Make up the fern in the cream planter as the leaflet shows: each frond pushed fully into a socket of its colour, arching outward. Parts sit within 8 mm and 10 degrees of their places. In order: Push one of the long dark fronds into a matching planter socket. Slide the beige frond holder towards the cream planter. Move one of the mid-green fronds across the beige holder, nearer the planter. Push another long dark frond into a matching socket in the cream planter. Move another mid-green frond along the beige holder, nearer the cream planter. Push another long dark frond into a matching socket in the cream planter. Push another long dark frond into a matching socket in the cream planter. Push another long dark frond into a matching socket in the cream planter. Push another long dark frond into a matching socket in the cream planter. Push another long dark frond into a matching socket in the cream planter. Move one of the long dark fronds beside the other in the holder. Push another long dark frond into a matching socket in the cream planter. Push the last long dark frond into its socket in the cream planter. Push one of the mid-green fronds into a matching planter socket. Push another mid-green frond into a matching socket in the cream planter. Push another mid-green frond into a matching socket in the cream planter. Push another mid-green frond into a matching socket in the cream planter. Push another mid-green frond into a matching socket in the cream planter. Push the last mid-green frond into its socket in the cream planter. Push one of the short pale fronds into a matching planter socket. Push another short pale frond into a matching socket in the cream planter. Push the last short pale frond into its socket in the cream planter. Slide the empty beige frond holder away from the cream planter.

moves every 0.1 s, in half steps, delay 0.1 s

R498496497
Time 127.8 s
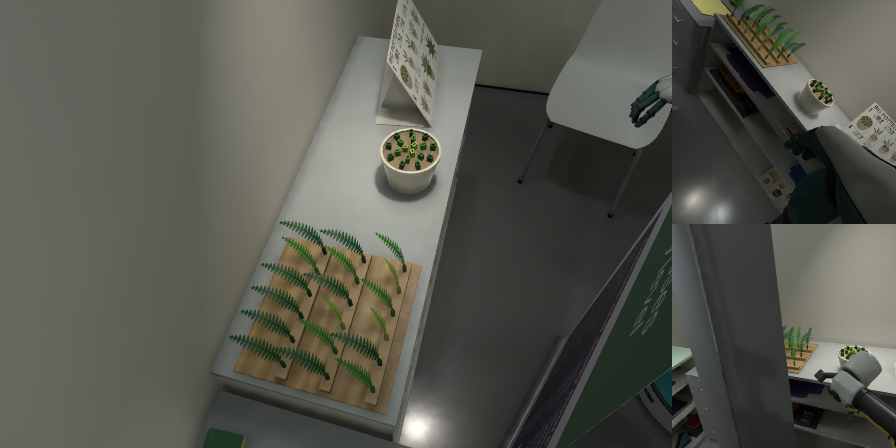C555 R682745492500600500400500492096t515488623i521606624m504606625r487607622l472604602e777713529

E508500
E529501
E560503
E593504
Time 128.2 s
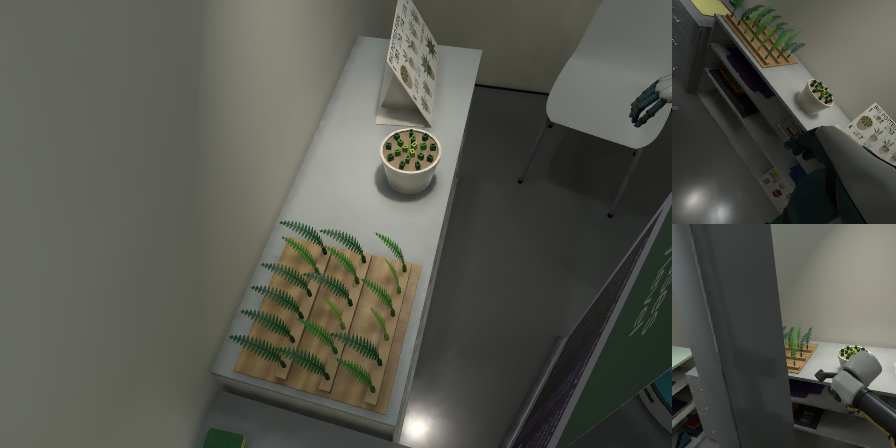C555 R682745492500600500400500492096t515488623i521606624m504606625r487607622l472604602e777713529

E621506
E641506
E649507
R500498496 E647507
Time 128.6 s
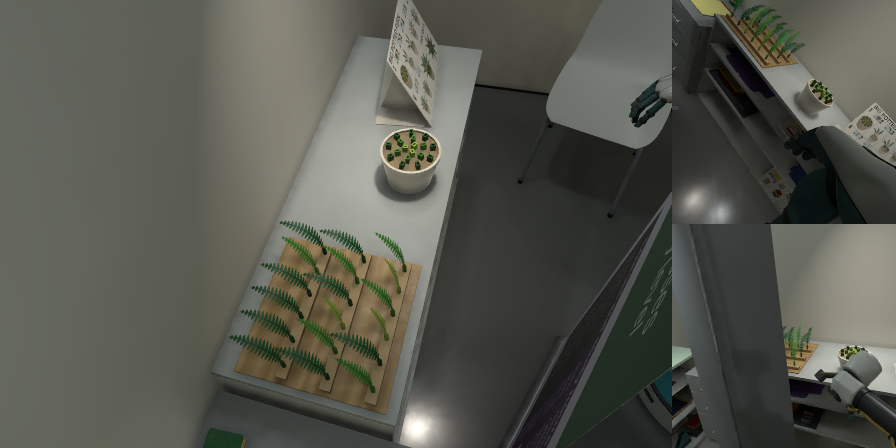C555 R682745492500600500400500492096t515488623i521606624m504606625r487607622l472604602e777713529

E633506
E609505
E576503
hold
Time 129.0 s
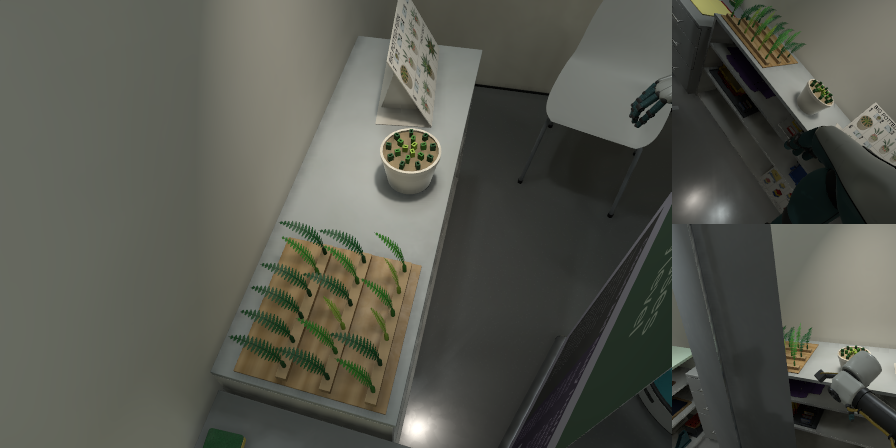C555 R682745492500600500400500492096t515488623i521606624m504606625r487607622l472604602e777713529

hold
hold
hold
hold
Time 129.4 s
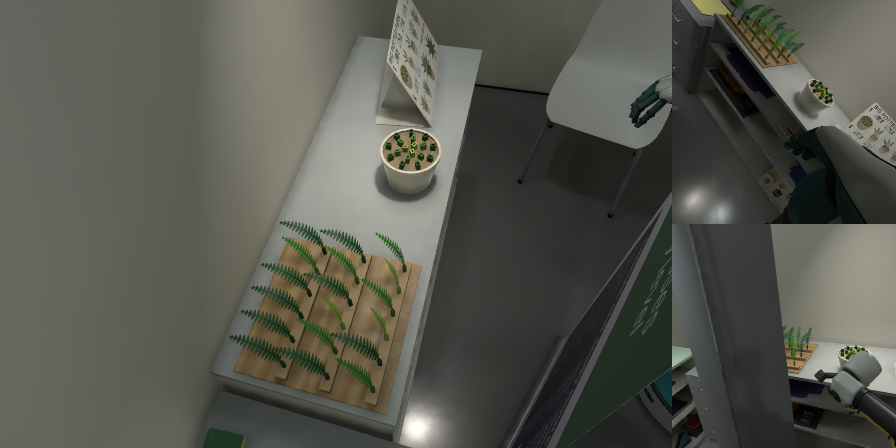C555 R682745492500600500400500492096t515488623i521606624m504606625r487607622l472604602e777713529

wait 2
E497501
E482503
E456508
E426513
E396519
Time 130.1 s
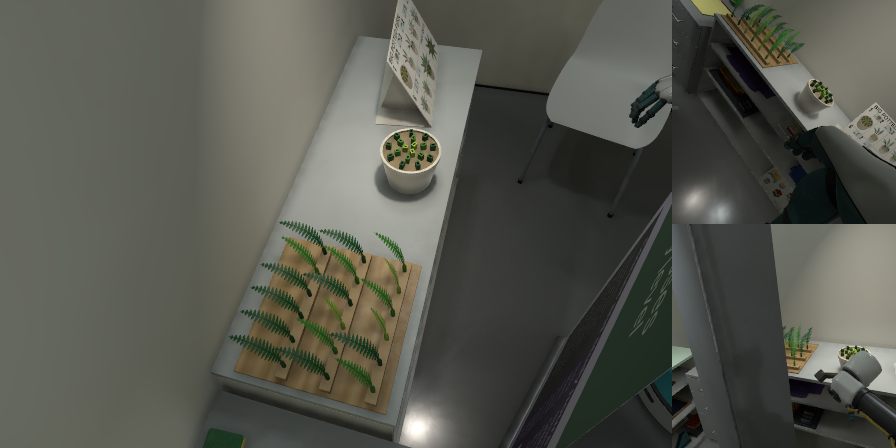C555 R682745492500600500400500492096t515488623i521606624m504606625r487607622l472604602e777713529

E371523
E351526
E339528
E335529
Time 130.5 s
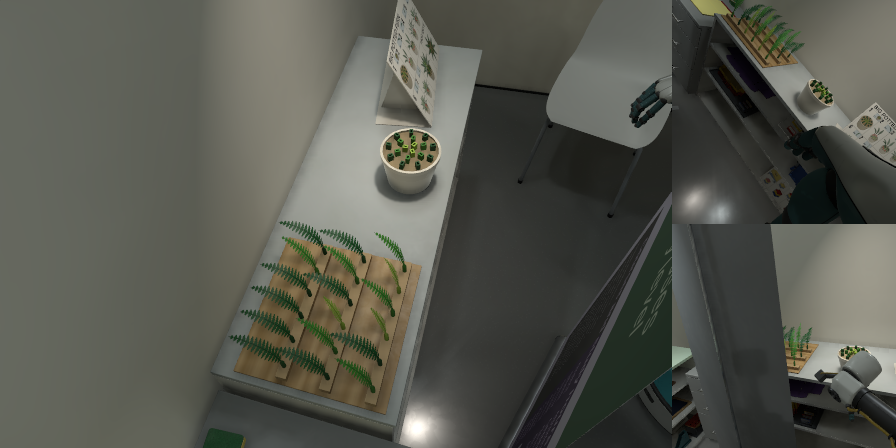C555 R682745492500600500400500492096t515488623i521606624m504606625r487607622l472604602e777713529

E338529
R499496496 E349527
E368523
E392519
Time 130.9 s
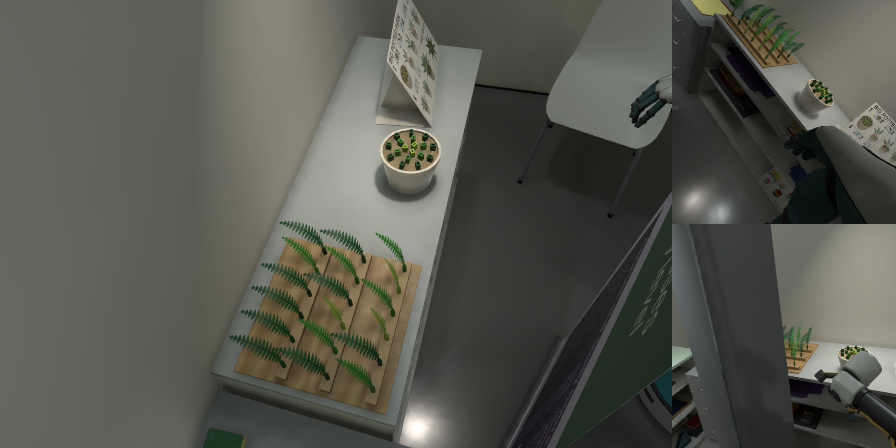C555 R682745492500600500400500492096t515488623i521606624m504606625r487607622l472604602e777713529

E422514
E454508
hold
hold
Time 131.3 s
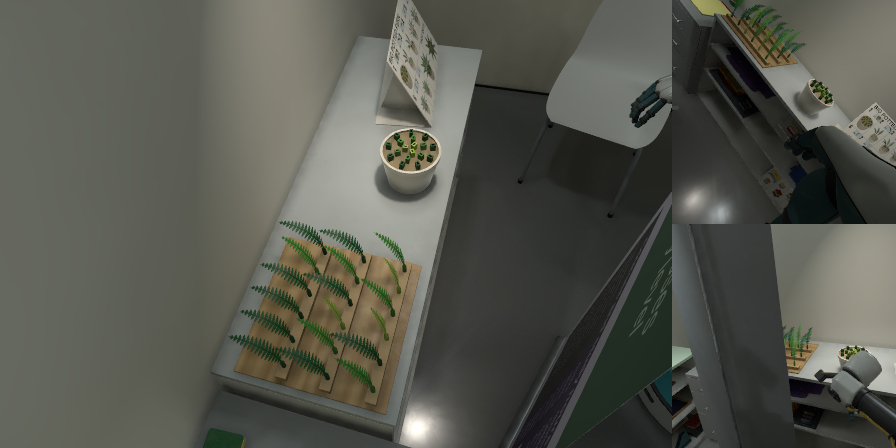C555 R682745492500600500400500492096t515488623i521606624m504606625r487607622l472604602e777713529

hold
hold
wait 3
B501495500
B504487500
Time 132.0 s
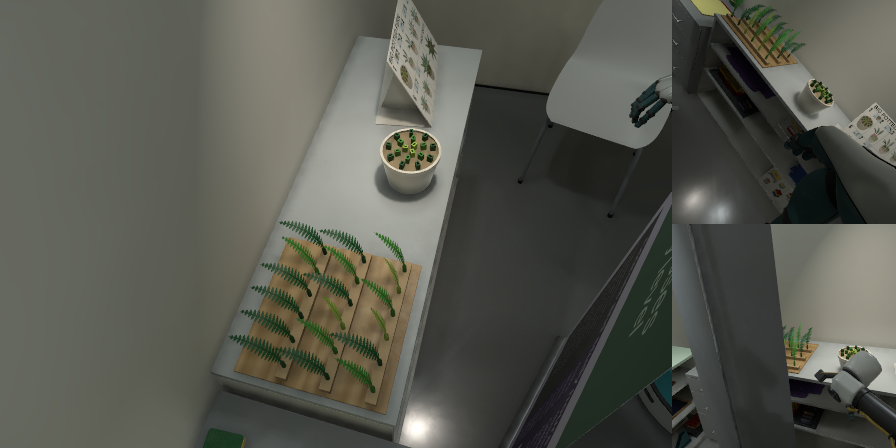C555 R682745492500600500400500492096t515488623i521606624m504606625r487607622l472604602e777713529

B507477500
B509468500
B511460500
B513454500
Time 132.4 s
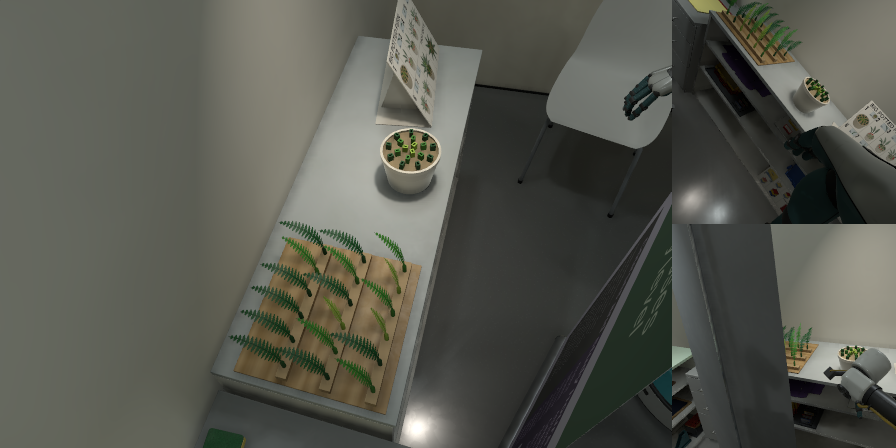C555 R678745503500600500400500492096t515488623i521606624m504606625r487607622l472604602e772713543

B514449500
B515447500
B515445500
B515444500
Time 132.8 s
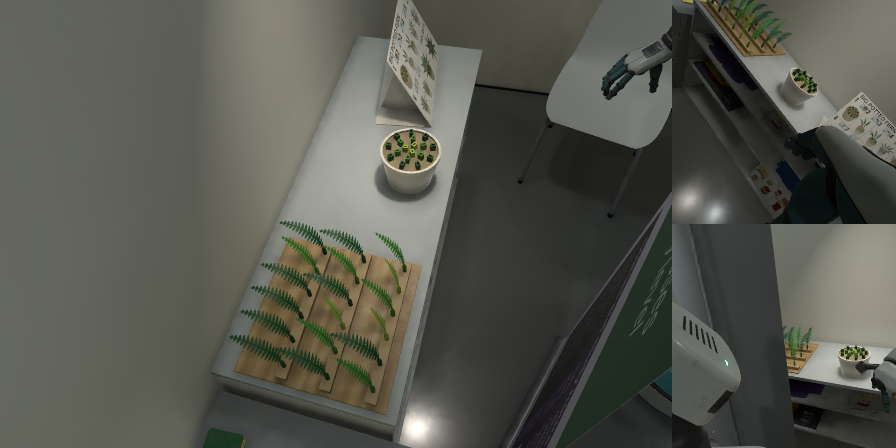C555 R670745525500600500400500492096t515488623i521606624m504606625r487607622l472604602e764713565

B515446500
B514450500
B513455500
B511461500
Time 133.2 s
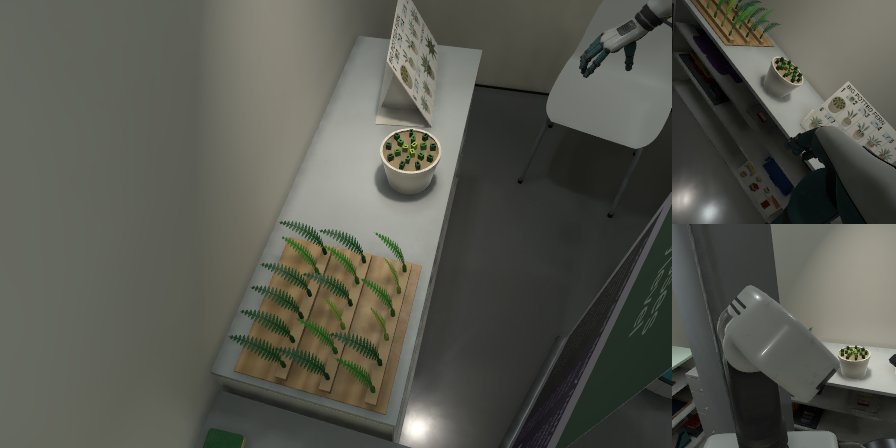C555 R662745547500600500400500492096t515488623i521606624m504606625r487607622l472604602e756713586

B508469500
B506478500
B504487500
B502494500
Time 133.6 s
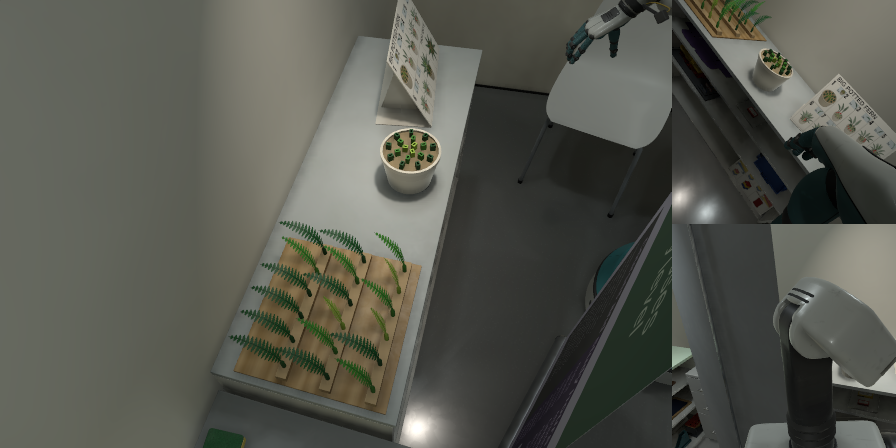C555 R657745559500600500400500492096t515488623i521606624m504606625r487607622l472604602e753713596

B505491501
B512481502
B520470504
B526460505
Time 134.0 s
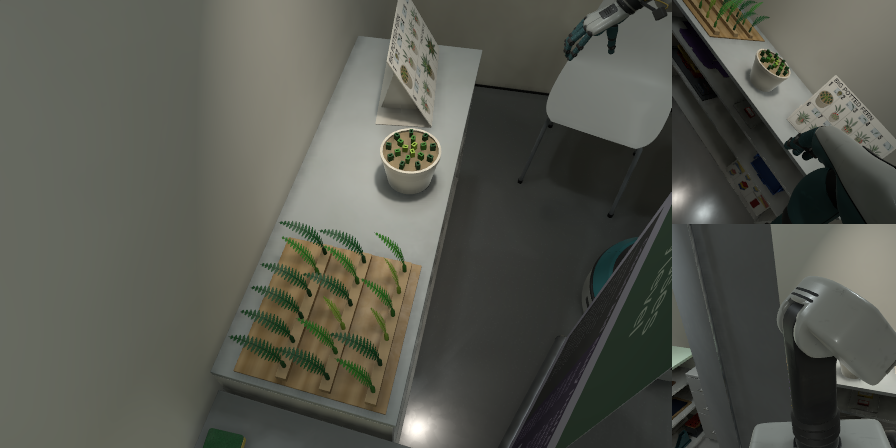C555 R654744562500600501400500491096t515488623i521606624m504606625r487607622l472604602e746713603

B529452506
B532448506
B533447507
B532450506
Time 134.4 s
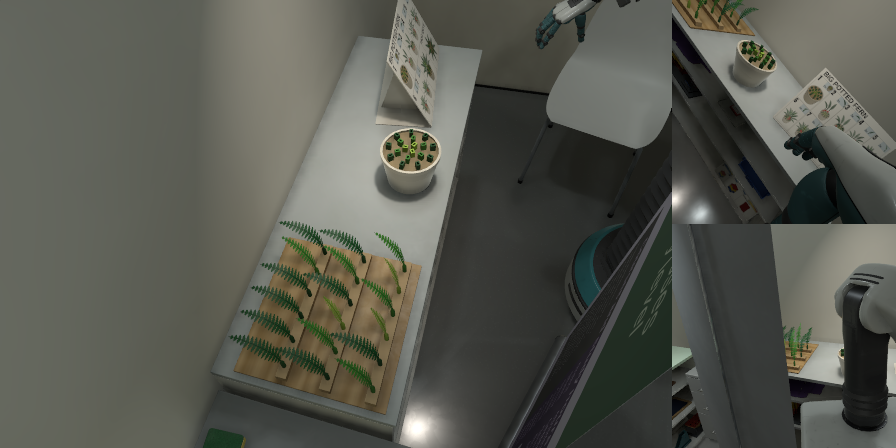C555 R638745579500600500401500490096t515488623i521606624m504606625r487607622l472604602e734713618

B529455506
B524462505
B518470504
B512481502
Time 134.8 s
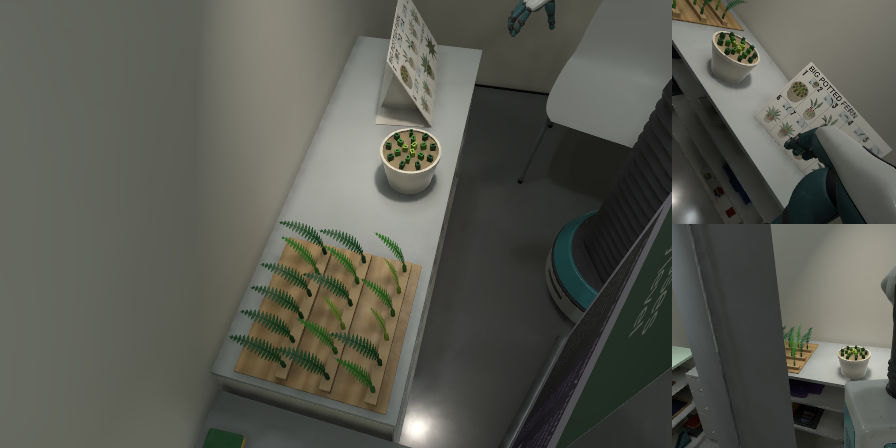C555 R622746595501600500401501488096t515488623i521606624m504606625r487607622l472604602e717713636

B506492502
B506494506
B514488514
B525479523
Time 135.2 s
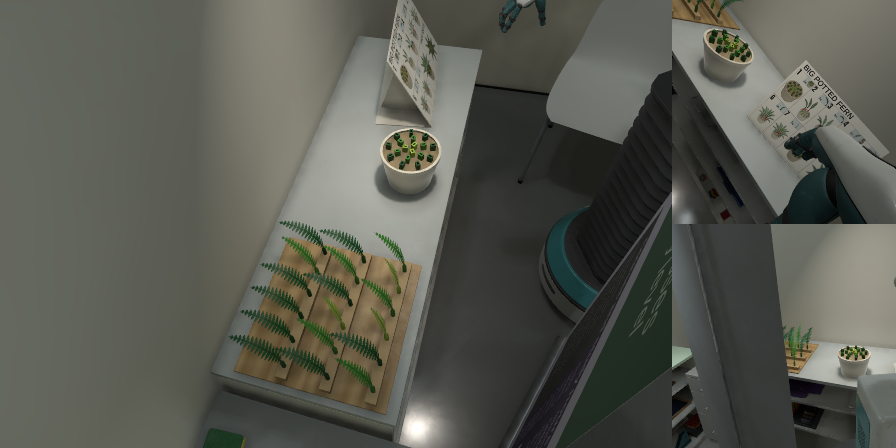C555 R617744597500600501401500486096t515488623i521606624m504606625r487607622l472604602e707713642

B535472531
B542466536
B545463539
B544463540
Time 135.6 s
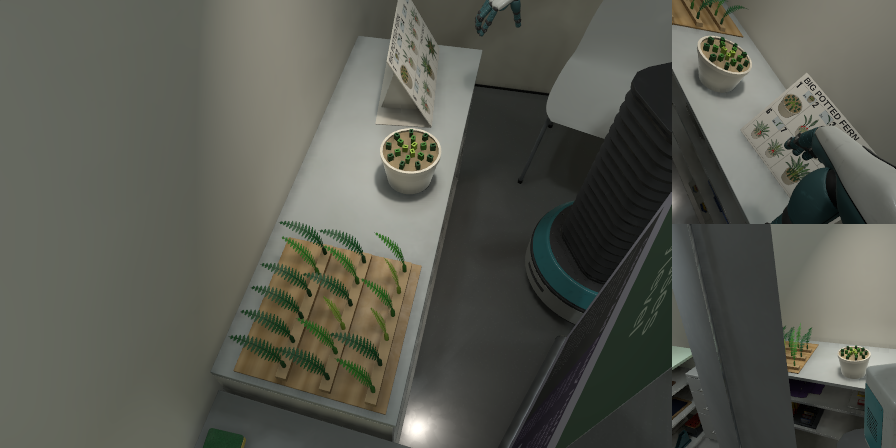C555 R591746597501600500403501477096t515488623i521606624m504606625r487607622l472604602e676713648

B542466539
B538470534
B530476527
B521483519
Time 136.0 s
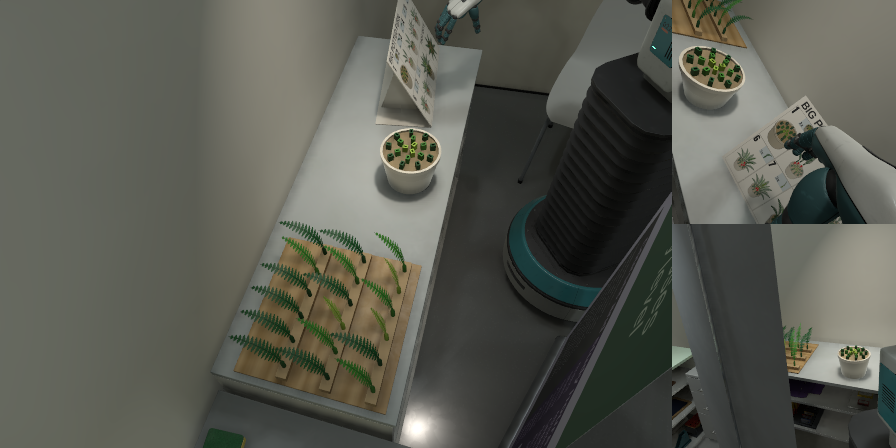C555 R564745591501600500406501467096t515488623i521606624m504606625r487607622l472604602e645713652

B510491510
B506496507
B510495515
B520490527
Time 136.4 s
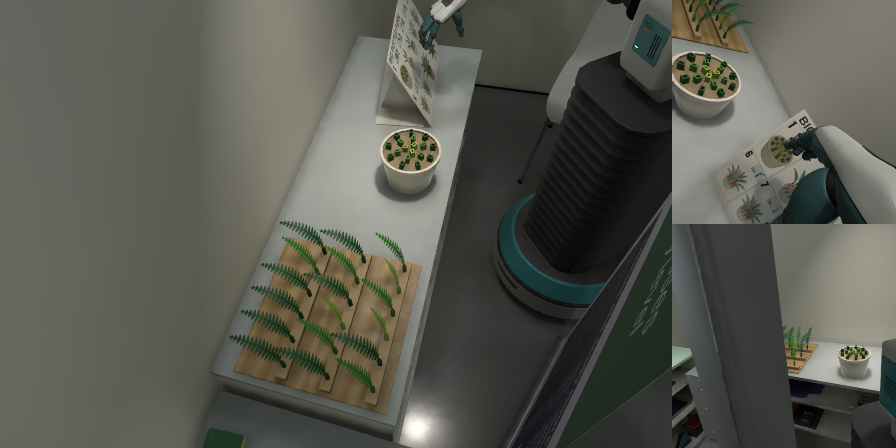C555 R557745588500600500407500464096t515488623i521606624m504606625r487607622l472604602e638713652

B530486539
B538483549
B543480556
B545479559
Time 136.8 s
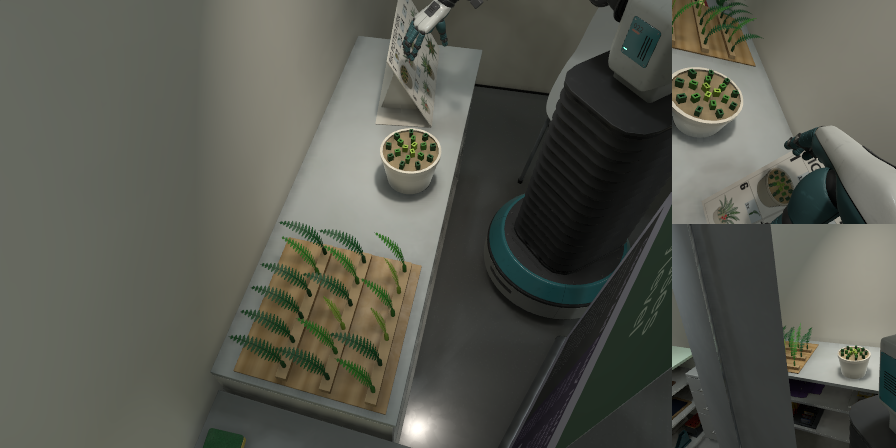C555 R536746571501600500412500452096t515488623i521606624m504606625r487607622l472604602e603713642

B544480558
B542481556
B537484549
B530487540
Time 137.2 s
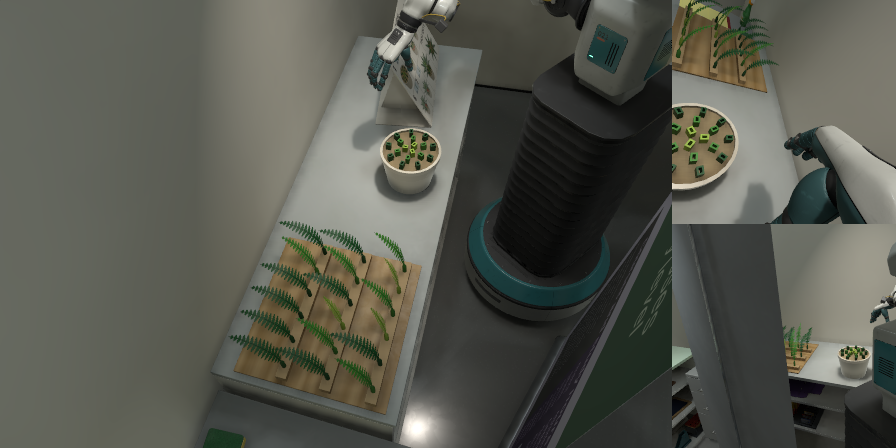C555 R515745546500600500421501439096t515488623i521606624m504606625r487607622l472604602e575713630

B521490528
B511494515
hold
hold
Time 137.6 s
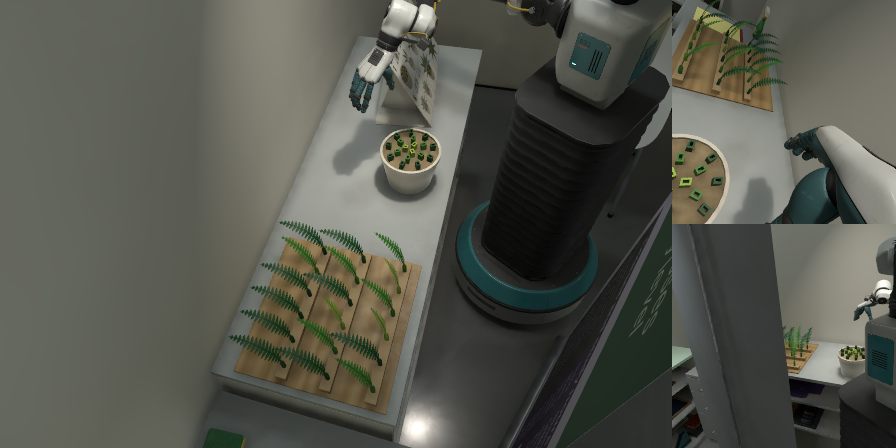C555 R503745530501600501427501432096t515488623i521606624m504606625r487607622l472604602e557713619

hold
hold
hold
hold
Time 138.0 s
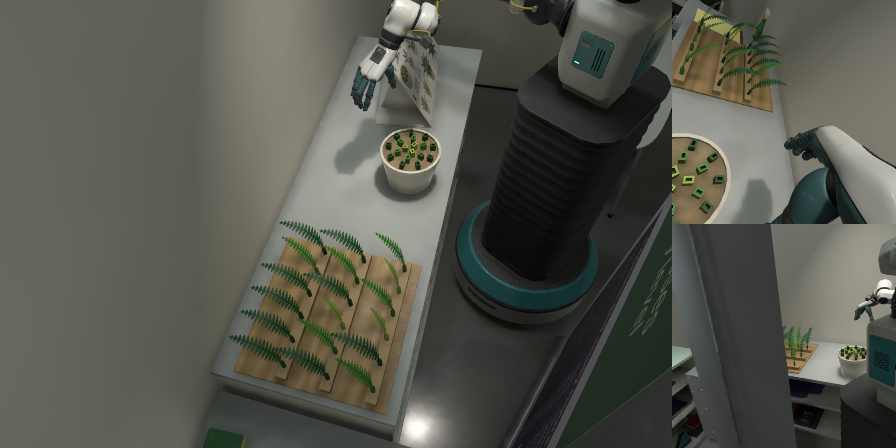C555 R505745531500600500427500432096t515488623i521606624m504606625r487607622l472604602e557713619

hold
hold
hold
E510498
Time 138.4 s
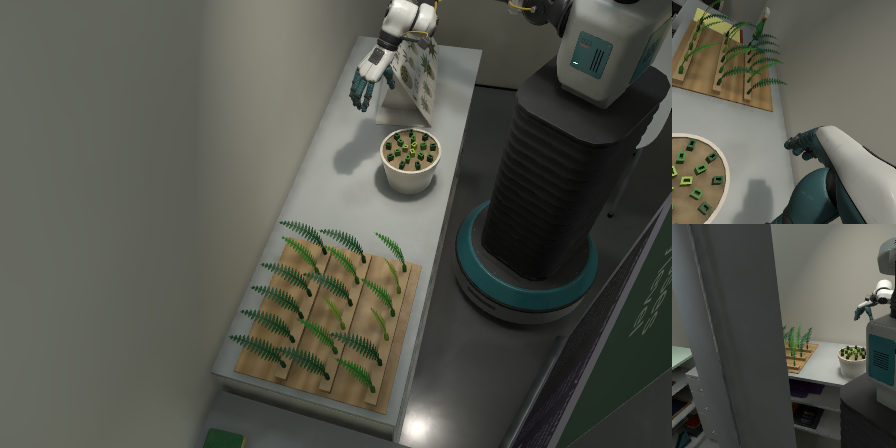C555 R504745531500600500427500432096t515488623i521606624m504606625r487607622l472604602e557713619

E533492
E566484
E599477
E621472
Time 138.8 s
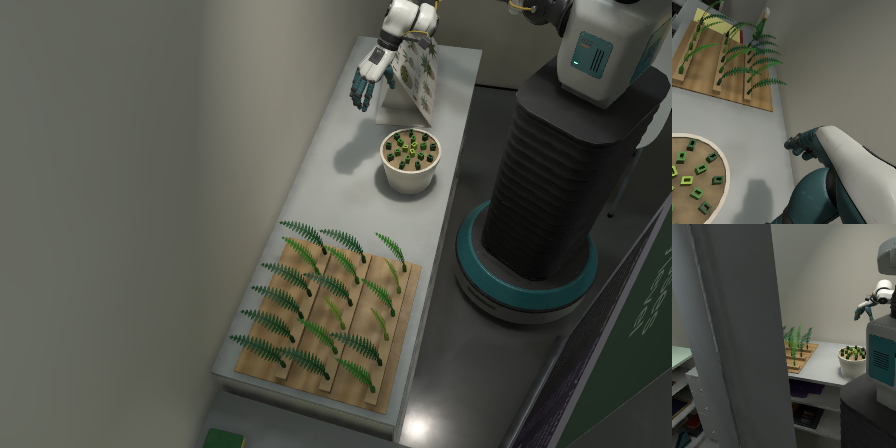C555 R504745531500600500427500432096t515488623i521606624m504606625r487607622l472604602e557713619

E628470
E619472
E595477
E560486
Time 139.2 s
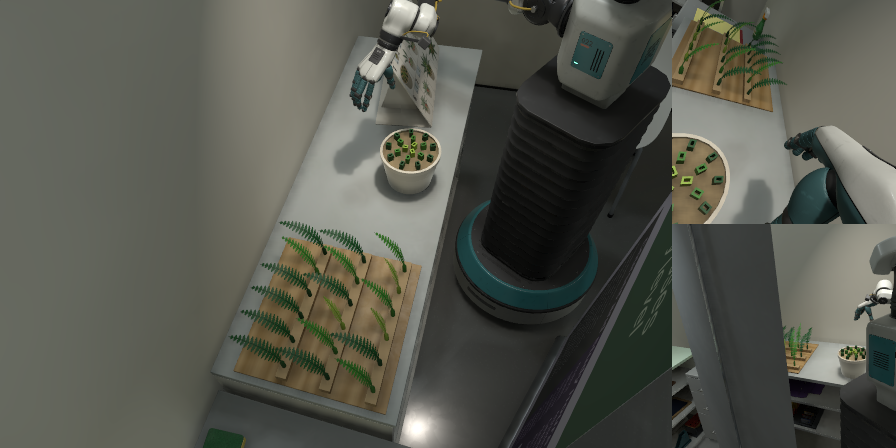C555 R504745531500600500427500432096t515488623i521606624m504606625r487607622l472604602e557713619

hold
hold
hold
hold
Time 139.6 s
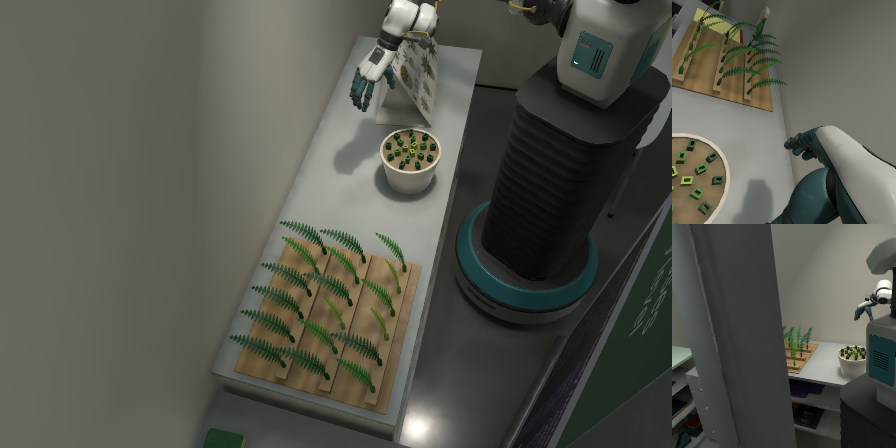C555 R504745531500600500427500432096t515488623i521606624m504606625r487607622l472604602e557713619

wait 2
E499500
E484500
E455500
E424500
E405500
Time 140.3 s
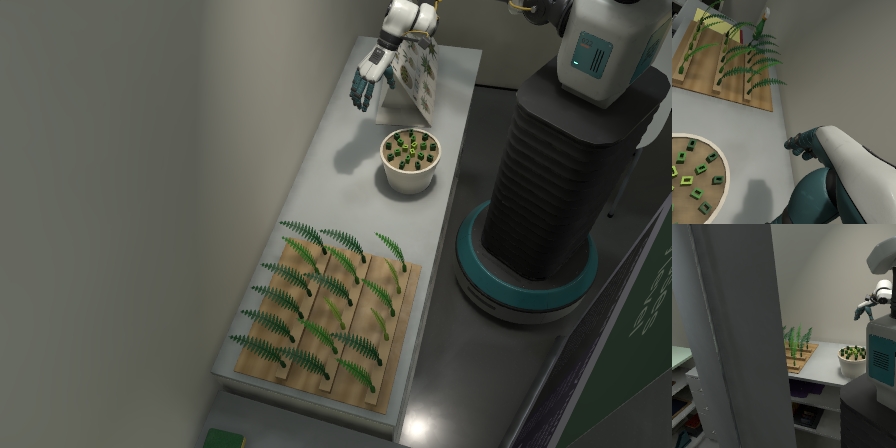C555 R504745531500600500427500432096t515488623i521606624m504606625r487607622l472604602e557713619

E407500
E431500
hold
hold
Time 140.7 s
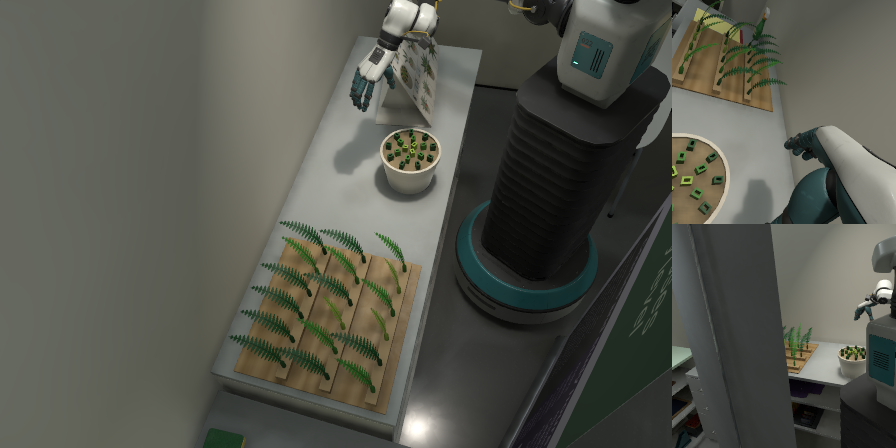C555 R504745531500600500427500432096t515488623i521606624m504606625r487607622l472604602e557713619

hold
hold
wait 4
Ri501500500r500489501l500498501
Ri502500500m501500500r500458494l502476507
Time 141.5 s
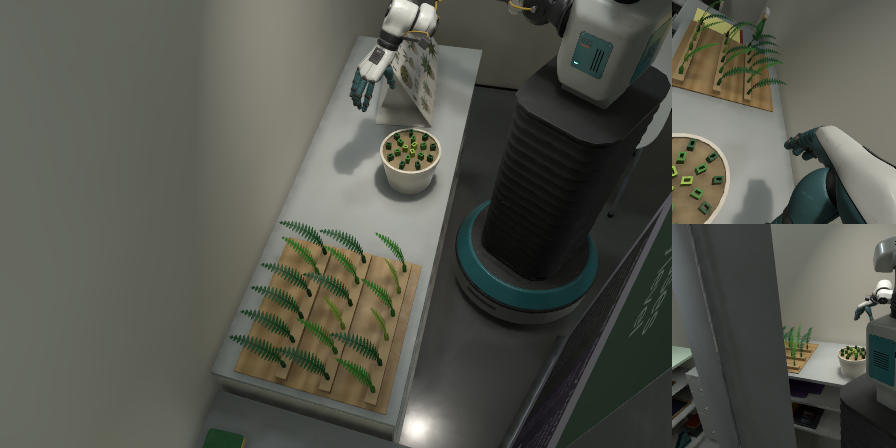C555 R504745531500600500427500432096t515488623i521606624m504606625r487607622l472604602e557713619

Ri502500500m502500500r502437467l506446496
Rm502500500r503451448l507440468
Rl505463455
Rl501490466
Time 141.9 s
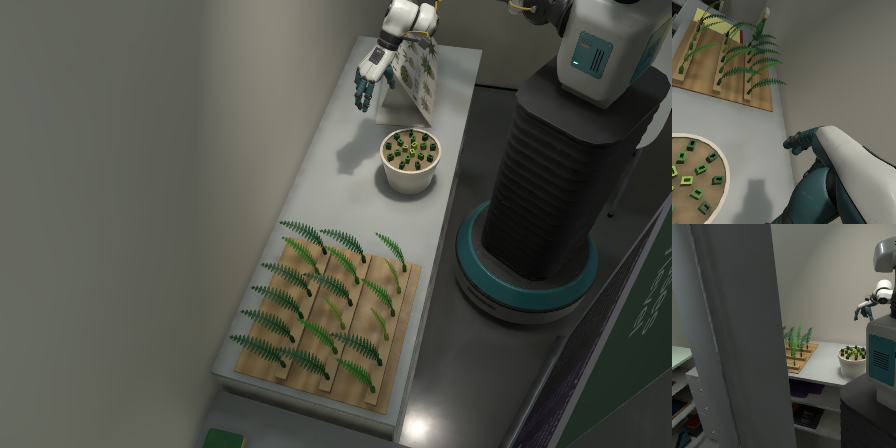C555 R504745531500600500426500432096t515488623i523606624m506606625r490540579l478540585e557713619

hold
Rr500500498l500502495
R500496496r500501496l501501497
R494492496500496506500r500501496
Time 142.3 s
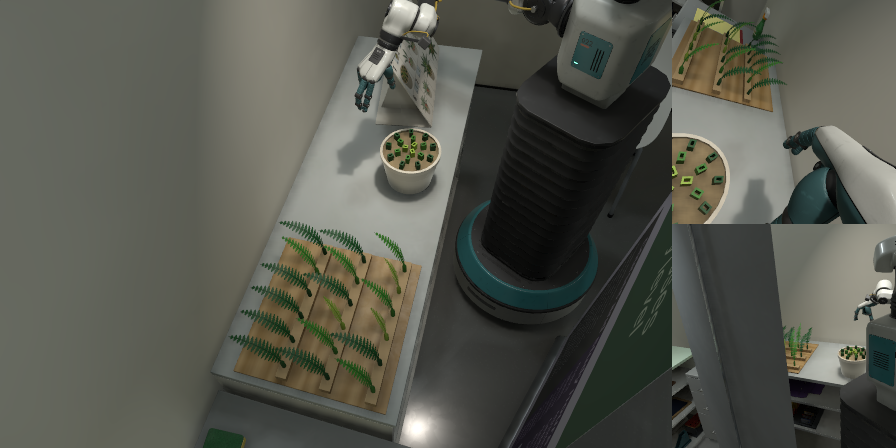C555 R504745531500600500427500432096t515488623i523606624m506606625r490540569l478539561e557713619

R482486497501492512500r500500498l500500499
R470478498501488522500r500500499e498488500
R460468496504482532500
R450458497506476540500
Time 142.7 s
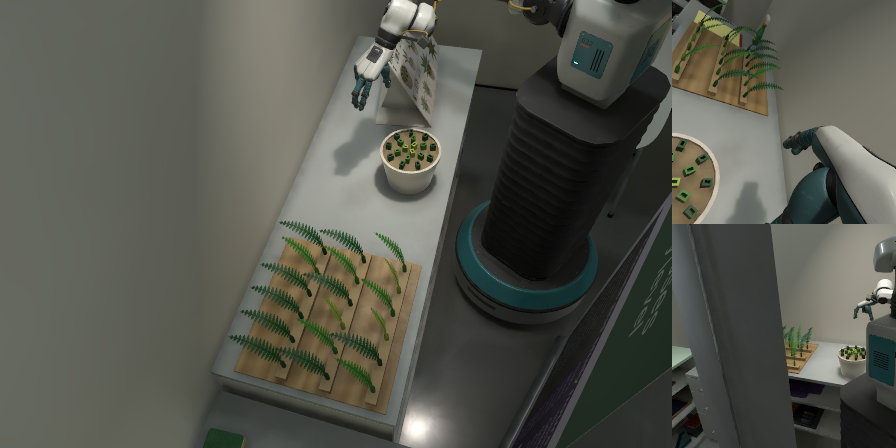C555 R499742531489599501432493427096t515488623i523606624m506606625r490540566l479539560e557711619

R444450497511472547500
R438438495515468557500
R436426494520464565500
R437416491524460573500
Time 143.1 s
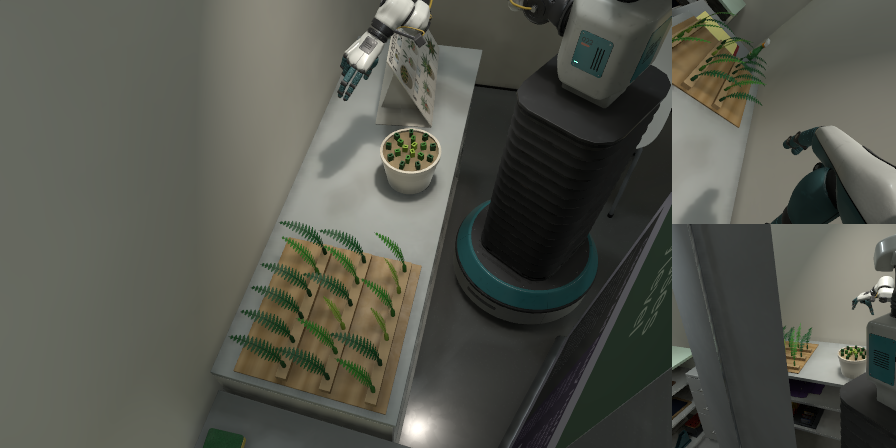C555 R487733531459591503450480415096t515488623i523606624m506606625r490540566l479539560e557705620

R441406489530458578500
R449400487539456582500
R461396480545454588500
R476398473547454590500
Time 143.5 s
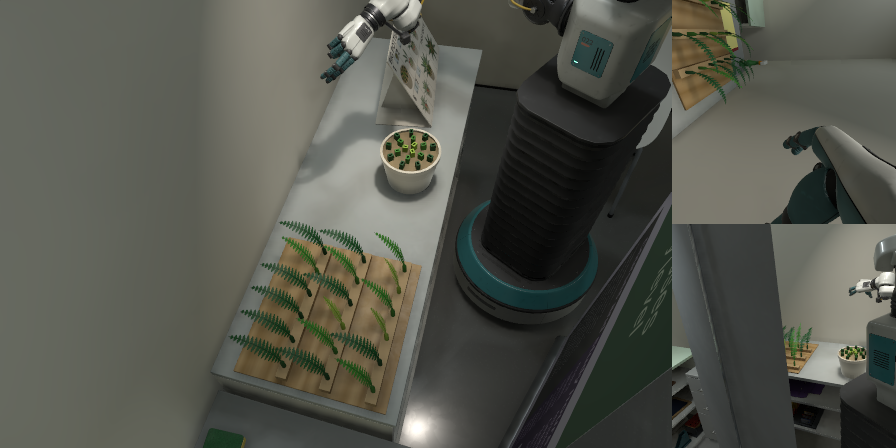C555 R473713529417556500490485402096t515488623i523606624m506606625r490540566l479539560e557697620

R488404469551454589500
R500414464555456589500
R514424459557456589500
R524440459557458585500
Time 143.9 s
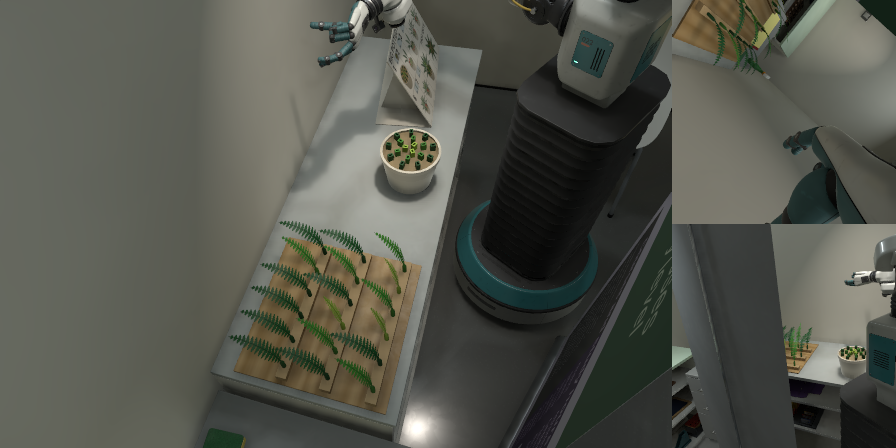C555 R470689521404492475521533408096t515488623i523606624m506606625r490540566l479539560e558688619

R530454458556460579500
R534470460552462573500
R536484464548464565500
R534488470543468558500
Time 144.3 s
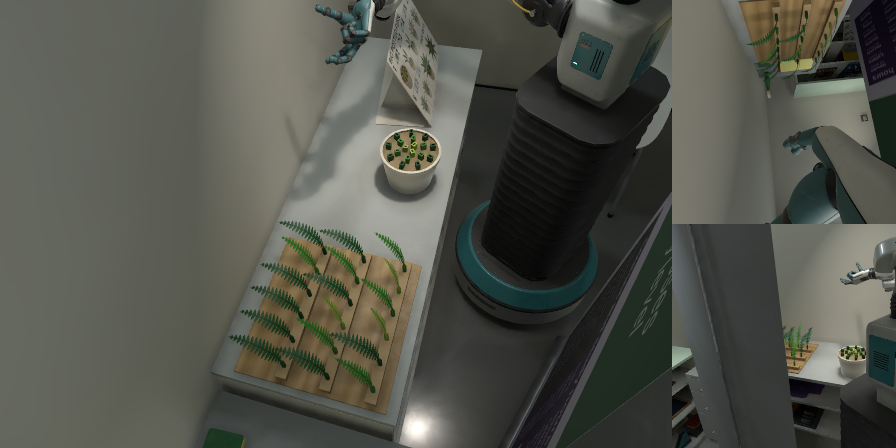C555 R477680512430461440514575436096t515488623i523606624m506606625r490540566l479539560e558683617

R533500476539472548500
R529504482532476538500
R521504487524482529500
R516504491515486519500
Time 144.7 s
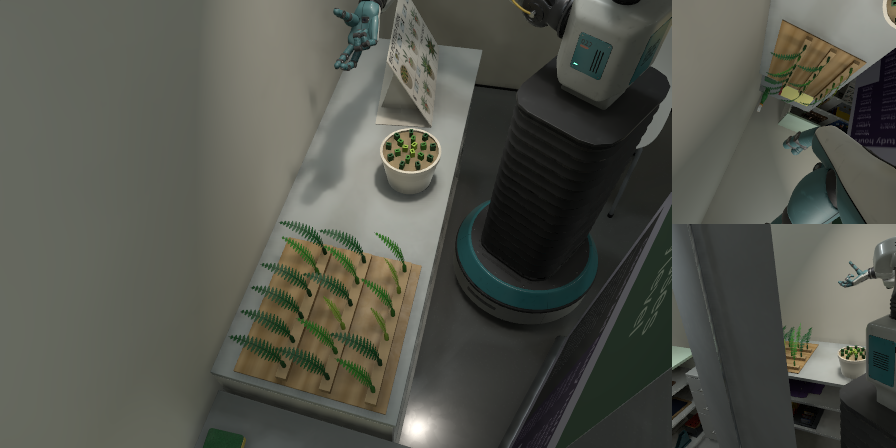C555 R484680506457461418496591459096t515488623i523606624m506606625r490540566l479539560e558679615

R510502493509492510500
hold
hold
hold
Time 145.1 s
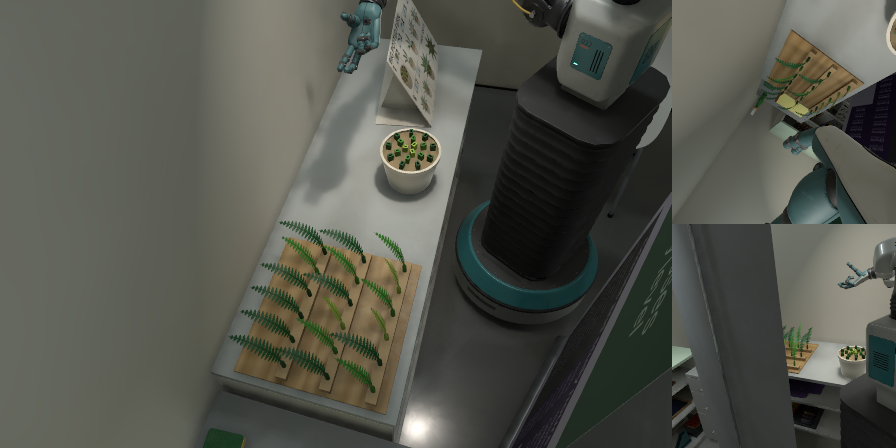C555 R485681505464463414492593464096t515488623i523606624m506606625r490540566l479539560e558678615

hold
hold
R504492498
R506492498
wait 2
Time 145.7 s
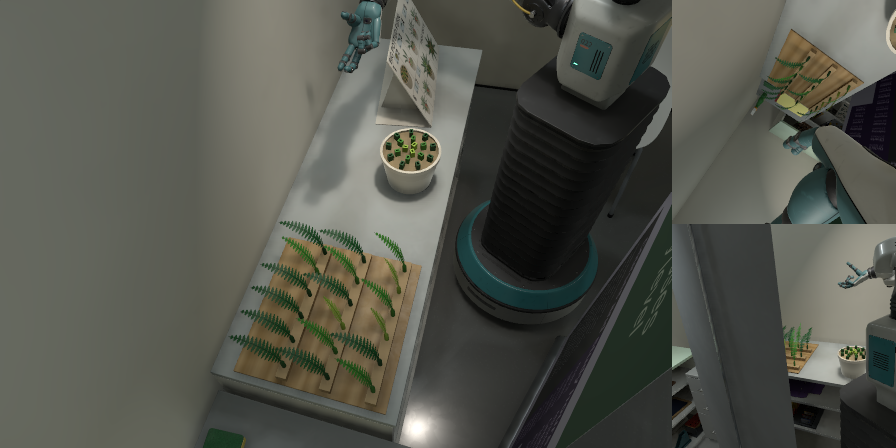C555 R486681505464463414492593464096t515488623i523606624m506606625r490540566l479539560e558678615

hold
R512504493513490513500t500511501i500485501m500488500
R523512489526480527500
R535526488538468542500t500513501i500488500m500488500
R543538490549458551500t500512500i501489500m500488500
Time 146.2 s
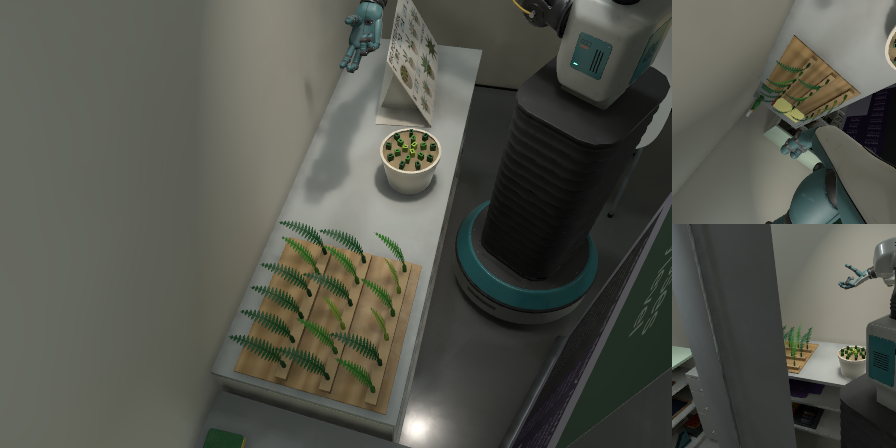C555 R489683504477470408483595474080t515498624i523591625m506595625r490540566l479539560e558676614

R546548497555450555500t500512500i501488500m500488500
R544554506557448553500t500511500i500488500m500488500
R541560518559444549500t500511500i500488500m500488500
R538564530559442547500t500510500i500495500m500488500
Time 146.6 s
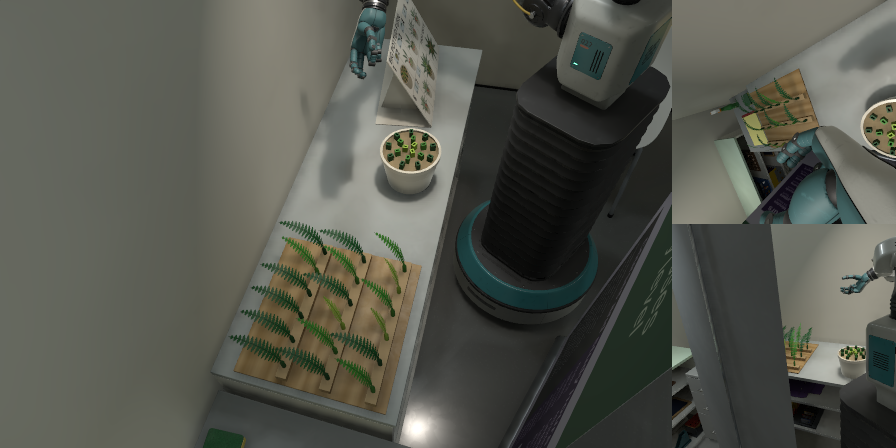C555 R498694503512502401455589496055t515511624i524579625m506582625r490540566l479539560e558671611

R534566544560440541500t500510500i500494500m500495500
R529564556562440537500t500503500m500495500
R524556571564438531500t500503500
R521550581563438525500t500503499i500498499m500497499
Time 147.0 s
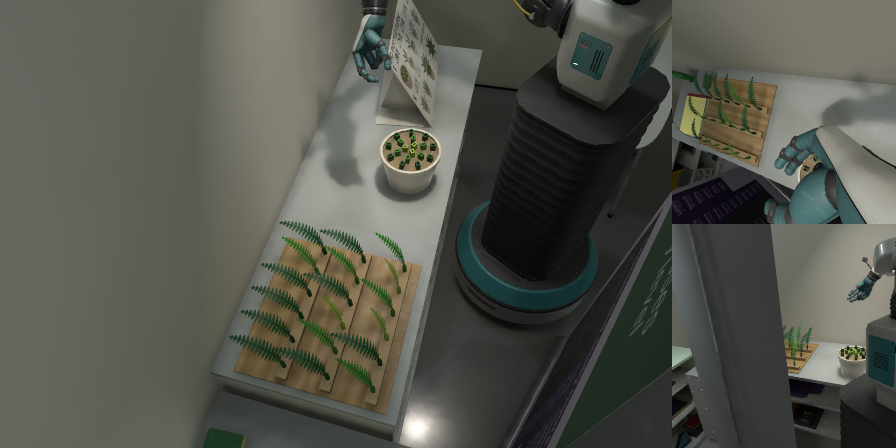C555 R506710513543549425429571506034t515522625i524570626m506572625r490540566l479539560e559665607

R514536573555448517500t501512497i499494498m500494498r500500498l500500498
R509520558541462512500t500504499i500498499m500498499r500500499l500500499
R506508532522480505500t500507499i500497500m500496499r500500498l500500498
R505500512508494502500t499495501i500504501m500503501r500500501l500500501
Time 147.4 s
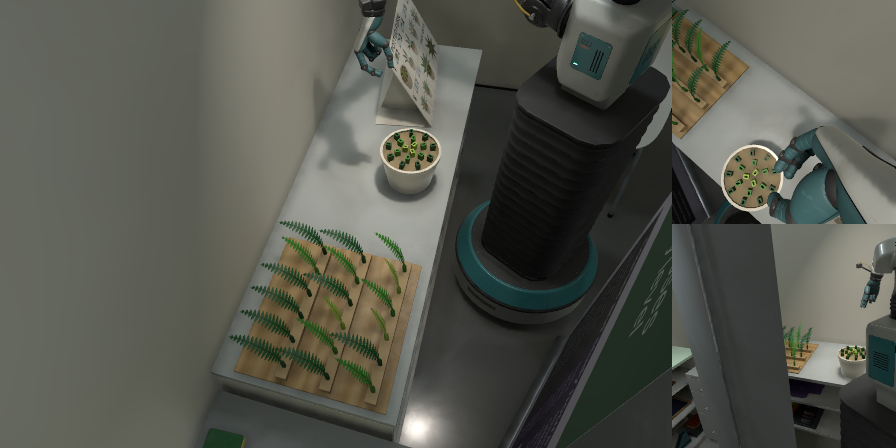C555 R509720531555578471419558502022t516529623i523566624m506566624r490540565l478539559e559660602

Rt500495501
Ri500503501
hold
B501500504
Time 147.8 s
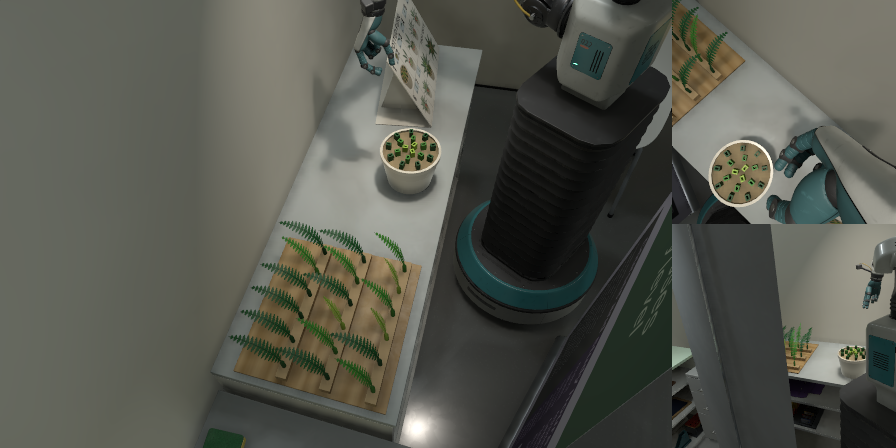C555 R509720532556578472419558502029t515525624i523569625m506569625r490540566l478539559e559660602

B503500516
B506500533
B509500549
B511500560
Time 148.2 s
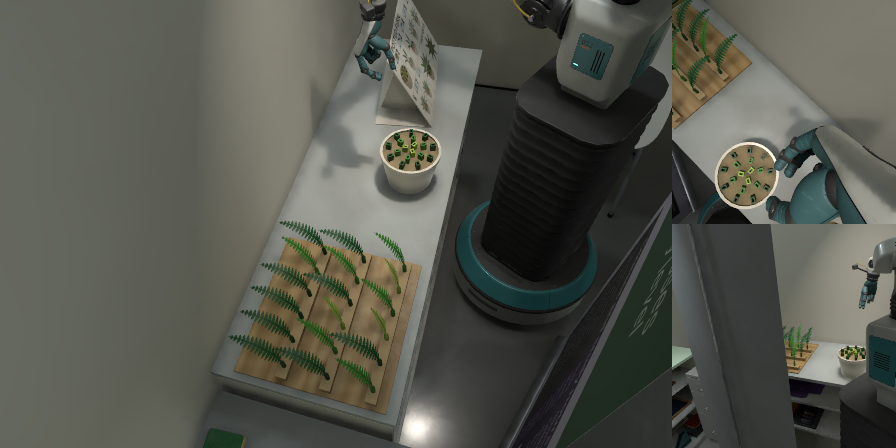C555 R509720522557578476419558496030t515525624i523569626m506569625r490540566l478539559e552660591

B512501565
R500498496 B511501565
B510500559
B509500549
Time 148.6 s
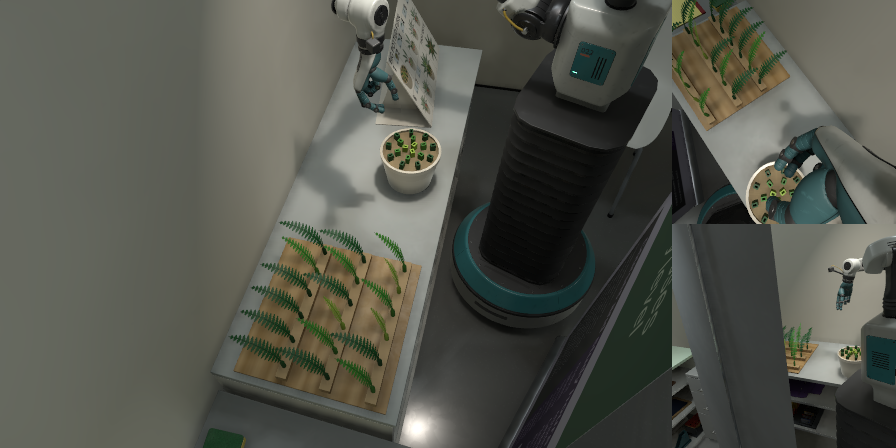C555 R510720493561578486421558483030t515525624i523569626m506569625r490540566l478539559e542660573

B506500533
B503500516
hold
hold
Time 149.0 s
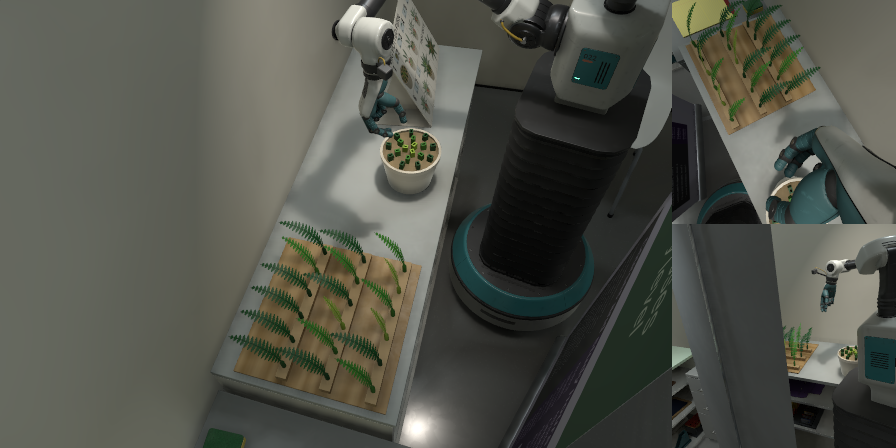C555 R513720476562578493423558475030t515525624i523569626m506569625r490540566l478539559e536660560

hold
hold
hold
hold
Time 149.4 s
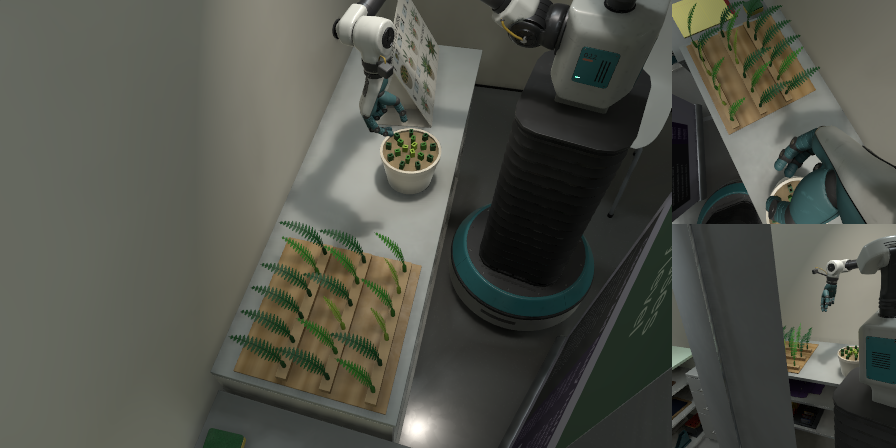C555 R513720477562578492423558474030t515525624i523569626m506569625r490540566l478539559e537660559

hold
hold
R504500501
R502510499e496518501
R502524499e496534501
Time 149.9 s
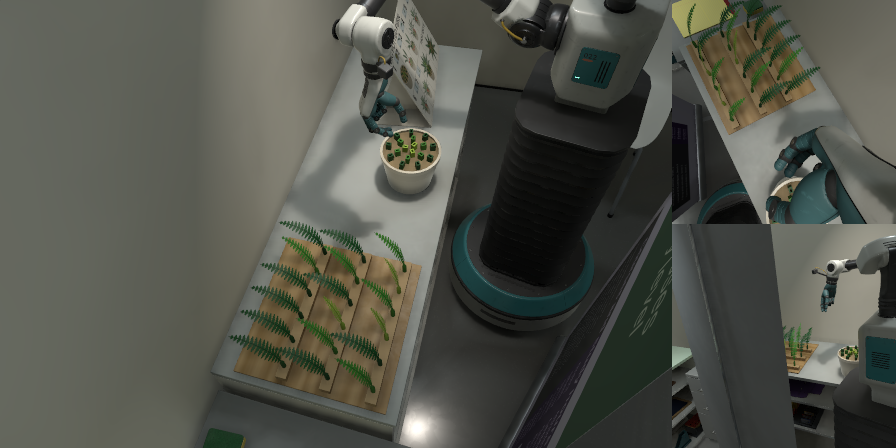C555 R513721477562578492423558474030t515525624i523569626m506569625r490540566l478539559e536661559

R502540499e494550500
R502550499e491556502
R502550499e491556502
R502540501500500500500e493552502
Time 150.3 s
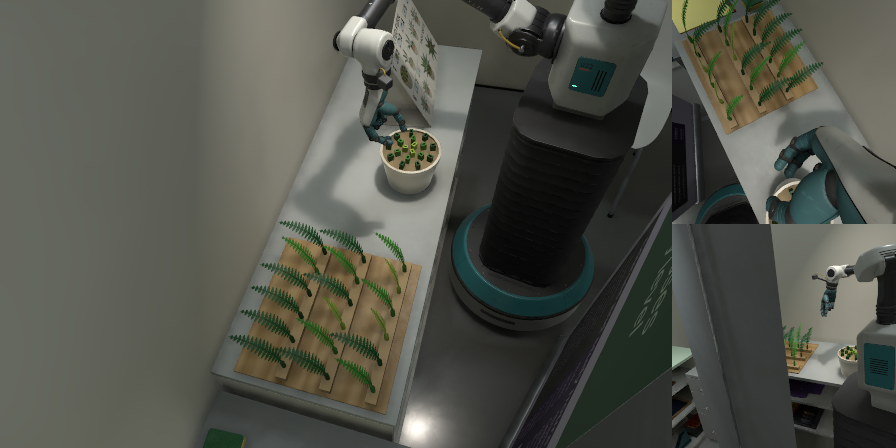C555 R513729477562578493423558475030t515525624i523569626m506569625r490540566l478539559e535668559

R504536501e493552502
R504536501e493552502
R504536501e493552502
R502532501e493550502
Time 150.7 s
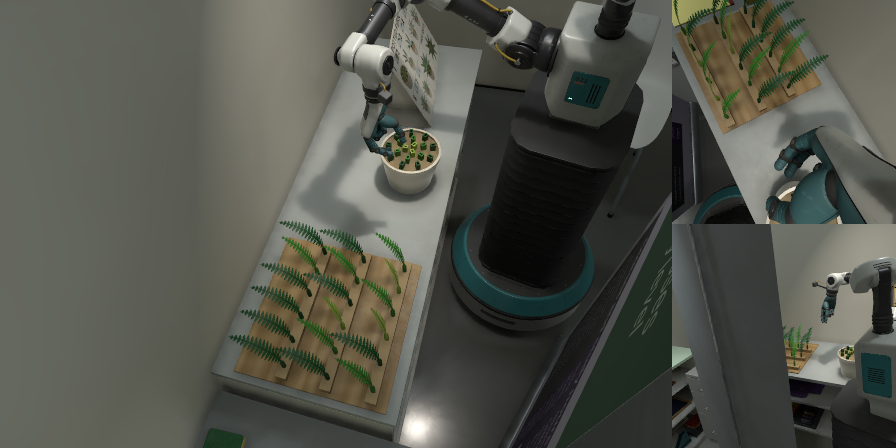C555 R513739476562578493423558475030t515525624i523569626m506569625r490540566l478539559e534679560

R504532501e493552502
R504534501e493554504
R504532501e493554504
R503520503e494552505
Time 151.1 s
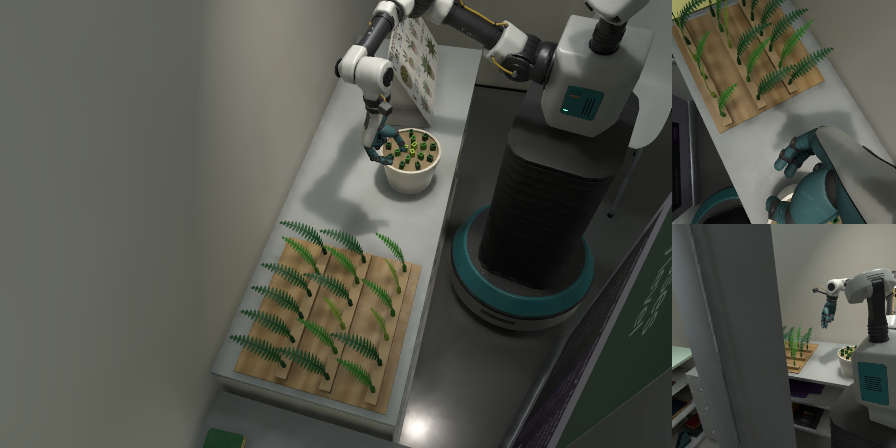C555 R513747476562578493423558475030t515525624i523569626m506569625r490540566l478539559e533691561

Re498534506
hold
hold
R506498502
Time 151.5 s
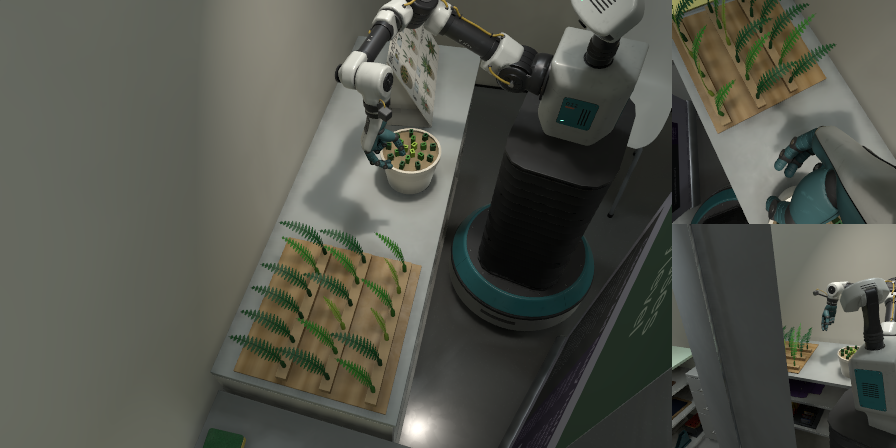C555 R513749477562578492423558475030t515525624i523569626m506569625r490540566l478539559e533695561

hold
hold
R476502495495510496500
R446504492492522493500
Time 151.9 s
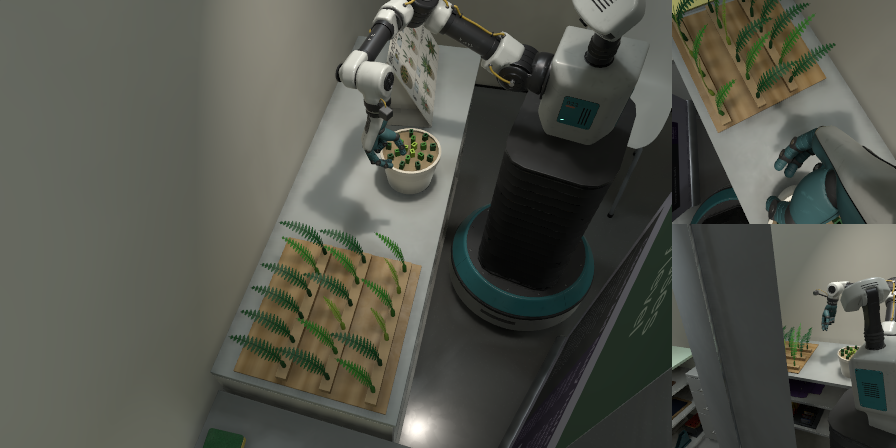C555 R513749477562578492423559475030t515525624i523569626m506569625r490540566l478539559e532696561

R411512492487536488500
R387518495483546487500
R377522505483550489500
R376524515486550492500
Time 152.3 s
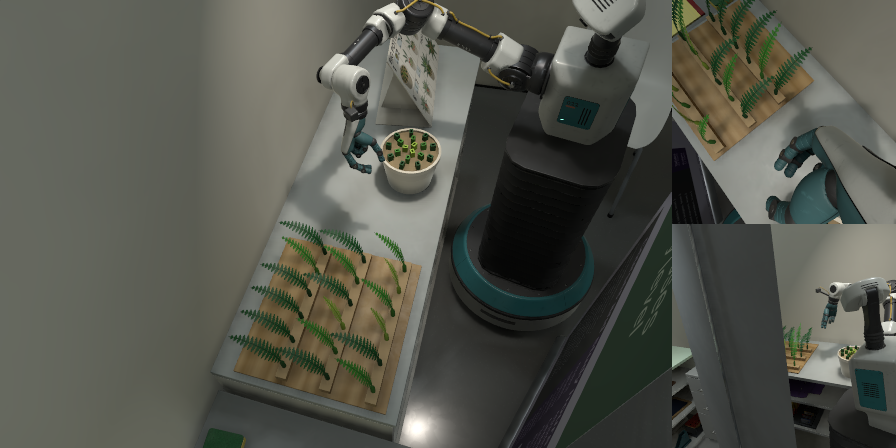C555 R496752474564572471423563487030t515525624i523569626m506569625r490540566l478539559e529700559

R380526523487552496500
R386530526488552498500
R394542520487552502500
R413550505490548505500
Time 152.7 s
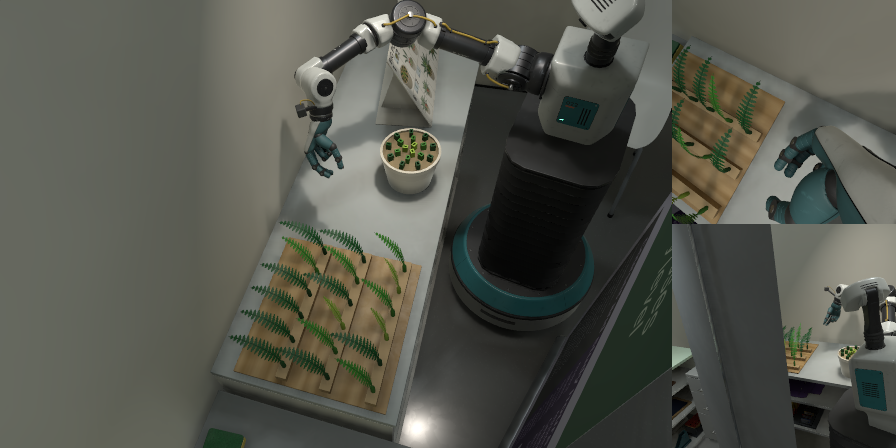C555 R469758477551564443426566509030t515525624i523569626m506569625r490540566l478539559e525707555

R464550475494532505500
R513542450
R534528450499504502500
R527516466
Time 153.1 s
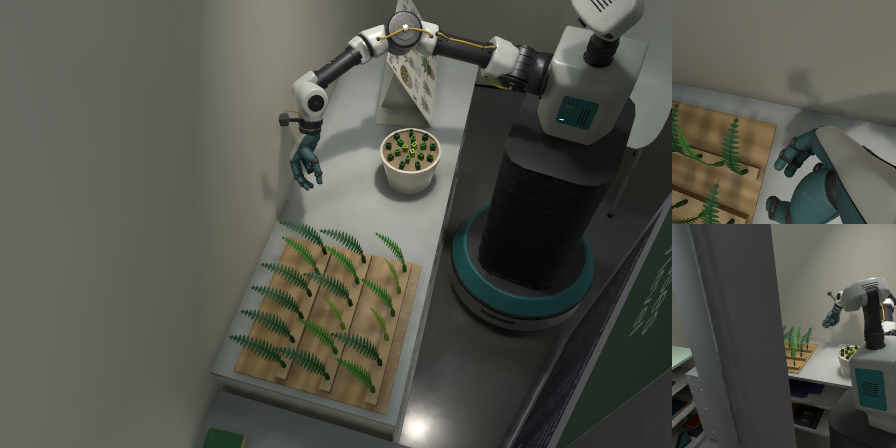C555 R459768473536562430428566522030t515525624i523569626m506569625r490540566l478539559e523710550

R515506486
hold
hold
hold
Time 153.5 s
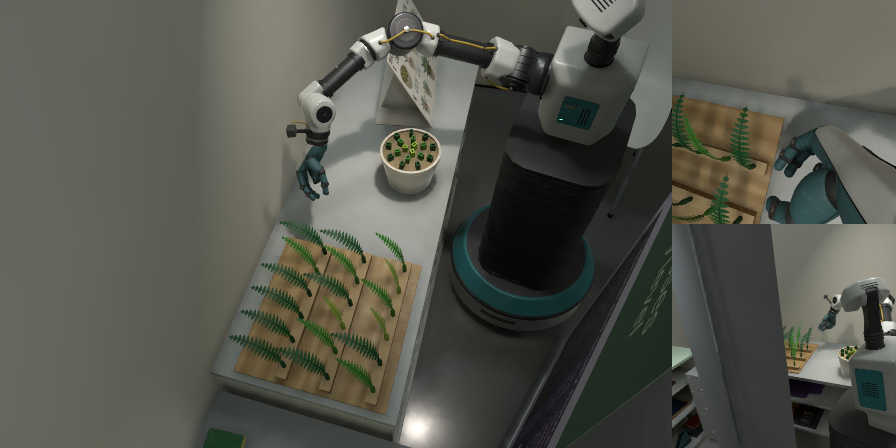C555 R462771468535562430428565523030t515525624i523569626m506569625r490540566l478539559e524709549

hold
R506494502
hold
R506496502
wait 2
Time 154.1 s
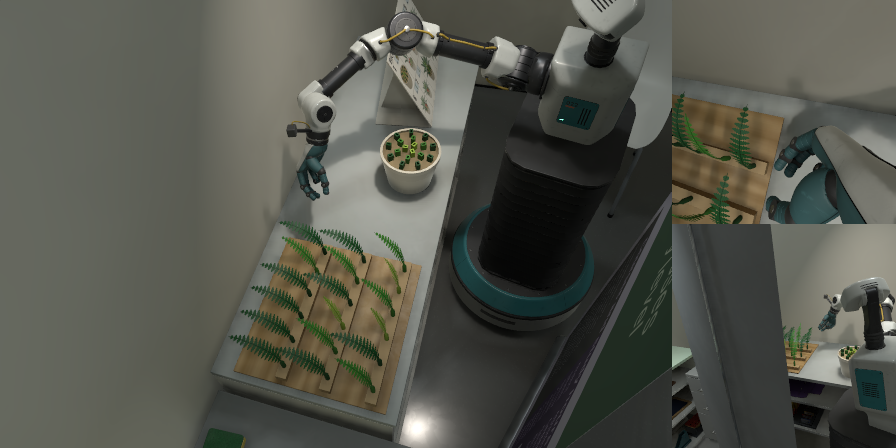C555 R462771468535562430428565523030t515525624i523569626m506569625r490540566l478539559e524709549

hold
R518508482
R532520462
R544530442
R549536435
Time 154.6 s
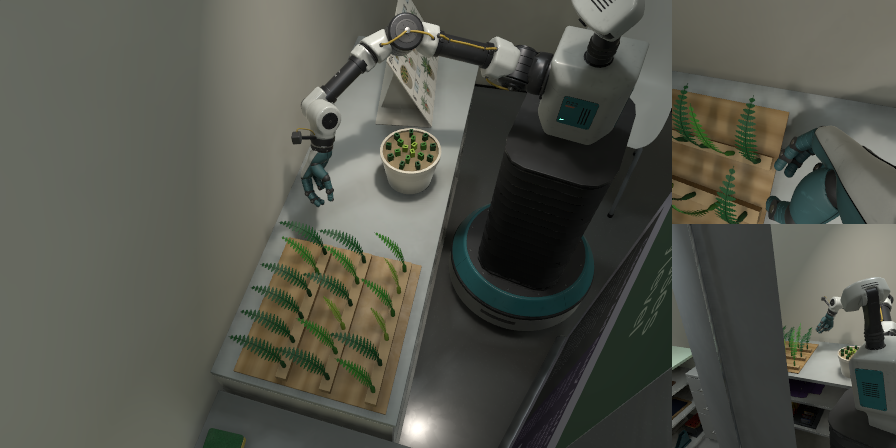C555 R467775461535563430428565523030t515525624i523569626m506569625r490540566l478539559e524707545

R548534437
R541530446
R535524454
R532520462i500499499
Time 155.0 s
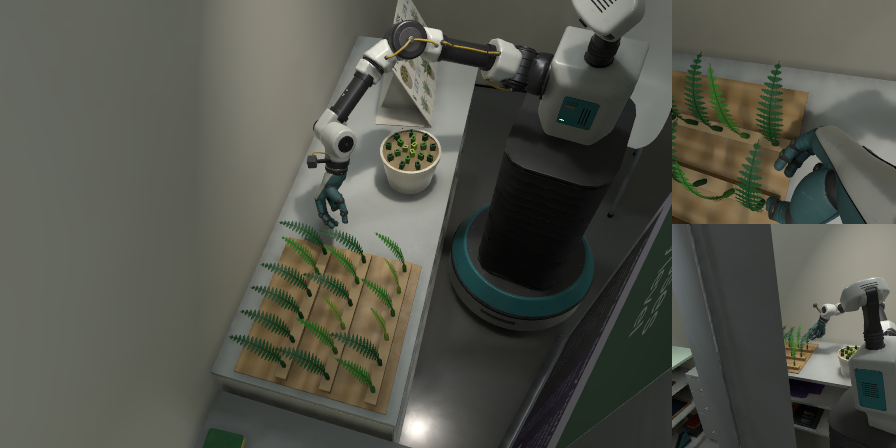C555 R474782450535563430428565523030t515525624i523569626m506569625r490540566l478539559e524706537

R529516467t500504500i500497500m500498500
R523514471i500495500m500496500
R520512477m500496500
R518508482t500503500i500495500m500496500
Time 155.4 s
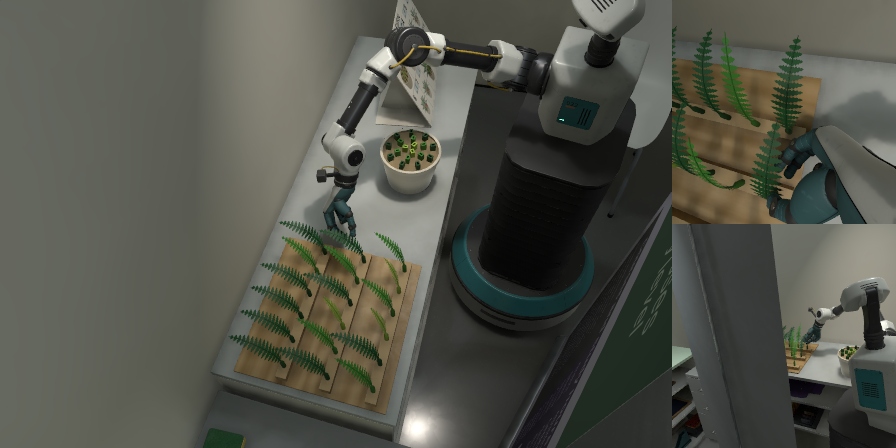C555 R480787442535563430428565523022t515528624i523564625m506566625r490540566l478539559e525705529

R512502489i500495500m500496500
Rt500503500i500495500m500496500
Rt499503500i500495500m500496500
Rt499503500i500495500m500496500
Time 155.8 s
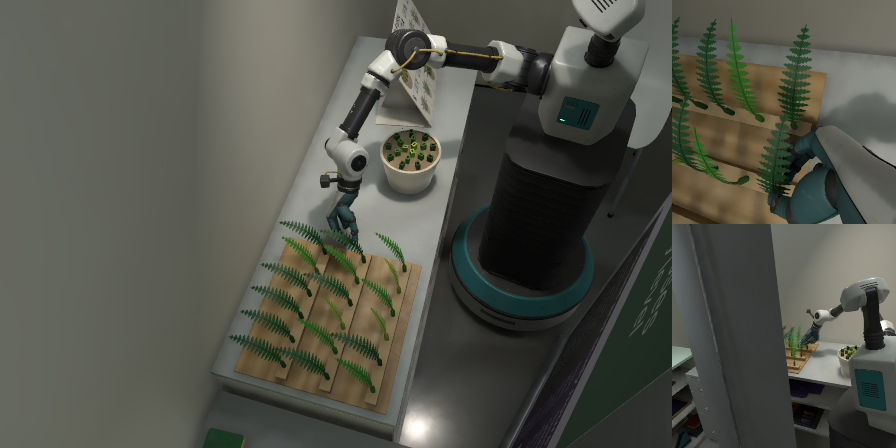C555 R481787440535562430428565523015t516531624i524559626m506561625r490540566l478539559e525704527

Rt500503500i500494500m500496500
Rt500503500i500494500m500495500
Rt500503500m500495500
Rt500503500m500495500
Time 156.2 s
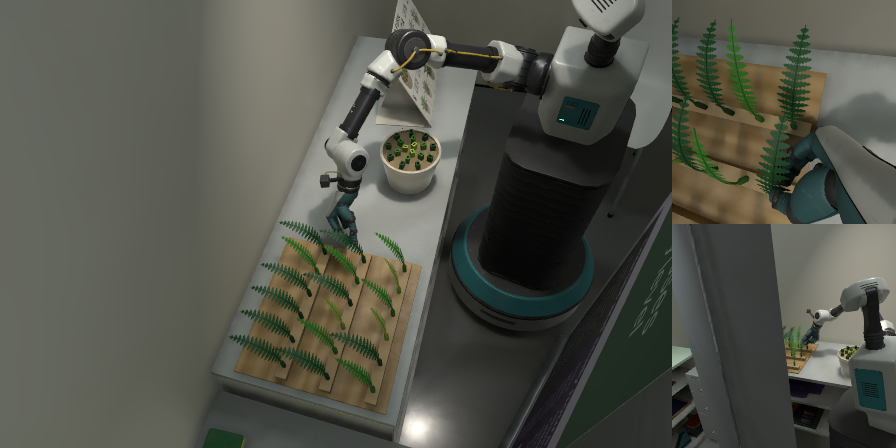C555 R481787440535562430428565523005t515535624i524553626m506556625r490540566l478539559e525704527

Rt500504500m500495500
Rt500502500i500497499m500500499
Rt501507498i499494498m500499498r500500498l501500499
Rt501512496i498492497m500496497r500500497l501500497
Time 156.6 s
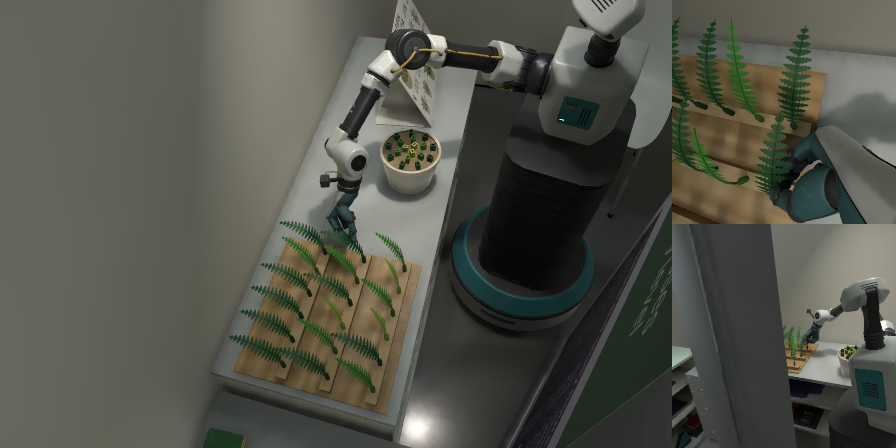C555 R481787440535562430428566523000t515536624i524551626m506552624r490540565l479539559e525704527

Rt501513495
Rt501513495i497491497m500495498r500500497l501500497
Rr500500497
Rr500500497l500500498
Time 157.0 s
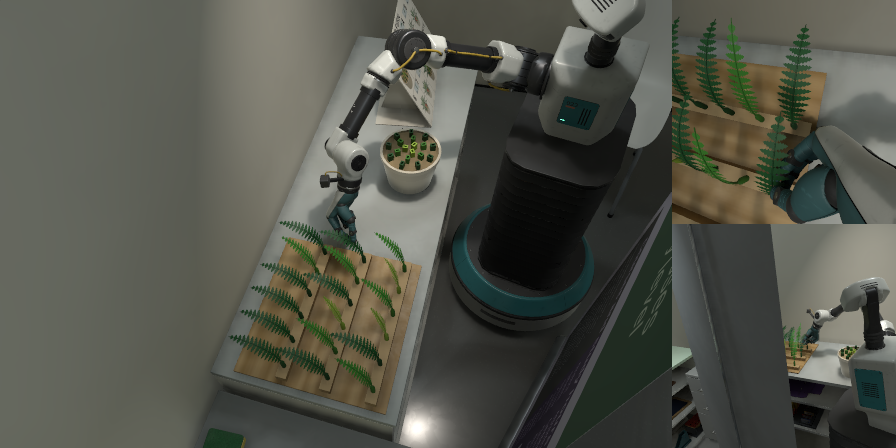C555 R481787440535562430428566523000t515537624i524550626m507550624r490540562l479539556e525704527

Rt502515495m499497499r500500497l500500498
hold
Rt502515495i499493497r500501497l500501498
R501492502
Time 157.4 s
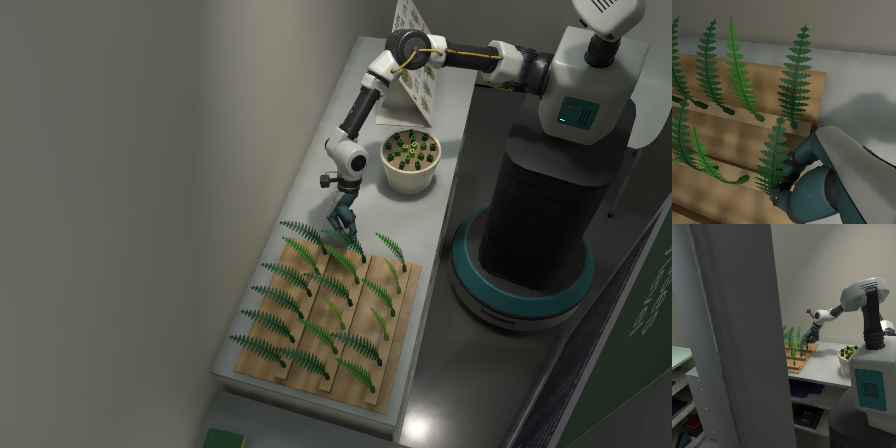C555 R481787440535562430428566523000t515536624i523549625m506550624r491540559l479539554e525705527

R501480502
R501466502i498495498m500499499r499501499l500501499
R501452502
R500442500
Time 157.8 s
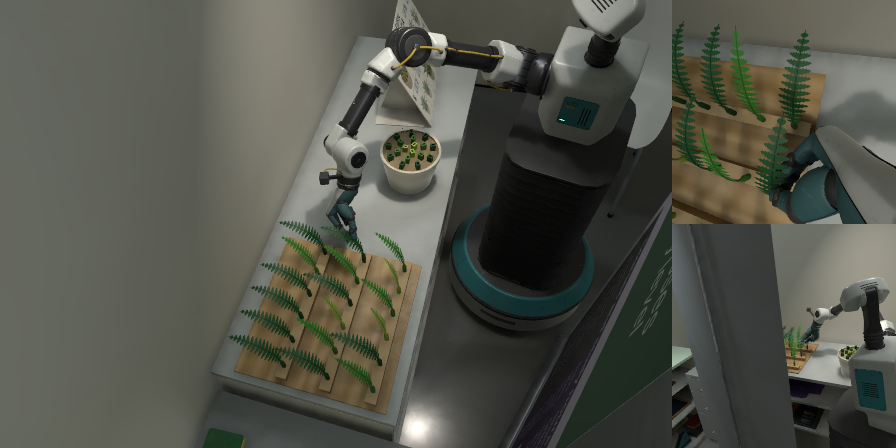C555 R481784440535562430428566523000t515535624i524548625m506549623r490541557l478541552e525703528

R502428501t502517494r500502499l500501499
R504414501
R504394501i498497499m500495498
R504380501
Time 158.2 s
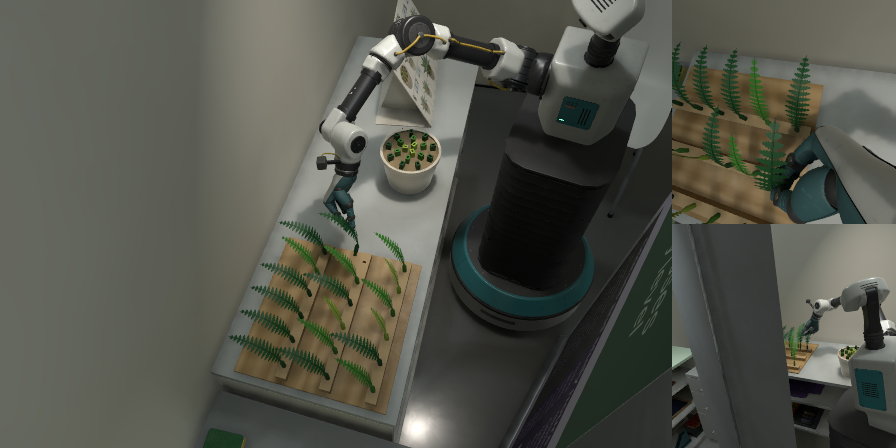C555 R481769441534562430428565523000t514536624i524547625m506551624r490543556l478542551e528698531

R510370503498502501500
R517368505496504501500
R530372511491506503500t503514495i499494497
R539378516484510504500
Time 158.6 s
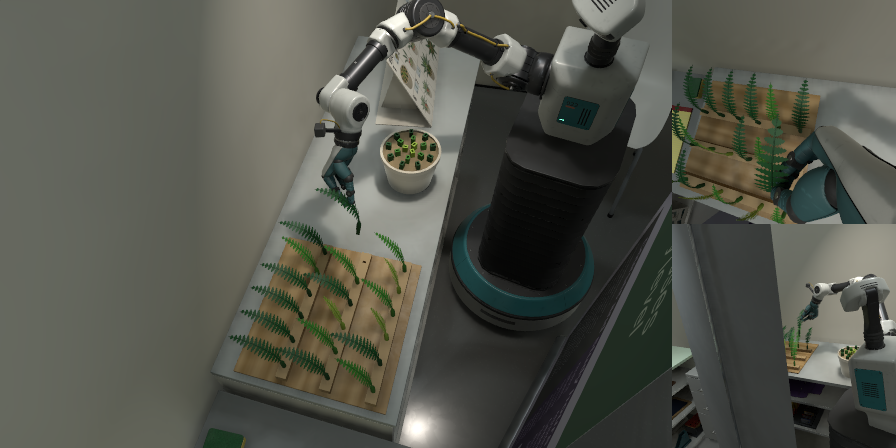C555 R482742441532561428428565523000t514537624i523549625m507551624r490543556l478542551e533689535

R543402517482510505500
R540432514484508504500
R525464507491504502500
hold
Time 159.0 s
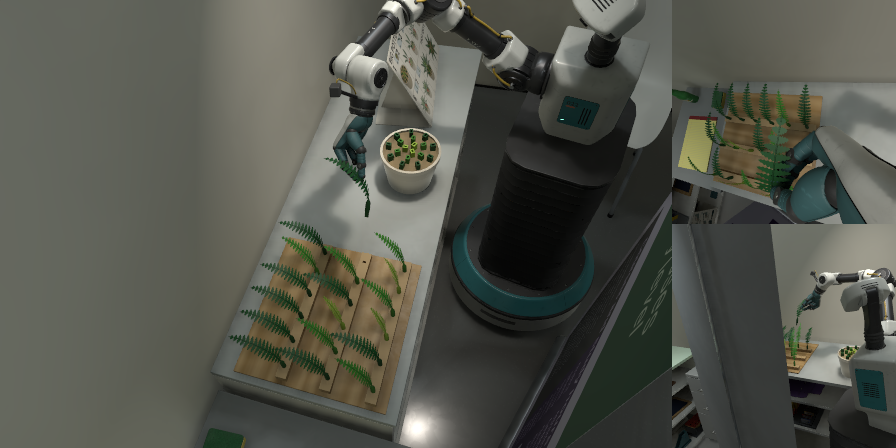C555 R490724444525553419427566520000t515537624i524549625m507551624r490543556l478542551e538682546

hold
hold
hold
hold
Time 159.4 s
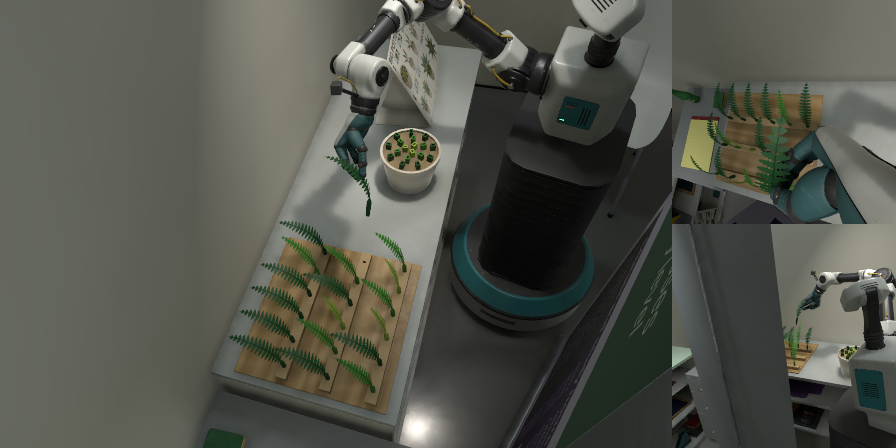C555 R490724444525553419428566520000t515537624i524549625m507551624r490543556l478542551e538682547

B499500499
B494500491
B484501476
B472502459
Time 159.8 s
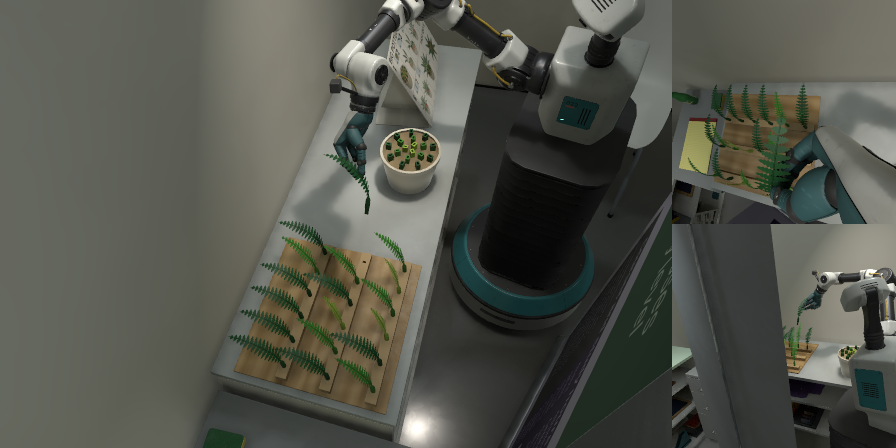C555 R489725447524553419428566522000t515537624i524549625m507551624r490543556l478542551e539682549

Ri498494498m499494497 B463503446
B457504436
B455505433
R503500492 B456505434
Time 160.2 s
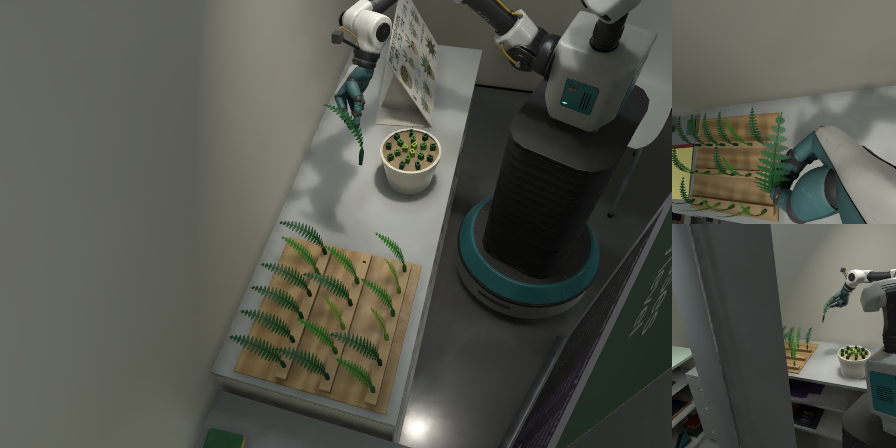C555 R488723497508553415433566535000t515537624i524550625m506551624r490543556l478542551e557682587

B460504441
B468503452
B478502467
B490501484
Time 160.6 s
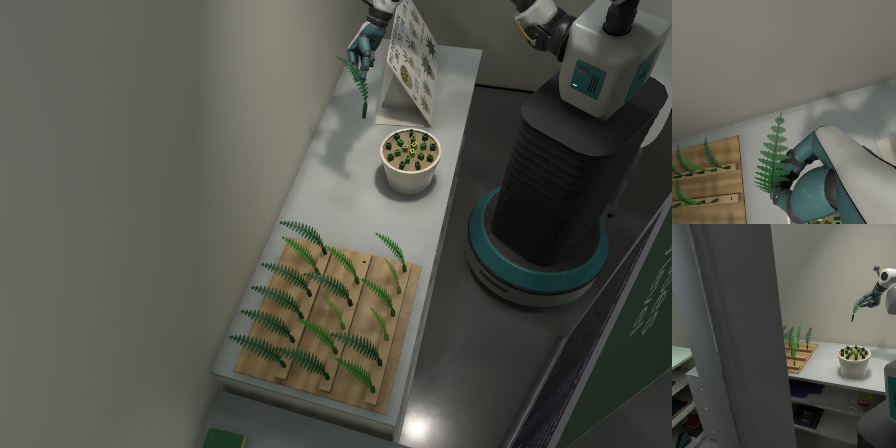C555 R495723532495553415439566544000t515537624i524550625m506551624r490543556l478542551e575682610

hold
hold
hold
hold
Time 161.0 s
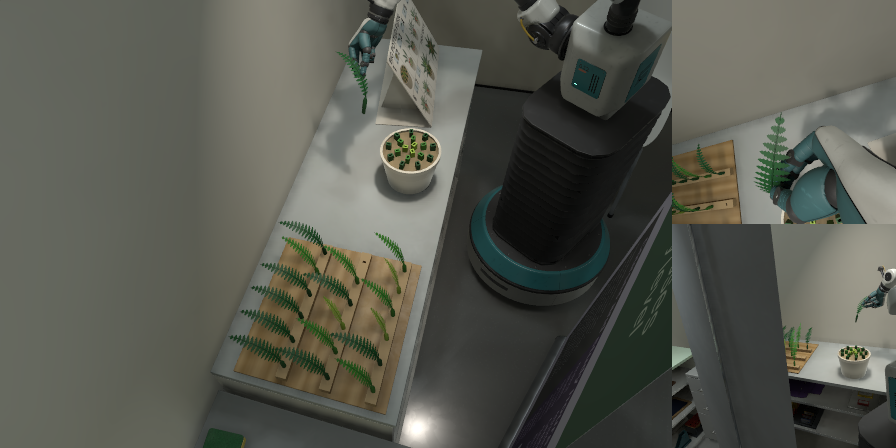C555 R493724532495553415440566545000t515537624i524550625m506551624r490543556l478542551e575682611

hold
hold
hold
hold
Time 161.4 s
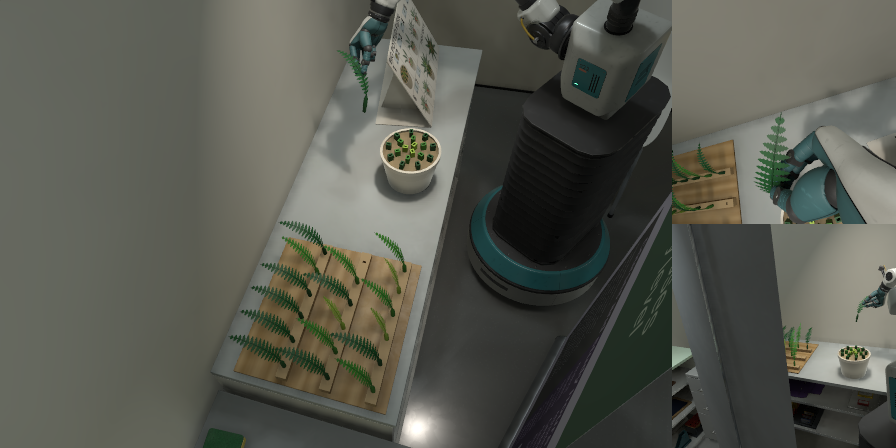C555 R494724533495553415440566545000t515537624i524550625m506551624r490543556l478542551e576682611

hold
hold
R530492500502506494500
R558490498505514486500
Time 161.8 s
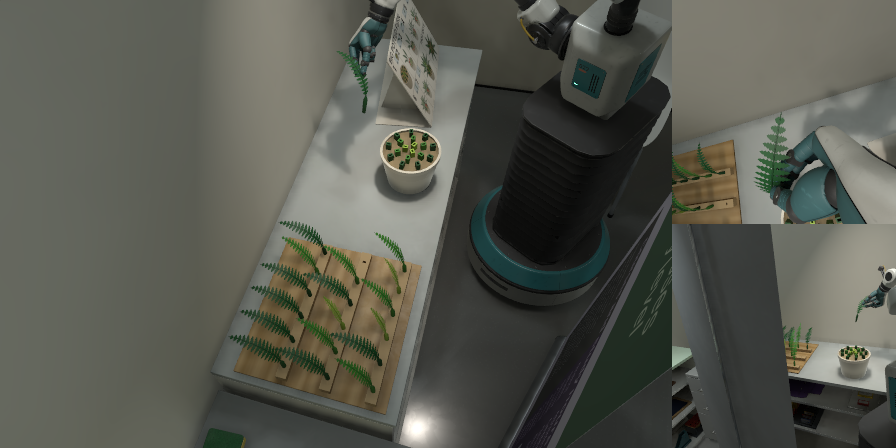C555 R495724532494553416441567546000t515537624i524550625m506551624r490543556l478542551e576682612

R589498503512526479500
R601512512516534477500
R584538518515532483500
R552560518511522489500
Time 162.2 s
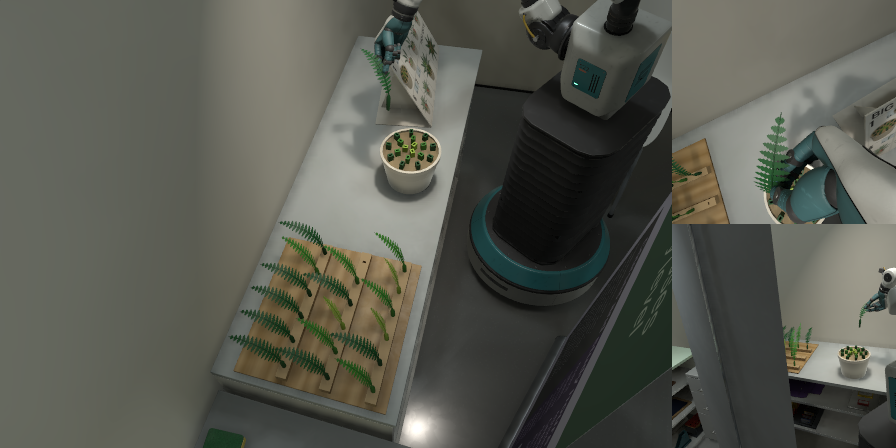C555 R513727535485562423462568562000t515537624i524550625m506551624r490543556l478542551e584676614

R523570512508512493500
R506564504
R504554498
R506548500
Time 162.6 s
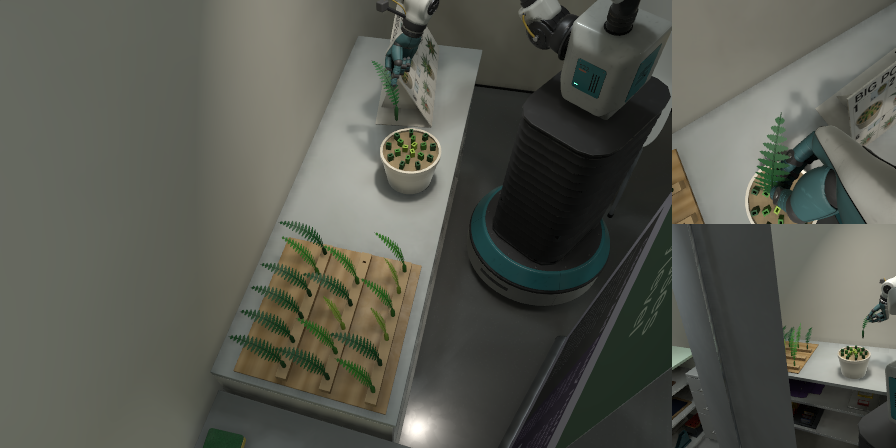C555 R515742536483565426468567566000t515537624i524550625m506551624r490543556l478542551e581680616

R506538500
R504534500t503514496m499494497
R502528500
R502524500
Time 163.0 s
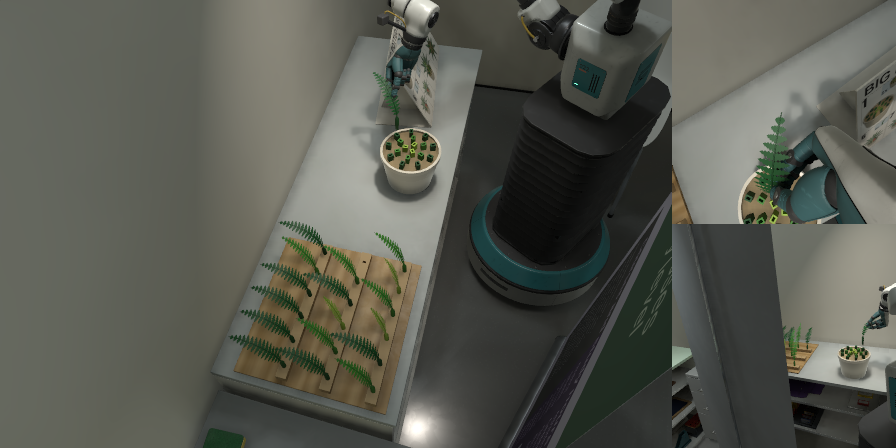C555 R515750536483565426468567566000t515537624i524550626m506551624r490543556l478542551e578683616

R504512500
hold
hold
hold
hold
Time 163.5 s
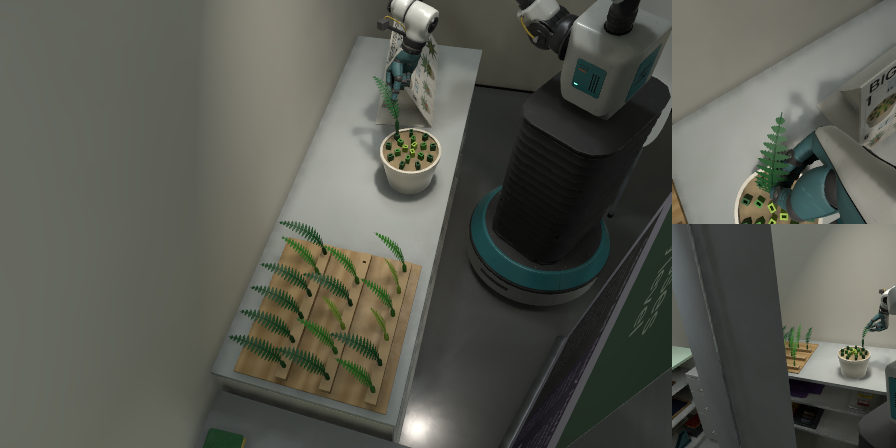C555 R515752536483565426468567566000t516537624i524550626m506551624r490543556l478542551e577684617

hold
R502496500
R500496500
hold
R502498500
hold
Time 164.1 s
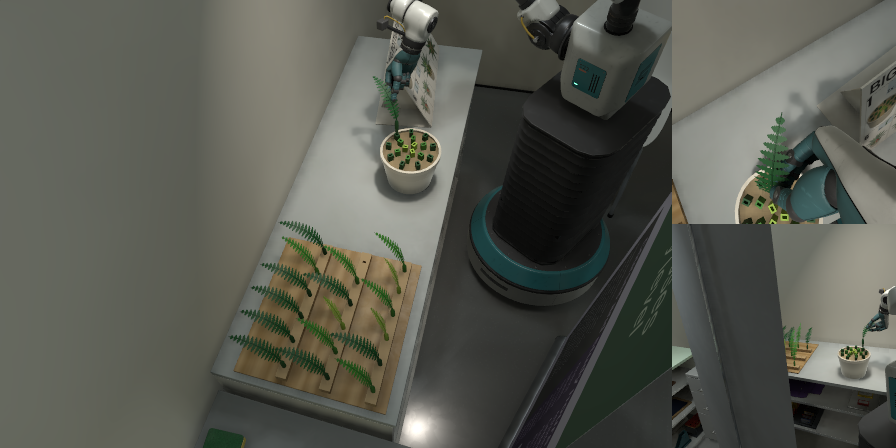C555 R515752536483565426468567566000t516537624i524550626m506551624r490543556l478542551e577684616

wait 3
R504496502
R504498502
R502504500
R502506500
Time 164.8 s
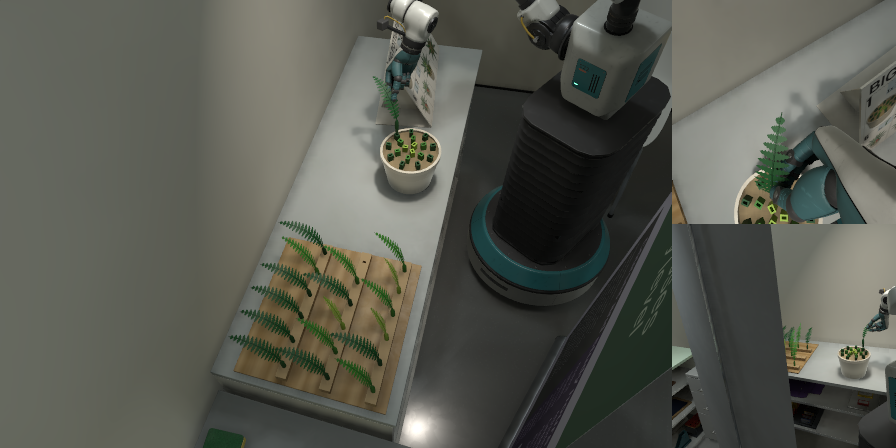C555 R515752537483565426467567566000t516537624i524550626m506551624r490543556l478542551e577684617

R502506500
R504502500
R504502500
R504504500
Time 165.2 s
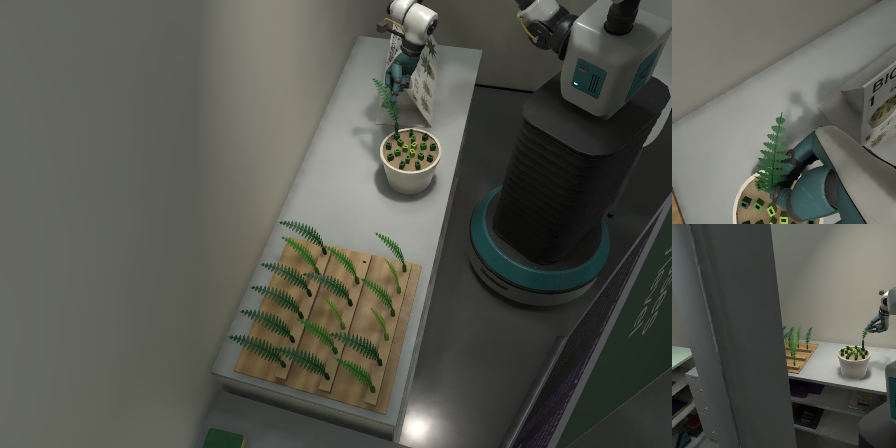C555 R515754537483565426468567566000t516537624i524550626m506551624r490543556l478542551e576685617

R502508500
R502508500
R504508500
R504508500
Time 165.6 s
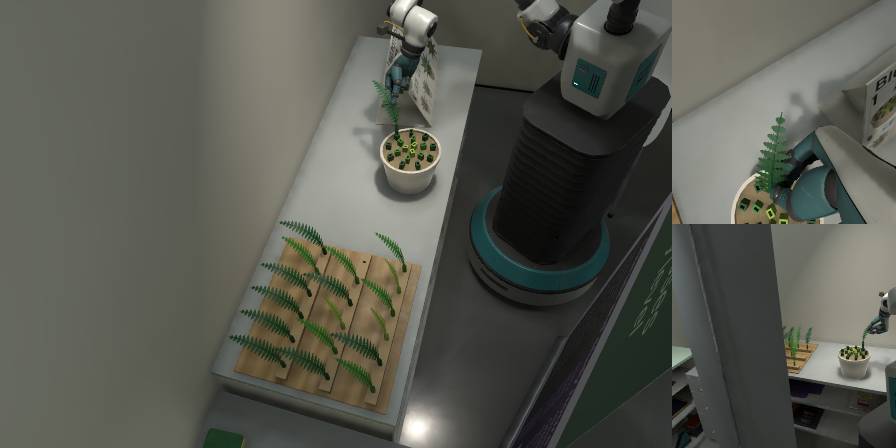C555 R515756537483565426468567566000t516537624i524550626m506551624r490543556l478542551e576686617

R504508500
R504508500
R504506500
R502502500
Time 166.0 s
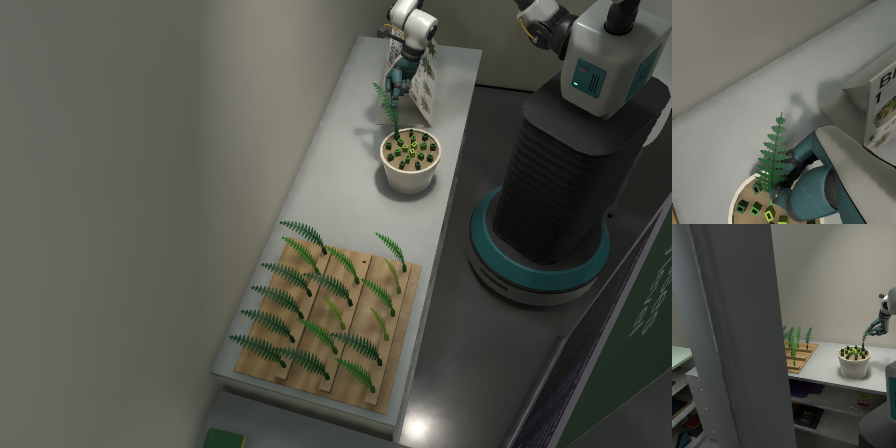C555 R515759537483565426467567566000t516537624i524550626m506551624r490543556l478542551e575687617

R504496498
hold
R502496498
R502496500
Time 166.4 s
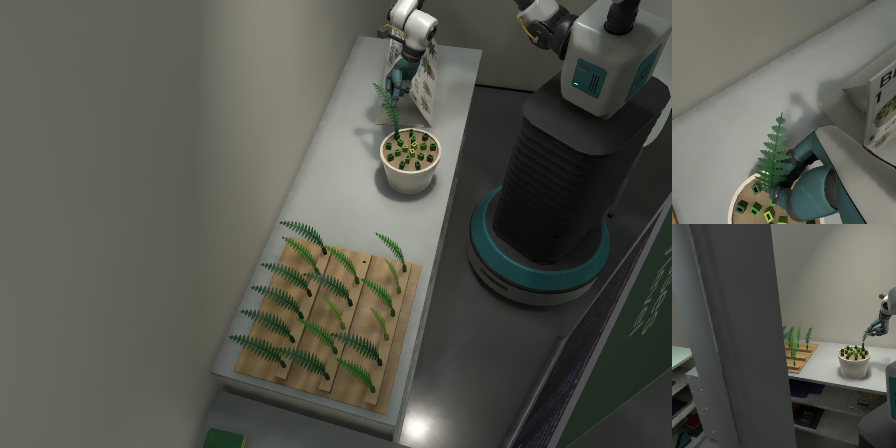C555 R515759537483565426468567566000t516537624i524550626m506551624r490543556l478542551e575686617

Rt502515495
hold
Rt501508497i499496498m500497498
Rt500501500i500499500m500499500
Rt500498500i500502500m500502500
Rt500496500i501505500m500504500
Rt500493499i501511499m500510500r500499502l500499501
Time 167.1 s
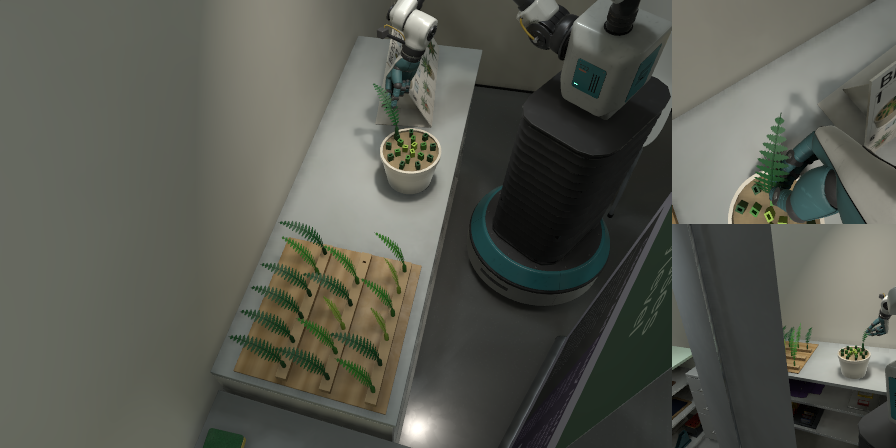C555 R515759537483565426468567566001t515535625i525551626m506551624r490543556l478542551e575686617

Rt500493500i500514500m500509501r500498504l500498504
Rt500498500r500499503l501497504
Rt500502500i499504499r500499506l501499505
R506496504t500499500i499504500m500505500
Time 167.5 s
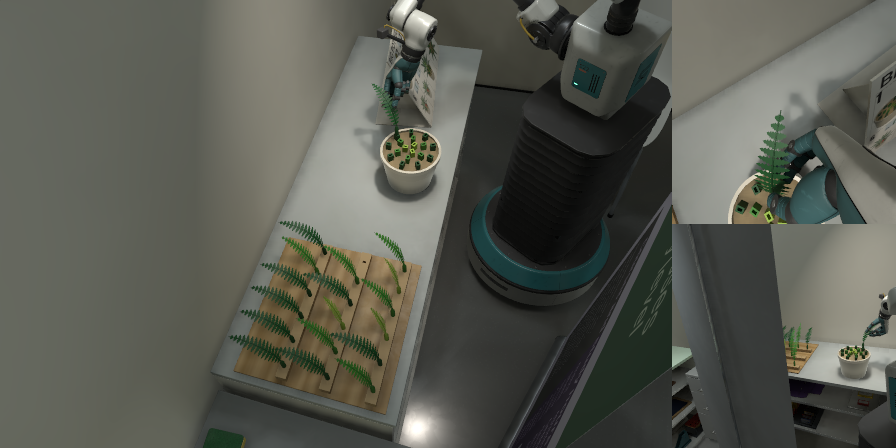C555 R515759537483565426468567566019t515529624i524563626m506561625r490541560l478539555e575686617

R515494511m500505500r500500503l500500503
R523490516t500494500i500506500m500507500r500500502
R530486520t500496500i500504500r500500502l500500502
R535482515
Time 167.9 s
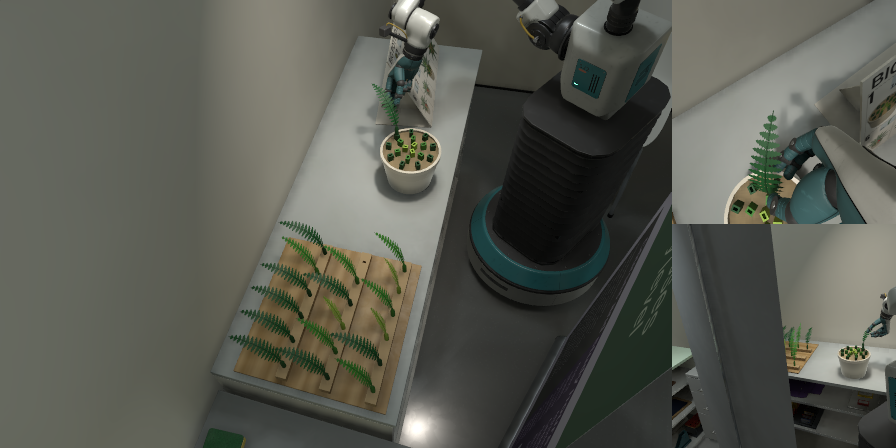C555 R518758539483565426468567566027t515526624i524568625m506568625r490541564l478539558e576690623

R541472507r500499501l501500501
R538458503
R529440508
R516428521
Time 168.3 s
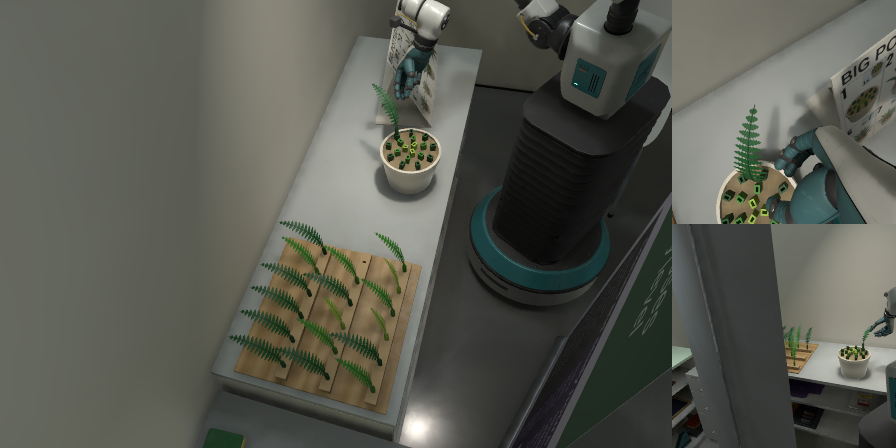C555 R524753541483565426468567566030t515525624i524569625m506569625r490540566l479539559e579690627

R505420544
R491414561498500504500
R469408567499502512500
R449404562500504520500
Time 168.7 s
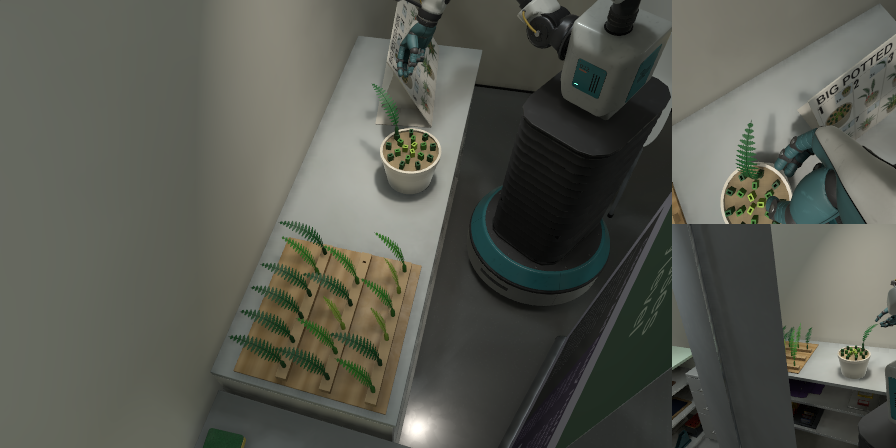C555 R524735551481564425466567566030t515525624i524569625m506569625r490540566l479539560e585695636

R434402553500506528500
R425402544501508534500
R423400538503510538500
R432408531505510538500
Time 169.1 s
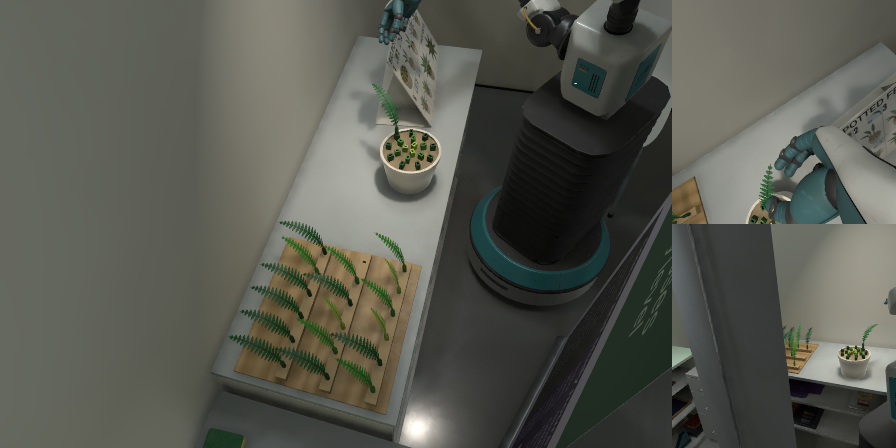C555 R511717561468560426458561567030t515525624i524569625m506569625r490540566l479539560e588692637

R447424520504506532500
R467448511504504522500
R486474505
hold
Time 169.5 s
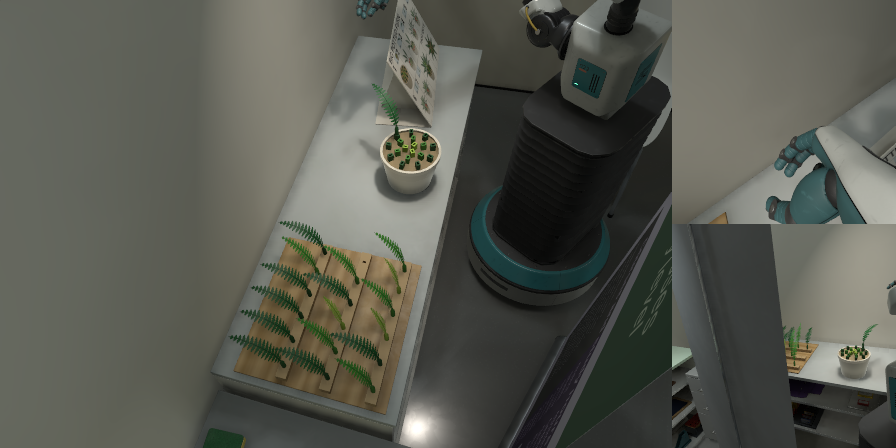C555 R499702566453553430449548571030t515525624i524569625m506569625r490540566l479539560e591685633

hold
hold
B500500502
B500498509
B500496520
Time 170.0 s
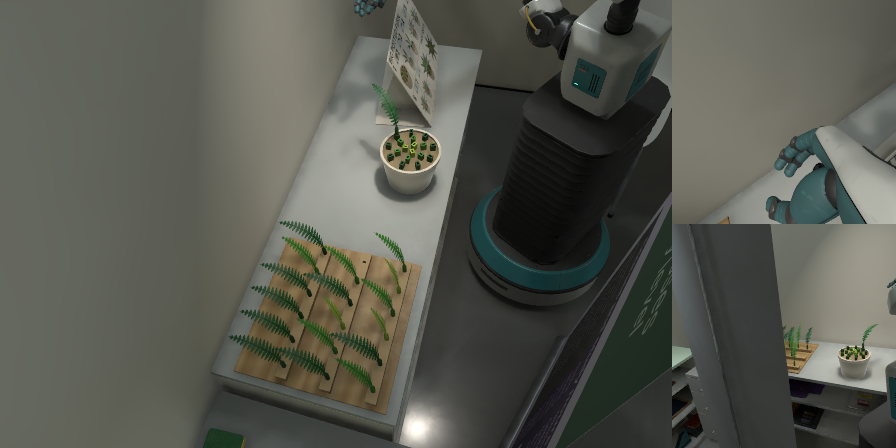C555 R498701566452553430448547571030t515525624i524569625m506570625r490540566l479539560e590685632

B500494532
B500492542
R502496498 B500490552
B500488560
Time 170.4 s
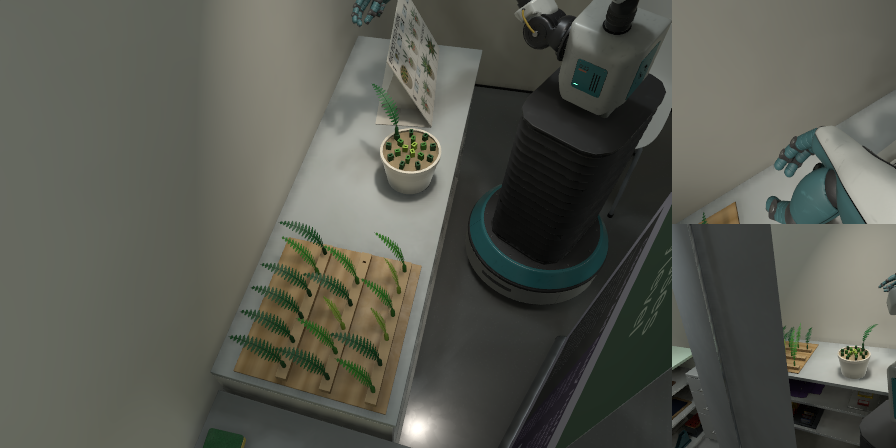C555 R496701553458553426442547567030t515525624i524569625m506570625r490540566l479539560e583685627

B500487567
B500486572
B500486577
B500485579
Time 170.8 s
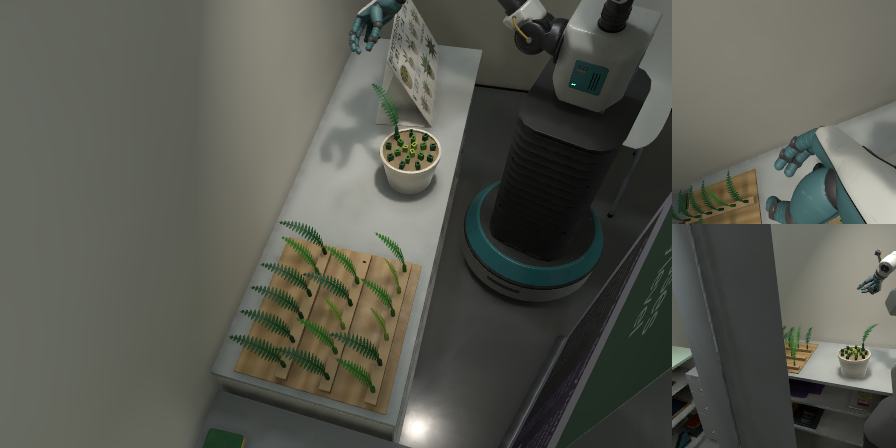C555 R496701523473553419431547554030t515525624i524569625m506570625r490540566l479539560e567685613

B500485579
B500485578
B500486575
B500487570
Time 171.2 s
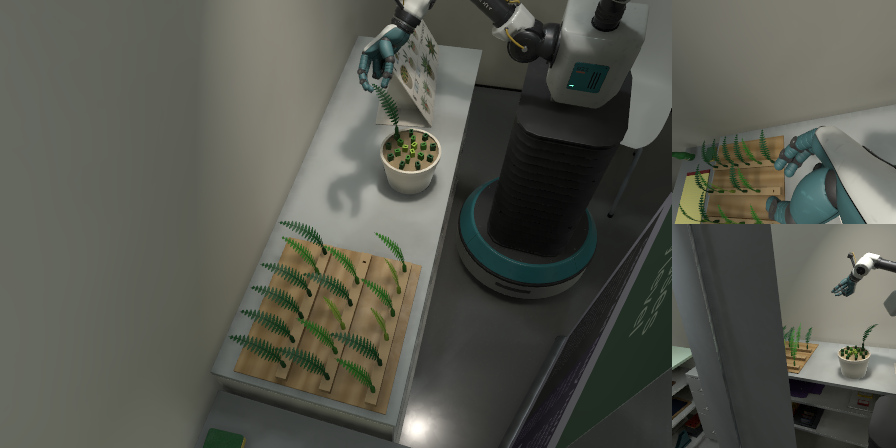C555 R506701483496553415419547534030t515525624i524569625m506570625r490540566l479539560e549684586

B500488564
B500489557
B500491547
B500493537
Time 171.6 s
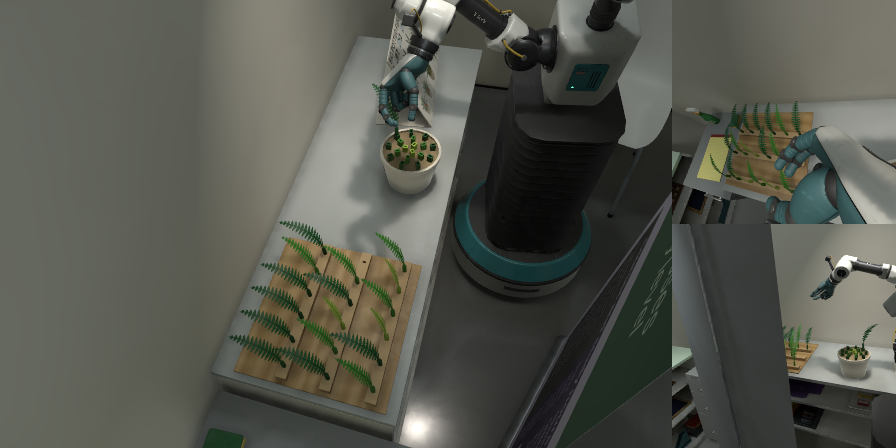C555 R517701460510553416414547520030t515525624i524569625m506570625r490540566l479539560e543684571

B500495526
B500497516
hold
hold
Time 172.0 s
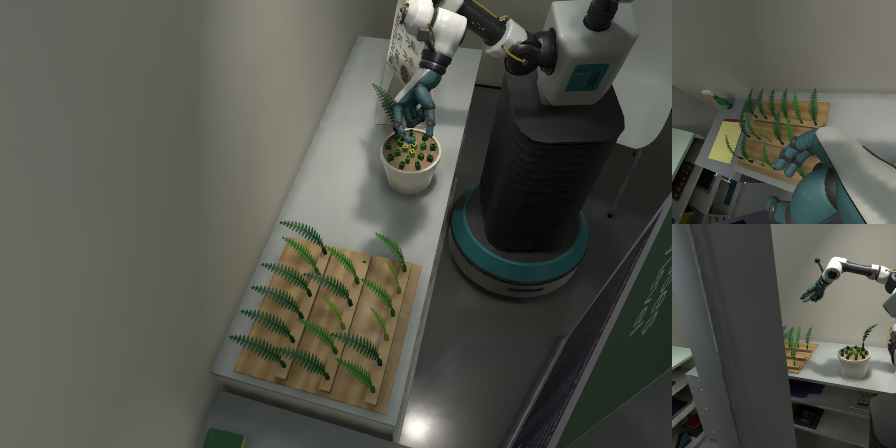C555 R524701448517553417413547512030t515525624i524569625m506570625r490540566l479539560e540684562

hold
hold
hold
R491518495509500505500
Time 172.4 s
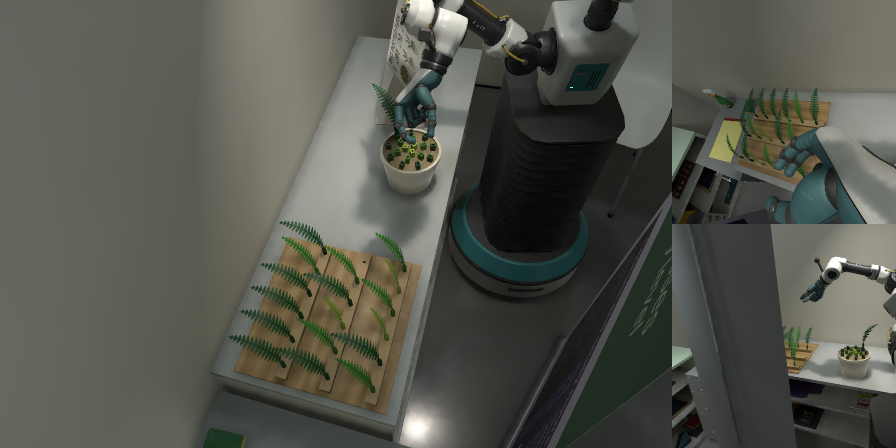C555 R524701448517553417413547512030t515525624i524569625m506570625r490540566l479539560e540685562

R477544487519502509500
R461576481532504513500
R449598479539502516500
R445610480543502518500
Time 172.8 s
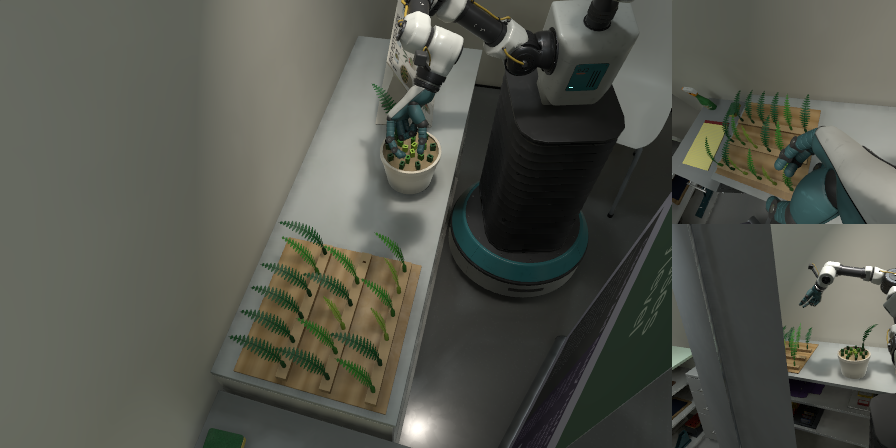C555 R518713446512567427410539521030t515525624i524569625m506570625r490540566l479539560e541684556

R447612487545502519500
R449612494545500519500
R450612501543500518500
R452616505542500516500
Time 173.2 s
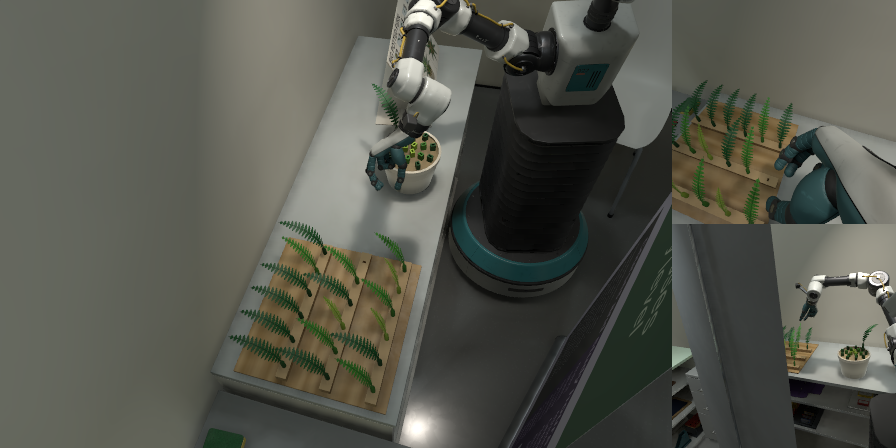C555 R504742444501590455406516530030t515525624i524569625m506570625r490540566l479539560e542686536

R455616505539498516500
R461620505536498514500
R468618503530498511500
R477608498517498508500
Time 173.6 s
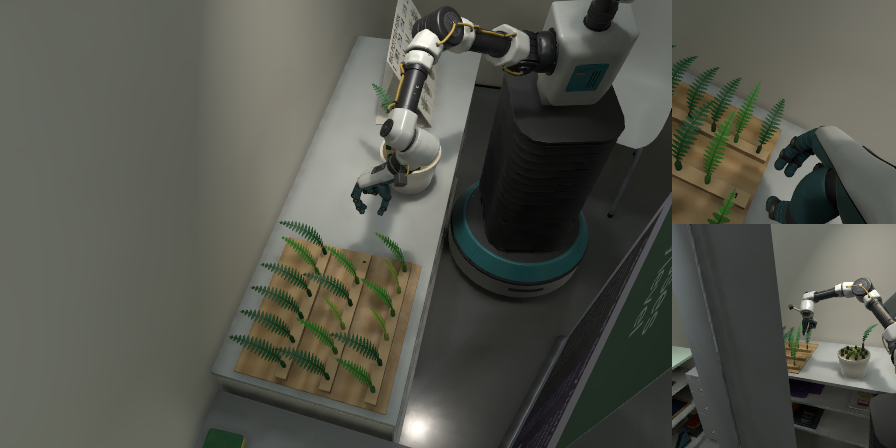C555 R495765445493597478405500531030t515525624i524569625m506570625r490540566l479539560e542691524

R487592494
R495564493
R498538496
R501514499
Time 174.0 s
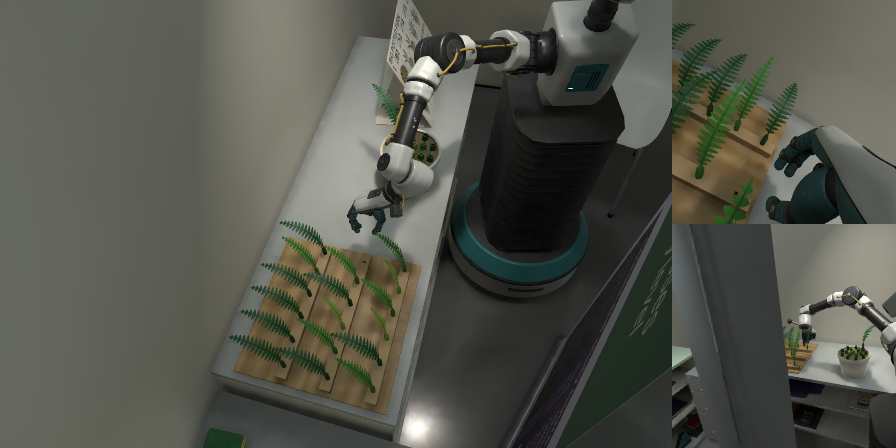C555 R492783444491598483405496530030t515525624i524569625m506570625r490540566l479539560e543699513

R501502501500500500500
hold
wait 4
R504494501
hold
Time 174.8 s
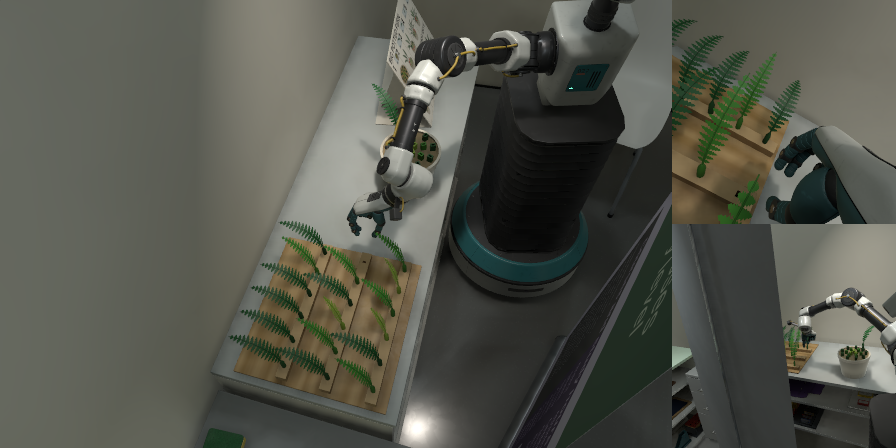C555 R492785444491598483405496530030t515525624i524569625m506570625r490540566l479539560e543701512

hold
hold
R501504501t500493500i500507500m500507500
R500514500
R500526497
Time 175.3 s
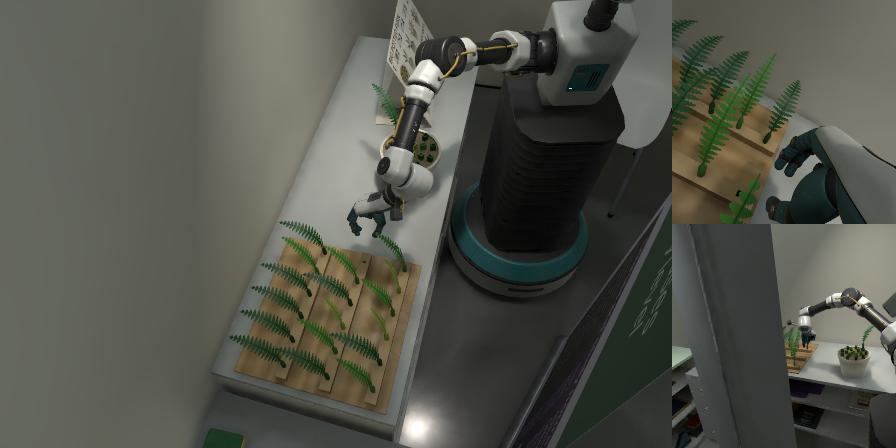C555 R492785443491598483405497530033t515523624i524571625m506571625r490540566l479539560e544701511

R500536494
R500544494
R498546493
R500544494
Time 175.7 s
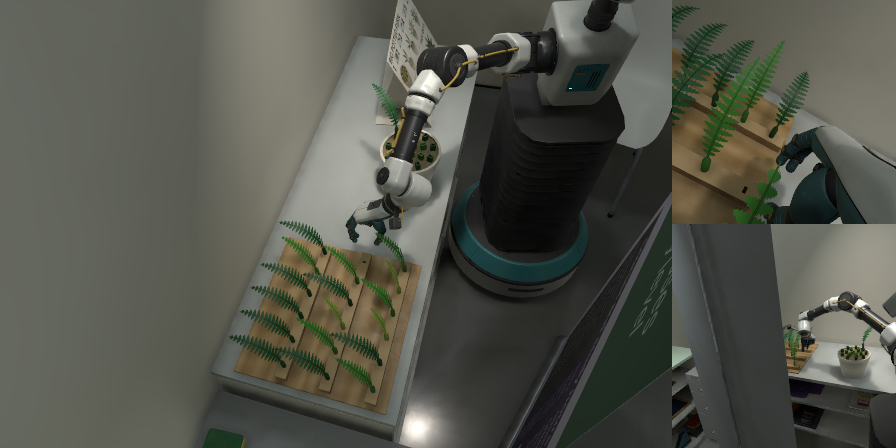C555 R492793442491598483405497530044t515518624i524576625m506576625r490540566l479539560e544705507

R500540494
R498536496
R498530496
R500526497
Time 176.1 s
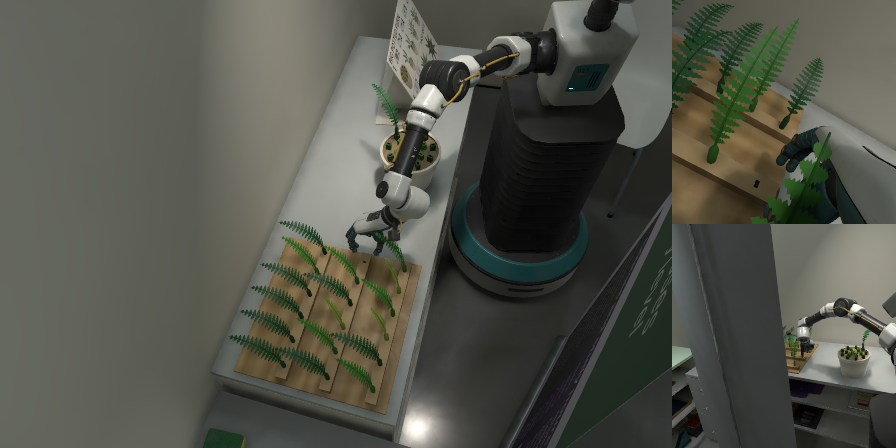C555 R491803440491598483405497530044t515518624i524576625m506576625r490540566l479539560e546711502

R500522497
R500520500
R500516500
R501508501
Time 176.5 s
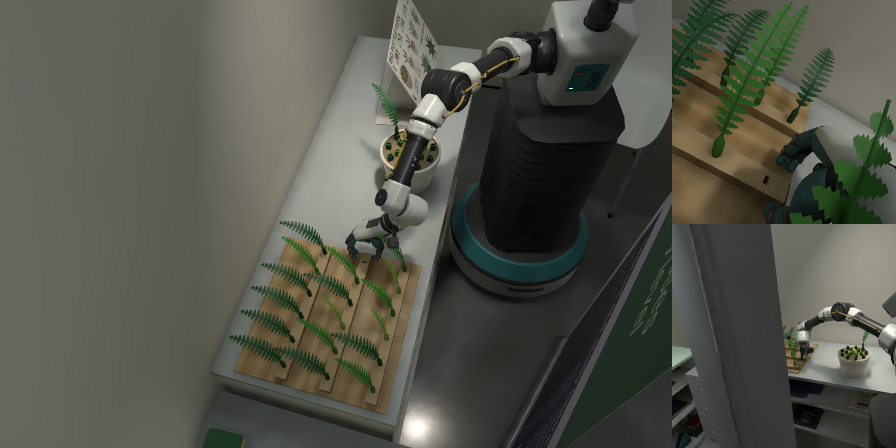C555 R490808439491598483405497530044t515518624i524576625m506576625r490540566l479539560e547716499

hold
hold
Rt500505500i500495500m500495500
hold
Rt500505500i500495500m500495500
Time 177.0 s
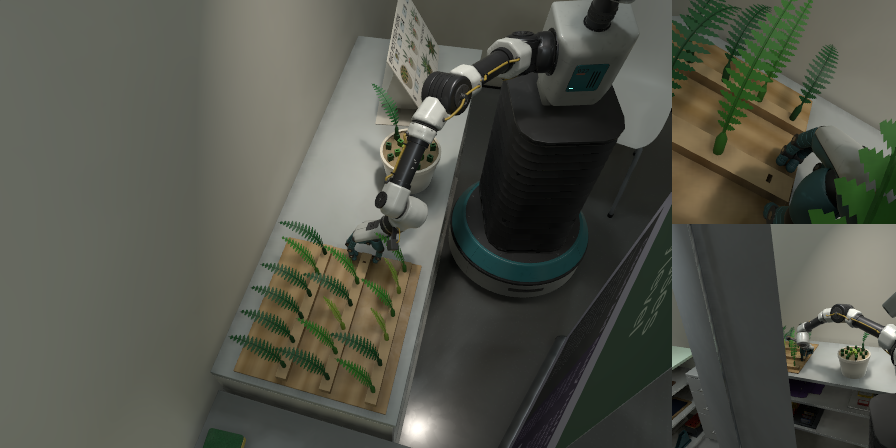C555 R490810439491598483405497530042t515519624i524575625m506575625r490540566l479539560e547717499

Rt500504500i500495500m500495500
Rt500504500i500495500m500495500
Rt500504500i500495500m500495500
Rt500499500i500495500m500495500
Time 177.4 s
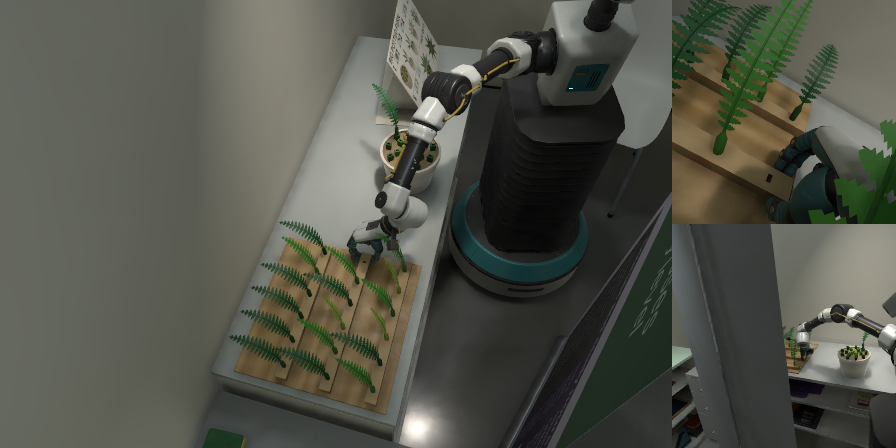C555 R490810439491598483405497530029t515524624i524568625m506568625r490540566l479539560e547717499

Rt500498500i500495500m500495500
Rt500501500i500499500m501500500
Rt501517496i499493498m500494497r500500499l500500499
Rt503533489i498486495m499487494r500500497l500500497
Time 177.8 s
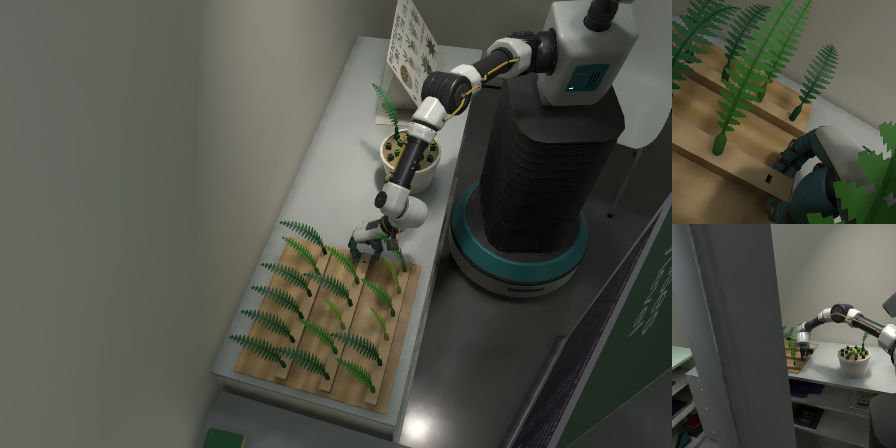C555 R490810439491598483405497530026t515523625i524564626m507564625r490540566l479539559e547717499

Rt505542482i497480492m499481491
Rt505540482r500500497l501500497
Rt505540482i497479492m499480491r500500497
Rr500500497l501501498
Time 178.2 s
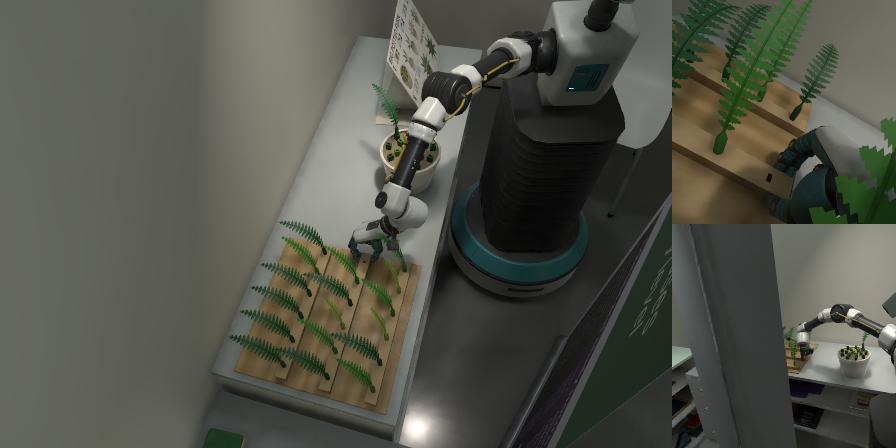C555 R490810439491598483405497530022t515527624i524563625m508563625r490540563l479539556e547717499

Rr500500497l500500498
hold
Rt504541481r500501497l500500498
R503496503
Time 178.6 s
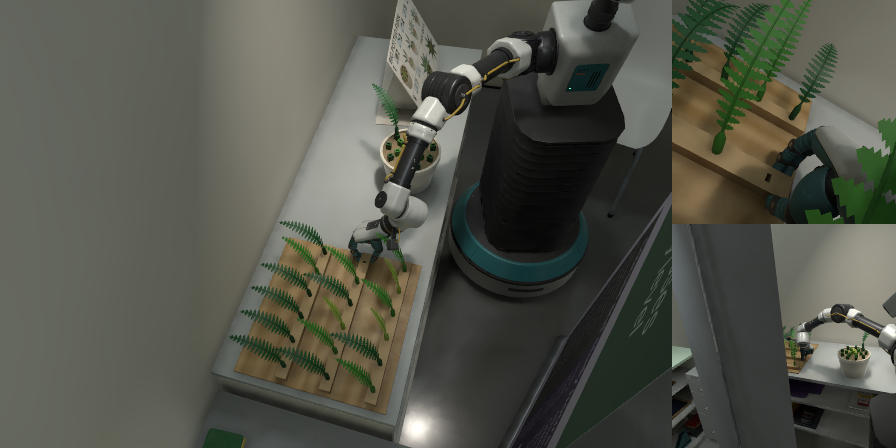C555 R490810439491598483405497530022t516526624i525563625m510563625r491540559l479540554e547717499

R505496507
R508496510r499501499l500501499
R509496514
R512496516
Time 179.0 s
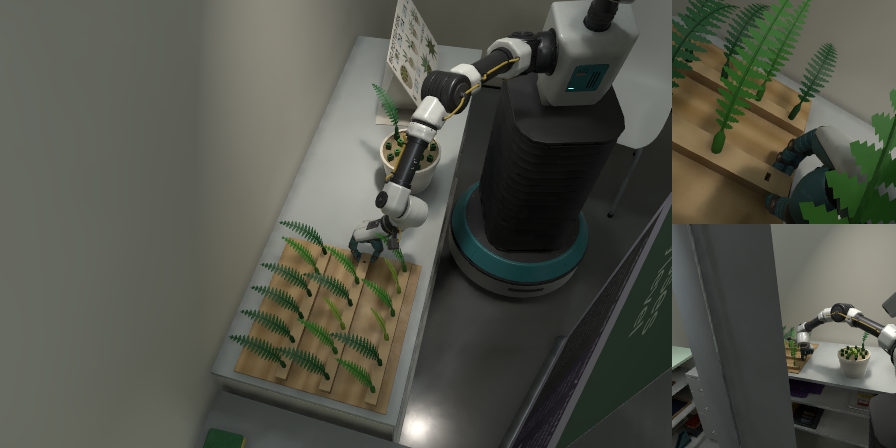C555 R491810440491598483405497530022t517527624i525563626m510563625r490541557l479541552e547716499

R512496519i495479491r500502499l500501499
hold
R506496511
hold
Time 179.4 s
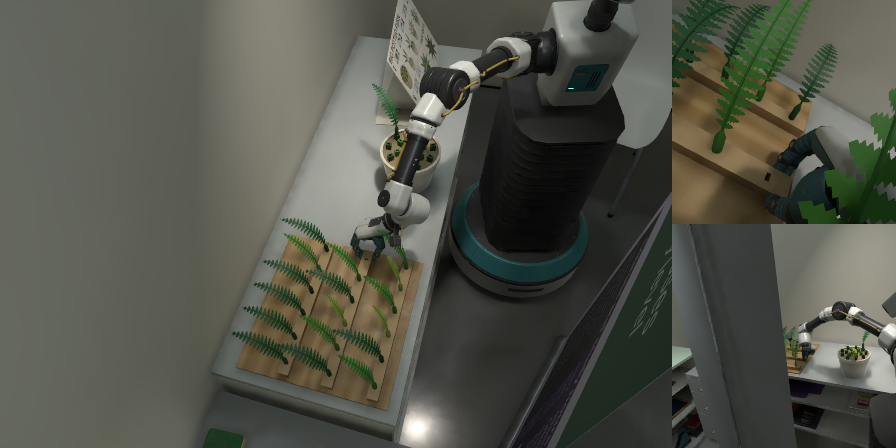C555 R492810442491598483405497530022t517527624i523563625m510563625r490543556l478542551e546714501

Rm495480489
hold
hold
R508496512
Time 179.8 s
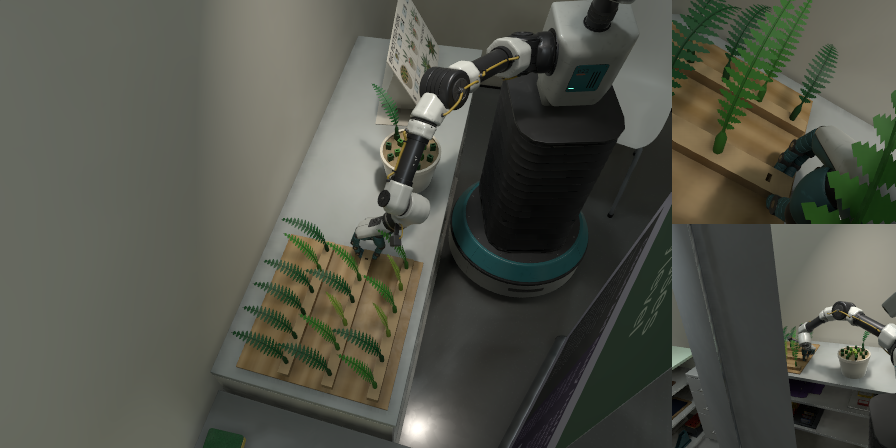C555 R492810442491598483405497530022t516527624i523563625m506563625r490543556l478542551e546714501

R512496519m499480491
R514496523
R515496525
R517496526
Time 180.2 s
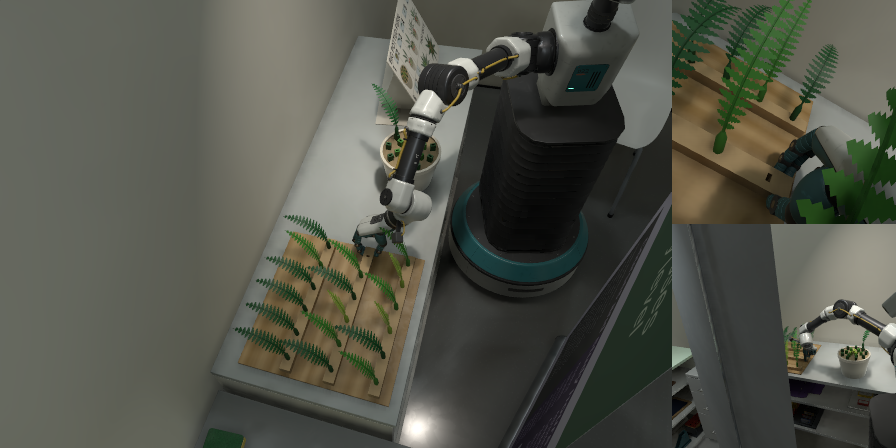C555 R493810444491598483405496530022t516527624i523563625m507563625r490543556l478542551e545713502

R518496527
R519496530
R522496533
R523496534
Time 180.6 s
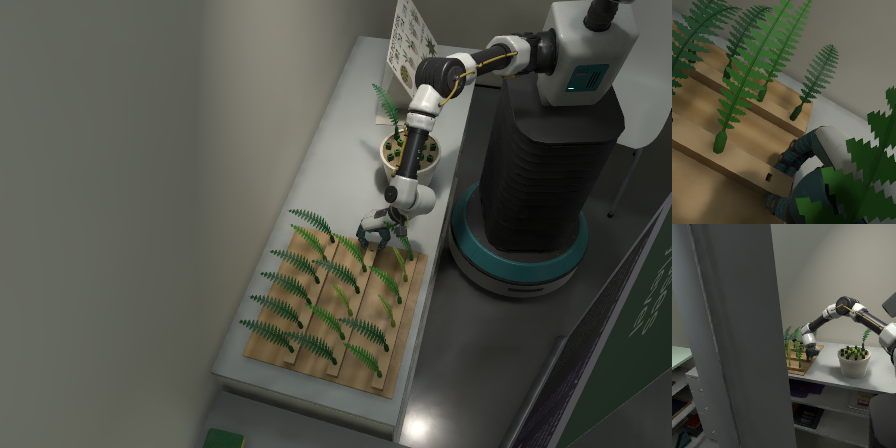C555 R497810450491598483405496530022t516527624i523563625m507563625r490543556l478542551e543709507

R523496534
R523496534
R522496536
R522496536
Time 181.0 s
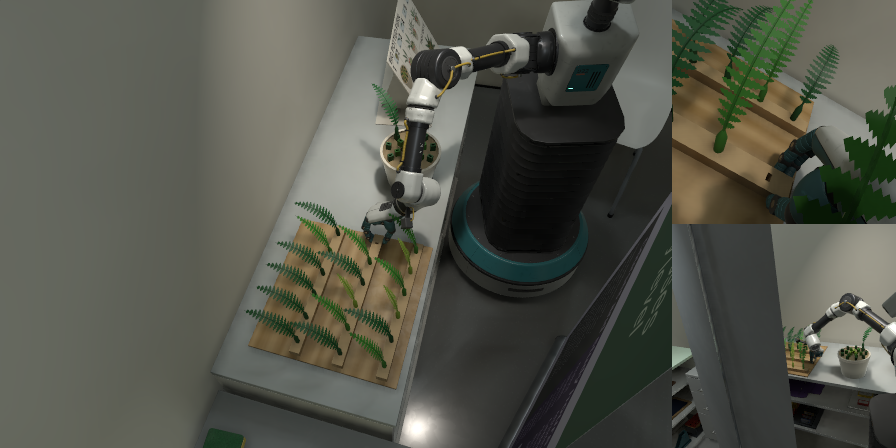C555 R501810456491598483405496530022t516527624i523563625m507563625r490543556l478542551e540707512

R522496533
R521496530t503540482m498480490
R520496529
R518496527
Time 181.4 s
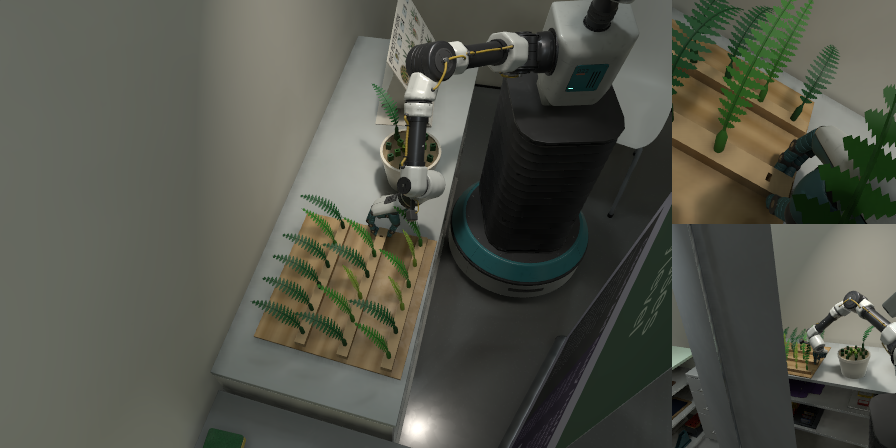C555 R504810461491598483405496530022t516527624i522563625m507563625r490543556l478542551e538706515

R517496523
R515496522
R512496519
R509496514
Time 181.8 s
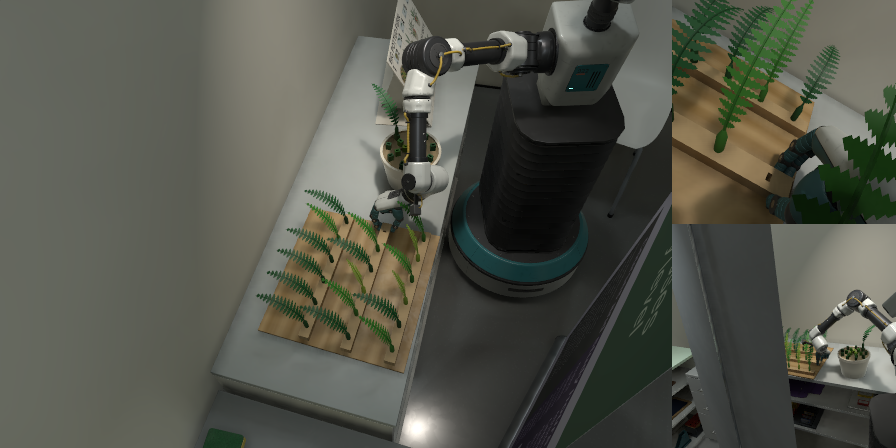C555 R506810465491598483405496530022t516527624i522563625m507563625r490543556l478542551e536706520

R506496508
hold
Rt502540482i498480492
hold
R503496503500500500500
hold
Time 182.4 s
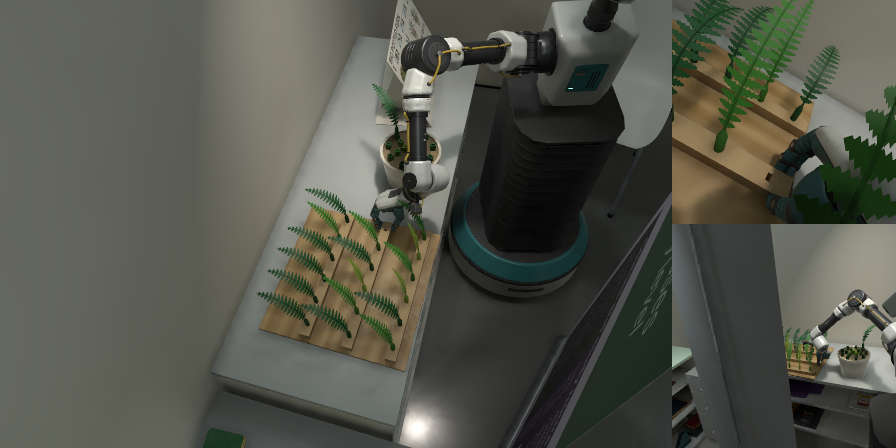C555 R506810465491598483405496530022t516527624i523563625m507563625r490543556l478542551e536706520

hold
hold
R501496501
hold
hold
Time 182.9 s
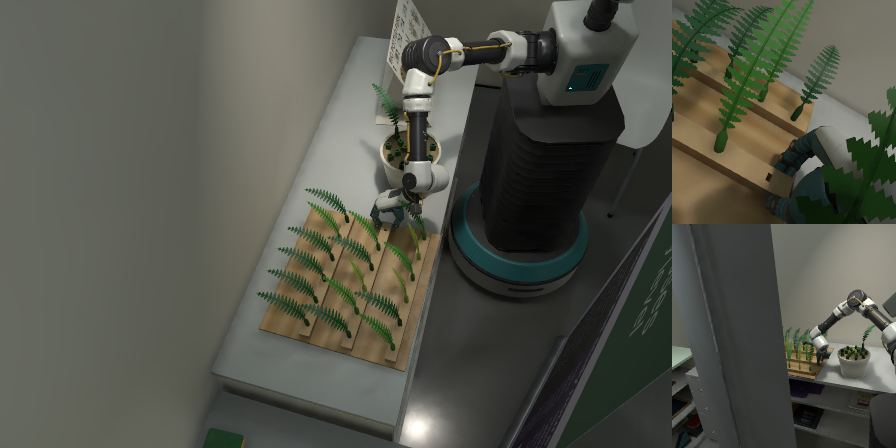C555 R506810465491598483405496530022t516526624i523564625m506563625r490543556l478542551e536706520

hold
Rt500529489i499486495m498486493
Rt500509498i500496499m499496499
Rt500499500i500501500m501501500
Rt500497500i500503500m501503500
Rt500496500i500505500m501505500
Rt500490500i500513500m500513500r500499502l500499501
Rt500492500i500510500m499510500r500498506l501498505
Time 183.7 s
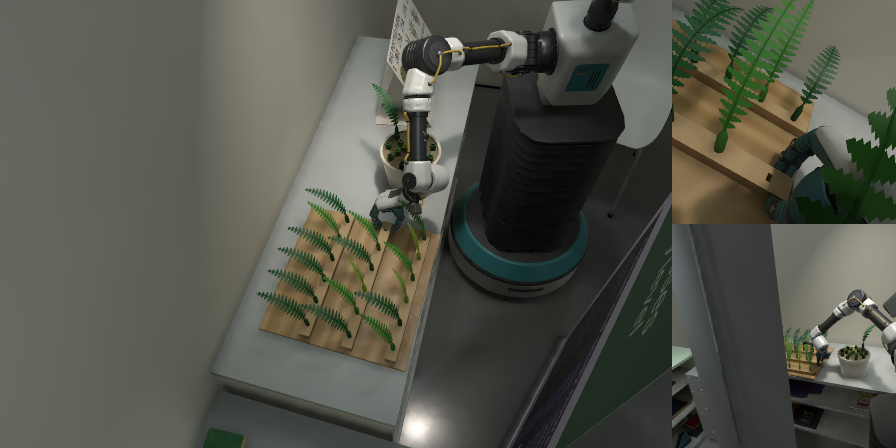C555 R506810465491598483405496530031t516522624i523568626m507568625r490543556l478542551e536706520

Rt500496500i500505500r500499505l500499504
Ri501500500r500499503l500499503
Rt499501500r500498503l500499504
R503492503r500498503l501499504
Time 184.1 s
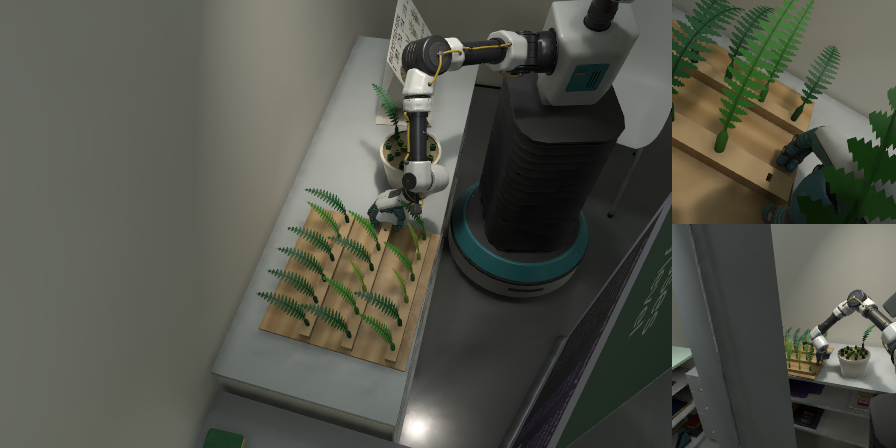C555 R506810465491598483405496530046t516516625i523576626m506577625r490541561l478540555e536706520

R506480508r500499503
R508464512
R509450514r500501501
R509438514t500502500i500499500m500499500r500501501
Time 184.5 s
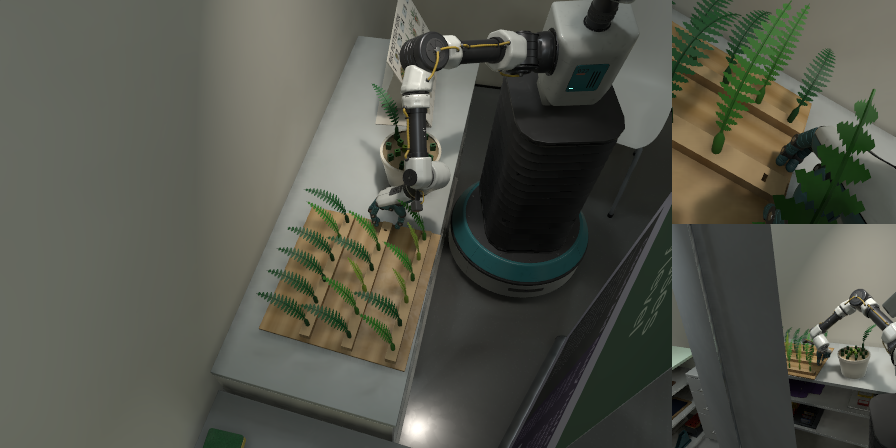C555 R507807466491598483405496530045t515517624i524576626m506577625r490539565l479539559e534705524

R509424514t501507499i499496499m500497499r500501500
R511414515t500505500i500495500m500495500r500500501
R509406517t500506499m500497499
R509408517t501516496i499492498m500492498r500501498l500501498
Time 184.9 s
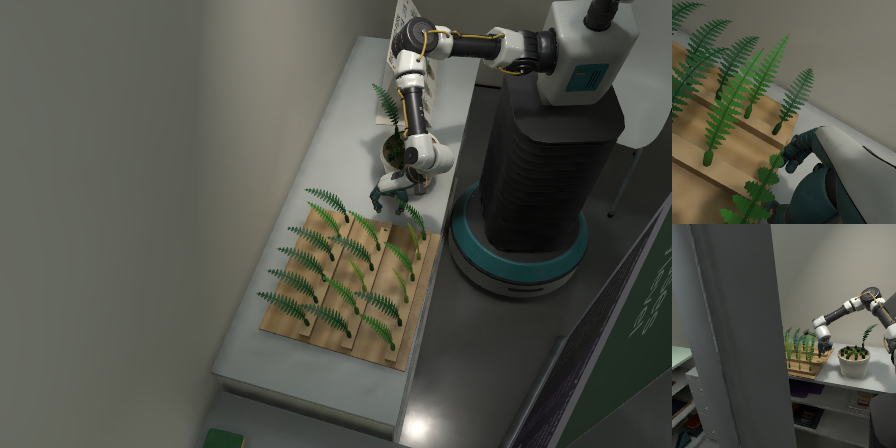C555 R509790469491598483405497530035t515522624i524572625m506573625r490540566l479539559e528708542

R508420515t500503500i500497500m500498500r500501500l500500501
R508442512t501512497i499492498m500493499r500500499l500500499
R506468505t499493502i501503501m500502501r500500502l500500501
R503488503i500503501m500501501
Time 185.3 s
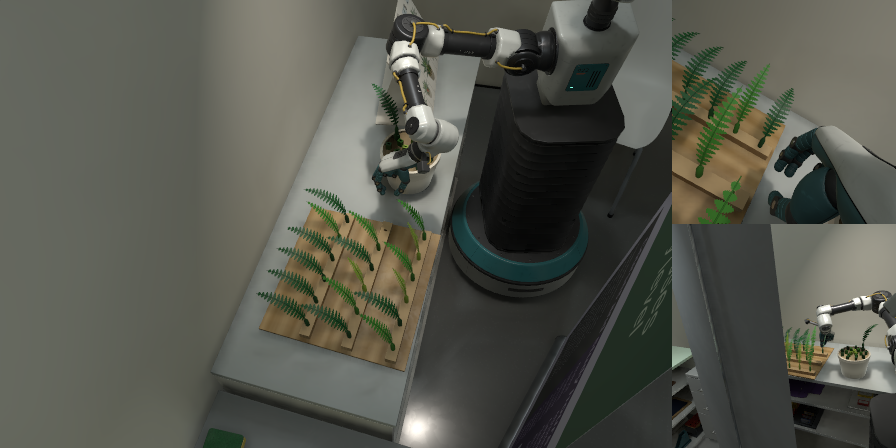C555 R510776472491598483405497530021t516531623i523566625m506568624r490541565l479539559e526712549

hold
Ri500501500
hold
hold
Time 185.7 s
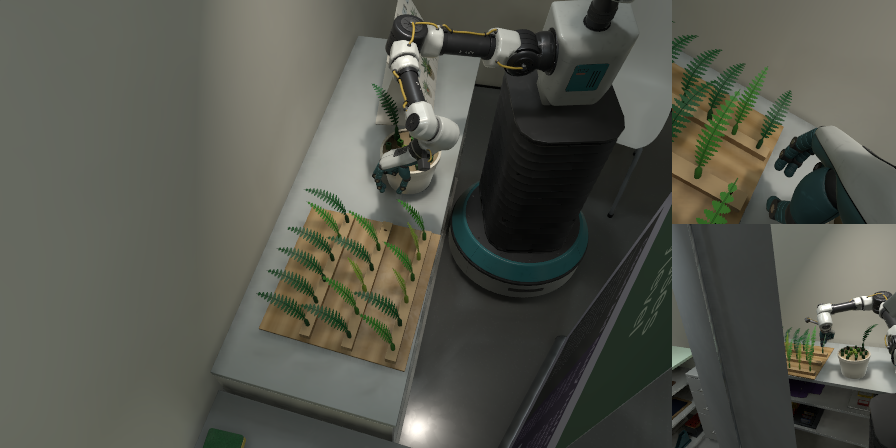C555 R510775472491598483405496530030t515525624i523569625m506569625r490541566l478540559e526713549

R499474499500500497500
R491454498502500491500
R485448505513500482500
R482456514524500473500
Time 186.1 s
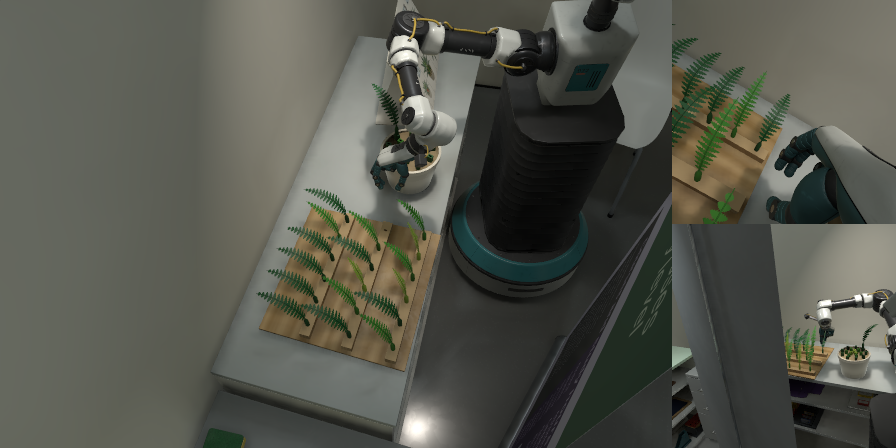C555 R509770472495599485405500530030t515525624i524569625m506569625r490541566l478540559e527710550

R486458512527498467500
R492456503525494466500
R497452492518492468500
R502450480511490470500
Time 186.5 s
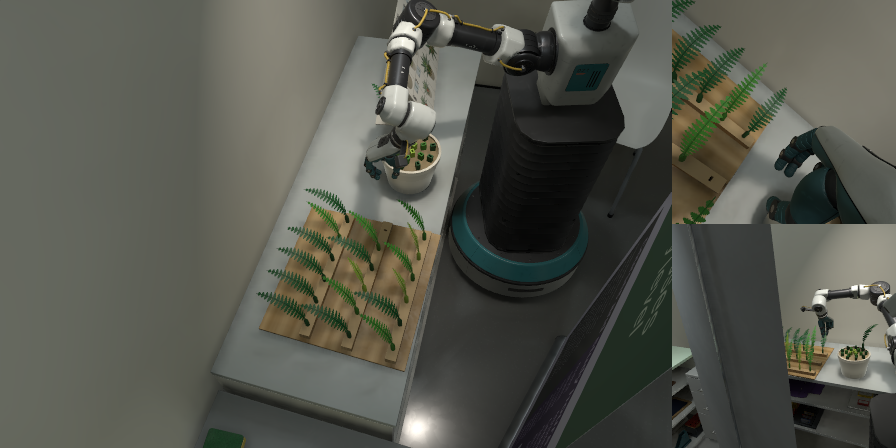C555 R507760473521598505406519529030t515525624i524569625m506569625r490541566l478540559e533697542

R506454476506488476500
R507464480502490483500
R507480490500494492500
R504490498
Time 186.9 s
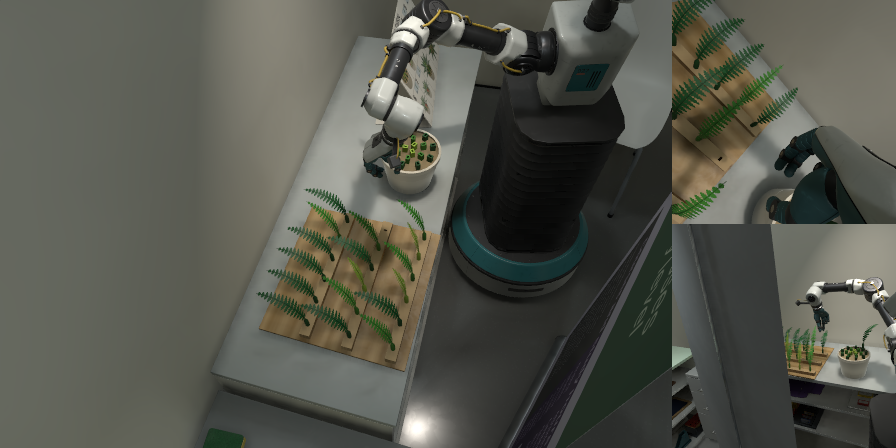C555 R508753469533594510408530524030t515525624i524569625m506569625r490541566l478540559e537692536

hold
hold
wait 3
R502498504
hold
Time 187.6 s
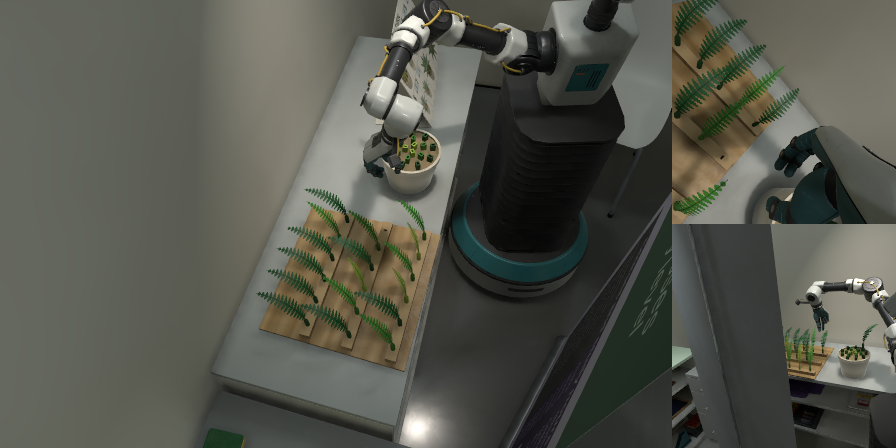C555 R508753469533594509408531523030t515525624i524569625m506569625r490541566l478540559e537692536

R502498504
hold
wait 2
B502500497
B508499490
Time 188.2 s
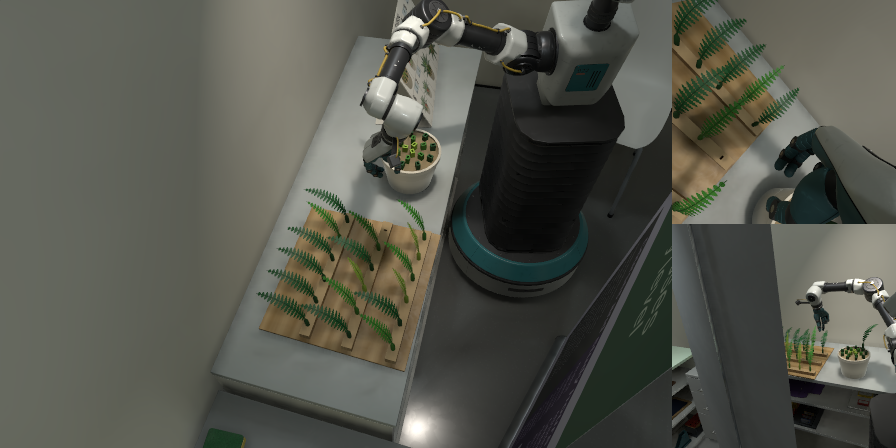C555 R508753469533594509408531523030t515525624i524569625m506569625r490541566l478540559e537692536

B517498480
B526498471
B534497462
B539496455
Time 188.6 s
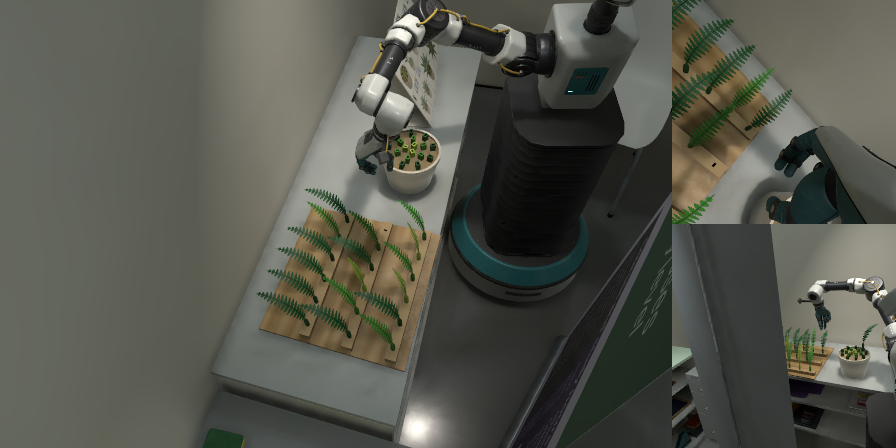C555 R502753471534594507409531528030t515525624i524569625m506569625r490541566l478540559e535692536

B543495450
B545495448
B544495449
B541495452
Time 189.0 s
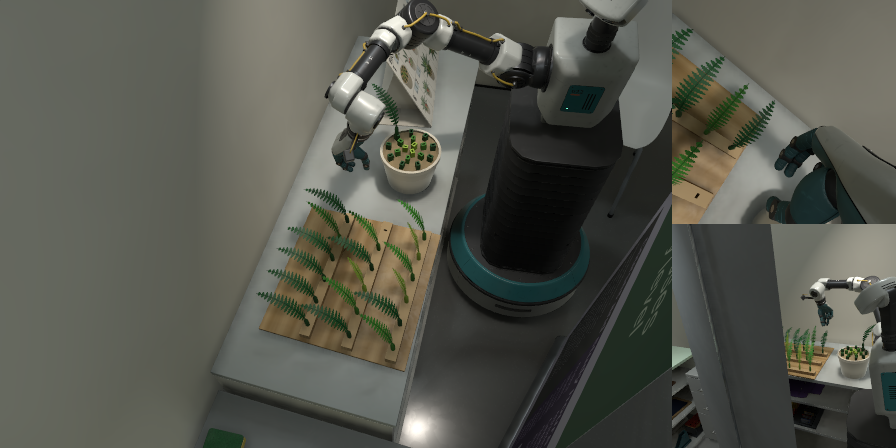C555 R487753475535594503414531541030t515525624i524569625m506569625r490541566l478540559e528692535

B538496456
B532497463
B524498472
B515499482
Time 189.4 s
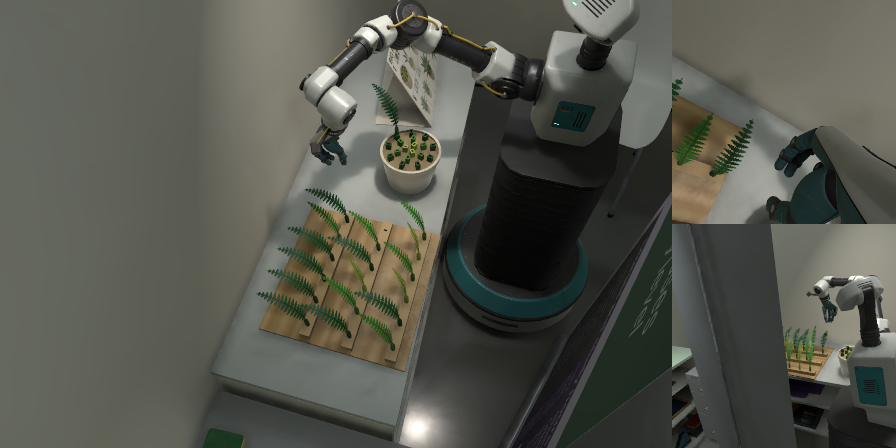C555 R472753482535594498421531553030t515525624i524569625m506569625r490541566l478540559e522693536

hold
hold
hold
hold
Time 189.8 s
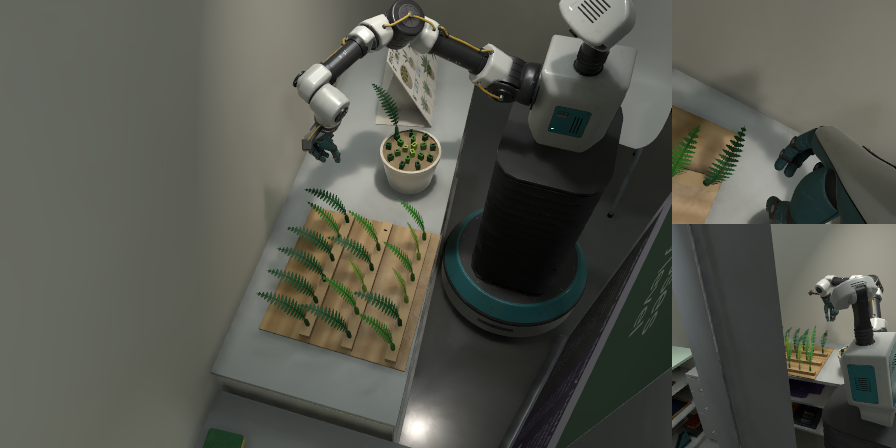C555 R471753484535594497422531554030t515525624i524569625m506569625r490541566l478540559e522692537

hold
hold
hold
hold
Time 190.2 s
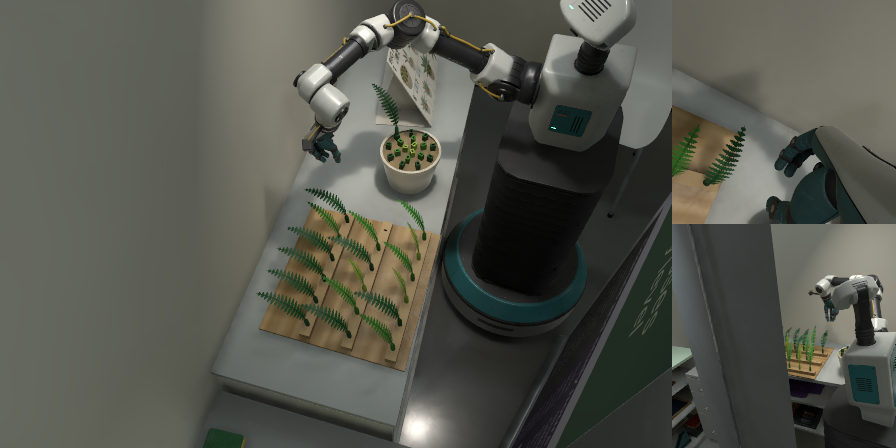C555 R470753483535594497422531554030t515525624i524569625m506569625r490541566l478540559e522692536

R499494491496496494500
R492494477491492490500
R483490461484486485500
R475486448478480485500
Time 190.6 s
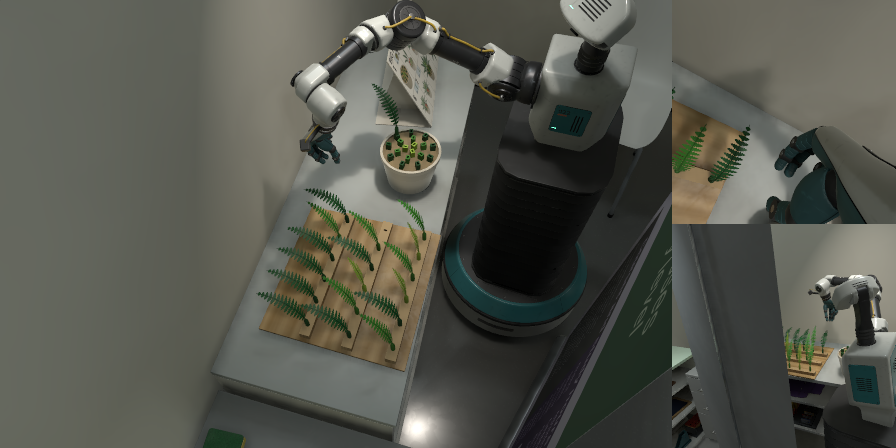C555 R470753481538592495422535551030t515525624i524569625m506569625r490541566l478540559e521692533

R467488440472474489500
R465498441470472495500
R475526465475478497500
R488550491483488500500
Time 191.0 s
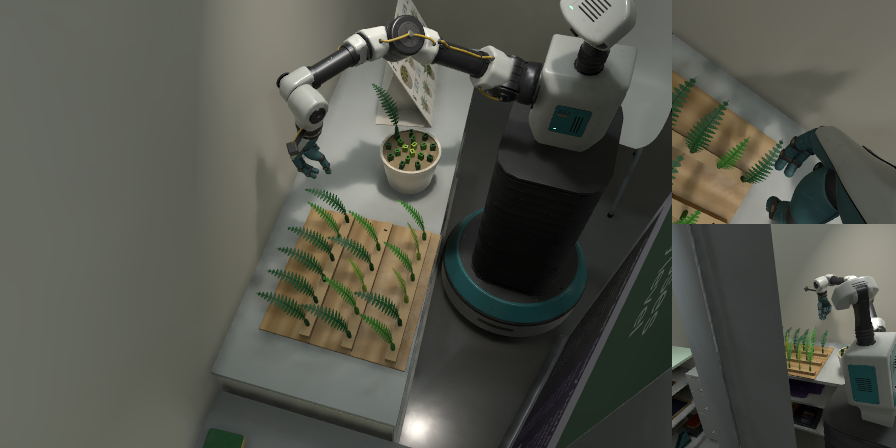C555 R463752469548587487418549530030t515525624i524569625m506569625r490541566l478540559e520695523

R500550506
R503534508
R505514504499500502500
hold
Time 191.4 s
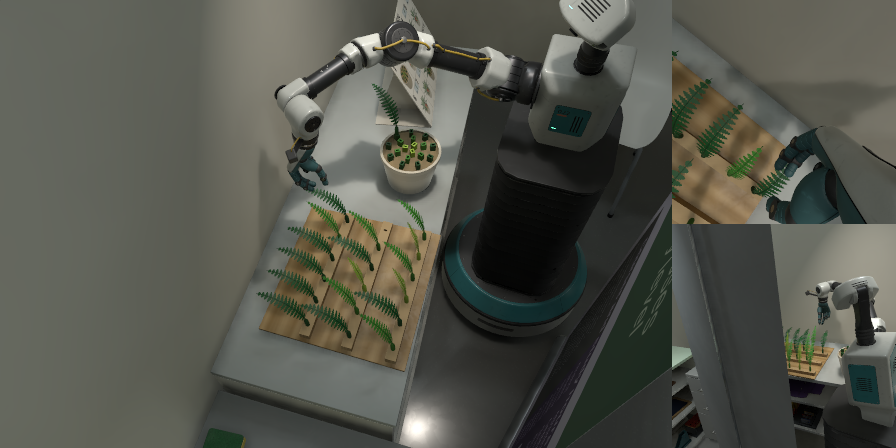C555 R461761468549586483417552522030t515525624i524569625m506569625r490541566l478540559e517700526

hold
hold
R495520496
R490542487
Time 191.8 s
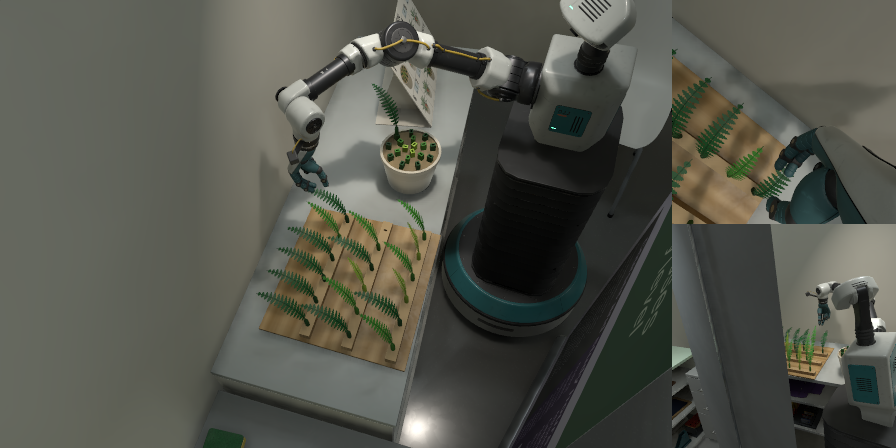C555 R462762468549586484417551522030t515525624i524569625m506569625r490541566l478540559e517700527

R492550477502500501500
R499542470
R509532467t501505500i500499500m500498500r500500499
R515524472t500505500i500496500m500496500
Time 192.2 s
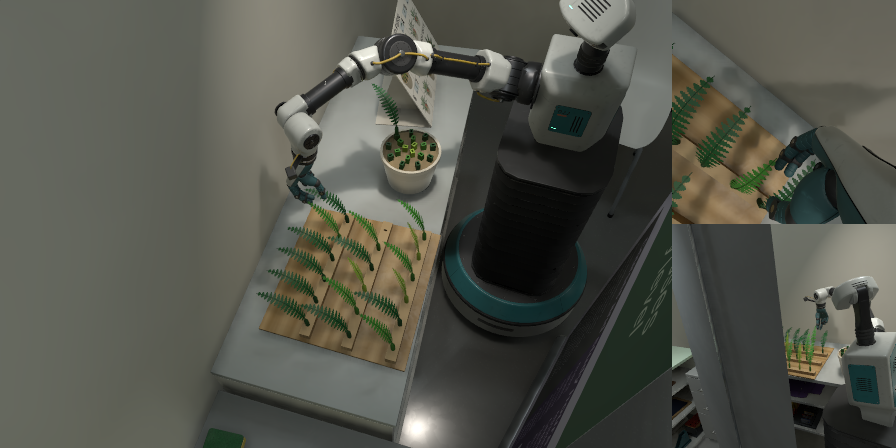C555 R459772463549586484417551522030t515525624i524569625m506569625r490541566l478540559e516704520

R519516478t500505500m500495500
R517512483t500504500i500496500m500495500
R513506490t500503500i500496500m500495500r500500501
Rt500503500i500496500m500495500
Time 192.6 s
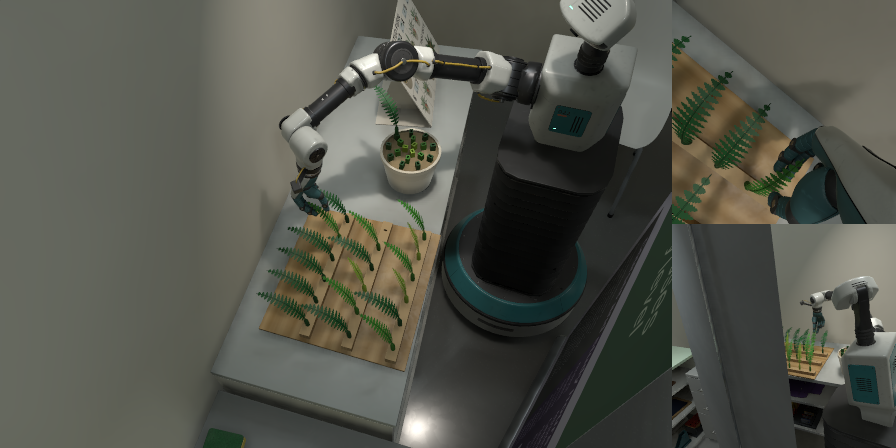C555 R462777458549586484417551522019t515530624i524565625m506564625r490541566l478540559e516704516

Rt500503500i500496500m500495500
Rt500504500i500496500m500495500
Rt500504500i500496500m500495500
Rt500504500i500495500m500495500
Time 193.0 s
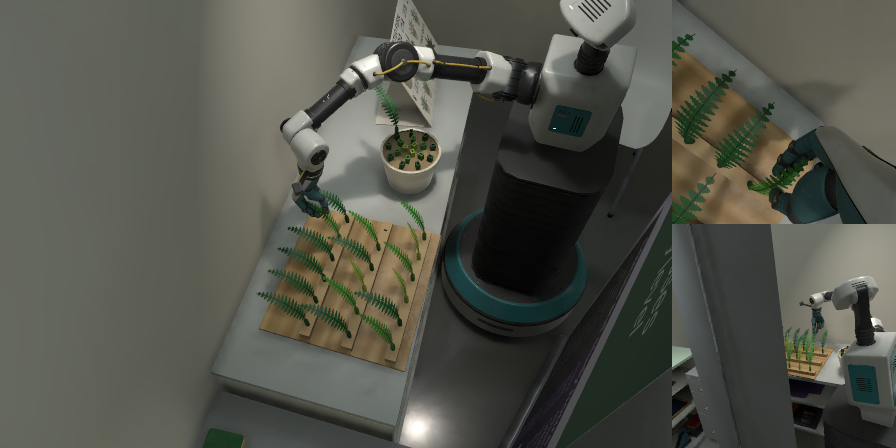C555 R463777457548586484417551522008t515535624i524559625m506557625r490541566l478540559e516704516

Rt500504500i500495500m500495500
Rt500504500i500495500m500496500
Rt500499500i500495500m500499500
Rt500505498i499498499m500498498r500500499
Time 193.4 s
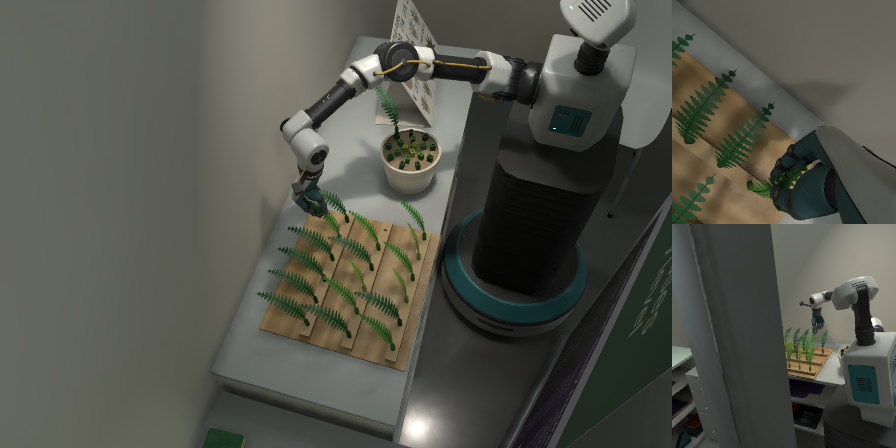C555 R463777457548586484417551522001t515538625i524555626m506552626r490541566l478540559e516704516

Rt501511496i499497498m499495497r500500497l501500498
Rt502516494i499496497m499493496
Rr500500497l501500497
Rr500500497
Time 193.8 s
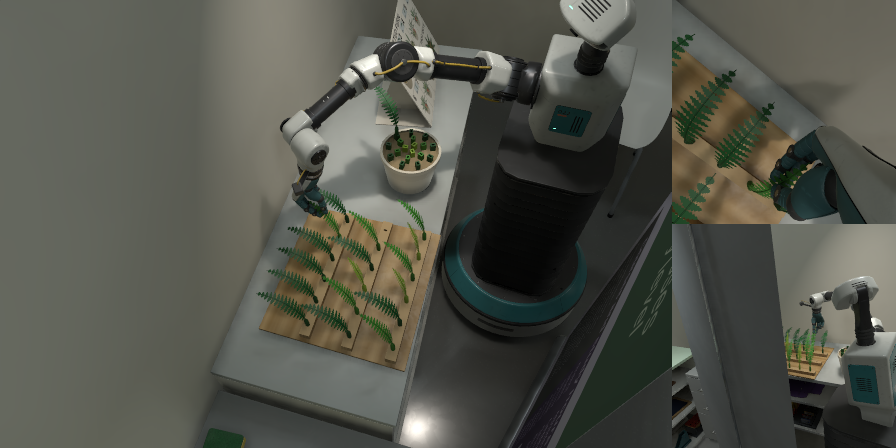C555 R463777457548586484417551522000t515539624i524554625m506552625r490541564l479540558e516704516

Rt501512496i498494498l500500498
Rr500500497l500500498
hold
R504494501r499500497l500501498
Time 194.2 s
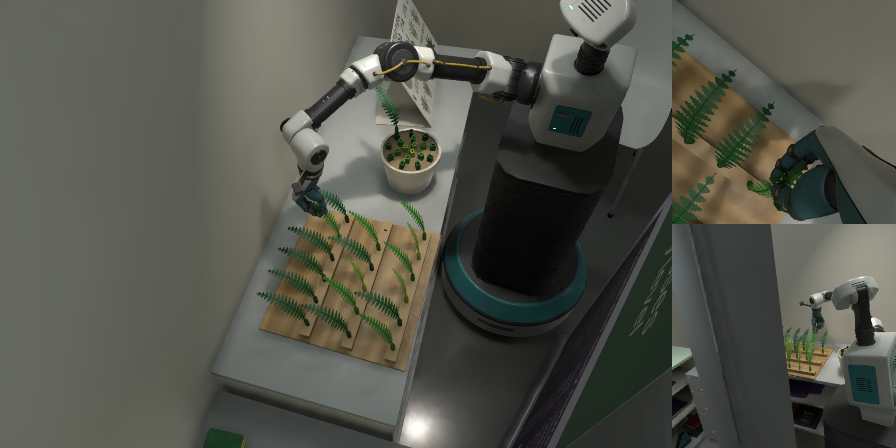C555 R463777457548586484417551522000t515539624i523554625m506552625r491540560l479540555e516704516

R504482501
R504470501r500501497l500501498
R504458501
R504452501
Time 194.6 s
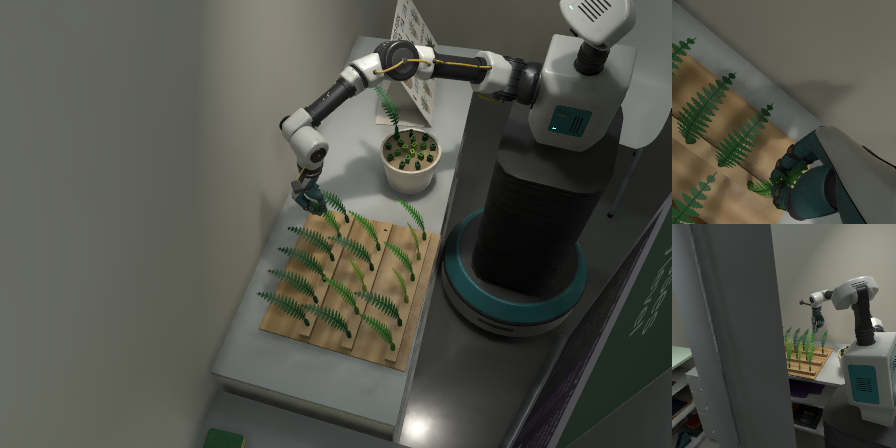C555 R463774457548586484417551522000t515539624i523554625m506552625r490541557l478541552e517703516

R504440501r499501499l500501499
R504430501
R504414501
R504402501
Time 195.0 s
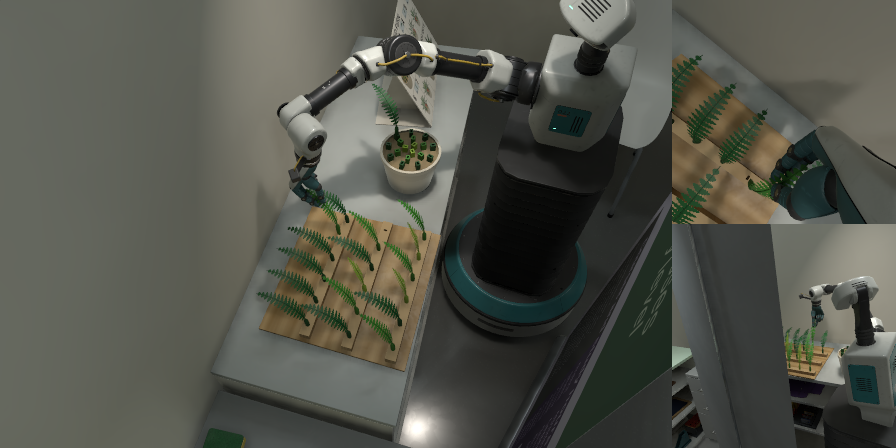C555 R462761457548586484417551522000t515539624i523554625m506552625r490542556l478542551e519698516

R506388502
R506380502497498501500
R507378505488498504500
R508384507480500507500
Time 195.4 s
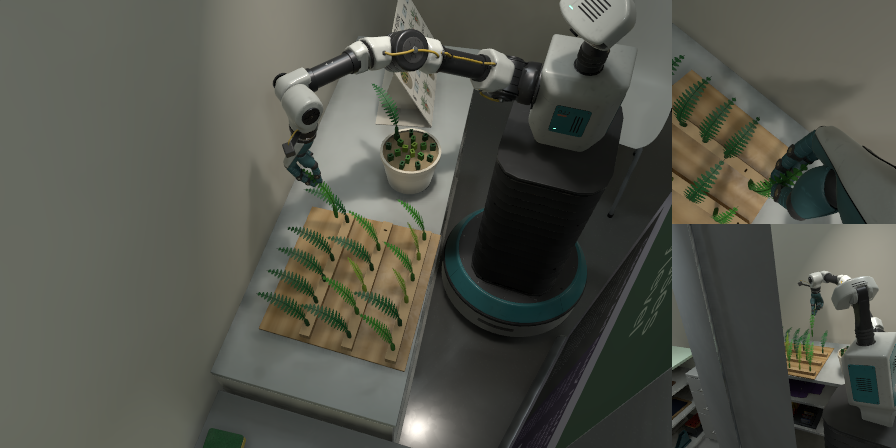C555 R463741457548586483416551521000t515539624i523554625m506552625r490542556l478542551e521695513

R506406511477500510500
R505434508479500509500
R504466506487500506500
hold
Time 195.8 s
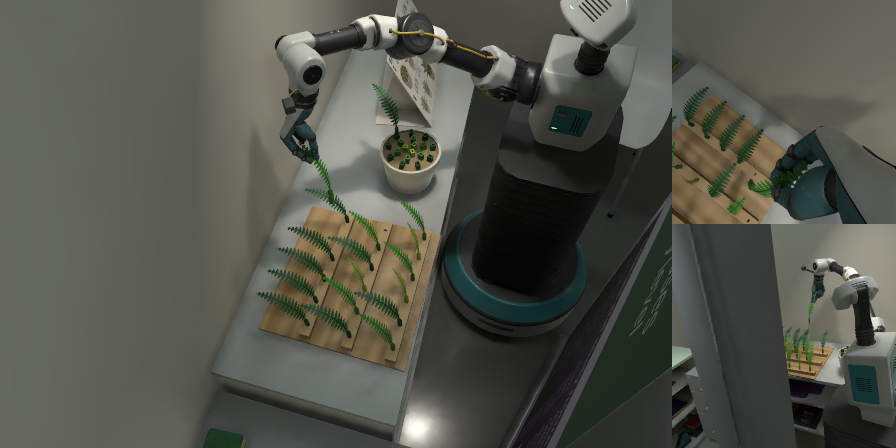C555 R463722458543586471413548514000t515539624i523554625m506552625r490542556l478542551e524689519

hold
hold
hold
R506494502t500513495m500494497r500501499
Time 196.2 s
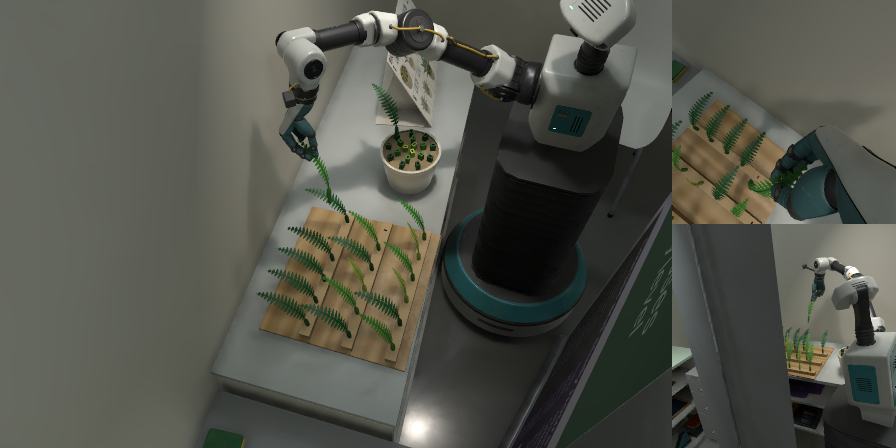C555 R463721458542585469413548513000t515539624i523554625m506552625r490542556l478542551e524688520

hold
hold
hold
B499500500
B497499500
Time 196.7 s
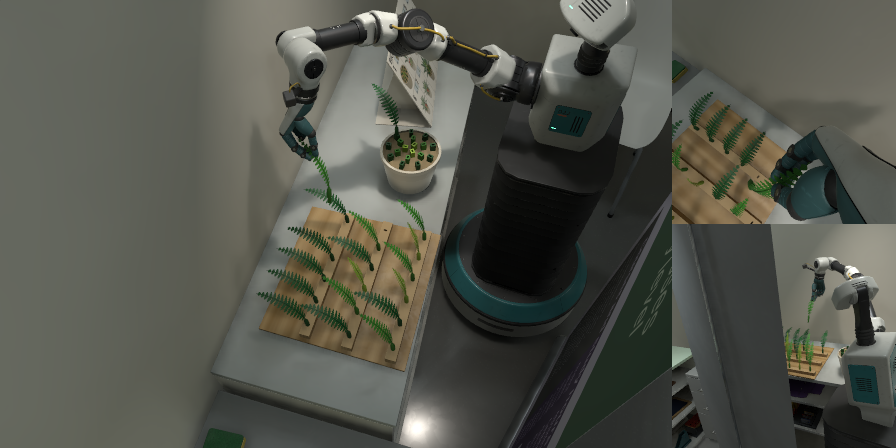C555 R463720458542585469413548513000t515540624i523554625m507552625r490543556l478542551e525688520

B496498500
hold
hold
hold
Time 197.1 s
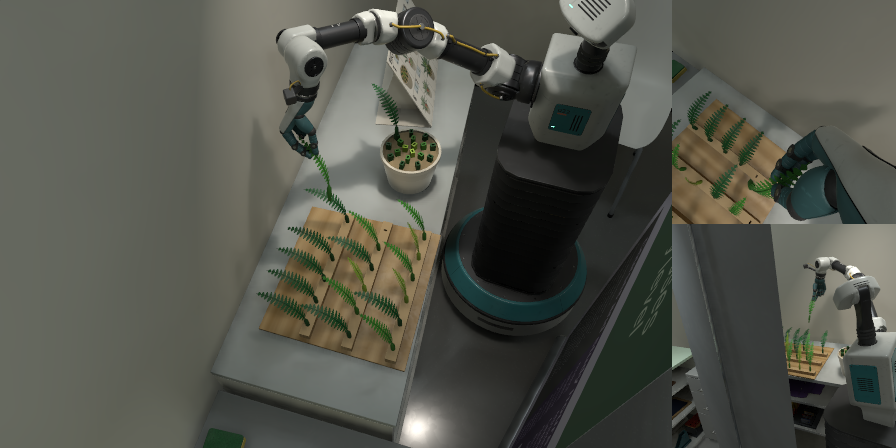C555 R463720460542585469413548513000t515540624i523554625m507552625r490543556l478542551e524688521

hold
hold
hold
R505496504
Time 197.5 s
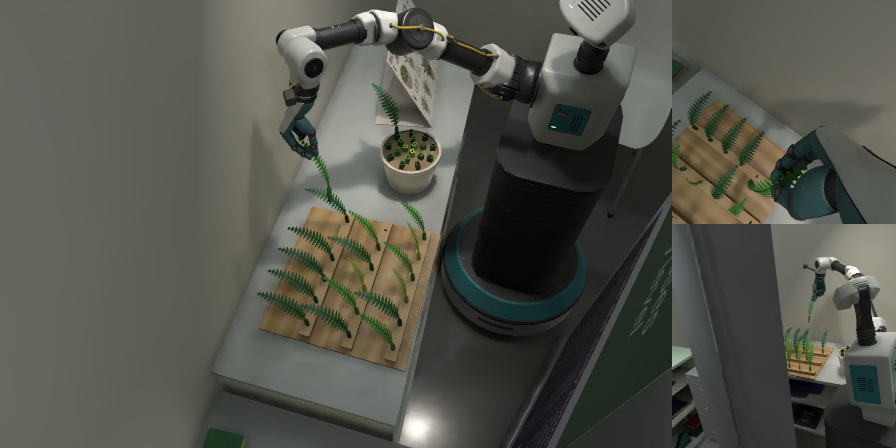C555 R463720459542585469413547513000t515540624i523554625m507552625r490543556l478542551e525688521

hold
hold
R521500502501500498500
R540506501504500495500
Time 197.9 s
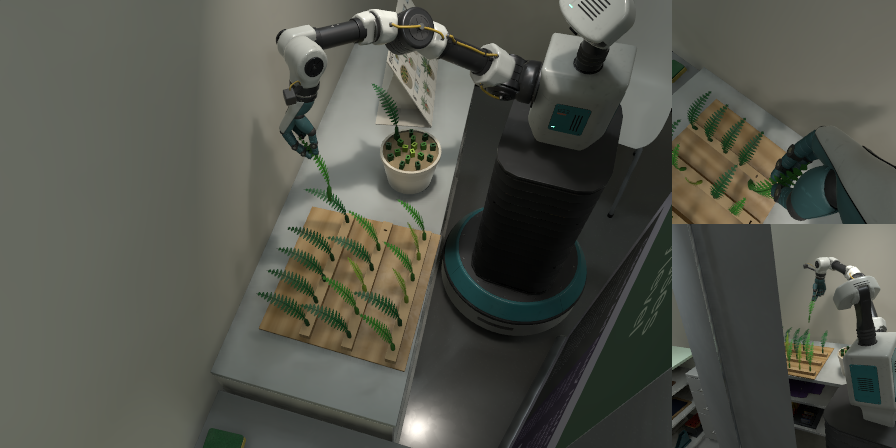C555 R463720459542585469413548513000t515540624i523554625m507552625r490543556l478542551e525688522

R563512503507500492500
R577518506510500491500
R584524509511498494500
R584530511512498496500
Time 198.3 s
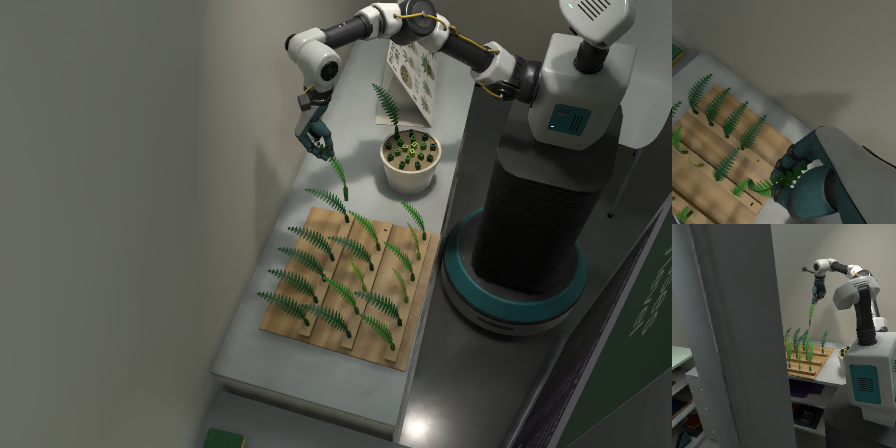C555 R474723460546585473415551515000t515540624i523554625m507552625r490543556l478542551e527684528

R580538514511498498500
R575550516511496500500
R563566516510496502500
R549582512507496503500
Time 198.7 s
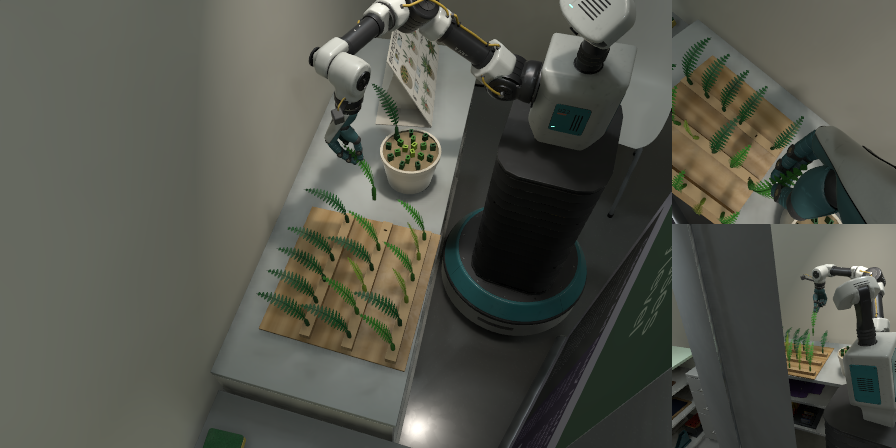C555 R492734463547586482415550518000t515540624i523554625m507552625r490543556l478542551e528683540

R528586506
R512582502
R504572501
R504562501
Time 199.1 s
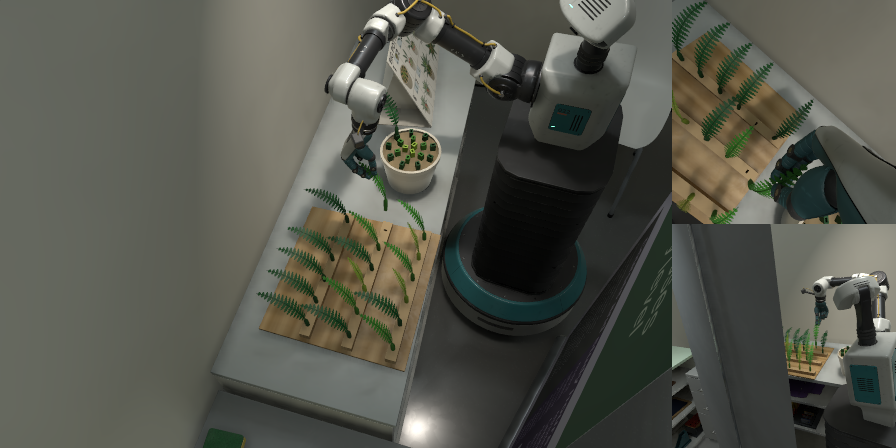C555 R497752464547587484415549518000t515540624i523554625m507552625r490543556l478542551e524691543

R502552501
R502544501
R504538501
R504534501
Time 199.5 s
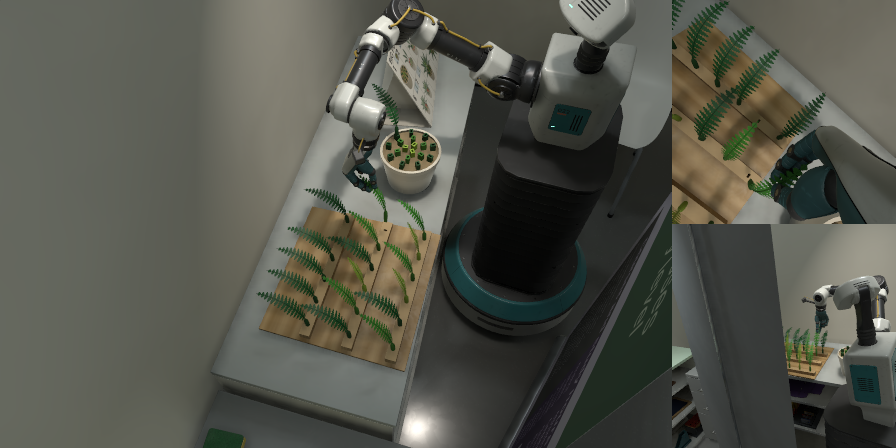C555 R497764464547587484415549518000t515540624i523554625m507552625r490543556l478542551e521695543

R502528501
R502522501
R502510501
R504502501
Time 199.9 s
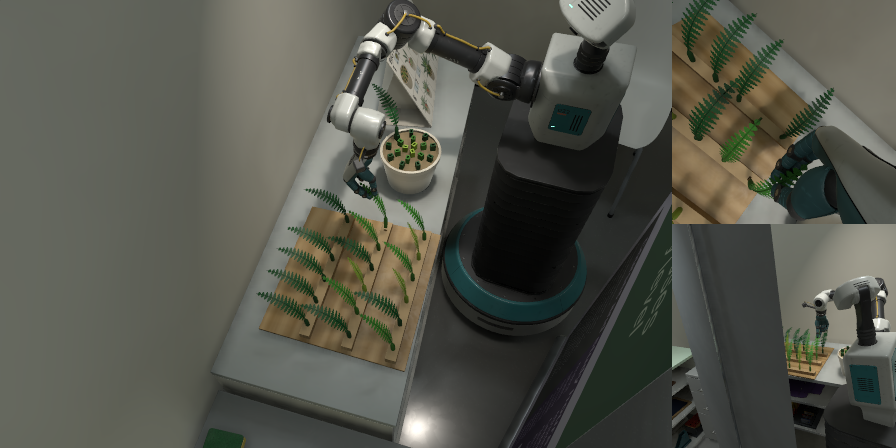C555 R497770464547587484415549518000t515540624i523554625m507552625r490543556l478542551e519698542

hold
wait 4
R500496500
hold
hold
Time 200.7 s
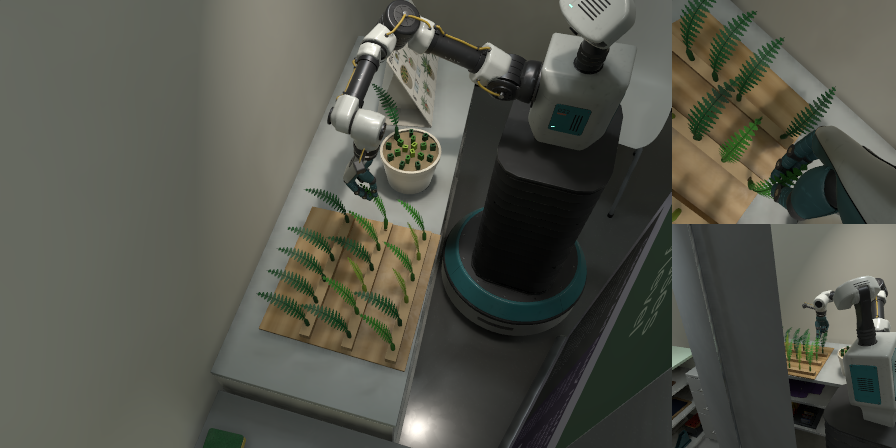C555 R497770464547587484415549518000t515540624i523554625m507552625r490543556l478542551e519698542

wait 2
R502496501
R502500501
R502504501
R502506501
R502504501t501512496i500495498m499493497
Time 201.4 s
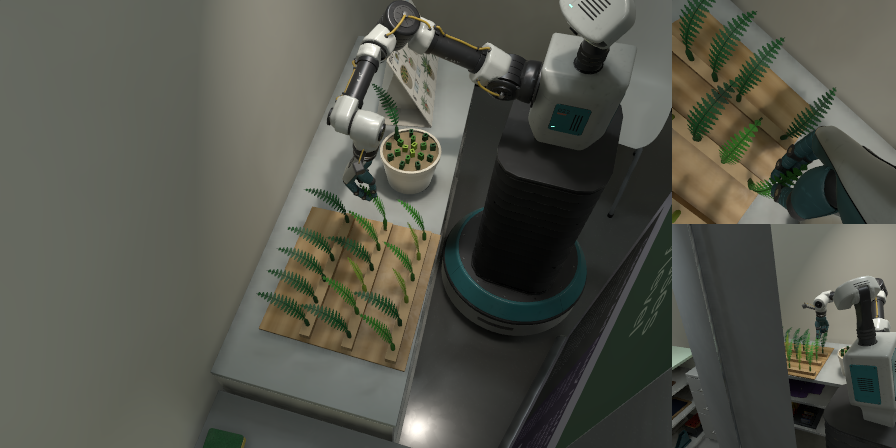C555 R496771464547587484415549518000t515540624i523554625m507552625r490543556l478542551e519698542

R504504500
R504504500
R504496501
hold
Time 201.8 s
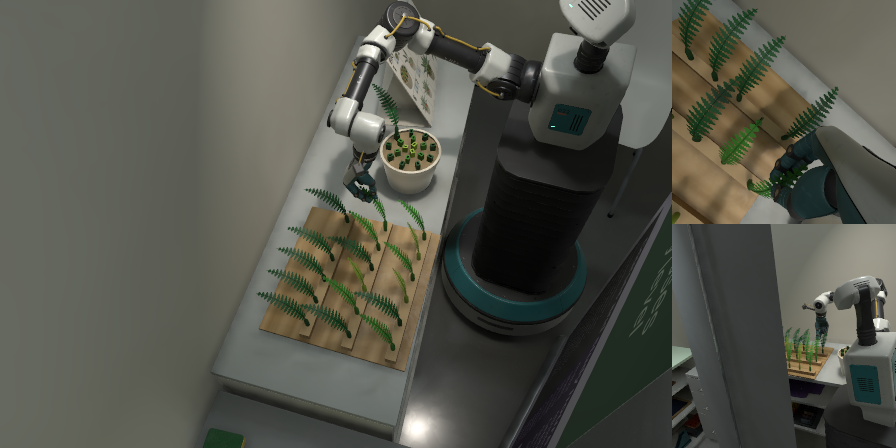C555 R496772464547587484415549518000t515539624i524553625m507551625r490543556l478542551e519698542

hold
hold
hold
hold
R504490501
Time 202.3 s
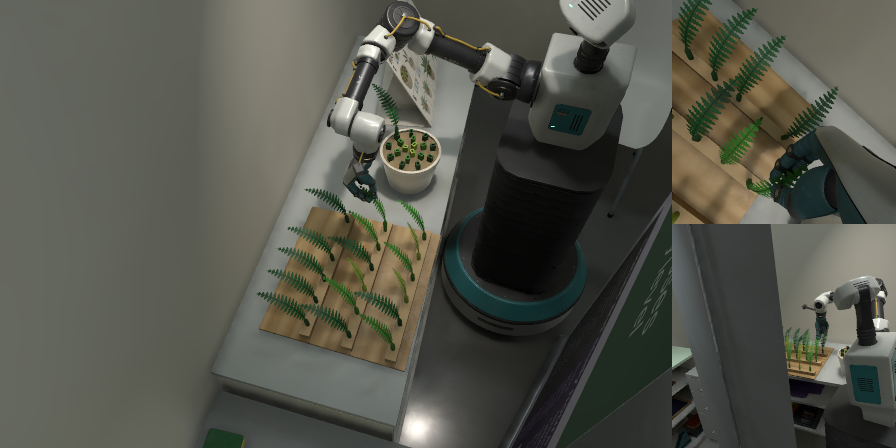C555 R496772464547587484415549518000t515539624i524553625m507552625r490543556l478542551e519698542

R504486501
R502488501
R502492501
hold
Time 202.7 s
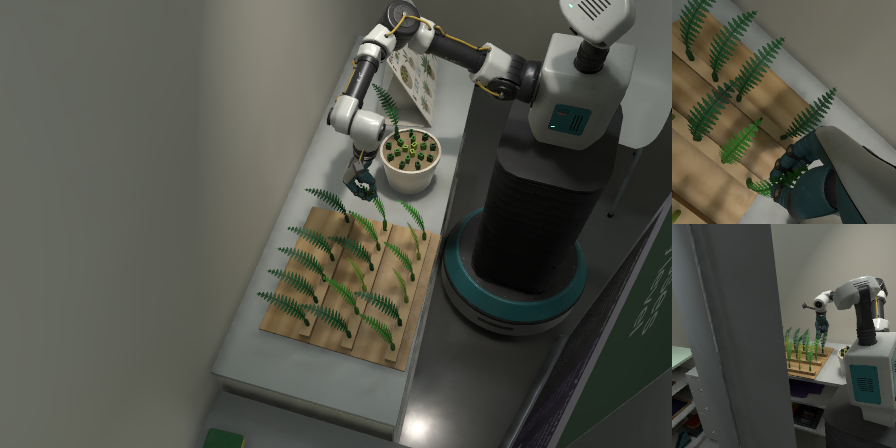C555 R496771464547587484415549518000t515539624i524553625m507552625r490543556l478542551e519698542

hold
R504496501
R506496507
R507500509
R504502506
R504504501
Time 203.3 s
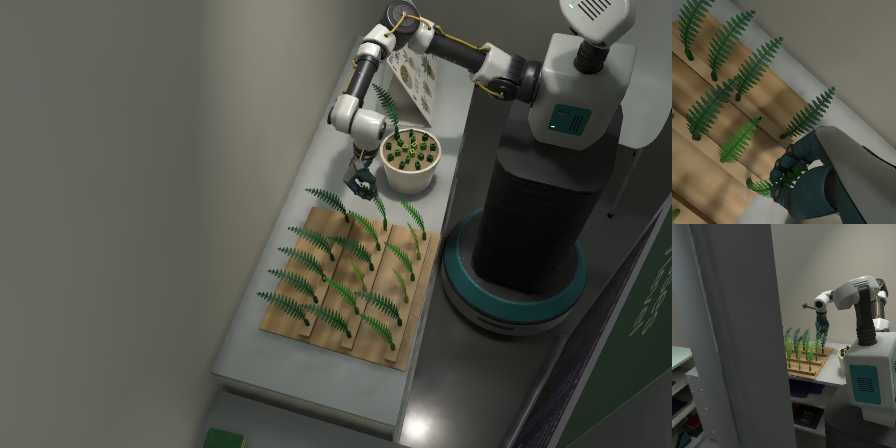C555 R497771465547587484415549518000t515539624i524553625m507552625r490543556l478542551e519699543

R503504499
R504504501
R504504501
R504504501
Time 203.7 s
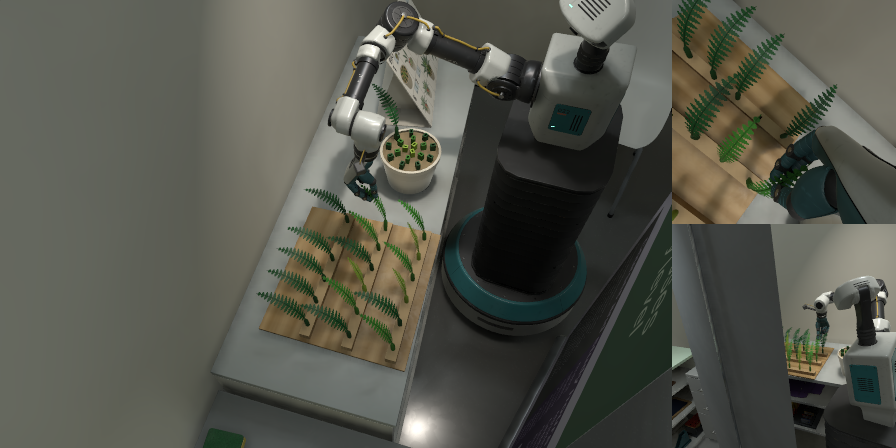C555 R497772465547587484415549518000t515539624i524553625m507552625r490543556l478542551e519699543

R502506501
R502508501
R502508501
R502508501
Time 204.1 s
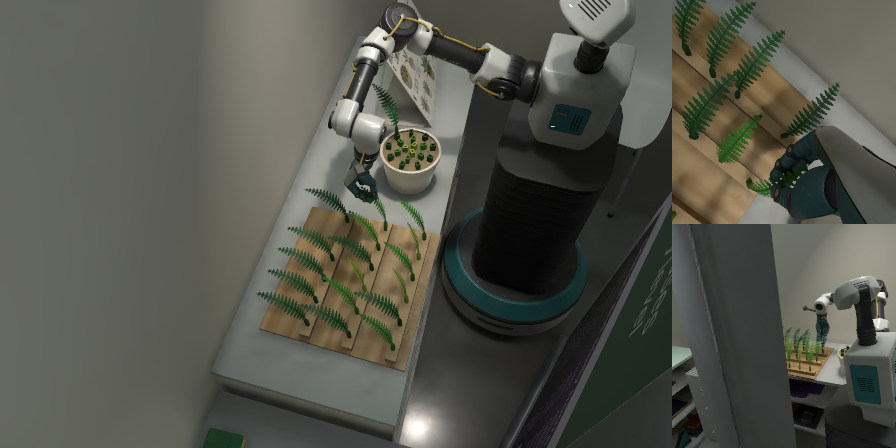C555 R497774465547587484415549518000t515539624i524553625m507552625r490543556l478542551e518700543

R504508501
R504508501
R504506501
R502502501
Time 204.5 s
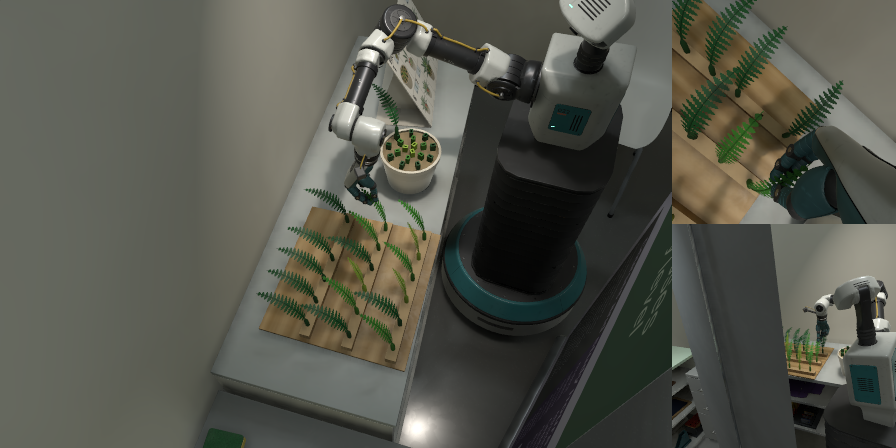C555 R497777465547587484415549518000t515539624i524553625m507552625r490543556l478542551e518701543

R504496501
hold
hold
R502496501
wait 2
Rt501509497i499498499m499495498
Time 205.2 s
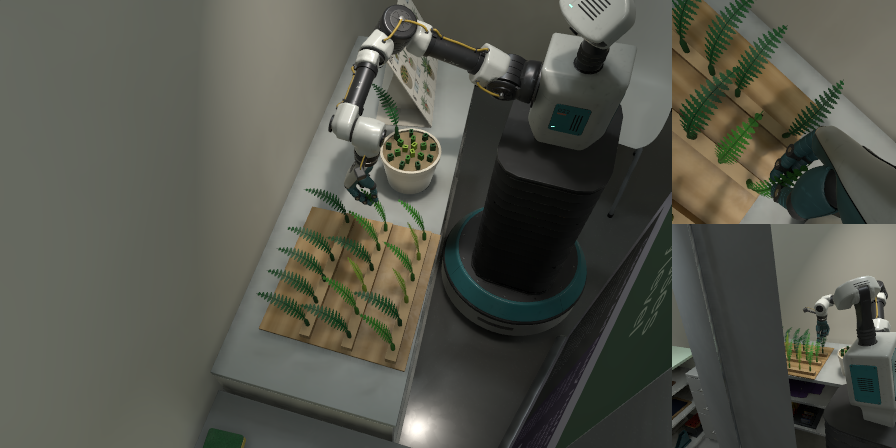C555 R497777465547587484415549518000t515539624i524553625m507552625r490543556l478542551e518701543

Rt500502500i500499500m500499500
Rt500498500i500501500m500501500
Rt500497500i500503500m500504500
Rt500494500i500507500m500509500r500500501l500500501
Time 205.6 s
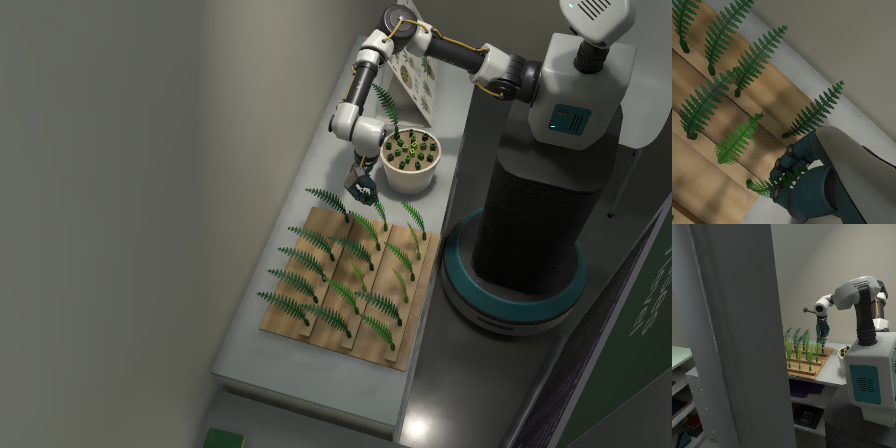C555 R497777465547587484415549518002t516537624i524555625m507553626r490543556l478542551e518701543

Rt500493500i500507500m500509500r500499504l501498503
Rt500496500r500497505l501497504
Rr500498506l500499504
R500494504t500496500i500505500m500505500r500500503l500500503
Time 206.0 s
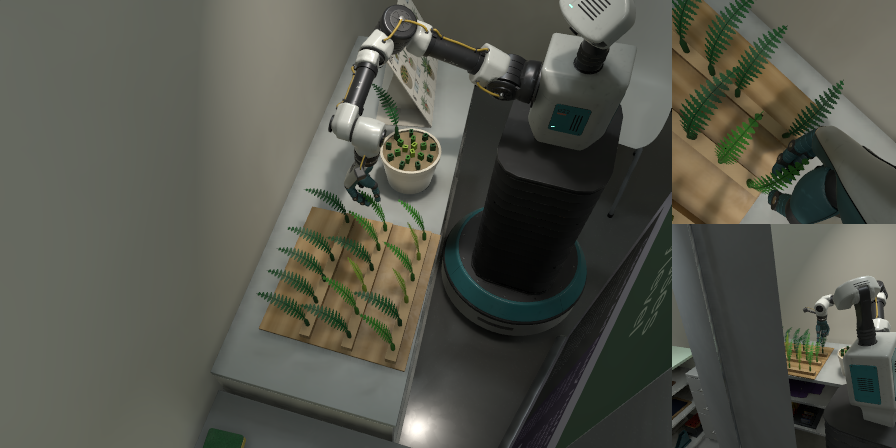C555 R497777465547587484415549518016t515531624i524562625m507562625r490541559l479540554e518701543

R498490512r500500502l500500503
R494484521t500494500i500506500m500506500r500500502
R494478528r500500502
R492472531r500500502l501500501
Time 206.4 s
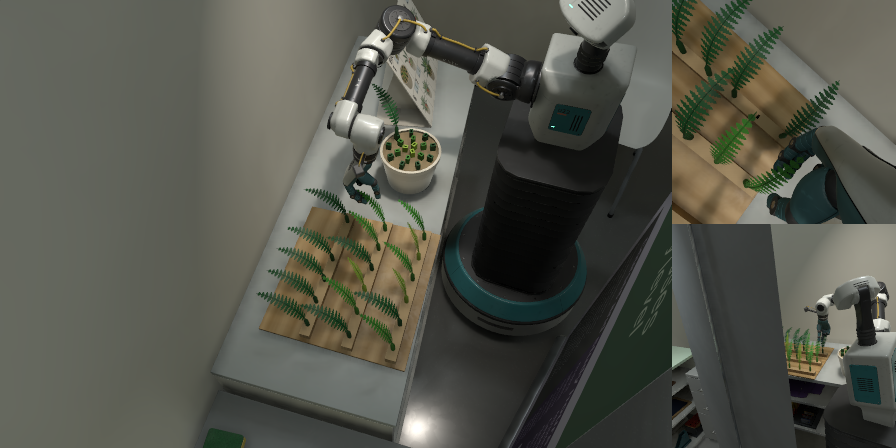C555 R496776467547587484415549518025t515527624i524567625m507567625r490540563l478539558e517704546

R492464531r500500502l501500501
R492452531
R494438526l500500501
R500428511
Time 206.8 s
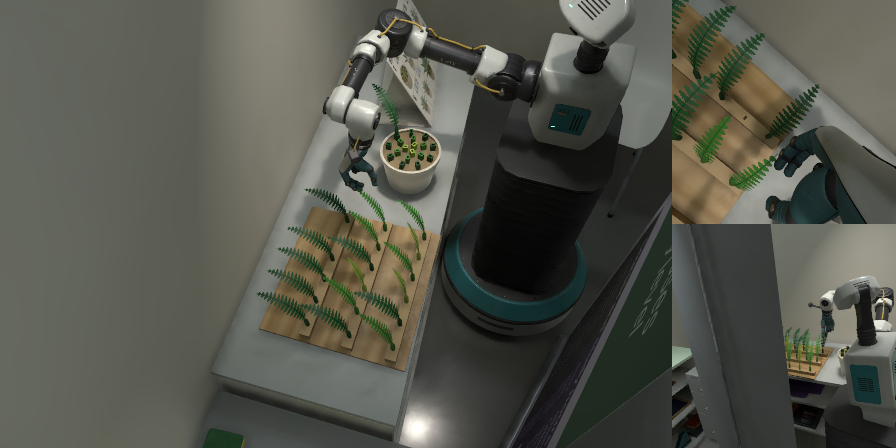C555 R493769474547587484415549518030t515525624i524569625m507569625r490540566l479539559e517711554

R506430479498502499500
R503436448491506496500
R482458424479516488500
R460478420466524483500
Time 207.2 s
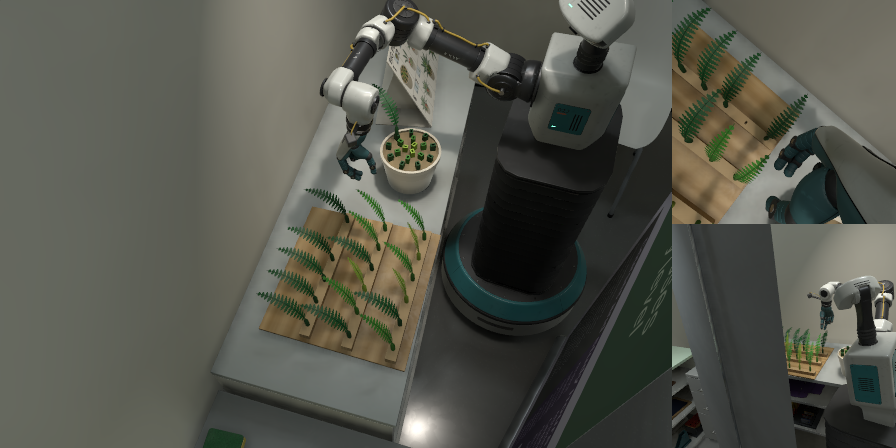C555 R493755470547586481416550518030t515525624i524569625m507569625r490540566l478539560e521698550

R443496442464528482500
R447504471469524486500
R469504490482516491500
hold
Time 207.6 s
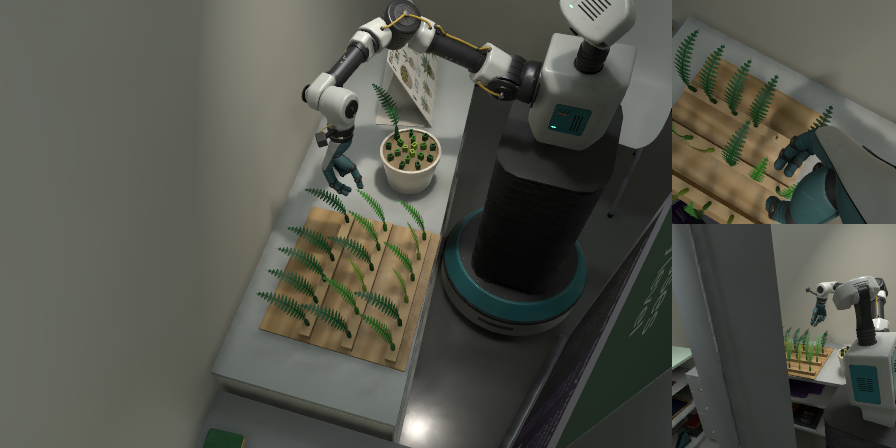C555 R482753456551572453426565519030t515525624i524569625m507569625r490540566l478539560e519699543

hold
hold
hold
hold
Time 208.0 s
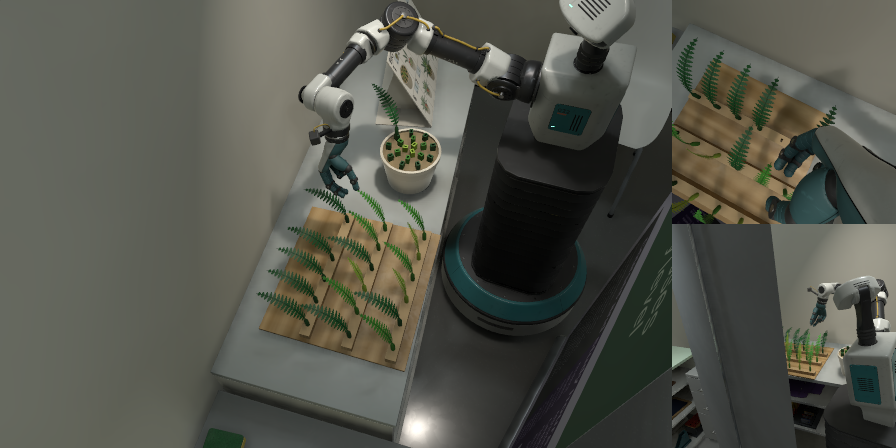C555 R482753456551571452427566520030t515525624i524569625m507569625r490540566l478539560e519699543

hold
R504498501
R504498501
hold
hold
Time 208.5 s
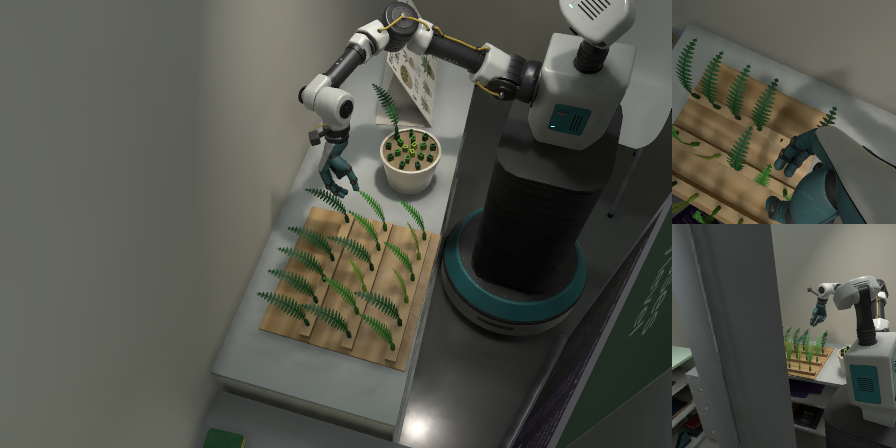C555 R482754456551571452427566520030t515525624i524569625m507569625r490540566l478539560e519699543

R491500484494508500500
R476504463486516499500
R451512443477528500500
R430522438470536499500
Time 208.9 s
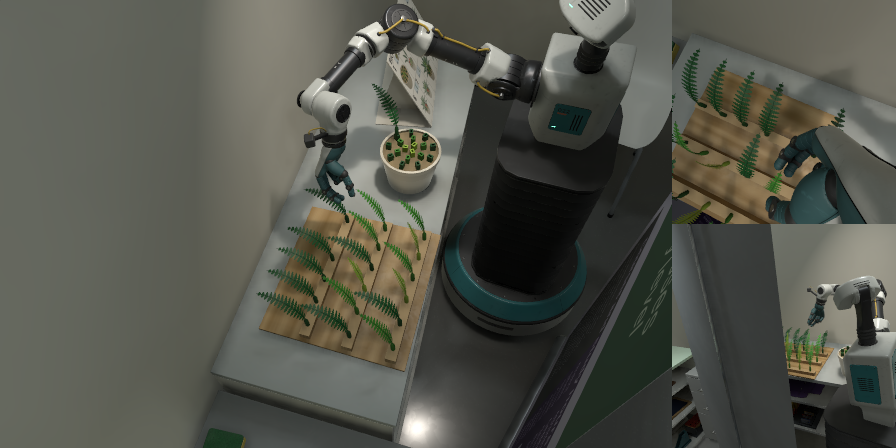C555 R476755448546566440430568521030t515525624i524569625m507569625r490540566l478539560e518699539

R418540468471536502500
R418552507478530502500
R436554537486518503500
R459550551
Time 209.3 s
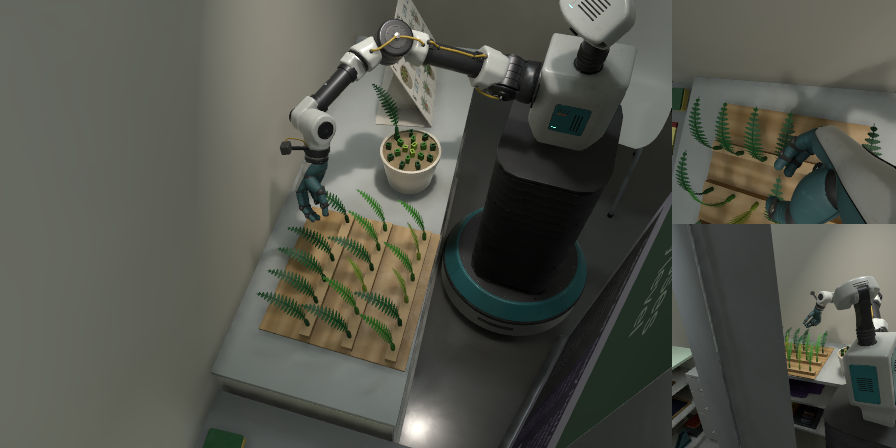C555 R459765446532555423434571524030t515525624i524569625m507569625r490540566l478539560e514708538

R480536541497502501500
R488522525
R495508513
hold
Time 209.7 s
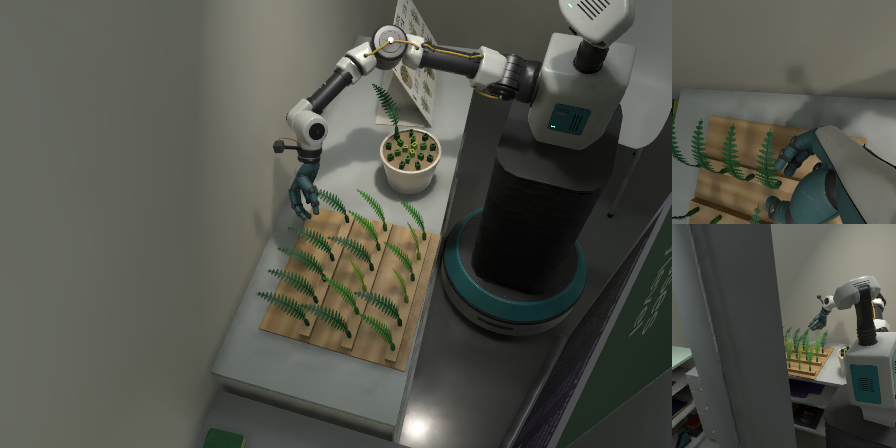C555 R455771452531555422434571524030t515525624i524569625m507569625r490540566l478539560e513713541

hold
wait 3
R506494500
hold
R506494502
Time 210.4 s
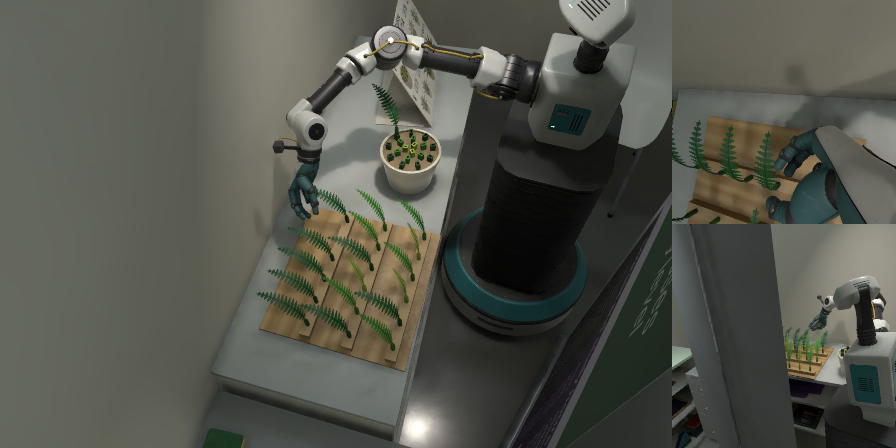C555 R456771452531555422434571524030t515525624i524569625m507569625r490540566l478539560e513713541

hold
hold
hold
R489512513
R476528518
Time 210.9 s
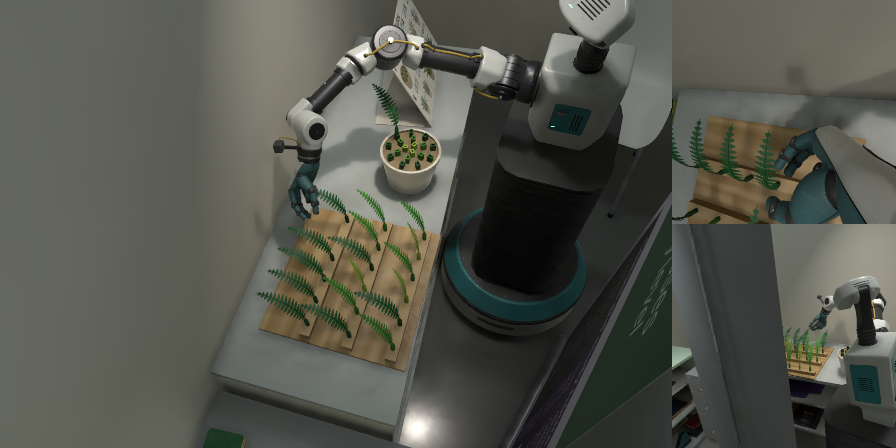C555 R455771453531555422434571524030t515525624i524569625m507569625r490540566l478539560e513713542

R478536502
R491532479
R509528467
R519522467t500503500i500497500m500497500
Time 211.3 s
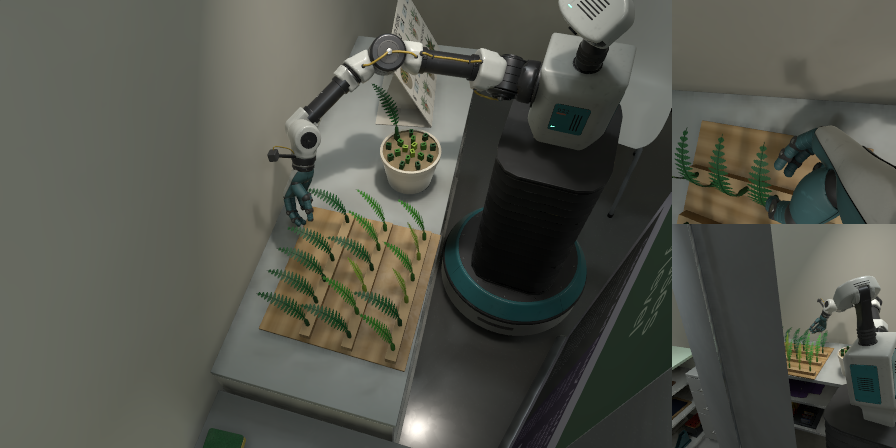C555 R451779451531555422434571524030t515525624i524569625m507569625r490540566l478539560e512715536

R524516471t500504499i499499500m500497499
R524512477t500504500i500497500m500495500
R522512481t500503500i500496500m500495500
R519508484m500495500
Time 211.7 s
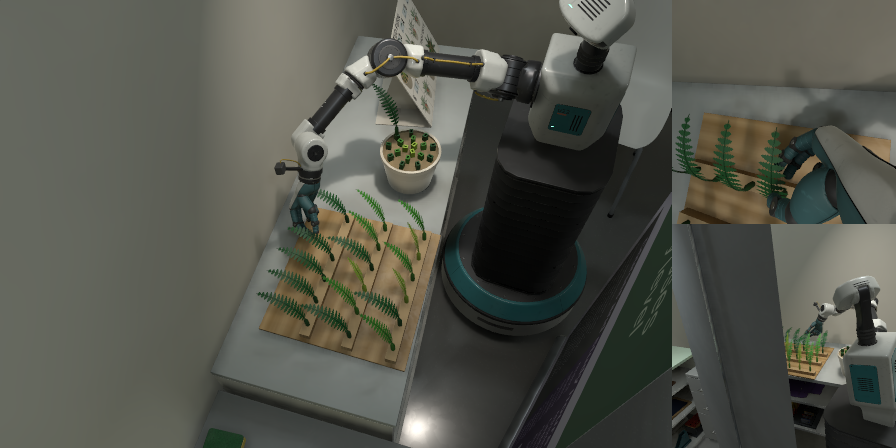C555 R455784445531555422434571524022t516528624i524566625m507565625r490540566l478539560e512714531

R514502492t499503500i500496500m500495500
Rt499503500i500496500m500495500
Rt500503500i500496500m500495500
Rt500504500i500496500m500495500
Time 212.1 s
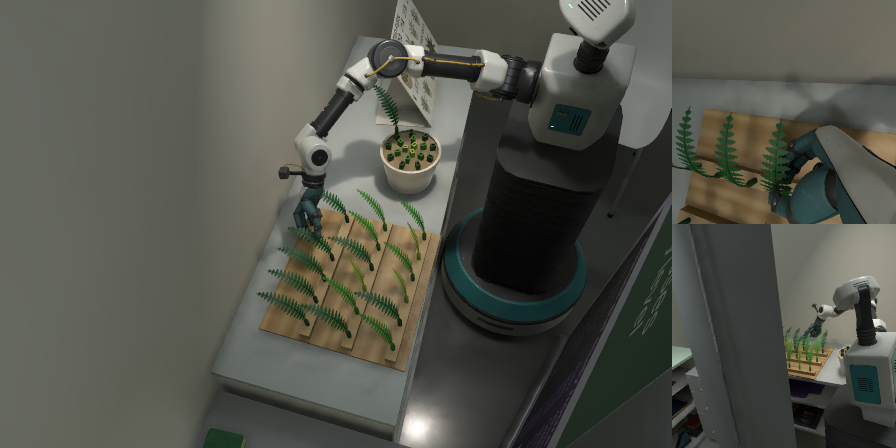C555 R457785443531555422434571524012t515532624i524560625m507558625r490540566l478539560e512714530

Rt500504500i500496500m500495500
Rt500504500i500496500m500495500
Rt500504500i500496500m500496500
Rt500504500i500495500
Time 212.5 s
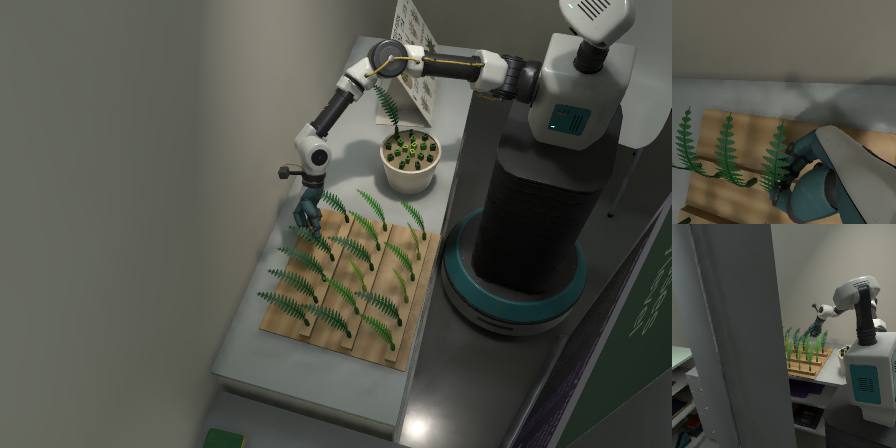C555 R457785443531555422434571524003t515536624i524556625m507553626r490540566l478539560e512714530

Rt500499500i500495500m500499499
Rt500503499i499499500m499497499
Rt501509497i499498498m499495497r500500499l501500499
Rt502515495i498497498m499493497r500500497l501500497
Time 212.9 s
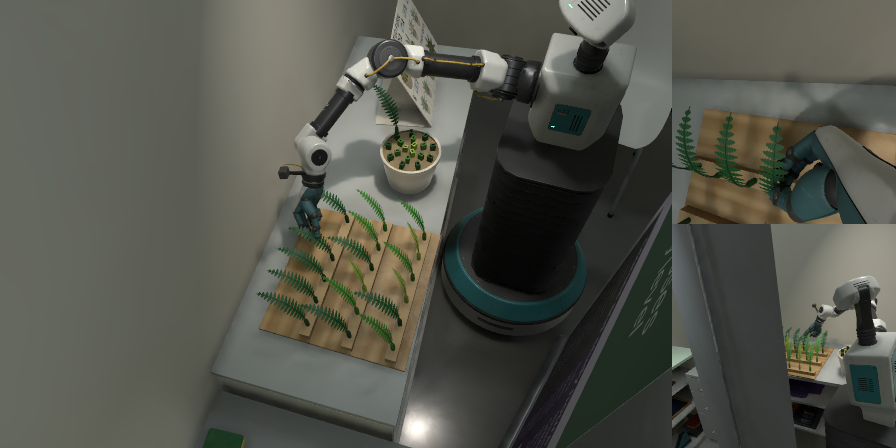C555 R457785443531555422434571524000t515537624i524553625m506551625r490540566l479539559e512714530

Rt502515495i499495498
Rr500500497l501500497
Rt501513496m500493496r500500497
Rl500500498
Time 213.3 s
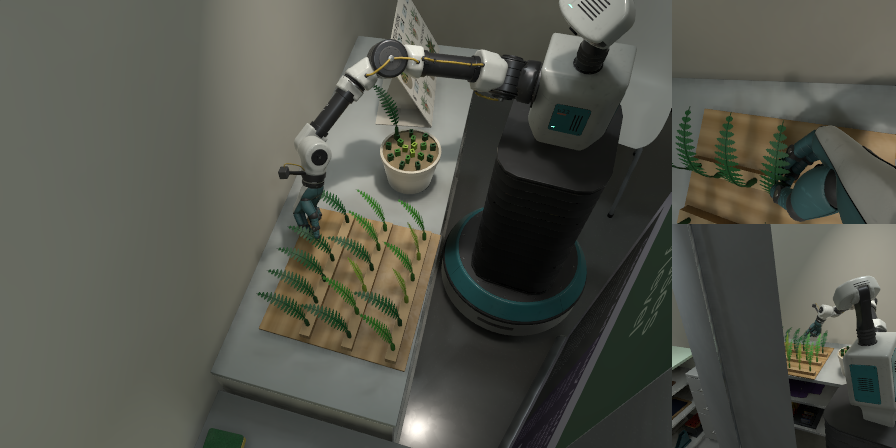C555 R457785443531555422434571524000t515539624i524553625m506551626r490540562l479539556e512714530

Rr500500497l500500498
hold
Rr500501497l500501498
R504492501
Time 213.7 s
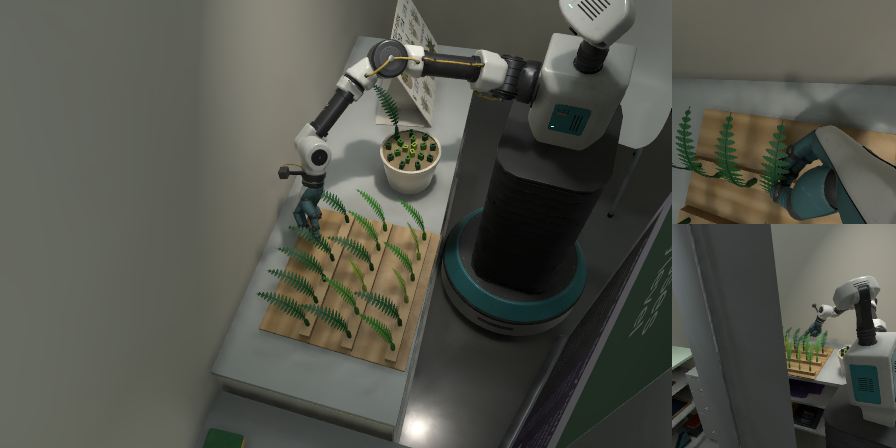C555 R457785443531555422434571524000t515539624i524553625m507551625r490540559l479540554e512714530

R504482501
R504468501r500501498l500501498
R500456506
R494446510
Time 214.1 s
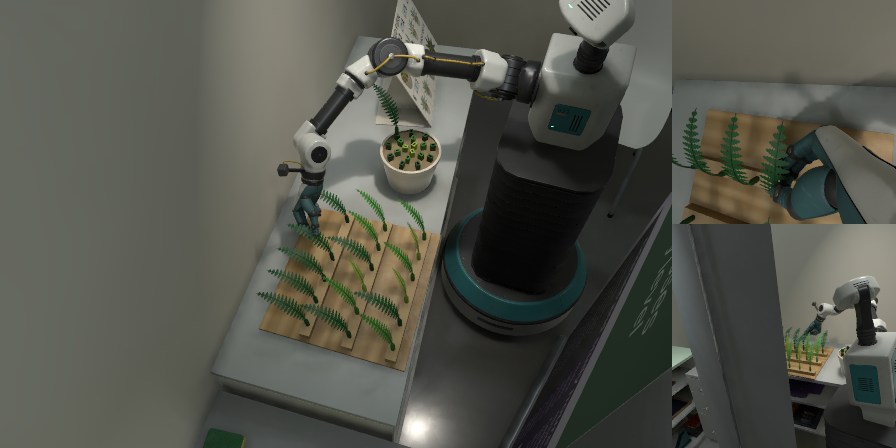C555 R457780443531555422434571524000t515539624i524553625m507551625r490541556l478541551e513712531

R485436518r499502499
R481424521
R480406518
R485388511
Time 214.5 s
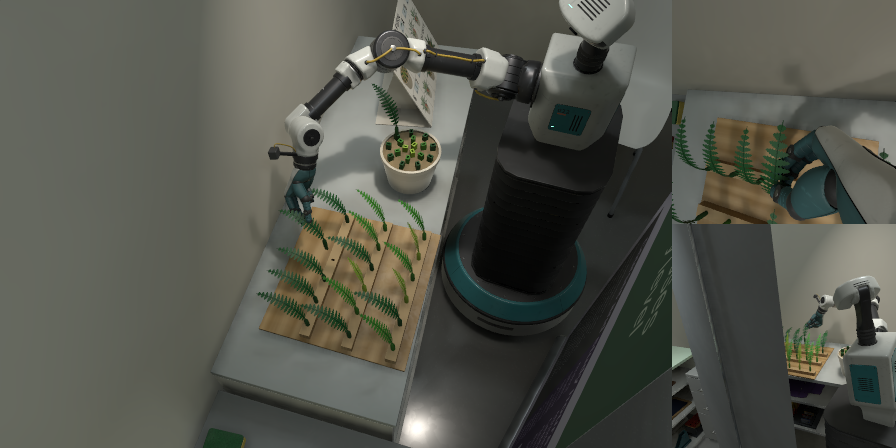C555 R452765447531555422434571524000t515539624i524553625m507551625r490543556l478541551e514709533

R503378499501502496500
R528378487503508493500
R564398480510520487500
R592426478514532482500
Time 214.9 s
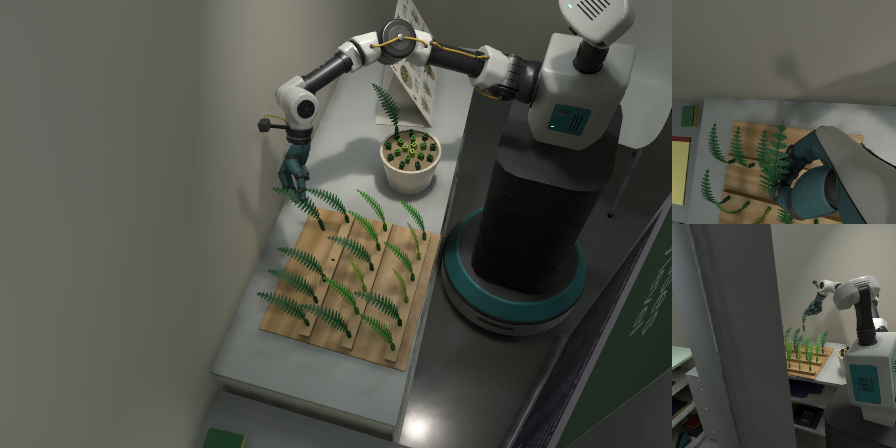C555 R457742445528555422440574531000t515539624i524553625m507551625r490543556l478541551e518698531

R606452487515540482500
R606470498516544487500
R601482511515546495500
R594488517513544501500
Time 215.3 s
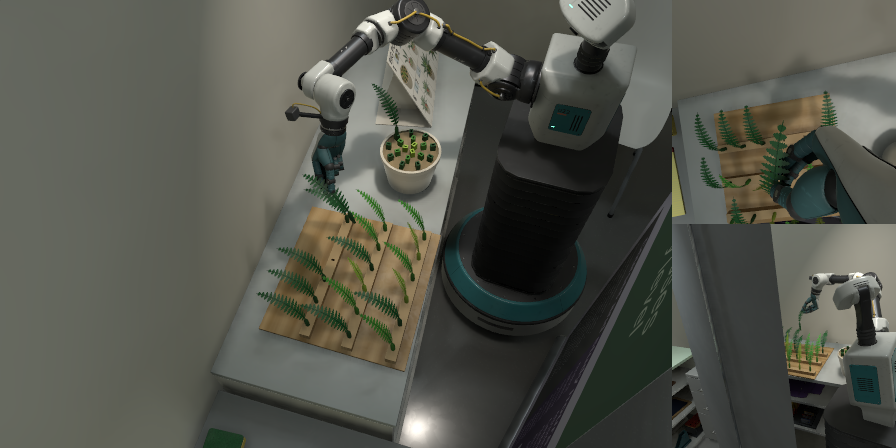C555 R475735443512561422458574552000t515539624i524553625m507551625r490543556l478541551e524689534

R574490520507536505500
R550492520504528506500
R527496513500516504500
hold
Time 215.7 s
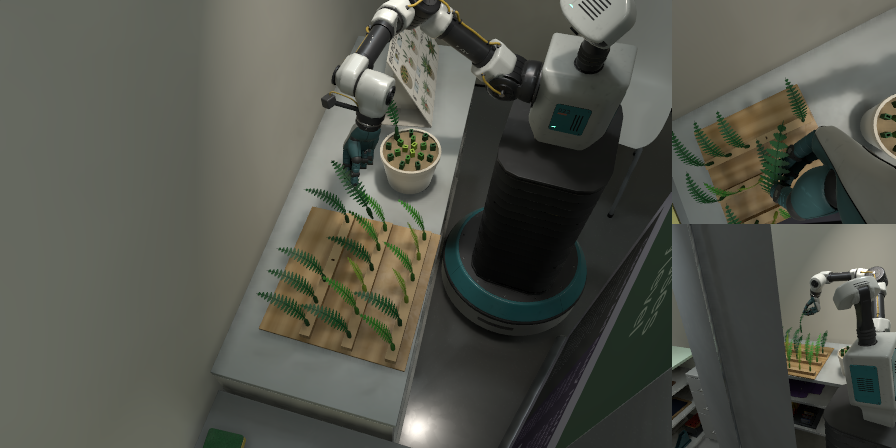C555 R487734447490565424469570564000t515539624i524553625m507551625r490543556l478541551e530682540

hold
hold
hold
B498502496
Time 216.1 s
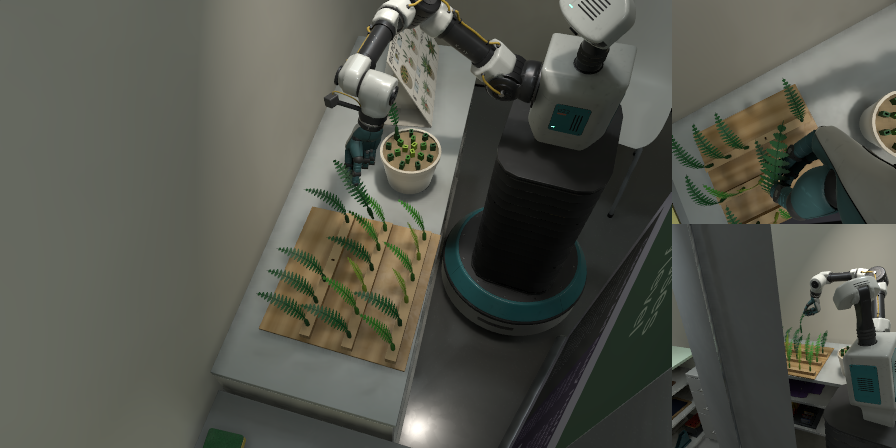C555 R487734447490564424470571564000t515539624i524553625m507551625r490543556l478541551e530681540

B490508485
B480516470
B471524456
B464530443
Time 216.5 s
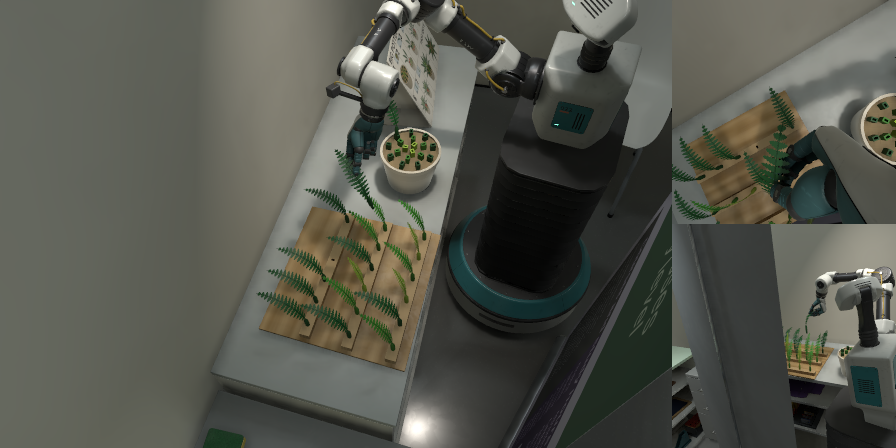C555 R490734464484565425475571566000t515539624i524553625m507551625r490543556l478541551e541681554

B458535434
B456539430
B456539430
B458537432
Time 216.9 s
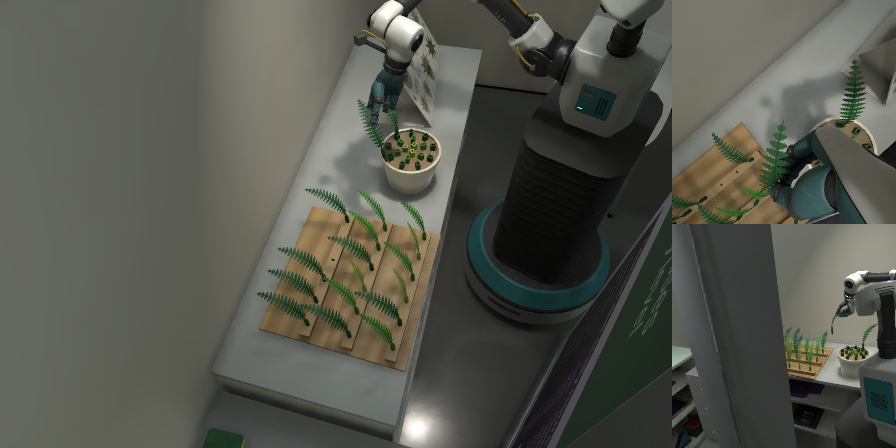C555 R504734506469564430489571570000t515539624i524553625m507551625r490543556l478541551e572681582

B463532440
B469526451
B478518466
B488510481
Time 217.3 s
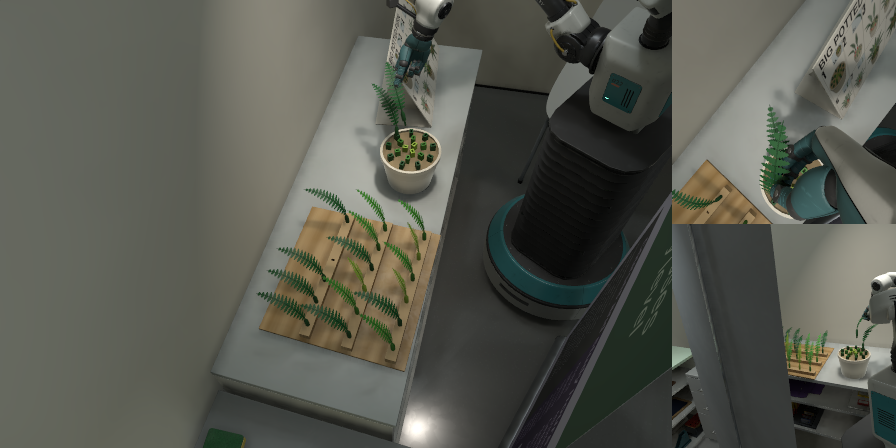C555 R519733532459564435499571571000t515539624i524553625m507551625r490543556l478541551e593681597

hold
R494502494502500498500t500513495
hold
hold
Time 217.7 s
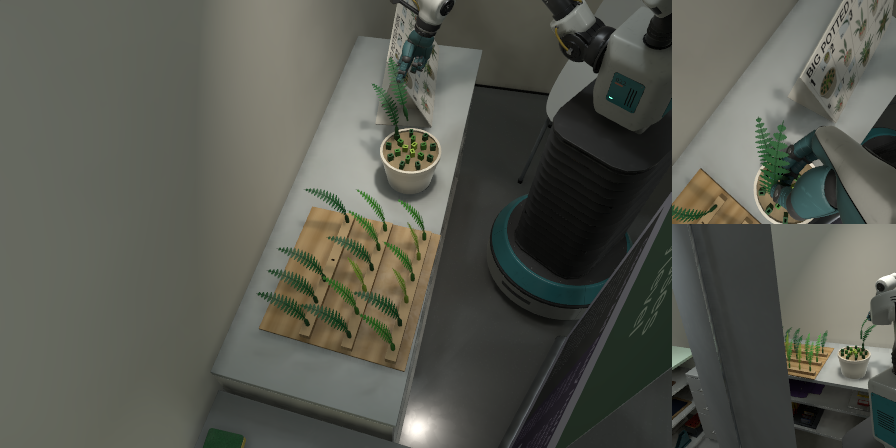C555 R519735535459565436501570571000t515539624i524553625m507551625r490543556l478541551e599681600

hold
hold
hold
hold
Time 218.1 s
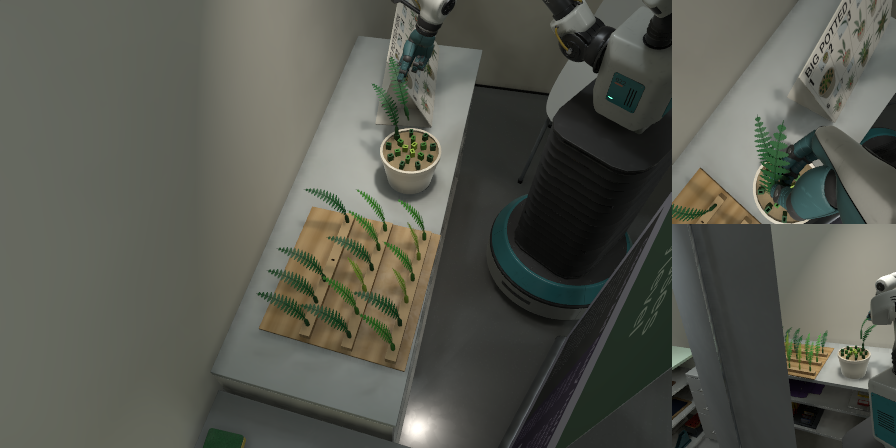C555 R521734535458565436501570571000t515539624i524553625m507551625r490543556l478541551e599681600

R520486504503510508500
R545474509505520516500
R564470517508530523500
R566482525506534530500
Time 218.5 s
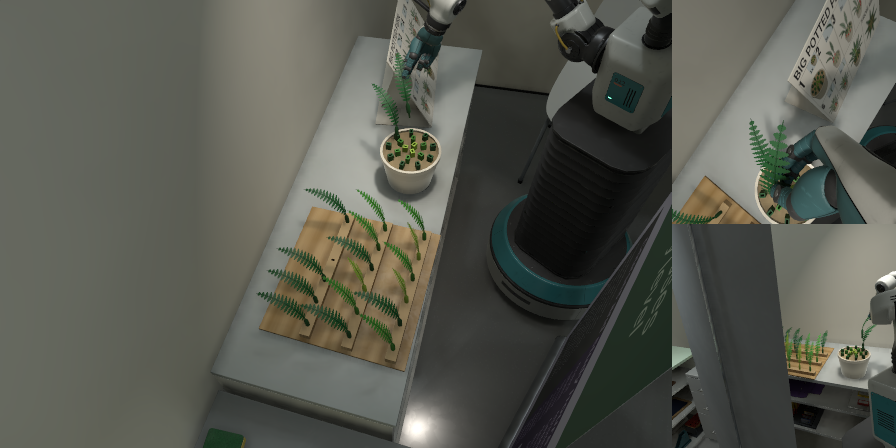C555 R527731538445562445503568573000t515539624i524553625m507551625r490543556l478541551e605678603

R546516521504526524500
R521550510501512512500
R504562502
R500556500
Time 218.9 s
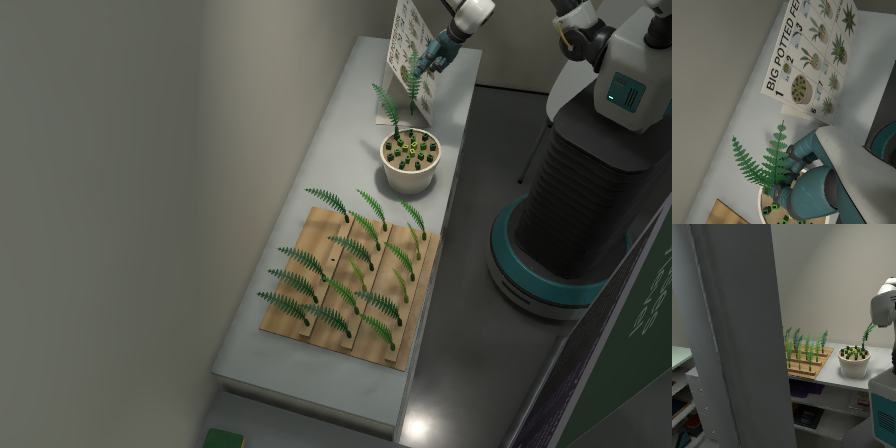C555 R532738541432556452504568574000t515539624i524553625m507551625r490543556l478541551e606680607

R504544498
R506536498
R506530500
R502524500
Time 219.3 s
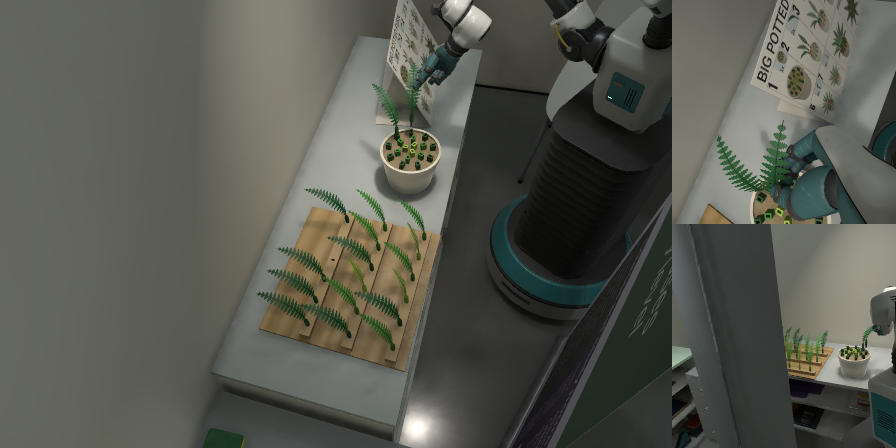C555 R532747541432556453504567574000t515539624i524553625m507551625r490543556l478541551e603683607

R502514500
hold
hold
hold
hold
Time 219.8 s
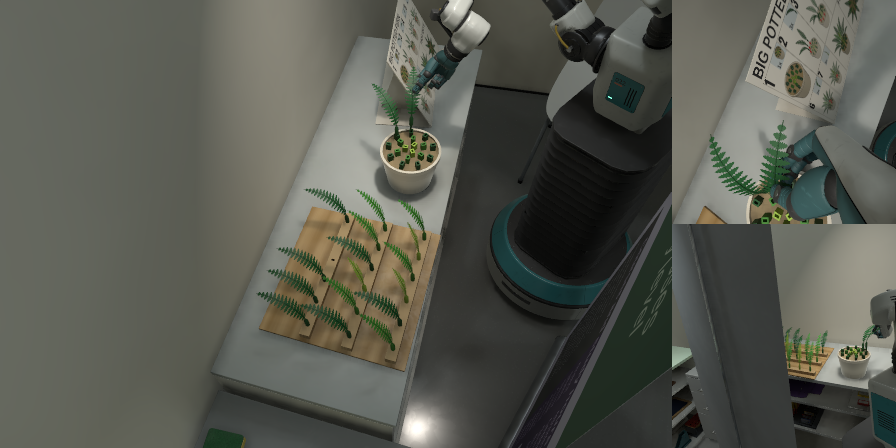C555 R532750541432556453504567574000t515539624i524553625m507551625r490543556l478541551e601685608

R504496500
R506500502
R506504500
R504506500
R502504500
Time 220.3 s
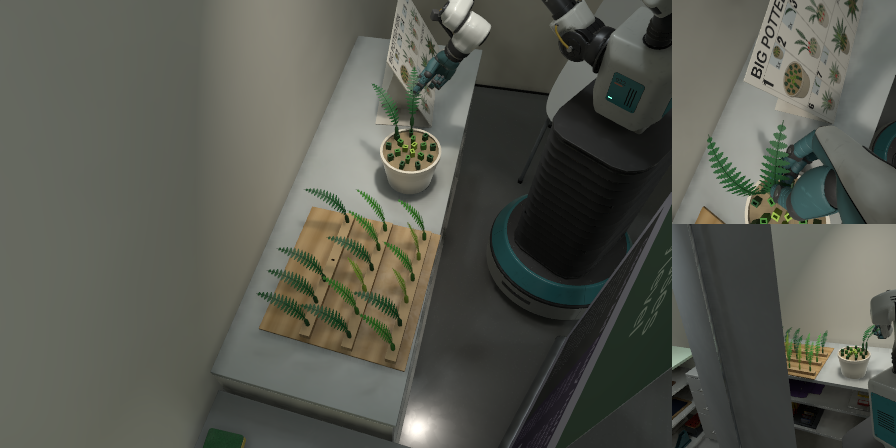C555 R533750541432556452504567574000t515539624i524553625m507551625r490543556l478541551e601686608

R502504500
R502504500
R504504498
R504506498
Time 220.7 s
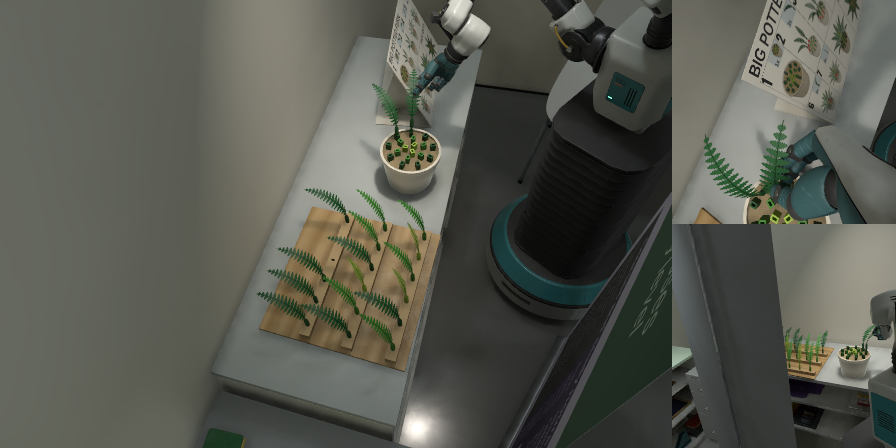C555 R532752541432556453504567574000t515539624i524553625m507551625r490543556l478541551e600686608

R502508500
R502508500
R504508500
R504508500
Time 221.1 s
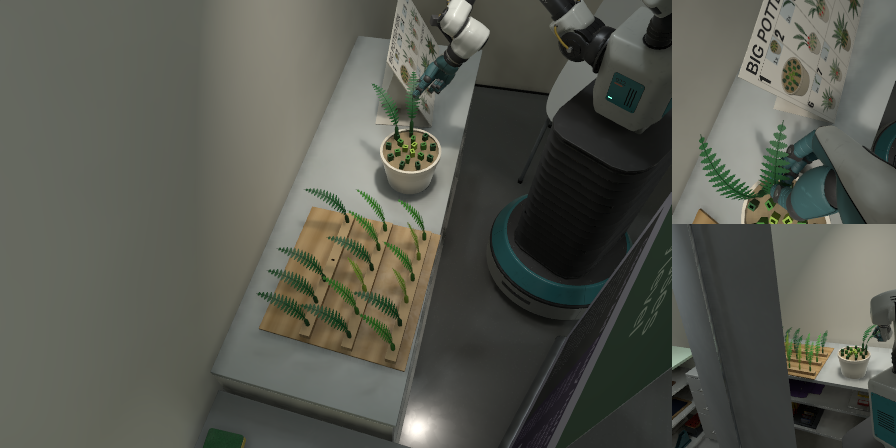C555 R532755541432556453504567574000t515539624i524553625m507551625r490543556l478541551e599687608

R504508498
R502506498
R502502500
R504496500
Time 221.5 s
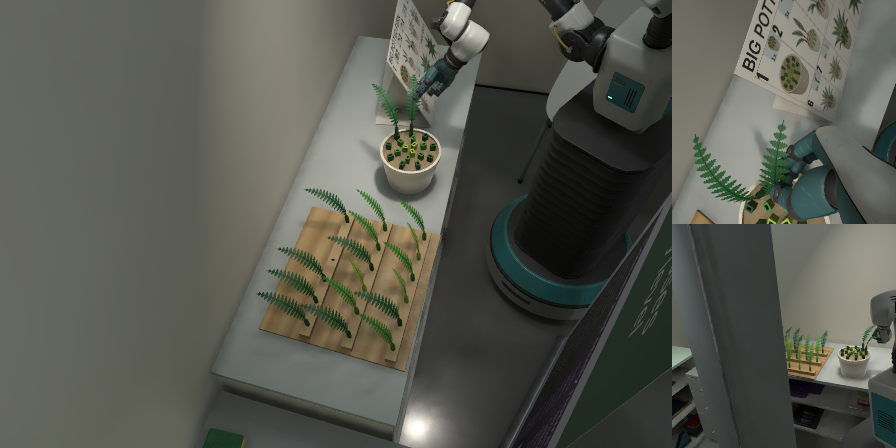C555 R532756541432556453504567574000t515539624i524553625m507551625r490543556l478541551e598688608

Rt499513495i499496498m499494498
R502496498
hold
hold
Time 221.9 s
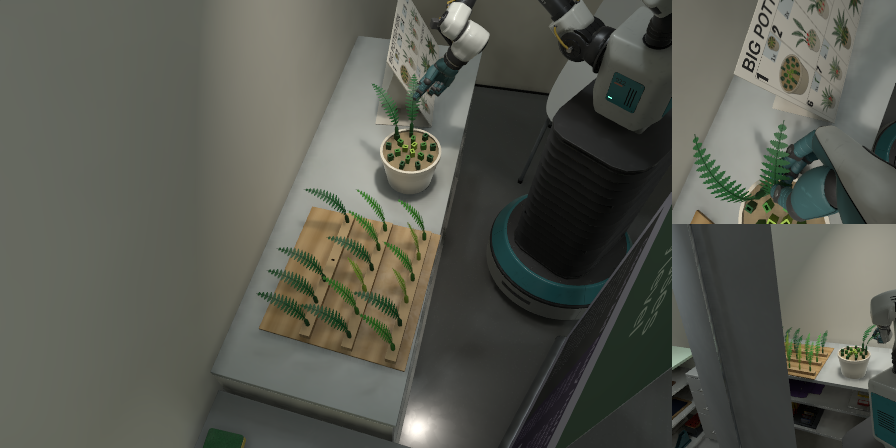C555 R533756541432556453504567574000t515539624i524554625m507551626r490543556l478541551e598688608

hold
Rt500508497i499497499m499496498
Rt500502500i500499500m500499500
Rt500499500i500502500m500502500
Rt500497500i500504500m500504500
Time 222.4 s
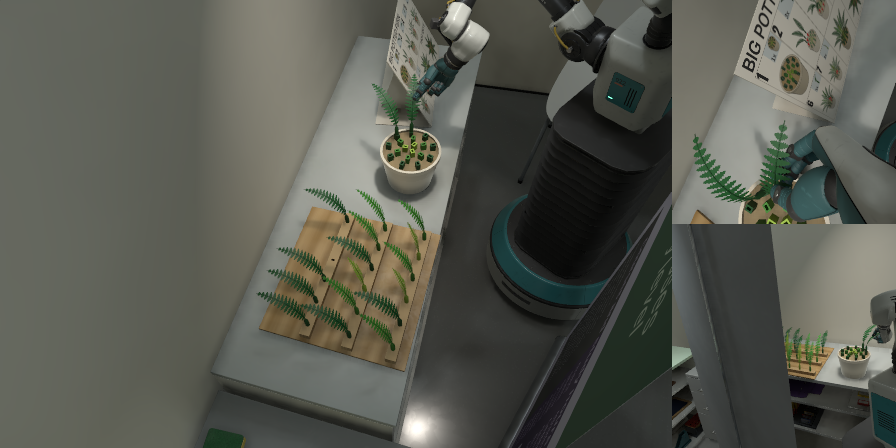C555 R533756541432556453504567574001t515537624i524554625m507552626r490543556l478541551e598688608

Rt500494500i500507500m500509500r500499501l500500501
Rt500493500i500506500m500510499r500498504l500500503
Rt500497500l500499503
Rm499503500r500499506l501498505
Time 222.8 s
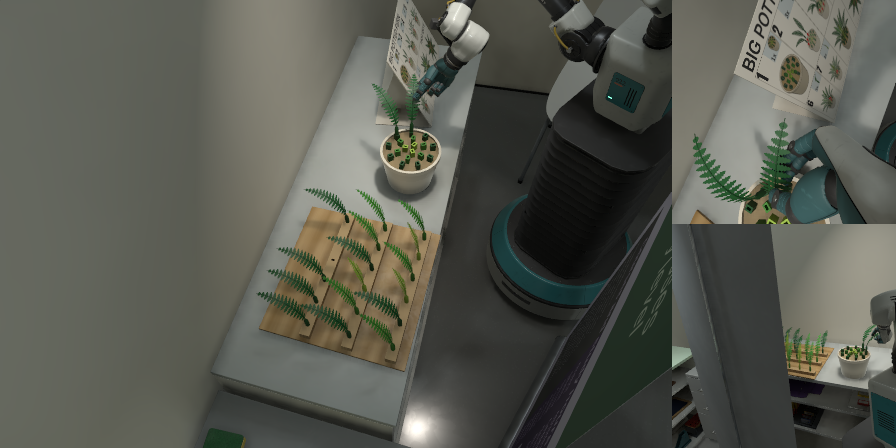C555 R532757541432556453504567574015t515531624i524561625m507561625r490541558l478541553e598688608

R506494502t500496500i500505500m499505500r500499505l501499503
R516494503m500504500r500499504l500500503
R527492506t500494500i500507500m500505500r500500502l500500502
R533488509r500500502
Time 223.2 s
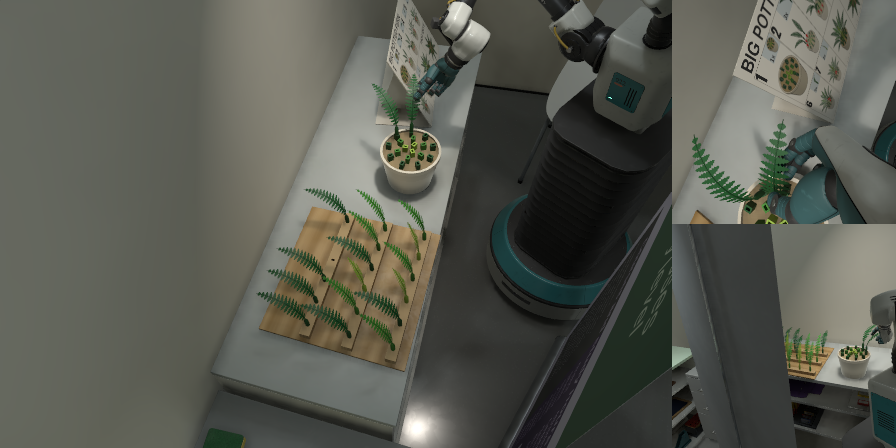C555 R534756542432556453504567574022t515528624i524565625m506566625r490540564l478540557e599689609

R537484511m500502500l501500501
R539476513l501500501
R539462511r500500501
R533444507
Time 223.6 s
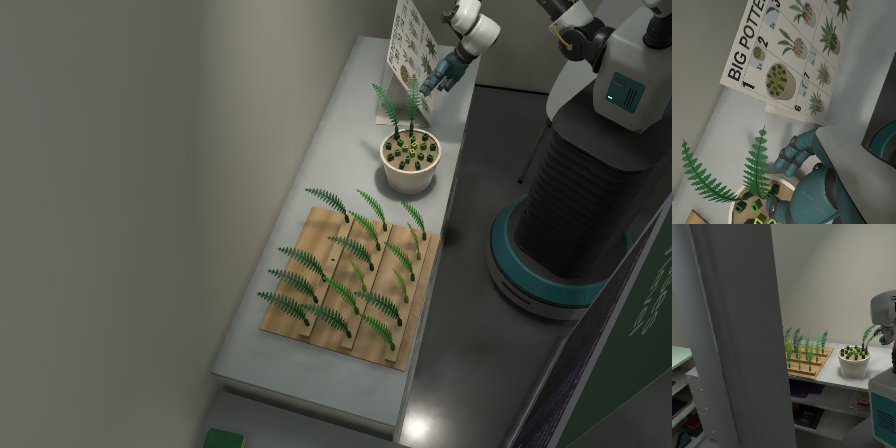C555 R541753544432556452504567574029t515525624i524570625m506569625r490540565l479540559e600695617

R522428502l500499501
R509414487502498498500
R490420473502492494500
R453456466505478484500
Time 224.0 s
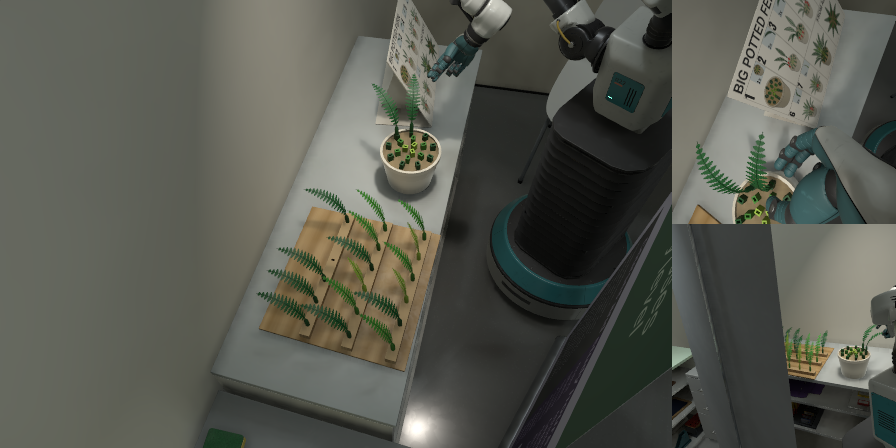C555 R545738544433557452504567574030t515525624i524570625m506569625r490540566l478539560e610682613

R425496470506468477500
R421524484504468478500
R442528497503478486500
R474516502502488494500
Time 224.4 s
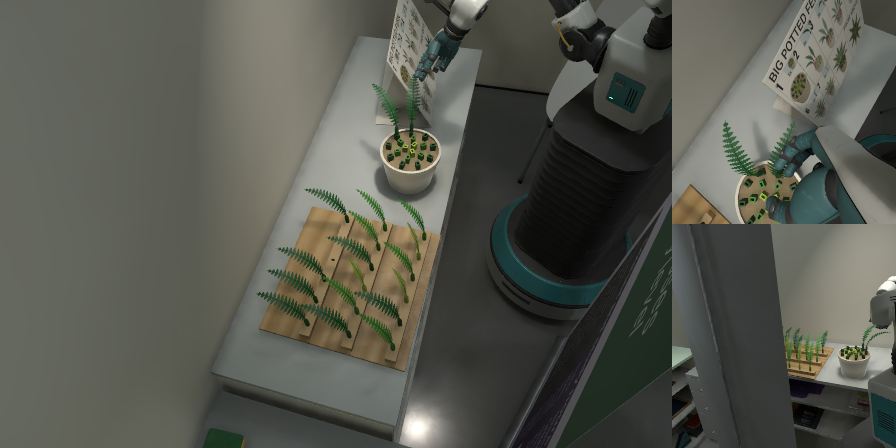C555 R533737539451567444500564577030t515525624i524570625m506569625r490540566l478539560e604681607

hold
hold
R504496500
hold
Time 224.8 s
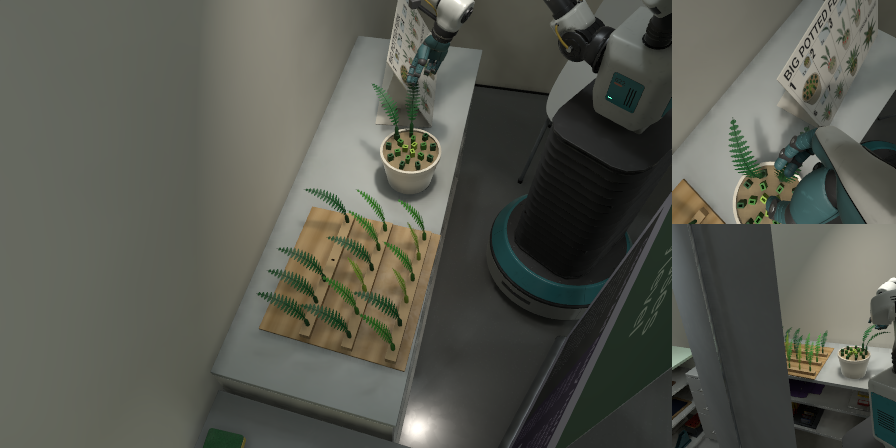C555 R530740539456569442498564577030t515525624i524570625m506569625r490540566l478539560e602683606

hold
hold
R500498498
hold
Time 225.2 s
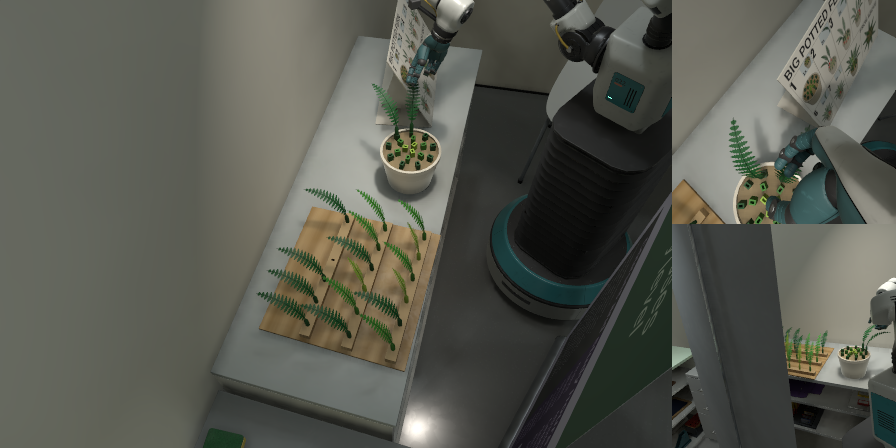C555 R530740539456569442498563577030t515525624i524570625m506569625r490540566l478539560e602683606

hold
hold
hold
B502498504
B506494514
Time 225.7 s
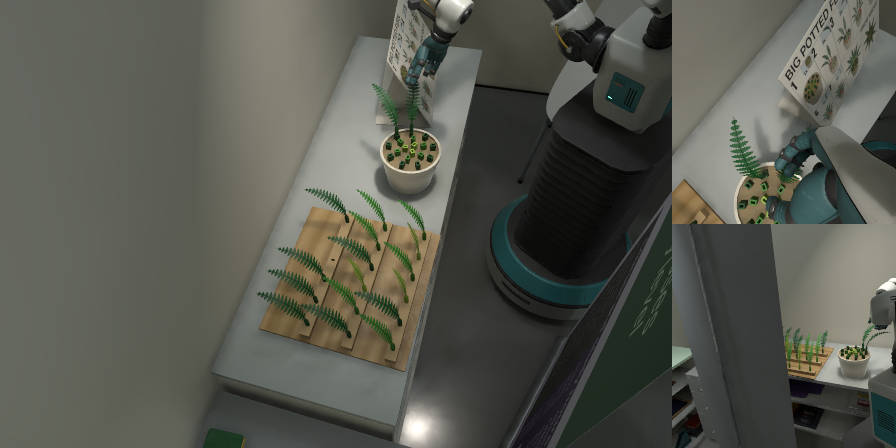C555 R529740539456569442498563577030t515525624i524570625m506569625r490540566l478539560e601683606

B512490527
R496500498 B517485540
B522481551
B526478560
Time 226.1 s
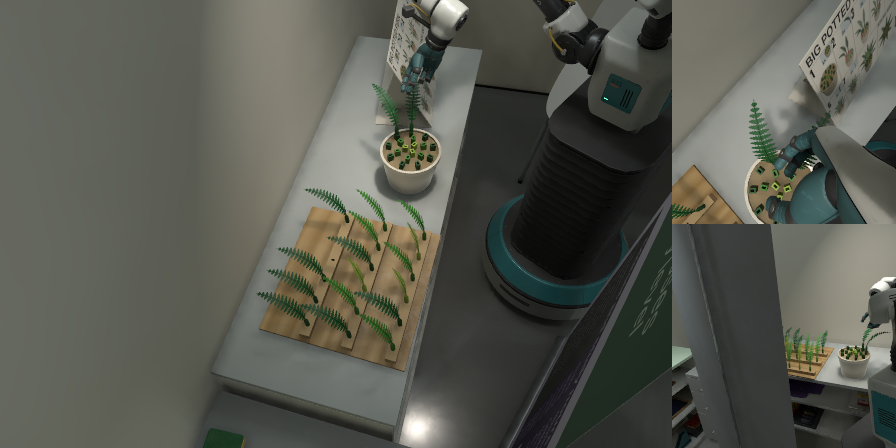C555 R524740527460568439492564577030t515525624i524570625m506569625r490540566l478539560e590683599

B530475567
B533473574
B534473577
B534473576
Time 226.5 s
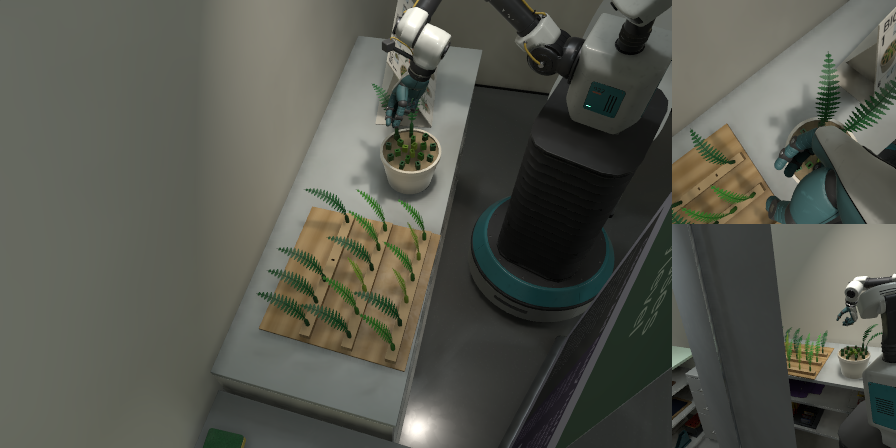C555 R513740494473568432477564574030t515525624i524570625m506569625r490540566l478539560e564683577

B533473575
B530475569
B528477562
B524480555
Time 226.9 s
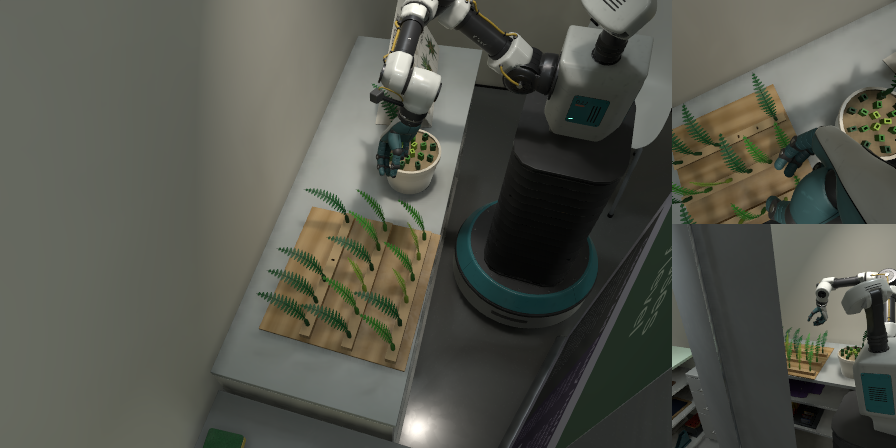C555 R508741453489569428461563567030t515525624i524570625m506569625r490540566l478539560e540683547

B519484544
B514487533
B508492519
hold
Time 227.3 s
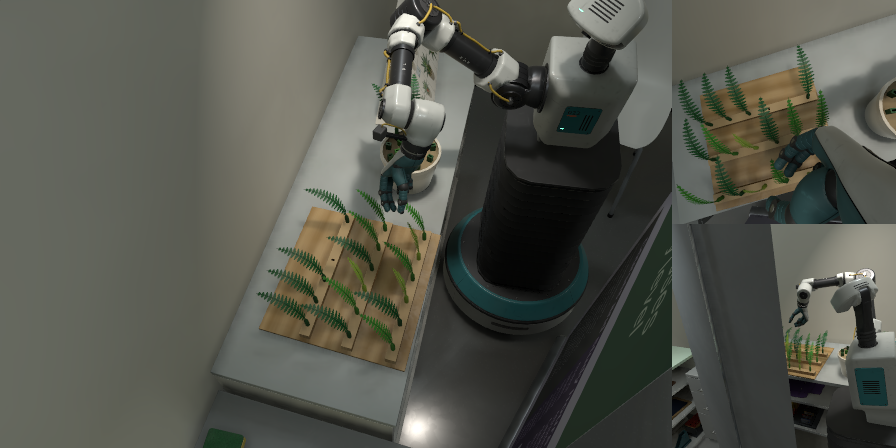C555 R510740429499569427452563561030t515525624i524570625m506569625r490540566l478539560e529683526

hold
hold
hold
hold
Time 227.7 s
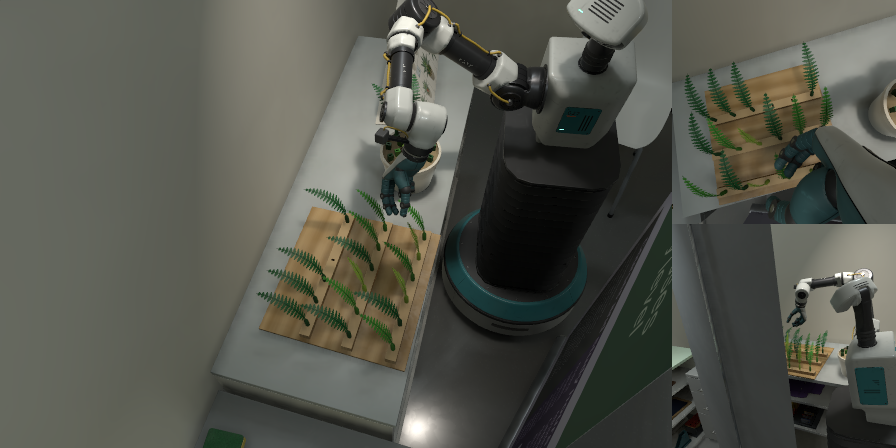C555 R511740428499568427451563560030t515525624i524570625m506569625r490540566l478539560e528683524

hold
hold
hold
hold
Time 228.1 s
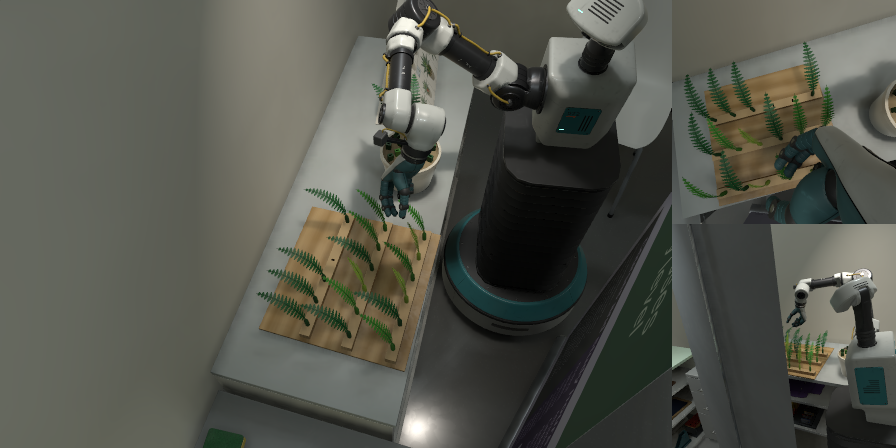C555 R511740427499569427452563560030t515525624i524570625m506569625r490540566l478539560e528683524

hold
R489498488502494497500
R471502474505488496500
R451506457506482494500
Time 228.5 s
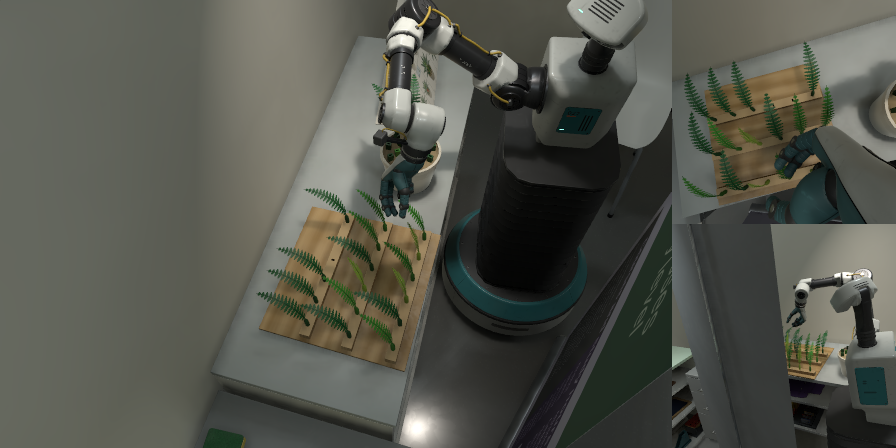C555 R509740425503569428451564560030t515525624i524570625m506569625r490540566l478539560e528683521

R436506447506476494500
R426504441504472498500
R422506443500468504500
R416508446496466509500
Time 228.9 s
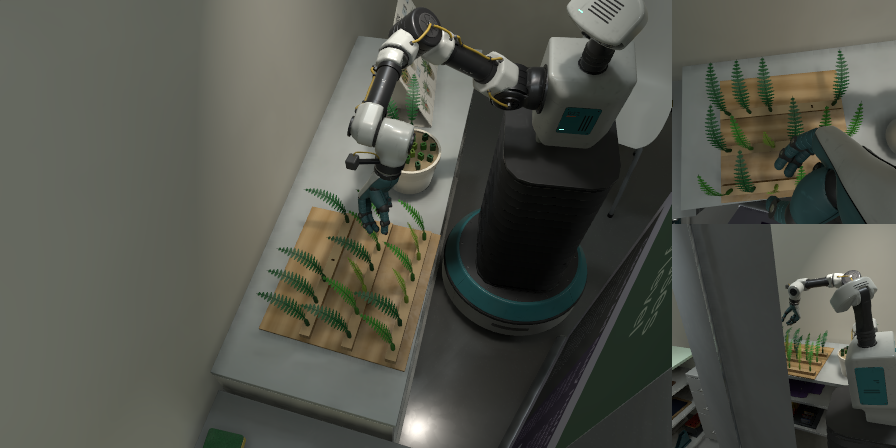C555 R498742416515572432444563554030t515525624i524570625m506569625r490540566l478539560e527684511

R411512453495464516500
R407526467495464523500
R408544484497466527500
R437558509499478521500
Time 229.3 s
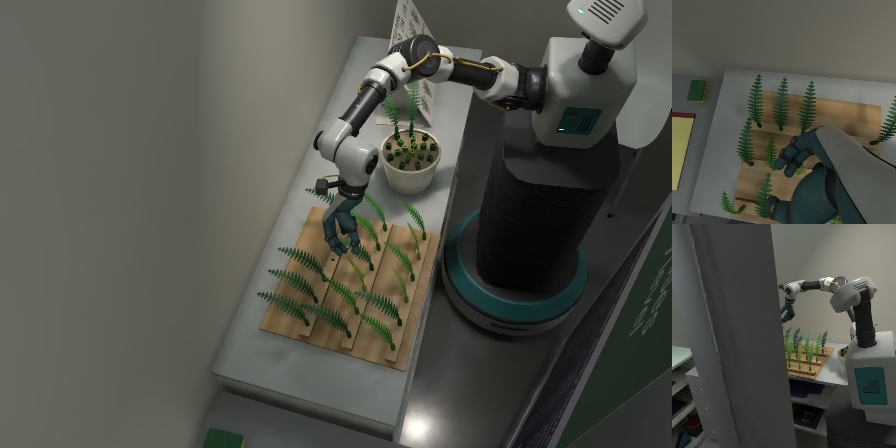C555 R479746406526573436427557536030t515525624i524570625m506569625r490540566l478539560e525692498

R473562528500490512500
R498550529
R504532519
R503514509
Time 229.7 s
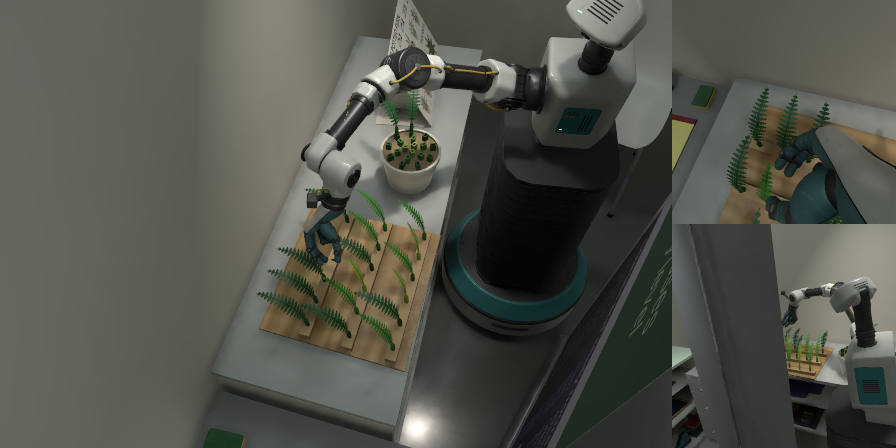C555 R470759409525575439418550527030t515525624i524570625m506569625r490540566l478539560e521698500

hold
R503498502
hold
hold
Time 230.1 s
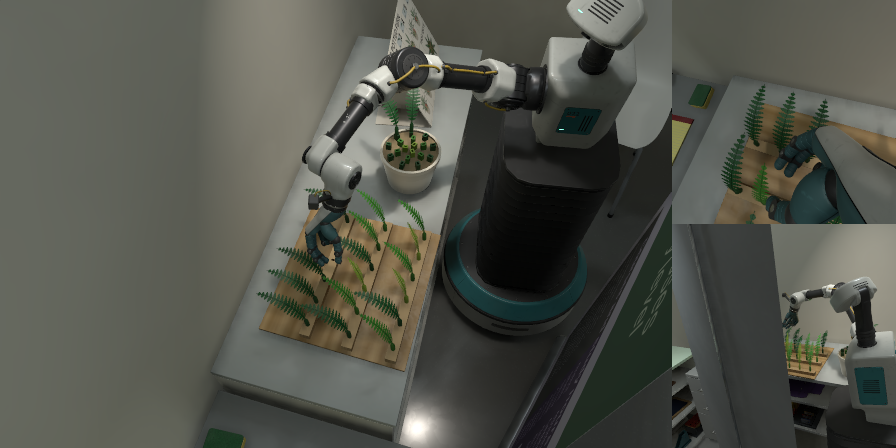C555 R470761410525575439418550528030t515525624i524570625m506569625r490540566l478539560e520699501

hold
hold
R505494503
hold
R504494505
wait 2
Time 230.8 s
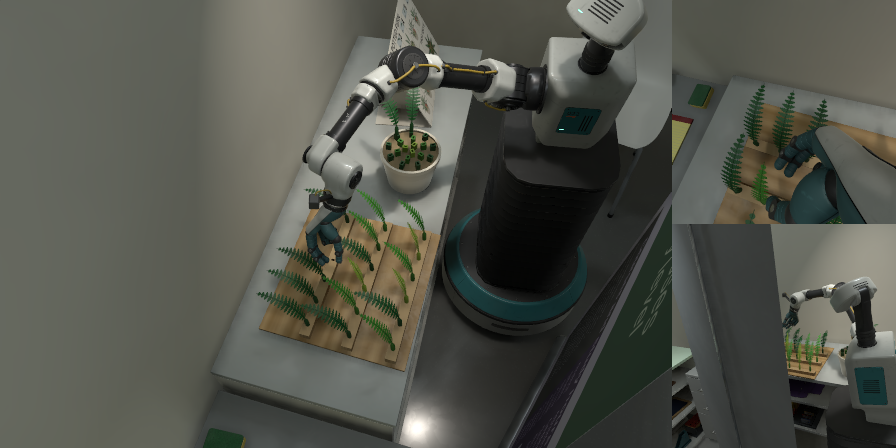C555 R471761410525575439418550528030t515525624i524570625m506569625r490540566l478539560e520699501

hold
R498522499
R496546495
R499554483
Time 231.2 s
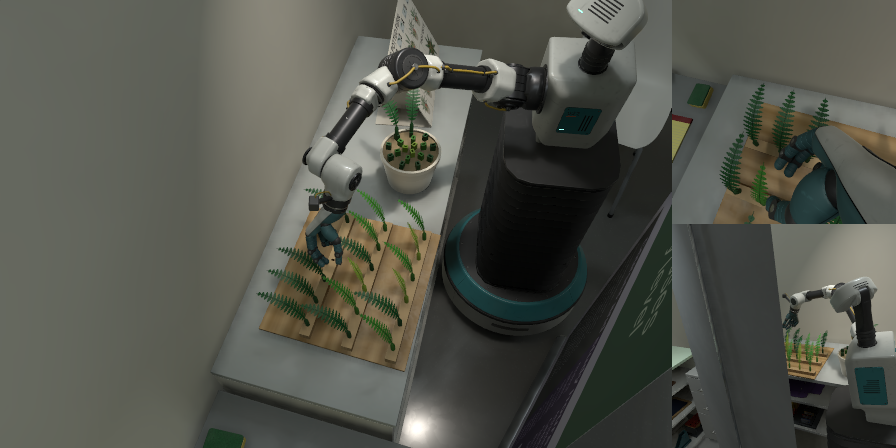C555 R470764410525575439418550528030t515525624i524570625m506569625r490540566l478539560e520700501

R506544473t500502500i500497500m500498500
R512534470t500504499i499499500r500500499l500500499
R517524473t500504500i500497500m500496500r501500500l501500500
R518516479t500503500i500496500m500495500r501500500
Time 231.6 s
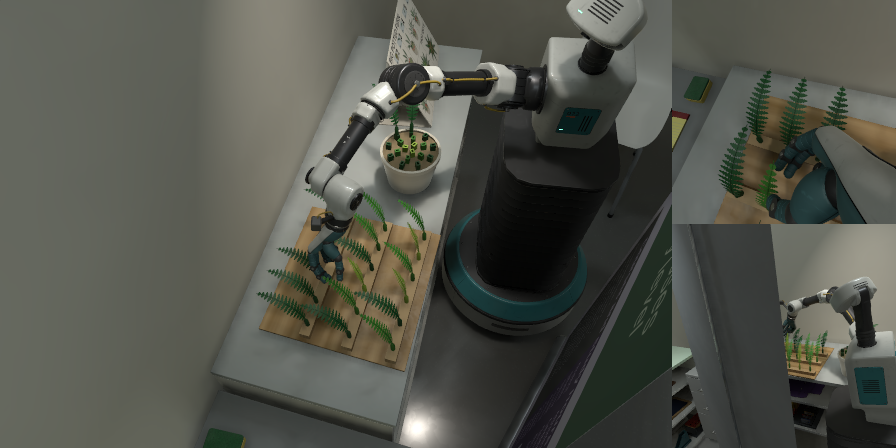C555 R471774404525575439418550528025t515527624i524568625m506567625r490540566l478539559e520704494

R518512483t500502500r500500501
R513506491t500503500i500496500r499500500
R507500497i499500500
Ri500499500
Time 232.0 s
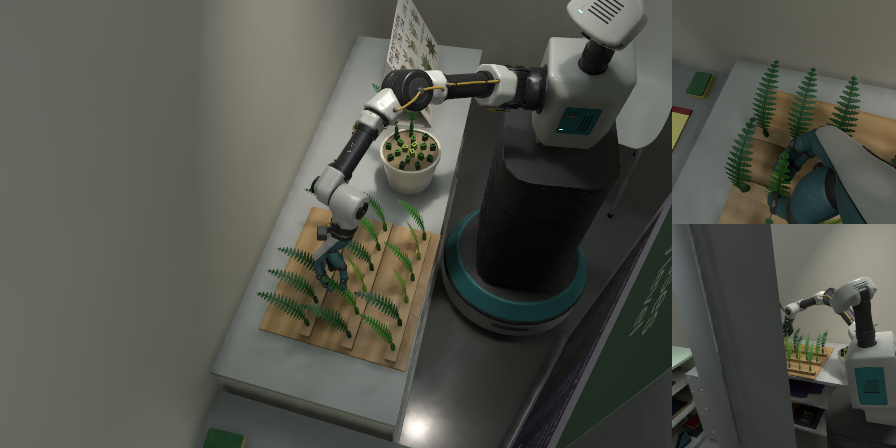C555 R473777400525575439418550528017t516531624i523564625m506563625r490540566l479539560e522704490

Rt500502500i500499500m500498500r500500499l500500499
Rt499503500i500497500m500496500r500501500l500501500
Rt499503500i500496500m500495500
Rt500503500i500496500m500495500
Rt500503500i500496500m500495500
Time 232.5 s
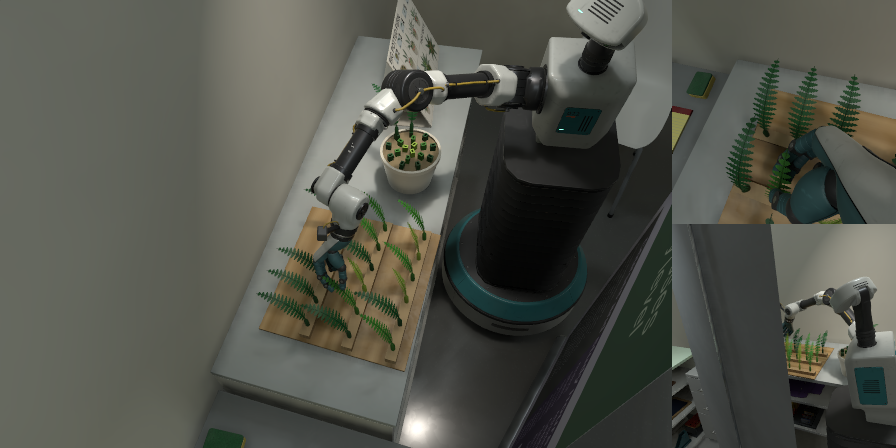C555 R473777400525575439418550528011t515534624i523561625m506559625r490541566l479539560e522704489

Rt500503500i500496500m500495500r500499500l500499500
Rt500503500i500496500m500495500
Rt500503500i500496500m500496500
Rt500504500i500495500
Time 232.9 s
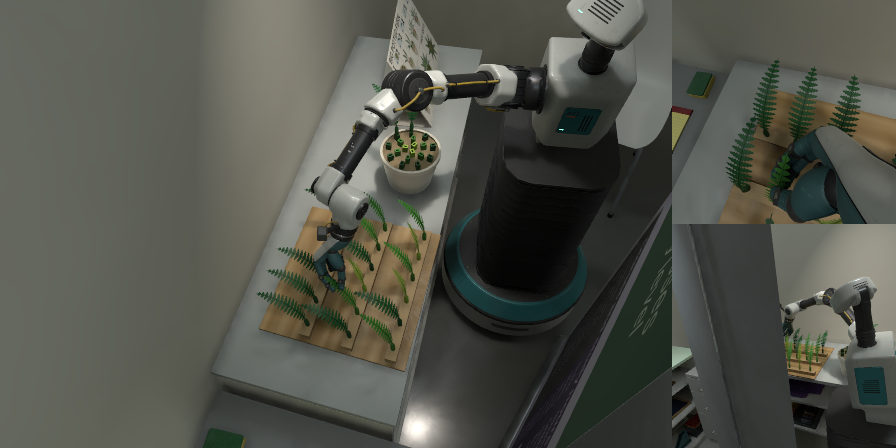C555 R473777400525575439418550528002t515537624i524555625m506553626r490540566l479539560e522704489

Rt500501500i500498500m500499499
Rt501506498i499498499m500496498r500501499l500501499
Rt501512496i499497498m499494497r500500497l501500497
Rt501515494i499495497m499493496l501500497
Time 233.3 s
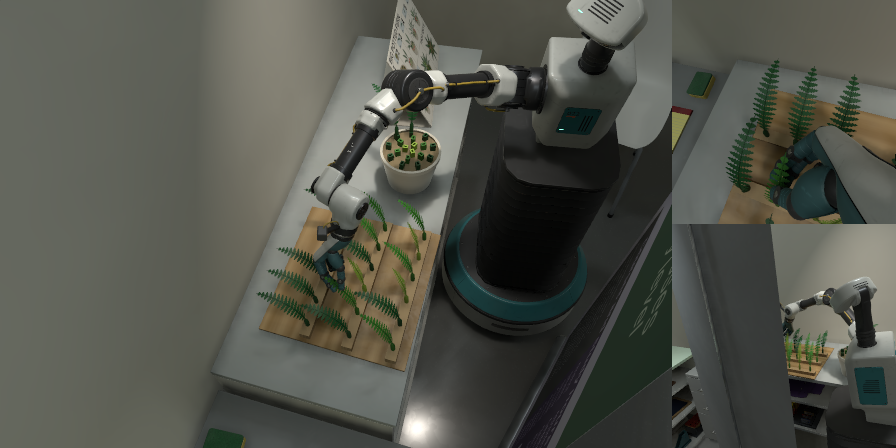C555 R473777400525575439418550528000t515537625i524553626m507552626r490540566l478539559e522704489

Rt501513495r500500497l501501497
Rt501513495i498493498m499492496r500500497l501501497
Rr500500497
Rr500500497l500500498
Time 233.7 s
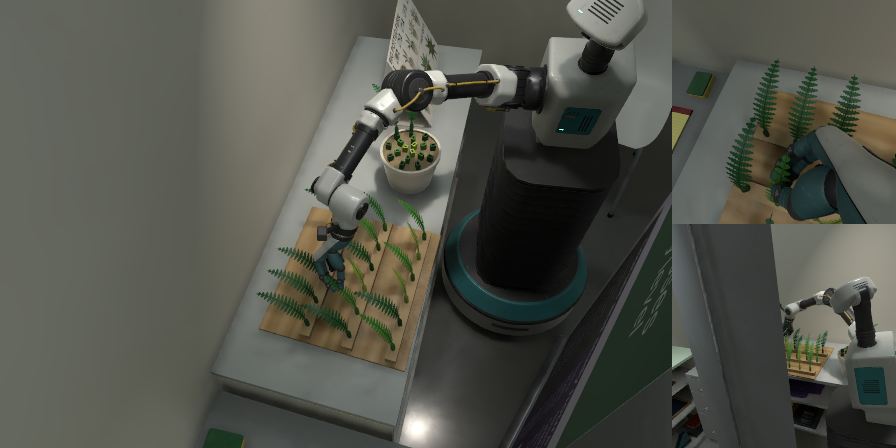C555 R473777400525575439418550528000t515539624i524554625m506551625r490540562l479540555e522704489

hold
R503492502r500501497l500500498
R503482502
R502470504
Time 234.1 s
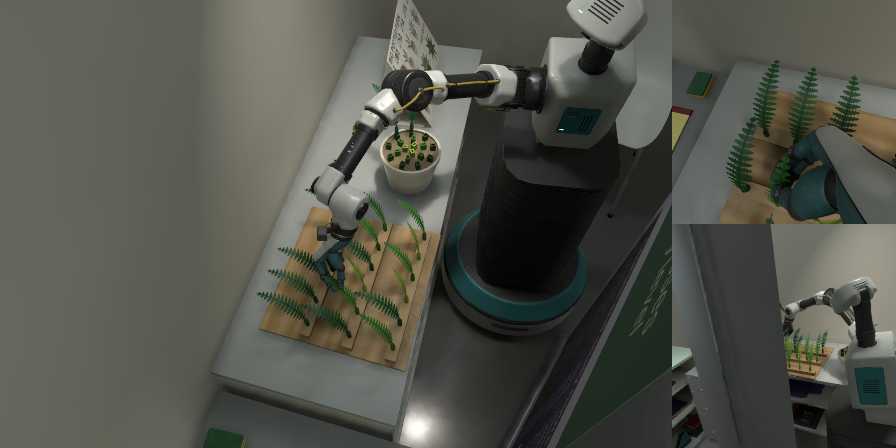C555 R473777400525575439418550528000t515539624i523553625m505551625r490540558l479540553e522704490

R500460504r500501499l500501499
R494454506
R486448510
R480438513r499501499l500501499
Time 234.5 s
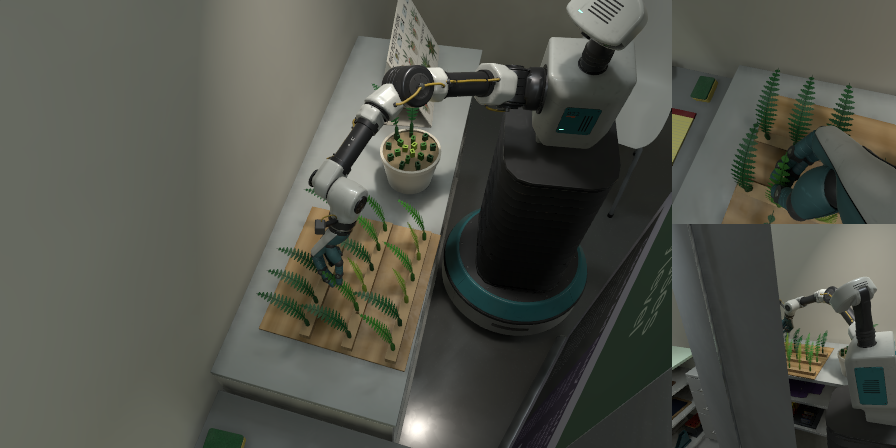C555 R472770401525575439418550528000t515539624i523553625m505551625r490541557l478541552e522702491

R480422516
R485408516
R489392514
R489390510
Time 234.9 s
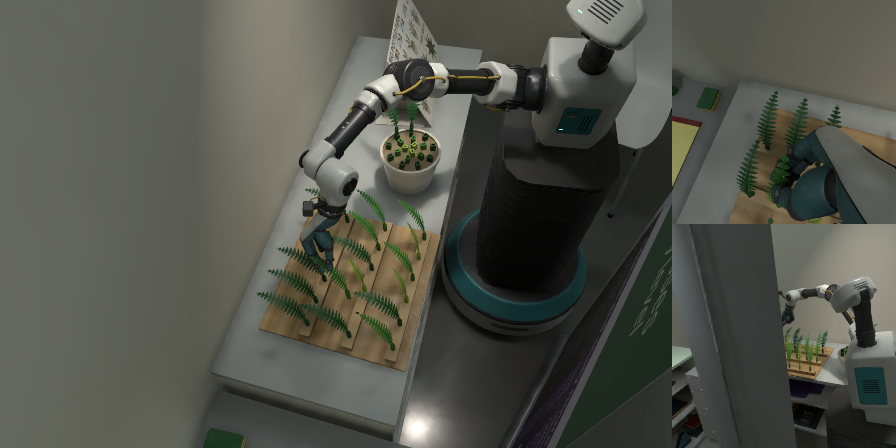C555 R467753404525575439418550528000t515539624i523553625m505551625r490542556l478542551e523698493

R493410503
R500436496
R505466496
hold
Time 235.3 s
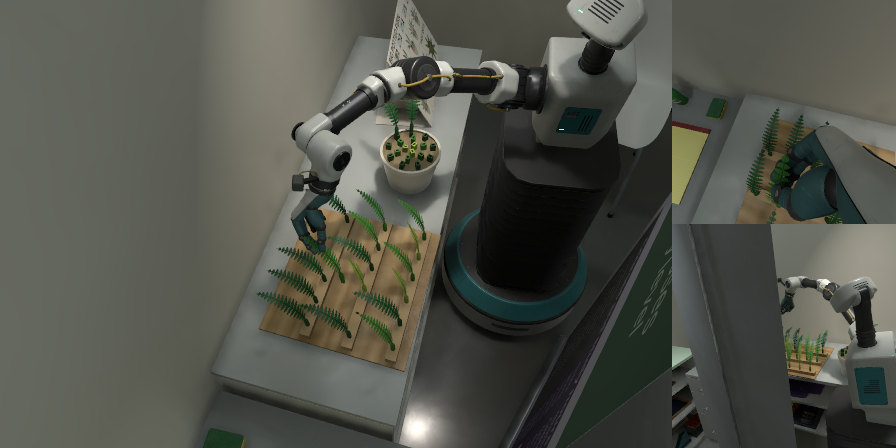C555 R466736403525575439418550528000t515539624i523553625m505551625r490542556l478542551e526697489

hold
hold
hold
B499500499
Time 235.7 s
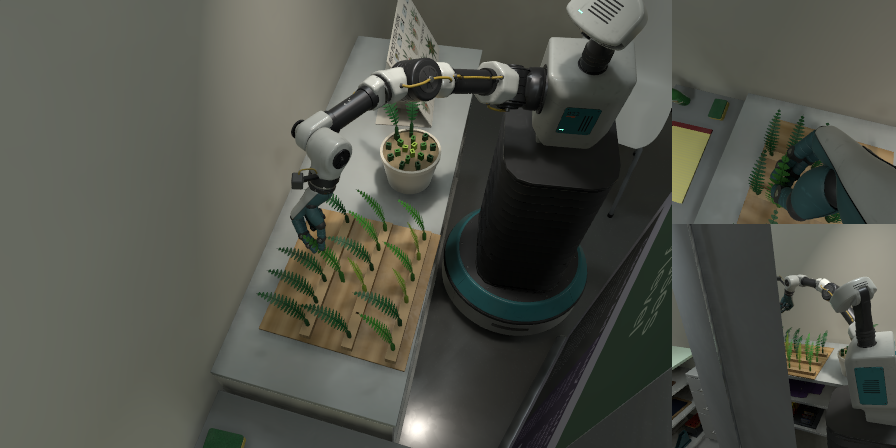C555 R466736403525575439418550528000t515539624i523553625m505551625r490542556l478542551e526697489

B495500489
Rt500513495m500493497r500501499 B488500472
B480499455
B476499446
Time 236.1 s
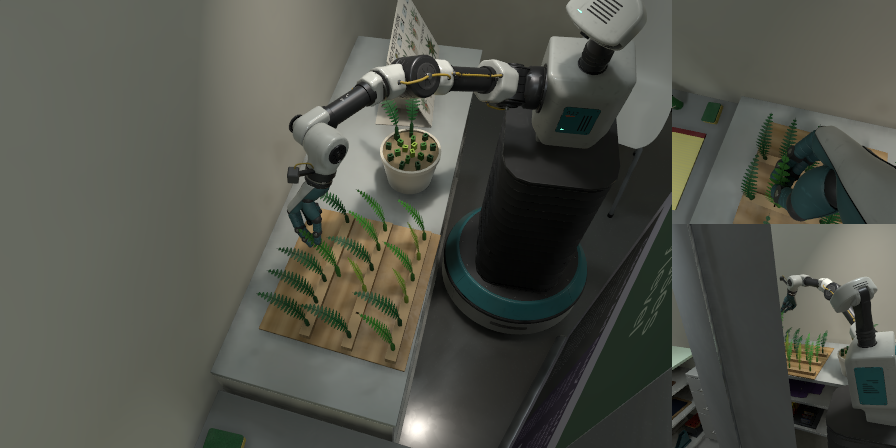C555 R460736415522575438420550533000t515539624i523553625m506551625r490542556l478542551e524696503

B476500448
B480500457
B488500474
hold
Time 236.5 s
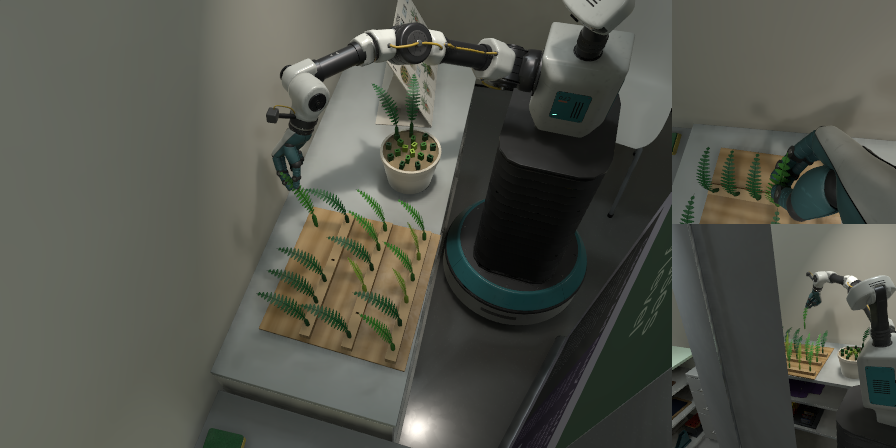C555 R450735451513575435425550542000t514539624i523553625m506551626r490543556l478542551e524697522

hold
hold
hold
hold
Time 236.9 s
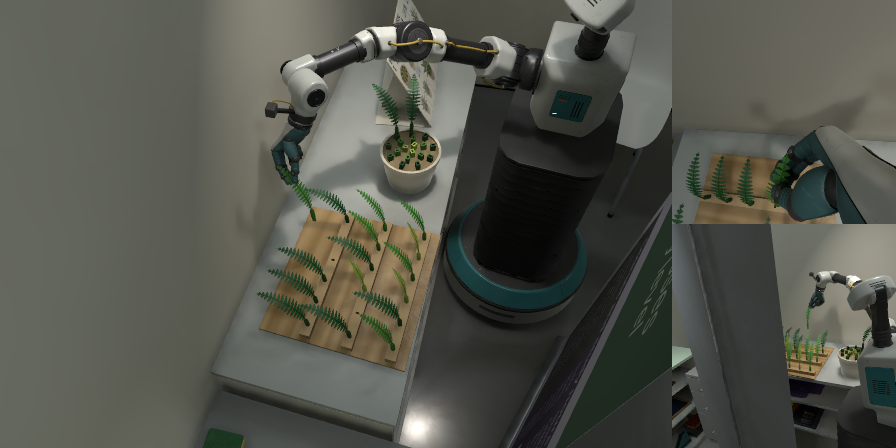C555 R449736452512575435425550544000t514539624i523553625m506551626r490543556l478542551e525697524

R505492508500500500500
hold
hold
R504498500
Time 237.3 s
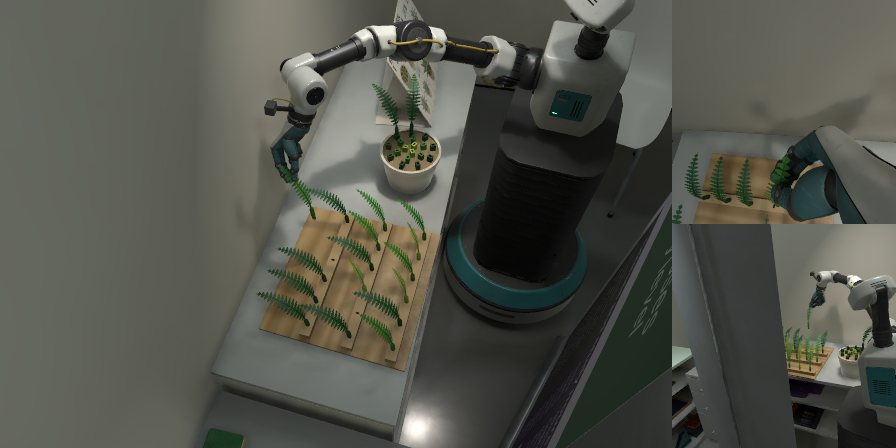C555 R449736454512575435425550544000t514539624i523553625m506551626r490543556l478542551e525697525

hold
R507496505
R513496509500496500500
R522498515500490500500
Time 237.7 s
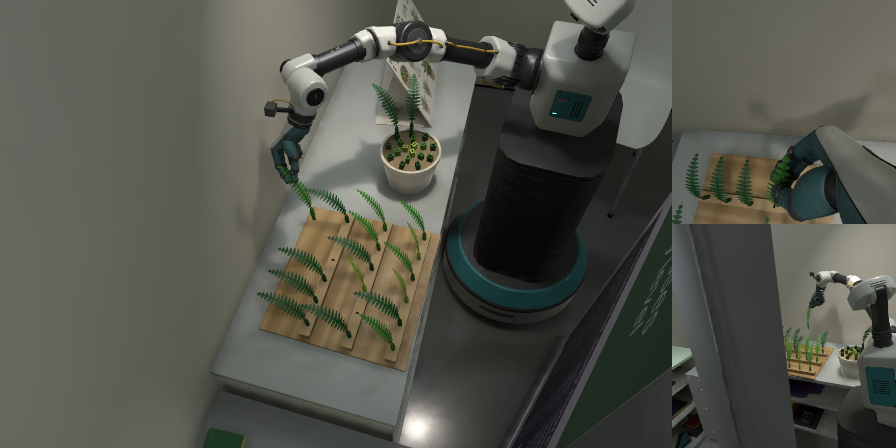C555 R449736453513575435425550544000t514539624i523553625m506551626r490543556l478542551e525697525

R540502520499482502500
R552508520499478504500
R561524515498476506500
R557544507498476506500
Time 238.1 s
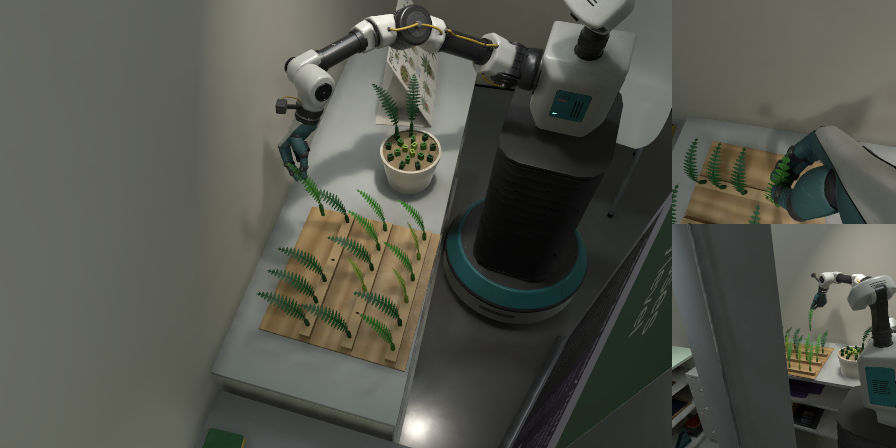C555 R457738457520575437419549533000t514539624i523553625m506551626r490543556l478542551e525692539

R538562502499484504500
R517574500
R504574500500498500500
R502564501
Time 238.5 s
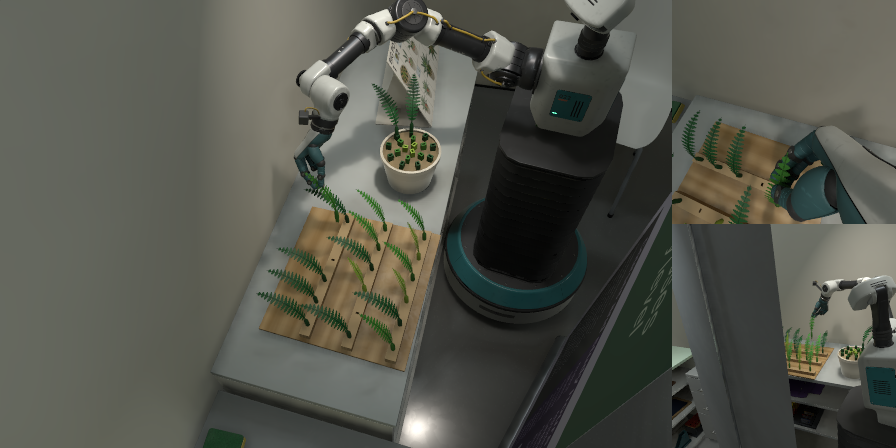C555 R463750457524575438415547525000t514539624i523553625m506551626r490543556l478542551e523695544

R503552503
R505544504
R504538501
R504532501
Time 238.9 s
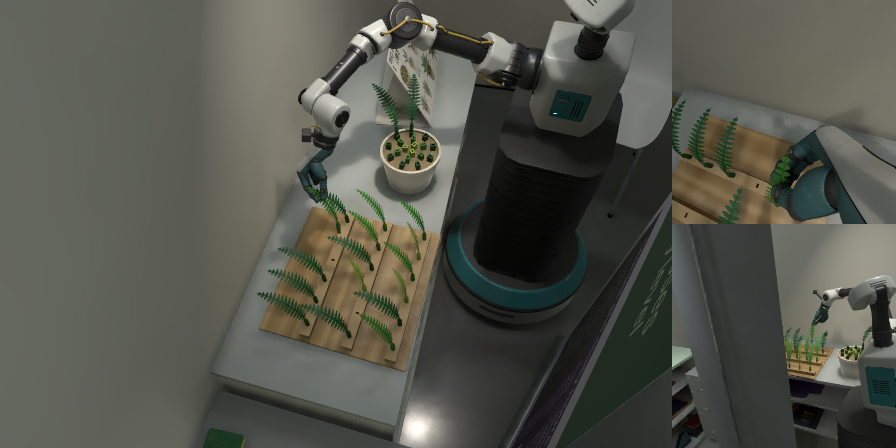C555 R463762457524575438415547525000t514539624i523553625m506551626r490543556l478542551e521700544

R504528501
R504522501
R504510501
hold
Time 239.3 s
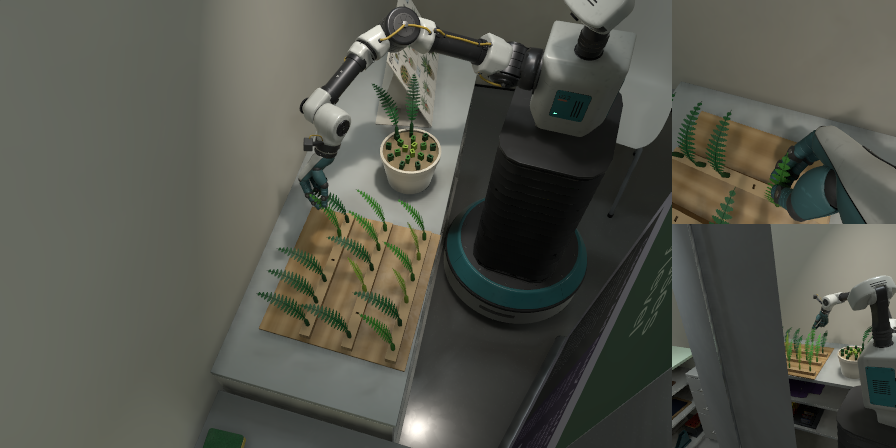C555 R463769457524575439415547525000t514539624i523553625m506551626r490543556l478542551e520702544

R503496503
hold
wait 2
R504496506
R506500507
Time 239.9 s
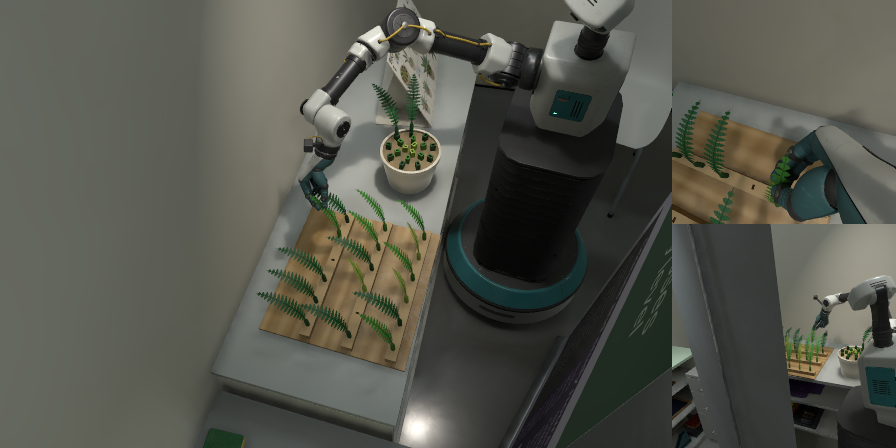C555 R463770458524575439415547525000t514539624i523553625m506551626r490543556l478542551e520702544

R505504504
R503506503
R504506501
R504504501
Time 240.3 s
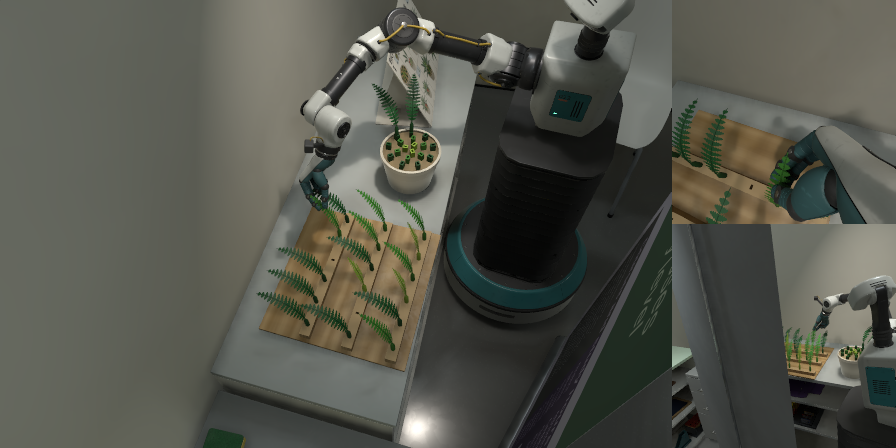C555 R463772458524575438415547525000t514539624i523553625m506551626r490543556l478542551e520703545

R504504501
R504504501
R504504501
R504506501
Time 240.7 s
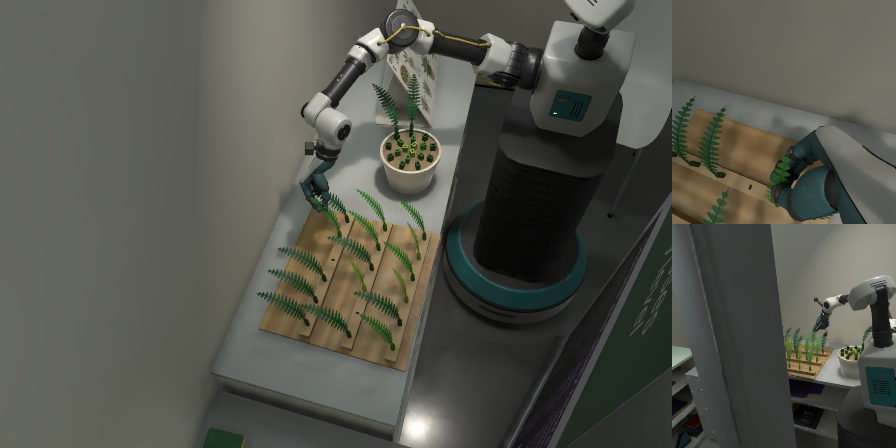C555 R463773458524575439415547525000t514539624i523553625m506551626r490543556l478542551e519704544

R504508501
R504508501
R504508501
R503508503
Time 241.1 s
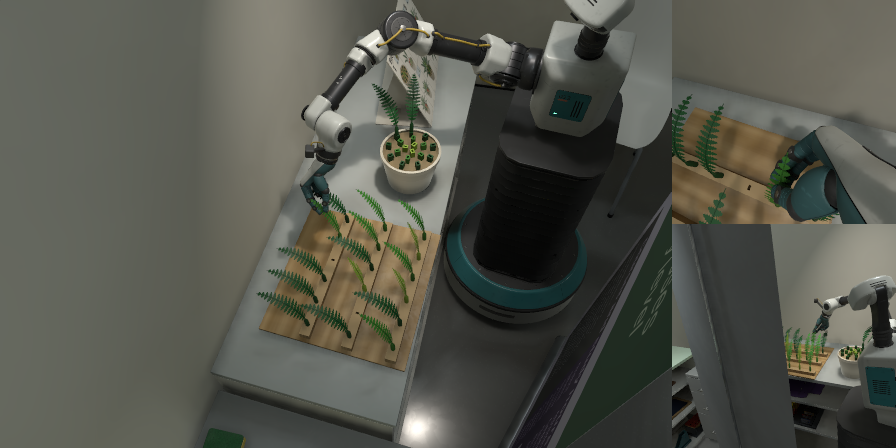C555 R463776458524575438415547525000t514539624i523553625m506551626r490543556l478542551e519704544

R503506503
R504502501
R504496501
hold
hold
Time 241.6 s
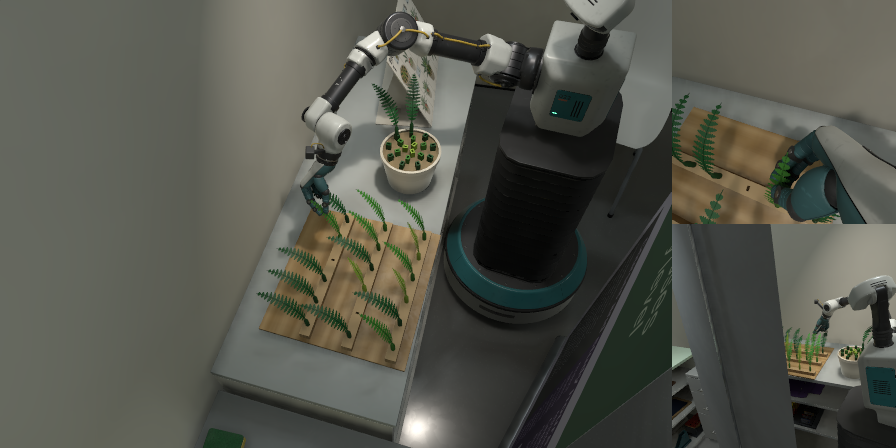C555 R463777458524575438415547525000t515538624i523553625m506551625r490543556l478542551e519705544

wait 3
R506496502t500509497i500497498m500496498
Rt500502500i500499500m500499500
Rt500498500i500502500m500502500
Rt500497500i500503500m500504500
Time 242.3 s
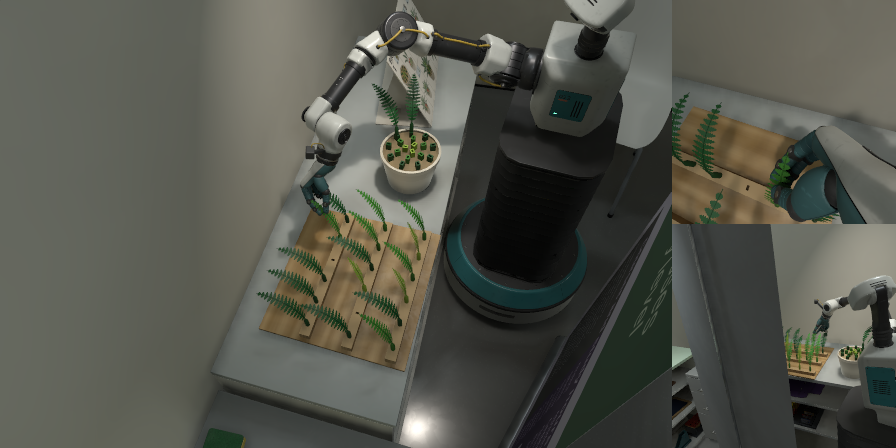C555 R463777458524575438415547525000t515538624i523553625m506551626r490543556l478542551e519705544

Rt500494500i500507500m500509500r500500501l500500501
Rt500493500i500508500m500510500r500499504l500498504
Rt500497500r500497505l500499503
Rm500503500r500498506l501498505
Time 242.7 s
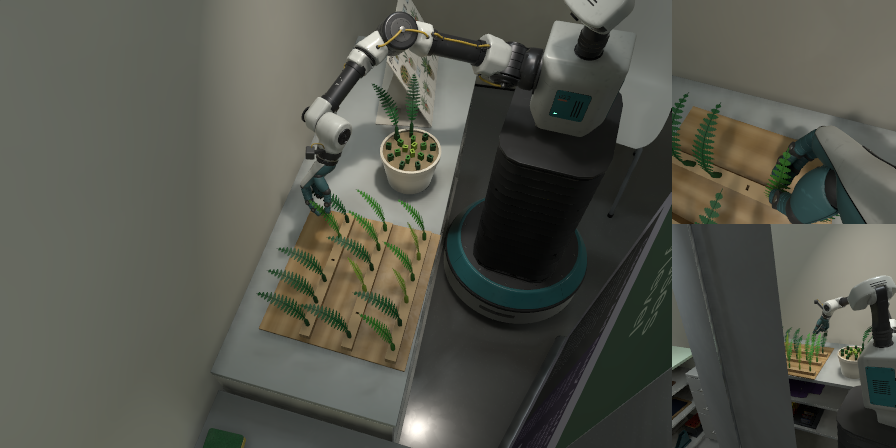C555 R463777458524575439415547525013t515532624i523560625m506560626r490542557l478541552e519705544

R503492503t500497500i500505500m500505500r500500504l501500503
R500486511r500500504l500500503
R497480520t500494500i501506500m500506500l500500502
R494476526m500503500r500500502
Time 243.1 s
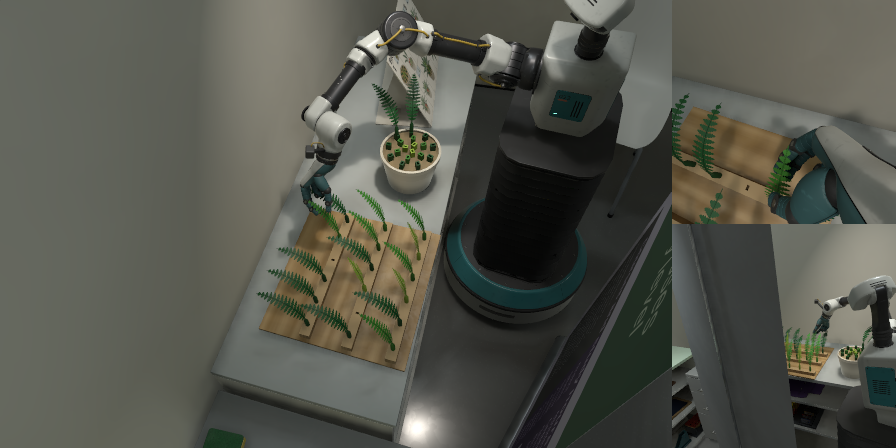C555 R463776459524575438415547525022t515529624i523565625m506566626r490541564l478540557e519705545

R496474528m500502500l501500501
R494468532r500500501l501500501
R496460533
R498448527l500499501
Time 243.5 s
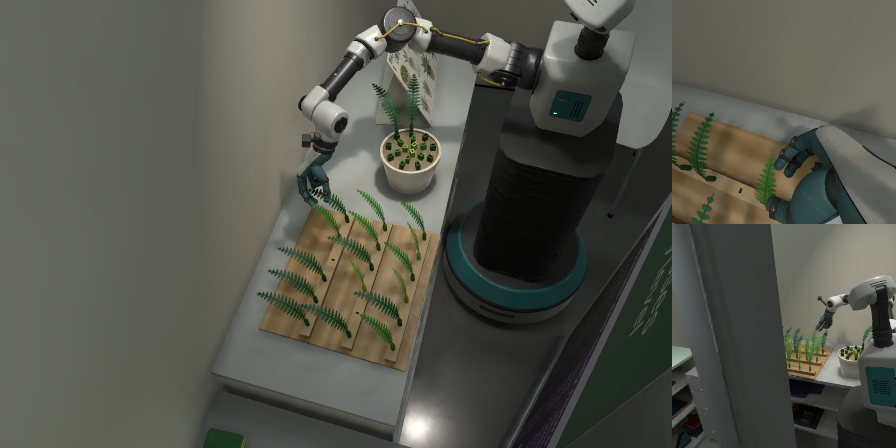C555 R461770465524575438415547525029t515525624i524569625m506569626r490540566l479540559e519707553

R502440516
R515434501500496494500
R529444492500494489500
R540474490497494486500
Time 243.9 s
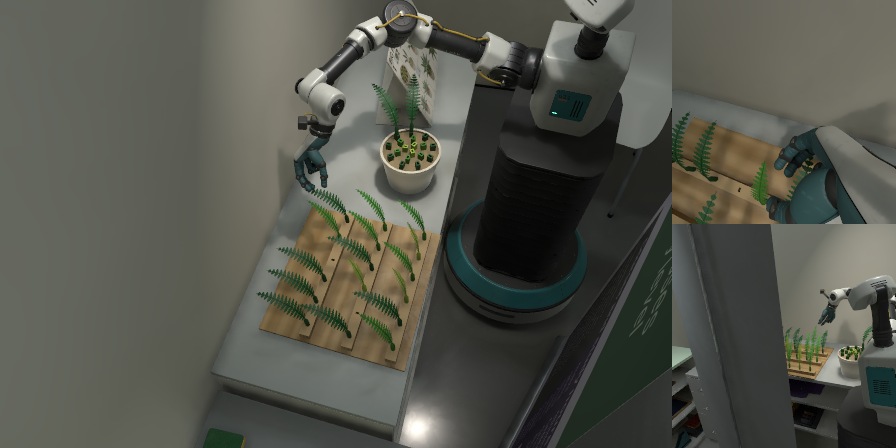C555 R461760468526575439416549524030t515525624i524569625m506569626r490540566l478539560e520704555

R543498493497494486500
R529506498499496491500
R513500501500498496500
hold
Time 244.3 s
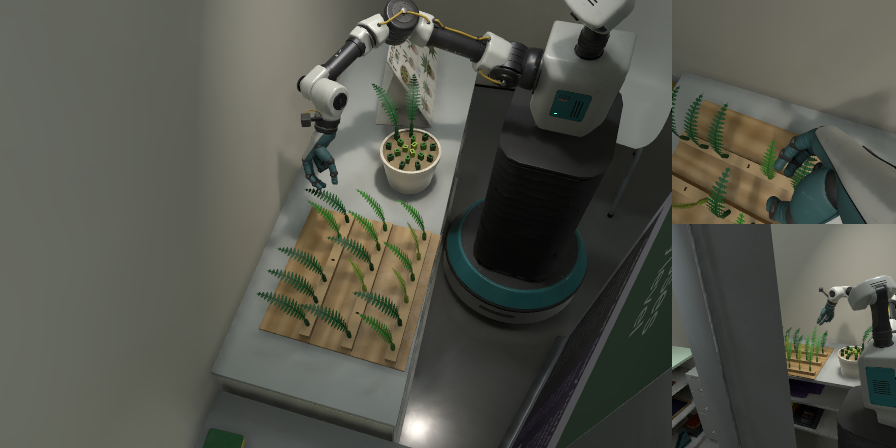C555 R468758466534571439420556520030t515525624i524569625m506569626r490540566l478539560e521704555

hold
hold
B500500493
B501501478
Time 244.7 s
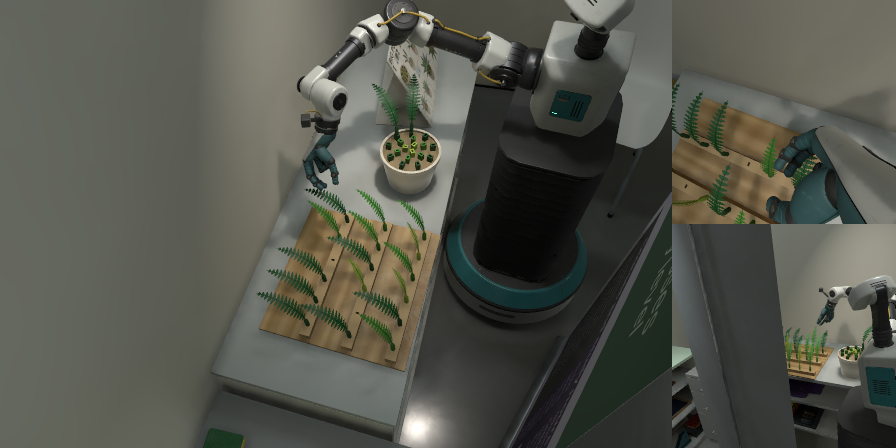C555 R469758466535571439420557520030t515525624i524569625m506569626r490540566l478539560e521704556

B501502464
B501502459
R506494502 B500502467
B500501483
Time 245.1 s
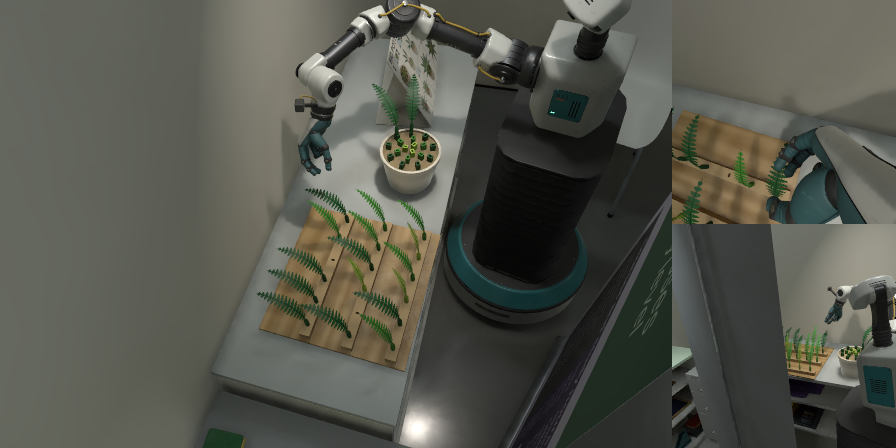C555 R463758484528571436423557528030t515525624i524569625m506569626r490540566l478539560e524704568

hold
hold
hold
hold
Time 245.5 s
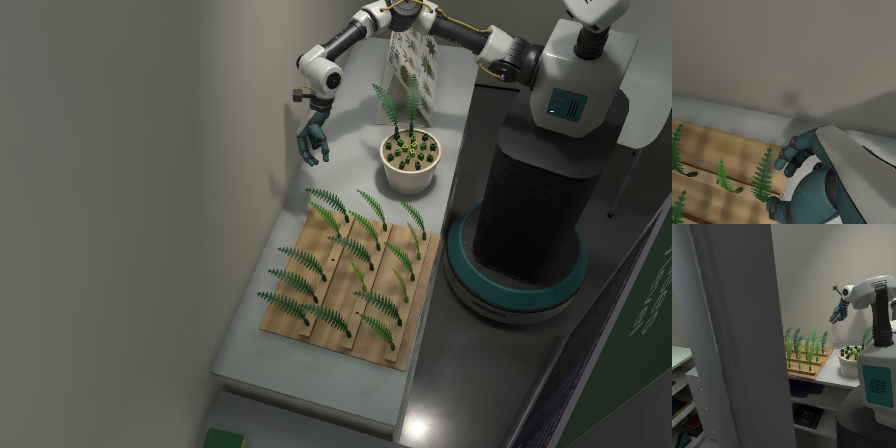C555 R462758487527571435423557529030t515525624i524569625m506569626r490540566l478539560e524704569

hold
R526502496498496493500
R546514489495494486500
R549536494495494486500
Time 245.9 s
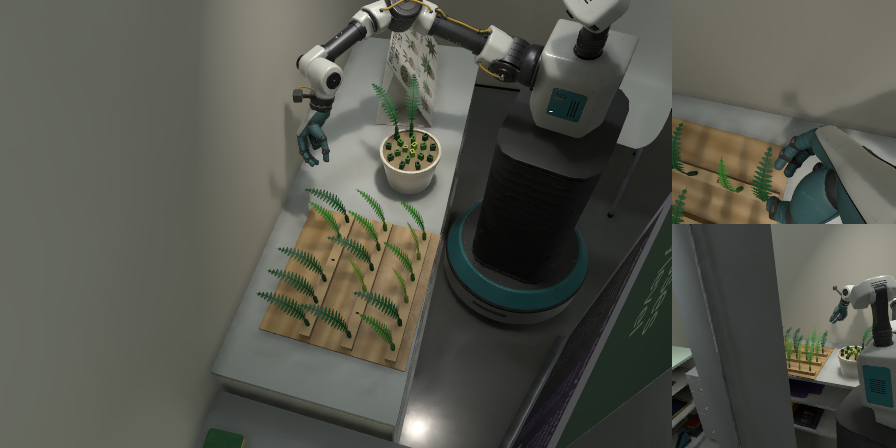C555 R464758486529570435424558528030t515525624i524569625m506569626r490540566l478539560e524704570

R541552502497494489500
R525550508
R510534509499498498500
hold
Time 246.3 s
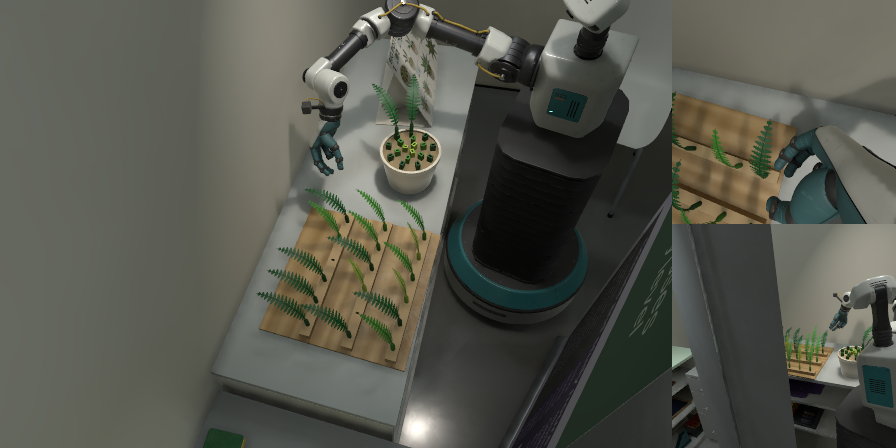C555 R472768486537566435428565524030t515525624i524569625m506569626r490540566l478539560e523711574

R503502503
hold
hold
hold
R499518504
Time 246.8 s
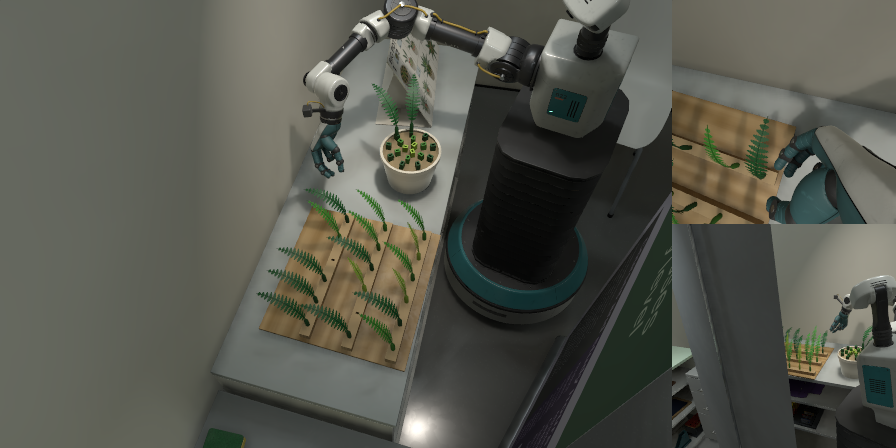C555 R472770487538565434428565524030t515525624i524569625m506569626r490540566l478539560e523712574

R493540502502500499500
R491552496
R491548485
R496538476
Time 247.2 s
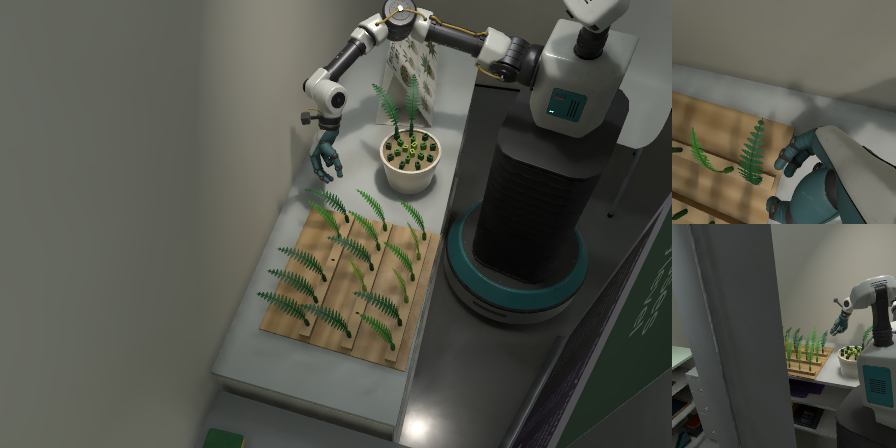C555 R470777486538566435428566524030t515525624i524569625m506569626r490540566l478539560e522713571

R499528471t500503500i500497500m500497499
R503516470t501504499i499499500
R505510470t500504500i500497500m500495500
R507506473t500503500i500496500m500496500
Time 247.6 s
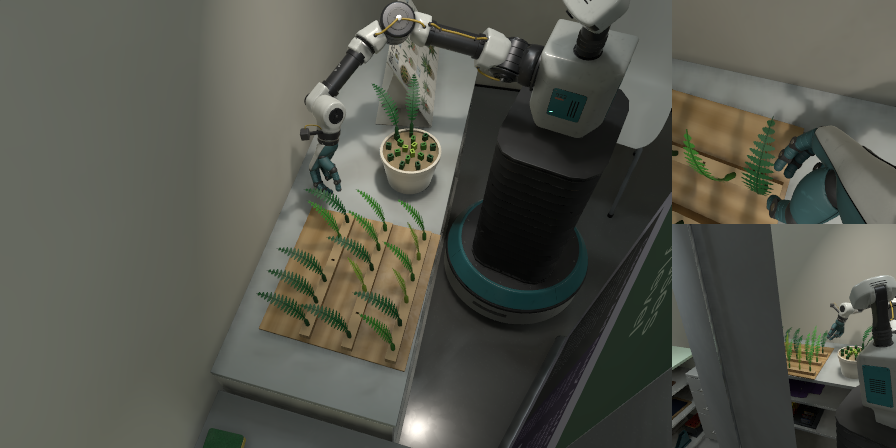C555 R469785480538566435428565524025t515528624i524568625m506567625r490540566l478539560e520710561

R505504479m500496500
R505500489t500503500i500496500m500495500
R503496497t500503500i500496500
R504496501t500503500i500496500m500495500
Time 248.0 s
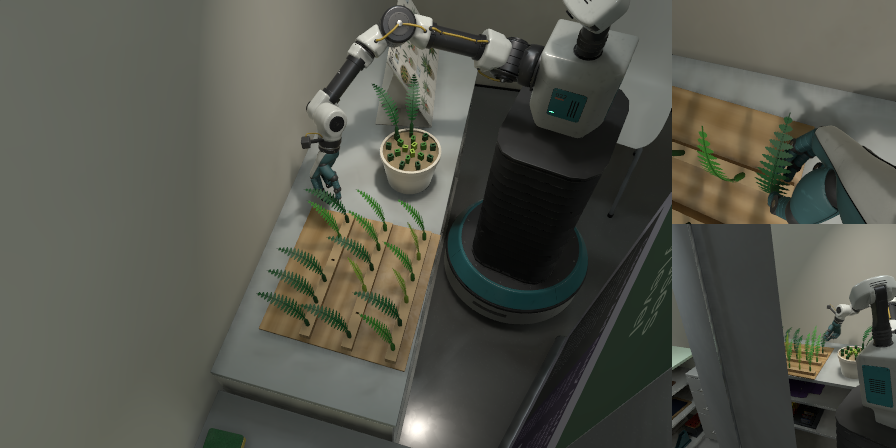C555 R470787476538566435428565524016t515531624i524563625m506561625r490540566l478539560e520709557

Rt500503500i500496500m500495500
Rt500503500i500496500m500495500
Rt500504500i500495500m500495500
Ri500495500m500495500
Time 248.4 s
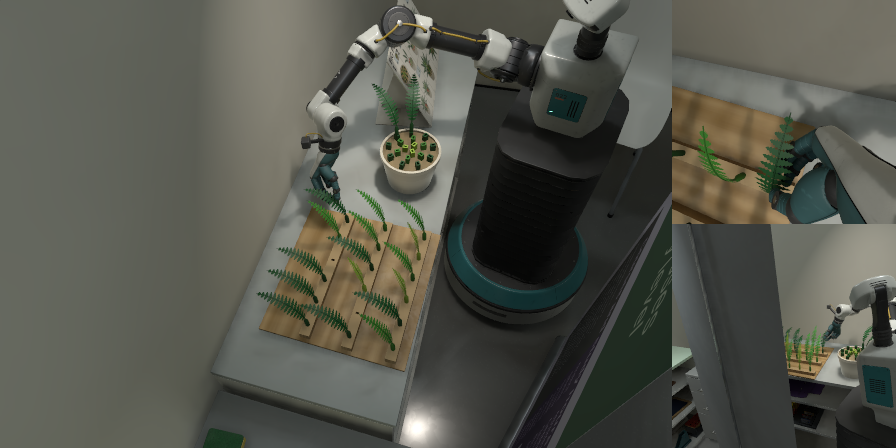C555 R470787476538566435428565524007t515534624i524558625m506555625r490540566l478539560e520709557

Rt500504500i500495500
Rt500504500i500495500
Rt500503499i499499499m500498499
Rt501508497i498497498m500496498r500500498l501501498
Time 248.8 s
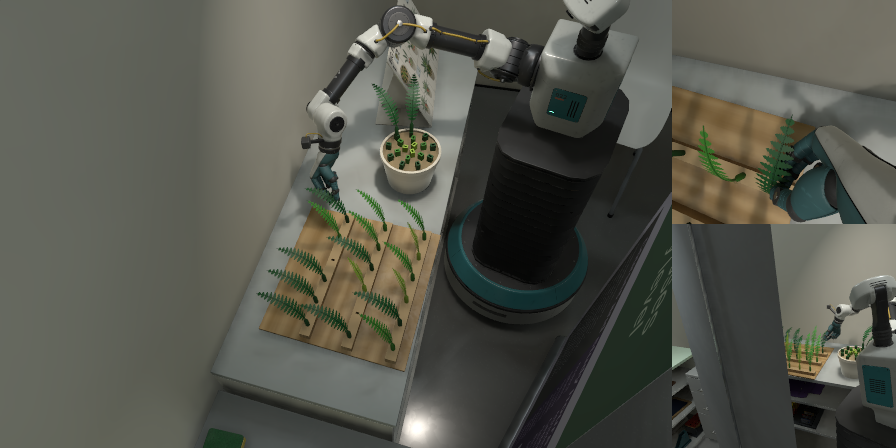C555 R470787476538566435428565524001t515536625i524553626m506551626r490540566l478539560e520709557

Rt501513495i498496498m499494497r500500497
Rt501513495i499495498m499494496r500500497l501500497
Ri499494497m499493496r500500497l501500498
Ri499494498r500500497l500500498
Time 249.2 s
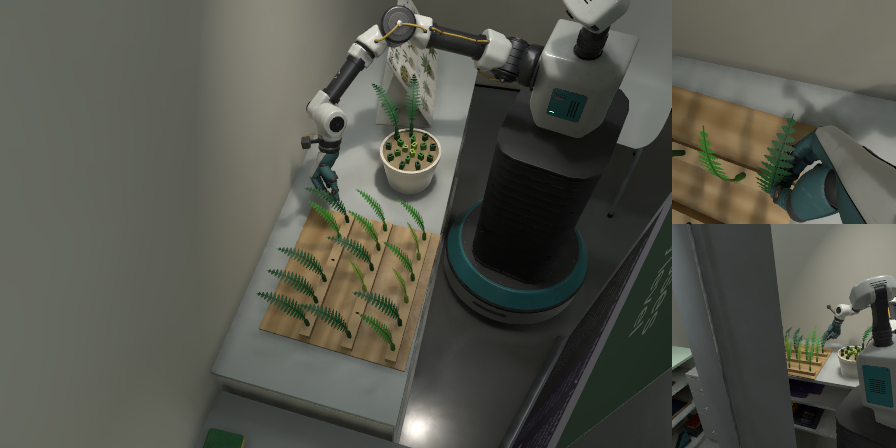C555 R470787476538566435428565524000t515538624i523553625m506551625r490540563l479540557e520709557

Rr500500497l500500498
Rr500500497l500500498
hold
Rt501513496r500501497l500501498
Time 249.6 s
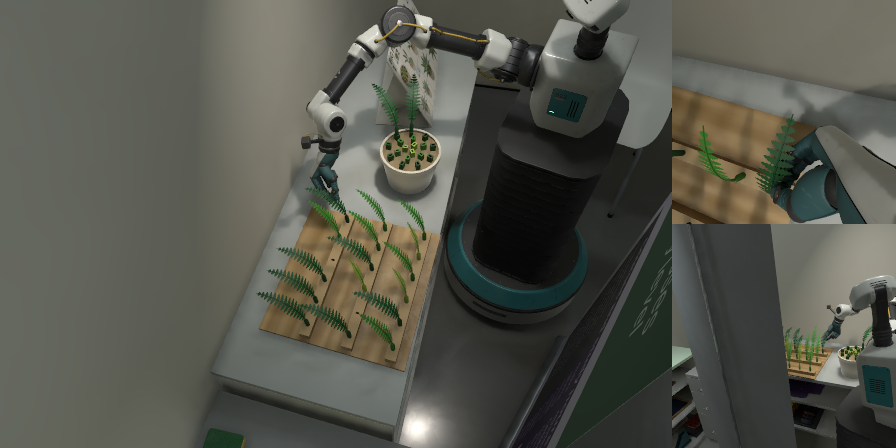C555 R470787476538566435428565524000t515538624i523552625m506551625r490540559l479540554e520709557

R504494501
R504482501
R504466501r500501499l500501498
R501452502
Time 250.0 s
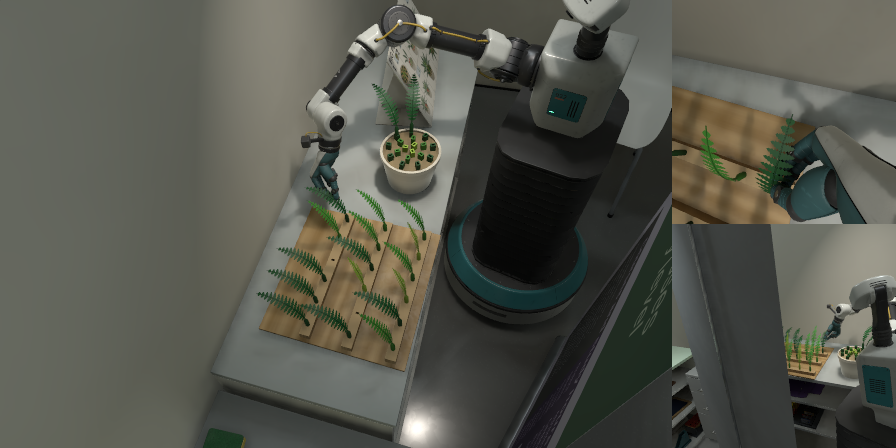C555 R470785476538566435428566524000t515538624i523552625m506551625r490541557l478541552e520709558

R504442501
R504428501r499501499
R504414501
R502394500
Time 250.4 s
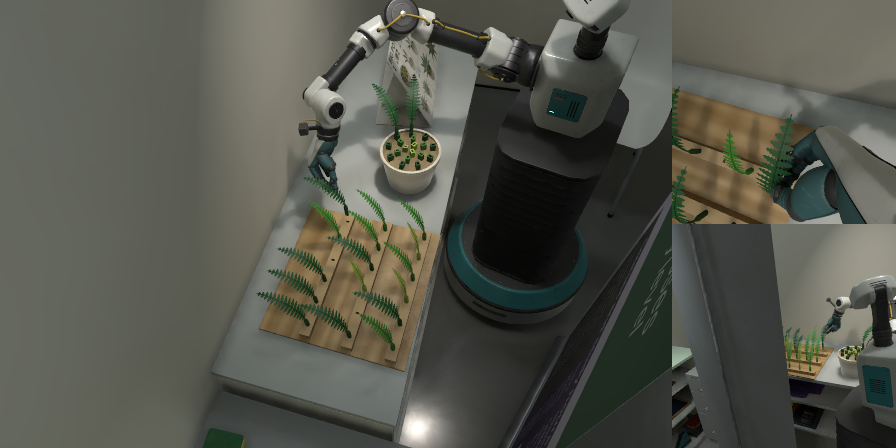C555 R470770476538566435428565524000t515538624i523552625m506551625r490542556l478541551e522704560

R502378500
R502370499
R499372496
R499394489
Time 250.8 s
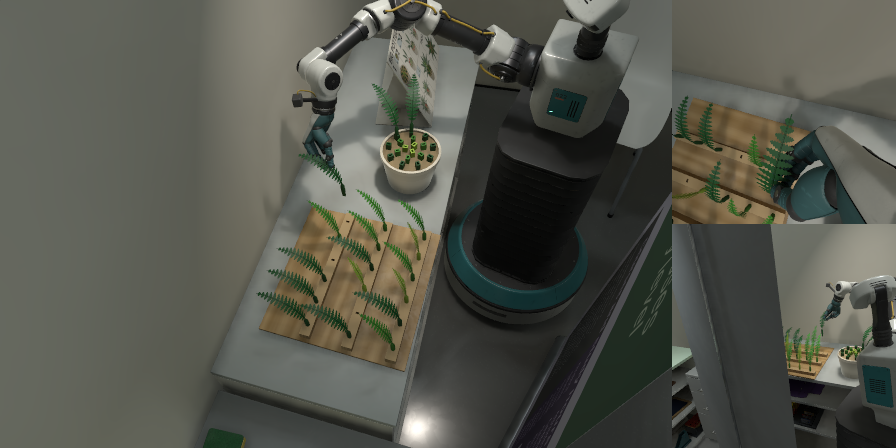C555 R469748475538566435428565524000t515538624i523552625m506551625r489542556l478541551e525697559

R497424487
R498458491
hold
R504496501
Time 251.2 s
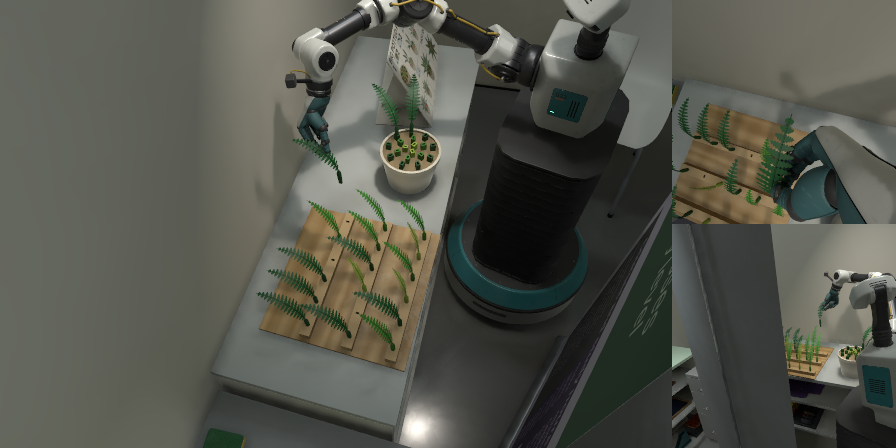C555 R468734473538566435428565524000t515538624i523552625m506551625r489542556l478541551e528690553

hold
hold
B498503499
B493510497
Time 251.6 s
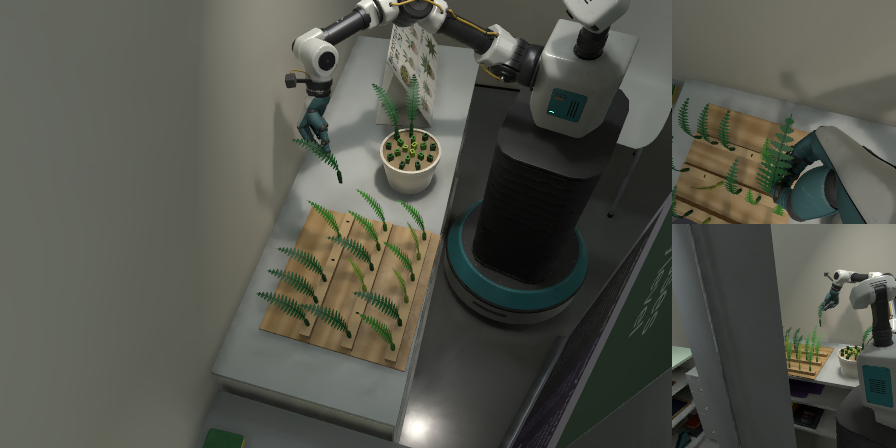C555 R468735473538566435428566524000t515538624i523552625m506551625r489542556l478541551e529690553

B485521493
B478531490
B472539488
B469545487
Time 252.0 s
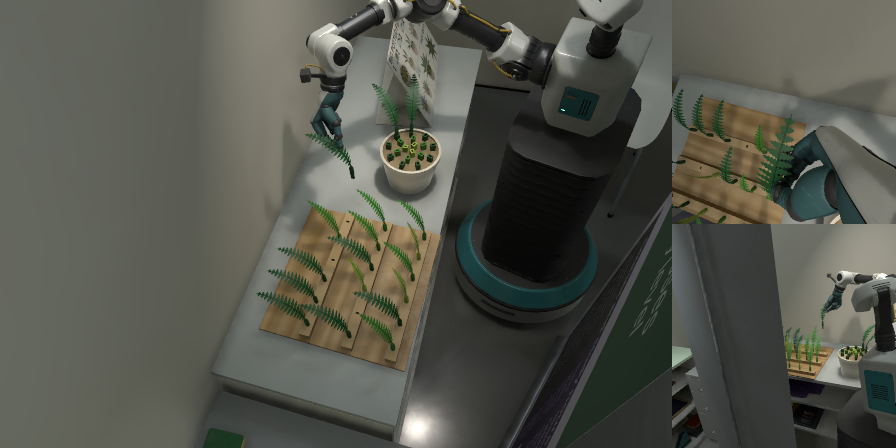C555 R479734478537566434429565526000t515538624i523552625m506551625r489542556l478541551e539690557

B467547486
B468545486
B472539488
B478532490
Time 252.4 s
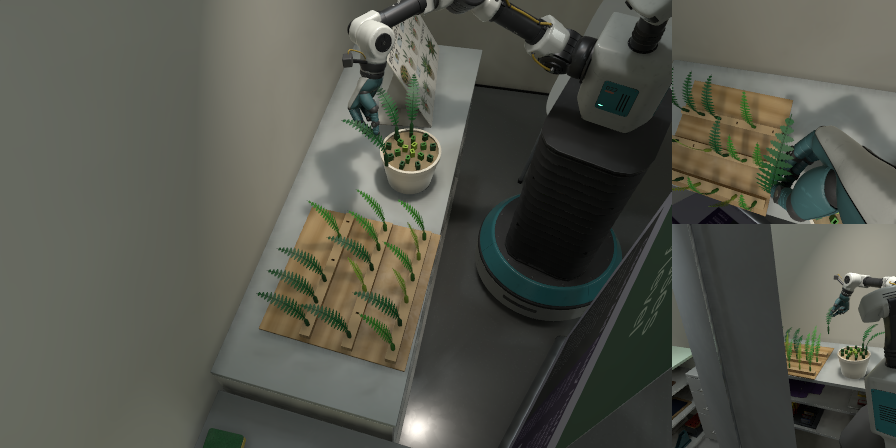C555 R502734487534566433430565529000t515538624i523552625m506551625r489542556l478541551e563690562

B484523493
B491512496
hold
hold
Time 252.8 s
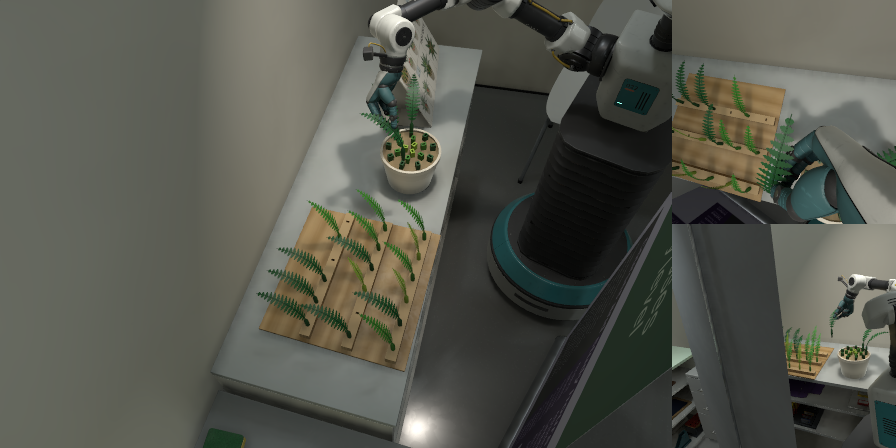C555 R511734491533566432430565530000t515538624i523552625m506551625r489542556l478541551e576691565

hold
hold
hold
hold
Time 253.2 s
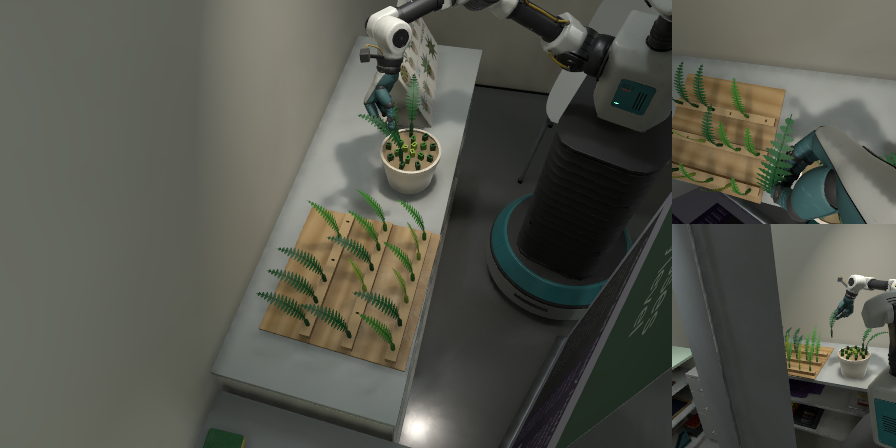C555 R510734490533566432431565530000t515538624i523552625m506551625r489542556l478541551e577690565

Rt500513495m500494497r500501500
hold
hold
hold
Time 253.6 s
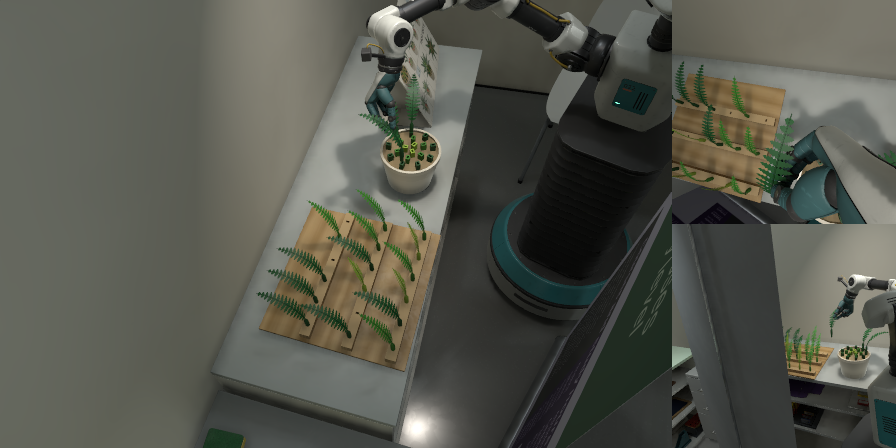C555 R510734490533566432431565530000t515539624i523552625m507551625r490543556l478541551e577690565

R520490501501512492500
R536486500505528485500
R556480503510544479500
R569478510513556474500
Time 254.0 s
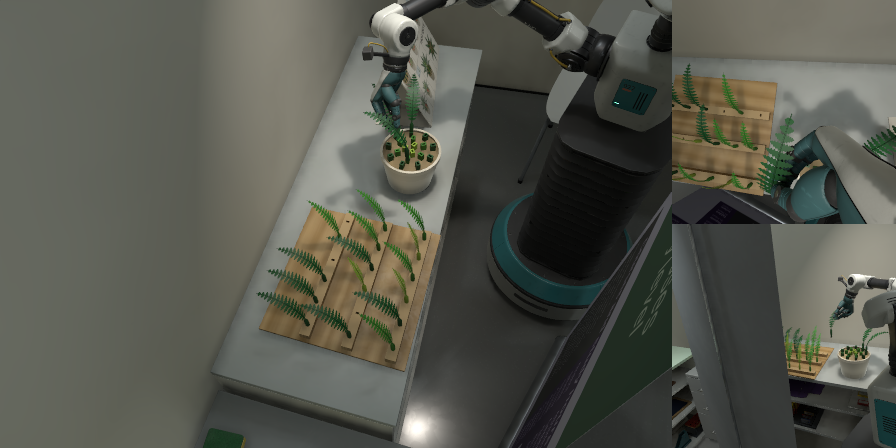C555 R514733490528565430440569540000t515539624i523552625m507551625r490543556l478541551e578689566

R572478520516566476500
R568480528518570479500
R565482537519570485500
R561486545520572491500
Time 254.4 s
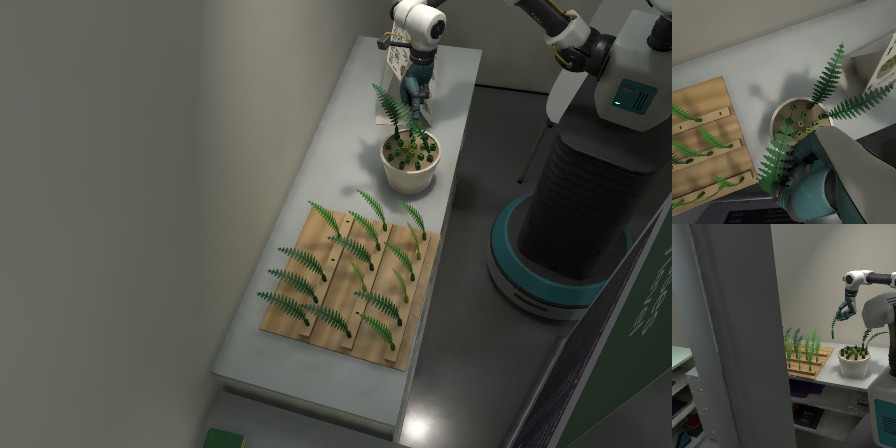C555 R527730495505570429478570568000t515539624i523552625m507551625r490543556l478541551e584682570

R556488554521574497500
R555488560522576504500
R552488565520576512500
R549490569517578517500
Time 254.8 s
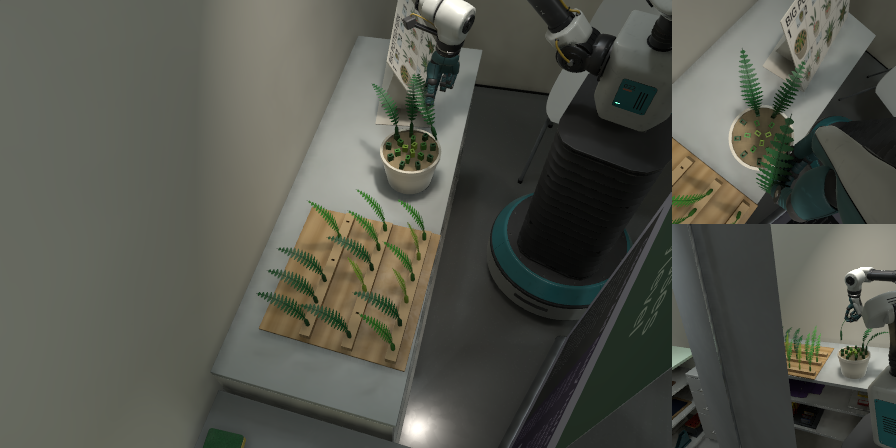C555 R537728507470579447518560578000t515539624i523552625m507551625r490543556l478541551e591677576

R545494572514576523500
R540500574514574527500
R537516567511568530500
R531534556509556530500
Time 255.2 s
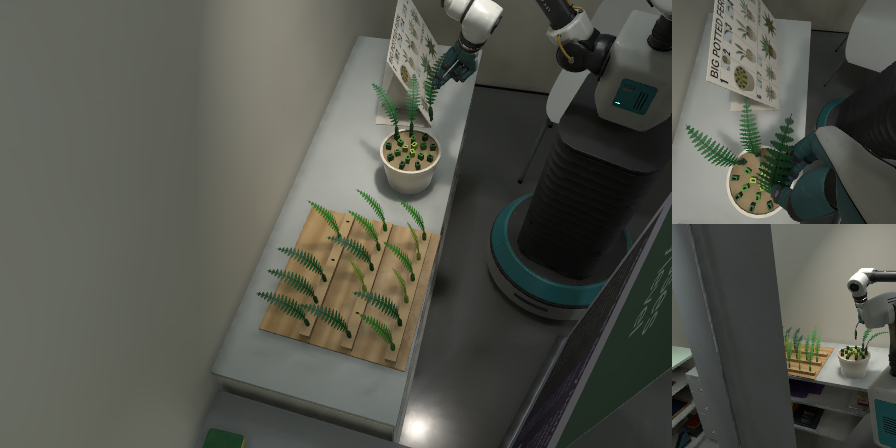C555 R545728523435574481548559566000t515539624i523552625m507551625r490543556l478541551e596675582

R519550534505534519500
R508558513501514506500
R502556502
R502550500
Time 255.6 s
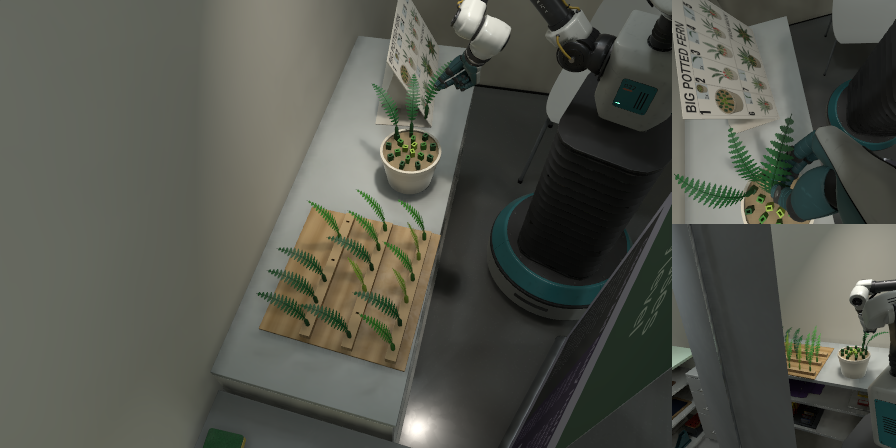C555 R547740530425566497553563557000t515539624i523552625m507551625r490543556l478541551e592681586

R504540499
R506534499500500500500
R504530501
R502524500
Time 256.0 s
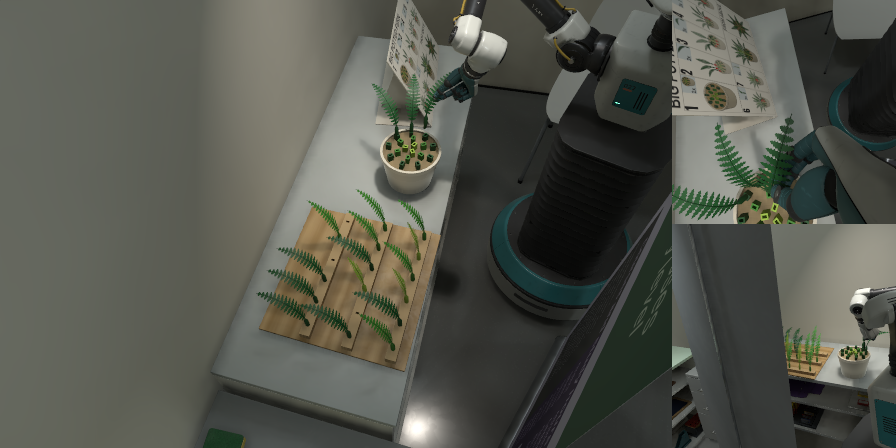C555 R547748530425566498553563557000t515539624i523552625m507551625r490543556l478541551e588684586

R502512500
hold
hold
R504496499
hold
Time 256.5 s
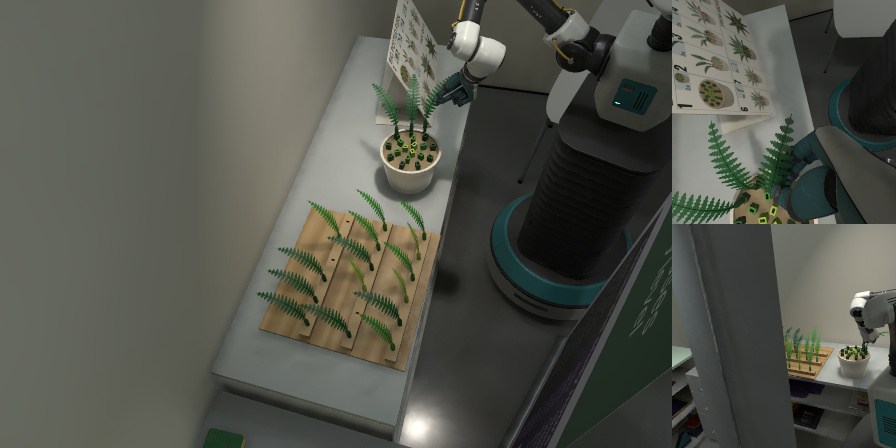C555 R547751530425566498553563557000t515539624i523552625m507551625r490543556l478541551e587687586

R504496499
R507498495
R509500493
R507504497
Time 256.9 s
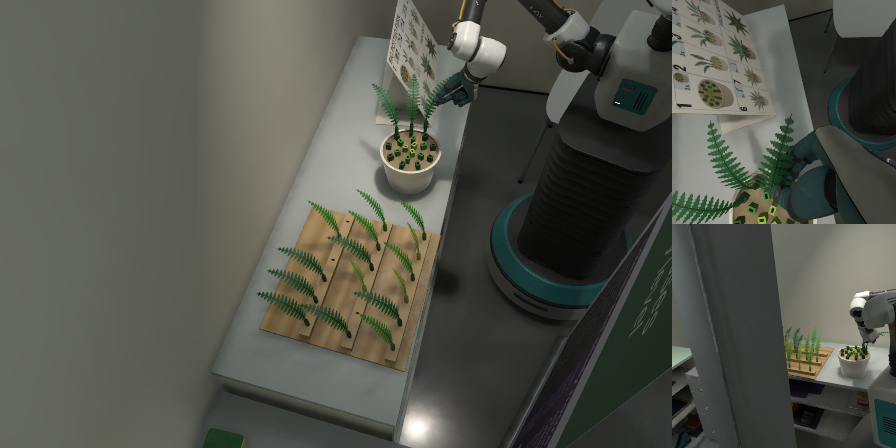C555 R548751530425566498554563557000t515539624i523552625m507551625r490543556l478541551e587685585

R504506499
R502506500
R502504500
R504504501
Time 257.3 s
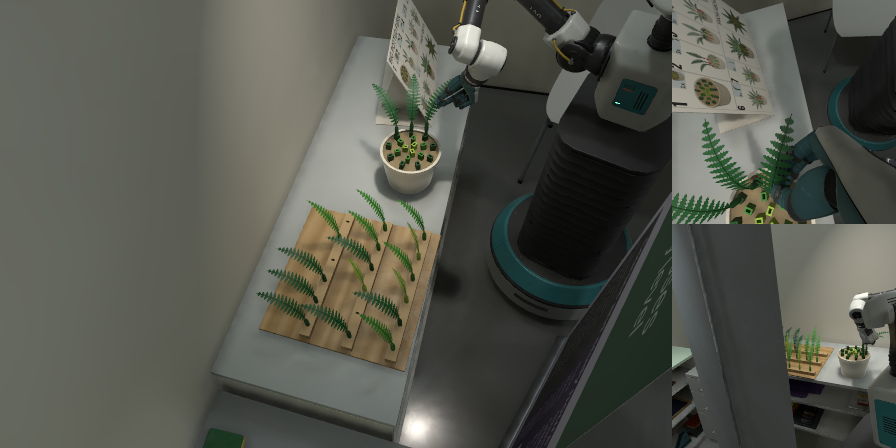C555 R548753529425566498553563557000t515539624i523552625m507551625r490543556l478541551e586686585

R504504501
R504506499
R502508498
R502508500
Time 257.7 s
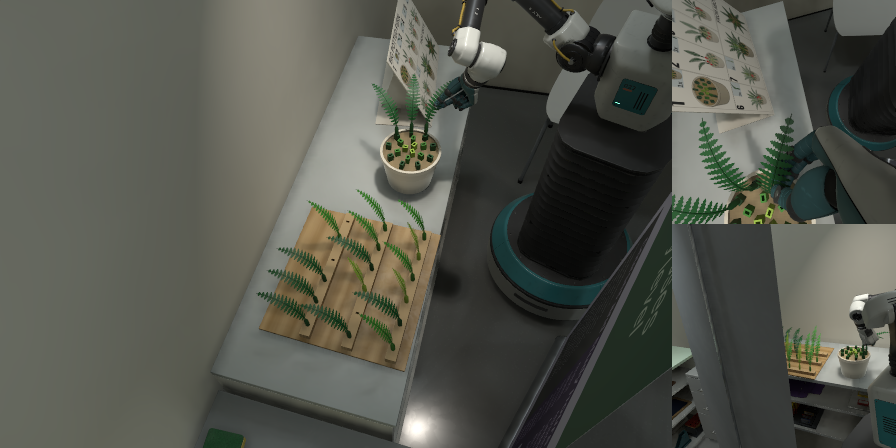C555 R548754529425566497553563557000t515539624i523552625m507551625r490543556l478541551e586687585

R502508500
R504508501
R504508501t501512496i499495498m499493497
R504508501
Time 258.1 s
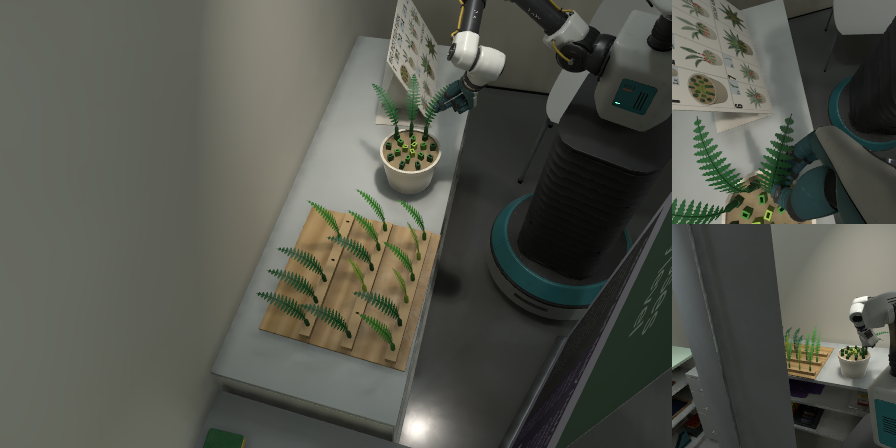C555 R548757529425566498553563557000t515539624i523552625m507551625r490543556l478541551e585688585

R502504498
R502496500
hold
hold
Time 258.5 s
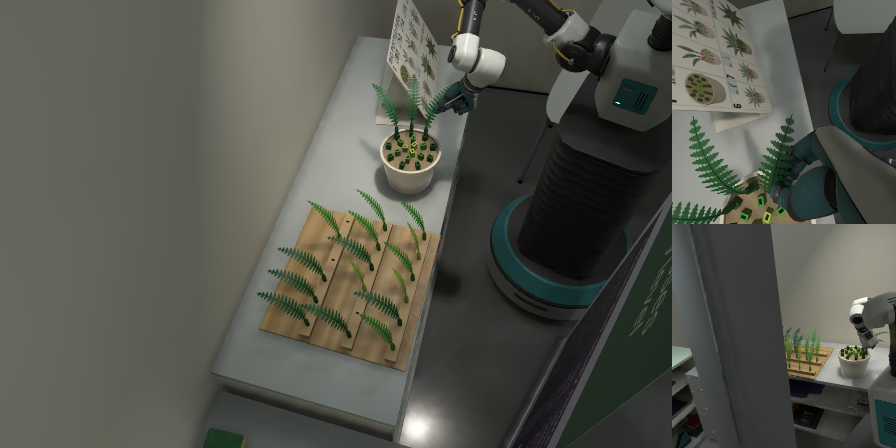C555 R548758530425566498553563557000t515538624i524552625m507551625r490543556l478541551e584689585

R502496498
hold
hold
Rt500512496i499496499
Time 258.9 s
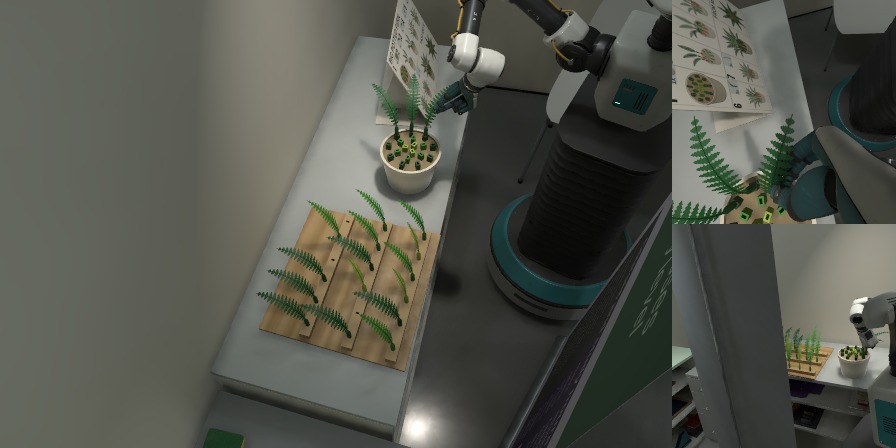C555 R548758530425566498553563557000t515538624i524552625m507551625r490543556l478541551e584689585

Rt500505498i500498499m499497498
Rt500499500i500501500m500501500
Rt500497500i500503500m500503500
Rt500496500i500505500m500505500
Rt500493500i500508500m500511500r500499502l500499501
Rt500496500m500509500r500500504l501498505
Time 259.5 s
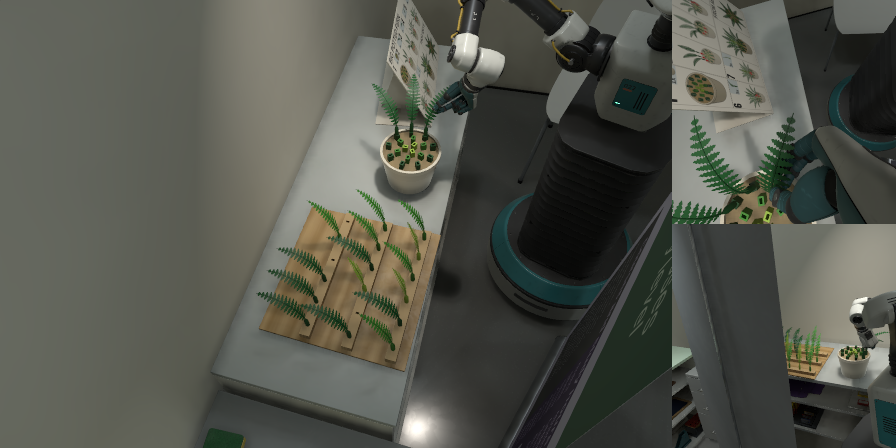C555 R548758530425566498553563557010t515533624i524558625m507557625r490543557l478541551e584689585

Rr500499504l501499504
Rt500499500i500503500m500503500r501497504l501498504
R512494500t500496500i500505500m500504500r500498504l500499504
R522488504t500498500i500503500m500502500r500499505
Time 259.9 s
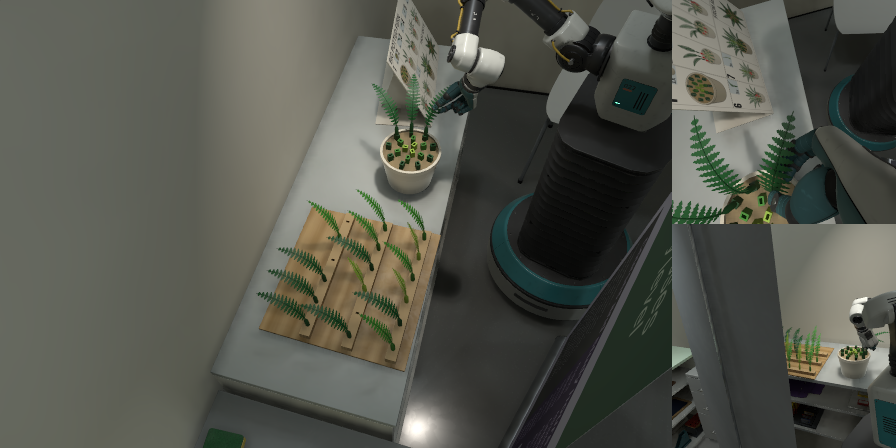C555 R548758530425566498554563557018t515530624i524563625m507563625r490540562l479539556e584689585

R532482505t500495500i500506500m500505500l500501503
R536478504i500504500
R542476503
R546472502
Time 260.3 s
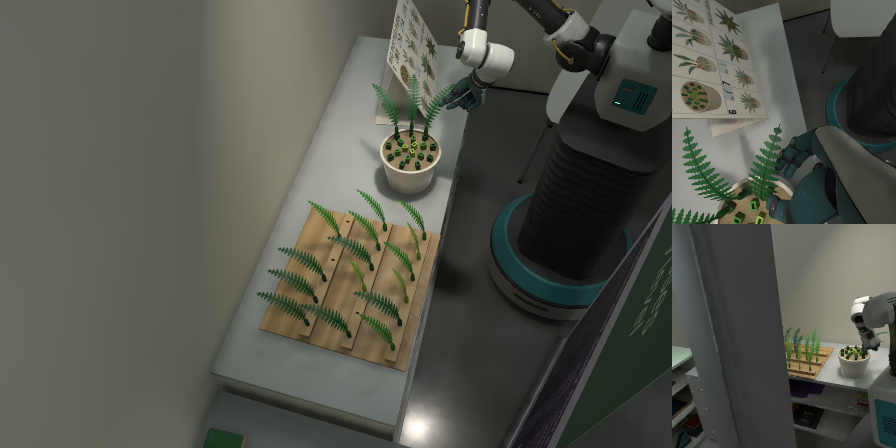C555 R555754531425566497553563557029t515525624i524569625m507569625r490540566l478539559e587686587

R549462498
R547446496
R525426494
R495408493499496496500
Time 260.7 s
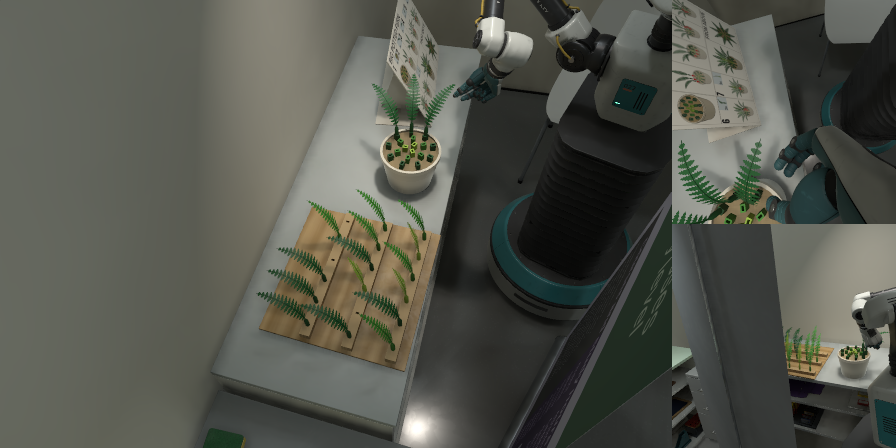C555 R563744530425566498553563557029t515525624i524569625m507569625r490540566l478539559e596677586

R460420471490478484500
R433452438480456472500
R417490415475440469500
R410518408472436475500
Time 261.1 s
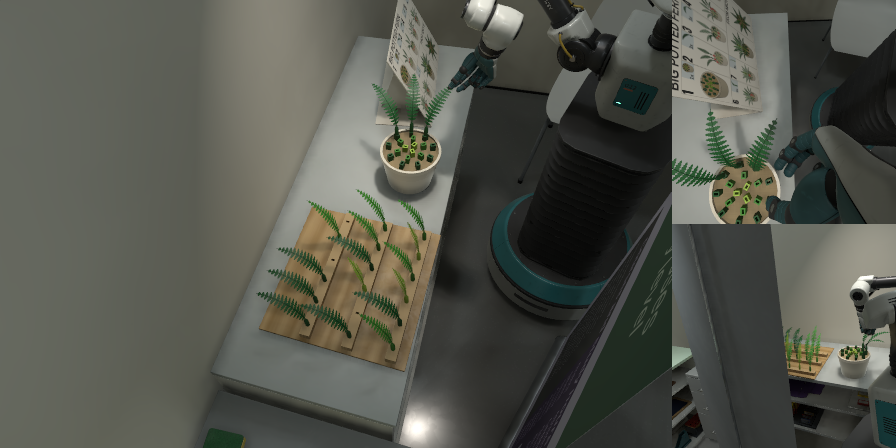C555 R554733521438575477550561562029t515525624i524569625m507569625r490540566l478539559e598676586

R407540411470438483500
R406550419469440491500
R417550441472450497500
R433542462479464503500
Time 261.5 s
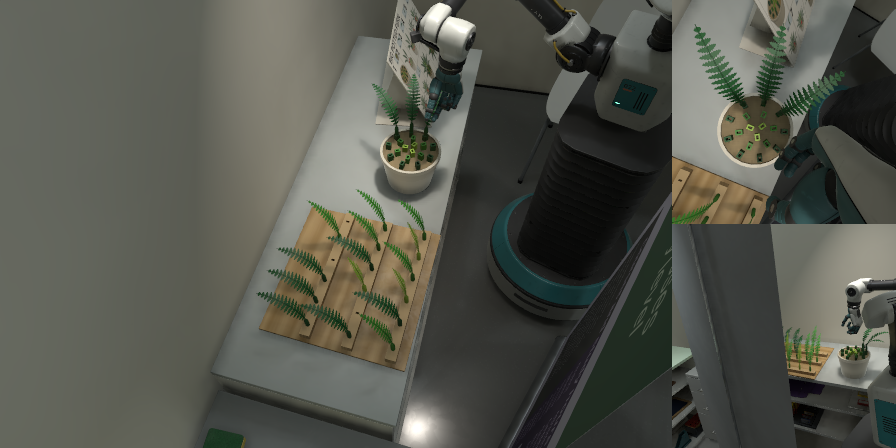C555 R535742501465572440529569566029t515525624i524569625m507569625r490540566l478539559e587683580

R461524481487480504500
hold
hold
hold
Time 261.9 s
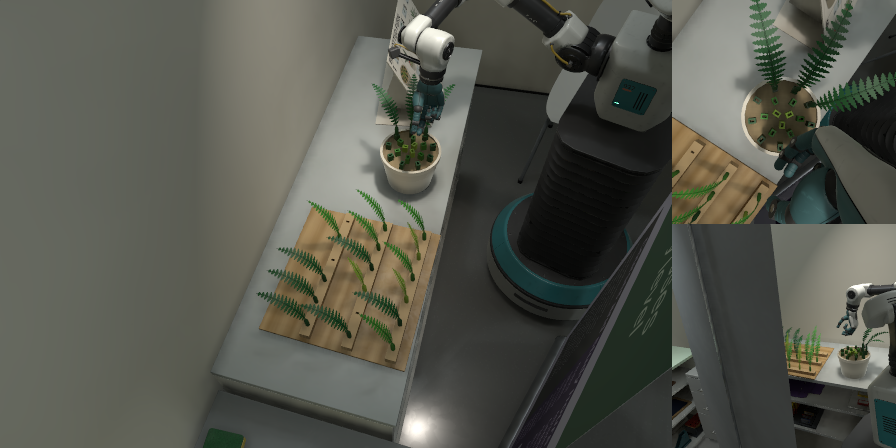C555 R528746498473566430520575563029t515525624i524569625m507569625r490540566l478539559e581688578

R502498500
B501499502
R502498500 B505493510
B512485524
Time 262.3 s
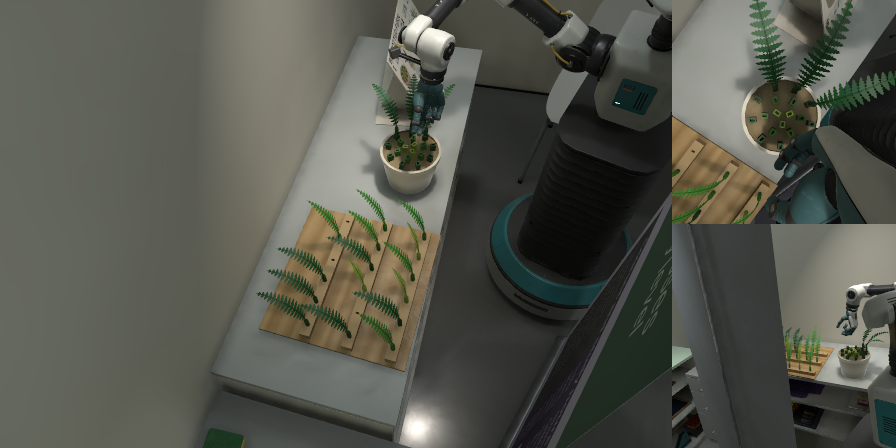C555 R528746496473566430519575563029t515525624i524569625m507569625r490540566l478539559e579689577

B519476539
B526467552
B532461562
B536458569
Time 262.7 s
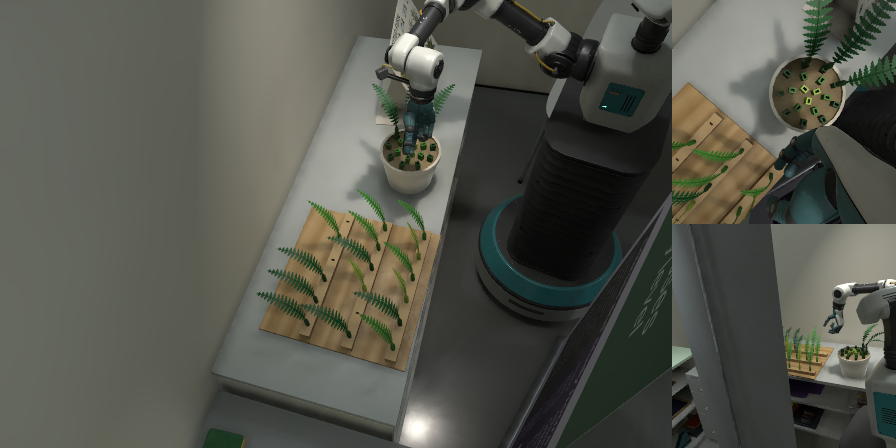C555 R520746476482566427512575565029t515525624i524569625m507569625r490540566l478539559e565689565

B537457572
B536457571
B533460565
B529465558
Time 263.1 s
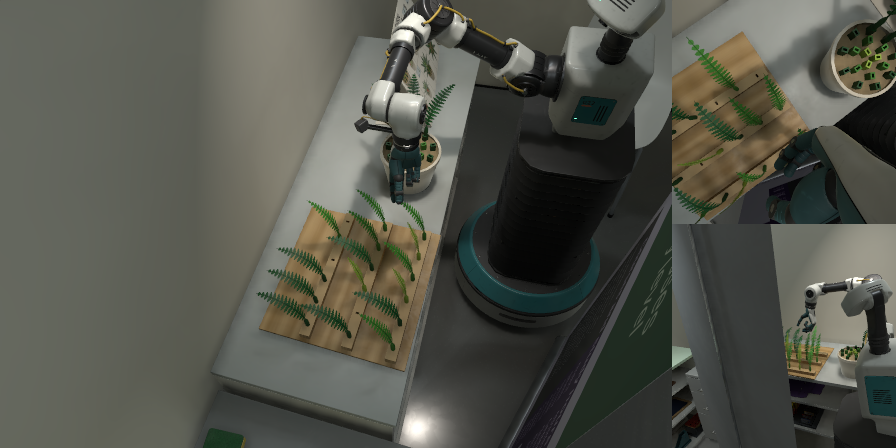C555 R512747433499566425496575566029t515525624i524569625m507569625r490540566l478539559e533688527

B523472547
B517479534
B509488518
hold
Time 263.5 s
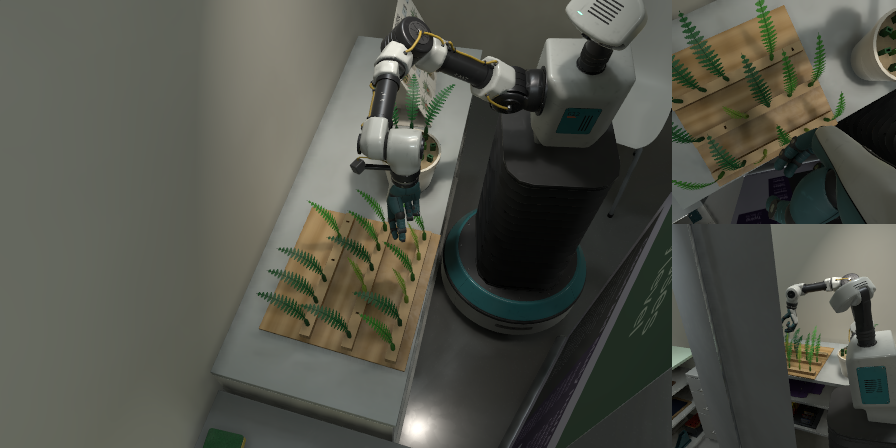C555 R512747414507567426489575566029t515525624i524569625m507569625r490540566l478539559e524688512

hold
hold
hold
hold
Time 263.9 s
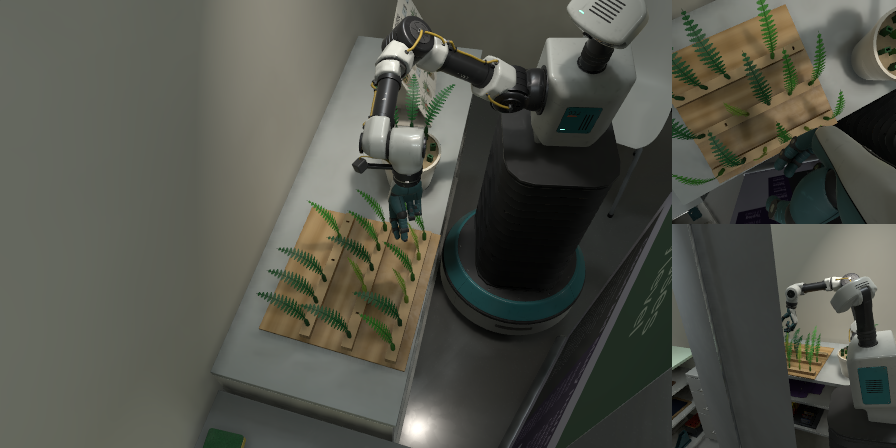C555 R513746415507566425489575565029t515525624i524569625m507569625r490540566l478539559e523688511

hold
hold
hold
hold
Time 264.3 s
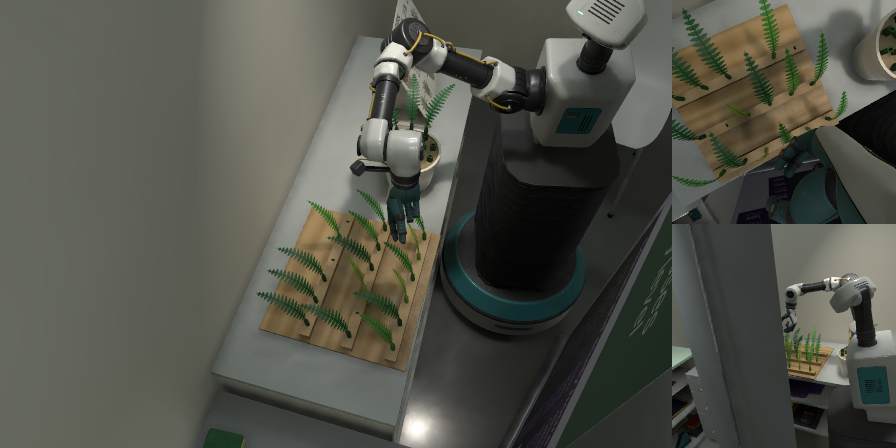C555 R512747414507566426489575566029t515525624i524569625m507569625r490540566l478539559e523689510

hold
R484502481494492498500
R463506460490480497500
R433510440482470501500
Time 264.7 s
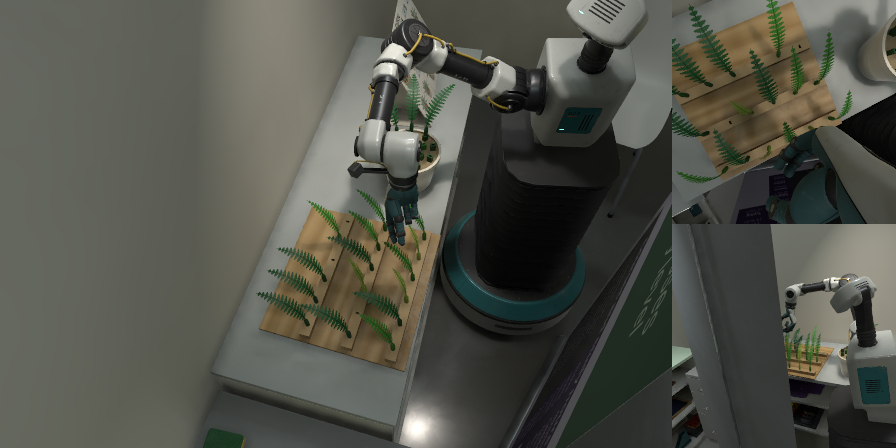C555 R510747411511564424487577563029t515525624i524569625m507569625r490540566l478539559e523689509

R409512432474466508500
R390514440471464516500
R379514457471466526500
R374516478474472535500
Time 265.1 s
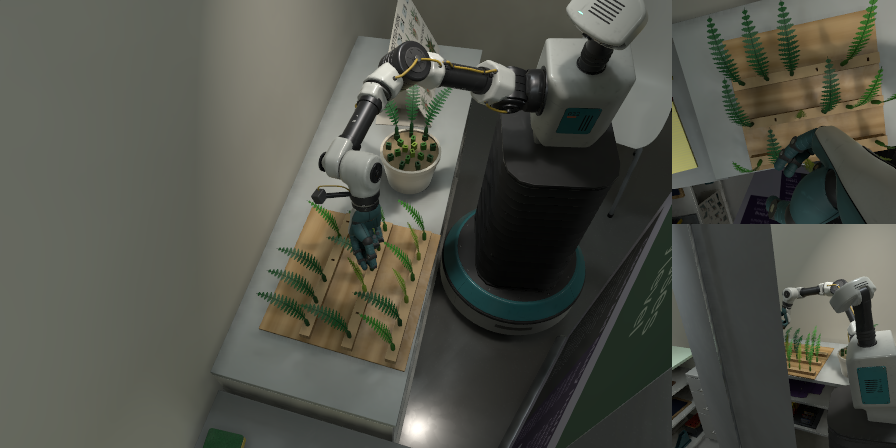C555 R487751397528551419464584541029t515525624i524569625m507569625r490540566l478539559e520698498

R376522502480476540500
R392536531487482540500
R415550551494490535500
R457556555498496523500
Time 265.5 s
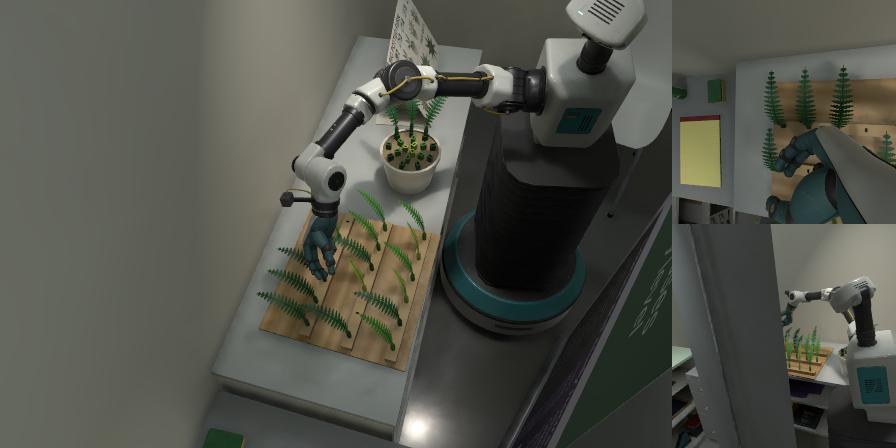C555 R464759401526550418438574526029t515525624i524569625m507569625r490540566l478539559e515708500

R498554546
R520542527500500503500
R519530512
R512514504
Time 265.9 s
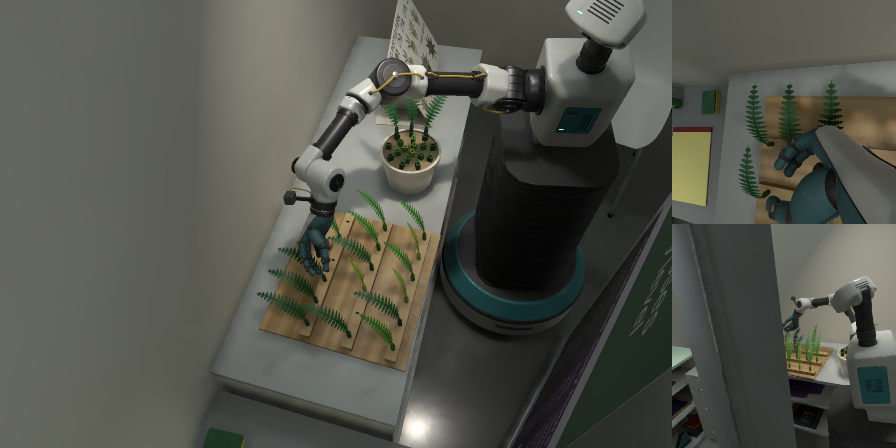C555 R464768407525551418435572525029t515525624i524569625m507569625r490540566l478539559e512713507

R508504503
hold
hold
hold
R508514493
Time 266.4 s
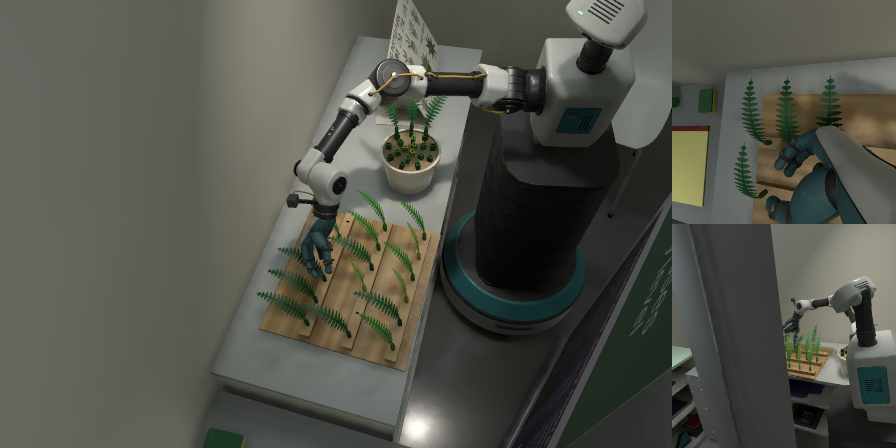C555 R465770407524552418435571526029t515525624i524569625m507569625r490540566l478539559e512713508

R512534481
R512544471
R509538464
R507528460
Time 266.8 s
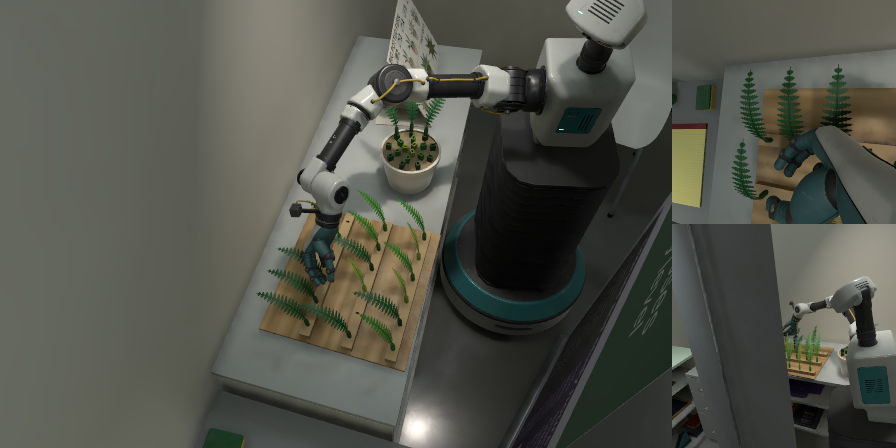C555 R466776403525552418435572526029t515525624i524569625m507569625r490540566l478539559e512713502

R507522458
R505518459
R506514462i500499500
R506508465t500505500i500498500m500498500
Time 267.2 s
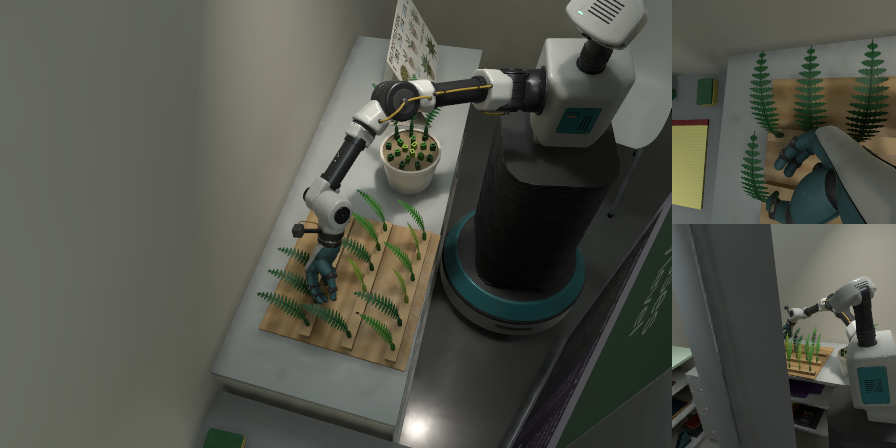C555 R467783393525552418435572526029t515525624i524569625m507569625r490540566l478539559e516715488

R507506470t500504500i500496500m500495500
R506502475t500504500i500495500
R506500479t500503500i500495500m500495500
R506496489t500503500i500495500m500495500
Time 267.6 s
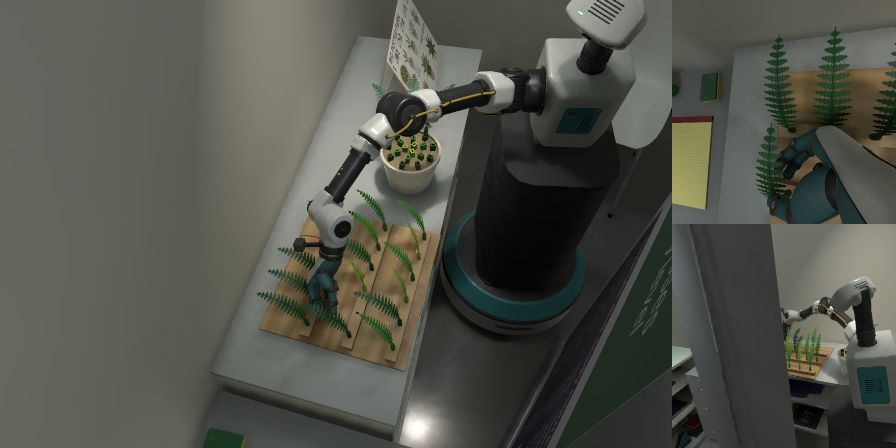C555 R467785387525552418435572526021t515529624i524565625m507565625r490540566l478539559e518717482

R504496498t500503500i500495500m500495500
Rt500503500i500495500m500495500
Rt500503500i500495500m500495500
Rt499503500i500495500m500495500
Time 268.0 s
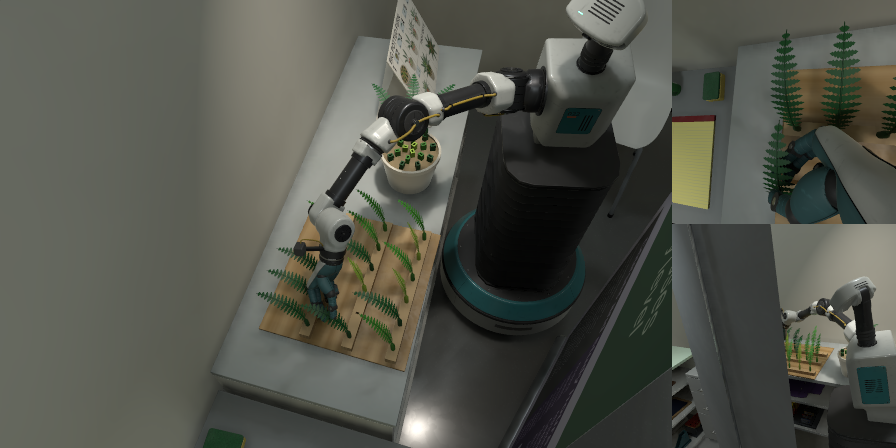C555 R467785385525552418435572525012t516532624i524559625m507559625r490540566l478539559e519717480

Rt499503500i500495500m500494500
Rt500504500i500495500m500495500
Ri500496500
Rt500501499i499498499m499498499
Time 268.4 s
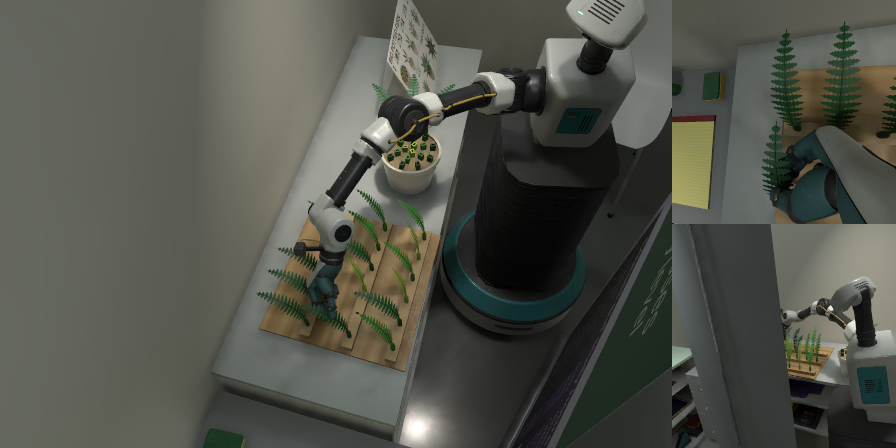C555 R467785385525552418435572525002t515536624i524553626m507552626r490540566l478539559e519717480

Rt501507498i498496498m499496498r500500499l501500499
Rt501513496i498495498m499494497r500500497l501500497
Rt502514495i499494497
Rt501514495i499493497m500493496r500500497l501500497
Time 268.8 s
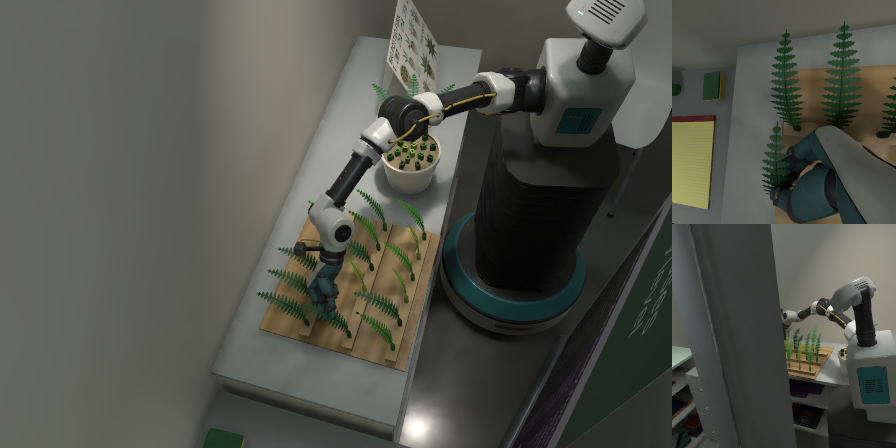C555 R467785385525552418435572525000t515537624i523552625m506551625r490540564l479539558e519717480

Rr500500497
Rl500500498
Rr500500497l500500498
hold
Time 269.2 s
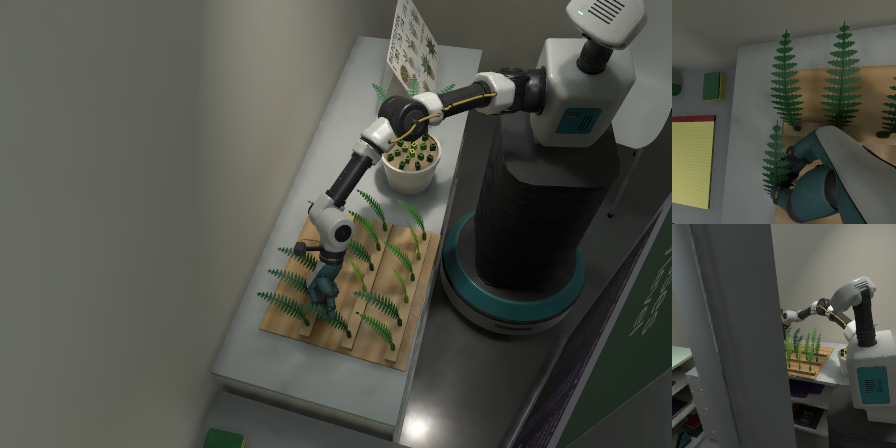C555 R467785385525552418435572525000t515538624i524552625m507551625r490540561l479540555e519717480

R503492502m498493497r500501497l500501498
R503480502
R503464502
R504450505r500501499l500501498
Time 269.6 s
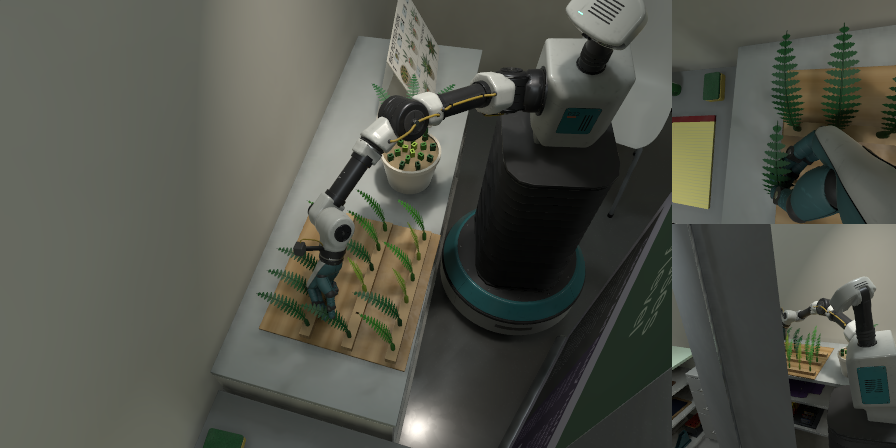C555 R467784385525552418435572526000t515538624i524552625m506551625r490541558l479540553e519717480

R504440505
R505426504
R504410501r499501499
R504390501
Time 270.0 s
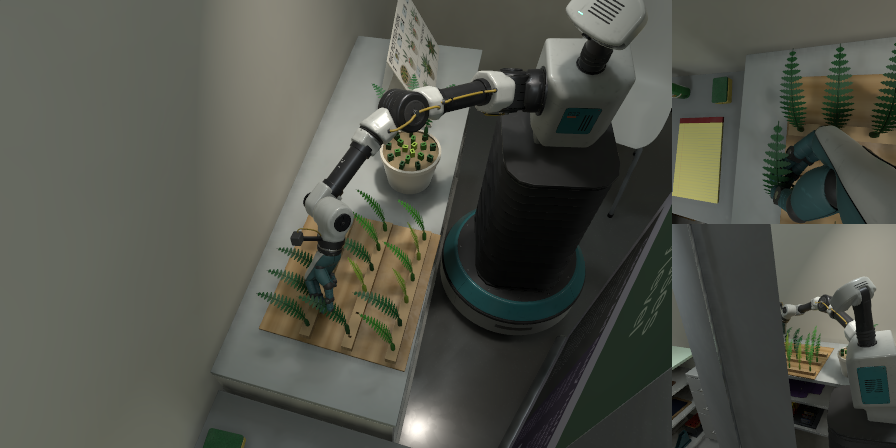C555 R467770385525552418435572525000t515538624i524552625m506551626r490541557l478541551e520711483

R508376503500498500500
R523372512503488500500
R544380525507474498500
R570404540514454495500
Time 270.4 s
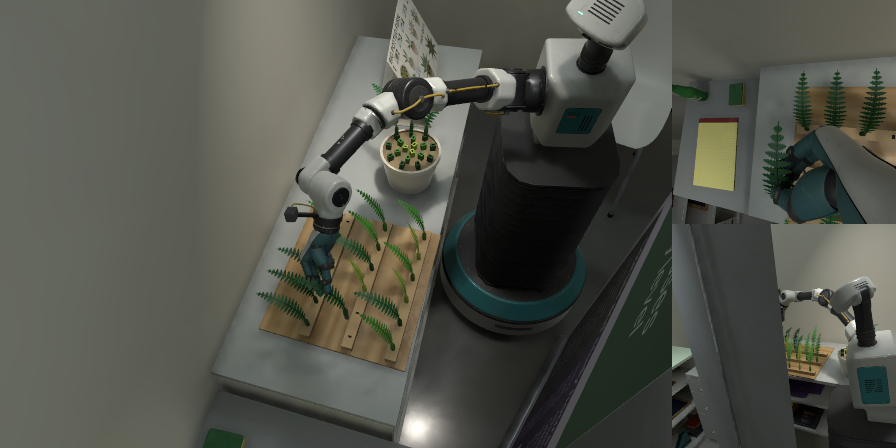C555 R469749385527552419434572524000t515538624i524552625m506551626r490542556l478541551e522704484

R592434554515436494500
R603456562512424494500
R604468565509422492500
R587478557505434494500
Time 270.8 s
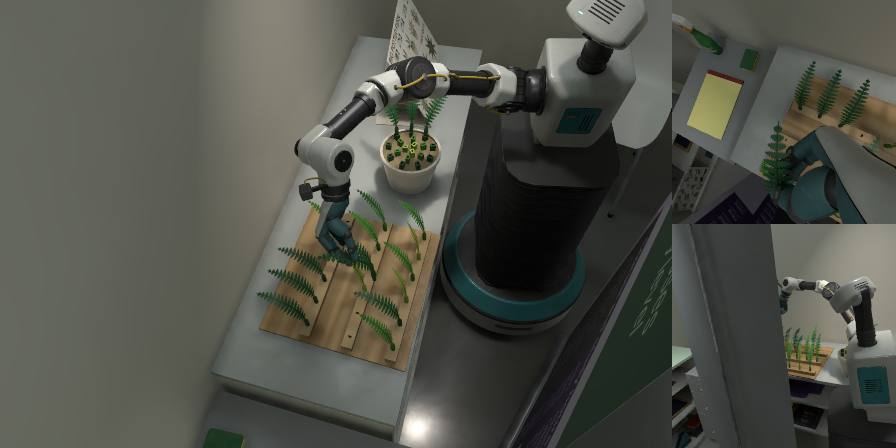C555 R489733398562557446431573499000t515538624i524552625m506551626r490542556l478541551e522696493

R565484543502450494500
R536492525501470496500
hold
R505498504
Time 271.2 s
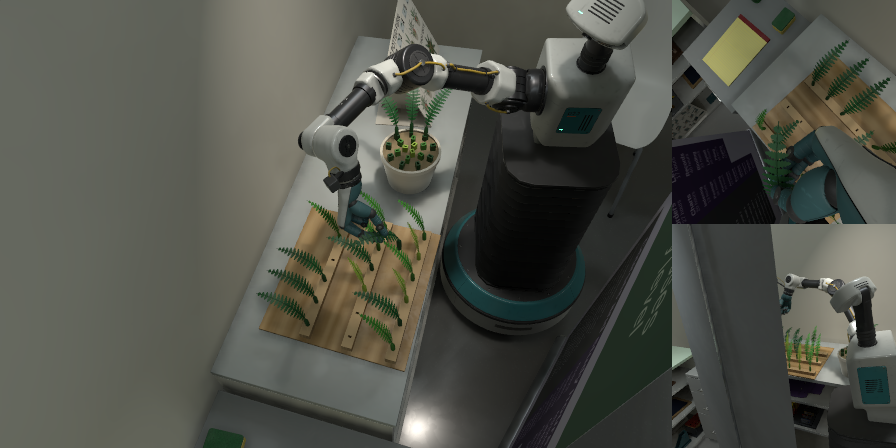C555 R501731406576555467437575480000t515538624i524552625m506551626r490542556l478541551e522695496

hold
hold
R503496502 B499500496
B495501483
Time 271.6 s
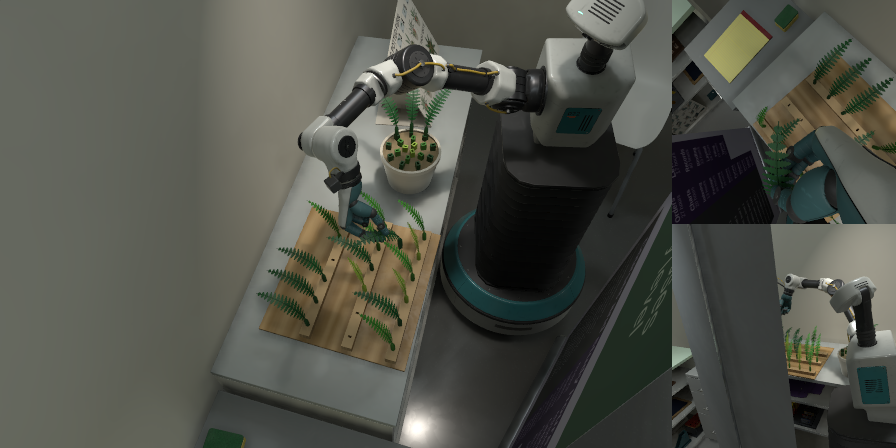C555 R501731406577555468438575480000t515538624i524552625m506551626r490542556l478541551e522695496

B490502465
B486503450
B483503440
Rt500513496m500492496r500501499 B481503436
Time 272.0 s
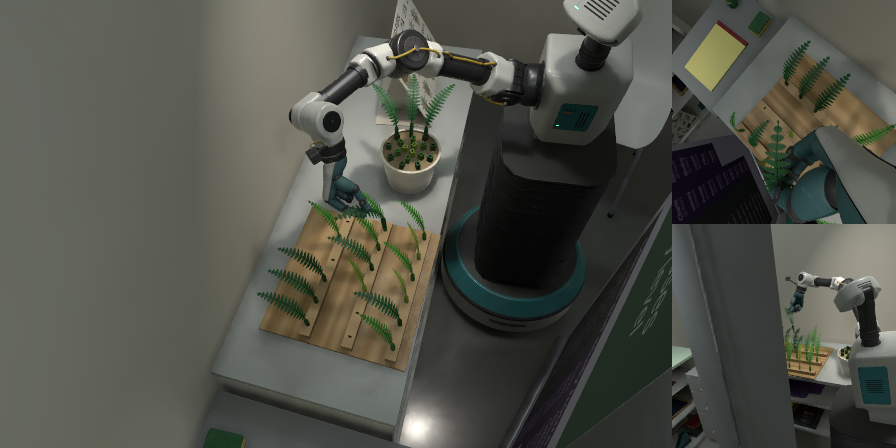C555 R487731432572555457435576489000t515538624i524552625m506551626r490542556l478541551e521695518

B482503439
B484503446
B489503460
B494502477
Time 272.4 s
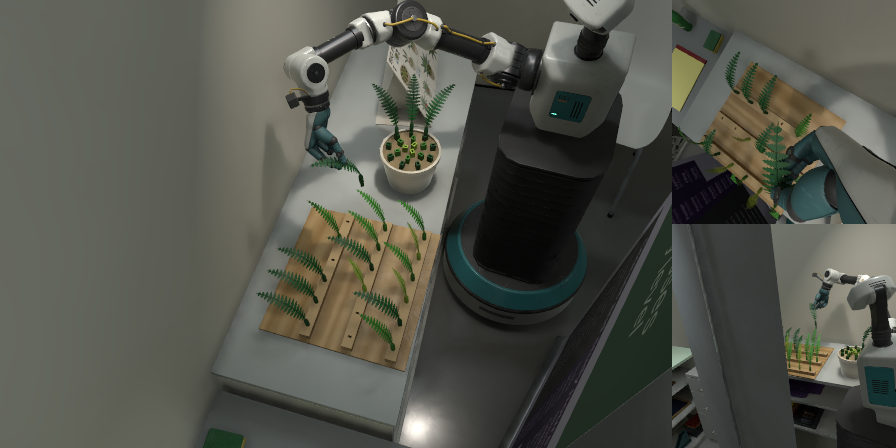C555 R478731461565555447434575498000t515537624i524551625m507551626r490543556l478541551e523695538

hold
hold
hold
hold
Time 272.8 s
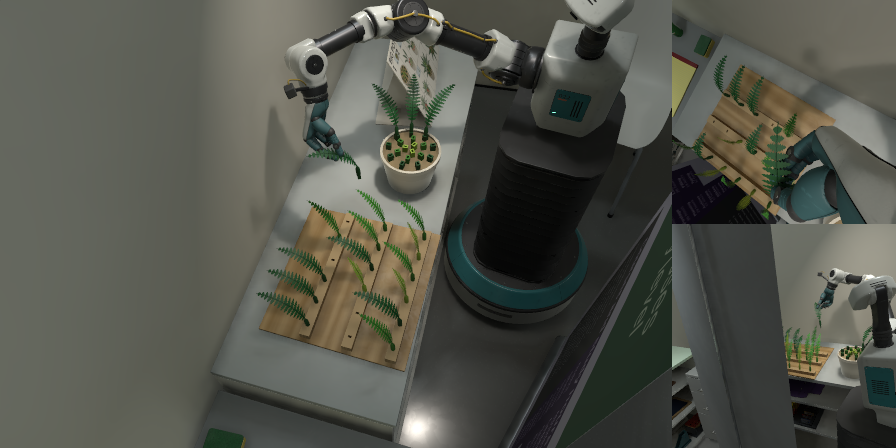C555 R476731465563555446434575500000t515537624i524551625m507551626r490543556l478541551e525695544

hold
hold
hold
hold
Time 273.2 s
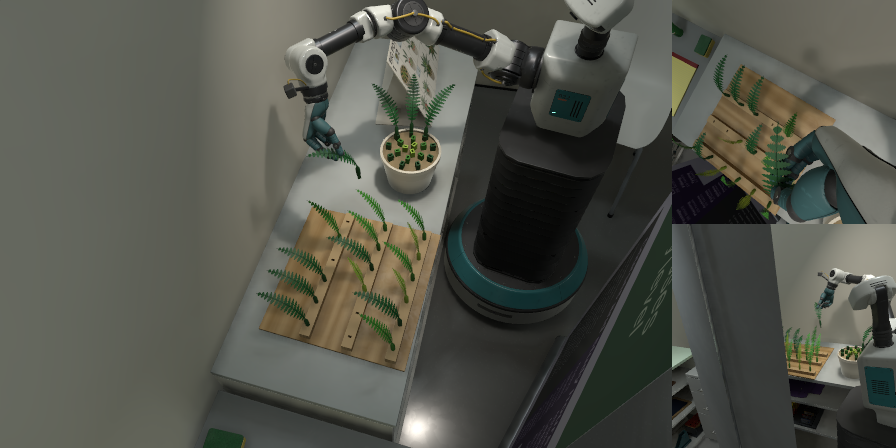C555 R477731466563555446434575500000t515537624i524551625m507551626r490543556l478541551e525695544

R525488508500486500500
R549478517498472499500
R576466530496454501500
R595462543494440500500
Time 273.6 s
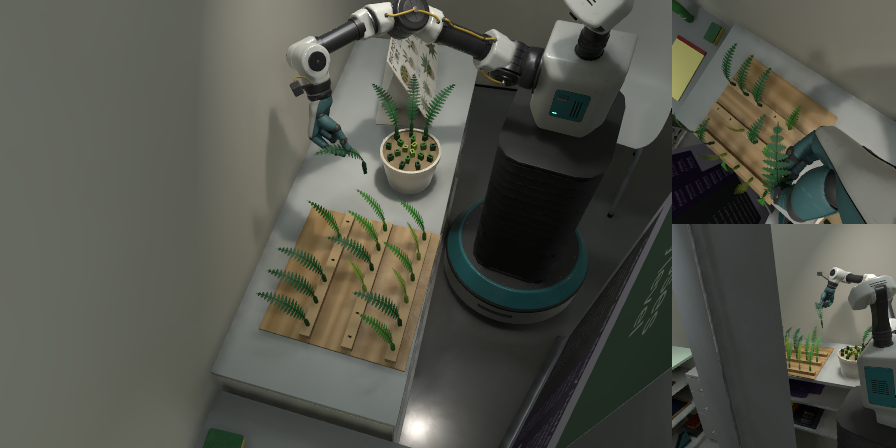C555 R483728468570555454435576491000t515537624i524551625m507551626r490543556l478541551e525694546

R603464552493432502500
R601474557493430502500
R595492564491430501500
R583512562491436501500
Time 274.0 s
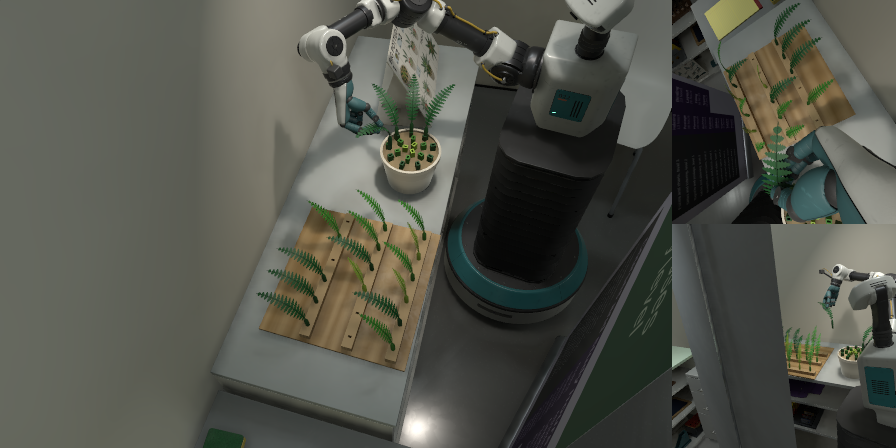C555 R504723480583554489446573458000t515537624i524551625m507551626r490543556l478541551e528691556

R559538550493450502500t500514495i498495498
R536556531496468501500
R516564516498484499500
R507562504
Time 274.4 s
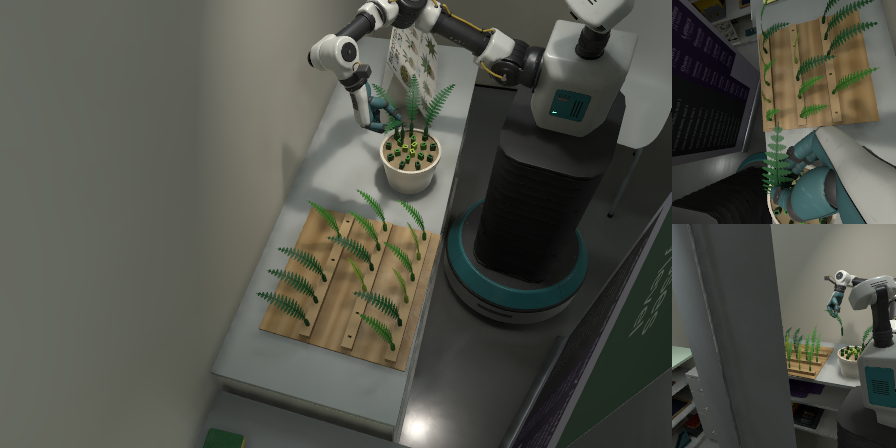C555 R514732490583555512462571440000t514538624i523552625m507551626r490543556l478541551e526698565

R504554501
R504546501
R504538501
R504532501
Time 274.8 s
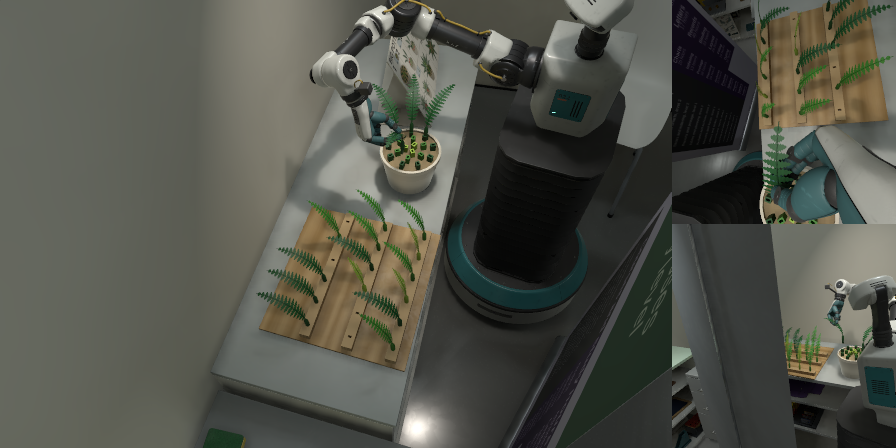C555 R514743490583555513463571440000t514538624i523552625m507551626r490543556l478541551e523706568

R504526501
R504522501
R504512501
hold
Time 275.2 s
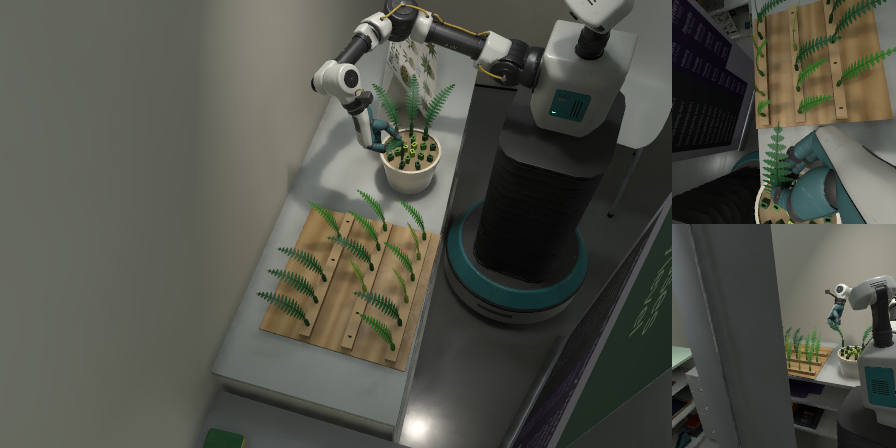C555 R514750490583555513463571440000t514538624i523552625m507551626r490543556l478541551e522711569

hold
R502496501
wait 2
R503496497
R503500497
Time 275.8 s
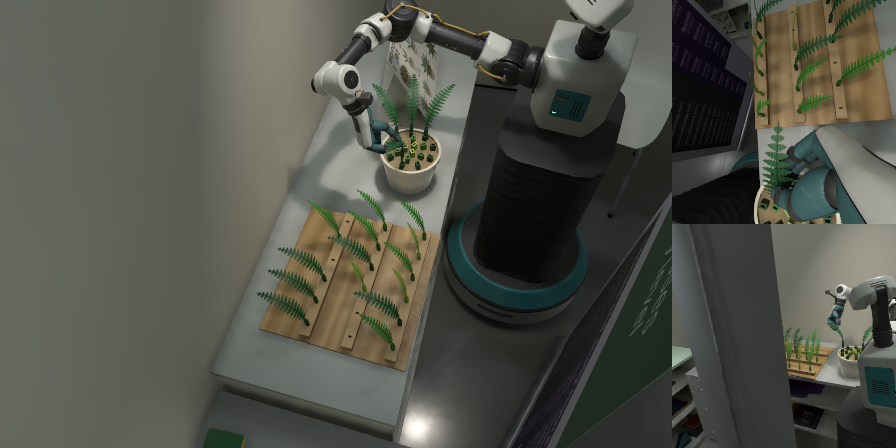C555 R514750490583555513463571440000t514538624i523552625m507551626r490543556l478541551e522710568

R503504499
R502506501
R502506501
R504506501
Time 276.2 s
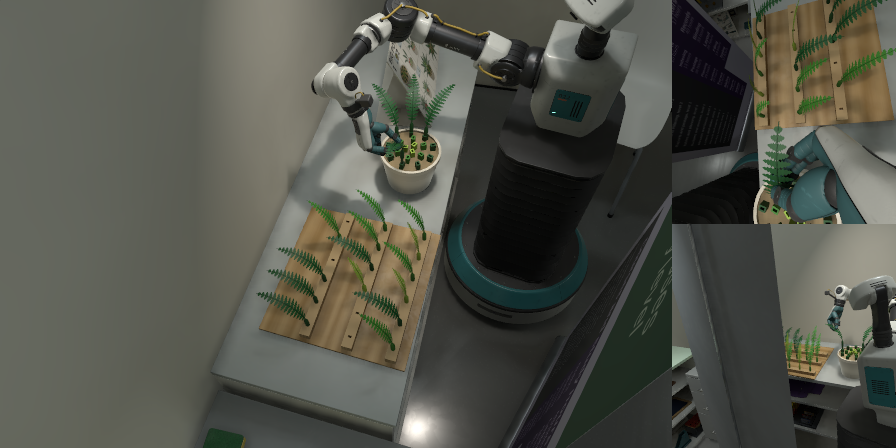C555 R514751490583555513463571440000t514538624i523552625m507551626r490543556l478541551e522710568

R504504501
R504504501
R504506501i499496499m499492495
R504508501
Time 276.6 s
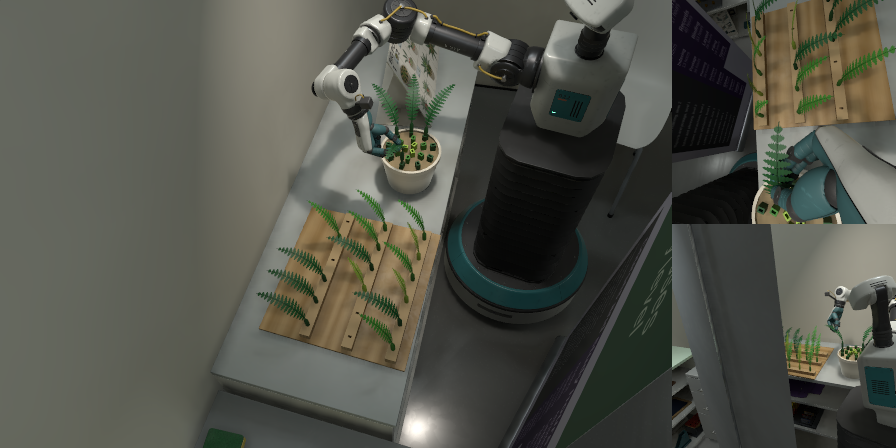C555 R514753490583555513463571440000t514538624i523552625m507551626r490543556l478541551e521712568

R504508501
R504508501
R502508501
R502508501
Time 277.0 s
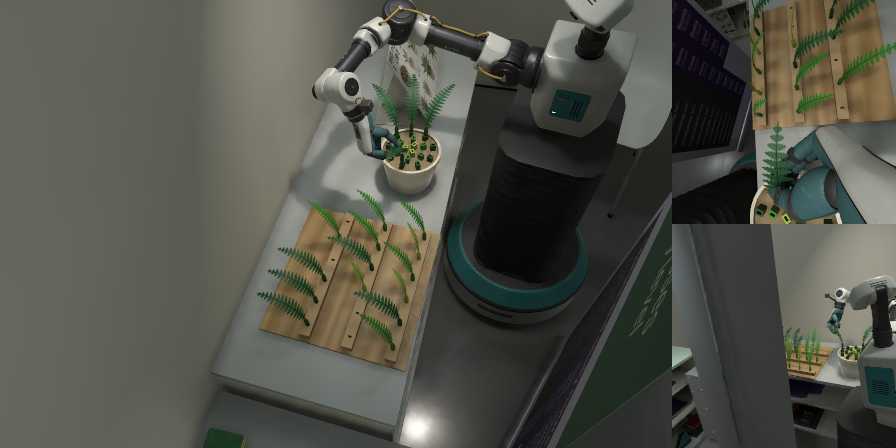C555 R514755490583555513463571440000t514538624i523552626m507551625r490543556l478541551e521713569

R504508501
hold
R504496501
hold
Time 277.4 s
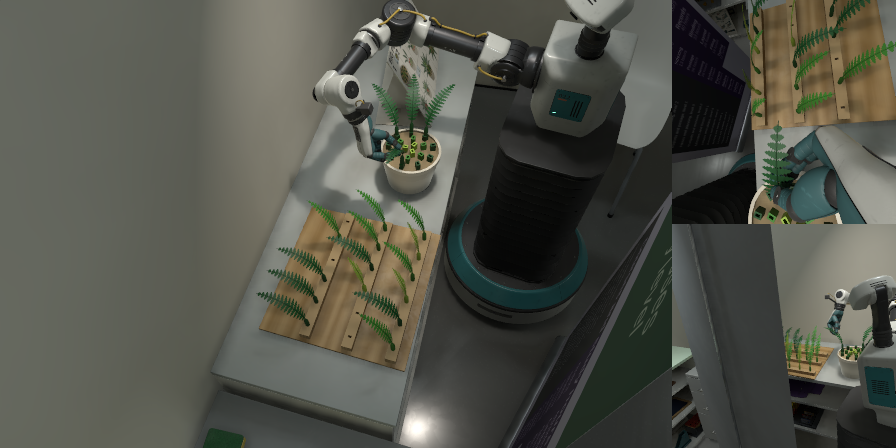C555 R514757490583555513463571440000t515538624i523552625m507551625r490543556l478541551e521714569

hold
hold
R503496503
hold
Rt500510497i500497499m499494498
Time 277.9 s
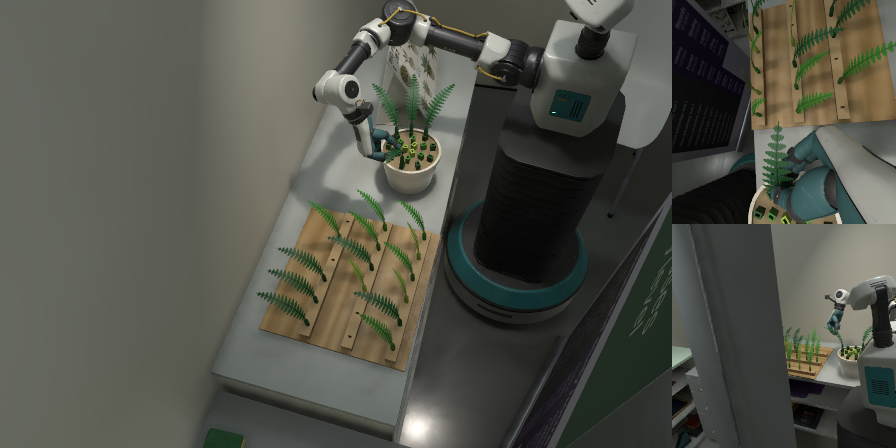C555 R514756490583555513463571440000t515538624i523552626m507551625r490543556l478541551e521714569

Rt500503499i500499500m500498499
Rt500499500i500501500m500501500
Rt500497500i500503500m500503500
Rt500495500i500507500m500506500r500500501
Rt500492500i500510500m500511500r500499502l500499501
Rt500496500i500507500m499508500r500498506l500498505
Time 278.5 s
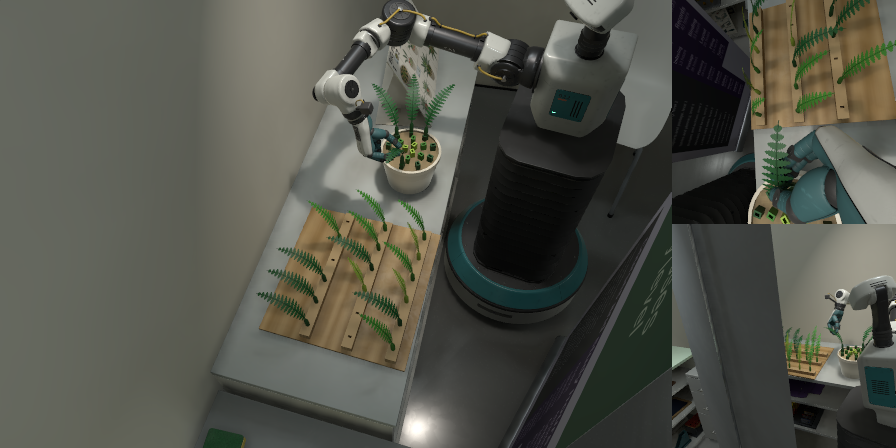C555 R514757490583555513463571440006t515534624i524555626m507555626r490543556l478541551e521714569

Rt500499500r500499504l500499504
R500496500t500498500i500505500m500505500l501499506
R490494503m500504500r500498503
R481494506t500495500i500506500m500506500r500498504l501499504
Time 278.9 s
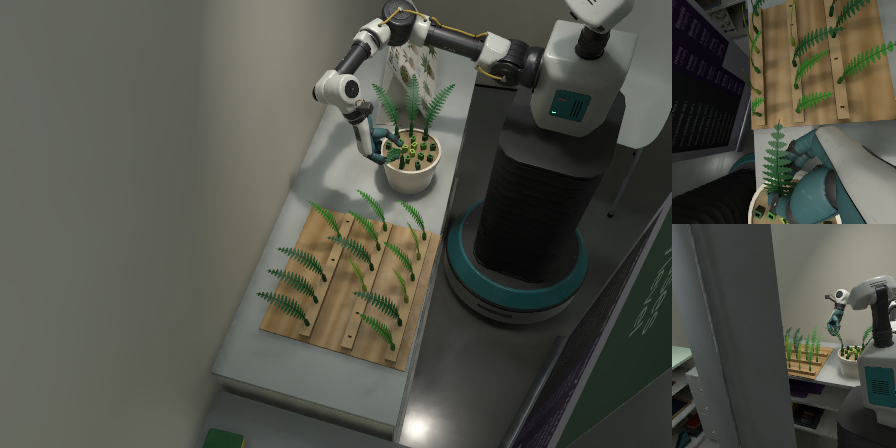C555 R514756490583555513463571440019t515530624i524563626m506563625r490541561l478540556e521714569

R472492507t500496500l500500502
R468490508r500500502
R464482507r500501501
R466470506r500501501
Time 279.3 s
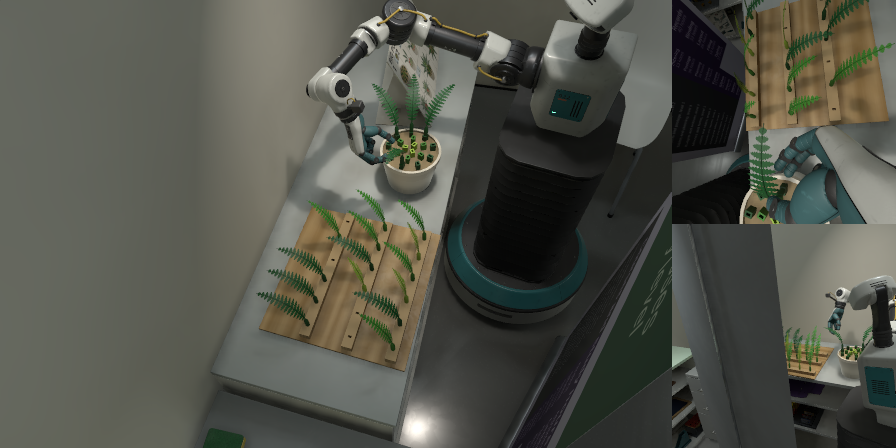C555 R508756491583555513463571440029t515525624i524569626m506569626r490539565l478539559e521711566

R478450501
R493434496
R502416488
R502412482502508501500
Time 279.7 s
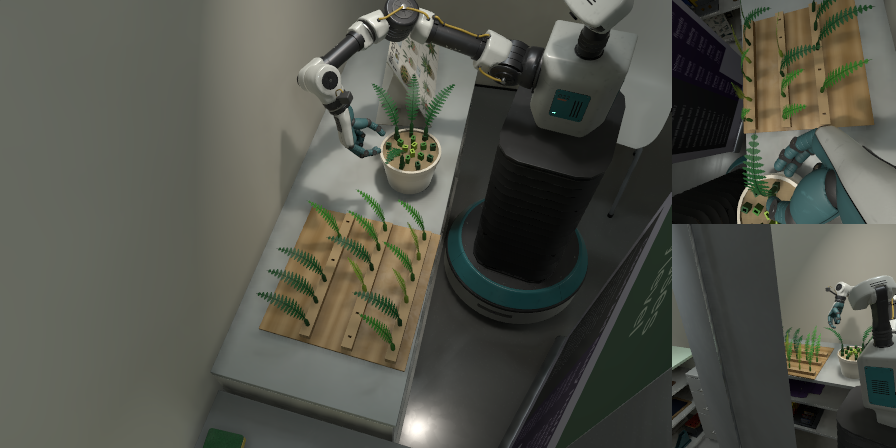C555 R502747491583555513463571440030t515525624i524569626m506569626r490540566l478539560e522704561

R482428466504536501500
R461454459506562500500
R455478466507562498500
R462492476504548499500
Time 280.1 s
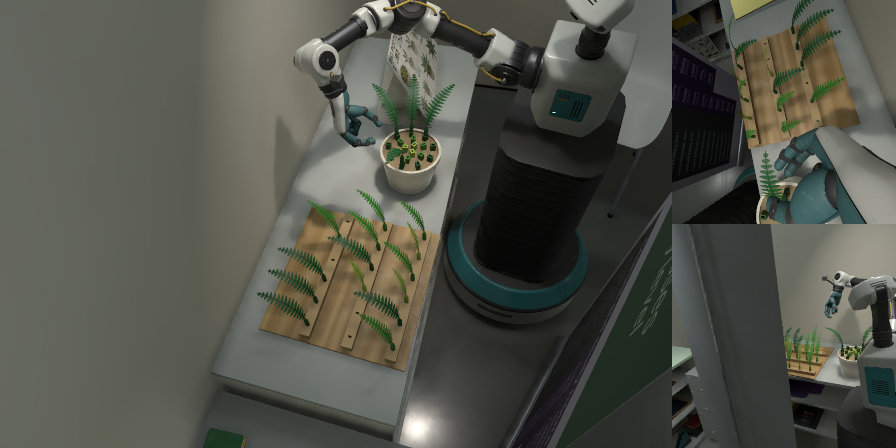C555 R498733484583555495450572452030t515525624i524569626m506569626r490540566l478539560e525697557

R480498489500526500500
hold
hold
hold
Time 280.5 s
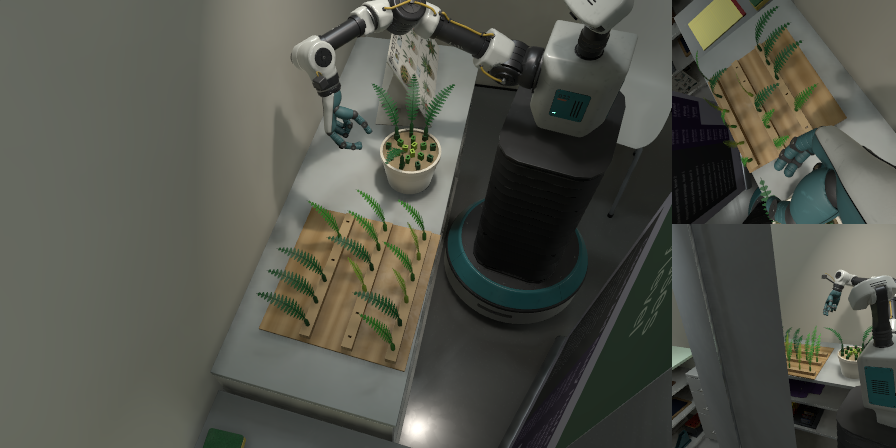C555 R493732480581555477441573466030t515525624i524569626m506569626r490540566l478539560e525697557

hold
hold
hold
R504498501
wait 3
B504501505
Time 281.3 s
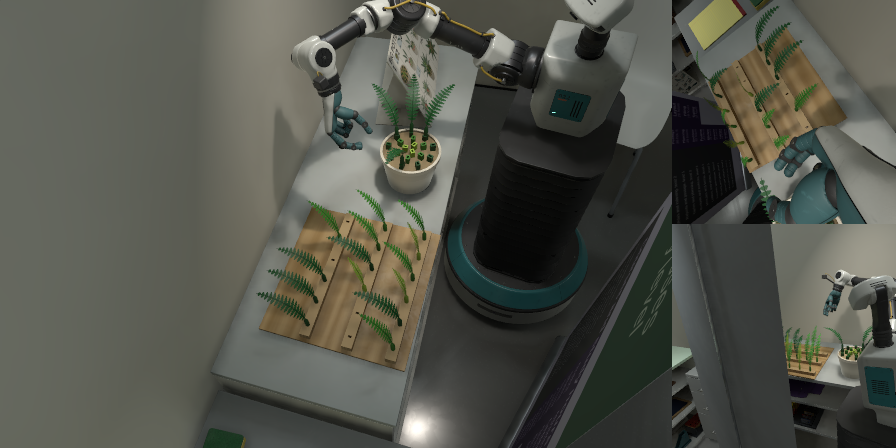C555 R493732480581555478441573465030t515525624i524569626m506569626r490540566l478539560e524697557

B513502517
B523504531
B528505538
B527505535
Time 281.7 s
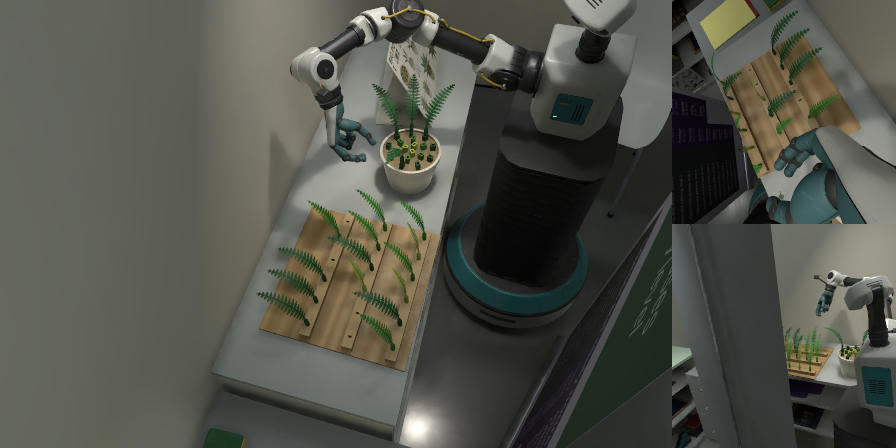C555 R495732465582555482443573461030t515525624i524569626m506569626r490540566l478539560e522697546

B519504524
hold
hold
hold
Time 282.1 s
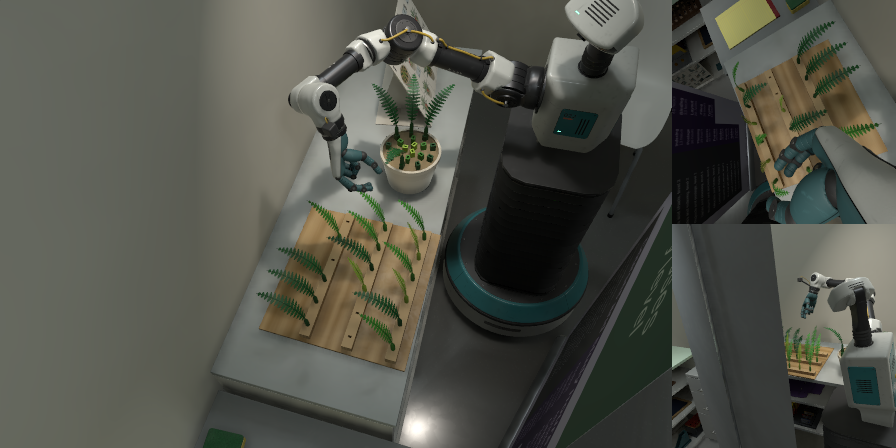C555 R497732448583555488445573459030t515525624i524569626m506569626r490540566l478539560e520697530

hold
hold
hold
hold
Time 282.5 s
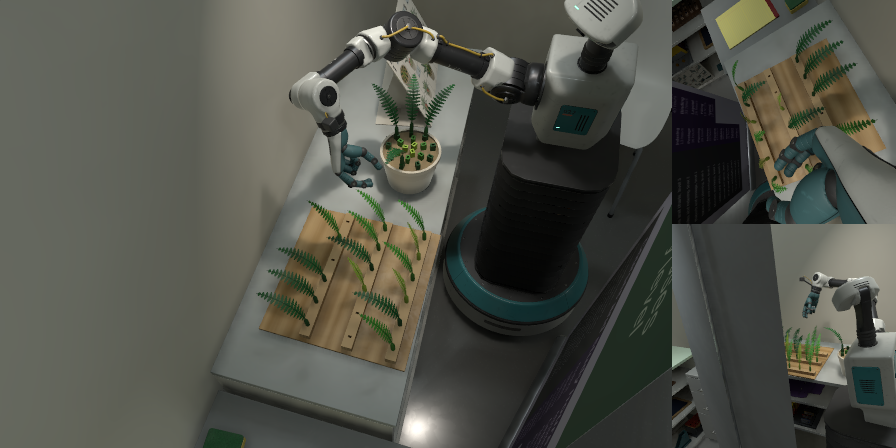C555 R497732449583555488445573459030t515525624i524569626m506569626r490540566l478539560e520697529

hold
hold
hold
R483504490501512498500
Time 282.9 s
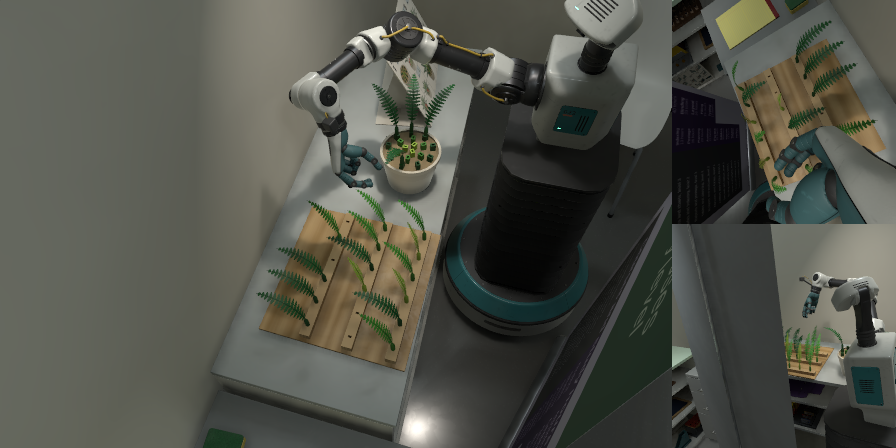C555 R497732449583555487445573459030t515525624i524569626m506569626r490540566l478539560e520697530

R459510478502524496500
R434520466502538496500
R415528459502548496500
R405534459501554498500
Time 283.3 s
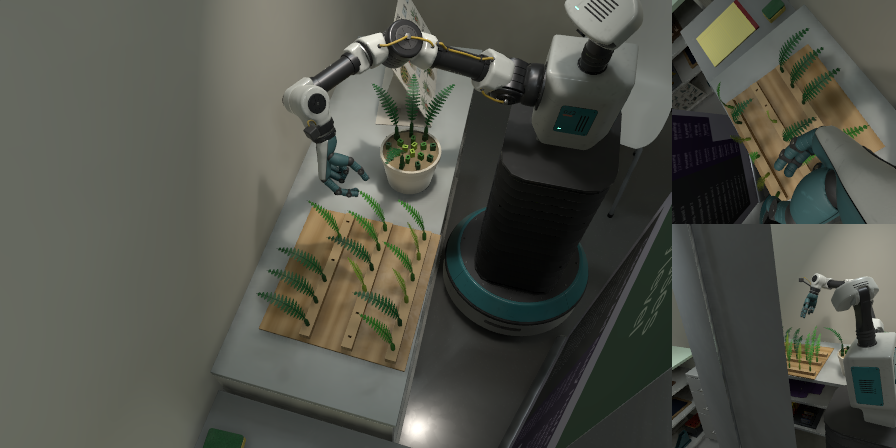C555 R484737442579553468439575474030t515525624i524569626m506569626r490540566l478539560e519700521

R403536462499556502500
R403538467500556504500
R404542474499554506500
R406548484497552510500
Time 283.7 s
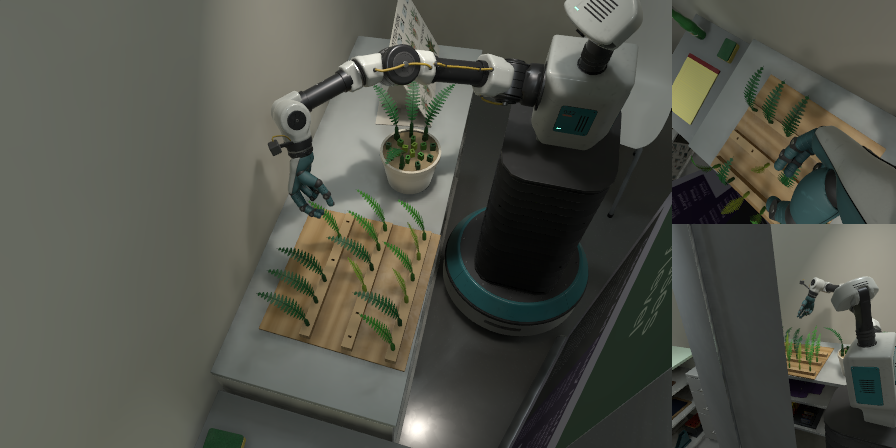C555 R465744434563554444433574496030t515525624i524569626m506569626r490540566l478539560e517705513

R408554493497552512500
R419564512497548510500
R437572530498540508500
R470574539499526506500
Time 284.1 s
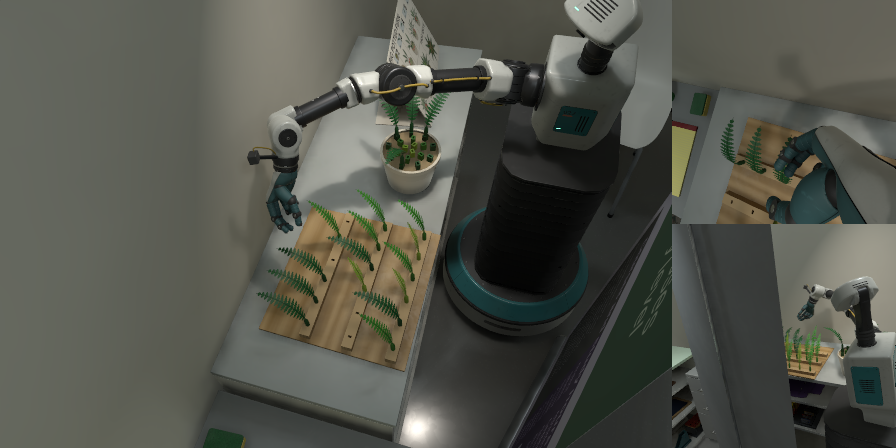C555 R445758433537556426431570518030t515525624i524569626m506569626r490540566l478539560e515715507

R500566538501514503500
R516550523
R514532511
R509514504
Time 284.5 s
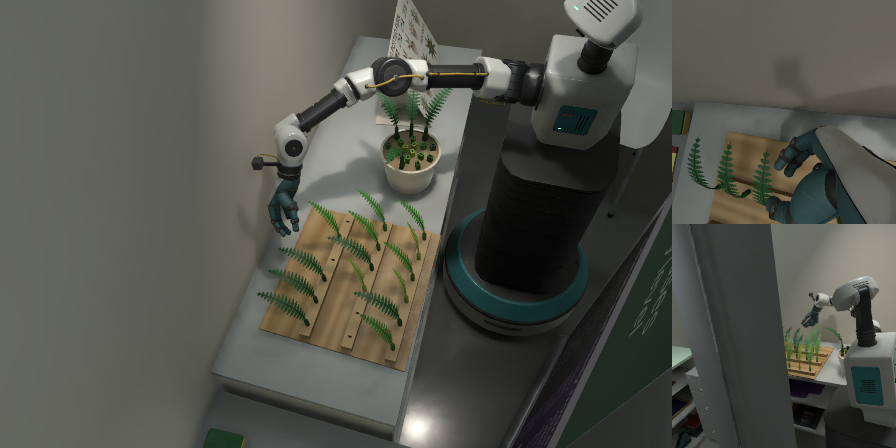C555 R443771439530557423432569525030t515525624i524569626m506569626r490540566l478539560e513716516

hold
R505496503499500502500
hold
hold
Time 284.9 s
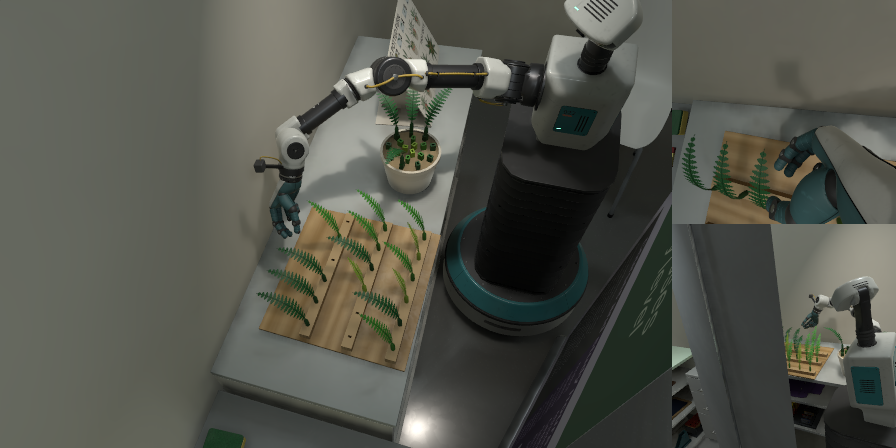C555 R444772439529557423431568525030t515525624i524569626m506569626r490540566l478539560e513716517

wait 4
R506494501
hold
hold
hold
R506518496
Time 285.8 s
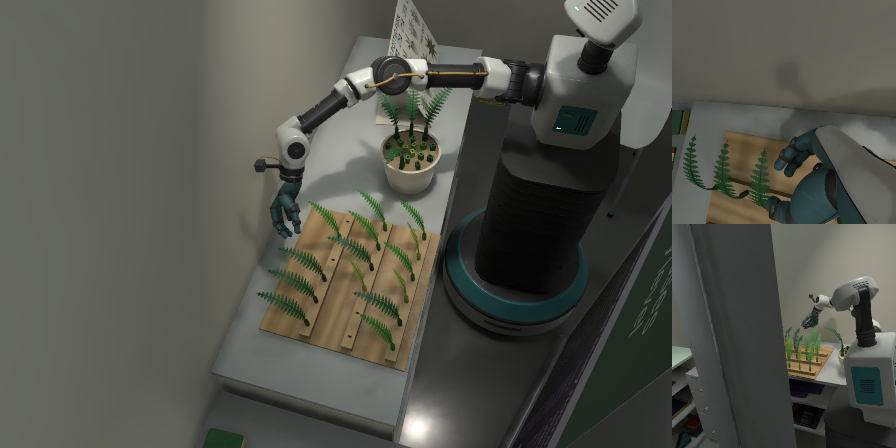C555 R444772439529557423431568525030t515525624i524569626m506569626r490540566l478539560e513716517

R508538488
R512548475
R512540466
R517530464
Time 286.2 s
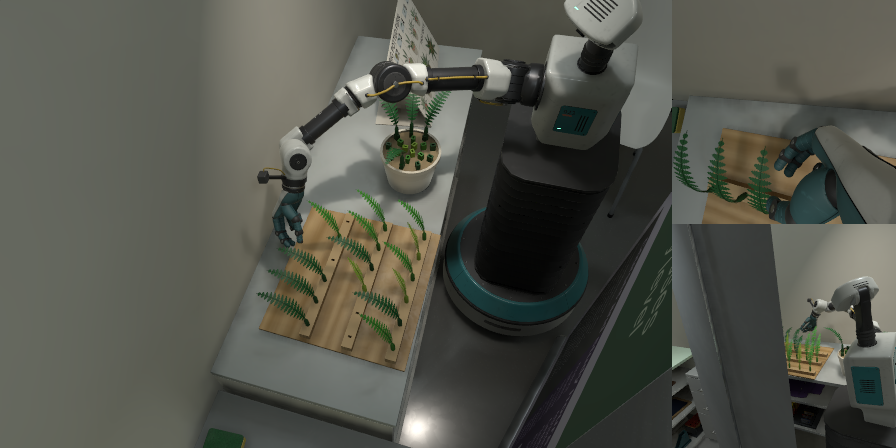C555 R445780435529557423432569525030t515525624i524569626m506569626r490540566l478539560e513718514

R523518467i500499500m500499500
R528510474t501504499i500497499m500497499
R527506480t500504500i500494500m500495500
R527502484m500495500
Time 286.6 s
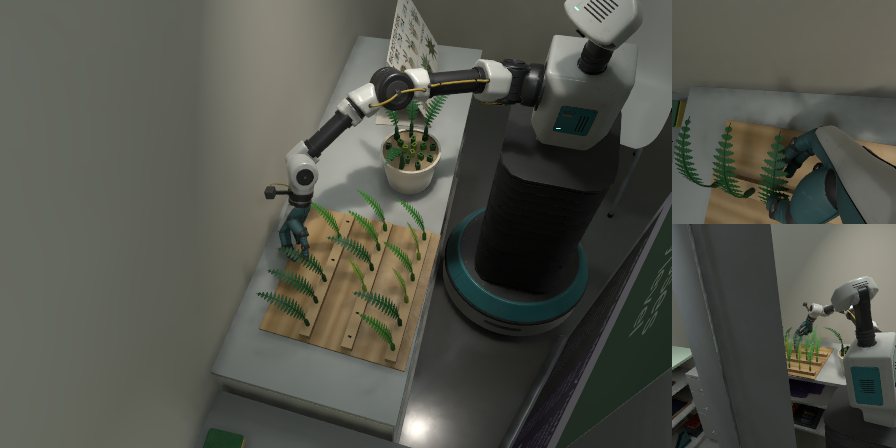C555 R449785428529557423431568525026t515527624i524567625m506567625r490540566l478539560e514719509

R526500488t500502501i500496500m500495500
Rt500503500i500494500m500495500
Rt500504500i500494500m500495500
R505496503t500505500i500494500m500495500
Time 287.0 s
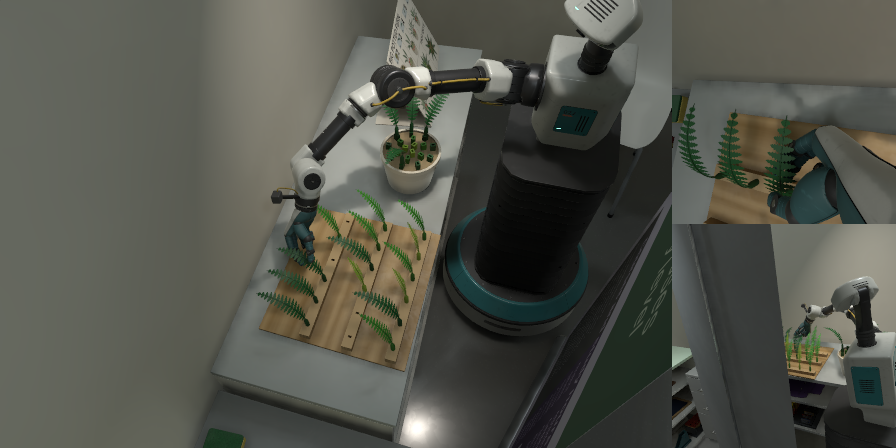C555 R452786425529557423431568525014t515531624i524559626m506560625r490540566l478539560e514717508

Rt500504500i500494500m500495500
Rt500504500i500494500m500495500
Rt500505500i500495500m500495500
Rt500505500m500495500
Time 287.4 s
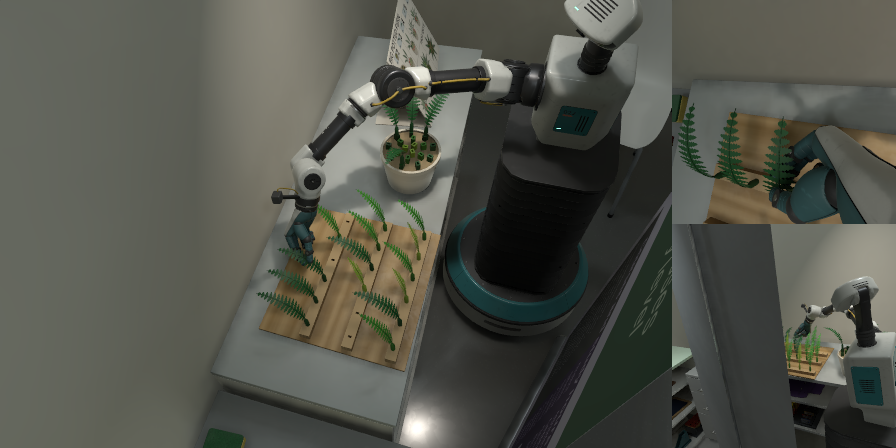C555 R452786425529557423431568525004t515535624i524553626m506555625r490540566l478539560e514717508

Rt500501500i500497499m500499500
Rt500506498i499495498m500498499l501500499
Rt501511496i498493497m499496497r500500497l501500497
Rt501515494i498493497m499495496
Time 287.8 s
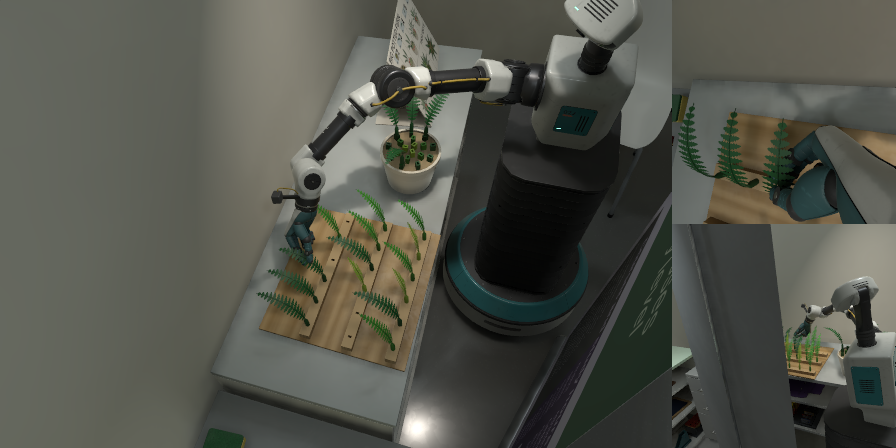C555 R452786425529557423432569525000t515537624i524551626m506552625r490540565l479539558e514717508

Rr500500497l501500497
Ri498492497m500495498r500500497l501500498
R504492502l501500498
R504480502r500500497l500500498
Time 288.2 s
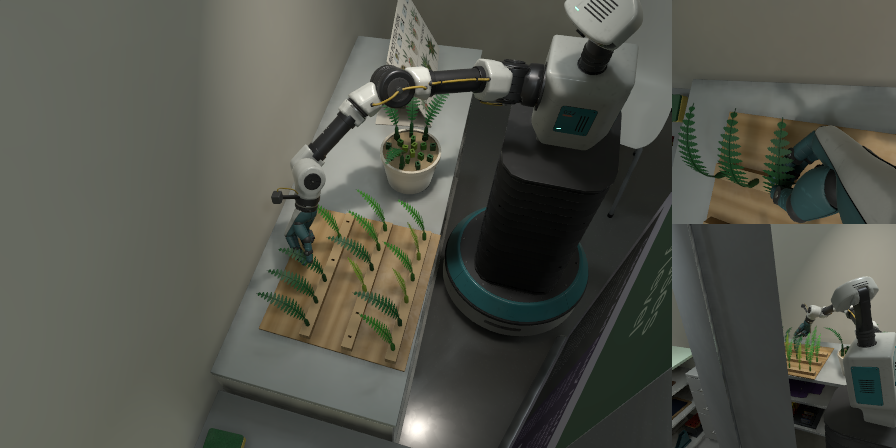C555 R452786425529557423432569525000t515537624i525551625m506551624r490540561l479539555e514717508

R503466504
R503454504t502515495r500501497l500500498
R503444504
R504430502
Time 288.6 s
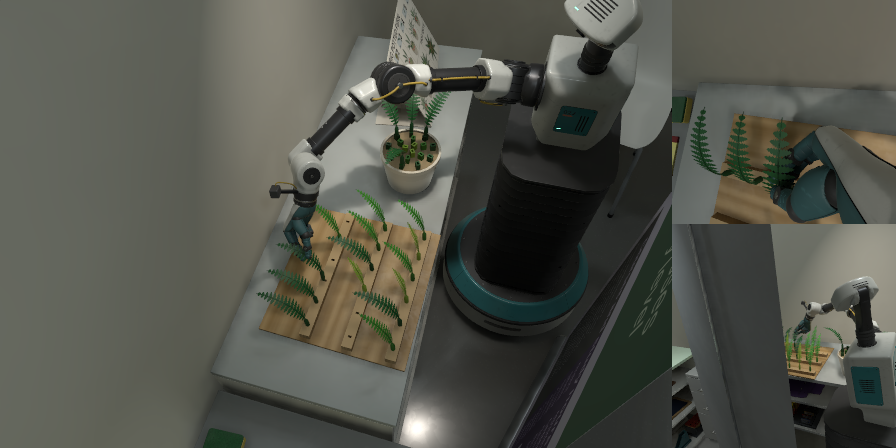C555 R452778425529557423431568525000t515537624i525550625m506551625r490540558l479539553e515714510

R504416500r500501499l500501499
R504398500
R508384502
R518374504501494498500r499501499l500501499
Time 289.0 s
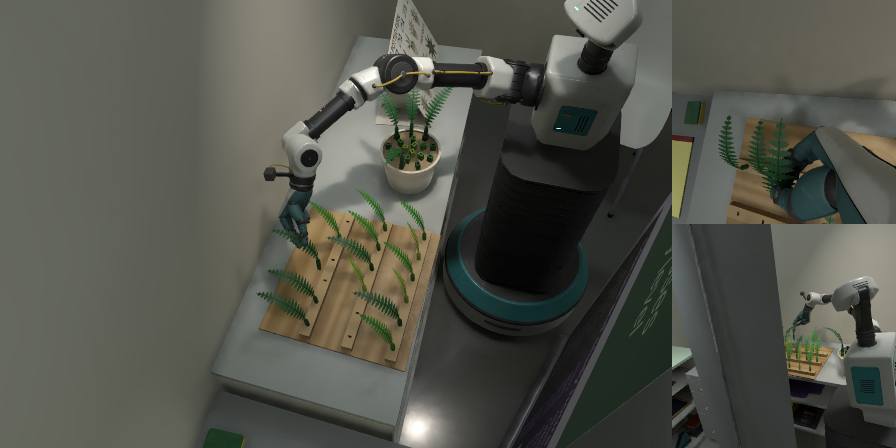C555 R452761425529557423431568525000t515537624i525550625m506551625r490541557l479540552e516709511

R534380507504484497500
R565402511504464497500
R596432517504444497500
R615458524502432496500
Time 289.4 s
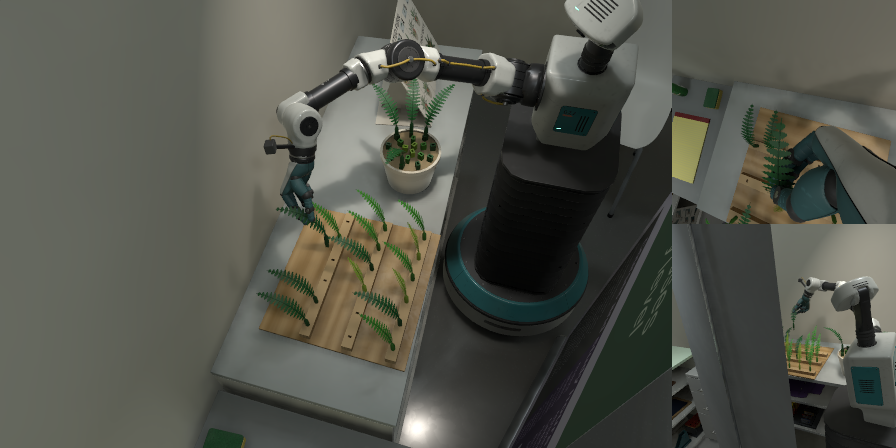C555 R465738427547558433428569510000t515538624i525550625m506551625r490542556l478541551e520699514

R617476525501430498500
R598486523498440499500
R574492518498454499500
R541496511498474499500
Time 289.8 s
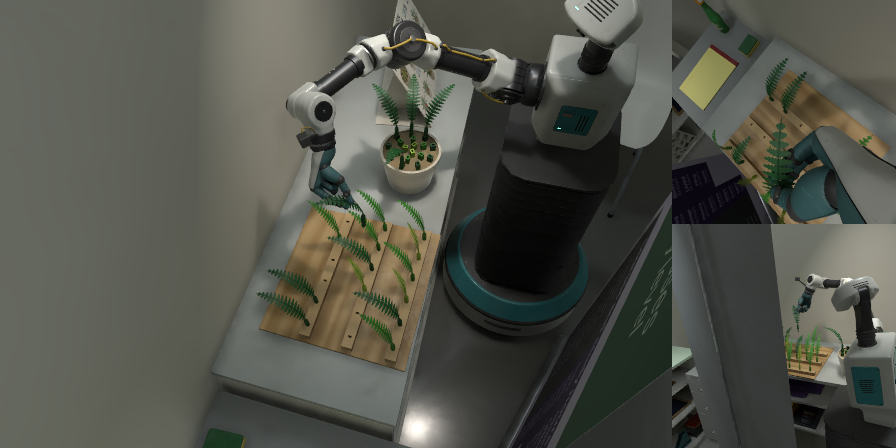C555 R484735432569558456430569482000t515537624i525550625m506551625r490542556l478541551e521696520

R518498504
hold
hold
hold
B497501496
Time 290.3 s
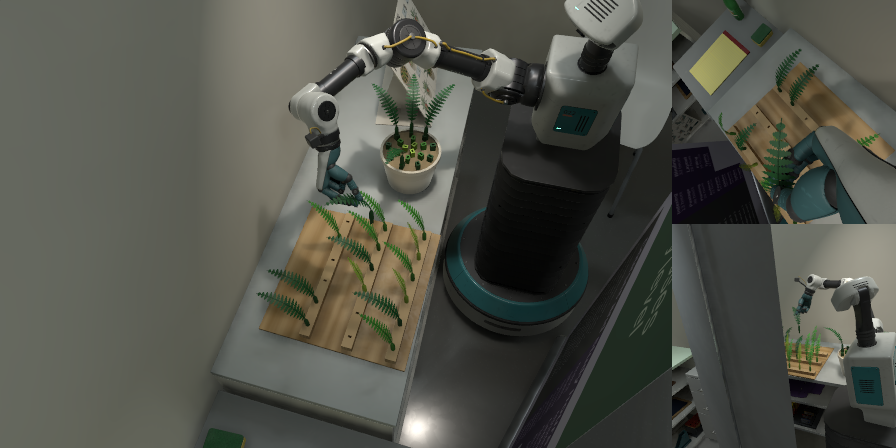C555 R487735433572557461432570477000t515538624i525550625m506551625r490542556l478541551e521696521

B489503483
B477507465
B467510450
B461512441
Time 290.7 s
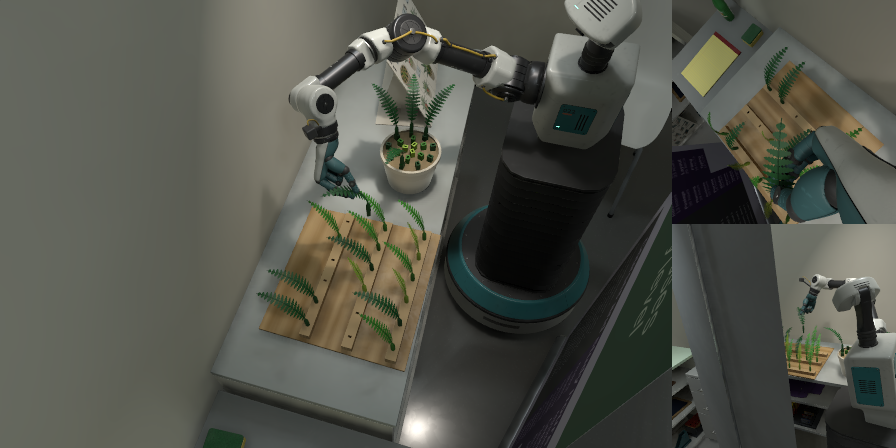C555 R485736444570557457431570481000t515538624i525550625m506551625r490542556l478541551e524696532

B460512438
B463511443
B470509453
B481506470
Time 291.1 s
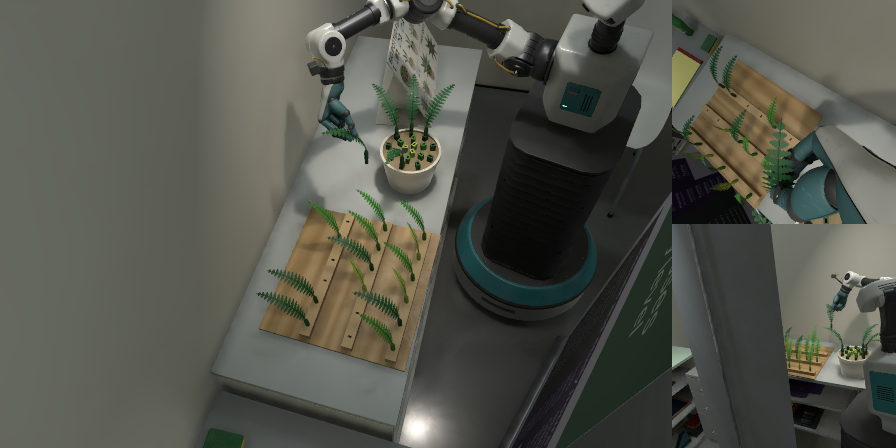C555 R486734489561557445429570493000t515538624i525550625m506551625r490542556l478541551e538695566

B492503487
hold
hold
hold
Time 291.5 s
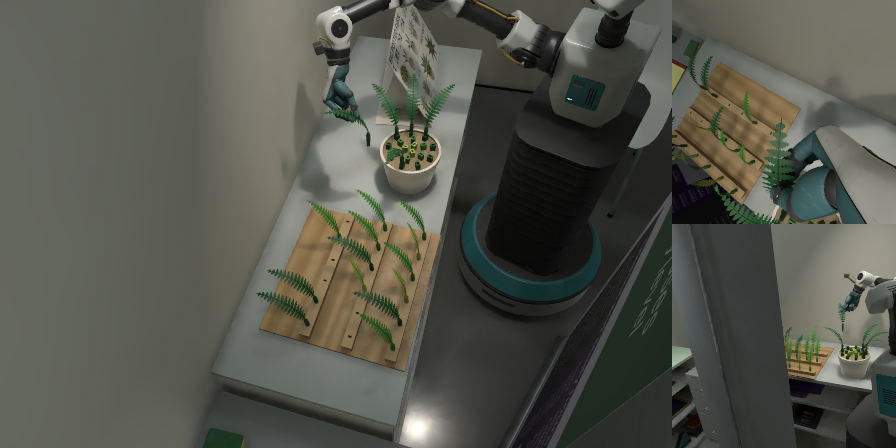C555 R486735500558557442428570497000t515538624i525550625m506551625r490542556l478541551e543696575

hold
Rt503515495i497492497r500501499l500501500
R506494503
hold
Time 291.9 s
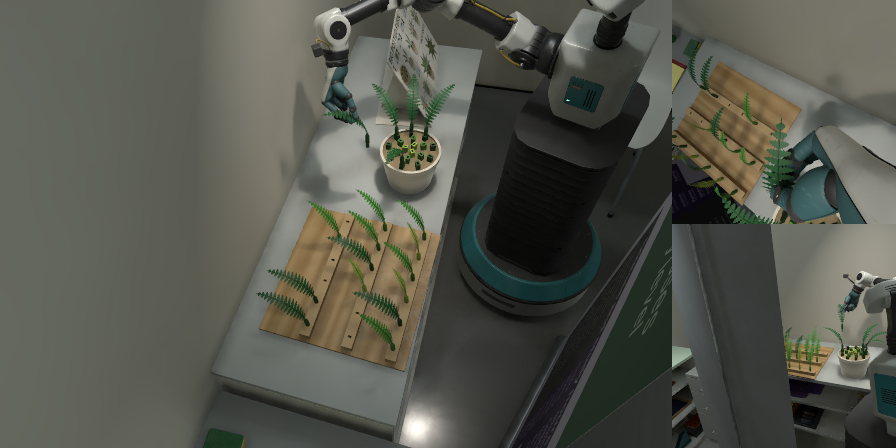C555 R487735501558557442428570497000t515538624i524550625m506551625r490542556l478541551e543696576

hold
hold
R508494501500498500500
R526482504500490500500
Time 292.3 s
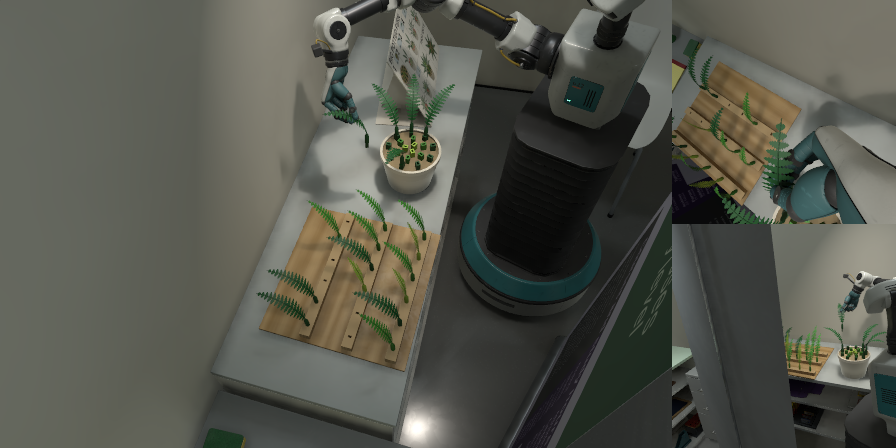C555 R486735500558557442428570497000t515537624i524550625m506551625r490543556l478542551e543696576

R550472506500478498500
R573470512503466496500
R583482516503460496500
R559516512503470496500
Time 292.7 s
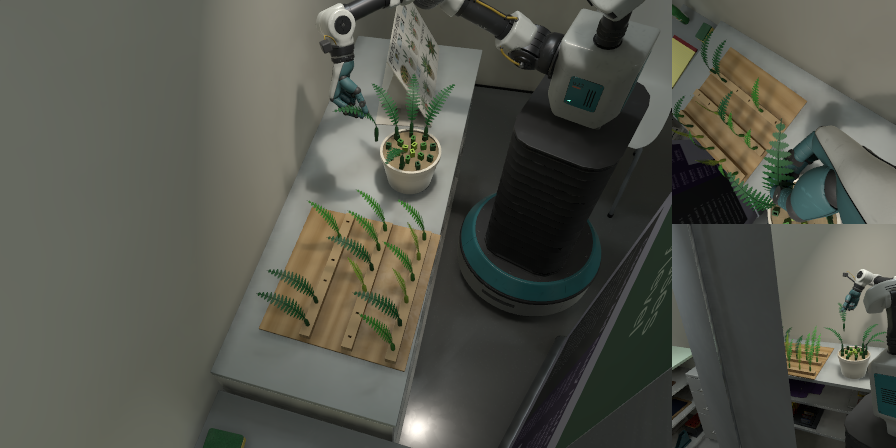C555 R498731503568557454431571485000t515537624i524550625m506551625r490543556l478542551e546693579

R529550507500484498500
R508564503
R504556503
R504544501
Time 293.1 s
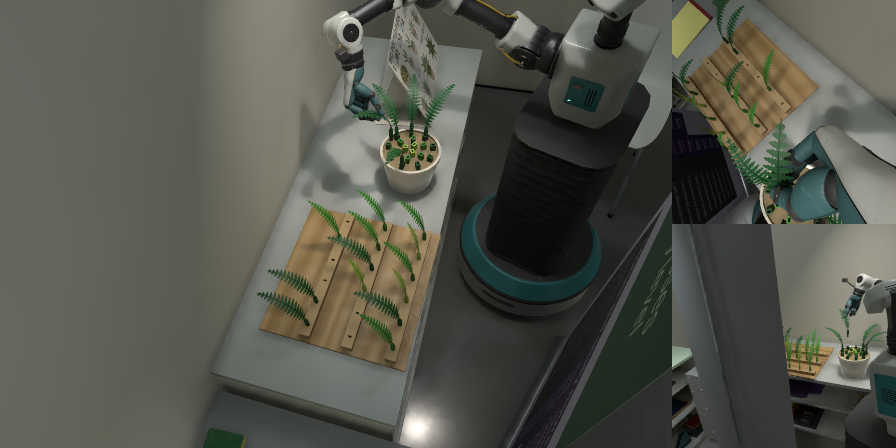C555 R503741504574556462434572478000t515537624i524550625m506551625r490543556l478542551e544698583

R504536501
R504532501
R504526501
R504514501
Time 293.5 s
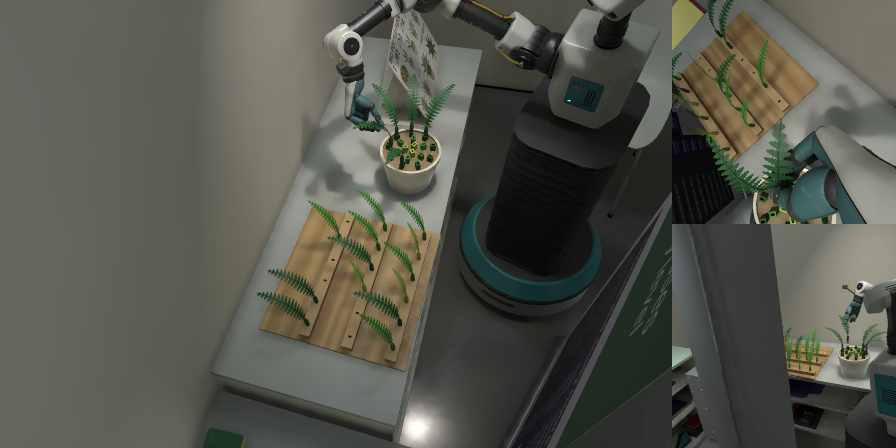C555 R503748504574556462434572478000t515537624i524550625m506551625r490543556l478542551e543701584

R504502501
hold
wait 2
R502496500
R502500500
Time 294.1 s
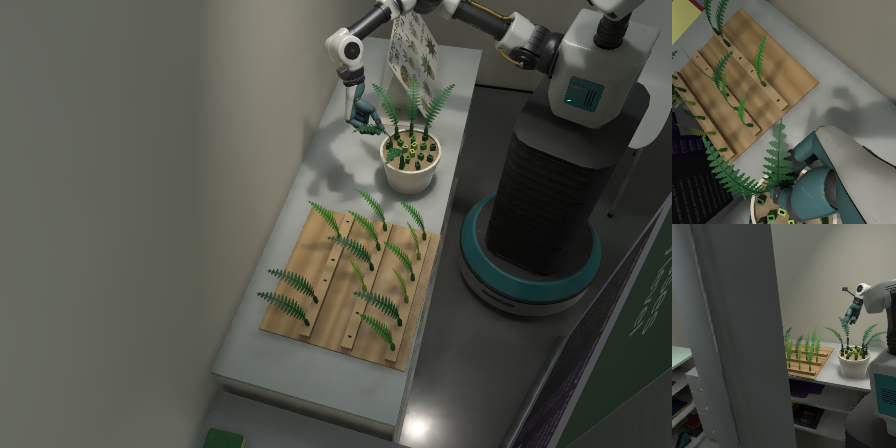C555 R503751504573556462434572478000t515537624i524550625m506551625r490543556l478542551e543702584

R502504500
R504508501
R504506501
R504504501
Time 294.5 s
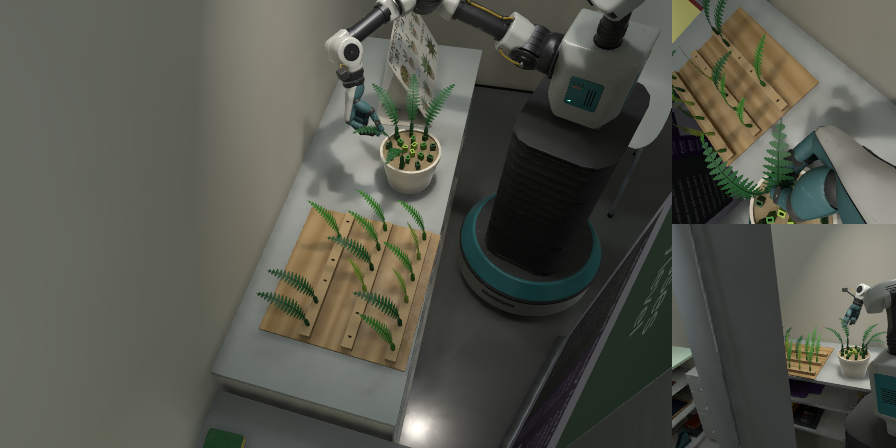C555 R503752504574556462434572478000t515537624i524550625m506551625r490543556l478542551e542702584

R504502501
R504504501
R504506501
R504508503
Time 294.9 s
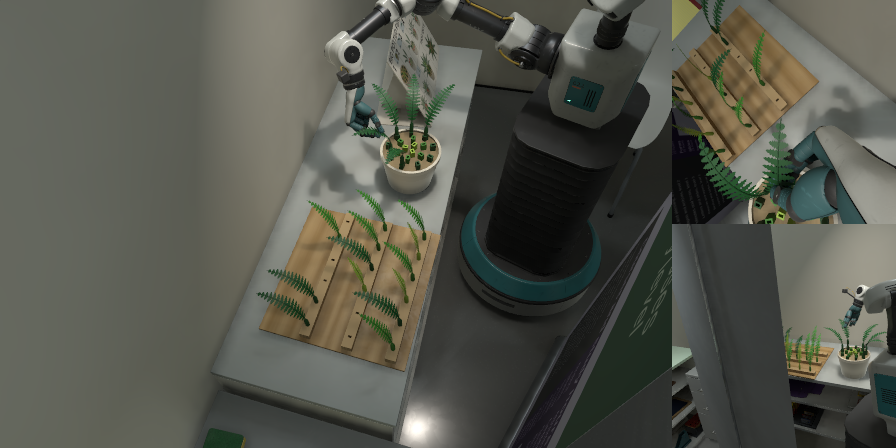C555 R503753504573556462434572478000t515537624i524550625m506551625r490543556l478542551e542703584

R504508503
R502508500
R502508500
R504508501
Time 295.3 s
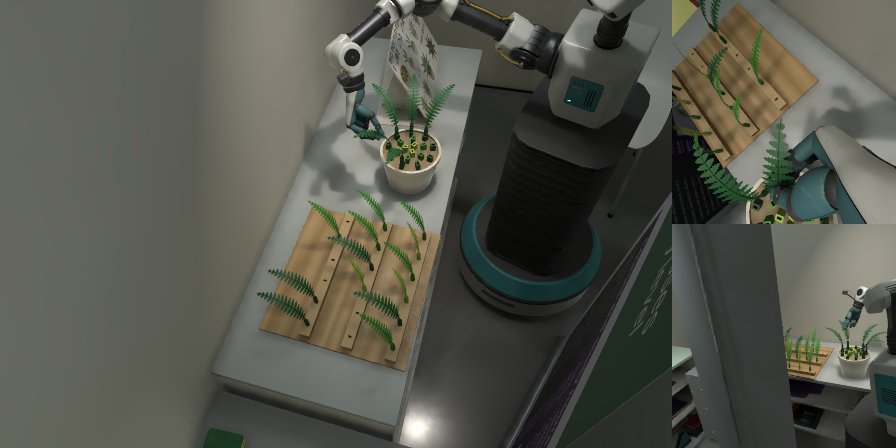C555 R503756504574556462434572478000t515537624i524550625m506551625r490543556l478542551e542704584

R504508501
hold
R504496501
hold
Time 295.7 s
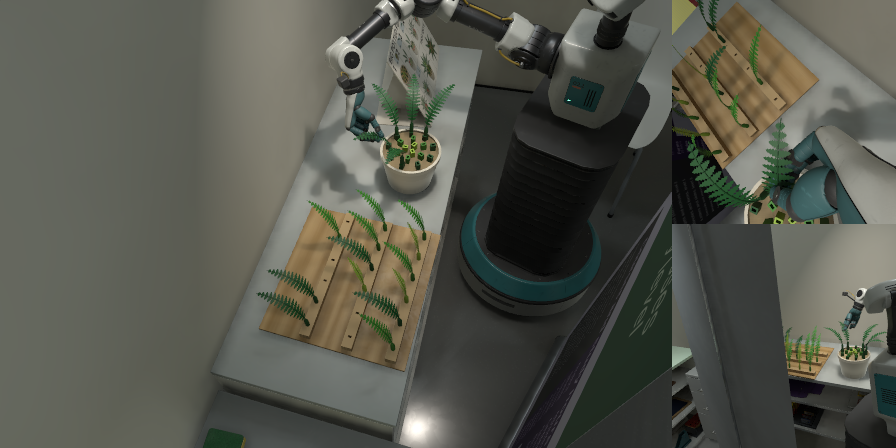C555 R503758504573556462434572478000t516537624i524550625m506551625r490543556l478542551e542704584

hold
hold
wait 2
Rt502511497i498494498m500497499
Rt501503499i499498499m500499499
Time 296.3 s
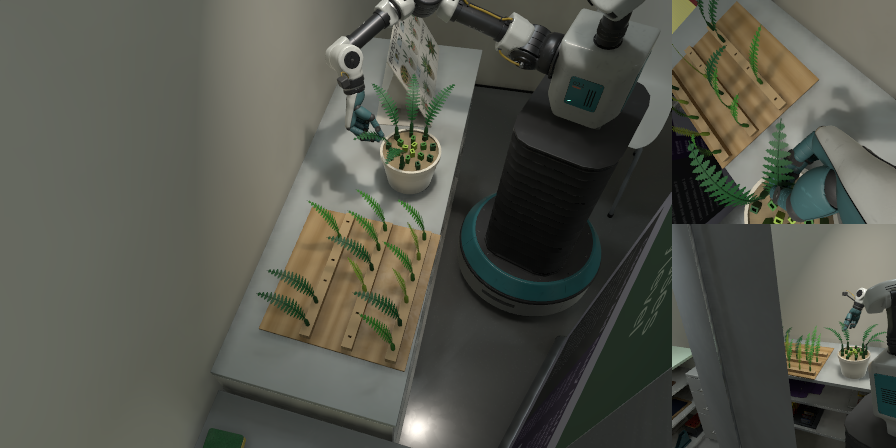C555 R503757504574556462434572478000t515537624i524550626m506551625r490543556l478542551e542704584

Rt500499500i500501500m500501500
Rt500497500i501506501m500504500
Rt500497500i501506500m500508501r500500501
Rt500494499i501516499m500510500r500499502l500500503
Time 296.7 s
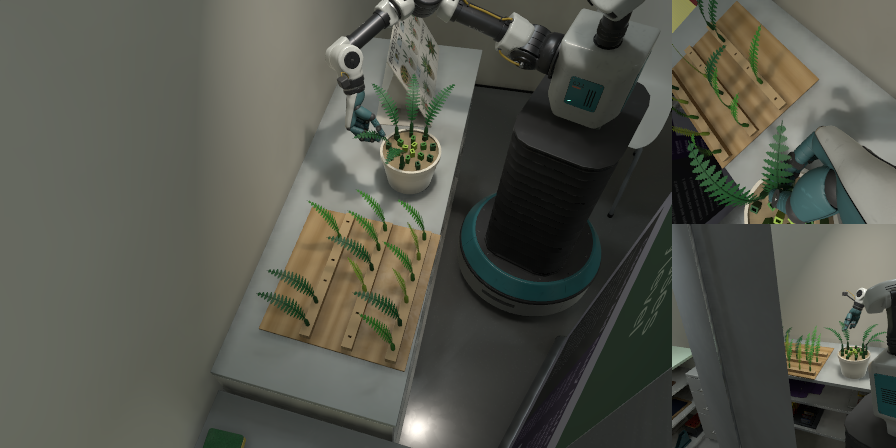C555 R503758504574556462434572478006t515533625i524552626m506555625r490543556l478542551e542704584

Rt500496499i499510498m500507500r500498506l501498505
Rt500500499i500507500r500499504l501497506
R502494502t500498500i500505501m500505500r500497504l501498504
R496492510r500498503
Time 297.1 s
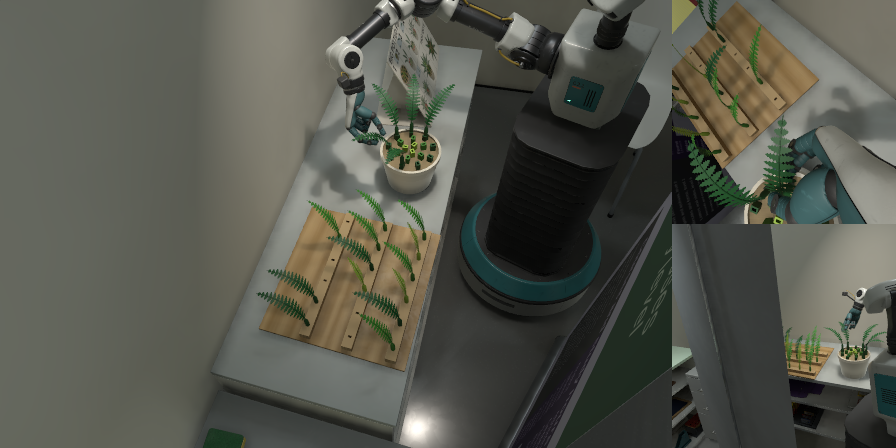C555 R503757504574556462434572478018t515530624i524563625m506563625r490540561l478539557e542704584

R489490518t500495500i500506500m500506500r500499503l500500502
R482488523t500496500
R478486525r500501502
R475484528l501500501
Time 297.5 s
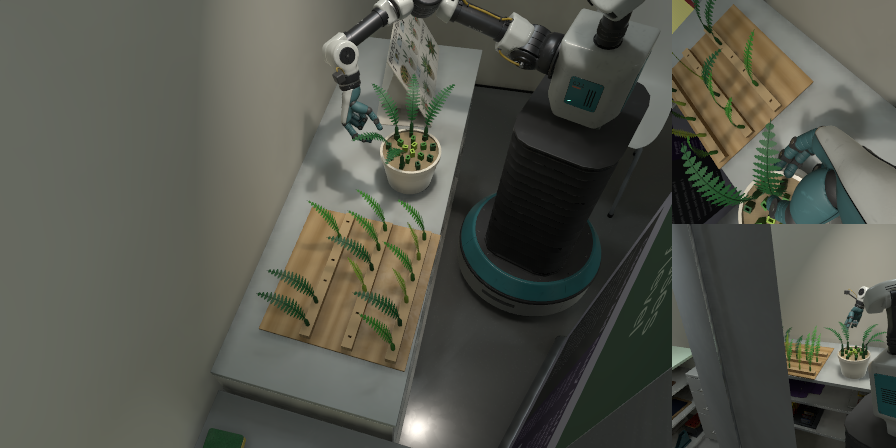C555 R499756508573556462434572478028t515525624i524569625m506568625r490539564l478539559e541705585

R473476530
R471462528r500500501
R475446518
R489428504
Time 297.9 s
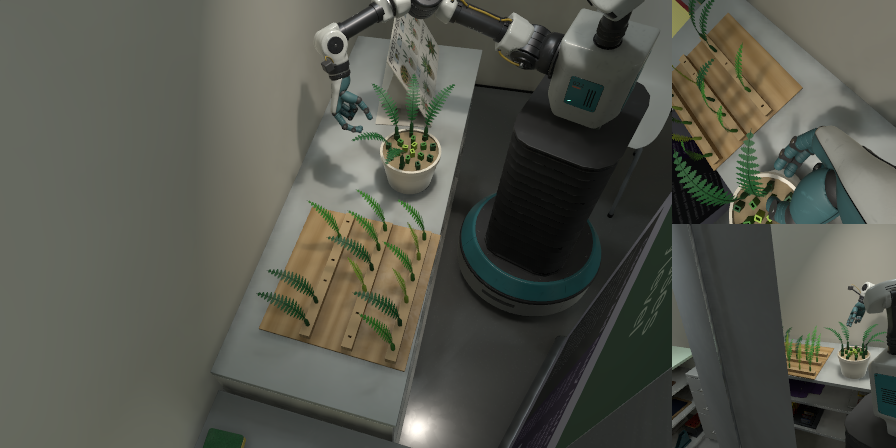C555 R492749514573556462434572478030t515525624i524569625m506569625r490540566l479539560e541704582

R500418486502504498500
R499420457503524494500
R488436435506544489500
R480468438506548487500
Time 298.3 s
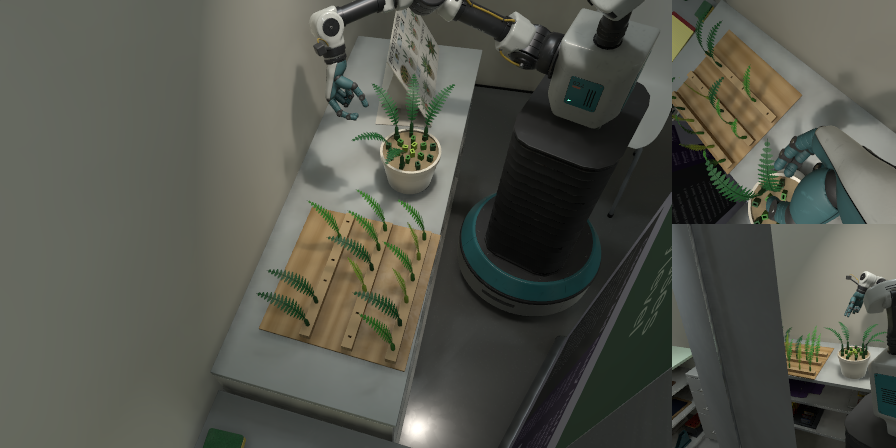C555 R490734506569554452434575490030t515525624i524569625m506569625r490540566l479539560e542697573

R478494452504542488500
R488502476501526494500
hold
hold
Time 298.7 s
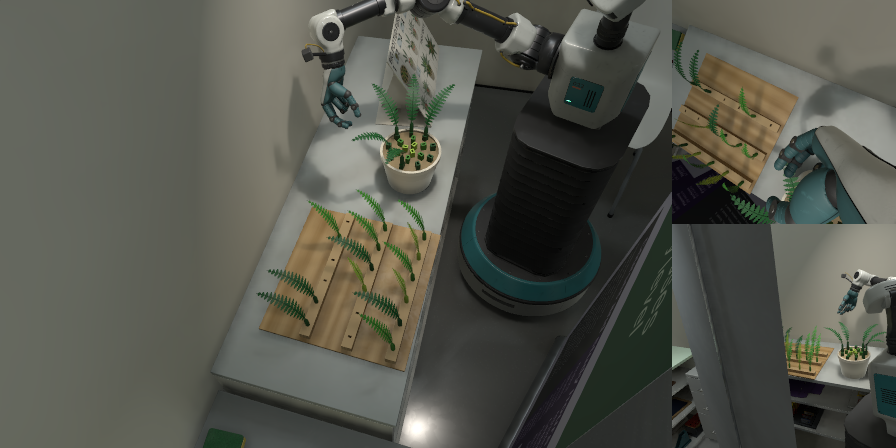C555 R486733498561552440438578505030t515525624i524569625m506569625r490540566l479539560e542696569

R504496501
hold
hold
B503499503
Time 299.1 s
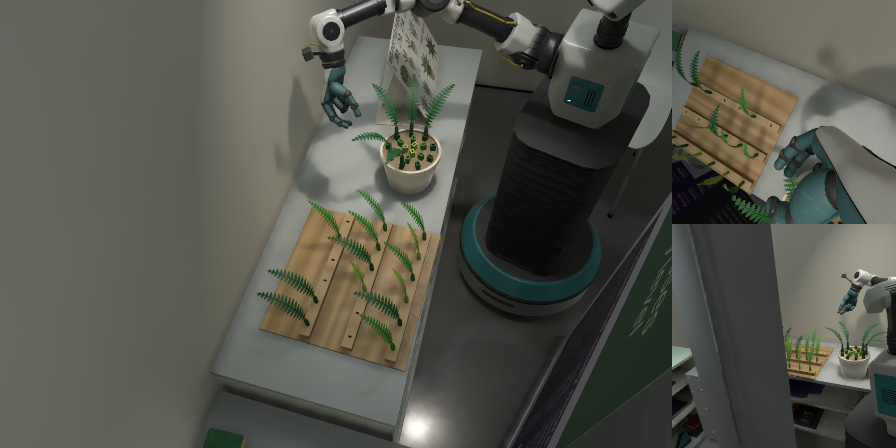C555 R486733498561552440438578505030t515525624i524569625m506569625r490540566l479539560e542696569

B511497510
B522495519
B531493527
B537492533
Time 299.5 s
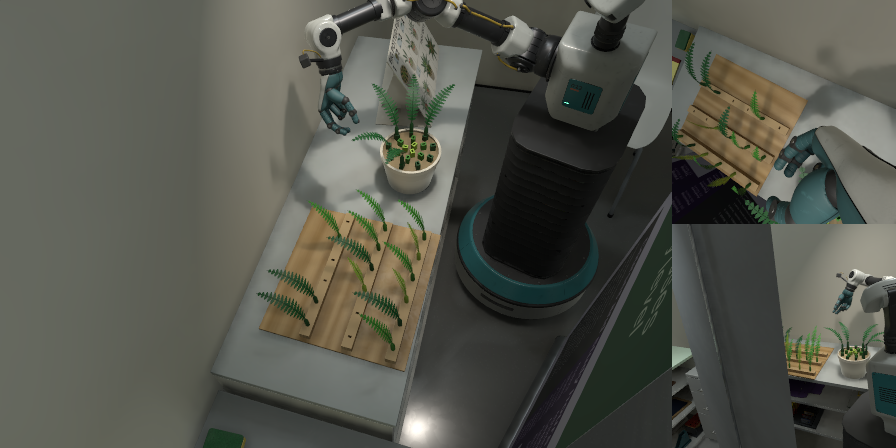C555 R484733488563552442437578502030t515525624i524569625m506569625r490540566l479539560e538696562

B539492535
B537492533
B531493528
R510490509 B523495521
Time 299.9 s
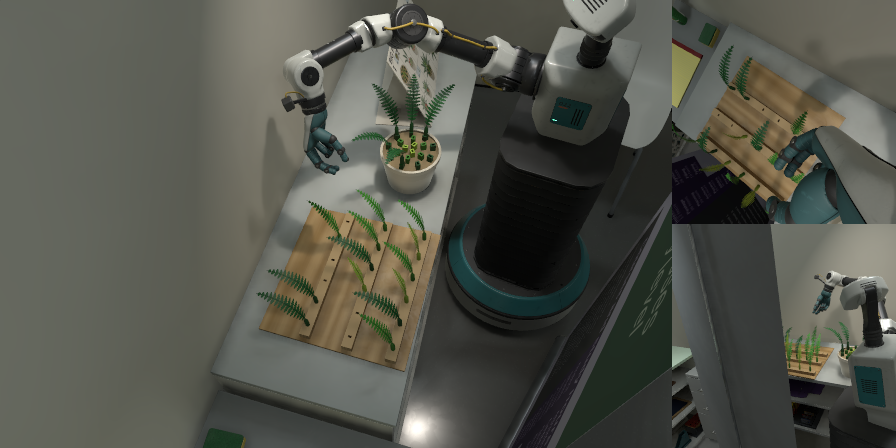C555 R477734458569552449438578496030t515525624i524569625m506569625r490540566l479539560e525696539

B513497511
hold
hold
hold
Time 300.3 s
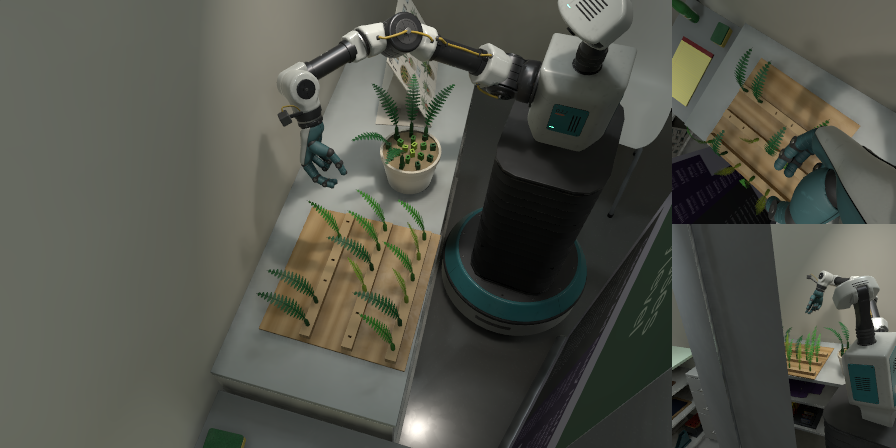C555 R477733450570552451438578494030t515525624i524569625m506569625r490540566l479539560e520695530

hold
R499502496501500498500
hold
R504496501
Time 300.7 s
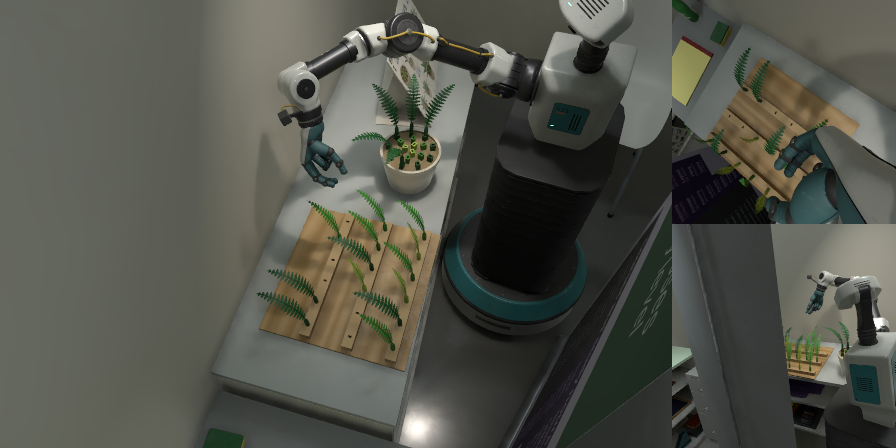C555 R476734450570551451438579494030t515525624i524569625m506569625r490540566l479539560e520696529

hold
hold
hold
R495514490501510498500
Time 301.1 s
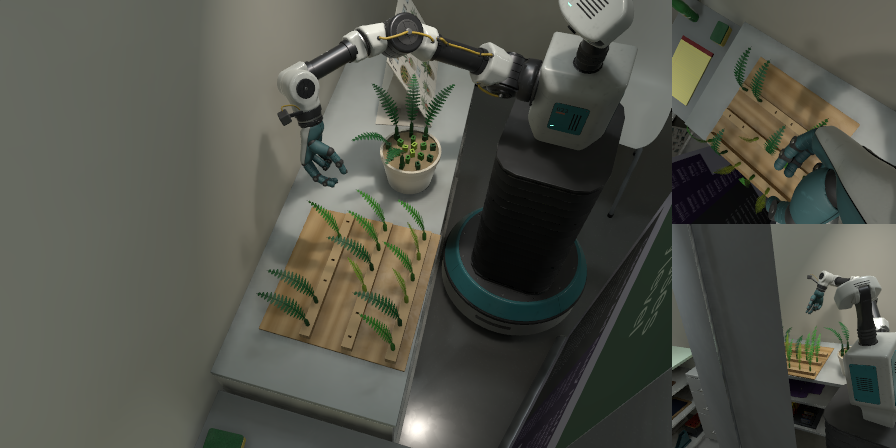C555 R476733451570551451438579494030t515525624i524569625m506569625r490540566l479539560e520696529

R488534481500522494500
R483564475501534490500
R484584473502542488500
R498592480503538491500
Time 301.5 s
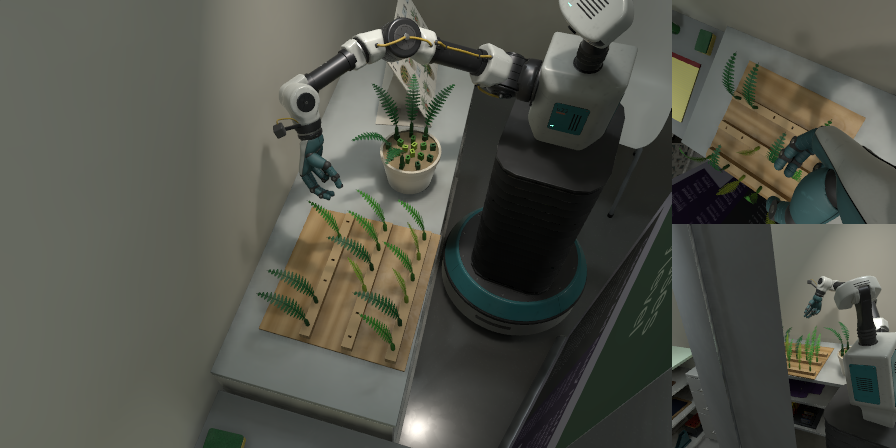C555 R473743446563548439443582505030t515525624i524569625m506569625r490540566l479539560e519698528

R516590491503530492500
R534574501501518496500
R541556504
R536536506
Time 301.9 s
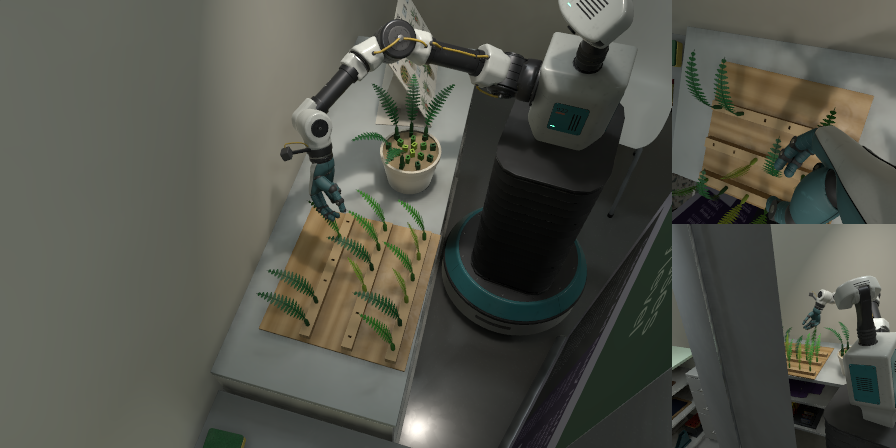C555 R476761443553546429449584517030t515525624i524569625m506569625r490540566l479539560e517702533

R525522507502500501500
R513508506
hold
hold
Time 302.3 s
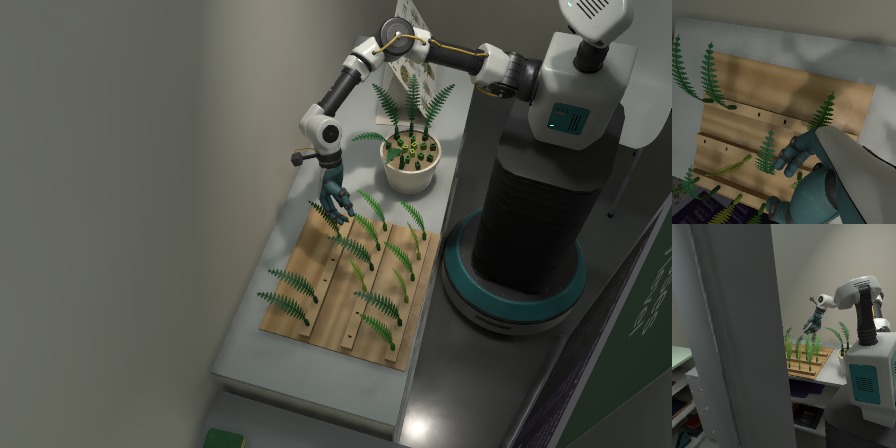C555 R480766444553547429449584517030t515525624i524569625m506569625r490540566l479539560e516704537

R504496501
hold
R508506507
R514522520
R514538515
R503544497
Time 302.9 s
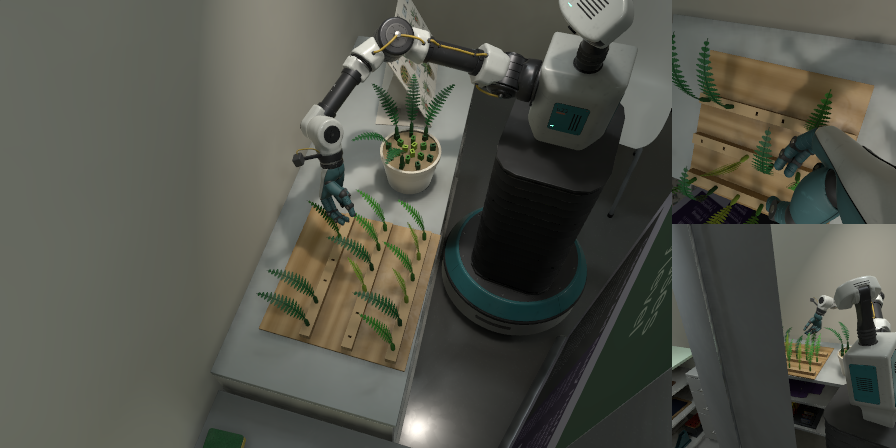C555 R481768446553547430449584517030t515525624i524569625m506569625r490540566l479539560e516706539

R495540477
R494532468
R497524467t500501500i500499500
R497516472t501506499i499497499m500498499r500501499l500500499
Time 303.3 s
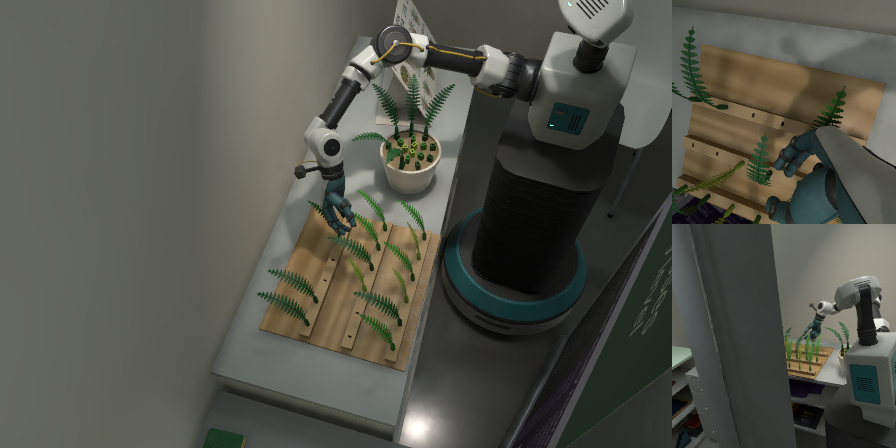C555 R480778442554547430449584517030t515525624i524569625m506569625r490540566l479539560e515707531

R498512476t500504500i500495500m500496500r500501500l500499500
R499510478l500499500
R501508484t499502501i500497501m500497501r500500501l500500501
Ri500496500m500496500l500501500
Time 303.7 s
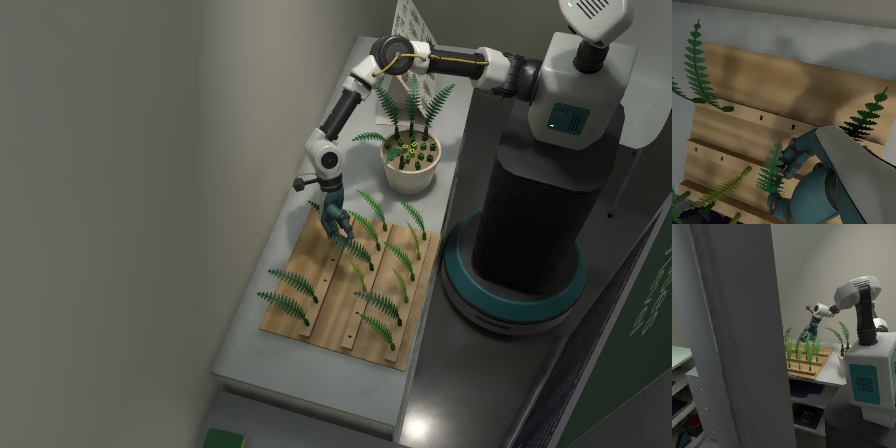C555 R479782436553547430449584517021t515529624i524564625m506565625r490541566l479538560e515708524

Rt500503500i500495500m500495500
Rt500505500i500494500m500495500
Ri500495500m500495500
Rt500504500i500494500m500495500
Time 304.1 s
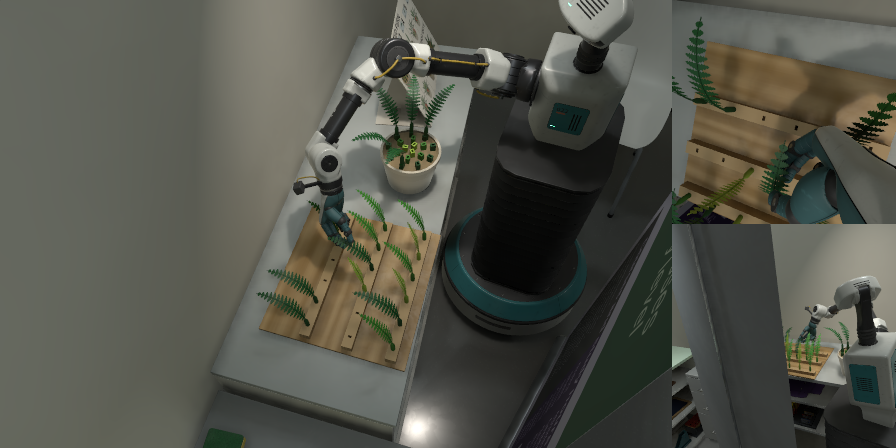C555 R479782436553547430449584517013t515532624i524559626m506560625r490540566l478539560e515708524

Rt500504500i500494500m500495500
Rt500504500i500494500m500495500
Rt500505500m500495500
Rt500501500m500499500
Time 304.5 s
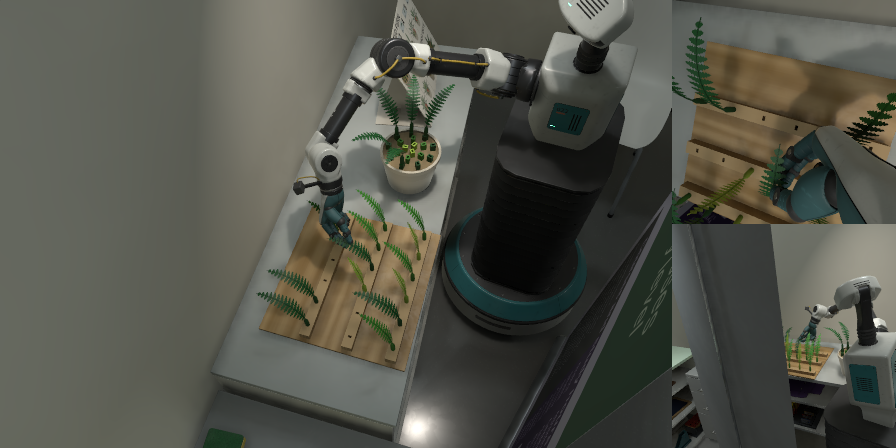C555 R479782436553547430449584517002t515536625i524553626m506553625r490540566l478539560e515708524

Rt501507497i498496498m500499498r500500499l501500499
Rt501513495i498493497m499497497r500500497l501500497
Rt502516494i498493497m499495497
Rt502514495r500500497l501500497
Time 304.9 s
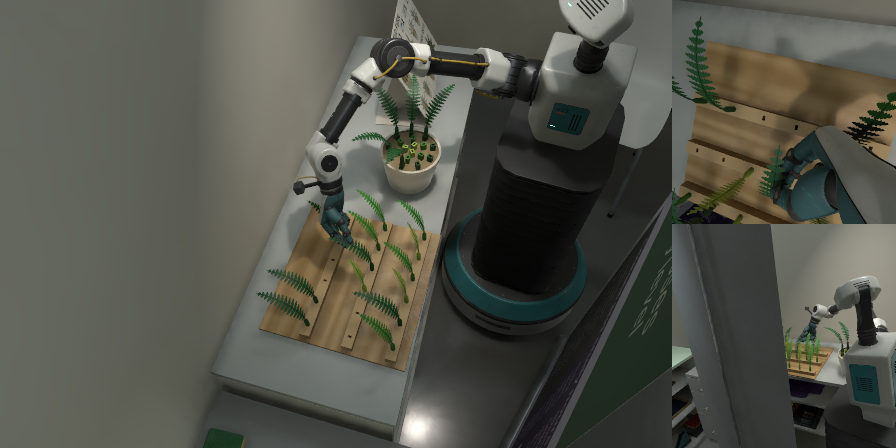C555 R479782436553547430449584517000t515538624i524552626m506552624r490540565l479539558e515708524

Rr500500497
Ri498492497r500500497l500500498
Rr500500497l500500498
hold
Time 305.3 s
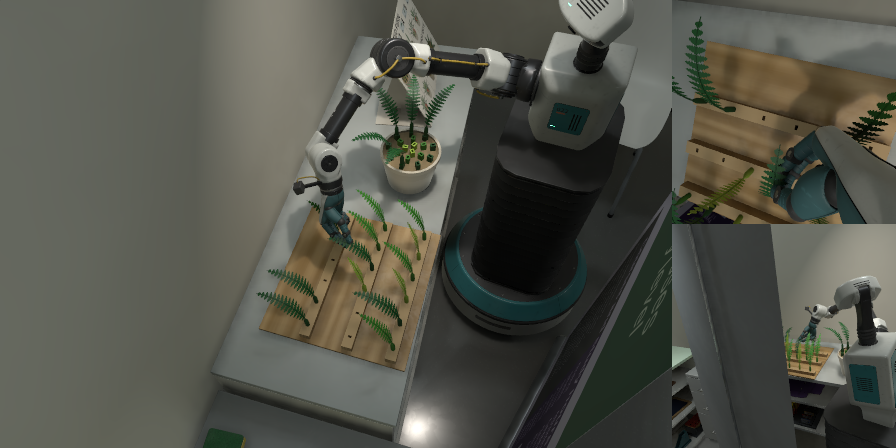C555 R479782436553547430449584517000t515538624i524551626m506552624r490540561l479540555e515708524

Rt501514495r500501497l500501498
hold
R502488501
R502476501m500496498r499501498l500501498
R498462499
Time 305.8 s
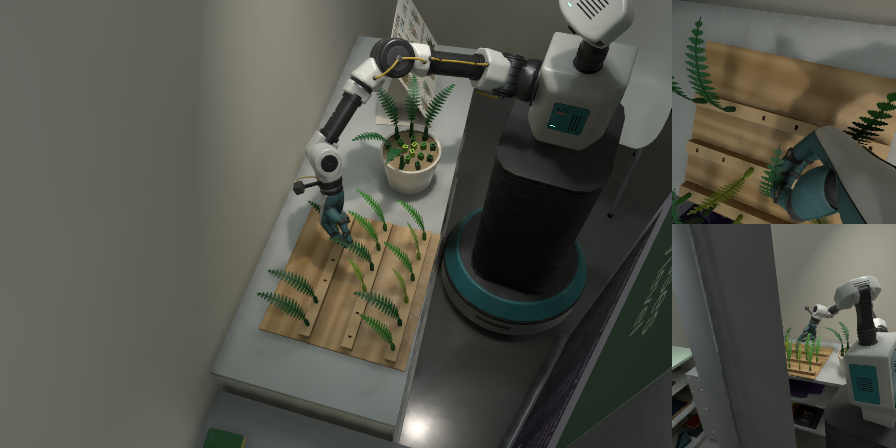C555 R479782436553547430449584517000t515538624i524551626m506552624r490541558l479540553e515707524

R492456497
R484452490r500502499
R473448480
R476434479
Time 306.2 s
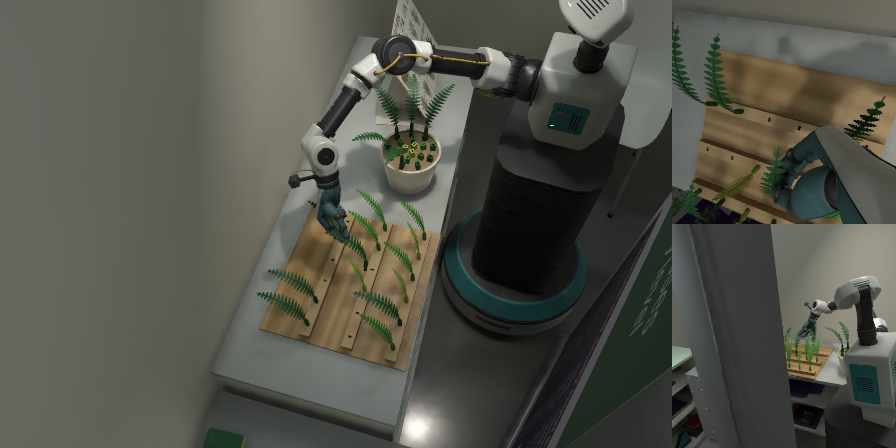C555 R477774434553547429449584517000t514538624i524551625m506552624r490542556l478541551e516705523

R490414486t501509497i498496498m500497499
R514402503
R542404521
R536404523
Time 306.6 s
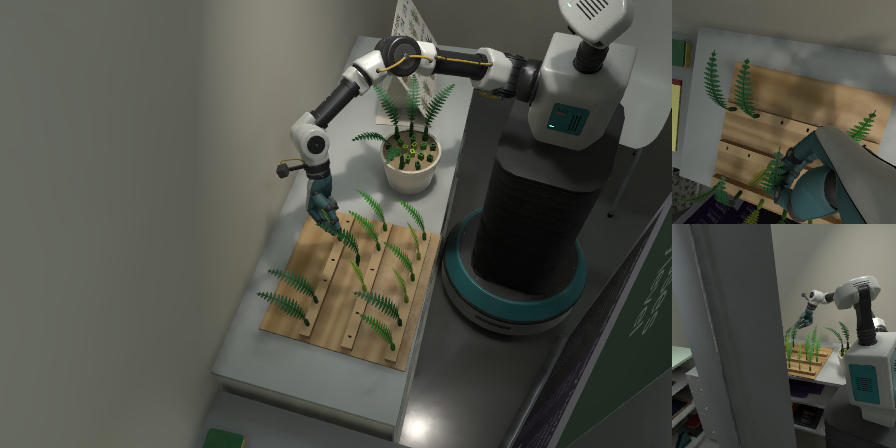C555 R475756432553547430449584518000t514538624i523551625m506553625r490543556l478541551e519698523

R505400510498496499500
R488394498500492500500t502511496i499494498m499495498
R496388501499488502500t502513496
R514382515497484501500i498493497m499494497
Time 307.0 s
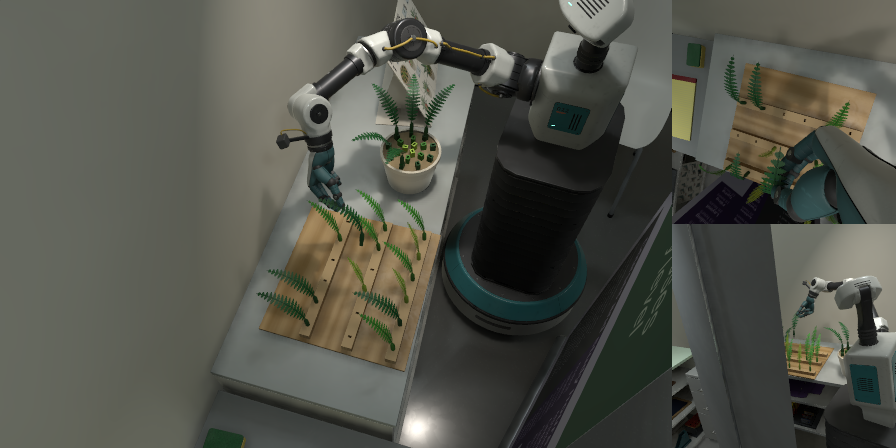C555 R476738434555547431448584516000t514538624i524551625m506553625r490543556l478541551e521694521

R529382533498482499500t502511497i498494498m500495498
R532398541500486500500t502510497i499495498m500496498
R527424537502490501500t502511496i499494498m500495498
R519454525502492501500t502513495m500495497
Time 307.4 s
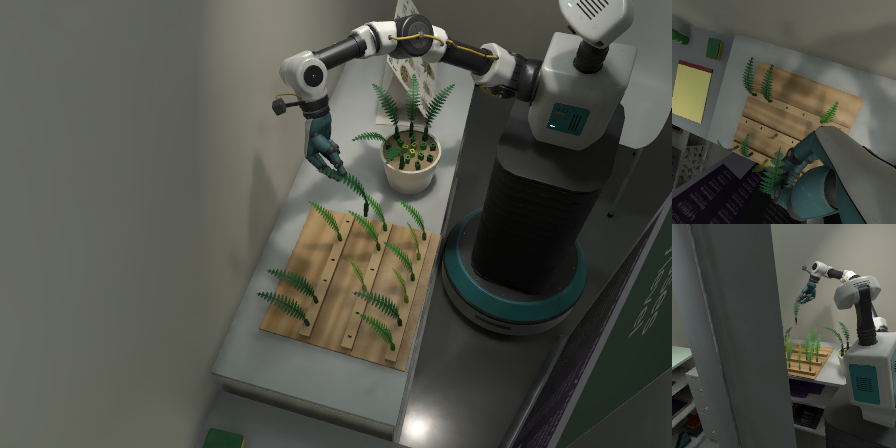C555 R481713440562547437446584509000t515538624i524551625m506552625r490543556l478541551e525688520

R511480512i498493497m500494497
Rt501509497i498495498m499496498
hold
hold
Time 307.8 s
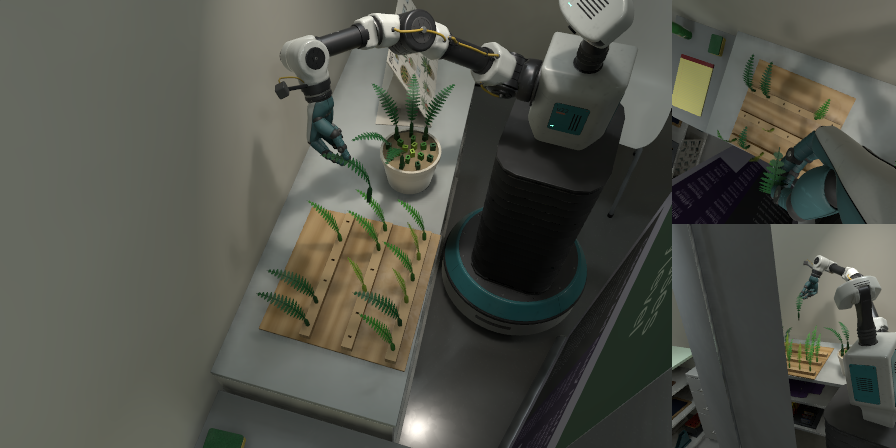C555 R482709443564548439446584509000t515538624i524551625m506552625r490543556l478541551e526688520

B499500499
B493501490
B483503474
B471506457
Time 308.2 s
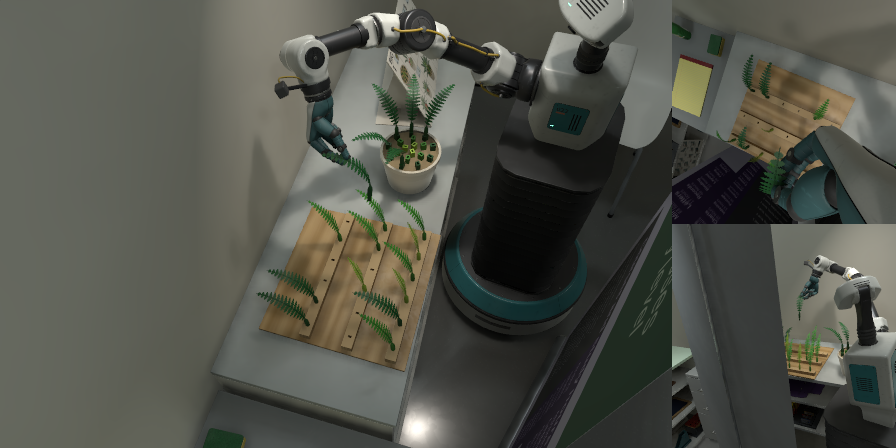C555 R481710444563548439446584510000t514538624i523551625m506552625r490543556l478541551e526688523

B462508444
B458508438
B460508439
B465507447
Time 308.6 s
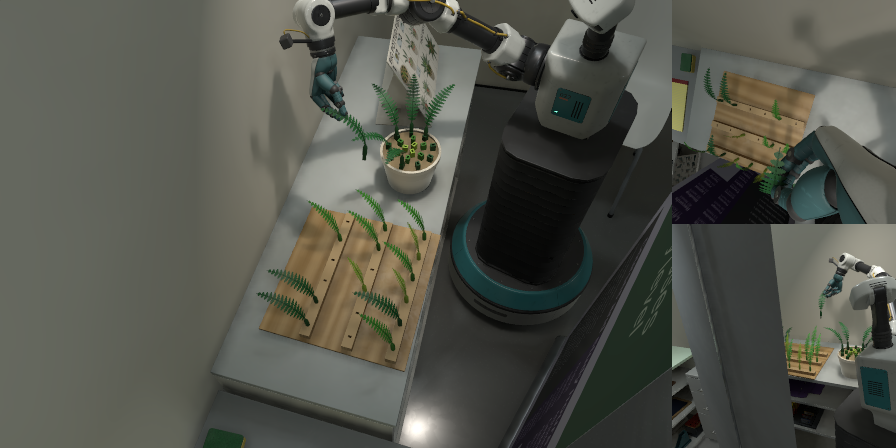C555 R482708489551547428448584518000t514538624i523551625m506552625r490543556l478541551e541687561

B474505461
B486503479
hold
hold
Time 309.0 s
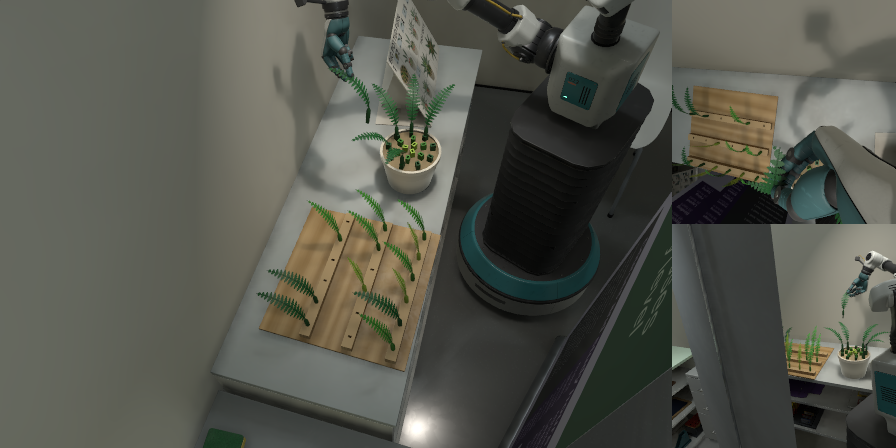C555 R486708512544547423450584523000t514538624i523551625m506552625r490543556l478541551e548688573

hold
hold
hold
hold
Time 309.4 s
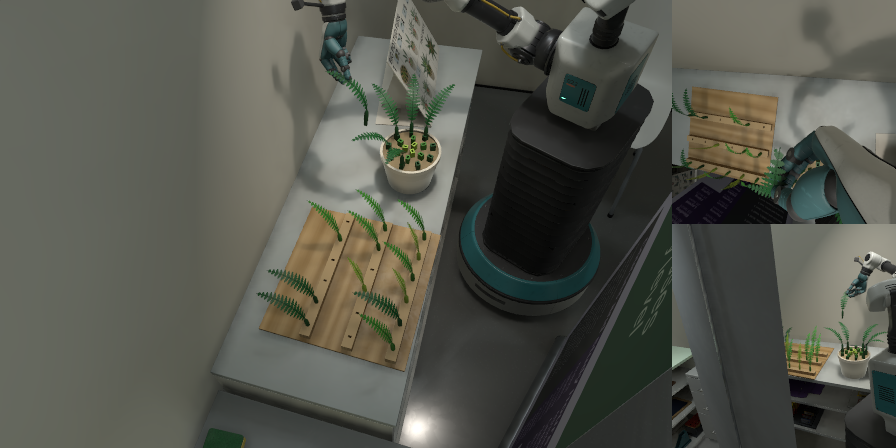C555 R484709510544548424451584524000t514538624i523551625m506552625r490543556l478541551e548688573

hold
hold
R515506519500498496500
R532516544502494492500
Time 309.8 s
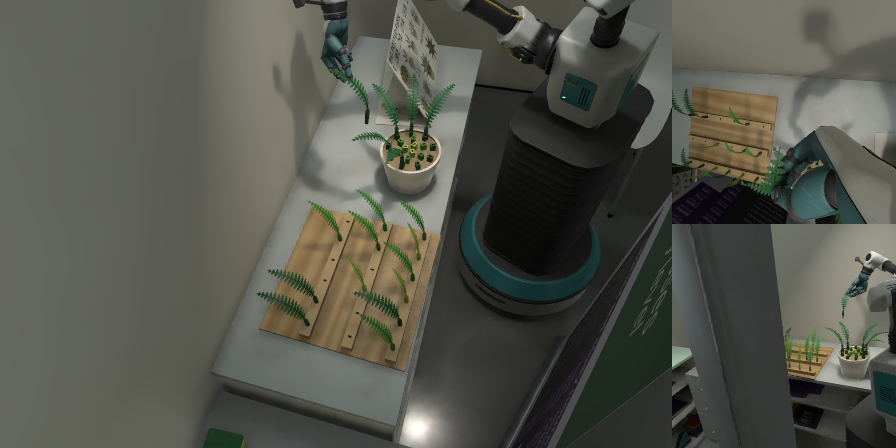C555 R485709511544547424451584524000t514538624i523551625m506552625r490543556l478541551e548688575

R547538562503490488500
R553560565505488488500
R544576548504488490500t501511496m500495497
R529580525502492494500t501513496i499494498m500494497
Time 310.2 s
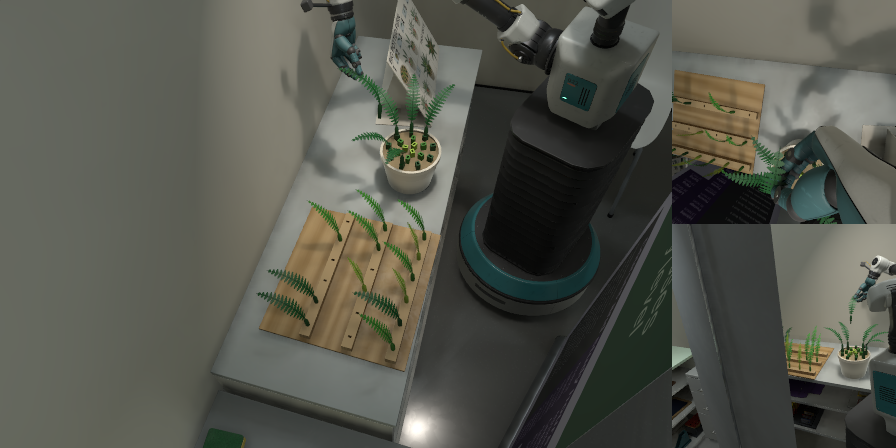C555 R492717522551545427455587522000t514538624i523551625m506552625r490543556l478541551e551689587

R514574507502496498500t501513495
R506566502t501511496m500495498
R504556500t501510497i499495498m500496498
R504548502t501509497i499496498
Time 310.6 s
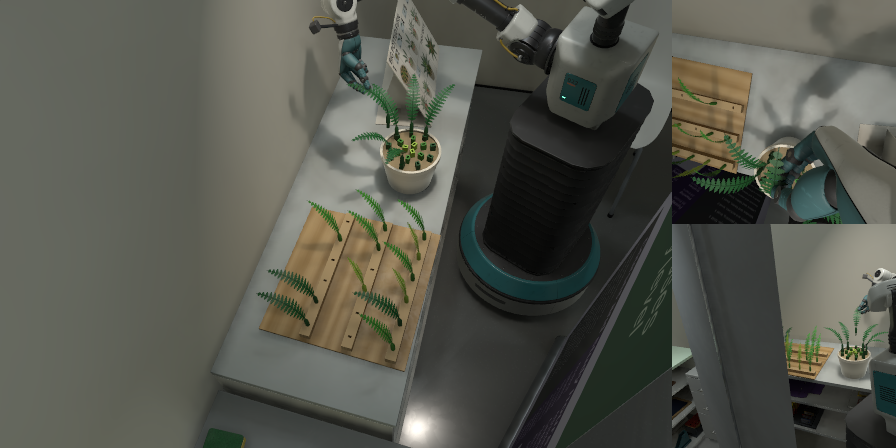C555 R496733525555545430457588522000t514538624i524551626m506552624r490543556l478541551e550696596

R504538502
R504534500
R504528500
R504524500
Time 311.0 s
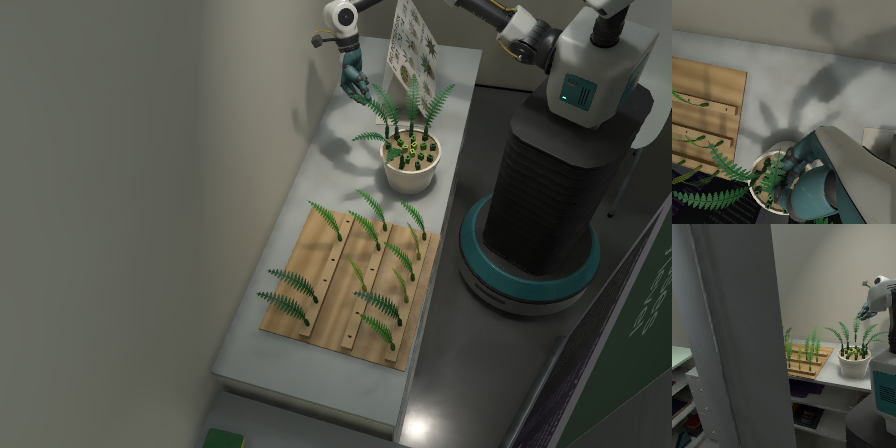C555 R496744525555545430457587522000t514538624i524551625m506552624r490543556l478541551e548701598

R504512500
hold
hold
hold
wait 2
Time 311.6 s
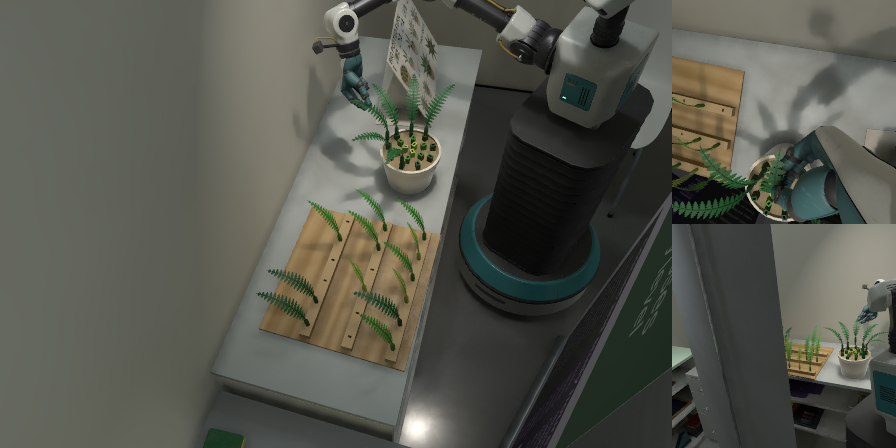C555 R496747525555545430457587522000t514538624i524551625m506552624r490543556l478541551e548702599

R502496502
hold
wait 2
R506498500500498496500
R506500498500496494500
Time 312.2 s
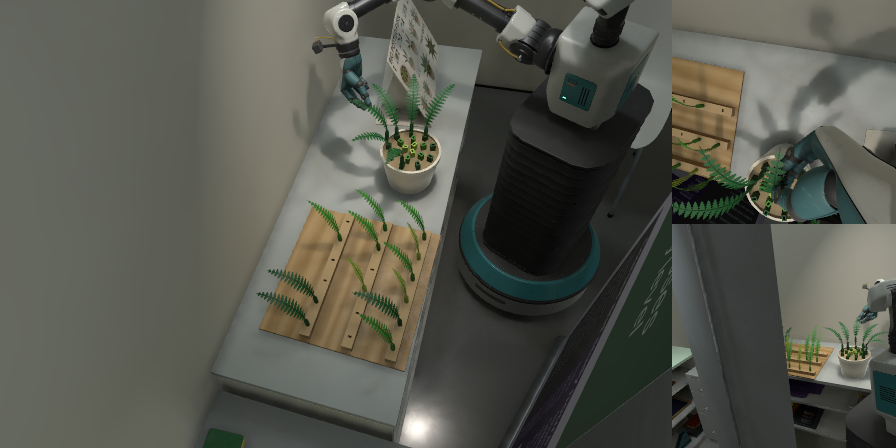C555 R496747525555545430457587522000t514538624i524551625m506552624r490543556l478541551e548702599

hold
R504496500500500498500
hold
hold
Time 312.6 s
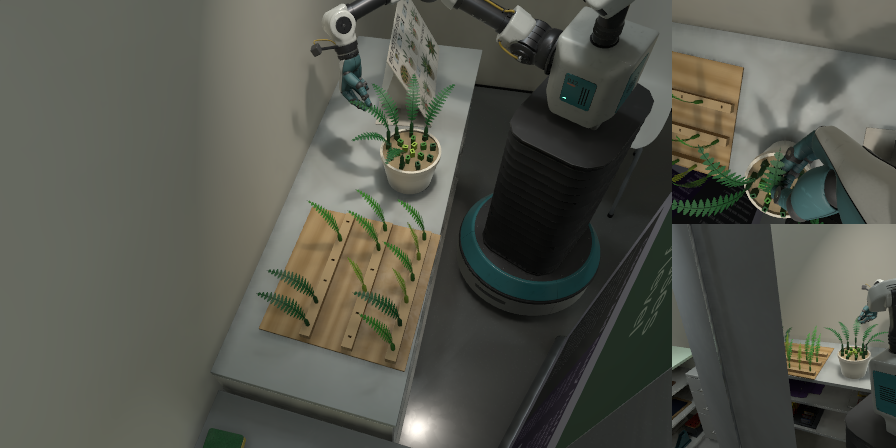C555 R496747525558543431459589521000t514538624i524551625m506552624r490543556l478541551e547701597

Rt502510497
R504498500
R506498500
R506500500
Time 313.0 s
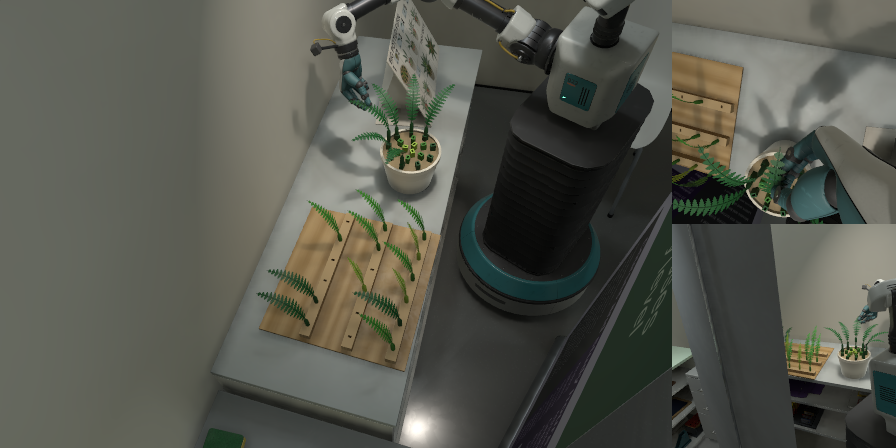C555 R496747525558543431459589521000t515538624i524551625m506552624r490543556l478541551e547702598

R504502500
R504504500
R504504500
R504504500
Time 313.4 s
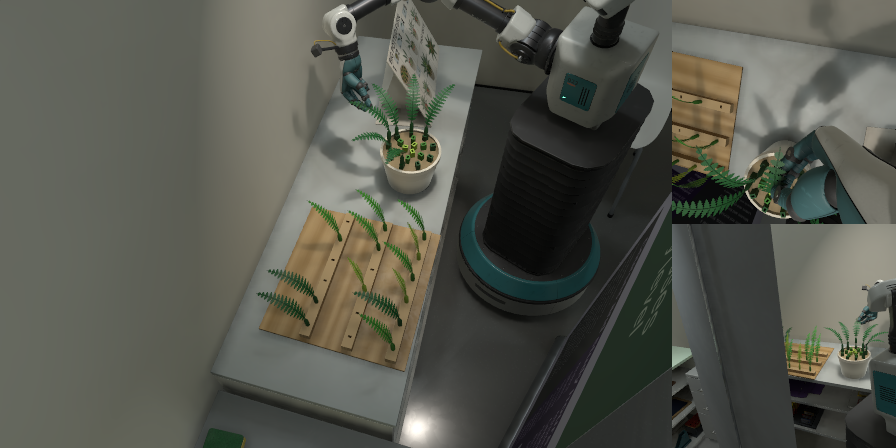C555 R496748525558543431459589521000t515538624i524551625m506552624r490543556l478541551e547702598

R504504500
R504506500
R504508500
R504494500t502512496i498495498m499495497
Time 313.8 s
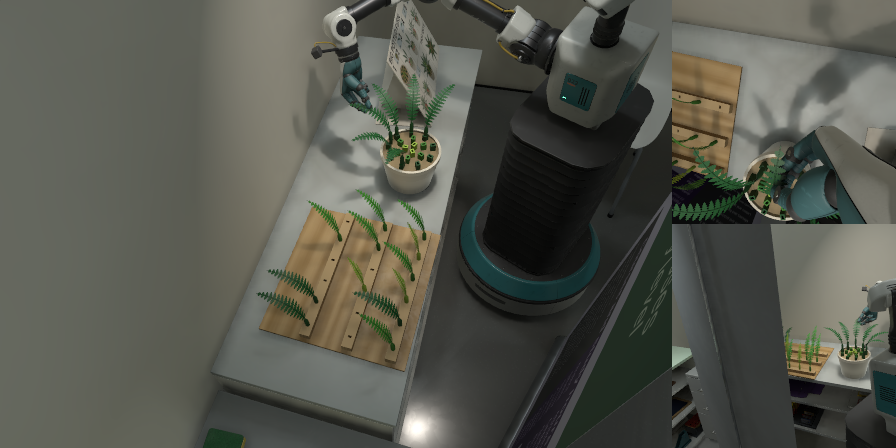C555 R496749525558543431459589521000t515538624i524551625m506552624r490543556l478541551e547703598

hold
hold
hold
hold
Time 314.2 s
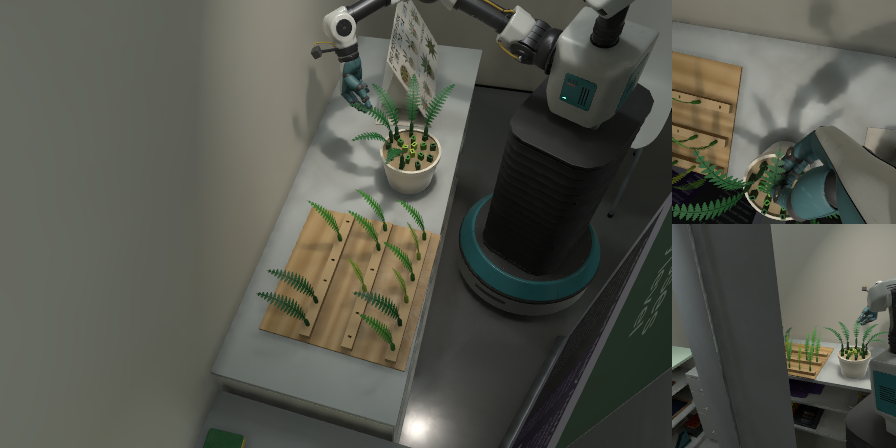C555 R496749525558543431459589521000t515538624i524552625m506552624r490543556l478541551e547702598

hold
R504488502t501509497i499495499m500496498
R506482500
R506484500
hold
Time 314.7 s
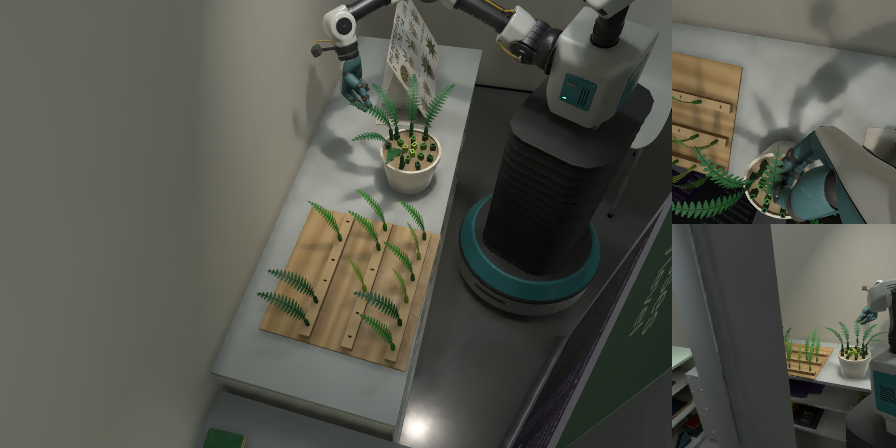C555 R496747525558543431459589521000t515538624i524551626m506552624r490543556l478541551e548702598

hold
hold
R502496500496502502500
R502496500494504506500
R504496502492504508500
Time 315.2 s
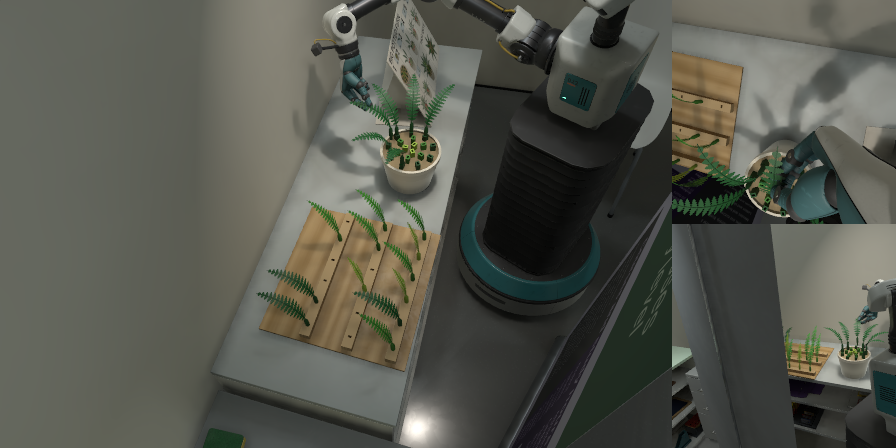C555 R496747525557543430459589521000t515538624i524551626m506552624r490543556l478541551e548702598

R504496502492504508500
hold
hold
hold
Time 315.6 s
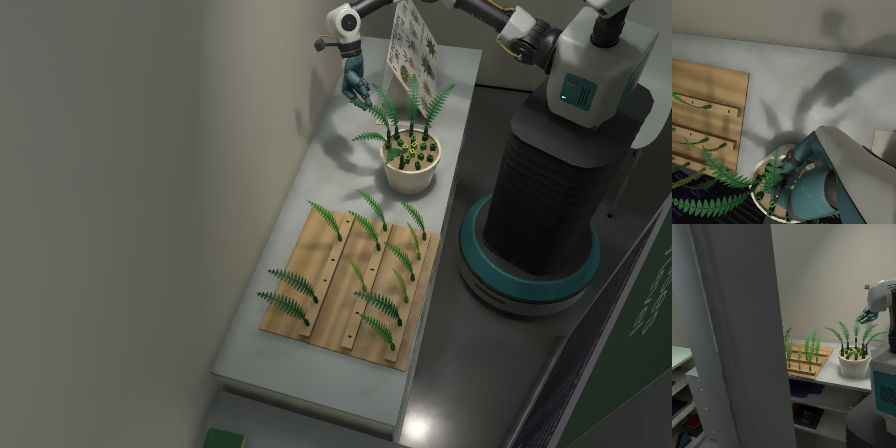C555 R496747526553542426456588518000t515538624i524551626m506552624r490543556l478541551e549705603

hold
hold
hold
R504496498
R504498498
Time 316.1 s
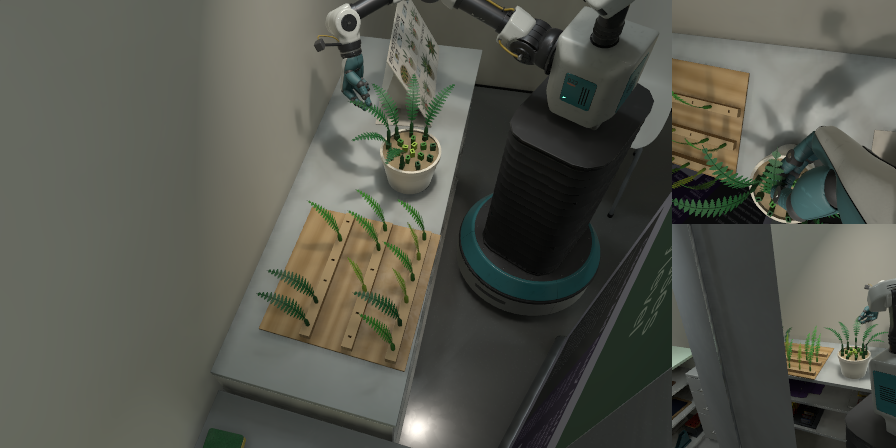C555 R496747526553542427456588518000t515538624i524551626m506552624r490543556l478541551e549705603

R504502498
R504504500
R504504500t501510497i498495498m500497499
R504504500
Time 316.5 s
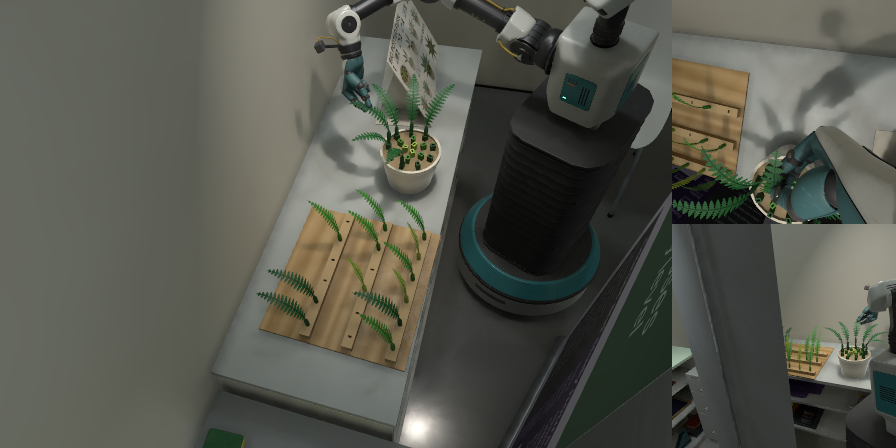C555 R496748525554542427456588518000t515538624i524551626m506552624r490543556l478541551e548705603

R504504500
R504506500
R504508500
R504494500t501512495m500496498
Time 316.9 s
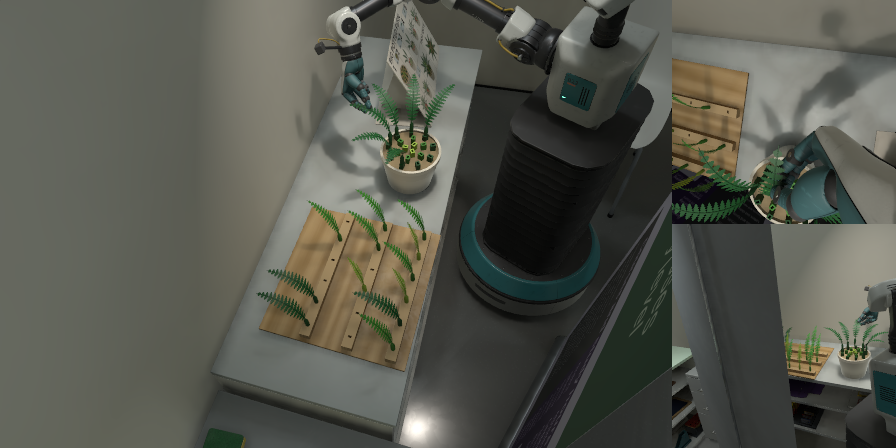C555 R496750525553542426456588517000t515537624i523551626m506552624r490543556l478541551e548706603

Rt500513496i499495498
hold
hold
hold
hold
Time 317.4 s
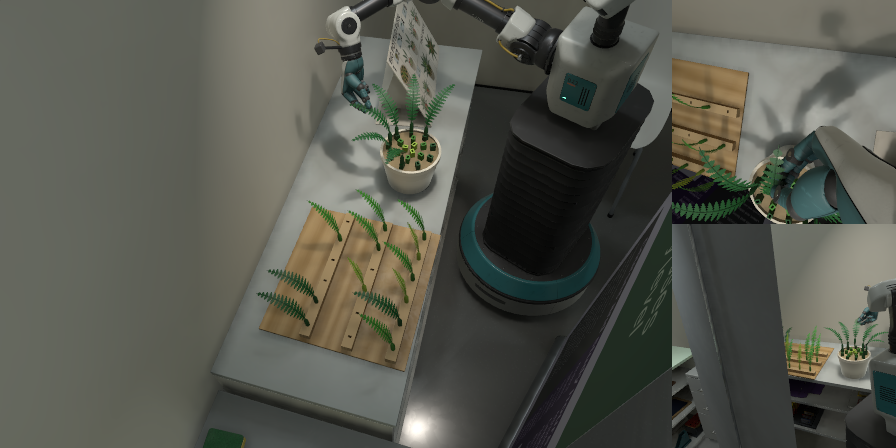C555 R496749525554542427456588518000t515538624i524552626m507552624r490543556l478541551e548706603

R504490500
R504484500
R504484500
Rt500509497i499495498m499496498
hold
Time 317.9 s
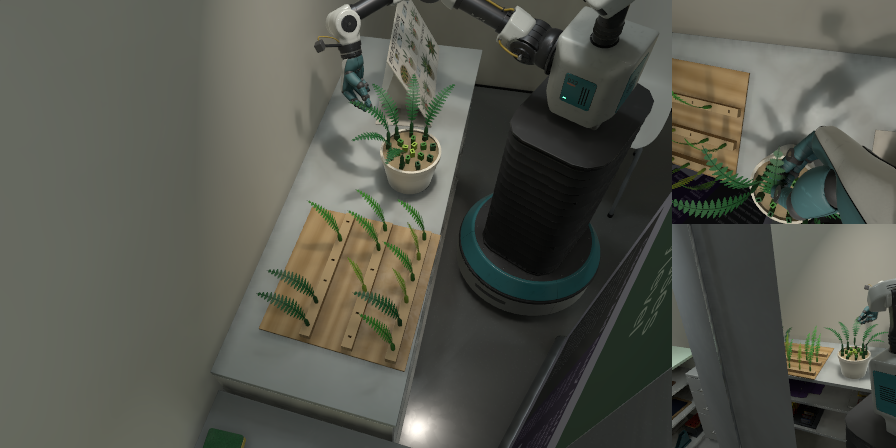C555 R496747525553542426456588518000t515539624i524552626m507552624r490543556l478541551e549705603

hold
R504494500504498500500
R506494502506498498500
R506494500506498498500
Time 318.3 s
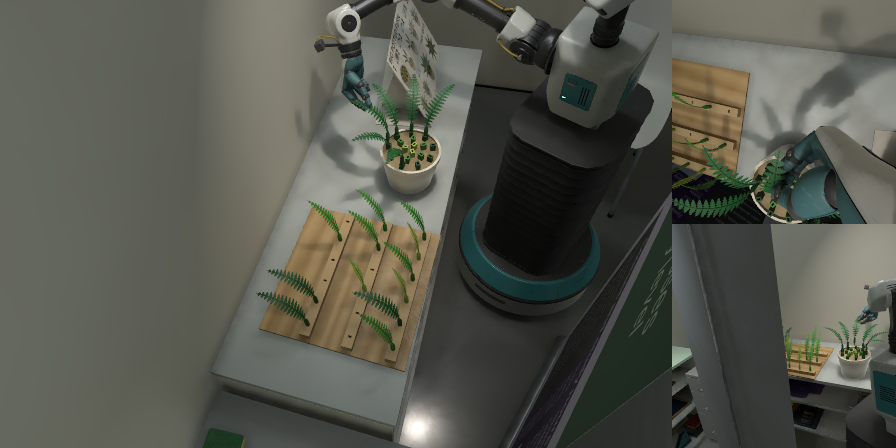C555 R496747525554542427456588518000t515538624i524551626m506553625r490543556l478541551e548704602

hold
hold
hold
R504496504
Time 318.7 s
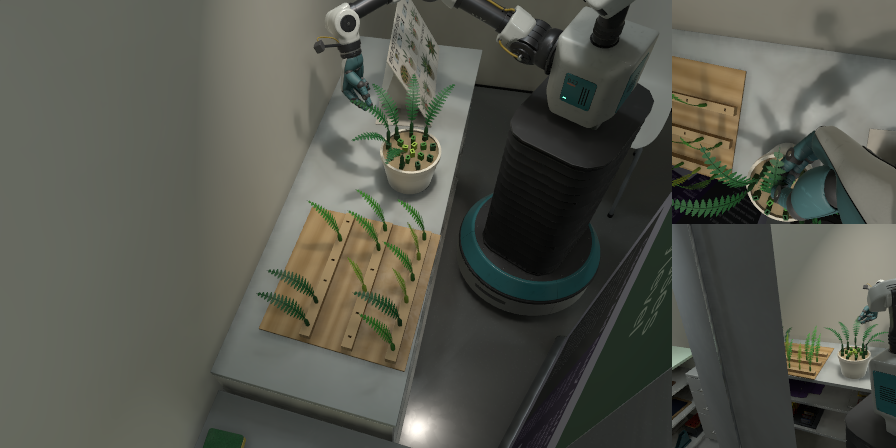C555 R497747525555544429456588520000t515538624i524551626m506553625r490543556l478541551e548703601

R508496506
R510500506
R508502504
R504504502
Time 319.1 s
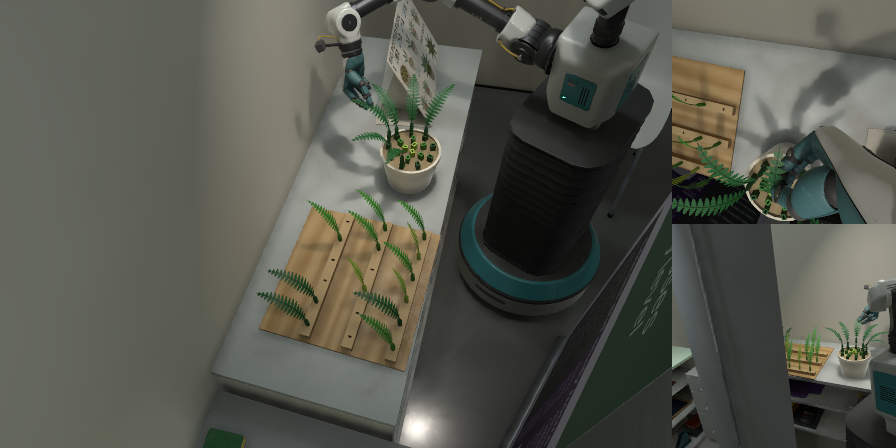C555 R497747526555544429456588520000t515538624i524551626m506553625r490543556l478541551e549704602

R502504500
R504504500
R504504500
R504504500
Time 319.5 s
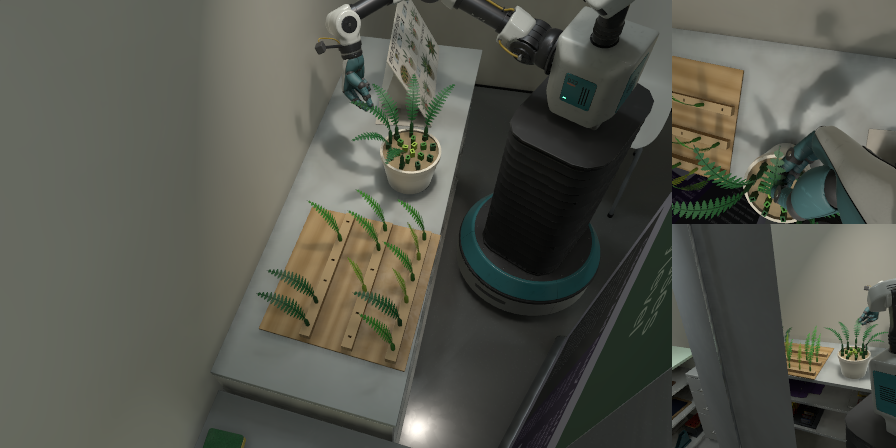C555 R497749527555544429456588520000t515538624i524551626m506553625r490543556l478541551e548705603

R504508500
R504510500
R504508500
R504508500
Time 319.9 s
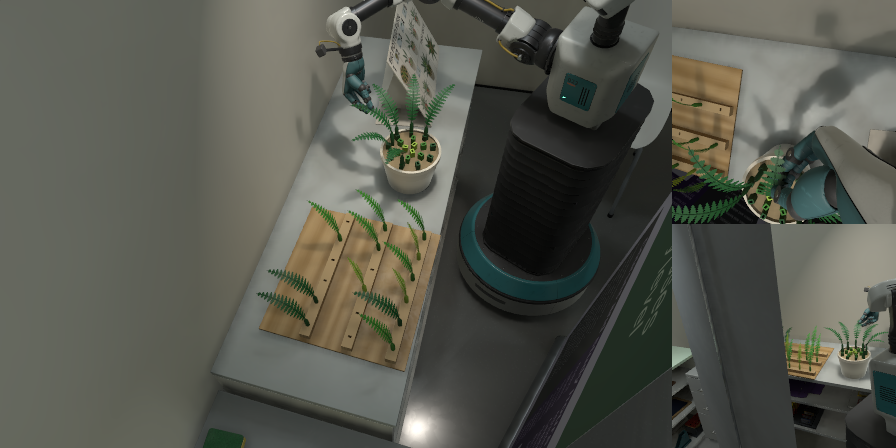C555 R497751527555544429456588520000t515538624i524552626m506552624r490543556l478541551e548706603

R504508500500500502500
R502508500
R502506500
hold
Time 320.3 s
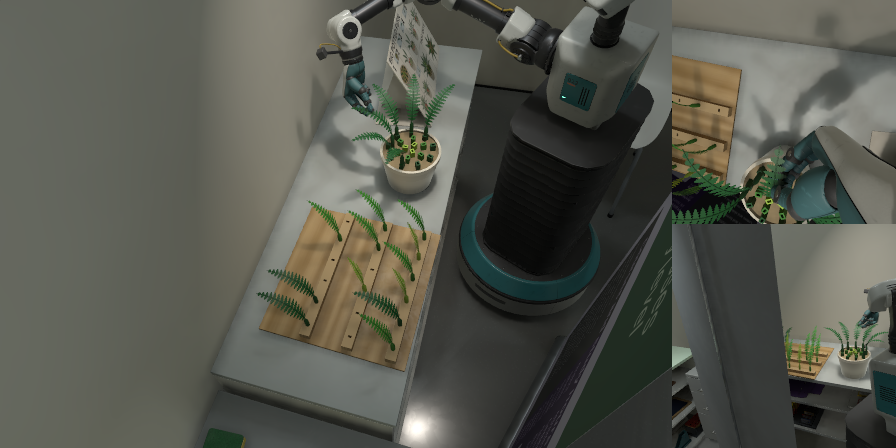C555 R497754526555544429456588520000t515538624i524552626m506552624r490543556l478541551e548707603

hold
hold
R504486500
R504476500t501511496i498494498
R502472500
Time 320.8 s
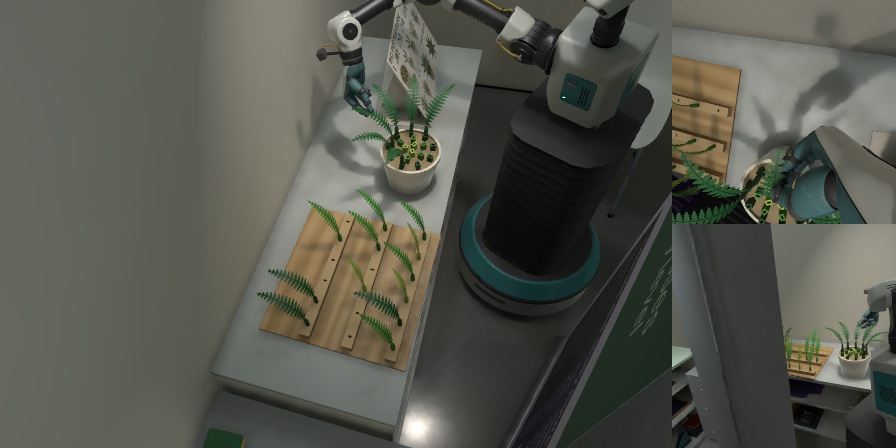C555 R497754526555544429456588520000t515538624i524552626m506552624r490543556l478541551e548707603

R504474500
R504474500m500495498
R504474502t501512496i498493497
R504482502
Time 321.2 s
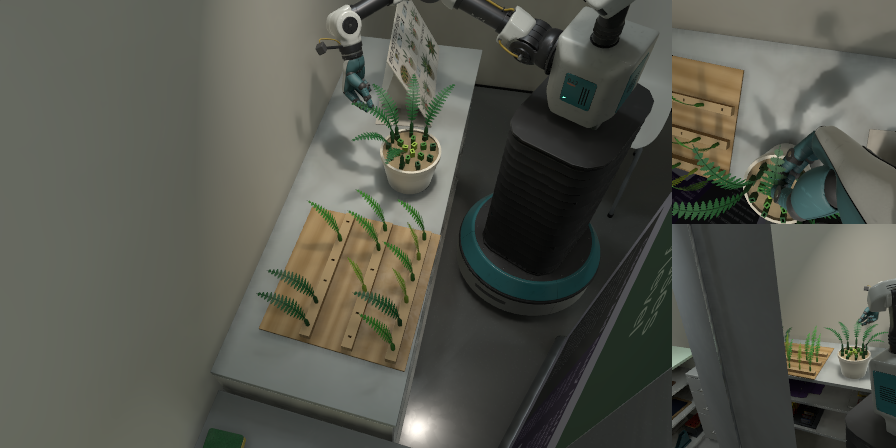C555 R497749526555544429456587520000t515538624i524552626m506552625r490543556l478541551e549705603

R504490500
Rt500509497i499495498m500496498
hold
hold
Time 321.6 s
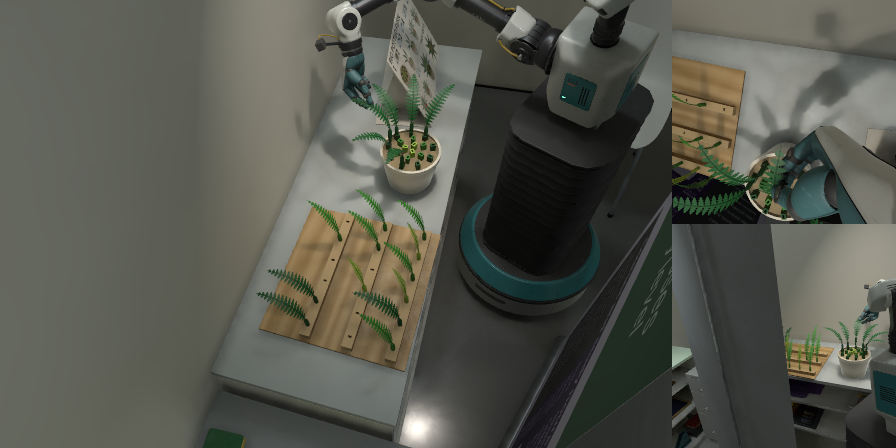C555 R497747526555544429456587520000t515538624i523551626m507552625r490543556l478541551e549704602

R502498500
R498498502
R498500502
R500502500
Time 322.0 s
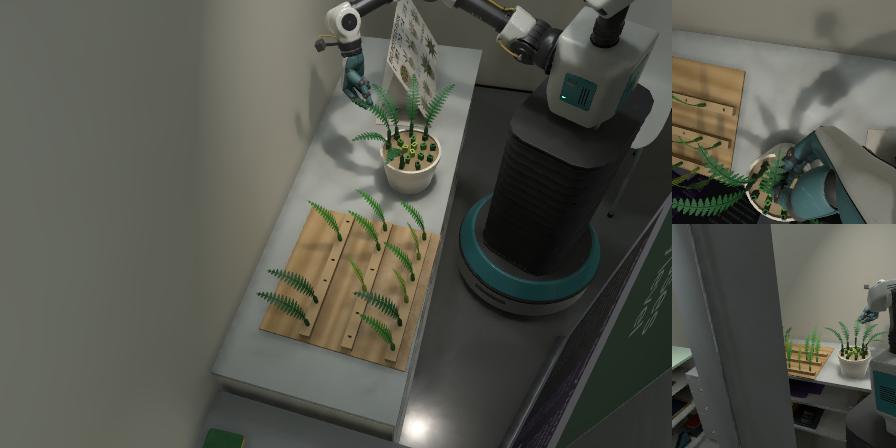C555 R496747527555544429456587520000t515538624i523551626m507552625r490543556l478541551e549704602

R504506500
R504506500
R504506500
R504504500
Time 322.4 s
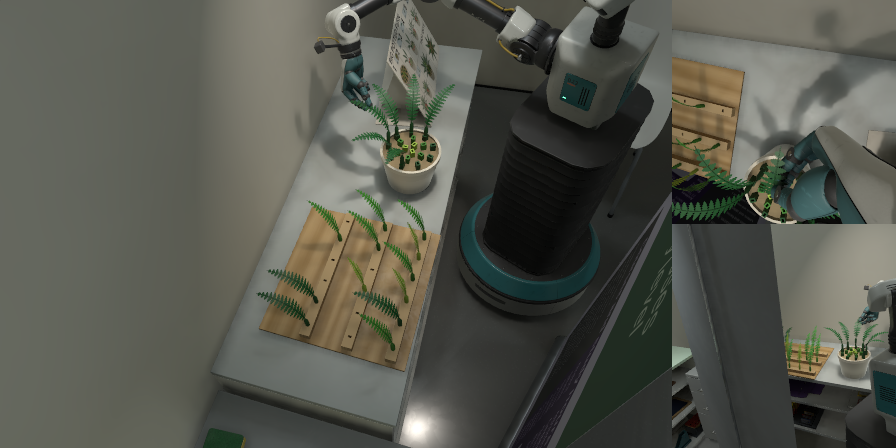C555 R496749527555544429456587520000t515538624i523551625m507552625r490543556l478541551e548705602

R504504500
R504506500i499496499
R504494500
hold
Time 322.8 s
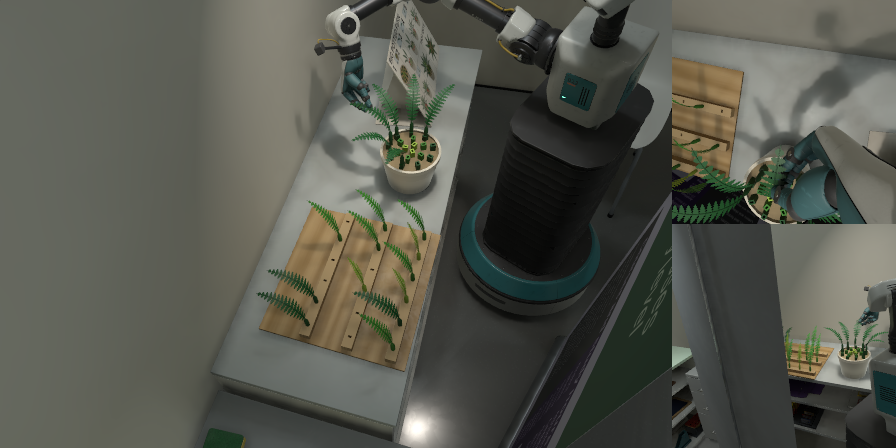C555 R496750527555544429456587520000t515538624i523551626m507552624r490543556l478541551e548705602

hold
hold
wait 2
R504490500
R504484500
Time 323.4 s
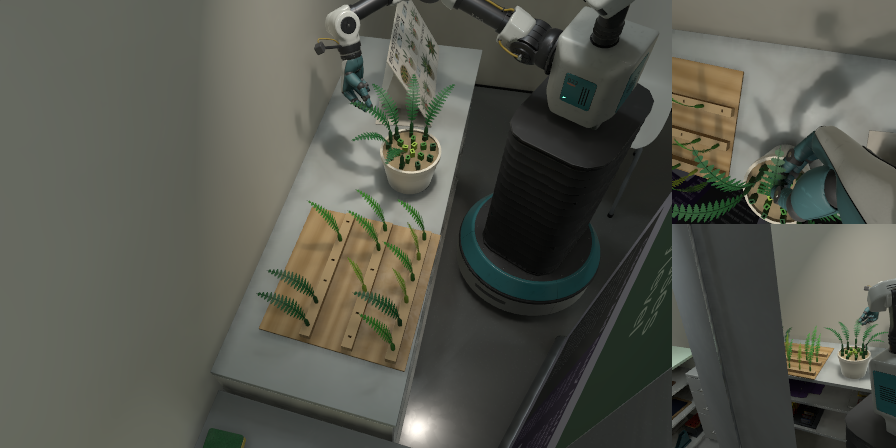C555 R496749527555544429456588520000t515538624i523552626m507552625r490543556l478541551e548705602

R502484500
hold
R504496500
hold
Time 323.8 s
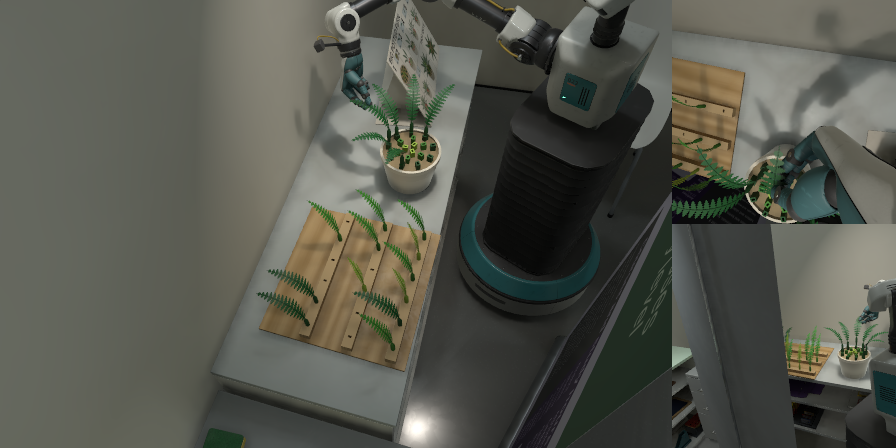C555 R496747527555544429456587520000t514538624i523552626m507552625r490543556l478541551e548704602

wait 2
R502496498
R502498498
R502502500
R504504500
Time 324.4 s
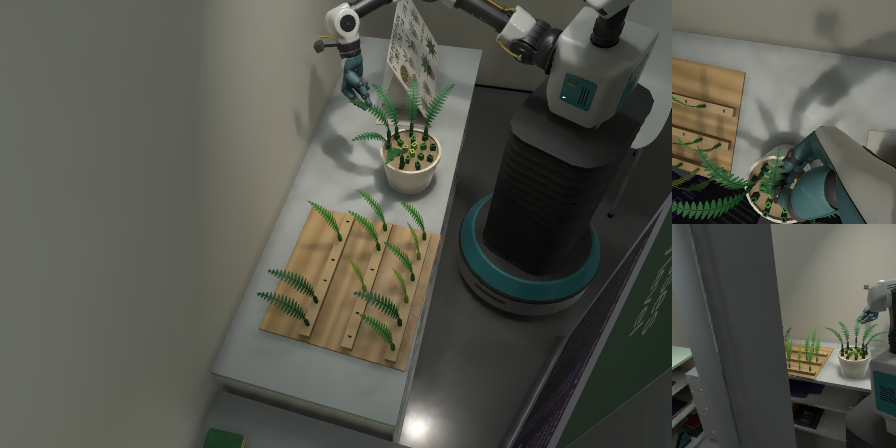C555 R496748526555544429456587520000t514538624i523552626m507552625r490543556l478541551e548704601

R504504500
R504504500
R504504500
R504504500
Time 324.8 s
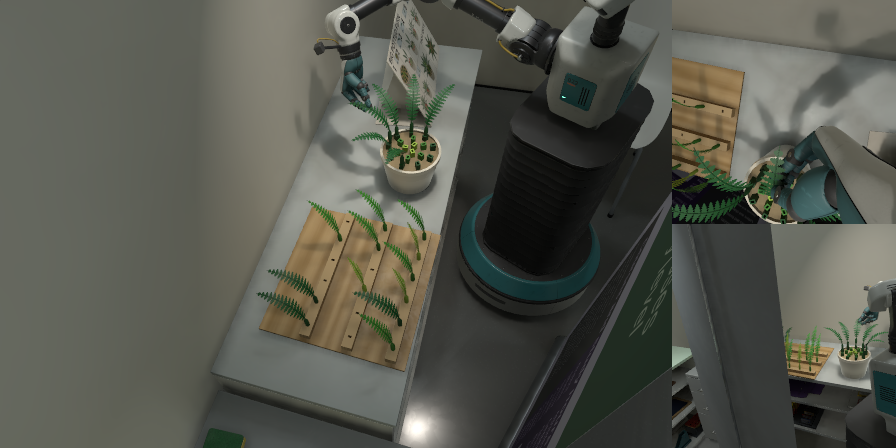C555 R496749526555544429456587520000t515538624i523551626m507552624r490543556l478541551e548704602

R504496500t501511496m499495497
hold
hold
hold
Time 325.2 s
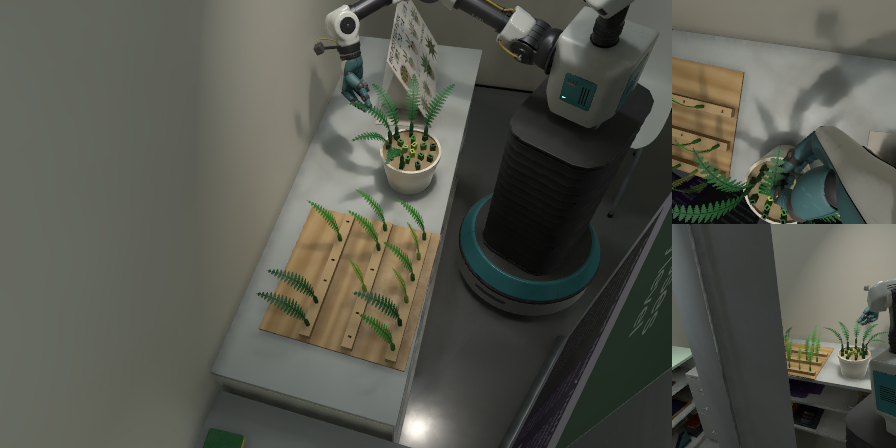C555 R496749526555544429456587520000t515538624i523551626m506552624r490543556l478541551e548705602

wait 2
R504488500
R504482500
R504484500
hold
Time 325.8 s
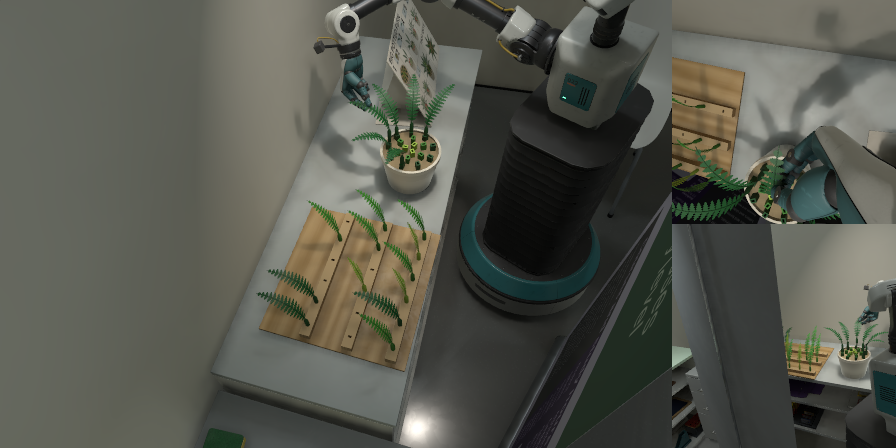C555 R496748526555544429456587520000t515538624i523552626m506552624r490543556l478541551e548704601

Rt500509497i500496498m500497498
hold
hold
R506496496498500502500
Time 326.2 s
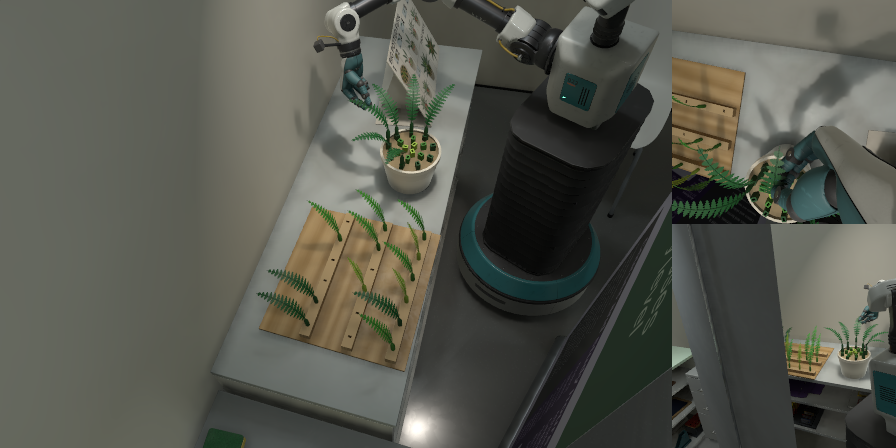C555 R496747526555544429456587520000t514538624i524551625m507553624r490543556l478541551e548704601

R506494492496502506500
hold
hold
hold
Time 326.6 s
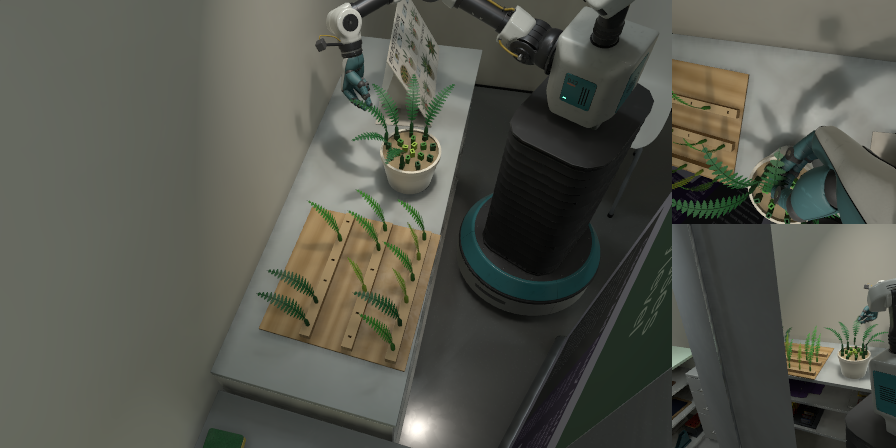C555 R496747525553544427454587519000t514538624i524551625m507553624r490543556l478541551e549704603

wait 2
R504494500
hold
R504494500502500496500
R504498500504498492500
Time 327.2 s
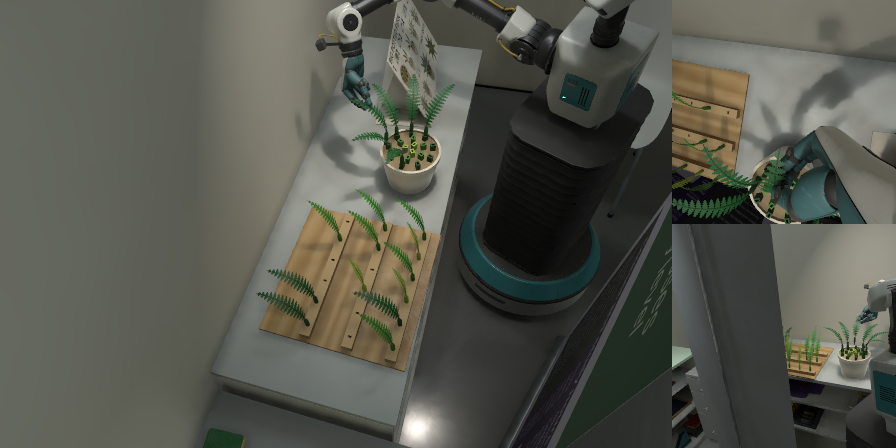C555 R496747525553544427454587519000t514538624i524551625m507553624r490543556l478541551e549704603

R502500500504496490500
R502500500504498492500t501509497m499495498
R504498500502498494500
hold
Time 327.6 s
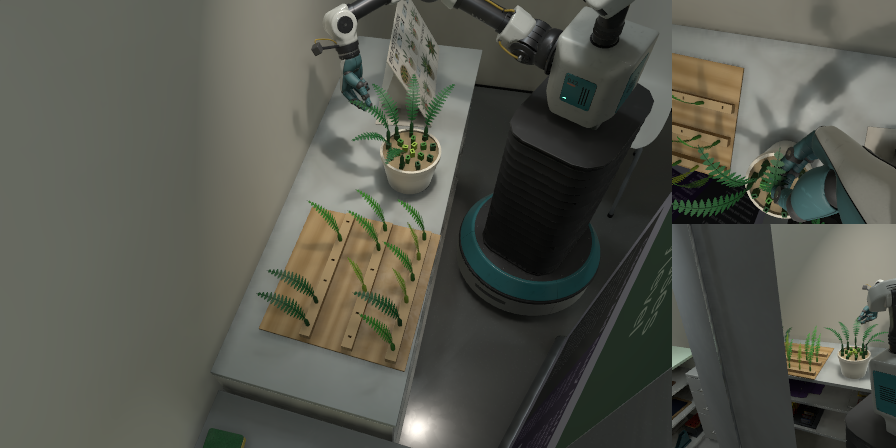C555 R496747525557542430460589521000t515538624i524551625m506552624r490543556l478541551e548702598

R504496500500500500500
hold
hold
R502498500
R500498498
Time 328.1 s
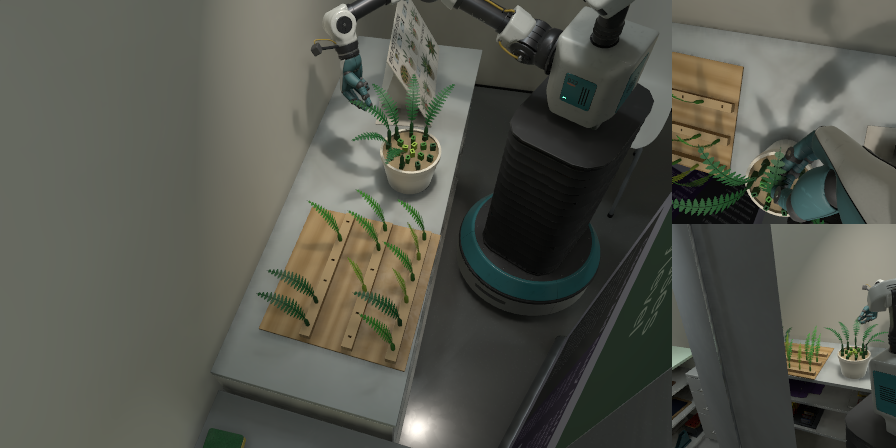C555 R496747525557542430460589521000t515538624i524551625m506552624r490543556l478541551e547702598

R498500498
R500502498
R502504500
R504506500
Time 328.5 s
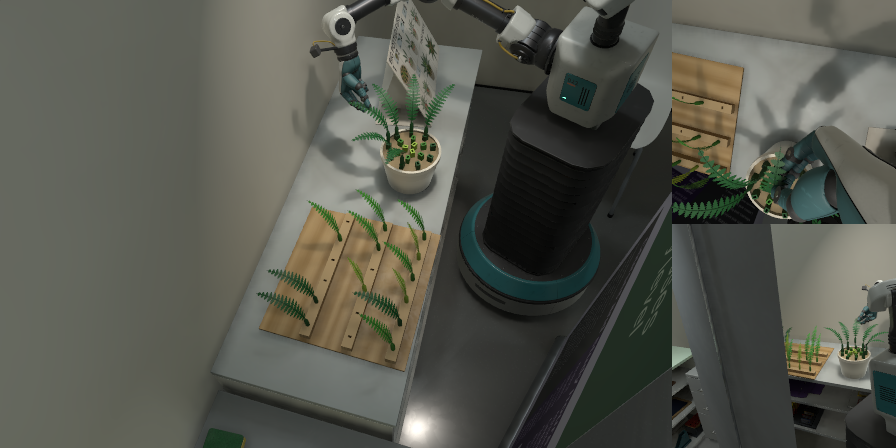C555 R495748525557542430460589521000t515538624i524551625m506552624r490543556l478541551e547702597

R504504500
R504504500
R504504500
R504508500
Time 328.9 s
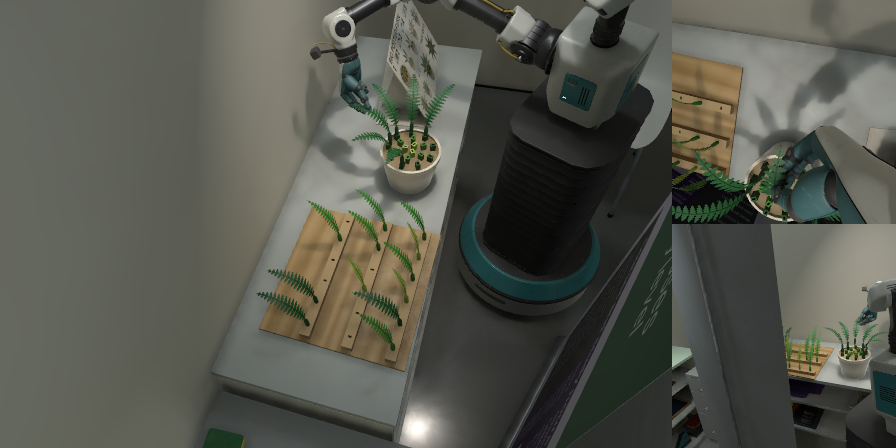C555 R496750525557542430460589521000t515538624i524551625m506552624r490543556l478541551e547703597

R504508500
R504508500
R504508500
R504508500
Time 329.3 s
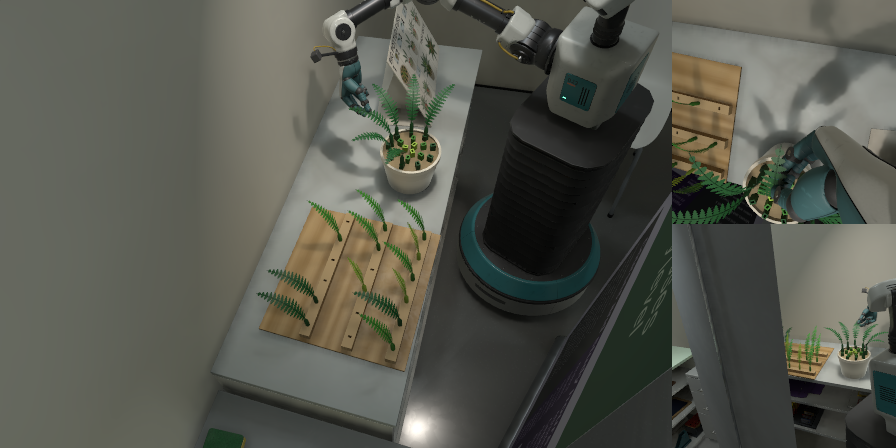C555 R496752525557542430460589521000t515538624i525552625m506552624r490543556l478541551e547704598

R504508502
R504506502
hold
hold
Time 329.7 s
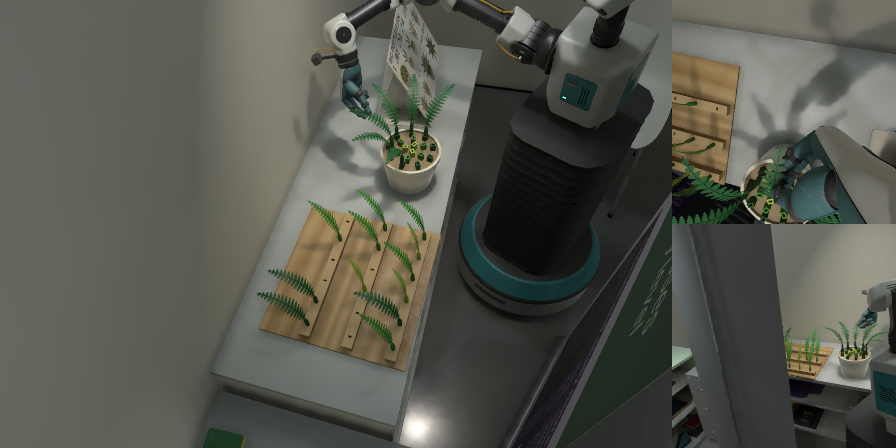C555 R496755525557542430460589521000t515538624i525552625m506552624r490543556l478541551e546705598

hold
R502488500
R502478500
R504472500
R504472500
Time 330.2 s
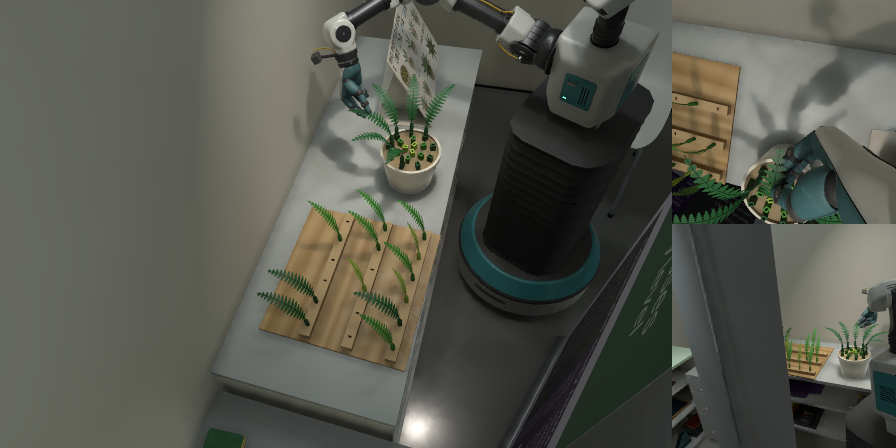C555 R496753525557542430460589521000t515538624i525552626m506552624r490543556l478541551e546704598

R504474500
R504476500
R504484500
hold
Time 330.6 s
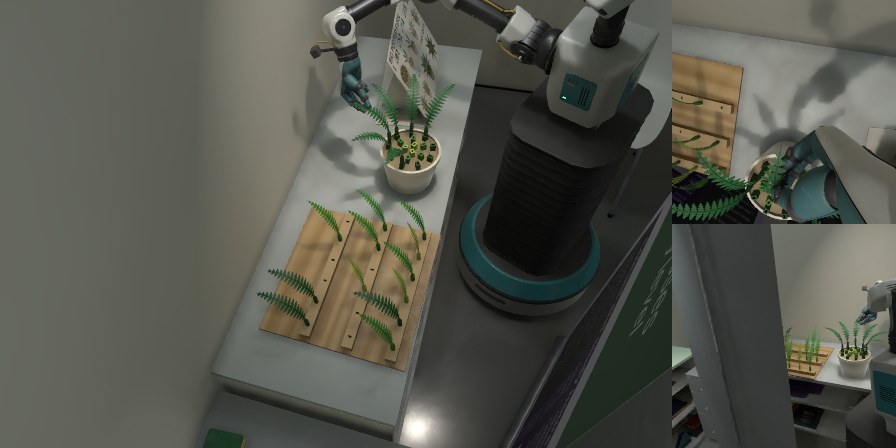C555 R496748525557542430460589521000t515538624i525552625m506552624r490543556l478541551e547702597

R504496500
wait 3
R502496502
R500500502
R500504500
R502506500
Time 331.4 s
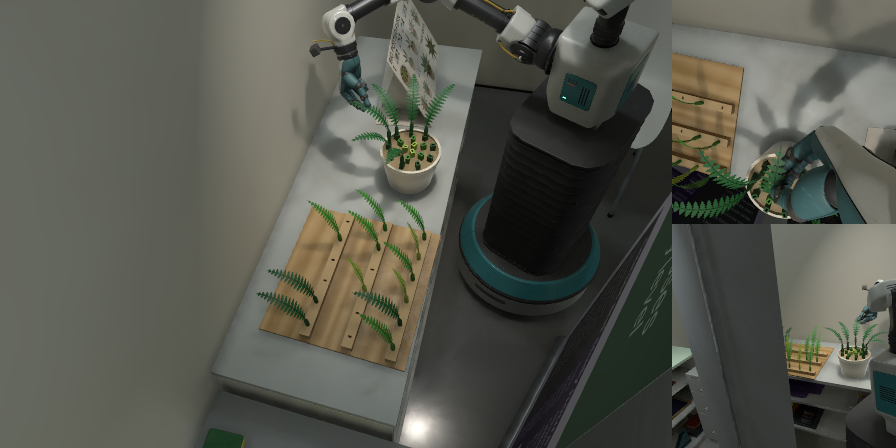C555 R495748525557542430460589521000t515538624i525552625m506552624r490543556l478541551e547702597

R504506500
R506504500
R504504500
R504504500t502509497i498495498m500496498
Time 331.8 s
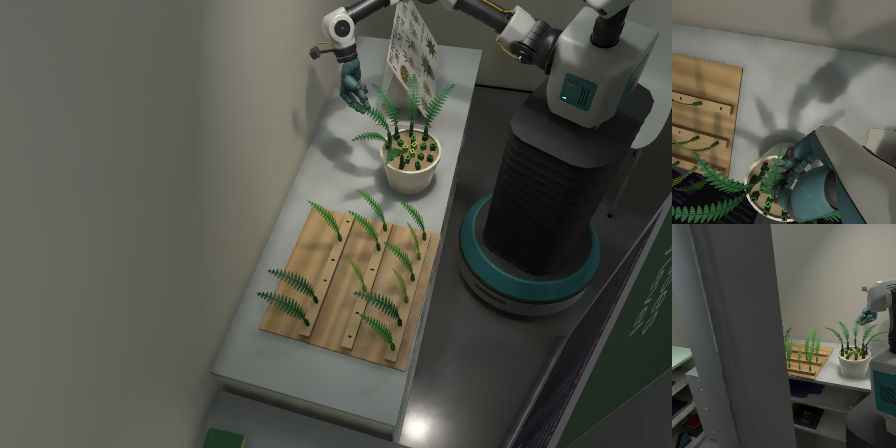C555 R495750525557542430460589521000t515538624i525552625m506552624r490543556l478541551e547703597

R504506500
R504508500
R504510500
R504508500
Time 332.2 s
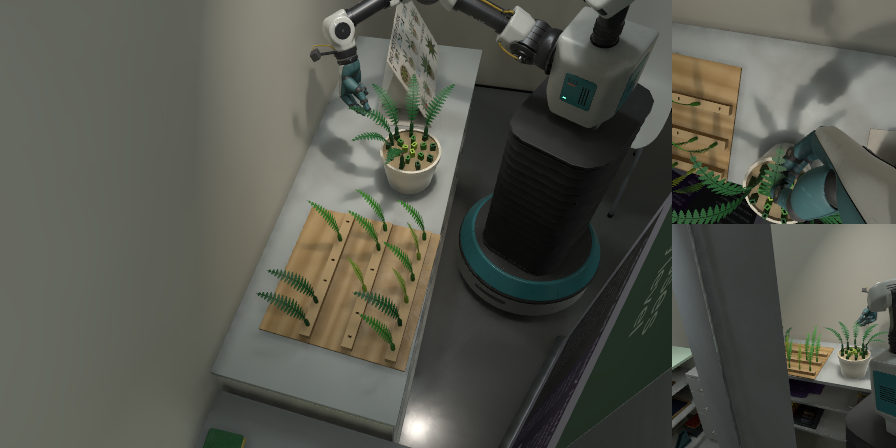C555 R495752525557542430460589521000t515538624i524552625m506552624r490543556l478541551e546703597

R504508500
R504508500
R504506500
R502502502
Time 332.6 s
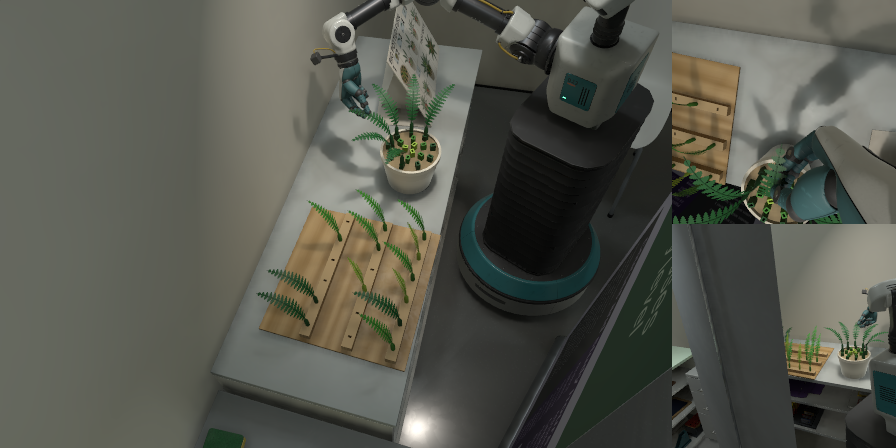C555 R495754525558542430460589521000t515538624i524552625m506552624r490543556l478541551e546705598

hold
hold
hold
R504486500
R504478500
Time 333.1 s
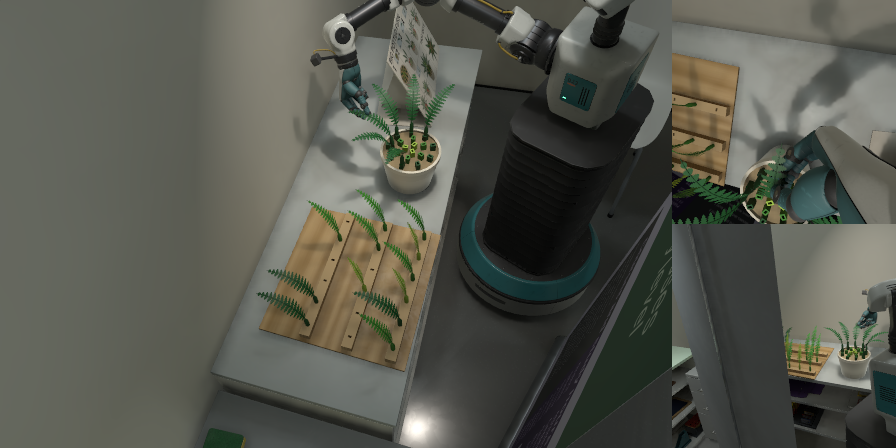C555 R495755525557542430460589521000t515538624i524552625m506552624r490543556l478541551e546705598

R504472500
R504474500
R504474500
R504476500
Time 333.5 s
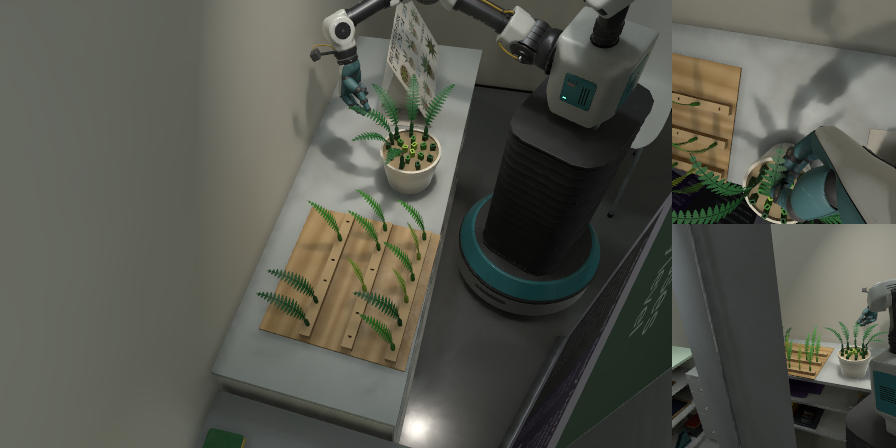C555 R495750525557542430460589521000t515538624i524552625m506552624r490543556l478541551e547703597

R504482500
hold
Rt500509497
hold
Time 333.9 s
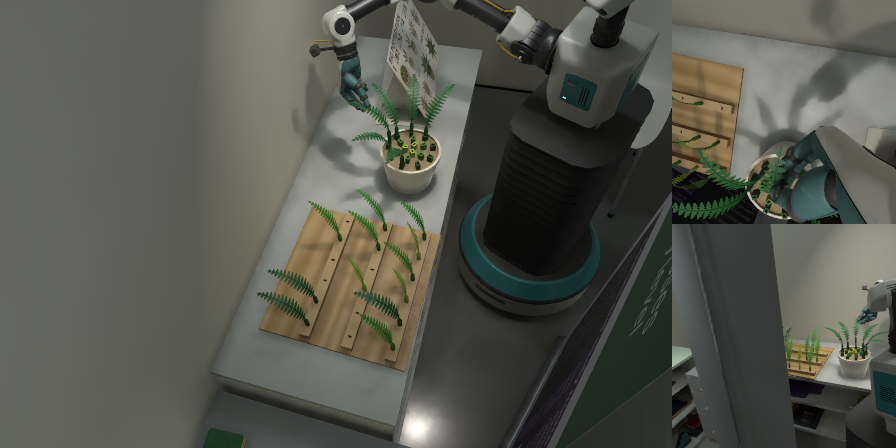C555 R495748525557542430460589521000t515538624i524552625m506552624r490543556l478541551e547702597

hold
hold
R506494500500498504500
R508494500498496506500
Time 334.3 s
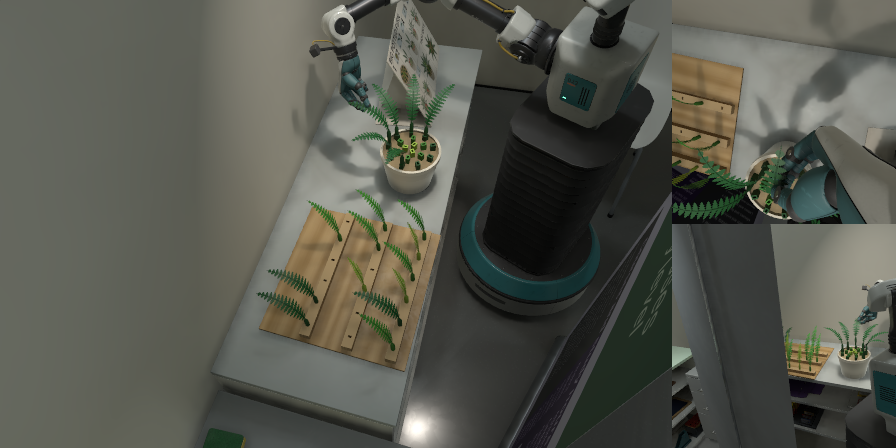C555 R495748525557543430460589521000t515538624i524552625m506552624r490543556l478541551e547702597

R510492500498496508500
R510492500498496508500
hold
hold
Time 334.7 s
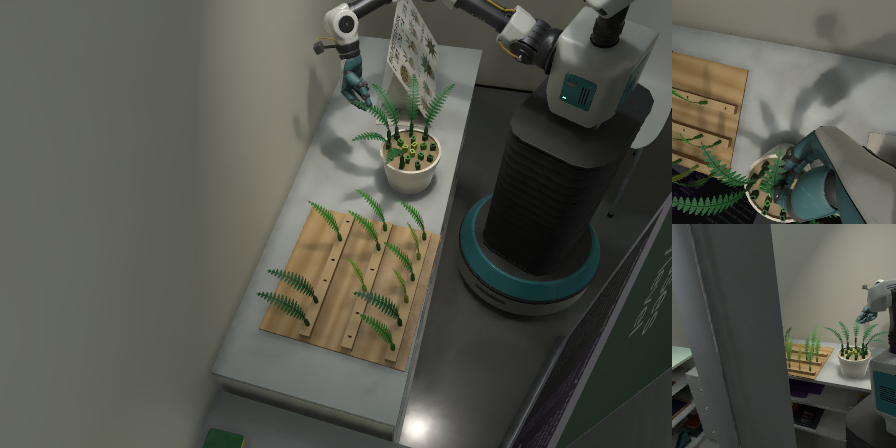C555 R496747525557544431454587518000t515538624i524552625m506552624r490543556l478541551e548702600

hold
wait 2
R502496500
R500498502
R500502502
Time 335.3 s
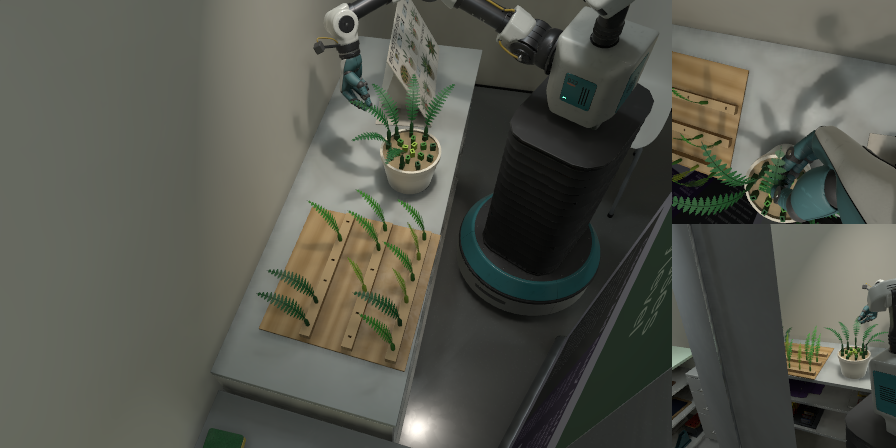C555 R496747525557544431454587518000t515538624i524552625m506552624r490543556l478541551e548702599

R502504500
R502504500
R504504500
R504504500
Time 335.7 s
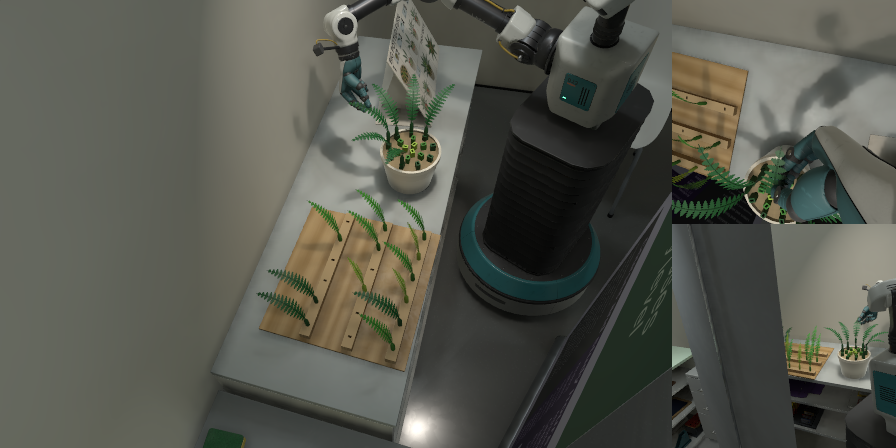C555 R496749525557544431454587518000t515538624i524552625m506552624r490543556l478541551e548703599

R504504500
R504506500
R504508500
R504508500
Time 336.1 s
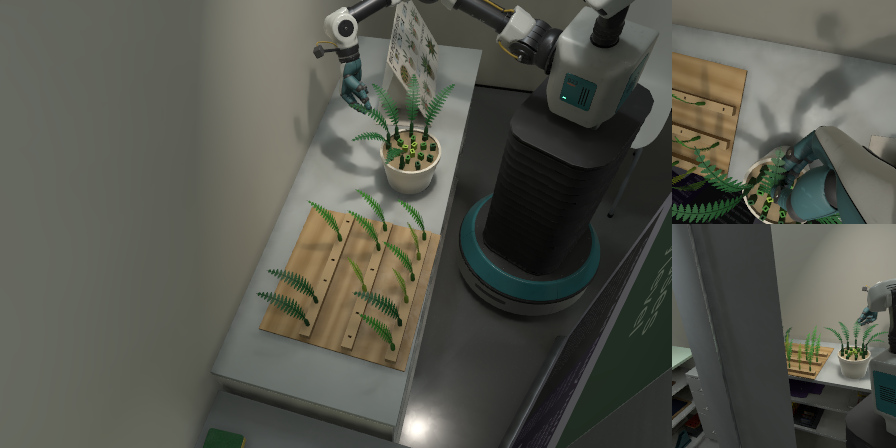C555 R496751525557544431454587518000t515538624i524552625m506552624r490543556l478541551e547704600

R504508500
R504508500
R504508500
R504508500
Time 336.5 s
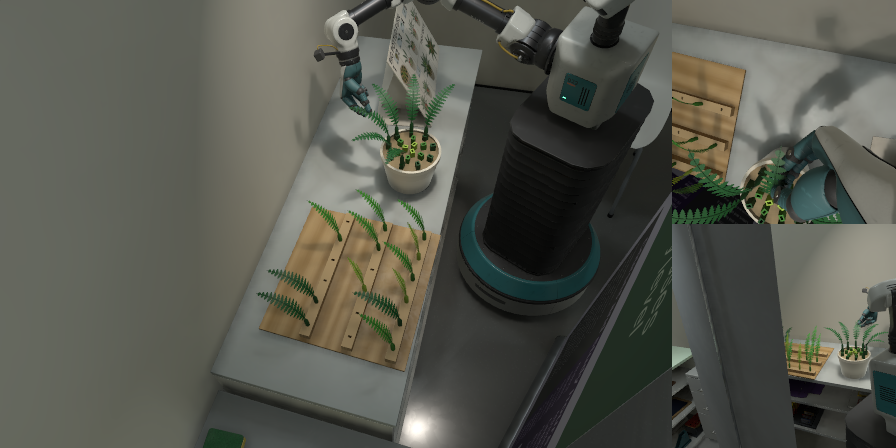C555 R496753525557544431454587518000t515538624i524552625m506552624r490543556l478541551e547705600

hold
R504496500t501511496
Rt501512496
Rm499496498
hold
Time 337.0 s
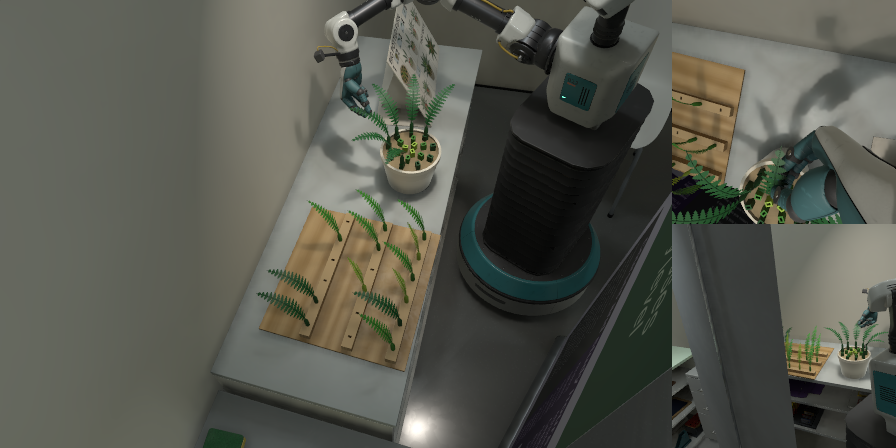C555 R496754525557544431455587518000t515538624i524551625m506552624r490543556l478541551e547705600

hold
R504496500
Rt500508498i499497499m500497499
Rt500502500i500499500m500499500
Rt500499500i500501500m500501500
Rt500497500i500503500m500503500
Rt500495500i501509501m500506500
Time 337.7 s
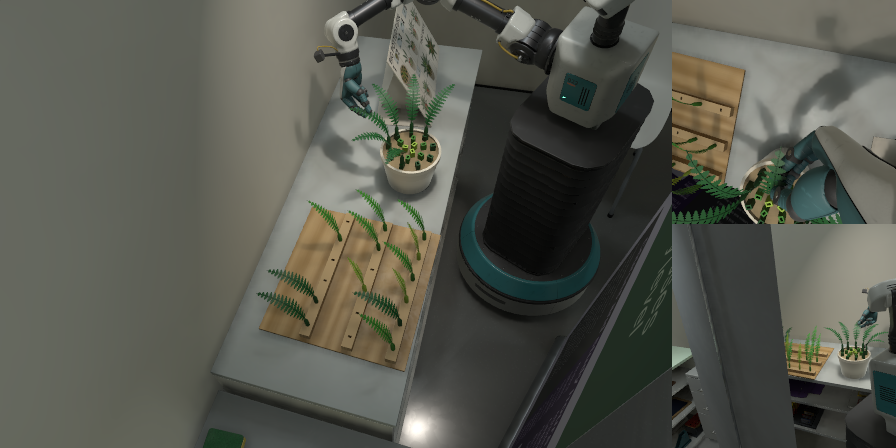C555 R496754525557544431454587518001t515536624i524552626m506553624r490543556l478541551e547705600

Rt500493500i500510500m500508501r500499502l501498503
Rt500497500r500498506l500498505
Ri499503499m501504500r500498504l500499504
R502494502t501497500i500504500m501506500r500498506l500500502
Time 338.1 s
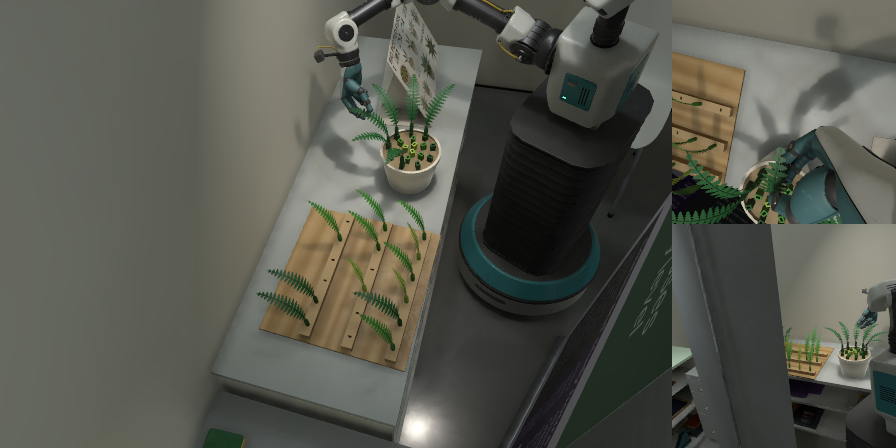C555 R496754525557544431454587518016t514531624i524562626m506560625r490542558l478540554e547705600

R501492512i500504500r500499505l501500502
R501490522t500494500i500506500m500506500
R503488528m500504500r500500502l500500502
R503482530l500500502
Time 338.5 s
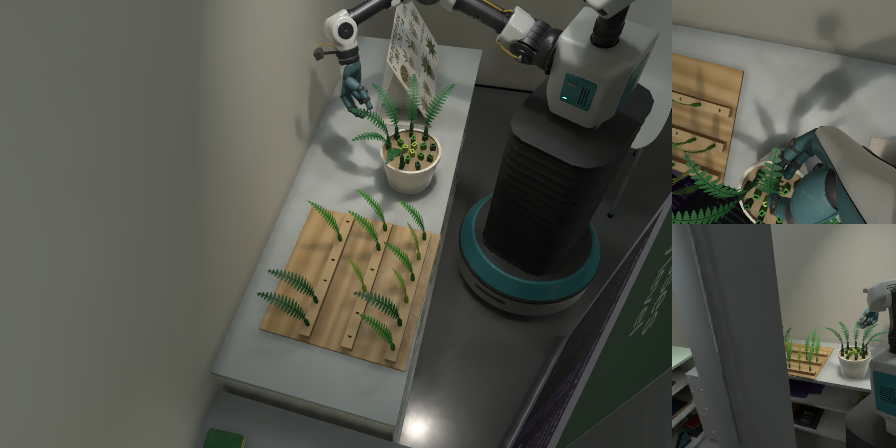C555 R495753528557544431454587518026t515526624i524568625m507567625r490540565l479539557e548707602

R505472530r500500501
R509462524
R511450513l501500501
R512438497
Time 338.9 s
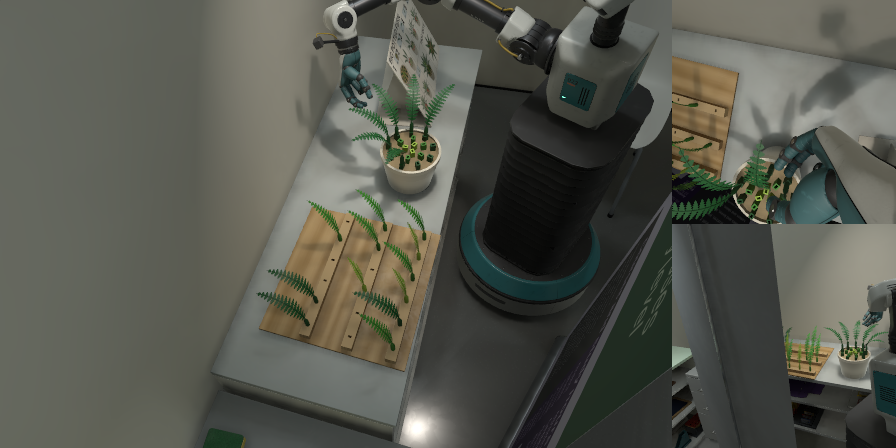C555 R496748534557544431454587518029t515525624i524569625m507569625r490540566l478539559e549707605

R513428483
R509422476
R505430484
R500444494
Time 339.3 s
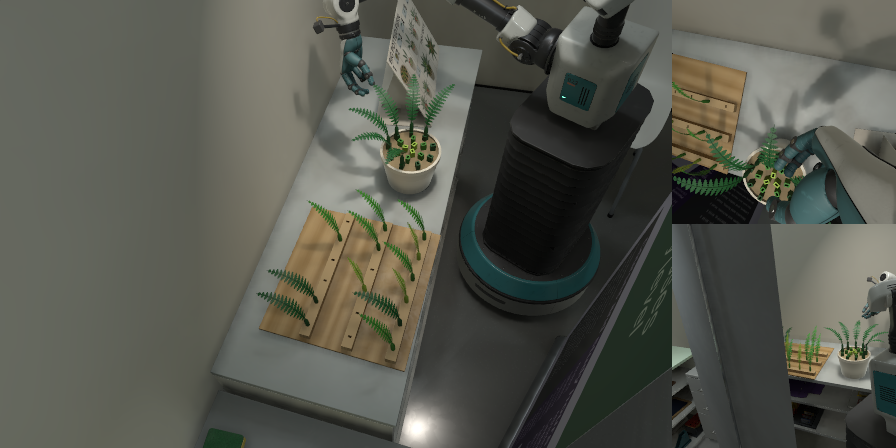C555 R497733531557545431454587519030t515525624i524569625m507569625r490540566l479539559e551697600

R500468500
hold
hold
hold
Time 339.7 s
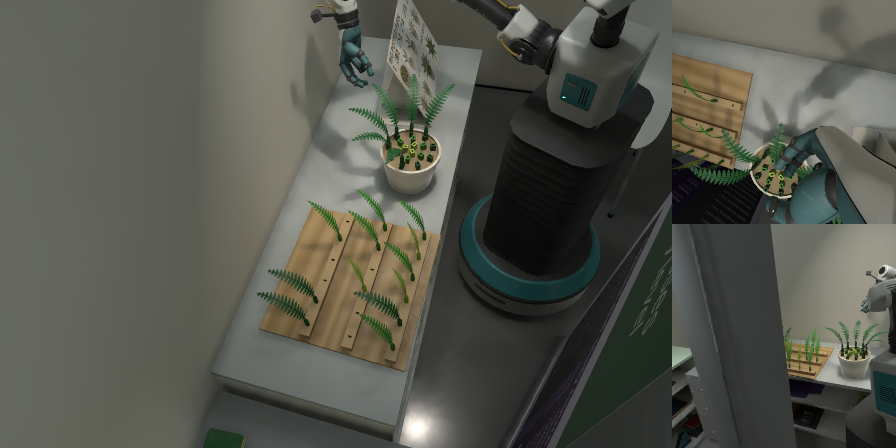C555 R497727530557544431454587518030t515525624i524569625m507569625r490540566l479539559e551696598

R504496500
hold
R504498500
hold
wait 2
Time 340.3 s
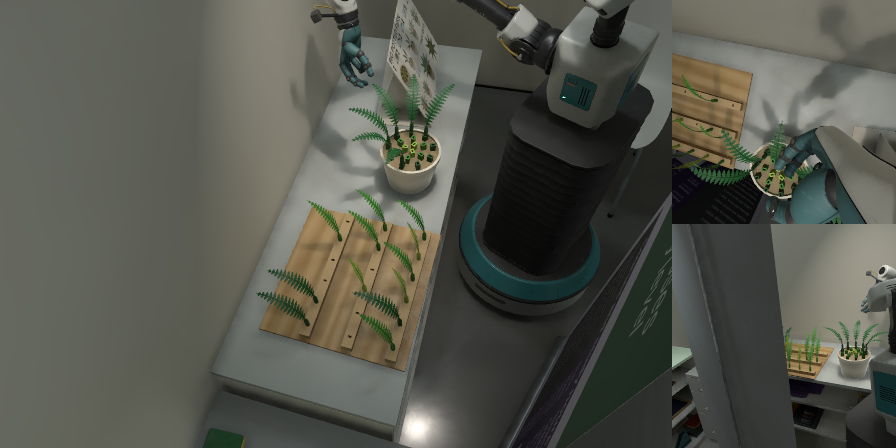C555 R497728530557544431454587518030t515525624i524569625m507569625r490540566l479539559e551696598

B502500504
B506499515
B511498529
B516497543
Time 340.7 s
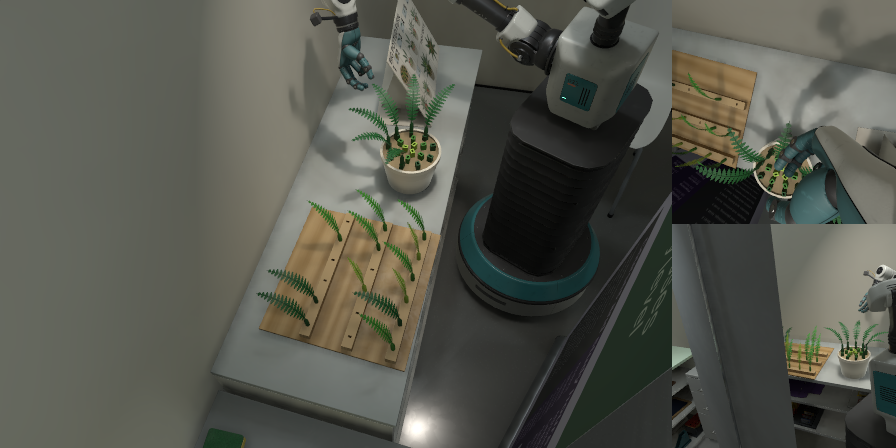C555 R496727522560544433453587516030t515525624i524569625m507569625r490540566l479539559e547696592

B520496555
B524496564
B527496570
B528496574
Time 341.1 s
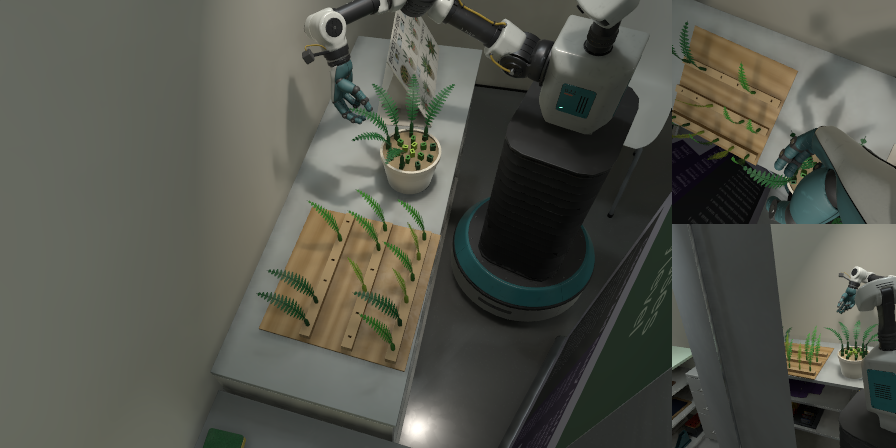C555 R494728491570544444452587509030t515525624i524569625m507569625r490540566l479539559e536696573

B527496573
B525496568
B523496561
B520496552
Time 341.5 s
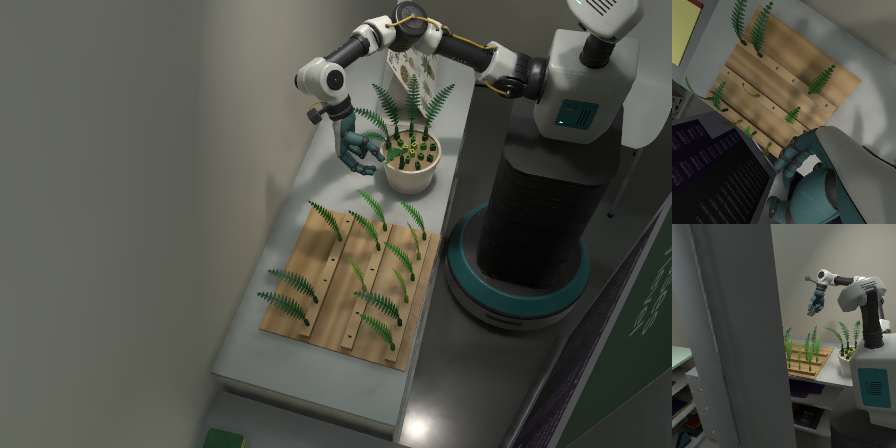C555 R502728446581544462451587497030t515525624i524569625m507569625r490540566l479539559e522696531

B515497539
B509498525
B503500511
hold
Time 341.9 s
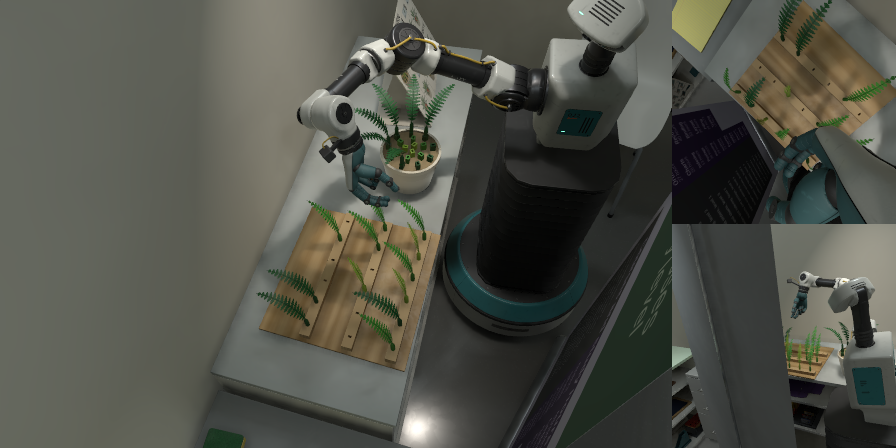C555 R506728430584544469451587494030t515525624i524569625m507569625r490540566l479539559e520696518

hold
hold
hold
hold
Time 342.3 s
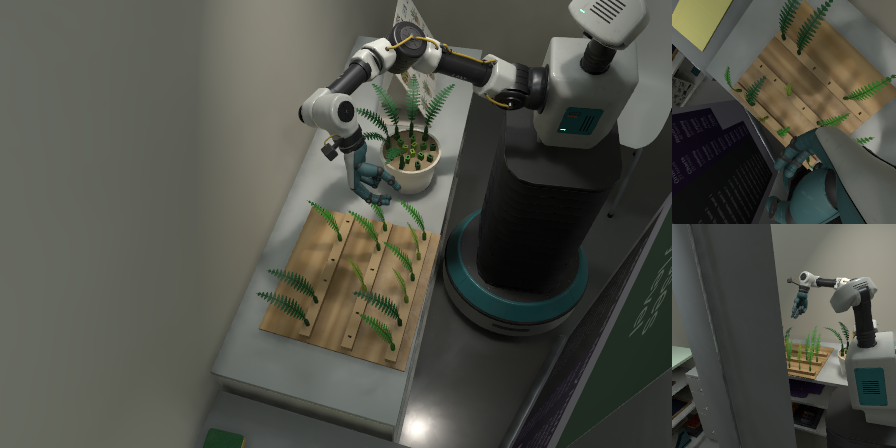C555 R507728431584544468451587493030t515525624i524569625m507569625r490540566l479539559e520696517

hold
hold
R484506492498508503500
R462520478496520507500
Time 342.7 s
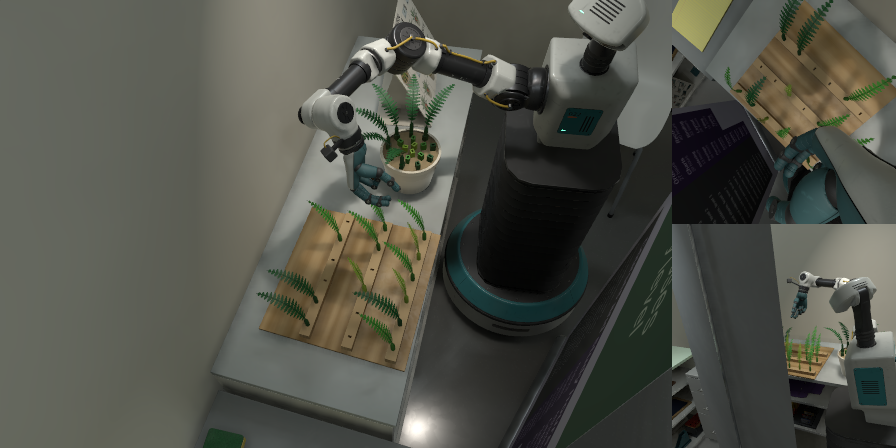C555 R505728430583545467451587494030t515525624i524569625m507569625r490540566l479539559e520696516

R435534464495532511500
R415542458494538513500
R401546461494542517500
R398548466493542519500
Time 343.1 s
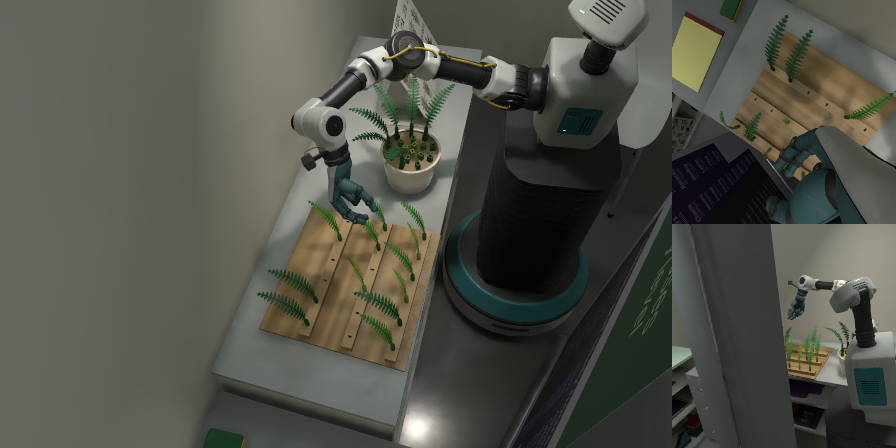C555 R491736422571549449444583502030t515525624i524569625m507569625r490540566l479539559e519698513

R399548476492542521500
R396550484492542521500
R394552495491540522500
R398556504491536522500
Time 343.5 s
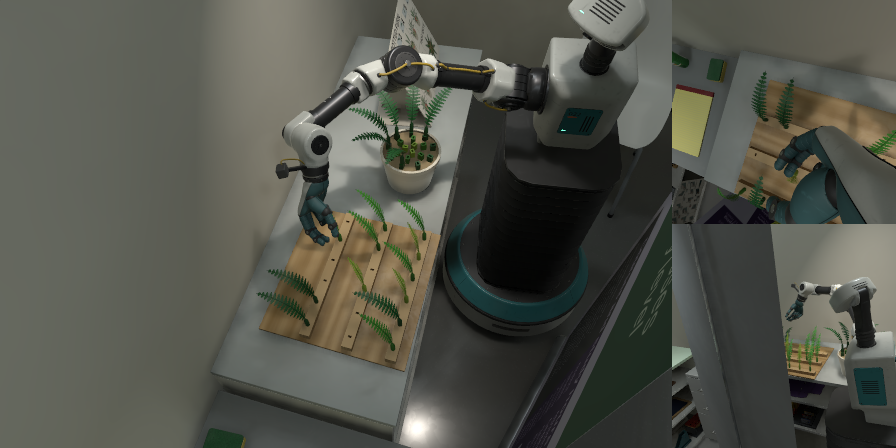C555 R465749416542554427435574517030t515525624i524569625m507569625r490540566l479539559e517705507

R407566517493532522500
R418574529495526518500
R445576534497516512500
R471574534498508506500
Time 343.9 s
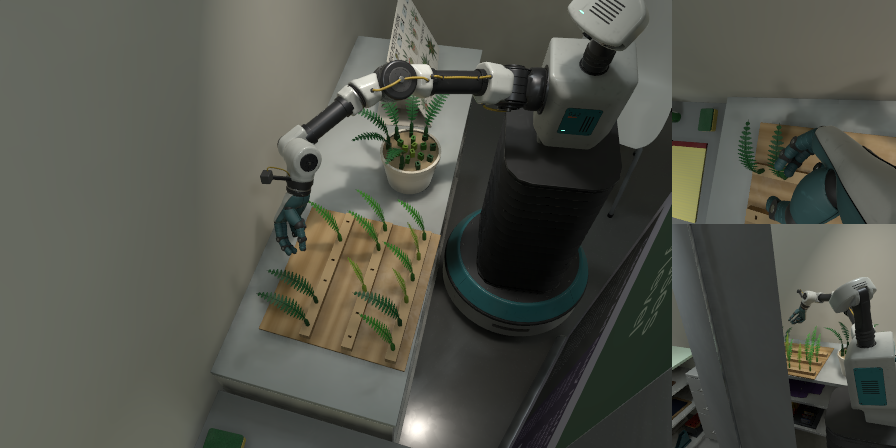C555 R448762419523555420430567526030t515525624i524569625m507569625r490540566l479539559e515712506

R494556525
R503536514499502502500
R506514506
hold
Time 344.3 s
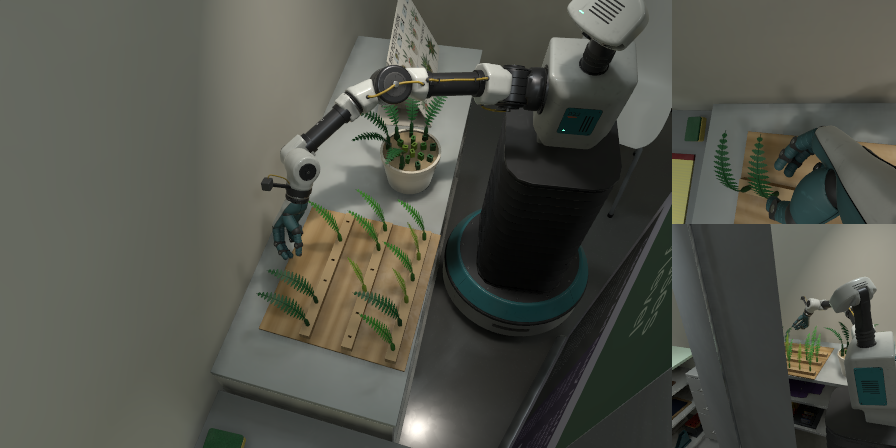C555 R445774423520555419430566527030t515525624i524569625m507569625r490540566l479539559e513717509

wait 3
R506494502
R508494503
hold
hold
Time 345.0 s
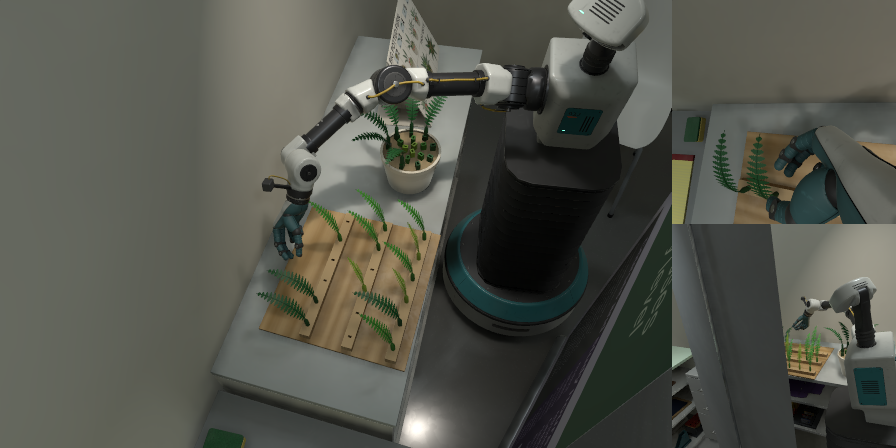C555 R445774423520555419430566527030t515525624i524569625m507569625r490540566l479539559e513717509

hold
R510516499
R513536494
R517544485
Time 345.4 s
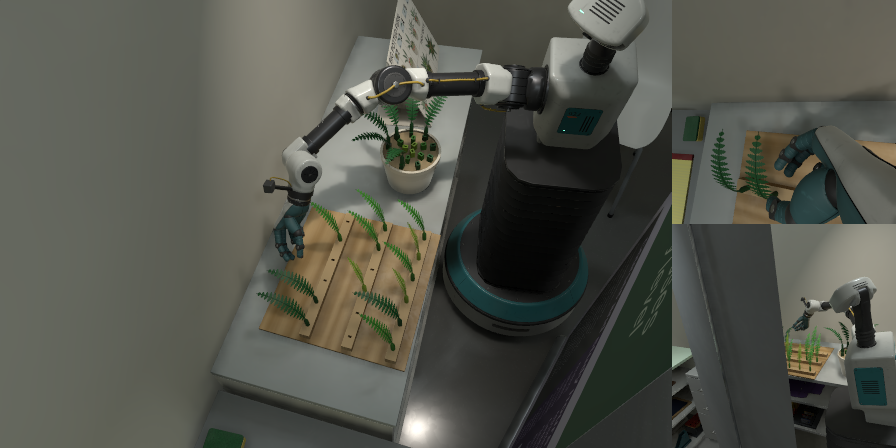C555 R446777422520555419430566527030t515525624i524569625m507569625r490540566l479539559e513717509

R519538477
R520528472
R514518471t500503500i500497500m500497500
R509510470t501504500i500498500m500498500r500500499
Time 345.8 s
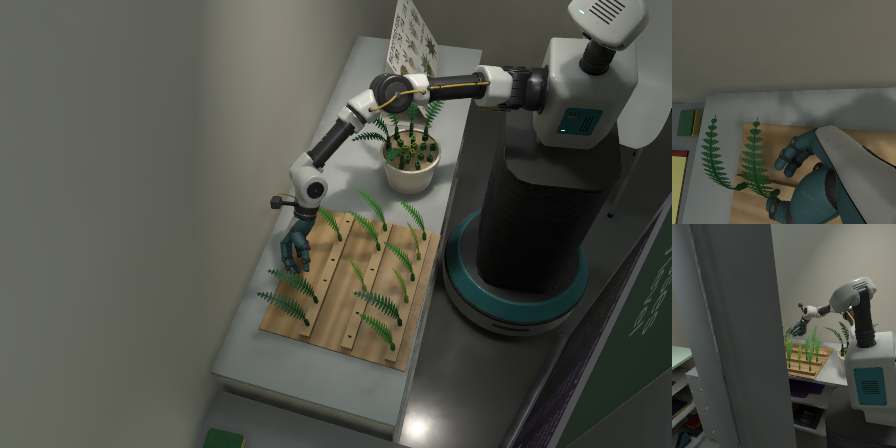C555 R449785417520555419430566527029t515525624i524569625m507569625r490540566l479539559e513719505

R505504473t500504500i500496500m500496500r500500499
R501500477t500504500i500495500m500495500r499500500
R496496481t500504500r500500501
R499494490t500504500i500495500m500495500
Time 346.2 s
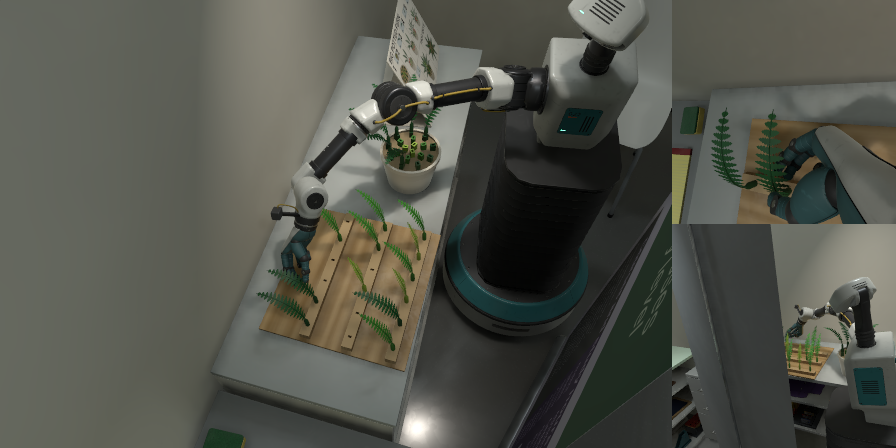C555 R449787411520555419430566527019t515530624i524564625m507564625r490540566l479539559e515721497

R504494498t500504500i500495500m500495500
Rt500504500i500495500m500495500
Rt500504500i500495500m500495500
Rt500504500i500495500m500495500
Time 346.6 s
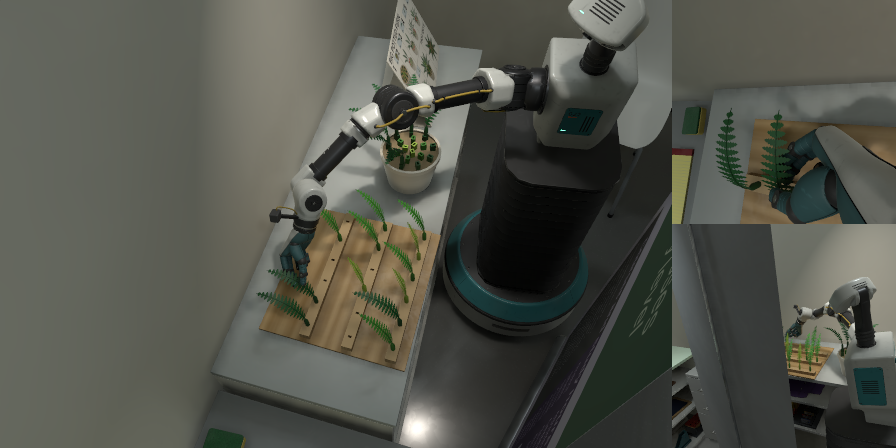C555 R448787409520555419430566527008t515535624i524558625m507558625r490540567l479539559e515722495

Rt500504500i500495500m500495500
Rt500504500i500495500m500495500
Rt500501500i500498500m500499500
Rt500506497i499497498m499498498r500500499l500500499
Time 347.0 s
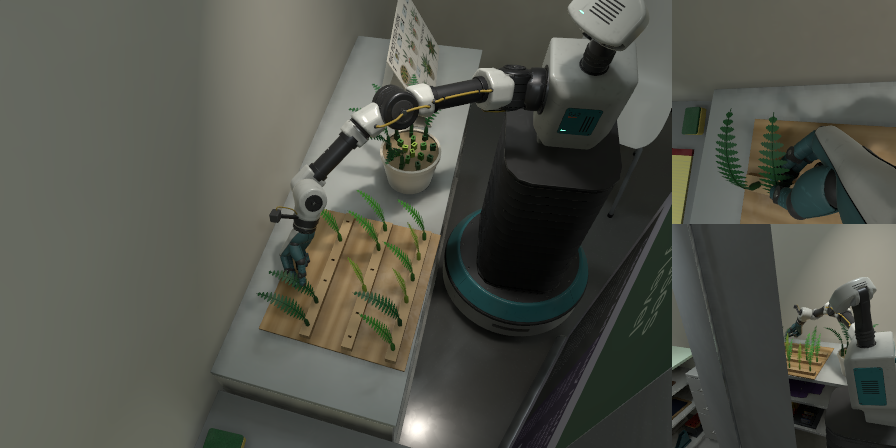C555 R448787409520555419430566527001t515537625i524553626m507553626r490540567l479539559e515722495

Rt501512495i498495497m499496497r500500497l500500497
Rt501515494i498494497m499494496
Rm500494497r500500497l501500497
Rt502513496r500500497
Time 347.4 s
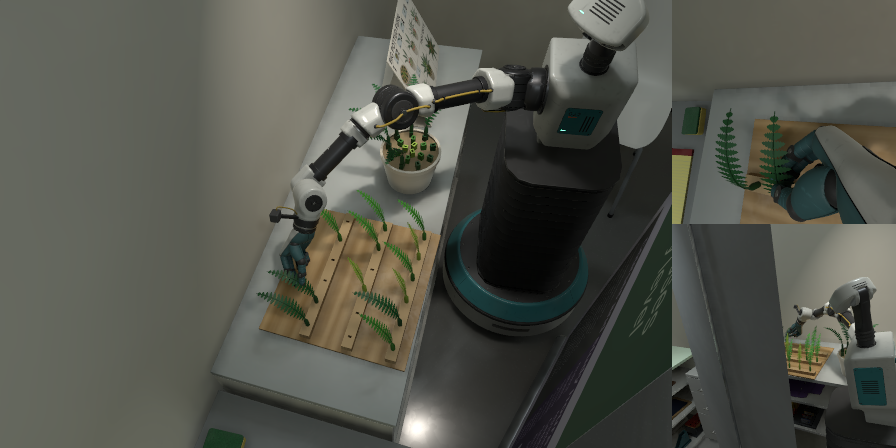C555 R448787409520555419430566527000t515539624i523553625m506553625r490540564l479539557e515722495

R505492503t502512496r500500497l501501498
R503478502r500500497l500500498
R503464502
R503448502r500501497l500500498
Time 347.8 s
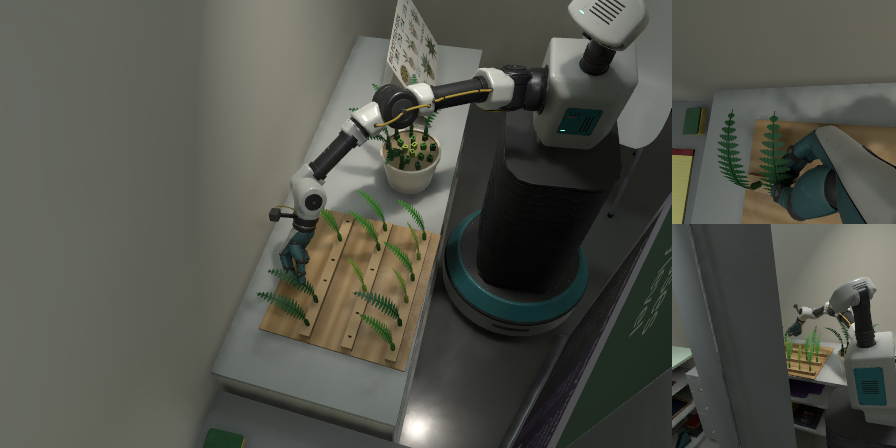C555 R448785409520555419430566527000t515539624i523553625m507553625r490540560l479540554e515721495

R505440503
R505422503
R505408503r499501498l500501499
R505388503
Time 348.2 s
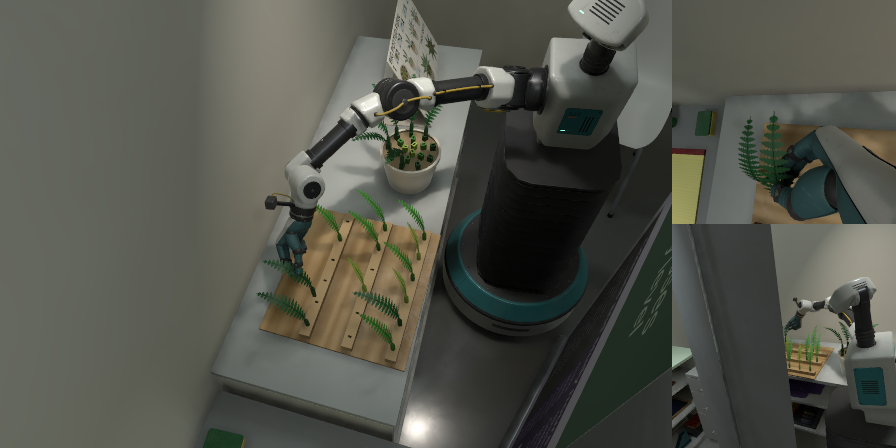C555 R448771409520555419430566527000t515539624i523553625m507553625r490541558l479540552e516717497

R511374502500502496500
R536376495500514478500r500502499l500501499
R567394488498528458500
R594424486500542443500
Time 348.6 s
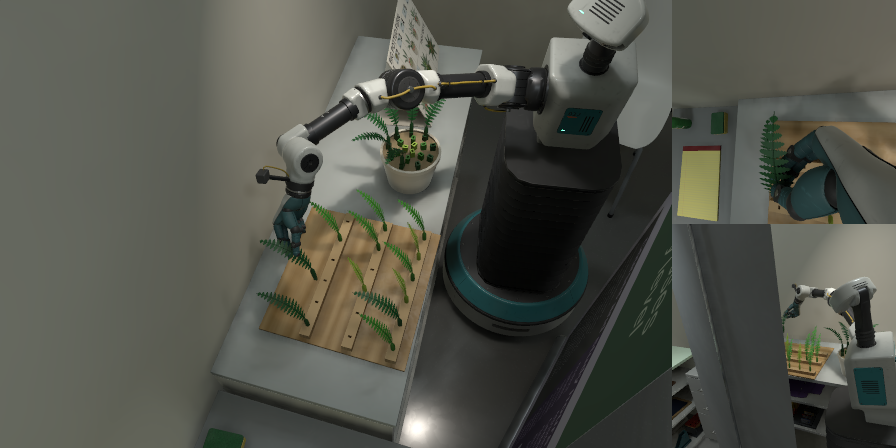C555 R452747408520553417439572531000t515539624i523553625m507553625r490542556l478541551e518709496

R610452491507552433500
R615472502515558431500
R618482511521560433500
R618488523529562440500
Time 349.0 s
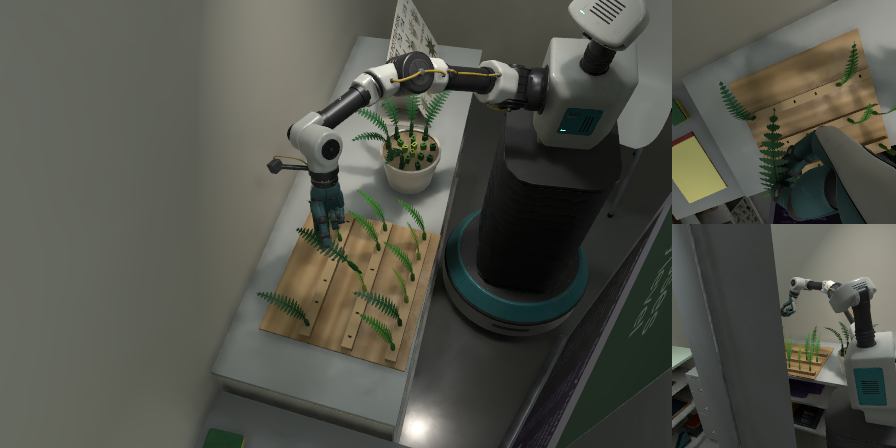C555 R473738407510551414492586550000t515539624i523553625m507553625r490543556l478542551e523699496

R618492534536562447500
R618492546543562454500
R613492553546560461500
R596492551543552470500
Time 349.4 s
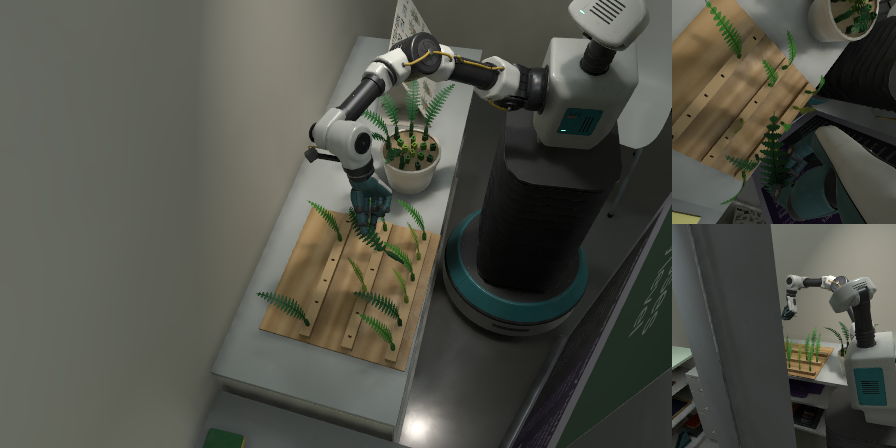C555 R498737417493574433551561561000t515539624i523553625m507553625r490543556l478542551e528688501

R569494541533538481500
R536498525518520490500
R515500510
hold
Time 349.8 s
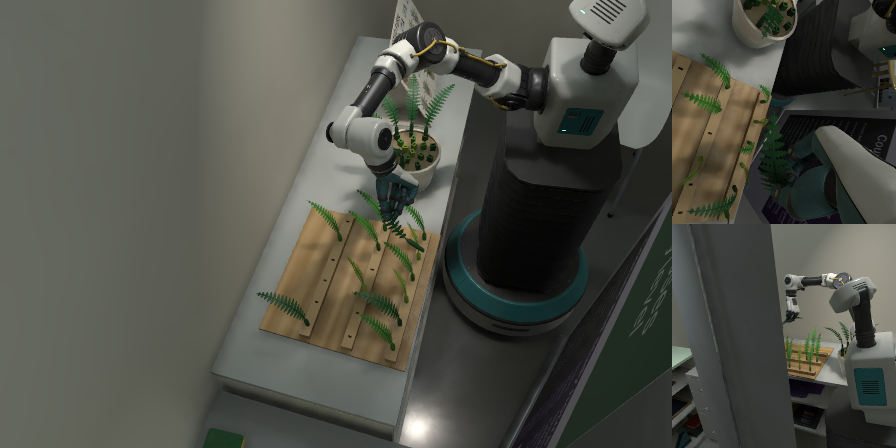C555 R507737423489583446566547559000t515539624i523553625m507553625r490543556l478542551e529685502

hold
R503496502
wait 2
R502498501
hold
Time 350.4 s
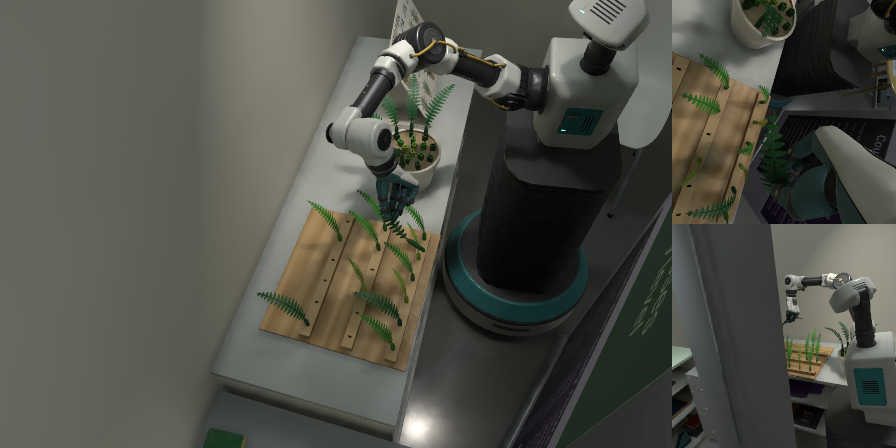C555 R507737423490584446566546559000t515539624i523553625m507553625r490543556l478542551e529686503

hold
hold
B496500496
B484501487
B472502476
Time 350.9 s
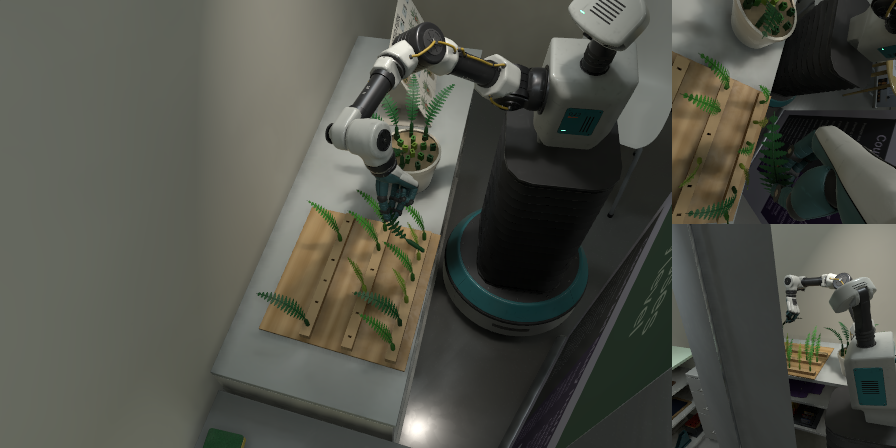C555 R506737423489584446566546559000t515539624i523553625m507553625r490543556l478542551e529686503

R507488516498500499500 B467502472
B473501477
hold
hold
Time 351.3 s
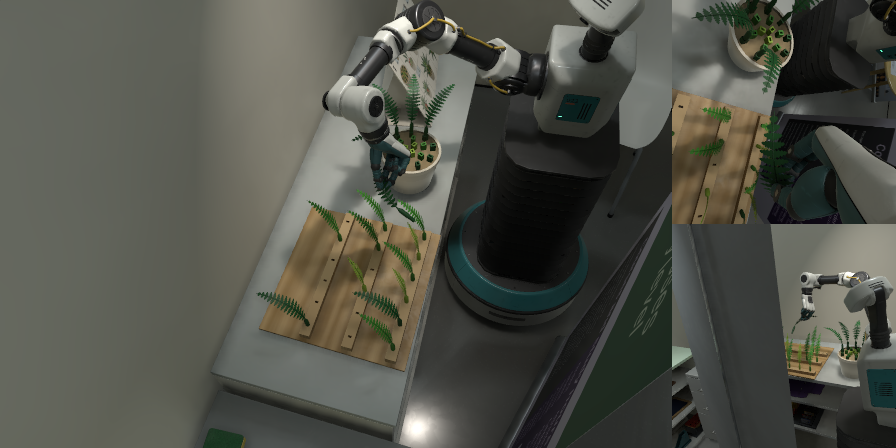C555 R504736447486583446571547553000t515539624i523553625m507553625r490543556l478542551e531686524

hold
hold
hold
hold
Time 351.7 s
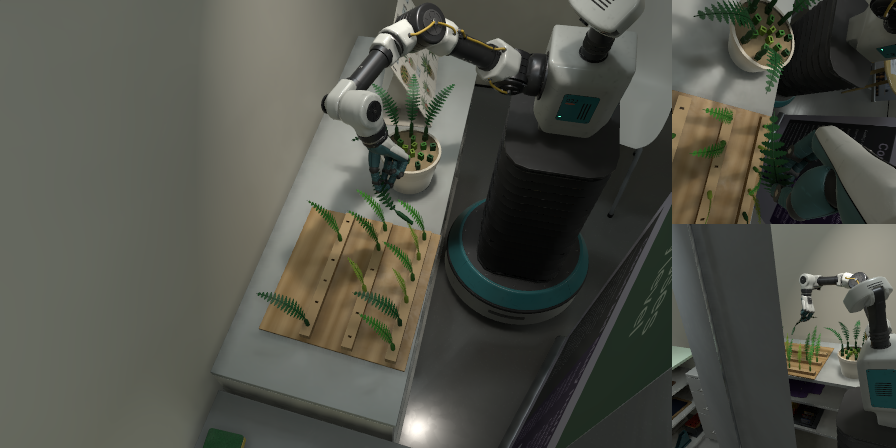C555 R503738444486584448571545554000t515539624i523553625m507553625r490543556l478542551e531686523

hold
hold
hold
hold
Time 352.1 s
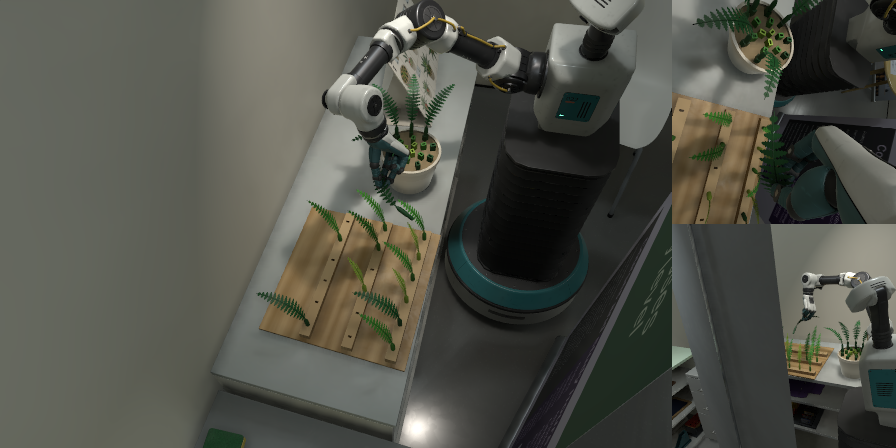C555 R503737446486584447571546554000t515539624i523553625m507553625r490543556l478542551e531686523

R504496505500502500500
R514492516506514497500
R526490527515532492500
R543484543527550487500
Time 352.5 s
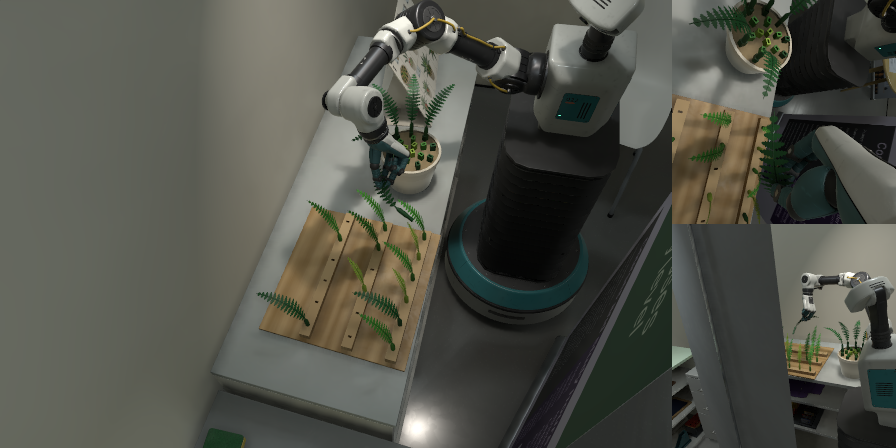C555 R504737447485585449573544552000t515539624i523553625m507553625r490543556l478542551e531686524

R554482556535564485500
R559478563541570486500
R562478567545572488500
R562478567548572491500
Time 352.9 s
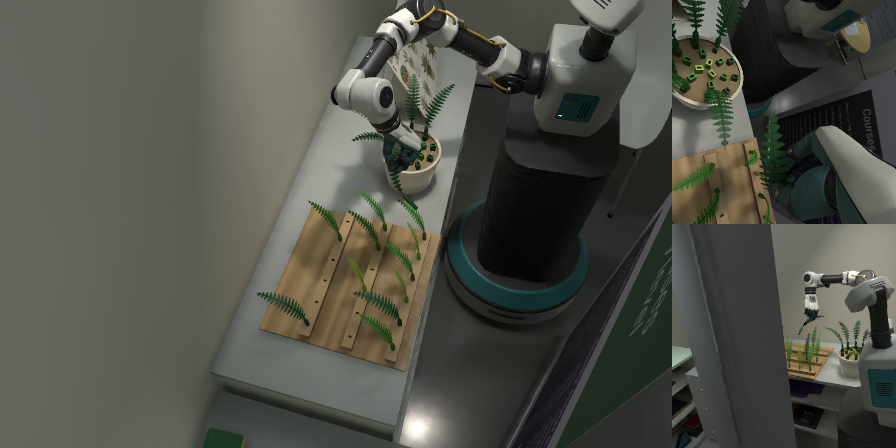C555 R515734460477596484595526519000t515539624i523553625m507553625r490543556l478542551e532683532

R562480567548570494500
R563480565548568498500
R563480565549568501500
R561480564550566504500
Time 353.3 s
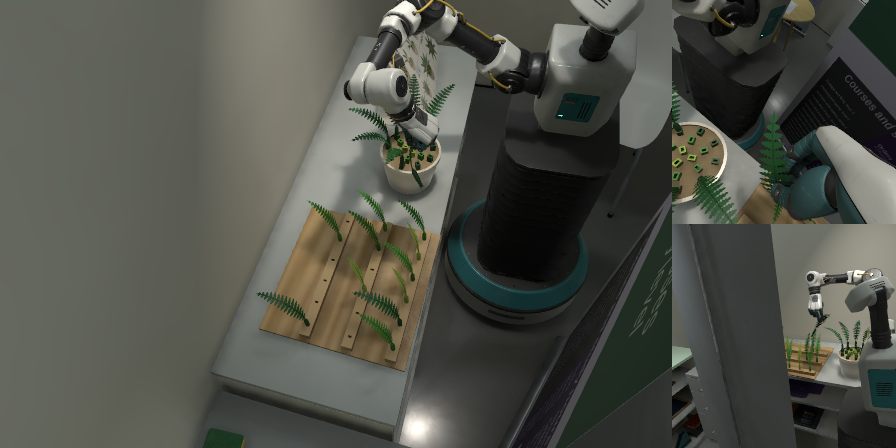C555 R527730475483594528595524479000t515539624i523553625m507553625r490543556l478542551e532683539

R559484563553564507500
R557492559553562512500
R555500559552560516500
R548518555550554517500
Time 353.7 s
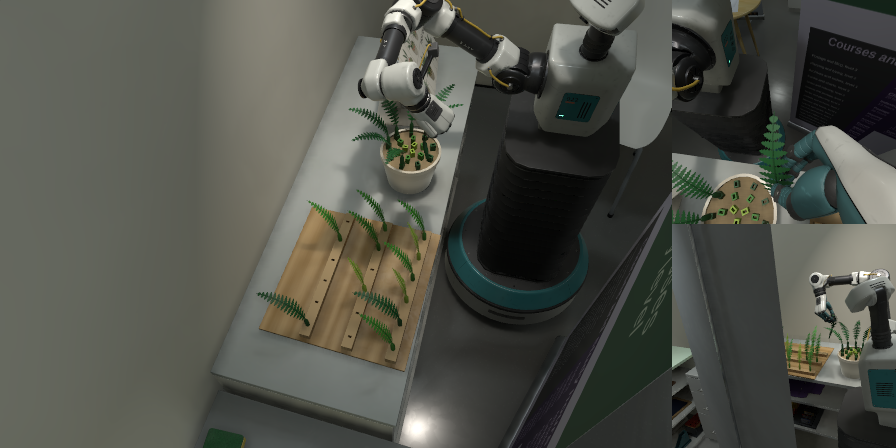C555 R538728488496579561579540453000t515539624i523553625m507553625r490543556l478542551e531685544

R540538548543544516500
R524554531528526511500t500512496i499495498
R511558513513510505500
R505556503
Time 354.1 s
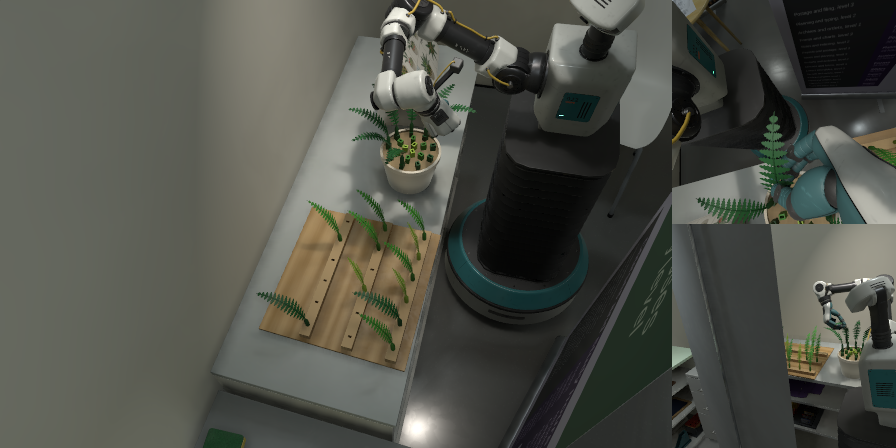C555 R546734499511558581558562448000t515539624i523553625m507553625r490543556l478542551e526693549

R504550500
R502542501
R502536501
R504530502
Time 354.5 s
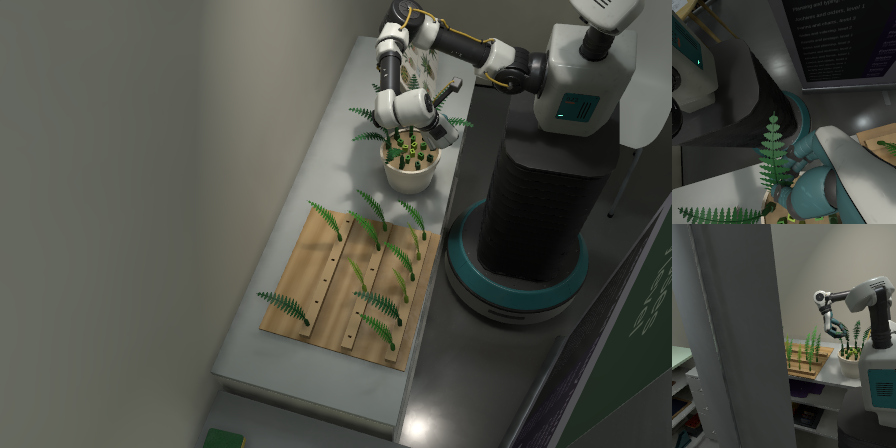C555 R547746499511556582557564448000t515539624i524553625m507553625r490543556l478542551e522701548

R504524502
R502512501
hold
hold
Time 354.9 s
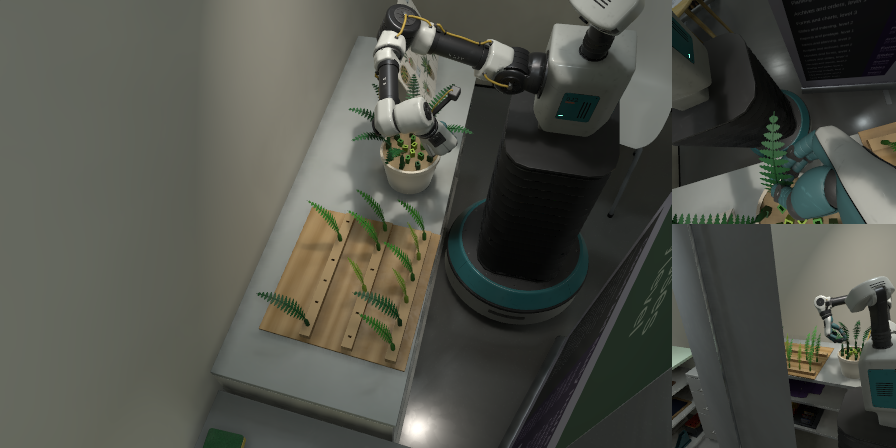C555 R546751499511557582557563448000t515539624i524553625m507553625r490543556l478542551e521705548

R504496500
hold
hold
R503498499
R501500498
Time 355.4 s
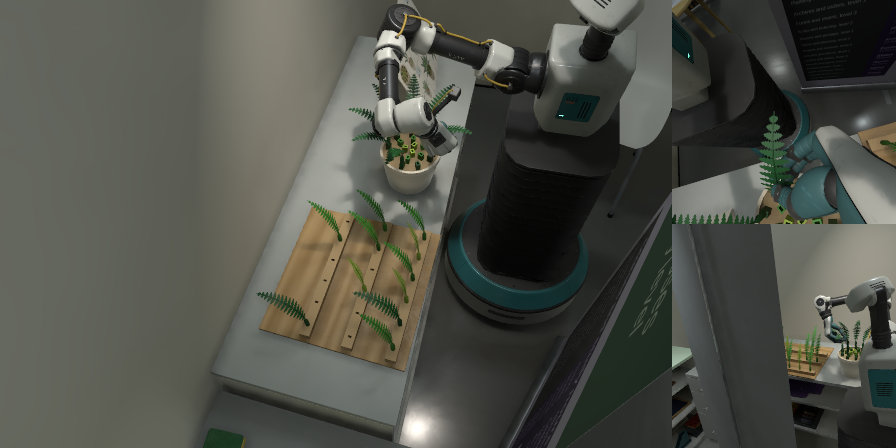C555 R547751499511557582557563448000t515539624i524553625m507553625r490543556l478542551e521705548

R501504498
R502506501
R504504502
R504504502
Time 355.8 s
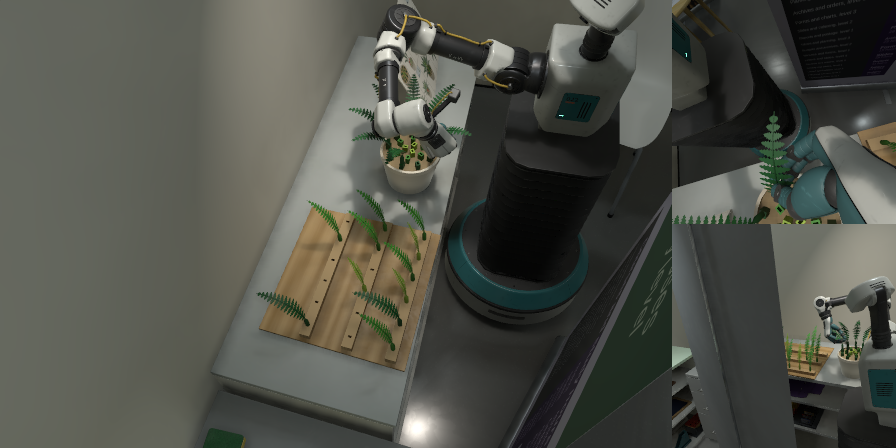C555 R546753499511557582557564448000t515539624i524553625m507553625r490543556l478542551e521705548

R504504500
R503504499
R502506501
R502508501
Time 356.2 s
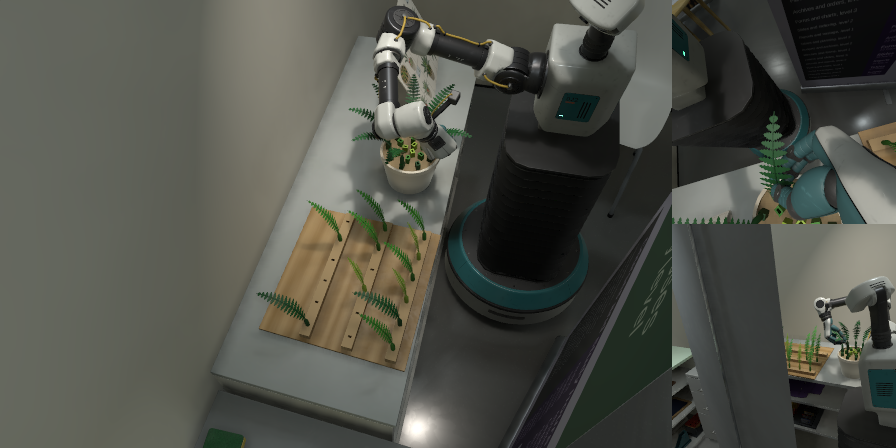C555 R546754499511557582557564448000t515539624i524553625m507553625r490543556l478542551e520706548

R504510502
R504508502
R502508501
R503508499
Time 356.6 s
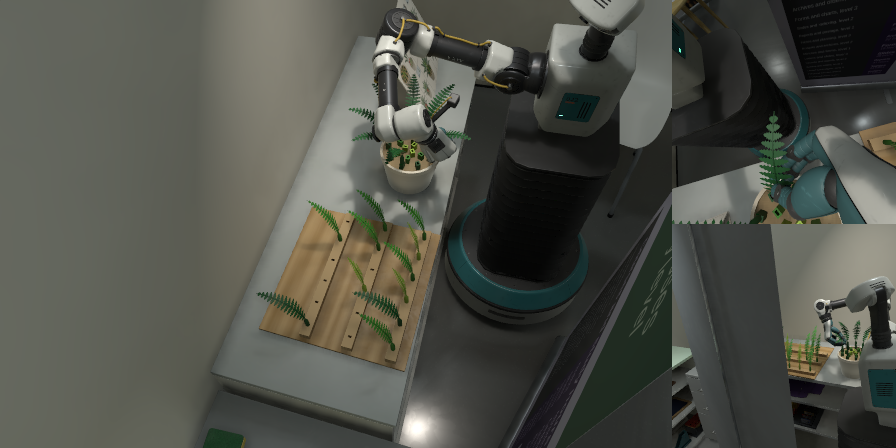C555 R546757499511557582557563448000t515539624i524553625m507553625r490543556l478542551e519708548

R503508499t502512496
hold
R502496501
hold
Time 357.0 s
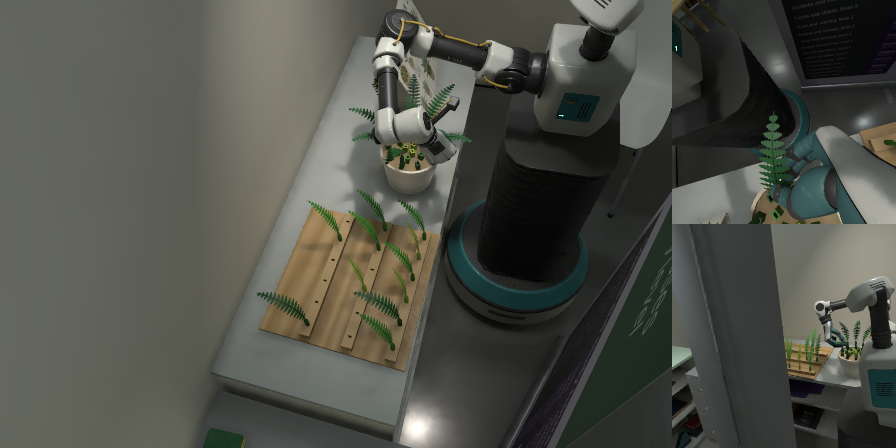C555 R547758498511556582557564448000t516539624i524553625m507552625r490543556l478542551e519708547

hold
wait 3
Rt500508497i499497499m499496498
Rt500502500i500499500m500499500
Rt500498500i500502500m500502500
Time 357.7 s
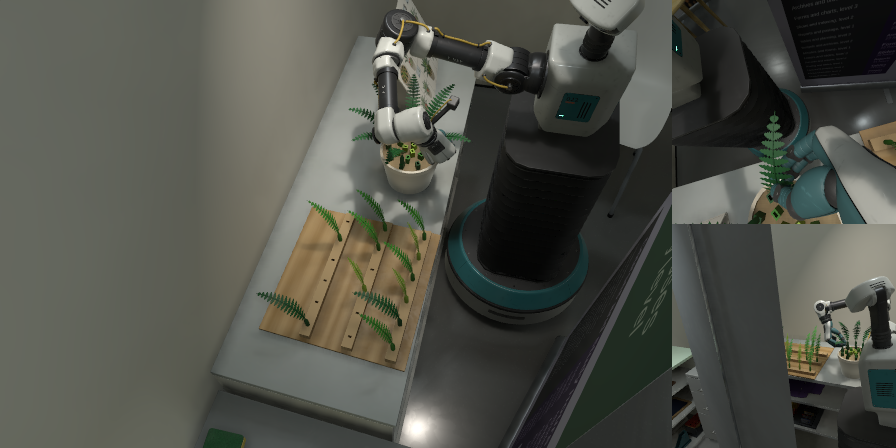C555 R546758499511557582557563448000t515539624i524553625m506553625r490543556l478542551e519708548

Rt500497500i500504500m500504500
Rt500494500i500508500m500508500r500499501l500500501
R504496502t500493500i500507500m500508500r500497503l500498504
R504496502t500496500m500505500r500498506l500499503
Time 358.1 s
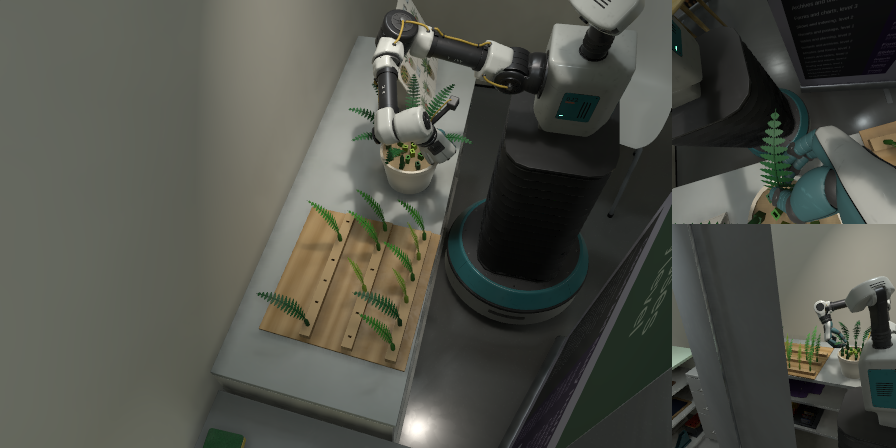C555 R546758499511557582557563448013t515533624i524560625m507560625r490542557l478541552e519708548

Rr500499506l501498505
R504496497t500496500i500505500m500504500r500500503l501500503
R504496488r500500502l500500503
R505492478t500494500i500506500m500506500r500500502l500500502
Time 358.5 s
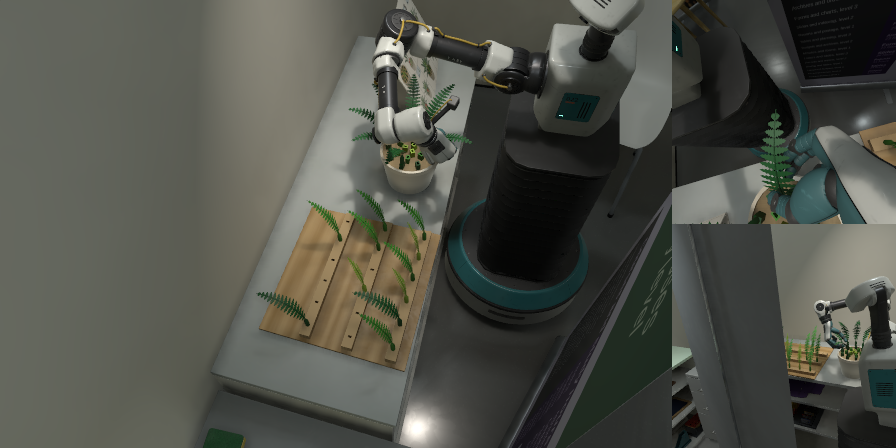C555 R546758498511557582557563448020t515530624i524564625m507564625r490541563l479540557e519708547

R503486472
R499482468t500497500r500500502
R495476463r500500502l501500501
R492470460
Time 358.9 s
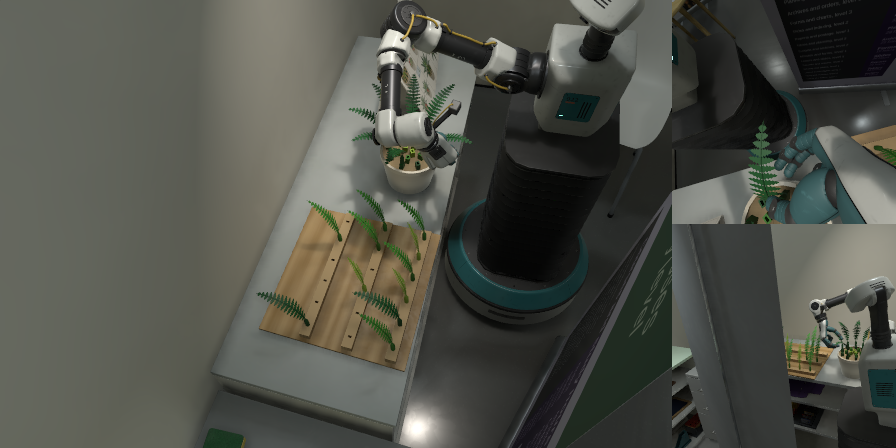C555 R546755491511556582557564448029t515525624i524569625m507569625r490540565l478539559e524695538

R489462453
R488454446
R488444442
R486436441495496497500
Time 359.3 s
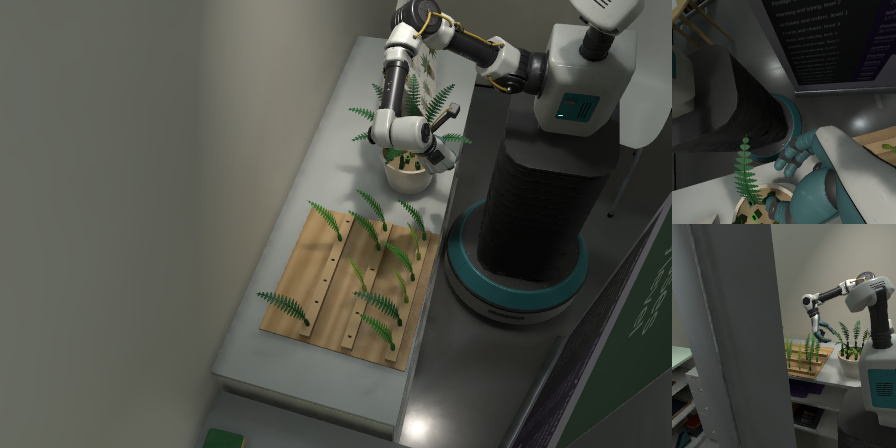C555 R543746479511557582557563448030t515524624i524569625m507569625r490540566l479540559e532684526

R484432449479486489500
R472440454459472483500
R448470457445458484500
R423500453438448490500
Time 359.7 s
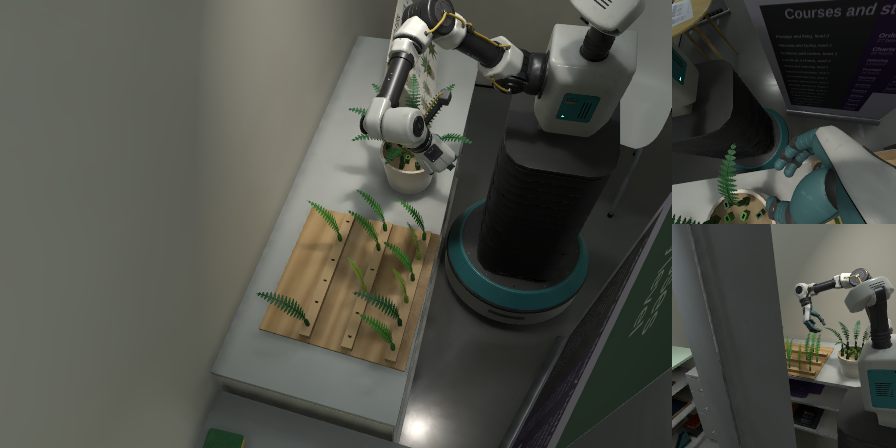C555 R536736468503575566572543447030t515524624i524569625m507569625r490540566l479540559e536681522

R407518449435442495500
R400522449436440502500
R396524452437440512500
R394522457442440519500
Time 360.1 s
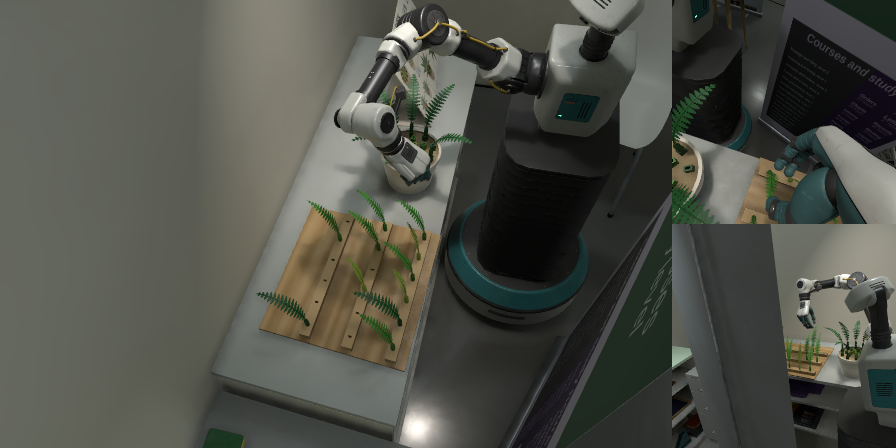C555 R517741457487595529590523463030t515524624i524569625m507569625r490540566l479540559e533685519

R389520462446438526500
R387518465449436532500
R386514471455436537500
R390510478462438538500
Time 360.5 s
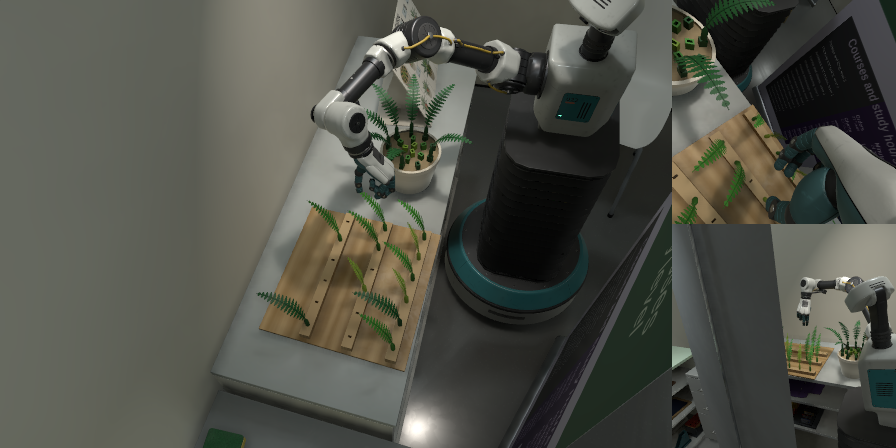C555 R492746446467593481594533495030t515524624i524569625m507569625r490540566l479540559e529691518

R412506487471450534500
R442502494481466526500
R473498499492484516500
hold
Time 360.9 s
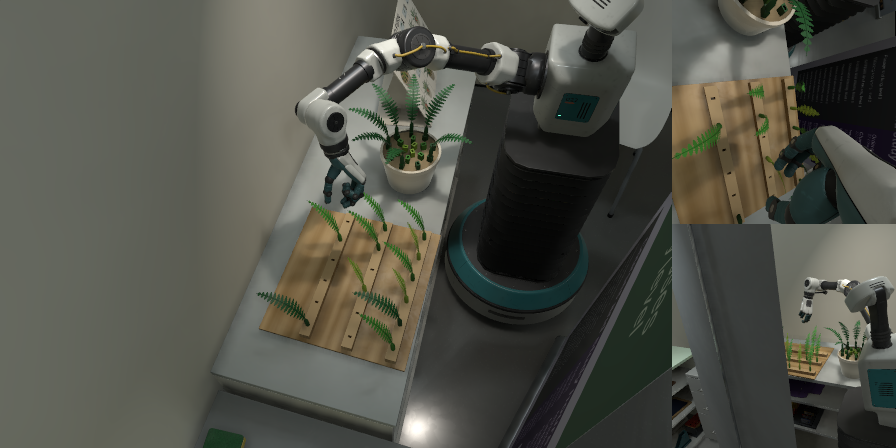C555 R475747442459579453584552516030t515524624i524569625m507569625r490540566l479540559e526697517

hold
R504496500500500500500
R504496502
hold
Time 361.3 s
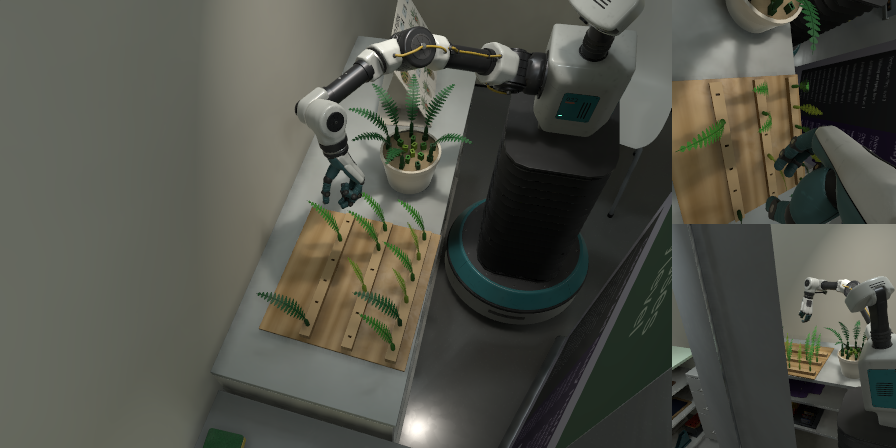C555 R475747442459578453583553516030t515524624i524569625m507569625r490540566l479540559e526697517

B502500507
B507499521
B513498539
B518498553
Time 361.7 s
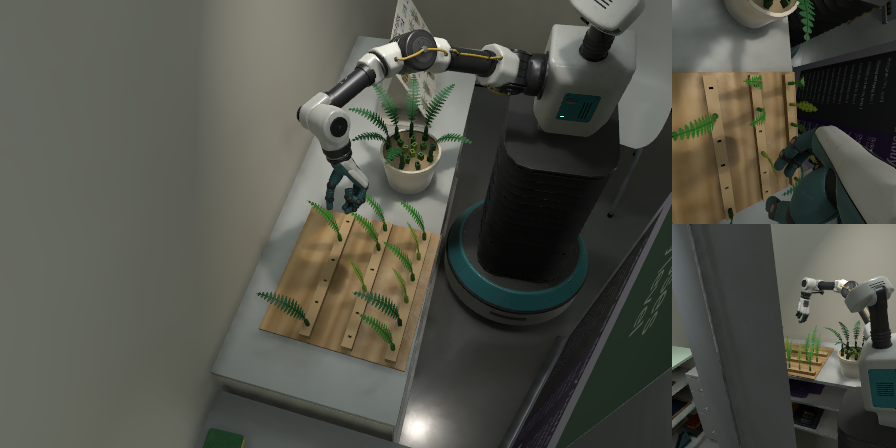C555 R478746434461578450582554519030t515524624i524569625m507569625r490540566l479540559e526697512

B521498560
B521499560
B518499554
B514499541
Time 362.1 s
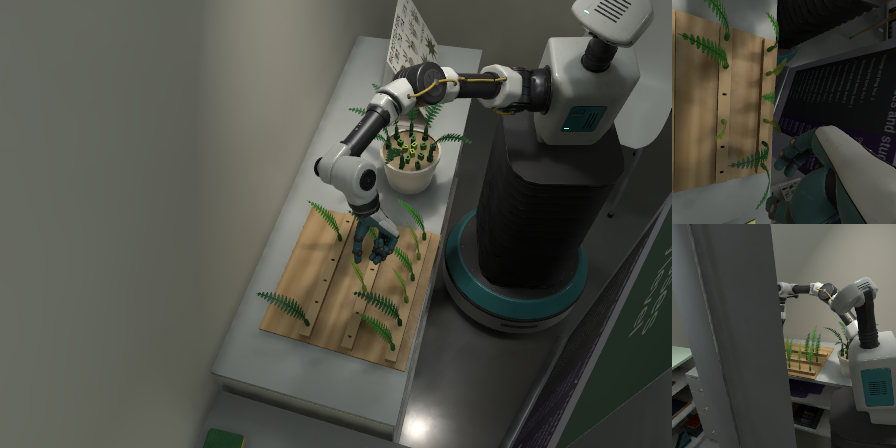C555 R497747393471578445577553535030t515524624i524569625m507569625r490540566l479540559e530697479

B508499524
hold
hold
hold
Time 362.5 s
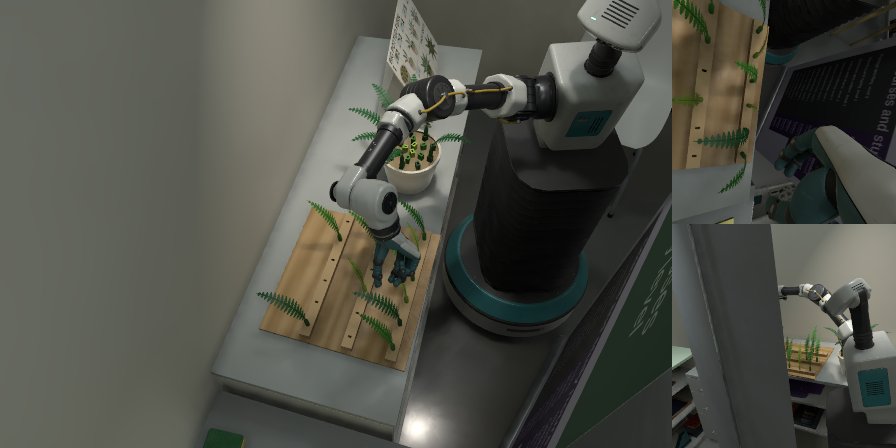C555 R503747386473578443575553538030t515524624i524569625m507569625r490540566l479540559e531697473

hold
hold
hold
hold
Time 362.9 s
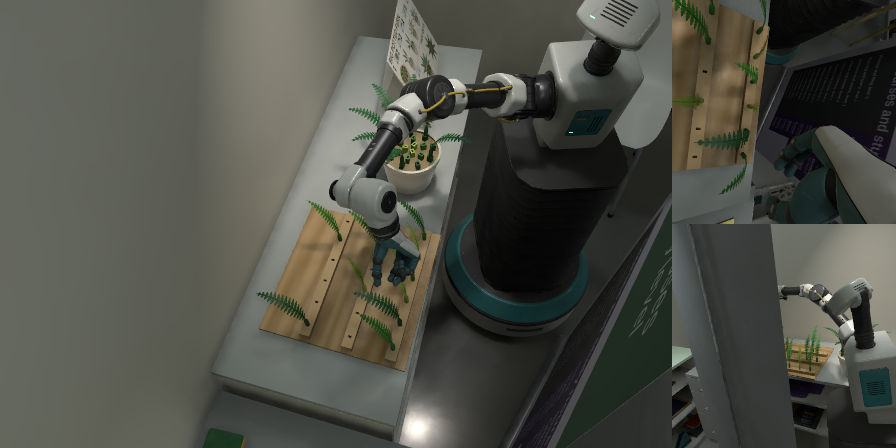C555 R503747386474578443575553538030t515524624i524569625m507569625r490540566l479540559e531697472

hold
hold
hold
R487502490492488506500
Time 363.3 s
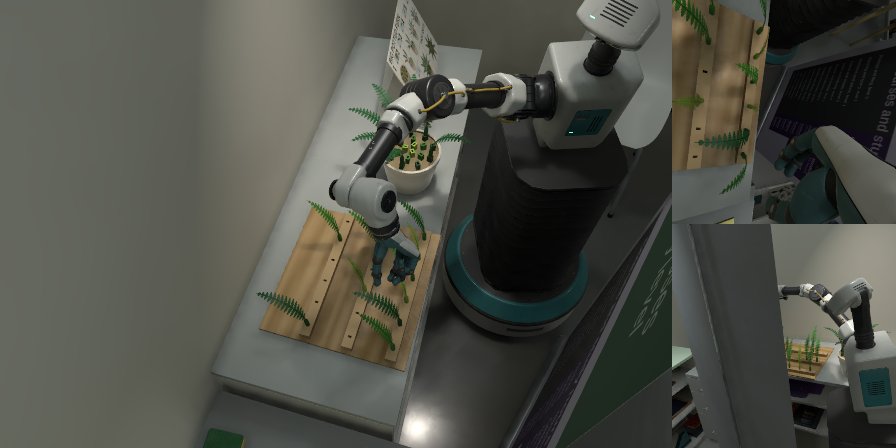C555 R502747387474578443575553538030t515524624i524569625m507569625r490540566l479540559e531697472

R468508475481472515500
R444512463471456525500
R428514459464444535500
R417514465464440543500
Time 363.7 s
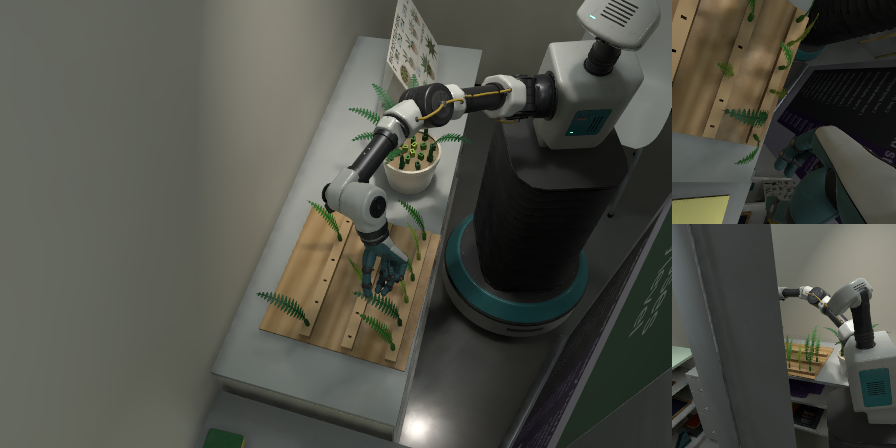C555 R494749380480565427558568544030t515524624i524569625m507569625r490540566l479540559e530700470

R413512472467440552500
R411508484472442559500
R409506496477442564500
R408508512486444570500
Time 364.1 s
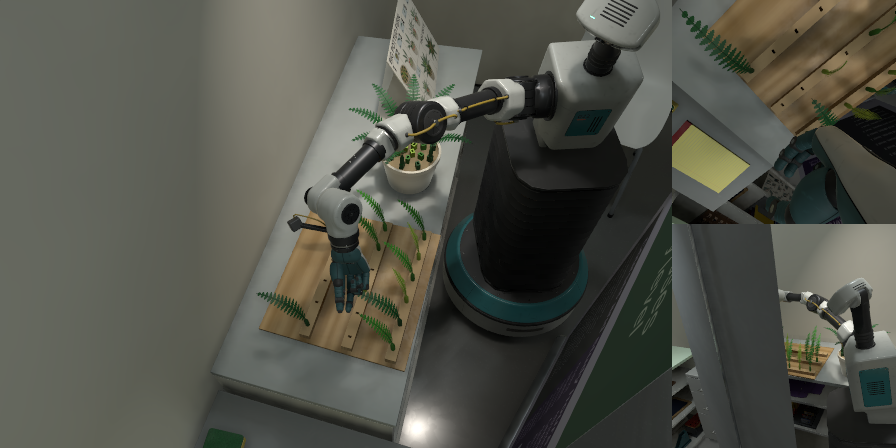C555 R473751373499541409501591541030t515524624i524569625m507569625r490540566l479540559e527712468

R404510527493448571500
R401514546502452574500
R401522563509458572500
R410530577516466565500
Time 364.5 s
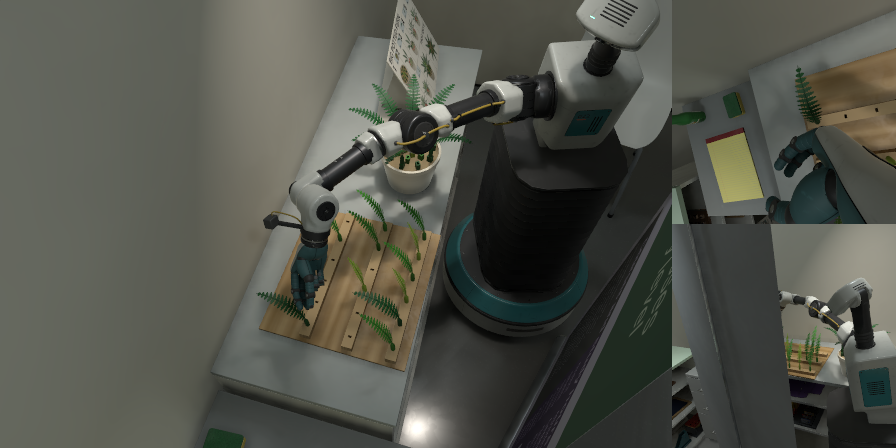C555 R455755379510542410449580531030t515524624i524569625m507569625r490540566l479540559e524719470

R420540587518476553500
R442552589519486538500
R465562583516494521500
R489558567510498510500
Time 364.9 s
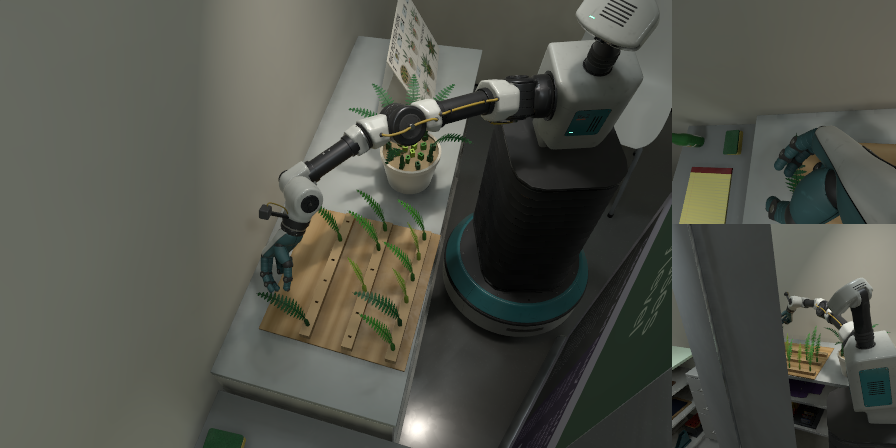C555 R439767398508557418421553530030t515524624i524569625m507569625r490540566l479540559e517722483

R504550551
R513538532
R513528521
R510512513
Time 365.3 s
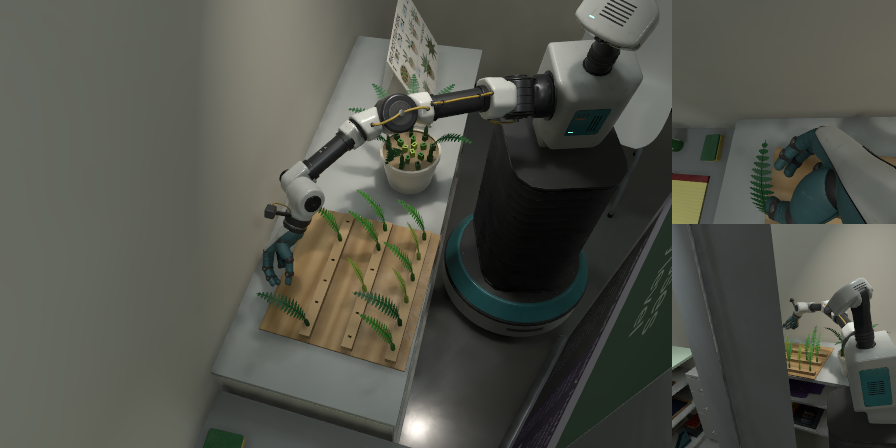C555 R439777405507559419420552530030t515524624i524569625m507569625r490540566l479540559e514724491

hold
hold
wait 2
R509494505
hold
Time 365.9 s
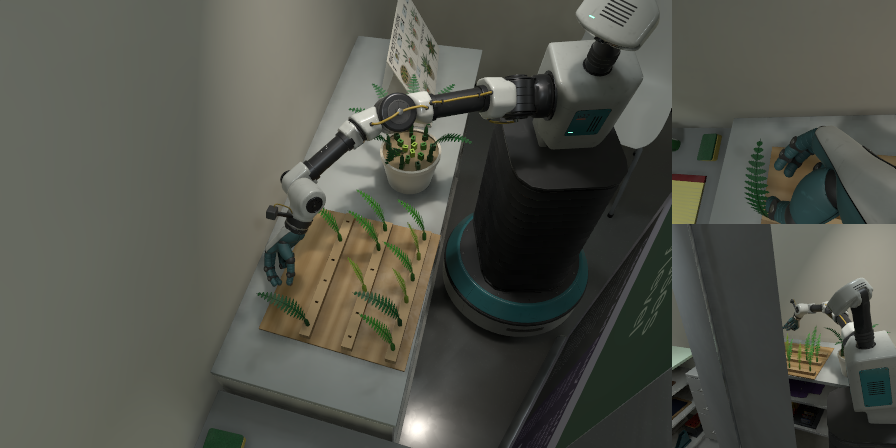C555 R439777405507559419420552531030t515524624i524569625m507569625r490540566l479540559e514724492

R507494507
hold
hold
hold
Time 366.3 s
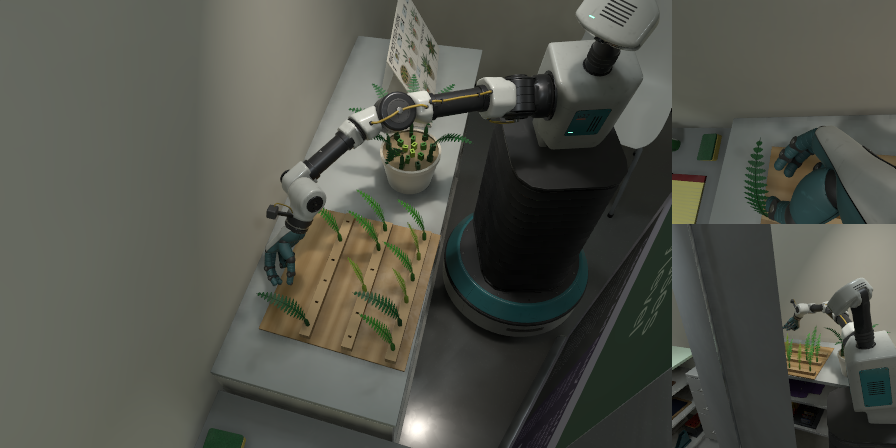C555 R439777406507559419420552531030t515524624i524569625m507569625r490540566l479540559e514724492

R507512498
R508528491
R508530480
R509520470
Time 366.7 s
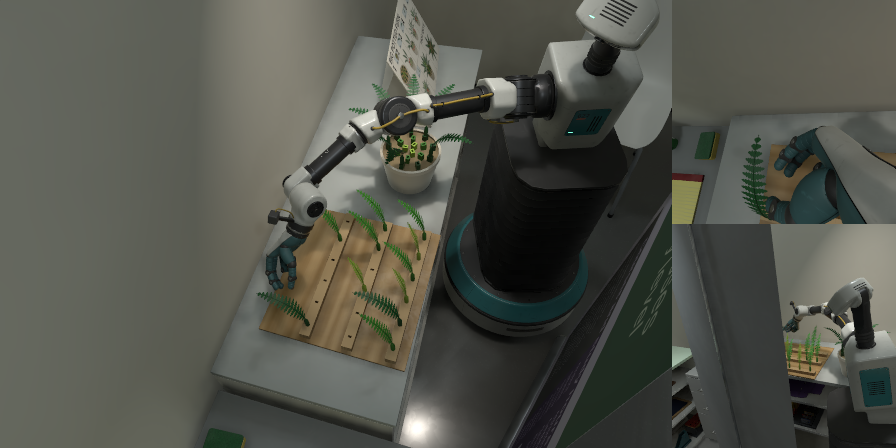C555 R439782404507559420420552531030t515524624i524569625m507569625r490540566l479540559e514725490

R512514464
R515512461
R520512464t500505500i500498500m500498500r500500499
R526512473i500496500m500496500r500499500
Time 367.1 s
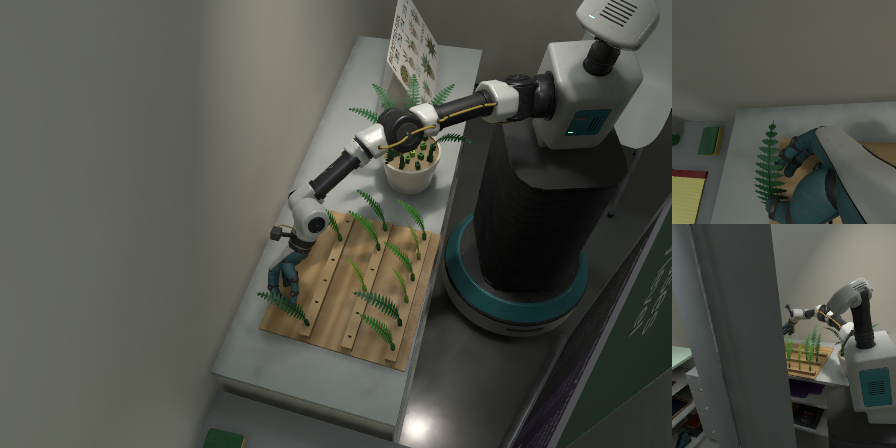C555 R441786395507559420420552531030t515525624i524569625m507569625r490540566l479540559e517728481

R527512484i500495500m500496500r500499500
R525510494t500504500i500495500m500496500r500500501
R518504501i500495500m500496500
Rt500503500i500495500m500496500
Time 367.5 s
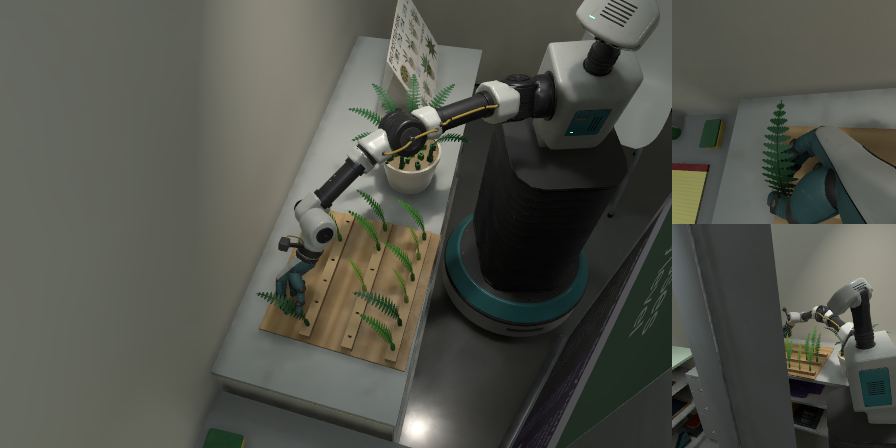C555 R445790391507559419420552531018t515530624i524563625m507564625r490540566l479540559e518728478

Rt500504500i500495500m500495500
Ri500495500m500495500r500500499
Rt499504500i500495500m500495500
Rt499504500i500495500m500495500
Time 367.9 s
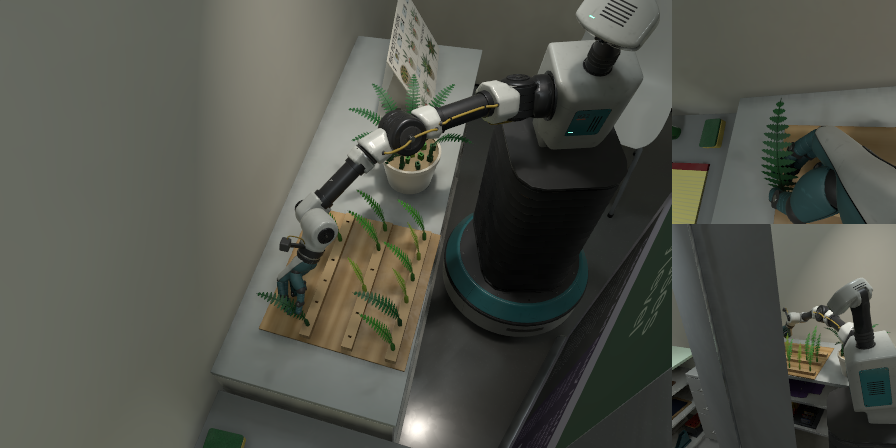C555 R445790391507559419420552531007t515535624i524556626m507557625r490540566l479540559e518727478

Rt500504500i500495500m500495500
Rt500504500i500496500m500495500
Rt500503499i499498499m500499499
Rt501509497i498496498m499498498r500500498l500500499
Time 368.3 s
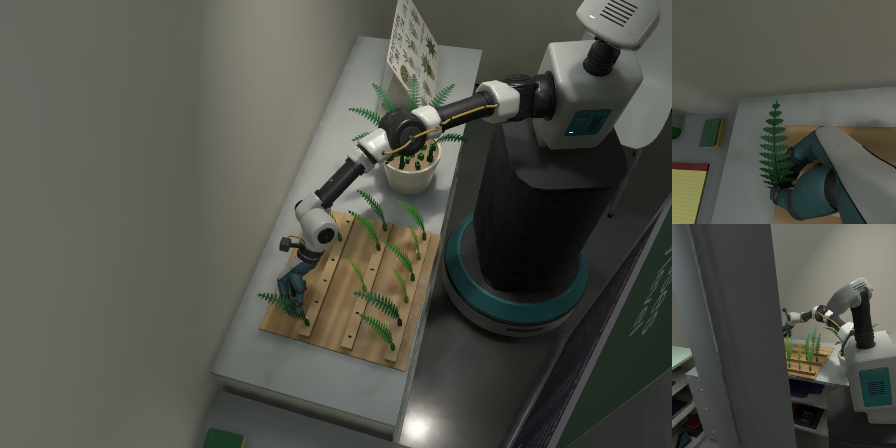C555 R445790391507559419420552531001t515537625i524553626m507553625r490540566l479540559e518727478

Rt502514495i498494497m499496497r500500497l500500497
Rt502514495m499495497r500500497
Ri499492497m500494497r500500497l501500498
Rr500500497l501501498
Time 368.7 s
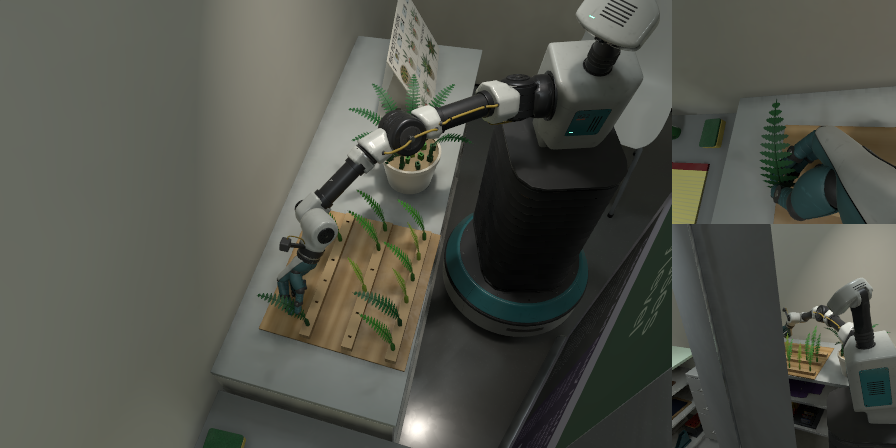C555 R445790391507559419420552531000t515539624i524553625m506553624r490540562l479540556e518727478

Rt501513495r500500497l500501498
Rm499495498r500500497l500500498
Rr500501497l500500498
R506492503
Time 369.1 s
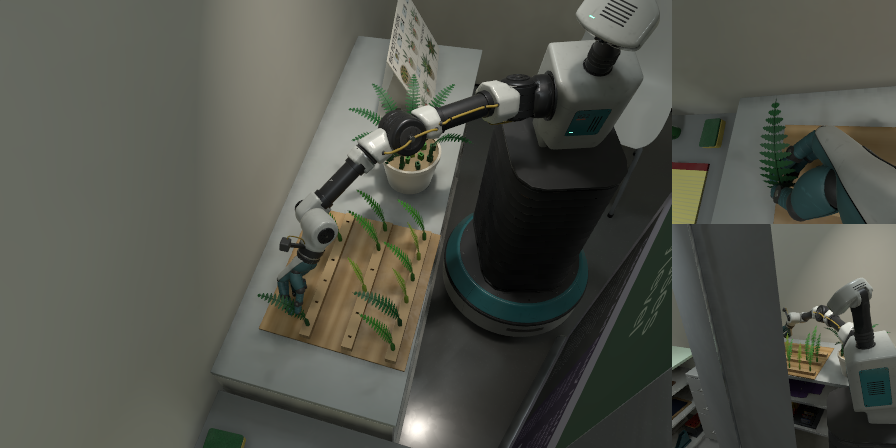C555 R445790391507559419420552531000t515538624i525552625m506553625r490540559l479540554e518727478

R506482503t501514495r500501498l500501498
R504468504
R506454506
R506446506r499501499l500501499
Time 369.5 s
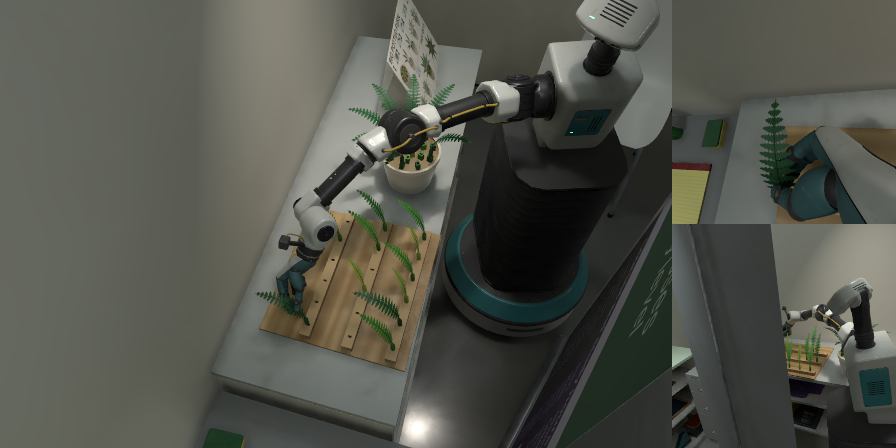C555 R445785391507559419420552531000t515538624i524552625m506553625r490541557l478541552e518725479

R506436506
R506424506
R507408504r500502499
R509394503
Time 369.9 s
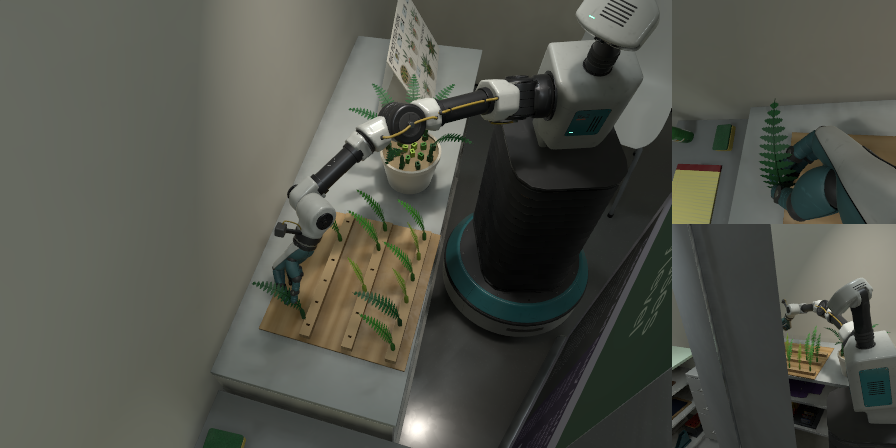C555 R445770392507559419420552531000t515539624i524552625m506553625r490542556l478542551e518720481

R513384498
R522386488500498500500
R549420461501496501500
R575464436501494501500
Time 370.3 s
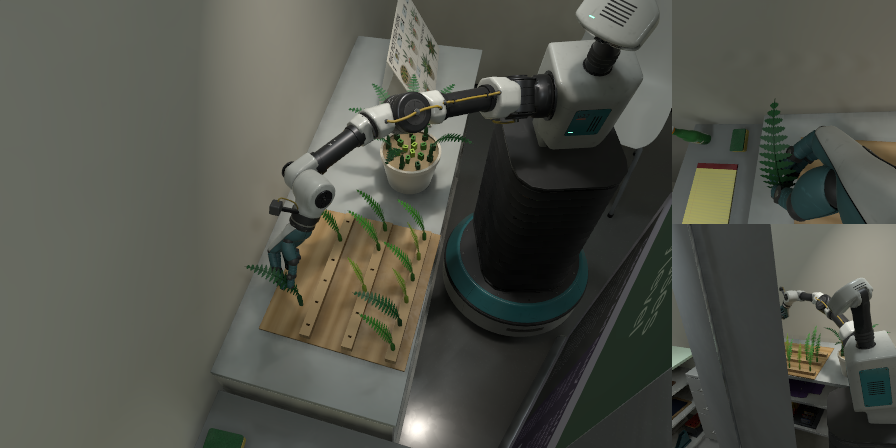C555 R448750389508559419420552530000t515539624i524552625m506553625r490543555l478542551e520714480

R588506426500492503500
R586526430499492501500
R572532448500492500500
R556526465
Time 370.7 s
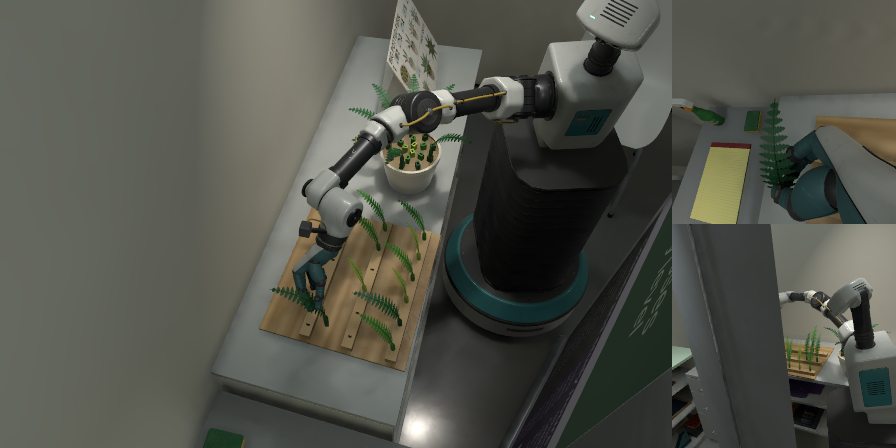C555 R465753374511559420418550526000t515538624i524552625m506553625r490543555l478542551e525708474

R532512487
R514502500497498500500
hold
hold
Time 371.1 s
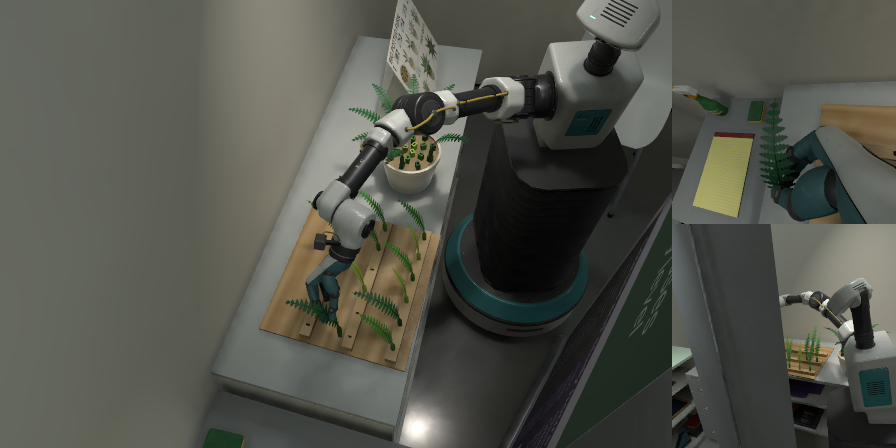C555 R470756370513559420417551524000t515538624i524552625m506553625r490543555l478542551e526707472

hold
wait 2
R503496503
R501496501
hold
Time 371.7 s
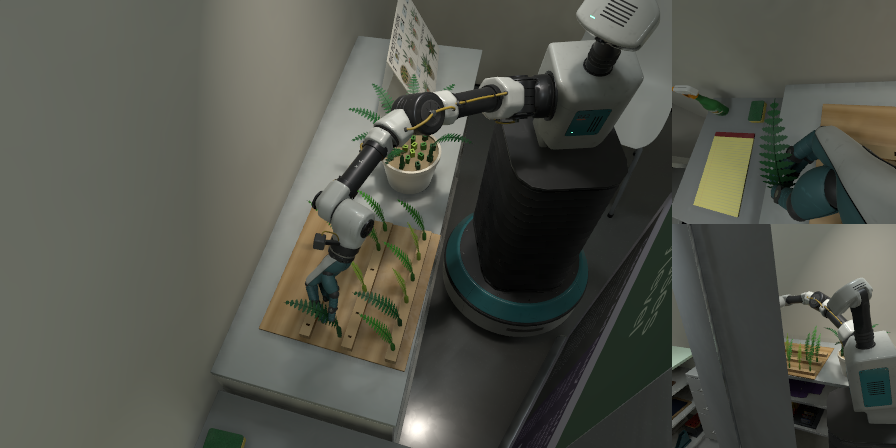C555 R470756370513559420417551524000t515538624i524552625m506553625r490543555l478542551e526707472

hold
hold
B500500495
B500500481
B499499464
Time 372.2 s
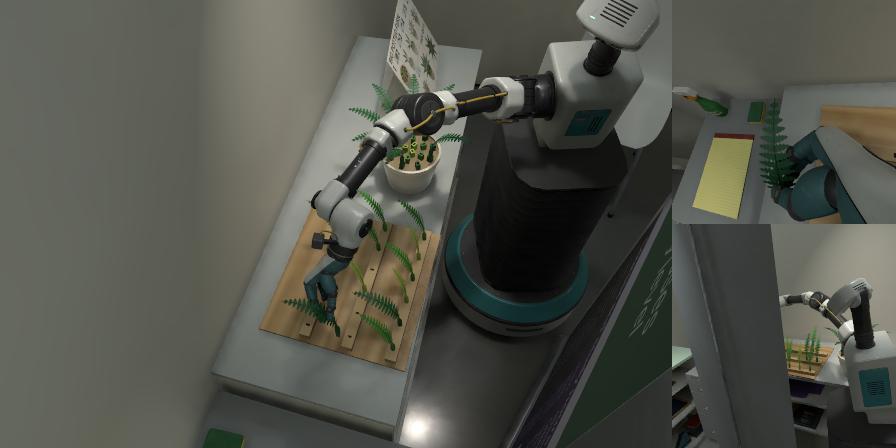C555 R468756372512559420418551525000t515538624i524552625m506553625r490543555l478542551e526707472

B499499453
R503494508500500500500 B499499452
B499499462
B499499480
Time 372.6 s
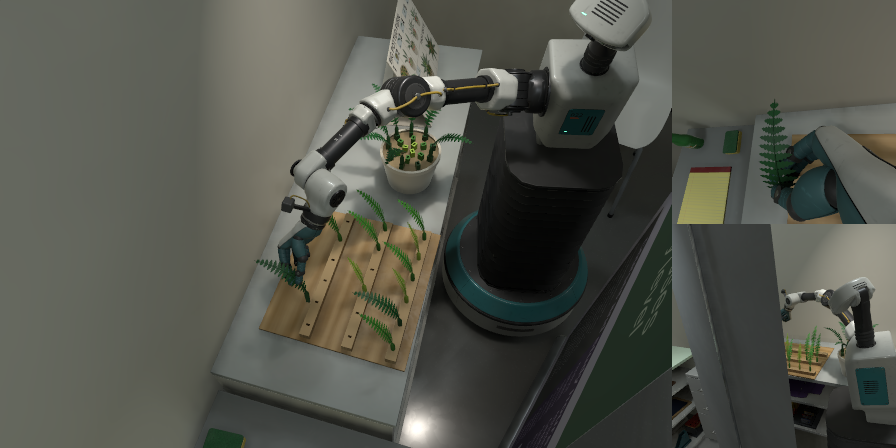C555 R447756399500559419422551537000t515539624i524552625m506553625r490543555l478542551e520707490

hold
hold
hold
R502496504
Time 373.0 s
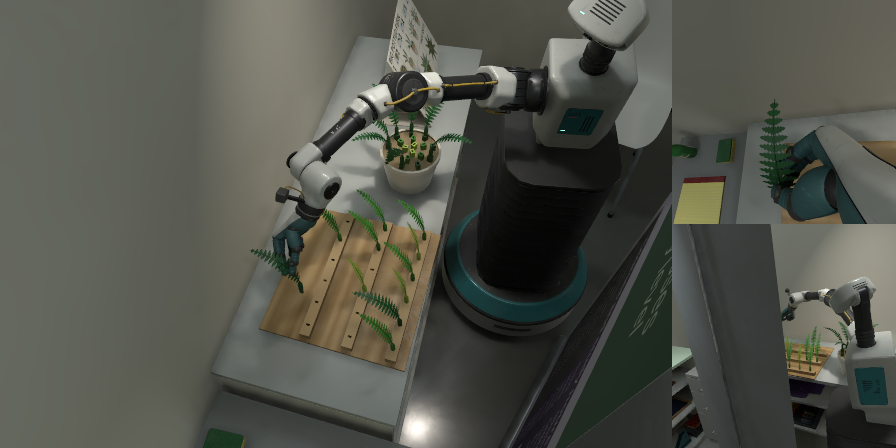C555 R447756401500559419422551538000t515539624i524552625m506553625r490543555l478542551e519707491

hold
hold
R505496503
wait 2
R522484489i497492497
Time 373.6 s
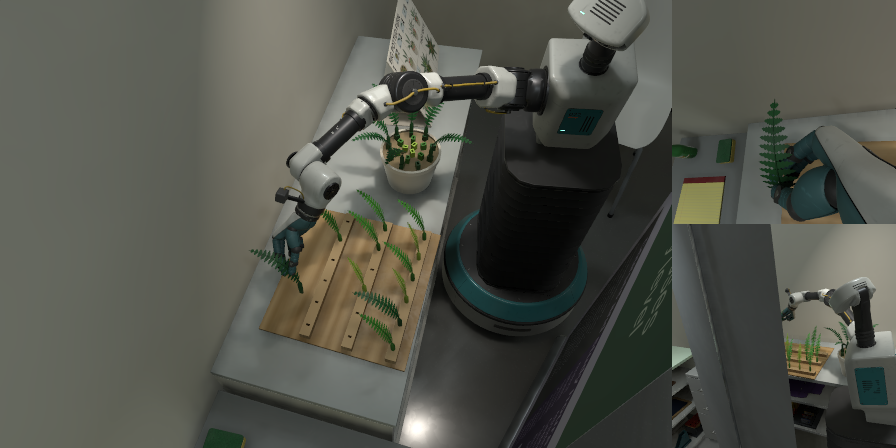C555 R447756401500559419422551537000t515539624i524552625m506553625r490543555l478542551e519707491

R545472470499498497500
R574462449
R595464436502498497500
R600488432
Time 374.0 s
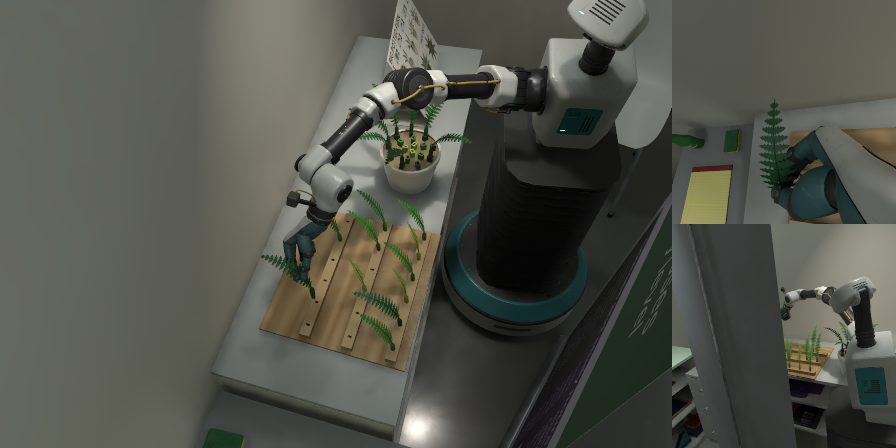C555 R460750391501559419423552537000t514538624i523552625m506553625r490543555l478542551e524700487

R589522437504500498500
R559558453
R528576470
R508578488
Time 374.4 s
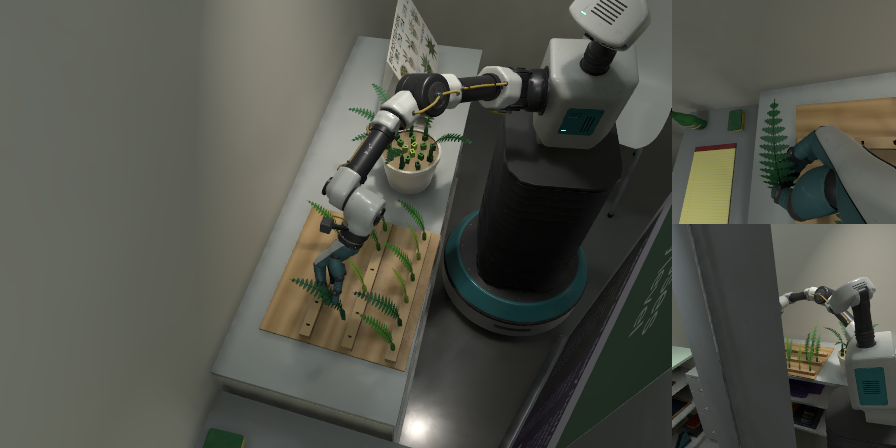C555 R472761380502561421423552538000t514538624i523552625m506553625r490543555l478542551e529701477

R503568499
R505558506
R508548510
R507540512
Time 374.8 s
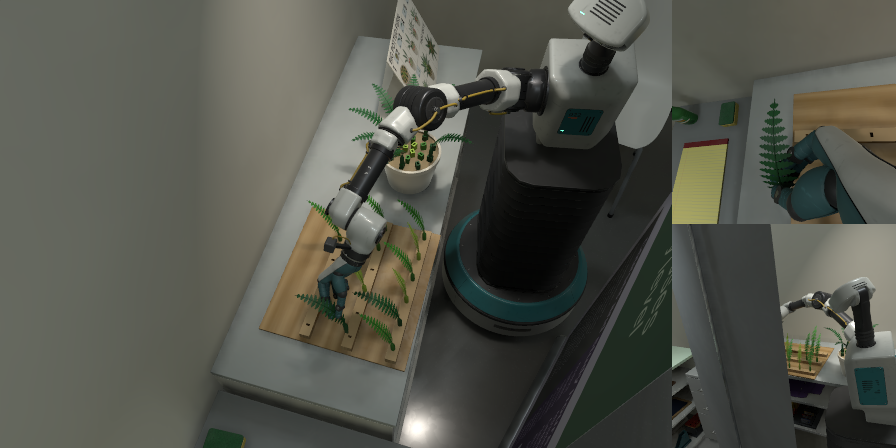C555 R472773380502561421423552538000t514538624i523552625m506553625r490543555l478542551e528705475

R507534512
R507530512
R509522511
R507510507
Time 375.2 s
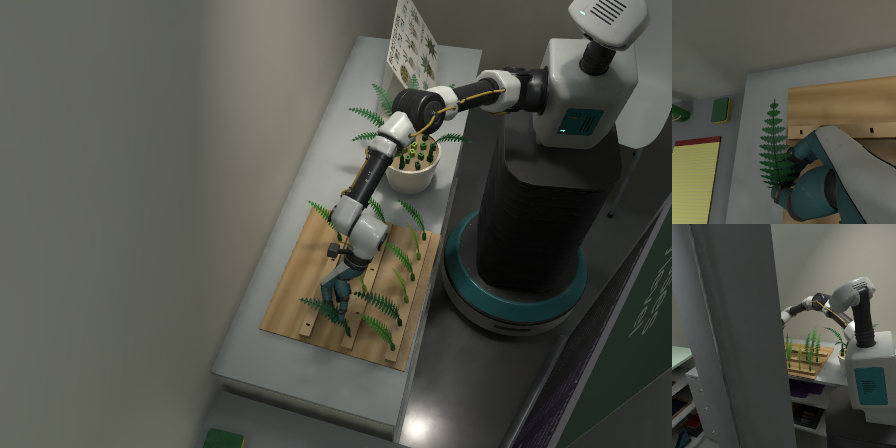C555 R473781381502561421423552538000t514538624i523552625m506553625r490543555l478542551e527708475

R504500505
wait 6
R503494502
hold
hold
hold
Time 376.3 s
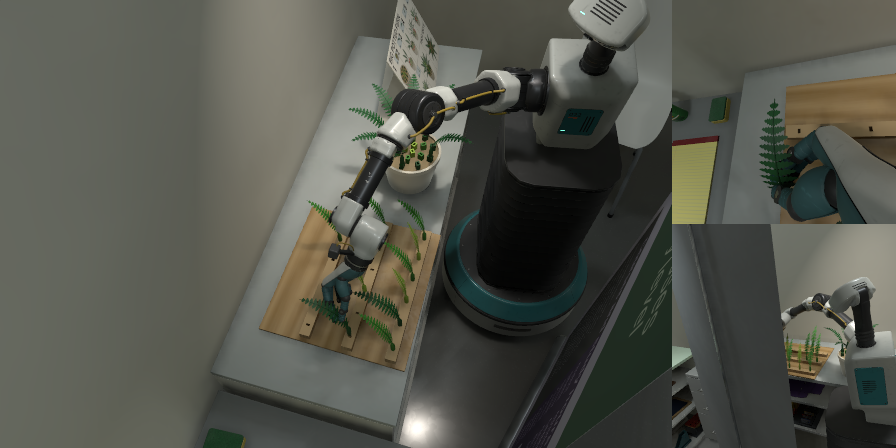C555 R473782382502561421423552538000t514538624i523552625m506553625r490543555l478542551e527708475

R502496504
hold
R501500506
R502504504
R503506502
R503506502
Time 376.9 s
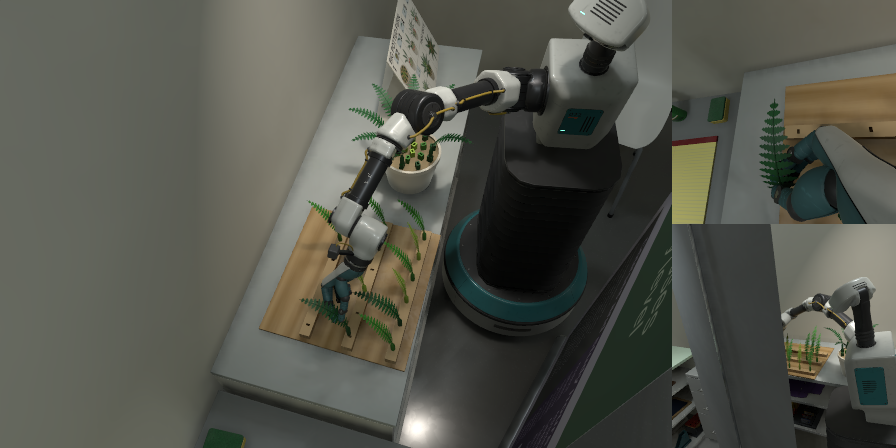C555 R473784382502561421424552538000t514538624i523552625m506553625r490543555l478542551e527709475

R503504502
R503502502
R503502502
R503504502
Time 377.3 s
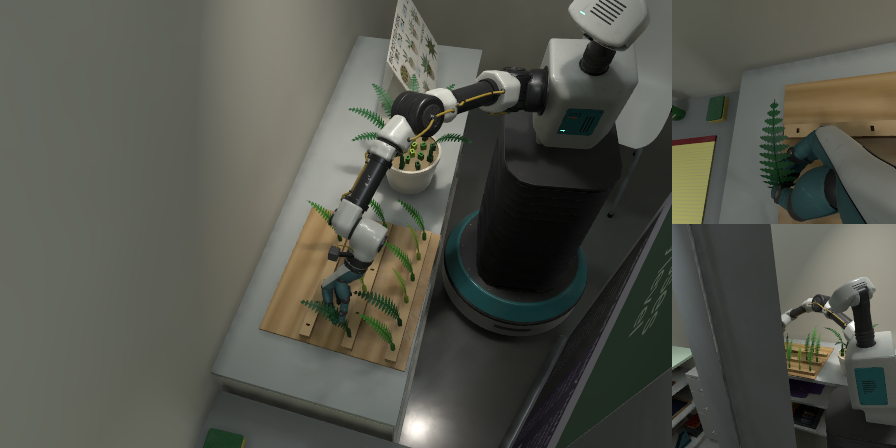C555 R473786382502561421423552538000t514538624i523552625m506553625r490543555l478542551e527710475

R503506502
R503506502
R504508505
R504508505
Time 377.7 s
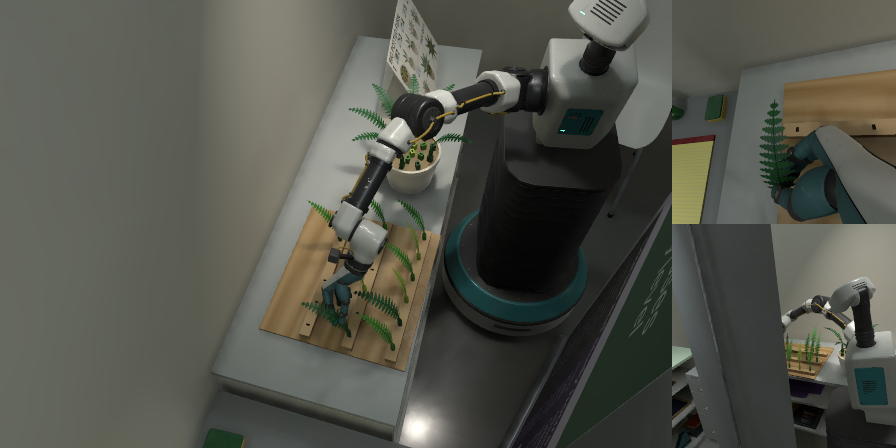C555 R473788382502561421423552538000t514538624i523552625m506553625r490543555l478542551e527711474

R503508502
R503506502
R503504502
hold
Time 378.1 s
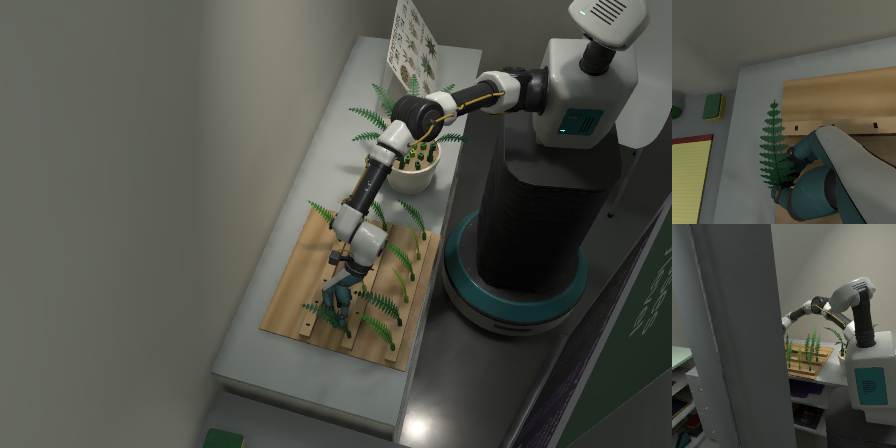C555 R473790382502560420423552538000t514538624i523552625m506553625r490543555l478542551e527712474

R505494503
hold
R503496502
hold
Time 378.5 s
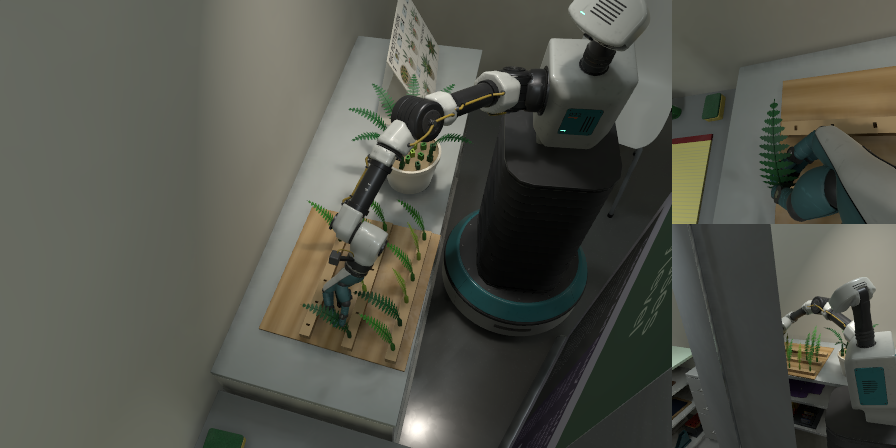C555 R473790382502561421424552538000t514538624i523552625m506553625r490543555l478542551e527712474

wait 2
Rt501510497i499494498m500496499
Rt500503499i500498499m500499499
Rt500499500i500501500m500501500
Rt500497500i500503500m500503500
Rt500496500i500505500m500505500
Rt500493500i500510500m500508500r500498504l501498503
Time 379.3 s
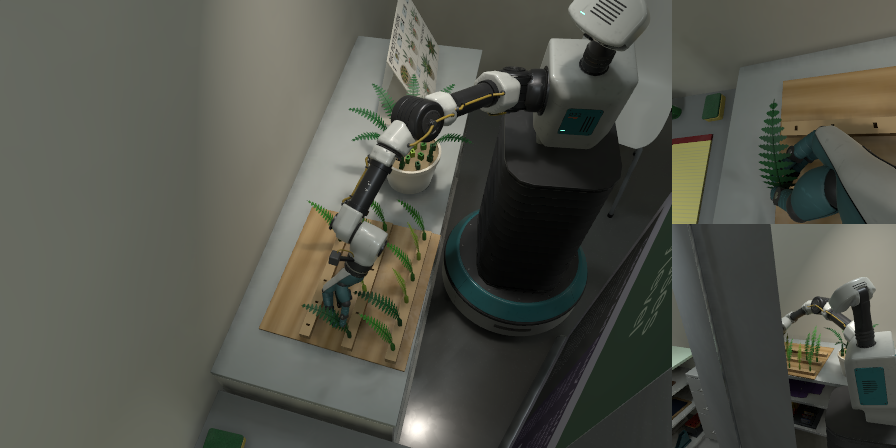C555 R473790382502561421423552538003t514536624i524553626m506554625r490543555l478542551e527712474

Rt501496500i500508500l500499503
Rr500498507l501498505
R502494504t501496500i500505500m500505500r500500504l500499503
R495488507r500500502
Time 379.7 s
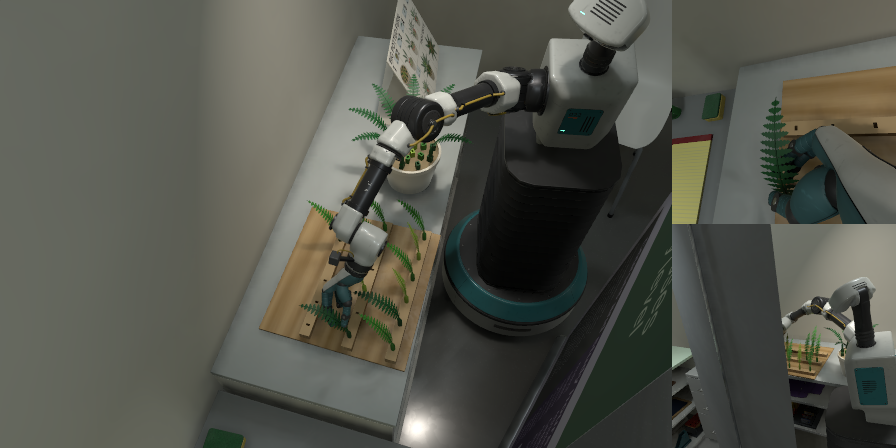C555 R473790382502561421423552538016t515531624i524562625m506562625r490541560l478540554e527712474

R488482511t500495500i500505500m500505500r500500502l500500502
R484476513t500496500i500504500m500504500
R484474516r500500502
R487466523r500500502l500500502
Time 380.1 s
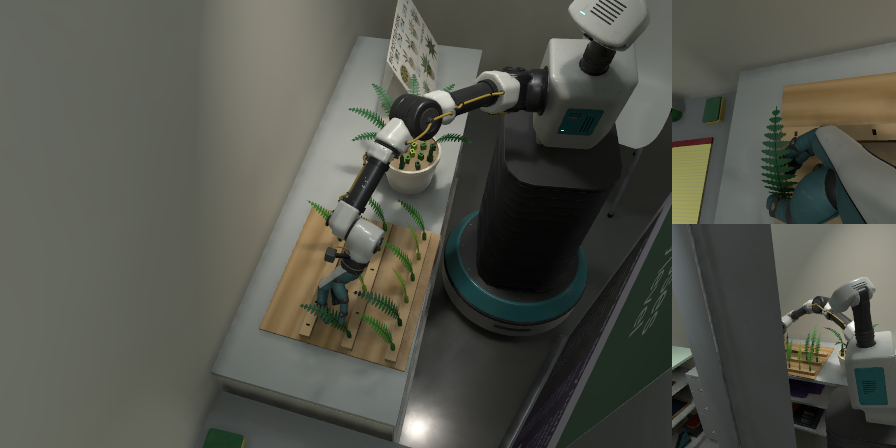C555 R470788384502561421423552538027t515526624i524568625m506568625r490541564l478540558e526712475

R492460526
R497450529r500499501
R502446533
R508438534l501499500
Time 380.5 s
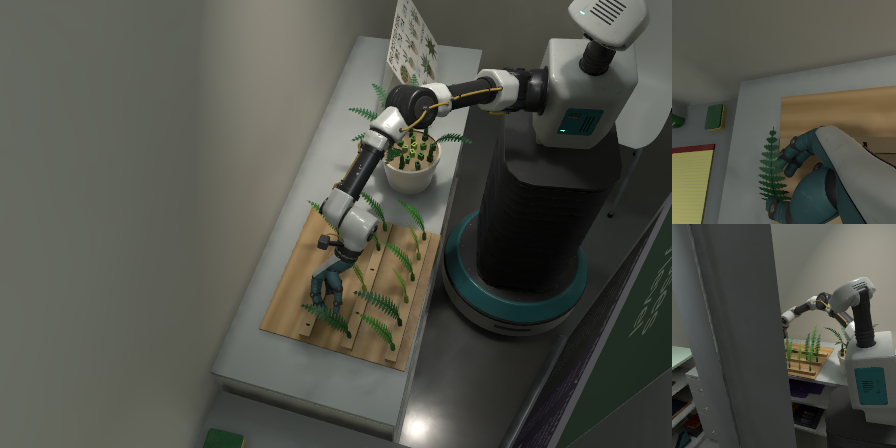C555 R467779389502561420423552538030t515525624i524569625m506569625r490540566l478540559e523706484

R509438533
R501462516
R492494497
R492508490
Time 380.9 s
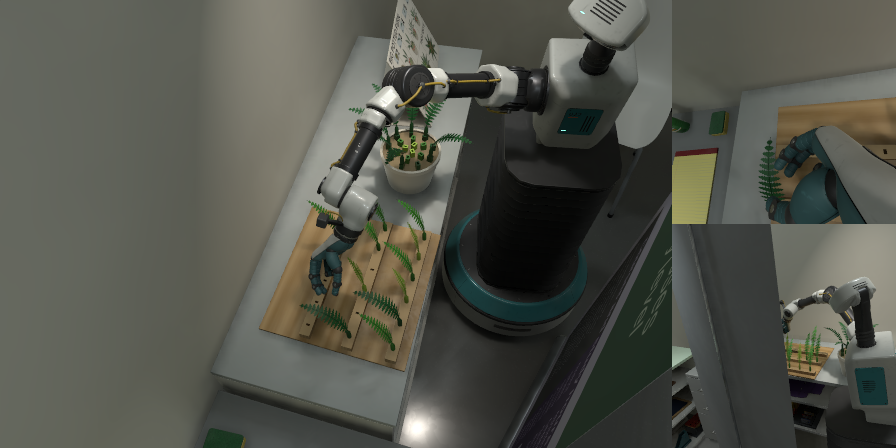C555 R468770394502560420423552538030t515524624i524569625m506569625r490540566l479539559e522702489

hold
hold
R504492505
hold
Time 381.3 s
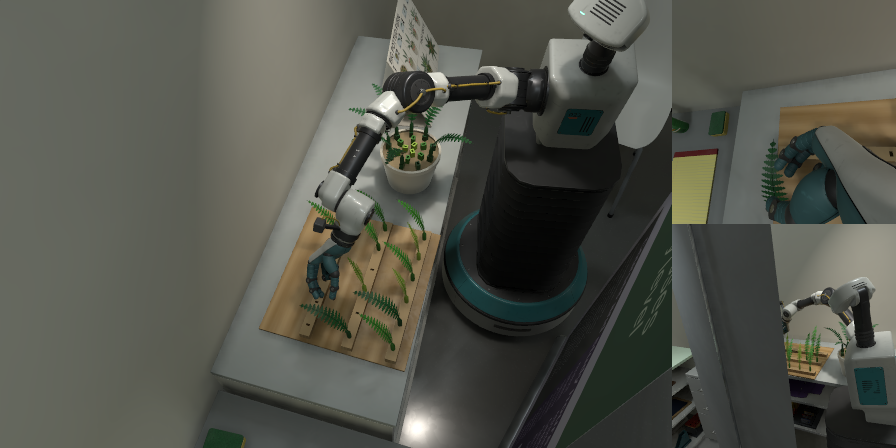C555 R466771392502561421423552538030t515525624i524569625m506569625r490540566l479539559e522703487

R502488504
R502474504497500501500e500486500
R505456503e503470499
R505448503e505462496
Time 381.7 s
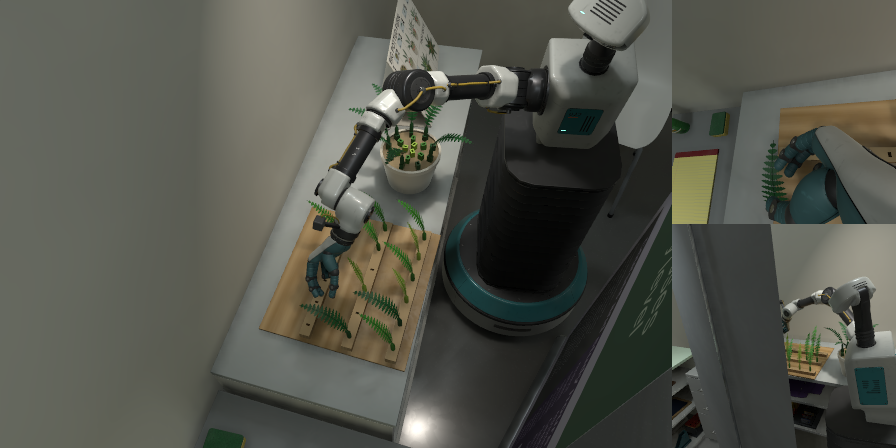C555 R466768392502560420423552537030t515525624i524569625m506569625r490540566l479539559e523699488

R507466505e504472491
R502480501503500499500e504486491
R503496499
hold
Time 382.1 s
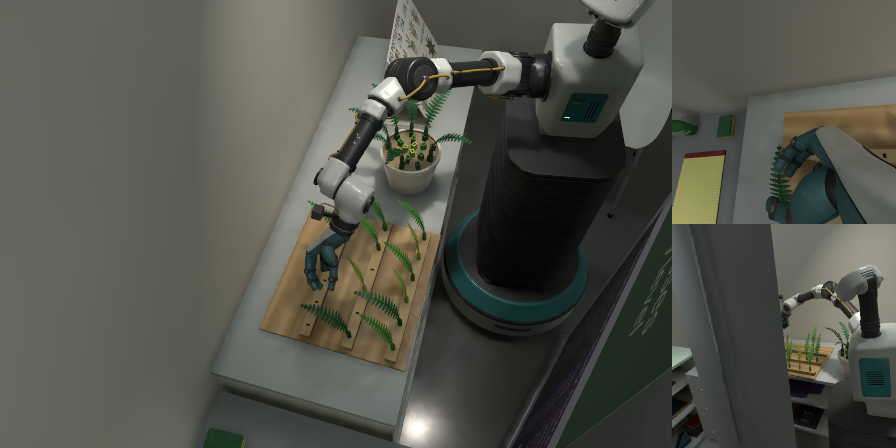C555 R466761392502560420424552538030t515524624i524569625m506569625r490540566l479539559e524695487

hold
hold
hold
R510468507499500497500
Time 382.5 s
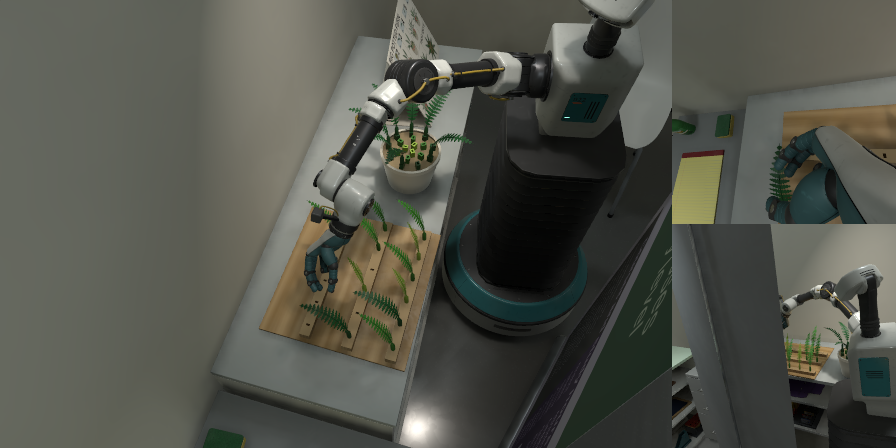C555 R466762392502561421424552538030t515524624i524569625m506569625r490540566l479539559e524695487

R523446513500496493500
R559446531502490479500
R591464547504484469500
R592480543503482471500
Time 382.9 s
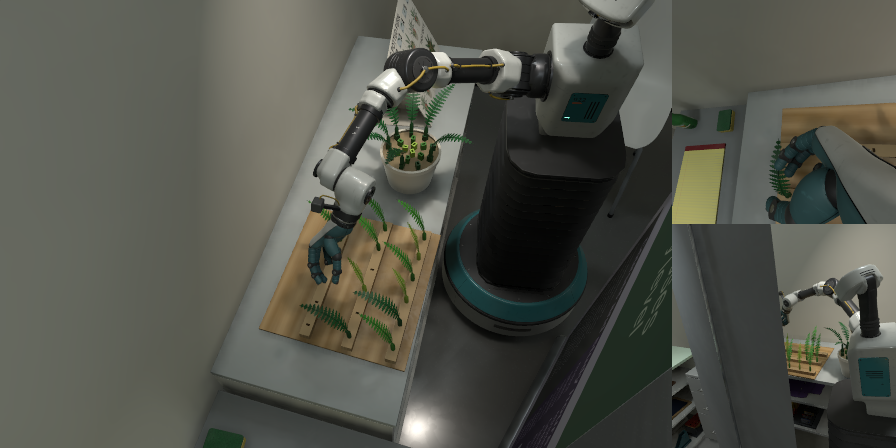C555 R472755395509561421426557536030t515524624i524569625m506569625r490540566l479539559e523691493

R572494530500484478500
R541500514501490488500
hold
R506496502
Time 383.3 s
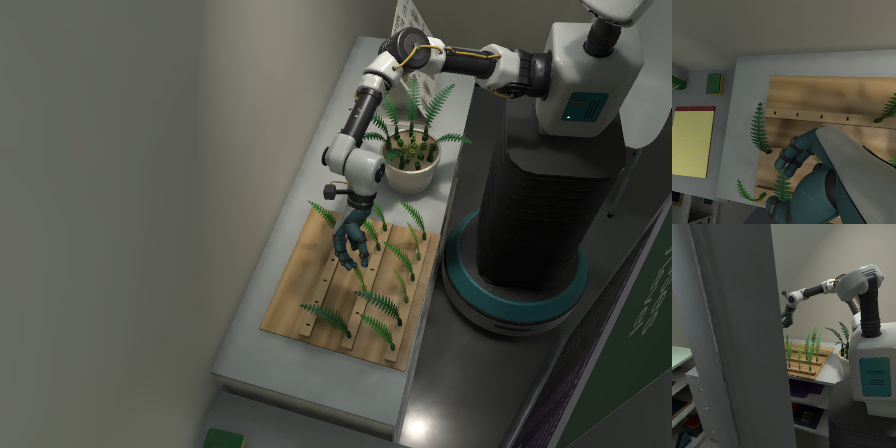C555 R487753401526559424433568529030t515524624i524569625m506569625r490540566l479539559e521689503

hold
hold
R515504517499498497500
R531514529500494493500
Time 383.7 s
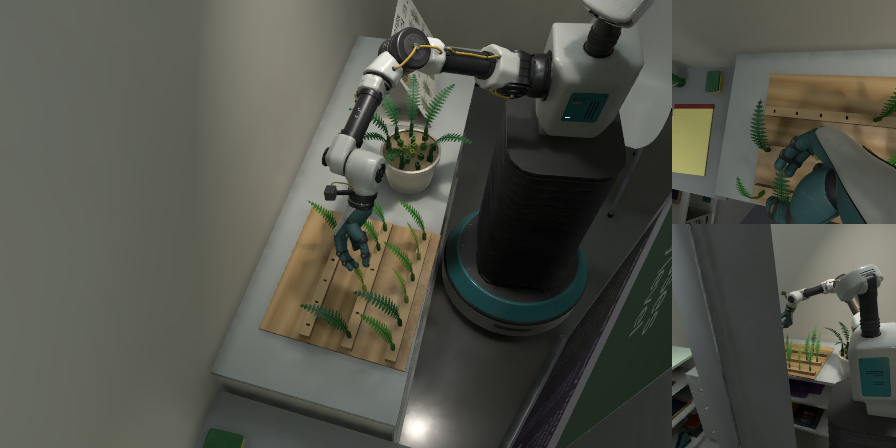C555 R487753402527559424433568529030t515524624i524569625m506569625r490540566l479539559e520689505

R550524534500490490500
R561532527498486489500
R547540505498488492500
R523542484499494494500
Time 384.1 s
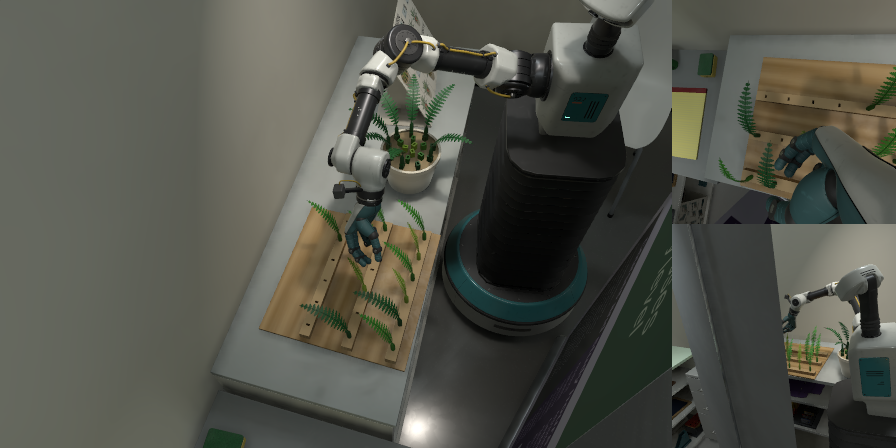C555 R498759407537556426436573524030t515524624i524569625m506569625r490540566l479539559e517694511

R507534478
R502522487
R499508497
hold
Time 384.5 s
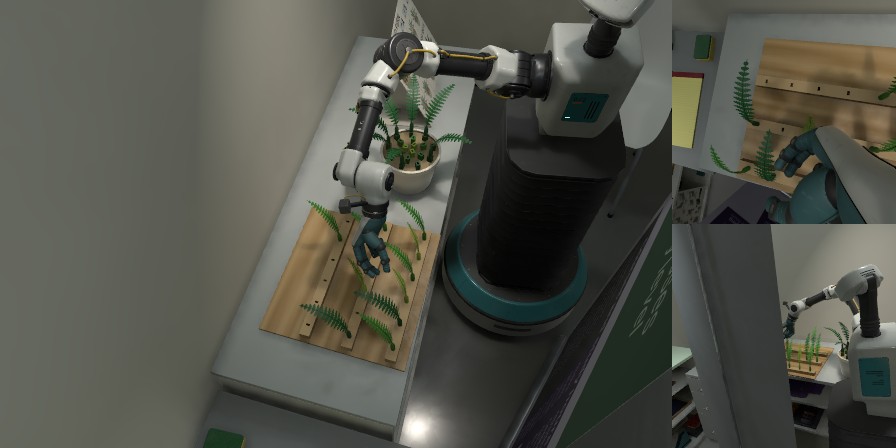C555 R499766403539555426437574523030t515524624i524569625m506569625r490540566l479539559e518694506

hold
hold
hold
R505520503500498500500
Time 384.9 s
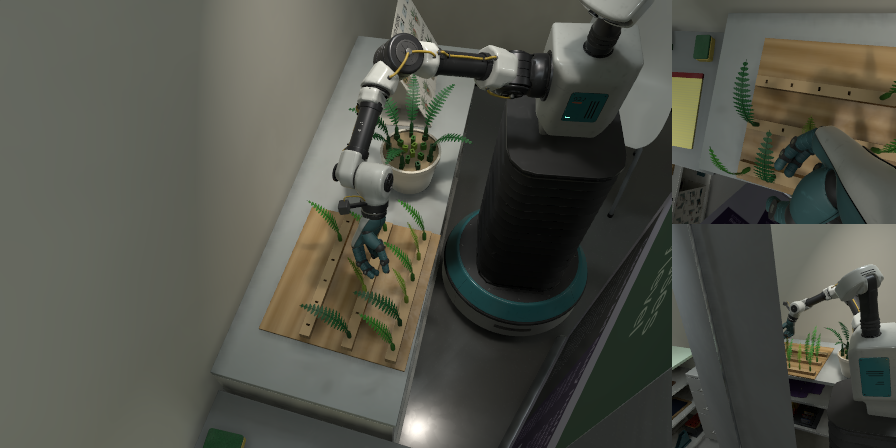C555 R499767404539555426437574523030t515524624i524569625m506569625r490540566l479539559e518694506

R506542502
R506554495
R506550485499500502500
R506540477
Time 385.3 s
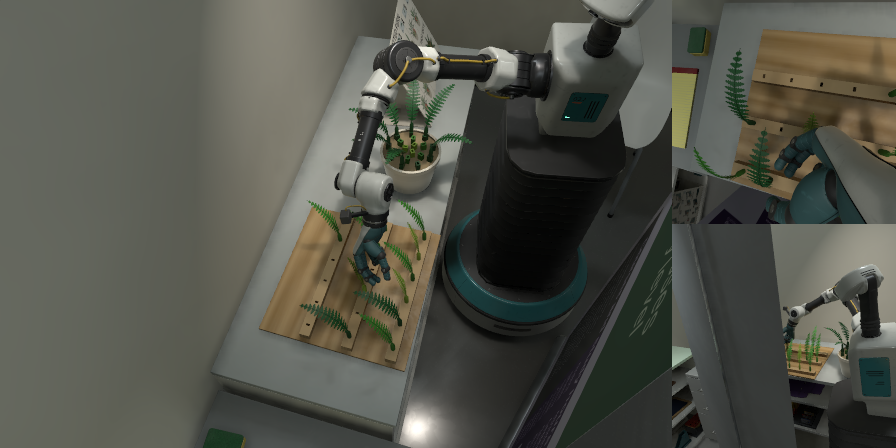C555 R499776402539555427437574522030t515524624i524569625m506569625r490540566l479539559e517697503

R505530472i500499500
R503520471t500504500i500498500m500498500
R502514472i500495500m500496500
R500508476t500504500i500495500m500496500
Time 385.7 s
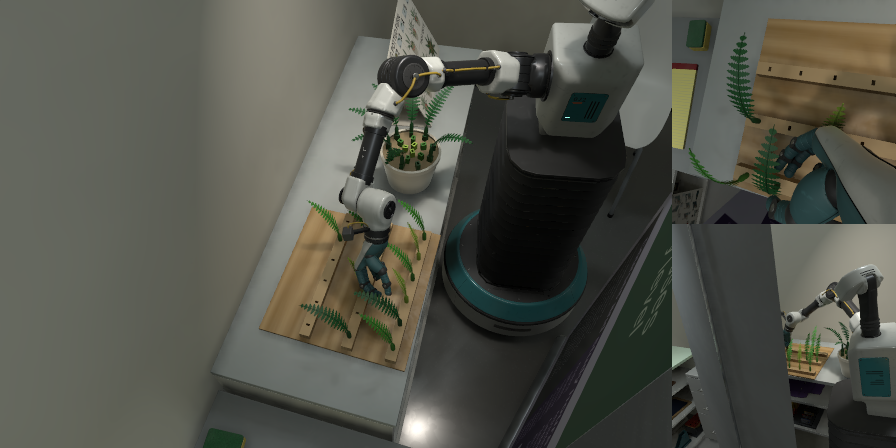C555 R500783396539555426437574522027t515526624i524568625m506568625r490540566l479539559e520698494

R500504478t500504500i500495500m500496500
R502500489i500495500m500496500
Rt500503500i500495500m500496500
Rt500503500i500495500m500496500
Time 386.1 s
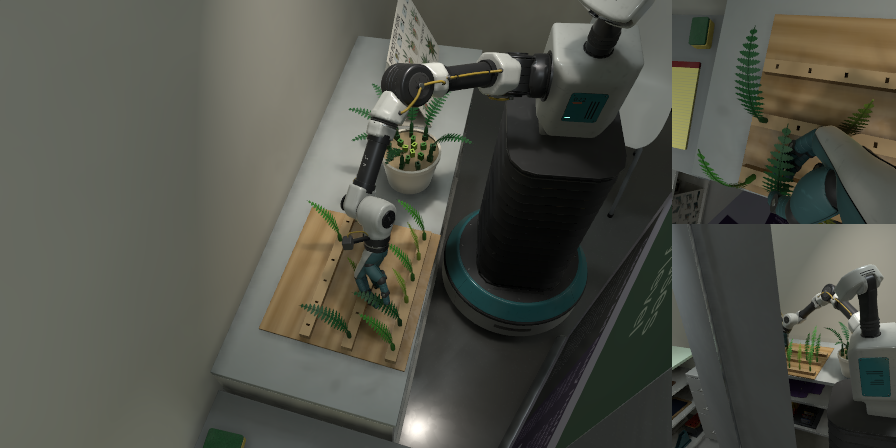C555 R499784392539555426437574522016t515531624i524561626m506563625r490540566l479539559e522699488

Rt500504500i500494500m500496500
Rt500504500i500494500m500496500
R502496501t499504500i500494500m500496500
Rt499504500i500495499m500495500
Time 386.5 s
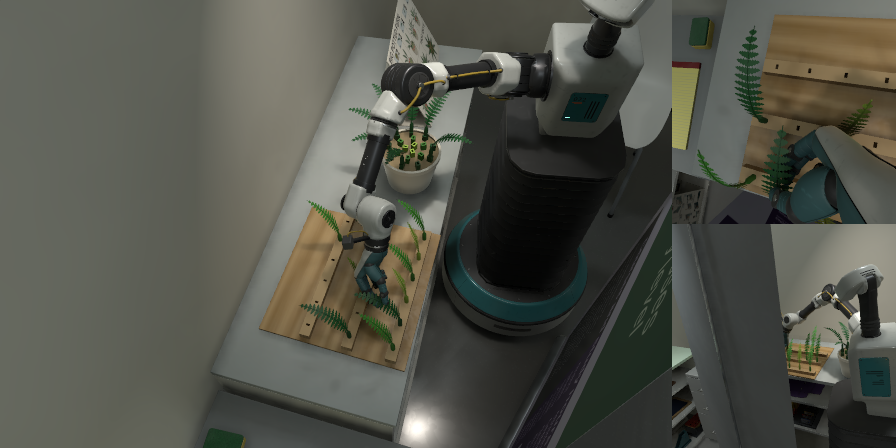C555 R499784392539555426437574522006t516535624i524554626m506558625r490540566l479539559e522699488

Rt500502500i500498499m500495500
Rt500499500m500495500
Rt500505498i499497499m500500499
Rt501510497i498494498m500499498r500501498l500501498
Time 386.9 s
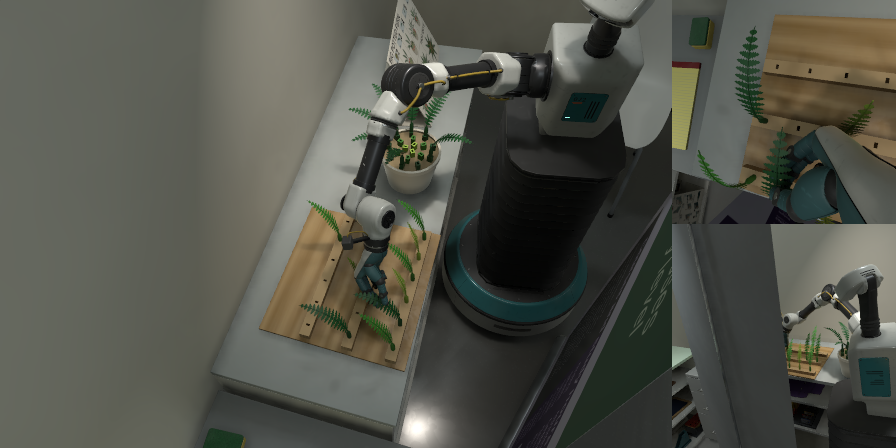C555 R499784392539555426437574522002t515536624i524553625m506552625r490540566l479539559e522699488

Rt501515495i498492497m500497497r500500497l501500497
Ri498491497r500500497l501500497
Rr500500497l501500497
Rr500500497
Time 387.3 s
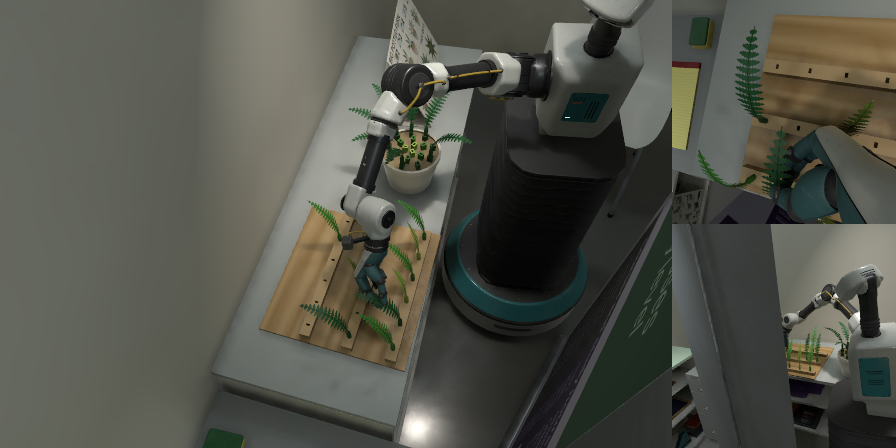C555 R499784392539555426437574522000t515538624i524552626m507552624r490540562l479539556e522699488

Rr500500497l500500498
Rr500500497l500500498
hold
Rr500501498l500501498
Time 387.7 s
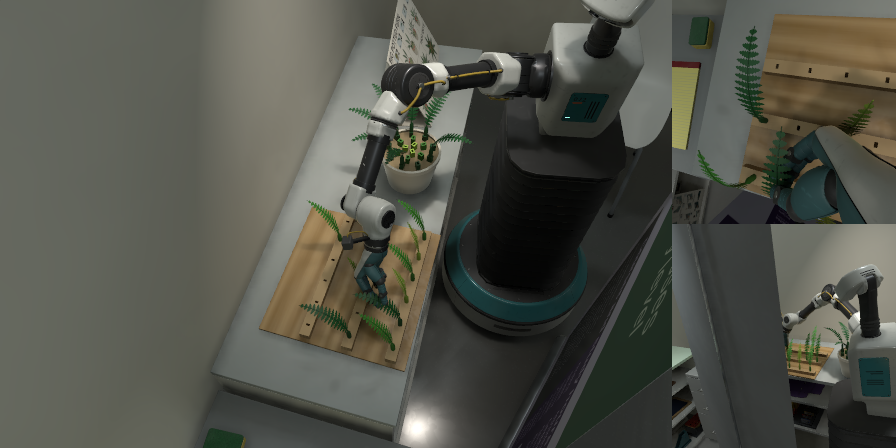C555 R499784392539555426437574522000t515537624i525552626m507552624r491540559l479539553e522699488

R503492502
R503482502
R501468503r499501499l500501499
R499454504
R497444505
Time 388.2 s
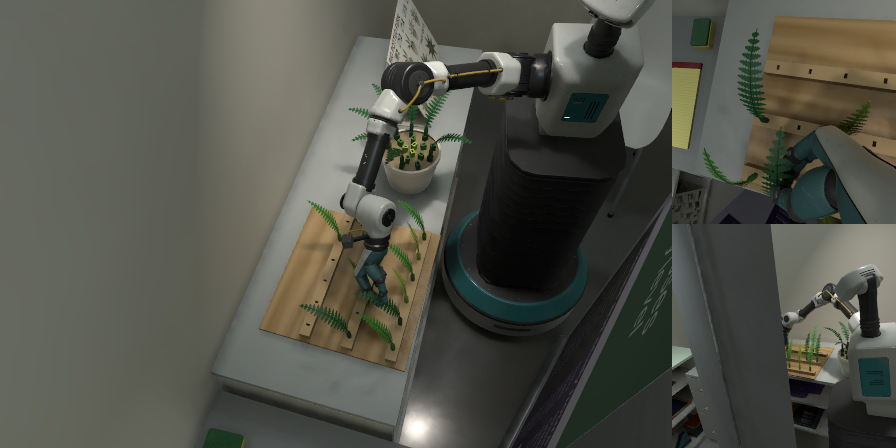C555 R499781392539555426437574522000t515538624i525552626m507552624r490541557l479541552e522697490

R493434507r500501499l500501499
R491424506500500500500
R494404505
R497388505498502499500
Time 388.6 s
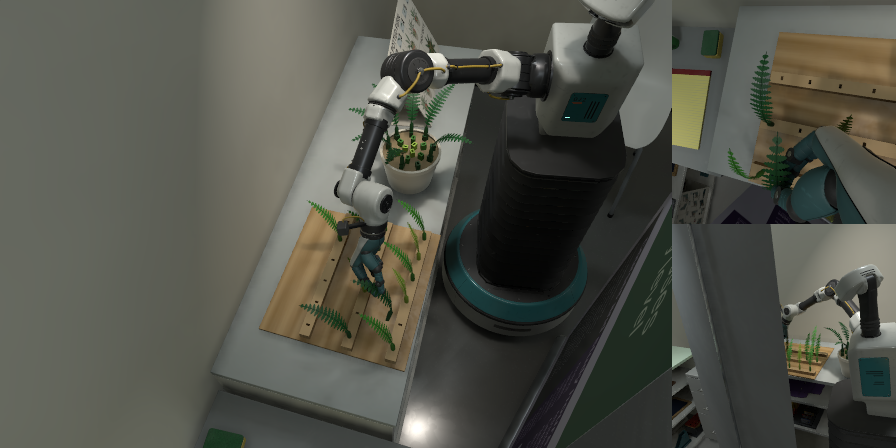C555 R497769393539555426437574522000t514538624i524550625m507553624r490542556l478542551e522693493

R500376507500510493500
R502376511498522484500t503513496i498494498m499495498r500501500
R504384515499544470500
R506400523499562458500
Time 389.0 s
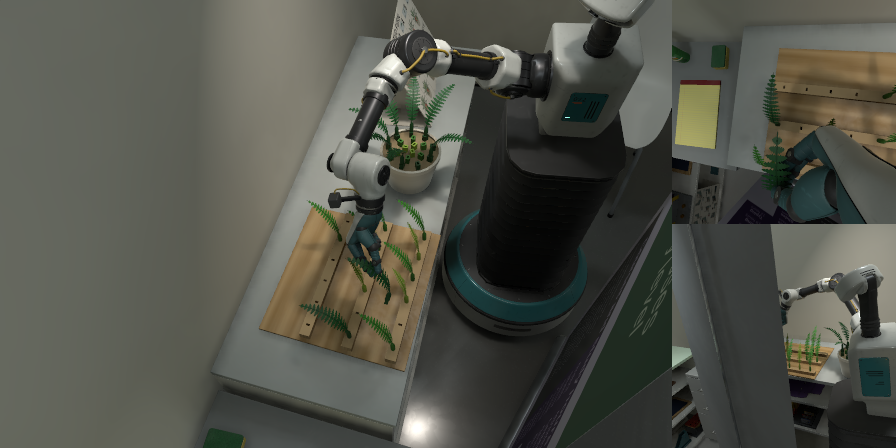C555 R496742394534551421446579528000t515538624i524551626m506553624r490542556l478542551e525683500

R506418531500570454500
R508430534500572454500
R509440540501572452500
R510446543503572453500
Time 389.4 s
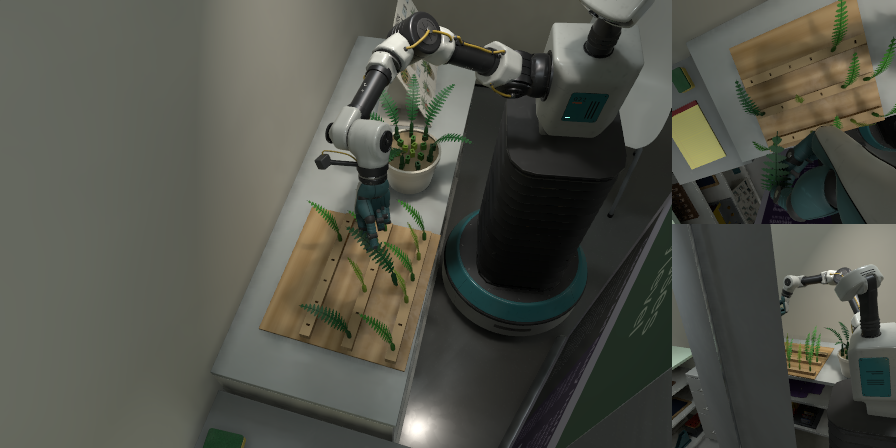C555 R496727399510545411487589543000t515538624i524551626m506553624r490543556l478542551e526679504

R511452544505572453500
R515456546507572454500
R517460550507572454500
R519462554509574455500
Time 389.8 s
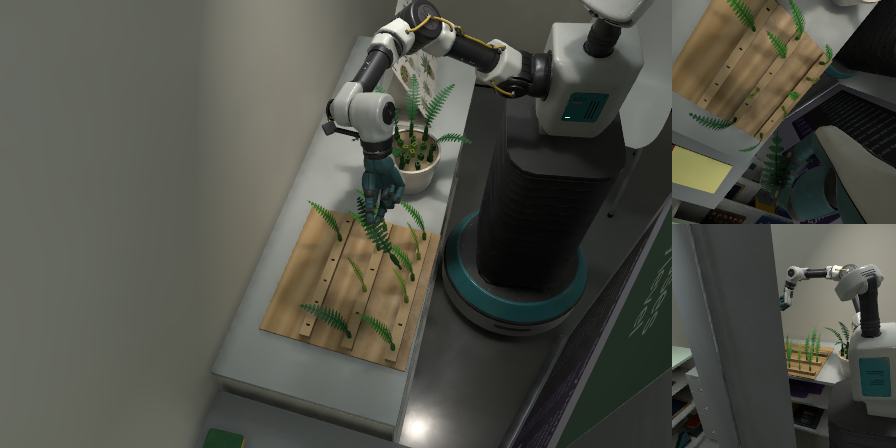C555 R497717408479550416539583539000t515538624i524551626m506553624r490543556l478542551e527676510

R522464556512574455500
R527466557513572456500
R530466559513574456500
R533466559515574457500
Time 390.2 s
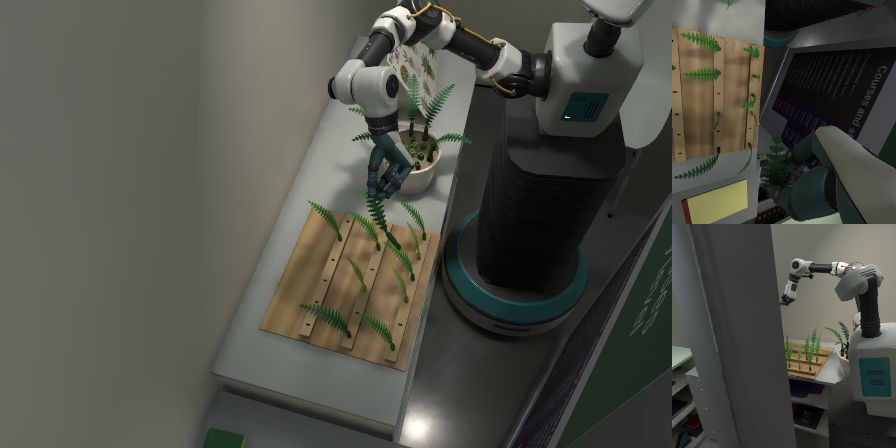C555 R500710422456568441581559508000t515538624i524551626m506553624r490543556l478542551e528674518

R534466560518574456500
R537468556518570459500
R532474549515560467500
R524480536511544476500
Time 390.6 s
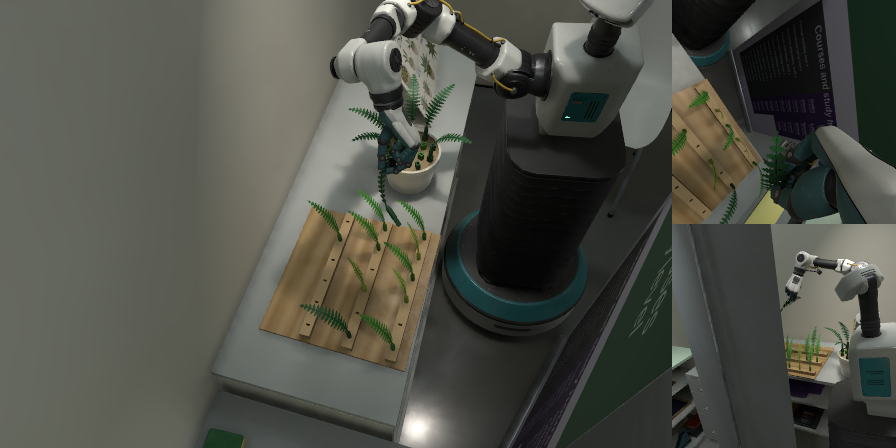C555 R507704435457586474589534469000t515538624i524551626m506553624r490543556l478542551e528674524

R514488519507524486500
hold
R504496501
hold
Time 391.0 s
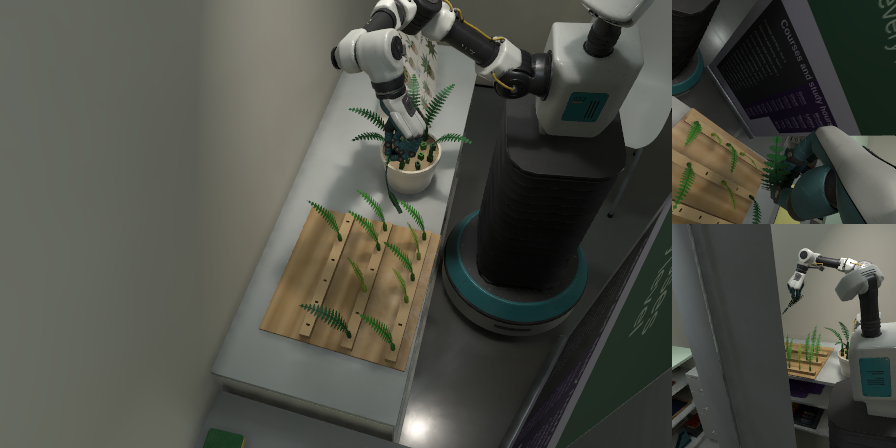C555 R509703439462591484586528457000t515538624i524551626m506553624r490543556l478542551e528674524

hold
B498503495
B491510481
B483520464
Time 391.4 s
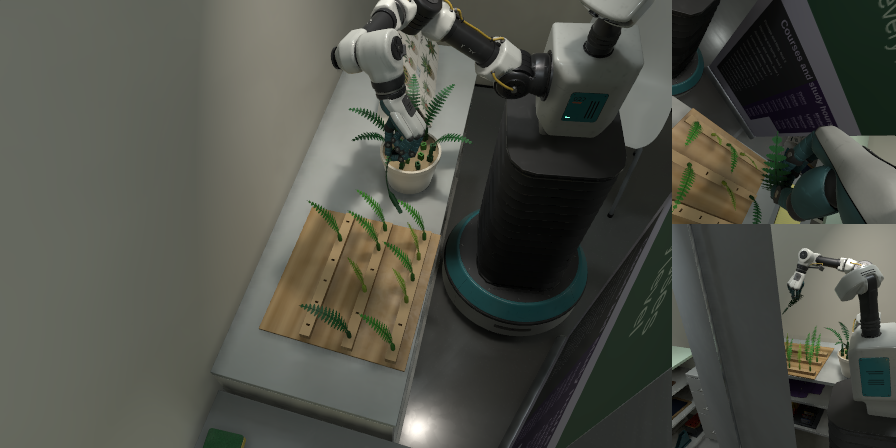C555 R509704440462591484585528456000t515538624i524551626m506553624r490543556l478542551e530674528

B477528451
B475530447
B477527453
B484519467
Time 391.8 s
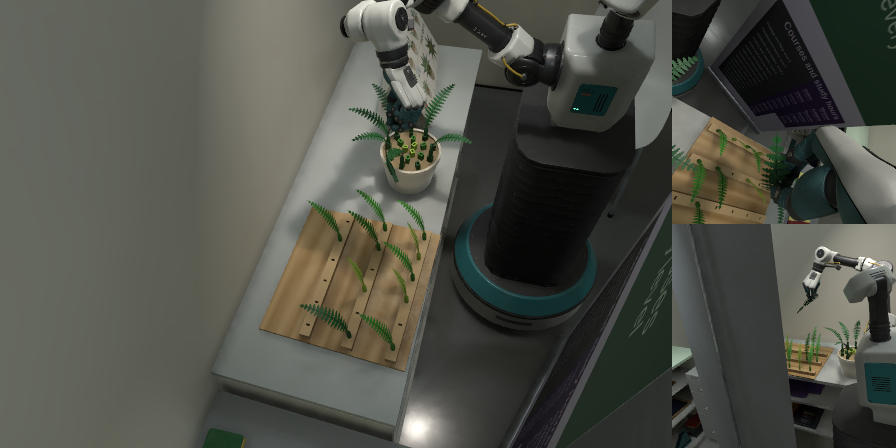C555 R514702469459591489578528444000t515538624i524551626m506553624r490543556l478542551e546673552

B494508485
hold
hold
Ri498493497m499494497
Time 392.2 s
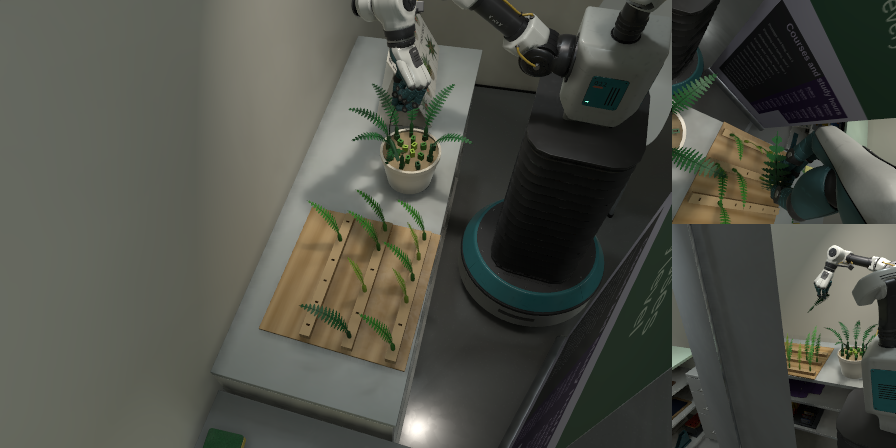C555 R514703475459591491576528441000t515538624i524551626m506553624r490543556l478542551e549674554

R515488506
hold
hold
hold
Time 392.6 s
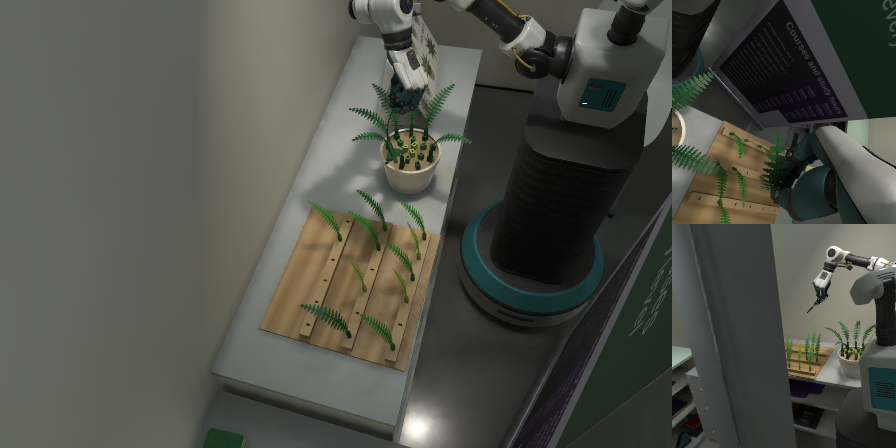C555 R514703475459591491576528441000t515538624i524550625m505553624r490543556l478542551e549674555

hold
hold
R506498502503502499500
R510504507509512493500
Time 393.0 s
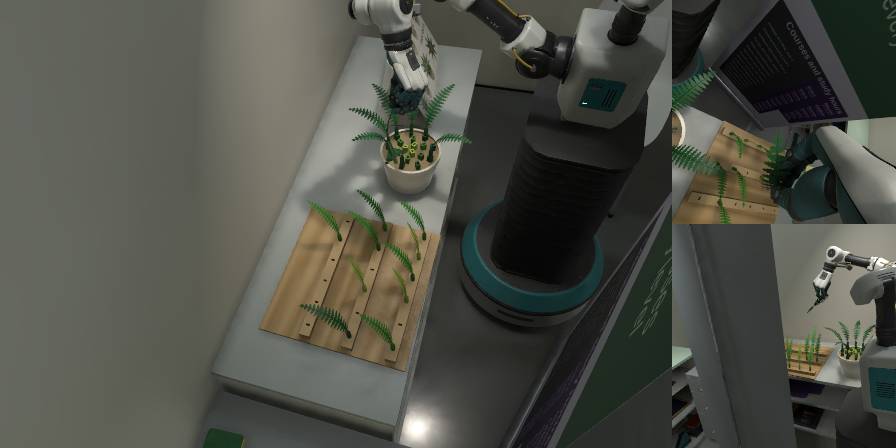C555 R514703475459591492576528441000t515538624i524550625m505553624r490543556l478542551e549674555

R517514512520526484500
R523524516532546477500
R529532519544560473500
R533534520550566474500
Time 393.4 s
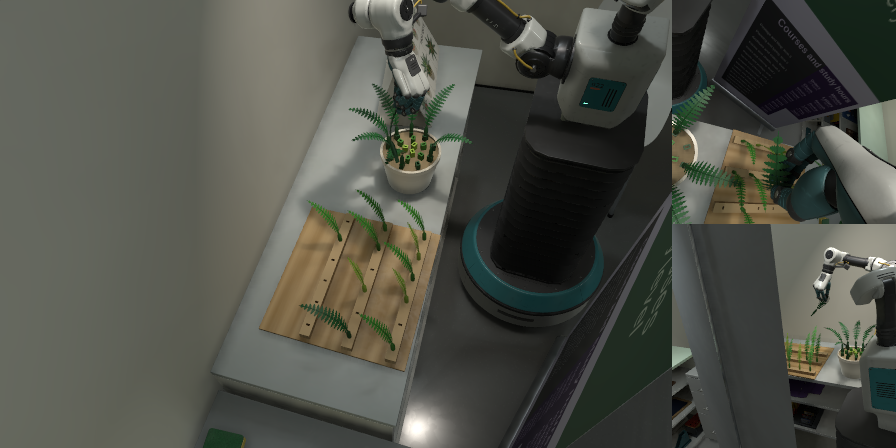C555 R518708478472595516564531429000t515538624i524550625m505553624r490543556l478542551e549672550

R533532519551568476500
R532530516552568481500
R533532514555568484500
R532538511556566491500
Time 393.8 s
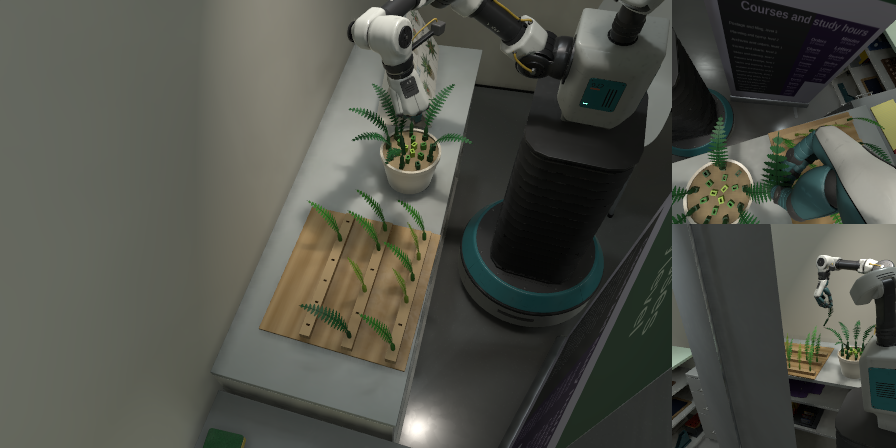C555 R525715483506583556533552421000t515538624i524550625m505553624r490543556l478542551e548672541

R530546511556562496500
R527558509551554498500
R522570509544544499500
R514574508529526499500
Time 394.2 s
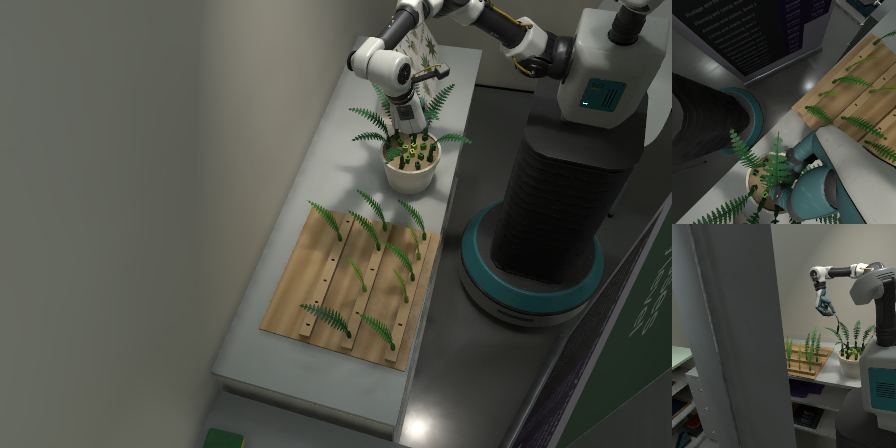C555 R532725486537556574504579438000t515538624i524550625m505553624r490543556l478542551e546676534

R508570506
R506560502
R504550502
R504542502
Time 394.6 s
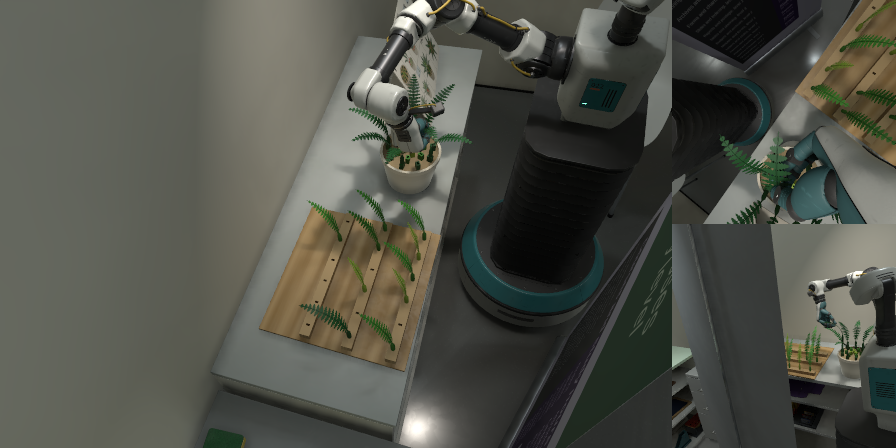C555 R533738487543549576501584446000t515538624i524550625m505553624r490543556l478542551e543680534

R504536502
R504530502
R502524501
R502512501
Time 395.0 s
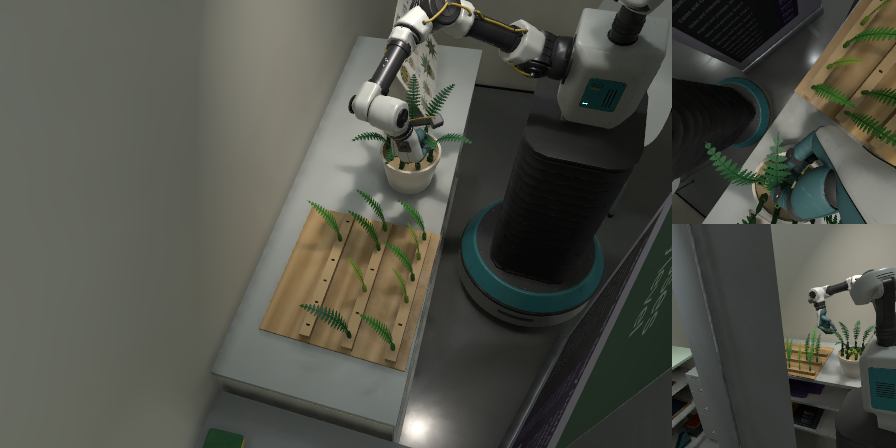C555 R533747487543549576501584445000t515538624i524550625m505553624r490543556l478542551e541683533

hold
hold
hold
R503498499
R502498496
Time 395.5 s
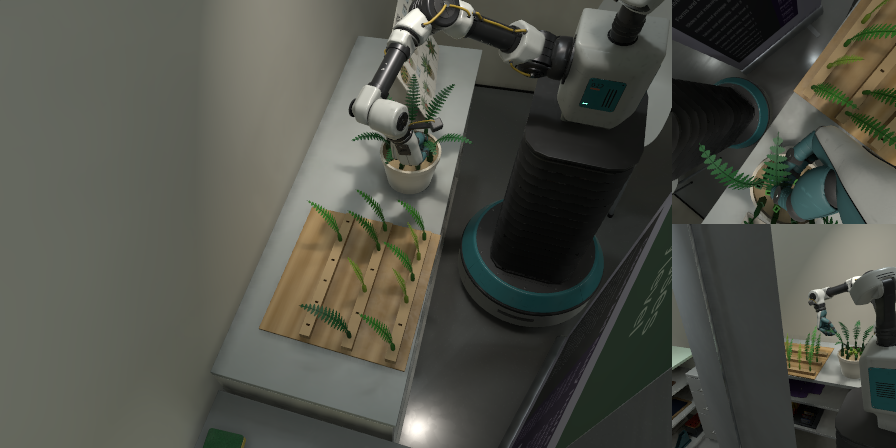C555 R533749487542549576500584445000t515538624i524550625m505553624r490543556l478542551e541683533

R501502498
R502506501
R504508502
R504506502
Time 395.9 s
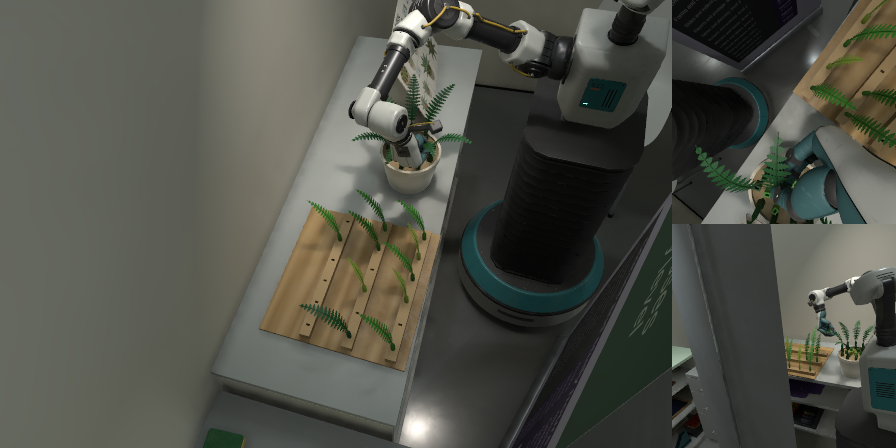C555 R533750486542549576500584445000t515538624i524550625m505553624r490543556l478542551e540684532

R504504502
R504504502
R504504502
R502506501
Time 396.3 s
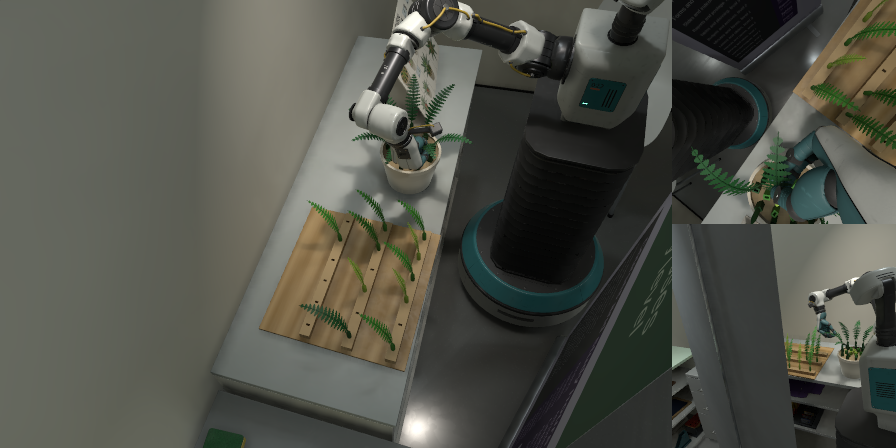C555 R533752486542549576500584445000t515538624i524550625m505552624r490543556l478542551e540684532

R502508501
R504508502
R504508502
R504508502
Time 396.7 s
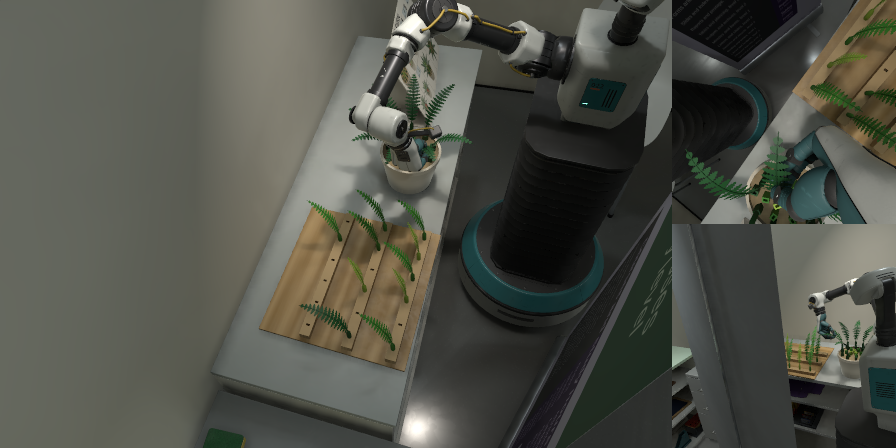C555 R533754486542549576500584445000t515538624i524550625m505552624r490543556l478542551e540685532

R504508502
R504506502
R502502501
R502496501
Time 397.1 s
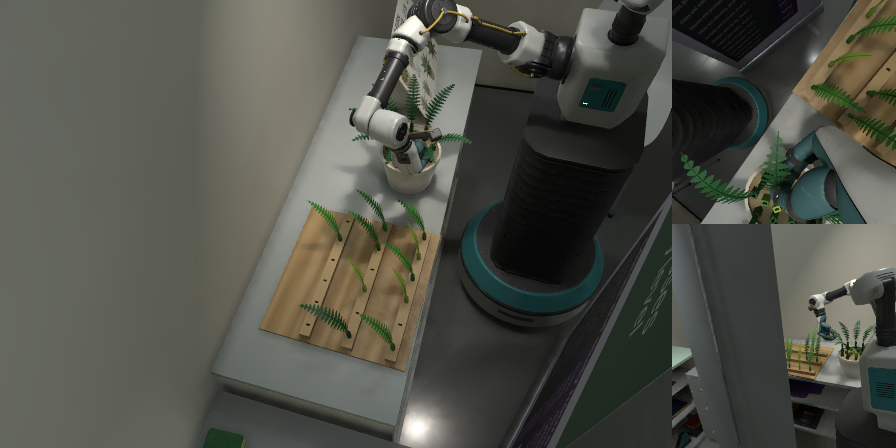C555 R533756486543549576501584445000t515537624i524550625m505552624r490543556l478542551e539686531

hold
R503496503
hold
hold
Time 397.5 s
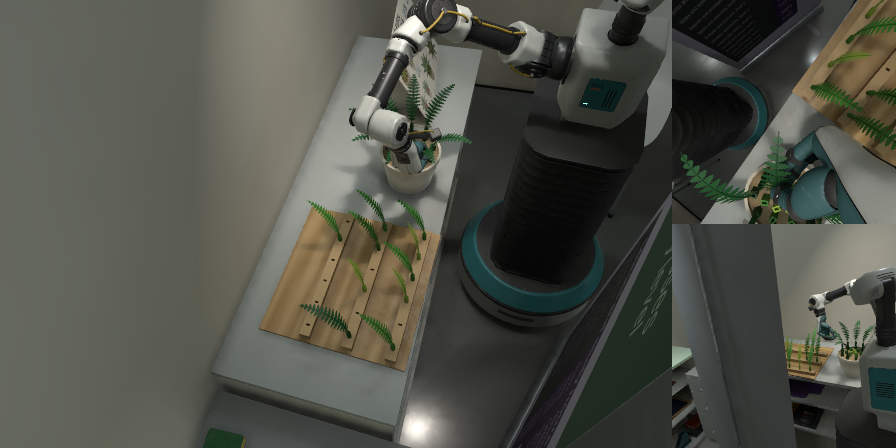C555 R533756486542549576500584445000t515537624i524550625m505552624r490543556l478542551e539686532

hold
Rt501508497i499496498m500497498
Rt500501500i500499500m500499500
Rt500498500i500502500m500502500
Rt500497500i500504500m500504500
Rt500494499i500510499m500508500r500499501l500499501
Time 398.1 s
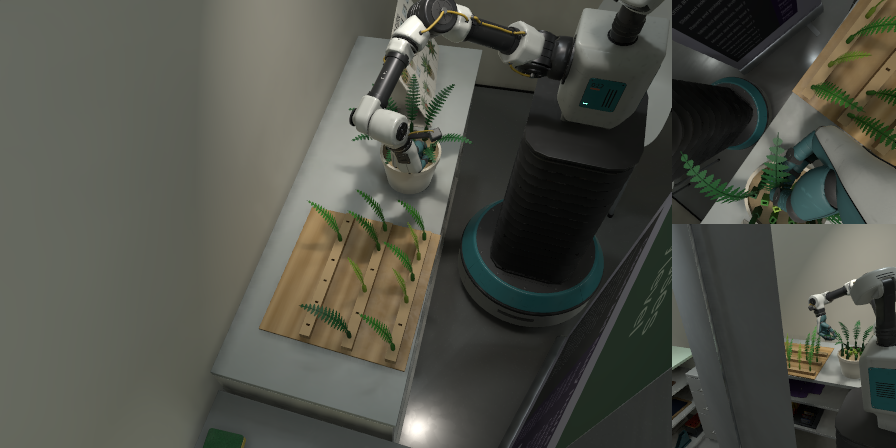C555 R533756486542549576500584445004t514535625i524552625m505554624r490543556l478542551e539686532

Ri500511500m500507501r500498504
Rt501498500i500508500l501498505
Rm501502501r500499507l501499504
R502494496t500497500i500504500m501506500l501499506
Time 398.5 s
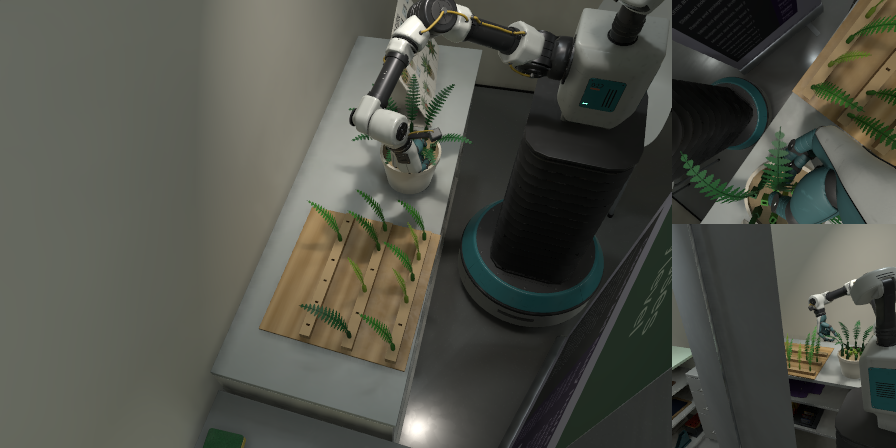C555 R533756486542549576500584445016t515531624i524563625m506561625r490541561l479540555e539686532

R498492488m501505500r500500504
R494488478t500494500i500506500m500507500r500500502l500499503
R490484472
R487480470r500500501l500500501
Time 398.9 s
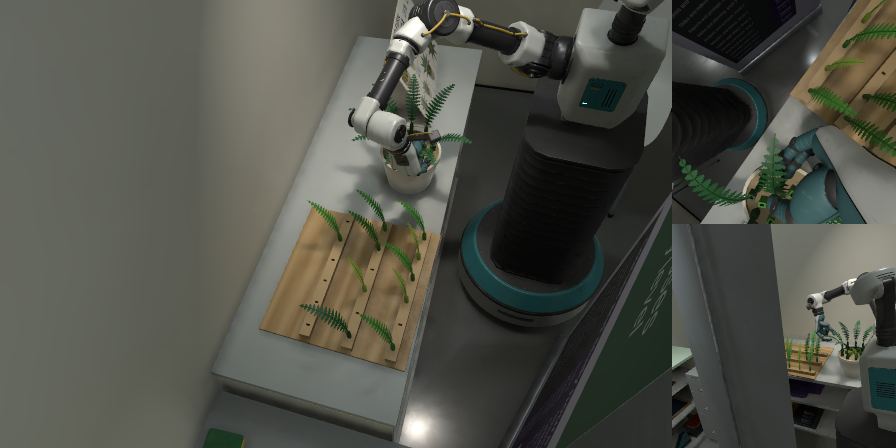C555 R531754483542549576500584445027t515526624i524568625m506568625r490540565l479539559e540685528

R481474472
R474464474
R466454477
R463446475
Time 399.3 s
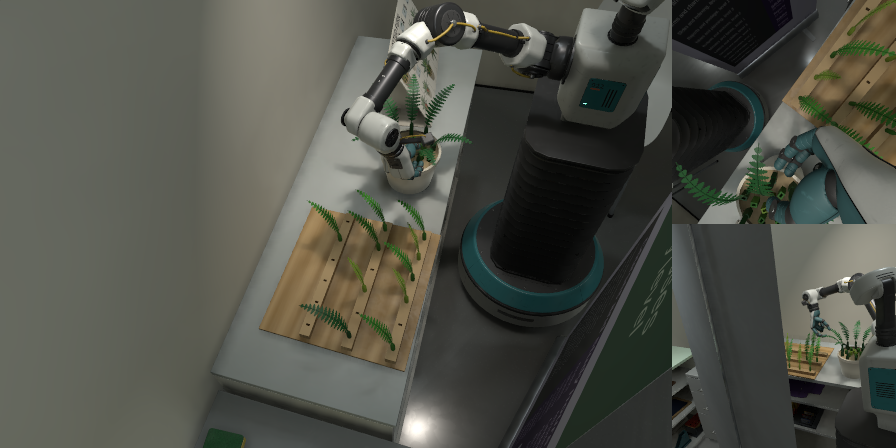C555 R526749477542549576500584445030t515524624i524569625m506570625r490540566l479539559e542684520

R469436471502500501500
R471438470492492499500
R461460479470474494500
R443482495454454491500
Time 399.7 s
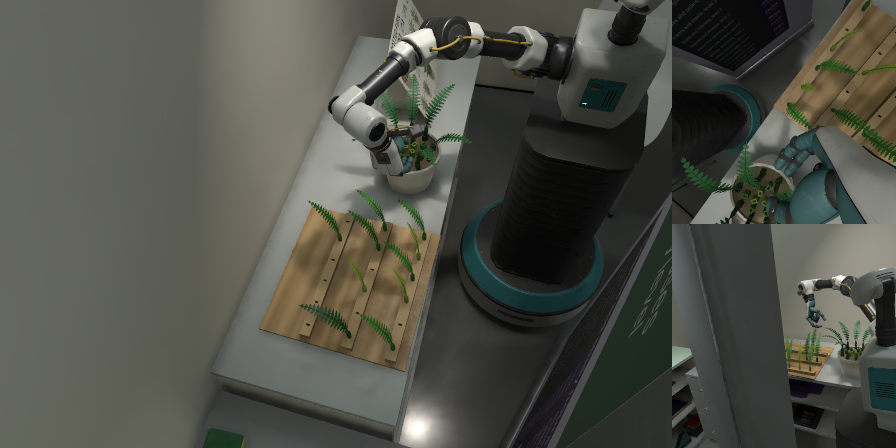C555 R517737470537555574506578438030t515524624i524569625m506570625r490540566l479539559e544687510

R432496512449436493500
R430500522451428499500
R433500526455424505500
R433500526457422510500
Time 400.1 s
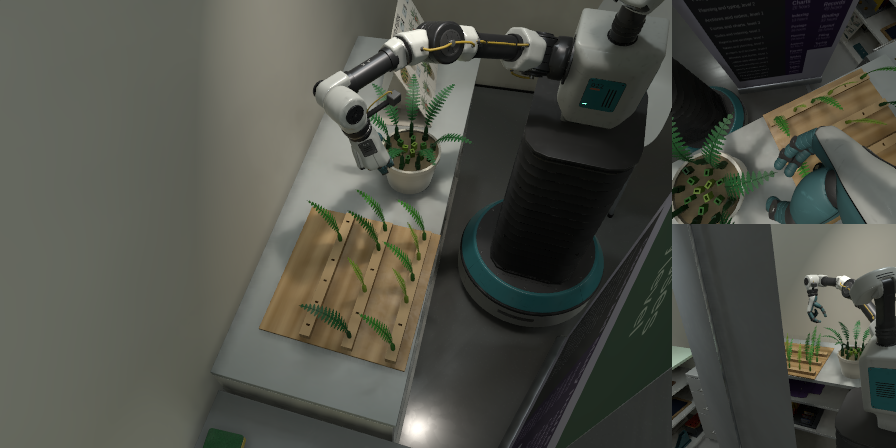C555 R502738472510577563538556426030t515524624i524569625m506570625r490540566l479539559e541690513

R432500523460420513500
R432500523464420517500
R430498522467418521500
R432498521469418522500
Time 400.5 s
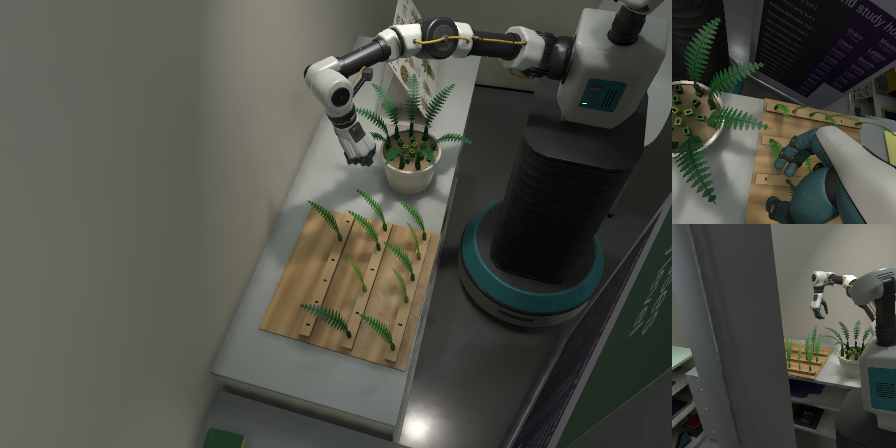C555 R483739476468590529575542449030t515524624i524569625m506570625r490540566l479539559e538692520

R435496520473418523500
R442494519476424525500
R455494514482438521500
R472494510489458515500
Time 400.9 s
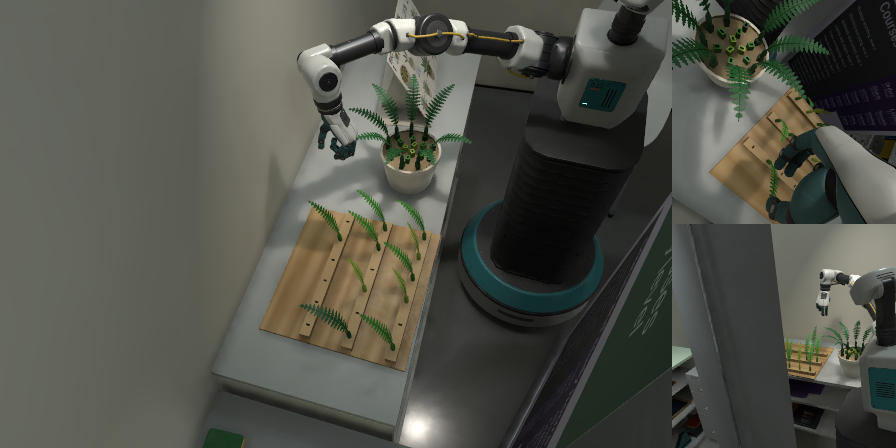C555 R471739477450586494585548481030t515524624i524569625m506570625r490540566l479539559e537693524

R490496504496480509500
R501496503498494504500
hold
hold
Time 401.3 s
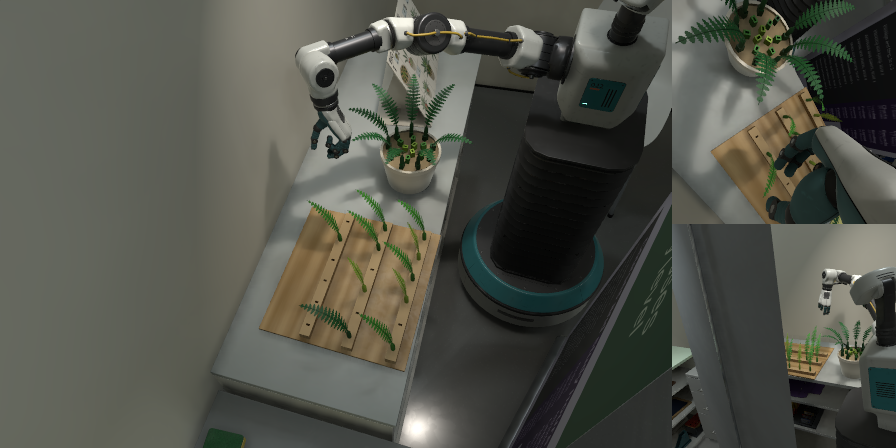C555 R467738478447583484585552491030t515524624i524569625m506570625r490540566l479539559e536694526

hold
hold
hold
R508498501
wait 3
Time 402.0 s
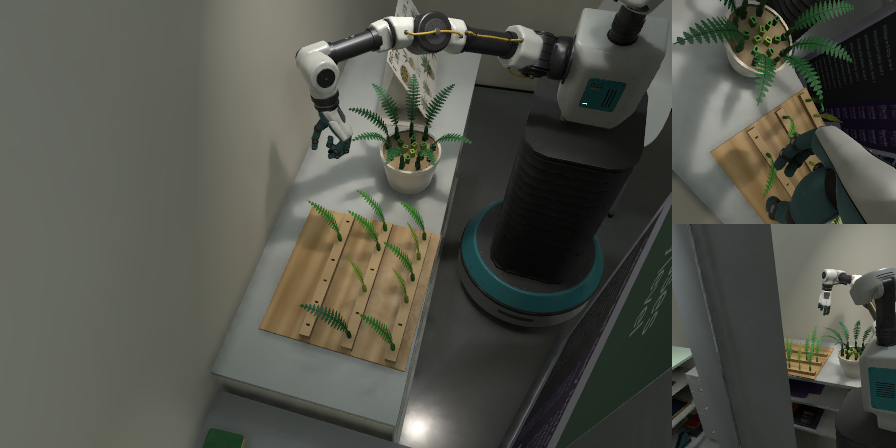C555 R468738478447583484585552491030t515524624i524569625m506570625r490540566l479539559e536694527

B500499502
B502497512
B505493527
R503498499 B508489542
B511486555
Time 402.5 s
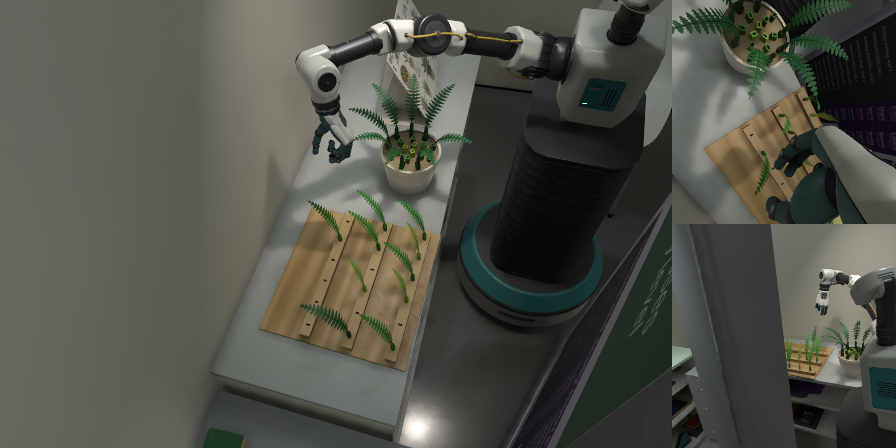C555 R469738471448583482585552494030t515524624i524569625m506570625r490540566l479539559e535694522

B513484564
B514483570
B514483571
B514484568
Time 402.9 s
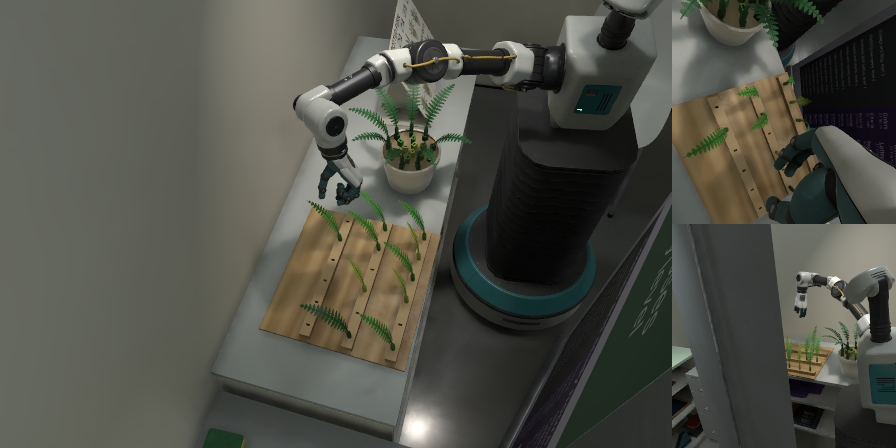C555 R476739428453583471585552512030t515524624i524569625m506570625r490540566l479539559e531694489

B512485562
B510487551
B507490538
B504495522
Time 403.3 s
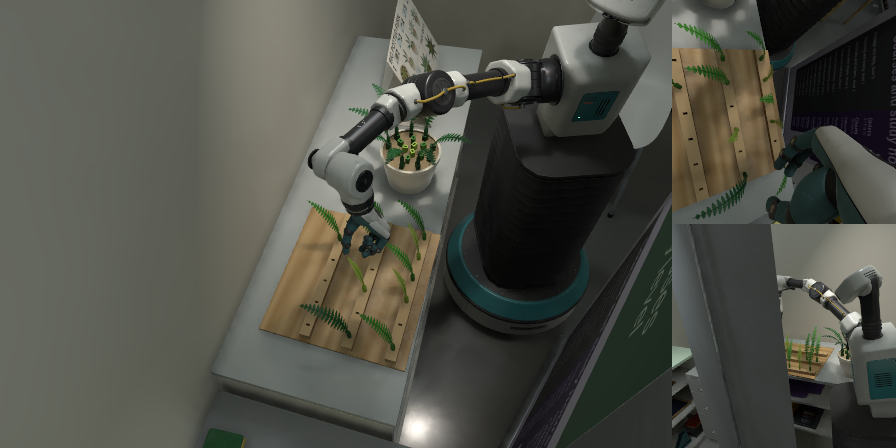C555 R488739398458583465581552526030t515524624i524569625m506570625r490540566l479539559e532693471

hold
hold
hold
hold
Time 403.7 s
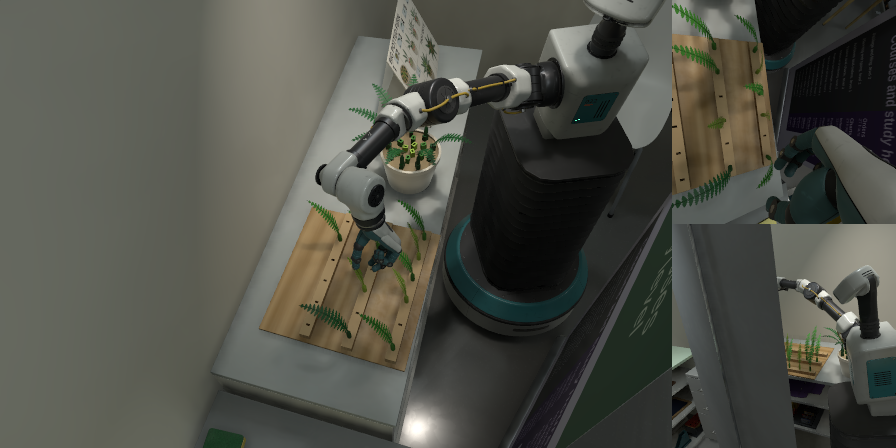C555 R492738392459583463580552529030t515524624i524569625m506570625r490540566l479539559e532693466

hold
hold
hold
hold
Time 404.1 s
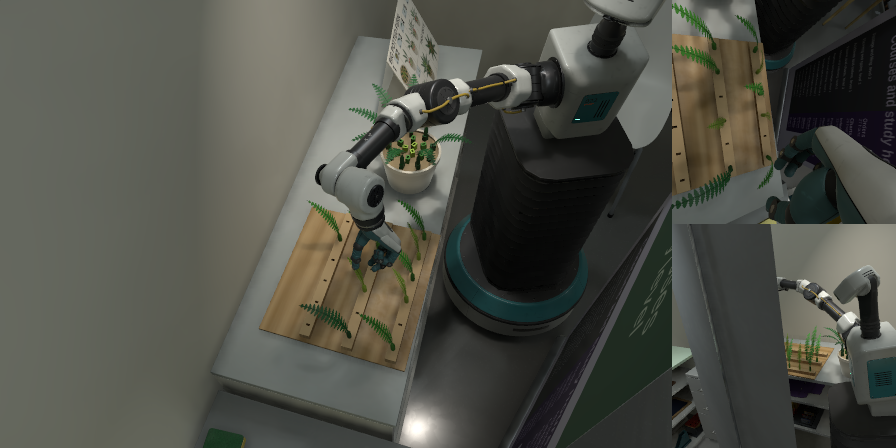C555 R492739392459583463580552529030t515524624i524569625m506570625r490540566l479539559e532694466

R494500500493484504500
R482506492485466508500
R468510485478446514500
R460512482472432520500
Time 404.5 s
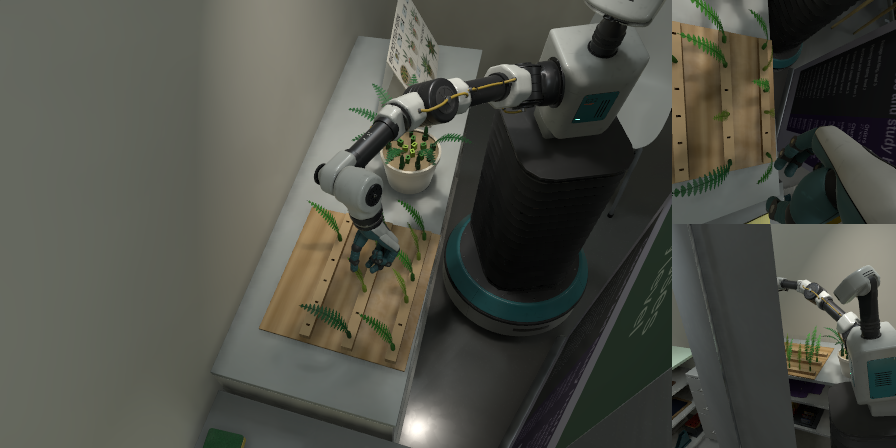C555 R490739390462580454575556535030t515524624i524569625m506570625r490540566l479539559e531694467

R459512483472426525500
R458510486471426528500
R460510490472424532500
R459512496474424537500
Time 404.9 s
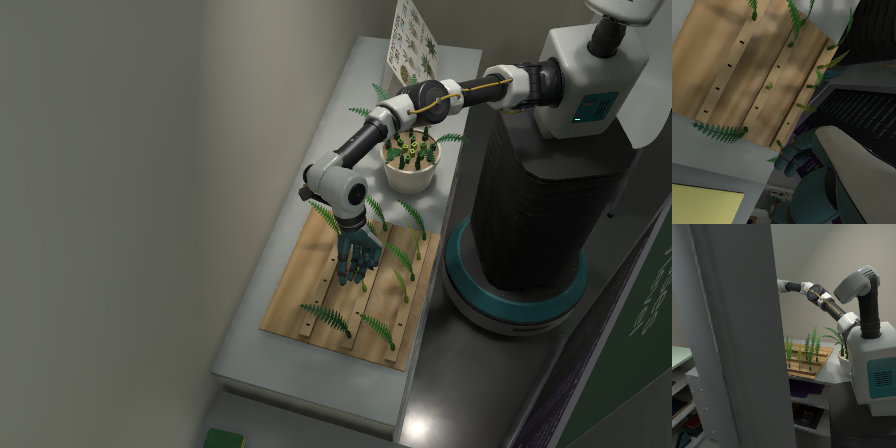C555 R481742385482563425542574553030t515524624i524569625m506570625r490540566l479539559e528698470

R462516502478428541500
R460520509479430543500
R461528519482430546500
R459540529484432549500
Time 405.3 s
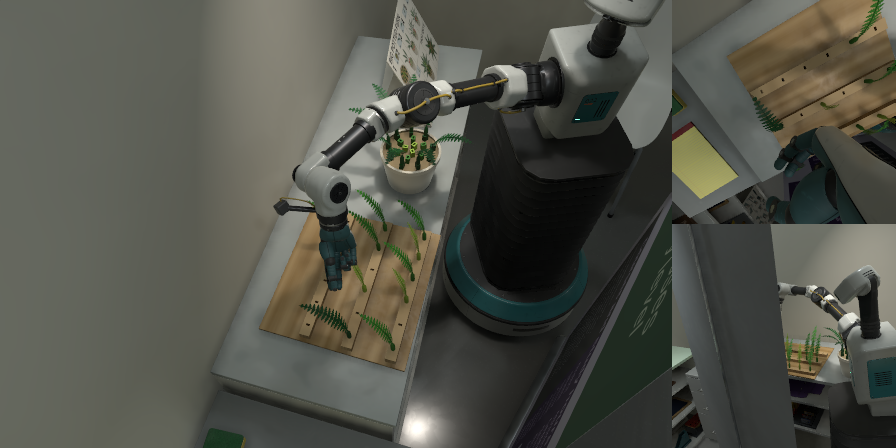C555 R473745384510548413491588548030t515524624i524569625m506570625r490540566l479539559e523703475

R463558540489440547500
R469576549493448543500
R486584544497468527500
R502578536499486511500
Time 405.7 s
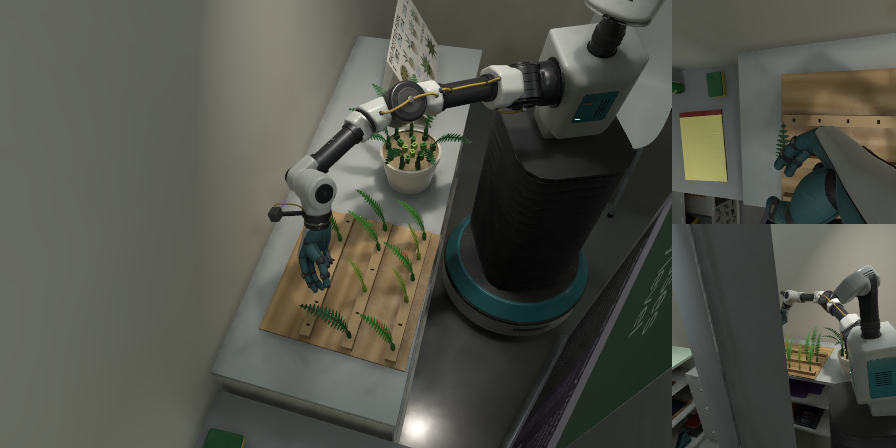C555 R465760392534549420443579524030t515524624i524569625m506570625r490540566l479539559e516714487

R510556523
R509534516
R506514510
hold
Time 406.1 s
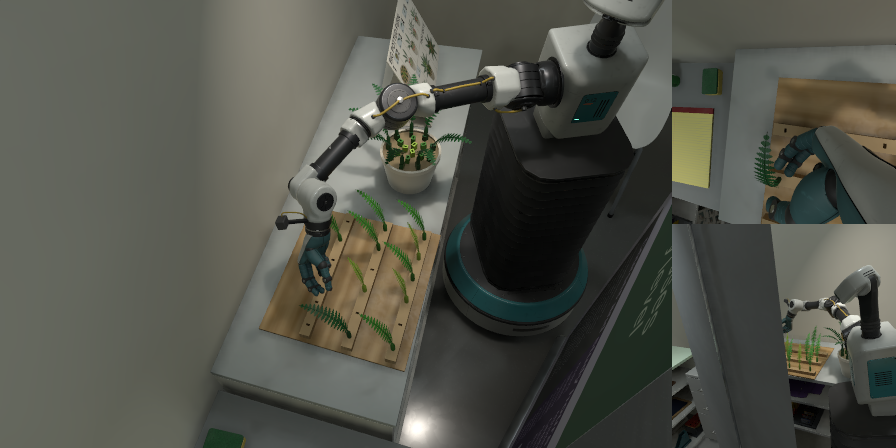C555 R465771396535550421441577522030t515524624i524569625m506570625r490540566l479539559e515718491

hold
hold
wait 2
R508492506
hold
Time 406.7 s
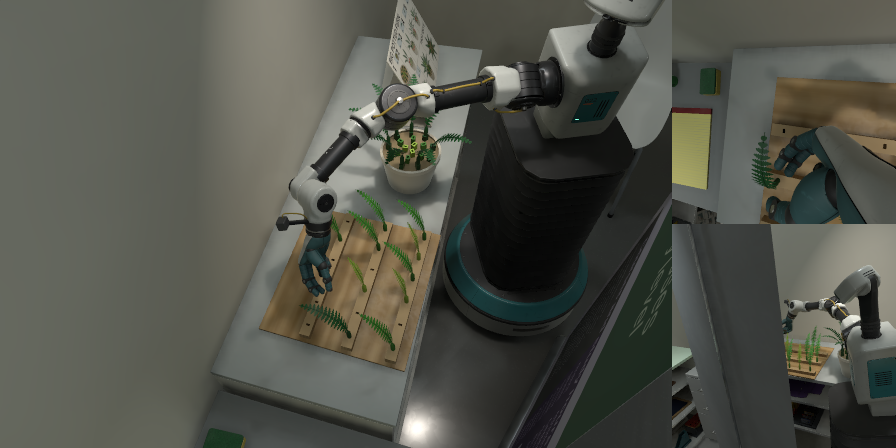C555 R465772396535550421441577522030t515524624i524569625m506570625r490540566l479539559e515718491

hold
hold
R504518507
R501538507
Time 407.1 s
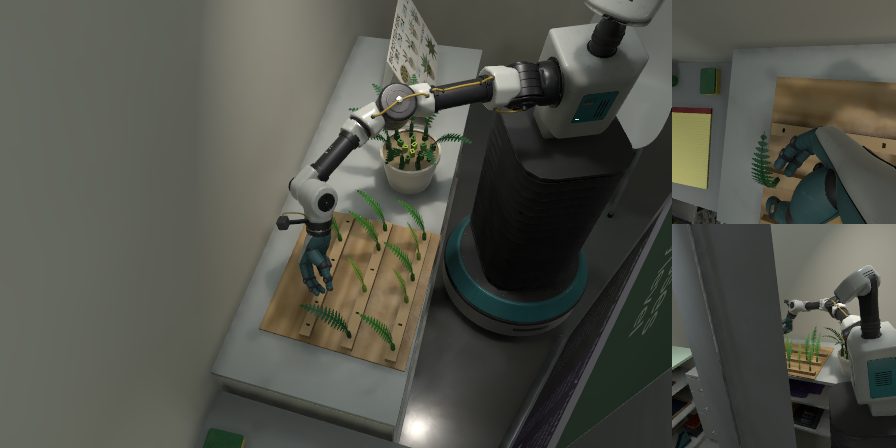C555 R465772396535550421441578522030t515524624i524569625m506570625r490540566l479539559e515718491

R500542503
R500528494
R502518485
R506512476t500503500i499497500m500497500
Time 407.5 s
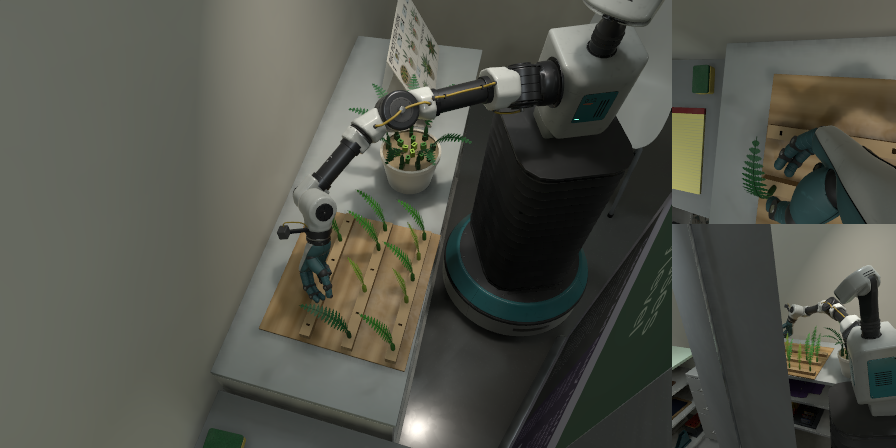C555 R464780395535550421441578522030t515524624i524569625m506570625r490540566l479539559e516719488

R510508472t500505500i499499500m500499500
R512504471i500497500m500496500
R512502474t500504500i500496500m500496500
R513500478t500504500m500496500
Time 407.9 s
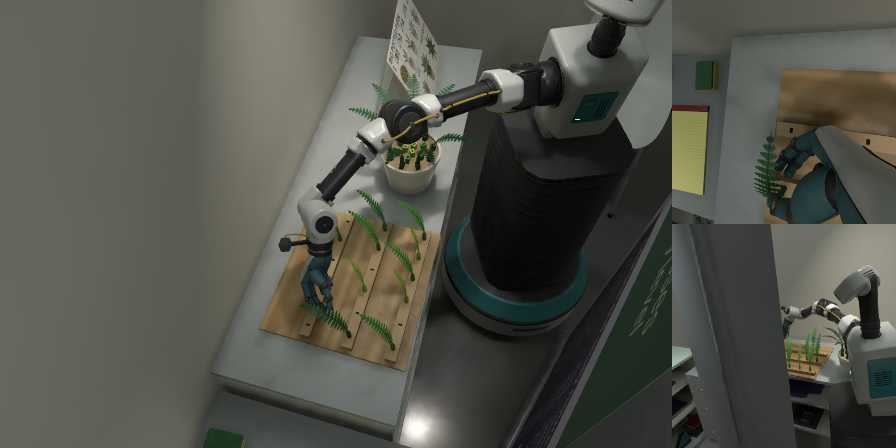C555 R465783388536550421441578522023t515529624i524567625m506566625r490540566l479539559e518719479

R509496489i500496500m500496500
R507494499t500503500i500496500m500496500
Rt500503500i500496500m500496500
Rt500504500i500496500m500495500
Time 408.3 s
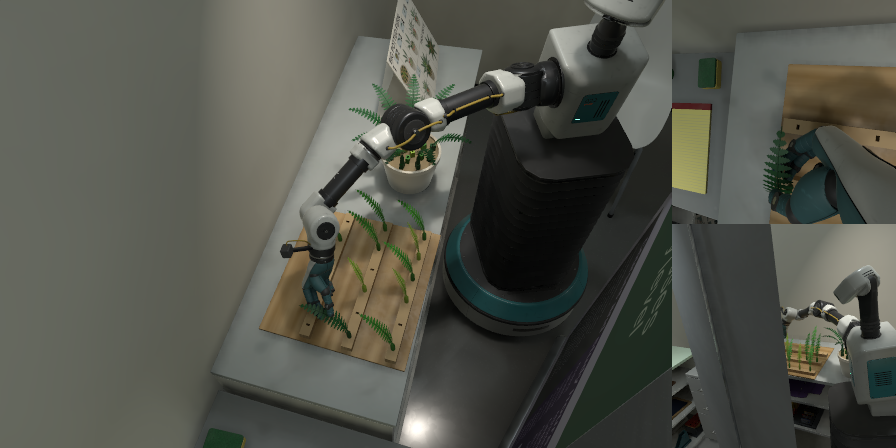C555 R466784385535550421441578522014t515533624i524561625m506561625r490540566l479539559e520720475

Rt500504500i500496500m500495500
Rt500504500i500496500m500495500
Rt500504500i500496500m500495500
Rt500504500i500495500m500495500
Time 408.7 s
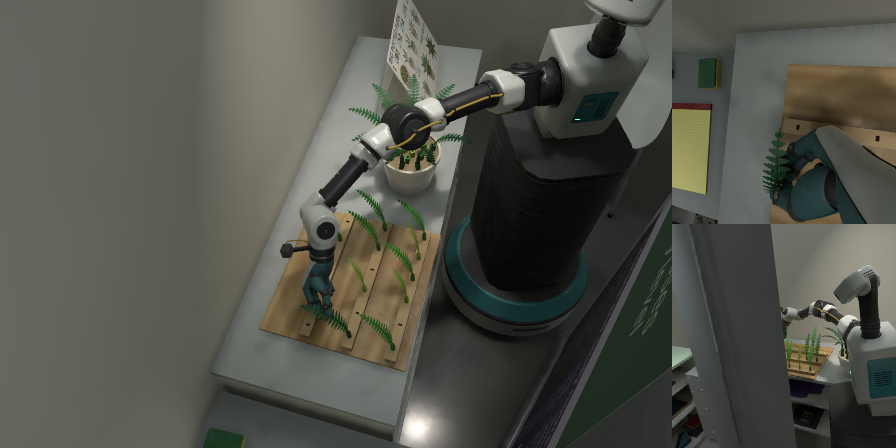C555 R466784385535550421441578522002t515538624i524556625m506554625r490540566l479539559e520720475

Rt500501500i500495500
Rt500505498i499498499m500499499
Rt501511496i499497498m500497497r500500497l500500498
Rt502516494i498496497m499495496l501500497
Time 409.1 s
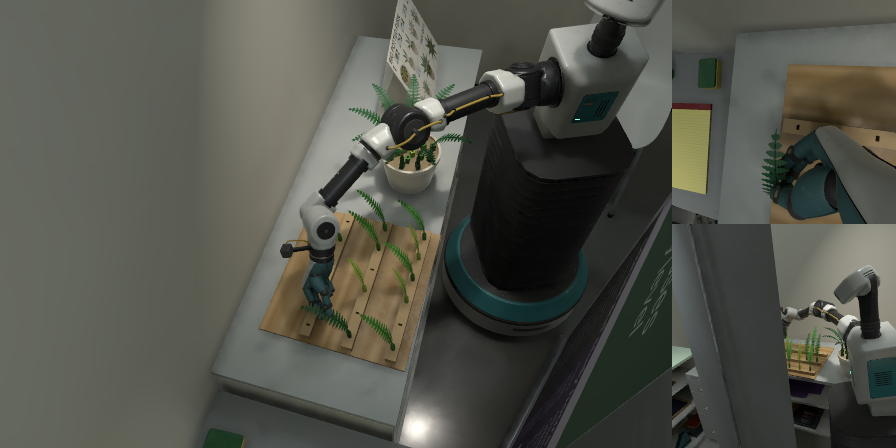C555 R466784385535550421441578522000t515539624i524555625m506553625r490540565l479539559e520720475

Rt501513495i499494497r500500497
Rm499494497r500500497l501501497
Ri499493498
Rr500500497l500500498
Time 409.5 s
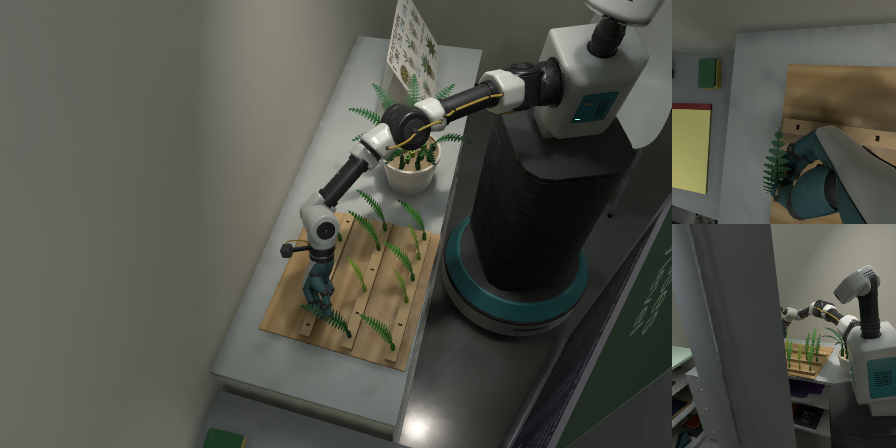C555 R466784385535550421441578522000t515540624i524555625m506553625r490540561l479540555e520720475

Rr500500497l500500498
R504492504
R504482504r500501497l500501498
R504466504
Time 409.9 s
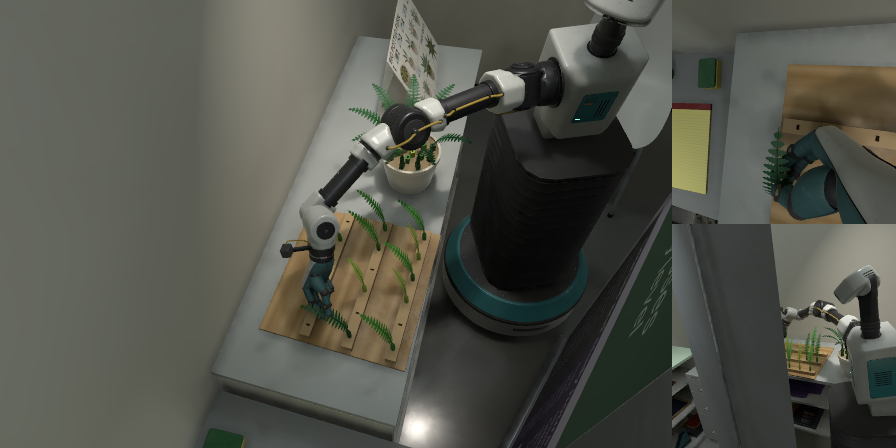C555 R466783385535550421441578522000t515540624i524555625m506553625r491541558l479540553e520719475

R505454506
R505444506r499501499l500501499
R507432505501500501500
R507420505
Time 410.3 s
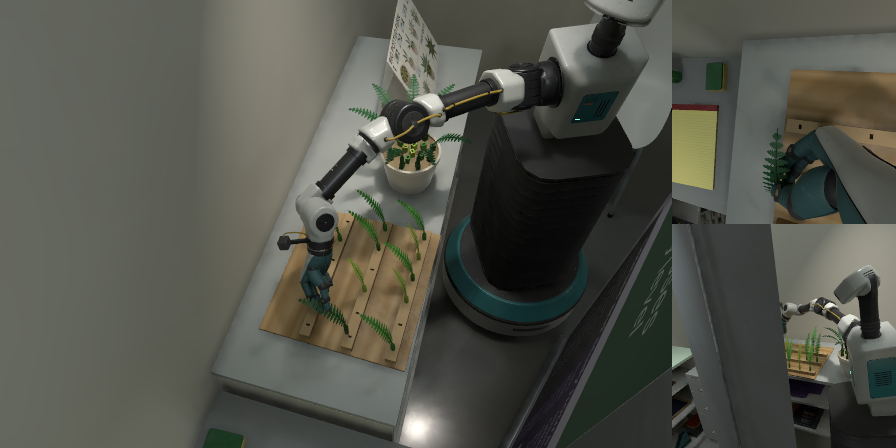C555 R466774386535550421441577522000t515540624i524554625m506553625r490542557l478541551e520717477

R507402505
R507386505499500499500
R515378505496504493500
R525376507495510486500
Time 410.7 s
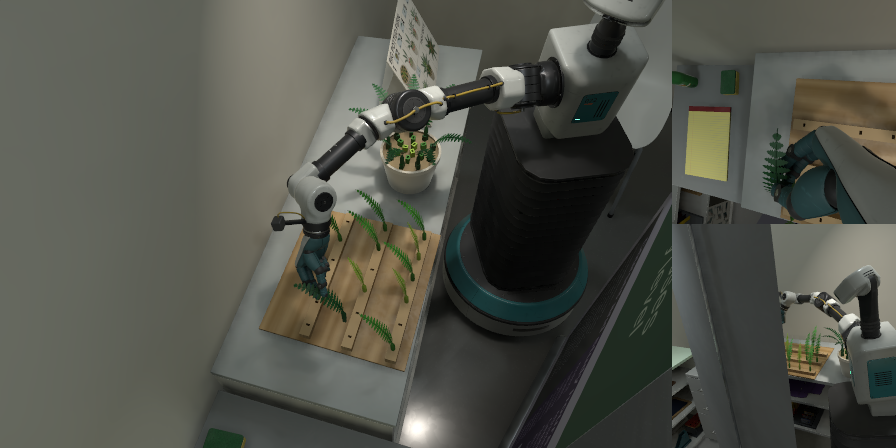C555 R466754386535549420441578523000t515540624i524554625m506553625r490542556l478542551e520710478

R539388511495516473500
R553402515491522460500
R564416515490522455500
R570422518490522455500
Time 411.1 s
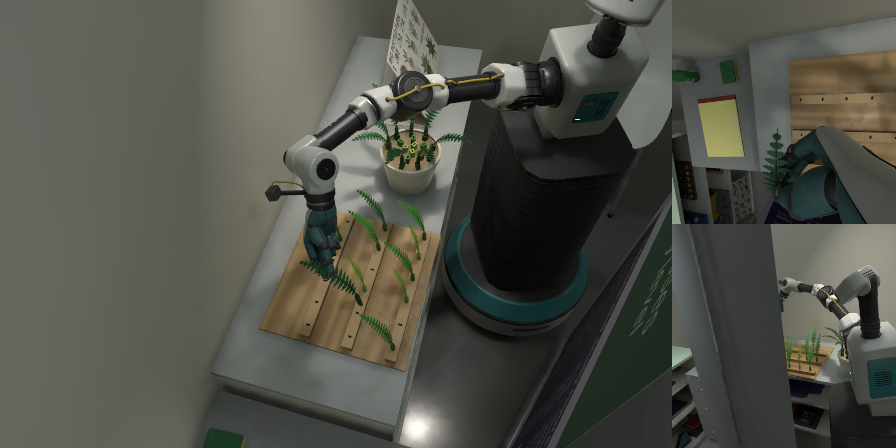C555 R474731387533538414463589525000t515540624i524554625m506553625r490542556l478542551e521702482

R574428520493520458500
R579430521494516460500
R582428521494514463500
R582428524494512466500
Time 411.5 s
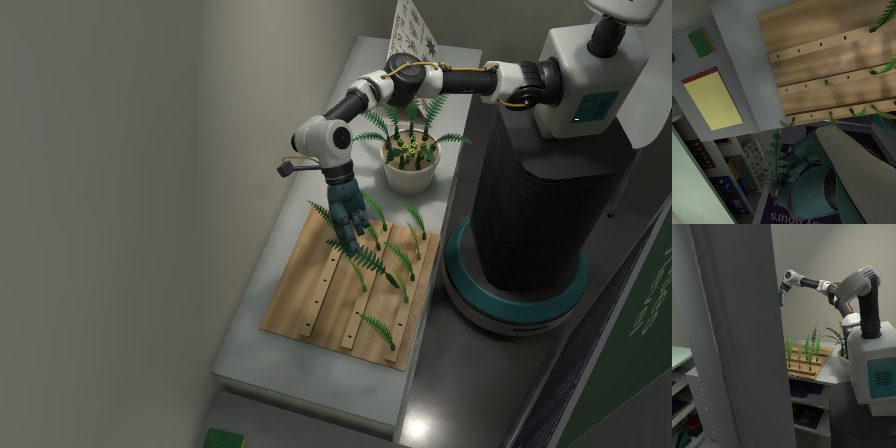C555 R488716390529524407493597523000t515540624i524554625m506553625r490542556l478542551e518699493

R586424528493512468500
R587422532492512473500
R587418538493510477500
R582420542491510478500
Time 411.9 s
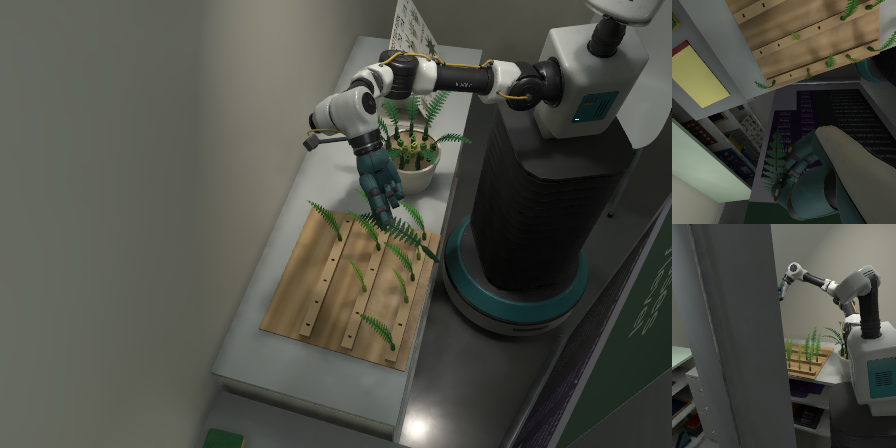C555 R504700396524513404516597517000t515540624i524554625m506553625r490542556l478542551e516703502

R568432538491510484500
R549452529492506491500
R527474516496502496500
hold
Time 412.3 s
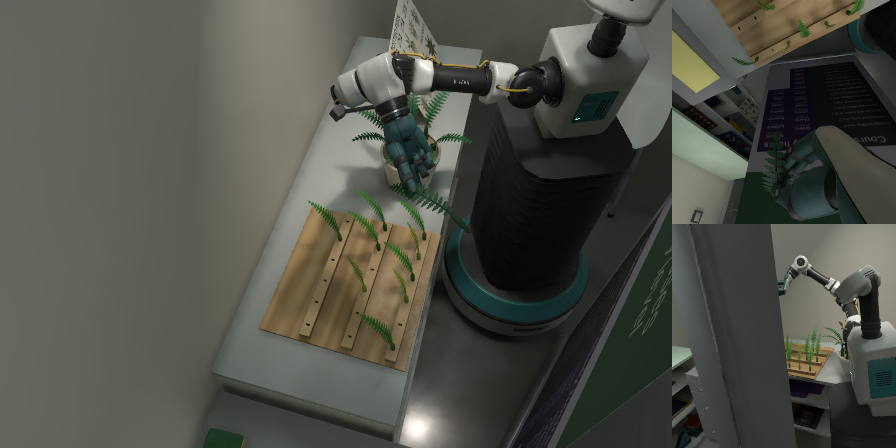C555 R517688403519506402526596511000t515540624i524554625m506553625r490542556l478542551e515706506

R503496500
hold
hold
hold
hold
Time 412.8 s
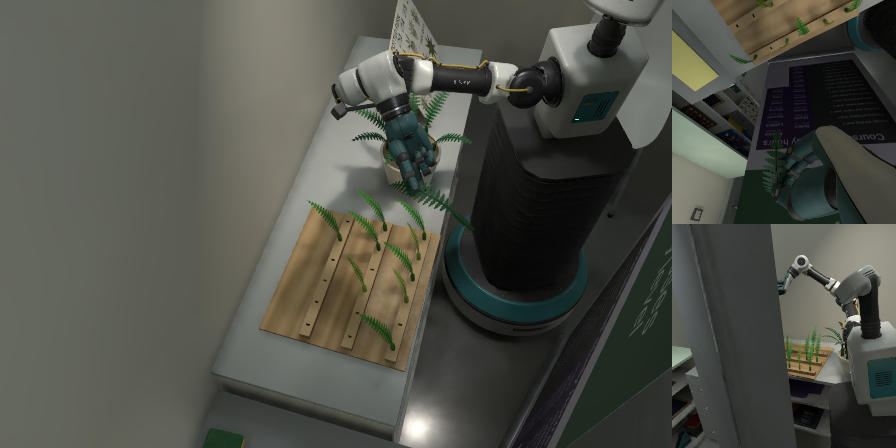C555 R517687403519506402527596511000t515540624i524554625m506553625r490542556l478542551e515707507

R503498497
R502498496
Ri498493497m500495498r500501499
hold
hold
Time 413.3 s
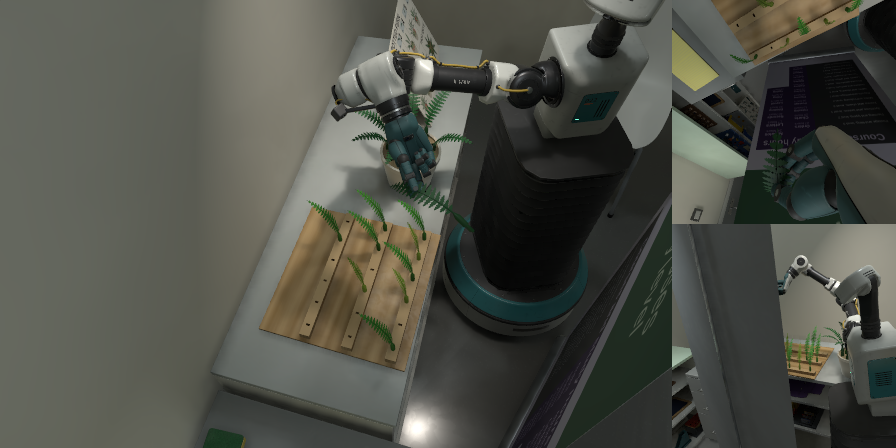C555 R517688402519506402527596511000t515540624i523554625m506553625r490542556l478542551e515706507

B498501499
B489503496
B475508490
B462512485
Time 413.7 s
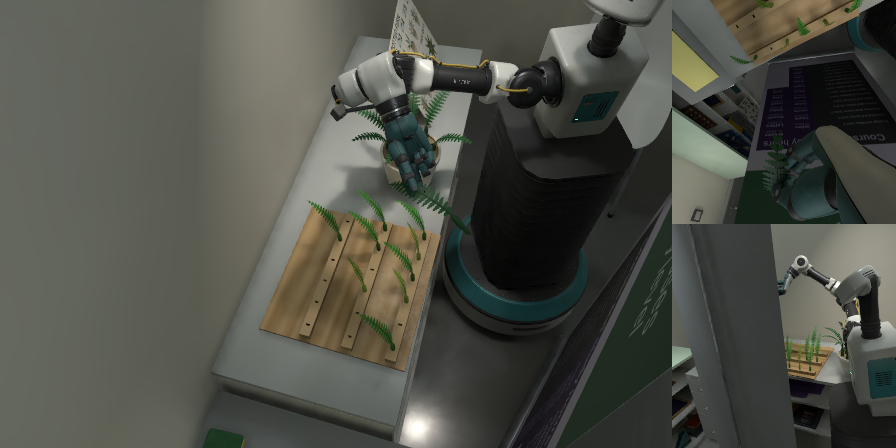C555 R516688403518506402527596511000t515540624i523554625m506553625r490543556l478542551e515706509

B452516480
B446517478
B444518478
B448517479
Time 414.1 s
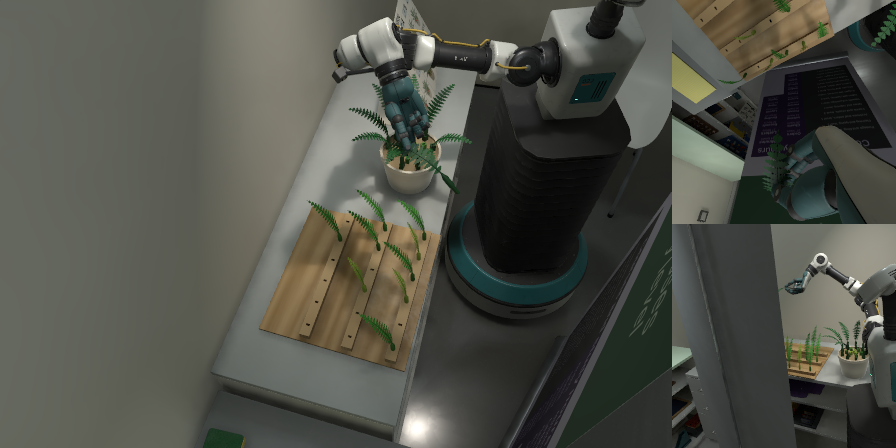C555 R516687436512505401527596509000t515540624i523554625m506553625r490543556l478542551e521706544

B456514482
B467510486
B481506492
hold
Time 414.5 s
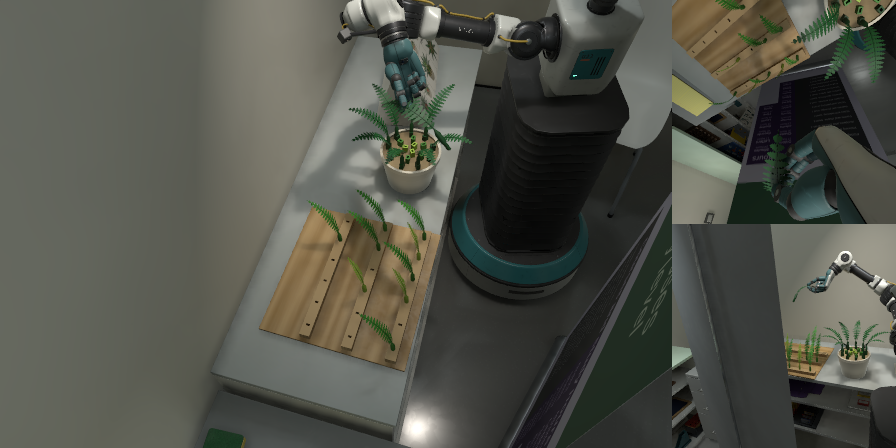C555 R516687461507505400528596507000t515540624i523554625m506553625r490543556l478542551e526706564

hold
hold
hold
hold
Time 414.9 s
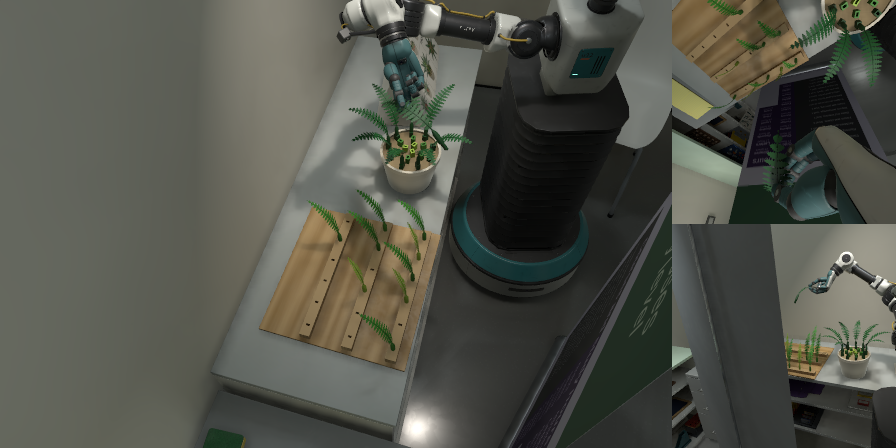C555 R515688459507506400528596508000t515540624i523554625m506553625r490543556l478542551e526706564

hold
hold
hold
hold
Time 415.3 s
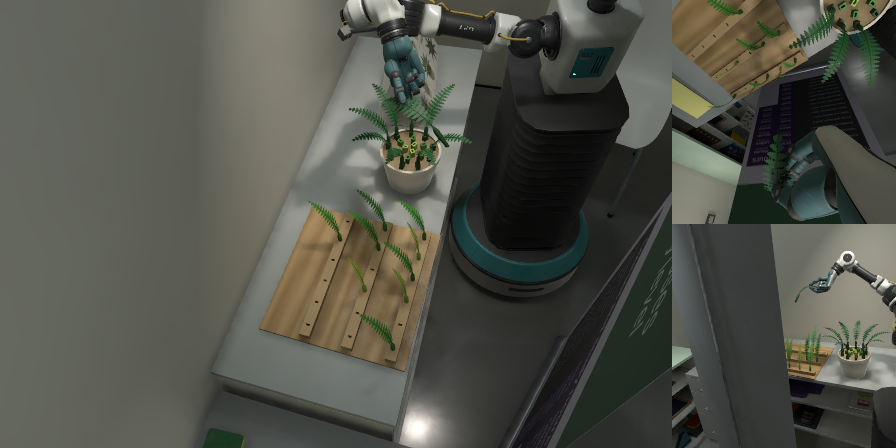C555 R516687460507506400528596508000t515540624i523554625m506553625r490543556l478542551e526706564

B501500497
B504500486
B508500470
R503496500 B513499455
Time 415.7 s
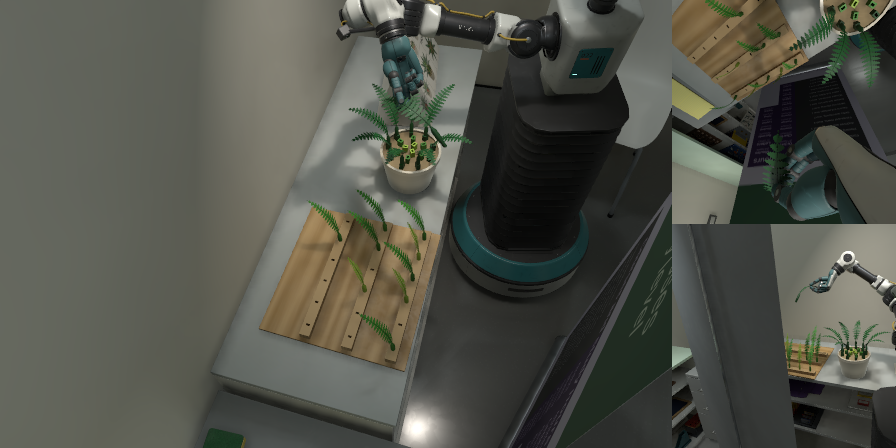C555 R514687462506506400528596507000t515540624i523554625m506553625r490543556l478542551e526706565

B516499443
B518498434
B519498430
B519499432
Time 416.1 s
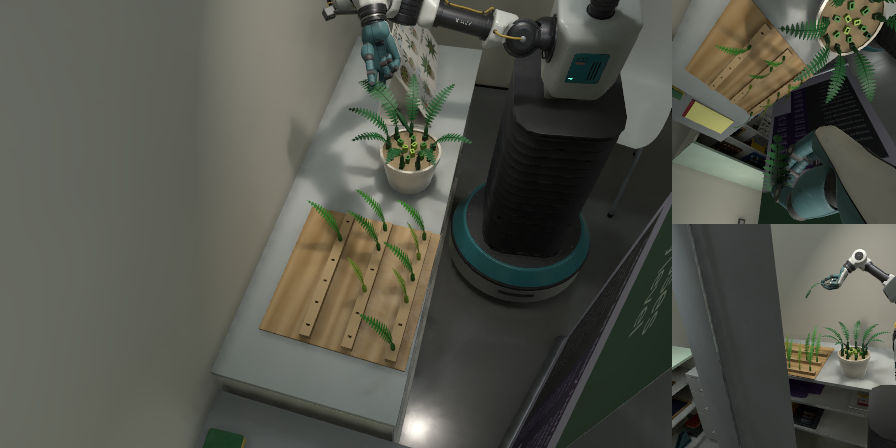C555 R498687479489506401529596503000t515540624i523554625m506553625r490543556l478542551e527706579

Ri499494498m500493497 B517499438
B514499449
B510499462
B506500478
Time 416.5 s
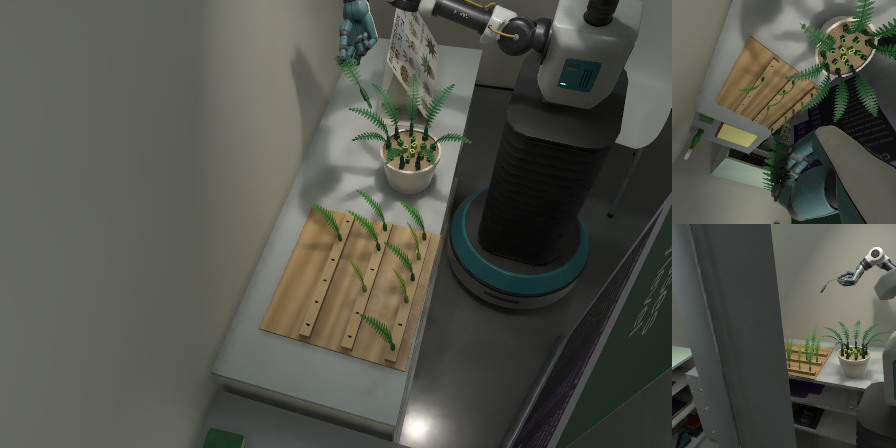C555 R484687501471506404529596497000t515540624i523554625m507553625r490543556l478542551e530706595

hold
hold
hold
hold
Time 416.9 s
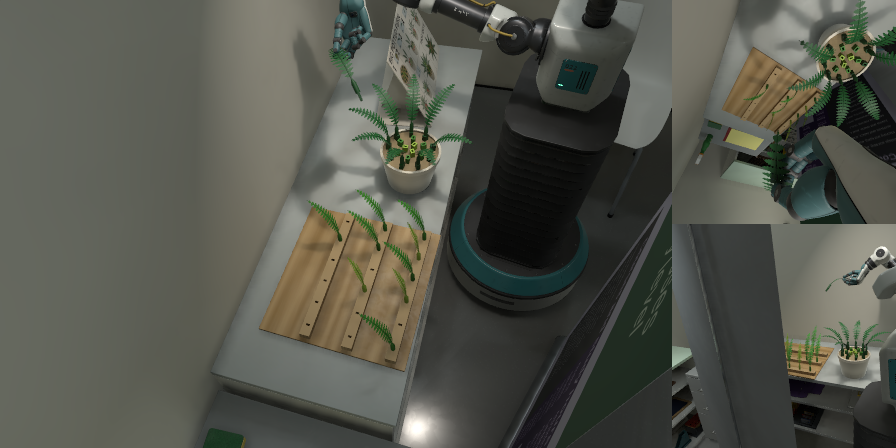C555 R482687507468506406529596496000t515540624i523554625m507553625r490543556l478542551e532706598

hold
R494510492504492506500
R487522481510484514500
R479538470516476522500
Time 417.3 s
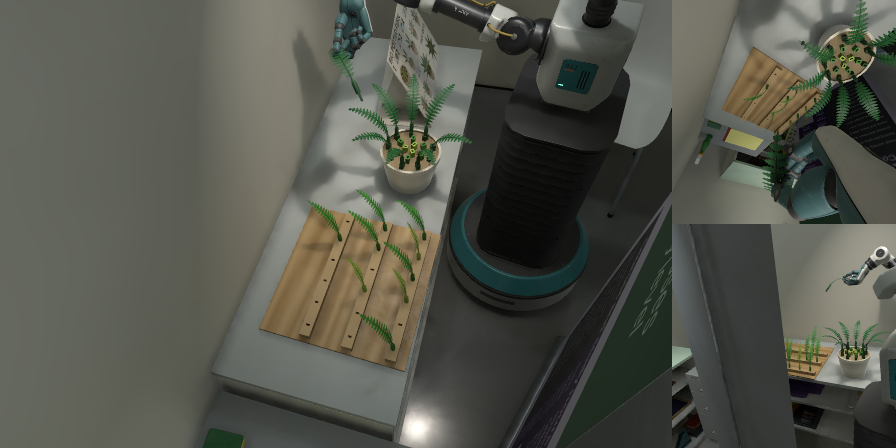C555 R481689506471507404526597499000t515540624i523554625m507553625r490543556l478542551e532704597

R473550461520468528500
R469558456521464530500
R470560452519462532500
R472566451519462532500
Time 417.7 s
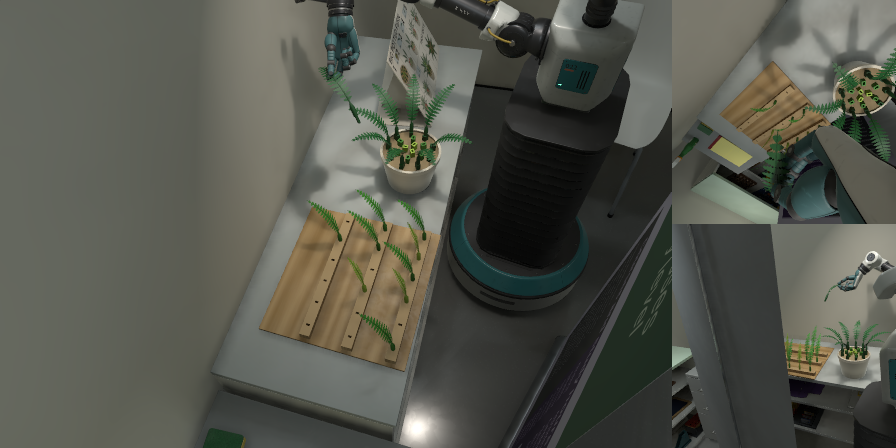C555 R476699498489516402508599515000t515540624i523554625m507553625r490543556l478542551e532697592

R475570449519462532500
R477578448518460534500
R480586447516458533500
R483598446517458531500
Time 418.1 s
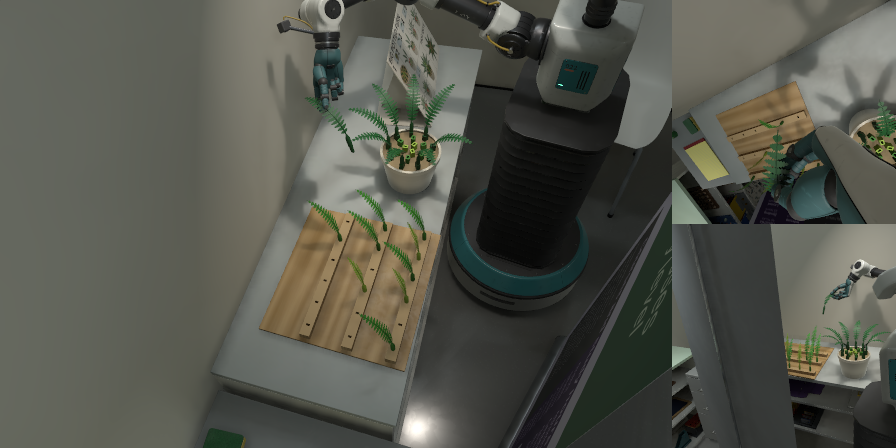C555 R471715487512529405480594526000t515540624i523554625m507553625r490543556l478542551e530691579

R486604449516460529500
R491612459513464525500
R495612471510472520500
R499604485506484513500
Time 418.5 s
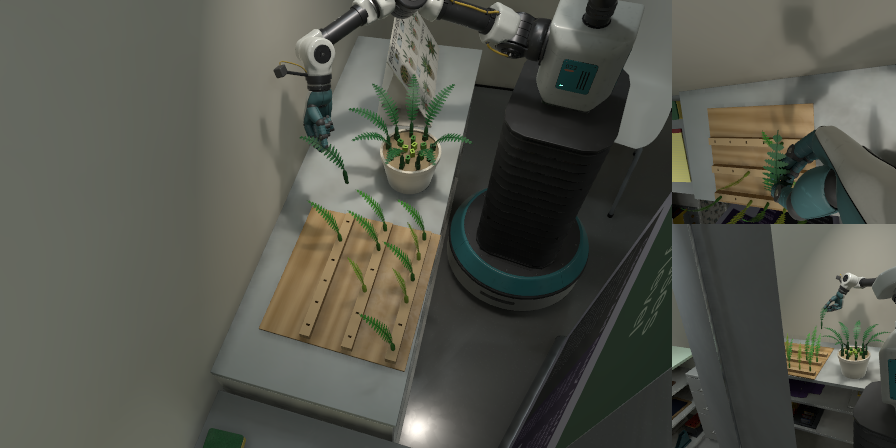C555 R468738477531543416454585526000t515540624i523554625m507553625r490543556l478542551e527693564

R502594494503492505500
R504580501
R504568501
R504556501499502502500
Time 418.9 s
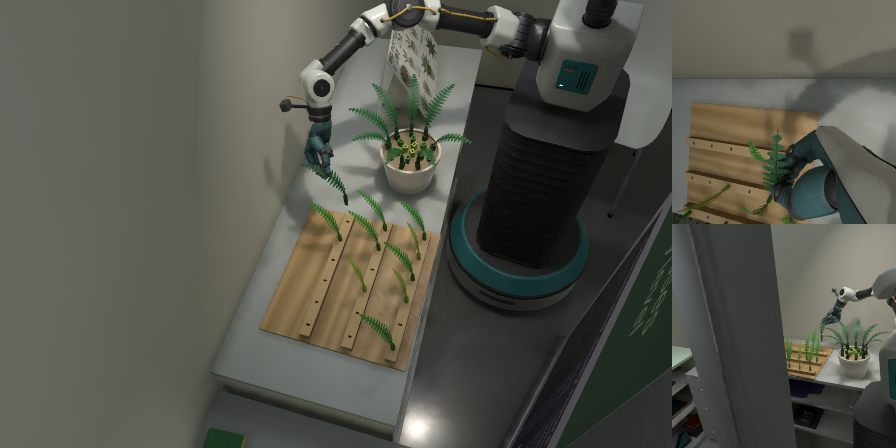C555 R467760475536548420447581524000t515540624i523554625m507553625r490543556l478542551e524699559

R506550502
R505542504
R503534503
R504528501
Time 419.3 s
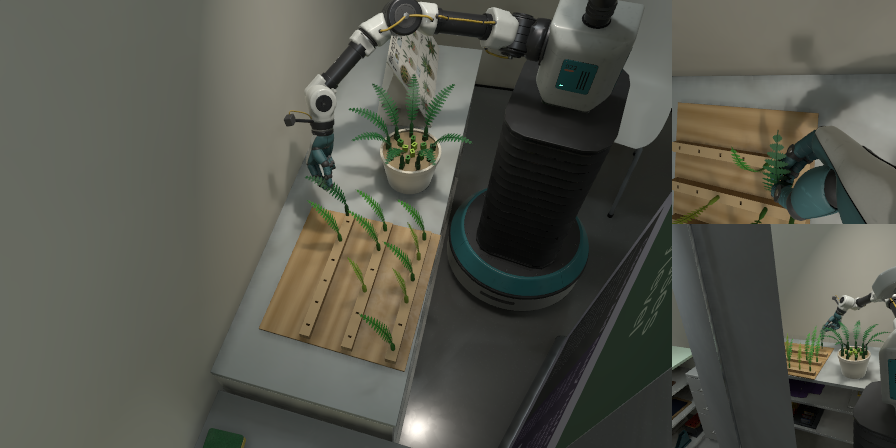C555 R467771475536548420447581524000t515540624i523554625m507553625r490543556l478542551e523703558

R504524501
R504512501
hold
hold
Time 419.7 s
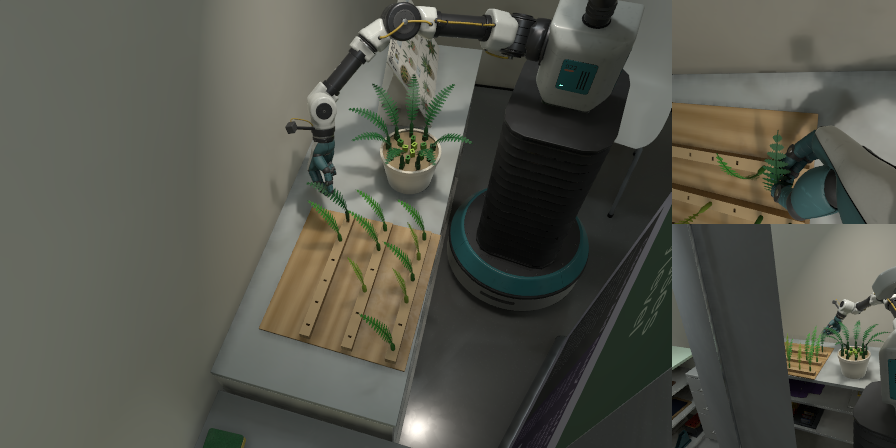C555 R467777475535547419447581525000t515540624i523554625m507553625r490543556l478542551e523705557

Rt503512496i499495498
hold
hold
hold
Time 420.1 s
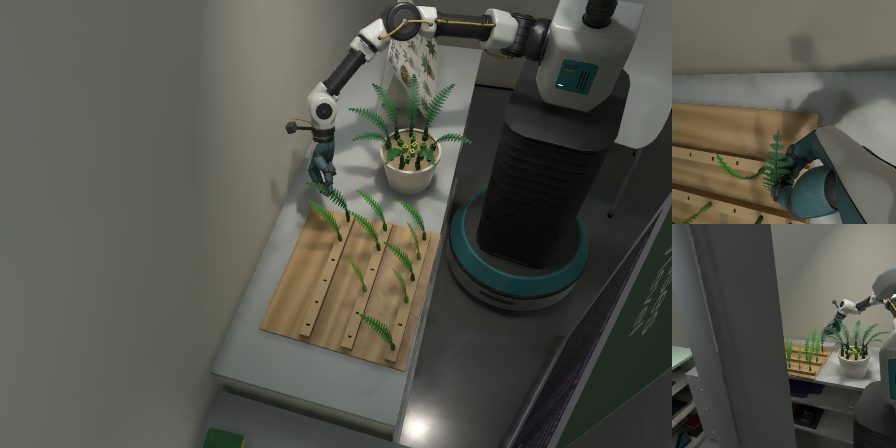C555 R467777475535548419447581525000t516539624i523554625m507552625r490543556l478542551e523705557

R503494503
hold
hold
R505496504
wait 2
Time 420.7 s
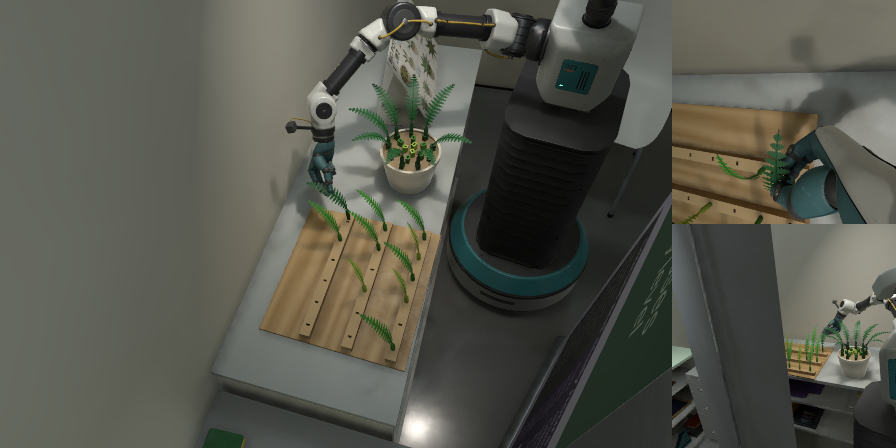C555 R467777475535548419447581525000t516539624i523554625m507552625r490543556l478542551e523705558

R502496501
R498496499
R498498499
R500504500
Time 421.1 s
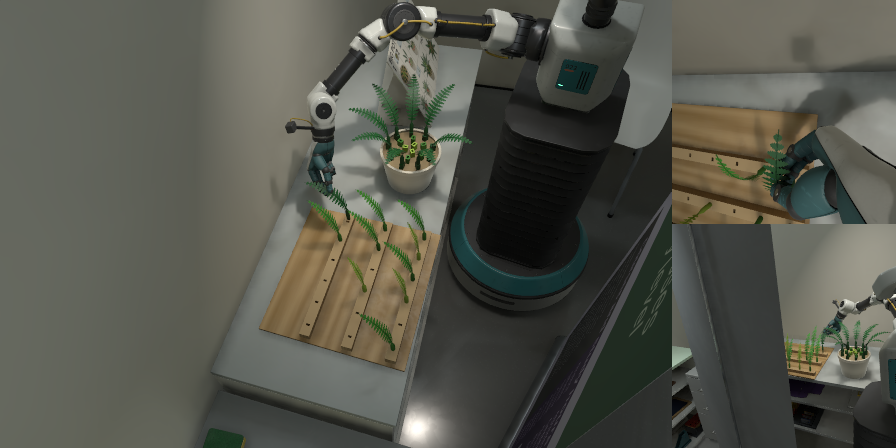C555 R467777475535548419447581525000t516539624i523554625m507552625r490543556l478542551e523705557

R504506501
R504506501
R504504501t501512496
R504502501
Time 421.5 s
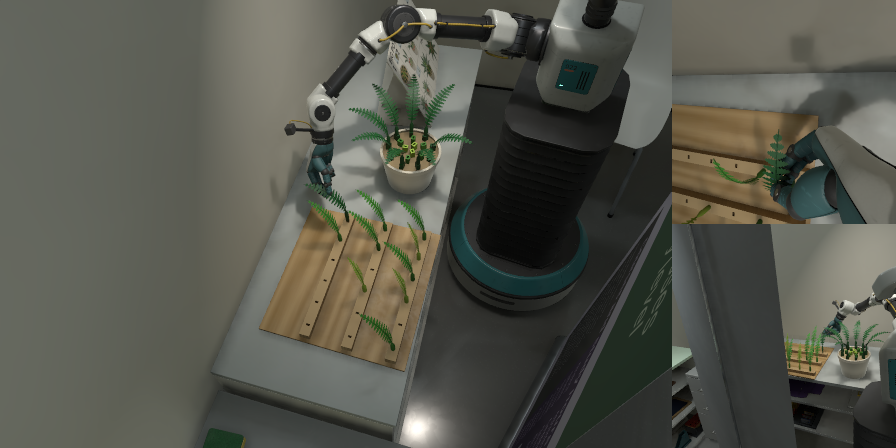C555 R466779475535548419447581525000t516539624i523554625m507552625r490543556l478542551e522706556

R504502501
R506504502
R506506502
R504508501
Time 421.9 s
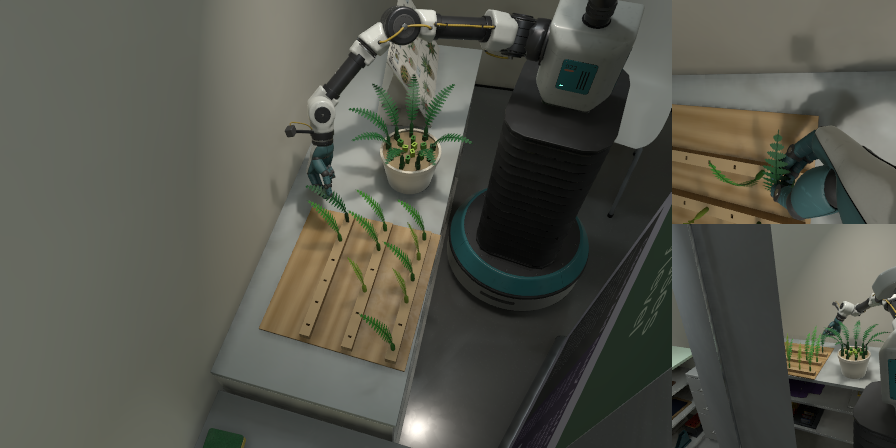C555 R466780475535548419447581524000t515539624i523554625m507552625r490543556l478542551e522707555

R504508501
R504506501
R503506503
R503508503
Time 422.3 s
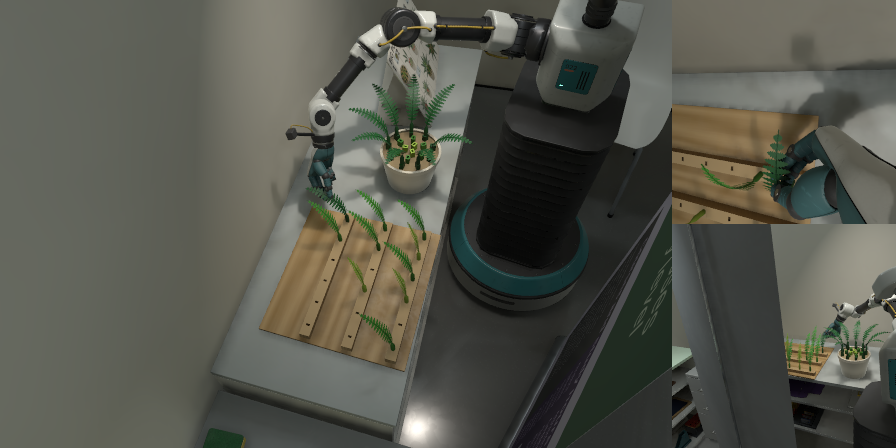C555 R466783475535547419447581524000t515539624i523554625m507552625r490543556l478542551e522708555

hold
R504494501
hold
hold
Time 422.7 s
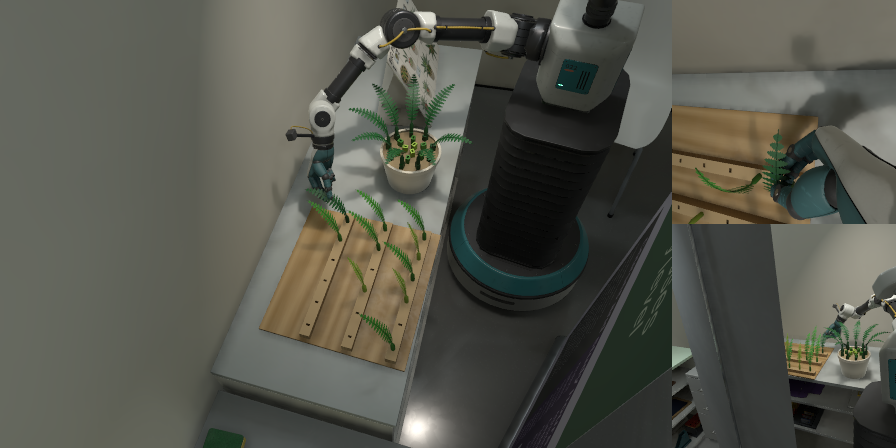C555 R466784475535547419447581525000t516539624i523554625m507552625r490543556l478542551e522708554

hold
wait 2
Rt501510497i500496499m499495498
Rt500504499i500499500m500498499
Rt500499500i500501500m500501500
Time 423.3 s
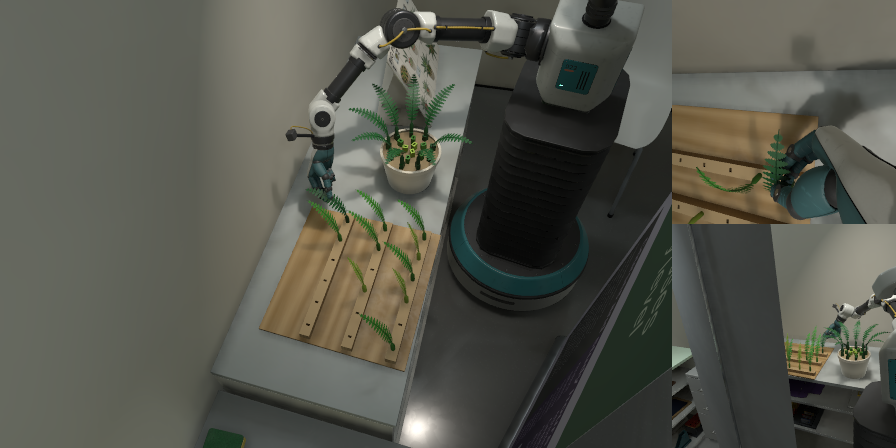C555 R466784475535548419447581525000t515539624i524554625m507552625r490543556l478542551e522708554

Rt500497500i500503500m500503500
Rt500495500i500505500m500505500
Rt500493500i500507500m500509500r500498503l500499503
Rt500495500i500505500m500507500r500498506
Rr500499505l501498506
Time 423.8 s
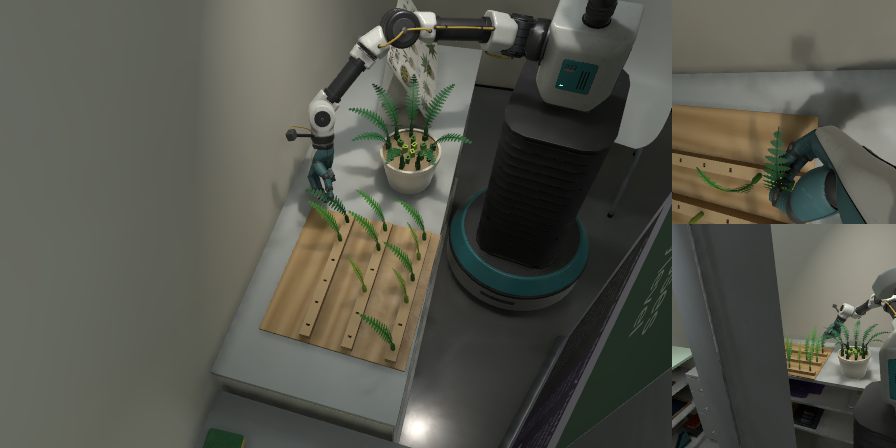C555 R466784475535548419447581525013t515532624i524561625m507560625r490541558l478541553e522708554

Rt500496500i500504500m500504500
R504494512i500504500m500504500r500500502l500500503
R505492523t500496500i500504500m500504500r500500502l500500502
R505490529t500496500i500504500m500504500r500500502
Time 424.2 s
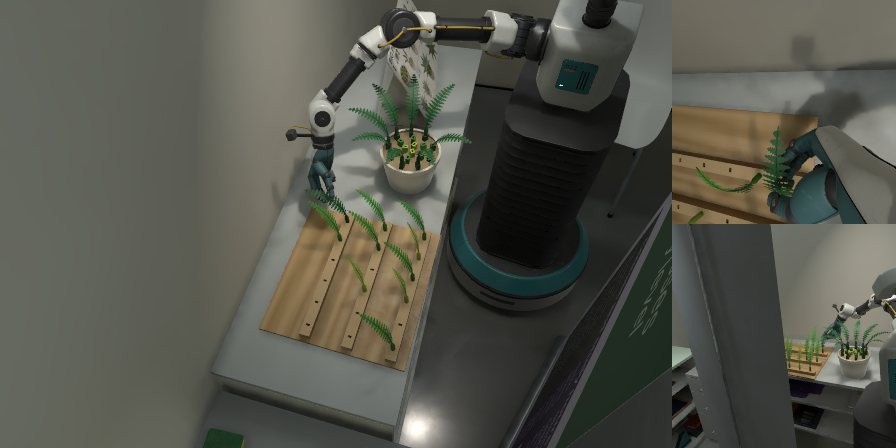C555 R466784475535548419447581525021t515529624i524565625m507565625r490541562l479539557e522708555

R504488533t500496500i500504500m500504500r500500502
R503484535r500500502l500500501
R502478537i500501500
R502464532r500500501
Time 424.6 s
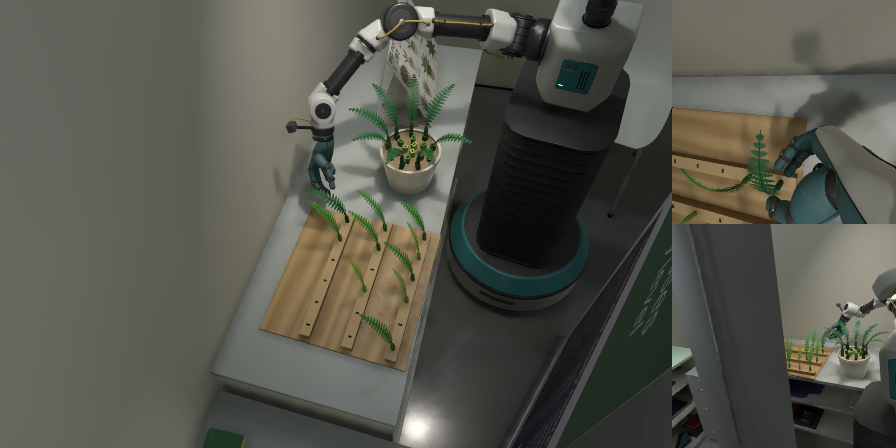C555 R466782482535547419447581525030t515525624i524569625m507569625r490541565l478539559e522708563

R501450522
R499436504
R500430487
R499432483502496501500
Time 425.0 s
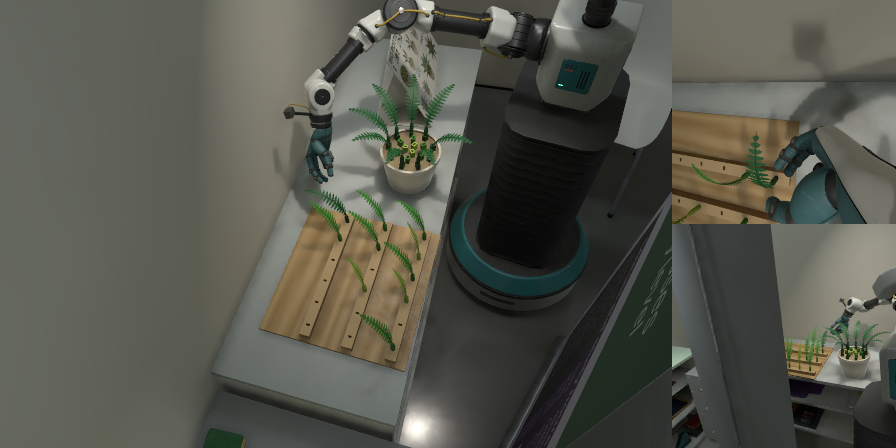C555 R465771486535548419447581525030t515524624i524569625m507570625r490541566l478539559e523705568

R497444490503492503500
R499466497
R502484501
hold
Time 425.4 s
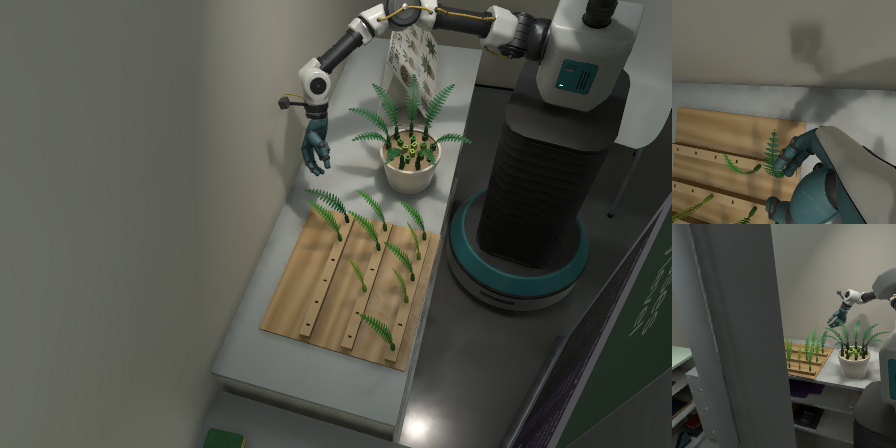C555 R464763483537549421445580524031t515524624i524569625m507570625r490541566l478539559e523702565

hold
hold
R503496499503492505500
R500498500506484508500
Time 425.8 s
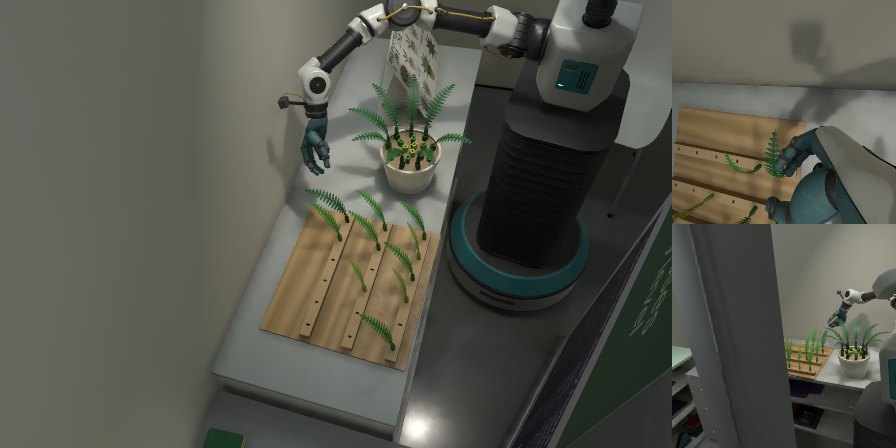C555 R464762483538550422444579523031t515524624i524569625m507570625r490541566l478539559e523702564

R504514506506486506500
R509530510
R509534511
R506522508
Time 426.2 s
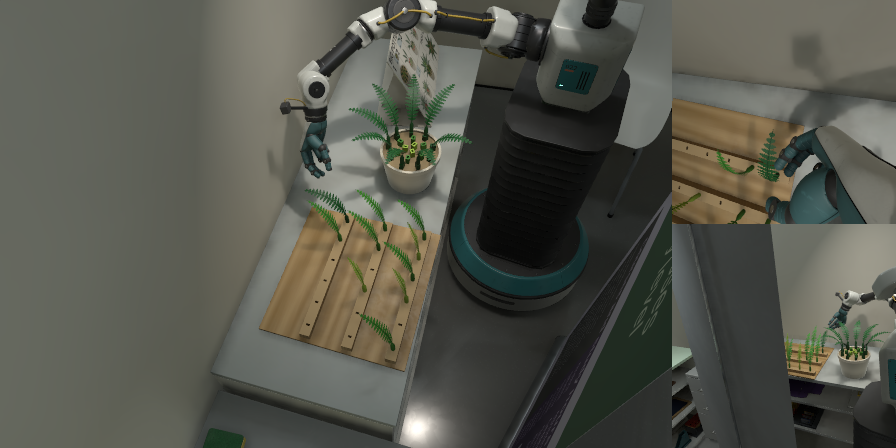C555 R465768485542553426440577522031t515524624i524569625m507570625r490541566l478539560e523704564

hold
R506498502
hold
hold
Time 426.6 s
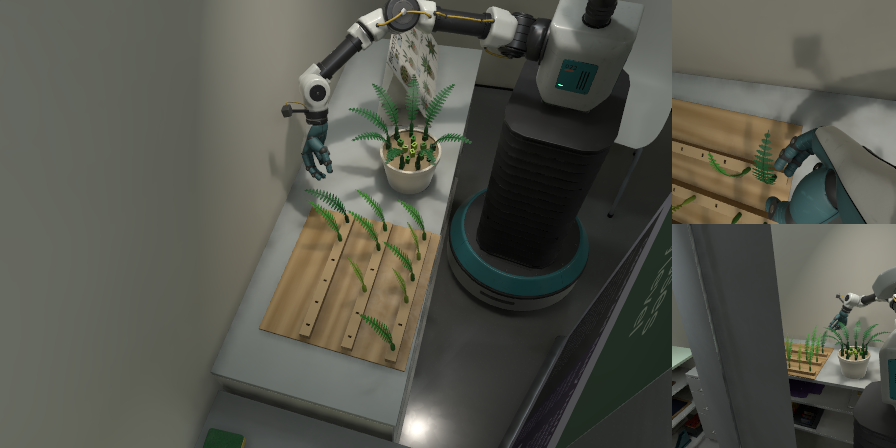C555 R465770485542553426440577522031t515524624i524569625m507570625r490541566l478539559e523704564

hold
R501518504
R500540506
R497550501502500501500
R497546490
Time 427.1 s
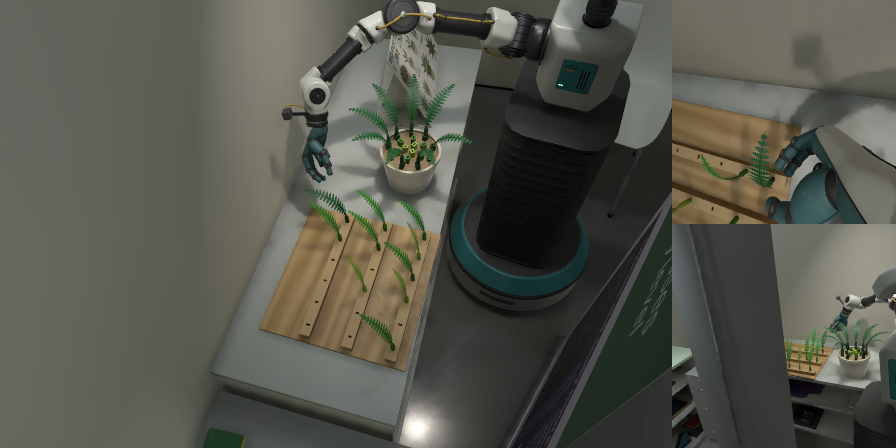C555 R464774485542553426440577522031t515524624i524569625m507570625r490541566l478539560e522706563

R501534477
R506520468t500504500i500496500m500496500
R511508468i500498500m500498500l501500500
R512504472t500504500i500496500m500496500
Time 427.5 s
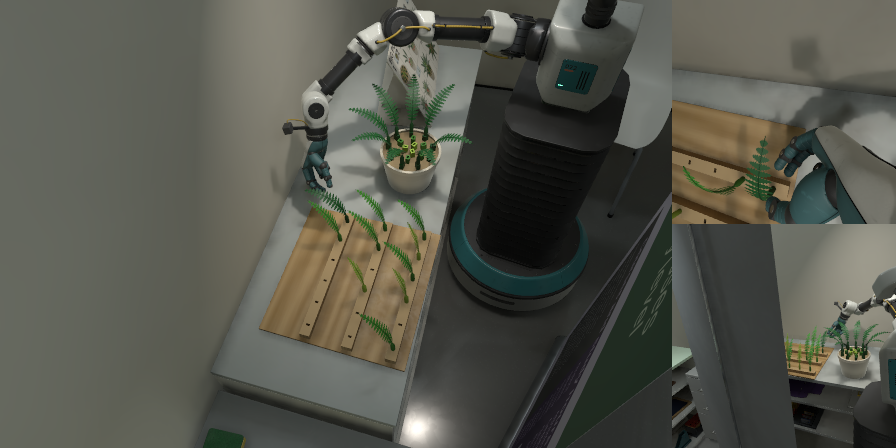C555 R464782481542554427440577522029t515525624i524568625m507569625r490541566l478539560e522709556

R512502477t500504500i500495500m500495500
R511500480i500498500m500498500
R508496488t500503500i500496500m500496500
Rt500504500i500495500m500495500
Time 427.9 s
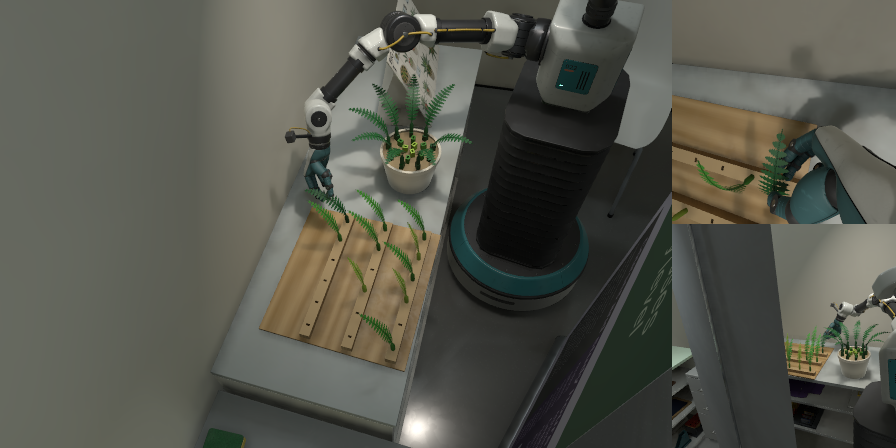C555 R466784475542554427440577522018t515531624i524564625m507564625r490541566l479539560e522709551

Rt500504500
Rt500504500i500495500m500495500
R504496501t500504500i500495500m500495500
Rt499504500i500495500m500495500
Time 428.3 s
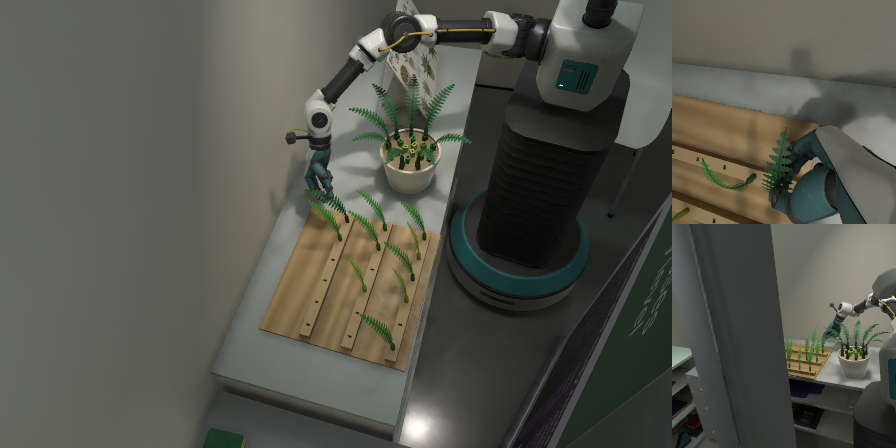C555 R466784475541554427440577522009t516535624i524558625m507558625r490541566l479539560e522709551

Rt499504500i500494500m500495500
Rm500495500
Rt501505498i499497498m499499499
Rt501511495i498496497m499498497r500500497l500500497
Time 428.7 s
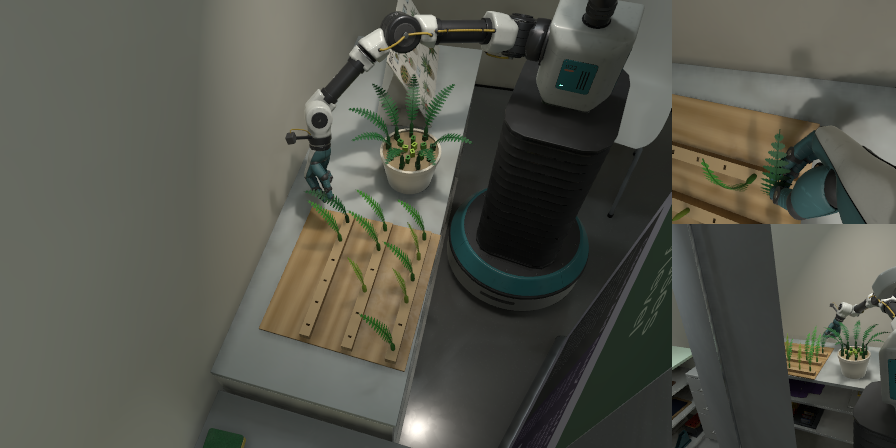C555 R466784475541554426440577522001t515537625i524553626m507552626r490541566l479539560e522709551

Rt502515494i498495497m499496497
Ri498494497r500500497
Rt501512496i499493497r500500497l501500498
Rl501501498
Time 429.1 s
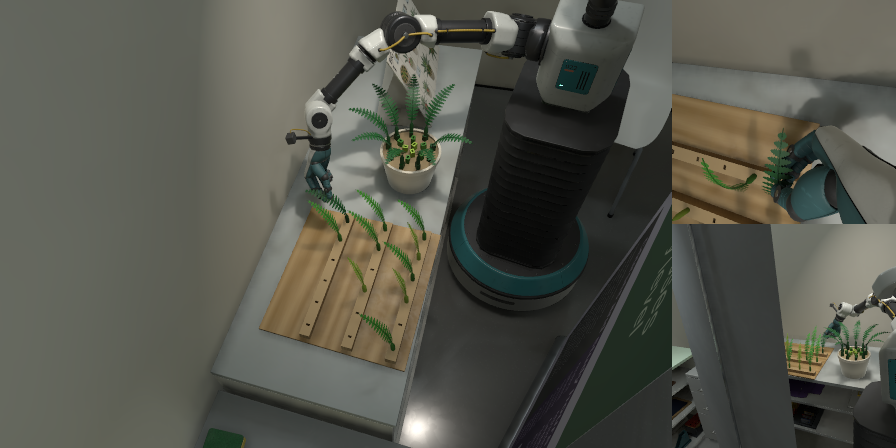C555 R466784475542554426440577522000t515539623i523554625m506552624r490541562l479540557e522709551

Rr500500497l501501498
Rl500500498
Rr500501497l500500498
R504492501
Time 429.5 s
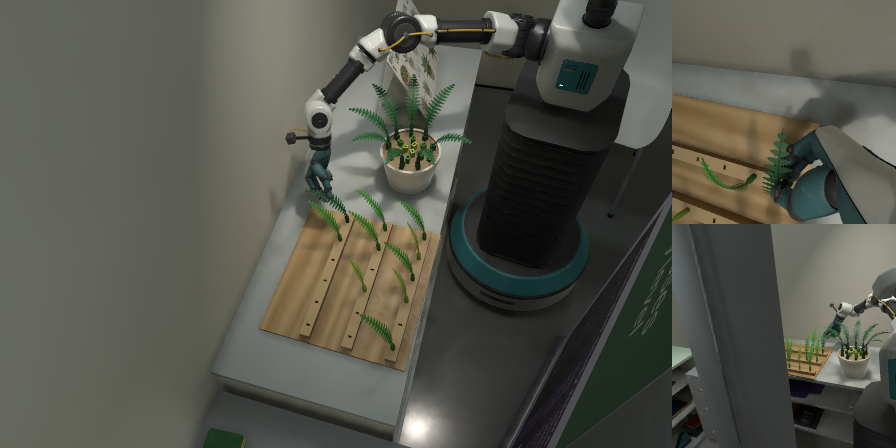C555 R466784475542554427440577522000t515539624i524554625m506552624r490541559l479540554e522709551

R502480501r500501498l500501498
R501466503
R503454503
R506444502r499501499l500501499
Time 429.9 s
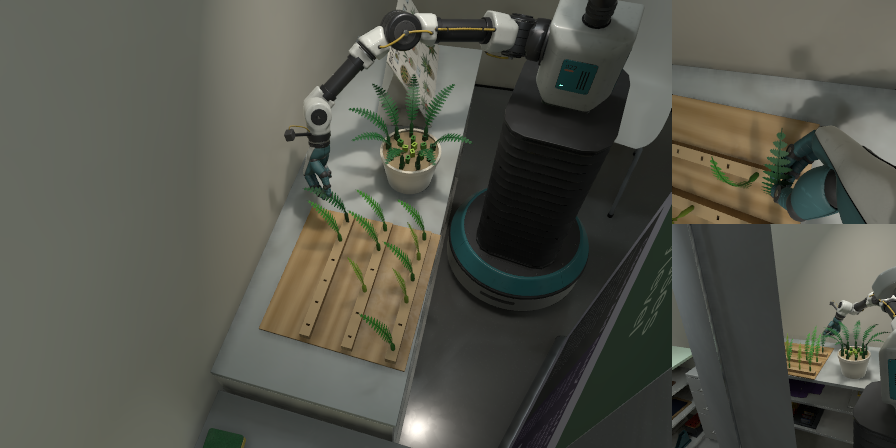C555 R465779475541554426440577522000t515539624i524554625m506552625r490542557l479541552e523706552

R504430499
R504416501
R504398501
R506384500501500498500
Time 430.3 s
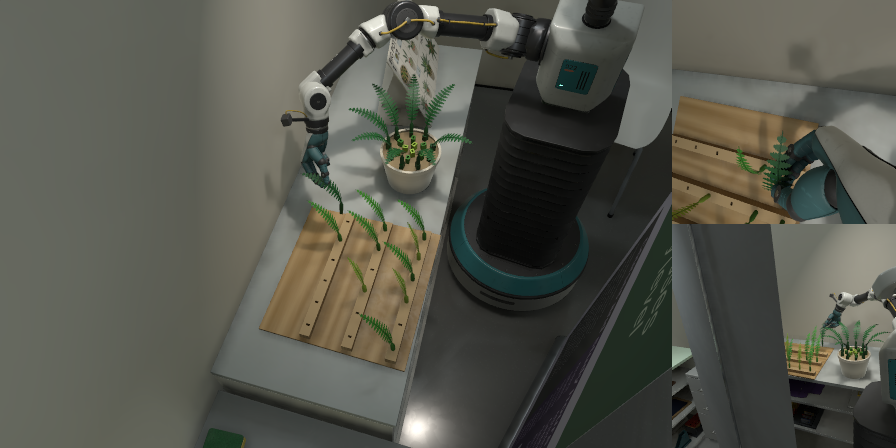C555 R465765475541554426440577522000t515539624i524553625m506553625r490542556l478542551e524702554

R513374500499506496500
R519370500497514490500
R533370503496526482500
R544374507494534473500
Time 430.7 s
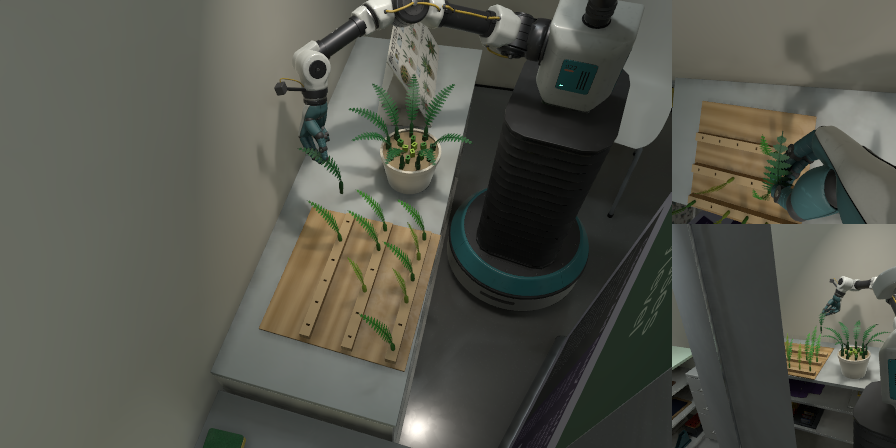C555 R467739474538551423446580526000t515539624i524553625m506553625r490542556l478542551e527693556

R554378514494544466500
R561384521495548465500
R568388529496552463500
R572394537498556461500
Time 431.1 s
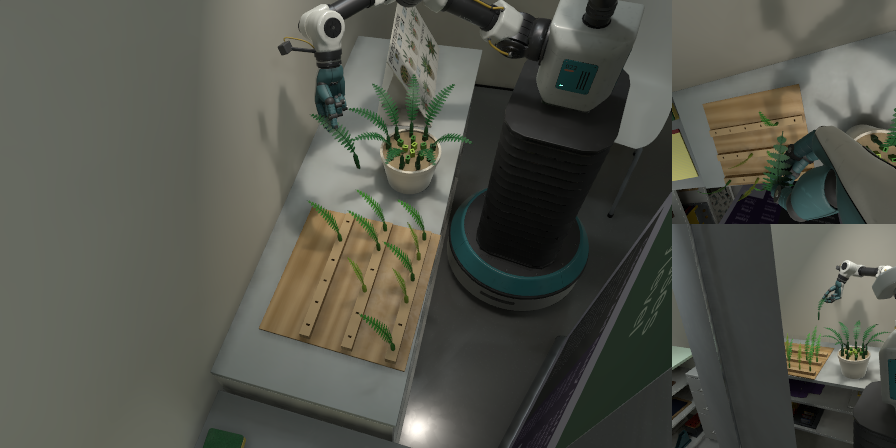C555 R477714477521541411476590535000t515539624i524553625m506553625r490542556l478542551e532683565

R576402545498558461500
R578410552500558464500
R579422560501556466500
R576432564500556470500
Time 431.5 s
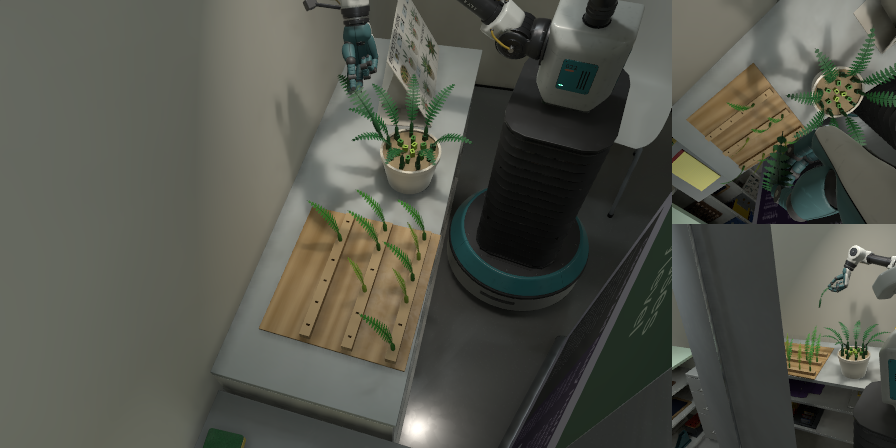C555 R491695487492538408515592536000t515539624i524553625m506553625r490542556l478542551e539676579

R564448555499548477500
R547464541499534483500
R525482521499518489500
R511494506
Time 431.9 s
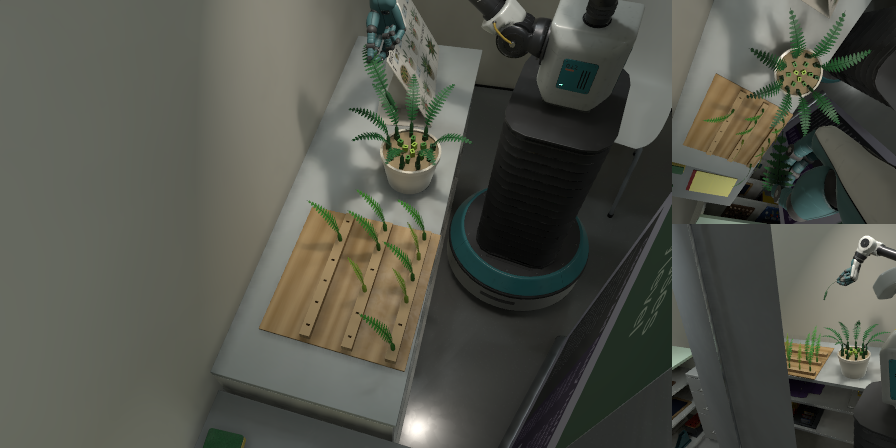C555 R502685498470540413539588527000t515539624i524553625m506553625r490542556l478542551e544675591

hold
hold
hold
hold
hold
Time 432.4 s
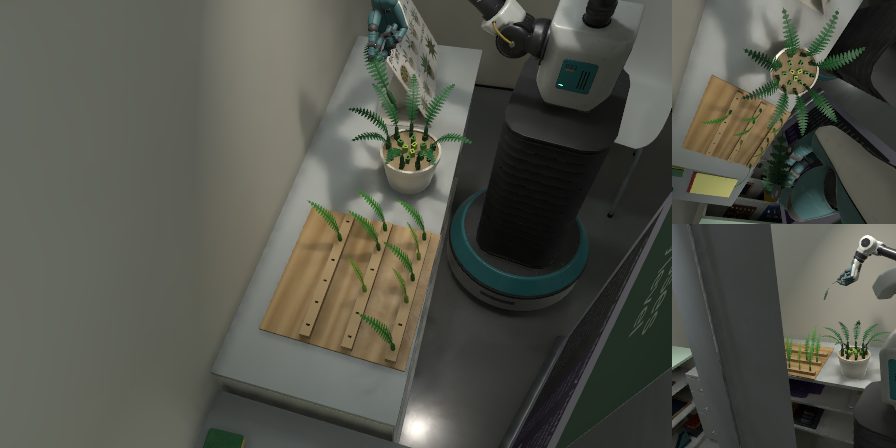C555 R502686498470540414540588527000t515539624i524553625m506553625r490542556l478542551e545675591

R503496497
hold
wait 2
B500501501
R502498501 B498508506
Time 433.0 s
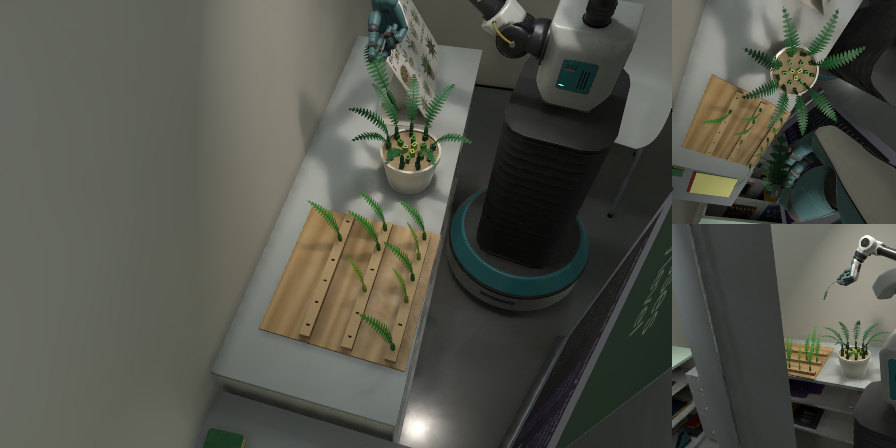C555 R502685498470540414540588527000t515539624i524553625m506553625r490542556l478542551e545675591

B493520515
B489533524
B486542532
B484546535
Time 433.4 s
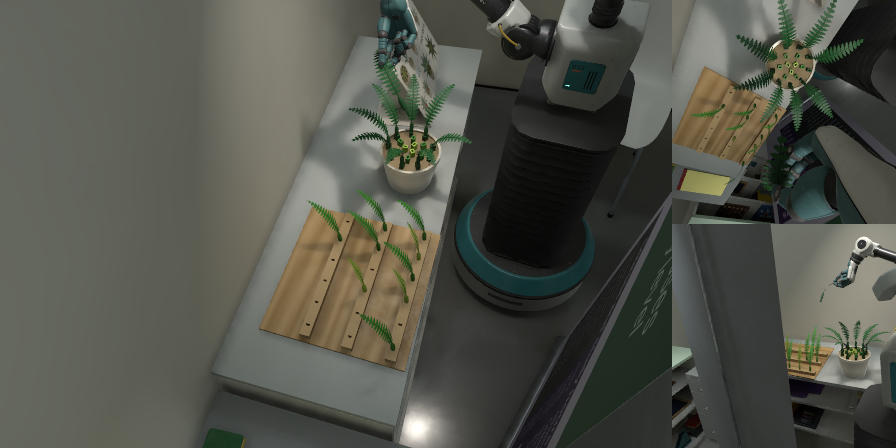C555 R515686489475540412539587529000t515539624i524553625m506553625r490542556l478542551e556674583

B485545534
B487539529
B491527520
B495513510
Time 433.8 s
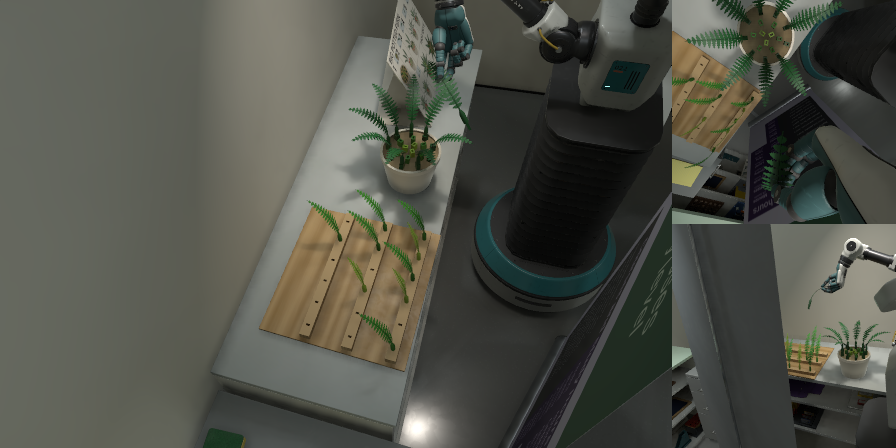C555 R540685475482540410535588532000t515539624i524553625m506553625r490542556l478542551e568675574

hold
hold
hold
hold
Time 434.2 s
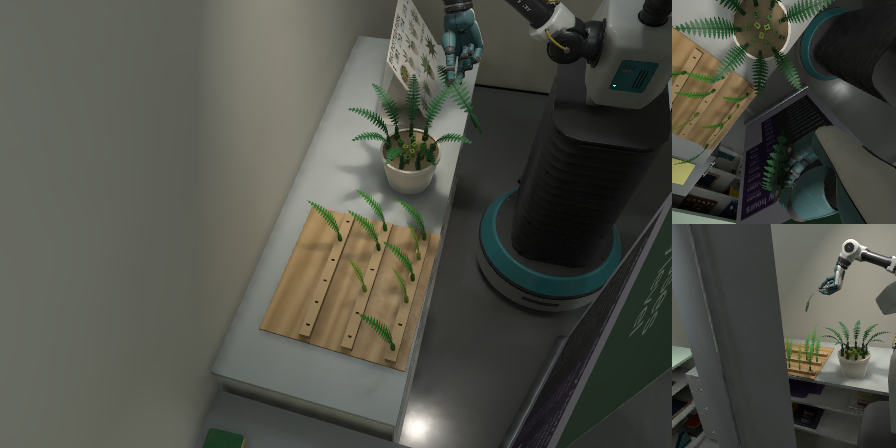C555 R542686474484540410536587533000t515539624i524553625m506553625r490542556l478542551e570675572

hold
hold
hold
R499498502
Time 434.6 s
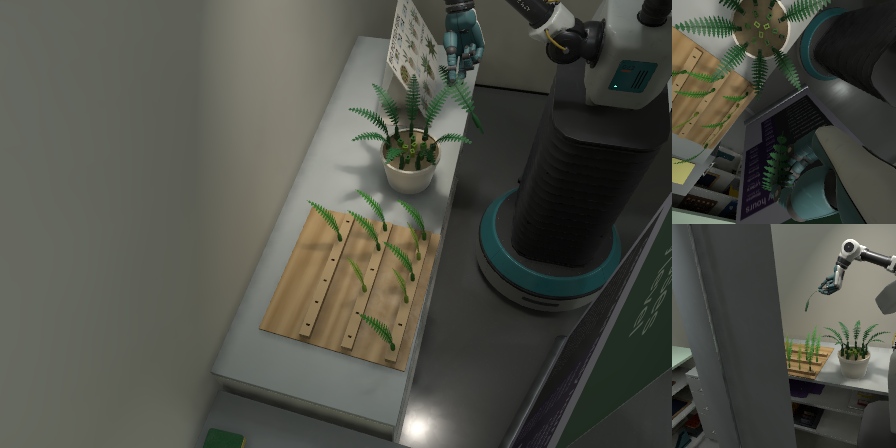C555 R544685473484540410535588533000t515539624i524553625m506553625r490542556l478542551e571675572

hold
hold
R511514508510512494500
R518532516523528487500i498493498r500501500
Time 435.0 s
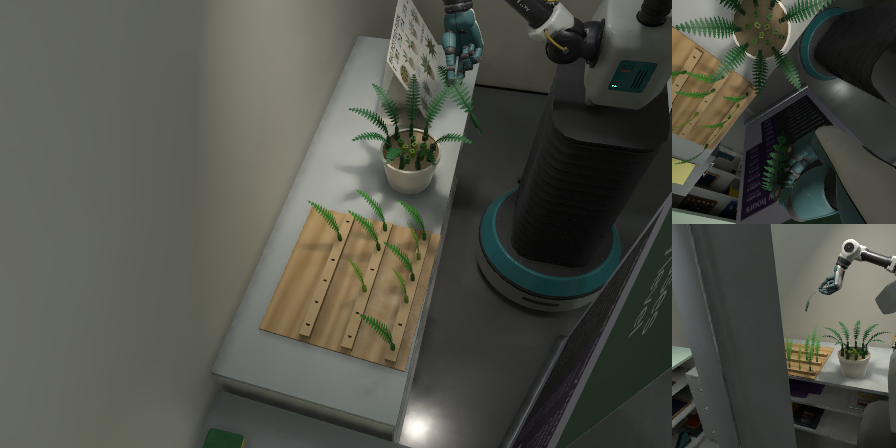C555 R543686474484541410536587533000t515539624i524553625m506553625r490542556l478542551e571675572

R525552529536546483500
R529564540545560483500
R530568550548570487500
R529564556548574491500
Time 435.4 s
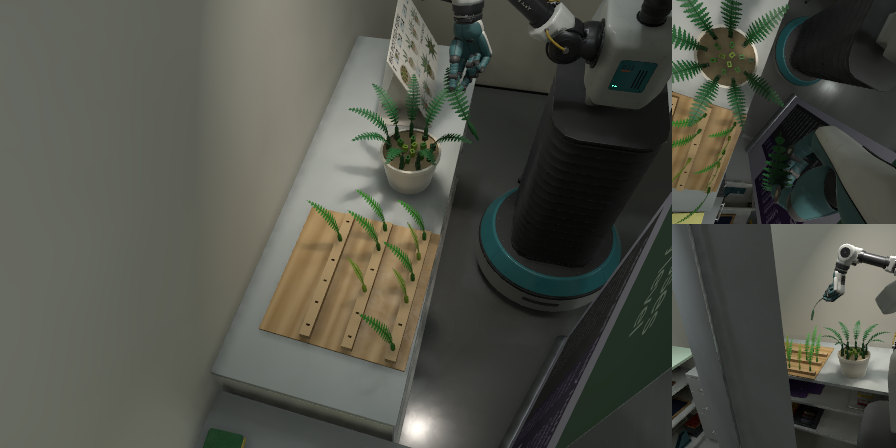C555 R547699482461565435559572537000t515539624i524552625m506553625r490543556l478542551e573672571

R527556560546574499500
R526550563544576507500
R526546563540576514500
R526544563537576520500
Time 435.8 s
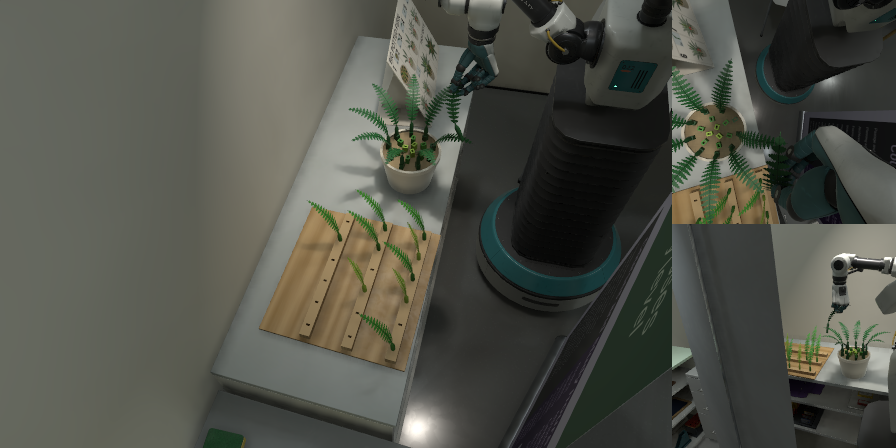C555 R551711494440578480574563525000t515539624i524552625m506553625r490543556l478542551e574669568

R524544562533574527500
R522546557531570532500
R520558549526560532500
R514568537519546528500
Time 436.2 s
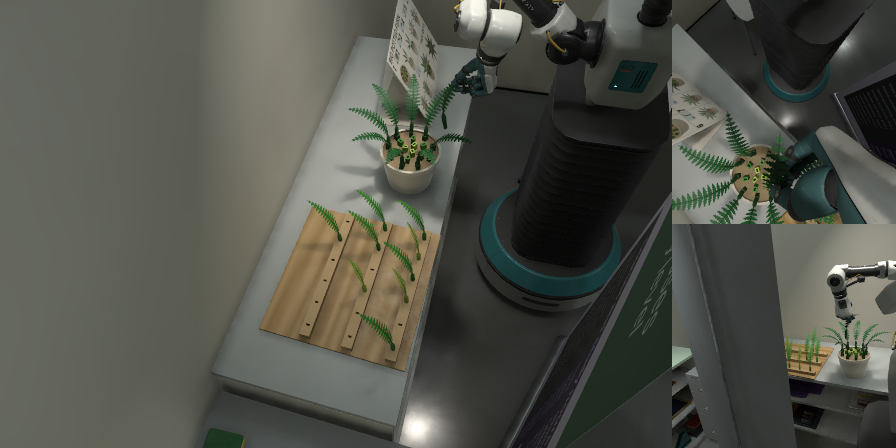C555 R555722511430560538566575501000t515539624i524552625m506553625r490543556l478542551e573670564

R509570521510526516500
R505566507
R504556502499502502500
R504548500
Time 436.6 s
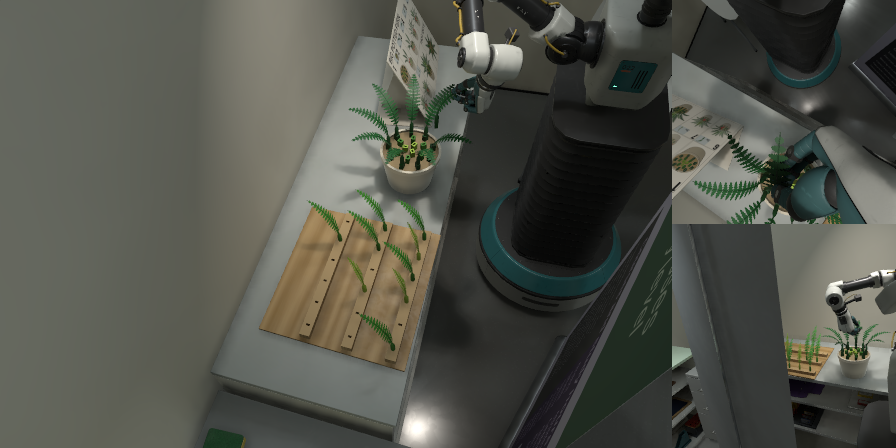C555 R556735515432550553558582496000t515539624i524552625m506553625r490543556l478542551e568675562

R504540500
R504536500
R503530499
R504524500
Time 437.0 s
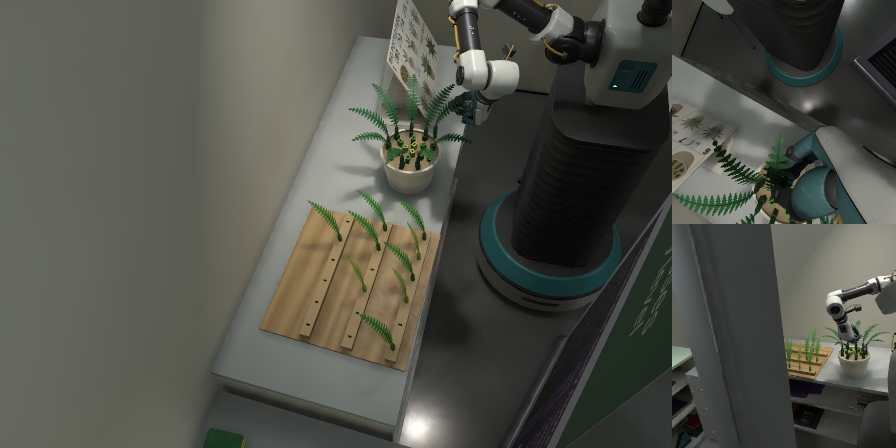C555 R556745515432550554557582496000t515539624i524552625m506553625r490543556l478542551e564680560

R503512499
hold
hold
R504496502
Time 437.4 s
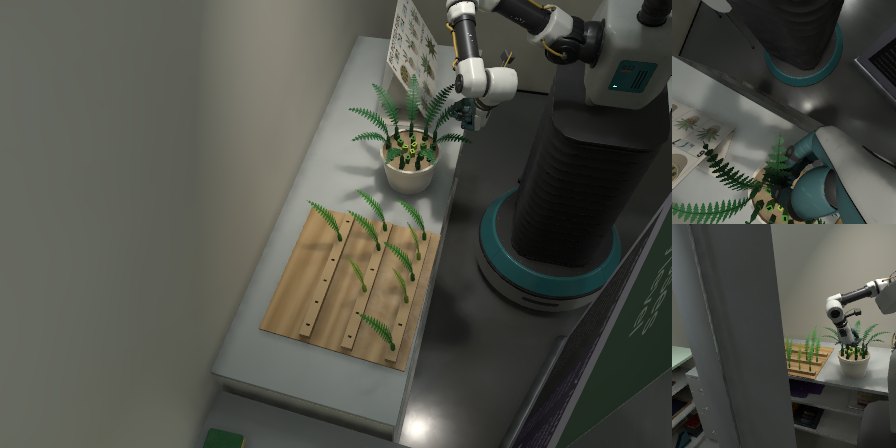C555 R556748515432550553557582496000t515539624i524552625m506553625r490543556l478542551e563681559

hold
hold
R500496500
R497496501
R497500501
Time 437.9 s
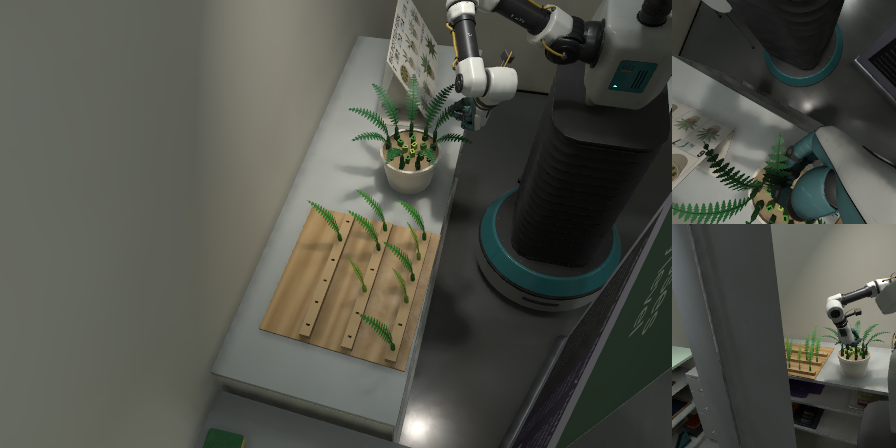C555 R556748515432550553557582496000t515539624i524552625m506553625r490543556l478542551e563682560

R499506502
R502508501
R503506499
R503504499
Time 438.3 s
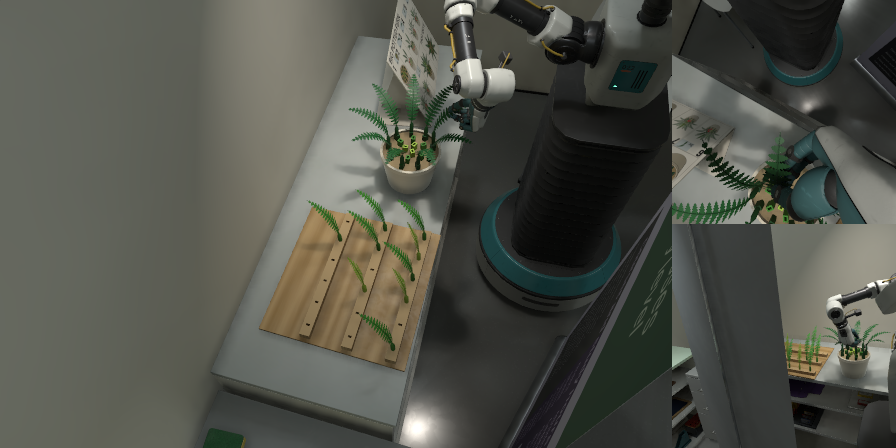C555 R555750515432550553557582496000t515539624i524552625m506553625r490543556l478542551e562683559

R503502499
R504504502
R504506502
R502508501
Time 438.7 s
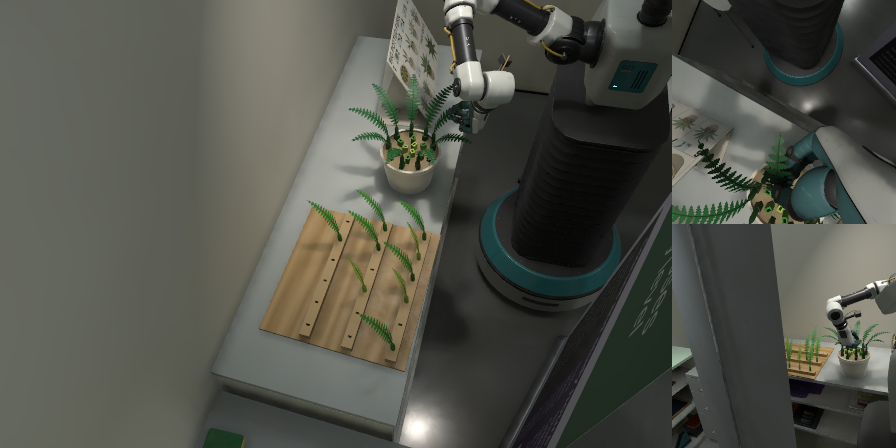C555 R555751515432550553557582496000t515539624i524552625m506553625r490543556l478542551e562684559

R503508499
R503508499
R504510500
R504510502
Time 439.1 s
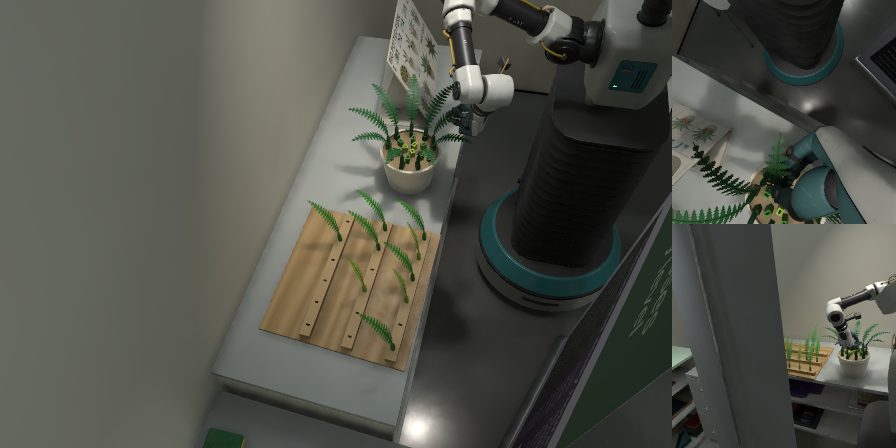C555 R555753515432550553557582496000t515539624i524552625m506553625r490543556l478542551e561684559

R502508501
hold
R503496499
R500494500
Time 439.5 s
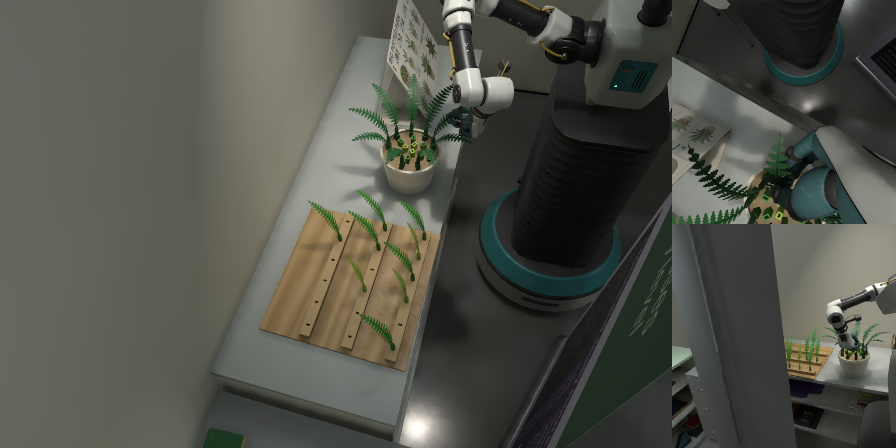C555 R556755515432550553557582496000t515538624i524552625m506552624r490543556l478542551e561685558

hold
hold
hold
Rt503513495
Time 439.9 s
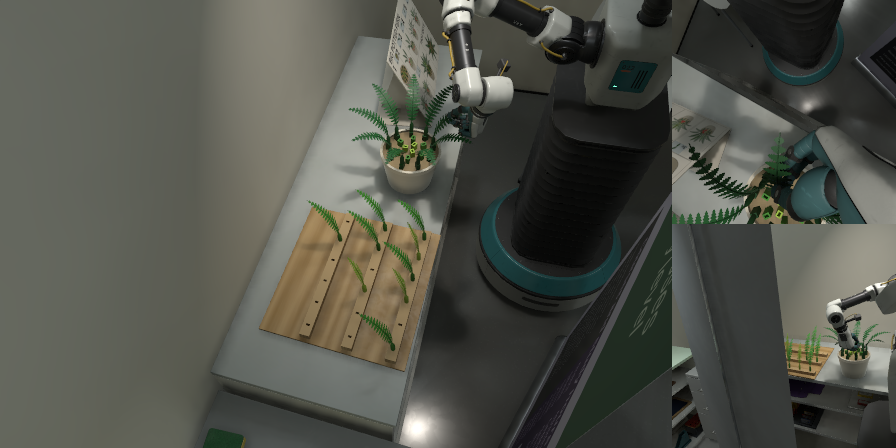C555 R555755515432550553557582496000t515539624i524552625m506552625r490543556l478542551e561685559

Rt501507498i499497499m500498499
Rt499500500i500499500m500499500
Rt500498500i500502500m500502500
Rt500496500i500504500m500504500
Rt500494500i501511501m500509500r500499502l500499501
Ri500508500r500500504l500500503
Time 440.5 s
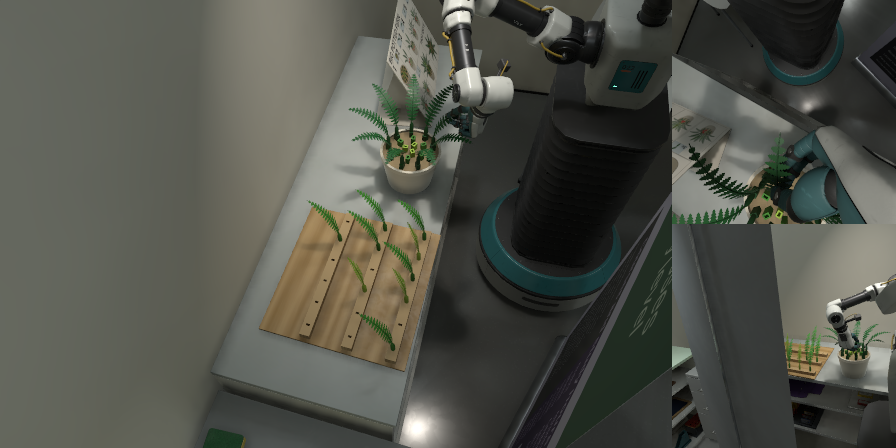C555 R555755515432550553557582496005t514535624i524555625m506556625r490543556l478542551e561685558

Rt500497500r500499504l500499503
Rr500499503l501498506
R508496497t501496500i500505500m500505500r500497504
R516494490r500498504l500500503
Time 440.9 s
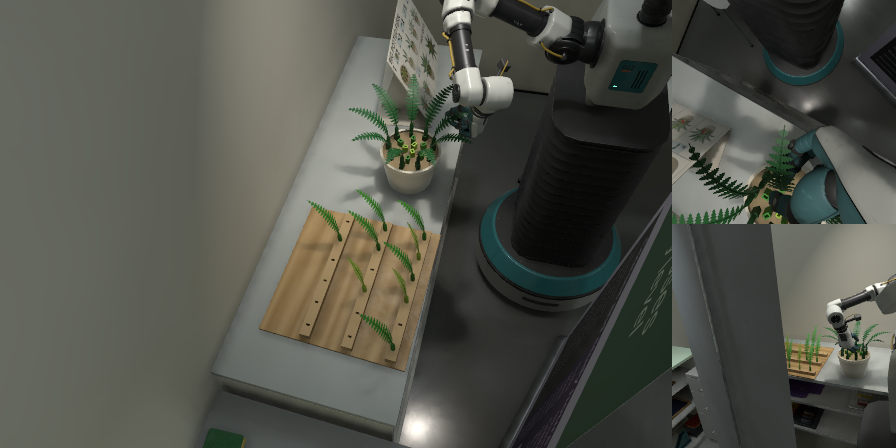C555 R555755515432550553557582496016t514531624i524562625m506562625r490541561l478540556e561685558

R523490483t500494500i500506500m500506500l500500502
R527488478t500496500r500500502
R530484477r500500502
R529478475
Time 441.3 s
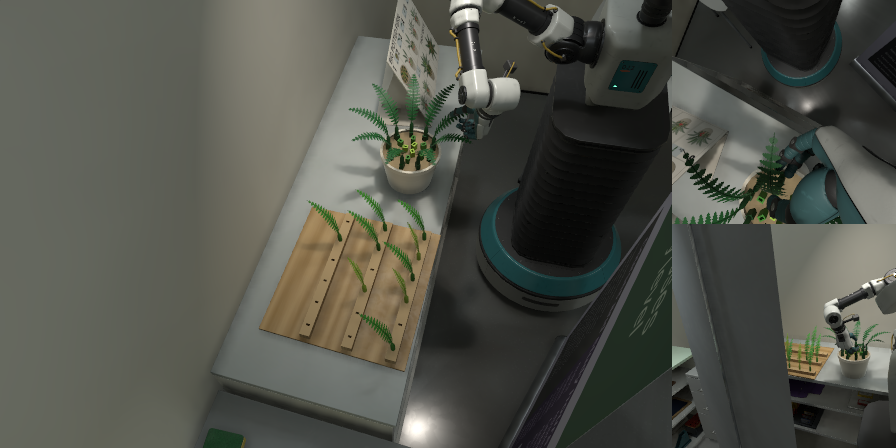C555 R559754512432550553557582496028t515525624i524568625m506568625r490540565l478540559e565678553

R522464475
R514450478
R500436491
R488426510
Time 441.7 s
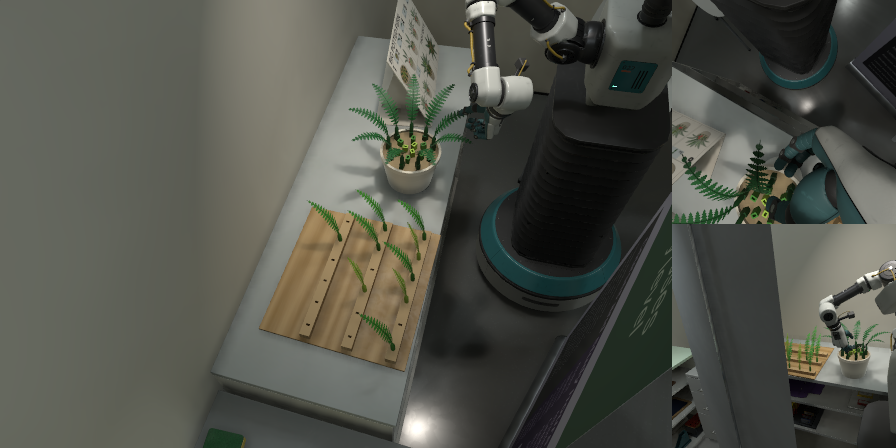C555 R563747507432550553557582496030t515525624i524569625m506569625r490540566l478539559e573668547

R472426524501490494500
R460432524503472481500
R452448509504454471500
R451468486503442463500
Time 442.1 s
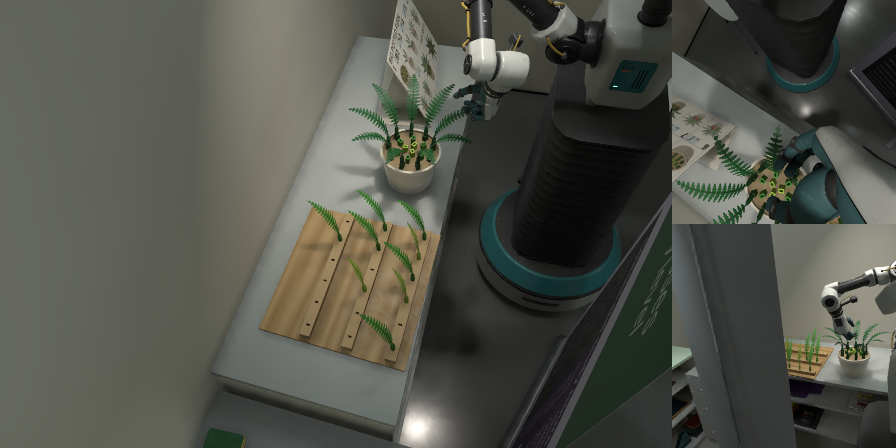C555 R558733510431555547563578502030t515525624i524569625m506569625r490540566l478539559e572669557

R451484465502436462500
R452494454501434464500
R453500448499432468500
R455502447496430469500
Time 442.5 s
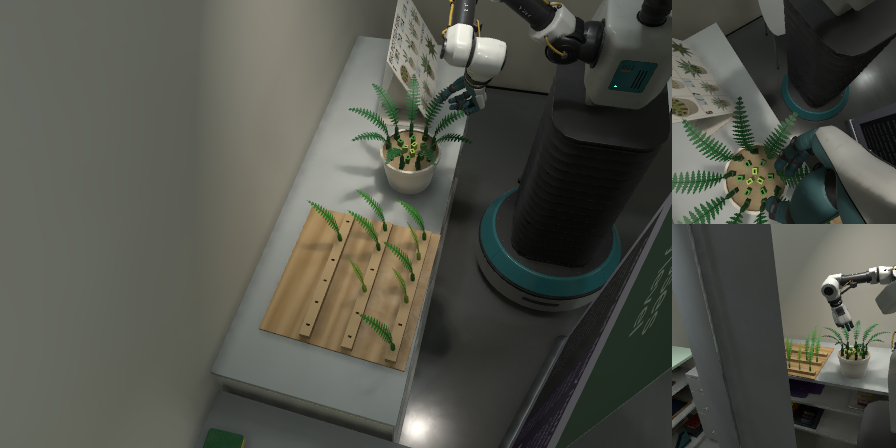C555 R547730503434573517574559533030t515525624i524569625m506569625r490540566l478539559e570672558

R455504445493428471500
R456504443491428475500
R457504444491428479500
R458502442490426481500
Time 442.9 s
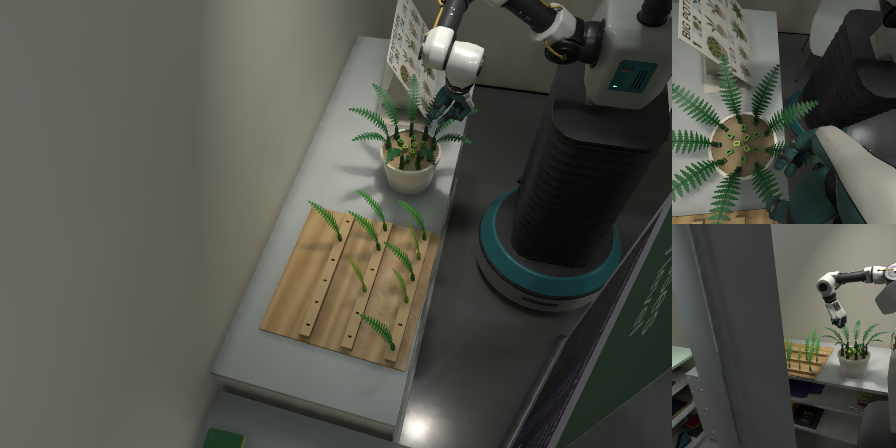C555 R538732490451586484560547565030t515525624i524569625m506569625r490540566l478539559e569673551

R464500447490434485500
R471500460493448492500
R483498476495466497500
R496496491496484498500
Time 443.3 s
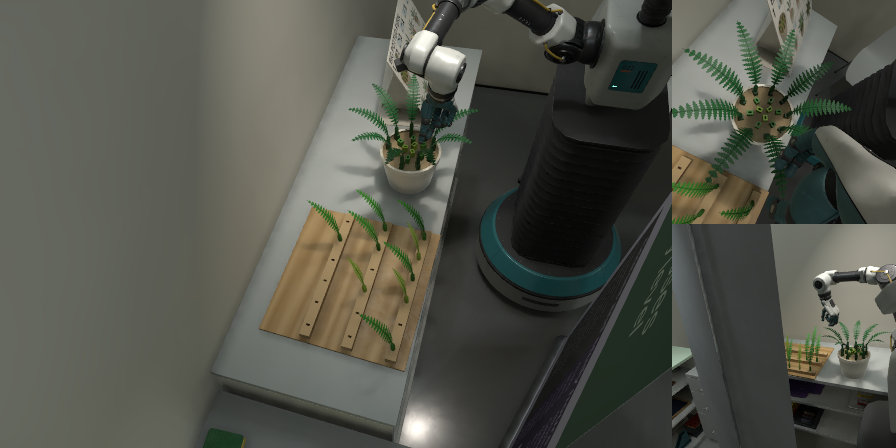C555 R530733477475588460528546584030t515525624i524569625m506569625r490540566l478539559e569674544

hold
hold
hold
hold
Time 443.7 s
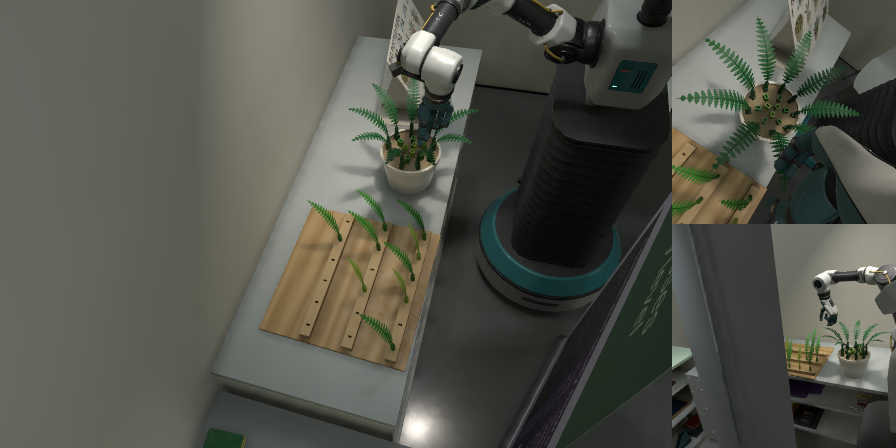C555 R529733476478588458525547585030t515525624i524569625m506569625r490540566l478539559e568674544

hold
hold
R503498504
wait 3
B503498500
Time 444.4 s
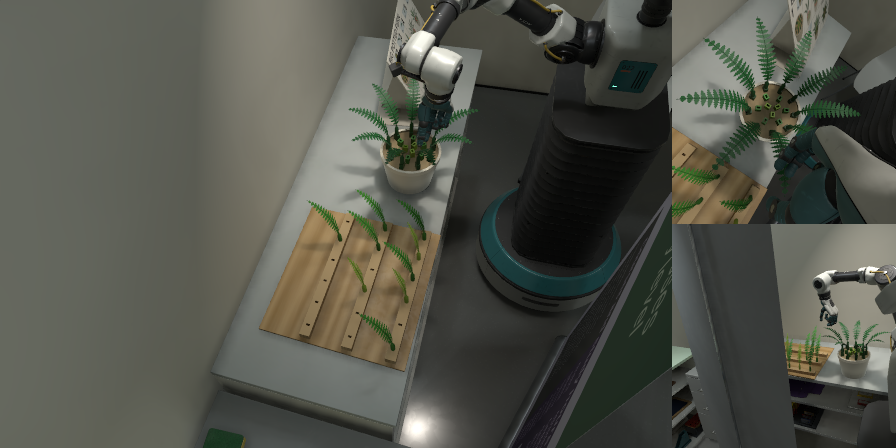C555 R529733476478588458525547585030t515525624i524569625m506569625r490540566l478539559e568674544

B512493500
B523488499
B530484499
B532482499
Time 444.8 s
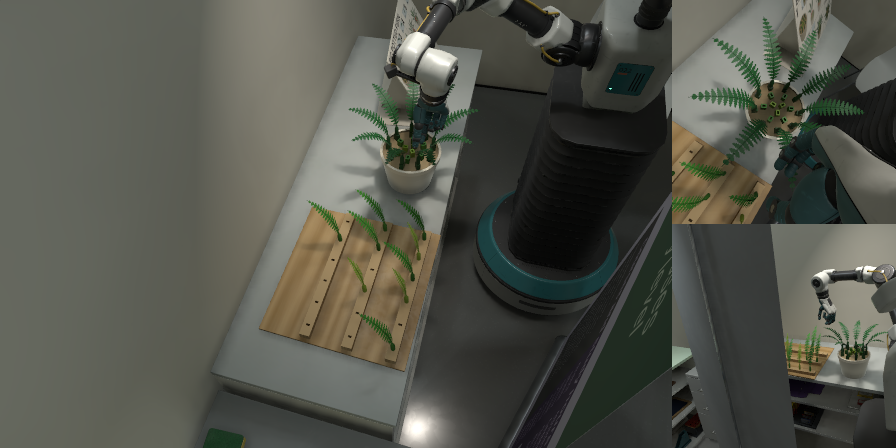C555 R523733471477588458525547585030t515525624i524569625m506569625r490540566l478539559e561674537

B527484500
B516491500
hold
hold
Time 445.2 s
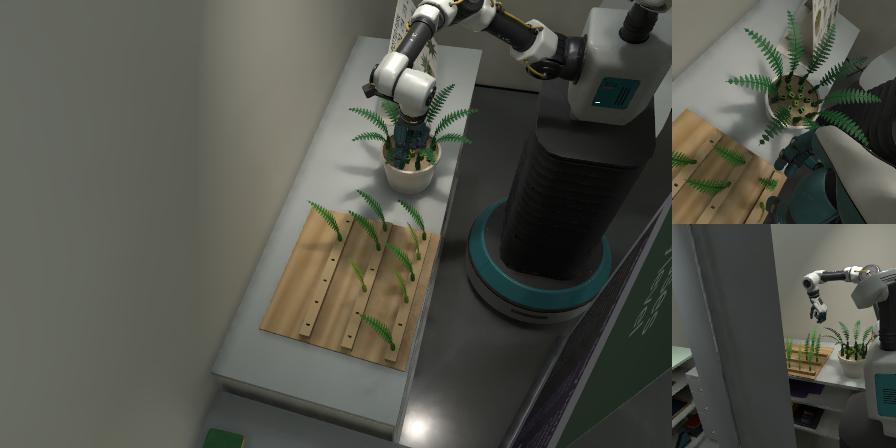C555 R515734463478588459525546585030t515525624i524569625m506569625r490540566l478539559e555674532

hold
hold
hold
hold
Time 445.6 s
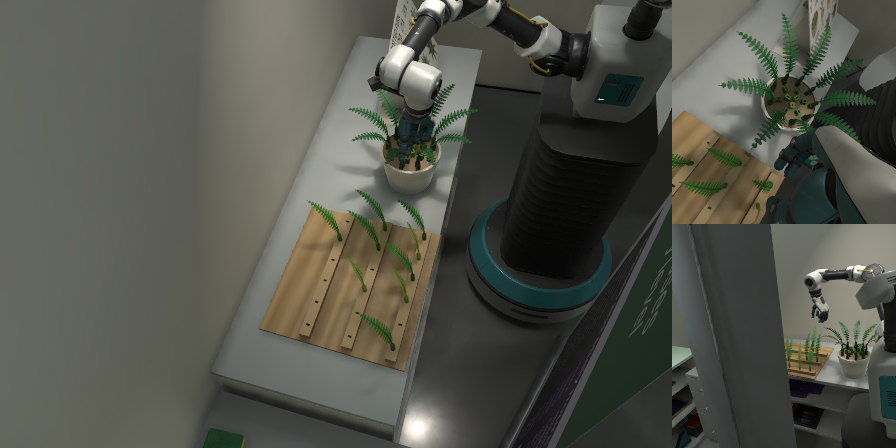C555 R517733465477588458525547585030t515525624i524569625m506569625r490540566l478539559e555674532

hold
hold
R497498496497484496500
R486504488497464494500
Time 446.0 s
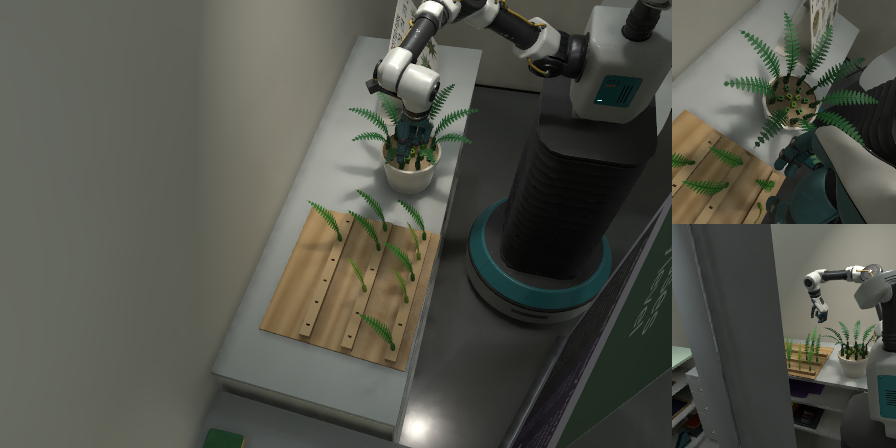C555 R516733464478588458524547585030t515525624i524569625m506569625r490540566l478539559e555674532

R473512482495444493500
R465514480493428492500
R464514483491420491500
R464514488492418494500
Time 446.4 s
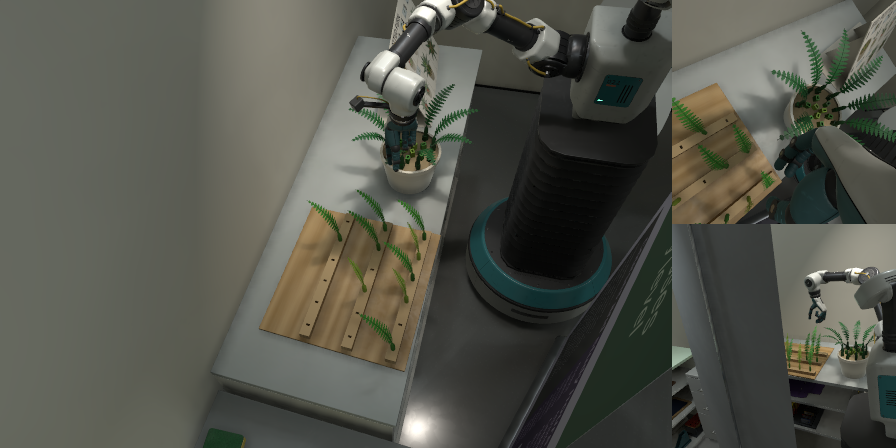C555 R511736460504587450490550586030t515525624i524569625m506569625r490540566l478539559e553677530

R463518497493418496500
R462520503493420501500
R460524513495420502500
R454532523497418505500
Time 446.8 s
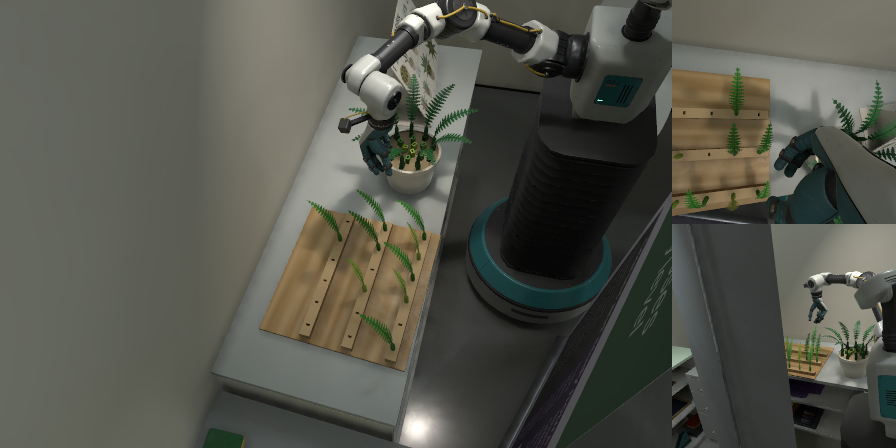C555 R503740459535584457446555564030t515525624i524569625m506569625r490540566l478539559e550683528

R448546538499422506500
R449560550499430506500
R459566553500452504500
R471566550500474504500
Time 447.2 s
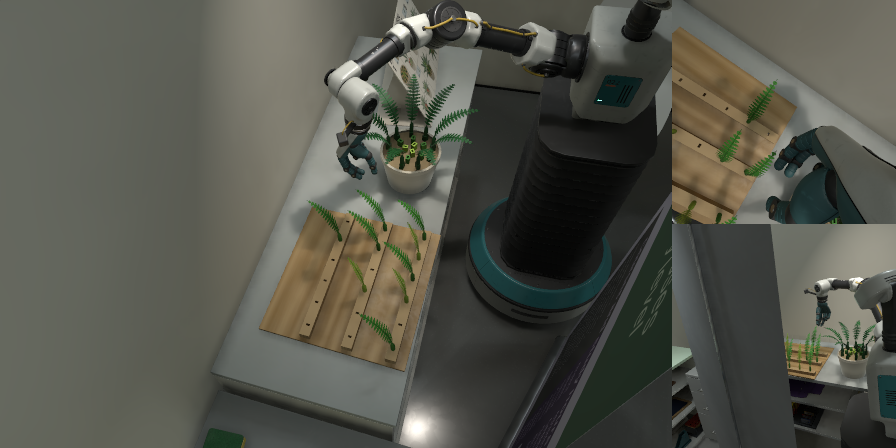C555 R493752468549585479420553527030t515525624i524569625m506569625r490540566l478539559e545691530

R486552536
R494532520
R501512507
hold
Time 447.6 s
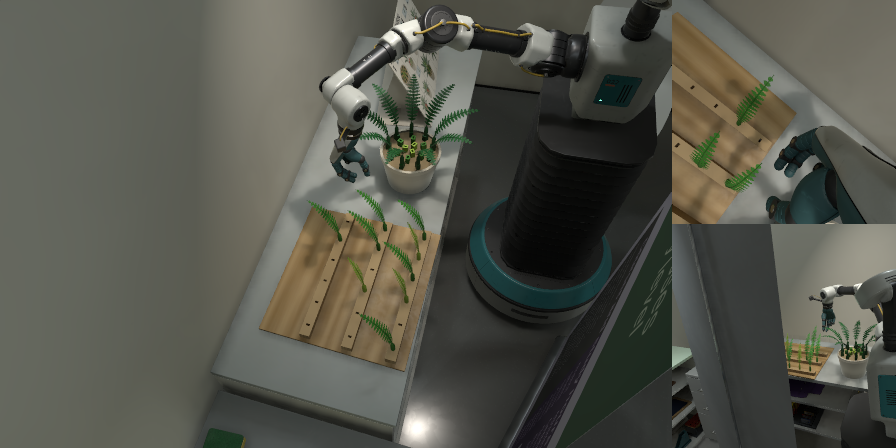C555 R489762474549585483417552521030t515525624i524569625m506569625r490540566l478539559e542698535

hold
hold
hold
R505522498
R507544490
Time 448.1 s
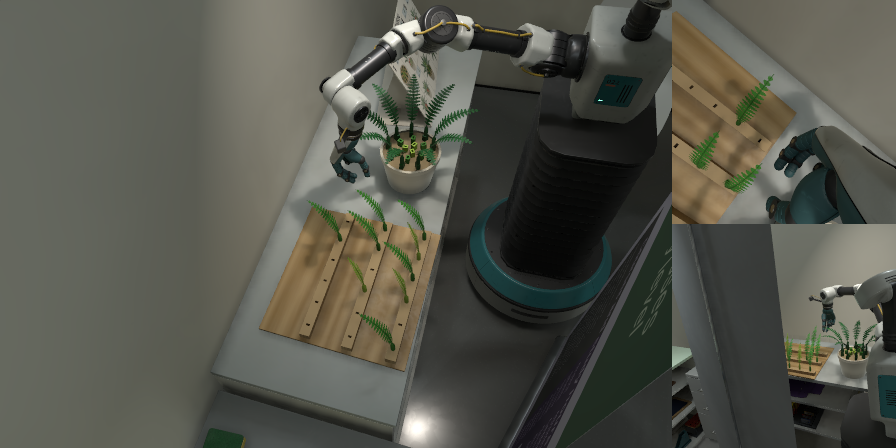C555 R489762474549585483417552522030t515525624i524569625m506569625r490540566l478539559e542698535

R514550478
R520536470499500502500
R525528470t500505500i500498500m500498500r500501499
R526522475i500496500m500496500r500501500
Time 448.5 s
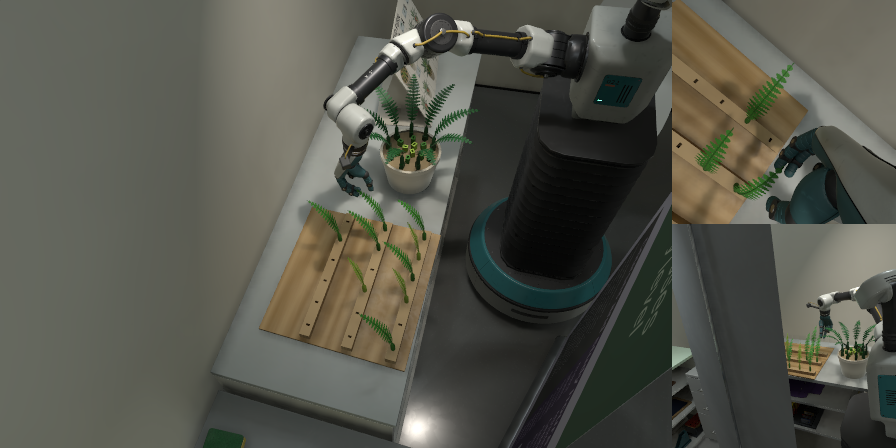C555 R492773469549585483417552522029t515525624i524569625m506569625r490540566l478539559e542699531

R523518483t500505500i500496500m500496500
R520514488t500504500i500495500m500496500r500500501
R513508493t500503500i500495500m500496500
Rt500503500i500495500m500496500
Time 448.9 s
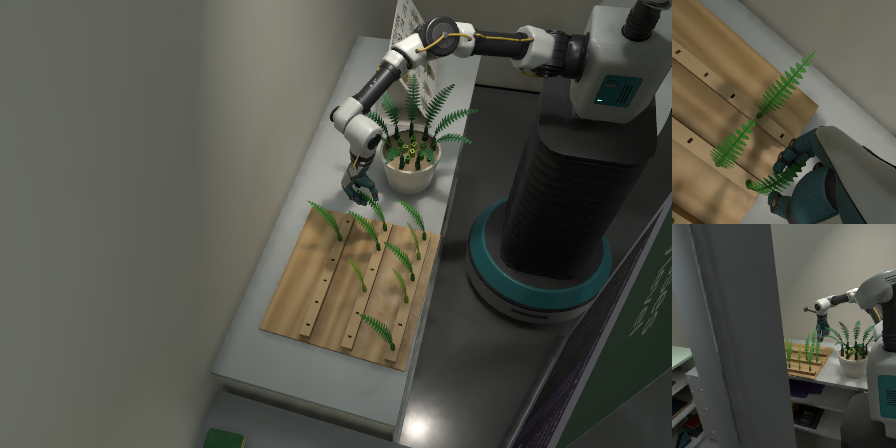C555 R496777465549585483417552522018t515531624i524564625m506564625r490540566l478539559e542699529

Rt500503500i500495500m500496500
Rt500504500i500495500m500496500
Rt500504500i500495500m500496500
Rt500504500i500495500m500496500
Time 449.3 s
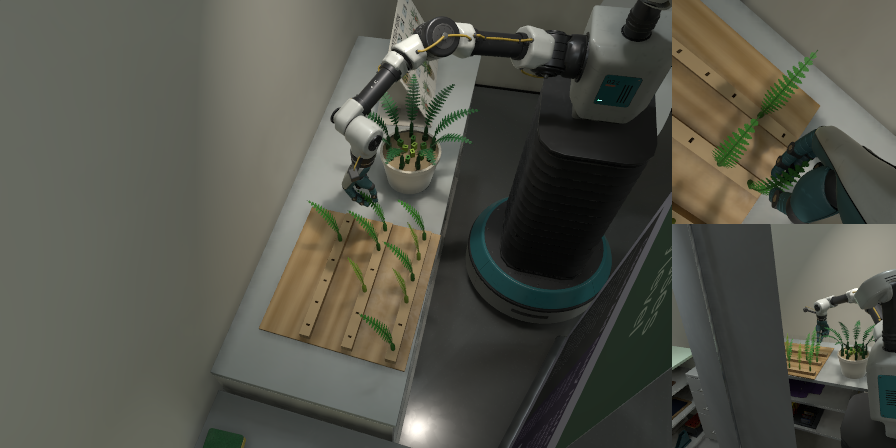C555 R496777465549585483417552522008t515535624i524557625m506559625r490540566l478539559e542699528

Rt500504500i500495500m500495500
Rt500504500i500495500m500495500
Rt500499500i500499500m500495500
Rt500504499i499497499m500500499
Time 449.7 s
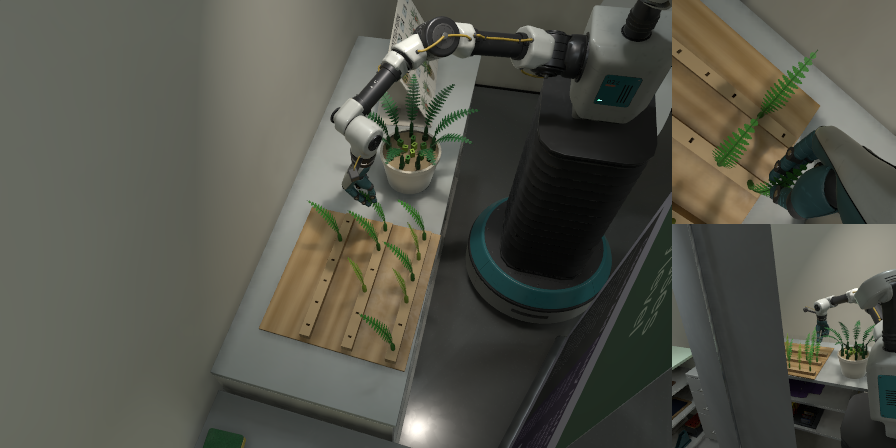C555 R496777465549585483417552522001t515537625i524553626m506553626r490540566l478539559e542699528

Rt501510497i498495498m500499498r500500498l501500499
Rt501516494i498493497m500497497r500500497l501500497
Rm500495498r500500497
Ri498492497m500494498r500500497l501500497
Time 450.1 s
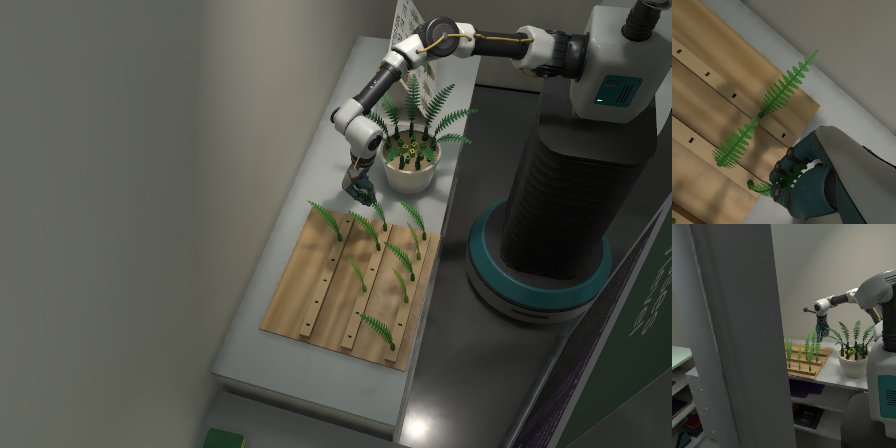C555 R496777465549585483417552522000t515540624i524553626m506554625r490540564l479540557e542699528

Ri498491497r500500497
Rr500500497l500500498
Rr500500497l500500498
hold
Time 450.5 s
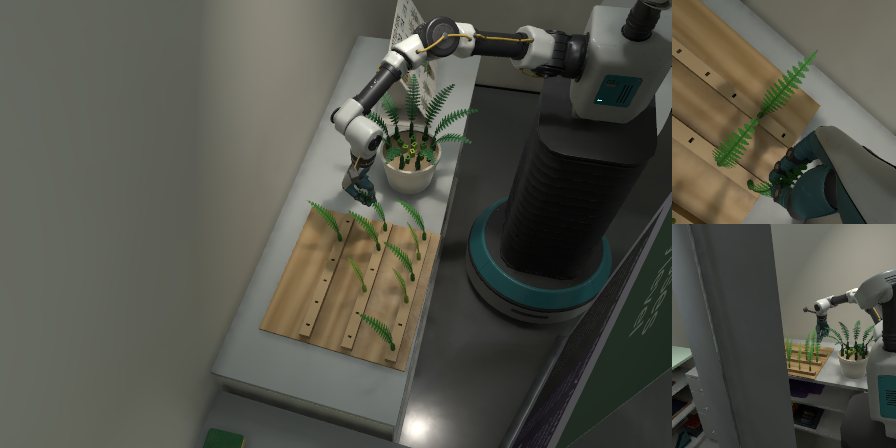C555 R496777465549585483417552522000t515539624i524552626m507553625r490540560l479540554e542699528

Rr500501497l500501498
R504492502
R503482504
R503468504r500501499l500501499
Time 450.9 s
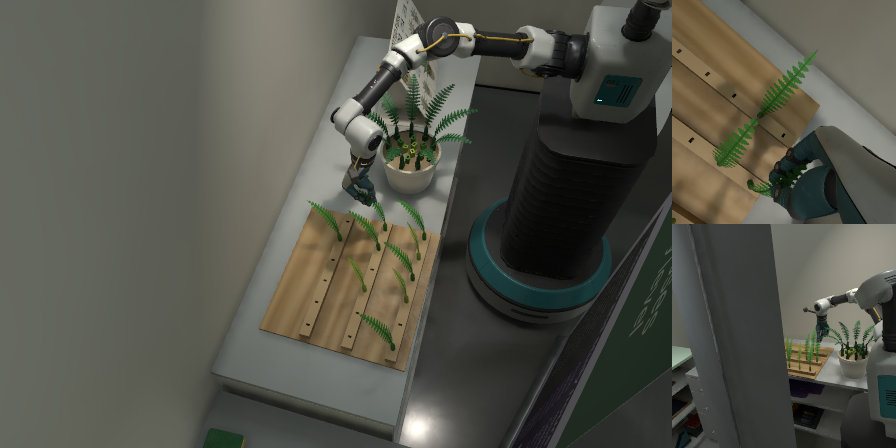C555 R496777465549585483417552522000t515539624i524552626m507553625r490541557l479541552e542699528

R503456504
R504448502
R504436502t502514495i498493497m499495497r499501499
R504426502
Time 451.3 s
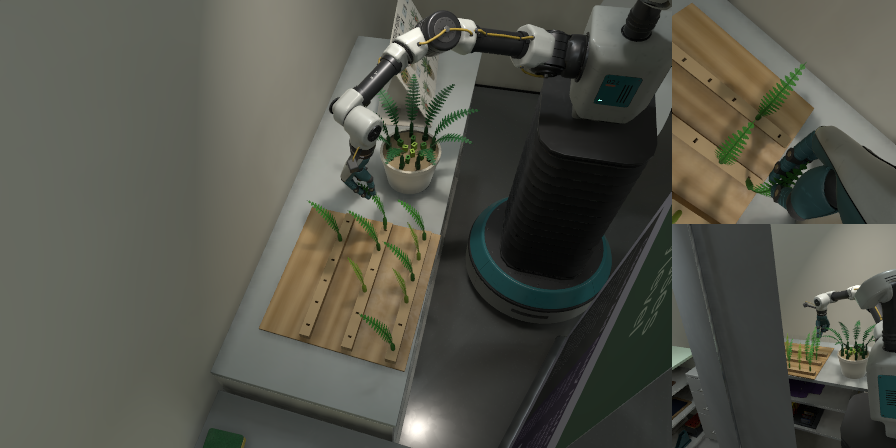C555 R495766465549586482417552522000t515539624i524551626m507553625r490542557l478541551e543696530

R504408502
R504394502
R506380501498500499500
R511376501496500500500
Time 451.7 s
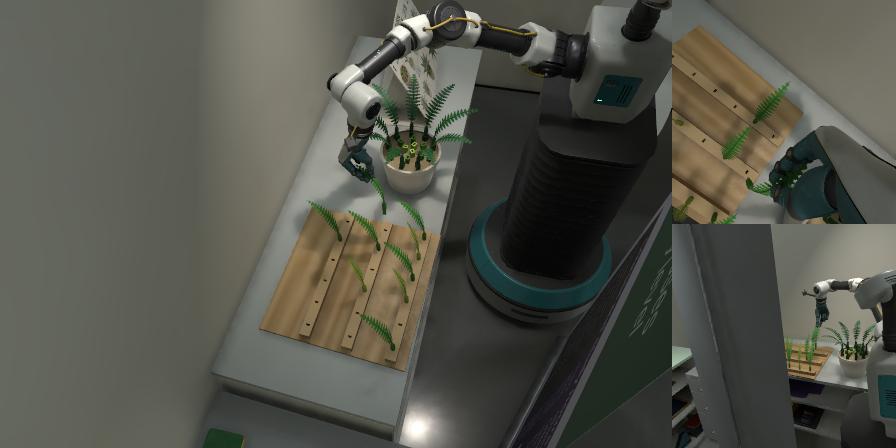C555 R495746465549585482417552522000t515539624i524551626m506553625r490542556l478542551e546689529

R519374503490502502500
R529376506486504502500
R537380511481506501500
R543382513478506504500
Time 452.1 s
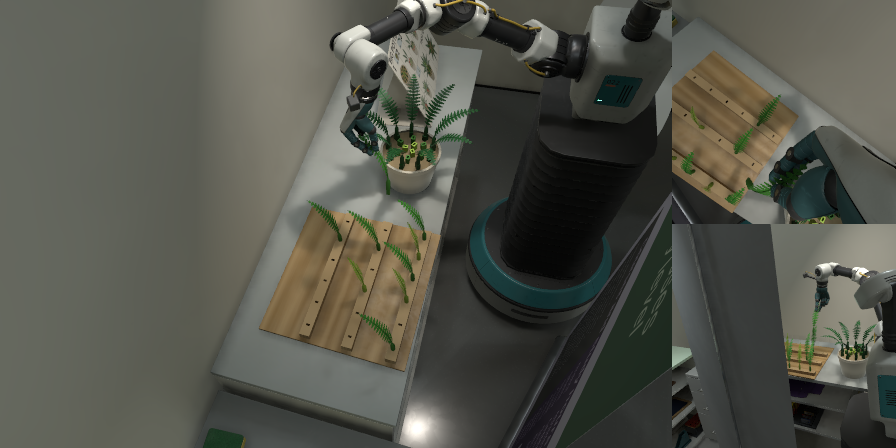C555 R499723465547584474417552519000t515539624i524551626m506553625r490542556l478542551e550682532

R548386521475508505500
R551392524472508506500
R544414523476506503500
R533440519483504502500
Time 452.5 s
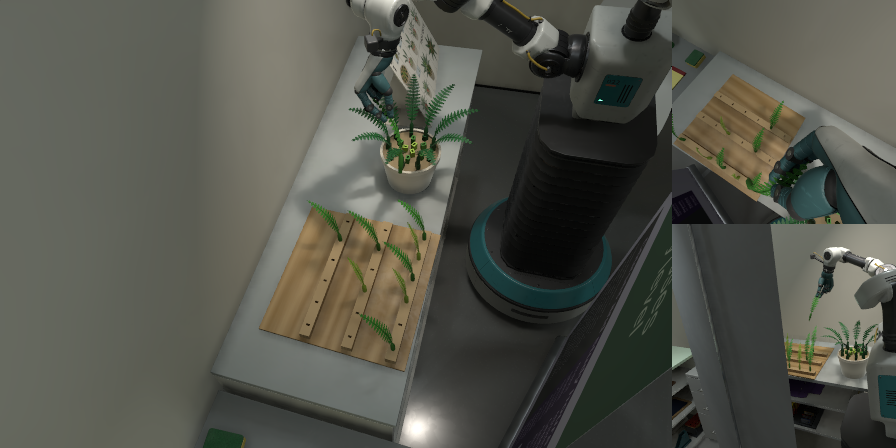C555 R508700468542580456416552514000t515539624i524551626m506553625r490542556l478542551e554675546

R520470510490502502500
R508488502
hold
hold
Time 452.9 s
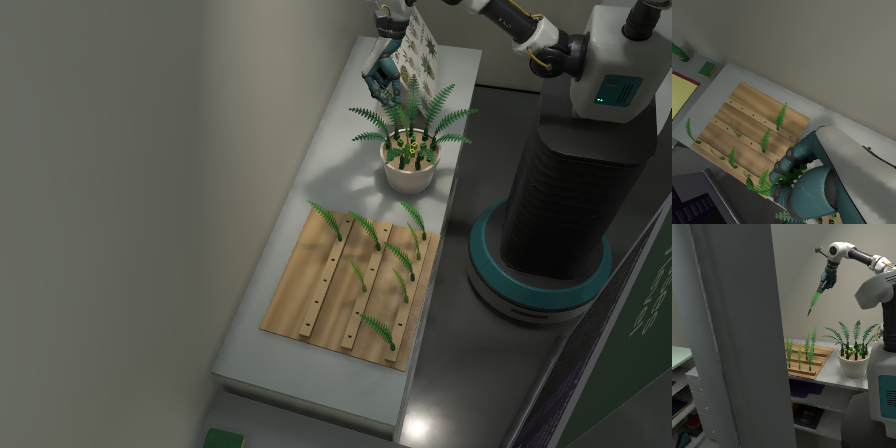C555 R511695470541577451416552512000t515539624i524551626m506553625r490542556l478542551e556675552

hold
B498499496
B493498482
B486497465
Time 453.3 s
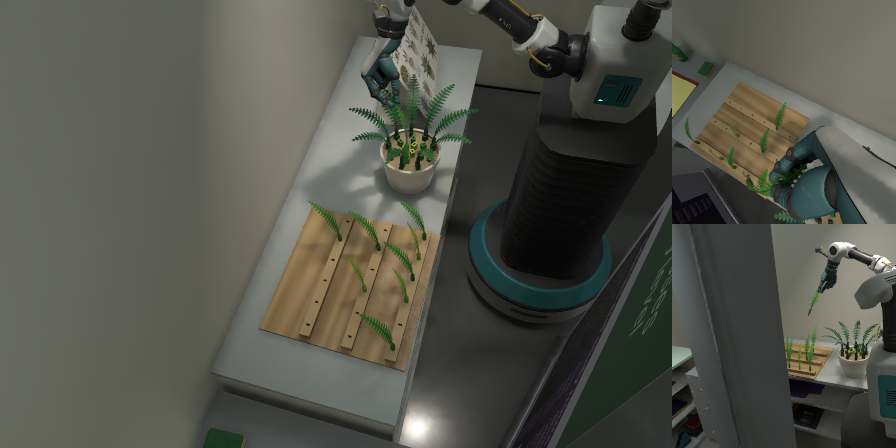C555 R511695471540577451416552513000t515539624i524551626m506553625r490542556l478542551e556675553

B479495449
B475494441
B474494438
B477495443
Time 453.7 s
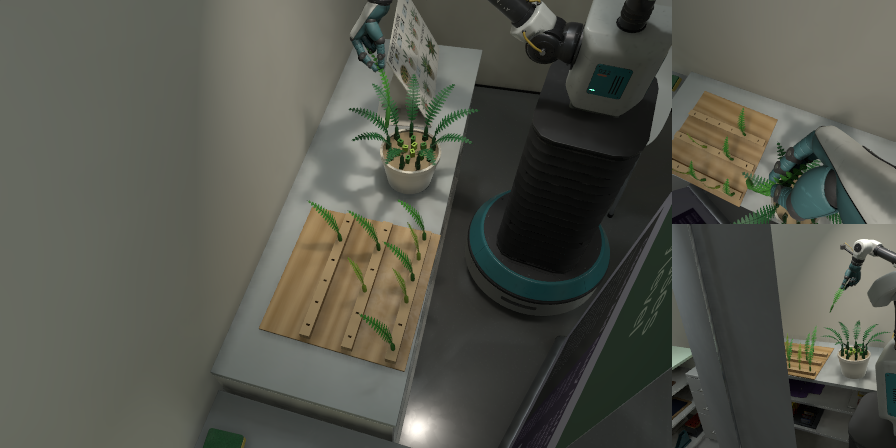C555 R503695507532577445419552525000t515539624i524551626m506553625r490542556l478542551e560675577

B482496454
B489497471
hold
hold
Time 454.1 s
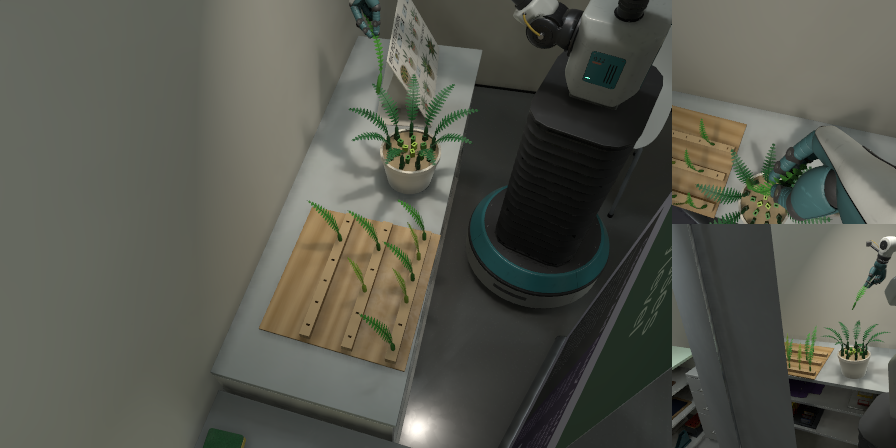C555 R503694534525577441422552535000t515539624i524551626m506553625r490542556l478542551e568675598

hold
hold
hold
R523510497512508490500
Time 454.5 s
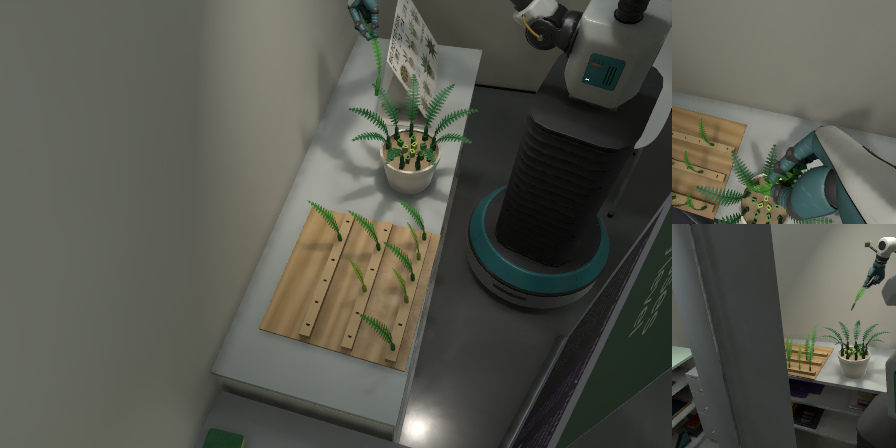C555 R502695532525577442422552535000t515539624i524551626m506553625r490542556l478542551e567675598

R542532486527518479500
R555564479542526472500t503514495m499495498r500501499
R557588479547528471500
R541600488535522479500
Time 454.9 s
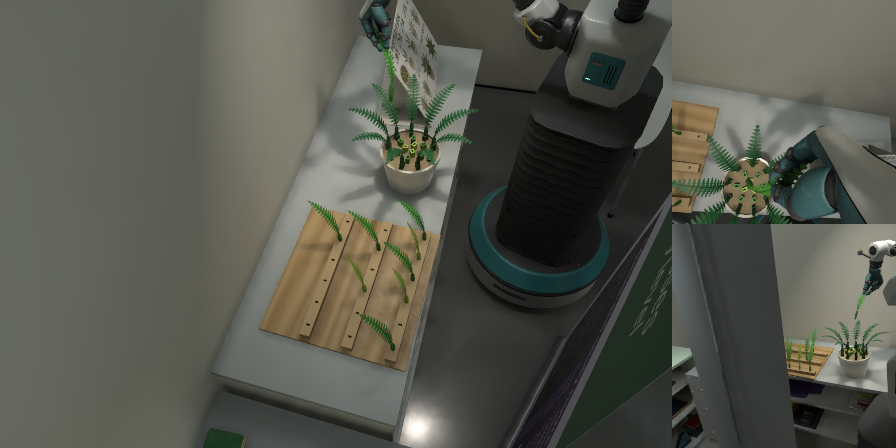C555 R512708529531585458440552560000t515539624i524552626m506553625r490543556l478542551e567670590

R521600498518512489500
R507588504
R504576503
R504562501
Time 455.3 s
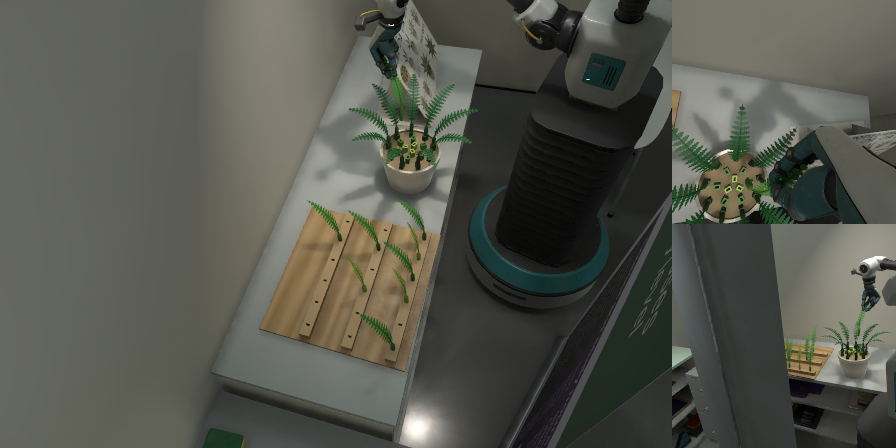C555 R514728529534587463445550567000t515539624i524552626m506553625r490543556l478542551e563677592

R504552499
R504544499
R504538499
R502532500
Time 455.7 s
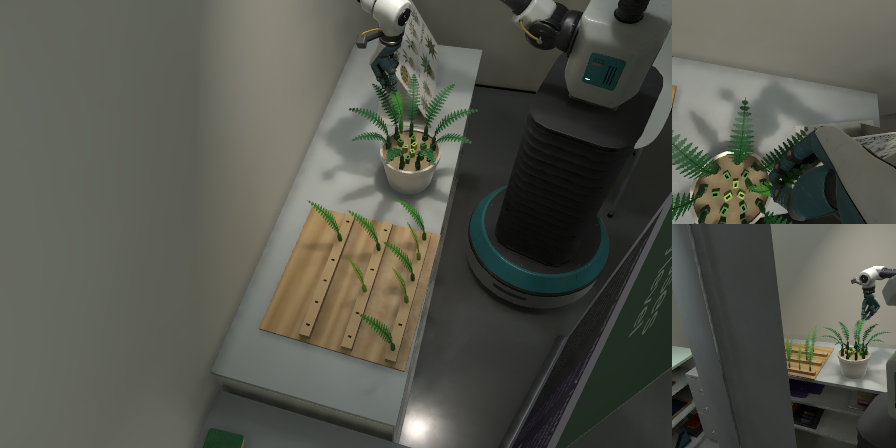C555 R514738529534587463445550567000t515539624i524552626m506553625r490543556l478542551e560682594

R502524500
R504512501
hold
hold
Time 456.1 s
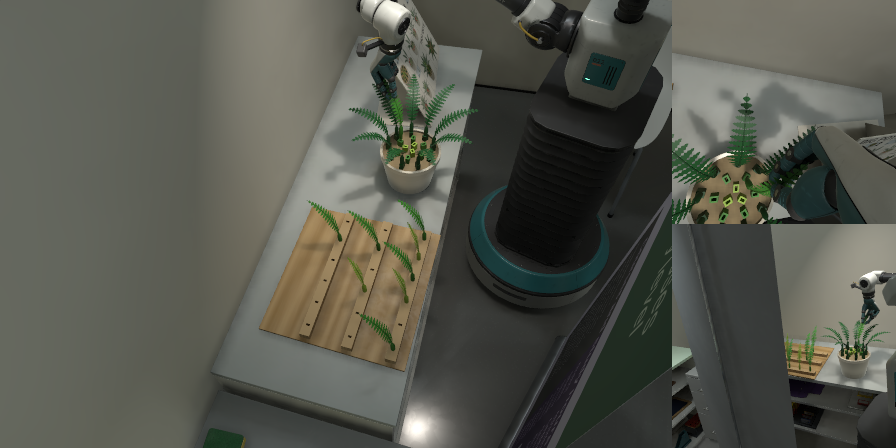C555 R514742529533587463445550567000t515539624i524552626m506553625r490543556l478542551e559684595

hold
R502496500
hold
R502496500
R502496500
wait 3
R504496503
R504500503
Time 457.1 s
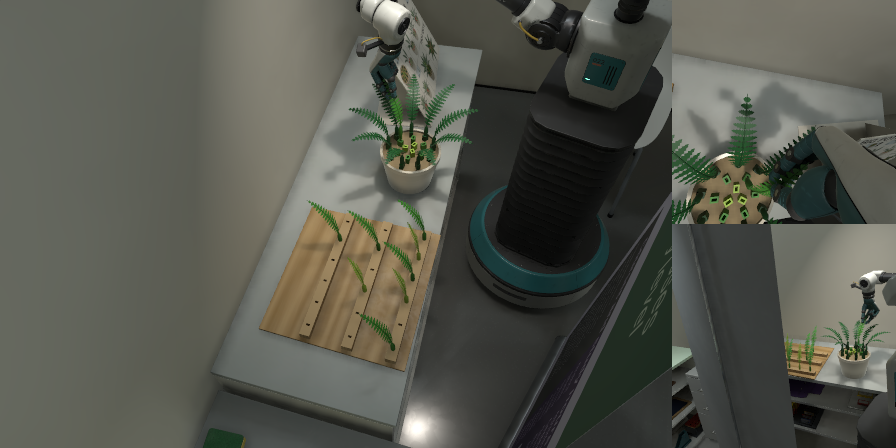C555 R514742529533587463445550567000t515539624i524552626m506553625r490543556l478542551e559684594

R504504503
R504506501
R504506501
R502506500
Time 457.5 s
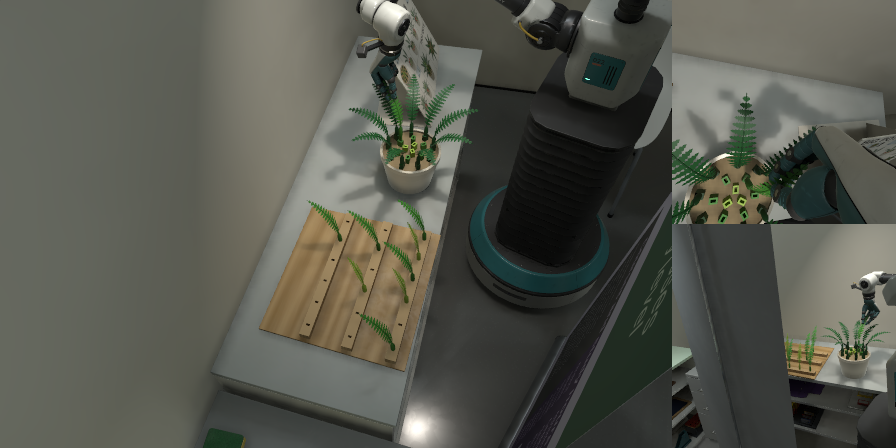C555 R514743529533587463445550567000t515539624i524552626m506553625r490543556l478542551e559685595

R502504500i497492497
R504504501
R504506501
R504506501
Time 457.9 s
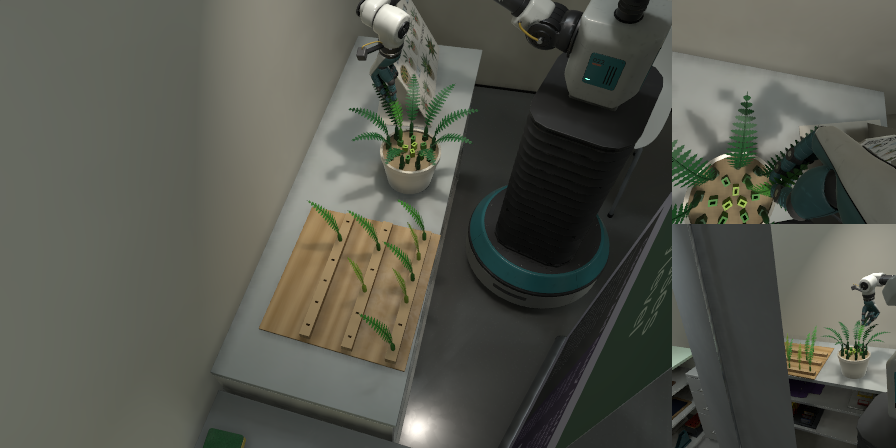C555 R514745529533587463445550567000t515539624i524552626m506553625r490543556l478542551e558685595

R504508501
R504508501
R502508500
R502508500
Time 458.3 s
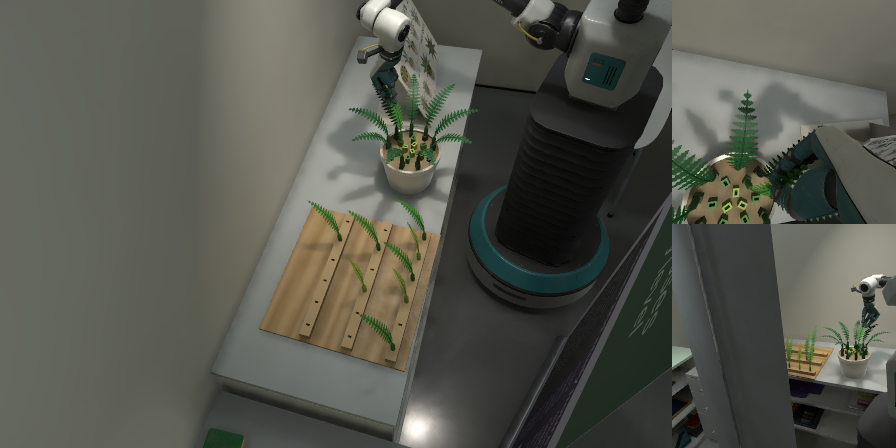C555 R514748529533587463445550567000t515539624i524552626m506553625r490543556l478542551e558687596

R504508501
hold
R504496501
hold
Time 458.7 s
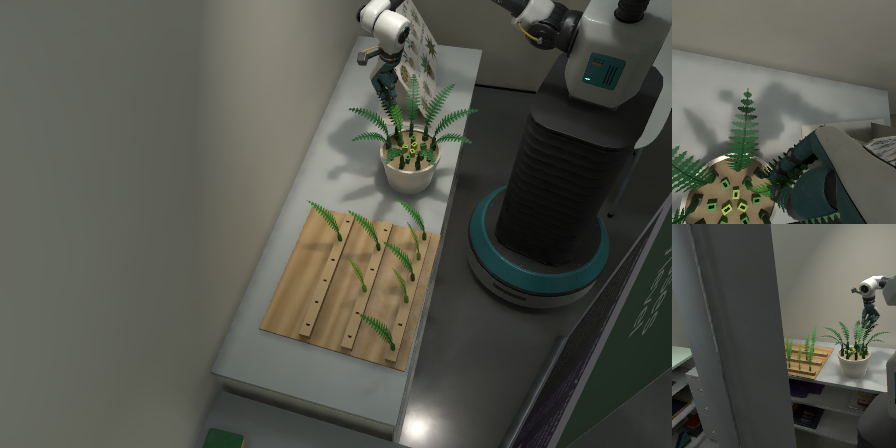C555 R514749530533587463445550567000t515539624i523551626m506553625r490543556l478542551e557688596

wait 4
Rt501511497i499494498m500497499
Rt500504499i500498499m500499499
Rt500499500i500501500m500501500
Rt500497500i500503500m500503500
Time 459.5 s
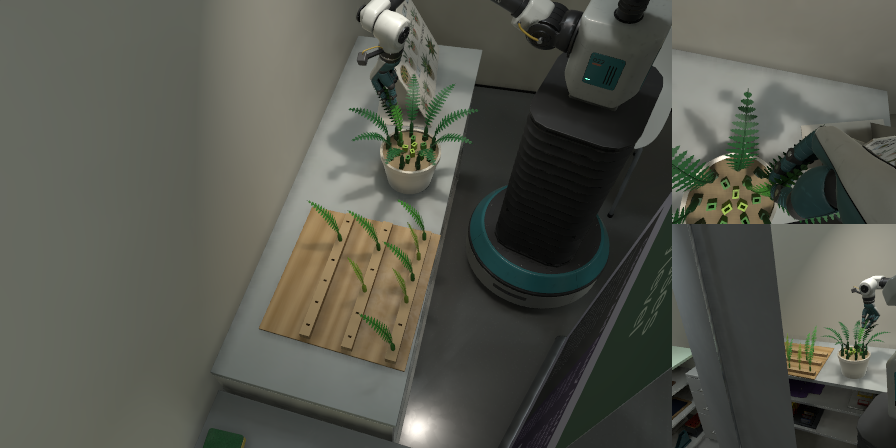C555 R514749530533587463445550567000t515538624i524552626m506553625r490543556l478542551e557688596

Rt500495500i500505500m500505500
Rt500492500i499511500m500508500r500498504l500499502
R502496500t500496500i500508500r500499504l501498505
Rr500498507l500499504
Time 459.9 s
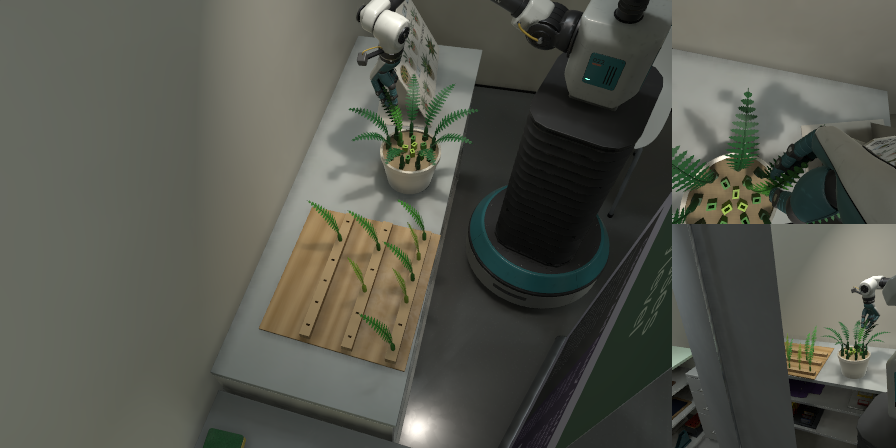C555 R514749530533587463445550567011t515533624i524558626m506559625r490542557l478541552e557688596

Rt500496500i500505500m500505500
R500490508r500501503l500500502
R496482518t500495500i500505500m500505500r500500502
R494476527t500496500i500504500m500504500r500500502
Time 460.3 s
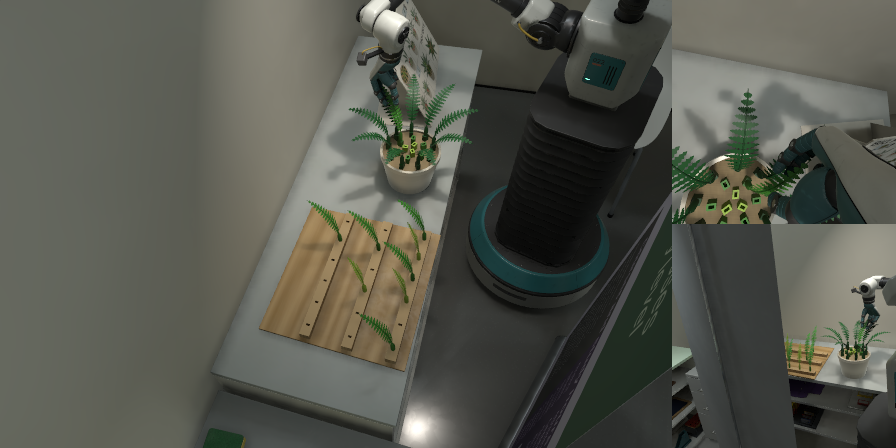C555 R514749530533587463445550567022t515528624i524565626m506565625r490541563l478540556e557688596

R494472529l500500502
R496464532r500500502
R498456532l501500501
R502444529
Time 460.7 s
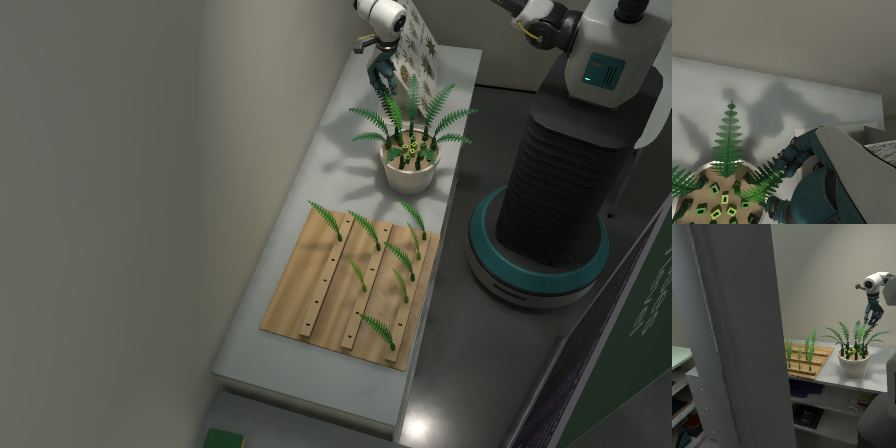C555 R511742537533587463445550567030t515525624i524569626m506569625r490541566l478540559e558691602

R504436519500498500500l501499501
R488438498498492498500
R470450476496486497500
R453482472494482499500
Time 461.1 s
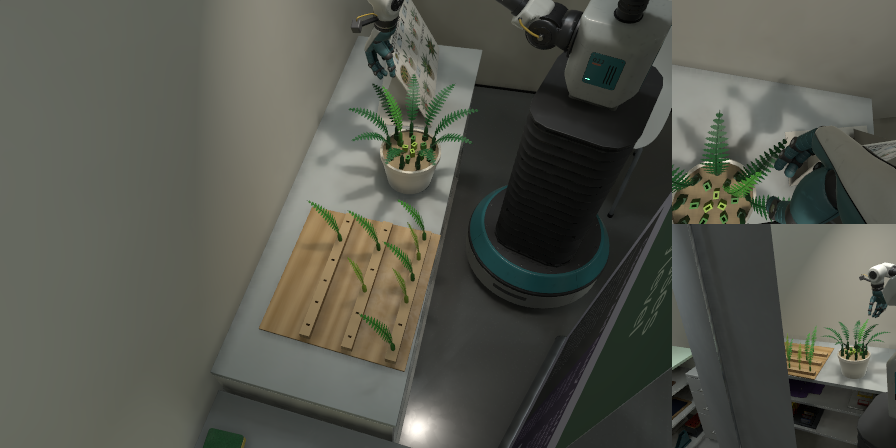C555 R511732540535586463444551566030t515524624i524569626m506569625r490541567l479539560e560686601

R451510482494482501500
R466516495496488501500
hold
hold
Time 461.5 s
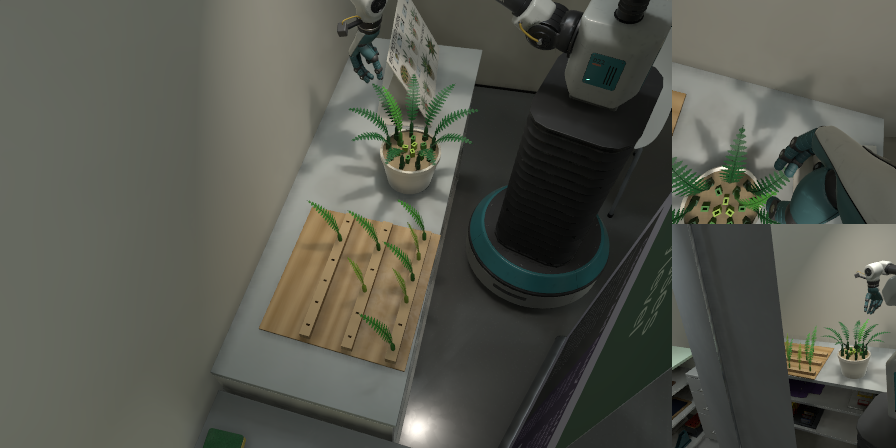C555 R501731535540585465438553557030t515524624i524569626m506569625r490541567l479539560e559683591

hold
hold
hold
R502498500
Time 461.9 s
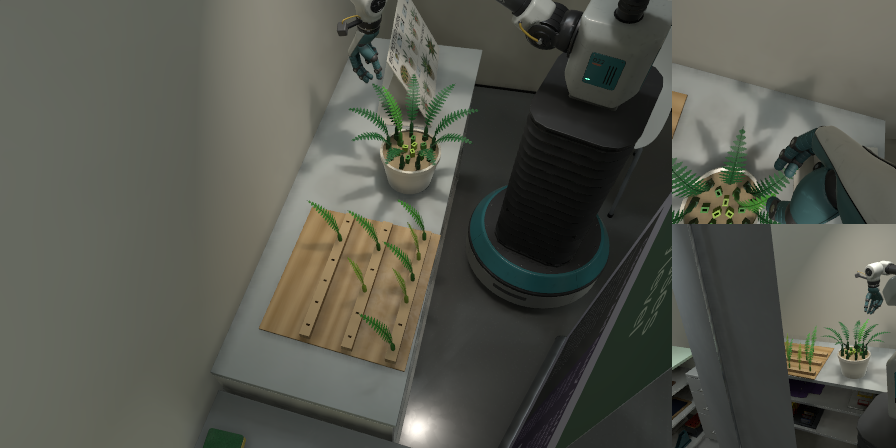C555 R502731536539585465437553557030t515524624i524569626m506569625r490541567l479539560e559683592

hold
R504498499
hold
hold
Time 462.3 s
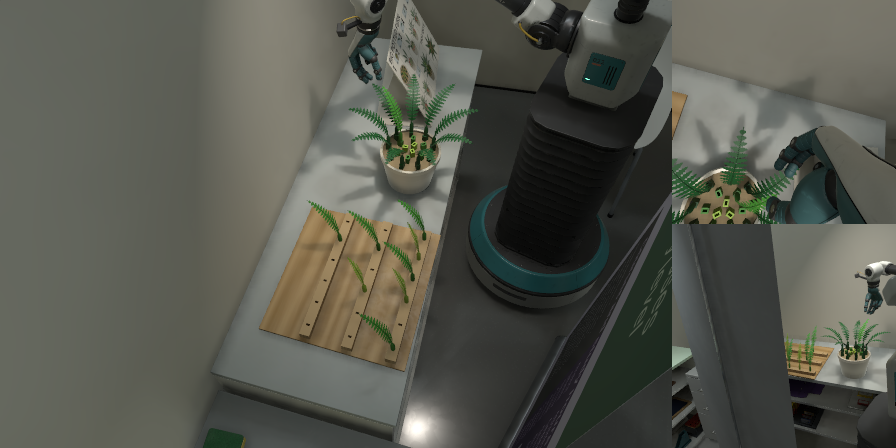C555 R501732535539585465437553557030t515524624i524569626m506569625r490541567l479539560e559683592

hold
B503499504
B510497516
B521494532
B531492546
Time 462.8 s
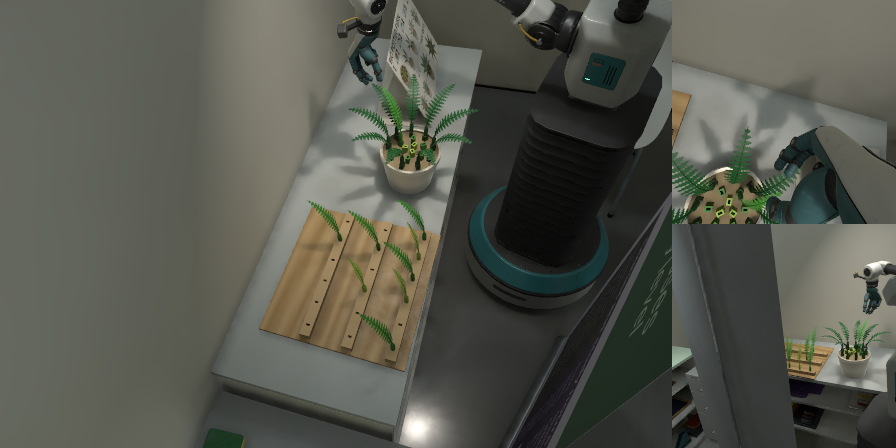C555 R501731532540585465436553555030t515524624i524569626m506569625r490541567l479539560e556683588

B539491557
B542490563
R505494498 B542490562
B537491556
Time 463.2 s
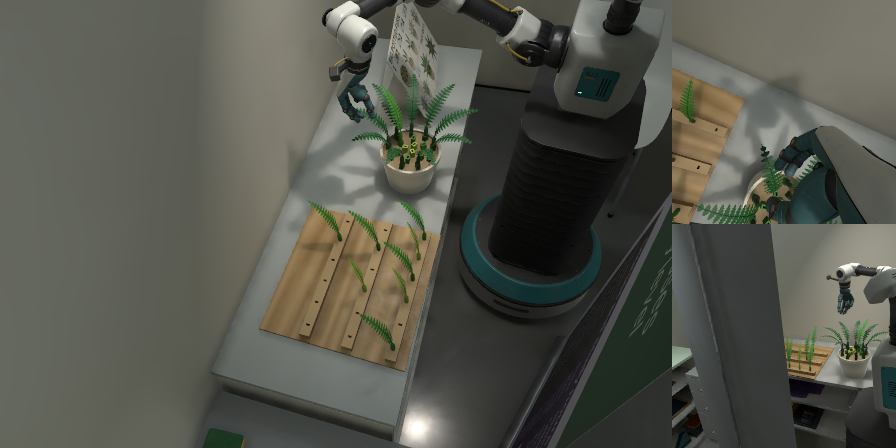C555 R494732487546585474427553543030t515524624i524569626m506569625r490541567l479539560e537683550

B531492547
B521494533
B510497515
hold
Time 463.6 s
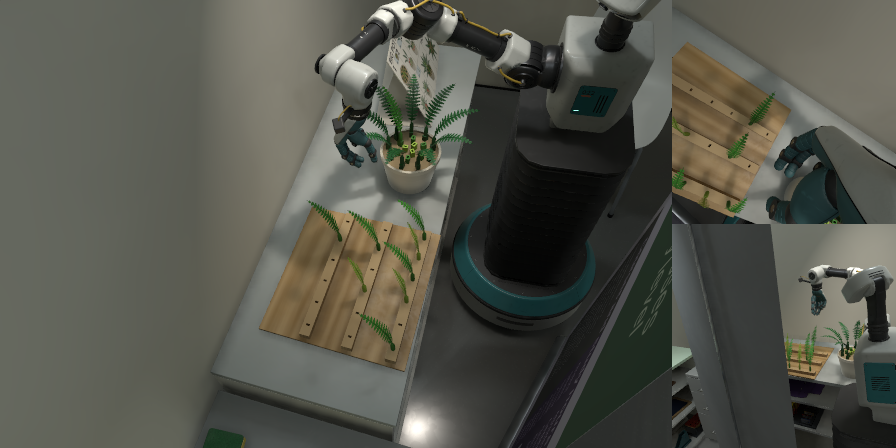C555 R494732457549585480422553534030t515524624i524569626m506569625r490541567l479539560e531683530

hold
hold
hold
hold
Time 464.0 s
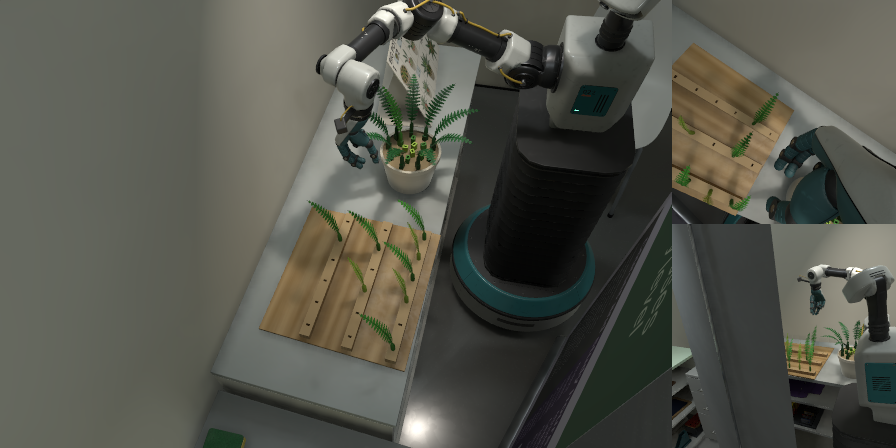C555 R495731459549585479422553534030t515524624i524569626m506569625r490541567l479539560e531683530

hold
hold
hold
hold
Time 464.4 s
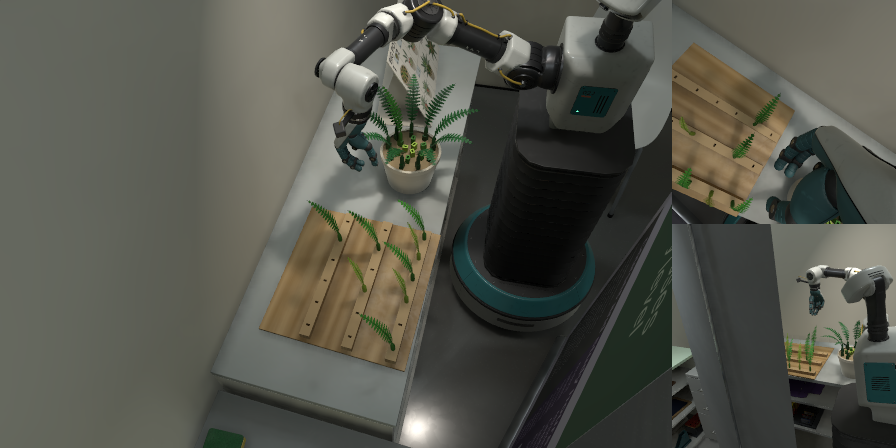C555 R494732458549585479422553534030t515524624i524569626m506569625r490541567l479539560e531683530

hold
R492518491499494502500
R481544482496488502500
R468578484496484502500
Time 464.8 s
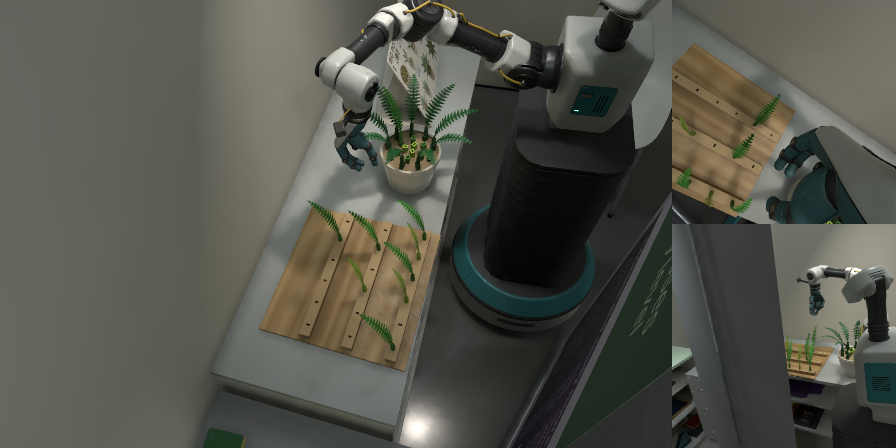C555 R493734457549585480421553531030t515524624i524569626m506569625r490541567l479539560e530684528

R461598491495484504500
R465598505498490503500
R474584517498496503500
R489560519499498502500
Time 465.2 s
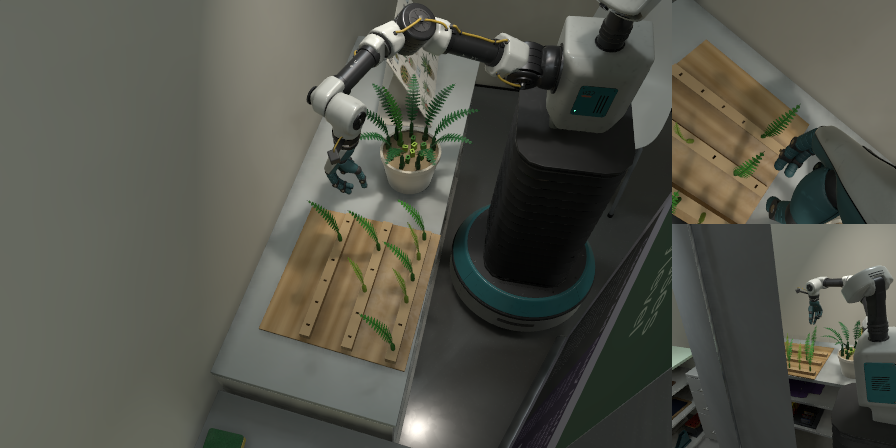C555 R486752455549585483418552523030t515524624i524569626m506569625r490541567l479539560e526691526

R499536513
R504514505
R503502502
hold
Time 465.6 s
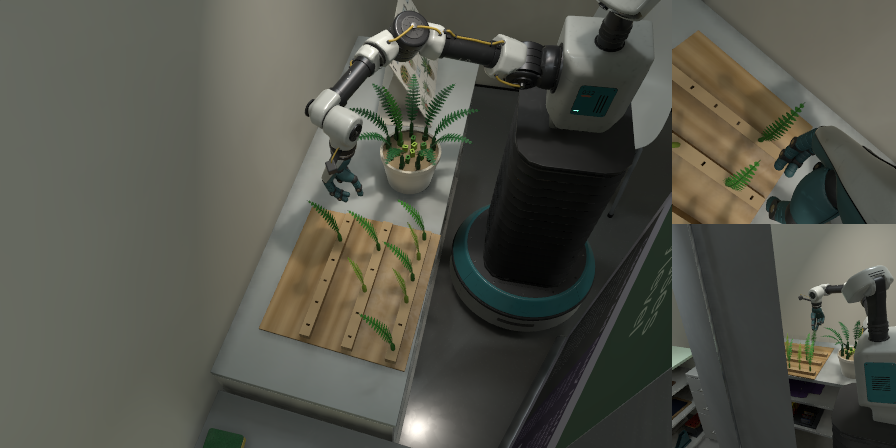C555 R484762458549586483417552522030t515524624i524569626m506569625r490541567l479539560e524696529

hold
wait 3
R503494502
hold
hold
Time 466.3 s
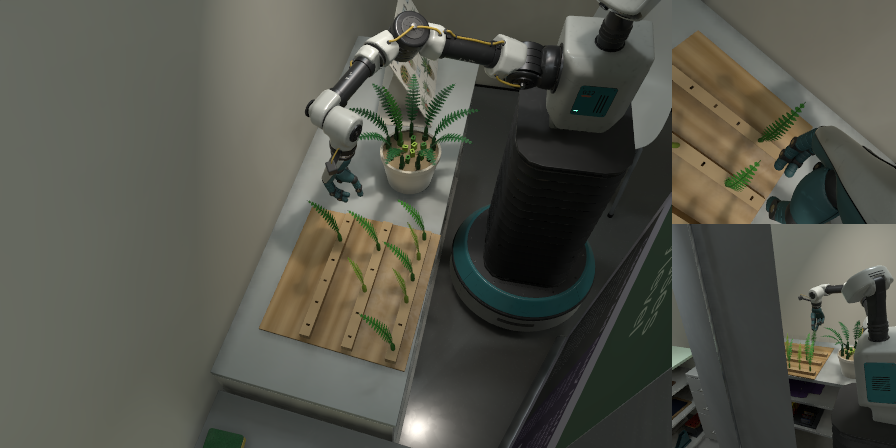C555 R484761458549586483417552522030t515524624i524569626m506569625r490541567l479539560e524696529

hold
R508516502
R513538501
R516548496
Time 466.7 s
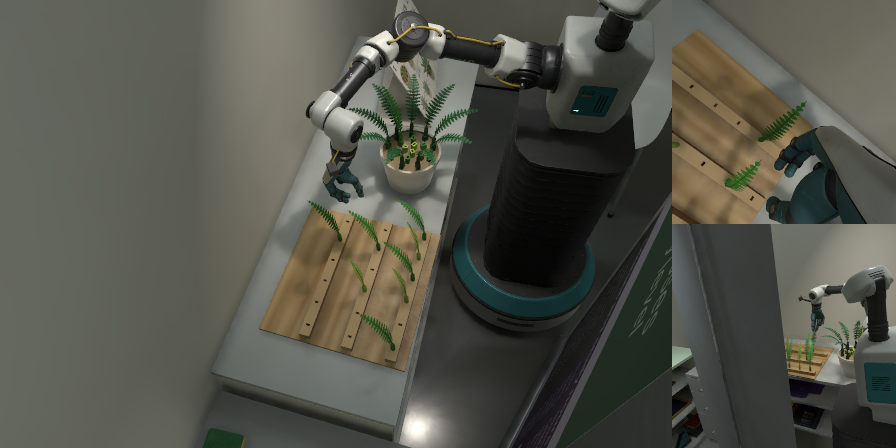C555 R485765458549586483417552522030t515524624i524569626m506569625r490541567l479539560e523698529

R519544488
R518536481
R518528478t500503500i500496500m500497500
R514518476t501505499i500497499m500499499r500500499l500500499
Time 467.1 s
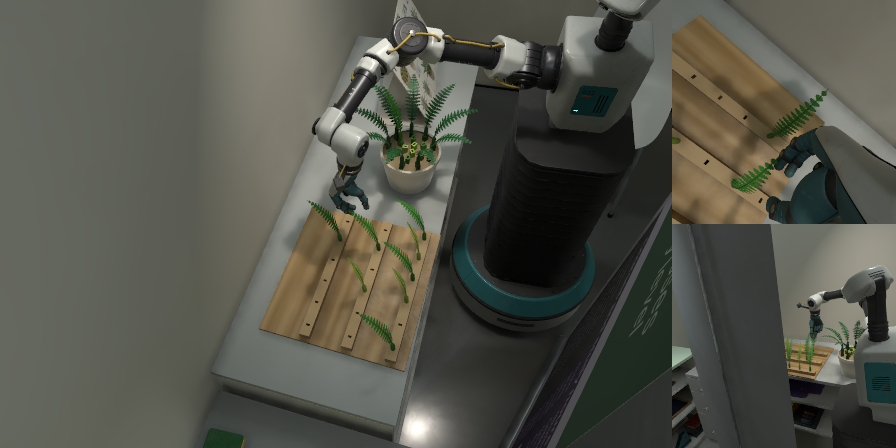C555 R488773455549586483417552522030t515525624i524569626m506569625r490541567l479539560e523699526

R511512477t500504500i500495500m500496500l500501500
R508508479t500504500i500496500m500496500l500501500
R507506481i500496500l500500501
Rt500503500i500495500m500496500
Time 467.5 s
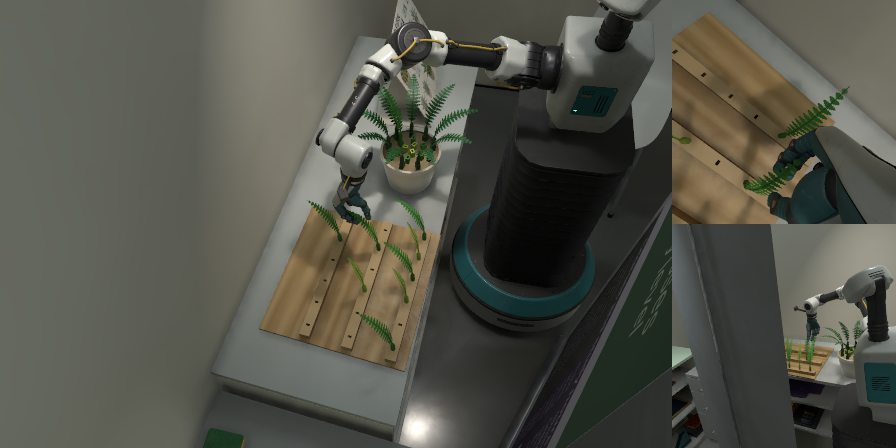C555 R489777450549586483417552522019t515530624i524563625m506565625r490541566l479540559e524697520

R504498498t500504500i500495500m500496500
Ri500495500m500496500
Rt500504500i500495500m500496500
Rt500504500i500495500m500496500
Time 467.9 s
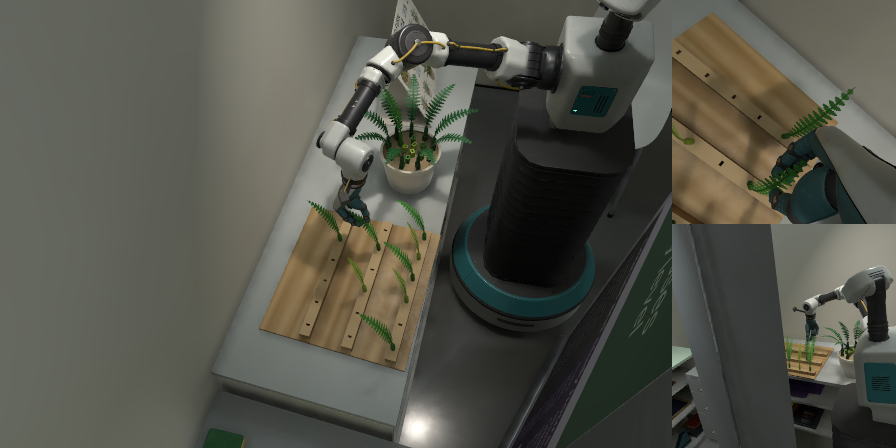C555 R490777448549586483417552522009t515534624i524557626m506559625r490541566l478539560e525697518

Rt500504500i500494500m500496500
Rt500504500m501496500
Rt500504500m501496500
Rt500499500i500499499m500496500
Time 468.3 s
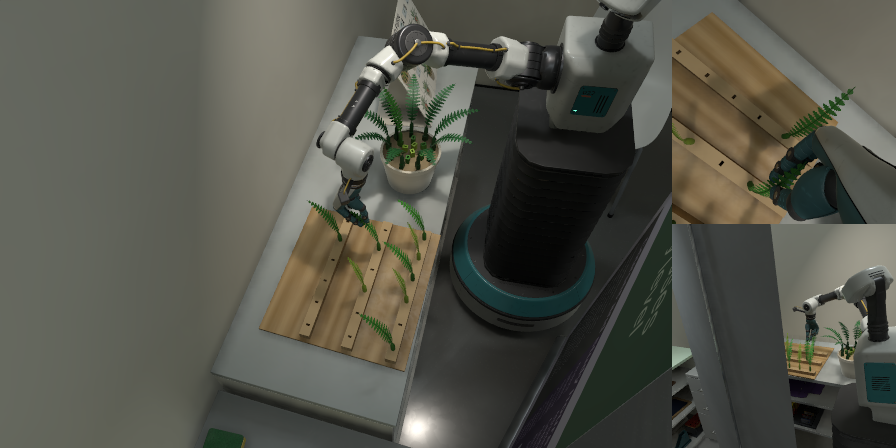C555 R490777448549586483417552522002t515537625i524553626m506555625r490541566l478539560e525697518

Rt500503499i499496499m499500500l501500499
Rt501510497i498494498m499498499r500500498l501500498
Rt501515495i498492497m500496497r500500497l501500497
Rt501515495i498492497m500495497r500500497
Rt501515495i498491497r500500497l501500497
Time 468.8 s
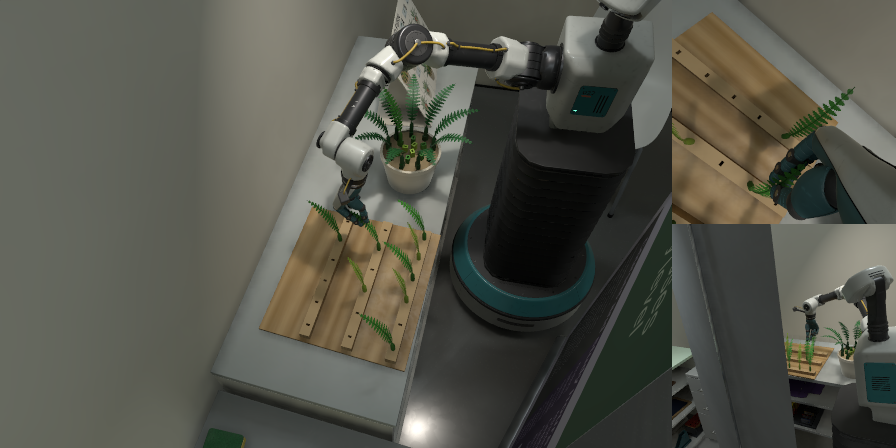C555 R490777448549586483417552522000t515538624i524552626m506553625r490540564l479539558e525697518

Rr500500497
Rr500500497l500500498
Rr500500497l500500498
hold
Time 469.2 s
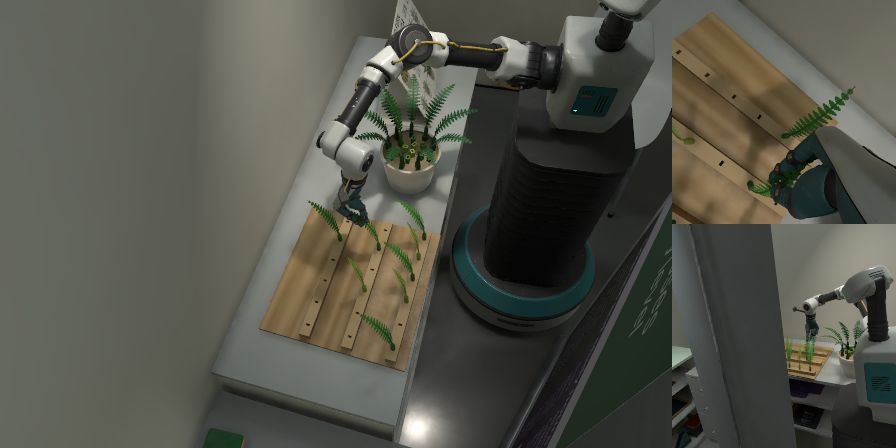C555 R490777448549586483417552522000t515539624i524551626m506553624r490540560l479539555e525697518

Rr500501497l500501498
R503492502
R502480501
R501466503t502515495r499501499l500501499
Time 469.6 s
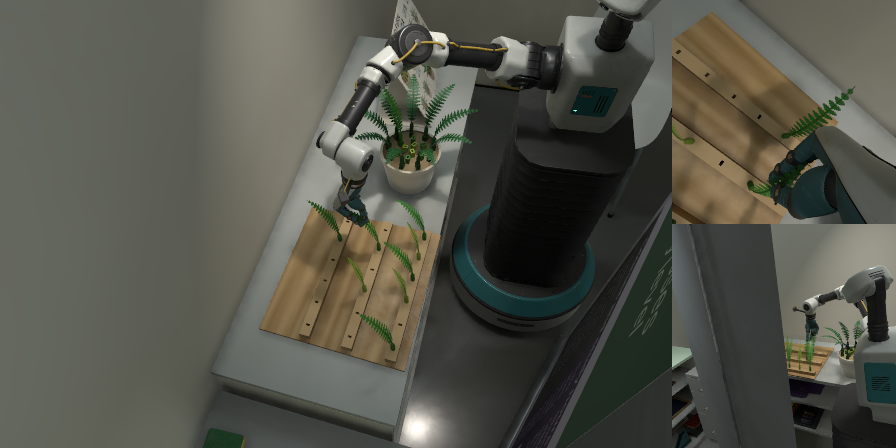C555 R490777448549585483417552522000t515539625i524551626m506553624r490541557l479540552e525697518

R501450503
R503440502
R503428502r500502499l500501499
R503414502
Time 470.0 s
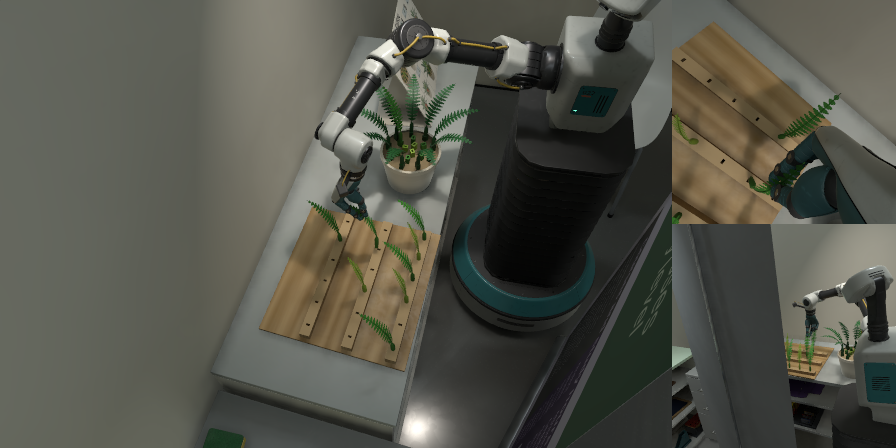C555 R489769448549586483417552522000t515539625i524551626m506553625r490542556l478541552e526694520

R503392502
R506378501500498500500
R517370503500490500500
R532370505498480499500
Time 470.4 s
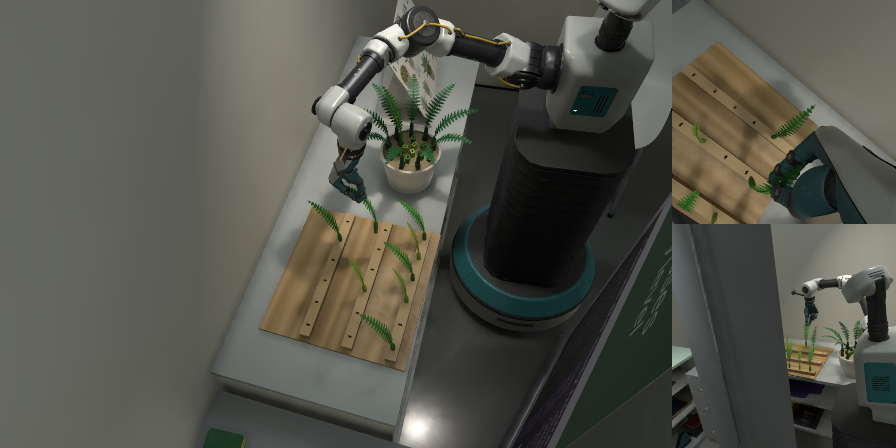C555 R490744449549586483417551521000t515539625i524551626m506553625r490543556l478542551e530684520

R557380510499464497500
R576392516498448499500
R592404528499432502500
R596418537501426503500
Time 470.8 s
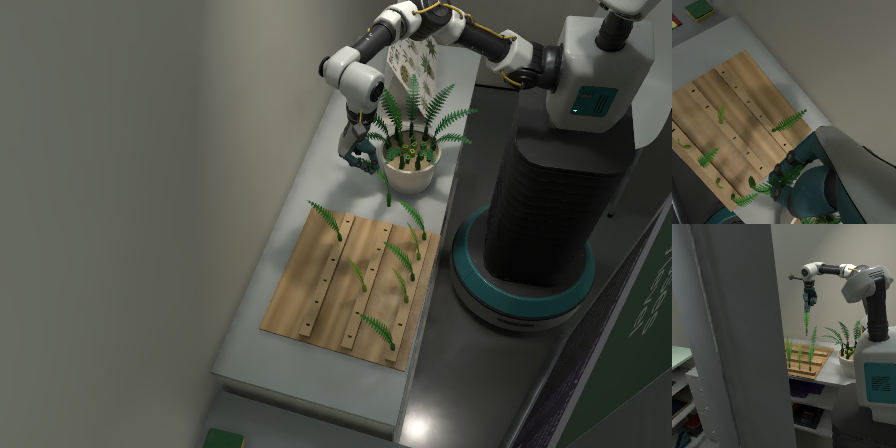C555 R500723451552585495415552501000t515539625i524551626m506553625r490543556l478542551e535676524

R583438537501434503500
R562460529501448503500
R534480517501470503500
R512492507
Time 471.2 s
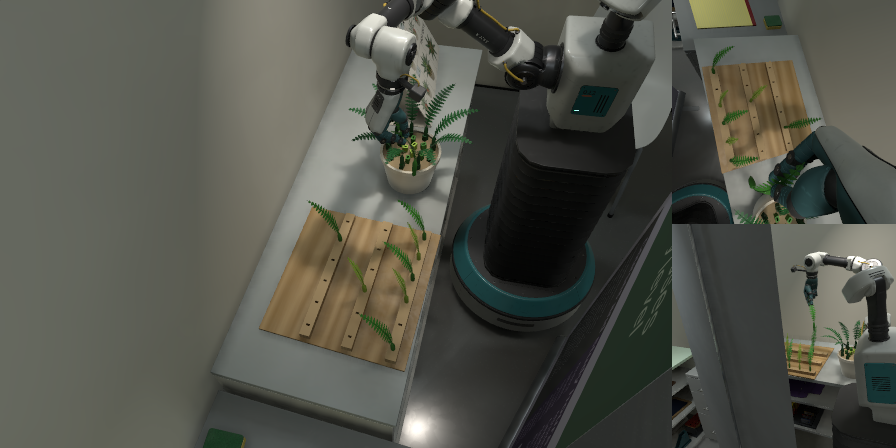C555 R517710459545587520423549460000t515539625i524551626m506553625r490543556l478542551e540670534

hold
hold
hold
hold
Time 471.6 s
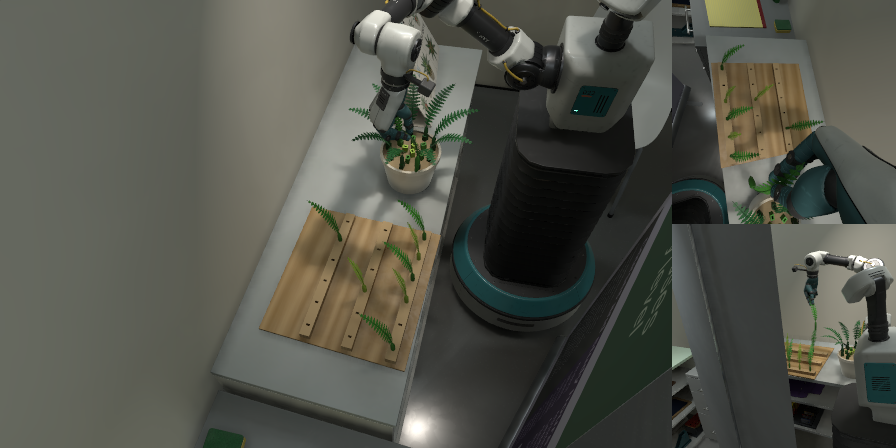C555 R517710459545587520423549459000t515539625i524551626m506553625r490543556l478542551e540670534

B499500499
B493498491
R503496502 B481494476
B469490461
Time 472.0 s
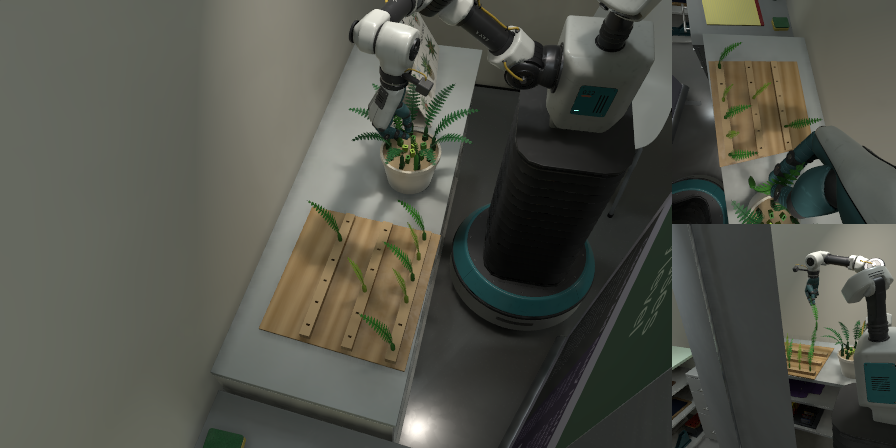C555 R515710465546587520422550462000t515539625i524551626m506553625r490543556l478542551e540670542

B462488452
Rt503515494 B461488450
B466490457
B476493470
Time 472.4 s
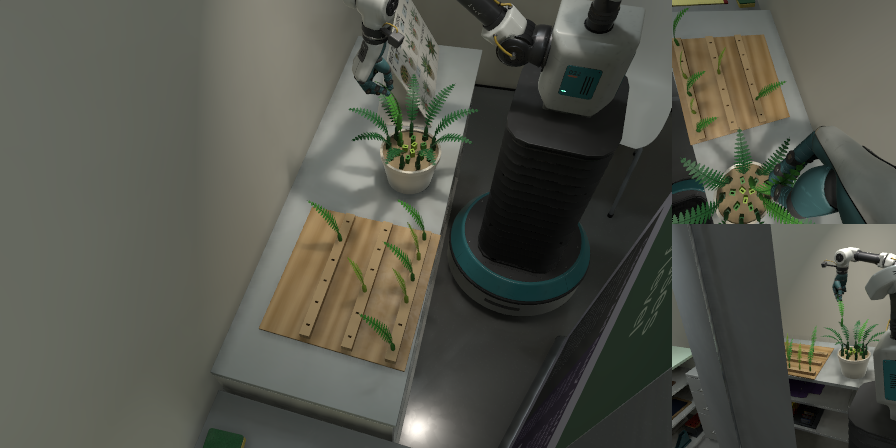C555 R508709501548587512418549471000t515539624i524551626m506553625r490543556l478542551e542670567

B490497486
hold
hold
hold
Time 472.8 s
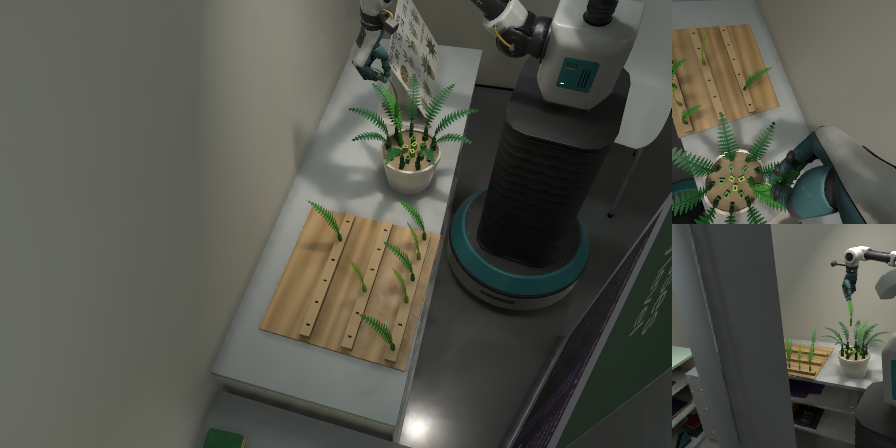C555 R507710508548587512417549475000t515539624i524551626m506553625r490543556l478542551e544670577

hold
hold
hold
hold
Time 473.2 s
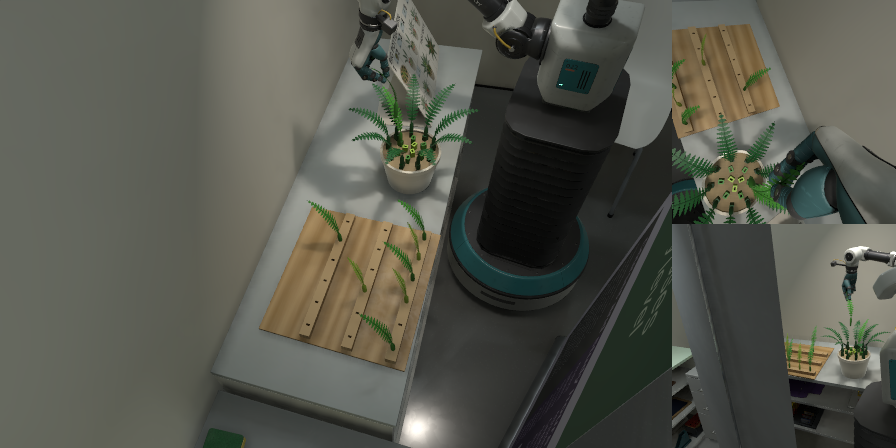C555 R507709509548587511417549474000t515539624i524551626m506553625r490543556l478542551e544670578

hold
hold
hold
R506512506505516498500
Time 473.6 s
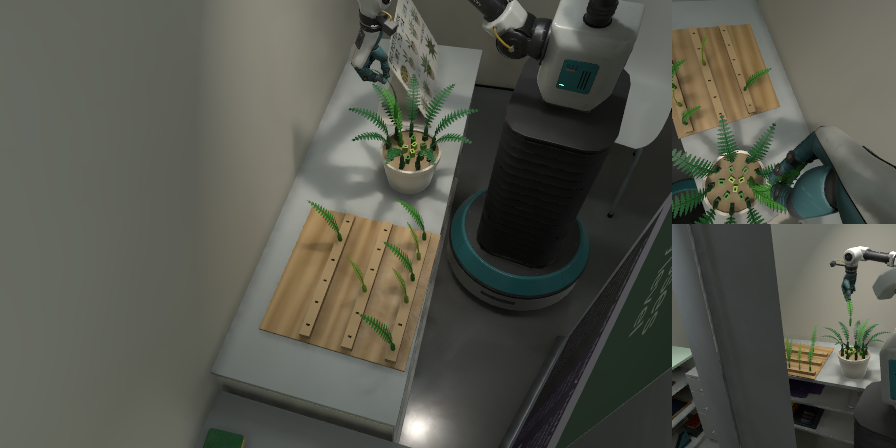C555 R507710509548587511417549474000t515539624i524551626m506553625r490543556l478542551e544670578

R507530511508528496500
R506556508508526496500
R502574505505516498500
R501578503
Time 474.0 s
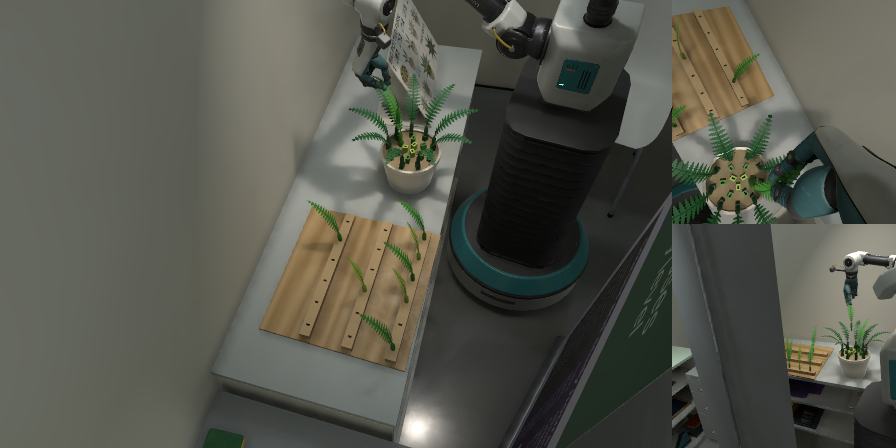C555 R508719510552585507415552490000t515539624i524551626m506553625r490543556l478542551e542673579

R504568501
R504556501
R504546501
R504540499
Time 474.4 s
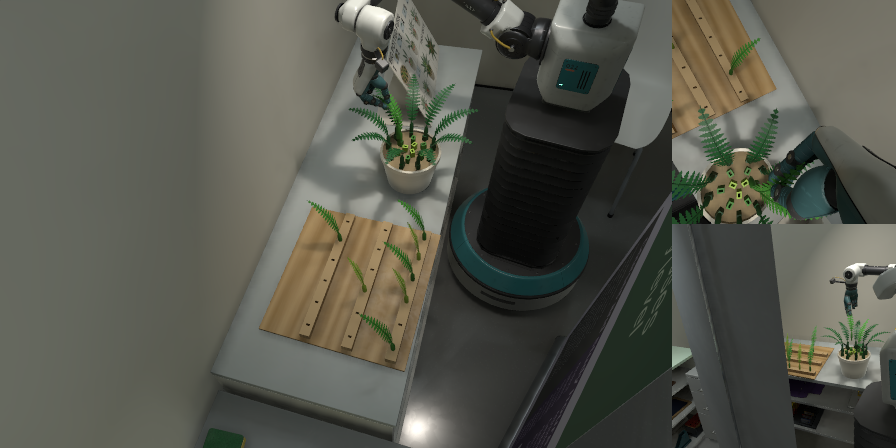C555 R508733510552585507415553492000t515539624i524551626m506553625r490543556l478542551e537681582

R504534499
R502530501
R502522501
R502512501499500502500
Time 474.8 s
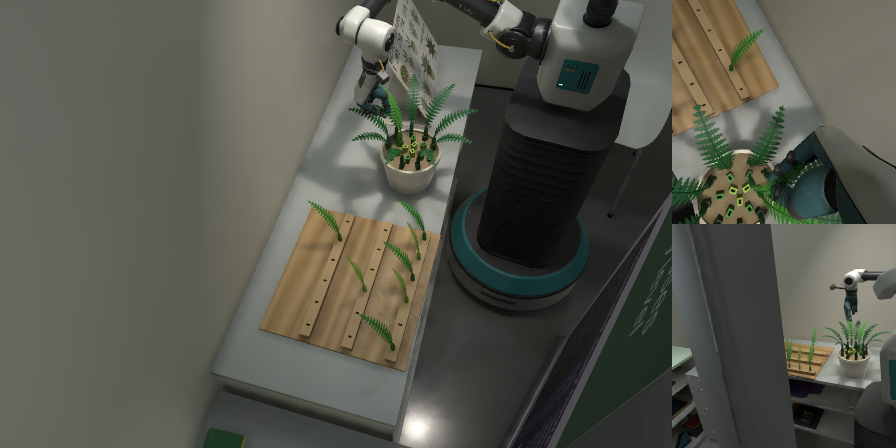C555 R508741510552585507415553491000t515539624i524551626m506553625r490543556l478542551e534686583

hold
hold
R504496501
hold
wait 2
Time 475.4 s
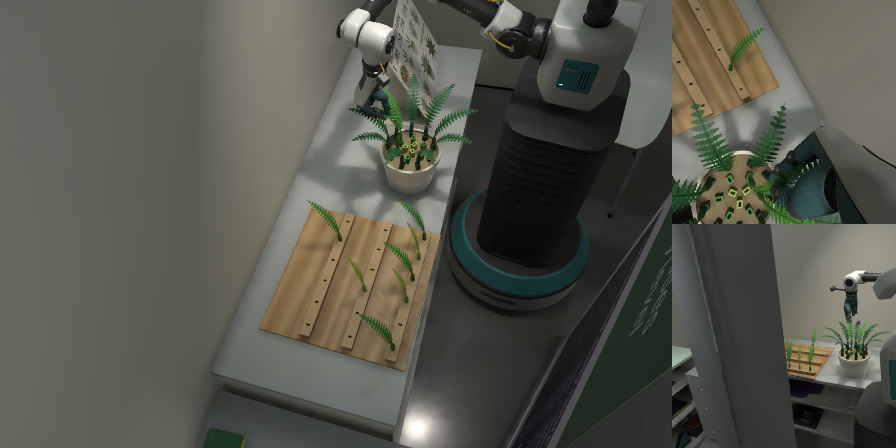C555 R508742510552585507415552491000t515539624i524551626m506553625r490543556l478542551e534687584

R504500501
R504504501
R504504501
R502504501t504515494i497491496m499495498
R502504501
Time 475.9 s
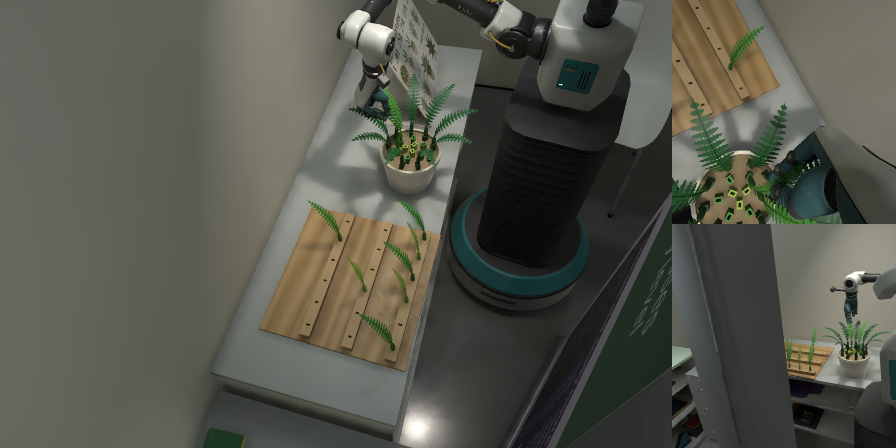C555 R508743510552585507415552491000t515539624i524551626m506553625r490543556l478542551e533688584

R504504499
R504496501
hold
hold
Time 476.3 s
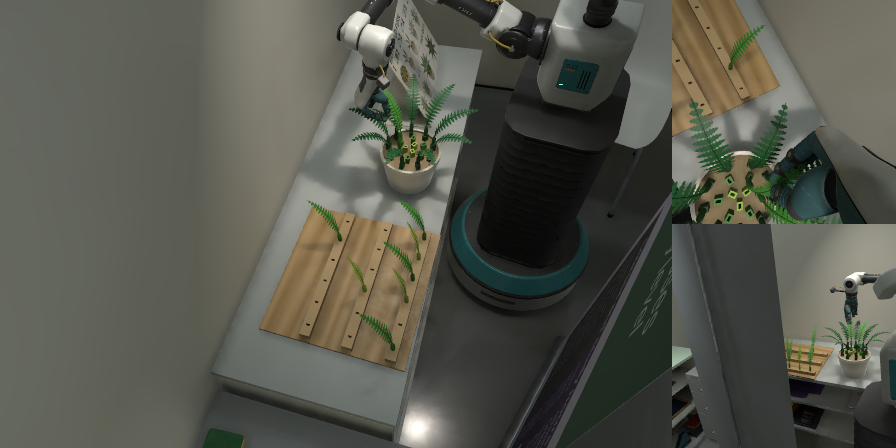C555 R508744511552585507415552491000t515539624i524551626m505553625r490543556l478542551e533688584

hold
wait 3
R503490499
R503484499
R504486501
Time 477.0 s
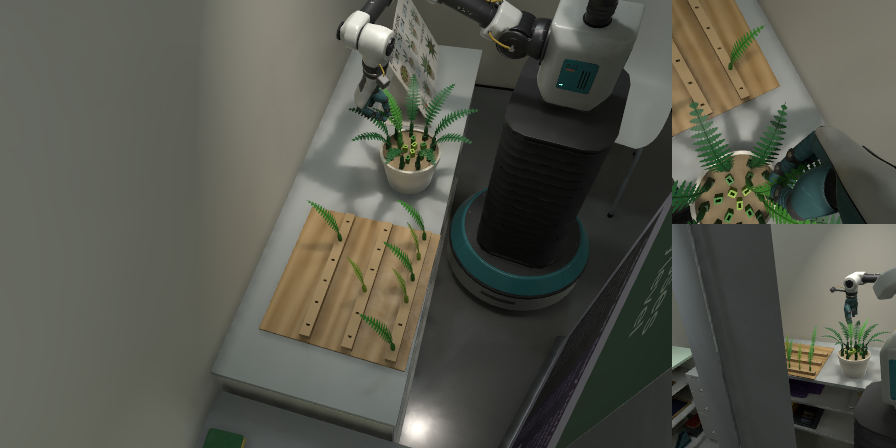C555 R508743510552585507415552491000t515539624i524551626m505553625r490543556l478542551e533688584

R504492501
hold
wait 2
R502496501
R499496504
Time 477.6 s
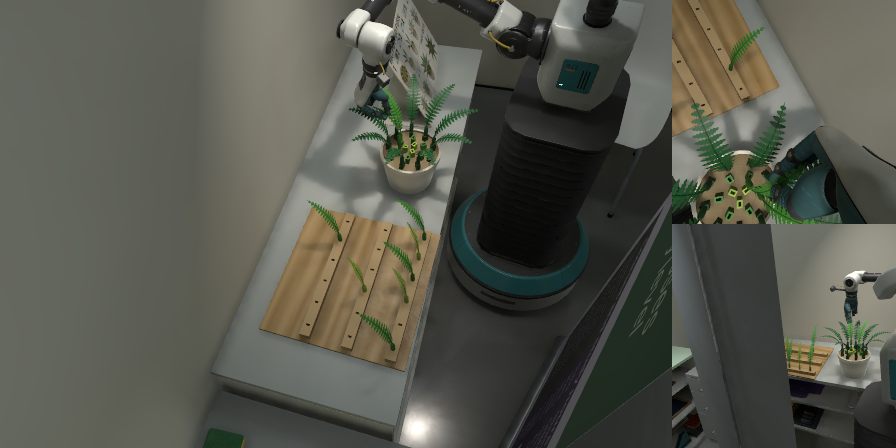C555 R508742510552585507415552491000t515539624i524551626m505553625r490543556l478542551e533687584

R494498504
R494500504
R497502503
R502506501
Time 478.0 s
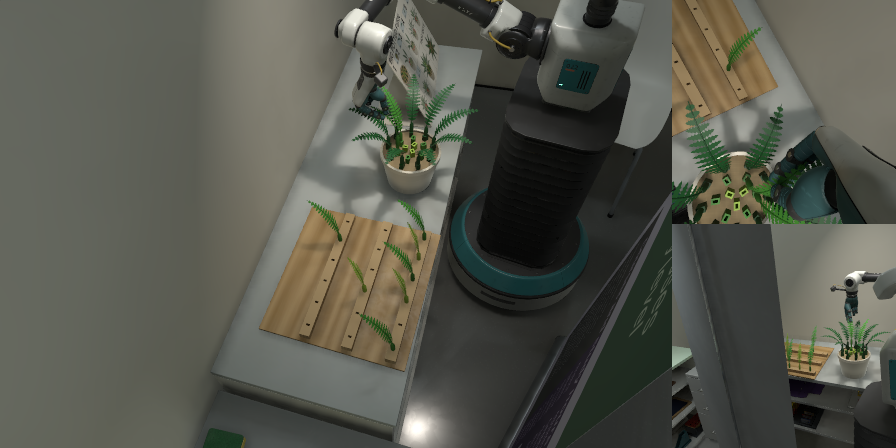C555 R506743511552585507415552491000t515539624i524551626m505553625r490543556l478542551e533688584

R503506499
R504504499
R504504501
R504504501
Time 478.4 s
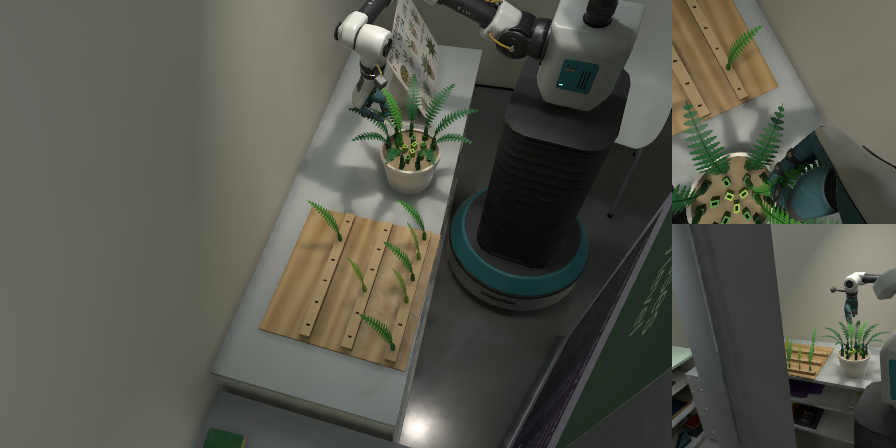C555 R506744511552585507415552491000t515539624i524551626m505553625r490543556l478542551e533689584

R502506501t503515495
R502506501
R502508501
R504508501
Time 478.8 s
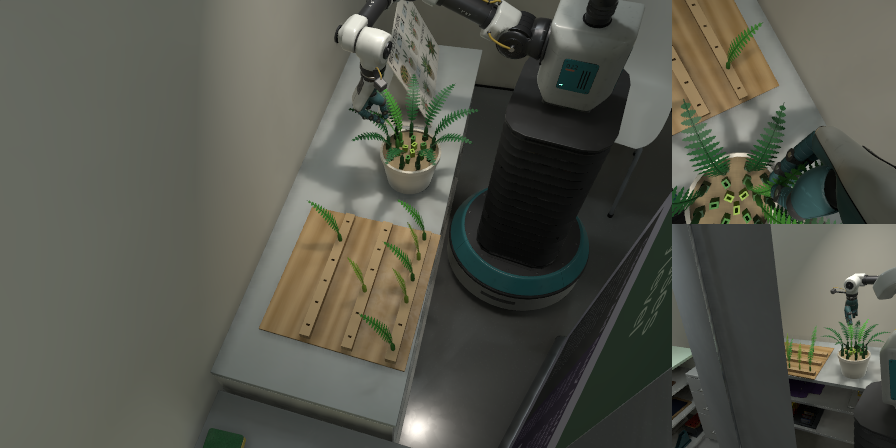C555 R506747511552585507415552491000t515539624i524551626m505553625r490543556l478542551e532691584

R504508501
R502508501
R504496501
R504492501
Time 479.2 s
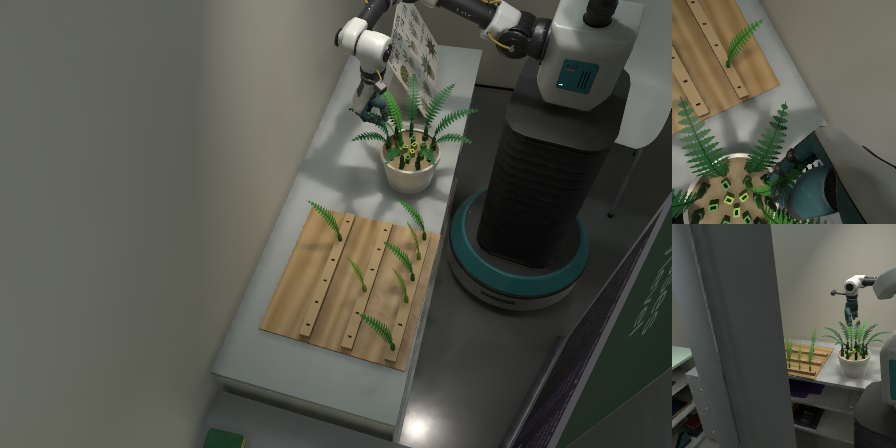C555 R506748511552585507415552491000t515539624i524551626m505553625r490543556l478542551e531692585

hold
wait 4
R505494498
R508494494
R509498492
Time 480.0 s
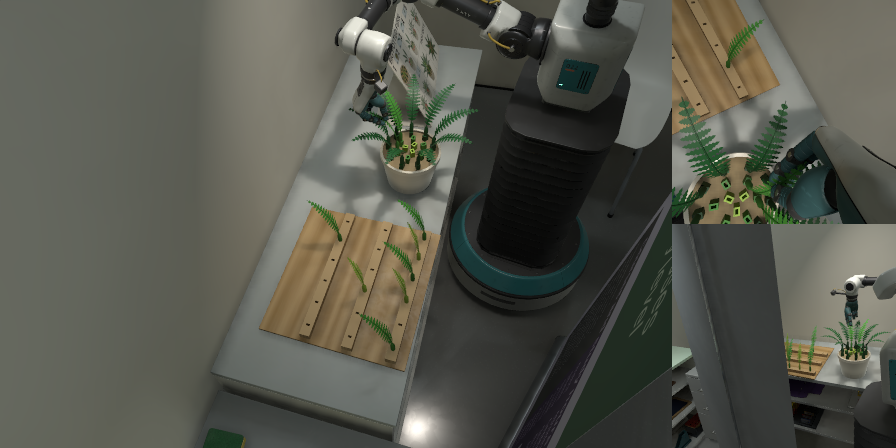C555 R507748511552585507415552491000t515539624i524551626m505553625r490543556l478542551e532691584

R506504496
R504508499
hold
R502496501
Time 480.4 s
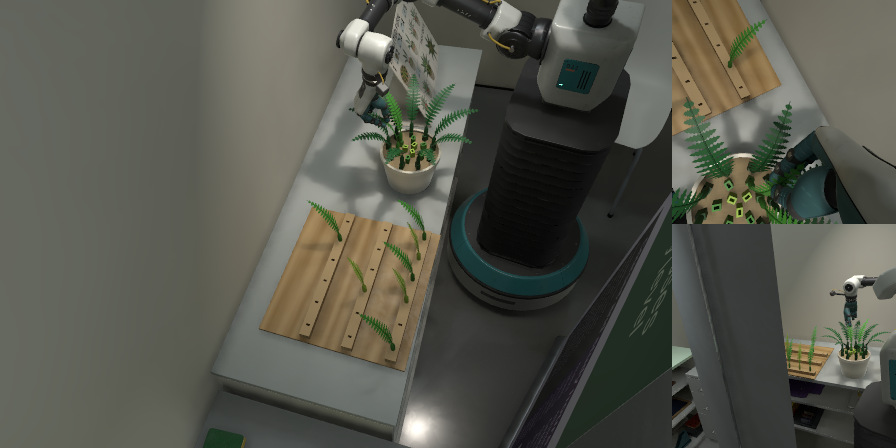C555 R507749510551585507415552491000t515539624i524551626m505553625r490543556l478542551e532691584

hold
hold
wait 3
Rt502513495i498493497m500496498
Rt501506498i499497499m500498499
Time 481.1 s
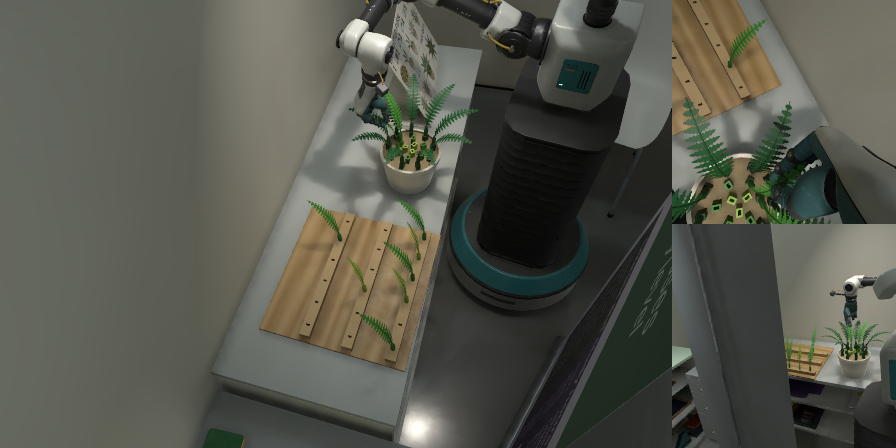C555 R507749510552585507415552491000t515539624i524551626m505553625r490543556l478542551e532691584

R504498499t500499500i500501500m500501500
Rt500497500i500502500m500503500
Rt500496500i500505500m500505500
Rt500493500i501511500m500508501r500499502l500499501
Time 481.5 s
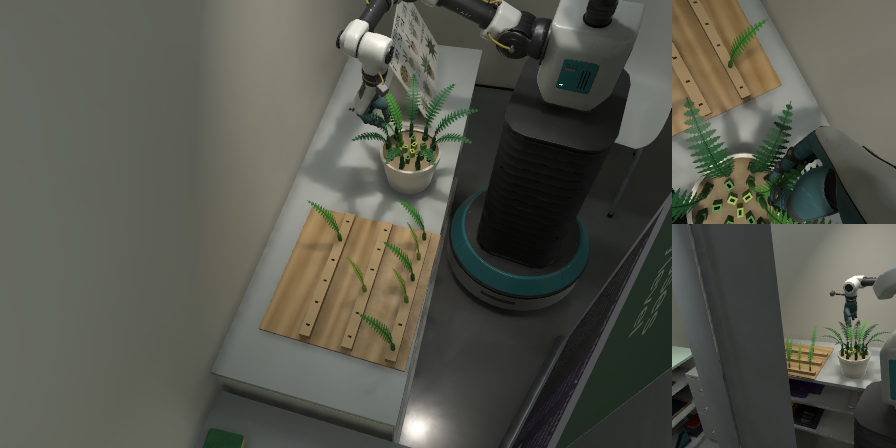C555 R507749510552585507415552491003t515536624i524553626m506555625r490543556l478542551e532691584

Rt500495500i500509500r500498506l501498505
Rr500499504l500499504
Rm501501500r500497504l501498504
R496490505t500496500i500504500m501504500r500498504l501498503
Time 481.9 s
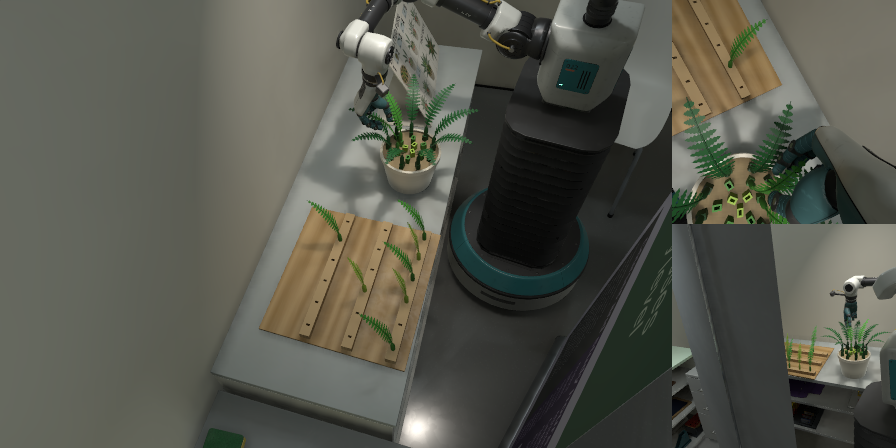C555 R507749510552585507415552491017t515531624i524562626m506562626r490541561l478540555e532691584

R489484509t500498500i500502500m500502500l501499503
R483476513t500494500i500506500m500506500
R480472516r500500502l500500502
R483464519
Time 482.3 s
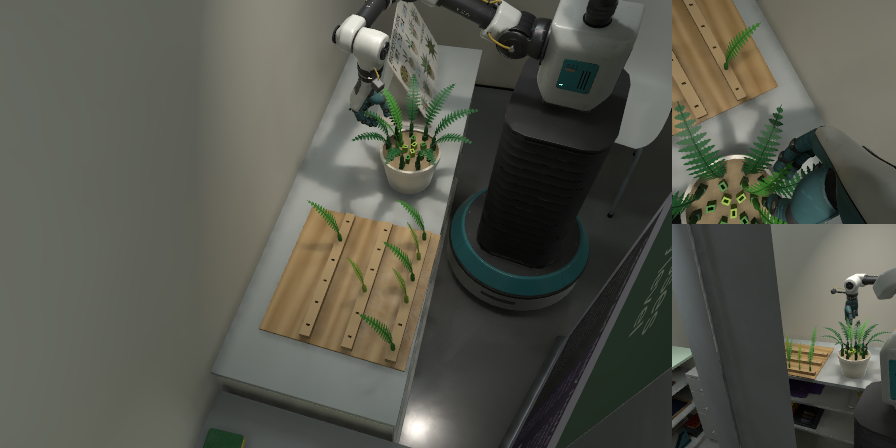C555 R504746512552585507415552491026t515526624i524567626m506567626r490540564l479539558e532691584

R486456523r500501501l500500501
R493442521r500501501
R499432515
R488434492500510500500
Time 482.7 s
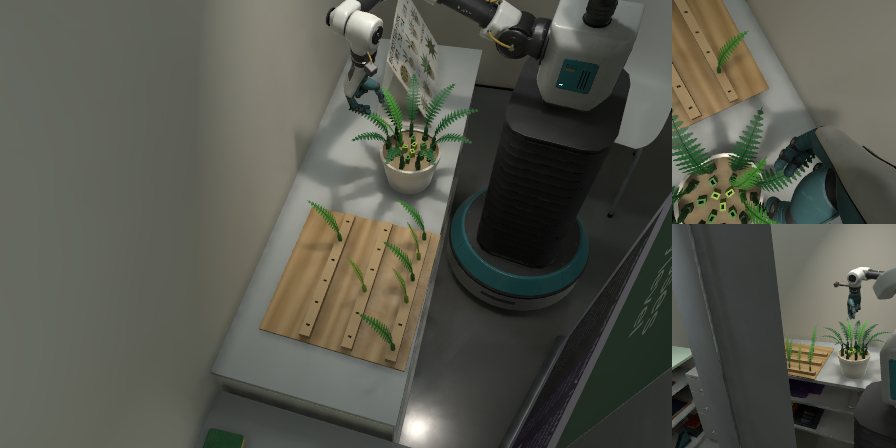C555 R501736516552585507415552491030t515524624i524569626m506569626r490540566l478539560e533689586

R469448460499522502500
R459480446499532504500
R459512452499538504500
R473520474497530501500
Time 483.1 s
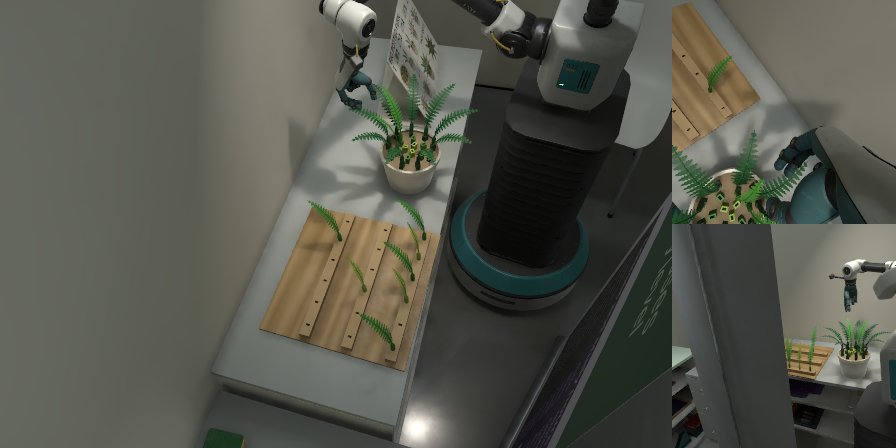C555 R495729508551586498414551506030t515524624i524569626m506569626r490540566l478539560e536678576

R490510492497516501500
R502498501
hold
hold
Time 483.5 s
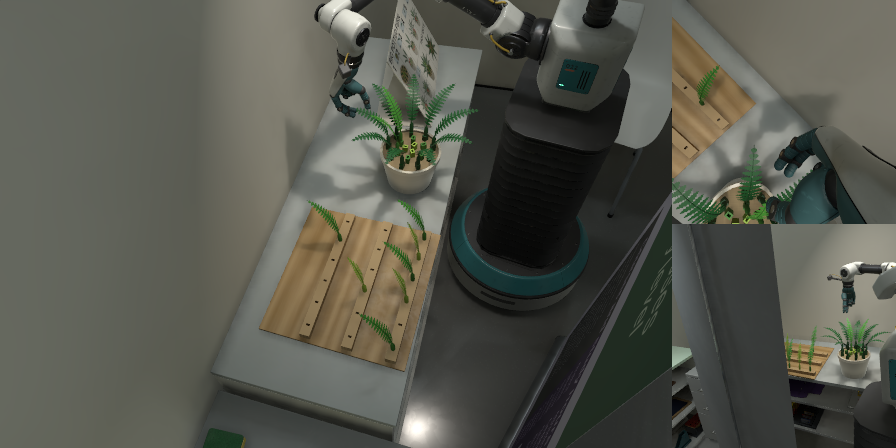C555 R492732505550586491415551514030t515524624i524569626m506569626r490540566l478539560e536679572

hold
hold
hold
hold
R504498501
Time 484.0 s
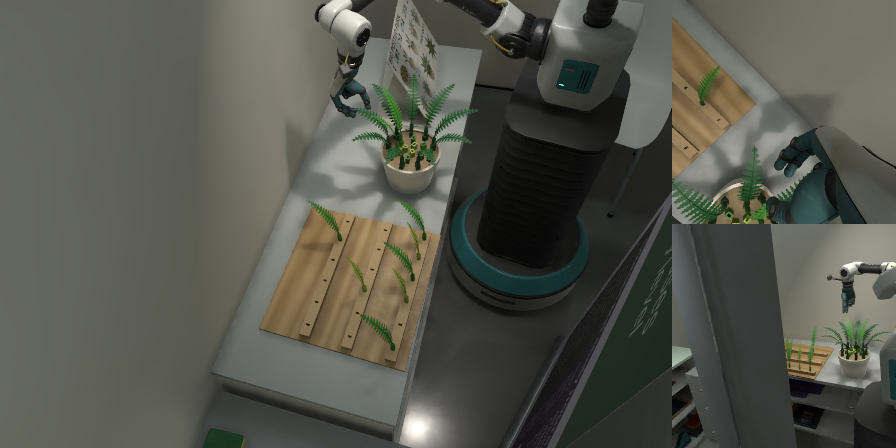C555 R492732505550586491415550514030t515524624i524569626m506569626r490540566l478539560e536679572

B504505507
B514514521
B524525536
B529532545
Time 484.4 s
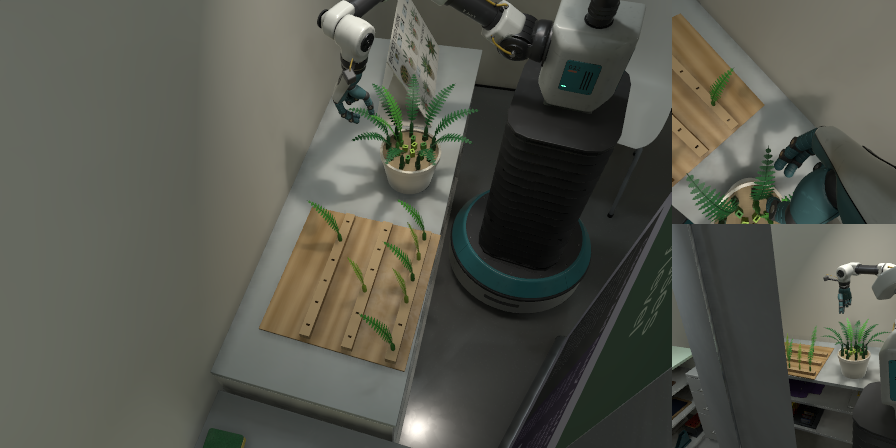C555 R497732491550586493414551509030t515524624i524569626m506569626r490540566l478539560e538678558

B528531544
B521523533
B509510515
hold
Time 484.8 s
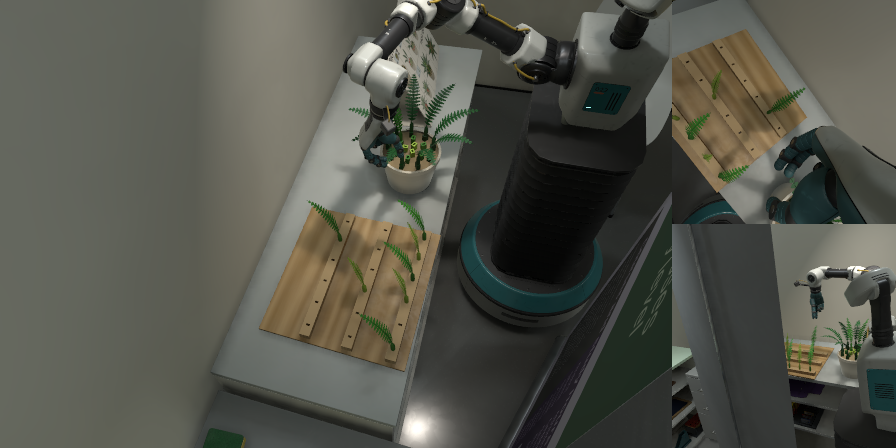C555 R510732460550587500413550502030t515524624i524569626m506569626r490540566l478539560e542678536

hold
hold
hold
hold
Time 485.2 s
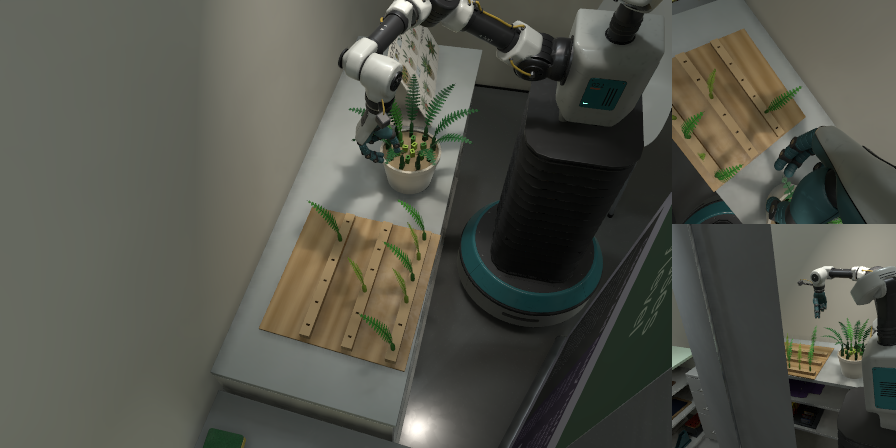C555 R508732465551586499414551501030t515524624i524569626m506569626r490540566l478539560e542679536

hold
hold
hold
hold
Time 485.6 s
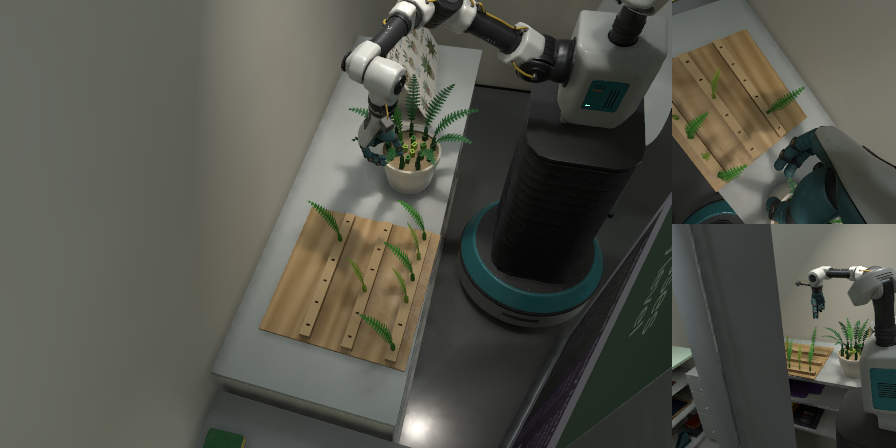C555 R509732463550586499414550501030t515524624i524569626m506569626r490540566l478539560e542679536

hold
R490516493499510502500
R473540486498522504500
R461574480498530504500
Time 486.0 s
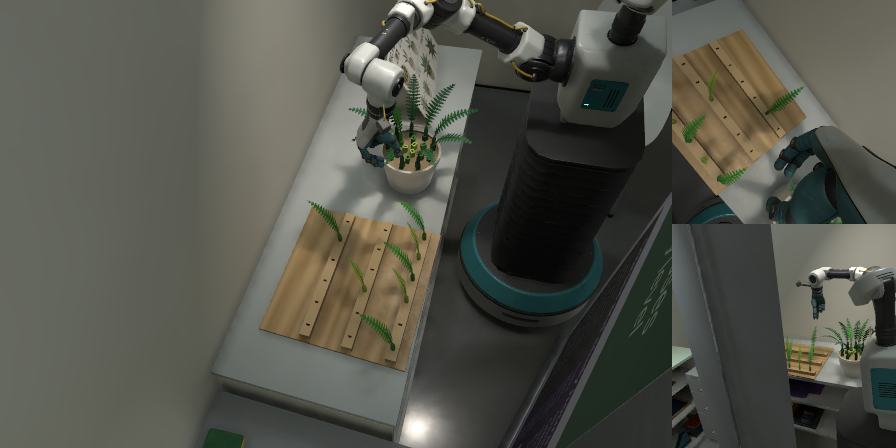C555 R507734462550587496413550505030t515524624i524569626m506569626r490540566l478539560e542679535

R463596476497534505500
R483600476497526505500
R507586479498516504500
R521556486
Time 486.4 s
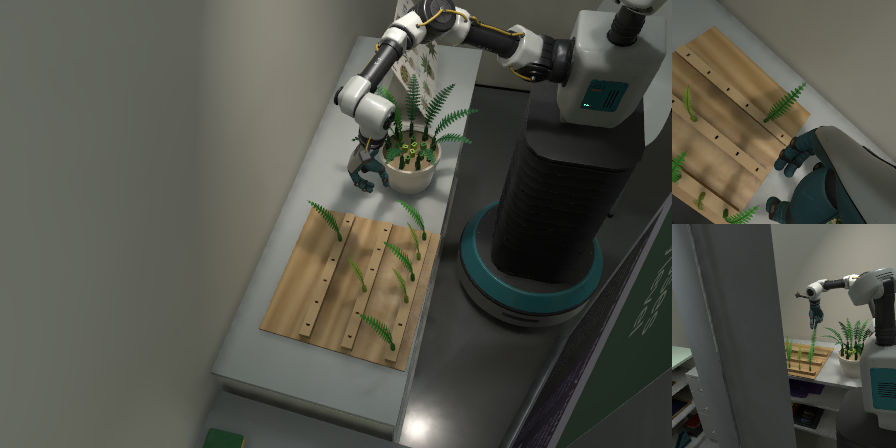C555 R501756456546588485415548522030t515524624i524569626m506569626r490540566l478539560e538686528

R522532493499502502500
R514510498
hold
hold
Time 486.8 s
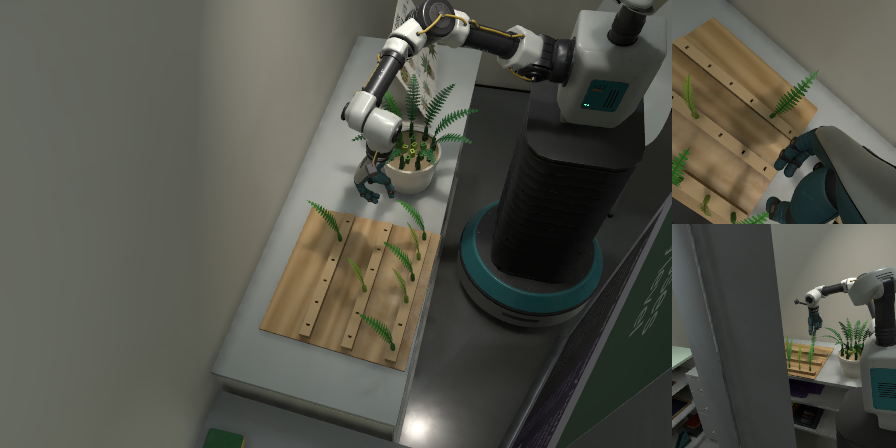C555 R504761455545588485415547523030t515524624i524569626m506569626r490540566l478539560e538687527

hold
hold
R523512494
R545530492
R558542492
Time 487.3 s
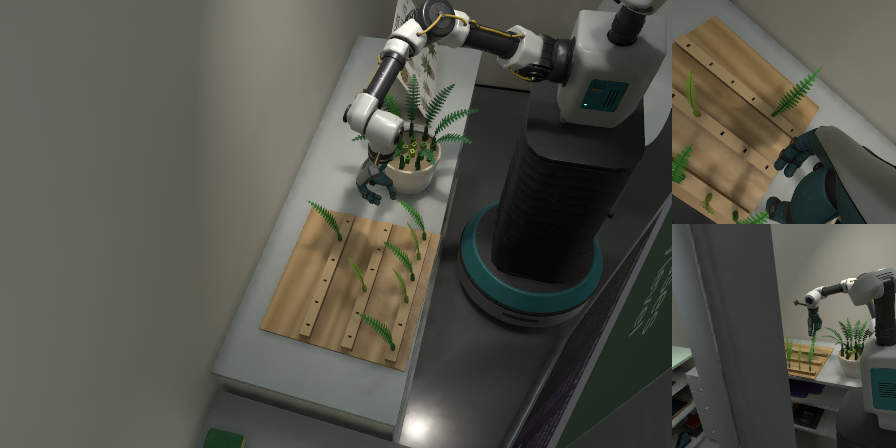C555 R508764454545588485415547523030t515524624i524569626m506569626r490540566l478539560e538687527

R556540496
R552538500
R543534504i500499500m500499500
R536530505t501505499i500497499m500497499r500500499
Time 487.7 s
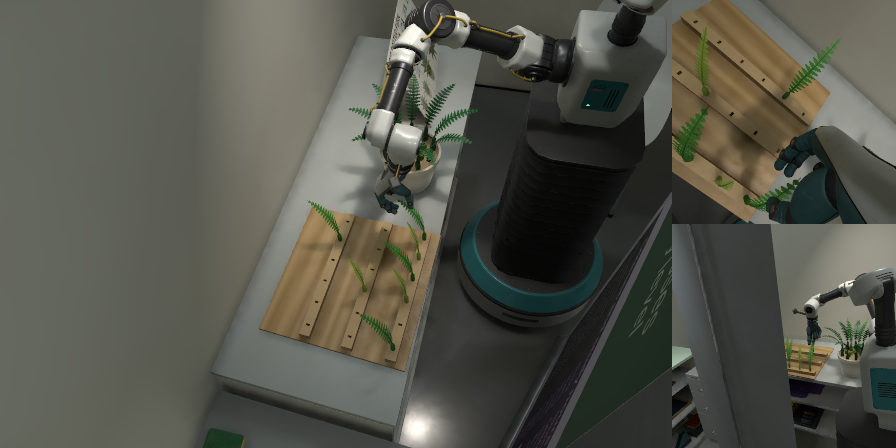C555 R518773453545588485415547523030t515524624i524569626m506569626r490540566l478539560e538687527

R529526506t500504500i500495500m500495500r500499500
R527522505t500504500i500495500m500495500r500499500
R521518507t500503501i500496500m500495500r500500501
R513508505t500503500i500495500m500495500
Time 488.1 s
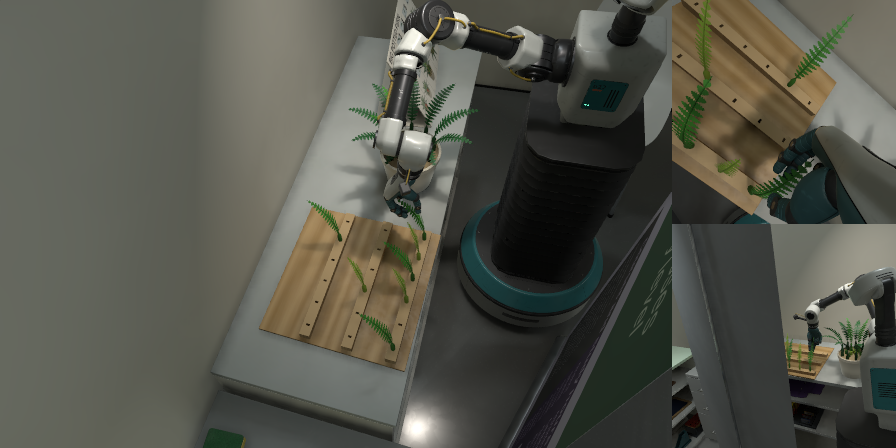C555 R523779454545588485415547523019t515529624i524563625m506563625r490540566l478539560e537688526

R505500503t500504500i500495500m500495500
Rt500505500i500495500m500495500
Ri500495500m500495500
Rt500504500i500495500m500495500
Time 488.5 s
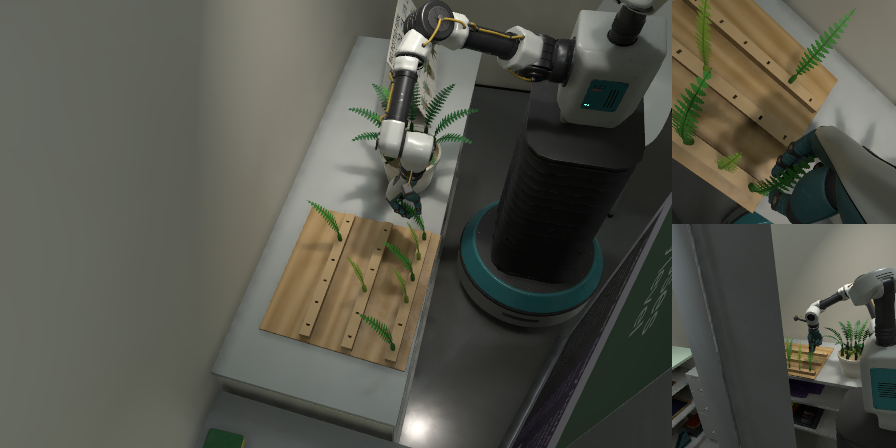C555 R523779454545588485415547523010t515533624i524558625m506558625r490540567l478539560e537688526

Rt500505500i500494500m500494500
Rt500505500i500495500
Rt500505500
Rt500505498i499497498m500498498r500500499
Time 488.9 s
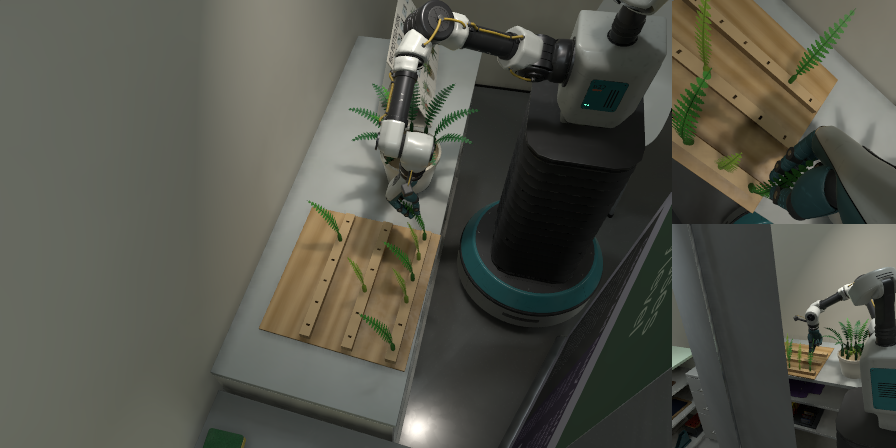C555 R523779454545588485415547523001t515537625i524553626m506552626r490540567l478539560e537688526

Rt501510496i498495498m499495497r500500497l501501498
Rt502515494i498493497m499493496
Rt502514495r500500497l501500497
Rm500493496r500500497l500500497
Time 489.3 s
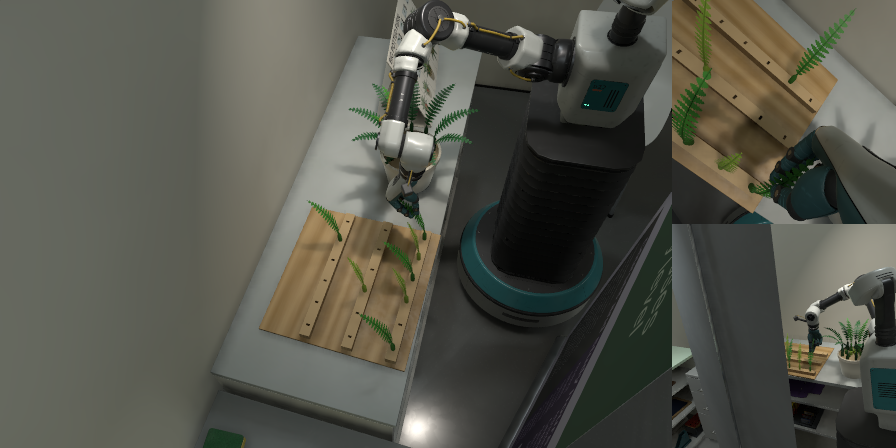C555 R523779454545588485415547523000t515539624i523552626m506552625r490540564l479540558e537688526

R504494502r500500497
R502482501m499493497r500500497l500500498
R502468501t501514495r500500497l501501498
R502454501
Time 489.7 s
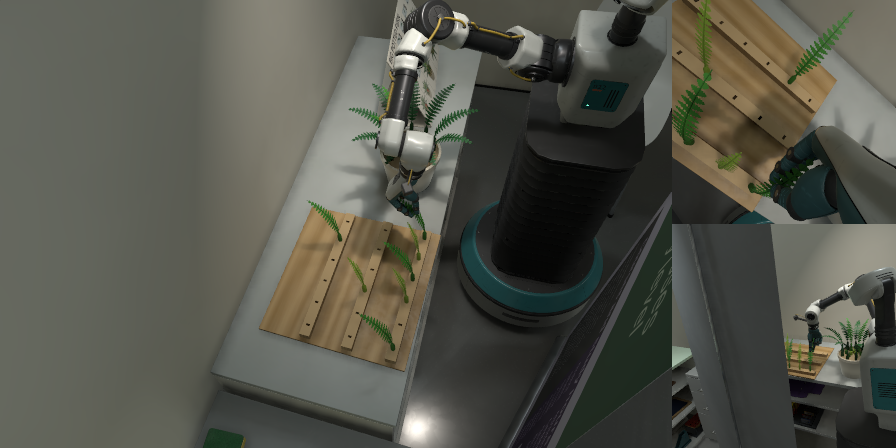C555 R523777454545588485415547523000t515538624i524552625m506552625r490540560l479540554e537688527

R504444502r500501497l500501498
R502432501
R502418501
R502398501r499501499l500501499
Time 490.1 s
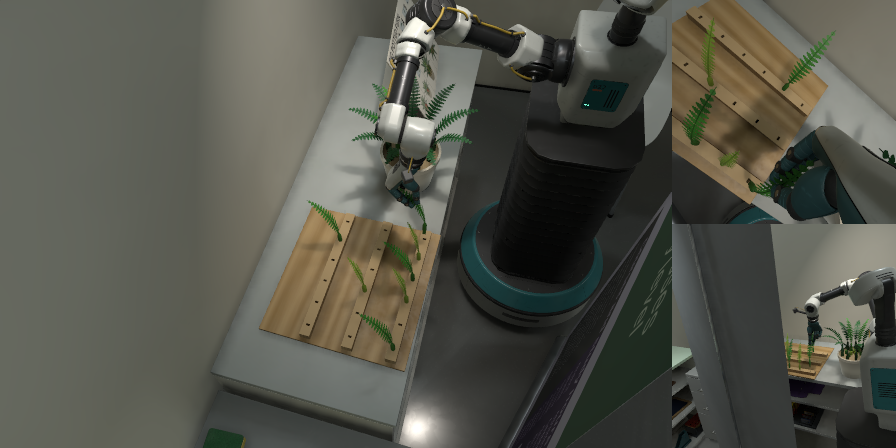C555 R523763454545588485415547523000t515538624i524552625m506552625r490541557l479541552e540683531

R504384502500502500500
R505374503498508499500
R508370506496518498500r500502499
R510372516492540498500
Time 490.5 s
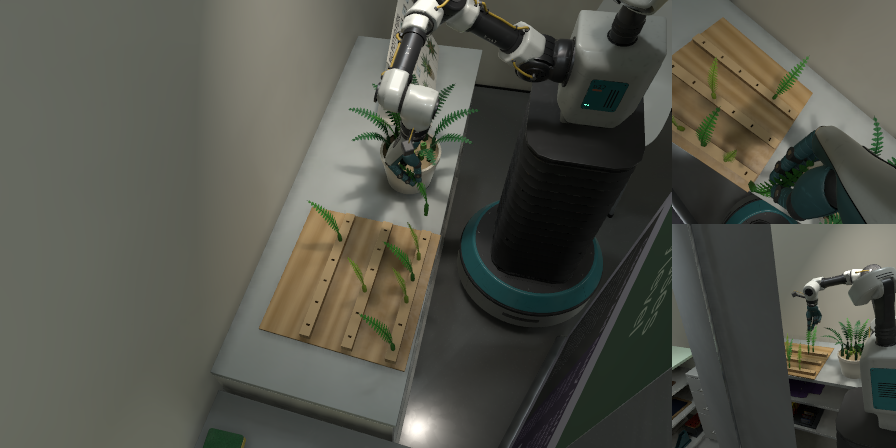C555 R523741454544588482416548526000t515538624i524552625m506552625r490542557l478542551e544676533

R510380523488564498500
R507396531486578497500
R505418534486580497500
R505444530488568498500
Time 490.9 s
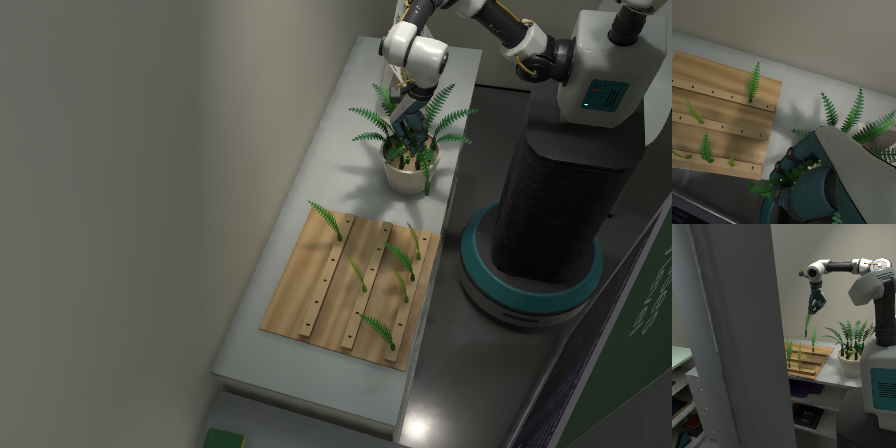C555 R524716459527584453441553560000t515538624i524552625m506552625r490543556l478542551e550669542

R504464522490550497500
R502482513495528497500
hold
hold
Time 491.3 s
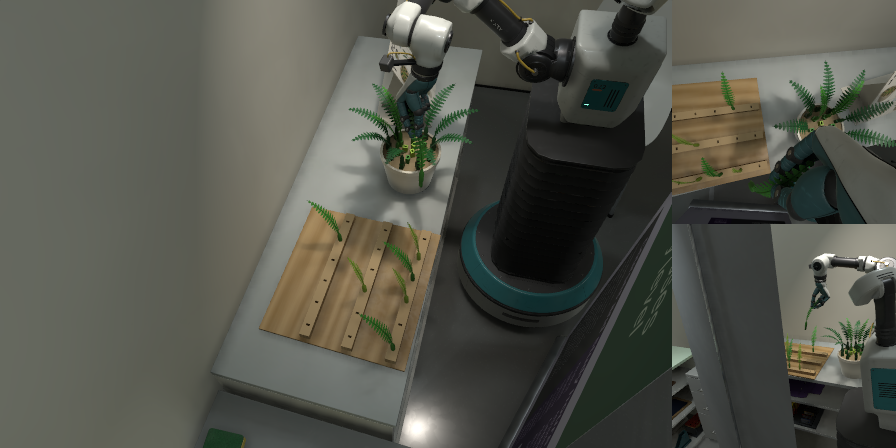C555 R524712462516581444457557570000t515538624i524552625m506552625r490543556l478542551e551669546

R503496499
hold
B498501496
B493505484
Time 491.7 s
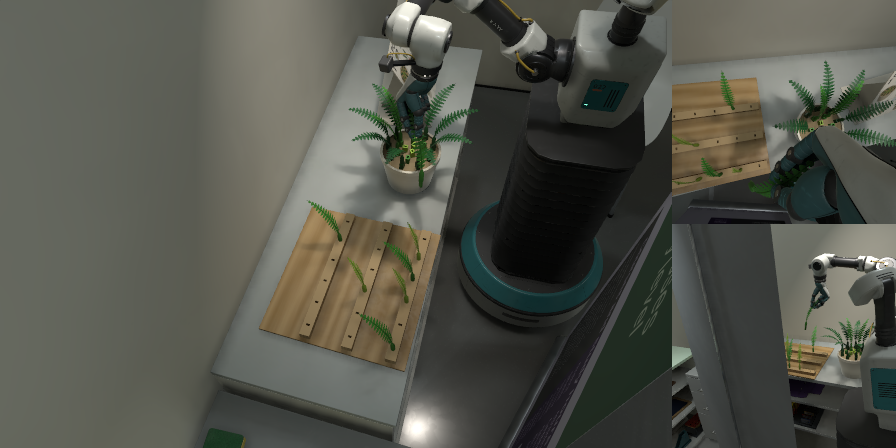C555 R524712462516581444457557570000t515538624i524552625m506552625r490543556l478542551e551669546

B486509468
B479514452
B473517440
B470519434
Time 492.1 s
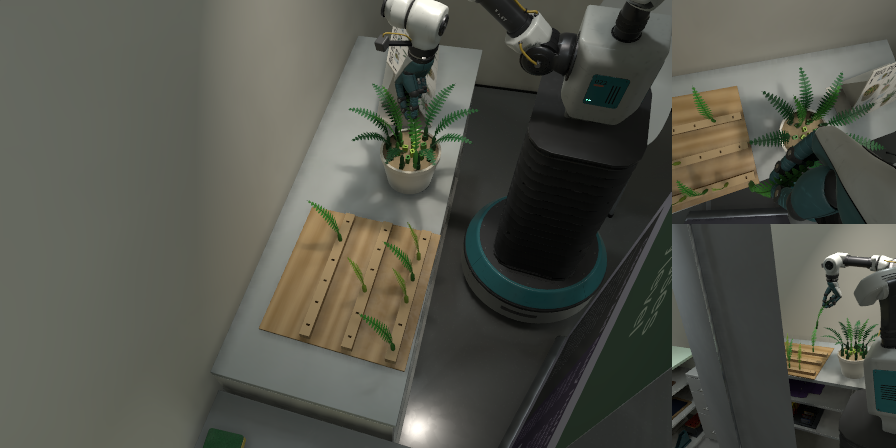C555 R523712482510581443465557575000t515538624i524552625m506552625r490543556l478542551e558669560

B470520433
B473519437
B476516445
B482512459
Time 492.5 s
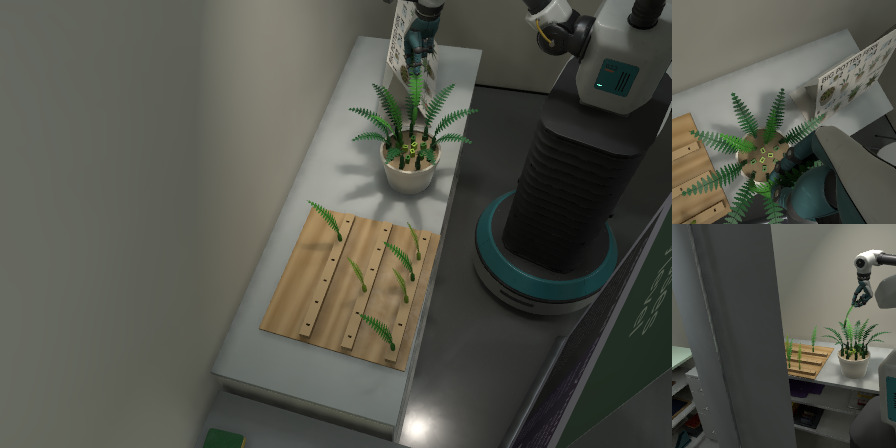C555 R530711522498581442481557580000t515538624i524552625m506552625r490543556l478542551e582668592

B489507476
hold
hold
hold
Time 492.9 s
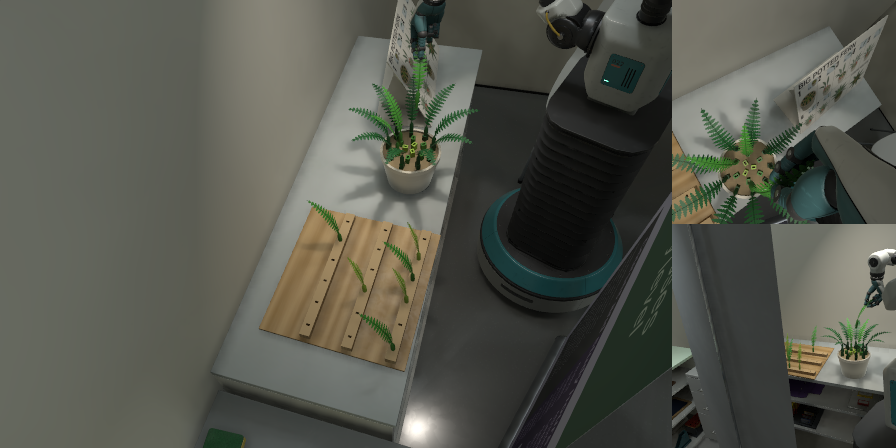C555 R532712530495581442485557581000t515538624i524552625m506552625r490543556l478542551e587669597

hold
hold
hold
hold
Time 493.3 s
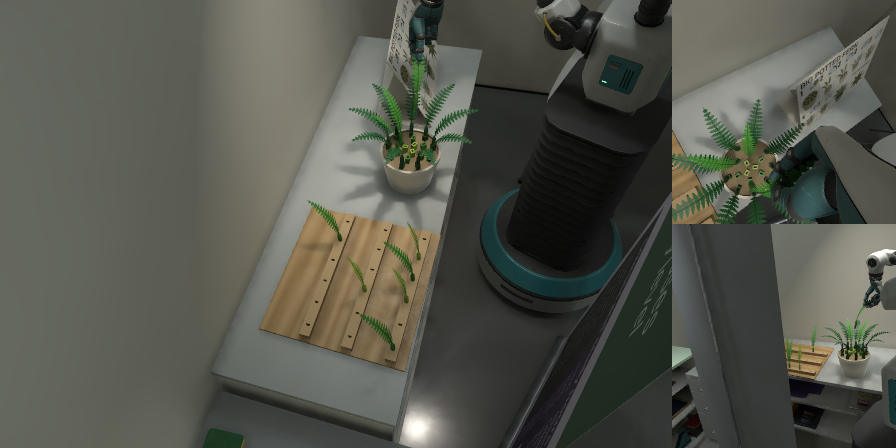C555 R531712529495581442485557581000t515538624i524552625m506552625r490543556l478542551e587669597

hold
R504502502505514495500
R505508507509532489500
R509520511516550486500
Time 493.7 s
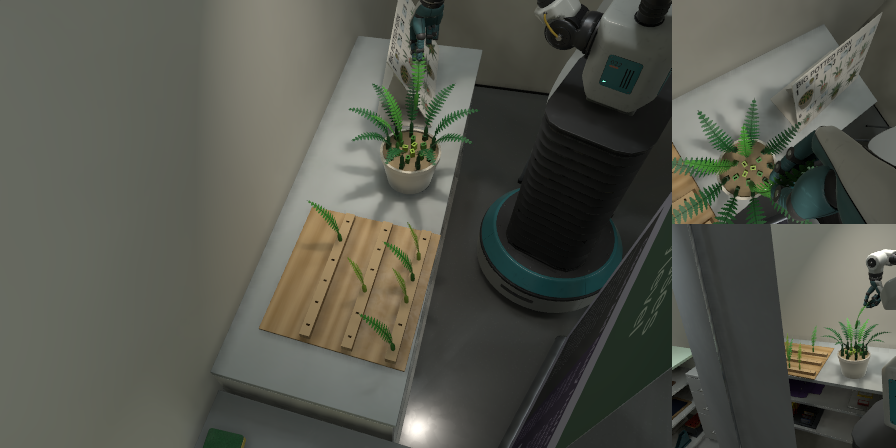C555 R531713530492583445496555584000t515538624i524552625m506552625r490543556l478542551e586668595

R511536513518556484500
R507556509513540489500
R504570504505516495500
R502570502
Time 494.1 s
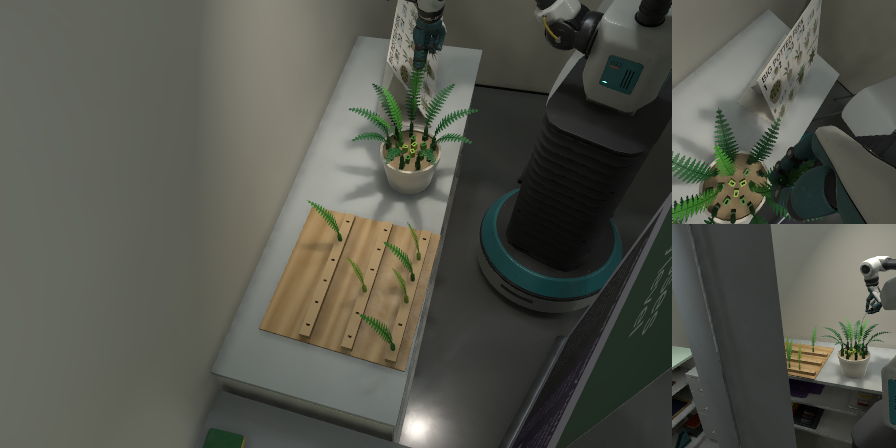C555 R532722532485589456523546585000t515538624i524552625m506552625r490543556l478542551e583669591

R504562502
R504550500
R504542498
R504538498
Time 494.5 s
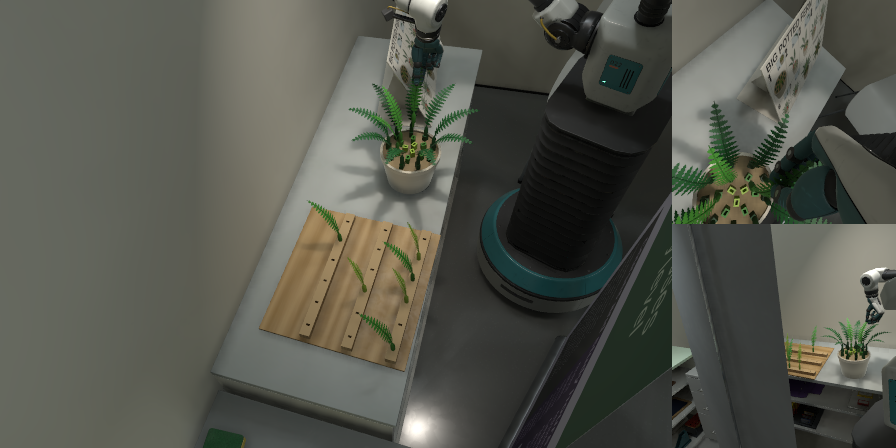C555 R532737532486588456524547585000t515538624i524552625m506552625r490543556l478542551e578676594

R504532500
R504528500
R504522500
hold
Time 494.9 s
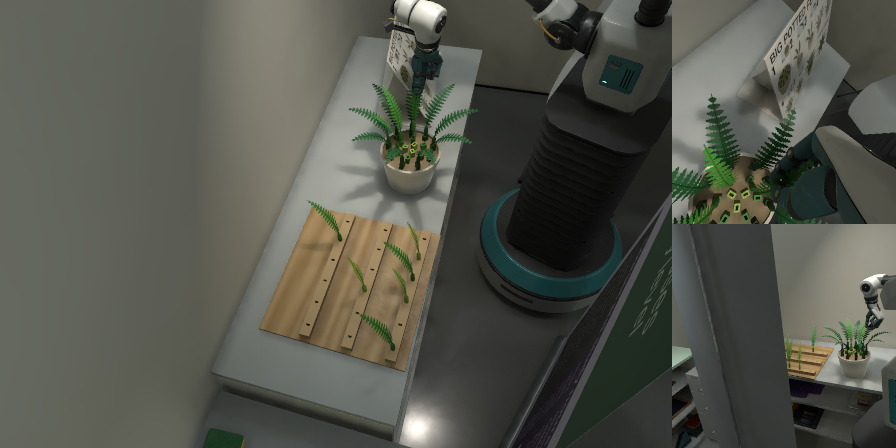C555 R532744532486589456524546585000t515538624i524552625m506552625r490543556l478542551e576679595

R504500498
hold
hold
R502496500
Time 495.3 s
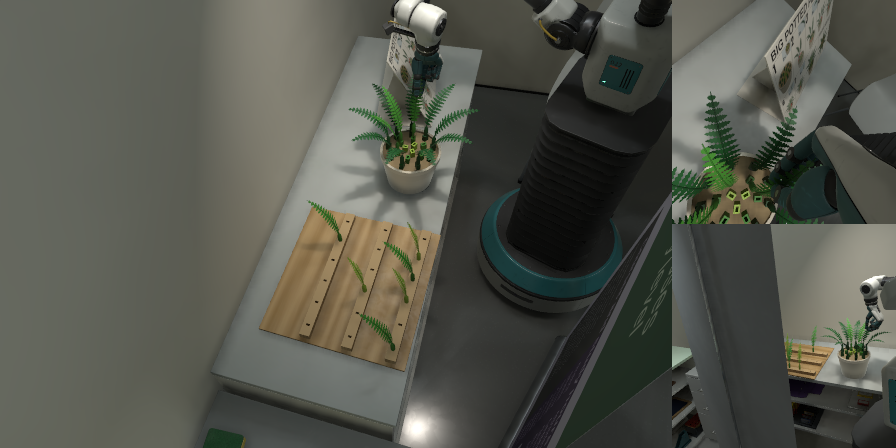C555 R532744532486589456524546585000t515538624i524552625m506552625r490543556l478542551e576679595

R502498502
R504498504
R506500503
R504502500
R504504500
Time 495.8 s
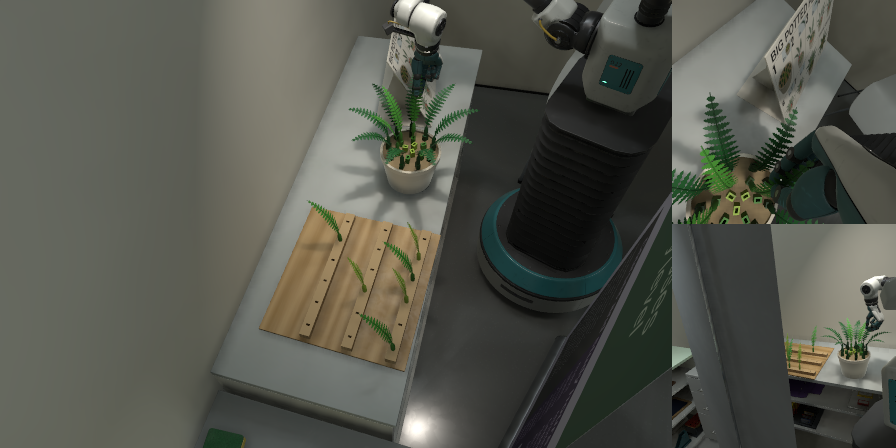C555 R532745532486589456524546585000t515538624i524552625m506552625r490543556l478542551e576680596

R502504500
R502504500
R502504500
R504506500
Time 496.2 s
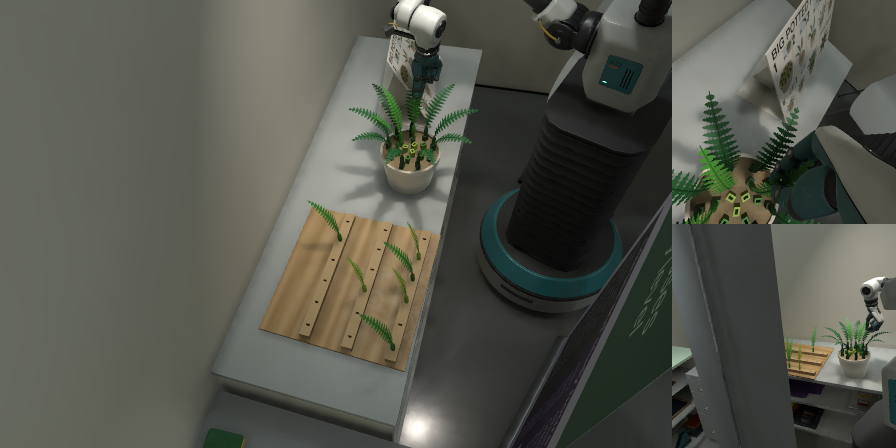C555 R532746532486589456524546585000t515538624i524552625m506552625r490543556l478542551e575681596

R504506500
R504508500t500513495i498492497
R504508500
R504508500
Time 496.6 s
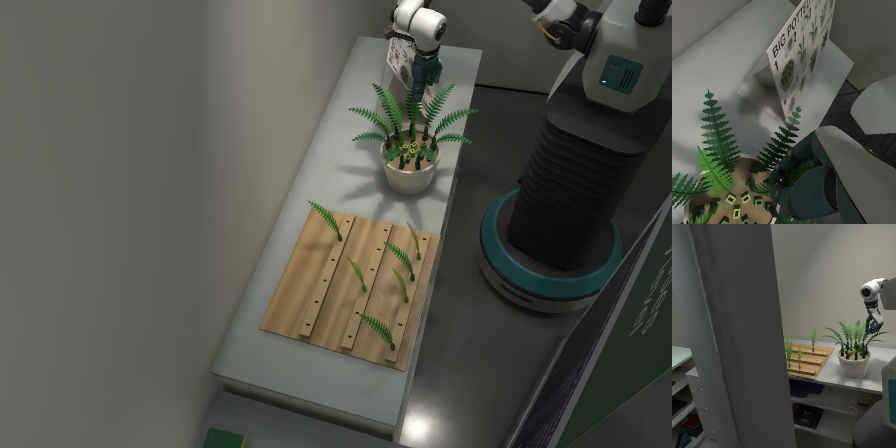C555 R532748532486589456524546585000t515538624i524552625m506552625r490543556l478542551e575681596

R502508500
R502508500
R504506500
hold
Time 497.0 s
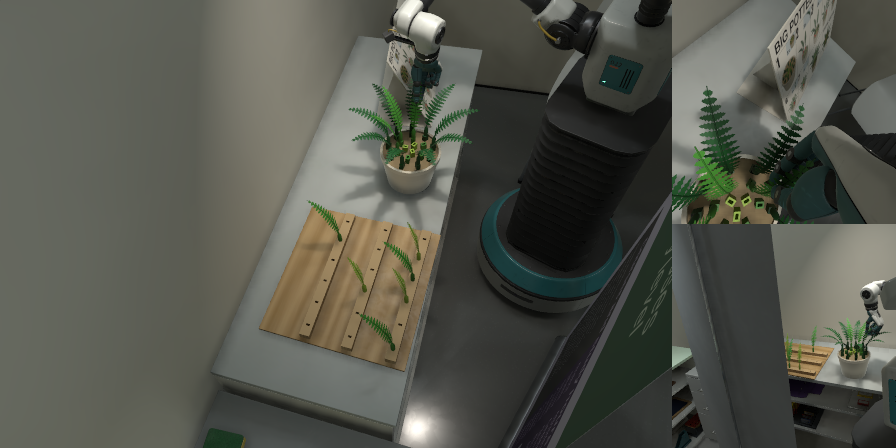C555 R532751532486589456524546585000t514538624i523551625m506551625r490543556l478542551e574683596

R502496498
hold
hold
hold
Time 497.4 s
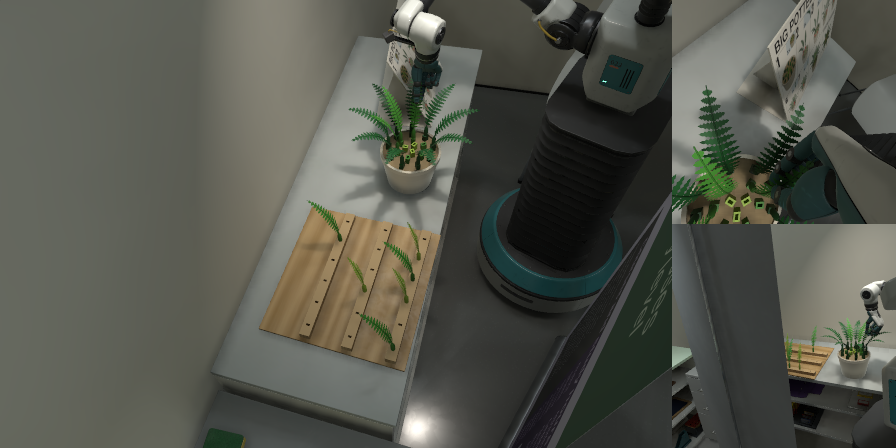C555 R532751532486589456524546585000t514538624i523551625m506551625r490543556l478542551e574683596

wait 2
Rt501507498i499497499m500497499
Rt500499500i500499500m500499500
Rt500498500i500502500m500502500
Rt500496500i500505500m500504500
Rt500493500i500510500m500511500r500499502l500499501
R504496500i500510500r500500504l500500503
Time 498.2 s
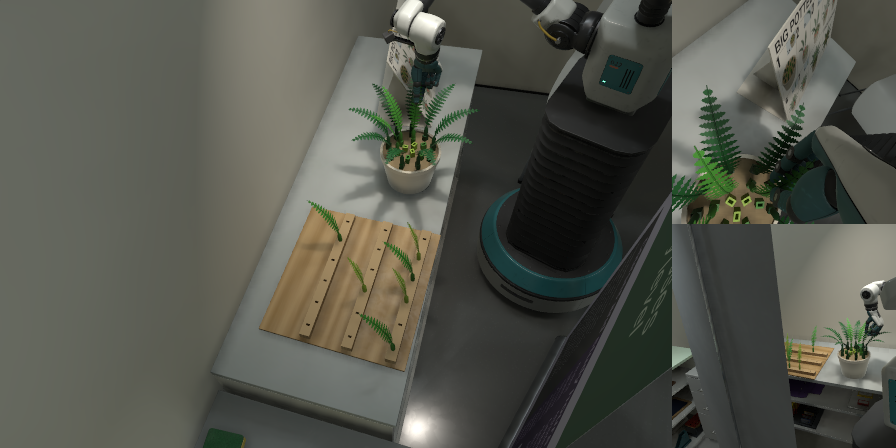C555 R532751532486589456524546585003t514535624i523553625m506553625r490543556l478542551e574683596

Rt501499500i500506500r500499504l500499504
Rr500497504l501497504
R506492503t501498500i500505500m501505500r500498504l501498504
R513486510r500499505l501499504
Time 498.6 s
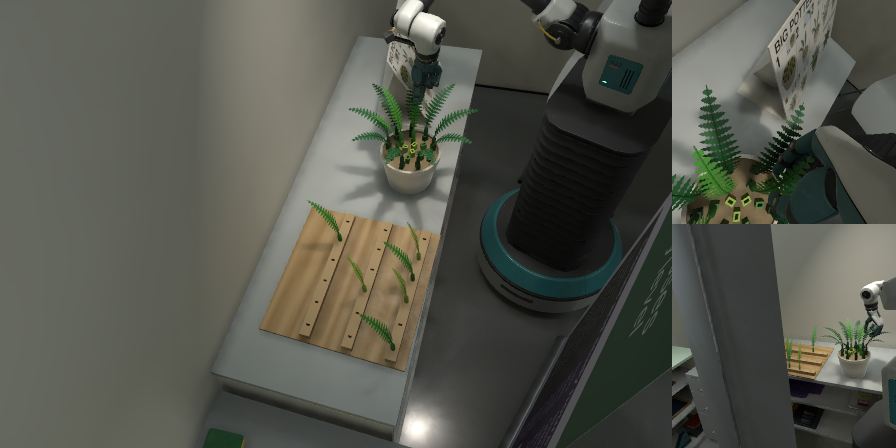C555 R532751532486589456524546585017t515531624i523562625m506563626r490540561l478539556e574683597

R518480516t500494500i500506500m500505500r500501503
R522476519m500503500r500500502
R524472521m500502500r500500501
R525468523
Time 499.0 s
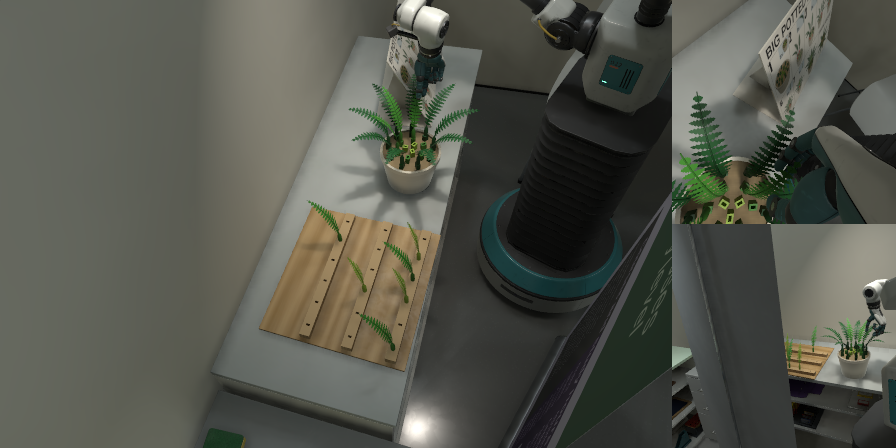C555 R535747536486588456523547585029t515525624i523569625m506568626r490540565l479539559e575686603

R525460525
R523452529
R520438522
R519424508500498500500
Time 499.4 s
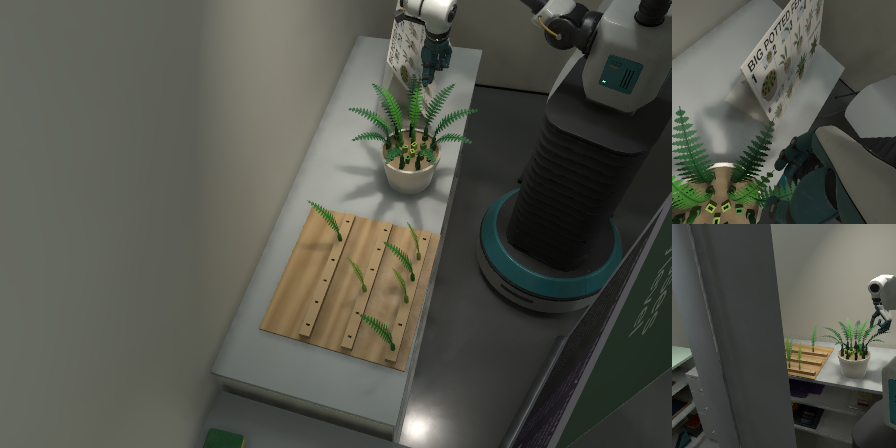C555 R539740541486588456524547585029t515525624i523569625m506569626r490540566l479539559e577689608

R504426486498486496500
R472440464493468489500
R437464456487454488500
R412490463485448492500
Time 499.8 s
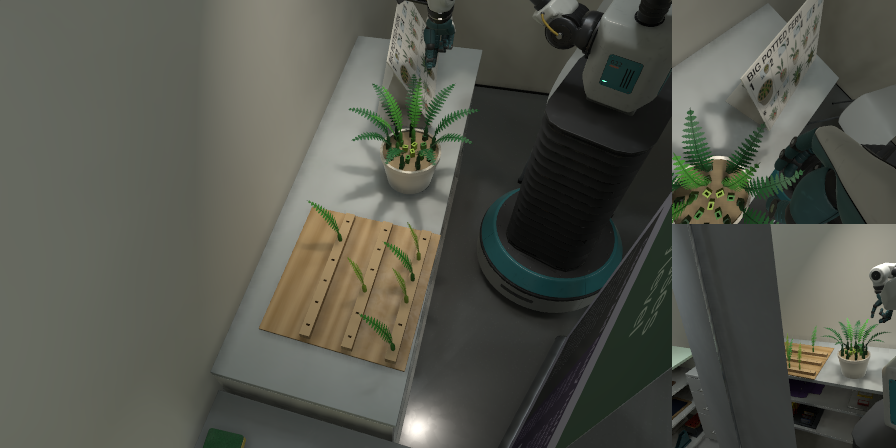C555 R539726539494588453516548586029t515525624i523569625m506569626r490540566l479539559e582678603

R412506478486450496500
R429512488490460499500
R456508495494474501500
hold
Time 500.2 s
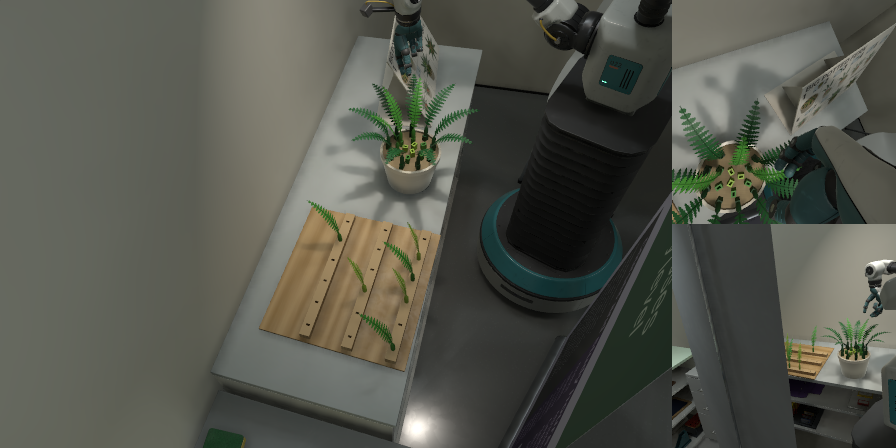C555 R523726533516583447489555583029t515525624i523569625m506569626r490540566l479539559e577676592

R500496502500498504500
hold
hold
B500500501
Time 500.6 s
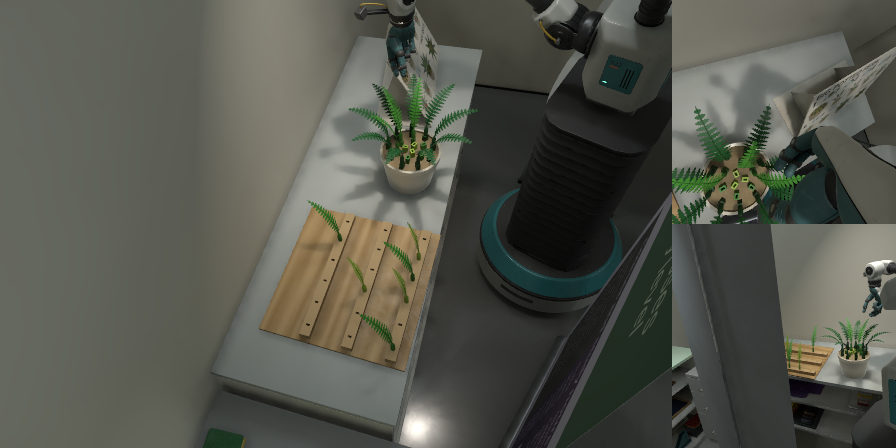C555 R520727533517583447484556582029t515525624i523569625m506569626r490540566l479539559e576676591

B502498508
B506496520
B511493534
B515490548
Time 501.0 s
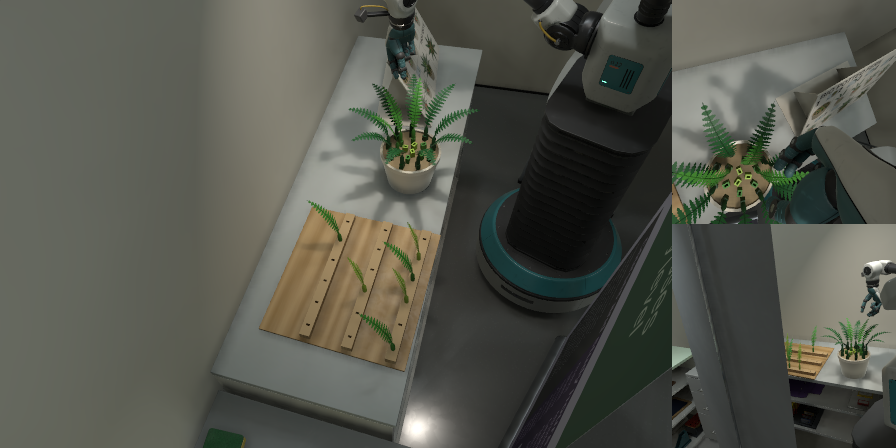C555 R520726529518583447482556581029t515525624i523569625m506569626r490540566l479539559e574676587

B519488559
B521487566
B523486571
B523486573
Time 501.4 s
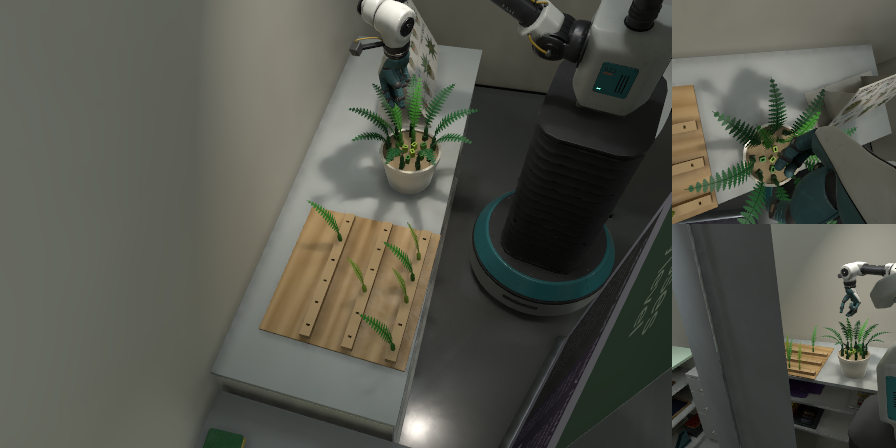C555 R516727498527583451469556577029t515525624i523569625m506569626r490540566l479539559e560676565

B523487572
B521488567
B519488560
B516490550
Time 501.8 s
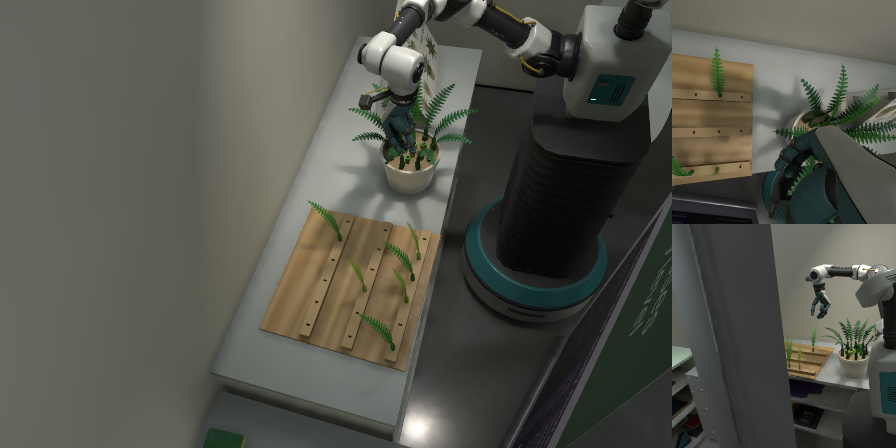C555 R520727460537583458453555569029t515525624i523569625m506569626r490540566l479539559e548676535

R504496505 B511493536
B506496521
hold
hold
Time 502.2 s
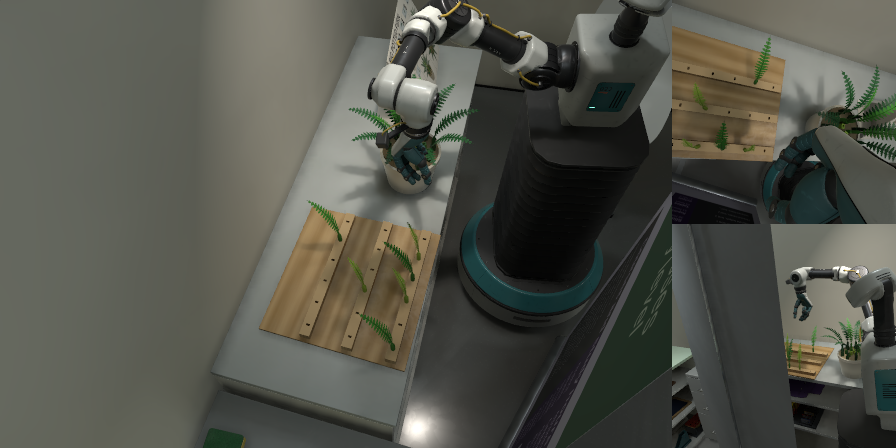C555 R525727439541583463446555563029t515525624i523569625m506569626r490540566l479539559e545676518

hold
hold
hold
hold
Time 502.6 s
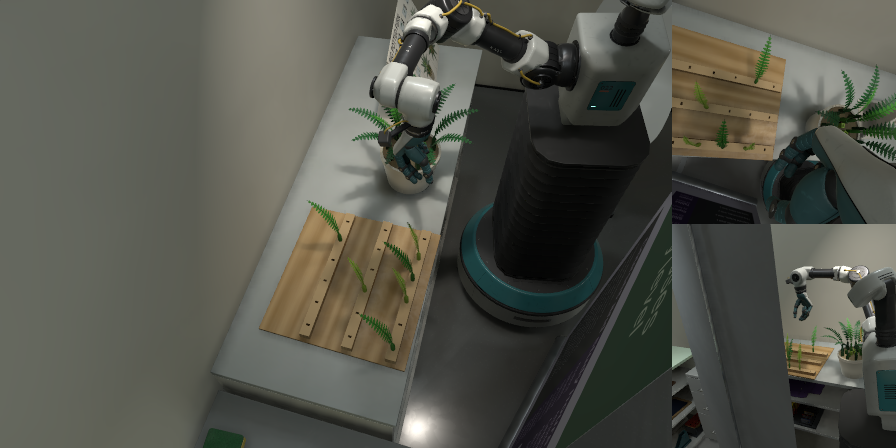C555 R526727440541583462446556563029t515525624i523569625m506569626r490540566l479539559e545676518

hold
hold
R491508488497486500500
R476524469495470504500
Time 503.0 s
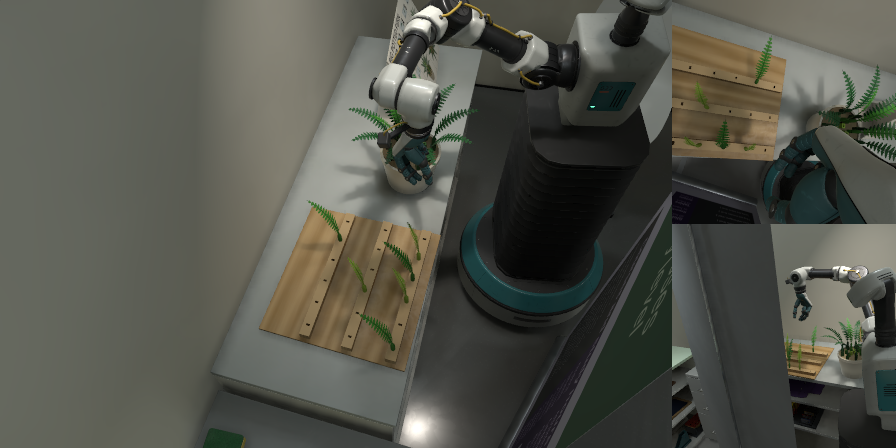C555 R525727440541583462446556563029t515525624i523569625m506569626r490540566l479539559e545676518

R455548454492452507500
R441566449493440510500
R436586465494444511500
R441594486496456512500
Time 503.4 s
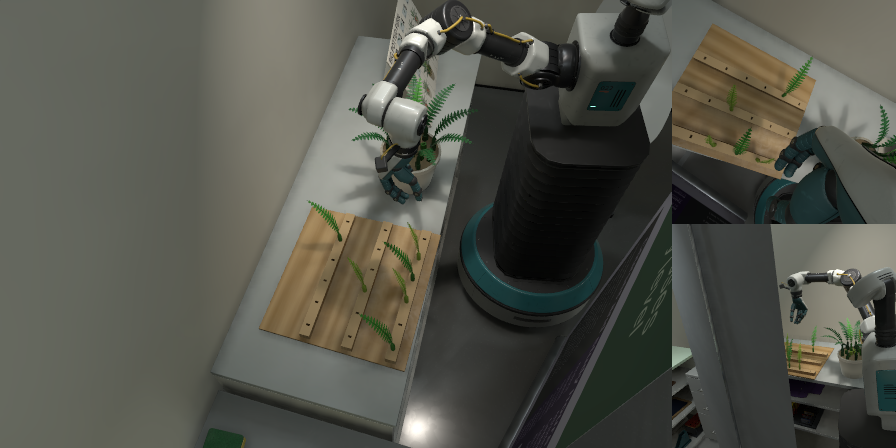C555 R515739430549584476425555536029t515525624i523569625m506569626r490540566l479539559e543682506

R454592508497474508500
R470578520498488506500
R486556519498496503500
R497534510
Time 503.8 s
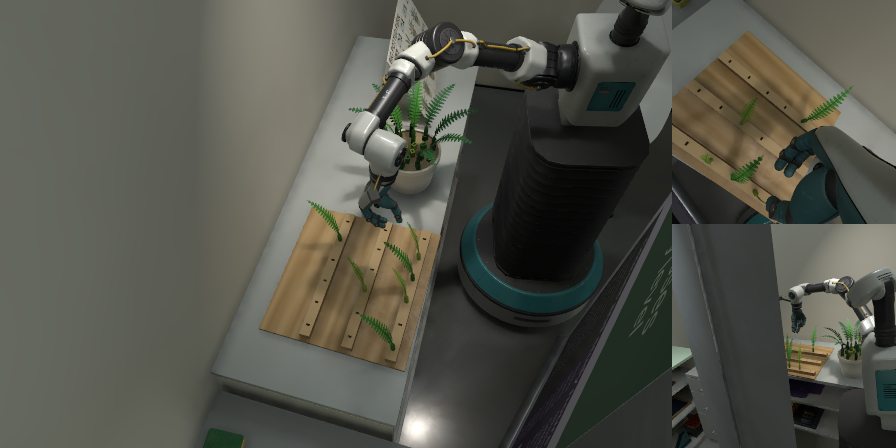C555 R506757432549586483417552522029t515525624i523569625m506569626r490540566l479539559e539690507

R502516504
hold
hold
hold
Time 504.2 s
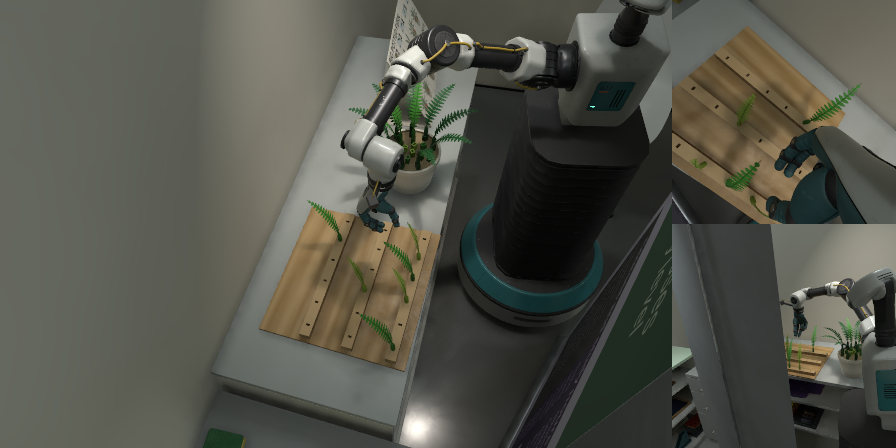C555 R506761432549586483417552522029t515525624i523569625m506569626r490540566l479539559e538691507

R502496504
R503498502
R508516503
R512536501502500501500
R515546494
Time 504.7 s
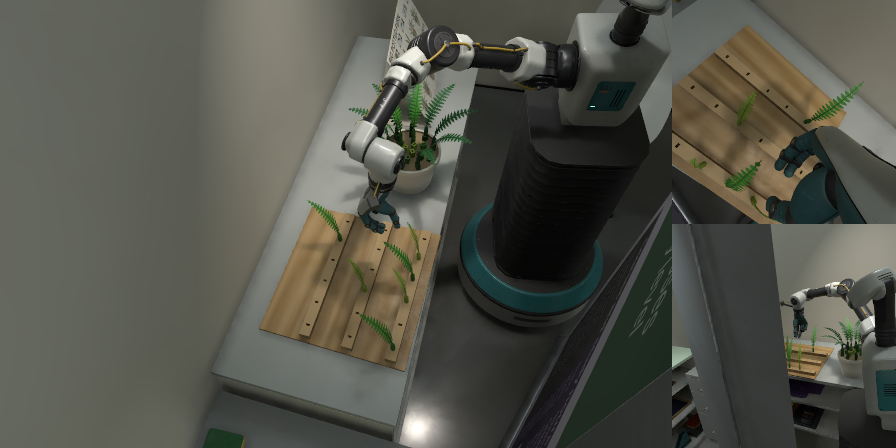C555 R506765432549586483417551522029t515525624i523569625m506569626r490540566l479539559e538692507

R518544486
R519536482500500500500
R517526478t500501500i500499500m500499500
R514518475t500505499i500498499m500497499
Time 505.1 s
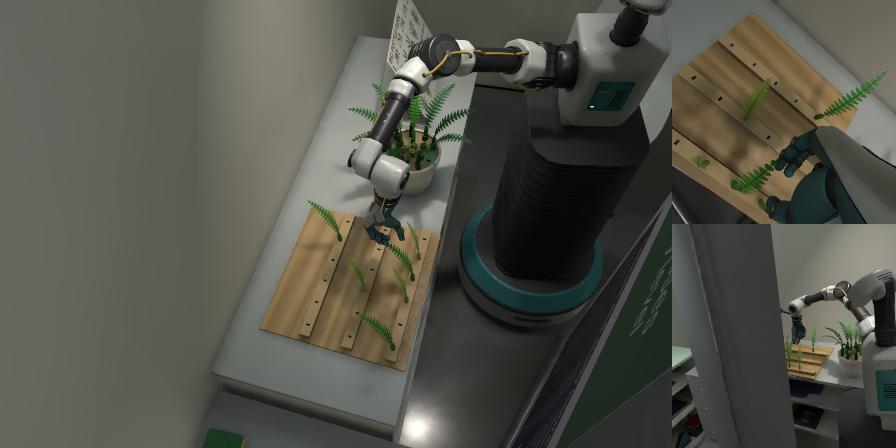C555 R509773429549586484417551522029t515525624i523569625m506569626r490540566l479539559e538694503

R510514477t500505500i500495500m500495500
R508510479t500504500m500495500
R508506483t500503500i500497500m500495500
R506500489t500503500i500495500m500495500
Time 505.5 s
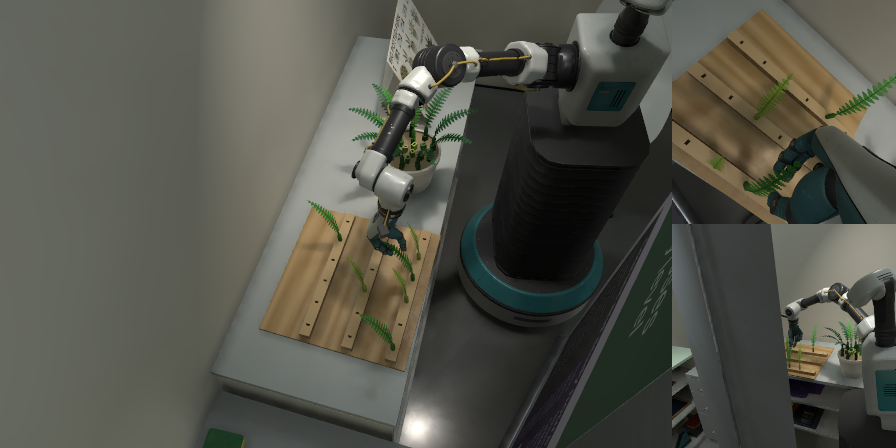C555 R511777423549586484417551522019t515530624i523564625m506563625r490540566l479539559e541695495

Rt500503500m500495500
Rt500503500i500496500m500495500
Rt500503500i500495500m500495500
Rt500504500i500495500m500495500
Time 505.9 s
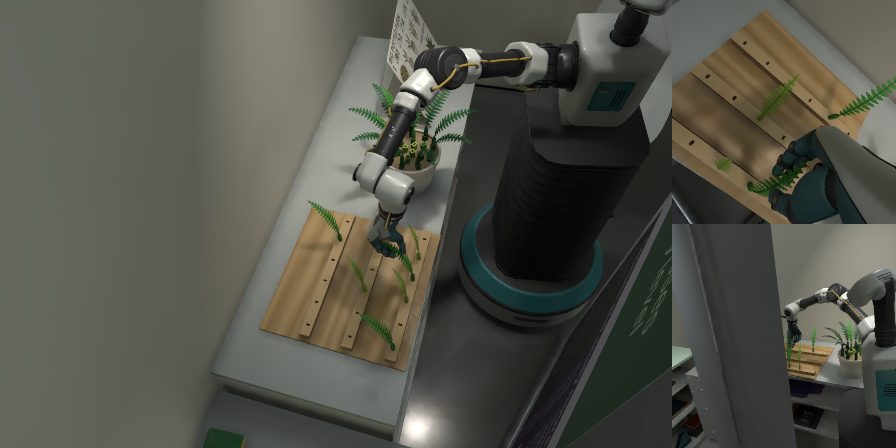C555 R511777423549586484417551522009t515534624i523559625m506557625r490540566l479539559e541695495

Ri500495500m500495500
Rt500504500i500495500m500495500
Rt500504500i500495500
Rt500501500i500499500m500499500
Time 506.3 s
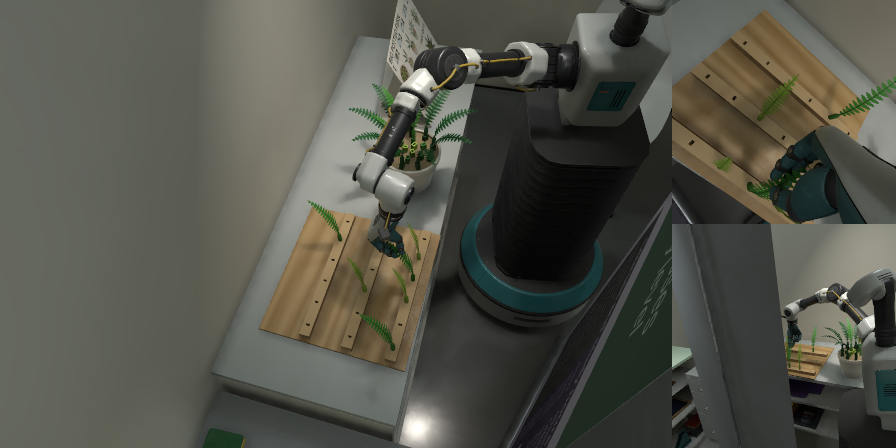C555 R511777423549586484417551522001t515537624i524554626m507552626r490540566l479539559e541695495

Rt500506498i499498499m499497498r500500499l500500499
Rt501512495i499496497m499495496r500500497l500500497
Rt501514495i499494497m499493496l501500497
Rr500500497
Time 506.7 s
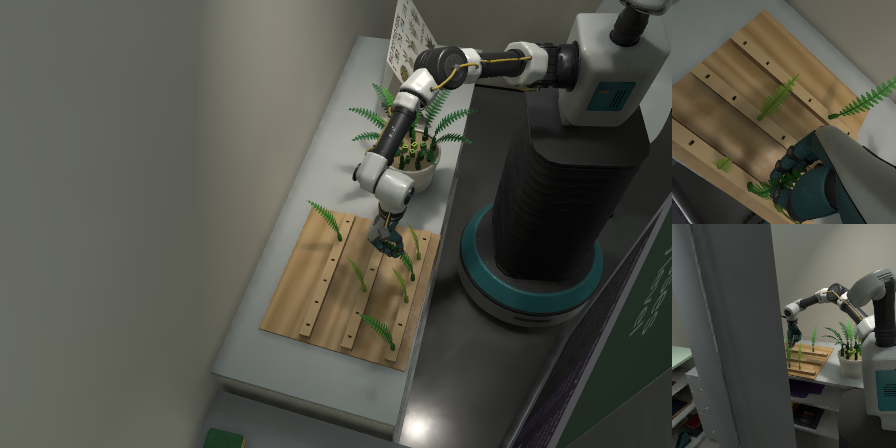C555 R511777423549586484417551522000t515539624i524553625m506551625r490540563l479539557e541695495

Ri498493498r500500497l501501497
hold
Rr500500497l500500498
Rr500501497l500500498
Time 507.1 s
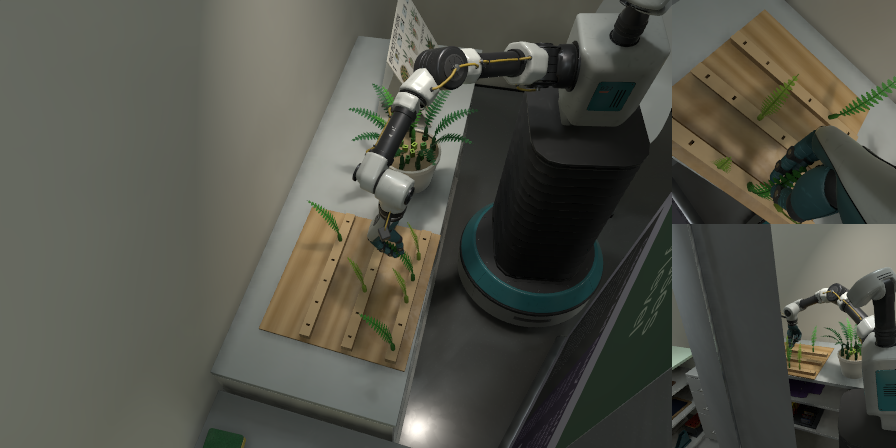C555 R511777423549586484417551522000t515538624i523552625m506551625r490540560l479540554e541695495

R503492502
R503480502
R503468502r500501498l500501499
R503454502
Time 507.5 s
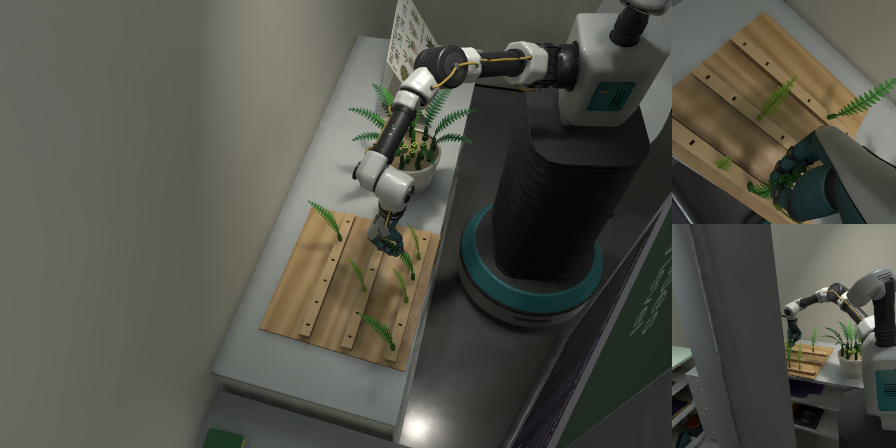C555 R511774423549586483417551522000t515538624i523552625m506551625r490541558l479540552e541694495

R503442502
R502428501r499501499l500501499
R500416503
R503398502
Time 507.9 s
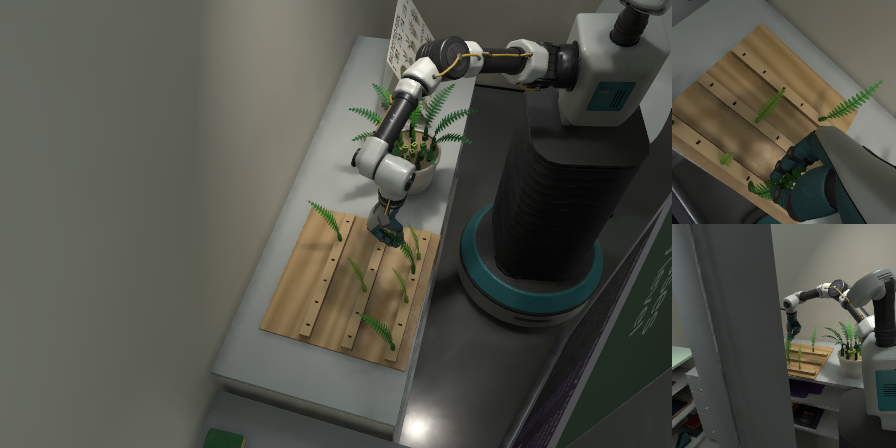C555 R511760423548586483417551522000t515538624i523552625m506551625r490542556l478541551e543689497

R503384502500502500500
R499374502498518499500
R493376502497538498500
R489394502492562497500
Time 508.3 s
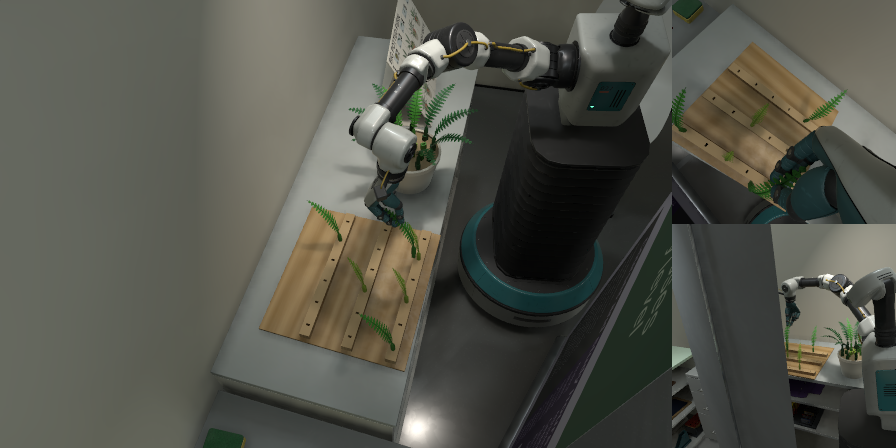C555 R510739422547585478419552529000t515538624i523552625m506551625r490542556l478542551e546683498

R483416502490578497500
R480434507490586497500
R478444509490588497500
R480450513491588496500
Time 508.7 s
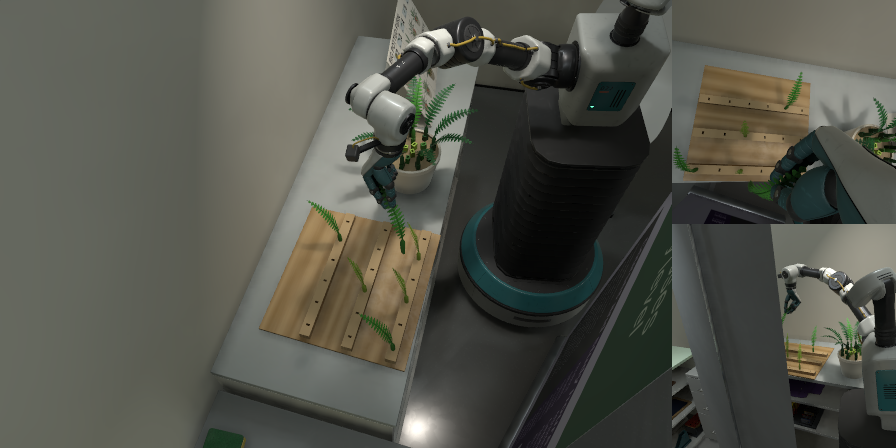C555 R504721422524582447453557567000t515538624i523552625m506551625r490542556l478542551e549679497

R481454516491588496500
R480458520491588496500
R483462522491590496500
R485464526491588496500
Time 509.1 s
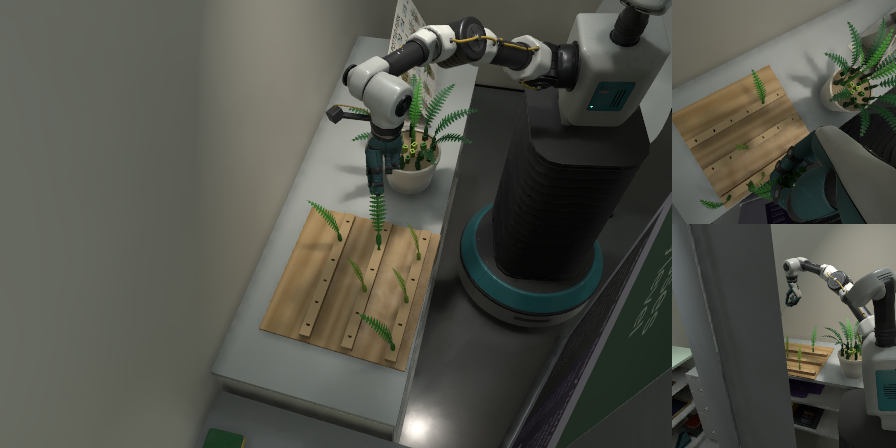C555 R498712425489577438503563578000t515538624i523552625m506551625r490542556l478542551e550679496

R488466529491588496500
R492468531492588494500
R494470531492586494500
R498476526494570495500
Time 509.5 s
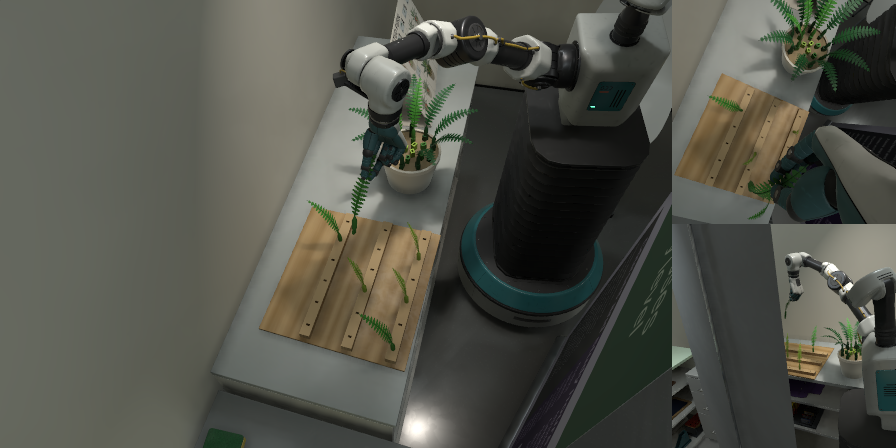C555 R495707430459575449545566561000t515538624i523552625m506551625r490542556l478542551e550678496

R502482521495552496500
R503490512497528498500
hold
hold
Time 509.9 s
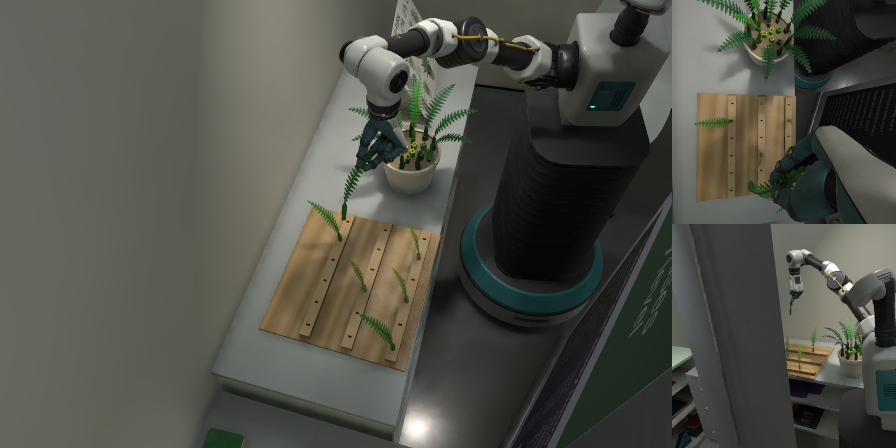C555 R494704434446575461563566541000t515538624i523552625m506551625r490542556l478542551e550679495

R505498504500500500500
hold
hold
B497503497
B489511488
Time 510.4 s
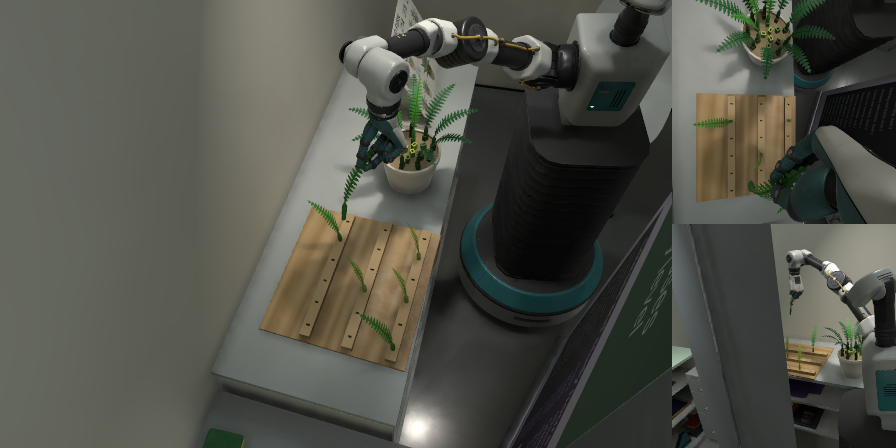C555 R494704434446575462563566541000t515538624i523552625m506551625r490542556l478542551e550679495

B479521476
B471530467
B467534463
B467534464
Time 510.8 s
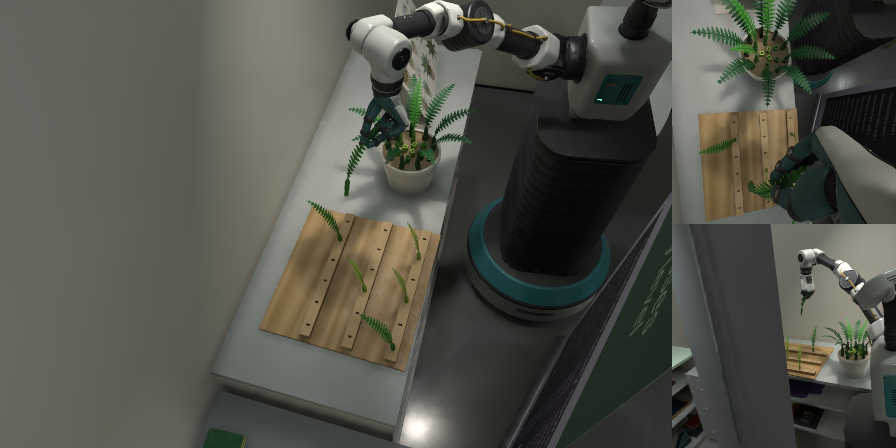C555 R498704455444575466566566536000t515538624i523552625m506551625r490542556l478542551e558677510

Rt500513495m500494497r500501500 B473528470
B483518480
hold
hold
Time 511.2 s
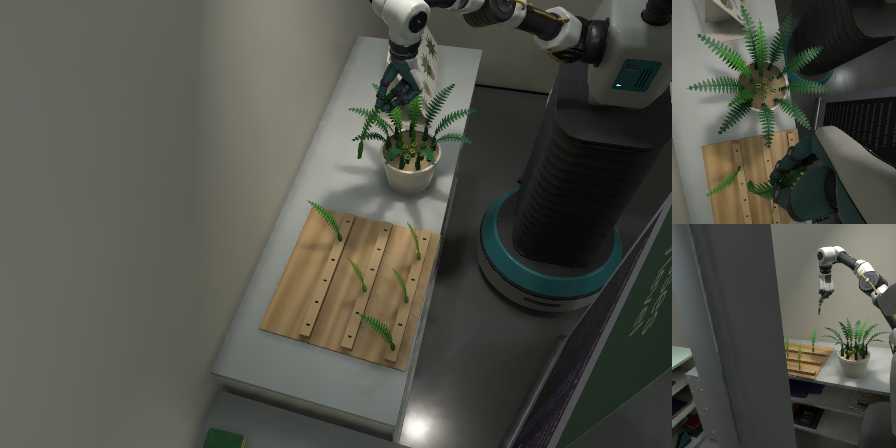C555 R506703477441575470568566531000t515538624i523552625m506551625r490543556l478542551e569679527

hold
hold
hold
hold
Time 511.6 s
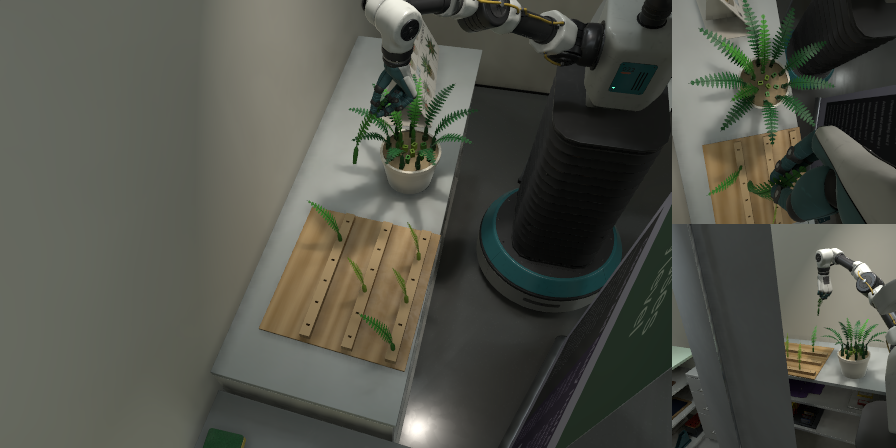C555 R503705475441575470569566531000t515538624i523552625m506551625r490543556l478542551e569679527

R507494504
hold
hold
hold
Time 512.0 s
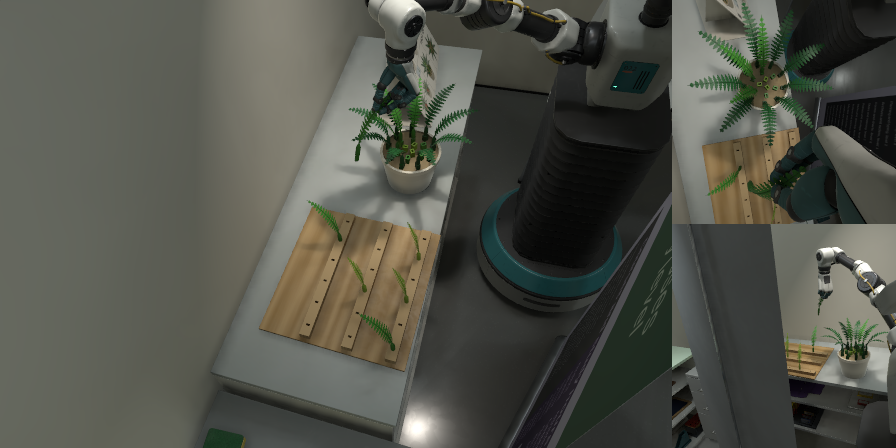C555 R504704475441575470569566531000t515538624i523552625m506551625r490543556l478542551e569679527

R508494511498518499500
R512492520495540497500
R515490531494564494500
R517490536493580492500
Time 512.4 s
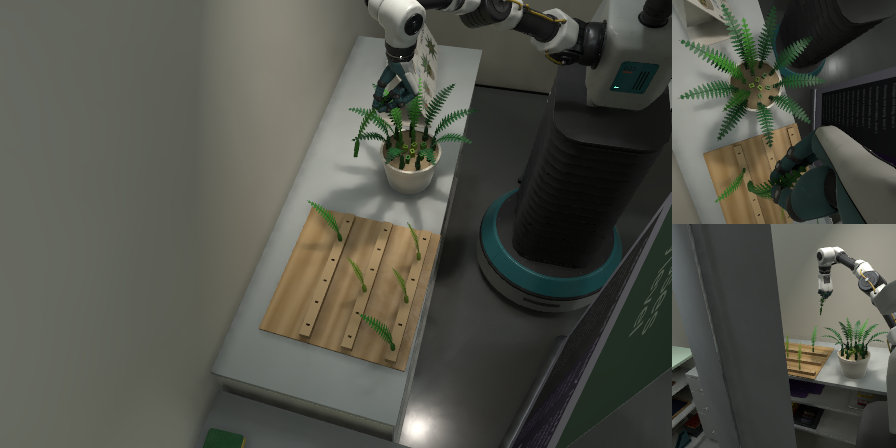C555 R505703479437576484575565511000t515538624i523552625m506551625r490543556l478542551e569677530

R521490536491590491500
R524494536492590489500
R527494535492592489500
R529496531492592489500
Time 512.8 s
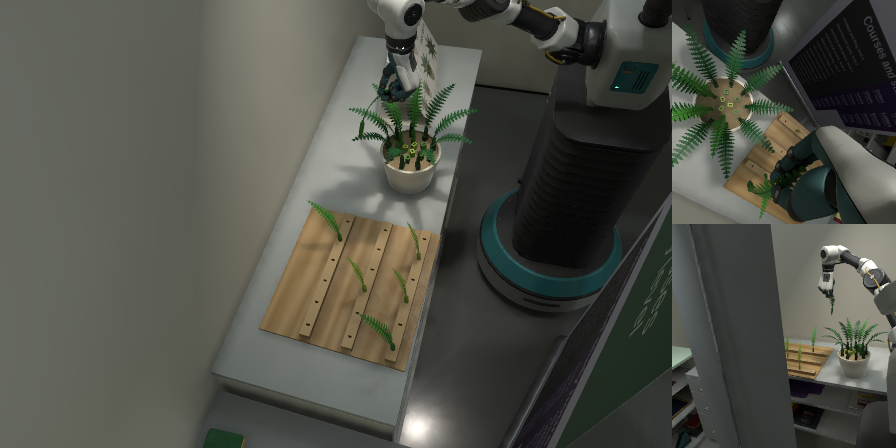C555 R508703486442580516572559465000t515538624i523552625m506551625r490543556l478542551e569676533

R532498526495592488500
R532502524496592486500
R530506520496590486500
R529512518496592486500
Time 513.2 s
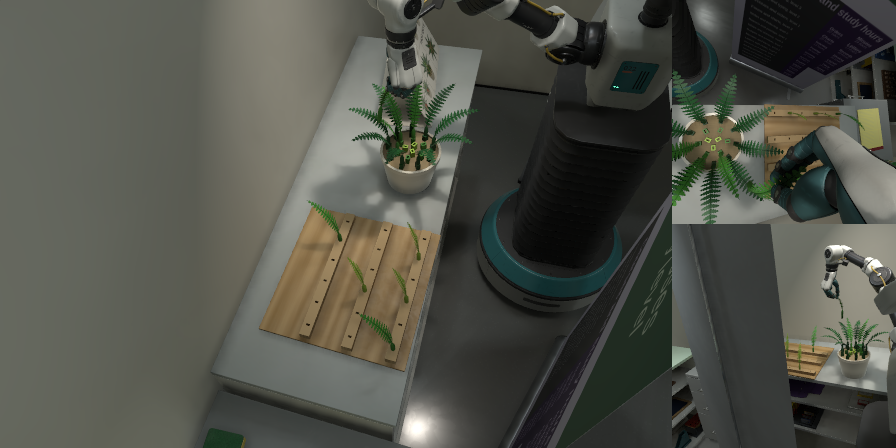C555 R515703493470585543539552424000t515538624i523552625m506551625r490543556l478542551e569675539

R526524514496590486500
R523540508496584486500
R518566505498564490500
R512584504499540493500
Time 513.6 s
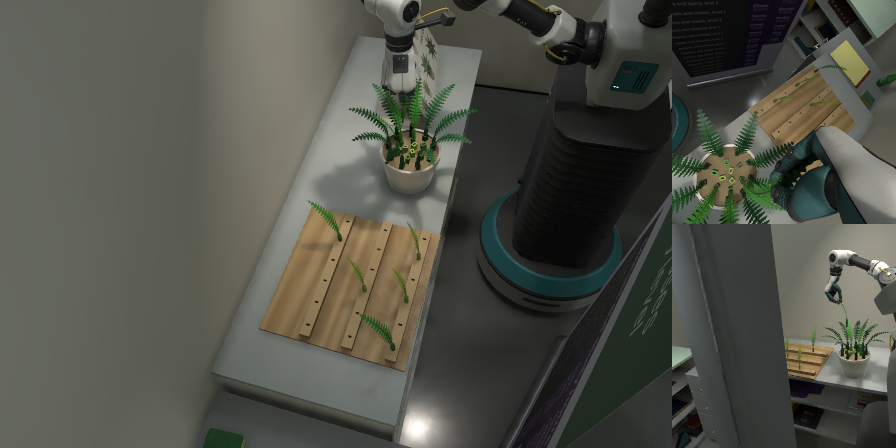C555 R521711495507587548492549413000t515538624i523552625m506551625r490543556l478542551e566677548

R506584501499518497500
R504576502
R504564500
R504554500
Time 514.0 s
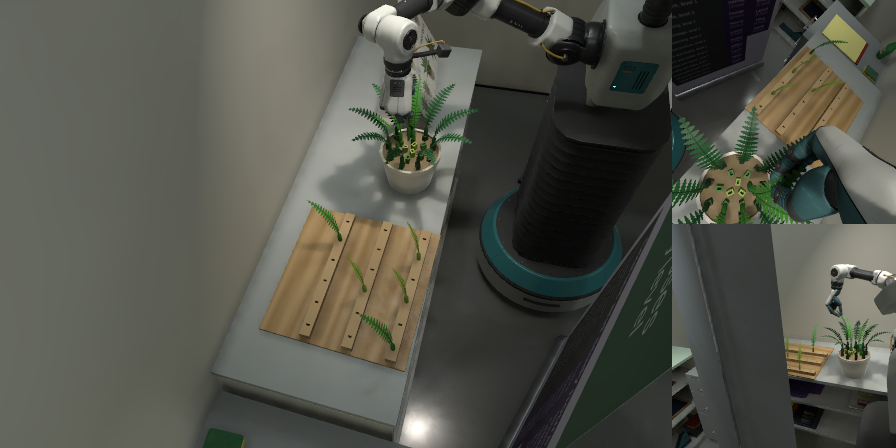C555 R521728495515587547482549415000t515538624i523552625m506551625r490543556l478542551e562685556

R504544502
R504538502
R504530502
R504524502
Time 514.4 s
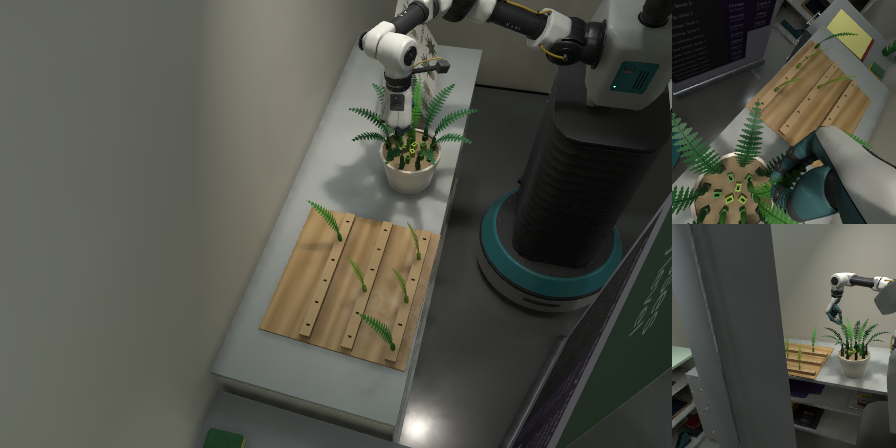C555 R522738495515587547482549415000t515538624i523552625m506551625r490543556l478542551e559691559

R504514502
hold
hold
hold
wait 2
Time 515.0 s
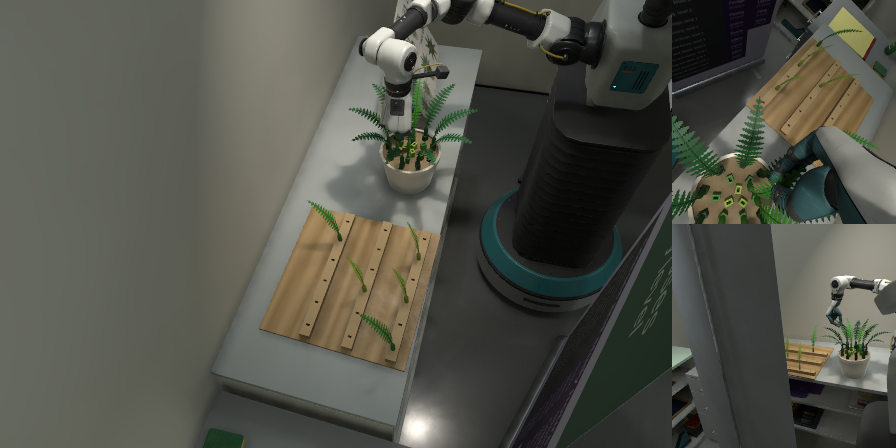C555 R522741495515587547482549414000t515538624i523552625m506551625r490543556l478542551e558693559

R504494502
hold
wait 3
R501498498
R501500498
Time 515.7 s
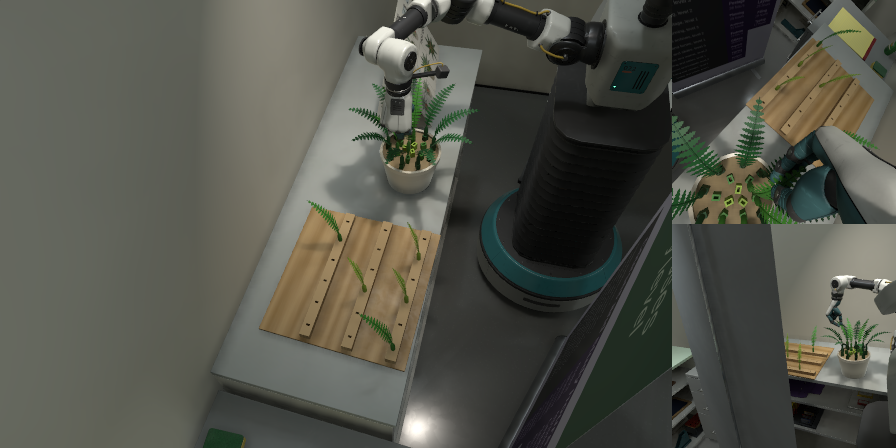C555 R522741495515587547482549414000t515538624i523552625m506551625r490543556l478542551e558693559

R501504498
R502508501
R504508502
R504504502
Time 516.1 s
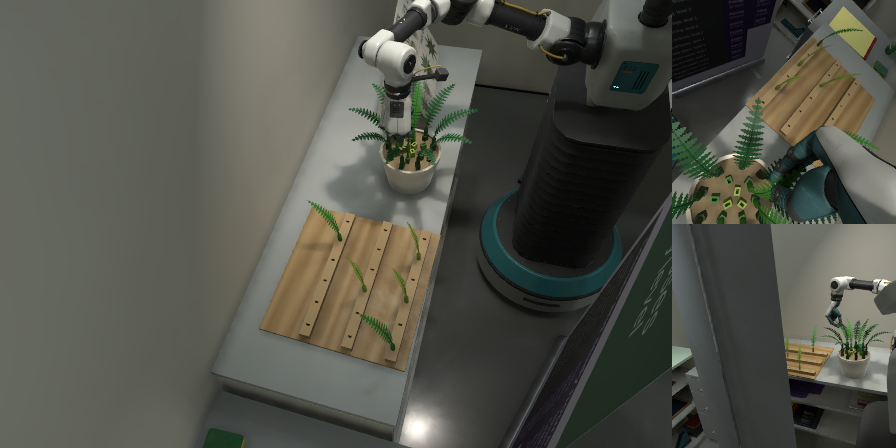C555 R521743495515587547482549415000t515538624i523552625m506551625r490543556l478542551e558693559

R504504502
R504504502
R504506502
R504506502
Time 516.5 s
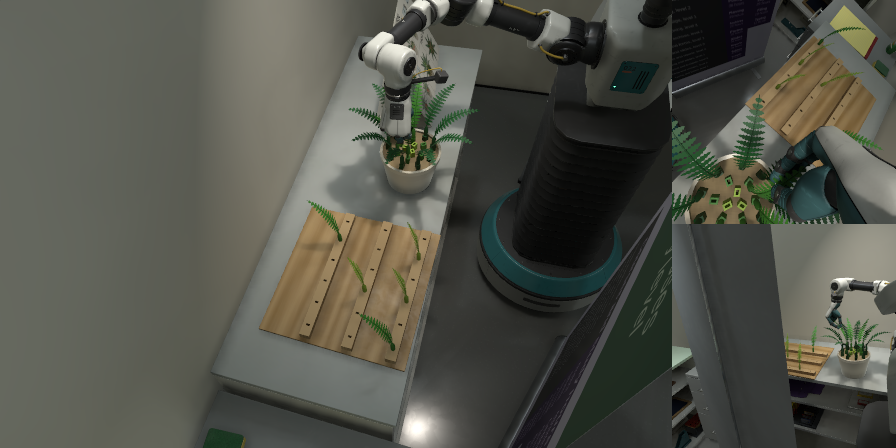C555 R521744495515587547482549414000t515538624i523552625m506551625r490543556l478542551e558694559

R504508502
R504508502
R504508502
R504508502
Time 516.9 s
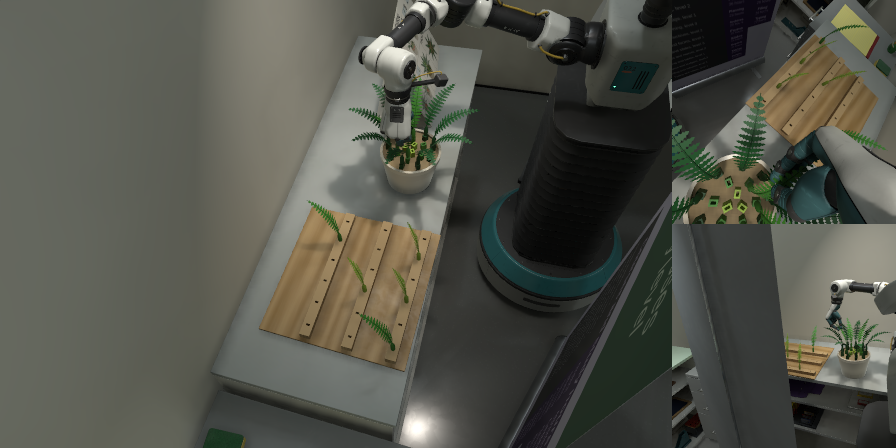C555 R521747495515587547482549415000t515538624i523552625m506551625r490543556l478542551e557696560

R504508502t501513496i499493497
R504506502
R504496502
hold
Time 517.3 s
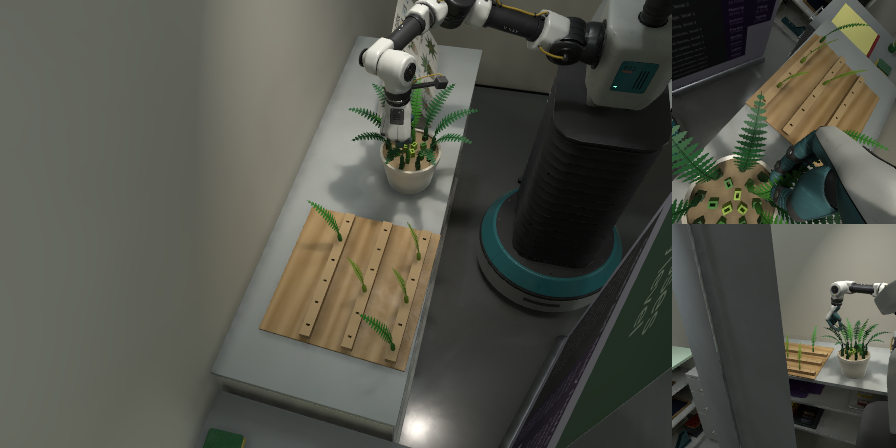C555 R521748495515587547482549414000t515538624i524552625m506551625r490543556l478542551e557697560

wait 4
Rt501511496i499495498m500496498
Rt500504498i499498499m500498499
Rt500499500i500501500m500501500
Rt500497500i500503500m500503500
Rt500495500i500505500m500505500
Rt500492500i500509500m500511500r500500503l501498502
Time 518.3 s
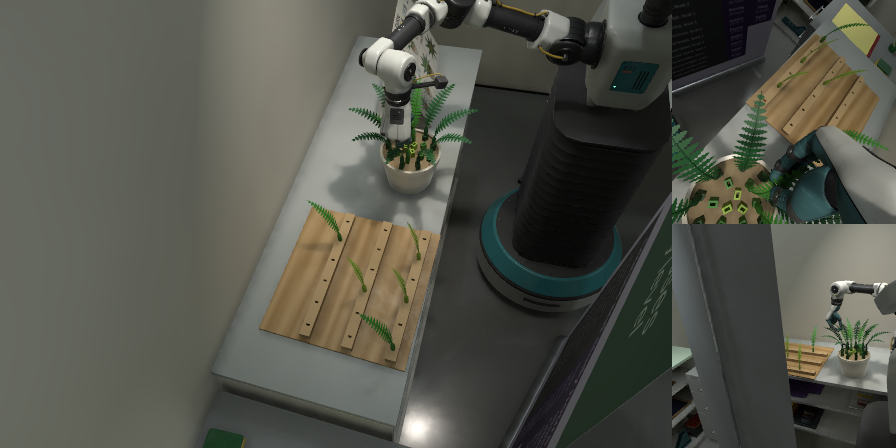C555 R521748495515587547482549415002t515536624i524553625m507552625r490543556l478542551e557697560

Rt500496500m500508500r500498506l501498505
Rt500499500r500499504l501498505
Rt500497500i500505500m500505500r500497504
R500490496r500498504l500500502
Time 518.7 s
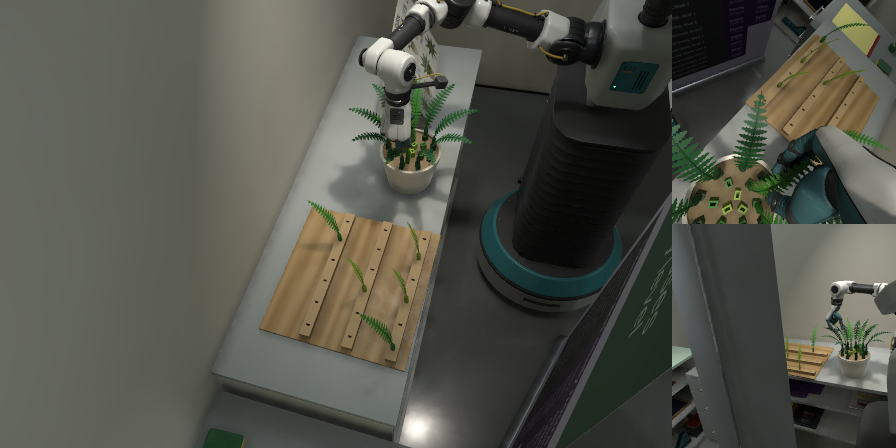C555 R521748495515587547482549415017t515530624i524562625m507562625r490542561l479539555e557697560

R496482486t500496500i500505500m500505500l500500502
R494474481t500496500i500504500m500504500r500500502
R493472478r500501502l500500502
R494468474
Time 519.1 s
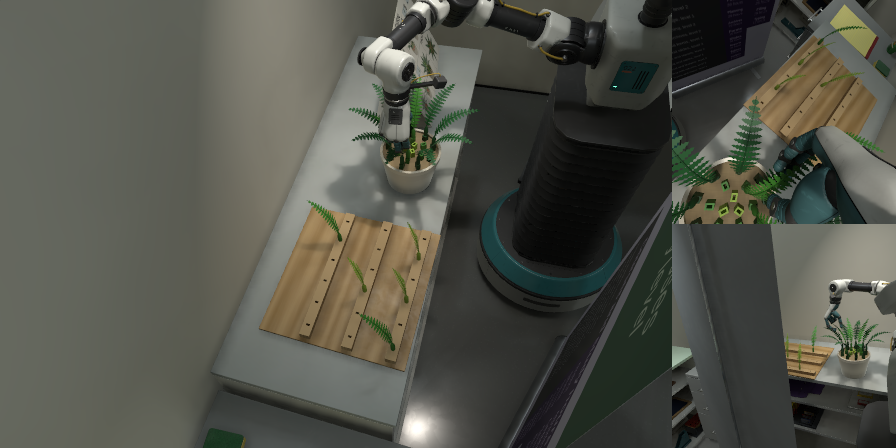C555 R520746492515587547482549415026t515526624i524568625m507568625r490540565l479539558e558693556

R494462469r500500501
R497450471
R498440478
R498428495499488502500
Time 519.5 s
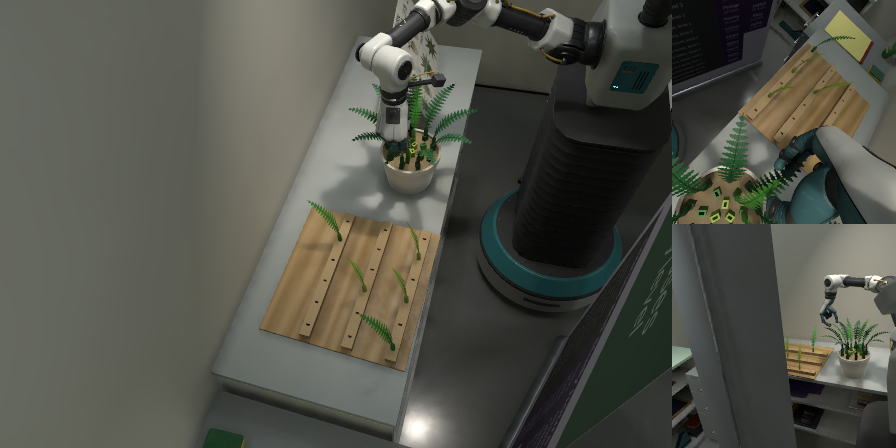C555 R518737485515587547483549415029t515525624i524569625m507569625r490540566l478539559e561685545

R497422510500474504500
R490436519501452507500
R482458520501432512500
R477478517502420513500
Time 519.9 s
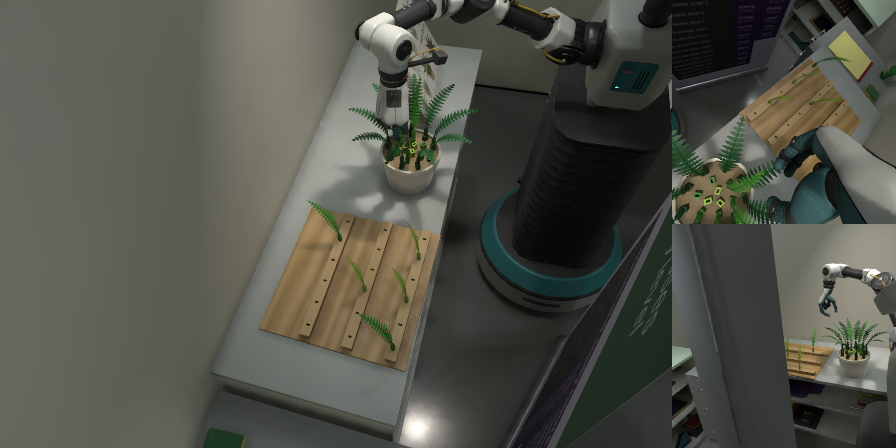C555 R515723487499587549503549413030t515525624i524569625m507569625r490540566l478539559e564682541

R475484514502416513500
R474490511504414514500
R474492506503412515500
R474494502502412513500
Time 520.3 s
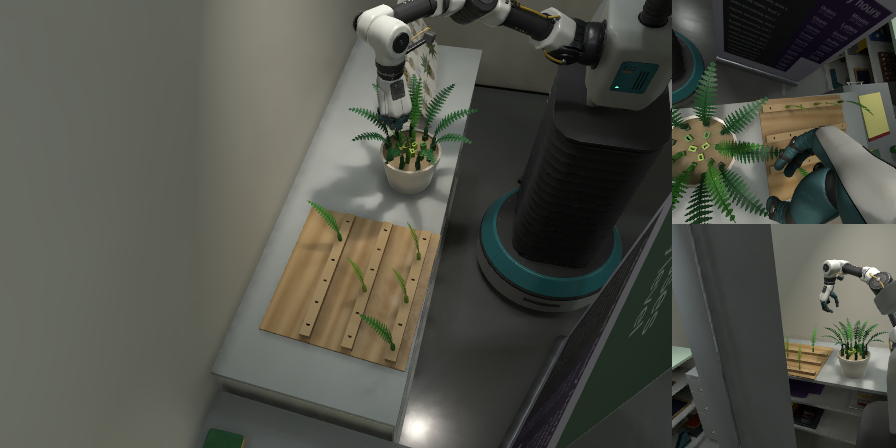C555 R509721488468585541542552425030t515525624i524569625m507569625r490540566l478539559e564682540

R473494499502412513500
R475496496505412512500
R476498494505412512500
R481498490505412512500
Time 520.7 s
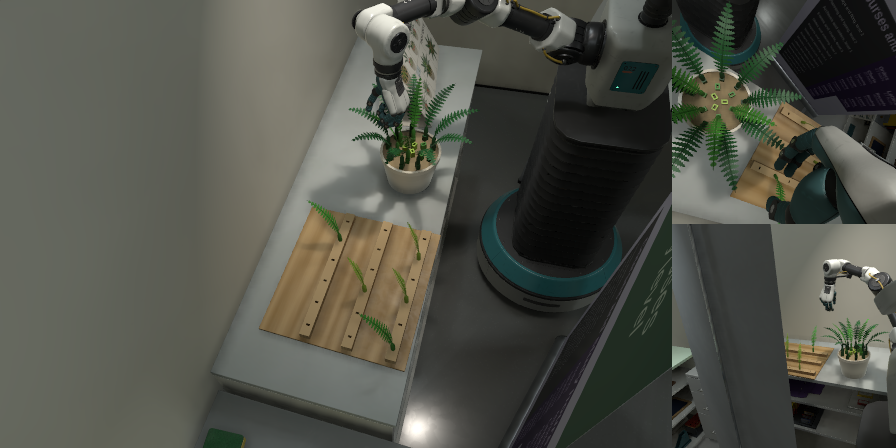C555 R502720487442581513573558465030t515525624i524569625m507569625r490540566l478539559e564682539

R482500488505412512500
R484500487505412512500
R487500486506414510500
R492502485506414510500
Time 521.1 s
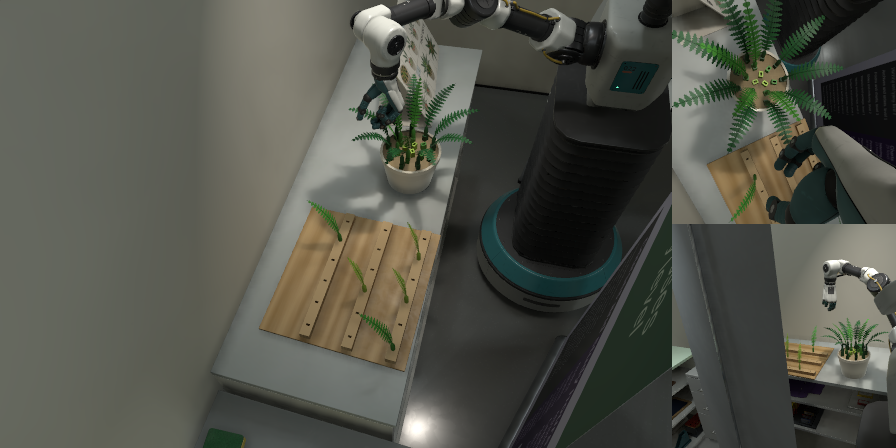C555 R497721483439576477574565516030t515525624i524569625m507569625r490540566l478539559e564683538

R495502484506412510500
R499504486506412510500
R502504488509414509500
R507504488509412509500
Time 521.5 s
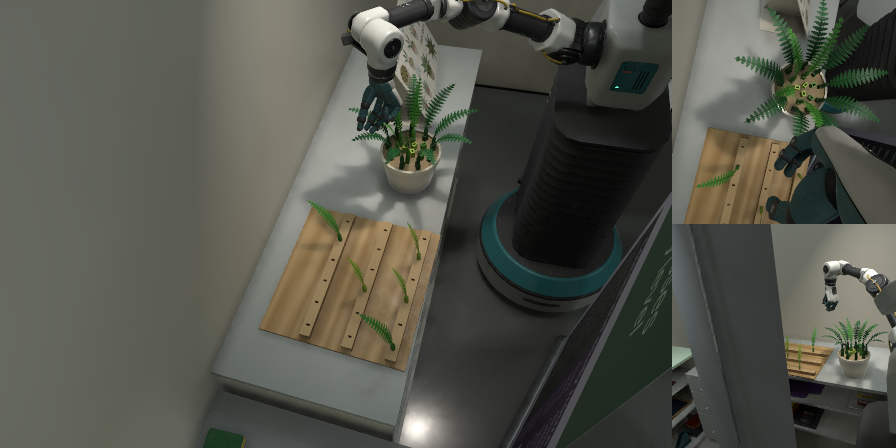C555 R495722478459574447546567558030t515525624i524569625m507569625r490540566l478539559e563684537

R508504489509412509500
R508506493510412507500
R509508496510412507500
R513510498510412507500
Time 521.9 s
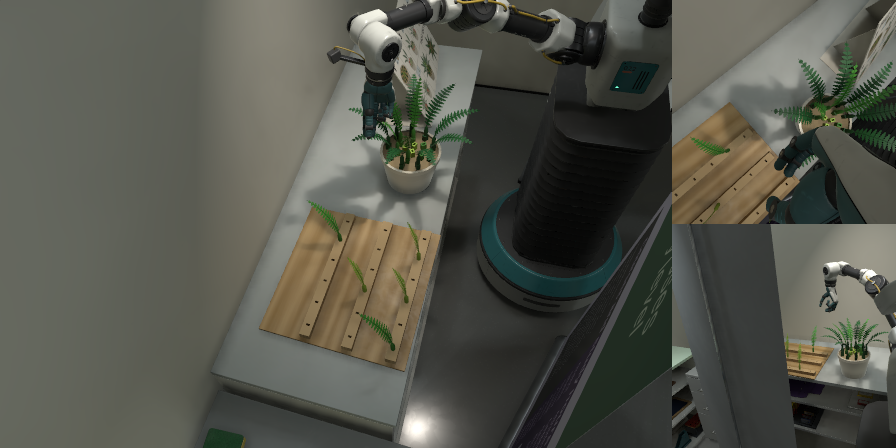C555 R497724475493576436498564577030t515525624i524569625m507569625r490540566l478539559e563685536

R515510501510412507500
R515510506511414506500
R516510508512414504500
R516510513512412504500
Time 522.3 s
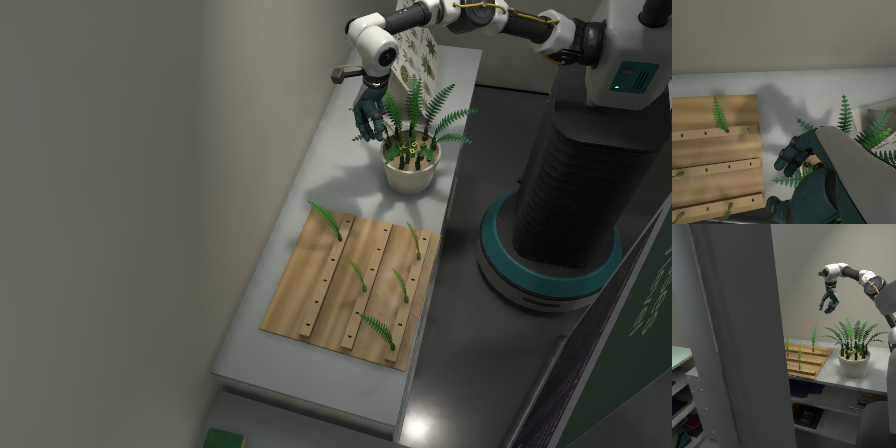C555 R501727475527581448449558564030t515525624i524569625m507569625r490540566l478539559e562686535

R515510515509414505500
R510508515509430505500
R509504514508448502500
R507500508504470502500
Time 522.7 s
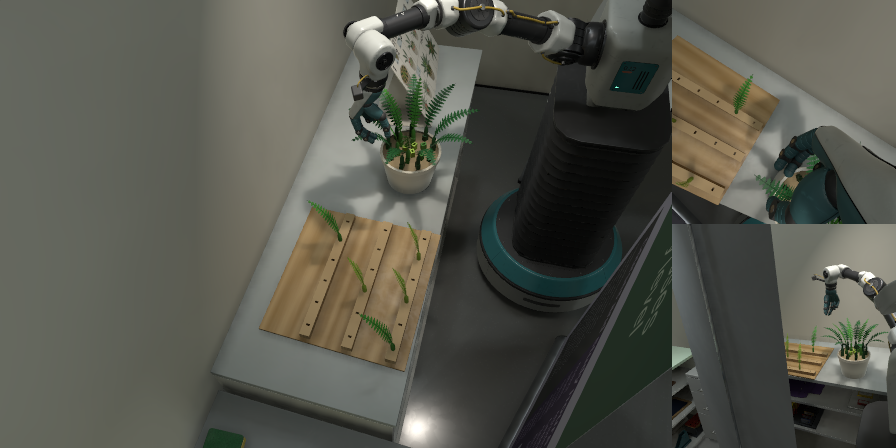C555 R503730479547585477420552528030t515525624i524569625m507569625r490540566l478539559e562688535

hold
R505498503500498500500
hold
hold
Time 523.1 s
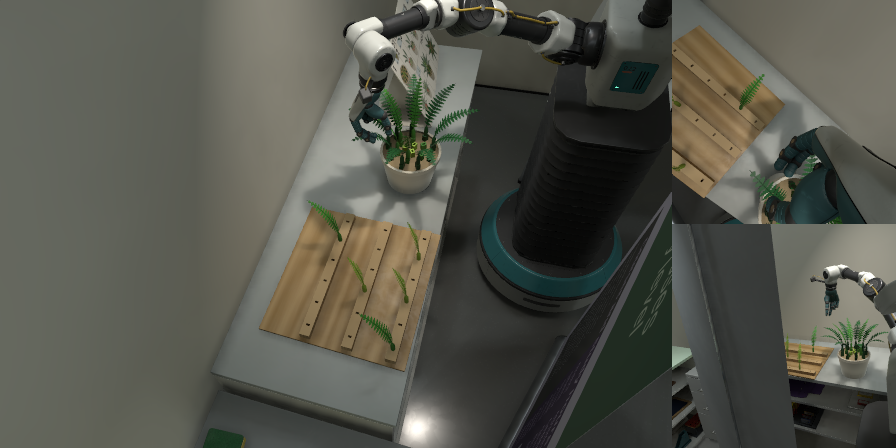C555 R504730480550586486416552518030t515525624i524569625m507569625r490540566l478539559e562688535

R504496502 B502498500
B508492499
B518484497
B528475495
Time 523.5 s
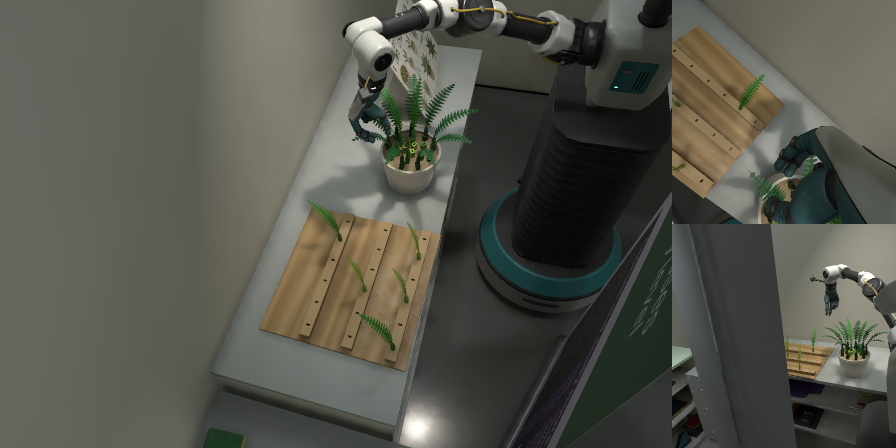C555 R502730479549586485416551518030t515525624i524569625m507569625r490540566l478539559e557688532

B535468493
B540463493
B542461493
B541462493
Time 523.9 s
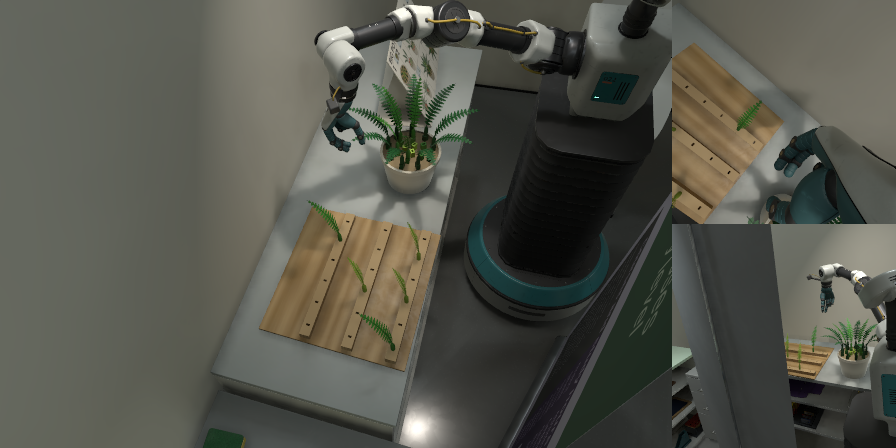C555 R484731473549586485417552520030t515525624i524569625m507569625r490540566l478539559e543689525

B537465493
B531471494
B523479496
B514488497
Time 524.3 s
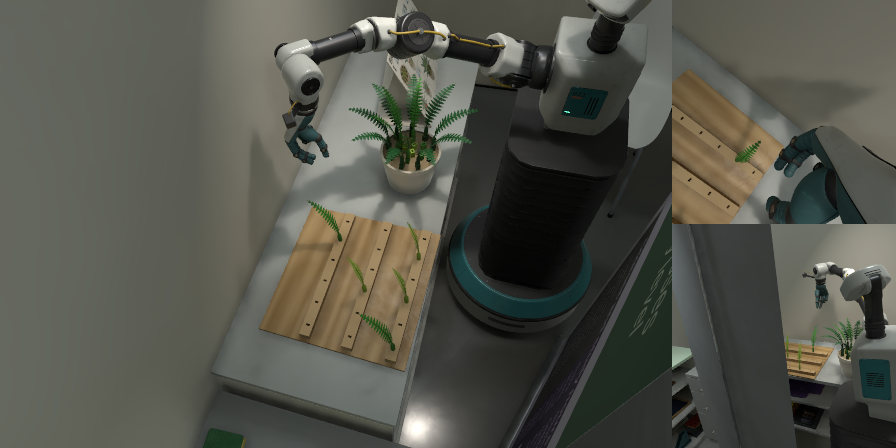C555 R461731464549585484417552521030t515525624i524569625m507569625r490540566l478539559e521687517

hold
hold
hold
hold
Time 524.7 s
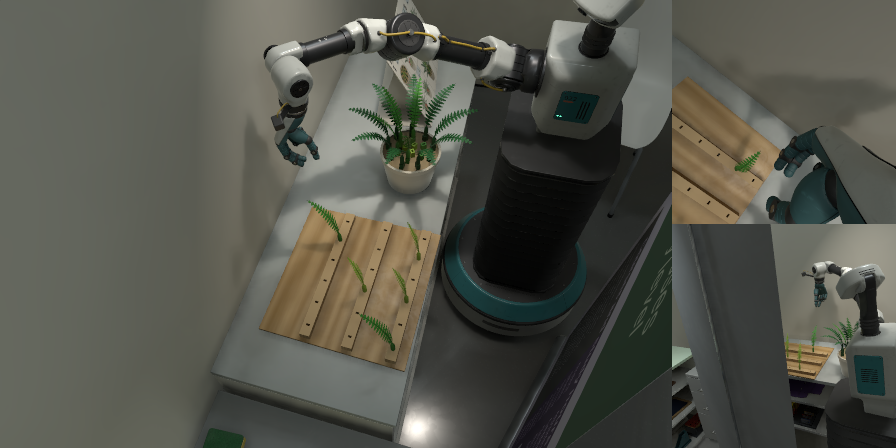C555 R460730464549586483417551522030t515525624i524569625m507569625r490540566l478539559e520687517

hold
R500502500
hold
hold
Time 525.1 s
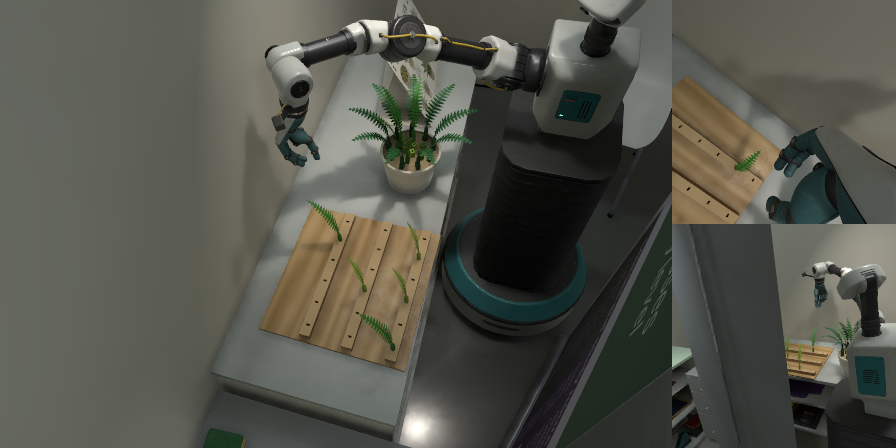C555 R459731464549586484417552522030t515525624i524569625m507569625r490540566l478539559e520688515

hold
hold
R504522497
R502552496
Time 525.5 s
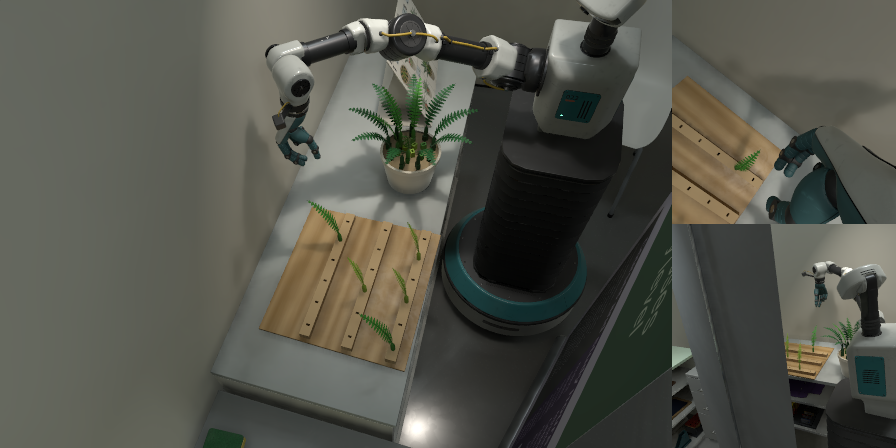C555 R460730464549586483417552522030t515525624i524569625m507569625r490540566l478539559e520688516

R505588504
R507604512499500502500
R513602519
R516584523
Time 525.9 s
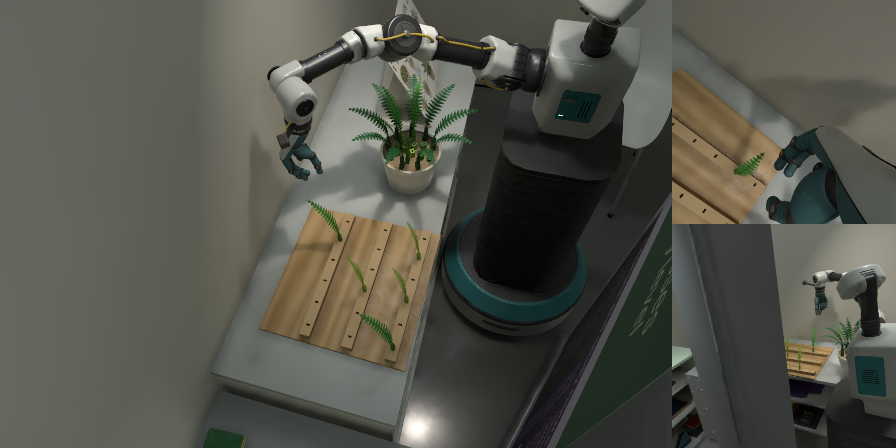C555 R460747464549586484417552522030t515525624i524569625m507569625r490540566l478539559e517692521

R513558519
R507536512
R504514506
hold
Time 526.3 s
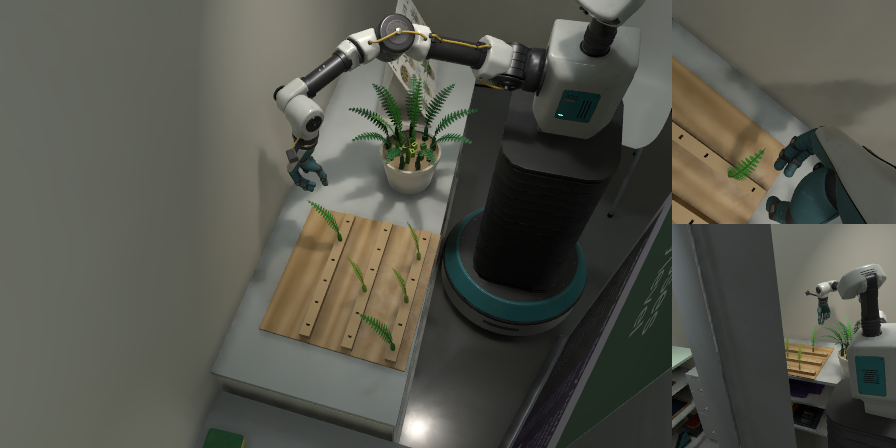C555 R461761468549586483417551521030t515525624i524569625m507569625r490540566l478539559e515696528

R504496502
hold
hold
R496520498
R490544493
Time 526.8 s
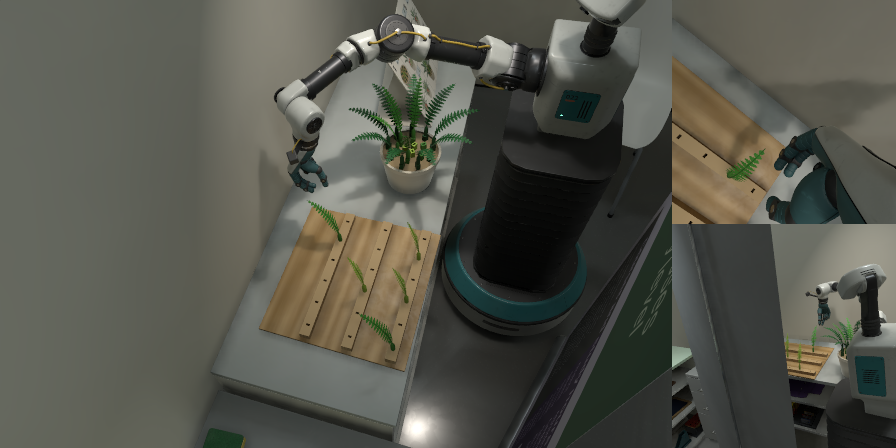C555 R461764468549586483417551521030t515525624i524569625m507569625r490540566l478539559e515697527

R493552481
R499540471497500501500
R508530469t500504500i500499500m500498500r500500499
R516522472i500496500m500495500r500500499
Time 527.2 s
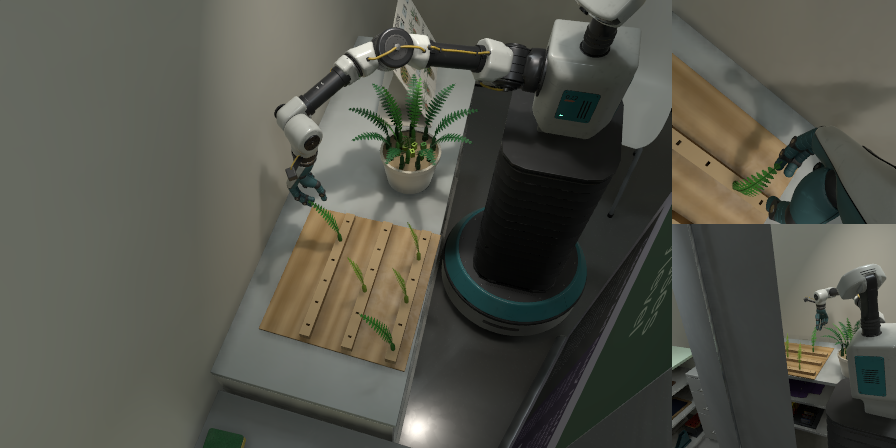C555 R459773463549586483417552521029t515525624i524569625m507569625r490540566l478539559e514700522

R519516478t500504500r500501500
R518512482t500503500i500496500m500495500r500500501
R513508491t500503500i500496500m500495500
Rt500503500i500496500m500495500
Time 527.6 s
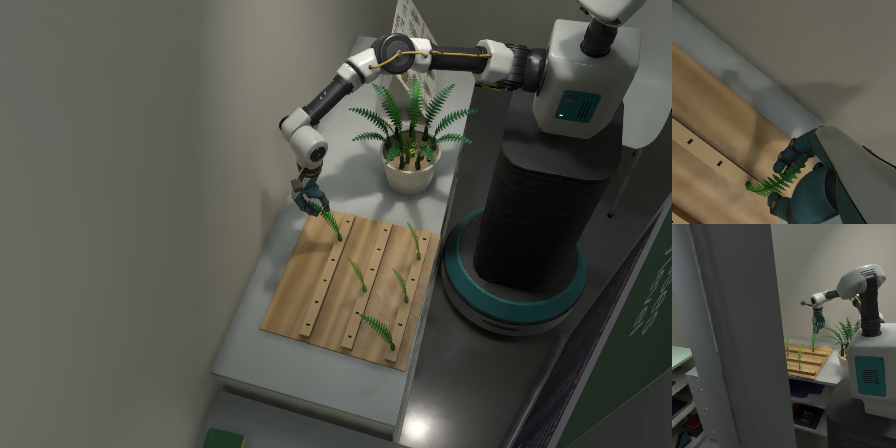C555 R462777458549586483417551521019t515530624i524564625m507563625r490540566l478539559e514700518

Rt500503500i500496500m500495500
R503494504t500503500i500496500m500495500
Rt500503500i500496500m500495500
Rt500503500i500495500m500495500
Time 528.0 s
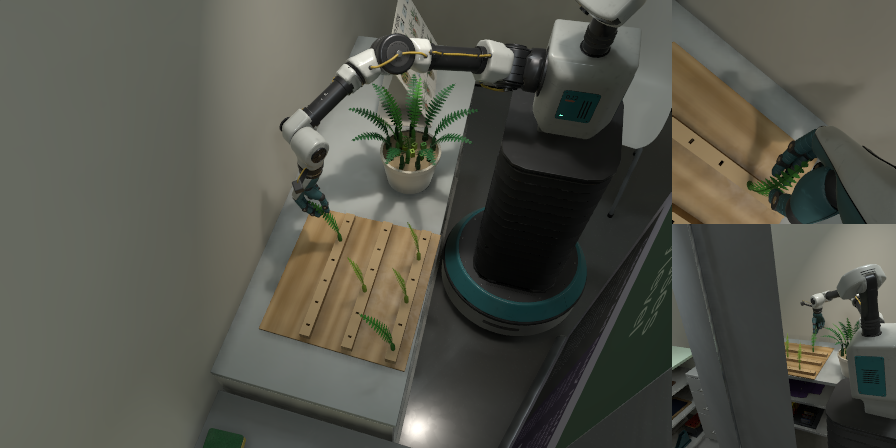C555 R462777458549586483417551521010t515533624i524559625m507556625r490540567l478539559e514700517

Rt500503500i500495500m500495500
Rt500504500i500495500
Rt500504500i500495500
Rt500501499i499499499m499498499r500500499
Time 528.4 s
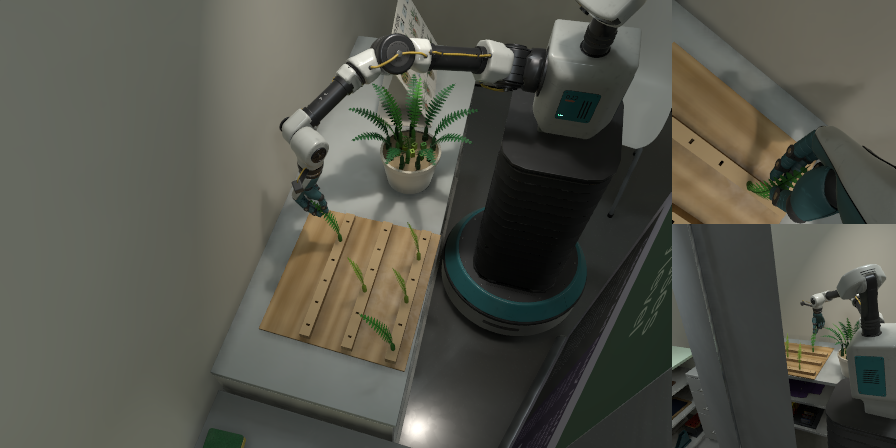C555 R462777458549586483417551521001t515536624i524554626m507552626r490540567l478539559e514700517

Rt500506498i499498499m499496498r500500498l501500499
Rt501512496i498496498m499493497r500500497l501500497
Rt501514496i499494498m500493497r500500497
Rr500500497l501500497
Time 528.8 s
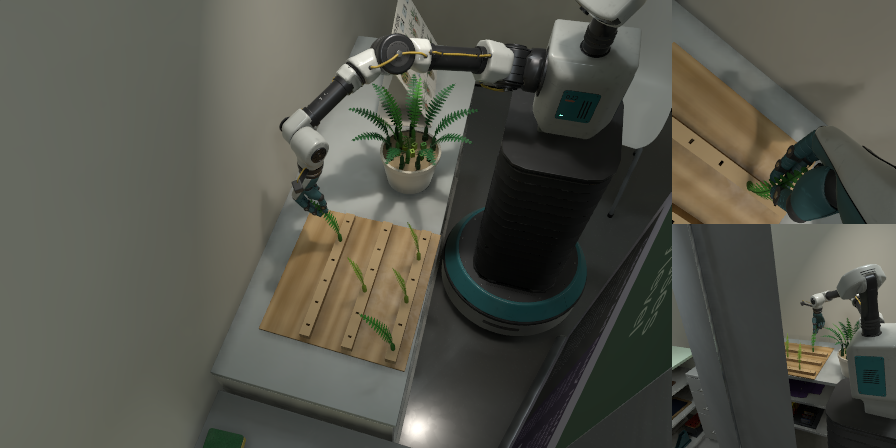C555 R462777458549586483417551521000t515538624i523553625m506550625r490540564l479539557e514700517

Ri499493497m499493496r500500497
Rt501513495r500500497l501501498
Rr500500497l500500498
hold
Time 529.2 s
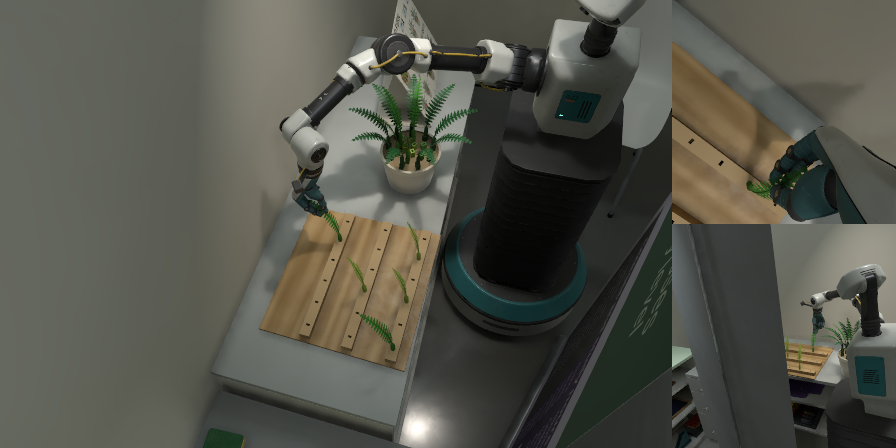C555 R462777458549586483417551521000t515538624i524552625m506550625r490540561l479540554e514700517

Ri498494498r500501497l500500498
R504494502
R504482502
R504466502r499501499l500501499
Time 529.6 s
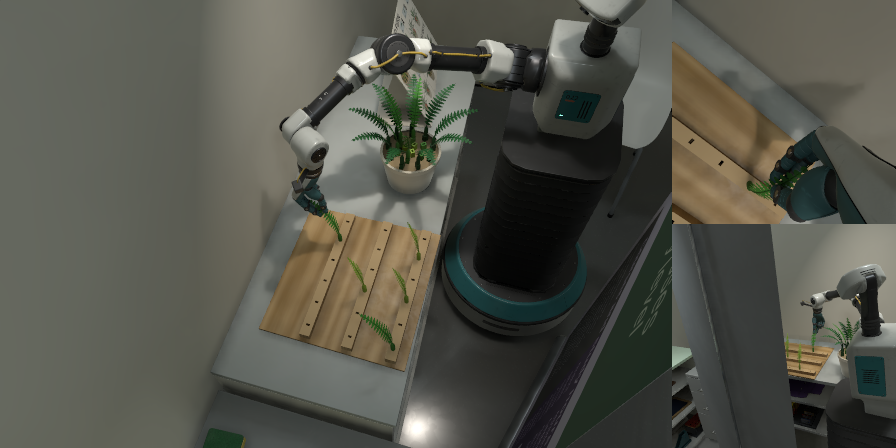C555 R462777458549586483417551521000t515538624i524552625m506550625r490541558l479540552e514700517

R504452502
R504444502
R504432502r500501499l500501499
R504420502
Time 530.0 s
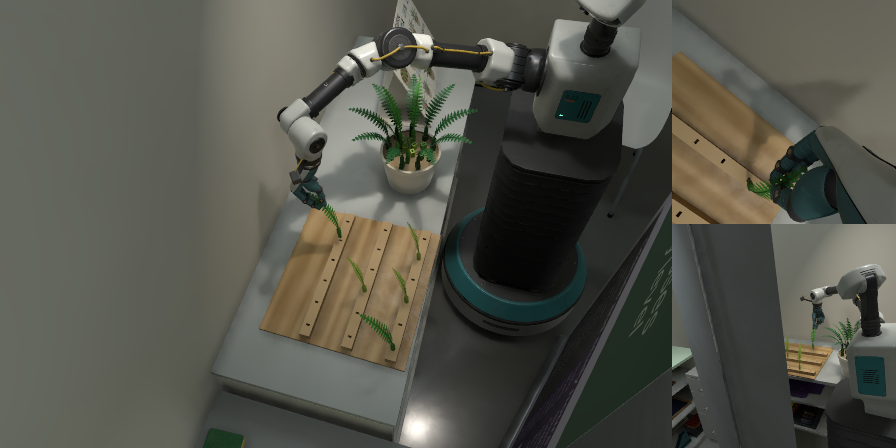C555 R462766458548586482417551521000t515538624i524552625m506550625r490542557l478541551e516696519

R505402503
R505386503500502500500
R512376499498508499500
R523372493493518497500
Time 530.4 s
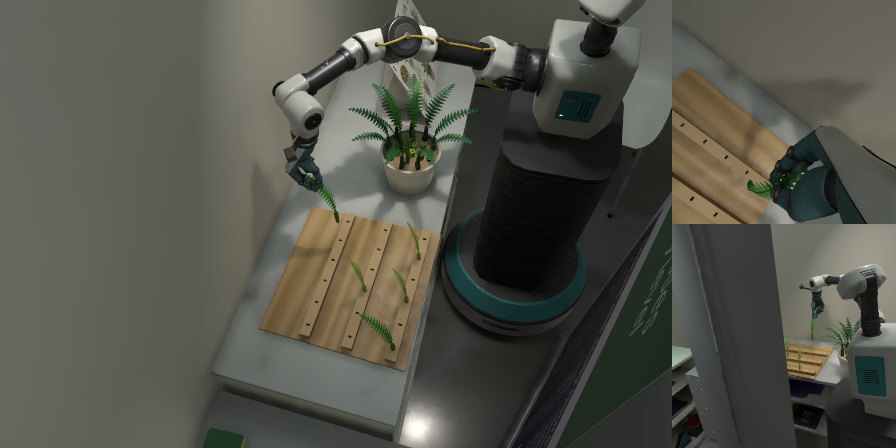C555 R463747458548586481417551522000t515538624i524552625m506550625r490542556l478541551e518691518

R540378486486538491500
R552386483479556488500
R562400485478566485500
R566410492477570483500
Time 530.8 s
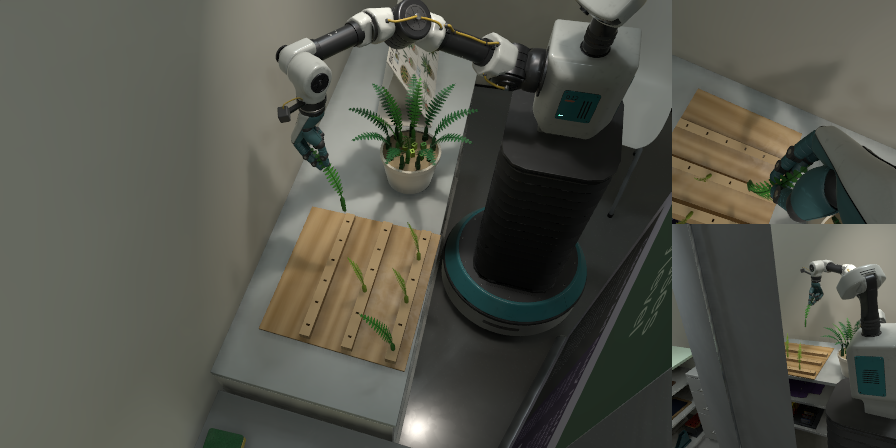C555 R472720453542578454433561543000t515538624i524552625m506550625r490542556l478541551e524680523

R567422499480570482500
R567430503481568480500
R569438509483566479500
R568444515483564479500
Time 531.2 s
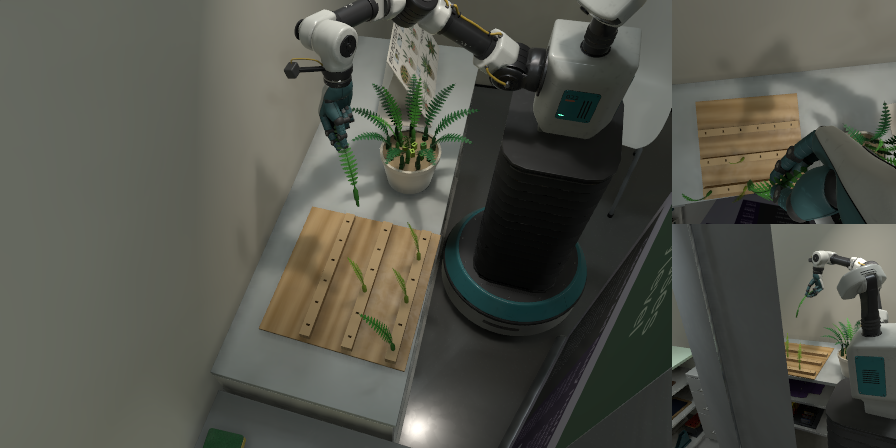C555 R483706452524567430464573557000t515538624i524552625m506550625r490542556l478541551e527675533

R558458517486554482500
R544470514491538487500t500513496r500501500
R525484508497520492500
hold
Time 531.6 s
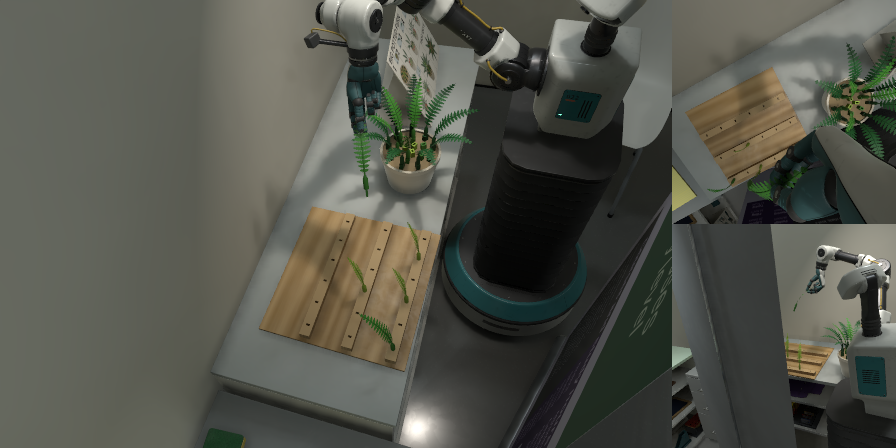C555 R493698455504559419492581559000t515538624i523552625m506550625r490543556l478541551e530673543

hold
hold
hold
hold
B499500500
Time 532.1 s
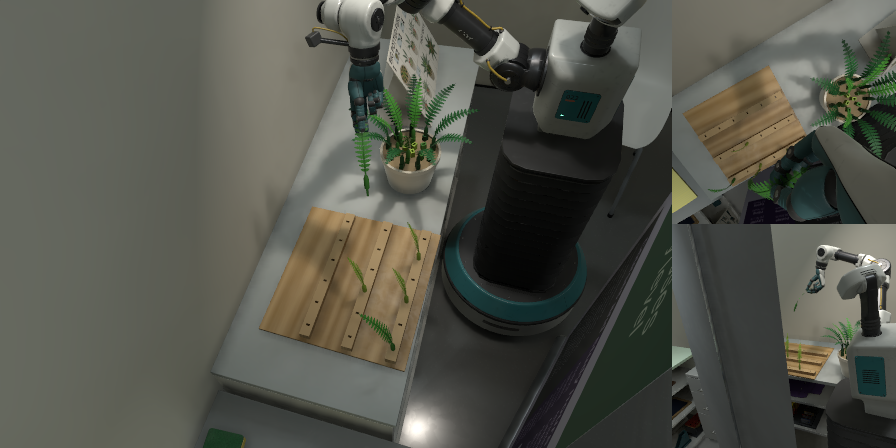C555 R493698455504559420494581559000t515538624i523552625m506550625r490543556l478541551e531673543

B492503496
B480509490
B467515485
R516488514497500501500 B456520480
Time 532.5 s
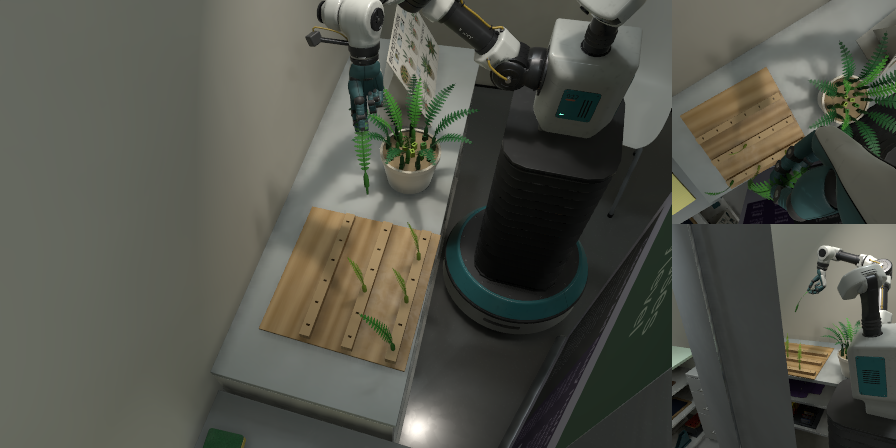C555 R494699458503560420495580560000t515538624i523552625m506550625r490543556l478541551e534673548

B450523476
B449523476
B452522477
B459518481
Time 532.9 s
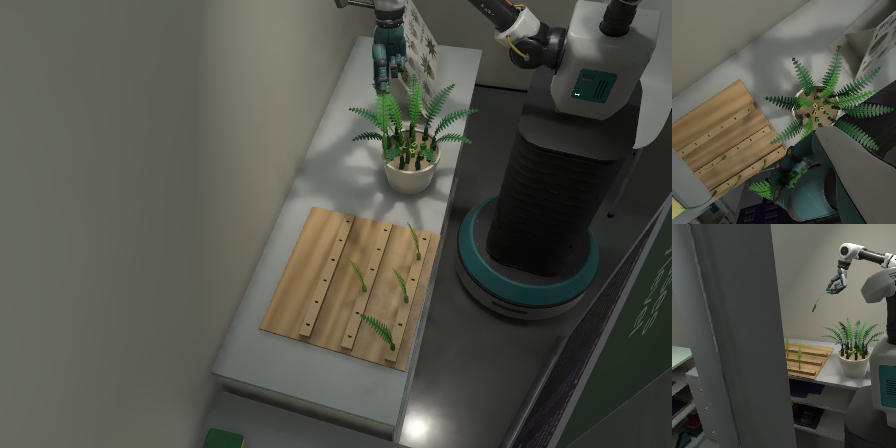C555 R508697487498558419498581558000t515538624i523552625m506550625r490543556l478541551e551673572

B470513486
B484507492
hold
hold
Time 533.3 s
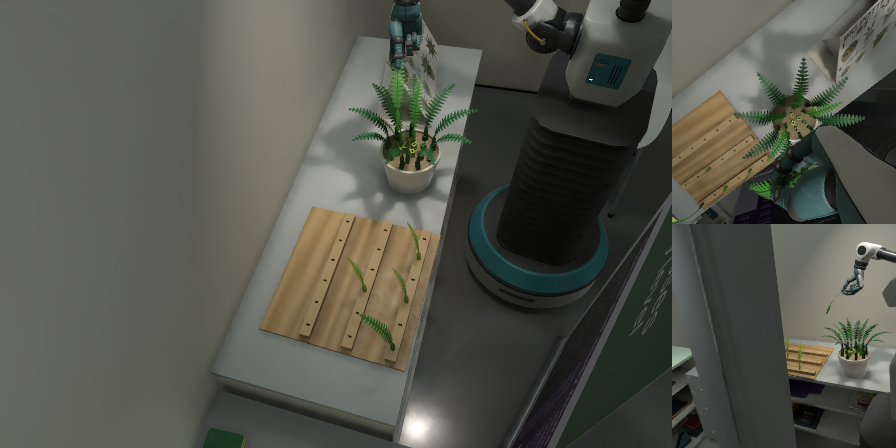C555 R516697503494558419501581558000t515538624i523552625m506550625r490543556l478541551e563673585

hold
hold
hold
hold
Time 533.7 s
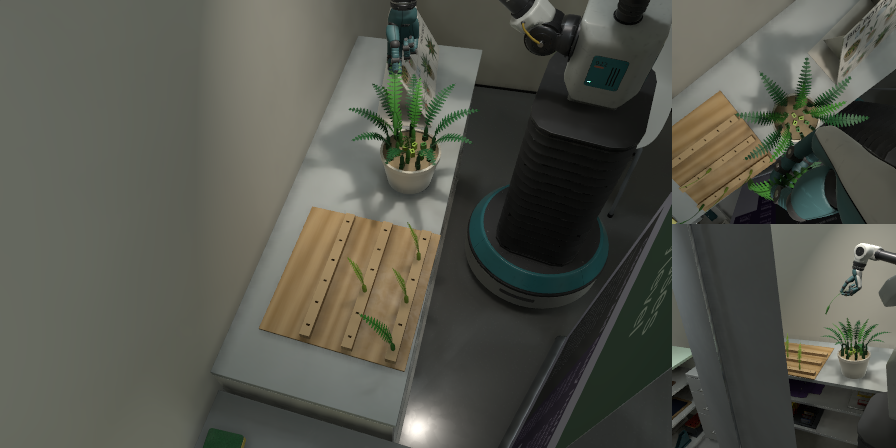C555 R515698502494559419501581559000t515538624i523552625m506550625r490543556l478541551e563673586

hold
hold
hold
hold
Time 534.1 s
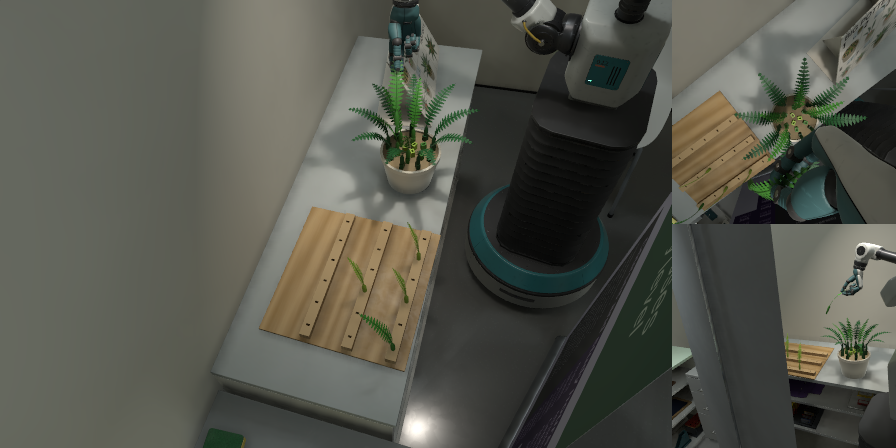C555 R515698502494559419501581559000t515538624i523552625m506550625r490543556l478541551e563673586

R520496503504514493500
R540496507509530486500
R561498512513550481500
R575500516518564477500
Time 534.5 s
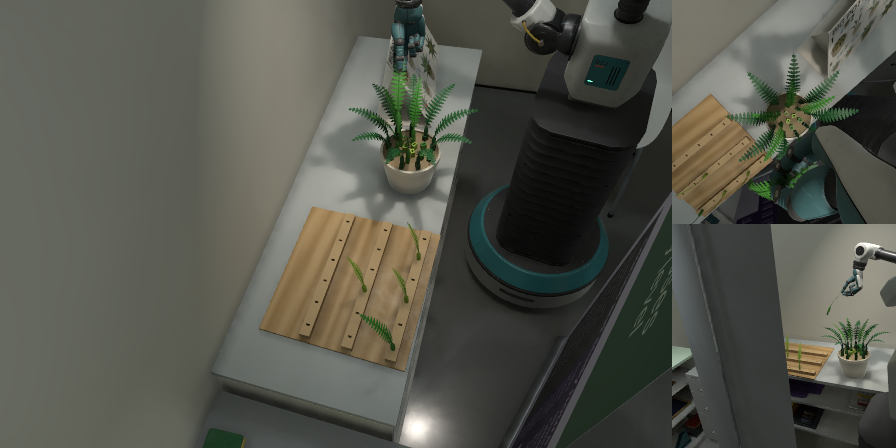C555 R518698503489562422511579561000t515538624i523552625m506550625r490543556l478541551e565671585

R580508525523572476500
R578514530526574479500
R576522538527574484500
R573532541529572489500
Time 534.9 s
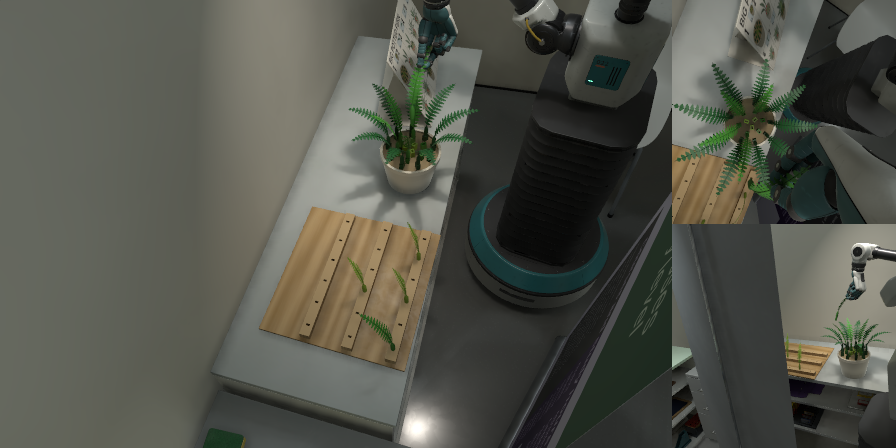C555 R535702509463577449557563554000t515538624i523552625m506550625r490543556l478541551e571666586

R564552542530568493500
R553570537527558496500
R532582523517536499500t499513495m500494497
R513584511506516500500
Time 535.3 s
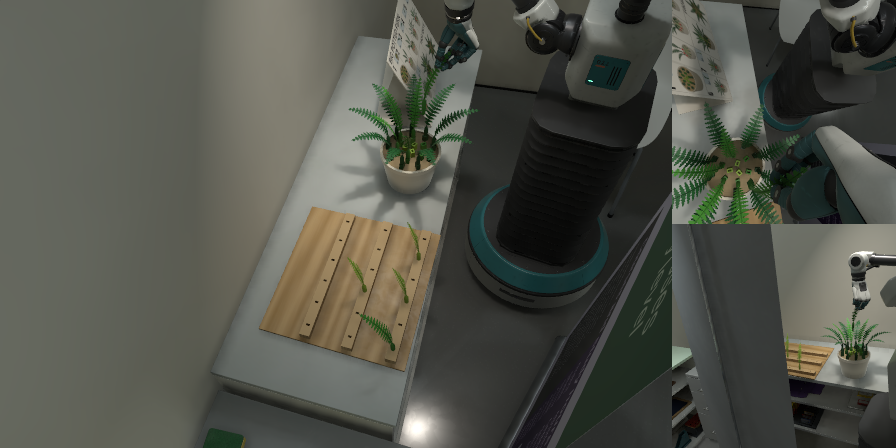C555 R546712518451585481578552536000t515538624i523552625m506550625r490543556l478541551e570667588

R503576503
R503566499
R504554499
R504546499
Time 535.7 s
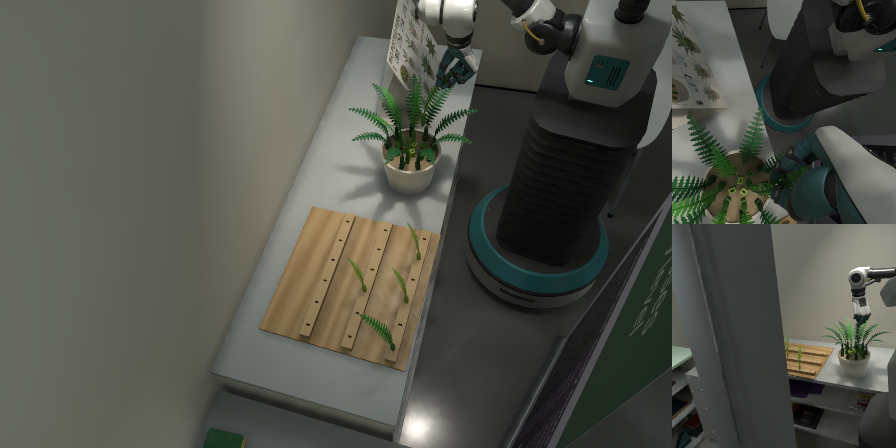C555 R546729520450586487580551531000t515538624i523552625m507551625r490543556l478541551e563676590

R503540499
R503534499
R504528501
R502522501
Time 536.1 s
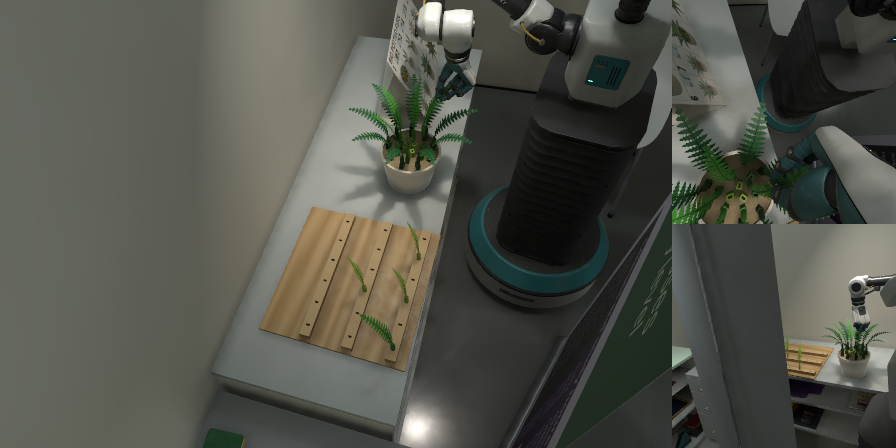C555 R547739520450586487580551531000t515538624i523552625m507551625r490543556l478541551e558682590

R503512499
R504502499
hold
Rt500513495i499495498
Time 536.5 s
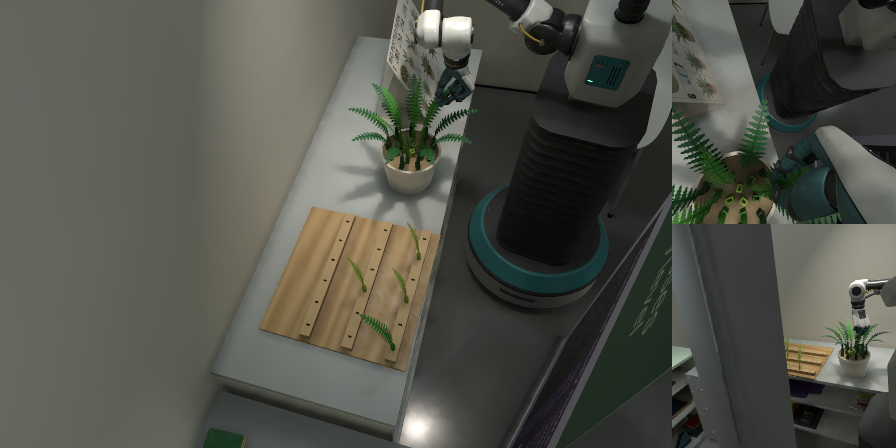C555 R547742520450586487580551532000t515538624i523552625m507551625r490543556l478541551e556684590

hold
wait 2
R501498498
hold
hold
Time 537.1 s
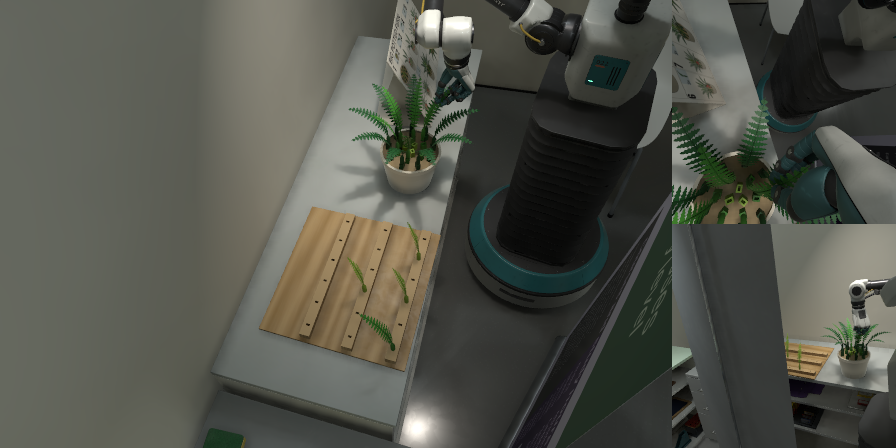C555 R547742520450586487580551532000t515538624i524552625m507551625r490543556l478541551e556685590

hold
R503496499496502499500
R503496497493504496500
hold
hold
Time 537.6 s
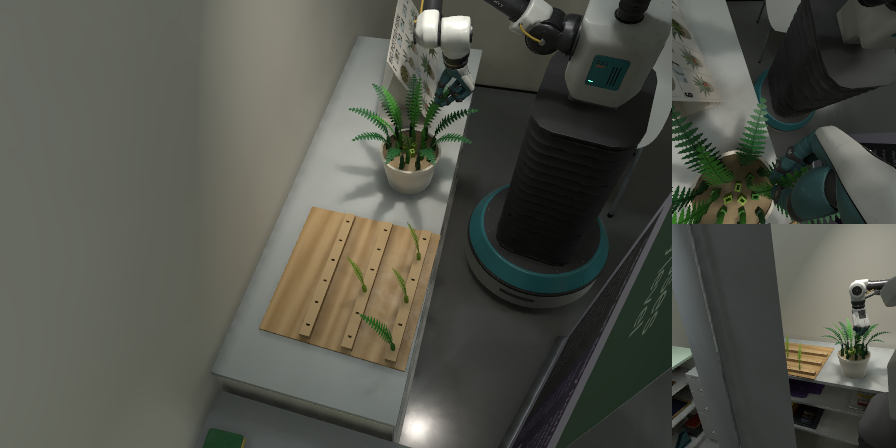C555 R547742519451586486581551529000t515538624i524552625m507551625r490543556l478541551e556687591

hold
Rt501513495m499493496
hold
R504498499
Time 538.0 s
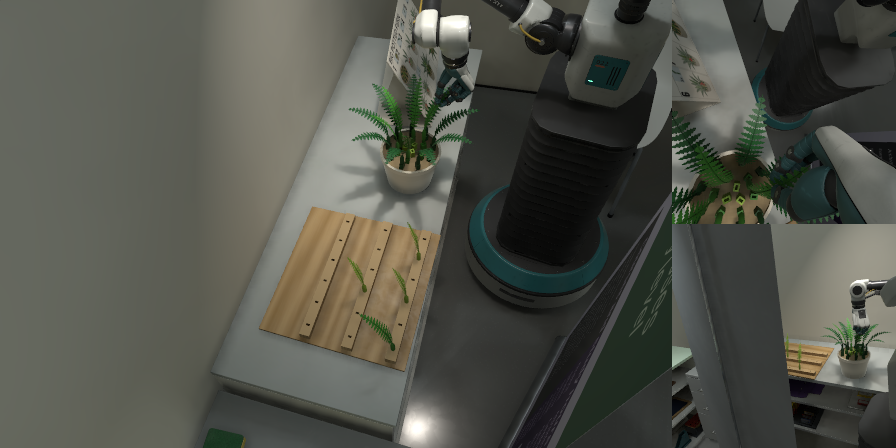C555 R547742519452586486582550529000t515538624i524552625m507551625r490543556l478541551e555687591

R505498497
R505500497
R504504499
R504506499
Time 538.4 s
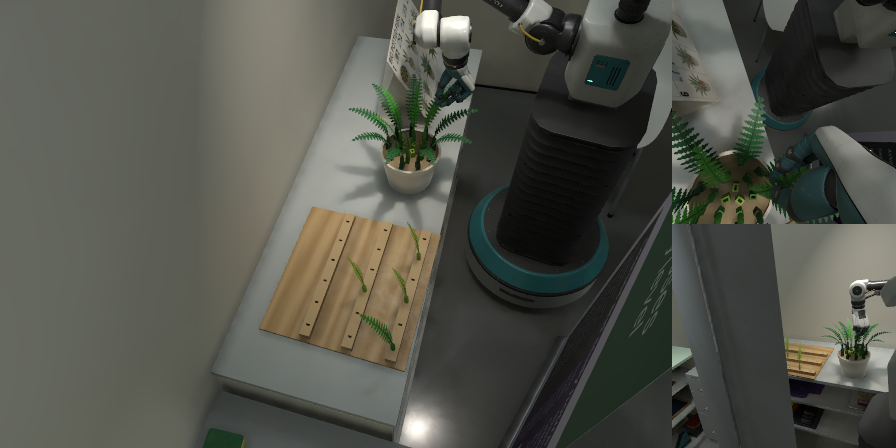C555 R547743519452586486582550529000t515538624i524552625m507550625r490543556l478541551e555687591

R503506499
R502504501
R503496499
hold
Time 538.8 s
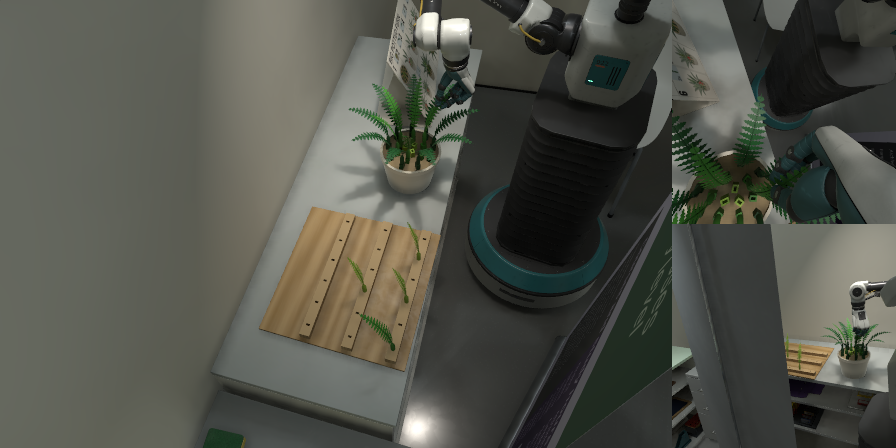C555 R547744519452586485582550529000t515538624i524552625m507550625r490543556l478541551e555688591

hold
hold
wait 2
R502492501
R502488501
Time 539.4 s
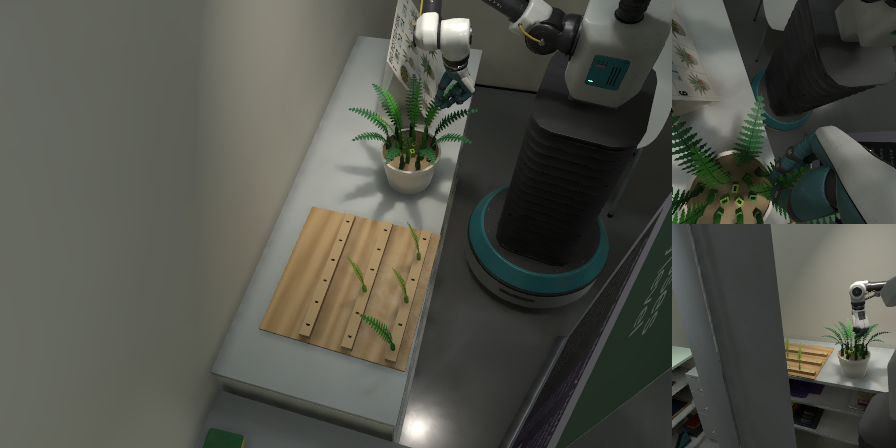C555 R547744519452586486582550529000t515538624i524552625m507550625r490543556l478541551e555687591

R504488501
hold
hold
hold
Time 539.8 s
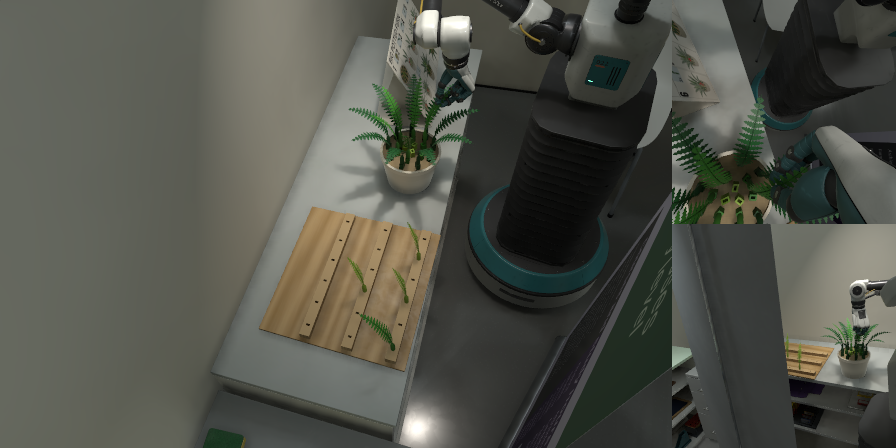C555 R547742519452586486582550529000t515538624i524552625m507550625r490543556l478541551e556687591

R502498501
R499498504
R499500504
R501502503
R504504501t502514495i499496498m498493497
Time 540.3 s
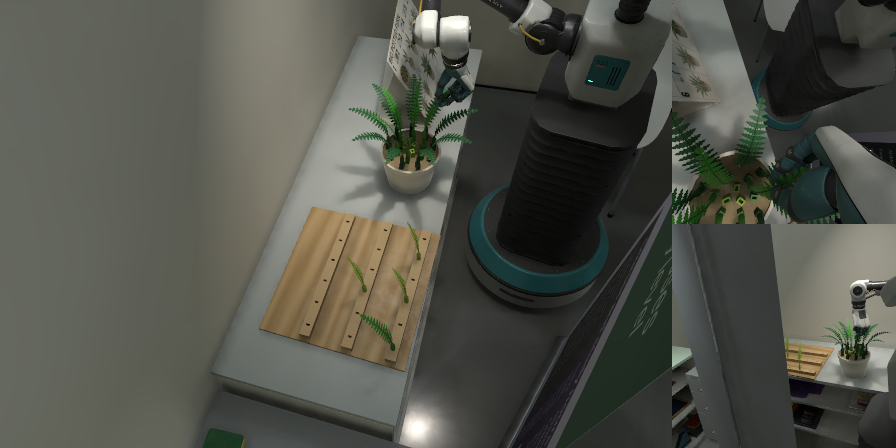C555 R547743519452586485582550529000t515538624i524552625m507550625r490543556l478541551e555689592

R504504499
R503504499
R503496499
hold
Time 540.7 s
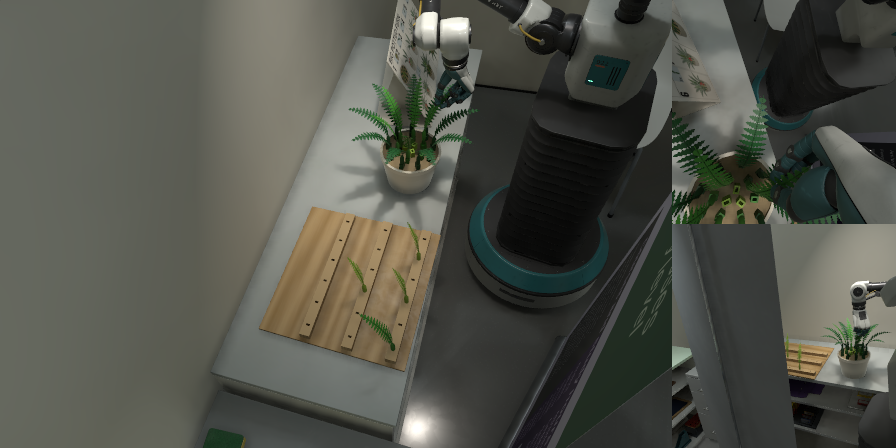C555 R547744520452586486582550529000t515538624i524552625m506550625r490543556l478541551e554689592

hold
hold
hold
hold
R503492499
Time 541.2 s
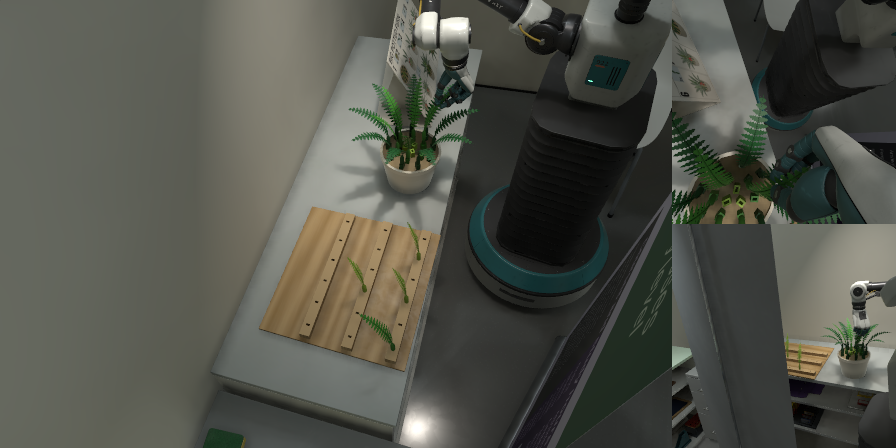C555 R547744519452586486582550529000t515538624i524553625m506550625r490543556l478541551e555689592

R502488501
R502488501
hold
hold
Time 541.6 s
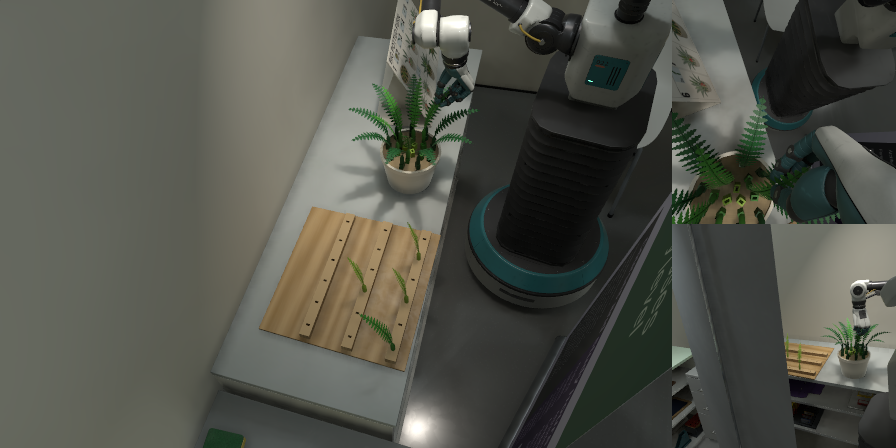C555 R547742520452586486582550529000t515538624i524553625m506550625r490543556l478541551e555688592

hold
R503496497500498500500
R503496497500496500500
R503496497503494499500t500514495
R503496499503494499500
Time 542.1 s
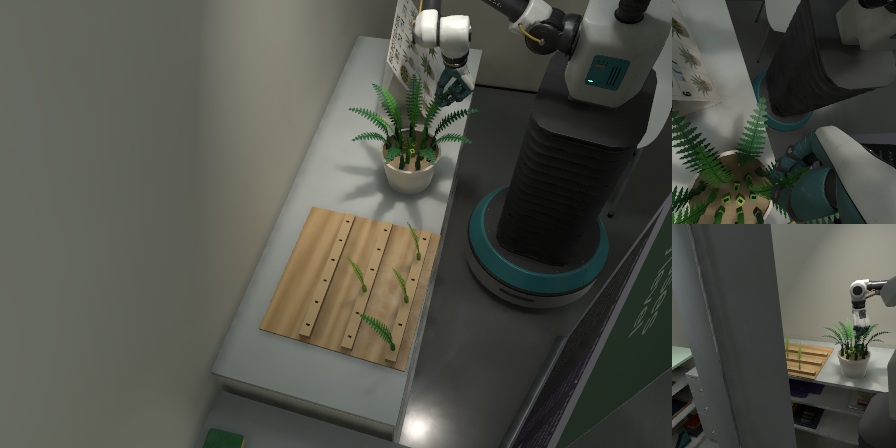C555 R547742519453587485581550531000t515538624i524553625m506550625r490543556l478541551e555687591

hold
R503498499500498500500
hold
hold
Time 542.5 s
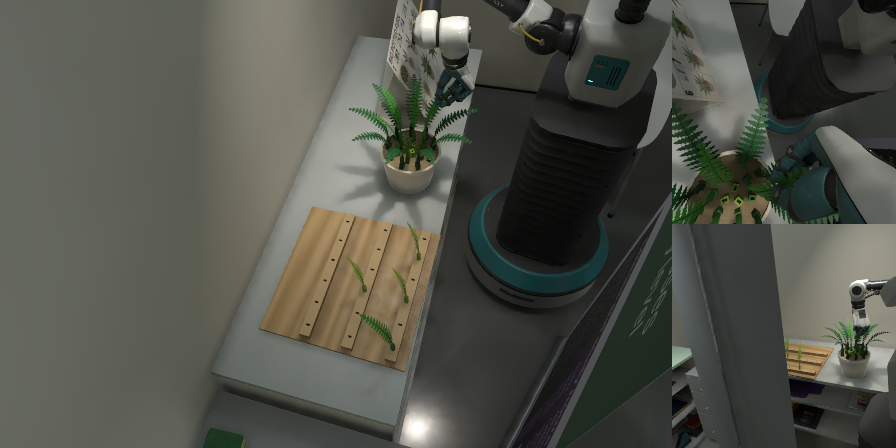C555 R547742519453587485581549533000t515538624i524553625m506550625r490543556l478541551e556686591

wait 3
R504498501
R504502501
R502506501
R503506499
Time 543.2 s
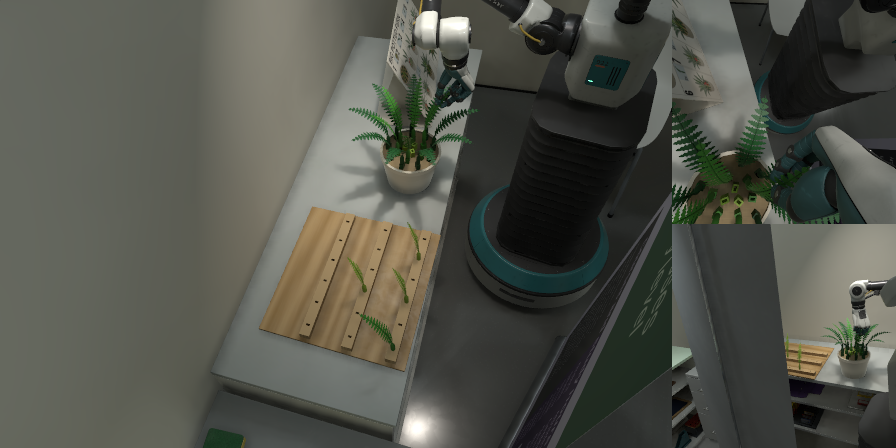C555 R547743519453587484581549533000t515538624i524553625m506550625r490543556l478541551e555687591

R503504499
R504502499
R504504499
R503506499
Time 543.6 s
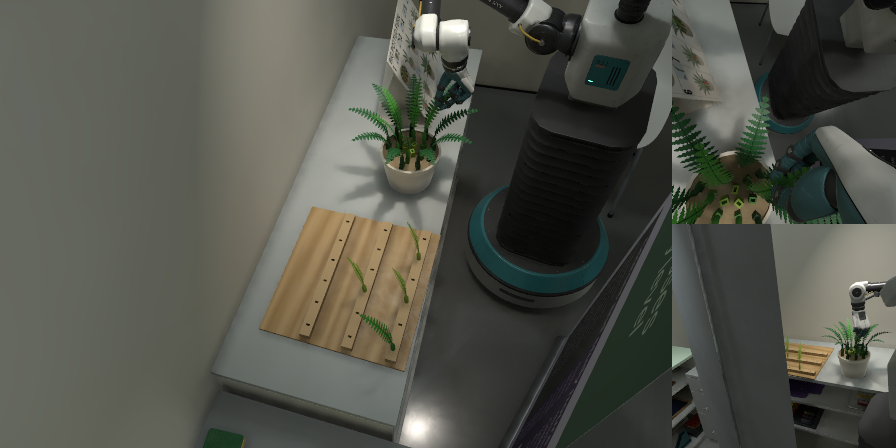C555 R547745519453587485581549533000t515538624i524553625m506550625r490543556l478541551e555688591

R503508499
R502510501
R502510501
R503508499
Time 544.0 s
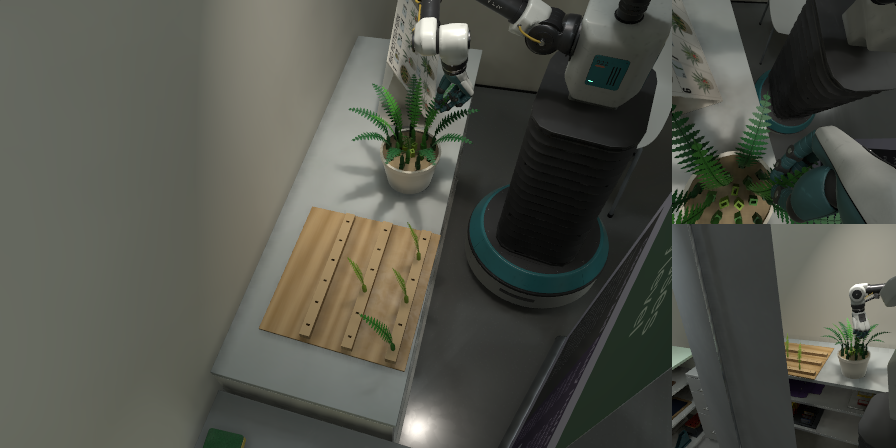C555 R547748519453587484581549533000t515538624i524553625m506550625r490543556l478541551e553691591

R503508499
R504506499
hold
R500496500
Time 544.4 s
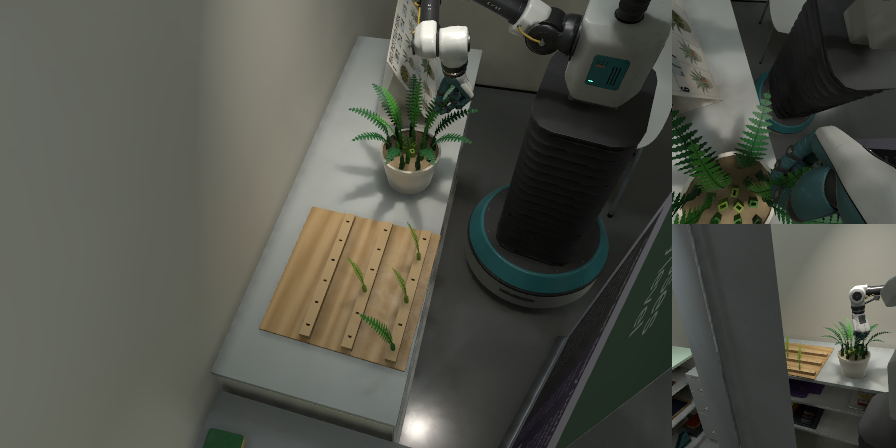C555 R547749519453587484581549533000t515538624i524552625m506550625r490543556l478541551e553691591

hold
hold
hold
hold
hold
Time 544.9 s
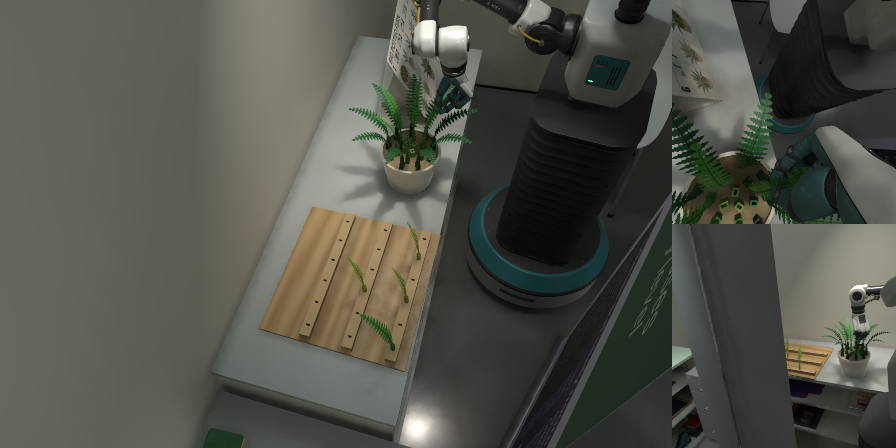C555 R547749519453587484581549533000t515538624i524553625m506550625r490543556l478541551e553691591

Rt500507498i499498499m500496498
Rt499500500i500499500m500499500
Rt500498500i500502500m500502500
Rt500496500i500504500m500504500
Rt500493500i501509500m500512500r500499502l500499501
Ri500507500m500511500r500498504l501498505
Rt500498500r500499503l500499504
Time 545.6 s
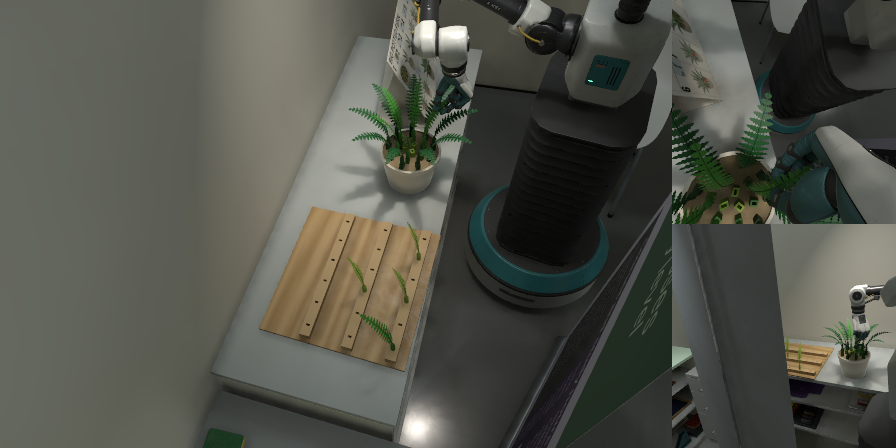C555 R547749519453587485581549533009t515533624i524557625m506556626r490543557l478541551e553691591

R504496499m500502499r500499506l500499503
R508492501t500497501i500505501m500504500l500500502
R515486507t500497500r500499505
R520478511t500495500i500506500m500506500r500500502l501500502
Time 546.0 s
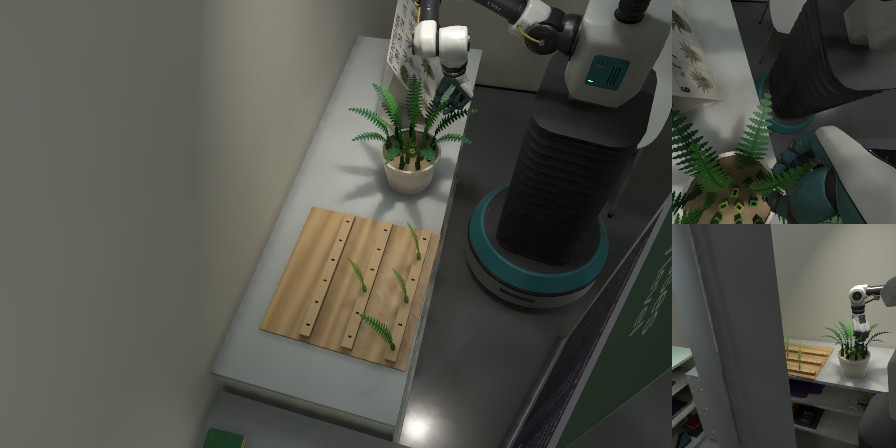C555 R547748519453587485581549533021t515529625i524564625m506565625r490541564l478539556e553691591

R523474512r500500502
R527472513m500502500l500500502
R531468515i500501500l500500502
R531458515
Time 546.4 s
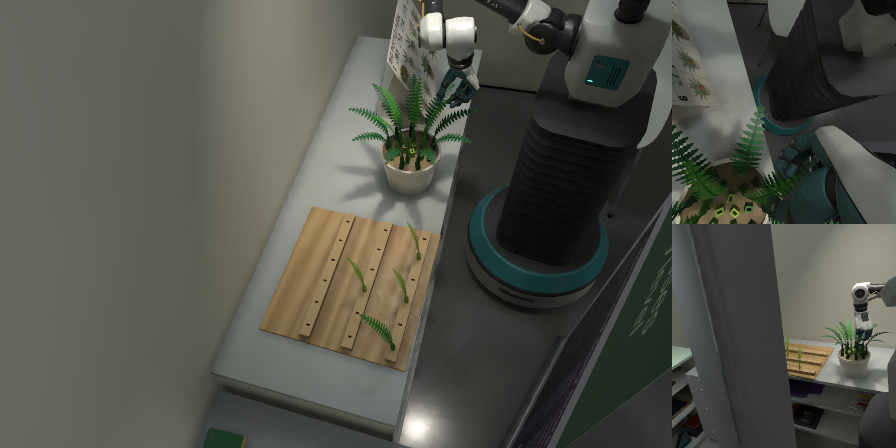C555 R551744522453587484581549533029t515525624i524568625m506569625r490540566l479539558e554692593

R529446514
R515436513
R487428515500498500500
R455430502494488500500
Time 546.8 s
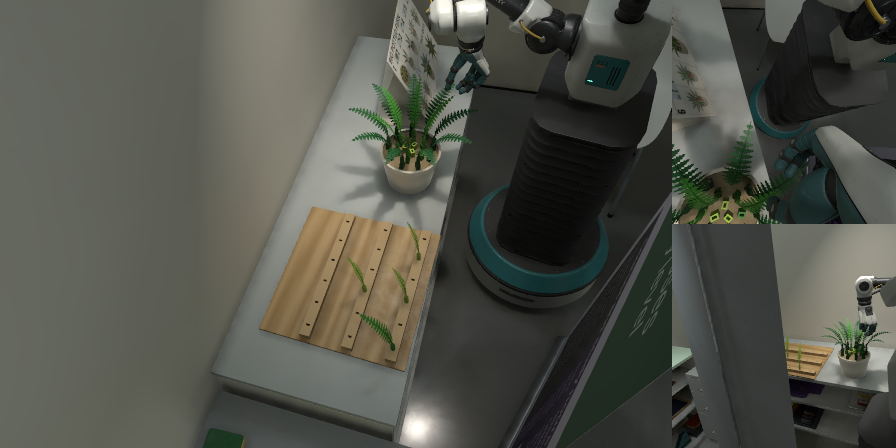C555 R556732525453587484581549533029t515525624i524569625m506569625r490540566l479539559e559685597

R427440478487474502500
R415464451482460504500
R415494427479452512500
R426514425482452515500
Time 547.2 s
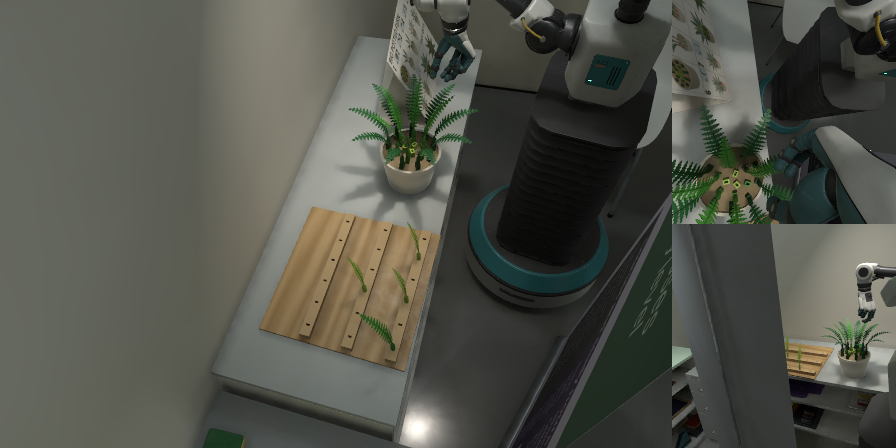C555 R541722519457584466572554544029t515525624i524569625m506569625r490540566l479539559e561679593

R443518437486460516500
R467512460492474512500
R489504482496488507500
hold
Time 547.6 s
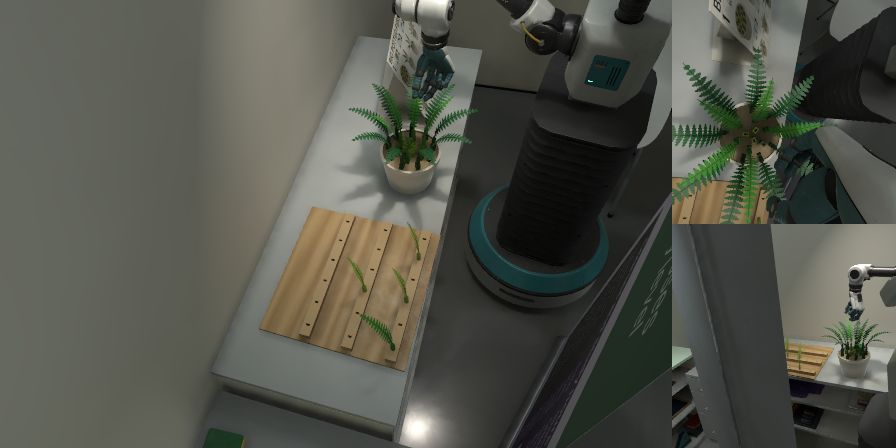C555 R530725507461577450555563554029t515525624i524569625m506569625r490540566l479539559e560677588

R504498501
hold
B500500501
B504497508
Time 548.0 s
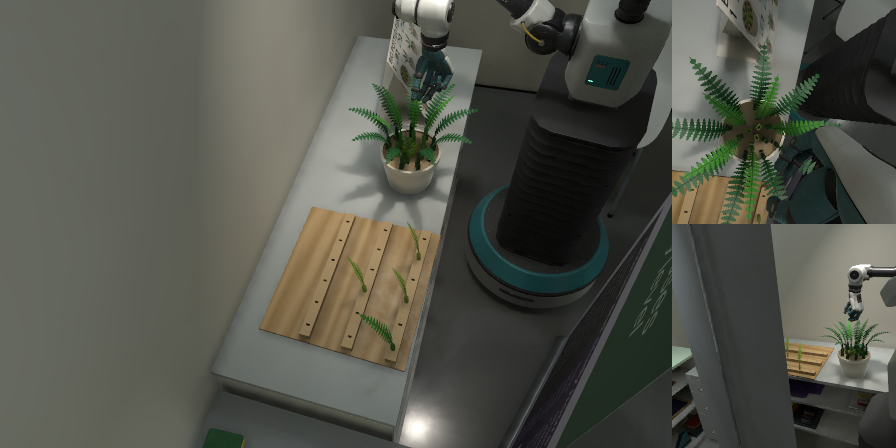C555 R530726507461576449554564554029t515525624i524569625m506569625r490540566l479539559e560677588

B511493521
B519489537
B526485550
B531482560
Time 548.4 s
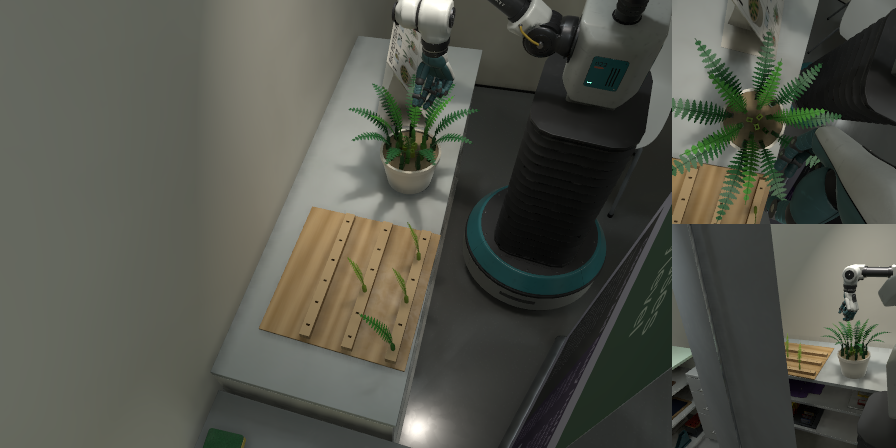C555 R529725493465576445549565558029t515525624i524569625m506569625r490540566l479539559e550678572

B535480568
B537479572
B537479572
R506496499 B535481568
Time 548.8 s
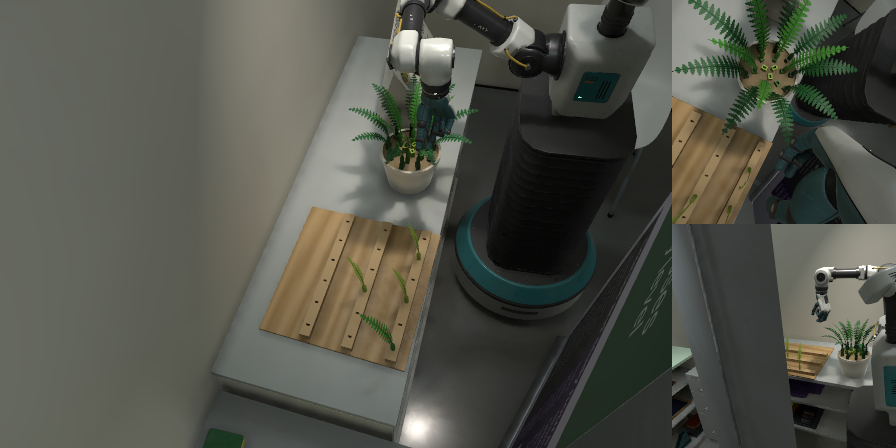C555 R528726460475576440538564566029t515525624i524569625m506569625r490540566l479539559e537677546

B531483561
B526485550
B519489536
B511494521
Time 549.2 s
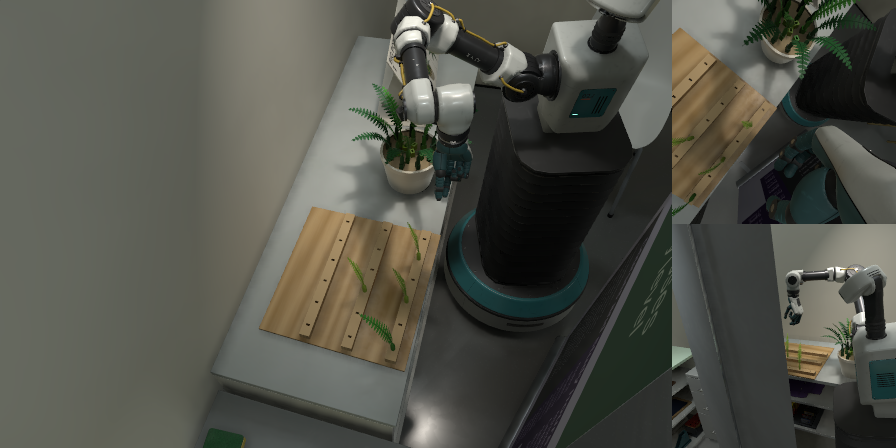C555 R535726425486576437525564572029t515525624i524569625m506569625r490540566l479539559e529677513

hold
hold
hold
hold
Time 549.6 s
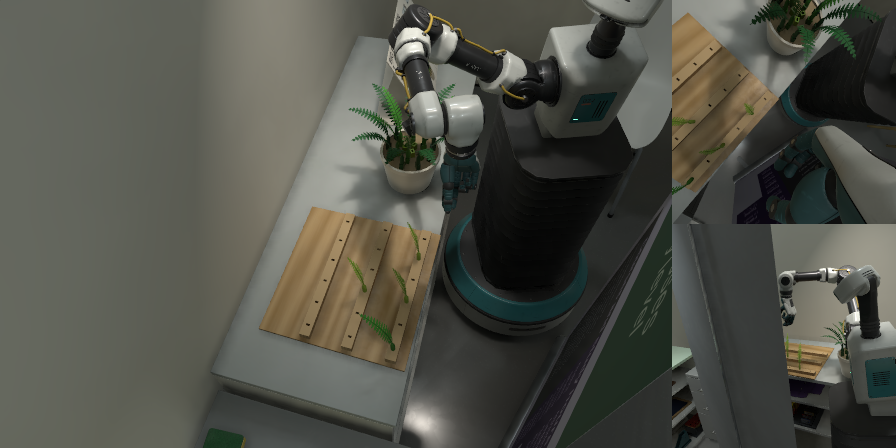C555 R538725420489576436523565573029t515525624i524569625m506569625r490540566l479539559e527678506

hold
hold
hold
hold
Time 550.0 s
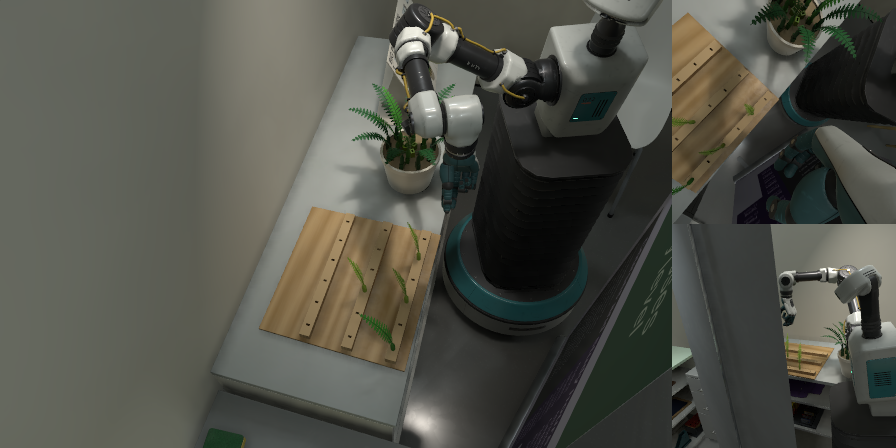C555 R538726419489576436523564573029t515525624i524569625m506569625r490540566l479539559e527677506

R480502486494486506500
R454510467487468513500
R420522450481450521500
R396530439480436531500
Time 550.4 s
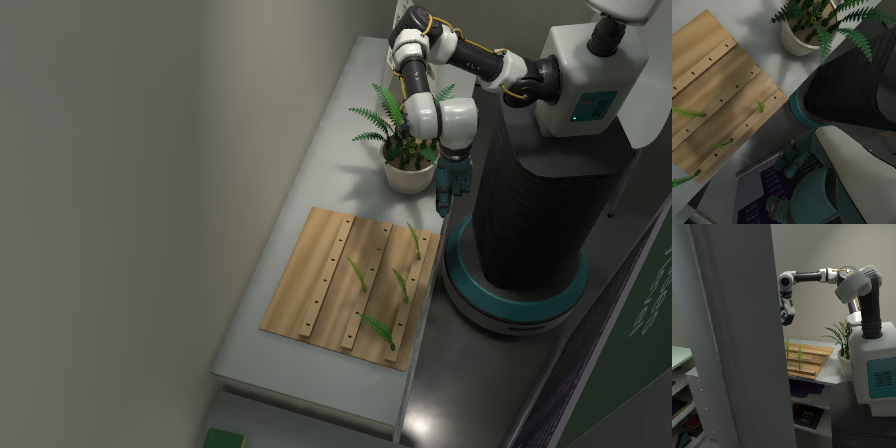C555 R533727416493573432512568572029t515525624i524569625m506569625r490540566l479539559e526679505

R383540441484430538500
R383548449490430544500
R384558462497432548500
R389566472504436550500
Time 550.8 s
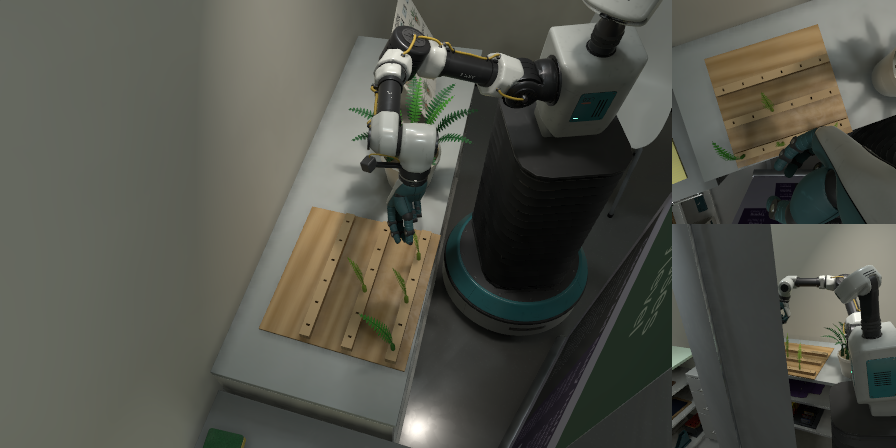C555 R507737402513566426456571555029t515525624i524569625m506569625r490540566l479539559e519693502

R397576478511440548500
R410584479516448545500
R449580471514464534500
R489566460507480521500
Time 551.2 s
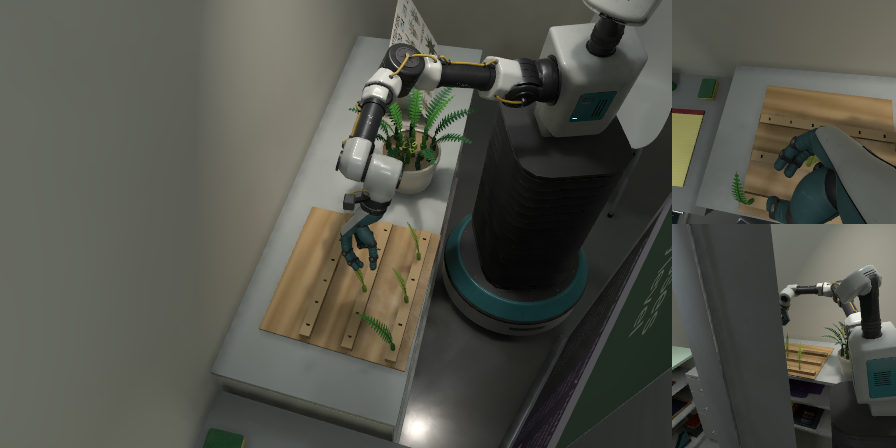C555 R487755398519577439418547533029t515525624i524569625m506569625r490540566l479539559e519697494

R512546463
R516526473
R511510489
hold
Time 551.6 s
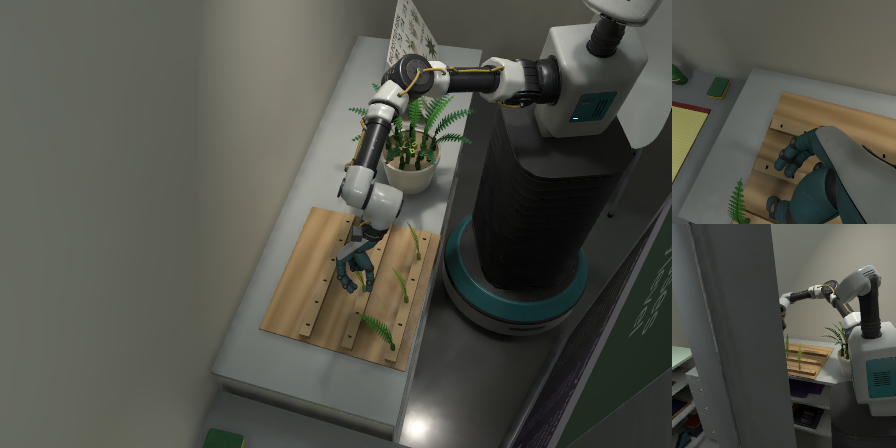C555 R488764391518579442414541529029t515525624i524569625m506569625r490540566l479539559e522695487

R503496503500500500500
hold
hold
R513512487
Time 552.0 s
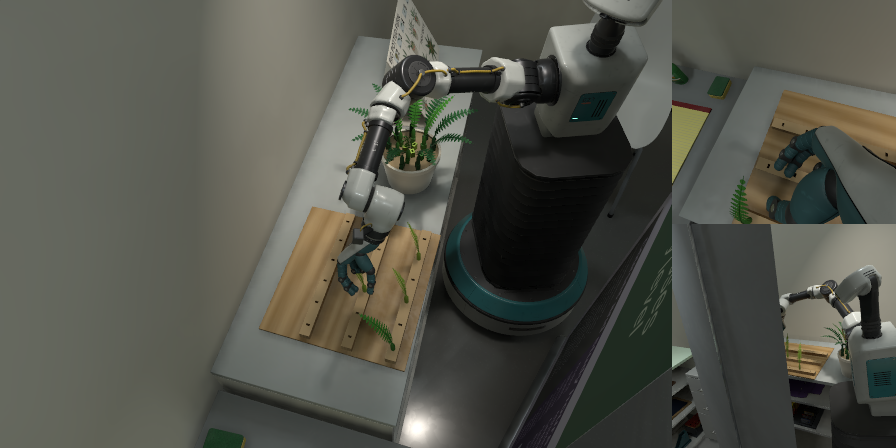C555 R488764390518579442414541529029t515525624i524569625m506569625r490540566l479539559e522695486

R522528471
R527540462
R529538461
R524534465500500500500
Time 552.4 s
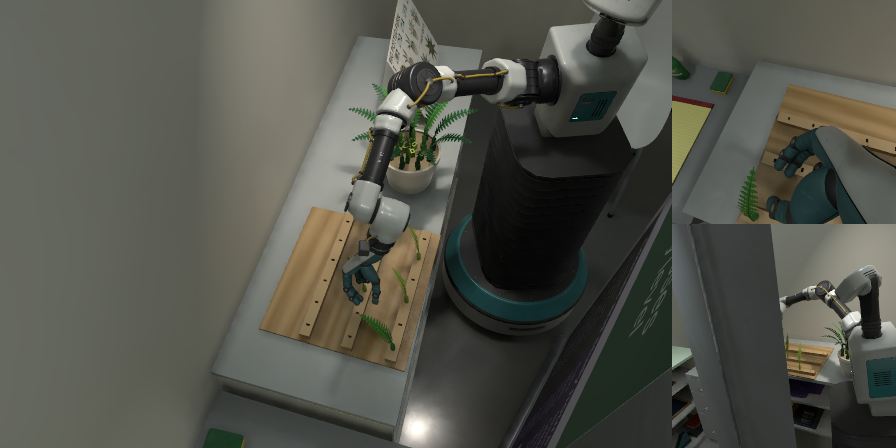C555 R492771384518579442414541529029t515525624i524569625m506569625r490540566l479539559e527695475

R522530471
R519526476500500500500t501505499i500498500m500498499r500500499
R517520480t500505500i500496500m500495500r500500499
R514516483i500496500r499500500
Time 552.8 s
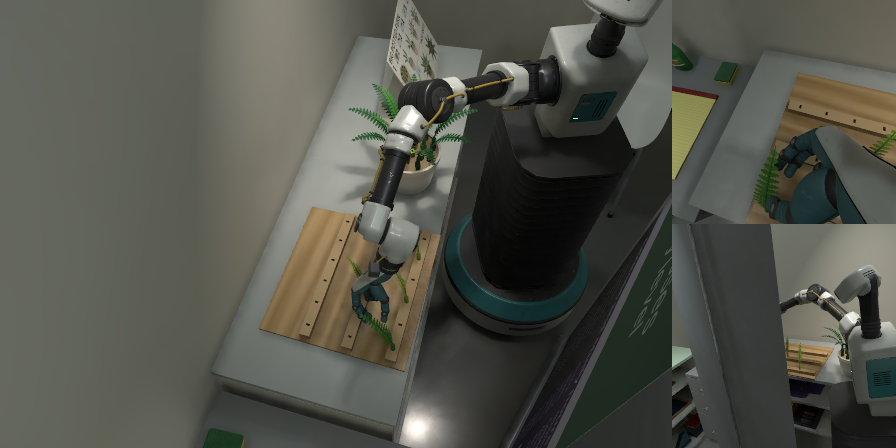C555 R496778378518580442414541530028t515526624i524568625m506569625r490540566l479539559e531696468

R513512485t500503500i500496500m500496500r500500501
R510506493t500503500i500496500m500495500
Rt500503500i500496500m500495500
Rt500503500i500495500m500495500
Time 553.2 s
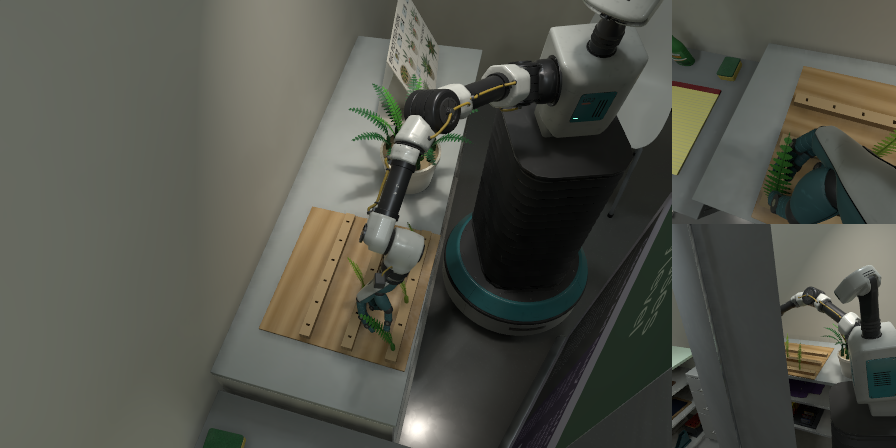C555 R498781374518580442414541530015t515532624i524562625m506562625r490540566l479539559e533698464

Rt500504500i500495500m500495500
Rt500504500i500495500m500495500
Rt500504500i500495500m500495500
Rt500504500i500495500m500495500
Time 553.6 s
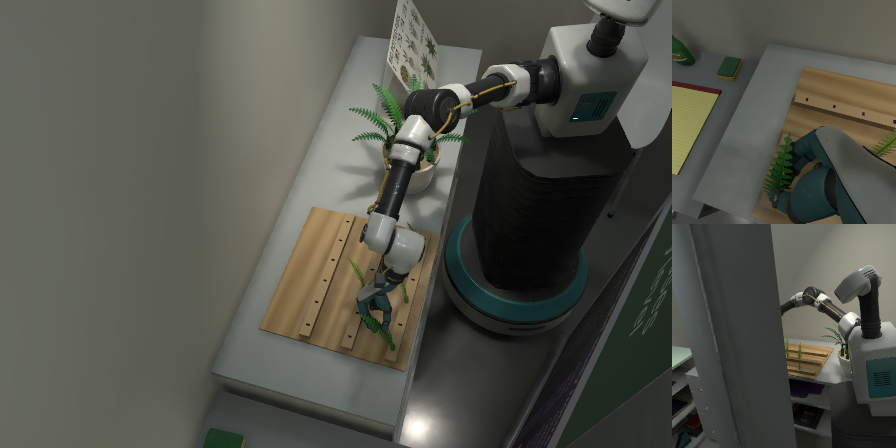C555 R498781374518579442414541530005t515536624i524556625m506555625r490540567l479539559e533698464

Rt500504500i500495500m500496500
Rt500502499i499499499m500499499r500500499
Rt501508497i499497498m500498498r500500498l500500499
Rt501513495i498495497m500495497r500500497l501500497
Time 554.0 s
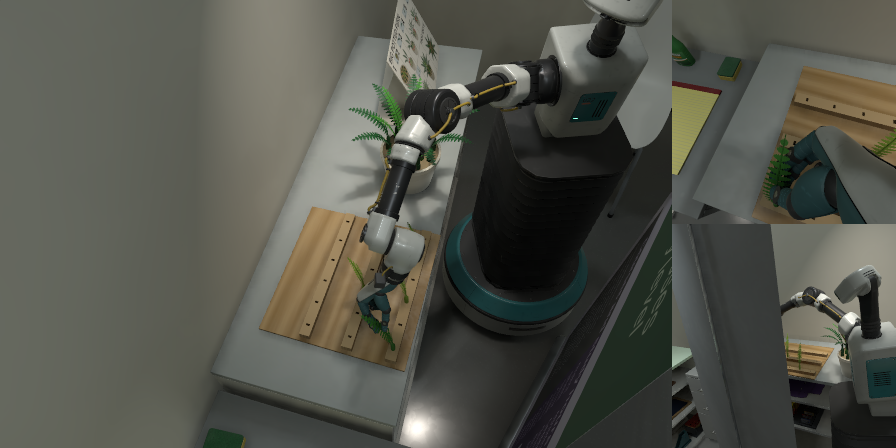C555 R498781374518579442414541530001t515537624i524553625m506553625r490540566l479539559e533698464

Rt501513495i499494498m500494497r500500497
Ri499493498r500500497l501501497
Rm499494497r500500497
Rr500500497l500500498
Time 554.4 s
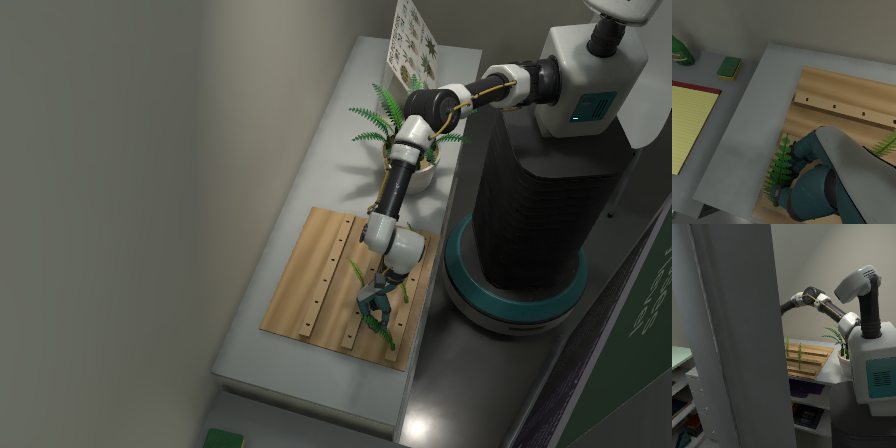C555 R498781374518579442414541530000t515539624i524553625m507552625r490540562l479540556e533698464

Rr500500497l500500498
hold
R501492504r500501497l500501498
R501480504
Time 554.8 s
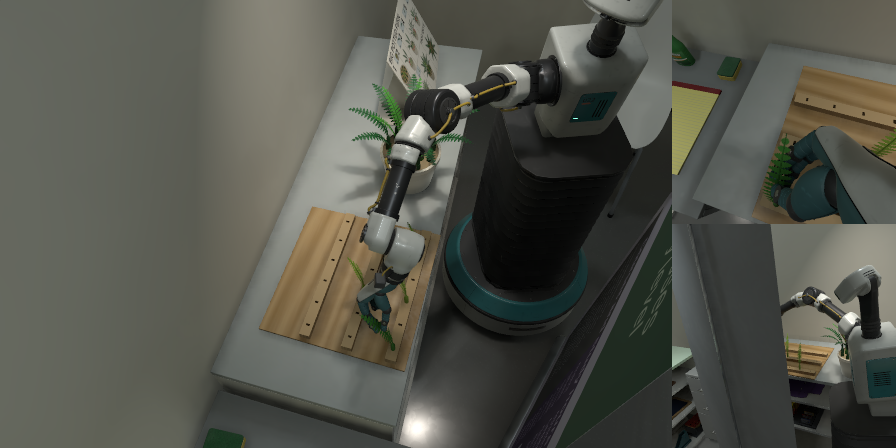C555 R498781374518579442414541530000t515539624i524553625m506552625r490540559l479540553e533698464

R503466503
R503452503r499501499l500501499
R503442503
R503428503
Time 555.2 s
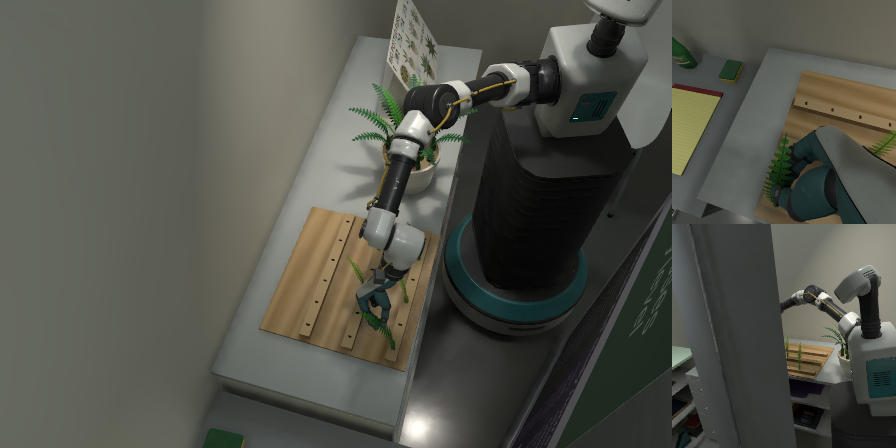C555 R498776374518579442414541529000t515539624i524553625m506552625r490541557l479541552e533695466

R503414503r500501499l500500499
R503392503
R503376503499502499500
R508368509493516490500
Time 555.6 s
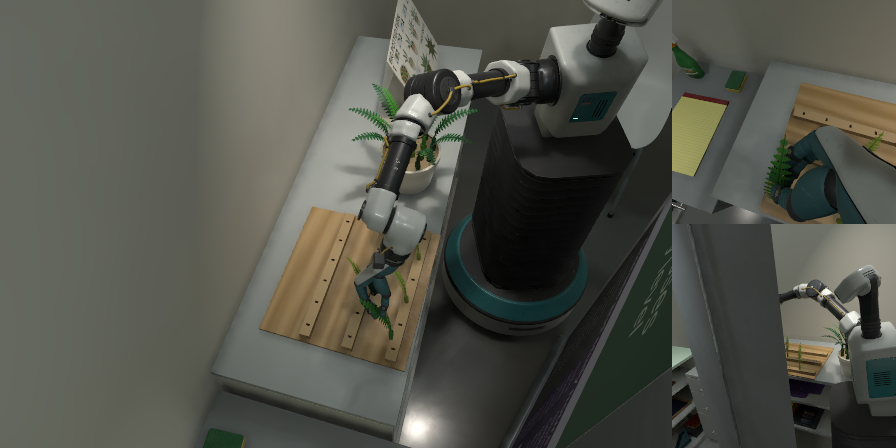C555 R498755374518579442414541530000t515539624i524552625m506552625r490542556l478542551e534687471

R514370514483532480500
R518374524474548467500
R521382536469560457500
R524394544469568452500
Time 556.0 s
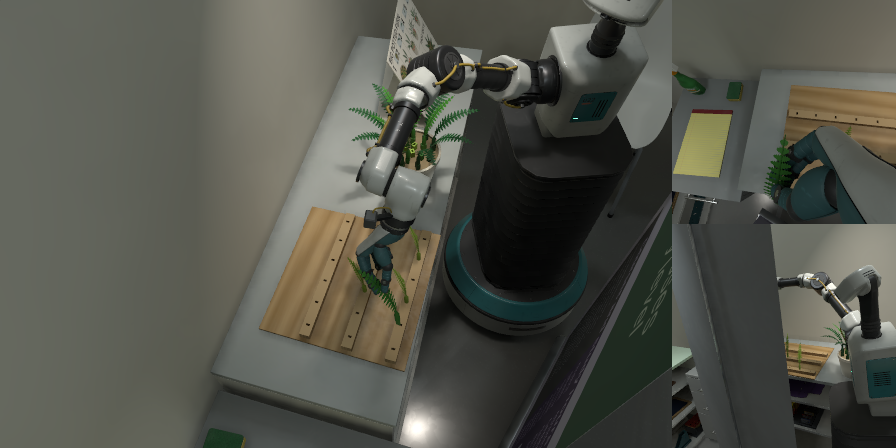C555 R500731376515570430428556541000t515539624i524552625m506552625r490542556l478542551e535680477

R526404550471570447500
R528414554474568445500
R530420560475568443500
R535428564481568443500
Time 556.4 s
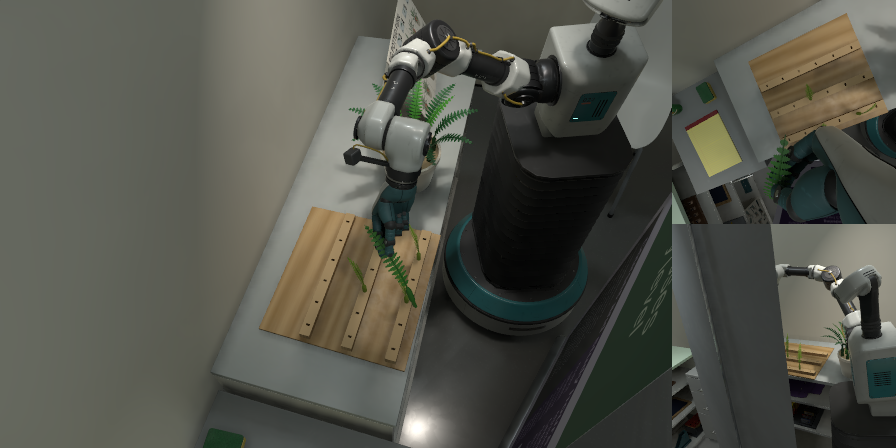C555 R504710386497551414478584550000t515539624i524552625m506552625r490542556l478542551e533675489

R537432570484568440500
R543438575488568439500
R546442581491566436500
R551446584495564435500
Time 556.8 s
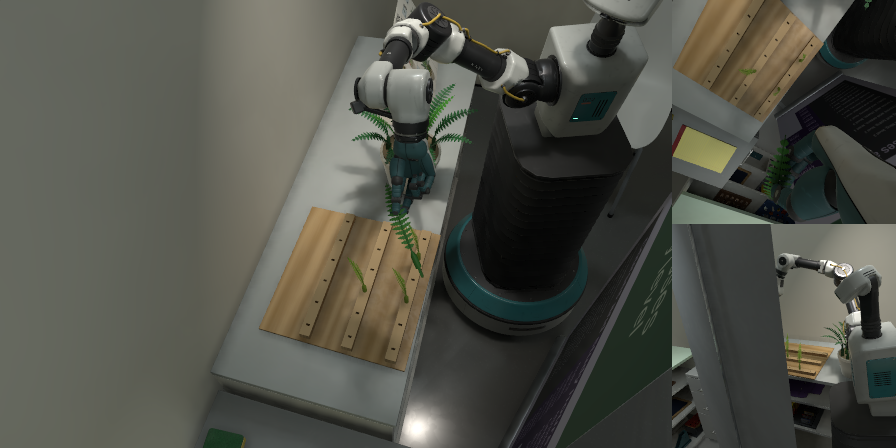C555 R511695402471547416543584532000t515539624i524552625m506552625r490542556l478542551e530674506

R553452588499564434500
R558456591505562434500
R560460593508558436500
R553468577509546449500
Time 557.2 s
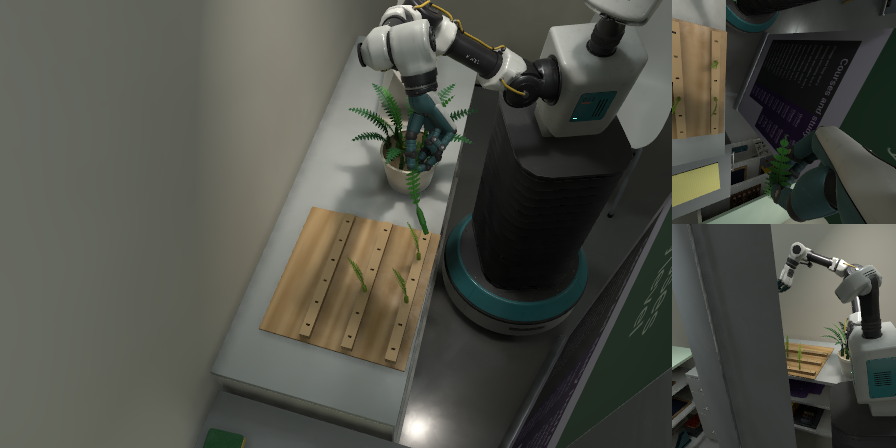C555 R521686421462563432585553502000t515539624i524552625m506552625r490542556l478542551e527678518

R539478557508532462500
R522488529506518477500
R510494510t502512496i498494497r500501500
hold
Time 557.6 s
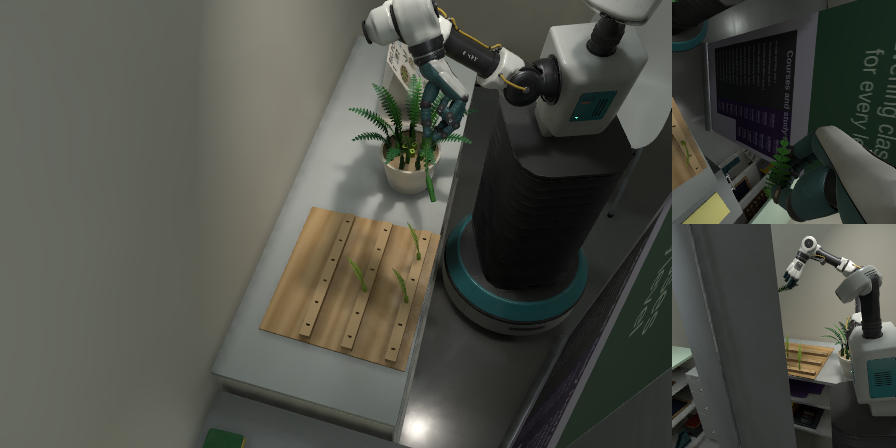C555 R528682432465574443594532486000t515539624i524552625m506552625r490542556l478542551e526681522

R504498499
hold
B497501495
B487503481
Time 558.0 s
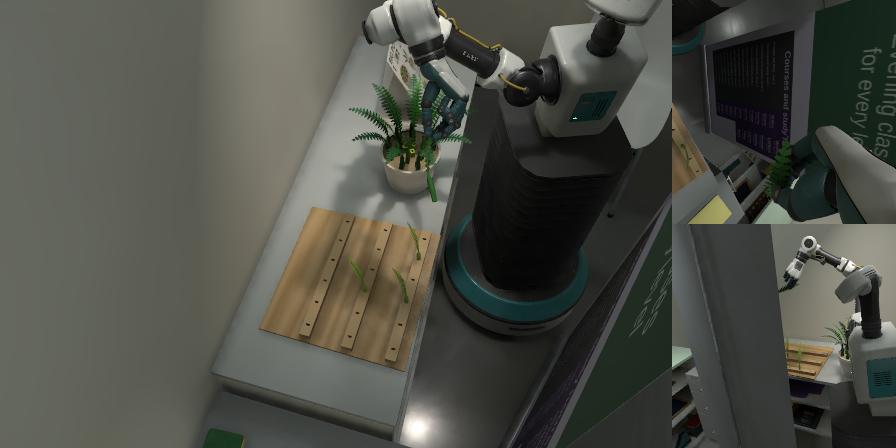C555 R528682432466575443594532486000t515539624i524552625m506552625r490543556l478542551e526681522

B475506465
B469508456
B471508459
B480505473
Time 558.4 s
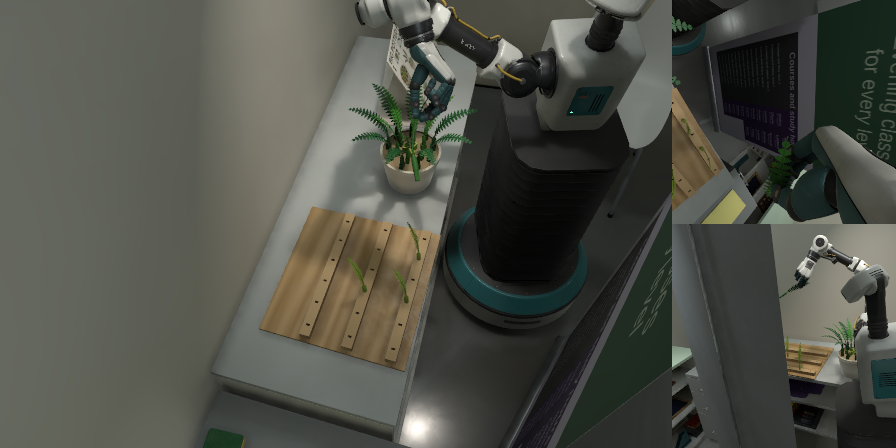C555 R522682451461575446592532478000t515539624i524552625m506552625r490543556l478542551e528681542

B490502486
B488501482
B478503467
B469504457
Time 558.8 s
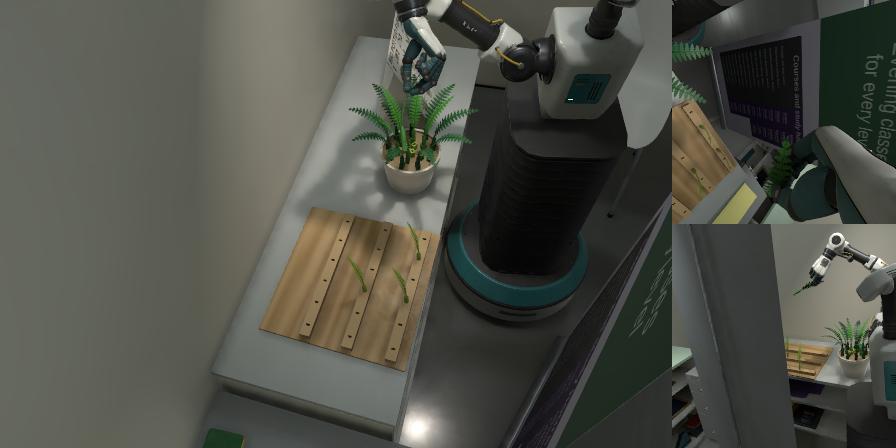C555 R518684466457575451590533471000t515539624i524552625m506552625r490543556l478542551e532681561

B469504458
B478502471
hold
hold
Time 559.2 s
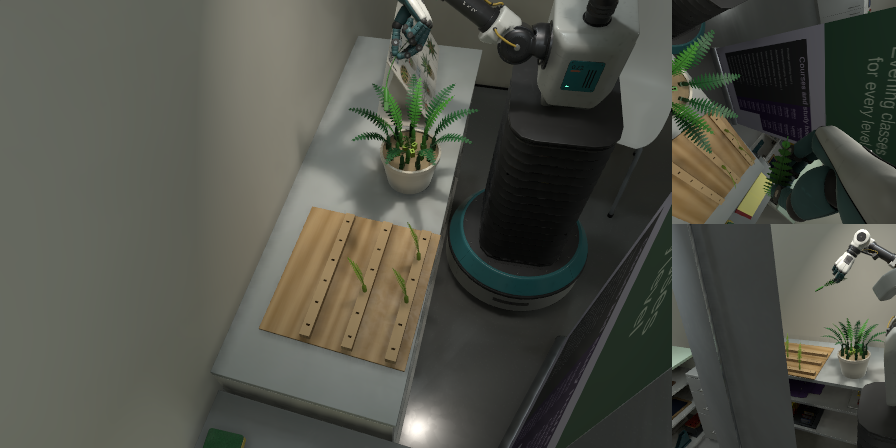C555 R516681497451574453586532460000t515539624i524552625m506552625r490543556l478542551e537680581

hold
hold
hold
hold
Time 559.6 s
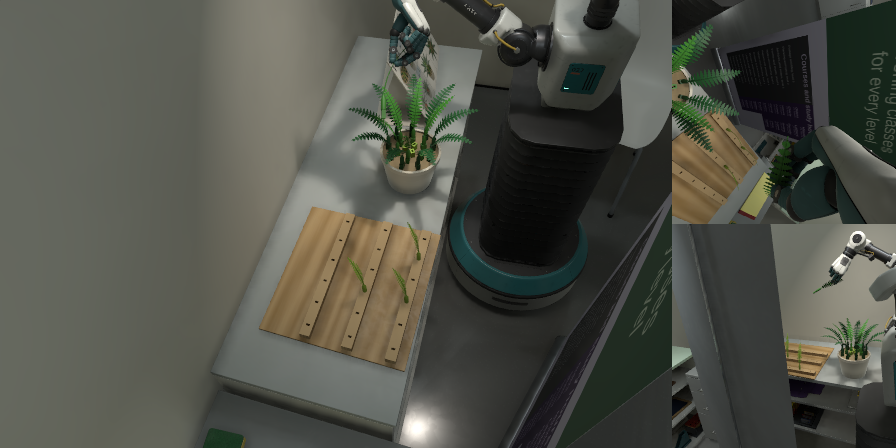C555 R514683490452575455586532461000t515539624i524552625m506552625r490543556l478542551e537681580

hold
hold
hold
R511512497511508488500
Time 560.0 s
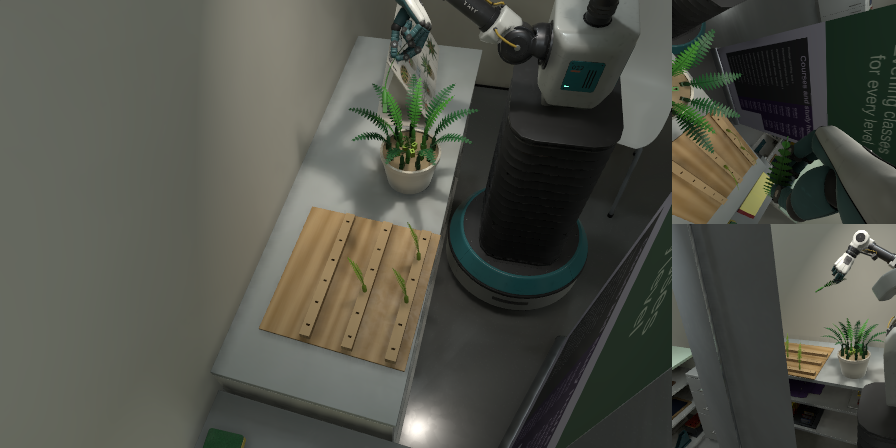C555 R515682493451574454586532461000t515539624i524552625m506552625r490543556l478542551e537681580

R525528501523520476500
R539544504539532465500
R550554506550542457500
R552556507557548457500
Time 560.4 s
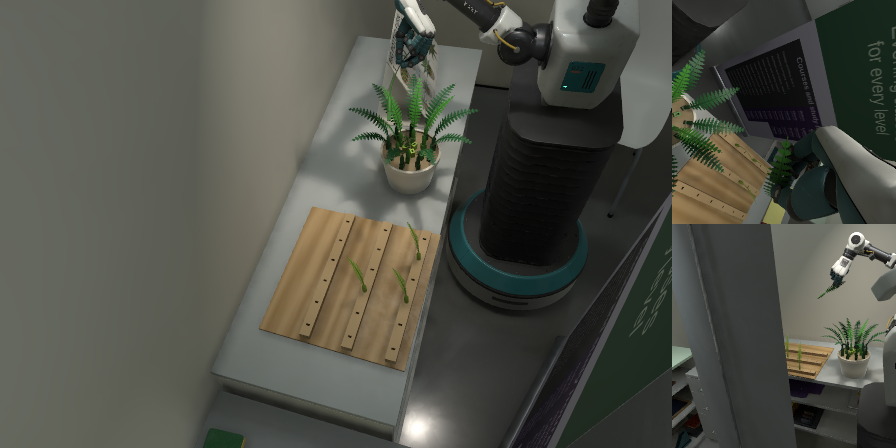C555 R520689494459587473585526455000t515539624i524552625m506552625r490543556l478542551e537679577

R551556508561550459500
R548558509562550464500
R545562510564550470500
R542576511564548477500
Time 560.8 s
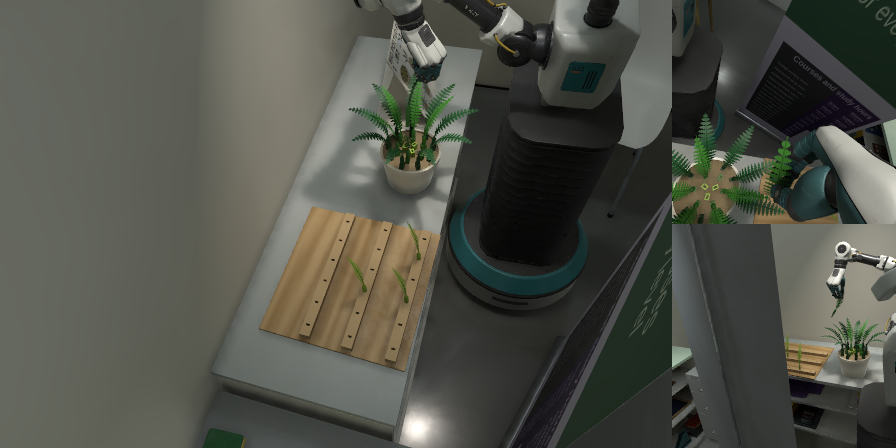C555 R531701497486596523573526437000t515539624i524552625m506552625r490543556l478542551e536676568

R535590511558544483500
R521596508538528490500
R509592505516512496500
R505580503503504499500
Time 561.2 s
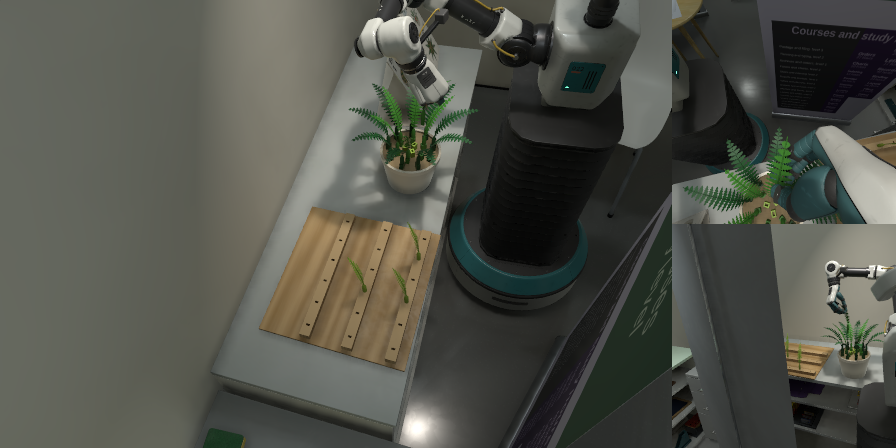C555 R538719500510579560558544431000t515539624i524552625m506552625r490543556l478542551e531682562

R505568503
R504558500t502513496i499495498
R503550499
R503542499
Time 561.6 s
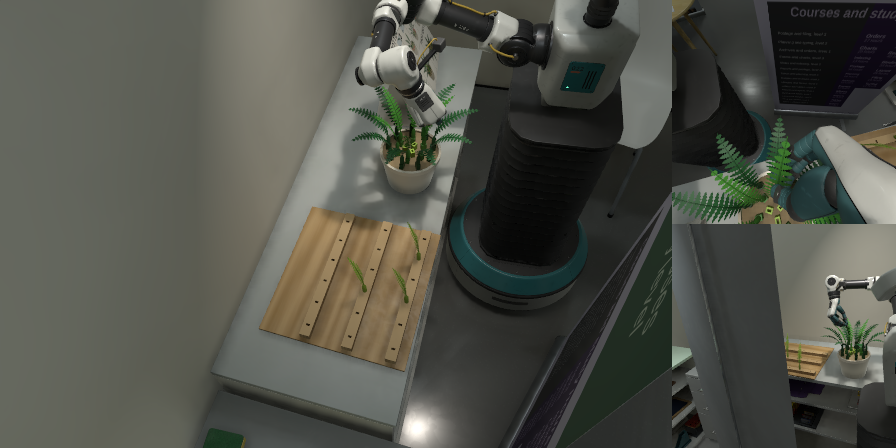C555 R538735501512578561557545431000t515539624i524552625m506552625r490543556l478542551e525694564

R502536501
R503530502
R503522502
R503512499
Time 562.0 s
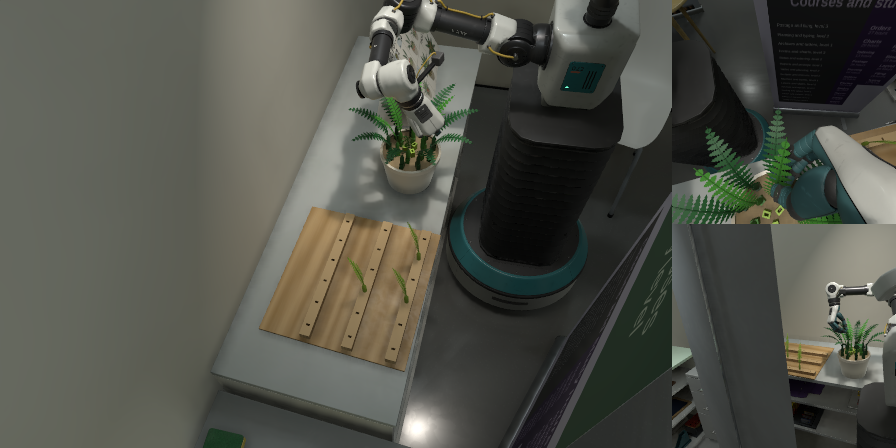C555 R538744501512579561557545431000t515539624i524553625m506552625r490543556l478542551e523701564

R503502499
hold
hold
R501496503
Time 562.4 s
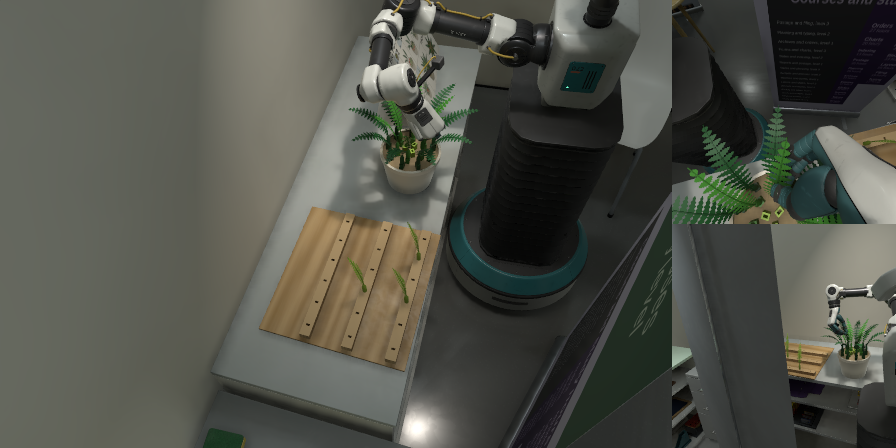C555 R539746501512579561557545431000t515539624i524553625m506552625r490543556l478542551e522702564

R500498504
R500500504
R501504503
R502506501
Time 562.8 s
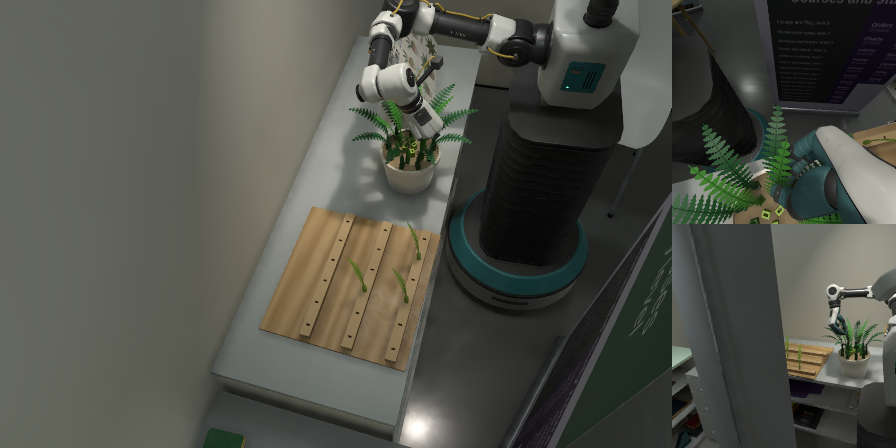C555 R538746502512579561557545431000t515539624i524553625m506552625r490543556l478542551e522704565

R502506501
R502504501
R502504501
R503504502
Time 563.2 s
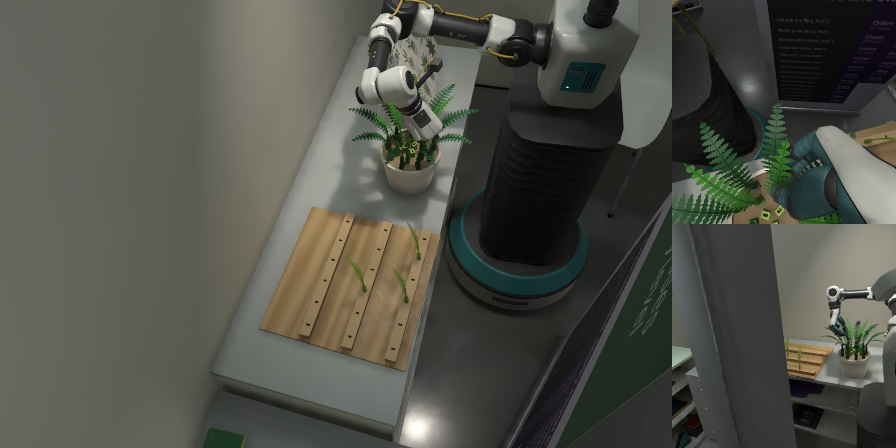C555 R538748502512579561557545431000t515539624i524553625m506552625r490543556l478542551e521706565

R504506500
R503508499
R503508499
R502508501
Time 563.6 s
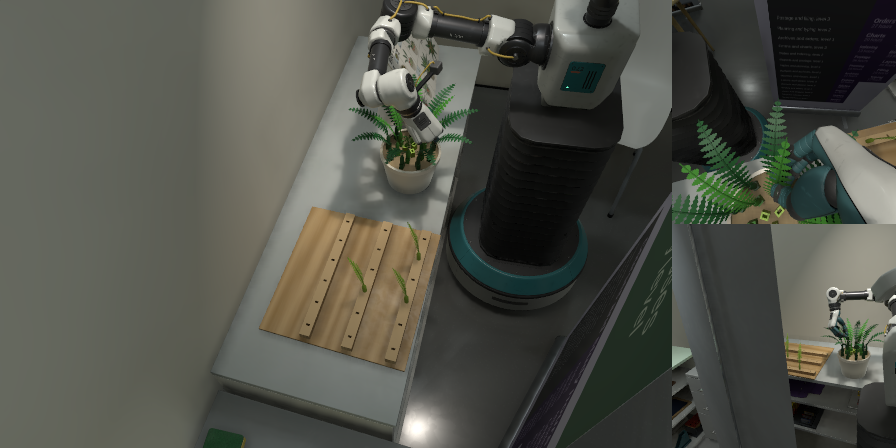C555 R538750502512579561557545431000t515539624i524553625m506552625r490543556l478542551e521707565

R503510502
R503510502
R503506499
R502496501
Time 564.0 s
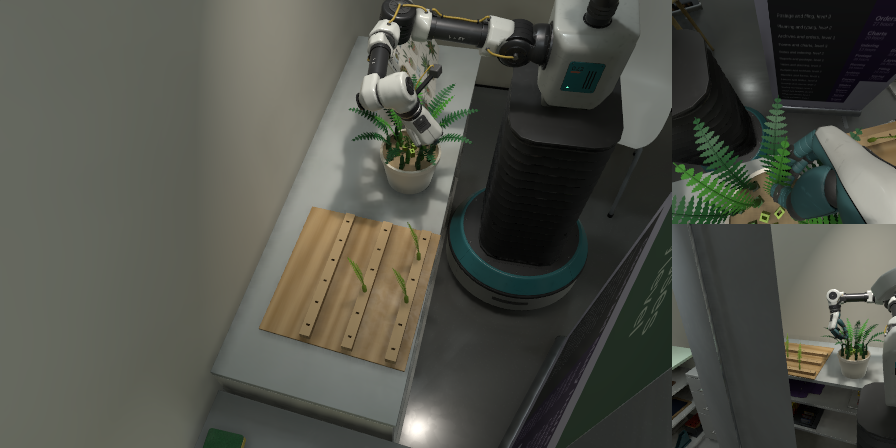C555 R538752502512579561557545431000t516539624i524553625m506552625r490543556l478542551e521709565

hold
hold
hold
hold
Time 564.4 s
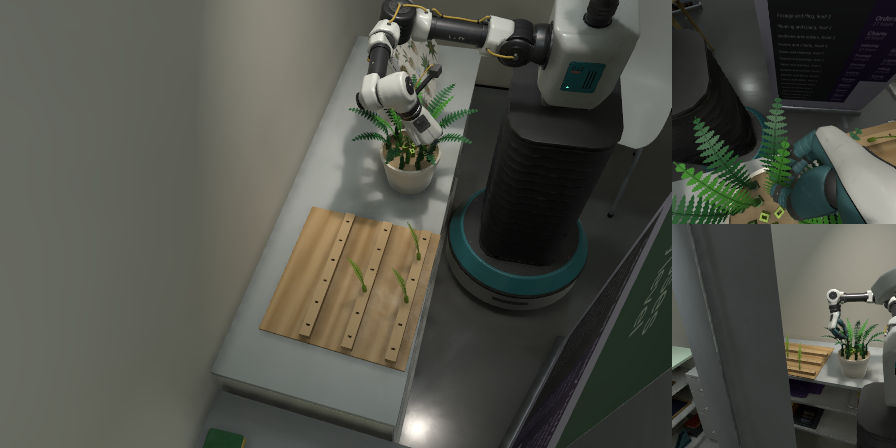C555 R538752502512579561557545431000t516539624i524553625m506552625r490543556l478542551e521710565

hold
Rt501511496i498496499m499495498
Rt501505498i499498499m500498499
Rt500499500i500501500m500501500
Rt500497500i501503500m500503500
Rt500496500i501505500m500505500
Rt500493500i500507500m500509500r500498503l500499503
Rt500495500m500507500r500499503
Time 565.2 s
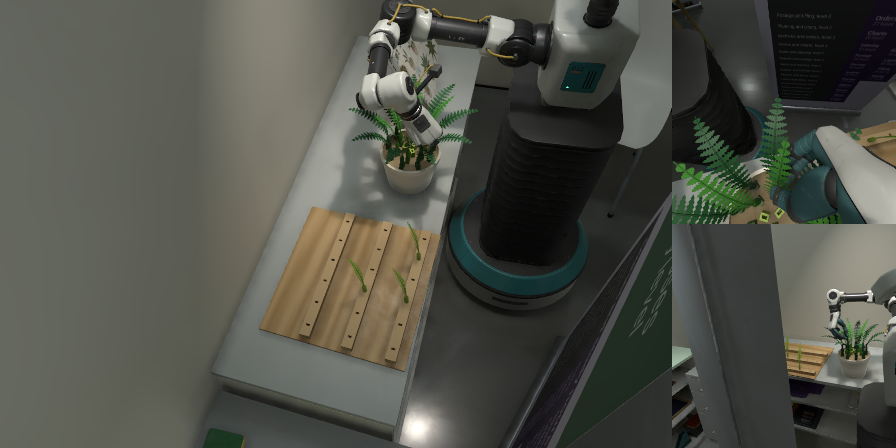C555 R538752502512579561557545431005t515536624i524556625m506555625r490543556l478542551e521710565

Ri499504500r500498506l501498506
R503496499t500497500i500504500m500504500r500500504l500499504
R506490494t500496500i500505500m500504500r500500502l500500503
R508484486m500504500r500500502l500500502
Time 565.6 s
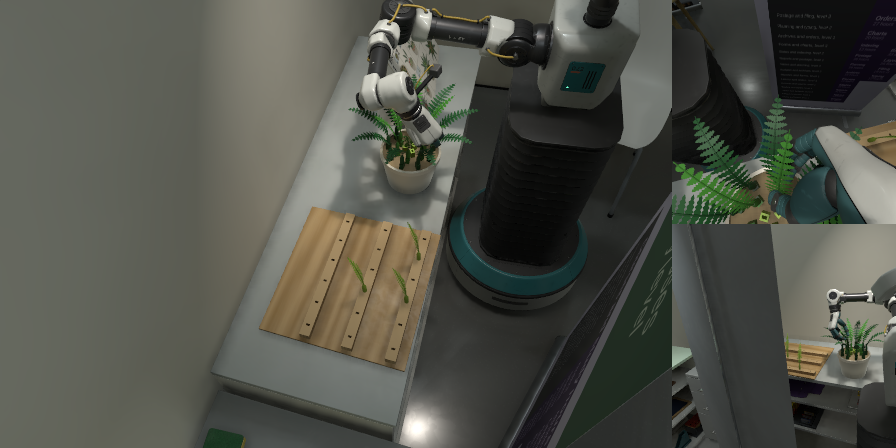C555 R538752502512579561557545431019t515530624i524563625m506564625r490541562l478540557e521708564

R509478480t500495500i500505500m500505500
R511472477r500500502
R510468471r500500502l501500501
R507462467
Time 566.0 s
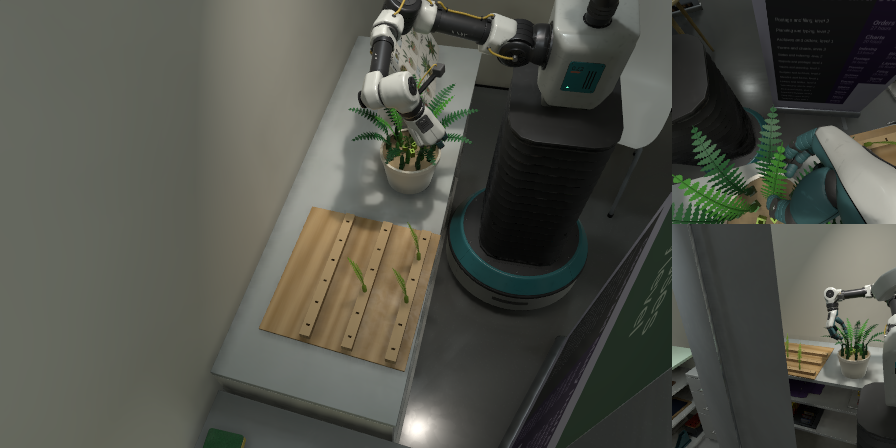C555 R540748497512578561557545431029t515525624i524569625m506569625r490541564l478539558e524695559

R502454464r500499501
R497446466r500499501l500500501
R500446477
R505452491
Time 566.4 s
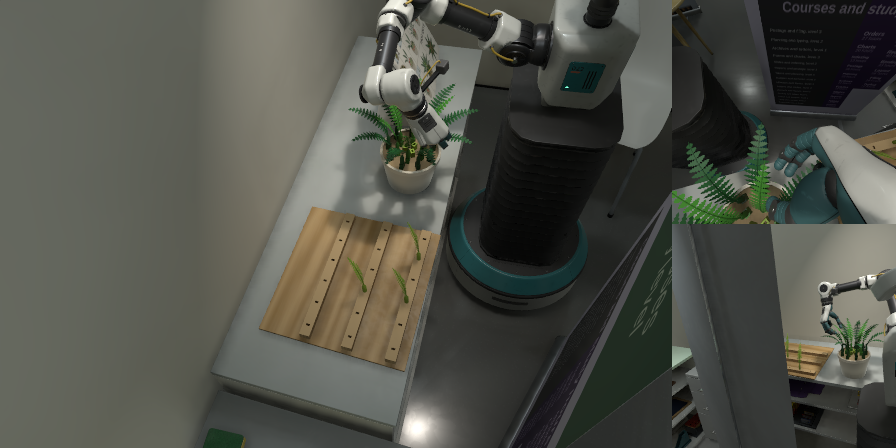C555 R539740490512579561557545431030t515525624i524569625m506570625r490540566l479539559e529685553

R507468500
hold
R503496502
hold
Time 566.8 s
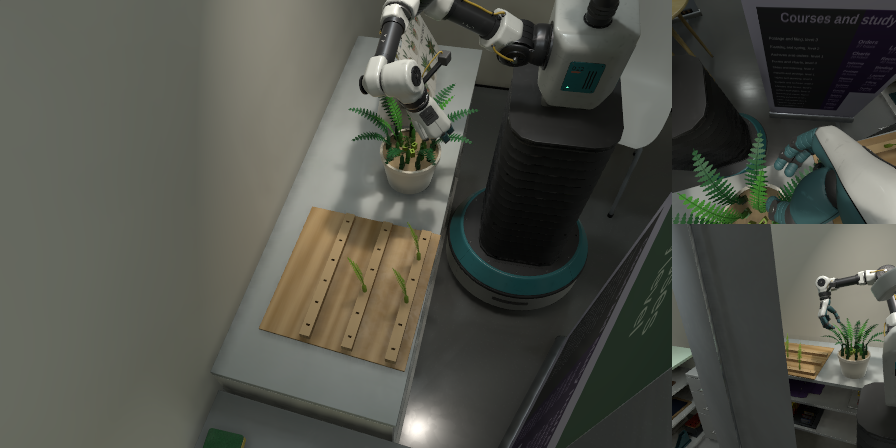C555 R540733489512579561557545431030t515524624i524569625m506570625r490540566l479539560e531680552

hold
R503492502
R502478504e501486503
R502462504499500502500e502466504
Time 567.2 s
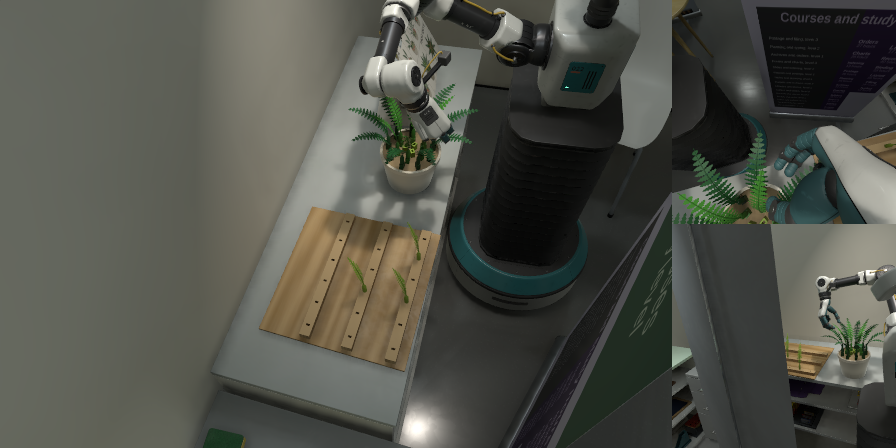C555 R540733489512579561557545431030t515524624i524569625m506570625r490540566l479539560e531680552

R505448503e505450503
R505448503e505450499
R503456499e502456497
R501472498e499462495
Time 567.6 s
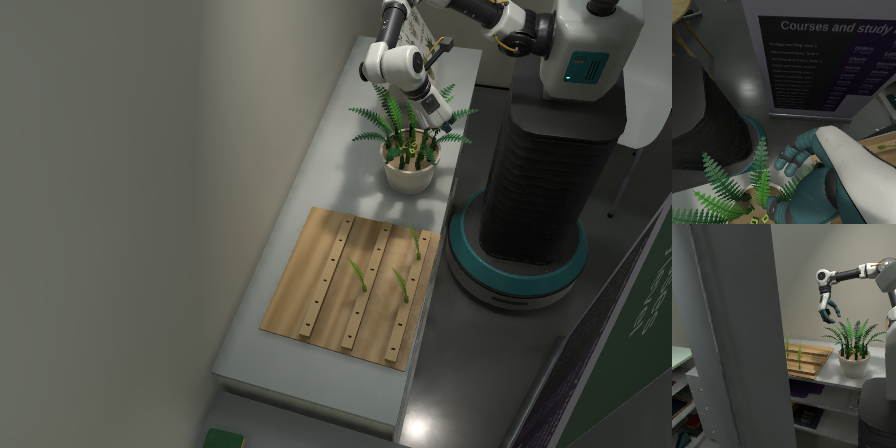C555 R540724489511579560557545431030t515524624i524569625m506570625r490540566l479539560e533671552

R501488498
hold
hold
R502494501500500500500
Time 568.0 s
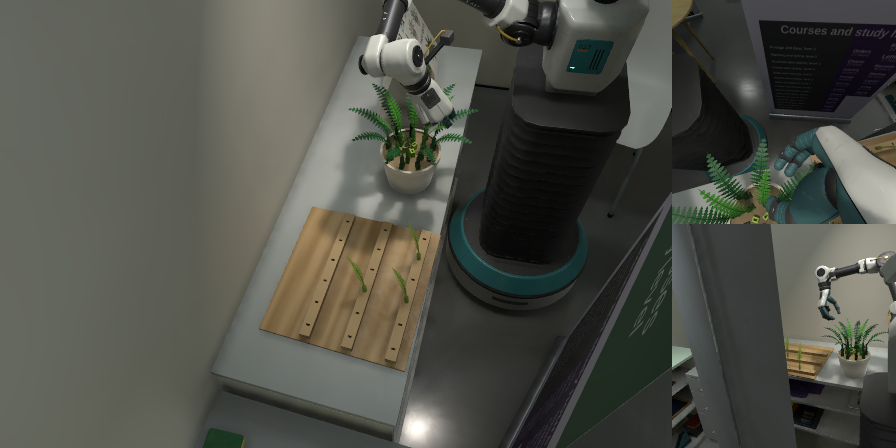C555 R540721489511579561557545431030t515524624i524569625m506570625r490540566l479539560e533666551

hold
hold
R500482500497494501500
R494460499494484503500
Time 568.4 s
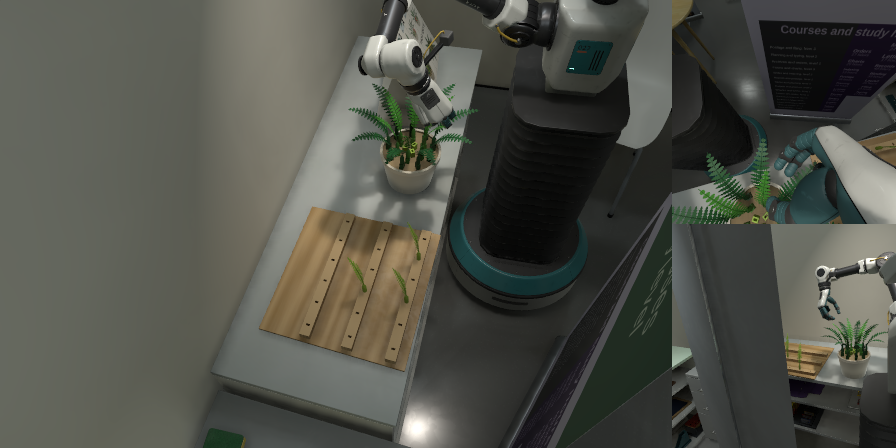C555 R540721489511579561557545431030t515524624i524569625m506570625r490540566l479539560e533666551

R480454498484462507500
R465466496475438511500
R455484495471420514500
R449500492474416513500
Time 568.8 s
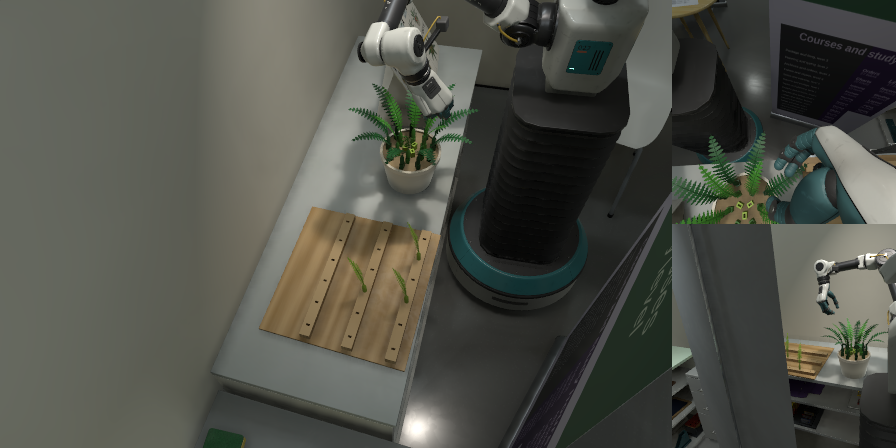C555 R534714488493585552572541443030t515524624i524569625m506570625r490540566l479539560e536661550

R449510489477412512500
R448514486481412512500
R451516485483412513500
R453516482486410513500
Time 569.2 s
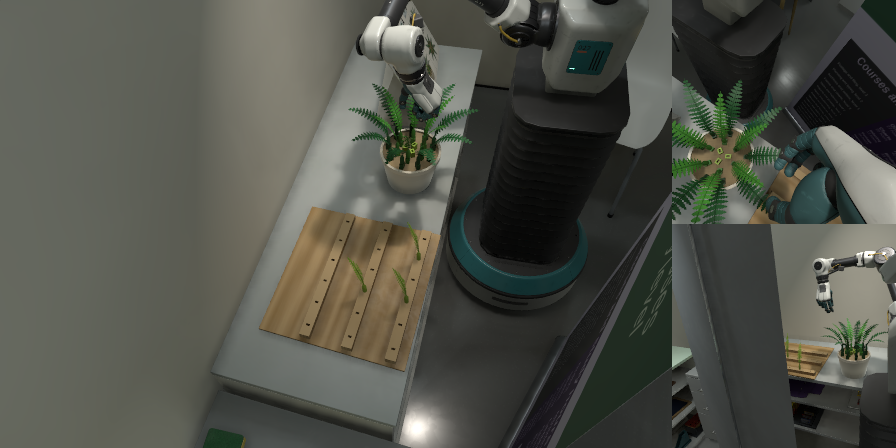C555 R520717484459589518590543495030t515524624i524569625m506570625r490540566l479539560e538659547

R455516481490410510500
R458516480494410510500
R466514483497420510500
R475508488499438506500
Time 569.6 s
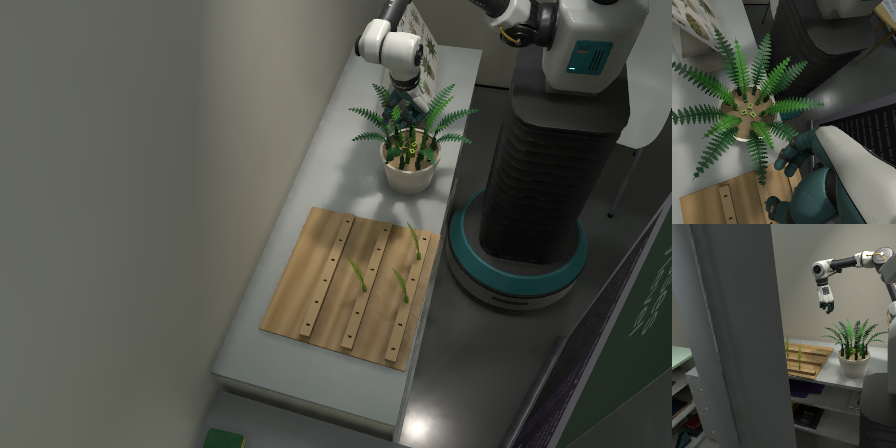C555 R511721479452587485577549540030t515524624i524569625m506570625r490540566l479539560e538659546

R486502492500462504500
R497500498501484503500
hold
hold
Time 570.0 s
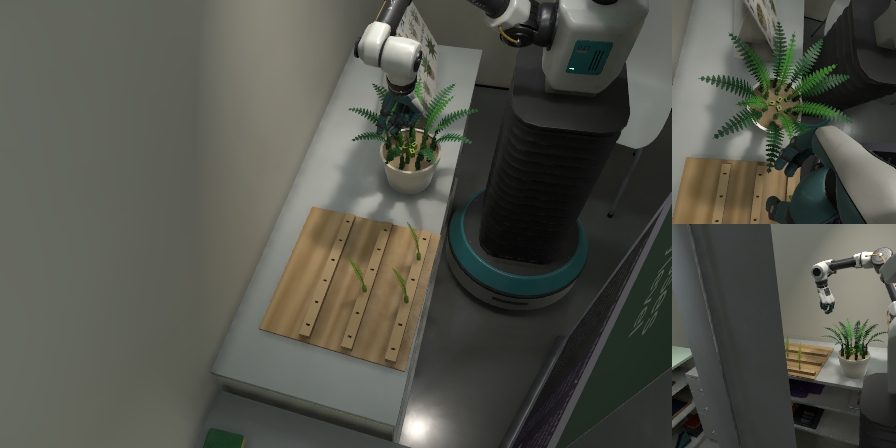C555 R507722476456585471559552562030t515524624i524569625m506570625r490540566l479539560e538660545

hold
hold
hold
R505494503
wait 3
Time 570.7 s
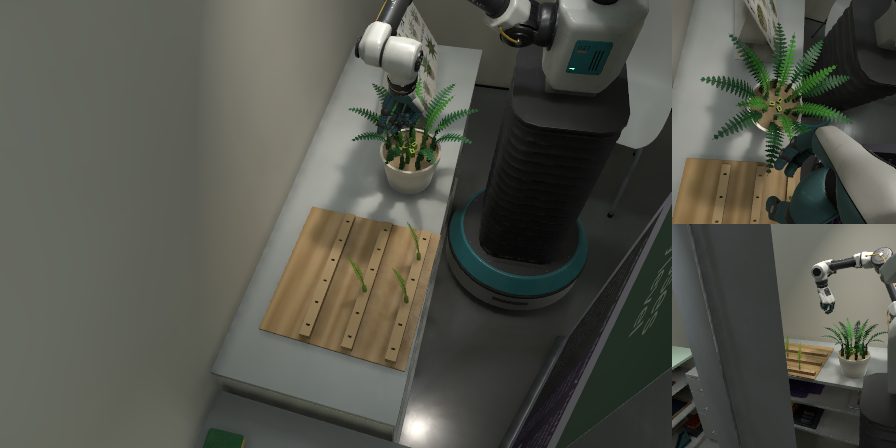C555 R508722476456585471559552562030t515524624i524569625m506570625r490540566l479539560e538659545

B501501501
B508506508
B518514519
B528522529
B532526533
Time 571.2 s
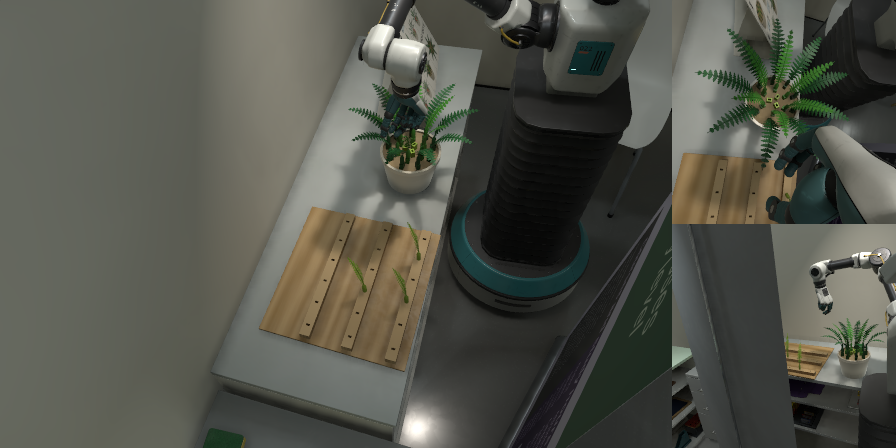C555 R511722471457585469558552563030t515524624i524569625m506570625r490540566l479539560e540659538

B531525532
B524519524
B512509512
hold
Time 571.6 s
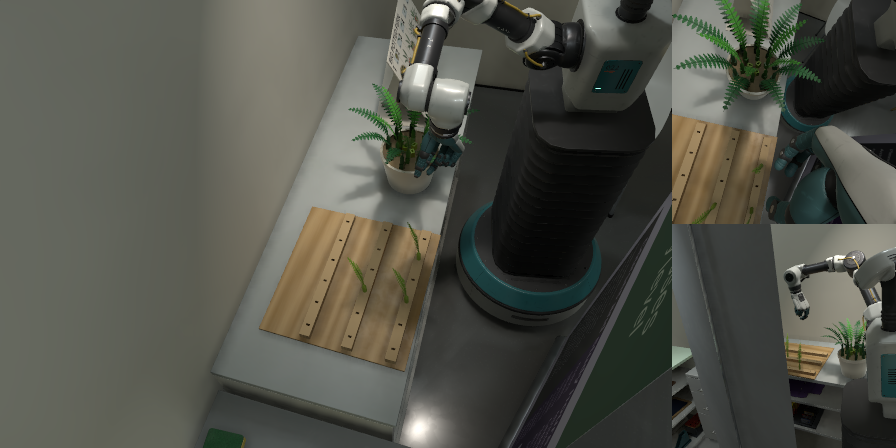C555 R528722439459585467551551569030t515524624i524569625m506570625r490540566l479539560e549660513

hold
hold
hold
hold
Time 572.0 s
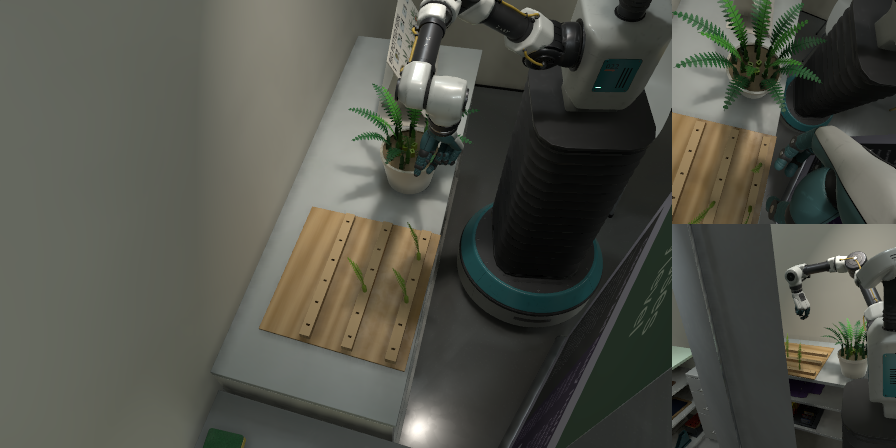C555 R526722443460585465552552568030t515524624i524569625m506570625r490540566l479539560e548660514

hold
hold
hold
hold
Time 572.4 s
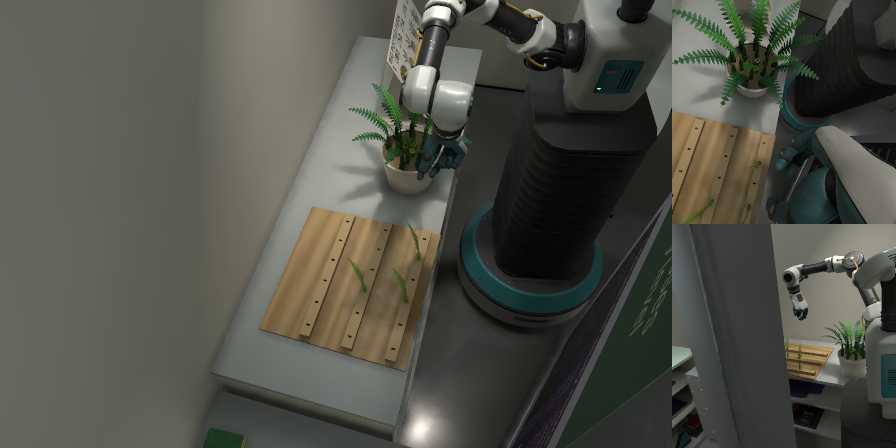C555 R528722440460585466552552569030t515524624i524569625m506570625r490540566l479539560e549659513

hold
R500504493500482503500
R495512484502460504500
R490522477504434505500
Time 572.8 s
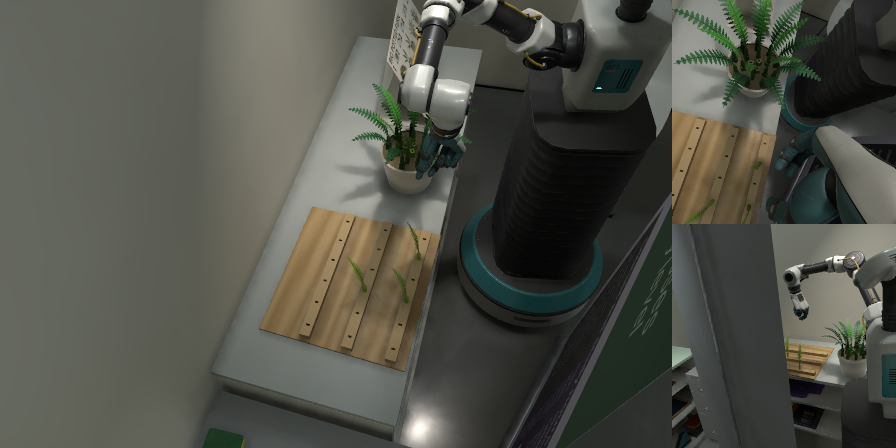C555 R527723440461585464548552570030t515524624i524569625m506570625r490540566l479539560e549659512

R486528475507418508500
R488532476510410507500
R491532476512408507500
R493536480517408508500
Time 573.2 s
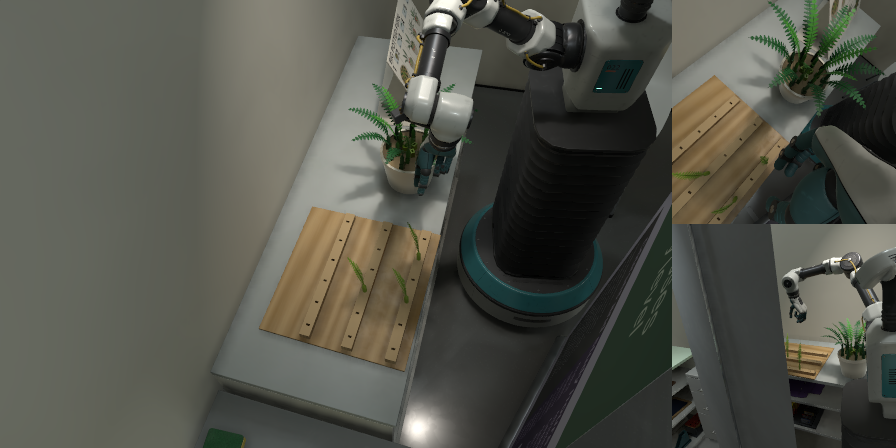C555 R525729434481586452502549587030t515524624i524569625m506570625r490540566l479539560e549660509

R494538485518408509500
R493542492521410508500
R490546500525412506500
R487554508528412506500
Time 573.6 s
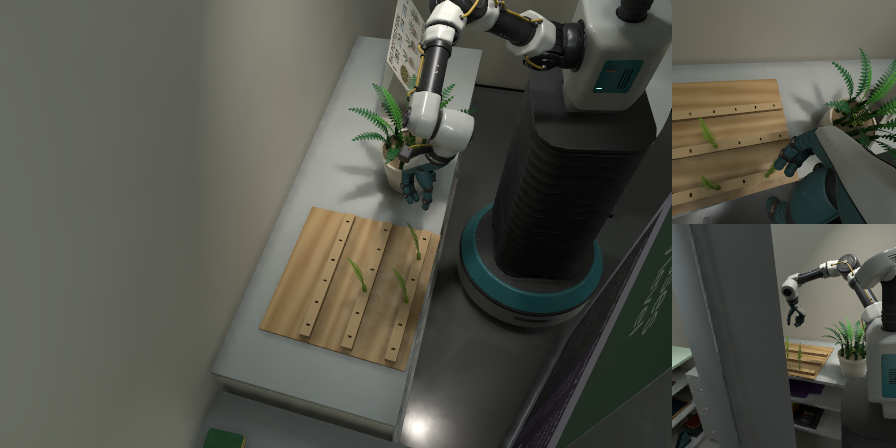C555 R524738431507591460444536574030t515524624i524569625m506570625r490540566l479539560e549662506

R484562515528414506500
R481570526525430506500
R480572533518450506500
R487556528509474504500
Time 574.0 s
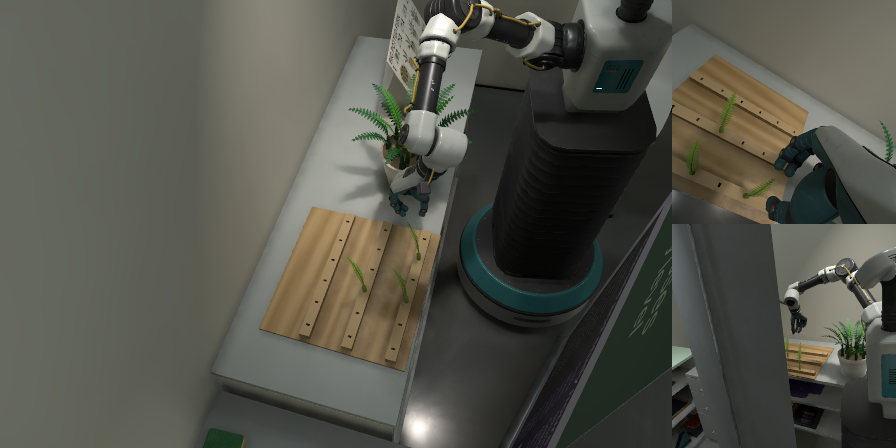C555 R519754436519598490408521532030t515524624i524569625m506570625r490540566l479539560e544669505

R494536518
R500516507
R502502504500500500500
hold
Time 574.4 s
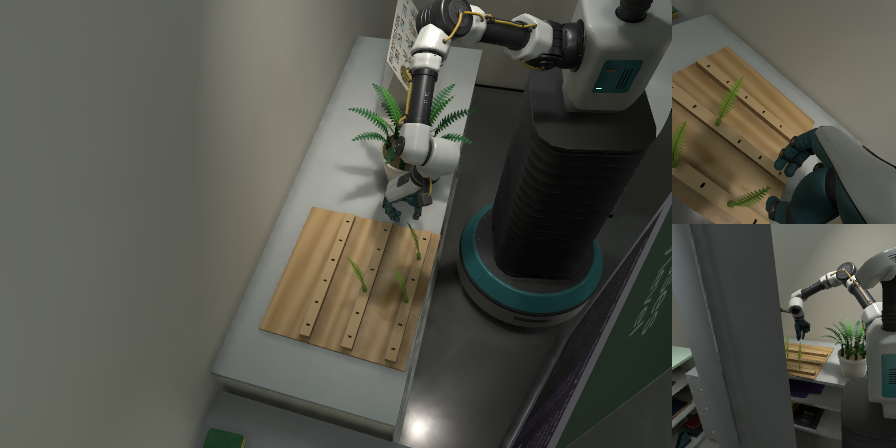C555 R518762439519598494405520525030t515524624i524569625m506570625r490540566l479539560e543672506

hold
hold
R507522500
R513546500499500502500
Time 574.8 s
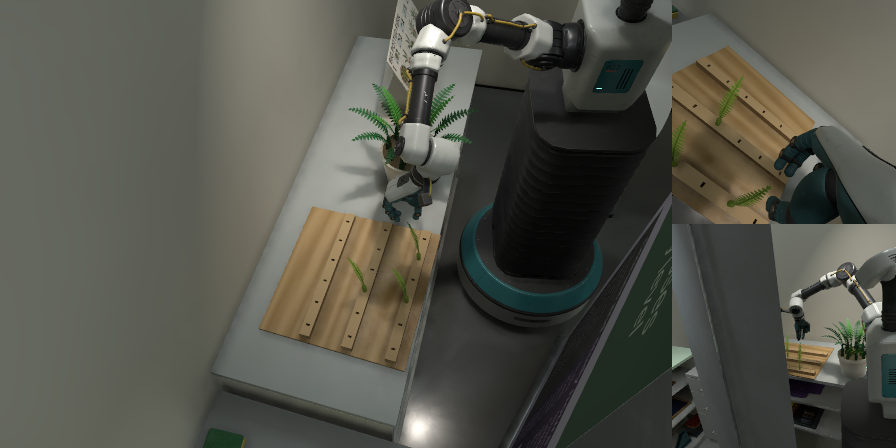C555 R518761439519598494405520525030t515524624i524569625m506570625r490540566l479539560e542672506

R517556498
R515548496t500503500i500497500m500497500
R517542498i499499500m500498500l500500499
R517534498t500503500i500497500m500496500l500499500
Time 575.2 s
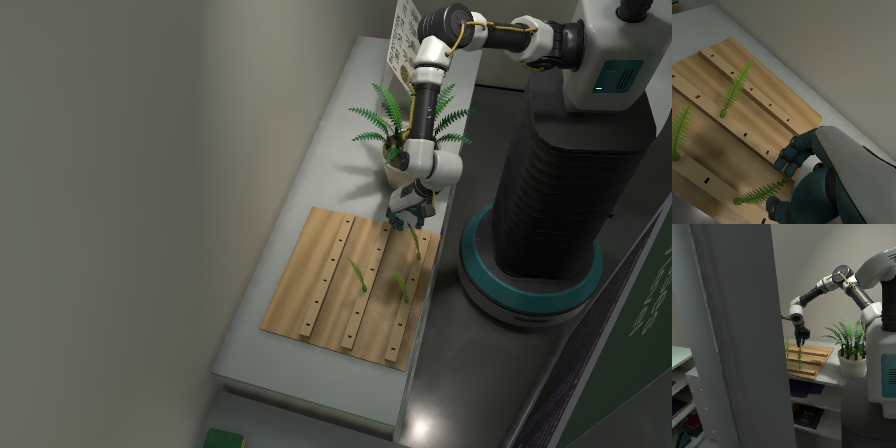C555 R520773438518598494405519525027t515526624i524568625m506568625r490540566l479539560e544675499

R516528499t500503500i500496500m500496500
R514522501t500503500m500496500
R510512503t500503500i500496500m500496500
Rt500503500i500496500m500496500
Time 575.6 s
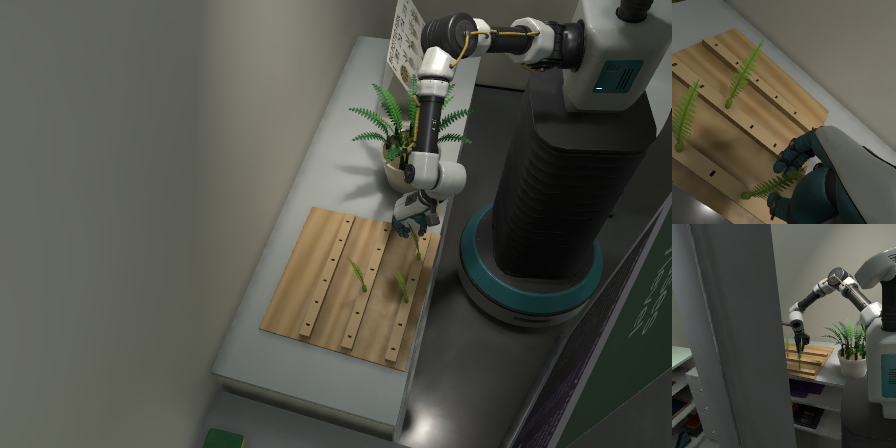C555 R523780438518598494405519525019t515530624i524564625m506564625r490540566l478539560e545676495

Rt500503500i500496500m500496500
Rt500503500i500496500m500495500
R502496501t500497500i500496500m500495500
Ri500496500m500495500
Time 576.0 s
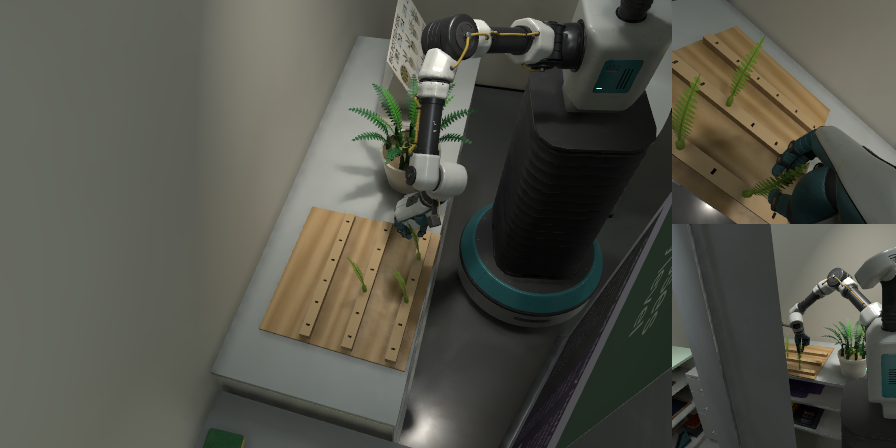C555 R523780438518598493405519525012t516533624i524559625m506559625r490540566l478539560e545676496

Ri500495500m500495500
Ri500495500m500495500
Ri500495500
Rt500504499i499499499m500499499
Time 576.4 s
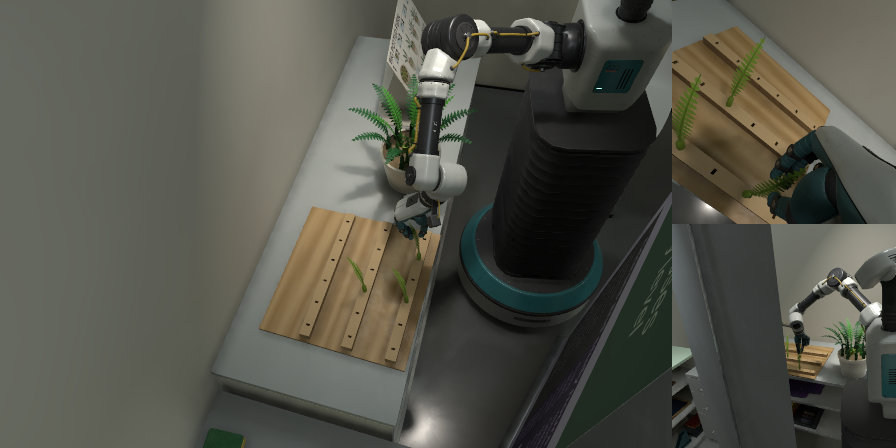C555 R523780438518598493405519525009t515529624i524554625m506552625r490540566l478539560e545676495

Rt500510498i499498498m500497498r500500498l501501498
Rt500505500i500499500m500499500r499500500l501500500
Rt500502501m500500501r500500501
Ri500501500m500500499r500500501
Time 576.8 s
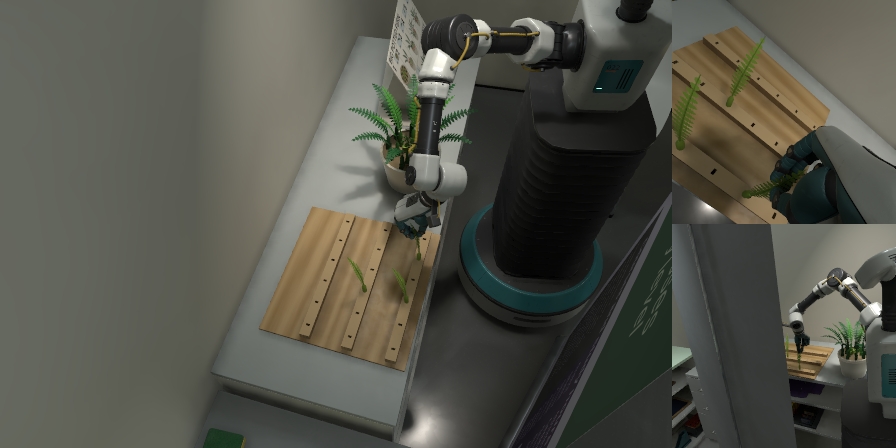C555 R523780438518598493405519525002t515534623i524551625m506550625r490540565l479539559e545676495

Rt501506498i499499498m500497498r500501498l500501498
Rt501511496i498497498m500495497r500500497l501500497
Ri499496498r500500497l501500497
Rt500510497i499494498m499495498r500500497l501500497
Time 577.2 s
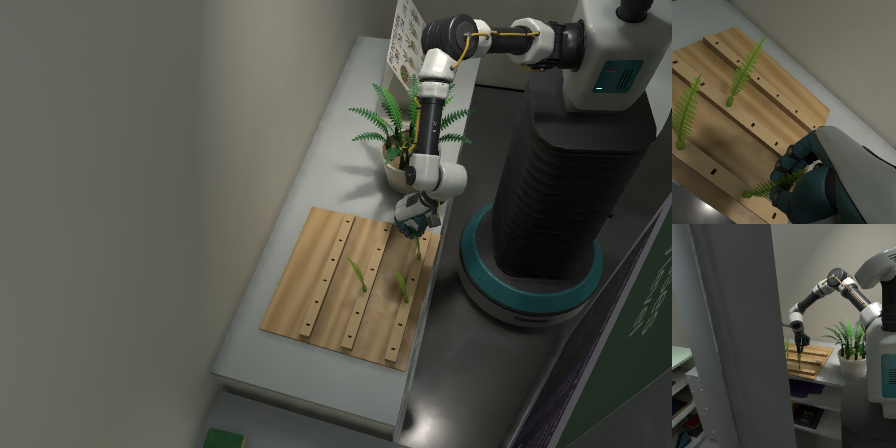C555 R523780438518598493405519525000t516537623i523552624m507550624r490540564l479539557e545676495

Rr500500497
Rm499494498r500500497l500500498
Rt501511497r500500497l500500498
hold
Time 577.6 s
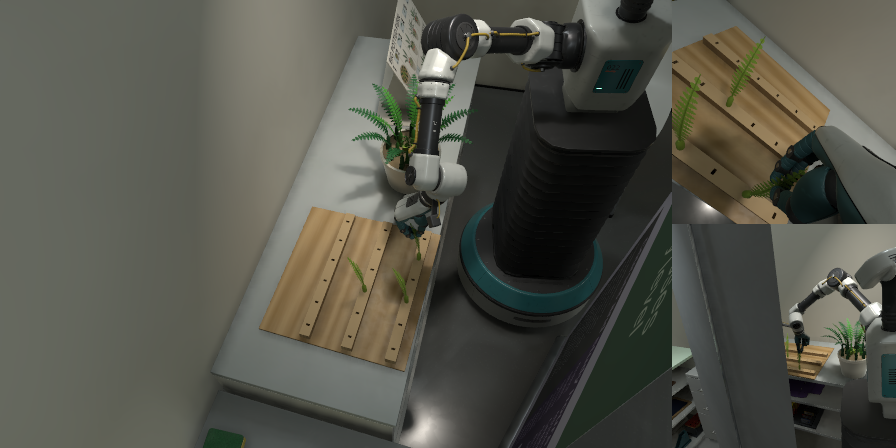C555 R523780438518598493405519525000t515536623i523551624m506549624r490540560l479539554e545676495

Rt501512496r500501497l500501498
R502494501
R502482501
R503466502r499501499l500501499
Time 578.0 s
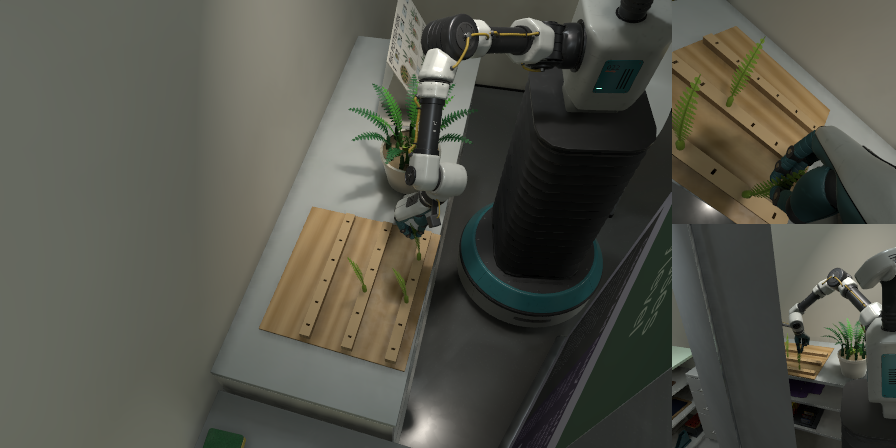C555 R523780438518598493405519525000t516536624i523551624m506549625r490541557l479540552e545676495

R503452502
R502442504
R502428501r500502499l500501499
R502416501
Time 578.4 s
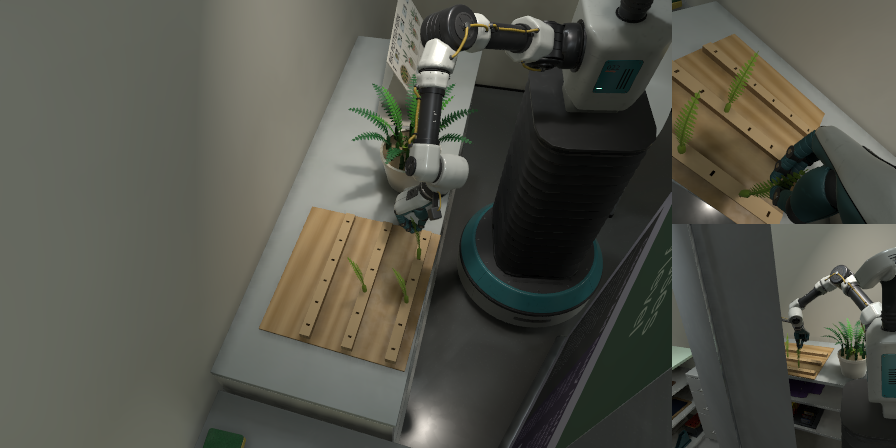C555 R523771438518598493405519525000t516537624i523551624m506549625r490541557l478541551e544673500

R503396502
R504380501498504499500
R504372498491518498500
R503372492482536497500
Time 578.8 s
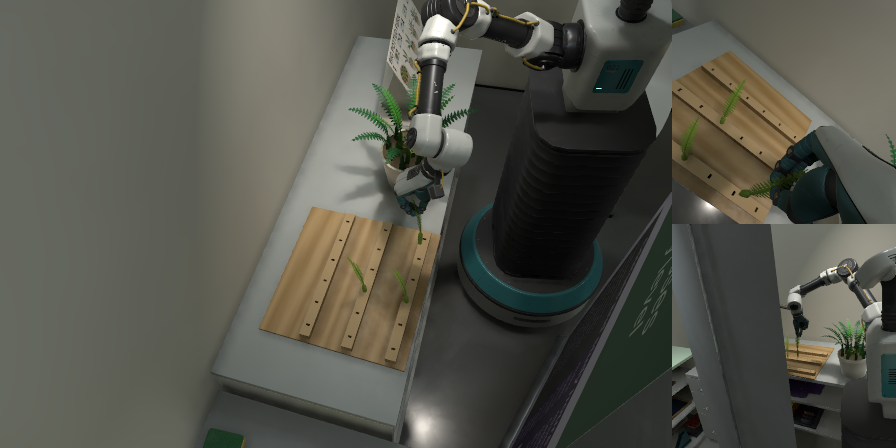C555 R523751438519598492405520526000t516537624i523551624m506549625r490543556l478542551e546666508

R504384488473558492500
R504404485467574490500
R502420487464582488500
R502428487464582488500
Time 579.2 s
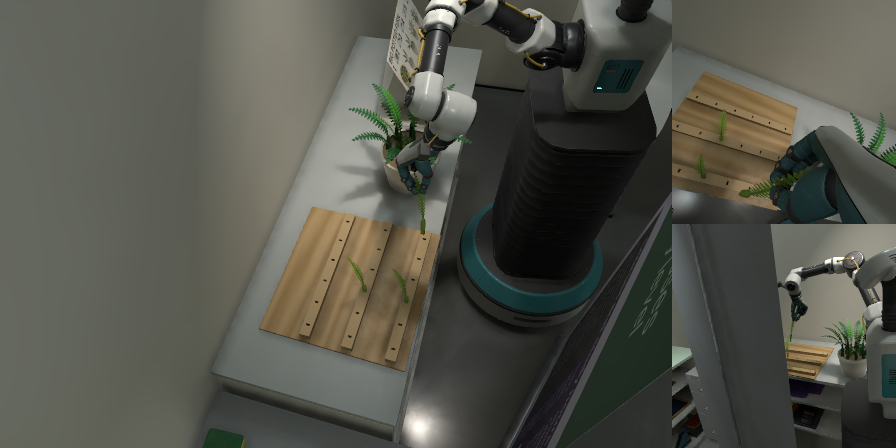C555 R523728434515594469422531555000t516537624i523551624m506549625r490543556l478542551e549659513

R503434490467582488500
R505436494468584486500
R505440496471584486500
R506444499473582482500
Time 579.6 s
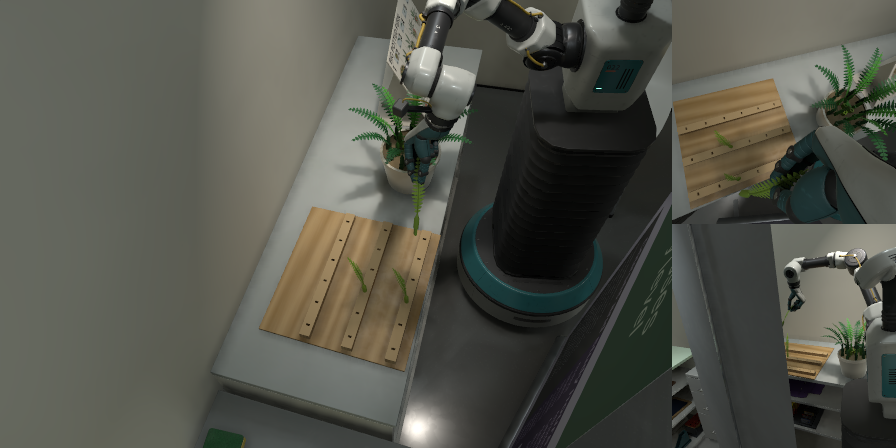C555 R523713431495582443468553579000t516537624i523551624m506549625r490543556l478542551e552656514

R506444502474584481500
R508448503476582479500
R509458504480566483500
R509468504487548488500t500512496i499496499
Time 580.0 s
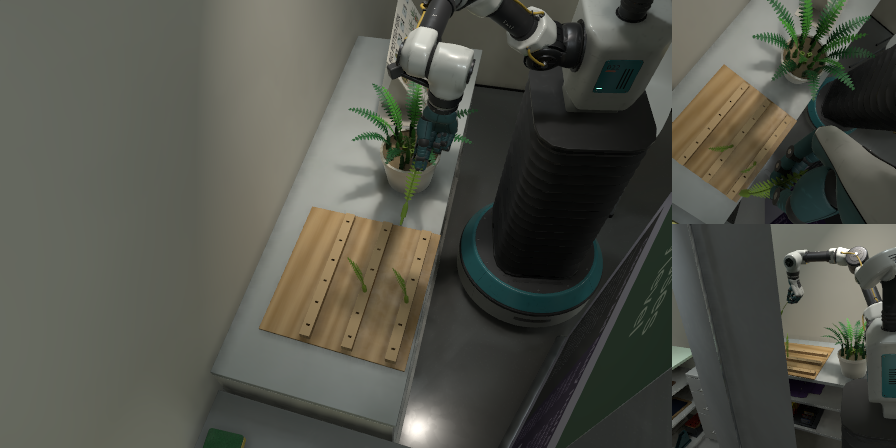C555 R523701430467573440528568567000t516537624i523551624m506549625r490543556l478542551e554654515

R508482503493526492500
R503492502
hold
R502496501500500500500
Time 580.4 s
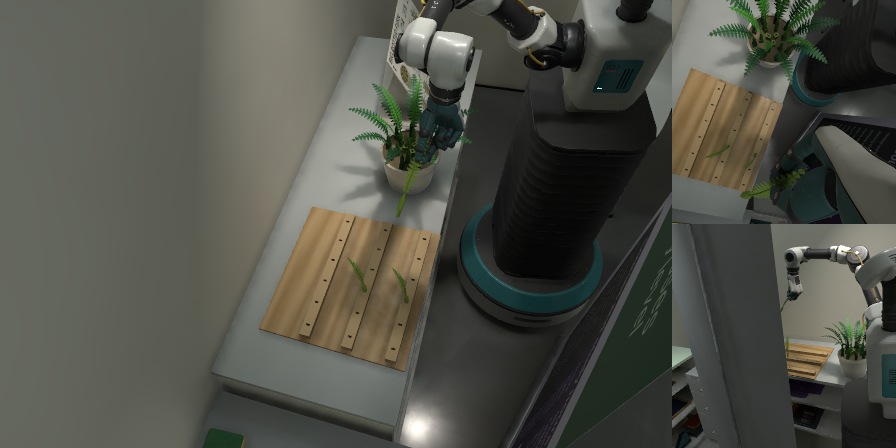C555 R523698431460572443542570559000t515537624i523551625m506549625r490543556l478542551e554654515

hold
hold
B498501496
B493502484
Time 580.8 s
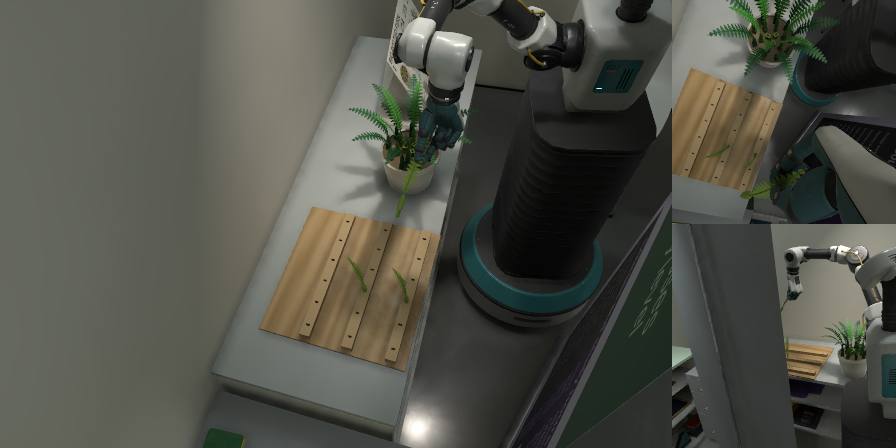C555 R523698431460572443542569558000t515537624i523551625m506549625r490543556l478542551e554654515

B486504468
B479506452
B474508440
B471509434
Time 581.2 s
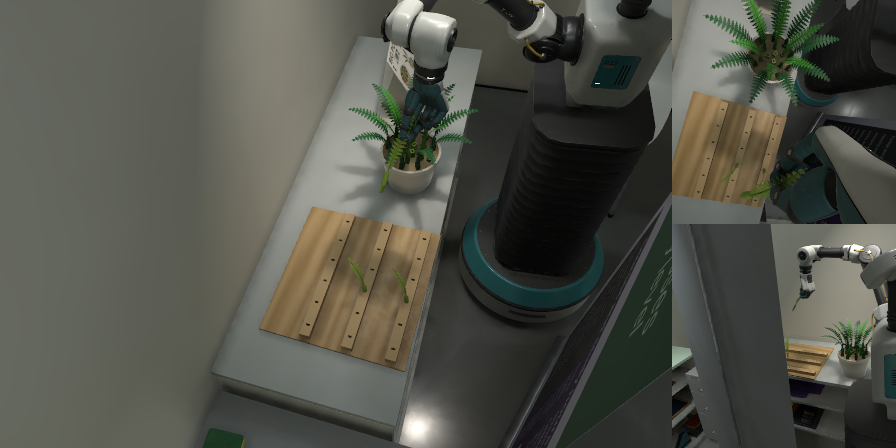C555 R514698458453572449549569552000t515537624i523551625m506549625r490543556l478542551e556654538

B471509433
B473508437
B477507446
B482505459
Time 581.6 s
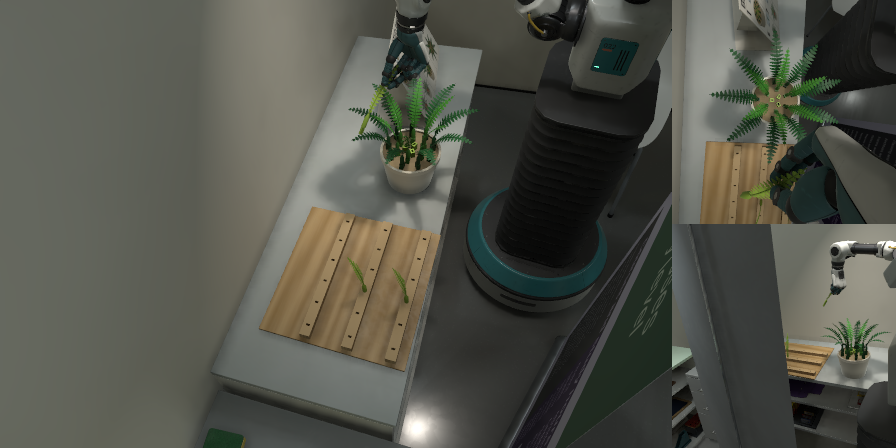C555 R509698497444572458558570542000t515537624i523551625m506549625r490543556l478542551e565653566

R499500496 B489503475
hold
hold
hold
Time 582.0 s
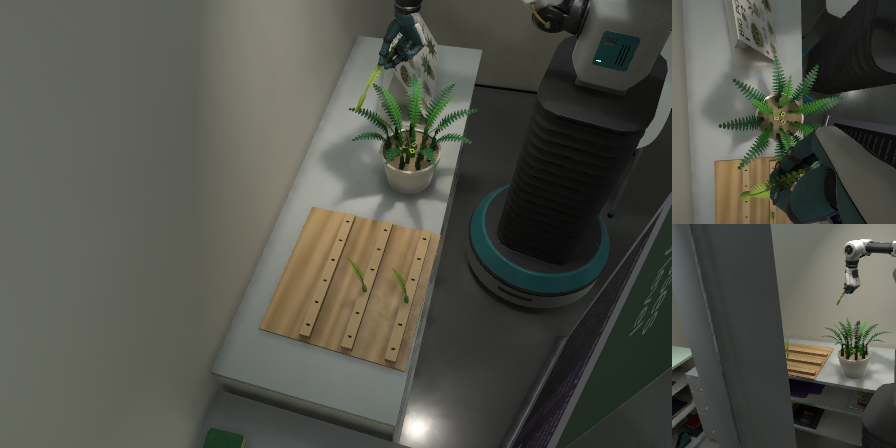C555 R509698506443572461560570539000t515537624i523551625m506549625r490543556l478542551e567654573

hold
hold
hold
R509498505495518496500
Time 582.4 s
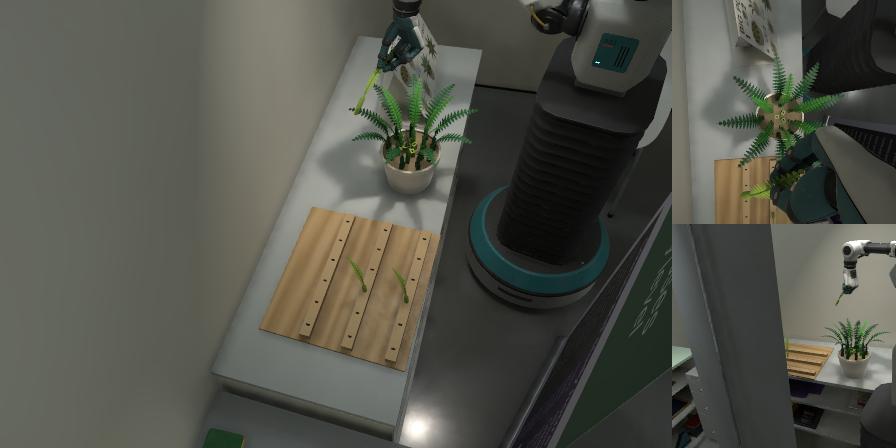C555 R508698505443572461560569540000t515537624i523551625m506549625r490543556l478542551e567654573

R512502503488538490500
R517506505484558483500
R525508507481574478500
R531510507481582474500t499512495m500495498
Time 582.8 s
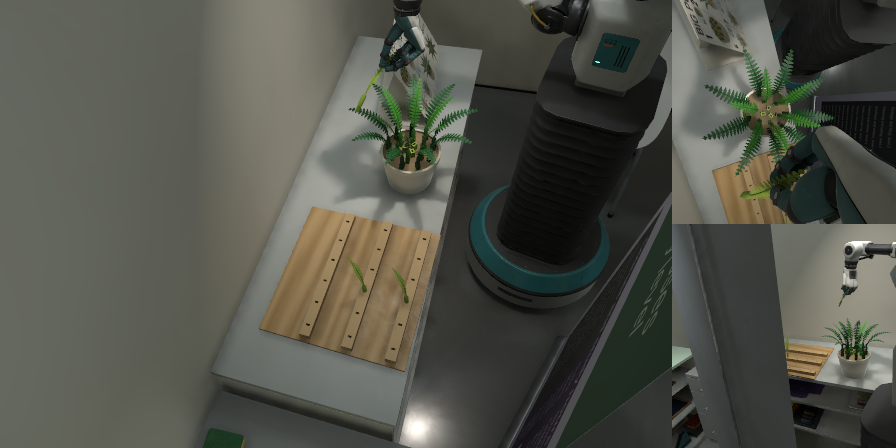C555 R511700507438575477576564506000t515537624i523551625m506549625r490543556l478542551e566655576

R534510506482584470500
R537512502485584466500
R537514500486582463500
R538516496488582461500
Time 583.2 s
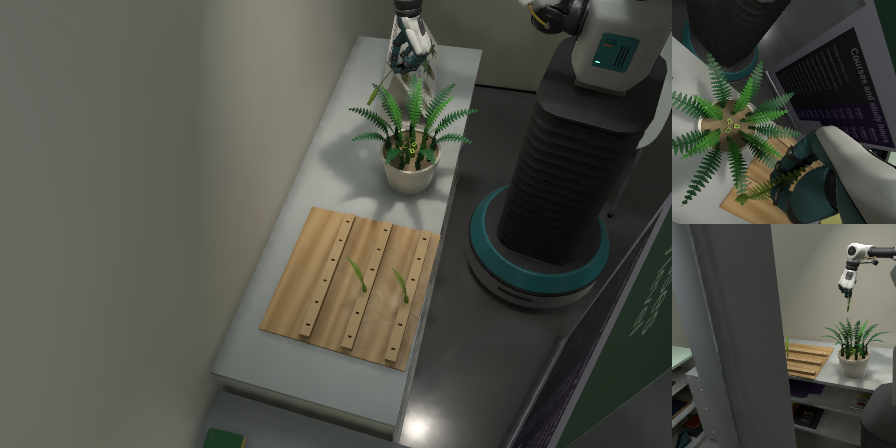C555 R518704508452587502576543452000t515537623i523551625m507549625r490543556l478542551e564658580

R539522495491582458500
R540534493494578457500
R536550492496572457500
R527572491499552468500
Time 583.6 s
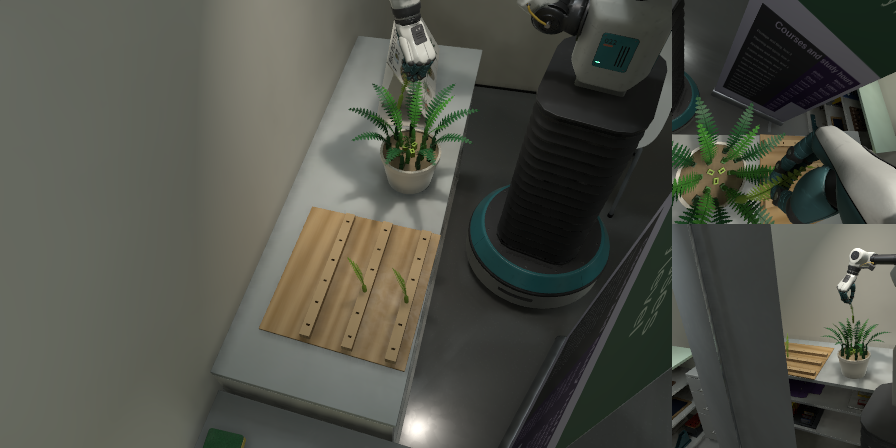C555 R526710508481597515551523417000t515537623i523551625m507549625r490543556l478542551e561663584

R516586494501530482500
R509586498500512494500
R504576499
R504562499
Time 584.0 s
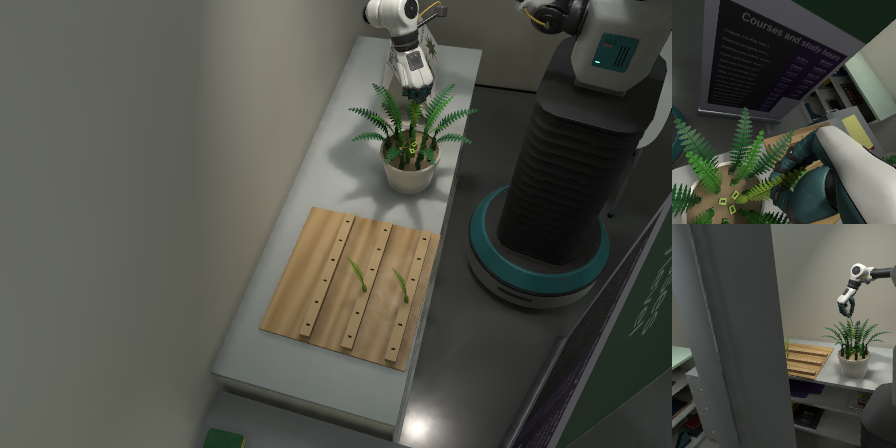C555 R529728507497598517536517408000t515537623i523551625m507549625r490543556l478542551e556674588

R504552501t500512496m499494497
R504544501500500500500
R502538501
R502532501
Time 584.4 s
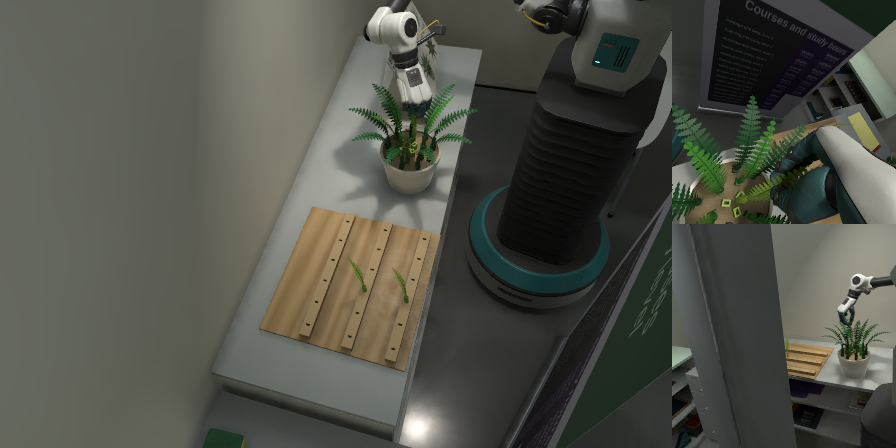C555 R529739507497598517536517408000t515537623i523551625m507549625r490543556l478542551e553680589

R502524501
R504512499
hold
hold
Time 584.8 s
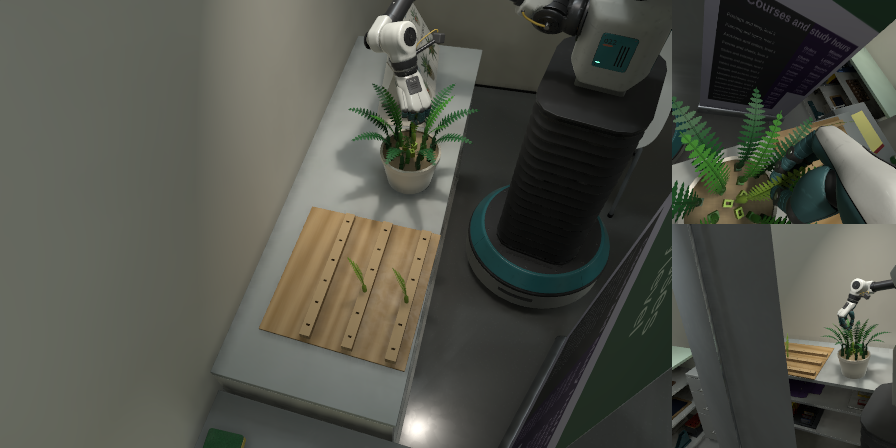C555 R529744507497598517536517408000t515537623i523551625m507549625r490543556l478542551e552683589

R502496501
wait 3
R502498501i500497499m498493496
hold
hold
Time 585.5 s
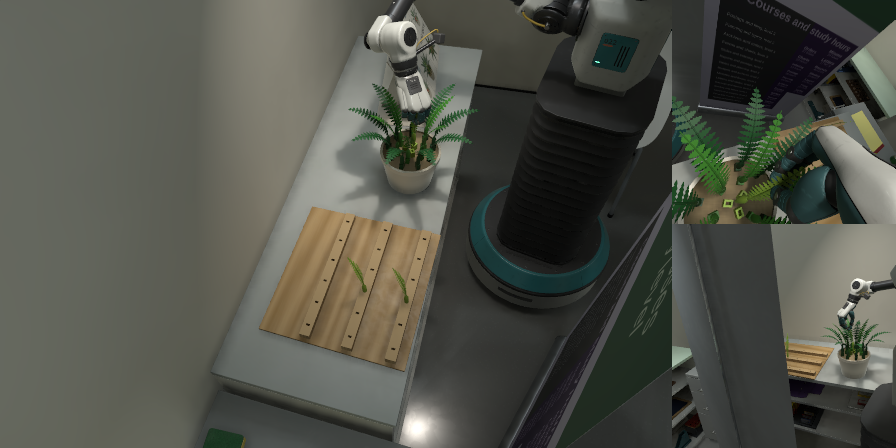C555 R529744507497598517536517408000t515537623i523551625m507549625r490543556l478542551e552683589

R502496501t501512496m500494497
hold
hold
R502496499496500499500
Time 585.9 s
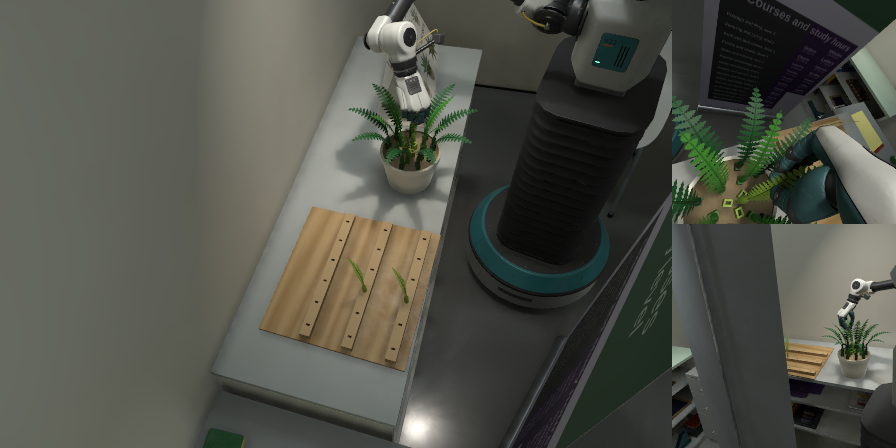C555 R529744507497598517536517408000t516537623i524551625m506549625r490543556l478542551e552683589

R501498498492502500500
R500498500488502499500
R500500500490502497500
R500498500494500498500
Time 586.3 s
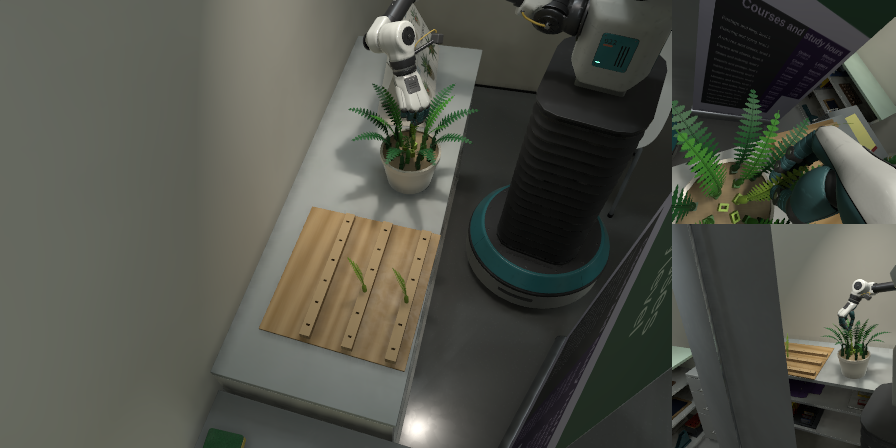C555 R529745506498599511535510407000t516537623i524552625m506549625r490543556l478542551e551688593

hold
hold
hold
R501496498
R499498496
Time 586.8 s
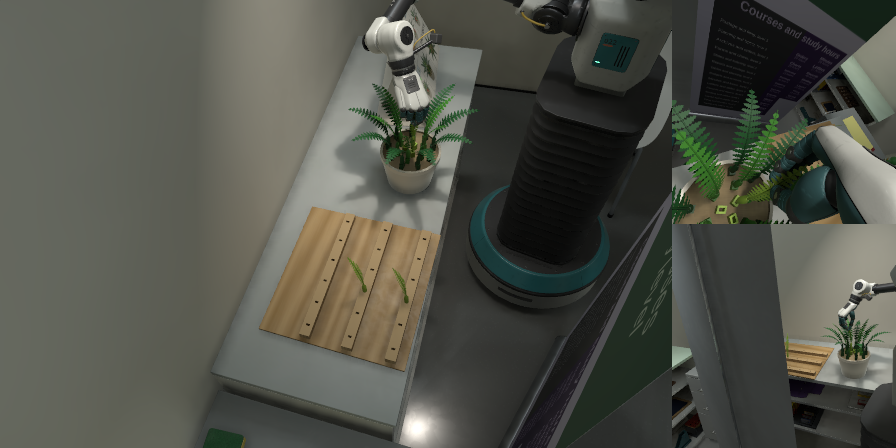C555 R528745506498600510536510407000t516537623i524552625m506549625r490543556l478542551e551688593

R501502498
R502506499
R504506501
R504504501
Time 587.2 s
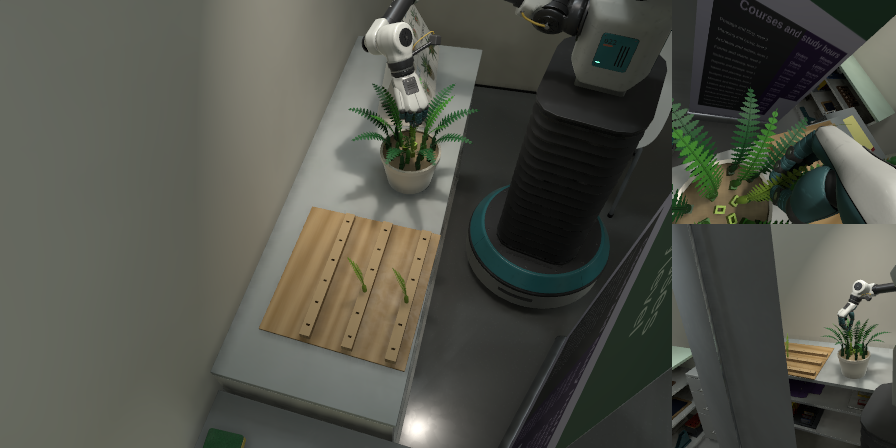C555 R528746505498600510536510407000t516537623i524552625m506549625r490543556l478542551e551688592

R504502501
R502496501
R502496501
hold
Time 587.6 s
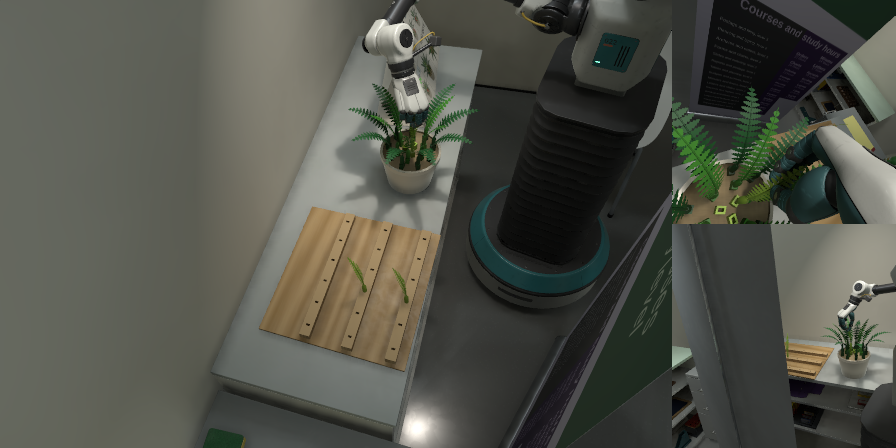C555 R528746506498600510536510407000t516537623i524552625m506549625r490543556l478542551e551688592

hold
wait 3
R504496501
R503498503
R503500503
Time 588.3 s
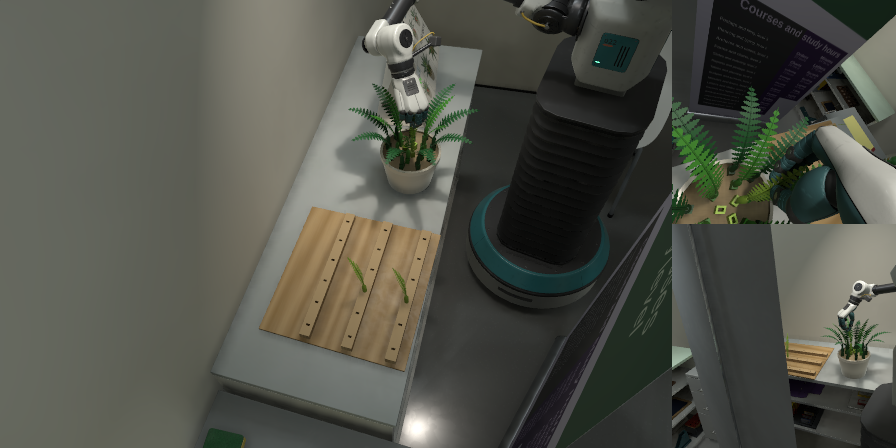C555 R528746506498600510536510407000t516537623i524552625m506549625r490543556l478542551e551688592

R504504501
R502506499
R502508499
R502508501
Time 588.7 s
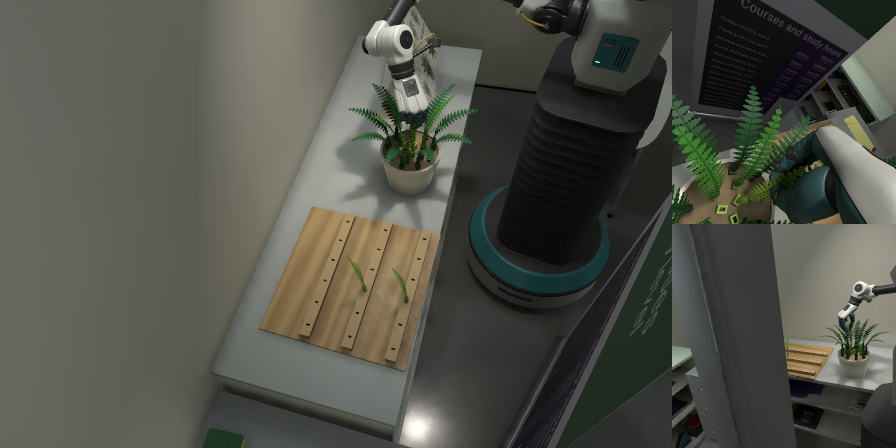C555 R528748506498600510536510407000t516537623i524552625m506549625r490543556l478542551e551689592

R504510501
R504510501
R502508501
R502508501
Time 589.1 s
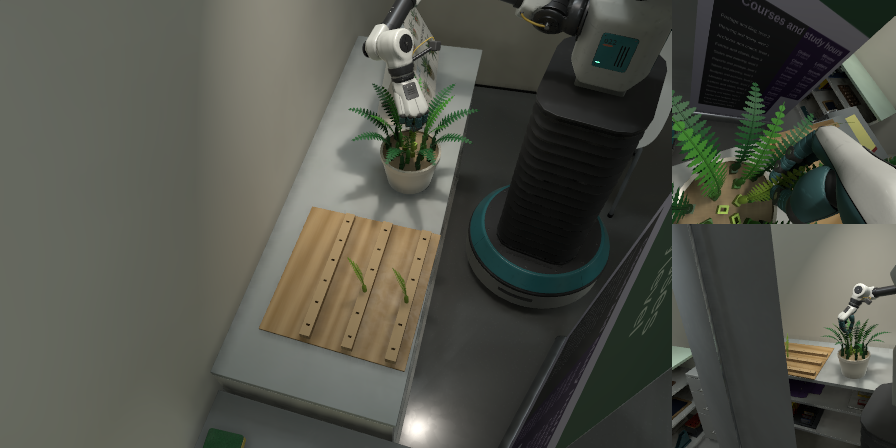C555 R528750506498600510536510407000t516537623i524552625m506549625r490543556l478542551e550690592

R504506501
R502496501
R502496501
hold
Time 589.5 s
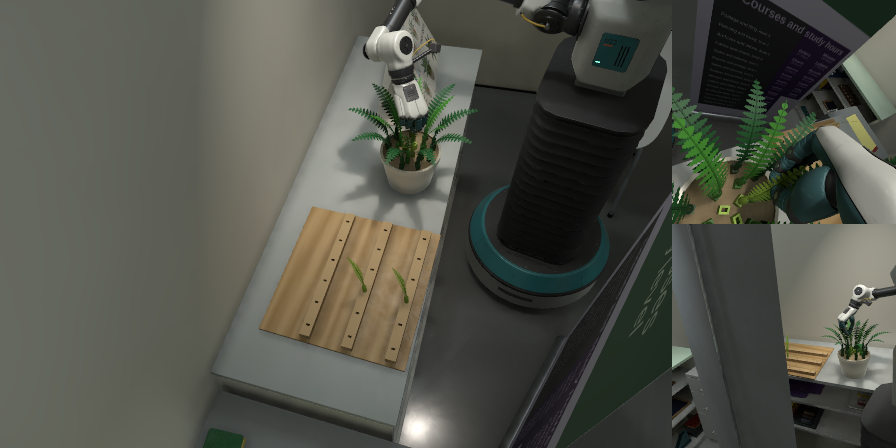C555 R528751506498600510536510407000t516537623i524552625m506549625r490543556l478542551e550690592

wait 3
Rt501511496m499495497
Rt500505499i499498500m500498499
Rt500499500i500501500m500501500
Rt500497500i500503500m500502500
Rt500496500i500505500m500504500
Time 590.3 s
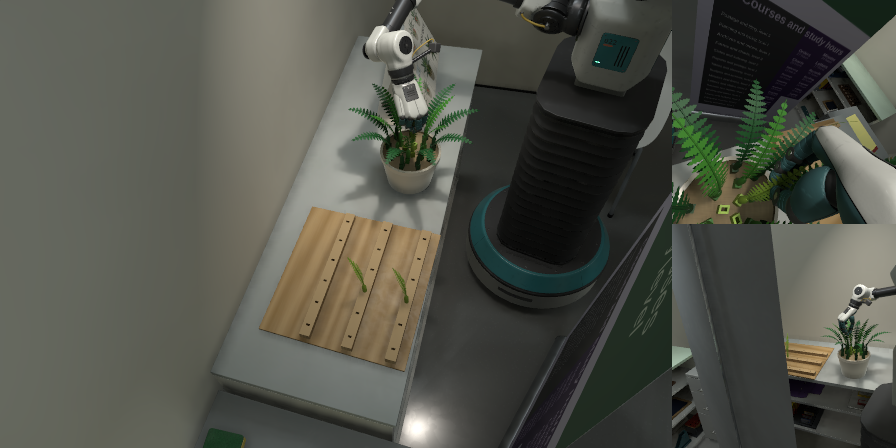C555 R528751506498600510536510407000t516536624i524552626m506550625r490543556l478542551e550690592

Rt500493500i500510500m500513500r500499502l500499501
Rt500495501i500508500m500511500r500498506l501498505
Rt499500501r500499504l500498504
Rt499499500i500504500m500504500r500497504l500500504
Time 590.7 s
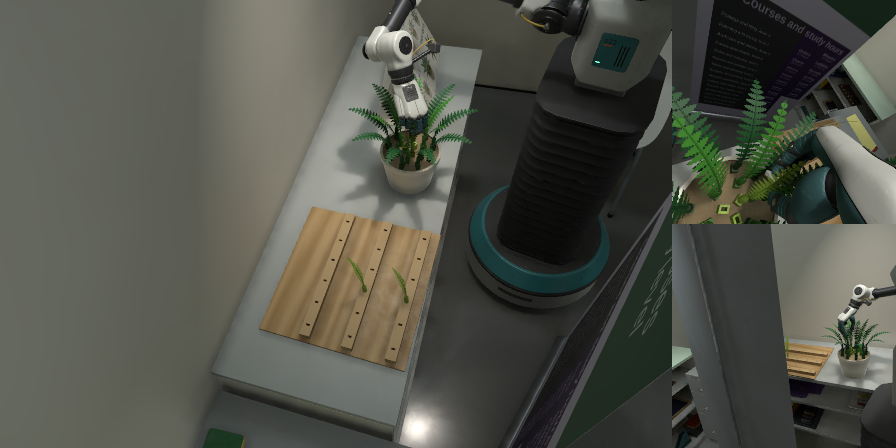C555 R528751506498600510536510407016t516530624i524561625m506561625r490542558l478541552e550690592

R505488497t500498500i500504500m500504500r500498504l501499504
R505478495t500498500i500502500m500502500l501499504
R506468493t500495500i500505500m500505500
R505464491r500501502
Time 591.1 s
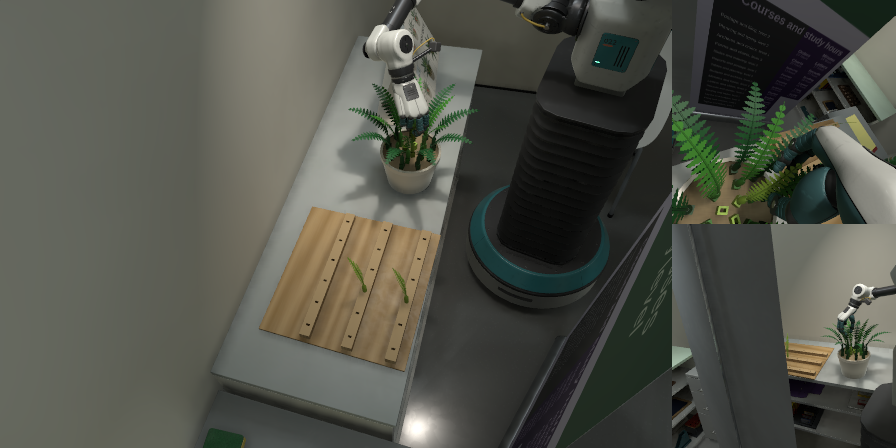C555 R528750505498600510536510407022t515528624i524565625m506565625r490539564l479539558e550689592

R505460489l500500501
R508454486
R506446485
R503438488
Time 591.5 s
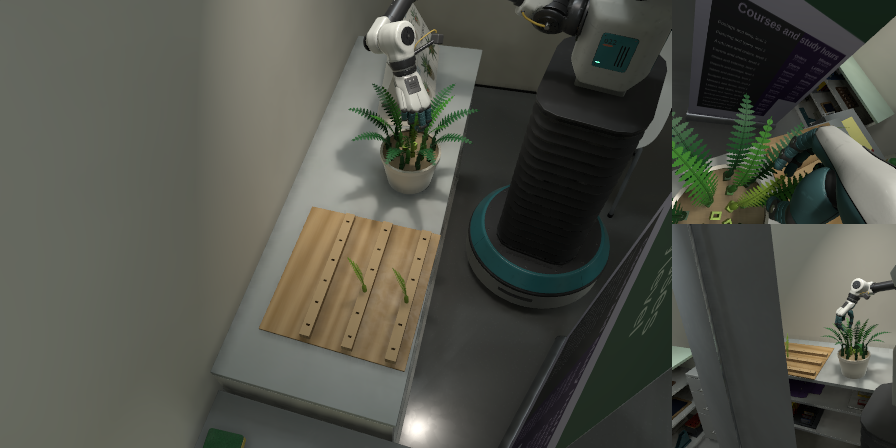C555 R529740502498600510536510407030t515524624i524569625m506569625r490540566l478539560e552681589

R495432496500492506500
R482426503499478516500
R470438510501460527500
R464460517504444538500
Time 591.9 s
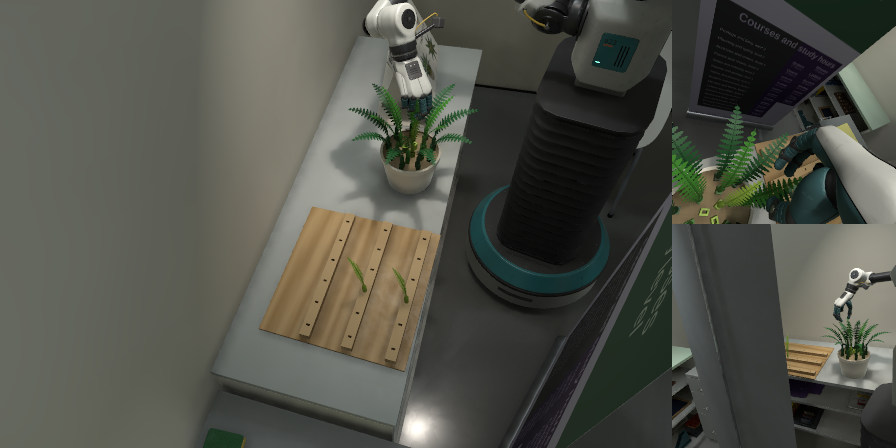C555 R527728502492599509541512410030t515524624i524569625m506569625r490540566l478539560e555674586

R462482518506432543500
R460492516508428544500
R459498513509426540500
R461502512512424539500
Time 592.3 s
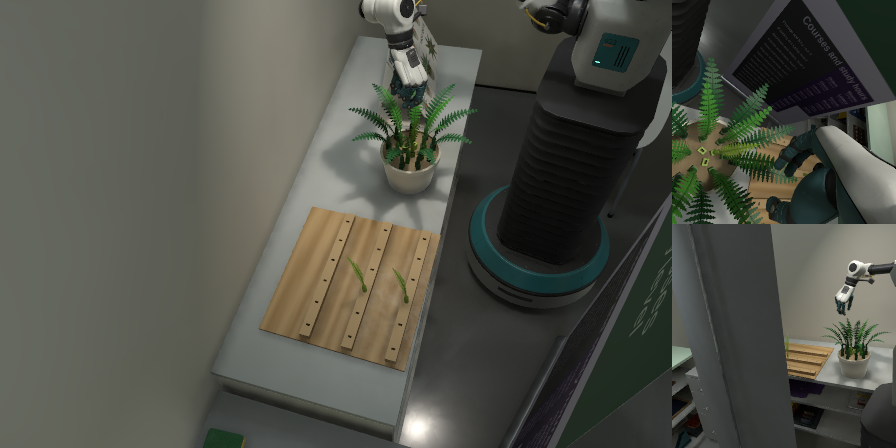C555 R517723505462592502571531437030t515524624i524569625m506569625r490540566l478539560e557668582

R464502510514422537500
R466504509515420534500
R469506506518420530500
R469506506519420528500
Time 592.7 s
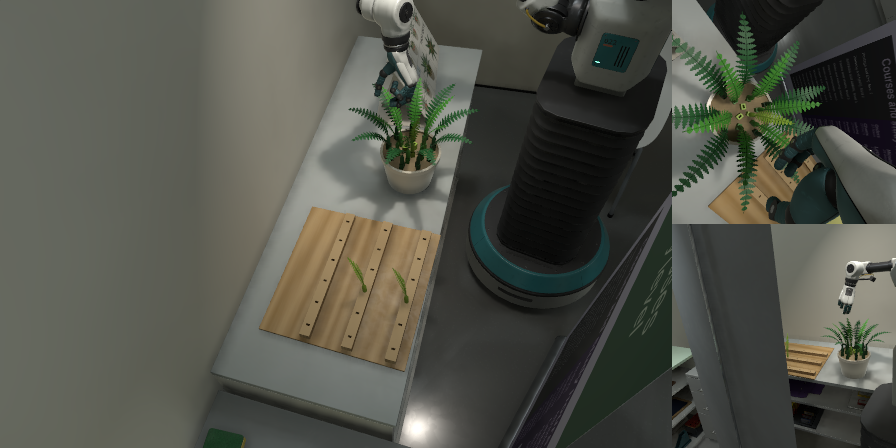C555 R507724506442579479582557492030t515524624i524569625m506569625r490540566l478539560e558666578

R476506504519432522500
R484504504514448516500
R493500502510468509500
R499498502
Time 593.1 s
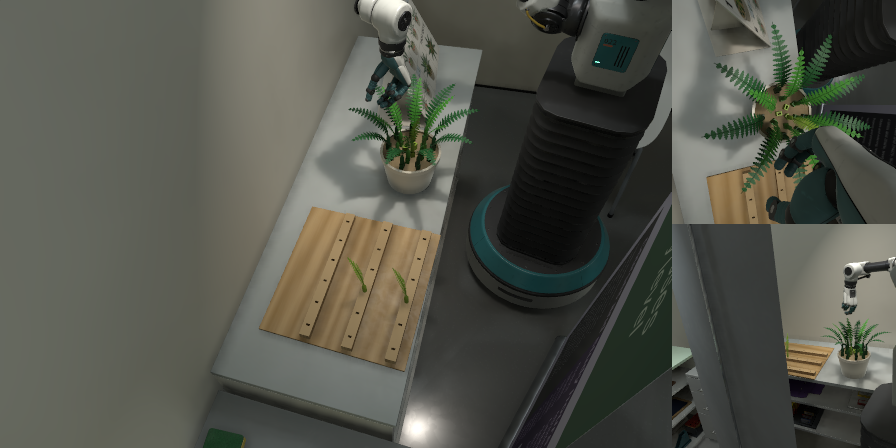C555 R502726506444574463568566531030t515524624i524569625m506569625r490540566l478539560e558666576

hold
hold
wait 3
R506496502
hold
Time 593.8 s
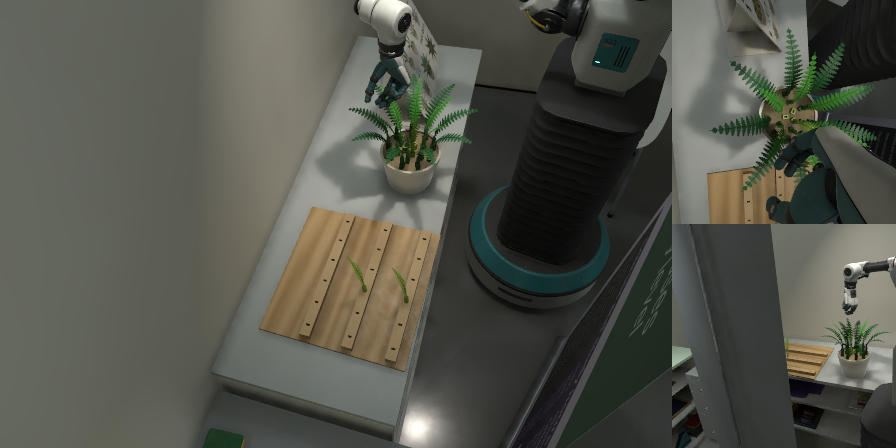C555 R502726506445574462565567536030t515524624i524569625m506569625r490540566l478539560e558665575

hold
hold
B501499502
B505497510
B511493523
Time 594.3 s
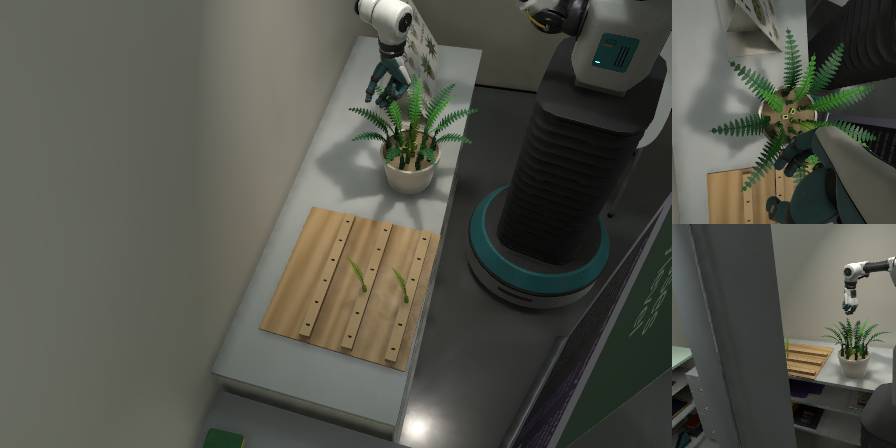C555 R502726506445574461565567536030t515524624i524569625m506569625r490540566l478539560e558665575

B518489538
R494502492500500500500 B525485550
B531483560
R500498494 B534481568
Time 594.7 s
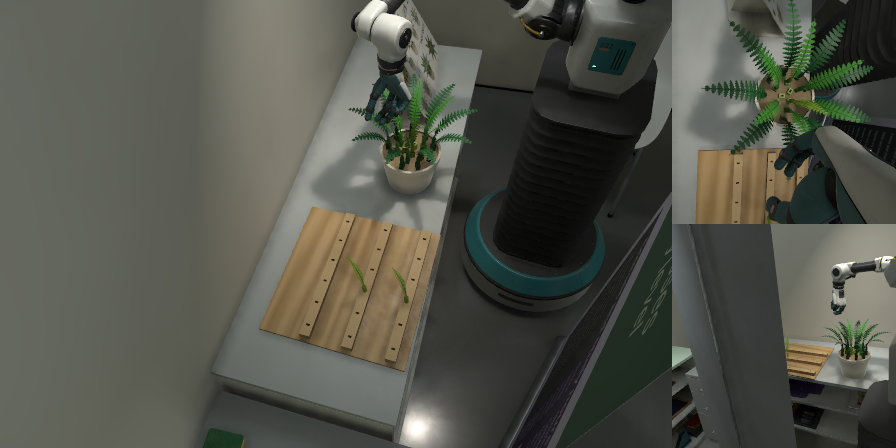C555 R501726485450574455561567542030t515524624i524569625m506569625r490540566l478539560e548666559

B536480572
B536480573
B535481571
B532482565
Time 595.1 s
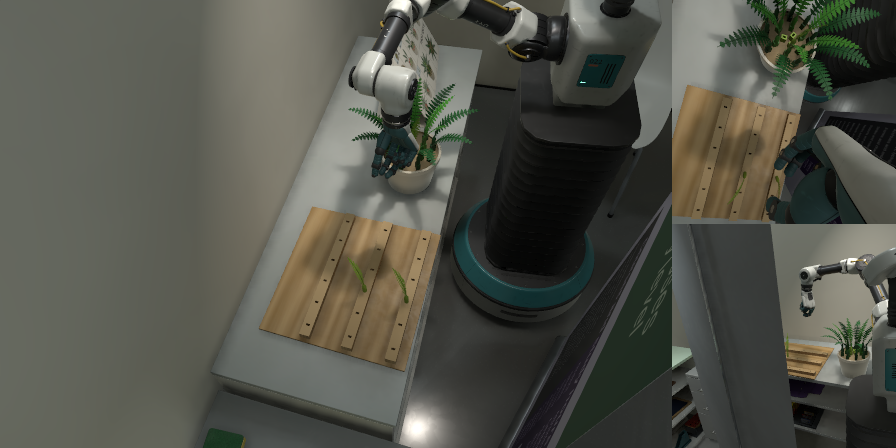C555 R505726434462574445549567556030t515524624i524569625m506569625r490540566l478539560e534665514

B528484556
B523487546
B516490533
B508495517
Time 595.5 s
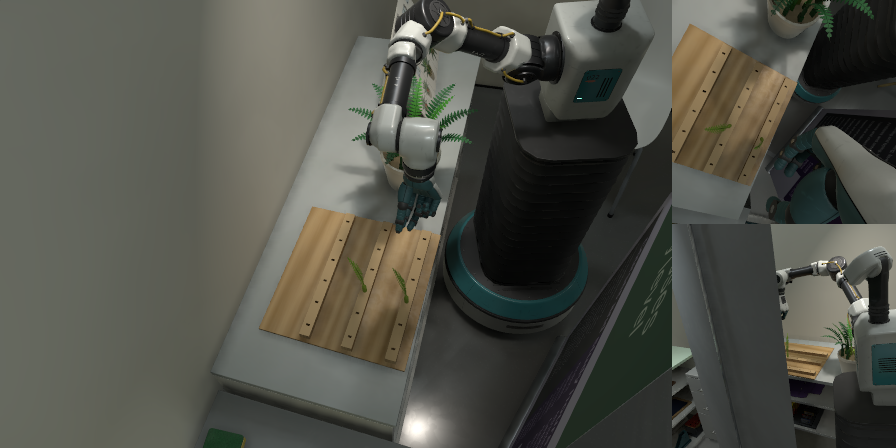C555 R515726402471574440540567563030t515524624i524569625m506569625r490540566l478539560e530665489

hold
hold
hold
hold
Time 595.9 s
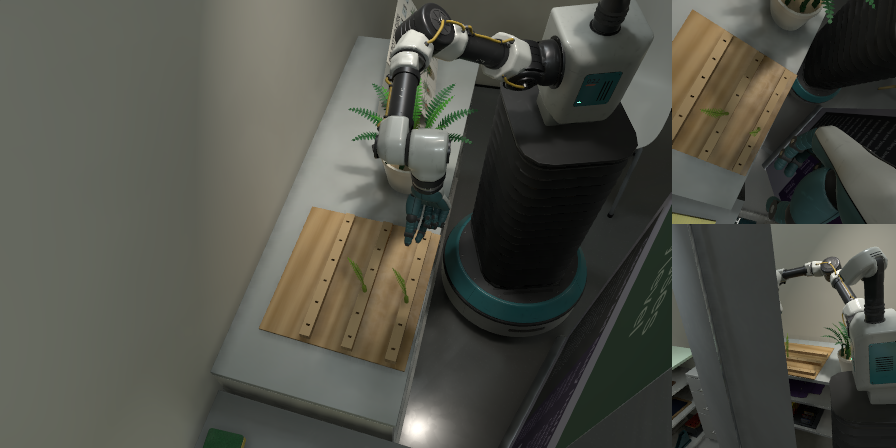C555 R517725400472574439539567563030t515524624i524569625m506569625r490540566l478539560e530665488

hold
hold
hold
hold
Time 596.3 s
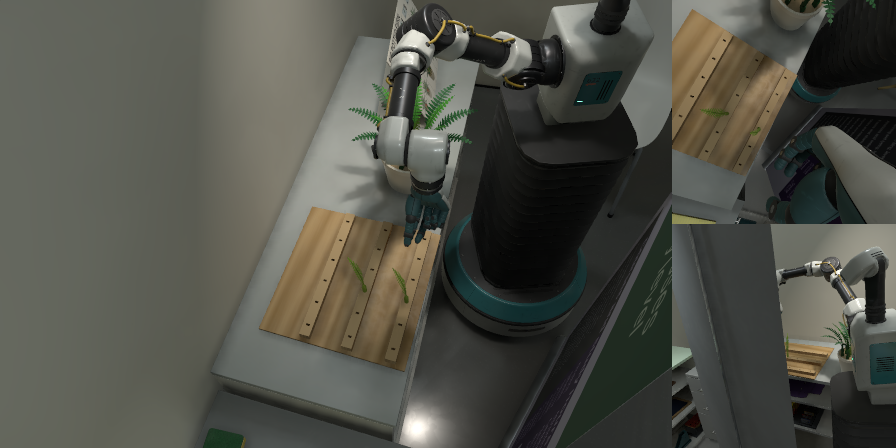C555 R516726399472574439539567563030t515524624i524569625m506569625r490540566l478539560e530665487

R500500500503484506500
R494508494505464511500
R492516489510442519500
R492522489512426524500
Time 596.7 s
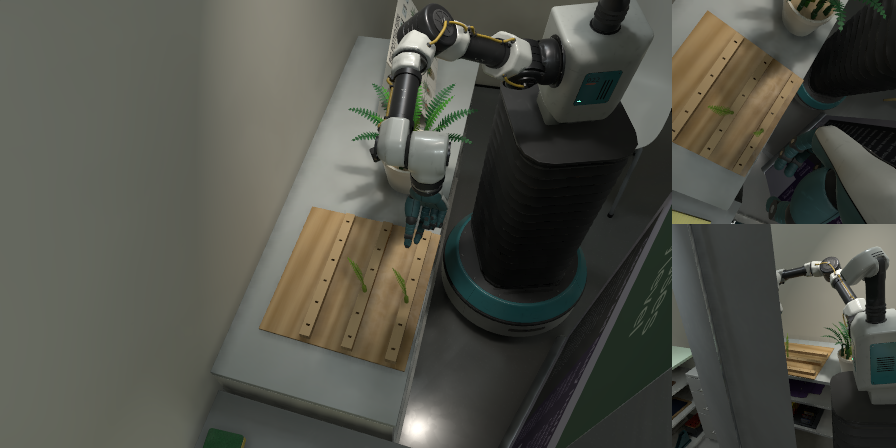C555 R516727399476574437528567569030t515524624i524569625m506569625r490540566l478539560e531665486

R492524489517418526500
R493526493521418524500
R493530496525418523500
R493534501528420520500
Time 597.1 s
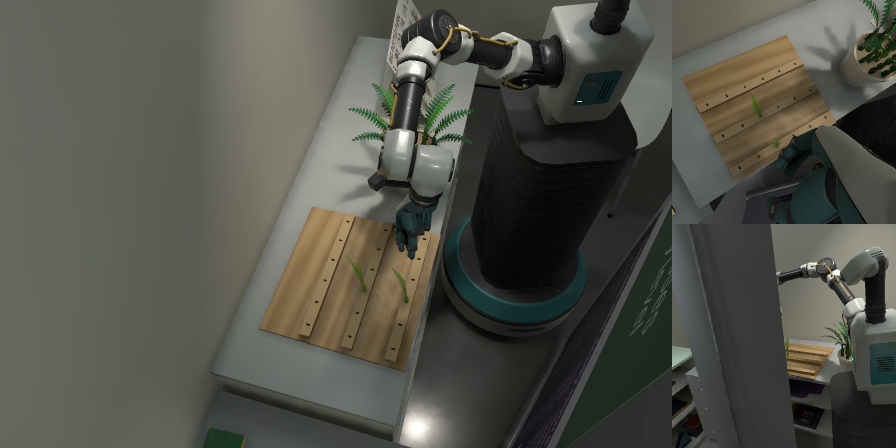C555 R514733396499580439475558577030t515524624i524569625m506569625r490540566l478539560e533665482

R491538506529420519500
R490542513531420517500
R484552521535420516500
R481562529537426515500
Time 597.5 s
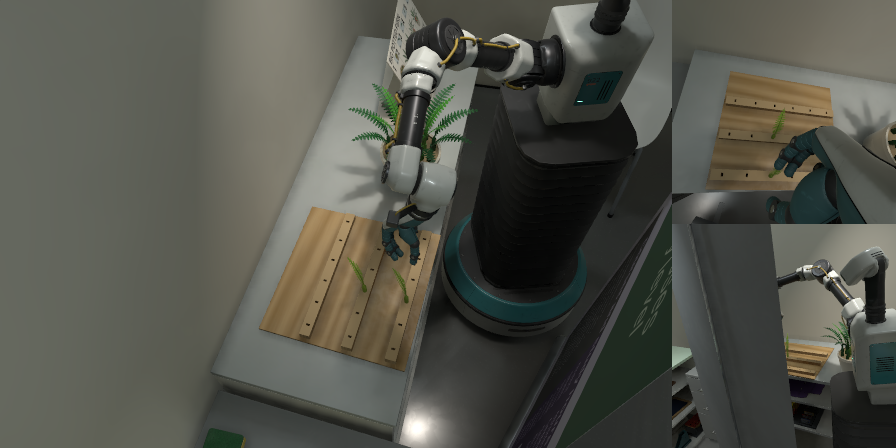C555 R512743398518593467423534554030t515524624i524569625m506569625r490540566l478539560e534668476

R477568536530442510500
R477566539521462507500
R484550529511482503500
R494534517
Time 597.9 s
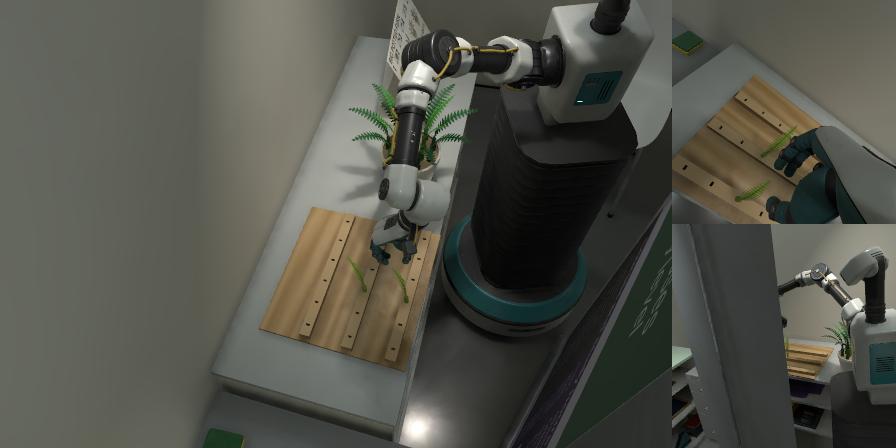C555 R508757405519598491406521528030t515524624i524569625m506569625r490540566l478539560e532672476

R501514507
R503502503499500501500
R503496503
hold
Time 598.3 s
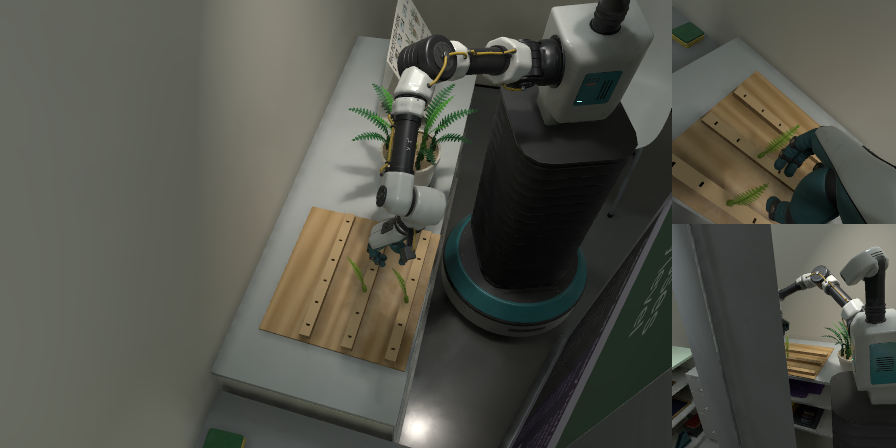C555 R507762407519598494405520526030t515524624i524569625m506569625r490540566l478539560e530674476

hold
R506520500
R510544496
R513554493503500500500
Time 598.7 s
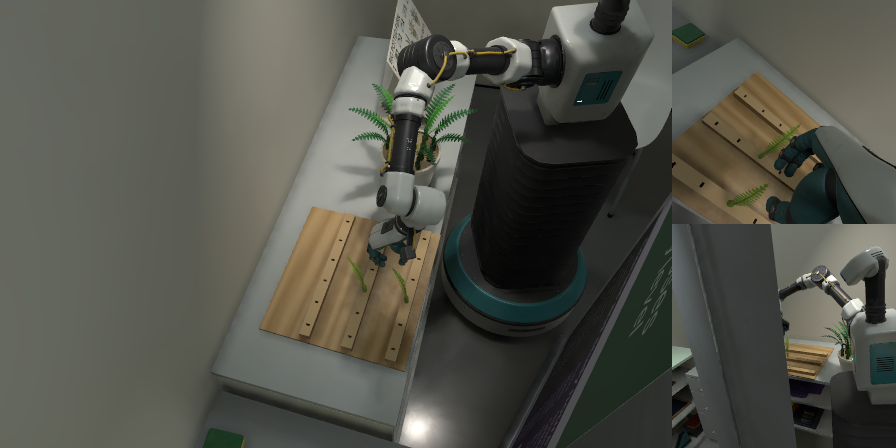C555 R507763407519598494405520526030t515524624i524569625m506569625r490540566l478539560e530675475

R514550495
R517542497500500500500t501504500i499498500m500498500l500500499
R516534499t500504500i500495500m500496500l501500500
R514526500t500504500m500496500
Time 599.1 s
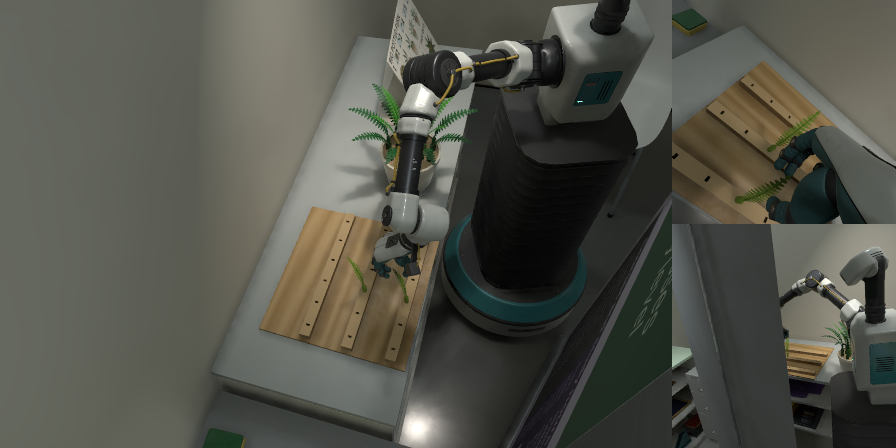C555 R510775406519598495405520526029t515525624i524569625m506569625r490540566l478539559e533678469

R514522503t500503500i500495500m500495500
R510512502t500503500i500495500m500495500
Rt500503500i500495500m500495500
Rt500503500i500495500m500495500
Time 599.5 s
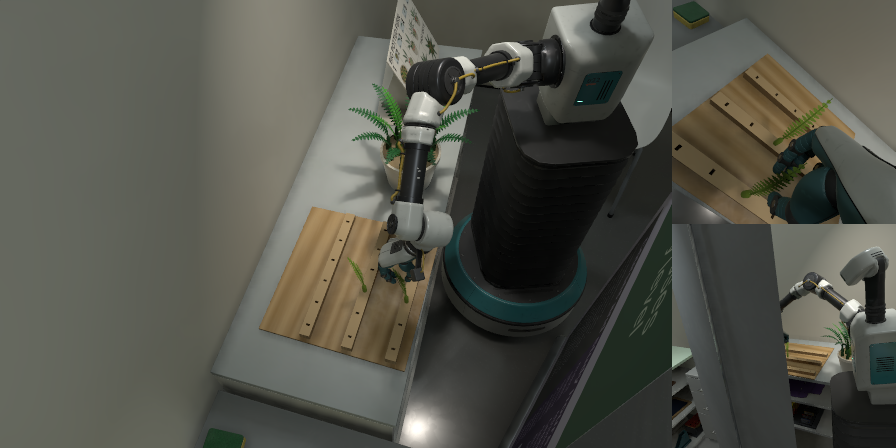C555 R512780405519598495405520526018t515530624i524563625m506563625r490540566l479539560e534680466

Rt500503500i500495500m500495500
R503496503t500503500i500495500m500495500
Rt500504500i500494500m500495500
Rt500504500i500494500m500495500
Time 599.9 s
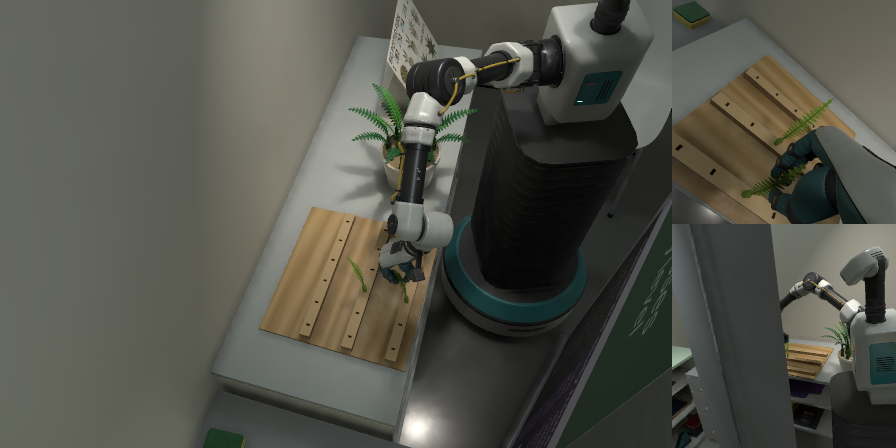C555 R512780405519598495405520526007t515534624i524556626m506556625r490540566l479539560e534680466

Rt500504500m500495500
Rt500504500
Rt500503499i499497499m500499499
Rt501509497i498495498m499497498r500500498l500500498
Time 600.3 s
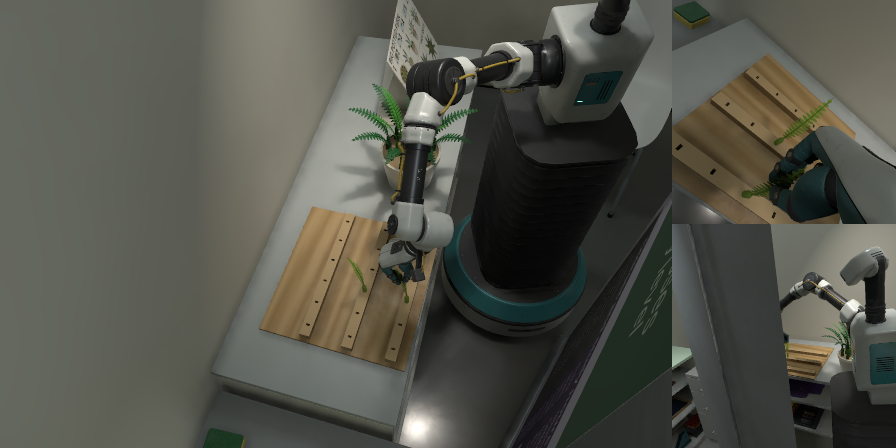C555 R512780405519598495405520526000t515536625i524551626m507552626r490540566l479539560e534680466

Rt501514495i498493497m499494496r500500497l500500497
Rr500500497
Rt501514495i498492497m500493497r500500497l501500497
Rr500500497
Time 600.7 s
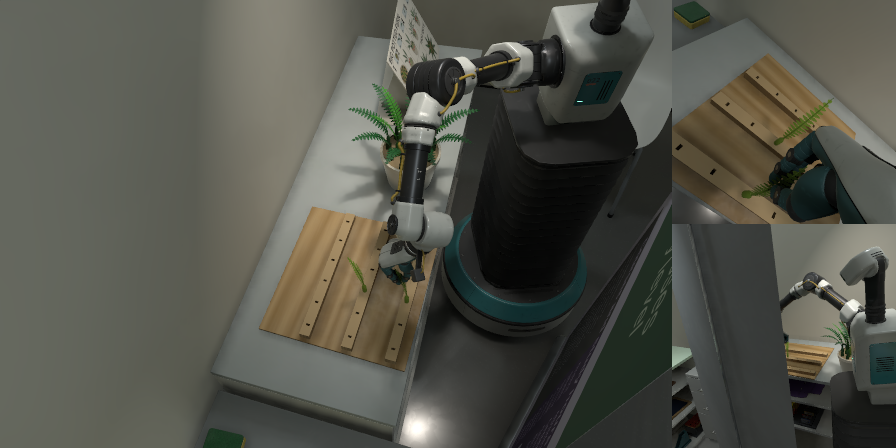C555 R512780405519598495405520526000t515538624i524550625m506552625r490540563l479539557e534680466

Rr500500497l501501498
Rr500500497l500500498
hold
Ri498493497r500501497l500500498
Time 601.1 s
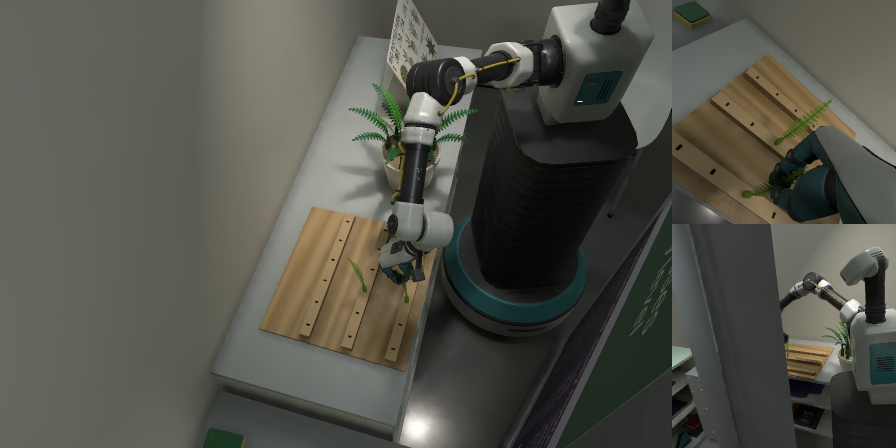C555 R512780405519598495405520526000t515538624i524550626m507551625r490540560l479540554e534680466

R503492503
R503482503
R501470501t502514495r499501499l500501499
R501458501
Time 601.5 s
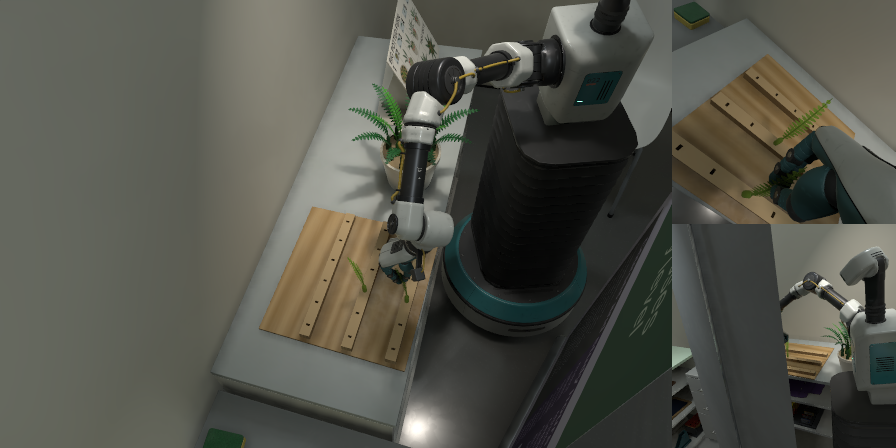C555 R512779405519598495405520526000t515538624i524550625m507551625r490541557l479540552e534680466

R500448503
R501436504r500502499l500501499
R503426503
R501410501
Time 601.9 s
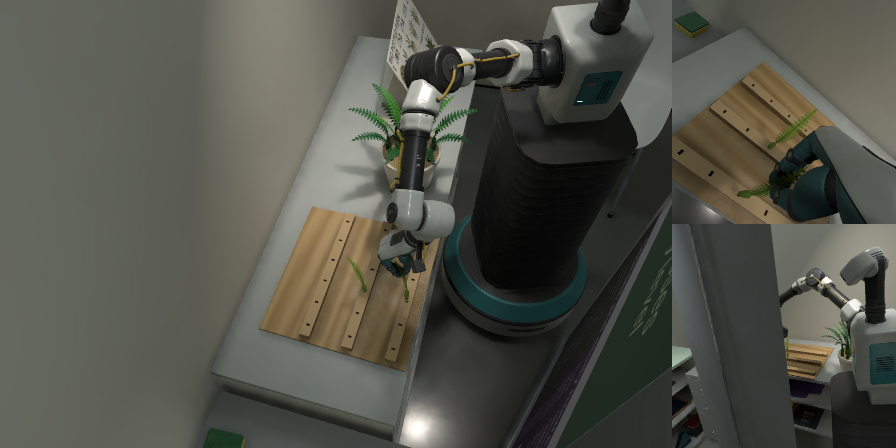C555 R512767405519598494405520526000t515538624i524550625m507551625r490542556l478541551e533674472

R501394501
R503382500497500500500
R503376500
R503374497489500500500
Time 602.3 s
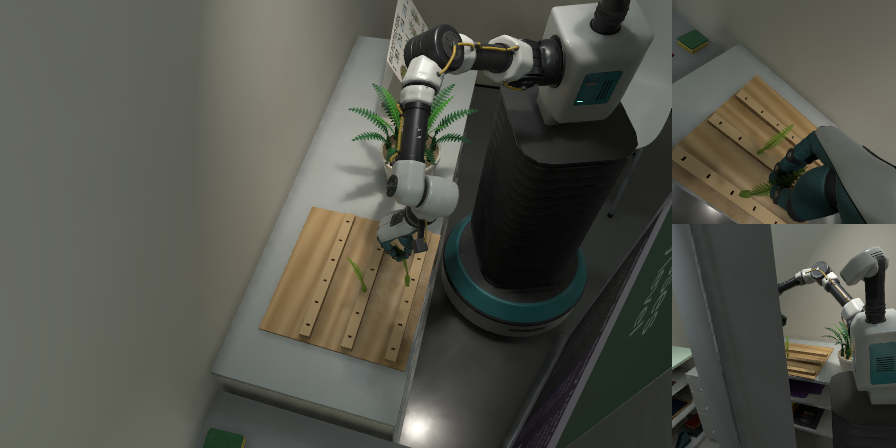C555 R512745405519598493405520526000t515538624i524550625m507551625r490543556l478541551e534666478

R503376494480500500500
R503378492469500500500
R502380487462500498500
R502402490465500498500
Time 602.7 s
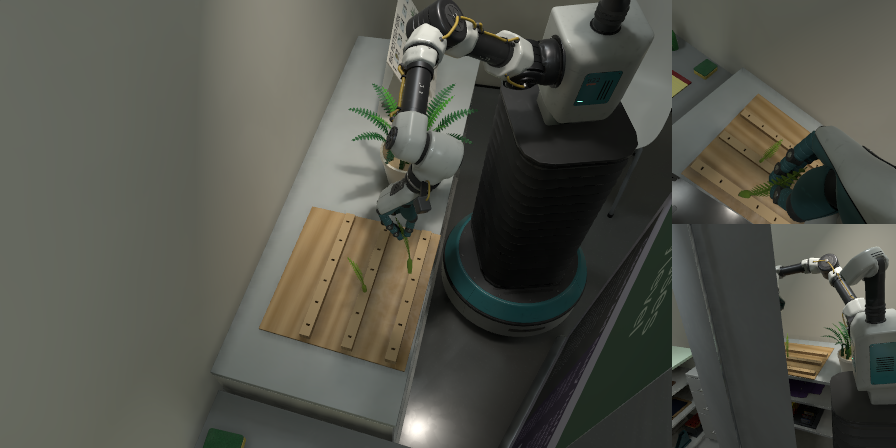C555 R512720402520595477406525522000t515538624i524550625m507551625r490543556l478541551e535659489

R502430493472500500500
R501462496483500500500
hold
hold
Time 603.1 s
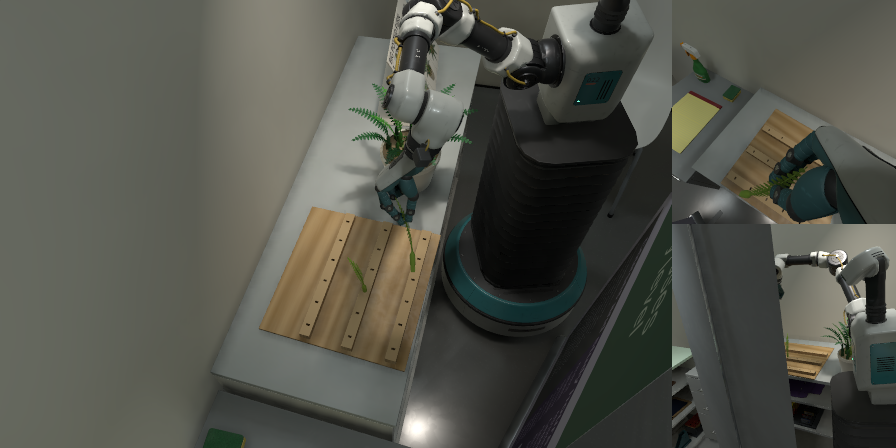C555 R512708400520590461406529517000t515538624i524550625m507551625r490543556l478541551e534658494

R503498500
hold
Ri498494498m499493496
B500500499
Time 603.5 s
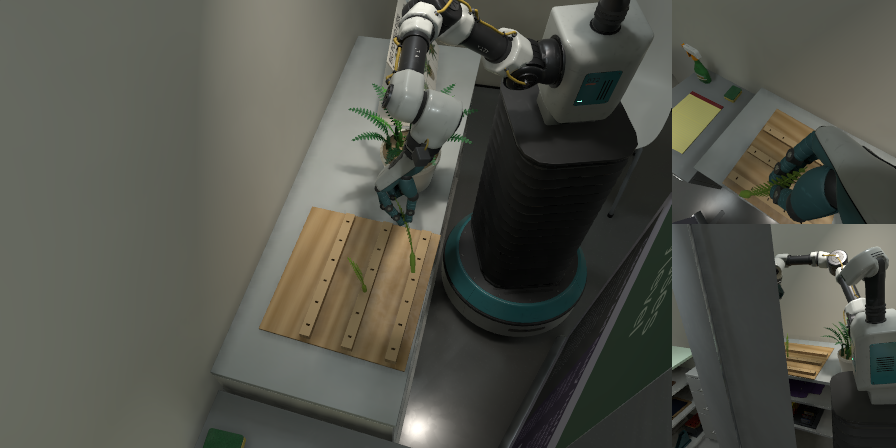C555 R512708400520590461406529517000t515538624i524550625m507551625r490543556l478541551e534658495

B496501490
B489503473
B481505456
B477506445
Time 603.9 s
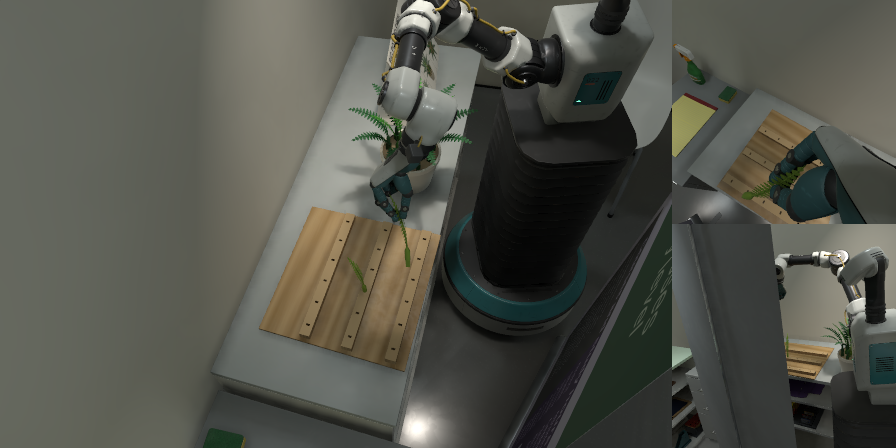C555 R508708405519590461406529521000t516538624i524551626m507551625r490543556l478541551e533658501

B475507441
B478506448
B483504460
B491502477
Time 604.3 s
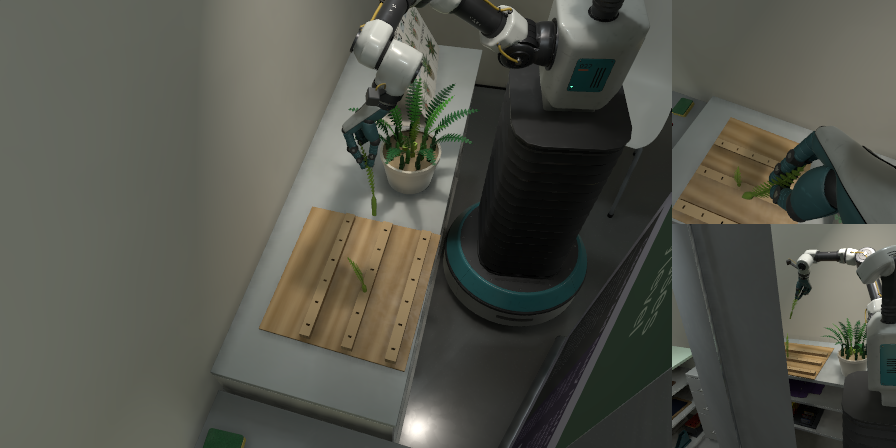C555 R493707444512590457412529537000t516538624i524551626m507551625r490543556l478541551e535658532

B496501488
R497502489502500501500 B492500480
B484500463
B478500449
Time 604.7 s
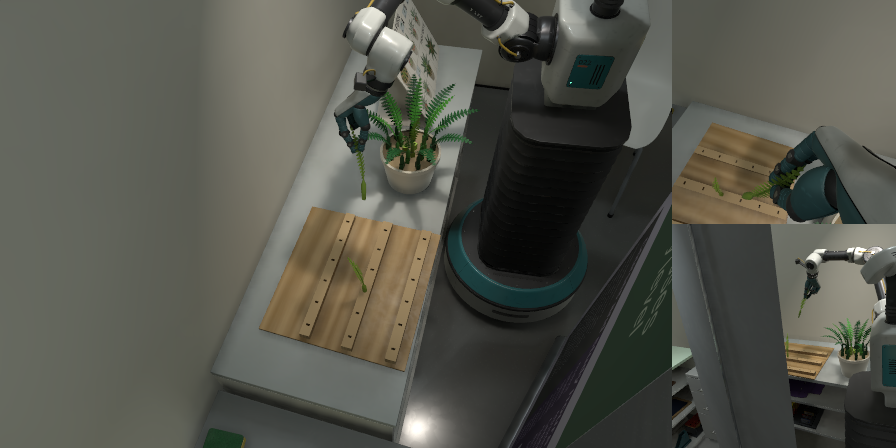C555 R489708451509590458414528542000t516538624i524551626m507551625r490543556l478541551e535658538

B475501443
B476501445
B480500454
B487500470
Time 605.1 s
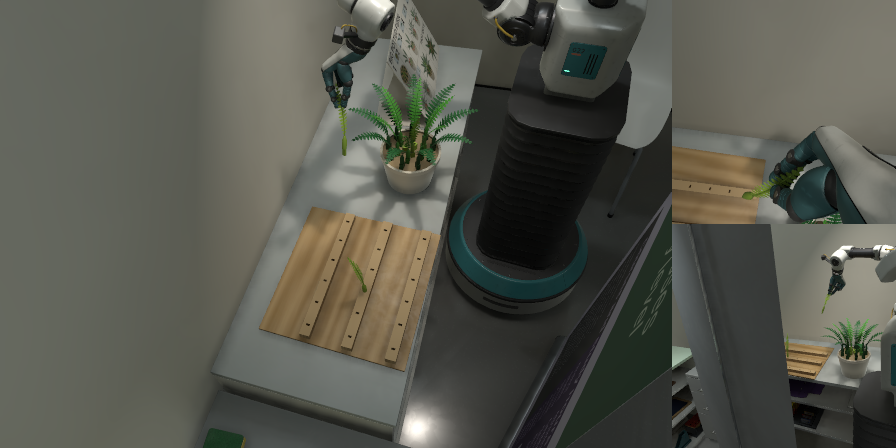C555 R480707494501590455422529556000t516538624i524551626m507551625r490543556l478541551e541658571

B495500488
hold
hold
hold
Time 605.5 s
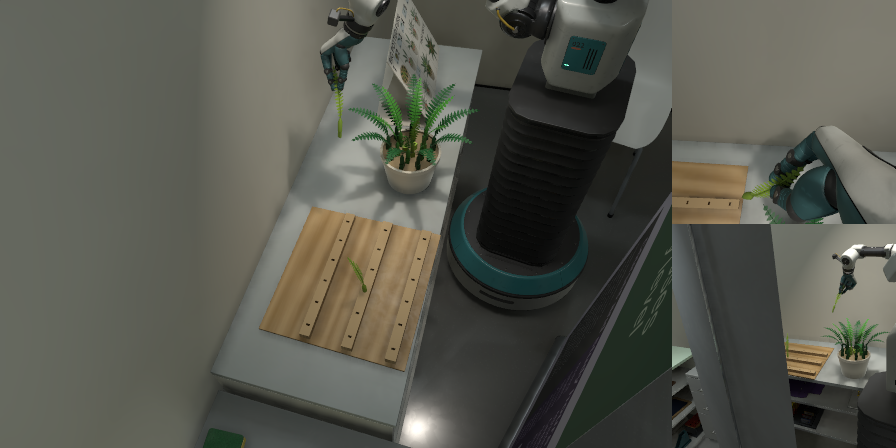C555 R479708500500590456424528559000t516538624i524551626m507551625r490543556l478541551e542658574

hold
hold
hold
hold
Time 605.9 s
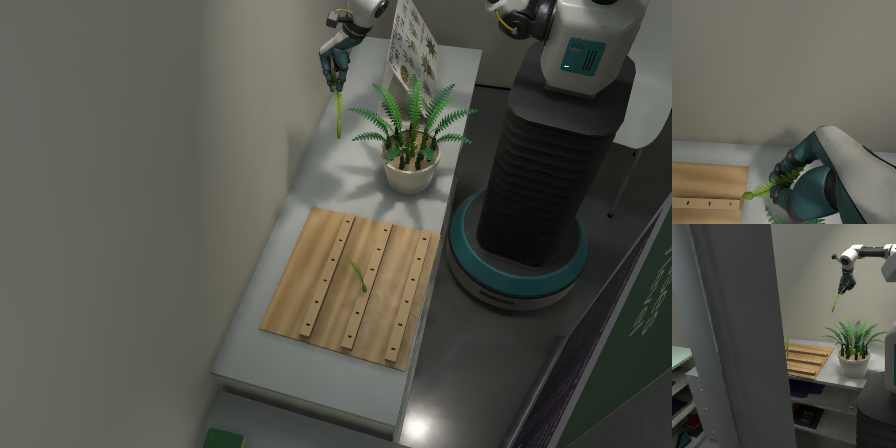C555 R479707501500590456424528559000t516538624i524551626m507551625r490543556l478541551e542658574

R522498499494514492500
R542500499489532484500
R569500502485554474500
R587500506485570468500
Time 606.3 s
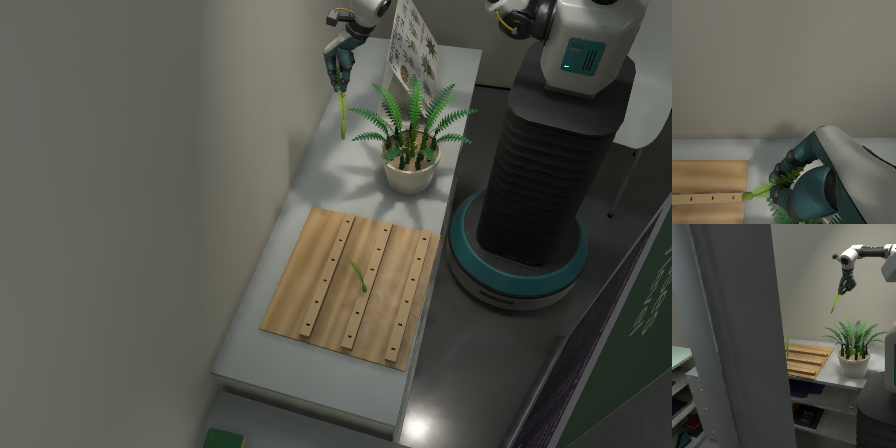C555 R484708500500587451437537568000t516538624i524551626m507551625r490543556l478541551e543657574

R597502513489578465500
R601502519495580465500
R601502527505580466500
R602502534513582466500
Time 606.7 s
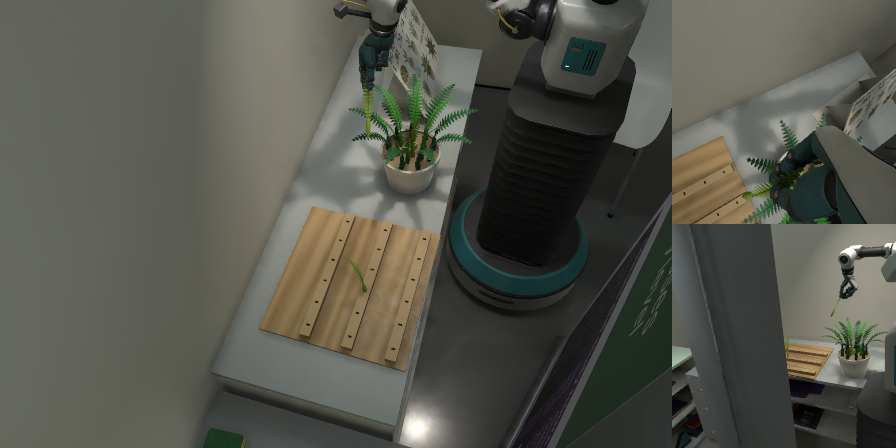C555 R503709503491585448492551586000t516538624i524551626m507551625r490543556l478541551e545654576

R603506539520580471500
R603510545528580473500
R597520549535574478500
R587536550537564483500
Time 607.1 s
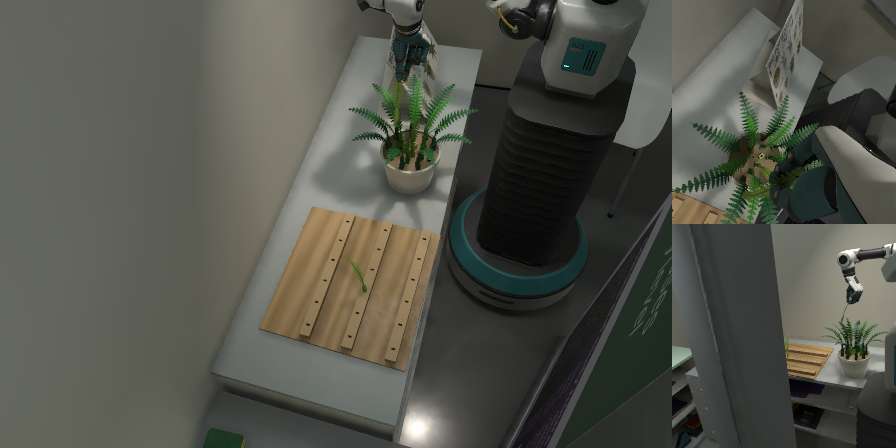C555 R524711512484594470550534580000t516538624i524551626m507551625r490543556l478541551e546654577

R558560536528542491500
R528578518515520494500
R511580506
R504570499
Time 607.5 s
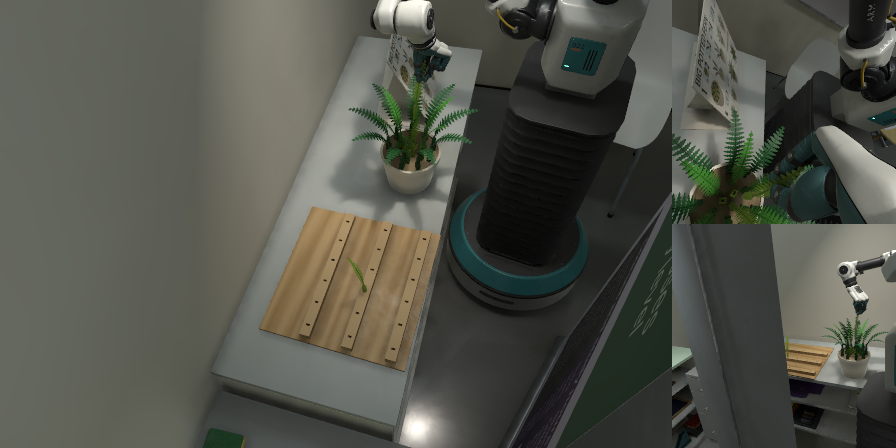C555 R534725519485598491571517568000t516538624i524551626m507551625r490543556l478541551e539662578

R504558499
R504550499
R504542499
R502534501
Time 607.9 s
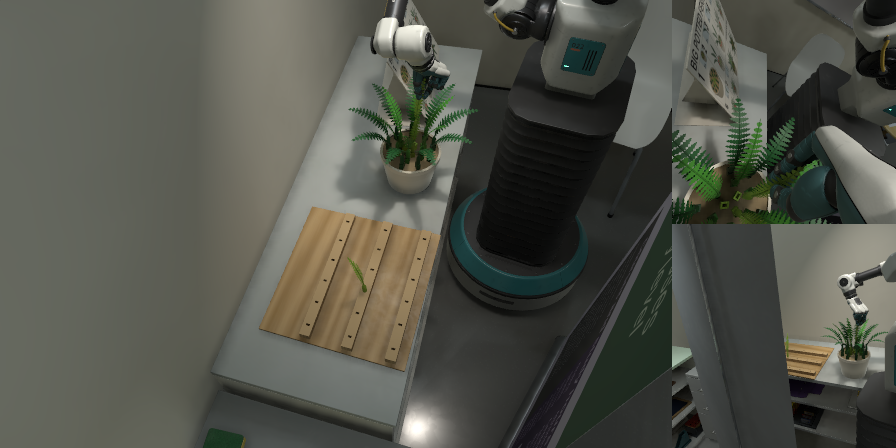C555 R534737519485598491571517568000t516538624i524551626m507551625r490543556l478541551e536666577

R502528501
R502524501500500500500
R504514499
hold
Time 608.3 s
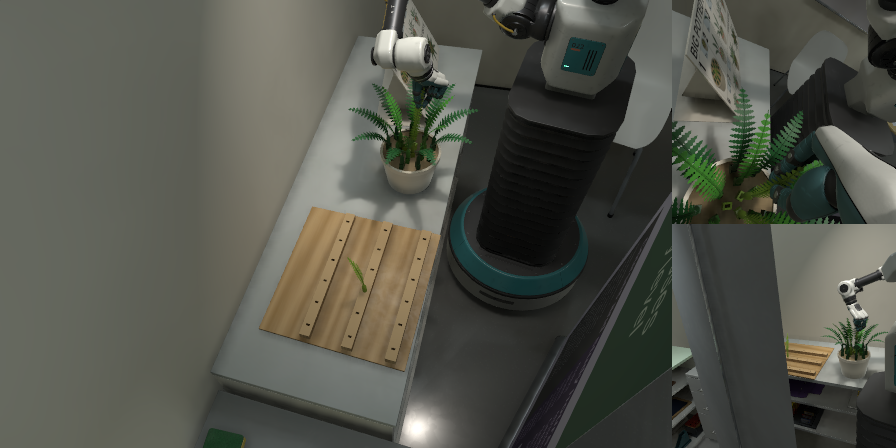C555 R534744519485599491571517568000t516538624i524551626m507551625r490543556l478541551e534669576

hold
R502496501
hold
hold
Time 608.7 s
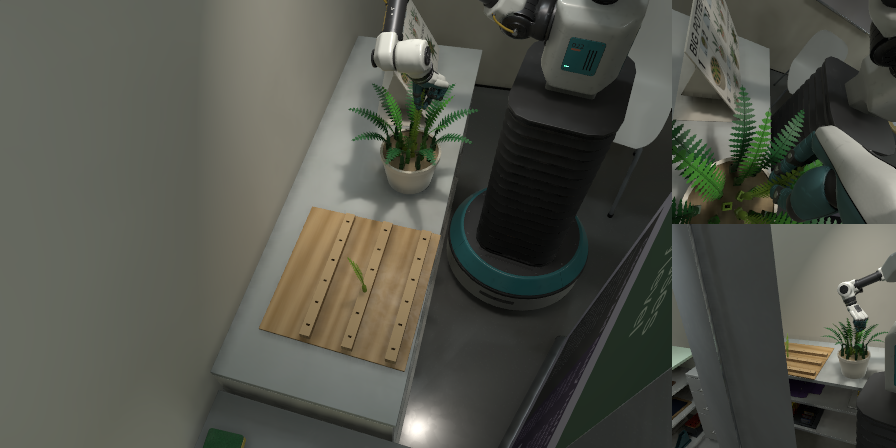C555 R534745519485599491571517568000t516538624i524551626m507551625r490543556l478541551e534669576

hold
hold
R503498499
hold
hold
R502496501
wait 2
R502498501
R502500501
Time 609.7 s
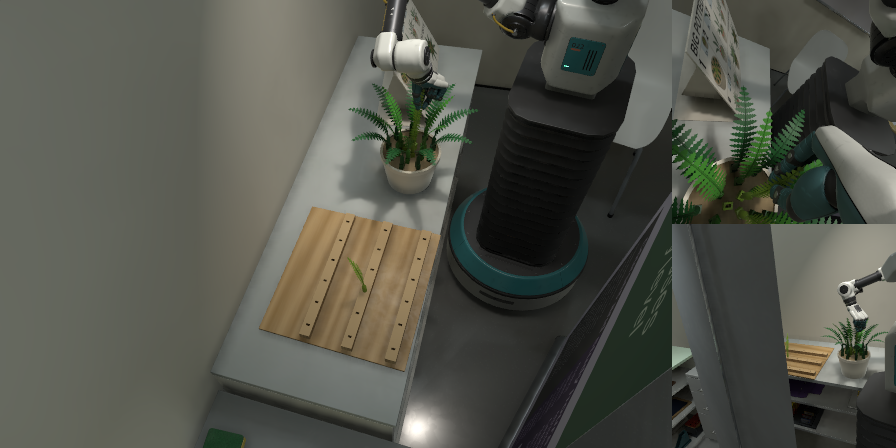C555 R533745519485599491571517568000t516538624i524551626m507551625r490543556l478541551e534669576

R502504501
R502508501
R504508501
R504504499
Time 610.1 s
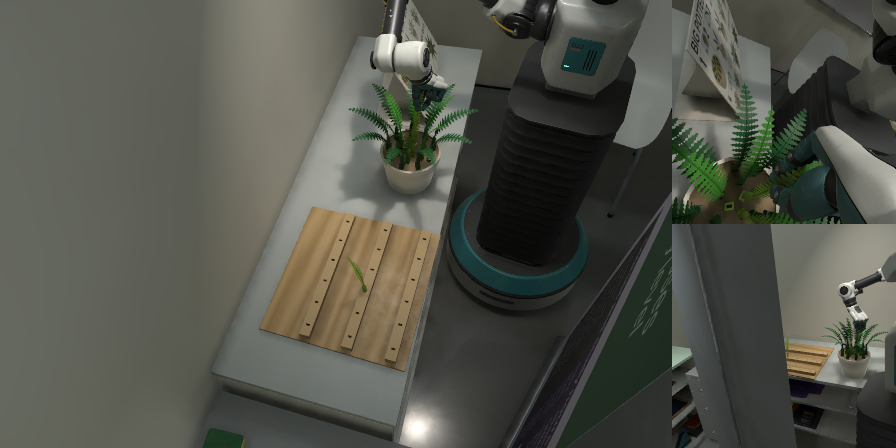C555 R533746519485599491571517568000t516538624i524551626m507551625r490543556l478541551e534670576

R503502499
R502504501
R502508501
R504508501
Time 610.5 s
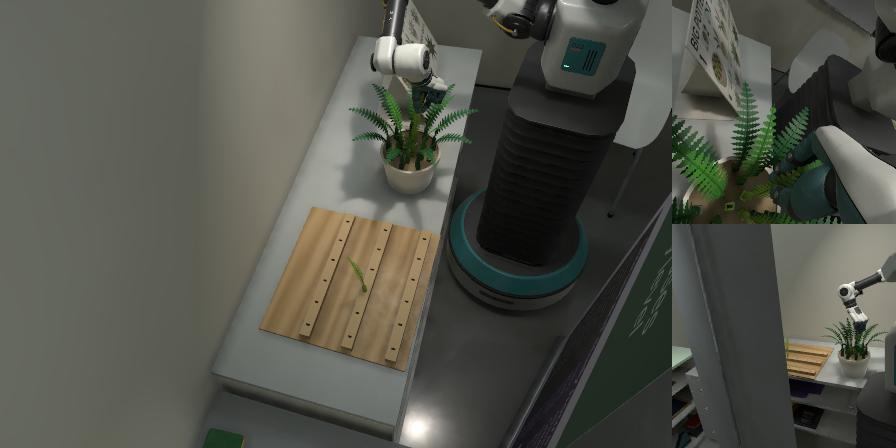C555 R533748519485599491571517568000t516538624i524551626m507551625r490543556l478541551e533671575

R504508499
R503508499
R503510499
R502510501
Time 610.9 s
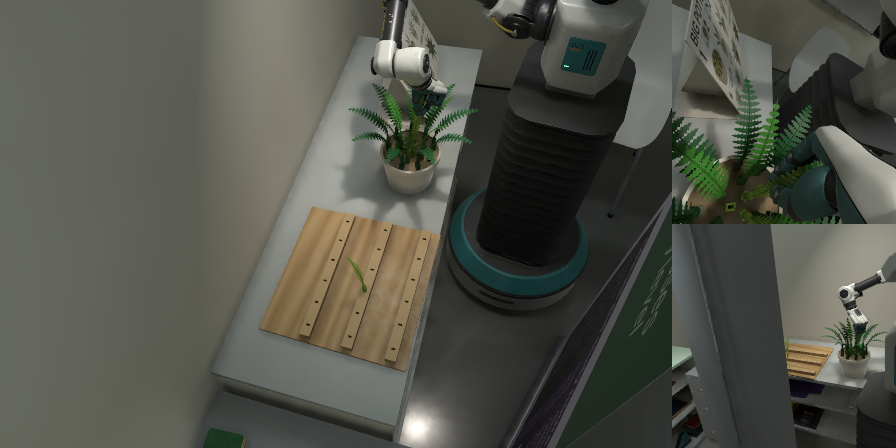C555 R533750519485599491571517568000t516538624i524551626m507551625r490543556l478541551e533671575

R504506501
R504502501
R502496501t501514495i499494498m499494498
hold
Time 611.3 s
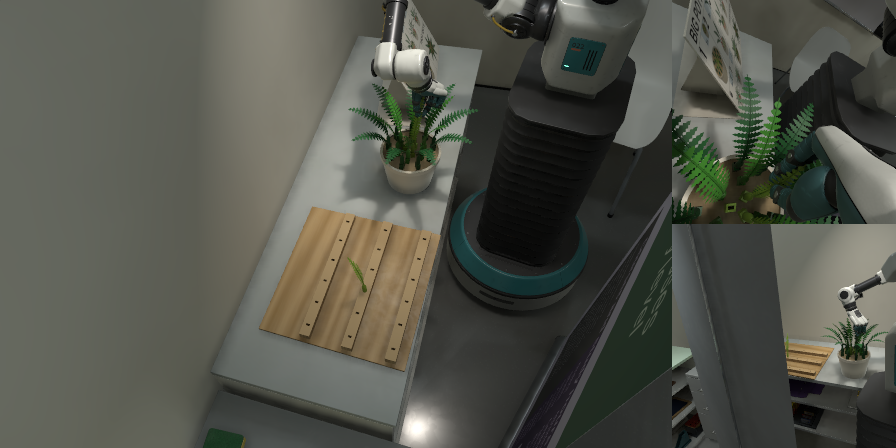C555 R534752520485599491571517568000t516538624i524551626m507551625r490543556l478541551e532672575

hold
R503498499
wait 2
Rt500507498i499497499m499497498
Rt500501500i500501500m500499500
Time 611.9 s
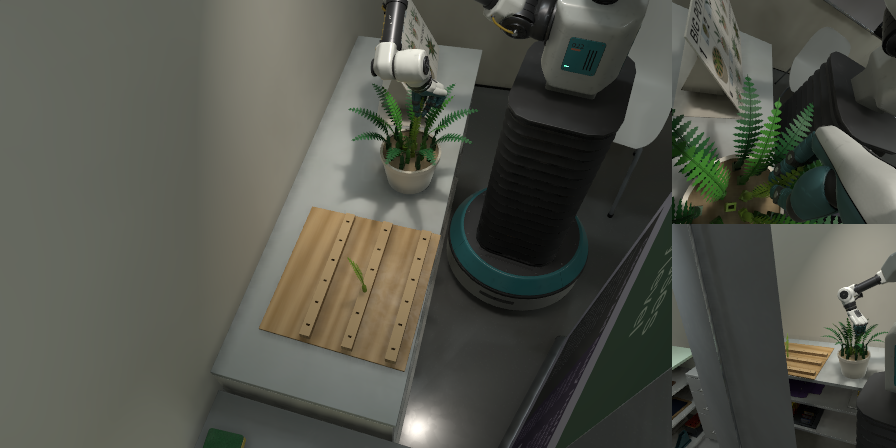C555 R533752519485599491571517568000t516538624i524551626m507551625r490543556l478541551e532672574

Rt500498500i500502500m500502500
Rt500496500i500504500m500504500
Rt500491500i500513500m500512500r500499502l500499501
Ri499511500r500497503l501498505
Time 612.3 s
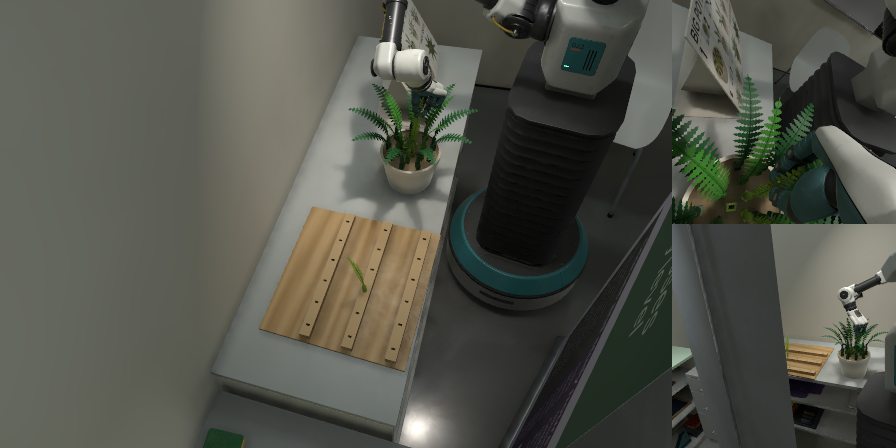C555 R533752519485599491571517568005t515534624i524554626m507554625r490543556l478541551e532672574

Rt500498500i499507500m500506500r500499505l500499504
Rt500502500i500501500r500499503l500499503
R503492503t500499500i500503500m499504500r500500502l501499504
R506482506r500500502l501499504
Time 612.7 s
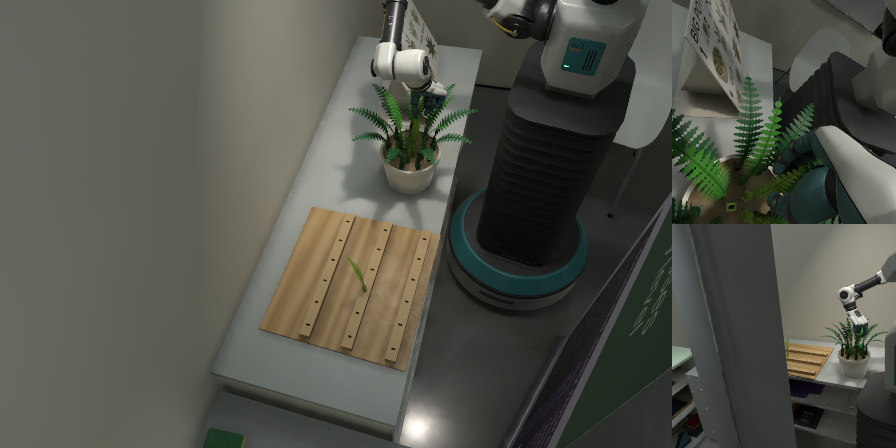C555 R533752519485599491571517568018t515530624i524563626m507563626r490541561l478539555e532672574

R508472509t500495500i500506500m500506500r500500502
R509468511r500500502
R510464514t500497500r500500502l500500501
R509458516r500500502
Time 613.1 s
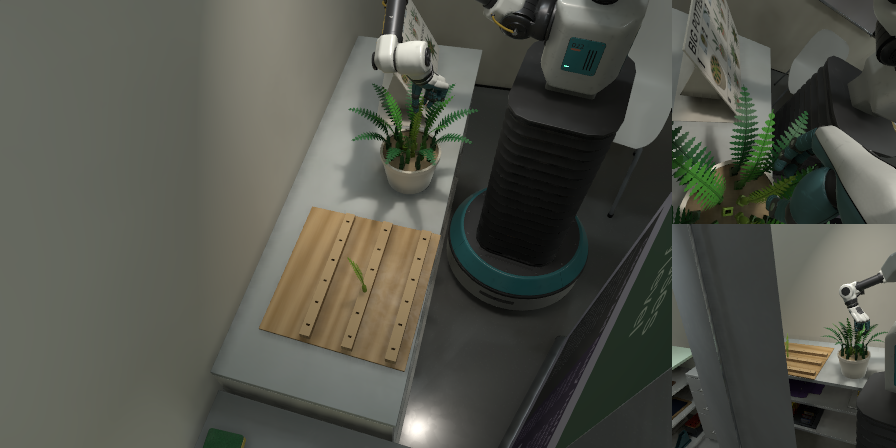C555 R535745522485599491571517568029t515525624i524569626m507569626r490541564l479539559e533672579

R509452516r500500502
R511444518
R508434515500498500500r500499501
R504424506496494499500
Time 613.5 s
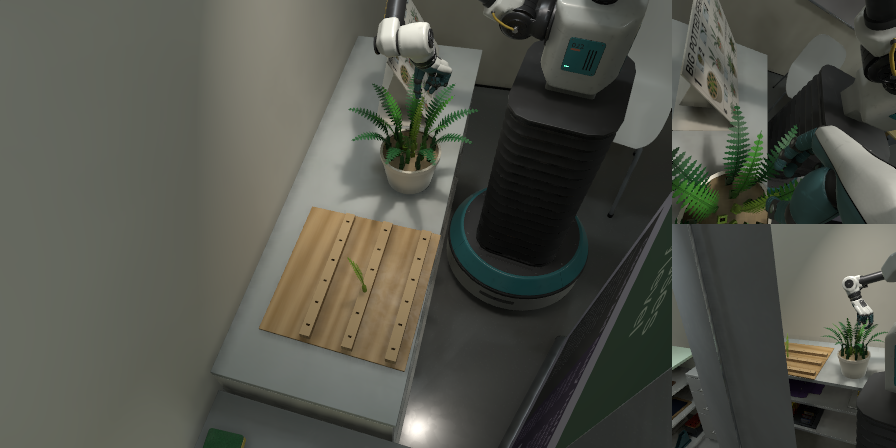C555 R536734526485598490571517568030t515524624i524569626m507569626r490541565l478539559e535672585

R483430488488484498500
R447448463478468497500
R417474447473456497500
R399494443473448499500
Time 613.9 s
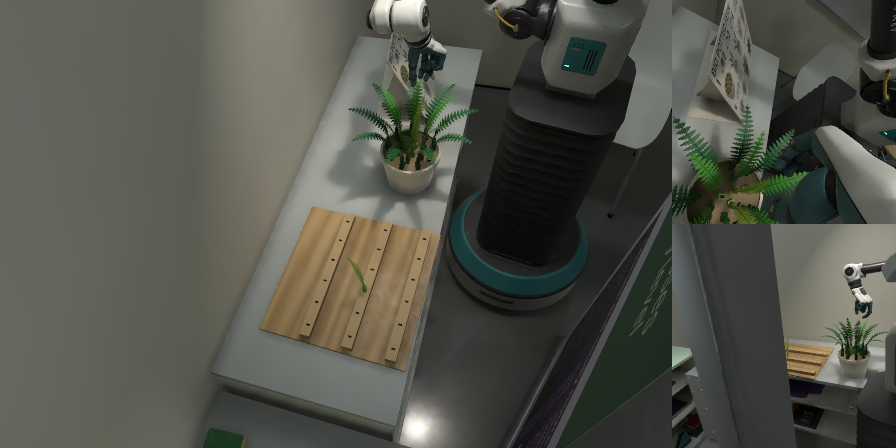C555 R529724521490597477560524576030t515524624i524570626m507569626r490540566l478539559e538666585

R389508446475444504500
R385516453478442509500
R398518466484446511500
R421516478490456511500
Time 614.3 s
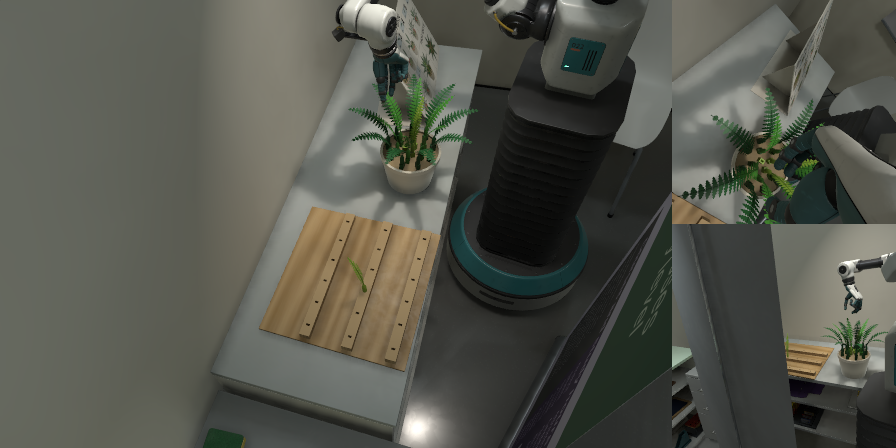C555 R506726509501591460526539588030t515524624i524570626m507569626r490540566l478539559e537664575

R449508487495472509500
R478502495498488506500
hold
hold
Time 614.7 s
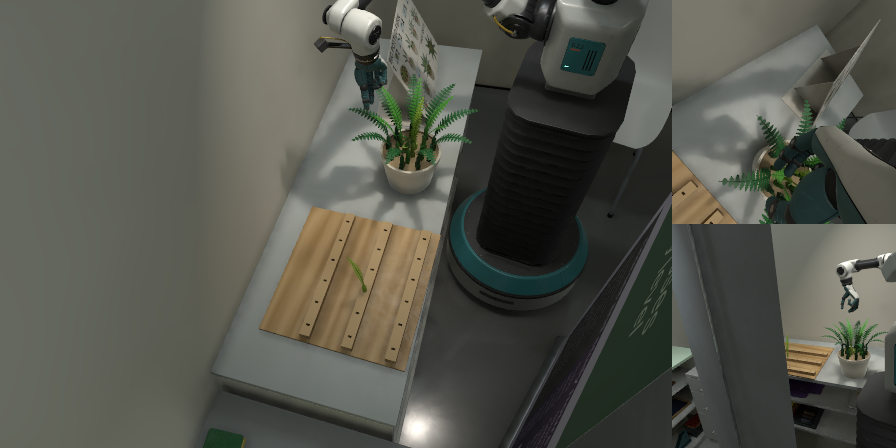C555 R497728507504590457508542590030t515524624i524570626m507569626r490540566l478539559e536664569

hold
B501500501
B506500511
R502498501 B514501528
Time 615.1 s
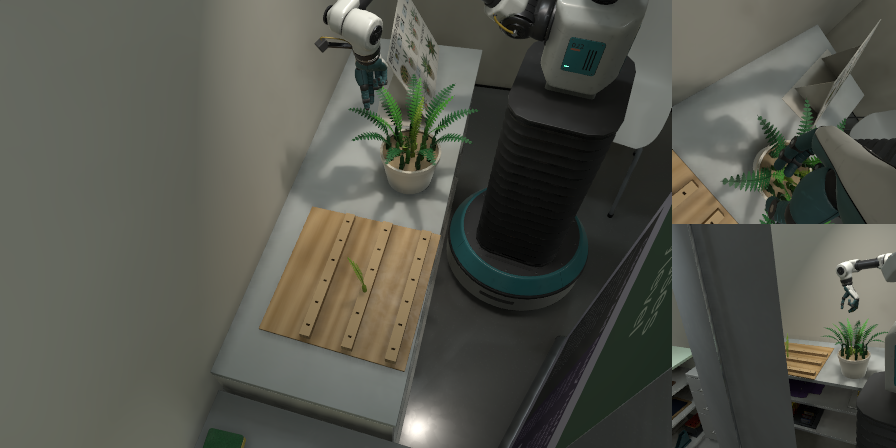C555 R497728505504590457507543590030t515524624i524570626m507569626r490540566l478539559e535664567

B522502545
R500500489502500501500 B527503554
R500500489 B527503553
B522502542
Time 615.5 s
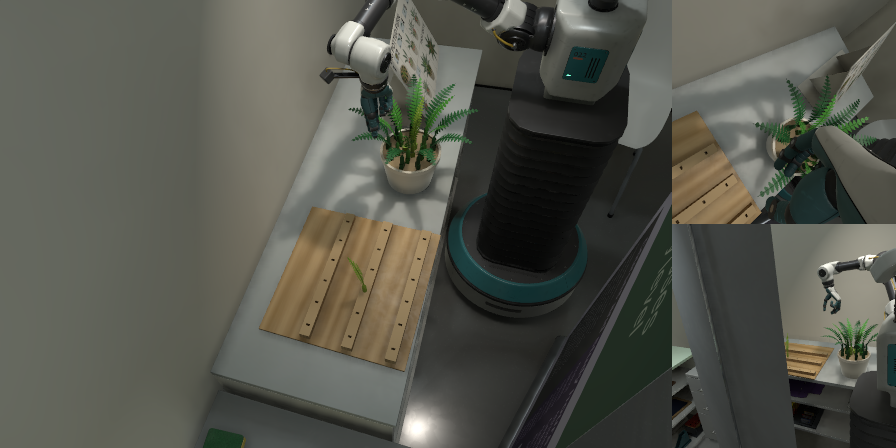C555 R502728472510590459494542591030t515524624i524570626m507569626r490540566l478539559e531664541

B513501525
B506501513
B509499520
B518498536
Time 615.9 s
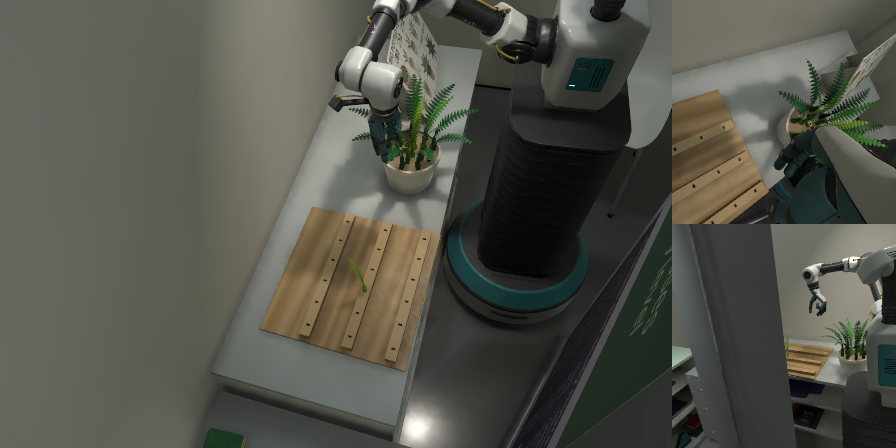C555 R505728462513590459489543590030t515524624i524570626m507569626r490540566l478539559e530665533

B525497550
B528497554
B526497549
B518498535
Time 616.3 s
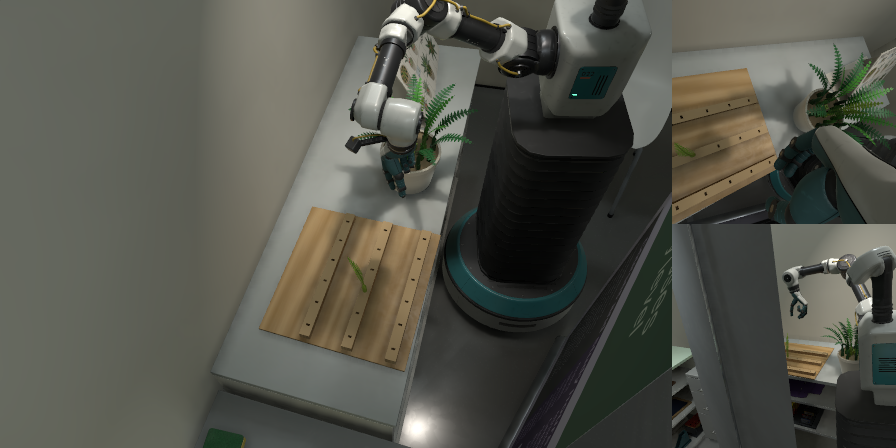C555 R513729431519590462476542588030t515524624i524570626m507569626r490540566l478539559e529664507

B508499516
hold
hold
hold
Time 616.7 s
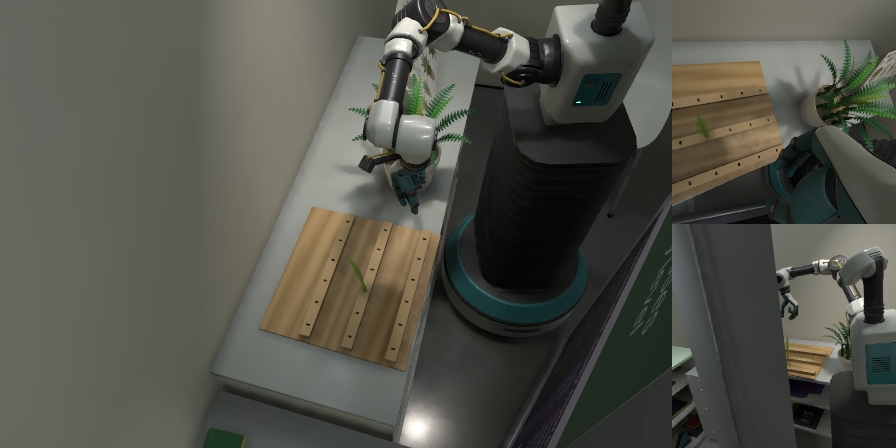C555 R518727424520590461472543586030t515524624i524570626m507569626r490540566l478539559e528665497

hold
hold
hold
hold
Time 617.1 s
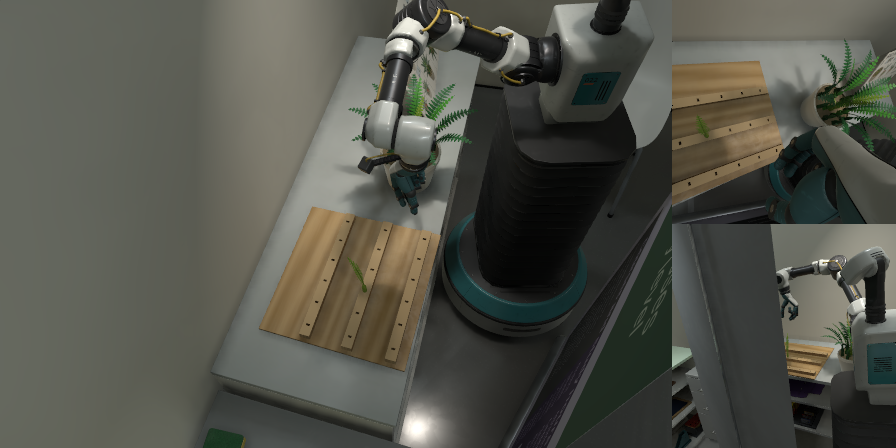C555 R517728423520590462472542586030t515524624i524570626m507569626r490540566l478539559e529664496

hold
hold
hold
R485508487497486503500
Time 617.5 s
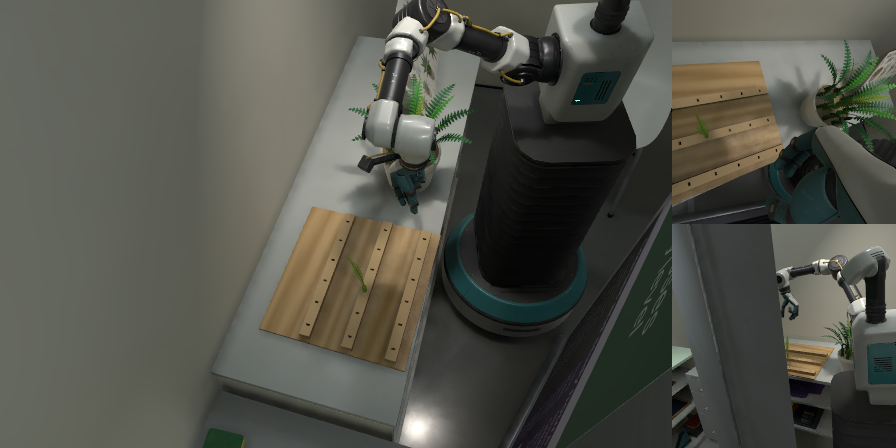C555 R517728423520590462472542586030t515524624i524570626m507569626r490540566l478539559e529664496

R464520471496468507500
R438536456495448512500
R421546451497432516500
R408554456503424521500
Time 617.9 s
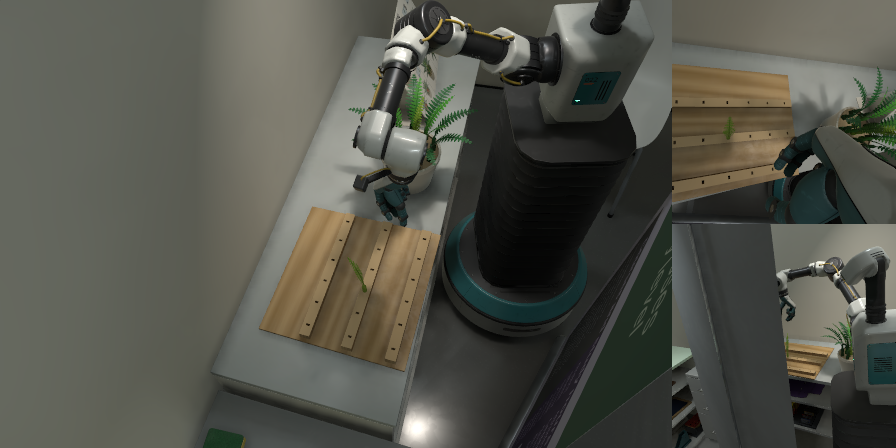C555 R508734416525591466448542574030t515524624i524570626m507569626r490540566l478539559e529666491

R406560467508424524500
R411566485511430523500
R418572502513440522500
R434570517511460518500
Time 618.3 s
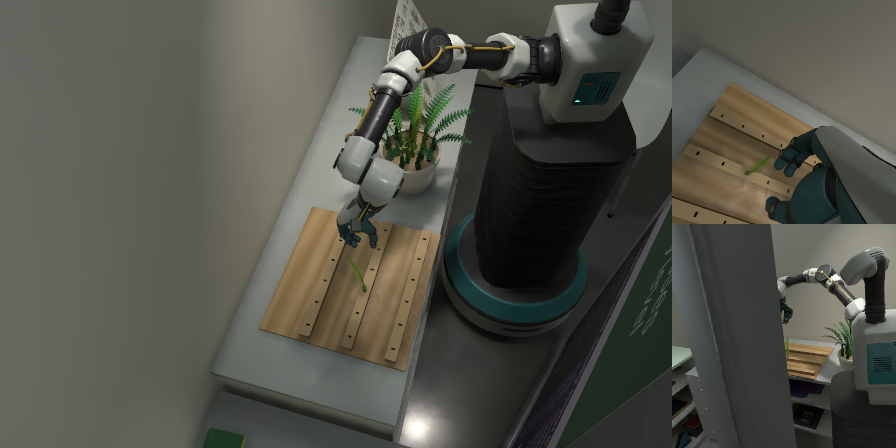C555 R489748411525596486412528539030t515524624i524570626m507569626r490540566l478539559e529674482

R455564527505478512500
R476548524502490507500
R494530516
R502512507
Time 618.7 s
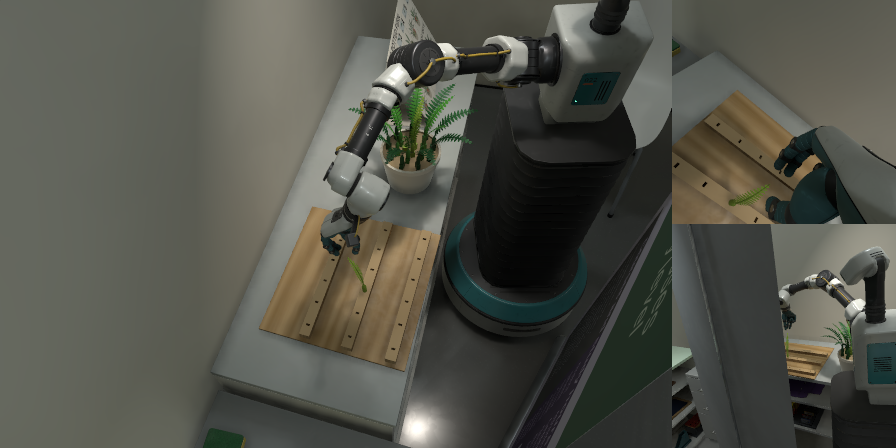C555 R479761415520598494406521526030t515524624i524570626m507569626r490540566l478539559e525681482

hold
hold
hold
R506522500500500500500
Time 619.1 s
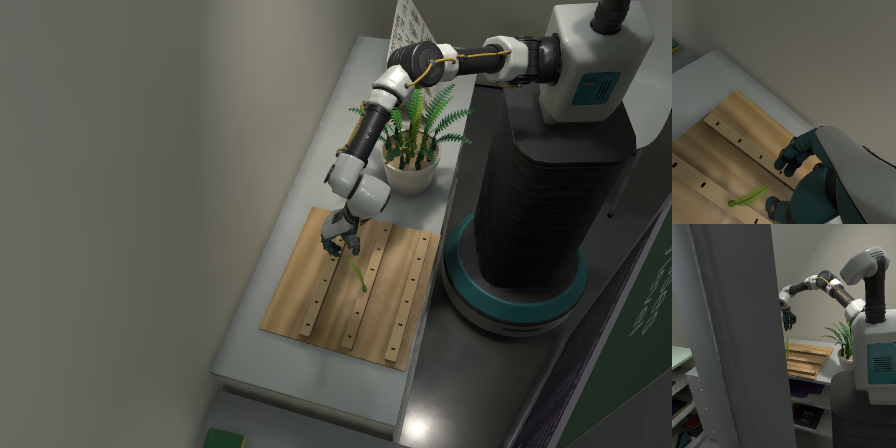C555 R480762415519598494406520526030t515524624i524570626m507569626r490540566l478539559e525681482

R510546498
R514554496
R517548496500500500500t500501500i500498500m500499500
R518540497t500506499i500495499m500497499
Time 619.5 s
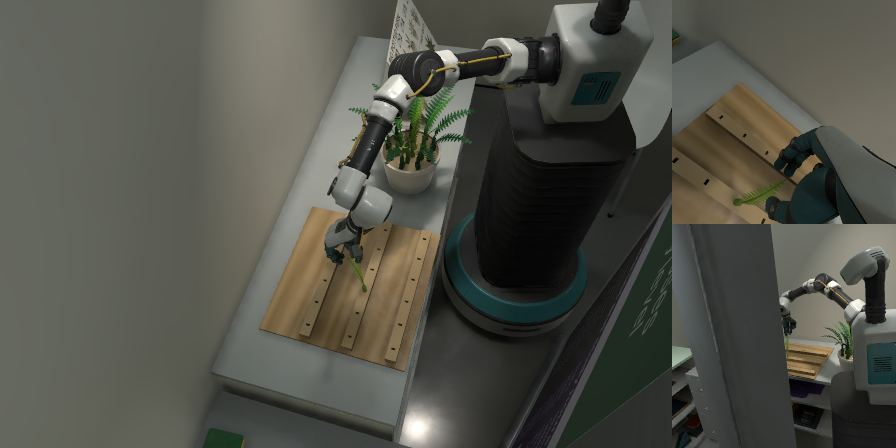C555 R481771414519598494406520526030t515524624i524569626m507569626r490540566l478539559e525684479

R518534497t500505500i500494500m500495500
R517528499t500504500i500495500m500495500
R514522502t500503500i500495500m500495500
R510510504t500504500i500494500m500495500
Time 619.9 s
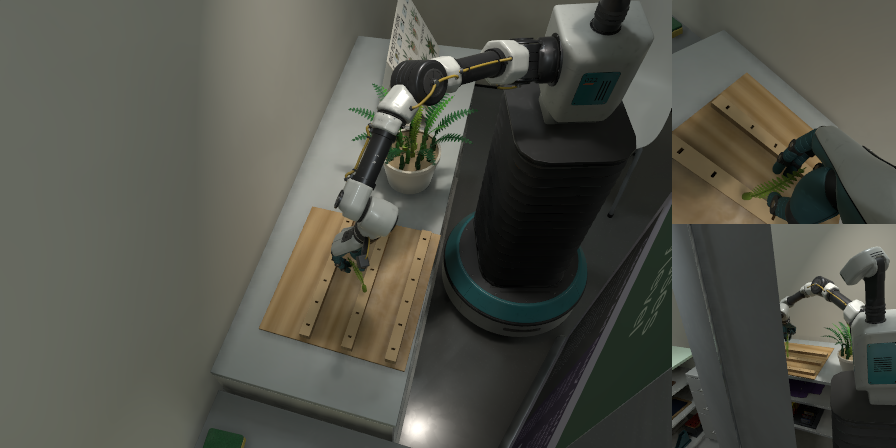C555 R484780414520598494406520526018t515530624i524562626m507563625r490540566l478539559e527687475

Ri500494500m500495500
Rt500504500i500494500m500495500
Rt500504500i500494500m500495500
Rt500504500i500494500m500495500
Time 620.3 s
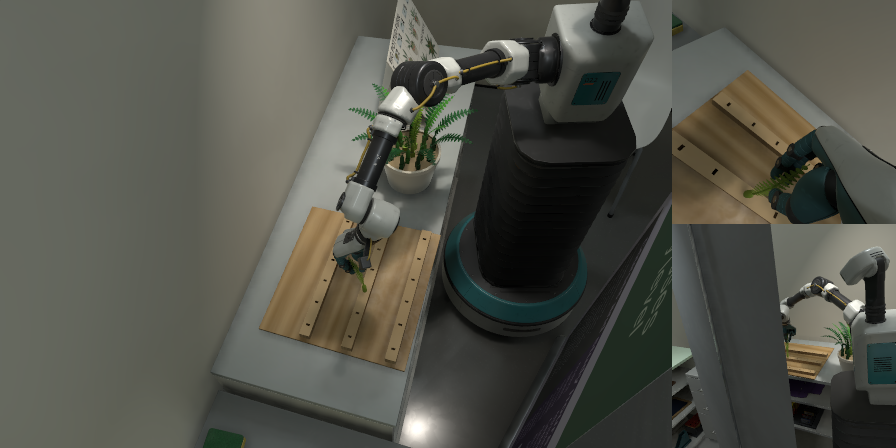C555 R485780414519598494406520526006t516535624i524555626m507557625r490540566l478539559e527687475

Rt499504500m500495500
Rt499504500m500495500
Rt500502499i499496498m500499499
Rt501507497i498494498m499498498r500501499l500501499
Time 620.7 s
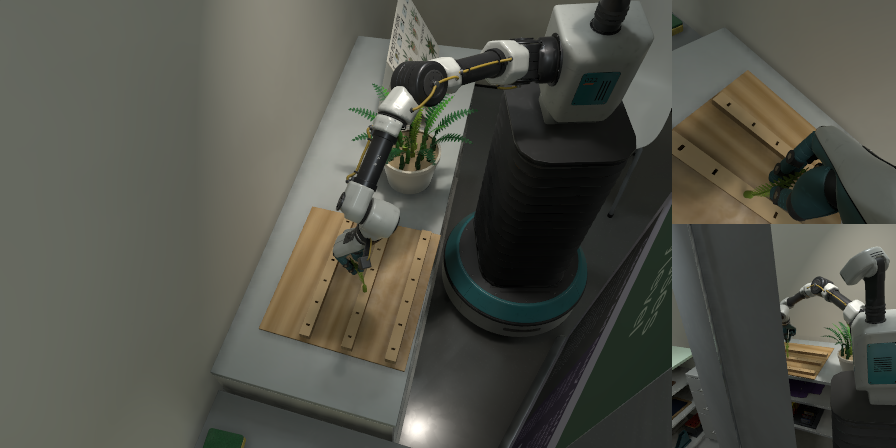C555 R485780414519598494406520526000t515537625i524552626m507553626r490540566l478539559e527687475

Rt502513495i498492497m499495497r500500497l501500497
Rt502514495l501501497
Ri498492497r500500497
Rr500500497l501501498
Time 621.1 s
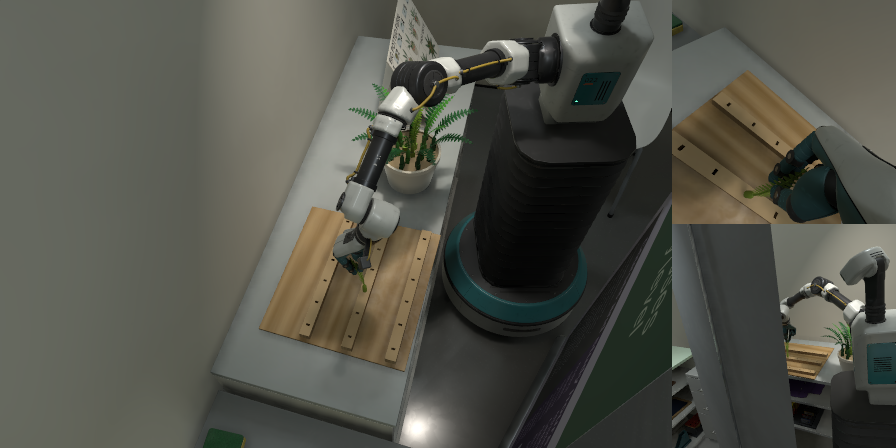C555 R485780414519598494406520526000t515538624i525550626m506552625r490540563l479540556e527687475

Rr500500497l500500498
Ri497492497m500495497r500500497l500500498
hold
Rr500501497l500501498
R501494501
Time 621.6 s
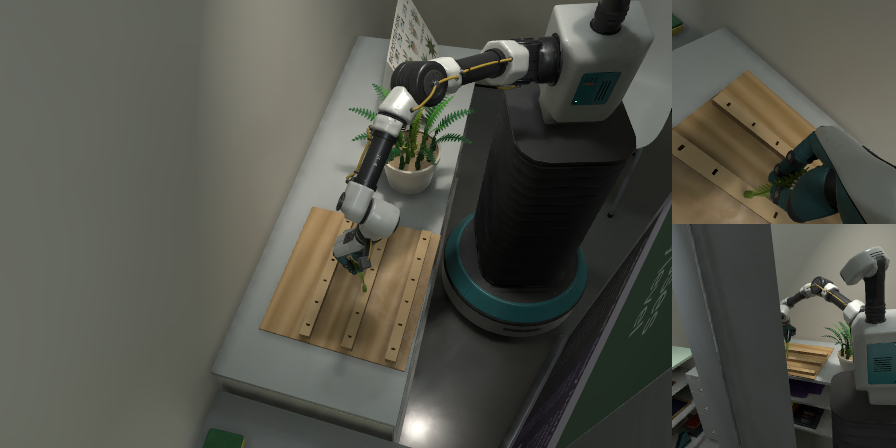C555 R485780414519598494406520526000t515538624i524550626m507552624r490540559l479540554e527687475

R501482501
R503468503r499501499l500501498
R502456504
R502450504
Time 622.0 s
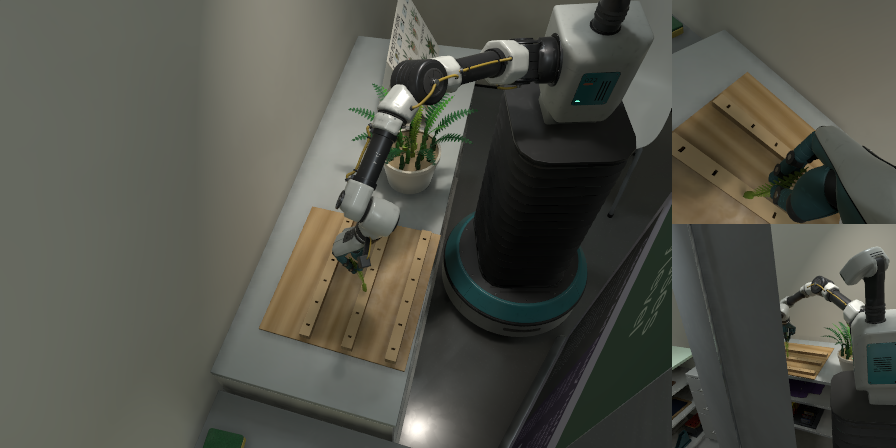C555 R485777414519598494406520526000t515538624i524550626m507552624r490541557l478541551e526685476

R503438503t502514495r500502499
R503426503
R503408503
R503394503
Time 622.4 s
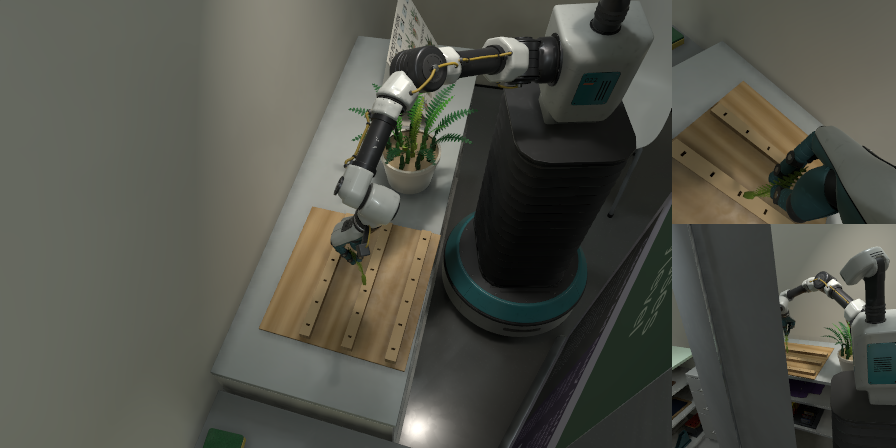C555 R485766414519598494406520526000t515538624i524550626m507552624r490543556l478542551e526681479

R504382501
R509376502499498499500
R519376503491494498500
R529378504486490498500
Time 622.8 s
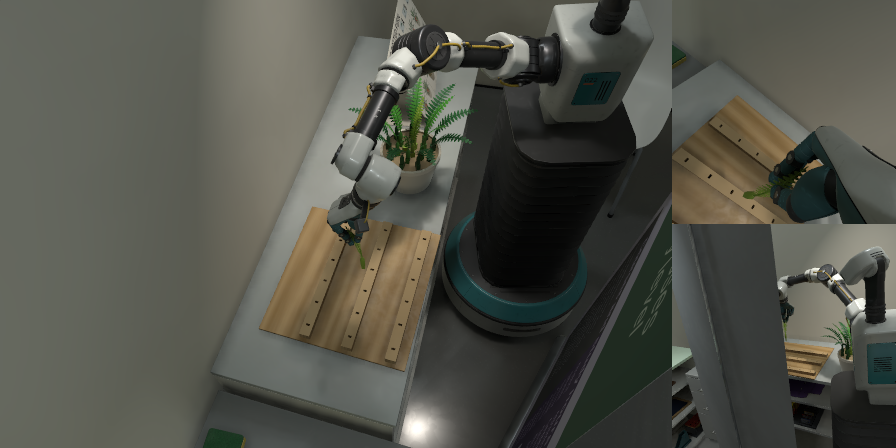C555 R485742414520598493405521525000t515538624i524550626m507552624r490543556l478542551e528673484

R539380508482486500500
R546382509477484501500
R552386514475482502500
R555392517472480502500
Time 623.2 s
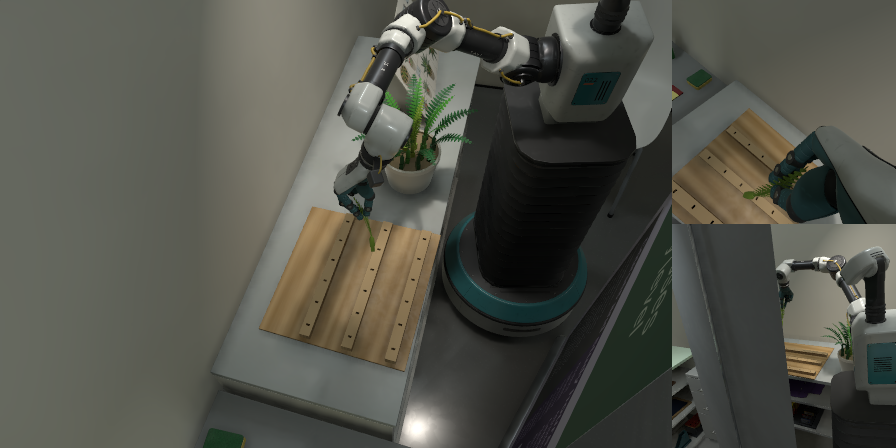C555 R492718414521596483404523514000t515538624i524550626m507552624r490543556l478542551e529663497

R549412517475482504500
R538438515480486504500
R520466507
hold
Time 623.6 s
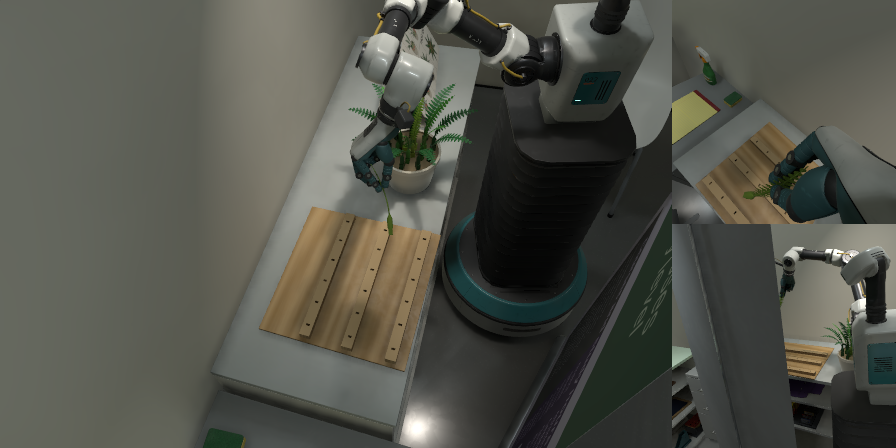C555 R502699417521593469402521497000t515538624i524550626m507552624r490543556l478542551e529660511

R504496498
hold
hold
hold
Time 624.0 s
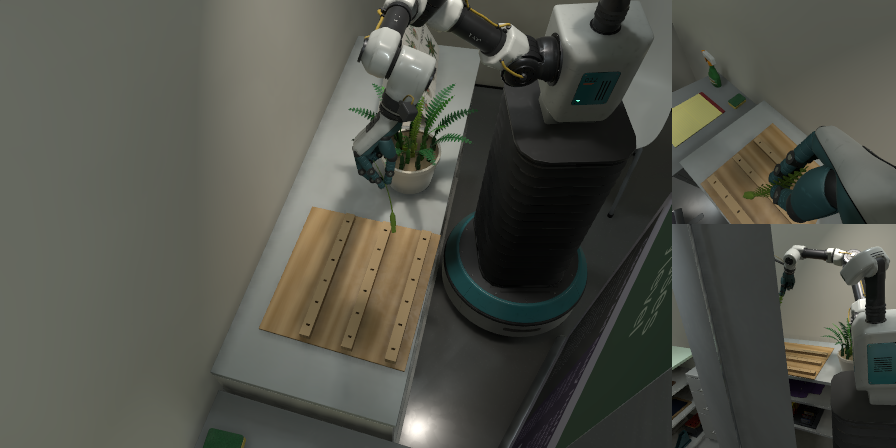C555 R502698417522592468402522496000t515538624i524550626m507552624r490543556l478542551e530659512

hold
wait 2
B498501496
B492505485
Rm499496498 B483511470
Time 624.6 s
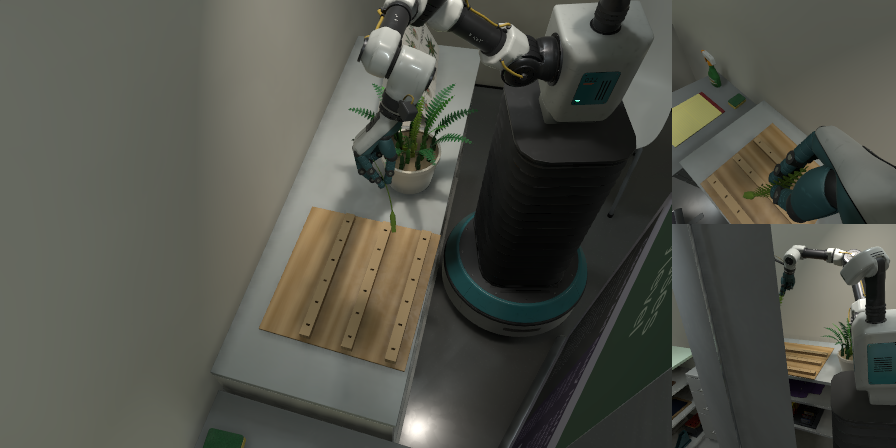C555 R502698418522592468402522497000t515538624i524550626m507552624r490543556l478542551e530659515

R508490512497498500500 B474516455
R511488514 B467521443
B462524435
B460526429
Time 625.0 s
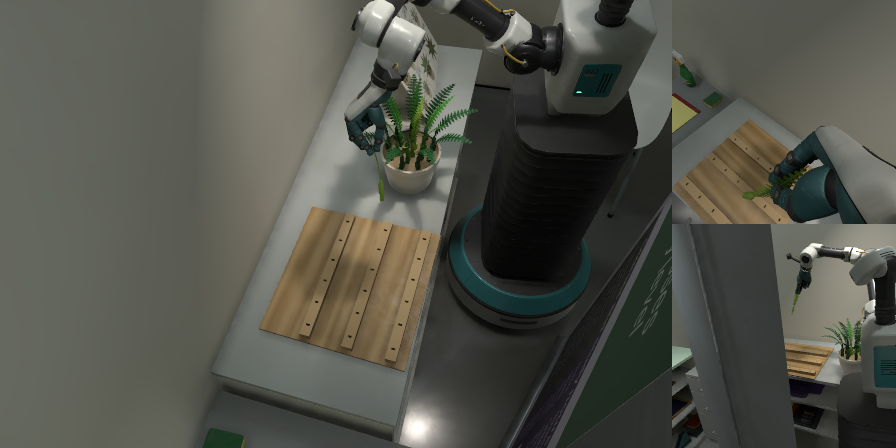C555 R497698445518592465403522508000t515538624i524550626m506552625r490543556l478542551e536660537

B461526429
B463524434
B467522441
B473517452
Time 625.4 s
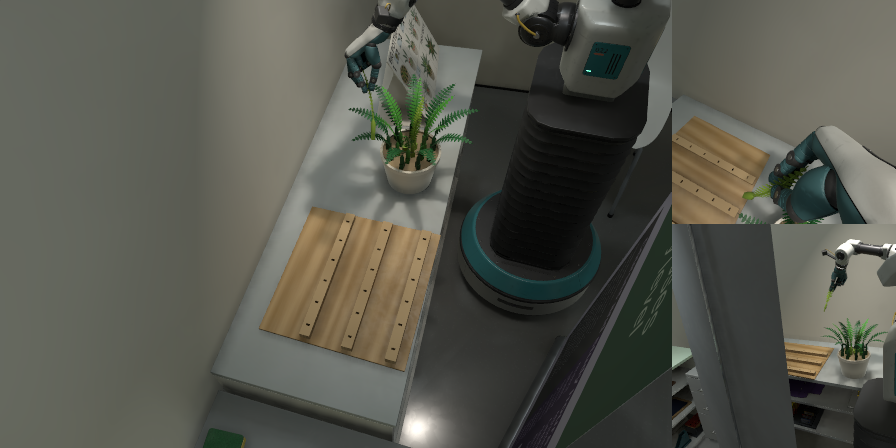C555 R498698497509592462407522530000t515538624i524550626m506552625r490543556l478542551e558660580

B481512466
B490506482
hold
hold
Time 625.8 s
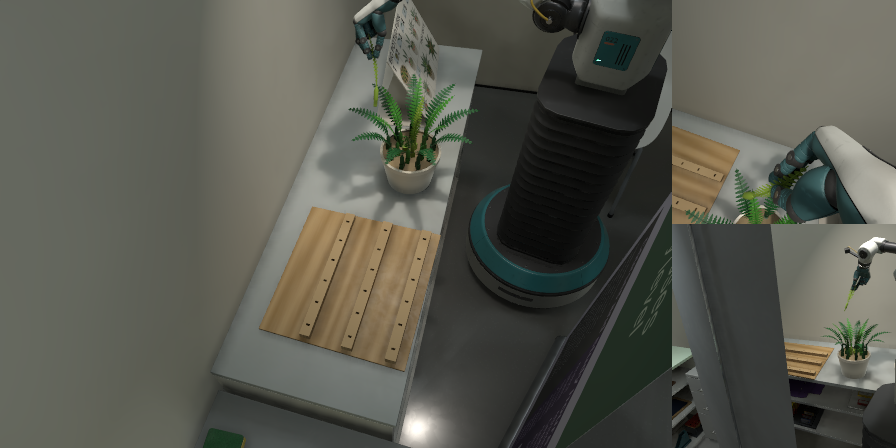C555 R502697517506592460410522538000t515538624i524550626m506552625r490543556l478542551e566660590

hold
hold
hold
hold
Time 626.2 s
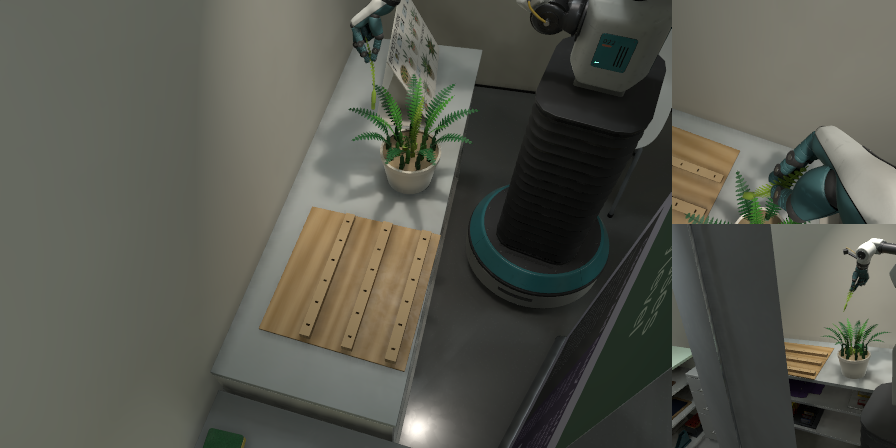C555 R500699515506592461410522538000t515538624i524550626m506552625r490543556l478542551e566660590

hold
hold
R505500497502500501500
R524506497509498496500
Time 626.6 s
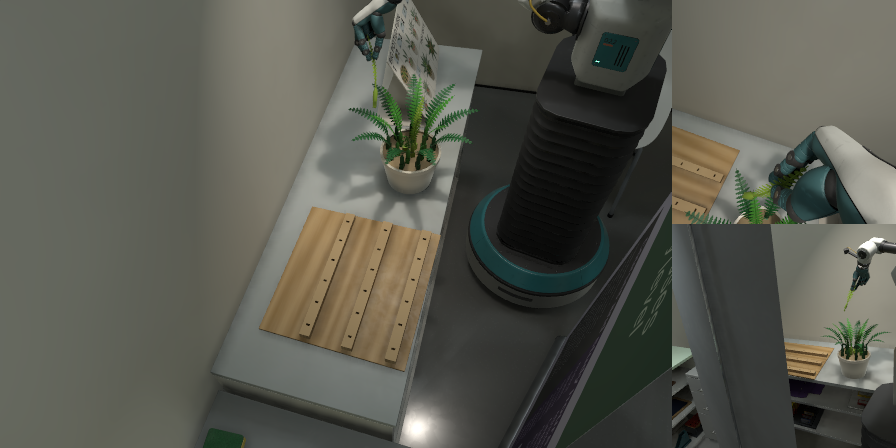C555 R501698515506592461410522538000t515538624i524550626m506552625r490543556l478542551e566660590

R549516496521494494500
R572538496531492492500
R584560497538492490500
R568582501534494491500
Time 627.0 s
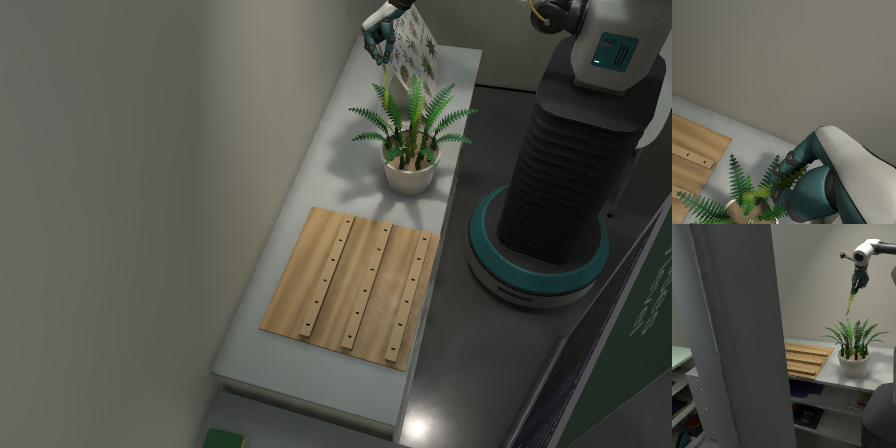C555 R512705515511597477409519538000t515538624i524550626m506552625r490543556l478542551e568655586

R544592505524496495500
R520592504514498496500
R508582502
R504570501
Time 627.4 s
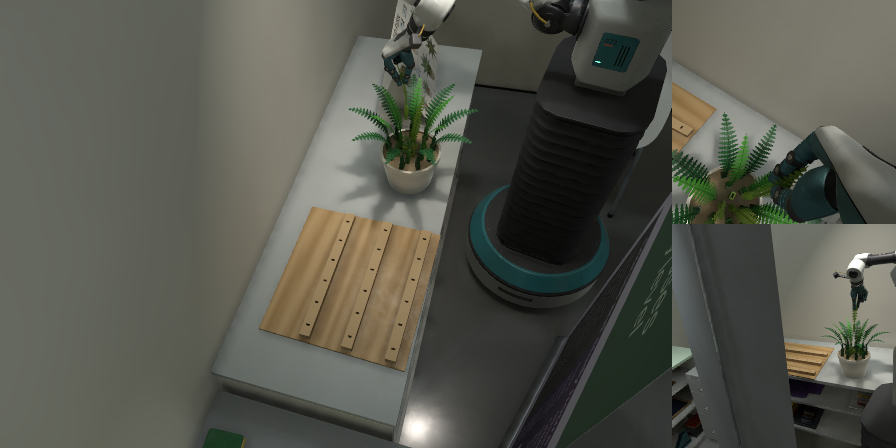C555 R519722516515599493409517538000t515538624i524550626m506552625r490543556l478542551e566657583

R504558499
R504550499
R504544499
R502536501
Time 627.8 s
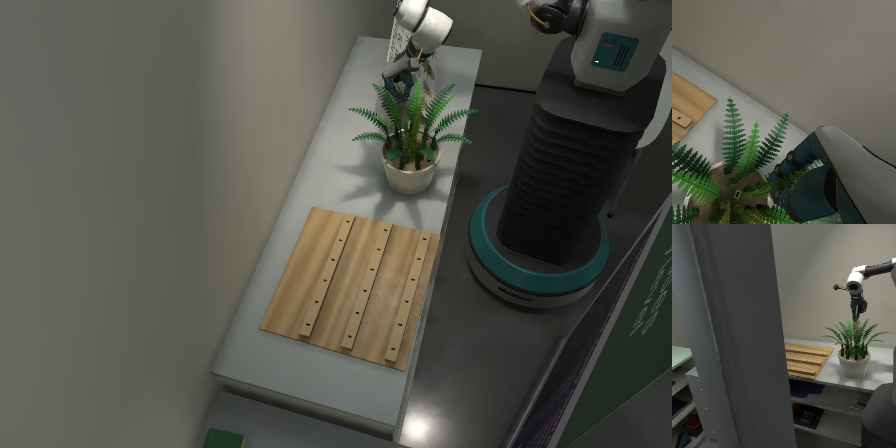C555 R520737516516598493409517538000t515538624i524550626m506552625r490543556l478542551e560663583

R504532501
R504526501
R504522501
R502512499
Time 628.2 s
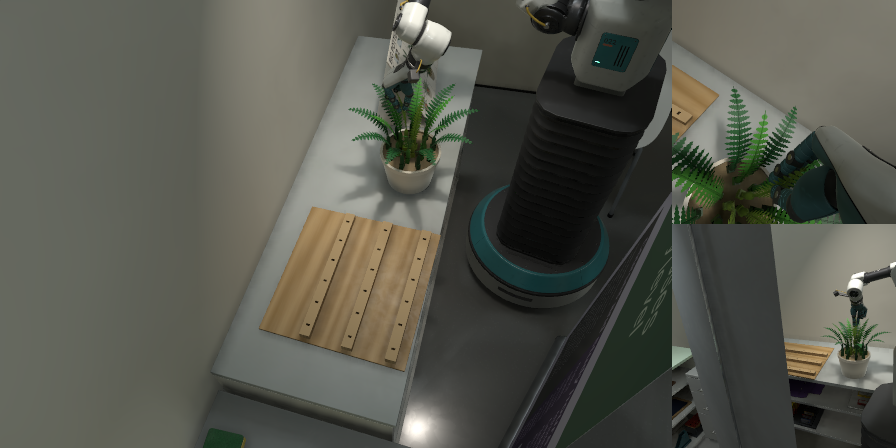C555 R520743516516598493409517538000t515538624i524550626m506552625r490543556l478542551e559666582

R502502499
hold
hold
R501496502
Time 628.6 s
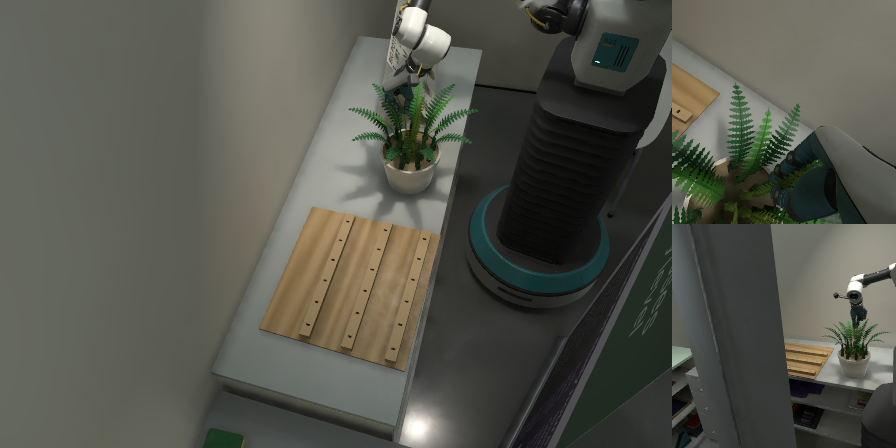C555 R520745516516598493409517538000t515538624i524550626m506552625r490543556l478542551e558666582

R499496502
R499500502
R500504500
R502506501
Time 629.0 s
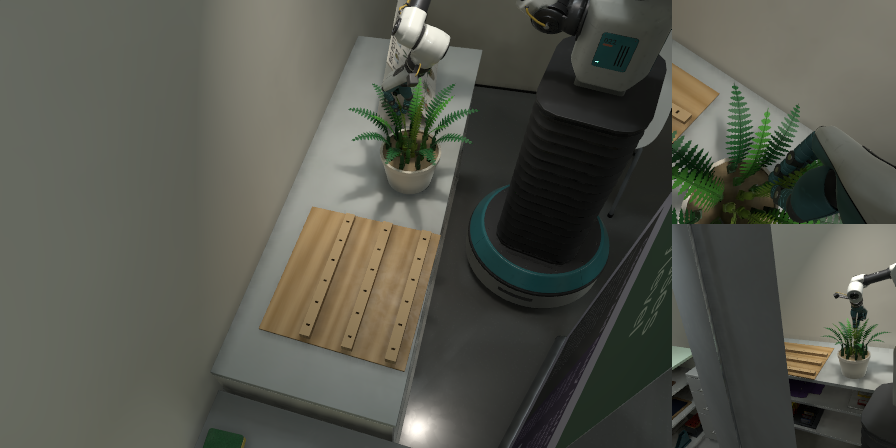C555 R519746517516598493409517538000t515538624i524550626m506552625r490543556l478542551e558667582

R502504501
R504504501
R504504499
R504506499
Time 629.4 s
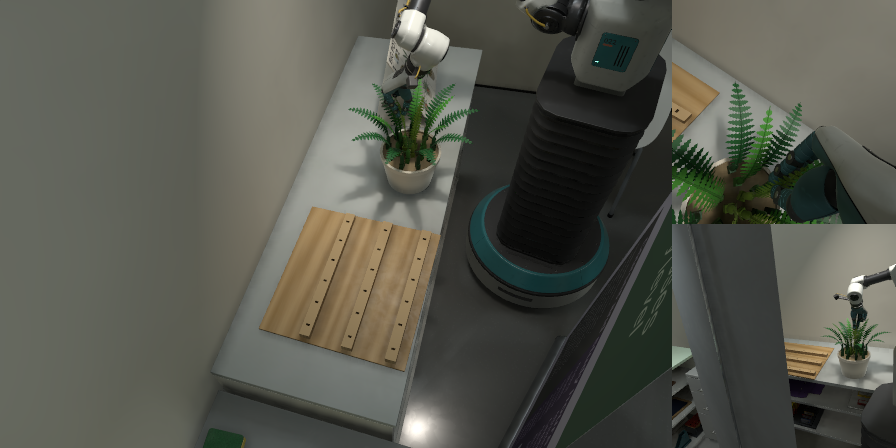C555 R519747517516598493409517538000t515538624i524550626m506552625r490543556l478542551e557667582

R502506501
R502506501
R502508501
R504508501
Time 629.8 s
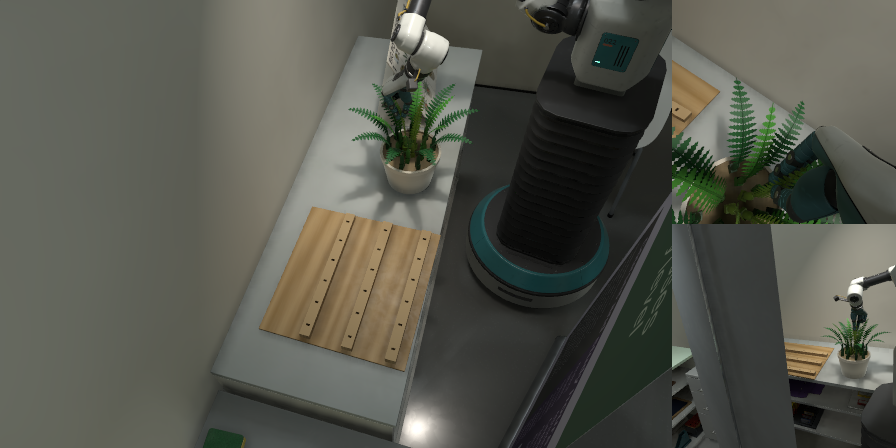C555 R519750517516598493409517538000t515538624i524550626m506552625r490543556l478542551e557668581

R504508499
R504508499
R502506501t503514495i497491497m500496499
R502502501
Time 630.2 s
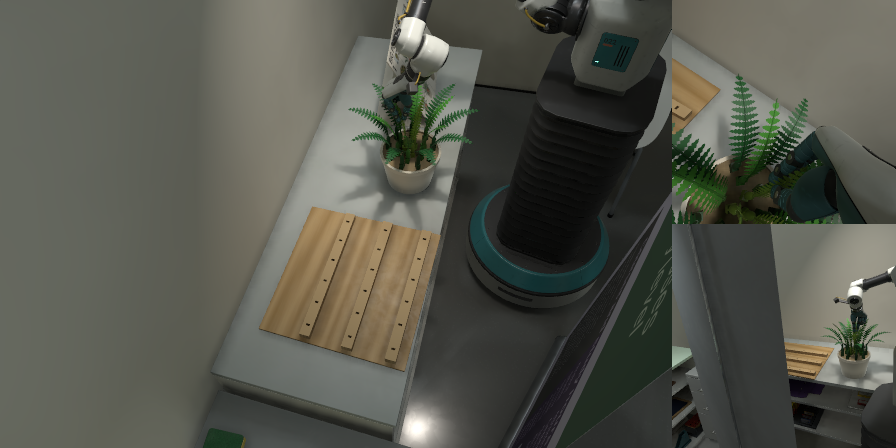C555 R519752517516598493409517538000t515538624i524550626m506552625r490543556l478542551e556669581

R504496501
hold
hold
hold
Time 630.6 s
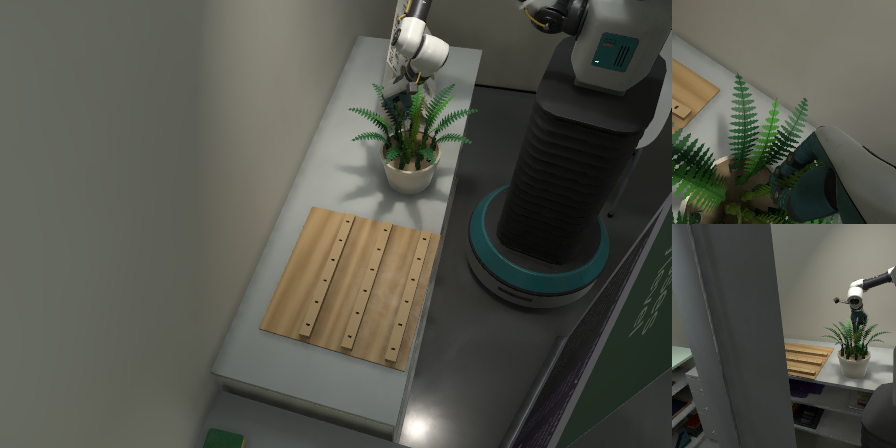C555 R519752517516598493409517538000t515537624i523549625m507552625r490543556l478542551e556669581

Rt504515495i498493497m499496498
hold
Rt503511497i499495499m500497499
Rt501503499i500499500m500499500
Rt500499500i500502501m500501500
Rt500497500i499503500m500503500
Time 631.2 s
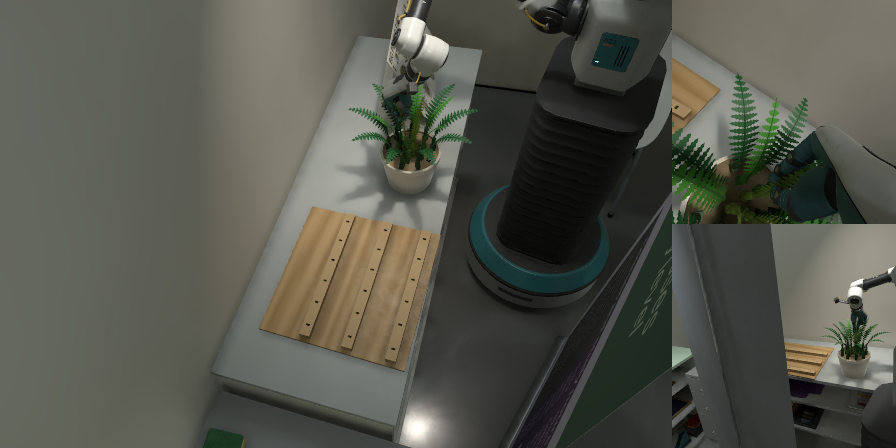C555 R519752517516598493409517538000t515537624i524550626m506553626r490543556l478542551e556669581

Rt500495500i500505500m500507500
Rt500492500i500510499m500509500r500500503l500499501
Rt500493500i501515501r500498506l500498505
Rt500499500i501510499r500496505l500499504
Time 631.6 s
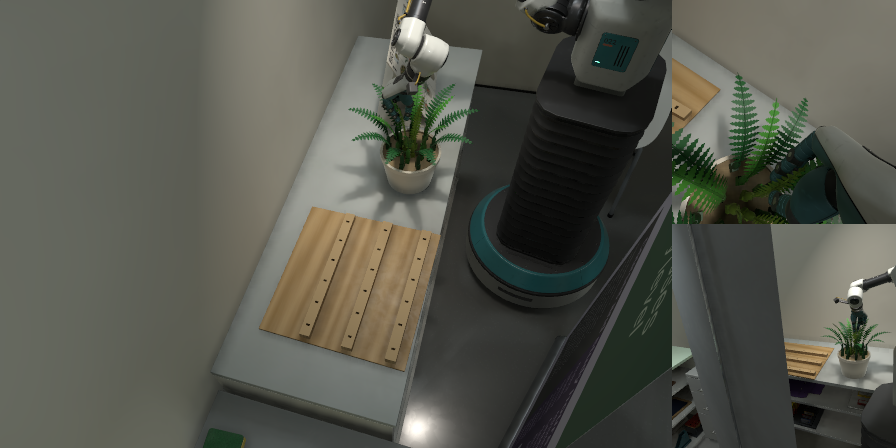C555 R519752517516598493409517538013t515530624i523555626m506561625r490543558l478541551e556669581

Rt500503500i500504500r500498505l501499506
Rr500501503
R500494500t500498500i500504500m500504500r500501503l501499504
R496486499r500500502l500500502
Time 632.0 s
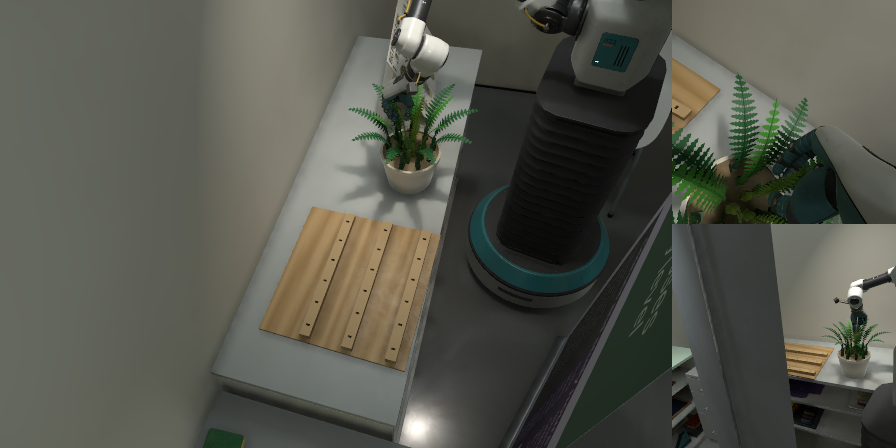C555 R519752517516598493409517538018t515530624i523563626m506563625r490541564l479539558e556669581

R492474498t500494500i500506500m500506500l500500501
R488466497r500499501
R486460498
R487454500
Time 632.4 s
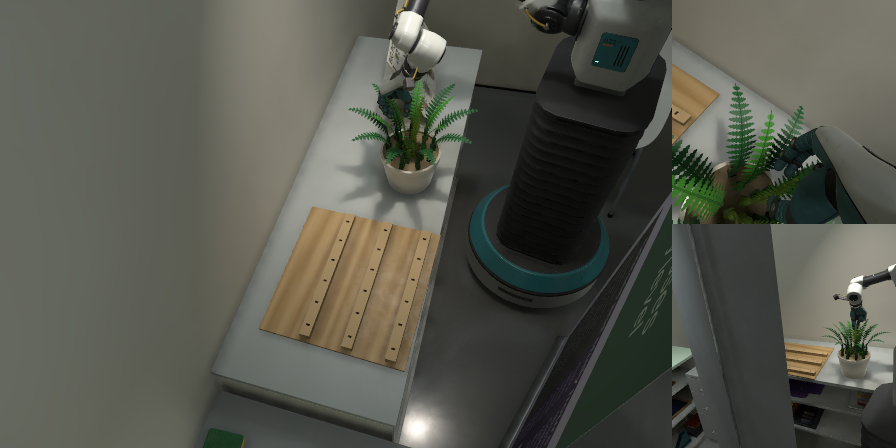C555 R517747516516598493409517538029t514525624i523569626m506569625r490540566l479539559e557668581

R486446506
R486440513
R484436518
R471438521
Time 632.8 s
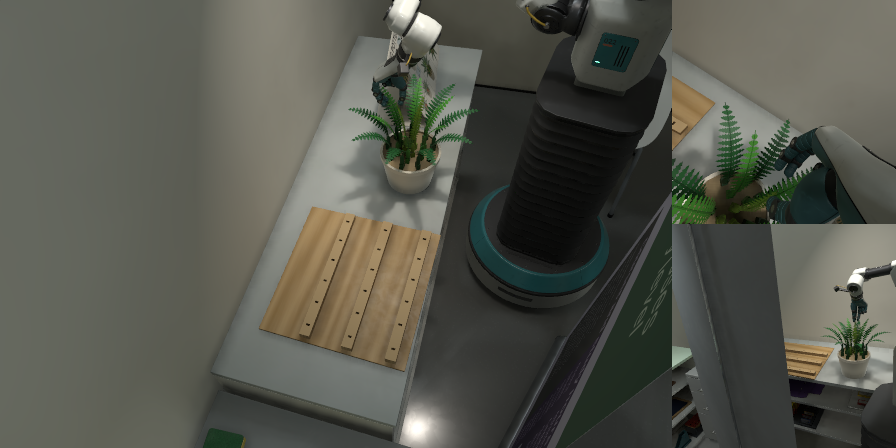C555 R513735518516598493409517538030t514525624i523569626m506569625r490540566l479539559e559665584

R463436519
R484412504
R512390487
R528400481
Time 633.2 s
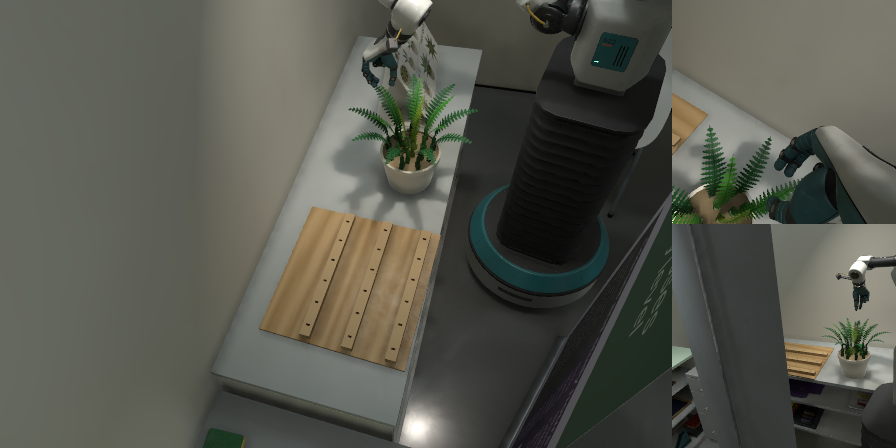C555 R508720520516598493409518538030t514525624i523569626m506569625r490540566l479539559e562662584

R527428485
R516464494
hold
R500498500
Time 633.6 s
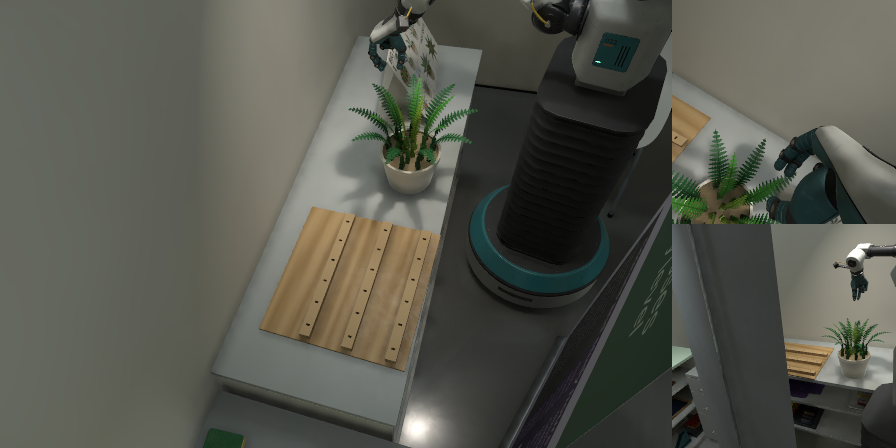C555 R513708517516599493409517538030t514525624i523569626m506569625r490540566l479539559e568654581

hold
R504496499
R506502500
R504516499e493524502
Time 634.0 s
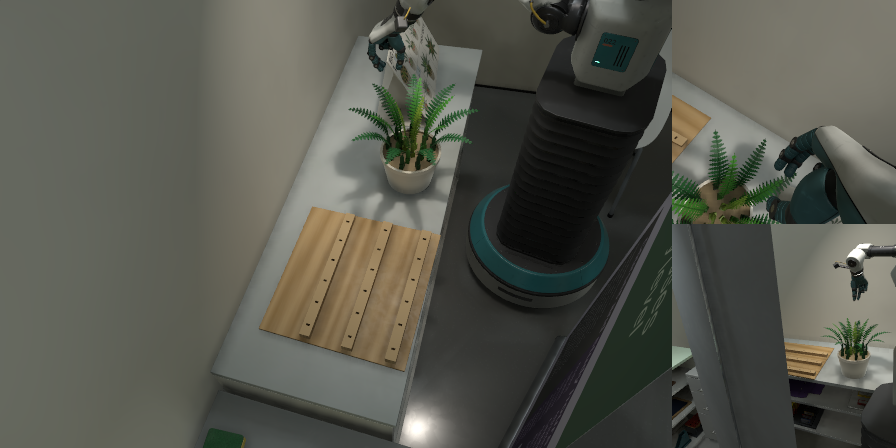C555 R512709517516598493409517538030t514525624i523569626m506569625r490540566l479539559e568654581

R501534498e492542500
R501550498e489556501
R501550498e489556503
R502546499e491554504
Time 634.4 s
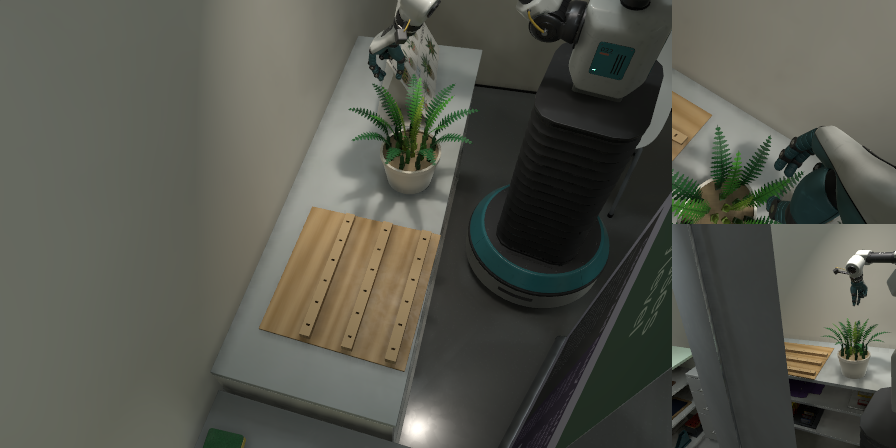C555 R512719517516598493409517538030t514525624i523569626m506569625r490540566l479539559e566664581

R504538501e493552502
R504534501e493552504
R504536501e493554504
R503532503e492554506
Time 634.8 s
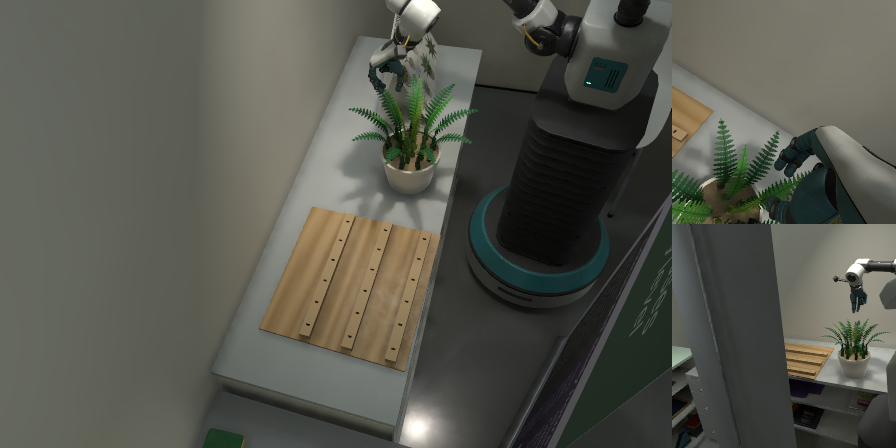C555 R512728517516598493409517538030t514525624i523569626m506569625r490540566l479539559e565674581

R505520504e496546507
R505504504e498526506
hold
hold
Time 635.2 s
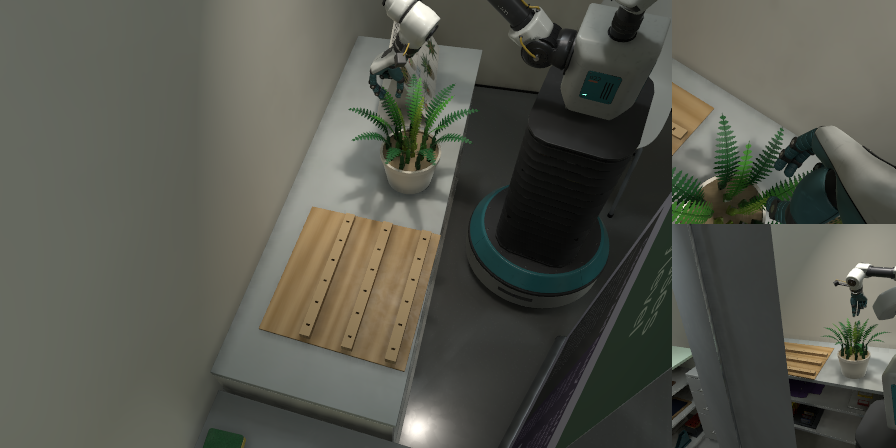C555 R512730517516598493409517538030t514525624i523569626m506569625r490540566l479539559e565679582

R504498501500500500500
hold
hold
B502499505
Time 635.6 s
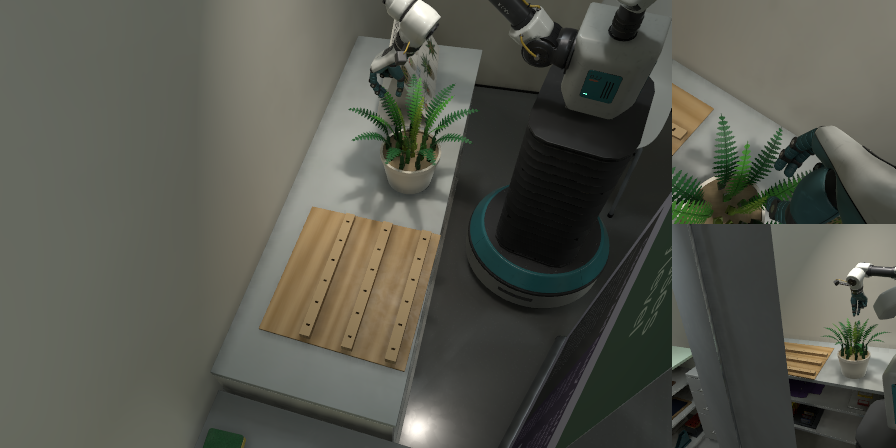C555 R512730517516598493409517538030t514525624i523569626m506569625r490540566l479539559e565679582

B509496517
B517493533
B524490547
B530488558
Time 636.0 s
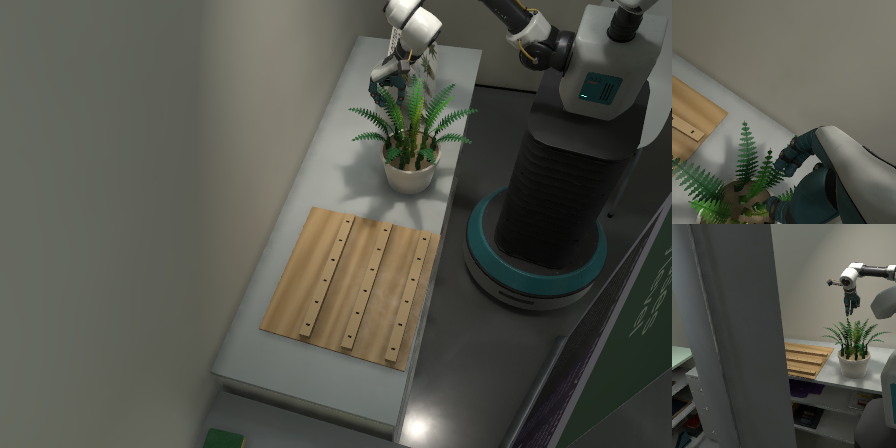C555 R511730500516598494406518530030t514525624i523569626m506569625r490540566l479539559e558679568

B535486566
B536486569
B534487568
R506496501 B530488560
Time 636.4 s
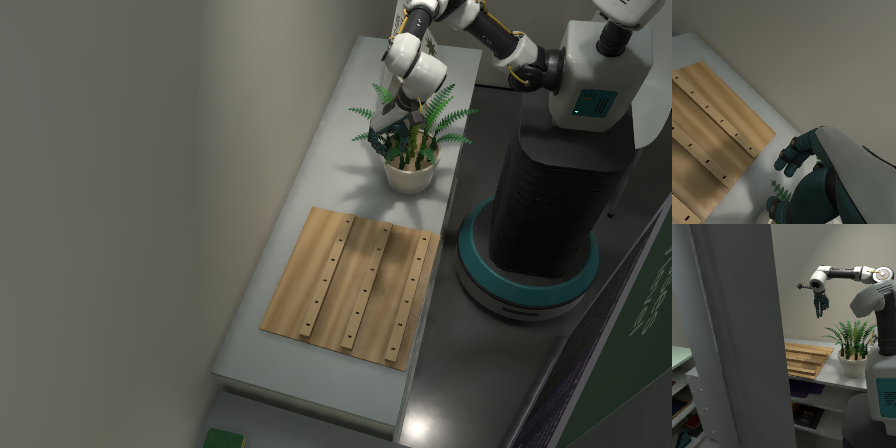C555 R512731457517598498402518511030t514525624i523569626m506569625r490540566l479539559e545679535

B526490550
B519493536
B510496520
hold
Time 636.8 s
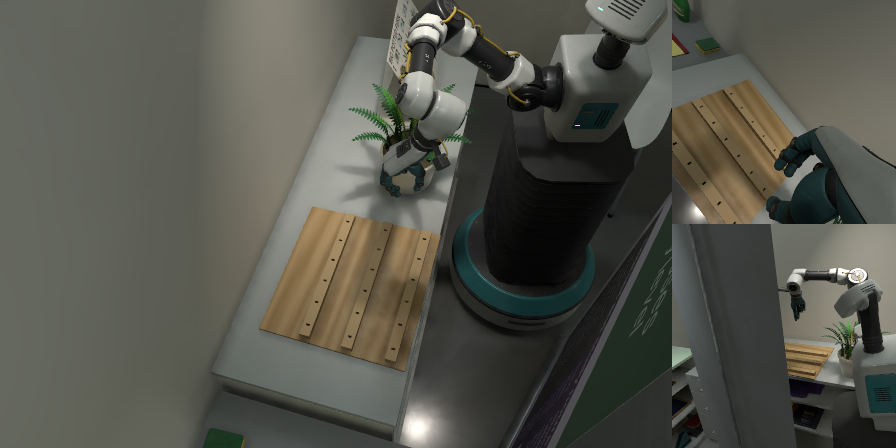C555 R517731434517598500402517500030t514525624i523569626m506569625r490540566l479539559e541679517

hold
hold
hold
hold
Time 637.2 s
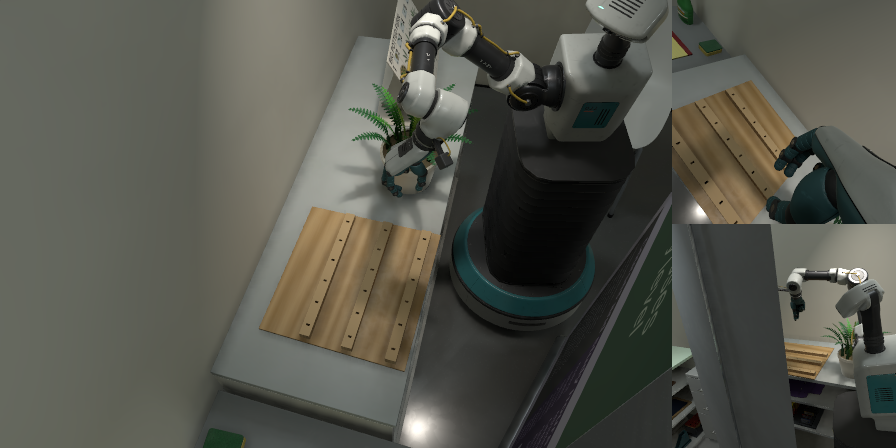C555 R518730435517598499402517499030t514525624i523569626m506569625r490540566l479539559e541679515

hold
hold
hold
hold
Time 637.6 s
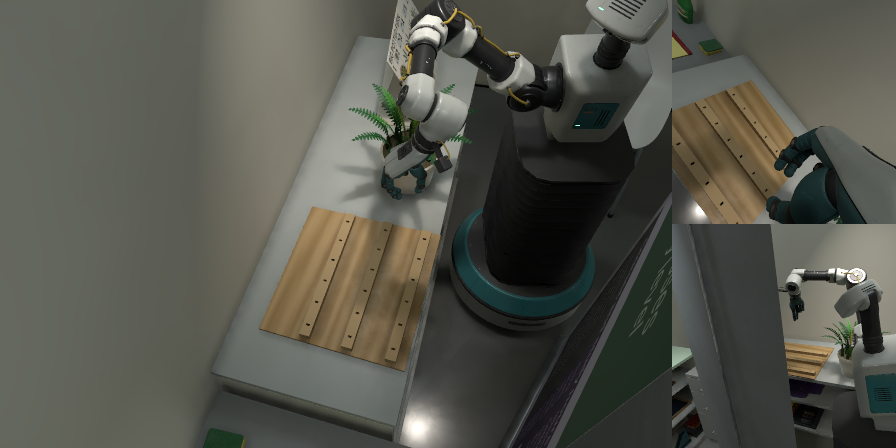C555 R517730435517598499402517500030t514525624i523569626m506569625r490540566l479539559e541679515

hold
R490516510502506501500
R475540521503516505500
R458570532505524509500
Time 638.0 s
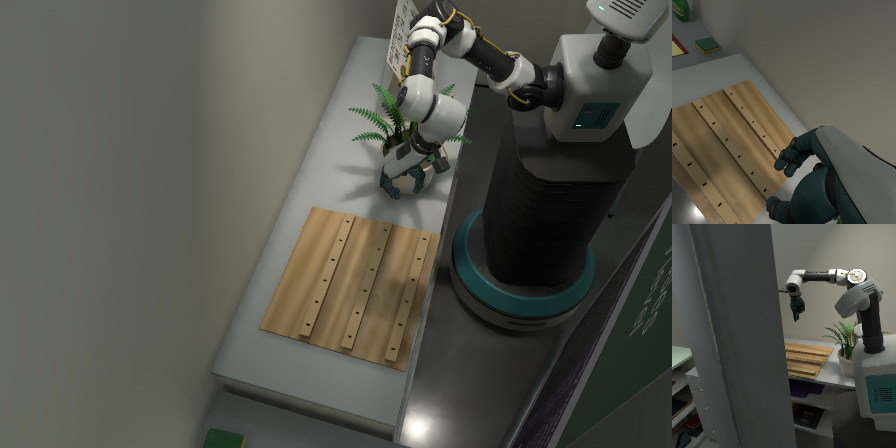C555 R515735436516599500401516505030t514525624i523569626m506569625r490540566l479539559e538682516

R449590536504528514500
R449604533504530517500
R456608528504528517500
R469614519501522514500
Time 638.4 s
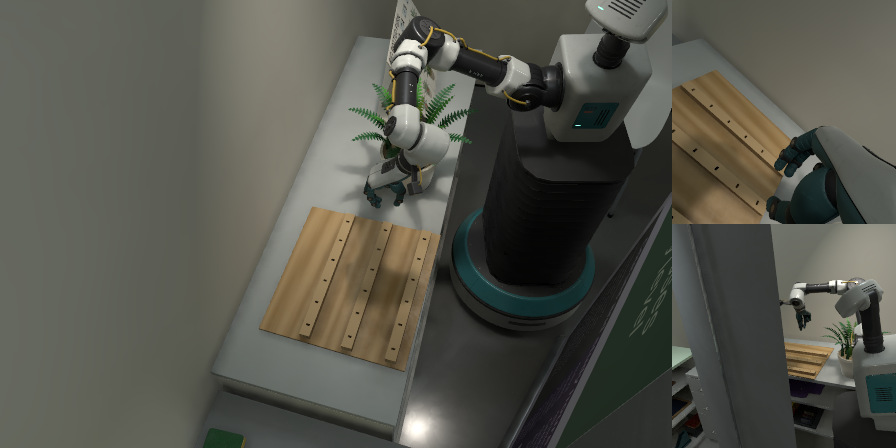C555 R503756443506600500403506525030t514525624i523569626m506569625r490540566l479539559e529696516

R478616511500516513500
R489604507
R496588505
R502562501500500503500
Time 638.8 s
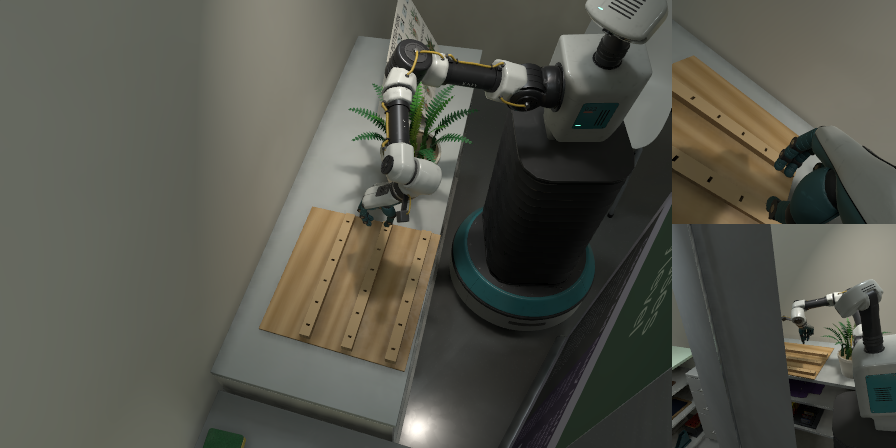C555 R500779444501600500405501532030t514525624i523569626m506569625r490540566l479539559e524708513

R503536503
R503512503
R502502501
hold
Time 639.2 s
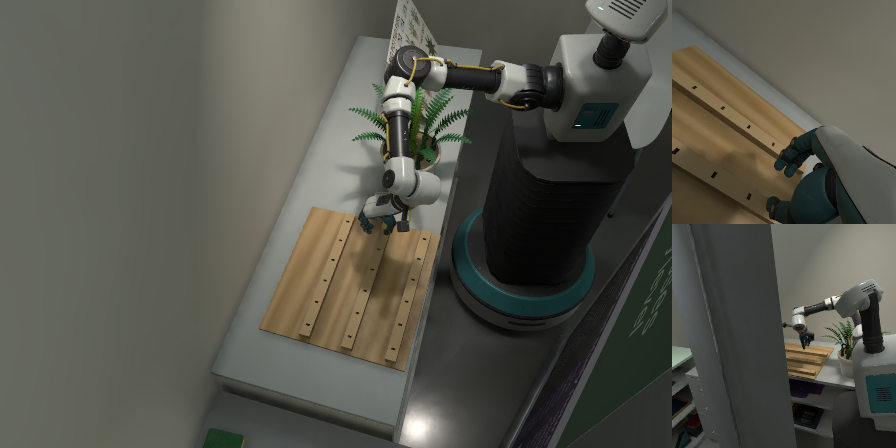C555 R500784444500600500405500532030t514525624i523569626m506569625r490540566l479539559e524709511

hold
hold
R503504503t501493500i500507500m500507500
R503514503
R503528503t500494500
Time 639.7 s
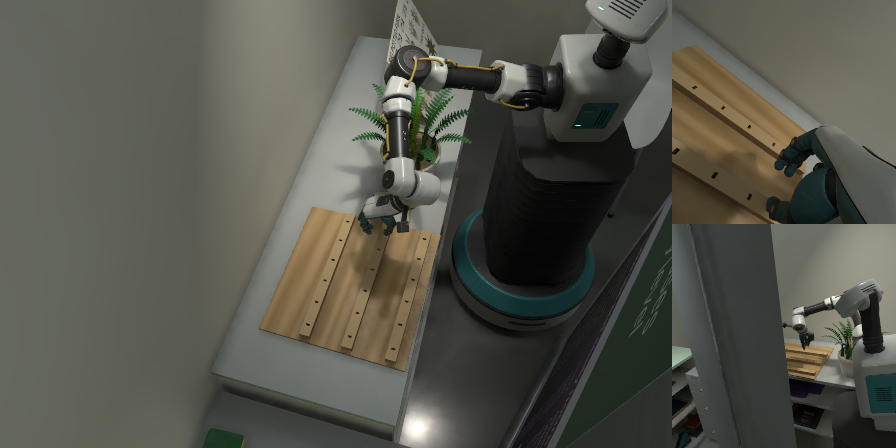C555 R500785444500600500405500532033t515523624i523571626m506571625r490540566l479539559e524709511

R502536501
R502544501
R502546501
R503544503
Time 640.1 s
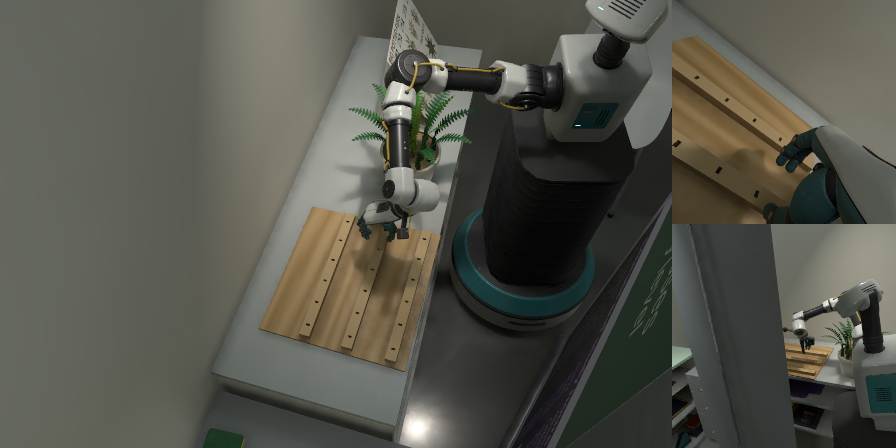C555 R500794444500600500405500532044t515517624i523576626m506576625r490540566l479539559e524709507

R503540503
R502536501
R502532501
R502526501
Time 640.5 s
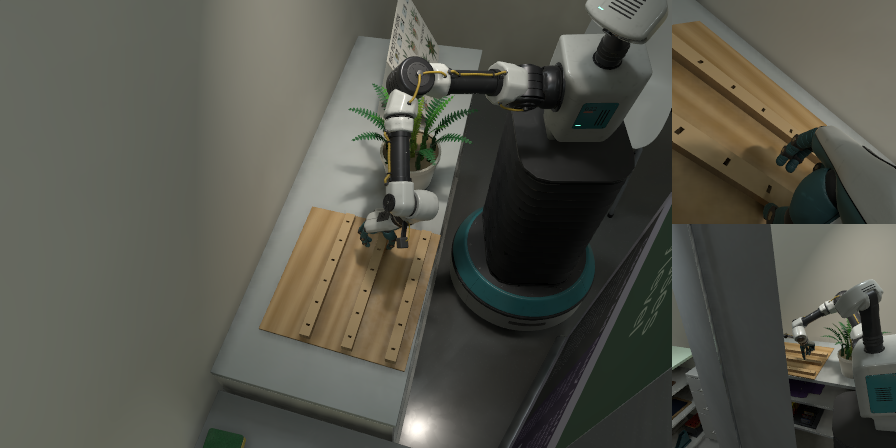C555 R500803444500600500405500532044t515517624i523576626m506576625r490540566l479539559e525709501

R503522503
R503520503
R503518503
hold
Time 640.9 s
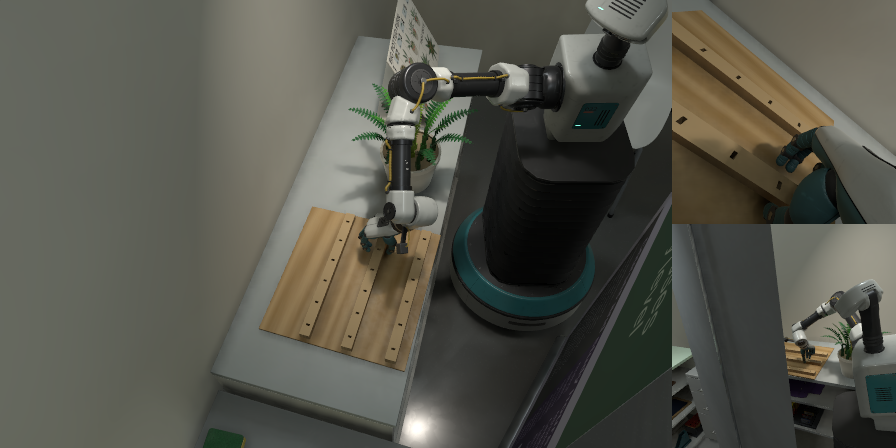C555 R500809444500600500405500532044t515517624i523576626m506576625r490540566l479539559e526709497

R502500501
hold
Rt500505500i500494500m500495500
hold
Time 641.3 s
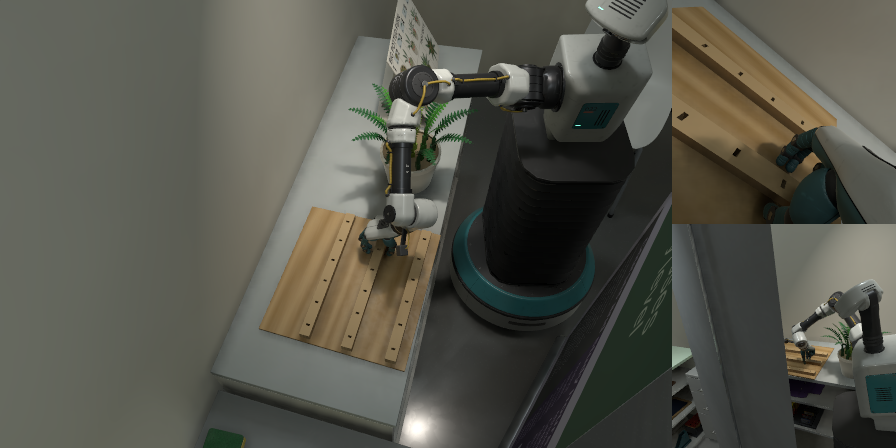C555 R500810444500600500405500532044t515517624i523576626m506576625r490540566l479539559e526710497

Rt500505500i500494500m500495500
Rt500504500i500493500m500495500
Rt500504500i500494500m500495500
Rt500504500i500493500m500495500
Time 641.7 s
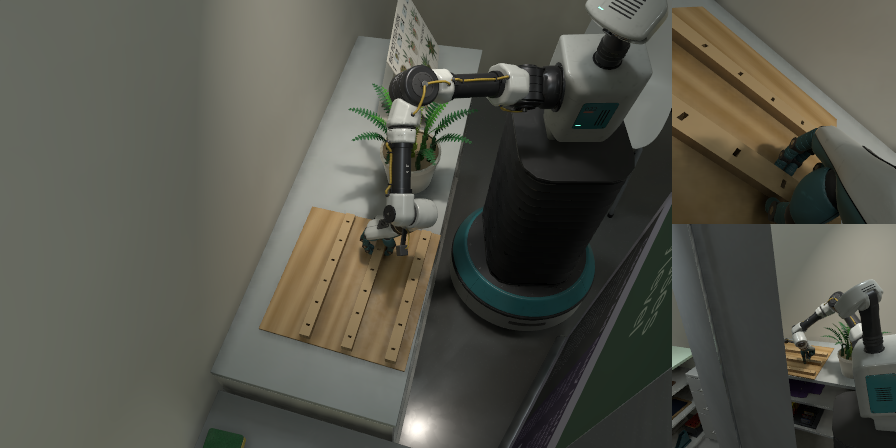C555 R500810444500600500405500532030t515524624i524567626m506569625r490540566l479539559e526710497

Rt500504500i500499499m500495500
Rt500501500m500499500
Rt501514496i499489497m500493497r500500499l500500499
Rt503529489i498481494m499486493r500500497l501500497
Rt505539482i497476491m499480490
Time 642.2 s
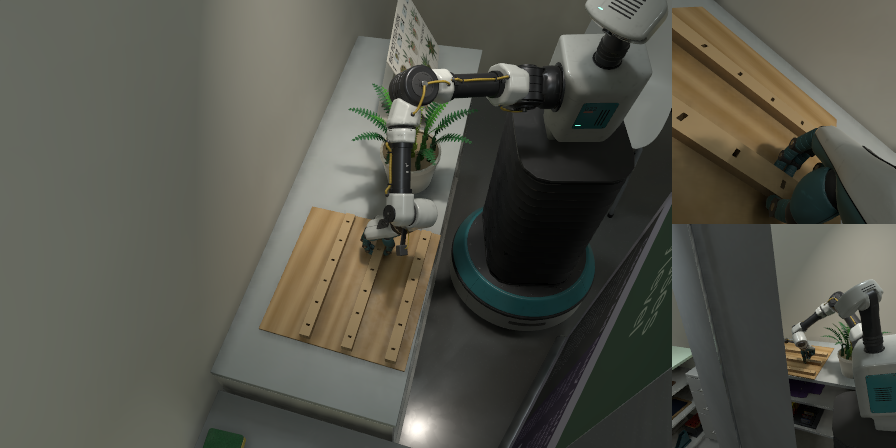C555 R500810444500600500405500532024t515527624i524566626m506566626r490540566l478539559e526710497

Rr500500497l501501497
Ri495476491m499480491r500500497
Rt504538482r500500497l500500498
Rr500500497l500500498
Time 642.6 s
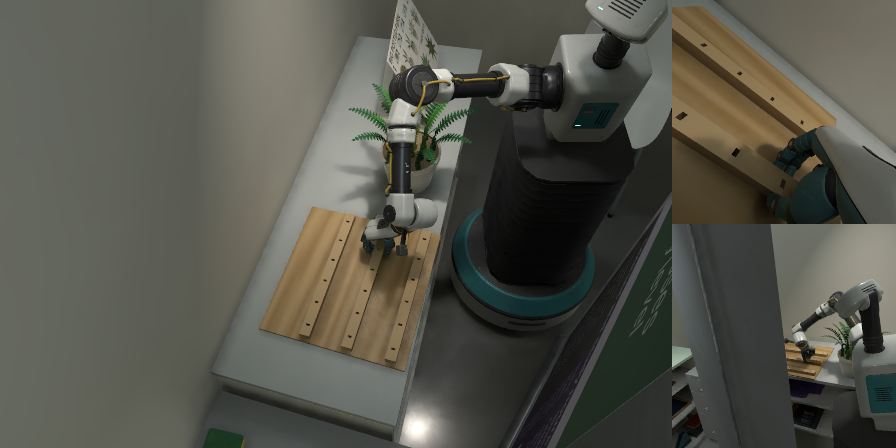C555 R500810444500600500405500532022t516529624i525565626m507565625r490540562l479540556e526710497

hold
Rr500501497l500501498
hold
R500496497
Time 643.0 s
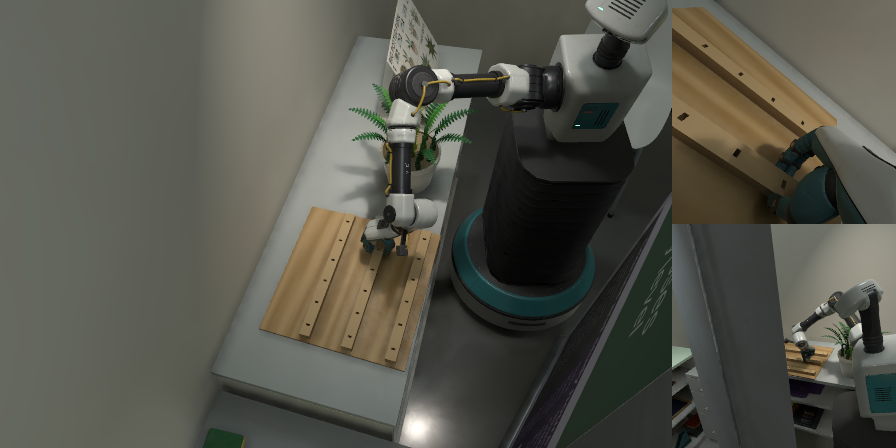C555 R500810444500600500405500532022t515529624i522565626m507565625r490540558l479540553e526710497

R496496489r500501499l500501499
R491496482
R488496477
R485496474r499501499l500500499
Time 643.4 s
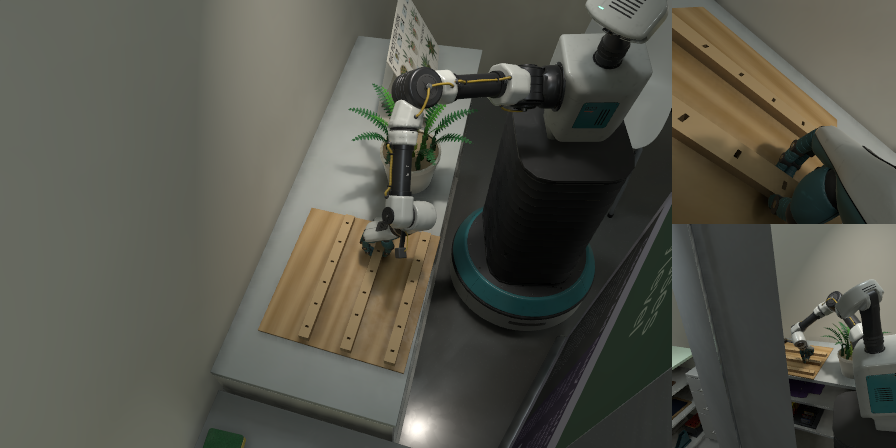C555 R499810442500600501405500532022t514528624i521564626m507565625r490541557l478542552e528709493

R485496472
R483494470
R483494468
R481494466
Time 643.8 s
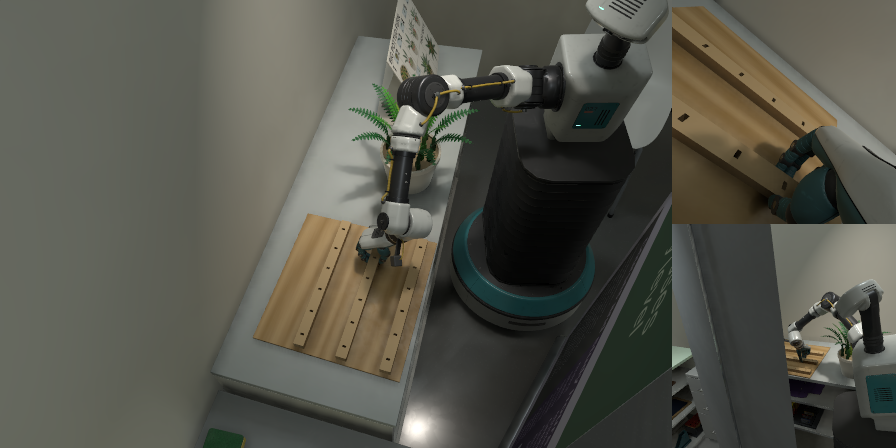C555 R496810437500600501405500532022t514528624i521564626m507564625r490542556l478542551e531708487

R480494465
R480494465
R481494466
R481494466
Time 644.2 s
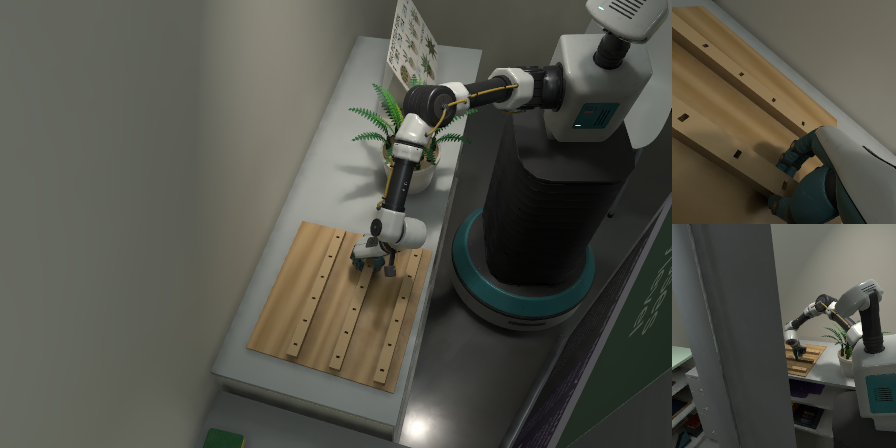C555 R492810430500600501405500532022t514528624i521564626m507564625r490542556l478542551e534709480

R481494466
R483494468
R485494472
R486494476
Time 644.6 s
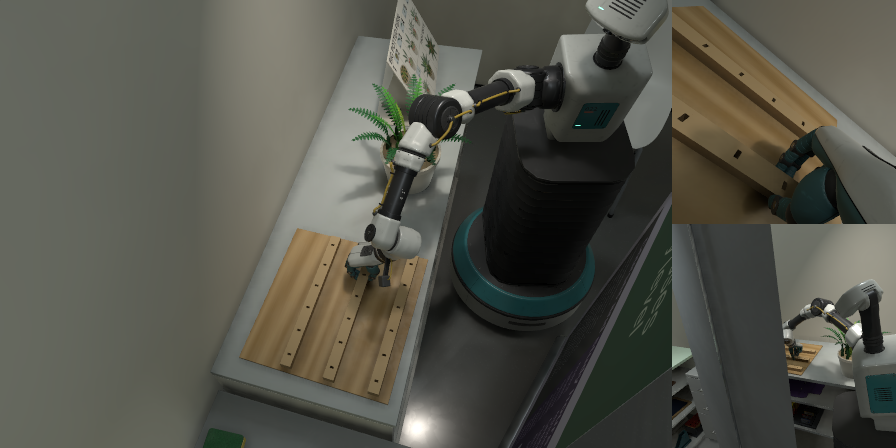C555 R488810423500600501405500532022t514528624i521564626m507564625r490542556l478542551e537711474

R488494477
R488494480
R491494482
R496494489
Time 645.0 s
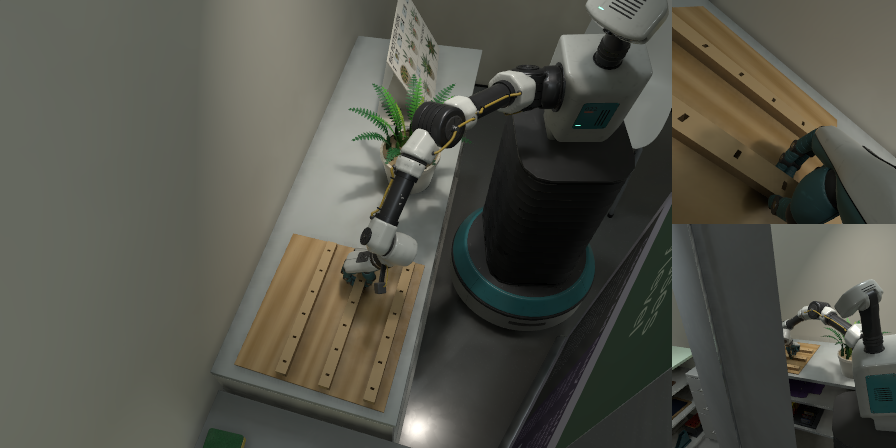C555 R485810419500600501405500532022t514528624i521564626m507564625r490542556l478542551e538714470

Rt507539481i499478491r500501500
hold
hold
hold
R502496501500500500500
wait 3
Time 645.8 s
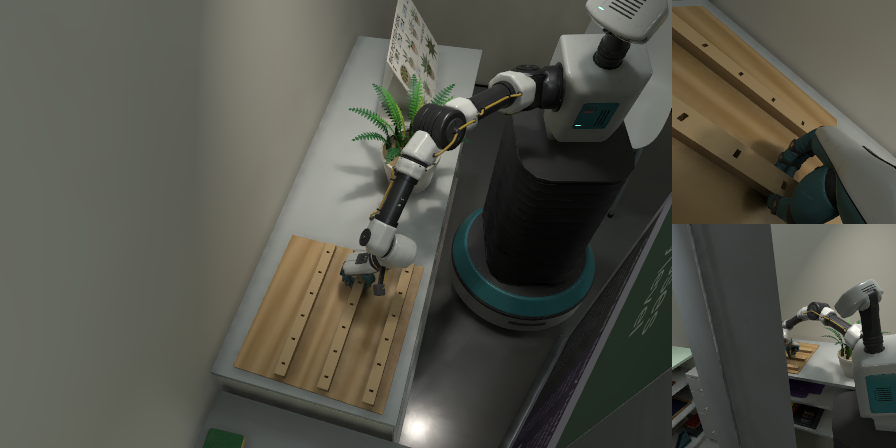C555 R485810418500600501405500532022t515527624i523564626m507564625r490543556l478542551e539715469

Rt504525491i499486496m499488495
Rt501504499i500498499m500498499
Rt500498500i500502500m500502500
Rt500497500i499504500m500504500
Rt500493500i499507500m500507500r500499501l500499501
Rt501489500i500511500m500511500r500498504
Rt500493500i501508499m500507500r500499503l501498505
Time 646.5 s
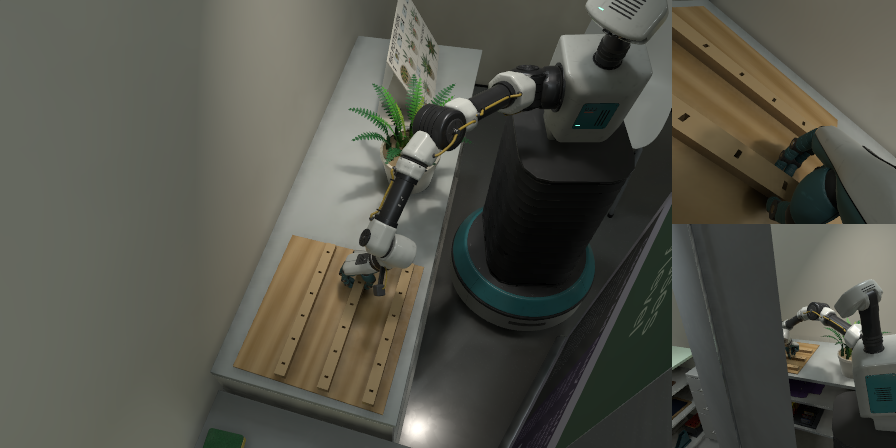C555 R485810418500600501405500532034t514521624i522571626m507571625r490542557l478541551e539715469

Rr500499507l501499504
Rt500501500i501500500m499500500r500499505
Rr500499505l500500502
R503490503r500500502
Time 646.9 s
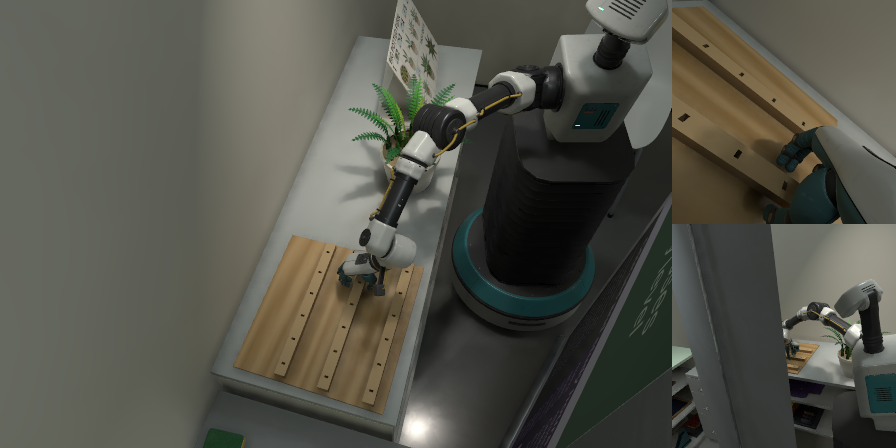C555 R485810418500600500405500532045t515517624i524577625m506576625r490540564l478540556e539715469

R502476501r500500502l500500502
R500462500
R503452500l501500502
R504444501t500501500
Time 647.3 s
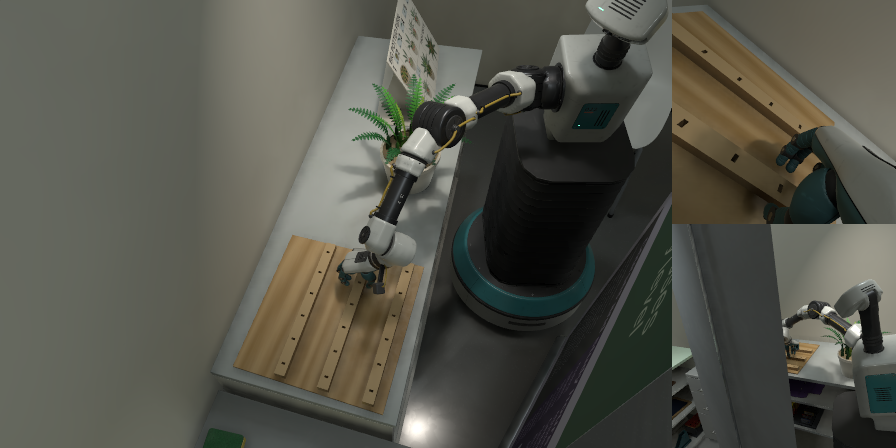C555 R485805418500600500405500532044t515517624i524576625m506576625r490540566l478539558e539712471

R503434503
R502418501t500505500i500495500m500495500l500500501
R502400501t501507499i499496499m500496499r500500499
R503396503t500501500i500498500m500498500r500500499
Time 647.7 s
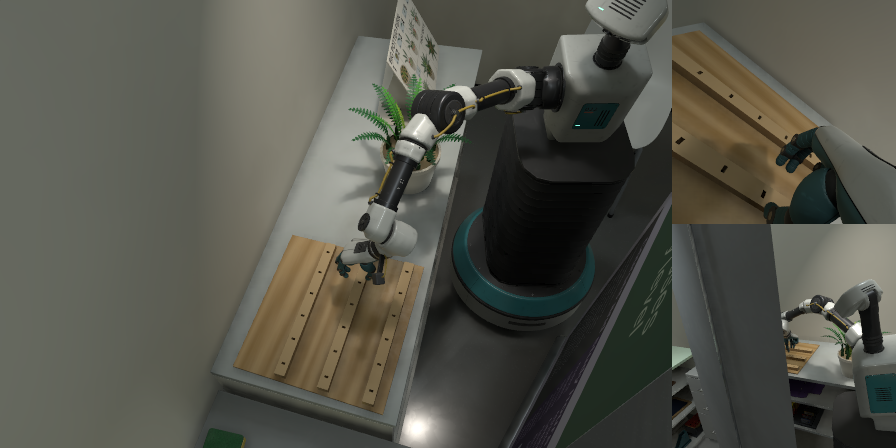C555 R485791417500600500405500532038t515520624i524573625m506573625r490540566l479539559e538704476

R505412504t500500501i500499500m500499500
R503438503t501512498i500493499m500494499r500500499l500500499
R502468501t500501500i500498500m500499500r500500501l501500500
R502488501t500509498i499496499m500496499r500501500l501500500
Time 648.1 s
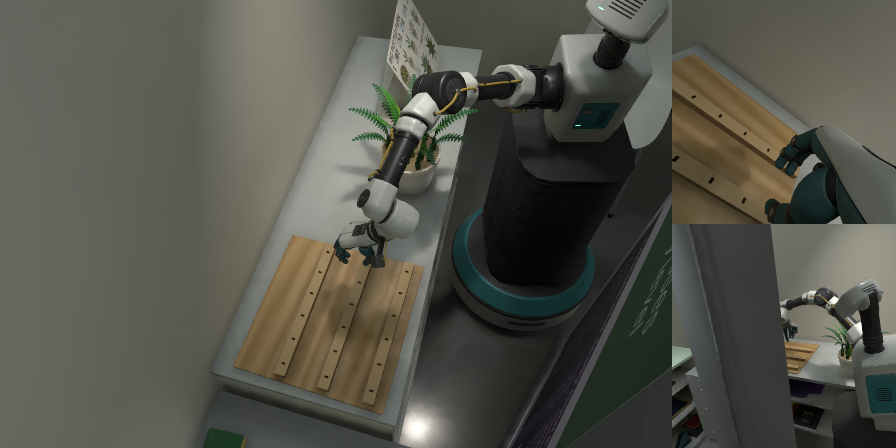C555 R485776418500600500405500532031t515524624i524570625m506571625r490540565l478539559e539699479

Rt499496501i500501501m500500501r500500501
Rt500507499i500497500m500497500r500500499l500500499
Rt500495501i501501501m500501501r500500501l500499500
Rt500496501
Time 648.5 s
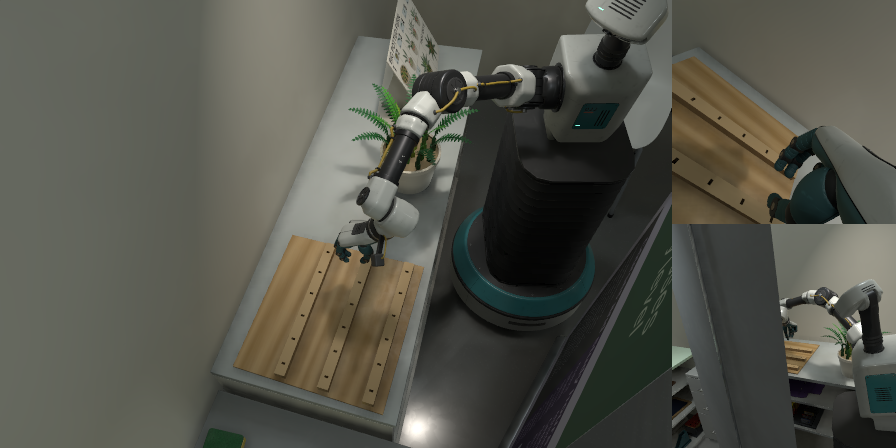C555 R485775418500600501405500532025t515528623i523568625m506568625r490540566l479539559e539699479

Ri500502500r500500501l500500501
hold
hold
hold
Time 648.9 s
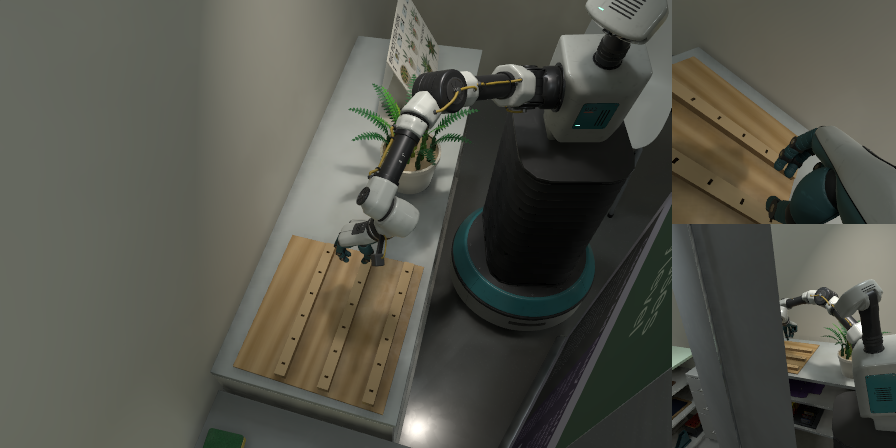C555 R485775418500600501405500532029t515525624i524569625m506569625r490540567l479539560e539699479

hold
hold
hold
hold
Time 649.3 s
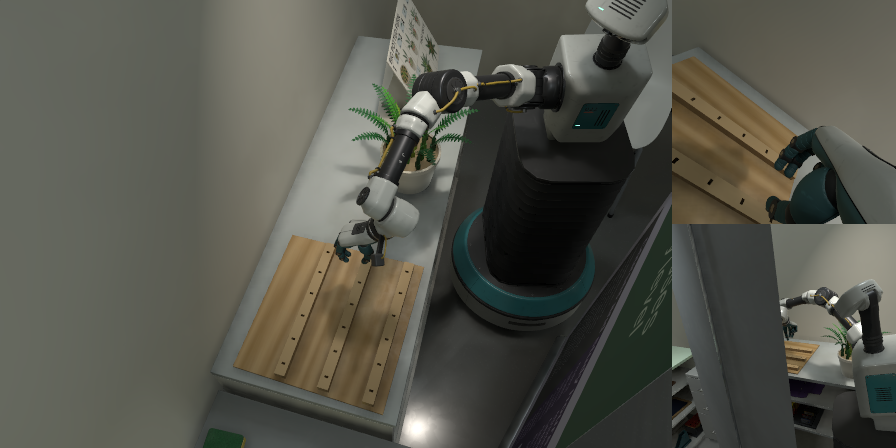C555 R485775418500600501405500532030t515525624i524569625m506569625r490540567l479539560e539699479

hold
hold
hold
hold
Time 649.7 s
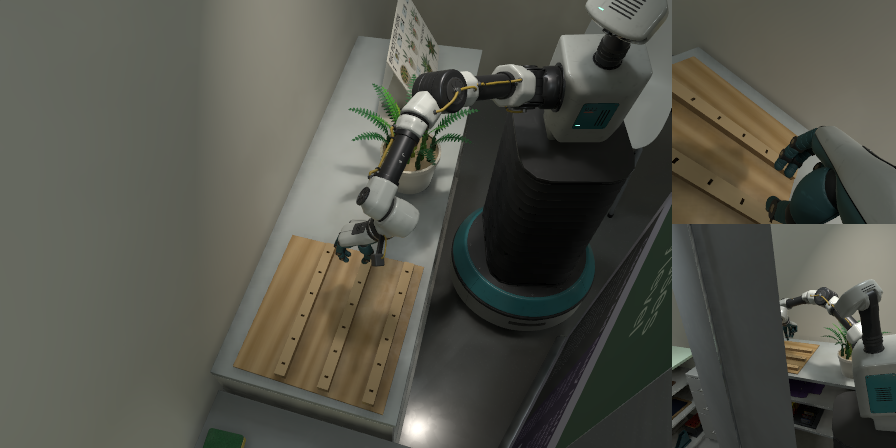C555 R485775418500600501405500532030t515525624i524569625m506569625r490540567l479539560e539699479

done
